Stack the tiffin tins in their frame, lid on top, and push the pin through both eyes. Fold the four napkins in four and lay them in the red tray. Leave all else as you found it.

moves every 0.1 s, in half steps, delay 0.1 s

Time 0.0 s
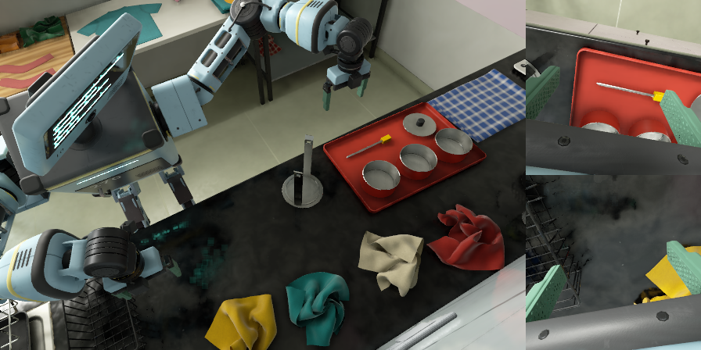C556 R421683297500600500591500542110e344639290 L548675428500600499591500541110e481623468

hold
B500501500
B499505500
B498511500
B498516500
B497521500
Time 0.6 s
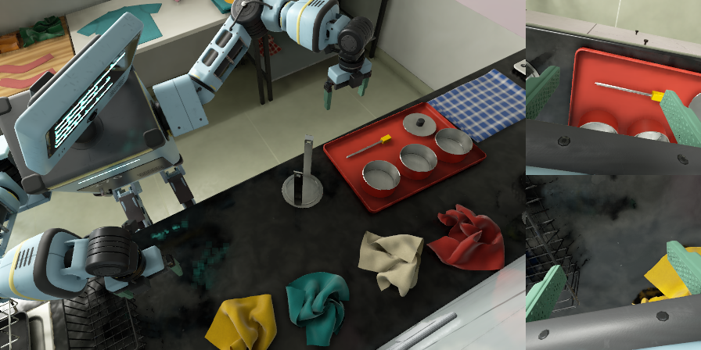C556 R423683298500600501591499542110e346639291 L549675429500600500591500541110e483623469

B496526500
B496529500
B496531500
B495534500
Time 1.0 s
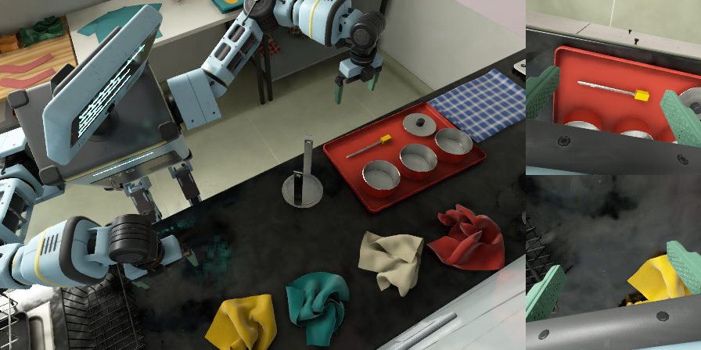C556 R432683304500600500591500542110e355639297 L559675435500600499591500541110e492623475

B495535500
B495536500
B495536500
B495535500
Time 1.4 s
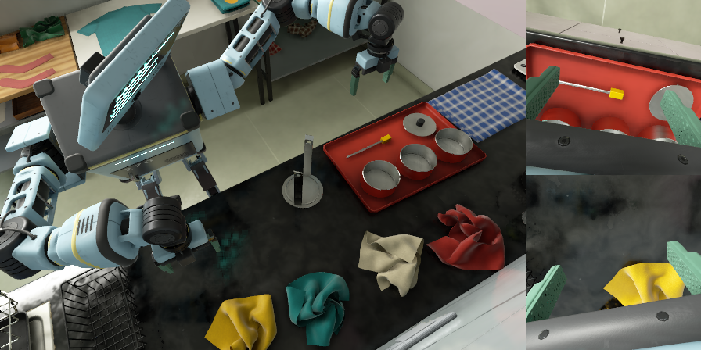C556 R445683313500600500591500542110e368639305 L572675444500600499591500541110e505623483

B495533500
B496531500
B496527500
B497523500
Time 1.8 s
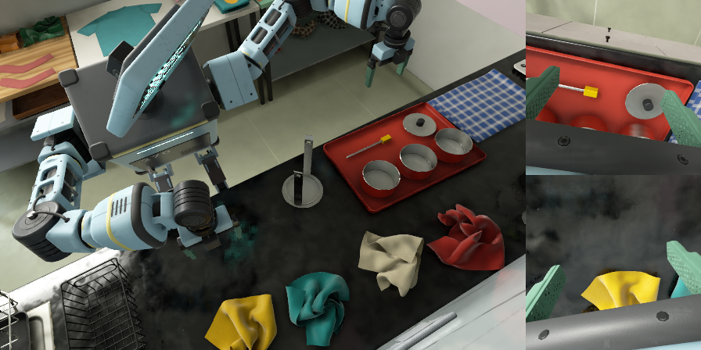C556 R458683321500600500591500542110e381639313 L585675452500600499591500541110e518623491

B497519500
B498514500
B499509500
hold
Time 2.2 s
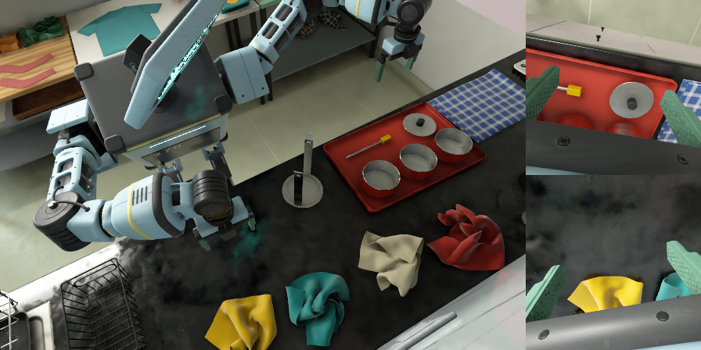C556 R466683326500600500591500542110e388639318 L592675457500600499591500541110e525623496

hold
hold
hold
hold
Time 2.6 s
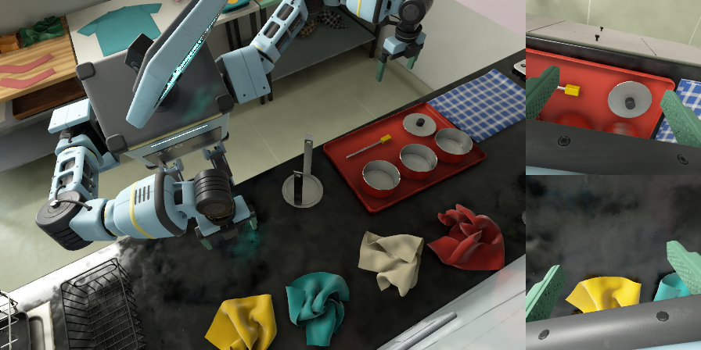C556 R466683326500600500591500542110e389639319 L592675457500600499591500541110e526623496

L505504494500504500497
L510506482500510500488
L519510471500516500500
L525516461500522500489
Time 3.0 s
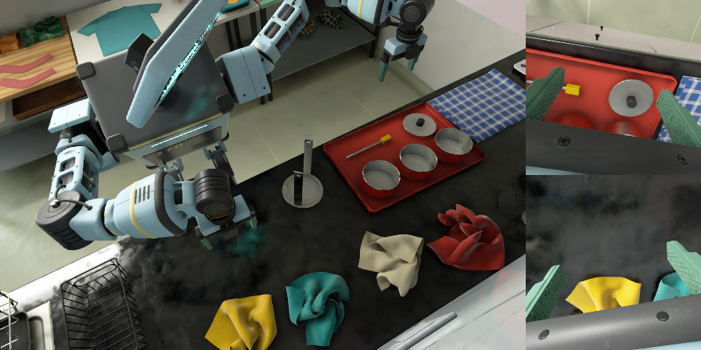C556 R466683326500600500591500542110e389639319 L594676455500600499593500538098e527624495

L533520449500528500500
L538520443500532500488
L541522440500534500500
L539522439501532498488
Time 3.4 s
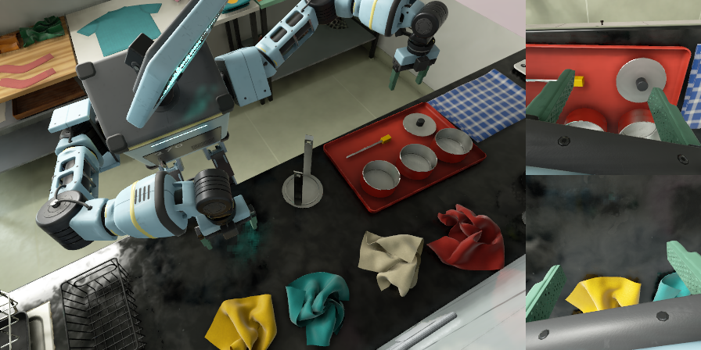C556 R466683326500600500591500542110e389639319 L599679447500600499598500521081e536630488

L536522442501532498500
L535520446500530500489e535528446
L531518451500528500500e528520448
L529516454500524497500e523512451
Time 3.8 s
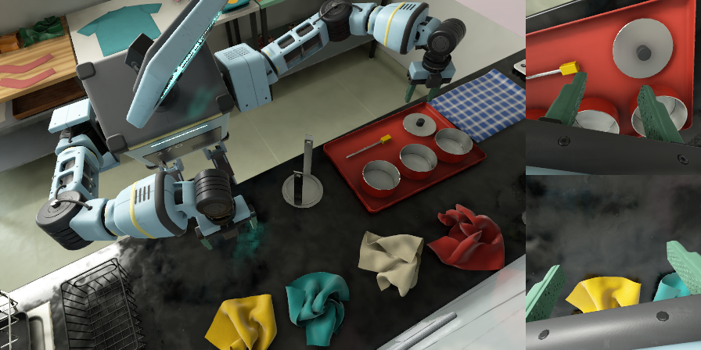C556 R466683326500600500591500542110e389639319 L609684433499600500600501494051e546637476

L528516458498522499493e513490448
L529522456500522500500e510480435
L533530449501520498500e511488425
L533538452498516499500e514502428
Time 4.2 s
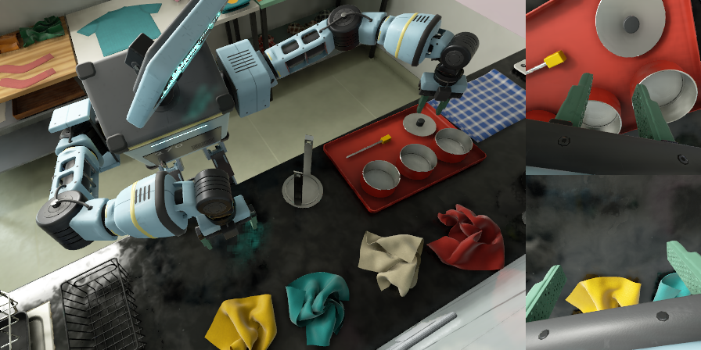C556 R466683326500600500591500542110e389639319 L615688424499600500597501477045e550636463

L531542458498510499500
L524538468498506499500
L517530480500502500497
L511518491
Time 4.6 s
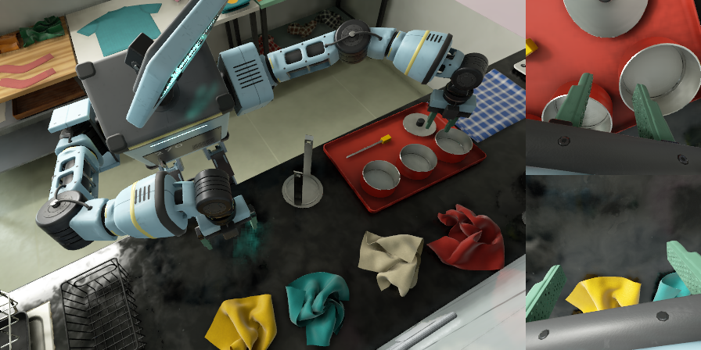C556 R466683326500600500591500542110e389639319 L622697415500600500595500468045e553638449

L504506495
L501500498
hold
hold
hold
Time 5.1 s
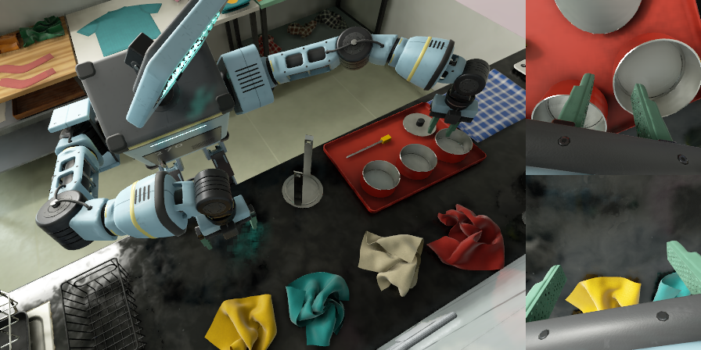C556 R466683326500600500591500542110e389639319 L623699413500600500595500468042e553640445

hold
L500506500
L502512501
L503520503
L503528503
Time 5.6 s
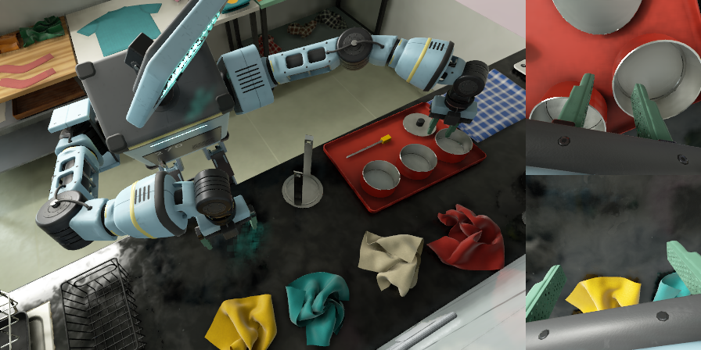C556 R466683326500600500591500542110e389639319 L623701414500600500595500468042e553641445

L503538503
L502542501
L502540501
L500532500
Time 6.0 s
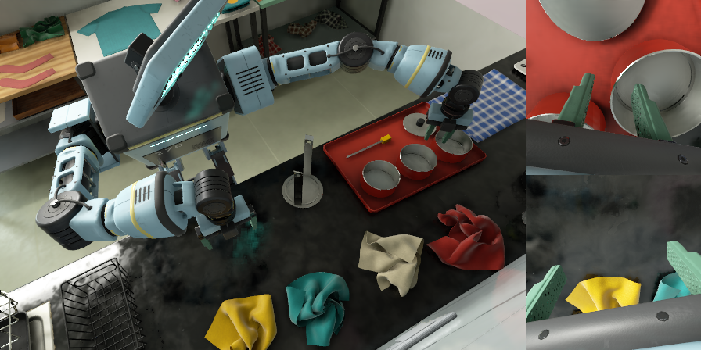C556 R466683326500600500591500542110e389639319 L624709414500600500595500468042e554644445

L500522500
L500514500
hold
L500502500
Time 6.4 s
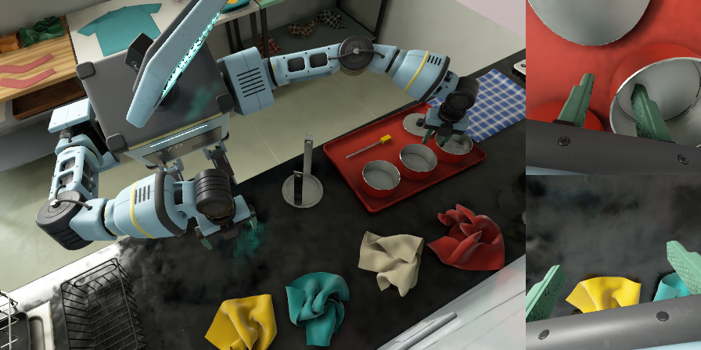C556 R466683326500600500591500542110e389639319 L624714414500600500595500468042e555646445

hold
hold
L500500500500500500460
hold
hold
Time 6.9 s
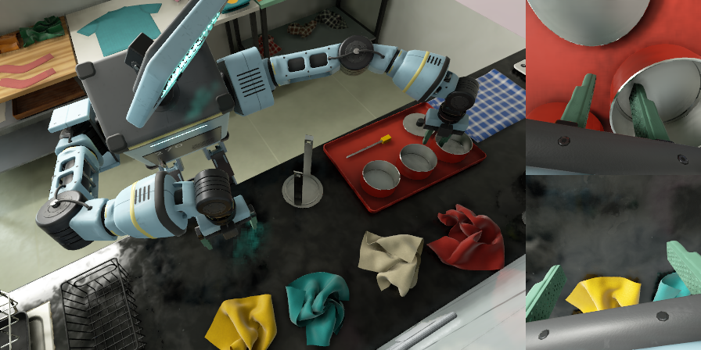C556 R466683326500600500591500542110e389639319 L624714414500600500595500468031e555646445

hold
hold
hold
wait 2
L500492500
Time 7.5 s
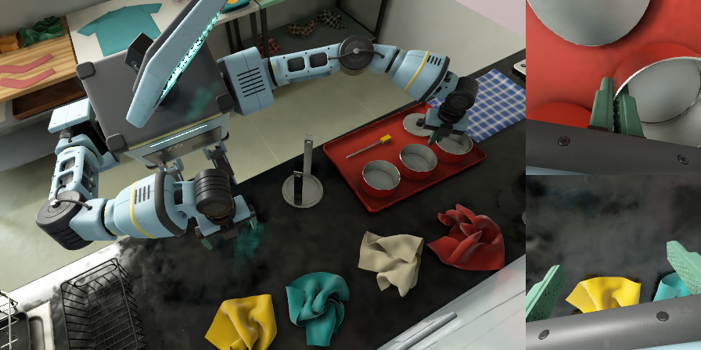C556 R466683326500600500591500542110e389639319 L624714414500600500595500469004e555646445

L500482500
L500466500
L498454499
L493446496
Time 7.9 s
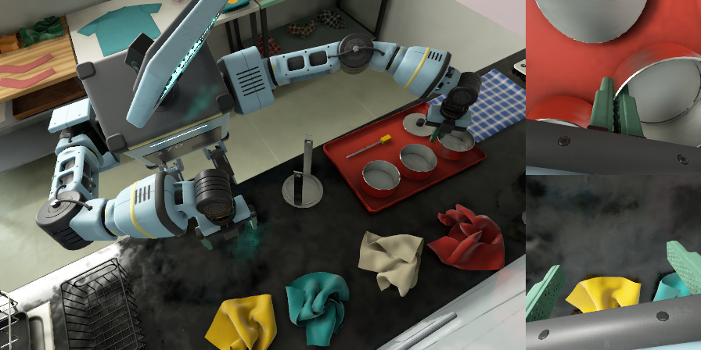C556 R466683326500600500591500542110e389639319 L624709414500600500595500468004e554645445

L484438497
L474432496
L464432493
L452436488e482460540
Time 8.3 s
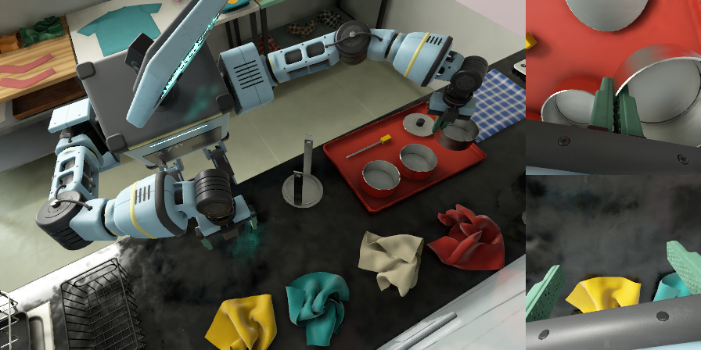C556 R466683326500600500591500542110e389639319 L619695413500600500595500468004e553638449

L442440485e479462543
L433444483500500500500e481472547
L426448482e481474544
L426450482
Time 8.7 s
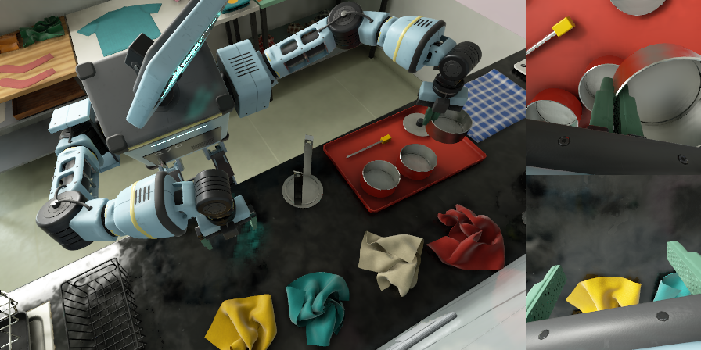C556 R466683326500600501591500542110e389639319 L608683410500600500595500468004e549631459

L425450481
L423452479
L423454479
L422460478
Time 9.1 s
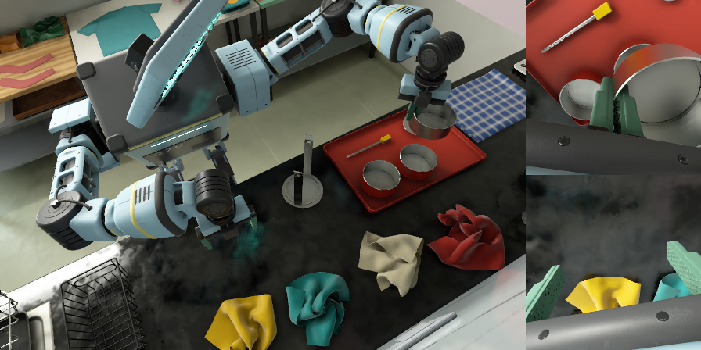C556 R466683326500600500591500542110e389639319 L589671405500600500595500468004e545626466

L420466477
L417472477e481474510
L414478477e481474507
L413486476e482476506
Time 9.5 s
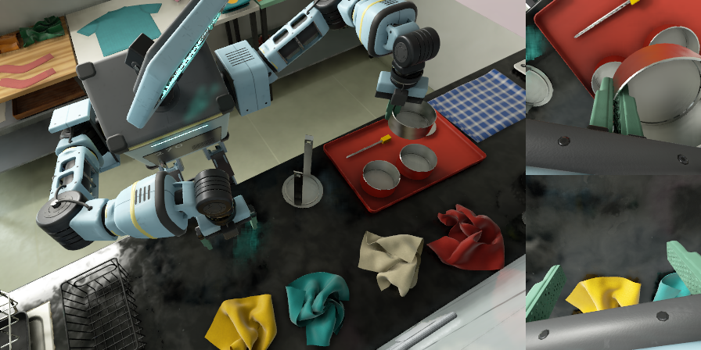C556 R466683326500600500591500542110e389639319 L572664400500600500595500468004e541620469

L413490476
L411492475
L411492475
L419494475
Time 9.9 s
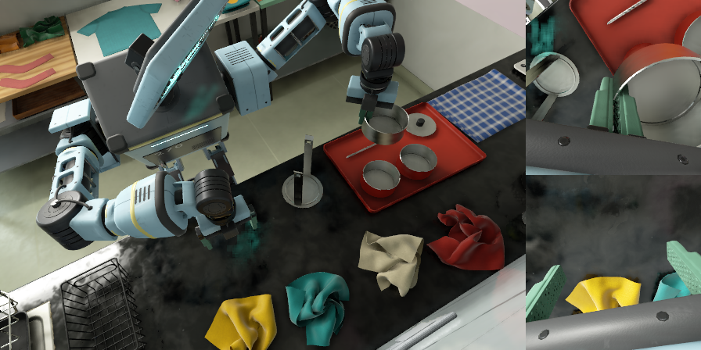C556 R466683326500600500591500542110e389639319 L555662395500600500595500468004e537615470

L427494478
L442496482
L454496487
L467496490
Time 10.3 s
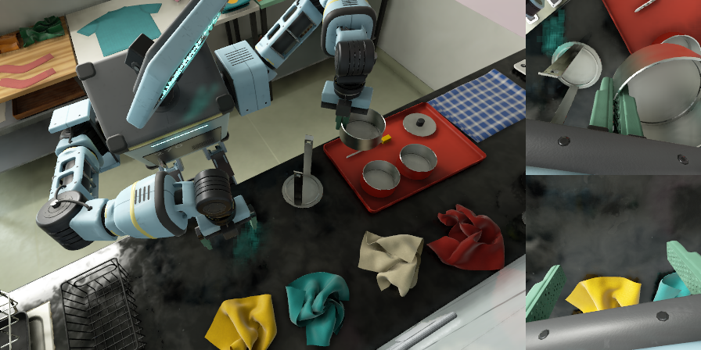C556 R466683326500600500591500542110e389639319 L539661391500600501595500468004e534610467

L478498492
L490500497
L497500500
hold
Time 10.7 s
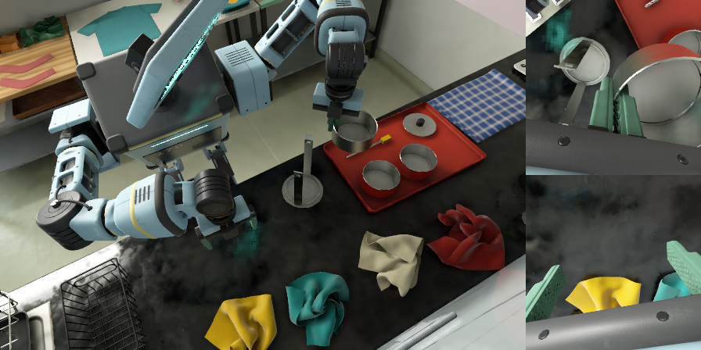C556 R466683326500600500591500542110e389639319 L534661389500600500595500468004e533608466

hold
L490498497
L477500493
L461500490e484478491
L446500486e489482485
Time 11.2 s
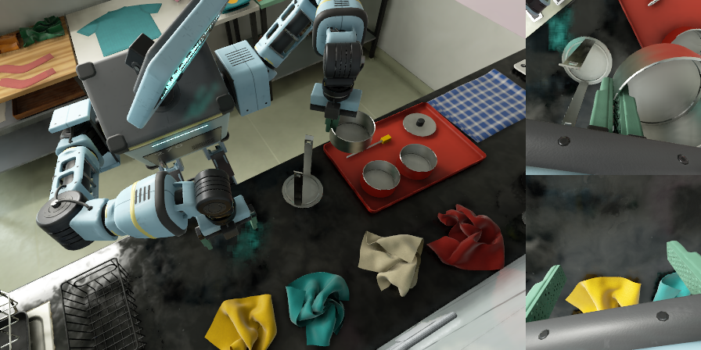C556 R466683326500600500591500542110e389639319 L532660389500600500595500468004e532607465

L438498484e498492480
L434500486e504498477
L434500486e501494474
L435500484e499492470
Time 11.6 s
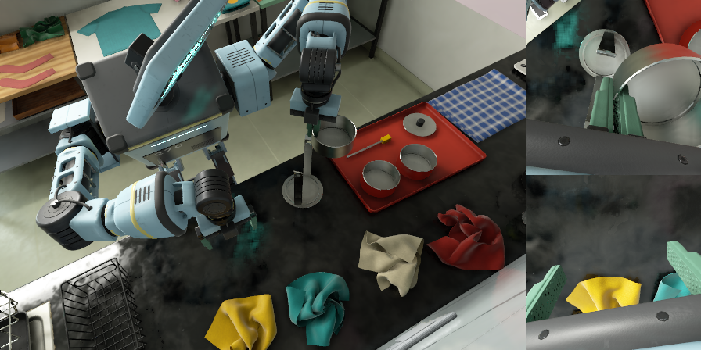C556 R466683326500600500591500542110e389639319 L518661385500600500595500468004e531604461

L439502485e500494469
L447506489e505500470
L464514493e511506475
L481522494e510508482
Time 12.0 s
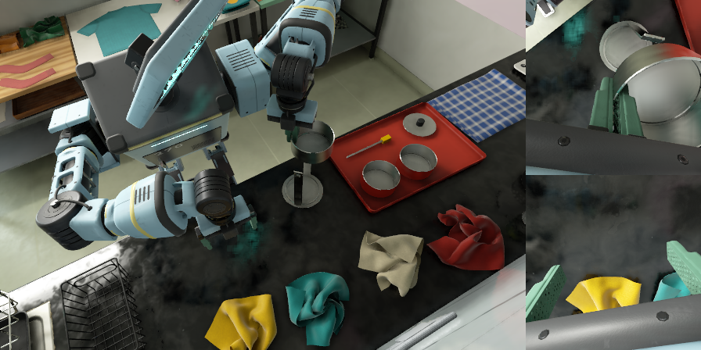C556 R466683326500600500591500542110e389639319 L505661382500600500595500468004e531603454

L493526496498500499500e508506491
L497526500
L499520502
L500514500
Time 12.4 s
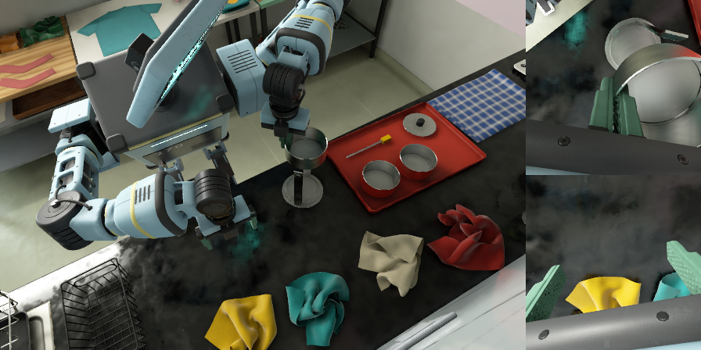C556 R466683326500600500591500542110e389639319 L502667381500600500595500468004e533604452

hold
hold
hold
L500506500
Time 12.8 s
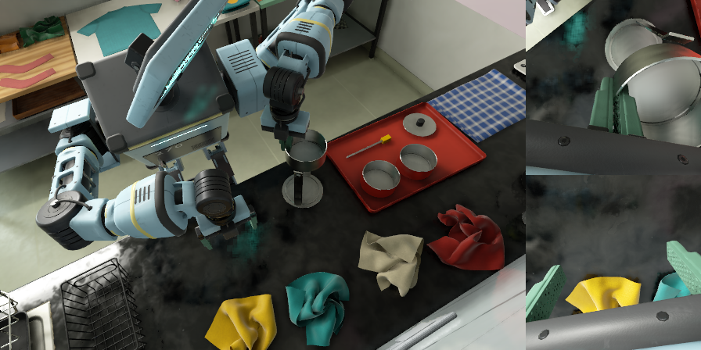C556 R466683326500600500591500542110e389639319 L502668381500600500595500468004e533605451

L500512500
L500522500
L500532500
L500542500
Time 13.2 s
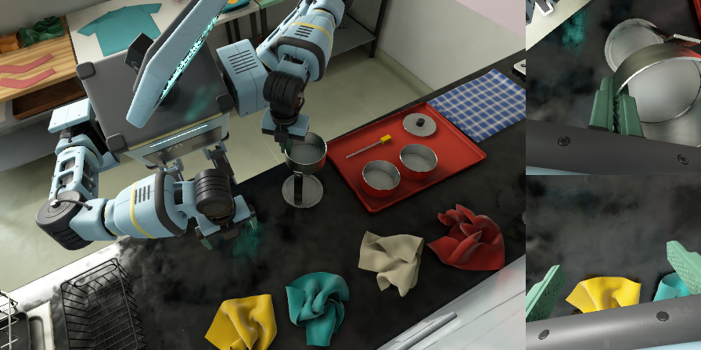C556 R466683326500600500591500542110e389639319 L502672381500600500595500468004e534605451

L500546500
L499550502
L499550502
L500550500
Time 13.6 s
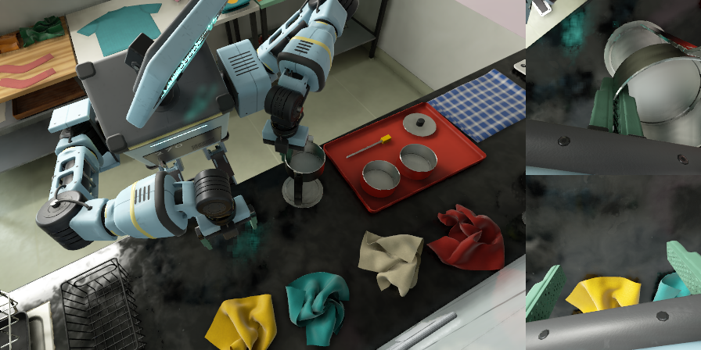C556 R466683326500600500591500542110e389639319 L502683382500600500595500468004e535607448

L500548500
L500548500
L500548500
L500542500
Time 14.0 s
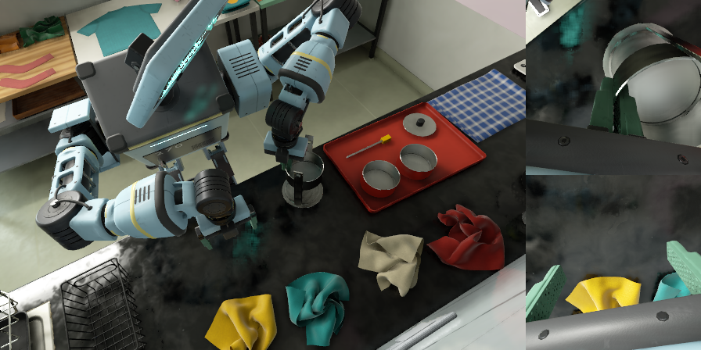C556 R466683326500600500591500542110e389639319 L502694381500600500595500468004e537609443

L500536500
L499526502
L499516502
hold
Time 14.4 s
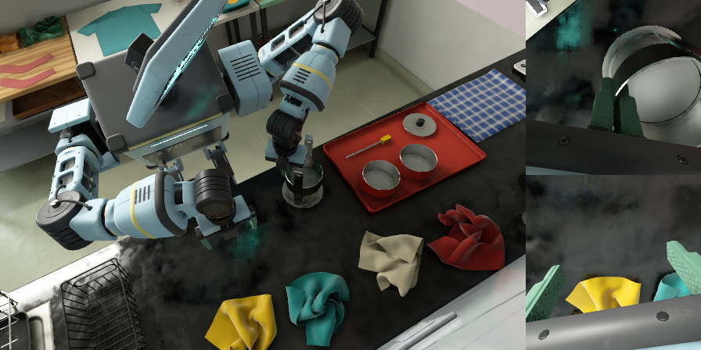C556 R466683326500600500591500542110e389639319 L501701382500600500595500468004e538610439

hold
hold
hold
L500504500
L500512500
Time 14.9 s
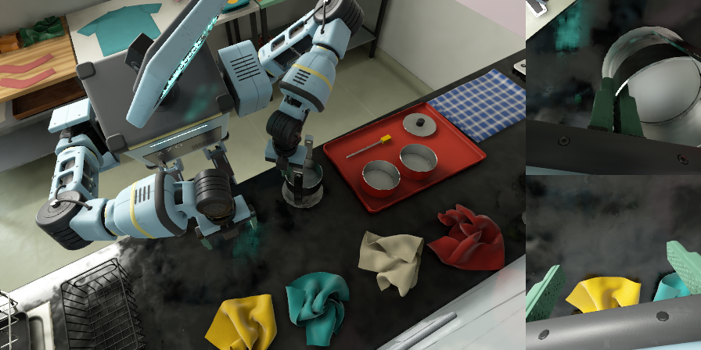C556 R466683326500600500591500542110e389639319 L501702382500600500595500468004e538610439

L499520502e509516489
L497524500e519526490
L497526500
L499524502
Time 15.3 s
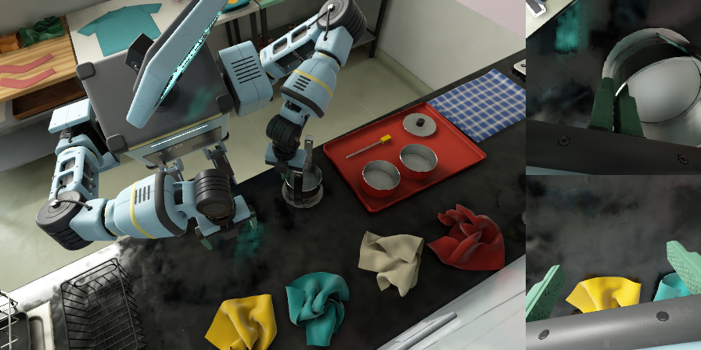C556 R466683326500600500591500542110e389639319 L501706382500600500595500468004e540614437

L499522502
L500518500
L500516500
L501514498
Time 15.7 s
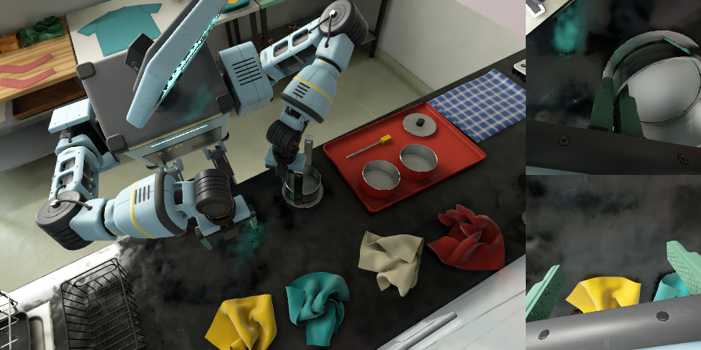C556 R466683326500600500591500542110e389639319 L501711382500600500595500468004e541615434

L500510500
L500506500
hold
hold
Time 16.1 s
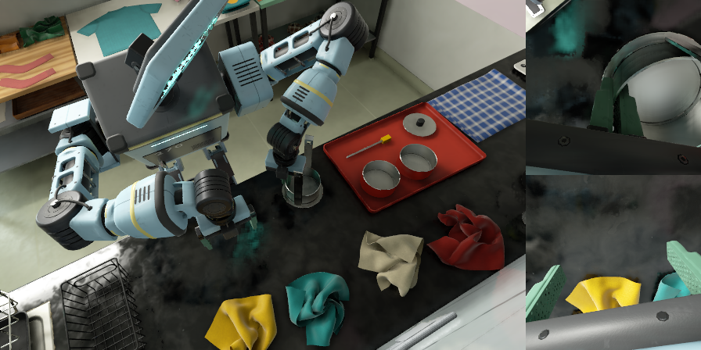C556 R466683326500600500591500542110e389639319 L501713382500600500595500468004e541616432

L500500500500500500532
hold
hold
hold
hold
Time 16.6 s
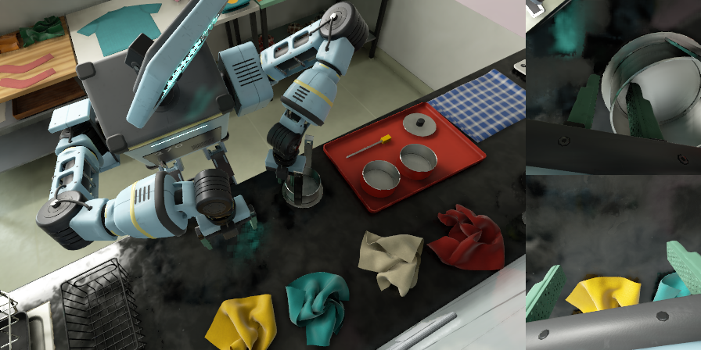C556 R466683326500600500591500542110e389639319 L501713382500600500595500468036e541616432

hold
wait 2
L500490500
L500478500
L500462500
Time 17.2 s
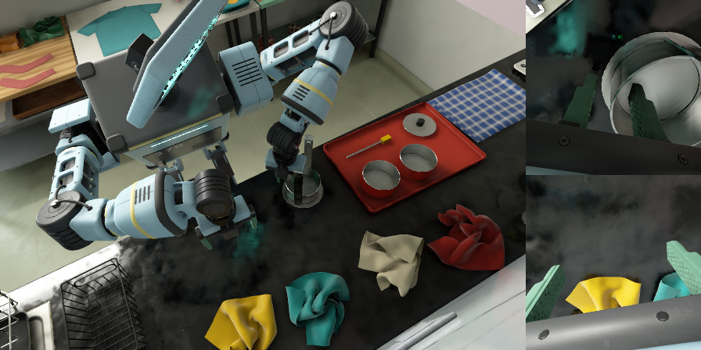C556 R466683326500600500591500542110e389639319 L501712382500600500595500468036e541616433

L500448500
L500434500
L500426500
L500424500
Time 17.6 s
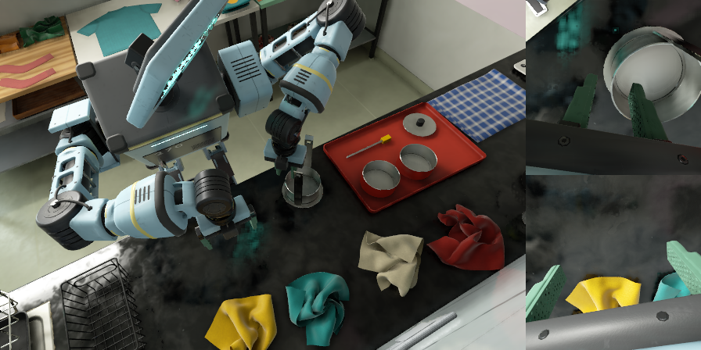C556 R466683326500600500591500542110e389639319 L501699382500600500595500468036e540613439

L498422499
L498422499
L500422500
L501424498
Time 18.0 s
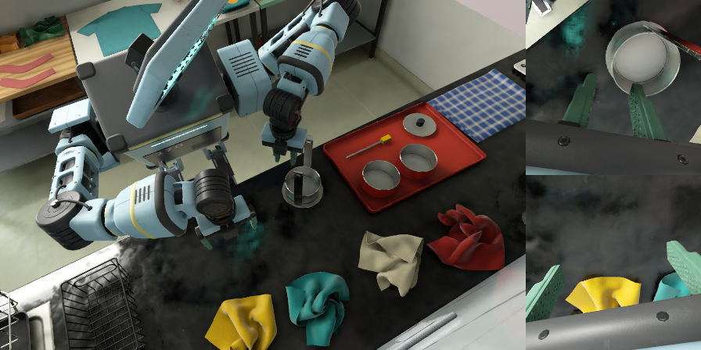C556 R466683326500600500591500542110e389639319 L501684382500600500595500468036e537609447

L504426501
L517436504
L532448506500500500503
L553468511
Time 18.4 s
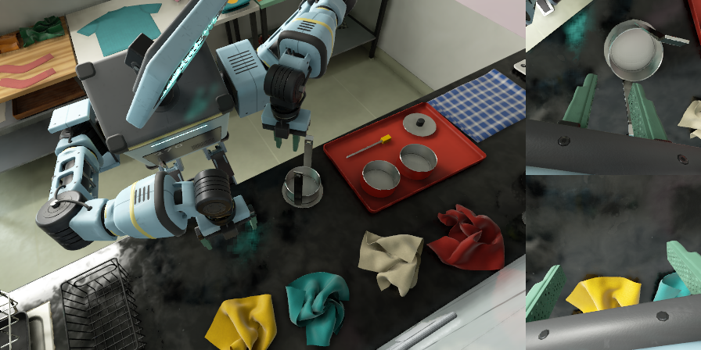C556 R466683326500600500591500542110e389639319 L504666382500600500595500468036e535607452

L571482516502500501504
L584492519
L590500521
L591506522
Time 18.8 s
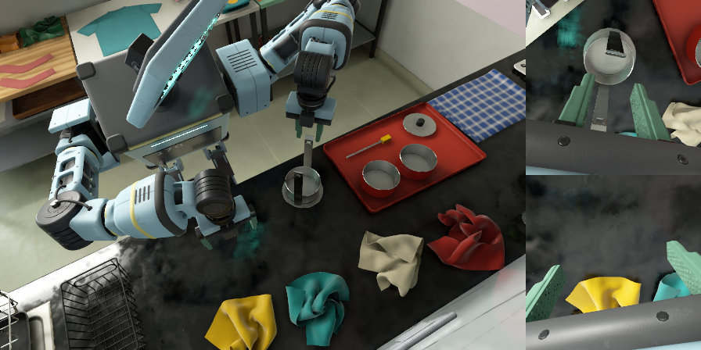C556 R466683326500600500591500542110e389639319 L520663386499600500595501468040e540614459

L594508519
L591514517
L588524514
L587532511
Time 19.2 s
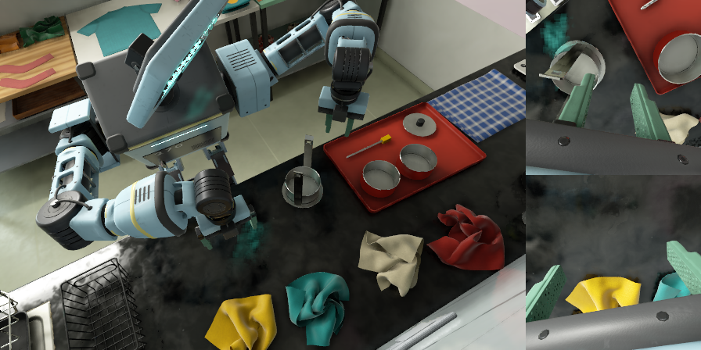C556 R466683326500600500591500542110e389639319 L539665390499600500595501468040e545625465

L587536511
L587538511
L586540510
L586540510
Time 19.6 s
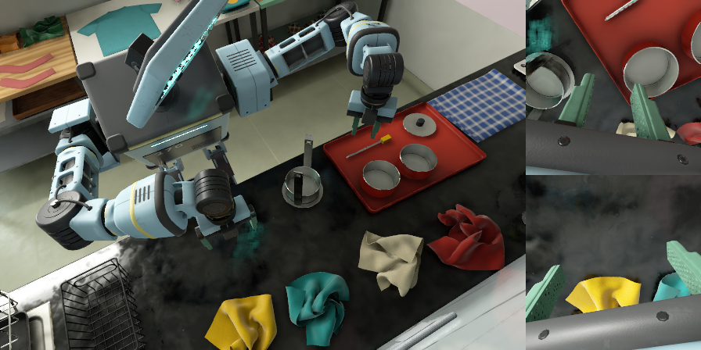C556 R466683326500600500591500542110e389639319 L558673393499600500595501468040e548635467

L587540511
L586540510
L583544510
L577550511
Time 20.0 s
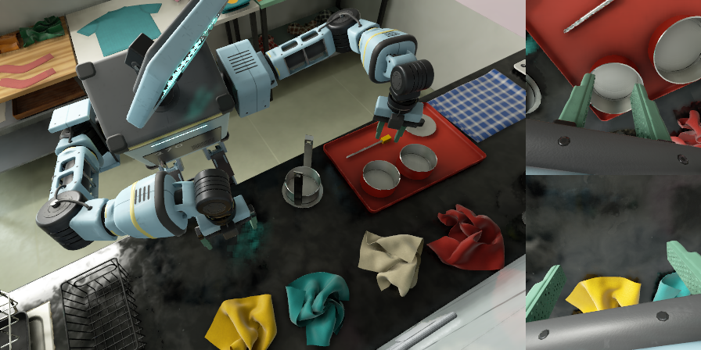C556 R466683326500600500591500542110e389639319 L577682396499600500595501468040e550639467

L568556510
L552556510
L536554510
L523542507
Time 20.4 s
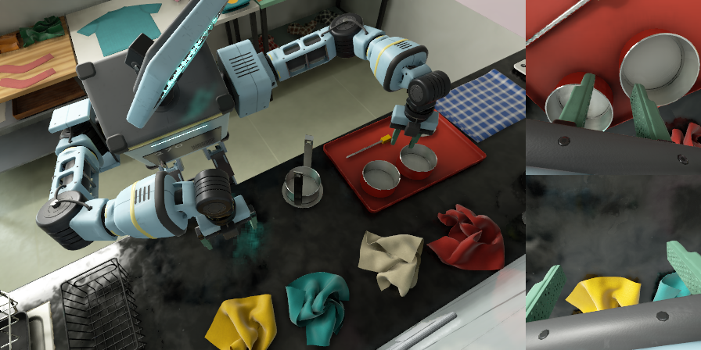C556 R466683326500600500591500542110e389639319 L590694398499600500595501468040e551642465

L513528503
L504514501
hold
L500500500
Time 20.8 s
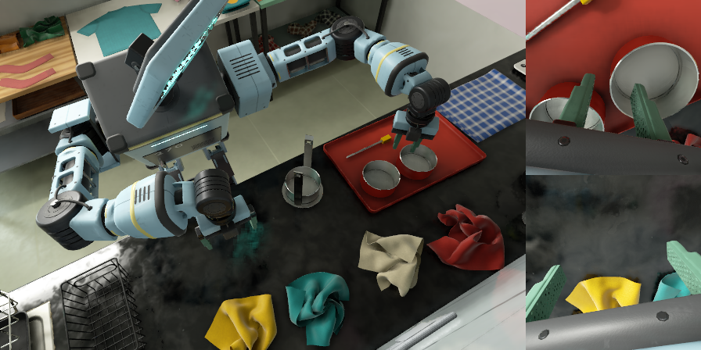C556 R466683326500600500591500542110e389639319 L593699399500600500595500468040e552644464

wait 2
L500506500
L500512500
L498520499
L500528497
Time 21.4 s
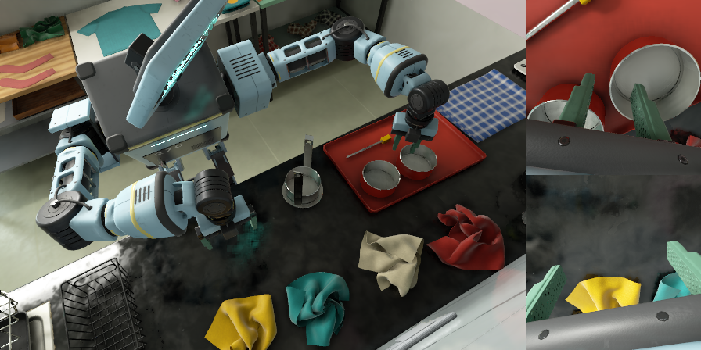C556 R466683326500600500591500542110e389639319 L593701399500600500595500468040e552645465

L501538498
L500540500
L500538500
L500532500
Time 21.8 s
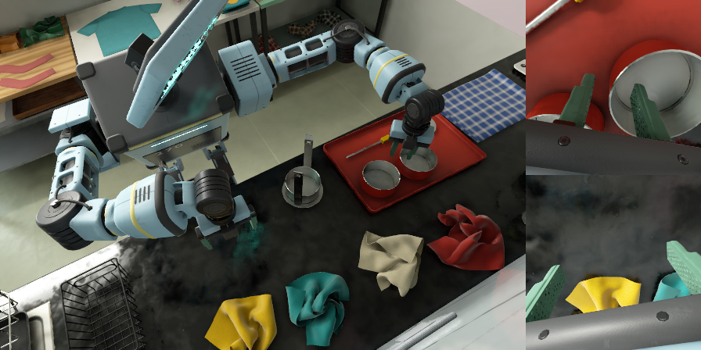C556 R466683326500600500591500542110e389639319 L593708399500600500595500468040e552647464

L500524500
L500516500
hold
hold
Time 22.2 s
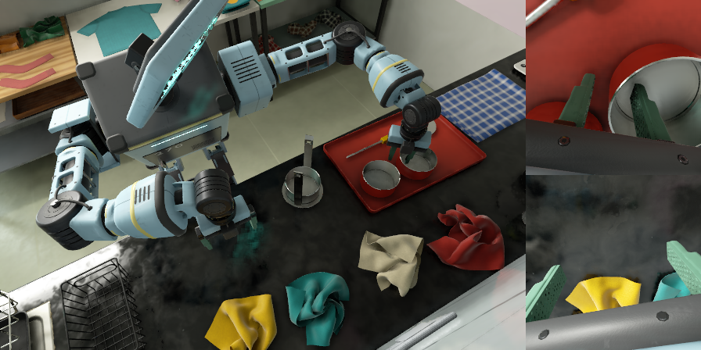C556 R466683326500600500591500542110e389639319 L593714399500600500595500468040e553648464

hold
L500500500500500500460
hold
hold
hold
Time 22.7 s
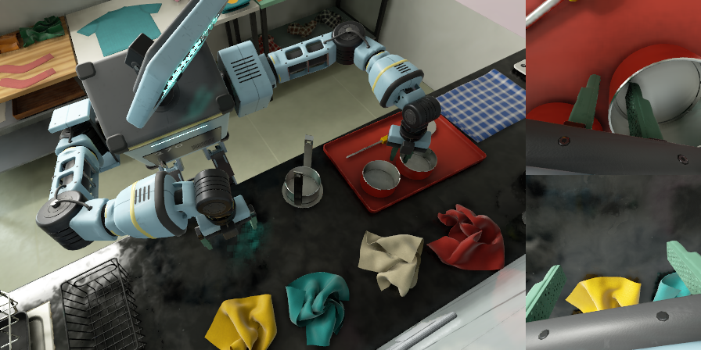C556 R466683326500600500591500542110e389639319 L593714399500600500595500468022e553648464

hold
hold
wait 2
L500490500
L500476500
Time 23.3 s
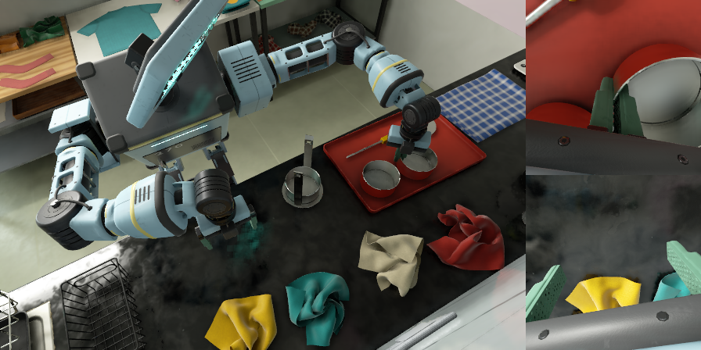C556 R466683326500600500591500542110e389639319 L593714399500600500595500468004e553648464

L500454500
L498438499
L491426498
L481420497
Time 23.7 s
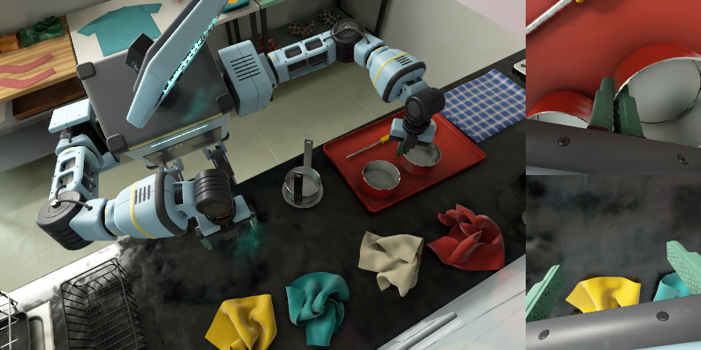C556 R466683326500600500591500542110e389639319 L592705399500600500595500468004e552646464

L467422496e495490509
L453428494
L444436492
L437438491
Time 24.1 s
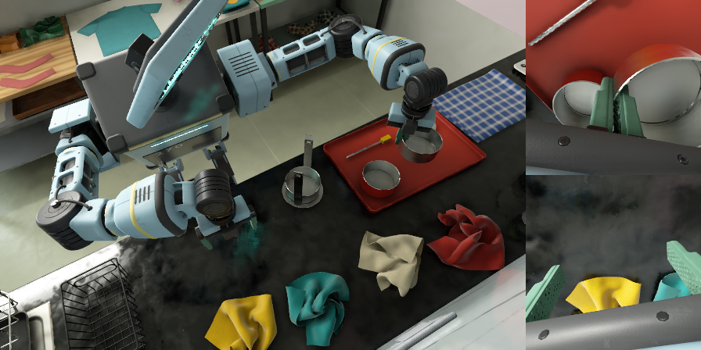C556 R466683326500600500591500542110e389639319 L586688398500600500595500468004e551643466

L431438491
L431438491
L434440491
L432440490
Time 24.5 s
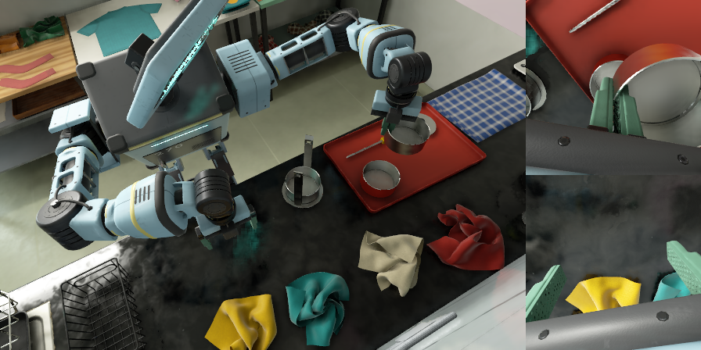C556 R466683326500600500591500542110e389639319 L571674396500600500595500468004e549638467

L431448489
L427456488
L422468486
L419480484
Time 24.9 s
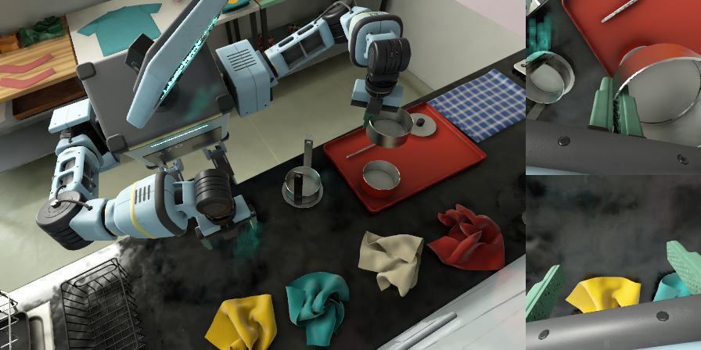C556 R466683326500600500591500542110e389639319 L558664394500600500595500468004e547630466

L415490483
L411496482
L411498482
L412498480
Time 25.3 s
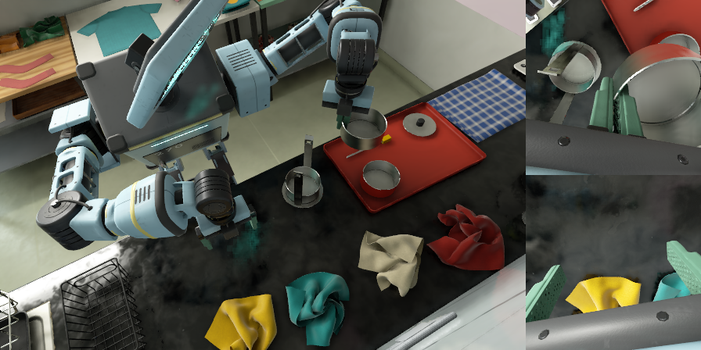C556 R466683326500600500591500542110e389639319 L537660390500600500595500468004e544623464

L412498480
L412498480
L415500480
L422502481
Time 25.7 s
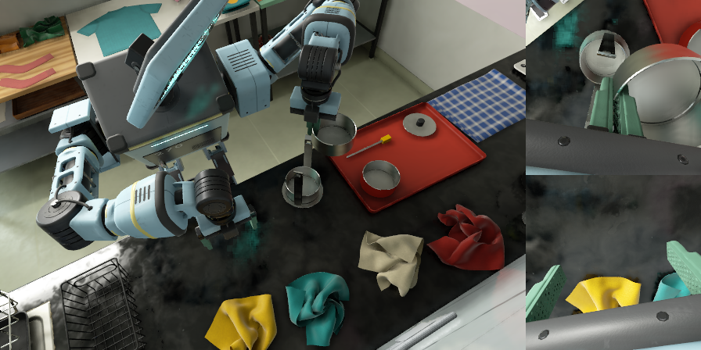C556 R466683326500600500591500542110e389639319 L518659386500600501595500468004e538613459

L438504484
L454506487
L469506490
L482504493498500499500
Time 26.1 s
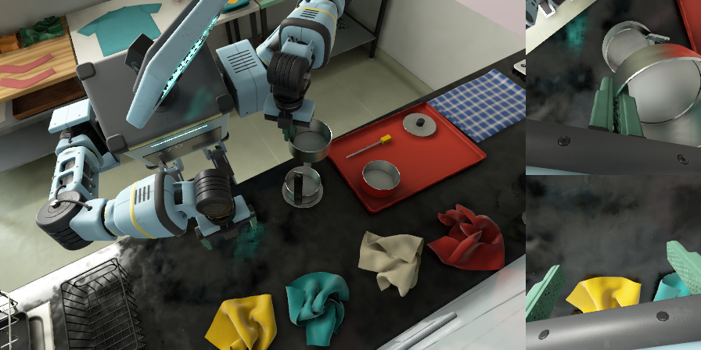C556 R466683326500600500591500542110e389639319 L504660383500600501595500468004e533605453

hold
hold
hold
L500504500
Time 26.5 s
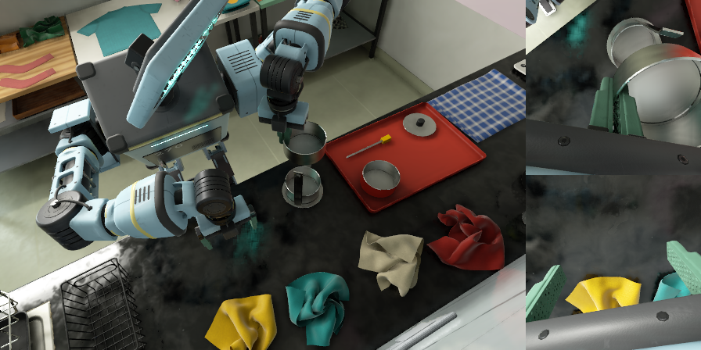C556 R466683326500600500591500542110e389639319 L501661381500600500595500468004e532604452

L500510500
L500520500
L500526500
L500530500
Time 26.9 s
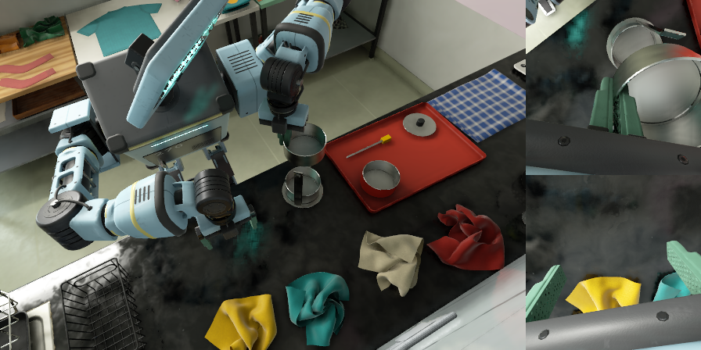C556 R466683326500600500591500542110e389639319 L501663381500600500595500468004e533605451

L500534500
L500540500
L500544500
L500548500
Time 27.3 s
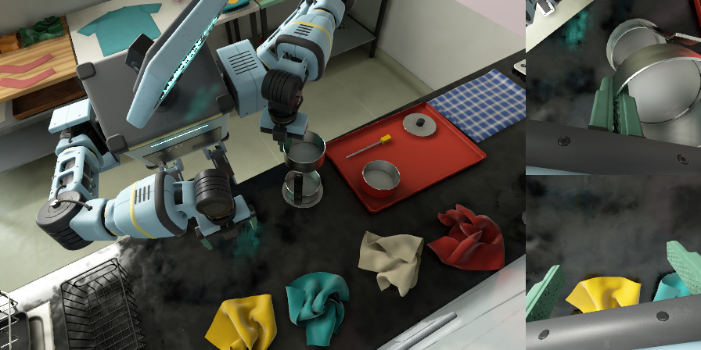C556 R466683326500600500591500542110e389639319 L501671381500600500595500468004e534606450

L502550501
L500552503
L500552500
L500552500
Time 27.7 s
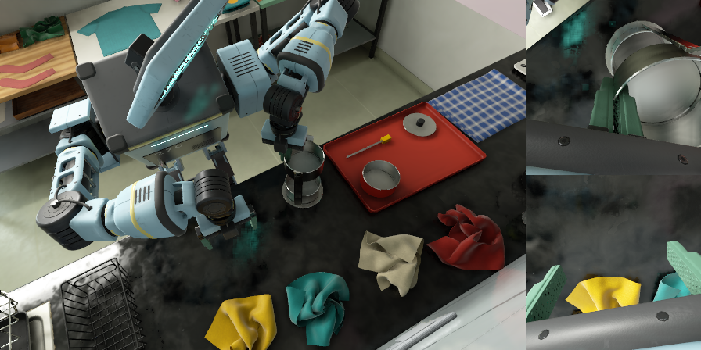C556 R466683326500600500591500542110e389639319 L501682382500600500595500468004e536608447

L500548500e513516482
L500542500e511514483
L499536502e507508485
L499528502e505504488
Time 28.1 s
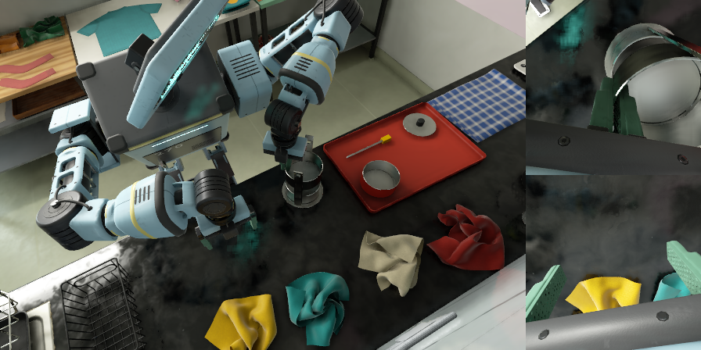C556 R466683326500600500591500542110e389639319 L501693381500600500595500468004e539611443

L500522500e503504490
L500520500e502502491
L500518500e501502493
L500512500e501502496
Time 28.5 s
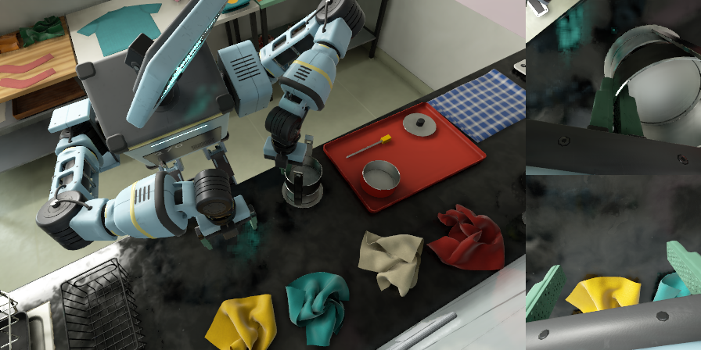C556 R466683326500600500591500542110e389639319 L501699382500600500595500468004e539612440

L500506500e501500496
L500502500e501500498
hold
hold
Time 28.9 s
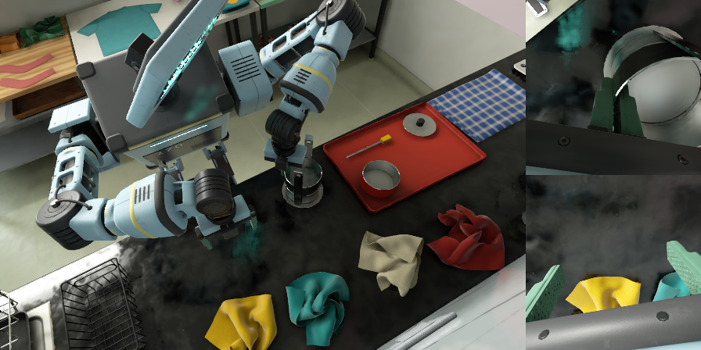C556 R466683326500600500591500542110e389639319 L501701382500600500595500468004e540613439

hold
L500500500500500500532
hold
hold
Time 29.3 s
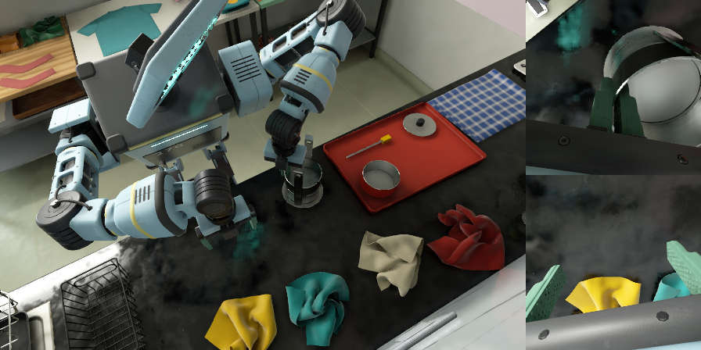C556 R466683326500600500591500542110e389639319 L501701382500600500595500468012e540613439

hold
hold
hold
L500492500
L500480500
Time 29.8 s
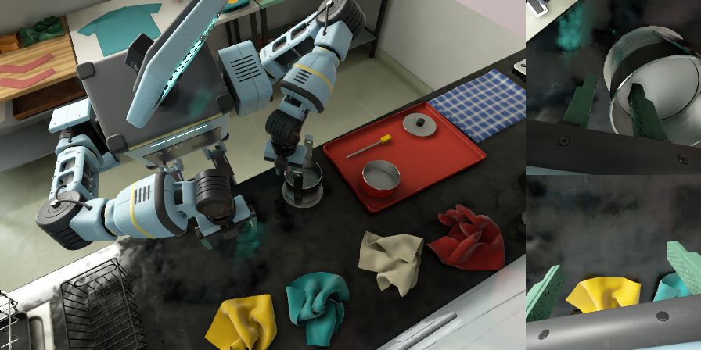C556 R466683326500600500591500542110e389639319 L501701382500600500595500468036e540613439

L500464500
L500450500
L500438500
L500430500
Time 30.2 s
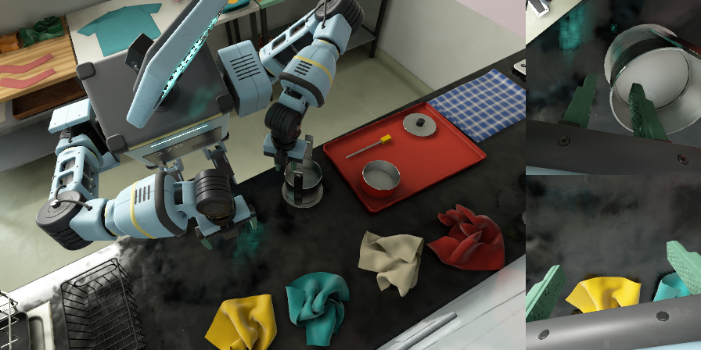C556 R466683326500600500591500542110e389639319 L501694382500600500595500468036e539611443

L500426500
L500424500
L501426498
L507432498
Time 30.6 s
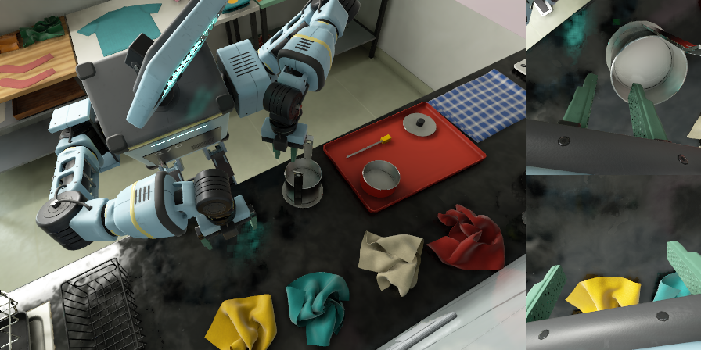C556 R466683326500600500591500542110e389639319 L501677382500600500595500468036e536608449

L521444497
L538458495500500500503
L558474494
L573488494500500500505
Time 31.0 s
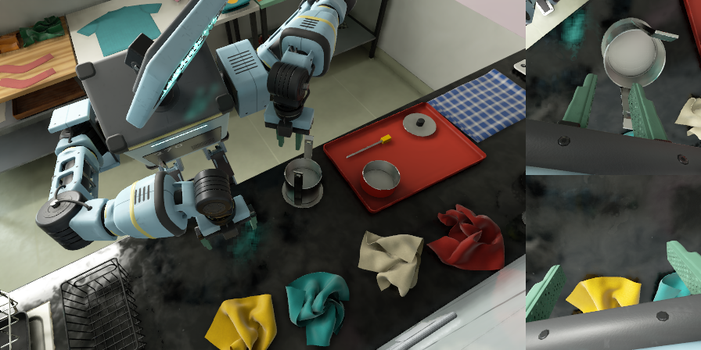C556 R466683326500600500591500542110e389639319 L504665381500600500595500468036e535608452

L582498493
L587504493
L588512496
L584522500
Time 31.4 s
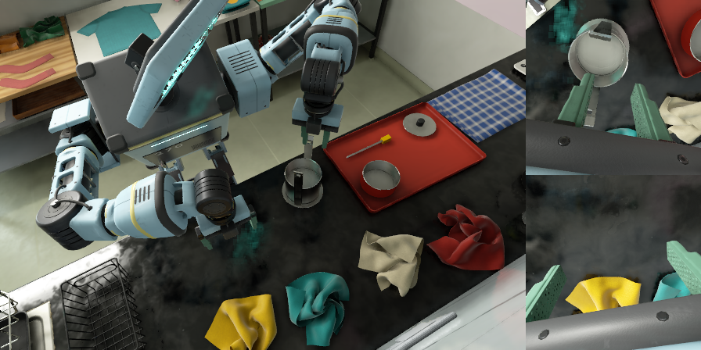C556 R466683326500600500591500542110e389639319 L521663380500600500595500468041e540614455

L581532503
L579538506
L577542511
L577544511
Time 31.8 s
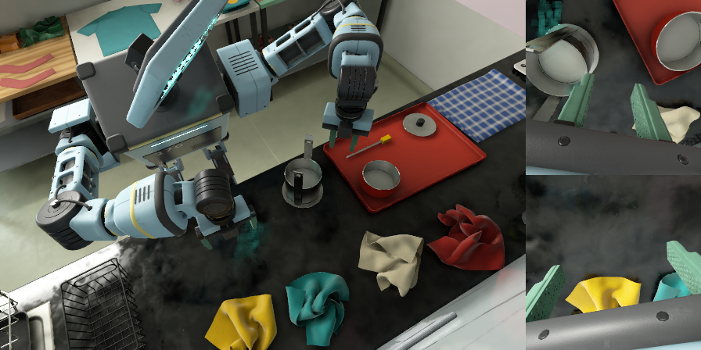C556 R466683326500600500591500542110e389639319 L541670381500600500595500468041e545622457

L570548510
L562554508
L549562507
L533566507
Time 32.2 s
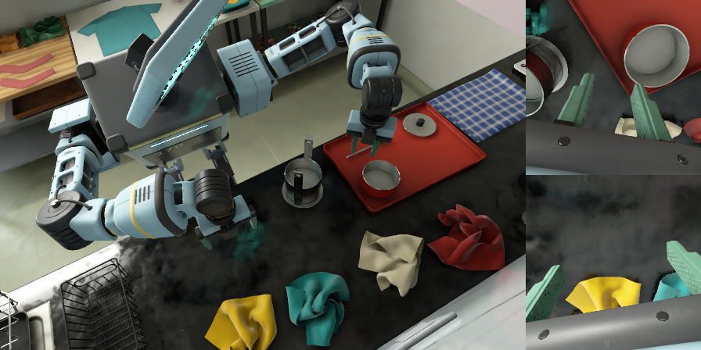C556 R466683326500600500591500542110e389639319 L557681383500600500595500468041e548630459

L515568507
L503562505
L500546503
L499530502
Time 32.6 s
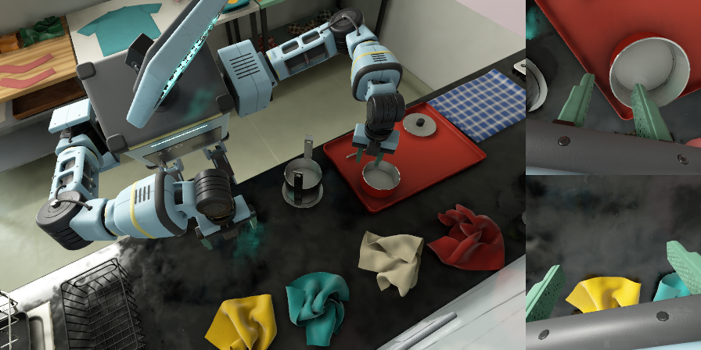C556 R466683326500600500591500542110e389639319 L561695385500600500595500468041e551637461

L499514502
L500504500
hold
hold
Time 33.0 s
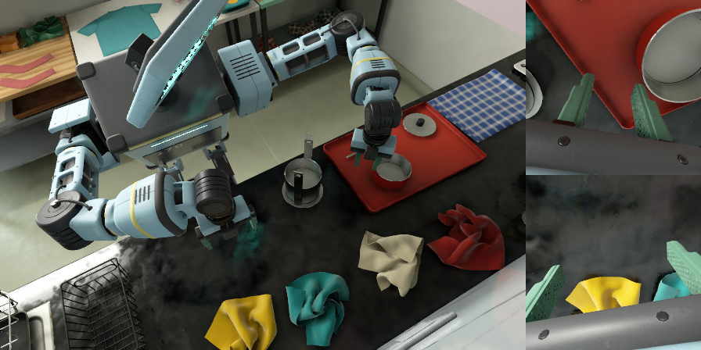C556 R466683326500600500591500542110e389639319 L561699385500600500595500468041e551638461

hold
L508502506
L517504511
L530506520
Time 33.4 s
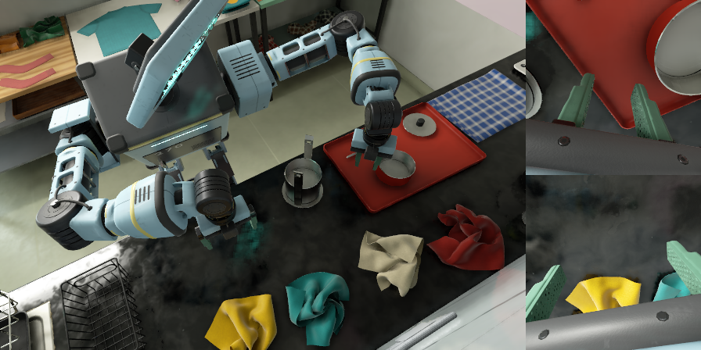C556 R466683326500600500591500542110e389639319 L562699385500600500595500468041e551639461

L539508525
L542512528
L539518525
L525526516
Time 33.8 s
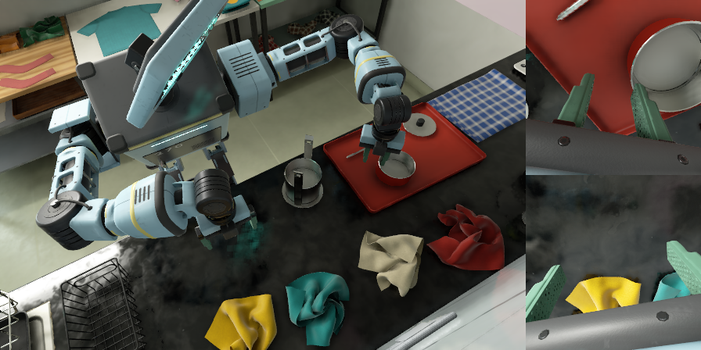C556 R466683326500600500591500542110e389639319 L570701390500600499595500468041e552644465

L513534509
L505540504
L502542501
L500532500
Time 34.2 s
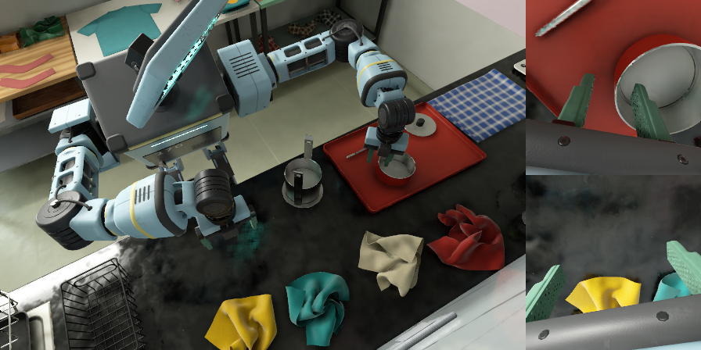C556 R466683326500600500591500542110e389639319 L573709393500600500595500468041e552648467

L500522500
L500510500
hold
hold
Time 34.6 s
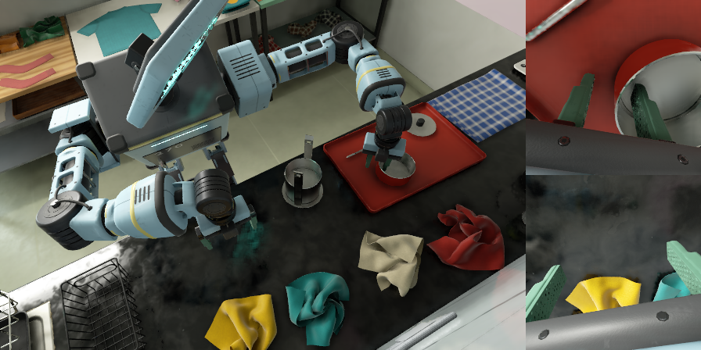C556 R466683326500600500591500542110e389639319 L574714393500600500595500468041e552649466

L500500500502500501495
L502500501502500501484
L506500502
L506500505498500499495
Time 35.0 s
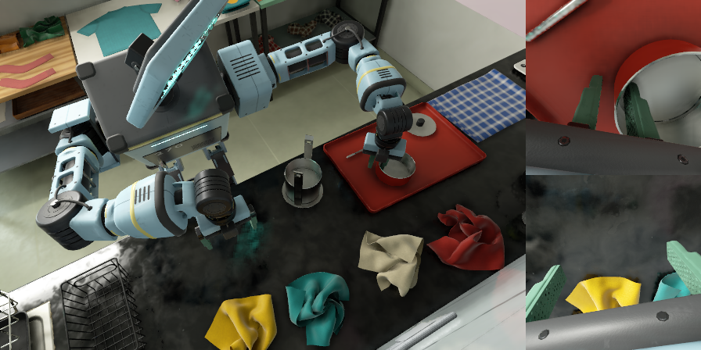C556 R466683326500600500591500542110e389639319 L574714393500600500595500468025e552649466

L505500504
L503500503500500500500
hold
hold
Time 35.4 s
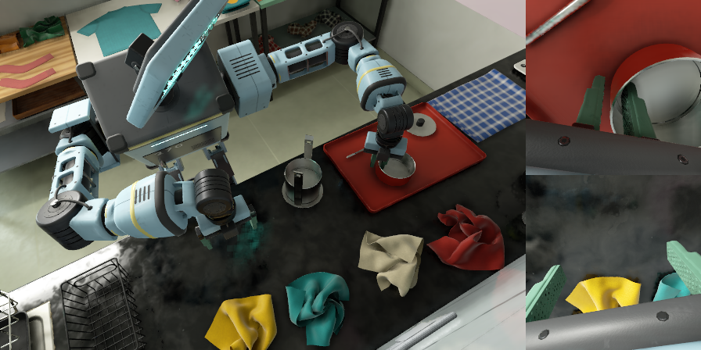C556 R466683326500600500591500542110e389639319 L575714394500600500595500468020e552650467

L500500500500500500480
hold
hold
hold
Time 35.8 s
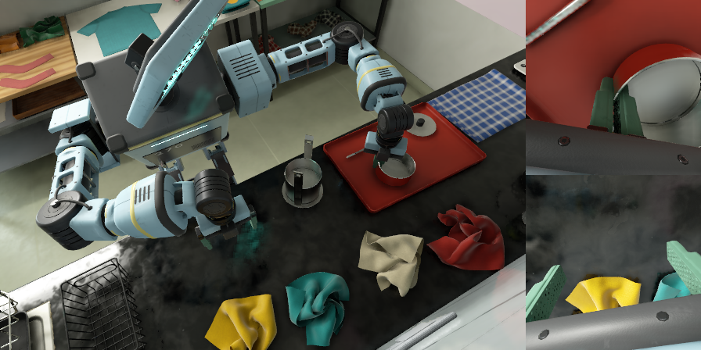C556 R466683326500600500591500542110e389639319 L575714394500600500595500468004e552650467

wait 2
L500486500
L500468500
L498446499
L494428498
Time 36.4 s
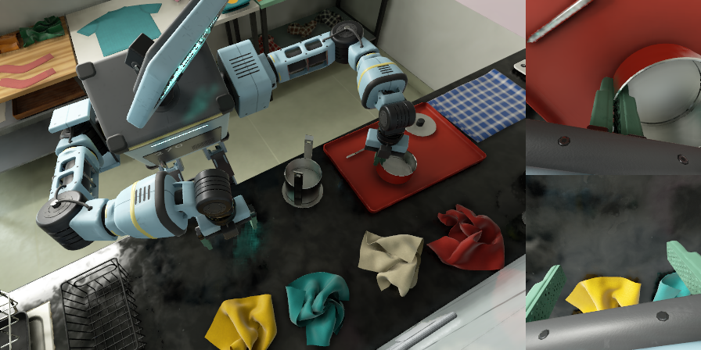C556 R466683326500600500591500542110e389639319 L575709394500600500595500468004e552649467

L484418497
L473416495
L462418492
L457420492
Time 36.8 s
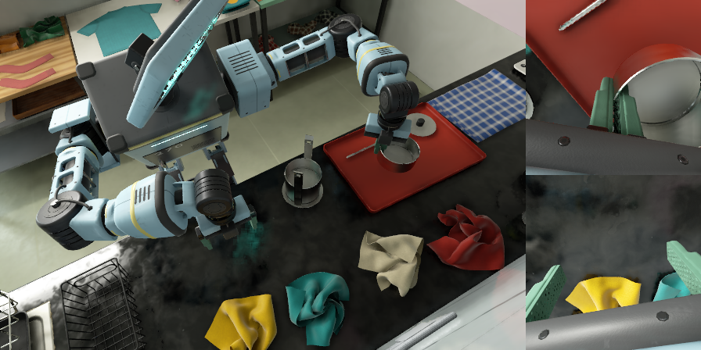C556 R466683326500600500591500542110e389639319 L570691393500600500595500468004e551644467

L454422492e491462492
L455422491e489460491
L455424491e486454488
L452424491e485454487
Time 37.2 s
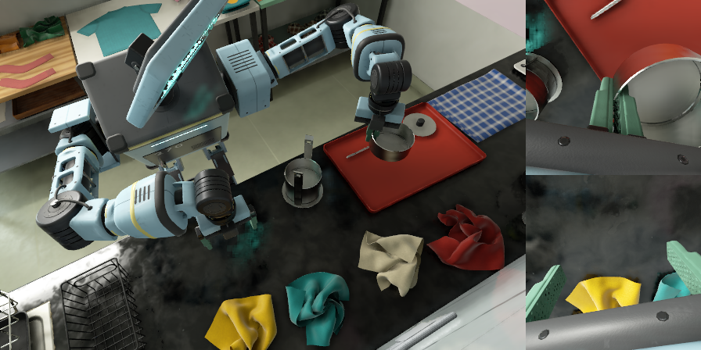C556 R466683326500600500591500542110e389639319 L560674391500600500595500468004e549635466

L447434492
L440450491
L428470489
L418486488
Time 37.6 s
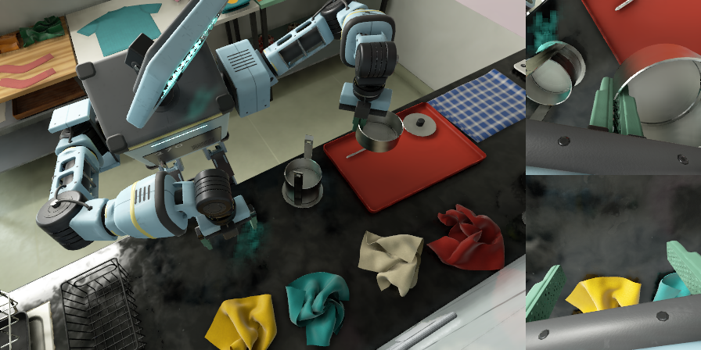C556 R466683326500600500591500542110e389639319 L548661389500600500595500468004e545626464

L413494489
L411496487
L411498487
L411498487
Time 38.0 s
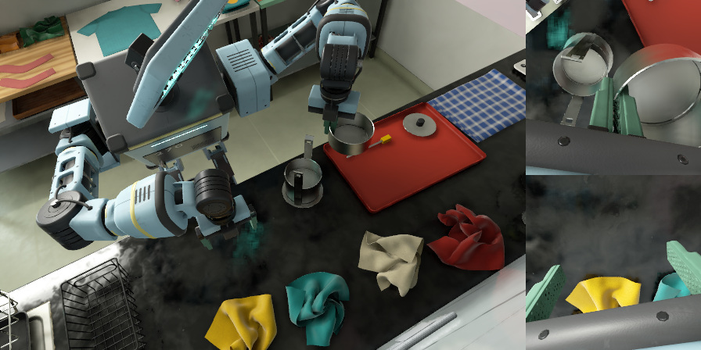C556 R466683326500600500591500542110e389639319 L531660386500600500595500468004e542618461

L410498489
L413500489
L424504488
L438508487
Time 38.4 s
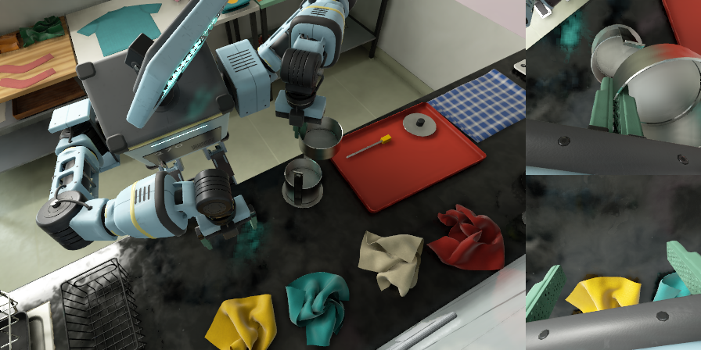C556 R466683326500600500591500542110e389639319 L509660384500600500595500468004e536609456

L458516488
L478522492
L490528497
L498532499
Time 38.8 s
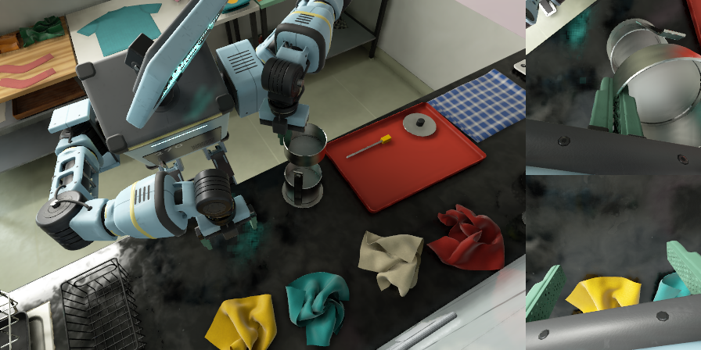C556 R466683326500600500591500542110e389639319 L501664381500600500595500468004e533605452

L500536500
L500540500
L500546500
L500548500
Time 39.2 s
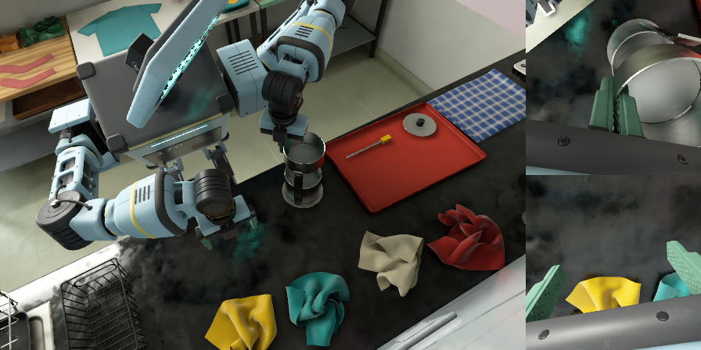C556 R466683326500600500591500542110e389639319 L501672381500600500595500468004e534606450

L502548501
L502548501
L500542500
L500534500
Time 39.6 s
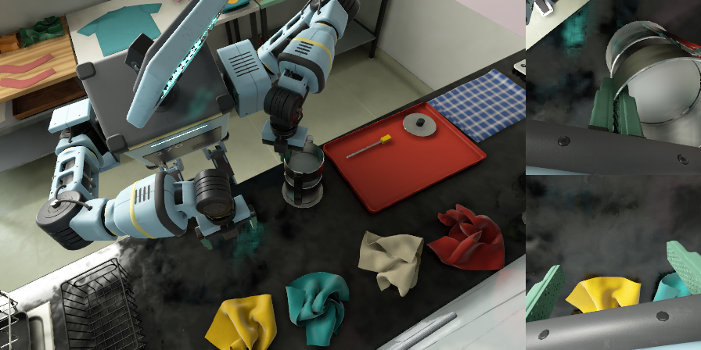C556 R466683326500600500591500542110e389639319 L501683382499600500595501468004e536608447

L500526500
L499522502
L500516500
L500508500
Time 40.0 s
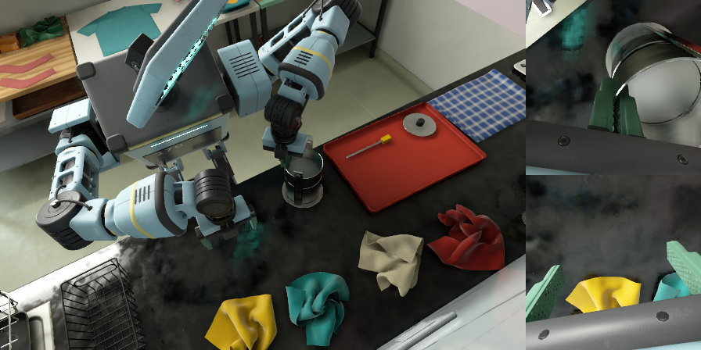C556 R466683326500600500591500542110e389639319 L501688382499600500595501468004e537609445

hold
L500500500
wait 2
L500502500
hold
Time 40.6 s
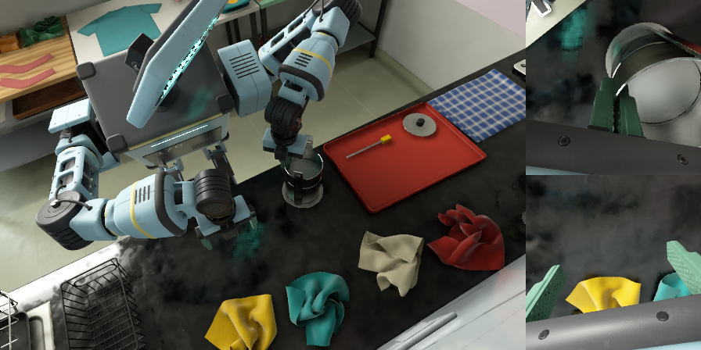C556 R466683326500600500591500542110e389639319 L501690382500600500595500468004e537610445

L500502500
L500502500
hold
hold
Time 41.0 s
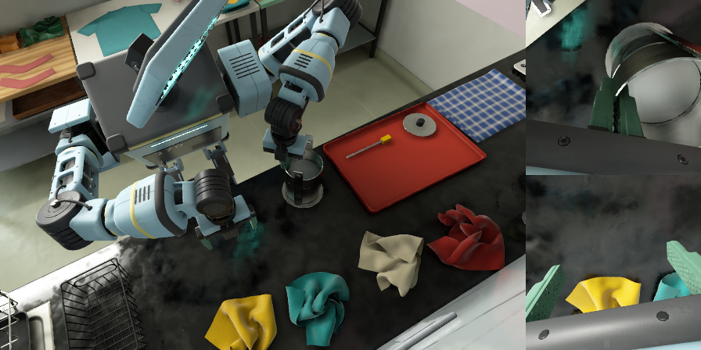C556 R466683326500600500591500542110e389639319 L501690381500600500595500468004e538610444

hold
L500500500500500500532
hold
hold
hold
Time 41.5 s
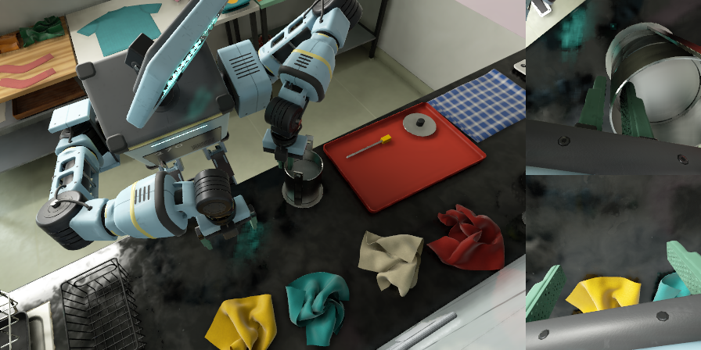C556 R466683326500600500591500542110e389639319 L501690381499600500595501468025e538610444

hold
hold
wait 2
L500492500
L500480500
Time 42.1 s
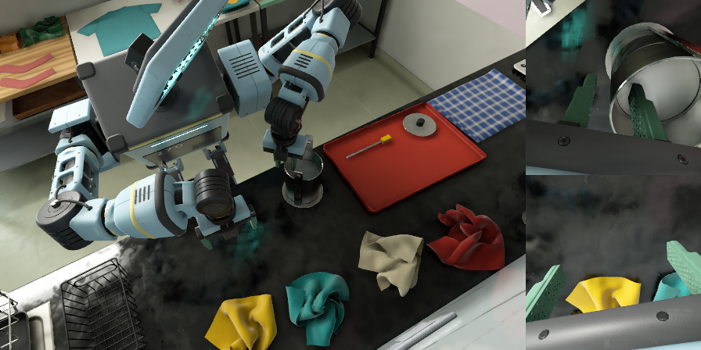C556 R466683326500600500591500542110e389639319 L501690381500600500595500468036e538610444

L500462500
L500448500
L500436500
L500428500
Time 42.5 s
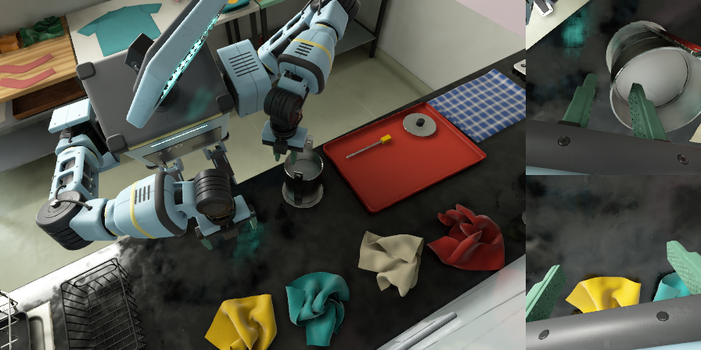C556 R466683326500600500591500542110e389639319 L501683382500600500595500468036e536608447

L506428502
L516436506501500498503
L534454513
L550468519
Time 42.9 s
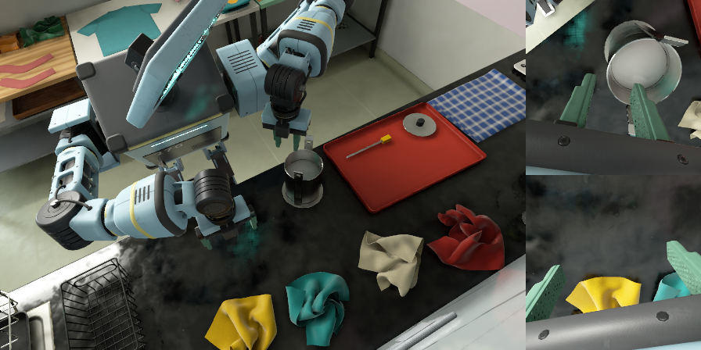C556 R466683326500600500591500542110e389639319 L504666383500600500595500468039e534606452

L567484526500498500503
L579494530500498500505
L585500533
L586502534
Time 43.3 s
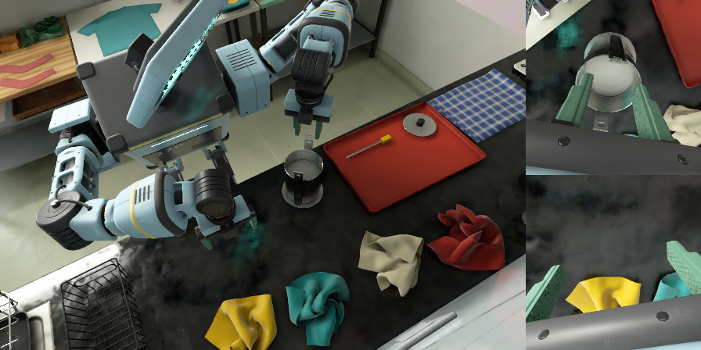C556 R466683326500600500591500542110e389639319 L519663389499600500595500469044e539615461

L586508534
L585514536
L584520537
L580524539501500498503e517568530
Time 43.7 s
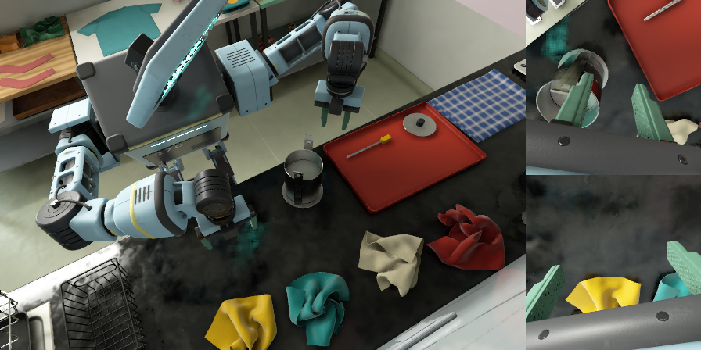C556 R466683326500600500591500542110e389639319 L535664396499600500595501469044e545629470

L580528539e508556531
L580530539e504550529
L575528538e502546525
L570528535e496526523
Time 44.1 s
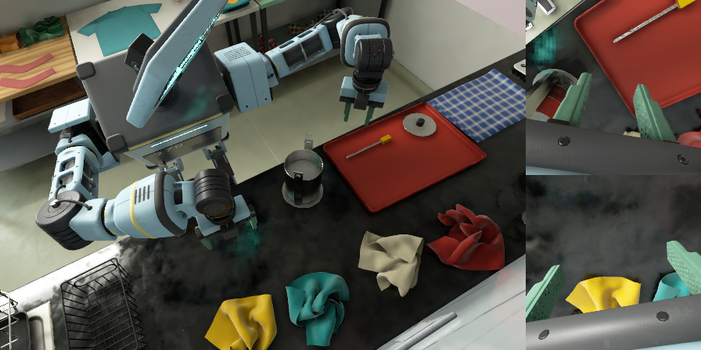C556 R466683326500600500591500542110e389639319 L555671405499600500595501468047e548643476

L571528534e481482531
L575530538e470450535
L577530542e474456528
L580530542e487482515
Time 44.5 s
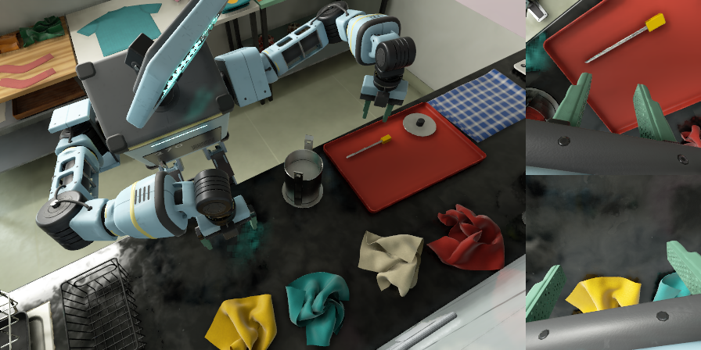C556 R466683326500600500591500542110e389639319 L571678413499600500595501468047e544642482

L581530540e496502507
L581530540e503510500
L580528539e506510492
L580530539
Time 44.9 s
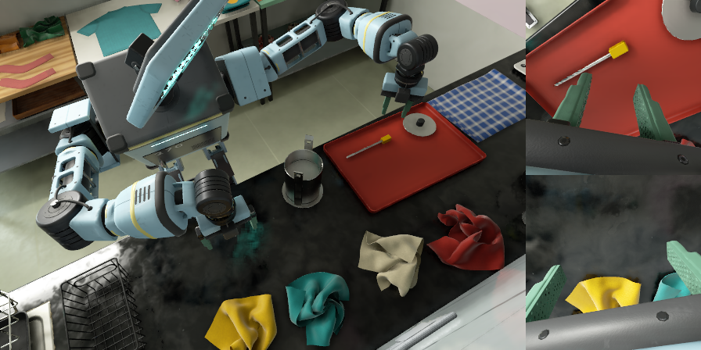C556 R466683326500600500591500542110e389639319 L588684422500600500595500468047e543641484

L578532538
L578534535
L577540533
L572546532
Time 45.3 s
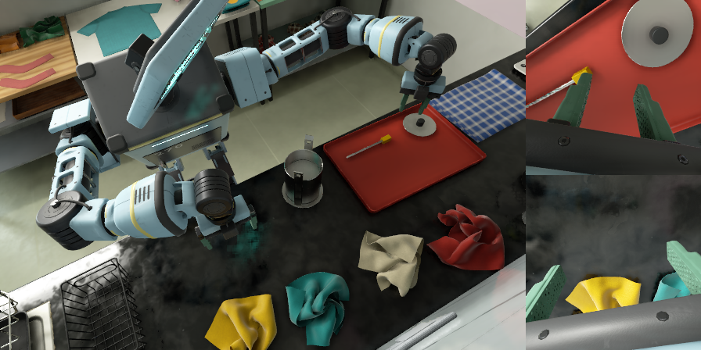C556 R466683326500600500591500542110e389639319 L605692430500600500595500468047e546646481

L565546529
L557546525
L543538518e517576465
L528528511e510548469
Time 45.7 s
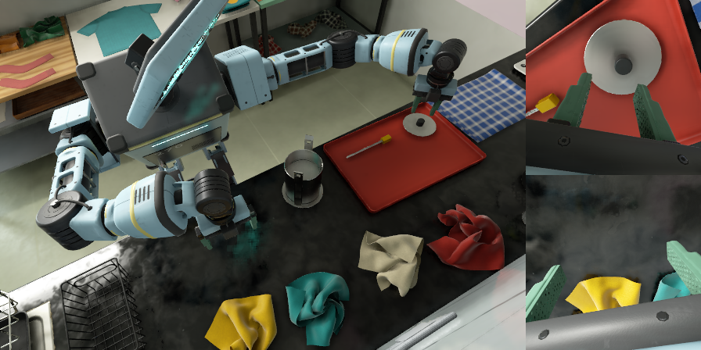C556 R466683326500600500591500542110e389639319 L617700436500600500595500468047e551660473

L516512506
hold
L500500500500500500500
L501500498
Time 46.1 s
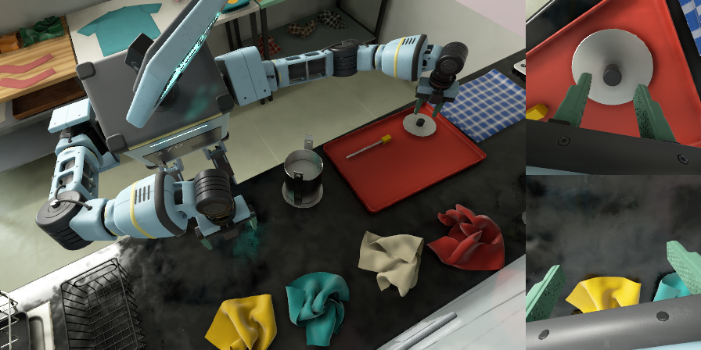C556 R466683326500600500591500542110e389639319 L621704438500600500595500468047e552666469

hold
hold
L499500502
L499506502
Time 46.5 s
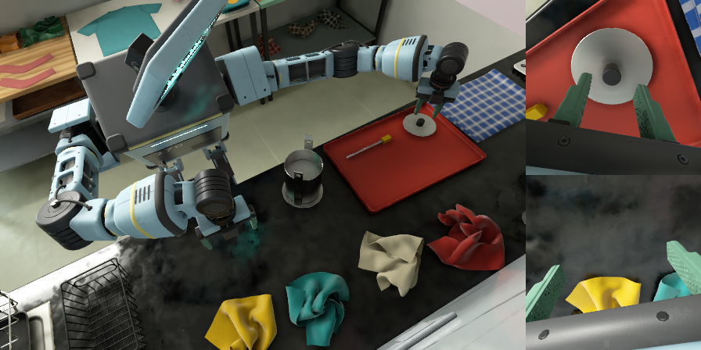C556 R466683326500600500591500542110e389639319 L621704438500600500595500468047e553667469

L498514499
L500524497
L498534496
L500538497
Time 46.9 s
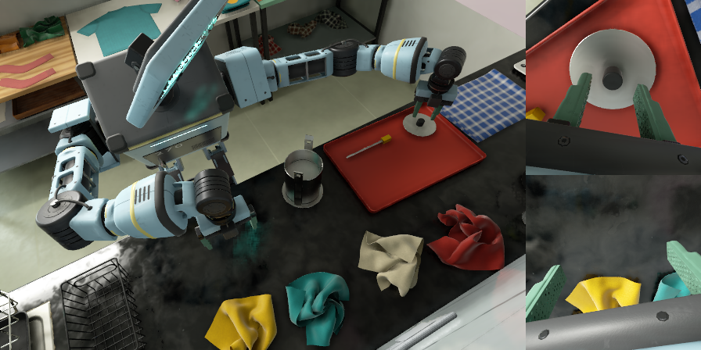C556 R466683326500600500591500542110e389639319 L621708437500600500595500468047e552666470

L500534500
L500528500
L500518500
L501508498
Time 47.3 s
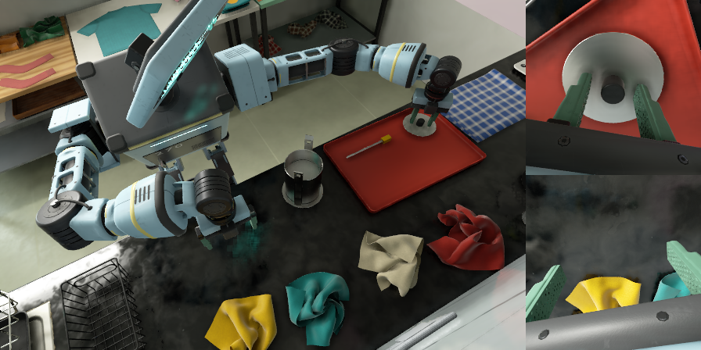C556 R466683326500600500591500542110e389639319 L621715437500600500595500468047e552665472

hold
hold
hold
L500500500500500500460
L500500500500500500460
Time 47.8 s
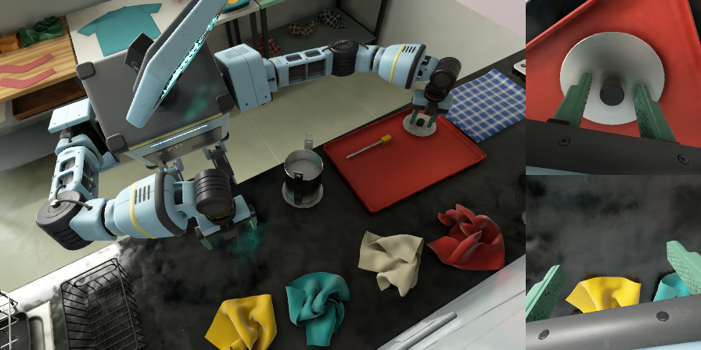C556 R466683326500600500591500542110e389639319 L621716437500600500595500468047e552666471

L500500500500500500461
hold
hold
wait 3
L500490500
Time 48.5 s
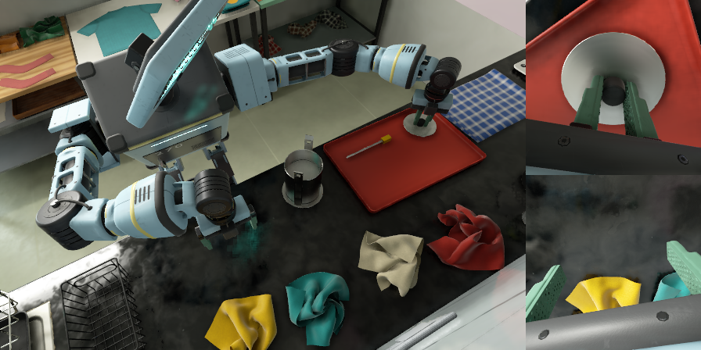C556 R466683326500600500591500542110e389639319 L621716437500600500595500468023e552666471

L497476500
L493460496
L485448493
L472440484
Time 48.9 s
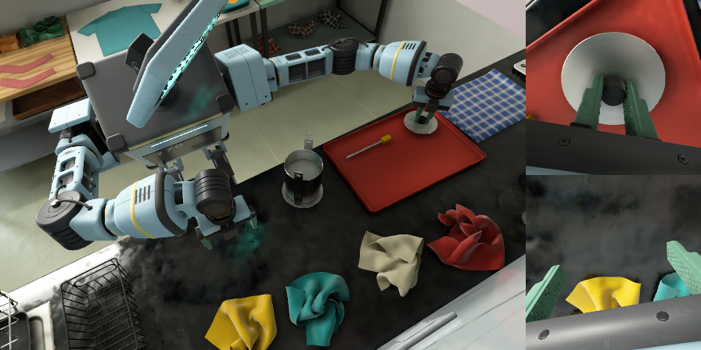C556 R466683326500600500591500542110e389639319 L620711437500600500595500468023e552664472

L455440475
L439446469
L429454466
L428458465
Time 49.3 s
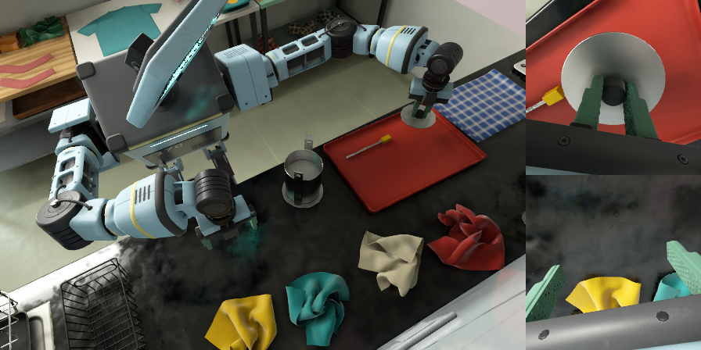C556 R466683326500600500591500542110e389639319 L611698432500600500595500468023e549649477

L426458461
L426458461
L426458461
L426458461
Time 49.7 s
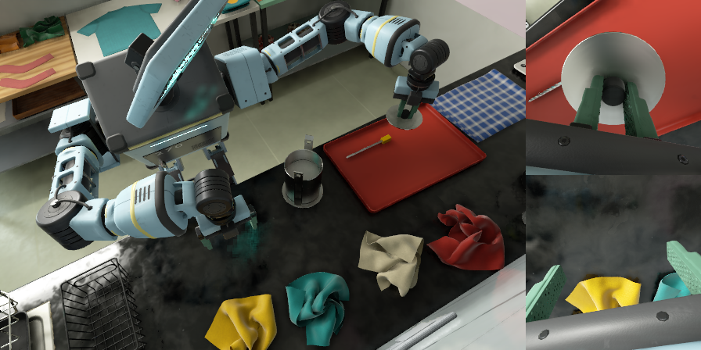C556 R466683326500600500591500542110e389639319 L595689423500600500595500468023e544641482

L426458461
L426458461e494480498
L426458461e495478493
L426458461
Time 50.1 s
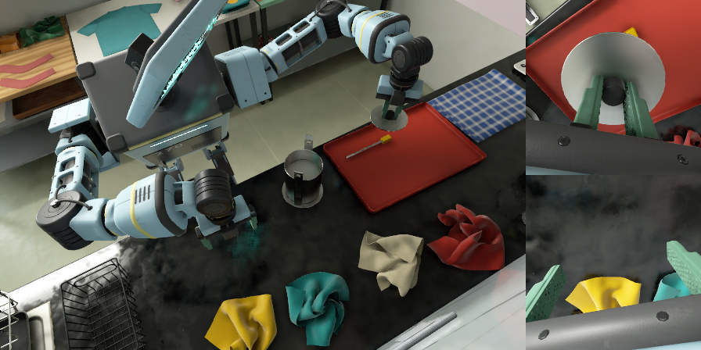C556 R466683326500600500591500542110e389639319 L579680415500600500595500468023e543636482

L427458459
L427458459
L427458459
L424460459
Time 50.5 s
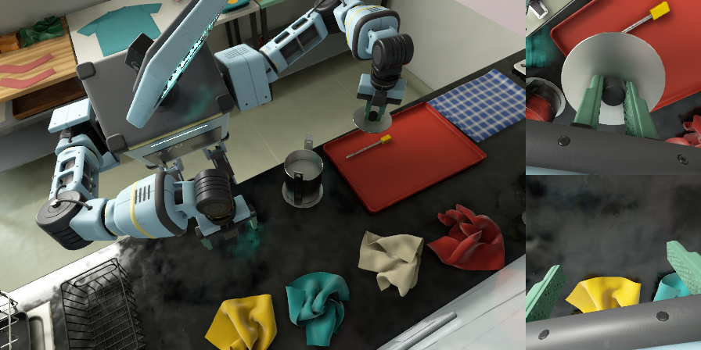C556 R466683326500600500591500542110e389639319 L563671406500600500595500468023e542630479

L426466458e479444475
L424474457
L424482454
L422490452
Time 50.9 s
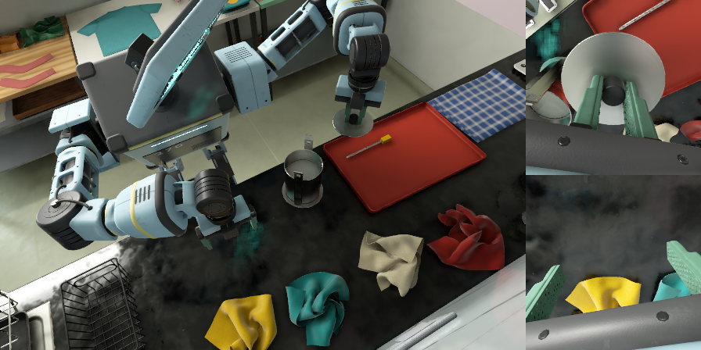C556 R466683326500600500591500542110e389639319 L546663397500600500595500468023e538618473

L421496451
L421498451
L421500451
L428504455e486472451
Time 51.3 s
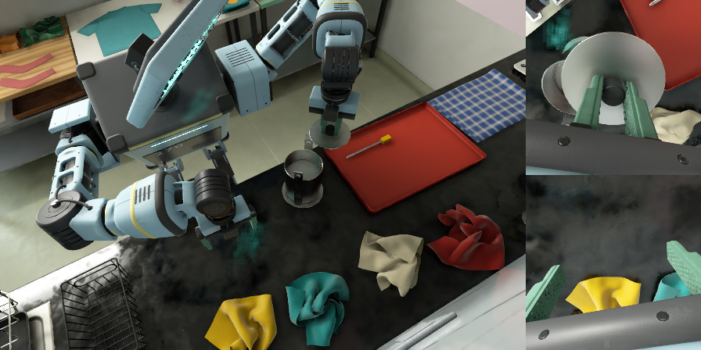C556 R466683326500600500591500542110e389639319 L529662387500600501595500468023e533608464

L439508461e503492453
L454514471e512506461
L470522483e509506474
L485528490e506506484
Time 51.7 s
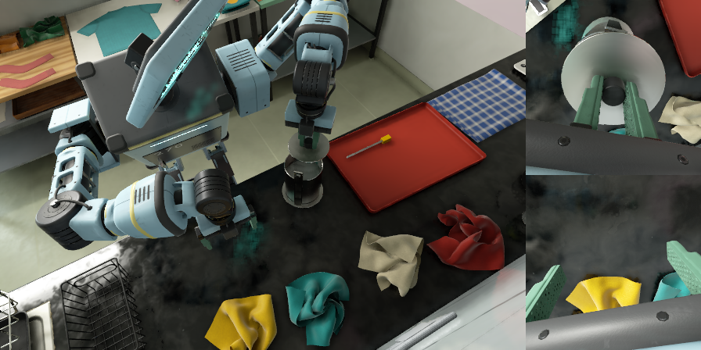C556 R466683326500600500591500542110e389639319 L516664379500600500595500468023e533605453

L494532495498500499500
L498534499
L500534500
L502530501
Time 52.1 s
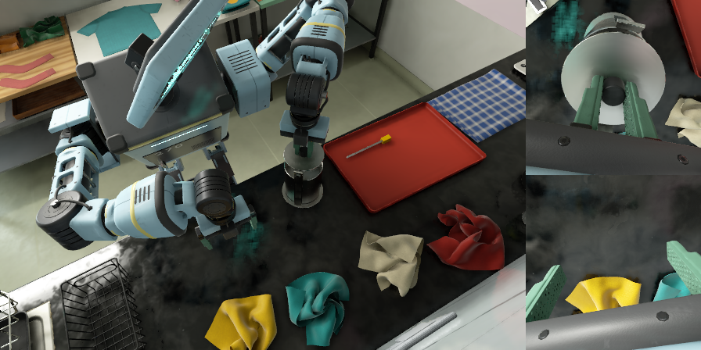C556 R466683326500600500591500542110e389639319 L513671377500600500595500468023e534606451

L502526501
L500518500
L500512500
hold
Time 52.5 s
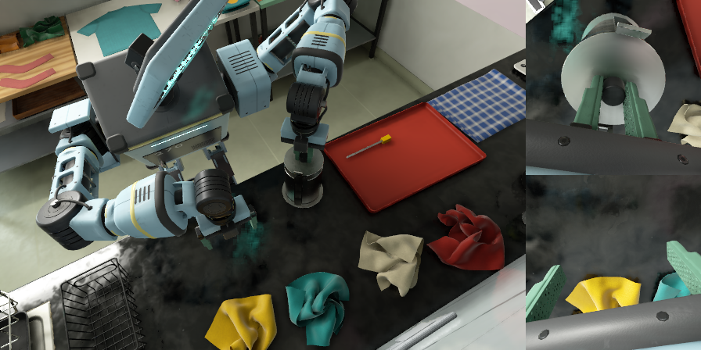C556 R466683326500600500591500542110e389639319 L514676378500600500595500468023e535607450

hold
hold
L500502500
L500506500
L501510498
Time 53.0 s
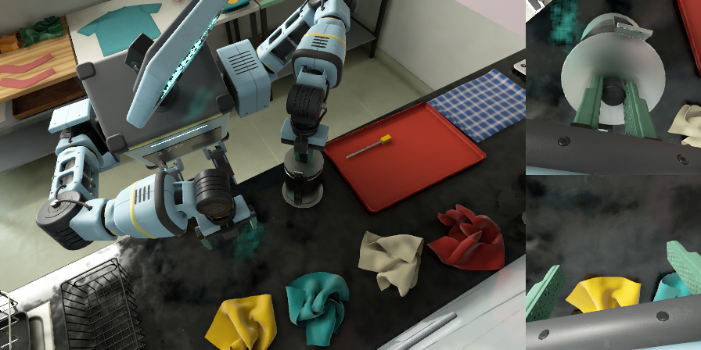C556 R466683326500600500591500542110e389639319 L514677377500600500595500468023e535607450

L501512498
L500510500
L500508500
L500508500
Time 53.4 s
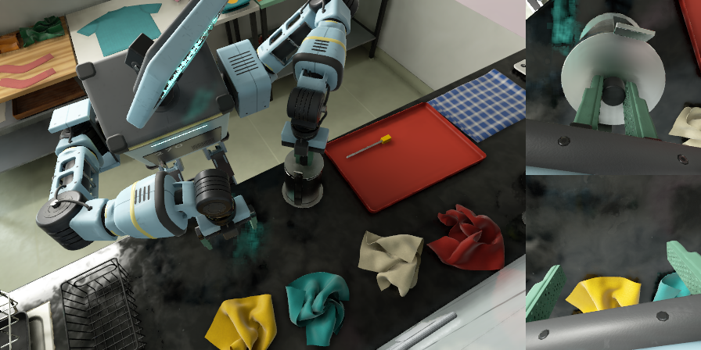C556 R466683326500600500591500542110e389639319 L514680377500600500595500469023e536608449

L500508500
L500506500
L500504500
hold
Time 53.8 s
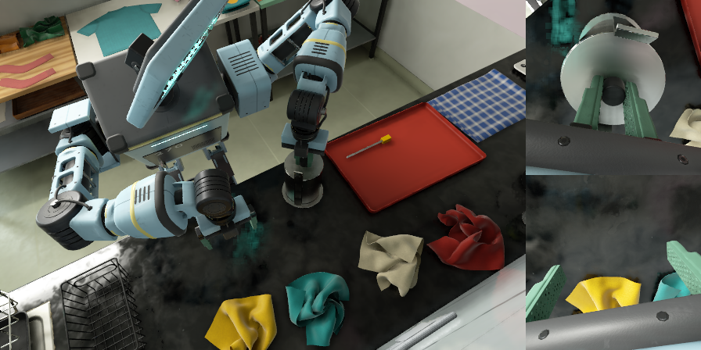C556 R466683326500600500591500542110e389639319 L514681377500600500595500469023e536608449

hold
L502502501500500500525
hold
L500502500
hold
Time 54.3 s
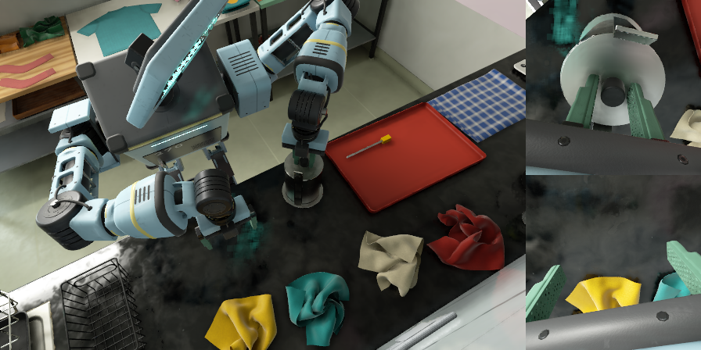C556 R466683326500600500591500542110e389639319 L514682377499600500595501468032e537609449

hold
hold
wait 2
Le491490498
Le476472498
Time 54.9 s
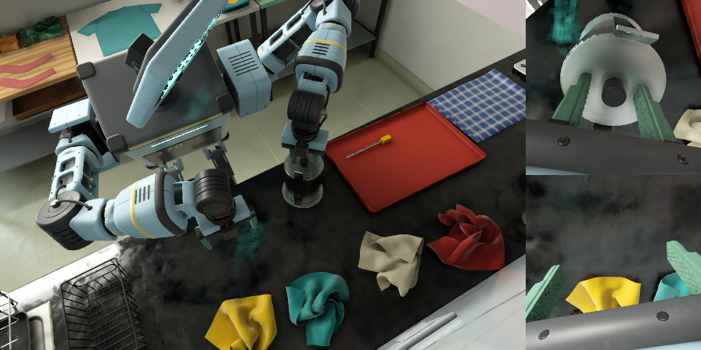C556 R466683326500600500591500542110e389639319 L514682377500600500595500468048e536609449

Le466462497
Le461462496
Le460464495
L500494500
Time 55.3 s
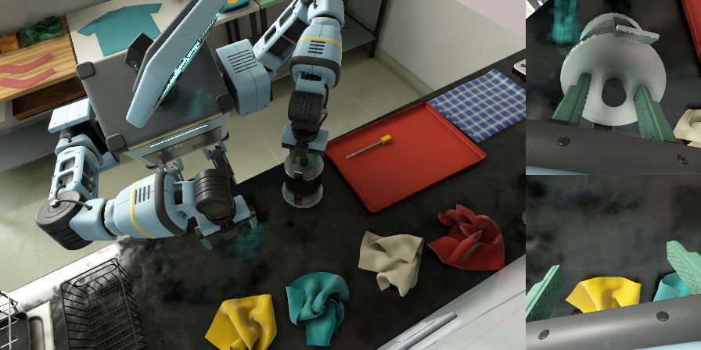C556 R466683326500600500591500542110e389639319 L514682377500600500595500468048e530602448

L500486500
L502472501e509510511
L502460501e517516514
L502450501e508510515
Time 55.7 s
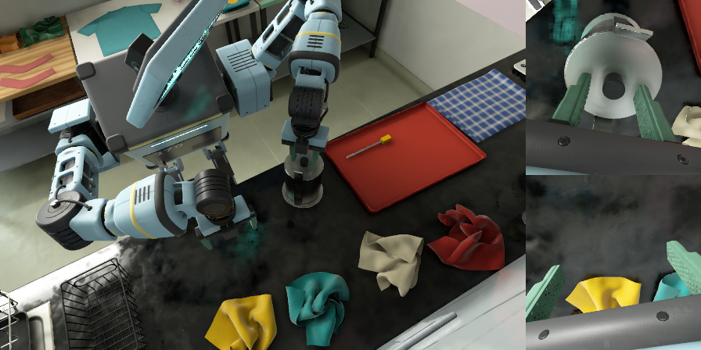C556 R466683326500600500591500542110e389639319 L514677377500600500595500468048e528600449

L504442501500502500500
L515448510500504500500
L530460520499506502500
L548476530496512502500
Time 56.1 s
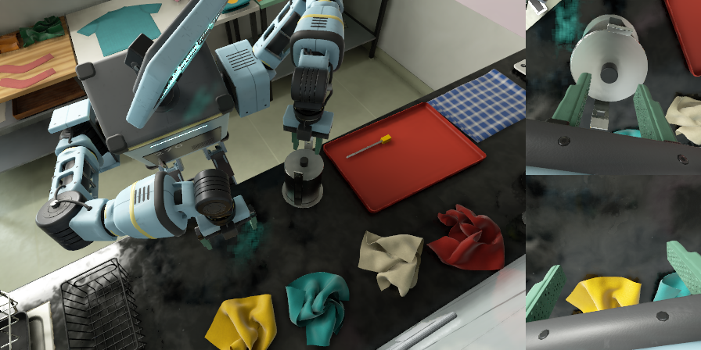C556 R466683326500600500591500542110e389639319 L516666379500600499594500466048e529601454

L561488539495516503500
L570494544495516503500
L575500548495516503500
L575506548493518505500
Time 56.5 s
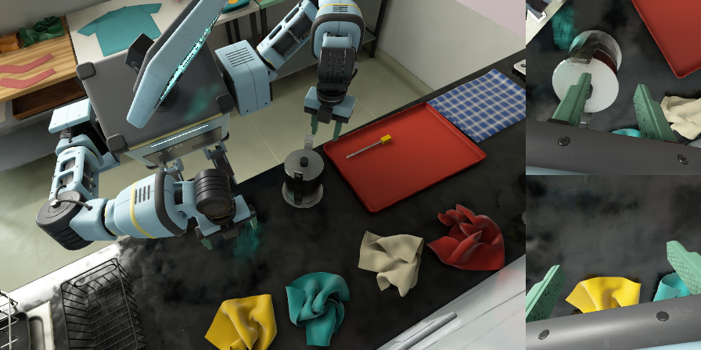C556 R466683326500600500591500542110e389639319 L530663388497600495590501456048e536611466

L575512545492520506500
L574520542491520508500e533596541
L573528541489518509500e527596533
L565530537491516511500e520588522
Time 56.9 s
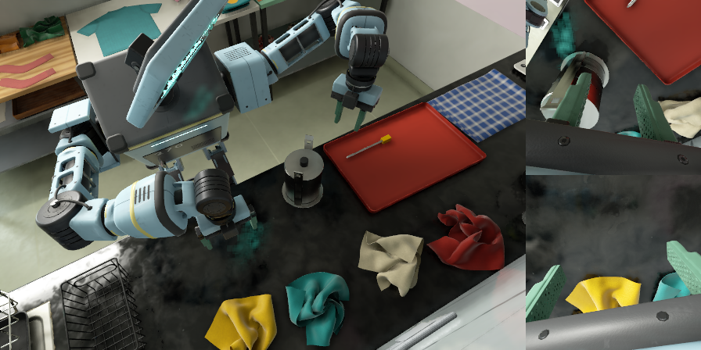C556 R466683326500600500591500542110e389639319 L544666397491599489583502445048e544632477

L556530529492516509500e511564515
L554528530492516509500e492514525
L560530535491518511500e483488530
L569532540490518512500e488492521
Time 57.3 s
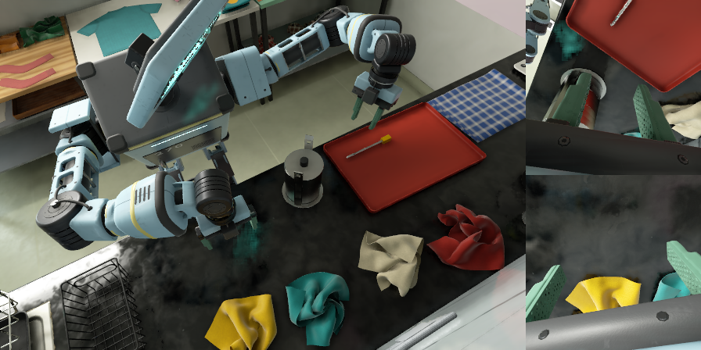C556 R466683326500600500591500542110e389639319 L559673405480596483574504433048e545645482

L571534540490518512500
L571532540488520511500
L570534538488520511500
L570534538490520512500
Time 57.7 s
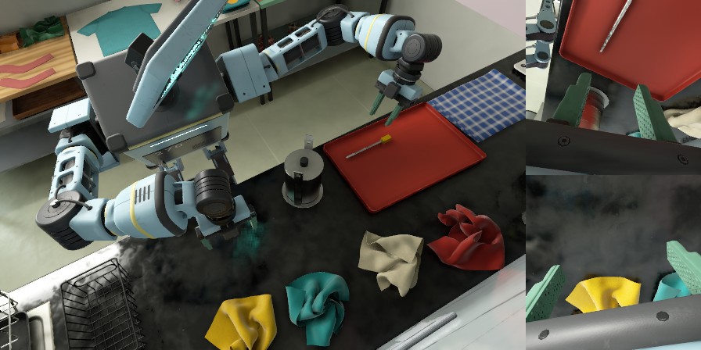C556 R466683326500600500591500542110e389639319 L575680413468592478563504422048e544645484

L570532538490522512500
L565530534490520512500
L542520522494512508500
L519512508497506503500e508524478
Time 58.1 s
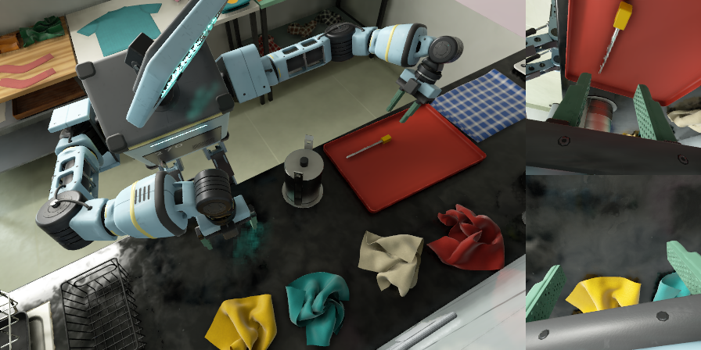C556 R466683326500600500591500542110e389639319 L589687421456587476551502414048e550655477

L509506505500504500500e505516488
L508510506500504503500
Re502502501 L508510509499504504500e501500498
L511508509497504503500
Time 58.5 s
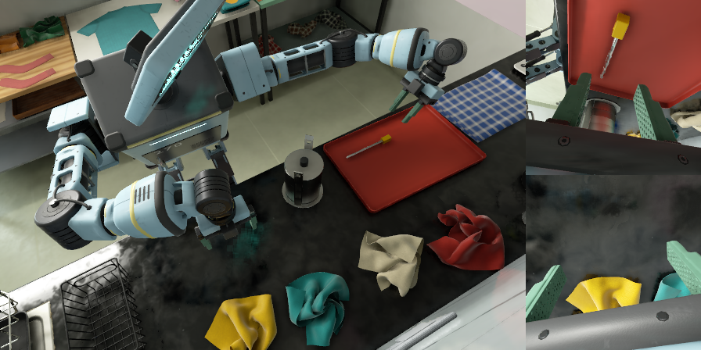C556 R466683326500600500591500542110e389638319 L591688423454586477548502412048e551659473

Re499498502 L512506505e500508500
Re500502503 L514504502500502500500e500514503
L513506503499504502500e500520503
L516500506497506503500e500514500
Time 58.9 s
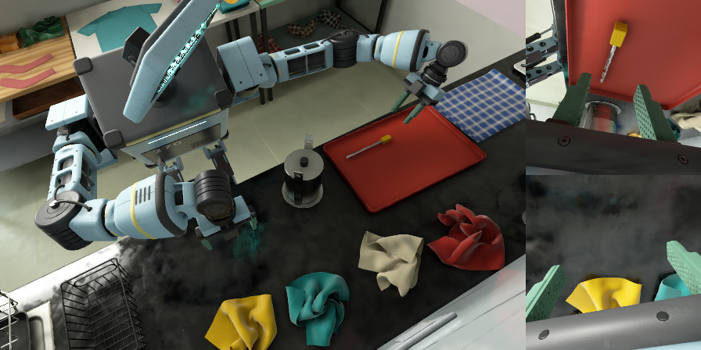C556 R466684326500600501591500542110e389639318 L593690424453585476546501411048e552658472

L518510507e502514491
L521532510498510506500e508502472
Re499496502 L522546511495512506500e511502465
L515554510495510506500
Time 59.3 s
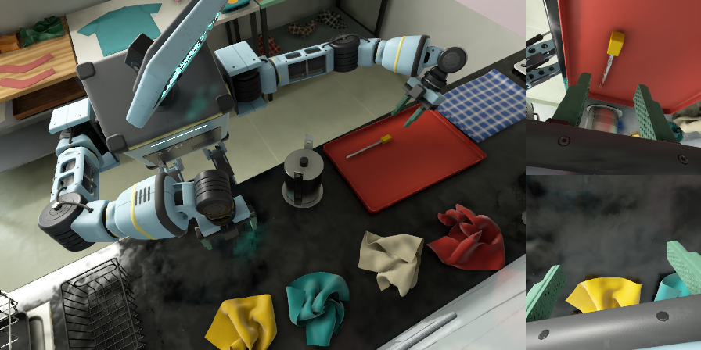C556 R466684326500600501591500542110e389641318 L595696424450584477543501410048e552661470

L504558508
L493550502
L491532498e494508513
Le496418489
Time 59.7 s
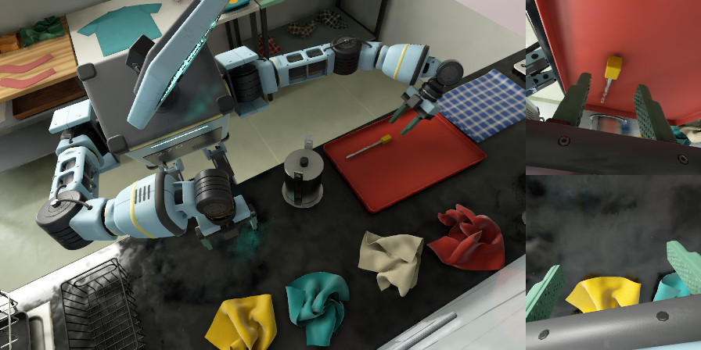C556 R466683326500600500591500542110e389639319 L595706424448582477540500408048e553661468

Le499416486
Le497416485
Le497416485
Le497416485
Le497416485
L500502503e499418486
L499506507e496502505
L498508509e498422490
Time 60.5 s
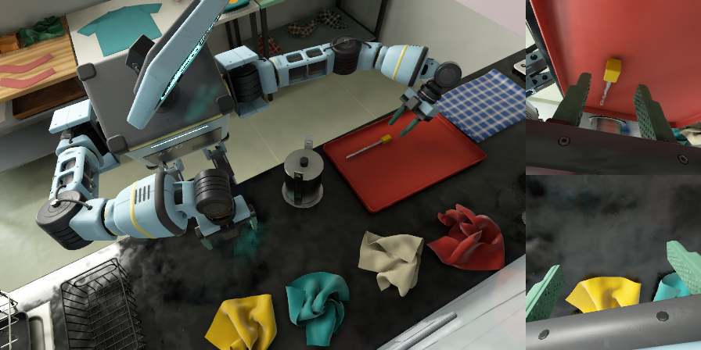C556 R466683326500600500591500542110e389639319 L595707424448582477540500408048e553662469

Le499422489
Le499420486
Le499420486
Le499420486
L500502503
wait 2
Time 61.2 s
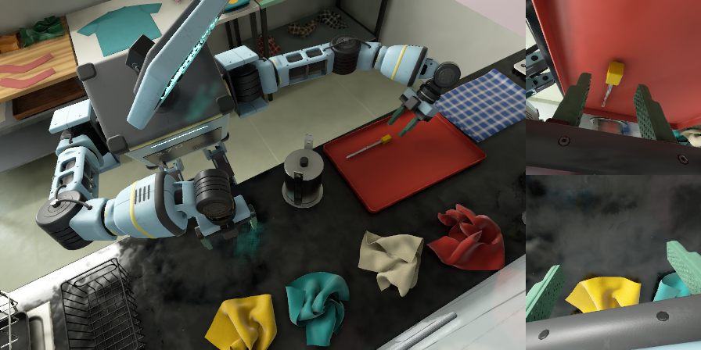C556 R466683326500600500591500542110e389639319 L594707425448582477540500408048e552662470

L497504497
L495508496
L491514495
L487518494
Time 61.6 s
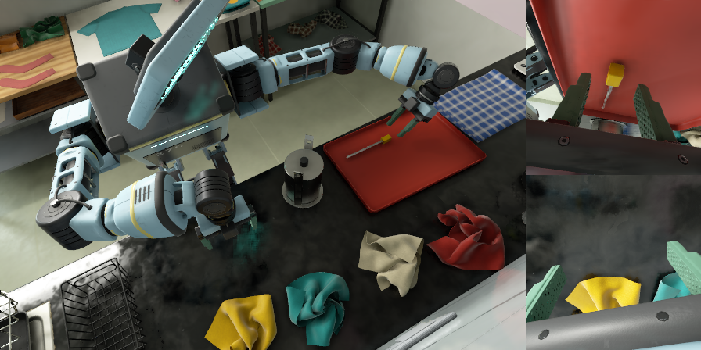C556 R466683326500600500591500542110e389639319 L594708425448582477540500408048e552662470

L485522493
L485524490500500500491
L485522490
L487520494500500500496
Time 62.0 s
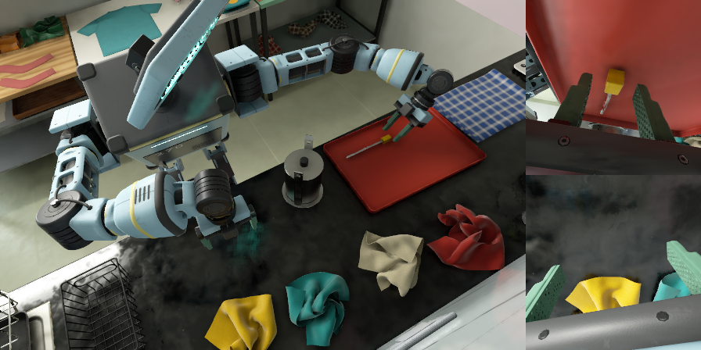C556 R466683326500600500591500542110e389639319 L591713423448582477540500408039e551664473

L490516497
L494510498
L497504497
hold
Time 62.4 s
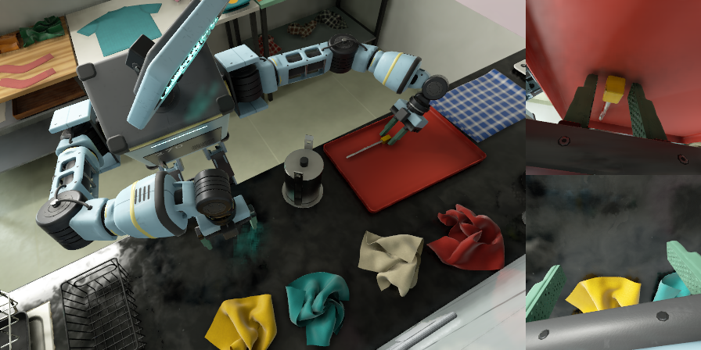C556 R466683326500600500591500542110e389639319 L589716422448582478540500408035e551664474

hold
hold
L500504500500502500465
hold
hold
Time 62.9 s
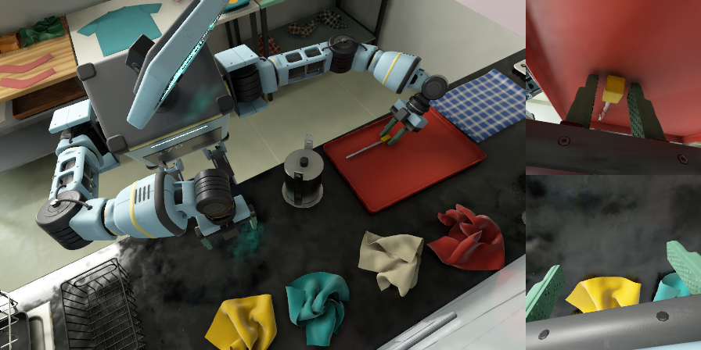C556 R466683326500600500591500542110e389639319 L589716422448582477540500408026e551664474

hold
hold
hold
L499492502
L497480503
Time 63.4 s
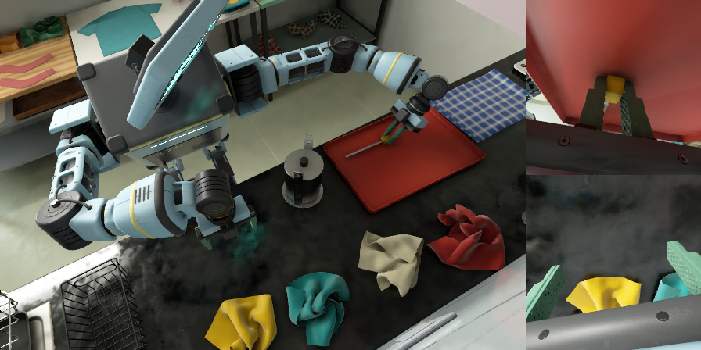C556 R466683326500600500591500542110e389639319 L589716422448582477540500408017e551664474

L496460502500498500500
L490444502500494500500
L479432503499488502500
L467430508499484502500
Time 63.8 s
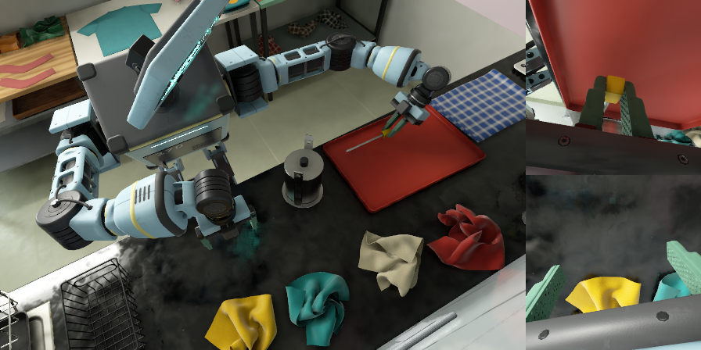C556 R466683326500600500591500542110e389639319 L587706422449583476543500410017e550664477

L454432511500478500500
L444434513500472500500
L442436516500470503500
L442438516500470503500e465506554
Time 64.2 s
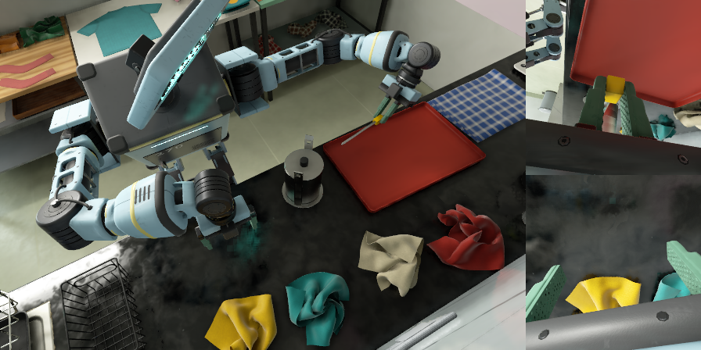C556 R466683326500600500591500542110e389639319 L576692425455583467559499419017e544667488

L439442516499470502500e458494559
Re500500500 L438450521499470502500e451488561
L433462527499470502500e443488561
L430472530497472503500
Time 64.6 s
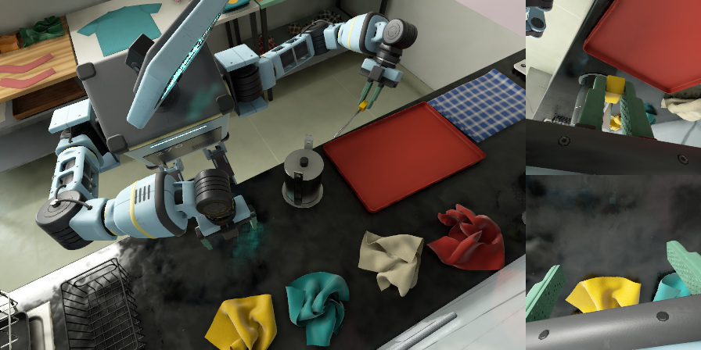C556 R466683326500600501591500542110e389639319 L563680429464583457576499435017e534667501

L428482536497472503500
L426490537497470503500
L428492536497472503500
L432494531499474502500
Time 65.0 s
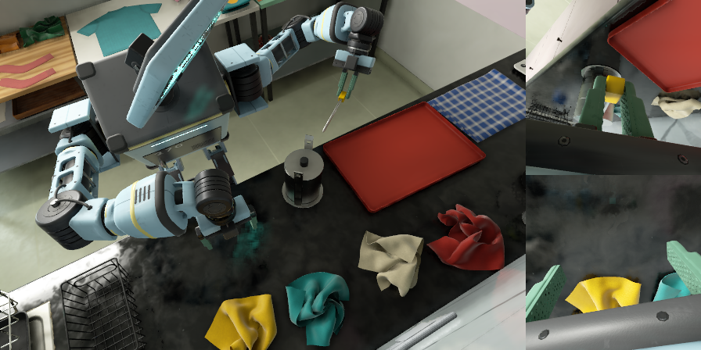C556 R466683326500600500591500542110e389639319 L547676437474582449589499454017e518669515

L443496517499480502500e444516529
L456496502499486502500e468524513
L472496487499492502500e494516500
L483498480499496502500e507506495
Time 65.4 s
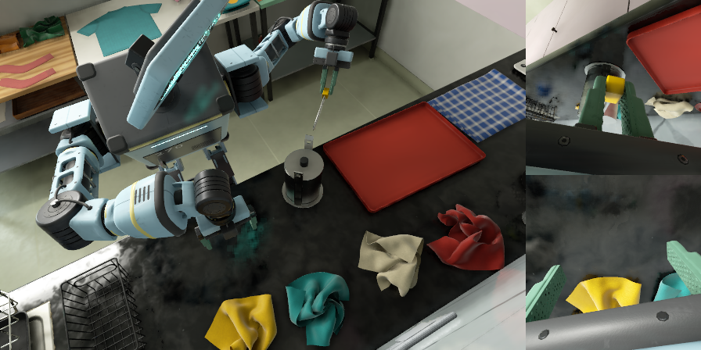C556 R466683326500600500591500542110e389639319 L535675440482581445595499467017e505673521

L490500481e510502495
L496500486e508498496
L498500493e504498498
Le501500498
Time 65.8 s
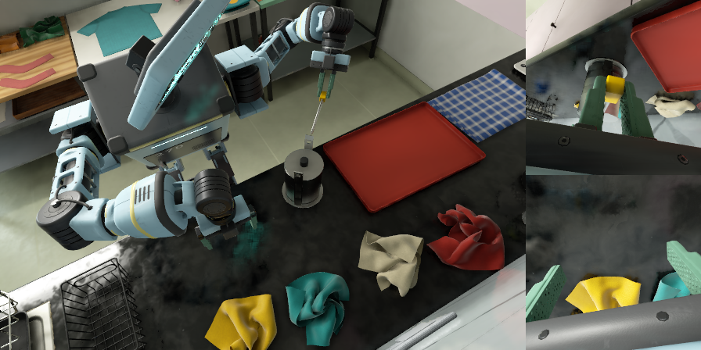C556 R466684326500600500591500542110e389639319 L533676436481581445595500468017e507673520

hold
hold
hold
hold
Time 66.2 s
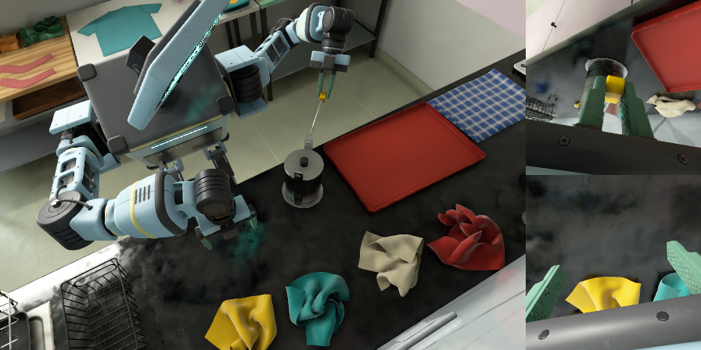C556 R466683326500600500591500542110e389639319 L533676436481581445595500468017e507673520

L501498498
L501496496
L500494494
L500496494
L500498497
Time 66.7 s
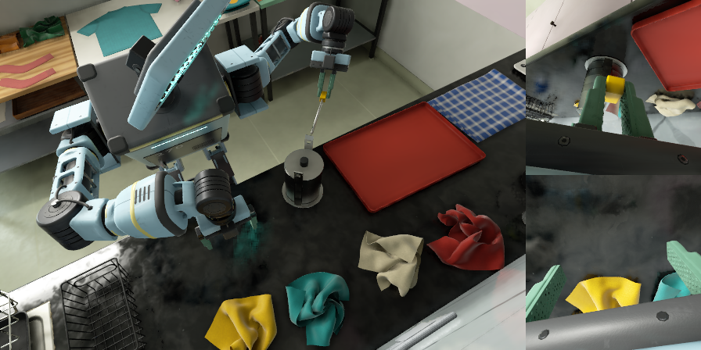C556 R466683326500600500591500542110e389639319 L533675435482581445595500468017e508673520

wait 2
L498500499
L497502495
L494502492500498500500
L493502489
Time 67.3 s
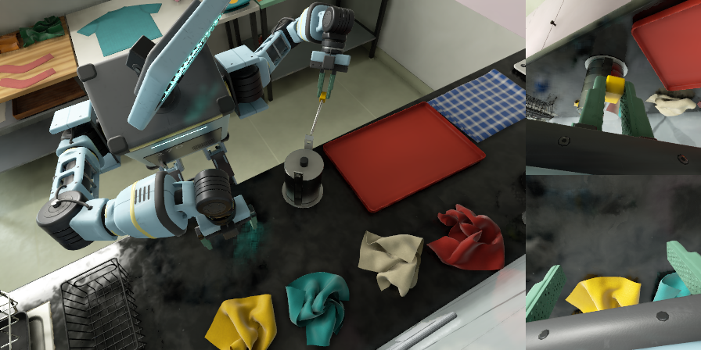C556 R466683326500600500591500542110e389639319 L533675435482581444595500468017e508673520

L493502489500498500500
L492502488
L492502488
L495502488
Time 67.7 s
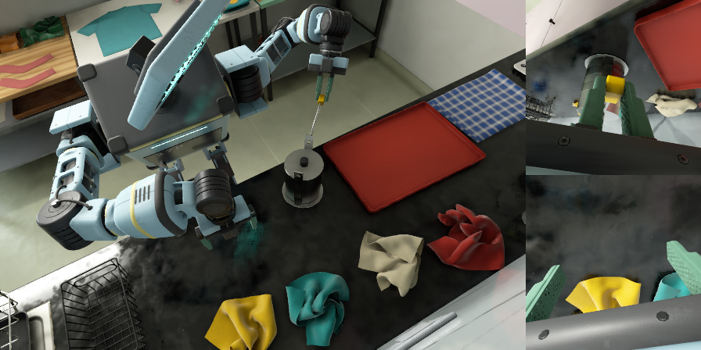C556 R466683326500600500591500542110e389639319 L531675432482581445595500469017e509672520

L498500490
L498500493
L498500496
hold
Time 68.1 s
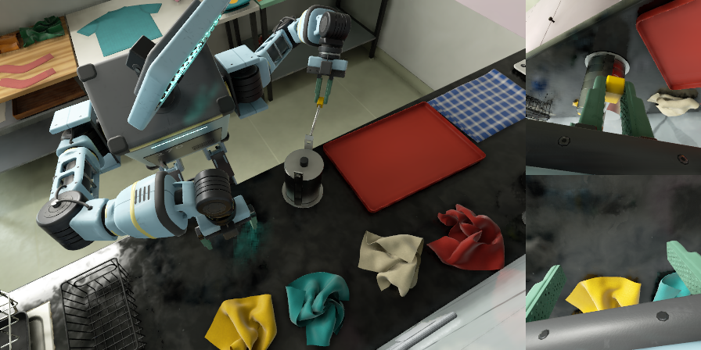C556 R466683326500600500591500542110e389639319 L531676430482581444595500469017e510671519

hold
L500498497
hold
L498500493
L498500490497498500500
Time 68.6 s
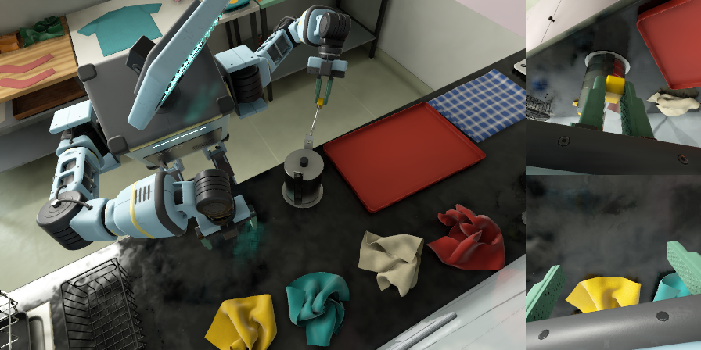C556 R466683326500600500591500542110e389639319 L530675429482581444595500469017e510671519

L498500487
L496500486
L495500485
L495500485
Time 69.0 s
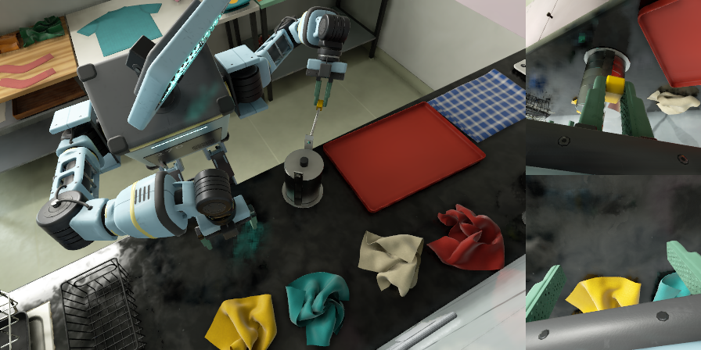C556 R466683326500600500591500542110e389639319 L530676427483581443595500470017e511671518

L495500485
L493498484
L494498482
L494500479
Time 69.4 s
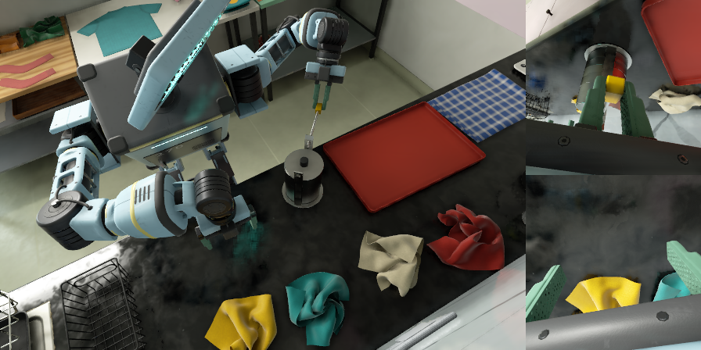C556 R466683326500600500591500542110e389639319 L528675423483581443595500470017e514669517

L494500476
L492500475
L491500477
L491498477
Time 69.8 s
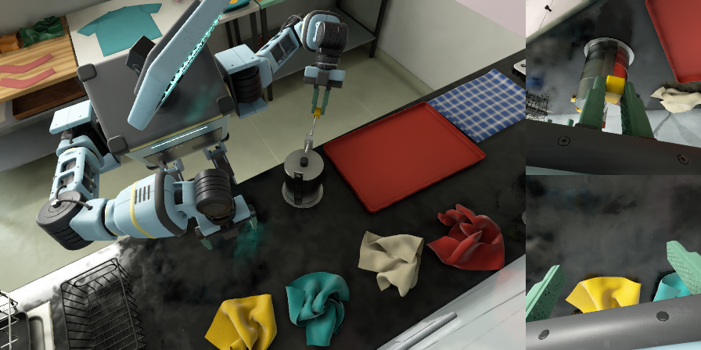C556 R466683326500600500591500542110e389639319 L527676418483581444595500470017e518667515

L492498475
L492500475
L492500475
L492500475e524498481
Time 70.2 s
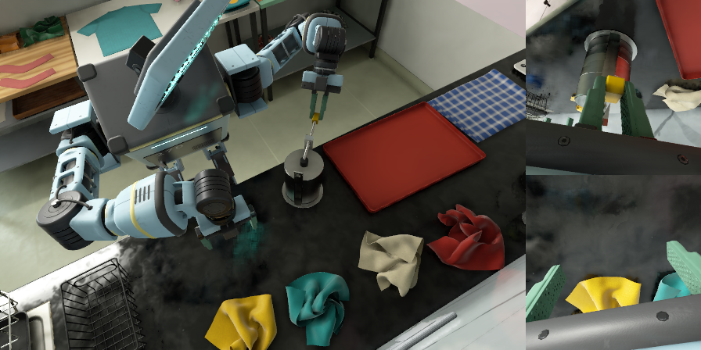C556 R466683326500600500591500542110e389639319 L525675413483581443595500470017e522665512

L494500476
L493500478
L493500481
L496498486
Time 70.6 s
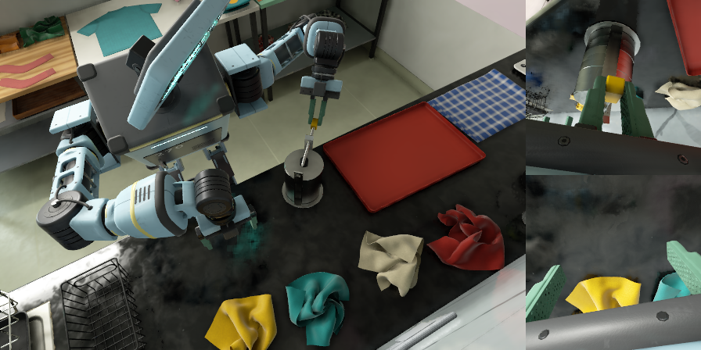C556 R466683326500600500591500542110e389639319 L524676408482581443595500470017e527664508

hold
hold
L500500500
hold
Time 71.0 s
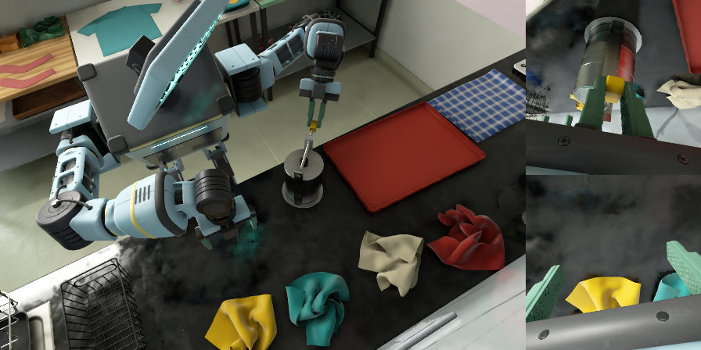C556 R466683326500600500591500542110e389639319 L523675406482581443595500470017e528664507

hold
L498500499
L498500496
L496500492
L493502489
L493502489
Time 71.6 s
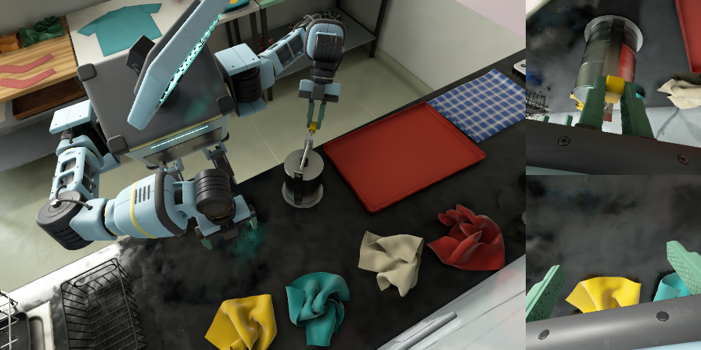C556 R466683326500600500591500542110e389639319 L522676404482580443595500470017e529663506

L495500490
L496500489
L496500489
L498500490
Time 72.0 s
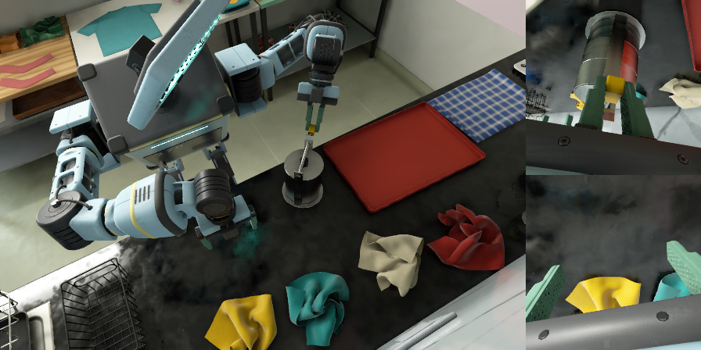C556 R466683326500600500591500542110e389639319 L521676402482580443595500470017e531663504

L498500490
L496500492
L495500490
L496500489
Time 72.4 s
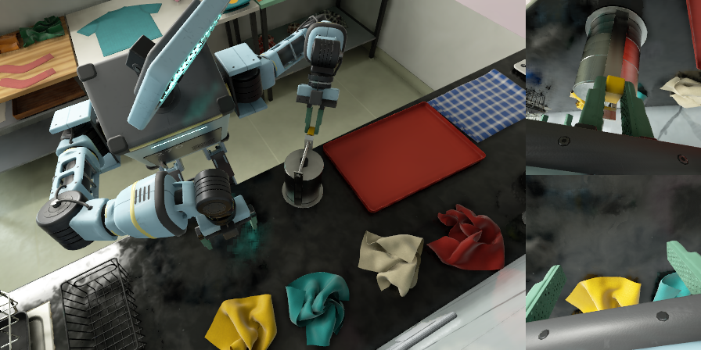C556 R466683326500600500591500542110e389639319 L520676400482580443595500470017e533662503

L496500489
L496500489503500500500
L496500489
L498502490
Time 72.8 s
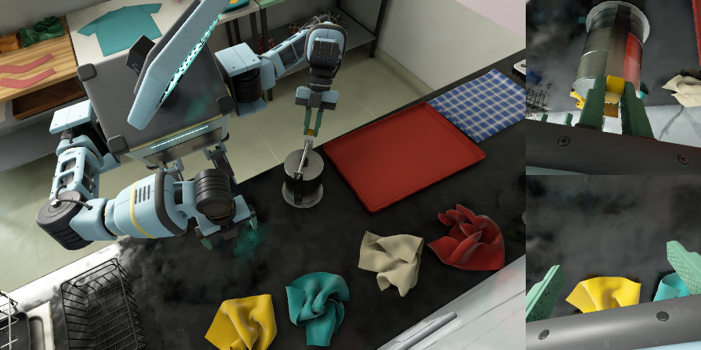C556 R466683326500600500591500542110e389639319 L520676397482581443595500470017e535661500

L498502493
hold
hold
hold
L500500500501500498528
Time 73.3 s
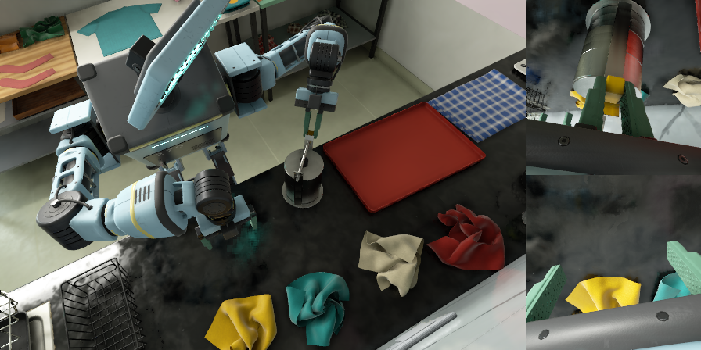C556 R466683326500600500591500542110e389639319 L519676396482580443595500470017e537661499

hold
hold
hold
hold
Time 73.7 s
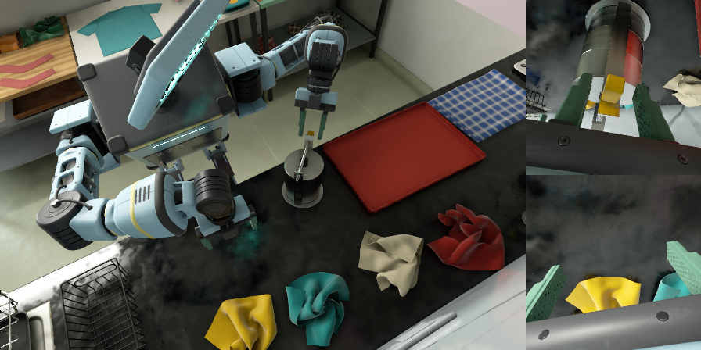C556 R466683326500600500591500542110e389639319 L519676396483581444595500470045e537661498

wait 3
L502498504
L504494511
L506490521
L509486529
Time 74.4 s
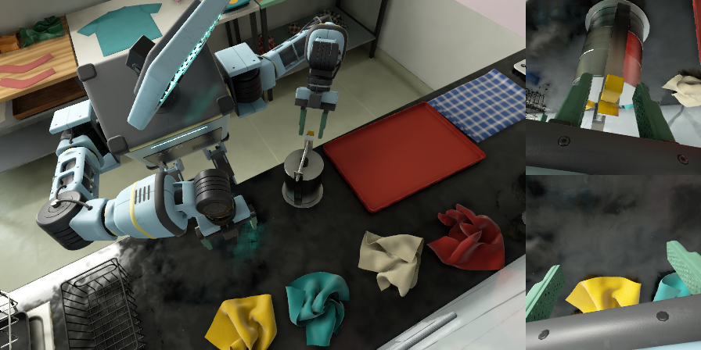C556 R466683326500600500591500542110e389639319 L520675397483581444595500470045e536661499

L511480533
L511476533
L509470529e492510509
L508462525e501506498
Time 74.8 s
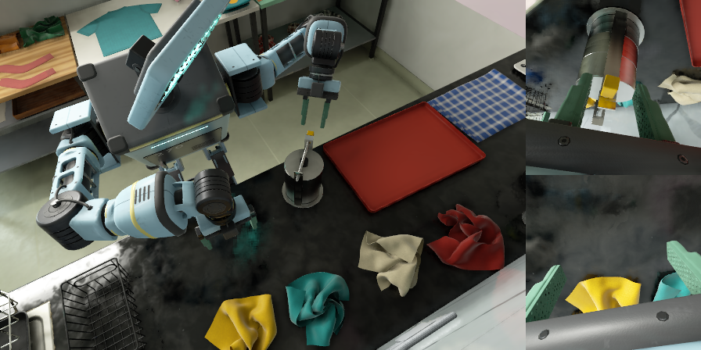C556 R466683326500600500591500542110e389639319 L522671404483581444595499470045e532662504

L507454522e507502495
L507454519e510496488
L504464514e512496486
L504476508
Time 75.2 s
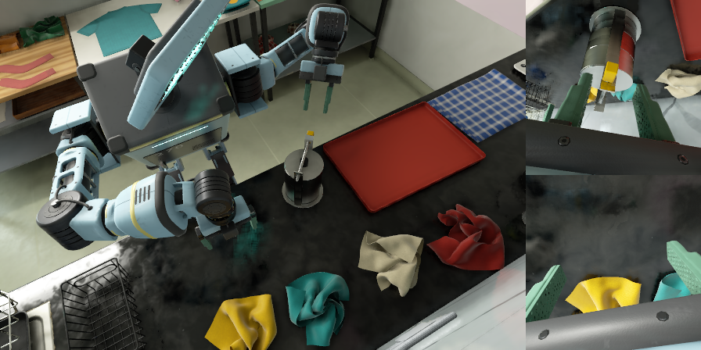C556 R466683326500600500591500542110e389639319 L524662409483581444596499470045e533663503

L502488504
hold
hold
hold
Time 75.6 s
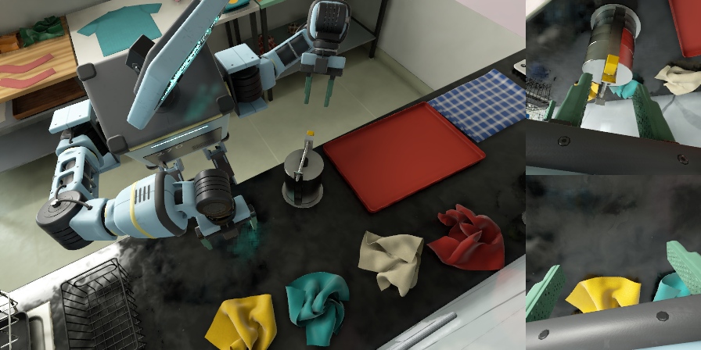C556 R466683326500600500591500542110e389639319 L524658411483581444595500470045e534662502

R498504490500500500497
R493508478500502500488
R487514460500504500500
R483520446500504500488
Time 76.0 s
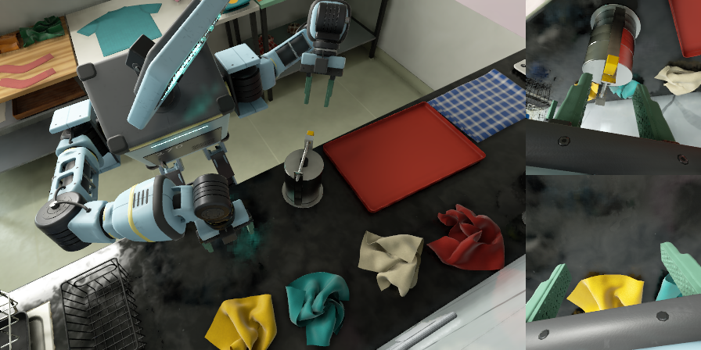C556 R465684323500600500591500541098e388640318 L524658411483581444595500470045e534662502

R477526431500506500500
R474530423500506500488
R474530420500508500500
R474532420500508500488
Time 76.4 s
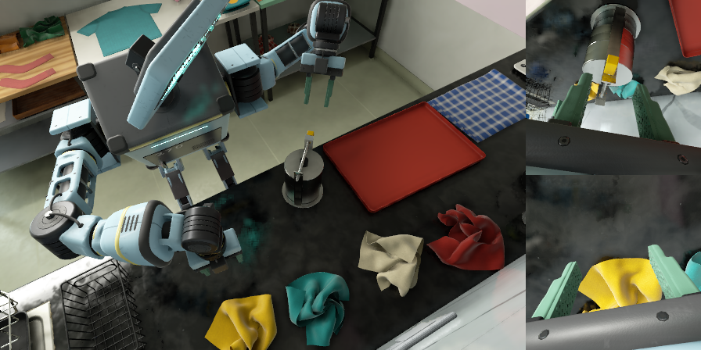C556 R460690307500600501593500537074e384644315 L524658410483581444595500470045e534662502

R475530418497506500500
R475530421499506502489
R474530423500506500500
R476534427500506500495
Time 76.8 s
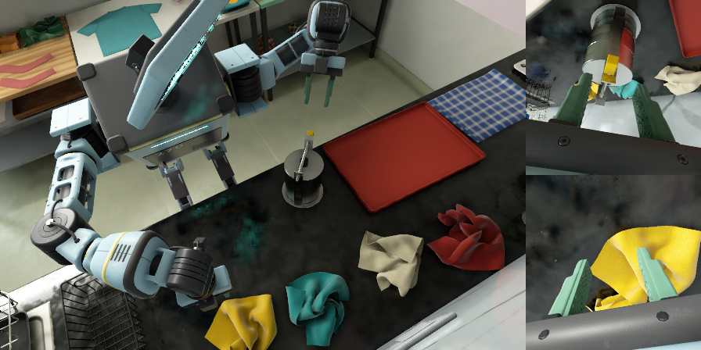C556 R455697289500600501595500532050e381648314 L524658410483581444595500470045e534662502

R479536438497506500500
R485538450
R489538464500502500500
R493534478
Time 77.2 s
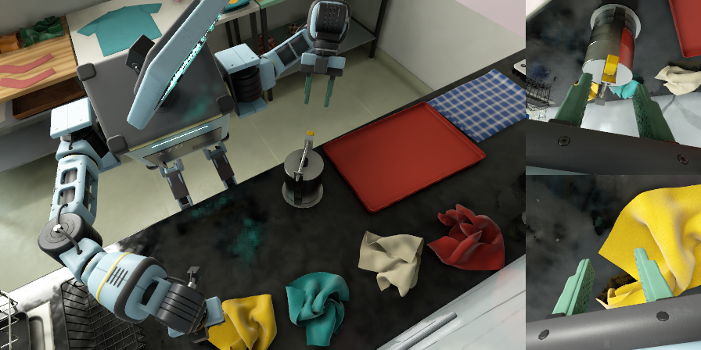C556 R451704278500600500596500529045e382653313 L524658410483581444595500470045e534662502

R496526489
R498516493
R498508496
hold
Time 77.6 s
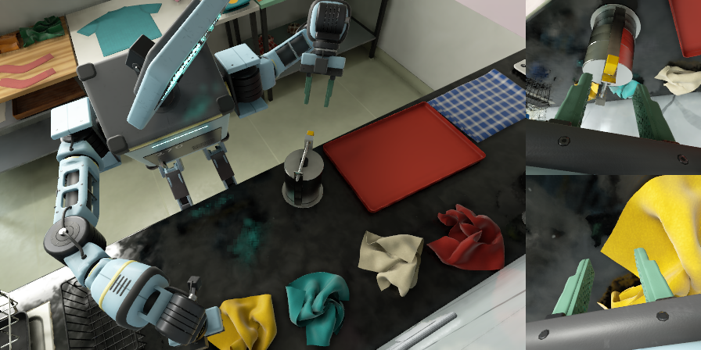C556 R450710274500600500596500529045e383657313 L524658410483581444595500470045e534662502

hold
hold
R502506501
R502514501
R502524501
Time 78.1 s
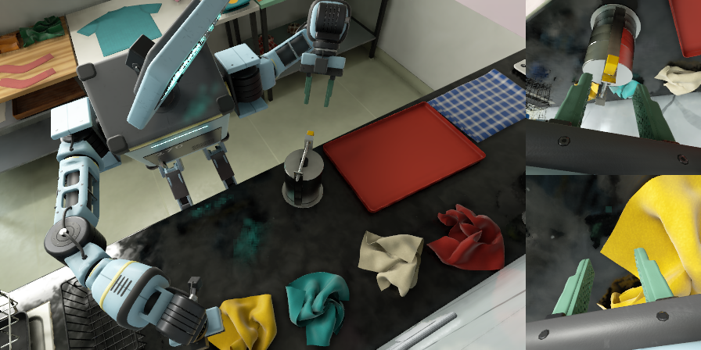C556 R450711274500600500596500529045e383657313 L524658410483581444595500470045e534662502

R502528501
R502526501
R502522501
R502516501
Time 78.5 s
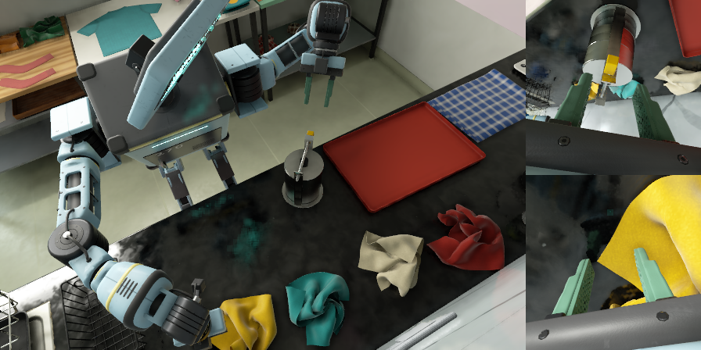C556 R450717274500600500596500529045e383660313 L524658410483581444595500470045e534662502

R500512500
R500508500
R500504500
R500502500
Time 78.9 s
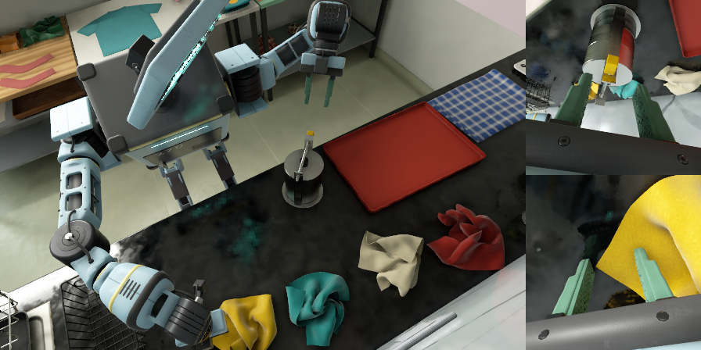C556 R450719274500600500596500529045e383661313 L524658410483581444595500470045e534662502

hold
hold
R500502500500500500493
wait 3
R500502500500500500495
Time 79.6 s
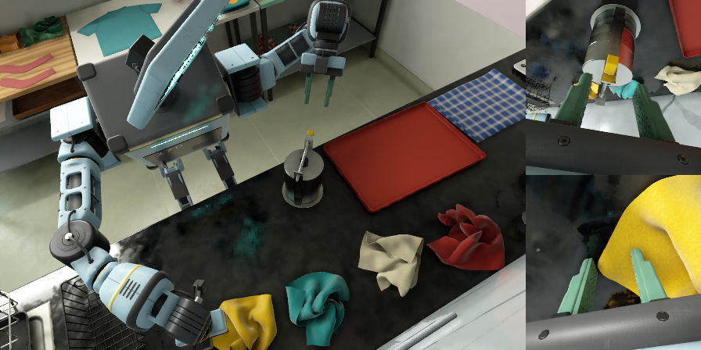C556 R450719274500600500596500529038e383661313 L524658411483581444595500470045e534662502

hold
hold
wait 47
R500502500499500502494
hold
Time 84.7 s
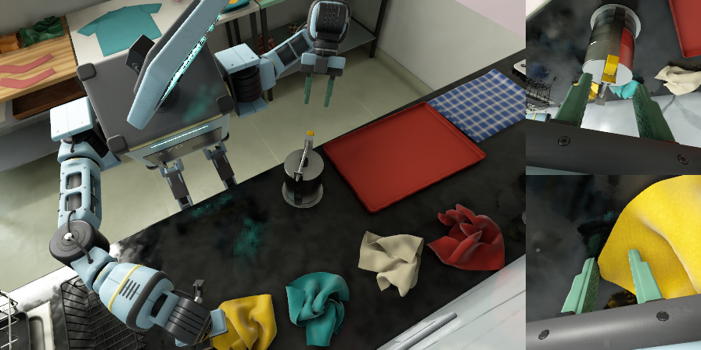C556 R450719274500600500596500529033e383661313 L524658411483581444595500470045e534662502

hold
hold
R498502499500500500495
hold
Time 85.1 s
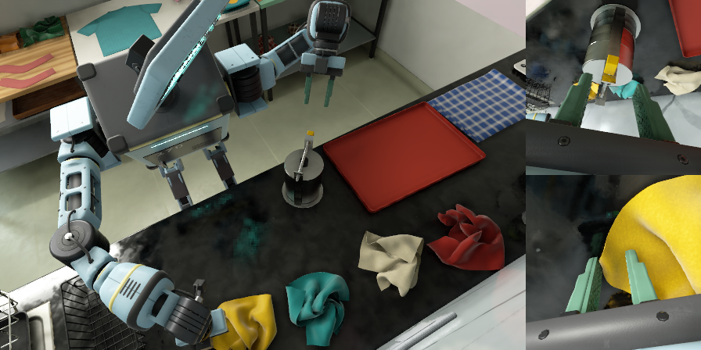C556 R450719274500600500596500529022e383661313 L524658411483581444595500470045e534662502

hold
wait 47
R500502500500500500494
hold
hold
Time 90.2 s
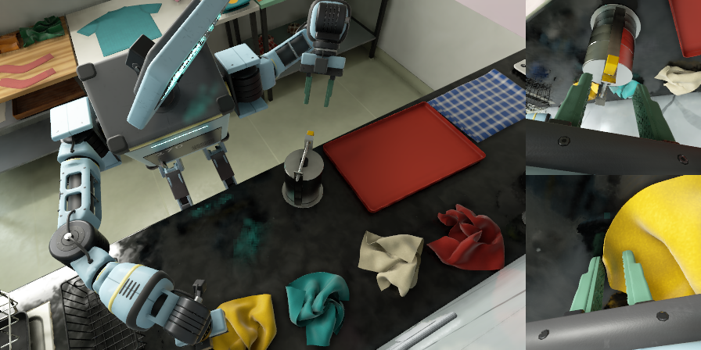C556 R450719274500600500596500529016e383661313 L524658411483581444595500470045e534662502

hold
R500502500500500500494
hold
hold
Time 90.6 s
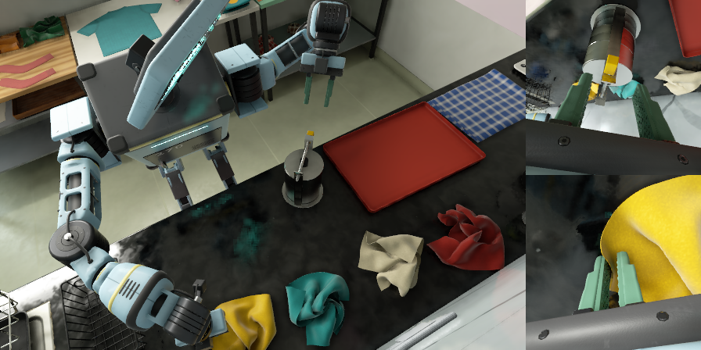C556 R450719274500600500596500528010e382661313 L524658411483581444595500470045e534662502

hold
R500502500500500500497
hold
hold
hold
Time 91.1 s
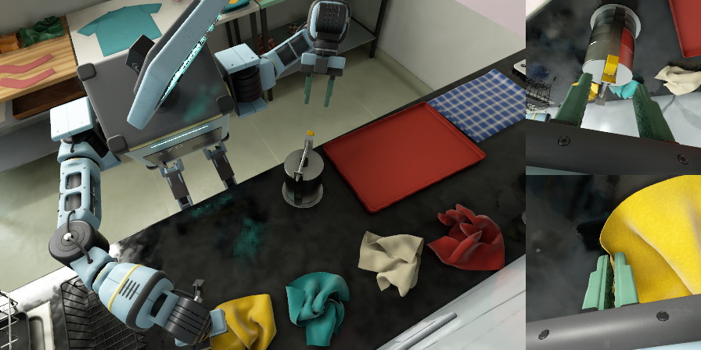C556 R450719274501600500596499528005e382661312 L524658411483581444595500470045e534662502

R500502500499500502495
hold
hold
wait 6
R500496500 L498496496503500500500
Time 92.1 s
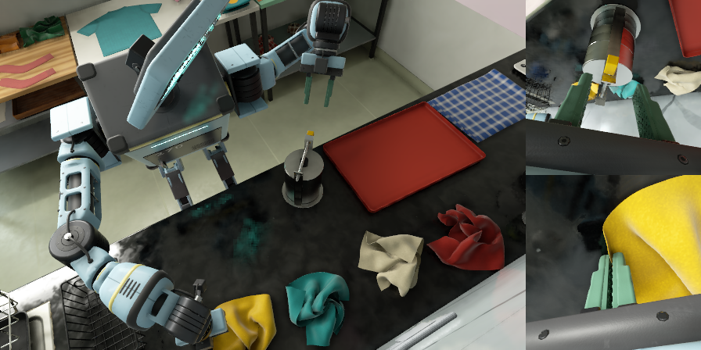C556 R450719274500600499596500528002e383661313 L524658411483581444595500470045e534662502

R497488500 L498492493506498500500
R496476502 L496484486510496498500
R493464505 L491478482515496495500
R491454508 L488476477520494496500
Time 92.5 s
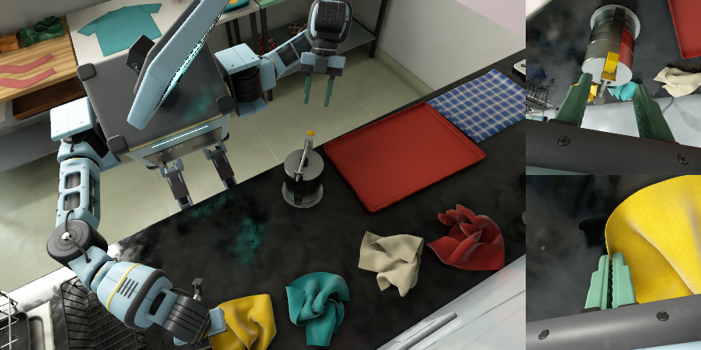C556 R450717275500600499596500529002e382660312 L523656409484583447596500472045e538660497

R487452512 L485476469522492495500
R480450517e473466495 L480480459521492494500
R475452521 L473486451520490496500
R471454528 L467494446520490496500e529480364
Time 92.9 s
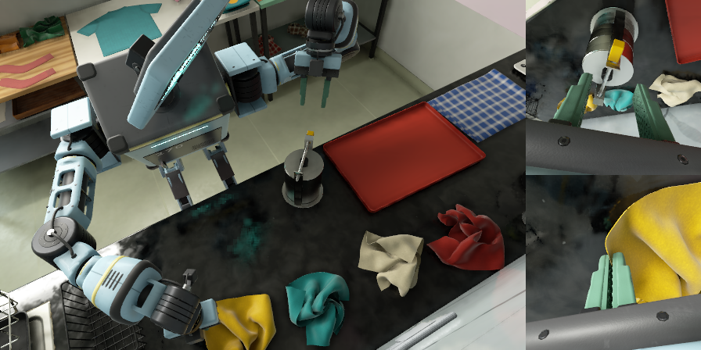C556 R447706277500600499596500528002e377654311 L520651402490591460597500477045e551656472

R467456532 L465500439518488497500e512468387
R464454533503500500500 L464500438518488497500e499456405
R464454533 L462500439517488499500e493456418
R466456531 L462502439517488499500e486456420
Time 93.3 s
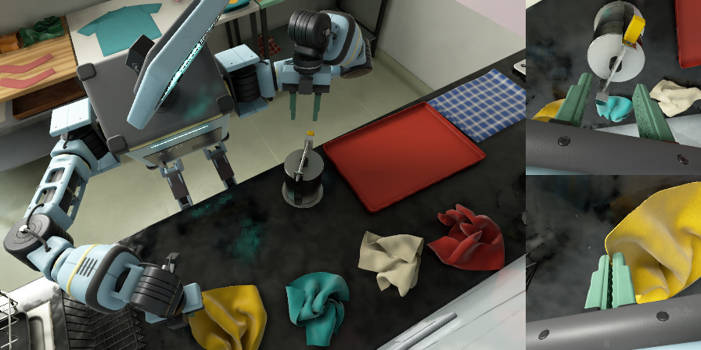C556 R440696284500600499596500529002e367648311 L513650389495596473599501486045e555649446

R466456534 L464502438517490499500e481456424
R466458534500498500500 L464502438517490499500e476454430
R465462536500494500500 L461502438515490497500e472450440
R463464537502490501500 L461504435511490499500e468454442
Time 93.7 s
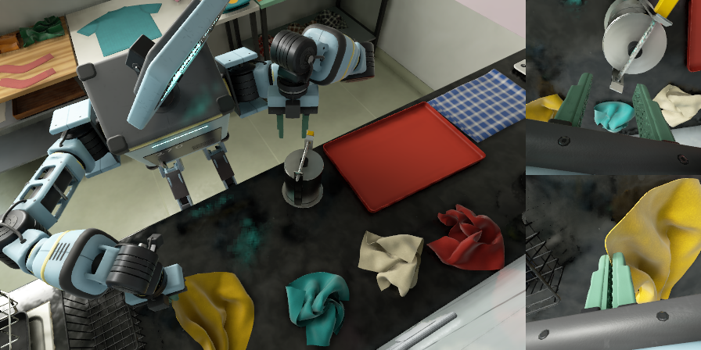C556 R433687290500600500596500529002e357644311 L505651377498599485600501493045e551639429

R459470542502486501500 L462508434508492499500e468470436
R461476543500480500500 L460510432508494499500e468482433
R461482546502474501500 L459512431507494501500e462484431
R460482547502472501500 L459512431504494501500e460476445
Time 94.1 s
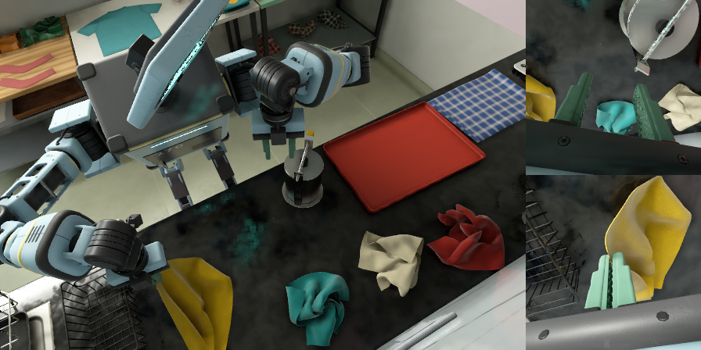C556 R423679300500600499592500539002e348641313 L496652361500600495600500501045e544632414

R460480547500472500500 L460512432503494500500e457474448
R464484543500476500500 L465508439503494500500e459484449
R469488537502480501500 L470508449504496501500e464494453
R478492526502484501500 L480508462503498500500e473498467
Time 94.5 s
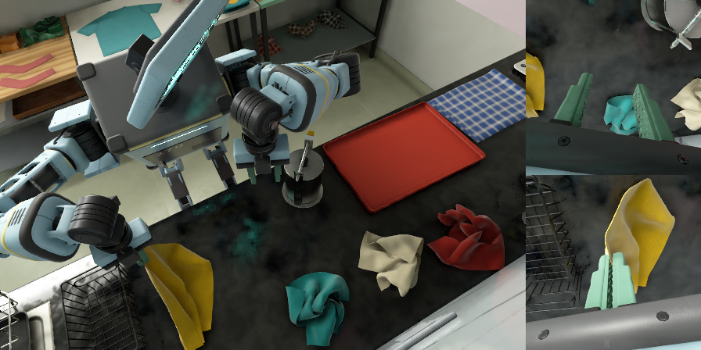C556 R416676309500600499583500555002e339640314 L488654348500600499600500505045e535627402

R487492515500490500500 L488504477500498500500
R495496509 L493502489
hold
L500500500500500500500
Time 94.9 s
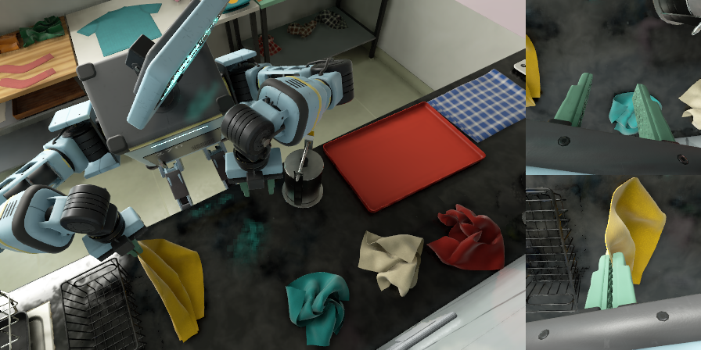C556 R411674314500600499577500564002e336640315 L484656341499600501600501507045e531627397

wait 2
L500498500
R500492500e504506495 L502492501e500504494
R500480500e509510492 L502478501e500506487
R500466500e512502492 L500466500498500499500e497498485
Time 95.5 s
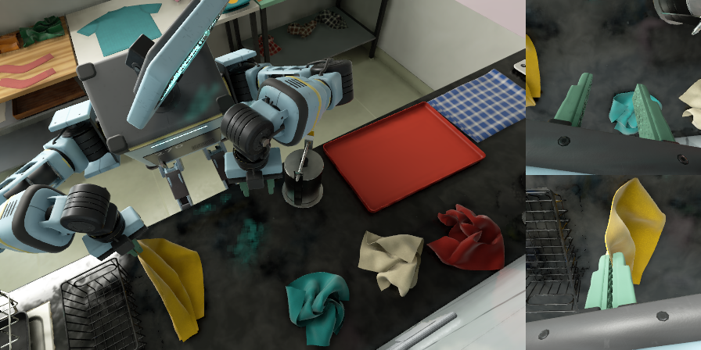C556 R411673314500600499577500563002e336640315 L484655341499600501600500507045e531627396

R500456500e512492495 L499456502e495488485
R499446502e514482496 L499446502e492478488
R499444502497498500500e511474499 L499444502e490466494
R500450500e509470502 L499452502e492462501
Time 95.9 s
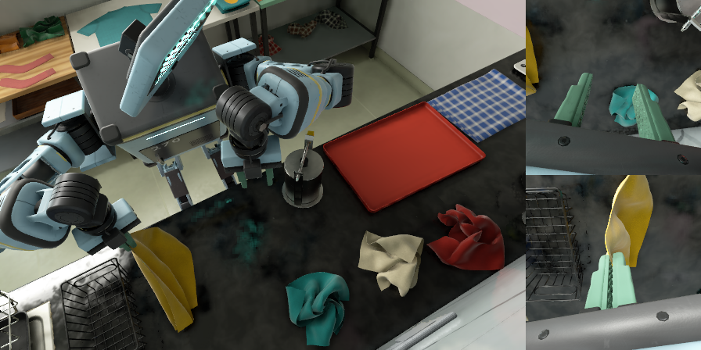C556 R411663314500600500577500563002e339639314 L484645341500600500600500507045e530625393

R500460500500500500500e505472504 L499462502e495464503
R500458500e503470505 L500458500498500499500e495458506
R500454500e504464508 L500454500e494454508
R499454502e504462508 L499454502e492454509
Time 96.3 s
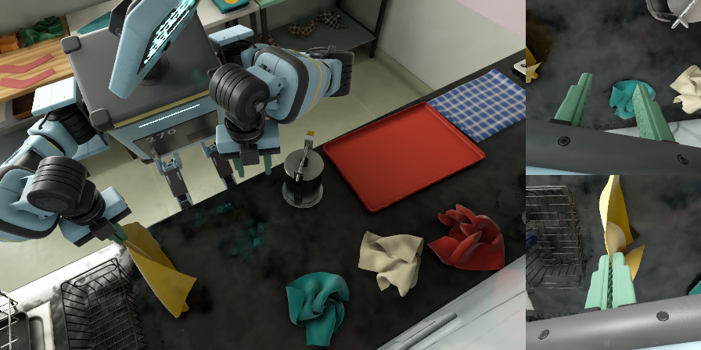C556 R411653314501600499577500564002e341632315 L484634341500600499600500507045e528616394

R499460502e502466510 L499460502e492458509
R500460500498500499500e501464511 L500460500e492458509
R500460500e501462514 L500460500e489458509
R500460500e503460515 L502460501e488460511
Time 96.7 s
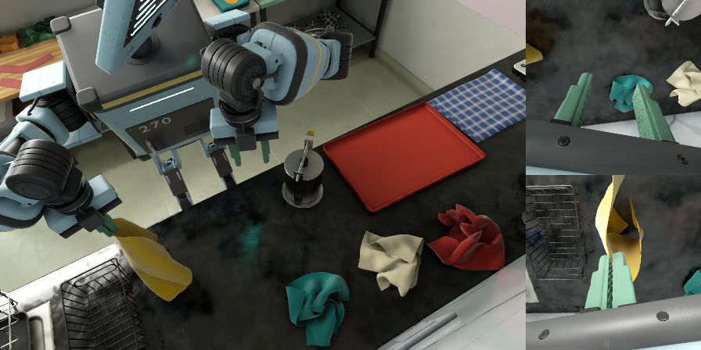C556 R411643314501600498577500564002e341623317 L483625341500600499600500507045e526606396

R501466498e501464517 L501466498e488464511
R501480498502500501500e500470518 L503482497502500501500e488472511
R501494496503500503500e500478516 L502494494e489480509
R501506496 L502504494502500501500
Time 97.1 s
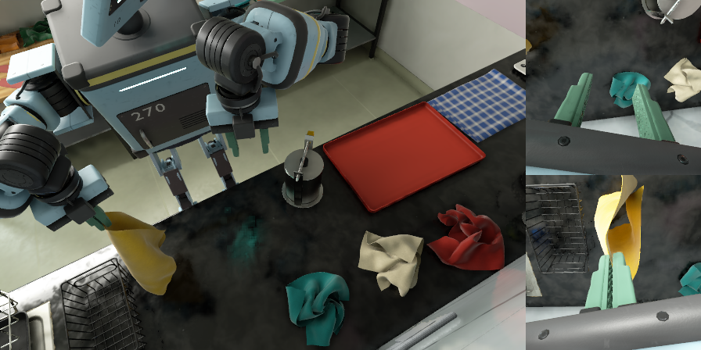C556 R411636314501600498577500564002e341616320 L484618341500600500600500507045e523598398

R501508498
L500500500
hold
L500496503500500500500
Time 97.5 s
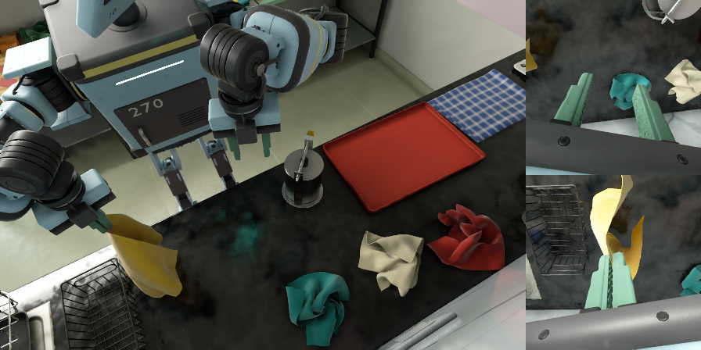C556 R411637313500600500577500564002e341615321 L484619340499600501600501507045e523598398

hold
hold
hold
hold
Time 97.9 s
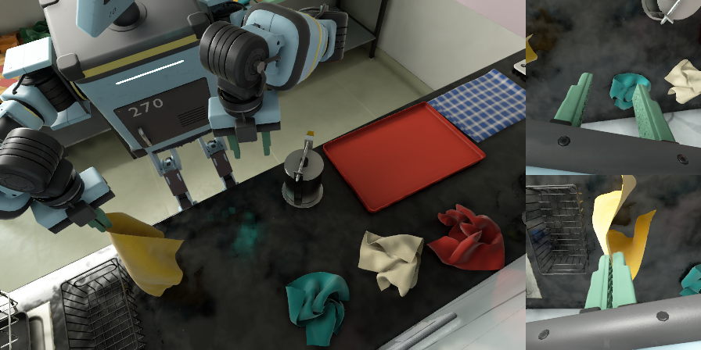C556 R411637314500600500577500564002e341615321 L484619340499600501600501507045e523598399

hold
hold
hold
hold
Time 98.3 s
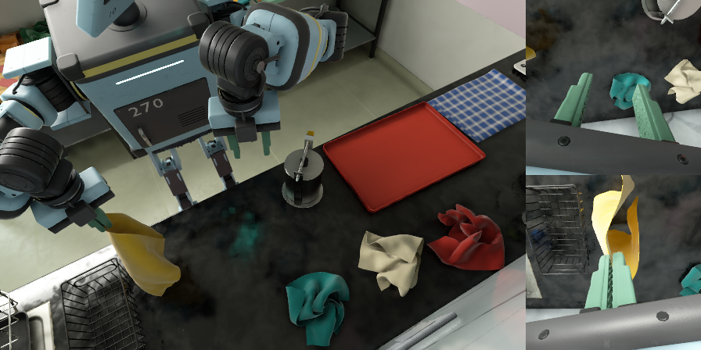C556 R411637314500600500577500564002e341615321 L484618341499600501600501507045e523598399

hold
hold
hold
hold
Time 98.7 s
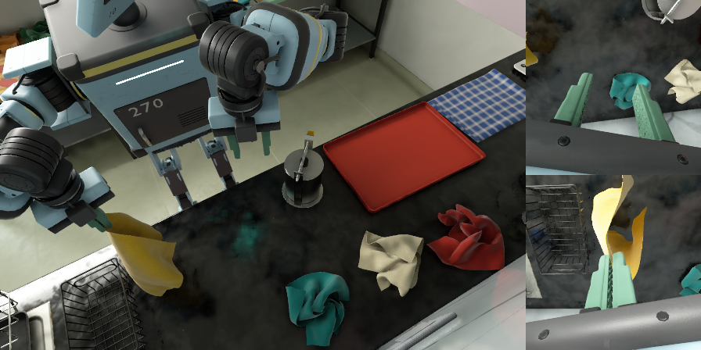C556 R411637314500600500577500564002e341615321 L484618341499600501600501507045e523598399

hold
hold
hold
hold
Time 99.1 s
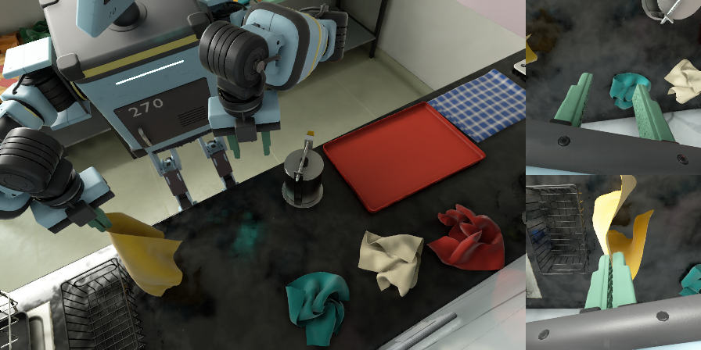C556 R411637314500600499577500564002e341615321 L484618341499600501600501507045e523598399

hold
hold
hold
hold
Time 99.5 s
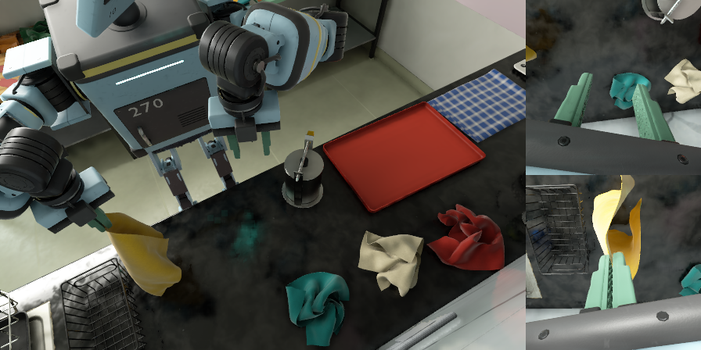C556 R411637314500600499577500564002e341615321 L484618341499600501600501507045e523598399

hold
hold
hold
hold
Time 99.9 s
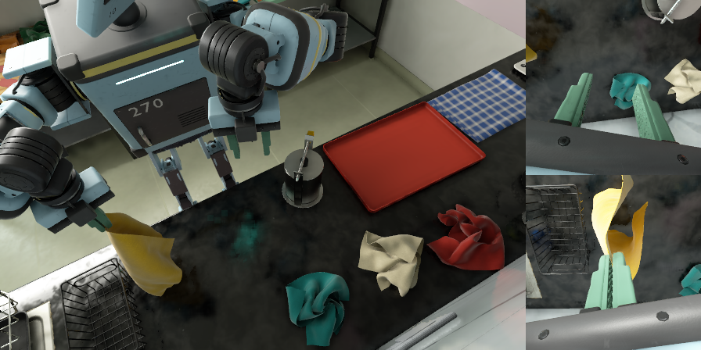C556 R411637314500600499577500564002e341615321 L484618341499600501600501507045e523598399

hold
hold
hold
hold
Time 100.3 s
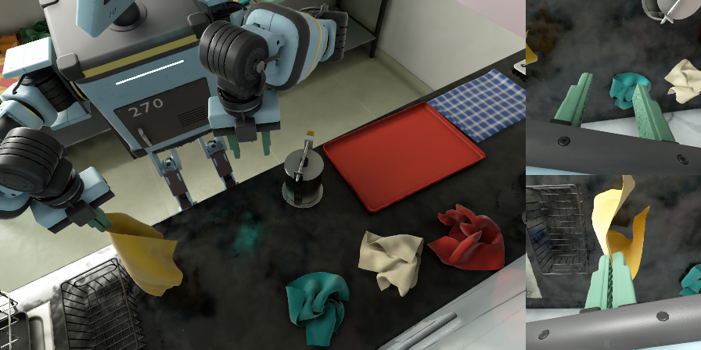C556 R411637314500600499577500564002e341615321 L484618341499600501600501507045e523598399

hold
hold
hold
hold
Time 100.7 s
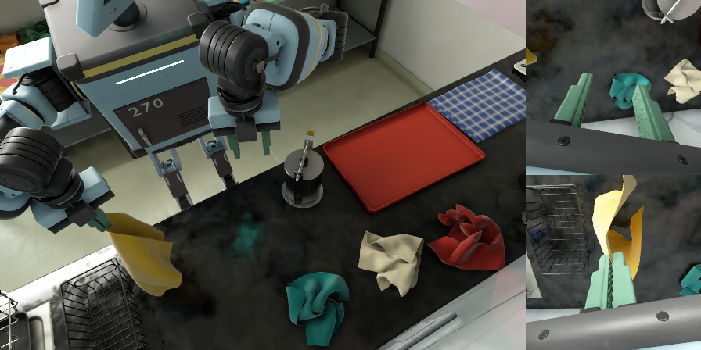C556 R411637314500600499577500564002e341615321 L484618341499600501600501507045e523598399

B505500500
B517500500
B532500500
B543500500
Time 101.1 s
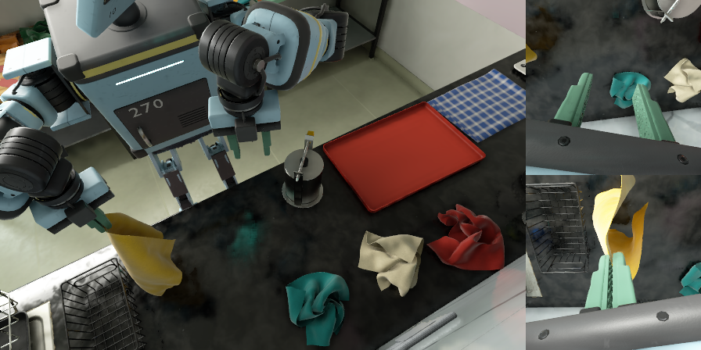C556 R412636312500600499577501564002e343615319 L485618339499600500600500507045e524597396

B545500500
B537500500
B521500500
hold
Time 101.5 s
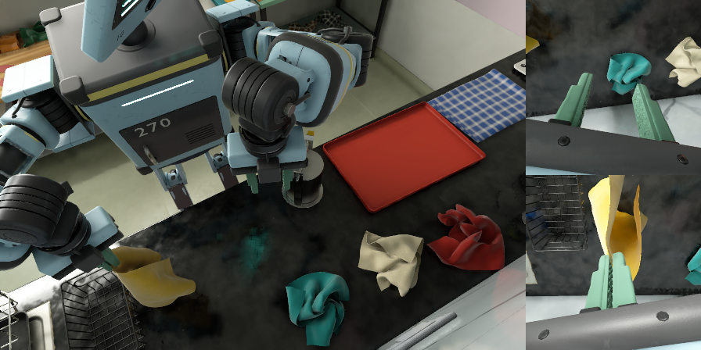C556 R421637293500600500577500564002e350615302 L494619320499600501600501507045e531598379

hold
hold
L500502497
hold
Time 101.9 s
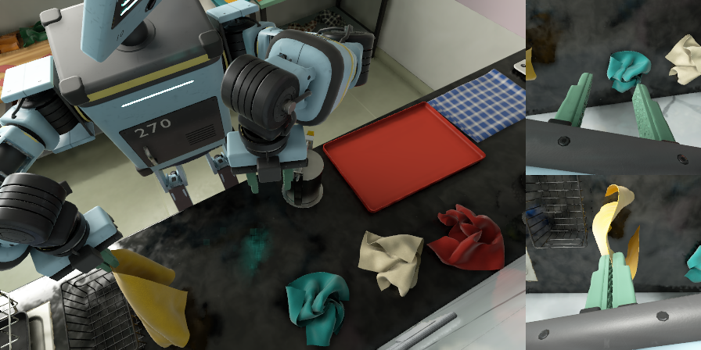C556 R420636294500600499577501564002e351615301 L493618321499600500600501507045e532597378

hold
hold
hold
hold
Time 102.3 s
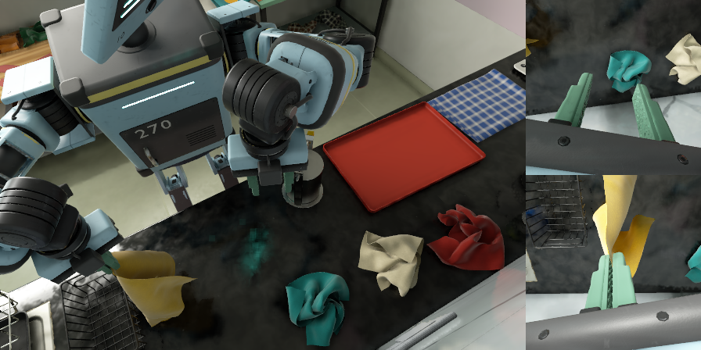C556 R421637293500600500577500564002e351615301 L493618320499600501600501507045e532598378

hold
hold
hold
hold
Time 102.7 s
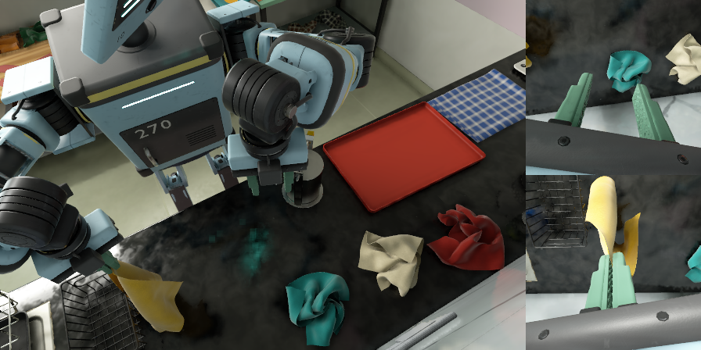C556 R421637293500600499577500564002e351615301 L493618320499600501600501507045e532598378

hold
hold
hold
hold
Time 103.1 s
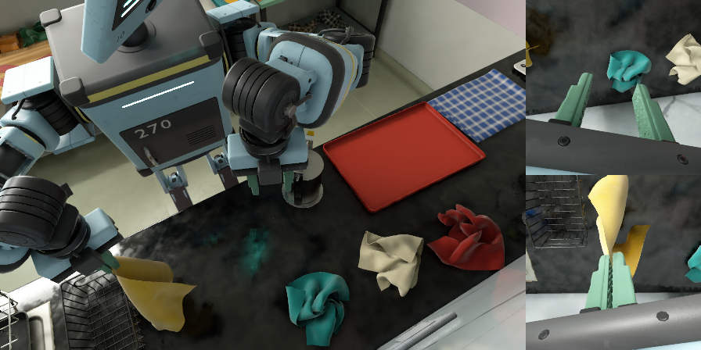C556 R421637293500600499577500564002e351615301 L493618320499600501600501507045e532598378

hold
hold
hold
hold
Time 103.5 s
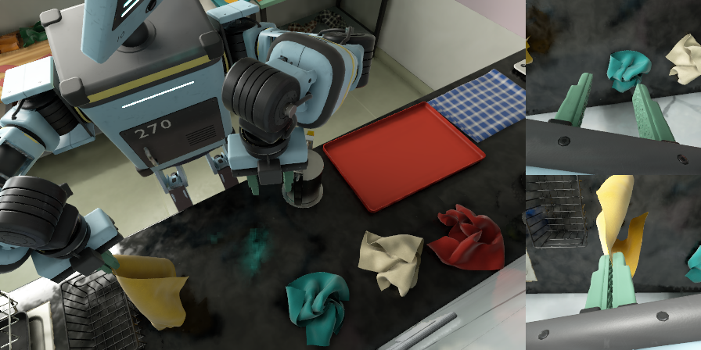C556 R421637293500600499577500564002e351615301 L493618320499600501600501507045e532598378

hold
hold
hold
hold
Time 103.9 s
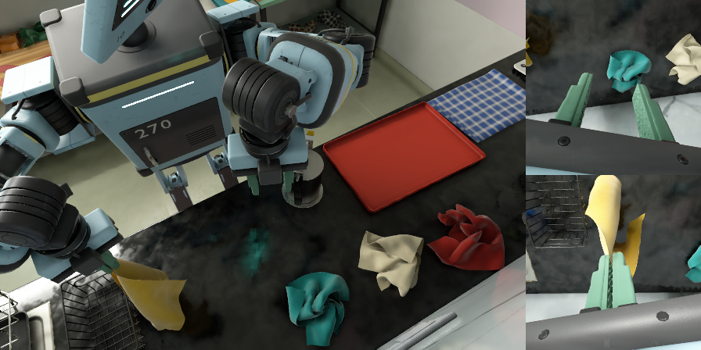C556 R421637293500600499577500564002e351615301 L493618320499600501600501507045e532598378

hold
hold
hold
hold
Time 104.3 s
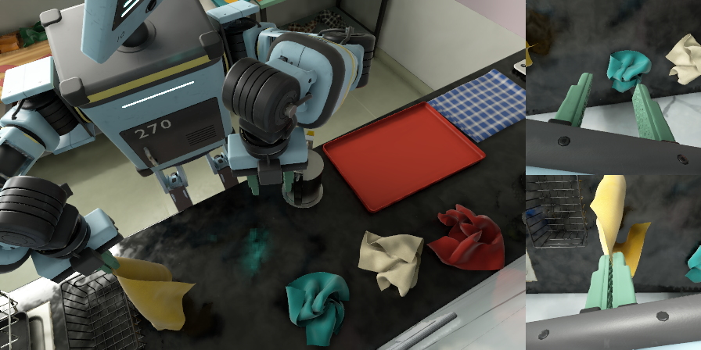C556 R421637293500600499577500564002e351615301 L493618320499600501600501507045e532598378

hold
hold
hold
hold
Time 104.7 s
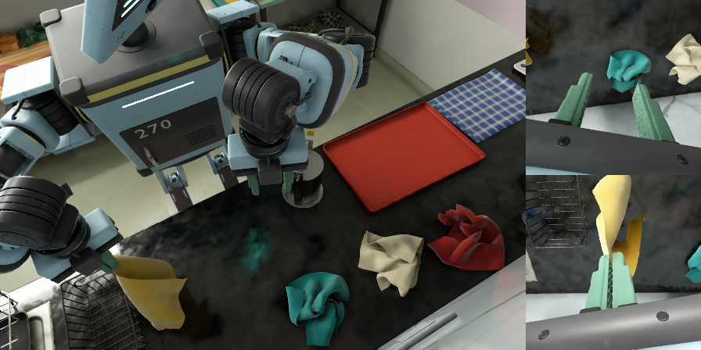C556 R421637293500600499577500564002e351615301 L493618320499600501600501507045e532598378

hold
hold
hold
hold
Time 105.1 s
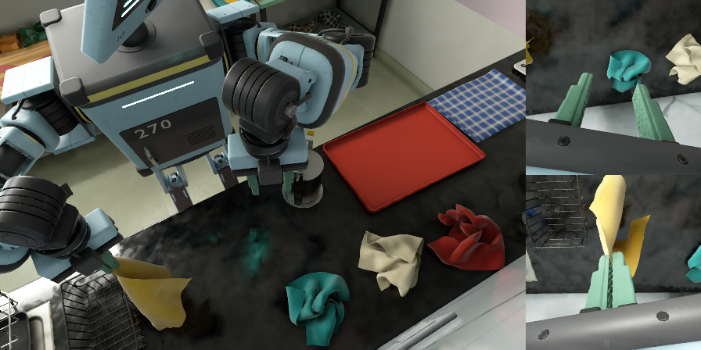C556 R421637293500600499577500564002e351615301 L493618320499600501600501507045e532598378

hold
hold
hold
hold
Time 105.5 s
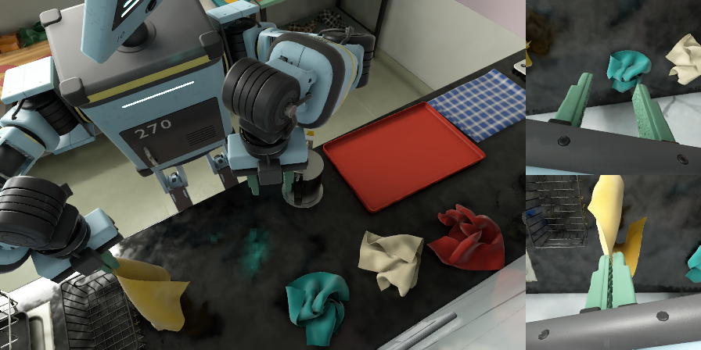C556 R421637293500600499577500564002e351615301 L493618320499600501600501507045e532598378

hold
hold
hold
hold
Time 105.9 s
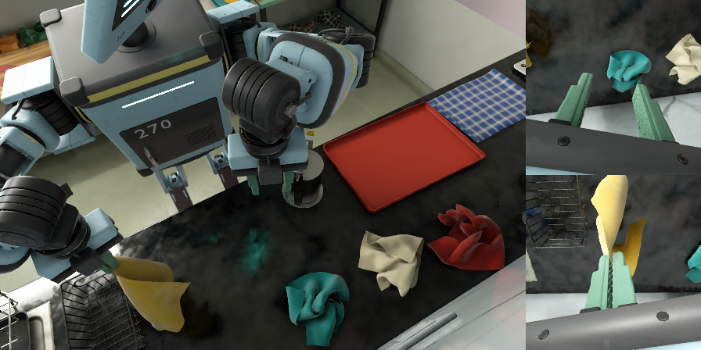C556 R421637293500600499577500564002e351615301 L493618320499600501600501507045e532598378

hold
hold
hold
hold
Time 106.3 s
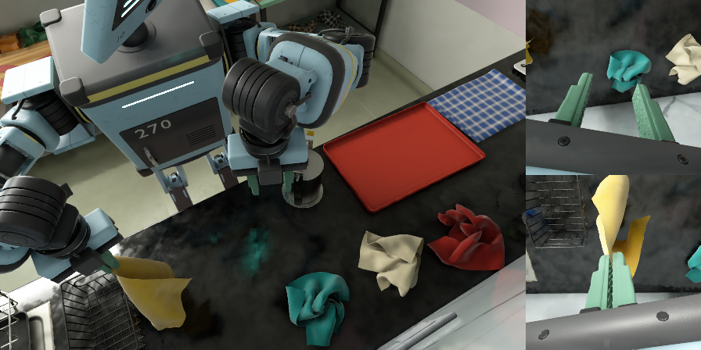C556 R421637293500600499577500564002e351615301 L493618320499600501600501507045e532598378

hold
hold
hold
hold
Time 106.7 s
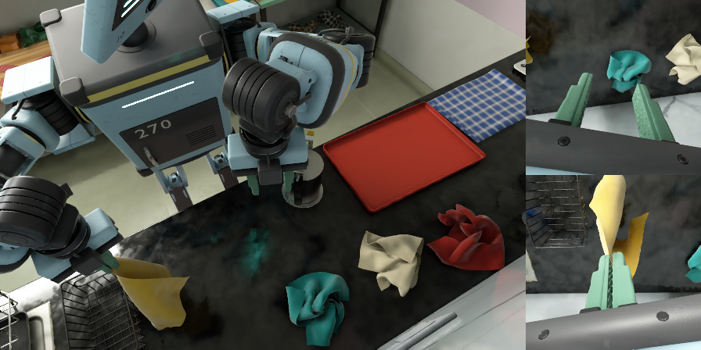C556 R421637293500600499577500564002e351615301 L493618320499600501600501507045e532598378

hold
hold
hold
hold
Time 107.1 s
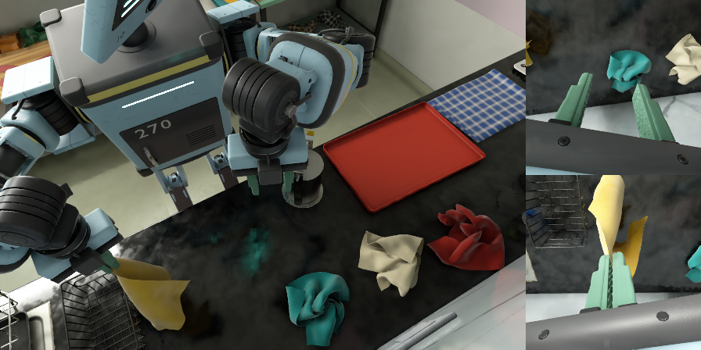C556 R421637293500600499577500564002e351615301 L493618320499600501600501507045e532598378

hold
hold
hold
hold
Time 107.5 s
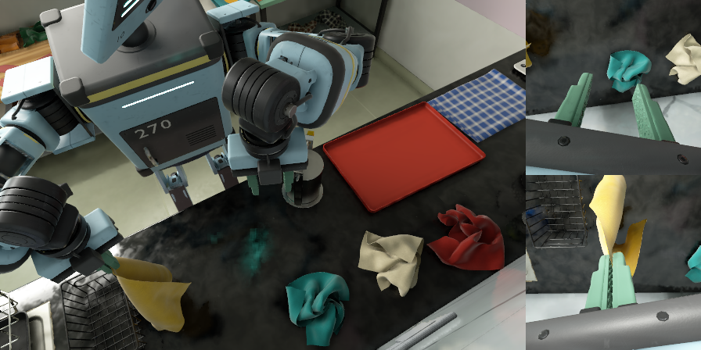C556 R421637293500600499577500564002e351615301 L493618320499600501600501507045e532598378

hold
hold
hold
hold
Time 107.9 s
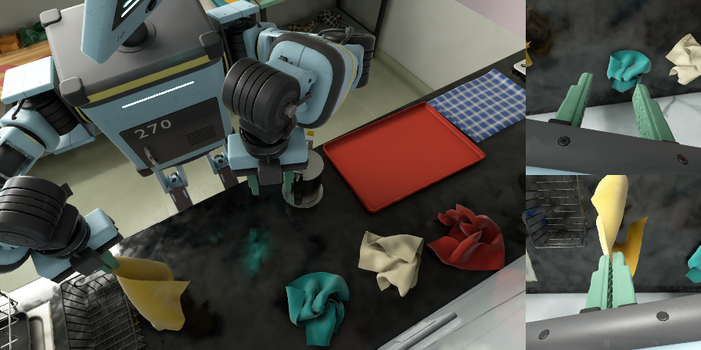C556 R421637293500600499577500564002e351615301 L493618320499600501600501507045e532598378

hold
hold
hold
hold
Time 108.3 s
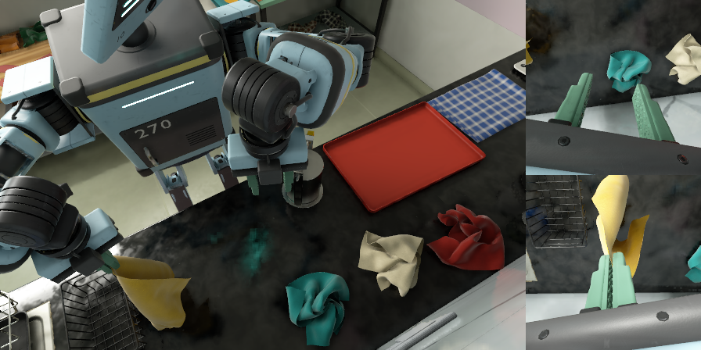C556 R421637293500600499577500564002e351615301 L493618320499600501600501507045e532598378

hold
hold
hold
hold
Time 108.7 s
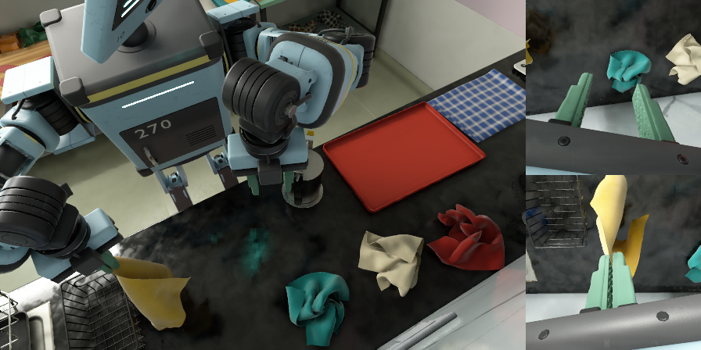C556 R421637293500600499577500564002e351615301 L493618320499600501600501507045e532598378

hold
hold
hold
hold
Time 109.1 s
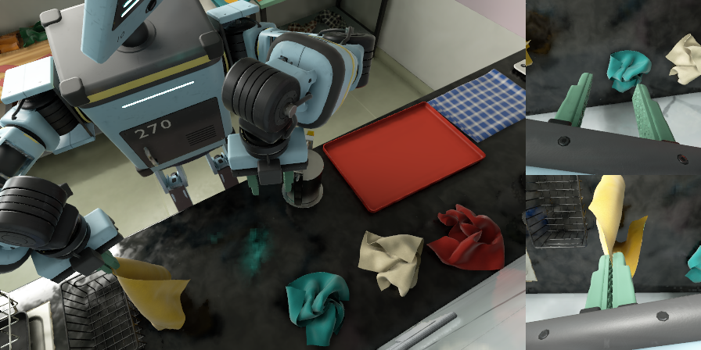C556 R421637293500600499577500564002e351615301 L493618320499600501600501507045e532598378

hold
hold
hold
hold
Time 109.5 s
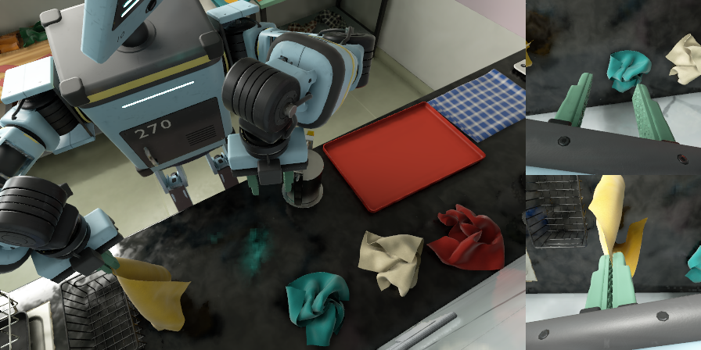C556 R421637293500600499577500564002e351615301 L493618320499600501600501507045e532598378

hold
hold
hold
hold
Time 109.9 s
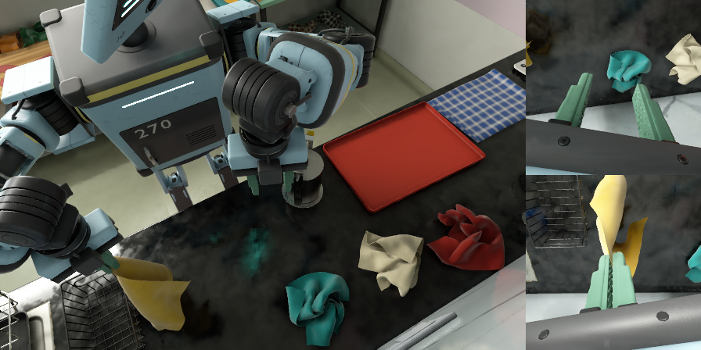C556 R421637293500600499577500564002e351615301 L493618320499600501600501507045e532598378

hold
hold
hold
hold
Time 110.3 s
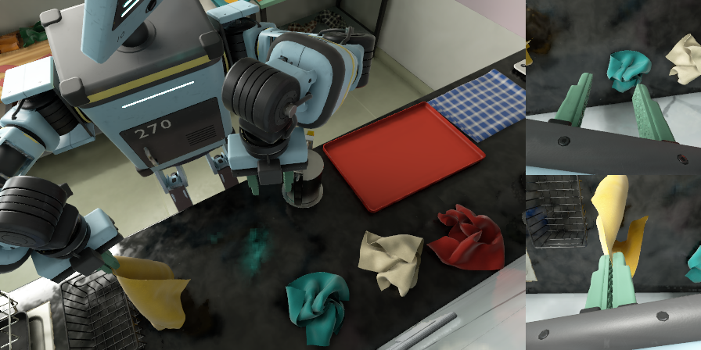C556 R421637293500600499577500564002e351615301 L493618320499600501600501507045e532598378

hold
hold
hold
L497506495497500500500
L493516486494502500500
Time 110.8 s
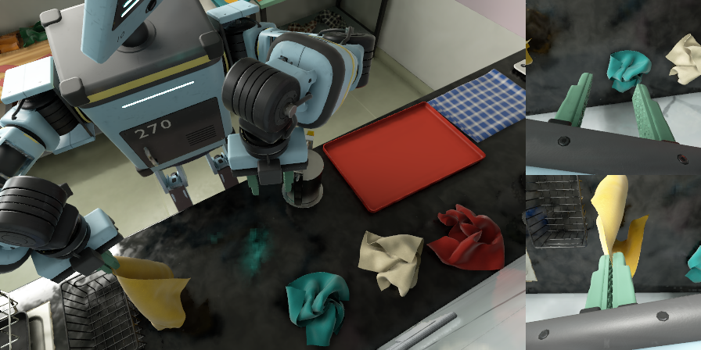C556 R421637293500600499577500564002e351615301 L493618320499600500600501507045e532598378

L490526478492504501500e501504498
L486534470487506500500e502502501
L483542465483508499500e503508500
L480550459480510499500e504512498
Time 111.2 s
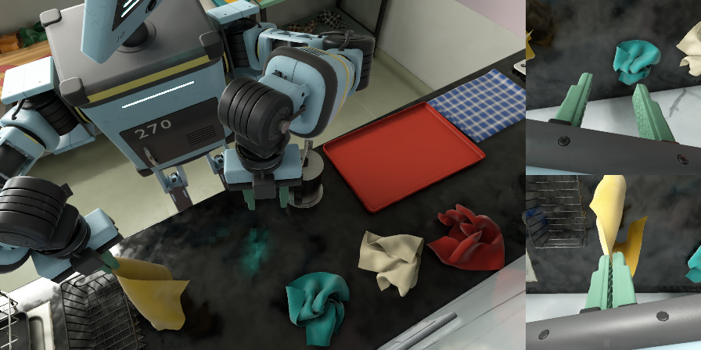C556 R421636293500600499577500564002e351615301 L491625314499600492600501504045e532599378

R500502500 L476562454479514500500e504518495
L470564451476518501500e504516498
L466566453475520502500e504512501
L462572458473524504500e507518501
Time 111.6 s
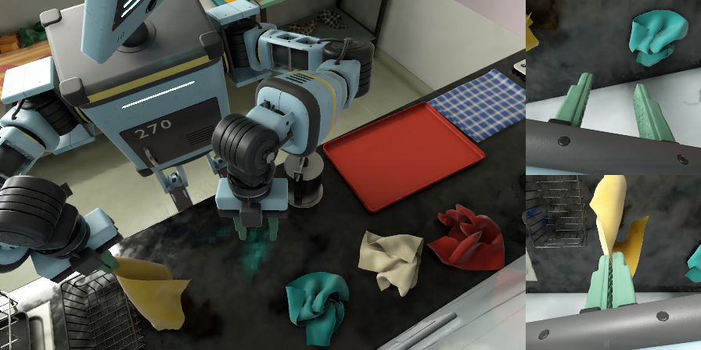C556 R421636293500600499577500564002e351615301 L485638304498597476600500492045e533602377

L457574464473528504500e508522499
L454574471473530504500e507522501
L449572480474534506500e507520501
L444566492475536508500e507518504
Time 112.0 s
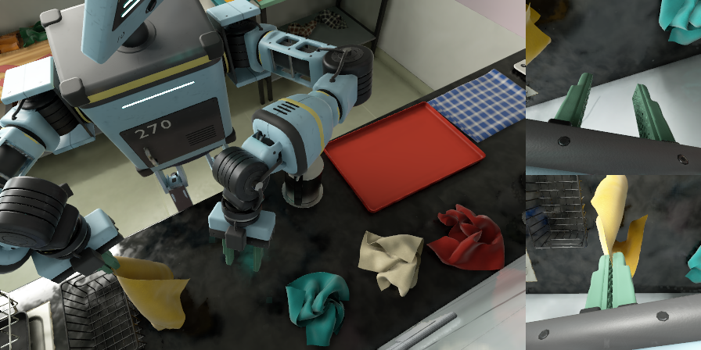C556 R421636293500600499577500564002e351615301 L475654297488591459596499471045e534606377

L442570503478534507500e507522501
L441560510478534510500e506518502
L443556520482534511500e506518502
L447548526485532511500e506516502
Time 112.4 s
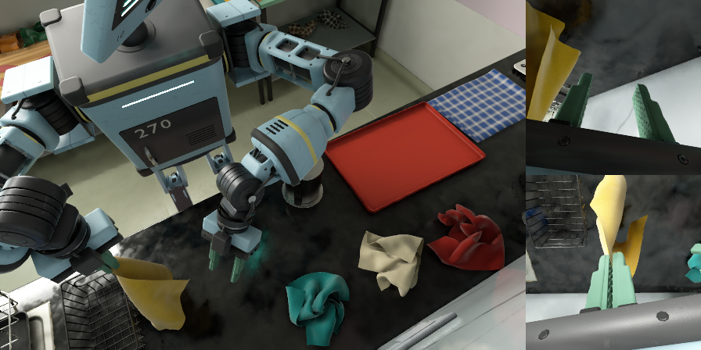C556 R421636293500600499577500564002e351615301 L462669298471582450585498447045e535610377

L450542531487528512500e506516502
L456534533490526512500e506514502
L463524531491522511500e506510502
L472520526494516508500e503508503
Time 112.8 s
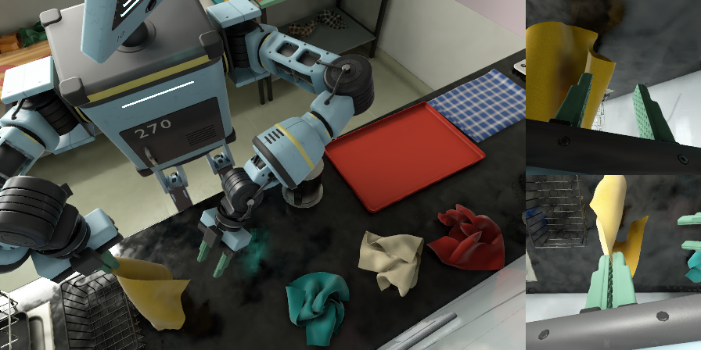C556 R421636293500600499577500564002e351615301 L452677304454574451572499431045e536613377

L482514519498512506500e502506501
L488506511499508504500e500502500
hold
L499498502
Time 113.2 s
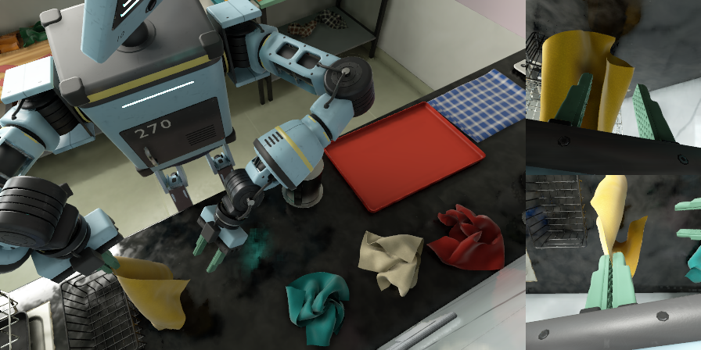C556 R421637293500600500577500564002e351615301 L448680308447571453566500425045e536615377

hold
hold
hold
hold
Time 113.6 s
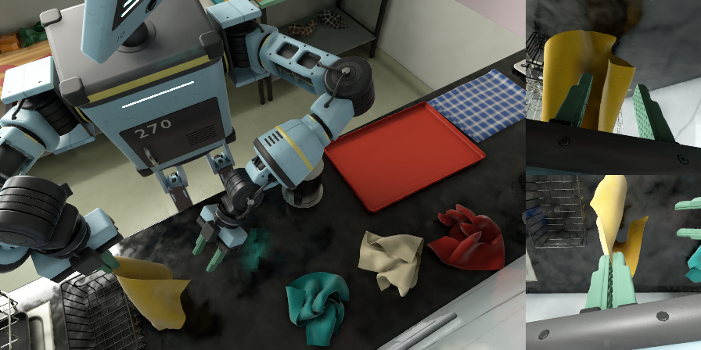C556 R421636293500600499577500564002e351615301 L448679308447571453566500425045e536615377

hold
hold
hold
hold
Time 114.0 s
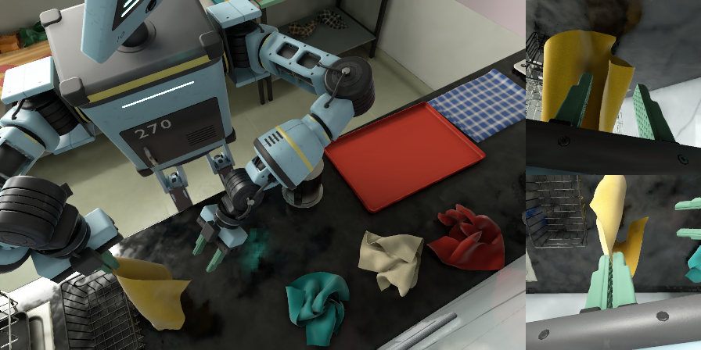C556 R421636293500600499577500564002e351615301 L448679308447571453566500425045e536615377

L495506496
L489512491
L480520483
L474526478
L471530478
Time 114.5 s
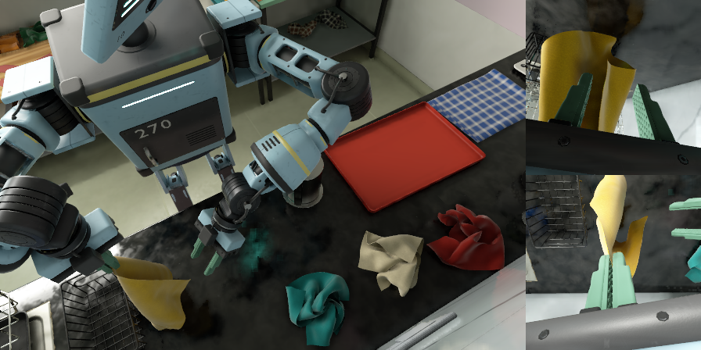C556 R421636293500600499577500564002e351615301 L447681307447571453566500425045e534617375

L473530477
L476530479
L479526482
L482522484
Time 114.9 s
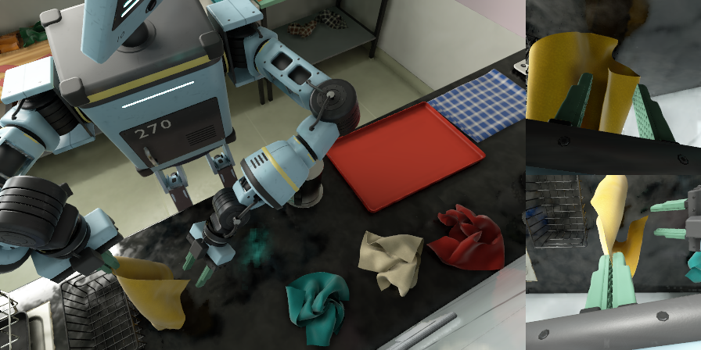C556 R421636293500600499577500564002e351615301 L440689301447571453566500425045e528622369

L486520486
L489516491e485506490
L492510494
hold
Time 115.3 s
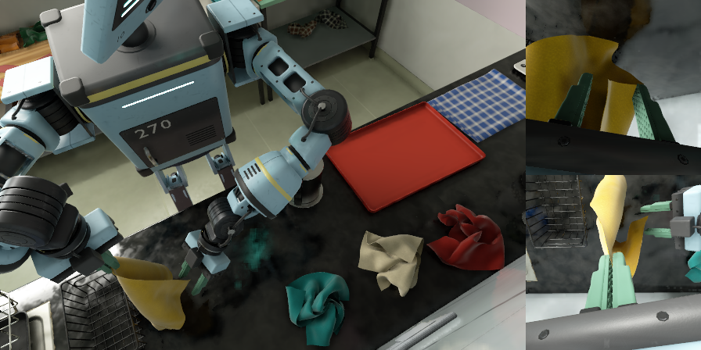C556 R421637293500600499577500564002e351615301 L436693298447571453566500425045e524625367

hold
hold
hold
L500500500500500500460
L500500500500500500460
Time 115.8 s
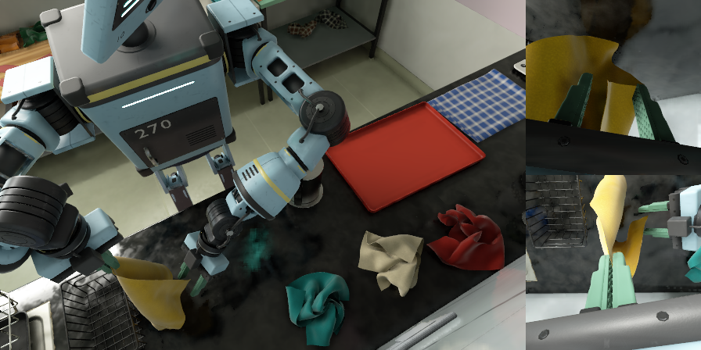C556 R421636293500600499577500564002e351615301 L436693298447571453566500425045e523626366

L500500500500500500461
hold
hold
hold
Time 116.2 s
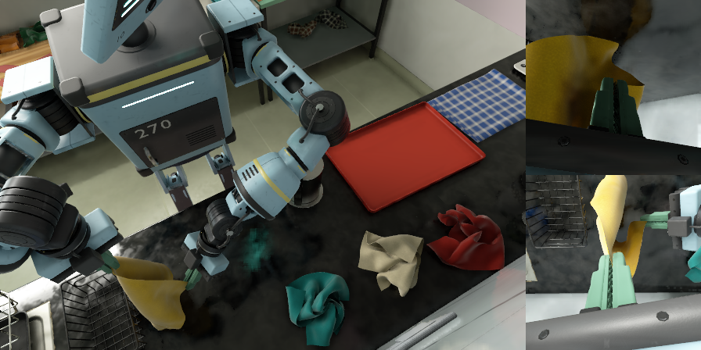C556 R421636293500600499577500564002e351615301 L436693298447571453566500425003e523626366

hold
hold
R501500498500498500500 L507496501501500498500
R504502498501496498500e496490502 L515490504504500495500
R507502498501494496500e492488504 L525484508506500492500
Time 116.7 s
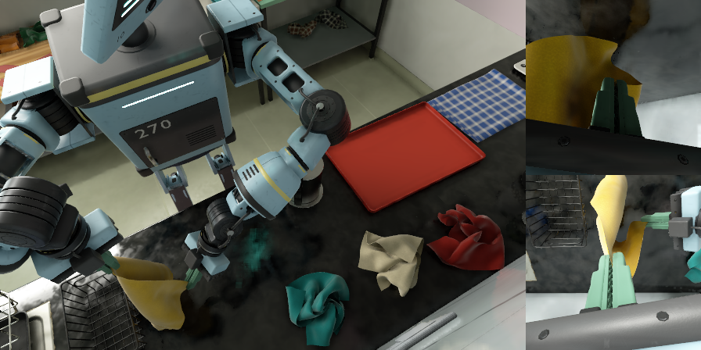C556 R421637293500600500576500565002e351615301 L437693298448572454566500425002e523625366

R507502498502492494500 L534480513510502488500
R508504496502490494500e494494500 L544474516513502485500
R512506495502488494500e494492500 L550470519514502483500
R514504493502488491500e496494502 L553468518514502483500
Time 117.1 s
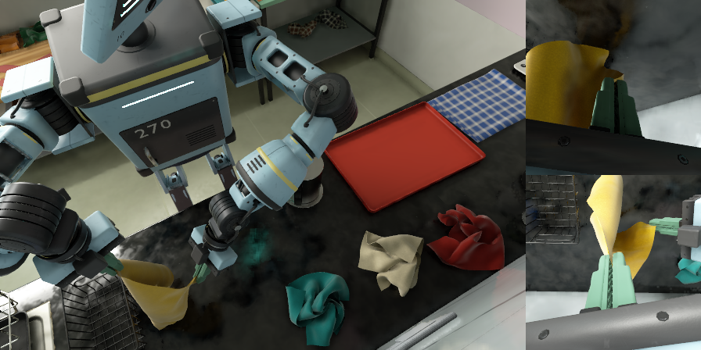C556 R422637292504600501573497568002e350613301 L444689300453578459566500425002e526616368

R512502495502488491500e495494503 L551464517514502483500
R512506495502486491500e496496502 L553466518517502483500
R512508495504486493500e497496500 L551468517516502482500
R512508495504488493500e497496500 L551464514516502482500
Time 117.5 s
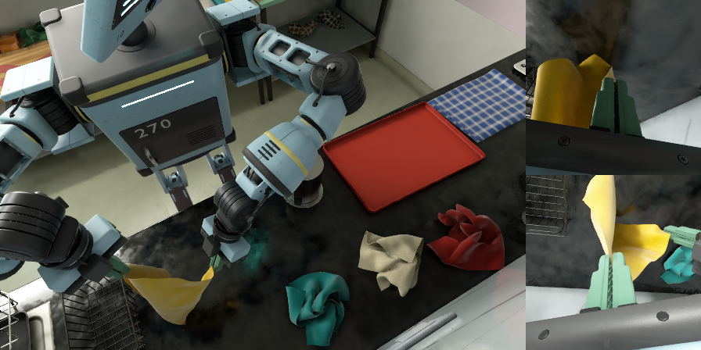C556 R426639291510599504564490576002e349612302 L457681305465589470565500424002e529608372

R514506496501488493500e497498500 L548458515516502482500
R515508497499488492500e500504500 L545454512516502482500
R517510499501488490500 L543454511517500480500
R520512498502488491500 L540452508517500480500
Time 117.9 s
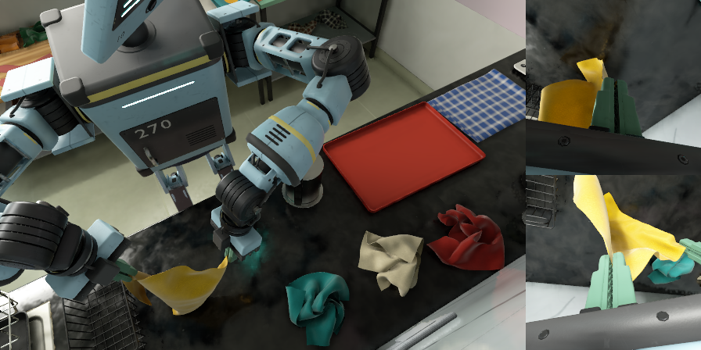C556 R428640290514599506557487581002e348612302 L466673308476595480564500423002e530601375

R520514498502488491500 L539452507517500480500
R520514498501490490500 L540450508517500480500
R518512500501490490500 L539450510517500480500
R518512500502488491500 L539448510515500479500e476462501
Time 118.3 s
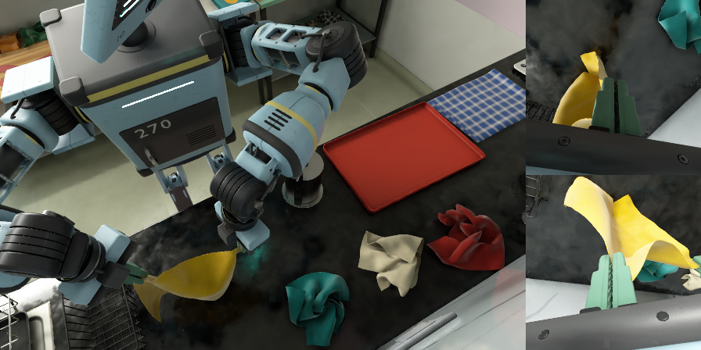C556 R433643290522597509548481586002e349615301 L476660310492600494564500423002e527594375

R518512500501488493500 L539448510515500479500
R517512499501490493500 L536454507514500483500
R514508499501492493500 L529462506513500485500
R510508501500494494500 L522474505509500489500
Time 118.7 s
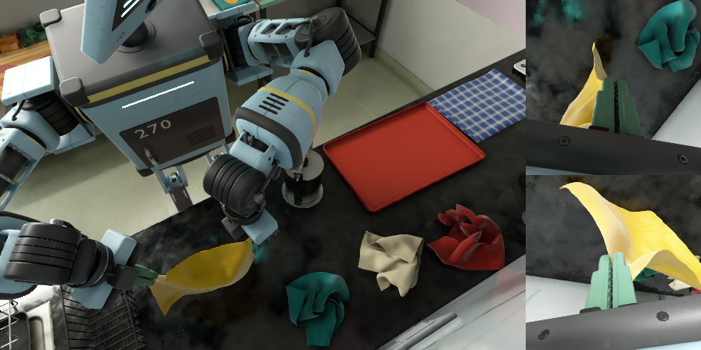C556 R437646290526596512540478589002e351617301 L484651312505600504564500423002e522587375

R506504500500496497500 L513484503505500494500
R503502500 L507492501503500497500
hold
hold
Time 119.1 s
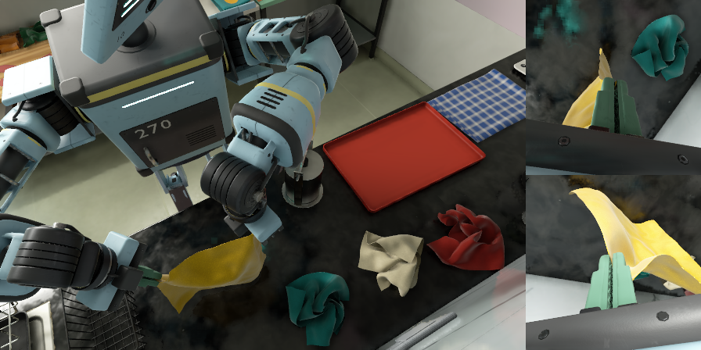C556 R438647290528595513537477590002e351619300 L487646313510599509564500423002e520586375

hold
hold
hold
hold
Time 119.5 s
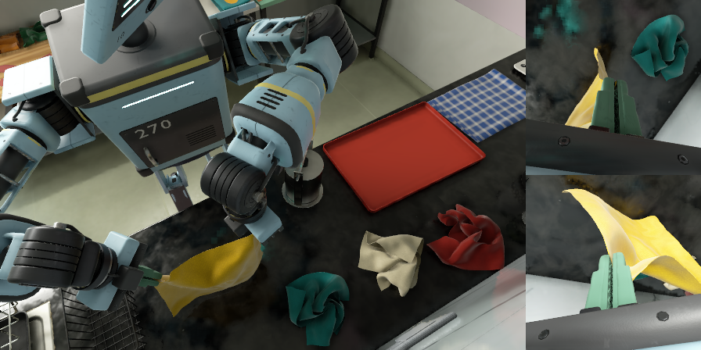C556 R438647290528595513537477590002e351619300 L487647313510599509564500423002e520586375

hold
hold
hold
hold
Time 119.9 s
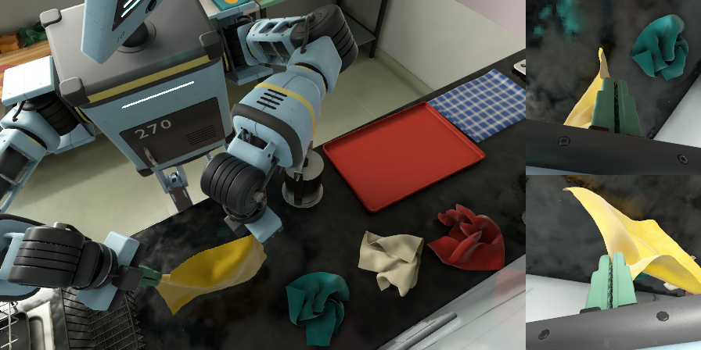C556 R438647290528595513537477590002e351619300 L487647313510599509564500423002e520586375

hold
hold
hold
hold
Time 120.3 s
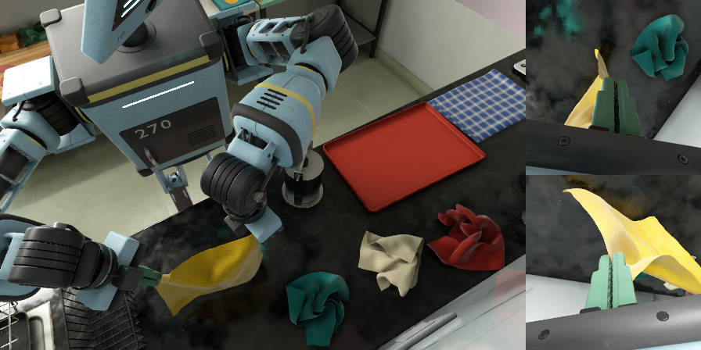C556 R438647290528595513537477590002e351619300 L487647313510599509564500423002e520586375

hold
hold
hold
hold
R498498499 L503498500
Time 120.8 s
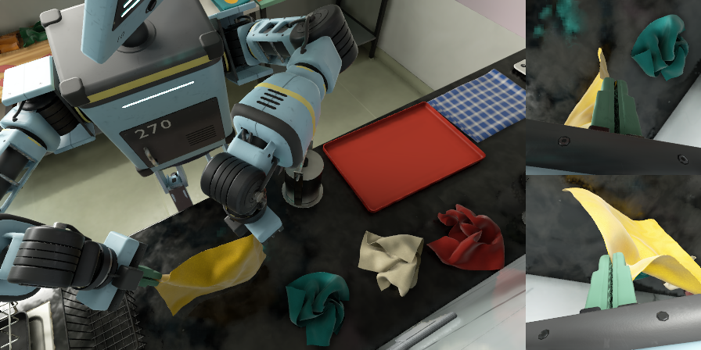C556 R438647290528595513537477590002e351619300 L487647313510599509564500423002e520586375

R497496497 L504496501
R498494496 L507494501
R497492495 L510492501
R495490493 L513490500
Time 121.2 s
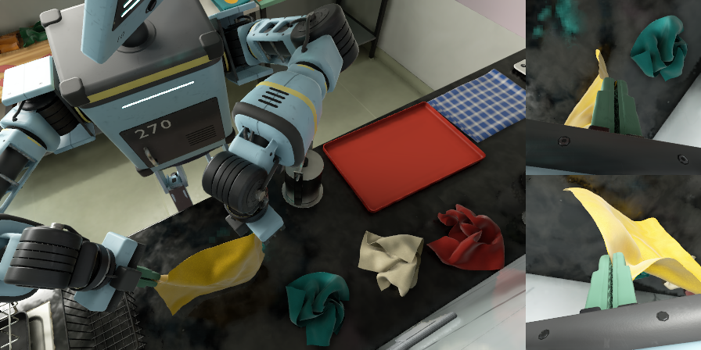C556 R438646289528595513537477590002e351618300 L488646313510599509564500423002e521585375

R494490492 L514490502
R492490491 L516490500
R493490489 L516488500
R495490490 L513490500
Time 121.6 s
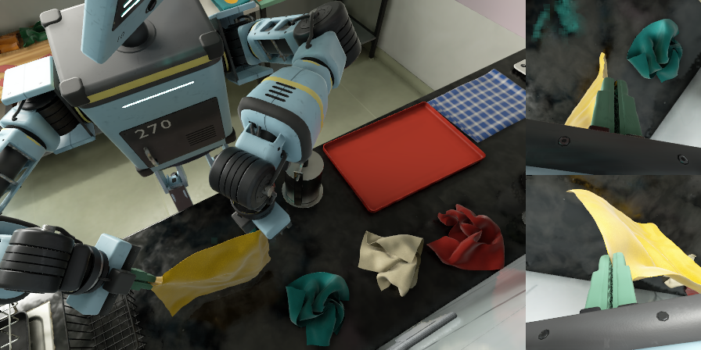C556 R437644288528595513537477590002e351617301 L490644313510599509564500423002e522585376

R497490495 L510492501
R497494497 L507494501e499492504
R497496497 L506496500
L503498500
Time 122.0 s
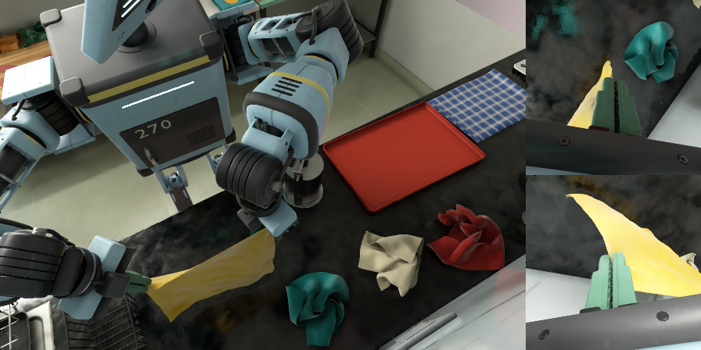C556 R436642286528595513537477590002e351617301 L493642313510599509564500423002e522584377

hold
hold
hold
hold
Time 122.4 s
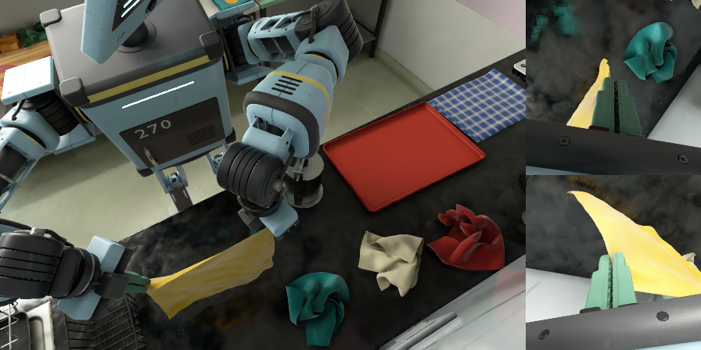C556 R435642286528595513537477590002e350616301 L494641313510599509564500423002e522584377

hold
hold
hold
hold
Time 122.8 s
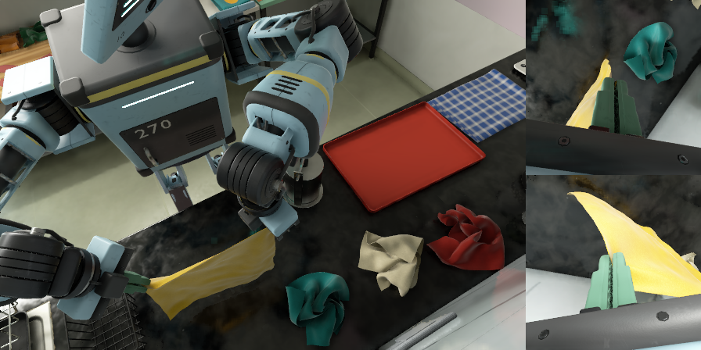C556 R435642286528595513537477590002e350616301 L494641313510599509564500423002e522584378

hold
hold
hold
hold
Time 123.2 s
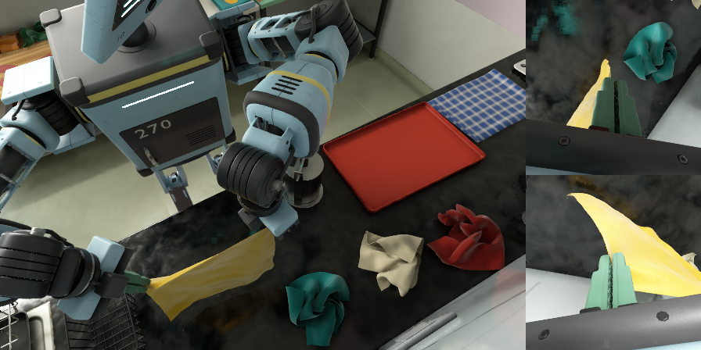C556 R435642286528595513537477590002e350616301 L494641313510599509564500423002e522584378

hold
R500504500 L500506500
R500510500 L500512500
R500520500 L500520503
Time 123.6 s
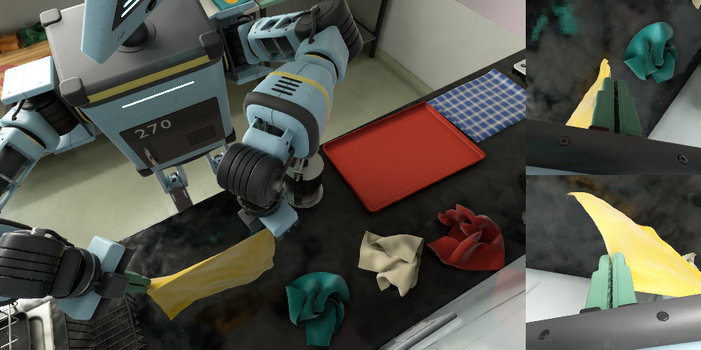C556 R435642286528595513537477590002e350617301 L494642313510599509564500423002e522584377

R497528503 L499526504
R495534509 L496532507
R494534513 L494534513
R493534518 L492534519
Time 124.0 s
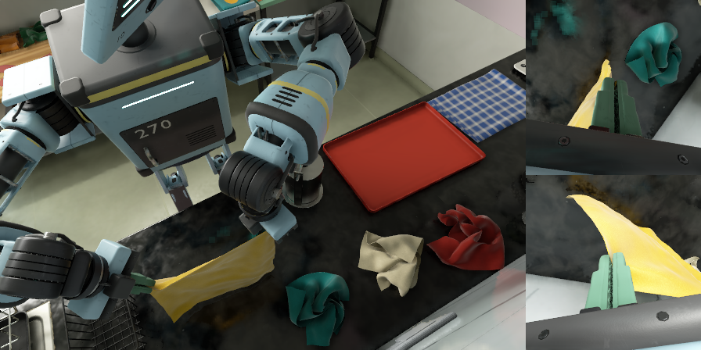C556 R435648287528595513537477590002e349620301 L493647314510599509564500423002e524586377

R491532523 L489532522e508500506
R488532527 L489532525
R486532525 L488530527
R488530527 L488532527
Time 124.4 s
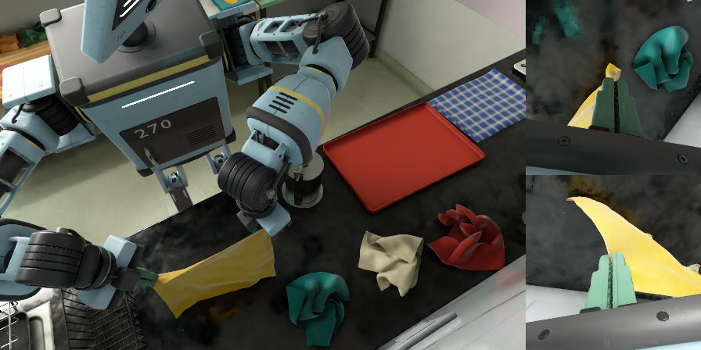C556 R433656293528595513537477590002e345623302 L491656319510599509564500423002e526587378

R488530527e476508506 L488530527
R487528528 L488530529
R487528528 L487528528
R488530529 L487528528
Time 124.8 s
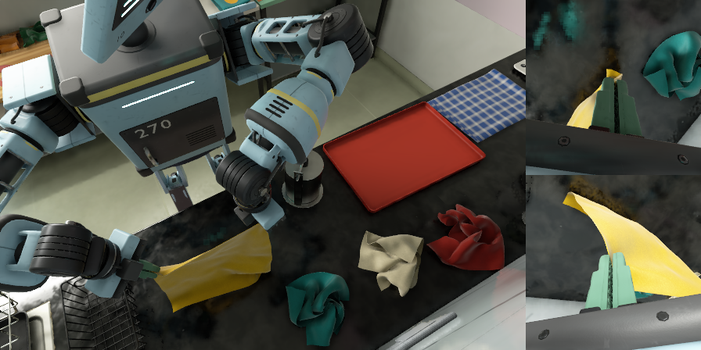C556 R430662299528595513537477590002e340626303 L488662325510599509564500423002e528589380

R488528527 L488528527
R488528527 L489528528
R487530528 L487528528e502500501
R487528528 L487528528
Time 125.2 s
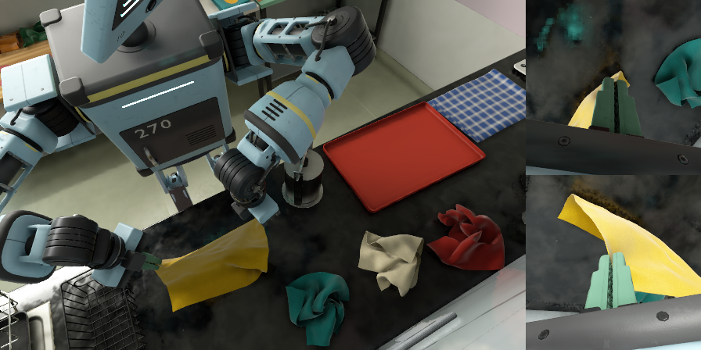C556 R427669305528595513537477590002e336629304 L485669331510599509564500423002e530590380

R487528528 L487528528
R487528528 L488528529
R487528531 L488528529
R487526531500498500500 L487528531
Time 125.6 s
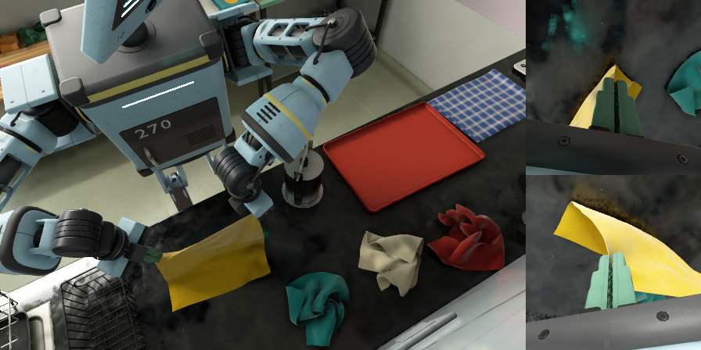C556 R425674310528595513537477590002e332632306 L482674337510599509564500423002e531591380

R485526530 L486526532
R485526530 L487524531
R487524531 L485524530e494500495
R487526531 L485526530
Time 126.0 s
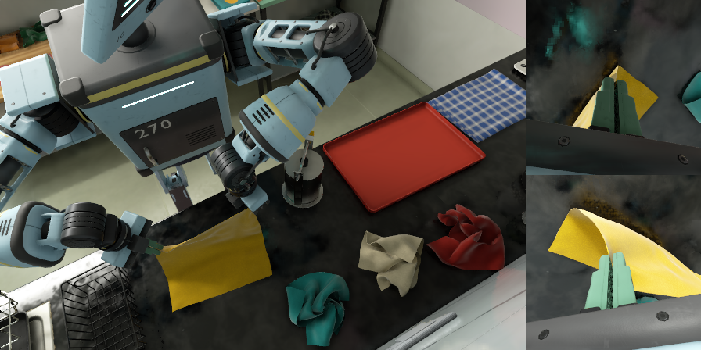C556 R422680317528595513536477590002e329635308 L479680344510599509564500423002e531593380

R485526530 L485524530
R487524531 L487526531
R487524531 L487526531
R487522528e489504507 L488522527
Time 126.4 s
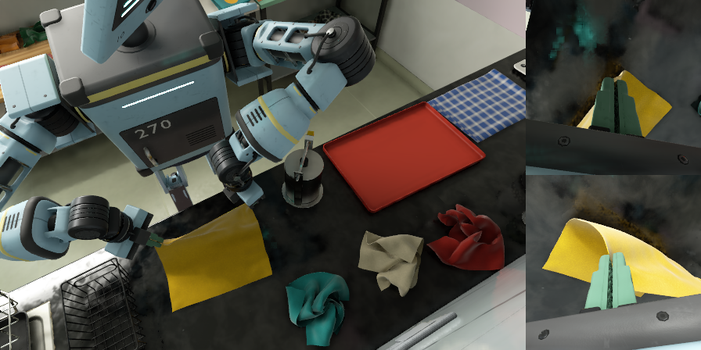C556 R418686324528595513536477590002e326637309 L476686351510599509564500423002e530594378

R489520522e489502507 L489518522
R493514515 L493514518
R495508512 L495508512
R498504506 L499504504
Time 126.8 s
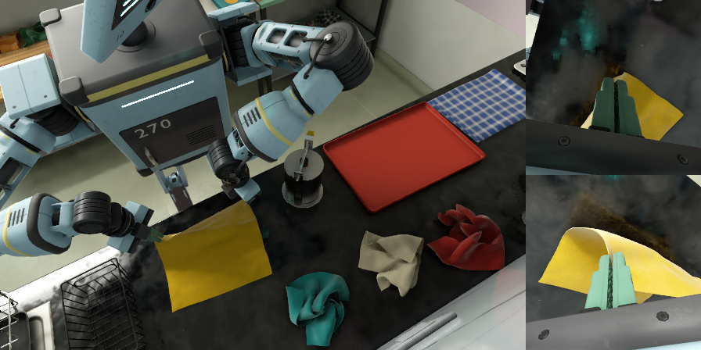C556 R416690329528595513536477590002e324638311 L474690355510599509564500423002e529595377

hold
L500500500
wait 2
R501500496 L501500496500502500500
R502500491500500503500 L502500491502504501500
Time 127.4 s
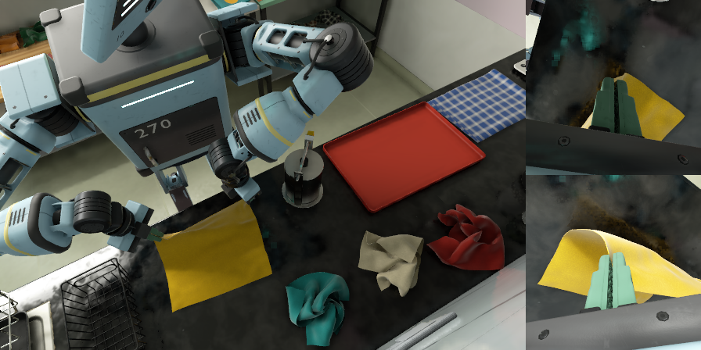C556 R416690329528595513536477590002e324639311 L474690356510599509564500423002e529596377

R503500484501502508500 L504502483503506503500
R504500477501502511500 L508502475503508505500
R506502471501500511500 L509502471504512508500
R506502468501500511500 L510502467505514510500
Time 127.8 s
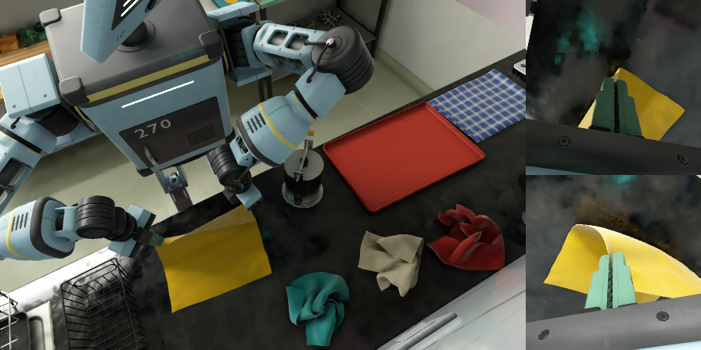C556 R417690325522597513538479590002e327638309 L475690352507599511559504420002e530597377

R506502468501502514500 L511502465505512510500
R506504468501502514500 L509504465504512508500
R506506468501502514500 L510508467505514507500e500514494
R506510468501502514500 L510510467506514508500e498514493
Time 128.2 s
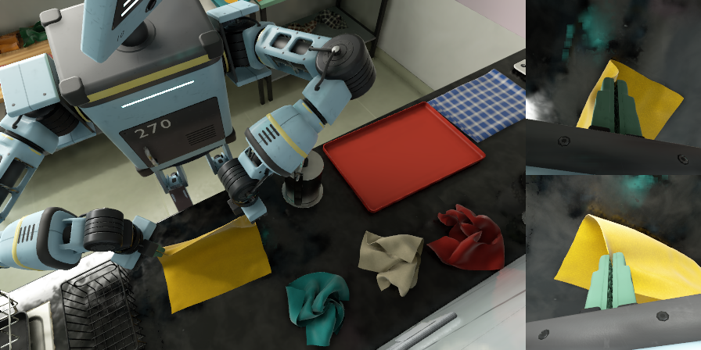C556 R418691319514598514541481589002e333638307 L477691345502599513552510415002e532601377

R505514470500500513500 L509512468505512510500
R505516470500500513500 L510516469504512508500
R505514470500502513500 L510516469504512508500
R505514470501502514500 L509516468505512507500
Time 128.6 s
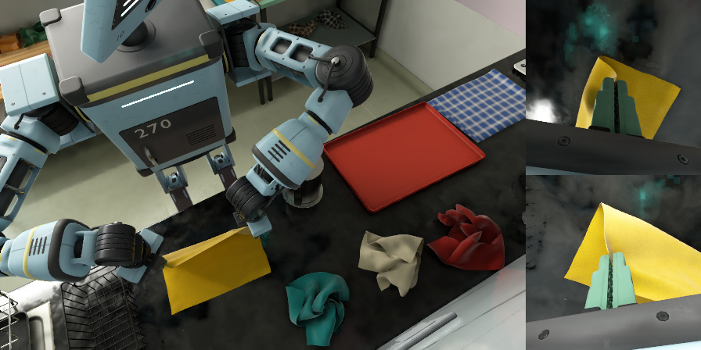C556 R420694312503599515543485589002e339638304 L479694337497598517541517410002e532606375

R505516470501502514500 L509518468505512507500
R505518470501502511500 L510518469504512508500
R503520471499502510500 L509520471504512508500
R505522473500502513500 L508522472503510505500
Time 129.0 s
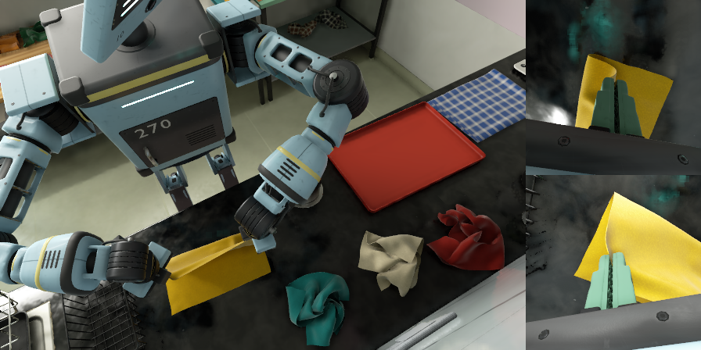C556 R421698305494599516546488588002e346639303 L481698330492597521531523408002e531612373

R504524474500500513500 L508522472503510505500
R502524473501500511500 L511524472503510505500
R504524474499502510500 L511524475503510505500
R502526476499502510500 L508524475503510505500
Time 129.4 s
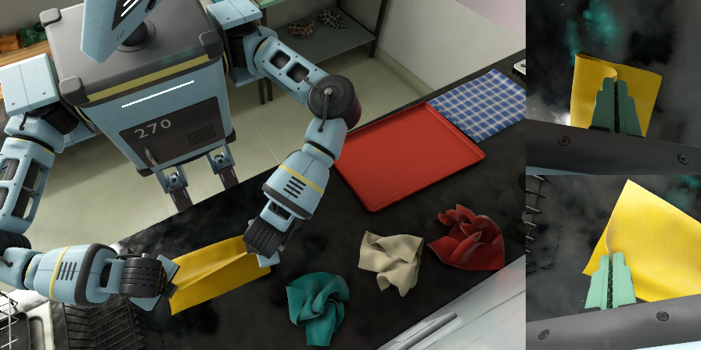C556 R422703300486598517547491588002e353640302 L482703324490596525523527406002e528619370

R502528476499500510500 L508526475503508505500e480522483
R502528476499500507500 L509528477502506504500
R500526479499502504500 L510526479502504501500
R500522482499502504500 L507520482500504500500
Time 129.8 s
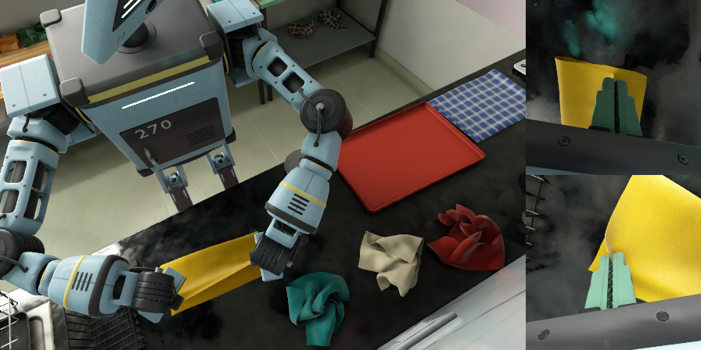C556 R424709295481597517547494588002e359642302 L484709318487595528516529406002e524625367

R499518489 L505516488
R498512493 L505510494
R497508495499500502500 L504506498500500500500
hold
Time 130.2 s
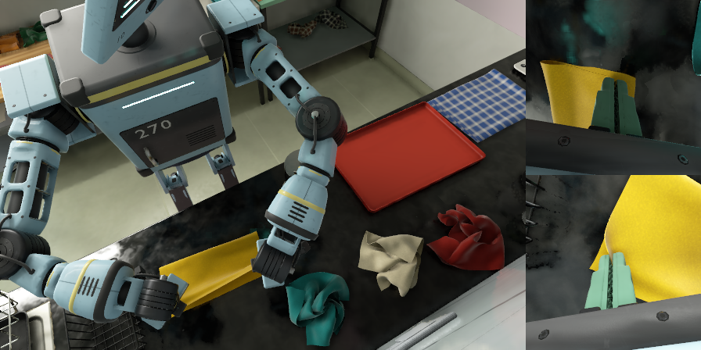C556 R424712292480596517548494588002e361644302 L484712316487595528515530406002e522628365

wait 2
R497504497 L503502500
R497506495 L503504500
R496510492 L503508500
R496514489 L503512500
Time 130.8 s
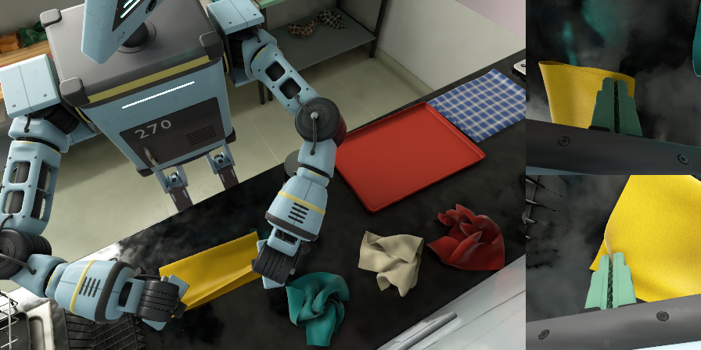C556 R424713292479596517548495588002e362644302 L484713316486595528514530406002e521629365

R496516486 L500514500
R496514486 L500512500
R496512489 L503510500
R496510492 L504508501
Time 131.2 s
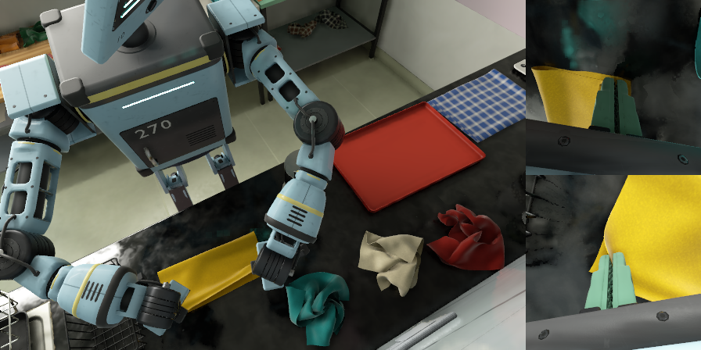C556 R424715290480596517548494588002e363645302 L484715316486595528514530406002e520631364

hold
L504500501
hold
hold
R495502496499502502516 L504500501501500498516
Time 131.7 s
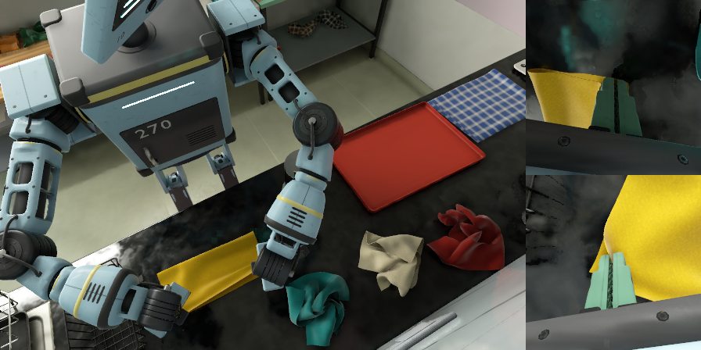C556 R424716289480596517548494588002e363646303 L483716315486595528514530406002e520632364

hold
hold
hold
hold
hold
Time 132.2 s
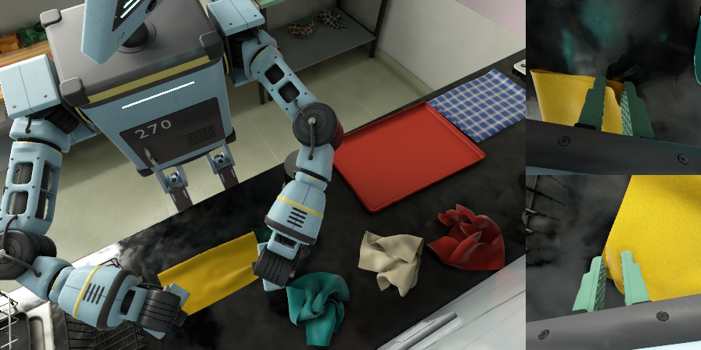C556 R424717288479596517548495587018e363646303 L484716316487595528515530406018e520632364

R501496498 L500496497
R503490497 L502490494
R502484491 L505484488
R503480487 L507480485
R503476490498502499500 L507474485498498499500
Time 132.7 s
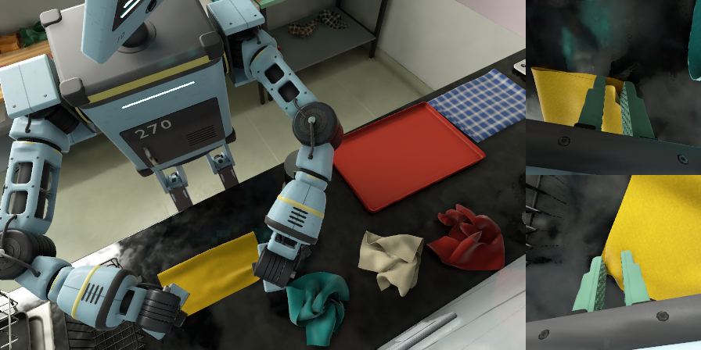C556 R424715288479596517548495587018e363645302 L485714314487595528515530406018e520631364

R503472497497506497506 L510470485495498496500
R499470507494514495500e480480496 L512462492491496495500e515464507
R498468514491522492509 L514456496487492494500e525452514
R496466520488526492500 L516452500485490493500
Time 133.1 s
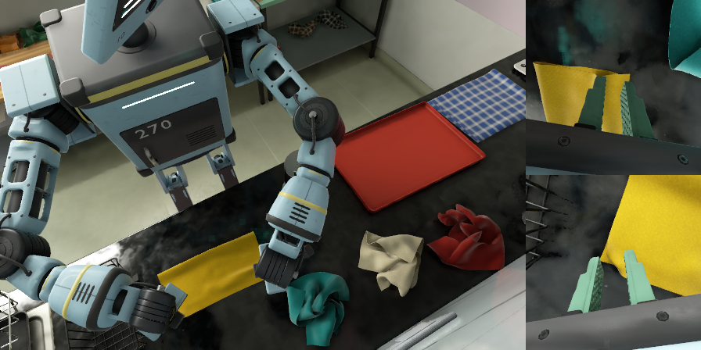C556 R425710286481597516551496586024e361641302 L486709311488596526516527405018e521626365

R496468526487528491506 L516454503487490491500
R496466526488528490500 L517450501484490491500
R496466523488526490505 L517450501484490491500
R496468523488526490500 L516452503484490491500
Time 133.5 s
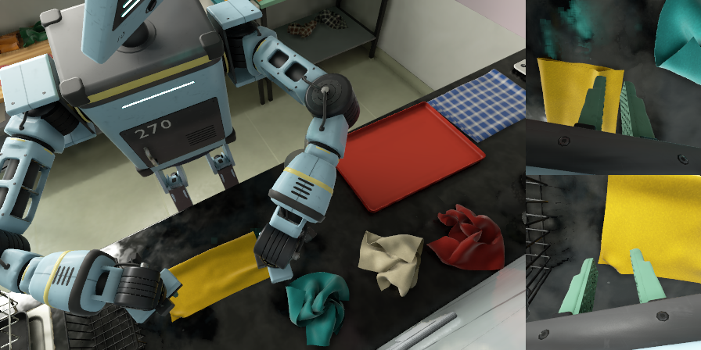C556 R424701292492599509569500572036e352638302 L490697311494599512526513404018e528616369

R495470522489524491500 L513456500487490491500e513458519
R497478516492520494500 L510466501490494494500e508464515
R499486510495512496500 L507478501493496496500
R499494504498506499500 L504492501
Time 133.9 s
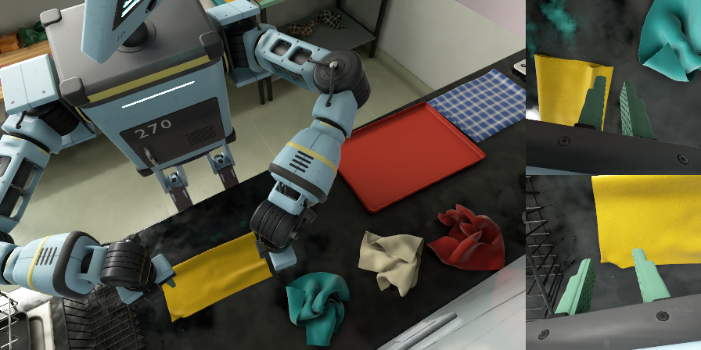C556 R423695296499600501580500560041e346636302 L493688312499600502532502405018e531607374

R500496500500502500503
R500500500500500500500 L500500500
L500500500
hold
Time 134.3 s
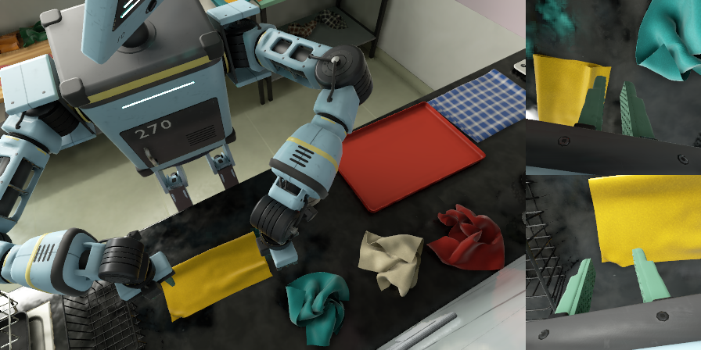C556 R423694297500600500583500556041e345636302 L494686312500600500533500406018e532606375

hold
hold
hold
R497518503500506500500
R493538505500512500500
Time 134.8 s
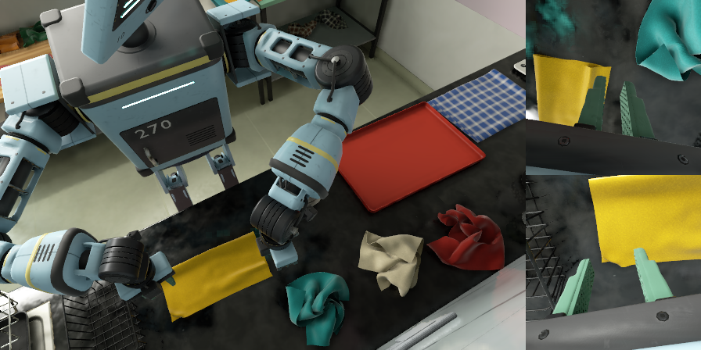C556 R423694297500600500583500556044e345636302 L494686312500600500533500406018e532606375

R490560505500518500500
R488570505500522500500
R489564504500516500500
R493550502500510500500
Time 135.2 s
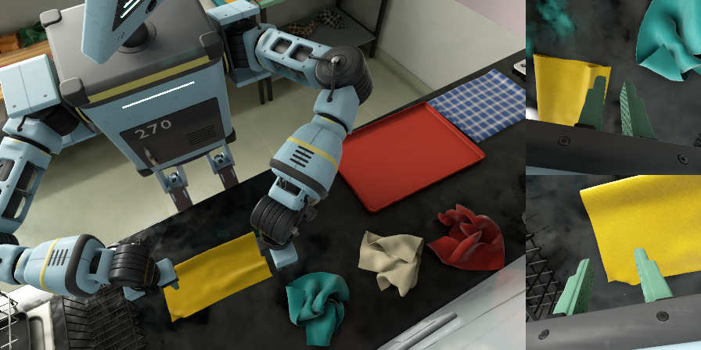C556 R420708298500600500590500544044e344642304 L494686312500600500533500406018e532606375

R494538500
R497532500
R498524499
R498518499
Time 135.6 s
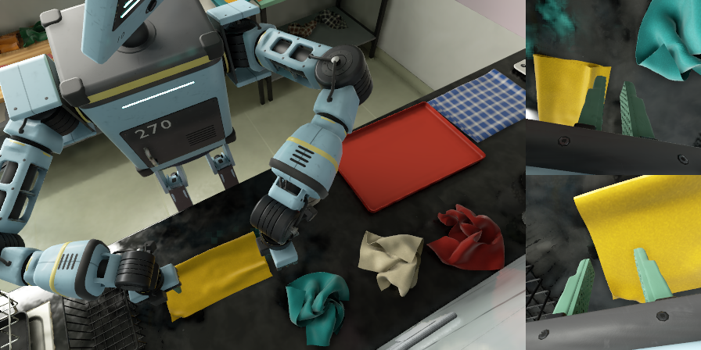C556 R420716298500600500591500541044e343646305 L494686312500600500533500406018e532606375

R500514500
R500512500
R500508500
R500506500
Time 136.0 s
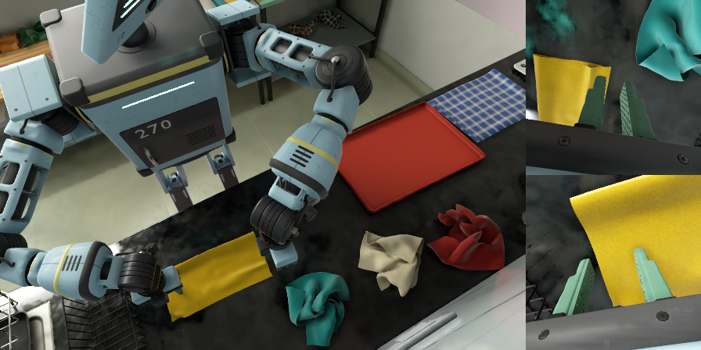C556 R419719298500600500591500541044e344647305 L494686312500600500533500406018e532606375

hold
hold
R502504501500500500492
R502504501500500500486
R502504501
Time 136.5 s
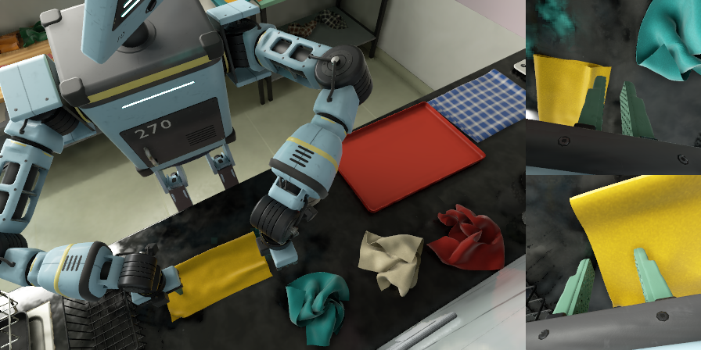C556 R420719298500600500591500542042e344648305 L494686312500600500533500406018e532606375

R502504501499500502494
R502504501
R502504501500500500494
hold
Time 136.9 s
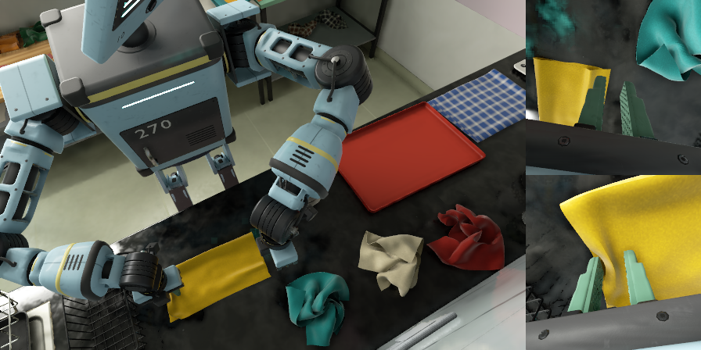C556 R420719298500600500591500542024e344648305 L494686312500600500533500406018e532606375

R502504501502500501493
R503504503
R502504501499500502496
R502504501
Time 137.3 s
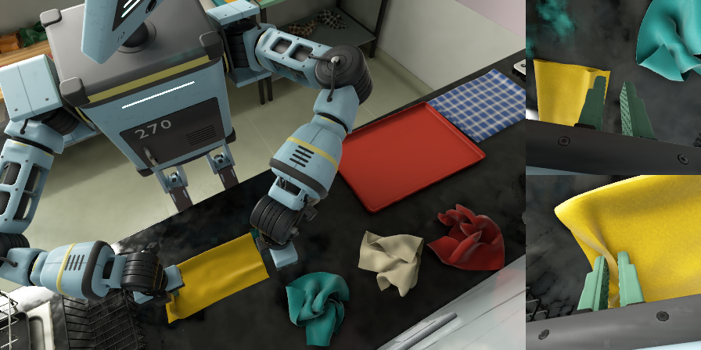C556 R421719299500600500591500542012e345648305 L494686312500600500533500406018e532606375

R502504501
R502504501500500500495
R502504501
hold
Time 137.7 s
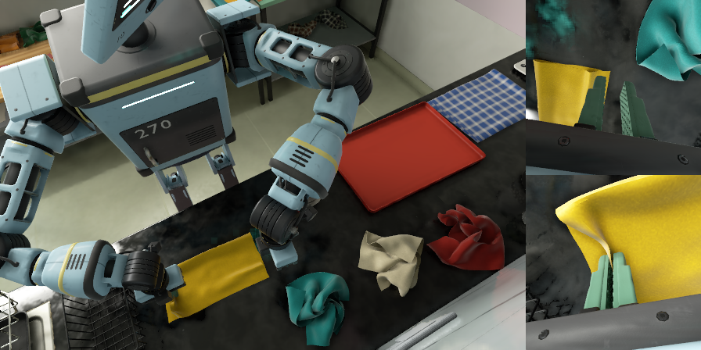C556 R421719299500600500591500542002e345648305 L494686312500600500533500406018e532606375

hold
R500502500
R500498500
R497494500
R497492500
hold
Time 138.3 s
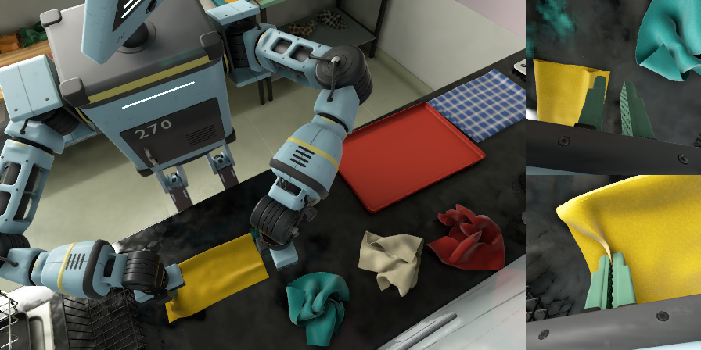C556 R421718299500600500591500542002e345648305 L494686312500600500533500406018e532606375

hold
hold
R500500500502500501533
hold
hold
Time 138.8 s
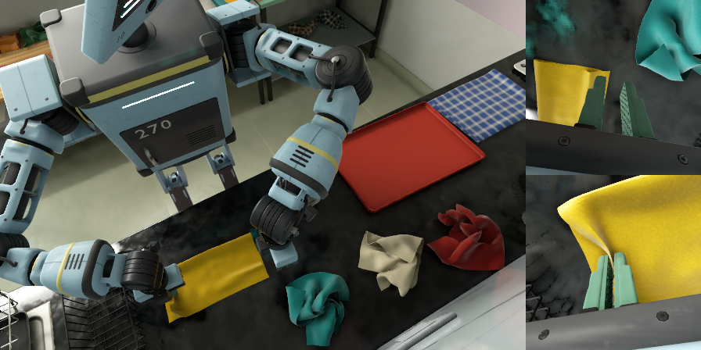C556 R421718299500600500591500542011e345647305 L494686312500600500533500406018e532606375

hold
hold
hold
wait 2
R500496500 L499502502500496500500
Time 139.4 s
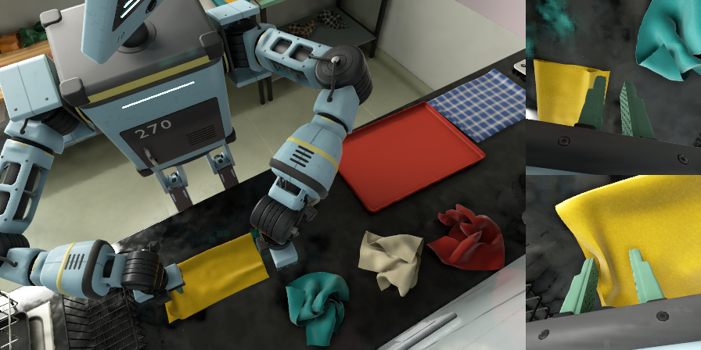C556 R421718299500600500591500542035e345647305 L494686312500600500533500406018e532606375

R500490500 L497504503500490500504
R499482502500498500500 L496506505500484500500
R497476503500496500500 L495508506500478500505
R499468502500494500500 L494510508500472500500
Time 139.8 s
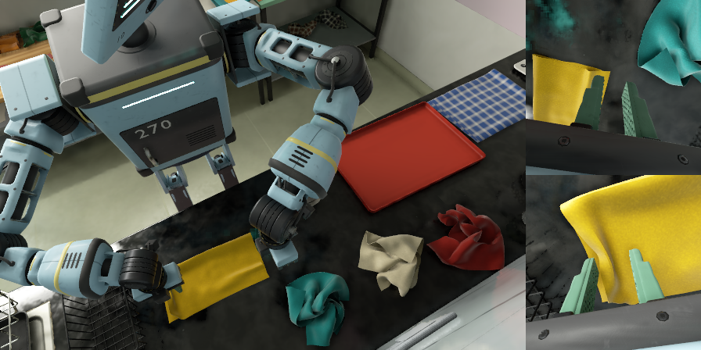C556 R421715299500600500590500543035e345646305 L493687313500600500542500409026e532606375

R499464502500494500500 L492510509500468500504
R499462504500494500500 L491510511500468500500
R499462504500494500500 L491512511500468500504e496492499
R499462504500494500500 L492512509500466500500
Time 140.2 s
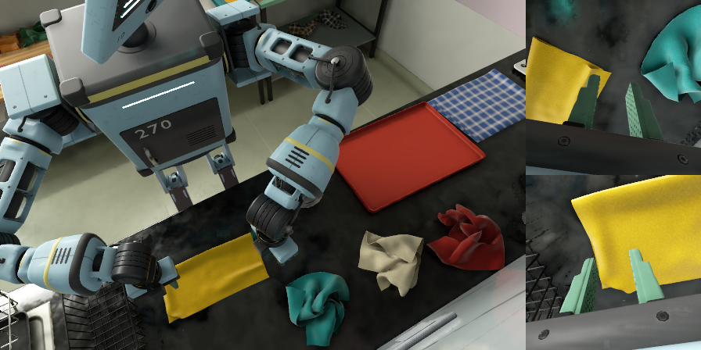C556 R421707300500600500588500547035e344643304 L491689315500600500562500422034e532606375

R497464503500494500500 L492510509500466500504
R497464503500494500500 L494512510500468500500
R499462504500494500500 L492512509500468500503
R495462503500494500500 L491512511500466500500
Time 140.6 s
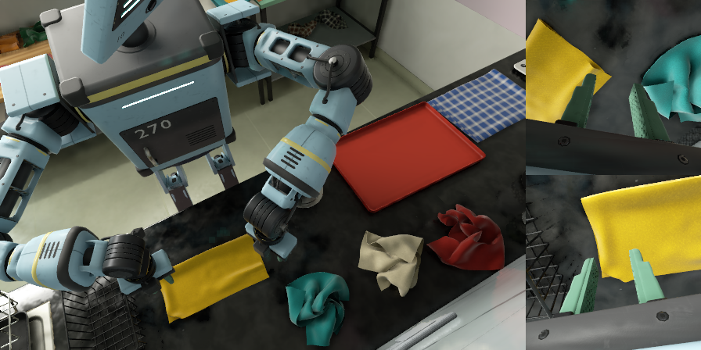C556 R420699300500600500586500551035e343639304 L490692317500600500580500440041e531605375

R489466504500492500500e487476500 L488514511500468500500
R478470505500488500500 L488514508500468500500
R466472506498486499500 L488516508500468503500e494498495
R455474509500484497500 L485520508500466503500
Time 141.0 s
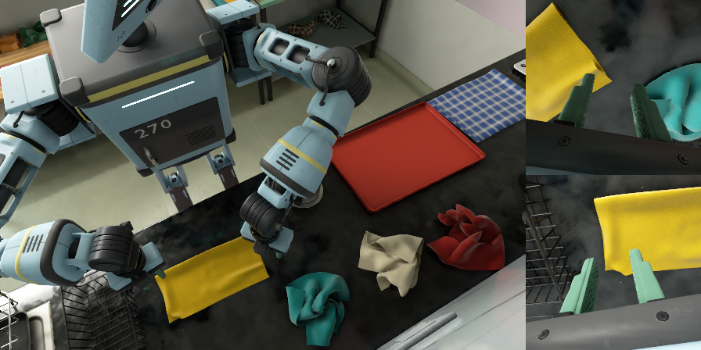C556 R417691301500600499582500557035e339635304 L487695319500600500593500462041e530605374

R448474508498480496500 L482518506500466503500
R447476507497480497500 L481518507499468504500
R445478509498480499500 L482520509499468504500
R445478509498480499500 L484520507500468503500
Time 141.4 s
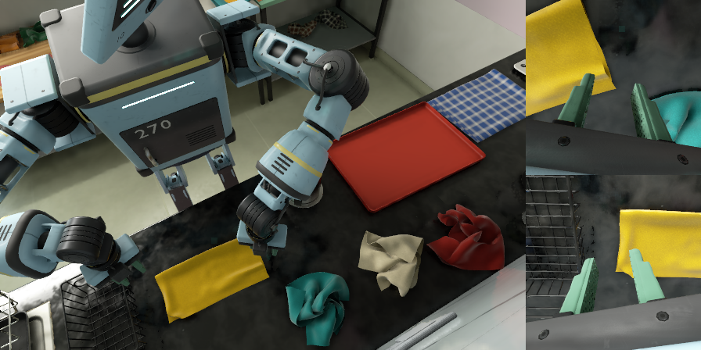C556 R405686303503600498573499569035e327631308 L483699321497600499599503487041e529606373

R445476509497480497500 L482520506500468503500e491502492
R444476507497480497500 L482520506500466503500
R445478509497482497500 L482518506499466504500e500516497
R447478510498482499500 L484520507499468504500e507526501
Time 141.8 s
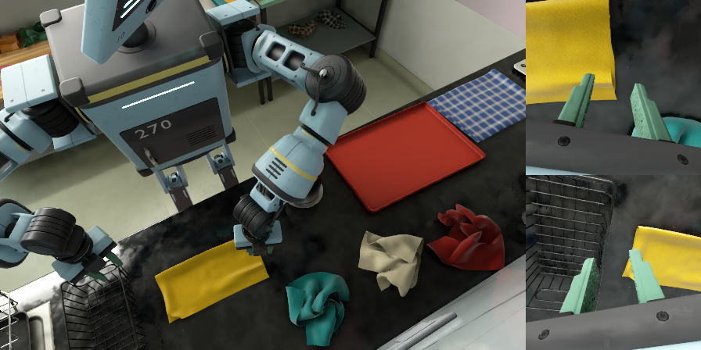C556 R393680305506600496561500579035e314628315 L480704322495600499599505513041e527607371

R448476508498480499500 L485520505500468503500e504522498
R452480507498482499500 L485518505500472503500e498514496
R458484506498486499500 L486514504500476503500e495506496
R471486504498490499500 L492508504499482502500
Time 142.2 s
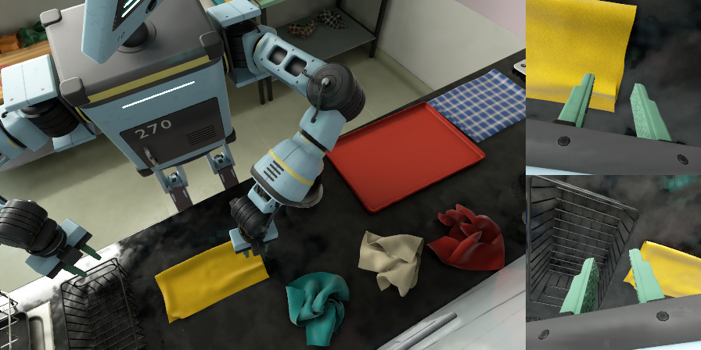C556 R382676306508600495550500587035e303625325 L476708323493600497594508534041e528612370

R482492503498494499500 L495508503499488502500
R493496502500496500500
L500502500
hold
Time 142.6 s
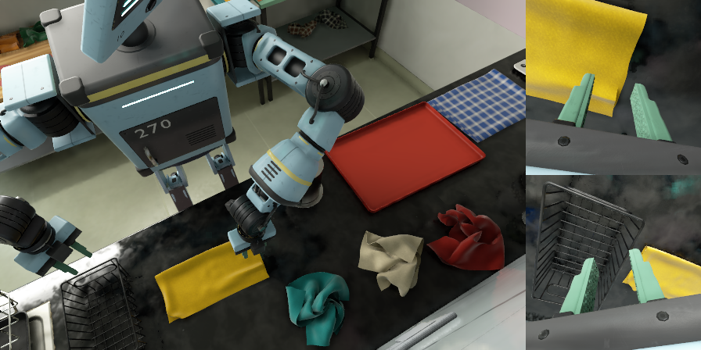C556 R378674307509599495546500589035e298624329 L475709324492600496590509542041e527612370

hold
L500506500
L500514500501500498500
L498522499
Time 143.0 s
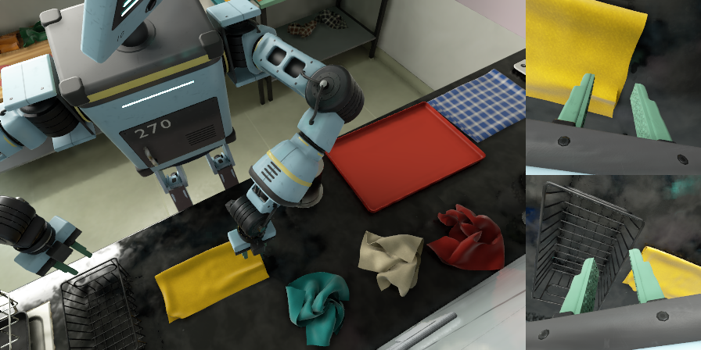C556 R378674307509599495546500589035e299624329 L475709324492600496591509541041e527613370

L497526497503500497500
L497526500
L497524500e497524495
L500520500e503526500
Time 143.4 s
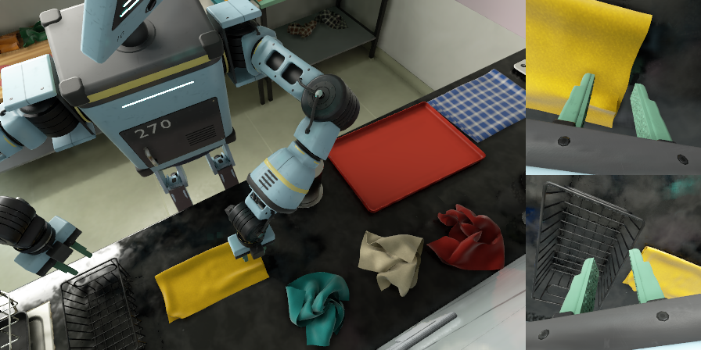C556 R378674307509599495546500589035e299624329 L474715323494600498591507542041e525616368

R500500500 L501514498e504522501
L500510500498500499500e502514501
L500510500
L500506500
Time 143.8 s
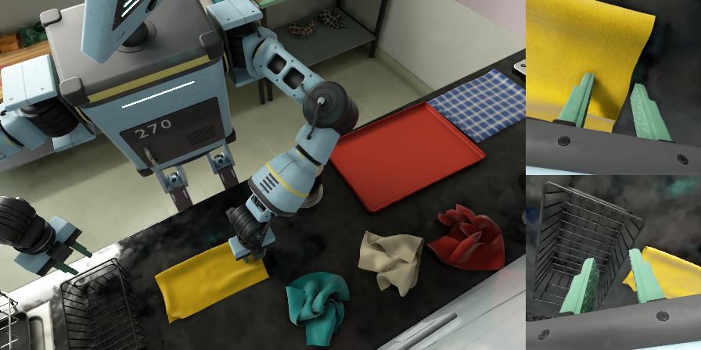C556 R379674307509599495546500589035e299624329 L474718323494600497591506541041e526621368

L500508500
hold
hold
L498506499501500498496
L496506499501500498490
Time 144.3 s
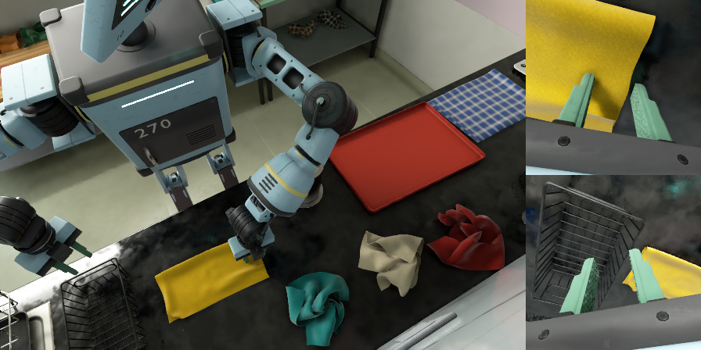C556 R378674307509599495546500589035e299624329 L474718323495600497591506542041e526621368

L493504496
L494504498499500502495
L494504498
L496504499500500503494
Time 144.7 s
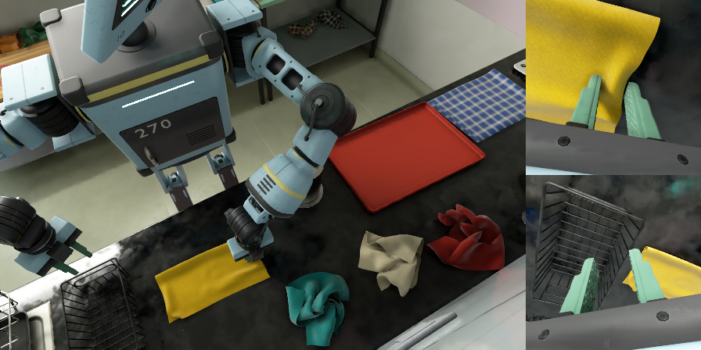C556 R379674307509599495546500589035e299624329 L474719323496600498591504542027e525621367

L496504499
L496504499499500502495
L496504499499500502500
L497504500500500503495
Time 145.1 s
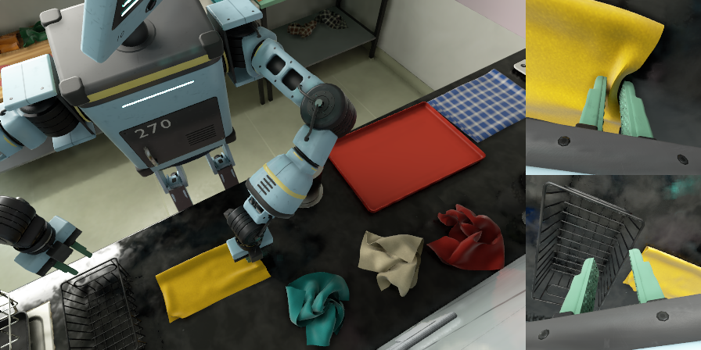C556 R378674307509599495546500589035e299624329 L473719323495600497591506542016e525621367

L496504499
L497504500499500502497
L497506500497500503500
L497506500499500504500
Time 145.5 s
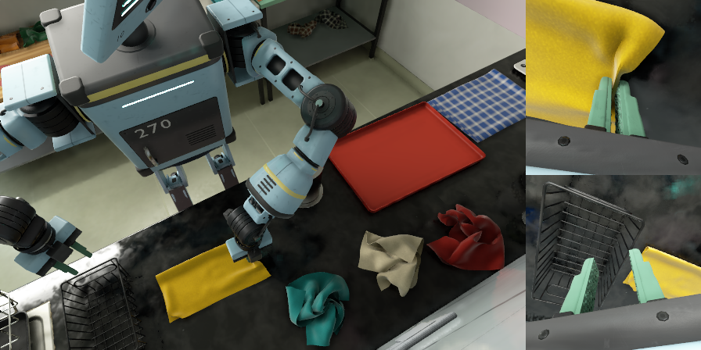C556 R378674307509599495546500589035e299624329 L472718322493600497591508542006e525622367

L497506500
L496506499500500503500
hold
L497506500499500502500
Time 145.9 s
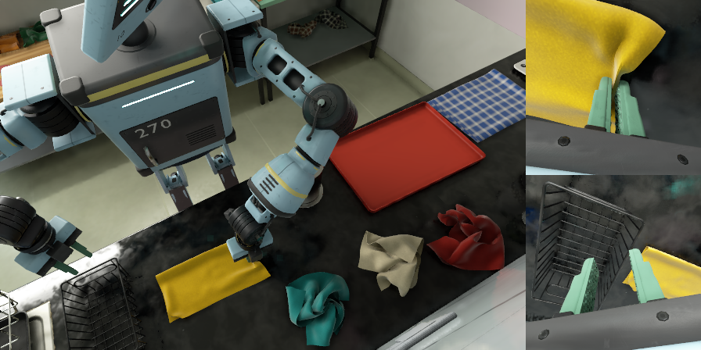C556 R379674307509599495546500589035e299624329 L472718322491600496590509542007e526622368

hold
hold
L499504502
L503500503500500503500
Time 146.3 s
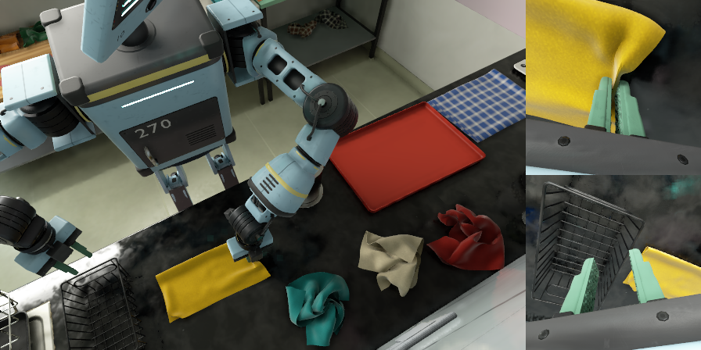C556 R378674307509599495546500589035e299624329 L472718322491600496590510542006e526622368

L509496505499500504500
L515490507499500504495
L519486508497500503500
L522486511497500503500
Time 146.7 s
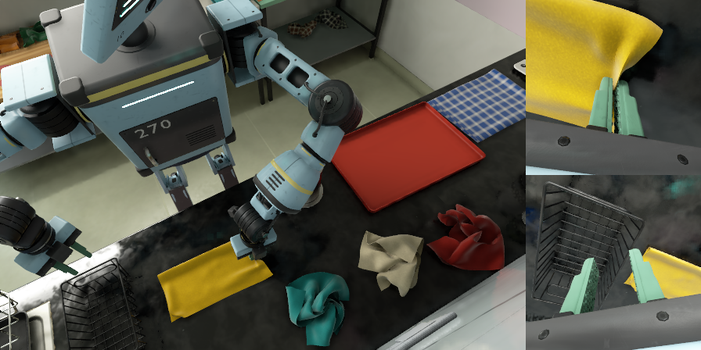C556 R378674307509599495546500589035e299624329 L475717323489599495590512542004e529622370

L525488511499500504500
L527490512499502504500
L528490513499500504500e525488524
L528488513
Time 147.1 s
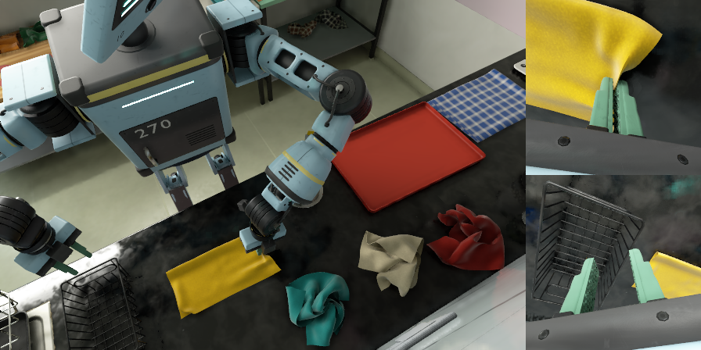C556 R378674307509599495546500589035e299624329 L480715326486599494590515541004e535620375

L519486508
L509482505
L496476499
L485470493
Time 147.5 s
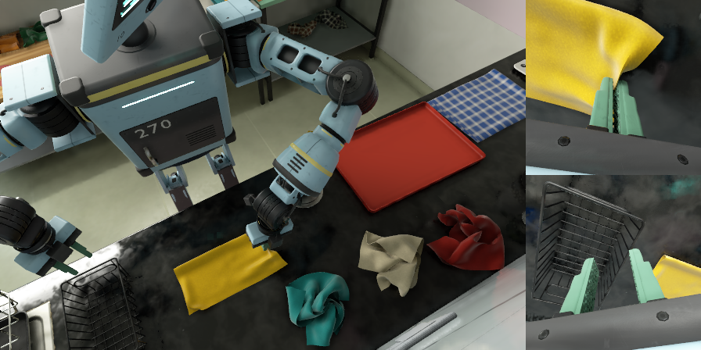C556 R378674307509599495546500589035e299624329 L484711328485599493590516541004e538617379

L479468490501502498500
L479468490
L479470490500500497500
L478472489501500496500
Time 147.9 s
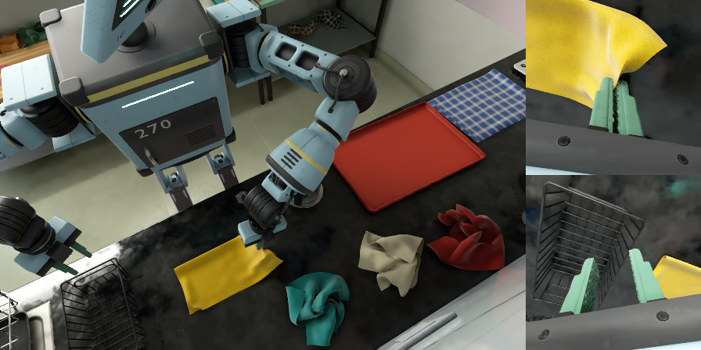C556 R378674307509599495546500589035e299624329 L480704326486599494590515541004e536614378

L473476488502500494500
L470480485502500494500e468482476
L468484486502500494500e465482473
L469486487504500493500
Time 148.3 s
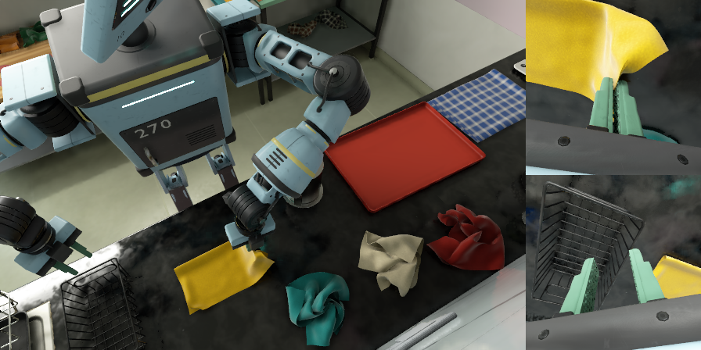C556 R378674307509599495546500589035e299624329 L474698323490599495591511541004e531610373

L469488487504500493500
L468484486504500493500
L468486486504500493500
L468488486504500493500
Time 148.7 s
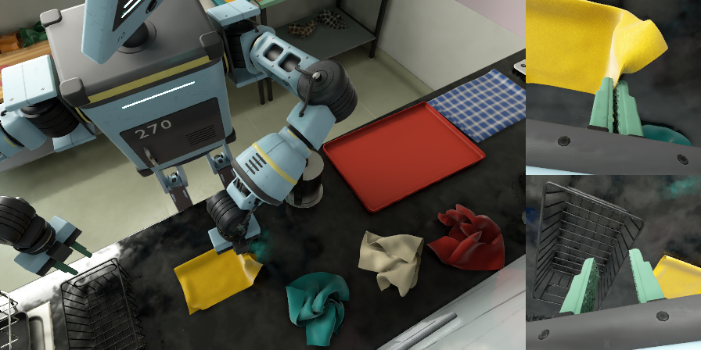C556 R379674307509599495546500589035e299624329 L467696320496600498591504541004e523608367

L466490484504500493500
L467496483504500493500
L468502486502500491500
L468506486502500491500e450500479
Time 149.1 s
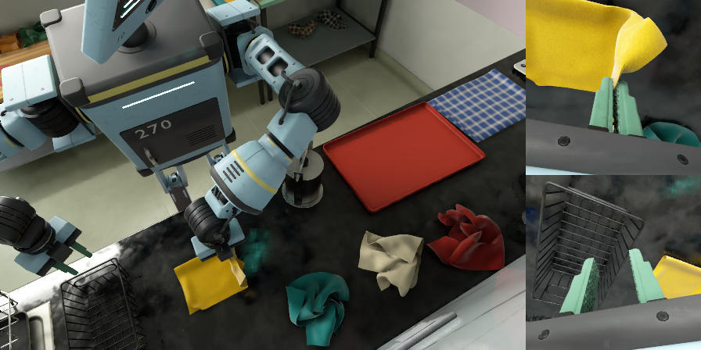C556 R378674307509599495546500589035e299624329 L459694316502600501591498542004e514608362

L466506484502500491500
L466506484503500490500
L469508487505500491500
L472508487504500493500
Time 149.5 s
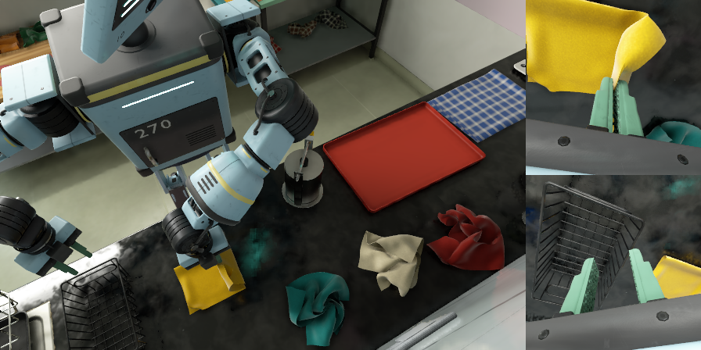C556 R378674307509600495546500589035e299624329 L452695313509600504591490541004e503609357

L478506489502500494500
L487502494
L494500498
R500500500 L498502499
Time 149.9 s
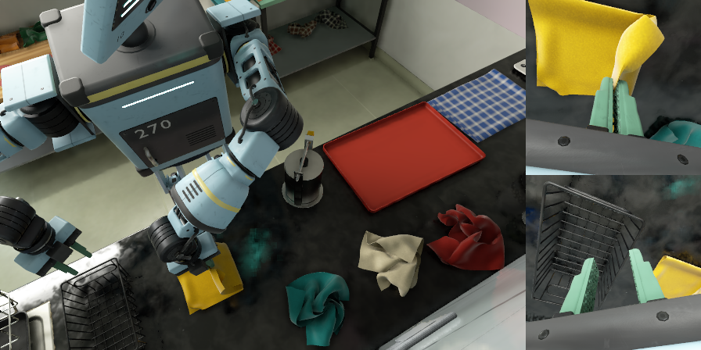C556 R378674307509599495546500589035e299624329 L448696311512599506590487541004e495611355

hold
L500500500501500498500
hold
hold
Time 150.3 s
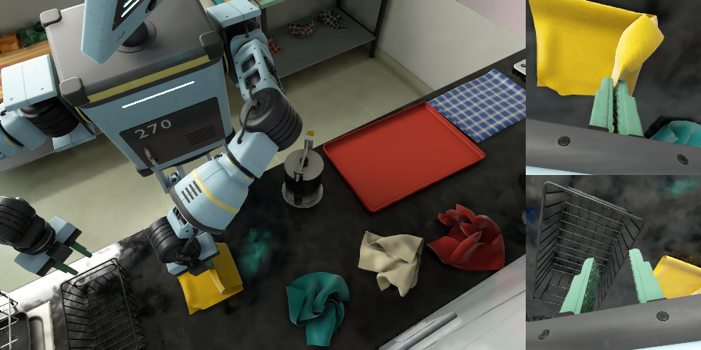C556 R378674307509599495546500589035e299624329 L448696311513599506590486541004e495612355

hold
hold
hold
L502502501
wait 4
Le506508500
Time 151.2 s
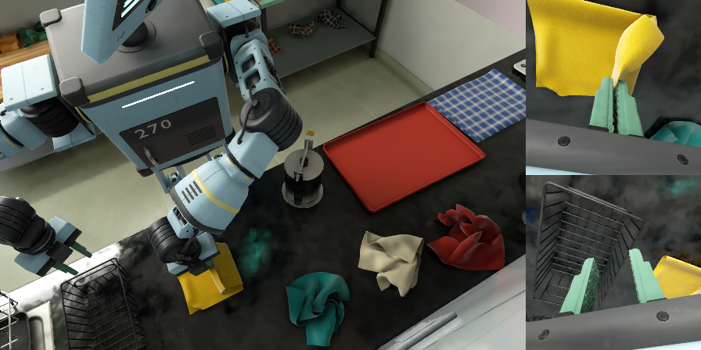C556 R378674307509599495546500589035e299624329 L448697311513599506590486541004e495612355

Le516530500
Le523548501
Le521554503
Le519560503
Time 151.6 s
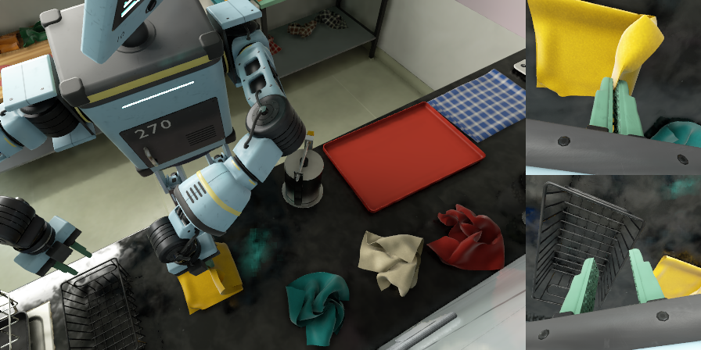C556 R378674307509599495546500589035e298624329 L448696311513599506590486541004e498617355

L500500500e513558506
Le508560506
Le504558508
L500504500e501558508
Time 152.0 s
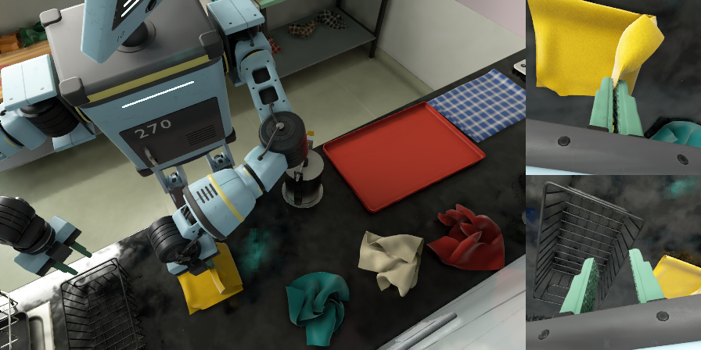C556 R378674307509599495546500589035e298624329 L448696311512599506590486541004e501630356

L498504499e496536505
L496506499e493516499
L488506495
L485512493
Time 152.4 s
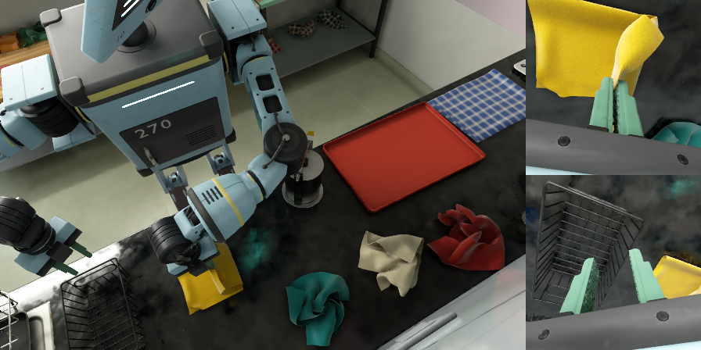C556 R378674307509599495546500589035e299624329 L447697311512599506590486541004e500639357

L481516492
L477518491
L478520489
L478520489
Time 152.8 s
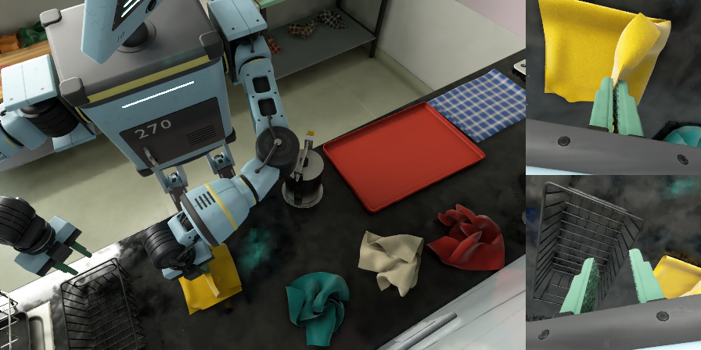C556 R378674307509599495546500589035e299624329 L443700309512599506590486541004e496640356

L478520489
L481520489
L482522490
L484524491
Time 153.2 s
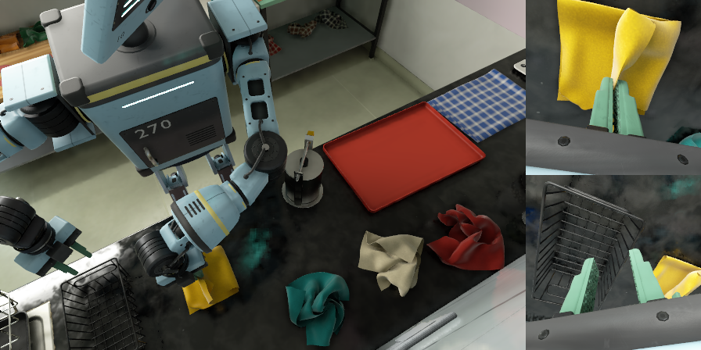C556 R378674307509599495546500589035e299624329 L439705307512599506590486541004e489643355

L482526493
L482526493
L485522493
L488518492
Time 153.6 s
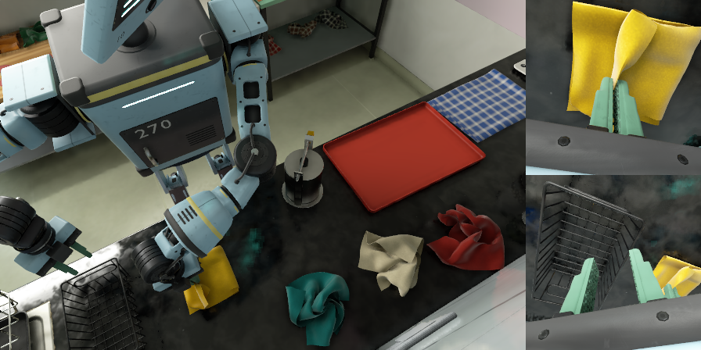C556 R378674307509599495546500589035e299624329 L435710305512599506590486541004e483645355

L491514495
L494508498
L496504499
hold
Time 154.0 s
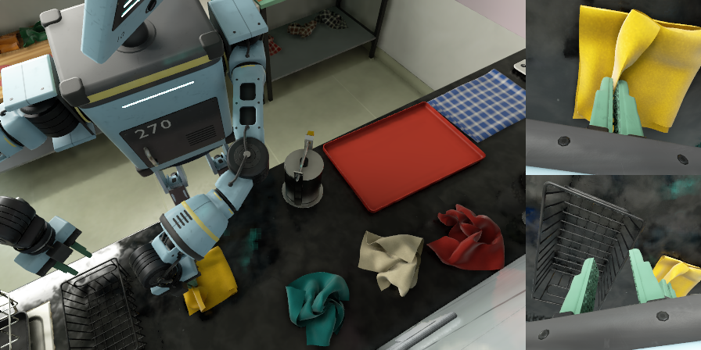C556 R378674307509599495546500589035e299624329 L433713304512599506590486541004e479647355

hold
hold
L501500498500500500540
L501500498500500500540
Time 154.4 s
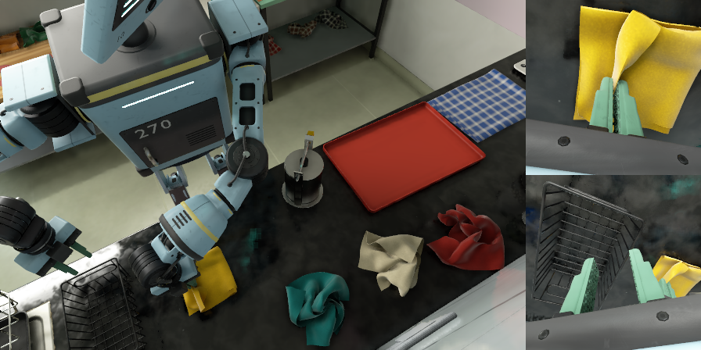C556 R378674307509599495546500589035e299624329 L433714304512599506590486541005e479647356

L500500500500500500538
hold
hold
hold
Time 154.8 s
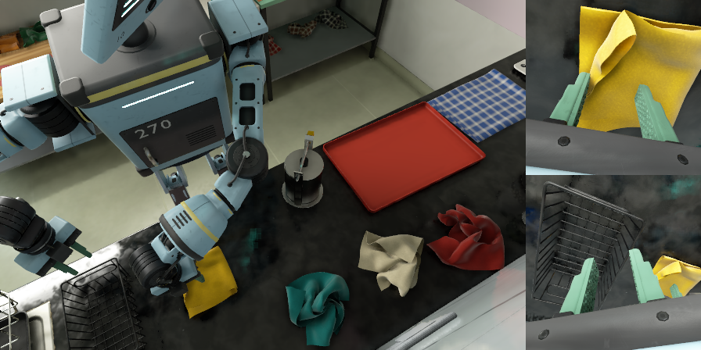C556 R378674307509599495546500589035e298624329 L433714304512599506590486541050e479647356

hold
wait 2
L500494500
L498488499
L497480497499500502500
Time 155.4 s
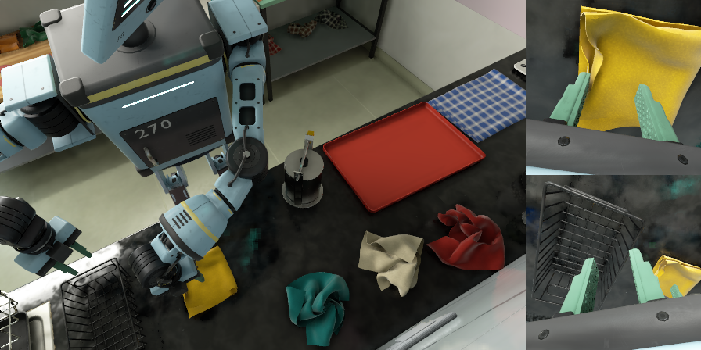C556 R378674307509599495546500589035e298624329 L433713304512599506590486541050e479647355

L496476499
L497472500499500504500
L499468502499502504500e517480496
L508466506499508504500
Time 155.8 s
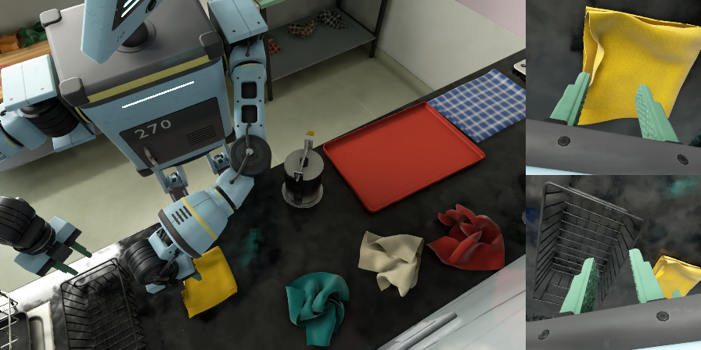C556 R378674307509599495546500589035e298624329 L432708303511599505590488541050e481645355

L515466513499514504500
L527466523500520506500
L535466530499526507500
L539466531499530507500
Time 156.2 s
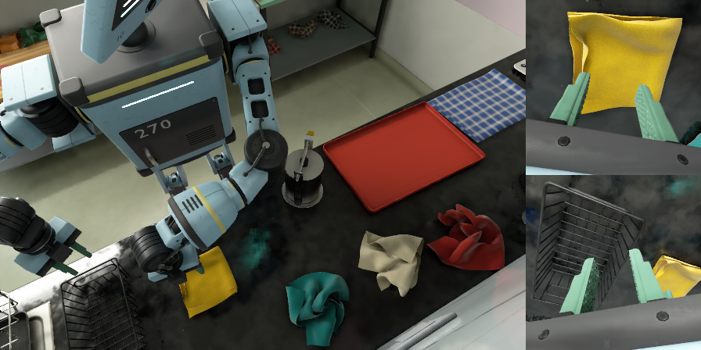C556 R378674307509599495546500589035e298624329 L436699307507600503595493530050e490641355

L539464531499530507500
L539466531499528507500
L535470530500526506500
L526476522502520504500e539484512
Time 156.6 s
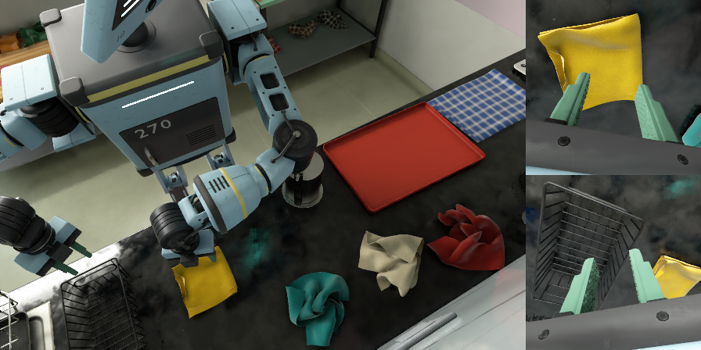C556 R378674307509599495546500589035e298624329 L445692314502600500600498508050e506639359

L517484514500512503500
L508494506502506501500
L502498501500502500500
L500500500
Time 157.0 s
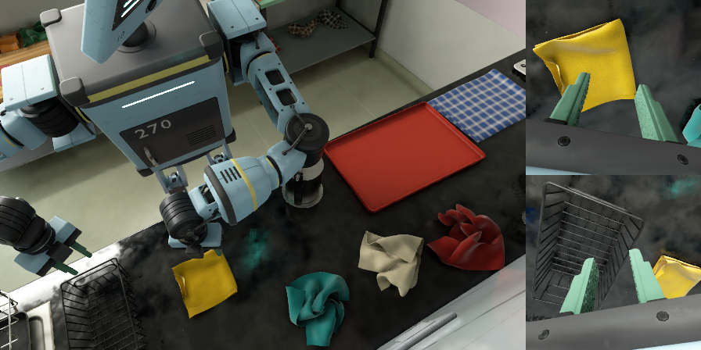C556 R378674307509599495546500589035e298624329 L448689317500600500600500499050e512636361

hold
hold
L500502500500502500500
L497502500500508500500
L496504499497518500500e501492498
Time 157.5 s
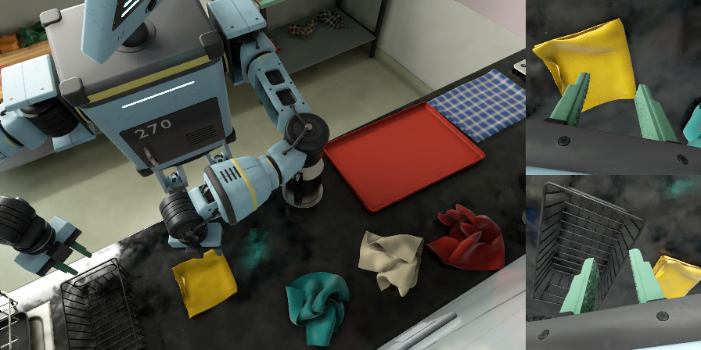C556 R378674307509599495546500589035e299624329 L448689317500600500600500498050e512636361

L494506500494528500500
L493506502493536499500e503484500
L493510502494544498500e501478498
L493512502494550498500e501478498
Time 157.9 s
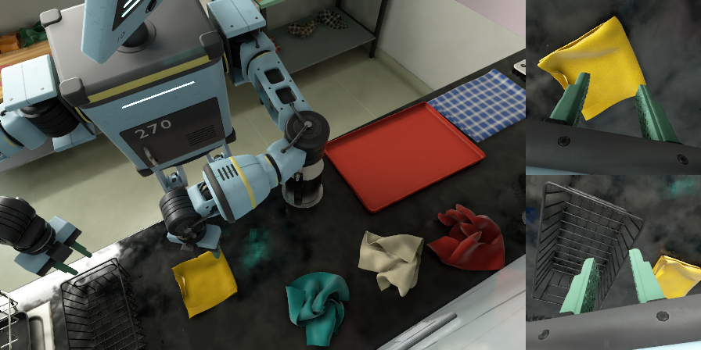C556 R378674307509599495546500589035e299624329 L447690317500600495597499475050e513634361

L493514505491556498500e506480500
L494514508491562498500e506474500
L495518509493566496500e504474501
L497518510494568495500e504474501
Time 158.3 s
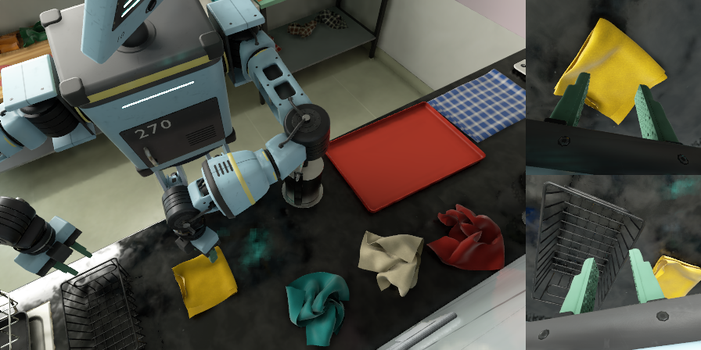C556 R378674307509599495546500589035e299624329 L445694318499599490576494435050e513629361

L500518513492568494500e504472501
L503520515494568492500e504472501
L504518514495568493500e504472501
L505520515497564495500e506474502
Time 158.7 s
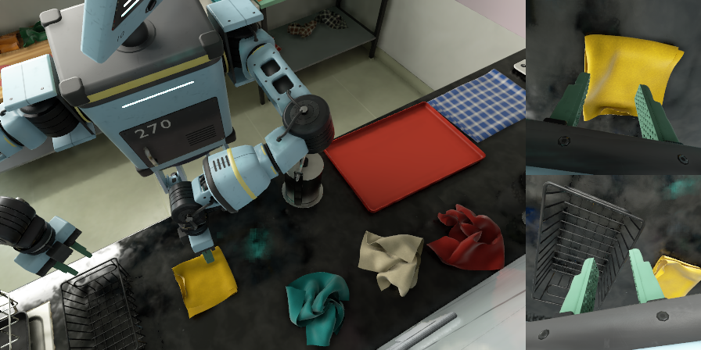C556 R378674307509599495546500589035e299624329 L445698321498599485533486407050e514623361

L507518516497558495500e505476504
L507514516497554495500e503476503
L508514515497548495500e503480503
L508514515498540496500e503484503
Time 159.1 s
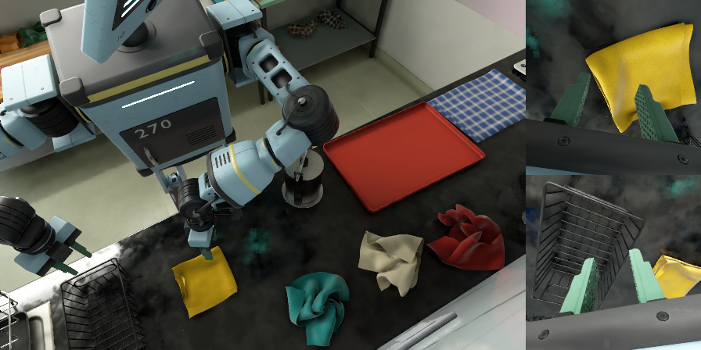C556 R378674307509599495546500589035e298624329 L447702325495599484489483402050e515618361

L507506511498532496500e502484504
L505508510500524497500e502490501
L503504505498516499500e502494501
hold
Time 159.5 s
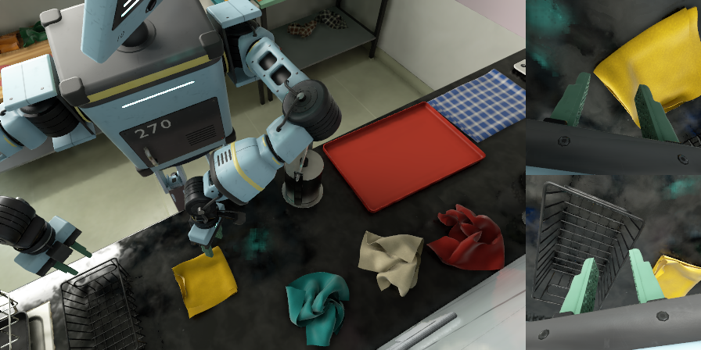C556 R378674307509600495546500589035e298624329 L448704327494598484467483407050e515614362

L500498500500502500500
hold
hold
hold
L500508500
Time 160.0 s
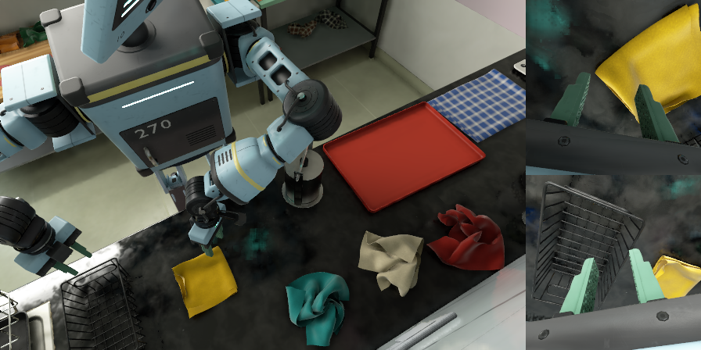C556 R378674307509599495546500589035e298624329 L448704327494598484465483408050e516614362

L497518500501500498496
L494528500504500498500
L494534500
L494536500503500500500
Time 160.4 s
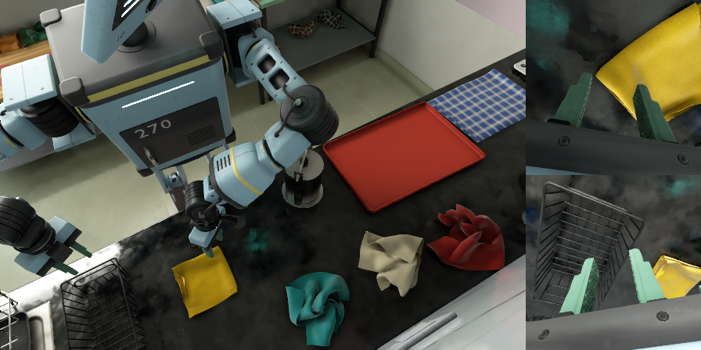C556 R378674307509599495546500589035e299624329 L447709327495599485465484408046e514617361

L496534499504500498500
L497526500
L500518500500500500497
L500514500
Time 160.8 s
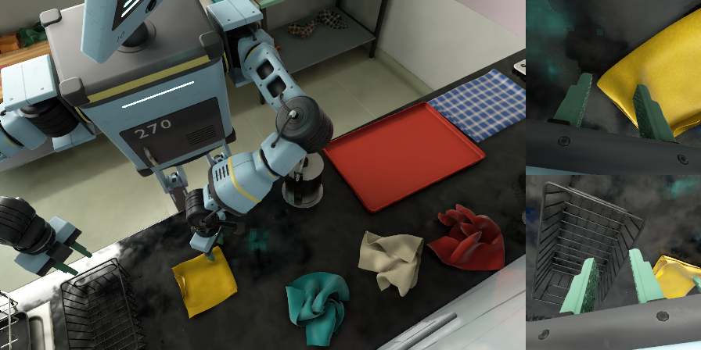C556 R378674307509599495546500589035e299624329 L447715327495599487465487407046e512622360

L500514500
L500512500
L500508500e494498498
hold
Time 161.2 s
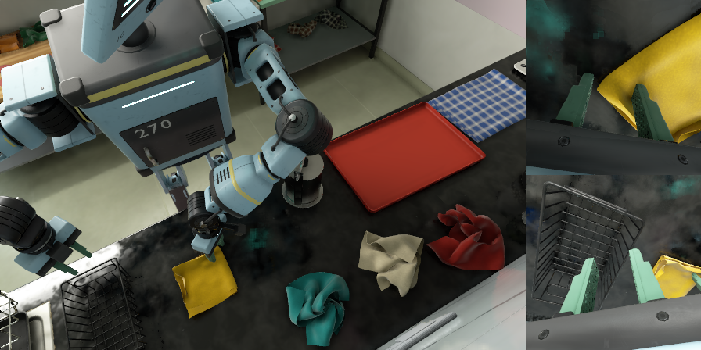C556 R378674307509599495546500589035e299624329 L447718327495599487465486407043e512624360

hold
hold
hold
L500504500497500500496
L498504499494500500490
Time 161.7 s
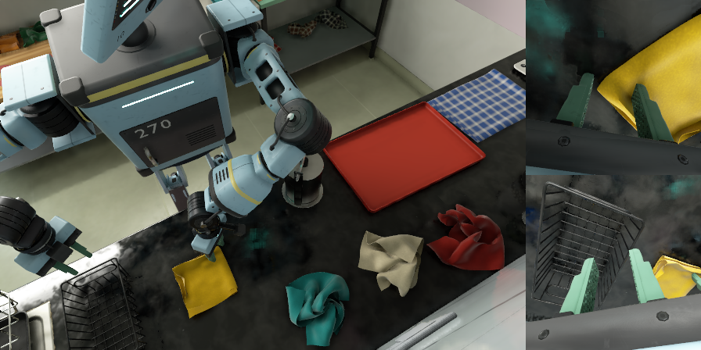C556 R378674307509599495546500589035e299624329 L447718327495599488465487407043e511623359

L500504497493500502500
L500504494492500504495
L498504496492500504500
L498504496490498505494
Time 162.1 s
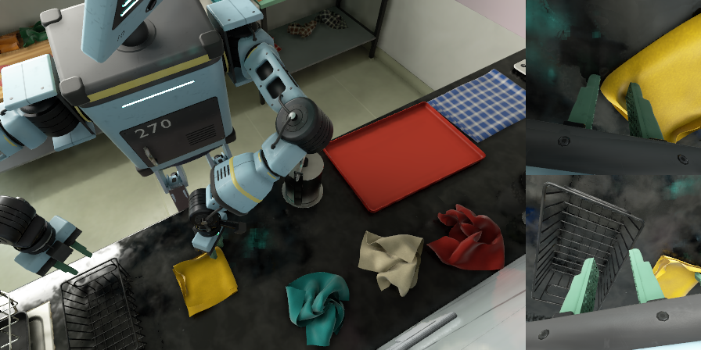C556 R378674307509599495546500589035e299624329 L447718328494599484465483408028e512623360

L498504496488498505500
L500504497485500505494
L498506496481500507500
L498504496478500507494
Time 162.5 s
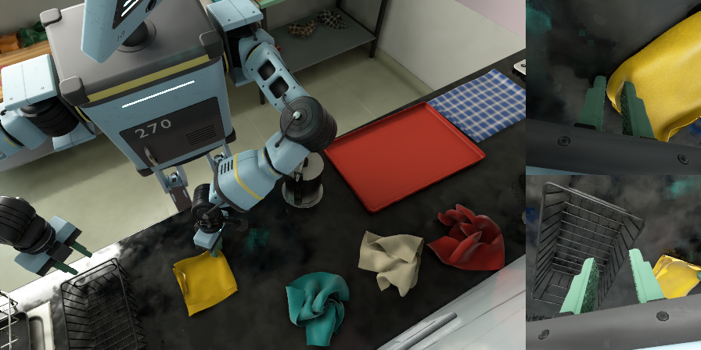C556 R378674307509599495546500589035e298624329 L447718328492597478466476409018e514624361

L498506496477500509500
L498506496479500509496
L498508496488500505500
L498508493
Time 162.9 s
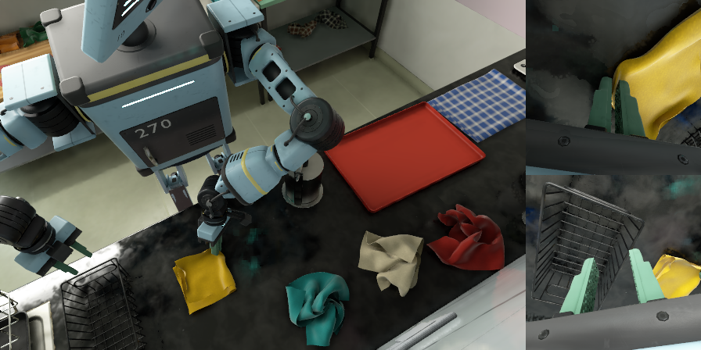C556 R378674307509599495546500589035e298624329 L446717327485591461468458415006e519628364

L498510493497500500495
L498512493
L498510496500500500500
hold
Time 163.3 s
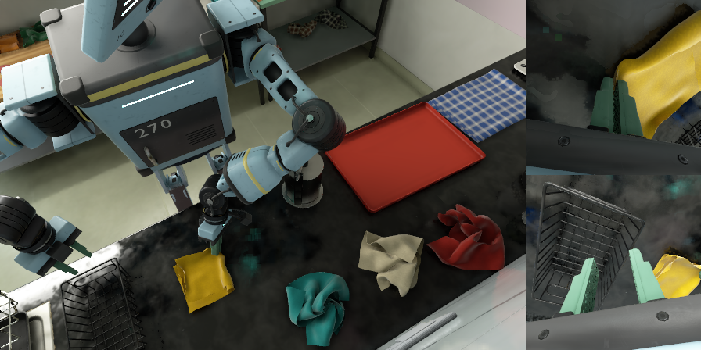C556 R378674307509599495546500589035e298624329 L446717327485590459469456416003e520629364

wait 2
L498506493
L496500492
L496490492503500500500
L498478490
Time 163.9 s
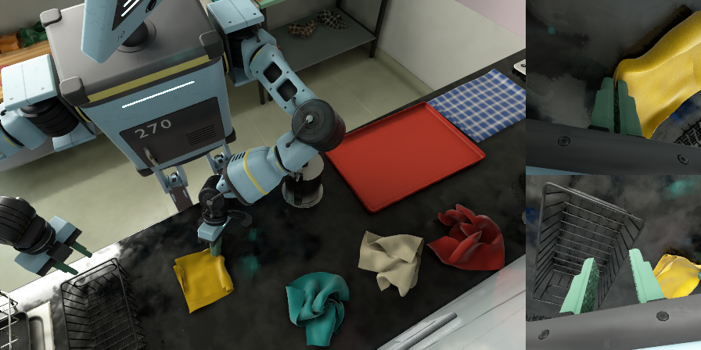C556 R378674307509599495546500589035e299624329 L446717326484590458469456416003e520629364

L498470487503500500500
L496464486503500497500
L496462486e490460494
L497462485503500500500
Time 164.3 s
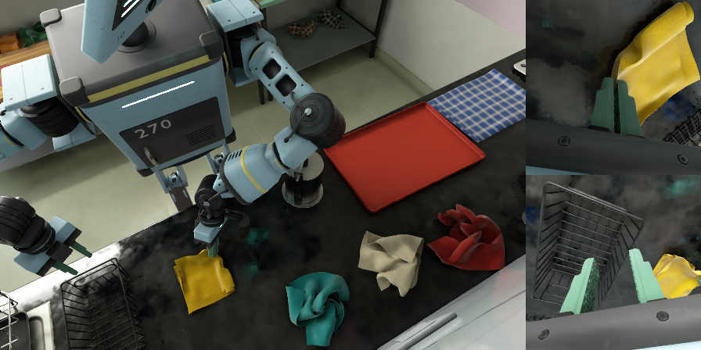C556 R378674307509599495546500589035e298624329 L445711323485591460468458415003e519623363

L497462485506500500500
L500460484507500498500
L499460483507500498500
L500458482507500498500
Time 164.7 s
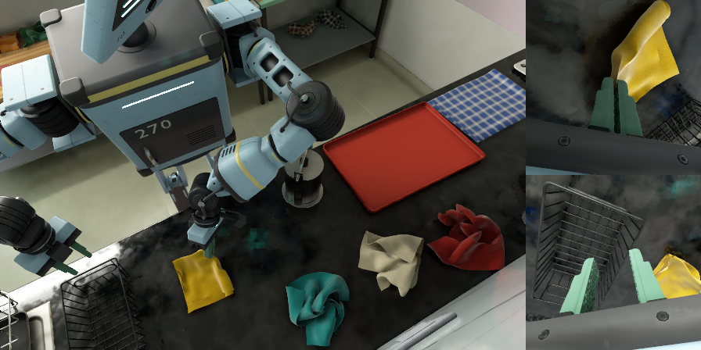C556 R378674307509599495546500589035e298624329 L445702320486592463468461414003e517615363

L500456482508500496500
L501456483508500496500
L503458481508500496500
L503458481508500496500
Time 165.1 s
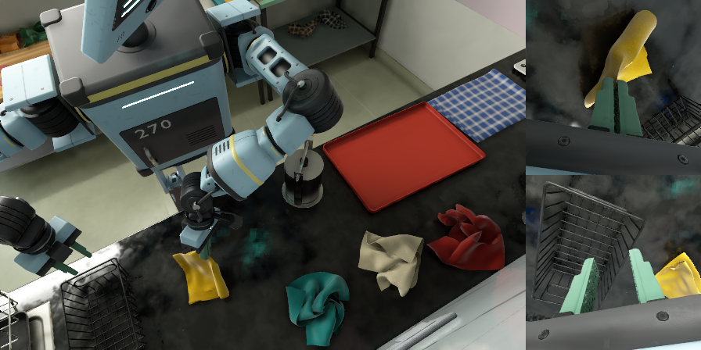C556 R378674307509599495546500589035e298624329 L445693316488594469467466412003e516608363

L500456482508500496500e489474501
L503458484508498496500e489476501
L509456487507498498500e495478503
L516458490508496499500
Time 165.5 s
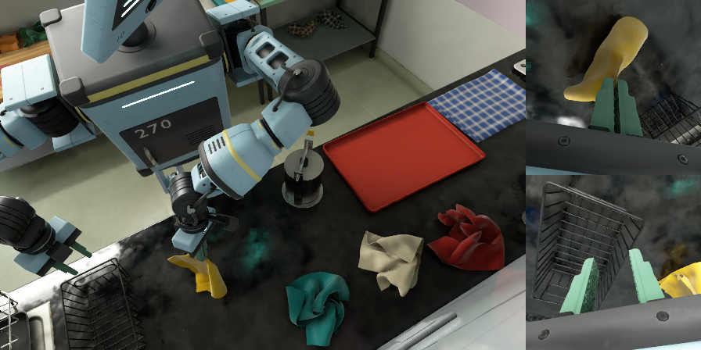C556 R378674307509599495546500589035e298624329 L446683312491596474467473410003e513603363

L528460495507492498500
L536462501507490498500
L541462504507488498500
L543460505507486498500
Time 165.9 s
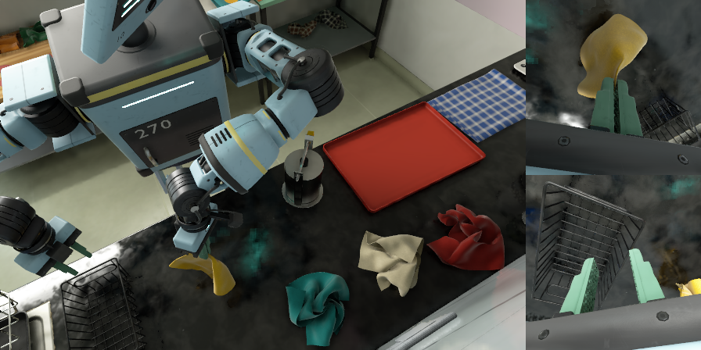C556 R378674307509599495546500589035e299624329 L450675311493597479470477407003e516599366

L545462506507486498500
L545464506507488498500
L543462505508488499500e517480520
L543462505508488499500e514478520
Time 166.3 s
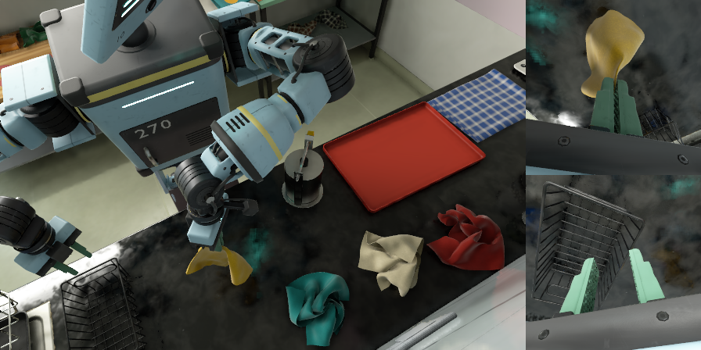C556 R378674307509599495546500589035e298624329 L461666312496599484480483403003e521595370

L539466504507488498500
L533472504505490497500
L523480504504494498500
L514486502503496500500
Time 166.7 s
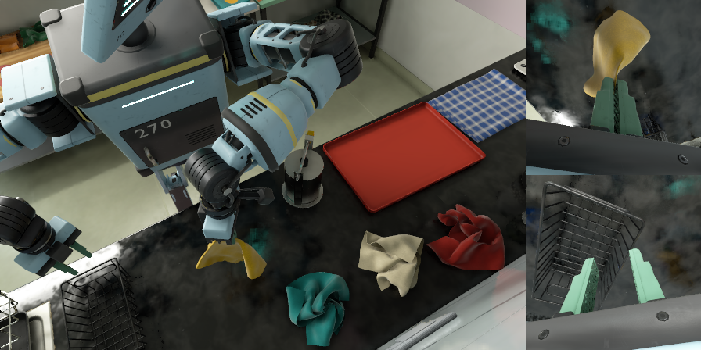C556 R378674307509599495546500589035e298624329 L469658314499599489488489401003e524591374

L507494501
hold
hold
hold
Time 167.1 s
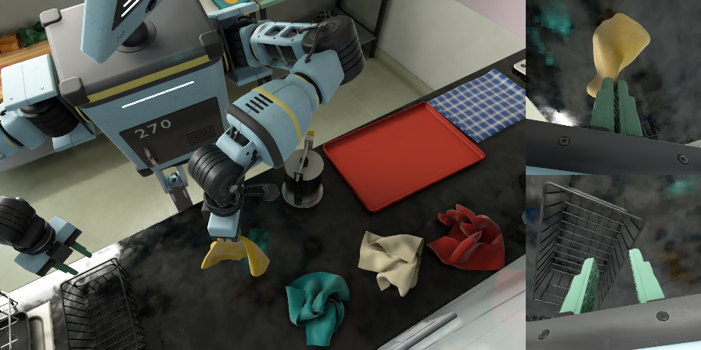C556 R378674307509599495546500589035e298624329 L471656314499599490490490401003e525591375

hold
hold
hold
hold
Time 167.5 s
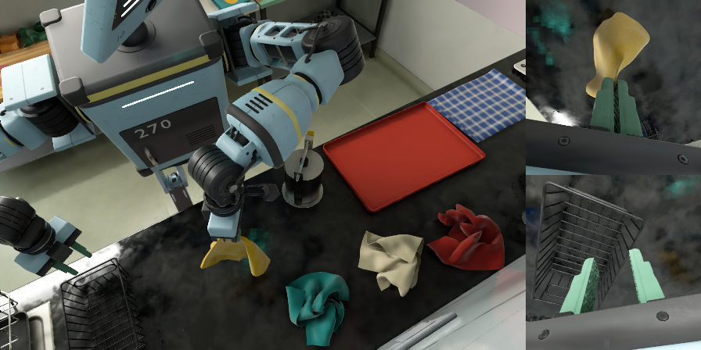C556 R378674307509599495546500589035e298624329 L471656314499599490490490401003e525591375

hold
hold
hold
hold
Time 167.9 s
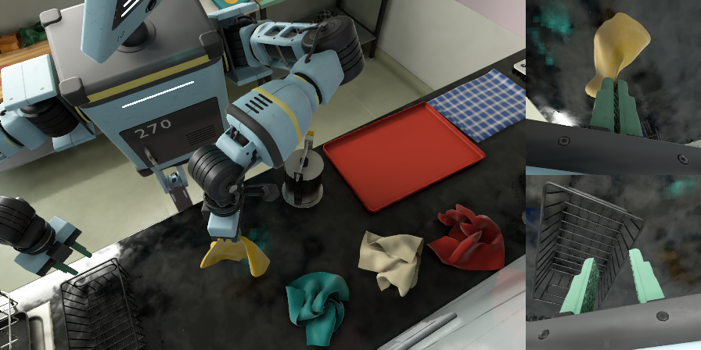C556 R378674307509599495546500589035e298624329 L471656314499599490490490401003e525591375

hold
hold
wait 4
L509500502500496500500
L519500506500494500500
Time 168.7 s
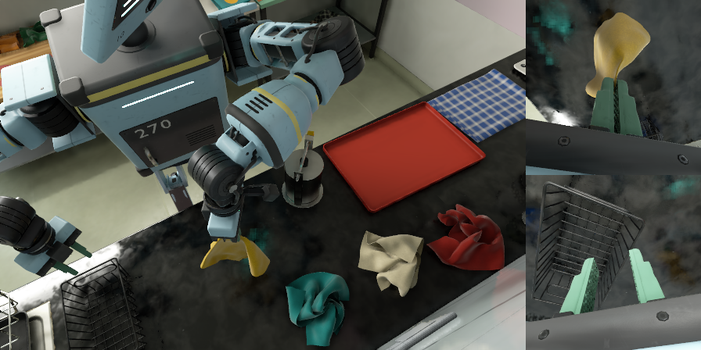C556 R378674307509599495546500589035e298624329 L471657314499599490490490401003e525591375

L529498509500492500500
L539496512498490499500
L554494517498486499500e531490534
L565492519500482500500
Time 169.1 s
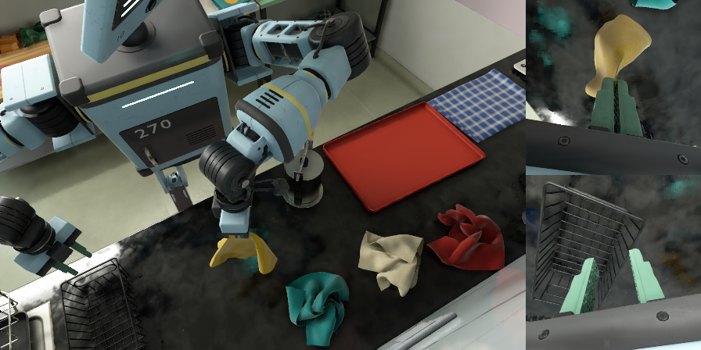C556 R378674307509599495546500589035e298624329 L478656316500599489496489401003e529591379

L576492522500480500500
L583494526498478499500
L586492526498478499500e543498558
L586492526498478499500e539500556
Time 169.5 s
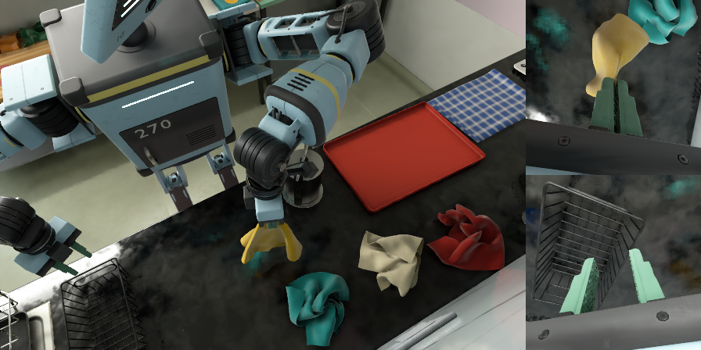C556 R378674307509599495546500589035e298624329 L494655320502599488511488401003e538591389

L585492527500476500500e537506555
L586494528500476500500e533506554
L585496530498478499500e532506558
L582494533497478497500e529508559
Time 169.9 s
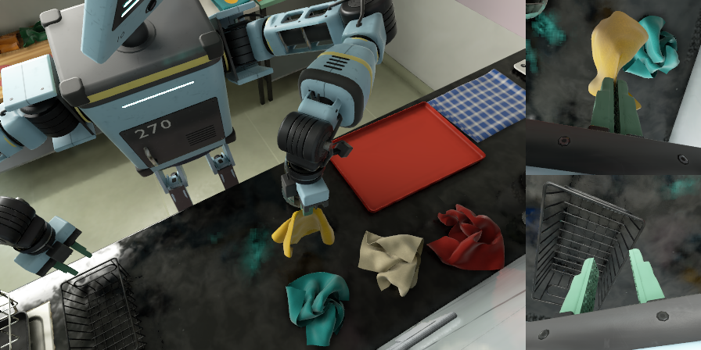C556 R378674307509599495546500589035e298624329 L513653326504599488528487405003e546591402

L580498539497478497500e529514561
L577500542497478497500e526516562
L576506546498480496500e525520563
L575504548497480495500e521518565
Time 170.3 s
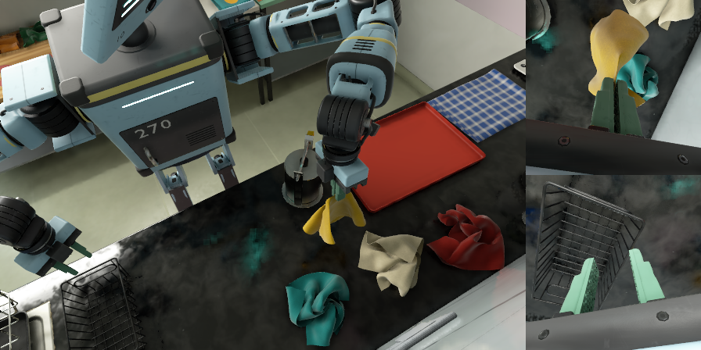C556 R378674307509599495546500589035e298624329 L531653335507599486543484411003e553594415

L572508551497478497500e520524567
L572504551495478496500e515522565
L574510552498480496500e514528564
L574506552495480496500e509528563
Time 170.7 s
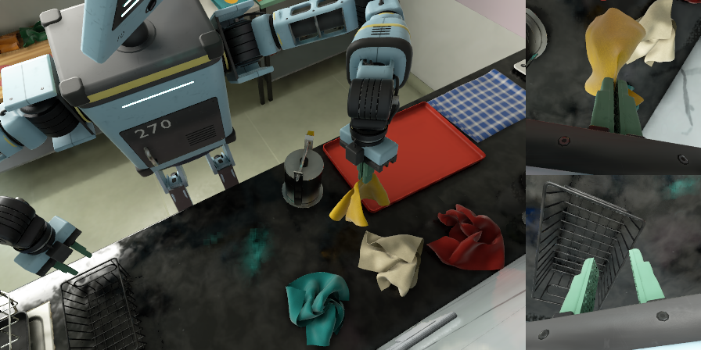C556 R378674307509599495546500589035e298624329 L547654346512598485556480420003e557599430

L574508552495480496500
L574506552495480496500
L572510554498480496500
L571506552497480495500
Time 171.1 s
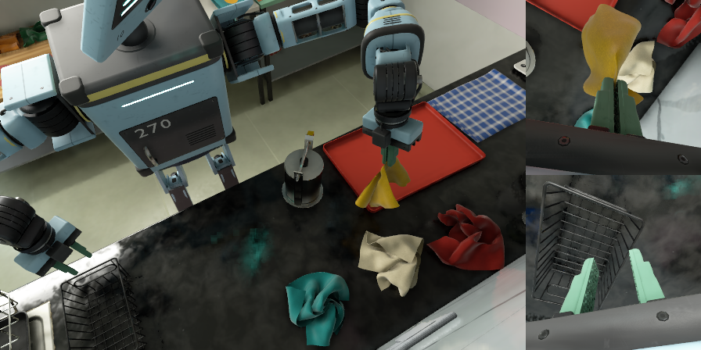C556 R378674307509599495546500589035e298624329 L561655356517597484566477429003e558606444

L572506554497482495500
L573508557497484497500
L569510558497486497500
L567510560498486496500
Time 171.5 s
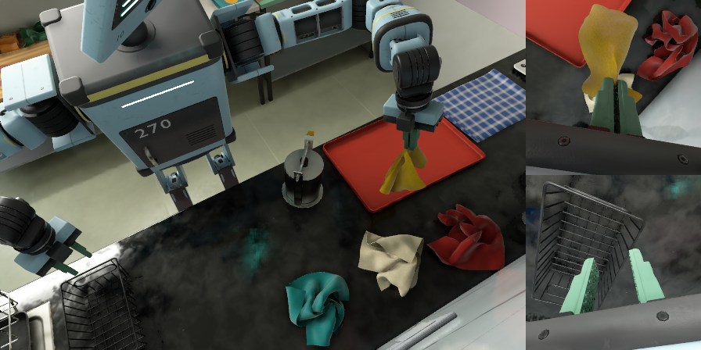C556 R378674307509599495546500589035e298624329 L579657370522596484575473440003e558614455

L566508558498488496500
L564508560498488496500
L566510561498490496500
L566510561498490496500
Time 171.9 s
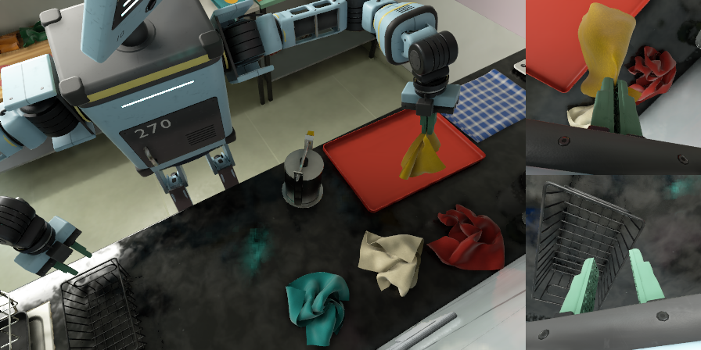C556 R378674307509599495546500589035e298624329 L594659383526595484580470448003e556621464

L566508561498490496500
L566508561498490496500
L566510561500490497500
L564508560498490499500e492516512
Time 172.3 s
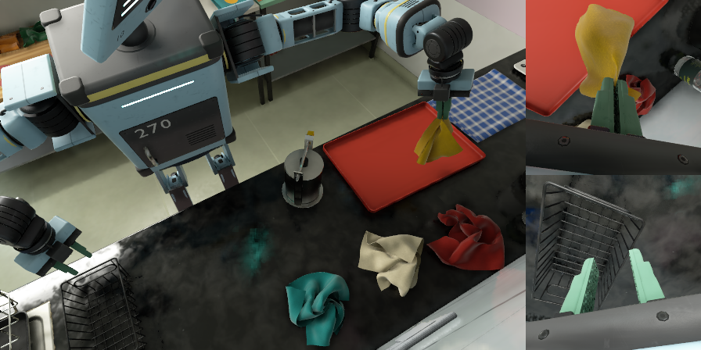C556 R378674307509599495546500589035e298624329 L609661397529594485583467455003e553626470

L564508560497490497500e494518508
L564510560498490496500
L560506556498490496500
L551510551500492497500
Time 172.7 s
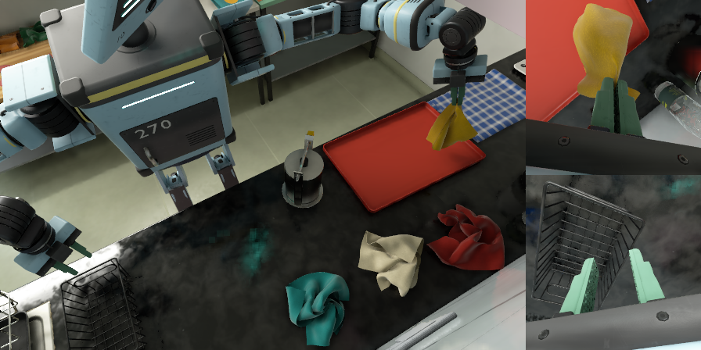C556 R378674307509599495546500589035e298624329 L623662410532594486585465462003e552629471

L544504540498494496500
L534504531500494497500
L523502522
L517502514500496497500
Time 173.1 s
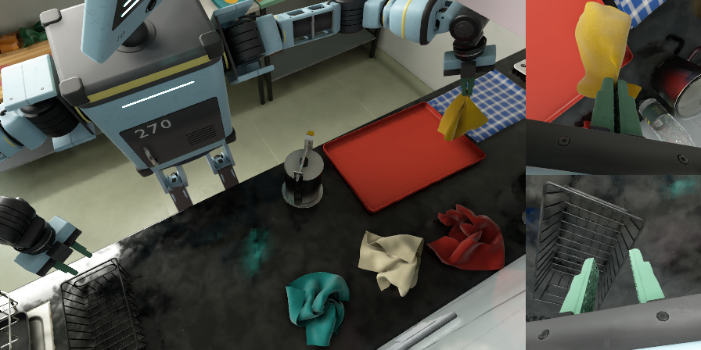C556 R378674307509599495546500589035e298624329 L632664419534593486587463466003e552628471

L509500508
L503500503500500500500
hold
L498500499
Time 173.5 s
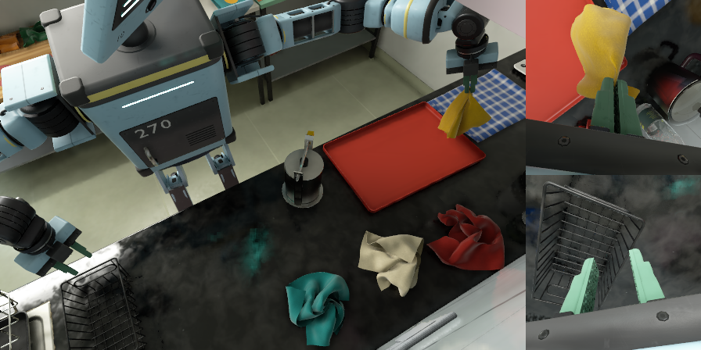C556 R378674307509599495546500589035e298624329 L635664422535593487587462468003e552628471

hold
hold
hold
hold
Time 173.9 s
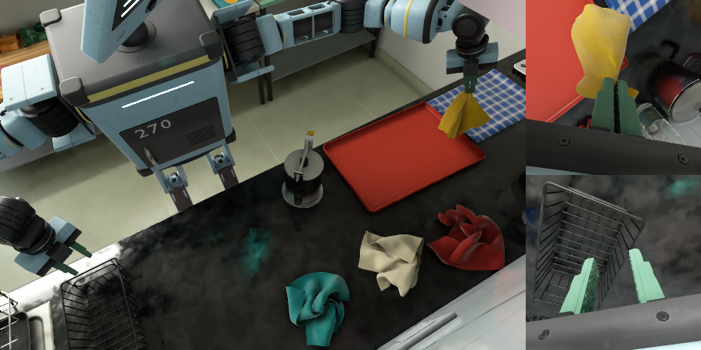C556 R378674307509599495546500589035e298624329 L635664422535593487587463467003e552628471

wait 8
L507502498
L514504496
L523508491
L530510486
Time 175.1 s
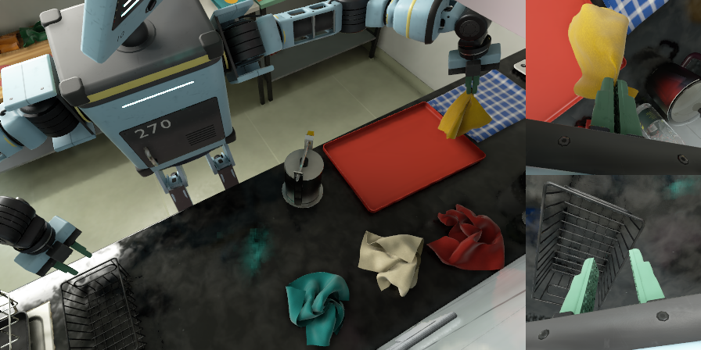C556 R378674307509599495546500589035e298624329 L637665421535593487587463467003e553627470

L533512486
L532514487
L518516494
L503518500
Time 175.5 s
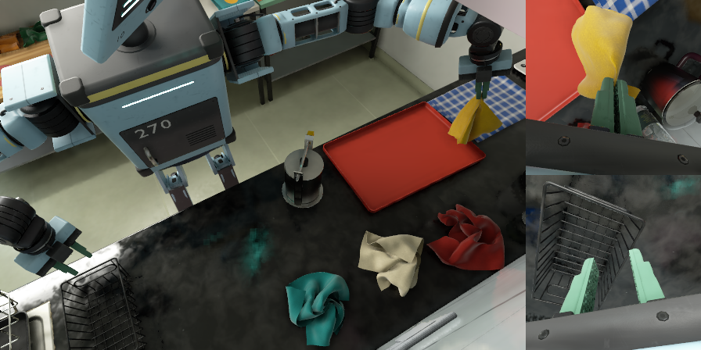C556 R378674307509599495546500589035e299624329 L644668418535593487587463467003e556621462

L486522507
L472524511
L467526514
L467526514
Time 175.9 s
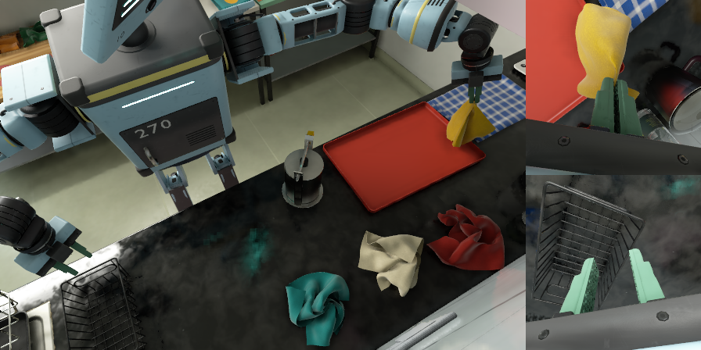C556 R378674307509599495546500589035e299624329 L640673420535593487587462467003e555624465

L468526513
L467526511
L466526513
L466524516
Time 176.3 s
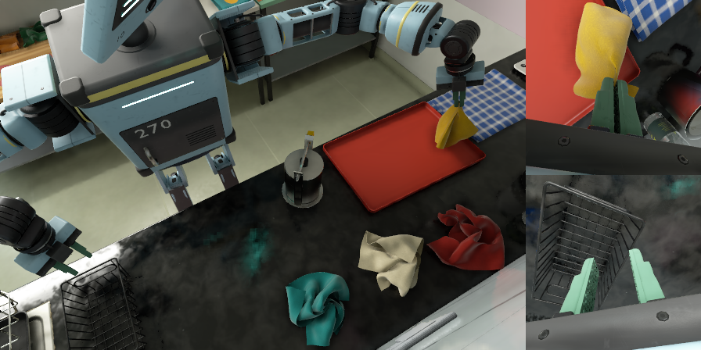C556 R378674307509599495546500589035e298624329 L633679422535593487587462467003e551630474

L467524514
L467526514
L467526514
L468526513
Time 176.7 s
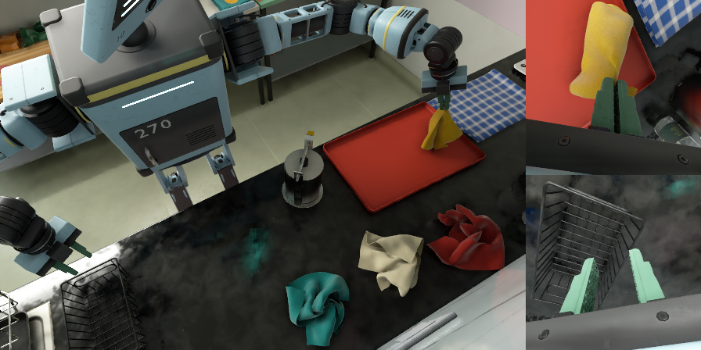C556 R378674307509599495546500589035e298624329 L626684425535593487587462467003e546634481

L468526513
L468528513498500499500e476524525
L471528512497500497500
L471528512498500496500
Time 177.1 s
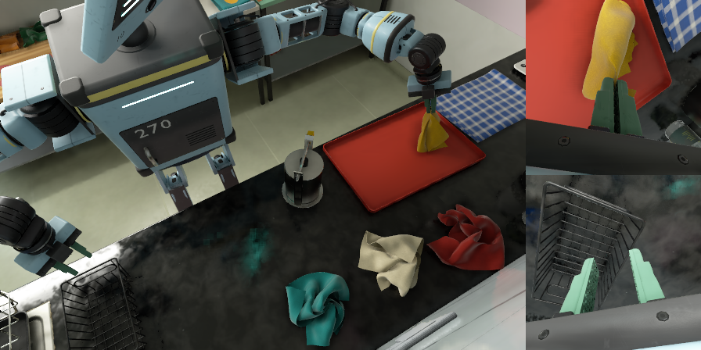C556 R378674307509599495546500589035e298624329 L619690428536592486586461468003e541638486

L471530512498500496500
L472530511498500496500
L472530511497500495500
L471530512497500495500
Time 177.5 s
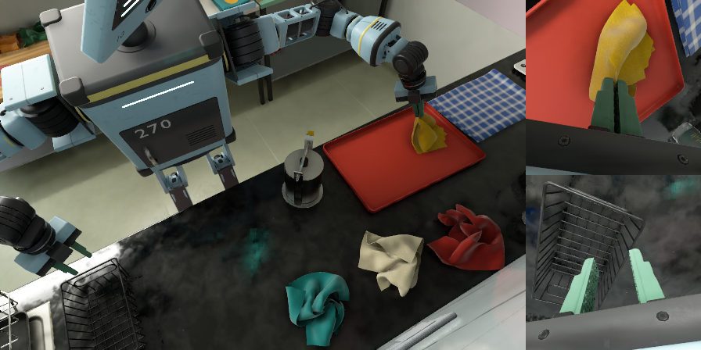C556 R378674307509599495546500589035e298624329 L613697431539591485585458468003e536642492

L473530514498500496500e471518522
L472530511498500496500e474520518
L472530511498500496500e472518518
L472530511498500496500
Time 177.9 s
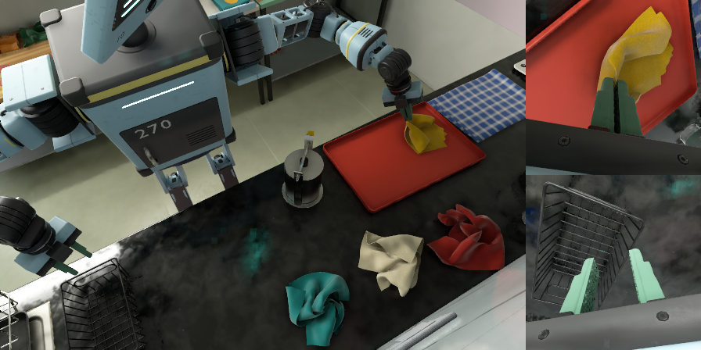C556 R378674307509599495546500589035e299624329 L606703433543589483583454469003e529645497

L471532512
L472528511
L472530511
L475528511
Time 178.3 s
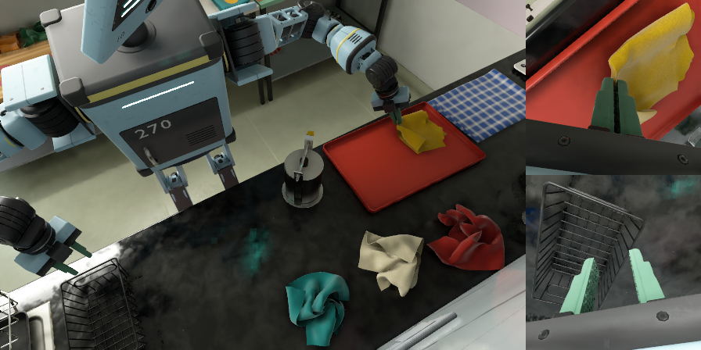C556 R378674307509599495546500589035e299624329 L600710436544588483583453469003e524647500

L482522509e484512507
L488514505
hold
hold
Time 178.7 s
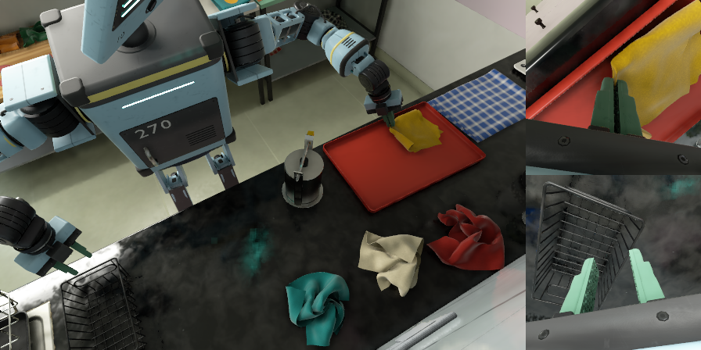C556 R378674307509599495546500589035e299624329 L597714437544588483583453469003e521649502

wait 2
L500502500500500500522
hold
L500500500
hold
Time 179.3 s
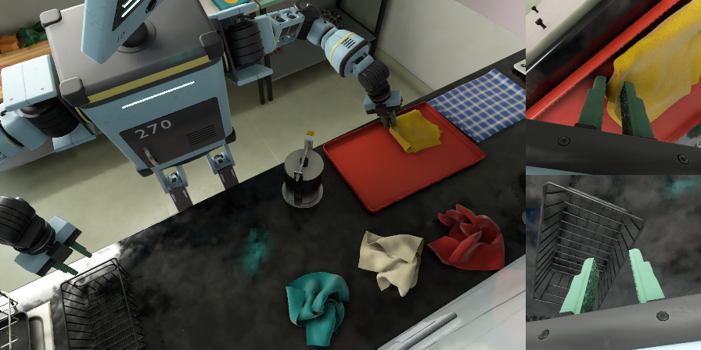C556 R378674307509599495546500589035e299624329 L597714437544588483583453469024e521649502

hold
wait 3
L497496500
L495490503
L490482505
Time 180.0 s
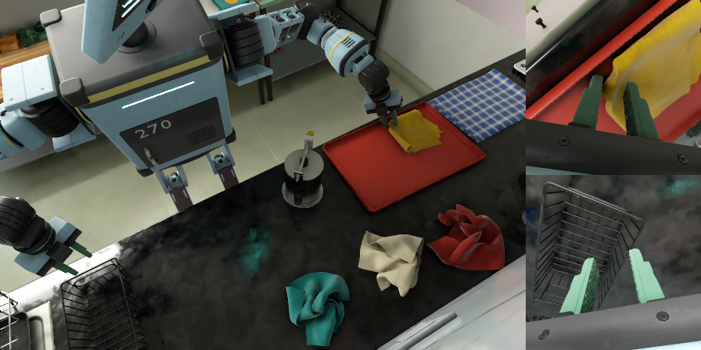C556 R378674307509599495546500589035e299624329 L596713437544588483583453469025e520649502

L488476505
L487472502
L486472504500498500500e489498507
L487474502500492503500e492504504
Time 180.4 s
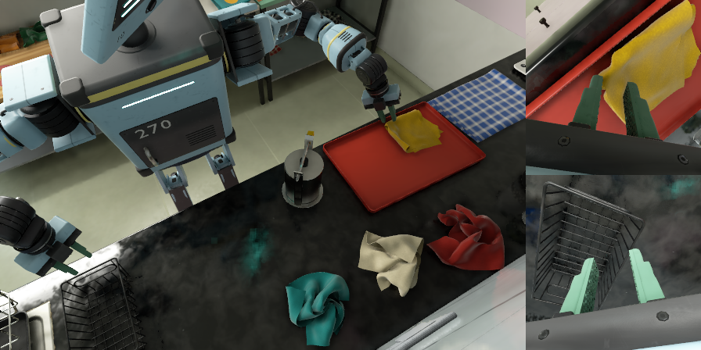C556 R378674307509599495546500589035e299624329 L594709438544588483583453469025e518647504

L489476501498486506503
L490478499497478510500
L490480497495474512505
L492480494494472513500
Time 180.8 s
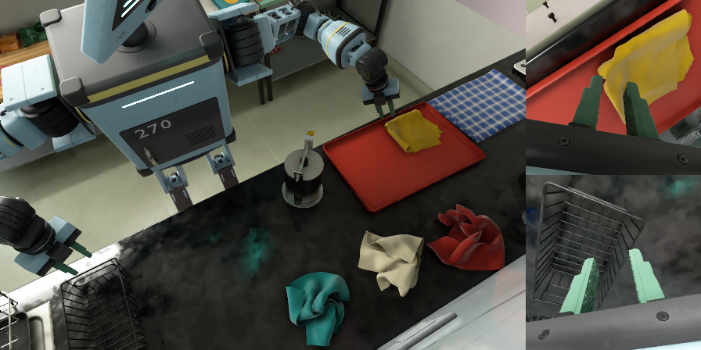C556 R378674307509599495546500589035e299624329 L591703439542590486587456479025e518647504

L491480495497470513507e513506490
L491482495497470513500
L491482495494472513500
L491482495494472513500
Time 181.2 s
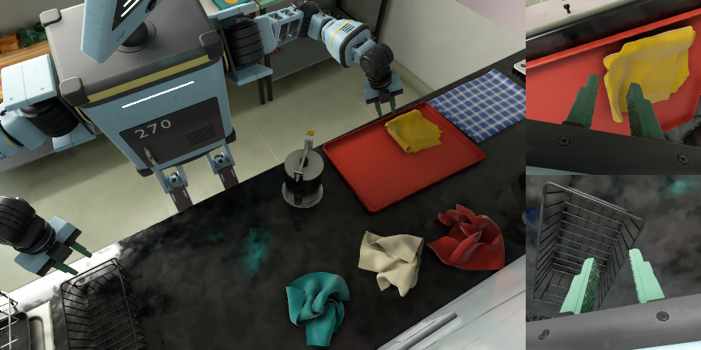C556 R378674307509599495546500589035e298624329 L589698437534594492594466503032e521648502

L491480495495472512504
L491480495497472513500e516502487
L490482494496470515500
L490482494494470513500
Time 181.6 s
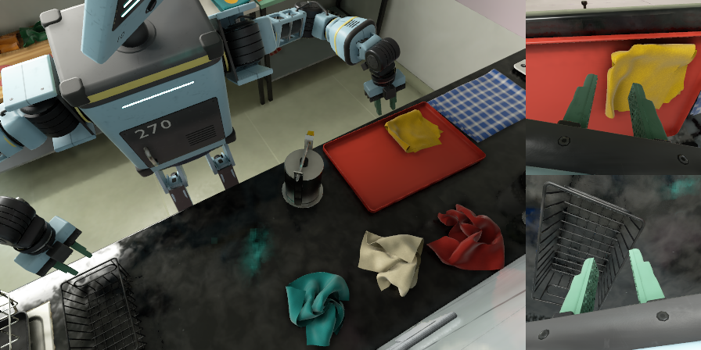C556 R378674307509600495546500589035e299624329 L587694436526596495594476525036e524648500

L492480494495472512504
L491480495497472513500
L490480494496472515500e513504488
L491480492495472512500e512504489
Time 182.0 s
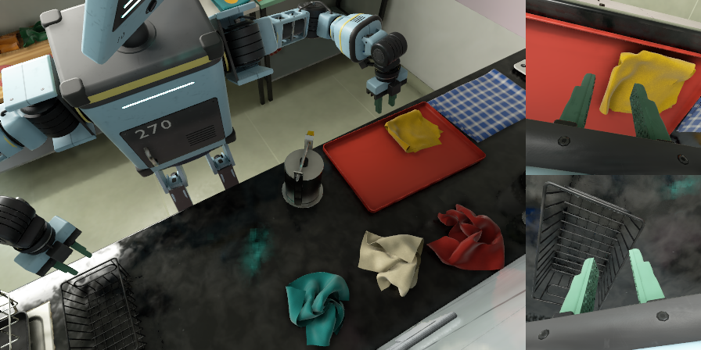C556 R378674307509599495546500589035e298624329 L585690435518598496588486546040e527647498

L491482492495472512504e513500488
L490482494495472512500
L491482495495474512500e511486496
L494488498497482510500e510484498
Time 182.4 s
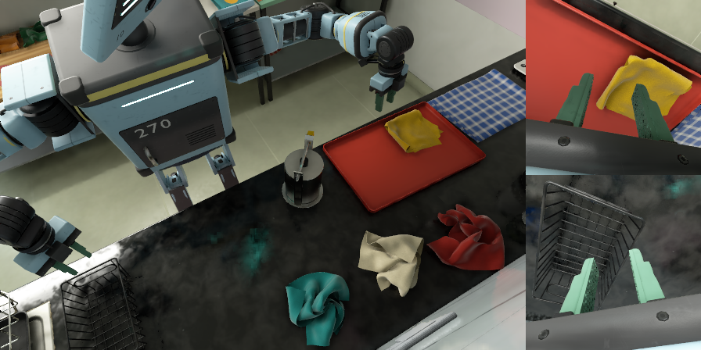C556 R378674307509599495546500589035e298624329 L583686433510599494576496565044e529648496

L497492497498488506500e504484498
L497496497
hold
hold
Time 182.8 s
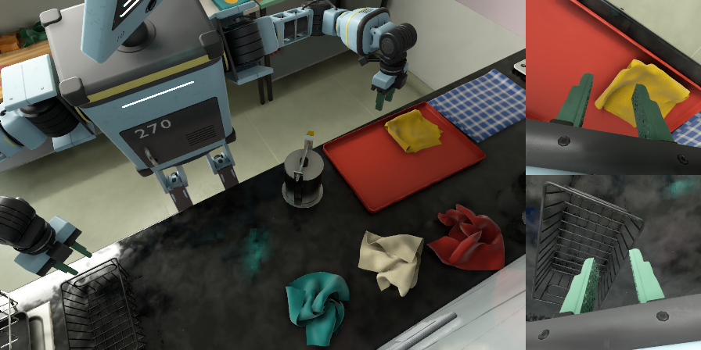C556 R378674307509599495546500589035e299624329 L582684433506600494571500570044e531645496

hold
L508506494502504501500
L516514485502508501500
L526524472503514503500
L537532463505522504503
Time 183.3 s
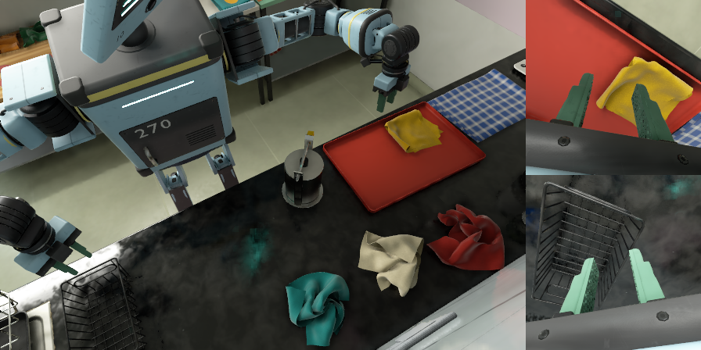C556 R378674307509599495546500589035e298624329 L584685431505600494573500568044e533643494

L543536455505526504500
L544538454504526501500e548474446
L543538455504524501500e546474442
L541538458504522501500e544462443
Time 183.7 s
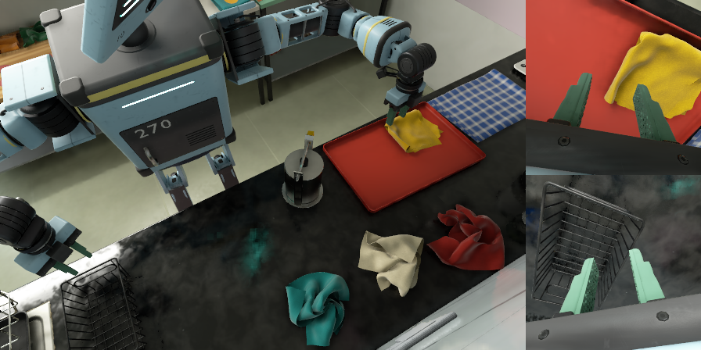C556 R378674307509599495546500589035e299624329 L591692423502600497583500556047e543637484

L533538468503516503500e536458449
L522540477502510501500e526470457
L512542486500506500500e517480470
L508540491e514484478
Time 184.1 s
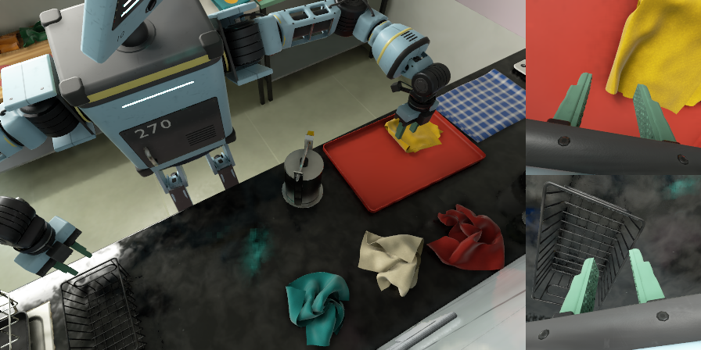C556 R378674307509599495546500589035e298624329 L600702415500600500590500543047e551630473

L505540494e511488478
L505536494
L505526494
L504520498
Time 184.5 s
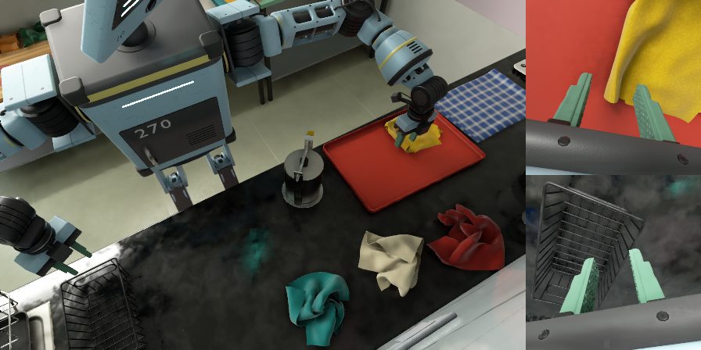C556 R378674307509599495546500589035e298624329 L601711413500600500591500541047e554627467

hold
hold
hold
hold
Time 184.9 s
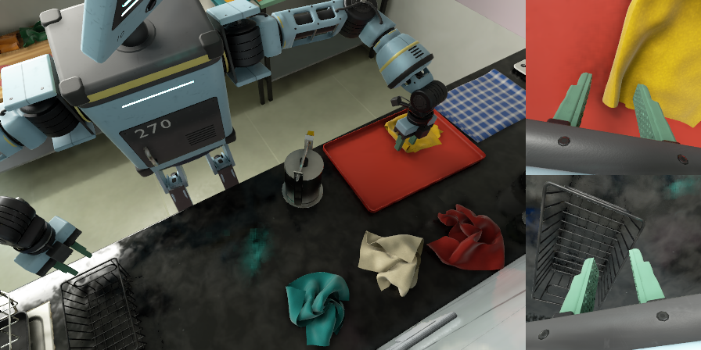C556 R378674307509599495546500589035e298624329 L601713412500600500591500541047e555626466

L500500500500500500460
L500500500500500500460
L500500500500500500460
L500500500500500500469
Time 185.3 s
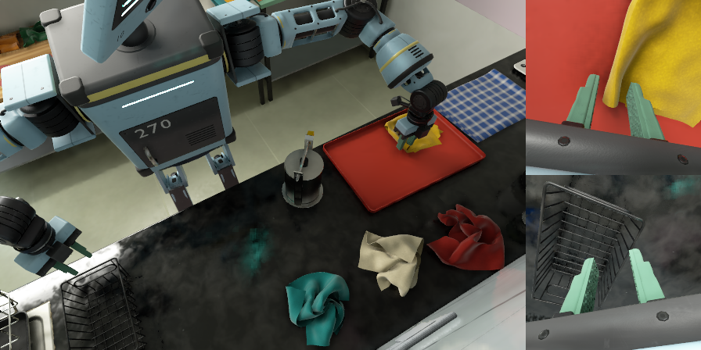C556 R378674307509599495546500589035e298624329 L601713412500600500591500541024e555627466

hold
hold
hold
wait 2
L500494500
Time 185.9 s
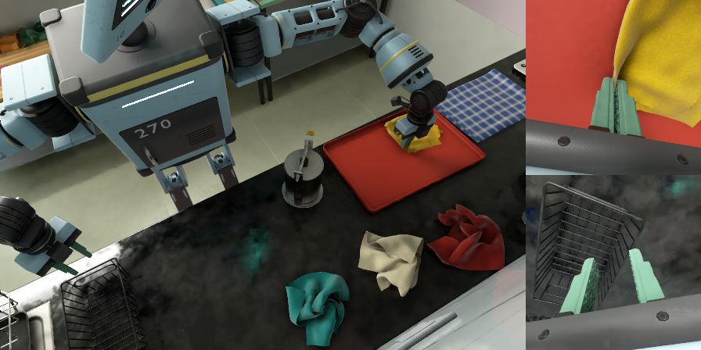C556 R378674307509599495546500589035e298624329 L601713412500600500591500541002e555627466

L503484500498502499500
L504470501
L506458500496504499500
L507448498494506498500
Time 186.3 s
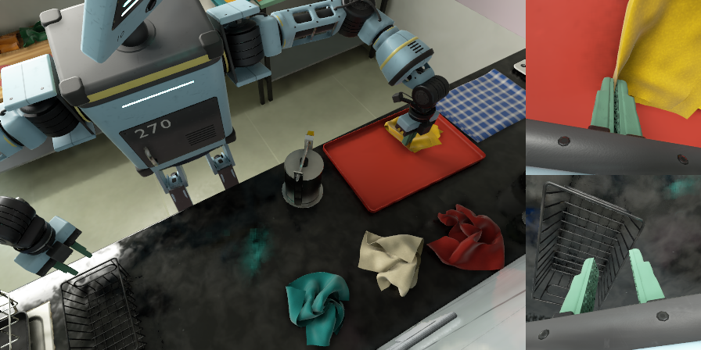C556 R378674307509599495546500589035e298624329 L602710413500600499591500541002e554627467

L510442498494506498500
L510440498494506498500
L508438496494508498500
L505436494491508498500
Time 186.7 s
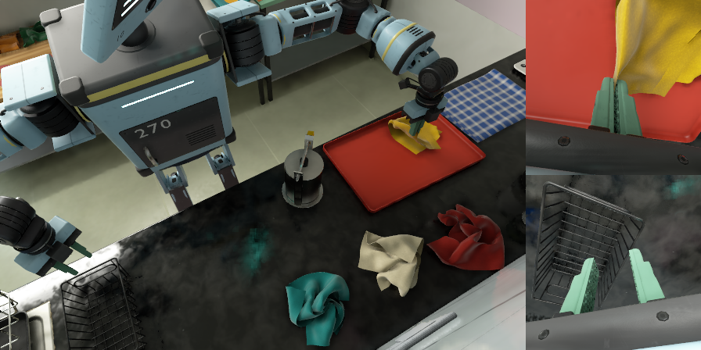C556 R378674307509599495546500589035e298624329 L604697412502600494593500536002e552627472

L502430488488508498500
L496428483485508496500
L493426478483508496500
L491424477483510496500
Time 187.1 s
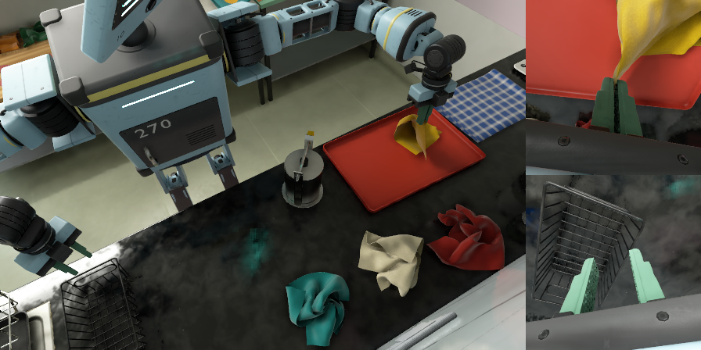C556 R378674307509599495546500589035e298624329 L604682410504599485595500531002e550628476

L489422475483510496500
L489422475480510496500
L489424475480510496500
L485426471481512494500
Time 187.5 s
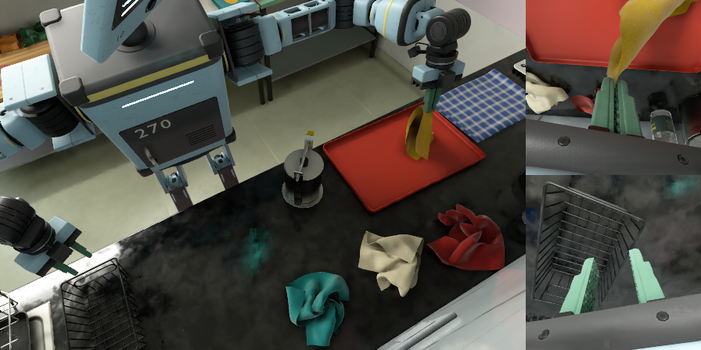C556 R378674307509599495546500589035e298624329 L602663404506595469597501523002e549628478

L479428466484512491500
L468436457485514487500e504504498
L459440449487516481500e501506496
L450448442490518478500
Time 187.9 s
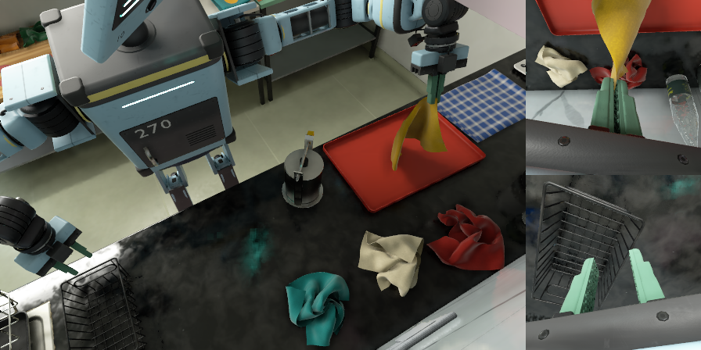C556 R378674307509600495546500589035e299624329 L596648396511590457599494513002e549628478

L441452437489520475500
L438456434491522474500
L438456431491522474500
L438456431491520474500
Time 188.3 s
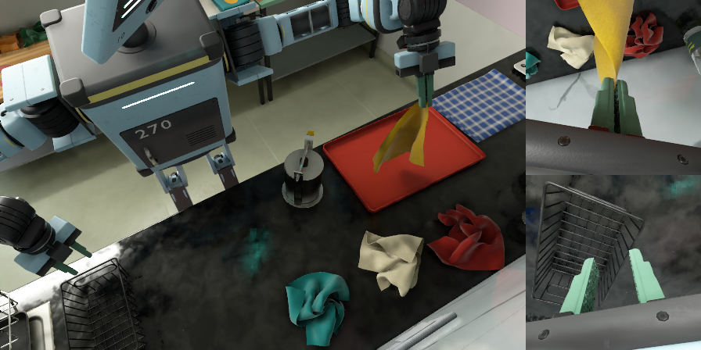C556 R378674307509599495546500589035e299624329 L583637382520583449597475499002e550627476

L436458433492520475500
L432464435494522476500
L431470436497522479500
L428478436501520480500
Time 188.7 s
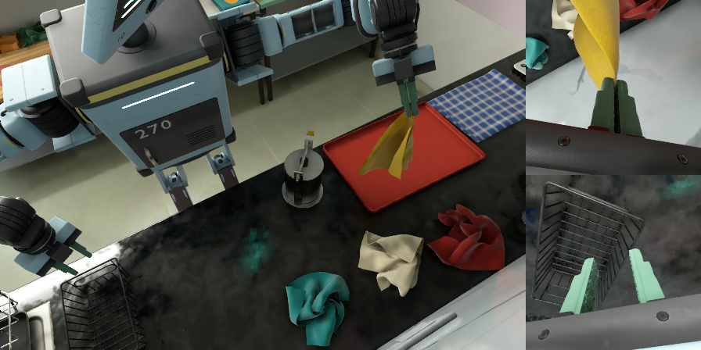C556 R378674307509599495546500589035e299624329 L570629369526577442590459487002e553623470

L424486435503520481500
L422492437504520483500e518460439
L421494438506520484500e514454431
L421492438507520485500e509452424
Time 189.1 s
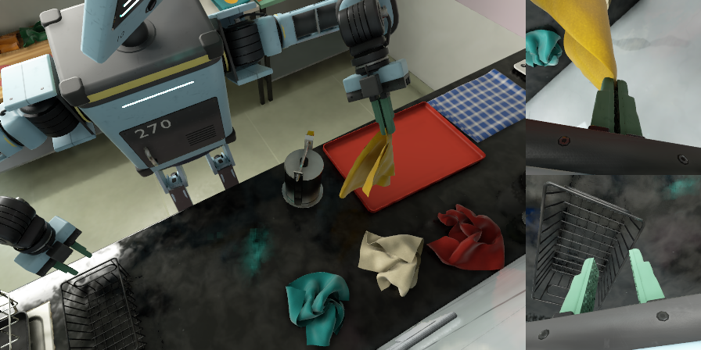C556 R378674307509599495546500589035e299624329 L551625353528574439579446471002e557616457

L421498438509520484500e504456415
L418492439507520485500e499454412
L419498441509520487500e493456413
L418500446510520488500e486456412
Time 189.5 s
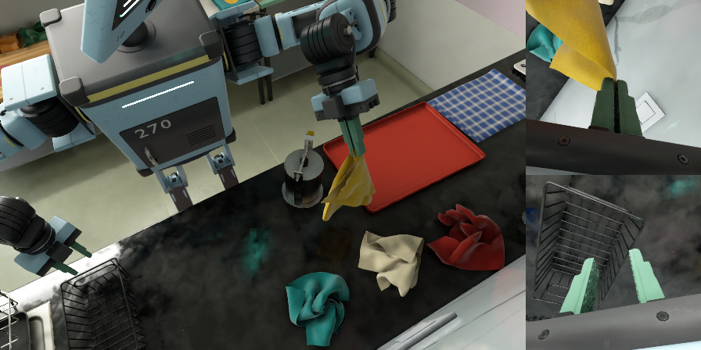C556 R378674307509599495546500589035e299624329 L534625340528575440567440457002e558605439

L414502450513520490500e475452408
L410504458518518494500
L405506464518518497500
L405508467520518498500
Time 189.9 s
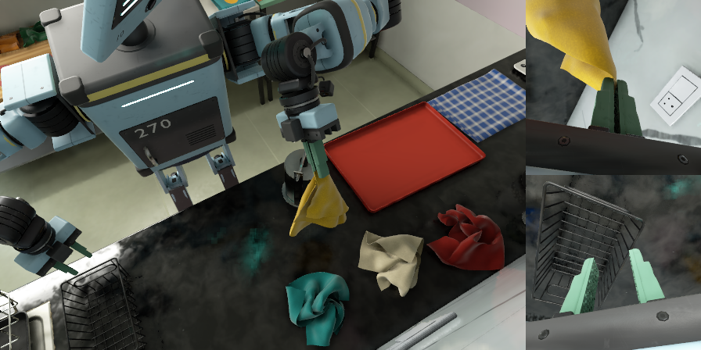C556 R378674307509600495546500589035e299624329 L514625329524580445556442441002e554595419

L405510467523518498500e452468412
L404510468524518499500e442466414
L405510469523518498500
L417508471520516498500
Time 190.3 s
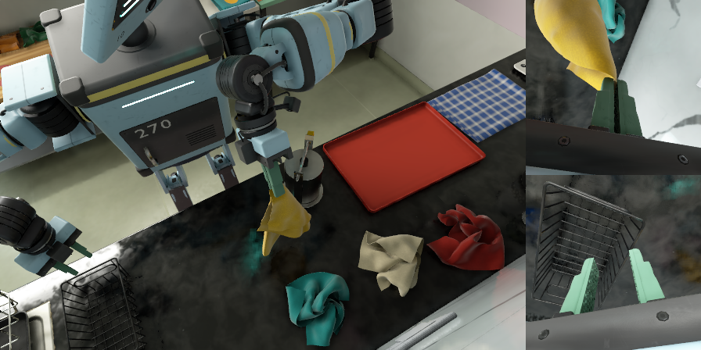C556 R378674307509600495546500589035e299624329 L493628322519588457546453425002e543588399

L430506475516512500500
L449504483510510501500
L468502491507506501500
L485502496
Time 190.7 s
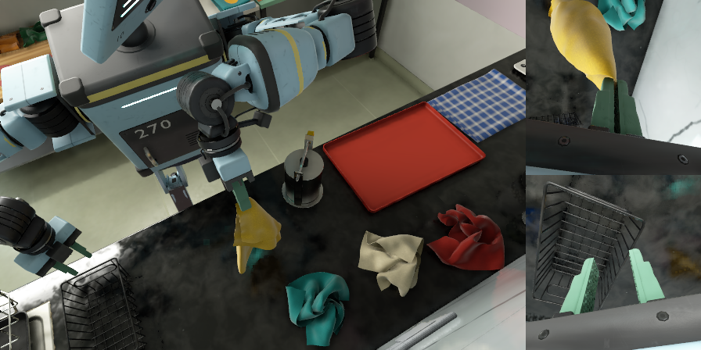C556 R378674307509599495546500589035e299624329 L479629317516592465539462416002e532586385

hold
hold
hold
hold
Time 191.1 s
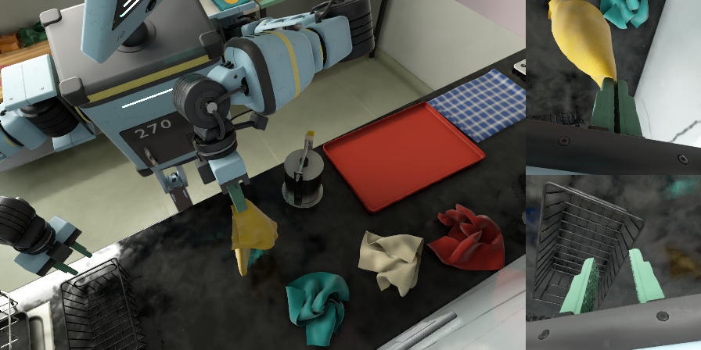C556 R378674307509599495546500589035e299624329 L478629317515593466539463416002e531586384

hold
hold
hold
hold
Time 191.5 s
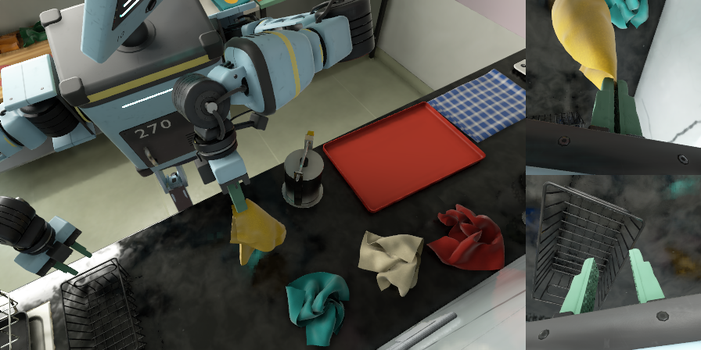C556 R378674307509599495546500589035e298624329 L478629317515593466539462416002e531586384

R500500500500502500500
R500500500501504498500
R503500500501506498500
R503500500501508498500 L500500500501500498500
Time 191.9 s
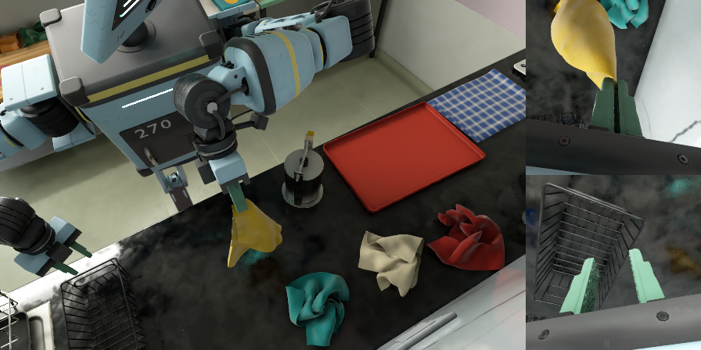C556 R378674307509599496548499588035e298624329 L478629317515593466539462416002e531586384

R504500501501512498500
R504500501503516497500
R506500500504518495500
R506500500505520497500
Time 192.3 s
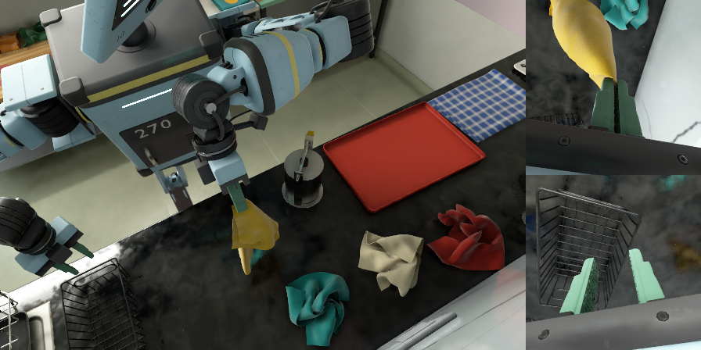C556 R379674307510599496555498584035e299624329 L478629317516593466539463416002e530586383

R508500499505522497500
R510500501504524495500
R510500501507528495500
R510500501507530495500
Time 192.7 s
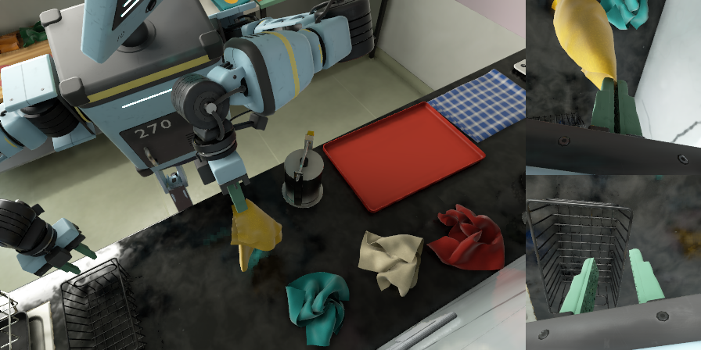C556 R381674307513599498570492571035e299625329 L478629317516593466539463416002e530586383

R511500499507532495500
R511500499510536495500
R513500500510538495500
R513500500510540495500
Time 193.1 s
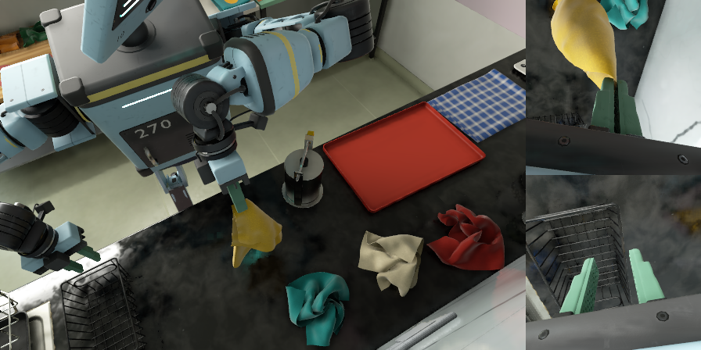C556 R384674307516599501586485550035e300625328 L478629317516593466539463416002e530586383

R513500500512542495500
R516500500514544493500e503494497
R516498500515546495500
R516498500514546496500
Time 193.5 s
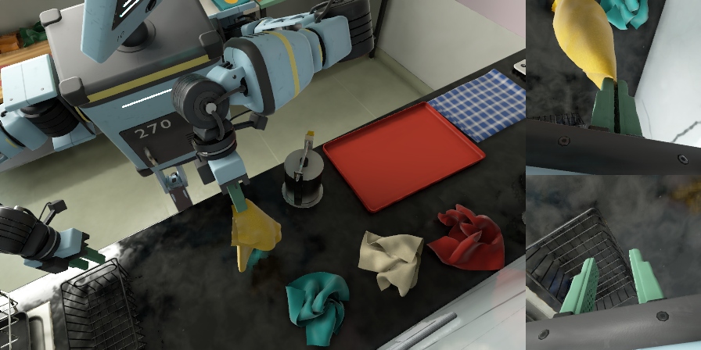C556 R387674307521598504596479517035e301625327 L478629317516593466539463416002e530585383

R516500500517548496500 L500500500
R517498499517552496500
R517496499518554497500
R518498500520554496500
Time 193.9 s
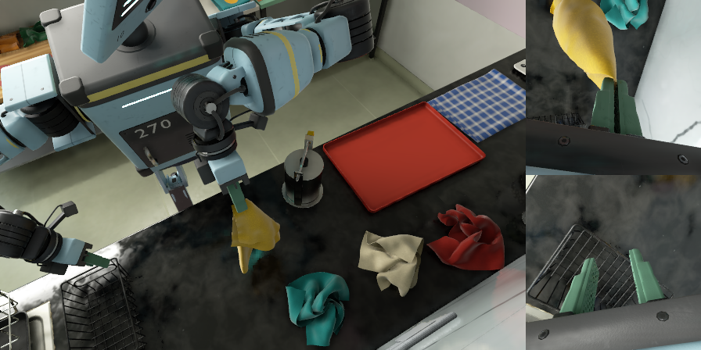C556 R391674307526596508595477477035e302625326 L478629317516593466539463416002e530585383

R520498498521554497500
R520498498523556498500
R520496498523556498500
R520496498523558498500e504494495
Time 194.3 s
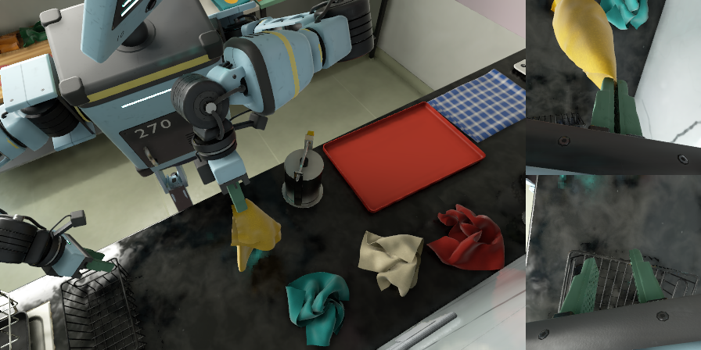C556 R394673307530595511579481442035e303626324 L478629317516593466539463416002e530585383

R520496498525558498500
R520494498527558499500
R520496498528558501500
R520496498530558499500
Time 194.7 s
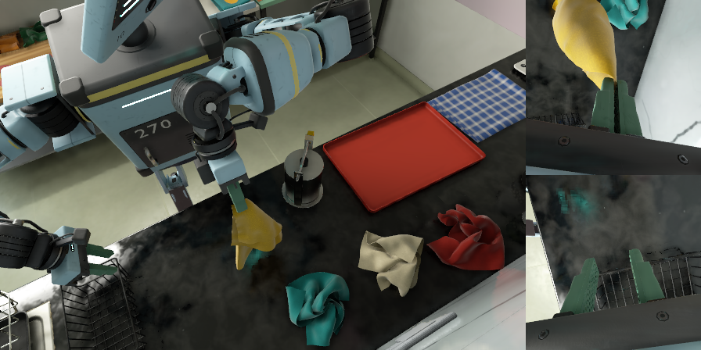C556 R399672306537592515541498409035e305625323 L478629317516593466539463416002e530585383

R520494498531560500500
R521494497531560503500
R521494497531558503500
R521494497533556502500
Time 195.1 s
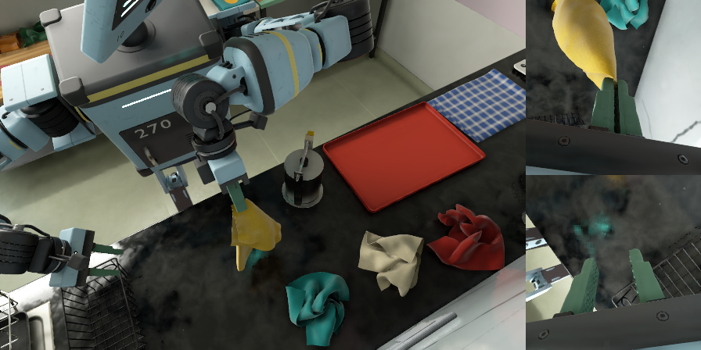C556 R404671306543588518497521402035e306626321 L478629317516593466539463416002e530585383

R520494496534558503500
R520494496534556503500
R520492496534556503500
R520494496536554504500
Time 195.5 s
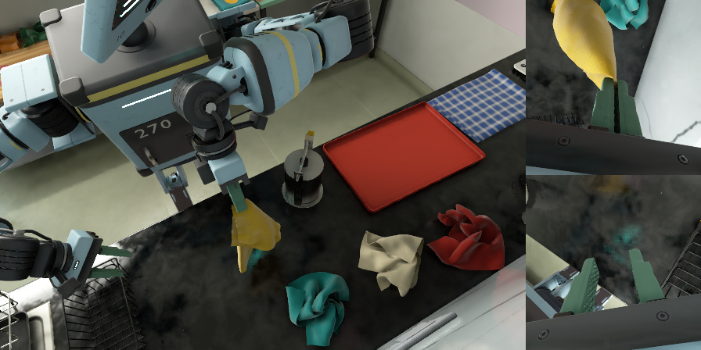C556 R408669305549584521457545421035e308627320 L478629317516593466539463416002e530585383

R520494496536552504500
R518494497537552505500
R518492494537550505500
R518492494536548504500
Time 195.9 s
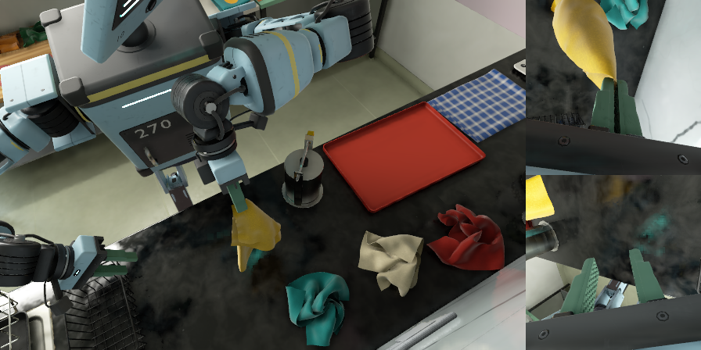C556 R412668304555580523430559459035e309627319 L478629317516593466539463416002e530585383

R517492496536548504500
R515494495536546507500
R515494495536544507500
R516492493535542506500
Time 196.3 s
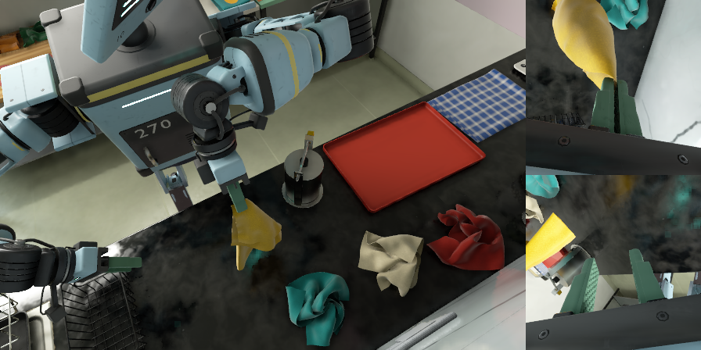C556 R416666303559577525420561504035e311627318 L478629317516593466539463416002e530585383

R516492493533540504500
R515494495533538504500
R512494495533536504500
R512494495533536504500
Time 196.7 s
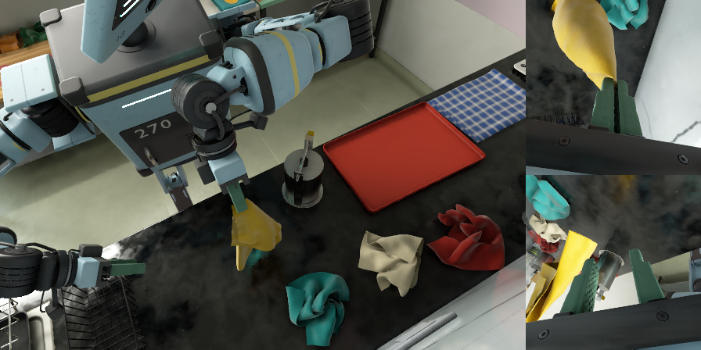C556 R419665302564573525425551542035e312628317 L478629317516593466539463416002e530585383

R512494495530534505500
R512494495529530506500
R511494496527528505500
R510496495526526504500
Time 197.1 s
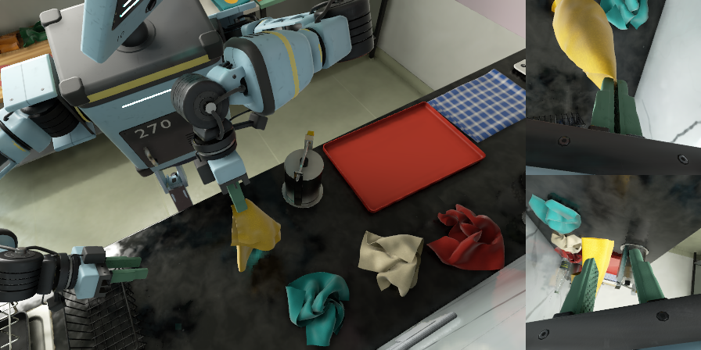C556 R422664301567570526437535570035e313627316 L478629317516593466539463416002e530585383

R510496495524524502500
R508496496523522504500
R508496496520520504500
R507496495519518503500
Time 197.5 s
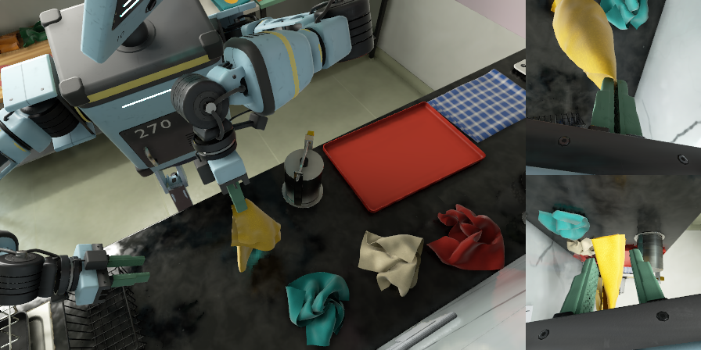C556 R424663300570567526450519585035e314627315 L478629317516593466539463416002e530585383

R505496497519516503500
R505496497516514503500
R505498497512512502500
R504498498510510501500
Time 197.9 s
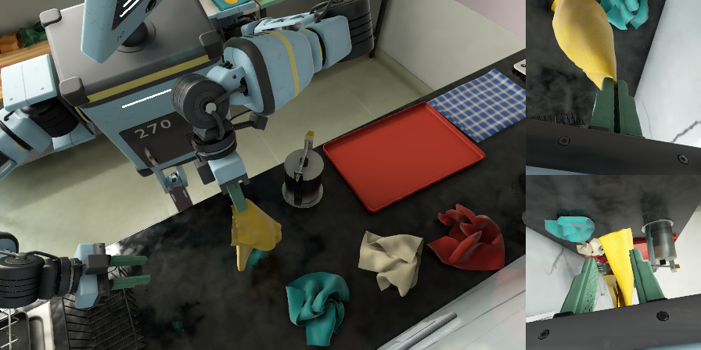C556 R425662299571565526461506592035e315627315 L478629317516593466539463416002e530585383

R503498500510508501500
R501500498507506501500
R501500498
R500500500502502501500
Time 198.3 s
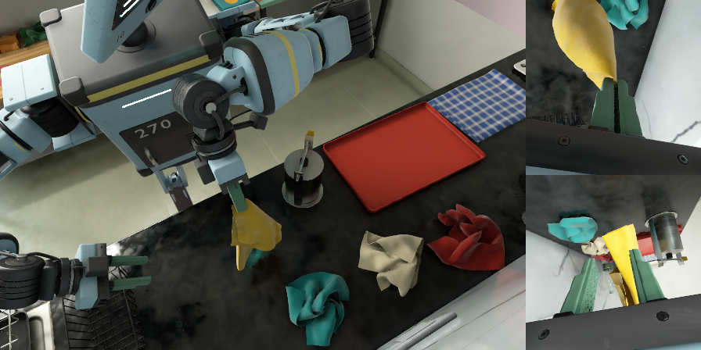C556 R426662298572564526466500594035e315627315 L478629317516593466539463416002e530585383

hold
R500500500
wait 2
R506498502500502497500
R513496506501504493500
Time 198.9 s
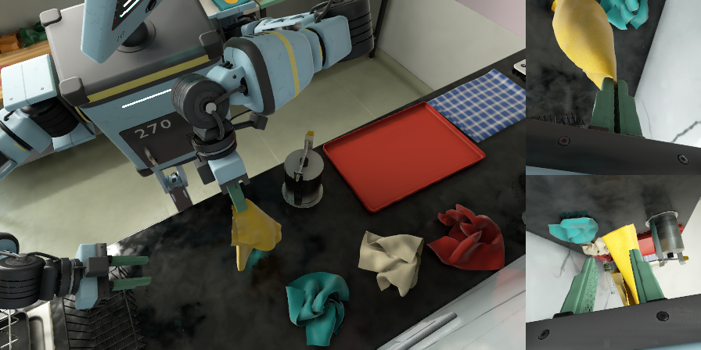C556 R426662298572564526467500594035e315627315 L478629317516593466539463416002e530585383

R525496511501506490500
R534496516503510487500
R541494519504512483500
R546492520506514481497
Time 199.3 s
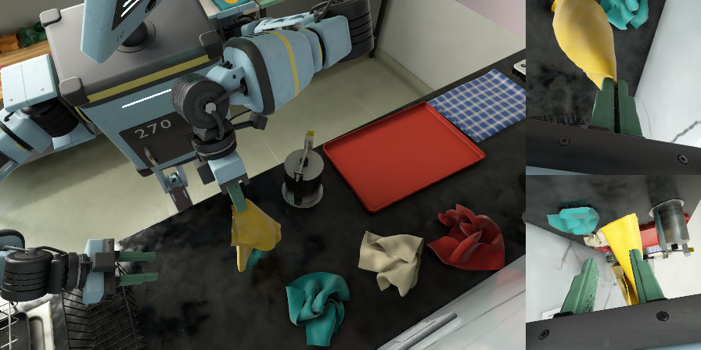C556 R431661301578559523471501596035e315628314 L478629317516593466539463416002e530585383

R548492520504516480500
R547492522504514480500
R543492521504512483500
R537494515503512484500
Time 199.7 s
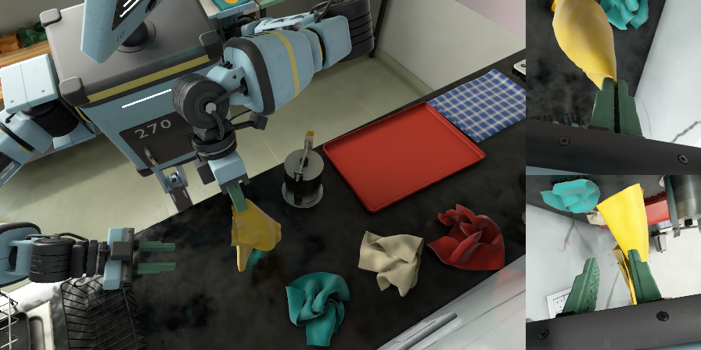C556 R441659305587546516482501598032e317631313 L478629317516593466539463416002e530585383

R525494511502508488500
R515496507501504493500
R507498504
hold
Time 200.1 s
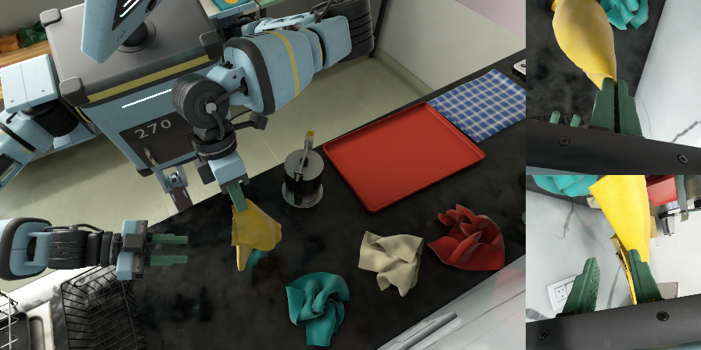C556 R447658308592538511488500599032e320631312 L478629317516593466539463416002e530585383

hold
hold
R508500499
R518500500500500500497
R533502502
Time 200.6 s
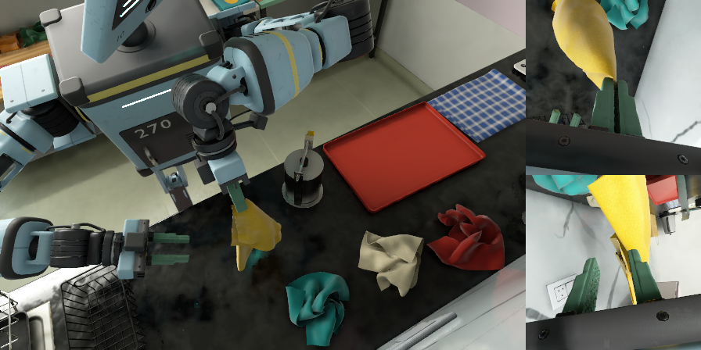C556 R448658308592538511488500599032e321631311 L478629317516593466539463416002e530585383

R541502504
R543502505
R540502505e537516484
R536502504e534564494
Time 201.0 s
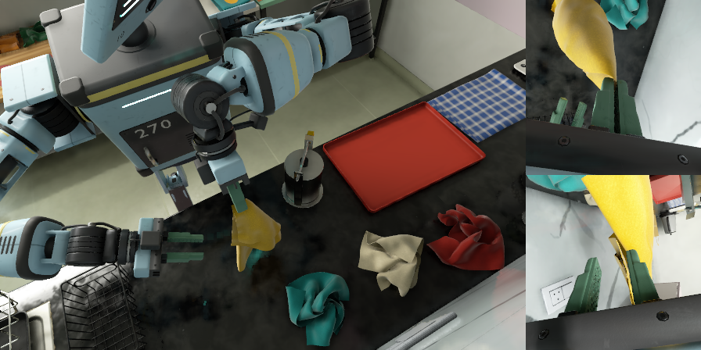C556 R457658309592538511488500599029e328630307 L478629317516593466539463416002e530585383

R533504504500500500497e536608507
R531504500500502500497e540610515
R530506499e541584514
R530508499e538554511
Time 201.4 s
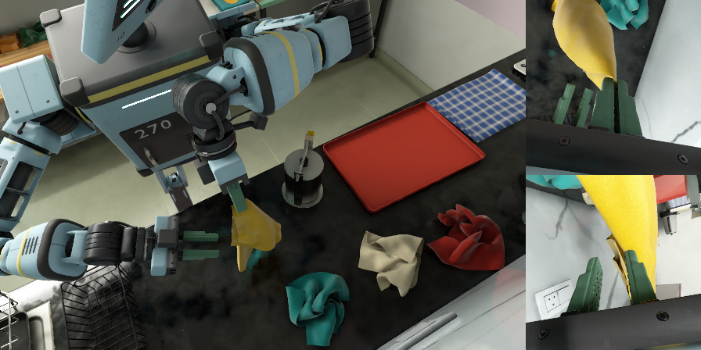C556 R464659310592538511488500599026e337649308 L478629317516593466539463416002e530586383

R530512502e536540507
R529510503e533528504
R527514505e531524503
R527508505e529520503
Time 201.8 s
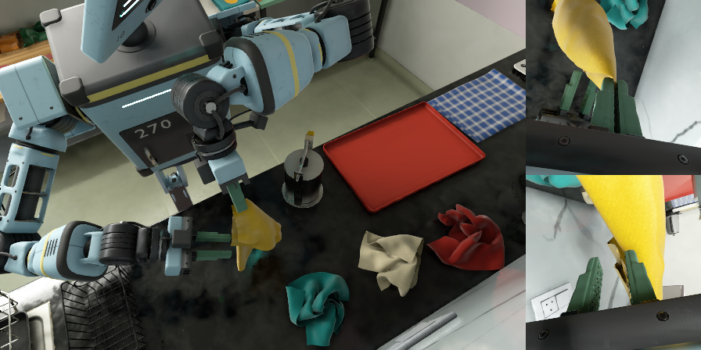C556 R471661311592538511489500599026e345659310 L478629317516593466539463416002e530586383

R524508502e526516504
R517508501
R510504501
hold
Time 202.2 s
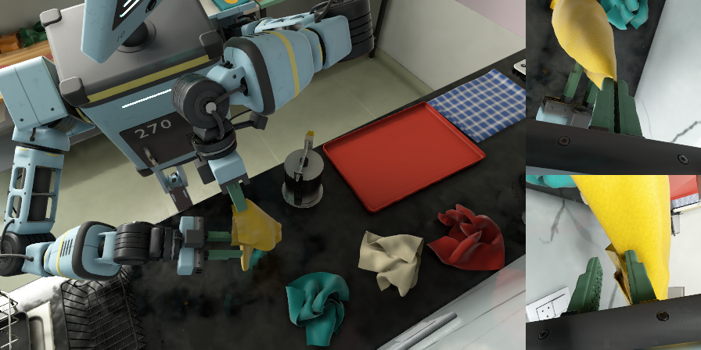C556 R476663311592537511489500599026e350662310 L478629317516593466539463416002e530585383

R500500500
hold
hold
hold
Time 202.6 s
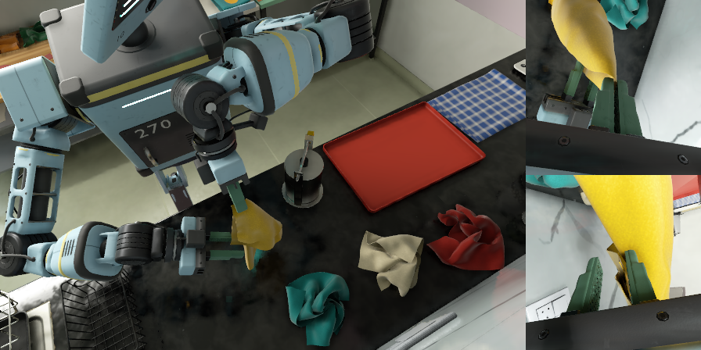C556 R476663311592537511489500599026e350662310 L478629317516593466539463416002e530585383

hold
hold
hold
hold
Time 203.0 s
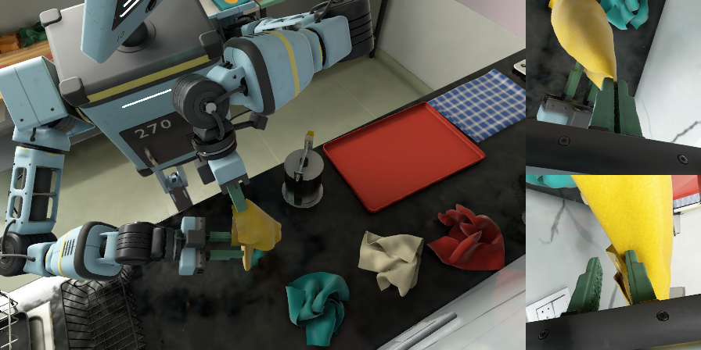C556 R476663311592537511489500599026e350662310 L478629317516593466539463416002e530585383

hold
hold
hold
hold
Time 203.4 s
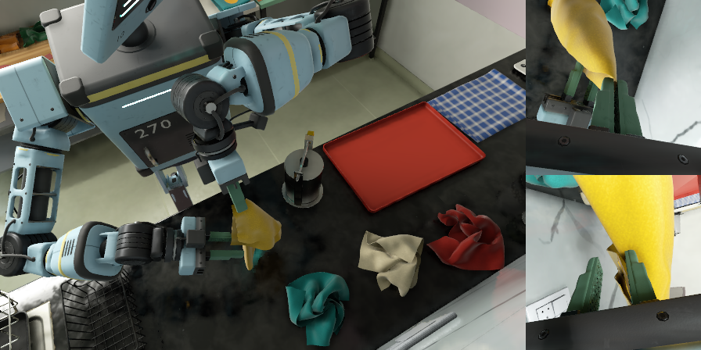C556 R476663311592537511489500599026e350662310 L478629317516593466539463416002e530585383

hold
hold
hold
hold
R500500500500500500474
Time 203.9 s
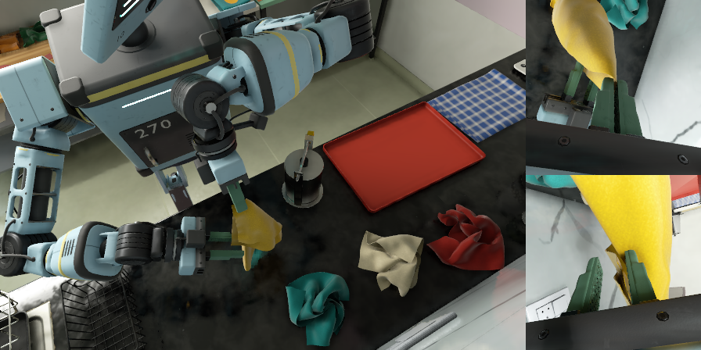C556 R476663311592537511489500599026e350662310 L478629317516593466539463416002e530585383

hold
hold
hold
hold
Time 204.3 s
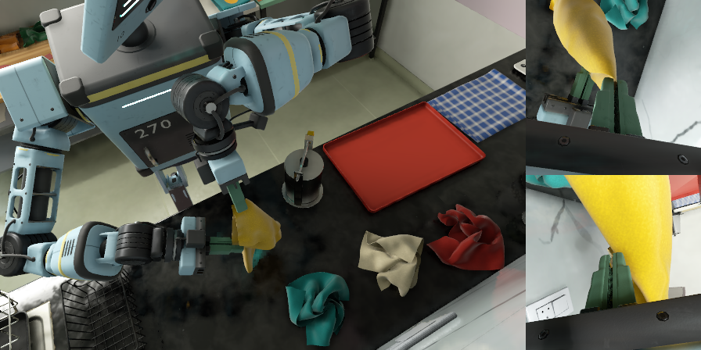C556 R476663311592537511489500599002e350662310 L478629317516593466539463416002e530585383

hold
hold
hold
hold
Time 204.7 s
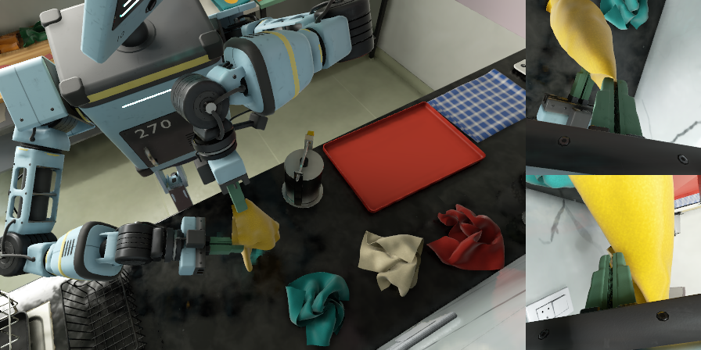C556 R476663311592537511489500599002e350662310 L478629317516593466539463416002e530585383

hold
hold
hold
hold
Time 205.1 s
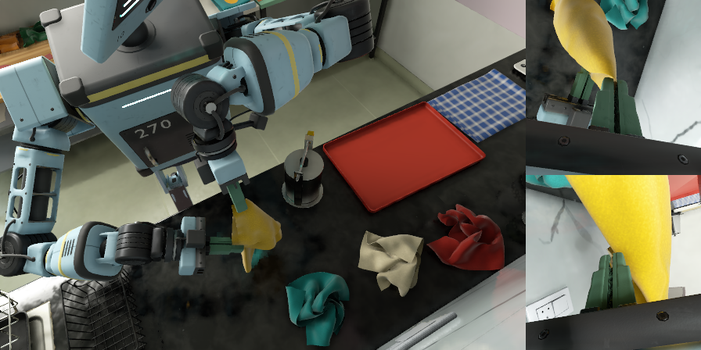C556 R476663311592537511489500599002e350662310 L478629317516593466539463416002e530585383

hold
hold
hold
hold
hold
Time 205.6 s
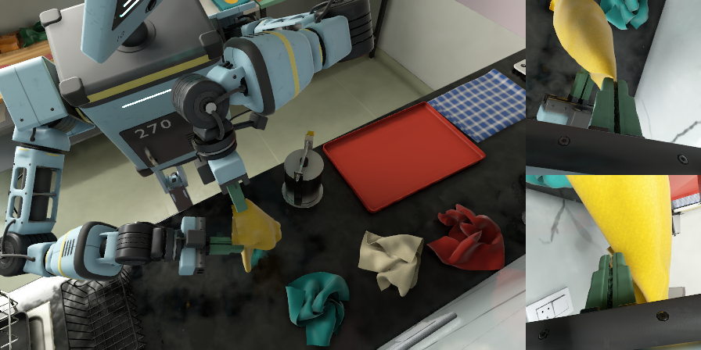C556 R476663311592537511489500599002e350662310 L478629317516593466539463416002e530585383

hold
hold
hold
hold
L500500500500500500540
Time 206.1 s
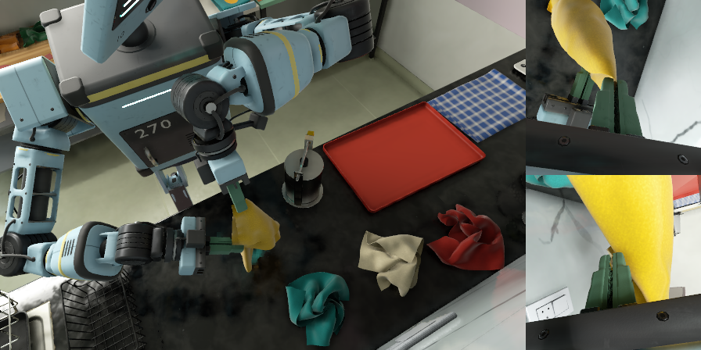C556 R476663311592537511489500599002e350662310 L478629317516593466539463416002e530585383

L500500500500500500540
L500500500500500500540
L500500500500500500528
hold
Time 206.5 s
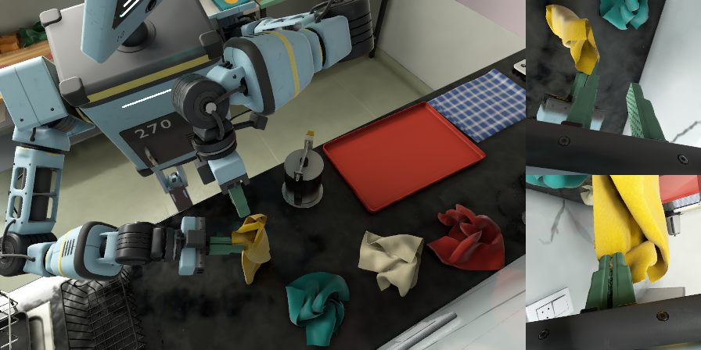C556 R476663311592537511489500599002e350662310 L478629317516593466539463416039e530585383

hold
hold
hold
hold
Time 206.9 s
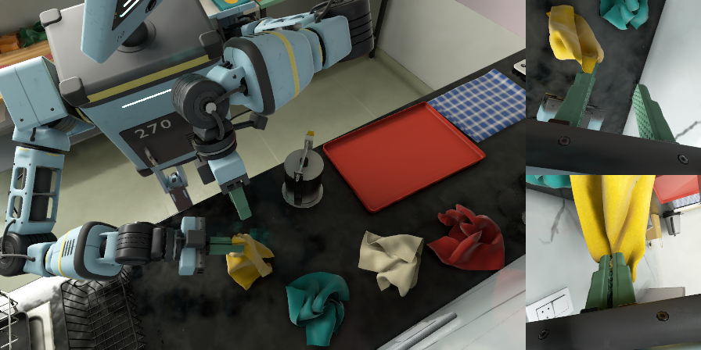C556 R476663311592537511489500599002e350662310 L478629317516593466539463416046e530585383

hold
hold
hold
hold
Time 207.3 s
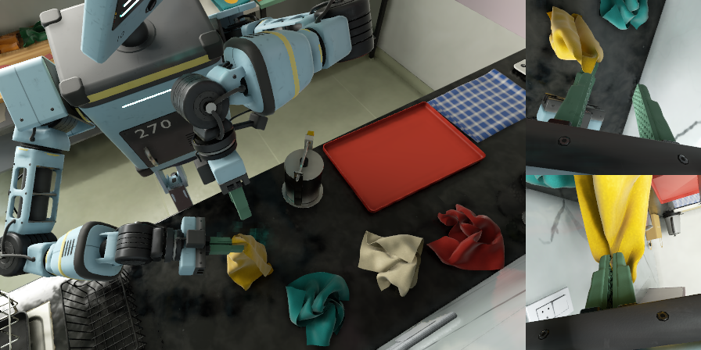C556 R476663311592537511489500599002e350662310 L478629317516593466539463416046e530585383

hold
hold
hold
R496496499499498504500 L505496504500502503500
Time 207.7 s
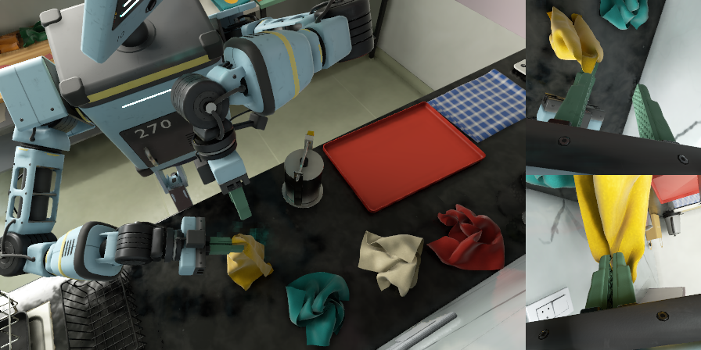C556 R476663311592537511489500599002e350662310 L478629317516593466539463416046e530585383

R491490498499496507500 L509492508502502507500
R484480497497494513500 L518484513504502511500
R475474495497492519500 L524480518504504514500
R470466493496490523500 L529478522506504518500
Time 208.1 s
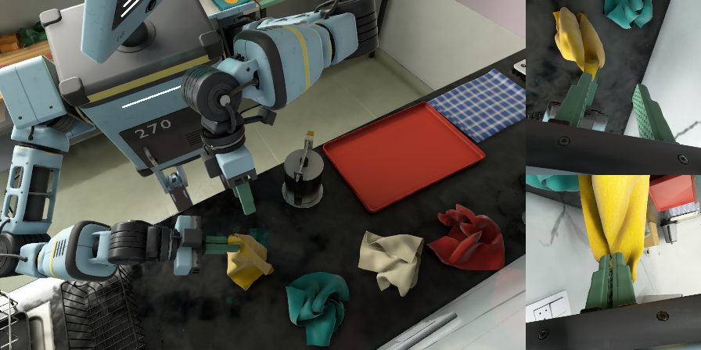C556 R474660311589544513485501599002e350659309 L481626319510594468540467414046e533586386

R465466491495488527500 L526484522507504519500e534512534
R464464490494488529500 L523494517507504519500e528512529
R462464489494490529500 L518504513507504519500
R461462488493492530500 L513514509509502521500
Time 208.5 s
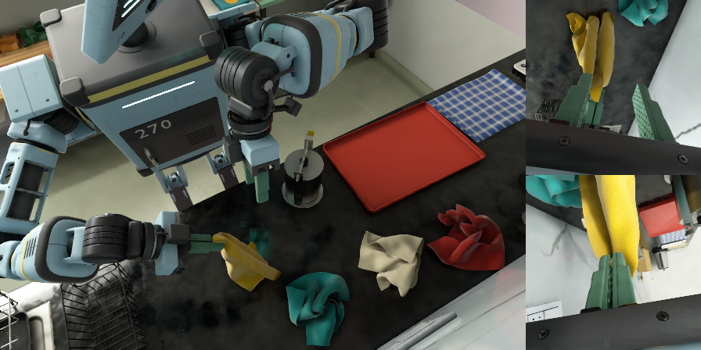C556 R467654309578560517478501597002e351647304 L486624323497596472541475412046e540589393

R462468489493492530500 L512524505509502521500
R463464487493492530500 L510526503507502519500
R462464489493492530500 L509526505509502518500
R461464488491492529500 L507526504507502519500
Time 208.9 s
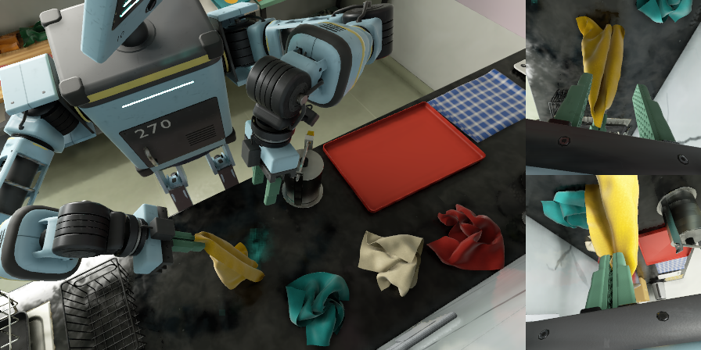C556 R457644306560578518471501596002e353634301 L489629324480596478542488410046e545596396

R461466488491492529500 L506524502506502518500
R465468489491492529500 L502528501506502518500
R469472490490494531500 L496532499503500515500
R471476488488494529500 L490538494498500514500
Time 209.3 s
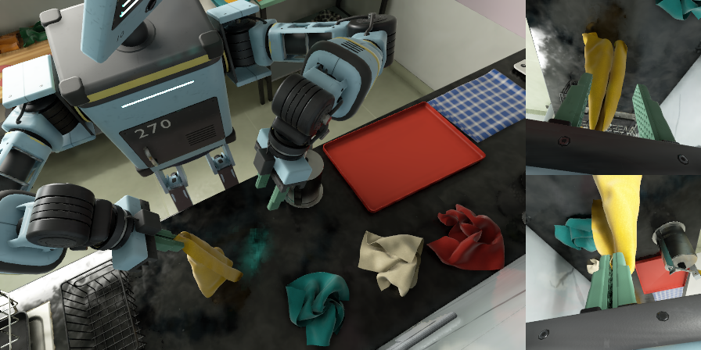C556 R449637303540591515465500594002e357623300 L490635325466593483542498409046e548603397

R474478491489494528500e519444503 L482538493497500513500
R475482489489494528500e516436506 L478540492497500513500
R477482491488494529500e518436510 L477540491495500512500
R477482491488494529500e521436512 L478540489494500513500
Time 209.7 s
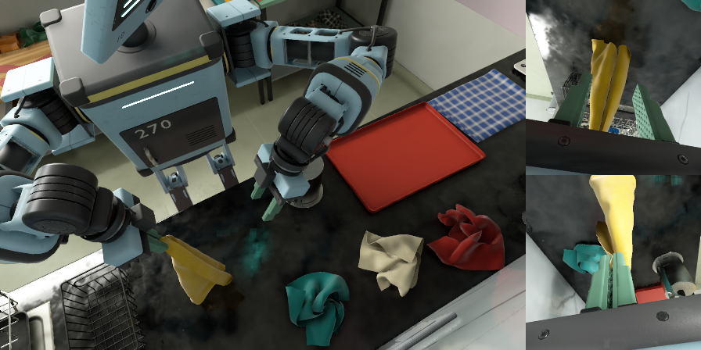C556 R443633301519598508461500592002e361611300 L486643323457588481542500409046e550609398

R478480489487494528500e517440514 L478540489494500513500
R479484490489494525500e517448514 L481538492494500510500
R482484493490496521500e511456515 L482528493495500509500
R488488495493496515500e510464513 L487520494498500506500
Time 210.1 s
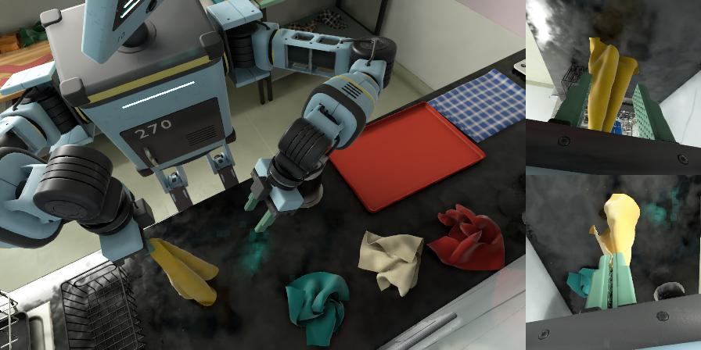C556 R439629299498600499457500590002e365598303 L481652321450583477542500409046e551616398

R493494496497498510500e505476510 L493514496497500503500
Re503486505 L497508497
hold
hold
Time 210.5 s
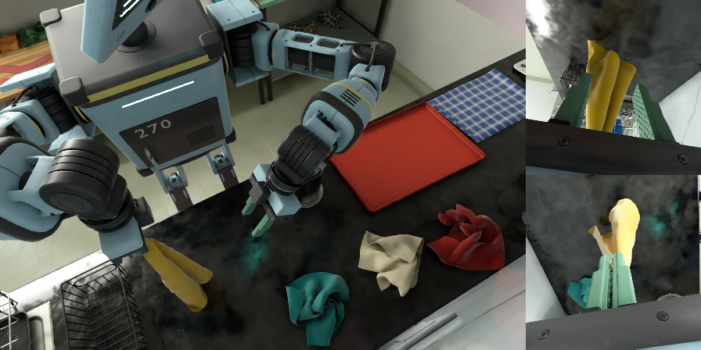C556 R437628298492600496456500590002e366592306 L480654320448582476542500409046e551618398

hold
hold
hold
hold
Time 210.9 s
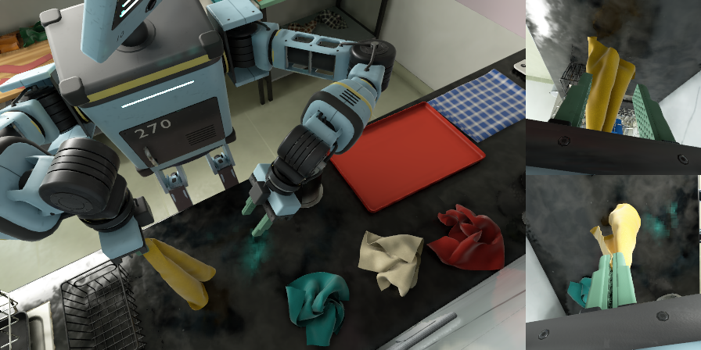C556 R437628298492600496456500590002e366592306 L480654320448582476542500409046e551618398

hold
hold
hold
hold
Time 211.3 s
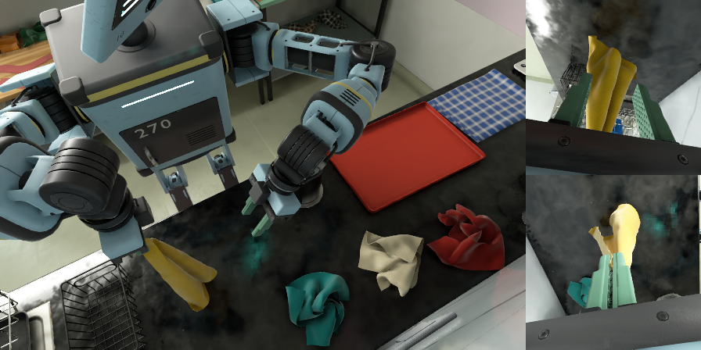C556 R437628298492600496456500590002e366592306 L480654320448582476542500409046e551618398

hold
hold
hold
hold
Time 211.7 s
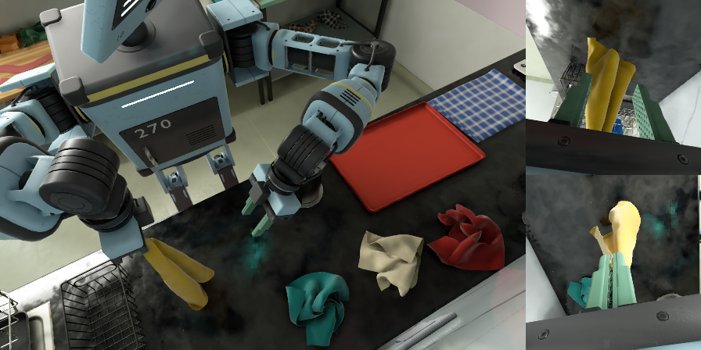C556 R437628298492600496456500590002e366592306 L480654320448582476542500409046e551618398

hold
hold
hold
hold
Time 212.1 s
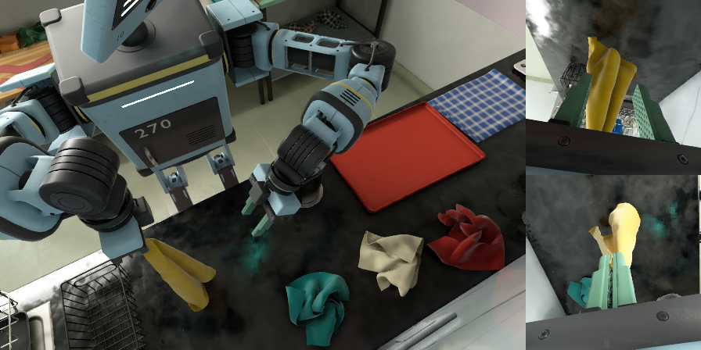C556 R437628298492600496456500590002e366592306 L480654320448582476542500409046e551618398

hold
hold
hold
hold
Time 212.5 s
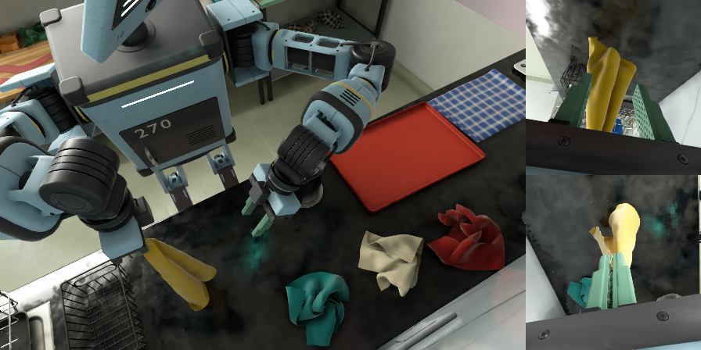C556 R437628298492600496456500590002e366592306 L480654320448582476542500409046e551618398

hold
hold
hold
hold
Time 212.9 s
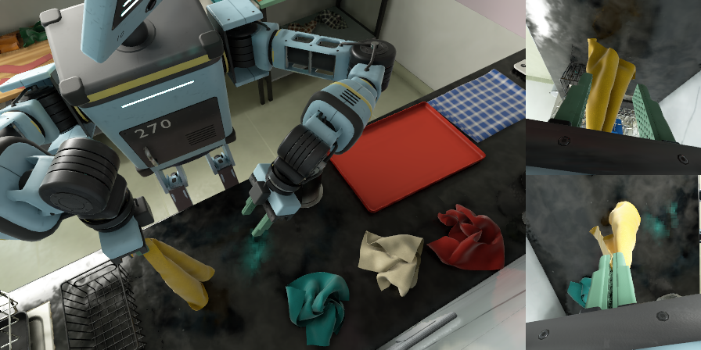C556 R437628298492600496456500590002e366592306 L480654320448582476542500409046e551618398

hold
hold
R498500499499494502500
R498500499499490502500e499488504
R500500500499484502500e495478509
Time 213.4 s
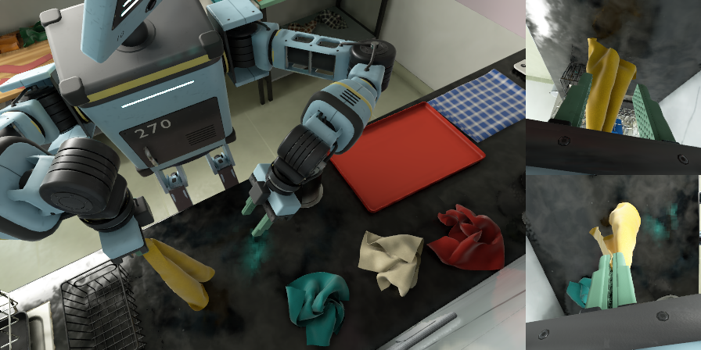C556 R437628298492600496453500588002e366592306 L480654320448582476542500409046e551618398

R500498500496478502500e494476510
R499496502495472503500e495474512
R500498500495468503500e495476512
R500498500495466503500e495476512
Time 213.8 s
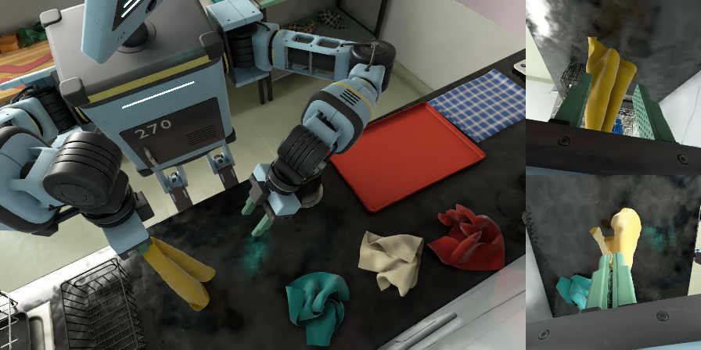C556 R437628298491599491438501578002e365587308 L480654320448582476542500409046e551618397

R500496500495466503500
R500500500496466505500
R500498500495466503500
R500498500495466503500
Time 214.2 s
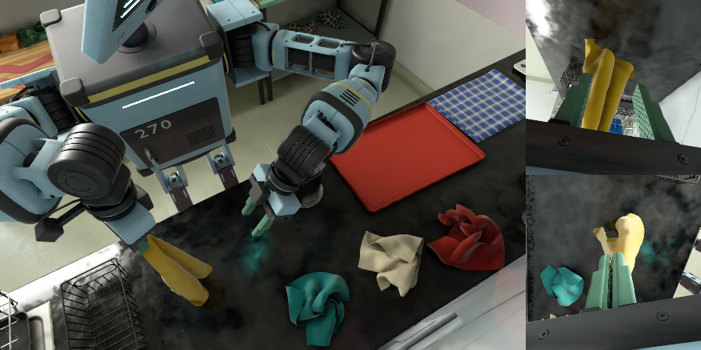C556 R437627298491599486422502562002e365584309 L480654320448582476542500409046e551619397

R500498500495466503500
R500498500496466505500
R500498500496466505500
R500500500495466503500
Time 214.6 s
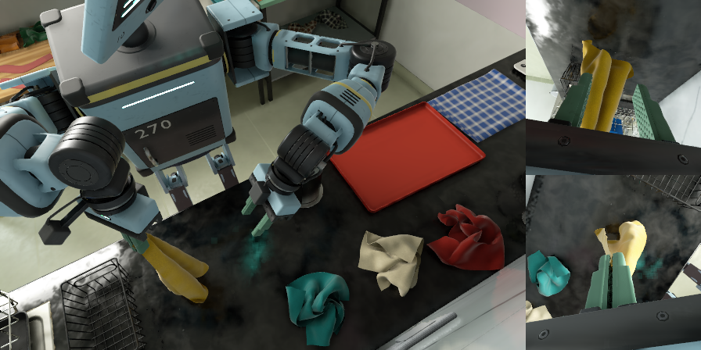C556 R437627298493598479407501537002e364585309 L480654320448582476542500409046e551618397

R501500498495466503500
R500498500496466502500
R500498500494466500500e483498501
R500500500493466499500
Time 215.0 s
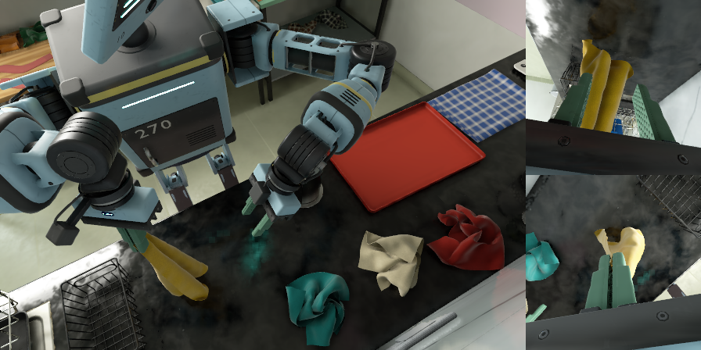C556 R437627298498597474401501511002e362585309 L480654320448582476542500409046e551619397

R500500500491466498500
R501500498490468497500
R500500497493468496500
R498500499493466496500
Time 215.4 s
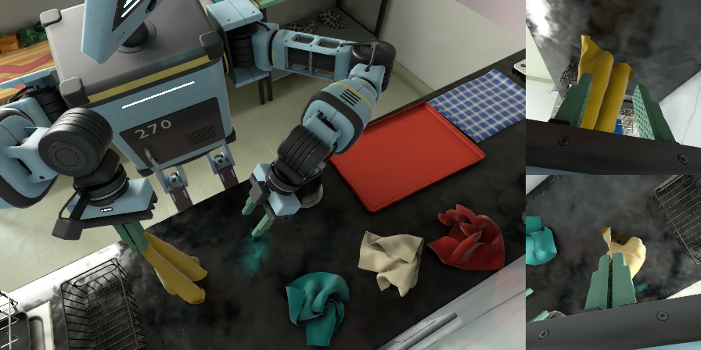C556 R437626298507595468401502486002e357586308 L480654320448582476542500409046e551619397

R500500500490466497500
R500500500490468497500
R500500500493468496500
R500500500493466496500
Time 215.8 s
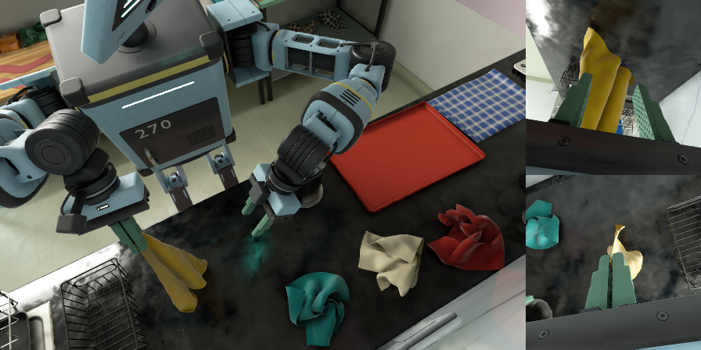C556 R437627298517592465407503464002e352589308 L480654320448582476542500409046e551618397

R500500500493466496500
R500500500490468497500
R502500501490468497500
R502500501493466496500
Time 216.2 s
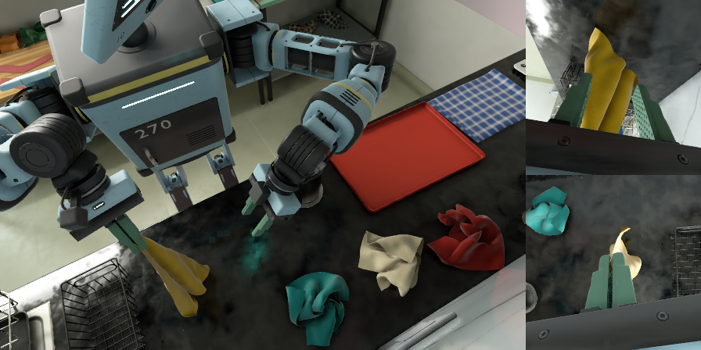C556 R437626298529589465421502439002e346592307 L480654320448582476542500409046e551619397

R500502500494466495500
R499502502492468494500
R500502500494468492500
R500502500495466490500
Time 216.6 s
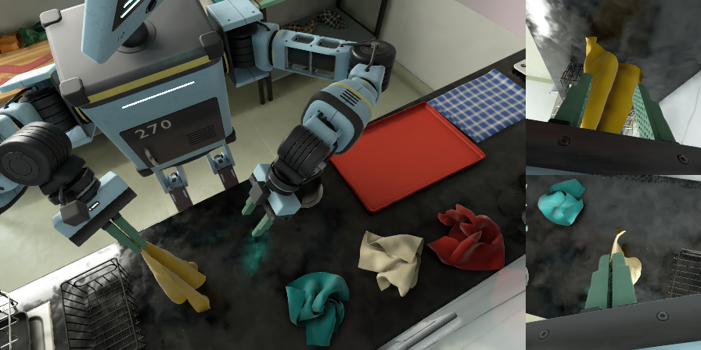C556 R437627298541586469439501421002e340597307 L480654320448582476542500409046e551618397

R500502500495466490500
R500502500495468490500
R501502498496468489500
R500504500496468489500
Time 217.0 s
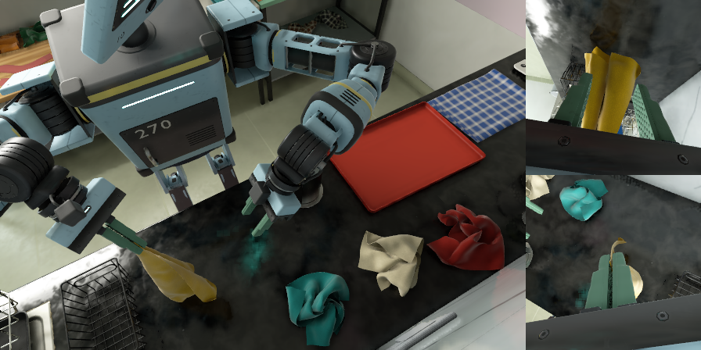C556 R437627298553582477458501409002e333603307 L480654320448582476542500409046e551618397

R500502500496468489500
R499502502495470490500
R500502500496474492500
R500502500500482494500
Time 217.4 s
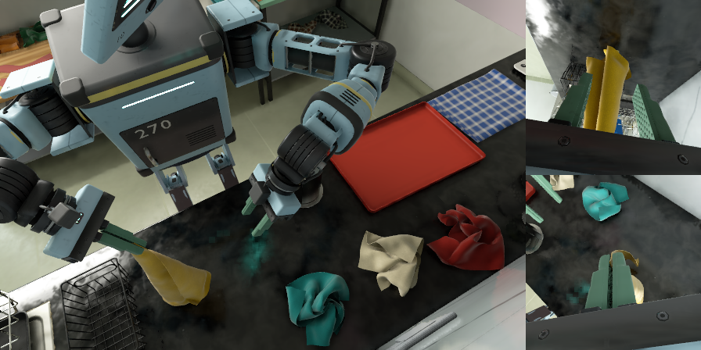C556 R437628298563576488481501402002e328609308 L480654320448582476542500409046e551618397

R500500500500490497500
R502500501498496499500
hold
hold
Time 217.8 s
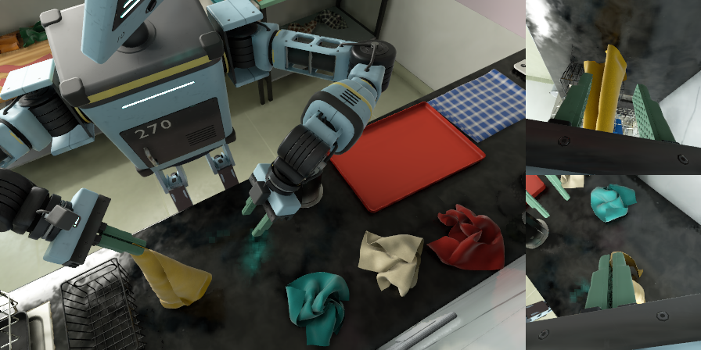C556 R437628298567574493490500400002e327611308 L480654320448582476542500409046e551618397

hold
hold
hold
hold
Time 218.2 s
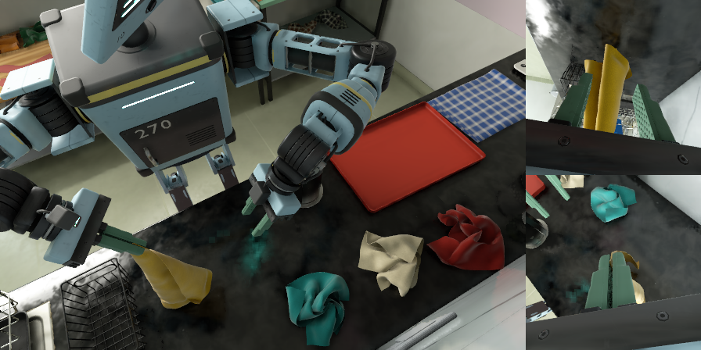C556 R437628298567574493490500400002e327611308 L480654320448582476542500409046e551618397

hold
hold
hold
hold
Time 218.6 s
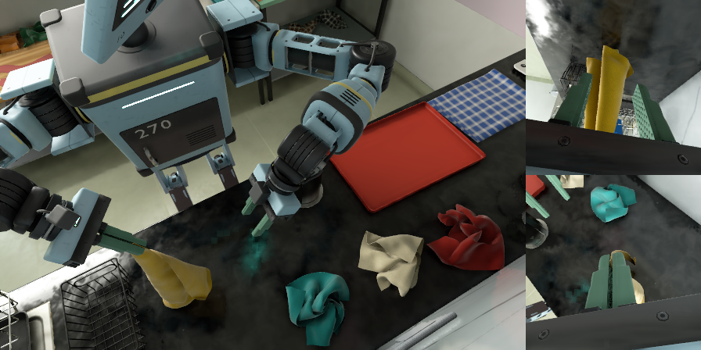C556 R437628298567574493490500400002e327611308 L480654320448582476542500409046e551618397

hold
hold
hold
hold
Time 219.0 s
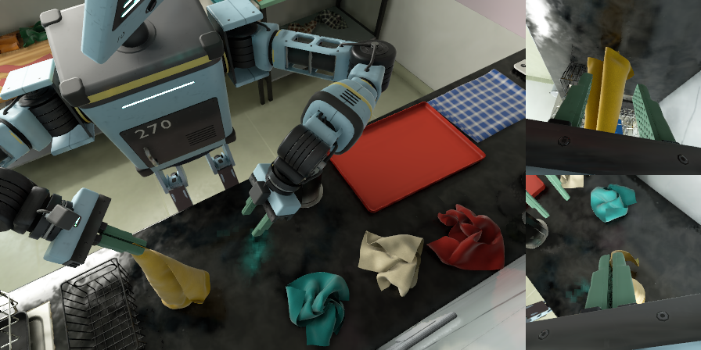C556 R437628298567574493490500400002e327611308 L480654320448582476542500409046e551618397

hold
R500500500500498500500
hold
hold
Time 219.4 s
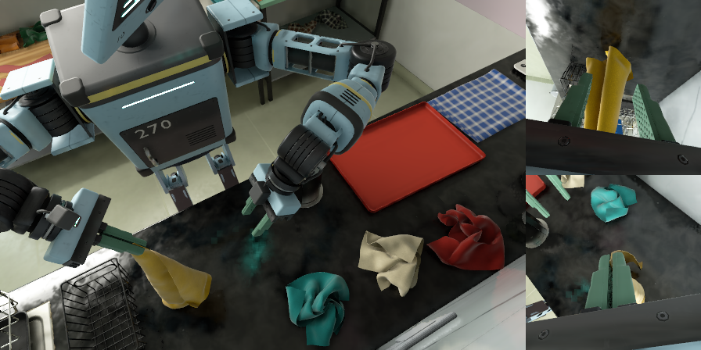C556 R437628298567574494491500400002e327611308 L480654320448582476542500409046e551618397

hold
hold
hold
hold
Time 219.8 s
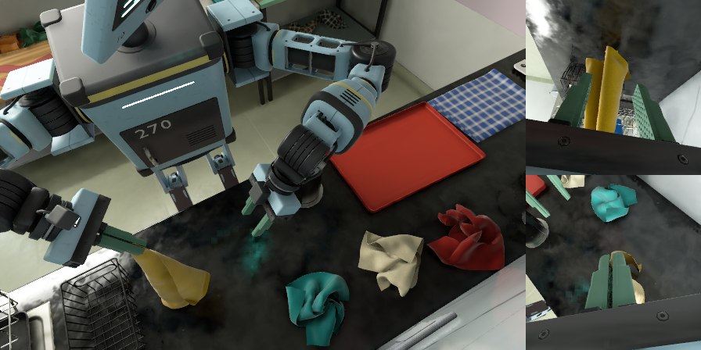C556 R437628298567574494491500400002e327611308 L480654320448582476542500409046e551618397

hold
hold
hold
hold
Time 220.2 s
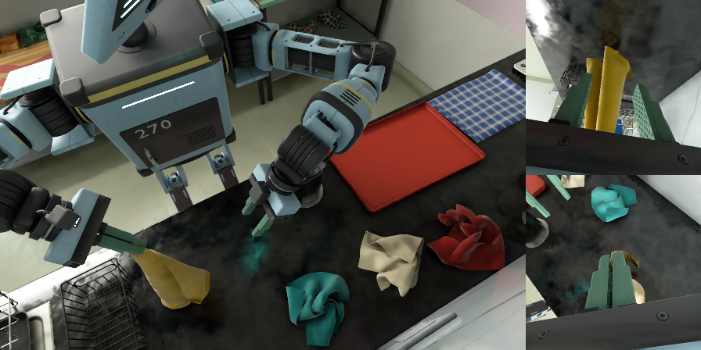C556 R437628298567574494491500400002e327611308 L480654320448582476542500409046e551618397

hold
hold
hold
hold
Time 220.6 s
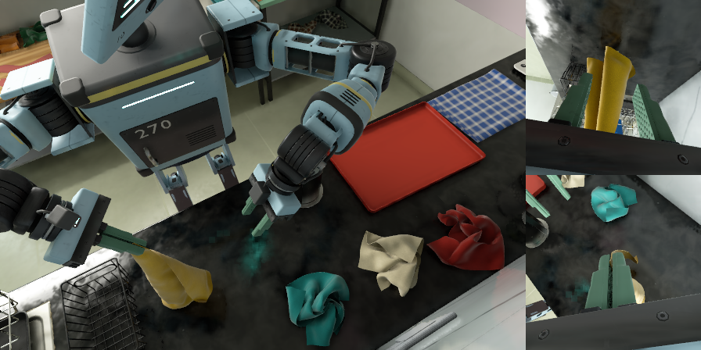C556 R437628298567574494491500400002e327611308 L480654320448582476542500409046e551618397

R500500500500496500500 L498502499
R500500500500492500500 L497504497
R500500500500486500500 L495510496500502503500
R502502501500480500500 L494514495
R502502501500476500500 L492516494500502503500e498504496
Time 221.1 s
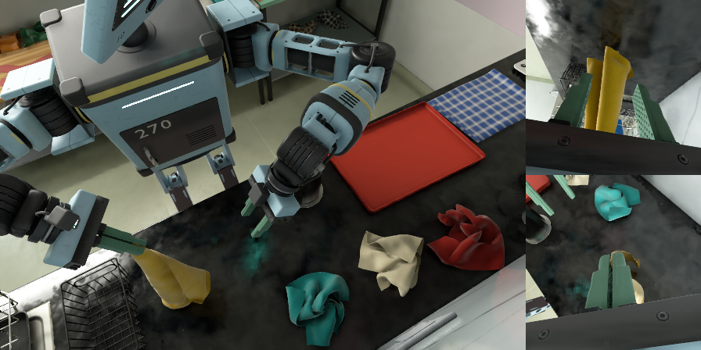C556 R437628298567574498497500400002e327612308 L479655320447582476541500409046e551619397

R502500501499472502500 L492518494497502503497
R502500501500470503500 L492518494497502503500
R502502501502470501500 L491520492
R502502501500472500500 L492520491500502503500
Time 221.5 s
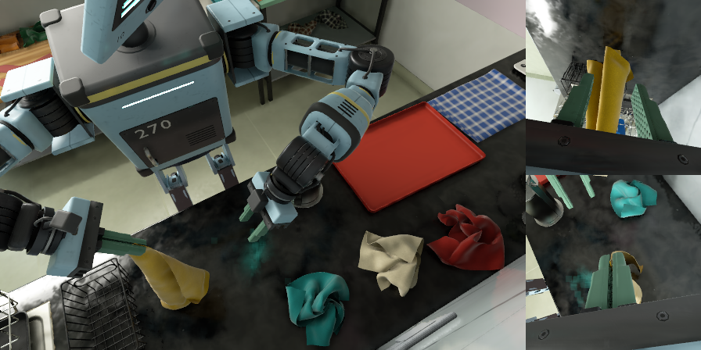C556 R438628298565575511517500402002e330614307 L477659318445580476540500408043e550621396

R500502500499472502500 L491520492499502504500
R500502500499470502500 L491518492497502503500
R502500501500470500500 L491518492497502503500
R500500500500470500500e525498492 L491520492
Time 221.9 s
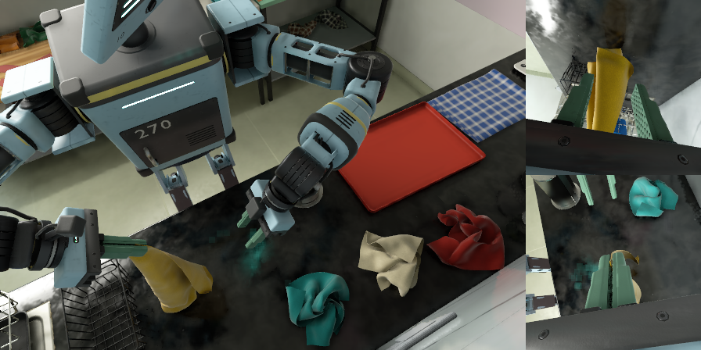C556 R438628298561575525539499408002e335616305 L475663316443579476538500408043e549624394

R500502500500470503500 L491520492499502502500
R500502500499470502500 L492520494499504504500
R500504500499472502500 L492520494
R500500500499472502500 L492518491499502502500
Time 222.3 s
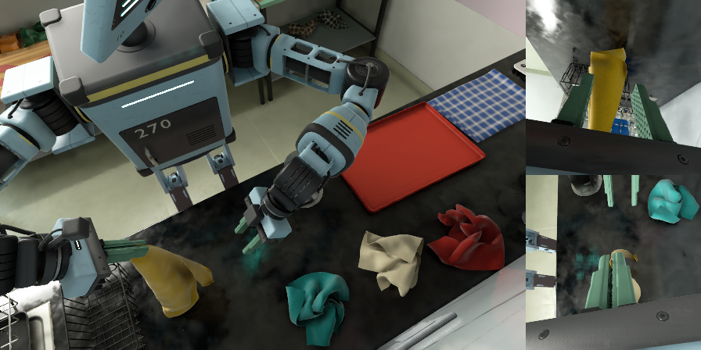C556 R438629299553576538559499419002e341616303 L473668315441577477536500407043e548627393

R498500499500470503500 L491518492499502502497
R498502499502470501500 L491520492497502503500
R498502499500472500500 L491520492499502504500
R498500499499474502500 L492518494500502503500
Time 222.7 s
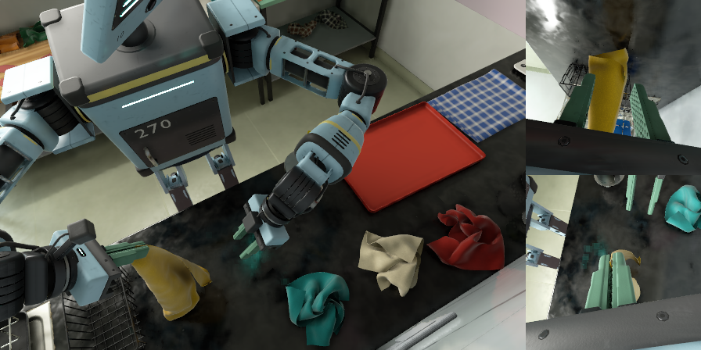C556 R438629298543576549575500434002e348616301 L471672313439576477535500406040e547630391

R498500499499478502500 L494512495499502502500
R500500500500484500500 L495510496
R500500500500490500500 L497506497499500502500
hold
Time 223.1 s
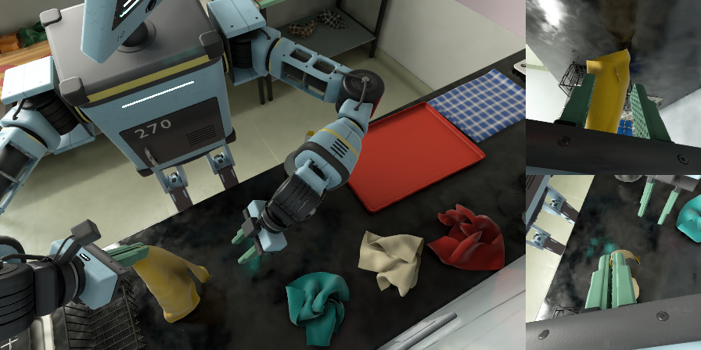C556 R437629298534576555585500448002e354616300 L470675312437575478534500406040e546633390

L500500500
hold
hold
hold
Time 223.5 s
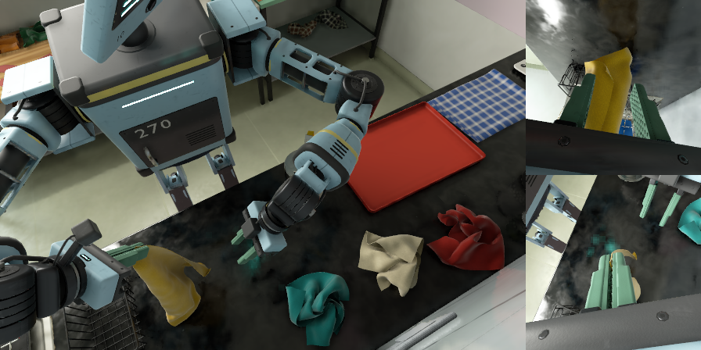C556 R437629298533577555586500449002e355616300 L470675312437574477534500406040e546633390

hold
hold
hold
hold
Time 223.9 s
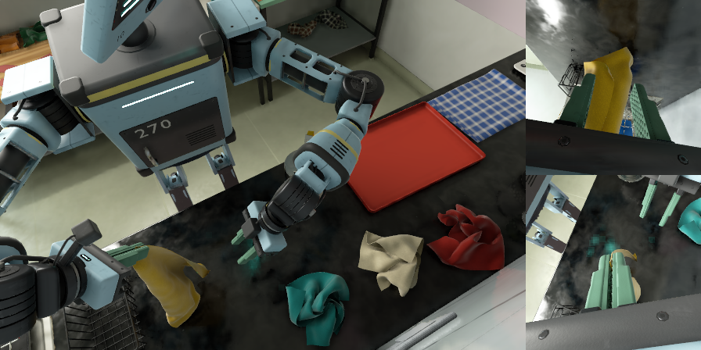C556 R437629298533577555586500449002e355616300 L470675312437574477534500406040e546633390

hold
hold
hold
hold
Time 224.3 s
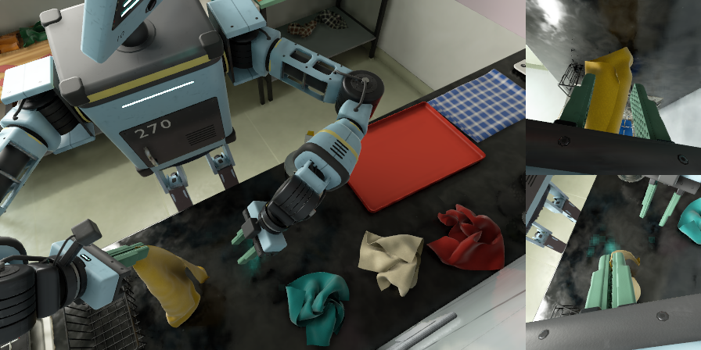C556 R437629298533577555586500449002e355616300 L470675312437574477534500406040e546633390

hold
hold
hold
hold
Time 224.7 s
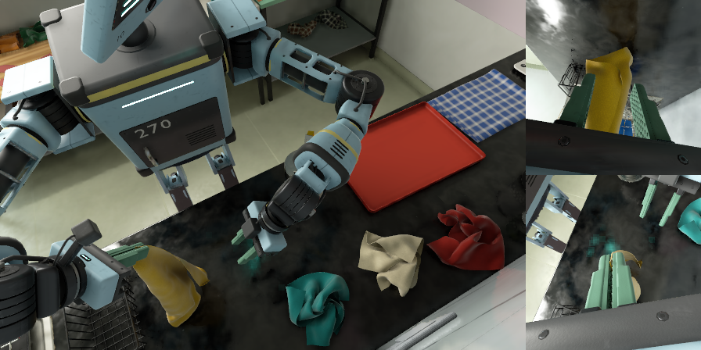C556 R437629298533577555586500449002e355616300 L470675312437574477534500406040e546633390

hold
hold
hold
hold
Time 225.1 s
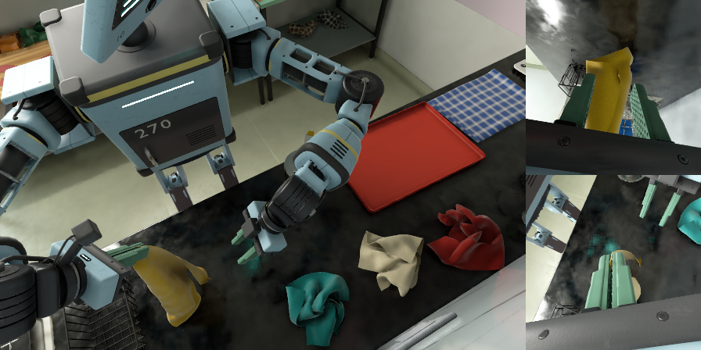C556 R437629298533577555586500449002e355616300 L470675312437574477534500406040e546633390

hold
hold
hold
hold
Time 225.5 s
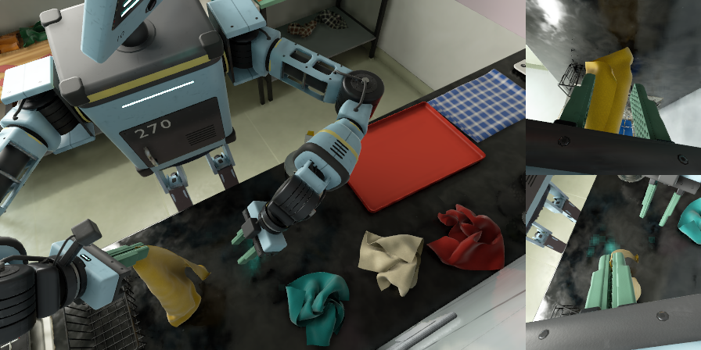C556 R437629298533577555586500449002e355616300 L470675312437574477534500406040e546633390

hold
hold
hold
hold
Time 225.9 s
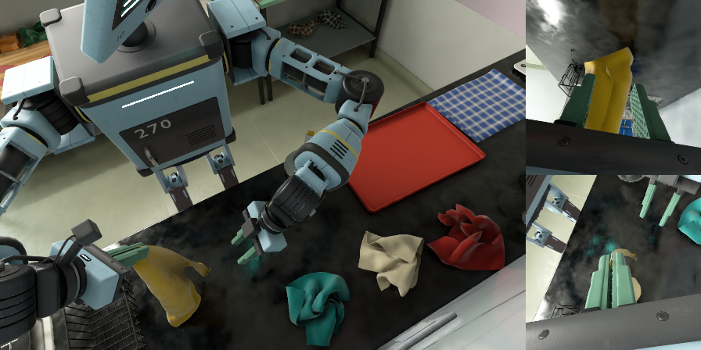C556 R437629298533577555586500449002e355616300 L470675312437574477534500406040e546633390

hold
L500504497501498498500e500490497
L500508494500492497500
L499512489498486493500
L497514485498482493500
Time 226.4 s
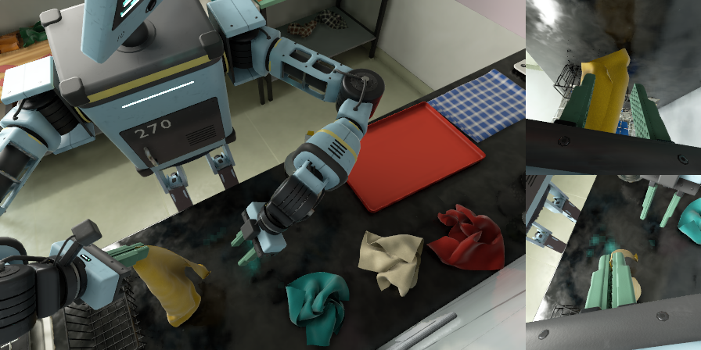C556 R437629298533577555586500449002e355616300 L470677311439575475538499407040e546632389

L496514480495478493500e496482492
L496516480494476495500e498476493
L491514482491476498500e498476493
L489510485492476501500e495476493
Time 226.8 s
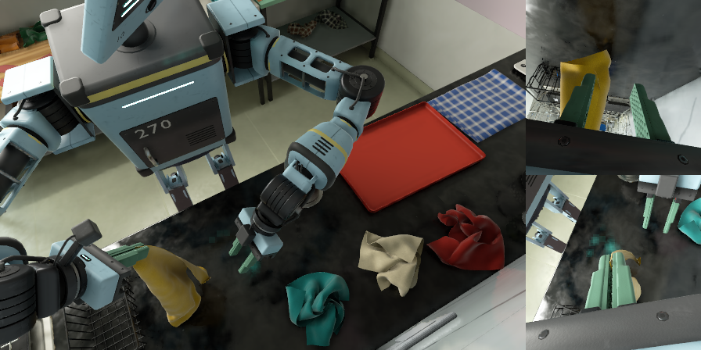C556 R437629298533577555586500449002e355616300 L469680306448577463552494415040e545629388

L483506489489478504500e495474493
L481502494489482507500e495472493
L477504502492486512500e497476495
L474498506493490515500e497474495
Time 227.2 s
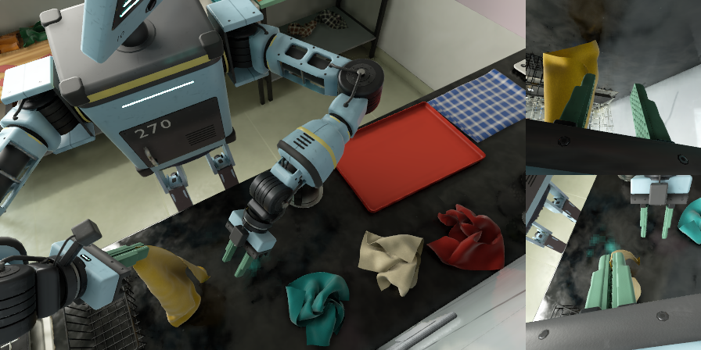C556 R437629298533576555586500449002e355616300 L465681305452571449565491425040e544623386

L473500514496496515500e495476496
L476500519498498514500e497480497
L479498519500500513500e497480497
L480504520501500511500e497486497
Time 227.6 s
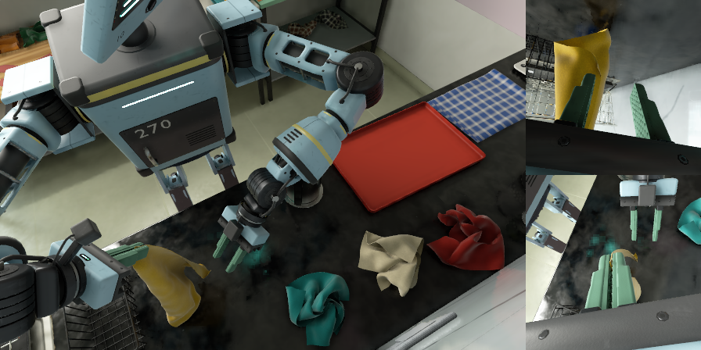C556 R437629298533577555586500449002e355615300 L459681308446564446568496427040e543618385

L484500515501500508500e497488500
L491500511502502504500e498492499
Le498496499
L499502502
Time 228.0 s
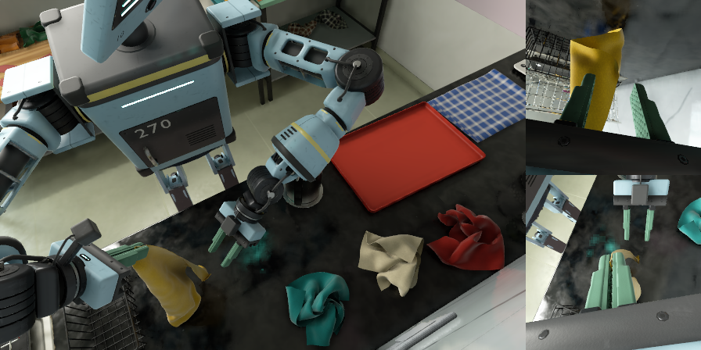C556 R437629298533576555586500449002e355615300 L456682311442562447568500426040e543615385

hold
hold
hold
hold
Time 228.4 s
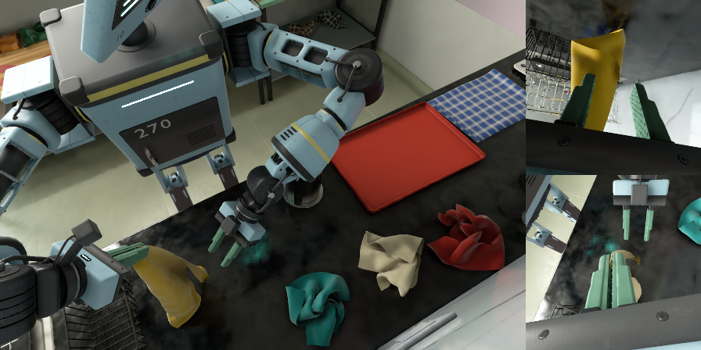C556 R437629298533577555586500449002e355616300 L456682311442562447568500426040e543616385

hold
hold
hold
hold
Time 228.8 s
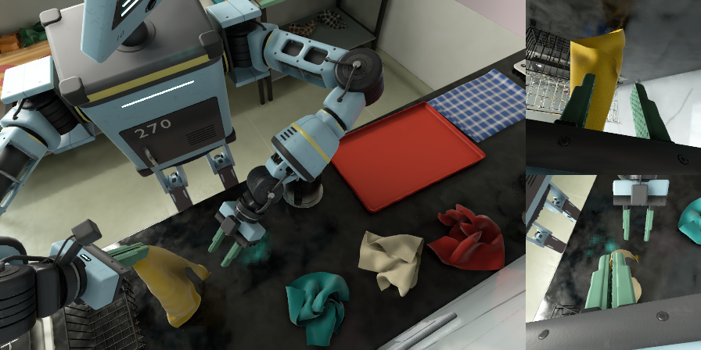C556 R437629298533577555586500449002e355616300 L456682311442562447568500426040e543616385

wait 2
L497502497499500502497
L494506495499500502491
L492510491500500500500
L486514488500500500497
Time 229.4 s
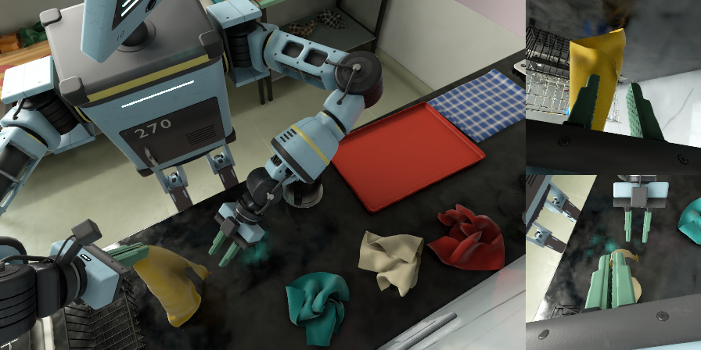C556 R437629298533577555586500449002e355616300 L456682310442561446568500426031e543617385

L485516487
L486516486
L488514487
L486514488
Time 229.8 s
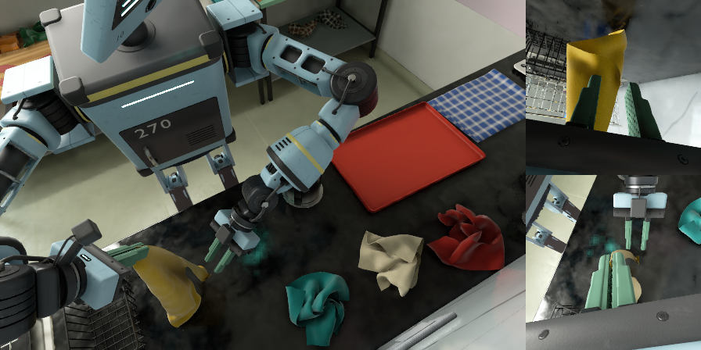C556 R437629298533577555586500449002e355616300 L452686307442561447568500426028e540620381

L486514488
L491514489
L492510494
L494506495
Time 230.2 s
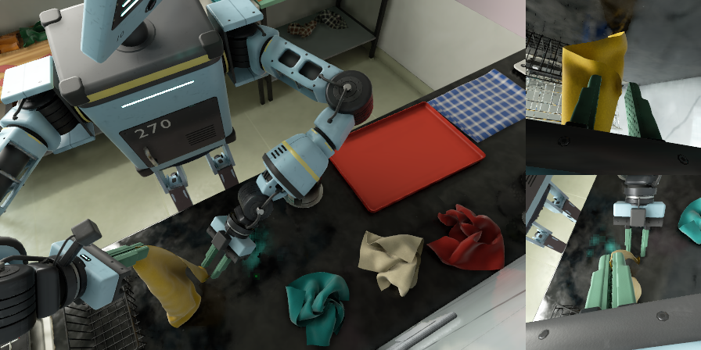C556 R437629298533577555586500449002e355616300 L450689305442561447568500426028e538624379

hold
hold
hold
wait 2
L501502496501500498493
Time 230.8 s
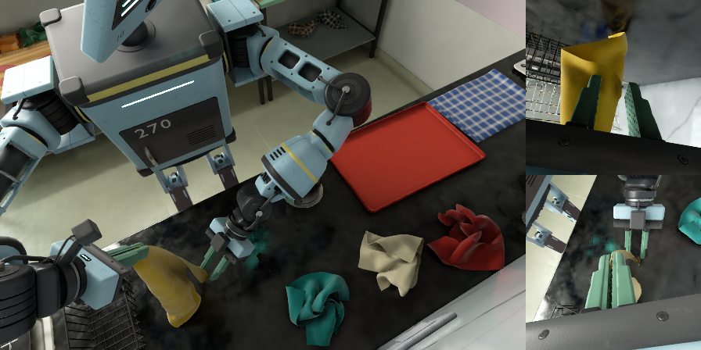C556 R437629298533577555586500449002e355616300 L449689304442561446568500426028e537625378

L502502491501500498486
L503502490500500500500
L503504490500500500496
L499504492
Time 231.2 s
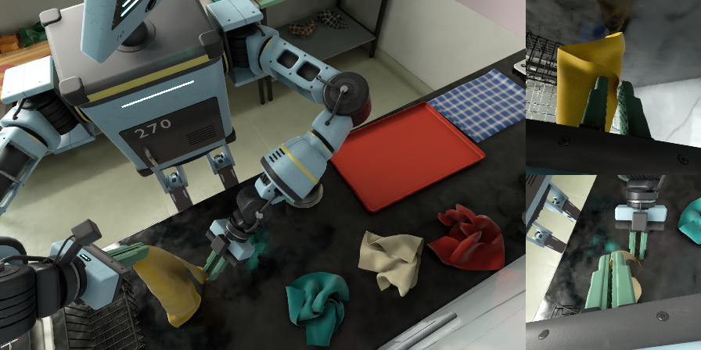C556 R437629298533577555586500449002e355616300 L450690303442562447568500426014e536623377

L497504495
L497506495
L497504495
hold
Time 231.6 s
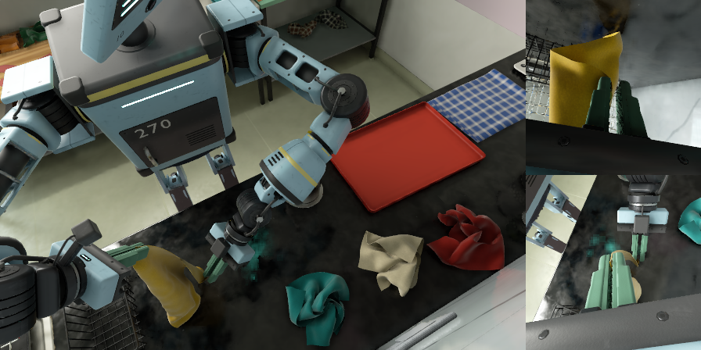C556 R437629298533577555586500449002e355616300 L449691301442562447568500426009e535623376

L500500500500500500503
L500500500500500500491
hold
hold
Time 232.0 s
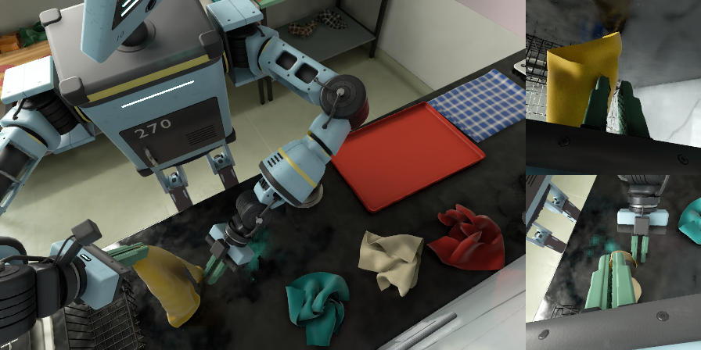C556 R437629298533577555586500449002e355616300 L449691301442562447568500426008e535624375

hold
hold
hold
hold
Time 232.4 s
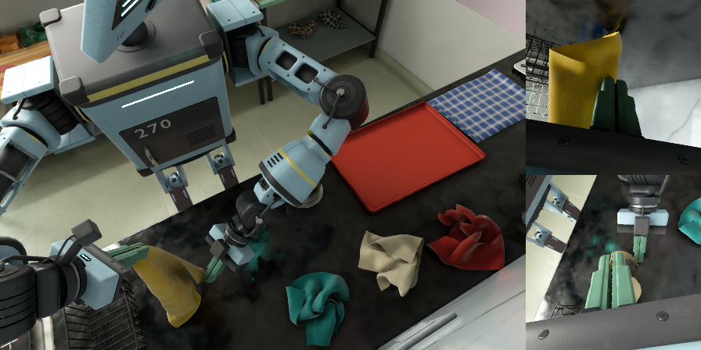C556 R437629298533577555586500449002e355616300 L449691301442562447568500426001e535624375

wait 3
R500502500 L504496501
R498502499500502500500 L510490503501502498500
R500504497500508500500 L515482507504504495500e490434494
R500504497501510498500 L519476511505506494500e477404491
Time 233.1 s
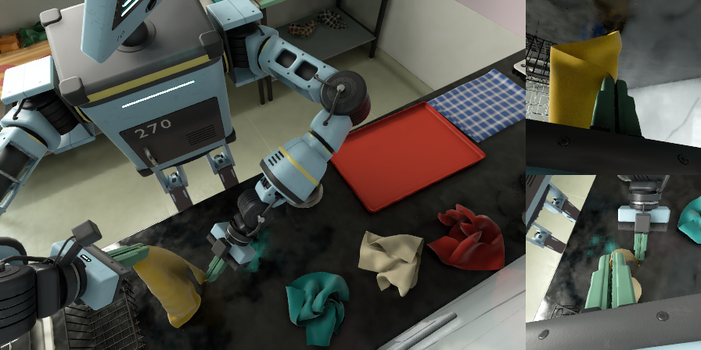C556 R437629298534577555585500448002e354616300 L451690301442563448567500426001e535621375

R498506496501512498500 L524472512506506492500
R498504496501514498500 L529468512506506492500e418348485
R498506496501514498500 L533464510506506492500e416366494
R498506496503512497500 L533466510506504492500e453418510
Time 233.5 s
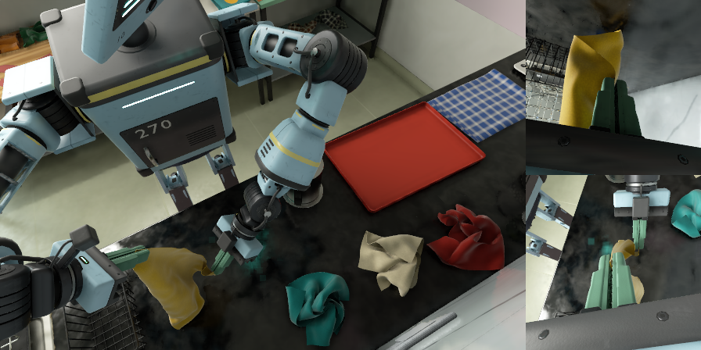C556 R437631297540576552580500440002e351617301 L456683304444568453564499423001e525596373

R501504496501512498500 L527472512506506492500e486456517
R503506497503510500500 L526476509506506492500e499472517
R501506496503510500500 L525476508506504492500e504476520
R500506494501510498500 L523470507506504492500e503478518
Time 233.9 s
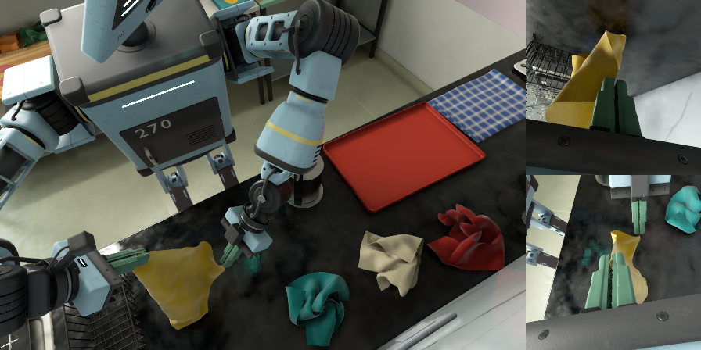C556 R437632296544575550575500434002e348618301 L462678306445573458560500420001e520583376

R499508492500512497500 L528466508508506491500e502470523
R499512492501514498500 L533464507509508487500e499470523
R502508491501514498500 L533458504509508487500e497472521
R502510491501512498500 L532460506509508487500e493474518
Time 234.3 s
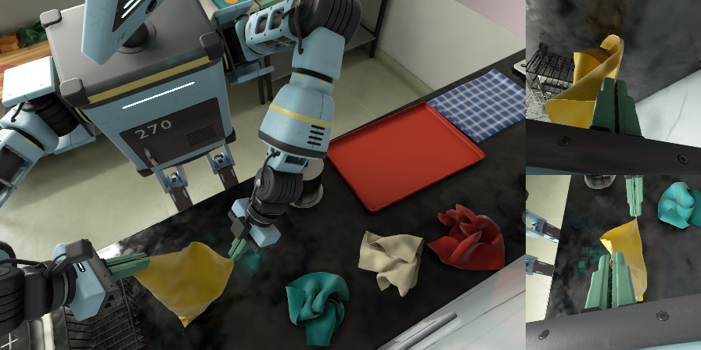C556 R437633294550573546568500426002e345620301 L469669308451580466556499417001e520577381

R501514490501512498500 L533464507509506487500e494478516
R500512487501514498500 L533462504510506485500e492474519
R502510488500514500500 L533458504509508487500e493480515
R501512490500512500500 L532460506509508487500e494480516
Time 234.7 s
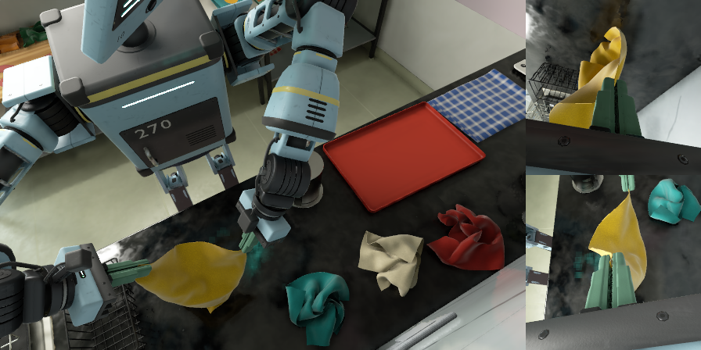C556 R438636292555572542561500421002e342621302 L476662309457586473553499415001e519571385

R501514490501512498500 L532462506509508487500e500488513
R500510487500512497500 L533456502506508487500e504490514
R502520486501512498500 L534466503508506488500e508500506
R503514484501512498500 L536458501508506488500e508498509
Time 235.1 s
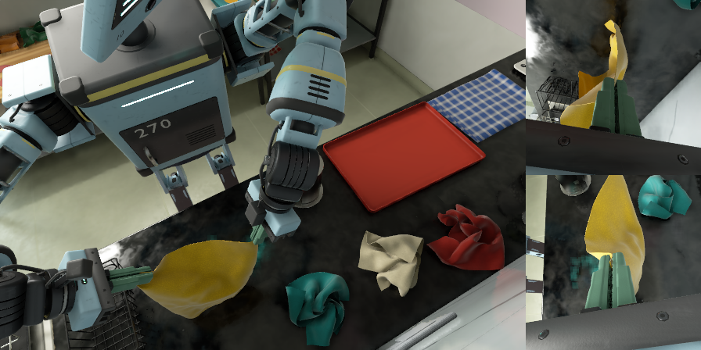C556 R438639290559572537553500416002e339622303 L483653310465592481547500412001e519568388

R502520486501512498500 L536462501508506488500e512504508
R502516486500512497500 L533464499505506488500e513506506
R500514487500510500500 L528470501503504490500e510506501
R502510488500508500500 L523476501504504493500e510506503
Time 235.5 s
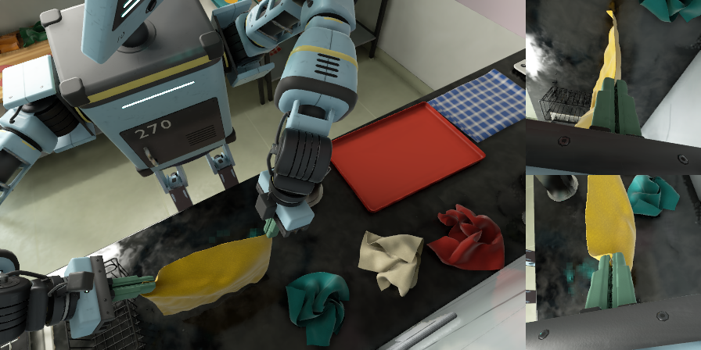C556 R438643286563571531545500411002e337624304 L492643310473595487543499410001e521569390

R501508493500506500500 L516484500504502495500e508508499
R501504496 L508492499503502497500e506506500
hold
hold
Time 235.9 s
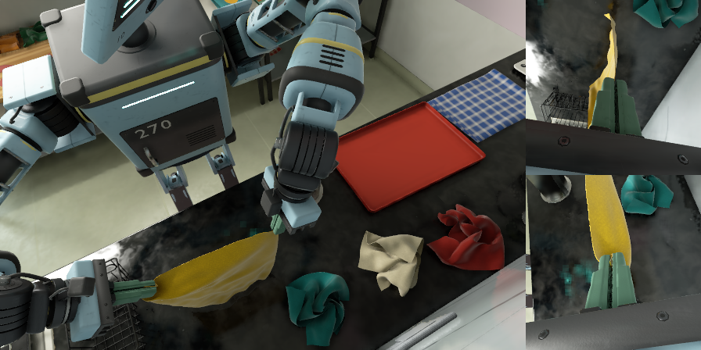C556 R439644285564571529542500409002e336625304 L495640310476597489541500409001e523570391

L500500500
hold
hold
hold
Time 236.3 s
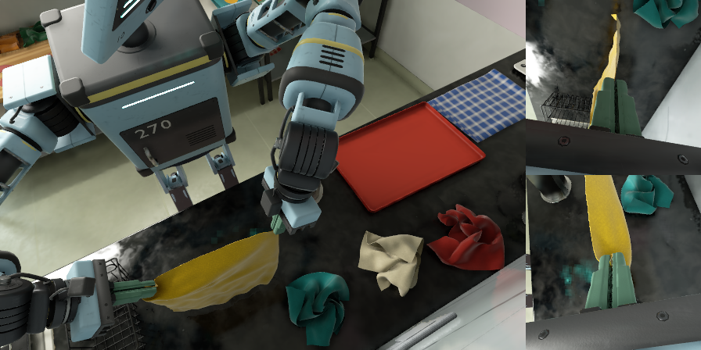C556 R439644285564571529542500409002e337625304 L495640311476597489541500409001e523570390

hold
hold
hold
hold
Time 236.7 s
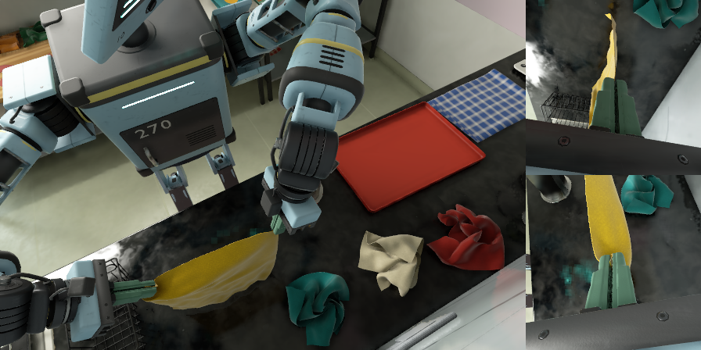C556 R439644285564571529542500409002e337625304 L495640311476597489541500409001e523570390

hold
hold
hold
hold
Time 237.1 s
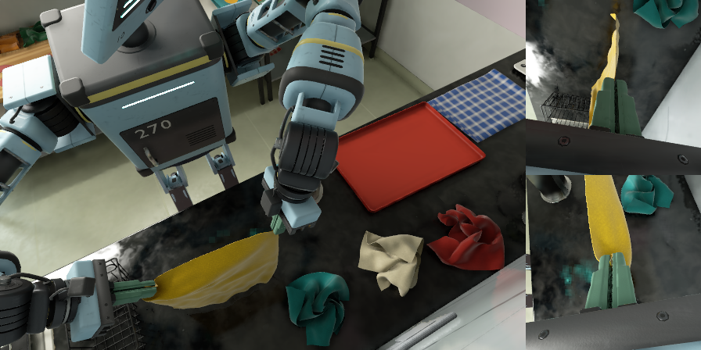C556 R439644285564571529542500409002e337625304 L495640311476597489541500409001e523570390

hold
hold
hold
hold
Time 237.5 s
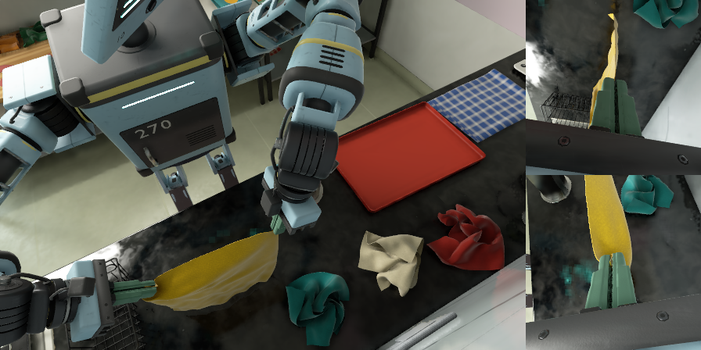C556 R439644285564571529542500409002e337625304 L495640311476597489541500409001e523570390

hold
hold
hold
hold
R501504496 L503504497
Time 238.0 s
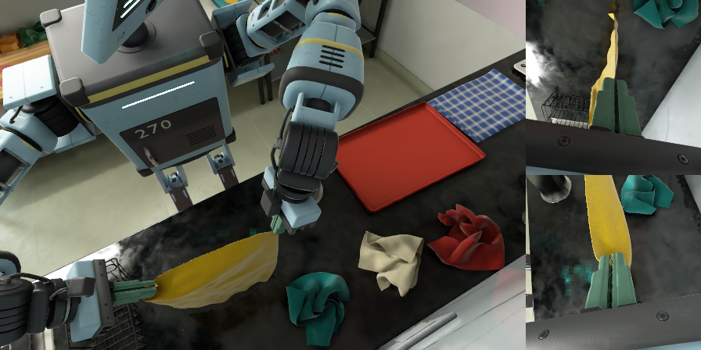C556 R439644285564571529542500409002e337625304 L495640311476597489541500409001e523570390

R502508491 L505508494e509514492
R502516486 L510514488e516524490
R504520483 L514520486e519530487
R503528484e507506498 L513528488e522534487
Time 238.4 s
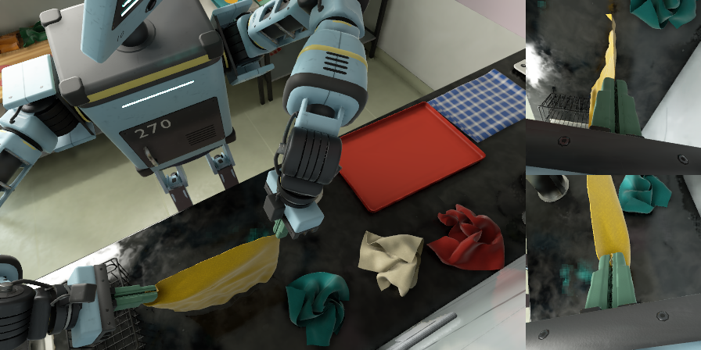C556 R439646283564571529542500409002e337625304 L496642309476597489541500409001e525573389

R501528490 L508528494e523532491
R496528502 L502528504e524526499
R491536511 L497538516e526526504
R489530519e490510502 L492532522e526522509
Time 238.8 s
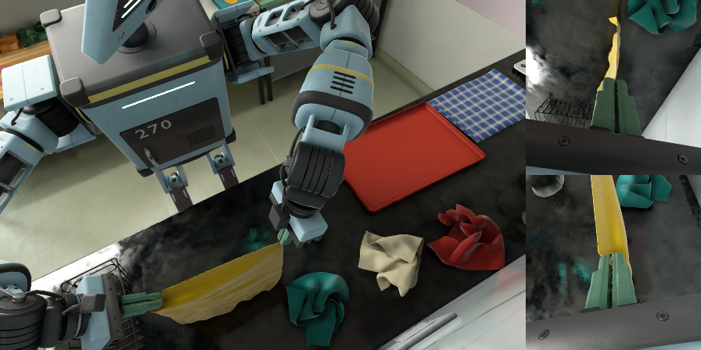C556 R439654282564571529542500409002e338628303 L497649308476597489541500409001e530580387

R486530525e476508513 L489530525e519514511
R487532528 L488530529501502498500e511502512
R487536528 L487534531503502497500e506502505
R487532528 L487532528501504496500e503498505
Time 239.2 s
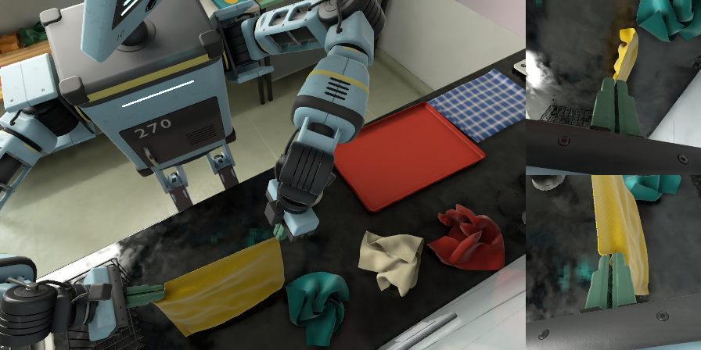C556 R436661287564571529542500409002e333630306 L495656314477597490541500409001e534583390

R487528528 L488528529501504496500e500494506
R485530530 L488530532501504496500e502498504
R485532530 L488530529501504496500
R485530530 L488530529503504497500
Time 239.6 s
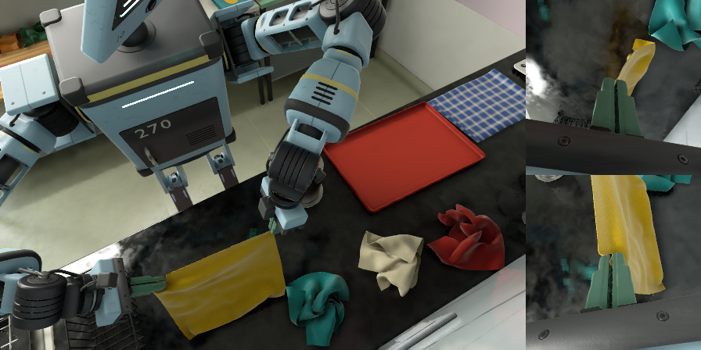C556 R433667294564571529542500409002e327633308 L492663321480597491538499408001e535582391

R485532530 L487532531503504497500
R487530528 L487530531501504496500
R485528530 L487528531502504494500
R487528531 L488528529502504494500
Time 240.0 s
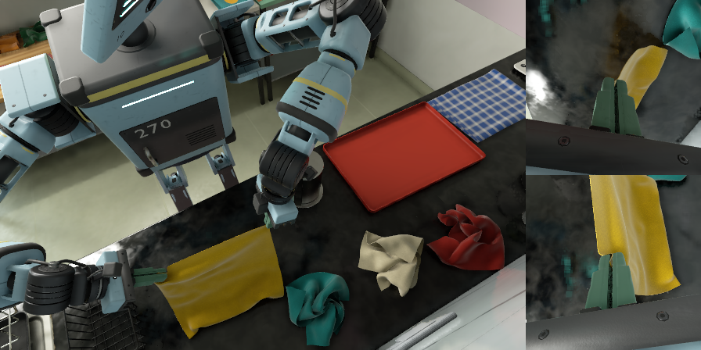C556 R430674300564571529542500409002e323635311 L489670327482598493535499406001e535582391

R485528530 L487528531501504496500
R484528531 L486528532503504497500
R486528532 L486526532503506497500
R486526532 L486526532501506496500
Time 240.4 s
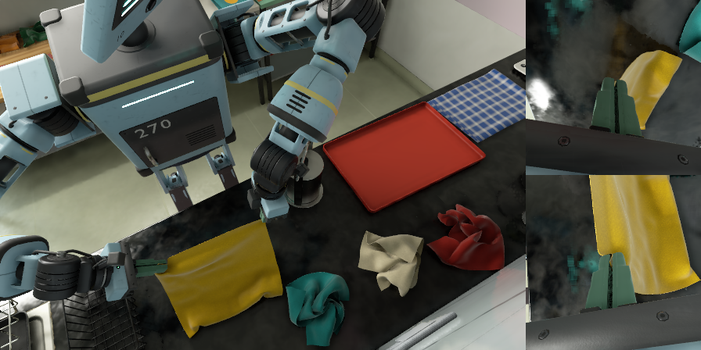C556 R427680307564571529542500409002e318637314 L486676334485599495532500405001e533581390

R484524534 L487526534501504496500
R484524534 L486524535501504496500
R486526532 L486524535502504494500
R484526531 L486524532503504497500
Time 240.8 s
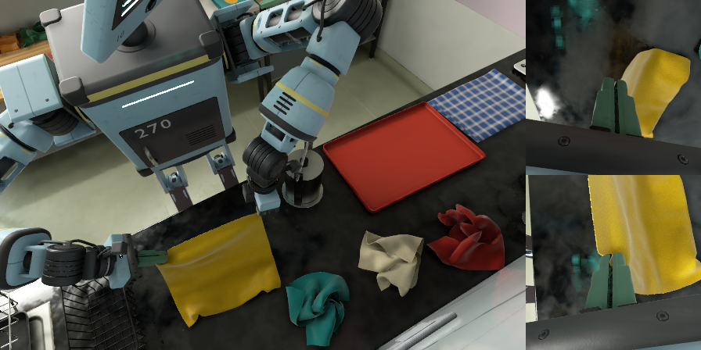C556 R424686314564571529542500409002e314639317 L483682342488599496529499404001e531580389

R484524531 L486526532503504497500
R485522530 L488524529501504496500
R488520524 L489518525501504496500
R493514518 L492512519
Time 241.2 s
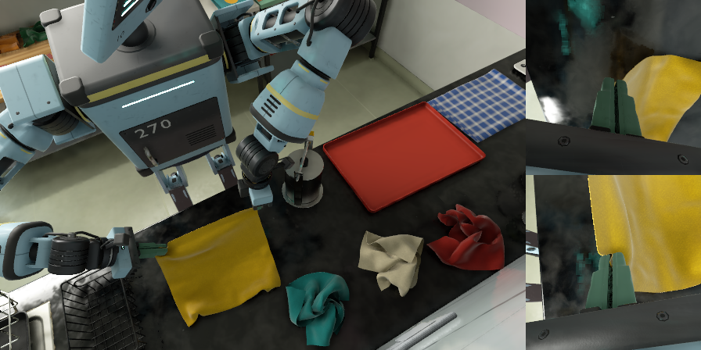C556 R421691321564571529542500409002e310640320 L480687348491600497526500403001e528579386

R495508512 L495508512
hold
hold
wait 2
R501502496502504501500e501494496 L501502496
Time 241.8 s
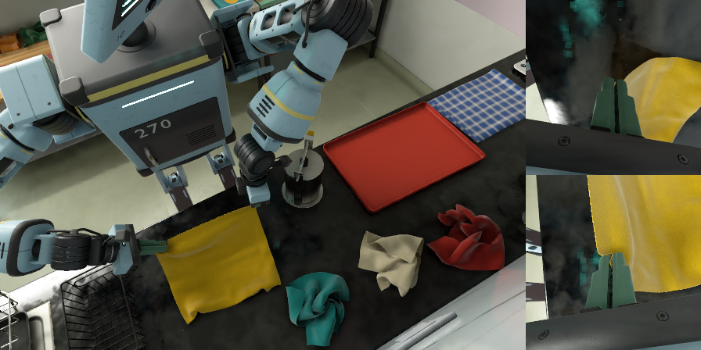C556 R420693323564571529542500409002e309640321 L479688350491600498526500403001e526578385

R502502491505508504500 L502502491501500498500
R504502485508512506500 L506504484503498500500
R507504480509516508500 L508504478503496500500
R509506477512522510500 L511506472504496498500
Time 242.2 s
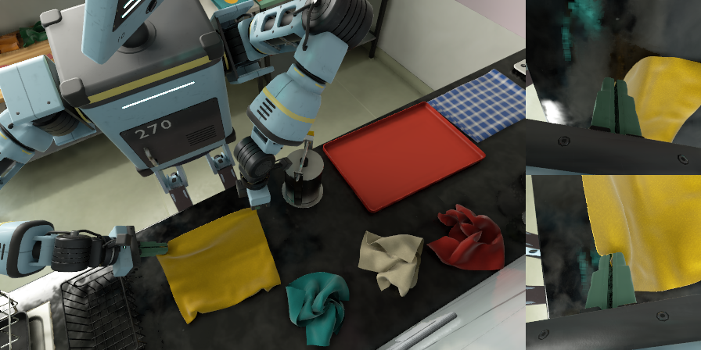C556 R421693321564571528537504407002e310639320 L479689348491600498526501403001e527580384

R509506474514526512500 L513506469504496498500
R511506472512526513500 L512508468506496500500
R511508472512526513500 L512508468506494500500
R511508472514526512500 L512508468504494498500
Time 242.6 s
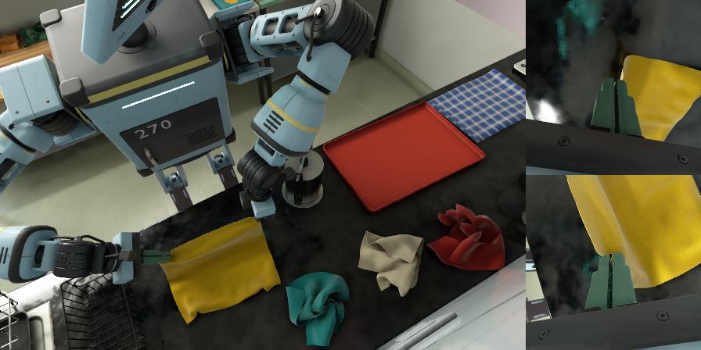C556 R423694316562574524519516403002e313640318 L482690342492600502529504404001e527584381

R509508474514526512500 L512510468504496498500
R509510474514526512500 L510512469506496500500
R511512475514526512500 L509514471504494501500
R511512475515526513500 L511514472503494500500
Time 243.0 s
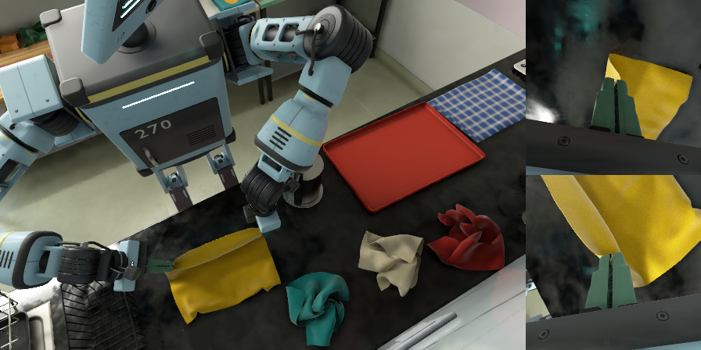C556 R425696310560578520497527404002e317641315 L484692335492600505533508406001e527589378

R509512477514526514500 L511514472504496498500
R509512477512526513500e523496485 L509516471504496498500e504536485
R509514477514526512500e524496487 L509518471503494500500e506540487
R511514478514526512500 L511518472504494501500
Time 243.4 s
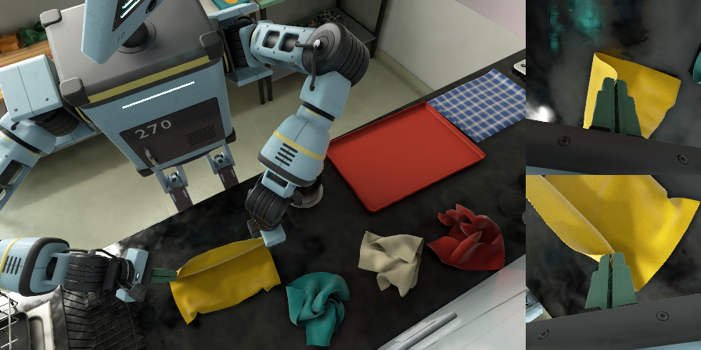C556 R427699305556581518478535409002e322641312 L486695329492599508536510407001e527595374

R511512478514526512500 L511516472506496500500
R509516477514526512500 L509520474504496498500e496536483
R511516475514526512500 L508520472503494500500e500542487
R511518478514526512500 L509524474504494498500e496542486
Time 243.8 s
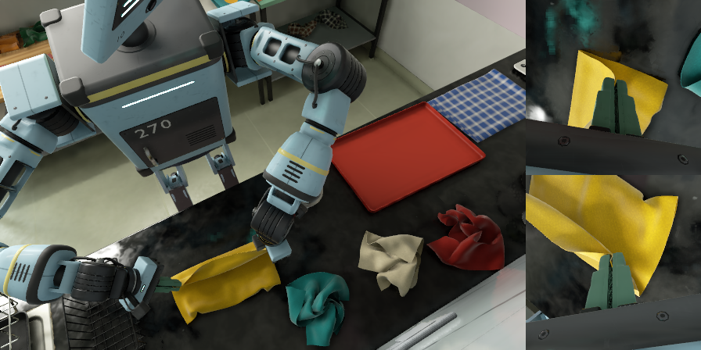C556 R430702300551584516457541419002e328641309 L488699323492599511540514409001e526602371

R511518478512526513500 L511526472504496498500e487532484
R508522478514526514500 L509530474506496500500
R511520478514526512500 L509526474503494500500
R511520478514526512500 L509526474503494500500
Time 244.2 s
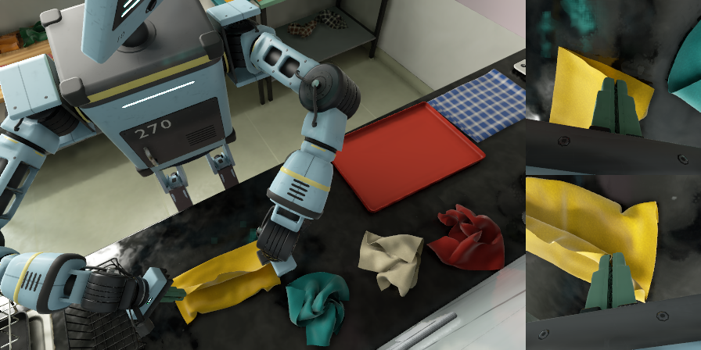C556 R432707295545588515437544436002e334642307 L490705316492599515544517412001e524611367

R510520479514526512500 L508526475504496498500e486542486
R510518482512522510500 L507524480504496498500e488544490
R507514485511518509500 L507520482503496500500e491536492
R506508490508514506500 L505514488
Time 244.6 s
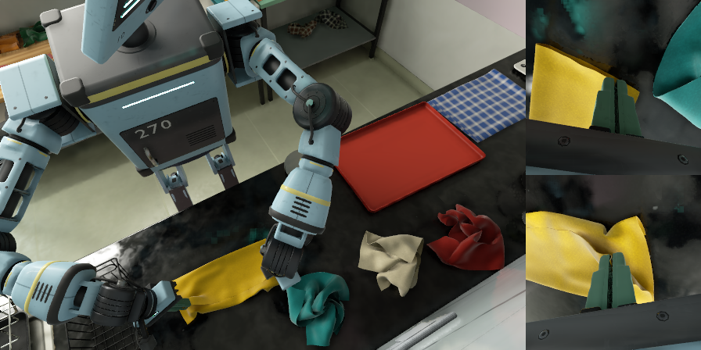C556 R434711290540590517422543454002e340644305 L492711311492598518547520414001e521619365

R501510496505510504500 L501514496503498500500
R501502498
hold
R500500500502500501500
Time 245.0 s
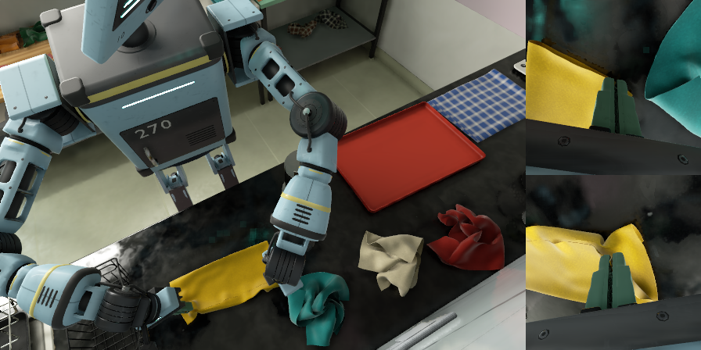C556 R435712289539591517418542462002e343644305 L493713309492598519548521415001e519623363

hold
hold
L501500498
hold
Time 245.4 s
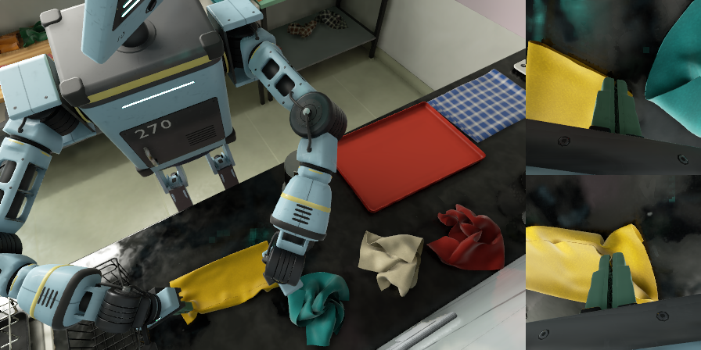C556 R435712289538591518417542462002e343644305 L493713309492598519548521415001e519623364

hold
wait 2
R500498500498498499500 L499496502499500502500
R500494500495494496500 L499492502
R498486499492488494500 L502486501497500500500
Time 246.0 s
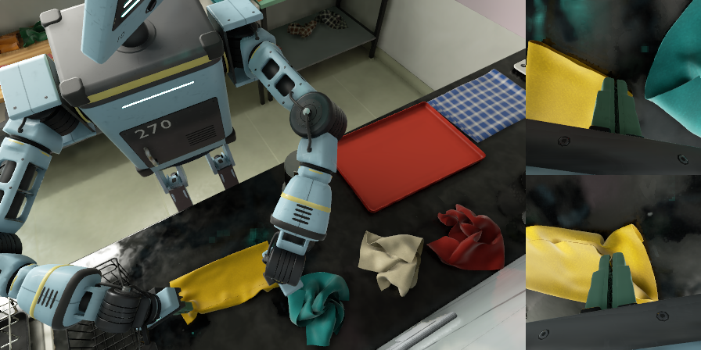C556 R435712289539591518418542462002e343644305 L493713309491598519548521415001e520623364

R498482499491482492500 L499480502496500502500
R500476500488478490500 L499474502495502503500
R500474500486476488500 L500472503495502503500
R498474499486474488500 L500468503495500503500
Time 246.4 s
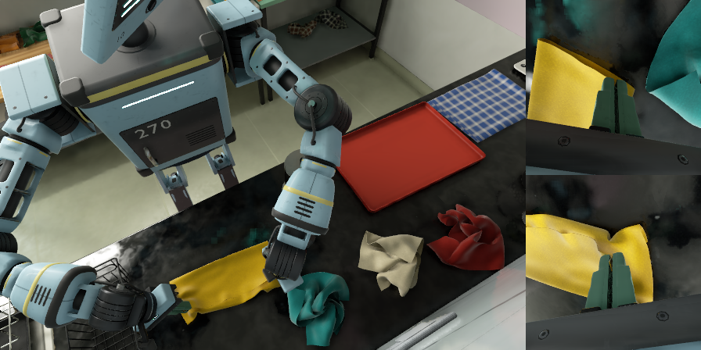C556 R435708289542589516426544449002e340643305 L492709310490598516548519414001e522619365

R500474497486474488500 L497470503495500503500
R501472498488474487500 L500470503493502505500
R498472499488474487500 L500470503493502505500
R498472499485474487500 L500468503495500503500
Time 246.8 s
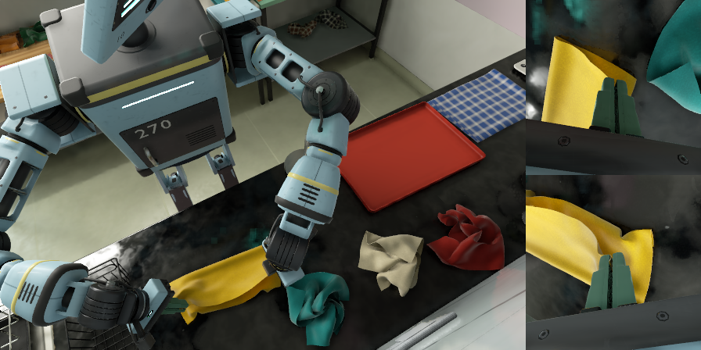C556 R435702288547587516442544431002e337642306 L492702310488599511546516413001e526614369

R500472500485474487500 L497470503495500503500
R498474499486474488500 L500470503495502503500
R498474499486474488500 L500470503495502503500
R501472498486474488500 L502468501495502503500
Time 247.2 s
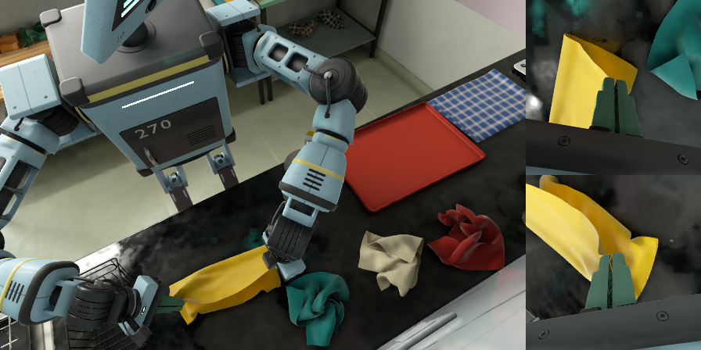C556 R435696288553584516462540417002e334641307 L492695311485599507545513412001e529610372

R503472497486474488500 L500466500495502503500
R502470494486474488500e496490499 L501468498495500503500
R502470494485474487500e496490499 L504466498495500503500
R505468494485474487500 L504466498495502503500
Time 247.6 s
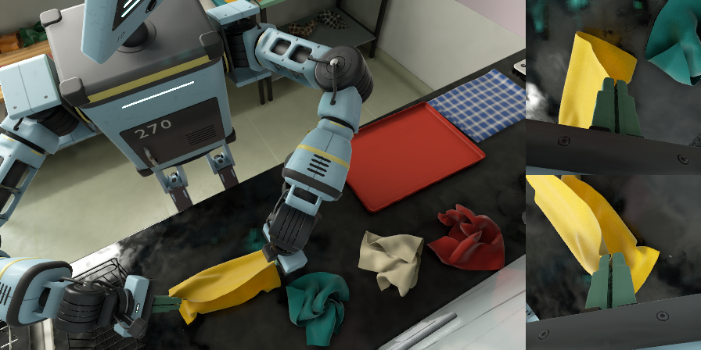C556 R435690287557580518483533407002e332640307 L493688311483599502544510411001e532606375

R505468494486474488500 L503464497493502502500
R504470493486474488500 L503466497495500503500
R504470493488474487500 L503466497493500505500
R505470494488474487500 L504464498493502505500
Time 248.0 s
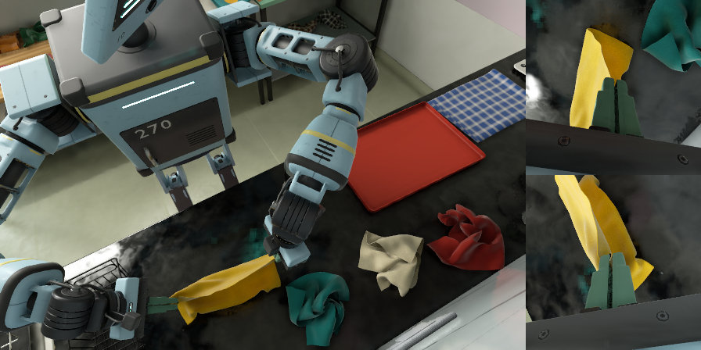C556 R436683286560577521505523403002e332639307 L493681310481598498543506410001e534602379

R505470494486474488500 L504464498495502503500
R504470495485474487500 L503466497495500503500
R502468494486474488500 L504466495493500502500
R502466491488478490500 L504462495493502502500
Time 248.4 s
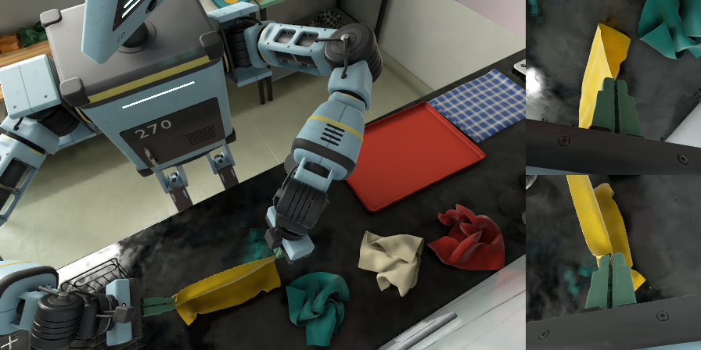C556 R437676284563573526526511404002e333639306 L494673310478597493543503410001e537599382

R505460491489480491500 L504458495496502502500
R505454491492486494500 L506452492
R506448490495492496500 L508446491499500502500
R506444487 L508442488
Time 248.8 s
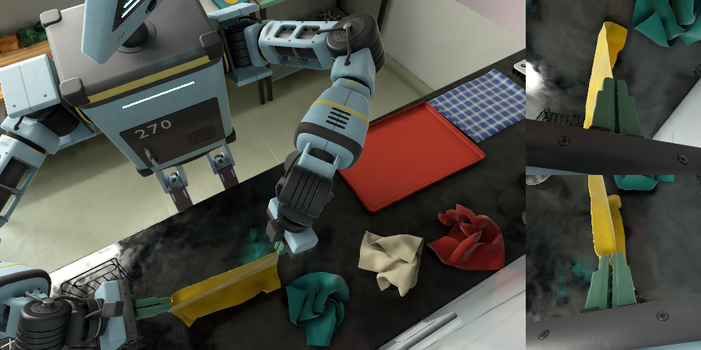C556 R438667283564571529540502408002e336637305 L495663309477597490542501409001e537596385

R506442487 L508442488e487474502
R505444488 L506446490
R503452490498500499500 L506452490
R504470493 L504470493
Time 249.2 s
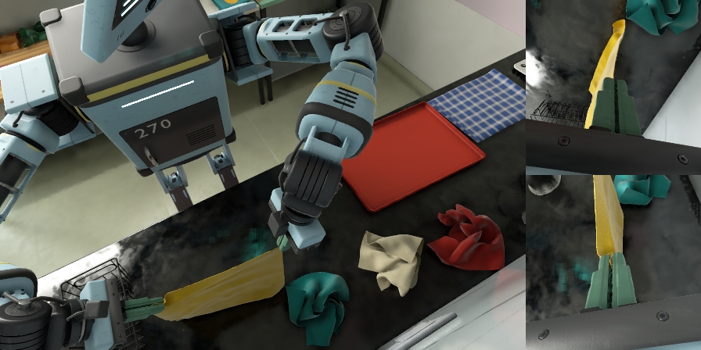C556 R439655280564571529541500409002e339632304 L497650306476597489542500409001e535591385

R502480494 L501478496
R501490498 L501490498
R500496500
hold
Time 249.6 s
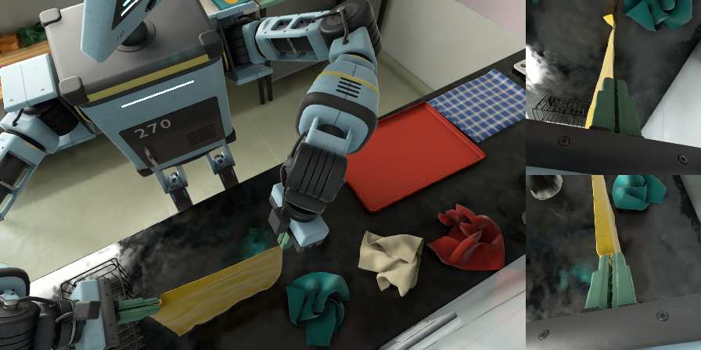C556 R440650279565571529541500409002e340630303 L497646305476597490542500409001e534589385

hold
hold
hold
hold
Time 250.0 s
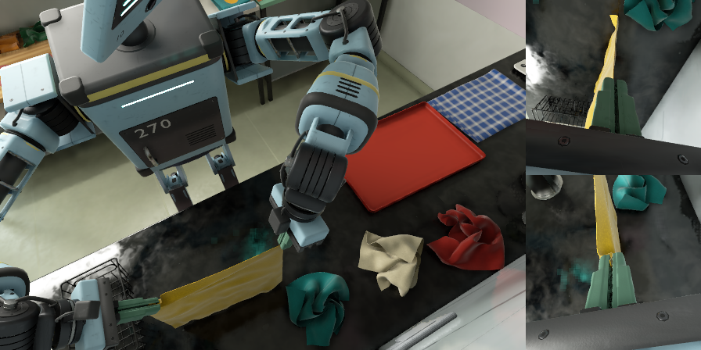C556 R440650279565571529541500409002e340630303 L497646305476597489542500409001e534589385

hold
hold
hold
hold
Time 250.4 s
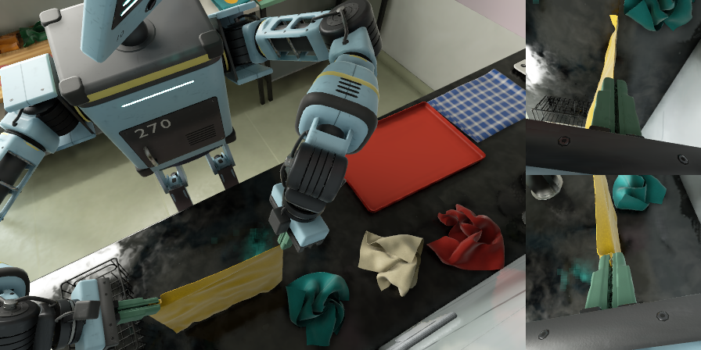C556 R440650279565571529541500409002e340630303 L497646305476597489542500409001e534589385

hold
hold
hold
hold
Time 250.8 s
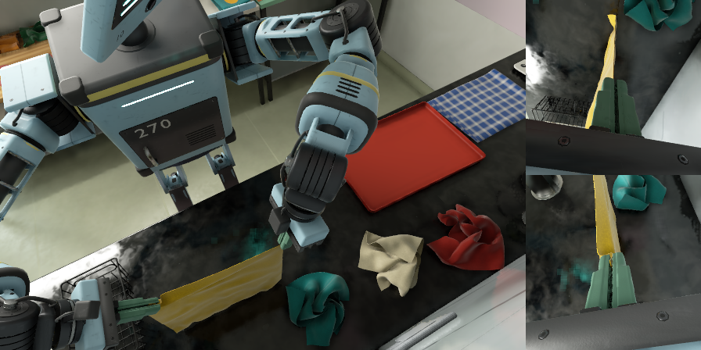C556 R440650279565571529541500409002e340630303 L497646305476597489542500409001e534589385

hold
hold
hold
hold
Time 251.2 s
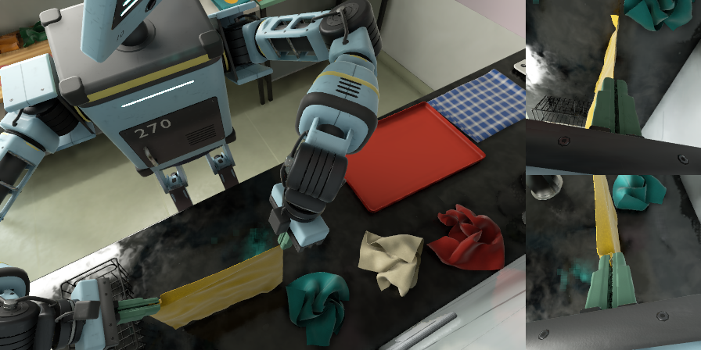C556 R440650279565571529541500409002e340630303 L497646305476597489542500409001e534589385

hold
hold
hold
R498500506 L498500506
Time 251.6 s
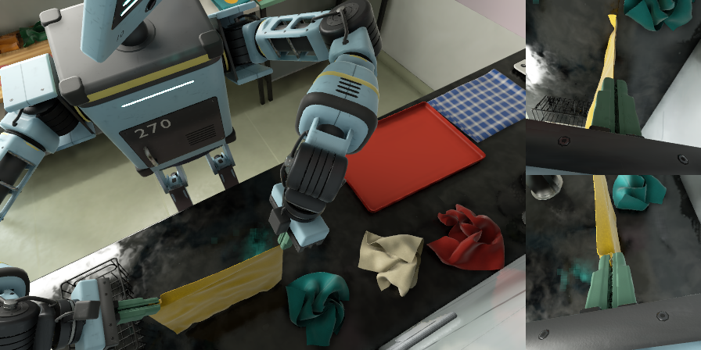C556 R440650279565571529541500409002e340630303 L497646305476597489542500409001e534589385

R494500516 L494498516
R487498528 L488498529
R481498541 L481498541
R477500552 L476498550
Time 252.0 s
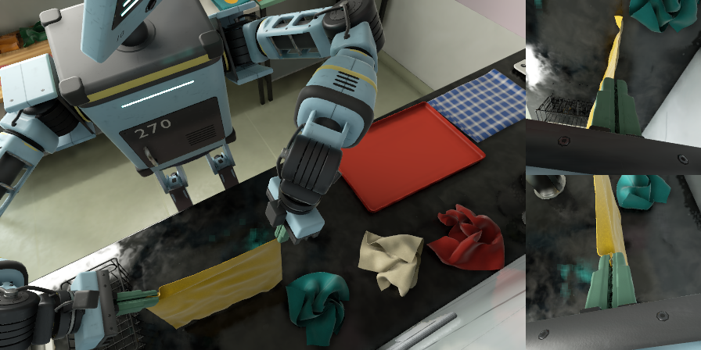C556 R438650283565571529541500409002e337630304 L496646310477597489542500409001e536588387

R475500557e455494516 L473498556
R472500560 L472500560
R472498560 L472498560
R472498560 L474496559
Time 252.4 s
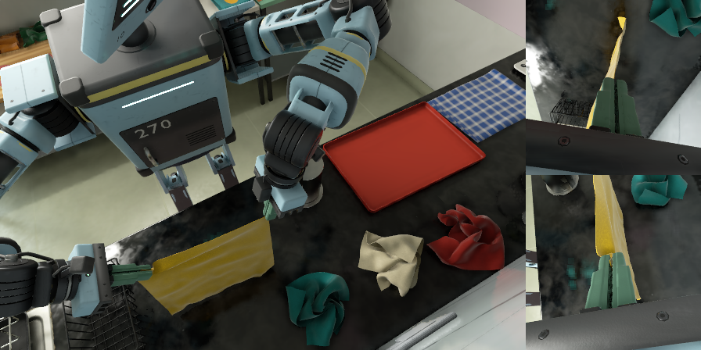C556 R433650294565571529541500409002e327629308 L490646321477597489542500409001e540586395

R474500559 L474498559
R475500560 L472500560e510484535
R475498560 L472498560
R474498559 L474498559
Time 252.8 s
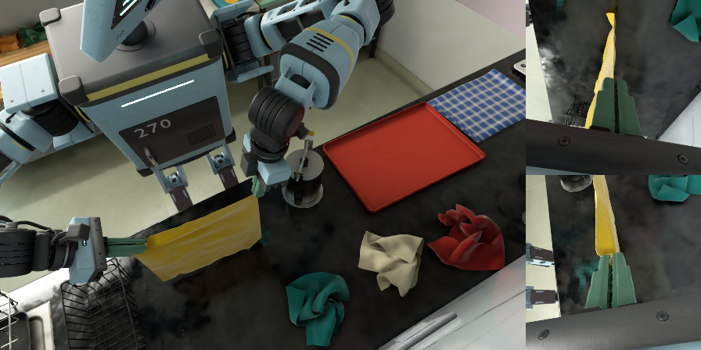C556 R426649309565570529541499409002e318629313 L484645335477597489542499409001e542583402

R473504556 L473504556
R481502541 L481500541
R489506525 L489504525
R501512498 L501512498
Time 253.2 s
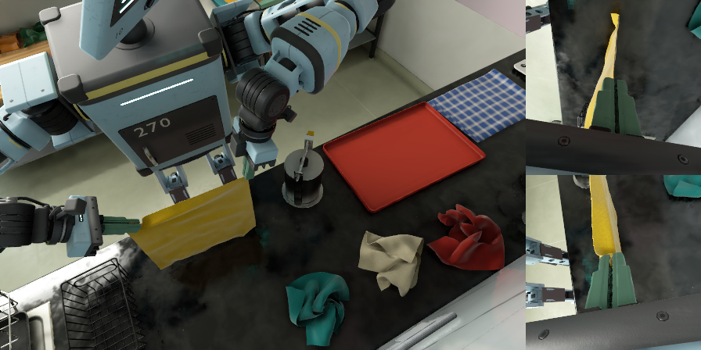C556 R421650320565571529541500409002e311628318 L479645346477597489542500409001e543581408

R511516475 L511518475
R518522457 L518522457
R524524447 L524524447
R525526445 L525528445
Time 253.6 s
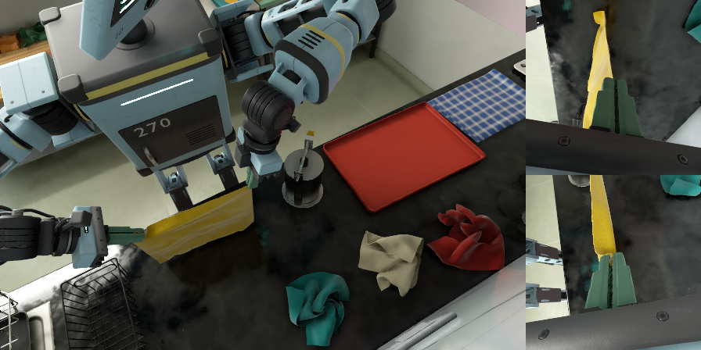C556 R423653315565570529541500409002e313629316 L481649342477597489542500409001e544583405

R524528447 L526530448
R521532447 L524532450
R521534450 L524534450e492516469
R522538453e530512481 L523538451
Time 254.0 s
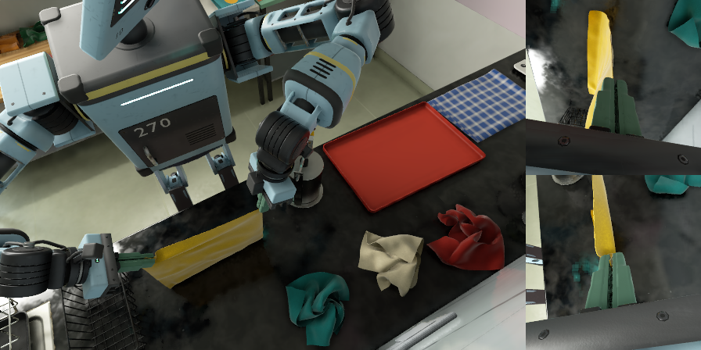C556 R429660302565570530542500409002e320633312 L487656328476597490542501409001e543588398

R519540453 L520540454500500497500
R520536452 L520538454498500496500
R518548457 L521548457501500496500
R518546457 L521548457502500494500
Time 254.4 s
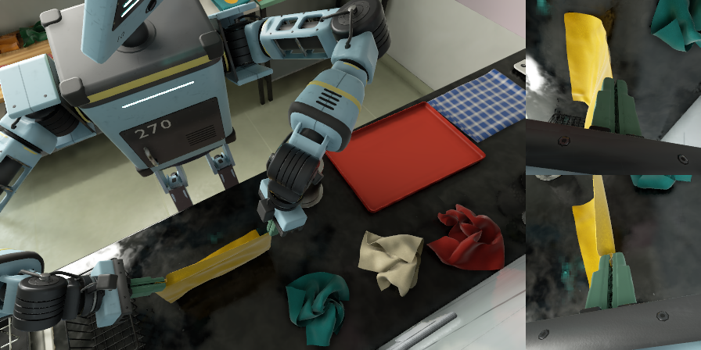C556 R434669292565570530542500409002e327637309 L492665318478597490541500409001e540592391

R518546457 L519546459502500494500
R519546459 L519546459502500494500
R519546459 L519546459502500494500
R519546456 L521546457502500494500
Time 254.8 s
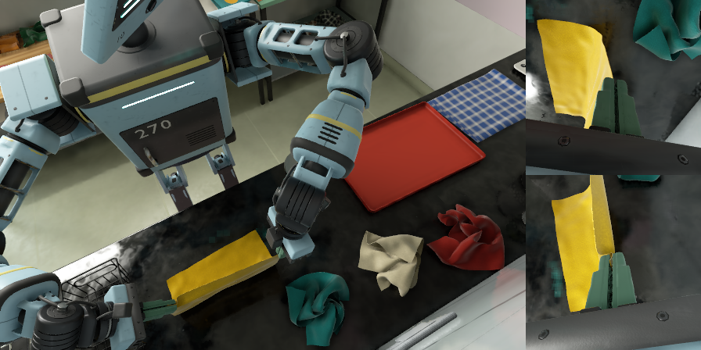C556 R438680282565570530542500409002e335642306 L496675309482598493541501409001e536599382

R518546457 L521546460501498493500
R515542463 L518542463501498493500
R513534469499500502500 L515534470501500496500
R509524477 L510524479
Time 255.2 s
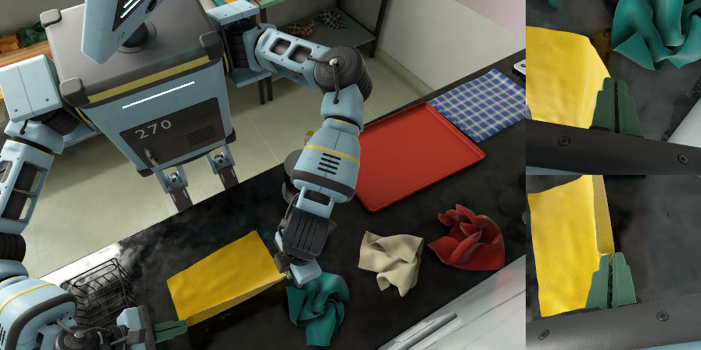C556 R442689274565570530541500409002e344646305 L500685300486599494542500409001e531606374

R504516485 L507516485500500497500
R502508494 L504508493
R500502497 L501502498
hold
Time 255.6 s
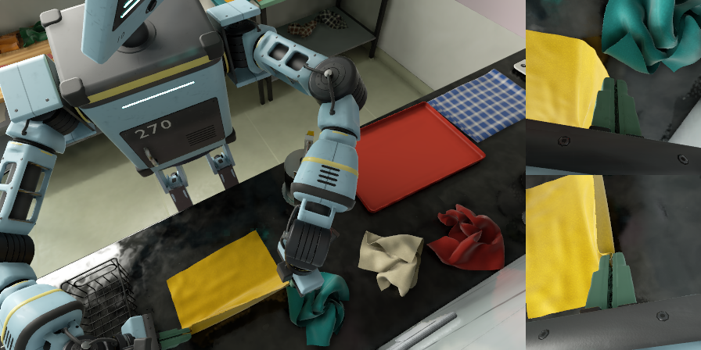C556 R443692271564571529542500409002e348647304 L501688298487599494542500409001e529609371

hold
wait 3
R497500503497496500500 L499500504500502500500
R495502509494492500500 L495502509500504497500
R490504515492486501500 L490504518498506496500
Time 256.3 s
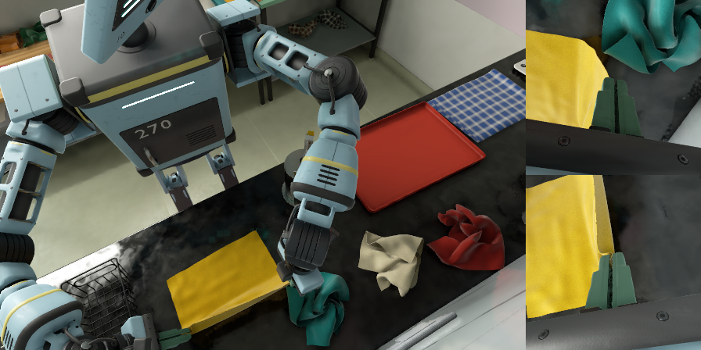C556 R443692271564571529543499409002e348647304 L501688298487599494541500409001e529609372

R486506520489482501500 L486506525500510494500
R484508525484476500500 L483508533499512492500
R483510530482472500500 L480510536499514492500
R481510531480472502500 L479508537499516492500
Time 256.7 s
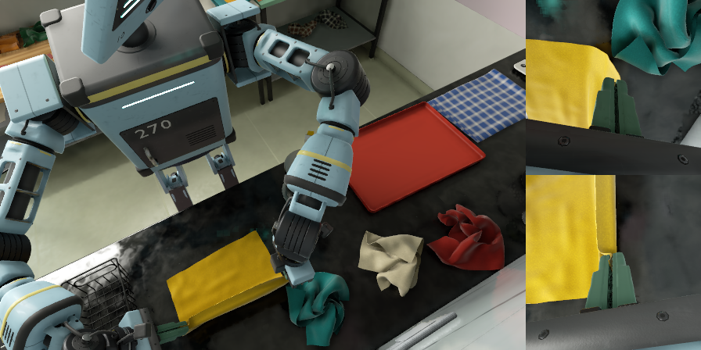C556 R440693276560574531554491416002e345647305 L498689303491599494535497406001e530606373

R481510531482472503500 L479508537498516493500
R483510530483472501500 L480510536498514493500
R484512528482472500500 L482514534499514492500
R482512527480472502500e485492503 L480516533499514492500
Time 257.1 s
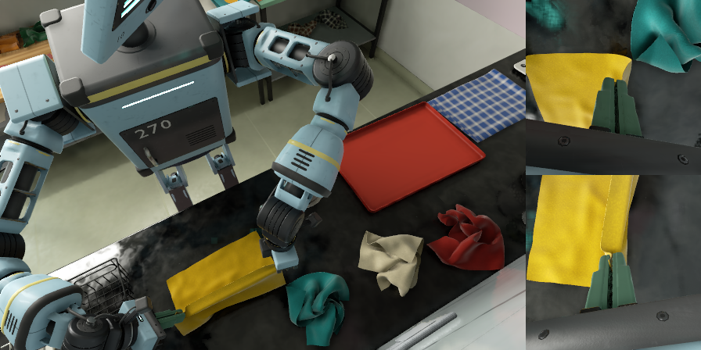C556 R437695282553578532569482430002e342647306 L494691310496600493525495403001e531603375

R484512528480472502500e486490501 L480516533498516490500
R485512527480472502500 L483516533498516490500e488484495
R485516527483472501500 L483518533499514492500
R486514525483472501500 L481516531499514492500e497502497
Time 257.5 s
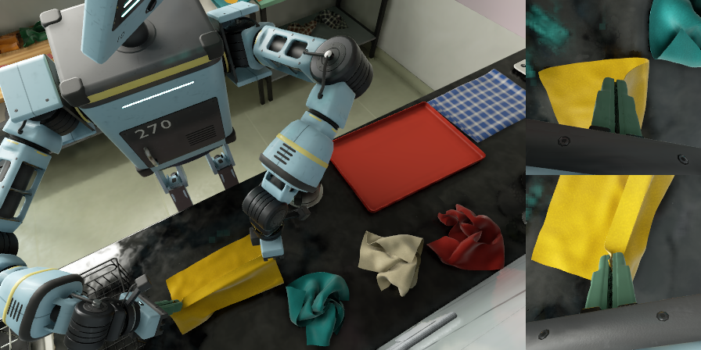C556 R433699289545584530583472452002e338646306 L490695318503600492511492401001e529600375

R485516527482472500500 L481518531499514492500e506516500
R485518527482472500500 L483520533499514492500e508524499
R485518527480472502500 L483524533499516492500e508528496
R486518525480472502500 L483524530498516493500e510532498
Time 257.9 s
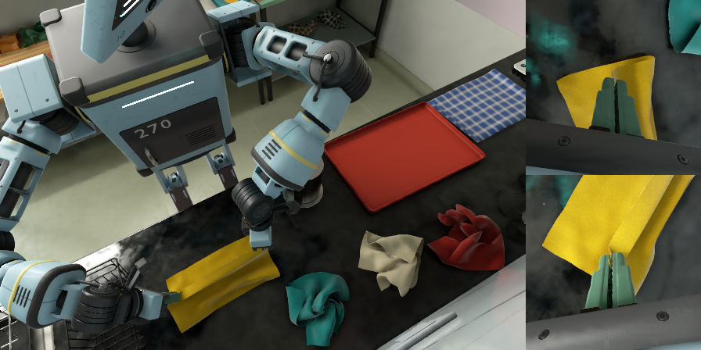C556 R430702294540587528590468472002e336646307 L486699324507599491502490400001e530603374

R486522525483472501500 L483528530499514492500e507536495
R488520524483472501500 L483528530498514490500e502538494
R486522525482472500500 L483530530499516492500e502542494
R487524528482472500500 L484530531498516493500e501544496
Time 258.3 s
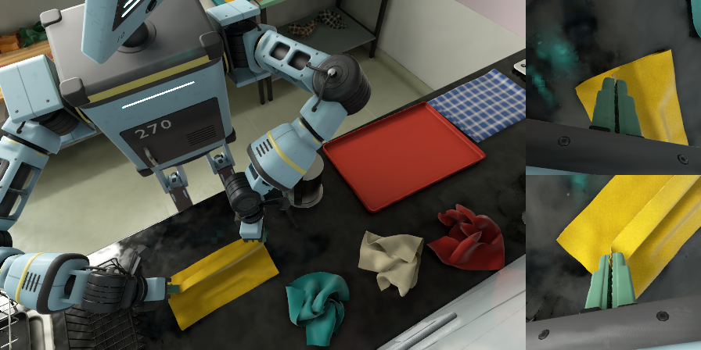C556 R426706300533592522594466500002e334646308 L482705332513598488488489401001e531610373

R488524527483474501500 L483530530498514493500e501546496
R489520522483478501500 L485528527498512493500e500548497
R490518521486480501500 L488526524500510494500e501546498
R493512515492486501500 L490516515498506496500e498528499
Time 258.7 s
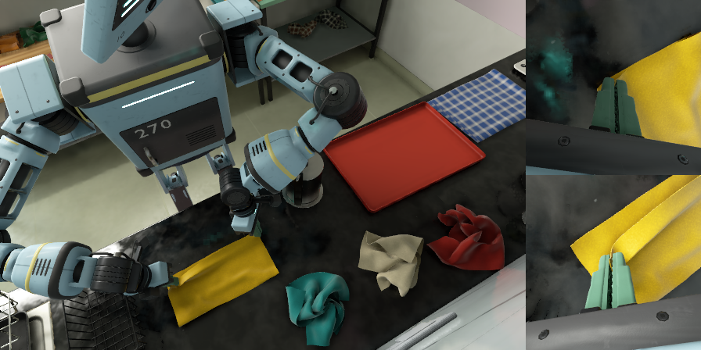C556 R424712305529594515592468523002e332647309 L478712338517597485477489403001e531621372

R495510509494492500500 L494512510500504497500
R497504503
R499502502500498500500 L499502502
hold
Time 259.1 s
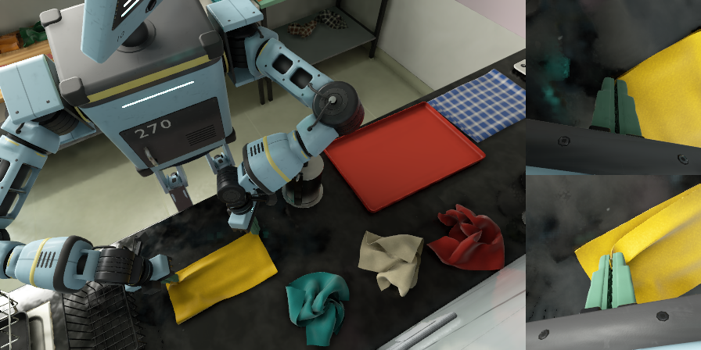C556 R422714308528595513590469531002e331648310 L477714341519597484473489404001e531625372

hold
hold
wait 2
R500500500500500500510 L500500500500500500510
R499500502500500500507 L500500500500500500508
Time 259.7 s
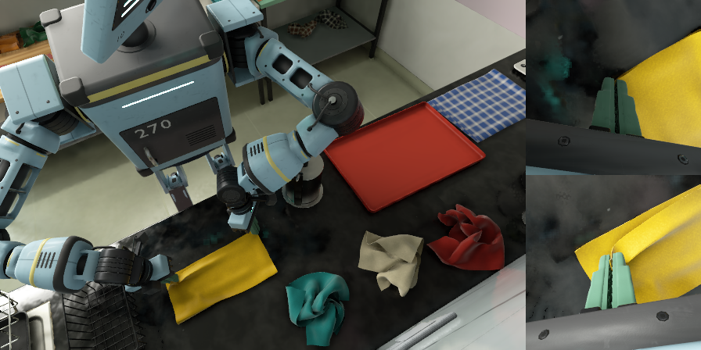C556 R422714308528595513590469532002e331648310 L476714341519597484473490404001e531624372

R499500504500500500507 L500500500500500500509
hold
R497498503500500500514 L500498500500500500508
R497496503 L500496500
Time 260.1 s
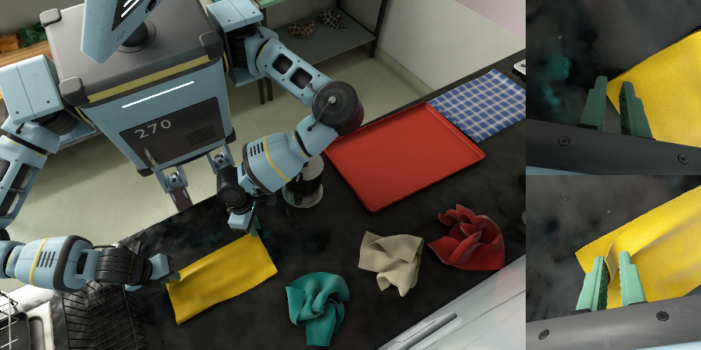C556 R422714308528595513590469532014e331648310 L476714341519597484474490404016e531624372

R500492503 L500492500
R500482503 L502486501
R499474502 L500478500
R500466500 L500472500500502500500
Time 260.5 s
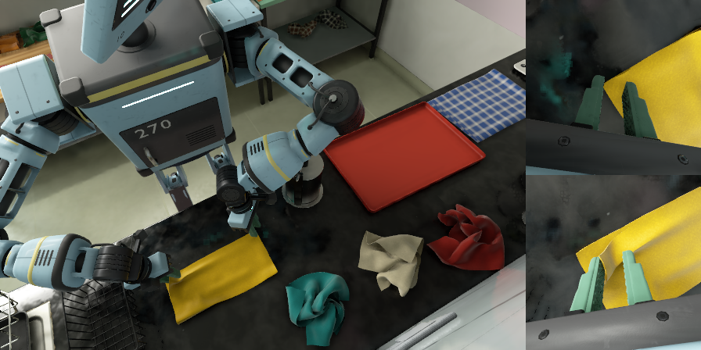C556 R422711309528595513590469532021e330647310 L477712341519597484473490404022e531623372

R499462502499502502504 L500470497500504500504
R497462503499504504500 L502474494502508501500
R497464503499504504504 L502482491503514503504
R496466505498506506500 L503490487505520504500
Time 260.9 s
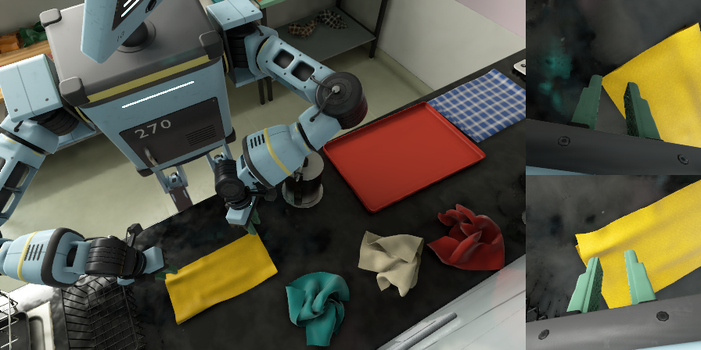C556 R422703309527596512591471530025e329643309 L477706340518597484470490405026e533619373

R492468506498508509500 L504498483506526505503
R494468508498508512500 L507504480507530504500
R494468508498508512504 L507506480507530504500e503494503
R492468509497508510500 L507506480506530505500e503494503
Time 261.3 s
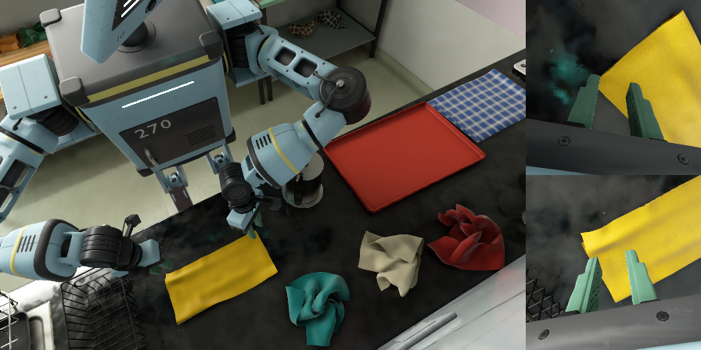C556 R420697310523597509593475527027e331640308 L477705337513598485456492411030e534618375

R492470509497510510500 L506506481506530505505
R494470508497510510500 L506506484506530505500
R494468508498508512504 L506506481506532505500
R494468508498508512500 L507506480506532505500
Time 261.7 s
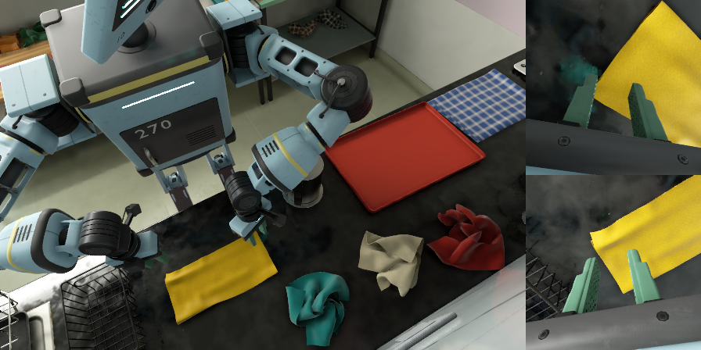C556 R419689312514599505597485520031e333637306 L479707333506599488434495425035e535618376

R492470509497510510503e515474492 L507506482507530504504
R492468509497510510500 L507504482507530504500
R492466509497508510503 L506504481506530505500
R491462511498510509500 L506506484506526505500
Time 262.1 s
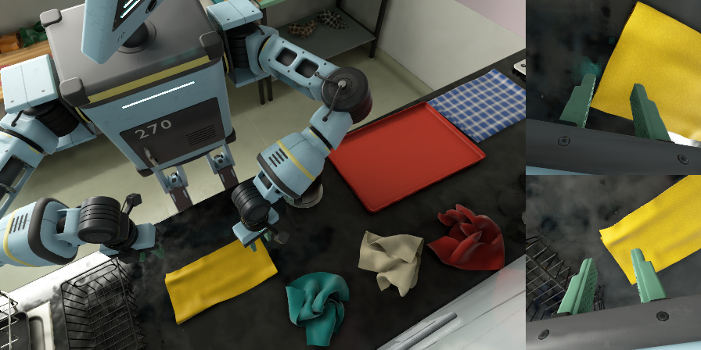C556 R417682314507600502599493513038e336632304 L480708329500600493418496442039e535619376

R490454512499514507504 L505506488505522504503
R487440512499516507500 L502502491503516503500
R484432513499516504503 L502500494502510501500
R485432511499516502500
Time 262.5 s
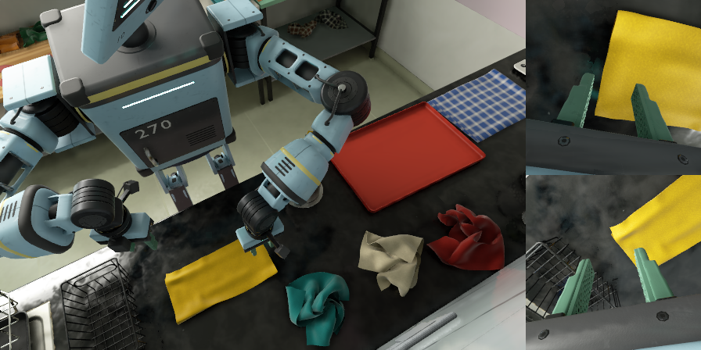C556 R414671317501600500600499503045e338626303 L481709326496600498410495457042e535621375

R487440512502516501500
R491456508502512501500
R495472503500508500500
R497486503
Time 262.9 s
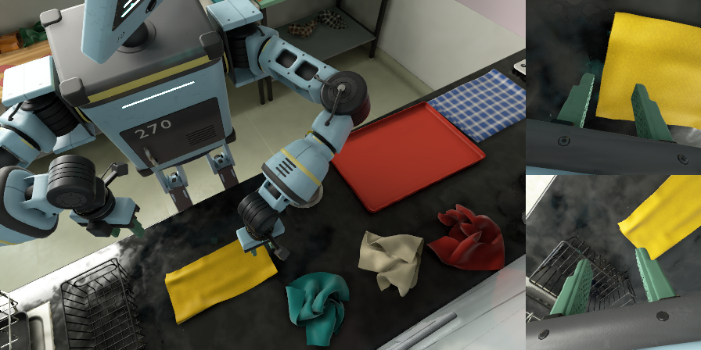C556 R412658319500600500600500492048e337620304 L482709325496600498409495458042e535621375

hold
hold
hold
L498510499
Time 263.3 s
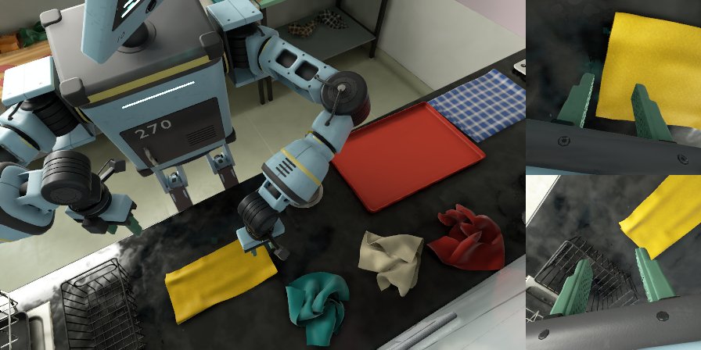C556 R411656319500600500600500491048e337619304 L482709325496600498409495458042e535621375

L498520499
L497532500
L496536499e489516491
L498532499
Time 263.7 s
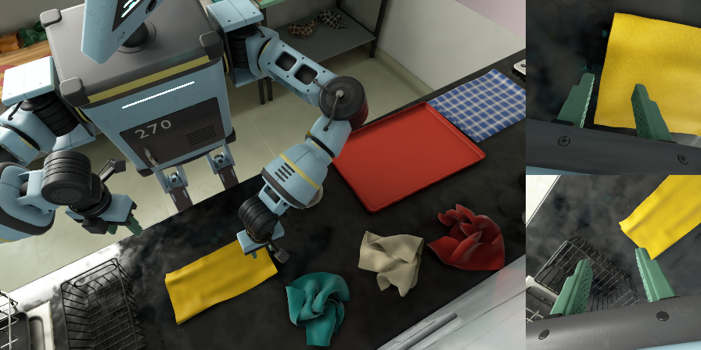C556 R411657319500600500600500491048e337619304 L481714325496600498409495458042e534624375

L498522499
L500516500
L500510500
hold
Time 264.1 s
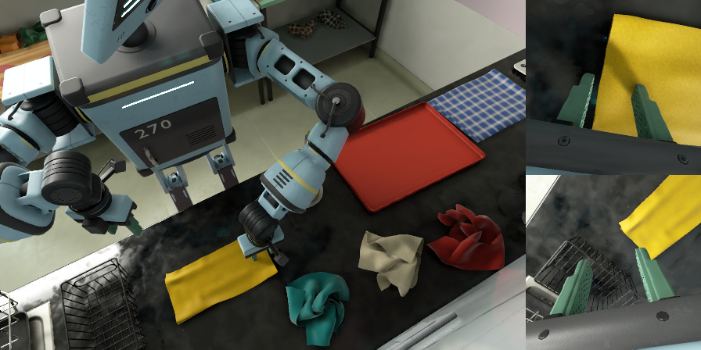C556 R411657319500600500600500491048e337619304 L481718325496600498409495458042e533627373

hold
L500504500502500501494
L497504500500500503489
hold
L491504498497500503494
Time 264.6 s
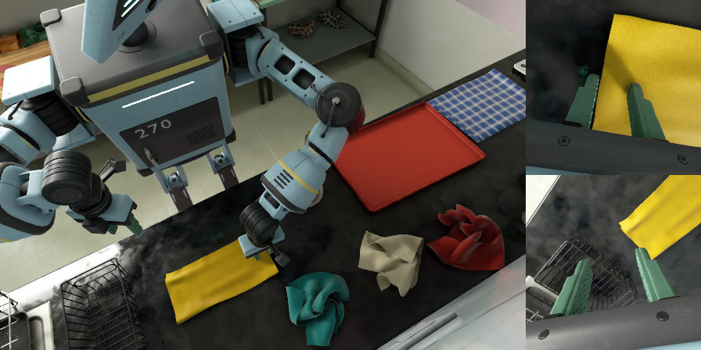C556 R411657319500600500600500491048e337619304 L481718325496600498409496458033e533627373

hold
L491502498498502506492
L491502498
L494502498498500506495
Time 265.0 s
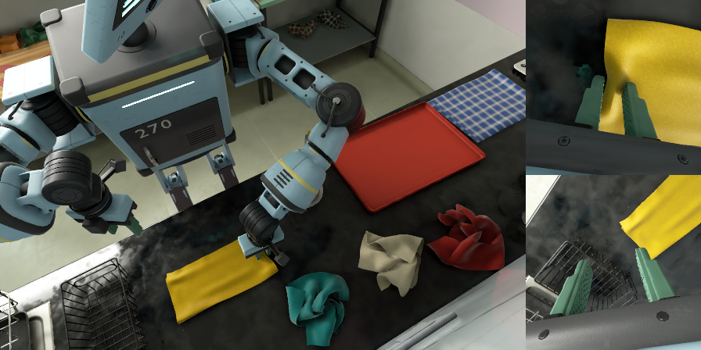C556 R411657319500600500600500491048e337619304 L480718325494600497409494459021e533627374

L494502498498500506500
L497504497498500506494
L496504499
L496504499499500502497
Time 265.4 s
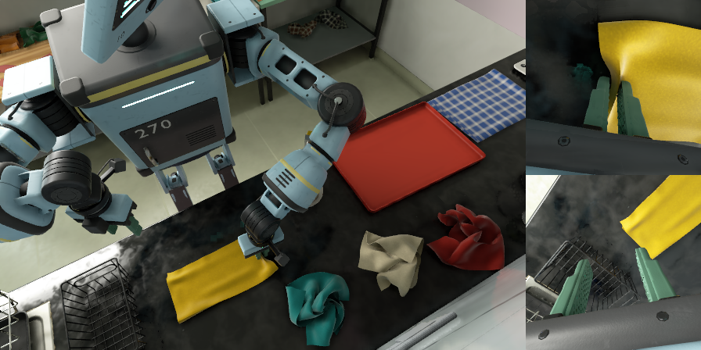C556 R411656319500600500600500491048e337619304 L480718324491600496409490459011e534628375

L494504498
L494504498500500500495
hold
L498504499
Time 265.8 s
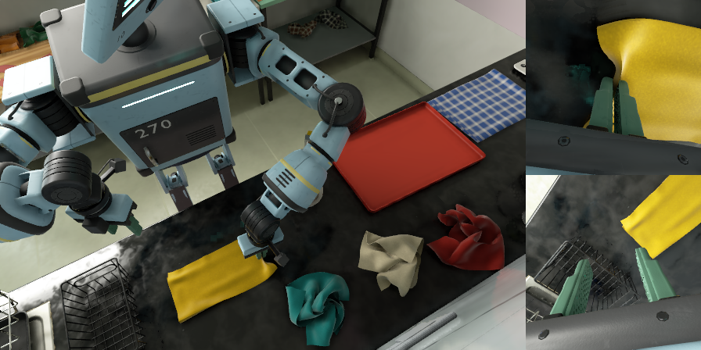C556 R411657319500600500600500491048e337619304 L479718324491599496409490459004e533628374

L498504499
hold
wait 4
L502500501
L503494503500500503500
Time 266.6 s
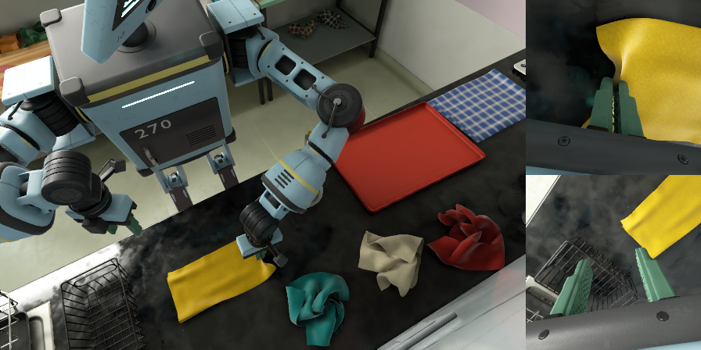C556 R411657319500600500600500491048e337619304 L478718324491599495409490459004e533628374

L504484501
R500500500 L504474501499500502500
L506468502499500502500
L510462503499500504500
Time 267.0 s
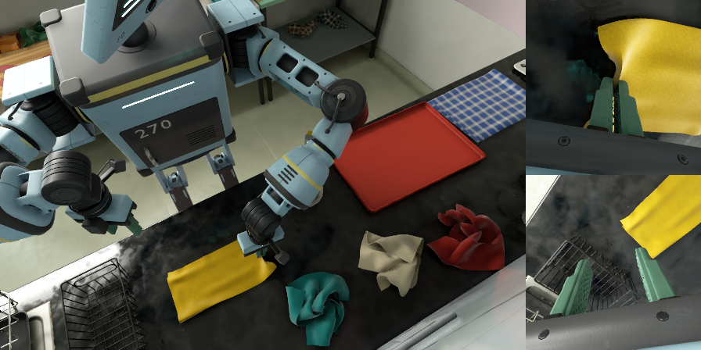C556 R411656319500600500600500491048e337619304 L479714324489599495410488459004e535626375

L515460504498500506500
L519460506498500506500
L525458508498500506500
L526458509498500509500e528476535
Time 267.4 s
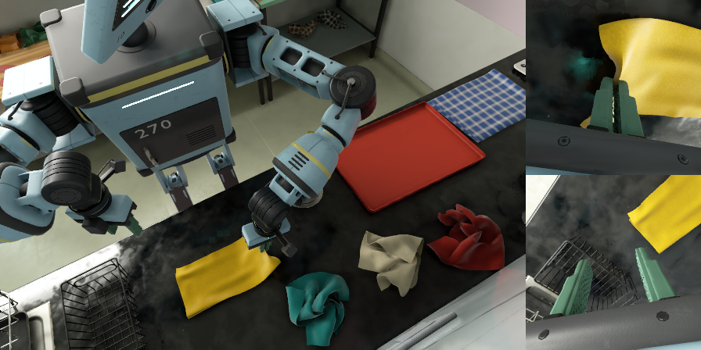C556 R411657319500600500600500491048e337619304 L483705325485599493410484459004e540622380

L528458511498500509500
L528458511496500507500
L526462509496500507500
L522470508498500506500
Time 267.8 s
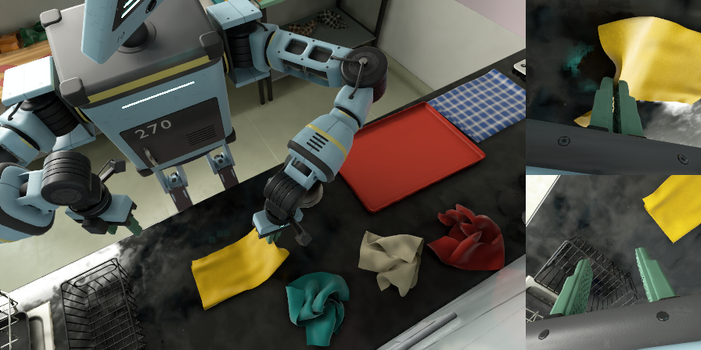C556 R411657319500600500600500491048e337619304 L489696327479597490411477460004e546618389

L516478506499500504500
L510486503
L503494503
L500498500
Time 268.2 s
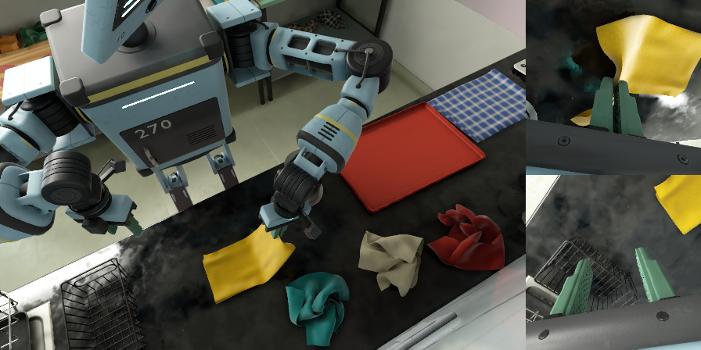C556 R411657319500600500600500491048e337619304 L492692329477597489412474460004e549616394

hold
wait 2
L506496502
L513490506
L525482511
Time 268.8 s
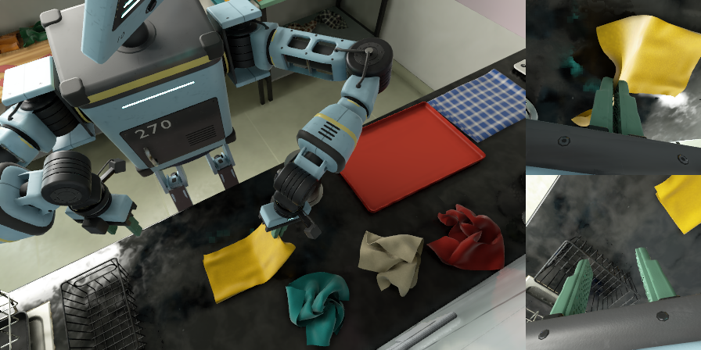C556 R411657319500600500600500491048e337619304 L493691329477597490412475460004e549616395

L535476514
L545470518
L551466520
L553464521
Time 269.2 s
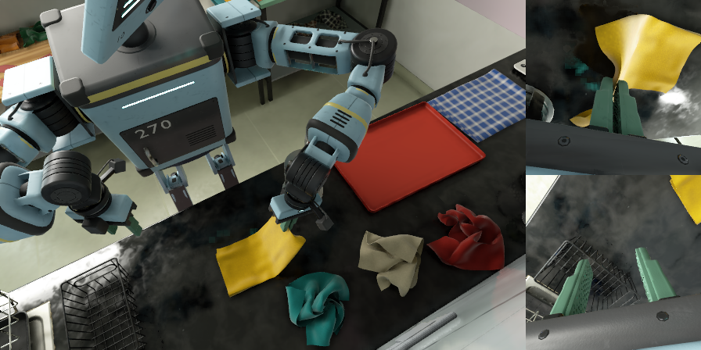C556 R411657319500600500600500491048e337619304 L500686332477597489412474460004e553614402

L553464521
L553466521500500500500e514486546
L553470521
L554476523
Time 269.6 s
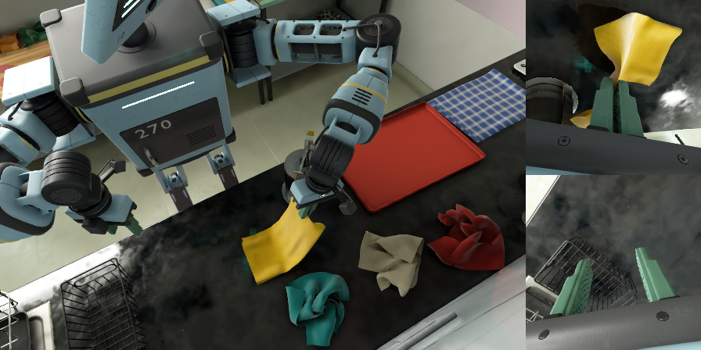C556 R411657319500600500600500491048e337619304 L512678337477597489412474460004e556612412

L557480525
L559488526
L559494526
L560496528
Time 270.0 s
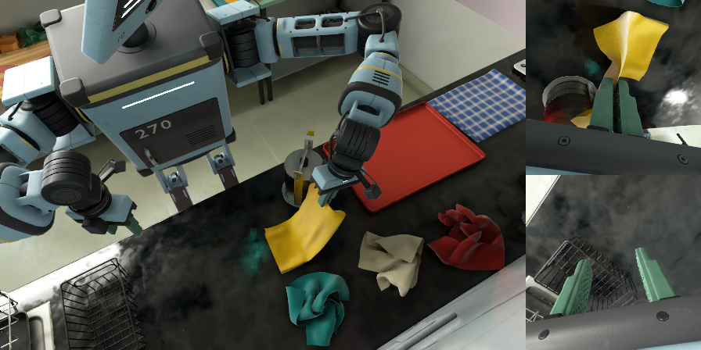C556 R411657319500600500600500491048e337619304 L524674342477597489412474460004e559613422

L562498529
L562498529e503502539
L562498529
L560496528
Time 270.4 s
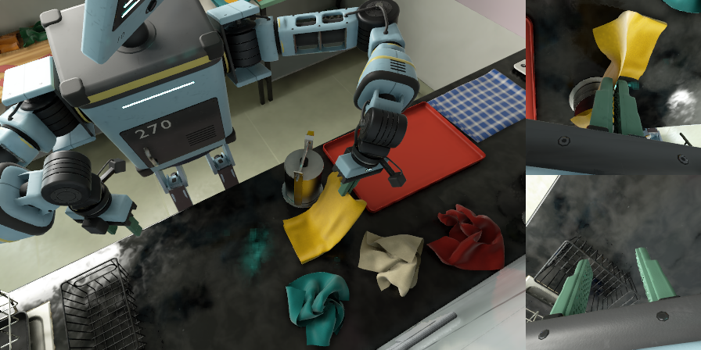C556 R411657319500600500600500491048e337619304 L536673348477597489412474460004e560614431

L560500528
L560498528
L560496528
L560496528
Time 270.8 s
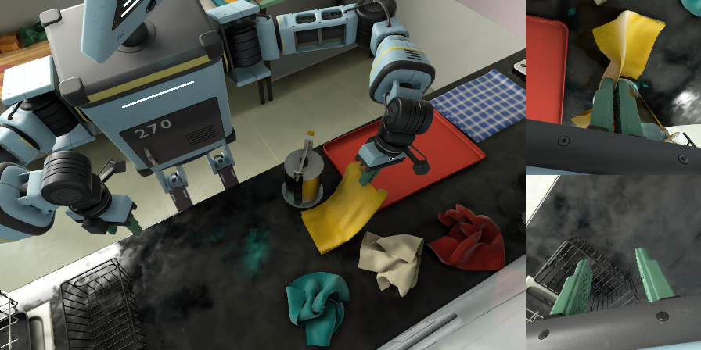C556 R411657319500600500600500491048e337619304 L551673355477597489412474460004e560616438

L561498531
L557498532501498498500
L553498537501496498500
L547498543503494497500
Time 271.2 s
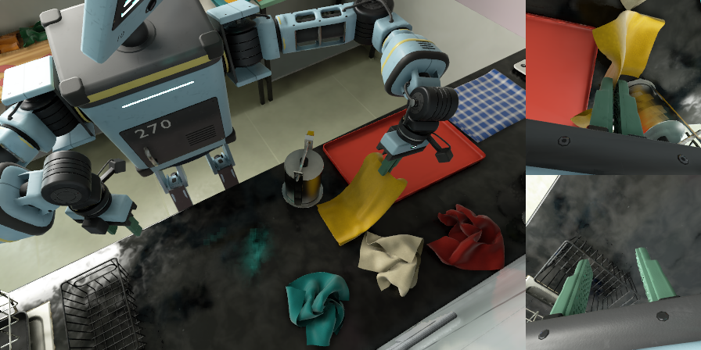C556 R411657319500600500600500491048e337619304 L564672361477597489412474459004e560617443

L539498549504492495500
L533496557505490494500
L529496561506488492500
L526496562506488492500
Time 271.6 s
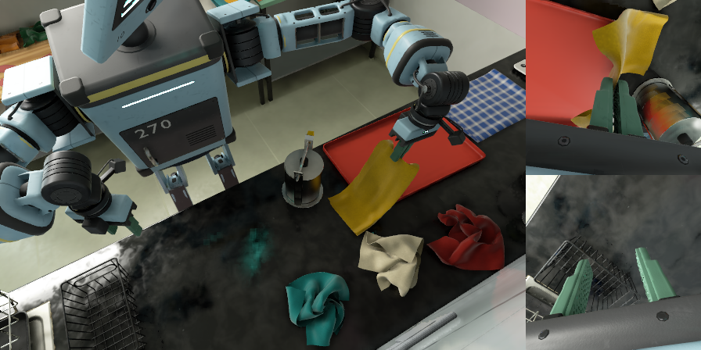C556 R411657319500600500600500491048e337619304 L573671372480598490414478454004e559619451

L525498563506488492500
L524498565507490495500
L524498565505492494500
L522500563505492494500
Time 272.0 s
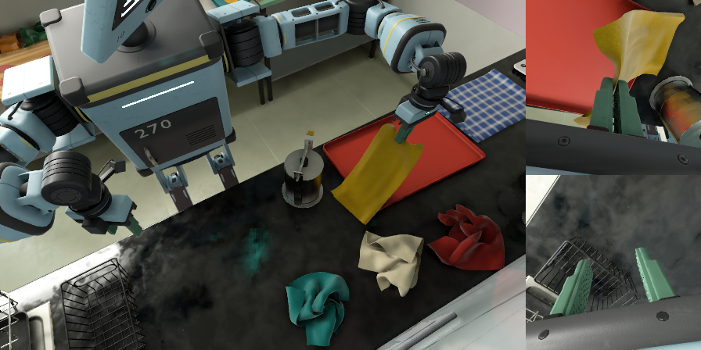C556 R411657319500600500600500491048e337619304 L579671386486599493418485445004e556622461

L519500564505494494500
L518500565504496493500e479520543
Re497496500 L518500565504496493500e479526543
L518500565504496495500
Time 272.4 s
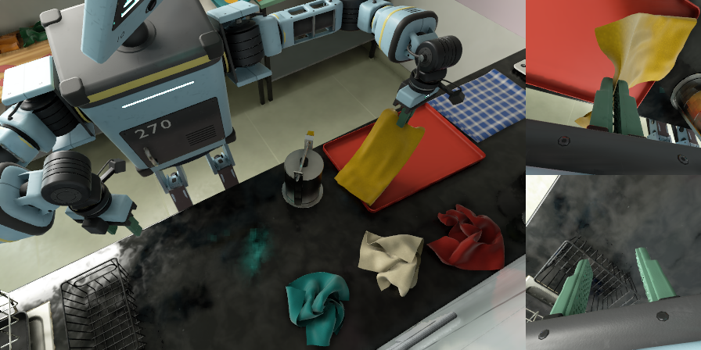C556 R411657319500600500600500491048e337619304 L584670401492600496420491441004e552625471

L518498565502494494500
L518504568505496494500
L521500565504498493500
L526500562505500491500
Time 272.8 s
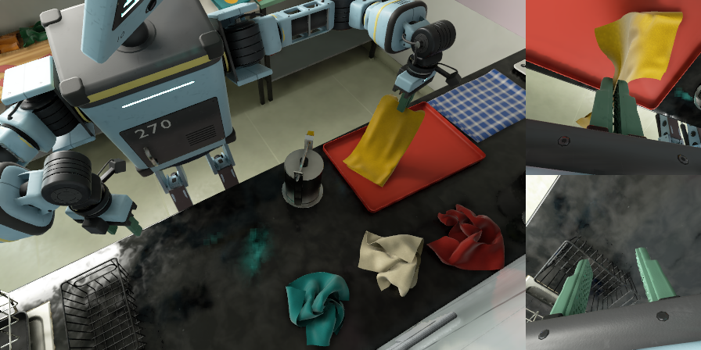C556 R411657319500600500600500491048e337618304 L588670416496600498421496438004e547630480

L531502556505504491500
L542504549506510490500e491510511
L552504544508516488500
L558502536509520487500
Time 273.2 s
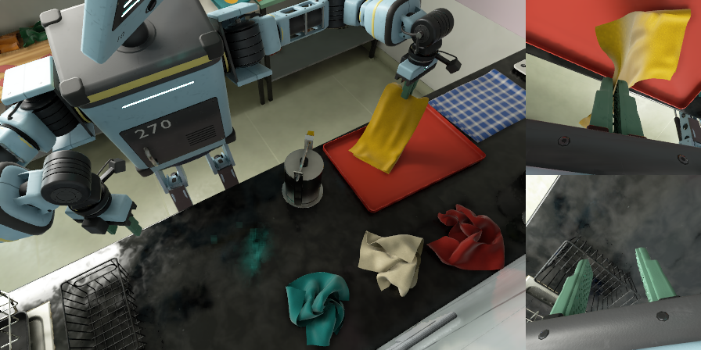C556 R411657319500600500600500491048e337619304 L595671428503600502419503441004e544632485

L557502532509518487500
L534504518505512491500
L512500505
hold
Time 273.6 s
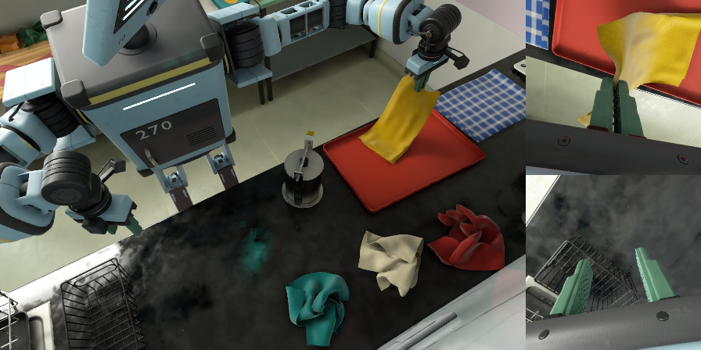C556 R411657319500600500600500491048e337619303 L606672435512599506413513452004e544631485

L500500500
hold
hold
hold
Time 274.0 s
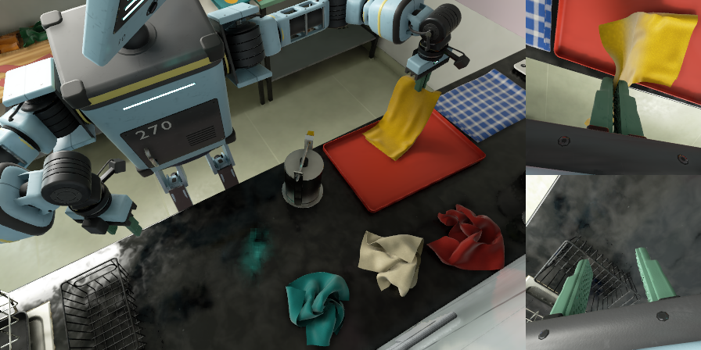C556 R411657319500600500600500491048e337619303 L606671435512599506413513452004e544631485

hold
L528502508504504495500
L557504517505508491500
L567504517506508490500
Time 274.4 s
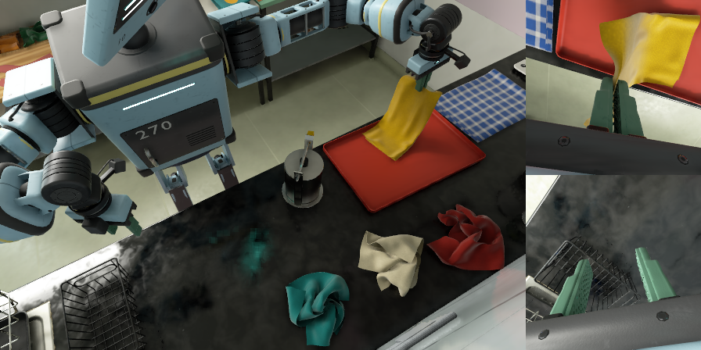C556 R411657319500600500600500491048e337619303 L608672436513599507413515454004e545631484

L568504513506506490500
L562502511503504490500
L550502509505504491500
L537502505504502493500
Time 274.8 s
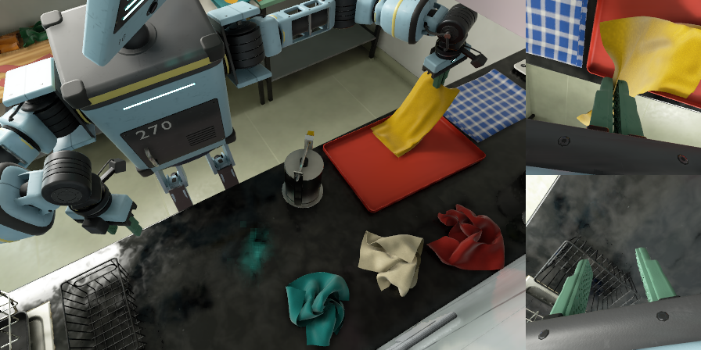C556 R411657319500600500600500491048e337619303 L622673439520598509412522458004e548628478

L524502502
L512500502
hold
hold
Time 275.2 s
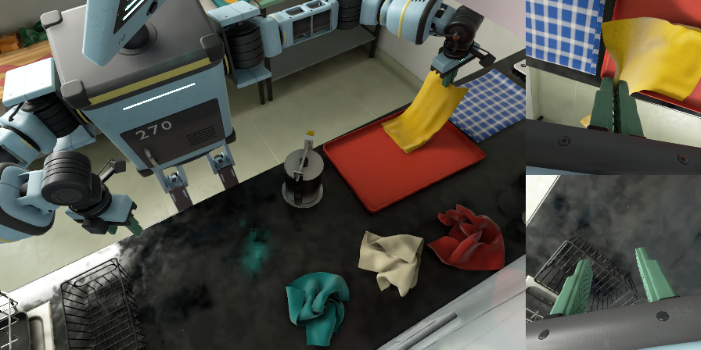C556 R411657319500600500600500491048e337619303 L628673440523597511412525459004e550627475

hold
hold
L504506501
L507510504501500498500
L513516506
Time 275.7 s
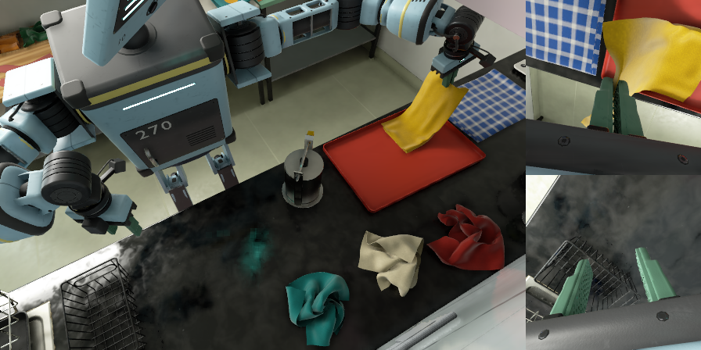C556 R411657319500600500600500491048e337619303 L629674440523597511412526459004e550627475

L519522508501502496500
L523528509
L527532512501500496500
L525536514
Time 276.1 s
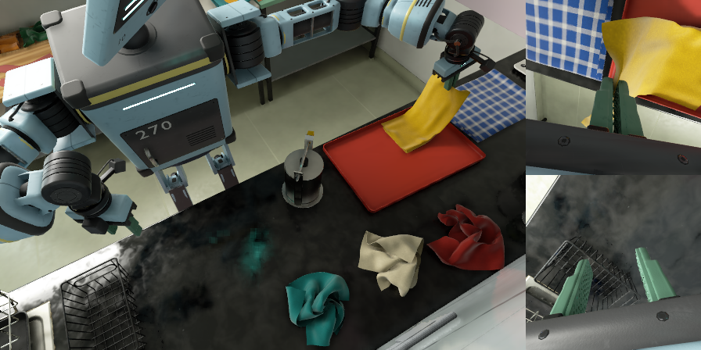C556 R411657319500600500600500491048e337619303 L632678441525596511412528460004e551626474

L522534511501500496500
L512532505502500494500
L502530501504500493500
L488528495504500493500
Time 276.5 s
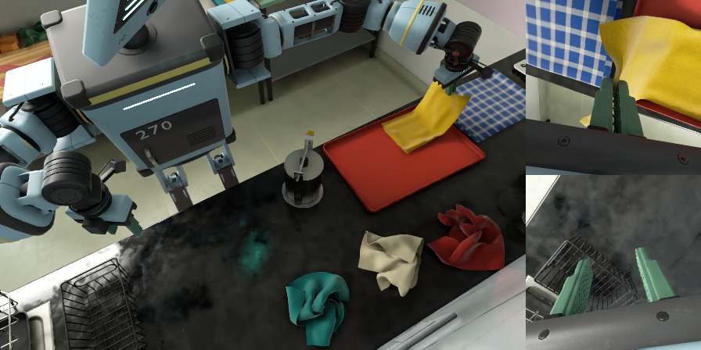C556 R411657319500600500600500491048e337619303 L637686443528595513413531460004e552626471

L477528491502500494500
Re499500502 L469526487502500494500e488512524
L468524486504500493500e488512524
L467524483504500493500e490506521
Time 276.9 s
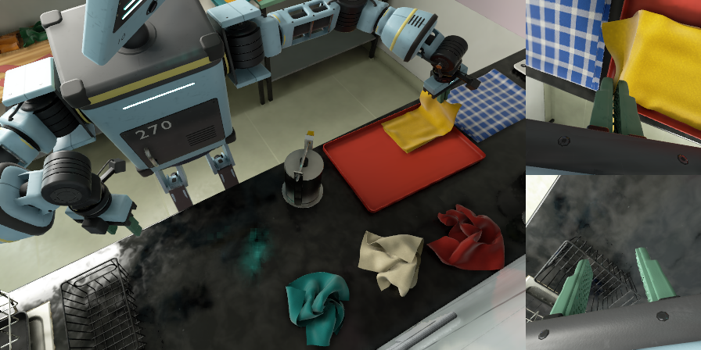C556 R411656319500600500600500491048e337619303 L632692441534593515416537461004e550628475

L465526486502500494500e490506518
L466522484502500494500e491506516
L466522484504500493500
L466522484504500493500
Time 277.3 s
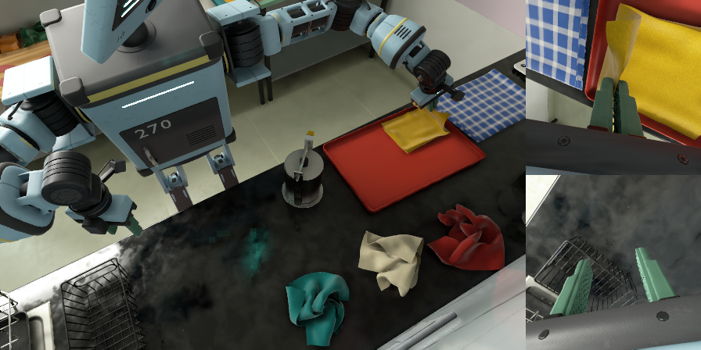C556 R411657319500600500600500491048e337619304 L624698438539590518418543462004e548629479

L465524486502500494500
L466524484502500494500
L468526486502500494500
L469526484502500494500
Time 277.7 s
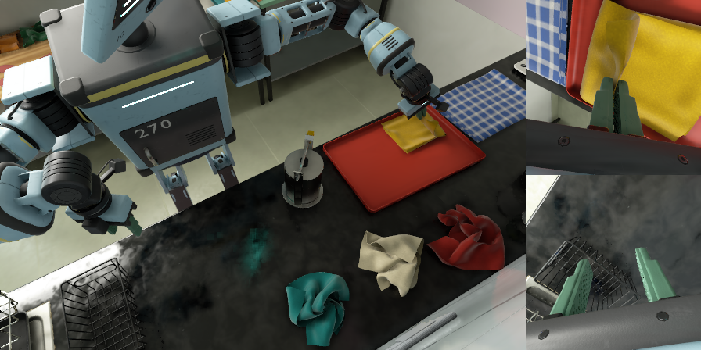C556 R411657319500600500600500491048e337619304 L618702435543588520420547463004e547629481

L468526486502500494500
L472524487504500495500
L478520489503500497500
L484516494503500497500
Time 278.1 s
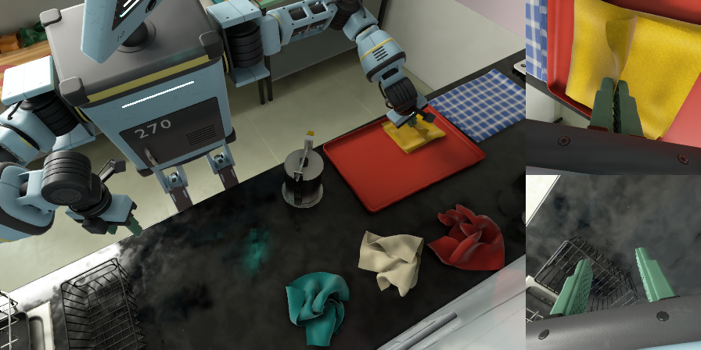C556 R411657319500600500600500491048e337618304 L610709431547586522422552464004e548629480

L490510497
L494504498
hold
hold
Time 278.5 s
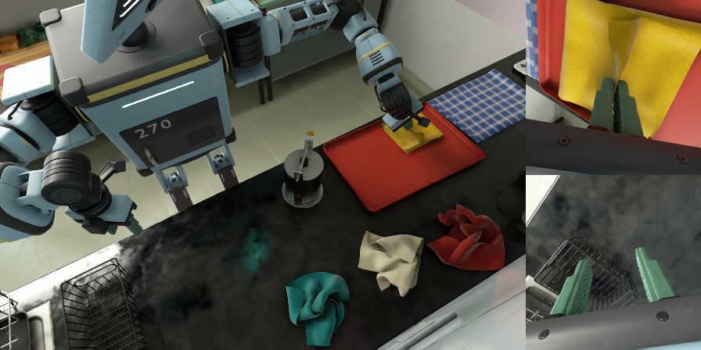C556 R411657319500600500600500491048e337618304 L608710430548585522423553465004e548628479

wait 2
L496502499500500497500
L491504495501500496500
L485504493502500494500
L479504490502500494510
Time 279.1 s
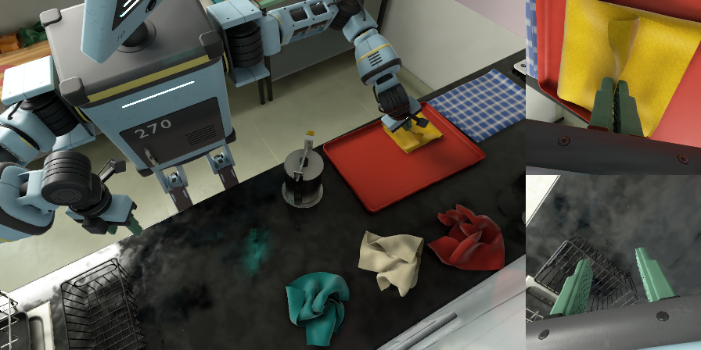C556 R411657319500600500600500491048e337618304 L608711430549584522423554465004e548628479

L481502492501500496505
L485500493503500497513
L491496495
L491494495500500500518
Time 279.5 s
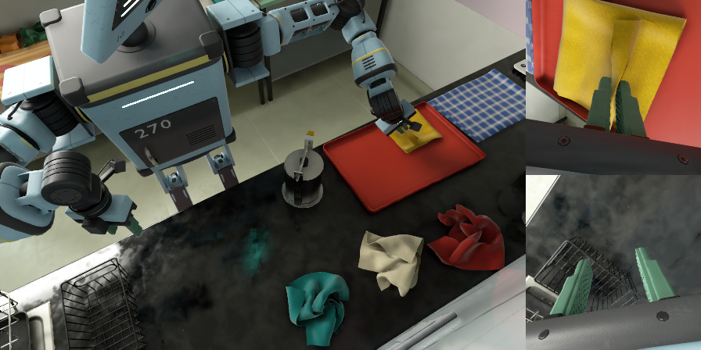C556 R411657319500600500600500491048e337618304 L604711429552582524425557465008e549628478

L491492498
L493492496500500500505
L494494498
L497496497
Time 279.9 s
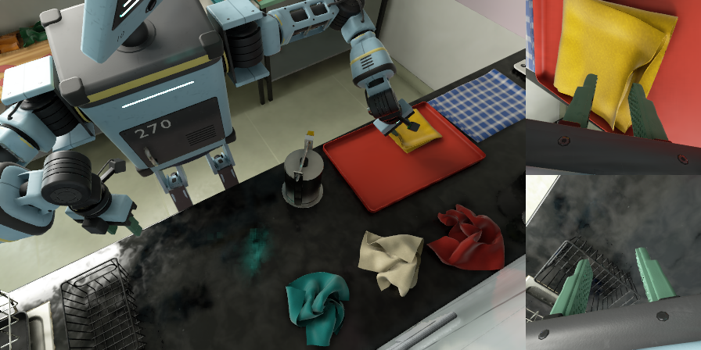C556 R411657319500600500600500491048e337618304 L602710428552582524426558466036e549628478

L498498499
hold
hold
L497496500
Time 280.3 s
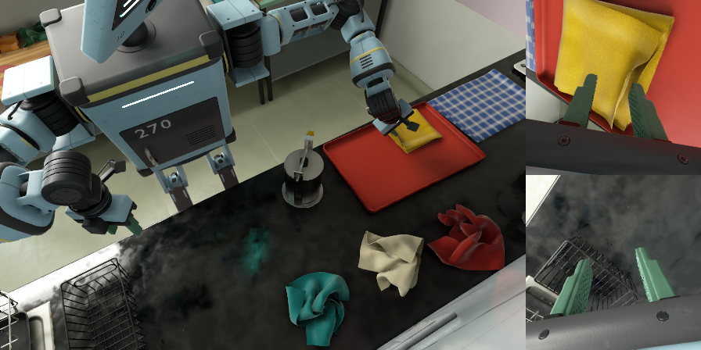C556 R411657319500600500600500491048e337618304 L601709427552582524426558466036e548628478

L494490498
L493482496
L490474494
L485466490497498503500
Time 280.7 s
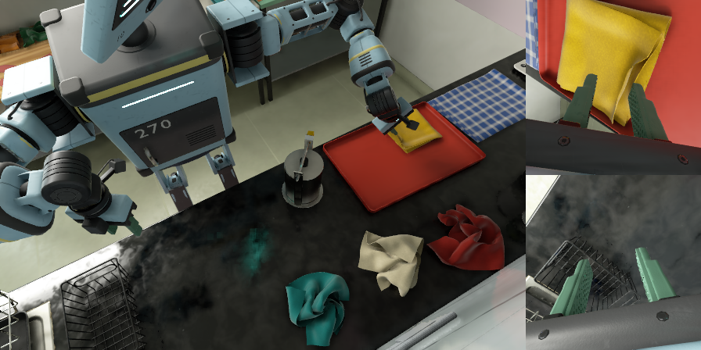C556 R411657319500600500600500491048e337618304 L600706427552582524426558466036e548628479

L481458482495496506503
L478452473492492509500
L474450465488490514500
L472448455486486517500
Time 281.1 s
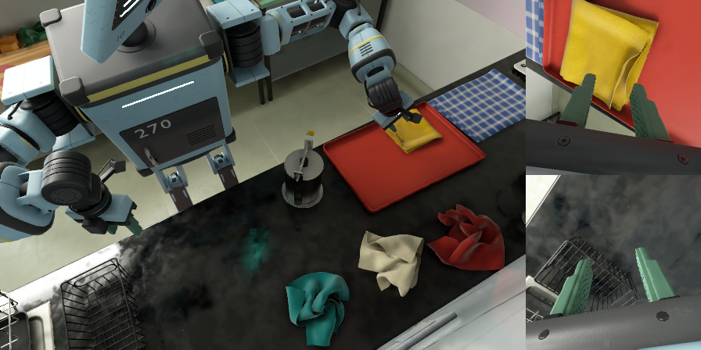C556 R411657319500600500600500491048e337618304 L595696422547586522424552460039e547628481

L472448450484484518503
L473456445484482518500
L473466443484478515500
L472480437487474512500
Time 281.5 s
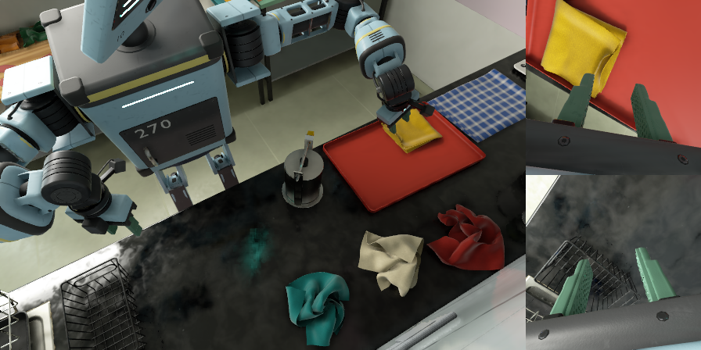C556 R411657319500600500600500491048e337618304 L589686411533593516424536445042e549627477

L473488433489472509500
L473494433491470508500
L473496433491470508500
L475498431491470508500
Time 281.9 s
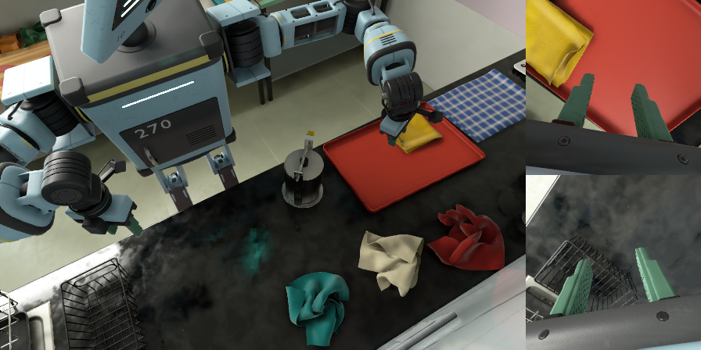C556 R411657319500600500600500491048e337618304 L583684396522596514437525427042e555624466

L475498431492470506500
L475498431492470506500
L475498431489470507500e511484444
L475496431489470507500
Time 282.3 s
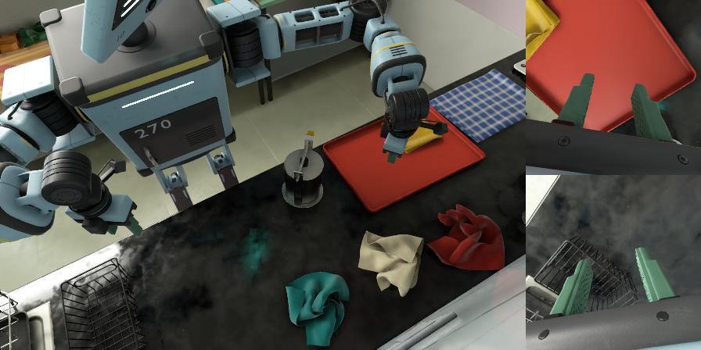C556 R411657319500600500600500491048e337618304 L577683381514598512454517413042e559622453

L475494431491470508500
L475498431491470508500
L476498430489470507500
L474498428489472507500
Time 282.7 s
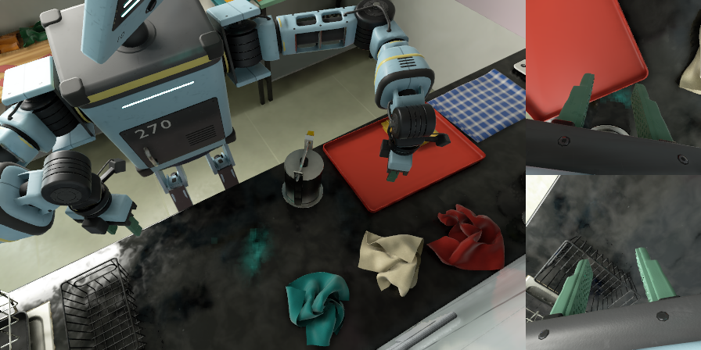C556 R411657319500600500600500491048e337619304 L572682365507600507475508403042e560619440

L475500431492472506500
L475506431493470505500
L475516431493470505500
L473530433495472503500
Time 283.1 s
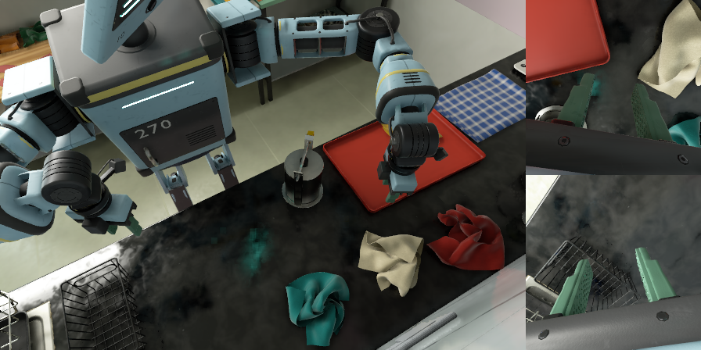C556 R411657319500600500600500491048e337619304 L566683350501600502497502400042e560618427

L473538433497474500500e486506433
L473546433498474499500e483508428
L473550433500474500500
L472554434500474500500
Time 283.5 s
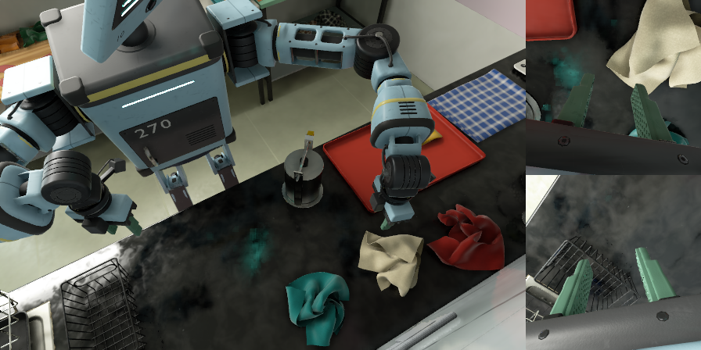C556 R411657319500600500600500491048e337618304 L560692335500600500518500402042e557620412

L473548433498474499500
L475546442498476499500
L479540451498480499500
L486528464498486499500
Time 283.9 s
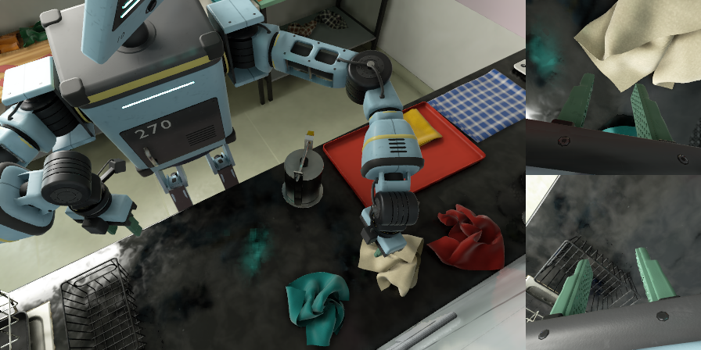C556 R411657319500600500600500491048e337619304 L554703321500600500536500407042e551626397

L491518477500492500500
L496506489
hold
hold
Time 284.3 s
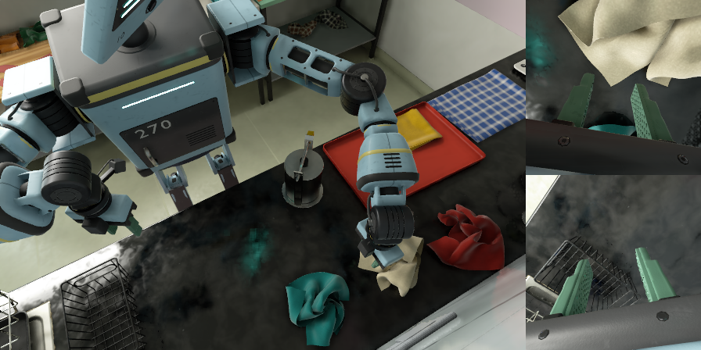C556 R411657319500600500600500491048e337619304 L552706317500600501541501409042e547629391

hold
L500508500
L501518498
L500530497
L498534496
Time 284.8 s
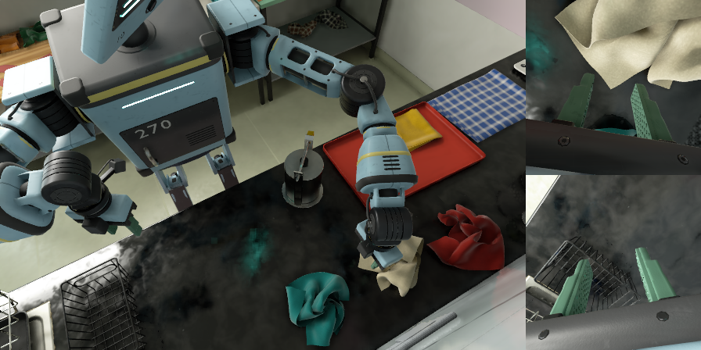C556 R411657319500600500600500491048e337619304 L553709317500600501541500409042e547630390

L497536497
L498534499
L500526500
L501518498
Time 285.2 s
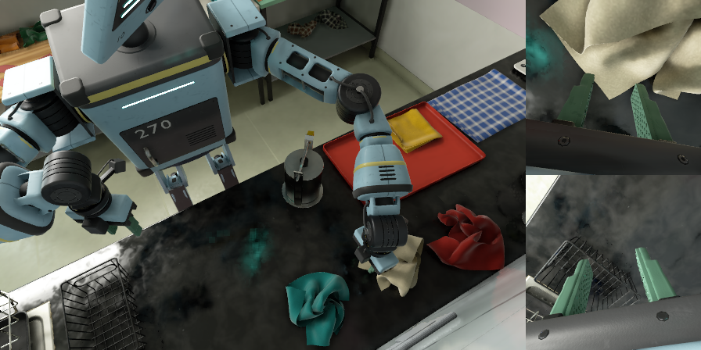C556 R411657319500600500600500491048e337619304 L552717316500600501541501409042e545634388

L501512498
L500508500
hold
L497504500
hold
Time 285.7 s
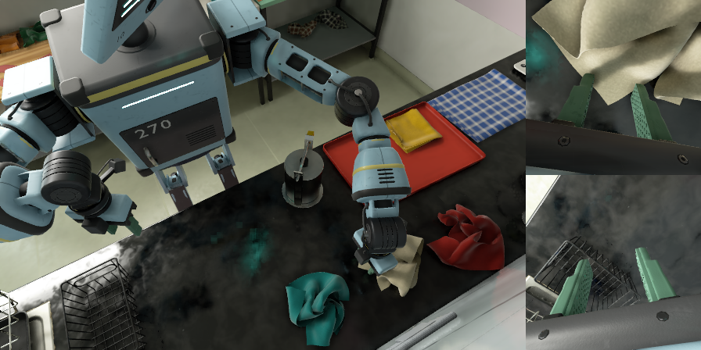C556 R411657319500600500600500491048e337619304 L552719316500600500541500409042e544636388

hold
L500504500500500500494
hold
hold
hold
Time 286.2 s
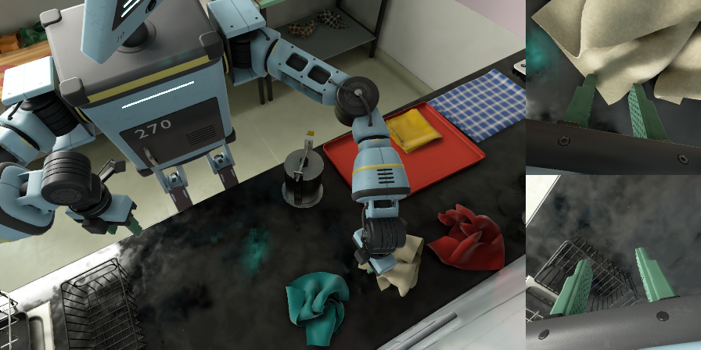C556 R411657319500600500600500491048e337619304 L552719316500600500541500409036e544636388

L499504502500500500494
hold
hold
hold
L500504500500500500494
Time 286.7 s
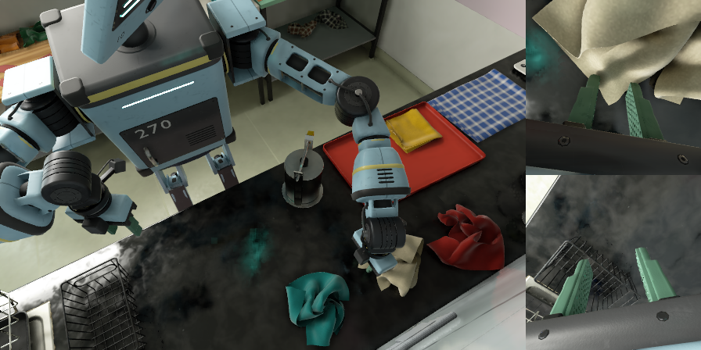C556 R411657319500600500600500491048e337619304 L552719316500600500541500409030e544636388

hold
hold
hold
L500504500499500502494
hold
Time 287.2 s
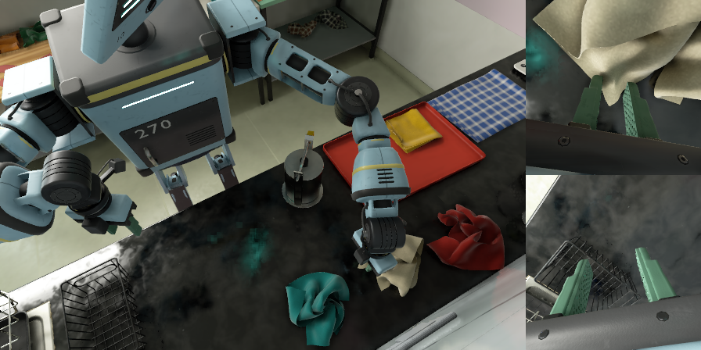C556 R411657319500600500600500491048e337619304 L552719316500600500541500409024e544636388

L499502502500500500500
hold
hold
hold
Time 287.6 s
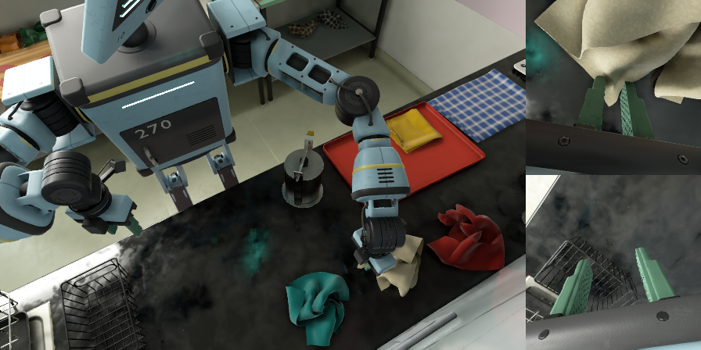C556 R411657319500600500600500491048e337619304 L552719316500600500541500409018e545635388

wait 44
L502504501500500500494
hold
hold
L500502500500500500497
hold
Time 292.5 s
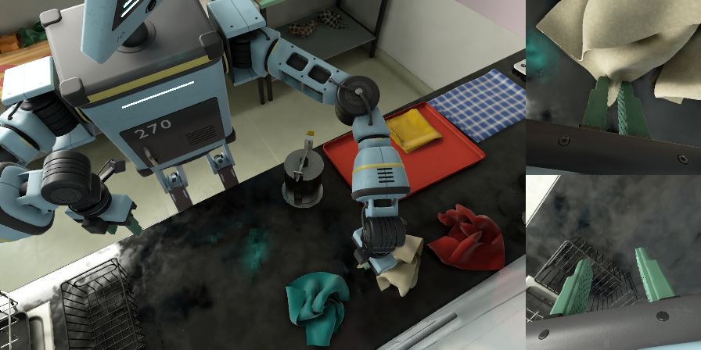C556 R411657319500600500600500491048e337619304 L552719316500600500541500409013e545635388

L501502498500500500503
L501502498500500500497
L500502500500500500496
hold
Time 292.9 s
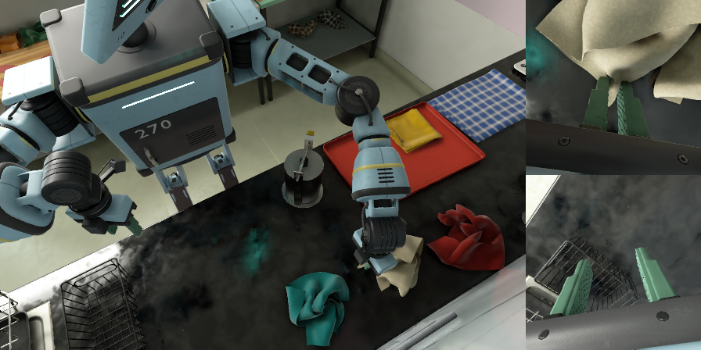C556 R411657319500600500600500491048e337619304 L552718316500600500541500409005e545636388

hold
L500502500500500500497
hold
hold
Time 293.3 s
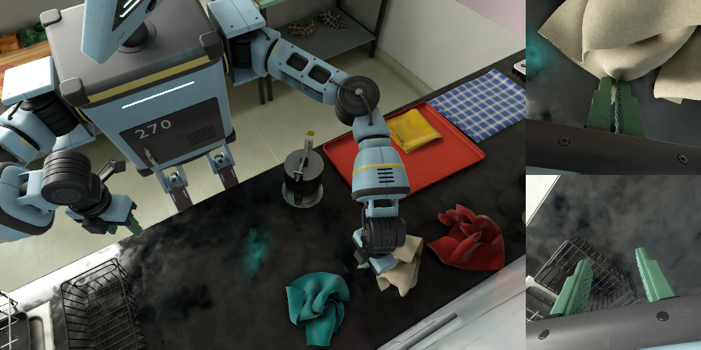C556 R411657319500600500600500491048e337619304 L552718316500600500541500409005e545635388

L500502500500500500506
hold
hold
L502502501500500500495
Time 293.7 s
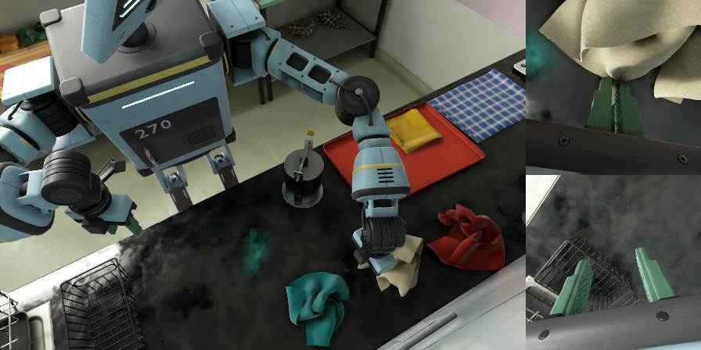C556 R411657319500600500600500491048e337619304 L552718316500600500541500409006e545635388

hold
hold
hold
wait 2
R501500498500504500500 L500500500
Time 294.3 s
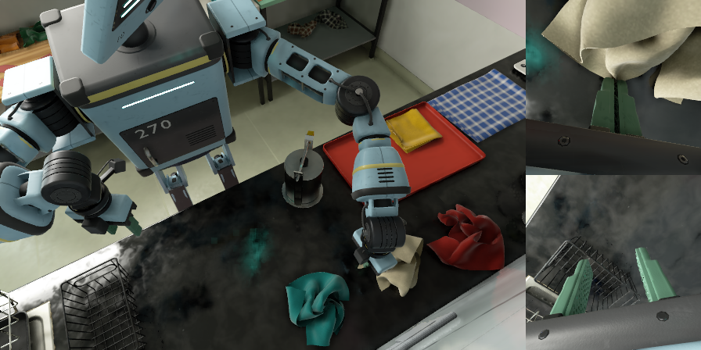C556 R411657319500600500600500491048e337619304 L552718316500600500541500409002e545635388

R501500498500510500500 L500496500
R501500496500518500500 L499490502
R502500494500524500500 L499482502
R502500494500530500500 L497478503
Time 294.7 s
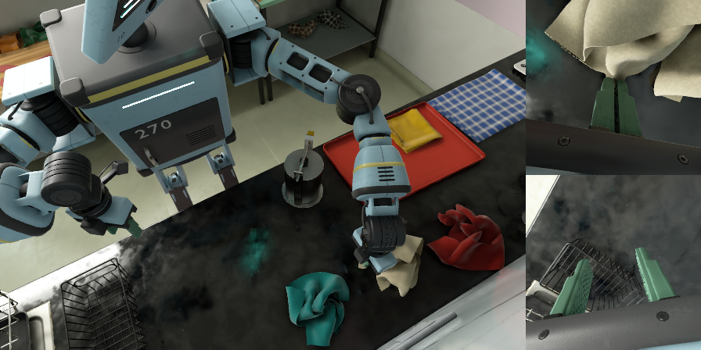C556 R411657319500600500598500480048e337619304 L552717316500600500541500409002e545635389

R502500494500534500500 L497476503
R502500494500536500500 L497476503
R504502495500536500500e499492502 L498476506
R504504495500536500500 L495472509502504501500
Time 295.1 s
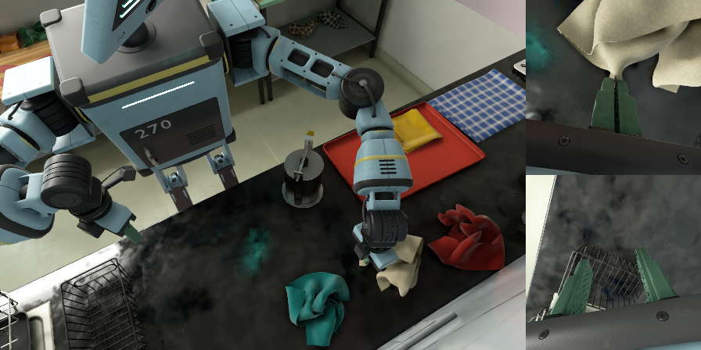C556 R412657317500600500590500456048e337618304 L551712317500600500541500409002e547632390

R505502494498536499500 L492470509502506501500
R504506495500536500500 L490472512502506501500
R504506495500536500500 L491468513500508500500
R505506497500536500500 L491468513500508500500
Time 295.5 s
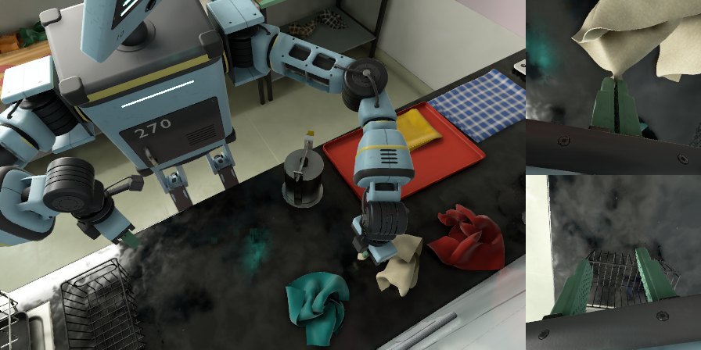C556 R413658316500600500574500433048e338617304 L550705320500600500537500407002e549628393

R505506497500536500500 L490470515500508500500
R505506497500536500500 L491468513500508500500
R504504495498536499500 L491468513500508500500
R504504495498536499500 L490468512502508501500
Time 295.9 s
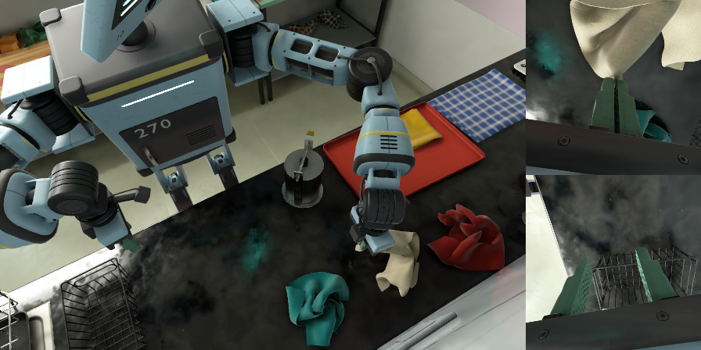C556 R414659315500600500552500415048e339618303 L548698323500600500531500405002e551624397

R504506495501536498500 L488468514502508501500
R505506497501536498500e501494498 L490468515500508500500
R505506497500536500500 L490468515500510500500e508478515
R505504497500536500500 L490470515502510501500
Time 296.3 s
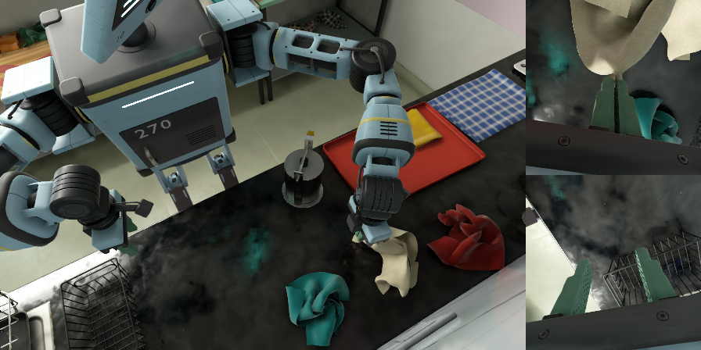C556 R415660314500600500527500404048e339617303 L545691326500600500525500403002e553621401

R504504495500536500500 L490466512500508500500
R504508495500536500500 L488470514500508500500
R505506497500534500500 L490470512500508500500
R504504498500520500500 L494482508
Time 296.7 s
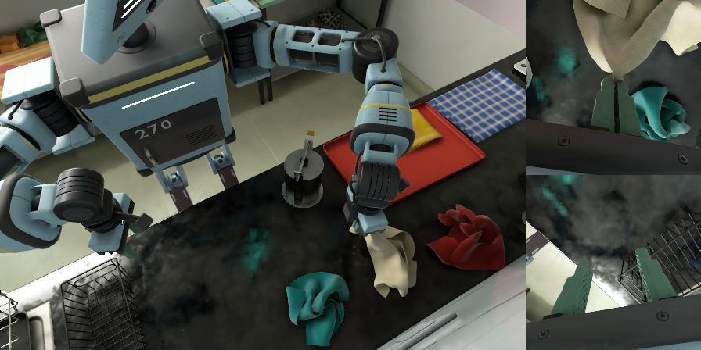C556 R416661314500600500499500400048e340617303 L543684329500600500519500402002e554617404

hold
R500500500
hold
hold
hold
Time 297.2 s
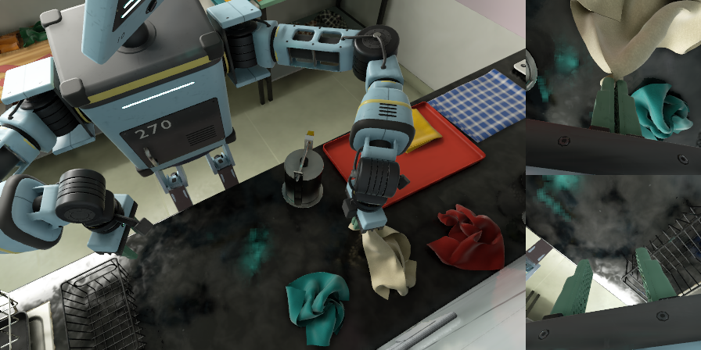C556 R417661314500600500494500400048e340617303 L543682329500600500518500402002e555616405

hold
R501504498500516500500 L493486502500506500500
R505506497502532501500 L485472505500510500500
R507508498502536501500 L481464507500510500500
R507508498502536501500 L479466509500510500500
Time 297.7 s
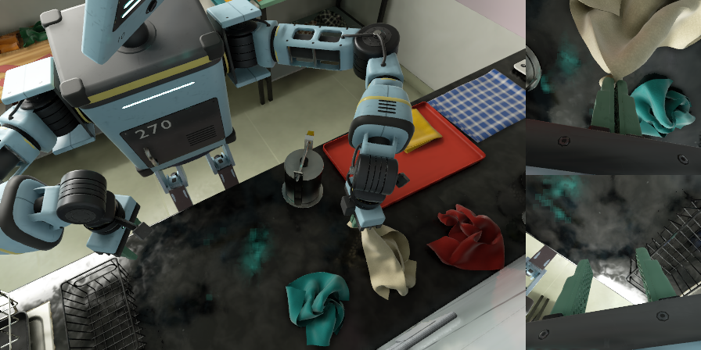C556 R417662313500600501482501402048e341617303 L541679330500600500514500401002e555615406

R505508497502536501500 L481466507500510500500
R505508497502536504500 L479468506502510501500
R507508498502536504500 L479468506502510501500
R507508498502536501500e506494500 L478466505500510500500
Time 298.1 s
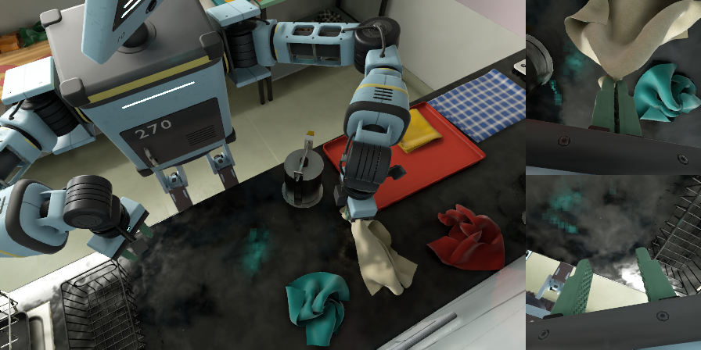C556 R418664313499600502459501409048e343618302 L537673331500600500507500400002e555612407

R507506498502536501500 L479466506500510500500
R506506500502536501500 L478466507500512500500
R506510500502536501500 L479468506500512500500
R507508498502536501500 L479466506502510501500
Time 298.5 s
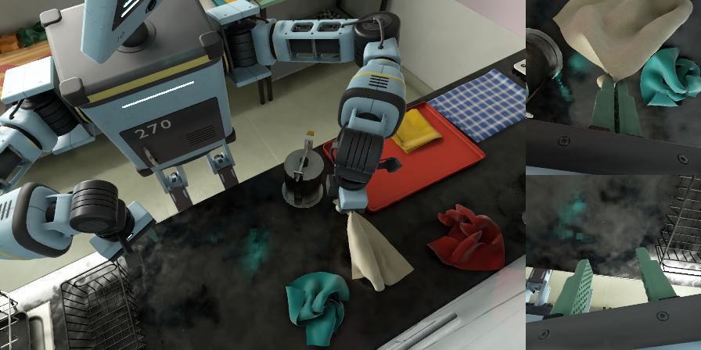C556 R420665312497600504433501426048e344618302 L532664333500600500498500400002e554609407

R507506498502536501500 L478466505502510501500
R507508498502536501500 L478466505500510500500e494478498
R507508498502536501500 L479468506500510500500
R507508498503536503500 L479466506500510500500
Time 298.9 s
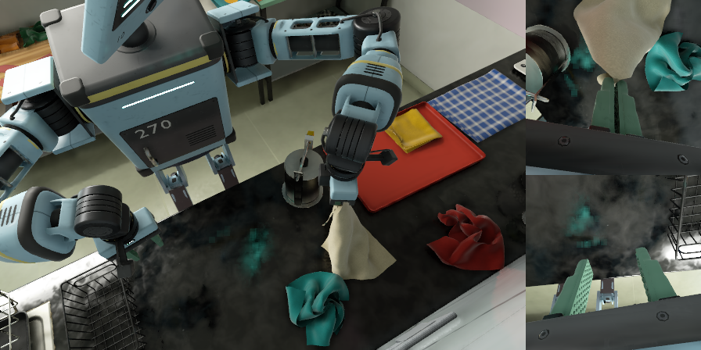C556 R421667312498600506415501448048e345618301 L527657334500600500490500400002e553605407

R507508498503536503500 L478468505500510500500
R508508499504534501500 L476470501500510500500
R507510501508534499500 L473472498500510500500
R507512501510534498500 L471474497500510500500
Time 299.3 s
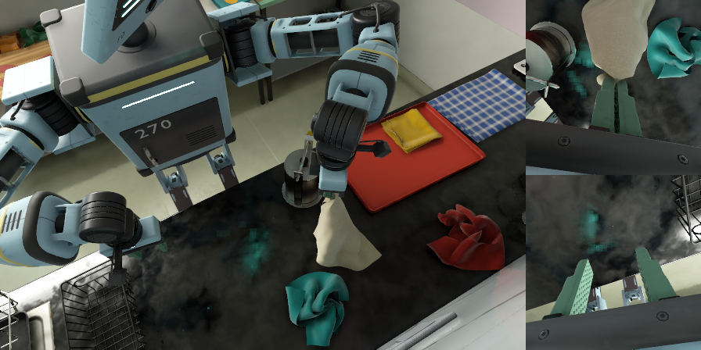C556 R423669312498600509404501473048e347619301 L522650335500600500483500401002e552602406

R507512501510534498500 L470476495500510500500
R509510502511534496500 L470478493500510500500
R510512503513534498500 L470480493500510500500
R510512503513534498500e490506502 L470478493500510500500
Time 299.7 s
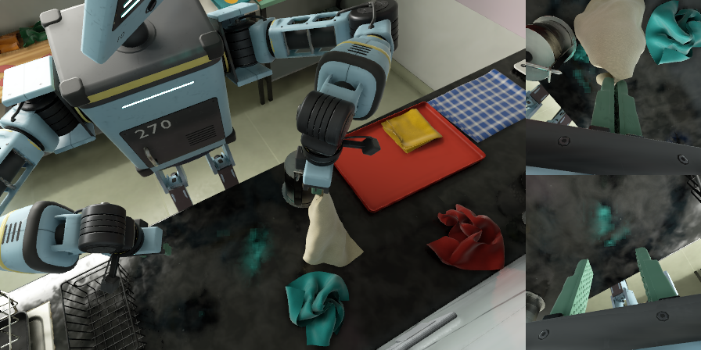C556 R425671312503598517400503499048e345622301 L516645334500600500475500403002e550599403

R509512502513534498500 L470478493502508501500
R509510502512534495500 L470478493502508501500
R509512502512534495500 L470480493500510500500
R510512501513534498500 L468478494497510500500
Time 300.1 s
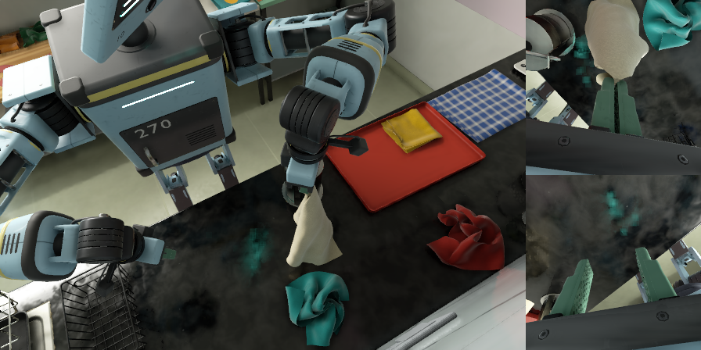C556 R427674313509597524403504523048e343624302 L510640333500600501470501405002e547596399

R512512502513532498500 L468478494499510502500
R512512502513532498500 L470478493500510500500
R510512501512534495500 L470478493500510500500
R510512501511534493500 L468480491500508500500
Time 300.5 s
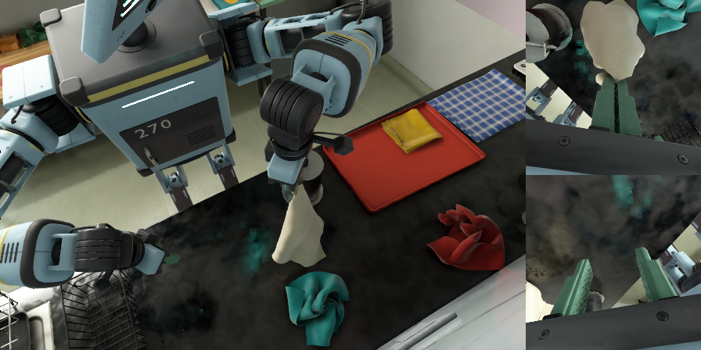C556 R429676313519594530412503547048e341627303 L503636331500600500462500407002e544593395

R512512502512532492500 L468484491500508500500
R514512499512532489500 L469486490500510500500
R516514500512532486500 L471490488500510500500
R516516500511530483500 L471492488500510500500e479486482
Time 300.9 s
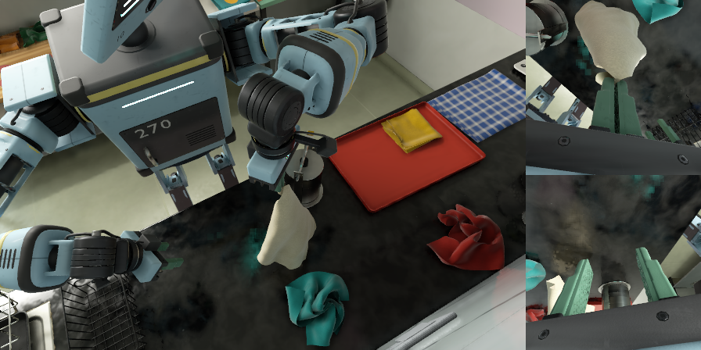C556 R432679313531589532427501568048e336631304 L496632329500600500456500410002e540591391

R516516500510530482500 L469494490500510500500
R514514499509532484500 L468492488500510500500
R514516499510532485500 L468494488500508500500
R514516499509530484500 L471494488500508500500
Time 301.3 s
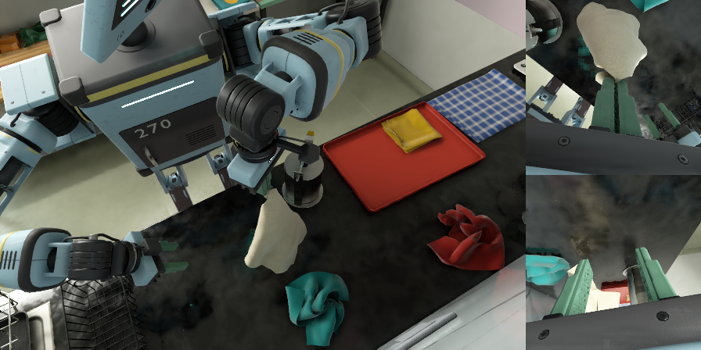C556 R435682313549582530445502584048e330635307 L489630327500600500449500414002e535589386

R513514498509526484500 L472494489500508500500
R510510498509522487500 L478494492500508500500
R508506499505516491500 L484496494500506500500
R506506500502510494500e493498502 L490498497
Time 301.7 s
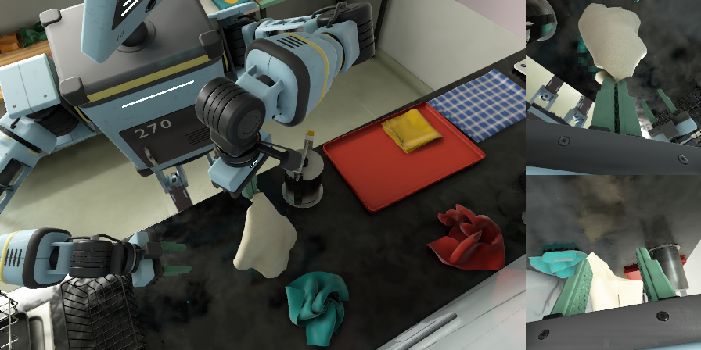C556 R438686313565573523467500594048e326639310 L482628324500600500443500418002e531588382

hold
R500500500500502500500
R500498500 L500498500
L500500500500502500500
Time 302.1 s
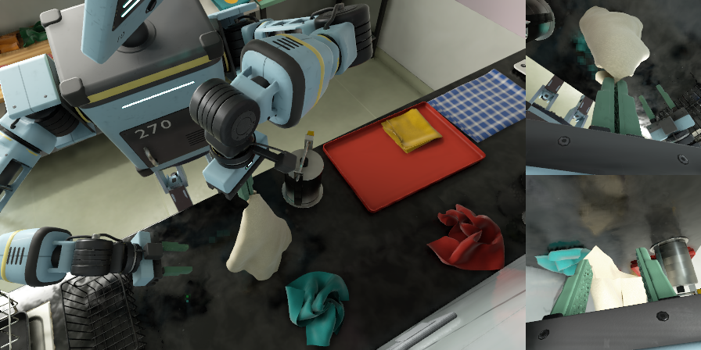C556 R439687313568571520471500596048e325639310 L481628324500600500443500418002e530588382

hold
hold
hold
hold
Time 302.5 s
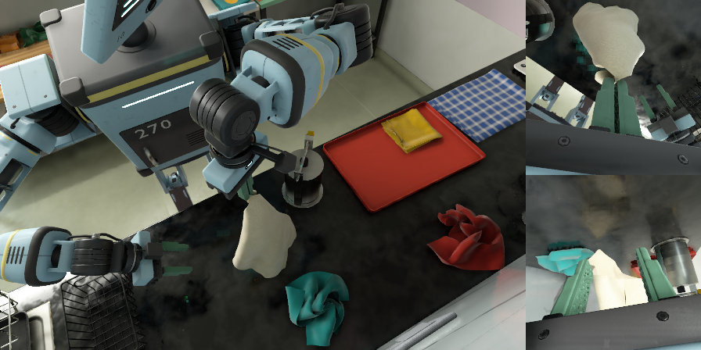C556 R439686313568571520471500596048e325638310 L481628323500600500442500419002e530588382

hold
hold
hold
hold
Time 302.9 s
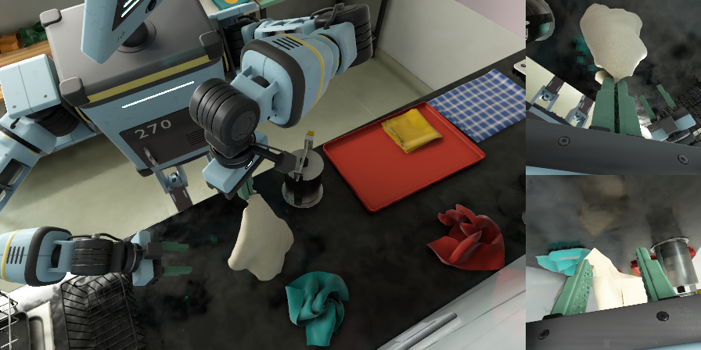C556 R439686313568571520471500596048e325638310 L481628324500600500442500419002e530588382

hold
hold
hold
hold
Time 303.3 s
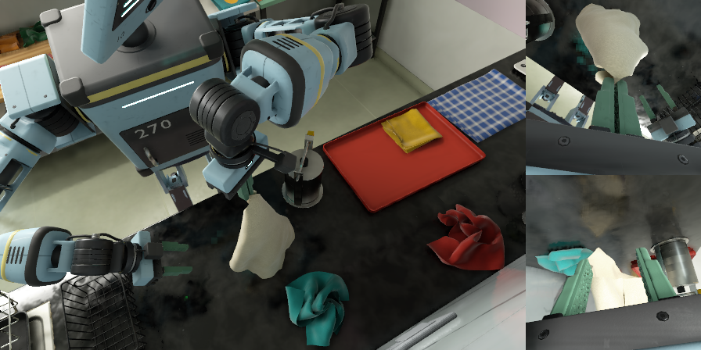C556 R439686313568571520471500596048e325638310 L481628324500600500442500419002e530588382

hold
hold
hold
hold
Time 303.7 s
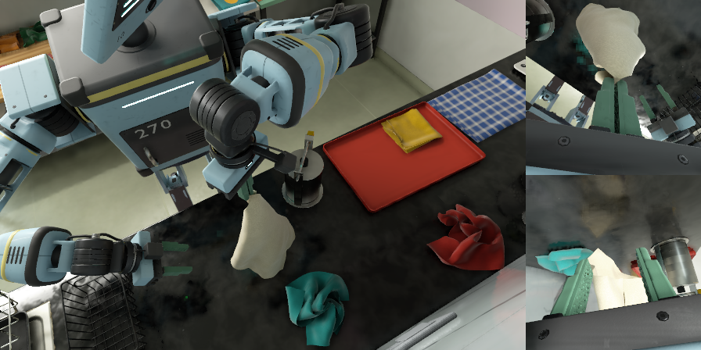C556 R439686313568571520471500596048e325638310 L481628324500600500442500419002e530588382

hold
hold
hold
hold
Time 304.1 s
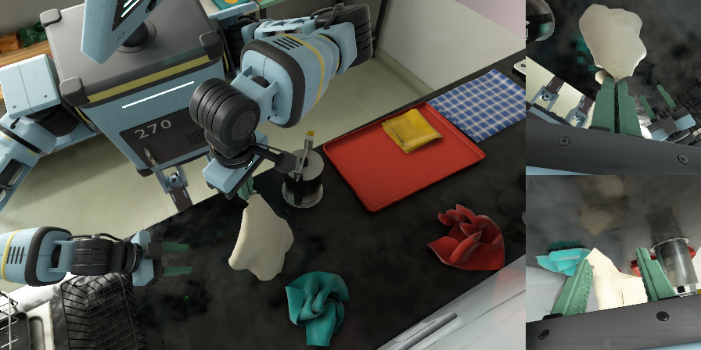C556 R439686313568571520471500596048e325638310 L481628324500600500442500419002e530588382

hold
hold
hold
hold
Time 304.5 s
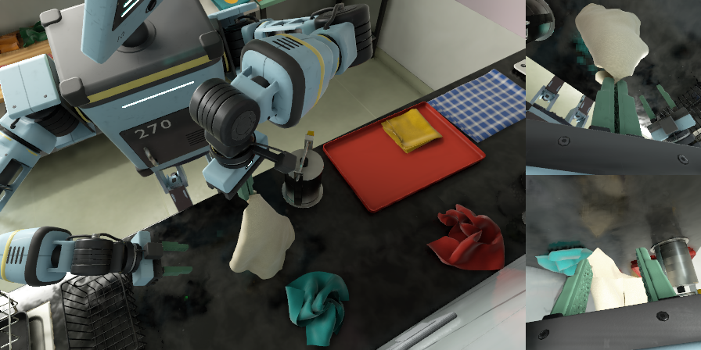C556 R439686313568571520471500596048e325638310 L481628324500600500442500419002e530588382

hold
hold
hold
hold
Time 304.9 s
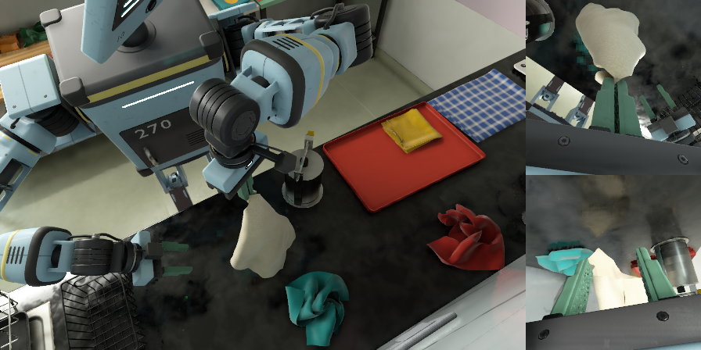C556 R439686313568571520471500596048e325638310 L481628324500600500442500419002e530588382

hold
hold
hold
hold
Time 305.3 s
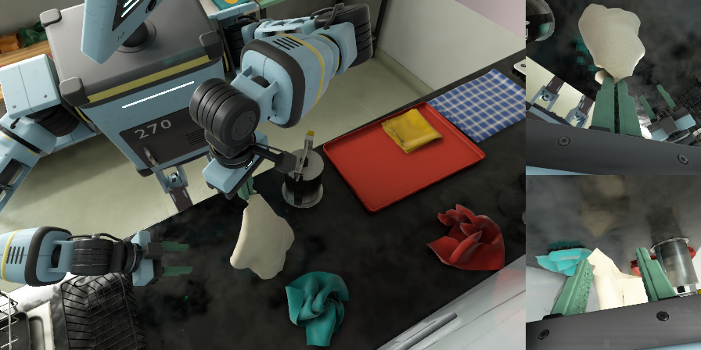C556 R439686313568571520471500596048e325638310 L481628324500600500442500419002e530588382

hold
hold
hold
hold
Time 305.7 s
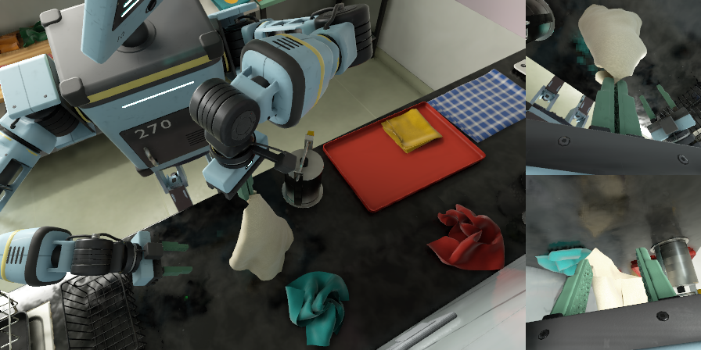C556 R439686313568571520471500596048e325638310 L481628324500600500442500419002e530588382

hold
hold
hold
hold
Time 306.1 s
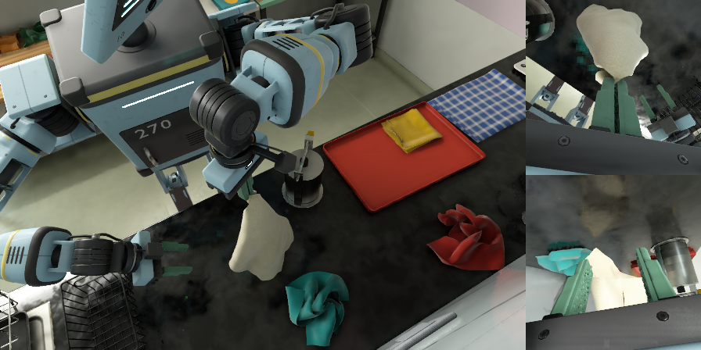C556 R439686313568571520471500596048e325638310 L481628324500600500442500419002e530588382

hold
hold
hold
hold
hold
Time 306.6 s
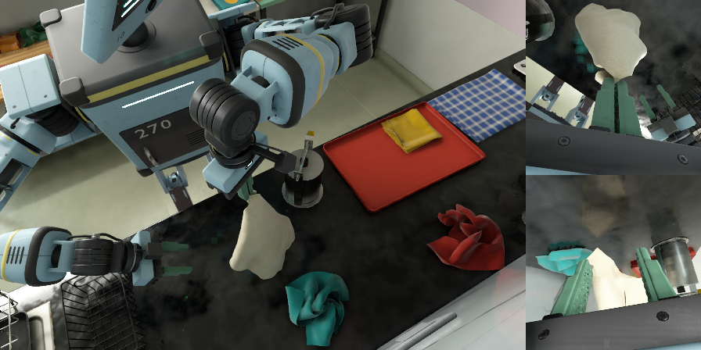C556 R439686313568571520471500596048e325638310 L481628324500600500442500419002e530588382

hold
hold
hold
hold
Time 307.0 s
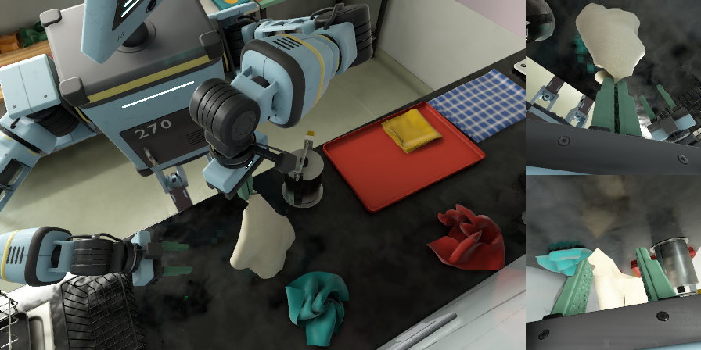C556 R439686313568571520471500596048e325638310 L481628324500600500442500419002e530588382

hold
hold
hold
hold
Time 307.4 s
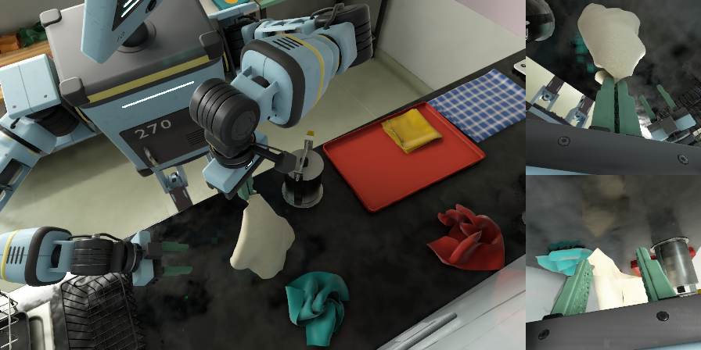C556 R439686313568571520471500596048e325638310 L481628324500600500442500419002e530588382

hold
hold
hold
hold
hold
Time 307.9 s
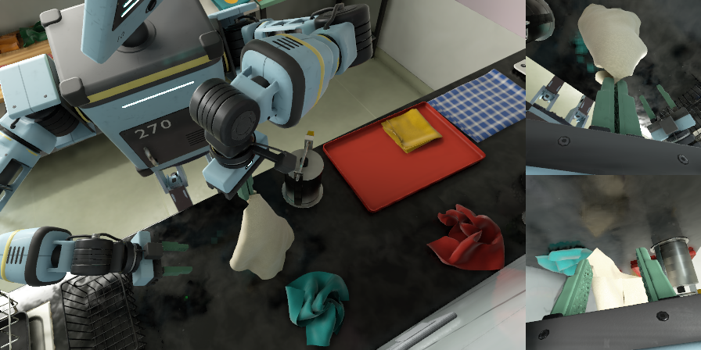C556 R439686313568571520471500596048e325638310 L481628324500600500442500419002e530588382

hold
hold
hold
hold
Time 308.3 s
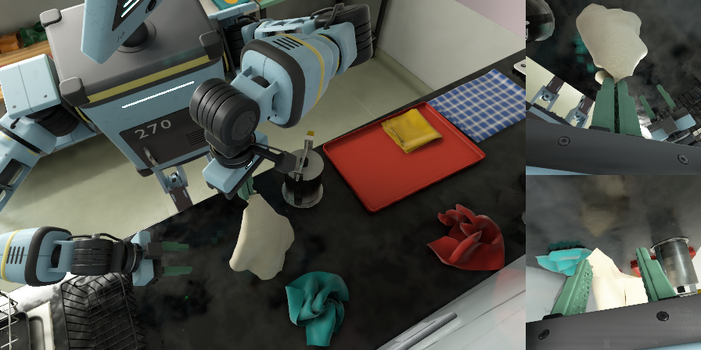C556 R439686313568571520471500596048e325638310 L481628324500600500442500419002e530588382

hold
hold
hold
hold
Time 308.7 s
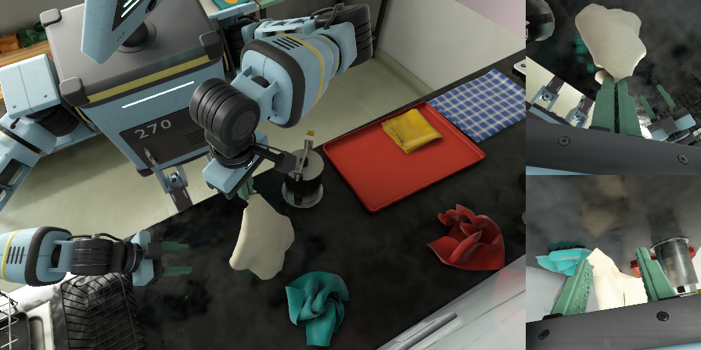C556 R439686313568571520471500596048e325638310 L481628324500600500442500419002e530588382

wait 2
L500500500500496500500
L498500499500492500500
L498498499500488500500
L500498497500484500500
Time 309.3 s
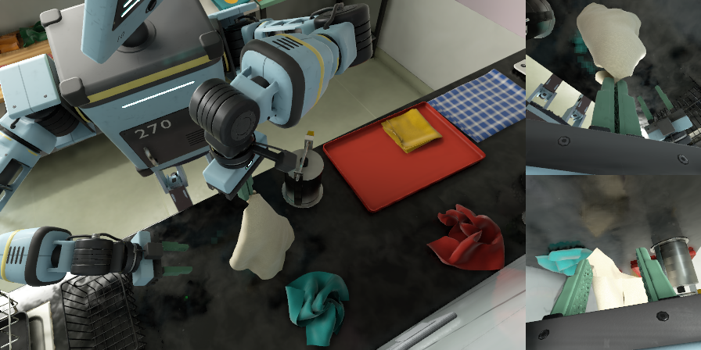C556 R439686313568571520471500596048e325638310 L481628323500600500445500416002e530588382

L500500497500480500500
L500502497500476500500
L500500497500474500500
L498498499500474500500
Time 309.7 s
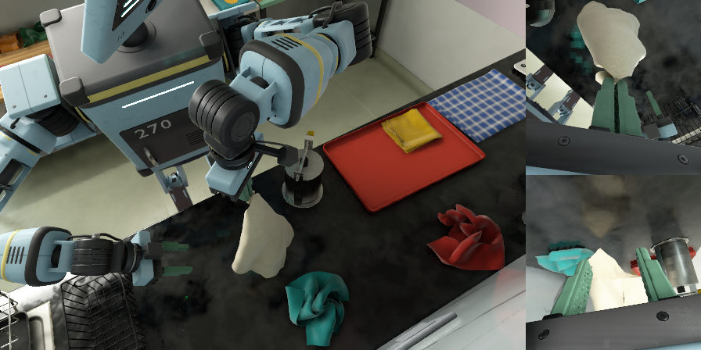C556 R439686313568571520471500596048e325638310 L481628323500600500460500408002e529587382

L498498499500474500500
L500500497500474500500
L500502497500474500500
L498500496500474500500
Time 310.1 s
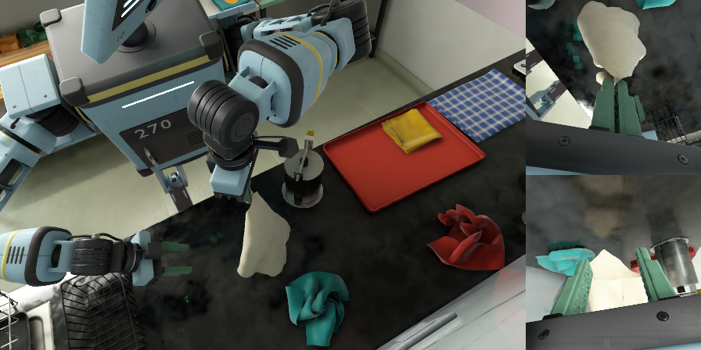C556 R439686313568571520471500596048e325638310 L480628322500600500479500402002e529586382

L498500496500476500500
L500500497500476500500
L498500499500474500500
L497498497500474500500
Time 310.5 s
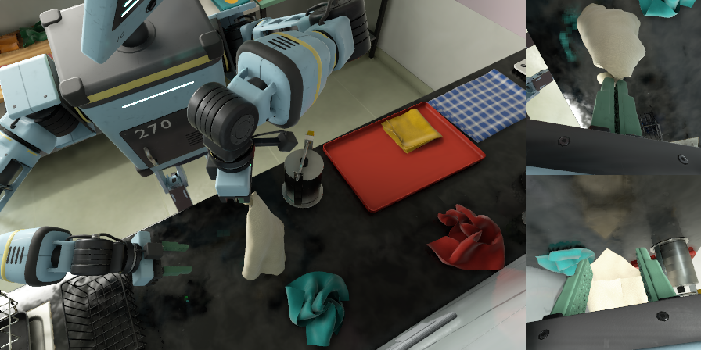C556 R439687313568571520471500596048e325638310 L480628322500600500498500400002e528585382

L498500496500474500500
L500500497500474500500
L500500497500474500500
L498500499500476500500
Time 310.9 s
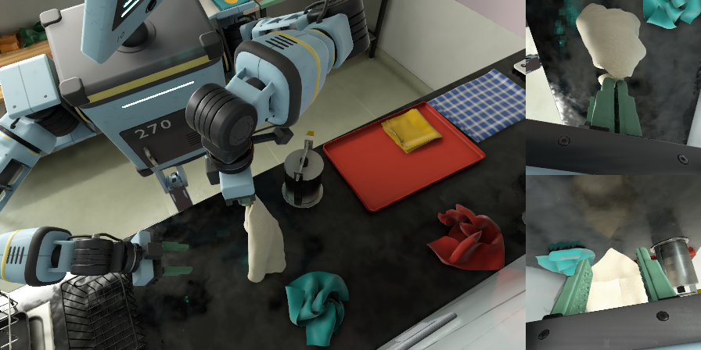C556 R439687313568571520471500596048e325638310 L480628321500600500518500402002e527584382

L498500499500476500500
L500500497500474500500
L500500497500478500500e496490505
L500500497500482500500
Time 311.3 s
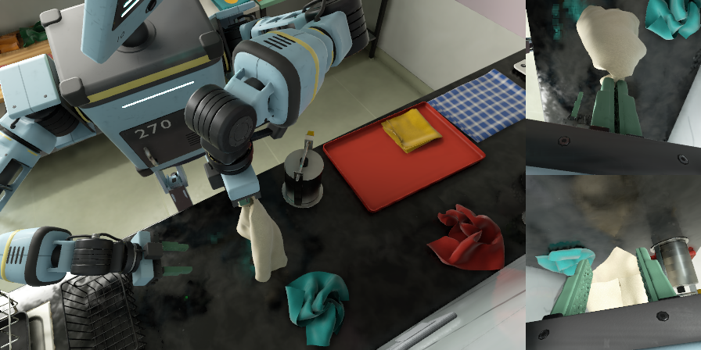C556 R439686313568571520471500596048e325638310 L480628320500600500536500407002e526583382

L498498499500486500500
L500500500500490500500
hold
hold
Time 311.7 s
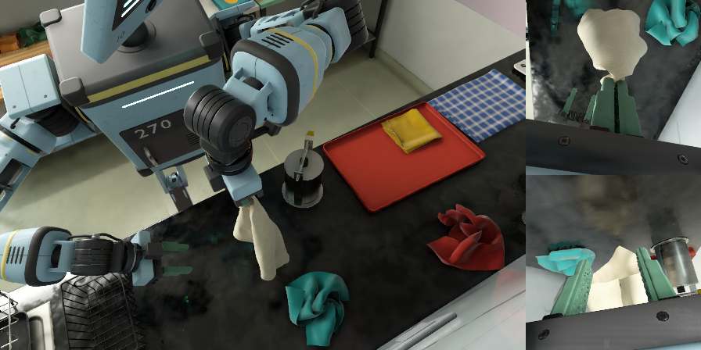C556 R439686313568571520471500596048e325638310 L480628320500600500545500411002e526581382

hold
hold
hold
hold
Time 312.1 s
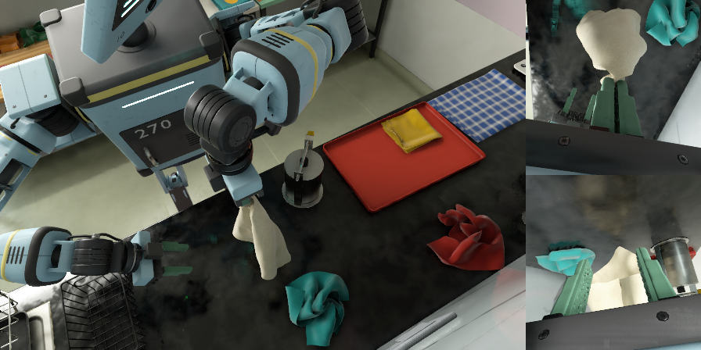C556 R439686313568571520471500596048e325638310 L480628320500600500545500411002e526581382

hold
hold
hold
hold
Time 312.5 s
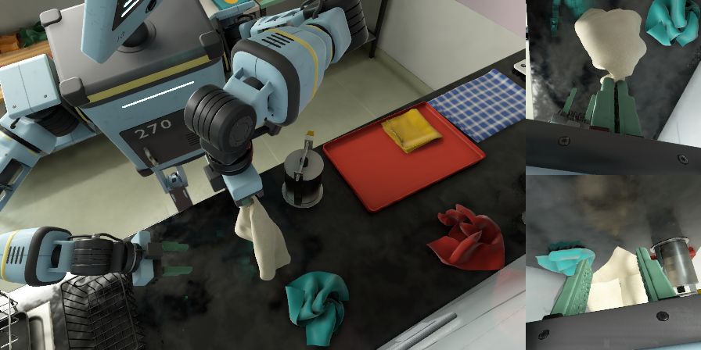C556 R439686313568571520471500596048e325638310 L480628320500600500545500411002e526581382

hold
hold
hold
hold
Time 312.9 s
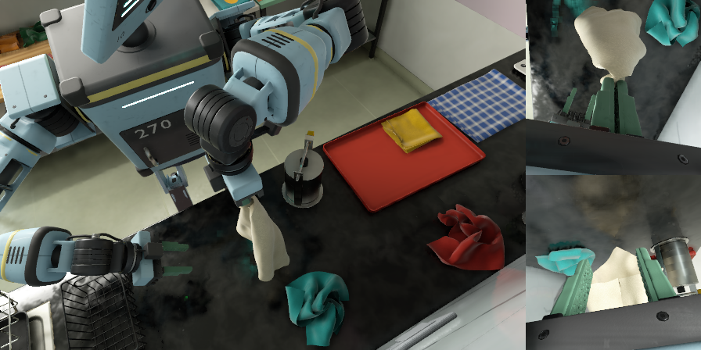C556 R439686313568571520471500596048e325638310 L480628320500600500545500411002e526581382

hold
hold
hold
hold
hold
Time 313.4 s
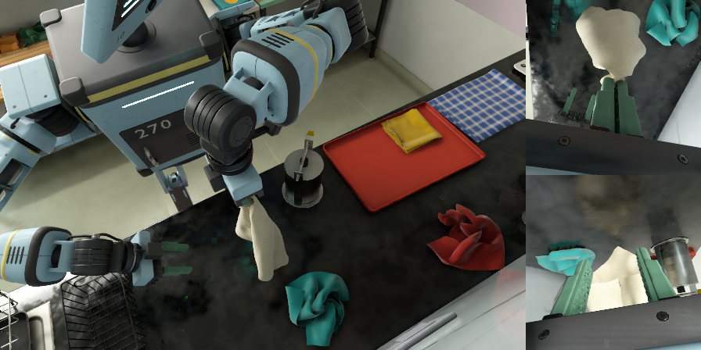C556 R439686313568571520471500596048e325638310 L480628320500600500545500411002e526581382

hold
hold
hold
hold
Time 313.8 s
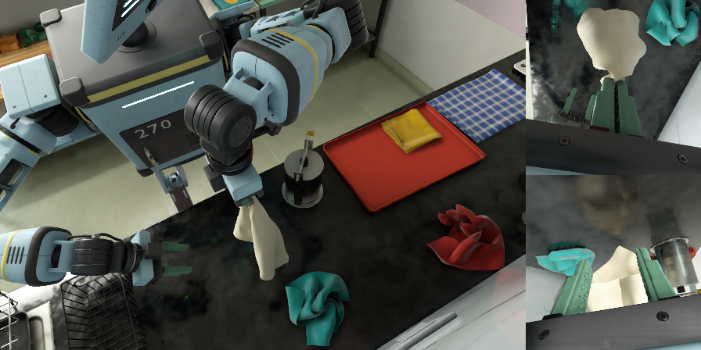C556 R439686313568571520471500596048e325638310 L480628320500600500545500411002e526581382

hold
L500500500497498503500
L500500500495498506500
L500502500492498512500
L500502500490496515500
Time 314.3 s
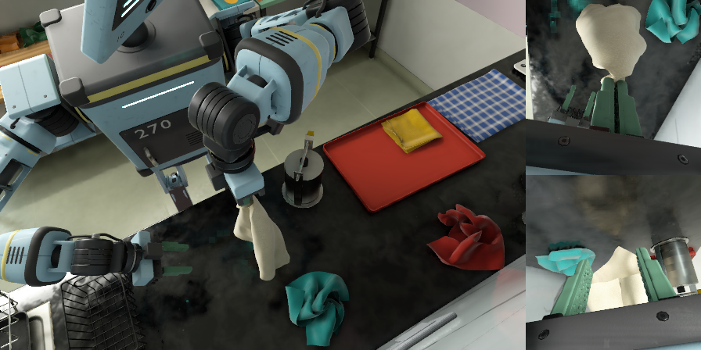C556 R439686313568571520471500596048e325638310 L479628320497600497546499411002e527582383

L500500500488494521500
L500500500485494524500
L502500501484494525500
L502500501483496523500
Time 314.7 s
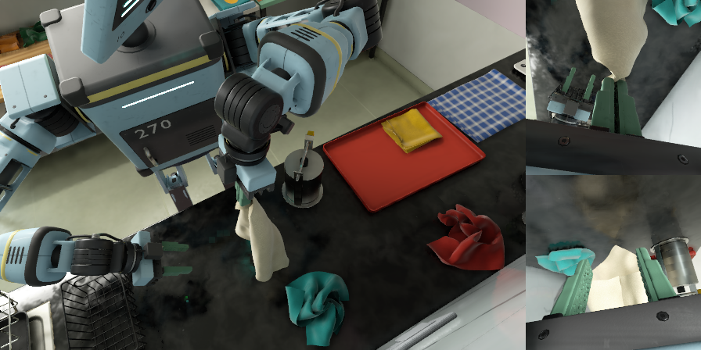C556 R439686313568571520471500596048e325638310 L479628320484598488549498413002e535585388

L500500500483496523500
L500500500484494525500
L502498501484494525500
L502498501485494524500
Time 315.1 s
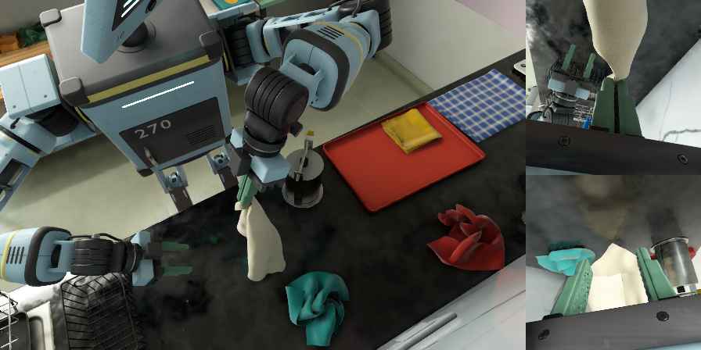C556 R439687313568571520471500596048e325638310 L480628320465590473554496416002e543591396

L502498501485494524500
L503498500482494524500
L503498500482494524500
L502498501485494524500
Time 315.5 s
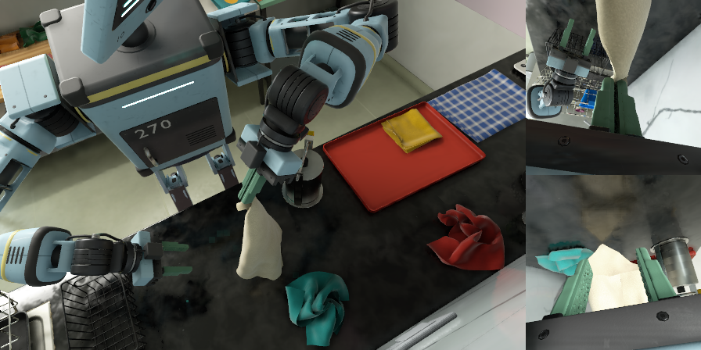C556 R439686313568571520471500596048e325638310 L480628320451578461558495419002e550598404

L502496501485494524500
L503496500484494525500
L504496501482494524500
L503496503482494524500
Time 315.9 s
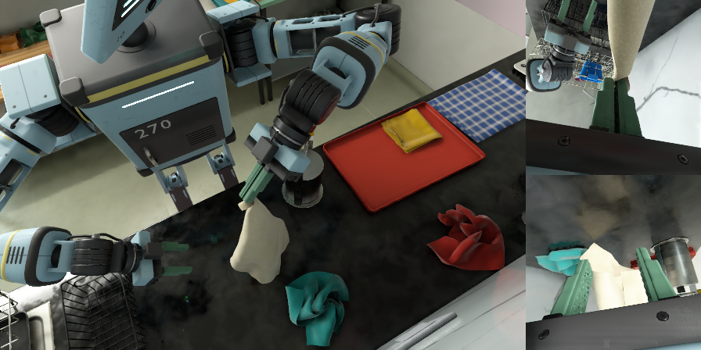C556 R439686313568571520471500596048e325638310 L480627321441565451562497422002e555606411

L503496503485494524500
L504496501485494524500
L504496501485496521500
L504498501487496518500
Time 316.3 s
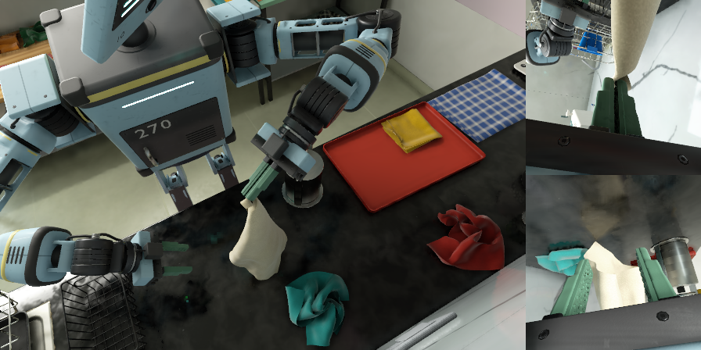C556 R439686313568571520471500596048e325638310 L481626321433544440566499425002e558613419

L502498501491496513500
L502498501494498508500
hold
hold
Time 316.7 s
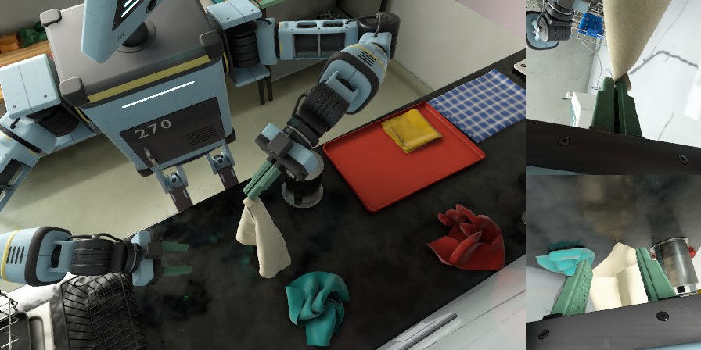C556 R439686313568571520471500596048e325638310 L482625321431535436568500427002e559617422

hold
hold
hold
hold
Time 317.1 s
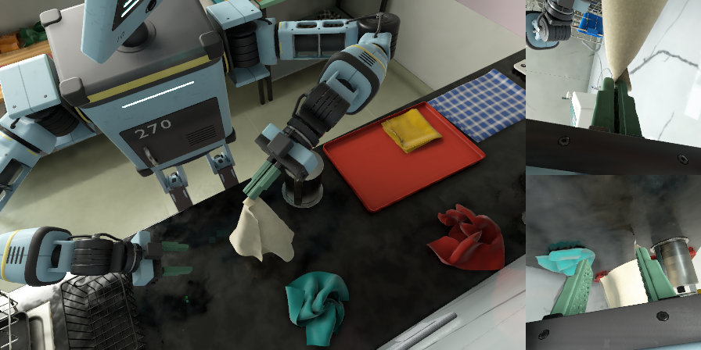C556 R439686313568571520471500596048e325638310 L482625321431534436568500426002e559617422

hold
hold
hold
hold
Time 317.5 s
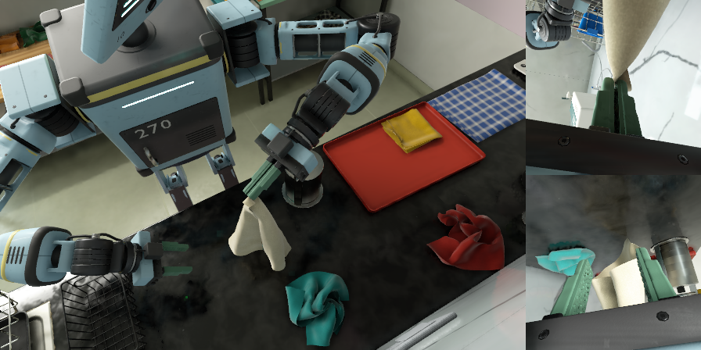C556 R439686313568571520471500596048e325638310 L482625321431535436568500426002e559617422

hold
hold
hold
hold
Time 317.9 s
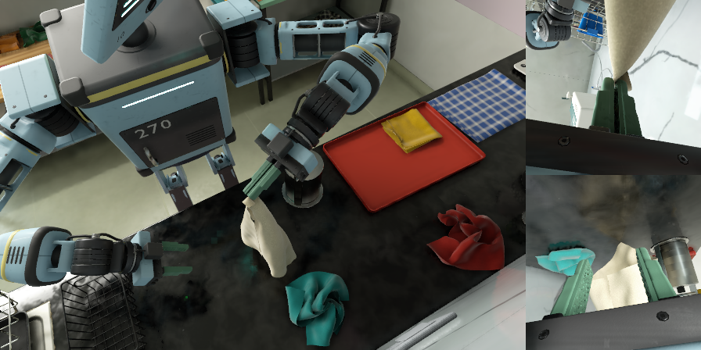C556 R439686313568571520471500596048e325638310 L482625321431535436568500426002e559617422

hold
hold
hold
hold
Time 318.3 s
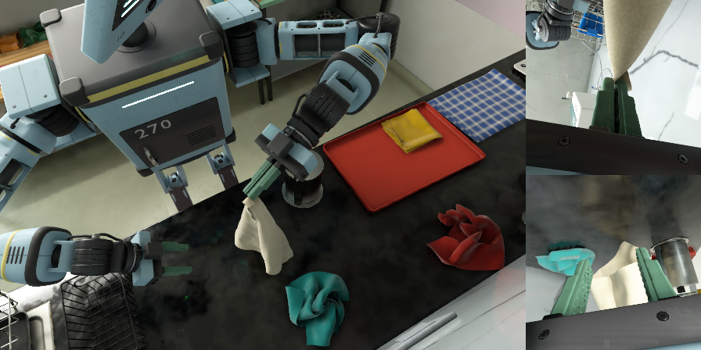C556 R439686313568571520471500596048e325638310 L482625321431535436568500426002e559617422

hold
hold
hold
hold
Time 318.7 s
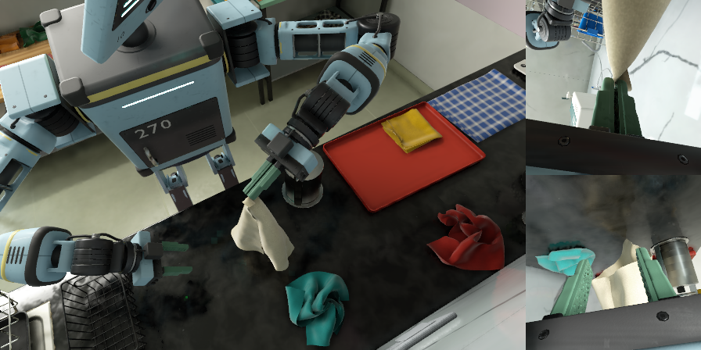C556 R439686313568571520471500596048e325638310 L482625321431535436568500426002e559617422

hold
hold
hold
hold
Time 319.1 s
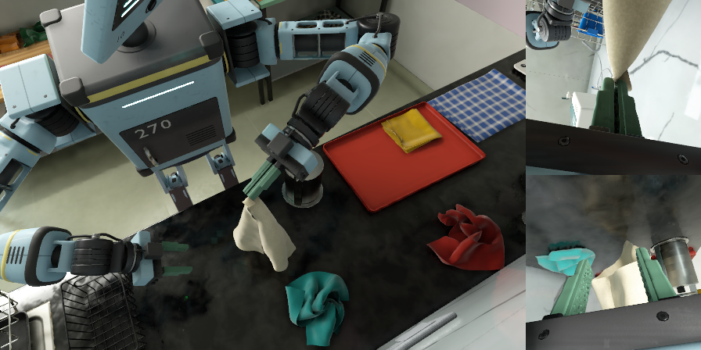C556 R439686313568571520471500596048e325638310 L482625321431535436568500426002e559617422

hold
hold
hold
hold
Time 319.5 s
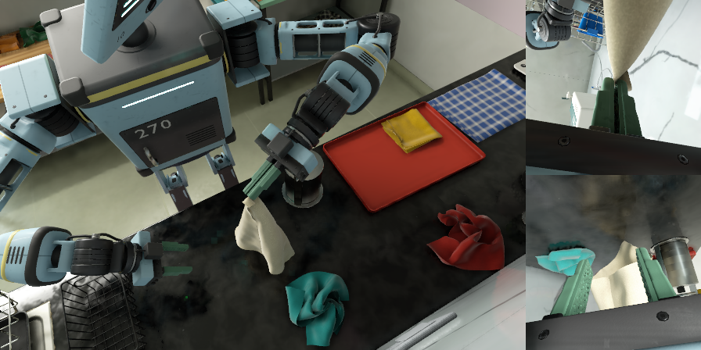C556 R439686313568571520471500596048e325638310 L482625321431535436568500426002e559617422

hold
hold
hold
hold
hold
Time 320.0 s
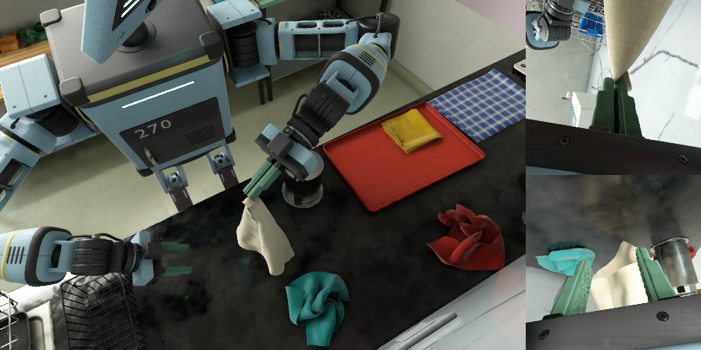C556 R439686313568571520471500596048e325638310 L482625321431535436568500426002e559617422

hold
hold
hold
hold
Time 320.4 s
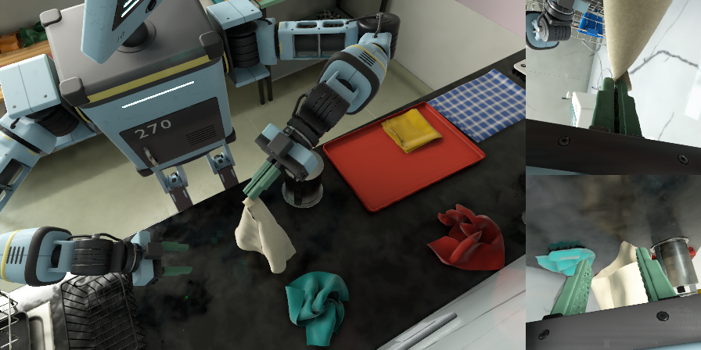C556 R439686313568571520471500596048e325638310 L482625321431535436568500426002e559617422

hold
hold
hold
R493496499499498502500 L491500498500504500500
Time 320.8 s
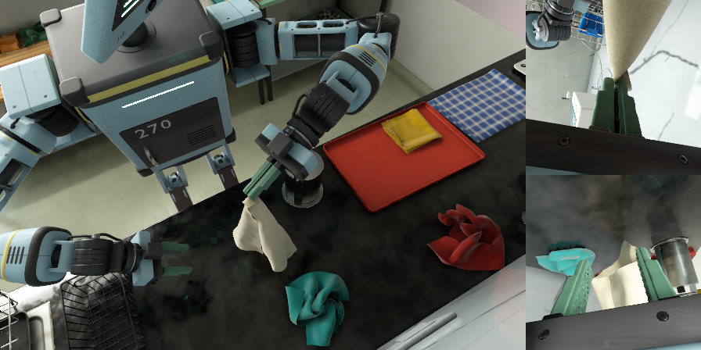C556 R439686313568571520471500596048e325638310 L482625321431535436568500426002e559617422

R486492498498496506500 L484498497503508497500
R475486495497494510500 L473496495504514493500
R465480494494490513500 L462496492505518491500
R454474492491486516500 L451496490505524488500
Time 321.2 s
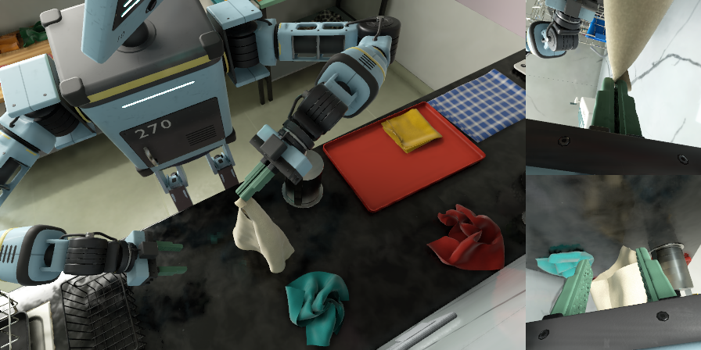C556 R435684312563575521468501595048e324637310 L477625321427538443561499421002e558617418

R448470493492484519500 L447494489506528487500
R447468492492484519500 L444492489507528485500e471476429
R447470492490484521500 L444492489507528485500e466472429
R446470493492484522500 L444494489507528485500
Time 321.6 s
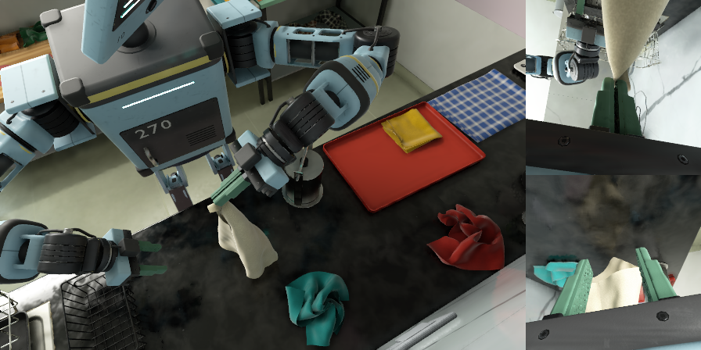C556 R425678310551583522458502591048e320631311 L467624318422547458546498411002e554614404

R447468492490484521500 L448494490506528484500
R452470491490484521500 L457496492506526484500
R458472493492482519500 L469500497506524487500
R470480495490480518500 L492508504506520487500
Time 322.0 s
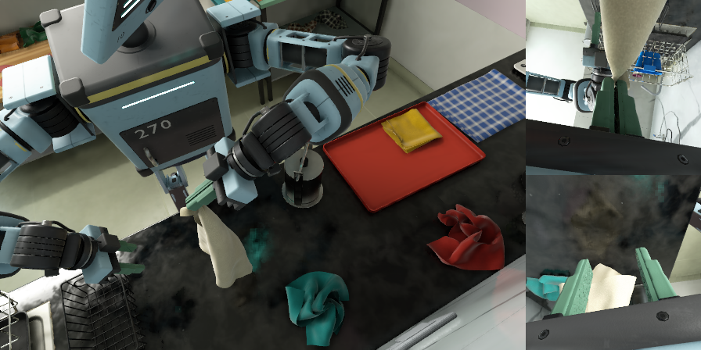C556 R412671308533592520445501584048e318625312 L455623316422559480524499403002e545609389

R481484497489476517500 L513514509504514485500
R493488499488474514500 L534520516502508486500
R500492500488474514500 L548526520502506486500
R502494501488472514500 L556530524503504487500
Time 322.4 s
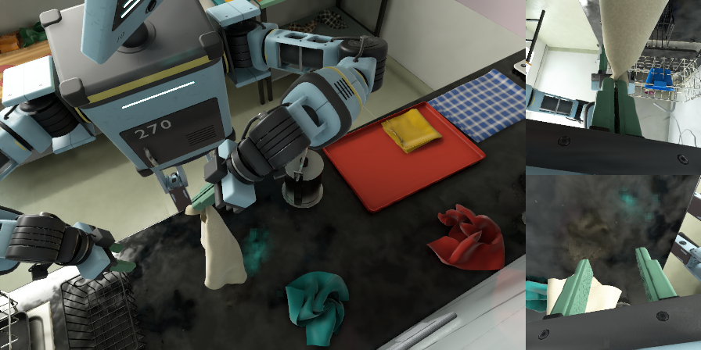C556 R409668308519597517431501572048e321622311 L459626319427568489515499401002e542607386

R504496501488472511500e527484486 L556530524503504487500
R507498501489472509500 L553534521503504487500
R510496501491474508500 L551538517502502486500
R512498502493474505500 L551542517502502488500
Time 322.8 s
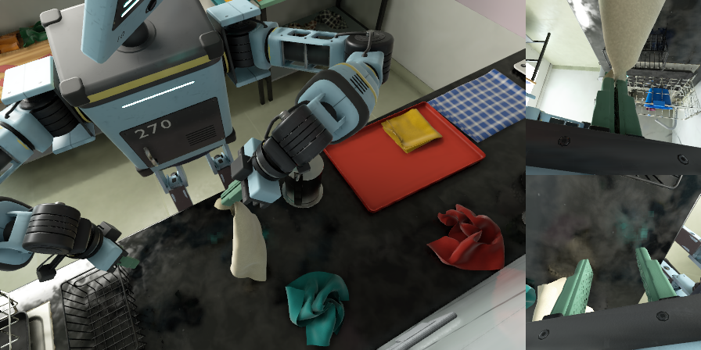C556 R410667308508599511417500556048e327619307 L471633323434575492512500401002e547608392

R516498503493474502500 L551544517502502488500
R517500501493474502500 L551544514502500488500
R517500501493474502500 L551544514501500490500
R516500500493476502500 L550546516501500490500
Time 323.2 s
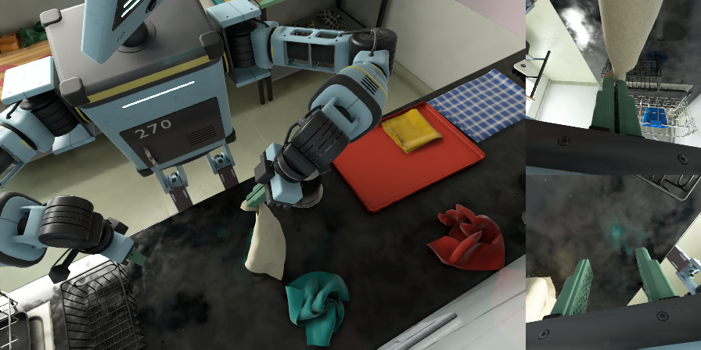C556 R413666308504600507407501538048e333619305 L483643327440580493511500401002e550611398

R516500500495476503500 L548544515502500488500
R517500501495474503500 L549544513502500488500
R517502501493474502500 L551546514502500488500
R517502501493474502500 L549546513501500490500
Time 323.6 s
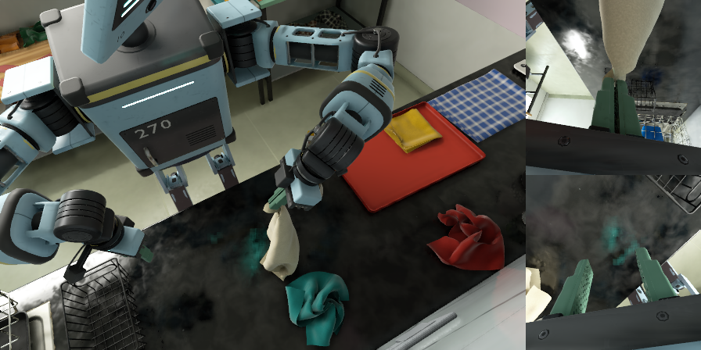C556 R416666309501600504402501522048e338618303 L492652330446584494512500401002e553614403

R519500503496476502500 L549544513501498490500
R521502503497476500500 L551546511502498488500
R521504503500474500500 L551546511502498488500
R521504503500474500500 L549546510502498488500
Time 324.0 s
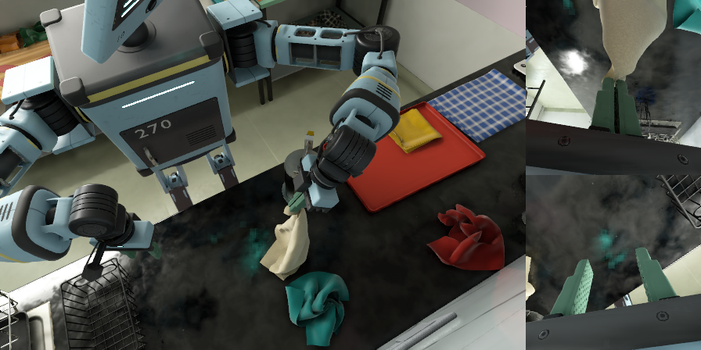C556 R421667309500600500400500503048e343618302 L503662333453588494512500401002e556617408

R523502501500476500500e520494496 L550546509502498488500
R523502501500476500500 L550546509502498488500
R521504503500476500500 L550546509501498490500
R521506503500476500500 L550546509501498490500
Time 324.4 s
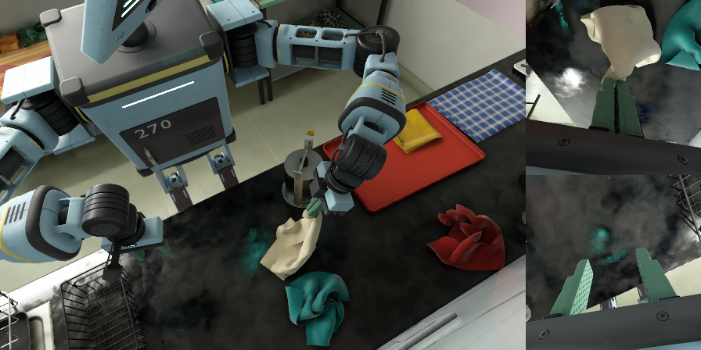C556 R426668310500600500402500481048e348618301 L515673335461592495514500401002e557620412

R523504501500476500500 L549544510502498488500e504504514
R523502501500474500500 L550544509502498488500e502502510
R520502501500476500500 L550544509501498490500
R519504503500478500500 L545542509501498490500
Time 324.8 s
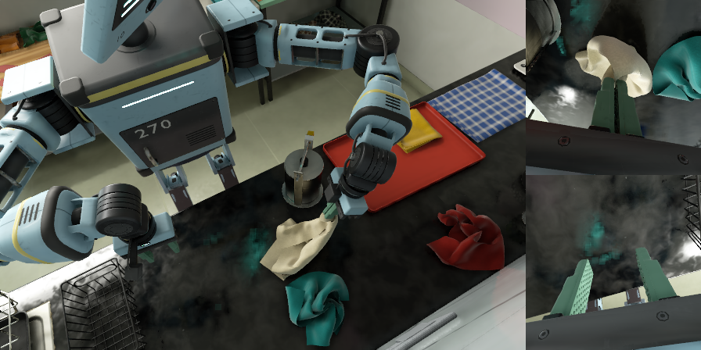C556 R431668310500600500407500463048e353618300 L527683337469595495516500401002e558622415

R517504501500482500500 L538534508501498490500
R513502500500488500500 L526524506501500493500
R507502501500492500500 L516514503
L508506499
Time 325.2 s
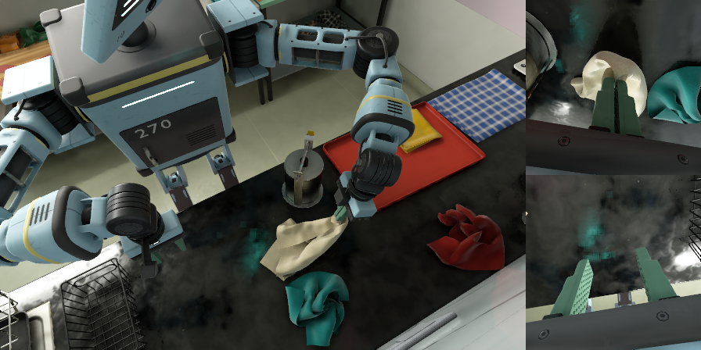C556 R434669310500600500412500452048e357619300 L533689338474596496516500401002e558624417

R500500500 L503502500
hold
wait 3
R506502502500502500500
R516506506500508500500
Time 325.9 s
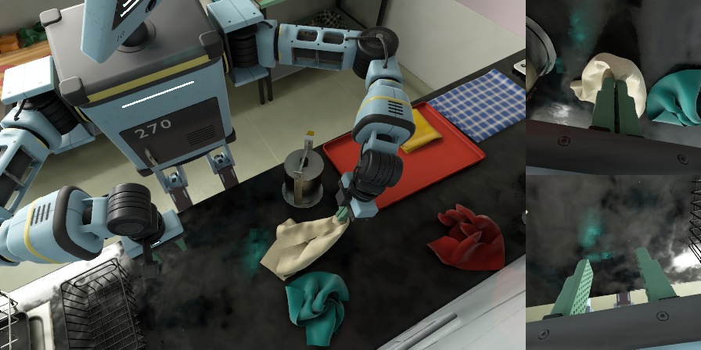C556 R434669310500600500413500451048e357619300 L534690339474597496516500401002e558624417

R530512507500514500500
R541514511500520500497
R551518514498526499500
R558520515498530499500
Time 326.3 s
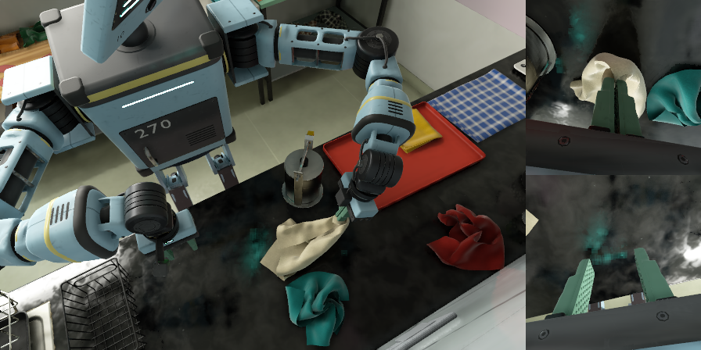C556 R442672313500600500407500463045e364620300 L534690338474597496516500401002e558624417

R561522518500532500500
R561522518500532500497
R560522516498530499500
R561522515498530499500
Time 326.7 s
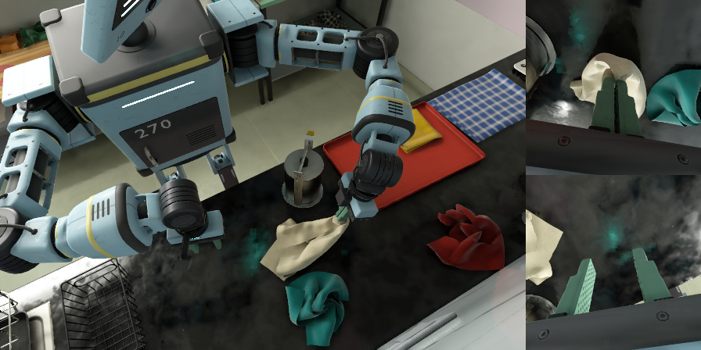C556 R453676316499600500401499483042e377622301 L534690338474597496516500401002e558624417

R561524518501532498500
R561526518501532498497
R561530518498530499500
R563532519498530499500
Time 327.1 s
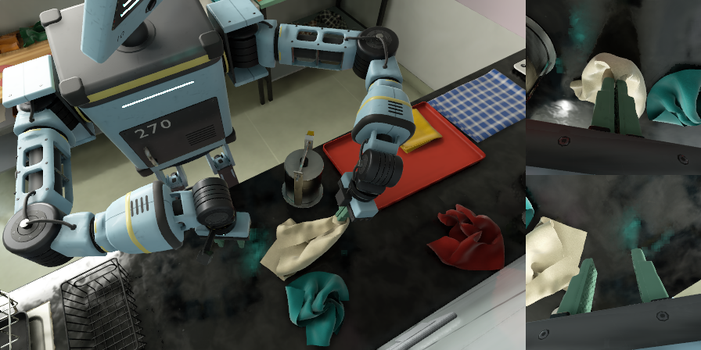C556 R467681320500600501400500507039e390625305 L534690338474597496516500401002e558624417

R563534522500530500500
R563536522500530500500
R563536522498532499500
R561536521498532499497
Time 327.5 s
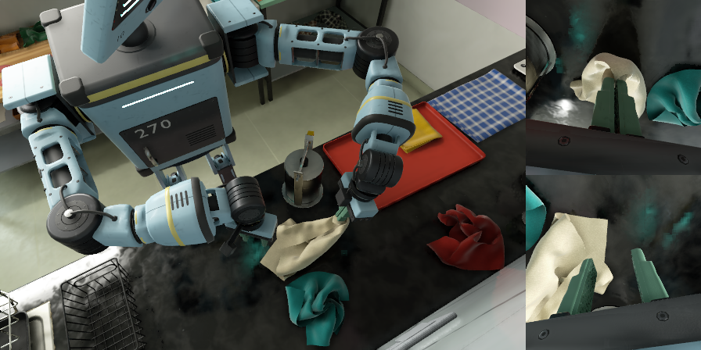C556 R482690326499600500406499533039e404630311 L534690338474597496516500401002e558624417

R555532518498528499500
R547528516500522500500
R533520510500516500500
R520512507498510499500
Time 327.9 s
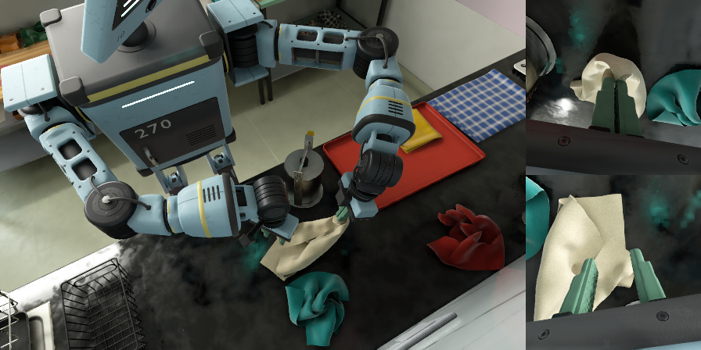C556 R494697330499600500414499551036e416634320 L535690339474597496516500401002e558624417

R509506502
hold
R500500500
hold
R502502501501500498500
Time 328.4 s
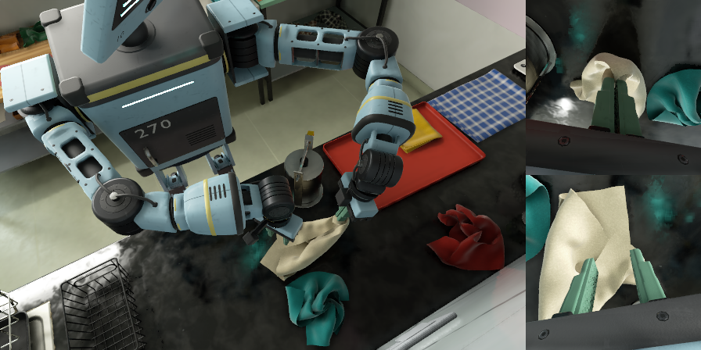C556 R495698330500600500415500553036e419635323 L534690338474597496516500401002e558624417

R503508503503500497500
R503518505505500497497
R504528511508500494500
R507536514511500491500
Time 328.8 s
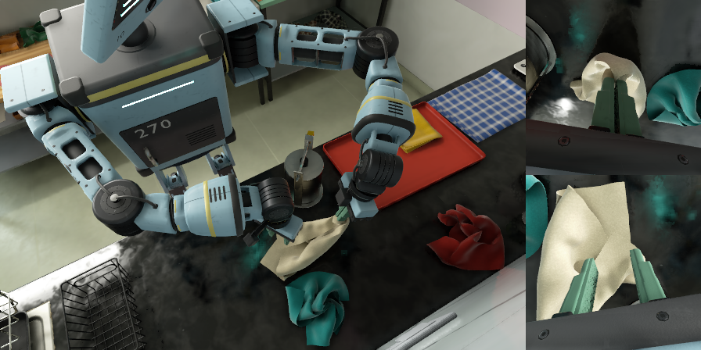C556 R496699331501600501415500553036e418636322 L534690339474596496516500401002e558624417

R508540515511500491500
R508540515511500491497
R508540515511500491500
R507540514511500491500
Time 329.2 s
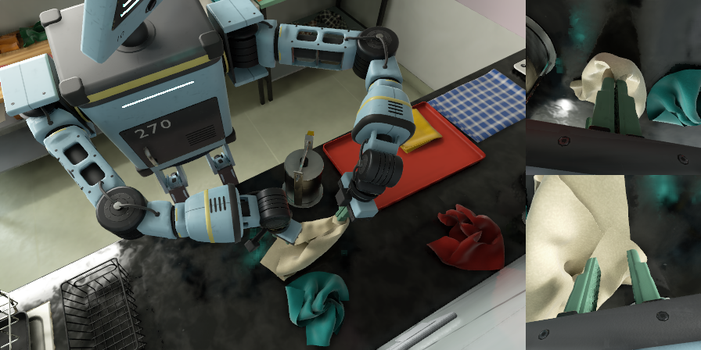C556 R498708334508599510415502553030e416643323 L534690338474597496516500401002e558624417

R505532512508500494500
R504524508505500497500
R502518504
R500516500
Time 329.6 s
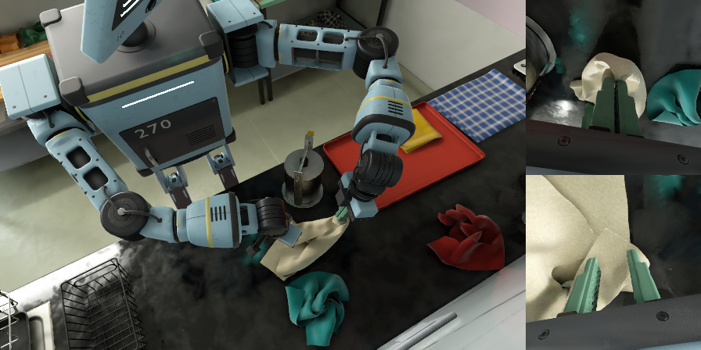C556 R499715337513598516416502554030e415648324 L534690338474597496516500401002e558624417

R500512500
R500508500
hold
hold
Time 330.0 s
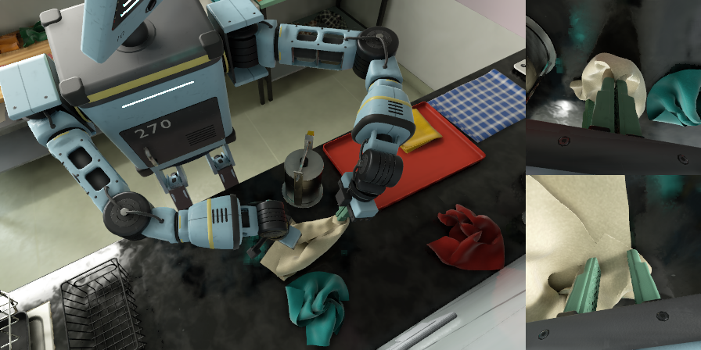C556 R499718337513598516416502554030e415649324 L534690338474597496516500401002e558624417

R500502500
R500504500500500500494
hold
R501504498500500500490
R503504497
R504504498500500500495
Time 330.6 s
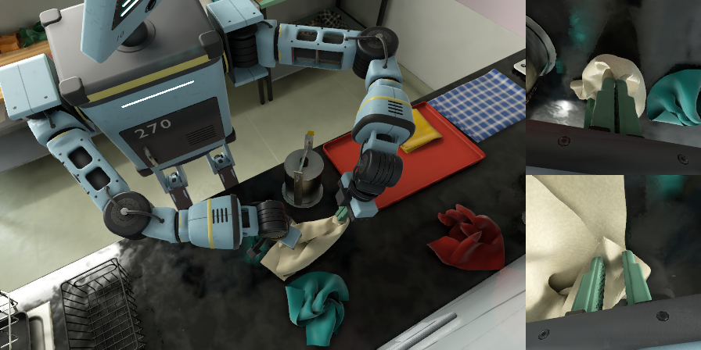C556 R499718337513598516416502554020e416650325 L534690339474597496516500401002e558624417

hold
R503504497500500500495
hold
R501504498500500500497
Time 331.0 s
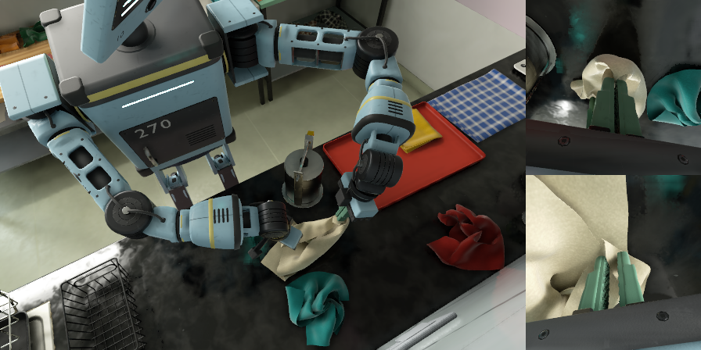C556 R499718337513598516416502553011e416649325 L534690339474597496516500401002e558624417

R503504497
R503504497500500500495
hold
R501504498
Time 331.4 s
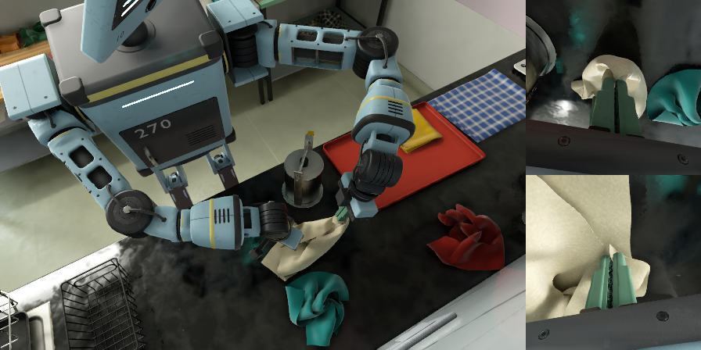C556 R500718336513598516415502553002e417649326 L534690339474597496516500401002e558624417

hold
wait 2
R500500500 L500498500
R500494500 L501496498500498500500
R498486499 L501492498
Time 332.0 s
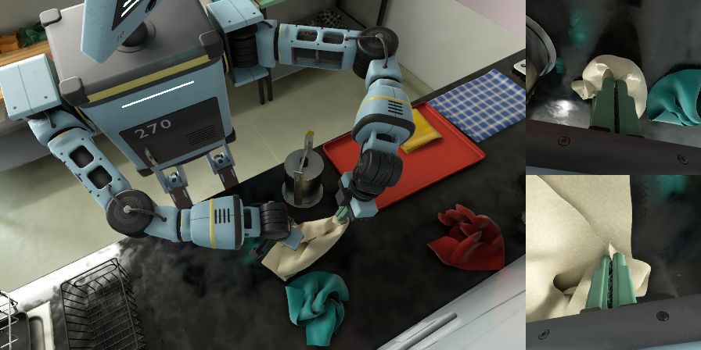C556 R500718336513598516415502553002e417649326 L534690339474597496517500401002e558624417

R497476497502500501500 L500488500
R493468496 L497482500500498500500
R488462492500502503500 L496476499500496500500
R481458489499502504500 L491470498500494500500
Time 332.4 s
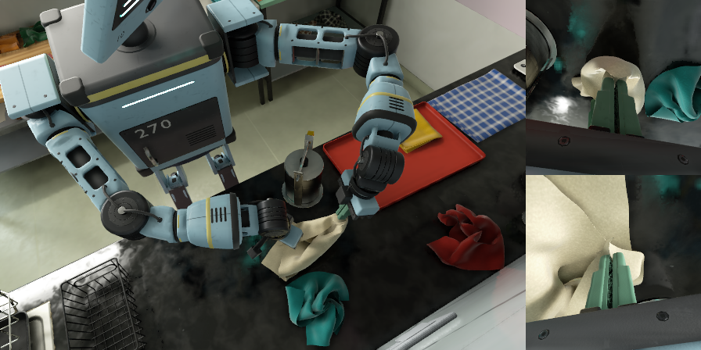C556 R499712335512598517416501554002e416647324 L534687338474597495518500402002e558623417

R476454488499502504500 L488464498500494500500
R472452484497504503500 L484458497500494500500
R469450481497504503500 L483456496502492501500
R467450480496504505500 L483456496502492501500
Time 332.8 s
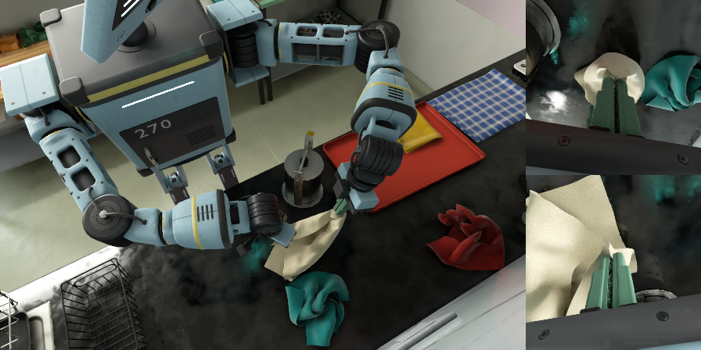C556 R493702332510598514417500556002e411641318 L532678338475597494523500403002e558621418

R468448478496504505500 L484456494500494500500
R467450477497504503500 L481458492500494500500
R467450477497504503500e471464475 L479462488500494500500
R467450474497506503500e471462478 L476466485500494503500e495480485
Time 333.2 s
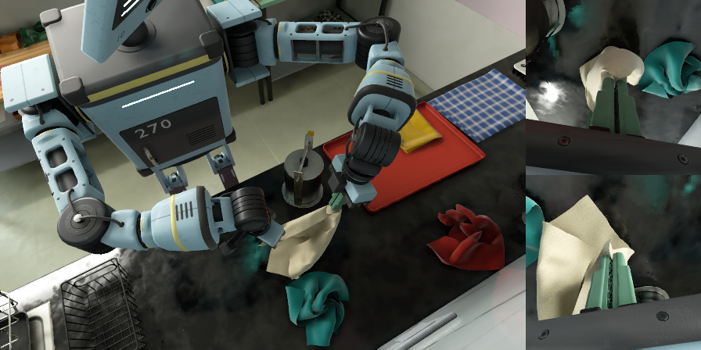C556 R486691327508599512419500558002e405635313 L528669336475597492528500404002e558617417

R468452473497506503500 L477466483500494503500
R468450473497506503500 L477466481499494502500
R467454474497506503500 L477470481499494502500
R466452472497506503500 L477470481499494502500
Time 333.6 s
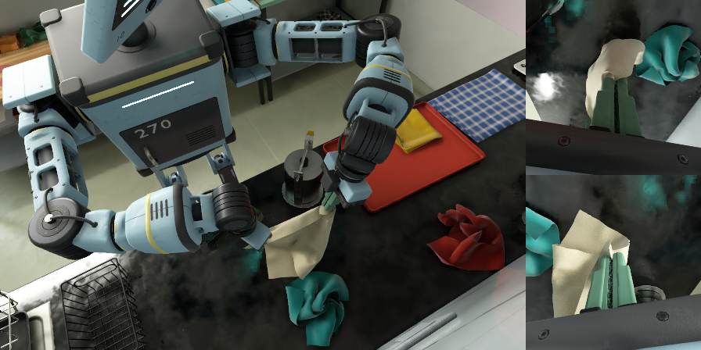C556 R479680321507599509421500562002e399627308 L522662332474596491533500406002e557613413

R466452472497506503500 L476470482499494502500
R468452473497504503500 L476470482500494503500
R468452473497504503500 L476468482500494503500
R466452472497506503500 L476468482499494502500
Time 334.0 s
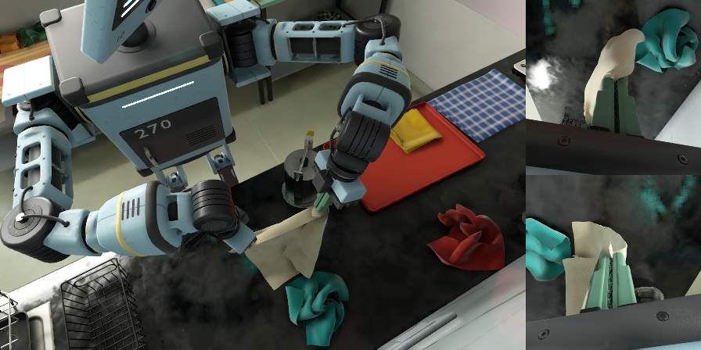C556 R472669315505600506424500565002e392621305 L517655328473596489537500407002e555611409

R465454473497506503500 L477470481499494502500
R466456472499506502500 L477472481499494502500
R466456469497506503500 L476474479499496502500
R463462463497504503500 L475478476499496502500
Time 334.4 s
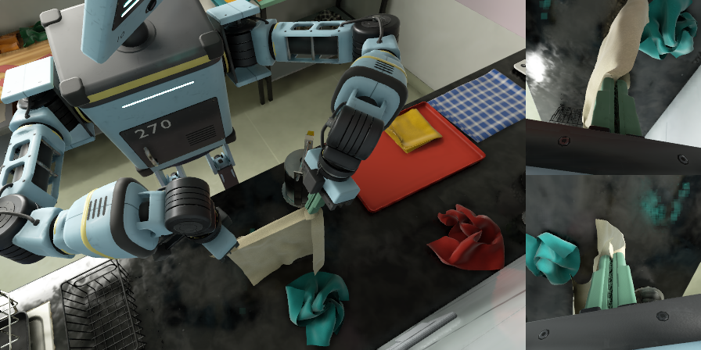C556 R465659308504600505427500568002e386616303 L512648324472595487541500409002e553608404

R461466459497504503500 L475482474499494502500
R461470456497504503500 L475486471
R461470456497504503500 L473488470500496500500
R461472456497504503500 L475490471500494500500
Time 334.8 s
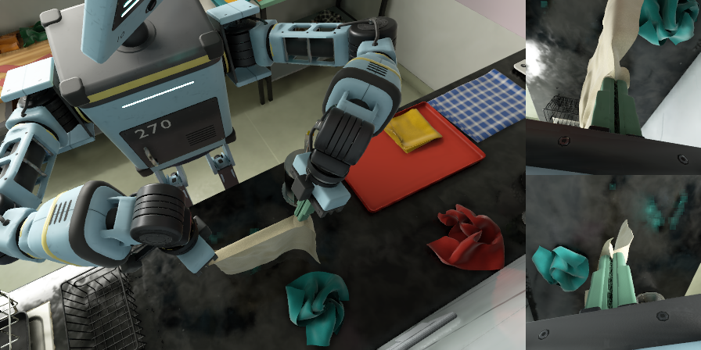C556 R457651299503600503429500570002e380611302 L506644318471595486544500410002e550605398

R461472456497504503500 L475490471499494502500
R459472455497504503500 L475490471499496502500
R459472455497506503500e476476501 L478492471500496500500
R462474458e478466505 L482492474501496498500
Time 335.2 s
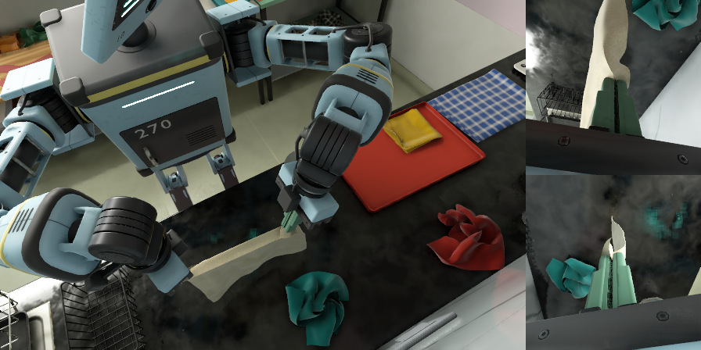C556 R449645290502600501430500572002e374608302 L499642311469594484547500412002e545604392

R466478463499504504500e480472504 L486492480501496498500
R474484472 L493494486
R480494480498502506500 L501500493500498497500
R488496487496502505500
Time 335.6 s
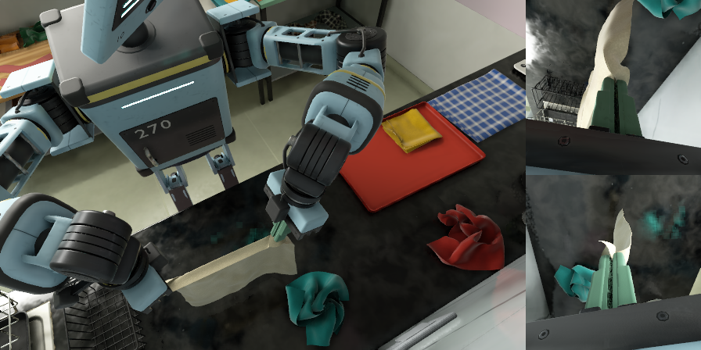C556 R444641284502600502432500573002e370604302 L494640307469593483549501413002e542603387

R491500492
hold
hold
hold
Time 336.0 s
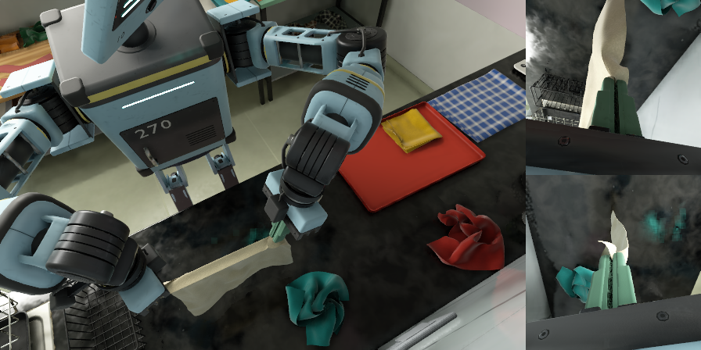C556 R443640283501600501432500573002e370603302 L494640306469593482549500413002e541603386

hold
hold
hold
hold
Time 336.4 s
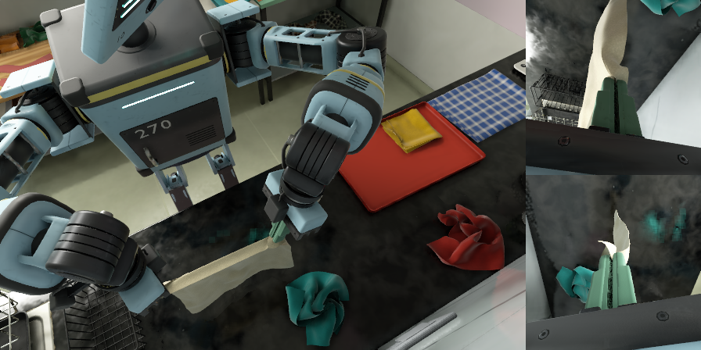C556 R443640283501600501432500573002e370603302 L494640306469593482549500413002e541603386

hold
hold
hold
hold
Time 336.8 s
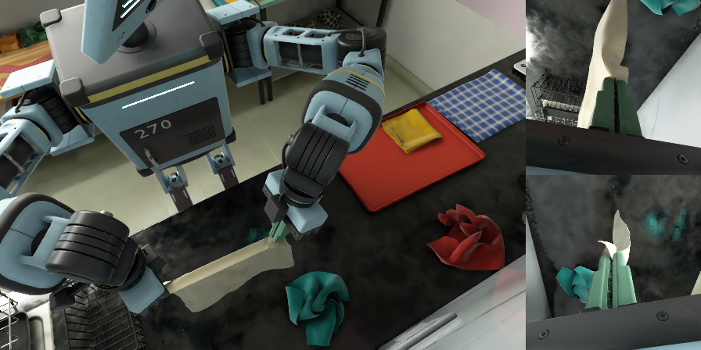C556 R443640283501600501432500573002e369603302 L494640306469593482549500413002e541603386

hold
hold
hold
hold
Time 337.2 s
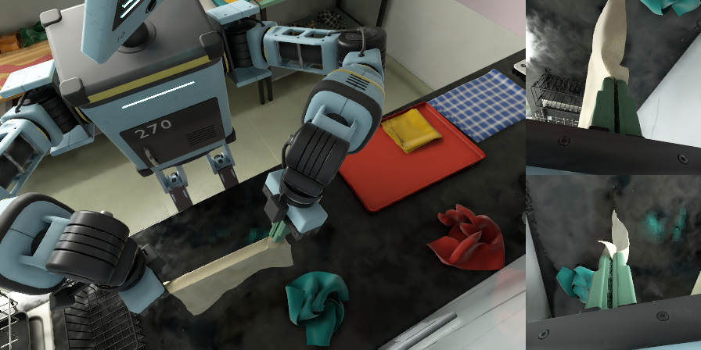C556 R443640283501600501432500573002e369603302 L494640306469593482549500413002e541603386

hold
hold
hold
hold
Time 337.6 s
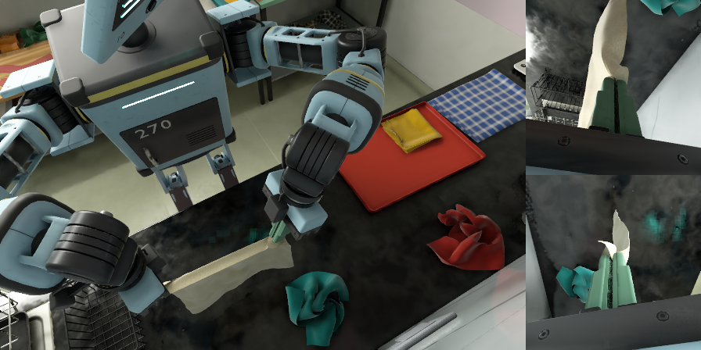C556 R443640283501600501432500573002e369603302 L494640306469593482549500413002e541603386

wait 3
R492506494 L509508502
R491514492 L504516498503500497500
R488524492 L498526496501500498500
R488530495 L493532496500500500500
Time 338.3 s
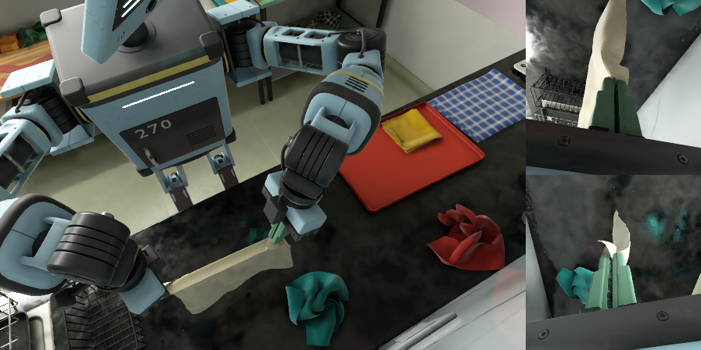C556 R443641283501600501432500573002e369604302 L493641306468593482549500413002e541603386

R488534505 L486534507e503506503
R484534518499498502500 L483534517501502498500
R480530533 L481530531501504498500
R479530543500498500500 L479528543501506498500
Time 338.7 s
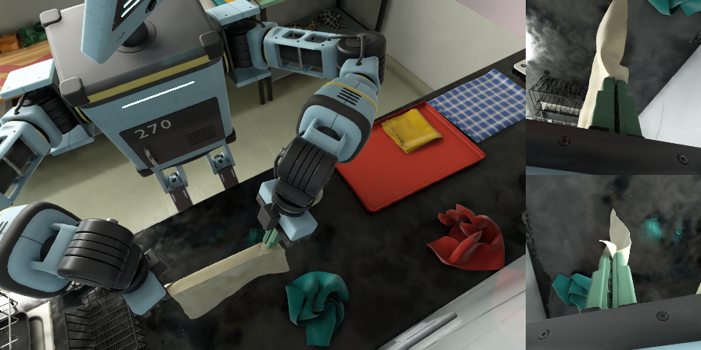C556 R441648284500600500432500573002e366607301 L490648307468593482549500413002e542605386

R480526546500496500500 L480526548501506496500
R478526547 L481528550502506494500
R480530548502498501500 L481530550505506494500
R480534546502496501500 L483532548506506492500
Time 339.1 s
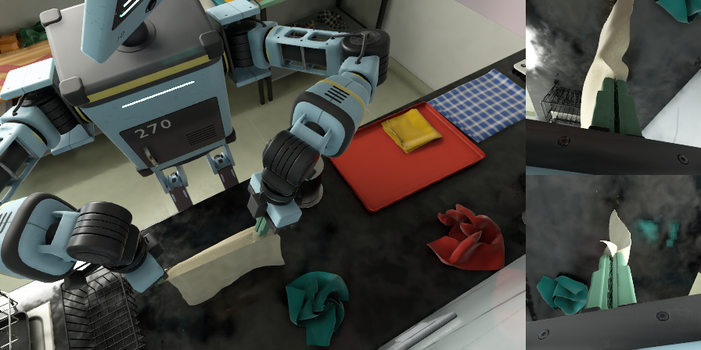C556 R436653294501600500430501571002e359609301 L485654316469594484545499411002e545607390

R481536544 L484536544505508491500
R481538544500496500500 L482538543505508488500
R482540543 L484540544505510488500
R482542540502496501500 L483540541505512491500
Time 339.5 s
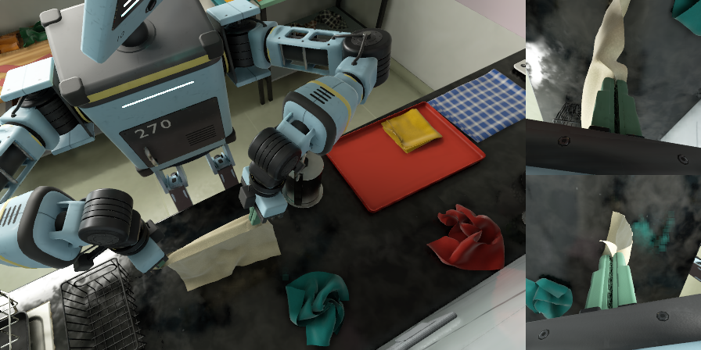C556 R432661303501600500428500569002e354613301 L481661326475596488541500409002e546607391

R483542538 L485542540505512491500
R483544538499498502500 L485544540503512490500
R483544538499498502500 L485544540503514490500e495502490
R483544538500496500500 L485544540503514490500
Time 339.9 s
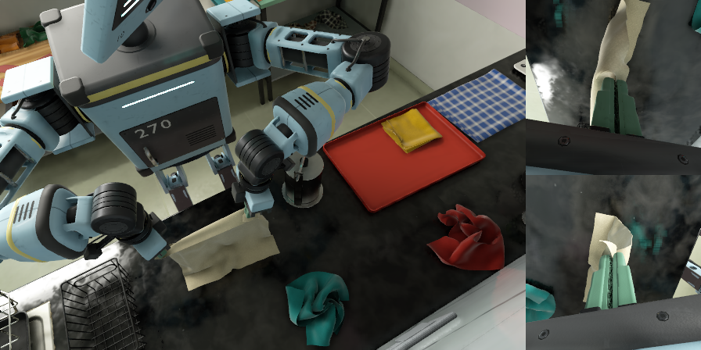C556 R428670312500600500427500568002e351617301 L477670334481598493533499406002e545609390

R483544538 L485542537503514490500
R483544538500498500500 L485542537503514490500
R483546538e493516502 L486544538503514490500
R483544538502498501500 L486544538502514491500
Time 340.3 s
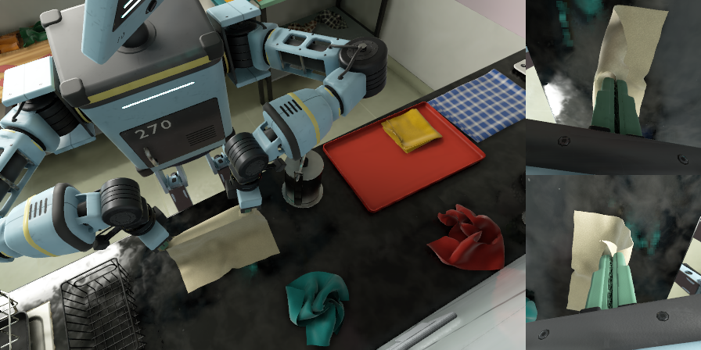C556 R424679320500600500425500566002e349622301 L473679342487599496523499403002e544611387

R484540534 L487538534502512491500
R487536528500498500500 L488534529504510493500
R490524521 L493524520502508494500
R493516515500498500500 L498516514501506496500
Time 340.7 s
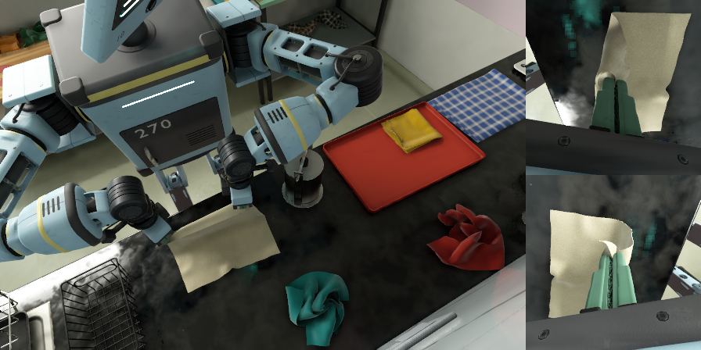C556 R421687326500600500425500566002e348626301 L470687349492600498515499401002e541613383

L499510510
hold
hold
hold
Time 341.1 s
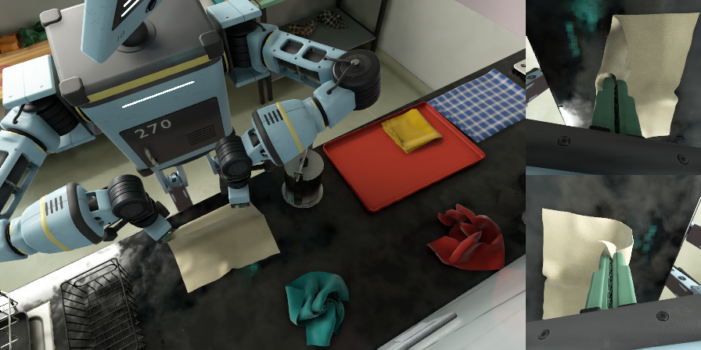C556 R420689329501600500424500565002e347627301 L469690351494600499512500401002e541614382

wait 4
R501502498502498501500 L505502497
R505504494502496501500 L509504492501498498500
R510508485503494500500 L514508486504496498500
R514512480504492498500 L518510479504494498500
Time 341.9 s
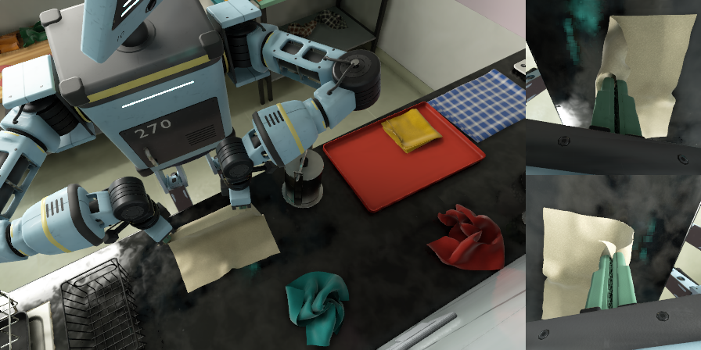C556 R421690327500600501423500563002e348628301 L470690350494600499513500401002e541614382

R518514476504490498500 L520512473504490498500
R520514473504488498500 L526516470504488498500
R520518473504488498500 L526518470504488498500
R520520473504488495500 L526520470504486498500
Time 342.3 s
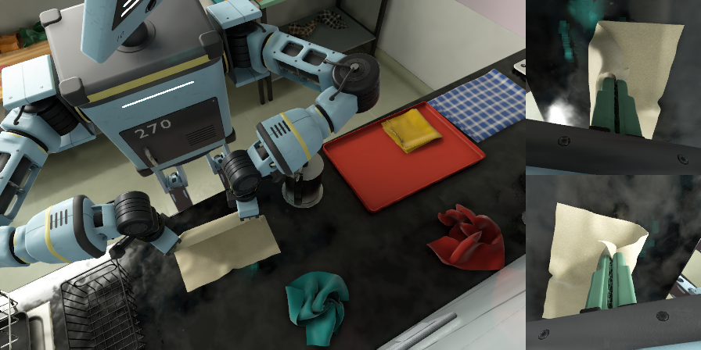C556 R425693322502600505418499557002e349629301 L474693344495600502520503402002e541616382

R518522473504488495500 L525524471507482498500
R516524475504488498500 L522524471507482498500e492508491
R516528475504488498500 L523526473507480498500
R517528477505490497500 L522528474507480498500
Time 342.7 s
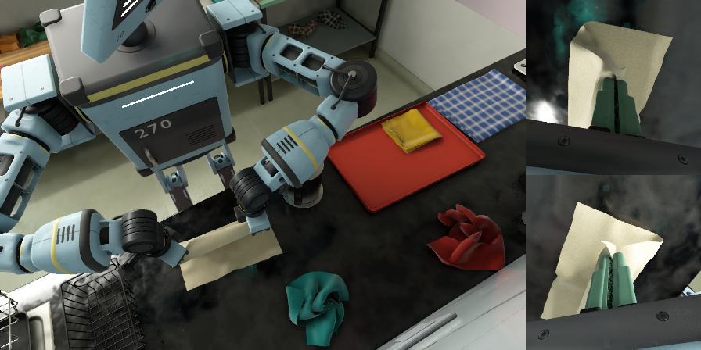C556 R429697316504600508413499550002e350632301 L478697337495600505533507406002e540619380

R514530480505488497500 L522532477507478498500
R513532482504488498500 L521532478508476496500
R511536483504488498500 L518534481510474498500
R510536485504490498500 L518536481510474498500
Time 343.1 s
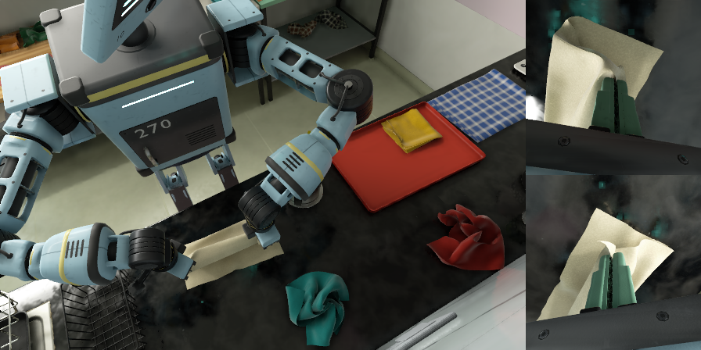C556 R433704312505599513409499543002e353636301 L482704332494599510549512413002e538623378

R510534488504490498500 L517534483507478498500
R509528489503490497500e511508499 L513528488507480498500
R506520492501494498500 L509520492505486497500
R504512495500496500500 L508512494504490498500
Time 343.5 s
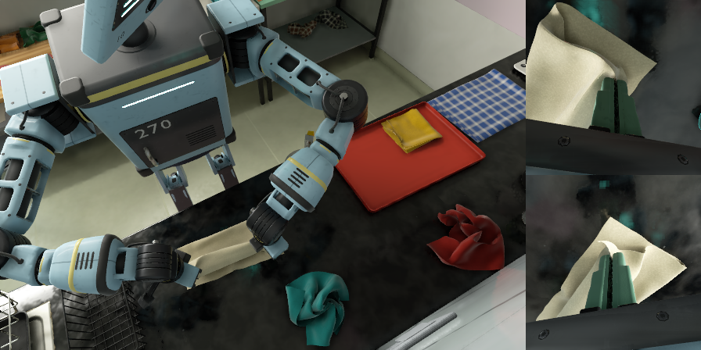C556 R435710309506599516407500536002e355639301 L485711329492599515562516423002e535628376

R501508498
L504504501
hold
hold
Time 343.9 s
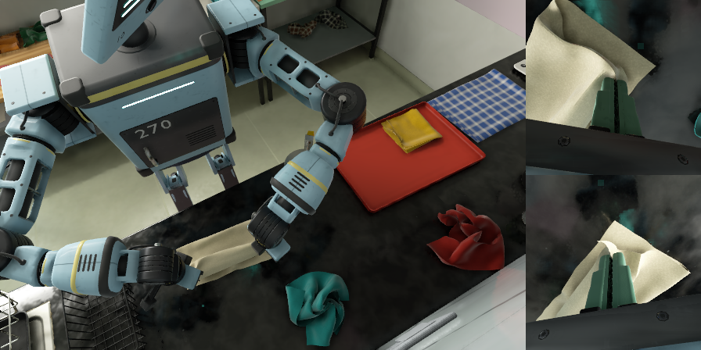C556 R435711308506599516406500535002e356640301 L485712328492598516564517425002e535629376

L504496498
L505490497
L505482494
L504476493
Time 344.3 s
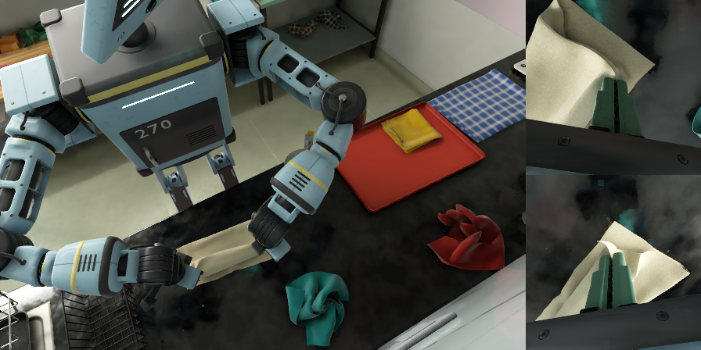C556 R435711308506599516406500535002e356640301 L485710327492598516564517425002e535628376

L503474490
L505474491
L504480493
L504486495500500500540
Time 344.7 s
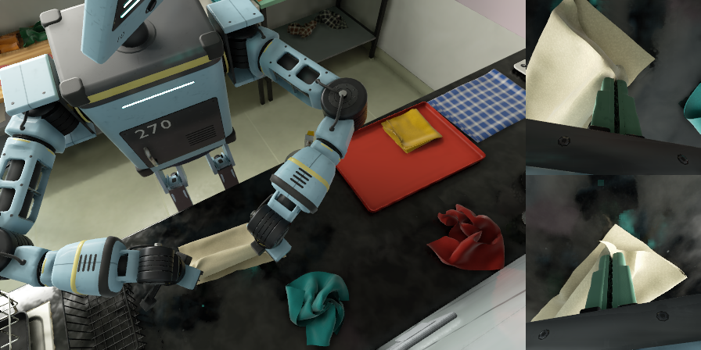C556 R435711308506599516406500535002e356640301 L486705326492598516564517425002e535626375

L507492495
L508496496
L507494498
L507490498
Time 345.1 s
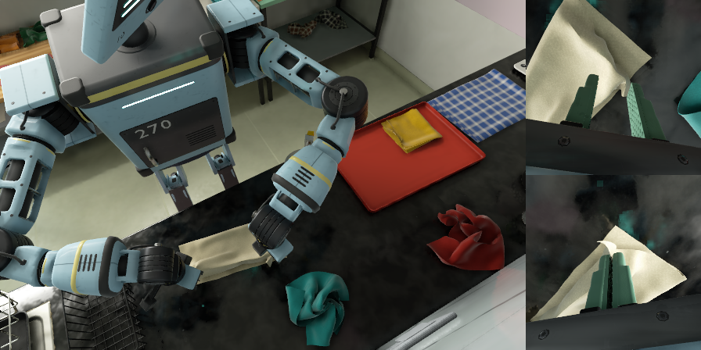C556 R435712308506599516406500535002e356640301 L487703325492598516564517425040e535625375

L507488498
L504488498
L501492498
hold
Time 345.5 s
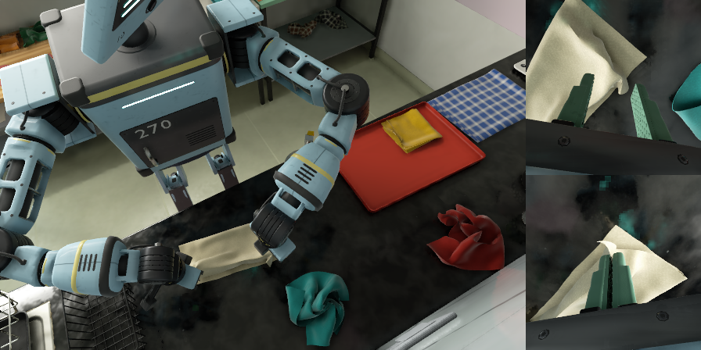C556 R435712308506599516406500535002e356640301 L488700324492598516564517425042e535624376

hold
L497502495494504498500
L493506489490508497496
L491508482487512494500
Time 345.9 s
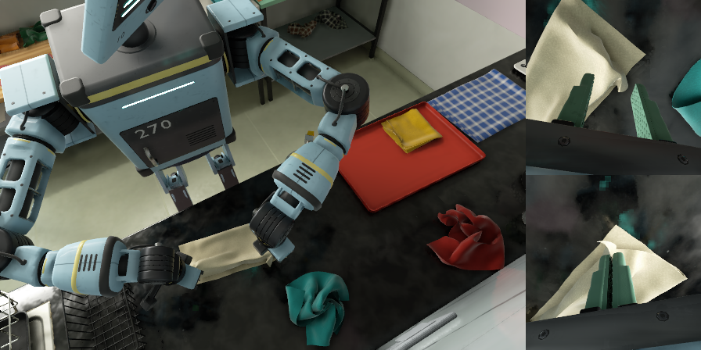C556 R435712309506599516406500535002e356640301 L488701324493599514564515424042e535623376

L488510477482516493500
L488508480482514493500
L492506485487518494500e494492495
L496502492493546499500e495492496
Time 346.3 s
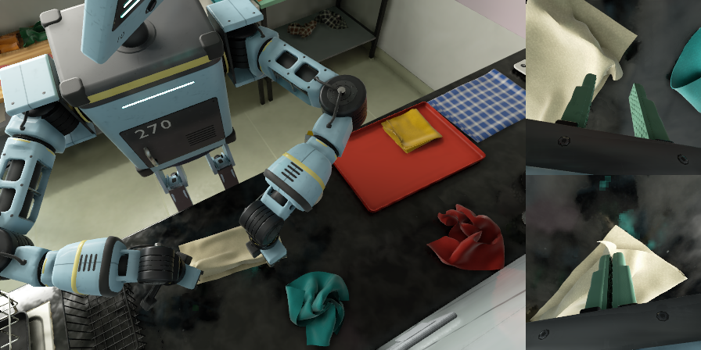C556 R435712309506599516406500535002e356640301 L486703319499600502555502416038e534623374

L500500497497578500500
L502500501500594500500
L500502500500596500500
L500500500500596500500
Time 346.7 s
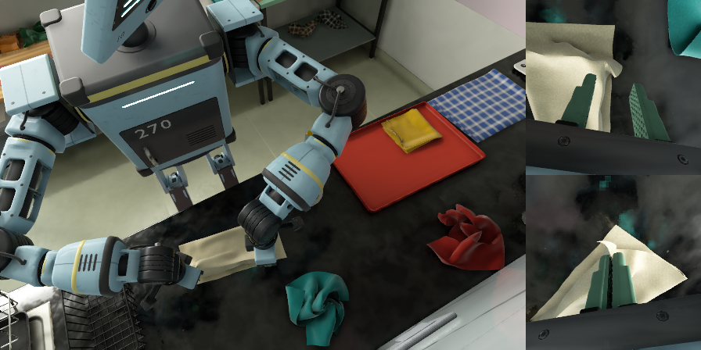C556 R435712309506599516406500535002e356640301 L485703319500600500499500400038e533622374

L500500500500596500500
L500500500500596500500e498496499
L500500500500596500500
L500500500500596500500
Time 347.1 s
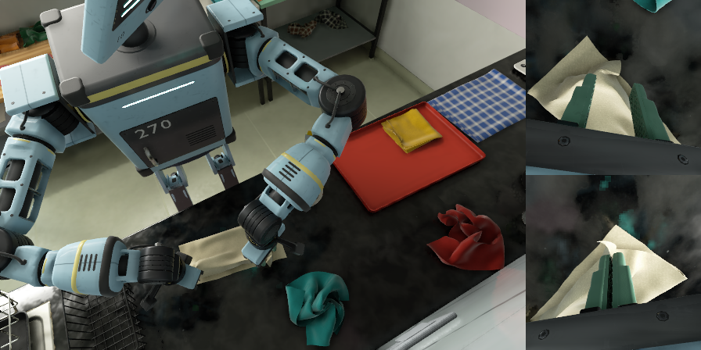C556 R435712309506599516406500535002e356640301 L485703318500600500433500426038e533623374

L500500500500596500500
L500500500500596500500
L500500500500596500500
L500500500500596500500e500496500
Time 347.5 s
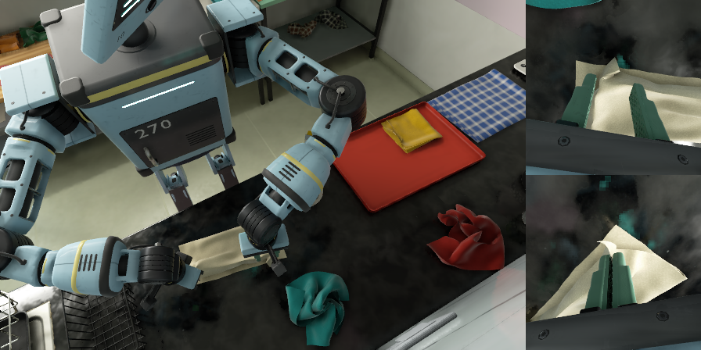C556 R435712309506599516406500535002e356640301 L485703318500600500402500481038e533623374

L500500500500596500500
L500500500500596500500
L500500500500590500500
L500500500500556500500
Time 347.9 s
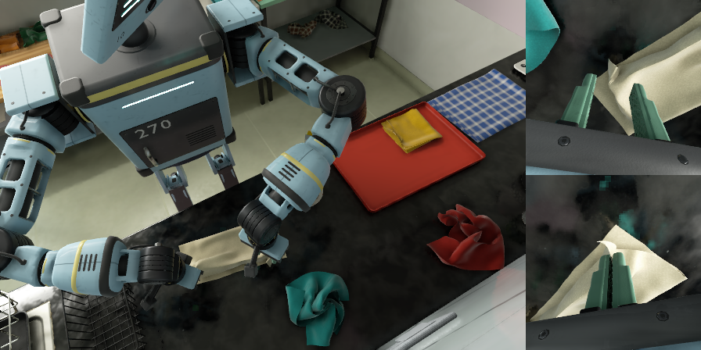C556 R435712309506599516406500535002e356640301 L485703318500600500419500559038e533623374

hold
hold
hold
L500508500500498500497
L500518500500498500493
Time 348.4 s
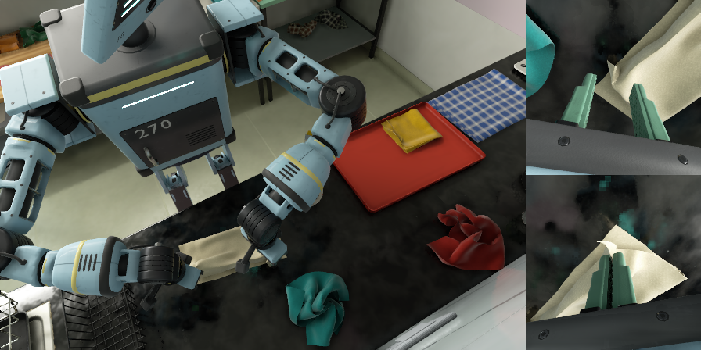C556 R435712309506599516406500535002e356640301 L485703318500600500430500571038e533623374

L500530500500496500500
L501536498500494500500
L501536498500494500500
L500534500500496500500e494512495
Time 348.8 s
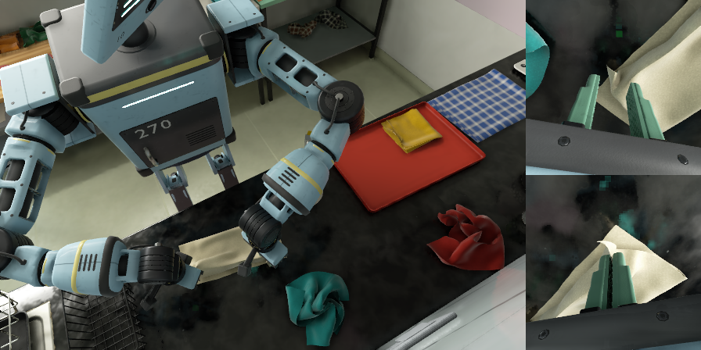C556 R435712309506599516406500535002e356640301 L485709318500600500428500569031e533627373

L500530500
L501522498
L500518500
L500514500500500500497
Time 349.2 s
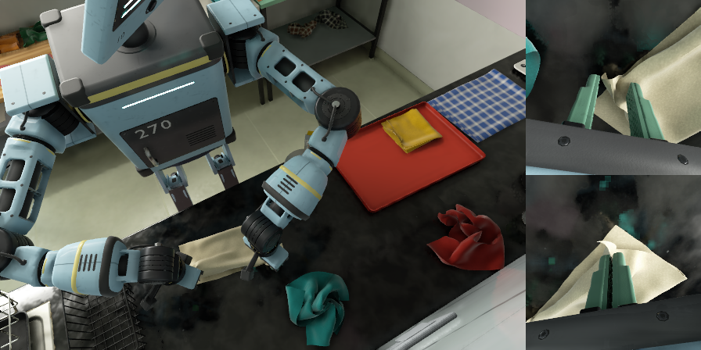C556 R435712309506599516406500535002e356640301 L485715318500600500426500568031e531630373

hold
hold
L500500500
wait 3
L500500500500500500494
L500500503
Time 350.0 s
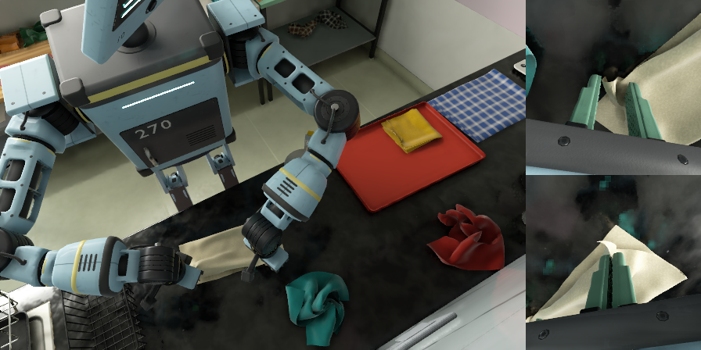C556 R435712309506599516406500535002e356640301 L485717318500600500426500568028e531631372

hold
hold
L500500500500500500492
hold
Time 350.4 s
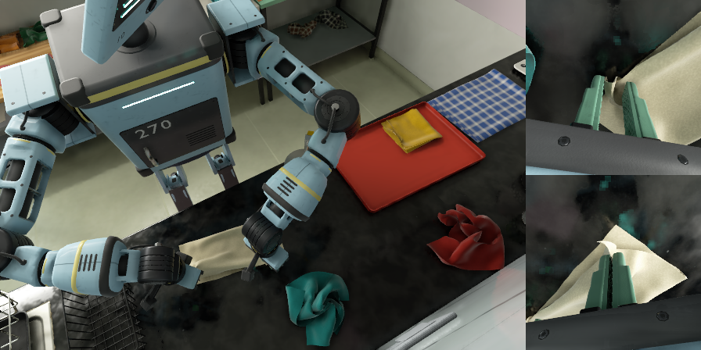C556 R435712309506599516406500535002e356640301 L485717318500600500426500568022e531631373

L502500501
hold
L500500500500500500495
L499500502
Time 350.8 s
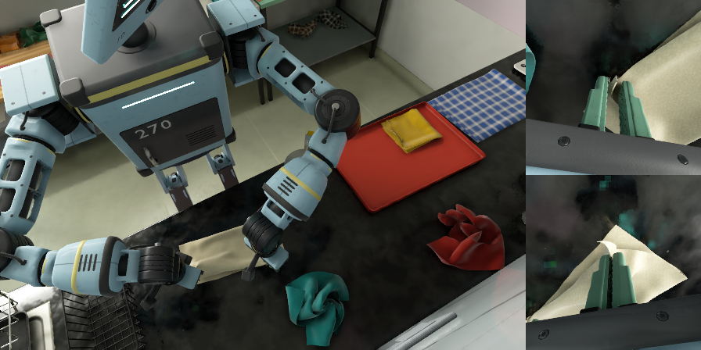C556 R435712309506599516406500535002e356640301 L486717319500600500426500568014e532631373

L500500503500500500495
hold
hold
hold
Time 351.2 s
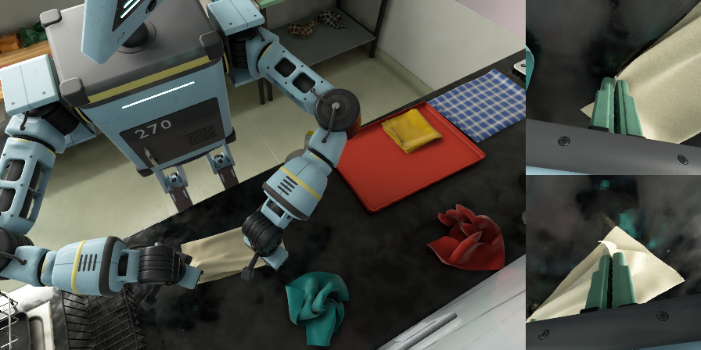C556 R435712309506599516406500535002e356640301 L485717319500600500426500568003e532631373

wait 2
L503498503500496500500
L502494504500490500500
L500488503500484500500
L499484504501478498500
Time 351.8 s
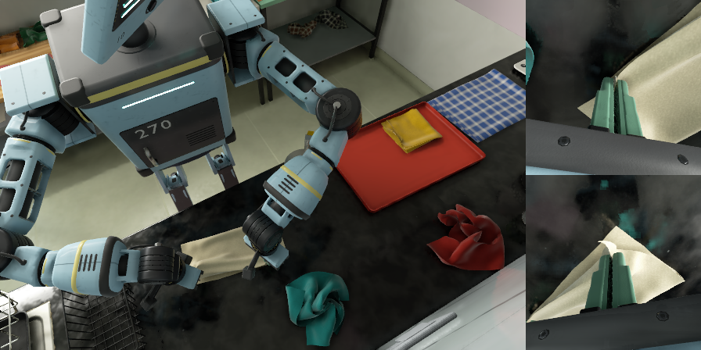C556 R435712309506599516406500535002e356640301 L485716319499600500425500566003e532630373

L499478507501472498500
L499476507500470500500
L498476506500468500500
L498480506501468498500
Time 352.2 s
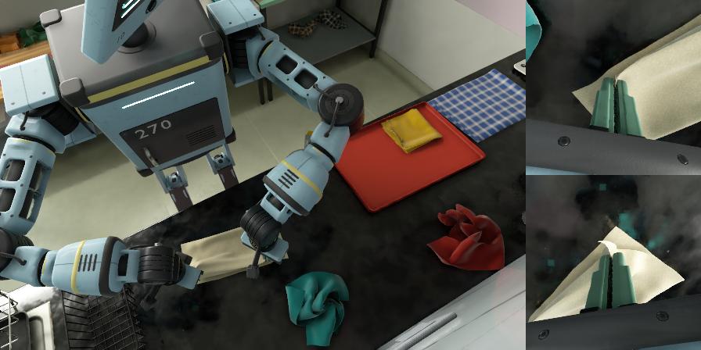C556 R435712309506599516406500535002e356640301 L485712321500600500413500549003e534628374

L498482506501468498500
L498486509500468500500
L498488509500468500500
L499488507500468500500
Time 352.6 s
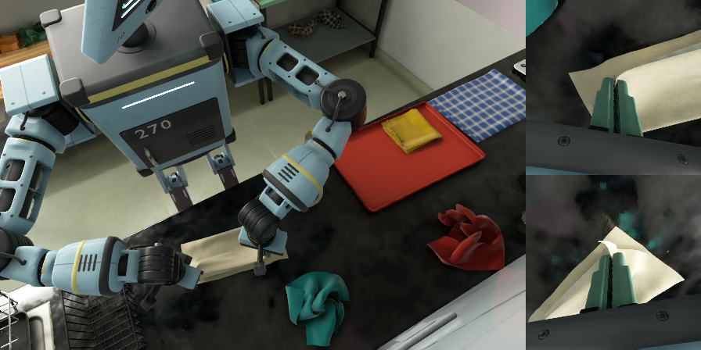C556 R435712308506599516406500535002e356640301 L484708322500600500403500526003e535626375

L499488507500468500500
L499488507500468500500e503486503
L499488507500466500500
L498488509501466498500
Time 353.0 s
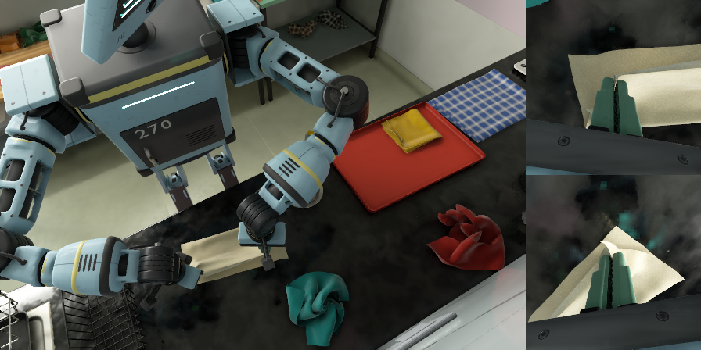C556 R435712309506599516406500535002e356640301 L484705324499600500400499502003e536624376

L501490508501468498500
L501488508500468500500
L501488508500468500500
L501488508501468498500
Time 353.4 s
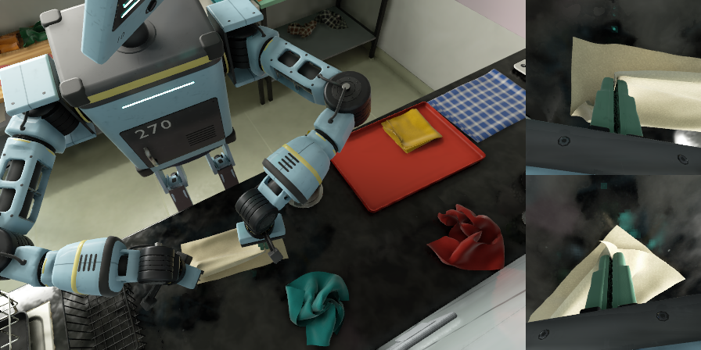C556 R435711309507598516406501535002e356640301 L483702325499600500403499477003e537623377

L502490507501466498500
L504488508501466498500
L504488508500468497500
L504490508500466497500
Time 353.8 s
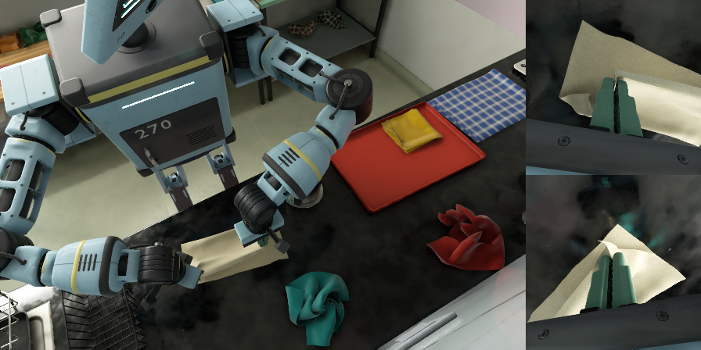C556 R436711309507598516406501535002e356640301 L482700327499600500411499454003e537622378

R491504498500500503500 L506492508503466497500
R491504498 L508494506503466497500
L507498504503466497500e499492502
L510502503501466496500e499492502
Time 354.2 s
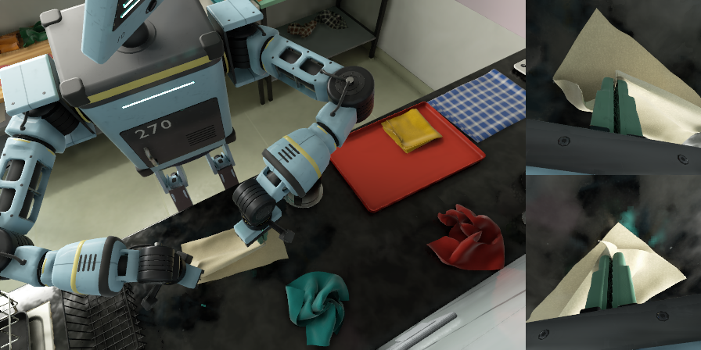C556 R436711309508598517406502535002e356640301 L482698328499600500423499436003e538621378

L512502502501466496500e502496501
L510504503503466497500e503500500
L512502502501470496500
L512500502501474496500
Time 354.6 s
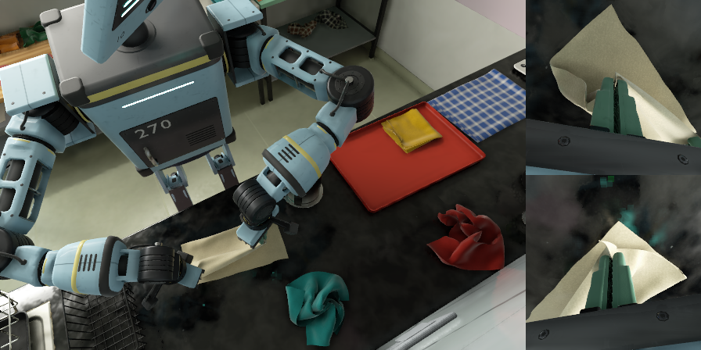C556 R436711309508598517406502535002e356640301 L482699328498600500441499419003e538621378

L512500502501482496500
L513500503501488496500
L513500503501492496500
hold
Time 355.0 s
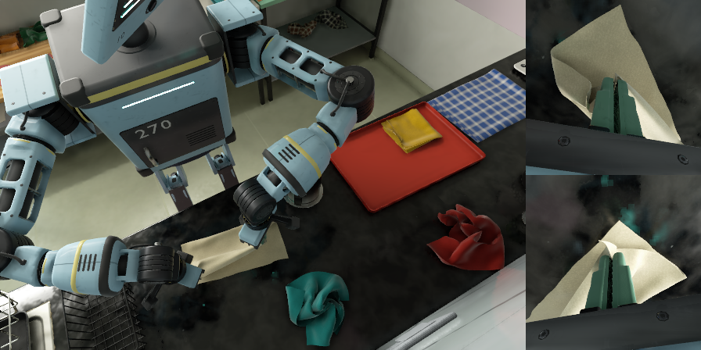C556 R437711309509598517406502535002e356640301 L482699329498600499455498410003e538621379

hold
R487500497 L512496502502502494500
R487494500498502506500 L510492503502508494500
R486484501496504507500 L508486506501514496500
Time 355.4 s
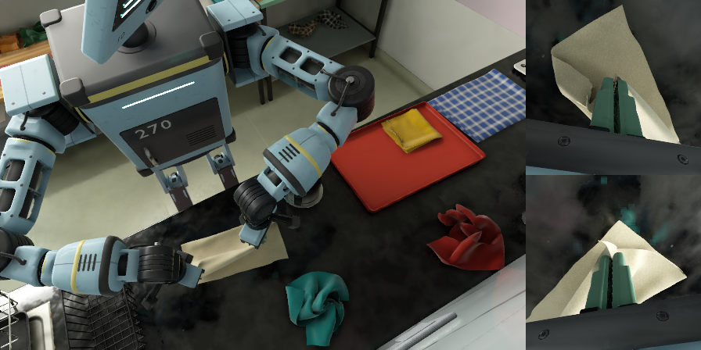C556 R437711309509598517406502535002e356640301 L482699329498600499456498410003e538621379

R488474505496504507500 L505482507501520496500
R489464509495506506500 L504478508501528496500
R490460512495506506500 L501474508501532496500
R491456513496506505500 L498472509501534496500
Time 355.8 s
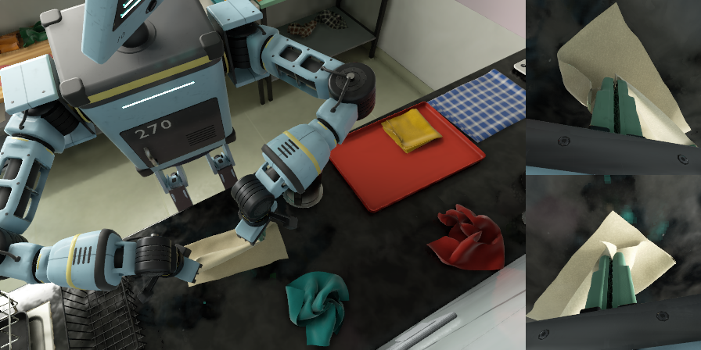C556 R436705311507599514407501538002e355637301 L481695330499600499443499418003e538619379

R493454515496508505500 L498472509501534498500
R496454515496508505500 L498470509500534500500
R496454515497508503500 L498468509500534500500
R496454515497508503500 L497466510501534498500
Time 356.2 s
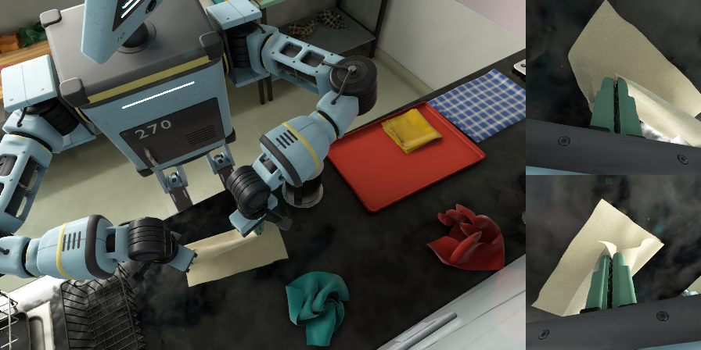C556 R435695314505599511410500543002e355632300 L481689331500600500424499435003e539616380

R494454513496508502500 L494464510500534500500
R494456513496508502500 L495464509500534500500e502476507
R496456515497508503500 L498464509500532500500
R494456516497506503500e503468500 L497462510500532500500
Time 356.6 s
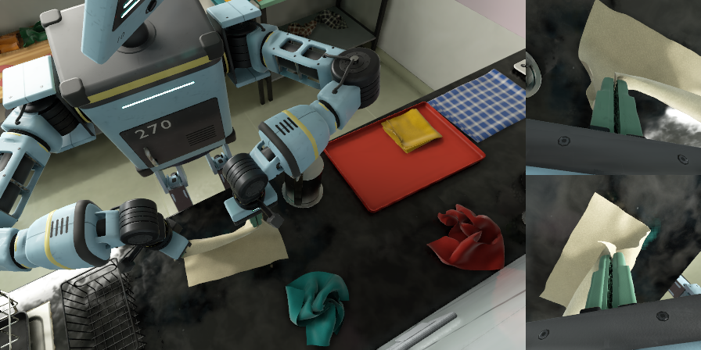C556 R433685317505600508412500548002e354626300 L480681334500600500410500456003e539611381

R494456513496506502500 L497464510502532501500
R495460512497508500500 L498468509502530501500
R497468510499506502500 L499474507500526500500
R496476507499504502500 L499478504500518500500
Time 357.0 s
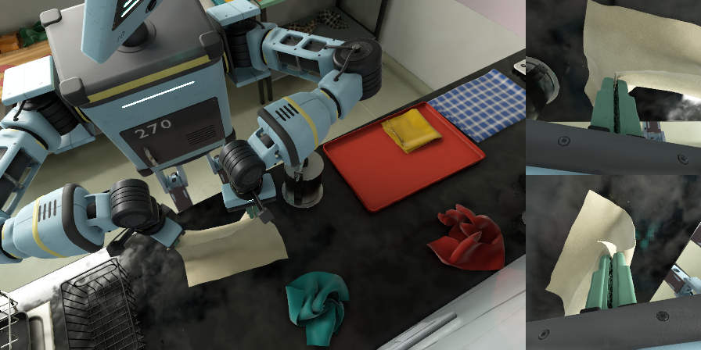C556 R432675320504600505415501553002e354620300 L479674336499600500402500479003e540608383

R499484504 L500486503501510498500
L499494502500504500500
R500498500 L500500500500502500500
L500500500
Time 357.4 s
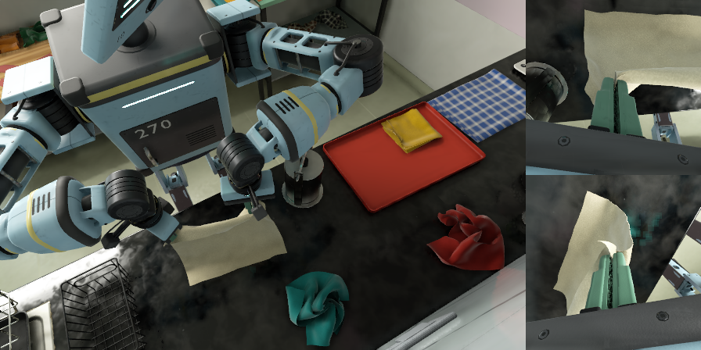C556 R432672322503600504416500555002e354618300 L479670337500600500401500488003e540606384

R500500500500502500500
hold
hold
R499504504 L500506503
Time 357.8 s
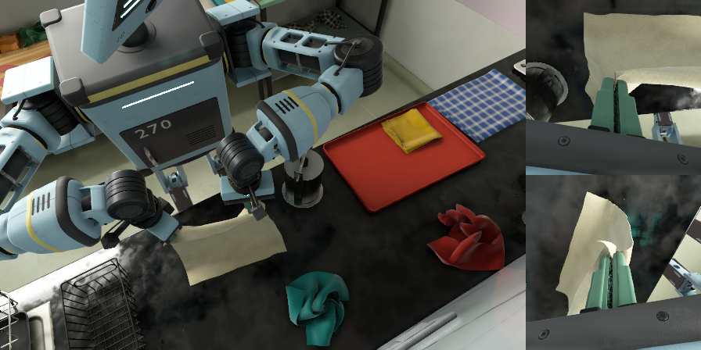C556 R432672322503600504417500555002e354618300 L479670337500600500401500489003e540606384

R498510509 L499510507
R496518515 L497518513
R495524522 L496524520
R494532526 L494530526
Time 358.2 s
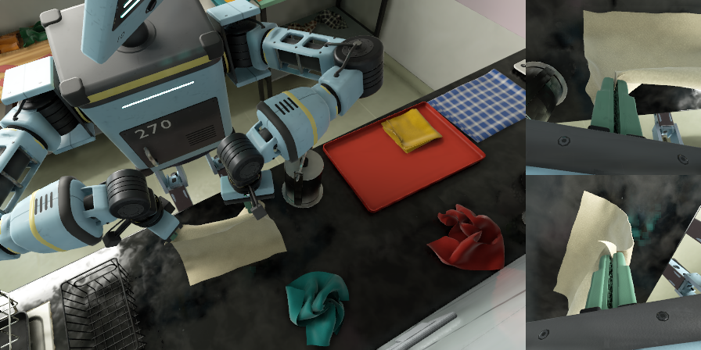C556 R431674323503600504417500555002e354619300 L479672338500600500401500488003e541607384

R493536530 L494532529
R493536530 L494534529
R493536530 L494536529
R494536526 L496534523
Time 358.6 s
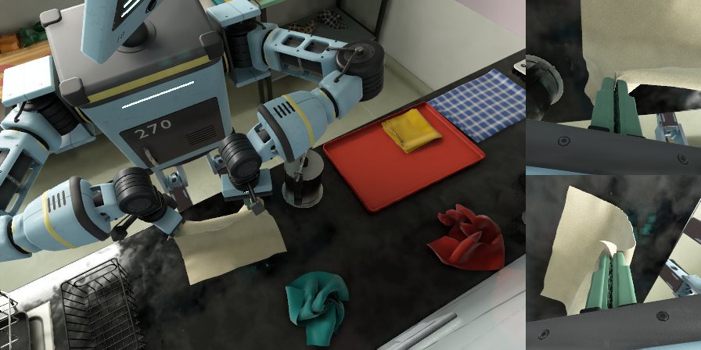C556 R429681330503600504417500555002e355623300 L477679344500600500401500489003e542611385

R496534520 L499532517e502510501
R499532507503498500500 L500532506
R504528493504496498500 L505528491
R508526478503496497500 L509528477
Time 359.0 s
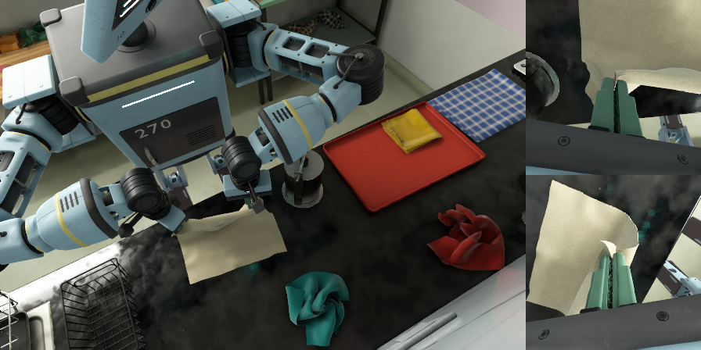C556 R429689334503600505416500555002e356628300 L477687348500600500401500488003e543614385

R512524468503496497500e494506500 L513526466
R511526465504496498500 L513526463
R511526462505496497500 L513528463
R511526465505496497500 L513530463
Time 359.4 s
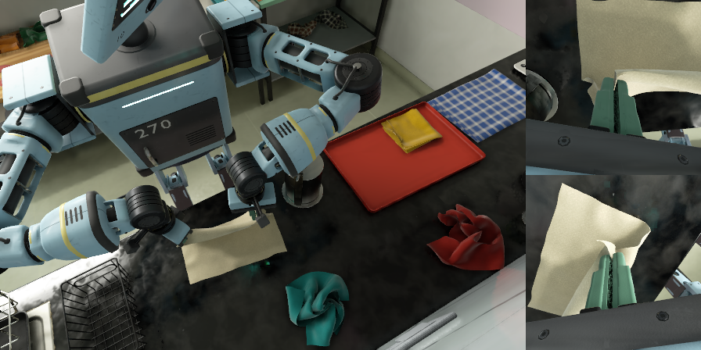C556 R431694328505600508415500552002e354630300 L479693341500600501401500489003e542618383

R511528465503496497500 L513532463
R510530469503496497500 L512534468
R510532469504496498500 L512536471
R509536471504498498500 L511538472
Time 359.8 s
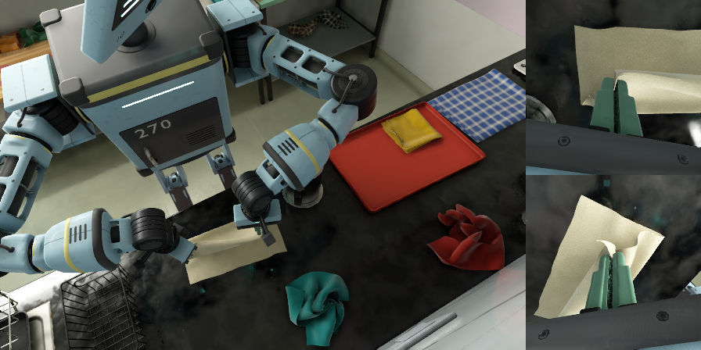C556 R433701320507599512413500549002e354634301 L482700333500600501401500488003e540622380

R509536474503498497500 L511540472
R508534478503496497500 L509536477
R507528482 L507530482e489510491
R505520488501498498500 L505522488
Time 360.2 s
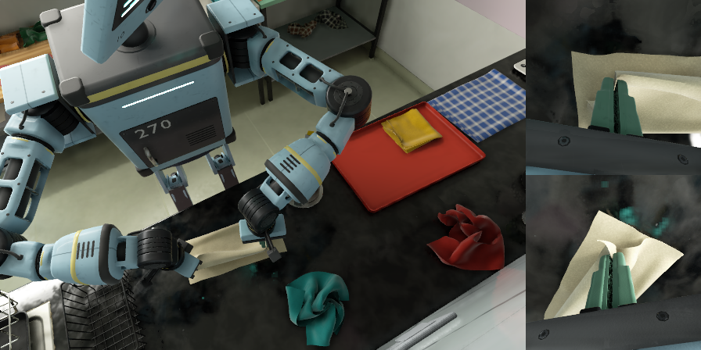C556 R435708314508599515412500547002e355638301 L484708328500600501401500489003e537627378

R502512491 L504512493
R501506496 L501506496
hold
hold
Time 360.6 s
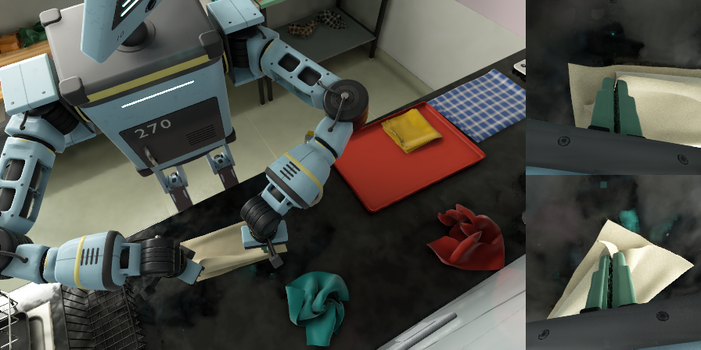C556 R436712313508598516411500546002e356640302 L485712326500600500401500489003e536628377

hold
R498502499 L500502500
R498504499500500500510 L500504500500500500510
R496508499500500500505 L502508501500500500504
R496508499500500500504 L502508501500500500508
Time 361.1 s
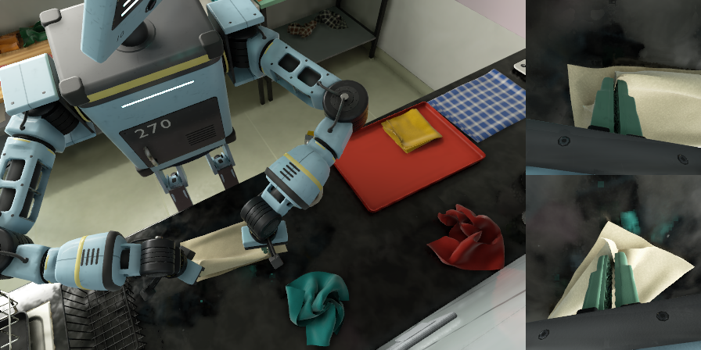C556 R436712312508598515411500546012e356640302 L485712326500600500401500488009e536629377

R498506499 L503506503
R500504497500500500515 L504502501500500500514
hold
R498498499500500500508 L503498500500500500508
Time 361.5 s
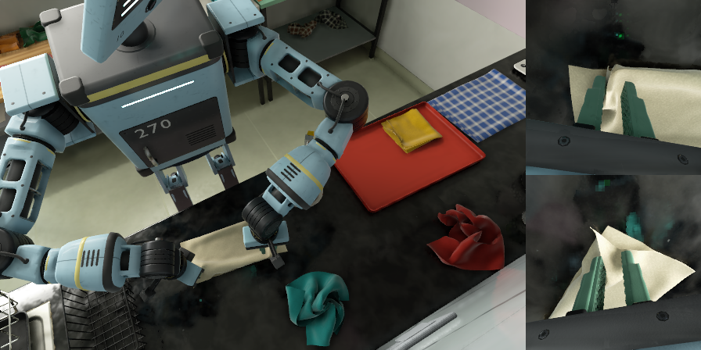C556 R436713312508598515411500546019e355641302 L486713326500600500401500488019e536629377

R498494499 L504494501
R500490497500500500503 L503490503498500499503
R498482499 L503484503
R498474499 L505480504
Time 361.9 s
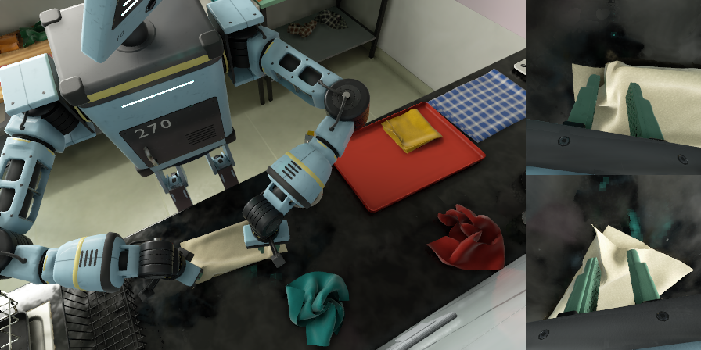C556 R435712311508598515411500546030e355640302 L486712326500600500401500489030e537629378

R497464497 L506474505
R493456499499500502503 L506472508502498501504
R489446501496498502500 L506478518500492503500
R482440503495496503504e485460496 L507488529500488503506
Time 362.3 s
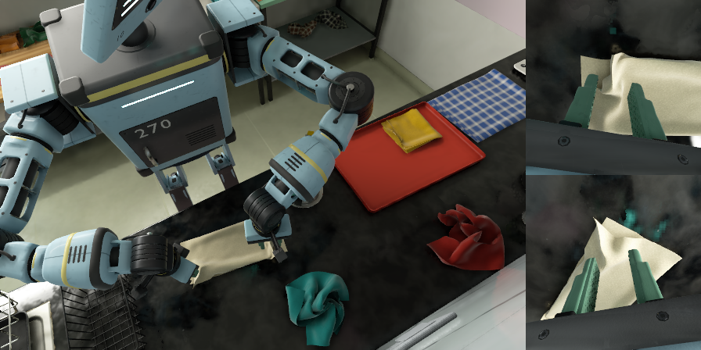C556 R434703311508599514411500546033e353637301 L488706328500600500401500487034e539626380

R475432505493494505500e481454497 L506496539500486503500
R469424505492492504500e477454499 L508502546499484504503
R466420506490492505500e475454502 L506506542499484504500
R464420506492494506503e475454505 L504508535500486503500
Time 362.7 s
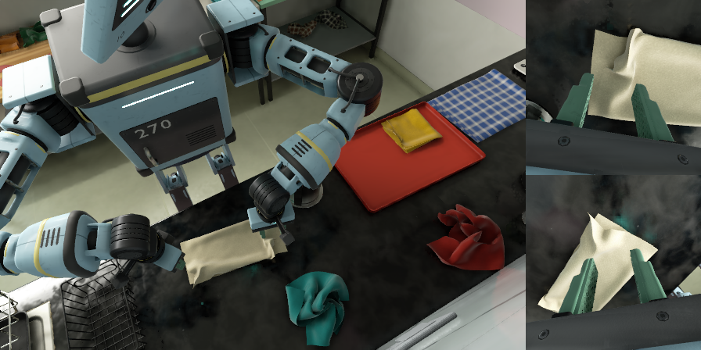C556 R428688312505600509409501541037e349627301 L489706337497600499403497476043e544625386

R465418504492494504500 L503502521500490503500
R465424504493494505500 L502504513
R468432504493494505500 L500502506500498500500
R473440504495494503500
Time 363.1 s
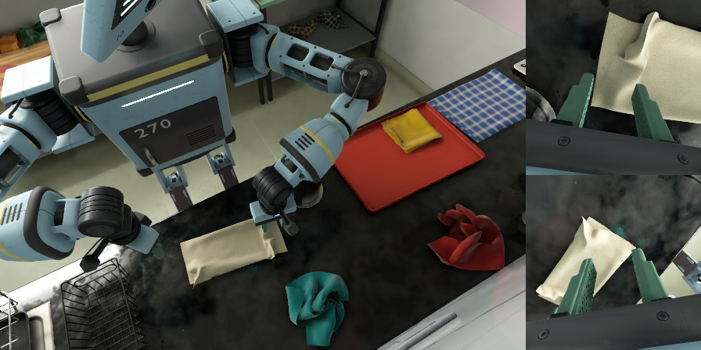C556 R420670313501600503407500537040e343617302 L490706341495600499405495470043e547626390

R480456502
R489474501499498502500
R494490500
hold
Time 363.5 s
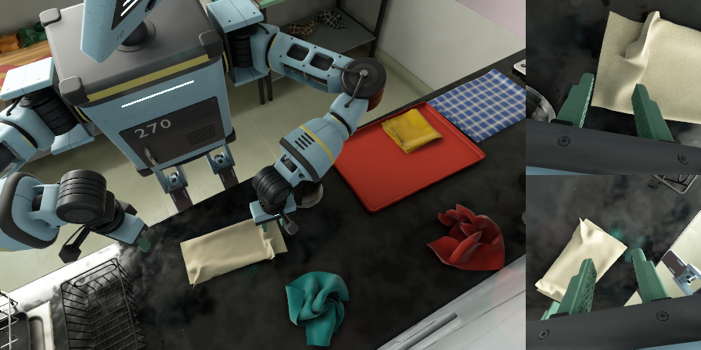C556 R417662313500600500406500535040e340613304 L490706341496600498405495470043e547626390

R500498500
hold
hold
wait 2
L496504502502502501500e496490492
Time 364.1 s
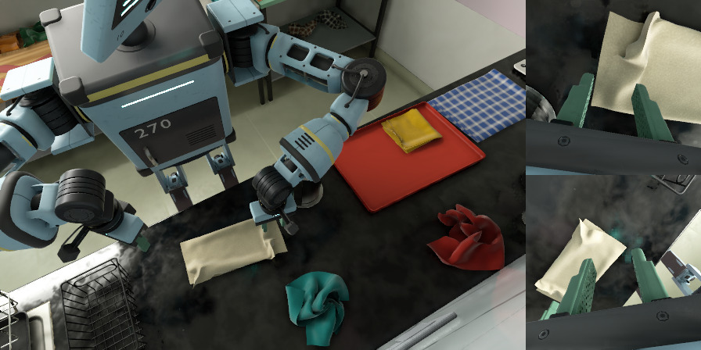C556 R416661313500600500406500535040e339612304 L490706341496600499405495470043e547626390

L490510502503502503500e489478482
L487516502505502504500e482468474
R500500500 L490518502506502502500e478458471
L500520503e475458471
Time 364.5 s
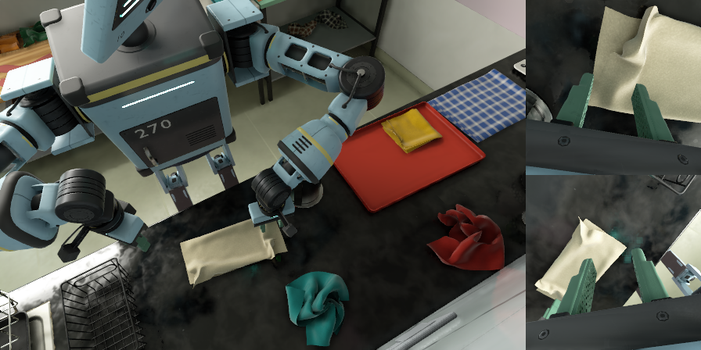C556 R417661313500600500406500535040e339612304 L488708341494600500405495471043e545621387

L508514499503498500500e475456476
L511510499e479464482
L508506499501498498500e486478488
Le494490495
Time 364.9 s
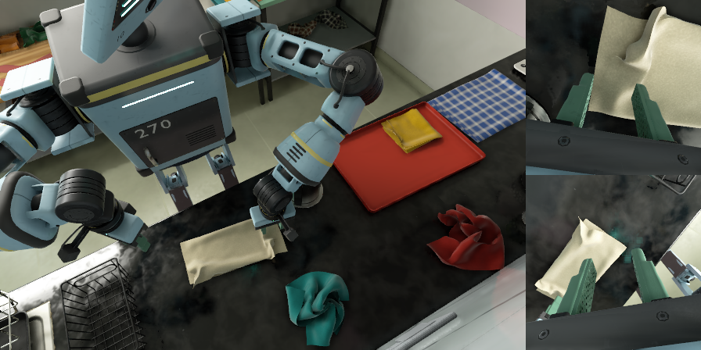C556 R417661313500600500406500535040e340613304 L489712342494600503405495470043e540612382

hold
L501500498
hold
L500502500
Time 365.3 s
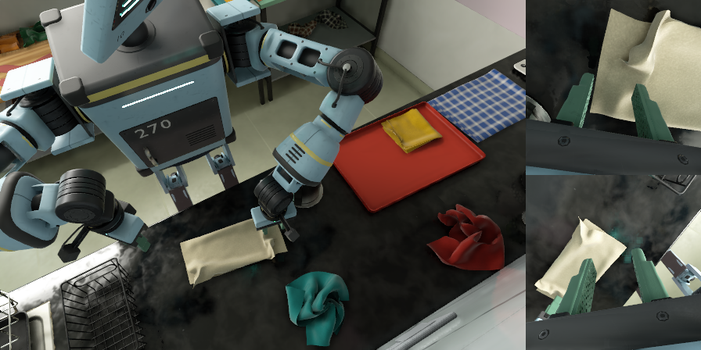C556 R417662313500600500406500535040e340613303 L490712342494600504405496470043e539611381

L499506502
L499512502e504516501
L500518500e507526504
L502522501e506530502
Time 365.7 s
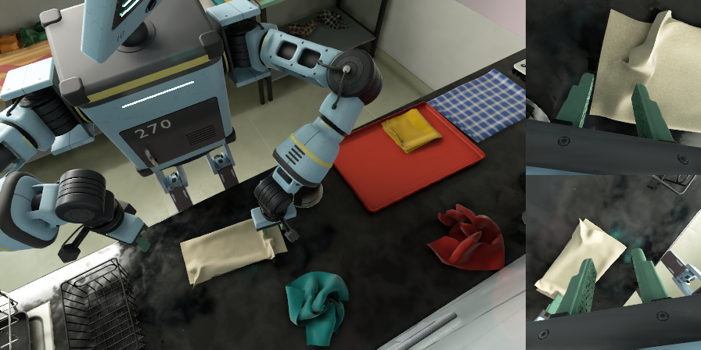C556 R417662313500600500406500535040e340613303 L489714342495600504405496470043e539613381

L501518498e506526502
L500516500e505522504
L500510500e506520505
L500506500e506516505
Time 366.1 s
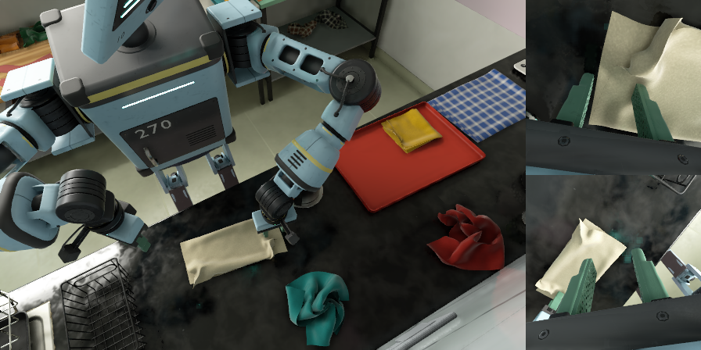C556 R417662313500600500406500535040e340613303 L490718342494600504405496470043e541619382

Le505514504
hold
hold
hold
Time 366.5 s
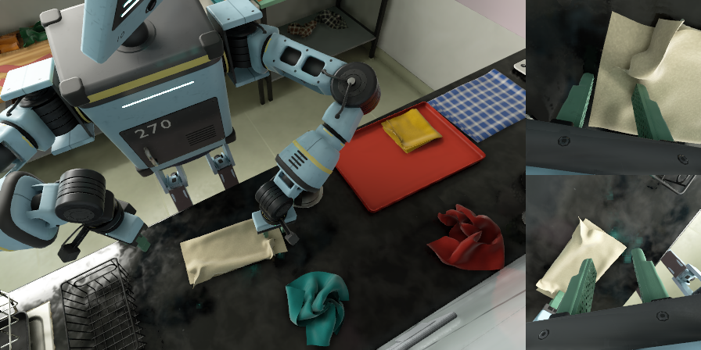C556 R417661313500600500406500535040e339613304 L490718342495600504405496470043e541621382

hold
L498502499500500503495
L498502499500500503490
L496502499
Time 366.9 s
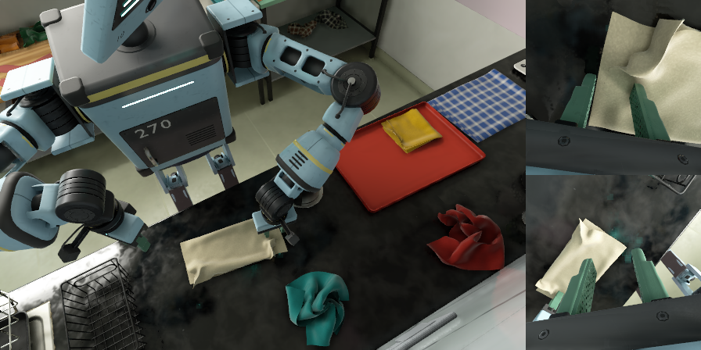C556 R417662314500600500406500535040e340613303 L490718342494600504405496469034e541621383

L493502499497502503494
hold
L496502499499500504494
L493502499500500506500
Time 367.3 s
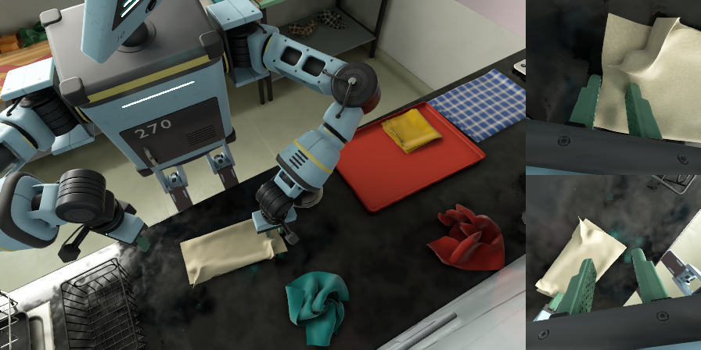C556 R417662313500600500406500535040e340613303 L489718341493600503405495470024e542621383

L493502499499500507493
L493502499498500506500
L493502499498500506494
L491504498
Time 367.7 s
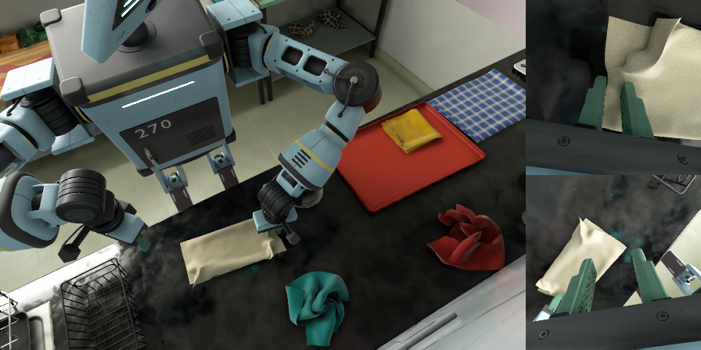C556 R417662314500600500406500535040e340613303 L488718341490599502405491470012e543622384

L494504498500500503496
hold
L494504498500500500495
hold
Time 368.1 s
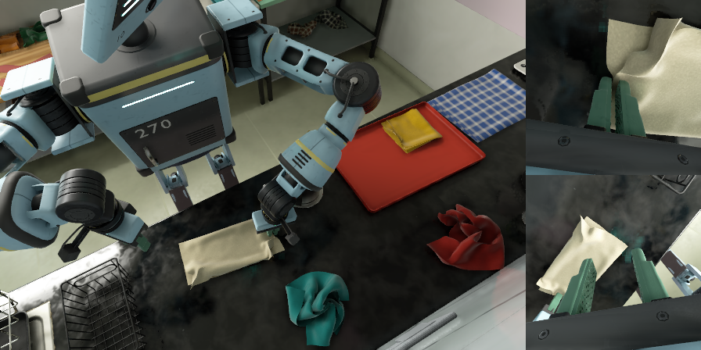C556 R417662314500600500406500535040e340613303 L488718341489599502405490470007e543622384

L496504499
hold
hold
hold
L500504500500500500510
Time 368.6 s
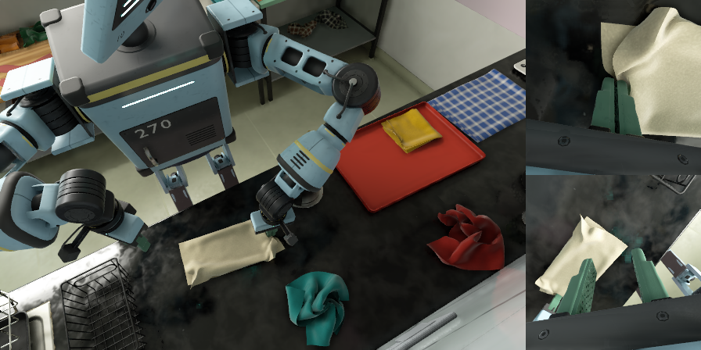C556 R417662314500600500406500535040e340613303 L487718341489599502405490470002e542622383

L502502501500500500514
L502500501
L504498501500500500511
L503494500501500498500
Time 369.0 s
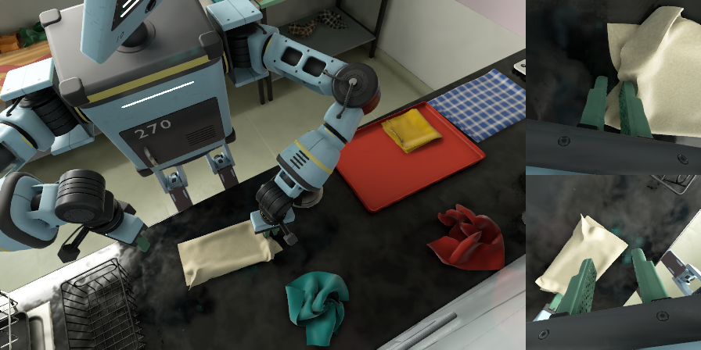C556 R416662313500600500406500535040e339613303 L487718341489599501405490470021e542622383

L503490500503500497511
L503486500502500494500
L502486501502500494506
L502488501502500494500
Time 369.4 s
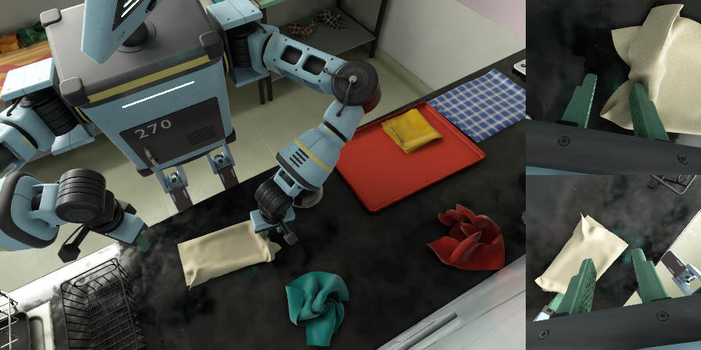C556 R417662313500600500406500535040e340613303 L487716341492600503405493470043e542621383

L503492500501500496500
L501496498
hold
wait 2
L498502499501500496494
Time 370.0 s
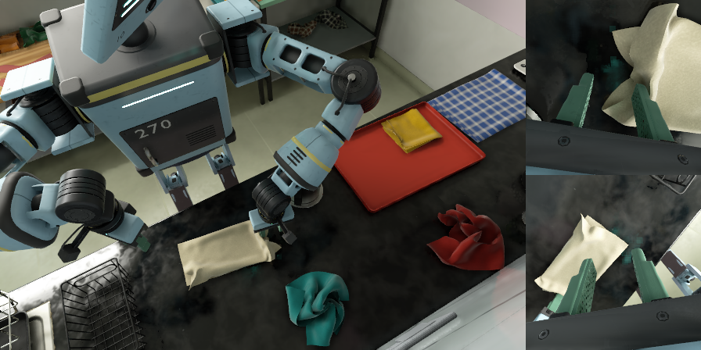C556 R417662313500600500406500535040e340613303 L488714341494600503405495470043e541619382

L494502498504500493483
L493504496506500487500
L490504494506500484490
L488504495507500482500
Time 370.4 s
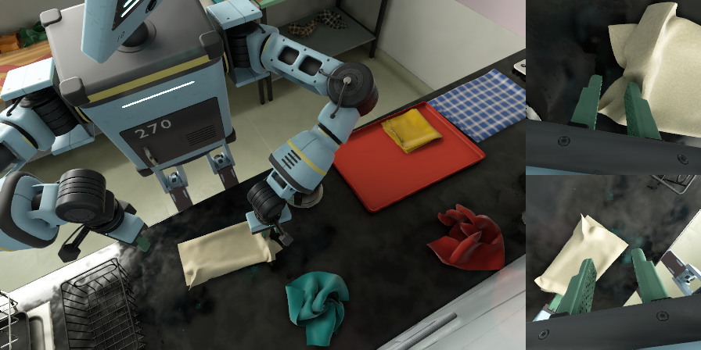C556 R417662313500600500406500535040e340613303 L487715340500600506405502470026e538619379

L490504497507500482494
L493506496506500487500
L493508496503500490500
L497512497502500494500
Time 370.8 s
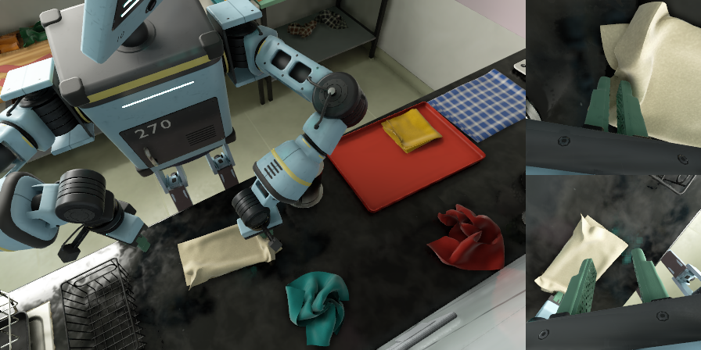C556 R416662313500600500406500535040e340613303 L485716339512599511406515470010e530619372

L503512500e492502494
L510508503
L516504506
L520504507
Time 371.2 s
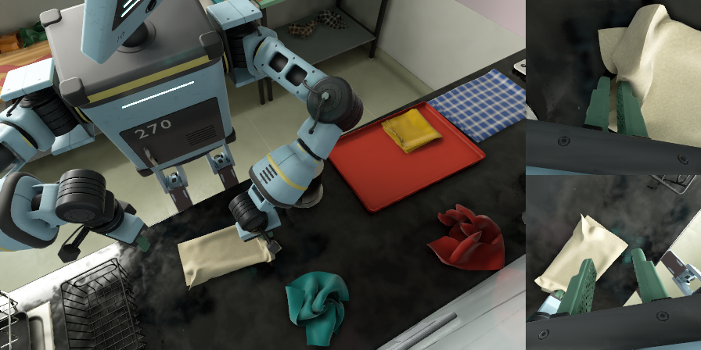C556 R417662313500600500406500535040e340613303 L485718339514598512406517470010e529619370

L522504508
L525504508
L523504509e520510517
L523506509e523516519
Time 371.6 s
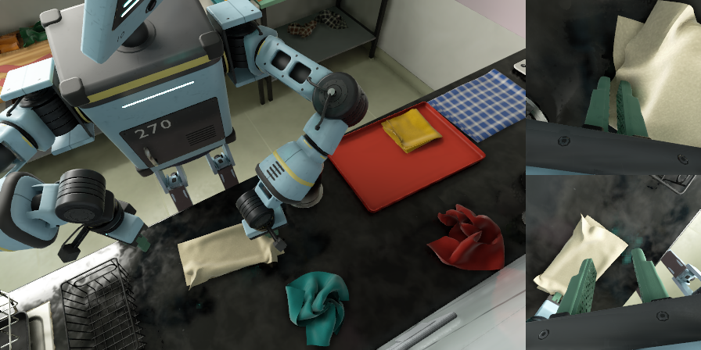C556 R416662313500600500406500535040e340613303 L489718340514598512406517470010e532619373

L522506508e521516518
L520506507
L516506506
hold
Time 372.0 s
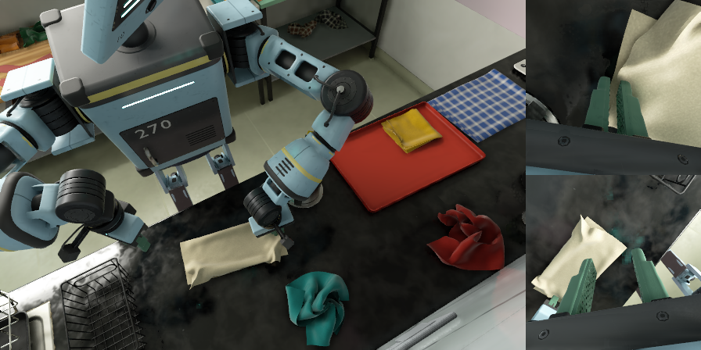C556 R416662314500600500406500535040e340613303 L493718342514598511406517470010e536621376

hold
L503506503
hold
L503504503
L503500503
L502496501501500498503
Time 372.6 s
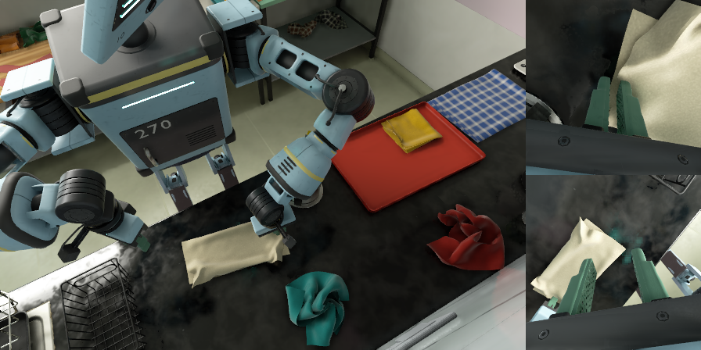C556 R416662313500600500406500535040e340613303 L494718342514598512406517470010e537621377

L497490500500500500500
L496486499499500504508
L494490498497500510500
L493498496495500512509
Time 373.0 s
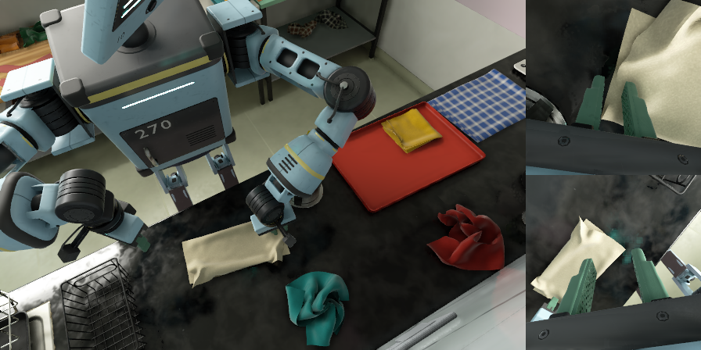C556 R416661313500600500406500535040e340613303 L494715342512599511406515470021e537620378

L494502498494500513500
L493502496494500513508
L491504498494500513500
L491504498494500513500
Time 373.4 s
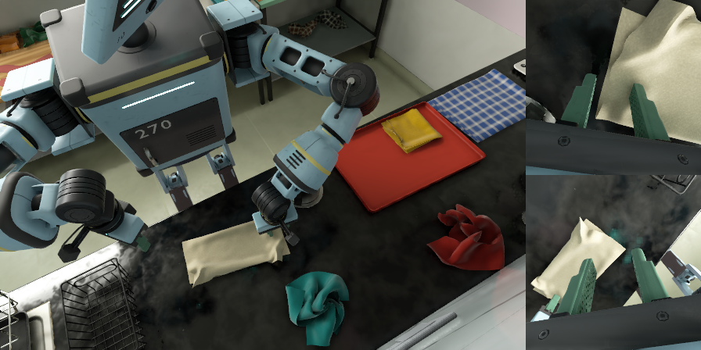C556 R417662313500600500406500535040e340613303 L492716341502600507405504470038e541621381

L496506499497500510500
L497510500
L498512499499500502500
L498512499499500502503
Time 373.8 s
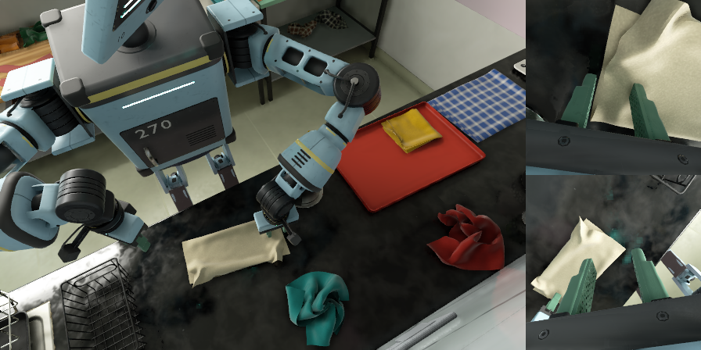C556 R417662313500600500406500535040e340613303 L492717341497600505405498470038e543623384

L500510500
L502506501
hold
hold
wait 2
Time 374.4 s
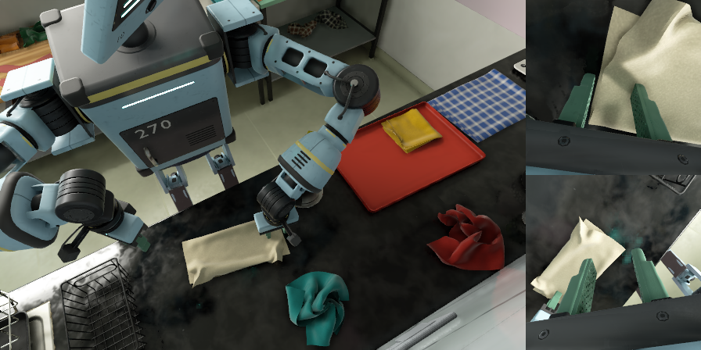C556 R416662313500600500406500535040e340613303 L491718341496600504405497470041e543624384

L500506500500500500494
L499506502500500500489
L499504502502500501500
L499504502502500501495
hold
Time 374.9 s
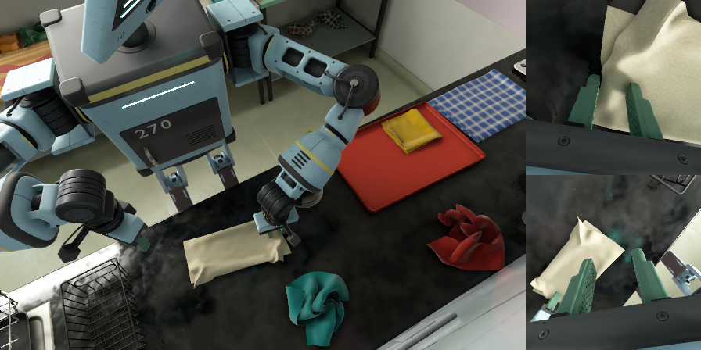C556 R416662313500600500406500535040e340613303 L491718341495600503405497470030e543624384

hold
hold
L499504502500500503495
L497504500500500503490
L499504502500500503500
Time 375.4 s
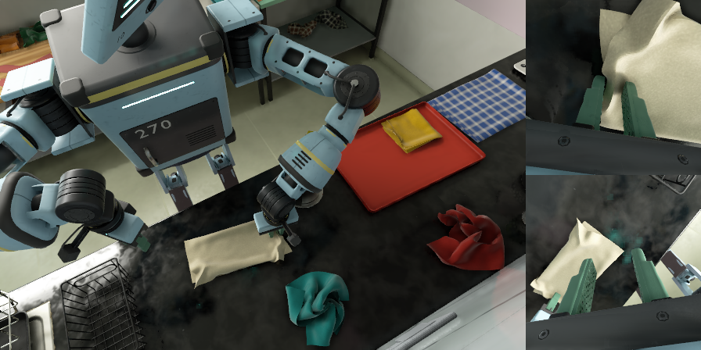C556 R416662313500600500406500535040e340613303 L491718341495600503405496470020e543624384

L499504502500500503495
L499504502499500504500
L497504500499500504500
hold
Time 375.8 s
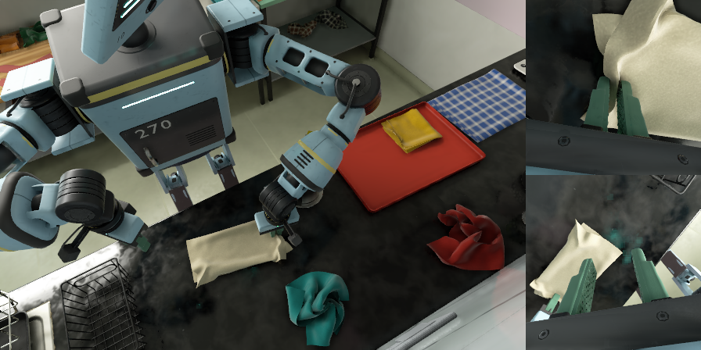C556 R417662313500600500406500535040e340613303 L491718341492600502405493470011e544625386

hold
L497504500500500503497
hold
hold
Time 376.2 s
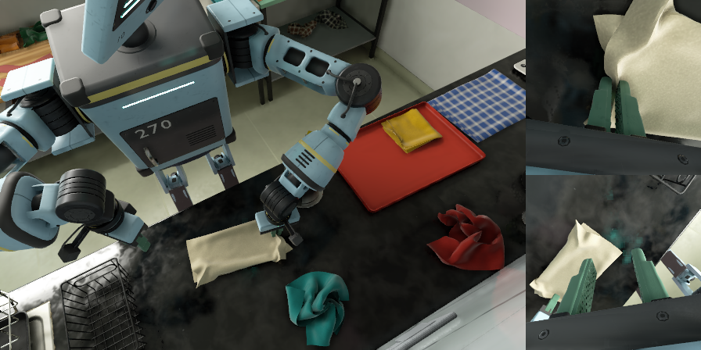C556 R417662313500600500406500535040e340613303 L490718341490600502405491470007e544625386

L497506500
hold
L496506499
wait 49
L496500499
L495494496500500500500
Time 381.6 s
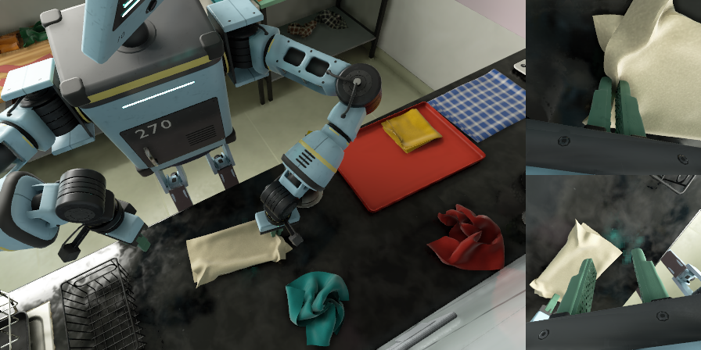C556 R417662314500600500406500535040e340613303 L490718341490600502405491469007e544625386

L498482493498500499500
L501472493
L505462491498498499500
L509458489496500499500e505470510
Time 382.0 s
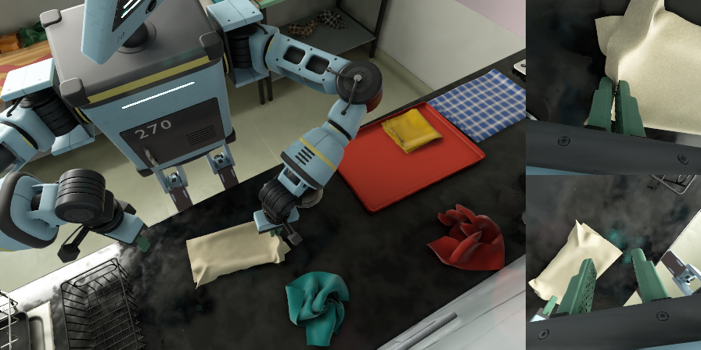C556 R416661313500600500406500535040e339613303 L490714339491600501405492469006e544623386

L516452485495502503500e510468516
L520450483496504505500
L524450481495506506500
L528446479492506506500
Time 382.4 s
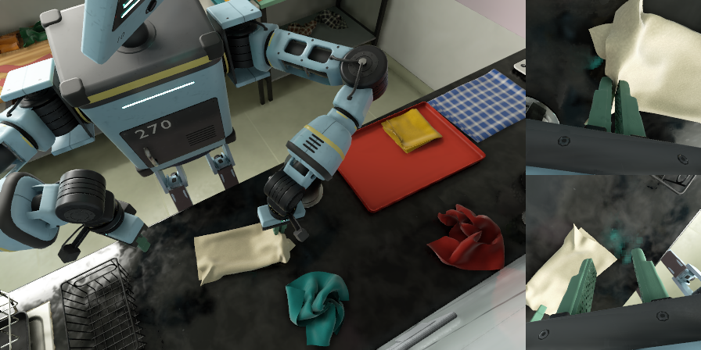C556 R417662313500600500406500535040e340613303 L494703336489599498405489472006e546617389

L531448479494506508500
L530448481494506508500
L531452485495504506500
L536454489495500506500
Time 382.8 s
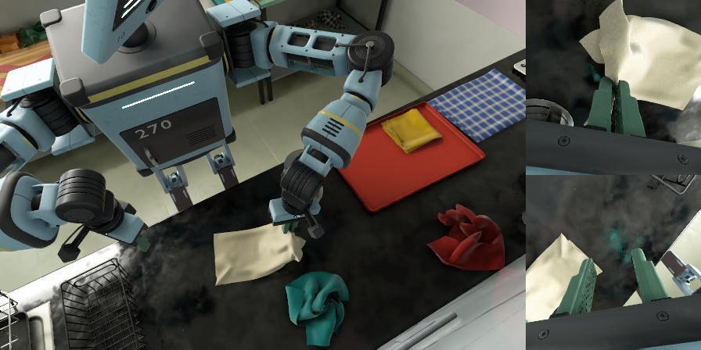C556 R417662313500600500406500535040e340613303 L500691332483598493404482477006e550613396

L541458498498496506500
L546462508500492506500
L551464511502490504500
L552468516502488504500e513490540
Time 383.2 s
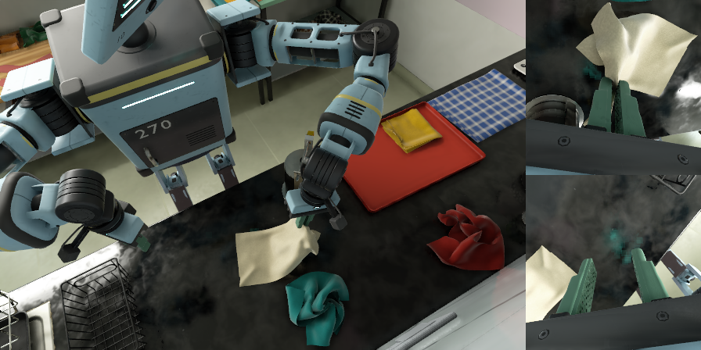C556 R417662313500600500406500535040e339613303 L510682332479597491406478473006e553612404

L552468516502486504500e512488542
L551468514502486504500
L545474515502488504500
L539478512500492503500
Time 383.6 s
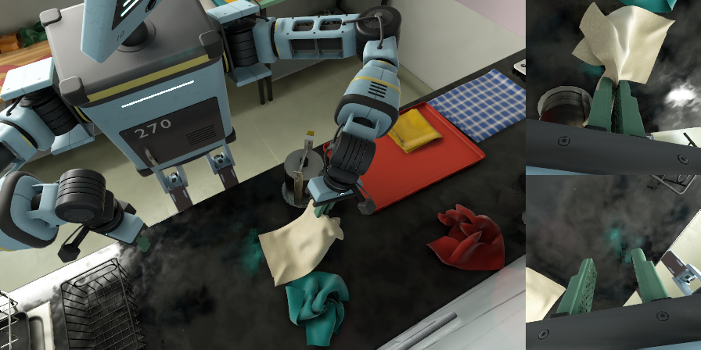C556 R417662313500600500406500535040e339613304 L521675335477597490410475464006e556610413

L528482508502494501500
L517488504502496501500
L509496502
hold
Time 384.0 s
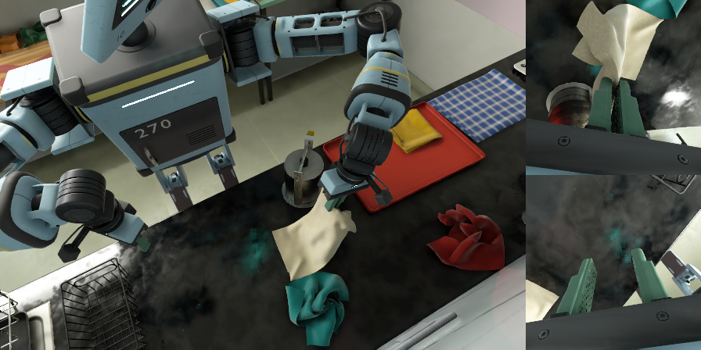C556 R417662313500600500406500535040e339613304 L527672337476597489412474460006e557610418

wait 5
B500501500
B500504500
B500508500
B500512500
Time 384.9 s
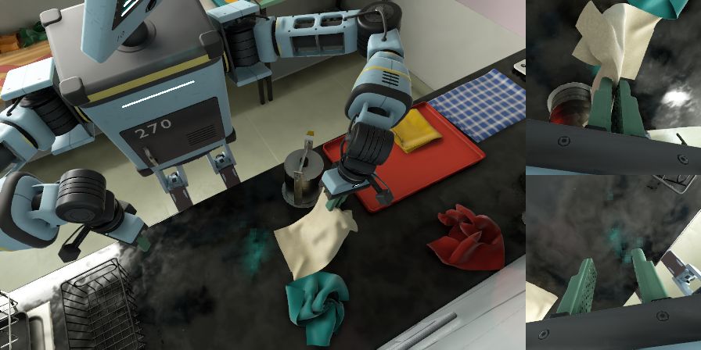C556 R417662314500600500406500535040e340613304 L527672337476597490412474460006e558610418

B500516500
B500520500
B500523500
B500526500
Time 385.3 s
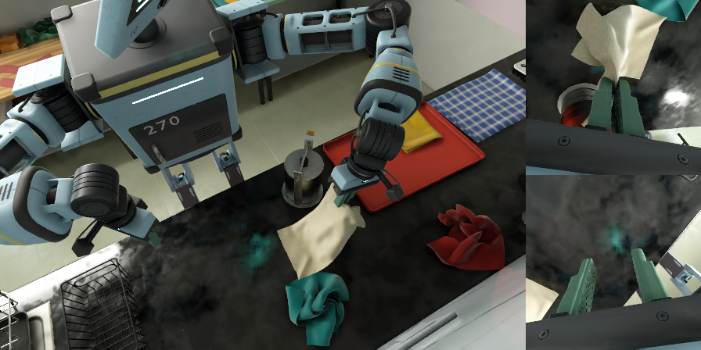C556 R423662316500600500406500535040e346613307 L533672340476597490412474460006e564610421

B500529500
B500532500
B500534500
B500535500
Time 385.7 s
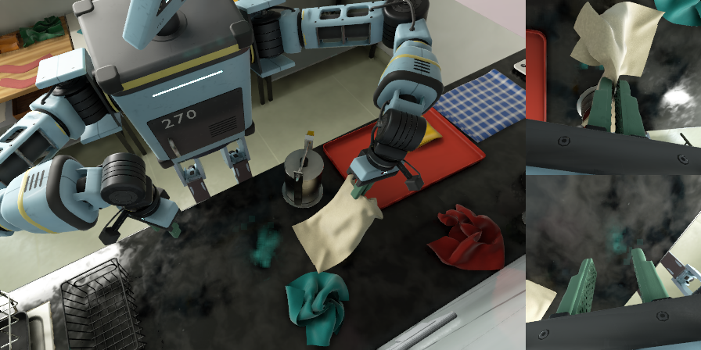C556 R435662322500600500406500535040e358613312 L545672345476597490412474460006e576610426

B500536500
B500537501
B500538501
B500538500
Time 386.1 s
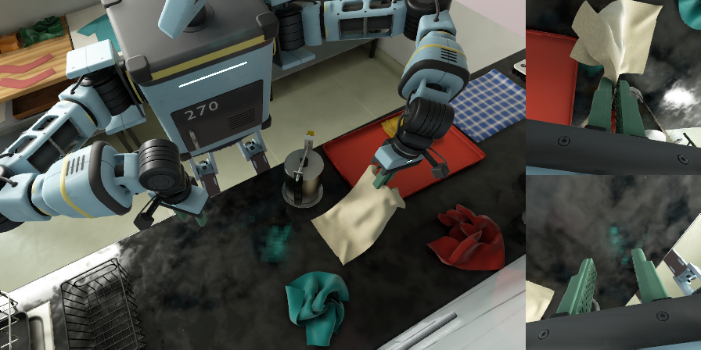C556 R449662328500600500406500535040e372613318 L560672352476597489412474460006e590610433

B500537500
B500536500
B500534500
B500532500
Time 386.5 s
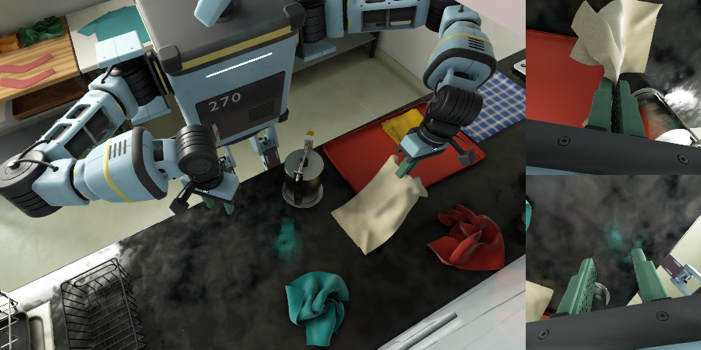C556 R465662335500600500406500535040e387613325 L575672359476597489412474460006e605610440

B500530500
B500527500
B500524500
B500521500
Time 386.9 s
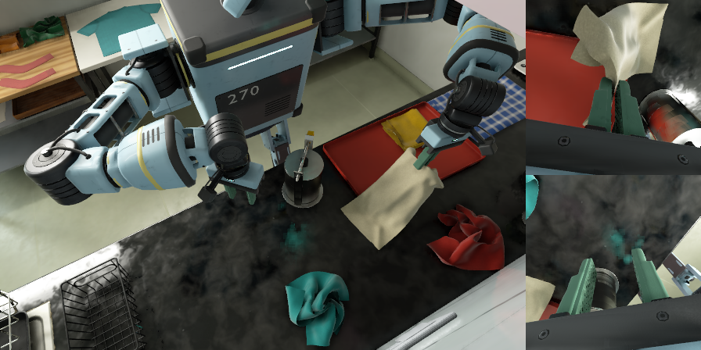C556 R477662341500600500406500535040e400613331 L587672365476597489412474460006e617610446

B500517500
B500513500
B500510500
B500506500
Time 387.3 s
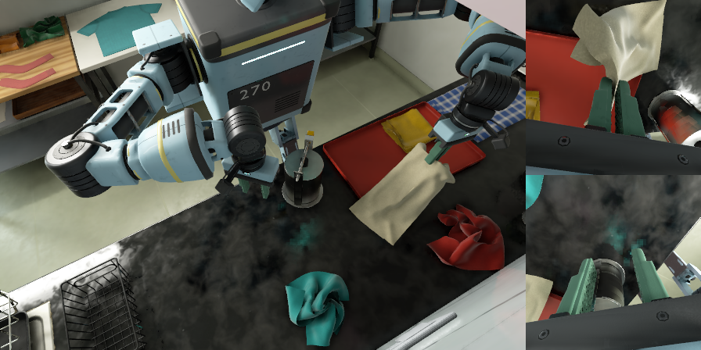C556 R484662344500600500406500535040e407613334 L594672368476597489412474460006e624610449

hold
hold
hold
hold
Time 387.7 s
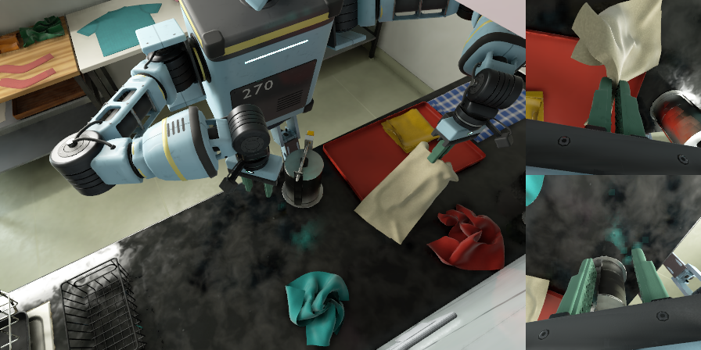C556 R485662345500600500406500535040e408613335 L595672368476597489412474460006e626610449

hold
hold
hold
L499500507
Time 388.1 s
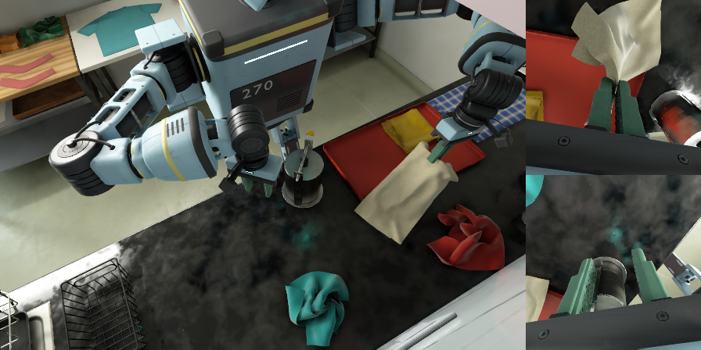C556 R485662345500600500406500535040e408613335 L595672368476597489412474460006e626610449

L500498516501498498500
L502496525503494497500
L501496535503494497500
L502496547503492497500
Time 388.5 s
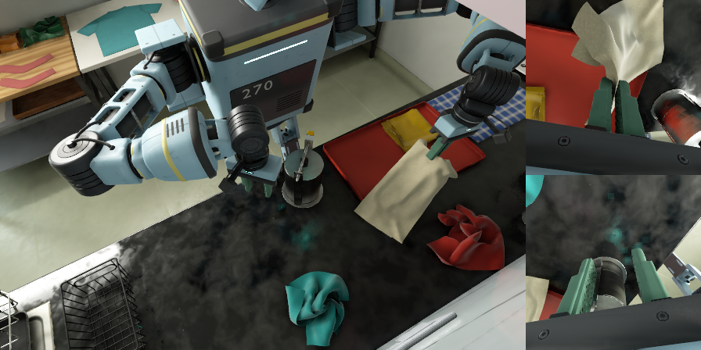C556 R485662345500600500406500535040e408613335 L595671372478597490413475458006e626610452

L502496554505492497500
L502494557505492497500
L503494555504492495500
L507494553504492495500
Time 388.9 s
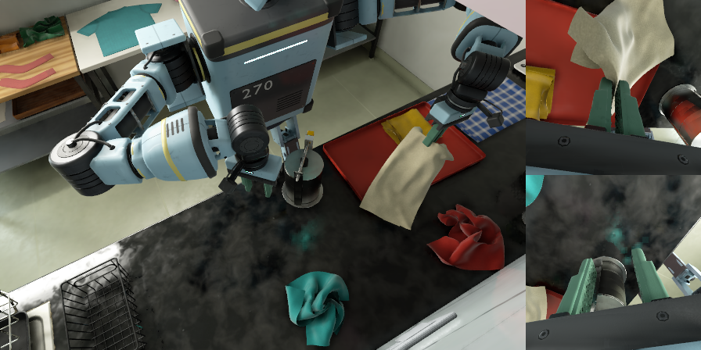C556 R485662345500600500406500535040e408613335 L596670383481598491415479452006e628610462

L511496552504494495500
L518496550504498495500
L526496546505500494500
L533498541504502493500
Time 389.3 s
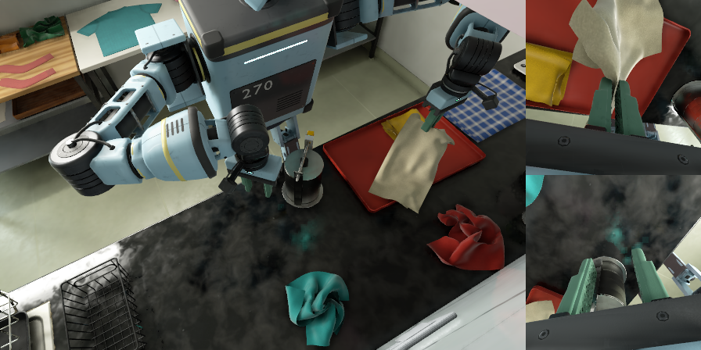C556 R485662345500600500406500535040e408613335 L599669394485599493416483448006e628613473

L537498540502504494500
L540498539502504494500
L543500536504504493500
L547502532505506491500
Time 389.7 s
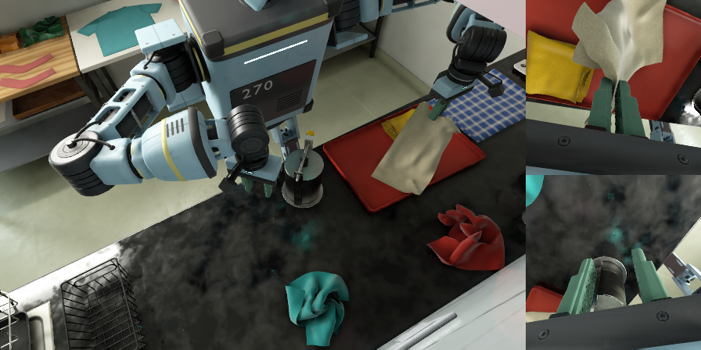C556 R485662345500600500406500535040e408613335 L605669402489599495415488449006e627616482

L549502526505508491500
L550502521503508490500
L554504520505508488500
L557506517505506488500
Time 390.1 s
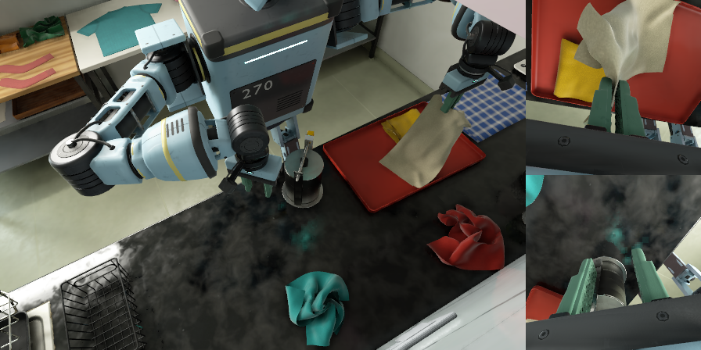C556 R485662345500600500406500535040e408613335 L617669409496600498411496454006e626619488

L555506513505506488500
L556506511505504488500
L558506509506502487500
L550506506506502490500
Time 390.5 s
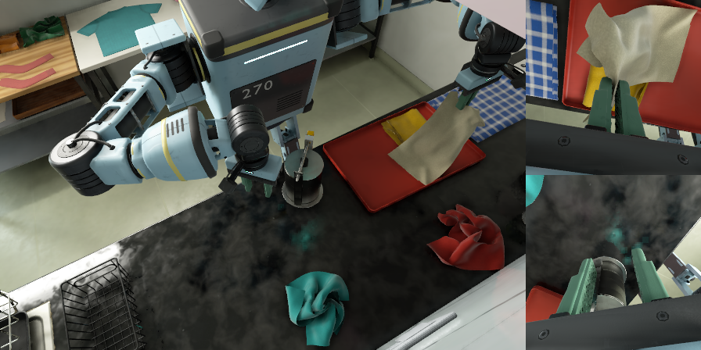C556 R485662345500600500406500535040e408613335 L630670413505600502409505458006e626620489

L541506504505500491500
L529504503504500493500
L519504503
L510502501500500497500
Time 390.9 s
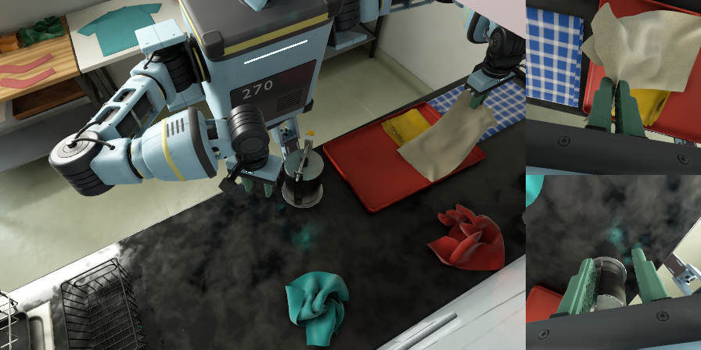C556 R485662345500600500406500535040e408613335 L639671414511599506410513459006e626620488

hold
hold
hold
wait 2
L505500504
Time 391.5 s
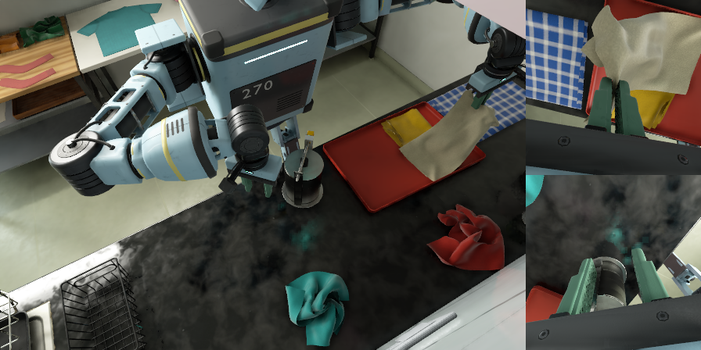C556 R485662345500600500406500535040e408613335 L640672414513599506410514459006e626620488

L509502508501500498500
L517504514
L524508518501500496500
L529512522501500496500
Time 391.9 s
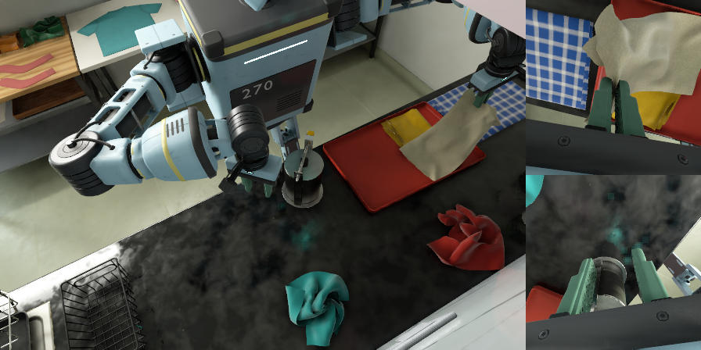C556 R485662345500600500406500535040e408613335 L642672416513599506410515459006e626620489

L532518522502500494500
L530526517504500493500
L527532515504500493500
L522536511505500491500
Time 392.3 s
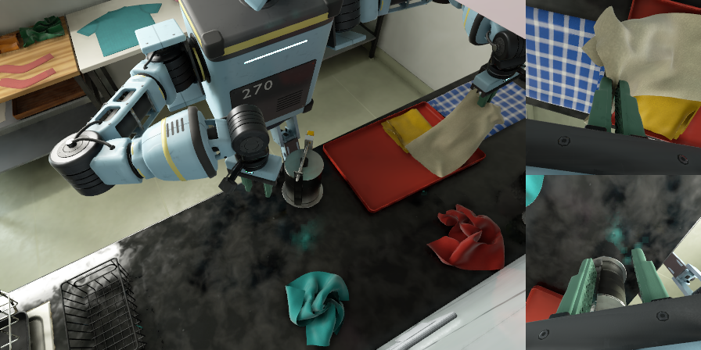C556 R485662345500600500406500535040e408613335 L649676420518598508411519459006e625622492

L518538507503500490500
L509538502503500490500
L500534500503498490500
L490532494505498488500
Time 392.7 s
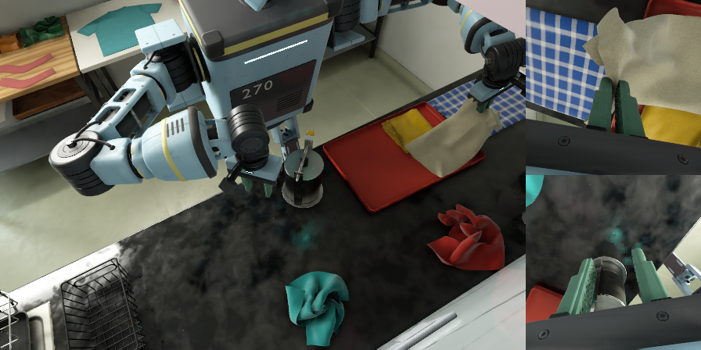C556 R485662345500600500406500535040e408613335 L653684422524596511412527460006e625623492

L479530490505498488500
L473526485505500488500
L469524484503500490500
L466524484502498491500
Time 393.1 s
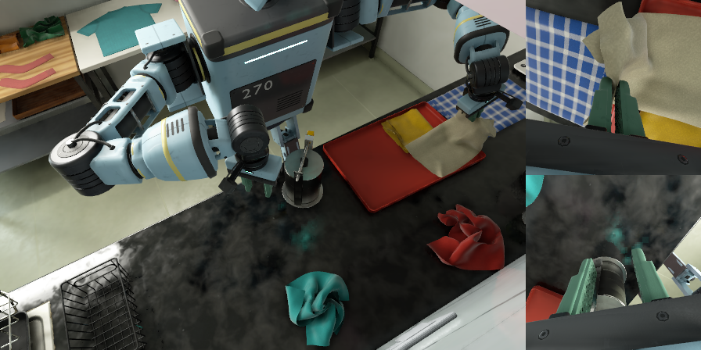C556 R485662345500600500406500535040e408613335 L648692419533593515416537460006e626623487

L466524484504498493500
L466522484504498493500
L465522483504498493500e507492461
L466522484502500494500
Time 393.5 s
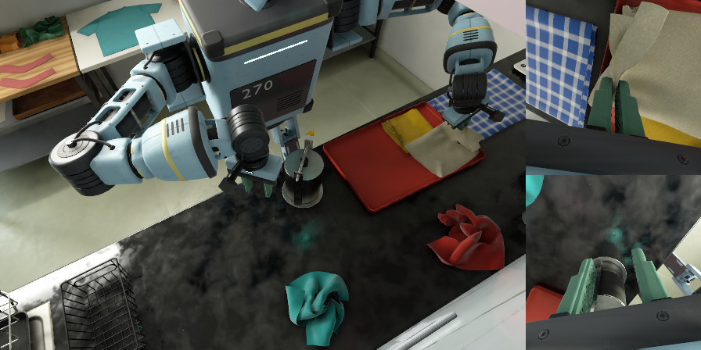C556 R485662345500600500406500535040e408613335 L640697416539590518419543460006e628623480

L467520483502500494500
L465524486502498494500
L466524484501498493500
L466524484502500494500
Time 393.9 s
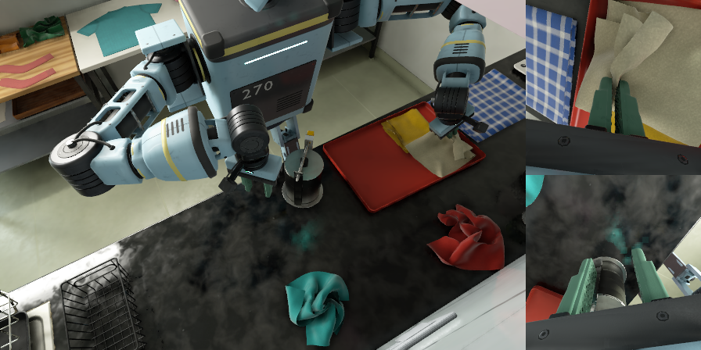C556 R485662345500600500406500535040e408613335 L633702412543588520422547460006e629623471

L467524483502500494500
L470522485502498494500
L475520489501498496500
L484514491501500496500
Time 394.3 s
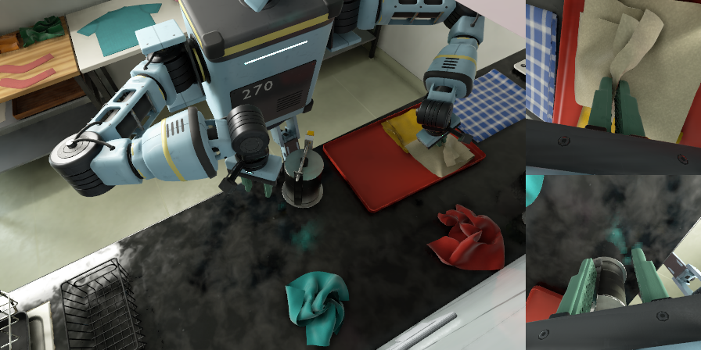C556 R485662345500600500406500535040e408613335 L626707409547586522424552460006e629625461

L490508494
hold
hold
hold
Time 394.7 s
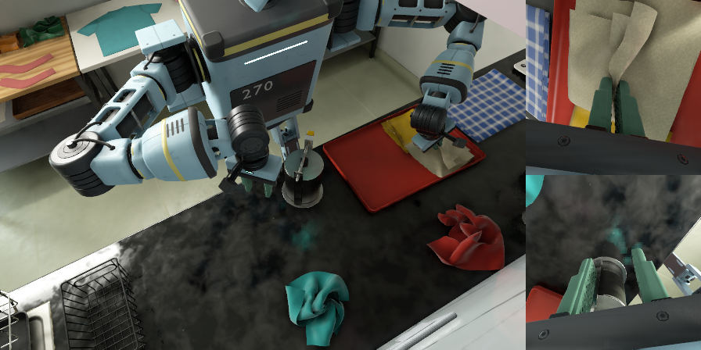C556 R485662345500600500406500535040e408613335 L624709408548585522425553460006e628626457

L494502498500498500500
L488504495501494498500
L484506494504492498500
L480506493505492497500
L477506491505492497500
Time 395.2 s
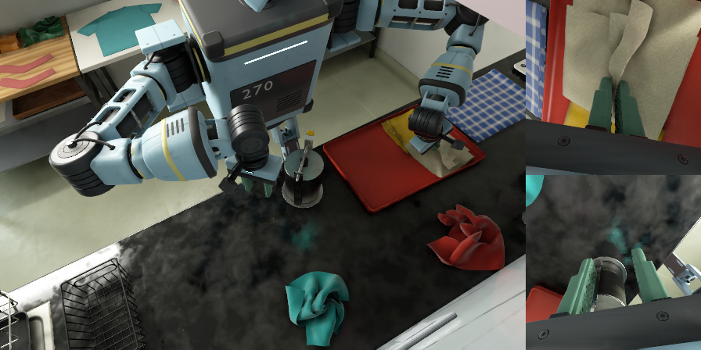C556 R485662345500600500406500535040e408613335 L622709407548584525427554458006e628627454

L477506491505492497504
L482502493503494497500
L487498494501496498511
L491494495
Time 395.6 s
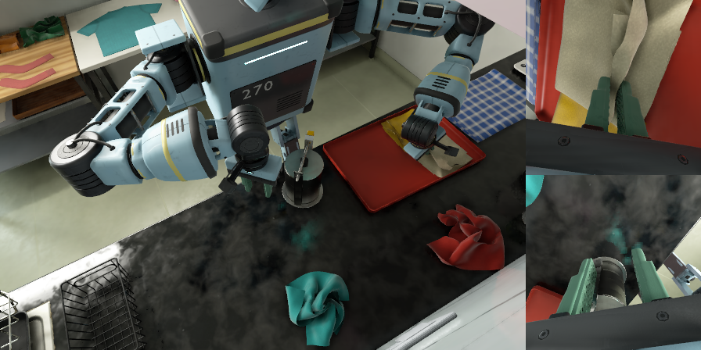C556 R485662345500600500406500535040e408613335 L617710405549582530431557456010e626628446

L491494495500500500511
L491492495
L491492495500500500504
L491486492
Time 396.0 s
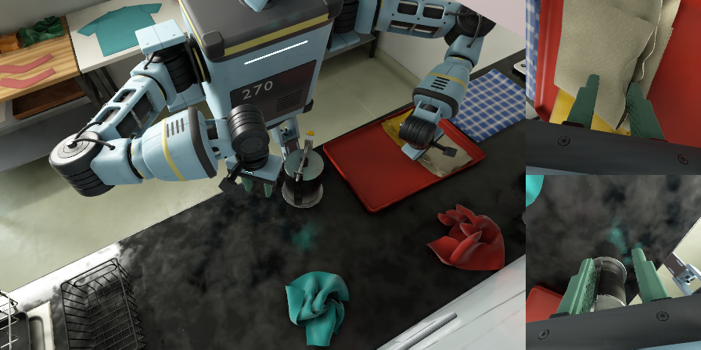C556 R485662345500600500406500535040e408613335 L615709404549582531431557456031e626628445

L489480491
L487474491
L485470490e496482489
L487474491
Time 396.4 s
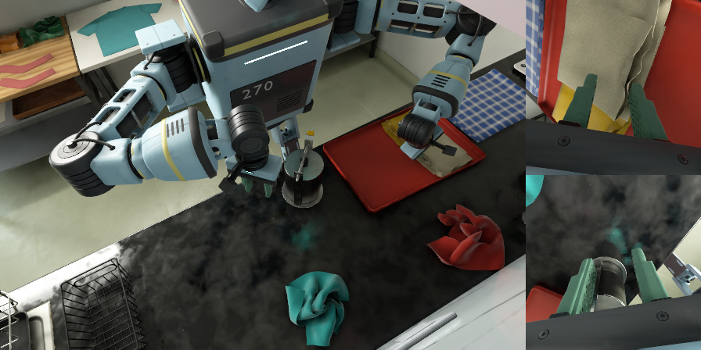C556 R485662345500600500406500535040e408613335 L612705402549582531431557456036e625627443

L490482494
hold
hold
hold
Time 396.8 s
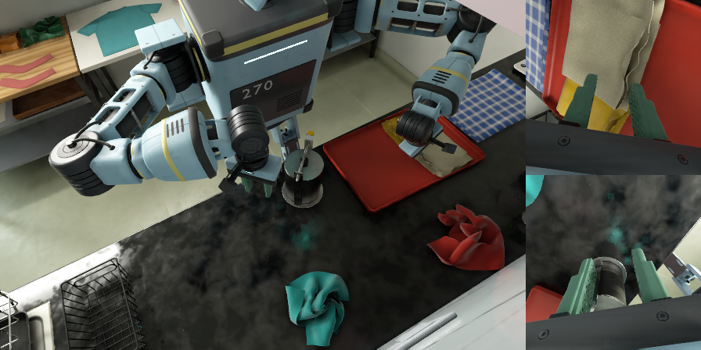C556 R485662345500600500406500535040e408613335 L610701401549582531431557456036e625624442

L500496494500502503500
L498494490499506507500
L496490483497510510500
L494486476496514515500
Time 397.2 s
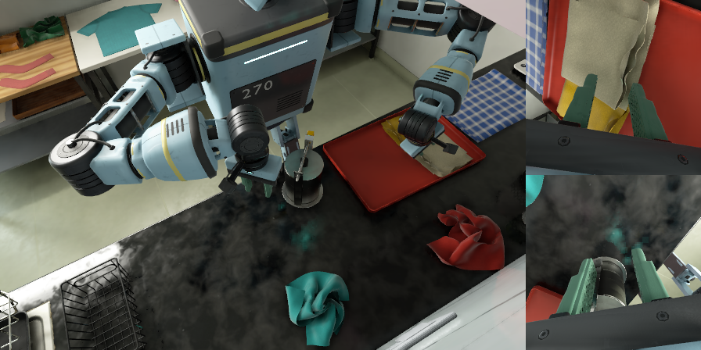C556 R485662345500600500406500535040e408613335 L610700399547584529428555458036e625624442

L493482468494518519500
L493480465493520523500
L491478464493520523500
L491478464493522523500
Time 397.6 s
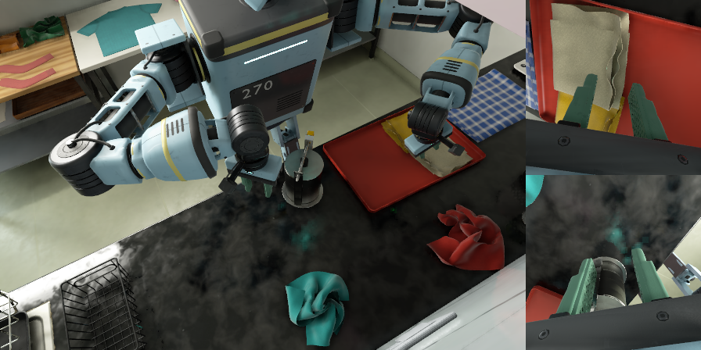C556 R485662345500600500406500535040e408613335 L609696393538590520417543465036e626622445

L491480464493522523500
L491478464493522523500
L490478465492522522500
L490478465491520523500
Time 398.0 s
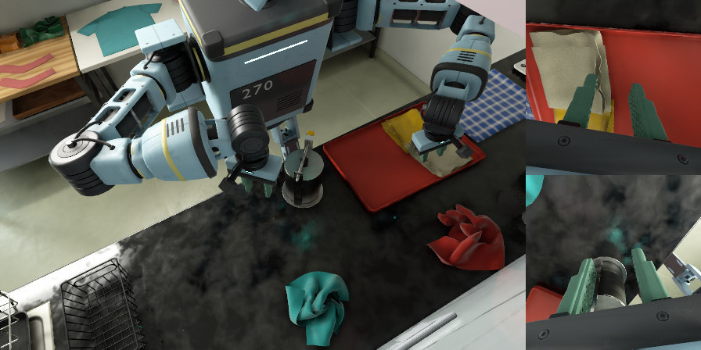C556 R485662345500600500406500535040e408613335 L606691384523597509405524480036e626620447

L490478465493520523500
L491478464495522522500
L492480467494524519500
L492484469497526516500
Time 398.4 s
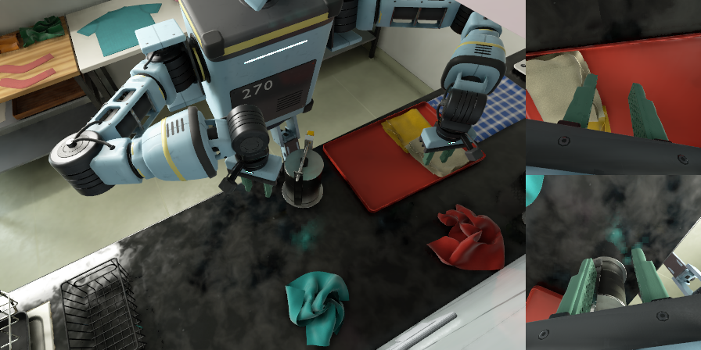C556 R485662345500600500406500535040e408613335 L604686377507600502400507496036e626619448

L493488471499528510500e494492479
L495492472500530503500
L495494475500530500500
L495496475501530498500
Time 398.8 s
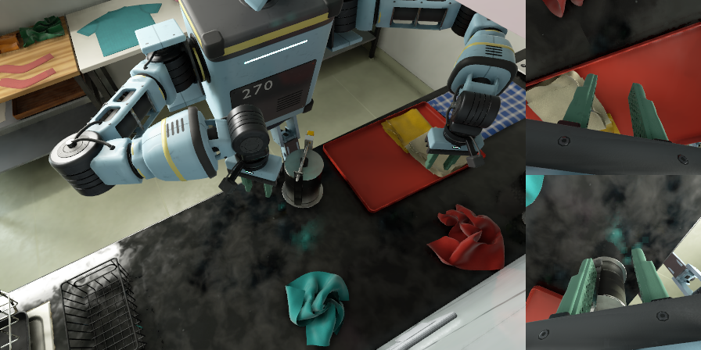C556 R485662345500600500406500535040e408613335 L603684370501600501402501518036e625618444

L498496475501532498500
L496496473501532498503
L495496475501532498500
L495496475501532498500
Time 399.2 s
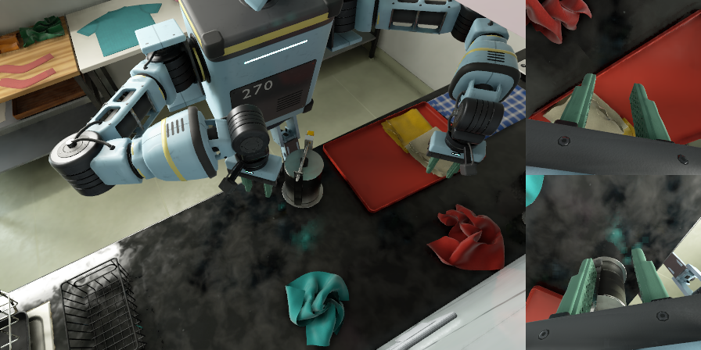C556 R485662345500600500406500535040e408613335 L602683365502600502409501541039e623618438

L498496475501532498500
L496496473501532498500
L496496473501532498500
L498496475501532498500
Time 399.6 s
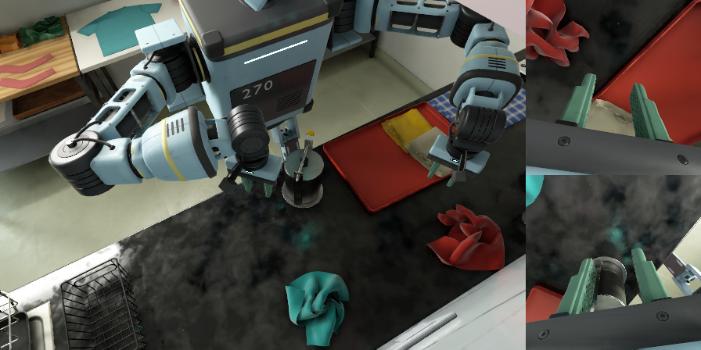C556 R485662345500600500406500535040e408613335 L601682359504600502422501562039e621618432

L496496473501532498500
L496496473501532498500
L496496473501532498500e485492474
L498496475501532498500
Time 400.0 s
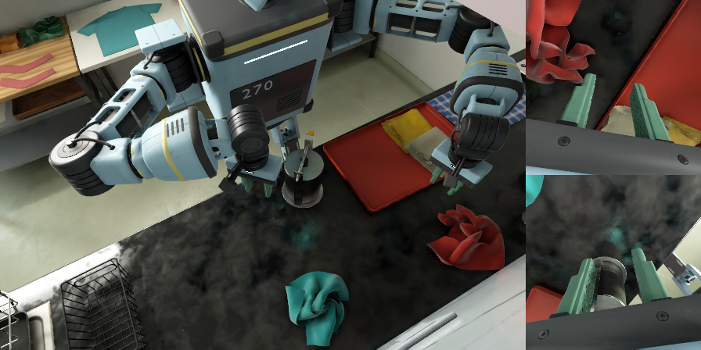C556 R485662345500600500406500535040e408613335 L601681353505600503439501580039e618618427

L498496475501532498500
L495496475501532498500
L495496475501532498500
L496496473501530498500
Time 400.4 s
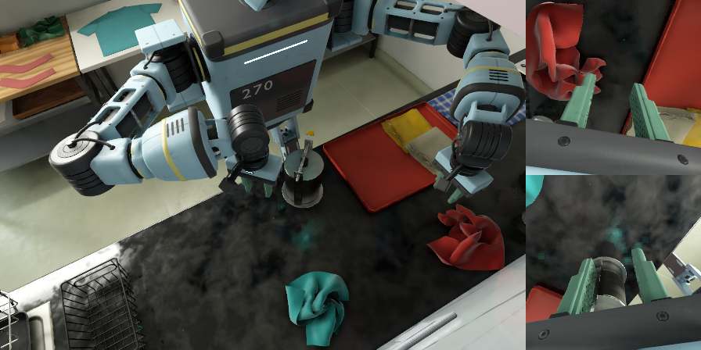C556 R485662345500600500406500535040e408613335 L600680347507600502461501592039e615617422

L497498476501528498500
L498496480500524497500
L499498486500516497500
L499498492500510500500
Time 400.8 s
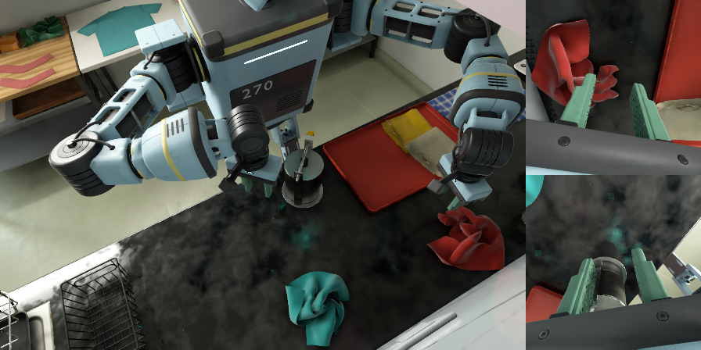C556 R485662345500600500406500535040e408613335 L599679343509600501480500598039e612617417

hold
L498500499500502500500
hold
L500500500
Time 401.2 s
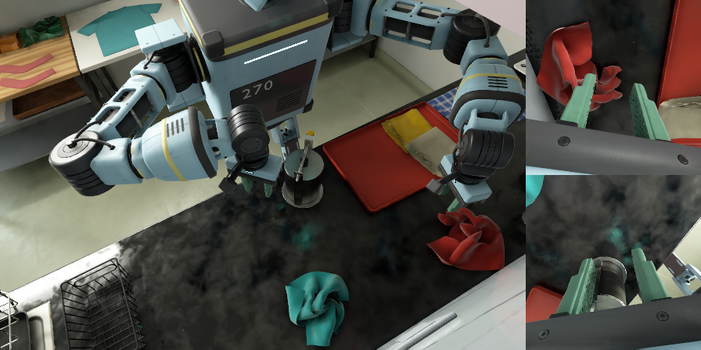C556 R485662345500600500406500535040e408613335 L599679342509600501483500599039e611617416

hold
L502502501499496502500
L502502501497492503500
L500506503496486505500
L500508503495478506500
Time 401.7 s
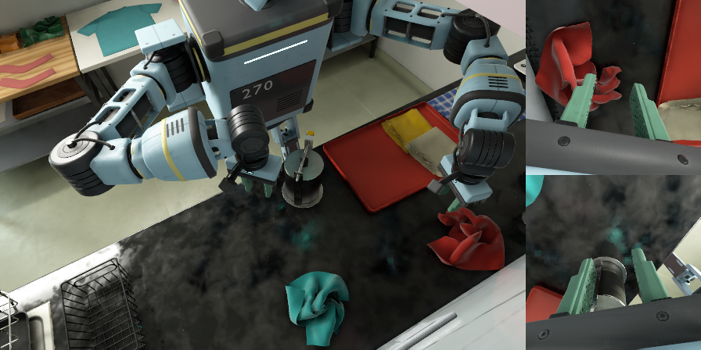C556 R485662345500600500406500535040e408613335 L599679342508600501481501598039e612617417

L502512504494474508500
L503512505492472509500
L503512505491470511500
L502512504491468511497
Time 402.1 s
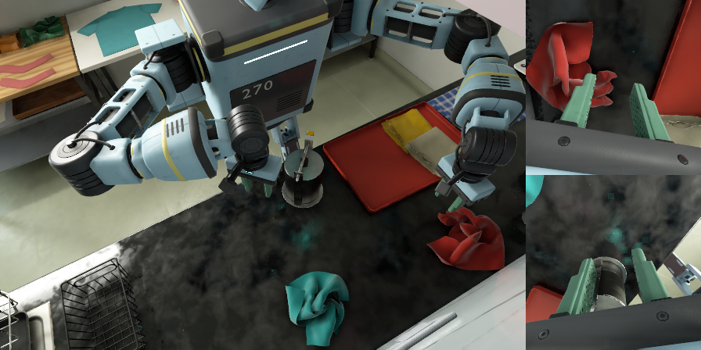C556 R485662345500600500406500535040e408613335 L599682343502600497462504593039e614619420

L503512505492468509500
L502512504492470509500
L505512504491470508500
L505512504489470509500
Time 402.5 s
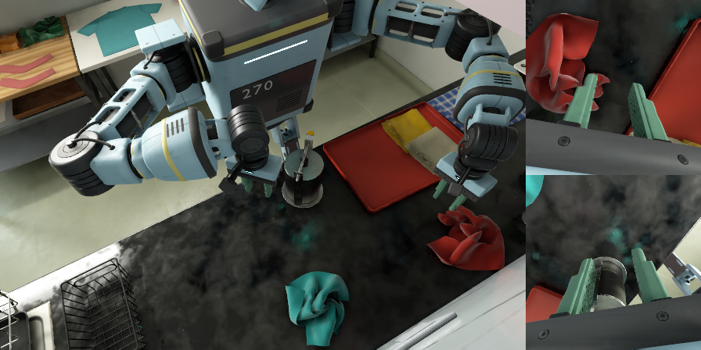C556 R485662345500600500406500535040e408613335 L600684344496599490441506581036e617621425

L505512504491470511500e512502523
L502514504492468509497
L503512503492468509500
L503514505491470511500
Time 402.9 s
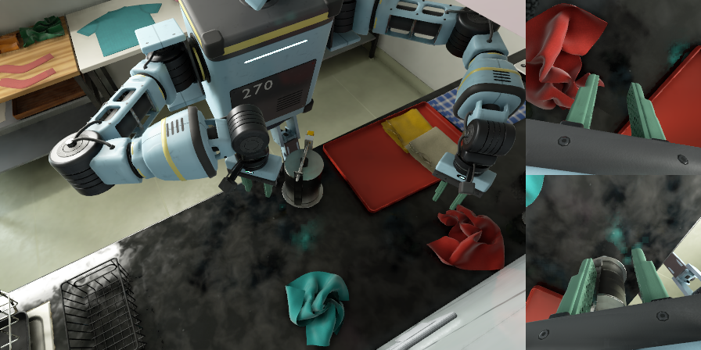C556 R485661345500600500406500535040e408612335 L601687345493598483425506566032e620622430

L505510504491470511500
L505510504492470509500
L505512504491470508500
L503512505491470508497
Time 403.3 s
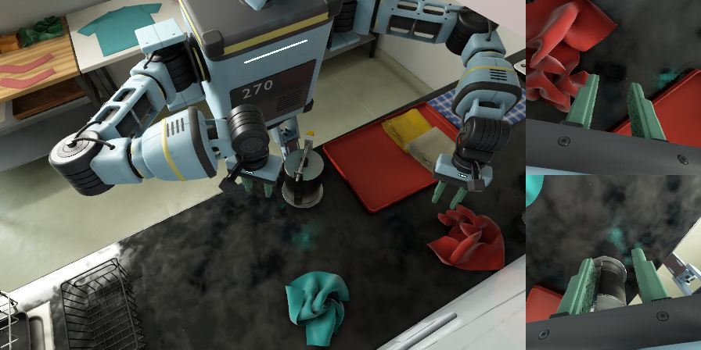C556 R485662345500600500406500535040e408612335 L602689345491596475411504546033e622625435

L505512504489468507500
L505514504489468504500
L503516505489470501500
L503516505488470498500
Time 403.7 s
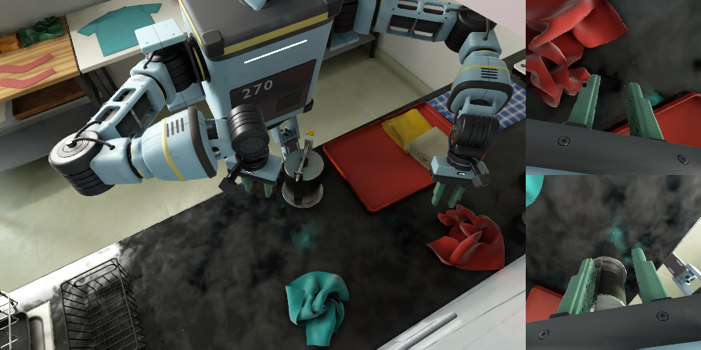C556 R485662345500600500406500535040e408612335 L603693347494593464402501521030e624627440

L505518507490470497500
L505518507490468497500
L505518507487468497497
L503516505487470497500e500508506
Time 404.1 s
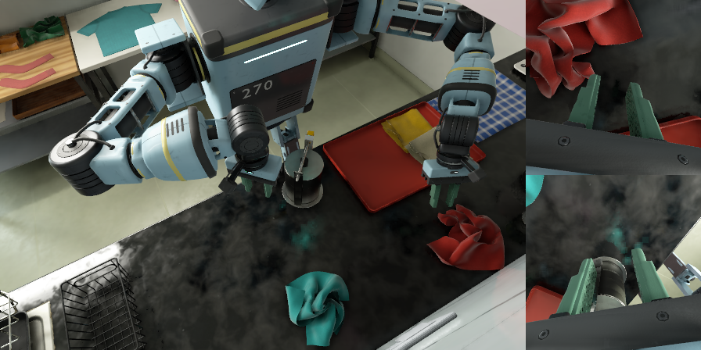C556 R485662345500600500406500535040e408612335 L604696348505590457400504497030e625629443

L503516505488470498500e500508500
L505514504487468497500
L506520508490468497500
L506514508488468495500
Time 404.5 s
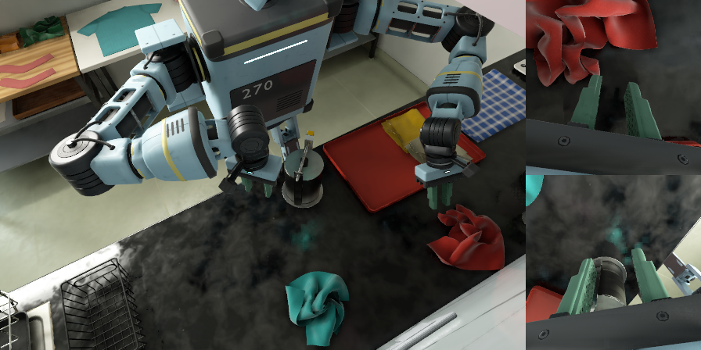C556 R485662345500600500406500535040e408613335 L605700349518585451404505473027e625632444

L505516510487468497500
L504518508488470498500
L505518507490470497500
L506516508488468495497
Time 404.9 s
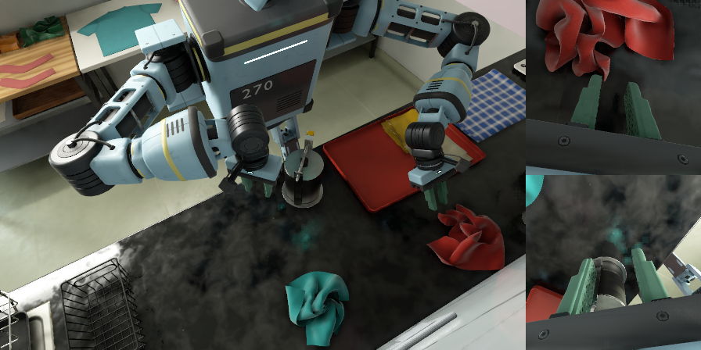C556 R485662345500600500406500535040e408613335 L606704351532580449413503451027e624637444

L505514510490472497500
L504512508491476498500
L502508504494484498500e495506490
L500506503496490499500
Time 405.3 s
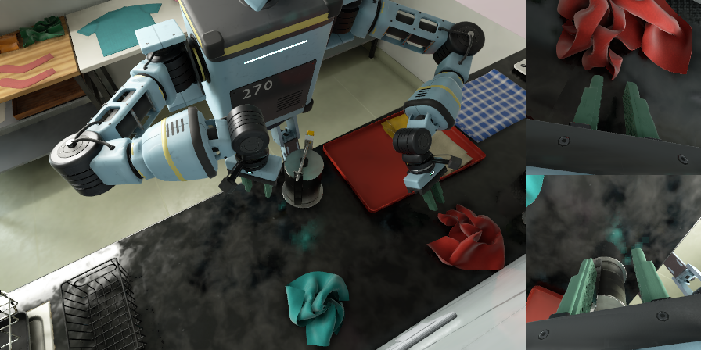C556 R485662345500600500406500535040e408613335 L607707353544575451426501433024e623642442

L502502501
hold
hold
hold
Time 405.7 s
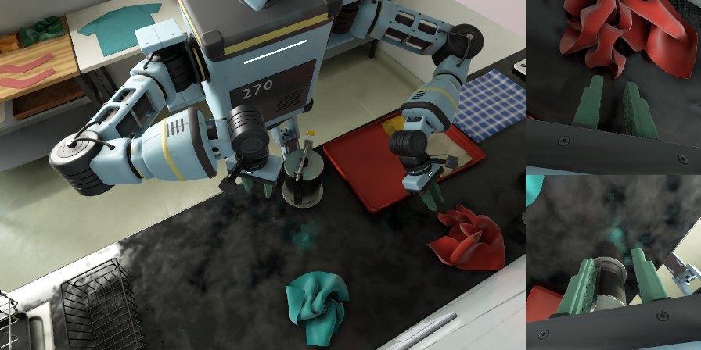C556 R485662345500600500406500535040e408613335 L607707353547574452429500430024e622642441

L503504497500504500500
L505508491500508500497
L508514488500514500500
L510516485500516500500
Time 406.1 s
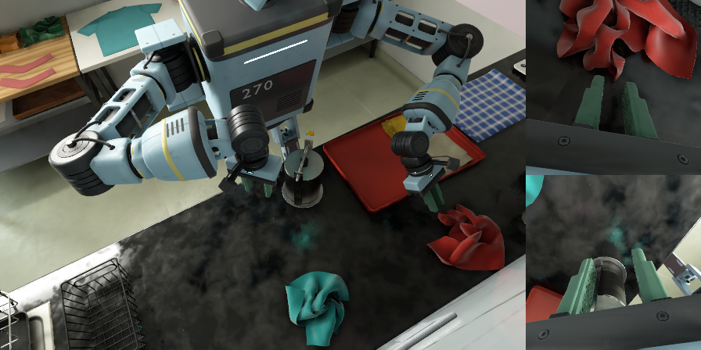C556 R485662345500600500406500535040e408613335 L608709352545574450426500433021e622642441

L510518485500514500500
L510516485500510500500
L509516487
L508516488
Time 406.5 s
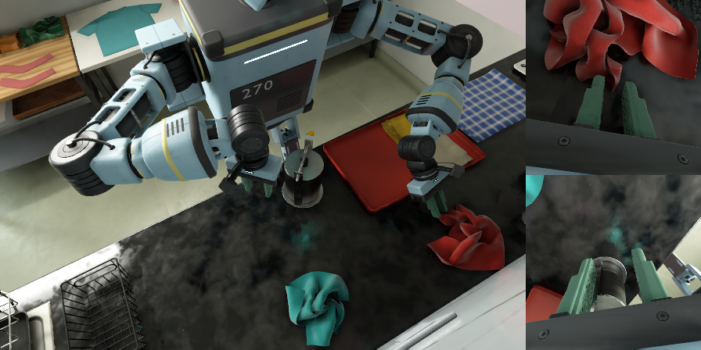C556 R485662345500600500406500535040e408613335 L610712349540574446420500440021e622643442

L509516489
L509514489
L508512491
L504510493
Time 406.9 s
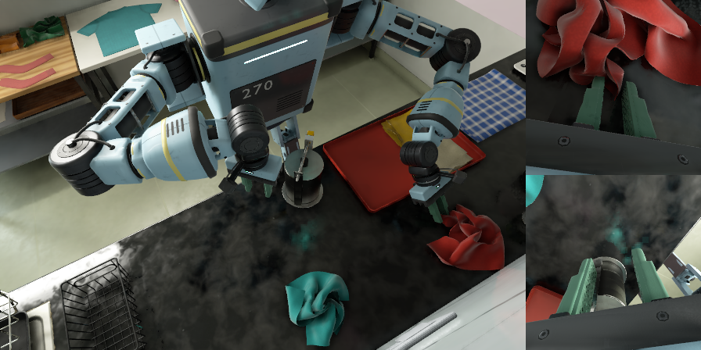C556 R485662345500600500406500535040e408613335 L612715346540574446420500440021e621644440

hold
hold
hold
L500500500500500500494
L498500499500500500490
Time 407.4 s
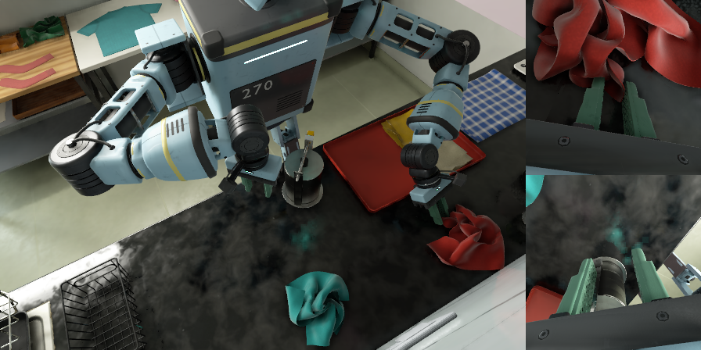C556 R485662345500600500406500535040e408613335 L612717345540574446420500440021e621645439

L497500497
L497498497500500500497
L497498497
L497500497500500500495
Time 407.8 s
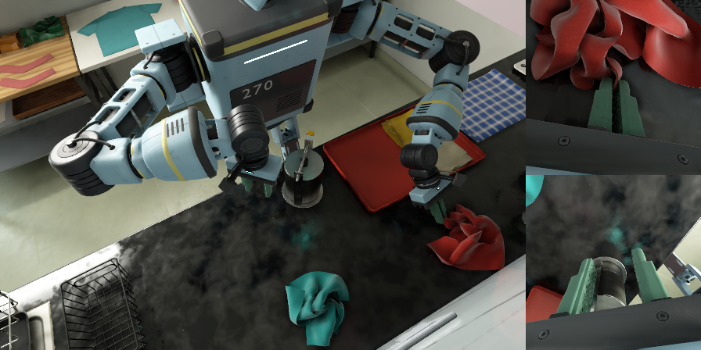C556 R485662345500600500406500535040e408613335 L612717345540574446420500440005e621645439

L497500497
hold
hold
hold
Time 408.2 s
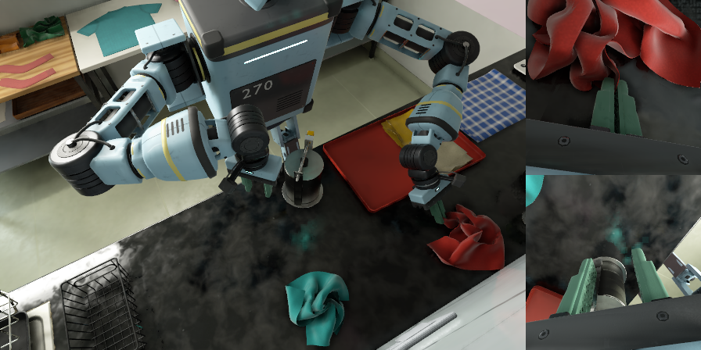C556 R485662345500600500406500535040e408613335 L611716345540574446420500440002e620645438

hold
L497496500
L496490502
L497482503e506484502
L495474506
L494466508502502501500
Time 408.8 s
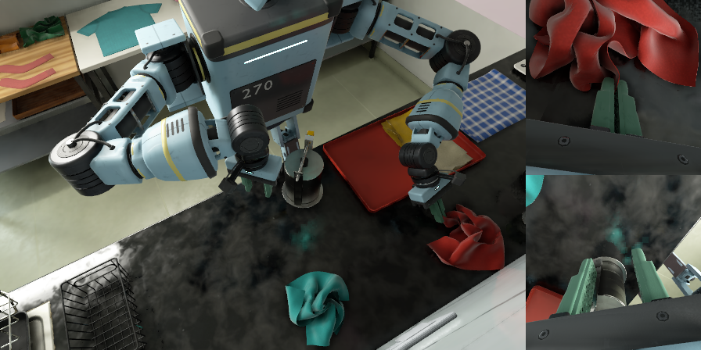C556 R485662345500600500406500535040e408613335 L610714345540574446420500440002e621644439

L491462508504506501500
L486454507506510502500
L482450506507512504500
L480446504510518506500
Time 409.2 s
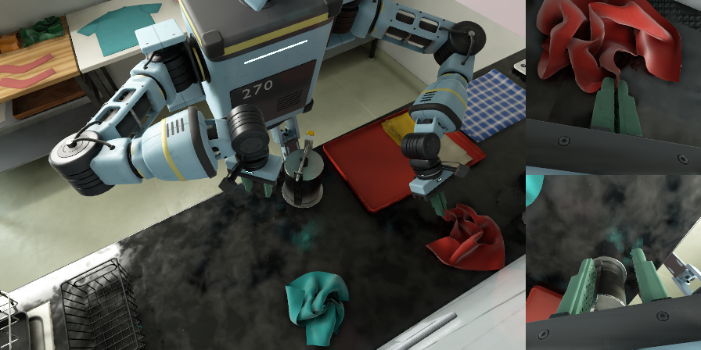C556 R485662345500600500406500535040e408613335 L609707346538576446418500443002e623639441

L479444506513522506500
L476442506513522506500e509456508
L476440506513522506500
L476440506513524506500
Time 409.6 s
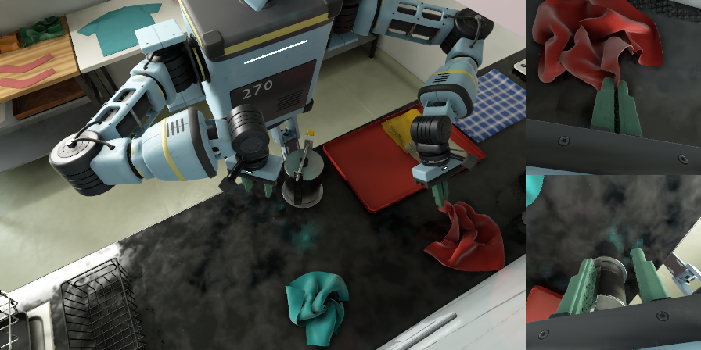C556 R485662345500600500406500535040e408613335 L604693348526582448410501457002e625631443

L474442506513524506500
L472444505515524504500
L469446505513526500500
L465448504513528498500
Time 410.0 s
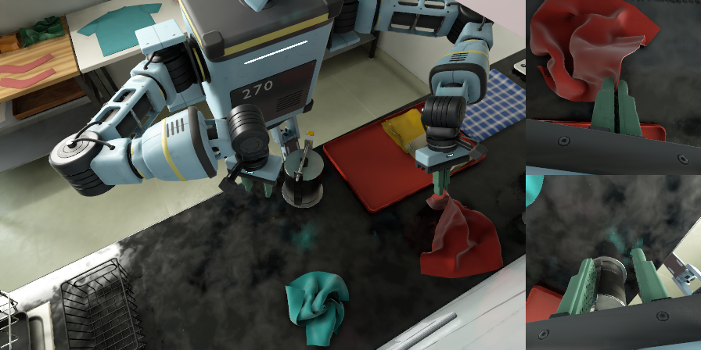C556 R485662345500600500406500535040e408613335 L599682349515587453404501472002e625624444

L462450505512528495500
L459452505512528495500e491466479
L459452505511528493500
L459452505511530493500
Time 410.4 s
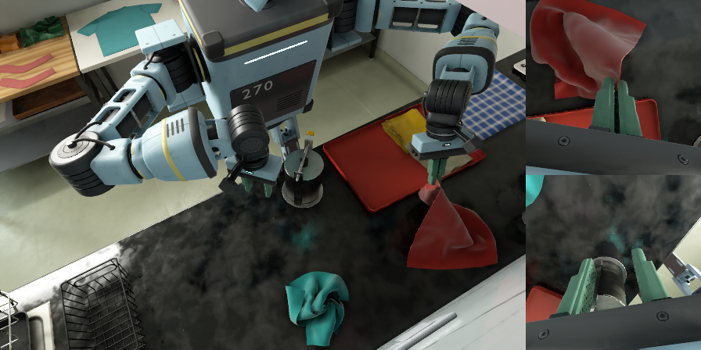C556 R485662345500600500406500535040e408613335 L590669351507591460400506496002e624618440

L459454505512530495500
L459452505511530493500
L459452505511530493500
L459456505509528492500
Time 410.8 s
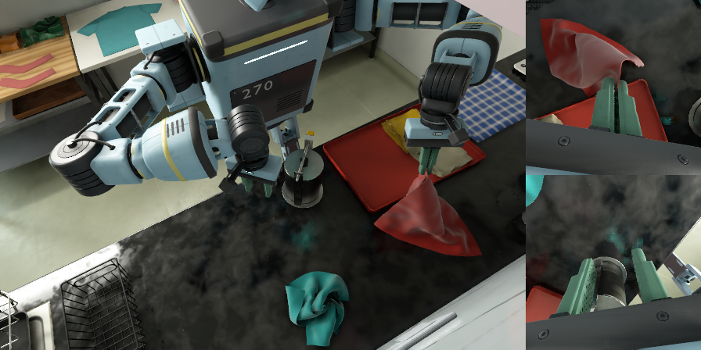C556 R485662345500600500406500535040e408613335 L581659352504594466402511519002e622611435

L458460503509528489500
L456462502508530488500
L456464499505530488500
L454466498505528488500
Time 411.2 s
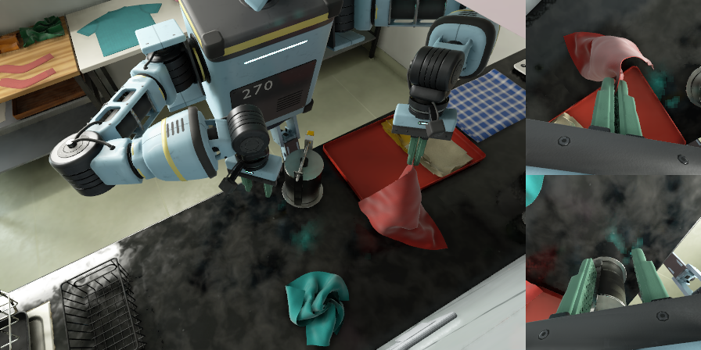C556 R485662345500600500406500535040e408613335 L571650353504596472410516541002e617606429

L453470500506528487500e469466468
L453468500504530485500
L456468499503528487500
L462476499503524490500
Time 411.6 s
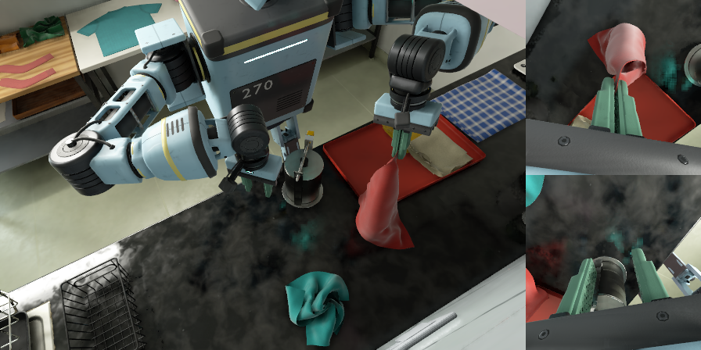C556 R485661345500600500406500535040e408612335 L561642353508596474424523560002e611599422

L467478498503522490500
L476482498502516491500
L484488500501510496500
L492494501
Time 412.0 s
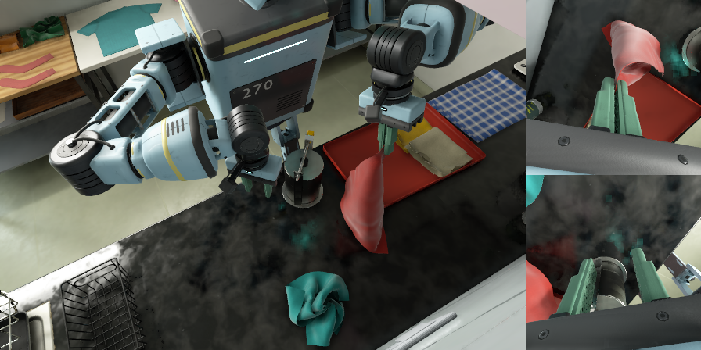C556 R485662345500600500406500535040e408612335 L554637352511596475436526572002e606595417

hold
hold
hold
hold
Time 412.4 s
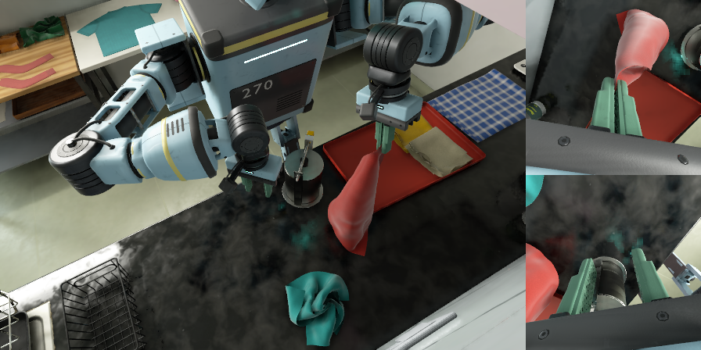C556 R485662345500600500406500535040e408612335 L553637352511596475438526574002e605594416

hold
hold
hold
hold
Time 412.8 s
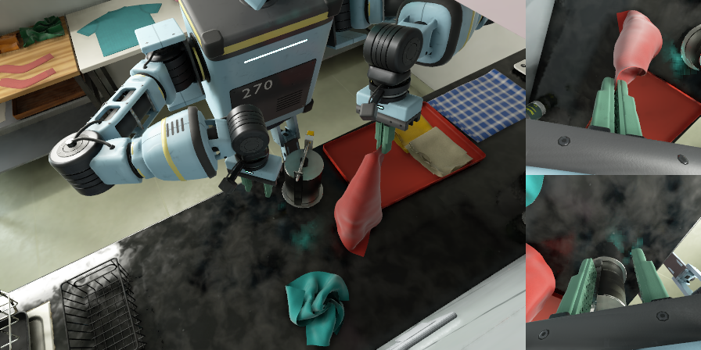C556 R485662345500600500406500535040e408612335 L553637352511596475437526573002e605594416

hold
hold
hold
hold
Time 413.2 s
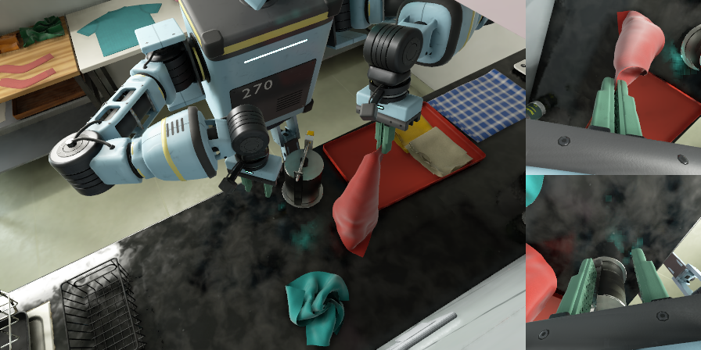C556 R485662345500600500406500535040e408612335 L553637352511596475437526573002e605594416

hold
hold
hold
hold
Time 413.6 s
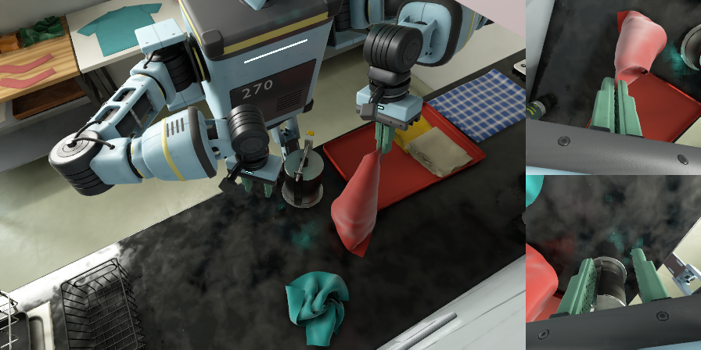C556 R485662345500600500406500535040e408612335 L553637352511596475437526573002e605594416

hold
hold
hold
hold
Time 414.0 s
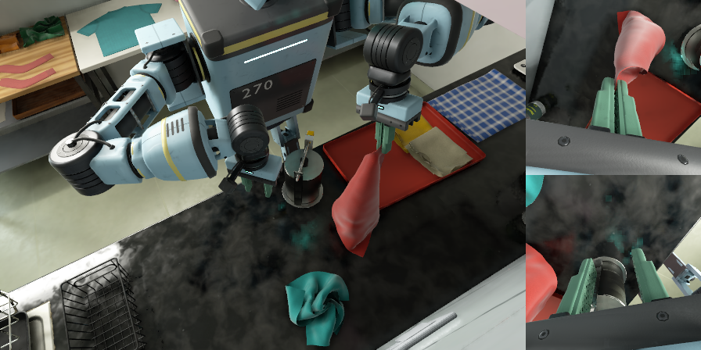C556 R485662345500600500406500535040e408612335 L553637352511596475437526573002e605594416

hold
B500499500
B500497500
L500500500 B500494500
B500489500
B500485500
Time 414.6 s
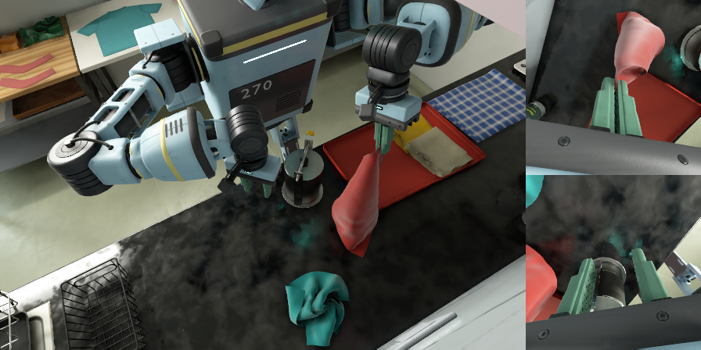C556 R484662344500600500406500535040e407612334 L552637352511596475437526573002e604594416

B500481500
B500478500
B500475500
B500472500
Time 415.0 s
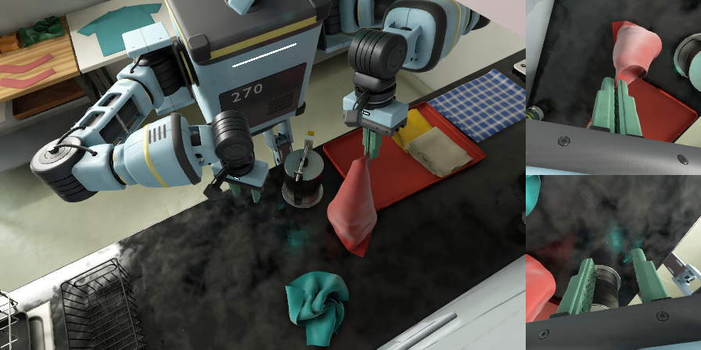C556 R477662341500600500406500535040e400612331 L545637349511596475437526573002e597594413

B500469500
B500467500
B500465501
B500464501
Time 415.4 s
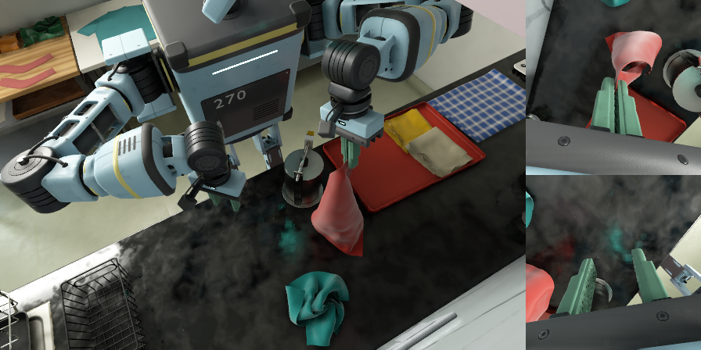C556 R466662336500600500406500535040e387612325 L534637344511596475437526573002e584594407

B500463500
B500463500
B500463500
B500463500
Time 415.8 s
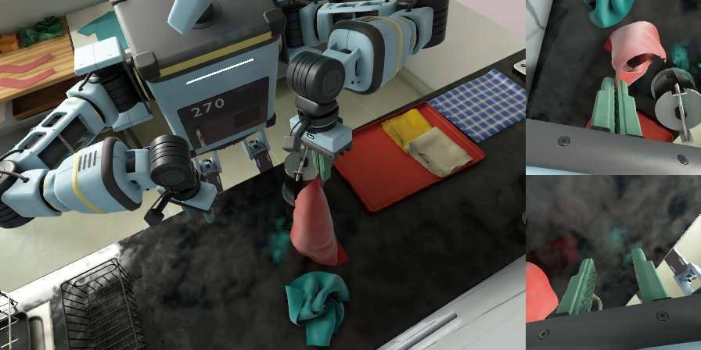C556 R450662329500600500406500534040e373612319 L518637336511596475437526573002e570594400

B500463500
B500465500
B500467500
B500469500
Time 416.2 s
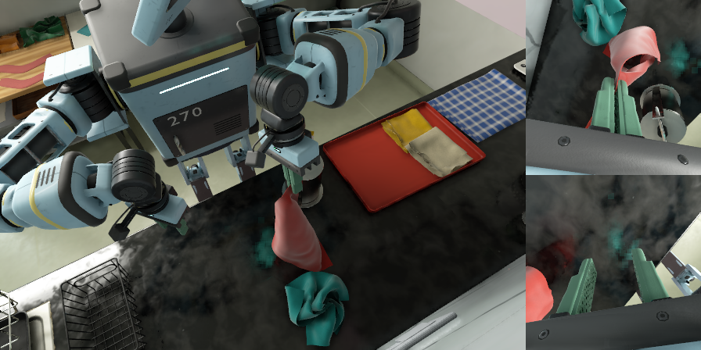C556 R435662322500600500406500534040e358612312 L503637329511596475437526573002e555594394

B500472500
B500475500
B500478501
B500481501
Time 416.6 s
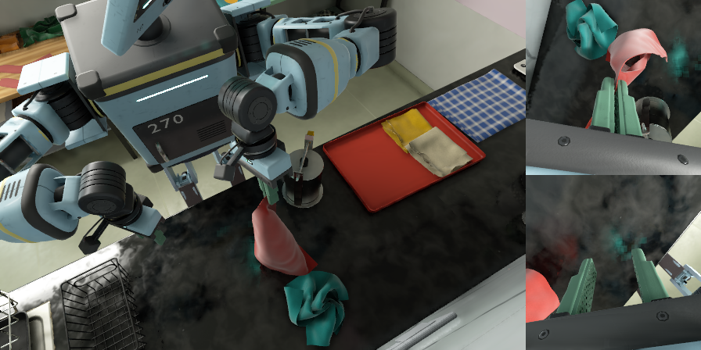C556 R424662316500600500406500534040e347612306 L491637324511596475437526573002e544594388

B500485500
B500489500
B500493500
hold
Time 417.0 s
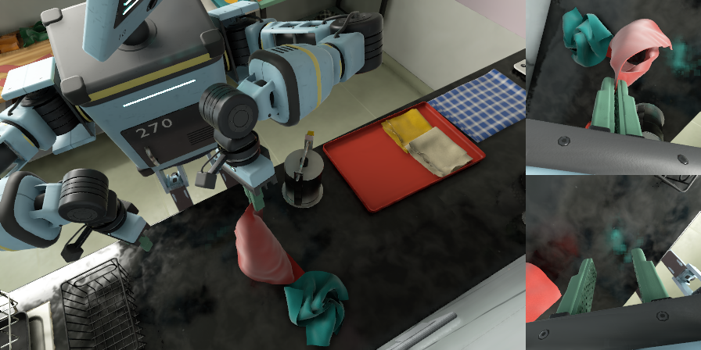C556 R418662314500600500406500534040e341612303 L486637321511596475437526573002e537594385

hold
hold
hold
hold
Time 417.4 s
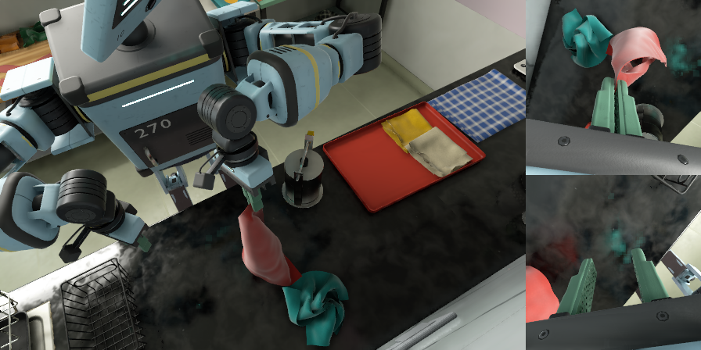C556 R417662313500600500406500534040e340612303 L485637321511596475437526573002e537594385

hold
hold
hold
hold
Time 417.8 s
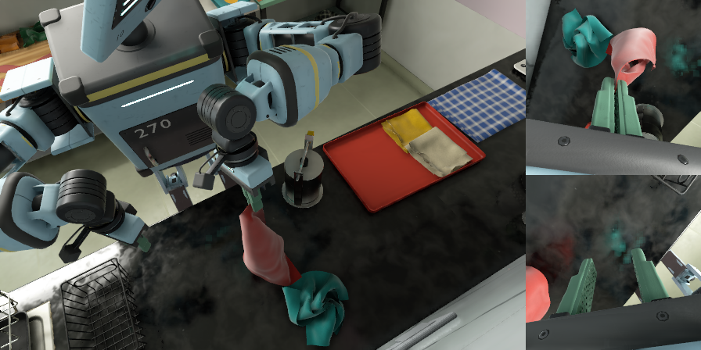C556 R417662313500600500406500534040e340612303 L485637321511596475437526573002e537594385

hold
hold
hold
hold
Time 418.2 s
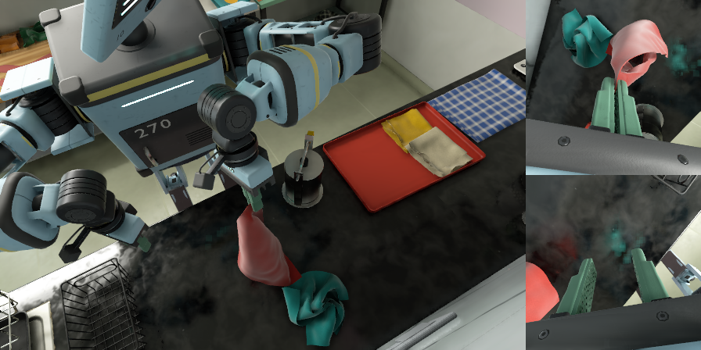C556 R417662313500600500406500534040e340612303 L485637321511596475437526573002e537594385

R501502498501504498500 L500498500
R503506500505508497500 L500496500
R506512500507512495500 L497492500
R507516498511516493500 L497490500
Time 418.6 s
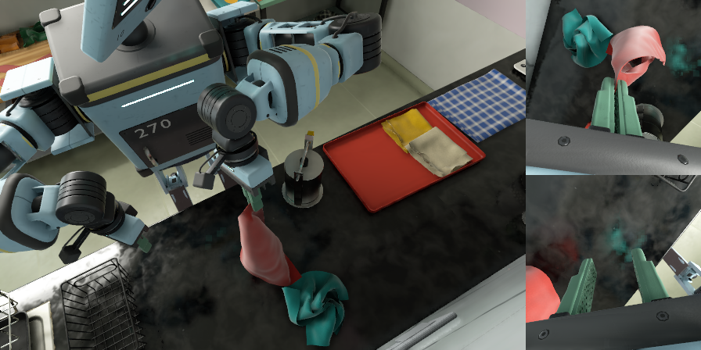C556 R417662313501600502407500537040e340613303 L485636321511596475437526573002e537594385

R508520496513522490500 L499488502
R510522498515526489500 L497486503
R511524499515526489500 L496484502
R513522498516526487500 L496484502
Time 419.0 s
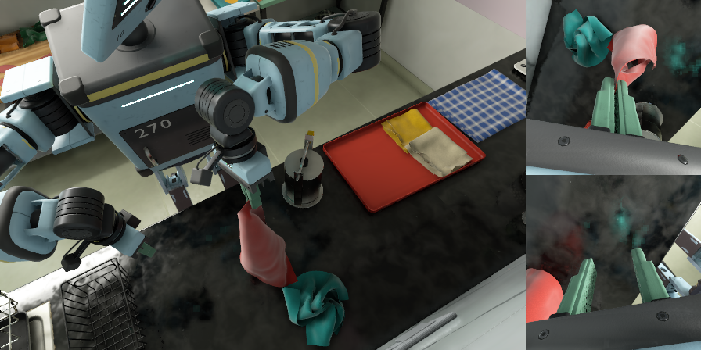C556 R419666313508599511414502551040e337617304 L484634321511596475437526573002e536593385

R511522496516526487500 L496486502
R511522496515524489500 L496486502
R514524496516524487500 L497486500
R517522499516524485503 L499488502
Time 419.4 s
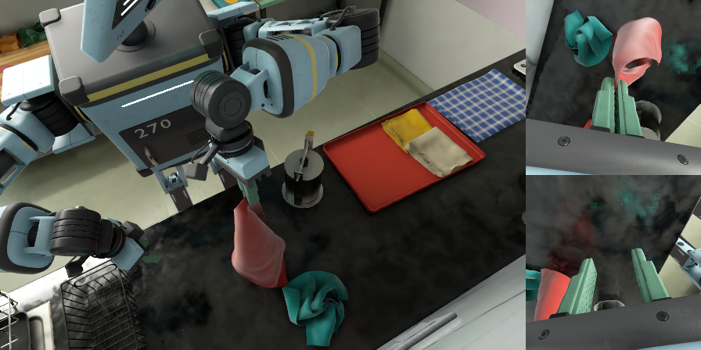C556 R422671312520596520426502567040e333622305 L483630322511596475437526573002e535591385

R517522499514524483500 L499490502
R517522499513524482500 L496490502
R520524498511522481500 L496490502
R520522498511522478503 L497492500
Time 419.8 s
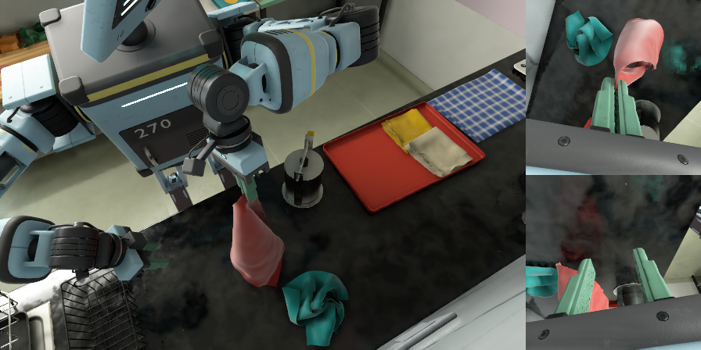C556 R426676312535590525440501580043e329628307 L483628322511596475437526573002e535590385

R520522498511522478500 L497492500
R518522497511522478500 L496492502
R520522498511522478500 L496490502
R518520497511520478504 L497492500
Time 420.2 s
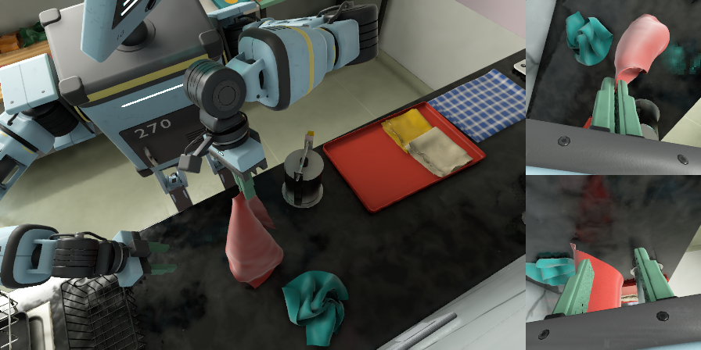C556 R430681311554581525455502589046e324633310 L482626322511596475437526573002e534589385

R517518499511518481500 L499492502
R514516499509516484500 L500494500
R510512498505512488500 L500496500
R506508500504508493500 L499498502
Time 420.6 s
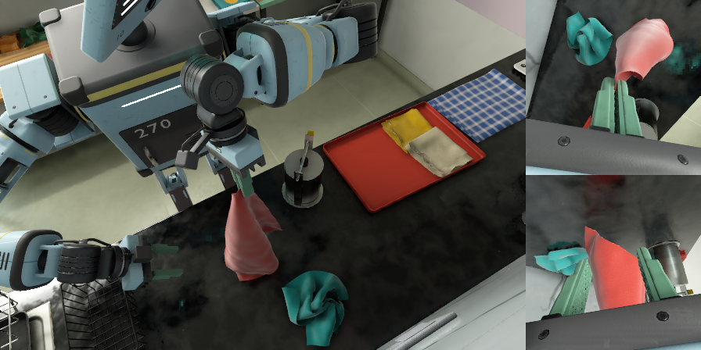C556 R434685311568570523468501595050e320638312 L482624322511596475437526573002e534589385

hold
L500498500
hold
R501500498
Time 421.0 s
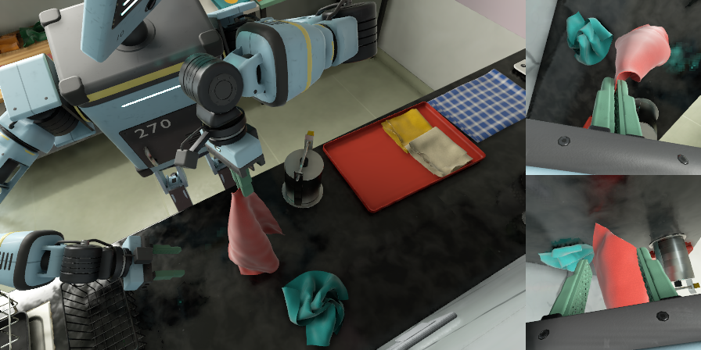C556 R435686311571567521471500596050e320639313 L481624323511596475437526573002e533588385

hold
R500500500
hold
hold
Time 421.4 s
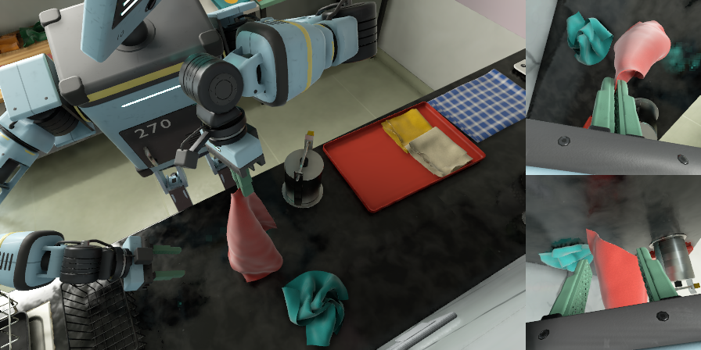C556 R435686311571567521471500596050e320639313 L482624323511596475437526573002e533588385

hold
hold
hold
hold
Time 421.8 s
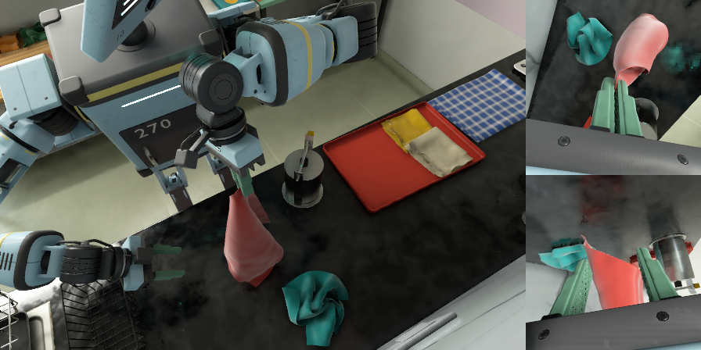C556 R435686311571567521471500596050e320639313 L482624323511596475437526573002e533588385

hold
hold
hold
hold
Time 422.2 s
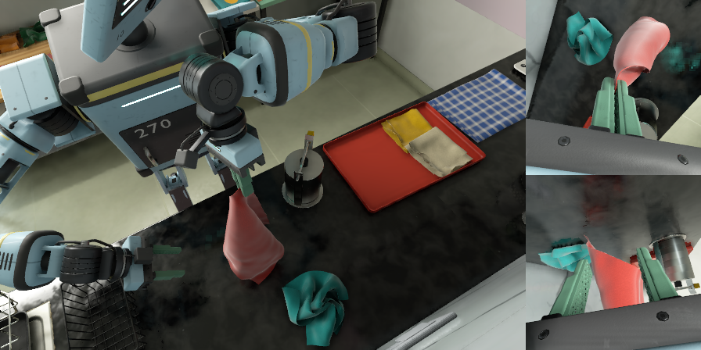C556 R435686311571567521471500596050e320639313 L482624323511596475437526573002e533588385

hold
hold
hold
hold
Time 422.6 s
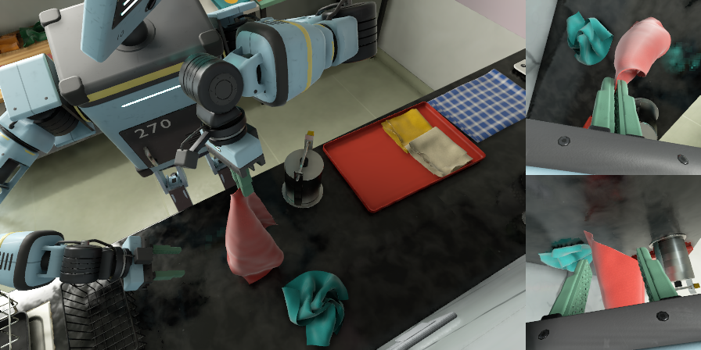C556 R435686311571567521471500596050e320639313 L482624323511596475437526573002e533588385

hold
hold
hold
hold
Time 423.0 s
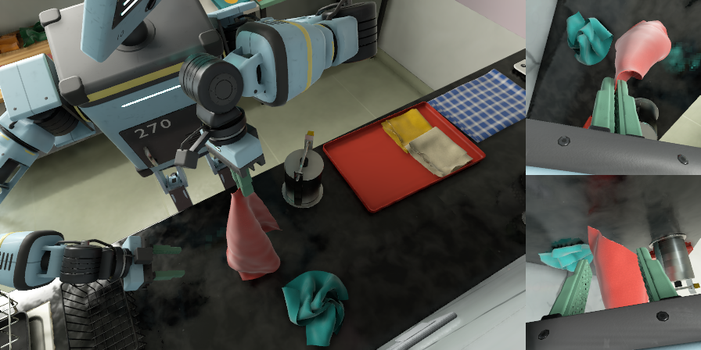C556 R435686311571567521471500596050e320639313 L482624323511596475437526573002e533588385

hold
hold
hold
hold
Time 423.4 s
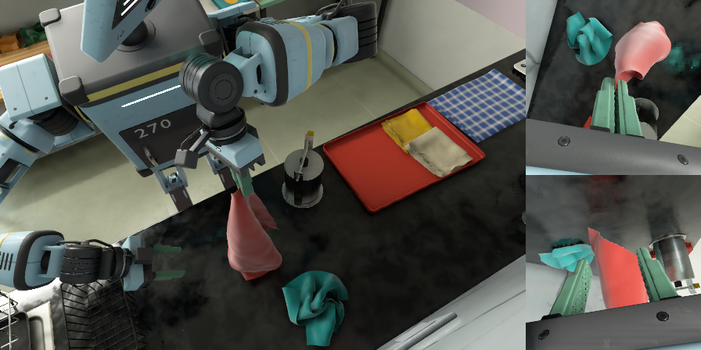C556 R435686311571567521471500596050e320639313 L482624323511596475437526573002e533588385

hold
hold
hold
hold
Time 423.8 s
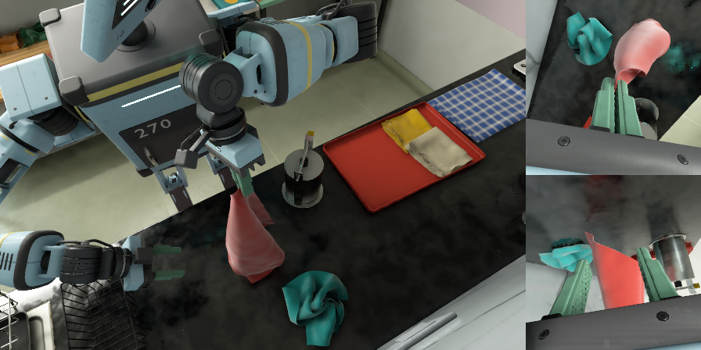C556 R435686311571567521471500596050e320639313 L482624323511596475437526573002e533588385

hold
hold
hold
hold
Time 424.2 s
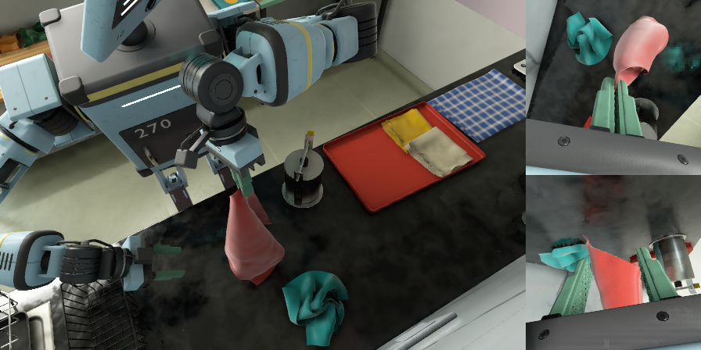C556 R435686311571567521471500596050e320639313 L482624323511596475437526573002e533588385

hold
hold
hold
hold
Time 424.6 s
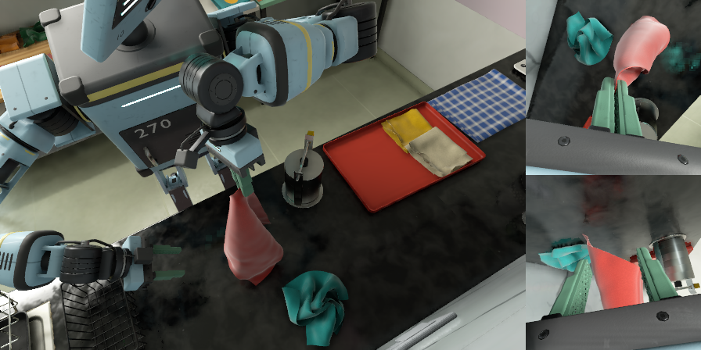C556 R435686311571567521471500596050e320639313 L482624323511596475437526573002e533588385

hold
hold
hold
hold
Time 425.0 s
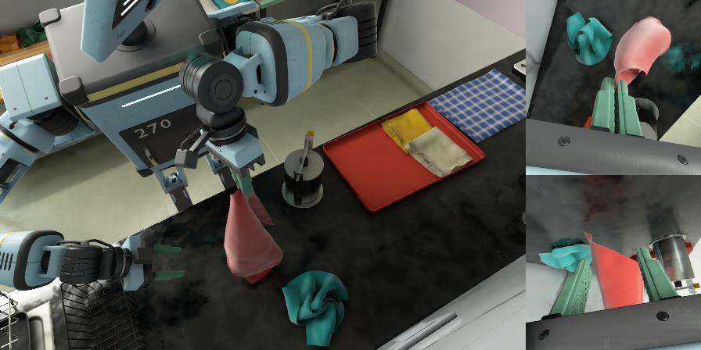C556 R435686311571567521471500596050e320639313 L482624323511596475437526573002e533588385

hold
hold
hold
hold
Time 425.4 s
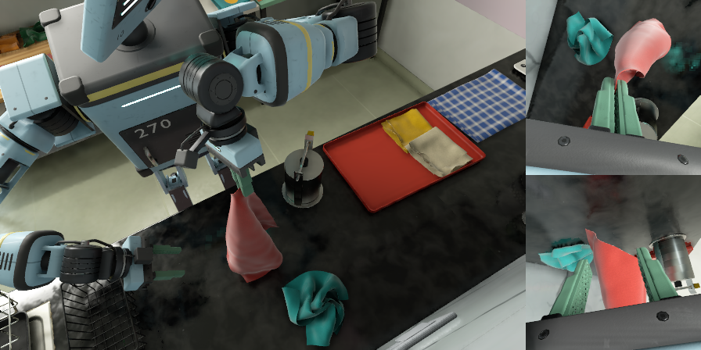C556 R435686311571567521471500596050e320639313 L482624323511596475437526573002e533588385

hold
hold
hold
hold
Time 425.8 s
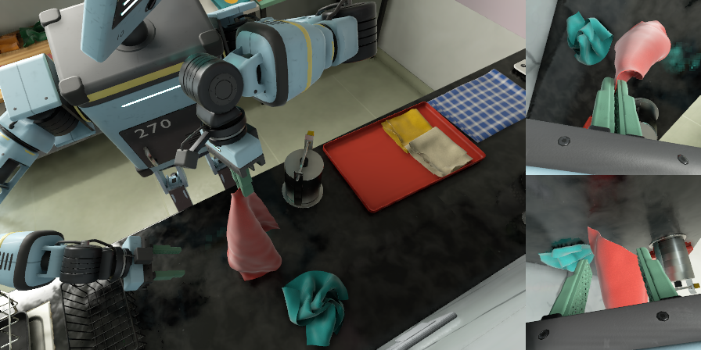C556 R435686311571567521471500596050e320639313 L482624323511596475437526573002e533588385

hold
hold
hold
hold
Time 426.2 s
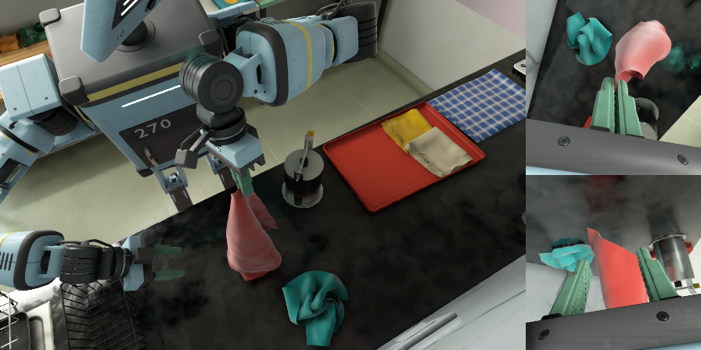C556 R435686311571567521471500596050e320639313 L482624323511596475437526573002e533588385

hold
hold
hold
hold
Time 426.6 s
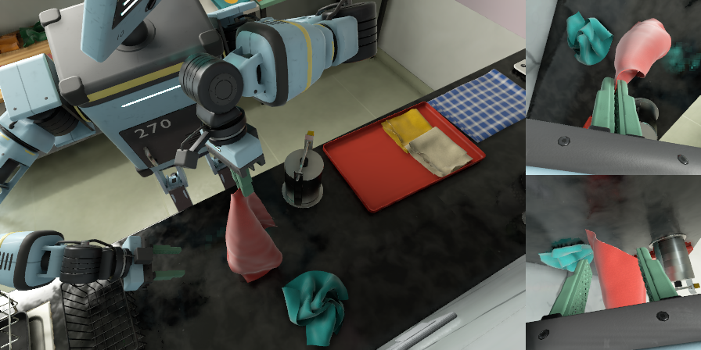C556 R435686311571567521471500596050e320639313 L482624323511596475437526573002e533588385

hold
hold
hold
hold
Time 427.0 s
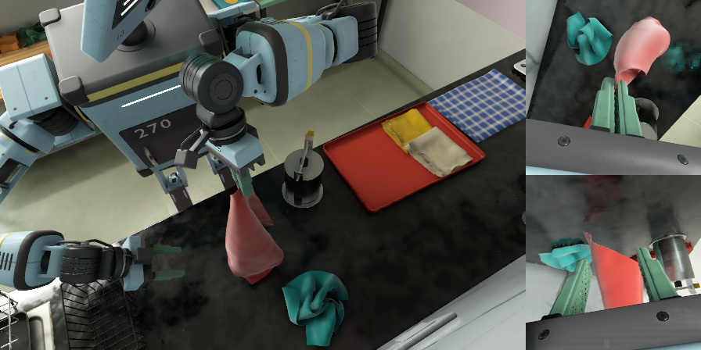C556 R435686311571567521471500596050e320639313 L482624323511596475437526573002e533588385

hold
hold
hold
hold
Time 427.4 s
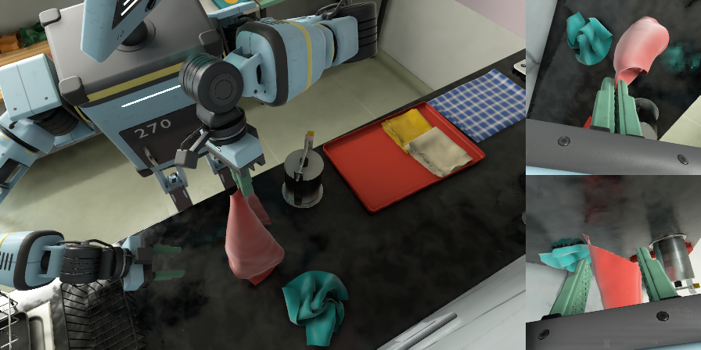C556 R435686311571567521471500596050e320639313 L482624323511596475437526573002e533588385

hold
L500500500500496500500
L500500500499492502500
L500500500499490502500
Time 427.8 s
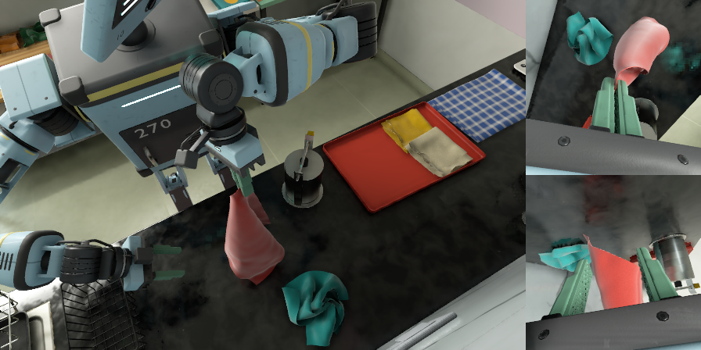C556 R435686311571567521471500596050e320639313 L482624323511596475436526573002e533588385

L500500500499488504500
L499500502499484504500
L499500502499480504500
L499500502498476506500
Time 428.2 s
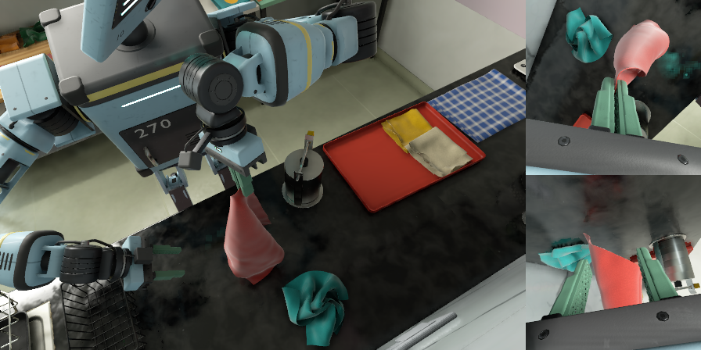C556 R435686311571567521471500596050e320639313 L482624323511596475429525566002e533588385

L500500500498474506500
L502500501498472506500
L500500503498470506500
L499500502499470507500
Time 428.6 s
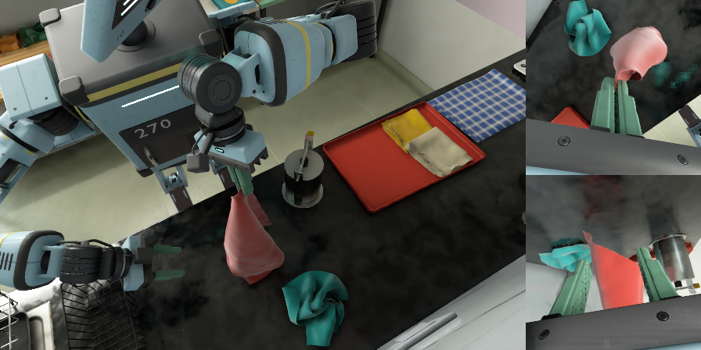C556 R435686311571567521471500596050e320639313 L481624323512596476416523550002e533587385

L499500502499472507500
L500500500496472507500e499492504
L499500502496472507500
L499500502498472506500
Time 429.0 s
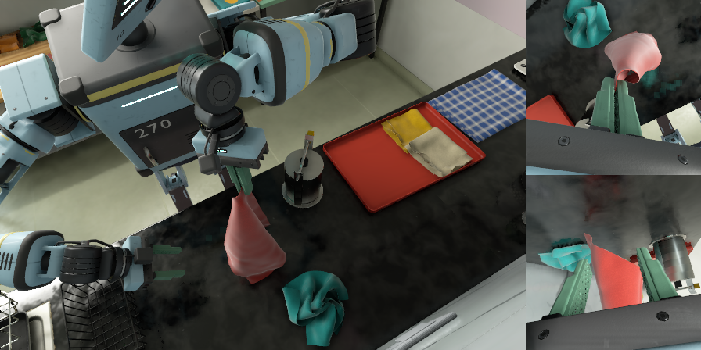C556 R435687311571567521471500596050e320639313 L481624323512597477406519530002e532586385

L499500502499470507500
L499500502499470507500
L500500500498472506500
L500500500496472507500
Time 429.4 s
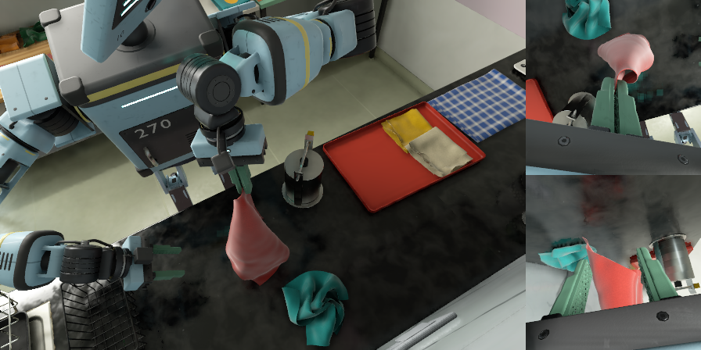C556 R435686311571567521471500596050e320639313 L481624324512597479401514508002e532585386

L499500502496472507500
L500500503498470506500
L500500503499470507500
L499500502499472507500
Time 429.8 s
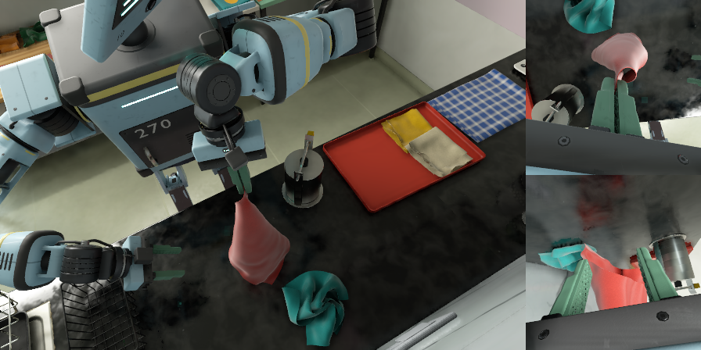C556 R435686311571567521471500596050e320639313 L481624324512597479401509485002e532585386

L499500502498472506500
L499500502496472507500
L499498502496472507500e499490507
L500498500499470507500
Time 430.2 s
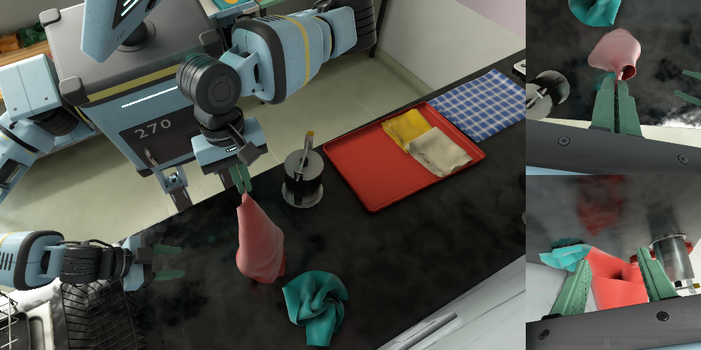C556 R435686311571567521471500596050e320639313 L481624324511597480407503464002e532584386

L500500500499470507500
L499504502499472507500
L499500502496472507500
L499498502496472507500
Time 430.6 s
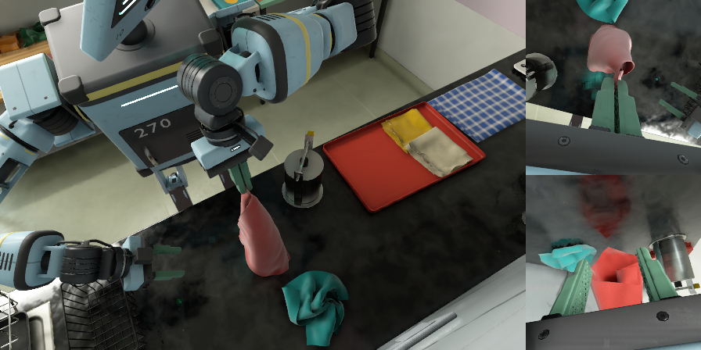C556 R435687311571567521471500596050e320639313 L481624324510598481417498445002e531583387

L500500503498472506500
L500500500499474504500
L500500500499478504500
L500500500499482504500
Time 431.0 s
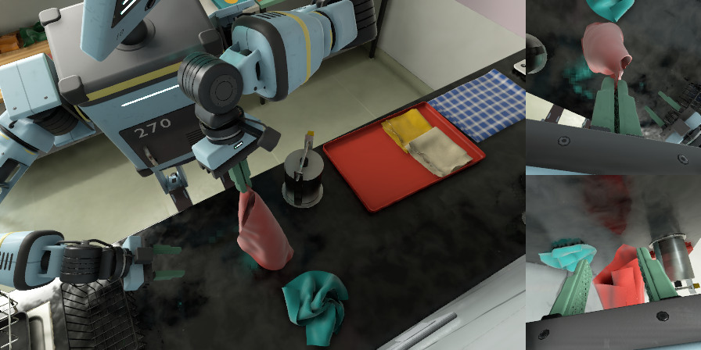C556 R435686311571567521471500596050e320639313 L481624325510598481431493428002e531582388

L500500500499486504500
L500498500499488504500
L499498502499492502500
L499500502499494502500
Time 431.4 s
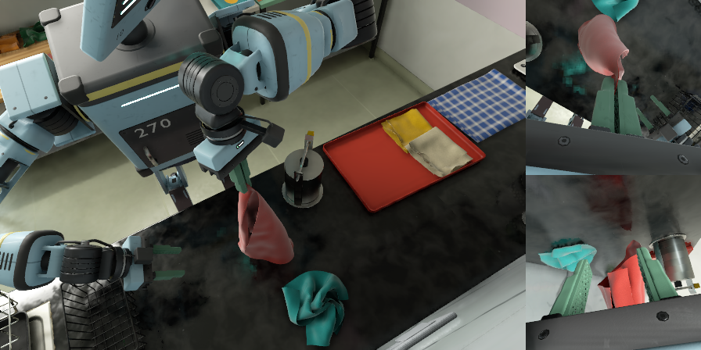C556 R435686311571567521471500596050e320639313 L480624325509598481439490422002e532582388

hold
hold
hold
hold
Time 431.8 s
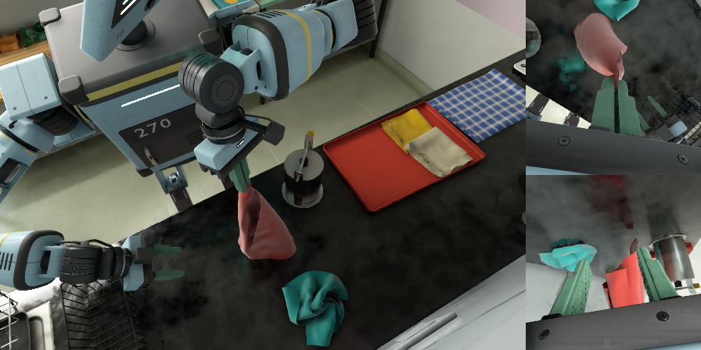C556 R435686311571567521471500596050e320639313 L480624325509598481442489419002e532582388

hold
hold
hold
hold
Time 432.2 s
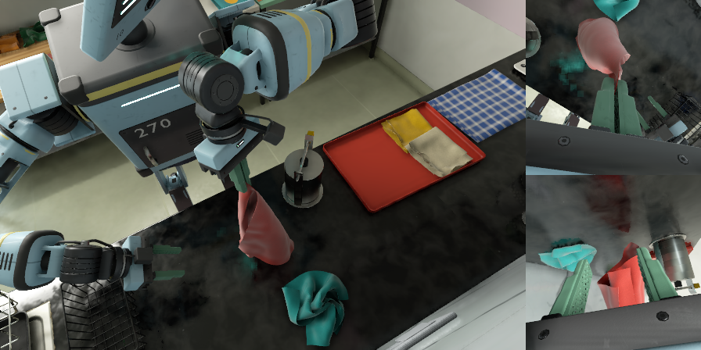C556 R435686311571567521471500596050e320639313 L480624325509598481442489419002e532582388

hold
hold
hold
hold
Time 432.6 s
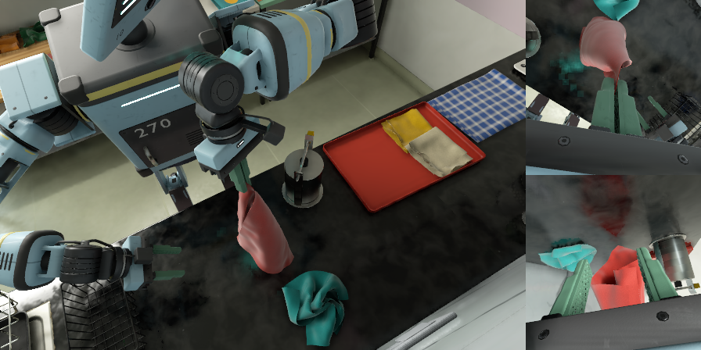C556 R435686311571567521471500596050e320639313 L480624325509598481442489419002e532582388

hold
hold
hold
hold
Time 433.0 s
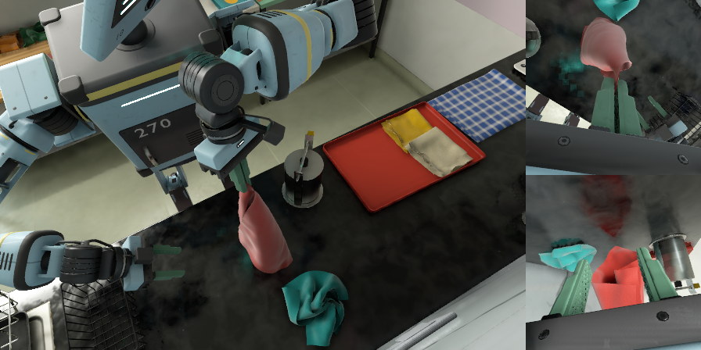C556 R435686311571567521471500596050e320639313 L480624325509598481442489419002e532582388

hold
hold
hold
hold
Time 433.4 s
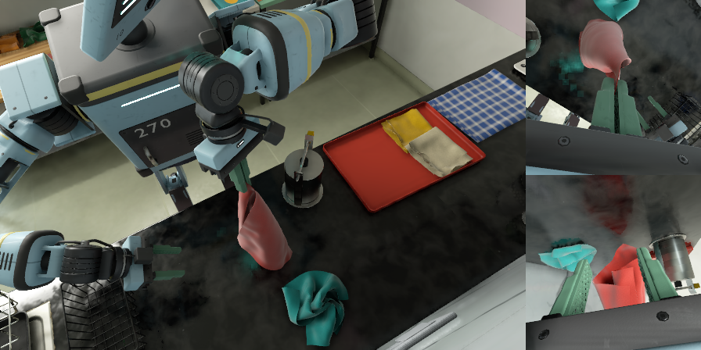C556 R435686311571567521471500596050e320639313 L480624325509598481442489419002e532582388

hold
hold
hold
hold
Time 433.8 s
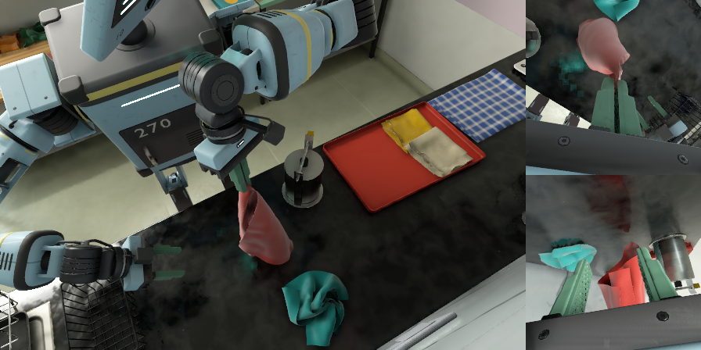C556 R435686311571567521471500596050e320639313 L480624325509598481442489419002e532582388

hold
hold
hold
hold
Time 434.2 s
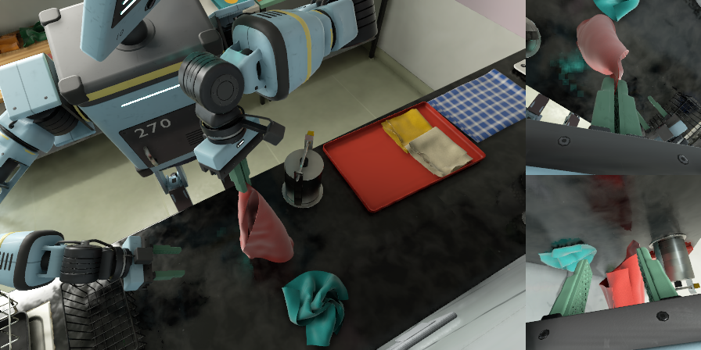C556 R435686311571567521471500596050e320639313 L480624325509598481442489419002e532582388

hold
hold
hold
hold
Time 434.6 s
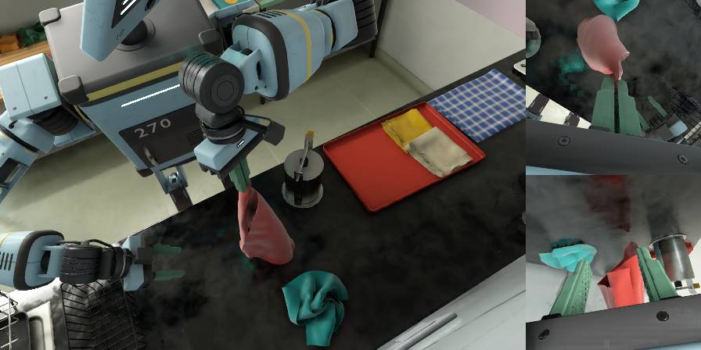C556 R435686311571567521471500596050e320639313 L480624325509598481442489419002e532582388

hold
hold
hold
hold
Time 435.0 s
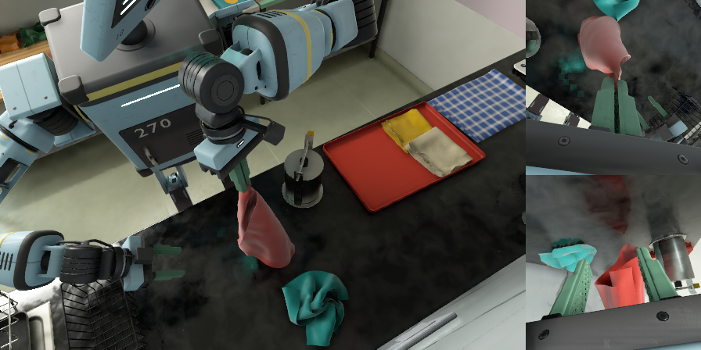C556 R435686311571567521471500596050e320639313 L480624325509598481442489419002e532582388

hold
hold
hold
hold
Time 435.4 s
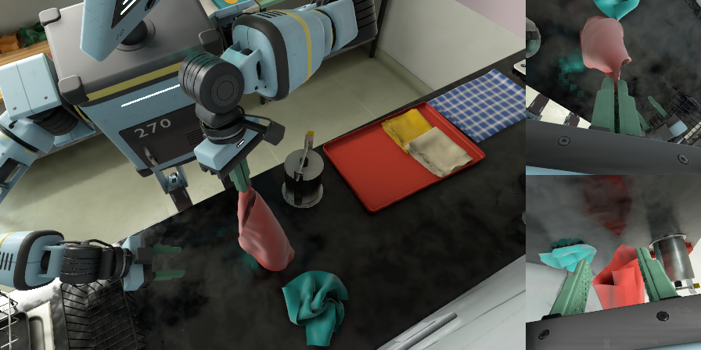C556 R435686311571567521471500596050e320639313 L480624325509598481442489419002e532582388

hold
hold
hold
hold
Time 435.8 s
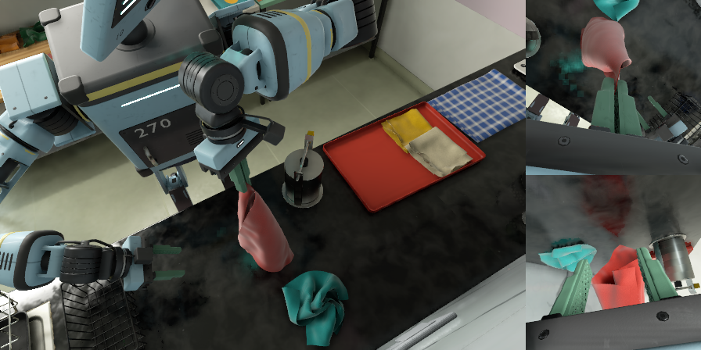C556 R435686311571567521471500596050e320639313 L480624325509598481442489419002e532582388

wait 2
L501500498500498500500
L501500498500496500500
L500500500502492501500
L500500500500488503500
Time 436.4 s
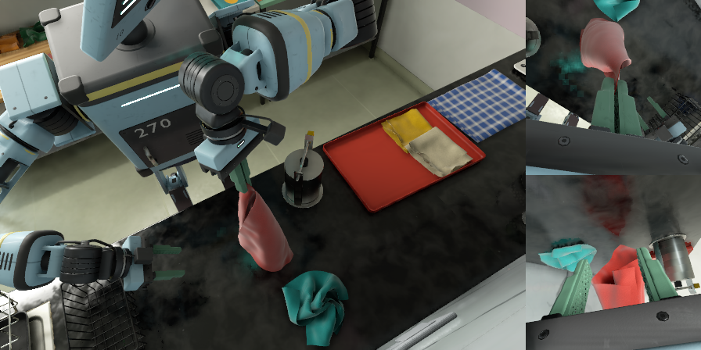C556 R435686311571567521471500596050e320639313 L481624325509598481443489419002e532582388

L500500500500486503500
L500500500500484503500
L501498498499480504500
L501500498499478504500
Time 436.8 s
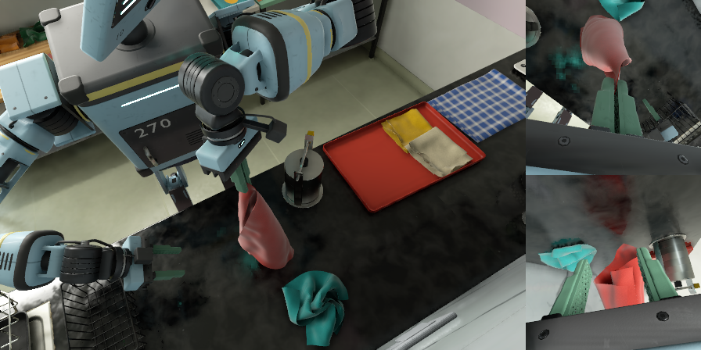C556 R435686311571567521471500596050e320639313 L481624325509598482452489413002e531581388

L501500498499476504500
L500500500502476504500
L500500500502478504500
L498500499499478504500
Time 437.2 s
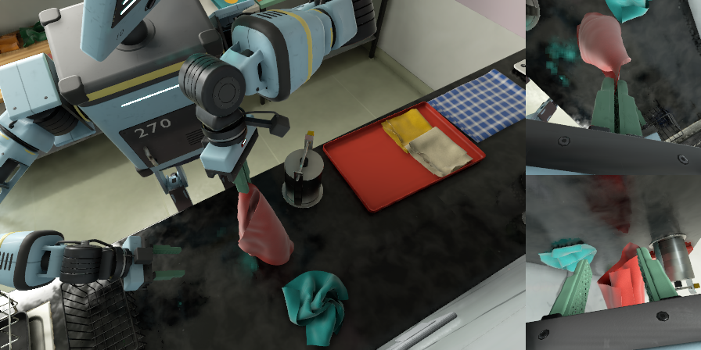C556 R435686311571567521471500596050e320639313 L481624325508598484468487406002e531581388

L500500497499478504500
L501500498500476506500e493488502
Re500494497 L501500498500476506500
L500500500500478503500
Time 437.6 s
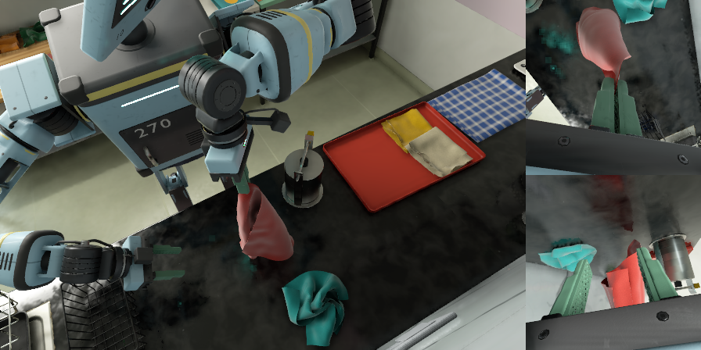C556 R435687311571567521471500596050e320639313 L481624324508599485486486402002e530580388

L500498500500478503500
L501502498500478506500
L501500498499478504500
L501500498499478504500
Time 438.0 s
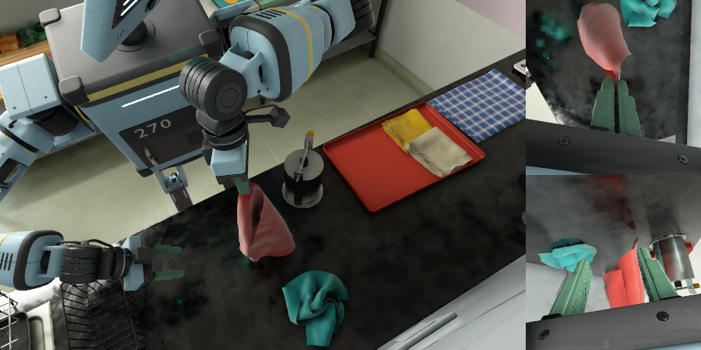C556 R435687311571567521471500596050e320638313 L481624324507599486503486401002e529579388

L500502500500480503500
L500504500500482503500
L500506500500486503500
L500510500500490503500
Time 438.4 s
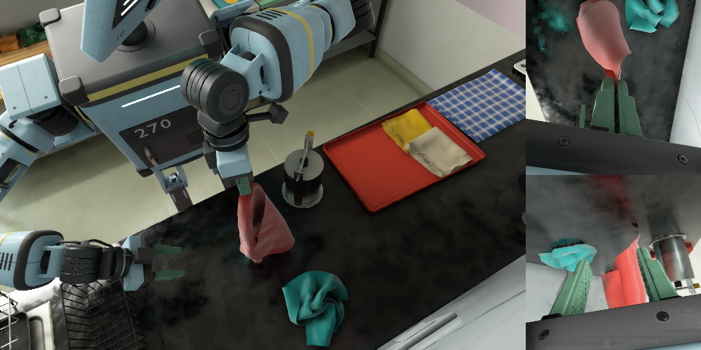C556 R435686311571567521471500596050e320638313 L481625324507599487519486403002e529578388

L501514498500492503500
L501516498
L500516500500498500500
L499514502
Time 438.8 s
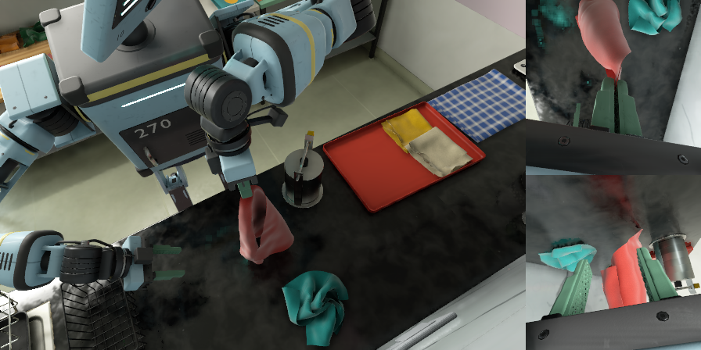C556 R435686311571567521471500596050e320638313 L481627324505599487525487404002e530579388

L500512500
L500510500
L500508500
L500504500
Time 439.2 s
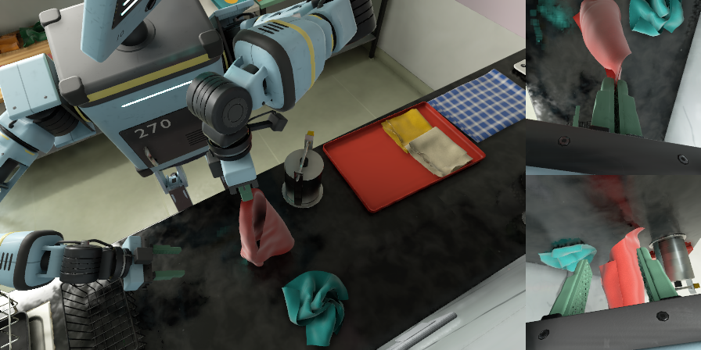C556 R435686311571567521471500596050e320638313 L481630324506599487525486404002e530580388

L500502500
hold
hold
hold
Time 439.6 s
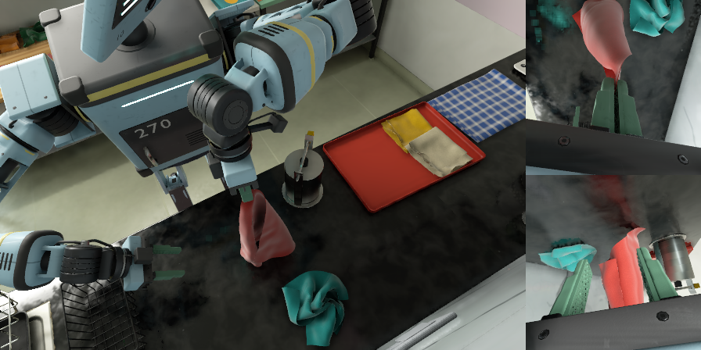C556 R435686311571567521471500596050e320638313 L481631324506599487525486404002e530580388

hold
hold
L498500499
hold
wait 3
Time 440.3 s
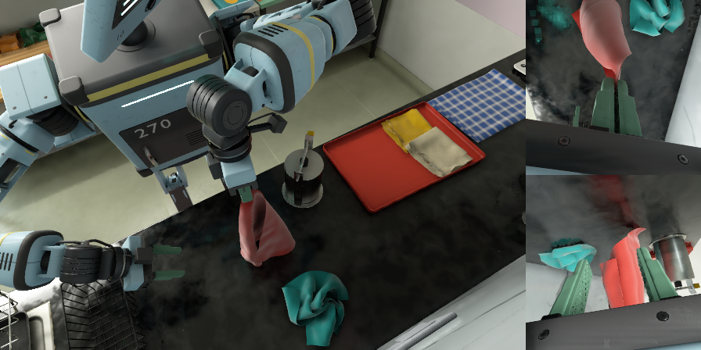C556 R435686311571567521471500596050e320638313 L481631323506599487525486404002e530580388

hold
hold
R510500498500498500500
R521498497500494500497
R536496491501490498500
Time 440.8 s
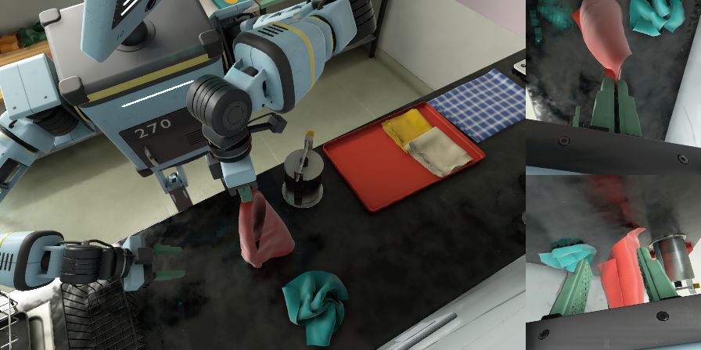C556 R435686311571567522471500596050e321638312 L481631324506599487525486404002e530580388

R550496487501486498500
R564496486501480498500
R571496484500478497496
R574494484500478497500
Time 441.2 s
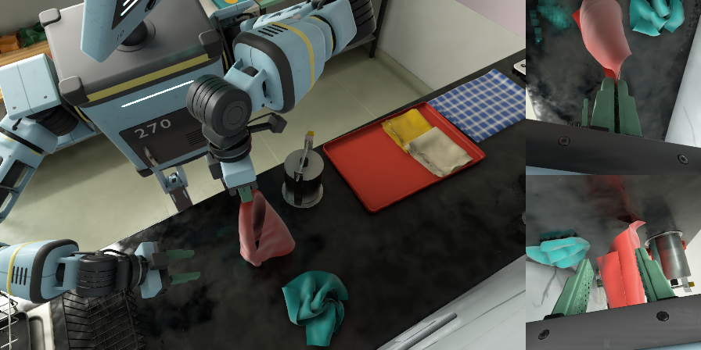C556 R444686309569566529462499593047e332641307 L481631324506599487525486404002e530580388

R572494483501478498500
R565494485501480498500
R557496488500484497497
R539498491498490499500
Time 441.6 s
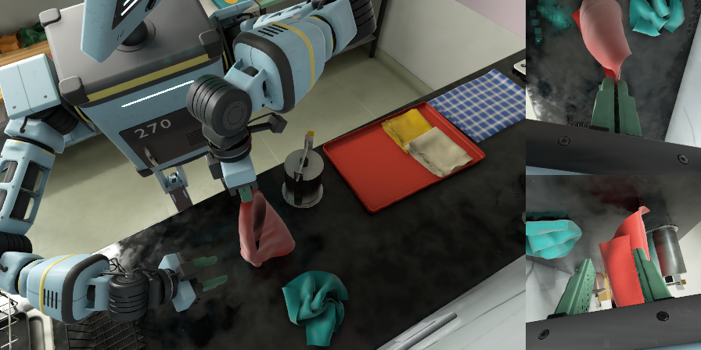C556 R462684305564565542445499584043e352644303 L481631323506599487525486404002e530580388

R524498494500494500500
R513498498
hold
hold
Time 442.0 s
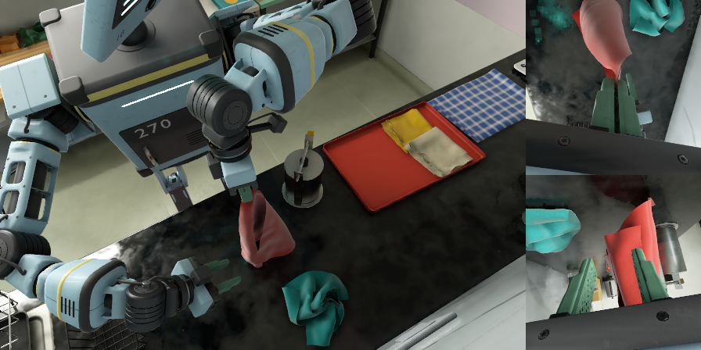C556 R468684304561564546440500580040e360645302 L481631324506599487525486404002e530580388

hold
hold
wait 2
R502500501502504494497
R506500502506508490493
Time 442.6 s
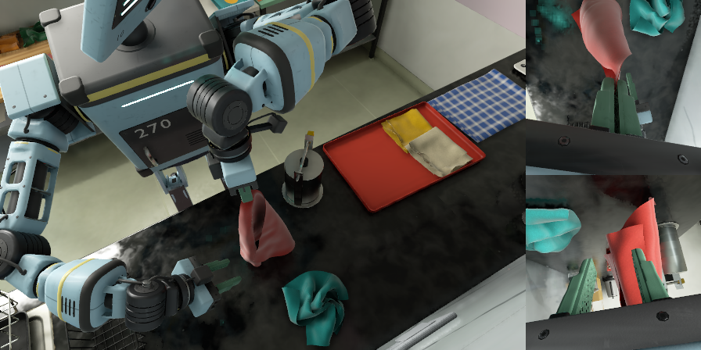C556 R468684304562564545441500581040e360645302 L481631324506599487525486404002e530580388

R509502505509514484500
R513502506510518479489
R513502506511520478500
R513502506512518476490
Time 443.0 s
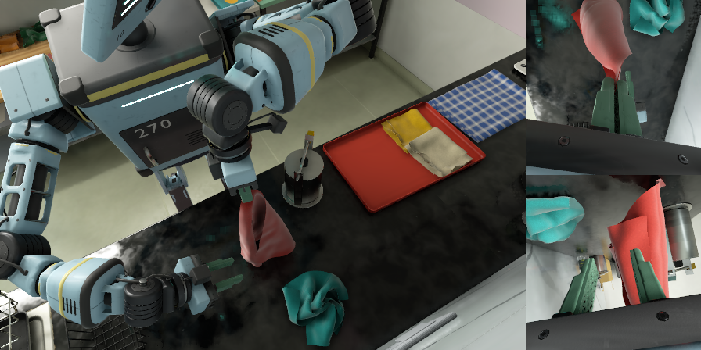C556 R471684305574552542450501587030e356650304 L481631323506599487525486404002e530580388

R513504506511516481500
R513504506510514485500
R516504506505508491500
R518508507501504496500
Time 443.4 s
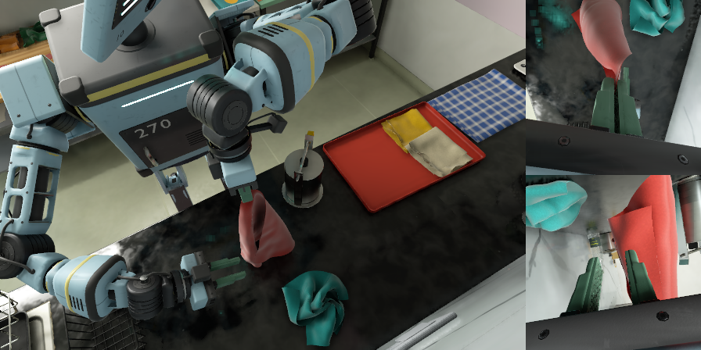C556 R473685306585539536461500592026e352657308 L481631324506599487525486404002e530580388

R519508508
R519510508500500500500
R518508507
R519508508
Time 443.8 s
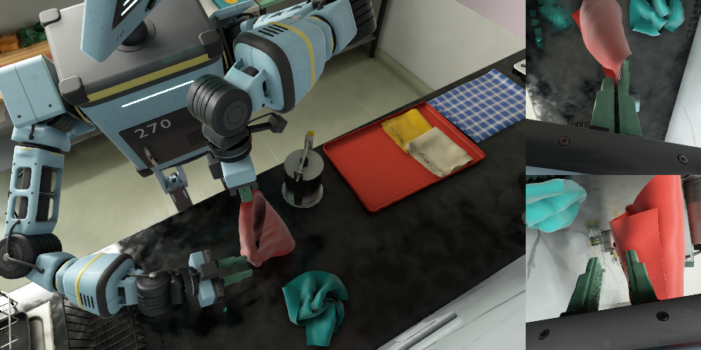C556 R478687308586538536462500592026e355659308 L481631324506599487525486404002e530580388

R519508506
R518508507
R515506507
R510504503
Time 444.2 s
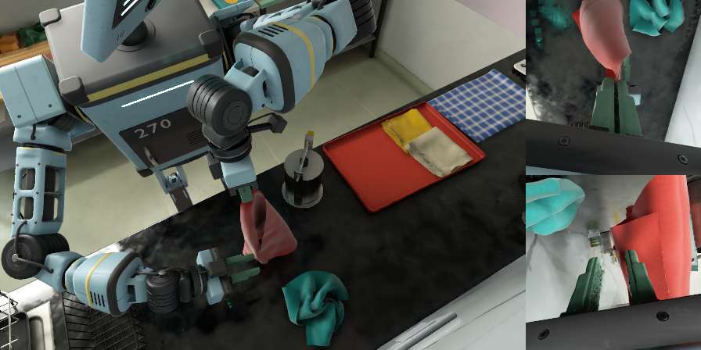C556 R482688310586538536461500592026e359660308 L481631323506599487525486404002e530580388

R504502501
hold
hold
hold
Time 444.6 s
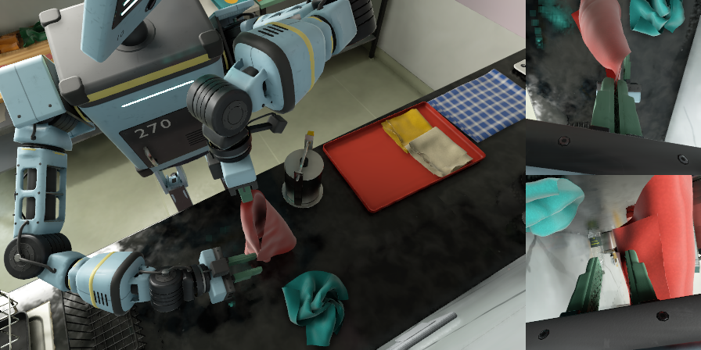C556 R482689310586538536462500592026e360660308 L481631324506599487525486404002e530580388

hold
hold
hold
hold
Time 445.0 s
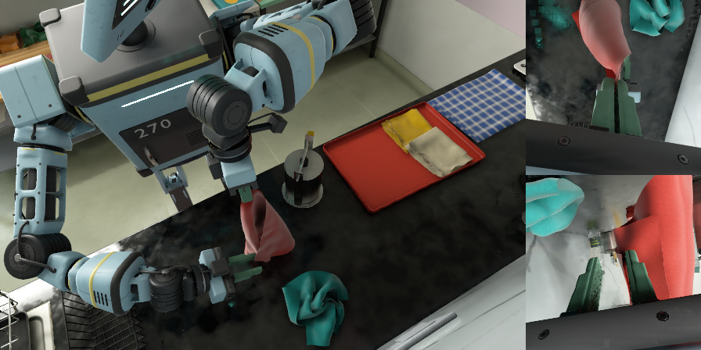C556 R482689310586538536462500592026e360660308 L481631324506599487525486404002e530580388

hold
hold
hold
hold
R494498498
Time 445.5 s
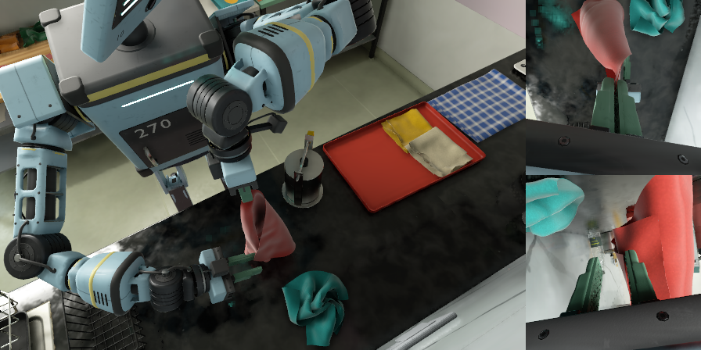C556 R482689310586538536462500592026e360660308 L481631324506599487525486404002e530580388

R488496495500498503500
R478492492498498506500
R469488487496498507500
R462484483495496509500
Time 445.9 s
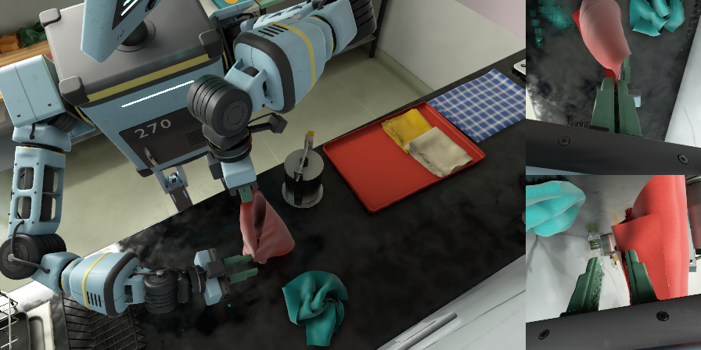C556 R480688309584540536461500592026e358659308 L481631323506599487525486404002e530580388

R459484483494492510500
R462488489491490513500
R467492493489486517500
R474496496486482520500
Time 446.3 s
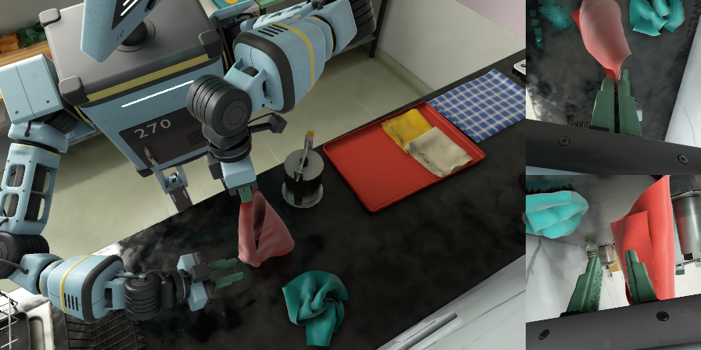C556 R471685306579548538456501590026e353652305 L481631323506599487525486404002e530580388

R479498497483478520500
R480500502483476520500
R482500503483476520500
R480500502482476519500
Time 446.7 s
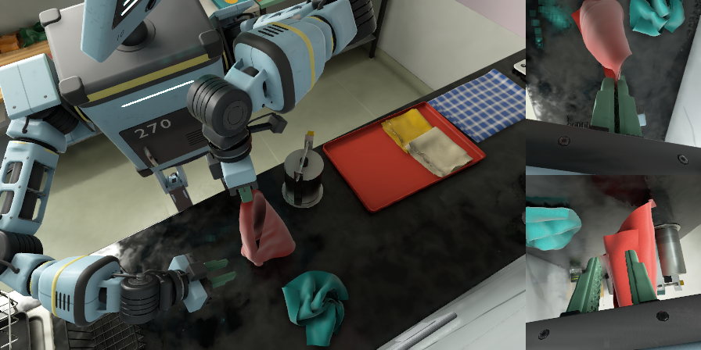C556 R466684305563565543440505580026e355645303 L481631323506599488525486404002e530580388

R480500499480476520500
R482500500482476521500
R482500500482476521500
R480500499483476520500
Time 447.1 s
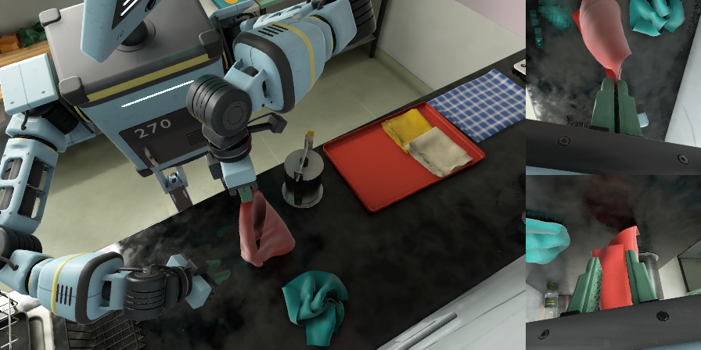C556 R461684305544579542426505567026e361638301 L481631324506599487525486404002e530580388

R480500499482476519500
R480498499482476519500
R482498500480476517500
R486500504480476514500
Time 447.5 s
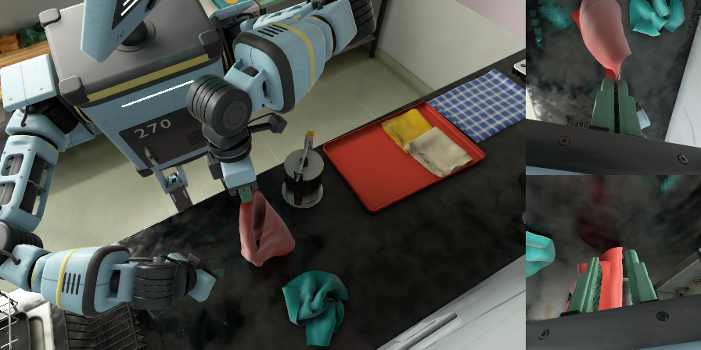C556 R457684305525590536414503552026e366632300 L481631323506599488525486404002e530580388

R488500508478474510500
R491500511478474507500
R492502512478474505500
R495500512477472502500
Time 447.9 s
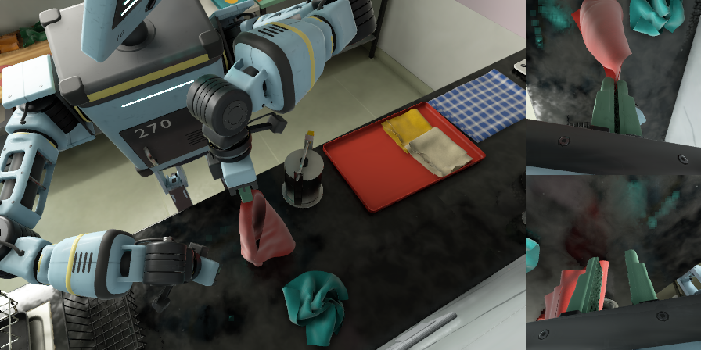C556 R454684307512596524406504533026e370627300 L481631324506599487525486404002e530580388

R495500512477472502500
R497500513477474502500
R496500515477474502500
R496500515477472502500
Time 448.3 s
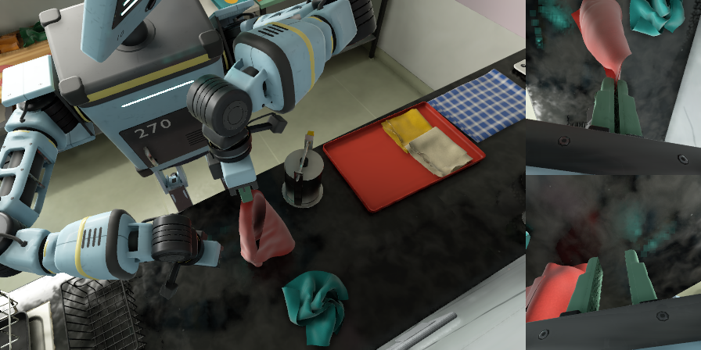C556 R453684310508599509401507512026e371624300 L481631324506599487525486404002e530580388

R497498513477472502500
R495500512477474502500
R497500513477474502500
R498498512477472502500
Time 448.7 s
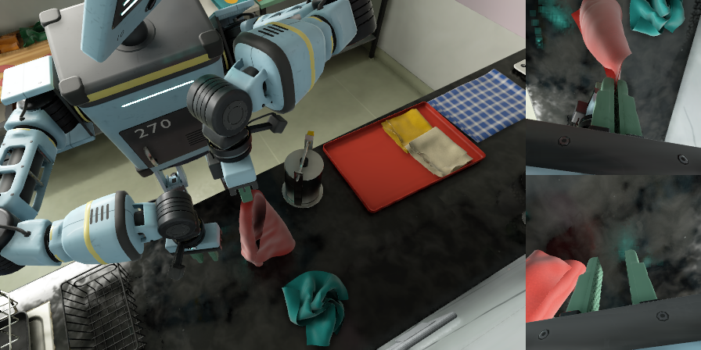C556 R452684312506600495400506493026e373620300 L481631324506599487525486404002e530580388

R498500512477472502500e512478502
R501502511479472500500
R504502511479472497500
R508504509480474493500
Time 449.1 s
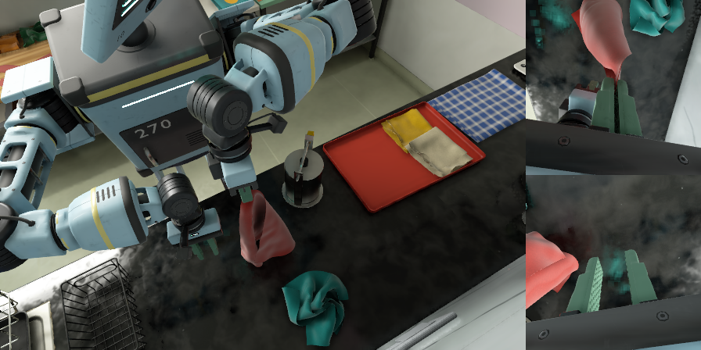C556 R452685315510597478405502468026e375617301 L481631324506599487525486404002e530581387

R512508510481474489500
R513510509482472487500 L500500500
R515510507482472487500
R518510507483472486500
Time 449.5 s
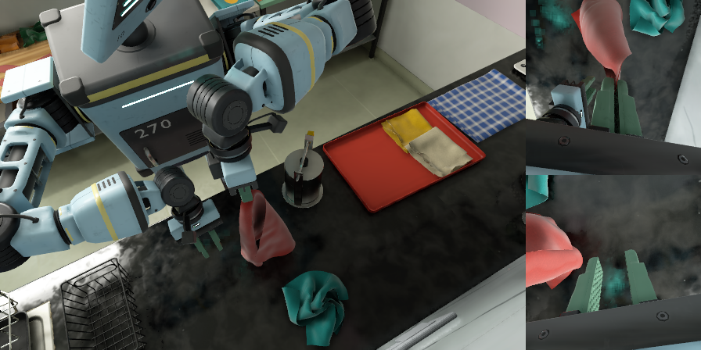C556 R454686317521592468413503451026e375617300 L481631324506599487525486404002e530580388

R516510509483472486503
R516510509483472486500
R518512510483472486500e493510499
R517510511483472486500
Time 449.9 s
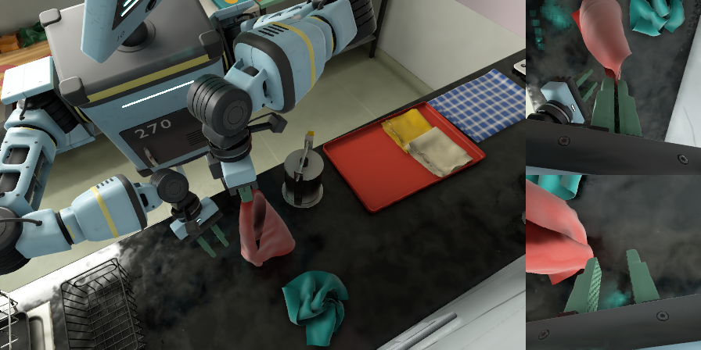C556 R459688319541583463428504431029e373620300 L481631324506599487525486404002e530580388

R515508510483474486500
R513508509485476487500
R511508509488480490500
R506504505492488494500
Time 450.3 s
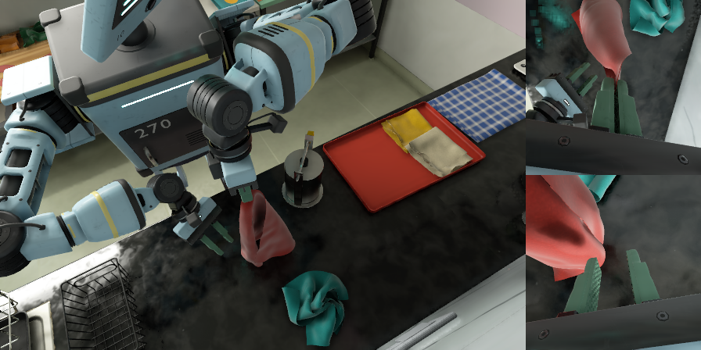C556 R462690321556574462443502418029e371623300 L481631324506599488525486404002e530580388

hold
hold
R502502501498498499500
R503502503497494497500
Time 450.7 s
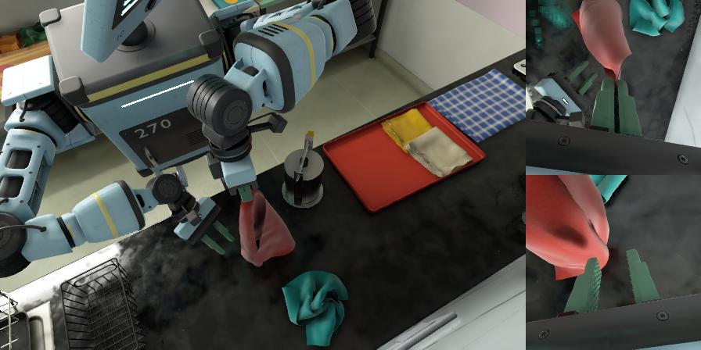C556 R462691322559572463446501416029e370624300 L481631324506599487525486404002e530580388

hold
hold
R503504497500506503500
R506508492503512505497e524494502
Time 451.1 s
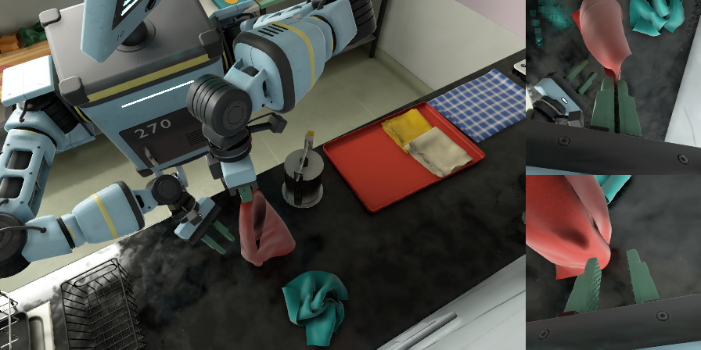C556 R463691322560571463448500415029e370625300 L481631324506599487525486404002e530580388

R509512489506516508500
R510512485507518511500
R512512486505512507500
R513506488503506503500
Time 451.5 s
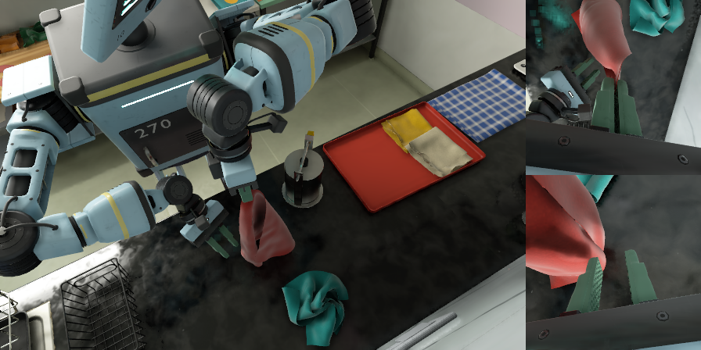C556 R465693319551576459438500422026e376625301 L481631324506599487525486404002e530580388

R513504490
R513504488
R513504488
R513504488
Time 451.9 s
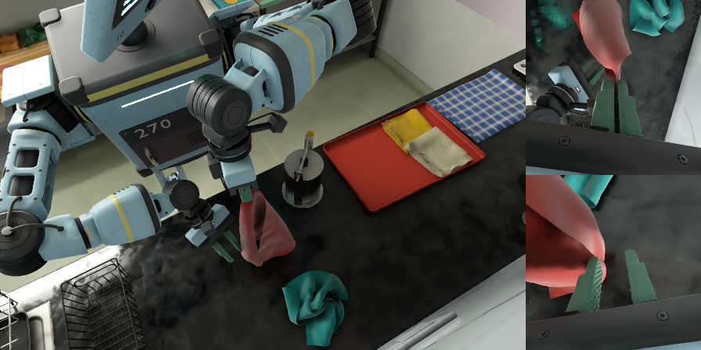C556 R468695317550577459437500423026e378625301 L481631324506599487525486404002e530580388

R513504490
R512504489
R511502491
R508502494
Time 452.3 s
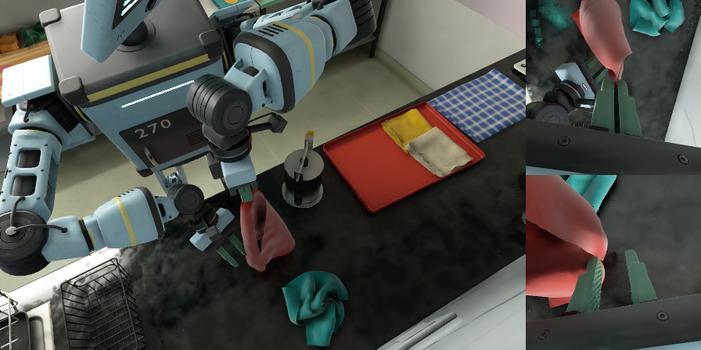C556 R471695314550577459437500423026e379626301 L481631324506599487525486404002e530580388

hold
hold
R500500500
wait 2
R500502503500500500503
R499502504500500500505
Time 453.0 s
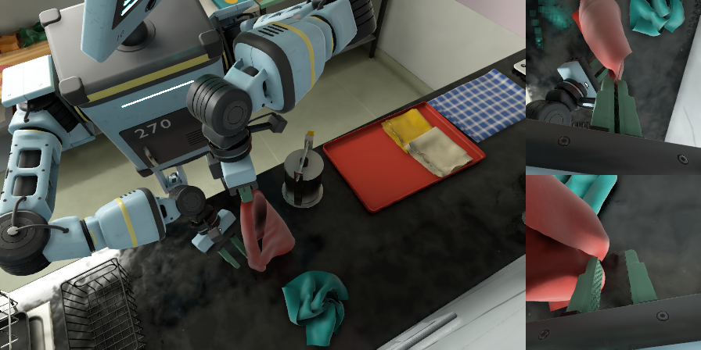C556 R471696314550577459437500423026e380626301 L481631324506599487525486404002e530580388

R500502506e506496502
R500502506500500500503
hold
R499504504
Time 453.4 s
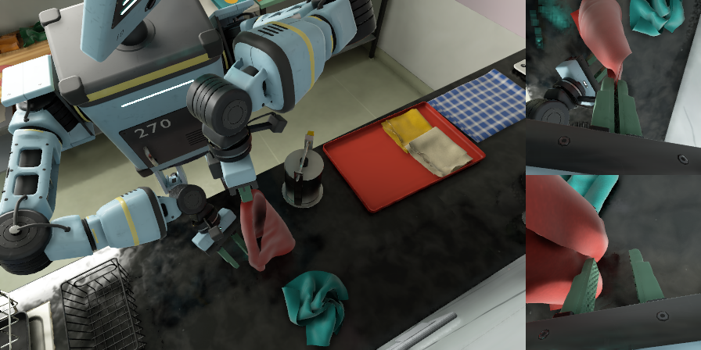C556 R471696315550576459437500423034e381626302 L481631324506599487525486404002e530580388

hold
hold
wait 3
R499500502
R496500505
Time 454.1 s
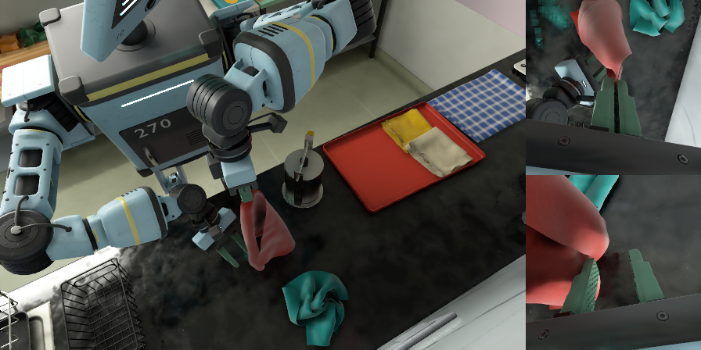C556 R471696316550577459437500423034e381626302 L481631324506599487525486404002e530580388

R492500506
R491500508
R489500507
R491500508
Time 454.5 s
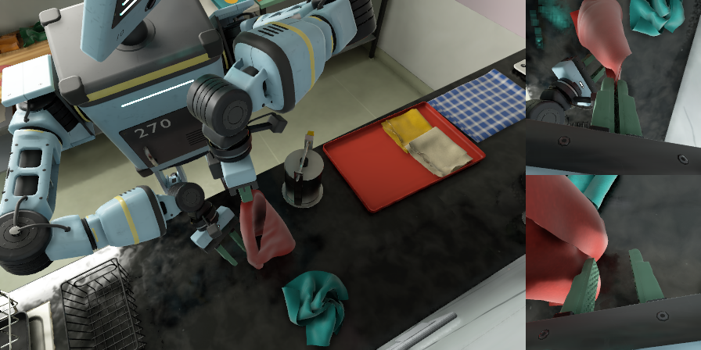C556 R470696317550577459437500423034e380627302 L481631324506599487525486404002e530580388

R491500508
R491500508
R492500506
R495500506
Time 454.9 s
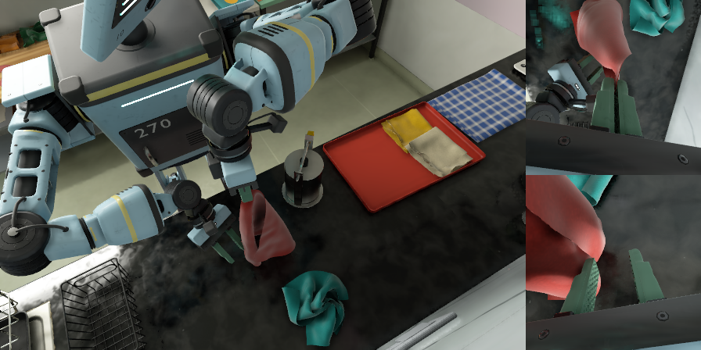C556 R468696318550577459437500423034e379627301 L481631324506599487525486404002e530580388

R497500503
hold
hold
hold
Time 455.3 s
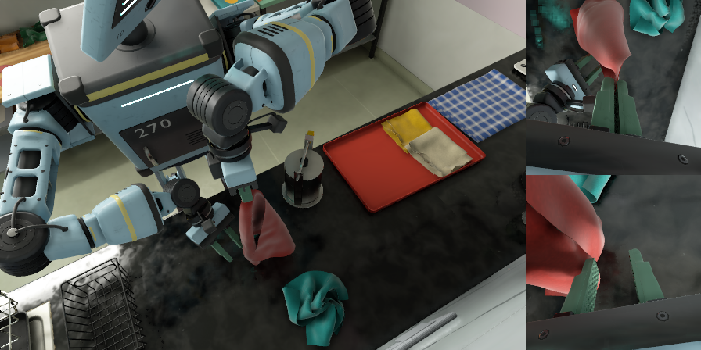C556 R467696319550577459437500423034e379627301 L481631324506599487525486404002e530580388

hold
hold
hold
hold
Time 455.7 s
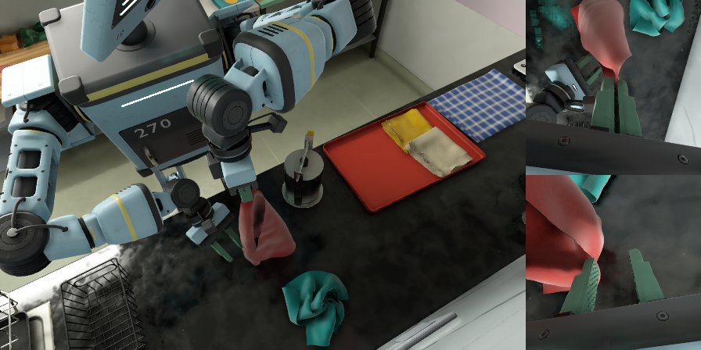C556 R467696319550577459437500423034e379627301 L481631324506599487525486404002e530580388

hold
R508500494495500503500
R514498486489500509500
R517498486488500511500e538482508
R517498486489500509500
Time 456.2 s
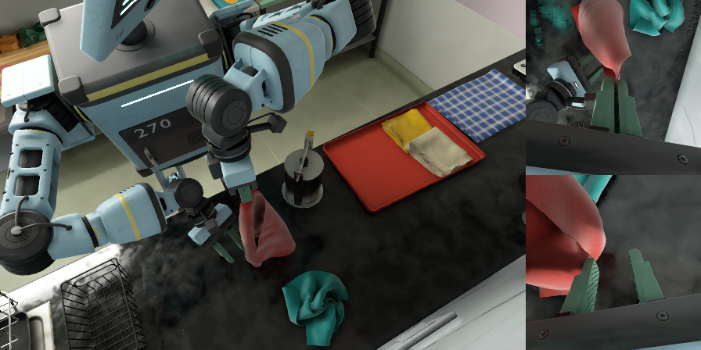C556 R469696318547577456437495423034e382626302 L481631324506599488525486404002e530580388

R517498486489500509500
R516496487488500508500
R509498492492500506500
hold
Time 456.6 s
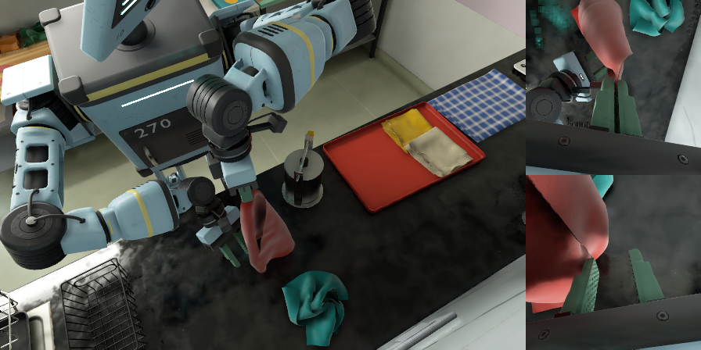C556 R472696315542575450437484424034e389624304 L481631324506599487525486404002e530580388

hold
hold
hold
hold
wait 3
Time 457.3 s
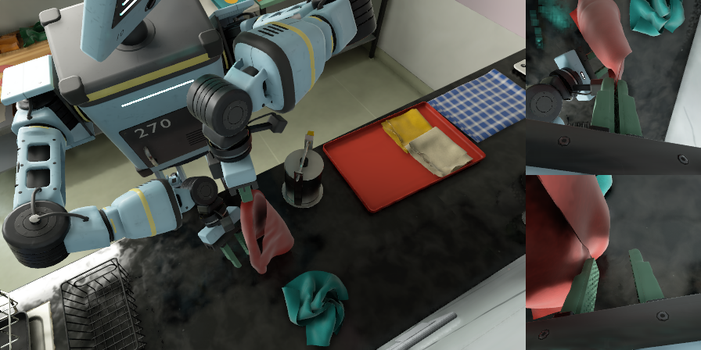C556 R473696314541575449438482424034e390623304 L481631324506599487525486404002e530580388

hold
R496500502501500498500
R490500505504500495500
R485500508507500495500
R478500510509500492500
R474500512511500491500
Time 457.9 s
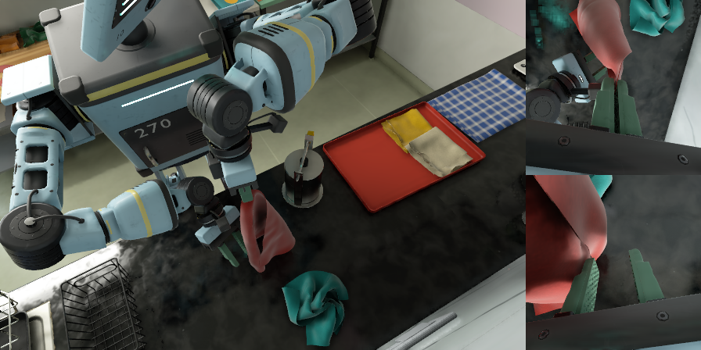C556 R471696315543576451437486423034e387624303 L481631324506599487525486404002e530580388

R474500512511500491500
R474502512509500492500 L500502500
R475504511508498494500e467502493 L500506500
R476508506505496494500e468502494 L500514500
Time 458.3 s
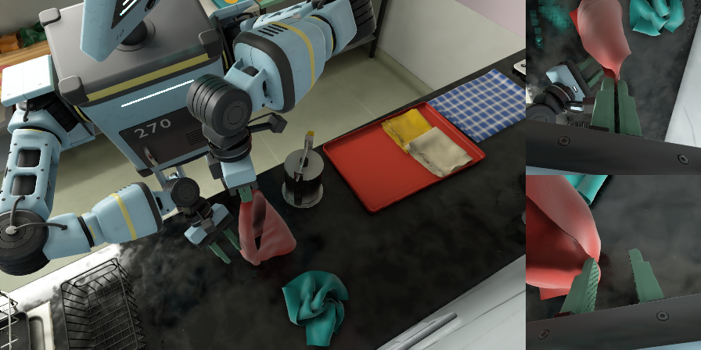C556 R465696318548576457437496423034e378626301 L481631324506599487525486404002e530580388

R477512502501496496500 L500522500
R476514501500494497500 L501526498
R477516499500494497500 L501526498
R477516499497494497500 L501526498
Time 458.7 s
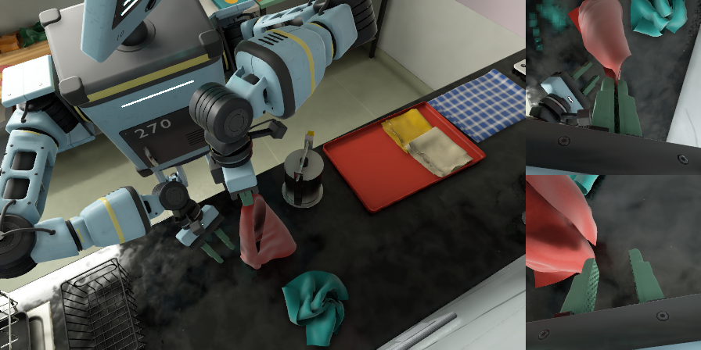C556 R460698319552575460439500420034e371627300 L481635323506599487525486404002e531582387

R477516499497494497500 L501528498
R479514500497494497500 L498526499
R482514500498494499500 L495522496
R486510498 L491514492
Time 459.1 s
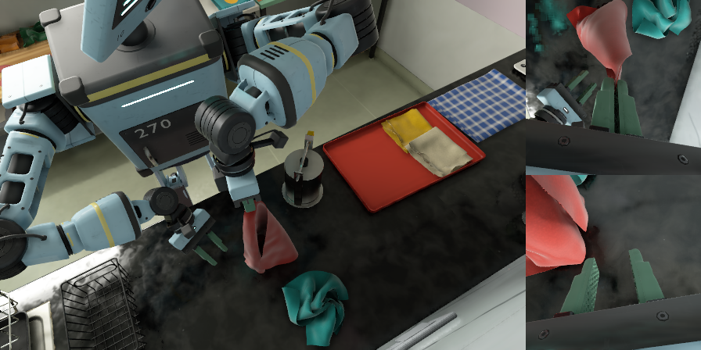C556 R455701319556574461443500418034e365630300 L481641323506599487525486404002e532585386

R490508497498498499500 L487508491
R494506498 L485504490
R496506499e497498500 L483502489
R496506499e497496500 L481500489
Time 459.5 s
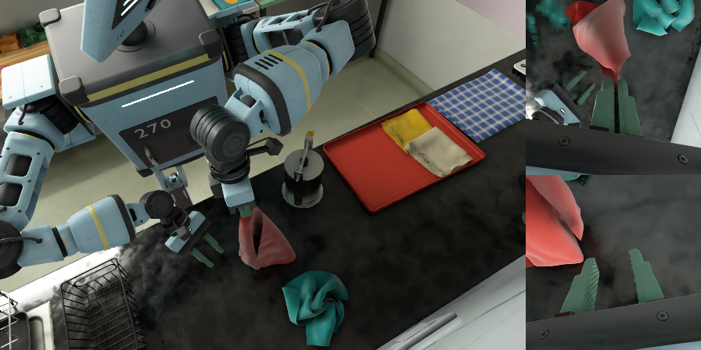C556 R453703318557573462445499417034e362632300 L478643321506599488525486404002e530585383

R496506499e496500499 L479500488
R494506498 L479502488
R494506498 L481502489
R496504499 L482500487
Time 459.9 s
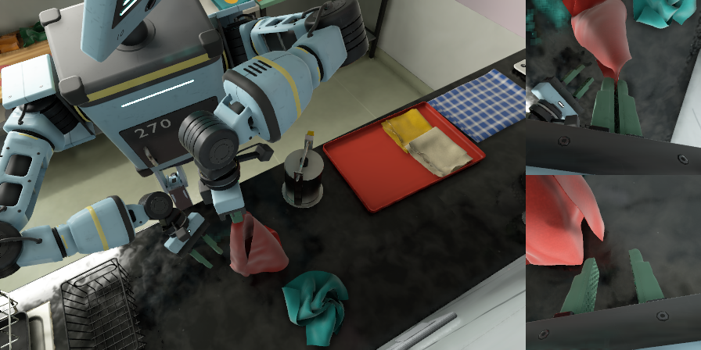C556 R451705318557573462445500417034e361632300 L474644319506599488525487404002e526585380

R497506500 L483502489
R497504500 L488500492
L493500496
R498500499 L497500497
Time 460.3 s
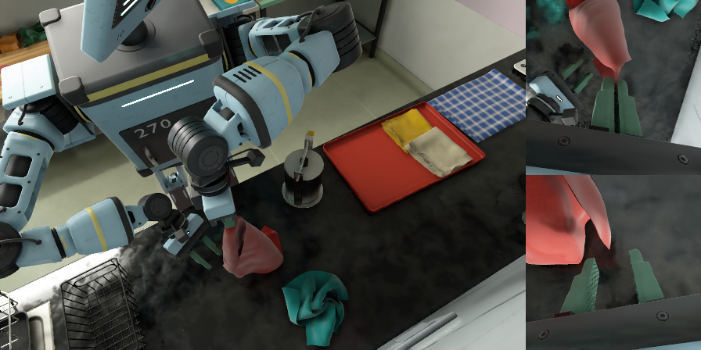C556 R451706318557573462445499417034e360632300 L470644316506599488525487404002e523585377

L498500499
hold
hold
hold
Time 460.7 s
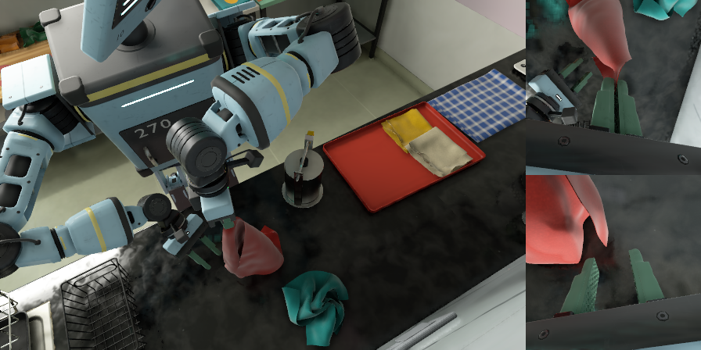C556 R450706317557573462445499417034e360632300 L470644316506599487525486404002e523585377

hold
hold
hold
hold
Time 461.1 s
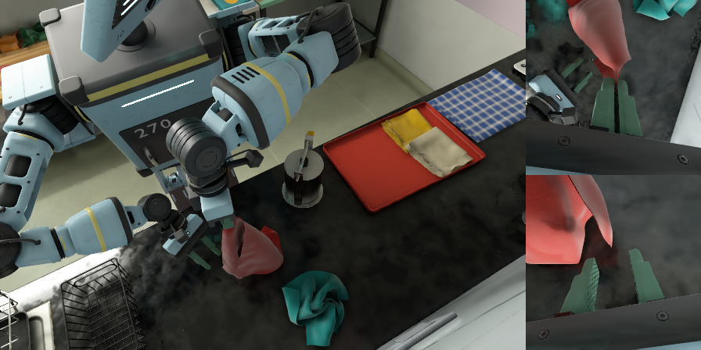C556 R450706317557573462445499417034e360632300 L470644316506599487525486404002e523585377

hold
hold
hold
R504502498
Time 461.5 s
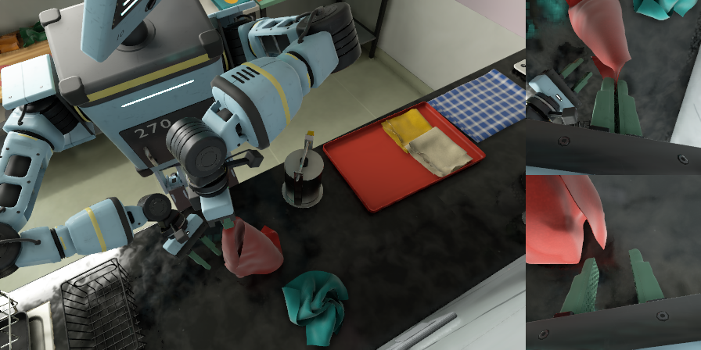C556 R451706317557573462445499417034e360632300 L470644316506599487525486404002e523585377

R510504495
R515508492
R520510488
R520510488
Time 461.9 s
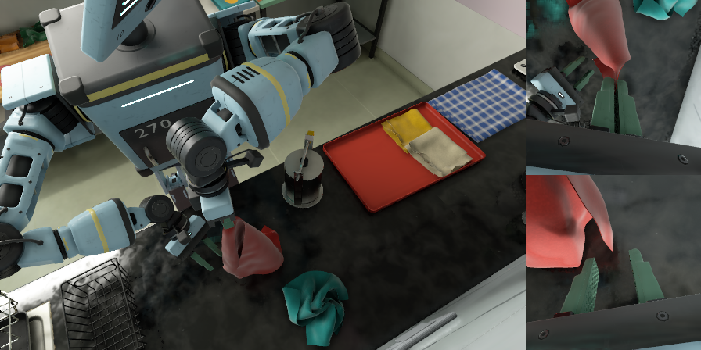C556 R452707316557573462445499417034e362633300 L470644316506599487525486404002e523585377

R520508488500500500497
R520508488
R519508487e516498500
R516508490e516496500
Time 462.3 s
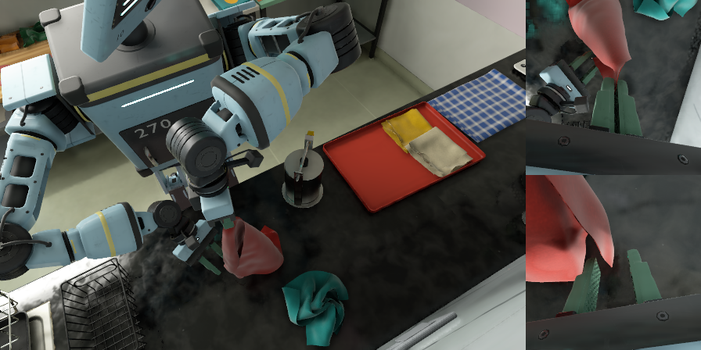C556 R457709314557573462445499417031e365634300 L470644316506599487525486404002e523585377

R512506495
R505504497
hold
hold
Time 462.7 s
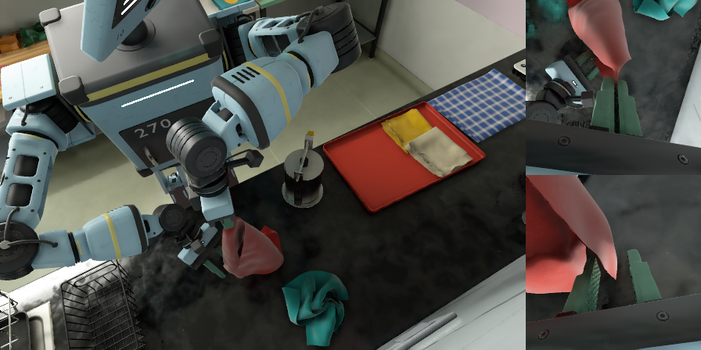C556 R460710312557573462445499417031e368634300 L470644316506599487525486404002e523585377

R500500500500500500490
R503500500500500500479
hold
R503500500500500500485
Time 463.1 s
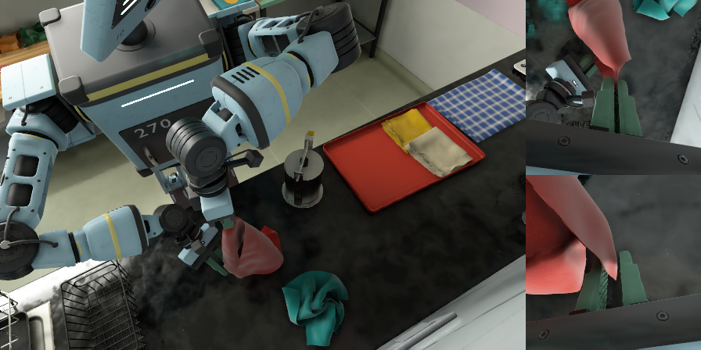C556 R460710312557573462445500417015e368634301 L470644316506599487525486404002e523585377

hold
R503502500
hold
R500500500
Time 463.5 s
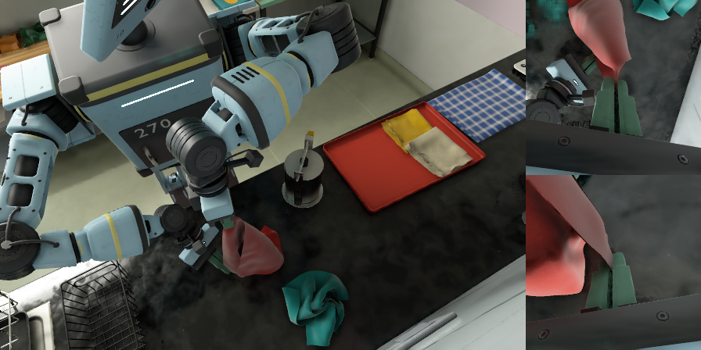C556 R461710312557573462445500417002e368634301 L470644316506599487525486404002e522585377

hold
hold
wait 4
R493494499500498503500 L499496502
R484486497500496506500 L499492504497500503500
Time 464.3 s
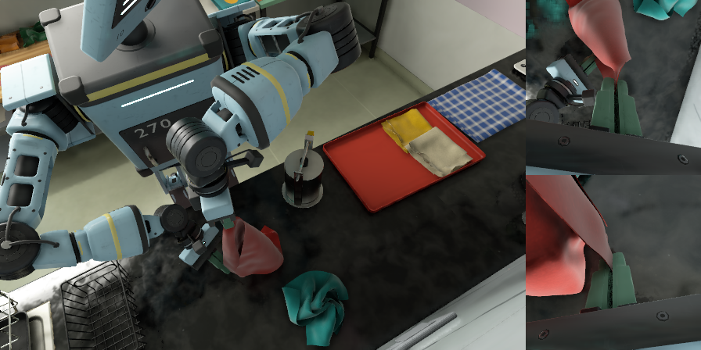C556 R460710312557573462445499417002e368634301 L470644316506599488525486404002e522585377

R472476492501492511500 L498488506498502506500
R462468492499490517500 L496484507498502509500
R451460490499486523500e477420496 L495478509498502512500
R442454488499484526500e465420501 L495476512497502513500
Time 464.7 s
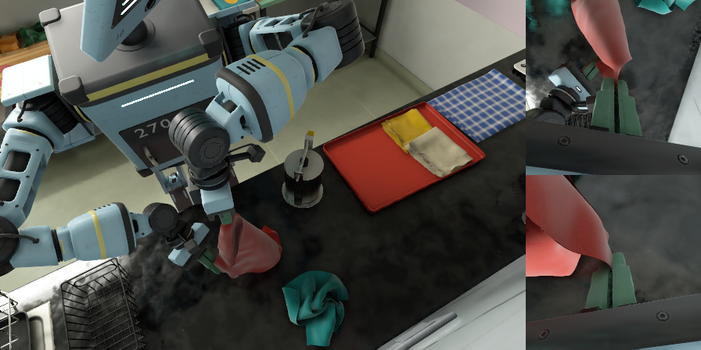C556 R455705311553577464450495414002e364626300 L469641317502599486524486404002e524585379

R441450489499484526500e455434506 L494478513497502513500
R442450491499484526500 L493480515497504513500
R443454493498484527500 L493486515497504513500
R443452493498484527500e467438517 L494488516496502515500
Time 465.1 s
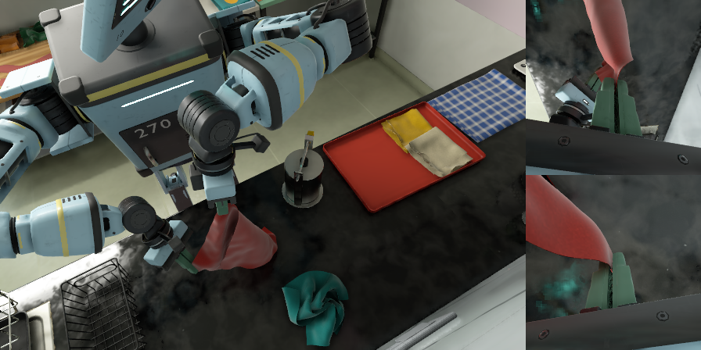C556 R440693308540586470464484408002e355610301 L468636320490598483523486404002e529585383

R443452496499482528500e462454517 L493490518496502515500
R443452496499482528500 L491492516497502513500
R446452499498482527500 L490494518497504513500
R449454499497484529500 L492496519496504515500
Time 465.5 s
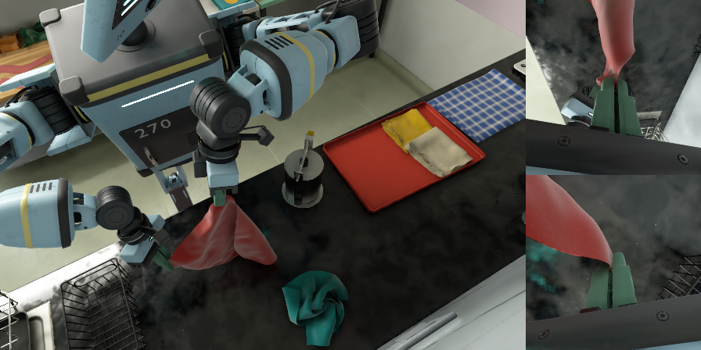C556 R430684307527592472478478405002e347599304 L466634324481596481523485404002e534587387

R450454500498484530500 L493502520496502515500
R455454501499482528500 L492506519497502513500
R456452502499482528500 L490506518497504513500
R456452502498484527500 L490506518497504513500
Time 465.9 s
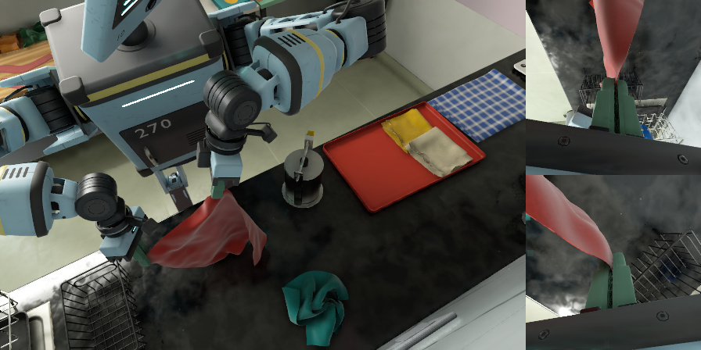C556 R419674307512596473496473404002e342589309 L465634328471593478523484404002e539590391

R461454503498484527500e499462520 L492510519497502516500
R465454504498484527500 L493512518497502516500
R471454507497484529500 L493512518497504513500
R474458506498482530500e513480509 L492514519497504513500
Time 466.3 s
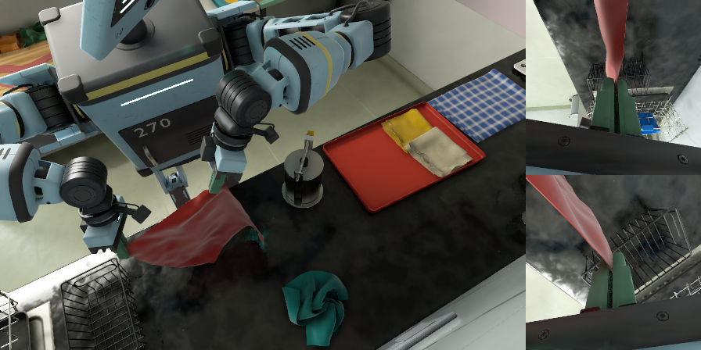C556 R409662308494596471516473405002e341581314 L462636332459588476522484404002e543594395

R476456506498482527500e509490505 L490512518496502515500
R478456507499484526500e509490505 L490514518497502513500
R481460507498486524500e512478510 L491508516495502512500
R484468507497488521500 L496508515497502510500
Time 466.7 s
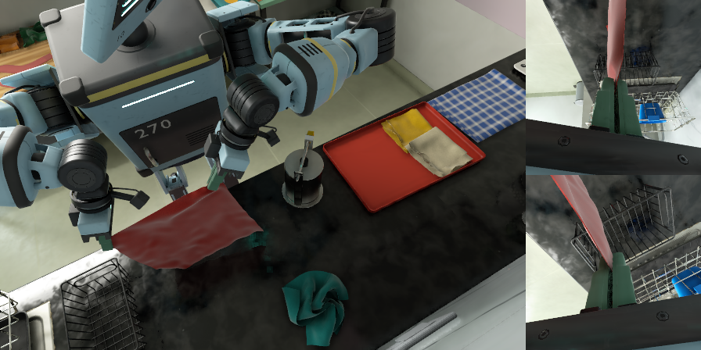C556 R404652309478592468533476409002e342578315 L460639336450583475522483404002e548600398

R489478507498492514500 L497508510499502507500
R495484503501494508500 L498504506499502504500
R496494499
R498498499
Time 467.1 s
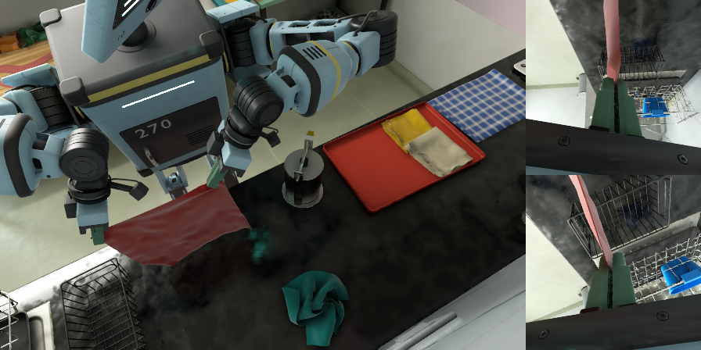C556 R402648310471590466541479411002e344574317 L460641338446580474521483404002e550603400

R500500500499500502500
hold
R500500500500500500500
R500500500
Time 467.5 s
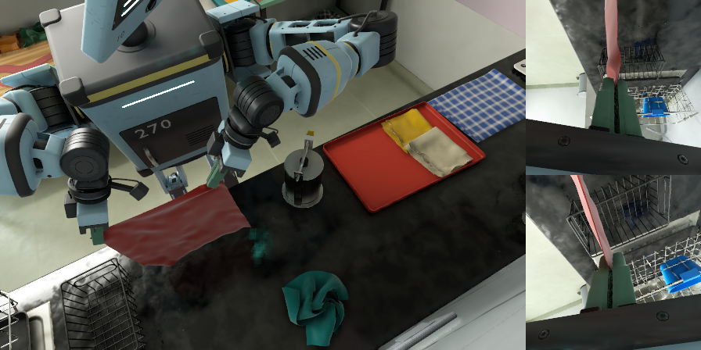C556 R402648310471589466541479411002e345574317 L460641338446580474521483404002e550603401

hold
hold
hold
hold
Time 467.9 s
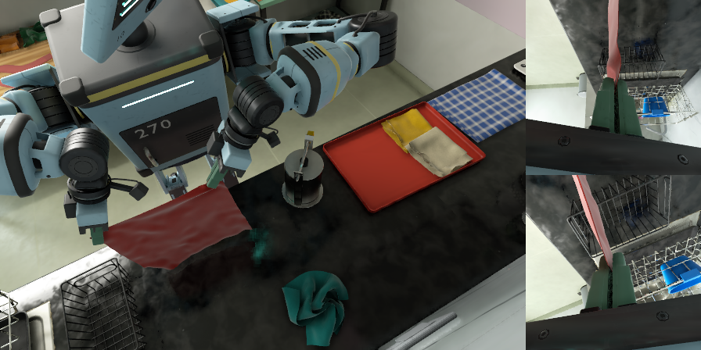C556 R402648310471589466541479411002e345574317 L460641338446580474521483404002e550603401

hold
hold
hold
hold
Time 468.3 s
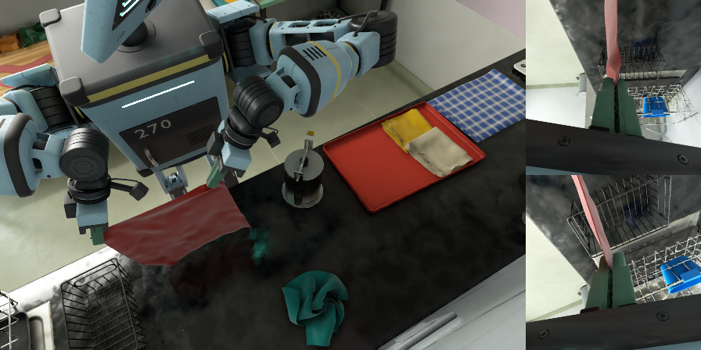C556 R402648310471589466541479411002e345574317 L460641338446580474521483404002e550603401

hold
hold
hold
hold
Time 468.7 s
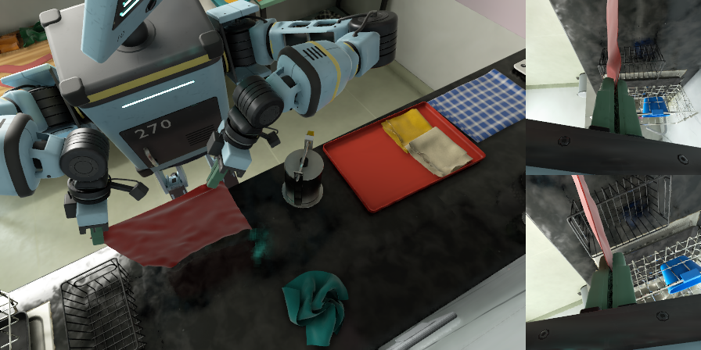C556 R402648310471589466541479411002e345574317 L460641338446580474521483404002e550603401

hold
hold
hold
hold
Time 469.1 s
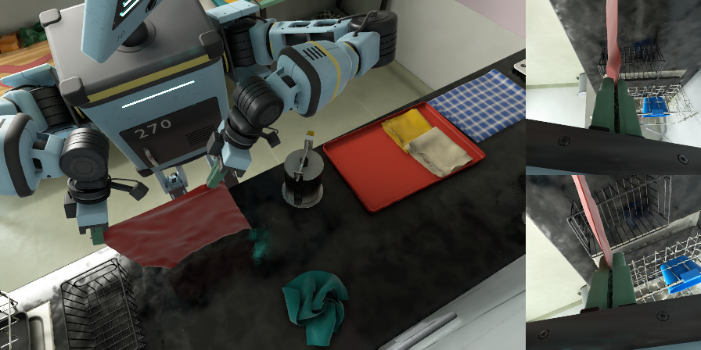C556 R402648310471589466541479411002e345574317 L460641338446580474521483404002e550603401

hold
hold
hold
hold
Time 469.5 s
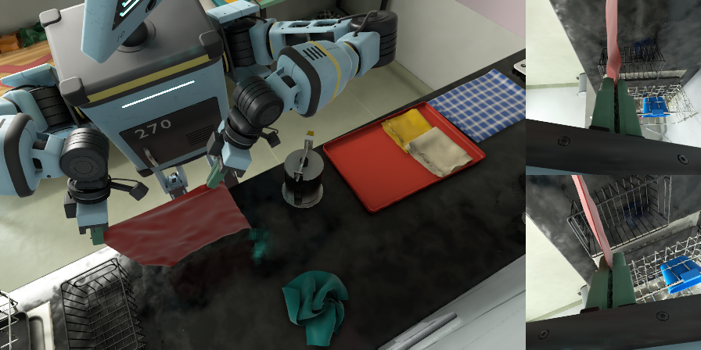C556 R402648310471589466541479411002e345574317 L460641338446580474521483404002e550603401

hold
hold
hold
hold
R502504494 L502504494
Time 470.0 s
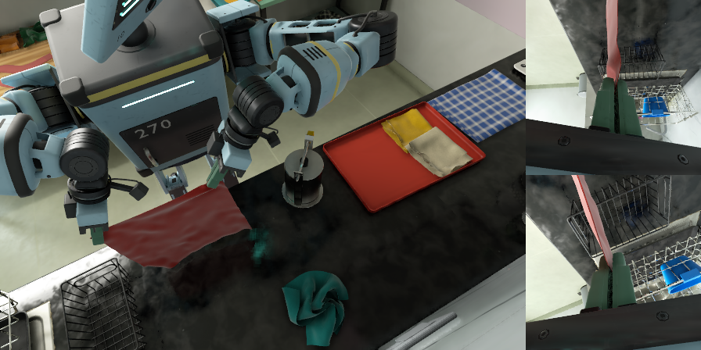C556 R402648310471589466541479411002e345574317 L460641338446580474521483404002e550603401

R506508484 L507508485
R512514471 L513514472
R518520460 L520520462
R520526452 L523526451
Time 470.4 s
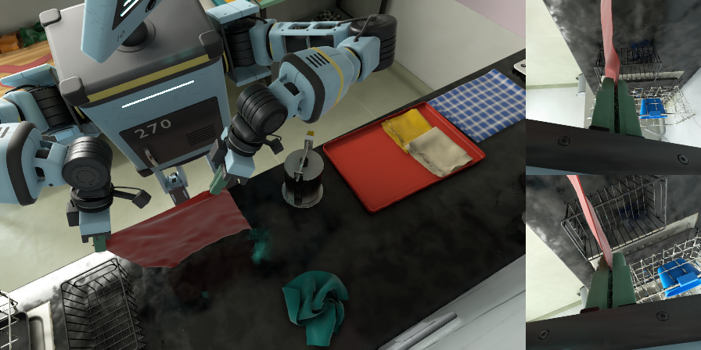C556 R404650306471589466541479411002e346576316 L462643334446580474521483404002e550605399

R523528446 L525530445
R524530444e527518484 L527532444e493516481
R524534444e531516485 L525534445
R523538446 L526538448
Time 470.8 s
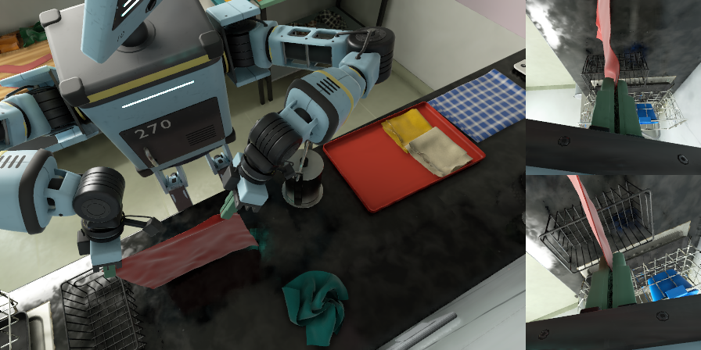C556 R409657294471589466541480411002e351580312 L467649322446580475521484404002e548609395

R523540448 L524542450498500499500
R521542450498500499500 L524542450497502497500
R521544450497500497500 L522544453497506497500
R520548454497500497500 L520548454495508496500
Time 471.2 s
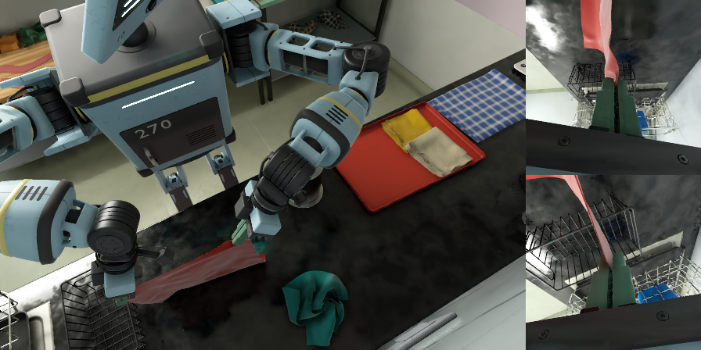C556 R414666283471589466541479411002e358586308 L472659311446580475519482403002e546615390

R520550454494498498500 L520550454495510493500
R520550454494498498500 L522550456495512493500
R519548456495500496500e517550483 L521550457494512495500
R519550456495500496500e514554483 L519550456494512495500
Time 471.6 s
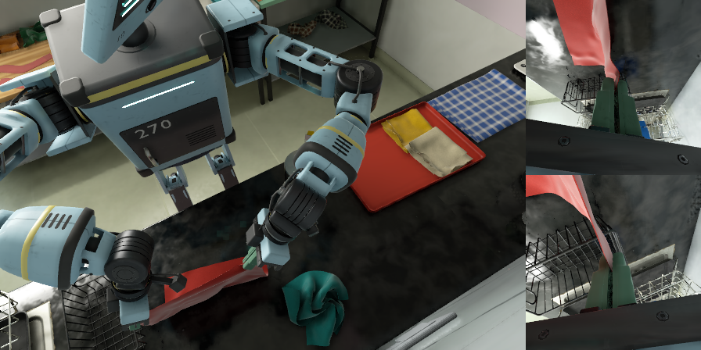C556 R419677272473589463541475412002e364594305 L477670301446581477510479403002e542621384

R518550455495500496500 L518548457495512493500
R518546460494498498500 L518546463495512493500
R516536466494498498500 L517536467494510495500
R511526478 L512526476495506496500
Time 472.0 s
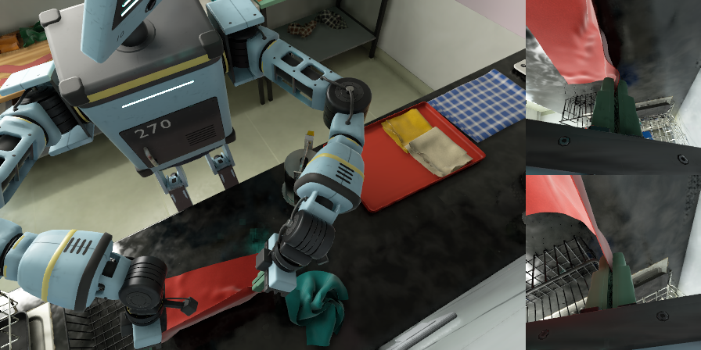C556 R423687263475588460540472413002e368604302 L481680292448582479500475403002e536628377

R506516487498500499500 L506518487
R502508494 L504508493498502499500
R500502497 L501502498
hold
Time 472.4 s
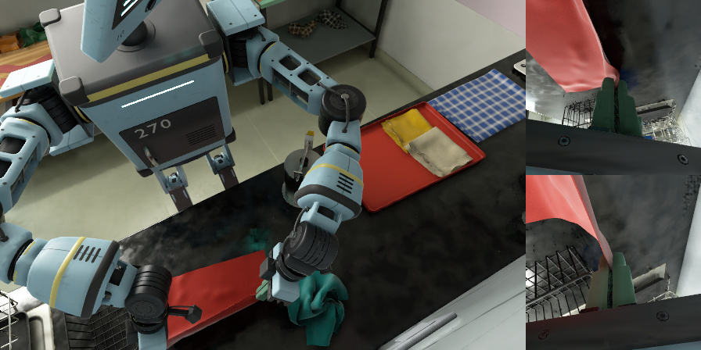C556 R424690261475588459540471413002e371607301 L482683289448583479497473404002e533630375

hold
hold
R500500500
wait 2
R500500503 L503502500500504497500
R501502508498500499500 L506506500498508496500
R501504514497502497500 L507510501494512495500
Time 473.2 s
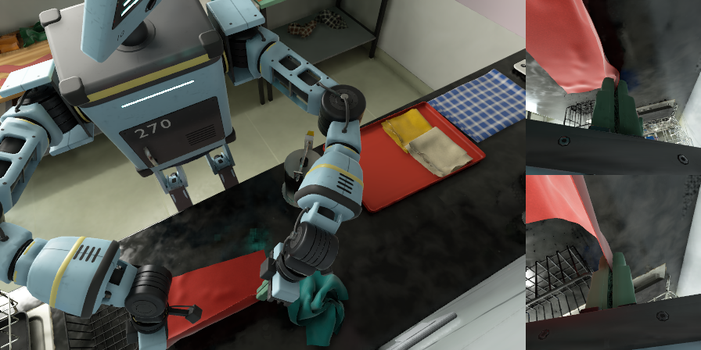C556 R424690261476588459540470413002e370607301 L482683289448583479495473404002e533630375

R499506520496502499500 L507512504492518494500
R499506526496502499500 L508514509491524492500
R500508531494504498500 L507514514489526491500
R498508533494504498500 L506512521489528491500
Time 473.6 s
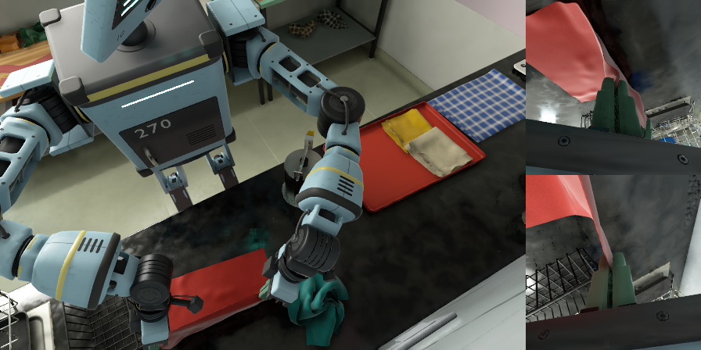C556 R424692266476587456538467414002e370607301 L484686290450585482479468408002e533631374

R497506534494504498500 L502510525489528491500
R497506534494504498500 L499508528489528491500
R497508534497504497500 L498508530489528491500
R496510536497504497500 L500510531489528491500
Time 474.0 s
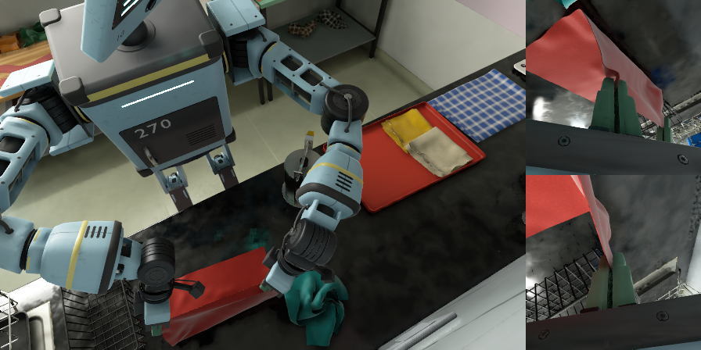C556 R424693274477585453534462414002e370606301 L484688296452586485458462418002e535632377

R494512535494504498500 L497512531489528491500
R496516533494504498500e495522496 L496516533489528491500
R496518533494502498500e497528495 L496520533491528489500
R494522532494504498500 L494524532489528491500
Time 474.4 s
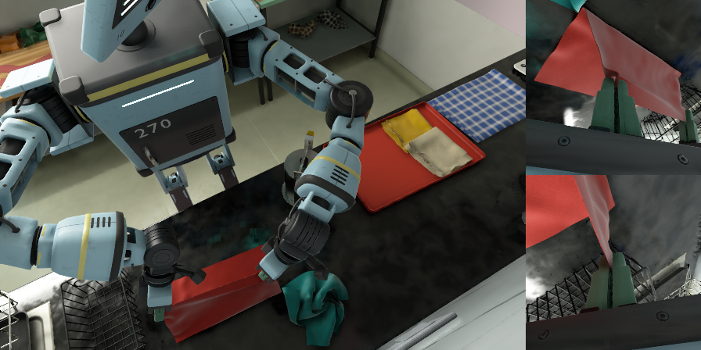C556 R423696281477584451531458415002e369608301 L483691303455589487439460432002e538632380

R494524532494504498500 L493526533489530491500
R493524533494504498500 L493526536489528491500
R491528535496504499500 L493528536489526491500
R491530535496502499500 L492532538489526491500
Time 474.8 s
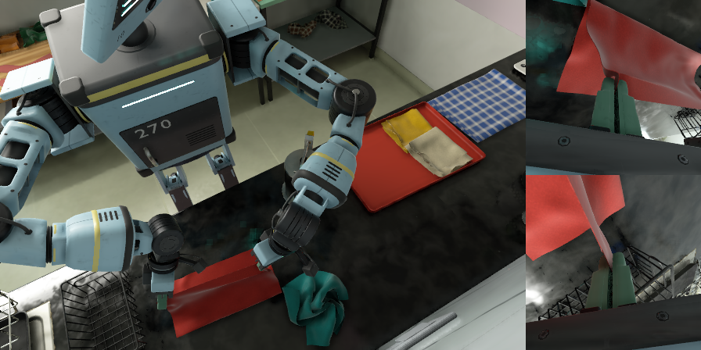C556 R421701289477582448528454416002e371613300 L482697311459591489423459450002e541634383

R491532535494502498500 L490536539491526492500
R490534536494504498500 L489542541492522494500e507508514
R490536536 L490542539492518494500
R491534532498502499500 L491540535495514493500
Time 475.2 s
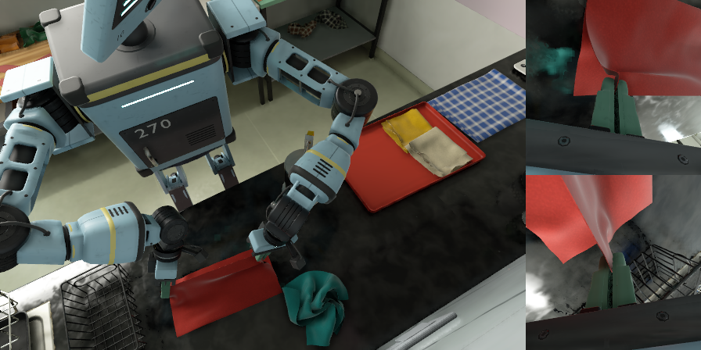C556 R419709297477581445525451417002e374618300 L479706319462592489414461468002e543636387

R492530528 L494538529498508496500
R496520517 L494526519498504499500
R497512510 L498516512
L500508506
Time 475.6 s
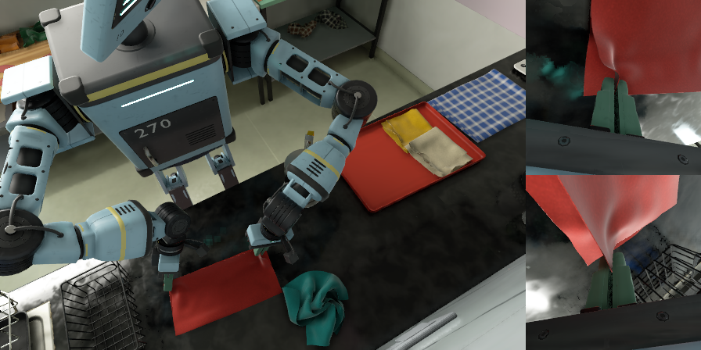C556 R418714302477580445525450417002e376623301 L478712324464593489411462474002e544639389

R499502502
hold
hold
R500502497498500499500 L500502503503500500500
R500502497497498500500e494512498 L499504504506498500500
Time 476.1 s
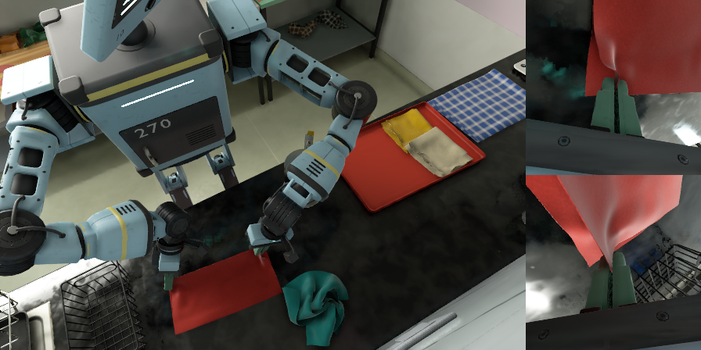C556 R418715302477581445525450417002e377624301 L478713325464593489411462473002e544640389

R501504498497496500500e490518499 L500506506510498501500
R501506498497496500500e490518499 L499506507513496500500
R501504498497496497500 L499504507513496500500
R500508500497494497500 L499508510516496500500
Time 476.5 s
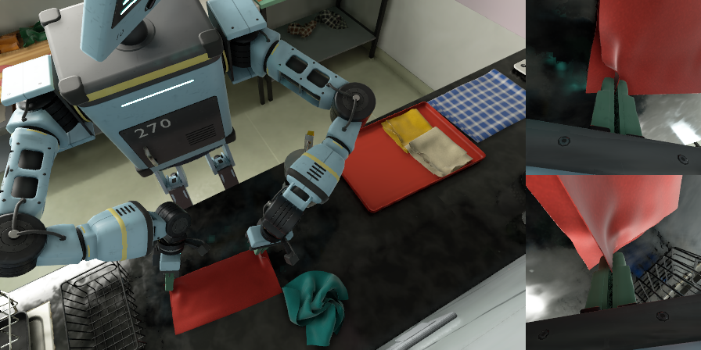C556 R418716302479580443526449418002e375627301 L477714326463593496412464468002e543640388

R503504500 L500504506513496500500
R503502500497498500500 L502504504508498499500
R501502498
hold
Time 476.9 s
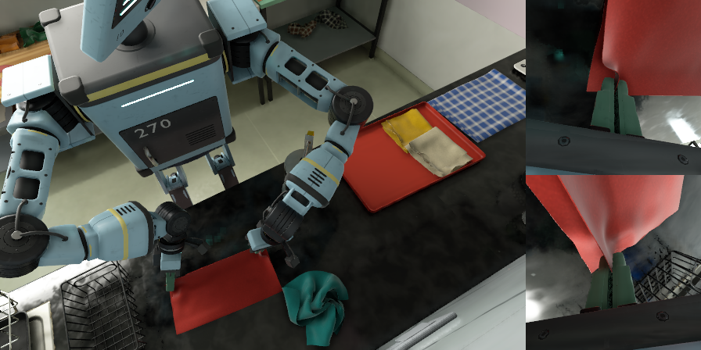C556 R419716302481579441528447420002e375628301 L477715327463593502413466464002e541641386

L500500500500500500500
hold
R500500500500500500510 L502500501500500500510
R500498500500500500505 L503498500500500500505
R499496502500500500508 L502498501
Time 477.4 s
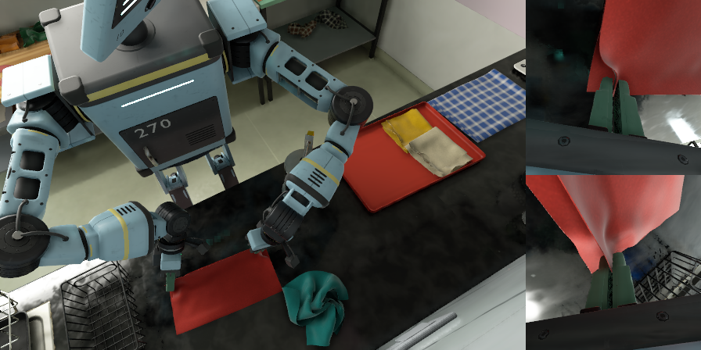C556 R419717302481578441528447420004e376628301 L478715327463593502413466463011e541641386

R497498503 L502498501500500500509
R500496503500500500508 L503498500500500500518
R500494503 L503496500
R499496504500498500504 L504496501500500500505
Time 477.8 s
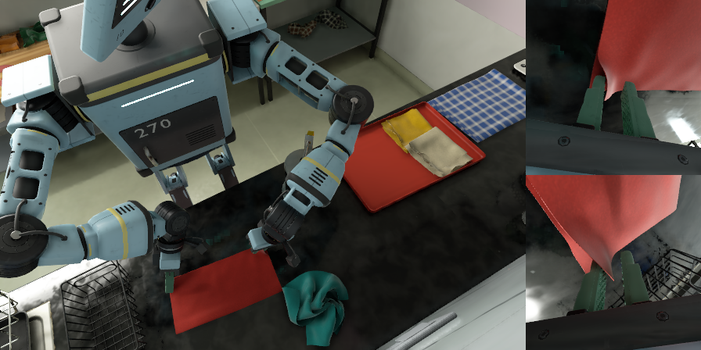C556 R419716302481578441528447420020e375627301 L478715328463593502413466463022e542641387

R498488509 L506490502
R497482513 L509484505
R496474520 L513476506
R492470525503500500500 L517472504500500500503
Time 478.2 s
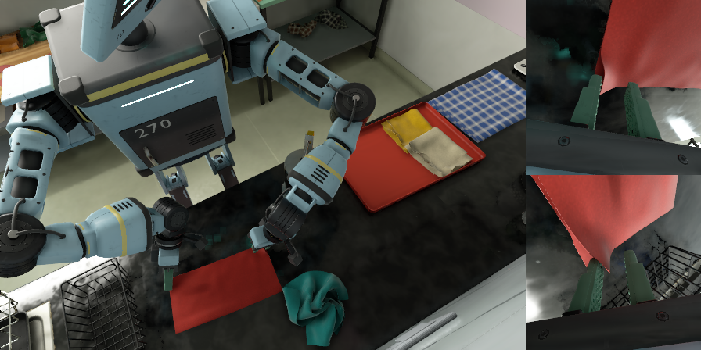C556 R418714304482578441529447421024e375626301 L479713328463593502413466463027e543640388

R492464528507500498500 L517470496500500494500
R495458525512500495504 L516472487499502486504
R496452523522498493500 L515476476499502476500
R497448521529496491500 L514478468497502469504
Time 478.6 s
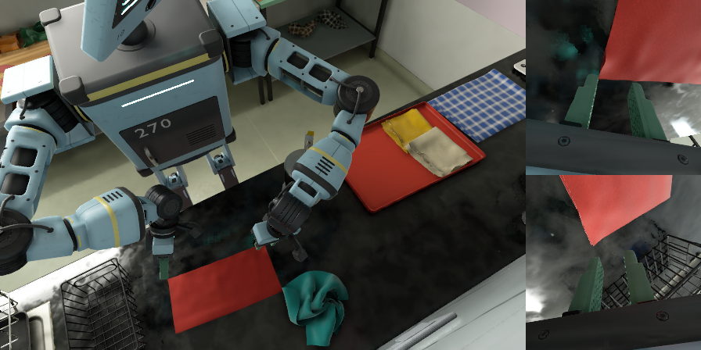C556 R417705310483582445528450418027e372621300 L483707328468595502412470464034e544635388

R497444519530496489500 L513478463497502466500
R497446519530496489500 L514478465499502467500
R499456517525498492500 L513482472498502475500
R500468513518498494503e466478506 L510488479498502480500
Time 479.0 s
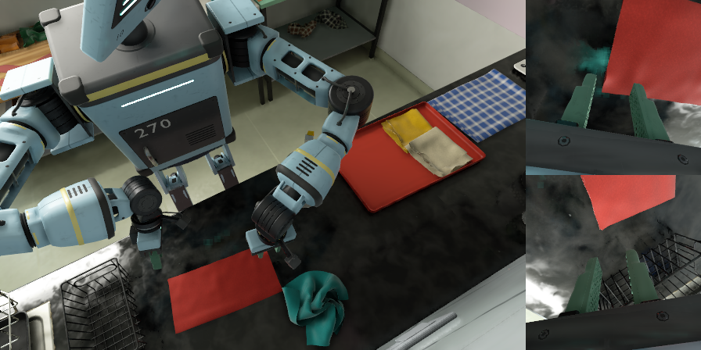C556 R416693314491593464528467410028e357613300 L486702320491600501406492466038e538628379

R500484506 L506494490499500489500e486484486
L501496496500500497503
L500498500
L499502502500500500500
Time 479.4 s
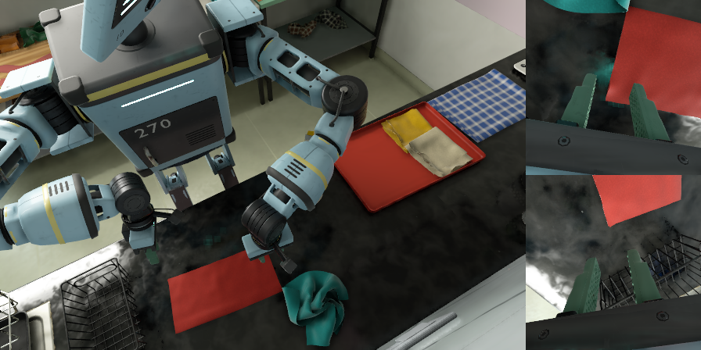C556 R416689316494596471528474408031e352610301 L488700317500600500406500466038e535625376

R500500500501500498500
hold
hold
hold
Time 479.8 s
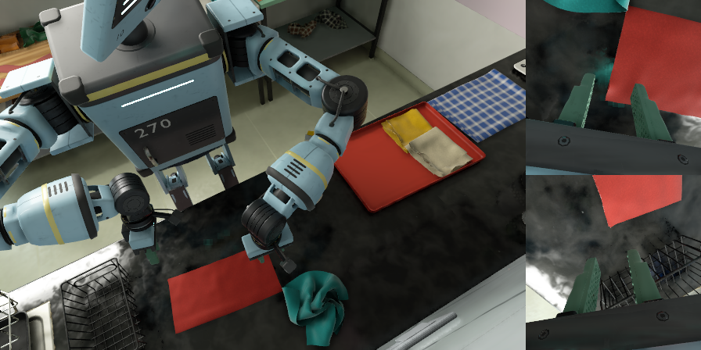C556 R416689316495596472527474407031e352610301 L488700317500600500406500466041e535625376

L498512499
L495524496
L491536495499500502500
L491542492
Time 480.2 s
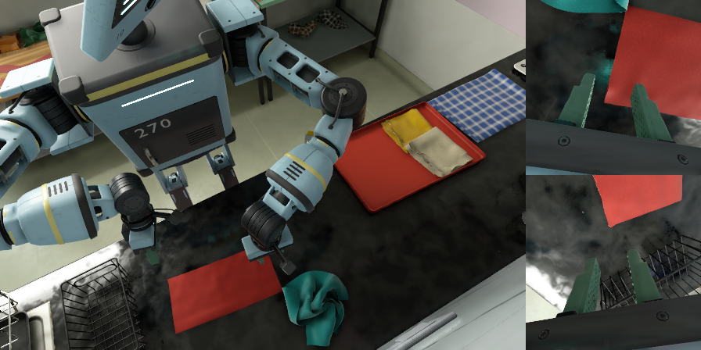C556 R416689316495596472527474407031e352610301 L487703317500600500406500466041e534626375

L492548494500498503500
L492546494
L491540495499500502500
L494532495
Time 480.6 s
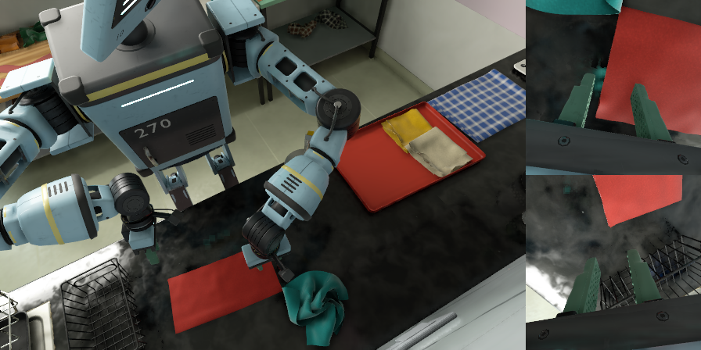C556 R416689316495596472527474407031e352610301 L485712316498600500406498465041e531632374

L497524497
L498516499
L500512500
L500508500
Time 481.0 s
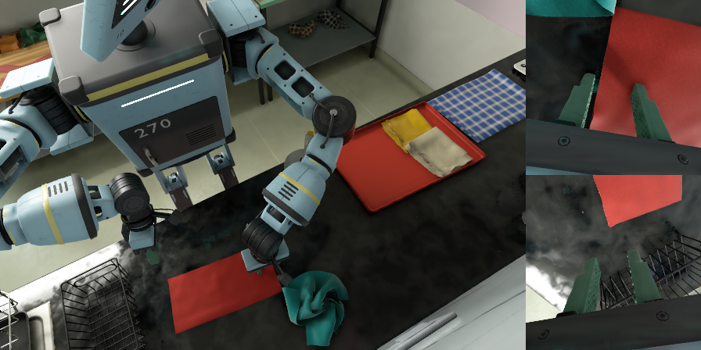C556 R416689316495596472527474407031e352610301 L484718315498600499406498466041e530636373

hold
hold
hold
hold
L500504500500500500495
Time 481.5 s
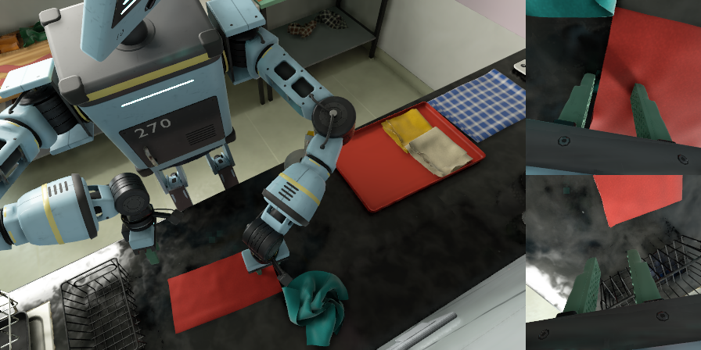C556 R416689316495596472527474407031e352610301 L484718315498600499406497466041e530636373

L498504499500500500490
L497504500
L499504502500498500494
L497504500
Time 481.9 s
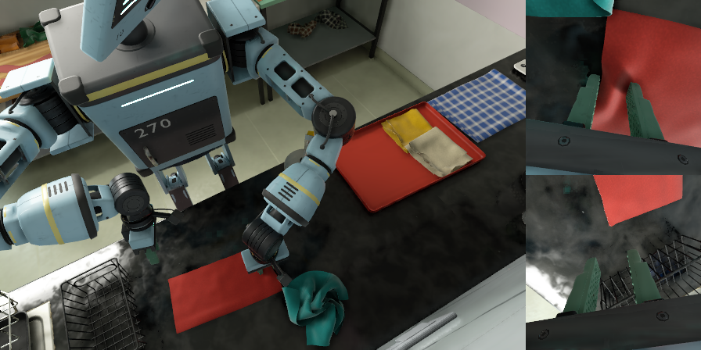C556 R416689316495596472527474407031e352610301 L484718315497600499406497466031e530636373

L498504499500500503495
hold
L500504500499500502495
L497504500499500502500
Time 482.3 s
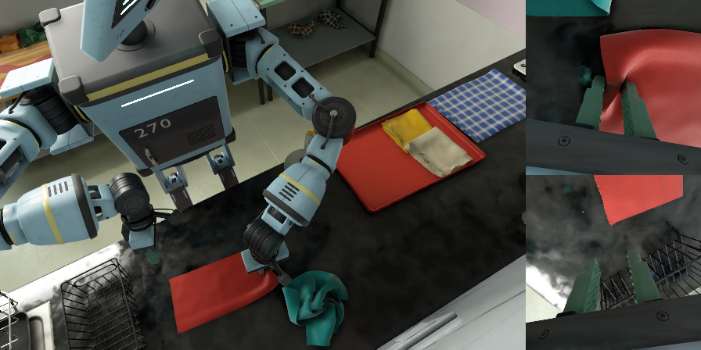C556 R416689316495596472527474407031e352610301 L483718314496600499406495465020e530637373

L497504500499500504494
L497504500499500504500
L499504502499500504497
hold
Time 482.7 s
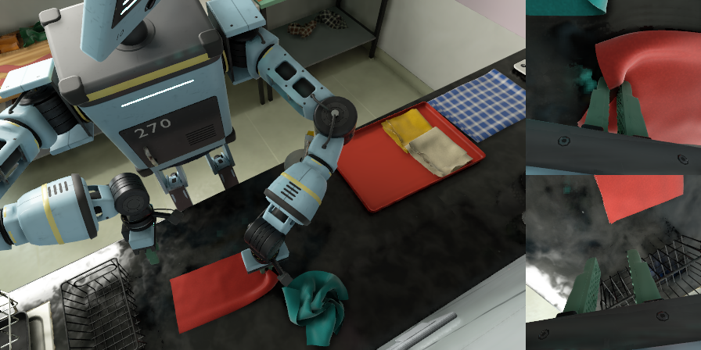C556 R416689316495596472527474407031e352610301 L483718314493600497406492466006e531637374

L499506502
L497506500
L497506500
hold
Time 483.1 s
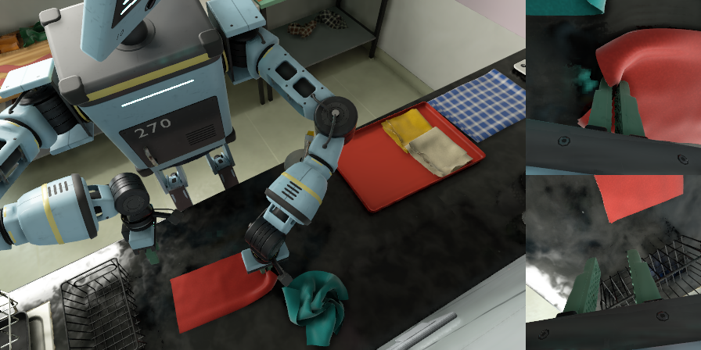C556 R416689316495596472527474407031e352610301 L482718314492600497407491466006e531637374

hold
L503496503
L506486505
L513468506499498502495
L520450507
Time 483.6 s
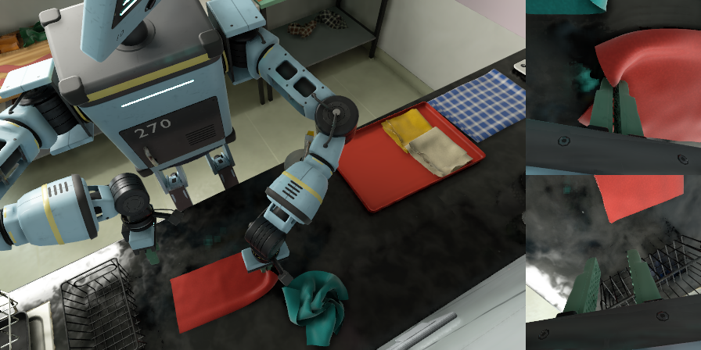C556 R416689316495596472527474407031e352610301 L483718314492600497407491466004e532637375

L528438511500500503500
L530434515500500503500e533458526
L535432517499500504500e535458533
L536432520498498506500
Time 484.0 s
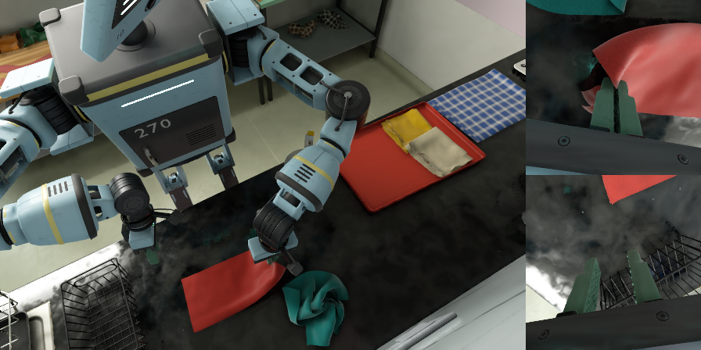C556 R416689316495596472527474407031e352610301 L488704317490599496407489465003e538629379

L537432521498498509500
L540438524498498509500
L543442523498498509500
L547446525498498509500
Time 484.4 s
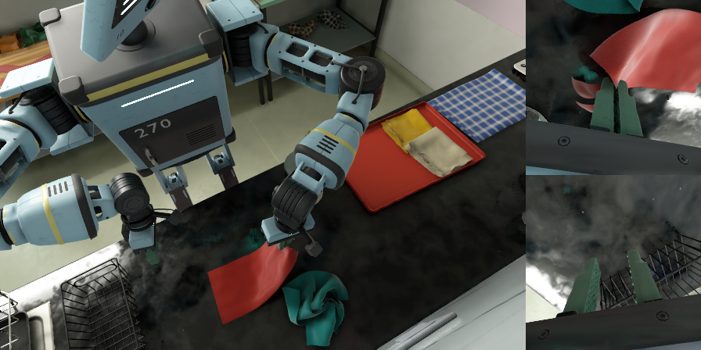C556 R416689316495596472527474407031e352610301 L497690321485599494408483464003e546623390

L552452528498498509500
L557458532498496506500
L558464534499496504500
L561468533499496504500
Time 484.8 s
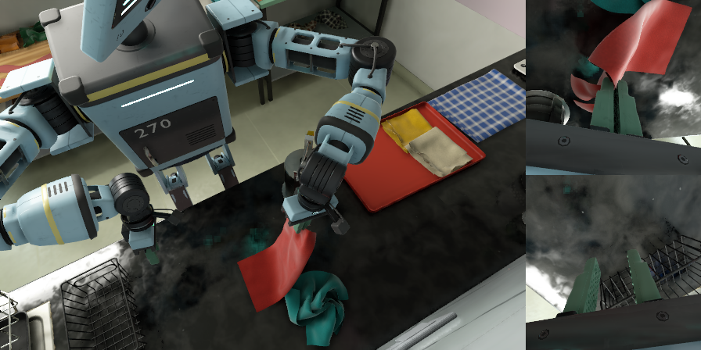C556 R416689316495596472527474407031e352610301 L508679328480597491410478463003e553619403

L565472534499496504500
L565478537499496504500e518492560
L568486537e515492557
L568492537
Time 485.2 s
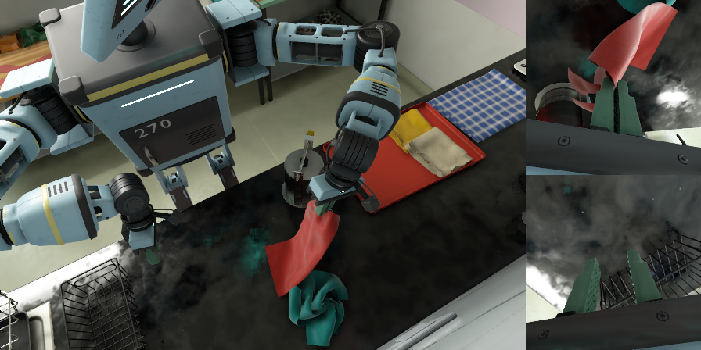C556 R416689316495596472527474407031e352610301 L522673336477597489412474460003e558618416

L571496537
L572500535
L572502535
L571502537
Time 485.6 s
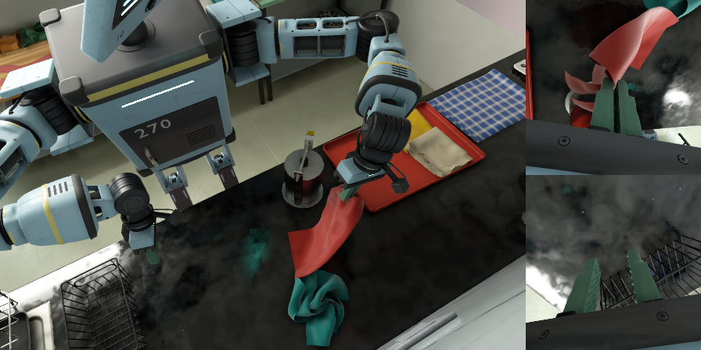C556 R416689316495596472527474407031e352610301 L538671344476597489412474460003e560619427

L572500535
L572500532
L574500534
L572500532
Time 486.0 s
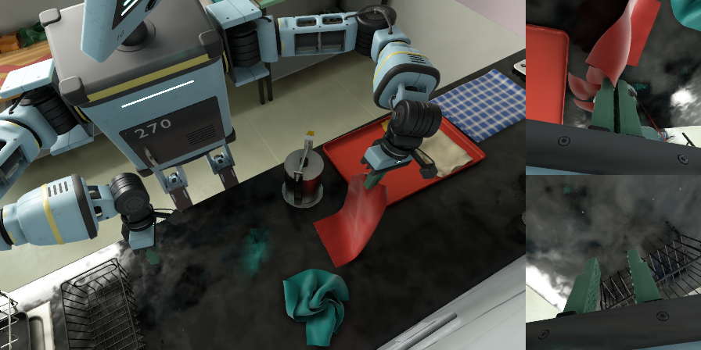C556 R416689316495596472527474407031e352610301 L552671351476597489412474460003e560620435

L571500534500498500500
L571502537500496500500e499496523
L570500541500494500500
L566500543501490498500
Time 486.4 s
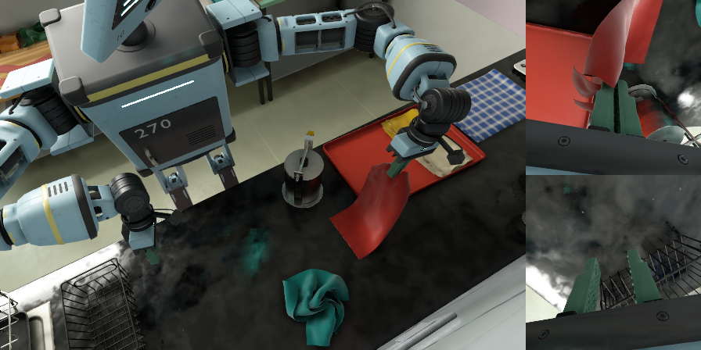C556 R416689316495596472527474407031e352610301 L570672359476596489413474459003e560620440

L561500546501486498500
L555500547500482500500
L545500549500478500500
L534500550500474500500
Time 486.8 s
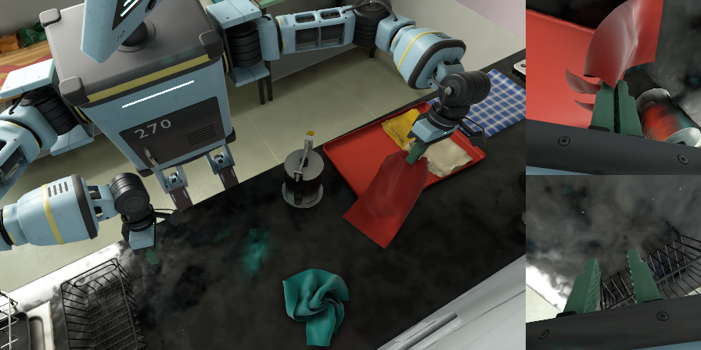C556 R416689316495596472527474407031e352610301 L583671369477597487417474450003e560621445

L525500548500470500500
L520500548500468500500
L514500549501466498500
L508500549500466500500
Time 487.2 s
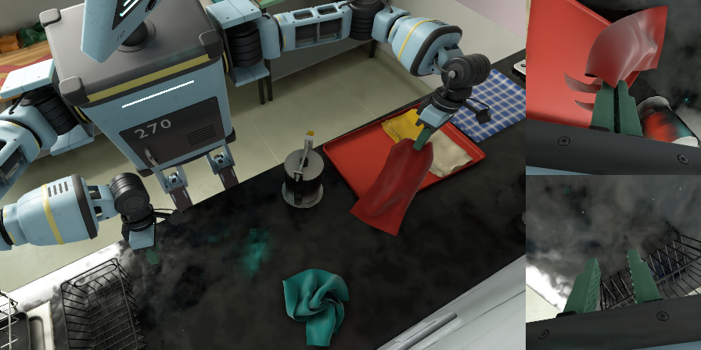C556 R416689316495596472527474407031e352610301 L589671380481596482430474433003e558622455

L501500545500468500500
L498500546500466500500
L494500545500466500500
L491500545500466500500
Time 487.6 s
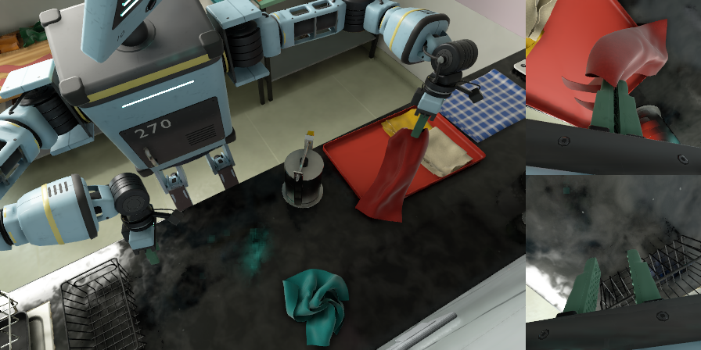C556 R416689316495596472527474407031e352610301 L590671390487597478450474418003e554623467

L488500545502468501500
L485500545500468503500
L482500545500466500500e471514549
L482500543500468500500
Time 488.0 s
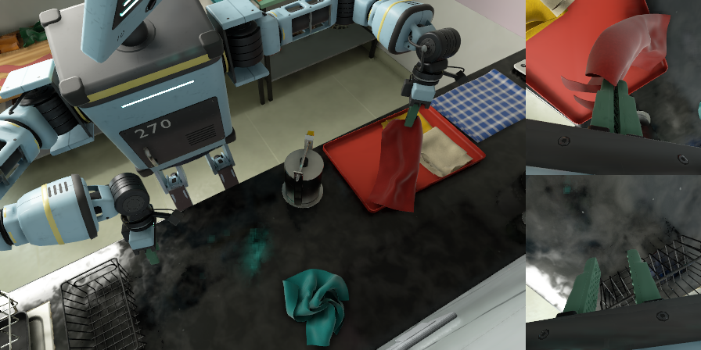C556 R416689316495596472527474407031e352610301 L588671400492597475472474408003e549624478

L488500524500482500500
hold
L500500500
hold
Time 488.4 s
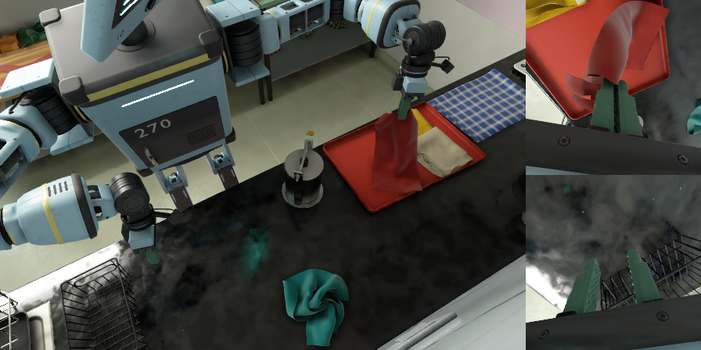C556 R416689316495596472527474407031e352610301 L585671406497597474486474404003e544626485

hold
hold
L500500500500498500500
hold
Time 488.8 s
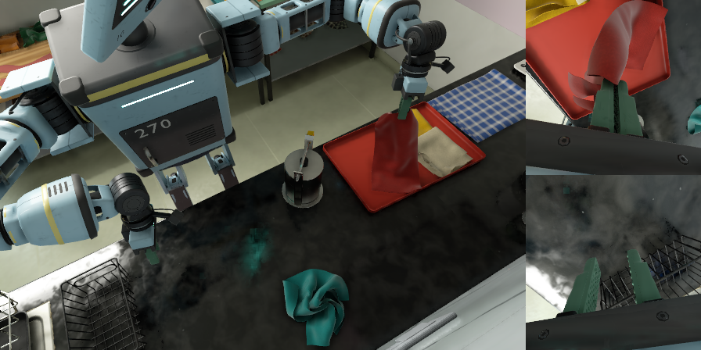C556 R416689316495596472527474407031e352610301 L585671406496597475486474404003e544626485

L496500505500496500500
L486500522500484500500
L475500539500472500500
L468500547499466502500
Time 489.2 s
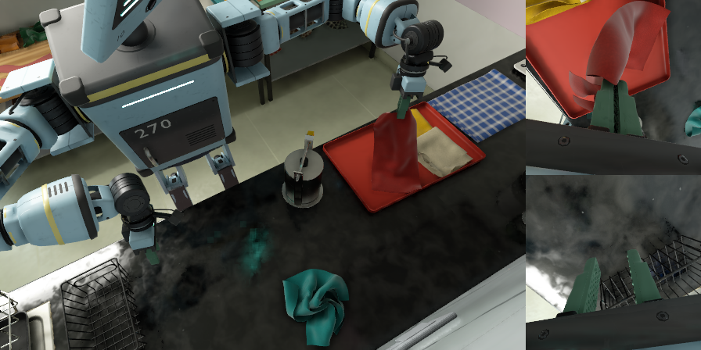C556 R416689316495596472527474407031e352610301 L584671408498597475492474404003e543626487

L466502547499466502500e456512546
L463502547500466500500e451512548
L461504546500468500500e451508542
L461504540500472500500e452504541
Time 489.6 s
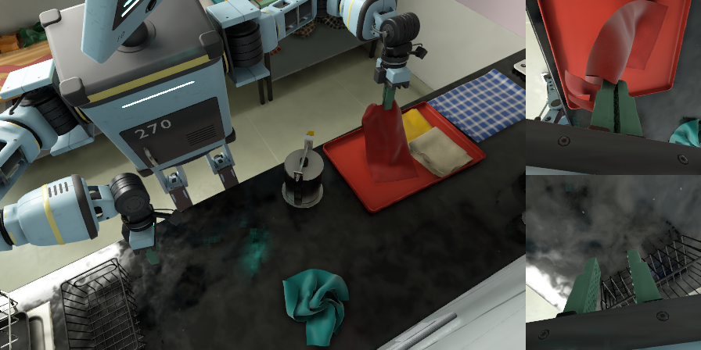C556 R416689316495596472527475407031e352610301 L576672419505597474517474405003e532628498

L466506534502476501500e461506530
L475500523500482500500
L486504514502490501500
hold
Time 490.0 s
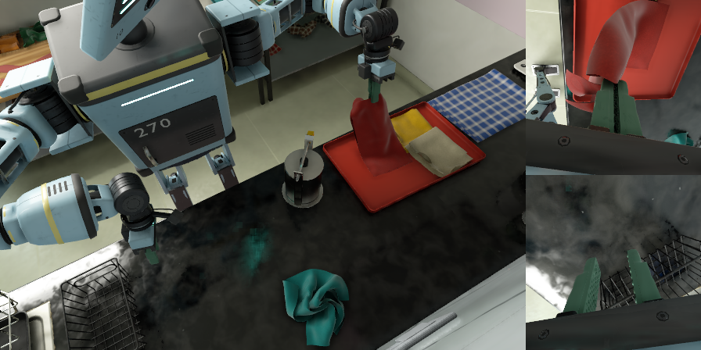C556 R416689316495596472527474407031e352610301 L569673426510597476534474410003e523629505

L499500502
hold
hold
hold
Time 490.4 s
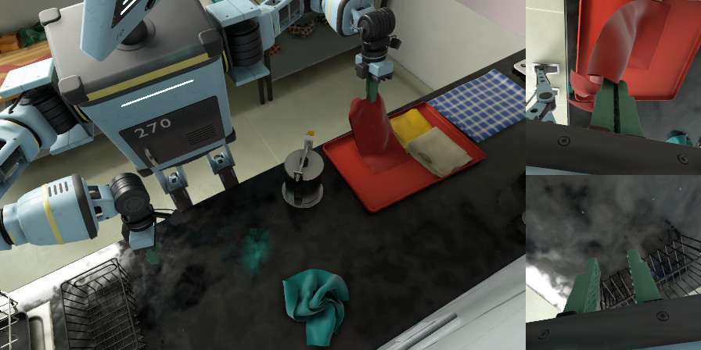C556 R416689316495596472527474407031e352610301 L568673427510597476535474410003e523629506

hold
hold
hold
hold
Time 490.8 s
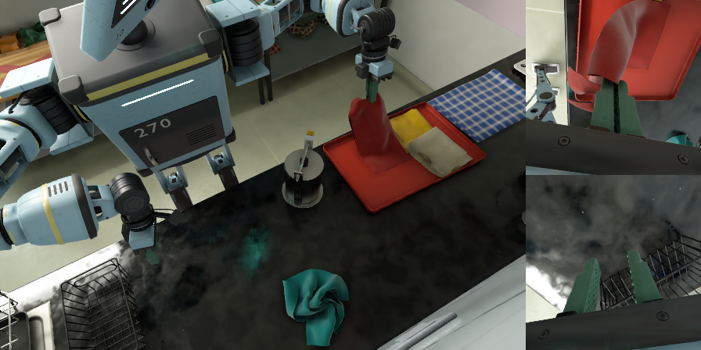C556 R416689316495596472527474407031e352610301 L568673427510597476535474410003e523629506

hold
hold
hold
L496500505500496500500
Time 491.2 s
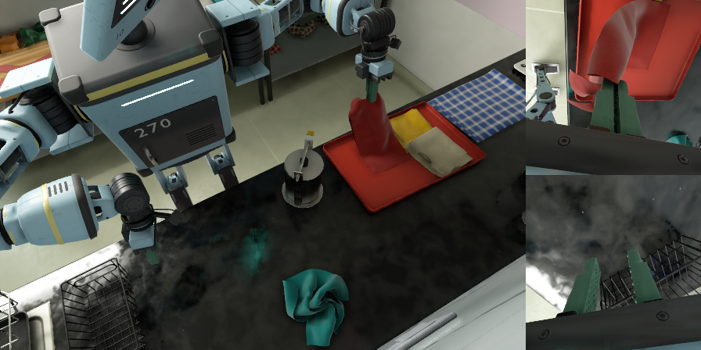C556 R416689316495596472527474407031e352610301 L568673427510597476535474410003e523629506

L492502512502494501500
L486506522502492501500
L481510529503490503500
L477516533506490502500
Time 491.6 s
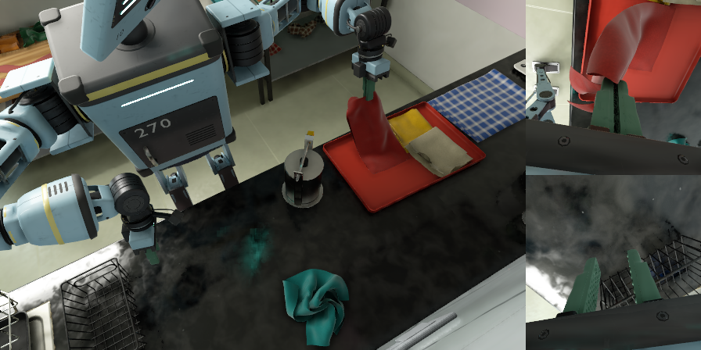C556 R416689316495596472527474407031e352610301 L566674430510597478540475412003e520629507

L477524536506492502500e467504517
L482534534506494502500e467508517
L483538530
L485536527503498503500
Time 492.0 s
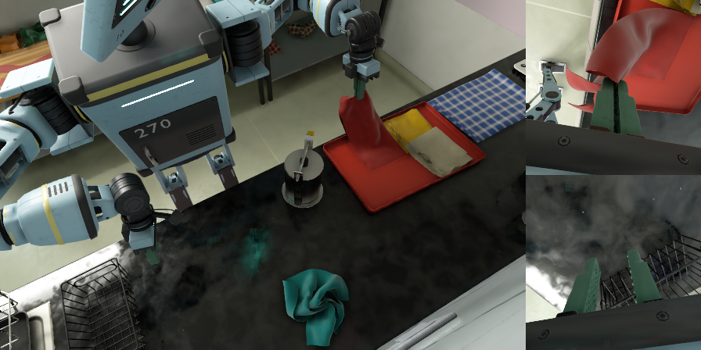C556 R416689316495596472527474407031e352610301 L561680438510598482545480413003e513629511

L488532524503500503500
L491524516504500501500
L495514509
L499506504
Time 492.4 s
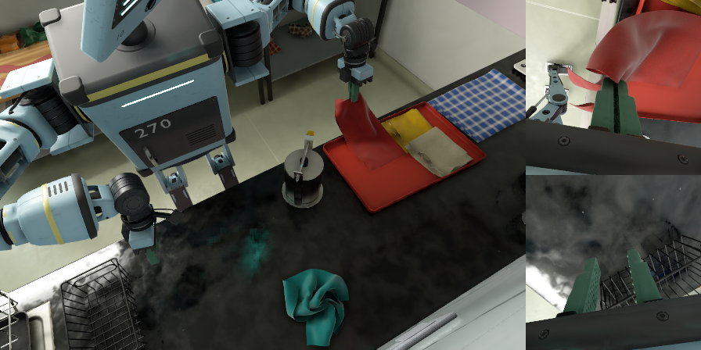C556 R416689316495596472527474407031e352610301 L559686442508598484546482413003e509629513

hold
hold
hold
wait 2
L503504497503500503500
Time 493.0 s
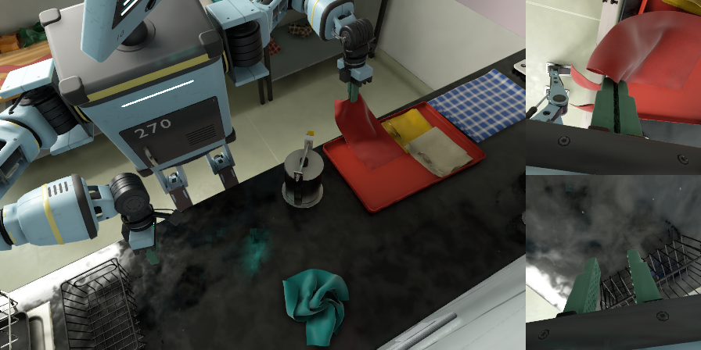C556 R416689316495596472527474407031e352610301 L559686442508598485546482413003e508629513

L508508491505502504500
L514514483509502505500
L521518476513502506500e560498470
L526522470518502507500e573498457
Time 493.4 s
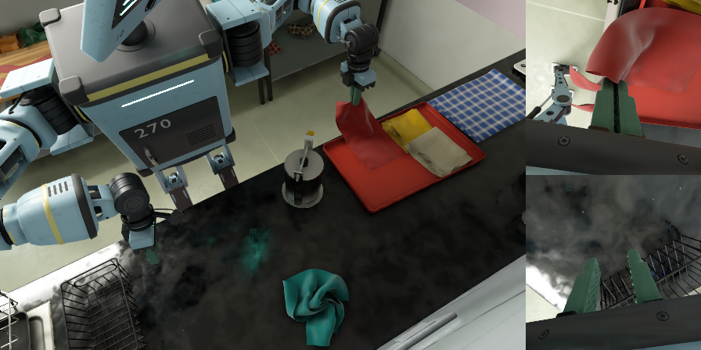C556 R416689316495596472527474407031e352610301 L561689440505599490545488412003e514628511

L528524466519504508500
L528526464521504510500
L528524464521502510500
L528524464522500511500
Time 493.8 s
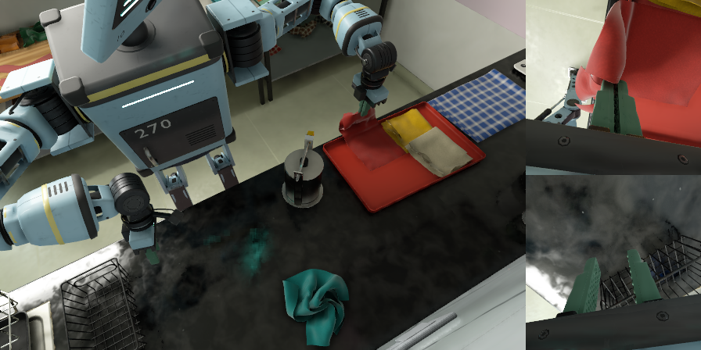C556 R416689316495596472527474407031e352610301 L567694432498600504543505410002e531626499

L527524462522500511500
L525524464522500508500
L525524464522500508500
L524526463522500511500
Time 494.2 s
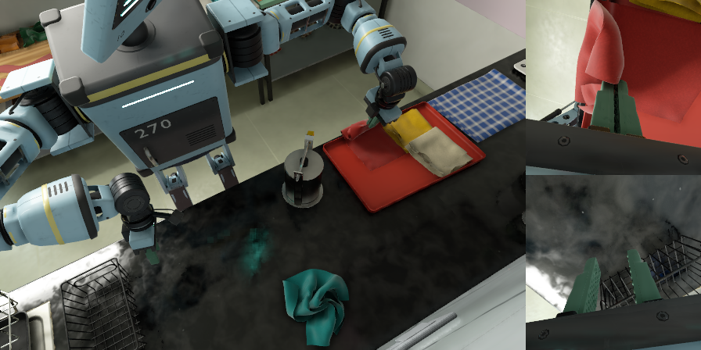C556 R416689316495596472527474407031e352610301 L573700424490597521542523412002e546625483

L524528463522500511500
L524528463522500508500
L523528464522500508500
L522526461521500510500
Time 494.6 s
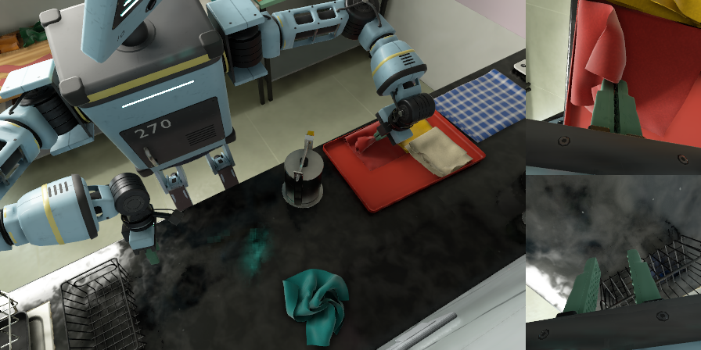C556 R416689316495596472527474407031e352610301 L578706416482591537540541418002e556626463

L521524460519500508500e516510401
L518520463516500506500
L517514467512500505500
L511512478509500505500
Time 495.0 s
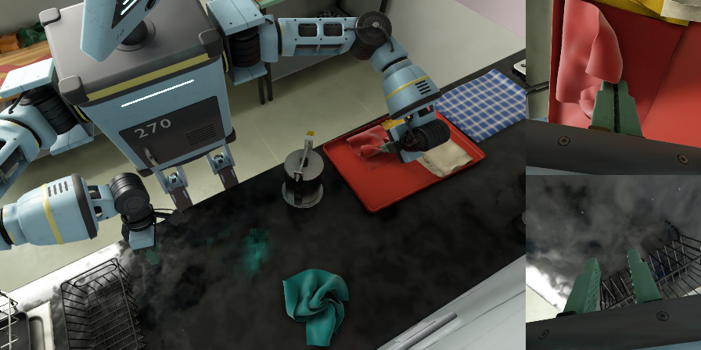C556 R416689316495596472527474407031e352610301 L582710408477585548537553424002e560628441

L507506485
L502502494503502500500
hold
L500500500500500500500
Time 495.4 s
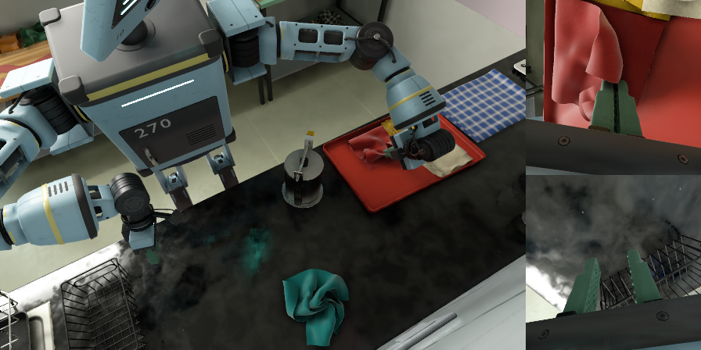C556 R416689316495596472528474407031e352610301 L584712405475582552535557426002e560631433

hold
hold
L502500501506500502500
L502500501512500505500
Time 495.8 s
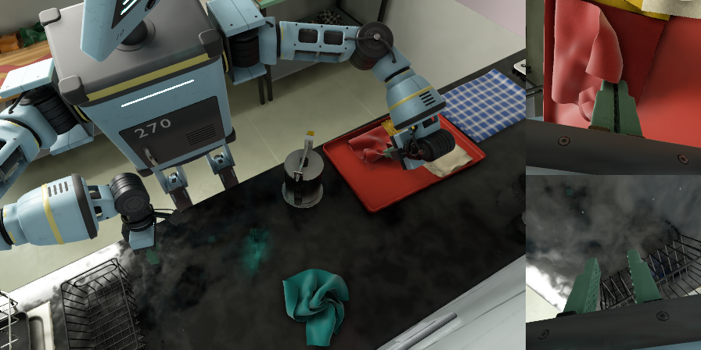C556 R416689316495596472527474407031e352610301 L584712405475582552535558426002e560631433

L500500497515500507500
L500498497521500510500
L501498498523500509500
L503498497522500511510
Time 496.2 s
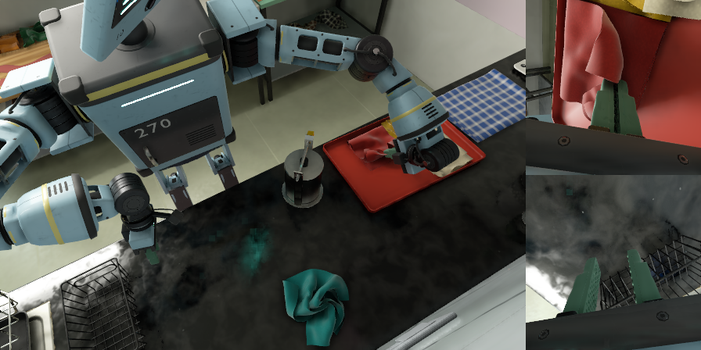C556 R416689316495596472527474407031e352610301 L584712405471574561532567433002e559634425

L501498498519500508504
L500496500513500506503
L500494500507500504500
L499494502504502501511
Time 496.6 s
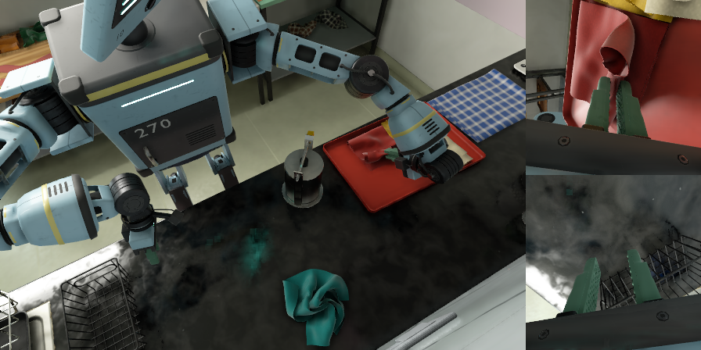C556 R416689316495596472527474407031e352610301 L584711404466563570527578444009e555640414

L499494502
L500492503500500500506
L501492498
L504488493
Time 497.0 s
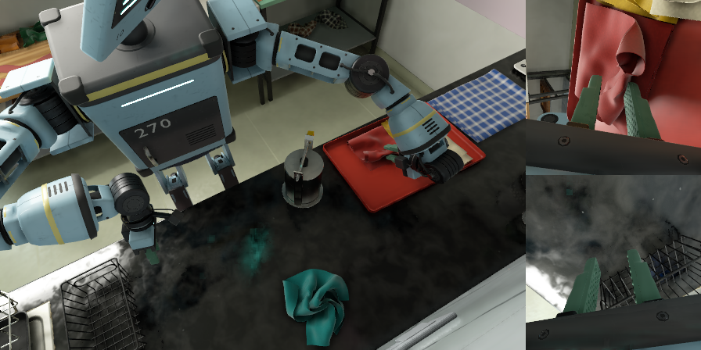C556 R416689316495596472527474407031e352610301 L584710405466561571526579445026e555639414

L507484485
L508480478498500499500
L509478474497500497500
L511476475493500496503
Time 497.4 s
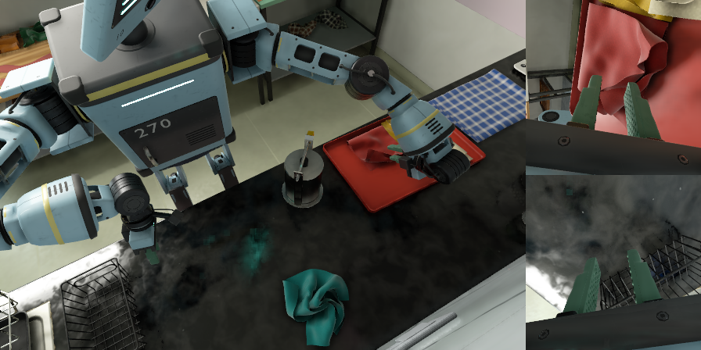C556 R416689316495596472527474407031e352610301 L586706401466562571527578444026e555638411

L506472474482500493500
L504470474473500488500
L502468473470500485500
L502468473472500487500
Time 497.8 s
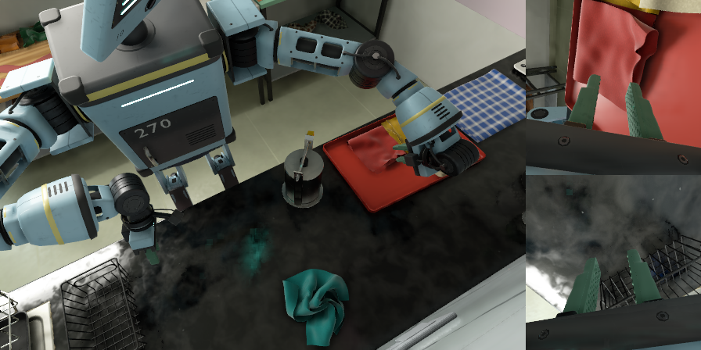C556 R416689316495596472527474407031e352610301 L587699395471574561532567433029e557632416

L501474477477500491500
L501480483482500493500
L501490490
hold
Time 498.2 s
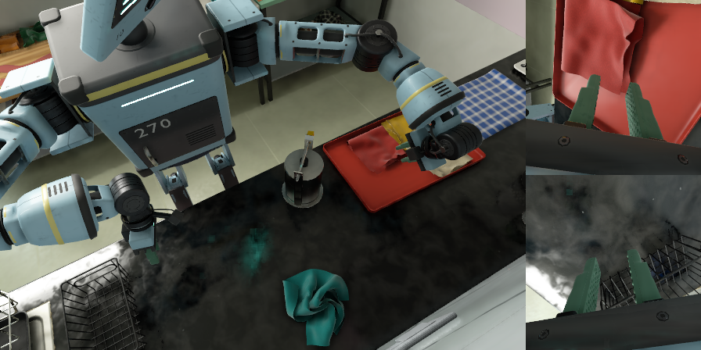C556 R416689316495596472527474407031e352610301 L588694390477585548536553424029e559625426

hold
hold
hold
L500502494498500499500
L498506480495504493500
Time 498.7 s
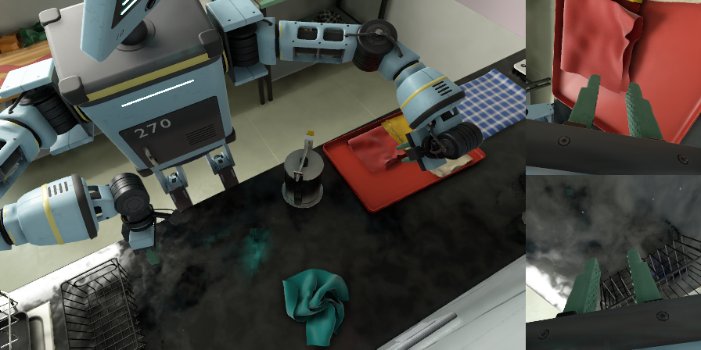C556 R416689316495596472527474407031e352610301 L588694390477585548536553424029e560625426

L495512456490508487500e499490486
L490516431487512481500e496486473
L484518408481516476500e496488468
L474518389474520472500e494488464
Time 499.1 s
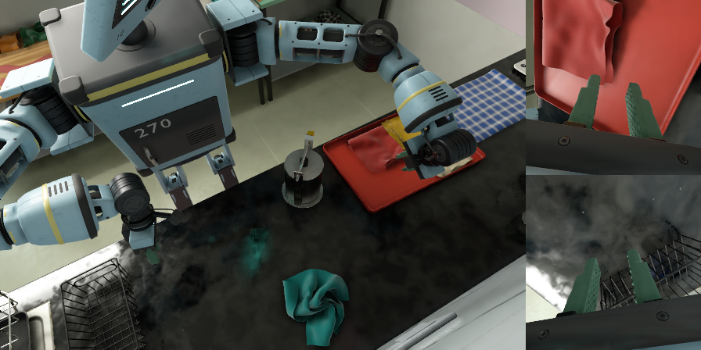C556 R416689316495596472527474407031e352610301 L587696381488589544537545419029e559624423

L460516371468524473500e490486463
L442512359461526475500e488482456
L418510349456528478500e486482451
L397500349452530485500e485478453
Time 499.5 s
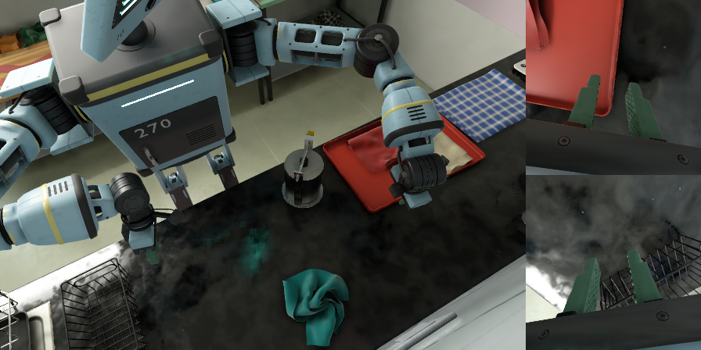C556 R416689316495596472527474407031e352610301 L578700354512597522528518406029e557621413

L375492357450532494500e482476453
L355488371452534501500e479474456
L344484394457534508500e478474458
L340484419461534514500e479476463
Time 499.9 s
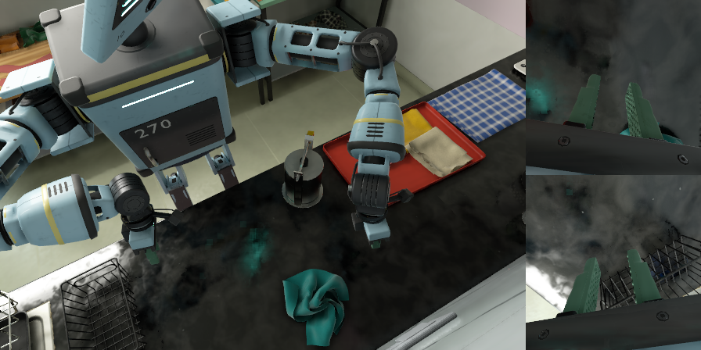C556 R416689316495596472527474407031e352610301 L551699323519596482505481402029e553615403

L346482443466532518500e481478470
L361482463473528519500e482480474
L384488483482522519500e485486477
L410488492487518515500e489488485
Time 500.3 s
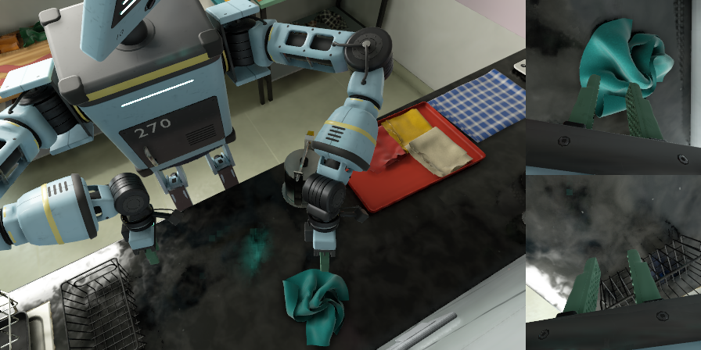C556 R416689316495596472527474407031e352610301 L522696310504591458487459410029e548610395

L440492499494512510500e492492491
L470494501498506506500e495498493
Le502500501
hold
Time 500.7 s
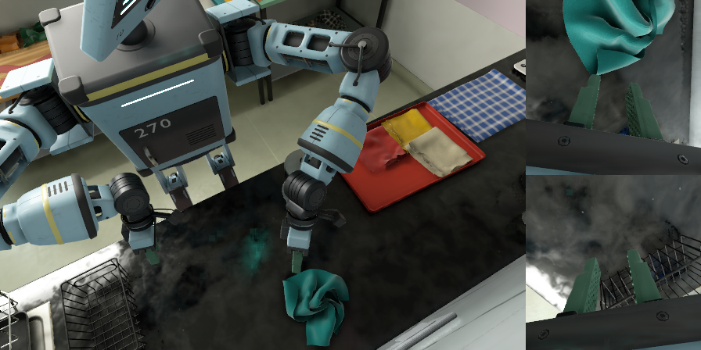C556 R416689316495596472527474407031e352610301 L504694308490587452482451415029e546609392

hold
L500502500
hold
L501502498
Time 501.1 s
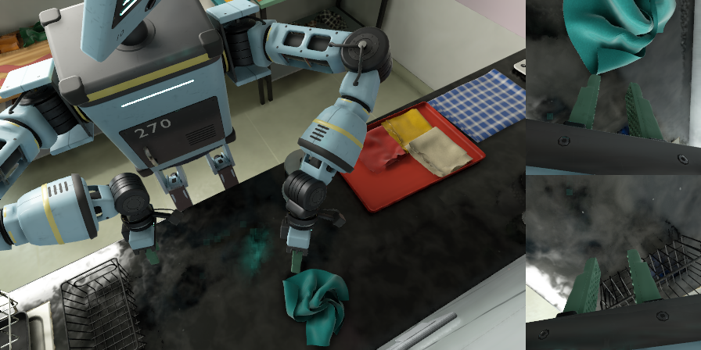C556 R416689316495596472527474407031e352610301 L504694308489587452482450415029e547609392

L501510496498498499500
L500522494498496499500e503524497
L499536489499492502500e502542491
L502548486499488502500e496546486
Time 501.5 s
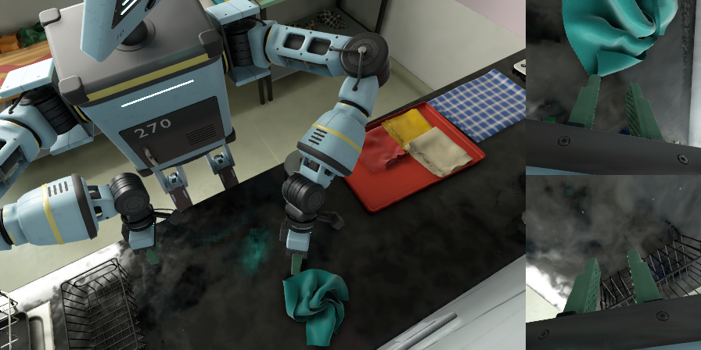C556 R416689316495596472527474407031e352610301 L504697307491586451483450415029e546611392

L501552483498488499500e491544482
L501546483498488499500e492546485
L501544490500490500500e495548490
L502530491497494500500e497536497
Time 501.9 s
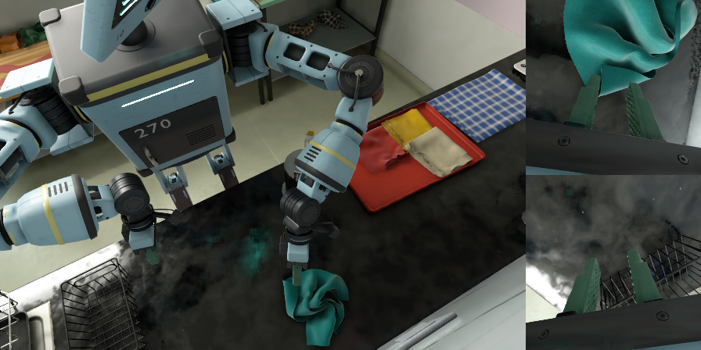C556 R416689316495596472527475407031e352610301 L504708304495586450491449414029e545621388

L500514494497496500500e498520499
L498504499
L499502502
hold
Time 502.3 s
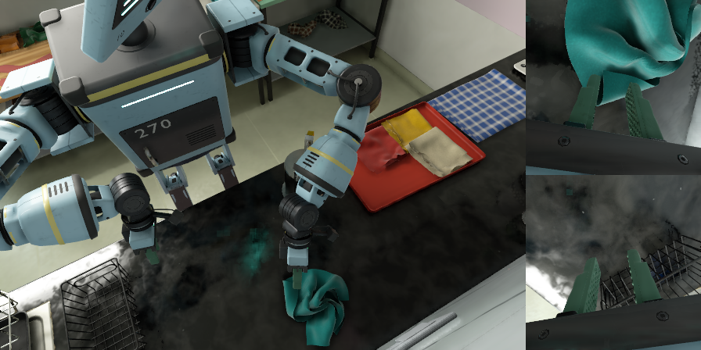C556 R416689316495596472527474407031e352610301 L504711303496586448494448415029e545627387

L500500500500500500504
L498502499500498500500
L497504495500494500508
L495504493500492500500
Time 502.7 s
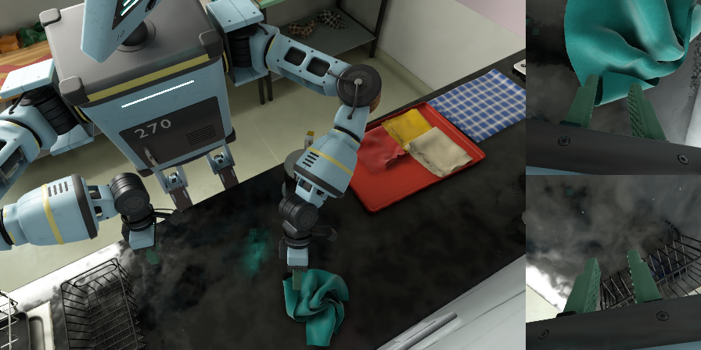C556 R416689316495596472527474407031e352610301 L504711302497585448495448415038e545627387

L494504495500490500505
L494504495497490500500
L495506493497490500500e496520499
L495508493500492500500
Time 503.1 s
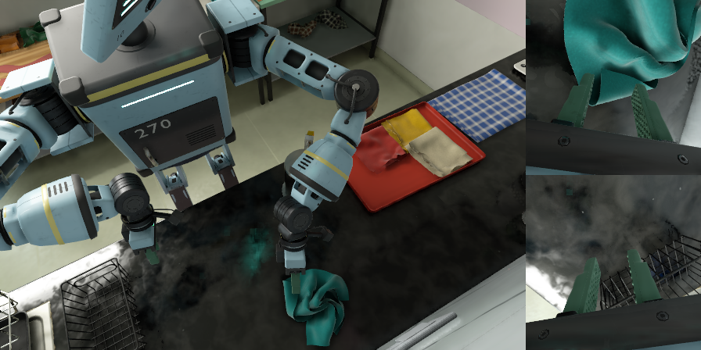C556 R416689316495596472527474407031e352610301 L503712301500585447501447415042e543629386

L498508490500494500500
L499510489
L500508487
L500504487
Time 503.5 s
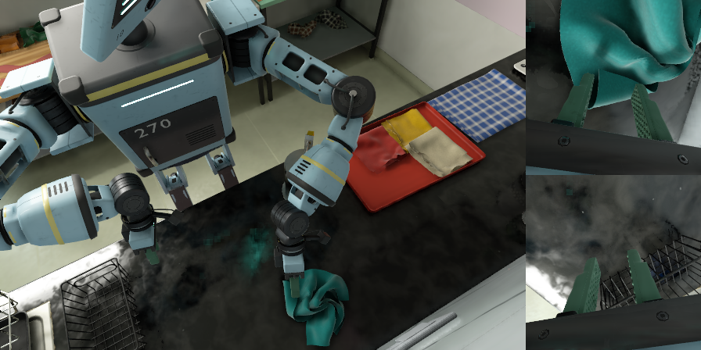C556 R416689316495596472527474407031e352610301 L502714299502585447504447415042e542632384

L500500487
L500500487
L501500490
hold
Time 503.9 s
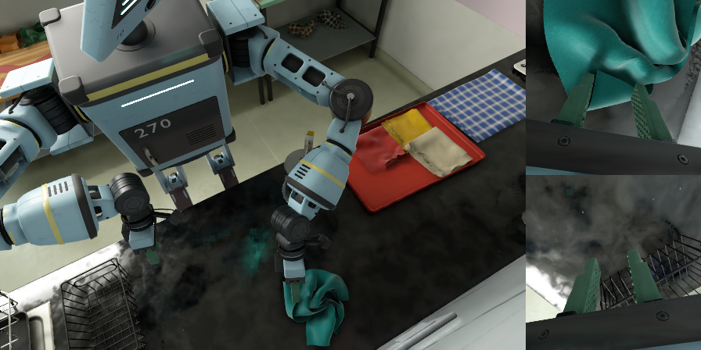C556 R416689316495596472527474407031e352610301 L502714296502585447504447415042e540632383

L501500498
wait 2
L499502502500500500494
L498504506500500500487
L499504507
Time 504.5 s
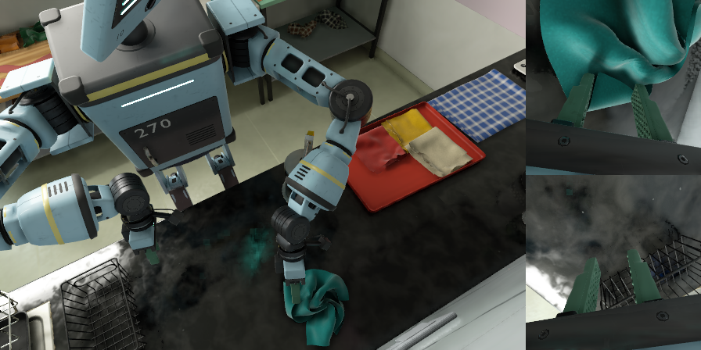C556 R416689316495596472527474407031e352610301 L503714296502585447504447415042e540633382

L501504508500500500492
L501504508
L499504507500500500493
L500504506
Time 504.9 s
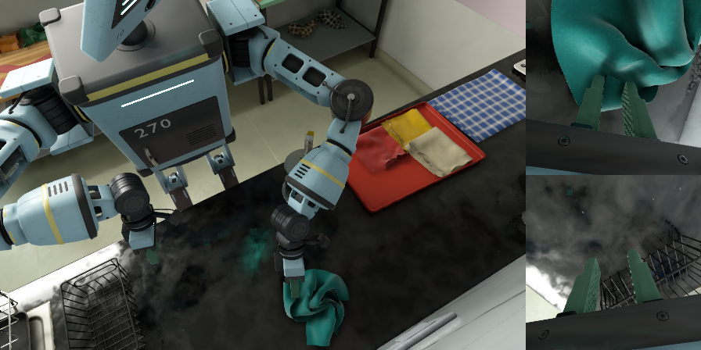C556 R416689316495596472527474407031e352610301 L502715298502585447504447415021e541633383

L500504506500500500495
L499504507
L499502507500500500495
L499502507
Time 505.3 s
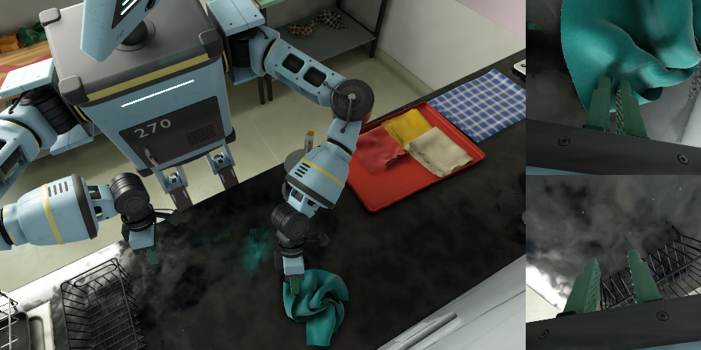C556 R416689316495596472527474407031e352610301 L502716299502585447504447415009e541634384

L500504506
hold
hold
L500500500
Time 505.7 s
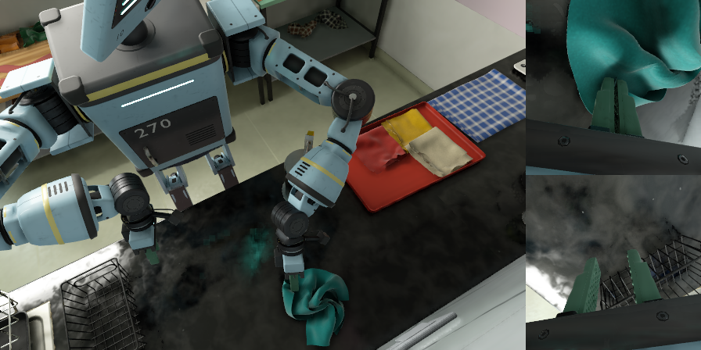C556 R416689316495596472527474407031e352610301 L502717300502585447504447415002e542635385

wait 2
L498494499
L497488500
L496480499
L497472497
L494464498
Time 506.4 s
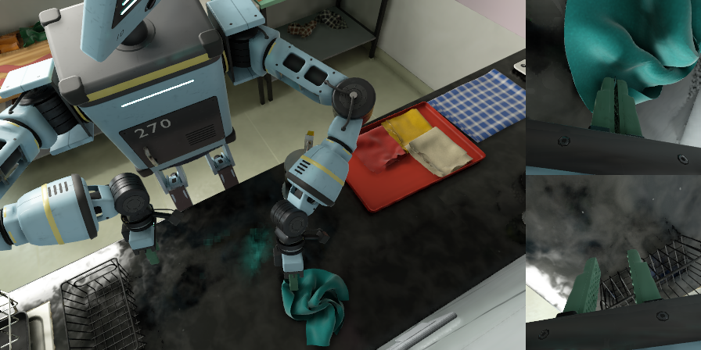C556 R416689316495596472527474407031e352610301 L502714300502585447504447415002e542633385

L491460498500502497500
L490454497501504493500
L488450498502508491500
L489446501503512487500
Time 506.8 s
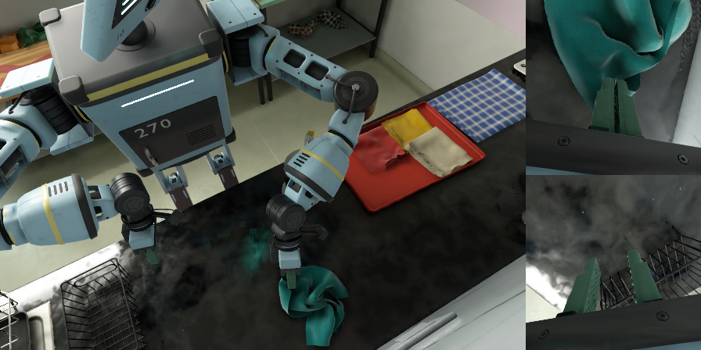C556 R416689316495596472527474407031e352610301 L500705299504585447501447415002e542629385

L489442504504516480500e492450488
L488438505504518477500e487444484
R500500500 L485438505505518475500
L486436504505520475500
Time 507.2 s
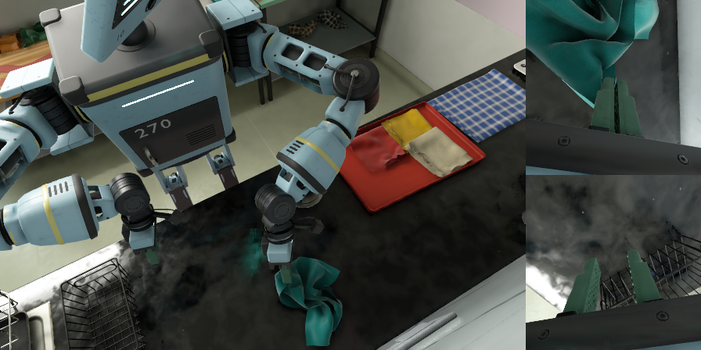C556 R416689316495596472527474407031e352610301 L498693300509585449485450415002e541619383

L489436504505520475500
L486436507505520475500e479446490
L485436505505518475500e477444491
L484432507507518477500e477448493
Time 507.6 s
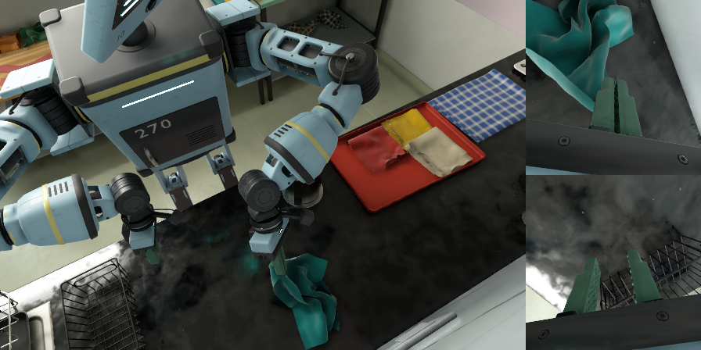C556 R416689316495596472527474407031e352610301 L495678301518585450463458417002e538608381

L484432510505518478500e479450497
L484430510505516478500
L482430511505516478500
L481430513504516480500
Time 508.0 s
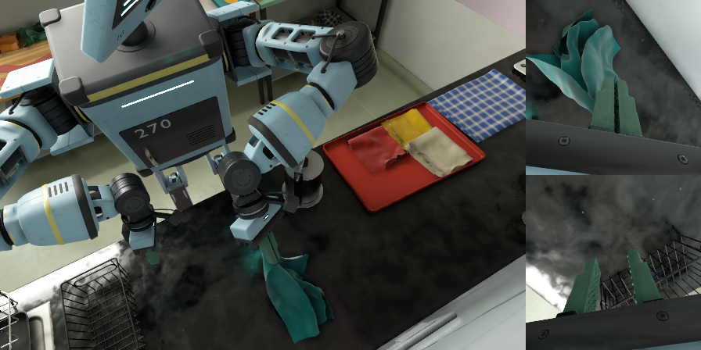C556 R416689316495596472527474407031e352610301 L491663303526583450446470422002e533596380

L481430513504516480500
L481428513504516480500e477450509
L481428513504516480500e471448509
L478428513504516480500
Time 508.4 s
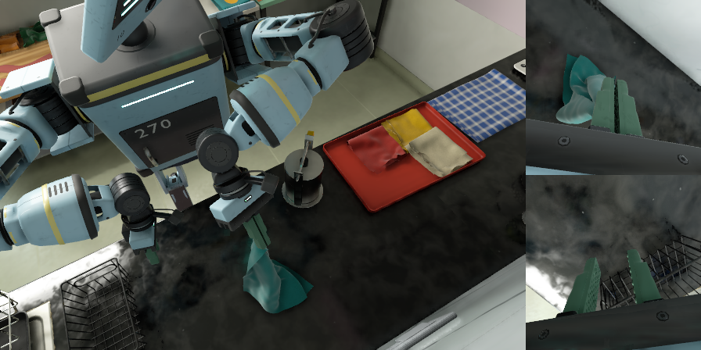C556 R416689316495596472527474407031e352610301 L487648306532580449433482428002e528586382

L480428512504516480500
L481440513504514483500
L481448513502512486500
L481464513502508488500
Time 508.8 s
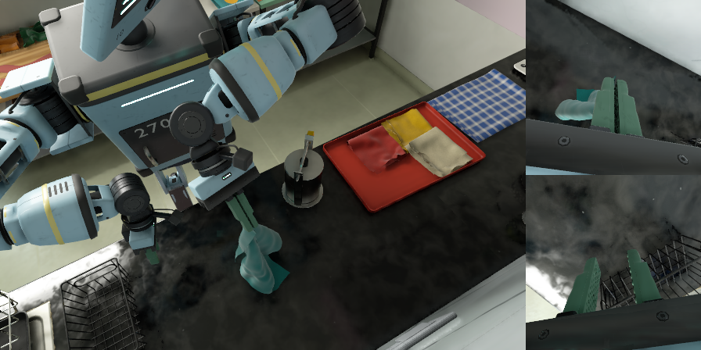C556 R416689316495596472527474407031e352610301 L483633309538576447423495437002e523577384

L480480514501506493500
L481492513
L487500512501500498500
L491504508
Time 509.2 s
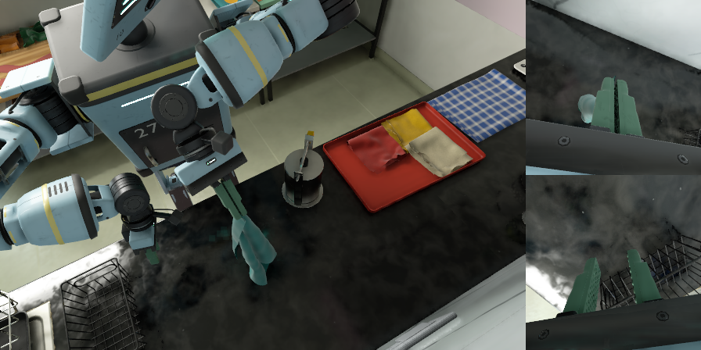C556 R416689316495596472527474407031e352610301 L478627312539574446419500441002e520573385

L493502505
hold
hold
hold
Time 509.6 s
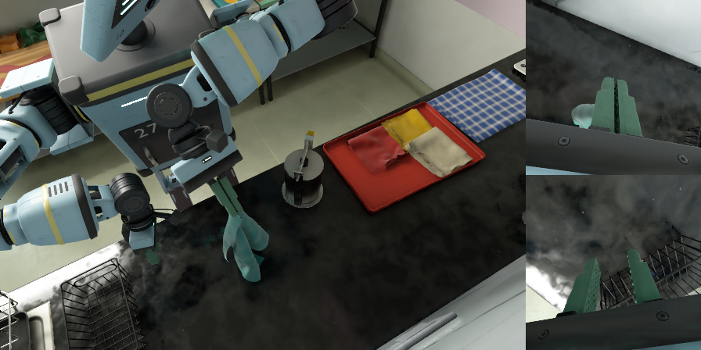C556 R416689316495596472527474407031e352610301 L477628314540574446420500440002e519573384

hold
hold
hold
hold
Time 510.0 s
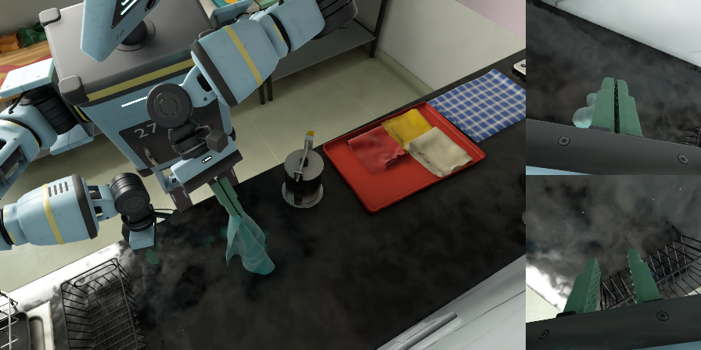C556 R416689316495596472527474407031e352610301 L477628314540574446420500440002e519573384

hold
hold
hold
hold
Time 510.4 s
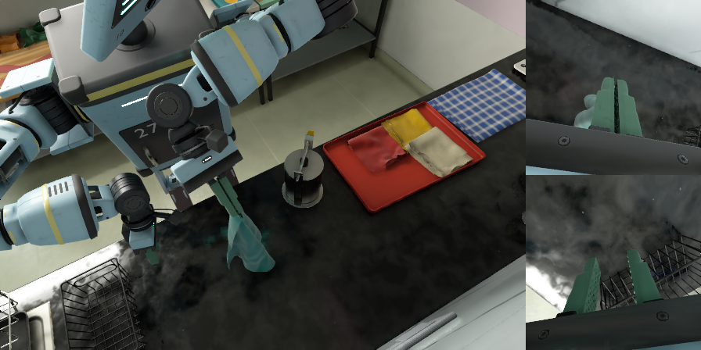C556 R416689316495596472527474407031e352610301 L477628314540574446420500440002e519573384

hold
hold
hold
hold
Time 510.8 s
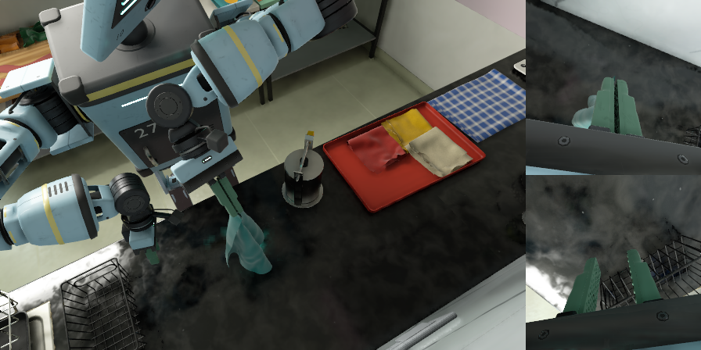C556 R416689316495596472527474407031e352610301 L477628314540574446420500440002e519573384

hold
hold
hold
hold
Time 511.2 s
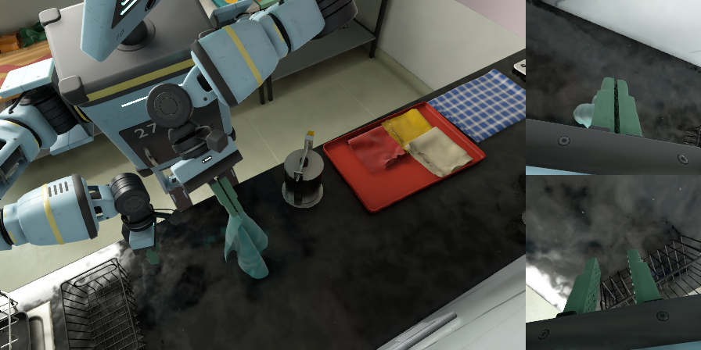C556 R416689316495596472527474407031e352610301 L477628314540574446420500440002e519573384

hold
hold
hold
hold
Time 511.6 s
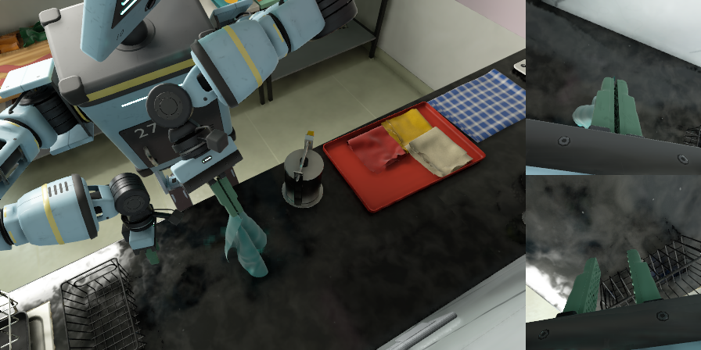C556 R416689316495596472527474407031e352610301 L477628314540574446420500440002e519573384

hold
hold
hold
hold
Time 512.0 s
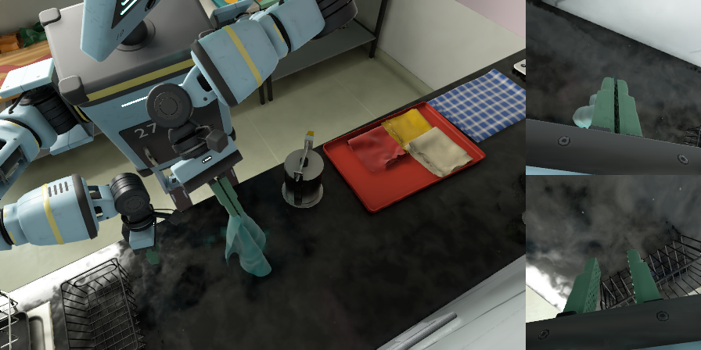C556 R416689316495596472527474407031e352610301 L477628314540574446420500440002e519573384

hold
hold
hold
hold
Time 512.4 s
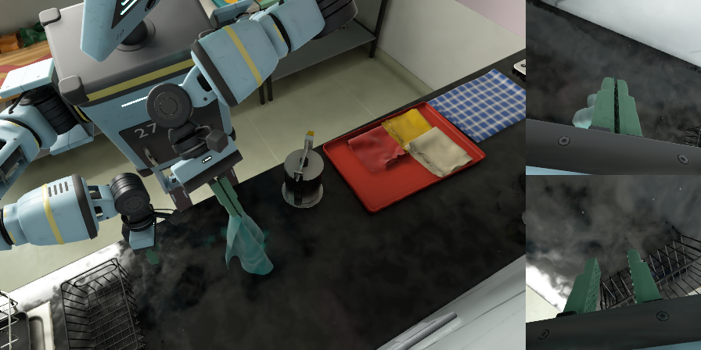C556 R416689316495596472527474407031e352610301 L477628314540574446420500440002e519573384

hold
hold
hold
hold
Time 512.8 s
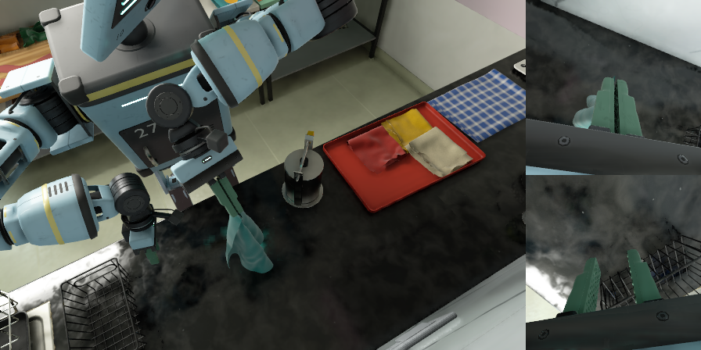C556 R416689316495596472527474407031e352610301 L477628314540574446420500440002e519573384

hold
hold
hold
hold
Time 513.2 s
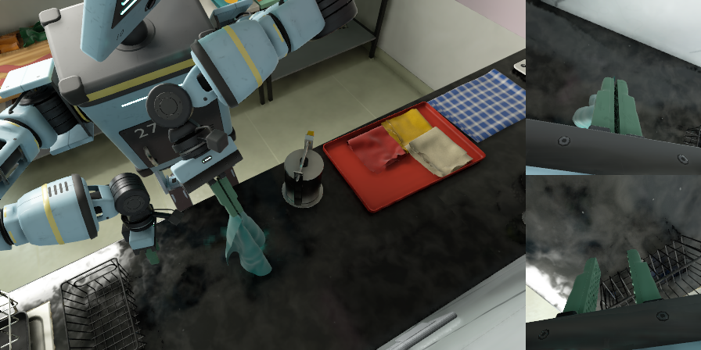C556 R416689316495596472527474407031e352610301 L477628314540574446420500440002e519573384

hold
hold
hold
hold
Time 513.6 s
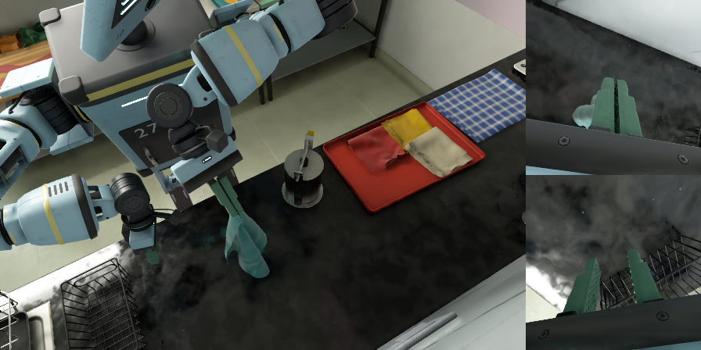C556 R416689316495596472527474407031e352610301 L477628314540574446420500440002e519573384

hold
hold
hold
hold
R503500500500502497500
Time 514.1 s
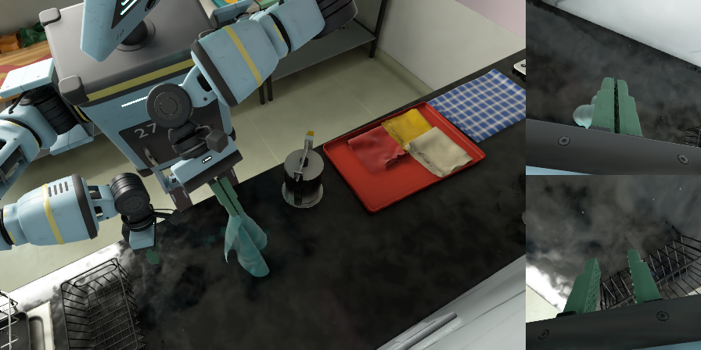C556 R416689316495596472527474407031e352610301 L477628314540574446420500440002e519573384

R508500499501502493500
R514500502504502485500
R520500501507504480500
R524500502508506475500
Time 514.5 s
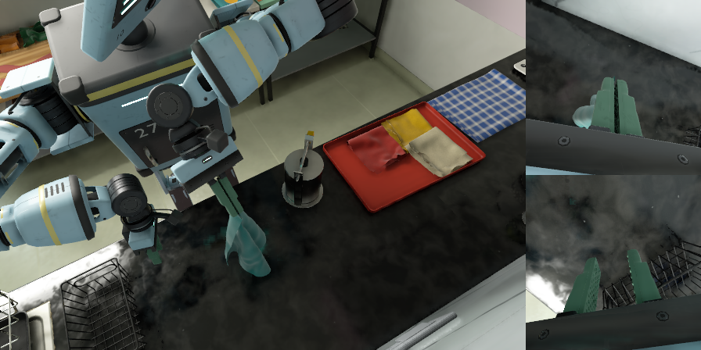C556 R418689316500596473525474407031e350611301 L477628314540574446420500440002e519573384

R528498501507506470500
R530498502509506468500
R530498502509506468500
R531498500509508468500
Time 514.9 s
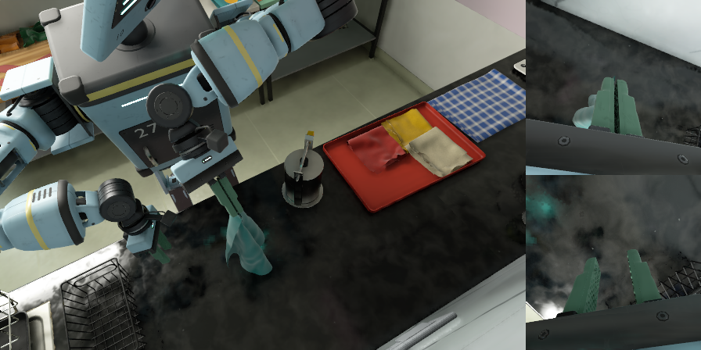C556 R425689316522595480514477404031e342615302 L477628314540574446420500440002e519573384

R531498500509508468500
R530498502509506468500
R530496502509506468500e471520509
R528494501509506468500
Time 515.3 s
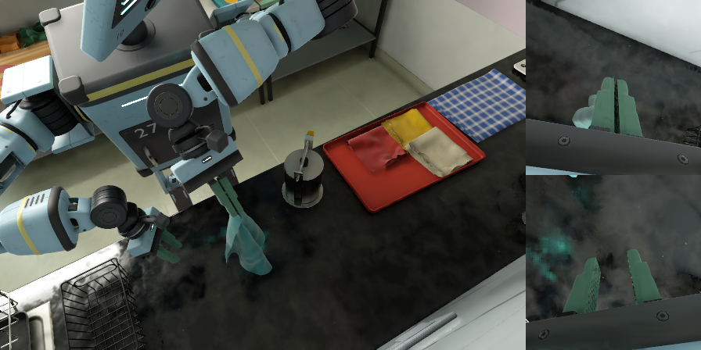C556 R431688317541590484504481402031e335621304 L477628314540574446420500440002e519573384

R528496501509506468500
R530496502509506468500
R528494501507506470503
R530494499507506470500
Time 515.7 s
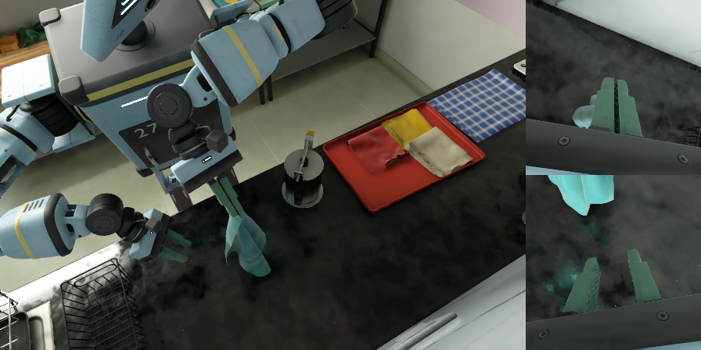C556 R438687317562577488495489401031e330627306 L477628314540574446420500440002e519573384

R530494499509506468500
R524494499508506472500
R518496500507506477500
R514496499504504483500
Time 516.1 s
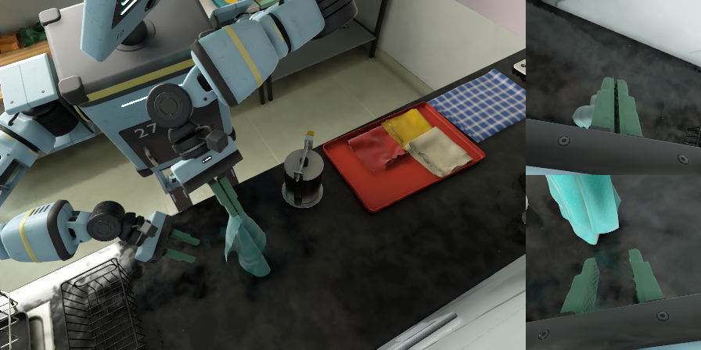C556 R443686317576564489489496401034e327635309 L477628314540574446420500440002e519573384

R510498501502502488500
R506498500
R502500501501500498500
R500500500
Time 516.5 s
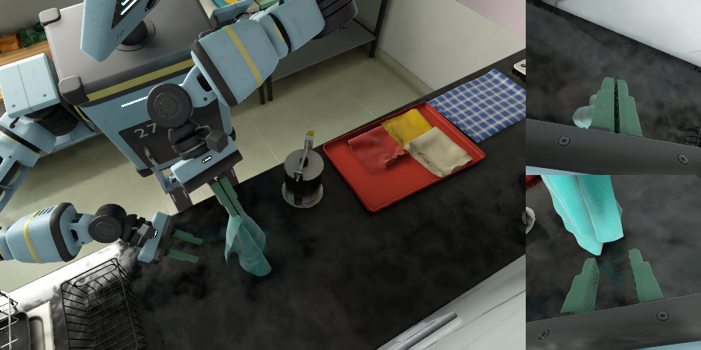C556 R446685317581557489487500401034e326639310 L477628314540574446420500440002e519573384

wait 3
L500500500500502500500
R501500498500498500500 L501500498500506500500
R503502500500494500500 L501500498500510500500
R504504498500492500500e504486495 L503500497497512500500
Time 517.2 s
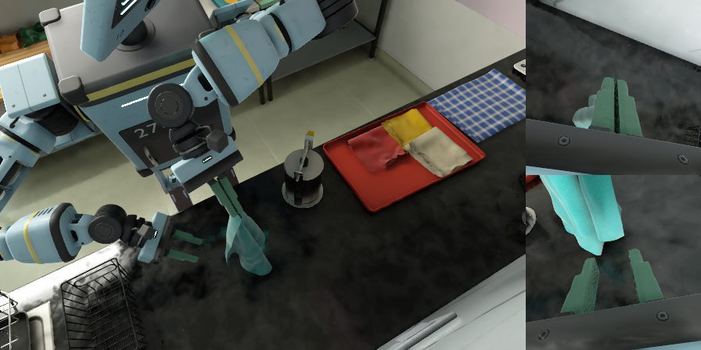C556 R446685317581557490488500401034e325639310 L477628313539574446419500442002e520573385

R504504498500492500500e505484494 L501500496497516500500
R504502498501490498500e505484494 L501500496500520500500
R504506498501488498500 L502500494500522500500e526504519
R504506498500486500503 L502498494497526500500
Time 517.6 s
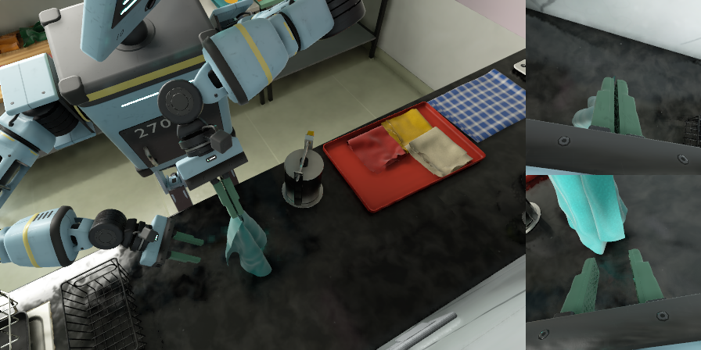C556 R446686317582557495494500400034e326636309 L477628313532574441412500452002e524574387

R504504498500486500500 L503498497497526500500
R505506497500486500500 L503502497500526500500
R507506498500486500500 L502500494498526499500
R506506500500486500500 L502500494497526500500
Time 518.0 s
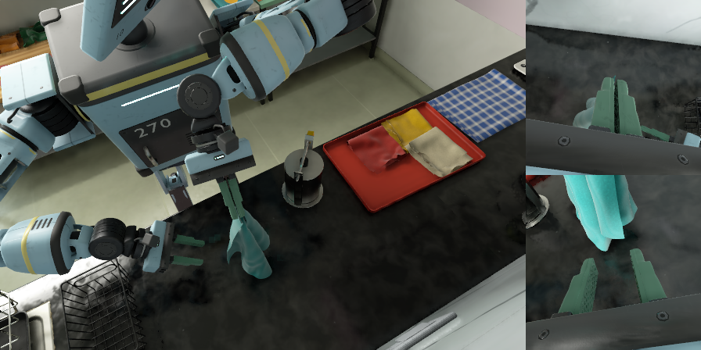C556 R447687316582557504505500400037e329630307 L478628312520573435405499470002e530577391

R506506500501486498500 L502500494499528502500
R507504498501486498500 L503498497500528500500
R507506501500486500500 L503500497498526499500
R504506495500488500500 L501500496497526500500
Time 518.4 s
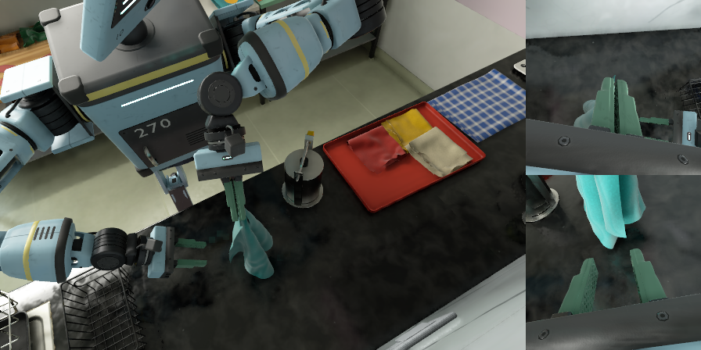C556 R449689316582556513515501401037e336619304 L478627311506573432400499491002e537581395

R504506493500488500500e560434494 L501500496497526500500
R504504493500488500503e547458498 L503498497497526500500
R503506497500486500500e538476498 L503500497500526500500
R504504498500486500500e530484499 L503498497500526500500
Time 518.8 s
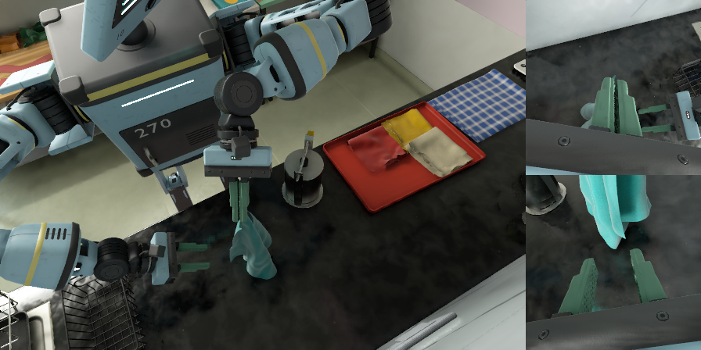C556 R449690315580556521525500403039e349606302 L479627310492571430401500510002e542586398

R504506498500488500500 L501500498497524500500
R503506497500488500500e518498497 L501500498497522500500
R501504498500490500500 L501500498500518500500e511510509
R501504498500494500500 L500500497500514500500
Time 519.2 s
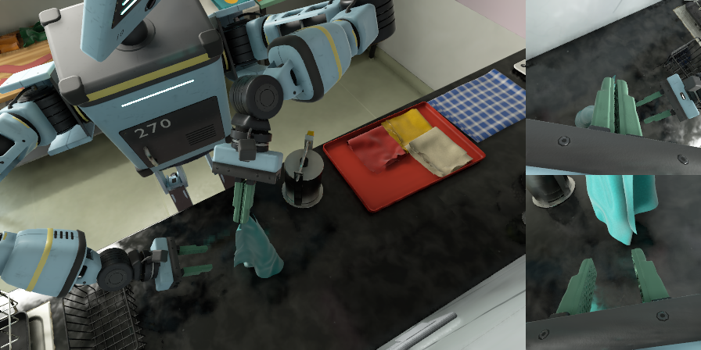C556 R450691314578556528533500406040e354603302 L479627309481571432404500527002e545590401

R503500497498496499500e506500500 L500496500500510500500
R502502501500496500500e503504500 L500502500500506500500
R502500501
hold
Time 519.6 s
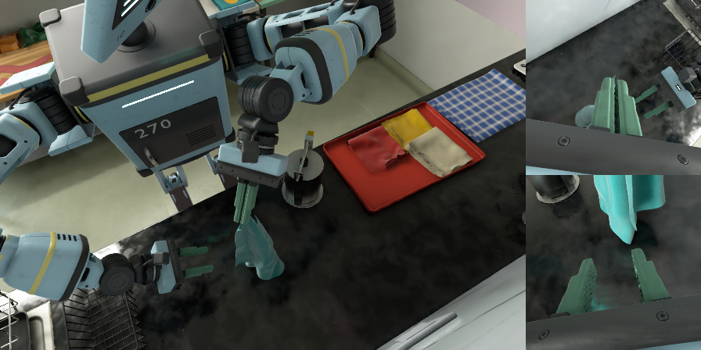C556 R450692314577556532538500408040e356604302 L479627309474571434407500536002e546591402

hold
hold
hold
hold
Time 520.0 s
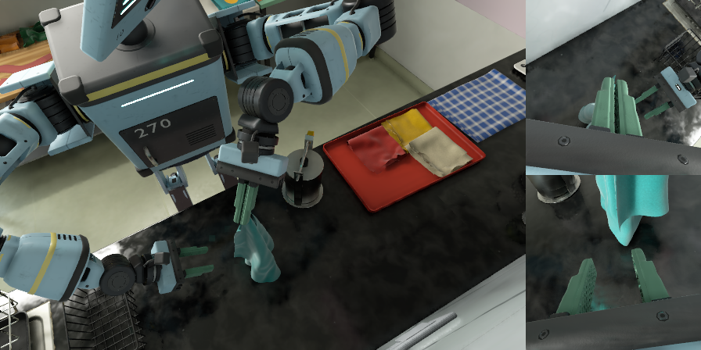C556 R451692314577556532538500408040e356604302 L479627309474571434407500536002e546591402

hold
hold
hold
hold
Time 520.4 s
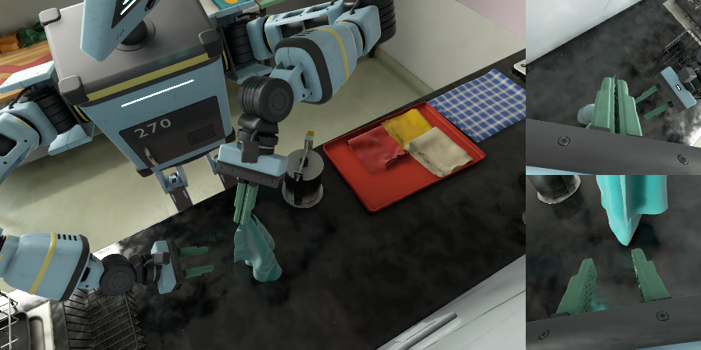C556 R451691314577556532538500408040e356604302 L479627309474571434407500536002e546591402

hold
hold
hold
hold
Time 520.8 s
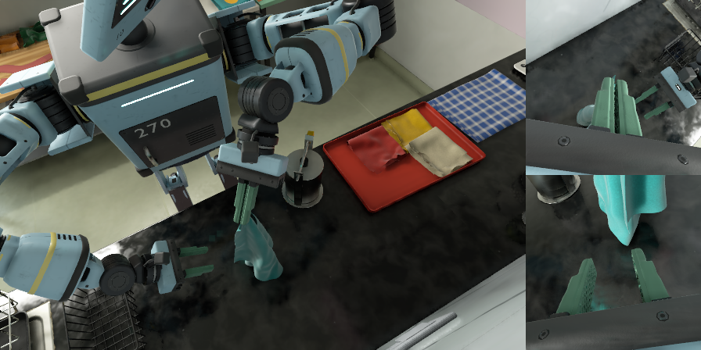C556 R451691314577556532538500408040e356604302 L479627309474571434407500536002e546591402

hold
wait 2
R505502497
R511504496499500502497
R517506496
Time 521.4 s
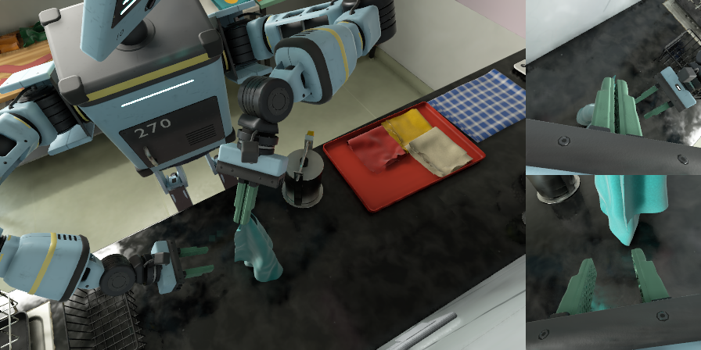C556 R451692314577556532538500408040e356604302 L479627309474571434407500536002e546591402

R522508493500500503500
R523510491499500504500
R522508493497500503497
R518506491
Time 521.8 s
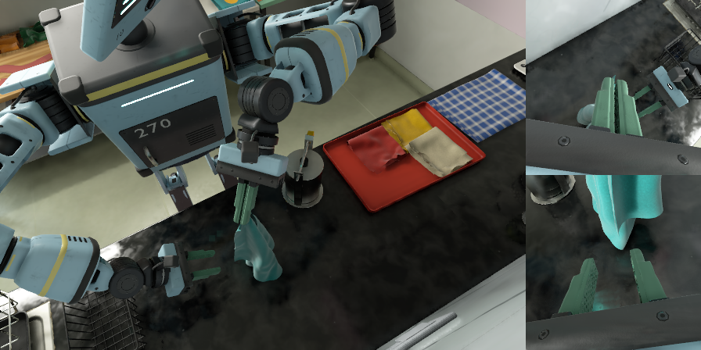C556 R455693312575558532539500408037e362604302 L479627309474571434407500536002e546591402

R512506495
hold
hold
hold
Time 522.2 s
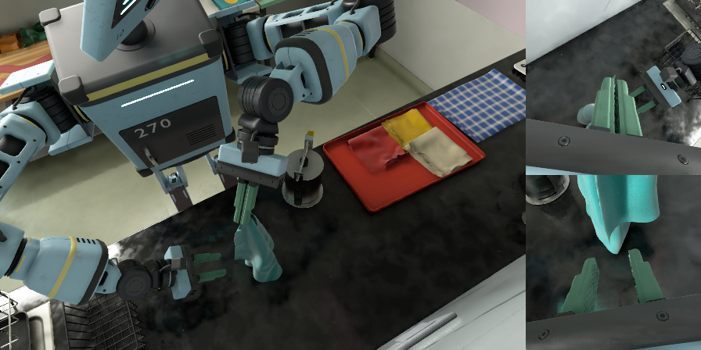C556 R458695311575558531539500408034e365605301 L479627309474571434407500536002e546591402

hold
R500500500500500503500
hold
R501500498500500500500
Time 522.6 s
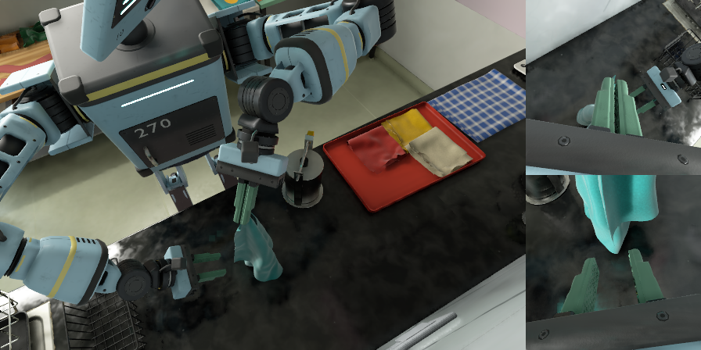C556 R458695311575559531539500408034e366604302 L479627309474571434407500536002e546591402

R503500500
R507500504 L500500500
R513500506
R519502506
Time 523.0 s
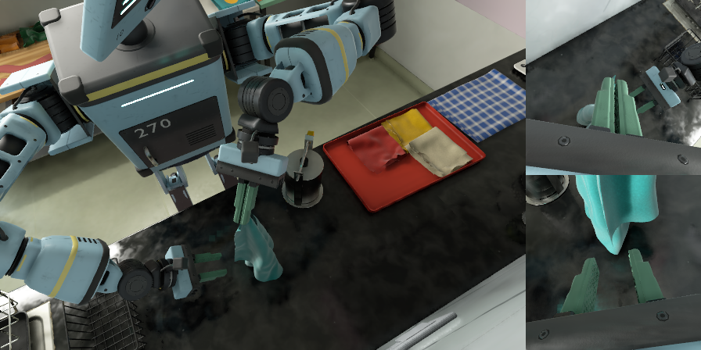C556 R459694311575559531538500408034e366604302 L479627309474571434407500536002e546591402

R522502508
R523502509
R520500507
R516500503
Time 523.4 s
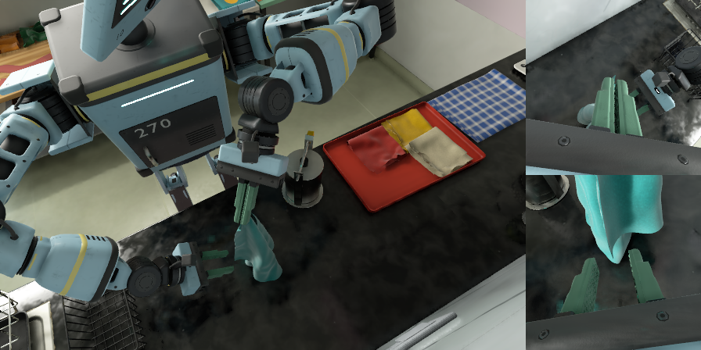C556 R464695313575559531539500408034e370606302 L479627309474571434407500536002e546591402

R509500502
hold
hold
R500500500
R502500501500500500497
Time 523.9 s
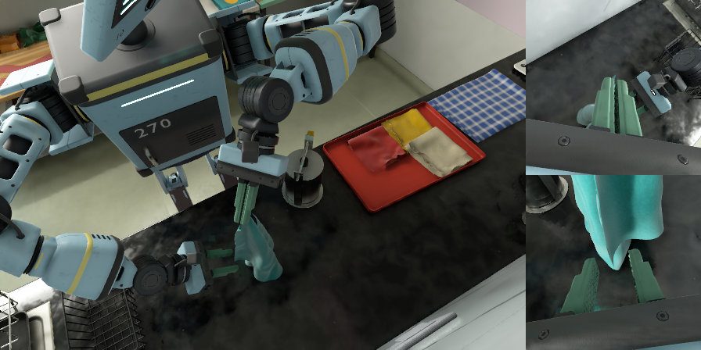C556 R466695314575559531538500408034e372606302 L479627309474571434407500536002e546591402

R504504501
R507510504
R513516506
R516518506500500500496
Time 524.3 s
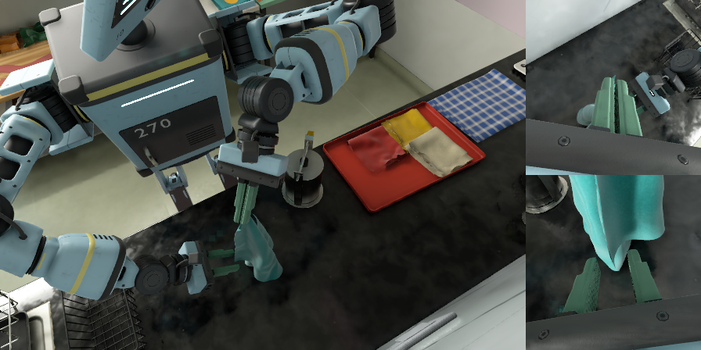C556 R467696314575559531539500408031e372607302 L479627309474571434407500536002e546591402

R519520506
R518520507
R515516504
R510512503
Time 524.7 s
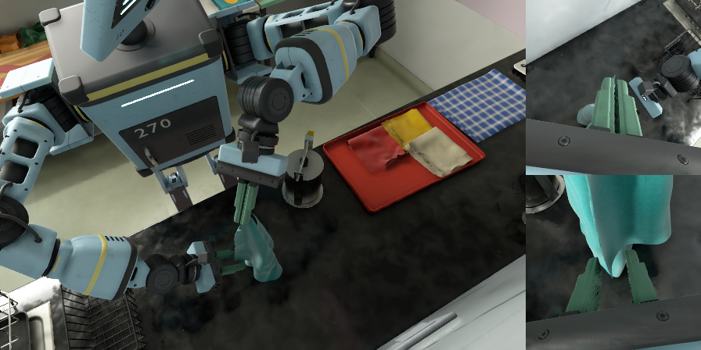C556 R471700316575559531539500408027e376611301 L479627309474571434407500536002e546591402

hold
hold
hold
hold
R499500502500500500490
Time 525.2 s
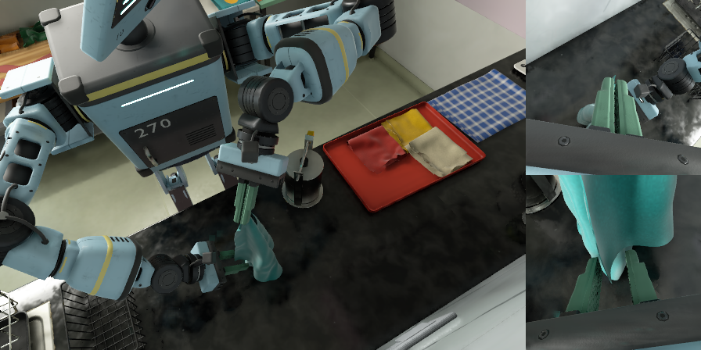C556 R472702316575559531539500408027e377613301 L479627309474571434407500536002e546591402

R499500502500500500482
R500500503
R500500503500500500495
R499500502
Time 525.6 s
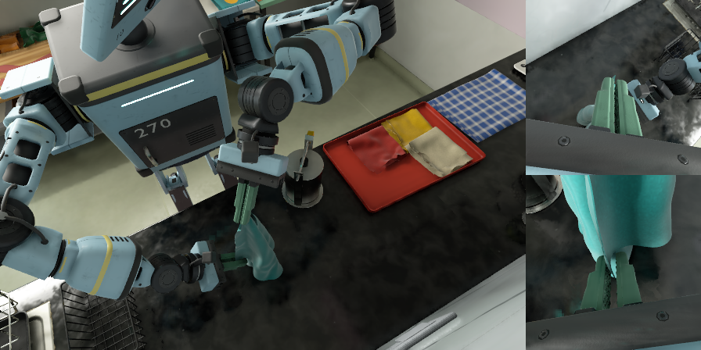C556 R472702317575558531539500408002e377613301 L479627309474571434407500536002e546591402

R499500502
hold
hold
hold
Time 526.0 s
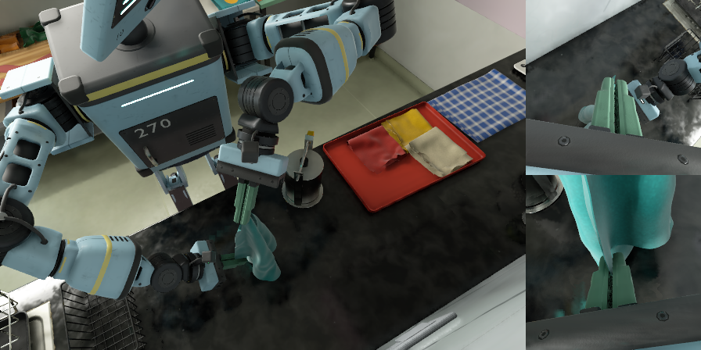C556 R472702317575558531539500408002e377613301 L479627309474571434407500536002e546591402

hold
hold
hold
hold
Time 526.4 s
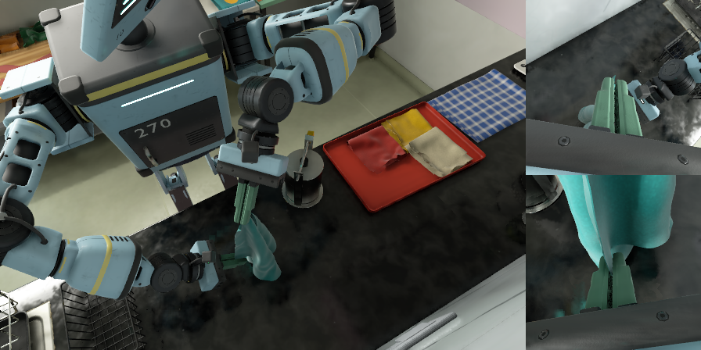C556 R472702317575559531539500408002e377613301 L479627309474571434407500536002e546591402

hold
hold
hold
R499500502
R496500499497502500500 L499500502
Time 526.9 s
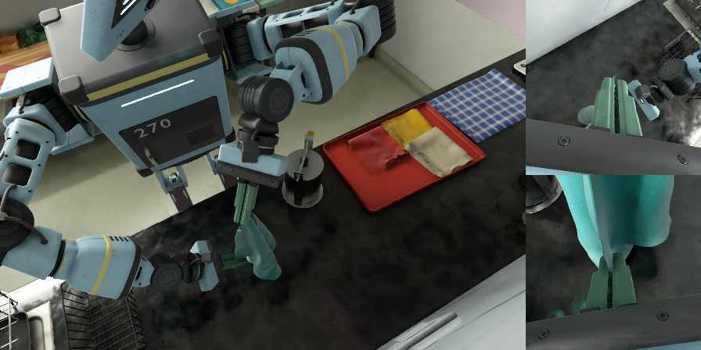C556 R472702317575559531539500408002e377613301 L479627309474571434407500536002e546591402

R488498495493502502500 L497500503500502500500
R481494492489502504500 L496500505
R475490486484502507500 L496500505500504500500
R468488486479504509500 L495500506500504500500
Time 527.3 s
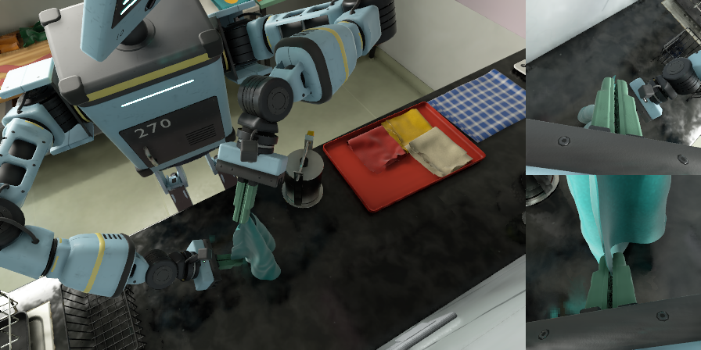C556 R469701316574562526537495407002e374612301 L478627310474571434407500537002e546591402

R462488483477504509500 L494500508500504500500
R460488482477504509500 L492500506500504500500
R460486479477504509500 L492500506500506500500
R462486480477504509500 L492500506
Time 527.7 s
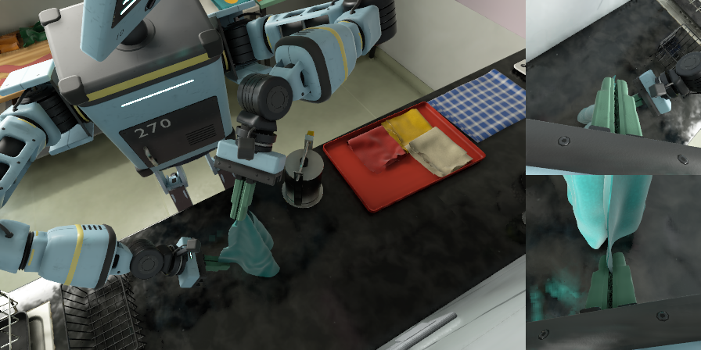C556 R460698312570570512535481408002e366607301 L477627311472571435409500540002e547591403

R460486482477504509500e453496502 L494500508500504500500
R456484484479504509500e452494504 L492500509500506500500
R452482485482504511500e455482506 L490502512500506500500
R448474487487504515500e458470512 L490502515500504500500
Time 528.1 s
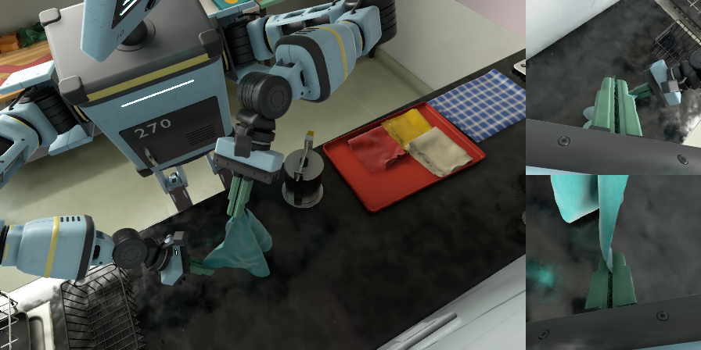C556 R451695307565576498534468412002e355605302 L475628313469571436410500544002e547592403

R441470492491506516500e459460518 L492504519500504500500
R436466495496506517500e458454522 L491506523500504500500
R433466496500506518500e455456525 L489510525502504501500
R437464497502506520500e451470524 L489508522500506500500
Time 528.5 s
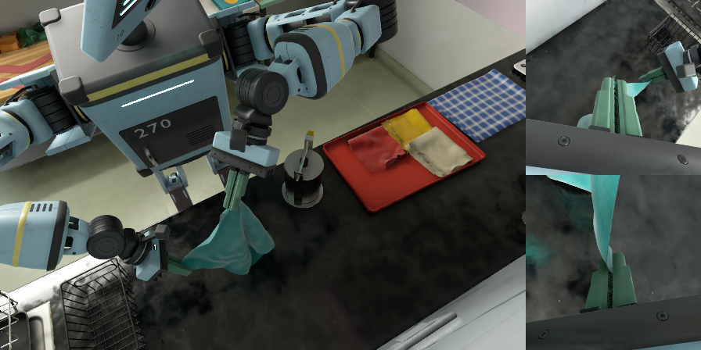C556 R437688305555583491534467412002e346597305 L473629317467571437412500547002e548592405

R442460498500506521500e451478524 L489506522500506500500
R445464500501506524500e455488519 L489512522500506500500
R452460501501504524500e463496516 L490512521500506500500
R456462502499504526500e474496512 L490516521502506501500
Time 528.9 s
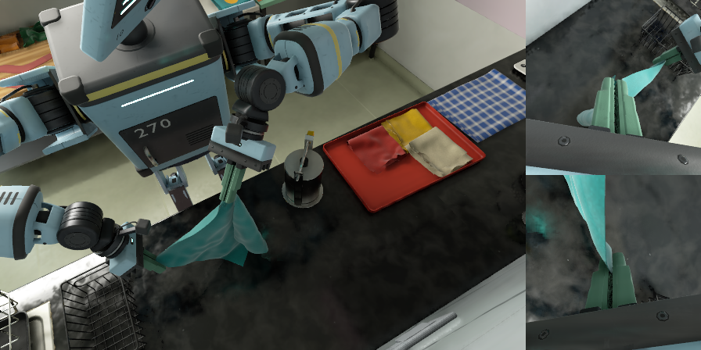C556 R424679305541591488535472411002e335592310 L471631322464570439414500551002e549593407

R459458502499504526500e482492511 L490512521500506500500
R459458502501506527500e488494508 L490512521500506500500
R459460502501506527500e492492506 L490516521500506500500
R461456503498504527500e498488506 L490516521500506500500
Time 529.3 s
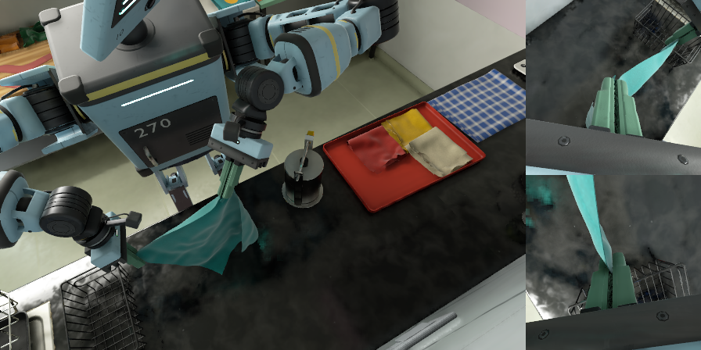C556 R415670306522597487537479409002e330591313 L469634327461571441416500554002e550594408

R465454504496504526500 L492514519500506500500
R472454505495504525500 L492516519500506500500
R479450506491504523500 L490516521500506500500
R484450507488504524500 L492520519500506500500
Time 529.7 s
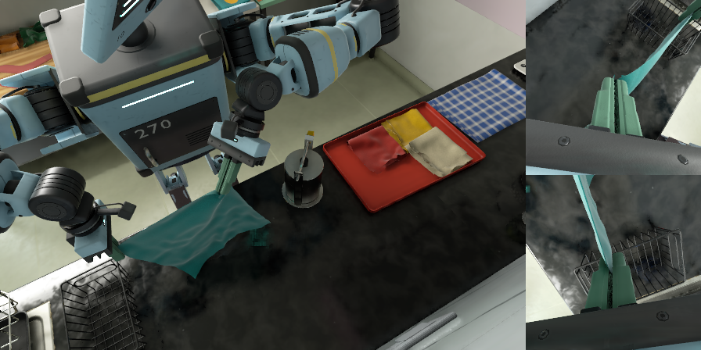C556 R408661306506599484538483409002e330587315 L467637331459570442418500558002e551596409

R485448508488502524500e529464509 L493520518500508500500
R486448507488502524500e529476503 L492520519500508500500
R486450507486502522500 L492520519500506500500
R486456507489502519500 L491520516503506500500
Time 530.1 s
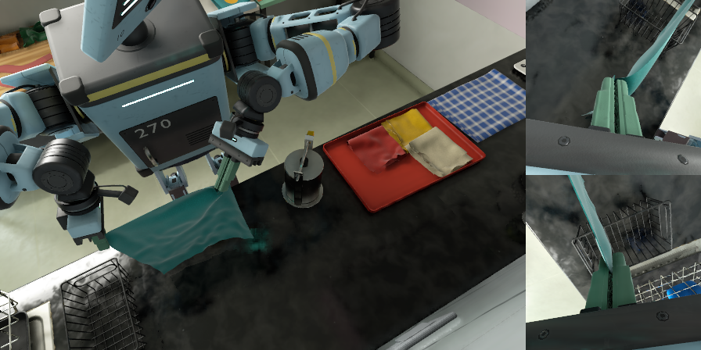C556 R404649308486595473539481410002e336579317 L465642335456570444422500562002e552599410

R489460507491502516500 L494514513
R493472505494502513500 L495510509500504500500e500498503
R496482502495502509500 L498506506
L500502503
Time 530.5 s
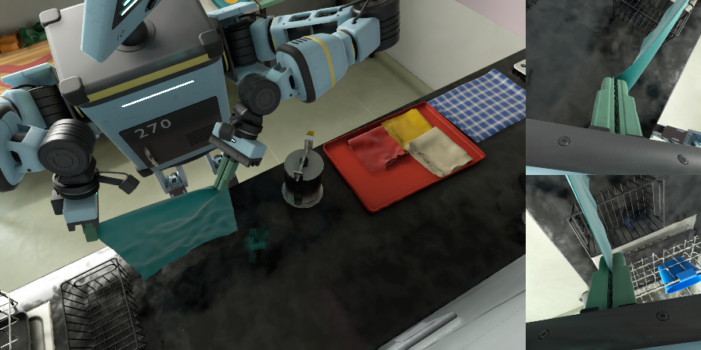C556 R402641310476592468541480411002e340574319 L463644338454571446424500565002e553600410

R500498500
hold
L500500500
hold
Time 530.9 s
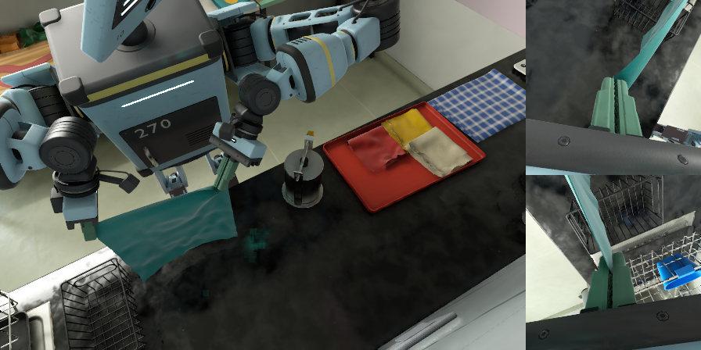C556 R402640310474591467540479411002e341573320 L463645338454571446424500565002e553600411

hold
hold
hold
hold
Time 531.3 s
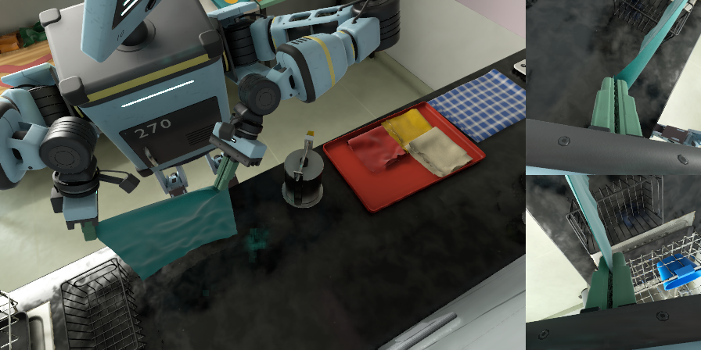C556 R402640310474591467540479411002e341573320 L463645338454571446424500565002e553600411

hold
hold
hold
R502504494 L504502495
R508510488 L512502489500502500500
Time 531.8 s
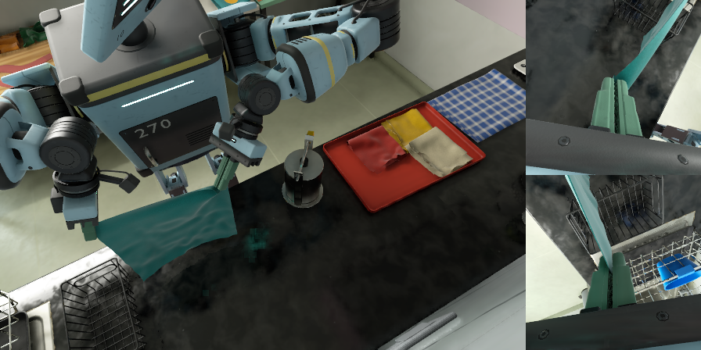C556 R402640309474591467540479411002e341573320 L463645338454571446424500565002e553600411

R518518479 L521506481
R526522470 L528508474500504500500
R530526462 L534510463501506498500
R530528455e537512484 L535512456501506498500
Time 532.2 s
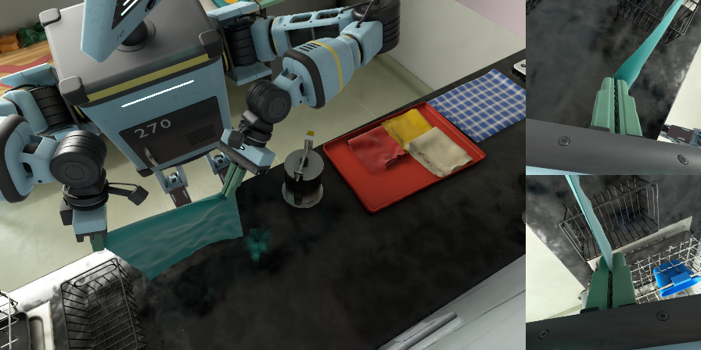C556 R407644304474591467540479411002e345574317 L468646333453571447425500567002e554602411

R530530449e533510486 L533518452500508500500
R528528448e530516483 L530520449498510499500
R524526447 L527524450500510497500
R523528446 L526528448501510498500
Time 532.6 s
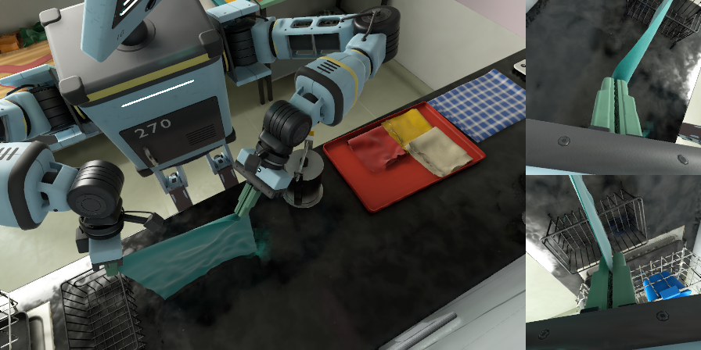C556 R414651293474591467540479411002e352578313 L475650322450571451430500572002e554606409

R521534447497500500500 L523536451501510498500
R521534450496498499500 L523534451500510497500
R520538454496498499500 L520538454501512498500
R519542456495500496500 L521544457501512498500
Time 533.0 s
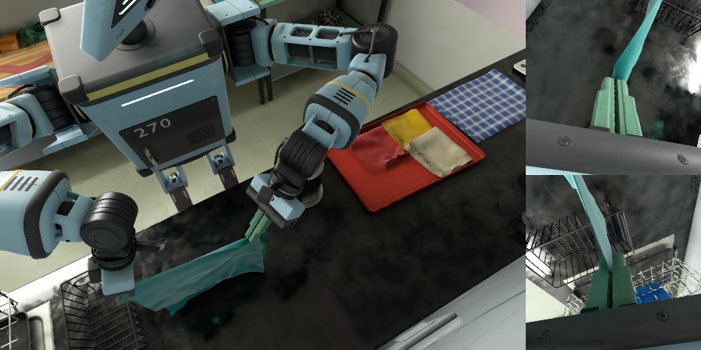C556 R418658282475590466541478411002e358583310 L480657311447572456436500577002e552612402

R519546456 L519546459500512497500
R518546457496500499500 L518546460500512497500
R517548459496500499500 L520548462501510498500
R517548459496500499500e528528489 L520550462501510498500
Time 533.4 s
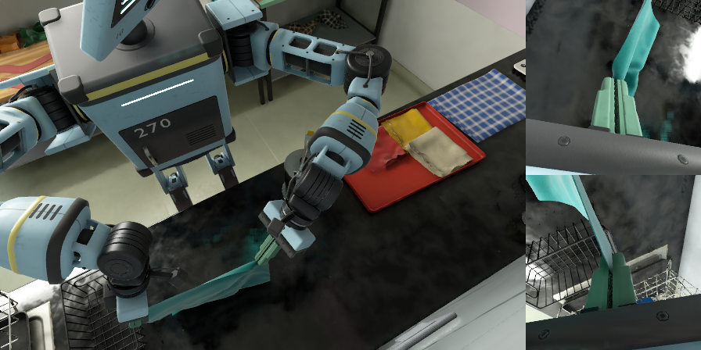C556 R422667274475590464540476412002e364590306 L484666303444573461443500582002e549620394

R517550459496500499500e529528491 L520550462501512498500e477530465
R517548459494500498500 L518550463501512498500
R515540463 L516540466500510497500
R512536471e513536490 L513538472500508497500
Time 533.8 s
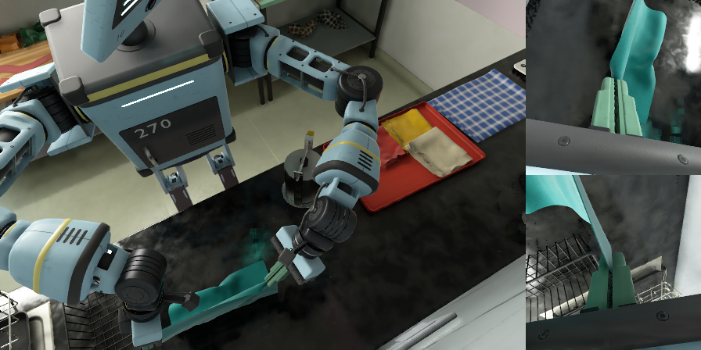C556 R427679264477589461540472413002e370597304 L488678294441574468452500587002e544628386

R508526478498500499500e505534491 L511526481498506499500
R504518485e500526494 L508518488500504500500
Re497512497
hold
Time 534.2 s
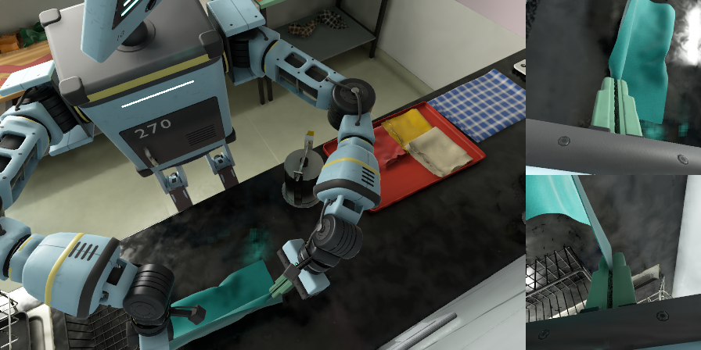C556 R429684260477589460540471413002e373604302 L490683290440574470455500589002e540632382

hold
hold
hold
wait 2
R501500496 L503500497498500499500
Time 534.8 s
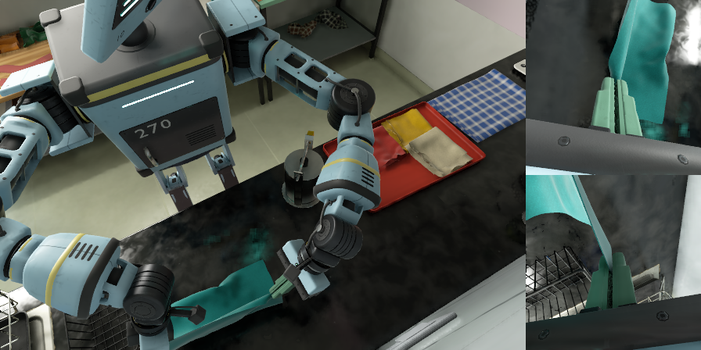C556 R429684260477589460540471413002e372604302 L490684290440574470455500589002e540632382

R503500490 L505500491497500497500
R507500485 L506500487495500496500
R507498482 L507498485493500496500
R506498481 L509498484491500495500
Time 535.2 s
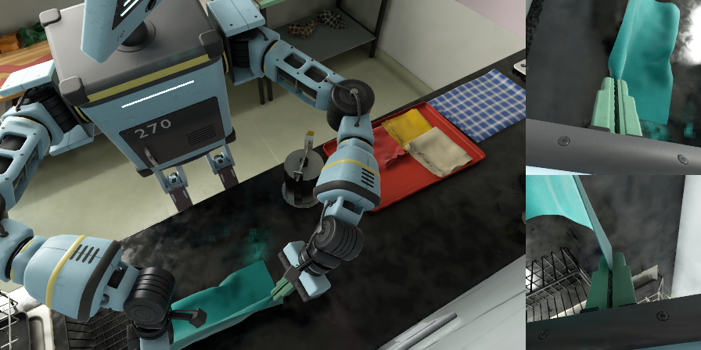C556 R430684258477589460540471413002e374605302 L491684288441574468455503589002e539632381

R508498481 L509500484491500495500
R508498481 L509500484493500496500
R508498481 L509498484493500496500
R506498484 L508498488493500496500
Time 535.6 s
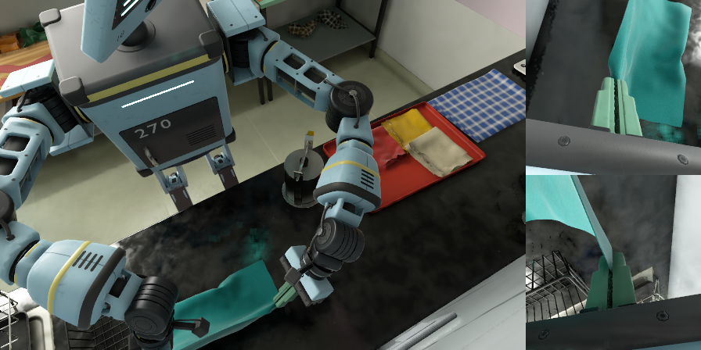C556 R431684254477589460540471413002e376607302 L492683285443574463455510589002e538633380

R503500490 L505500491
R502500494 L504500495498500499500
R500500497
hold
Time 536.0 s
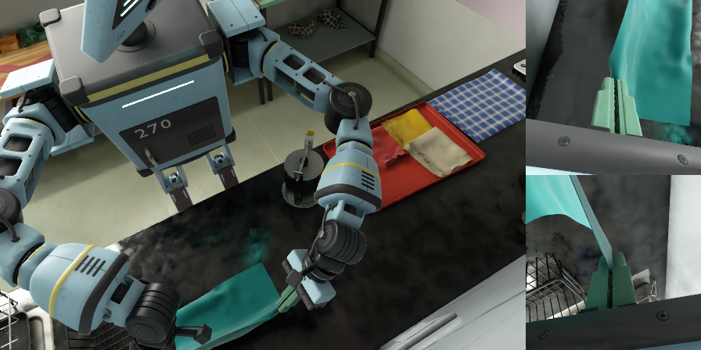C556 R433683251477589460540471413002e378608302 L494683282444573461456514589002e538633380

hold
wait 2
R501496496 L501498498498500499500
R502492491 L501496496
R503488490 L502494494497500497500
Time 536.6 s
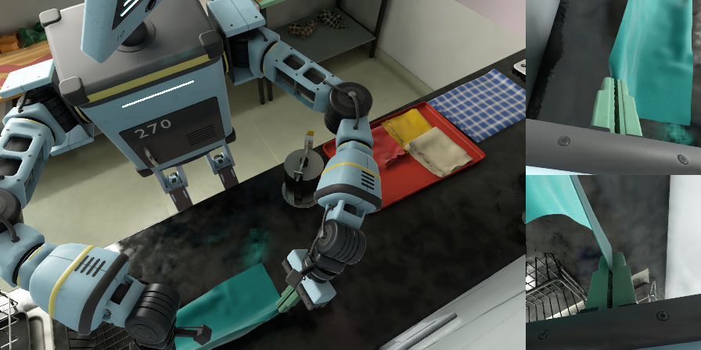C556 R433683251477589460540471413002e378608302 L494683282444573460456514588002e538633380

R505488488 L504494493497500497500
R505486488 L504494493497500497500
R505486488 L502494491496500499500
R505486488 L502494494496500499500
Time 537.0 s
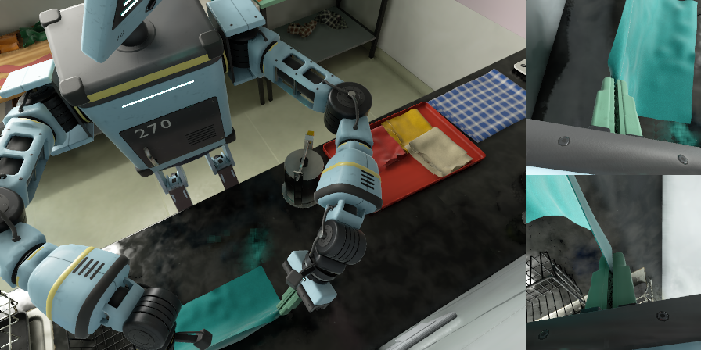C556 R434680249477589460540471413002e380607303 L494682281445573459456517588002e537632379

R503490490 L501496496
L503498497498500499500
hold
R500500500
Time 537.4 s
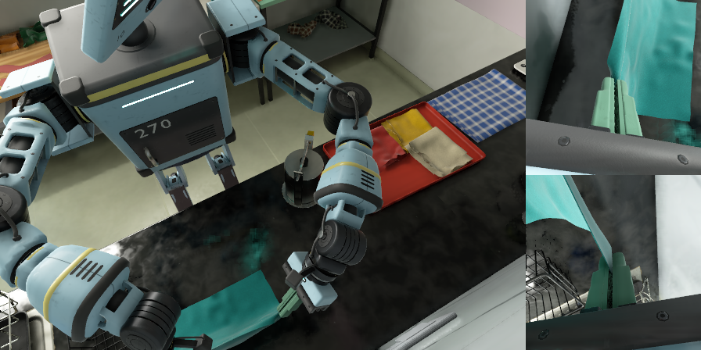C556 R435678247477589460540471413002e381607303 L494681279446572457456519588002e537632379

hold
hold
R500508500498500499500 L500504500500502497500
R500516497 L501512498500506497500
R501530496497500500500 L500522497498510496500
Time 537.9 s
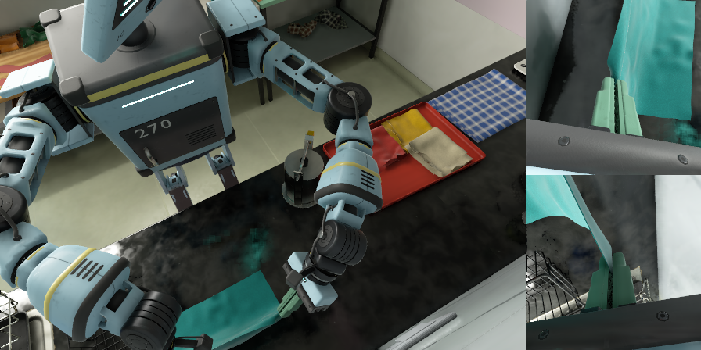C556 R435679247478589460540471413002e381607303 L494681279446573457457520588002e537632379

R503538497 L498528496497514495500
R500540500496498499500 L497530500496520492500
R497538503 L493526505495524490500
R494528510495500496500 L490520512495526490500
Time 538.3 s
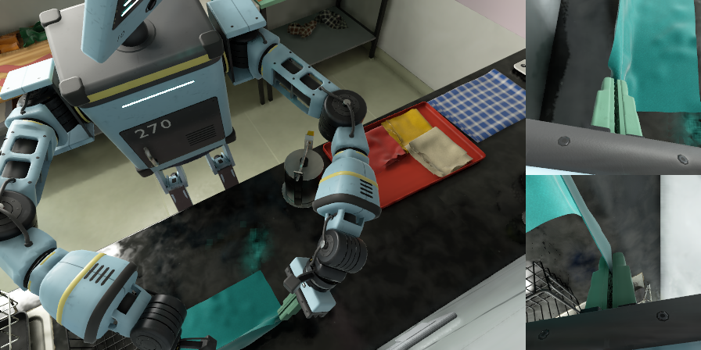C556 R435685246478588459540469413002e381611302 L494686279445573461465522591002e534636376

R493520518494500498500 L489514517495528490500
R492510522494498498500 L489508519493528489500
R491508523494498498500 L486508522493530489500
R489508522494500498500 L486506525495530488500
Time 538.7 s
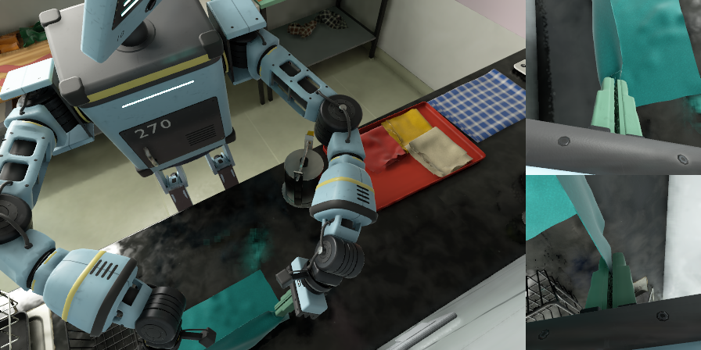C556 R434691250480587454540465415002e378612302 L492690282443577470489529595002e532637375

R489510522497500497500 L485506524495530488500
R491510523497498497500 L486508525493530489500
R489512525494498498500e477508496 L486512525493530489500
R486516525494500498500e477514496 L488514527493532489500
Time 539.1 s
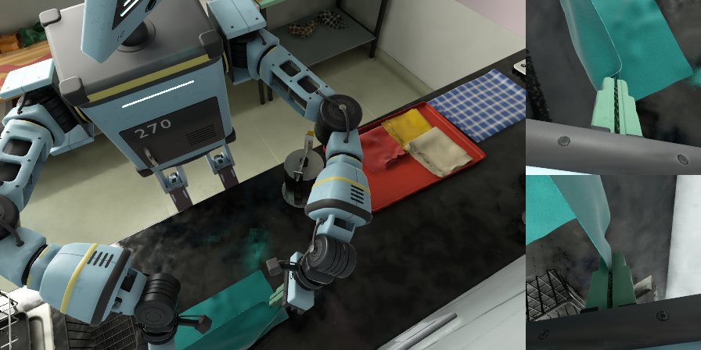C556 R431693255482586451540461417002e374610301 L488692288444580479513533593002e532637375

R488518524497500497500 L486516525495532490500
R488520524496500499500 L486518525496530489500
R488522527496500499500 L487520528495530488500
R488520527494498498500 L487518528493530489500
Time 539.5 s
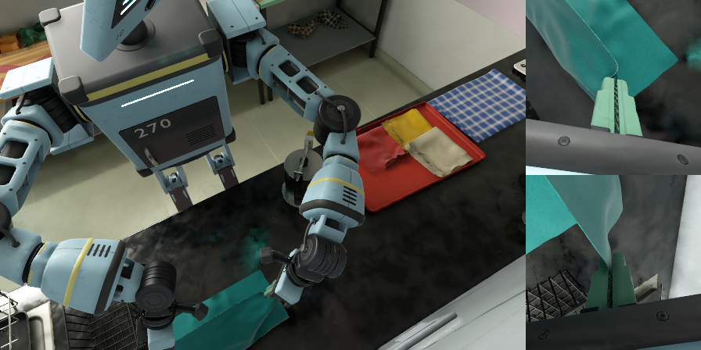C556 R428697260484584448539457419002e370612301 L486695293447584488537535586002e531637374

R488520524494498498500 L488518527493530489500e503496500
R488524524497500497500e484520497 L488522527493530489500e501496498
R486524525497500497500e480530496 L488524527493530489500
R489524525494498498500e483526499 L489524525493530489500
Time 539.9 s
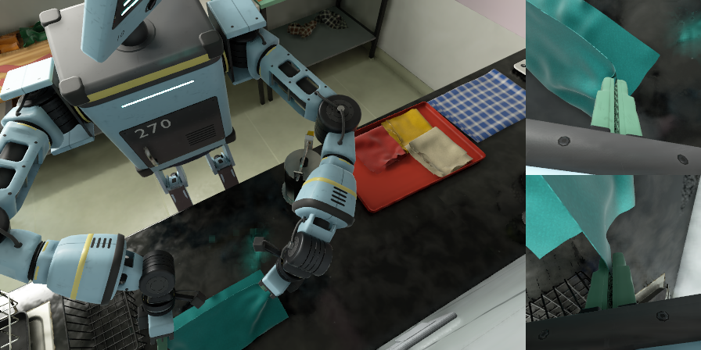C556 R425702266486582445539454421002e367615300 L483700299453588495559535572002e532637375

R488528527494498498500 L489528528495530490500
R488530527 L489532528495528490500
R488534527497500500500 L488536529495526490500
R488532524496500499500 L489534525496520492500
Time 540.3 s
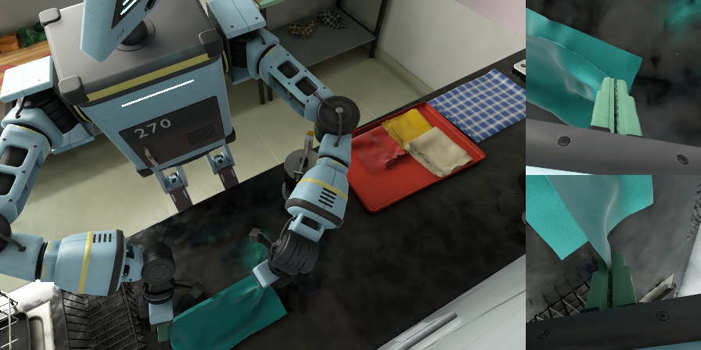C556 R423708271488580442539450423002e365620300 L481706305459591501576533556002e531638375

R489528519 L490530521497512495500
R493522515 L491522516
R495516512 L497514510500502500500
L499508504
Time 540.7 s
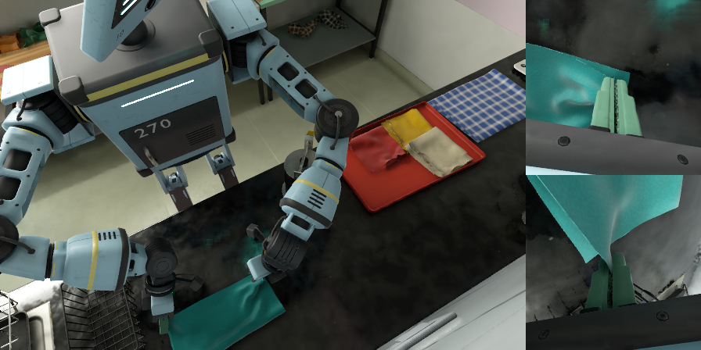C556 R420714276488579440539448424002e365624300 L478713310464593503583531546002e531641376

hold
hold
hold
hold
R500504500 L500504500
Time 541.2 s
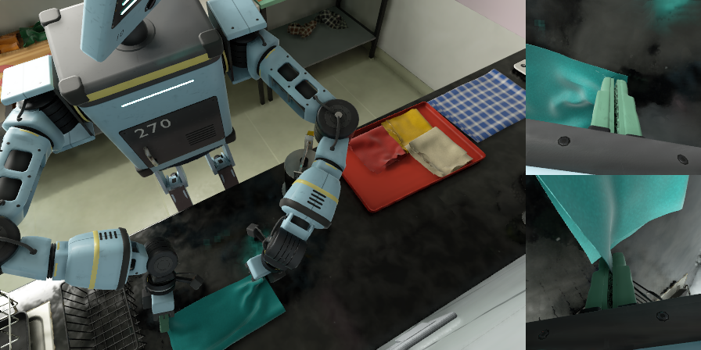C556 R420715277488579440539448424002e365625300 L478714310463593503583531546002e531641376

R500508500500500500505 L502506501500500500506
L503506503
R499502502500500500508 L506504502498500499511
R500498503
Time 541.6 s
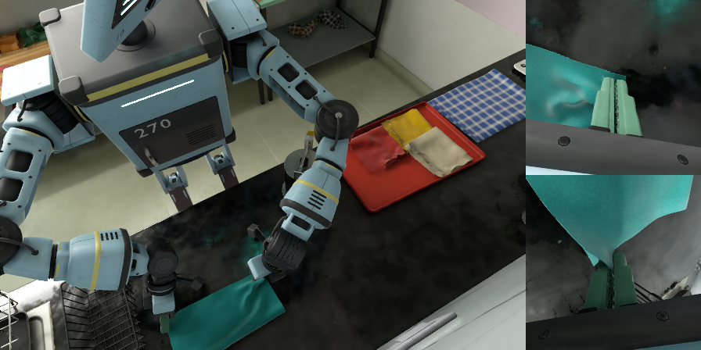C556 R420716277488579440539448424010e365626300 L479715311463593503583531546002e531642376

R500496503500500500507 L504498501500500500519
R499496502 L504496501
R497494503500500500504 L504496501500500500514
R498488509 L506490502
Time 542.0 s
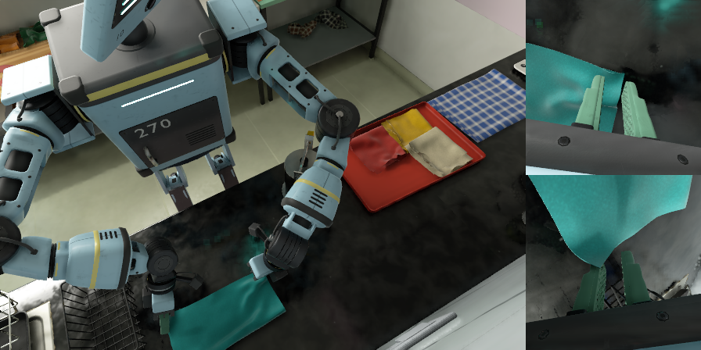C556 R420715277488579440539448424019e365625300 L479714311464593503583531546021e532641376

R497482513 L509482502
R496474520 L513474503
R496468526501500498505 L514468502501500498505
R500462531504502498500 L515468495500500494500
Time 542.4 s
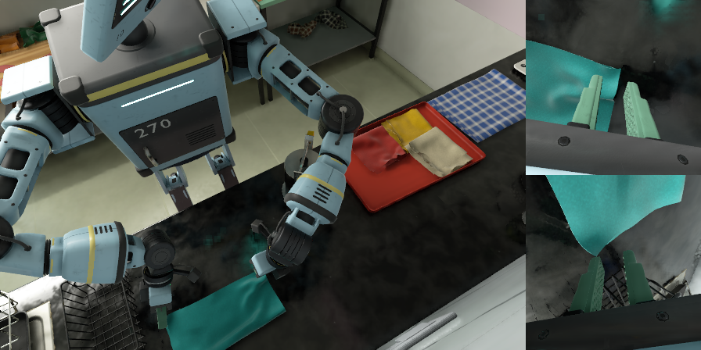C556 R419710281489580440539448424027e363623299 L482710312464593503583531546030e534640378

R501458535511504496505e489468501 L513472485499500489503
R505450544521504494500 L514478475498500480500
R508444549525506492504 L511482465498500472504
R510444553528508492500 L510482461497500469500
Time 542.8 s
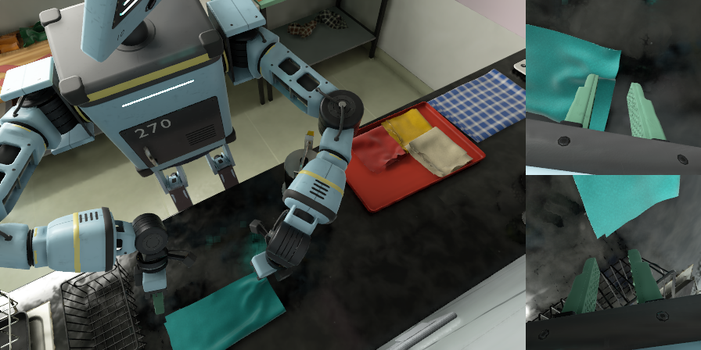C556 R420700290490586450535456417037e360616300 L485704308475597502586522546037e533634375

R510444553529508491503 L510484461497500469503
R510448547526506491500 L510486467498500472500
R507458538521504494500 L509486474498502477500
R506478521513502498500 L506492484
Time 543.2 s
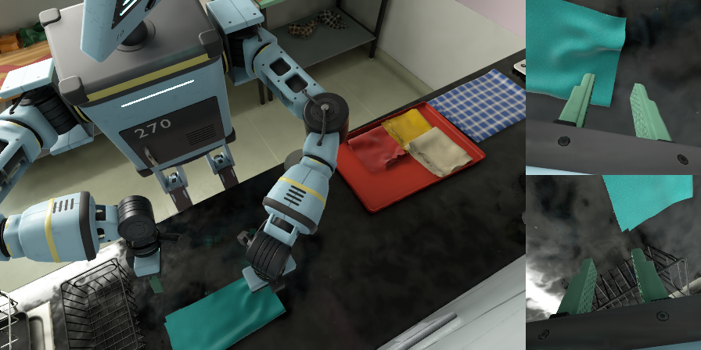C556 R422688300494595468528471409039e354610301 L487701300497600500589503545040e524629368

L501498496498500496500
R502500501
L500500500500500500500
hold
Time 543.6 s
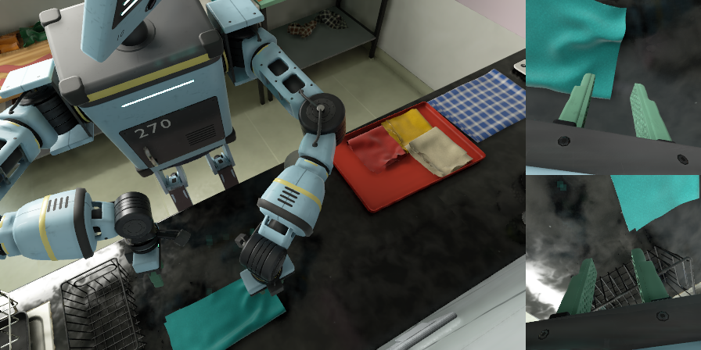C556 R422687302494596472528474407039e353609301 L487700299500600500589500545040e522627366

hold
hold
hold
L498510499500498500500
L496522499
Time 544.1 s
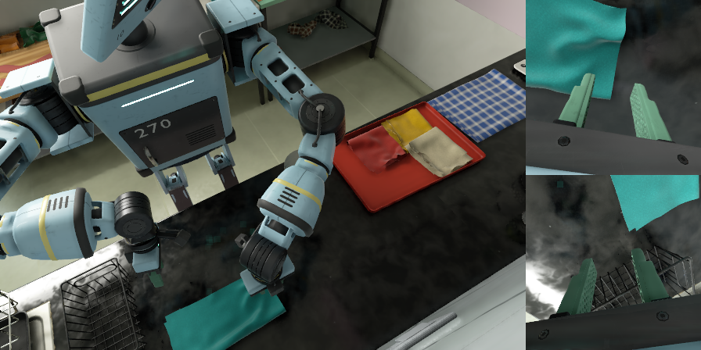C556 R422686302494596472528474407039e353609301 L487700299500600500589500545040e522627366

L493536499499496502500
L493544499499494502500
L492548501499494502500
L491546498499494502500
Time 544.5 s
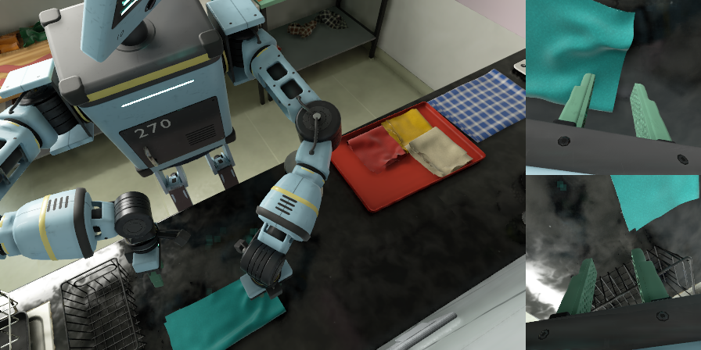C556 R422687302494596472528474407039e353609301 L486709298499600500588501548040e520632365

L494540498499494502500
L496532499
L497524500
L497516500
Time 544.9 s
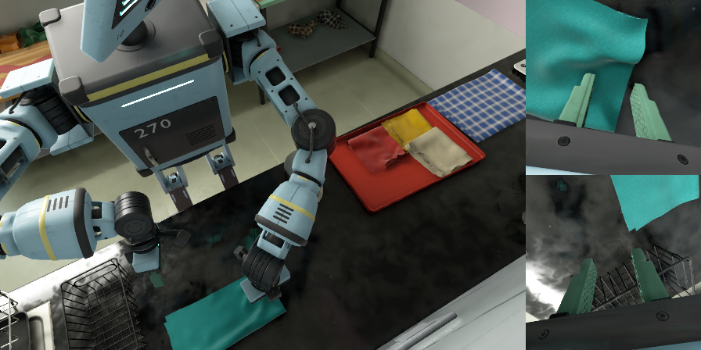C556 R422686302494596472528474407039e353609301 L484717298498600499586502551040e518637365

L500510500
L500508500
hold
hold
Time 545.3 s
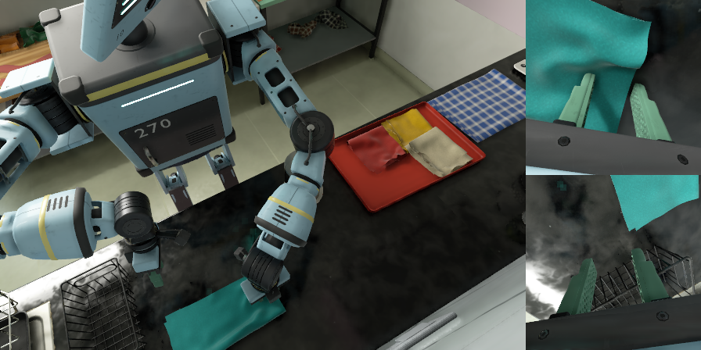C556 R422686302494596472528474407039e353609301 L484718298498600499586502551040e517638365

hold
L500504500500500500495
L498504499500500500490
hold
L498504499500500500494
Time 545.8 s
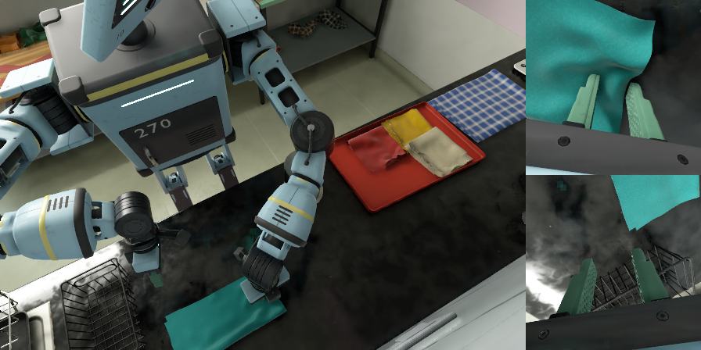C556 R422687302494596472527474407039e353609301 L484718298498600498586503551030e517638365

L498504499499500502500
L498504499499500502495
L498504499500500503500
L498504499500500503495e498496499
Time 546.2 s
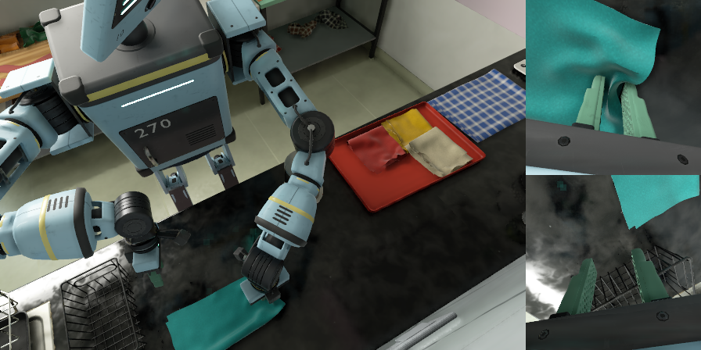C556 R422687302494596472528474407039e353609301 L484718297497600498586504551020e517638365

L497504500499500502500
L497504500497500503495
hold
L500504500499500504497
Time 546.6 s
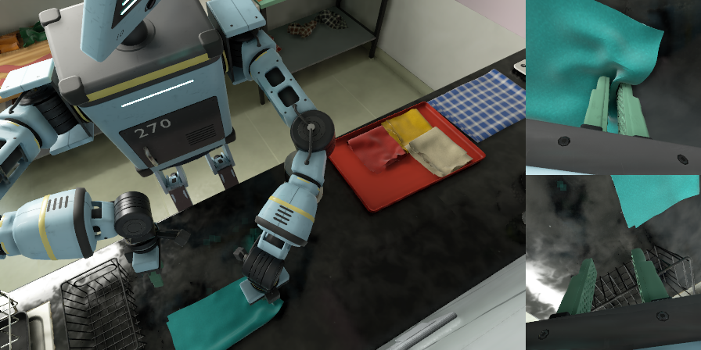C556 R422686302494596472528474407039e353609301 L483718297494600496586507551011e518638365

L498504499
hold
L497506500
L496506499
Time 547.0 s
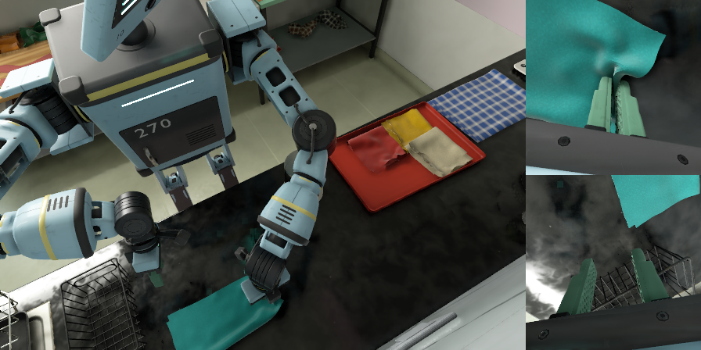C556 R422686302494596472528474407039e353609301 L483718297492600496586509551007e518638365

hold
hold
hold
L503496503
L507486504
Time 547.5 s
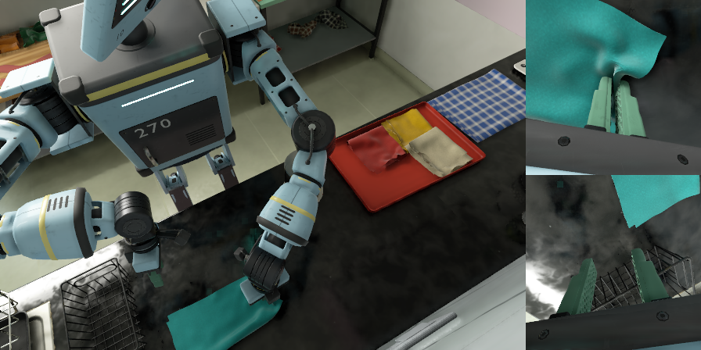C556 R422686302494596472528474407039e353609301 L482718297493600496586509551007e518638365

L513468506499500502495
L518452510499502502500
R500500500 L527440512499502502500
L530434515499504504500
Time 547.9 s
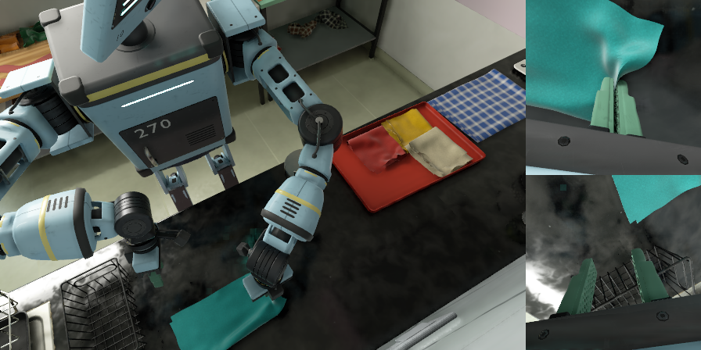C556 R422686302494596472527474407039e353609301 L484714298492600495586509551003e523634367

L532432514499504504500
L535434514498504506500
R500500500 L538436517496504507500
L541438517496504507500
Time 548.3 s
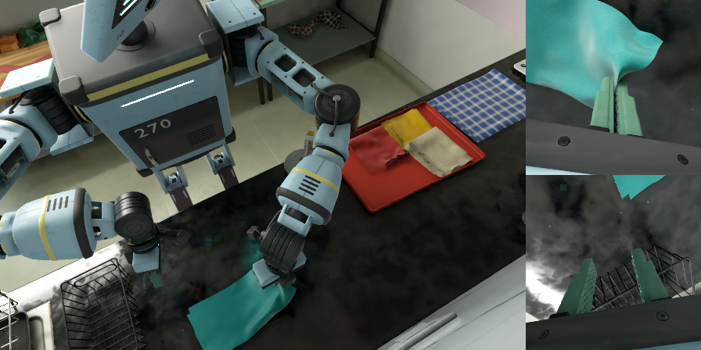C556 R422686302494596472528474407039e353609301 L492697301489599494587513548003e532627373

L545440518498504509500
L547446519498504509500
L551452520496506507500
L556458521498506506500
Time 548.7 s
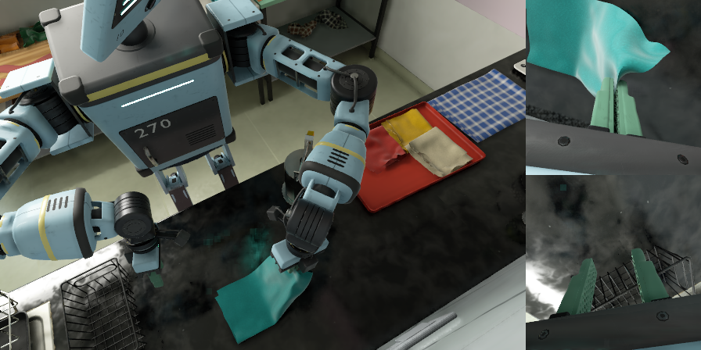C556 R422686302494596472528474407039e353609301 L502684305483598491587520545003e540622382

L561464521499504504500
L566466522499504504500
L567472523499504504500e524486539
L569478524497504503500
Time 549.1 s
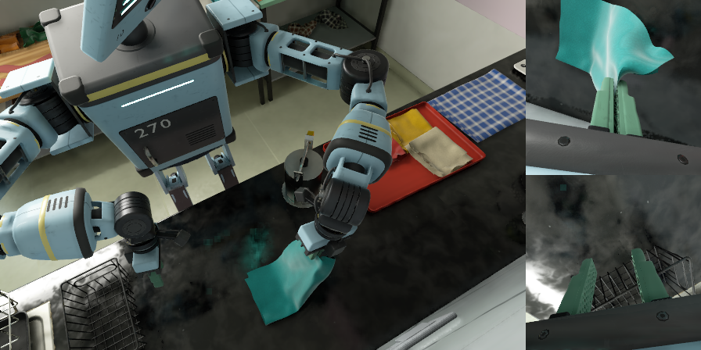C556 R422686302494596472528474407039e353609301 L515676310478597490588524541003e547619390

L570484525499502502500
L572490527
L573496525
L573500525
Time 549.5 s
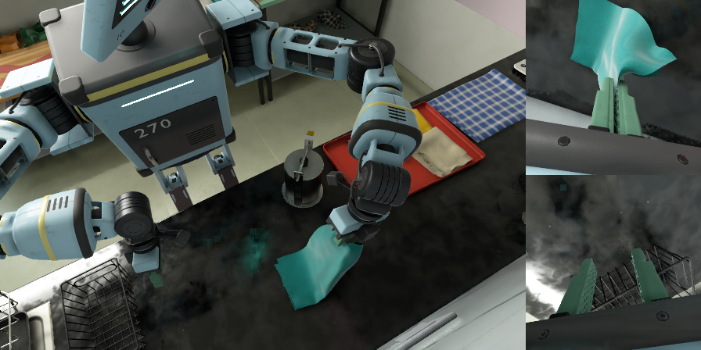C556 R422686302494596472528474407039e353609301 L529672315477597489588526539003e551618399

L573500528
L573500528
L572500530500498500500
L572500530500496500500
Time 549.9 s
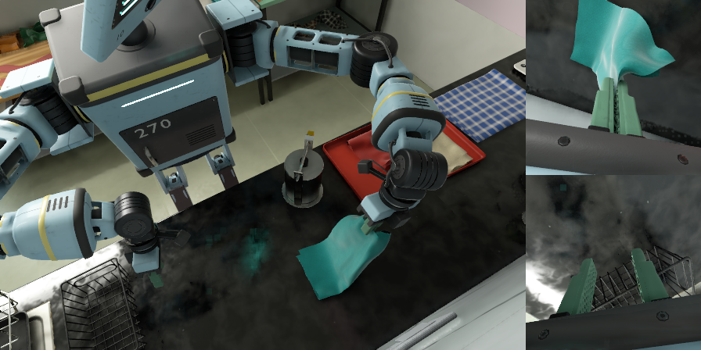C556 R422686302494596472528474407039e353609301 L547671322476597489588526539003e554619405

L571500531500494500500e509496521
L571502531500492500500e507494522
L568500534500490500500
L568500537501488498500
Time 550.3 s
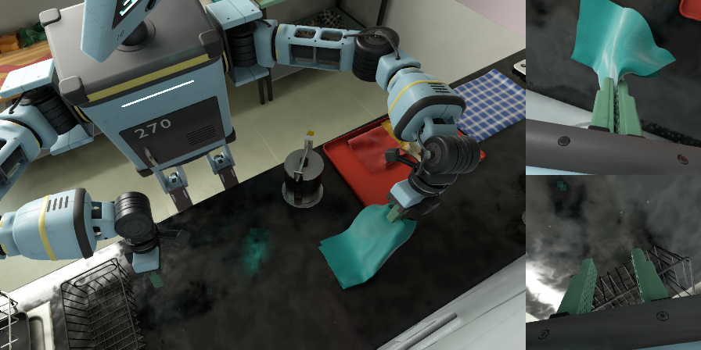C556 R422686302494596472528474407039e353609301 L563672328477597488586526543003e556619410

L564500542501484498500
L557500544500480500500
L549500544500478500500
L542500543500476500500
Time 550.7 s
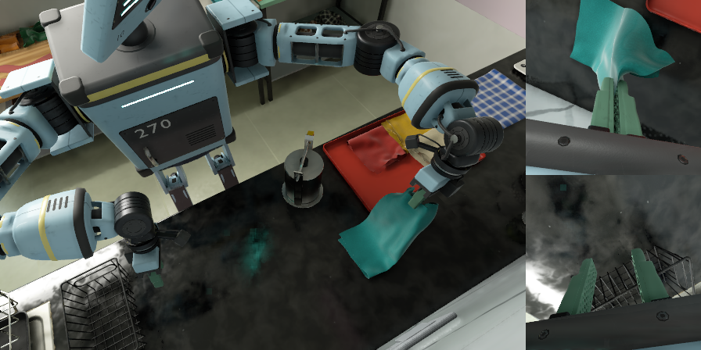C556 R422686302494596472528474407039e353609301 L575672336478597487582526551003e558619416

L532500543500472500500
L525500545500468500500
L516500545500468500500
L512500544500468500500
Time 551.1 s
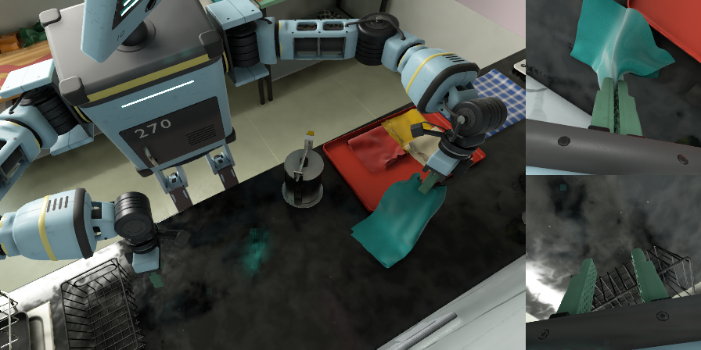C556 R422686302494596472528474407039e353609301 L584672347482597482568526569003e560620427

L506500545500466500500
L502500544500466500500
L497500544499468502500
L492500543499468502500
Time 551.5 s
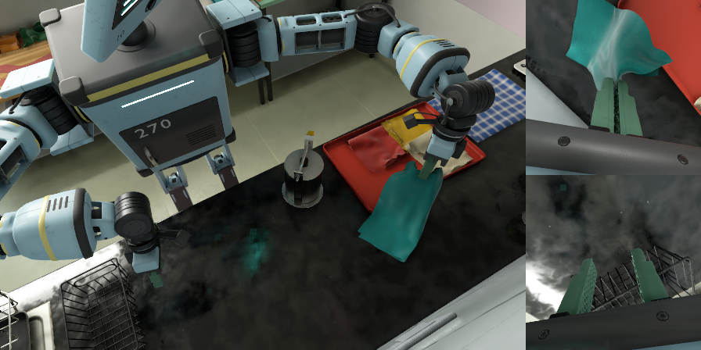C556 R422686302494596472528474407039e353609301 L586672357488597478548525584003e560620440

L491500545502468501500
L488500545502468501500
L485500545500468500500
L480500546500468500500
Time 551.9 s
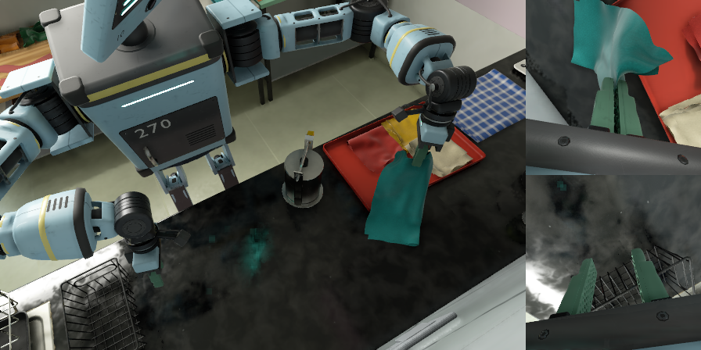C556 R422686302494596472528474407039e353609301 L584671366492597475529526592003e559621452

L477500546500468500500
L475500542500470500500
L484500525500480503500
hold
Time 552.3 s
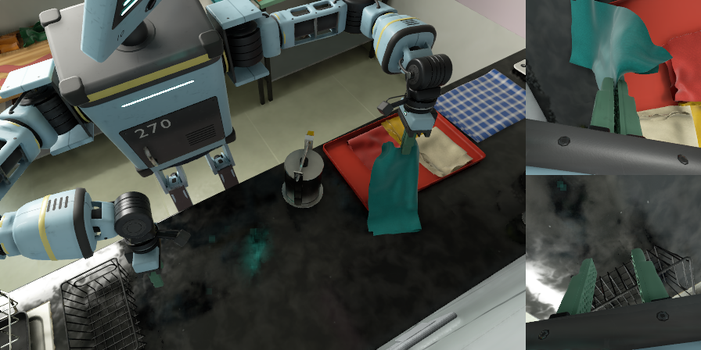C556 R422686302494596472528474407039e353609301 L579671377500597474503526596003e555622465

hold
L500500500
hold
hold
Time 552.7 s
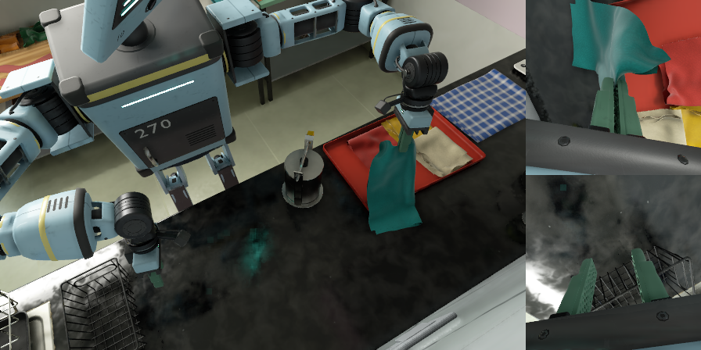C556 R422687302494596472527474407039e353609301 L579672378499597474500526597003e555622466

hold
hold
L486502520501486498500
L471502541501472498500
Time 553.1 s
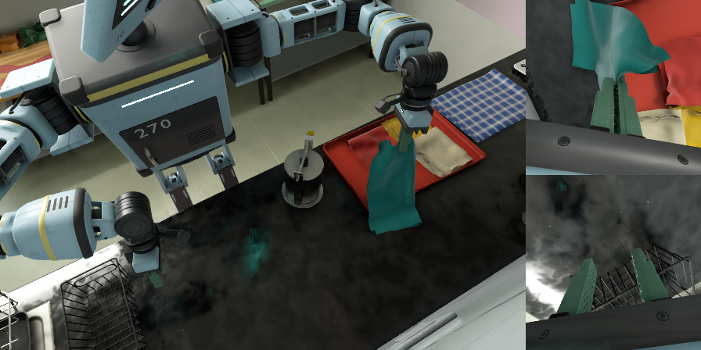C556 R422686302494596472528474407039e353609301 L578671378499597474500526597003e555622466

L463502550498468499500
L461502549499468502500e475514555
L461504543499470502500
L465504536500476500500
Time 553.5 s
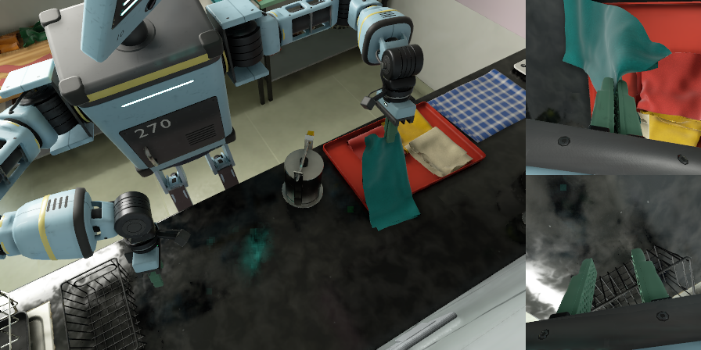C556 R422686302494596472528474407039e353609301 L571672388506597475478526594003e549624477

L474504528502484501500
L482502519502490501500
L492502509502494501500
hold
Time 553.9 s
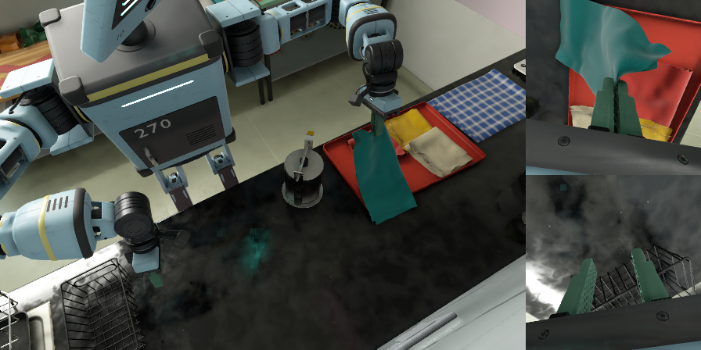C556 R422686302494596472527474407039e353609301 L565673394509597476465526590003e545625483

L500500500
hold
hold
hold
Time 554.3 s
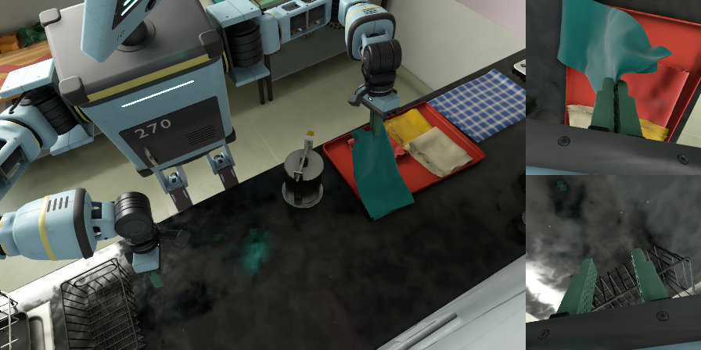C556 R422686302494596472528474407039e353609301 L565673394509597476464526590003e545625483

hold
hold
hold
hold
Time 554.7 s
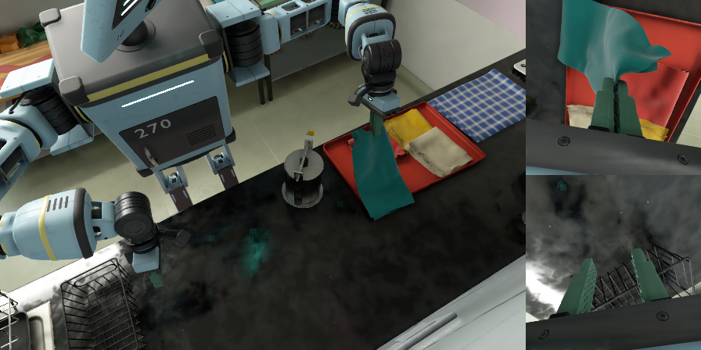C556 R422686302494596472528474407039e353609301 L565673394509597476464526590003e545625483

hold
hold
L510496501500506500500
L521494500500514500500
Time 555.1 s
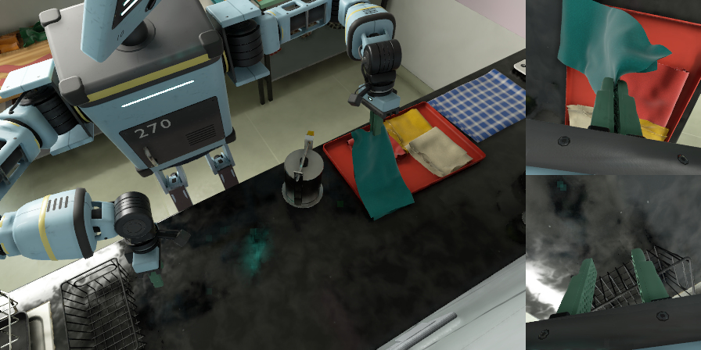C556 R422686302494596472528474407039e353609301 L565673394509597476464526590003e545625483

L534490500500522500500
L541488501498528499500
L544486501500530500500
L544486501500530500500
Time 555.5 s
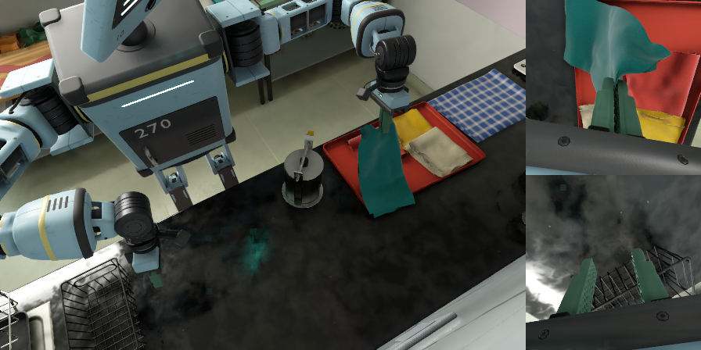C556 R422686302494596472528474407039e353609301 L571671394505597475479526594003e546625482

L543484499500526500500
L541482498501522498500
L538480498501520498500
L531482497500516500500
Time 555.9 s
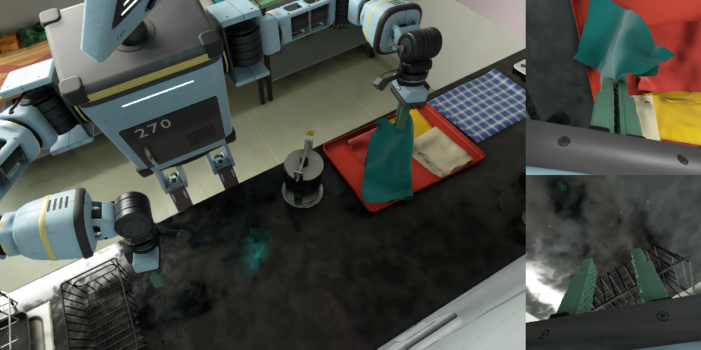C556 R422686302494596472528474407039e353609301 L581667394500597474499526597003e549624478

L510486498498502499500
L487492497498486499500
L471498497500476500500
L463502497502470501500
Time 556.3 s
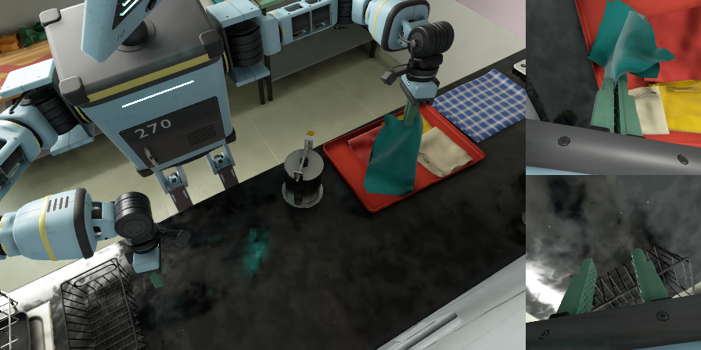C556 R422686302494596472528474407039e353609301 L583664394500596474500526596003e549624477

L462504499500468500500e491510516
L462508502500470500500
L463512503499470502500
L463514503499470502500
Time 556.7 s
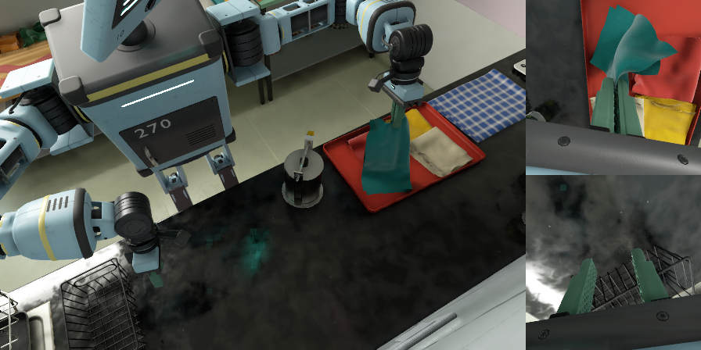C556 R422686302494596472527474407039e353609301 L575665393506597475479526594003e548625480

L470510501500476500500
L480508502502482501500
L490504502502490501500
L497500500
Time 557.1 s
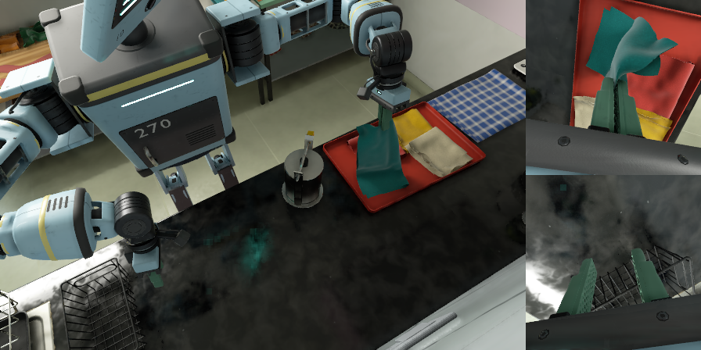C556 R422686302494596472528474407039e353609301 L569667394510597476462526589003e546625482

hold
hold
L500500500
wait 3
L498506506
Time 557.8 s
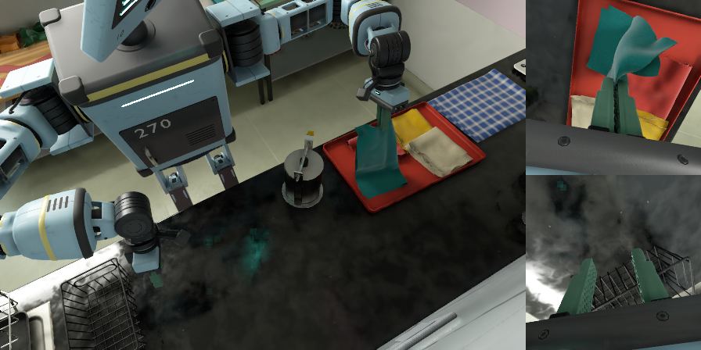C556 R422686302494596472528474407039e353609301 L569667394511597477460526588003e546625482

L495512512
L490518521502500501500
L487526531504500501500
L483536538506500502500
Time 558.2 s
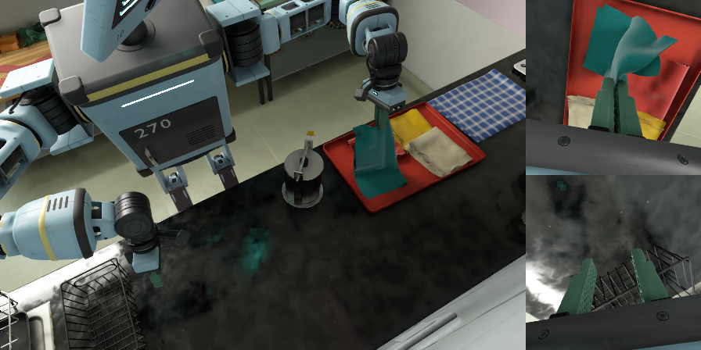C556 R422686302494596472528474407039e353609301 L567670396510597477460525588003e545625484

L481540541505500504500e474508533
L481542544505500504500e473510532
L482542543506500502500
L482538537
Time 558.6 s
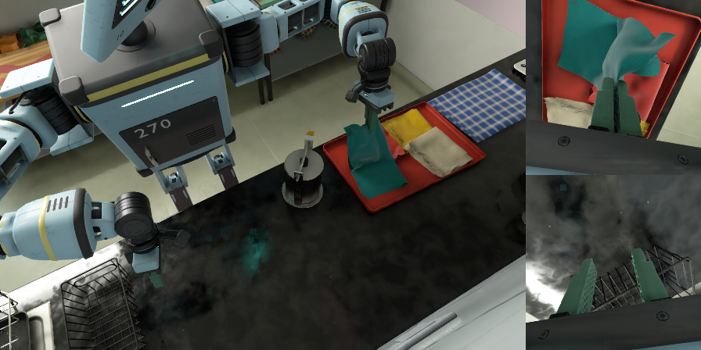C556 R422687302494596472528474407039e353609301 L564678405508598481459521589003e539627491

L486532532504500501500
L489524522
L494516513502500501500
L498506506
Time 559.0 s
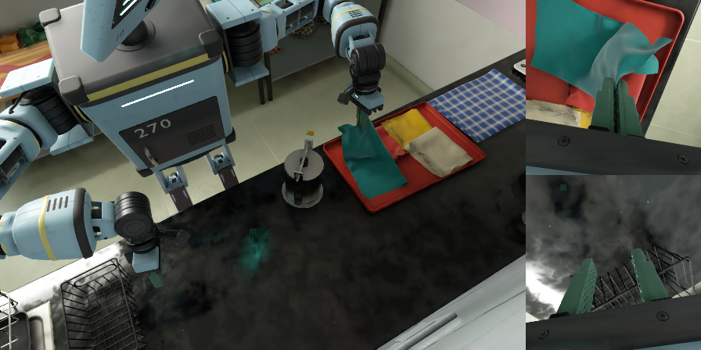C556 R422686302494596472527474407039e353609301 L560686412508598484459518590003e535626496

hold
L500500500
hold
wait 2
L506504500504502501500
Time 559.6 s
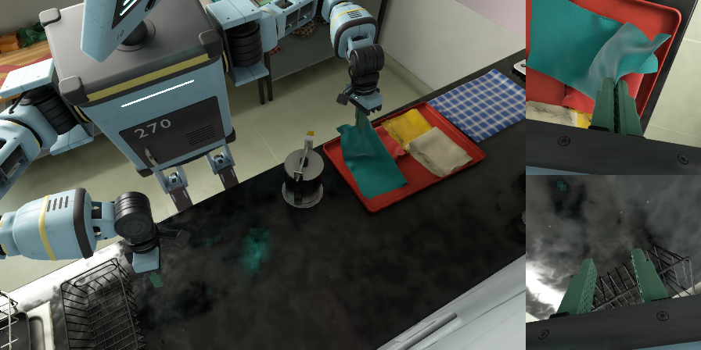C556 R422686302494596472528474407039e353609301 L560686413507598484459518590003e534626496

L511510499509504502500
L520516498513506506500
L527522496518510507500
L529526488522512508500
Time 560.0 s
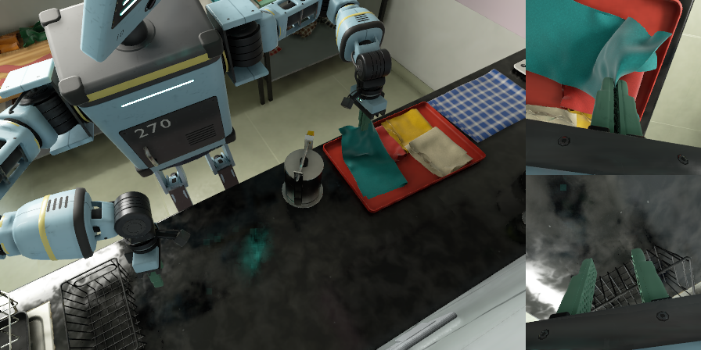C556 R422686302494596472528474407039e353609301 L563689413504600491462510592003e538625493

L529526478525510508500
L526526470525508508500
L518524463523508507500
L514520459523506507500
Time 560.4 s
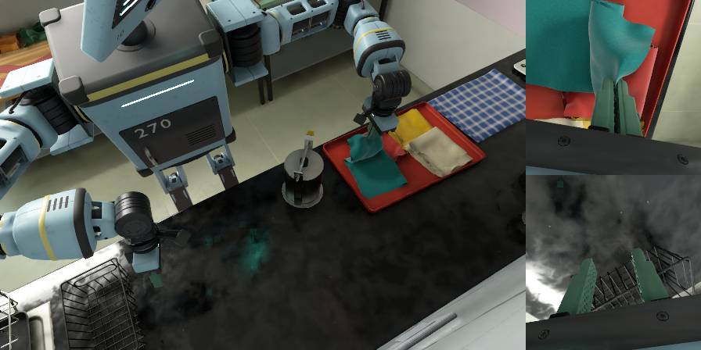C556 R422686302494596472528474407039e353609301 L569695407497600509469490595003e549624478

L512520455523504507500
L512524455526504506500
L512526458526504506500
L512526458525502508500
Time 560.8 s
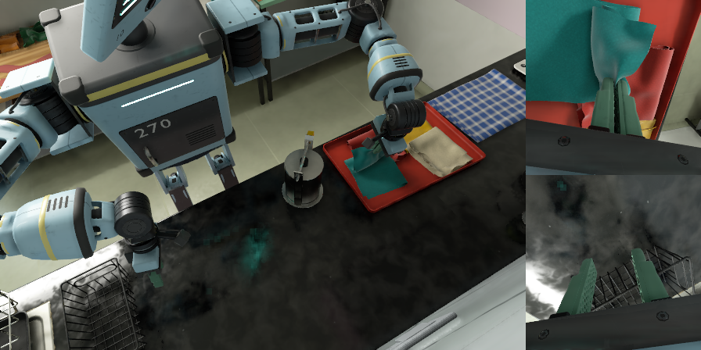C556 R422686302494596472528474407039e353609301 L572700398492596528474471592002e557625457

L511528459526500506500e510508398
L512528461526500506500
L512526461527500505500
L510524467529500506500
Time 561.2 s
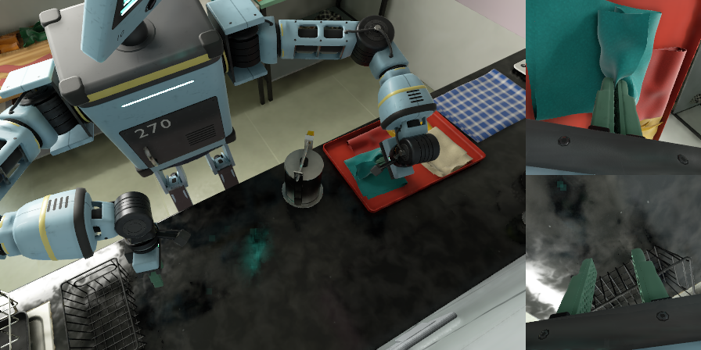C556 R422686302494596472528474407039e353609301 L575706389487588546476452584002e560628435

L509520468530500507500
L509516471528500508500
L507512477523502507500
L506508484517502504500
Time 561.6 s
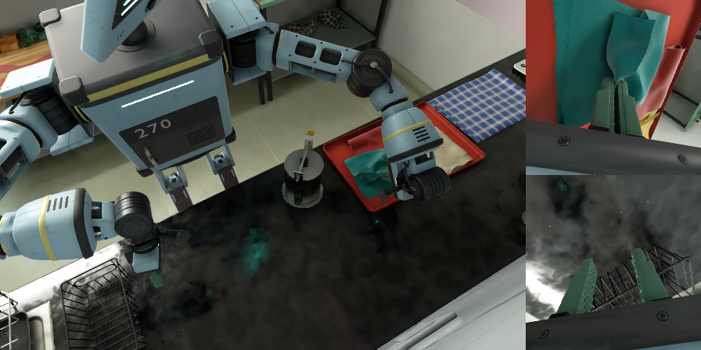C556 R422686302494596472528474407039e353609301 L576710382481575564480433572002e556635411

L503504490512500502500
L501502496
hold
hold
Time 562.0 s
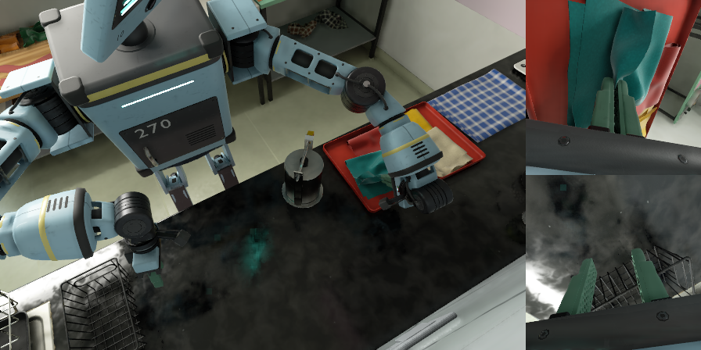C556 R422686302494596472528474407039e353609301 L577711380480570569481428567002e551639402

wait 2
L500498500500500500510
L499498502500500500511
L500496503
L500494503500500500508
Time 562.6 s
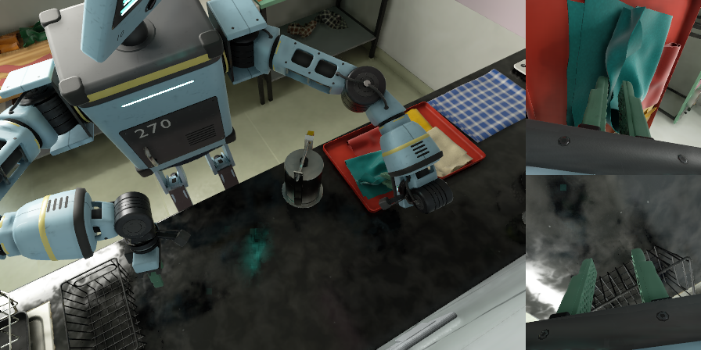C556 R422686302494596472528474407039e353609301 L577711380480570569481428567013e551639402

L499494502
L499494502500500500507
L501492498
L501490496498500499500
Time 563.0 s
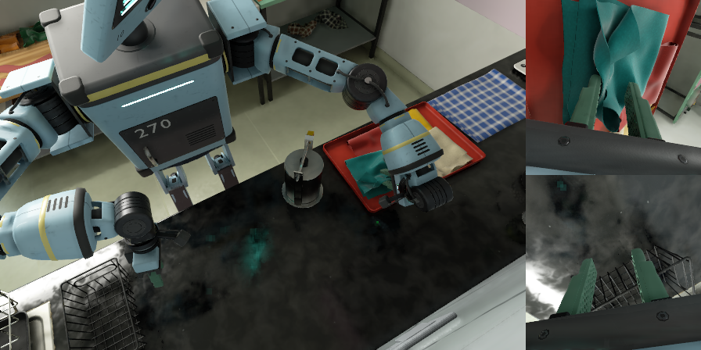C556 R422686302494596472528474407039e353609301 L576710381481570569481428567028e552638403

L502486488496500499500
L506482481493500499500
L505476478490500497500
L504472477487500497504
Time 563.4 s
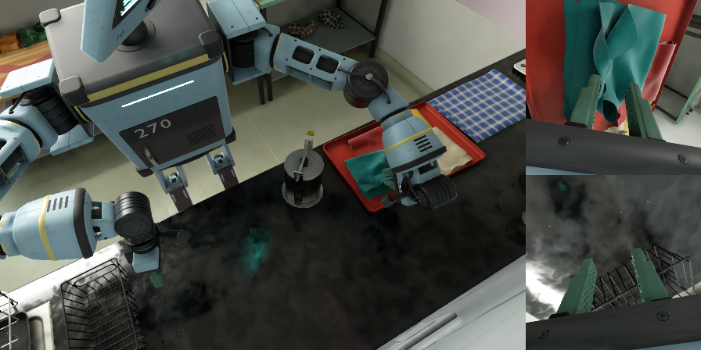C556 R422686302494596472528474407039e353609301 L577707378481572567481430569028e552636403

L502464476481500494500
L499456473474500494504
L498450472470500493500
L496450473472500492500
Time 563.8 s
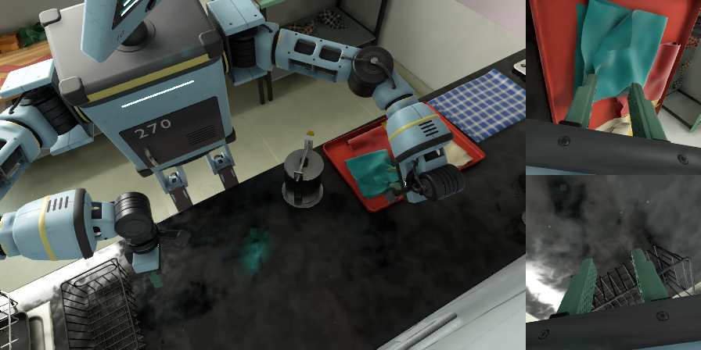C556 R422686302494596472528474407039e353609301 L578699373485582556478442579034e556629409

L497458476477500493500
L499470483483500496500
L499484492
L501496498497500500500
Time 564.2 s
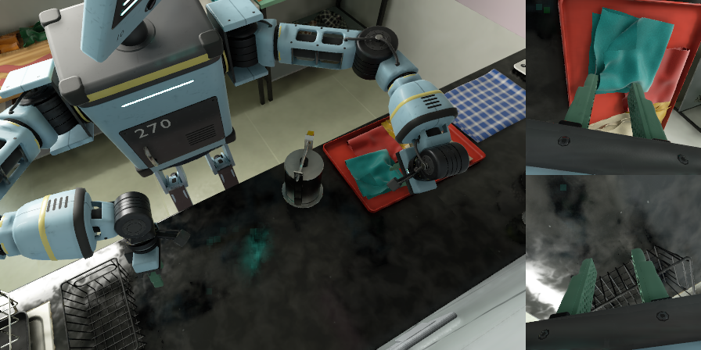C556 R422686302494596472528474407039e353609301 L577690368489590541476457587034e558624418

hold
hold
L495506506496504499497
L491514513490508499491
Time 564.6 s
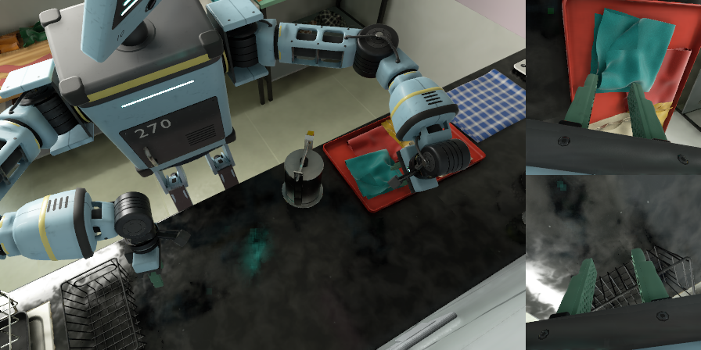C556 R422686302494596472527474407039e353609301 L577689368489591539476459588034e558623418

L488522524484512500500
L485528530480516499493
L484528531479518497500
L481528531479518497494
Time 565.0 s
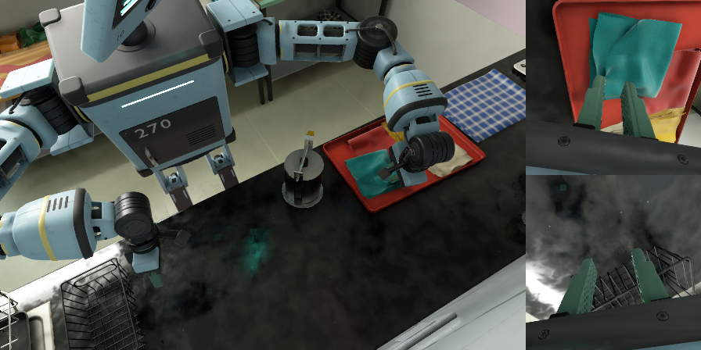C556 R422686302494596472528474407039e353609301 L575694372493595530484470594018e560624430

L480528530477520499500
L480530530477520499496
L483528530477518499500
L483528530480518499494
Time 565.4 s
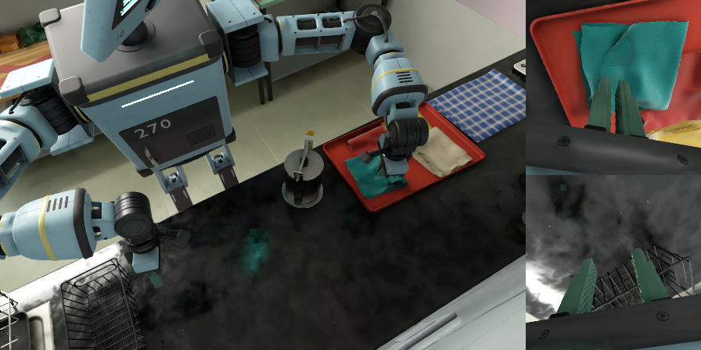C556 R422686302494596472528474407039e353609301 L571699378498599516496484599007e560625446

L485522524484514500500
L489516517487510500500
L494508508
hold
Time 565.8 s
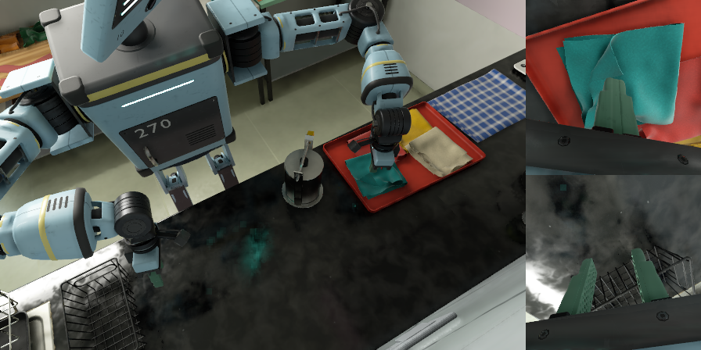C556 R422686302494596472528474407039e353609301 L568704384500600502508498600000e558626457

hold
hold
L500504500500492500500
L499510502500480500500
L499514502500472500500
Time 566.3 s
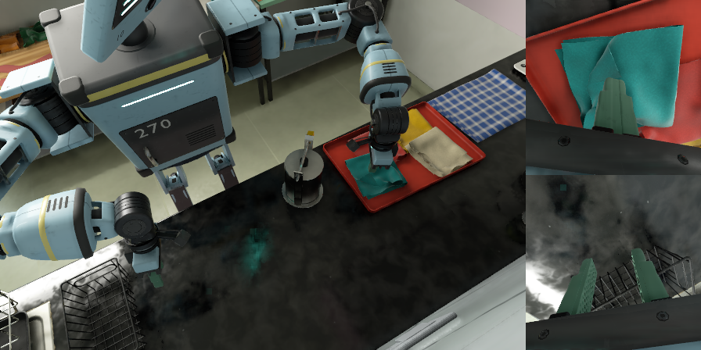C556 R422686302494596472528474407039e353609301 L567705384500600500507500600000e557626458

L499516502500470500500
L499516502500468500500
L499516502500468500500
L499516502500470500500
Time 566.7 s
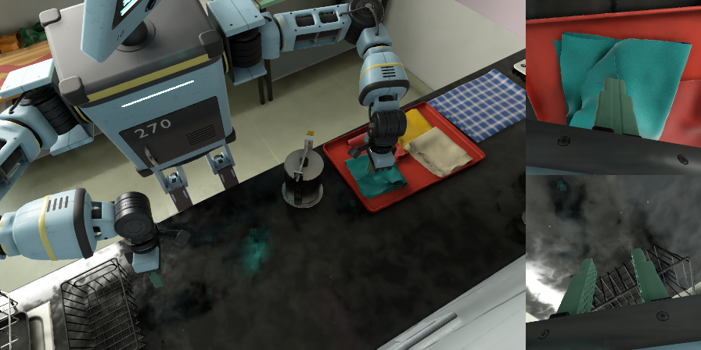C556 R422686302494596472528474407039e353609301 L567709385500600500484500599000e557626457

L499516502500472500500
L500516500500482500500
L500518500
L500520500
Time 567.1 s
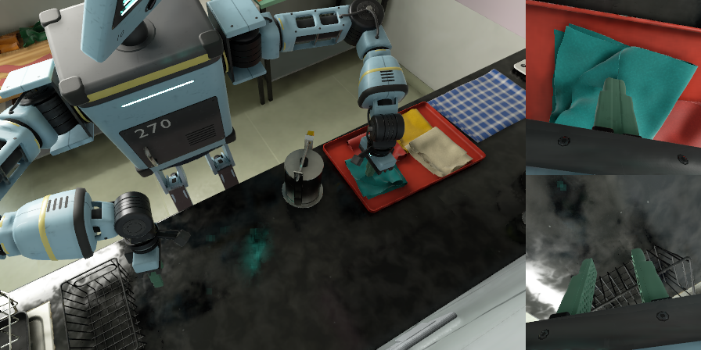C556 R422686302494596472528474407039e353609301 L566712385500600500465500594000e558627456

L498518499
L496510492
L493504484e504496483
L493500481
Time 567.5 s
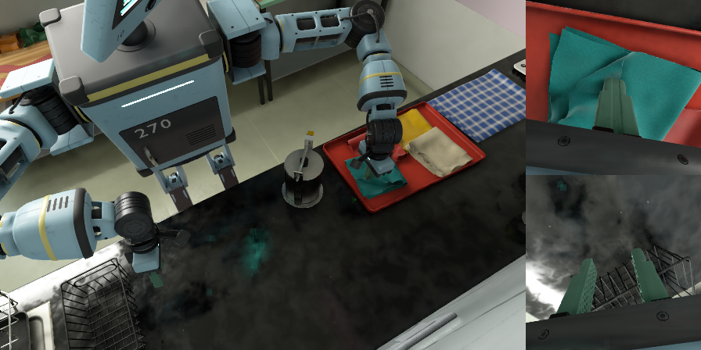C556 R422686302494596472528474407039e353609301 L566716384500600500465500594000e558628454

L494498479
L491500479
L491502479
L491498479
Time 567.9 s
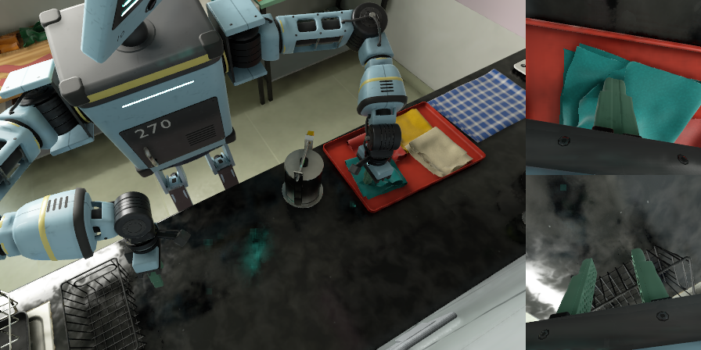C556 R422686302494596472527474407039e353609301 L564716380500600500465500594000e559628450

L491492479
L491490477
L491490477
L489488475
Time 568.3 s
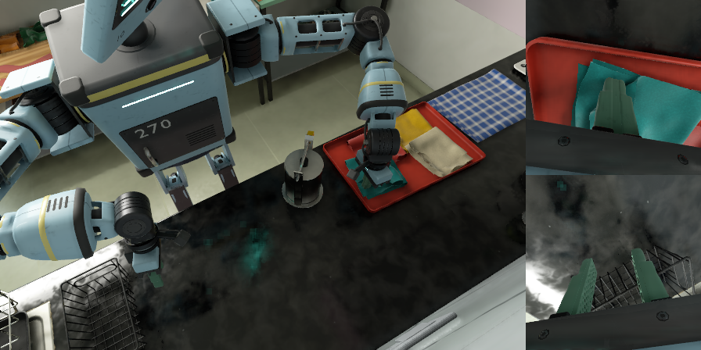C556 R422686302494596472527474407039e353609301 L562715375500600500465500594000e560628446

L489484475
L494466479
L502450486
L506440492
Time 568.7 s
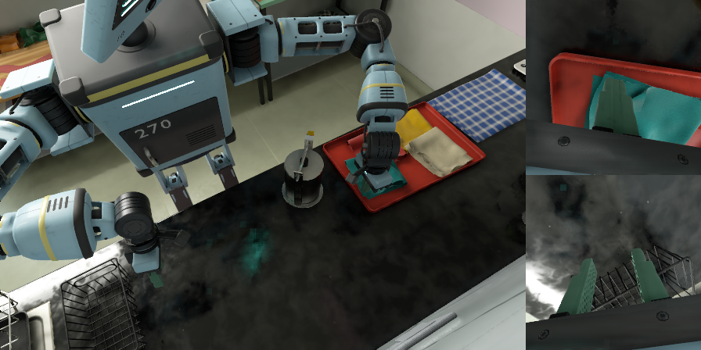C556 R422687302494596472528474407039e353609301 L561710370500600500465500594000e560627442

L507442498
L504464501
hold
hold
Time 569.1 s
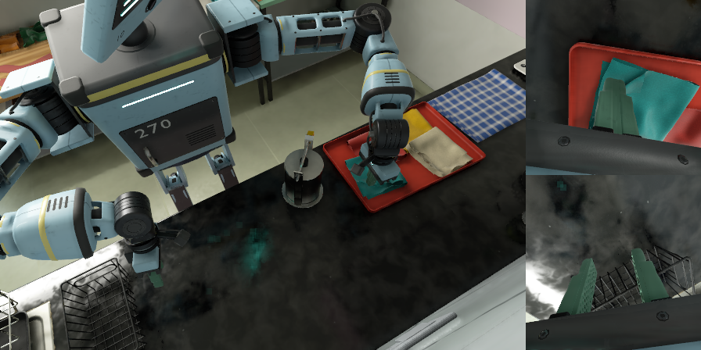C556 R422686302494596472528474407039e353609301 L562699369500600500465500594000e560625444

hold
L502506507500506500500
L504514517500516500510
L506520526500524500508
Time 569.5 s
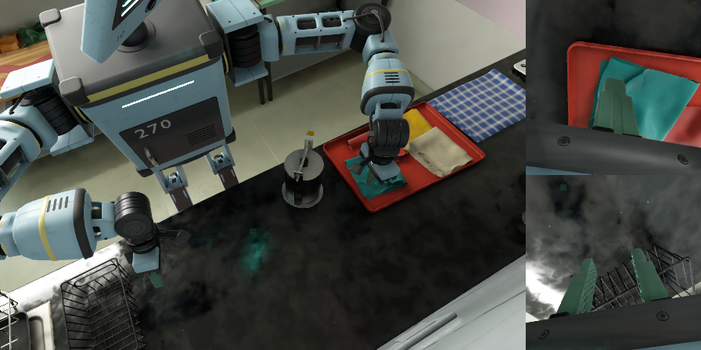C556 R422686302494596472528474407039e353609301 L562699370500600500467500594000e560625445

L507524532500530500507
L506526534500532500500
L506526534500532500506
L507526532500532500500
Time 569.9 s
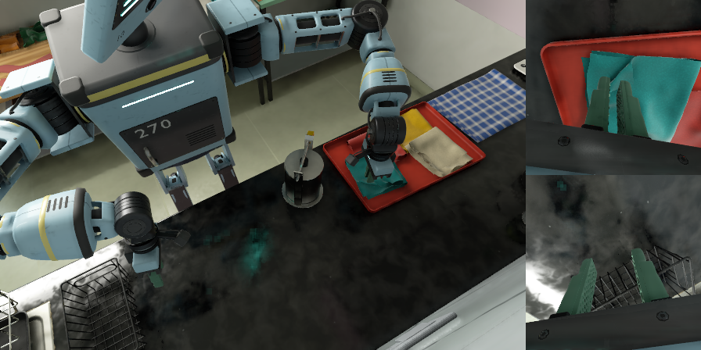C556 R422686302494596472528474407039e353609301 L563705377500600500491500600013e559626450

L507526532500530500500
L505524528500526500500
L503524521500520500500
L502526510
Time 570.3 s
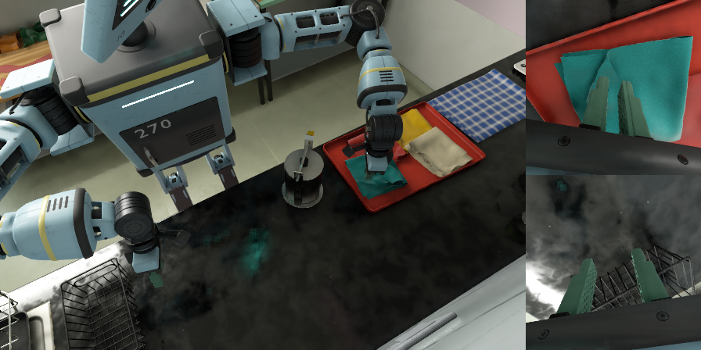C556 R422686302494596472528474407039e353609301 L565711384500600500512500599013e558627455

L502526504500502500500
L500520500
L500514500
L501512498
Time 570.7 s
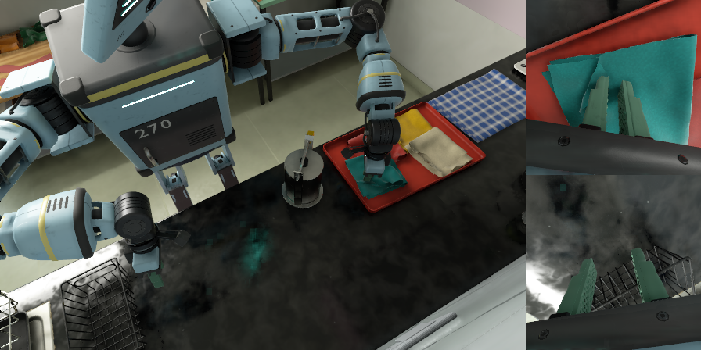C556 R422686302494596472527474407039e353609301 L565716384500600500515500599013e558628455

L500508500
L500504500
hold
hold
L500502497500500500507
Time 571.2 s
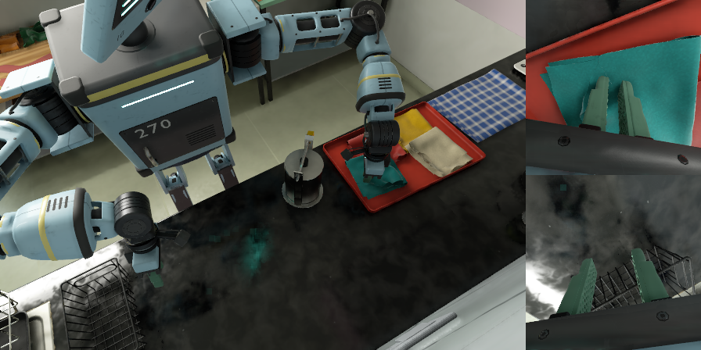C556 R422686302494596472528474407039e353609301 L565717384500600500515500599013e558628454

L500502494500500500513
L498502493
L498502493500500500507
L498502493
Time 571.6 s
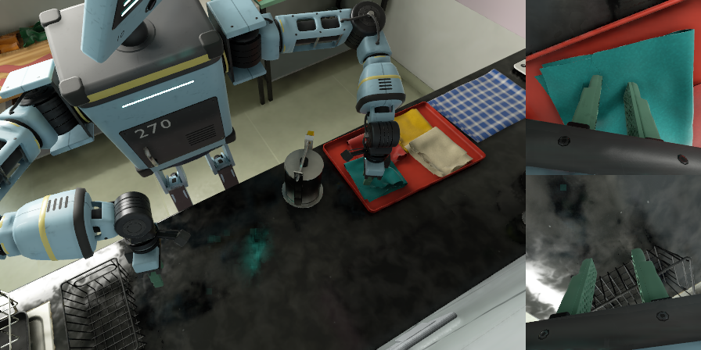C556 R422686302494596472528474407039e353609301 L565717383500600500515500599025e558628453

L498502493500500500506
L499502492
L499502492500500500506
L498502493e502494488
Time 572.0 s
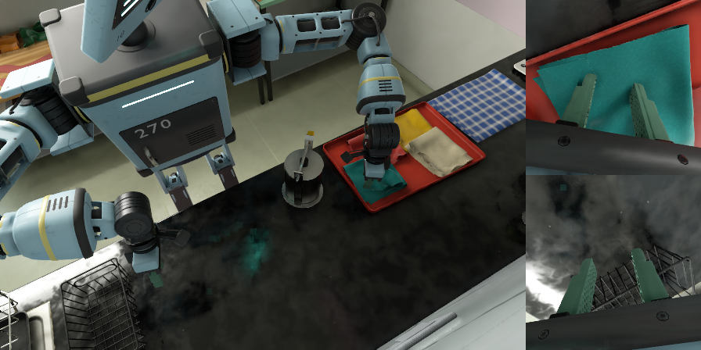C556 R422686302494596472528474407039e353609301 L565717382500600500515500599043e559628452

L498502493500500500507
L501502493
L501502493501500498506
L499502492
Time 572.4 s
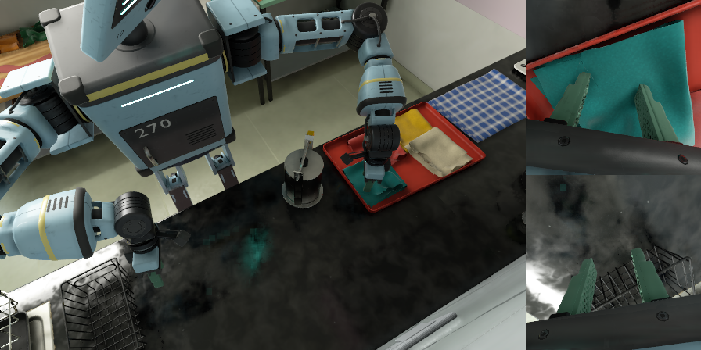C556 R422687302494596472528474407039e353609301 L564717380500600500515500599056e559628450

L499500492500500500505
L500498494
L498492493500500500505
L498484493
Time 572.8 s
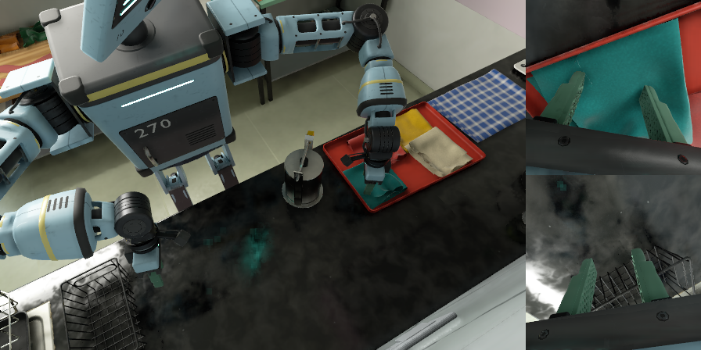C556 R422687302494596472528474407039e353609301 L564717379500600500515500599061e559628449

L500476494
L500468497
L500464497
L500476497
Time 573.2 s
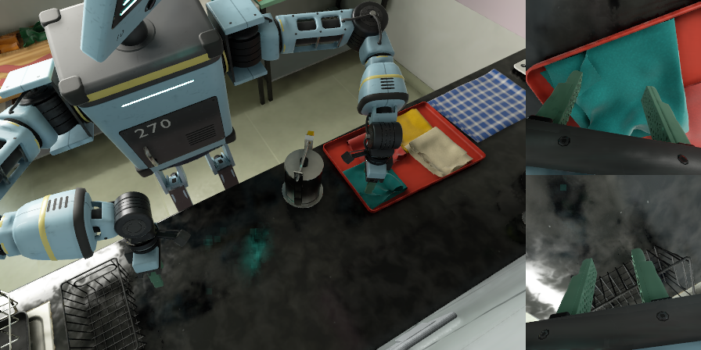C556 R422686302494596472528474407039e353609301 L564711378500600500515500599066e559627450

L500492500502500501503
L500500500
hold
hold
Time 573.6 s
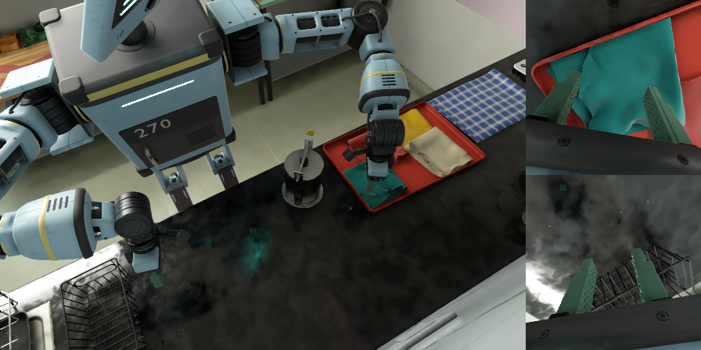C556 R422686302494596472528474407039e353609301 L564709378500600500515500599069e559626450

hold
L500498500500490500494
L499498502500478500487
L499496502500468500500
L500496503500464500493
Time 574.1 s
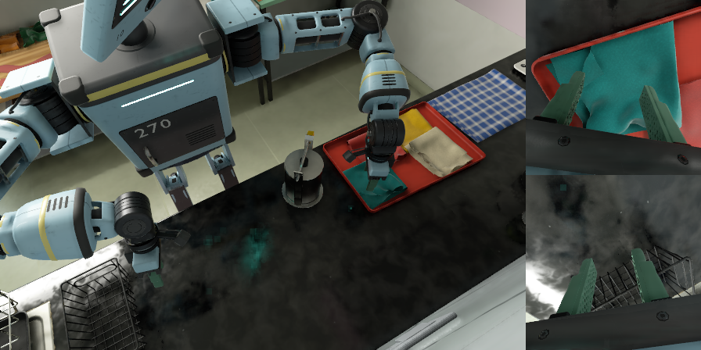C556 R422686302494596472528474407039e353609301 L564708378500600500507500600056e559626450

L500496503500464500500
L497496503500464500492
L497496503500464500500
L500496503500464500493
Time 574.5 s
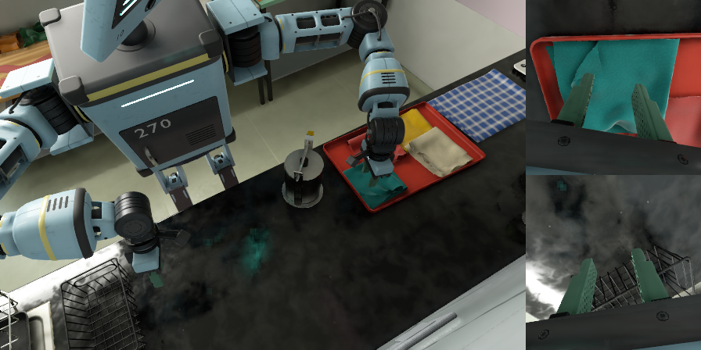C556 R422686302494596472528474407039e353609301 L564707378500600500479500598041e559626451

L500494503500464500500
L499494502500464500493
L499496502500464500500
L499496502500464500493
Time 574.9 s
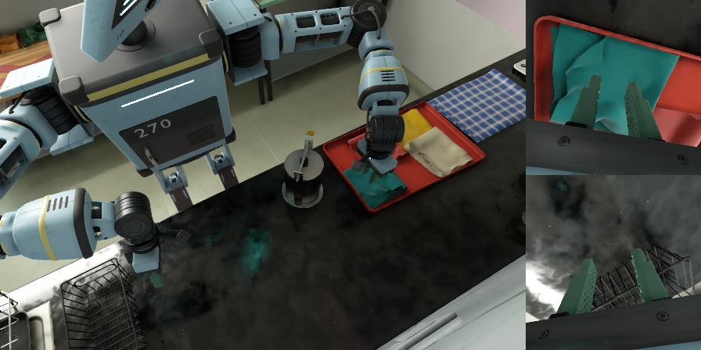C556 R422686302494596472528474407039e353609301 L563706379500600500453500588027e559626452

L499496502500462500500
L499498502500462500497
L499502502500464500500
L500506500500464500497
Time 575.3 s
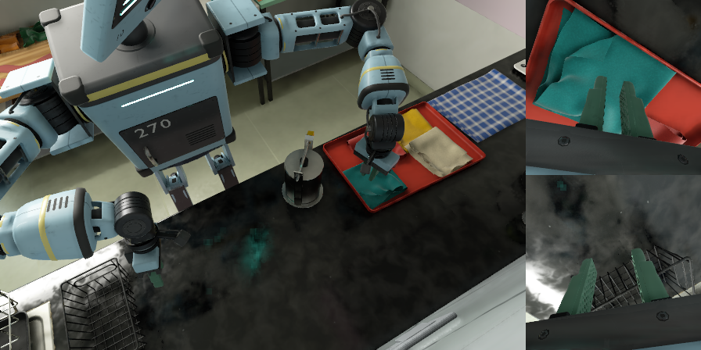C556 R422686302494596472528474407039e353609301 L563705379500600500432500574016e558626453

L500508500500464500500
L500508500500464500497
L500508500500464500500
L500508500500464500500
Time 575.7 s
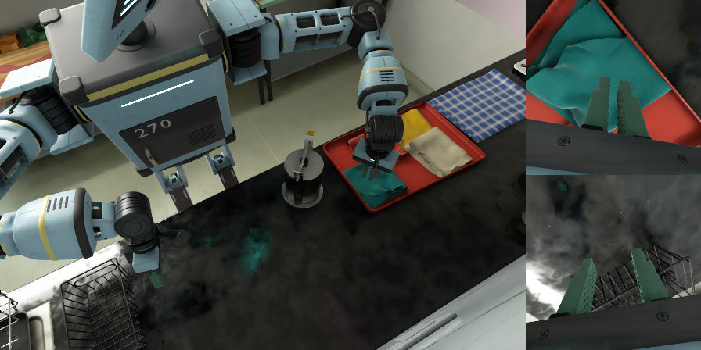C556 R422686302494596472528474407039e353609301 L563707379500600500415500552010e558627453

L500510500500464500500e501496496
L500510500500464500497e501496496
L500506500500464500500e501498496
L500508500500464500495
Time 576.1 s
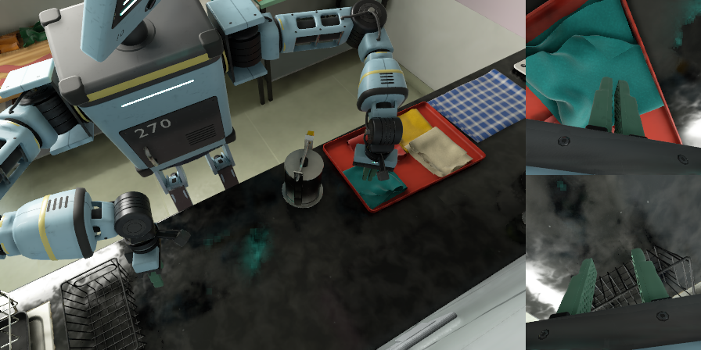C556 R422686302494596472528474407039e353609301 L563709379500600500403500523005e559626452

L500508500500464500500
L500508500500466500500
L500510500500474500500
L500514500500484500500
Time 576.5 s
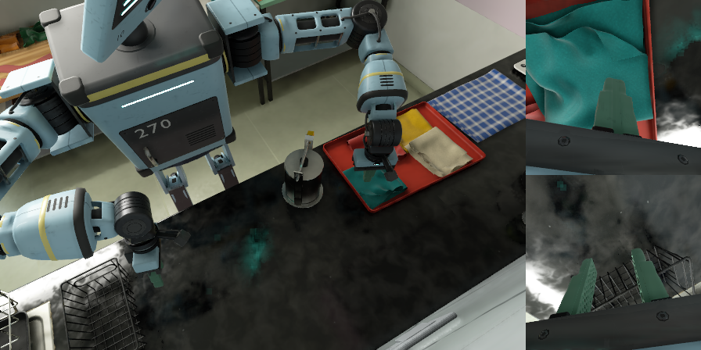C556 R422686302494596472528474407039e353609301 L563711379500600500400500496000e559627451

L500518500
L500520500
L500518500
L500514500
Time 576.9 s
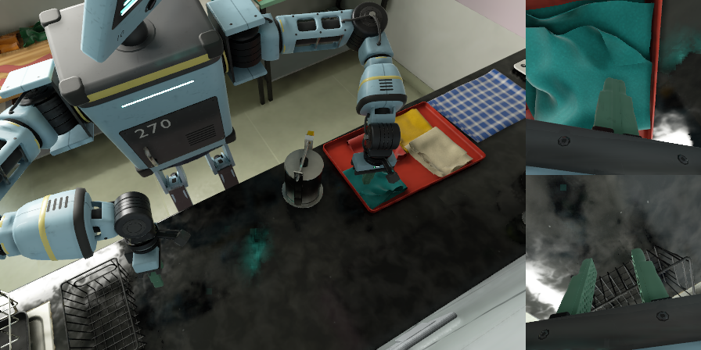C556 R422686302494596472528474407039e353609301 L563714379500600500401500489000e559628450

hold
hold
hold
L501500496
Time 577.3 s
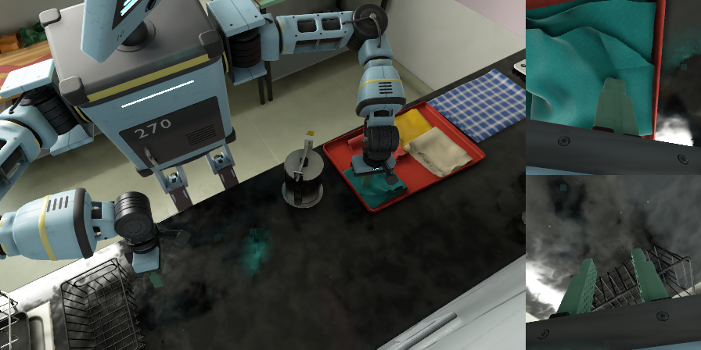C556 R422686302494596472528474407039e353609301 L563716379500600500401500489000e559628449

L501502490
L502502486
L503500487
L502500486
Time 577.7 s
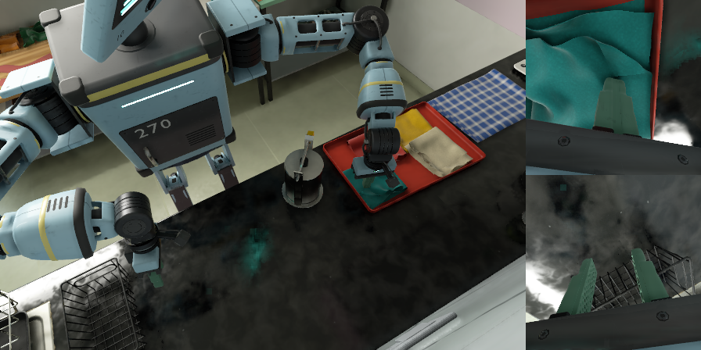C556 R422686302494596472528474407039e353609301 L563716377500600500401500489000e559628448

L502500486
L502500486
L502500486
L501500490
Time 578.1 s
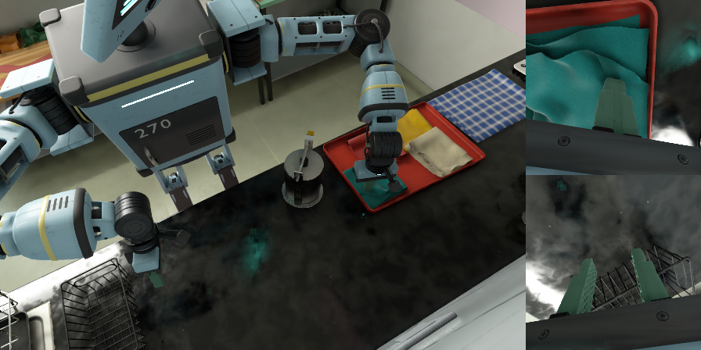C556 R422686302494596472528474407039e353609301 L564716374500600500401500489000e560629445

hold
hold
L500494503
L500488503
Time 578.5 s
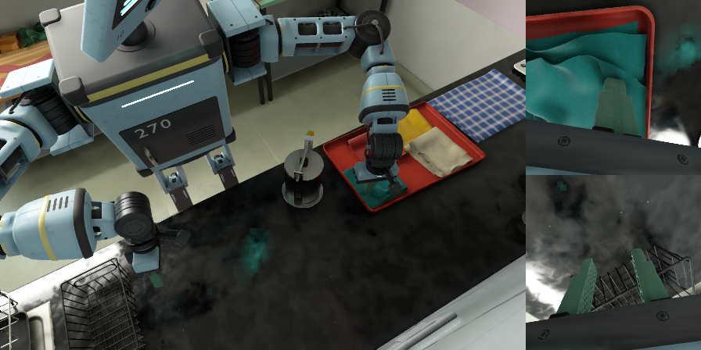C556 R422686302494596472528474407039e353609301 L564716373500600500401500489000e560629443

L500484503
L502484504500498500500
L502486504500492500500
L502490501500484500500
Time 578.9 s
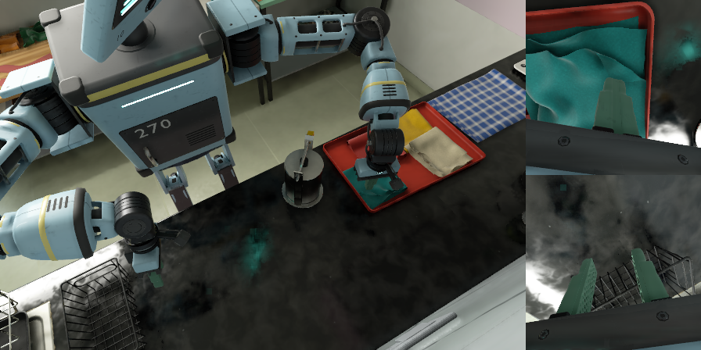C556 R422686302494596472528474407039e353609301 L564713374500600500401500488000e560628445

L502494501499474502500
L500498503497468503510
L499500504497466503507
L500500503497466503500
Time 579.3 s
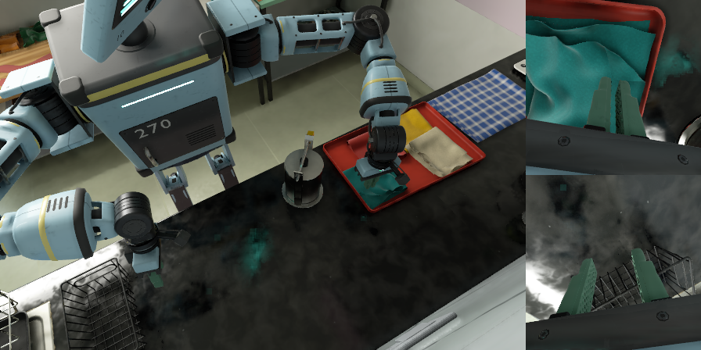C556 R422686302494596472528474407039e353609301 L564712374498600498405498467010e559628447

L502500501497466503500
L502502501496466502504
L500502503496466502500
L500500503497466503500
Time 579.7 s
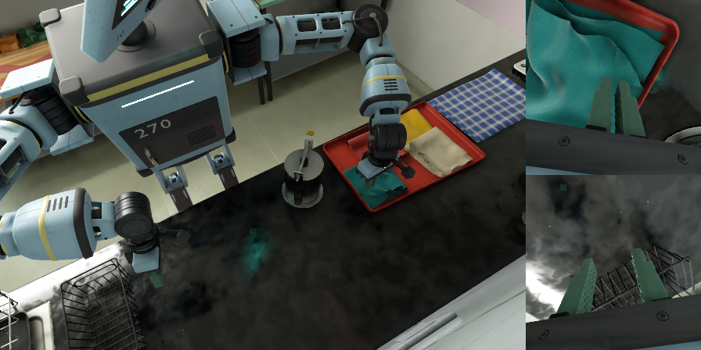C556 R422686302494596472528474407039e353609301 L564712375497600495417495444006e559628449

L500500503497466503500
L500500503499466502503
L500500503499466502500
L502500501497466503500
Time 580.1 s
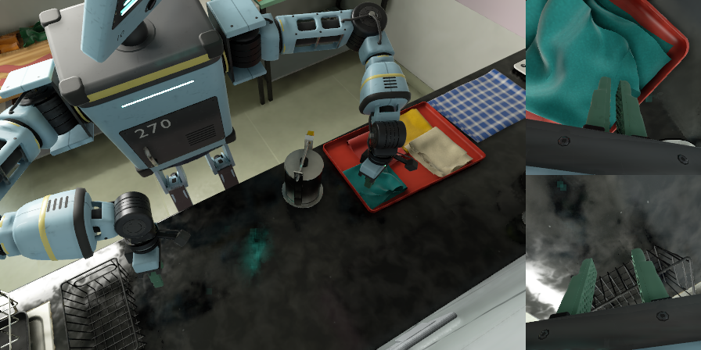C556 R422686302494596472528474407039e353609301 L565712375497600493435493424008e559628451

L502500501497466503500
L500500503497464503503
L500500503497466503500
L502500501497466503500
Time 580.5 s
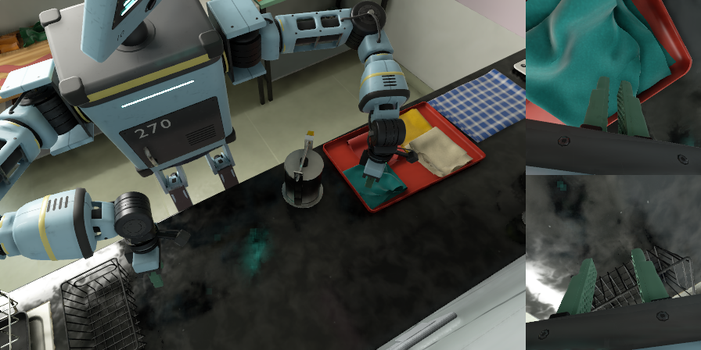C556 R422686302494596472528474407039e353609301 L565712376497600491455490411011e558628453

L502500501496466502500
L500502503497466500500
L500500503499470502500
L502500501497476503503
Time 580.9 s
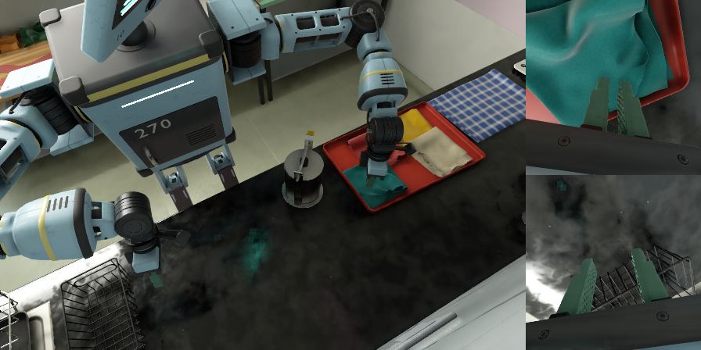C556 R422686302494596472528474407039e353609301 L565712376499599488482487402011e558628455

L502500501499486502500
hold
hold
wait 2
L500504500
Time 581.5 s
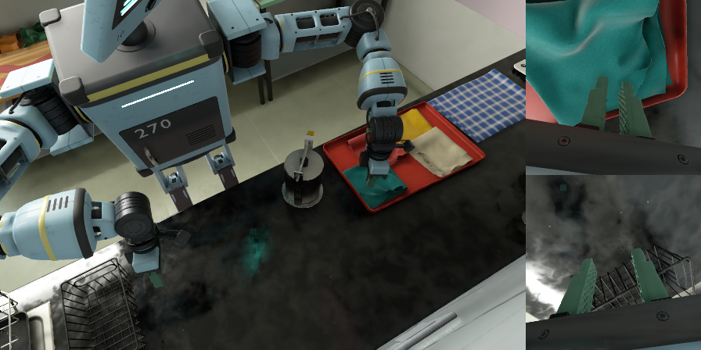C556 R422686302494596472528474407039e353609301 L565712377499599487491487401014e558628455

L502506501
L503510503
L503510503
L500512503e501494496
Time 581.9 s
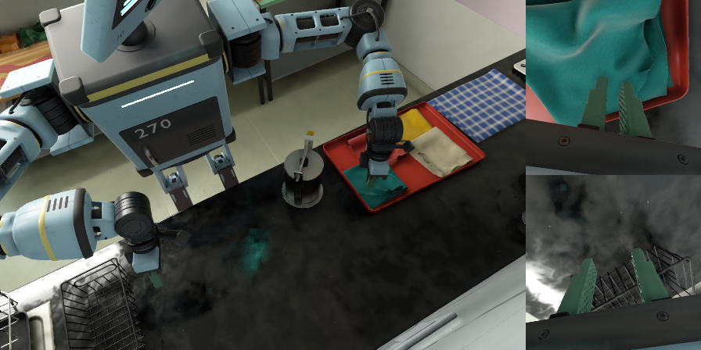C556 R422686302494596472528474407039e353609301 L565713377499599487491487401014e558628455

L500512503
L502508501
L500512503
L500508500
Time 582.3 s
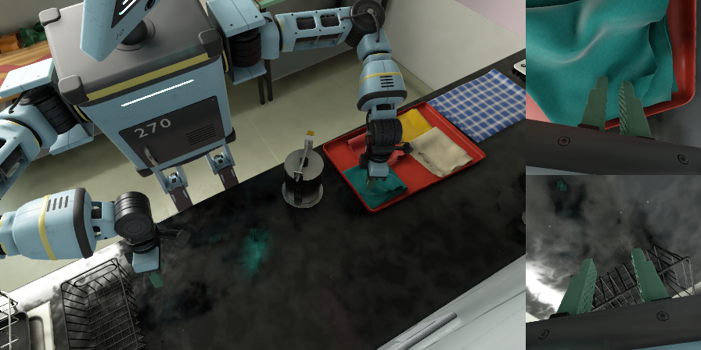C556 R422686302494596472528474407039e353609301 L566716377499599487491487401014e558627454

L500506500
L500504500
hold
L500504500500500500497
L500504500500500500493
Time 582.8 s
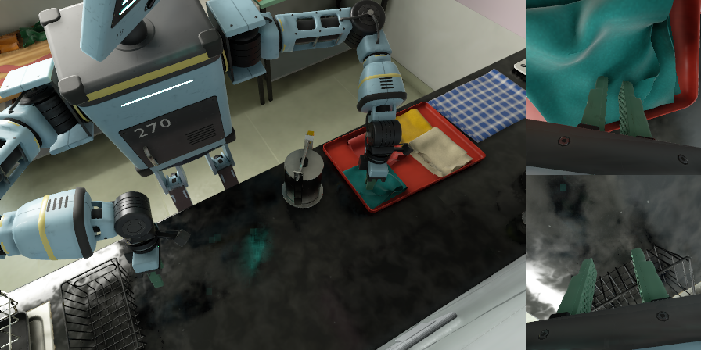C556 R422686302494596472528474407039e353609301 L566717377499599487491487401014e558628454

hold
L500502500500500500509
hold
hold
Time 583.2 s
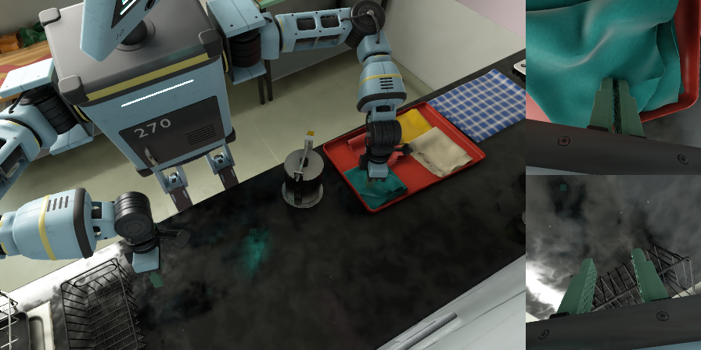C556 R422686302494596472528474407039e353609301 L566717377499599487491487401007e558628454

hold
hold
L500504500504500501504
L500504497508500499508
L498504496508500499500
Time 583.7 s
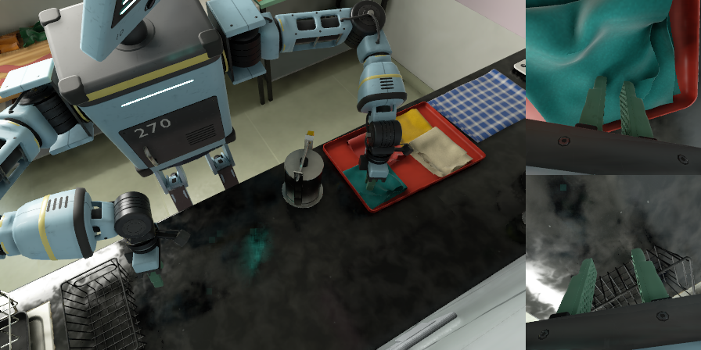C556 R422686302494596472528474407039e353609301 L566717377499599488491488401017e558628453

L500504497506500500503
L500504497
L500504497503500500504
L498504496
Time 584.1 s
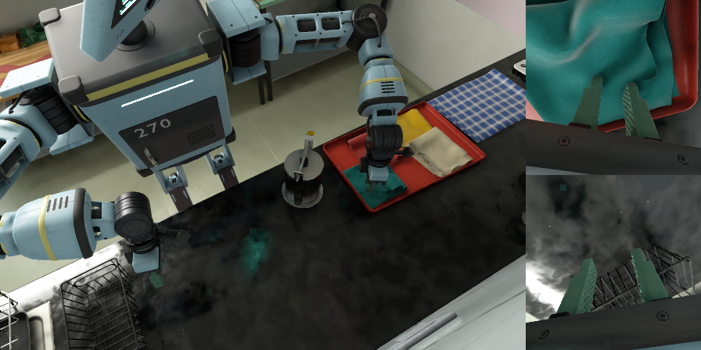C556 R422686302494596472528474407039e353609301 L566717376499600492491492401024e559628450

L500504497
L500504497
hold
L500504500500500500500
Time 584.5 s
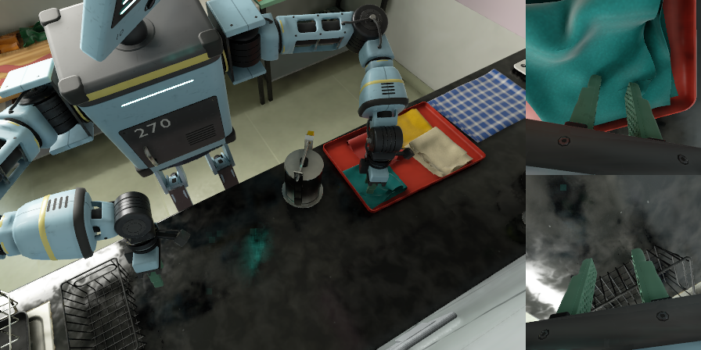C556 R422686302494596472528474407039e353609301 L565717376500600493491493401028e559628449

hold
L500502500
L498496499
L500490497499500502503
L500484497
L501482498
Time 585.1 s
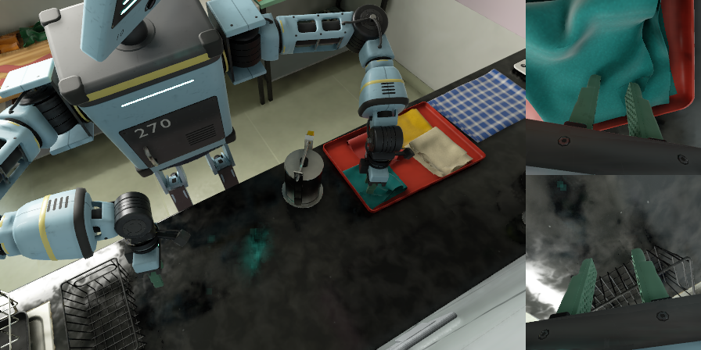C556 R422686302494596472528474407039e353609301 L565716375499600494491493401031e559628449

L500486494498500499500
L501492490498500499505
L500496487
L500498487499500502503
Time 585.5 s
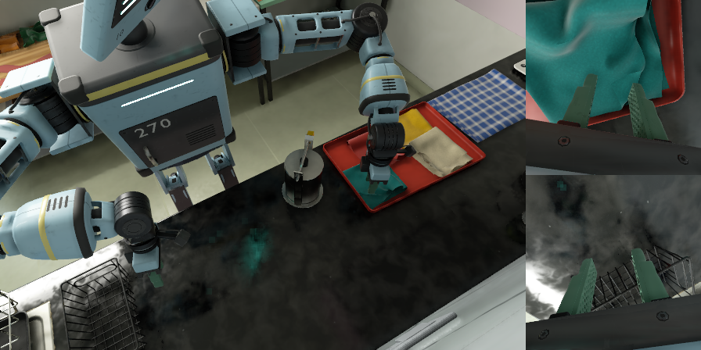C556 R422686302494596472528474407039e353609301 L566713374500600492491492401036e559628449

L500500487
L500502487
L501506490
L501510493
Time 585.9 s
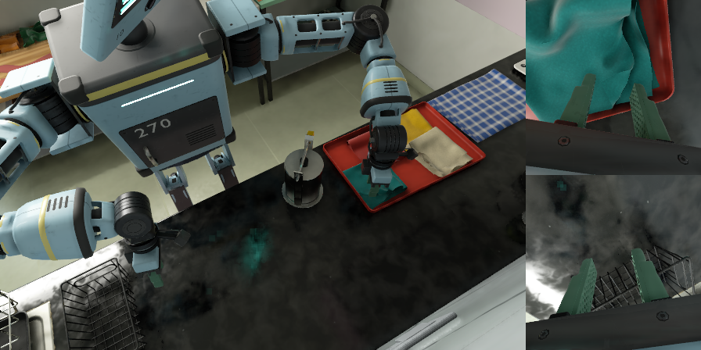C556 R422686302494596472527474407039e353609301 L566713371499600492491492401039e559628447

L500512497
L500514500
L500514500
L500512500
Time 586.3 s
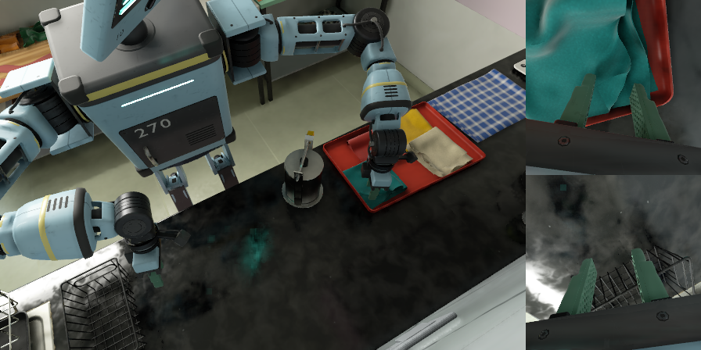C556 R422686302494596472528474407039e353609301 L566715370499600492491492401039e559629445

L500508500
hold
hold
hold
L500504503506500500497
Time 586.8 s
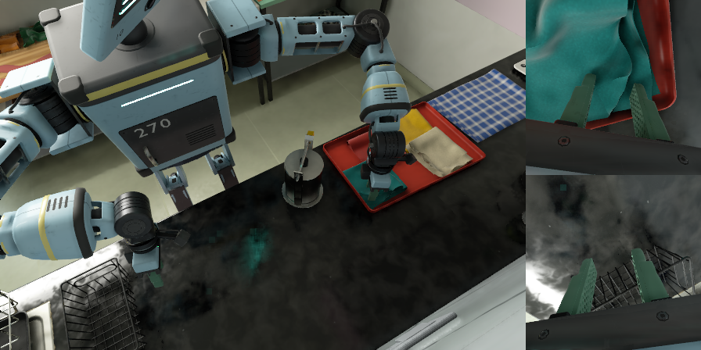C556 R422686302494596472528474407039e353609301 L566717370499600492491492401039e559629445

L500504506510500498493
L502504507
L500504506502500501496
L500502506
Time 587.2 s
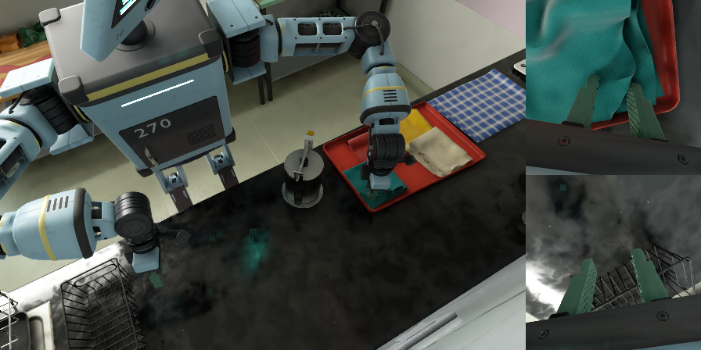C556 R422687302494596472527474407039e353609301 L566717371500600496491496400032e560629443

L500502506500500500496
L500502506498500499500
L500502506497500500497
L502502507
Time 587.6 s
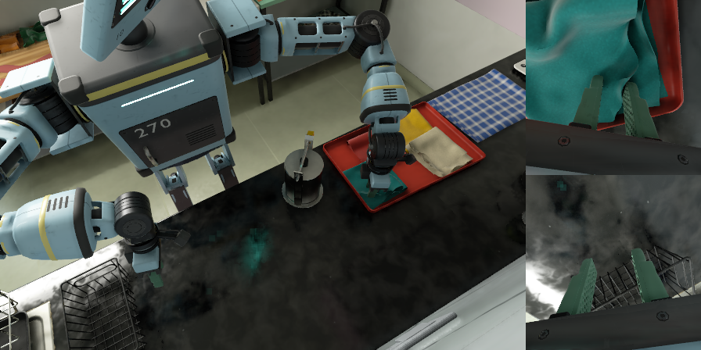C556 R422686302494596472528474407039e353609301 L566717372500600496491496401023e559629444

L500502506
hold
hold
L498502499497500500506
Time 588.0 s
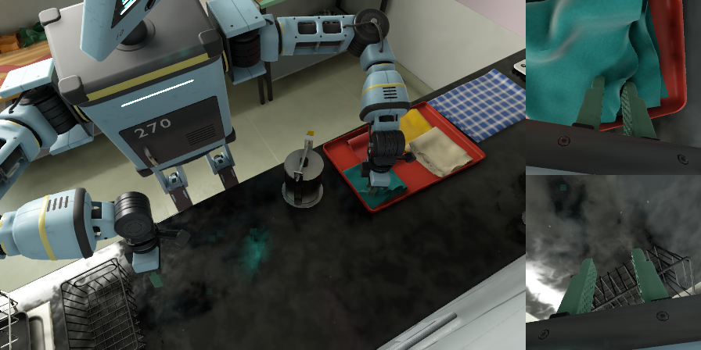C556 R422686302494596472528474407039e353609301 L566717373500600495491495401020e559629446

L498500496494500500511
L500500494490500502500
L500500494485500503500
L498498496475500502500
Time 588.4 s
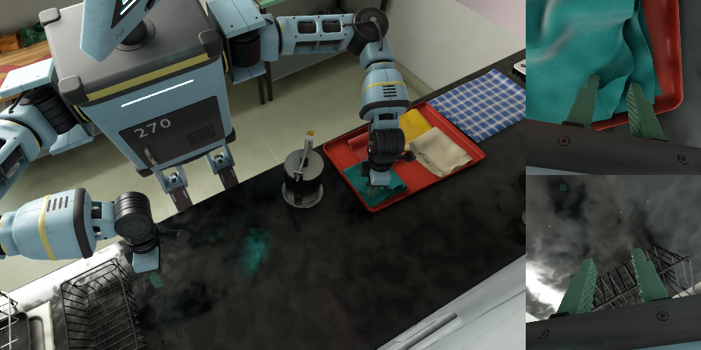C556 R422686302494596472528474407039e353609301 L566717372499599490491490401032e559629447

L500496497472500502500
L500498500480500502500
hold
hold
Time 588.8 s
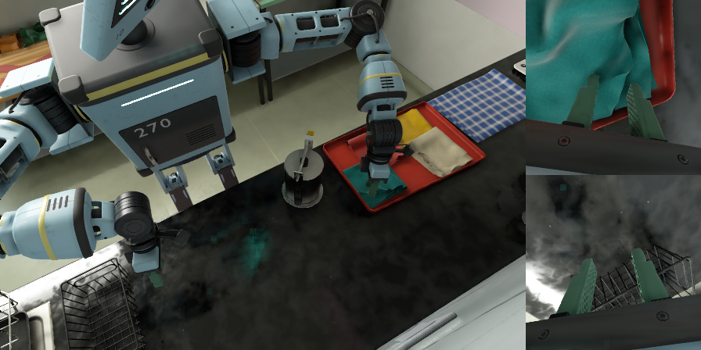C556 R422686302494596472528474407039e353609301 L566716372498597475491475404031e558628454

hold
L501498498503500500500
L500494500508500499495
L497494503517500499500
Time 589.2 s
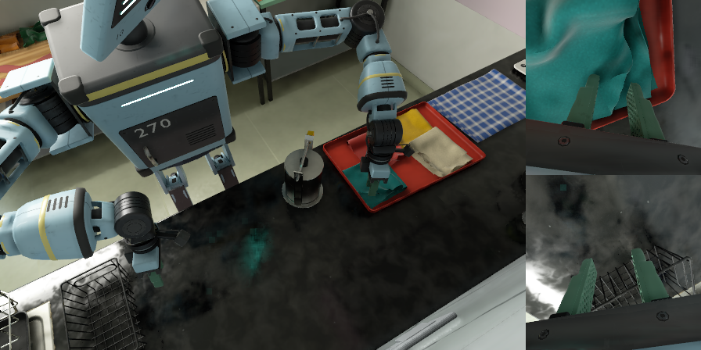C556 R422686302494596472527474407039e353609301 L566716372498597476491476403031e558628454

L496498507523500498500
L498502506521500500500
L499506504517500499500
L499508502511500499500
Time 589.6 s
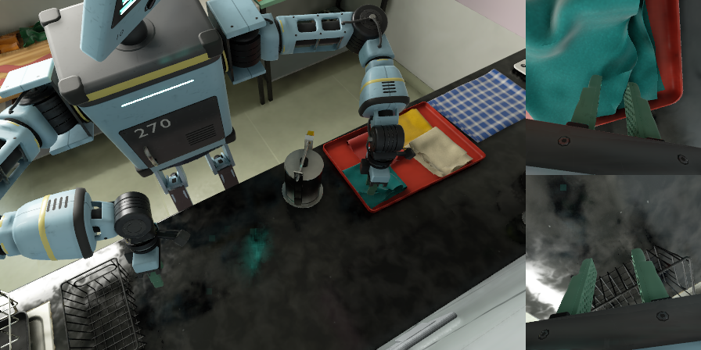C556 R422686302494596472527474407039e353609301 L565715373499600490491490401026e559629449

L500508500
L500508500
L500508500
hold
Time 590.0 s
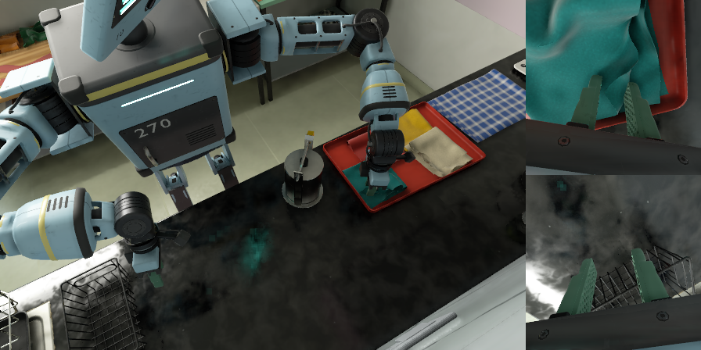C556 R422686302494596472528474407039e353609301 L565717373499600495491495401026e559629446

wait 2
L500502503500500500496
L499502504500500500492
L500502506
hold
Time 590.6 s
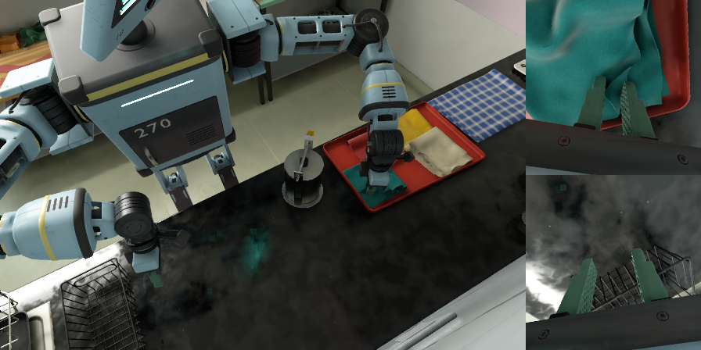C556 R422686302494596472528474407039e353609301 L565717374499600495491495401019e559629446

hold
hold
L500496494
L498488487
L499488483
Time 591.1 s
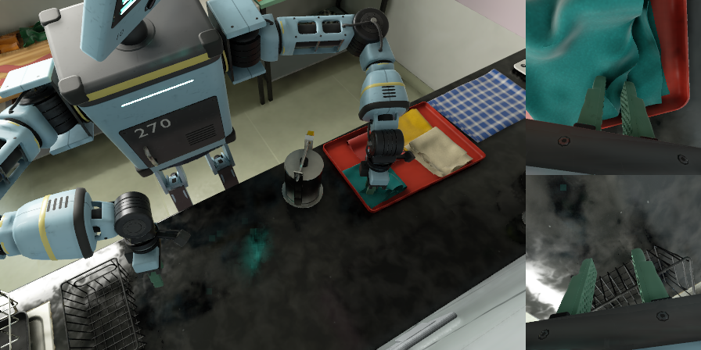C556 R422686302494596472528474407039e353609301 L565716373499600495491495401018e559629447

L499492486
L499496492
hold
hold
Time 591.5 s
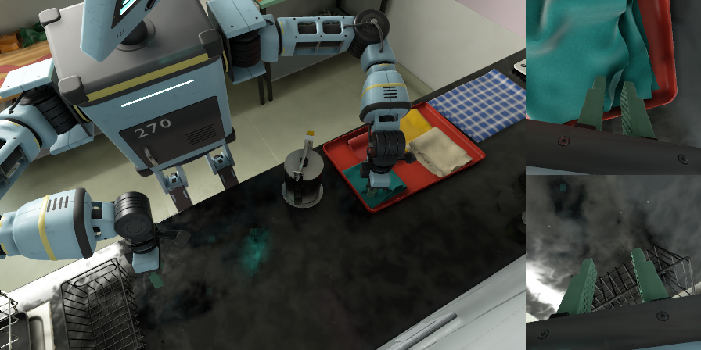C556 R422686302494596472528474407039e353609301 L565715371499600495491495401018e559629445

L501498490487500500500
L498496480475500502500
L500498479471500504500
L501498480472500502500
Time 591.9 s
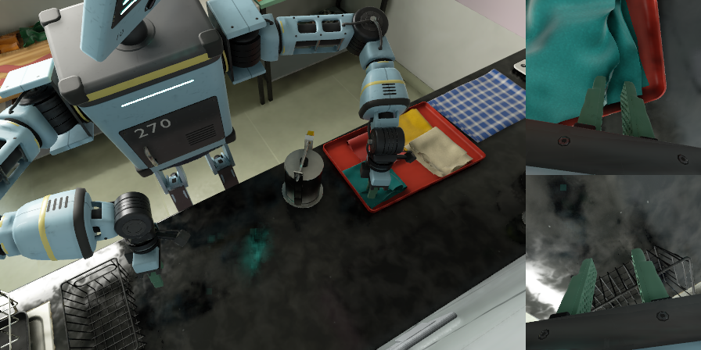C556 R422686302494596472528474407039e353609301 L565714368498599483491483402018e559629448

L500500482475500502500
L500500484480500502500
L502500491489500501500
hold
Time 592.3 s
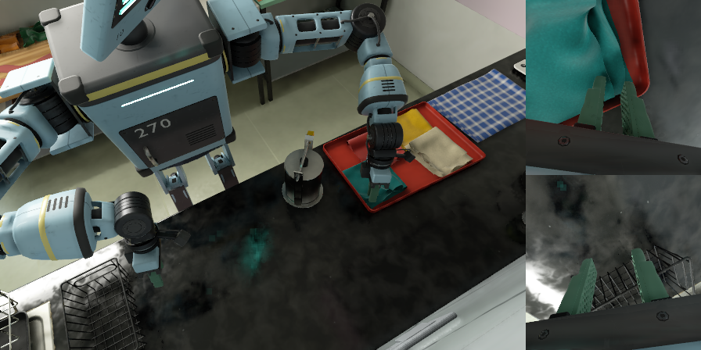C556 R422686302494596472528474407039e353609301 L565714364497594467491467406018e558629452

hold
hold
L500486500
L498470499500500500512
L498450499
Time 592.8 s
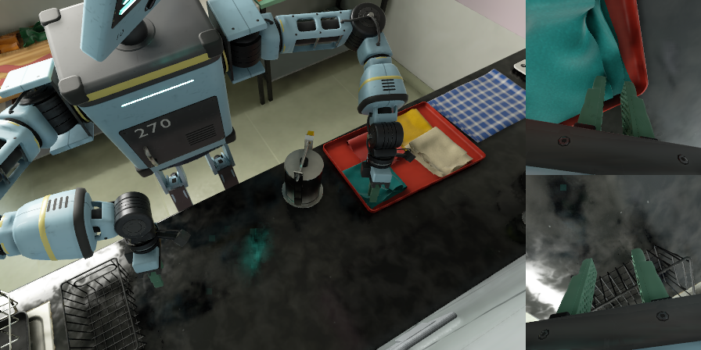C556 R422686302494596472528474407039e353609301 L565713364497594466491466406018e558629453

L499438502500500500527
L503424505
L506416508500500500540
L508414512500500500527
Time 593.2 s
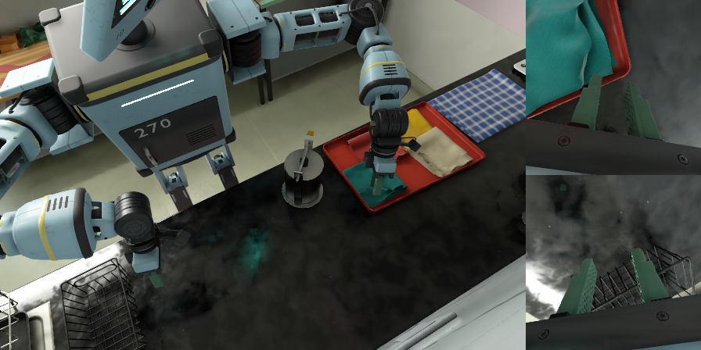C556 R422686302494596472528474407039e353609301 L565700365497594466491466406034e557626457

L508424515502500501522
L508436515
L510452513
L506474508
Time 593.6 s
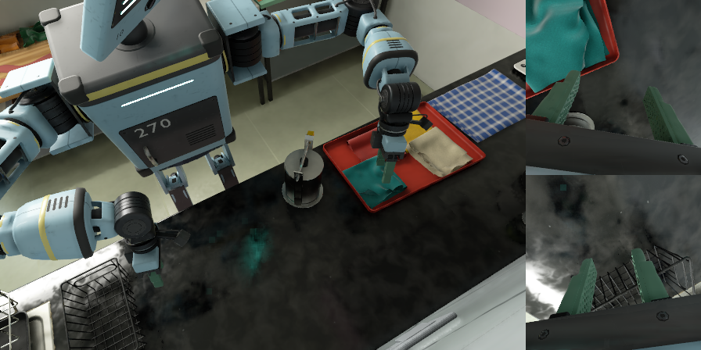C556 R422686302494596472528474407039e353609301 L567683368497594466492466406070e556623463

hold
hold
hold
hold
L499518507506500500492
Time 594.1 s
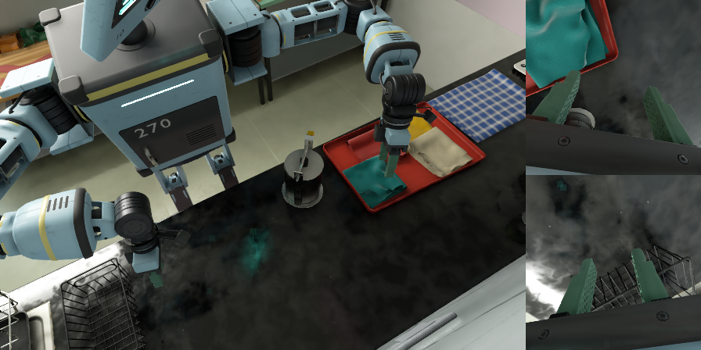C556 R422686302494596472528474407039e353609301 L568679369497594466491466406070e555623464

L499538517511500499475
L498560527517500499500
L497574534524500497474
L495580537527500496500
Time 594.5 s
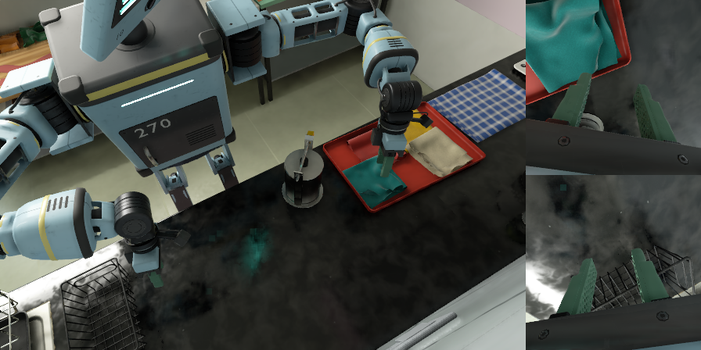C556 R422686302494596472528474407039e353609301 L568687372497596474491474404045e556624463

L496578536525500498492
L498574524520500498500
L498562509513500498500
L497544500
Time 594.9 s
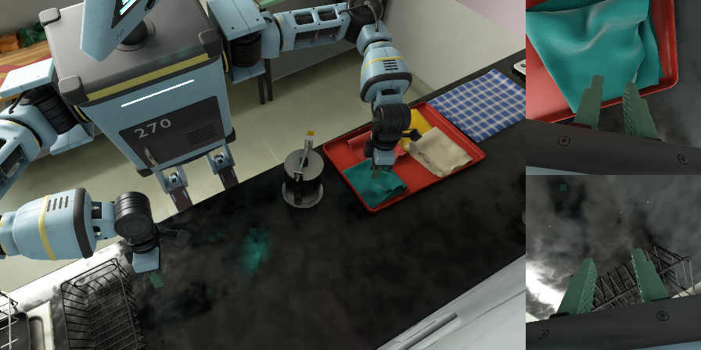C556 R422686302494596472528474407039e353609301 L567702379499600490491490401023e557627457

L500530494
L499524486
L498524480
L498518475
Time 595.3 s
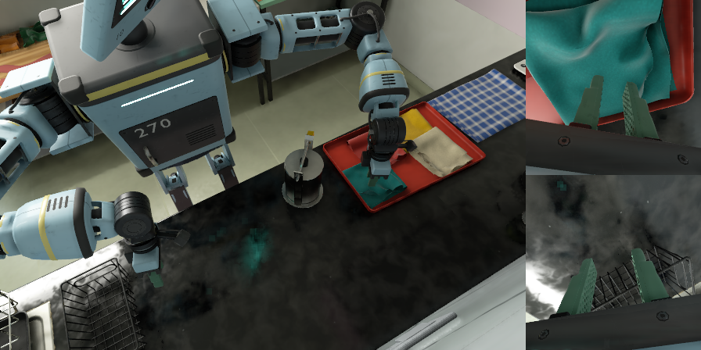C556 R422686302494596472528474407039e353609301 L566712378500600494491494401023e558629453

L498510475
L497506476
L497504479
L498504480
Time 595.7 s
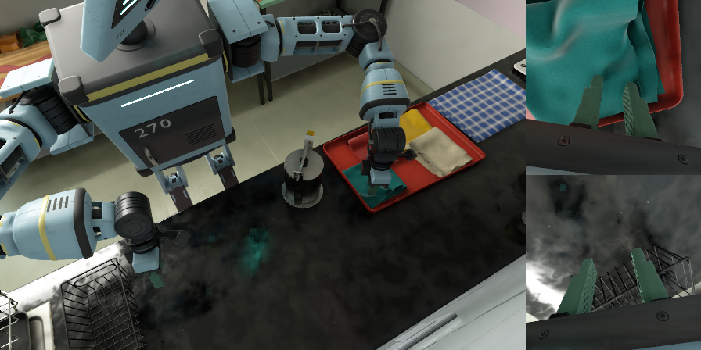C556 R422686302494596472528474407039e353609301 L566715373500600494491494401023e559631448

L500504484e503498481
L499506492
L500504497
L502504501
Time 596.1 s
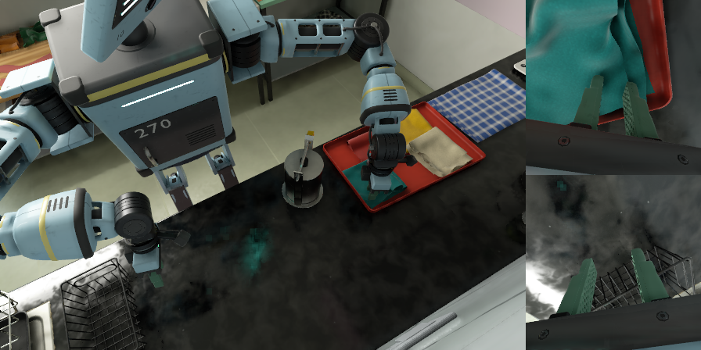C556 R422687302494596472528474407039e353609301 L566716369500600494491494401023e559631444

L502506501
hold
hold
hold
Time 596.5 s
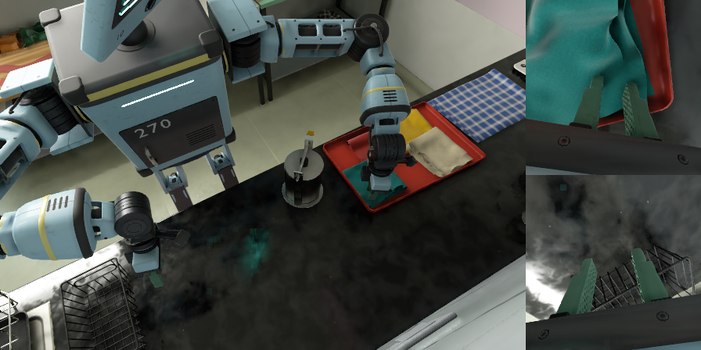C556 R422686302494596472528474407039e353609301 L566717369500600494491494401023e559631444

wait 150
L500498500
L500492500
L500482500
L500478500
L500486500
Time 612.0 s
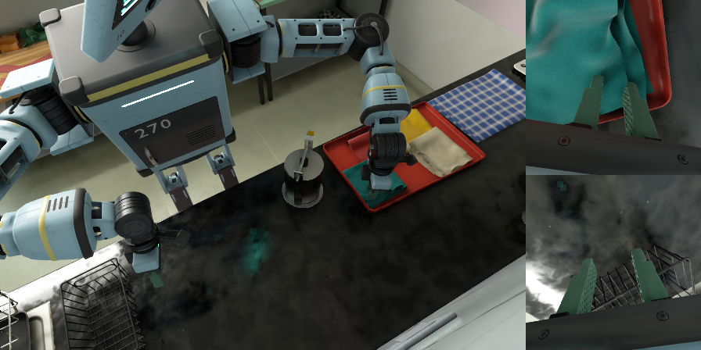C556 R422686302494596472528474407039e353609301 L566715369500600494491494401023e559631444

hold
hold
hold
hold
L498486499502500501510
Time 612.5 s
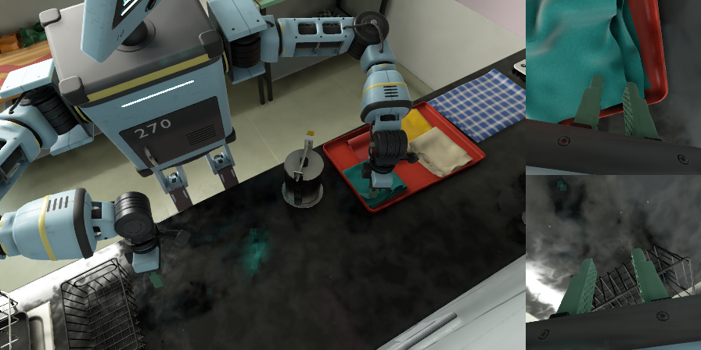C556 R422686302494596472528474407039e353609301 L566713369500600494491494401023e559630445

L500470500502500501527
L500460500
L500462500
L500476500
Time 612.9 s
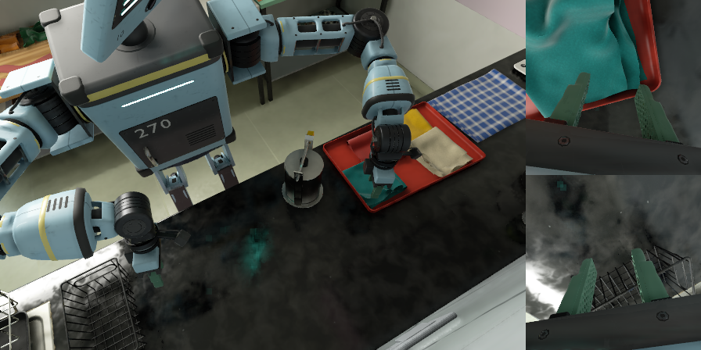C556 R422686302494596472528474407039e353609301 L566707369499600494491494401050e559629446

L500492500
L500500500
hold
R500500500500500500503 L500498500500500500503
L500492503
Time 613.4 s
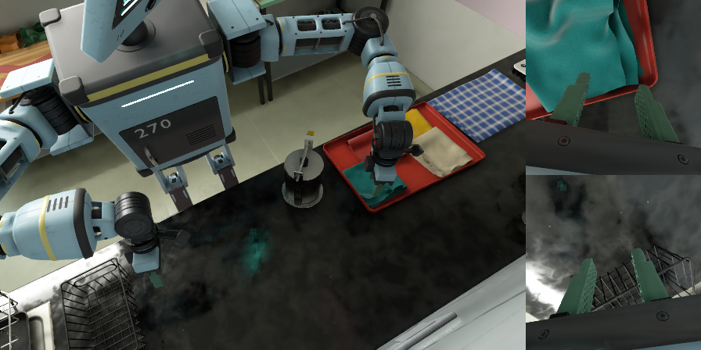C556 R422686302494596472528474407039e353609301 L566704369499600495491495401050e559628447

R500500500500500500506 L500484506500500500506
L501472508
R500500500500500500510 L501460511500500500510
L500448518
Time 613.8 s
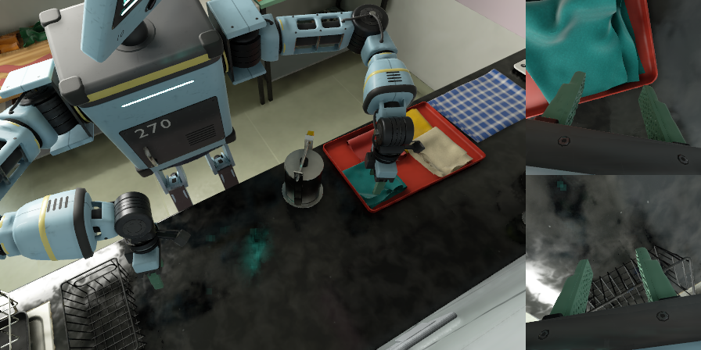C556 R422686302494596472528474407049e353609301 L566701370499600495491495401059e559627449

R500500500500500500510 L499440526500500500511
L499436536
R500500500500500500508 L497438544500500500511
L495444556
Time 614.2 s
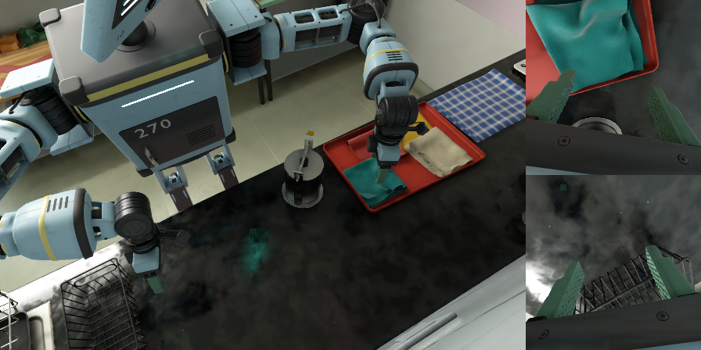C556 R422686302494596472528474407069e353609301 L566688376500600494491494401081e558625456

R500500500500500500507 L492450564500500500509
L489460572
R500500500500500500504 L488468579502498501505
L486476585502494501500e460498578
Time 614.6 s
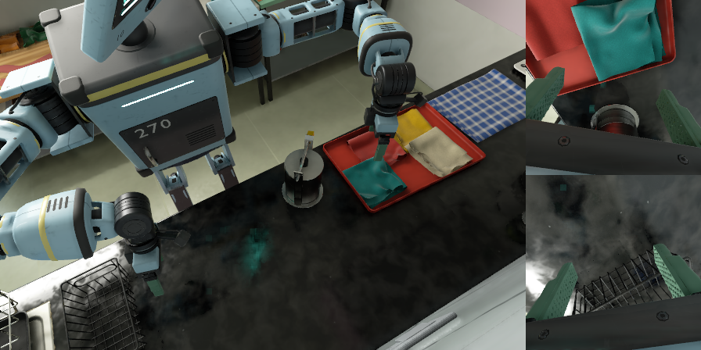C556 R422686302494596472528474407084e353609301 L564677390500600494491494401101e553622470

L486484588502492501504e455504575
L486490588503488503500
L486494588503484503500
L487498589504480501500
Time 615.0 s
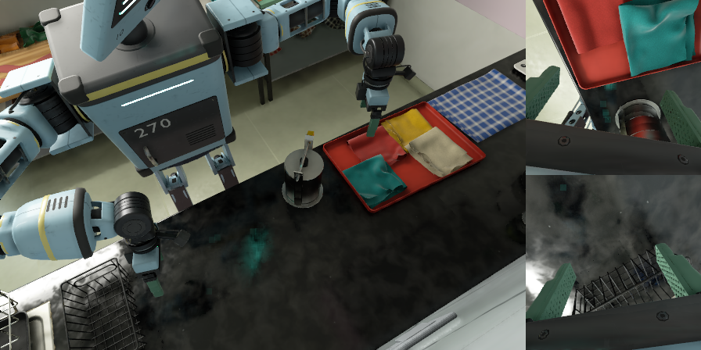C556 R422686302494596472528474407088e353609301 L561673409500600495497495400110e543622487

L486500591503478500500e432502568
L486504591503476500500e428506563
L487506589504476501500e428502557
L487504583504478501500e430498548
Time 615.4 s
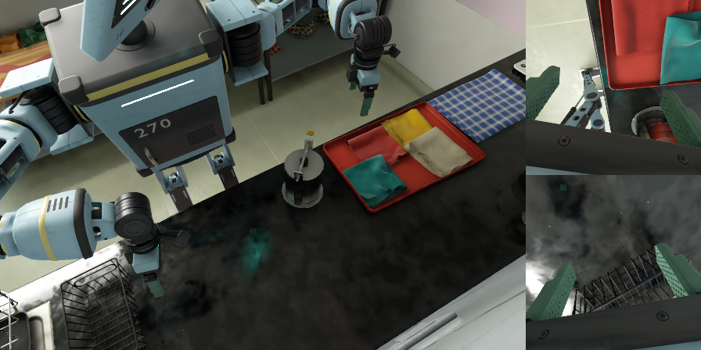C556 R422687302494596472528474407088e353609301 L558673429500600497514497401110e528622502

R500500500 L489504572504480501500e437498541
L491504560502484501500e446500530
L493502549502488501500e455500522
L494502535503490500500
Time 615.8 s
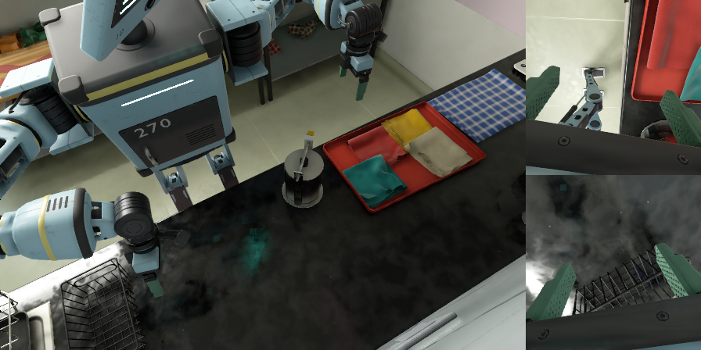C556 R422686302494596472528474407088e353609301 L555674445500600499529499404110e513622511

L496502520
L499500510500498500500
L500500503
hold
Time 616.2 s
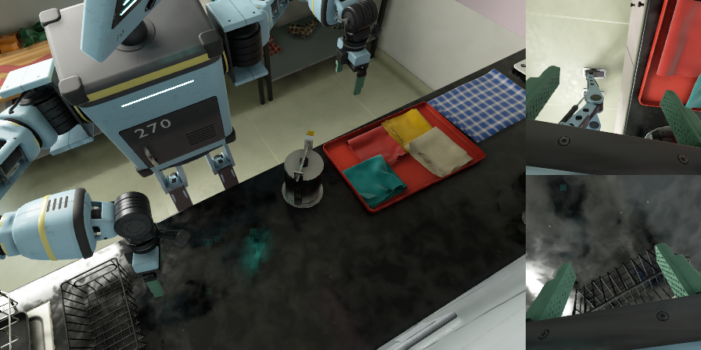C556 R422686302494596472528474407088e353609301 L554674451500600500533500406110e508622513

hold
hold
hold
hold
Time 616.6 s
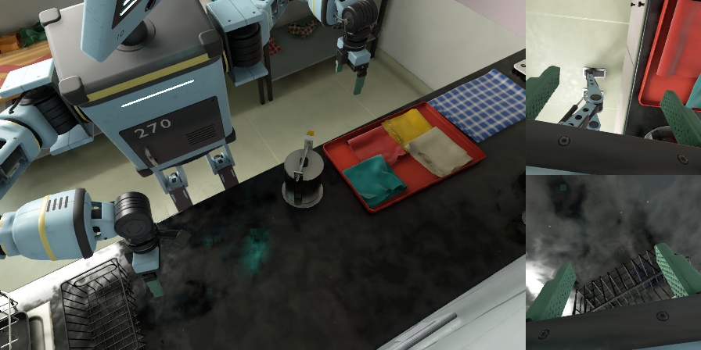C556 R422686302494596472528474407088e353609301 L554674451500600500533500406110e508622513

hold
hold
hold
hold
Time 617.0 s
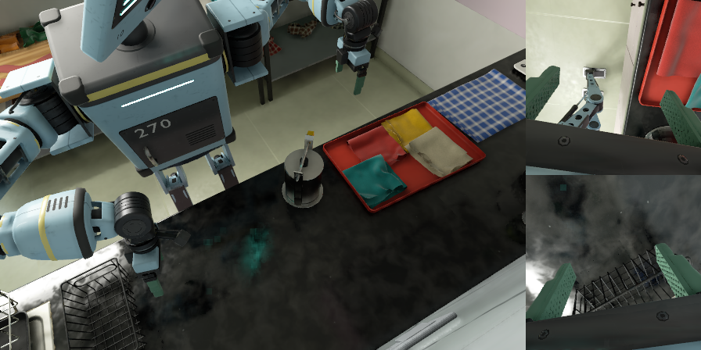C556 R422686302494596472528474407088e353609301 L554674451500600500533500406110e508622513

done
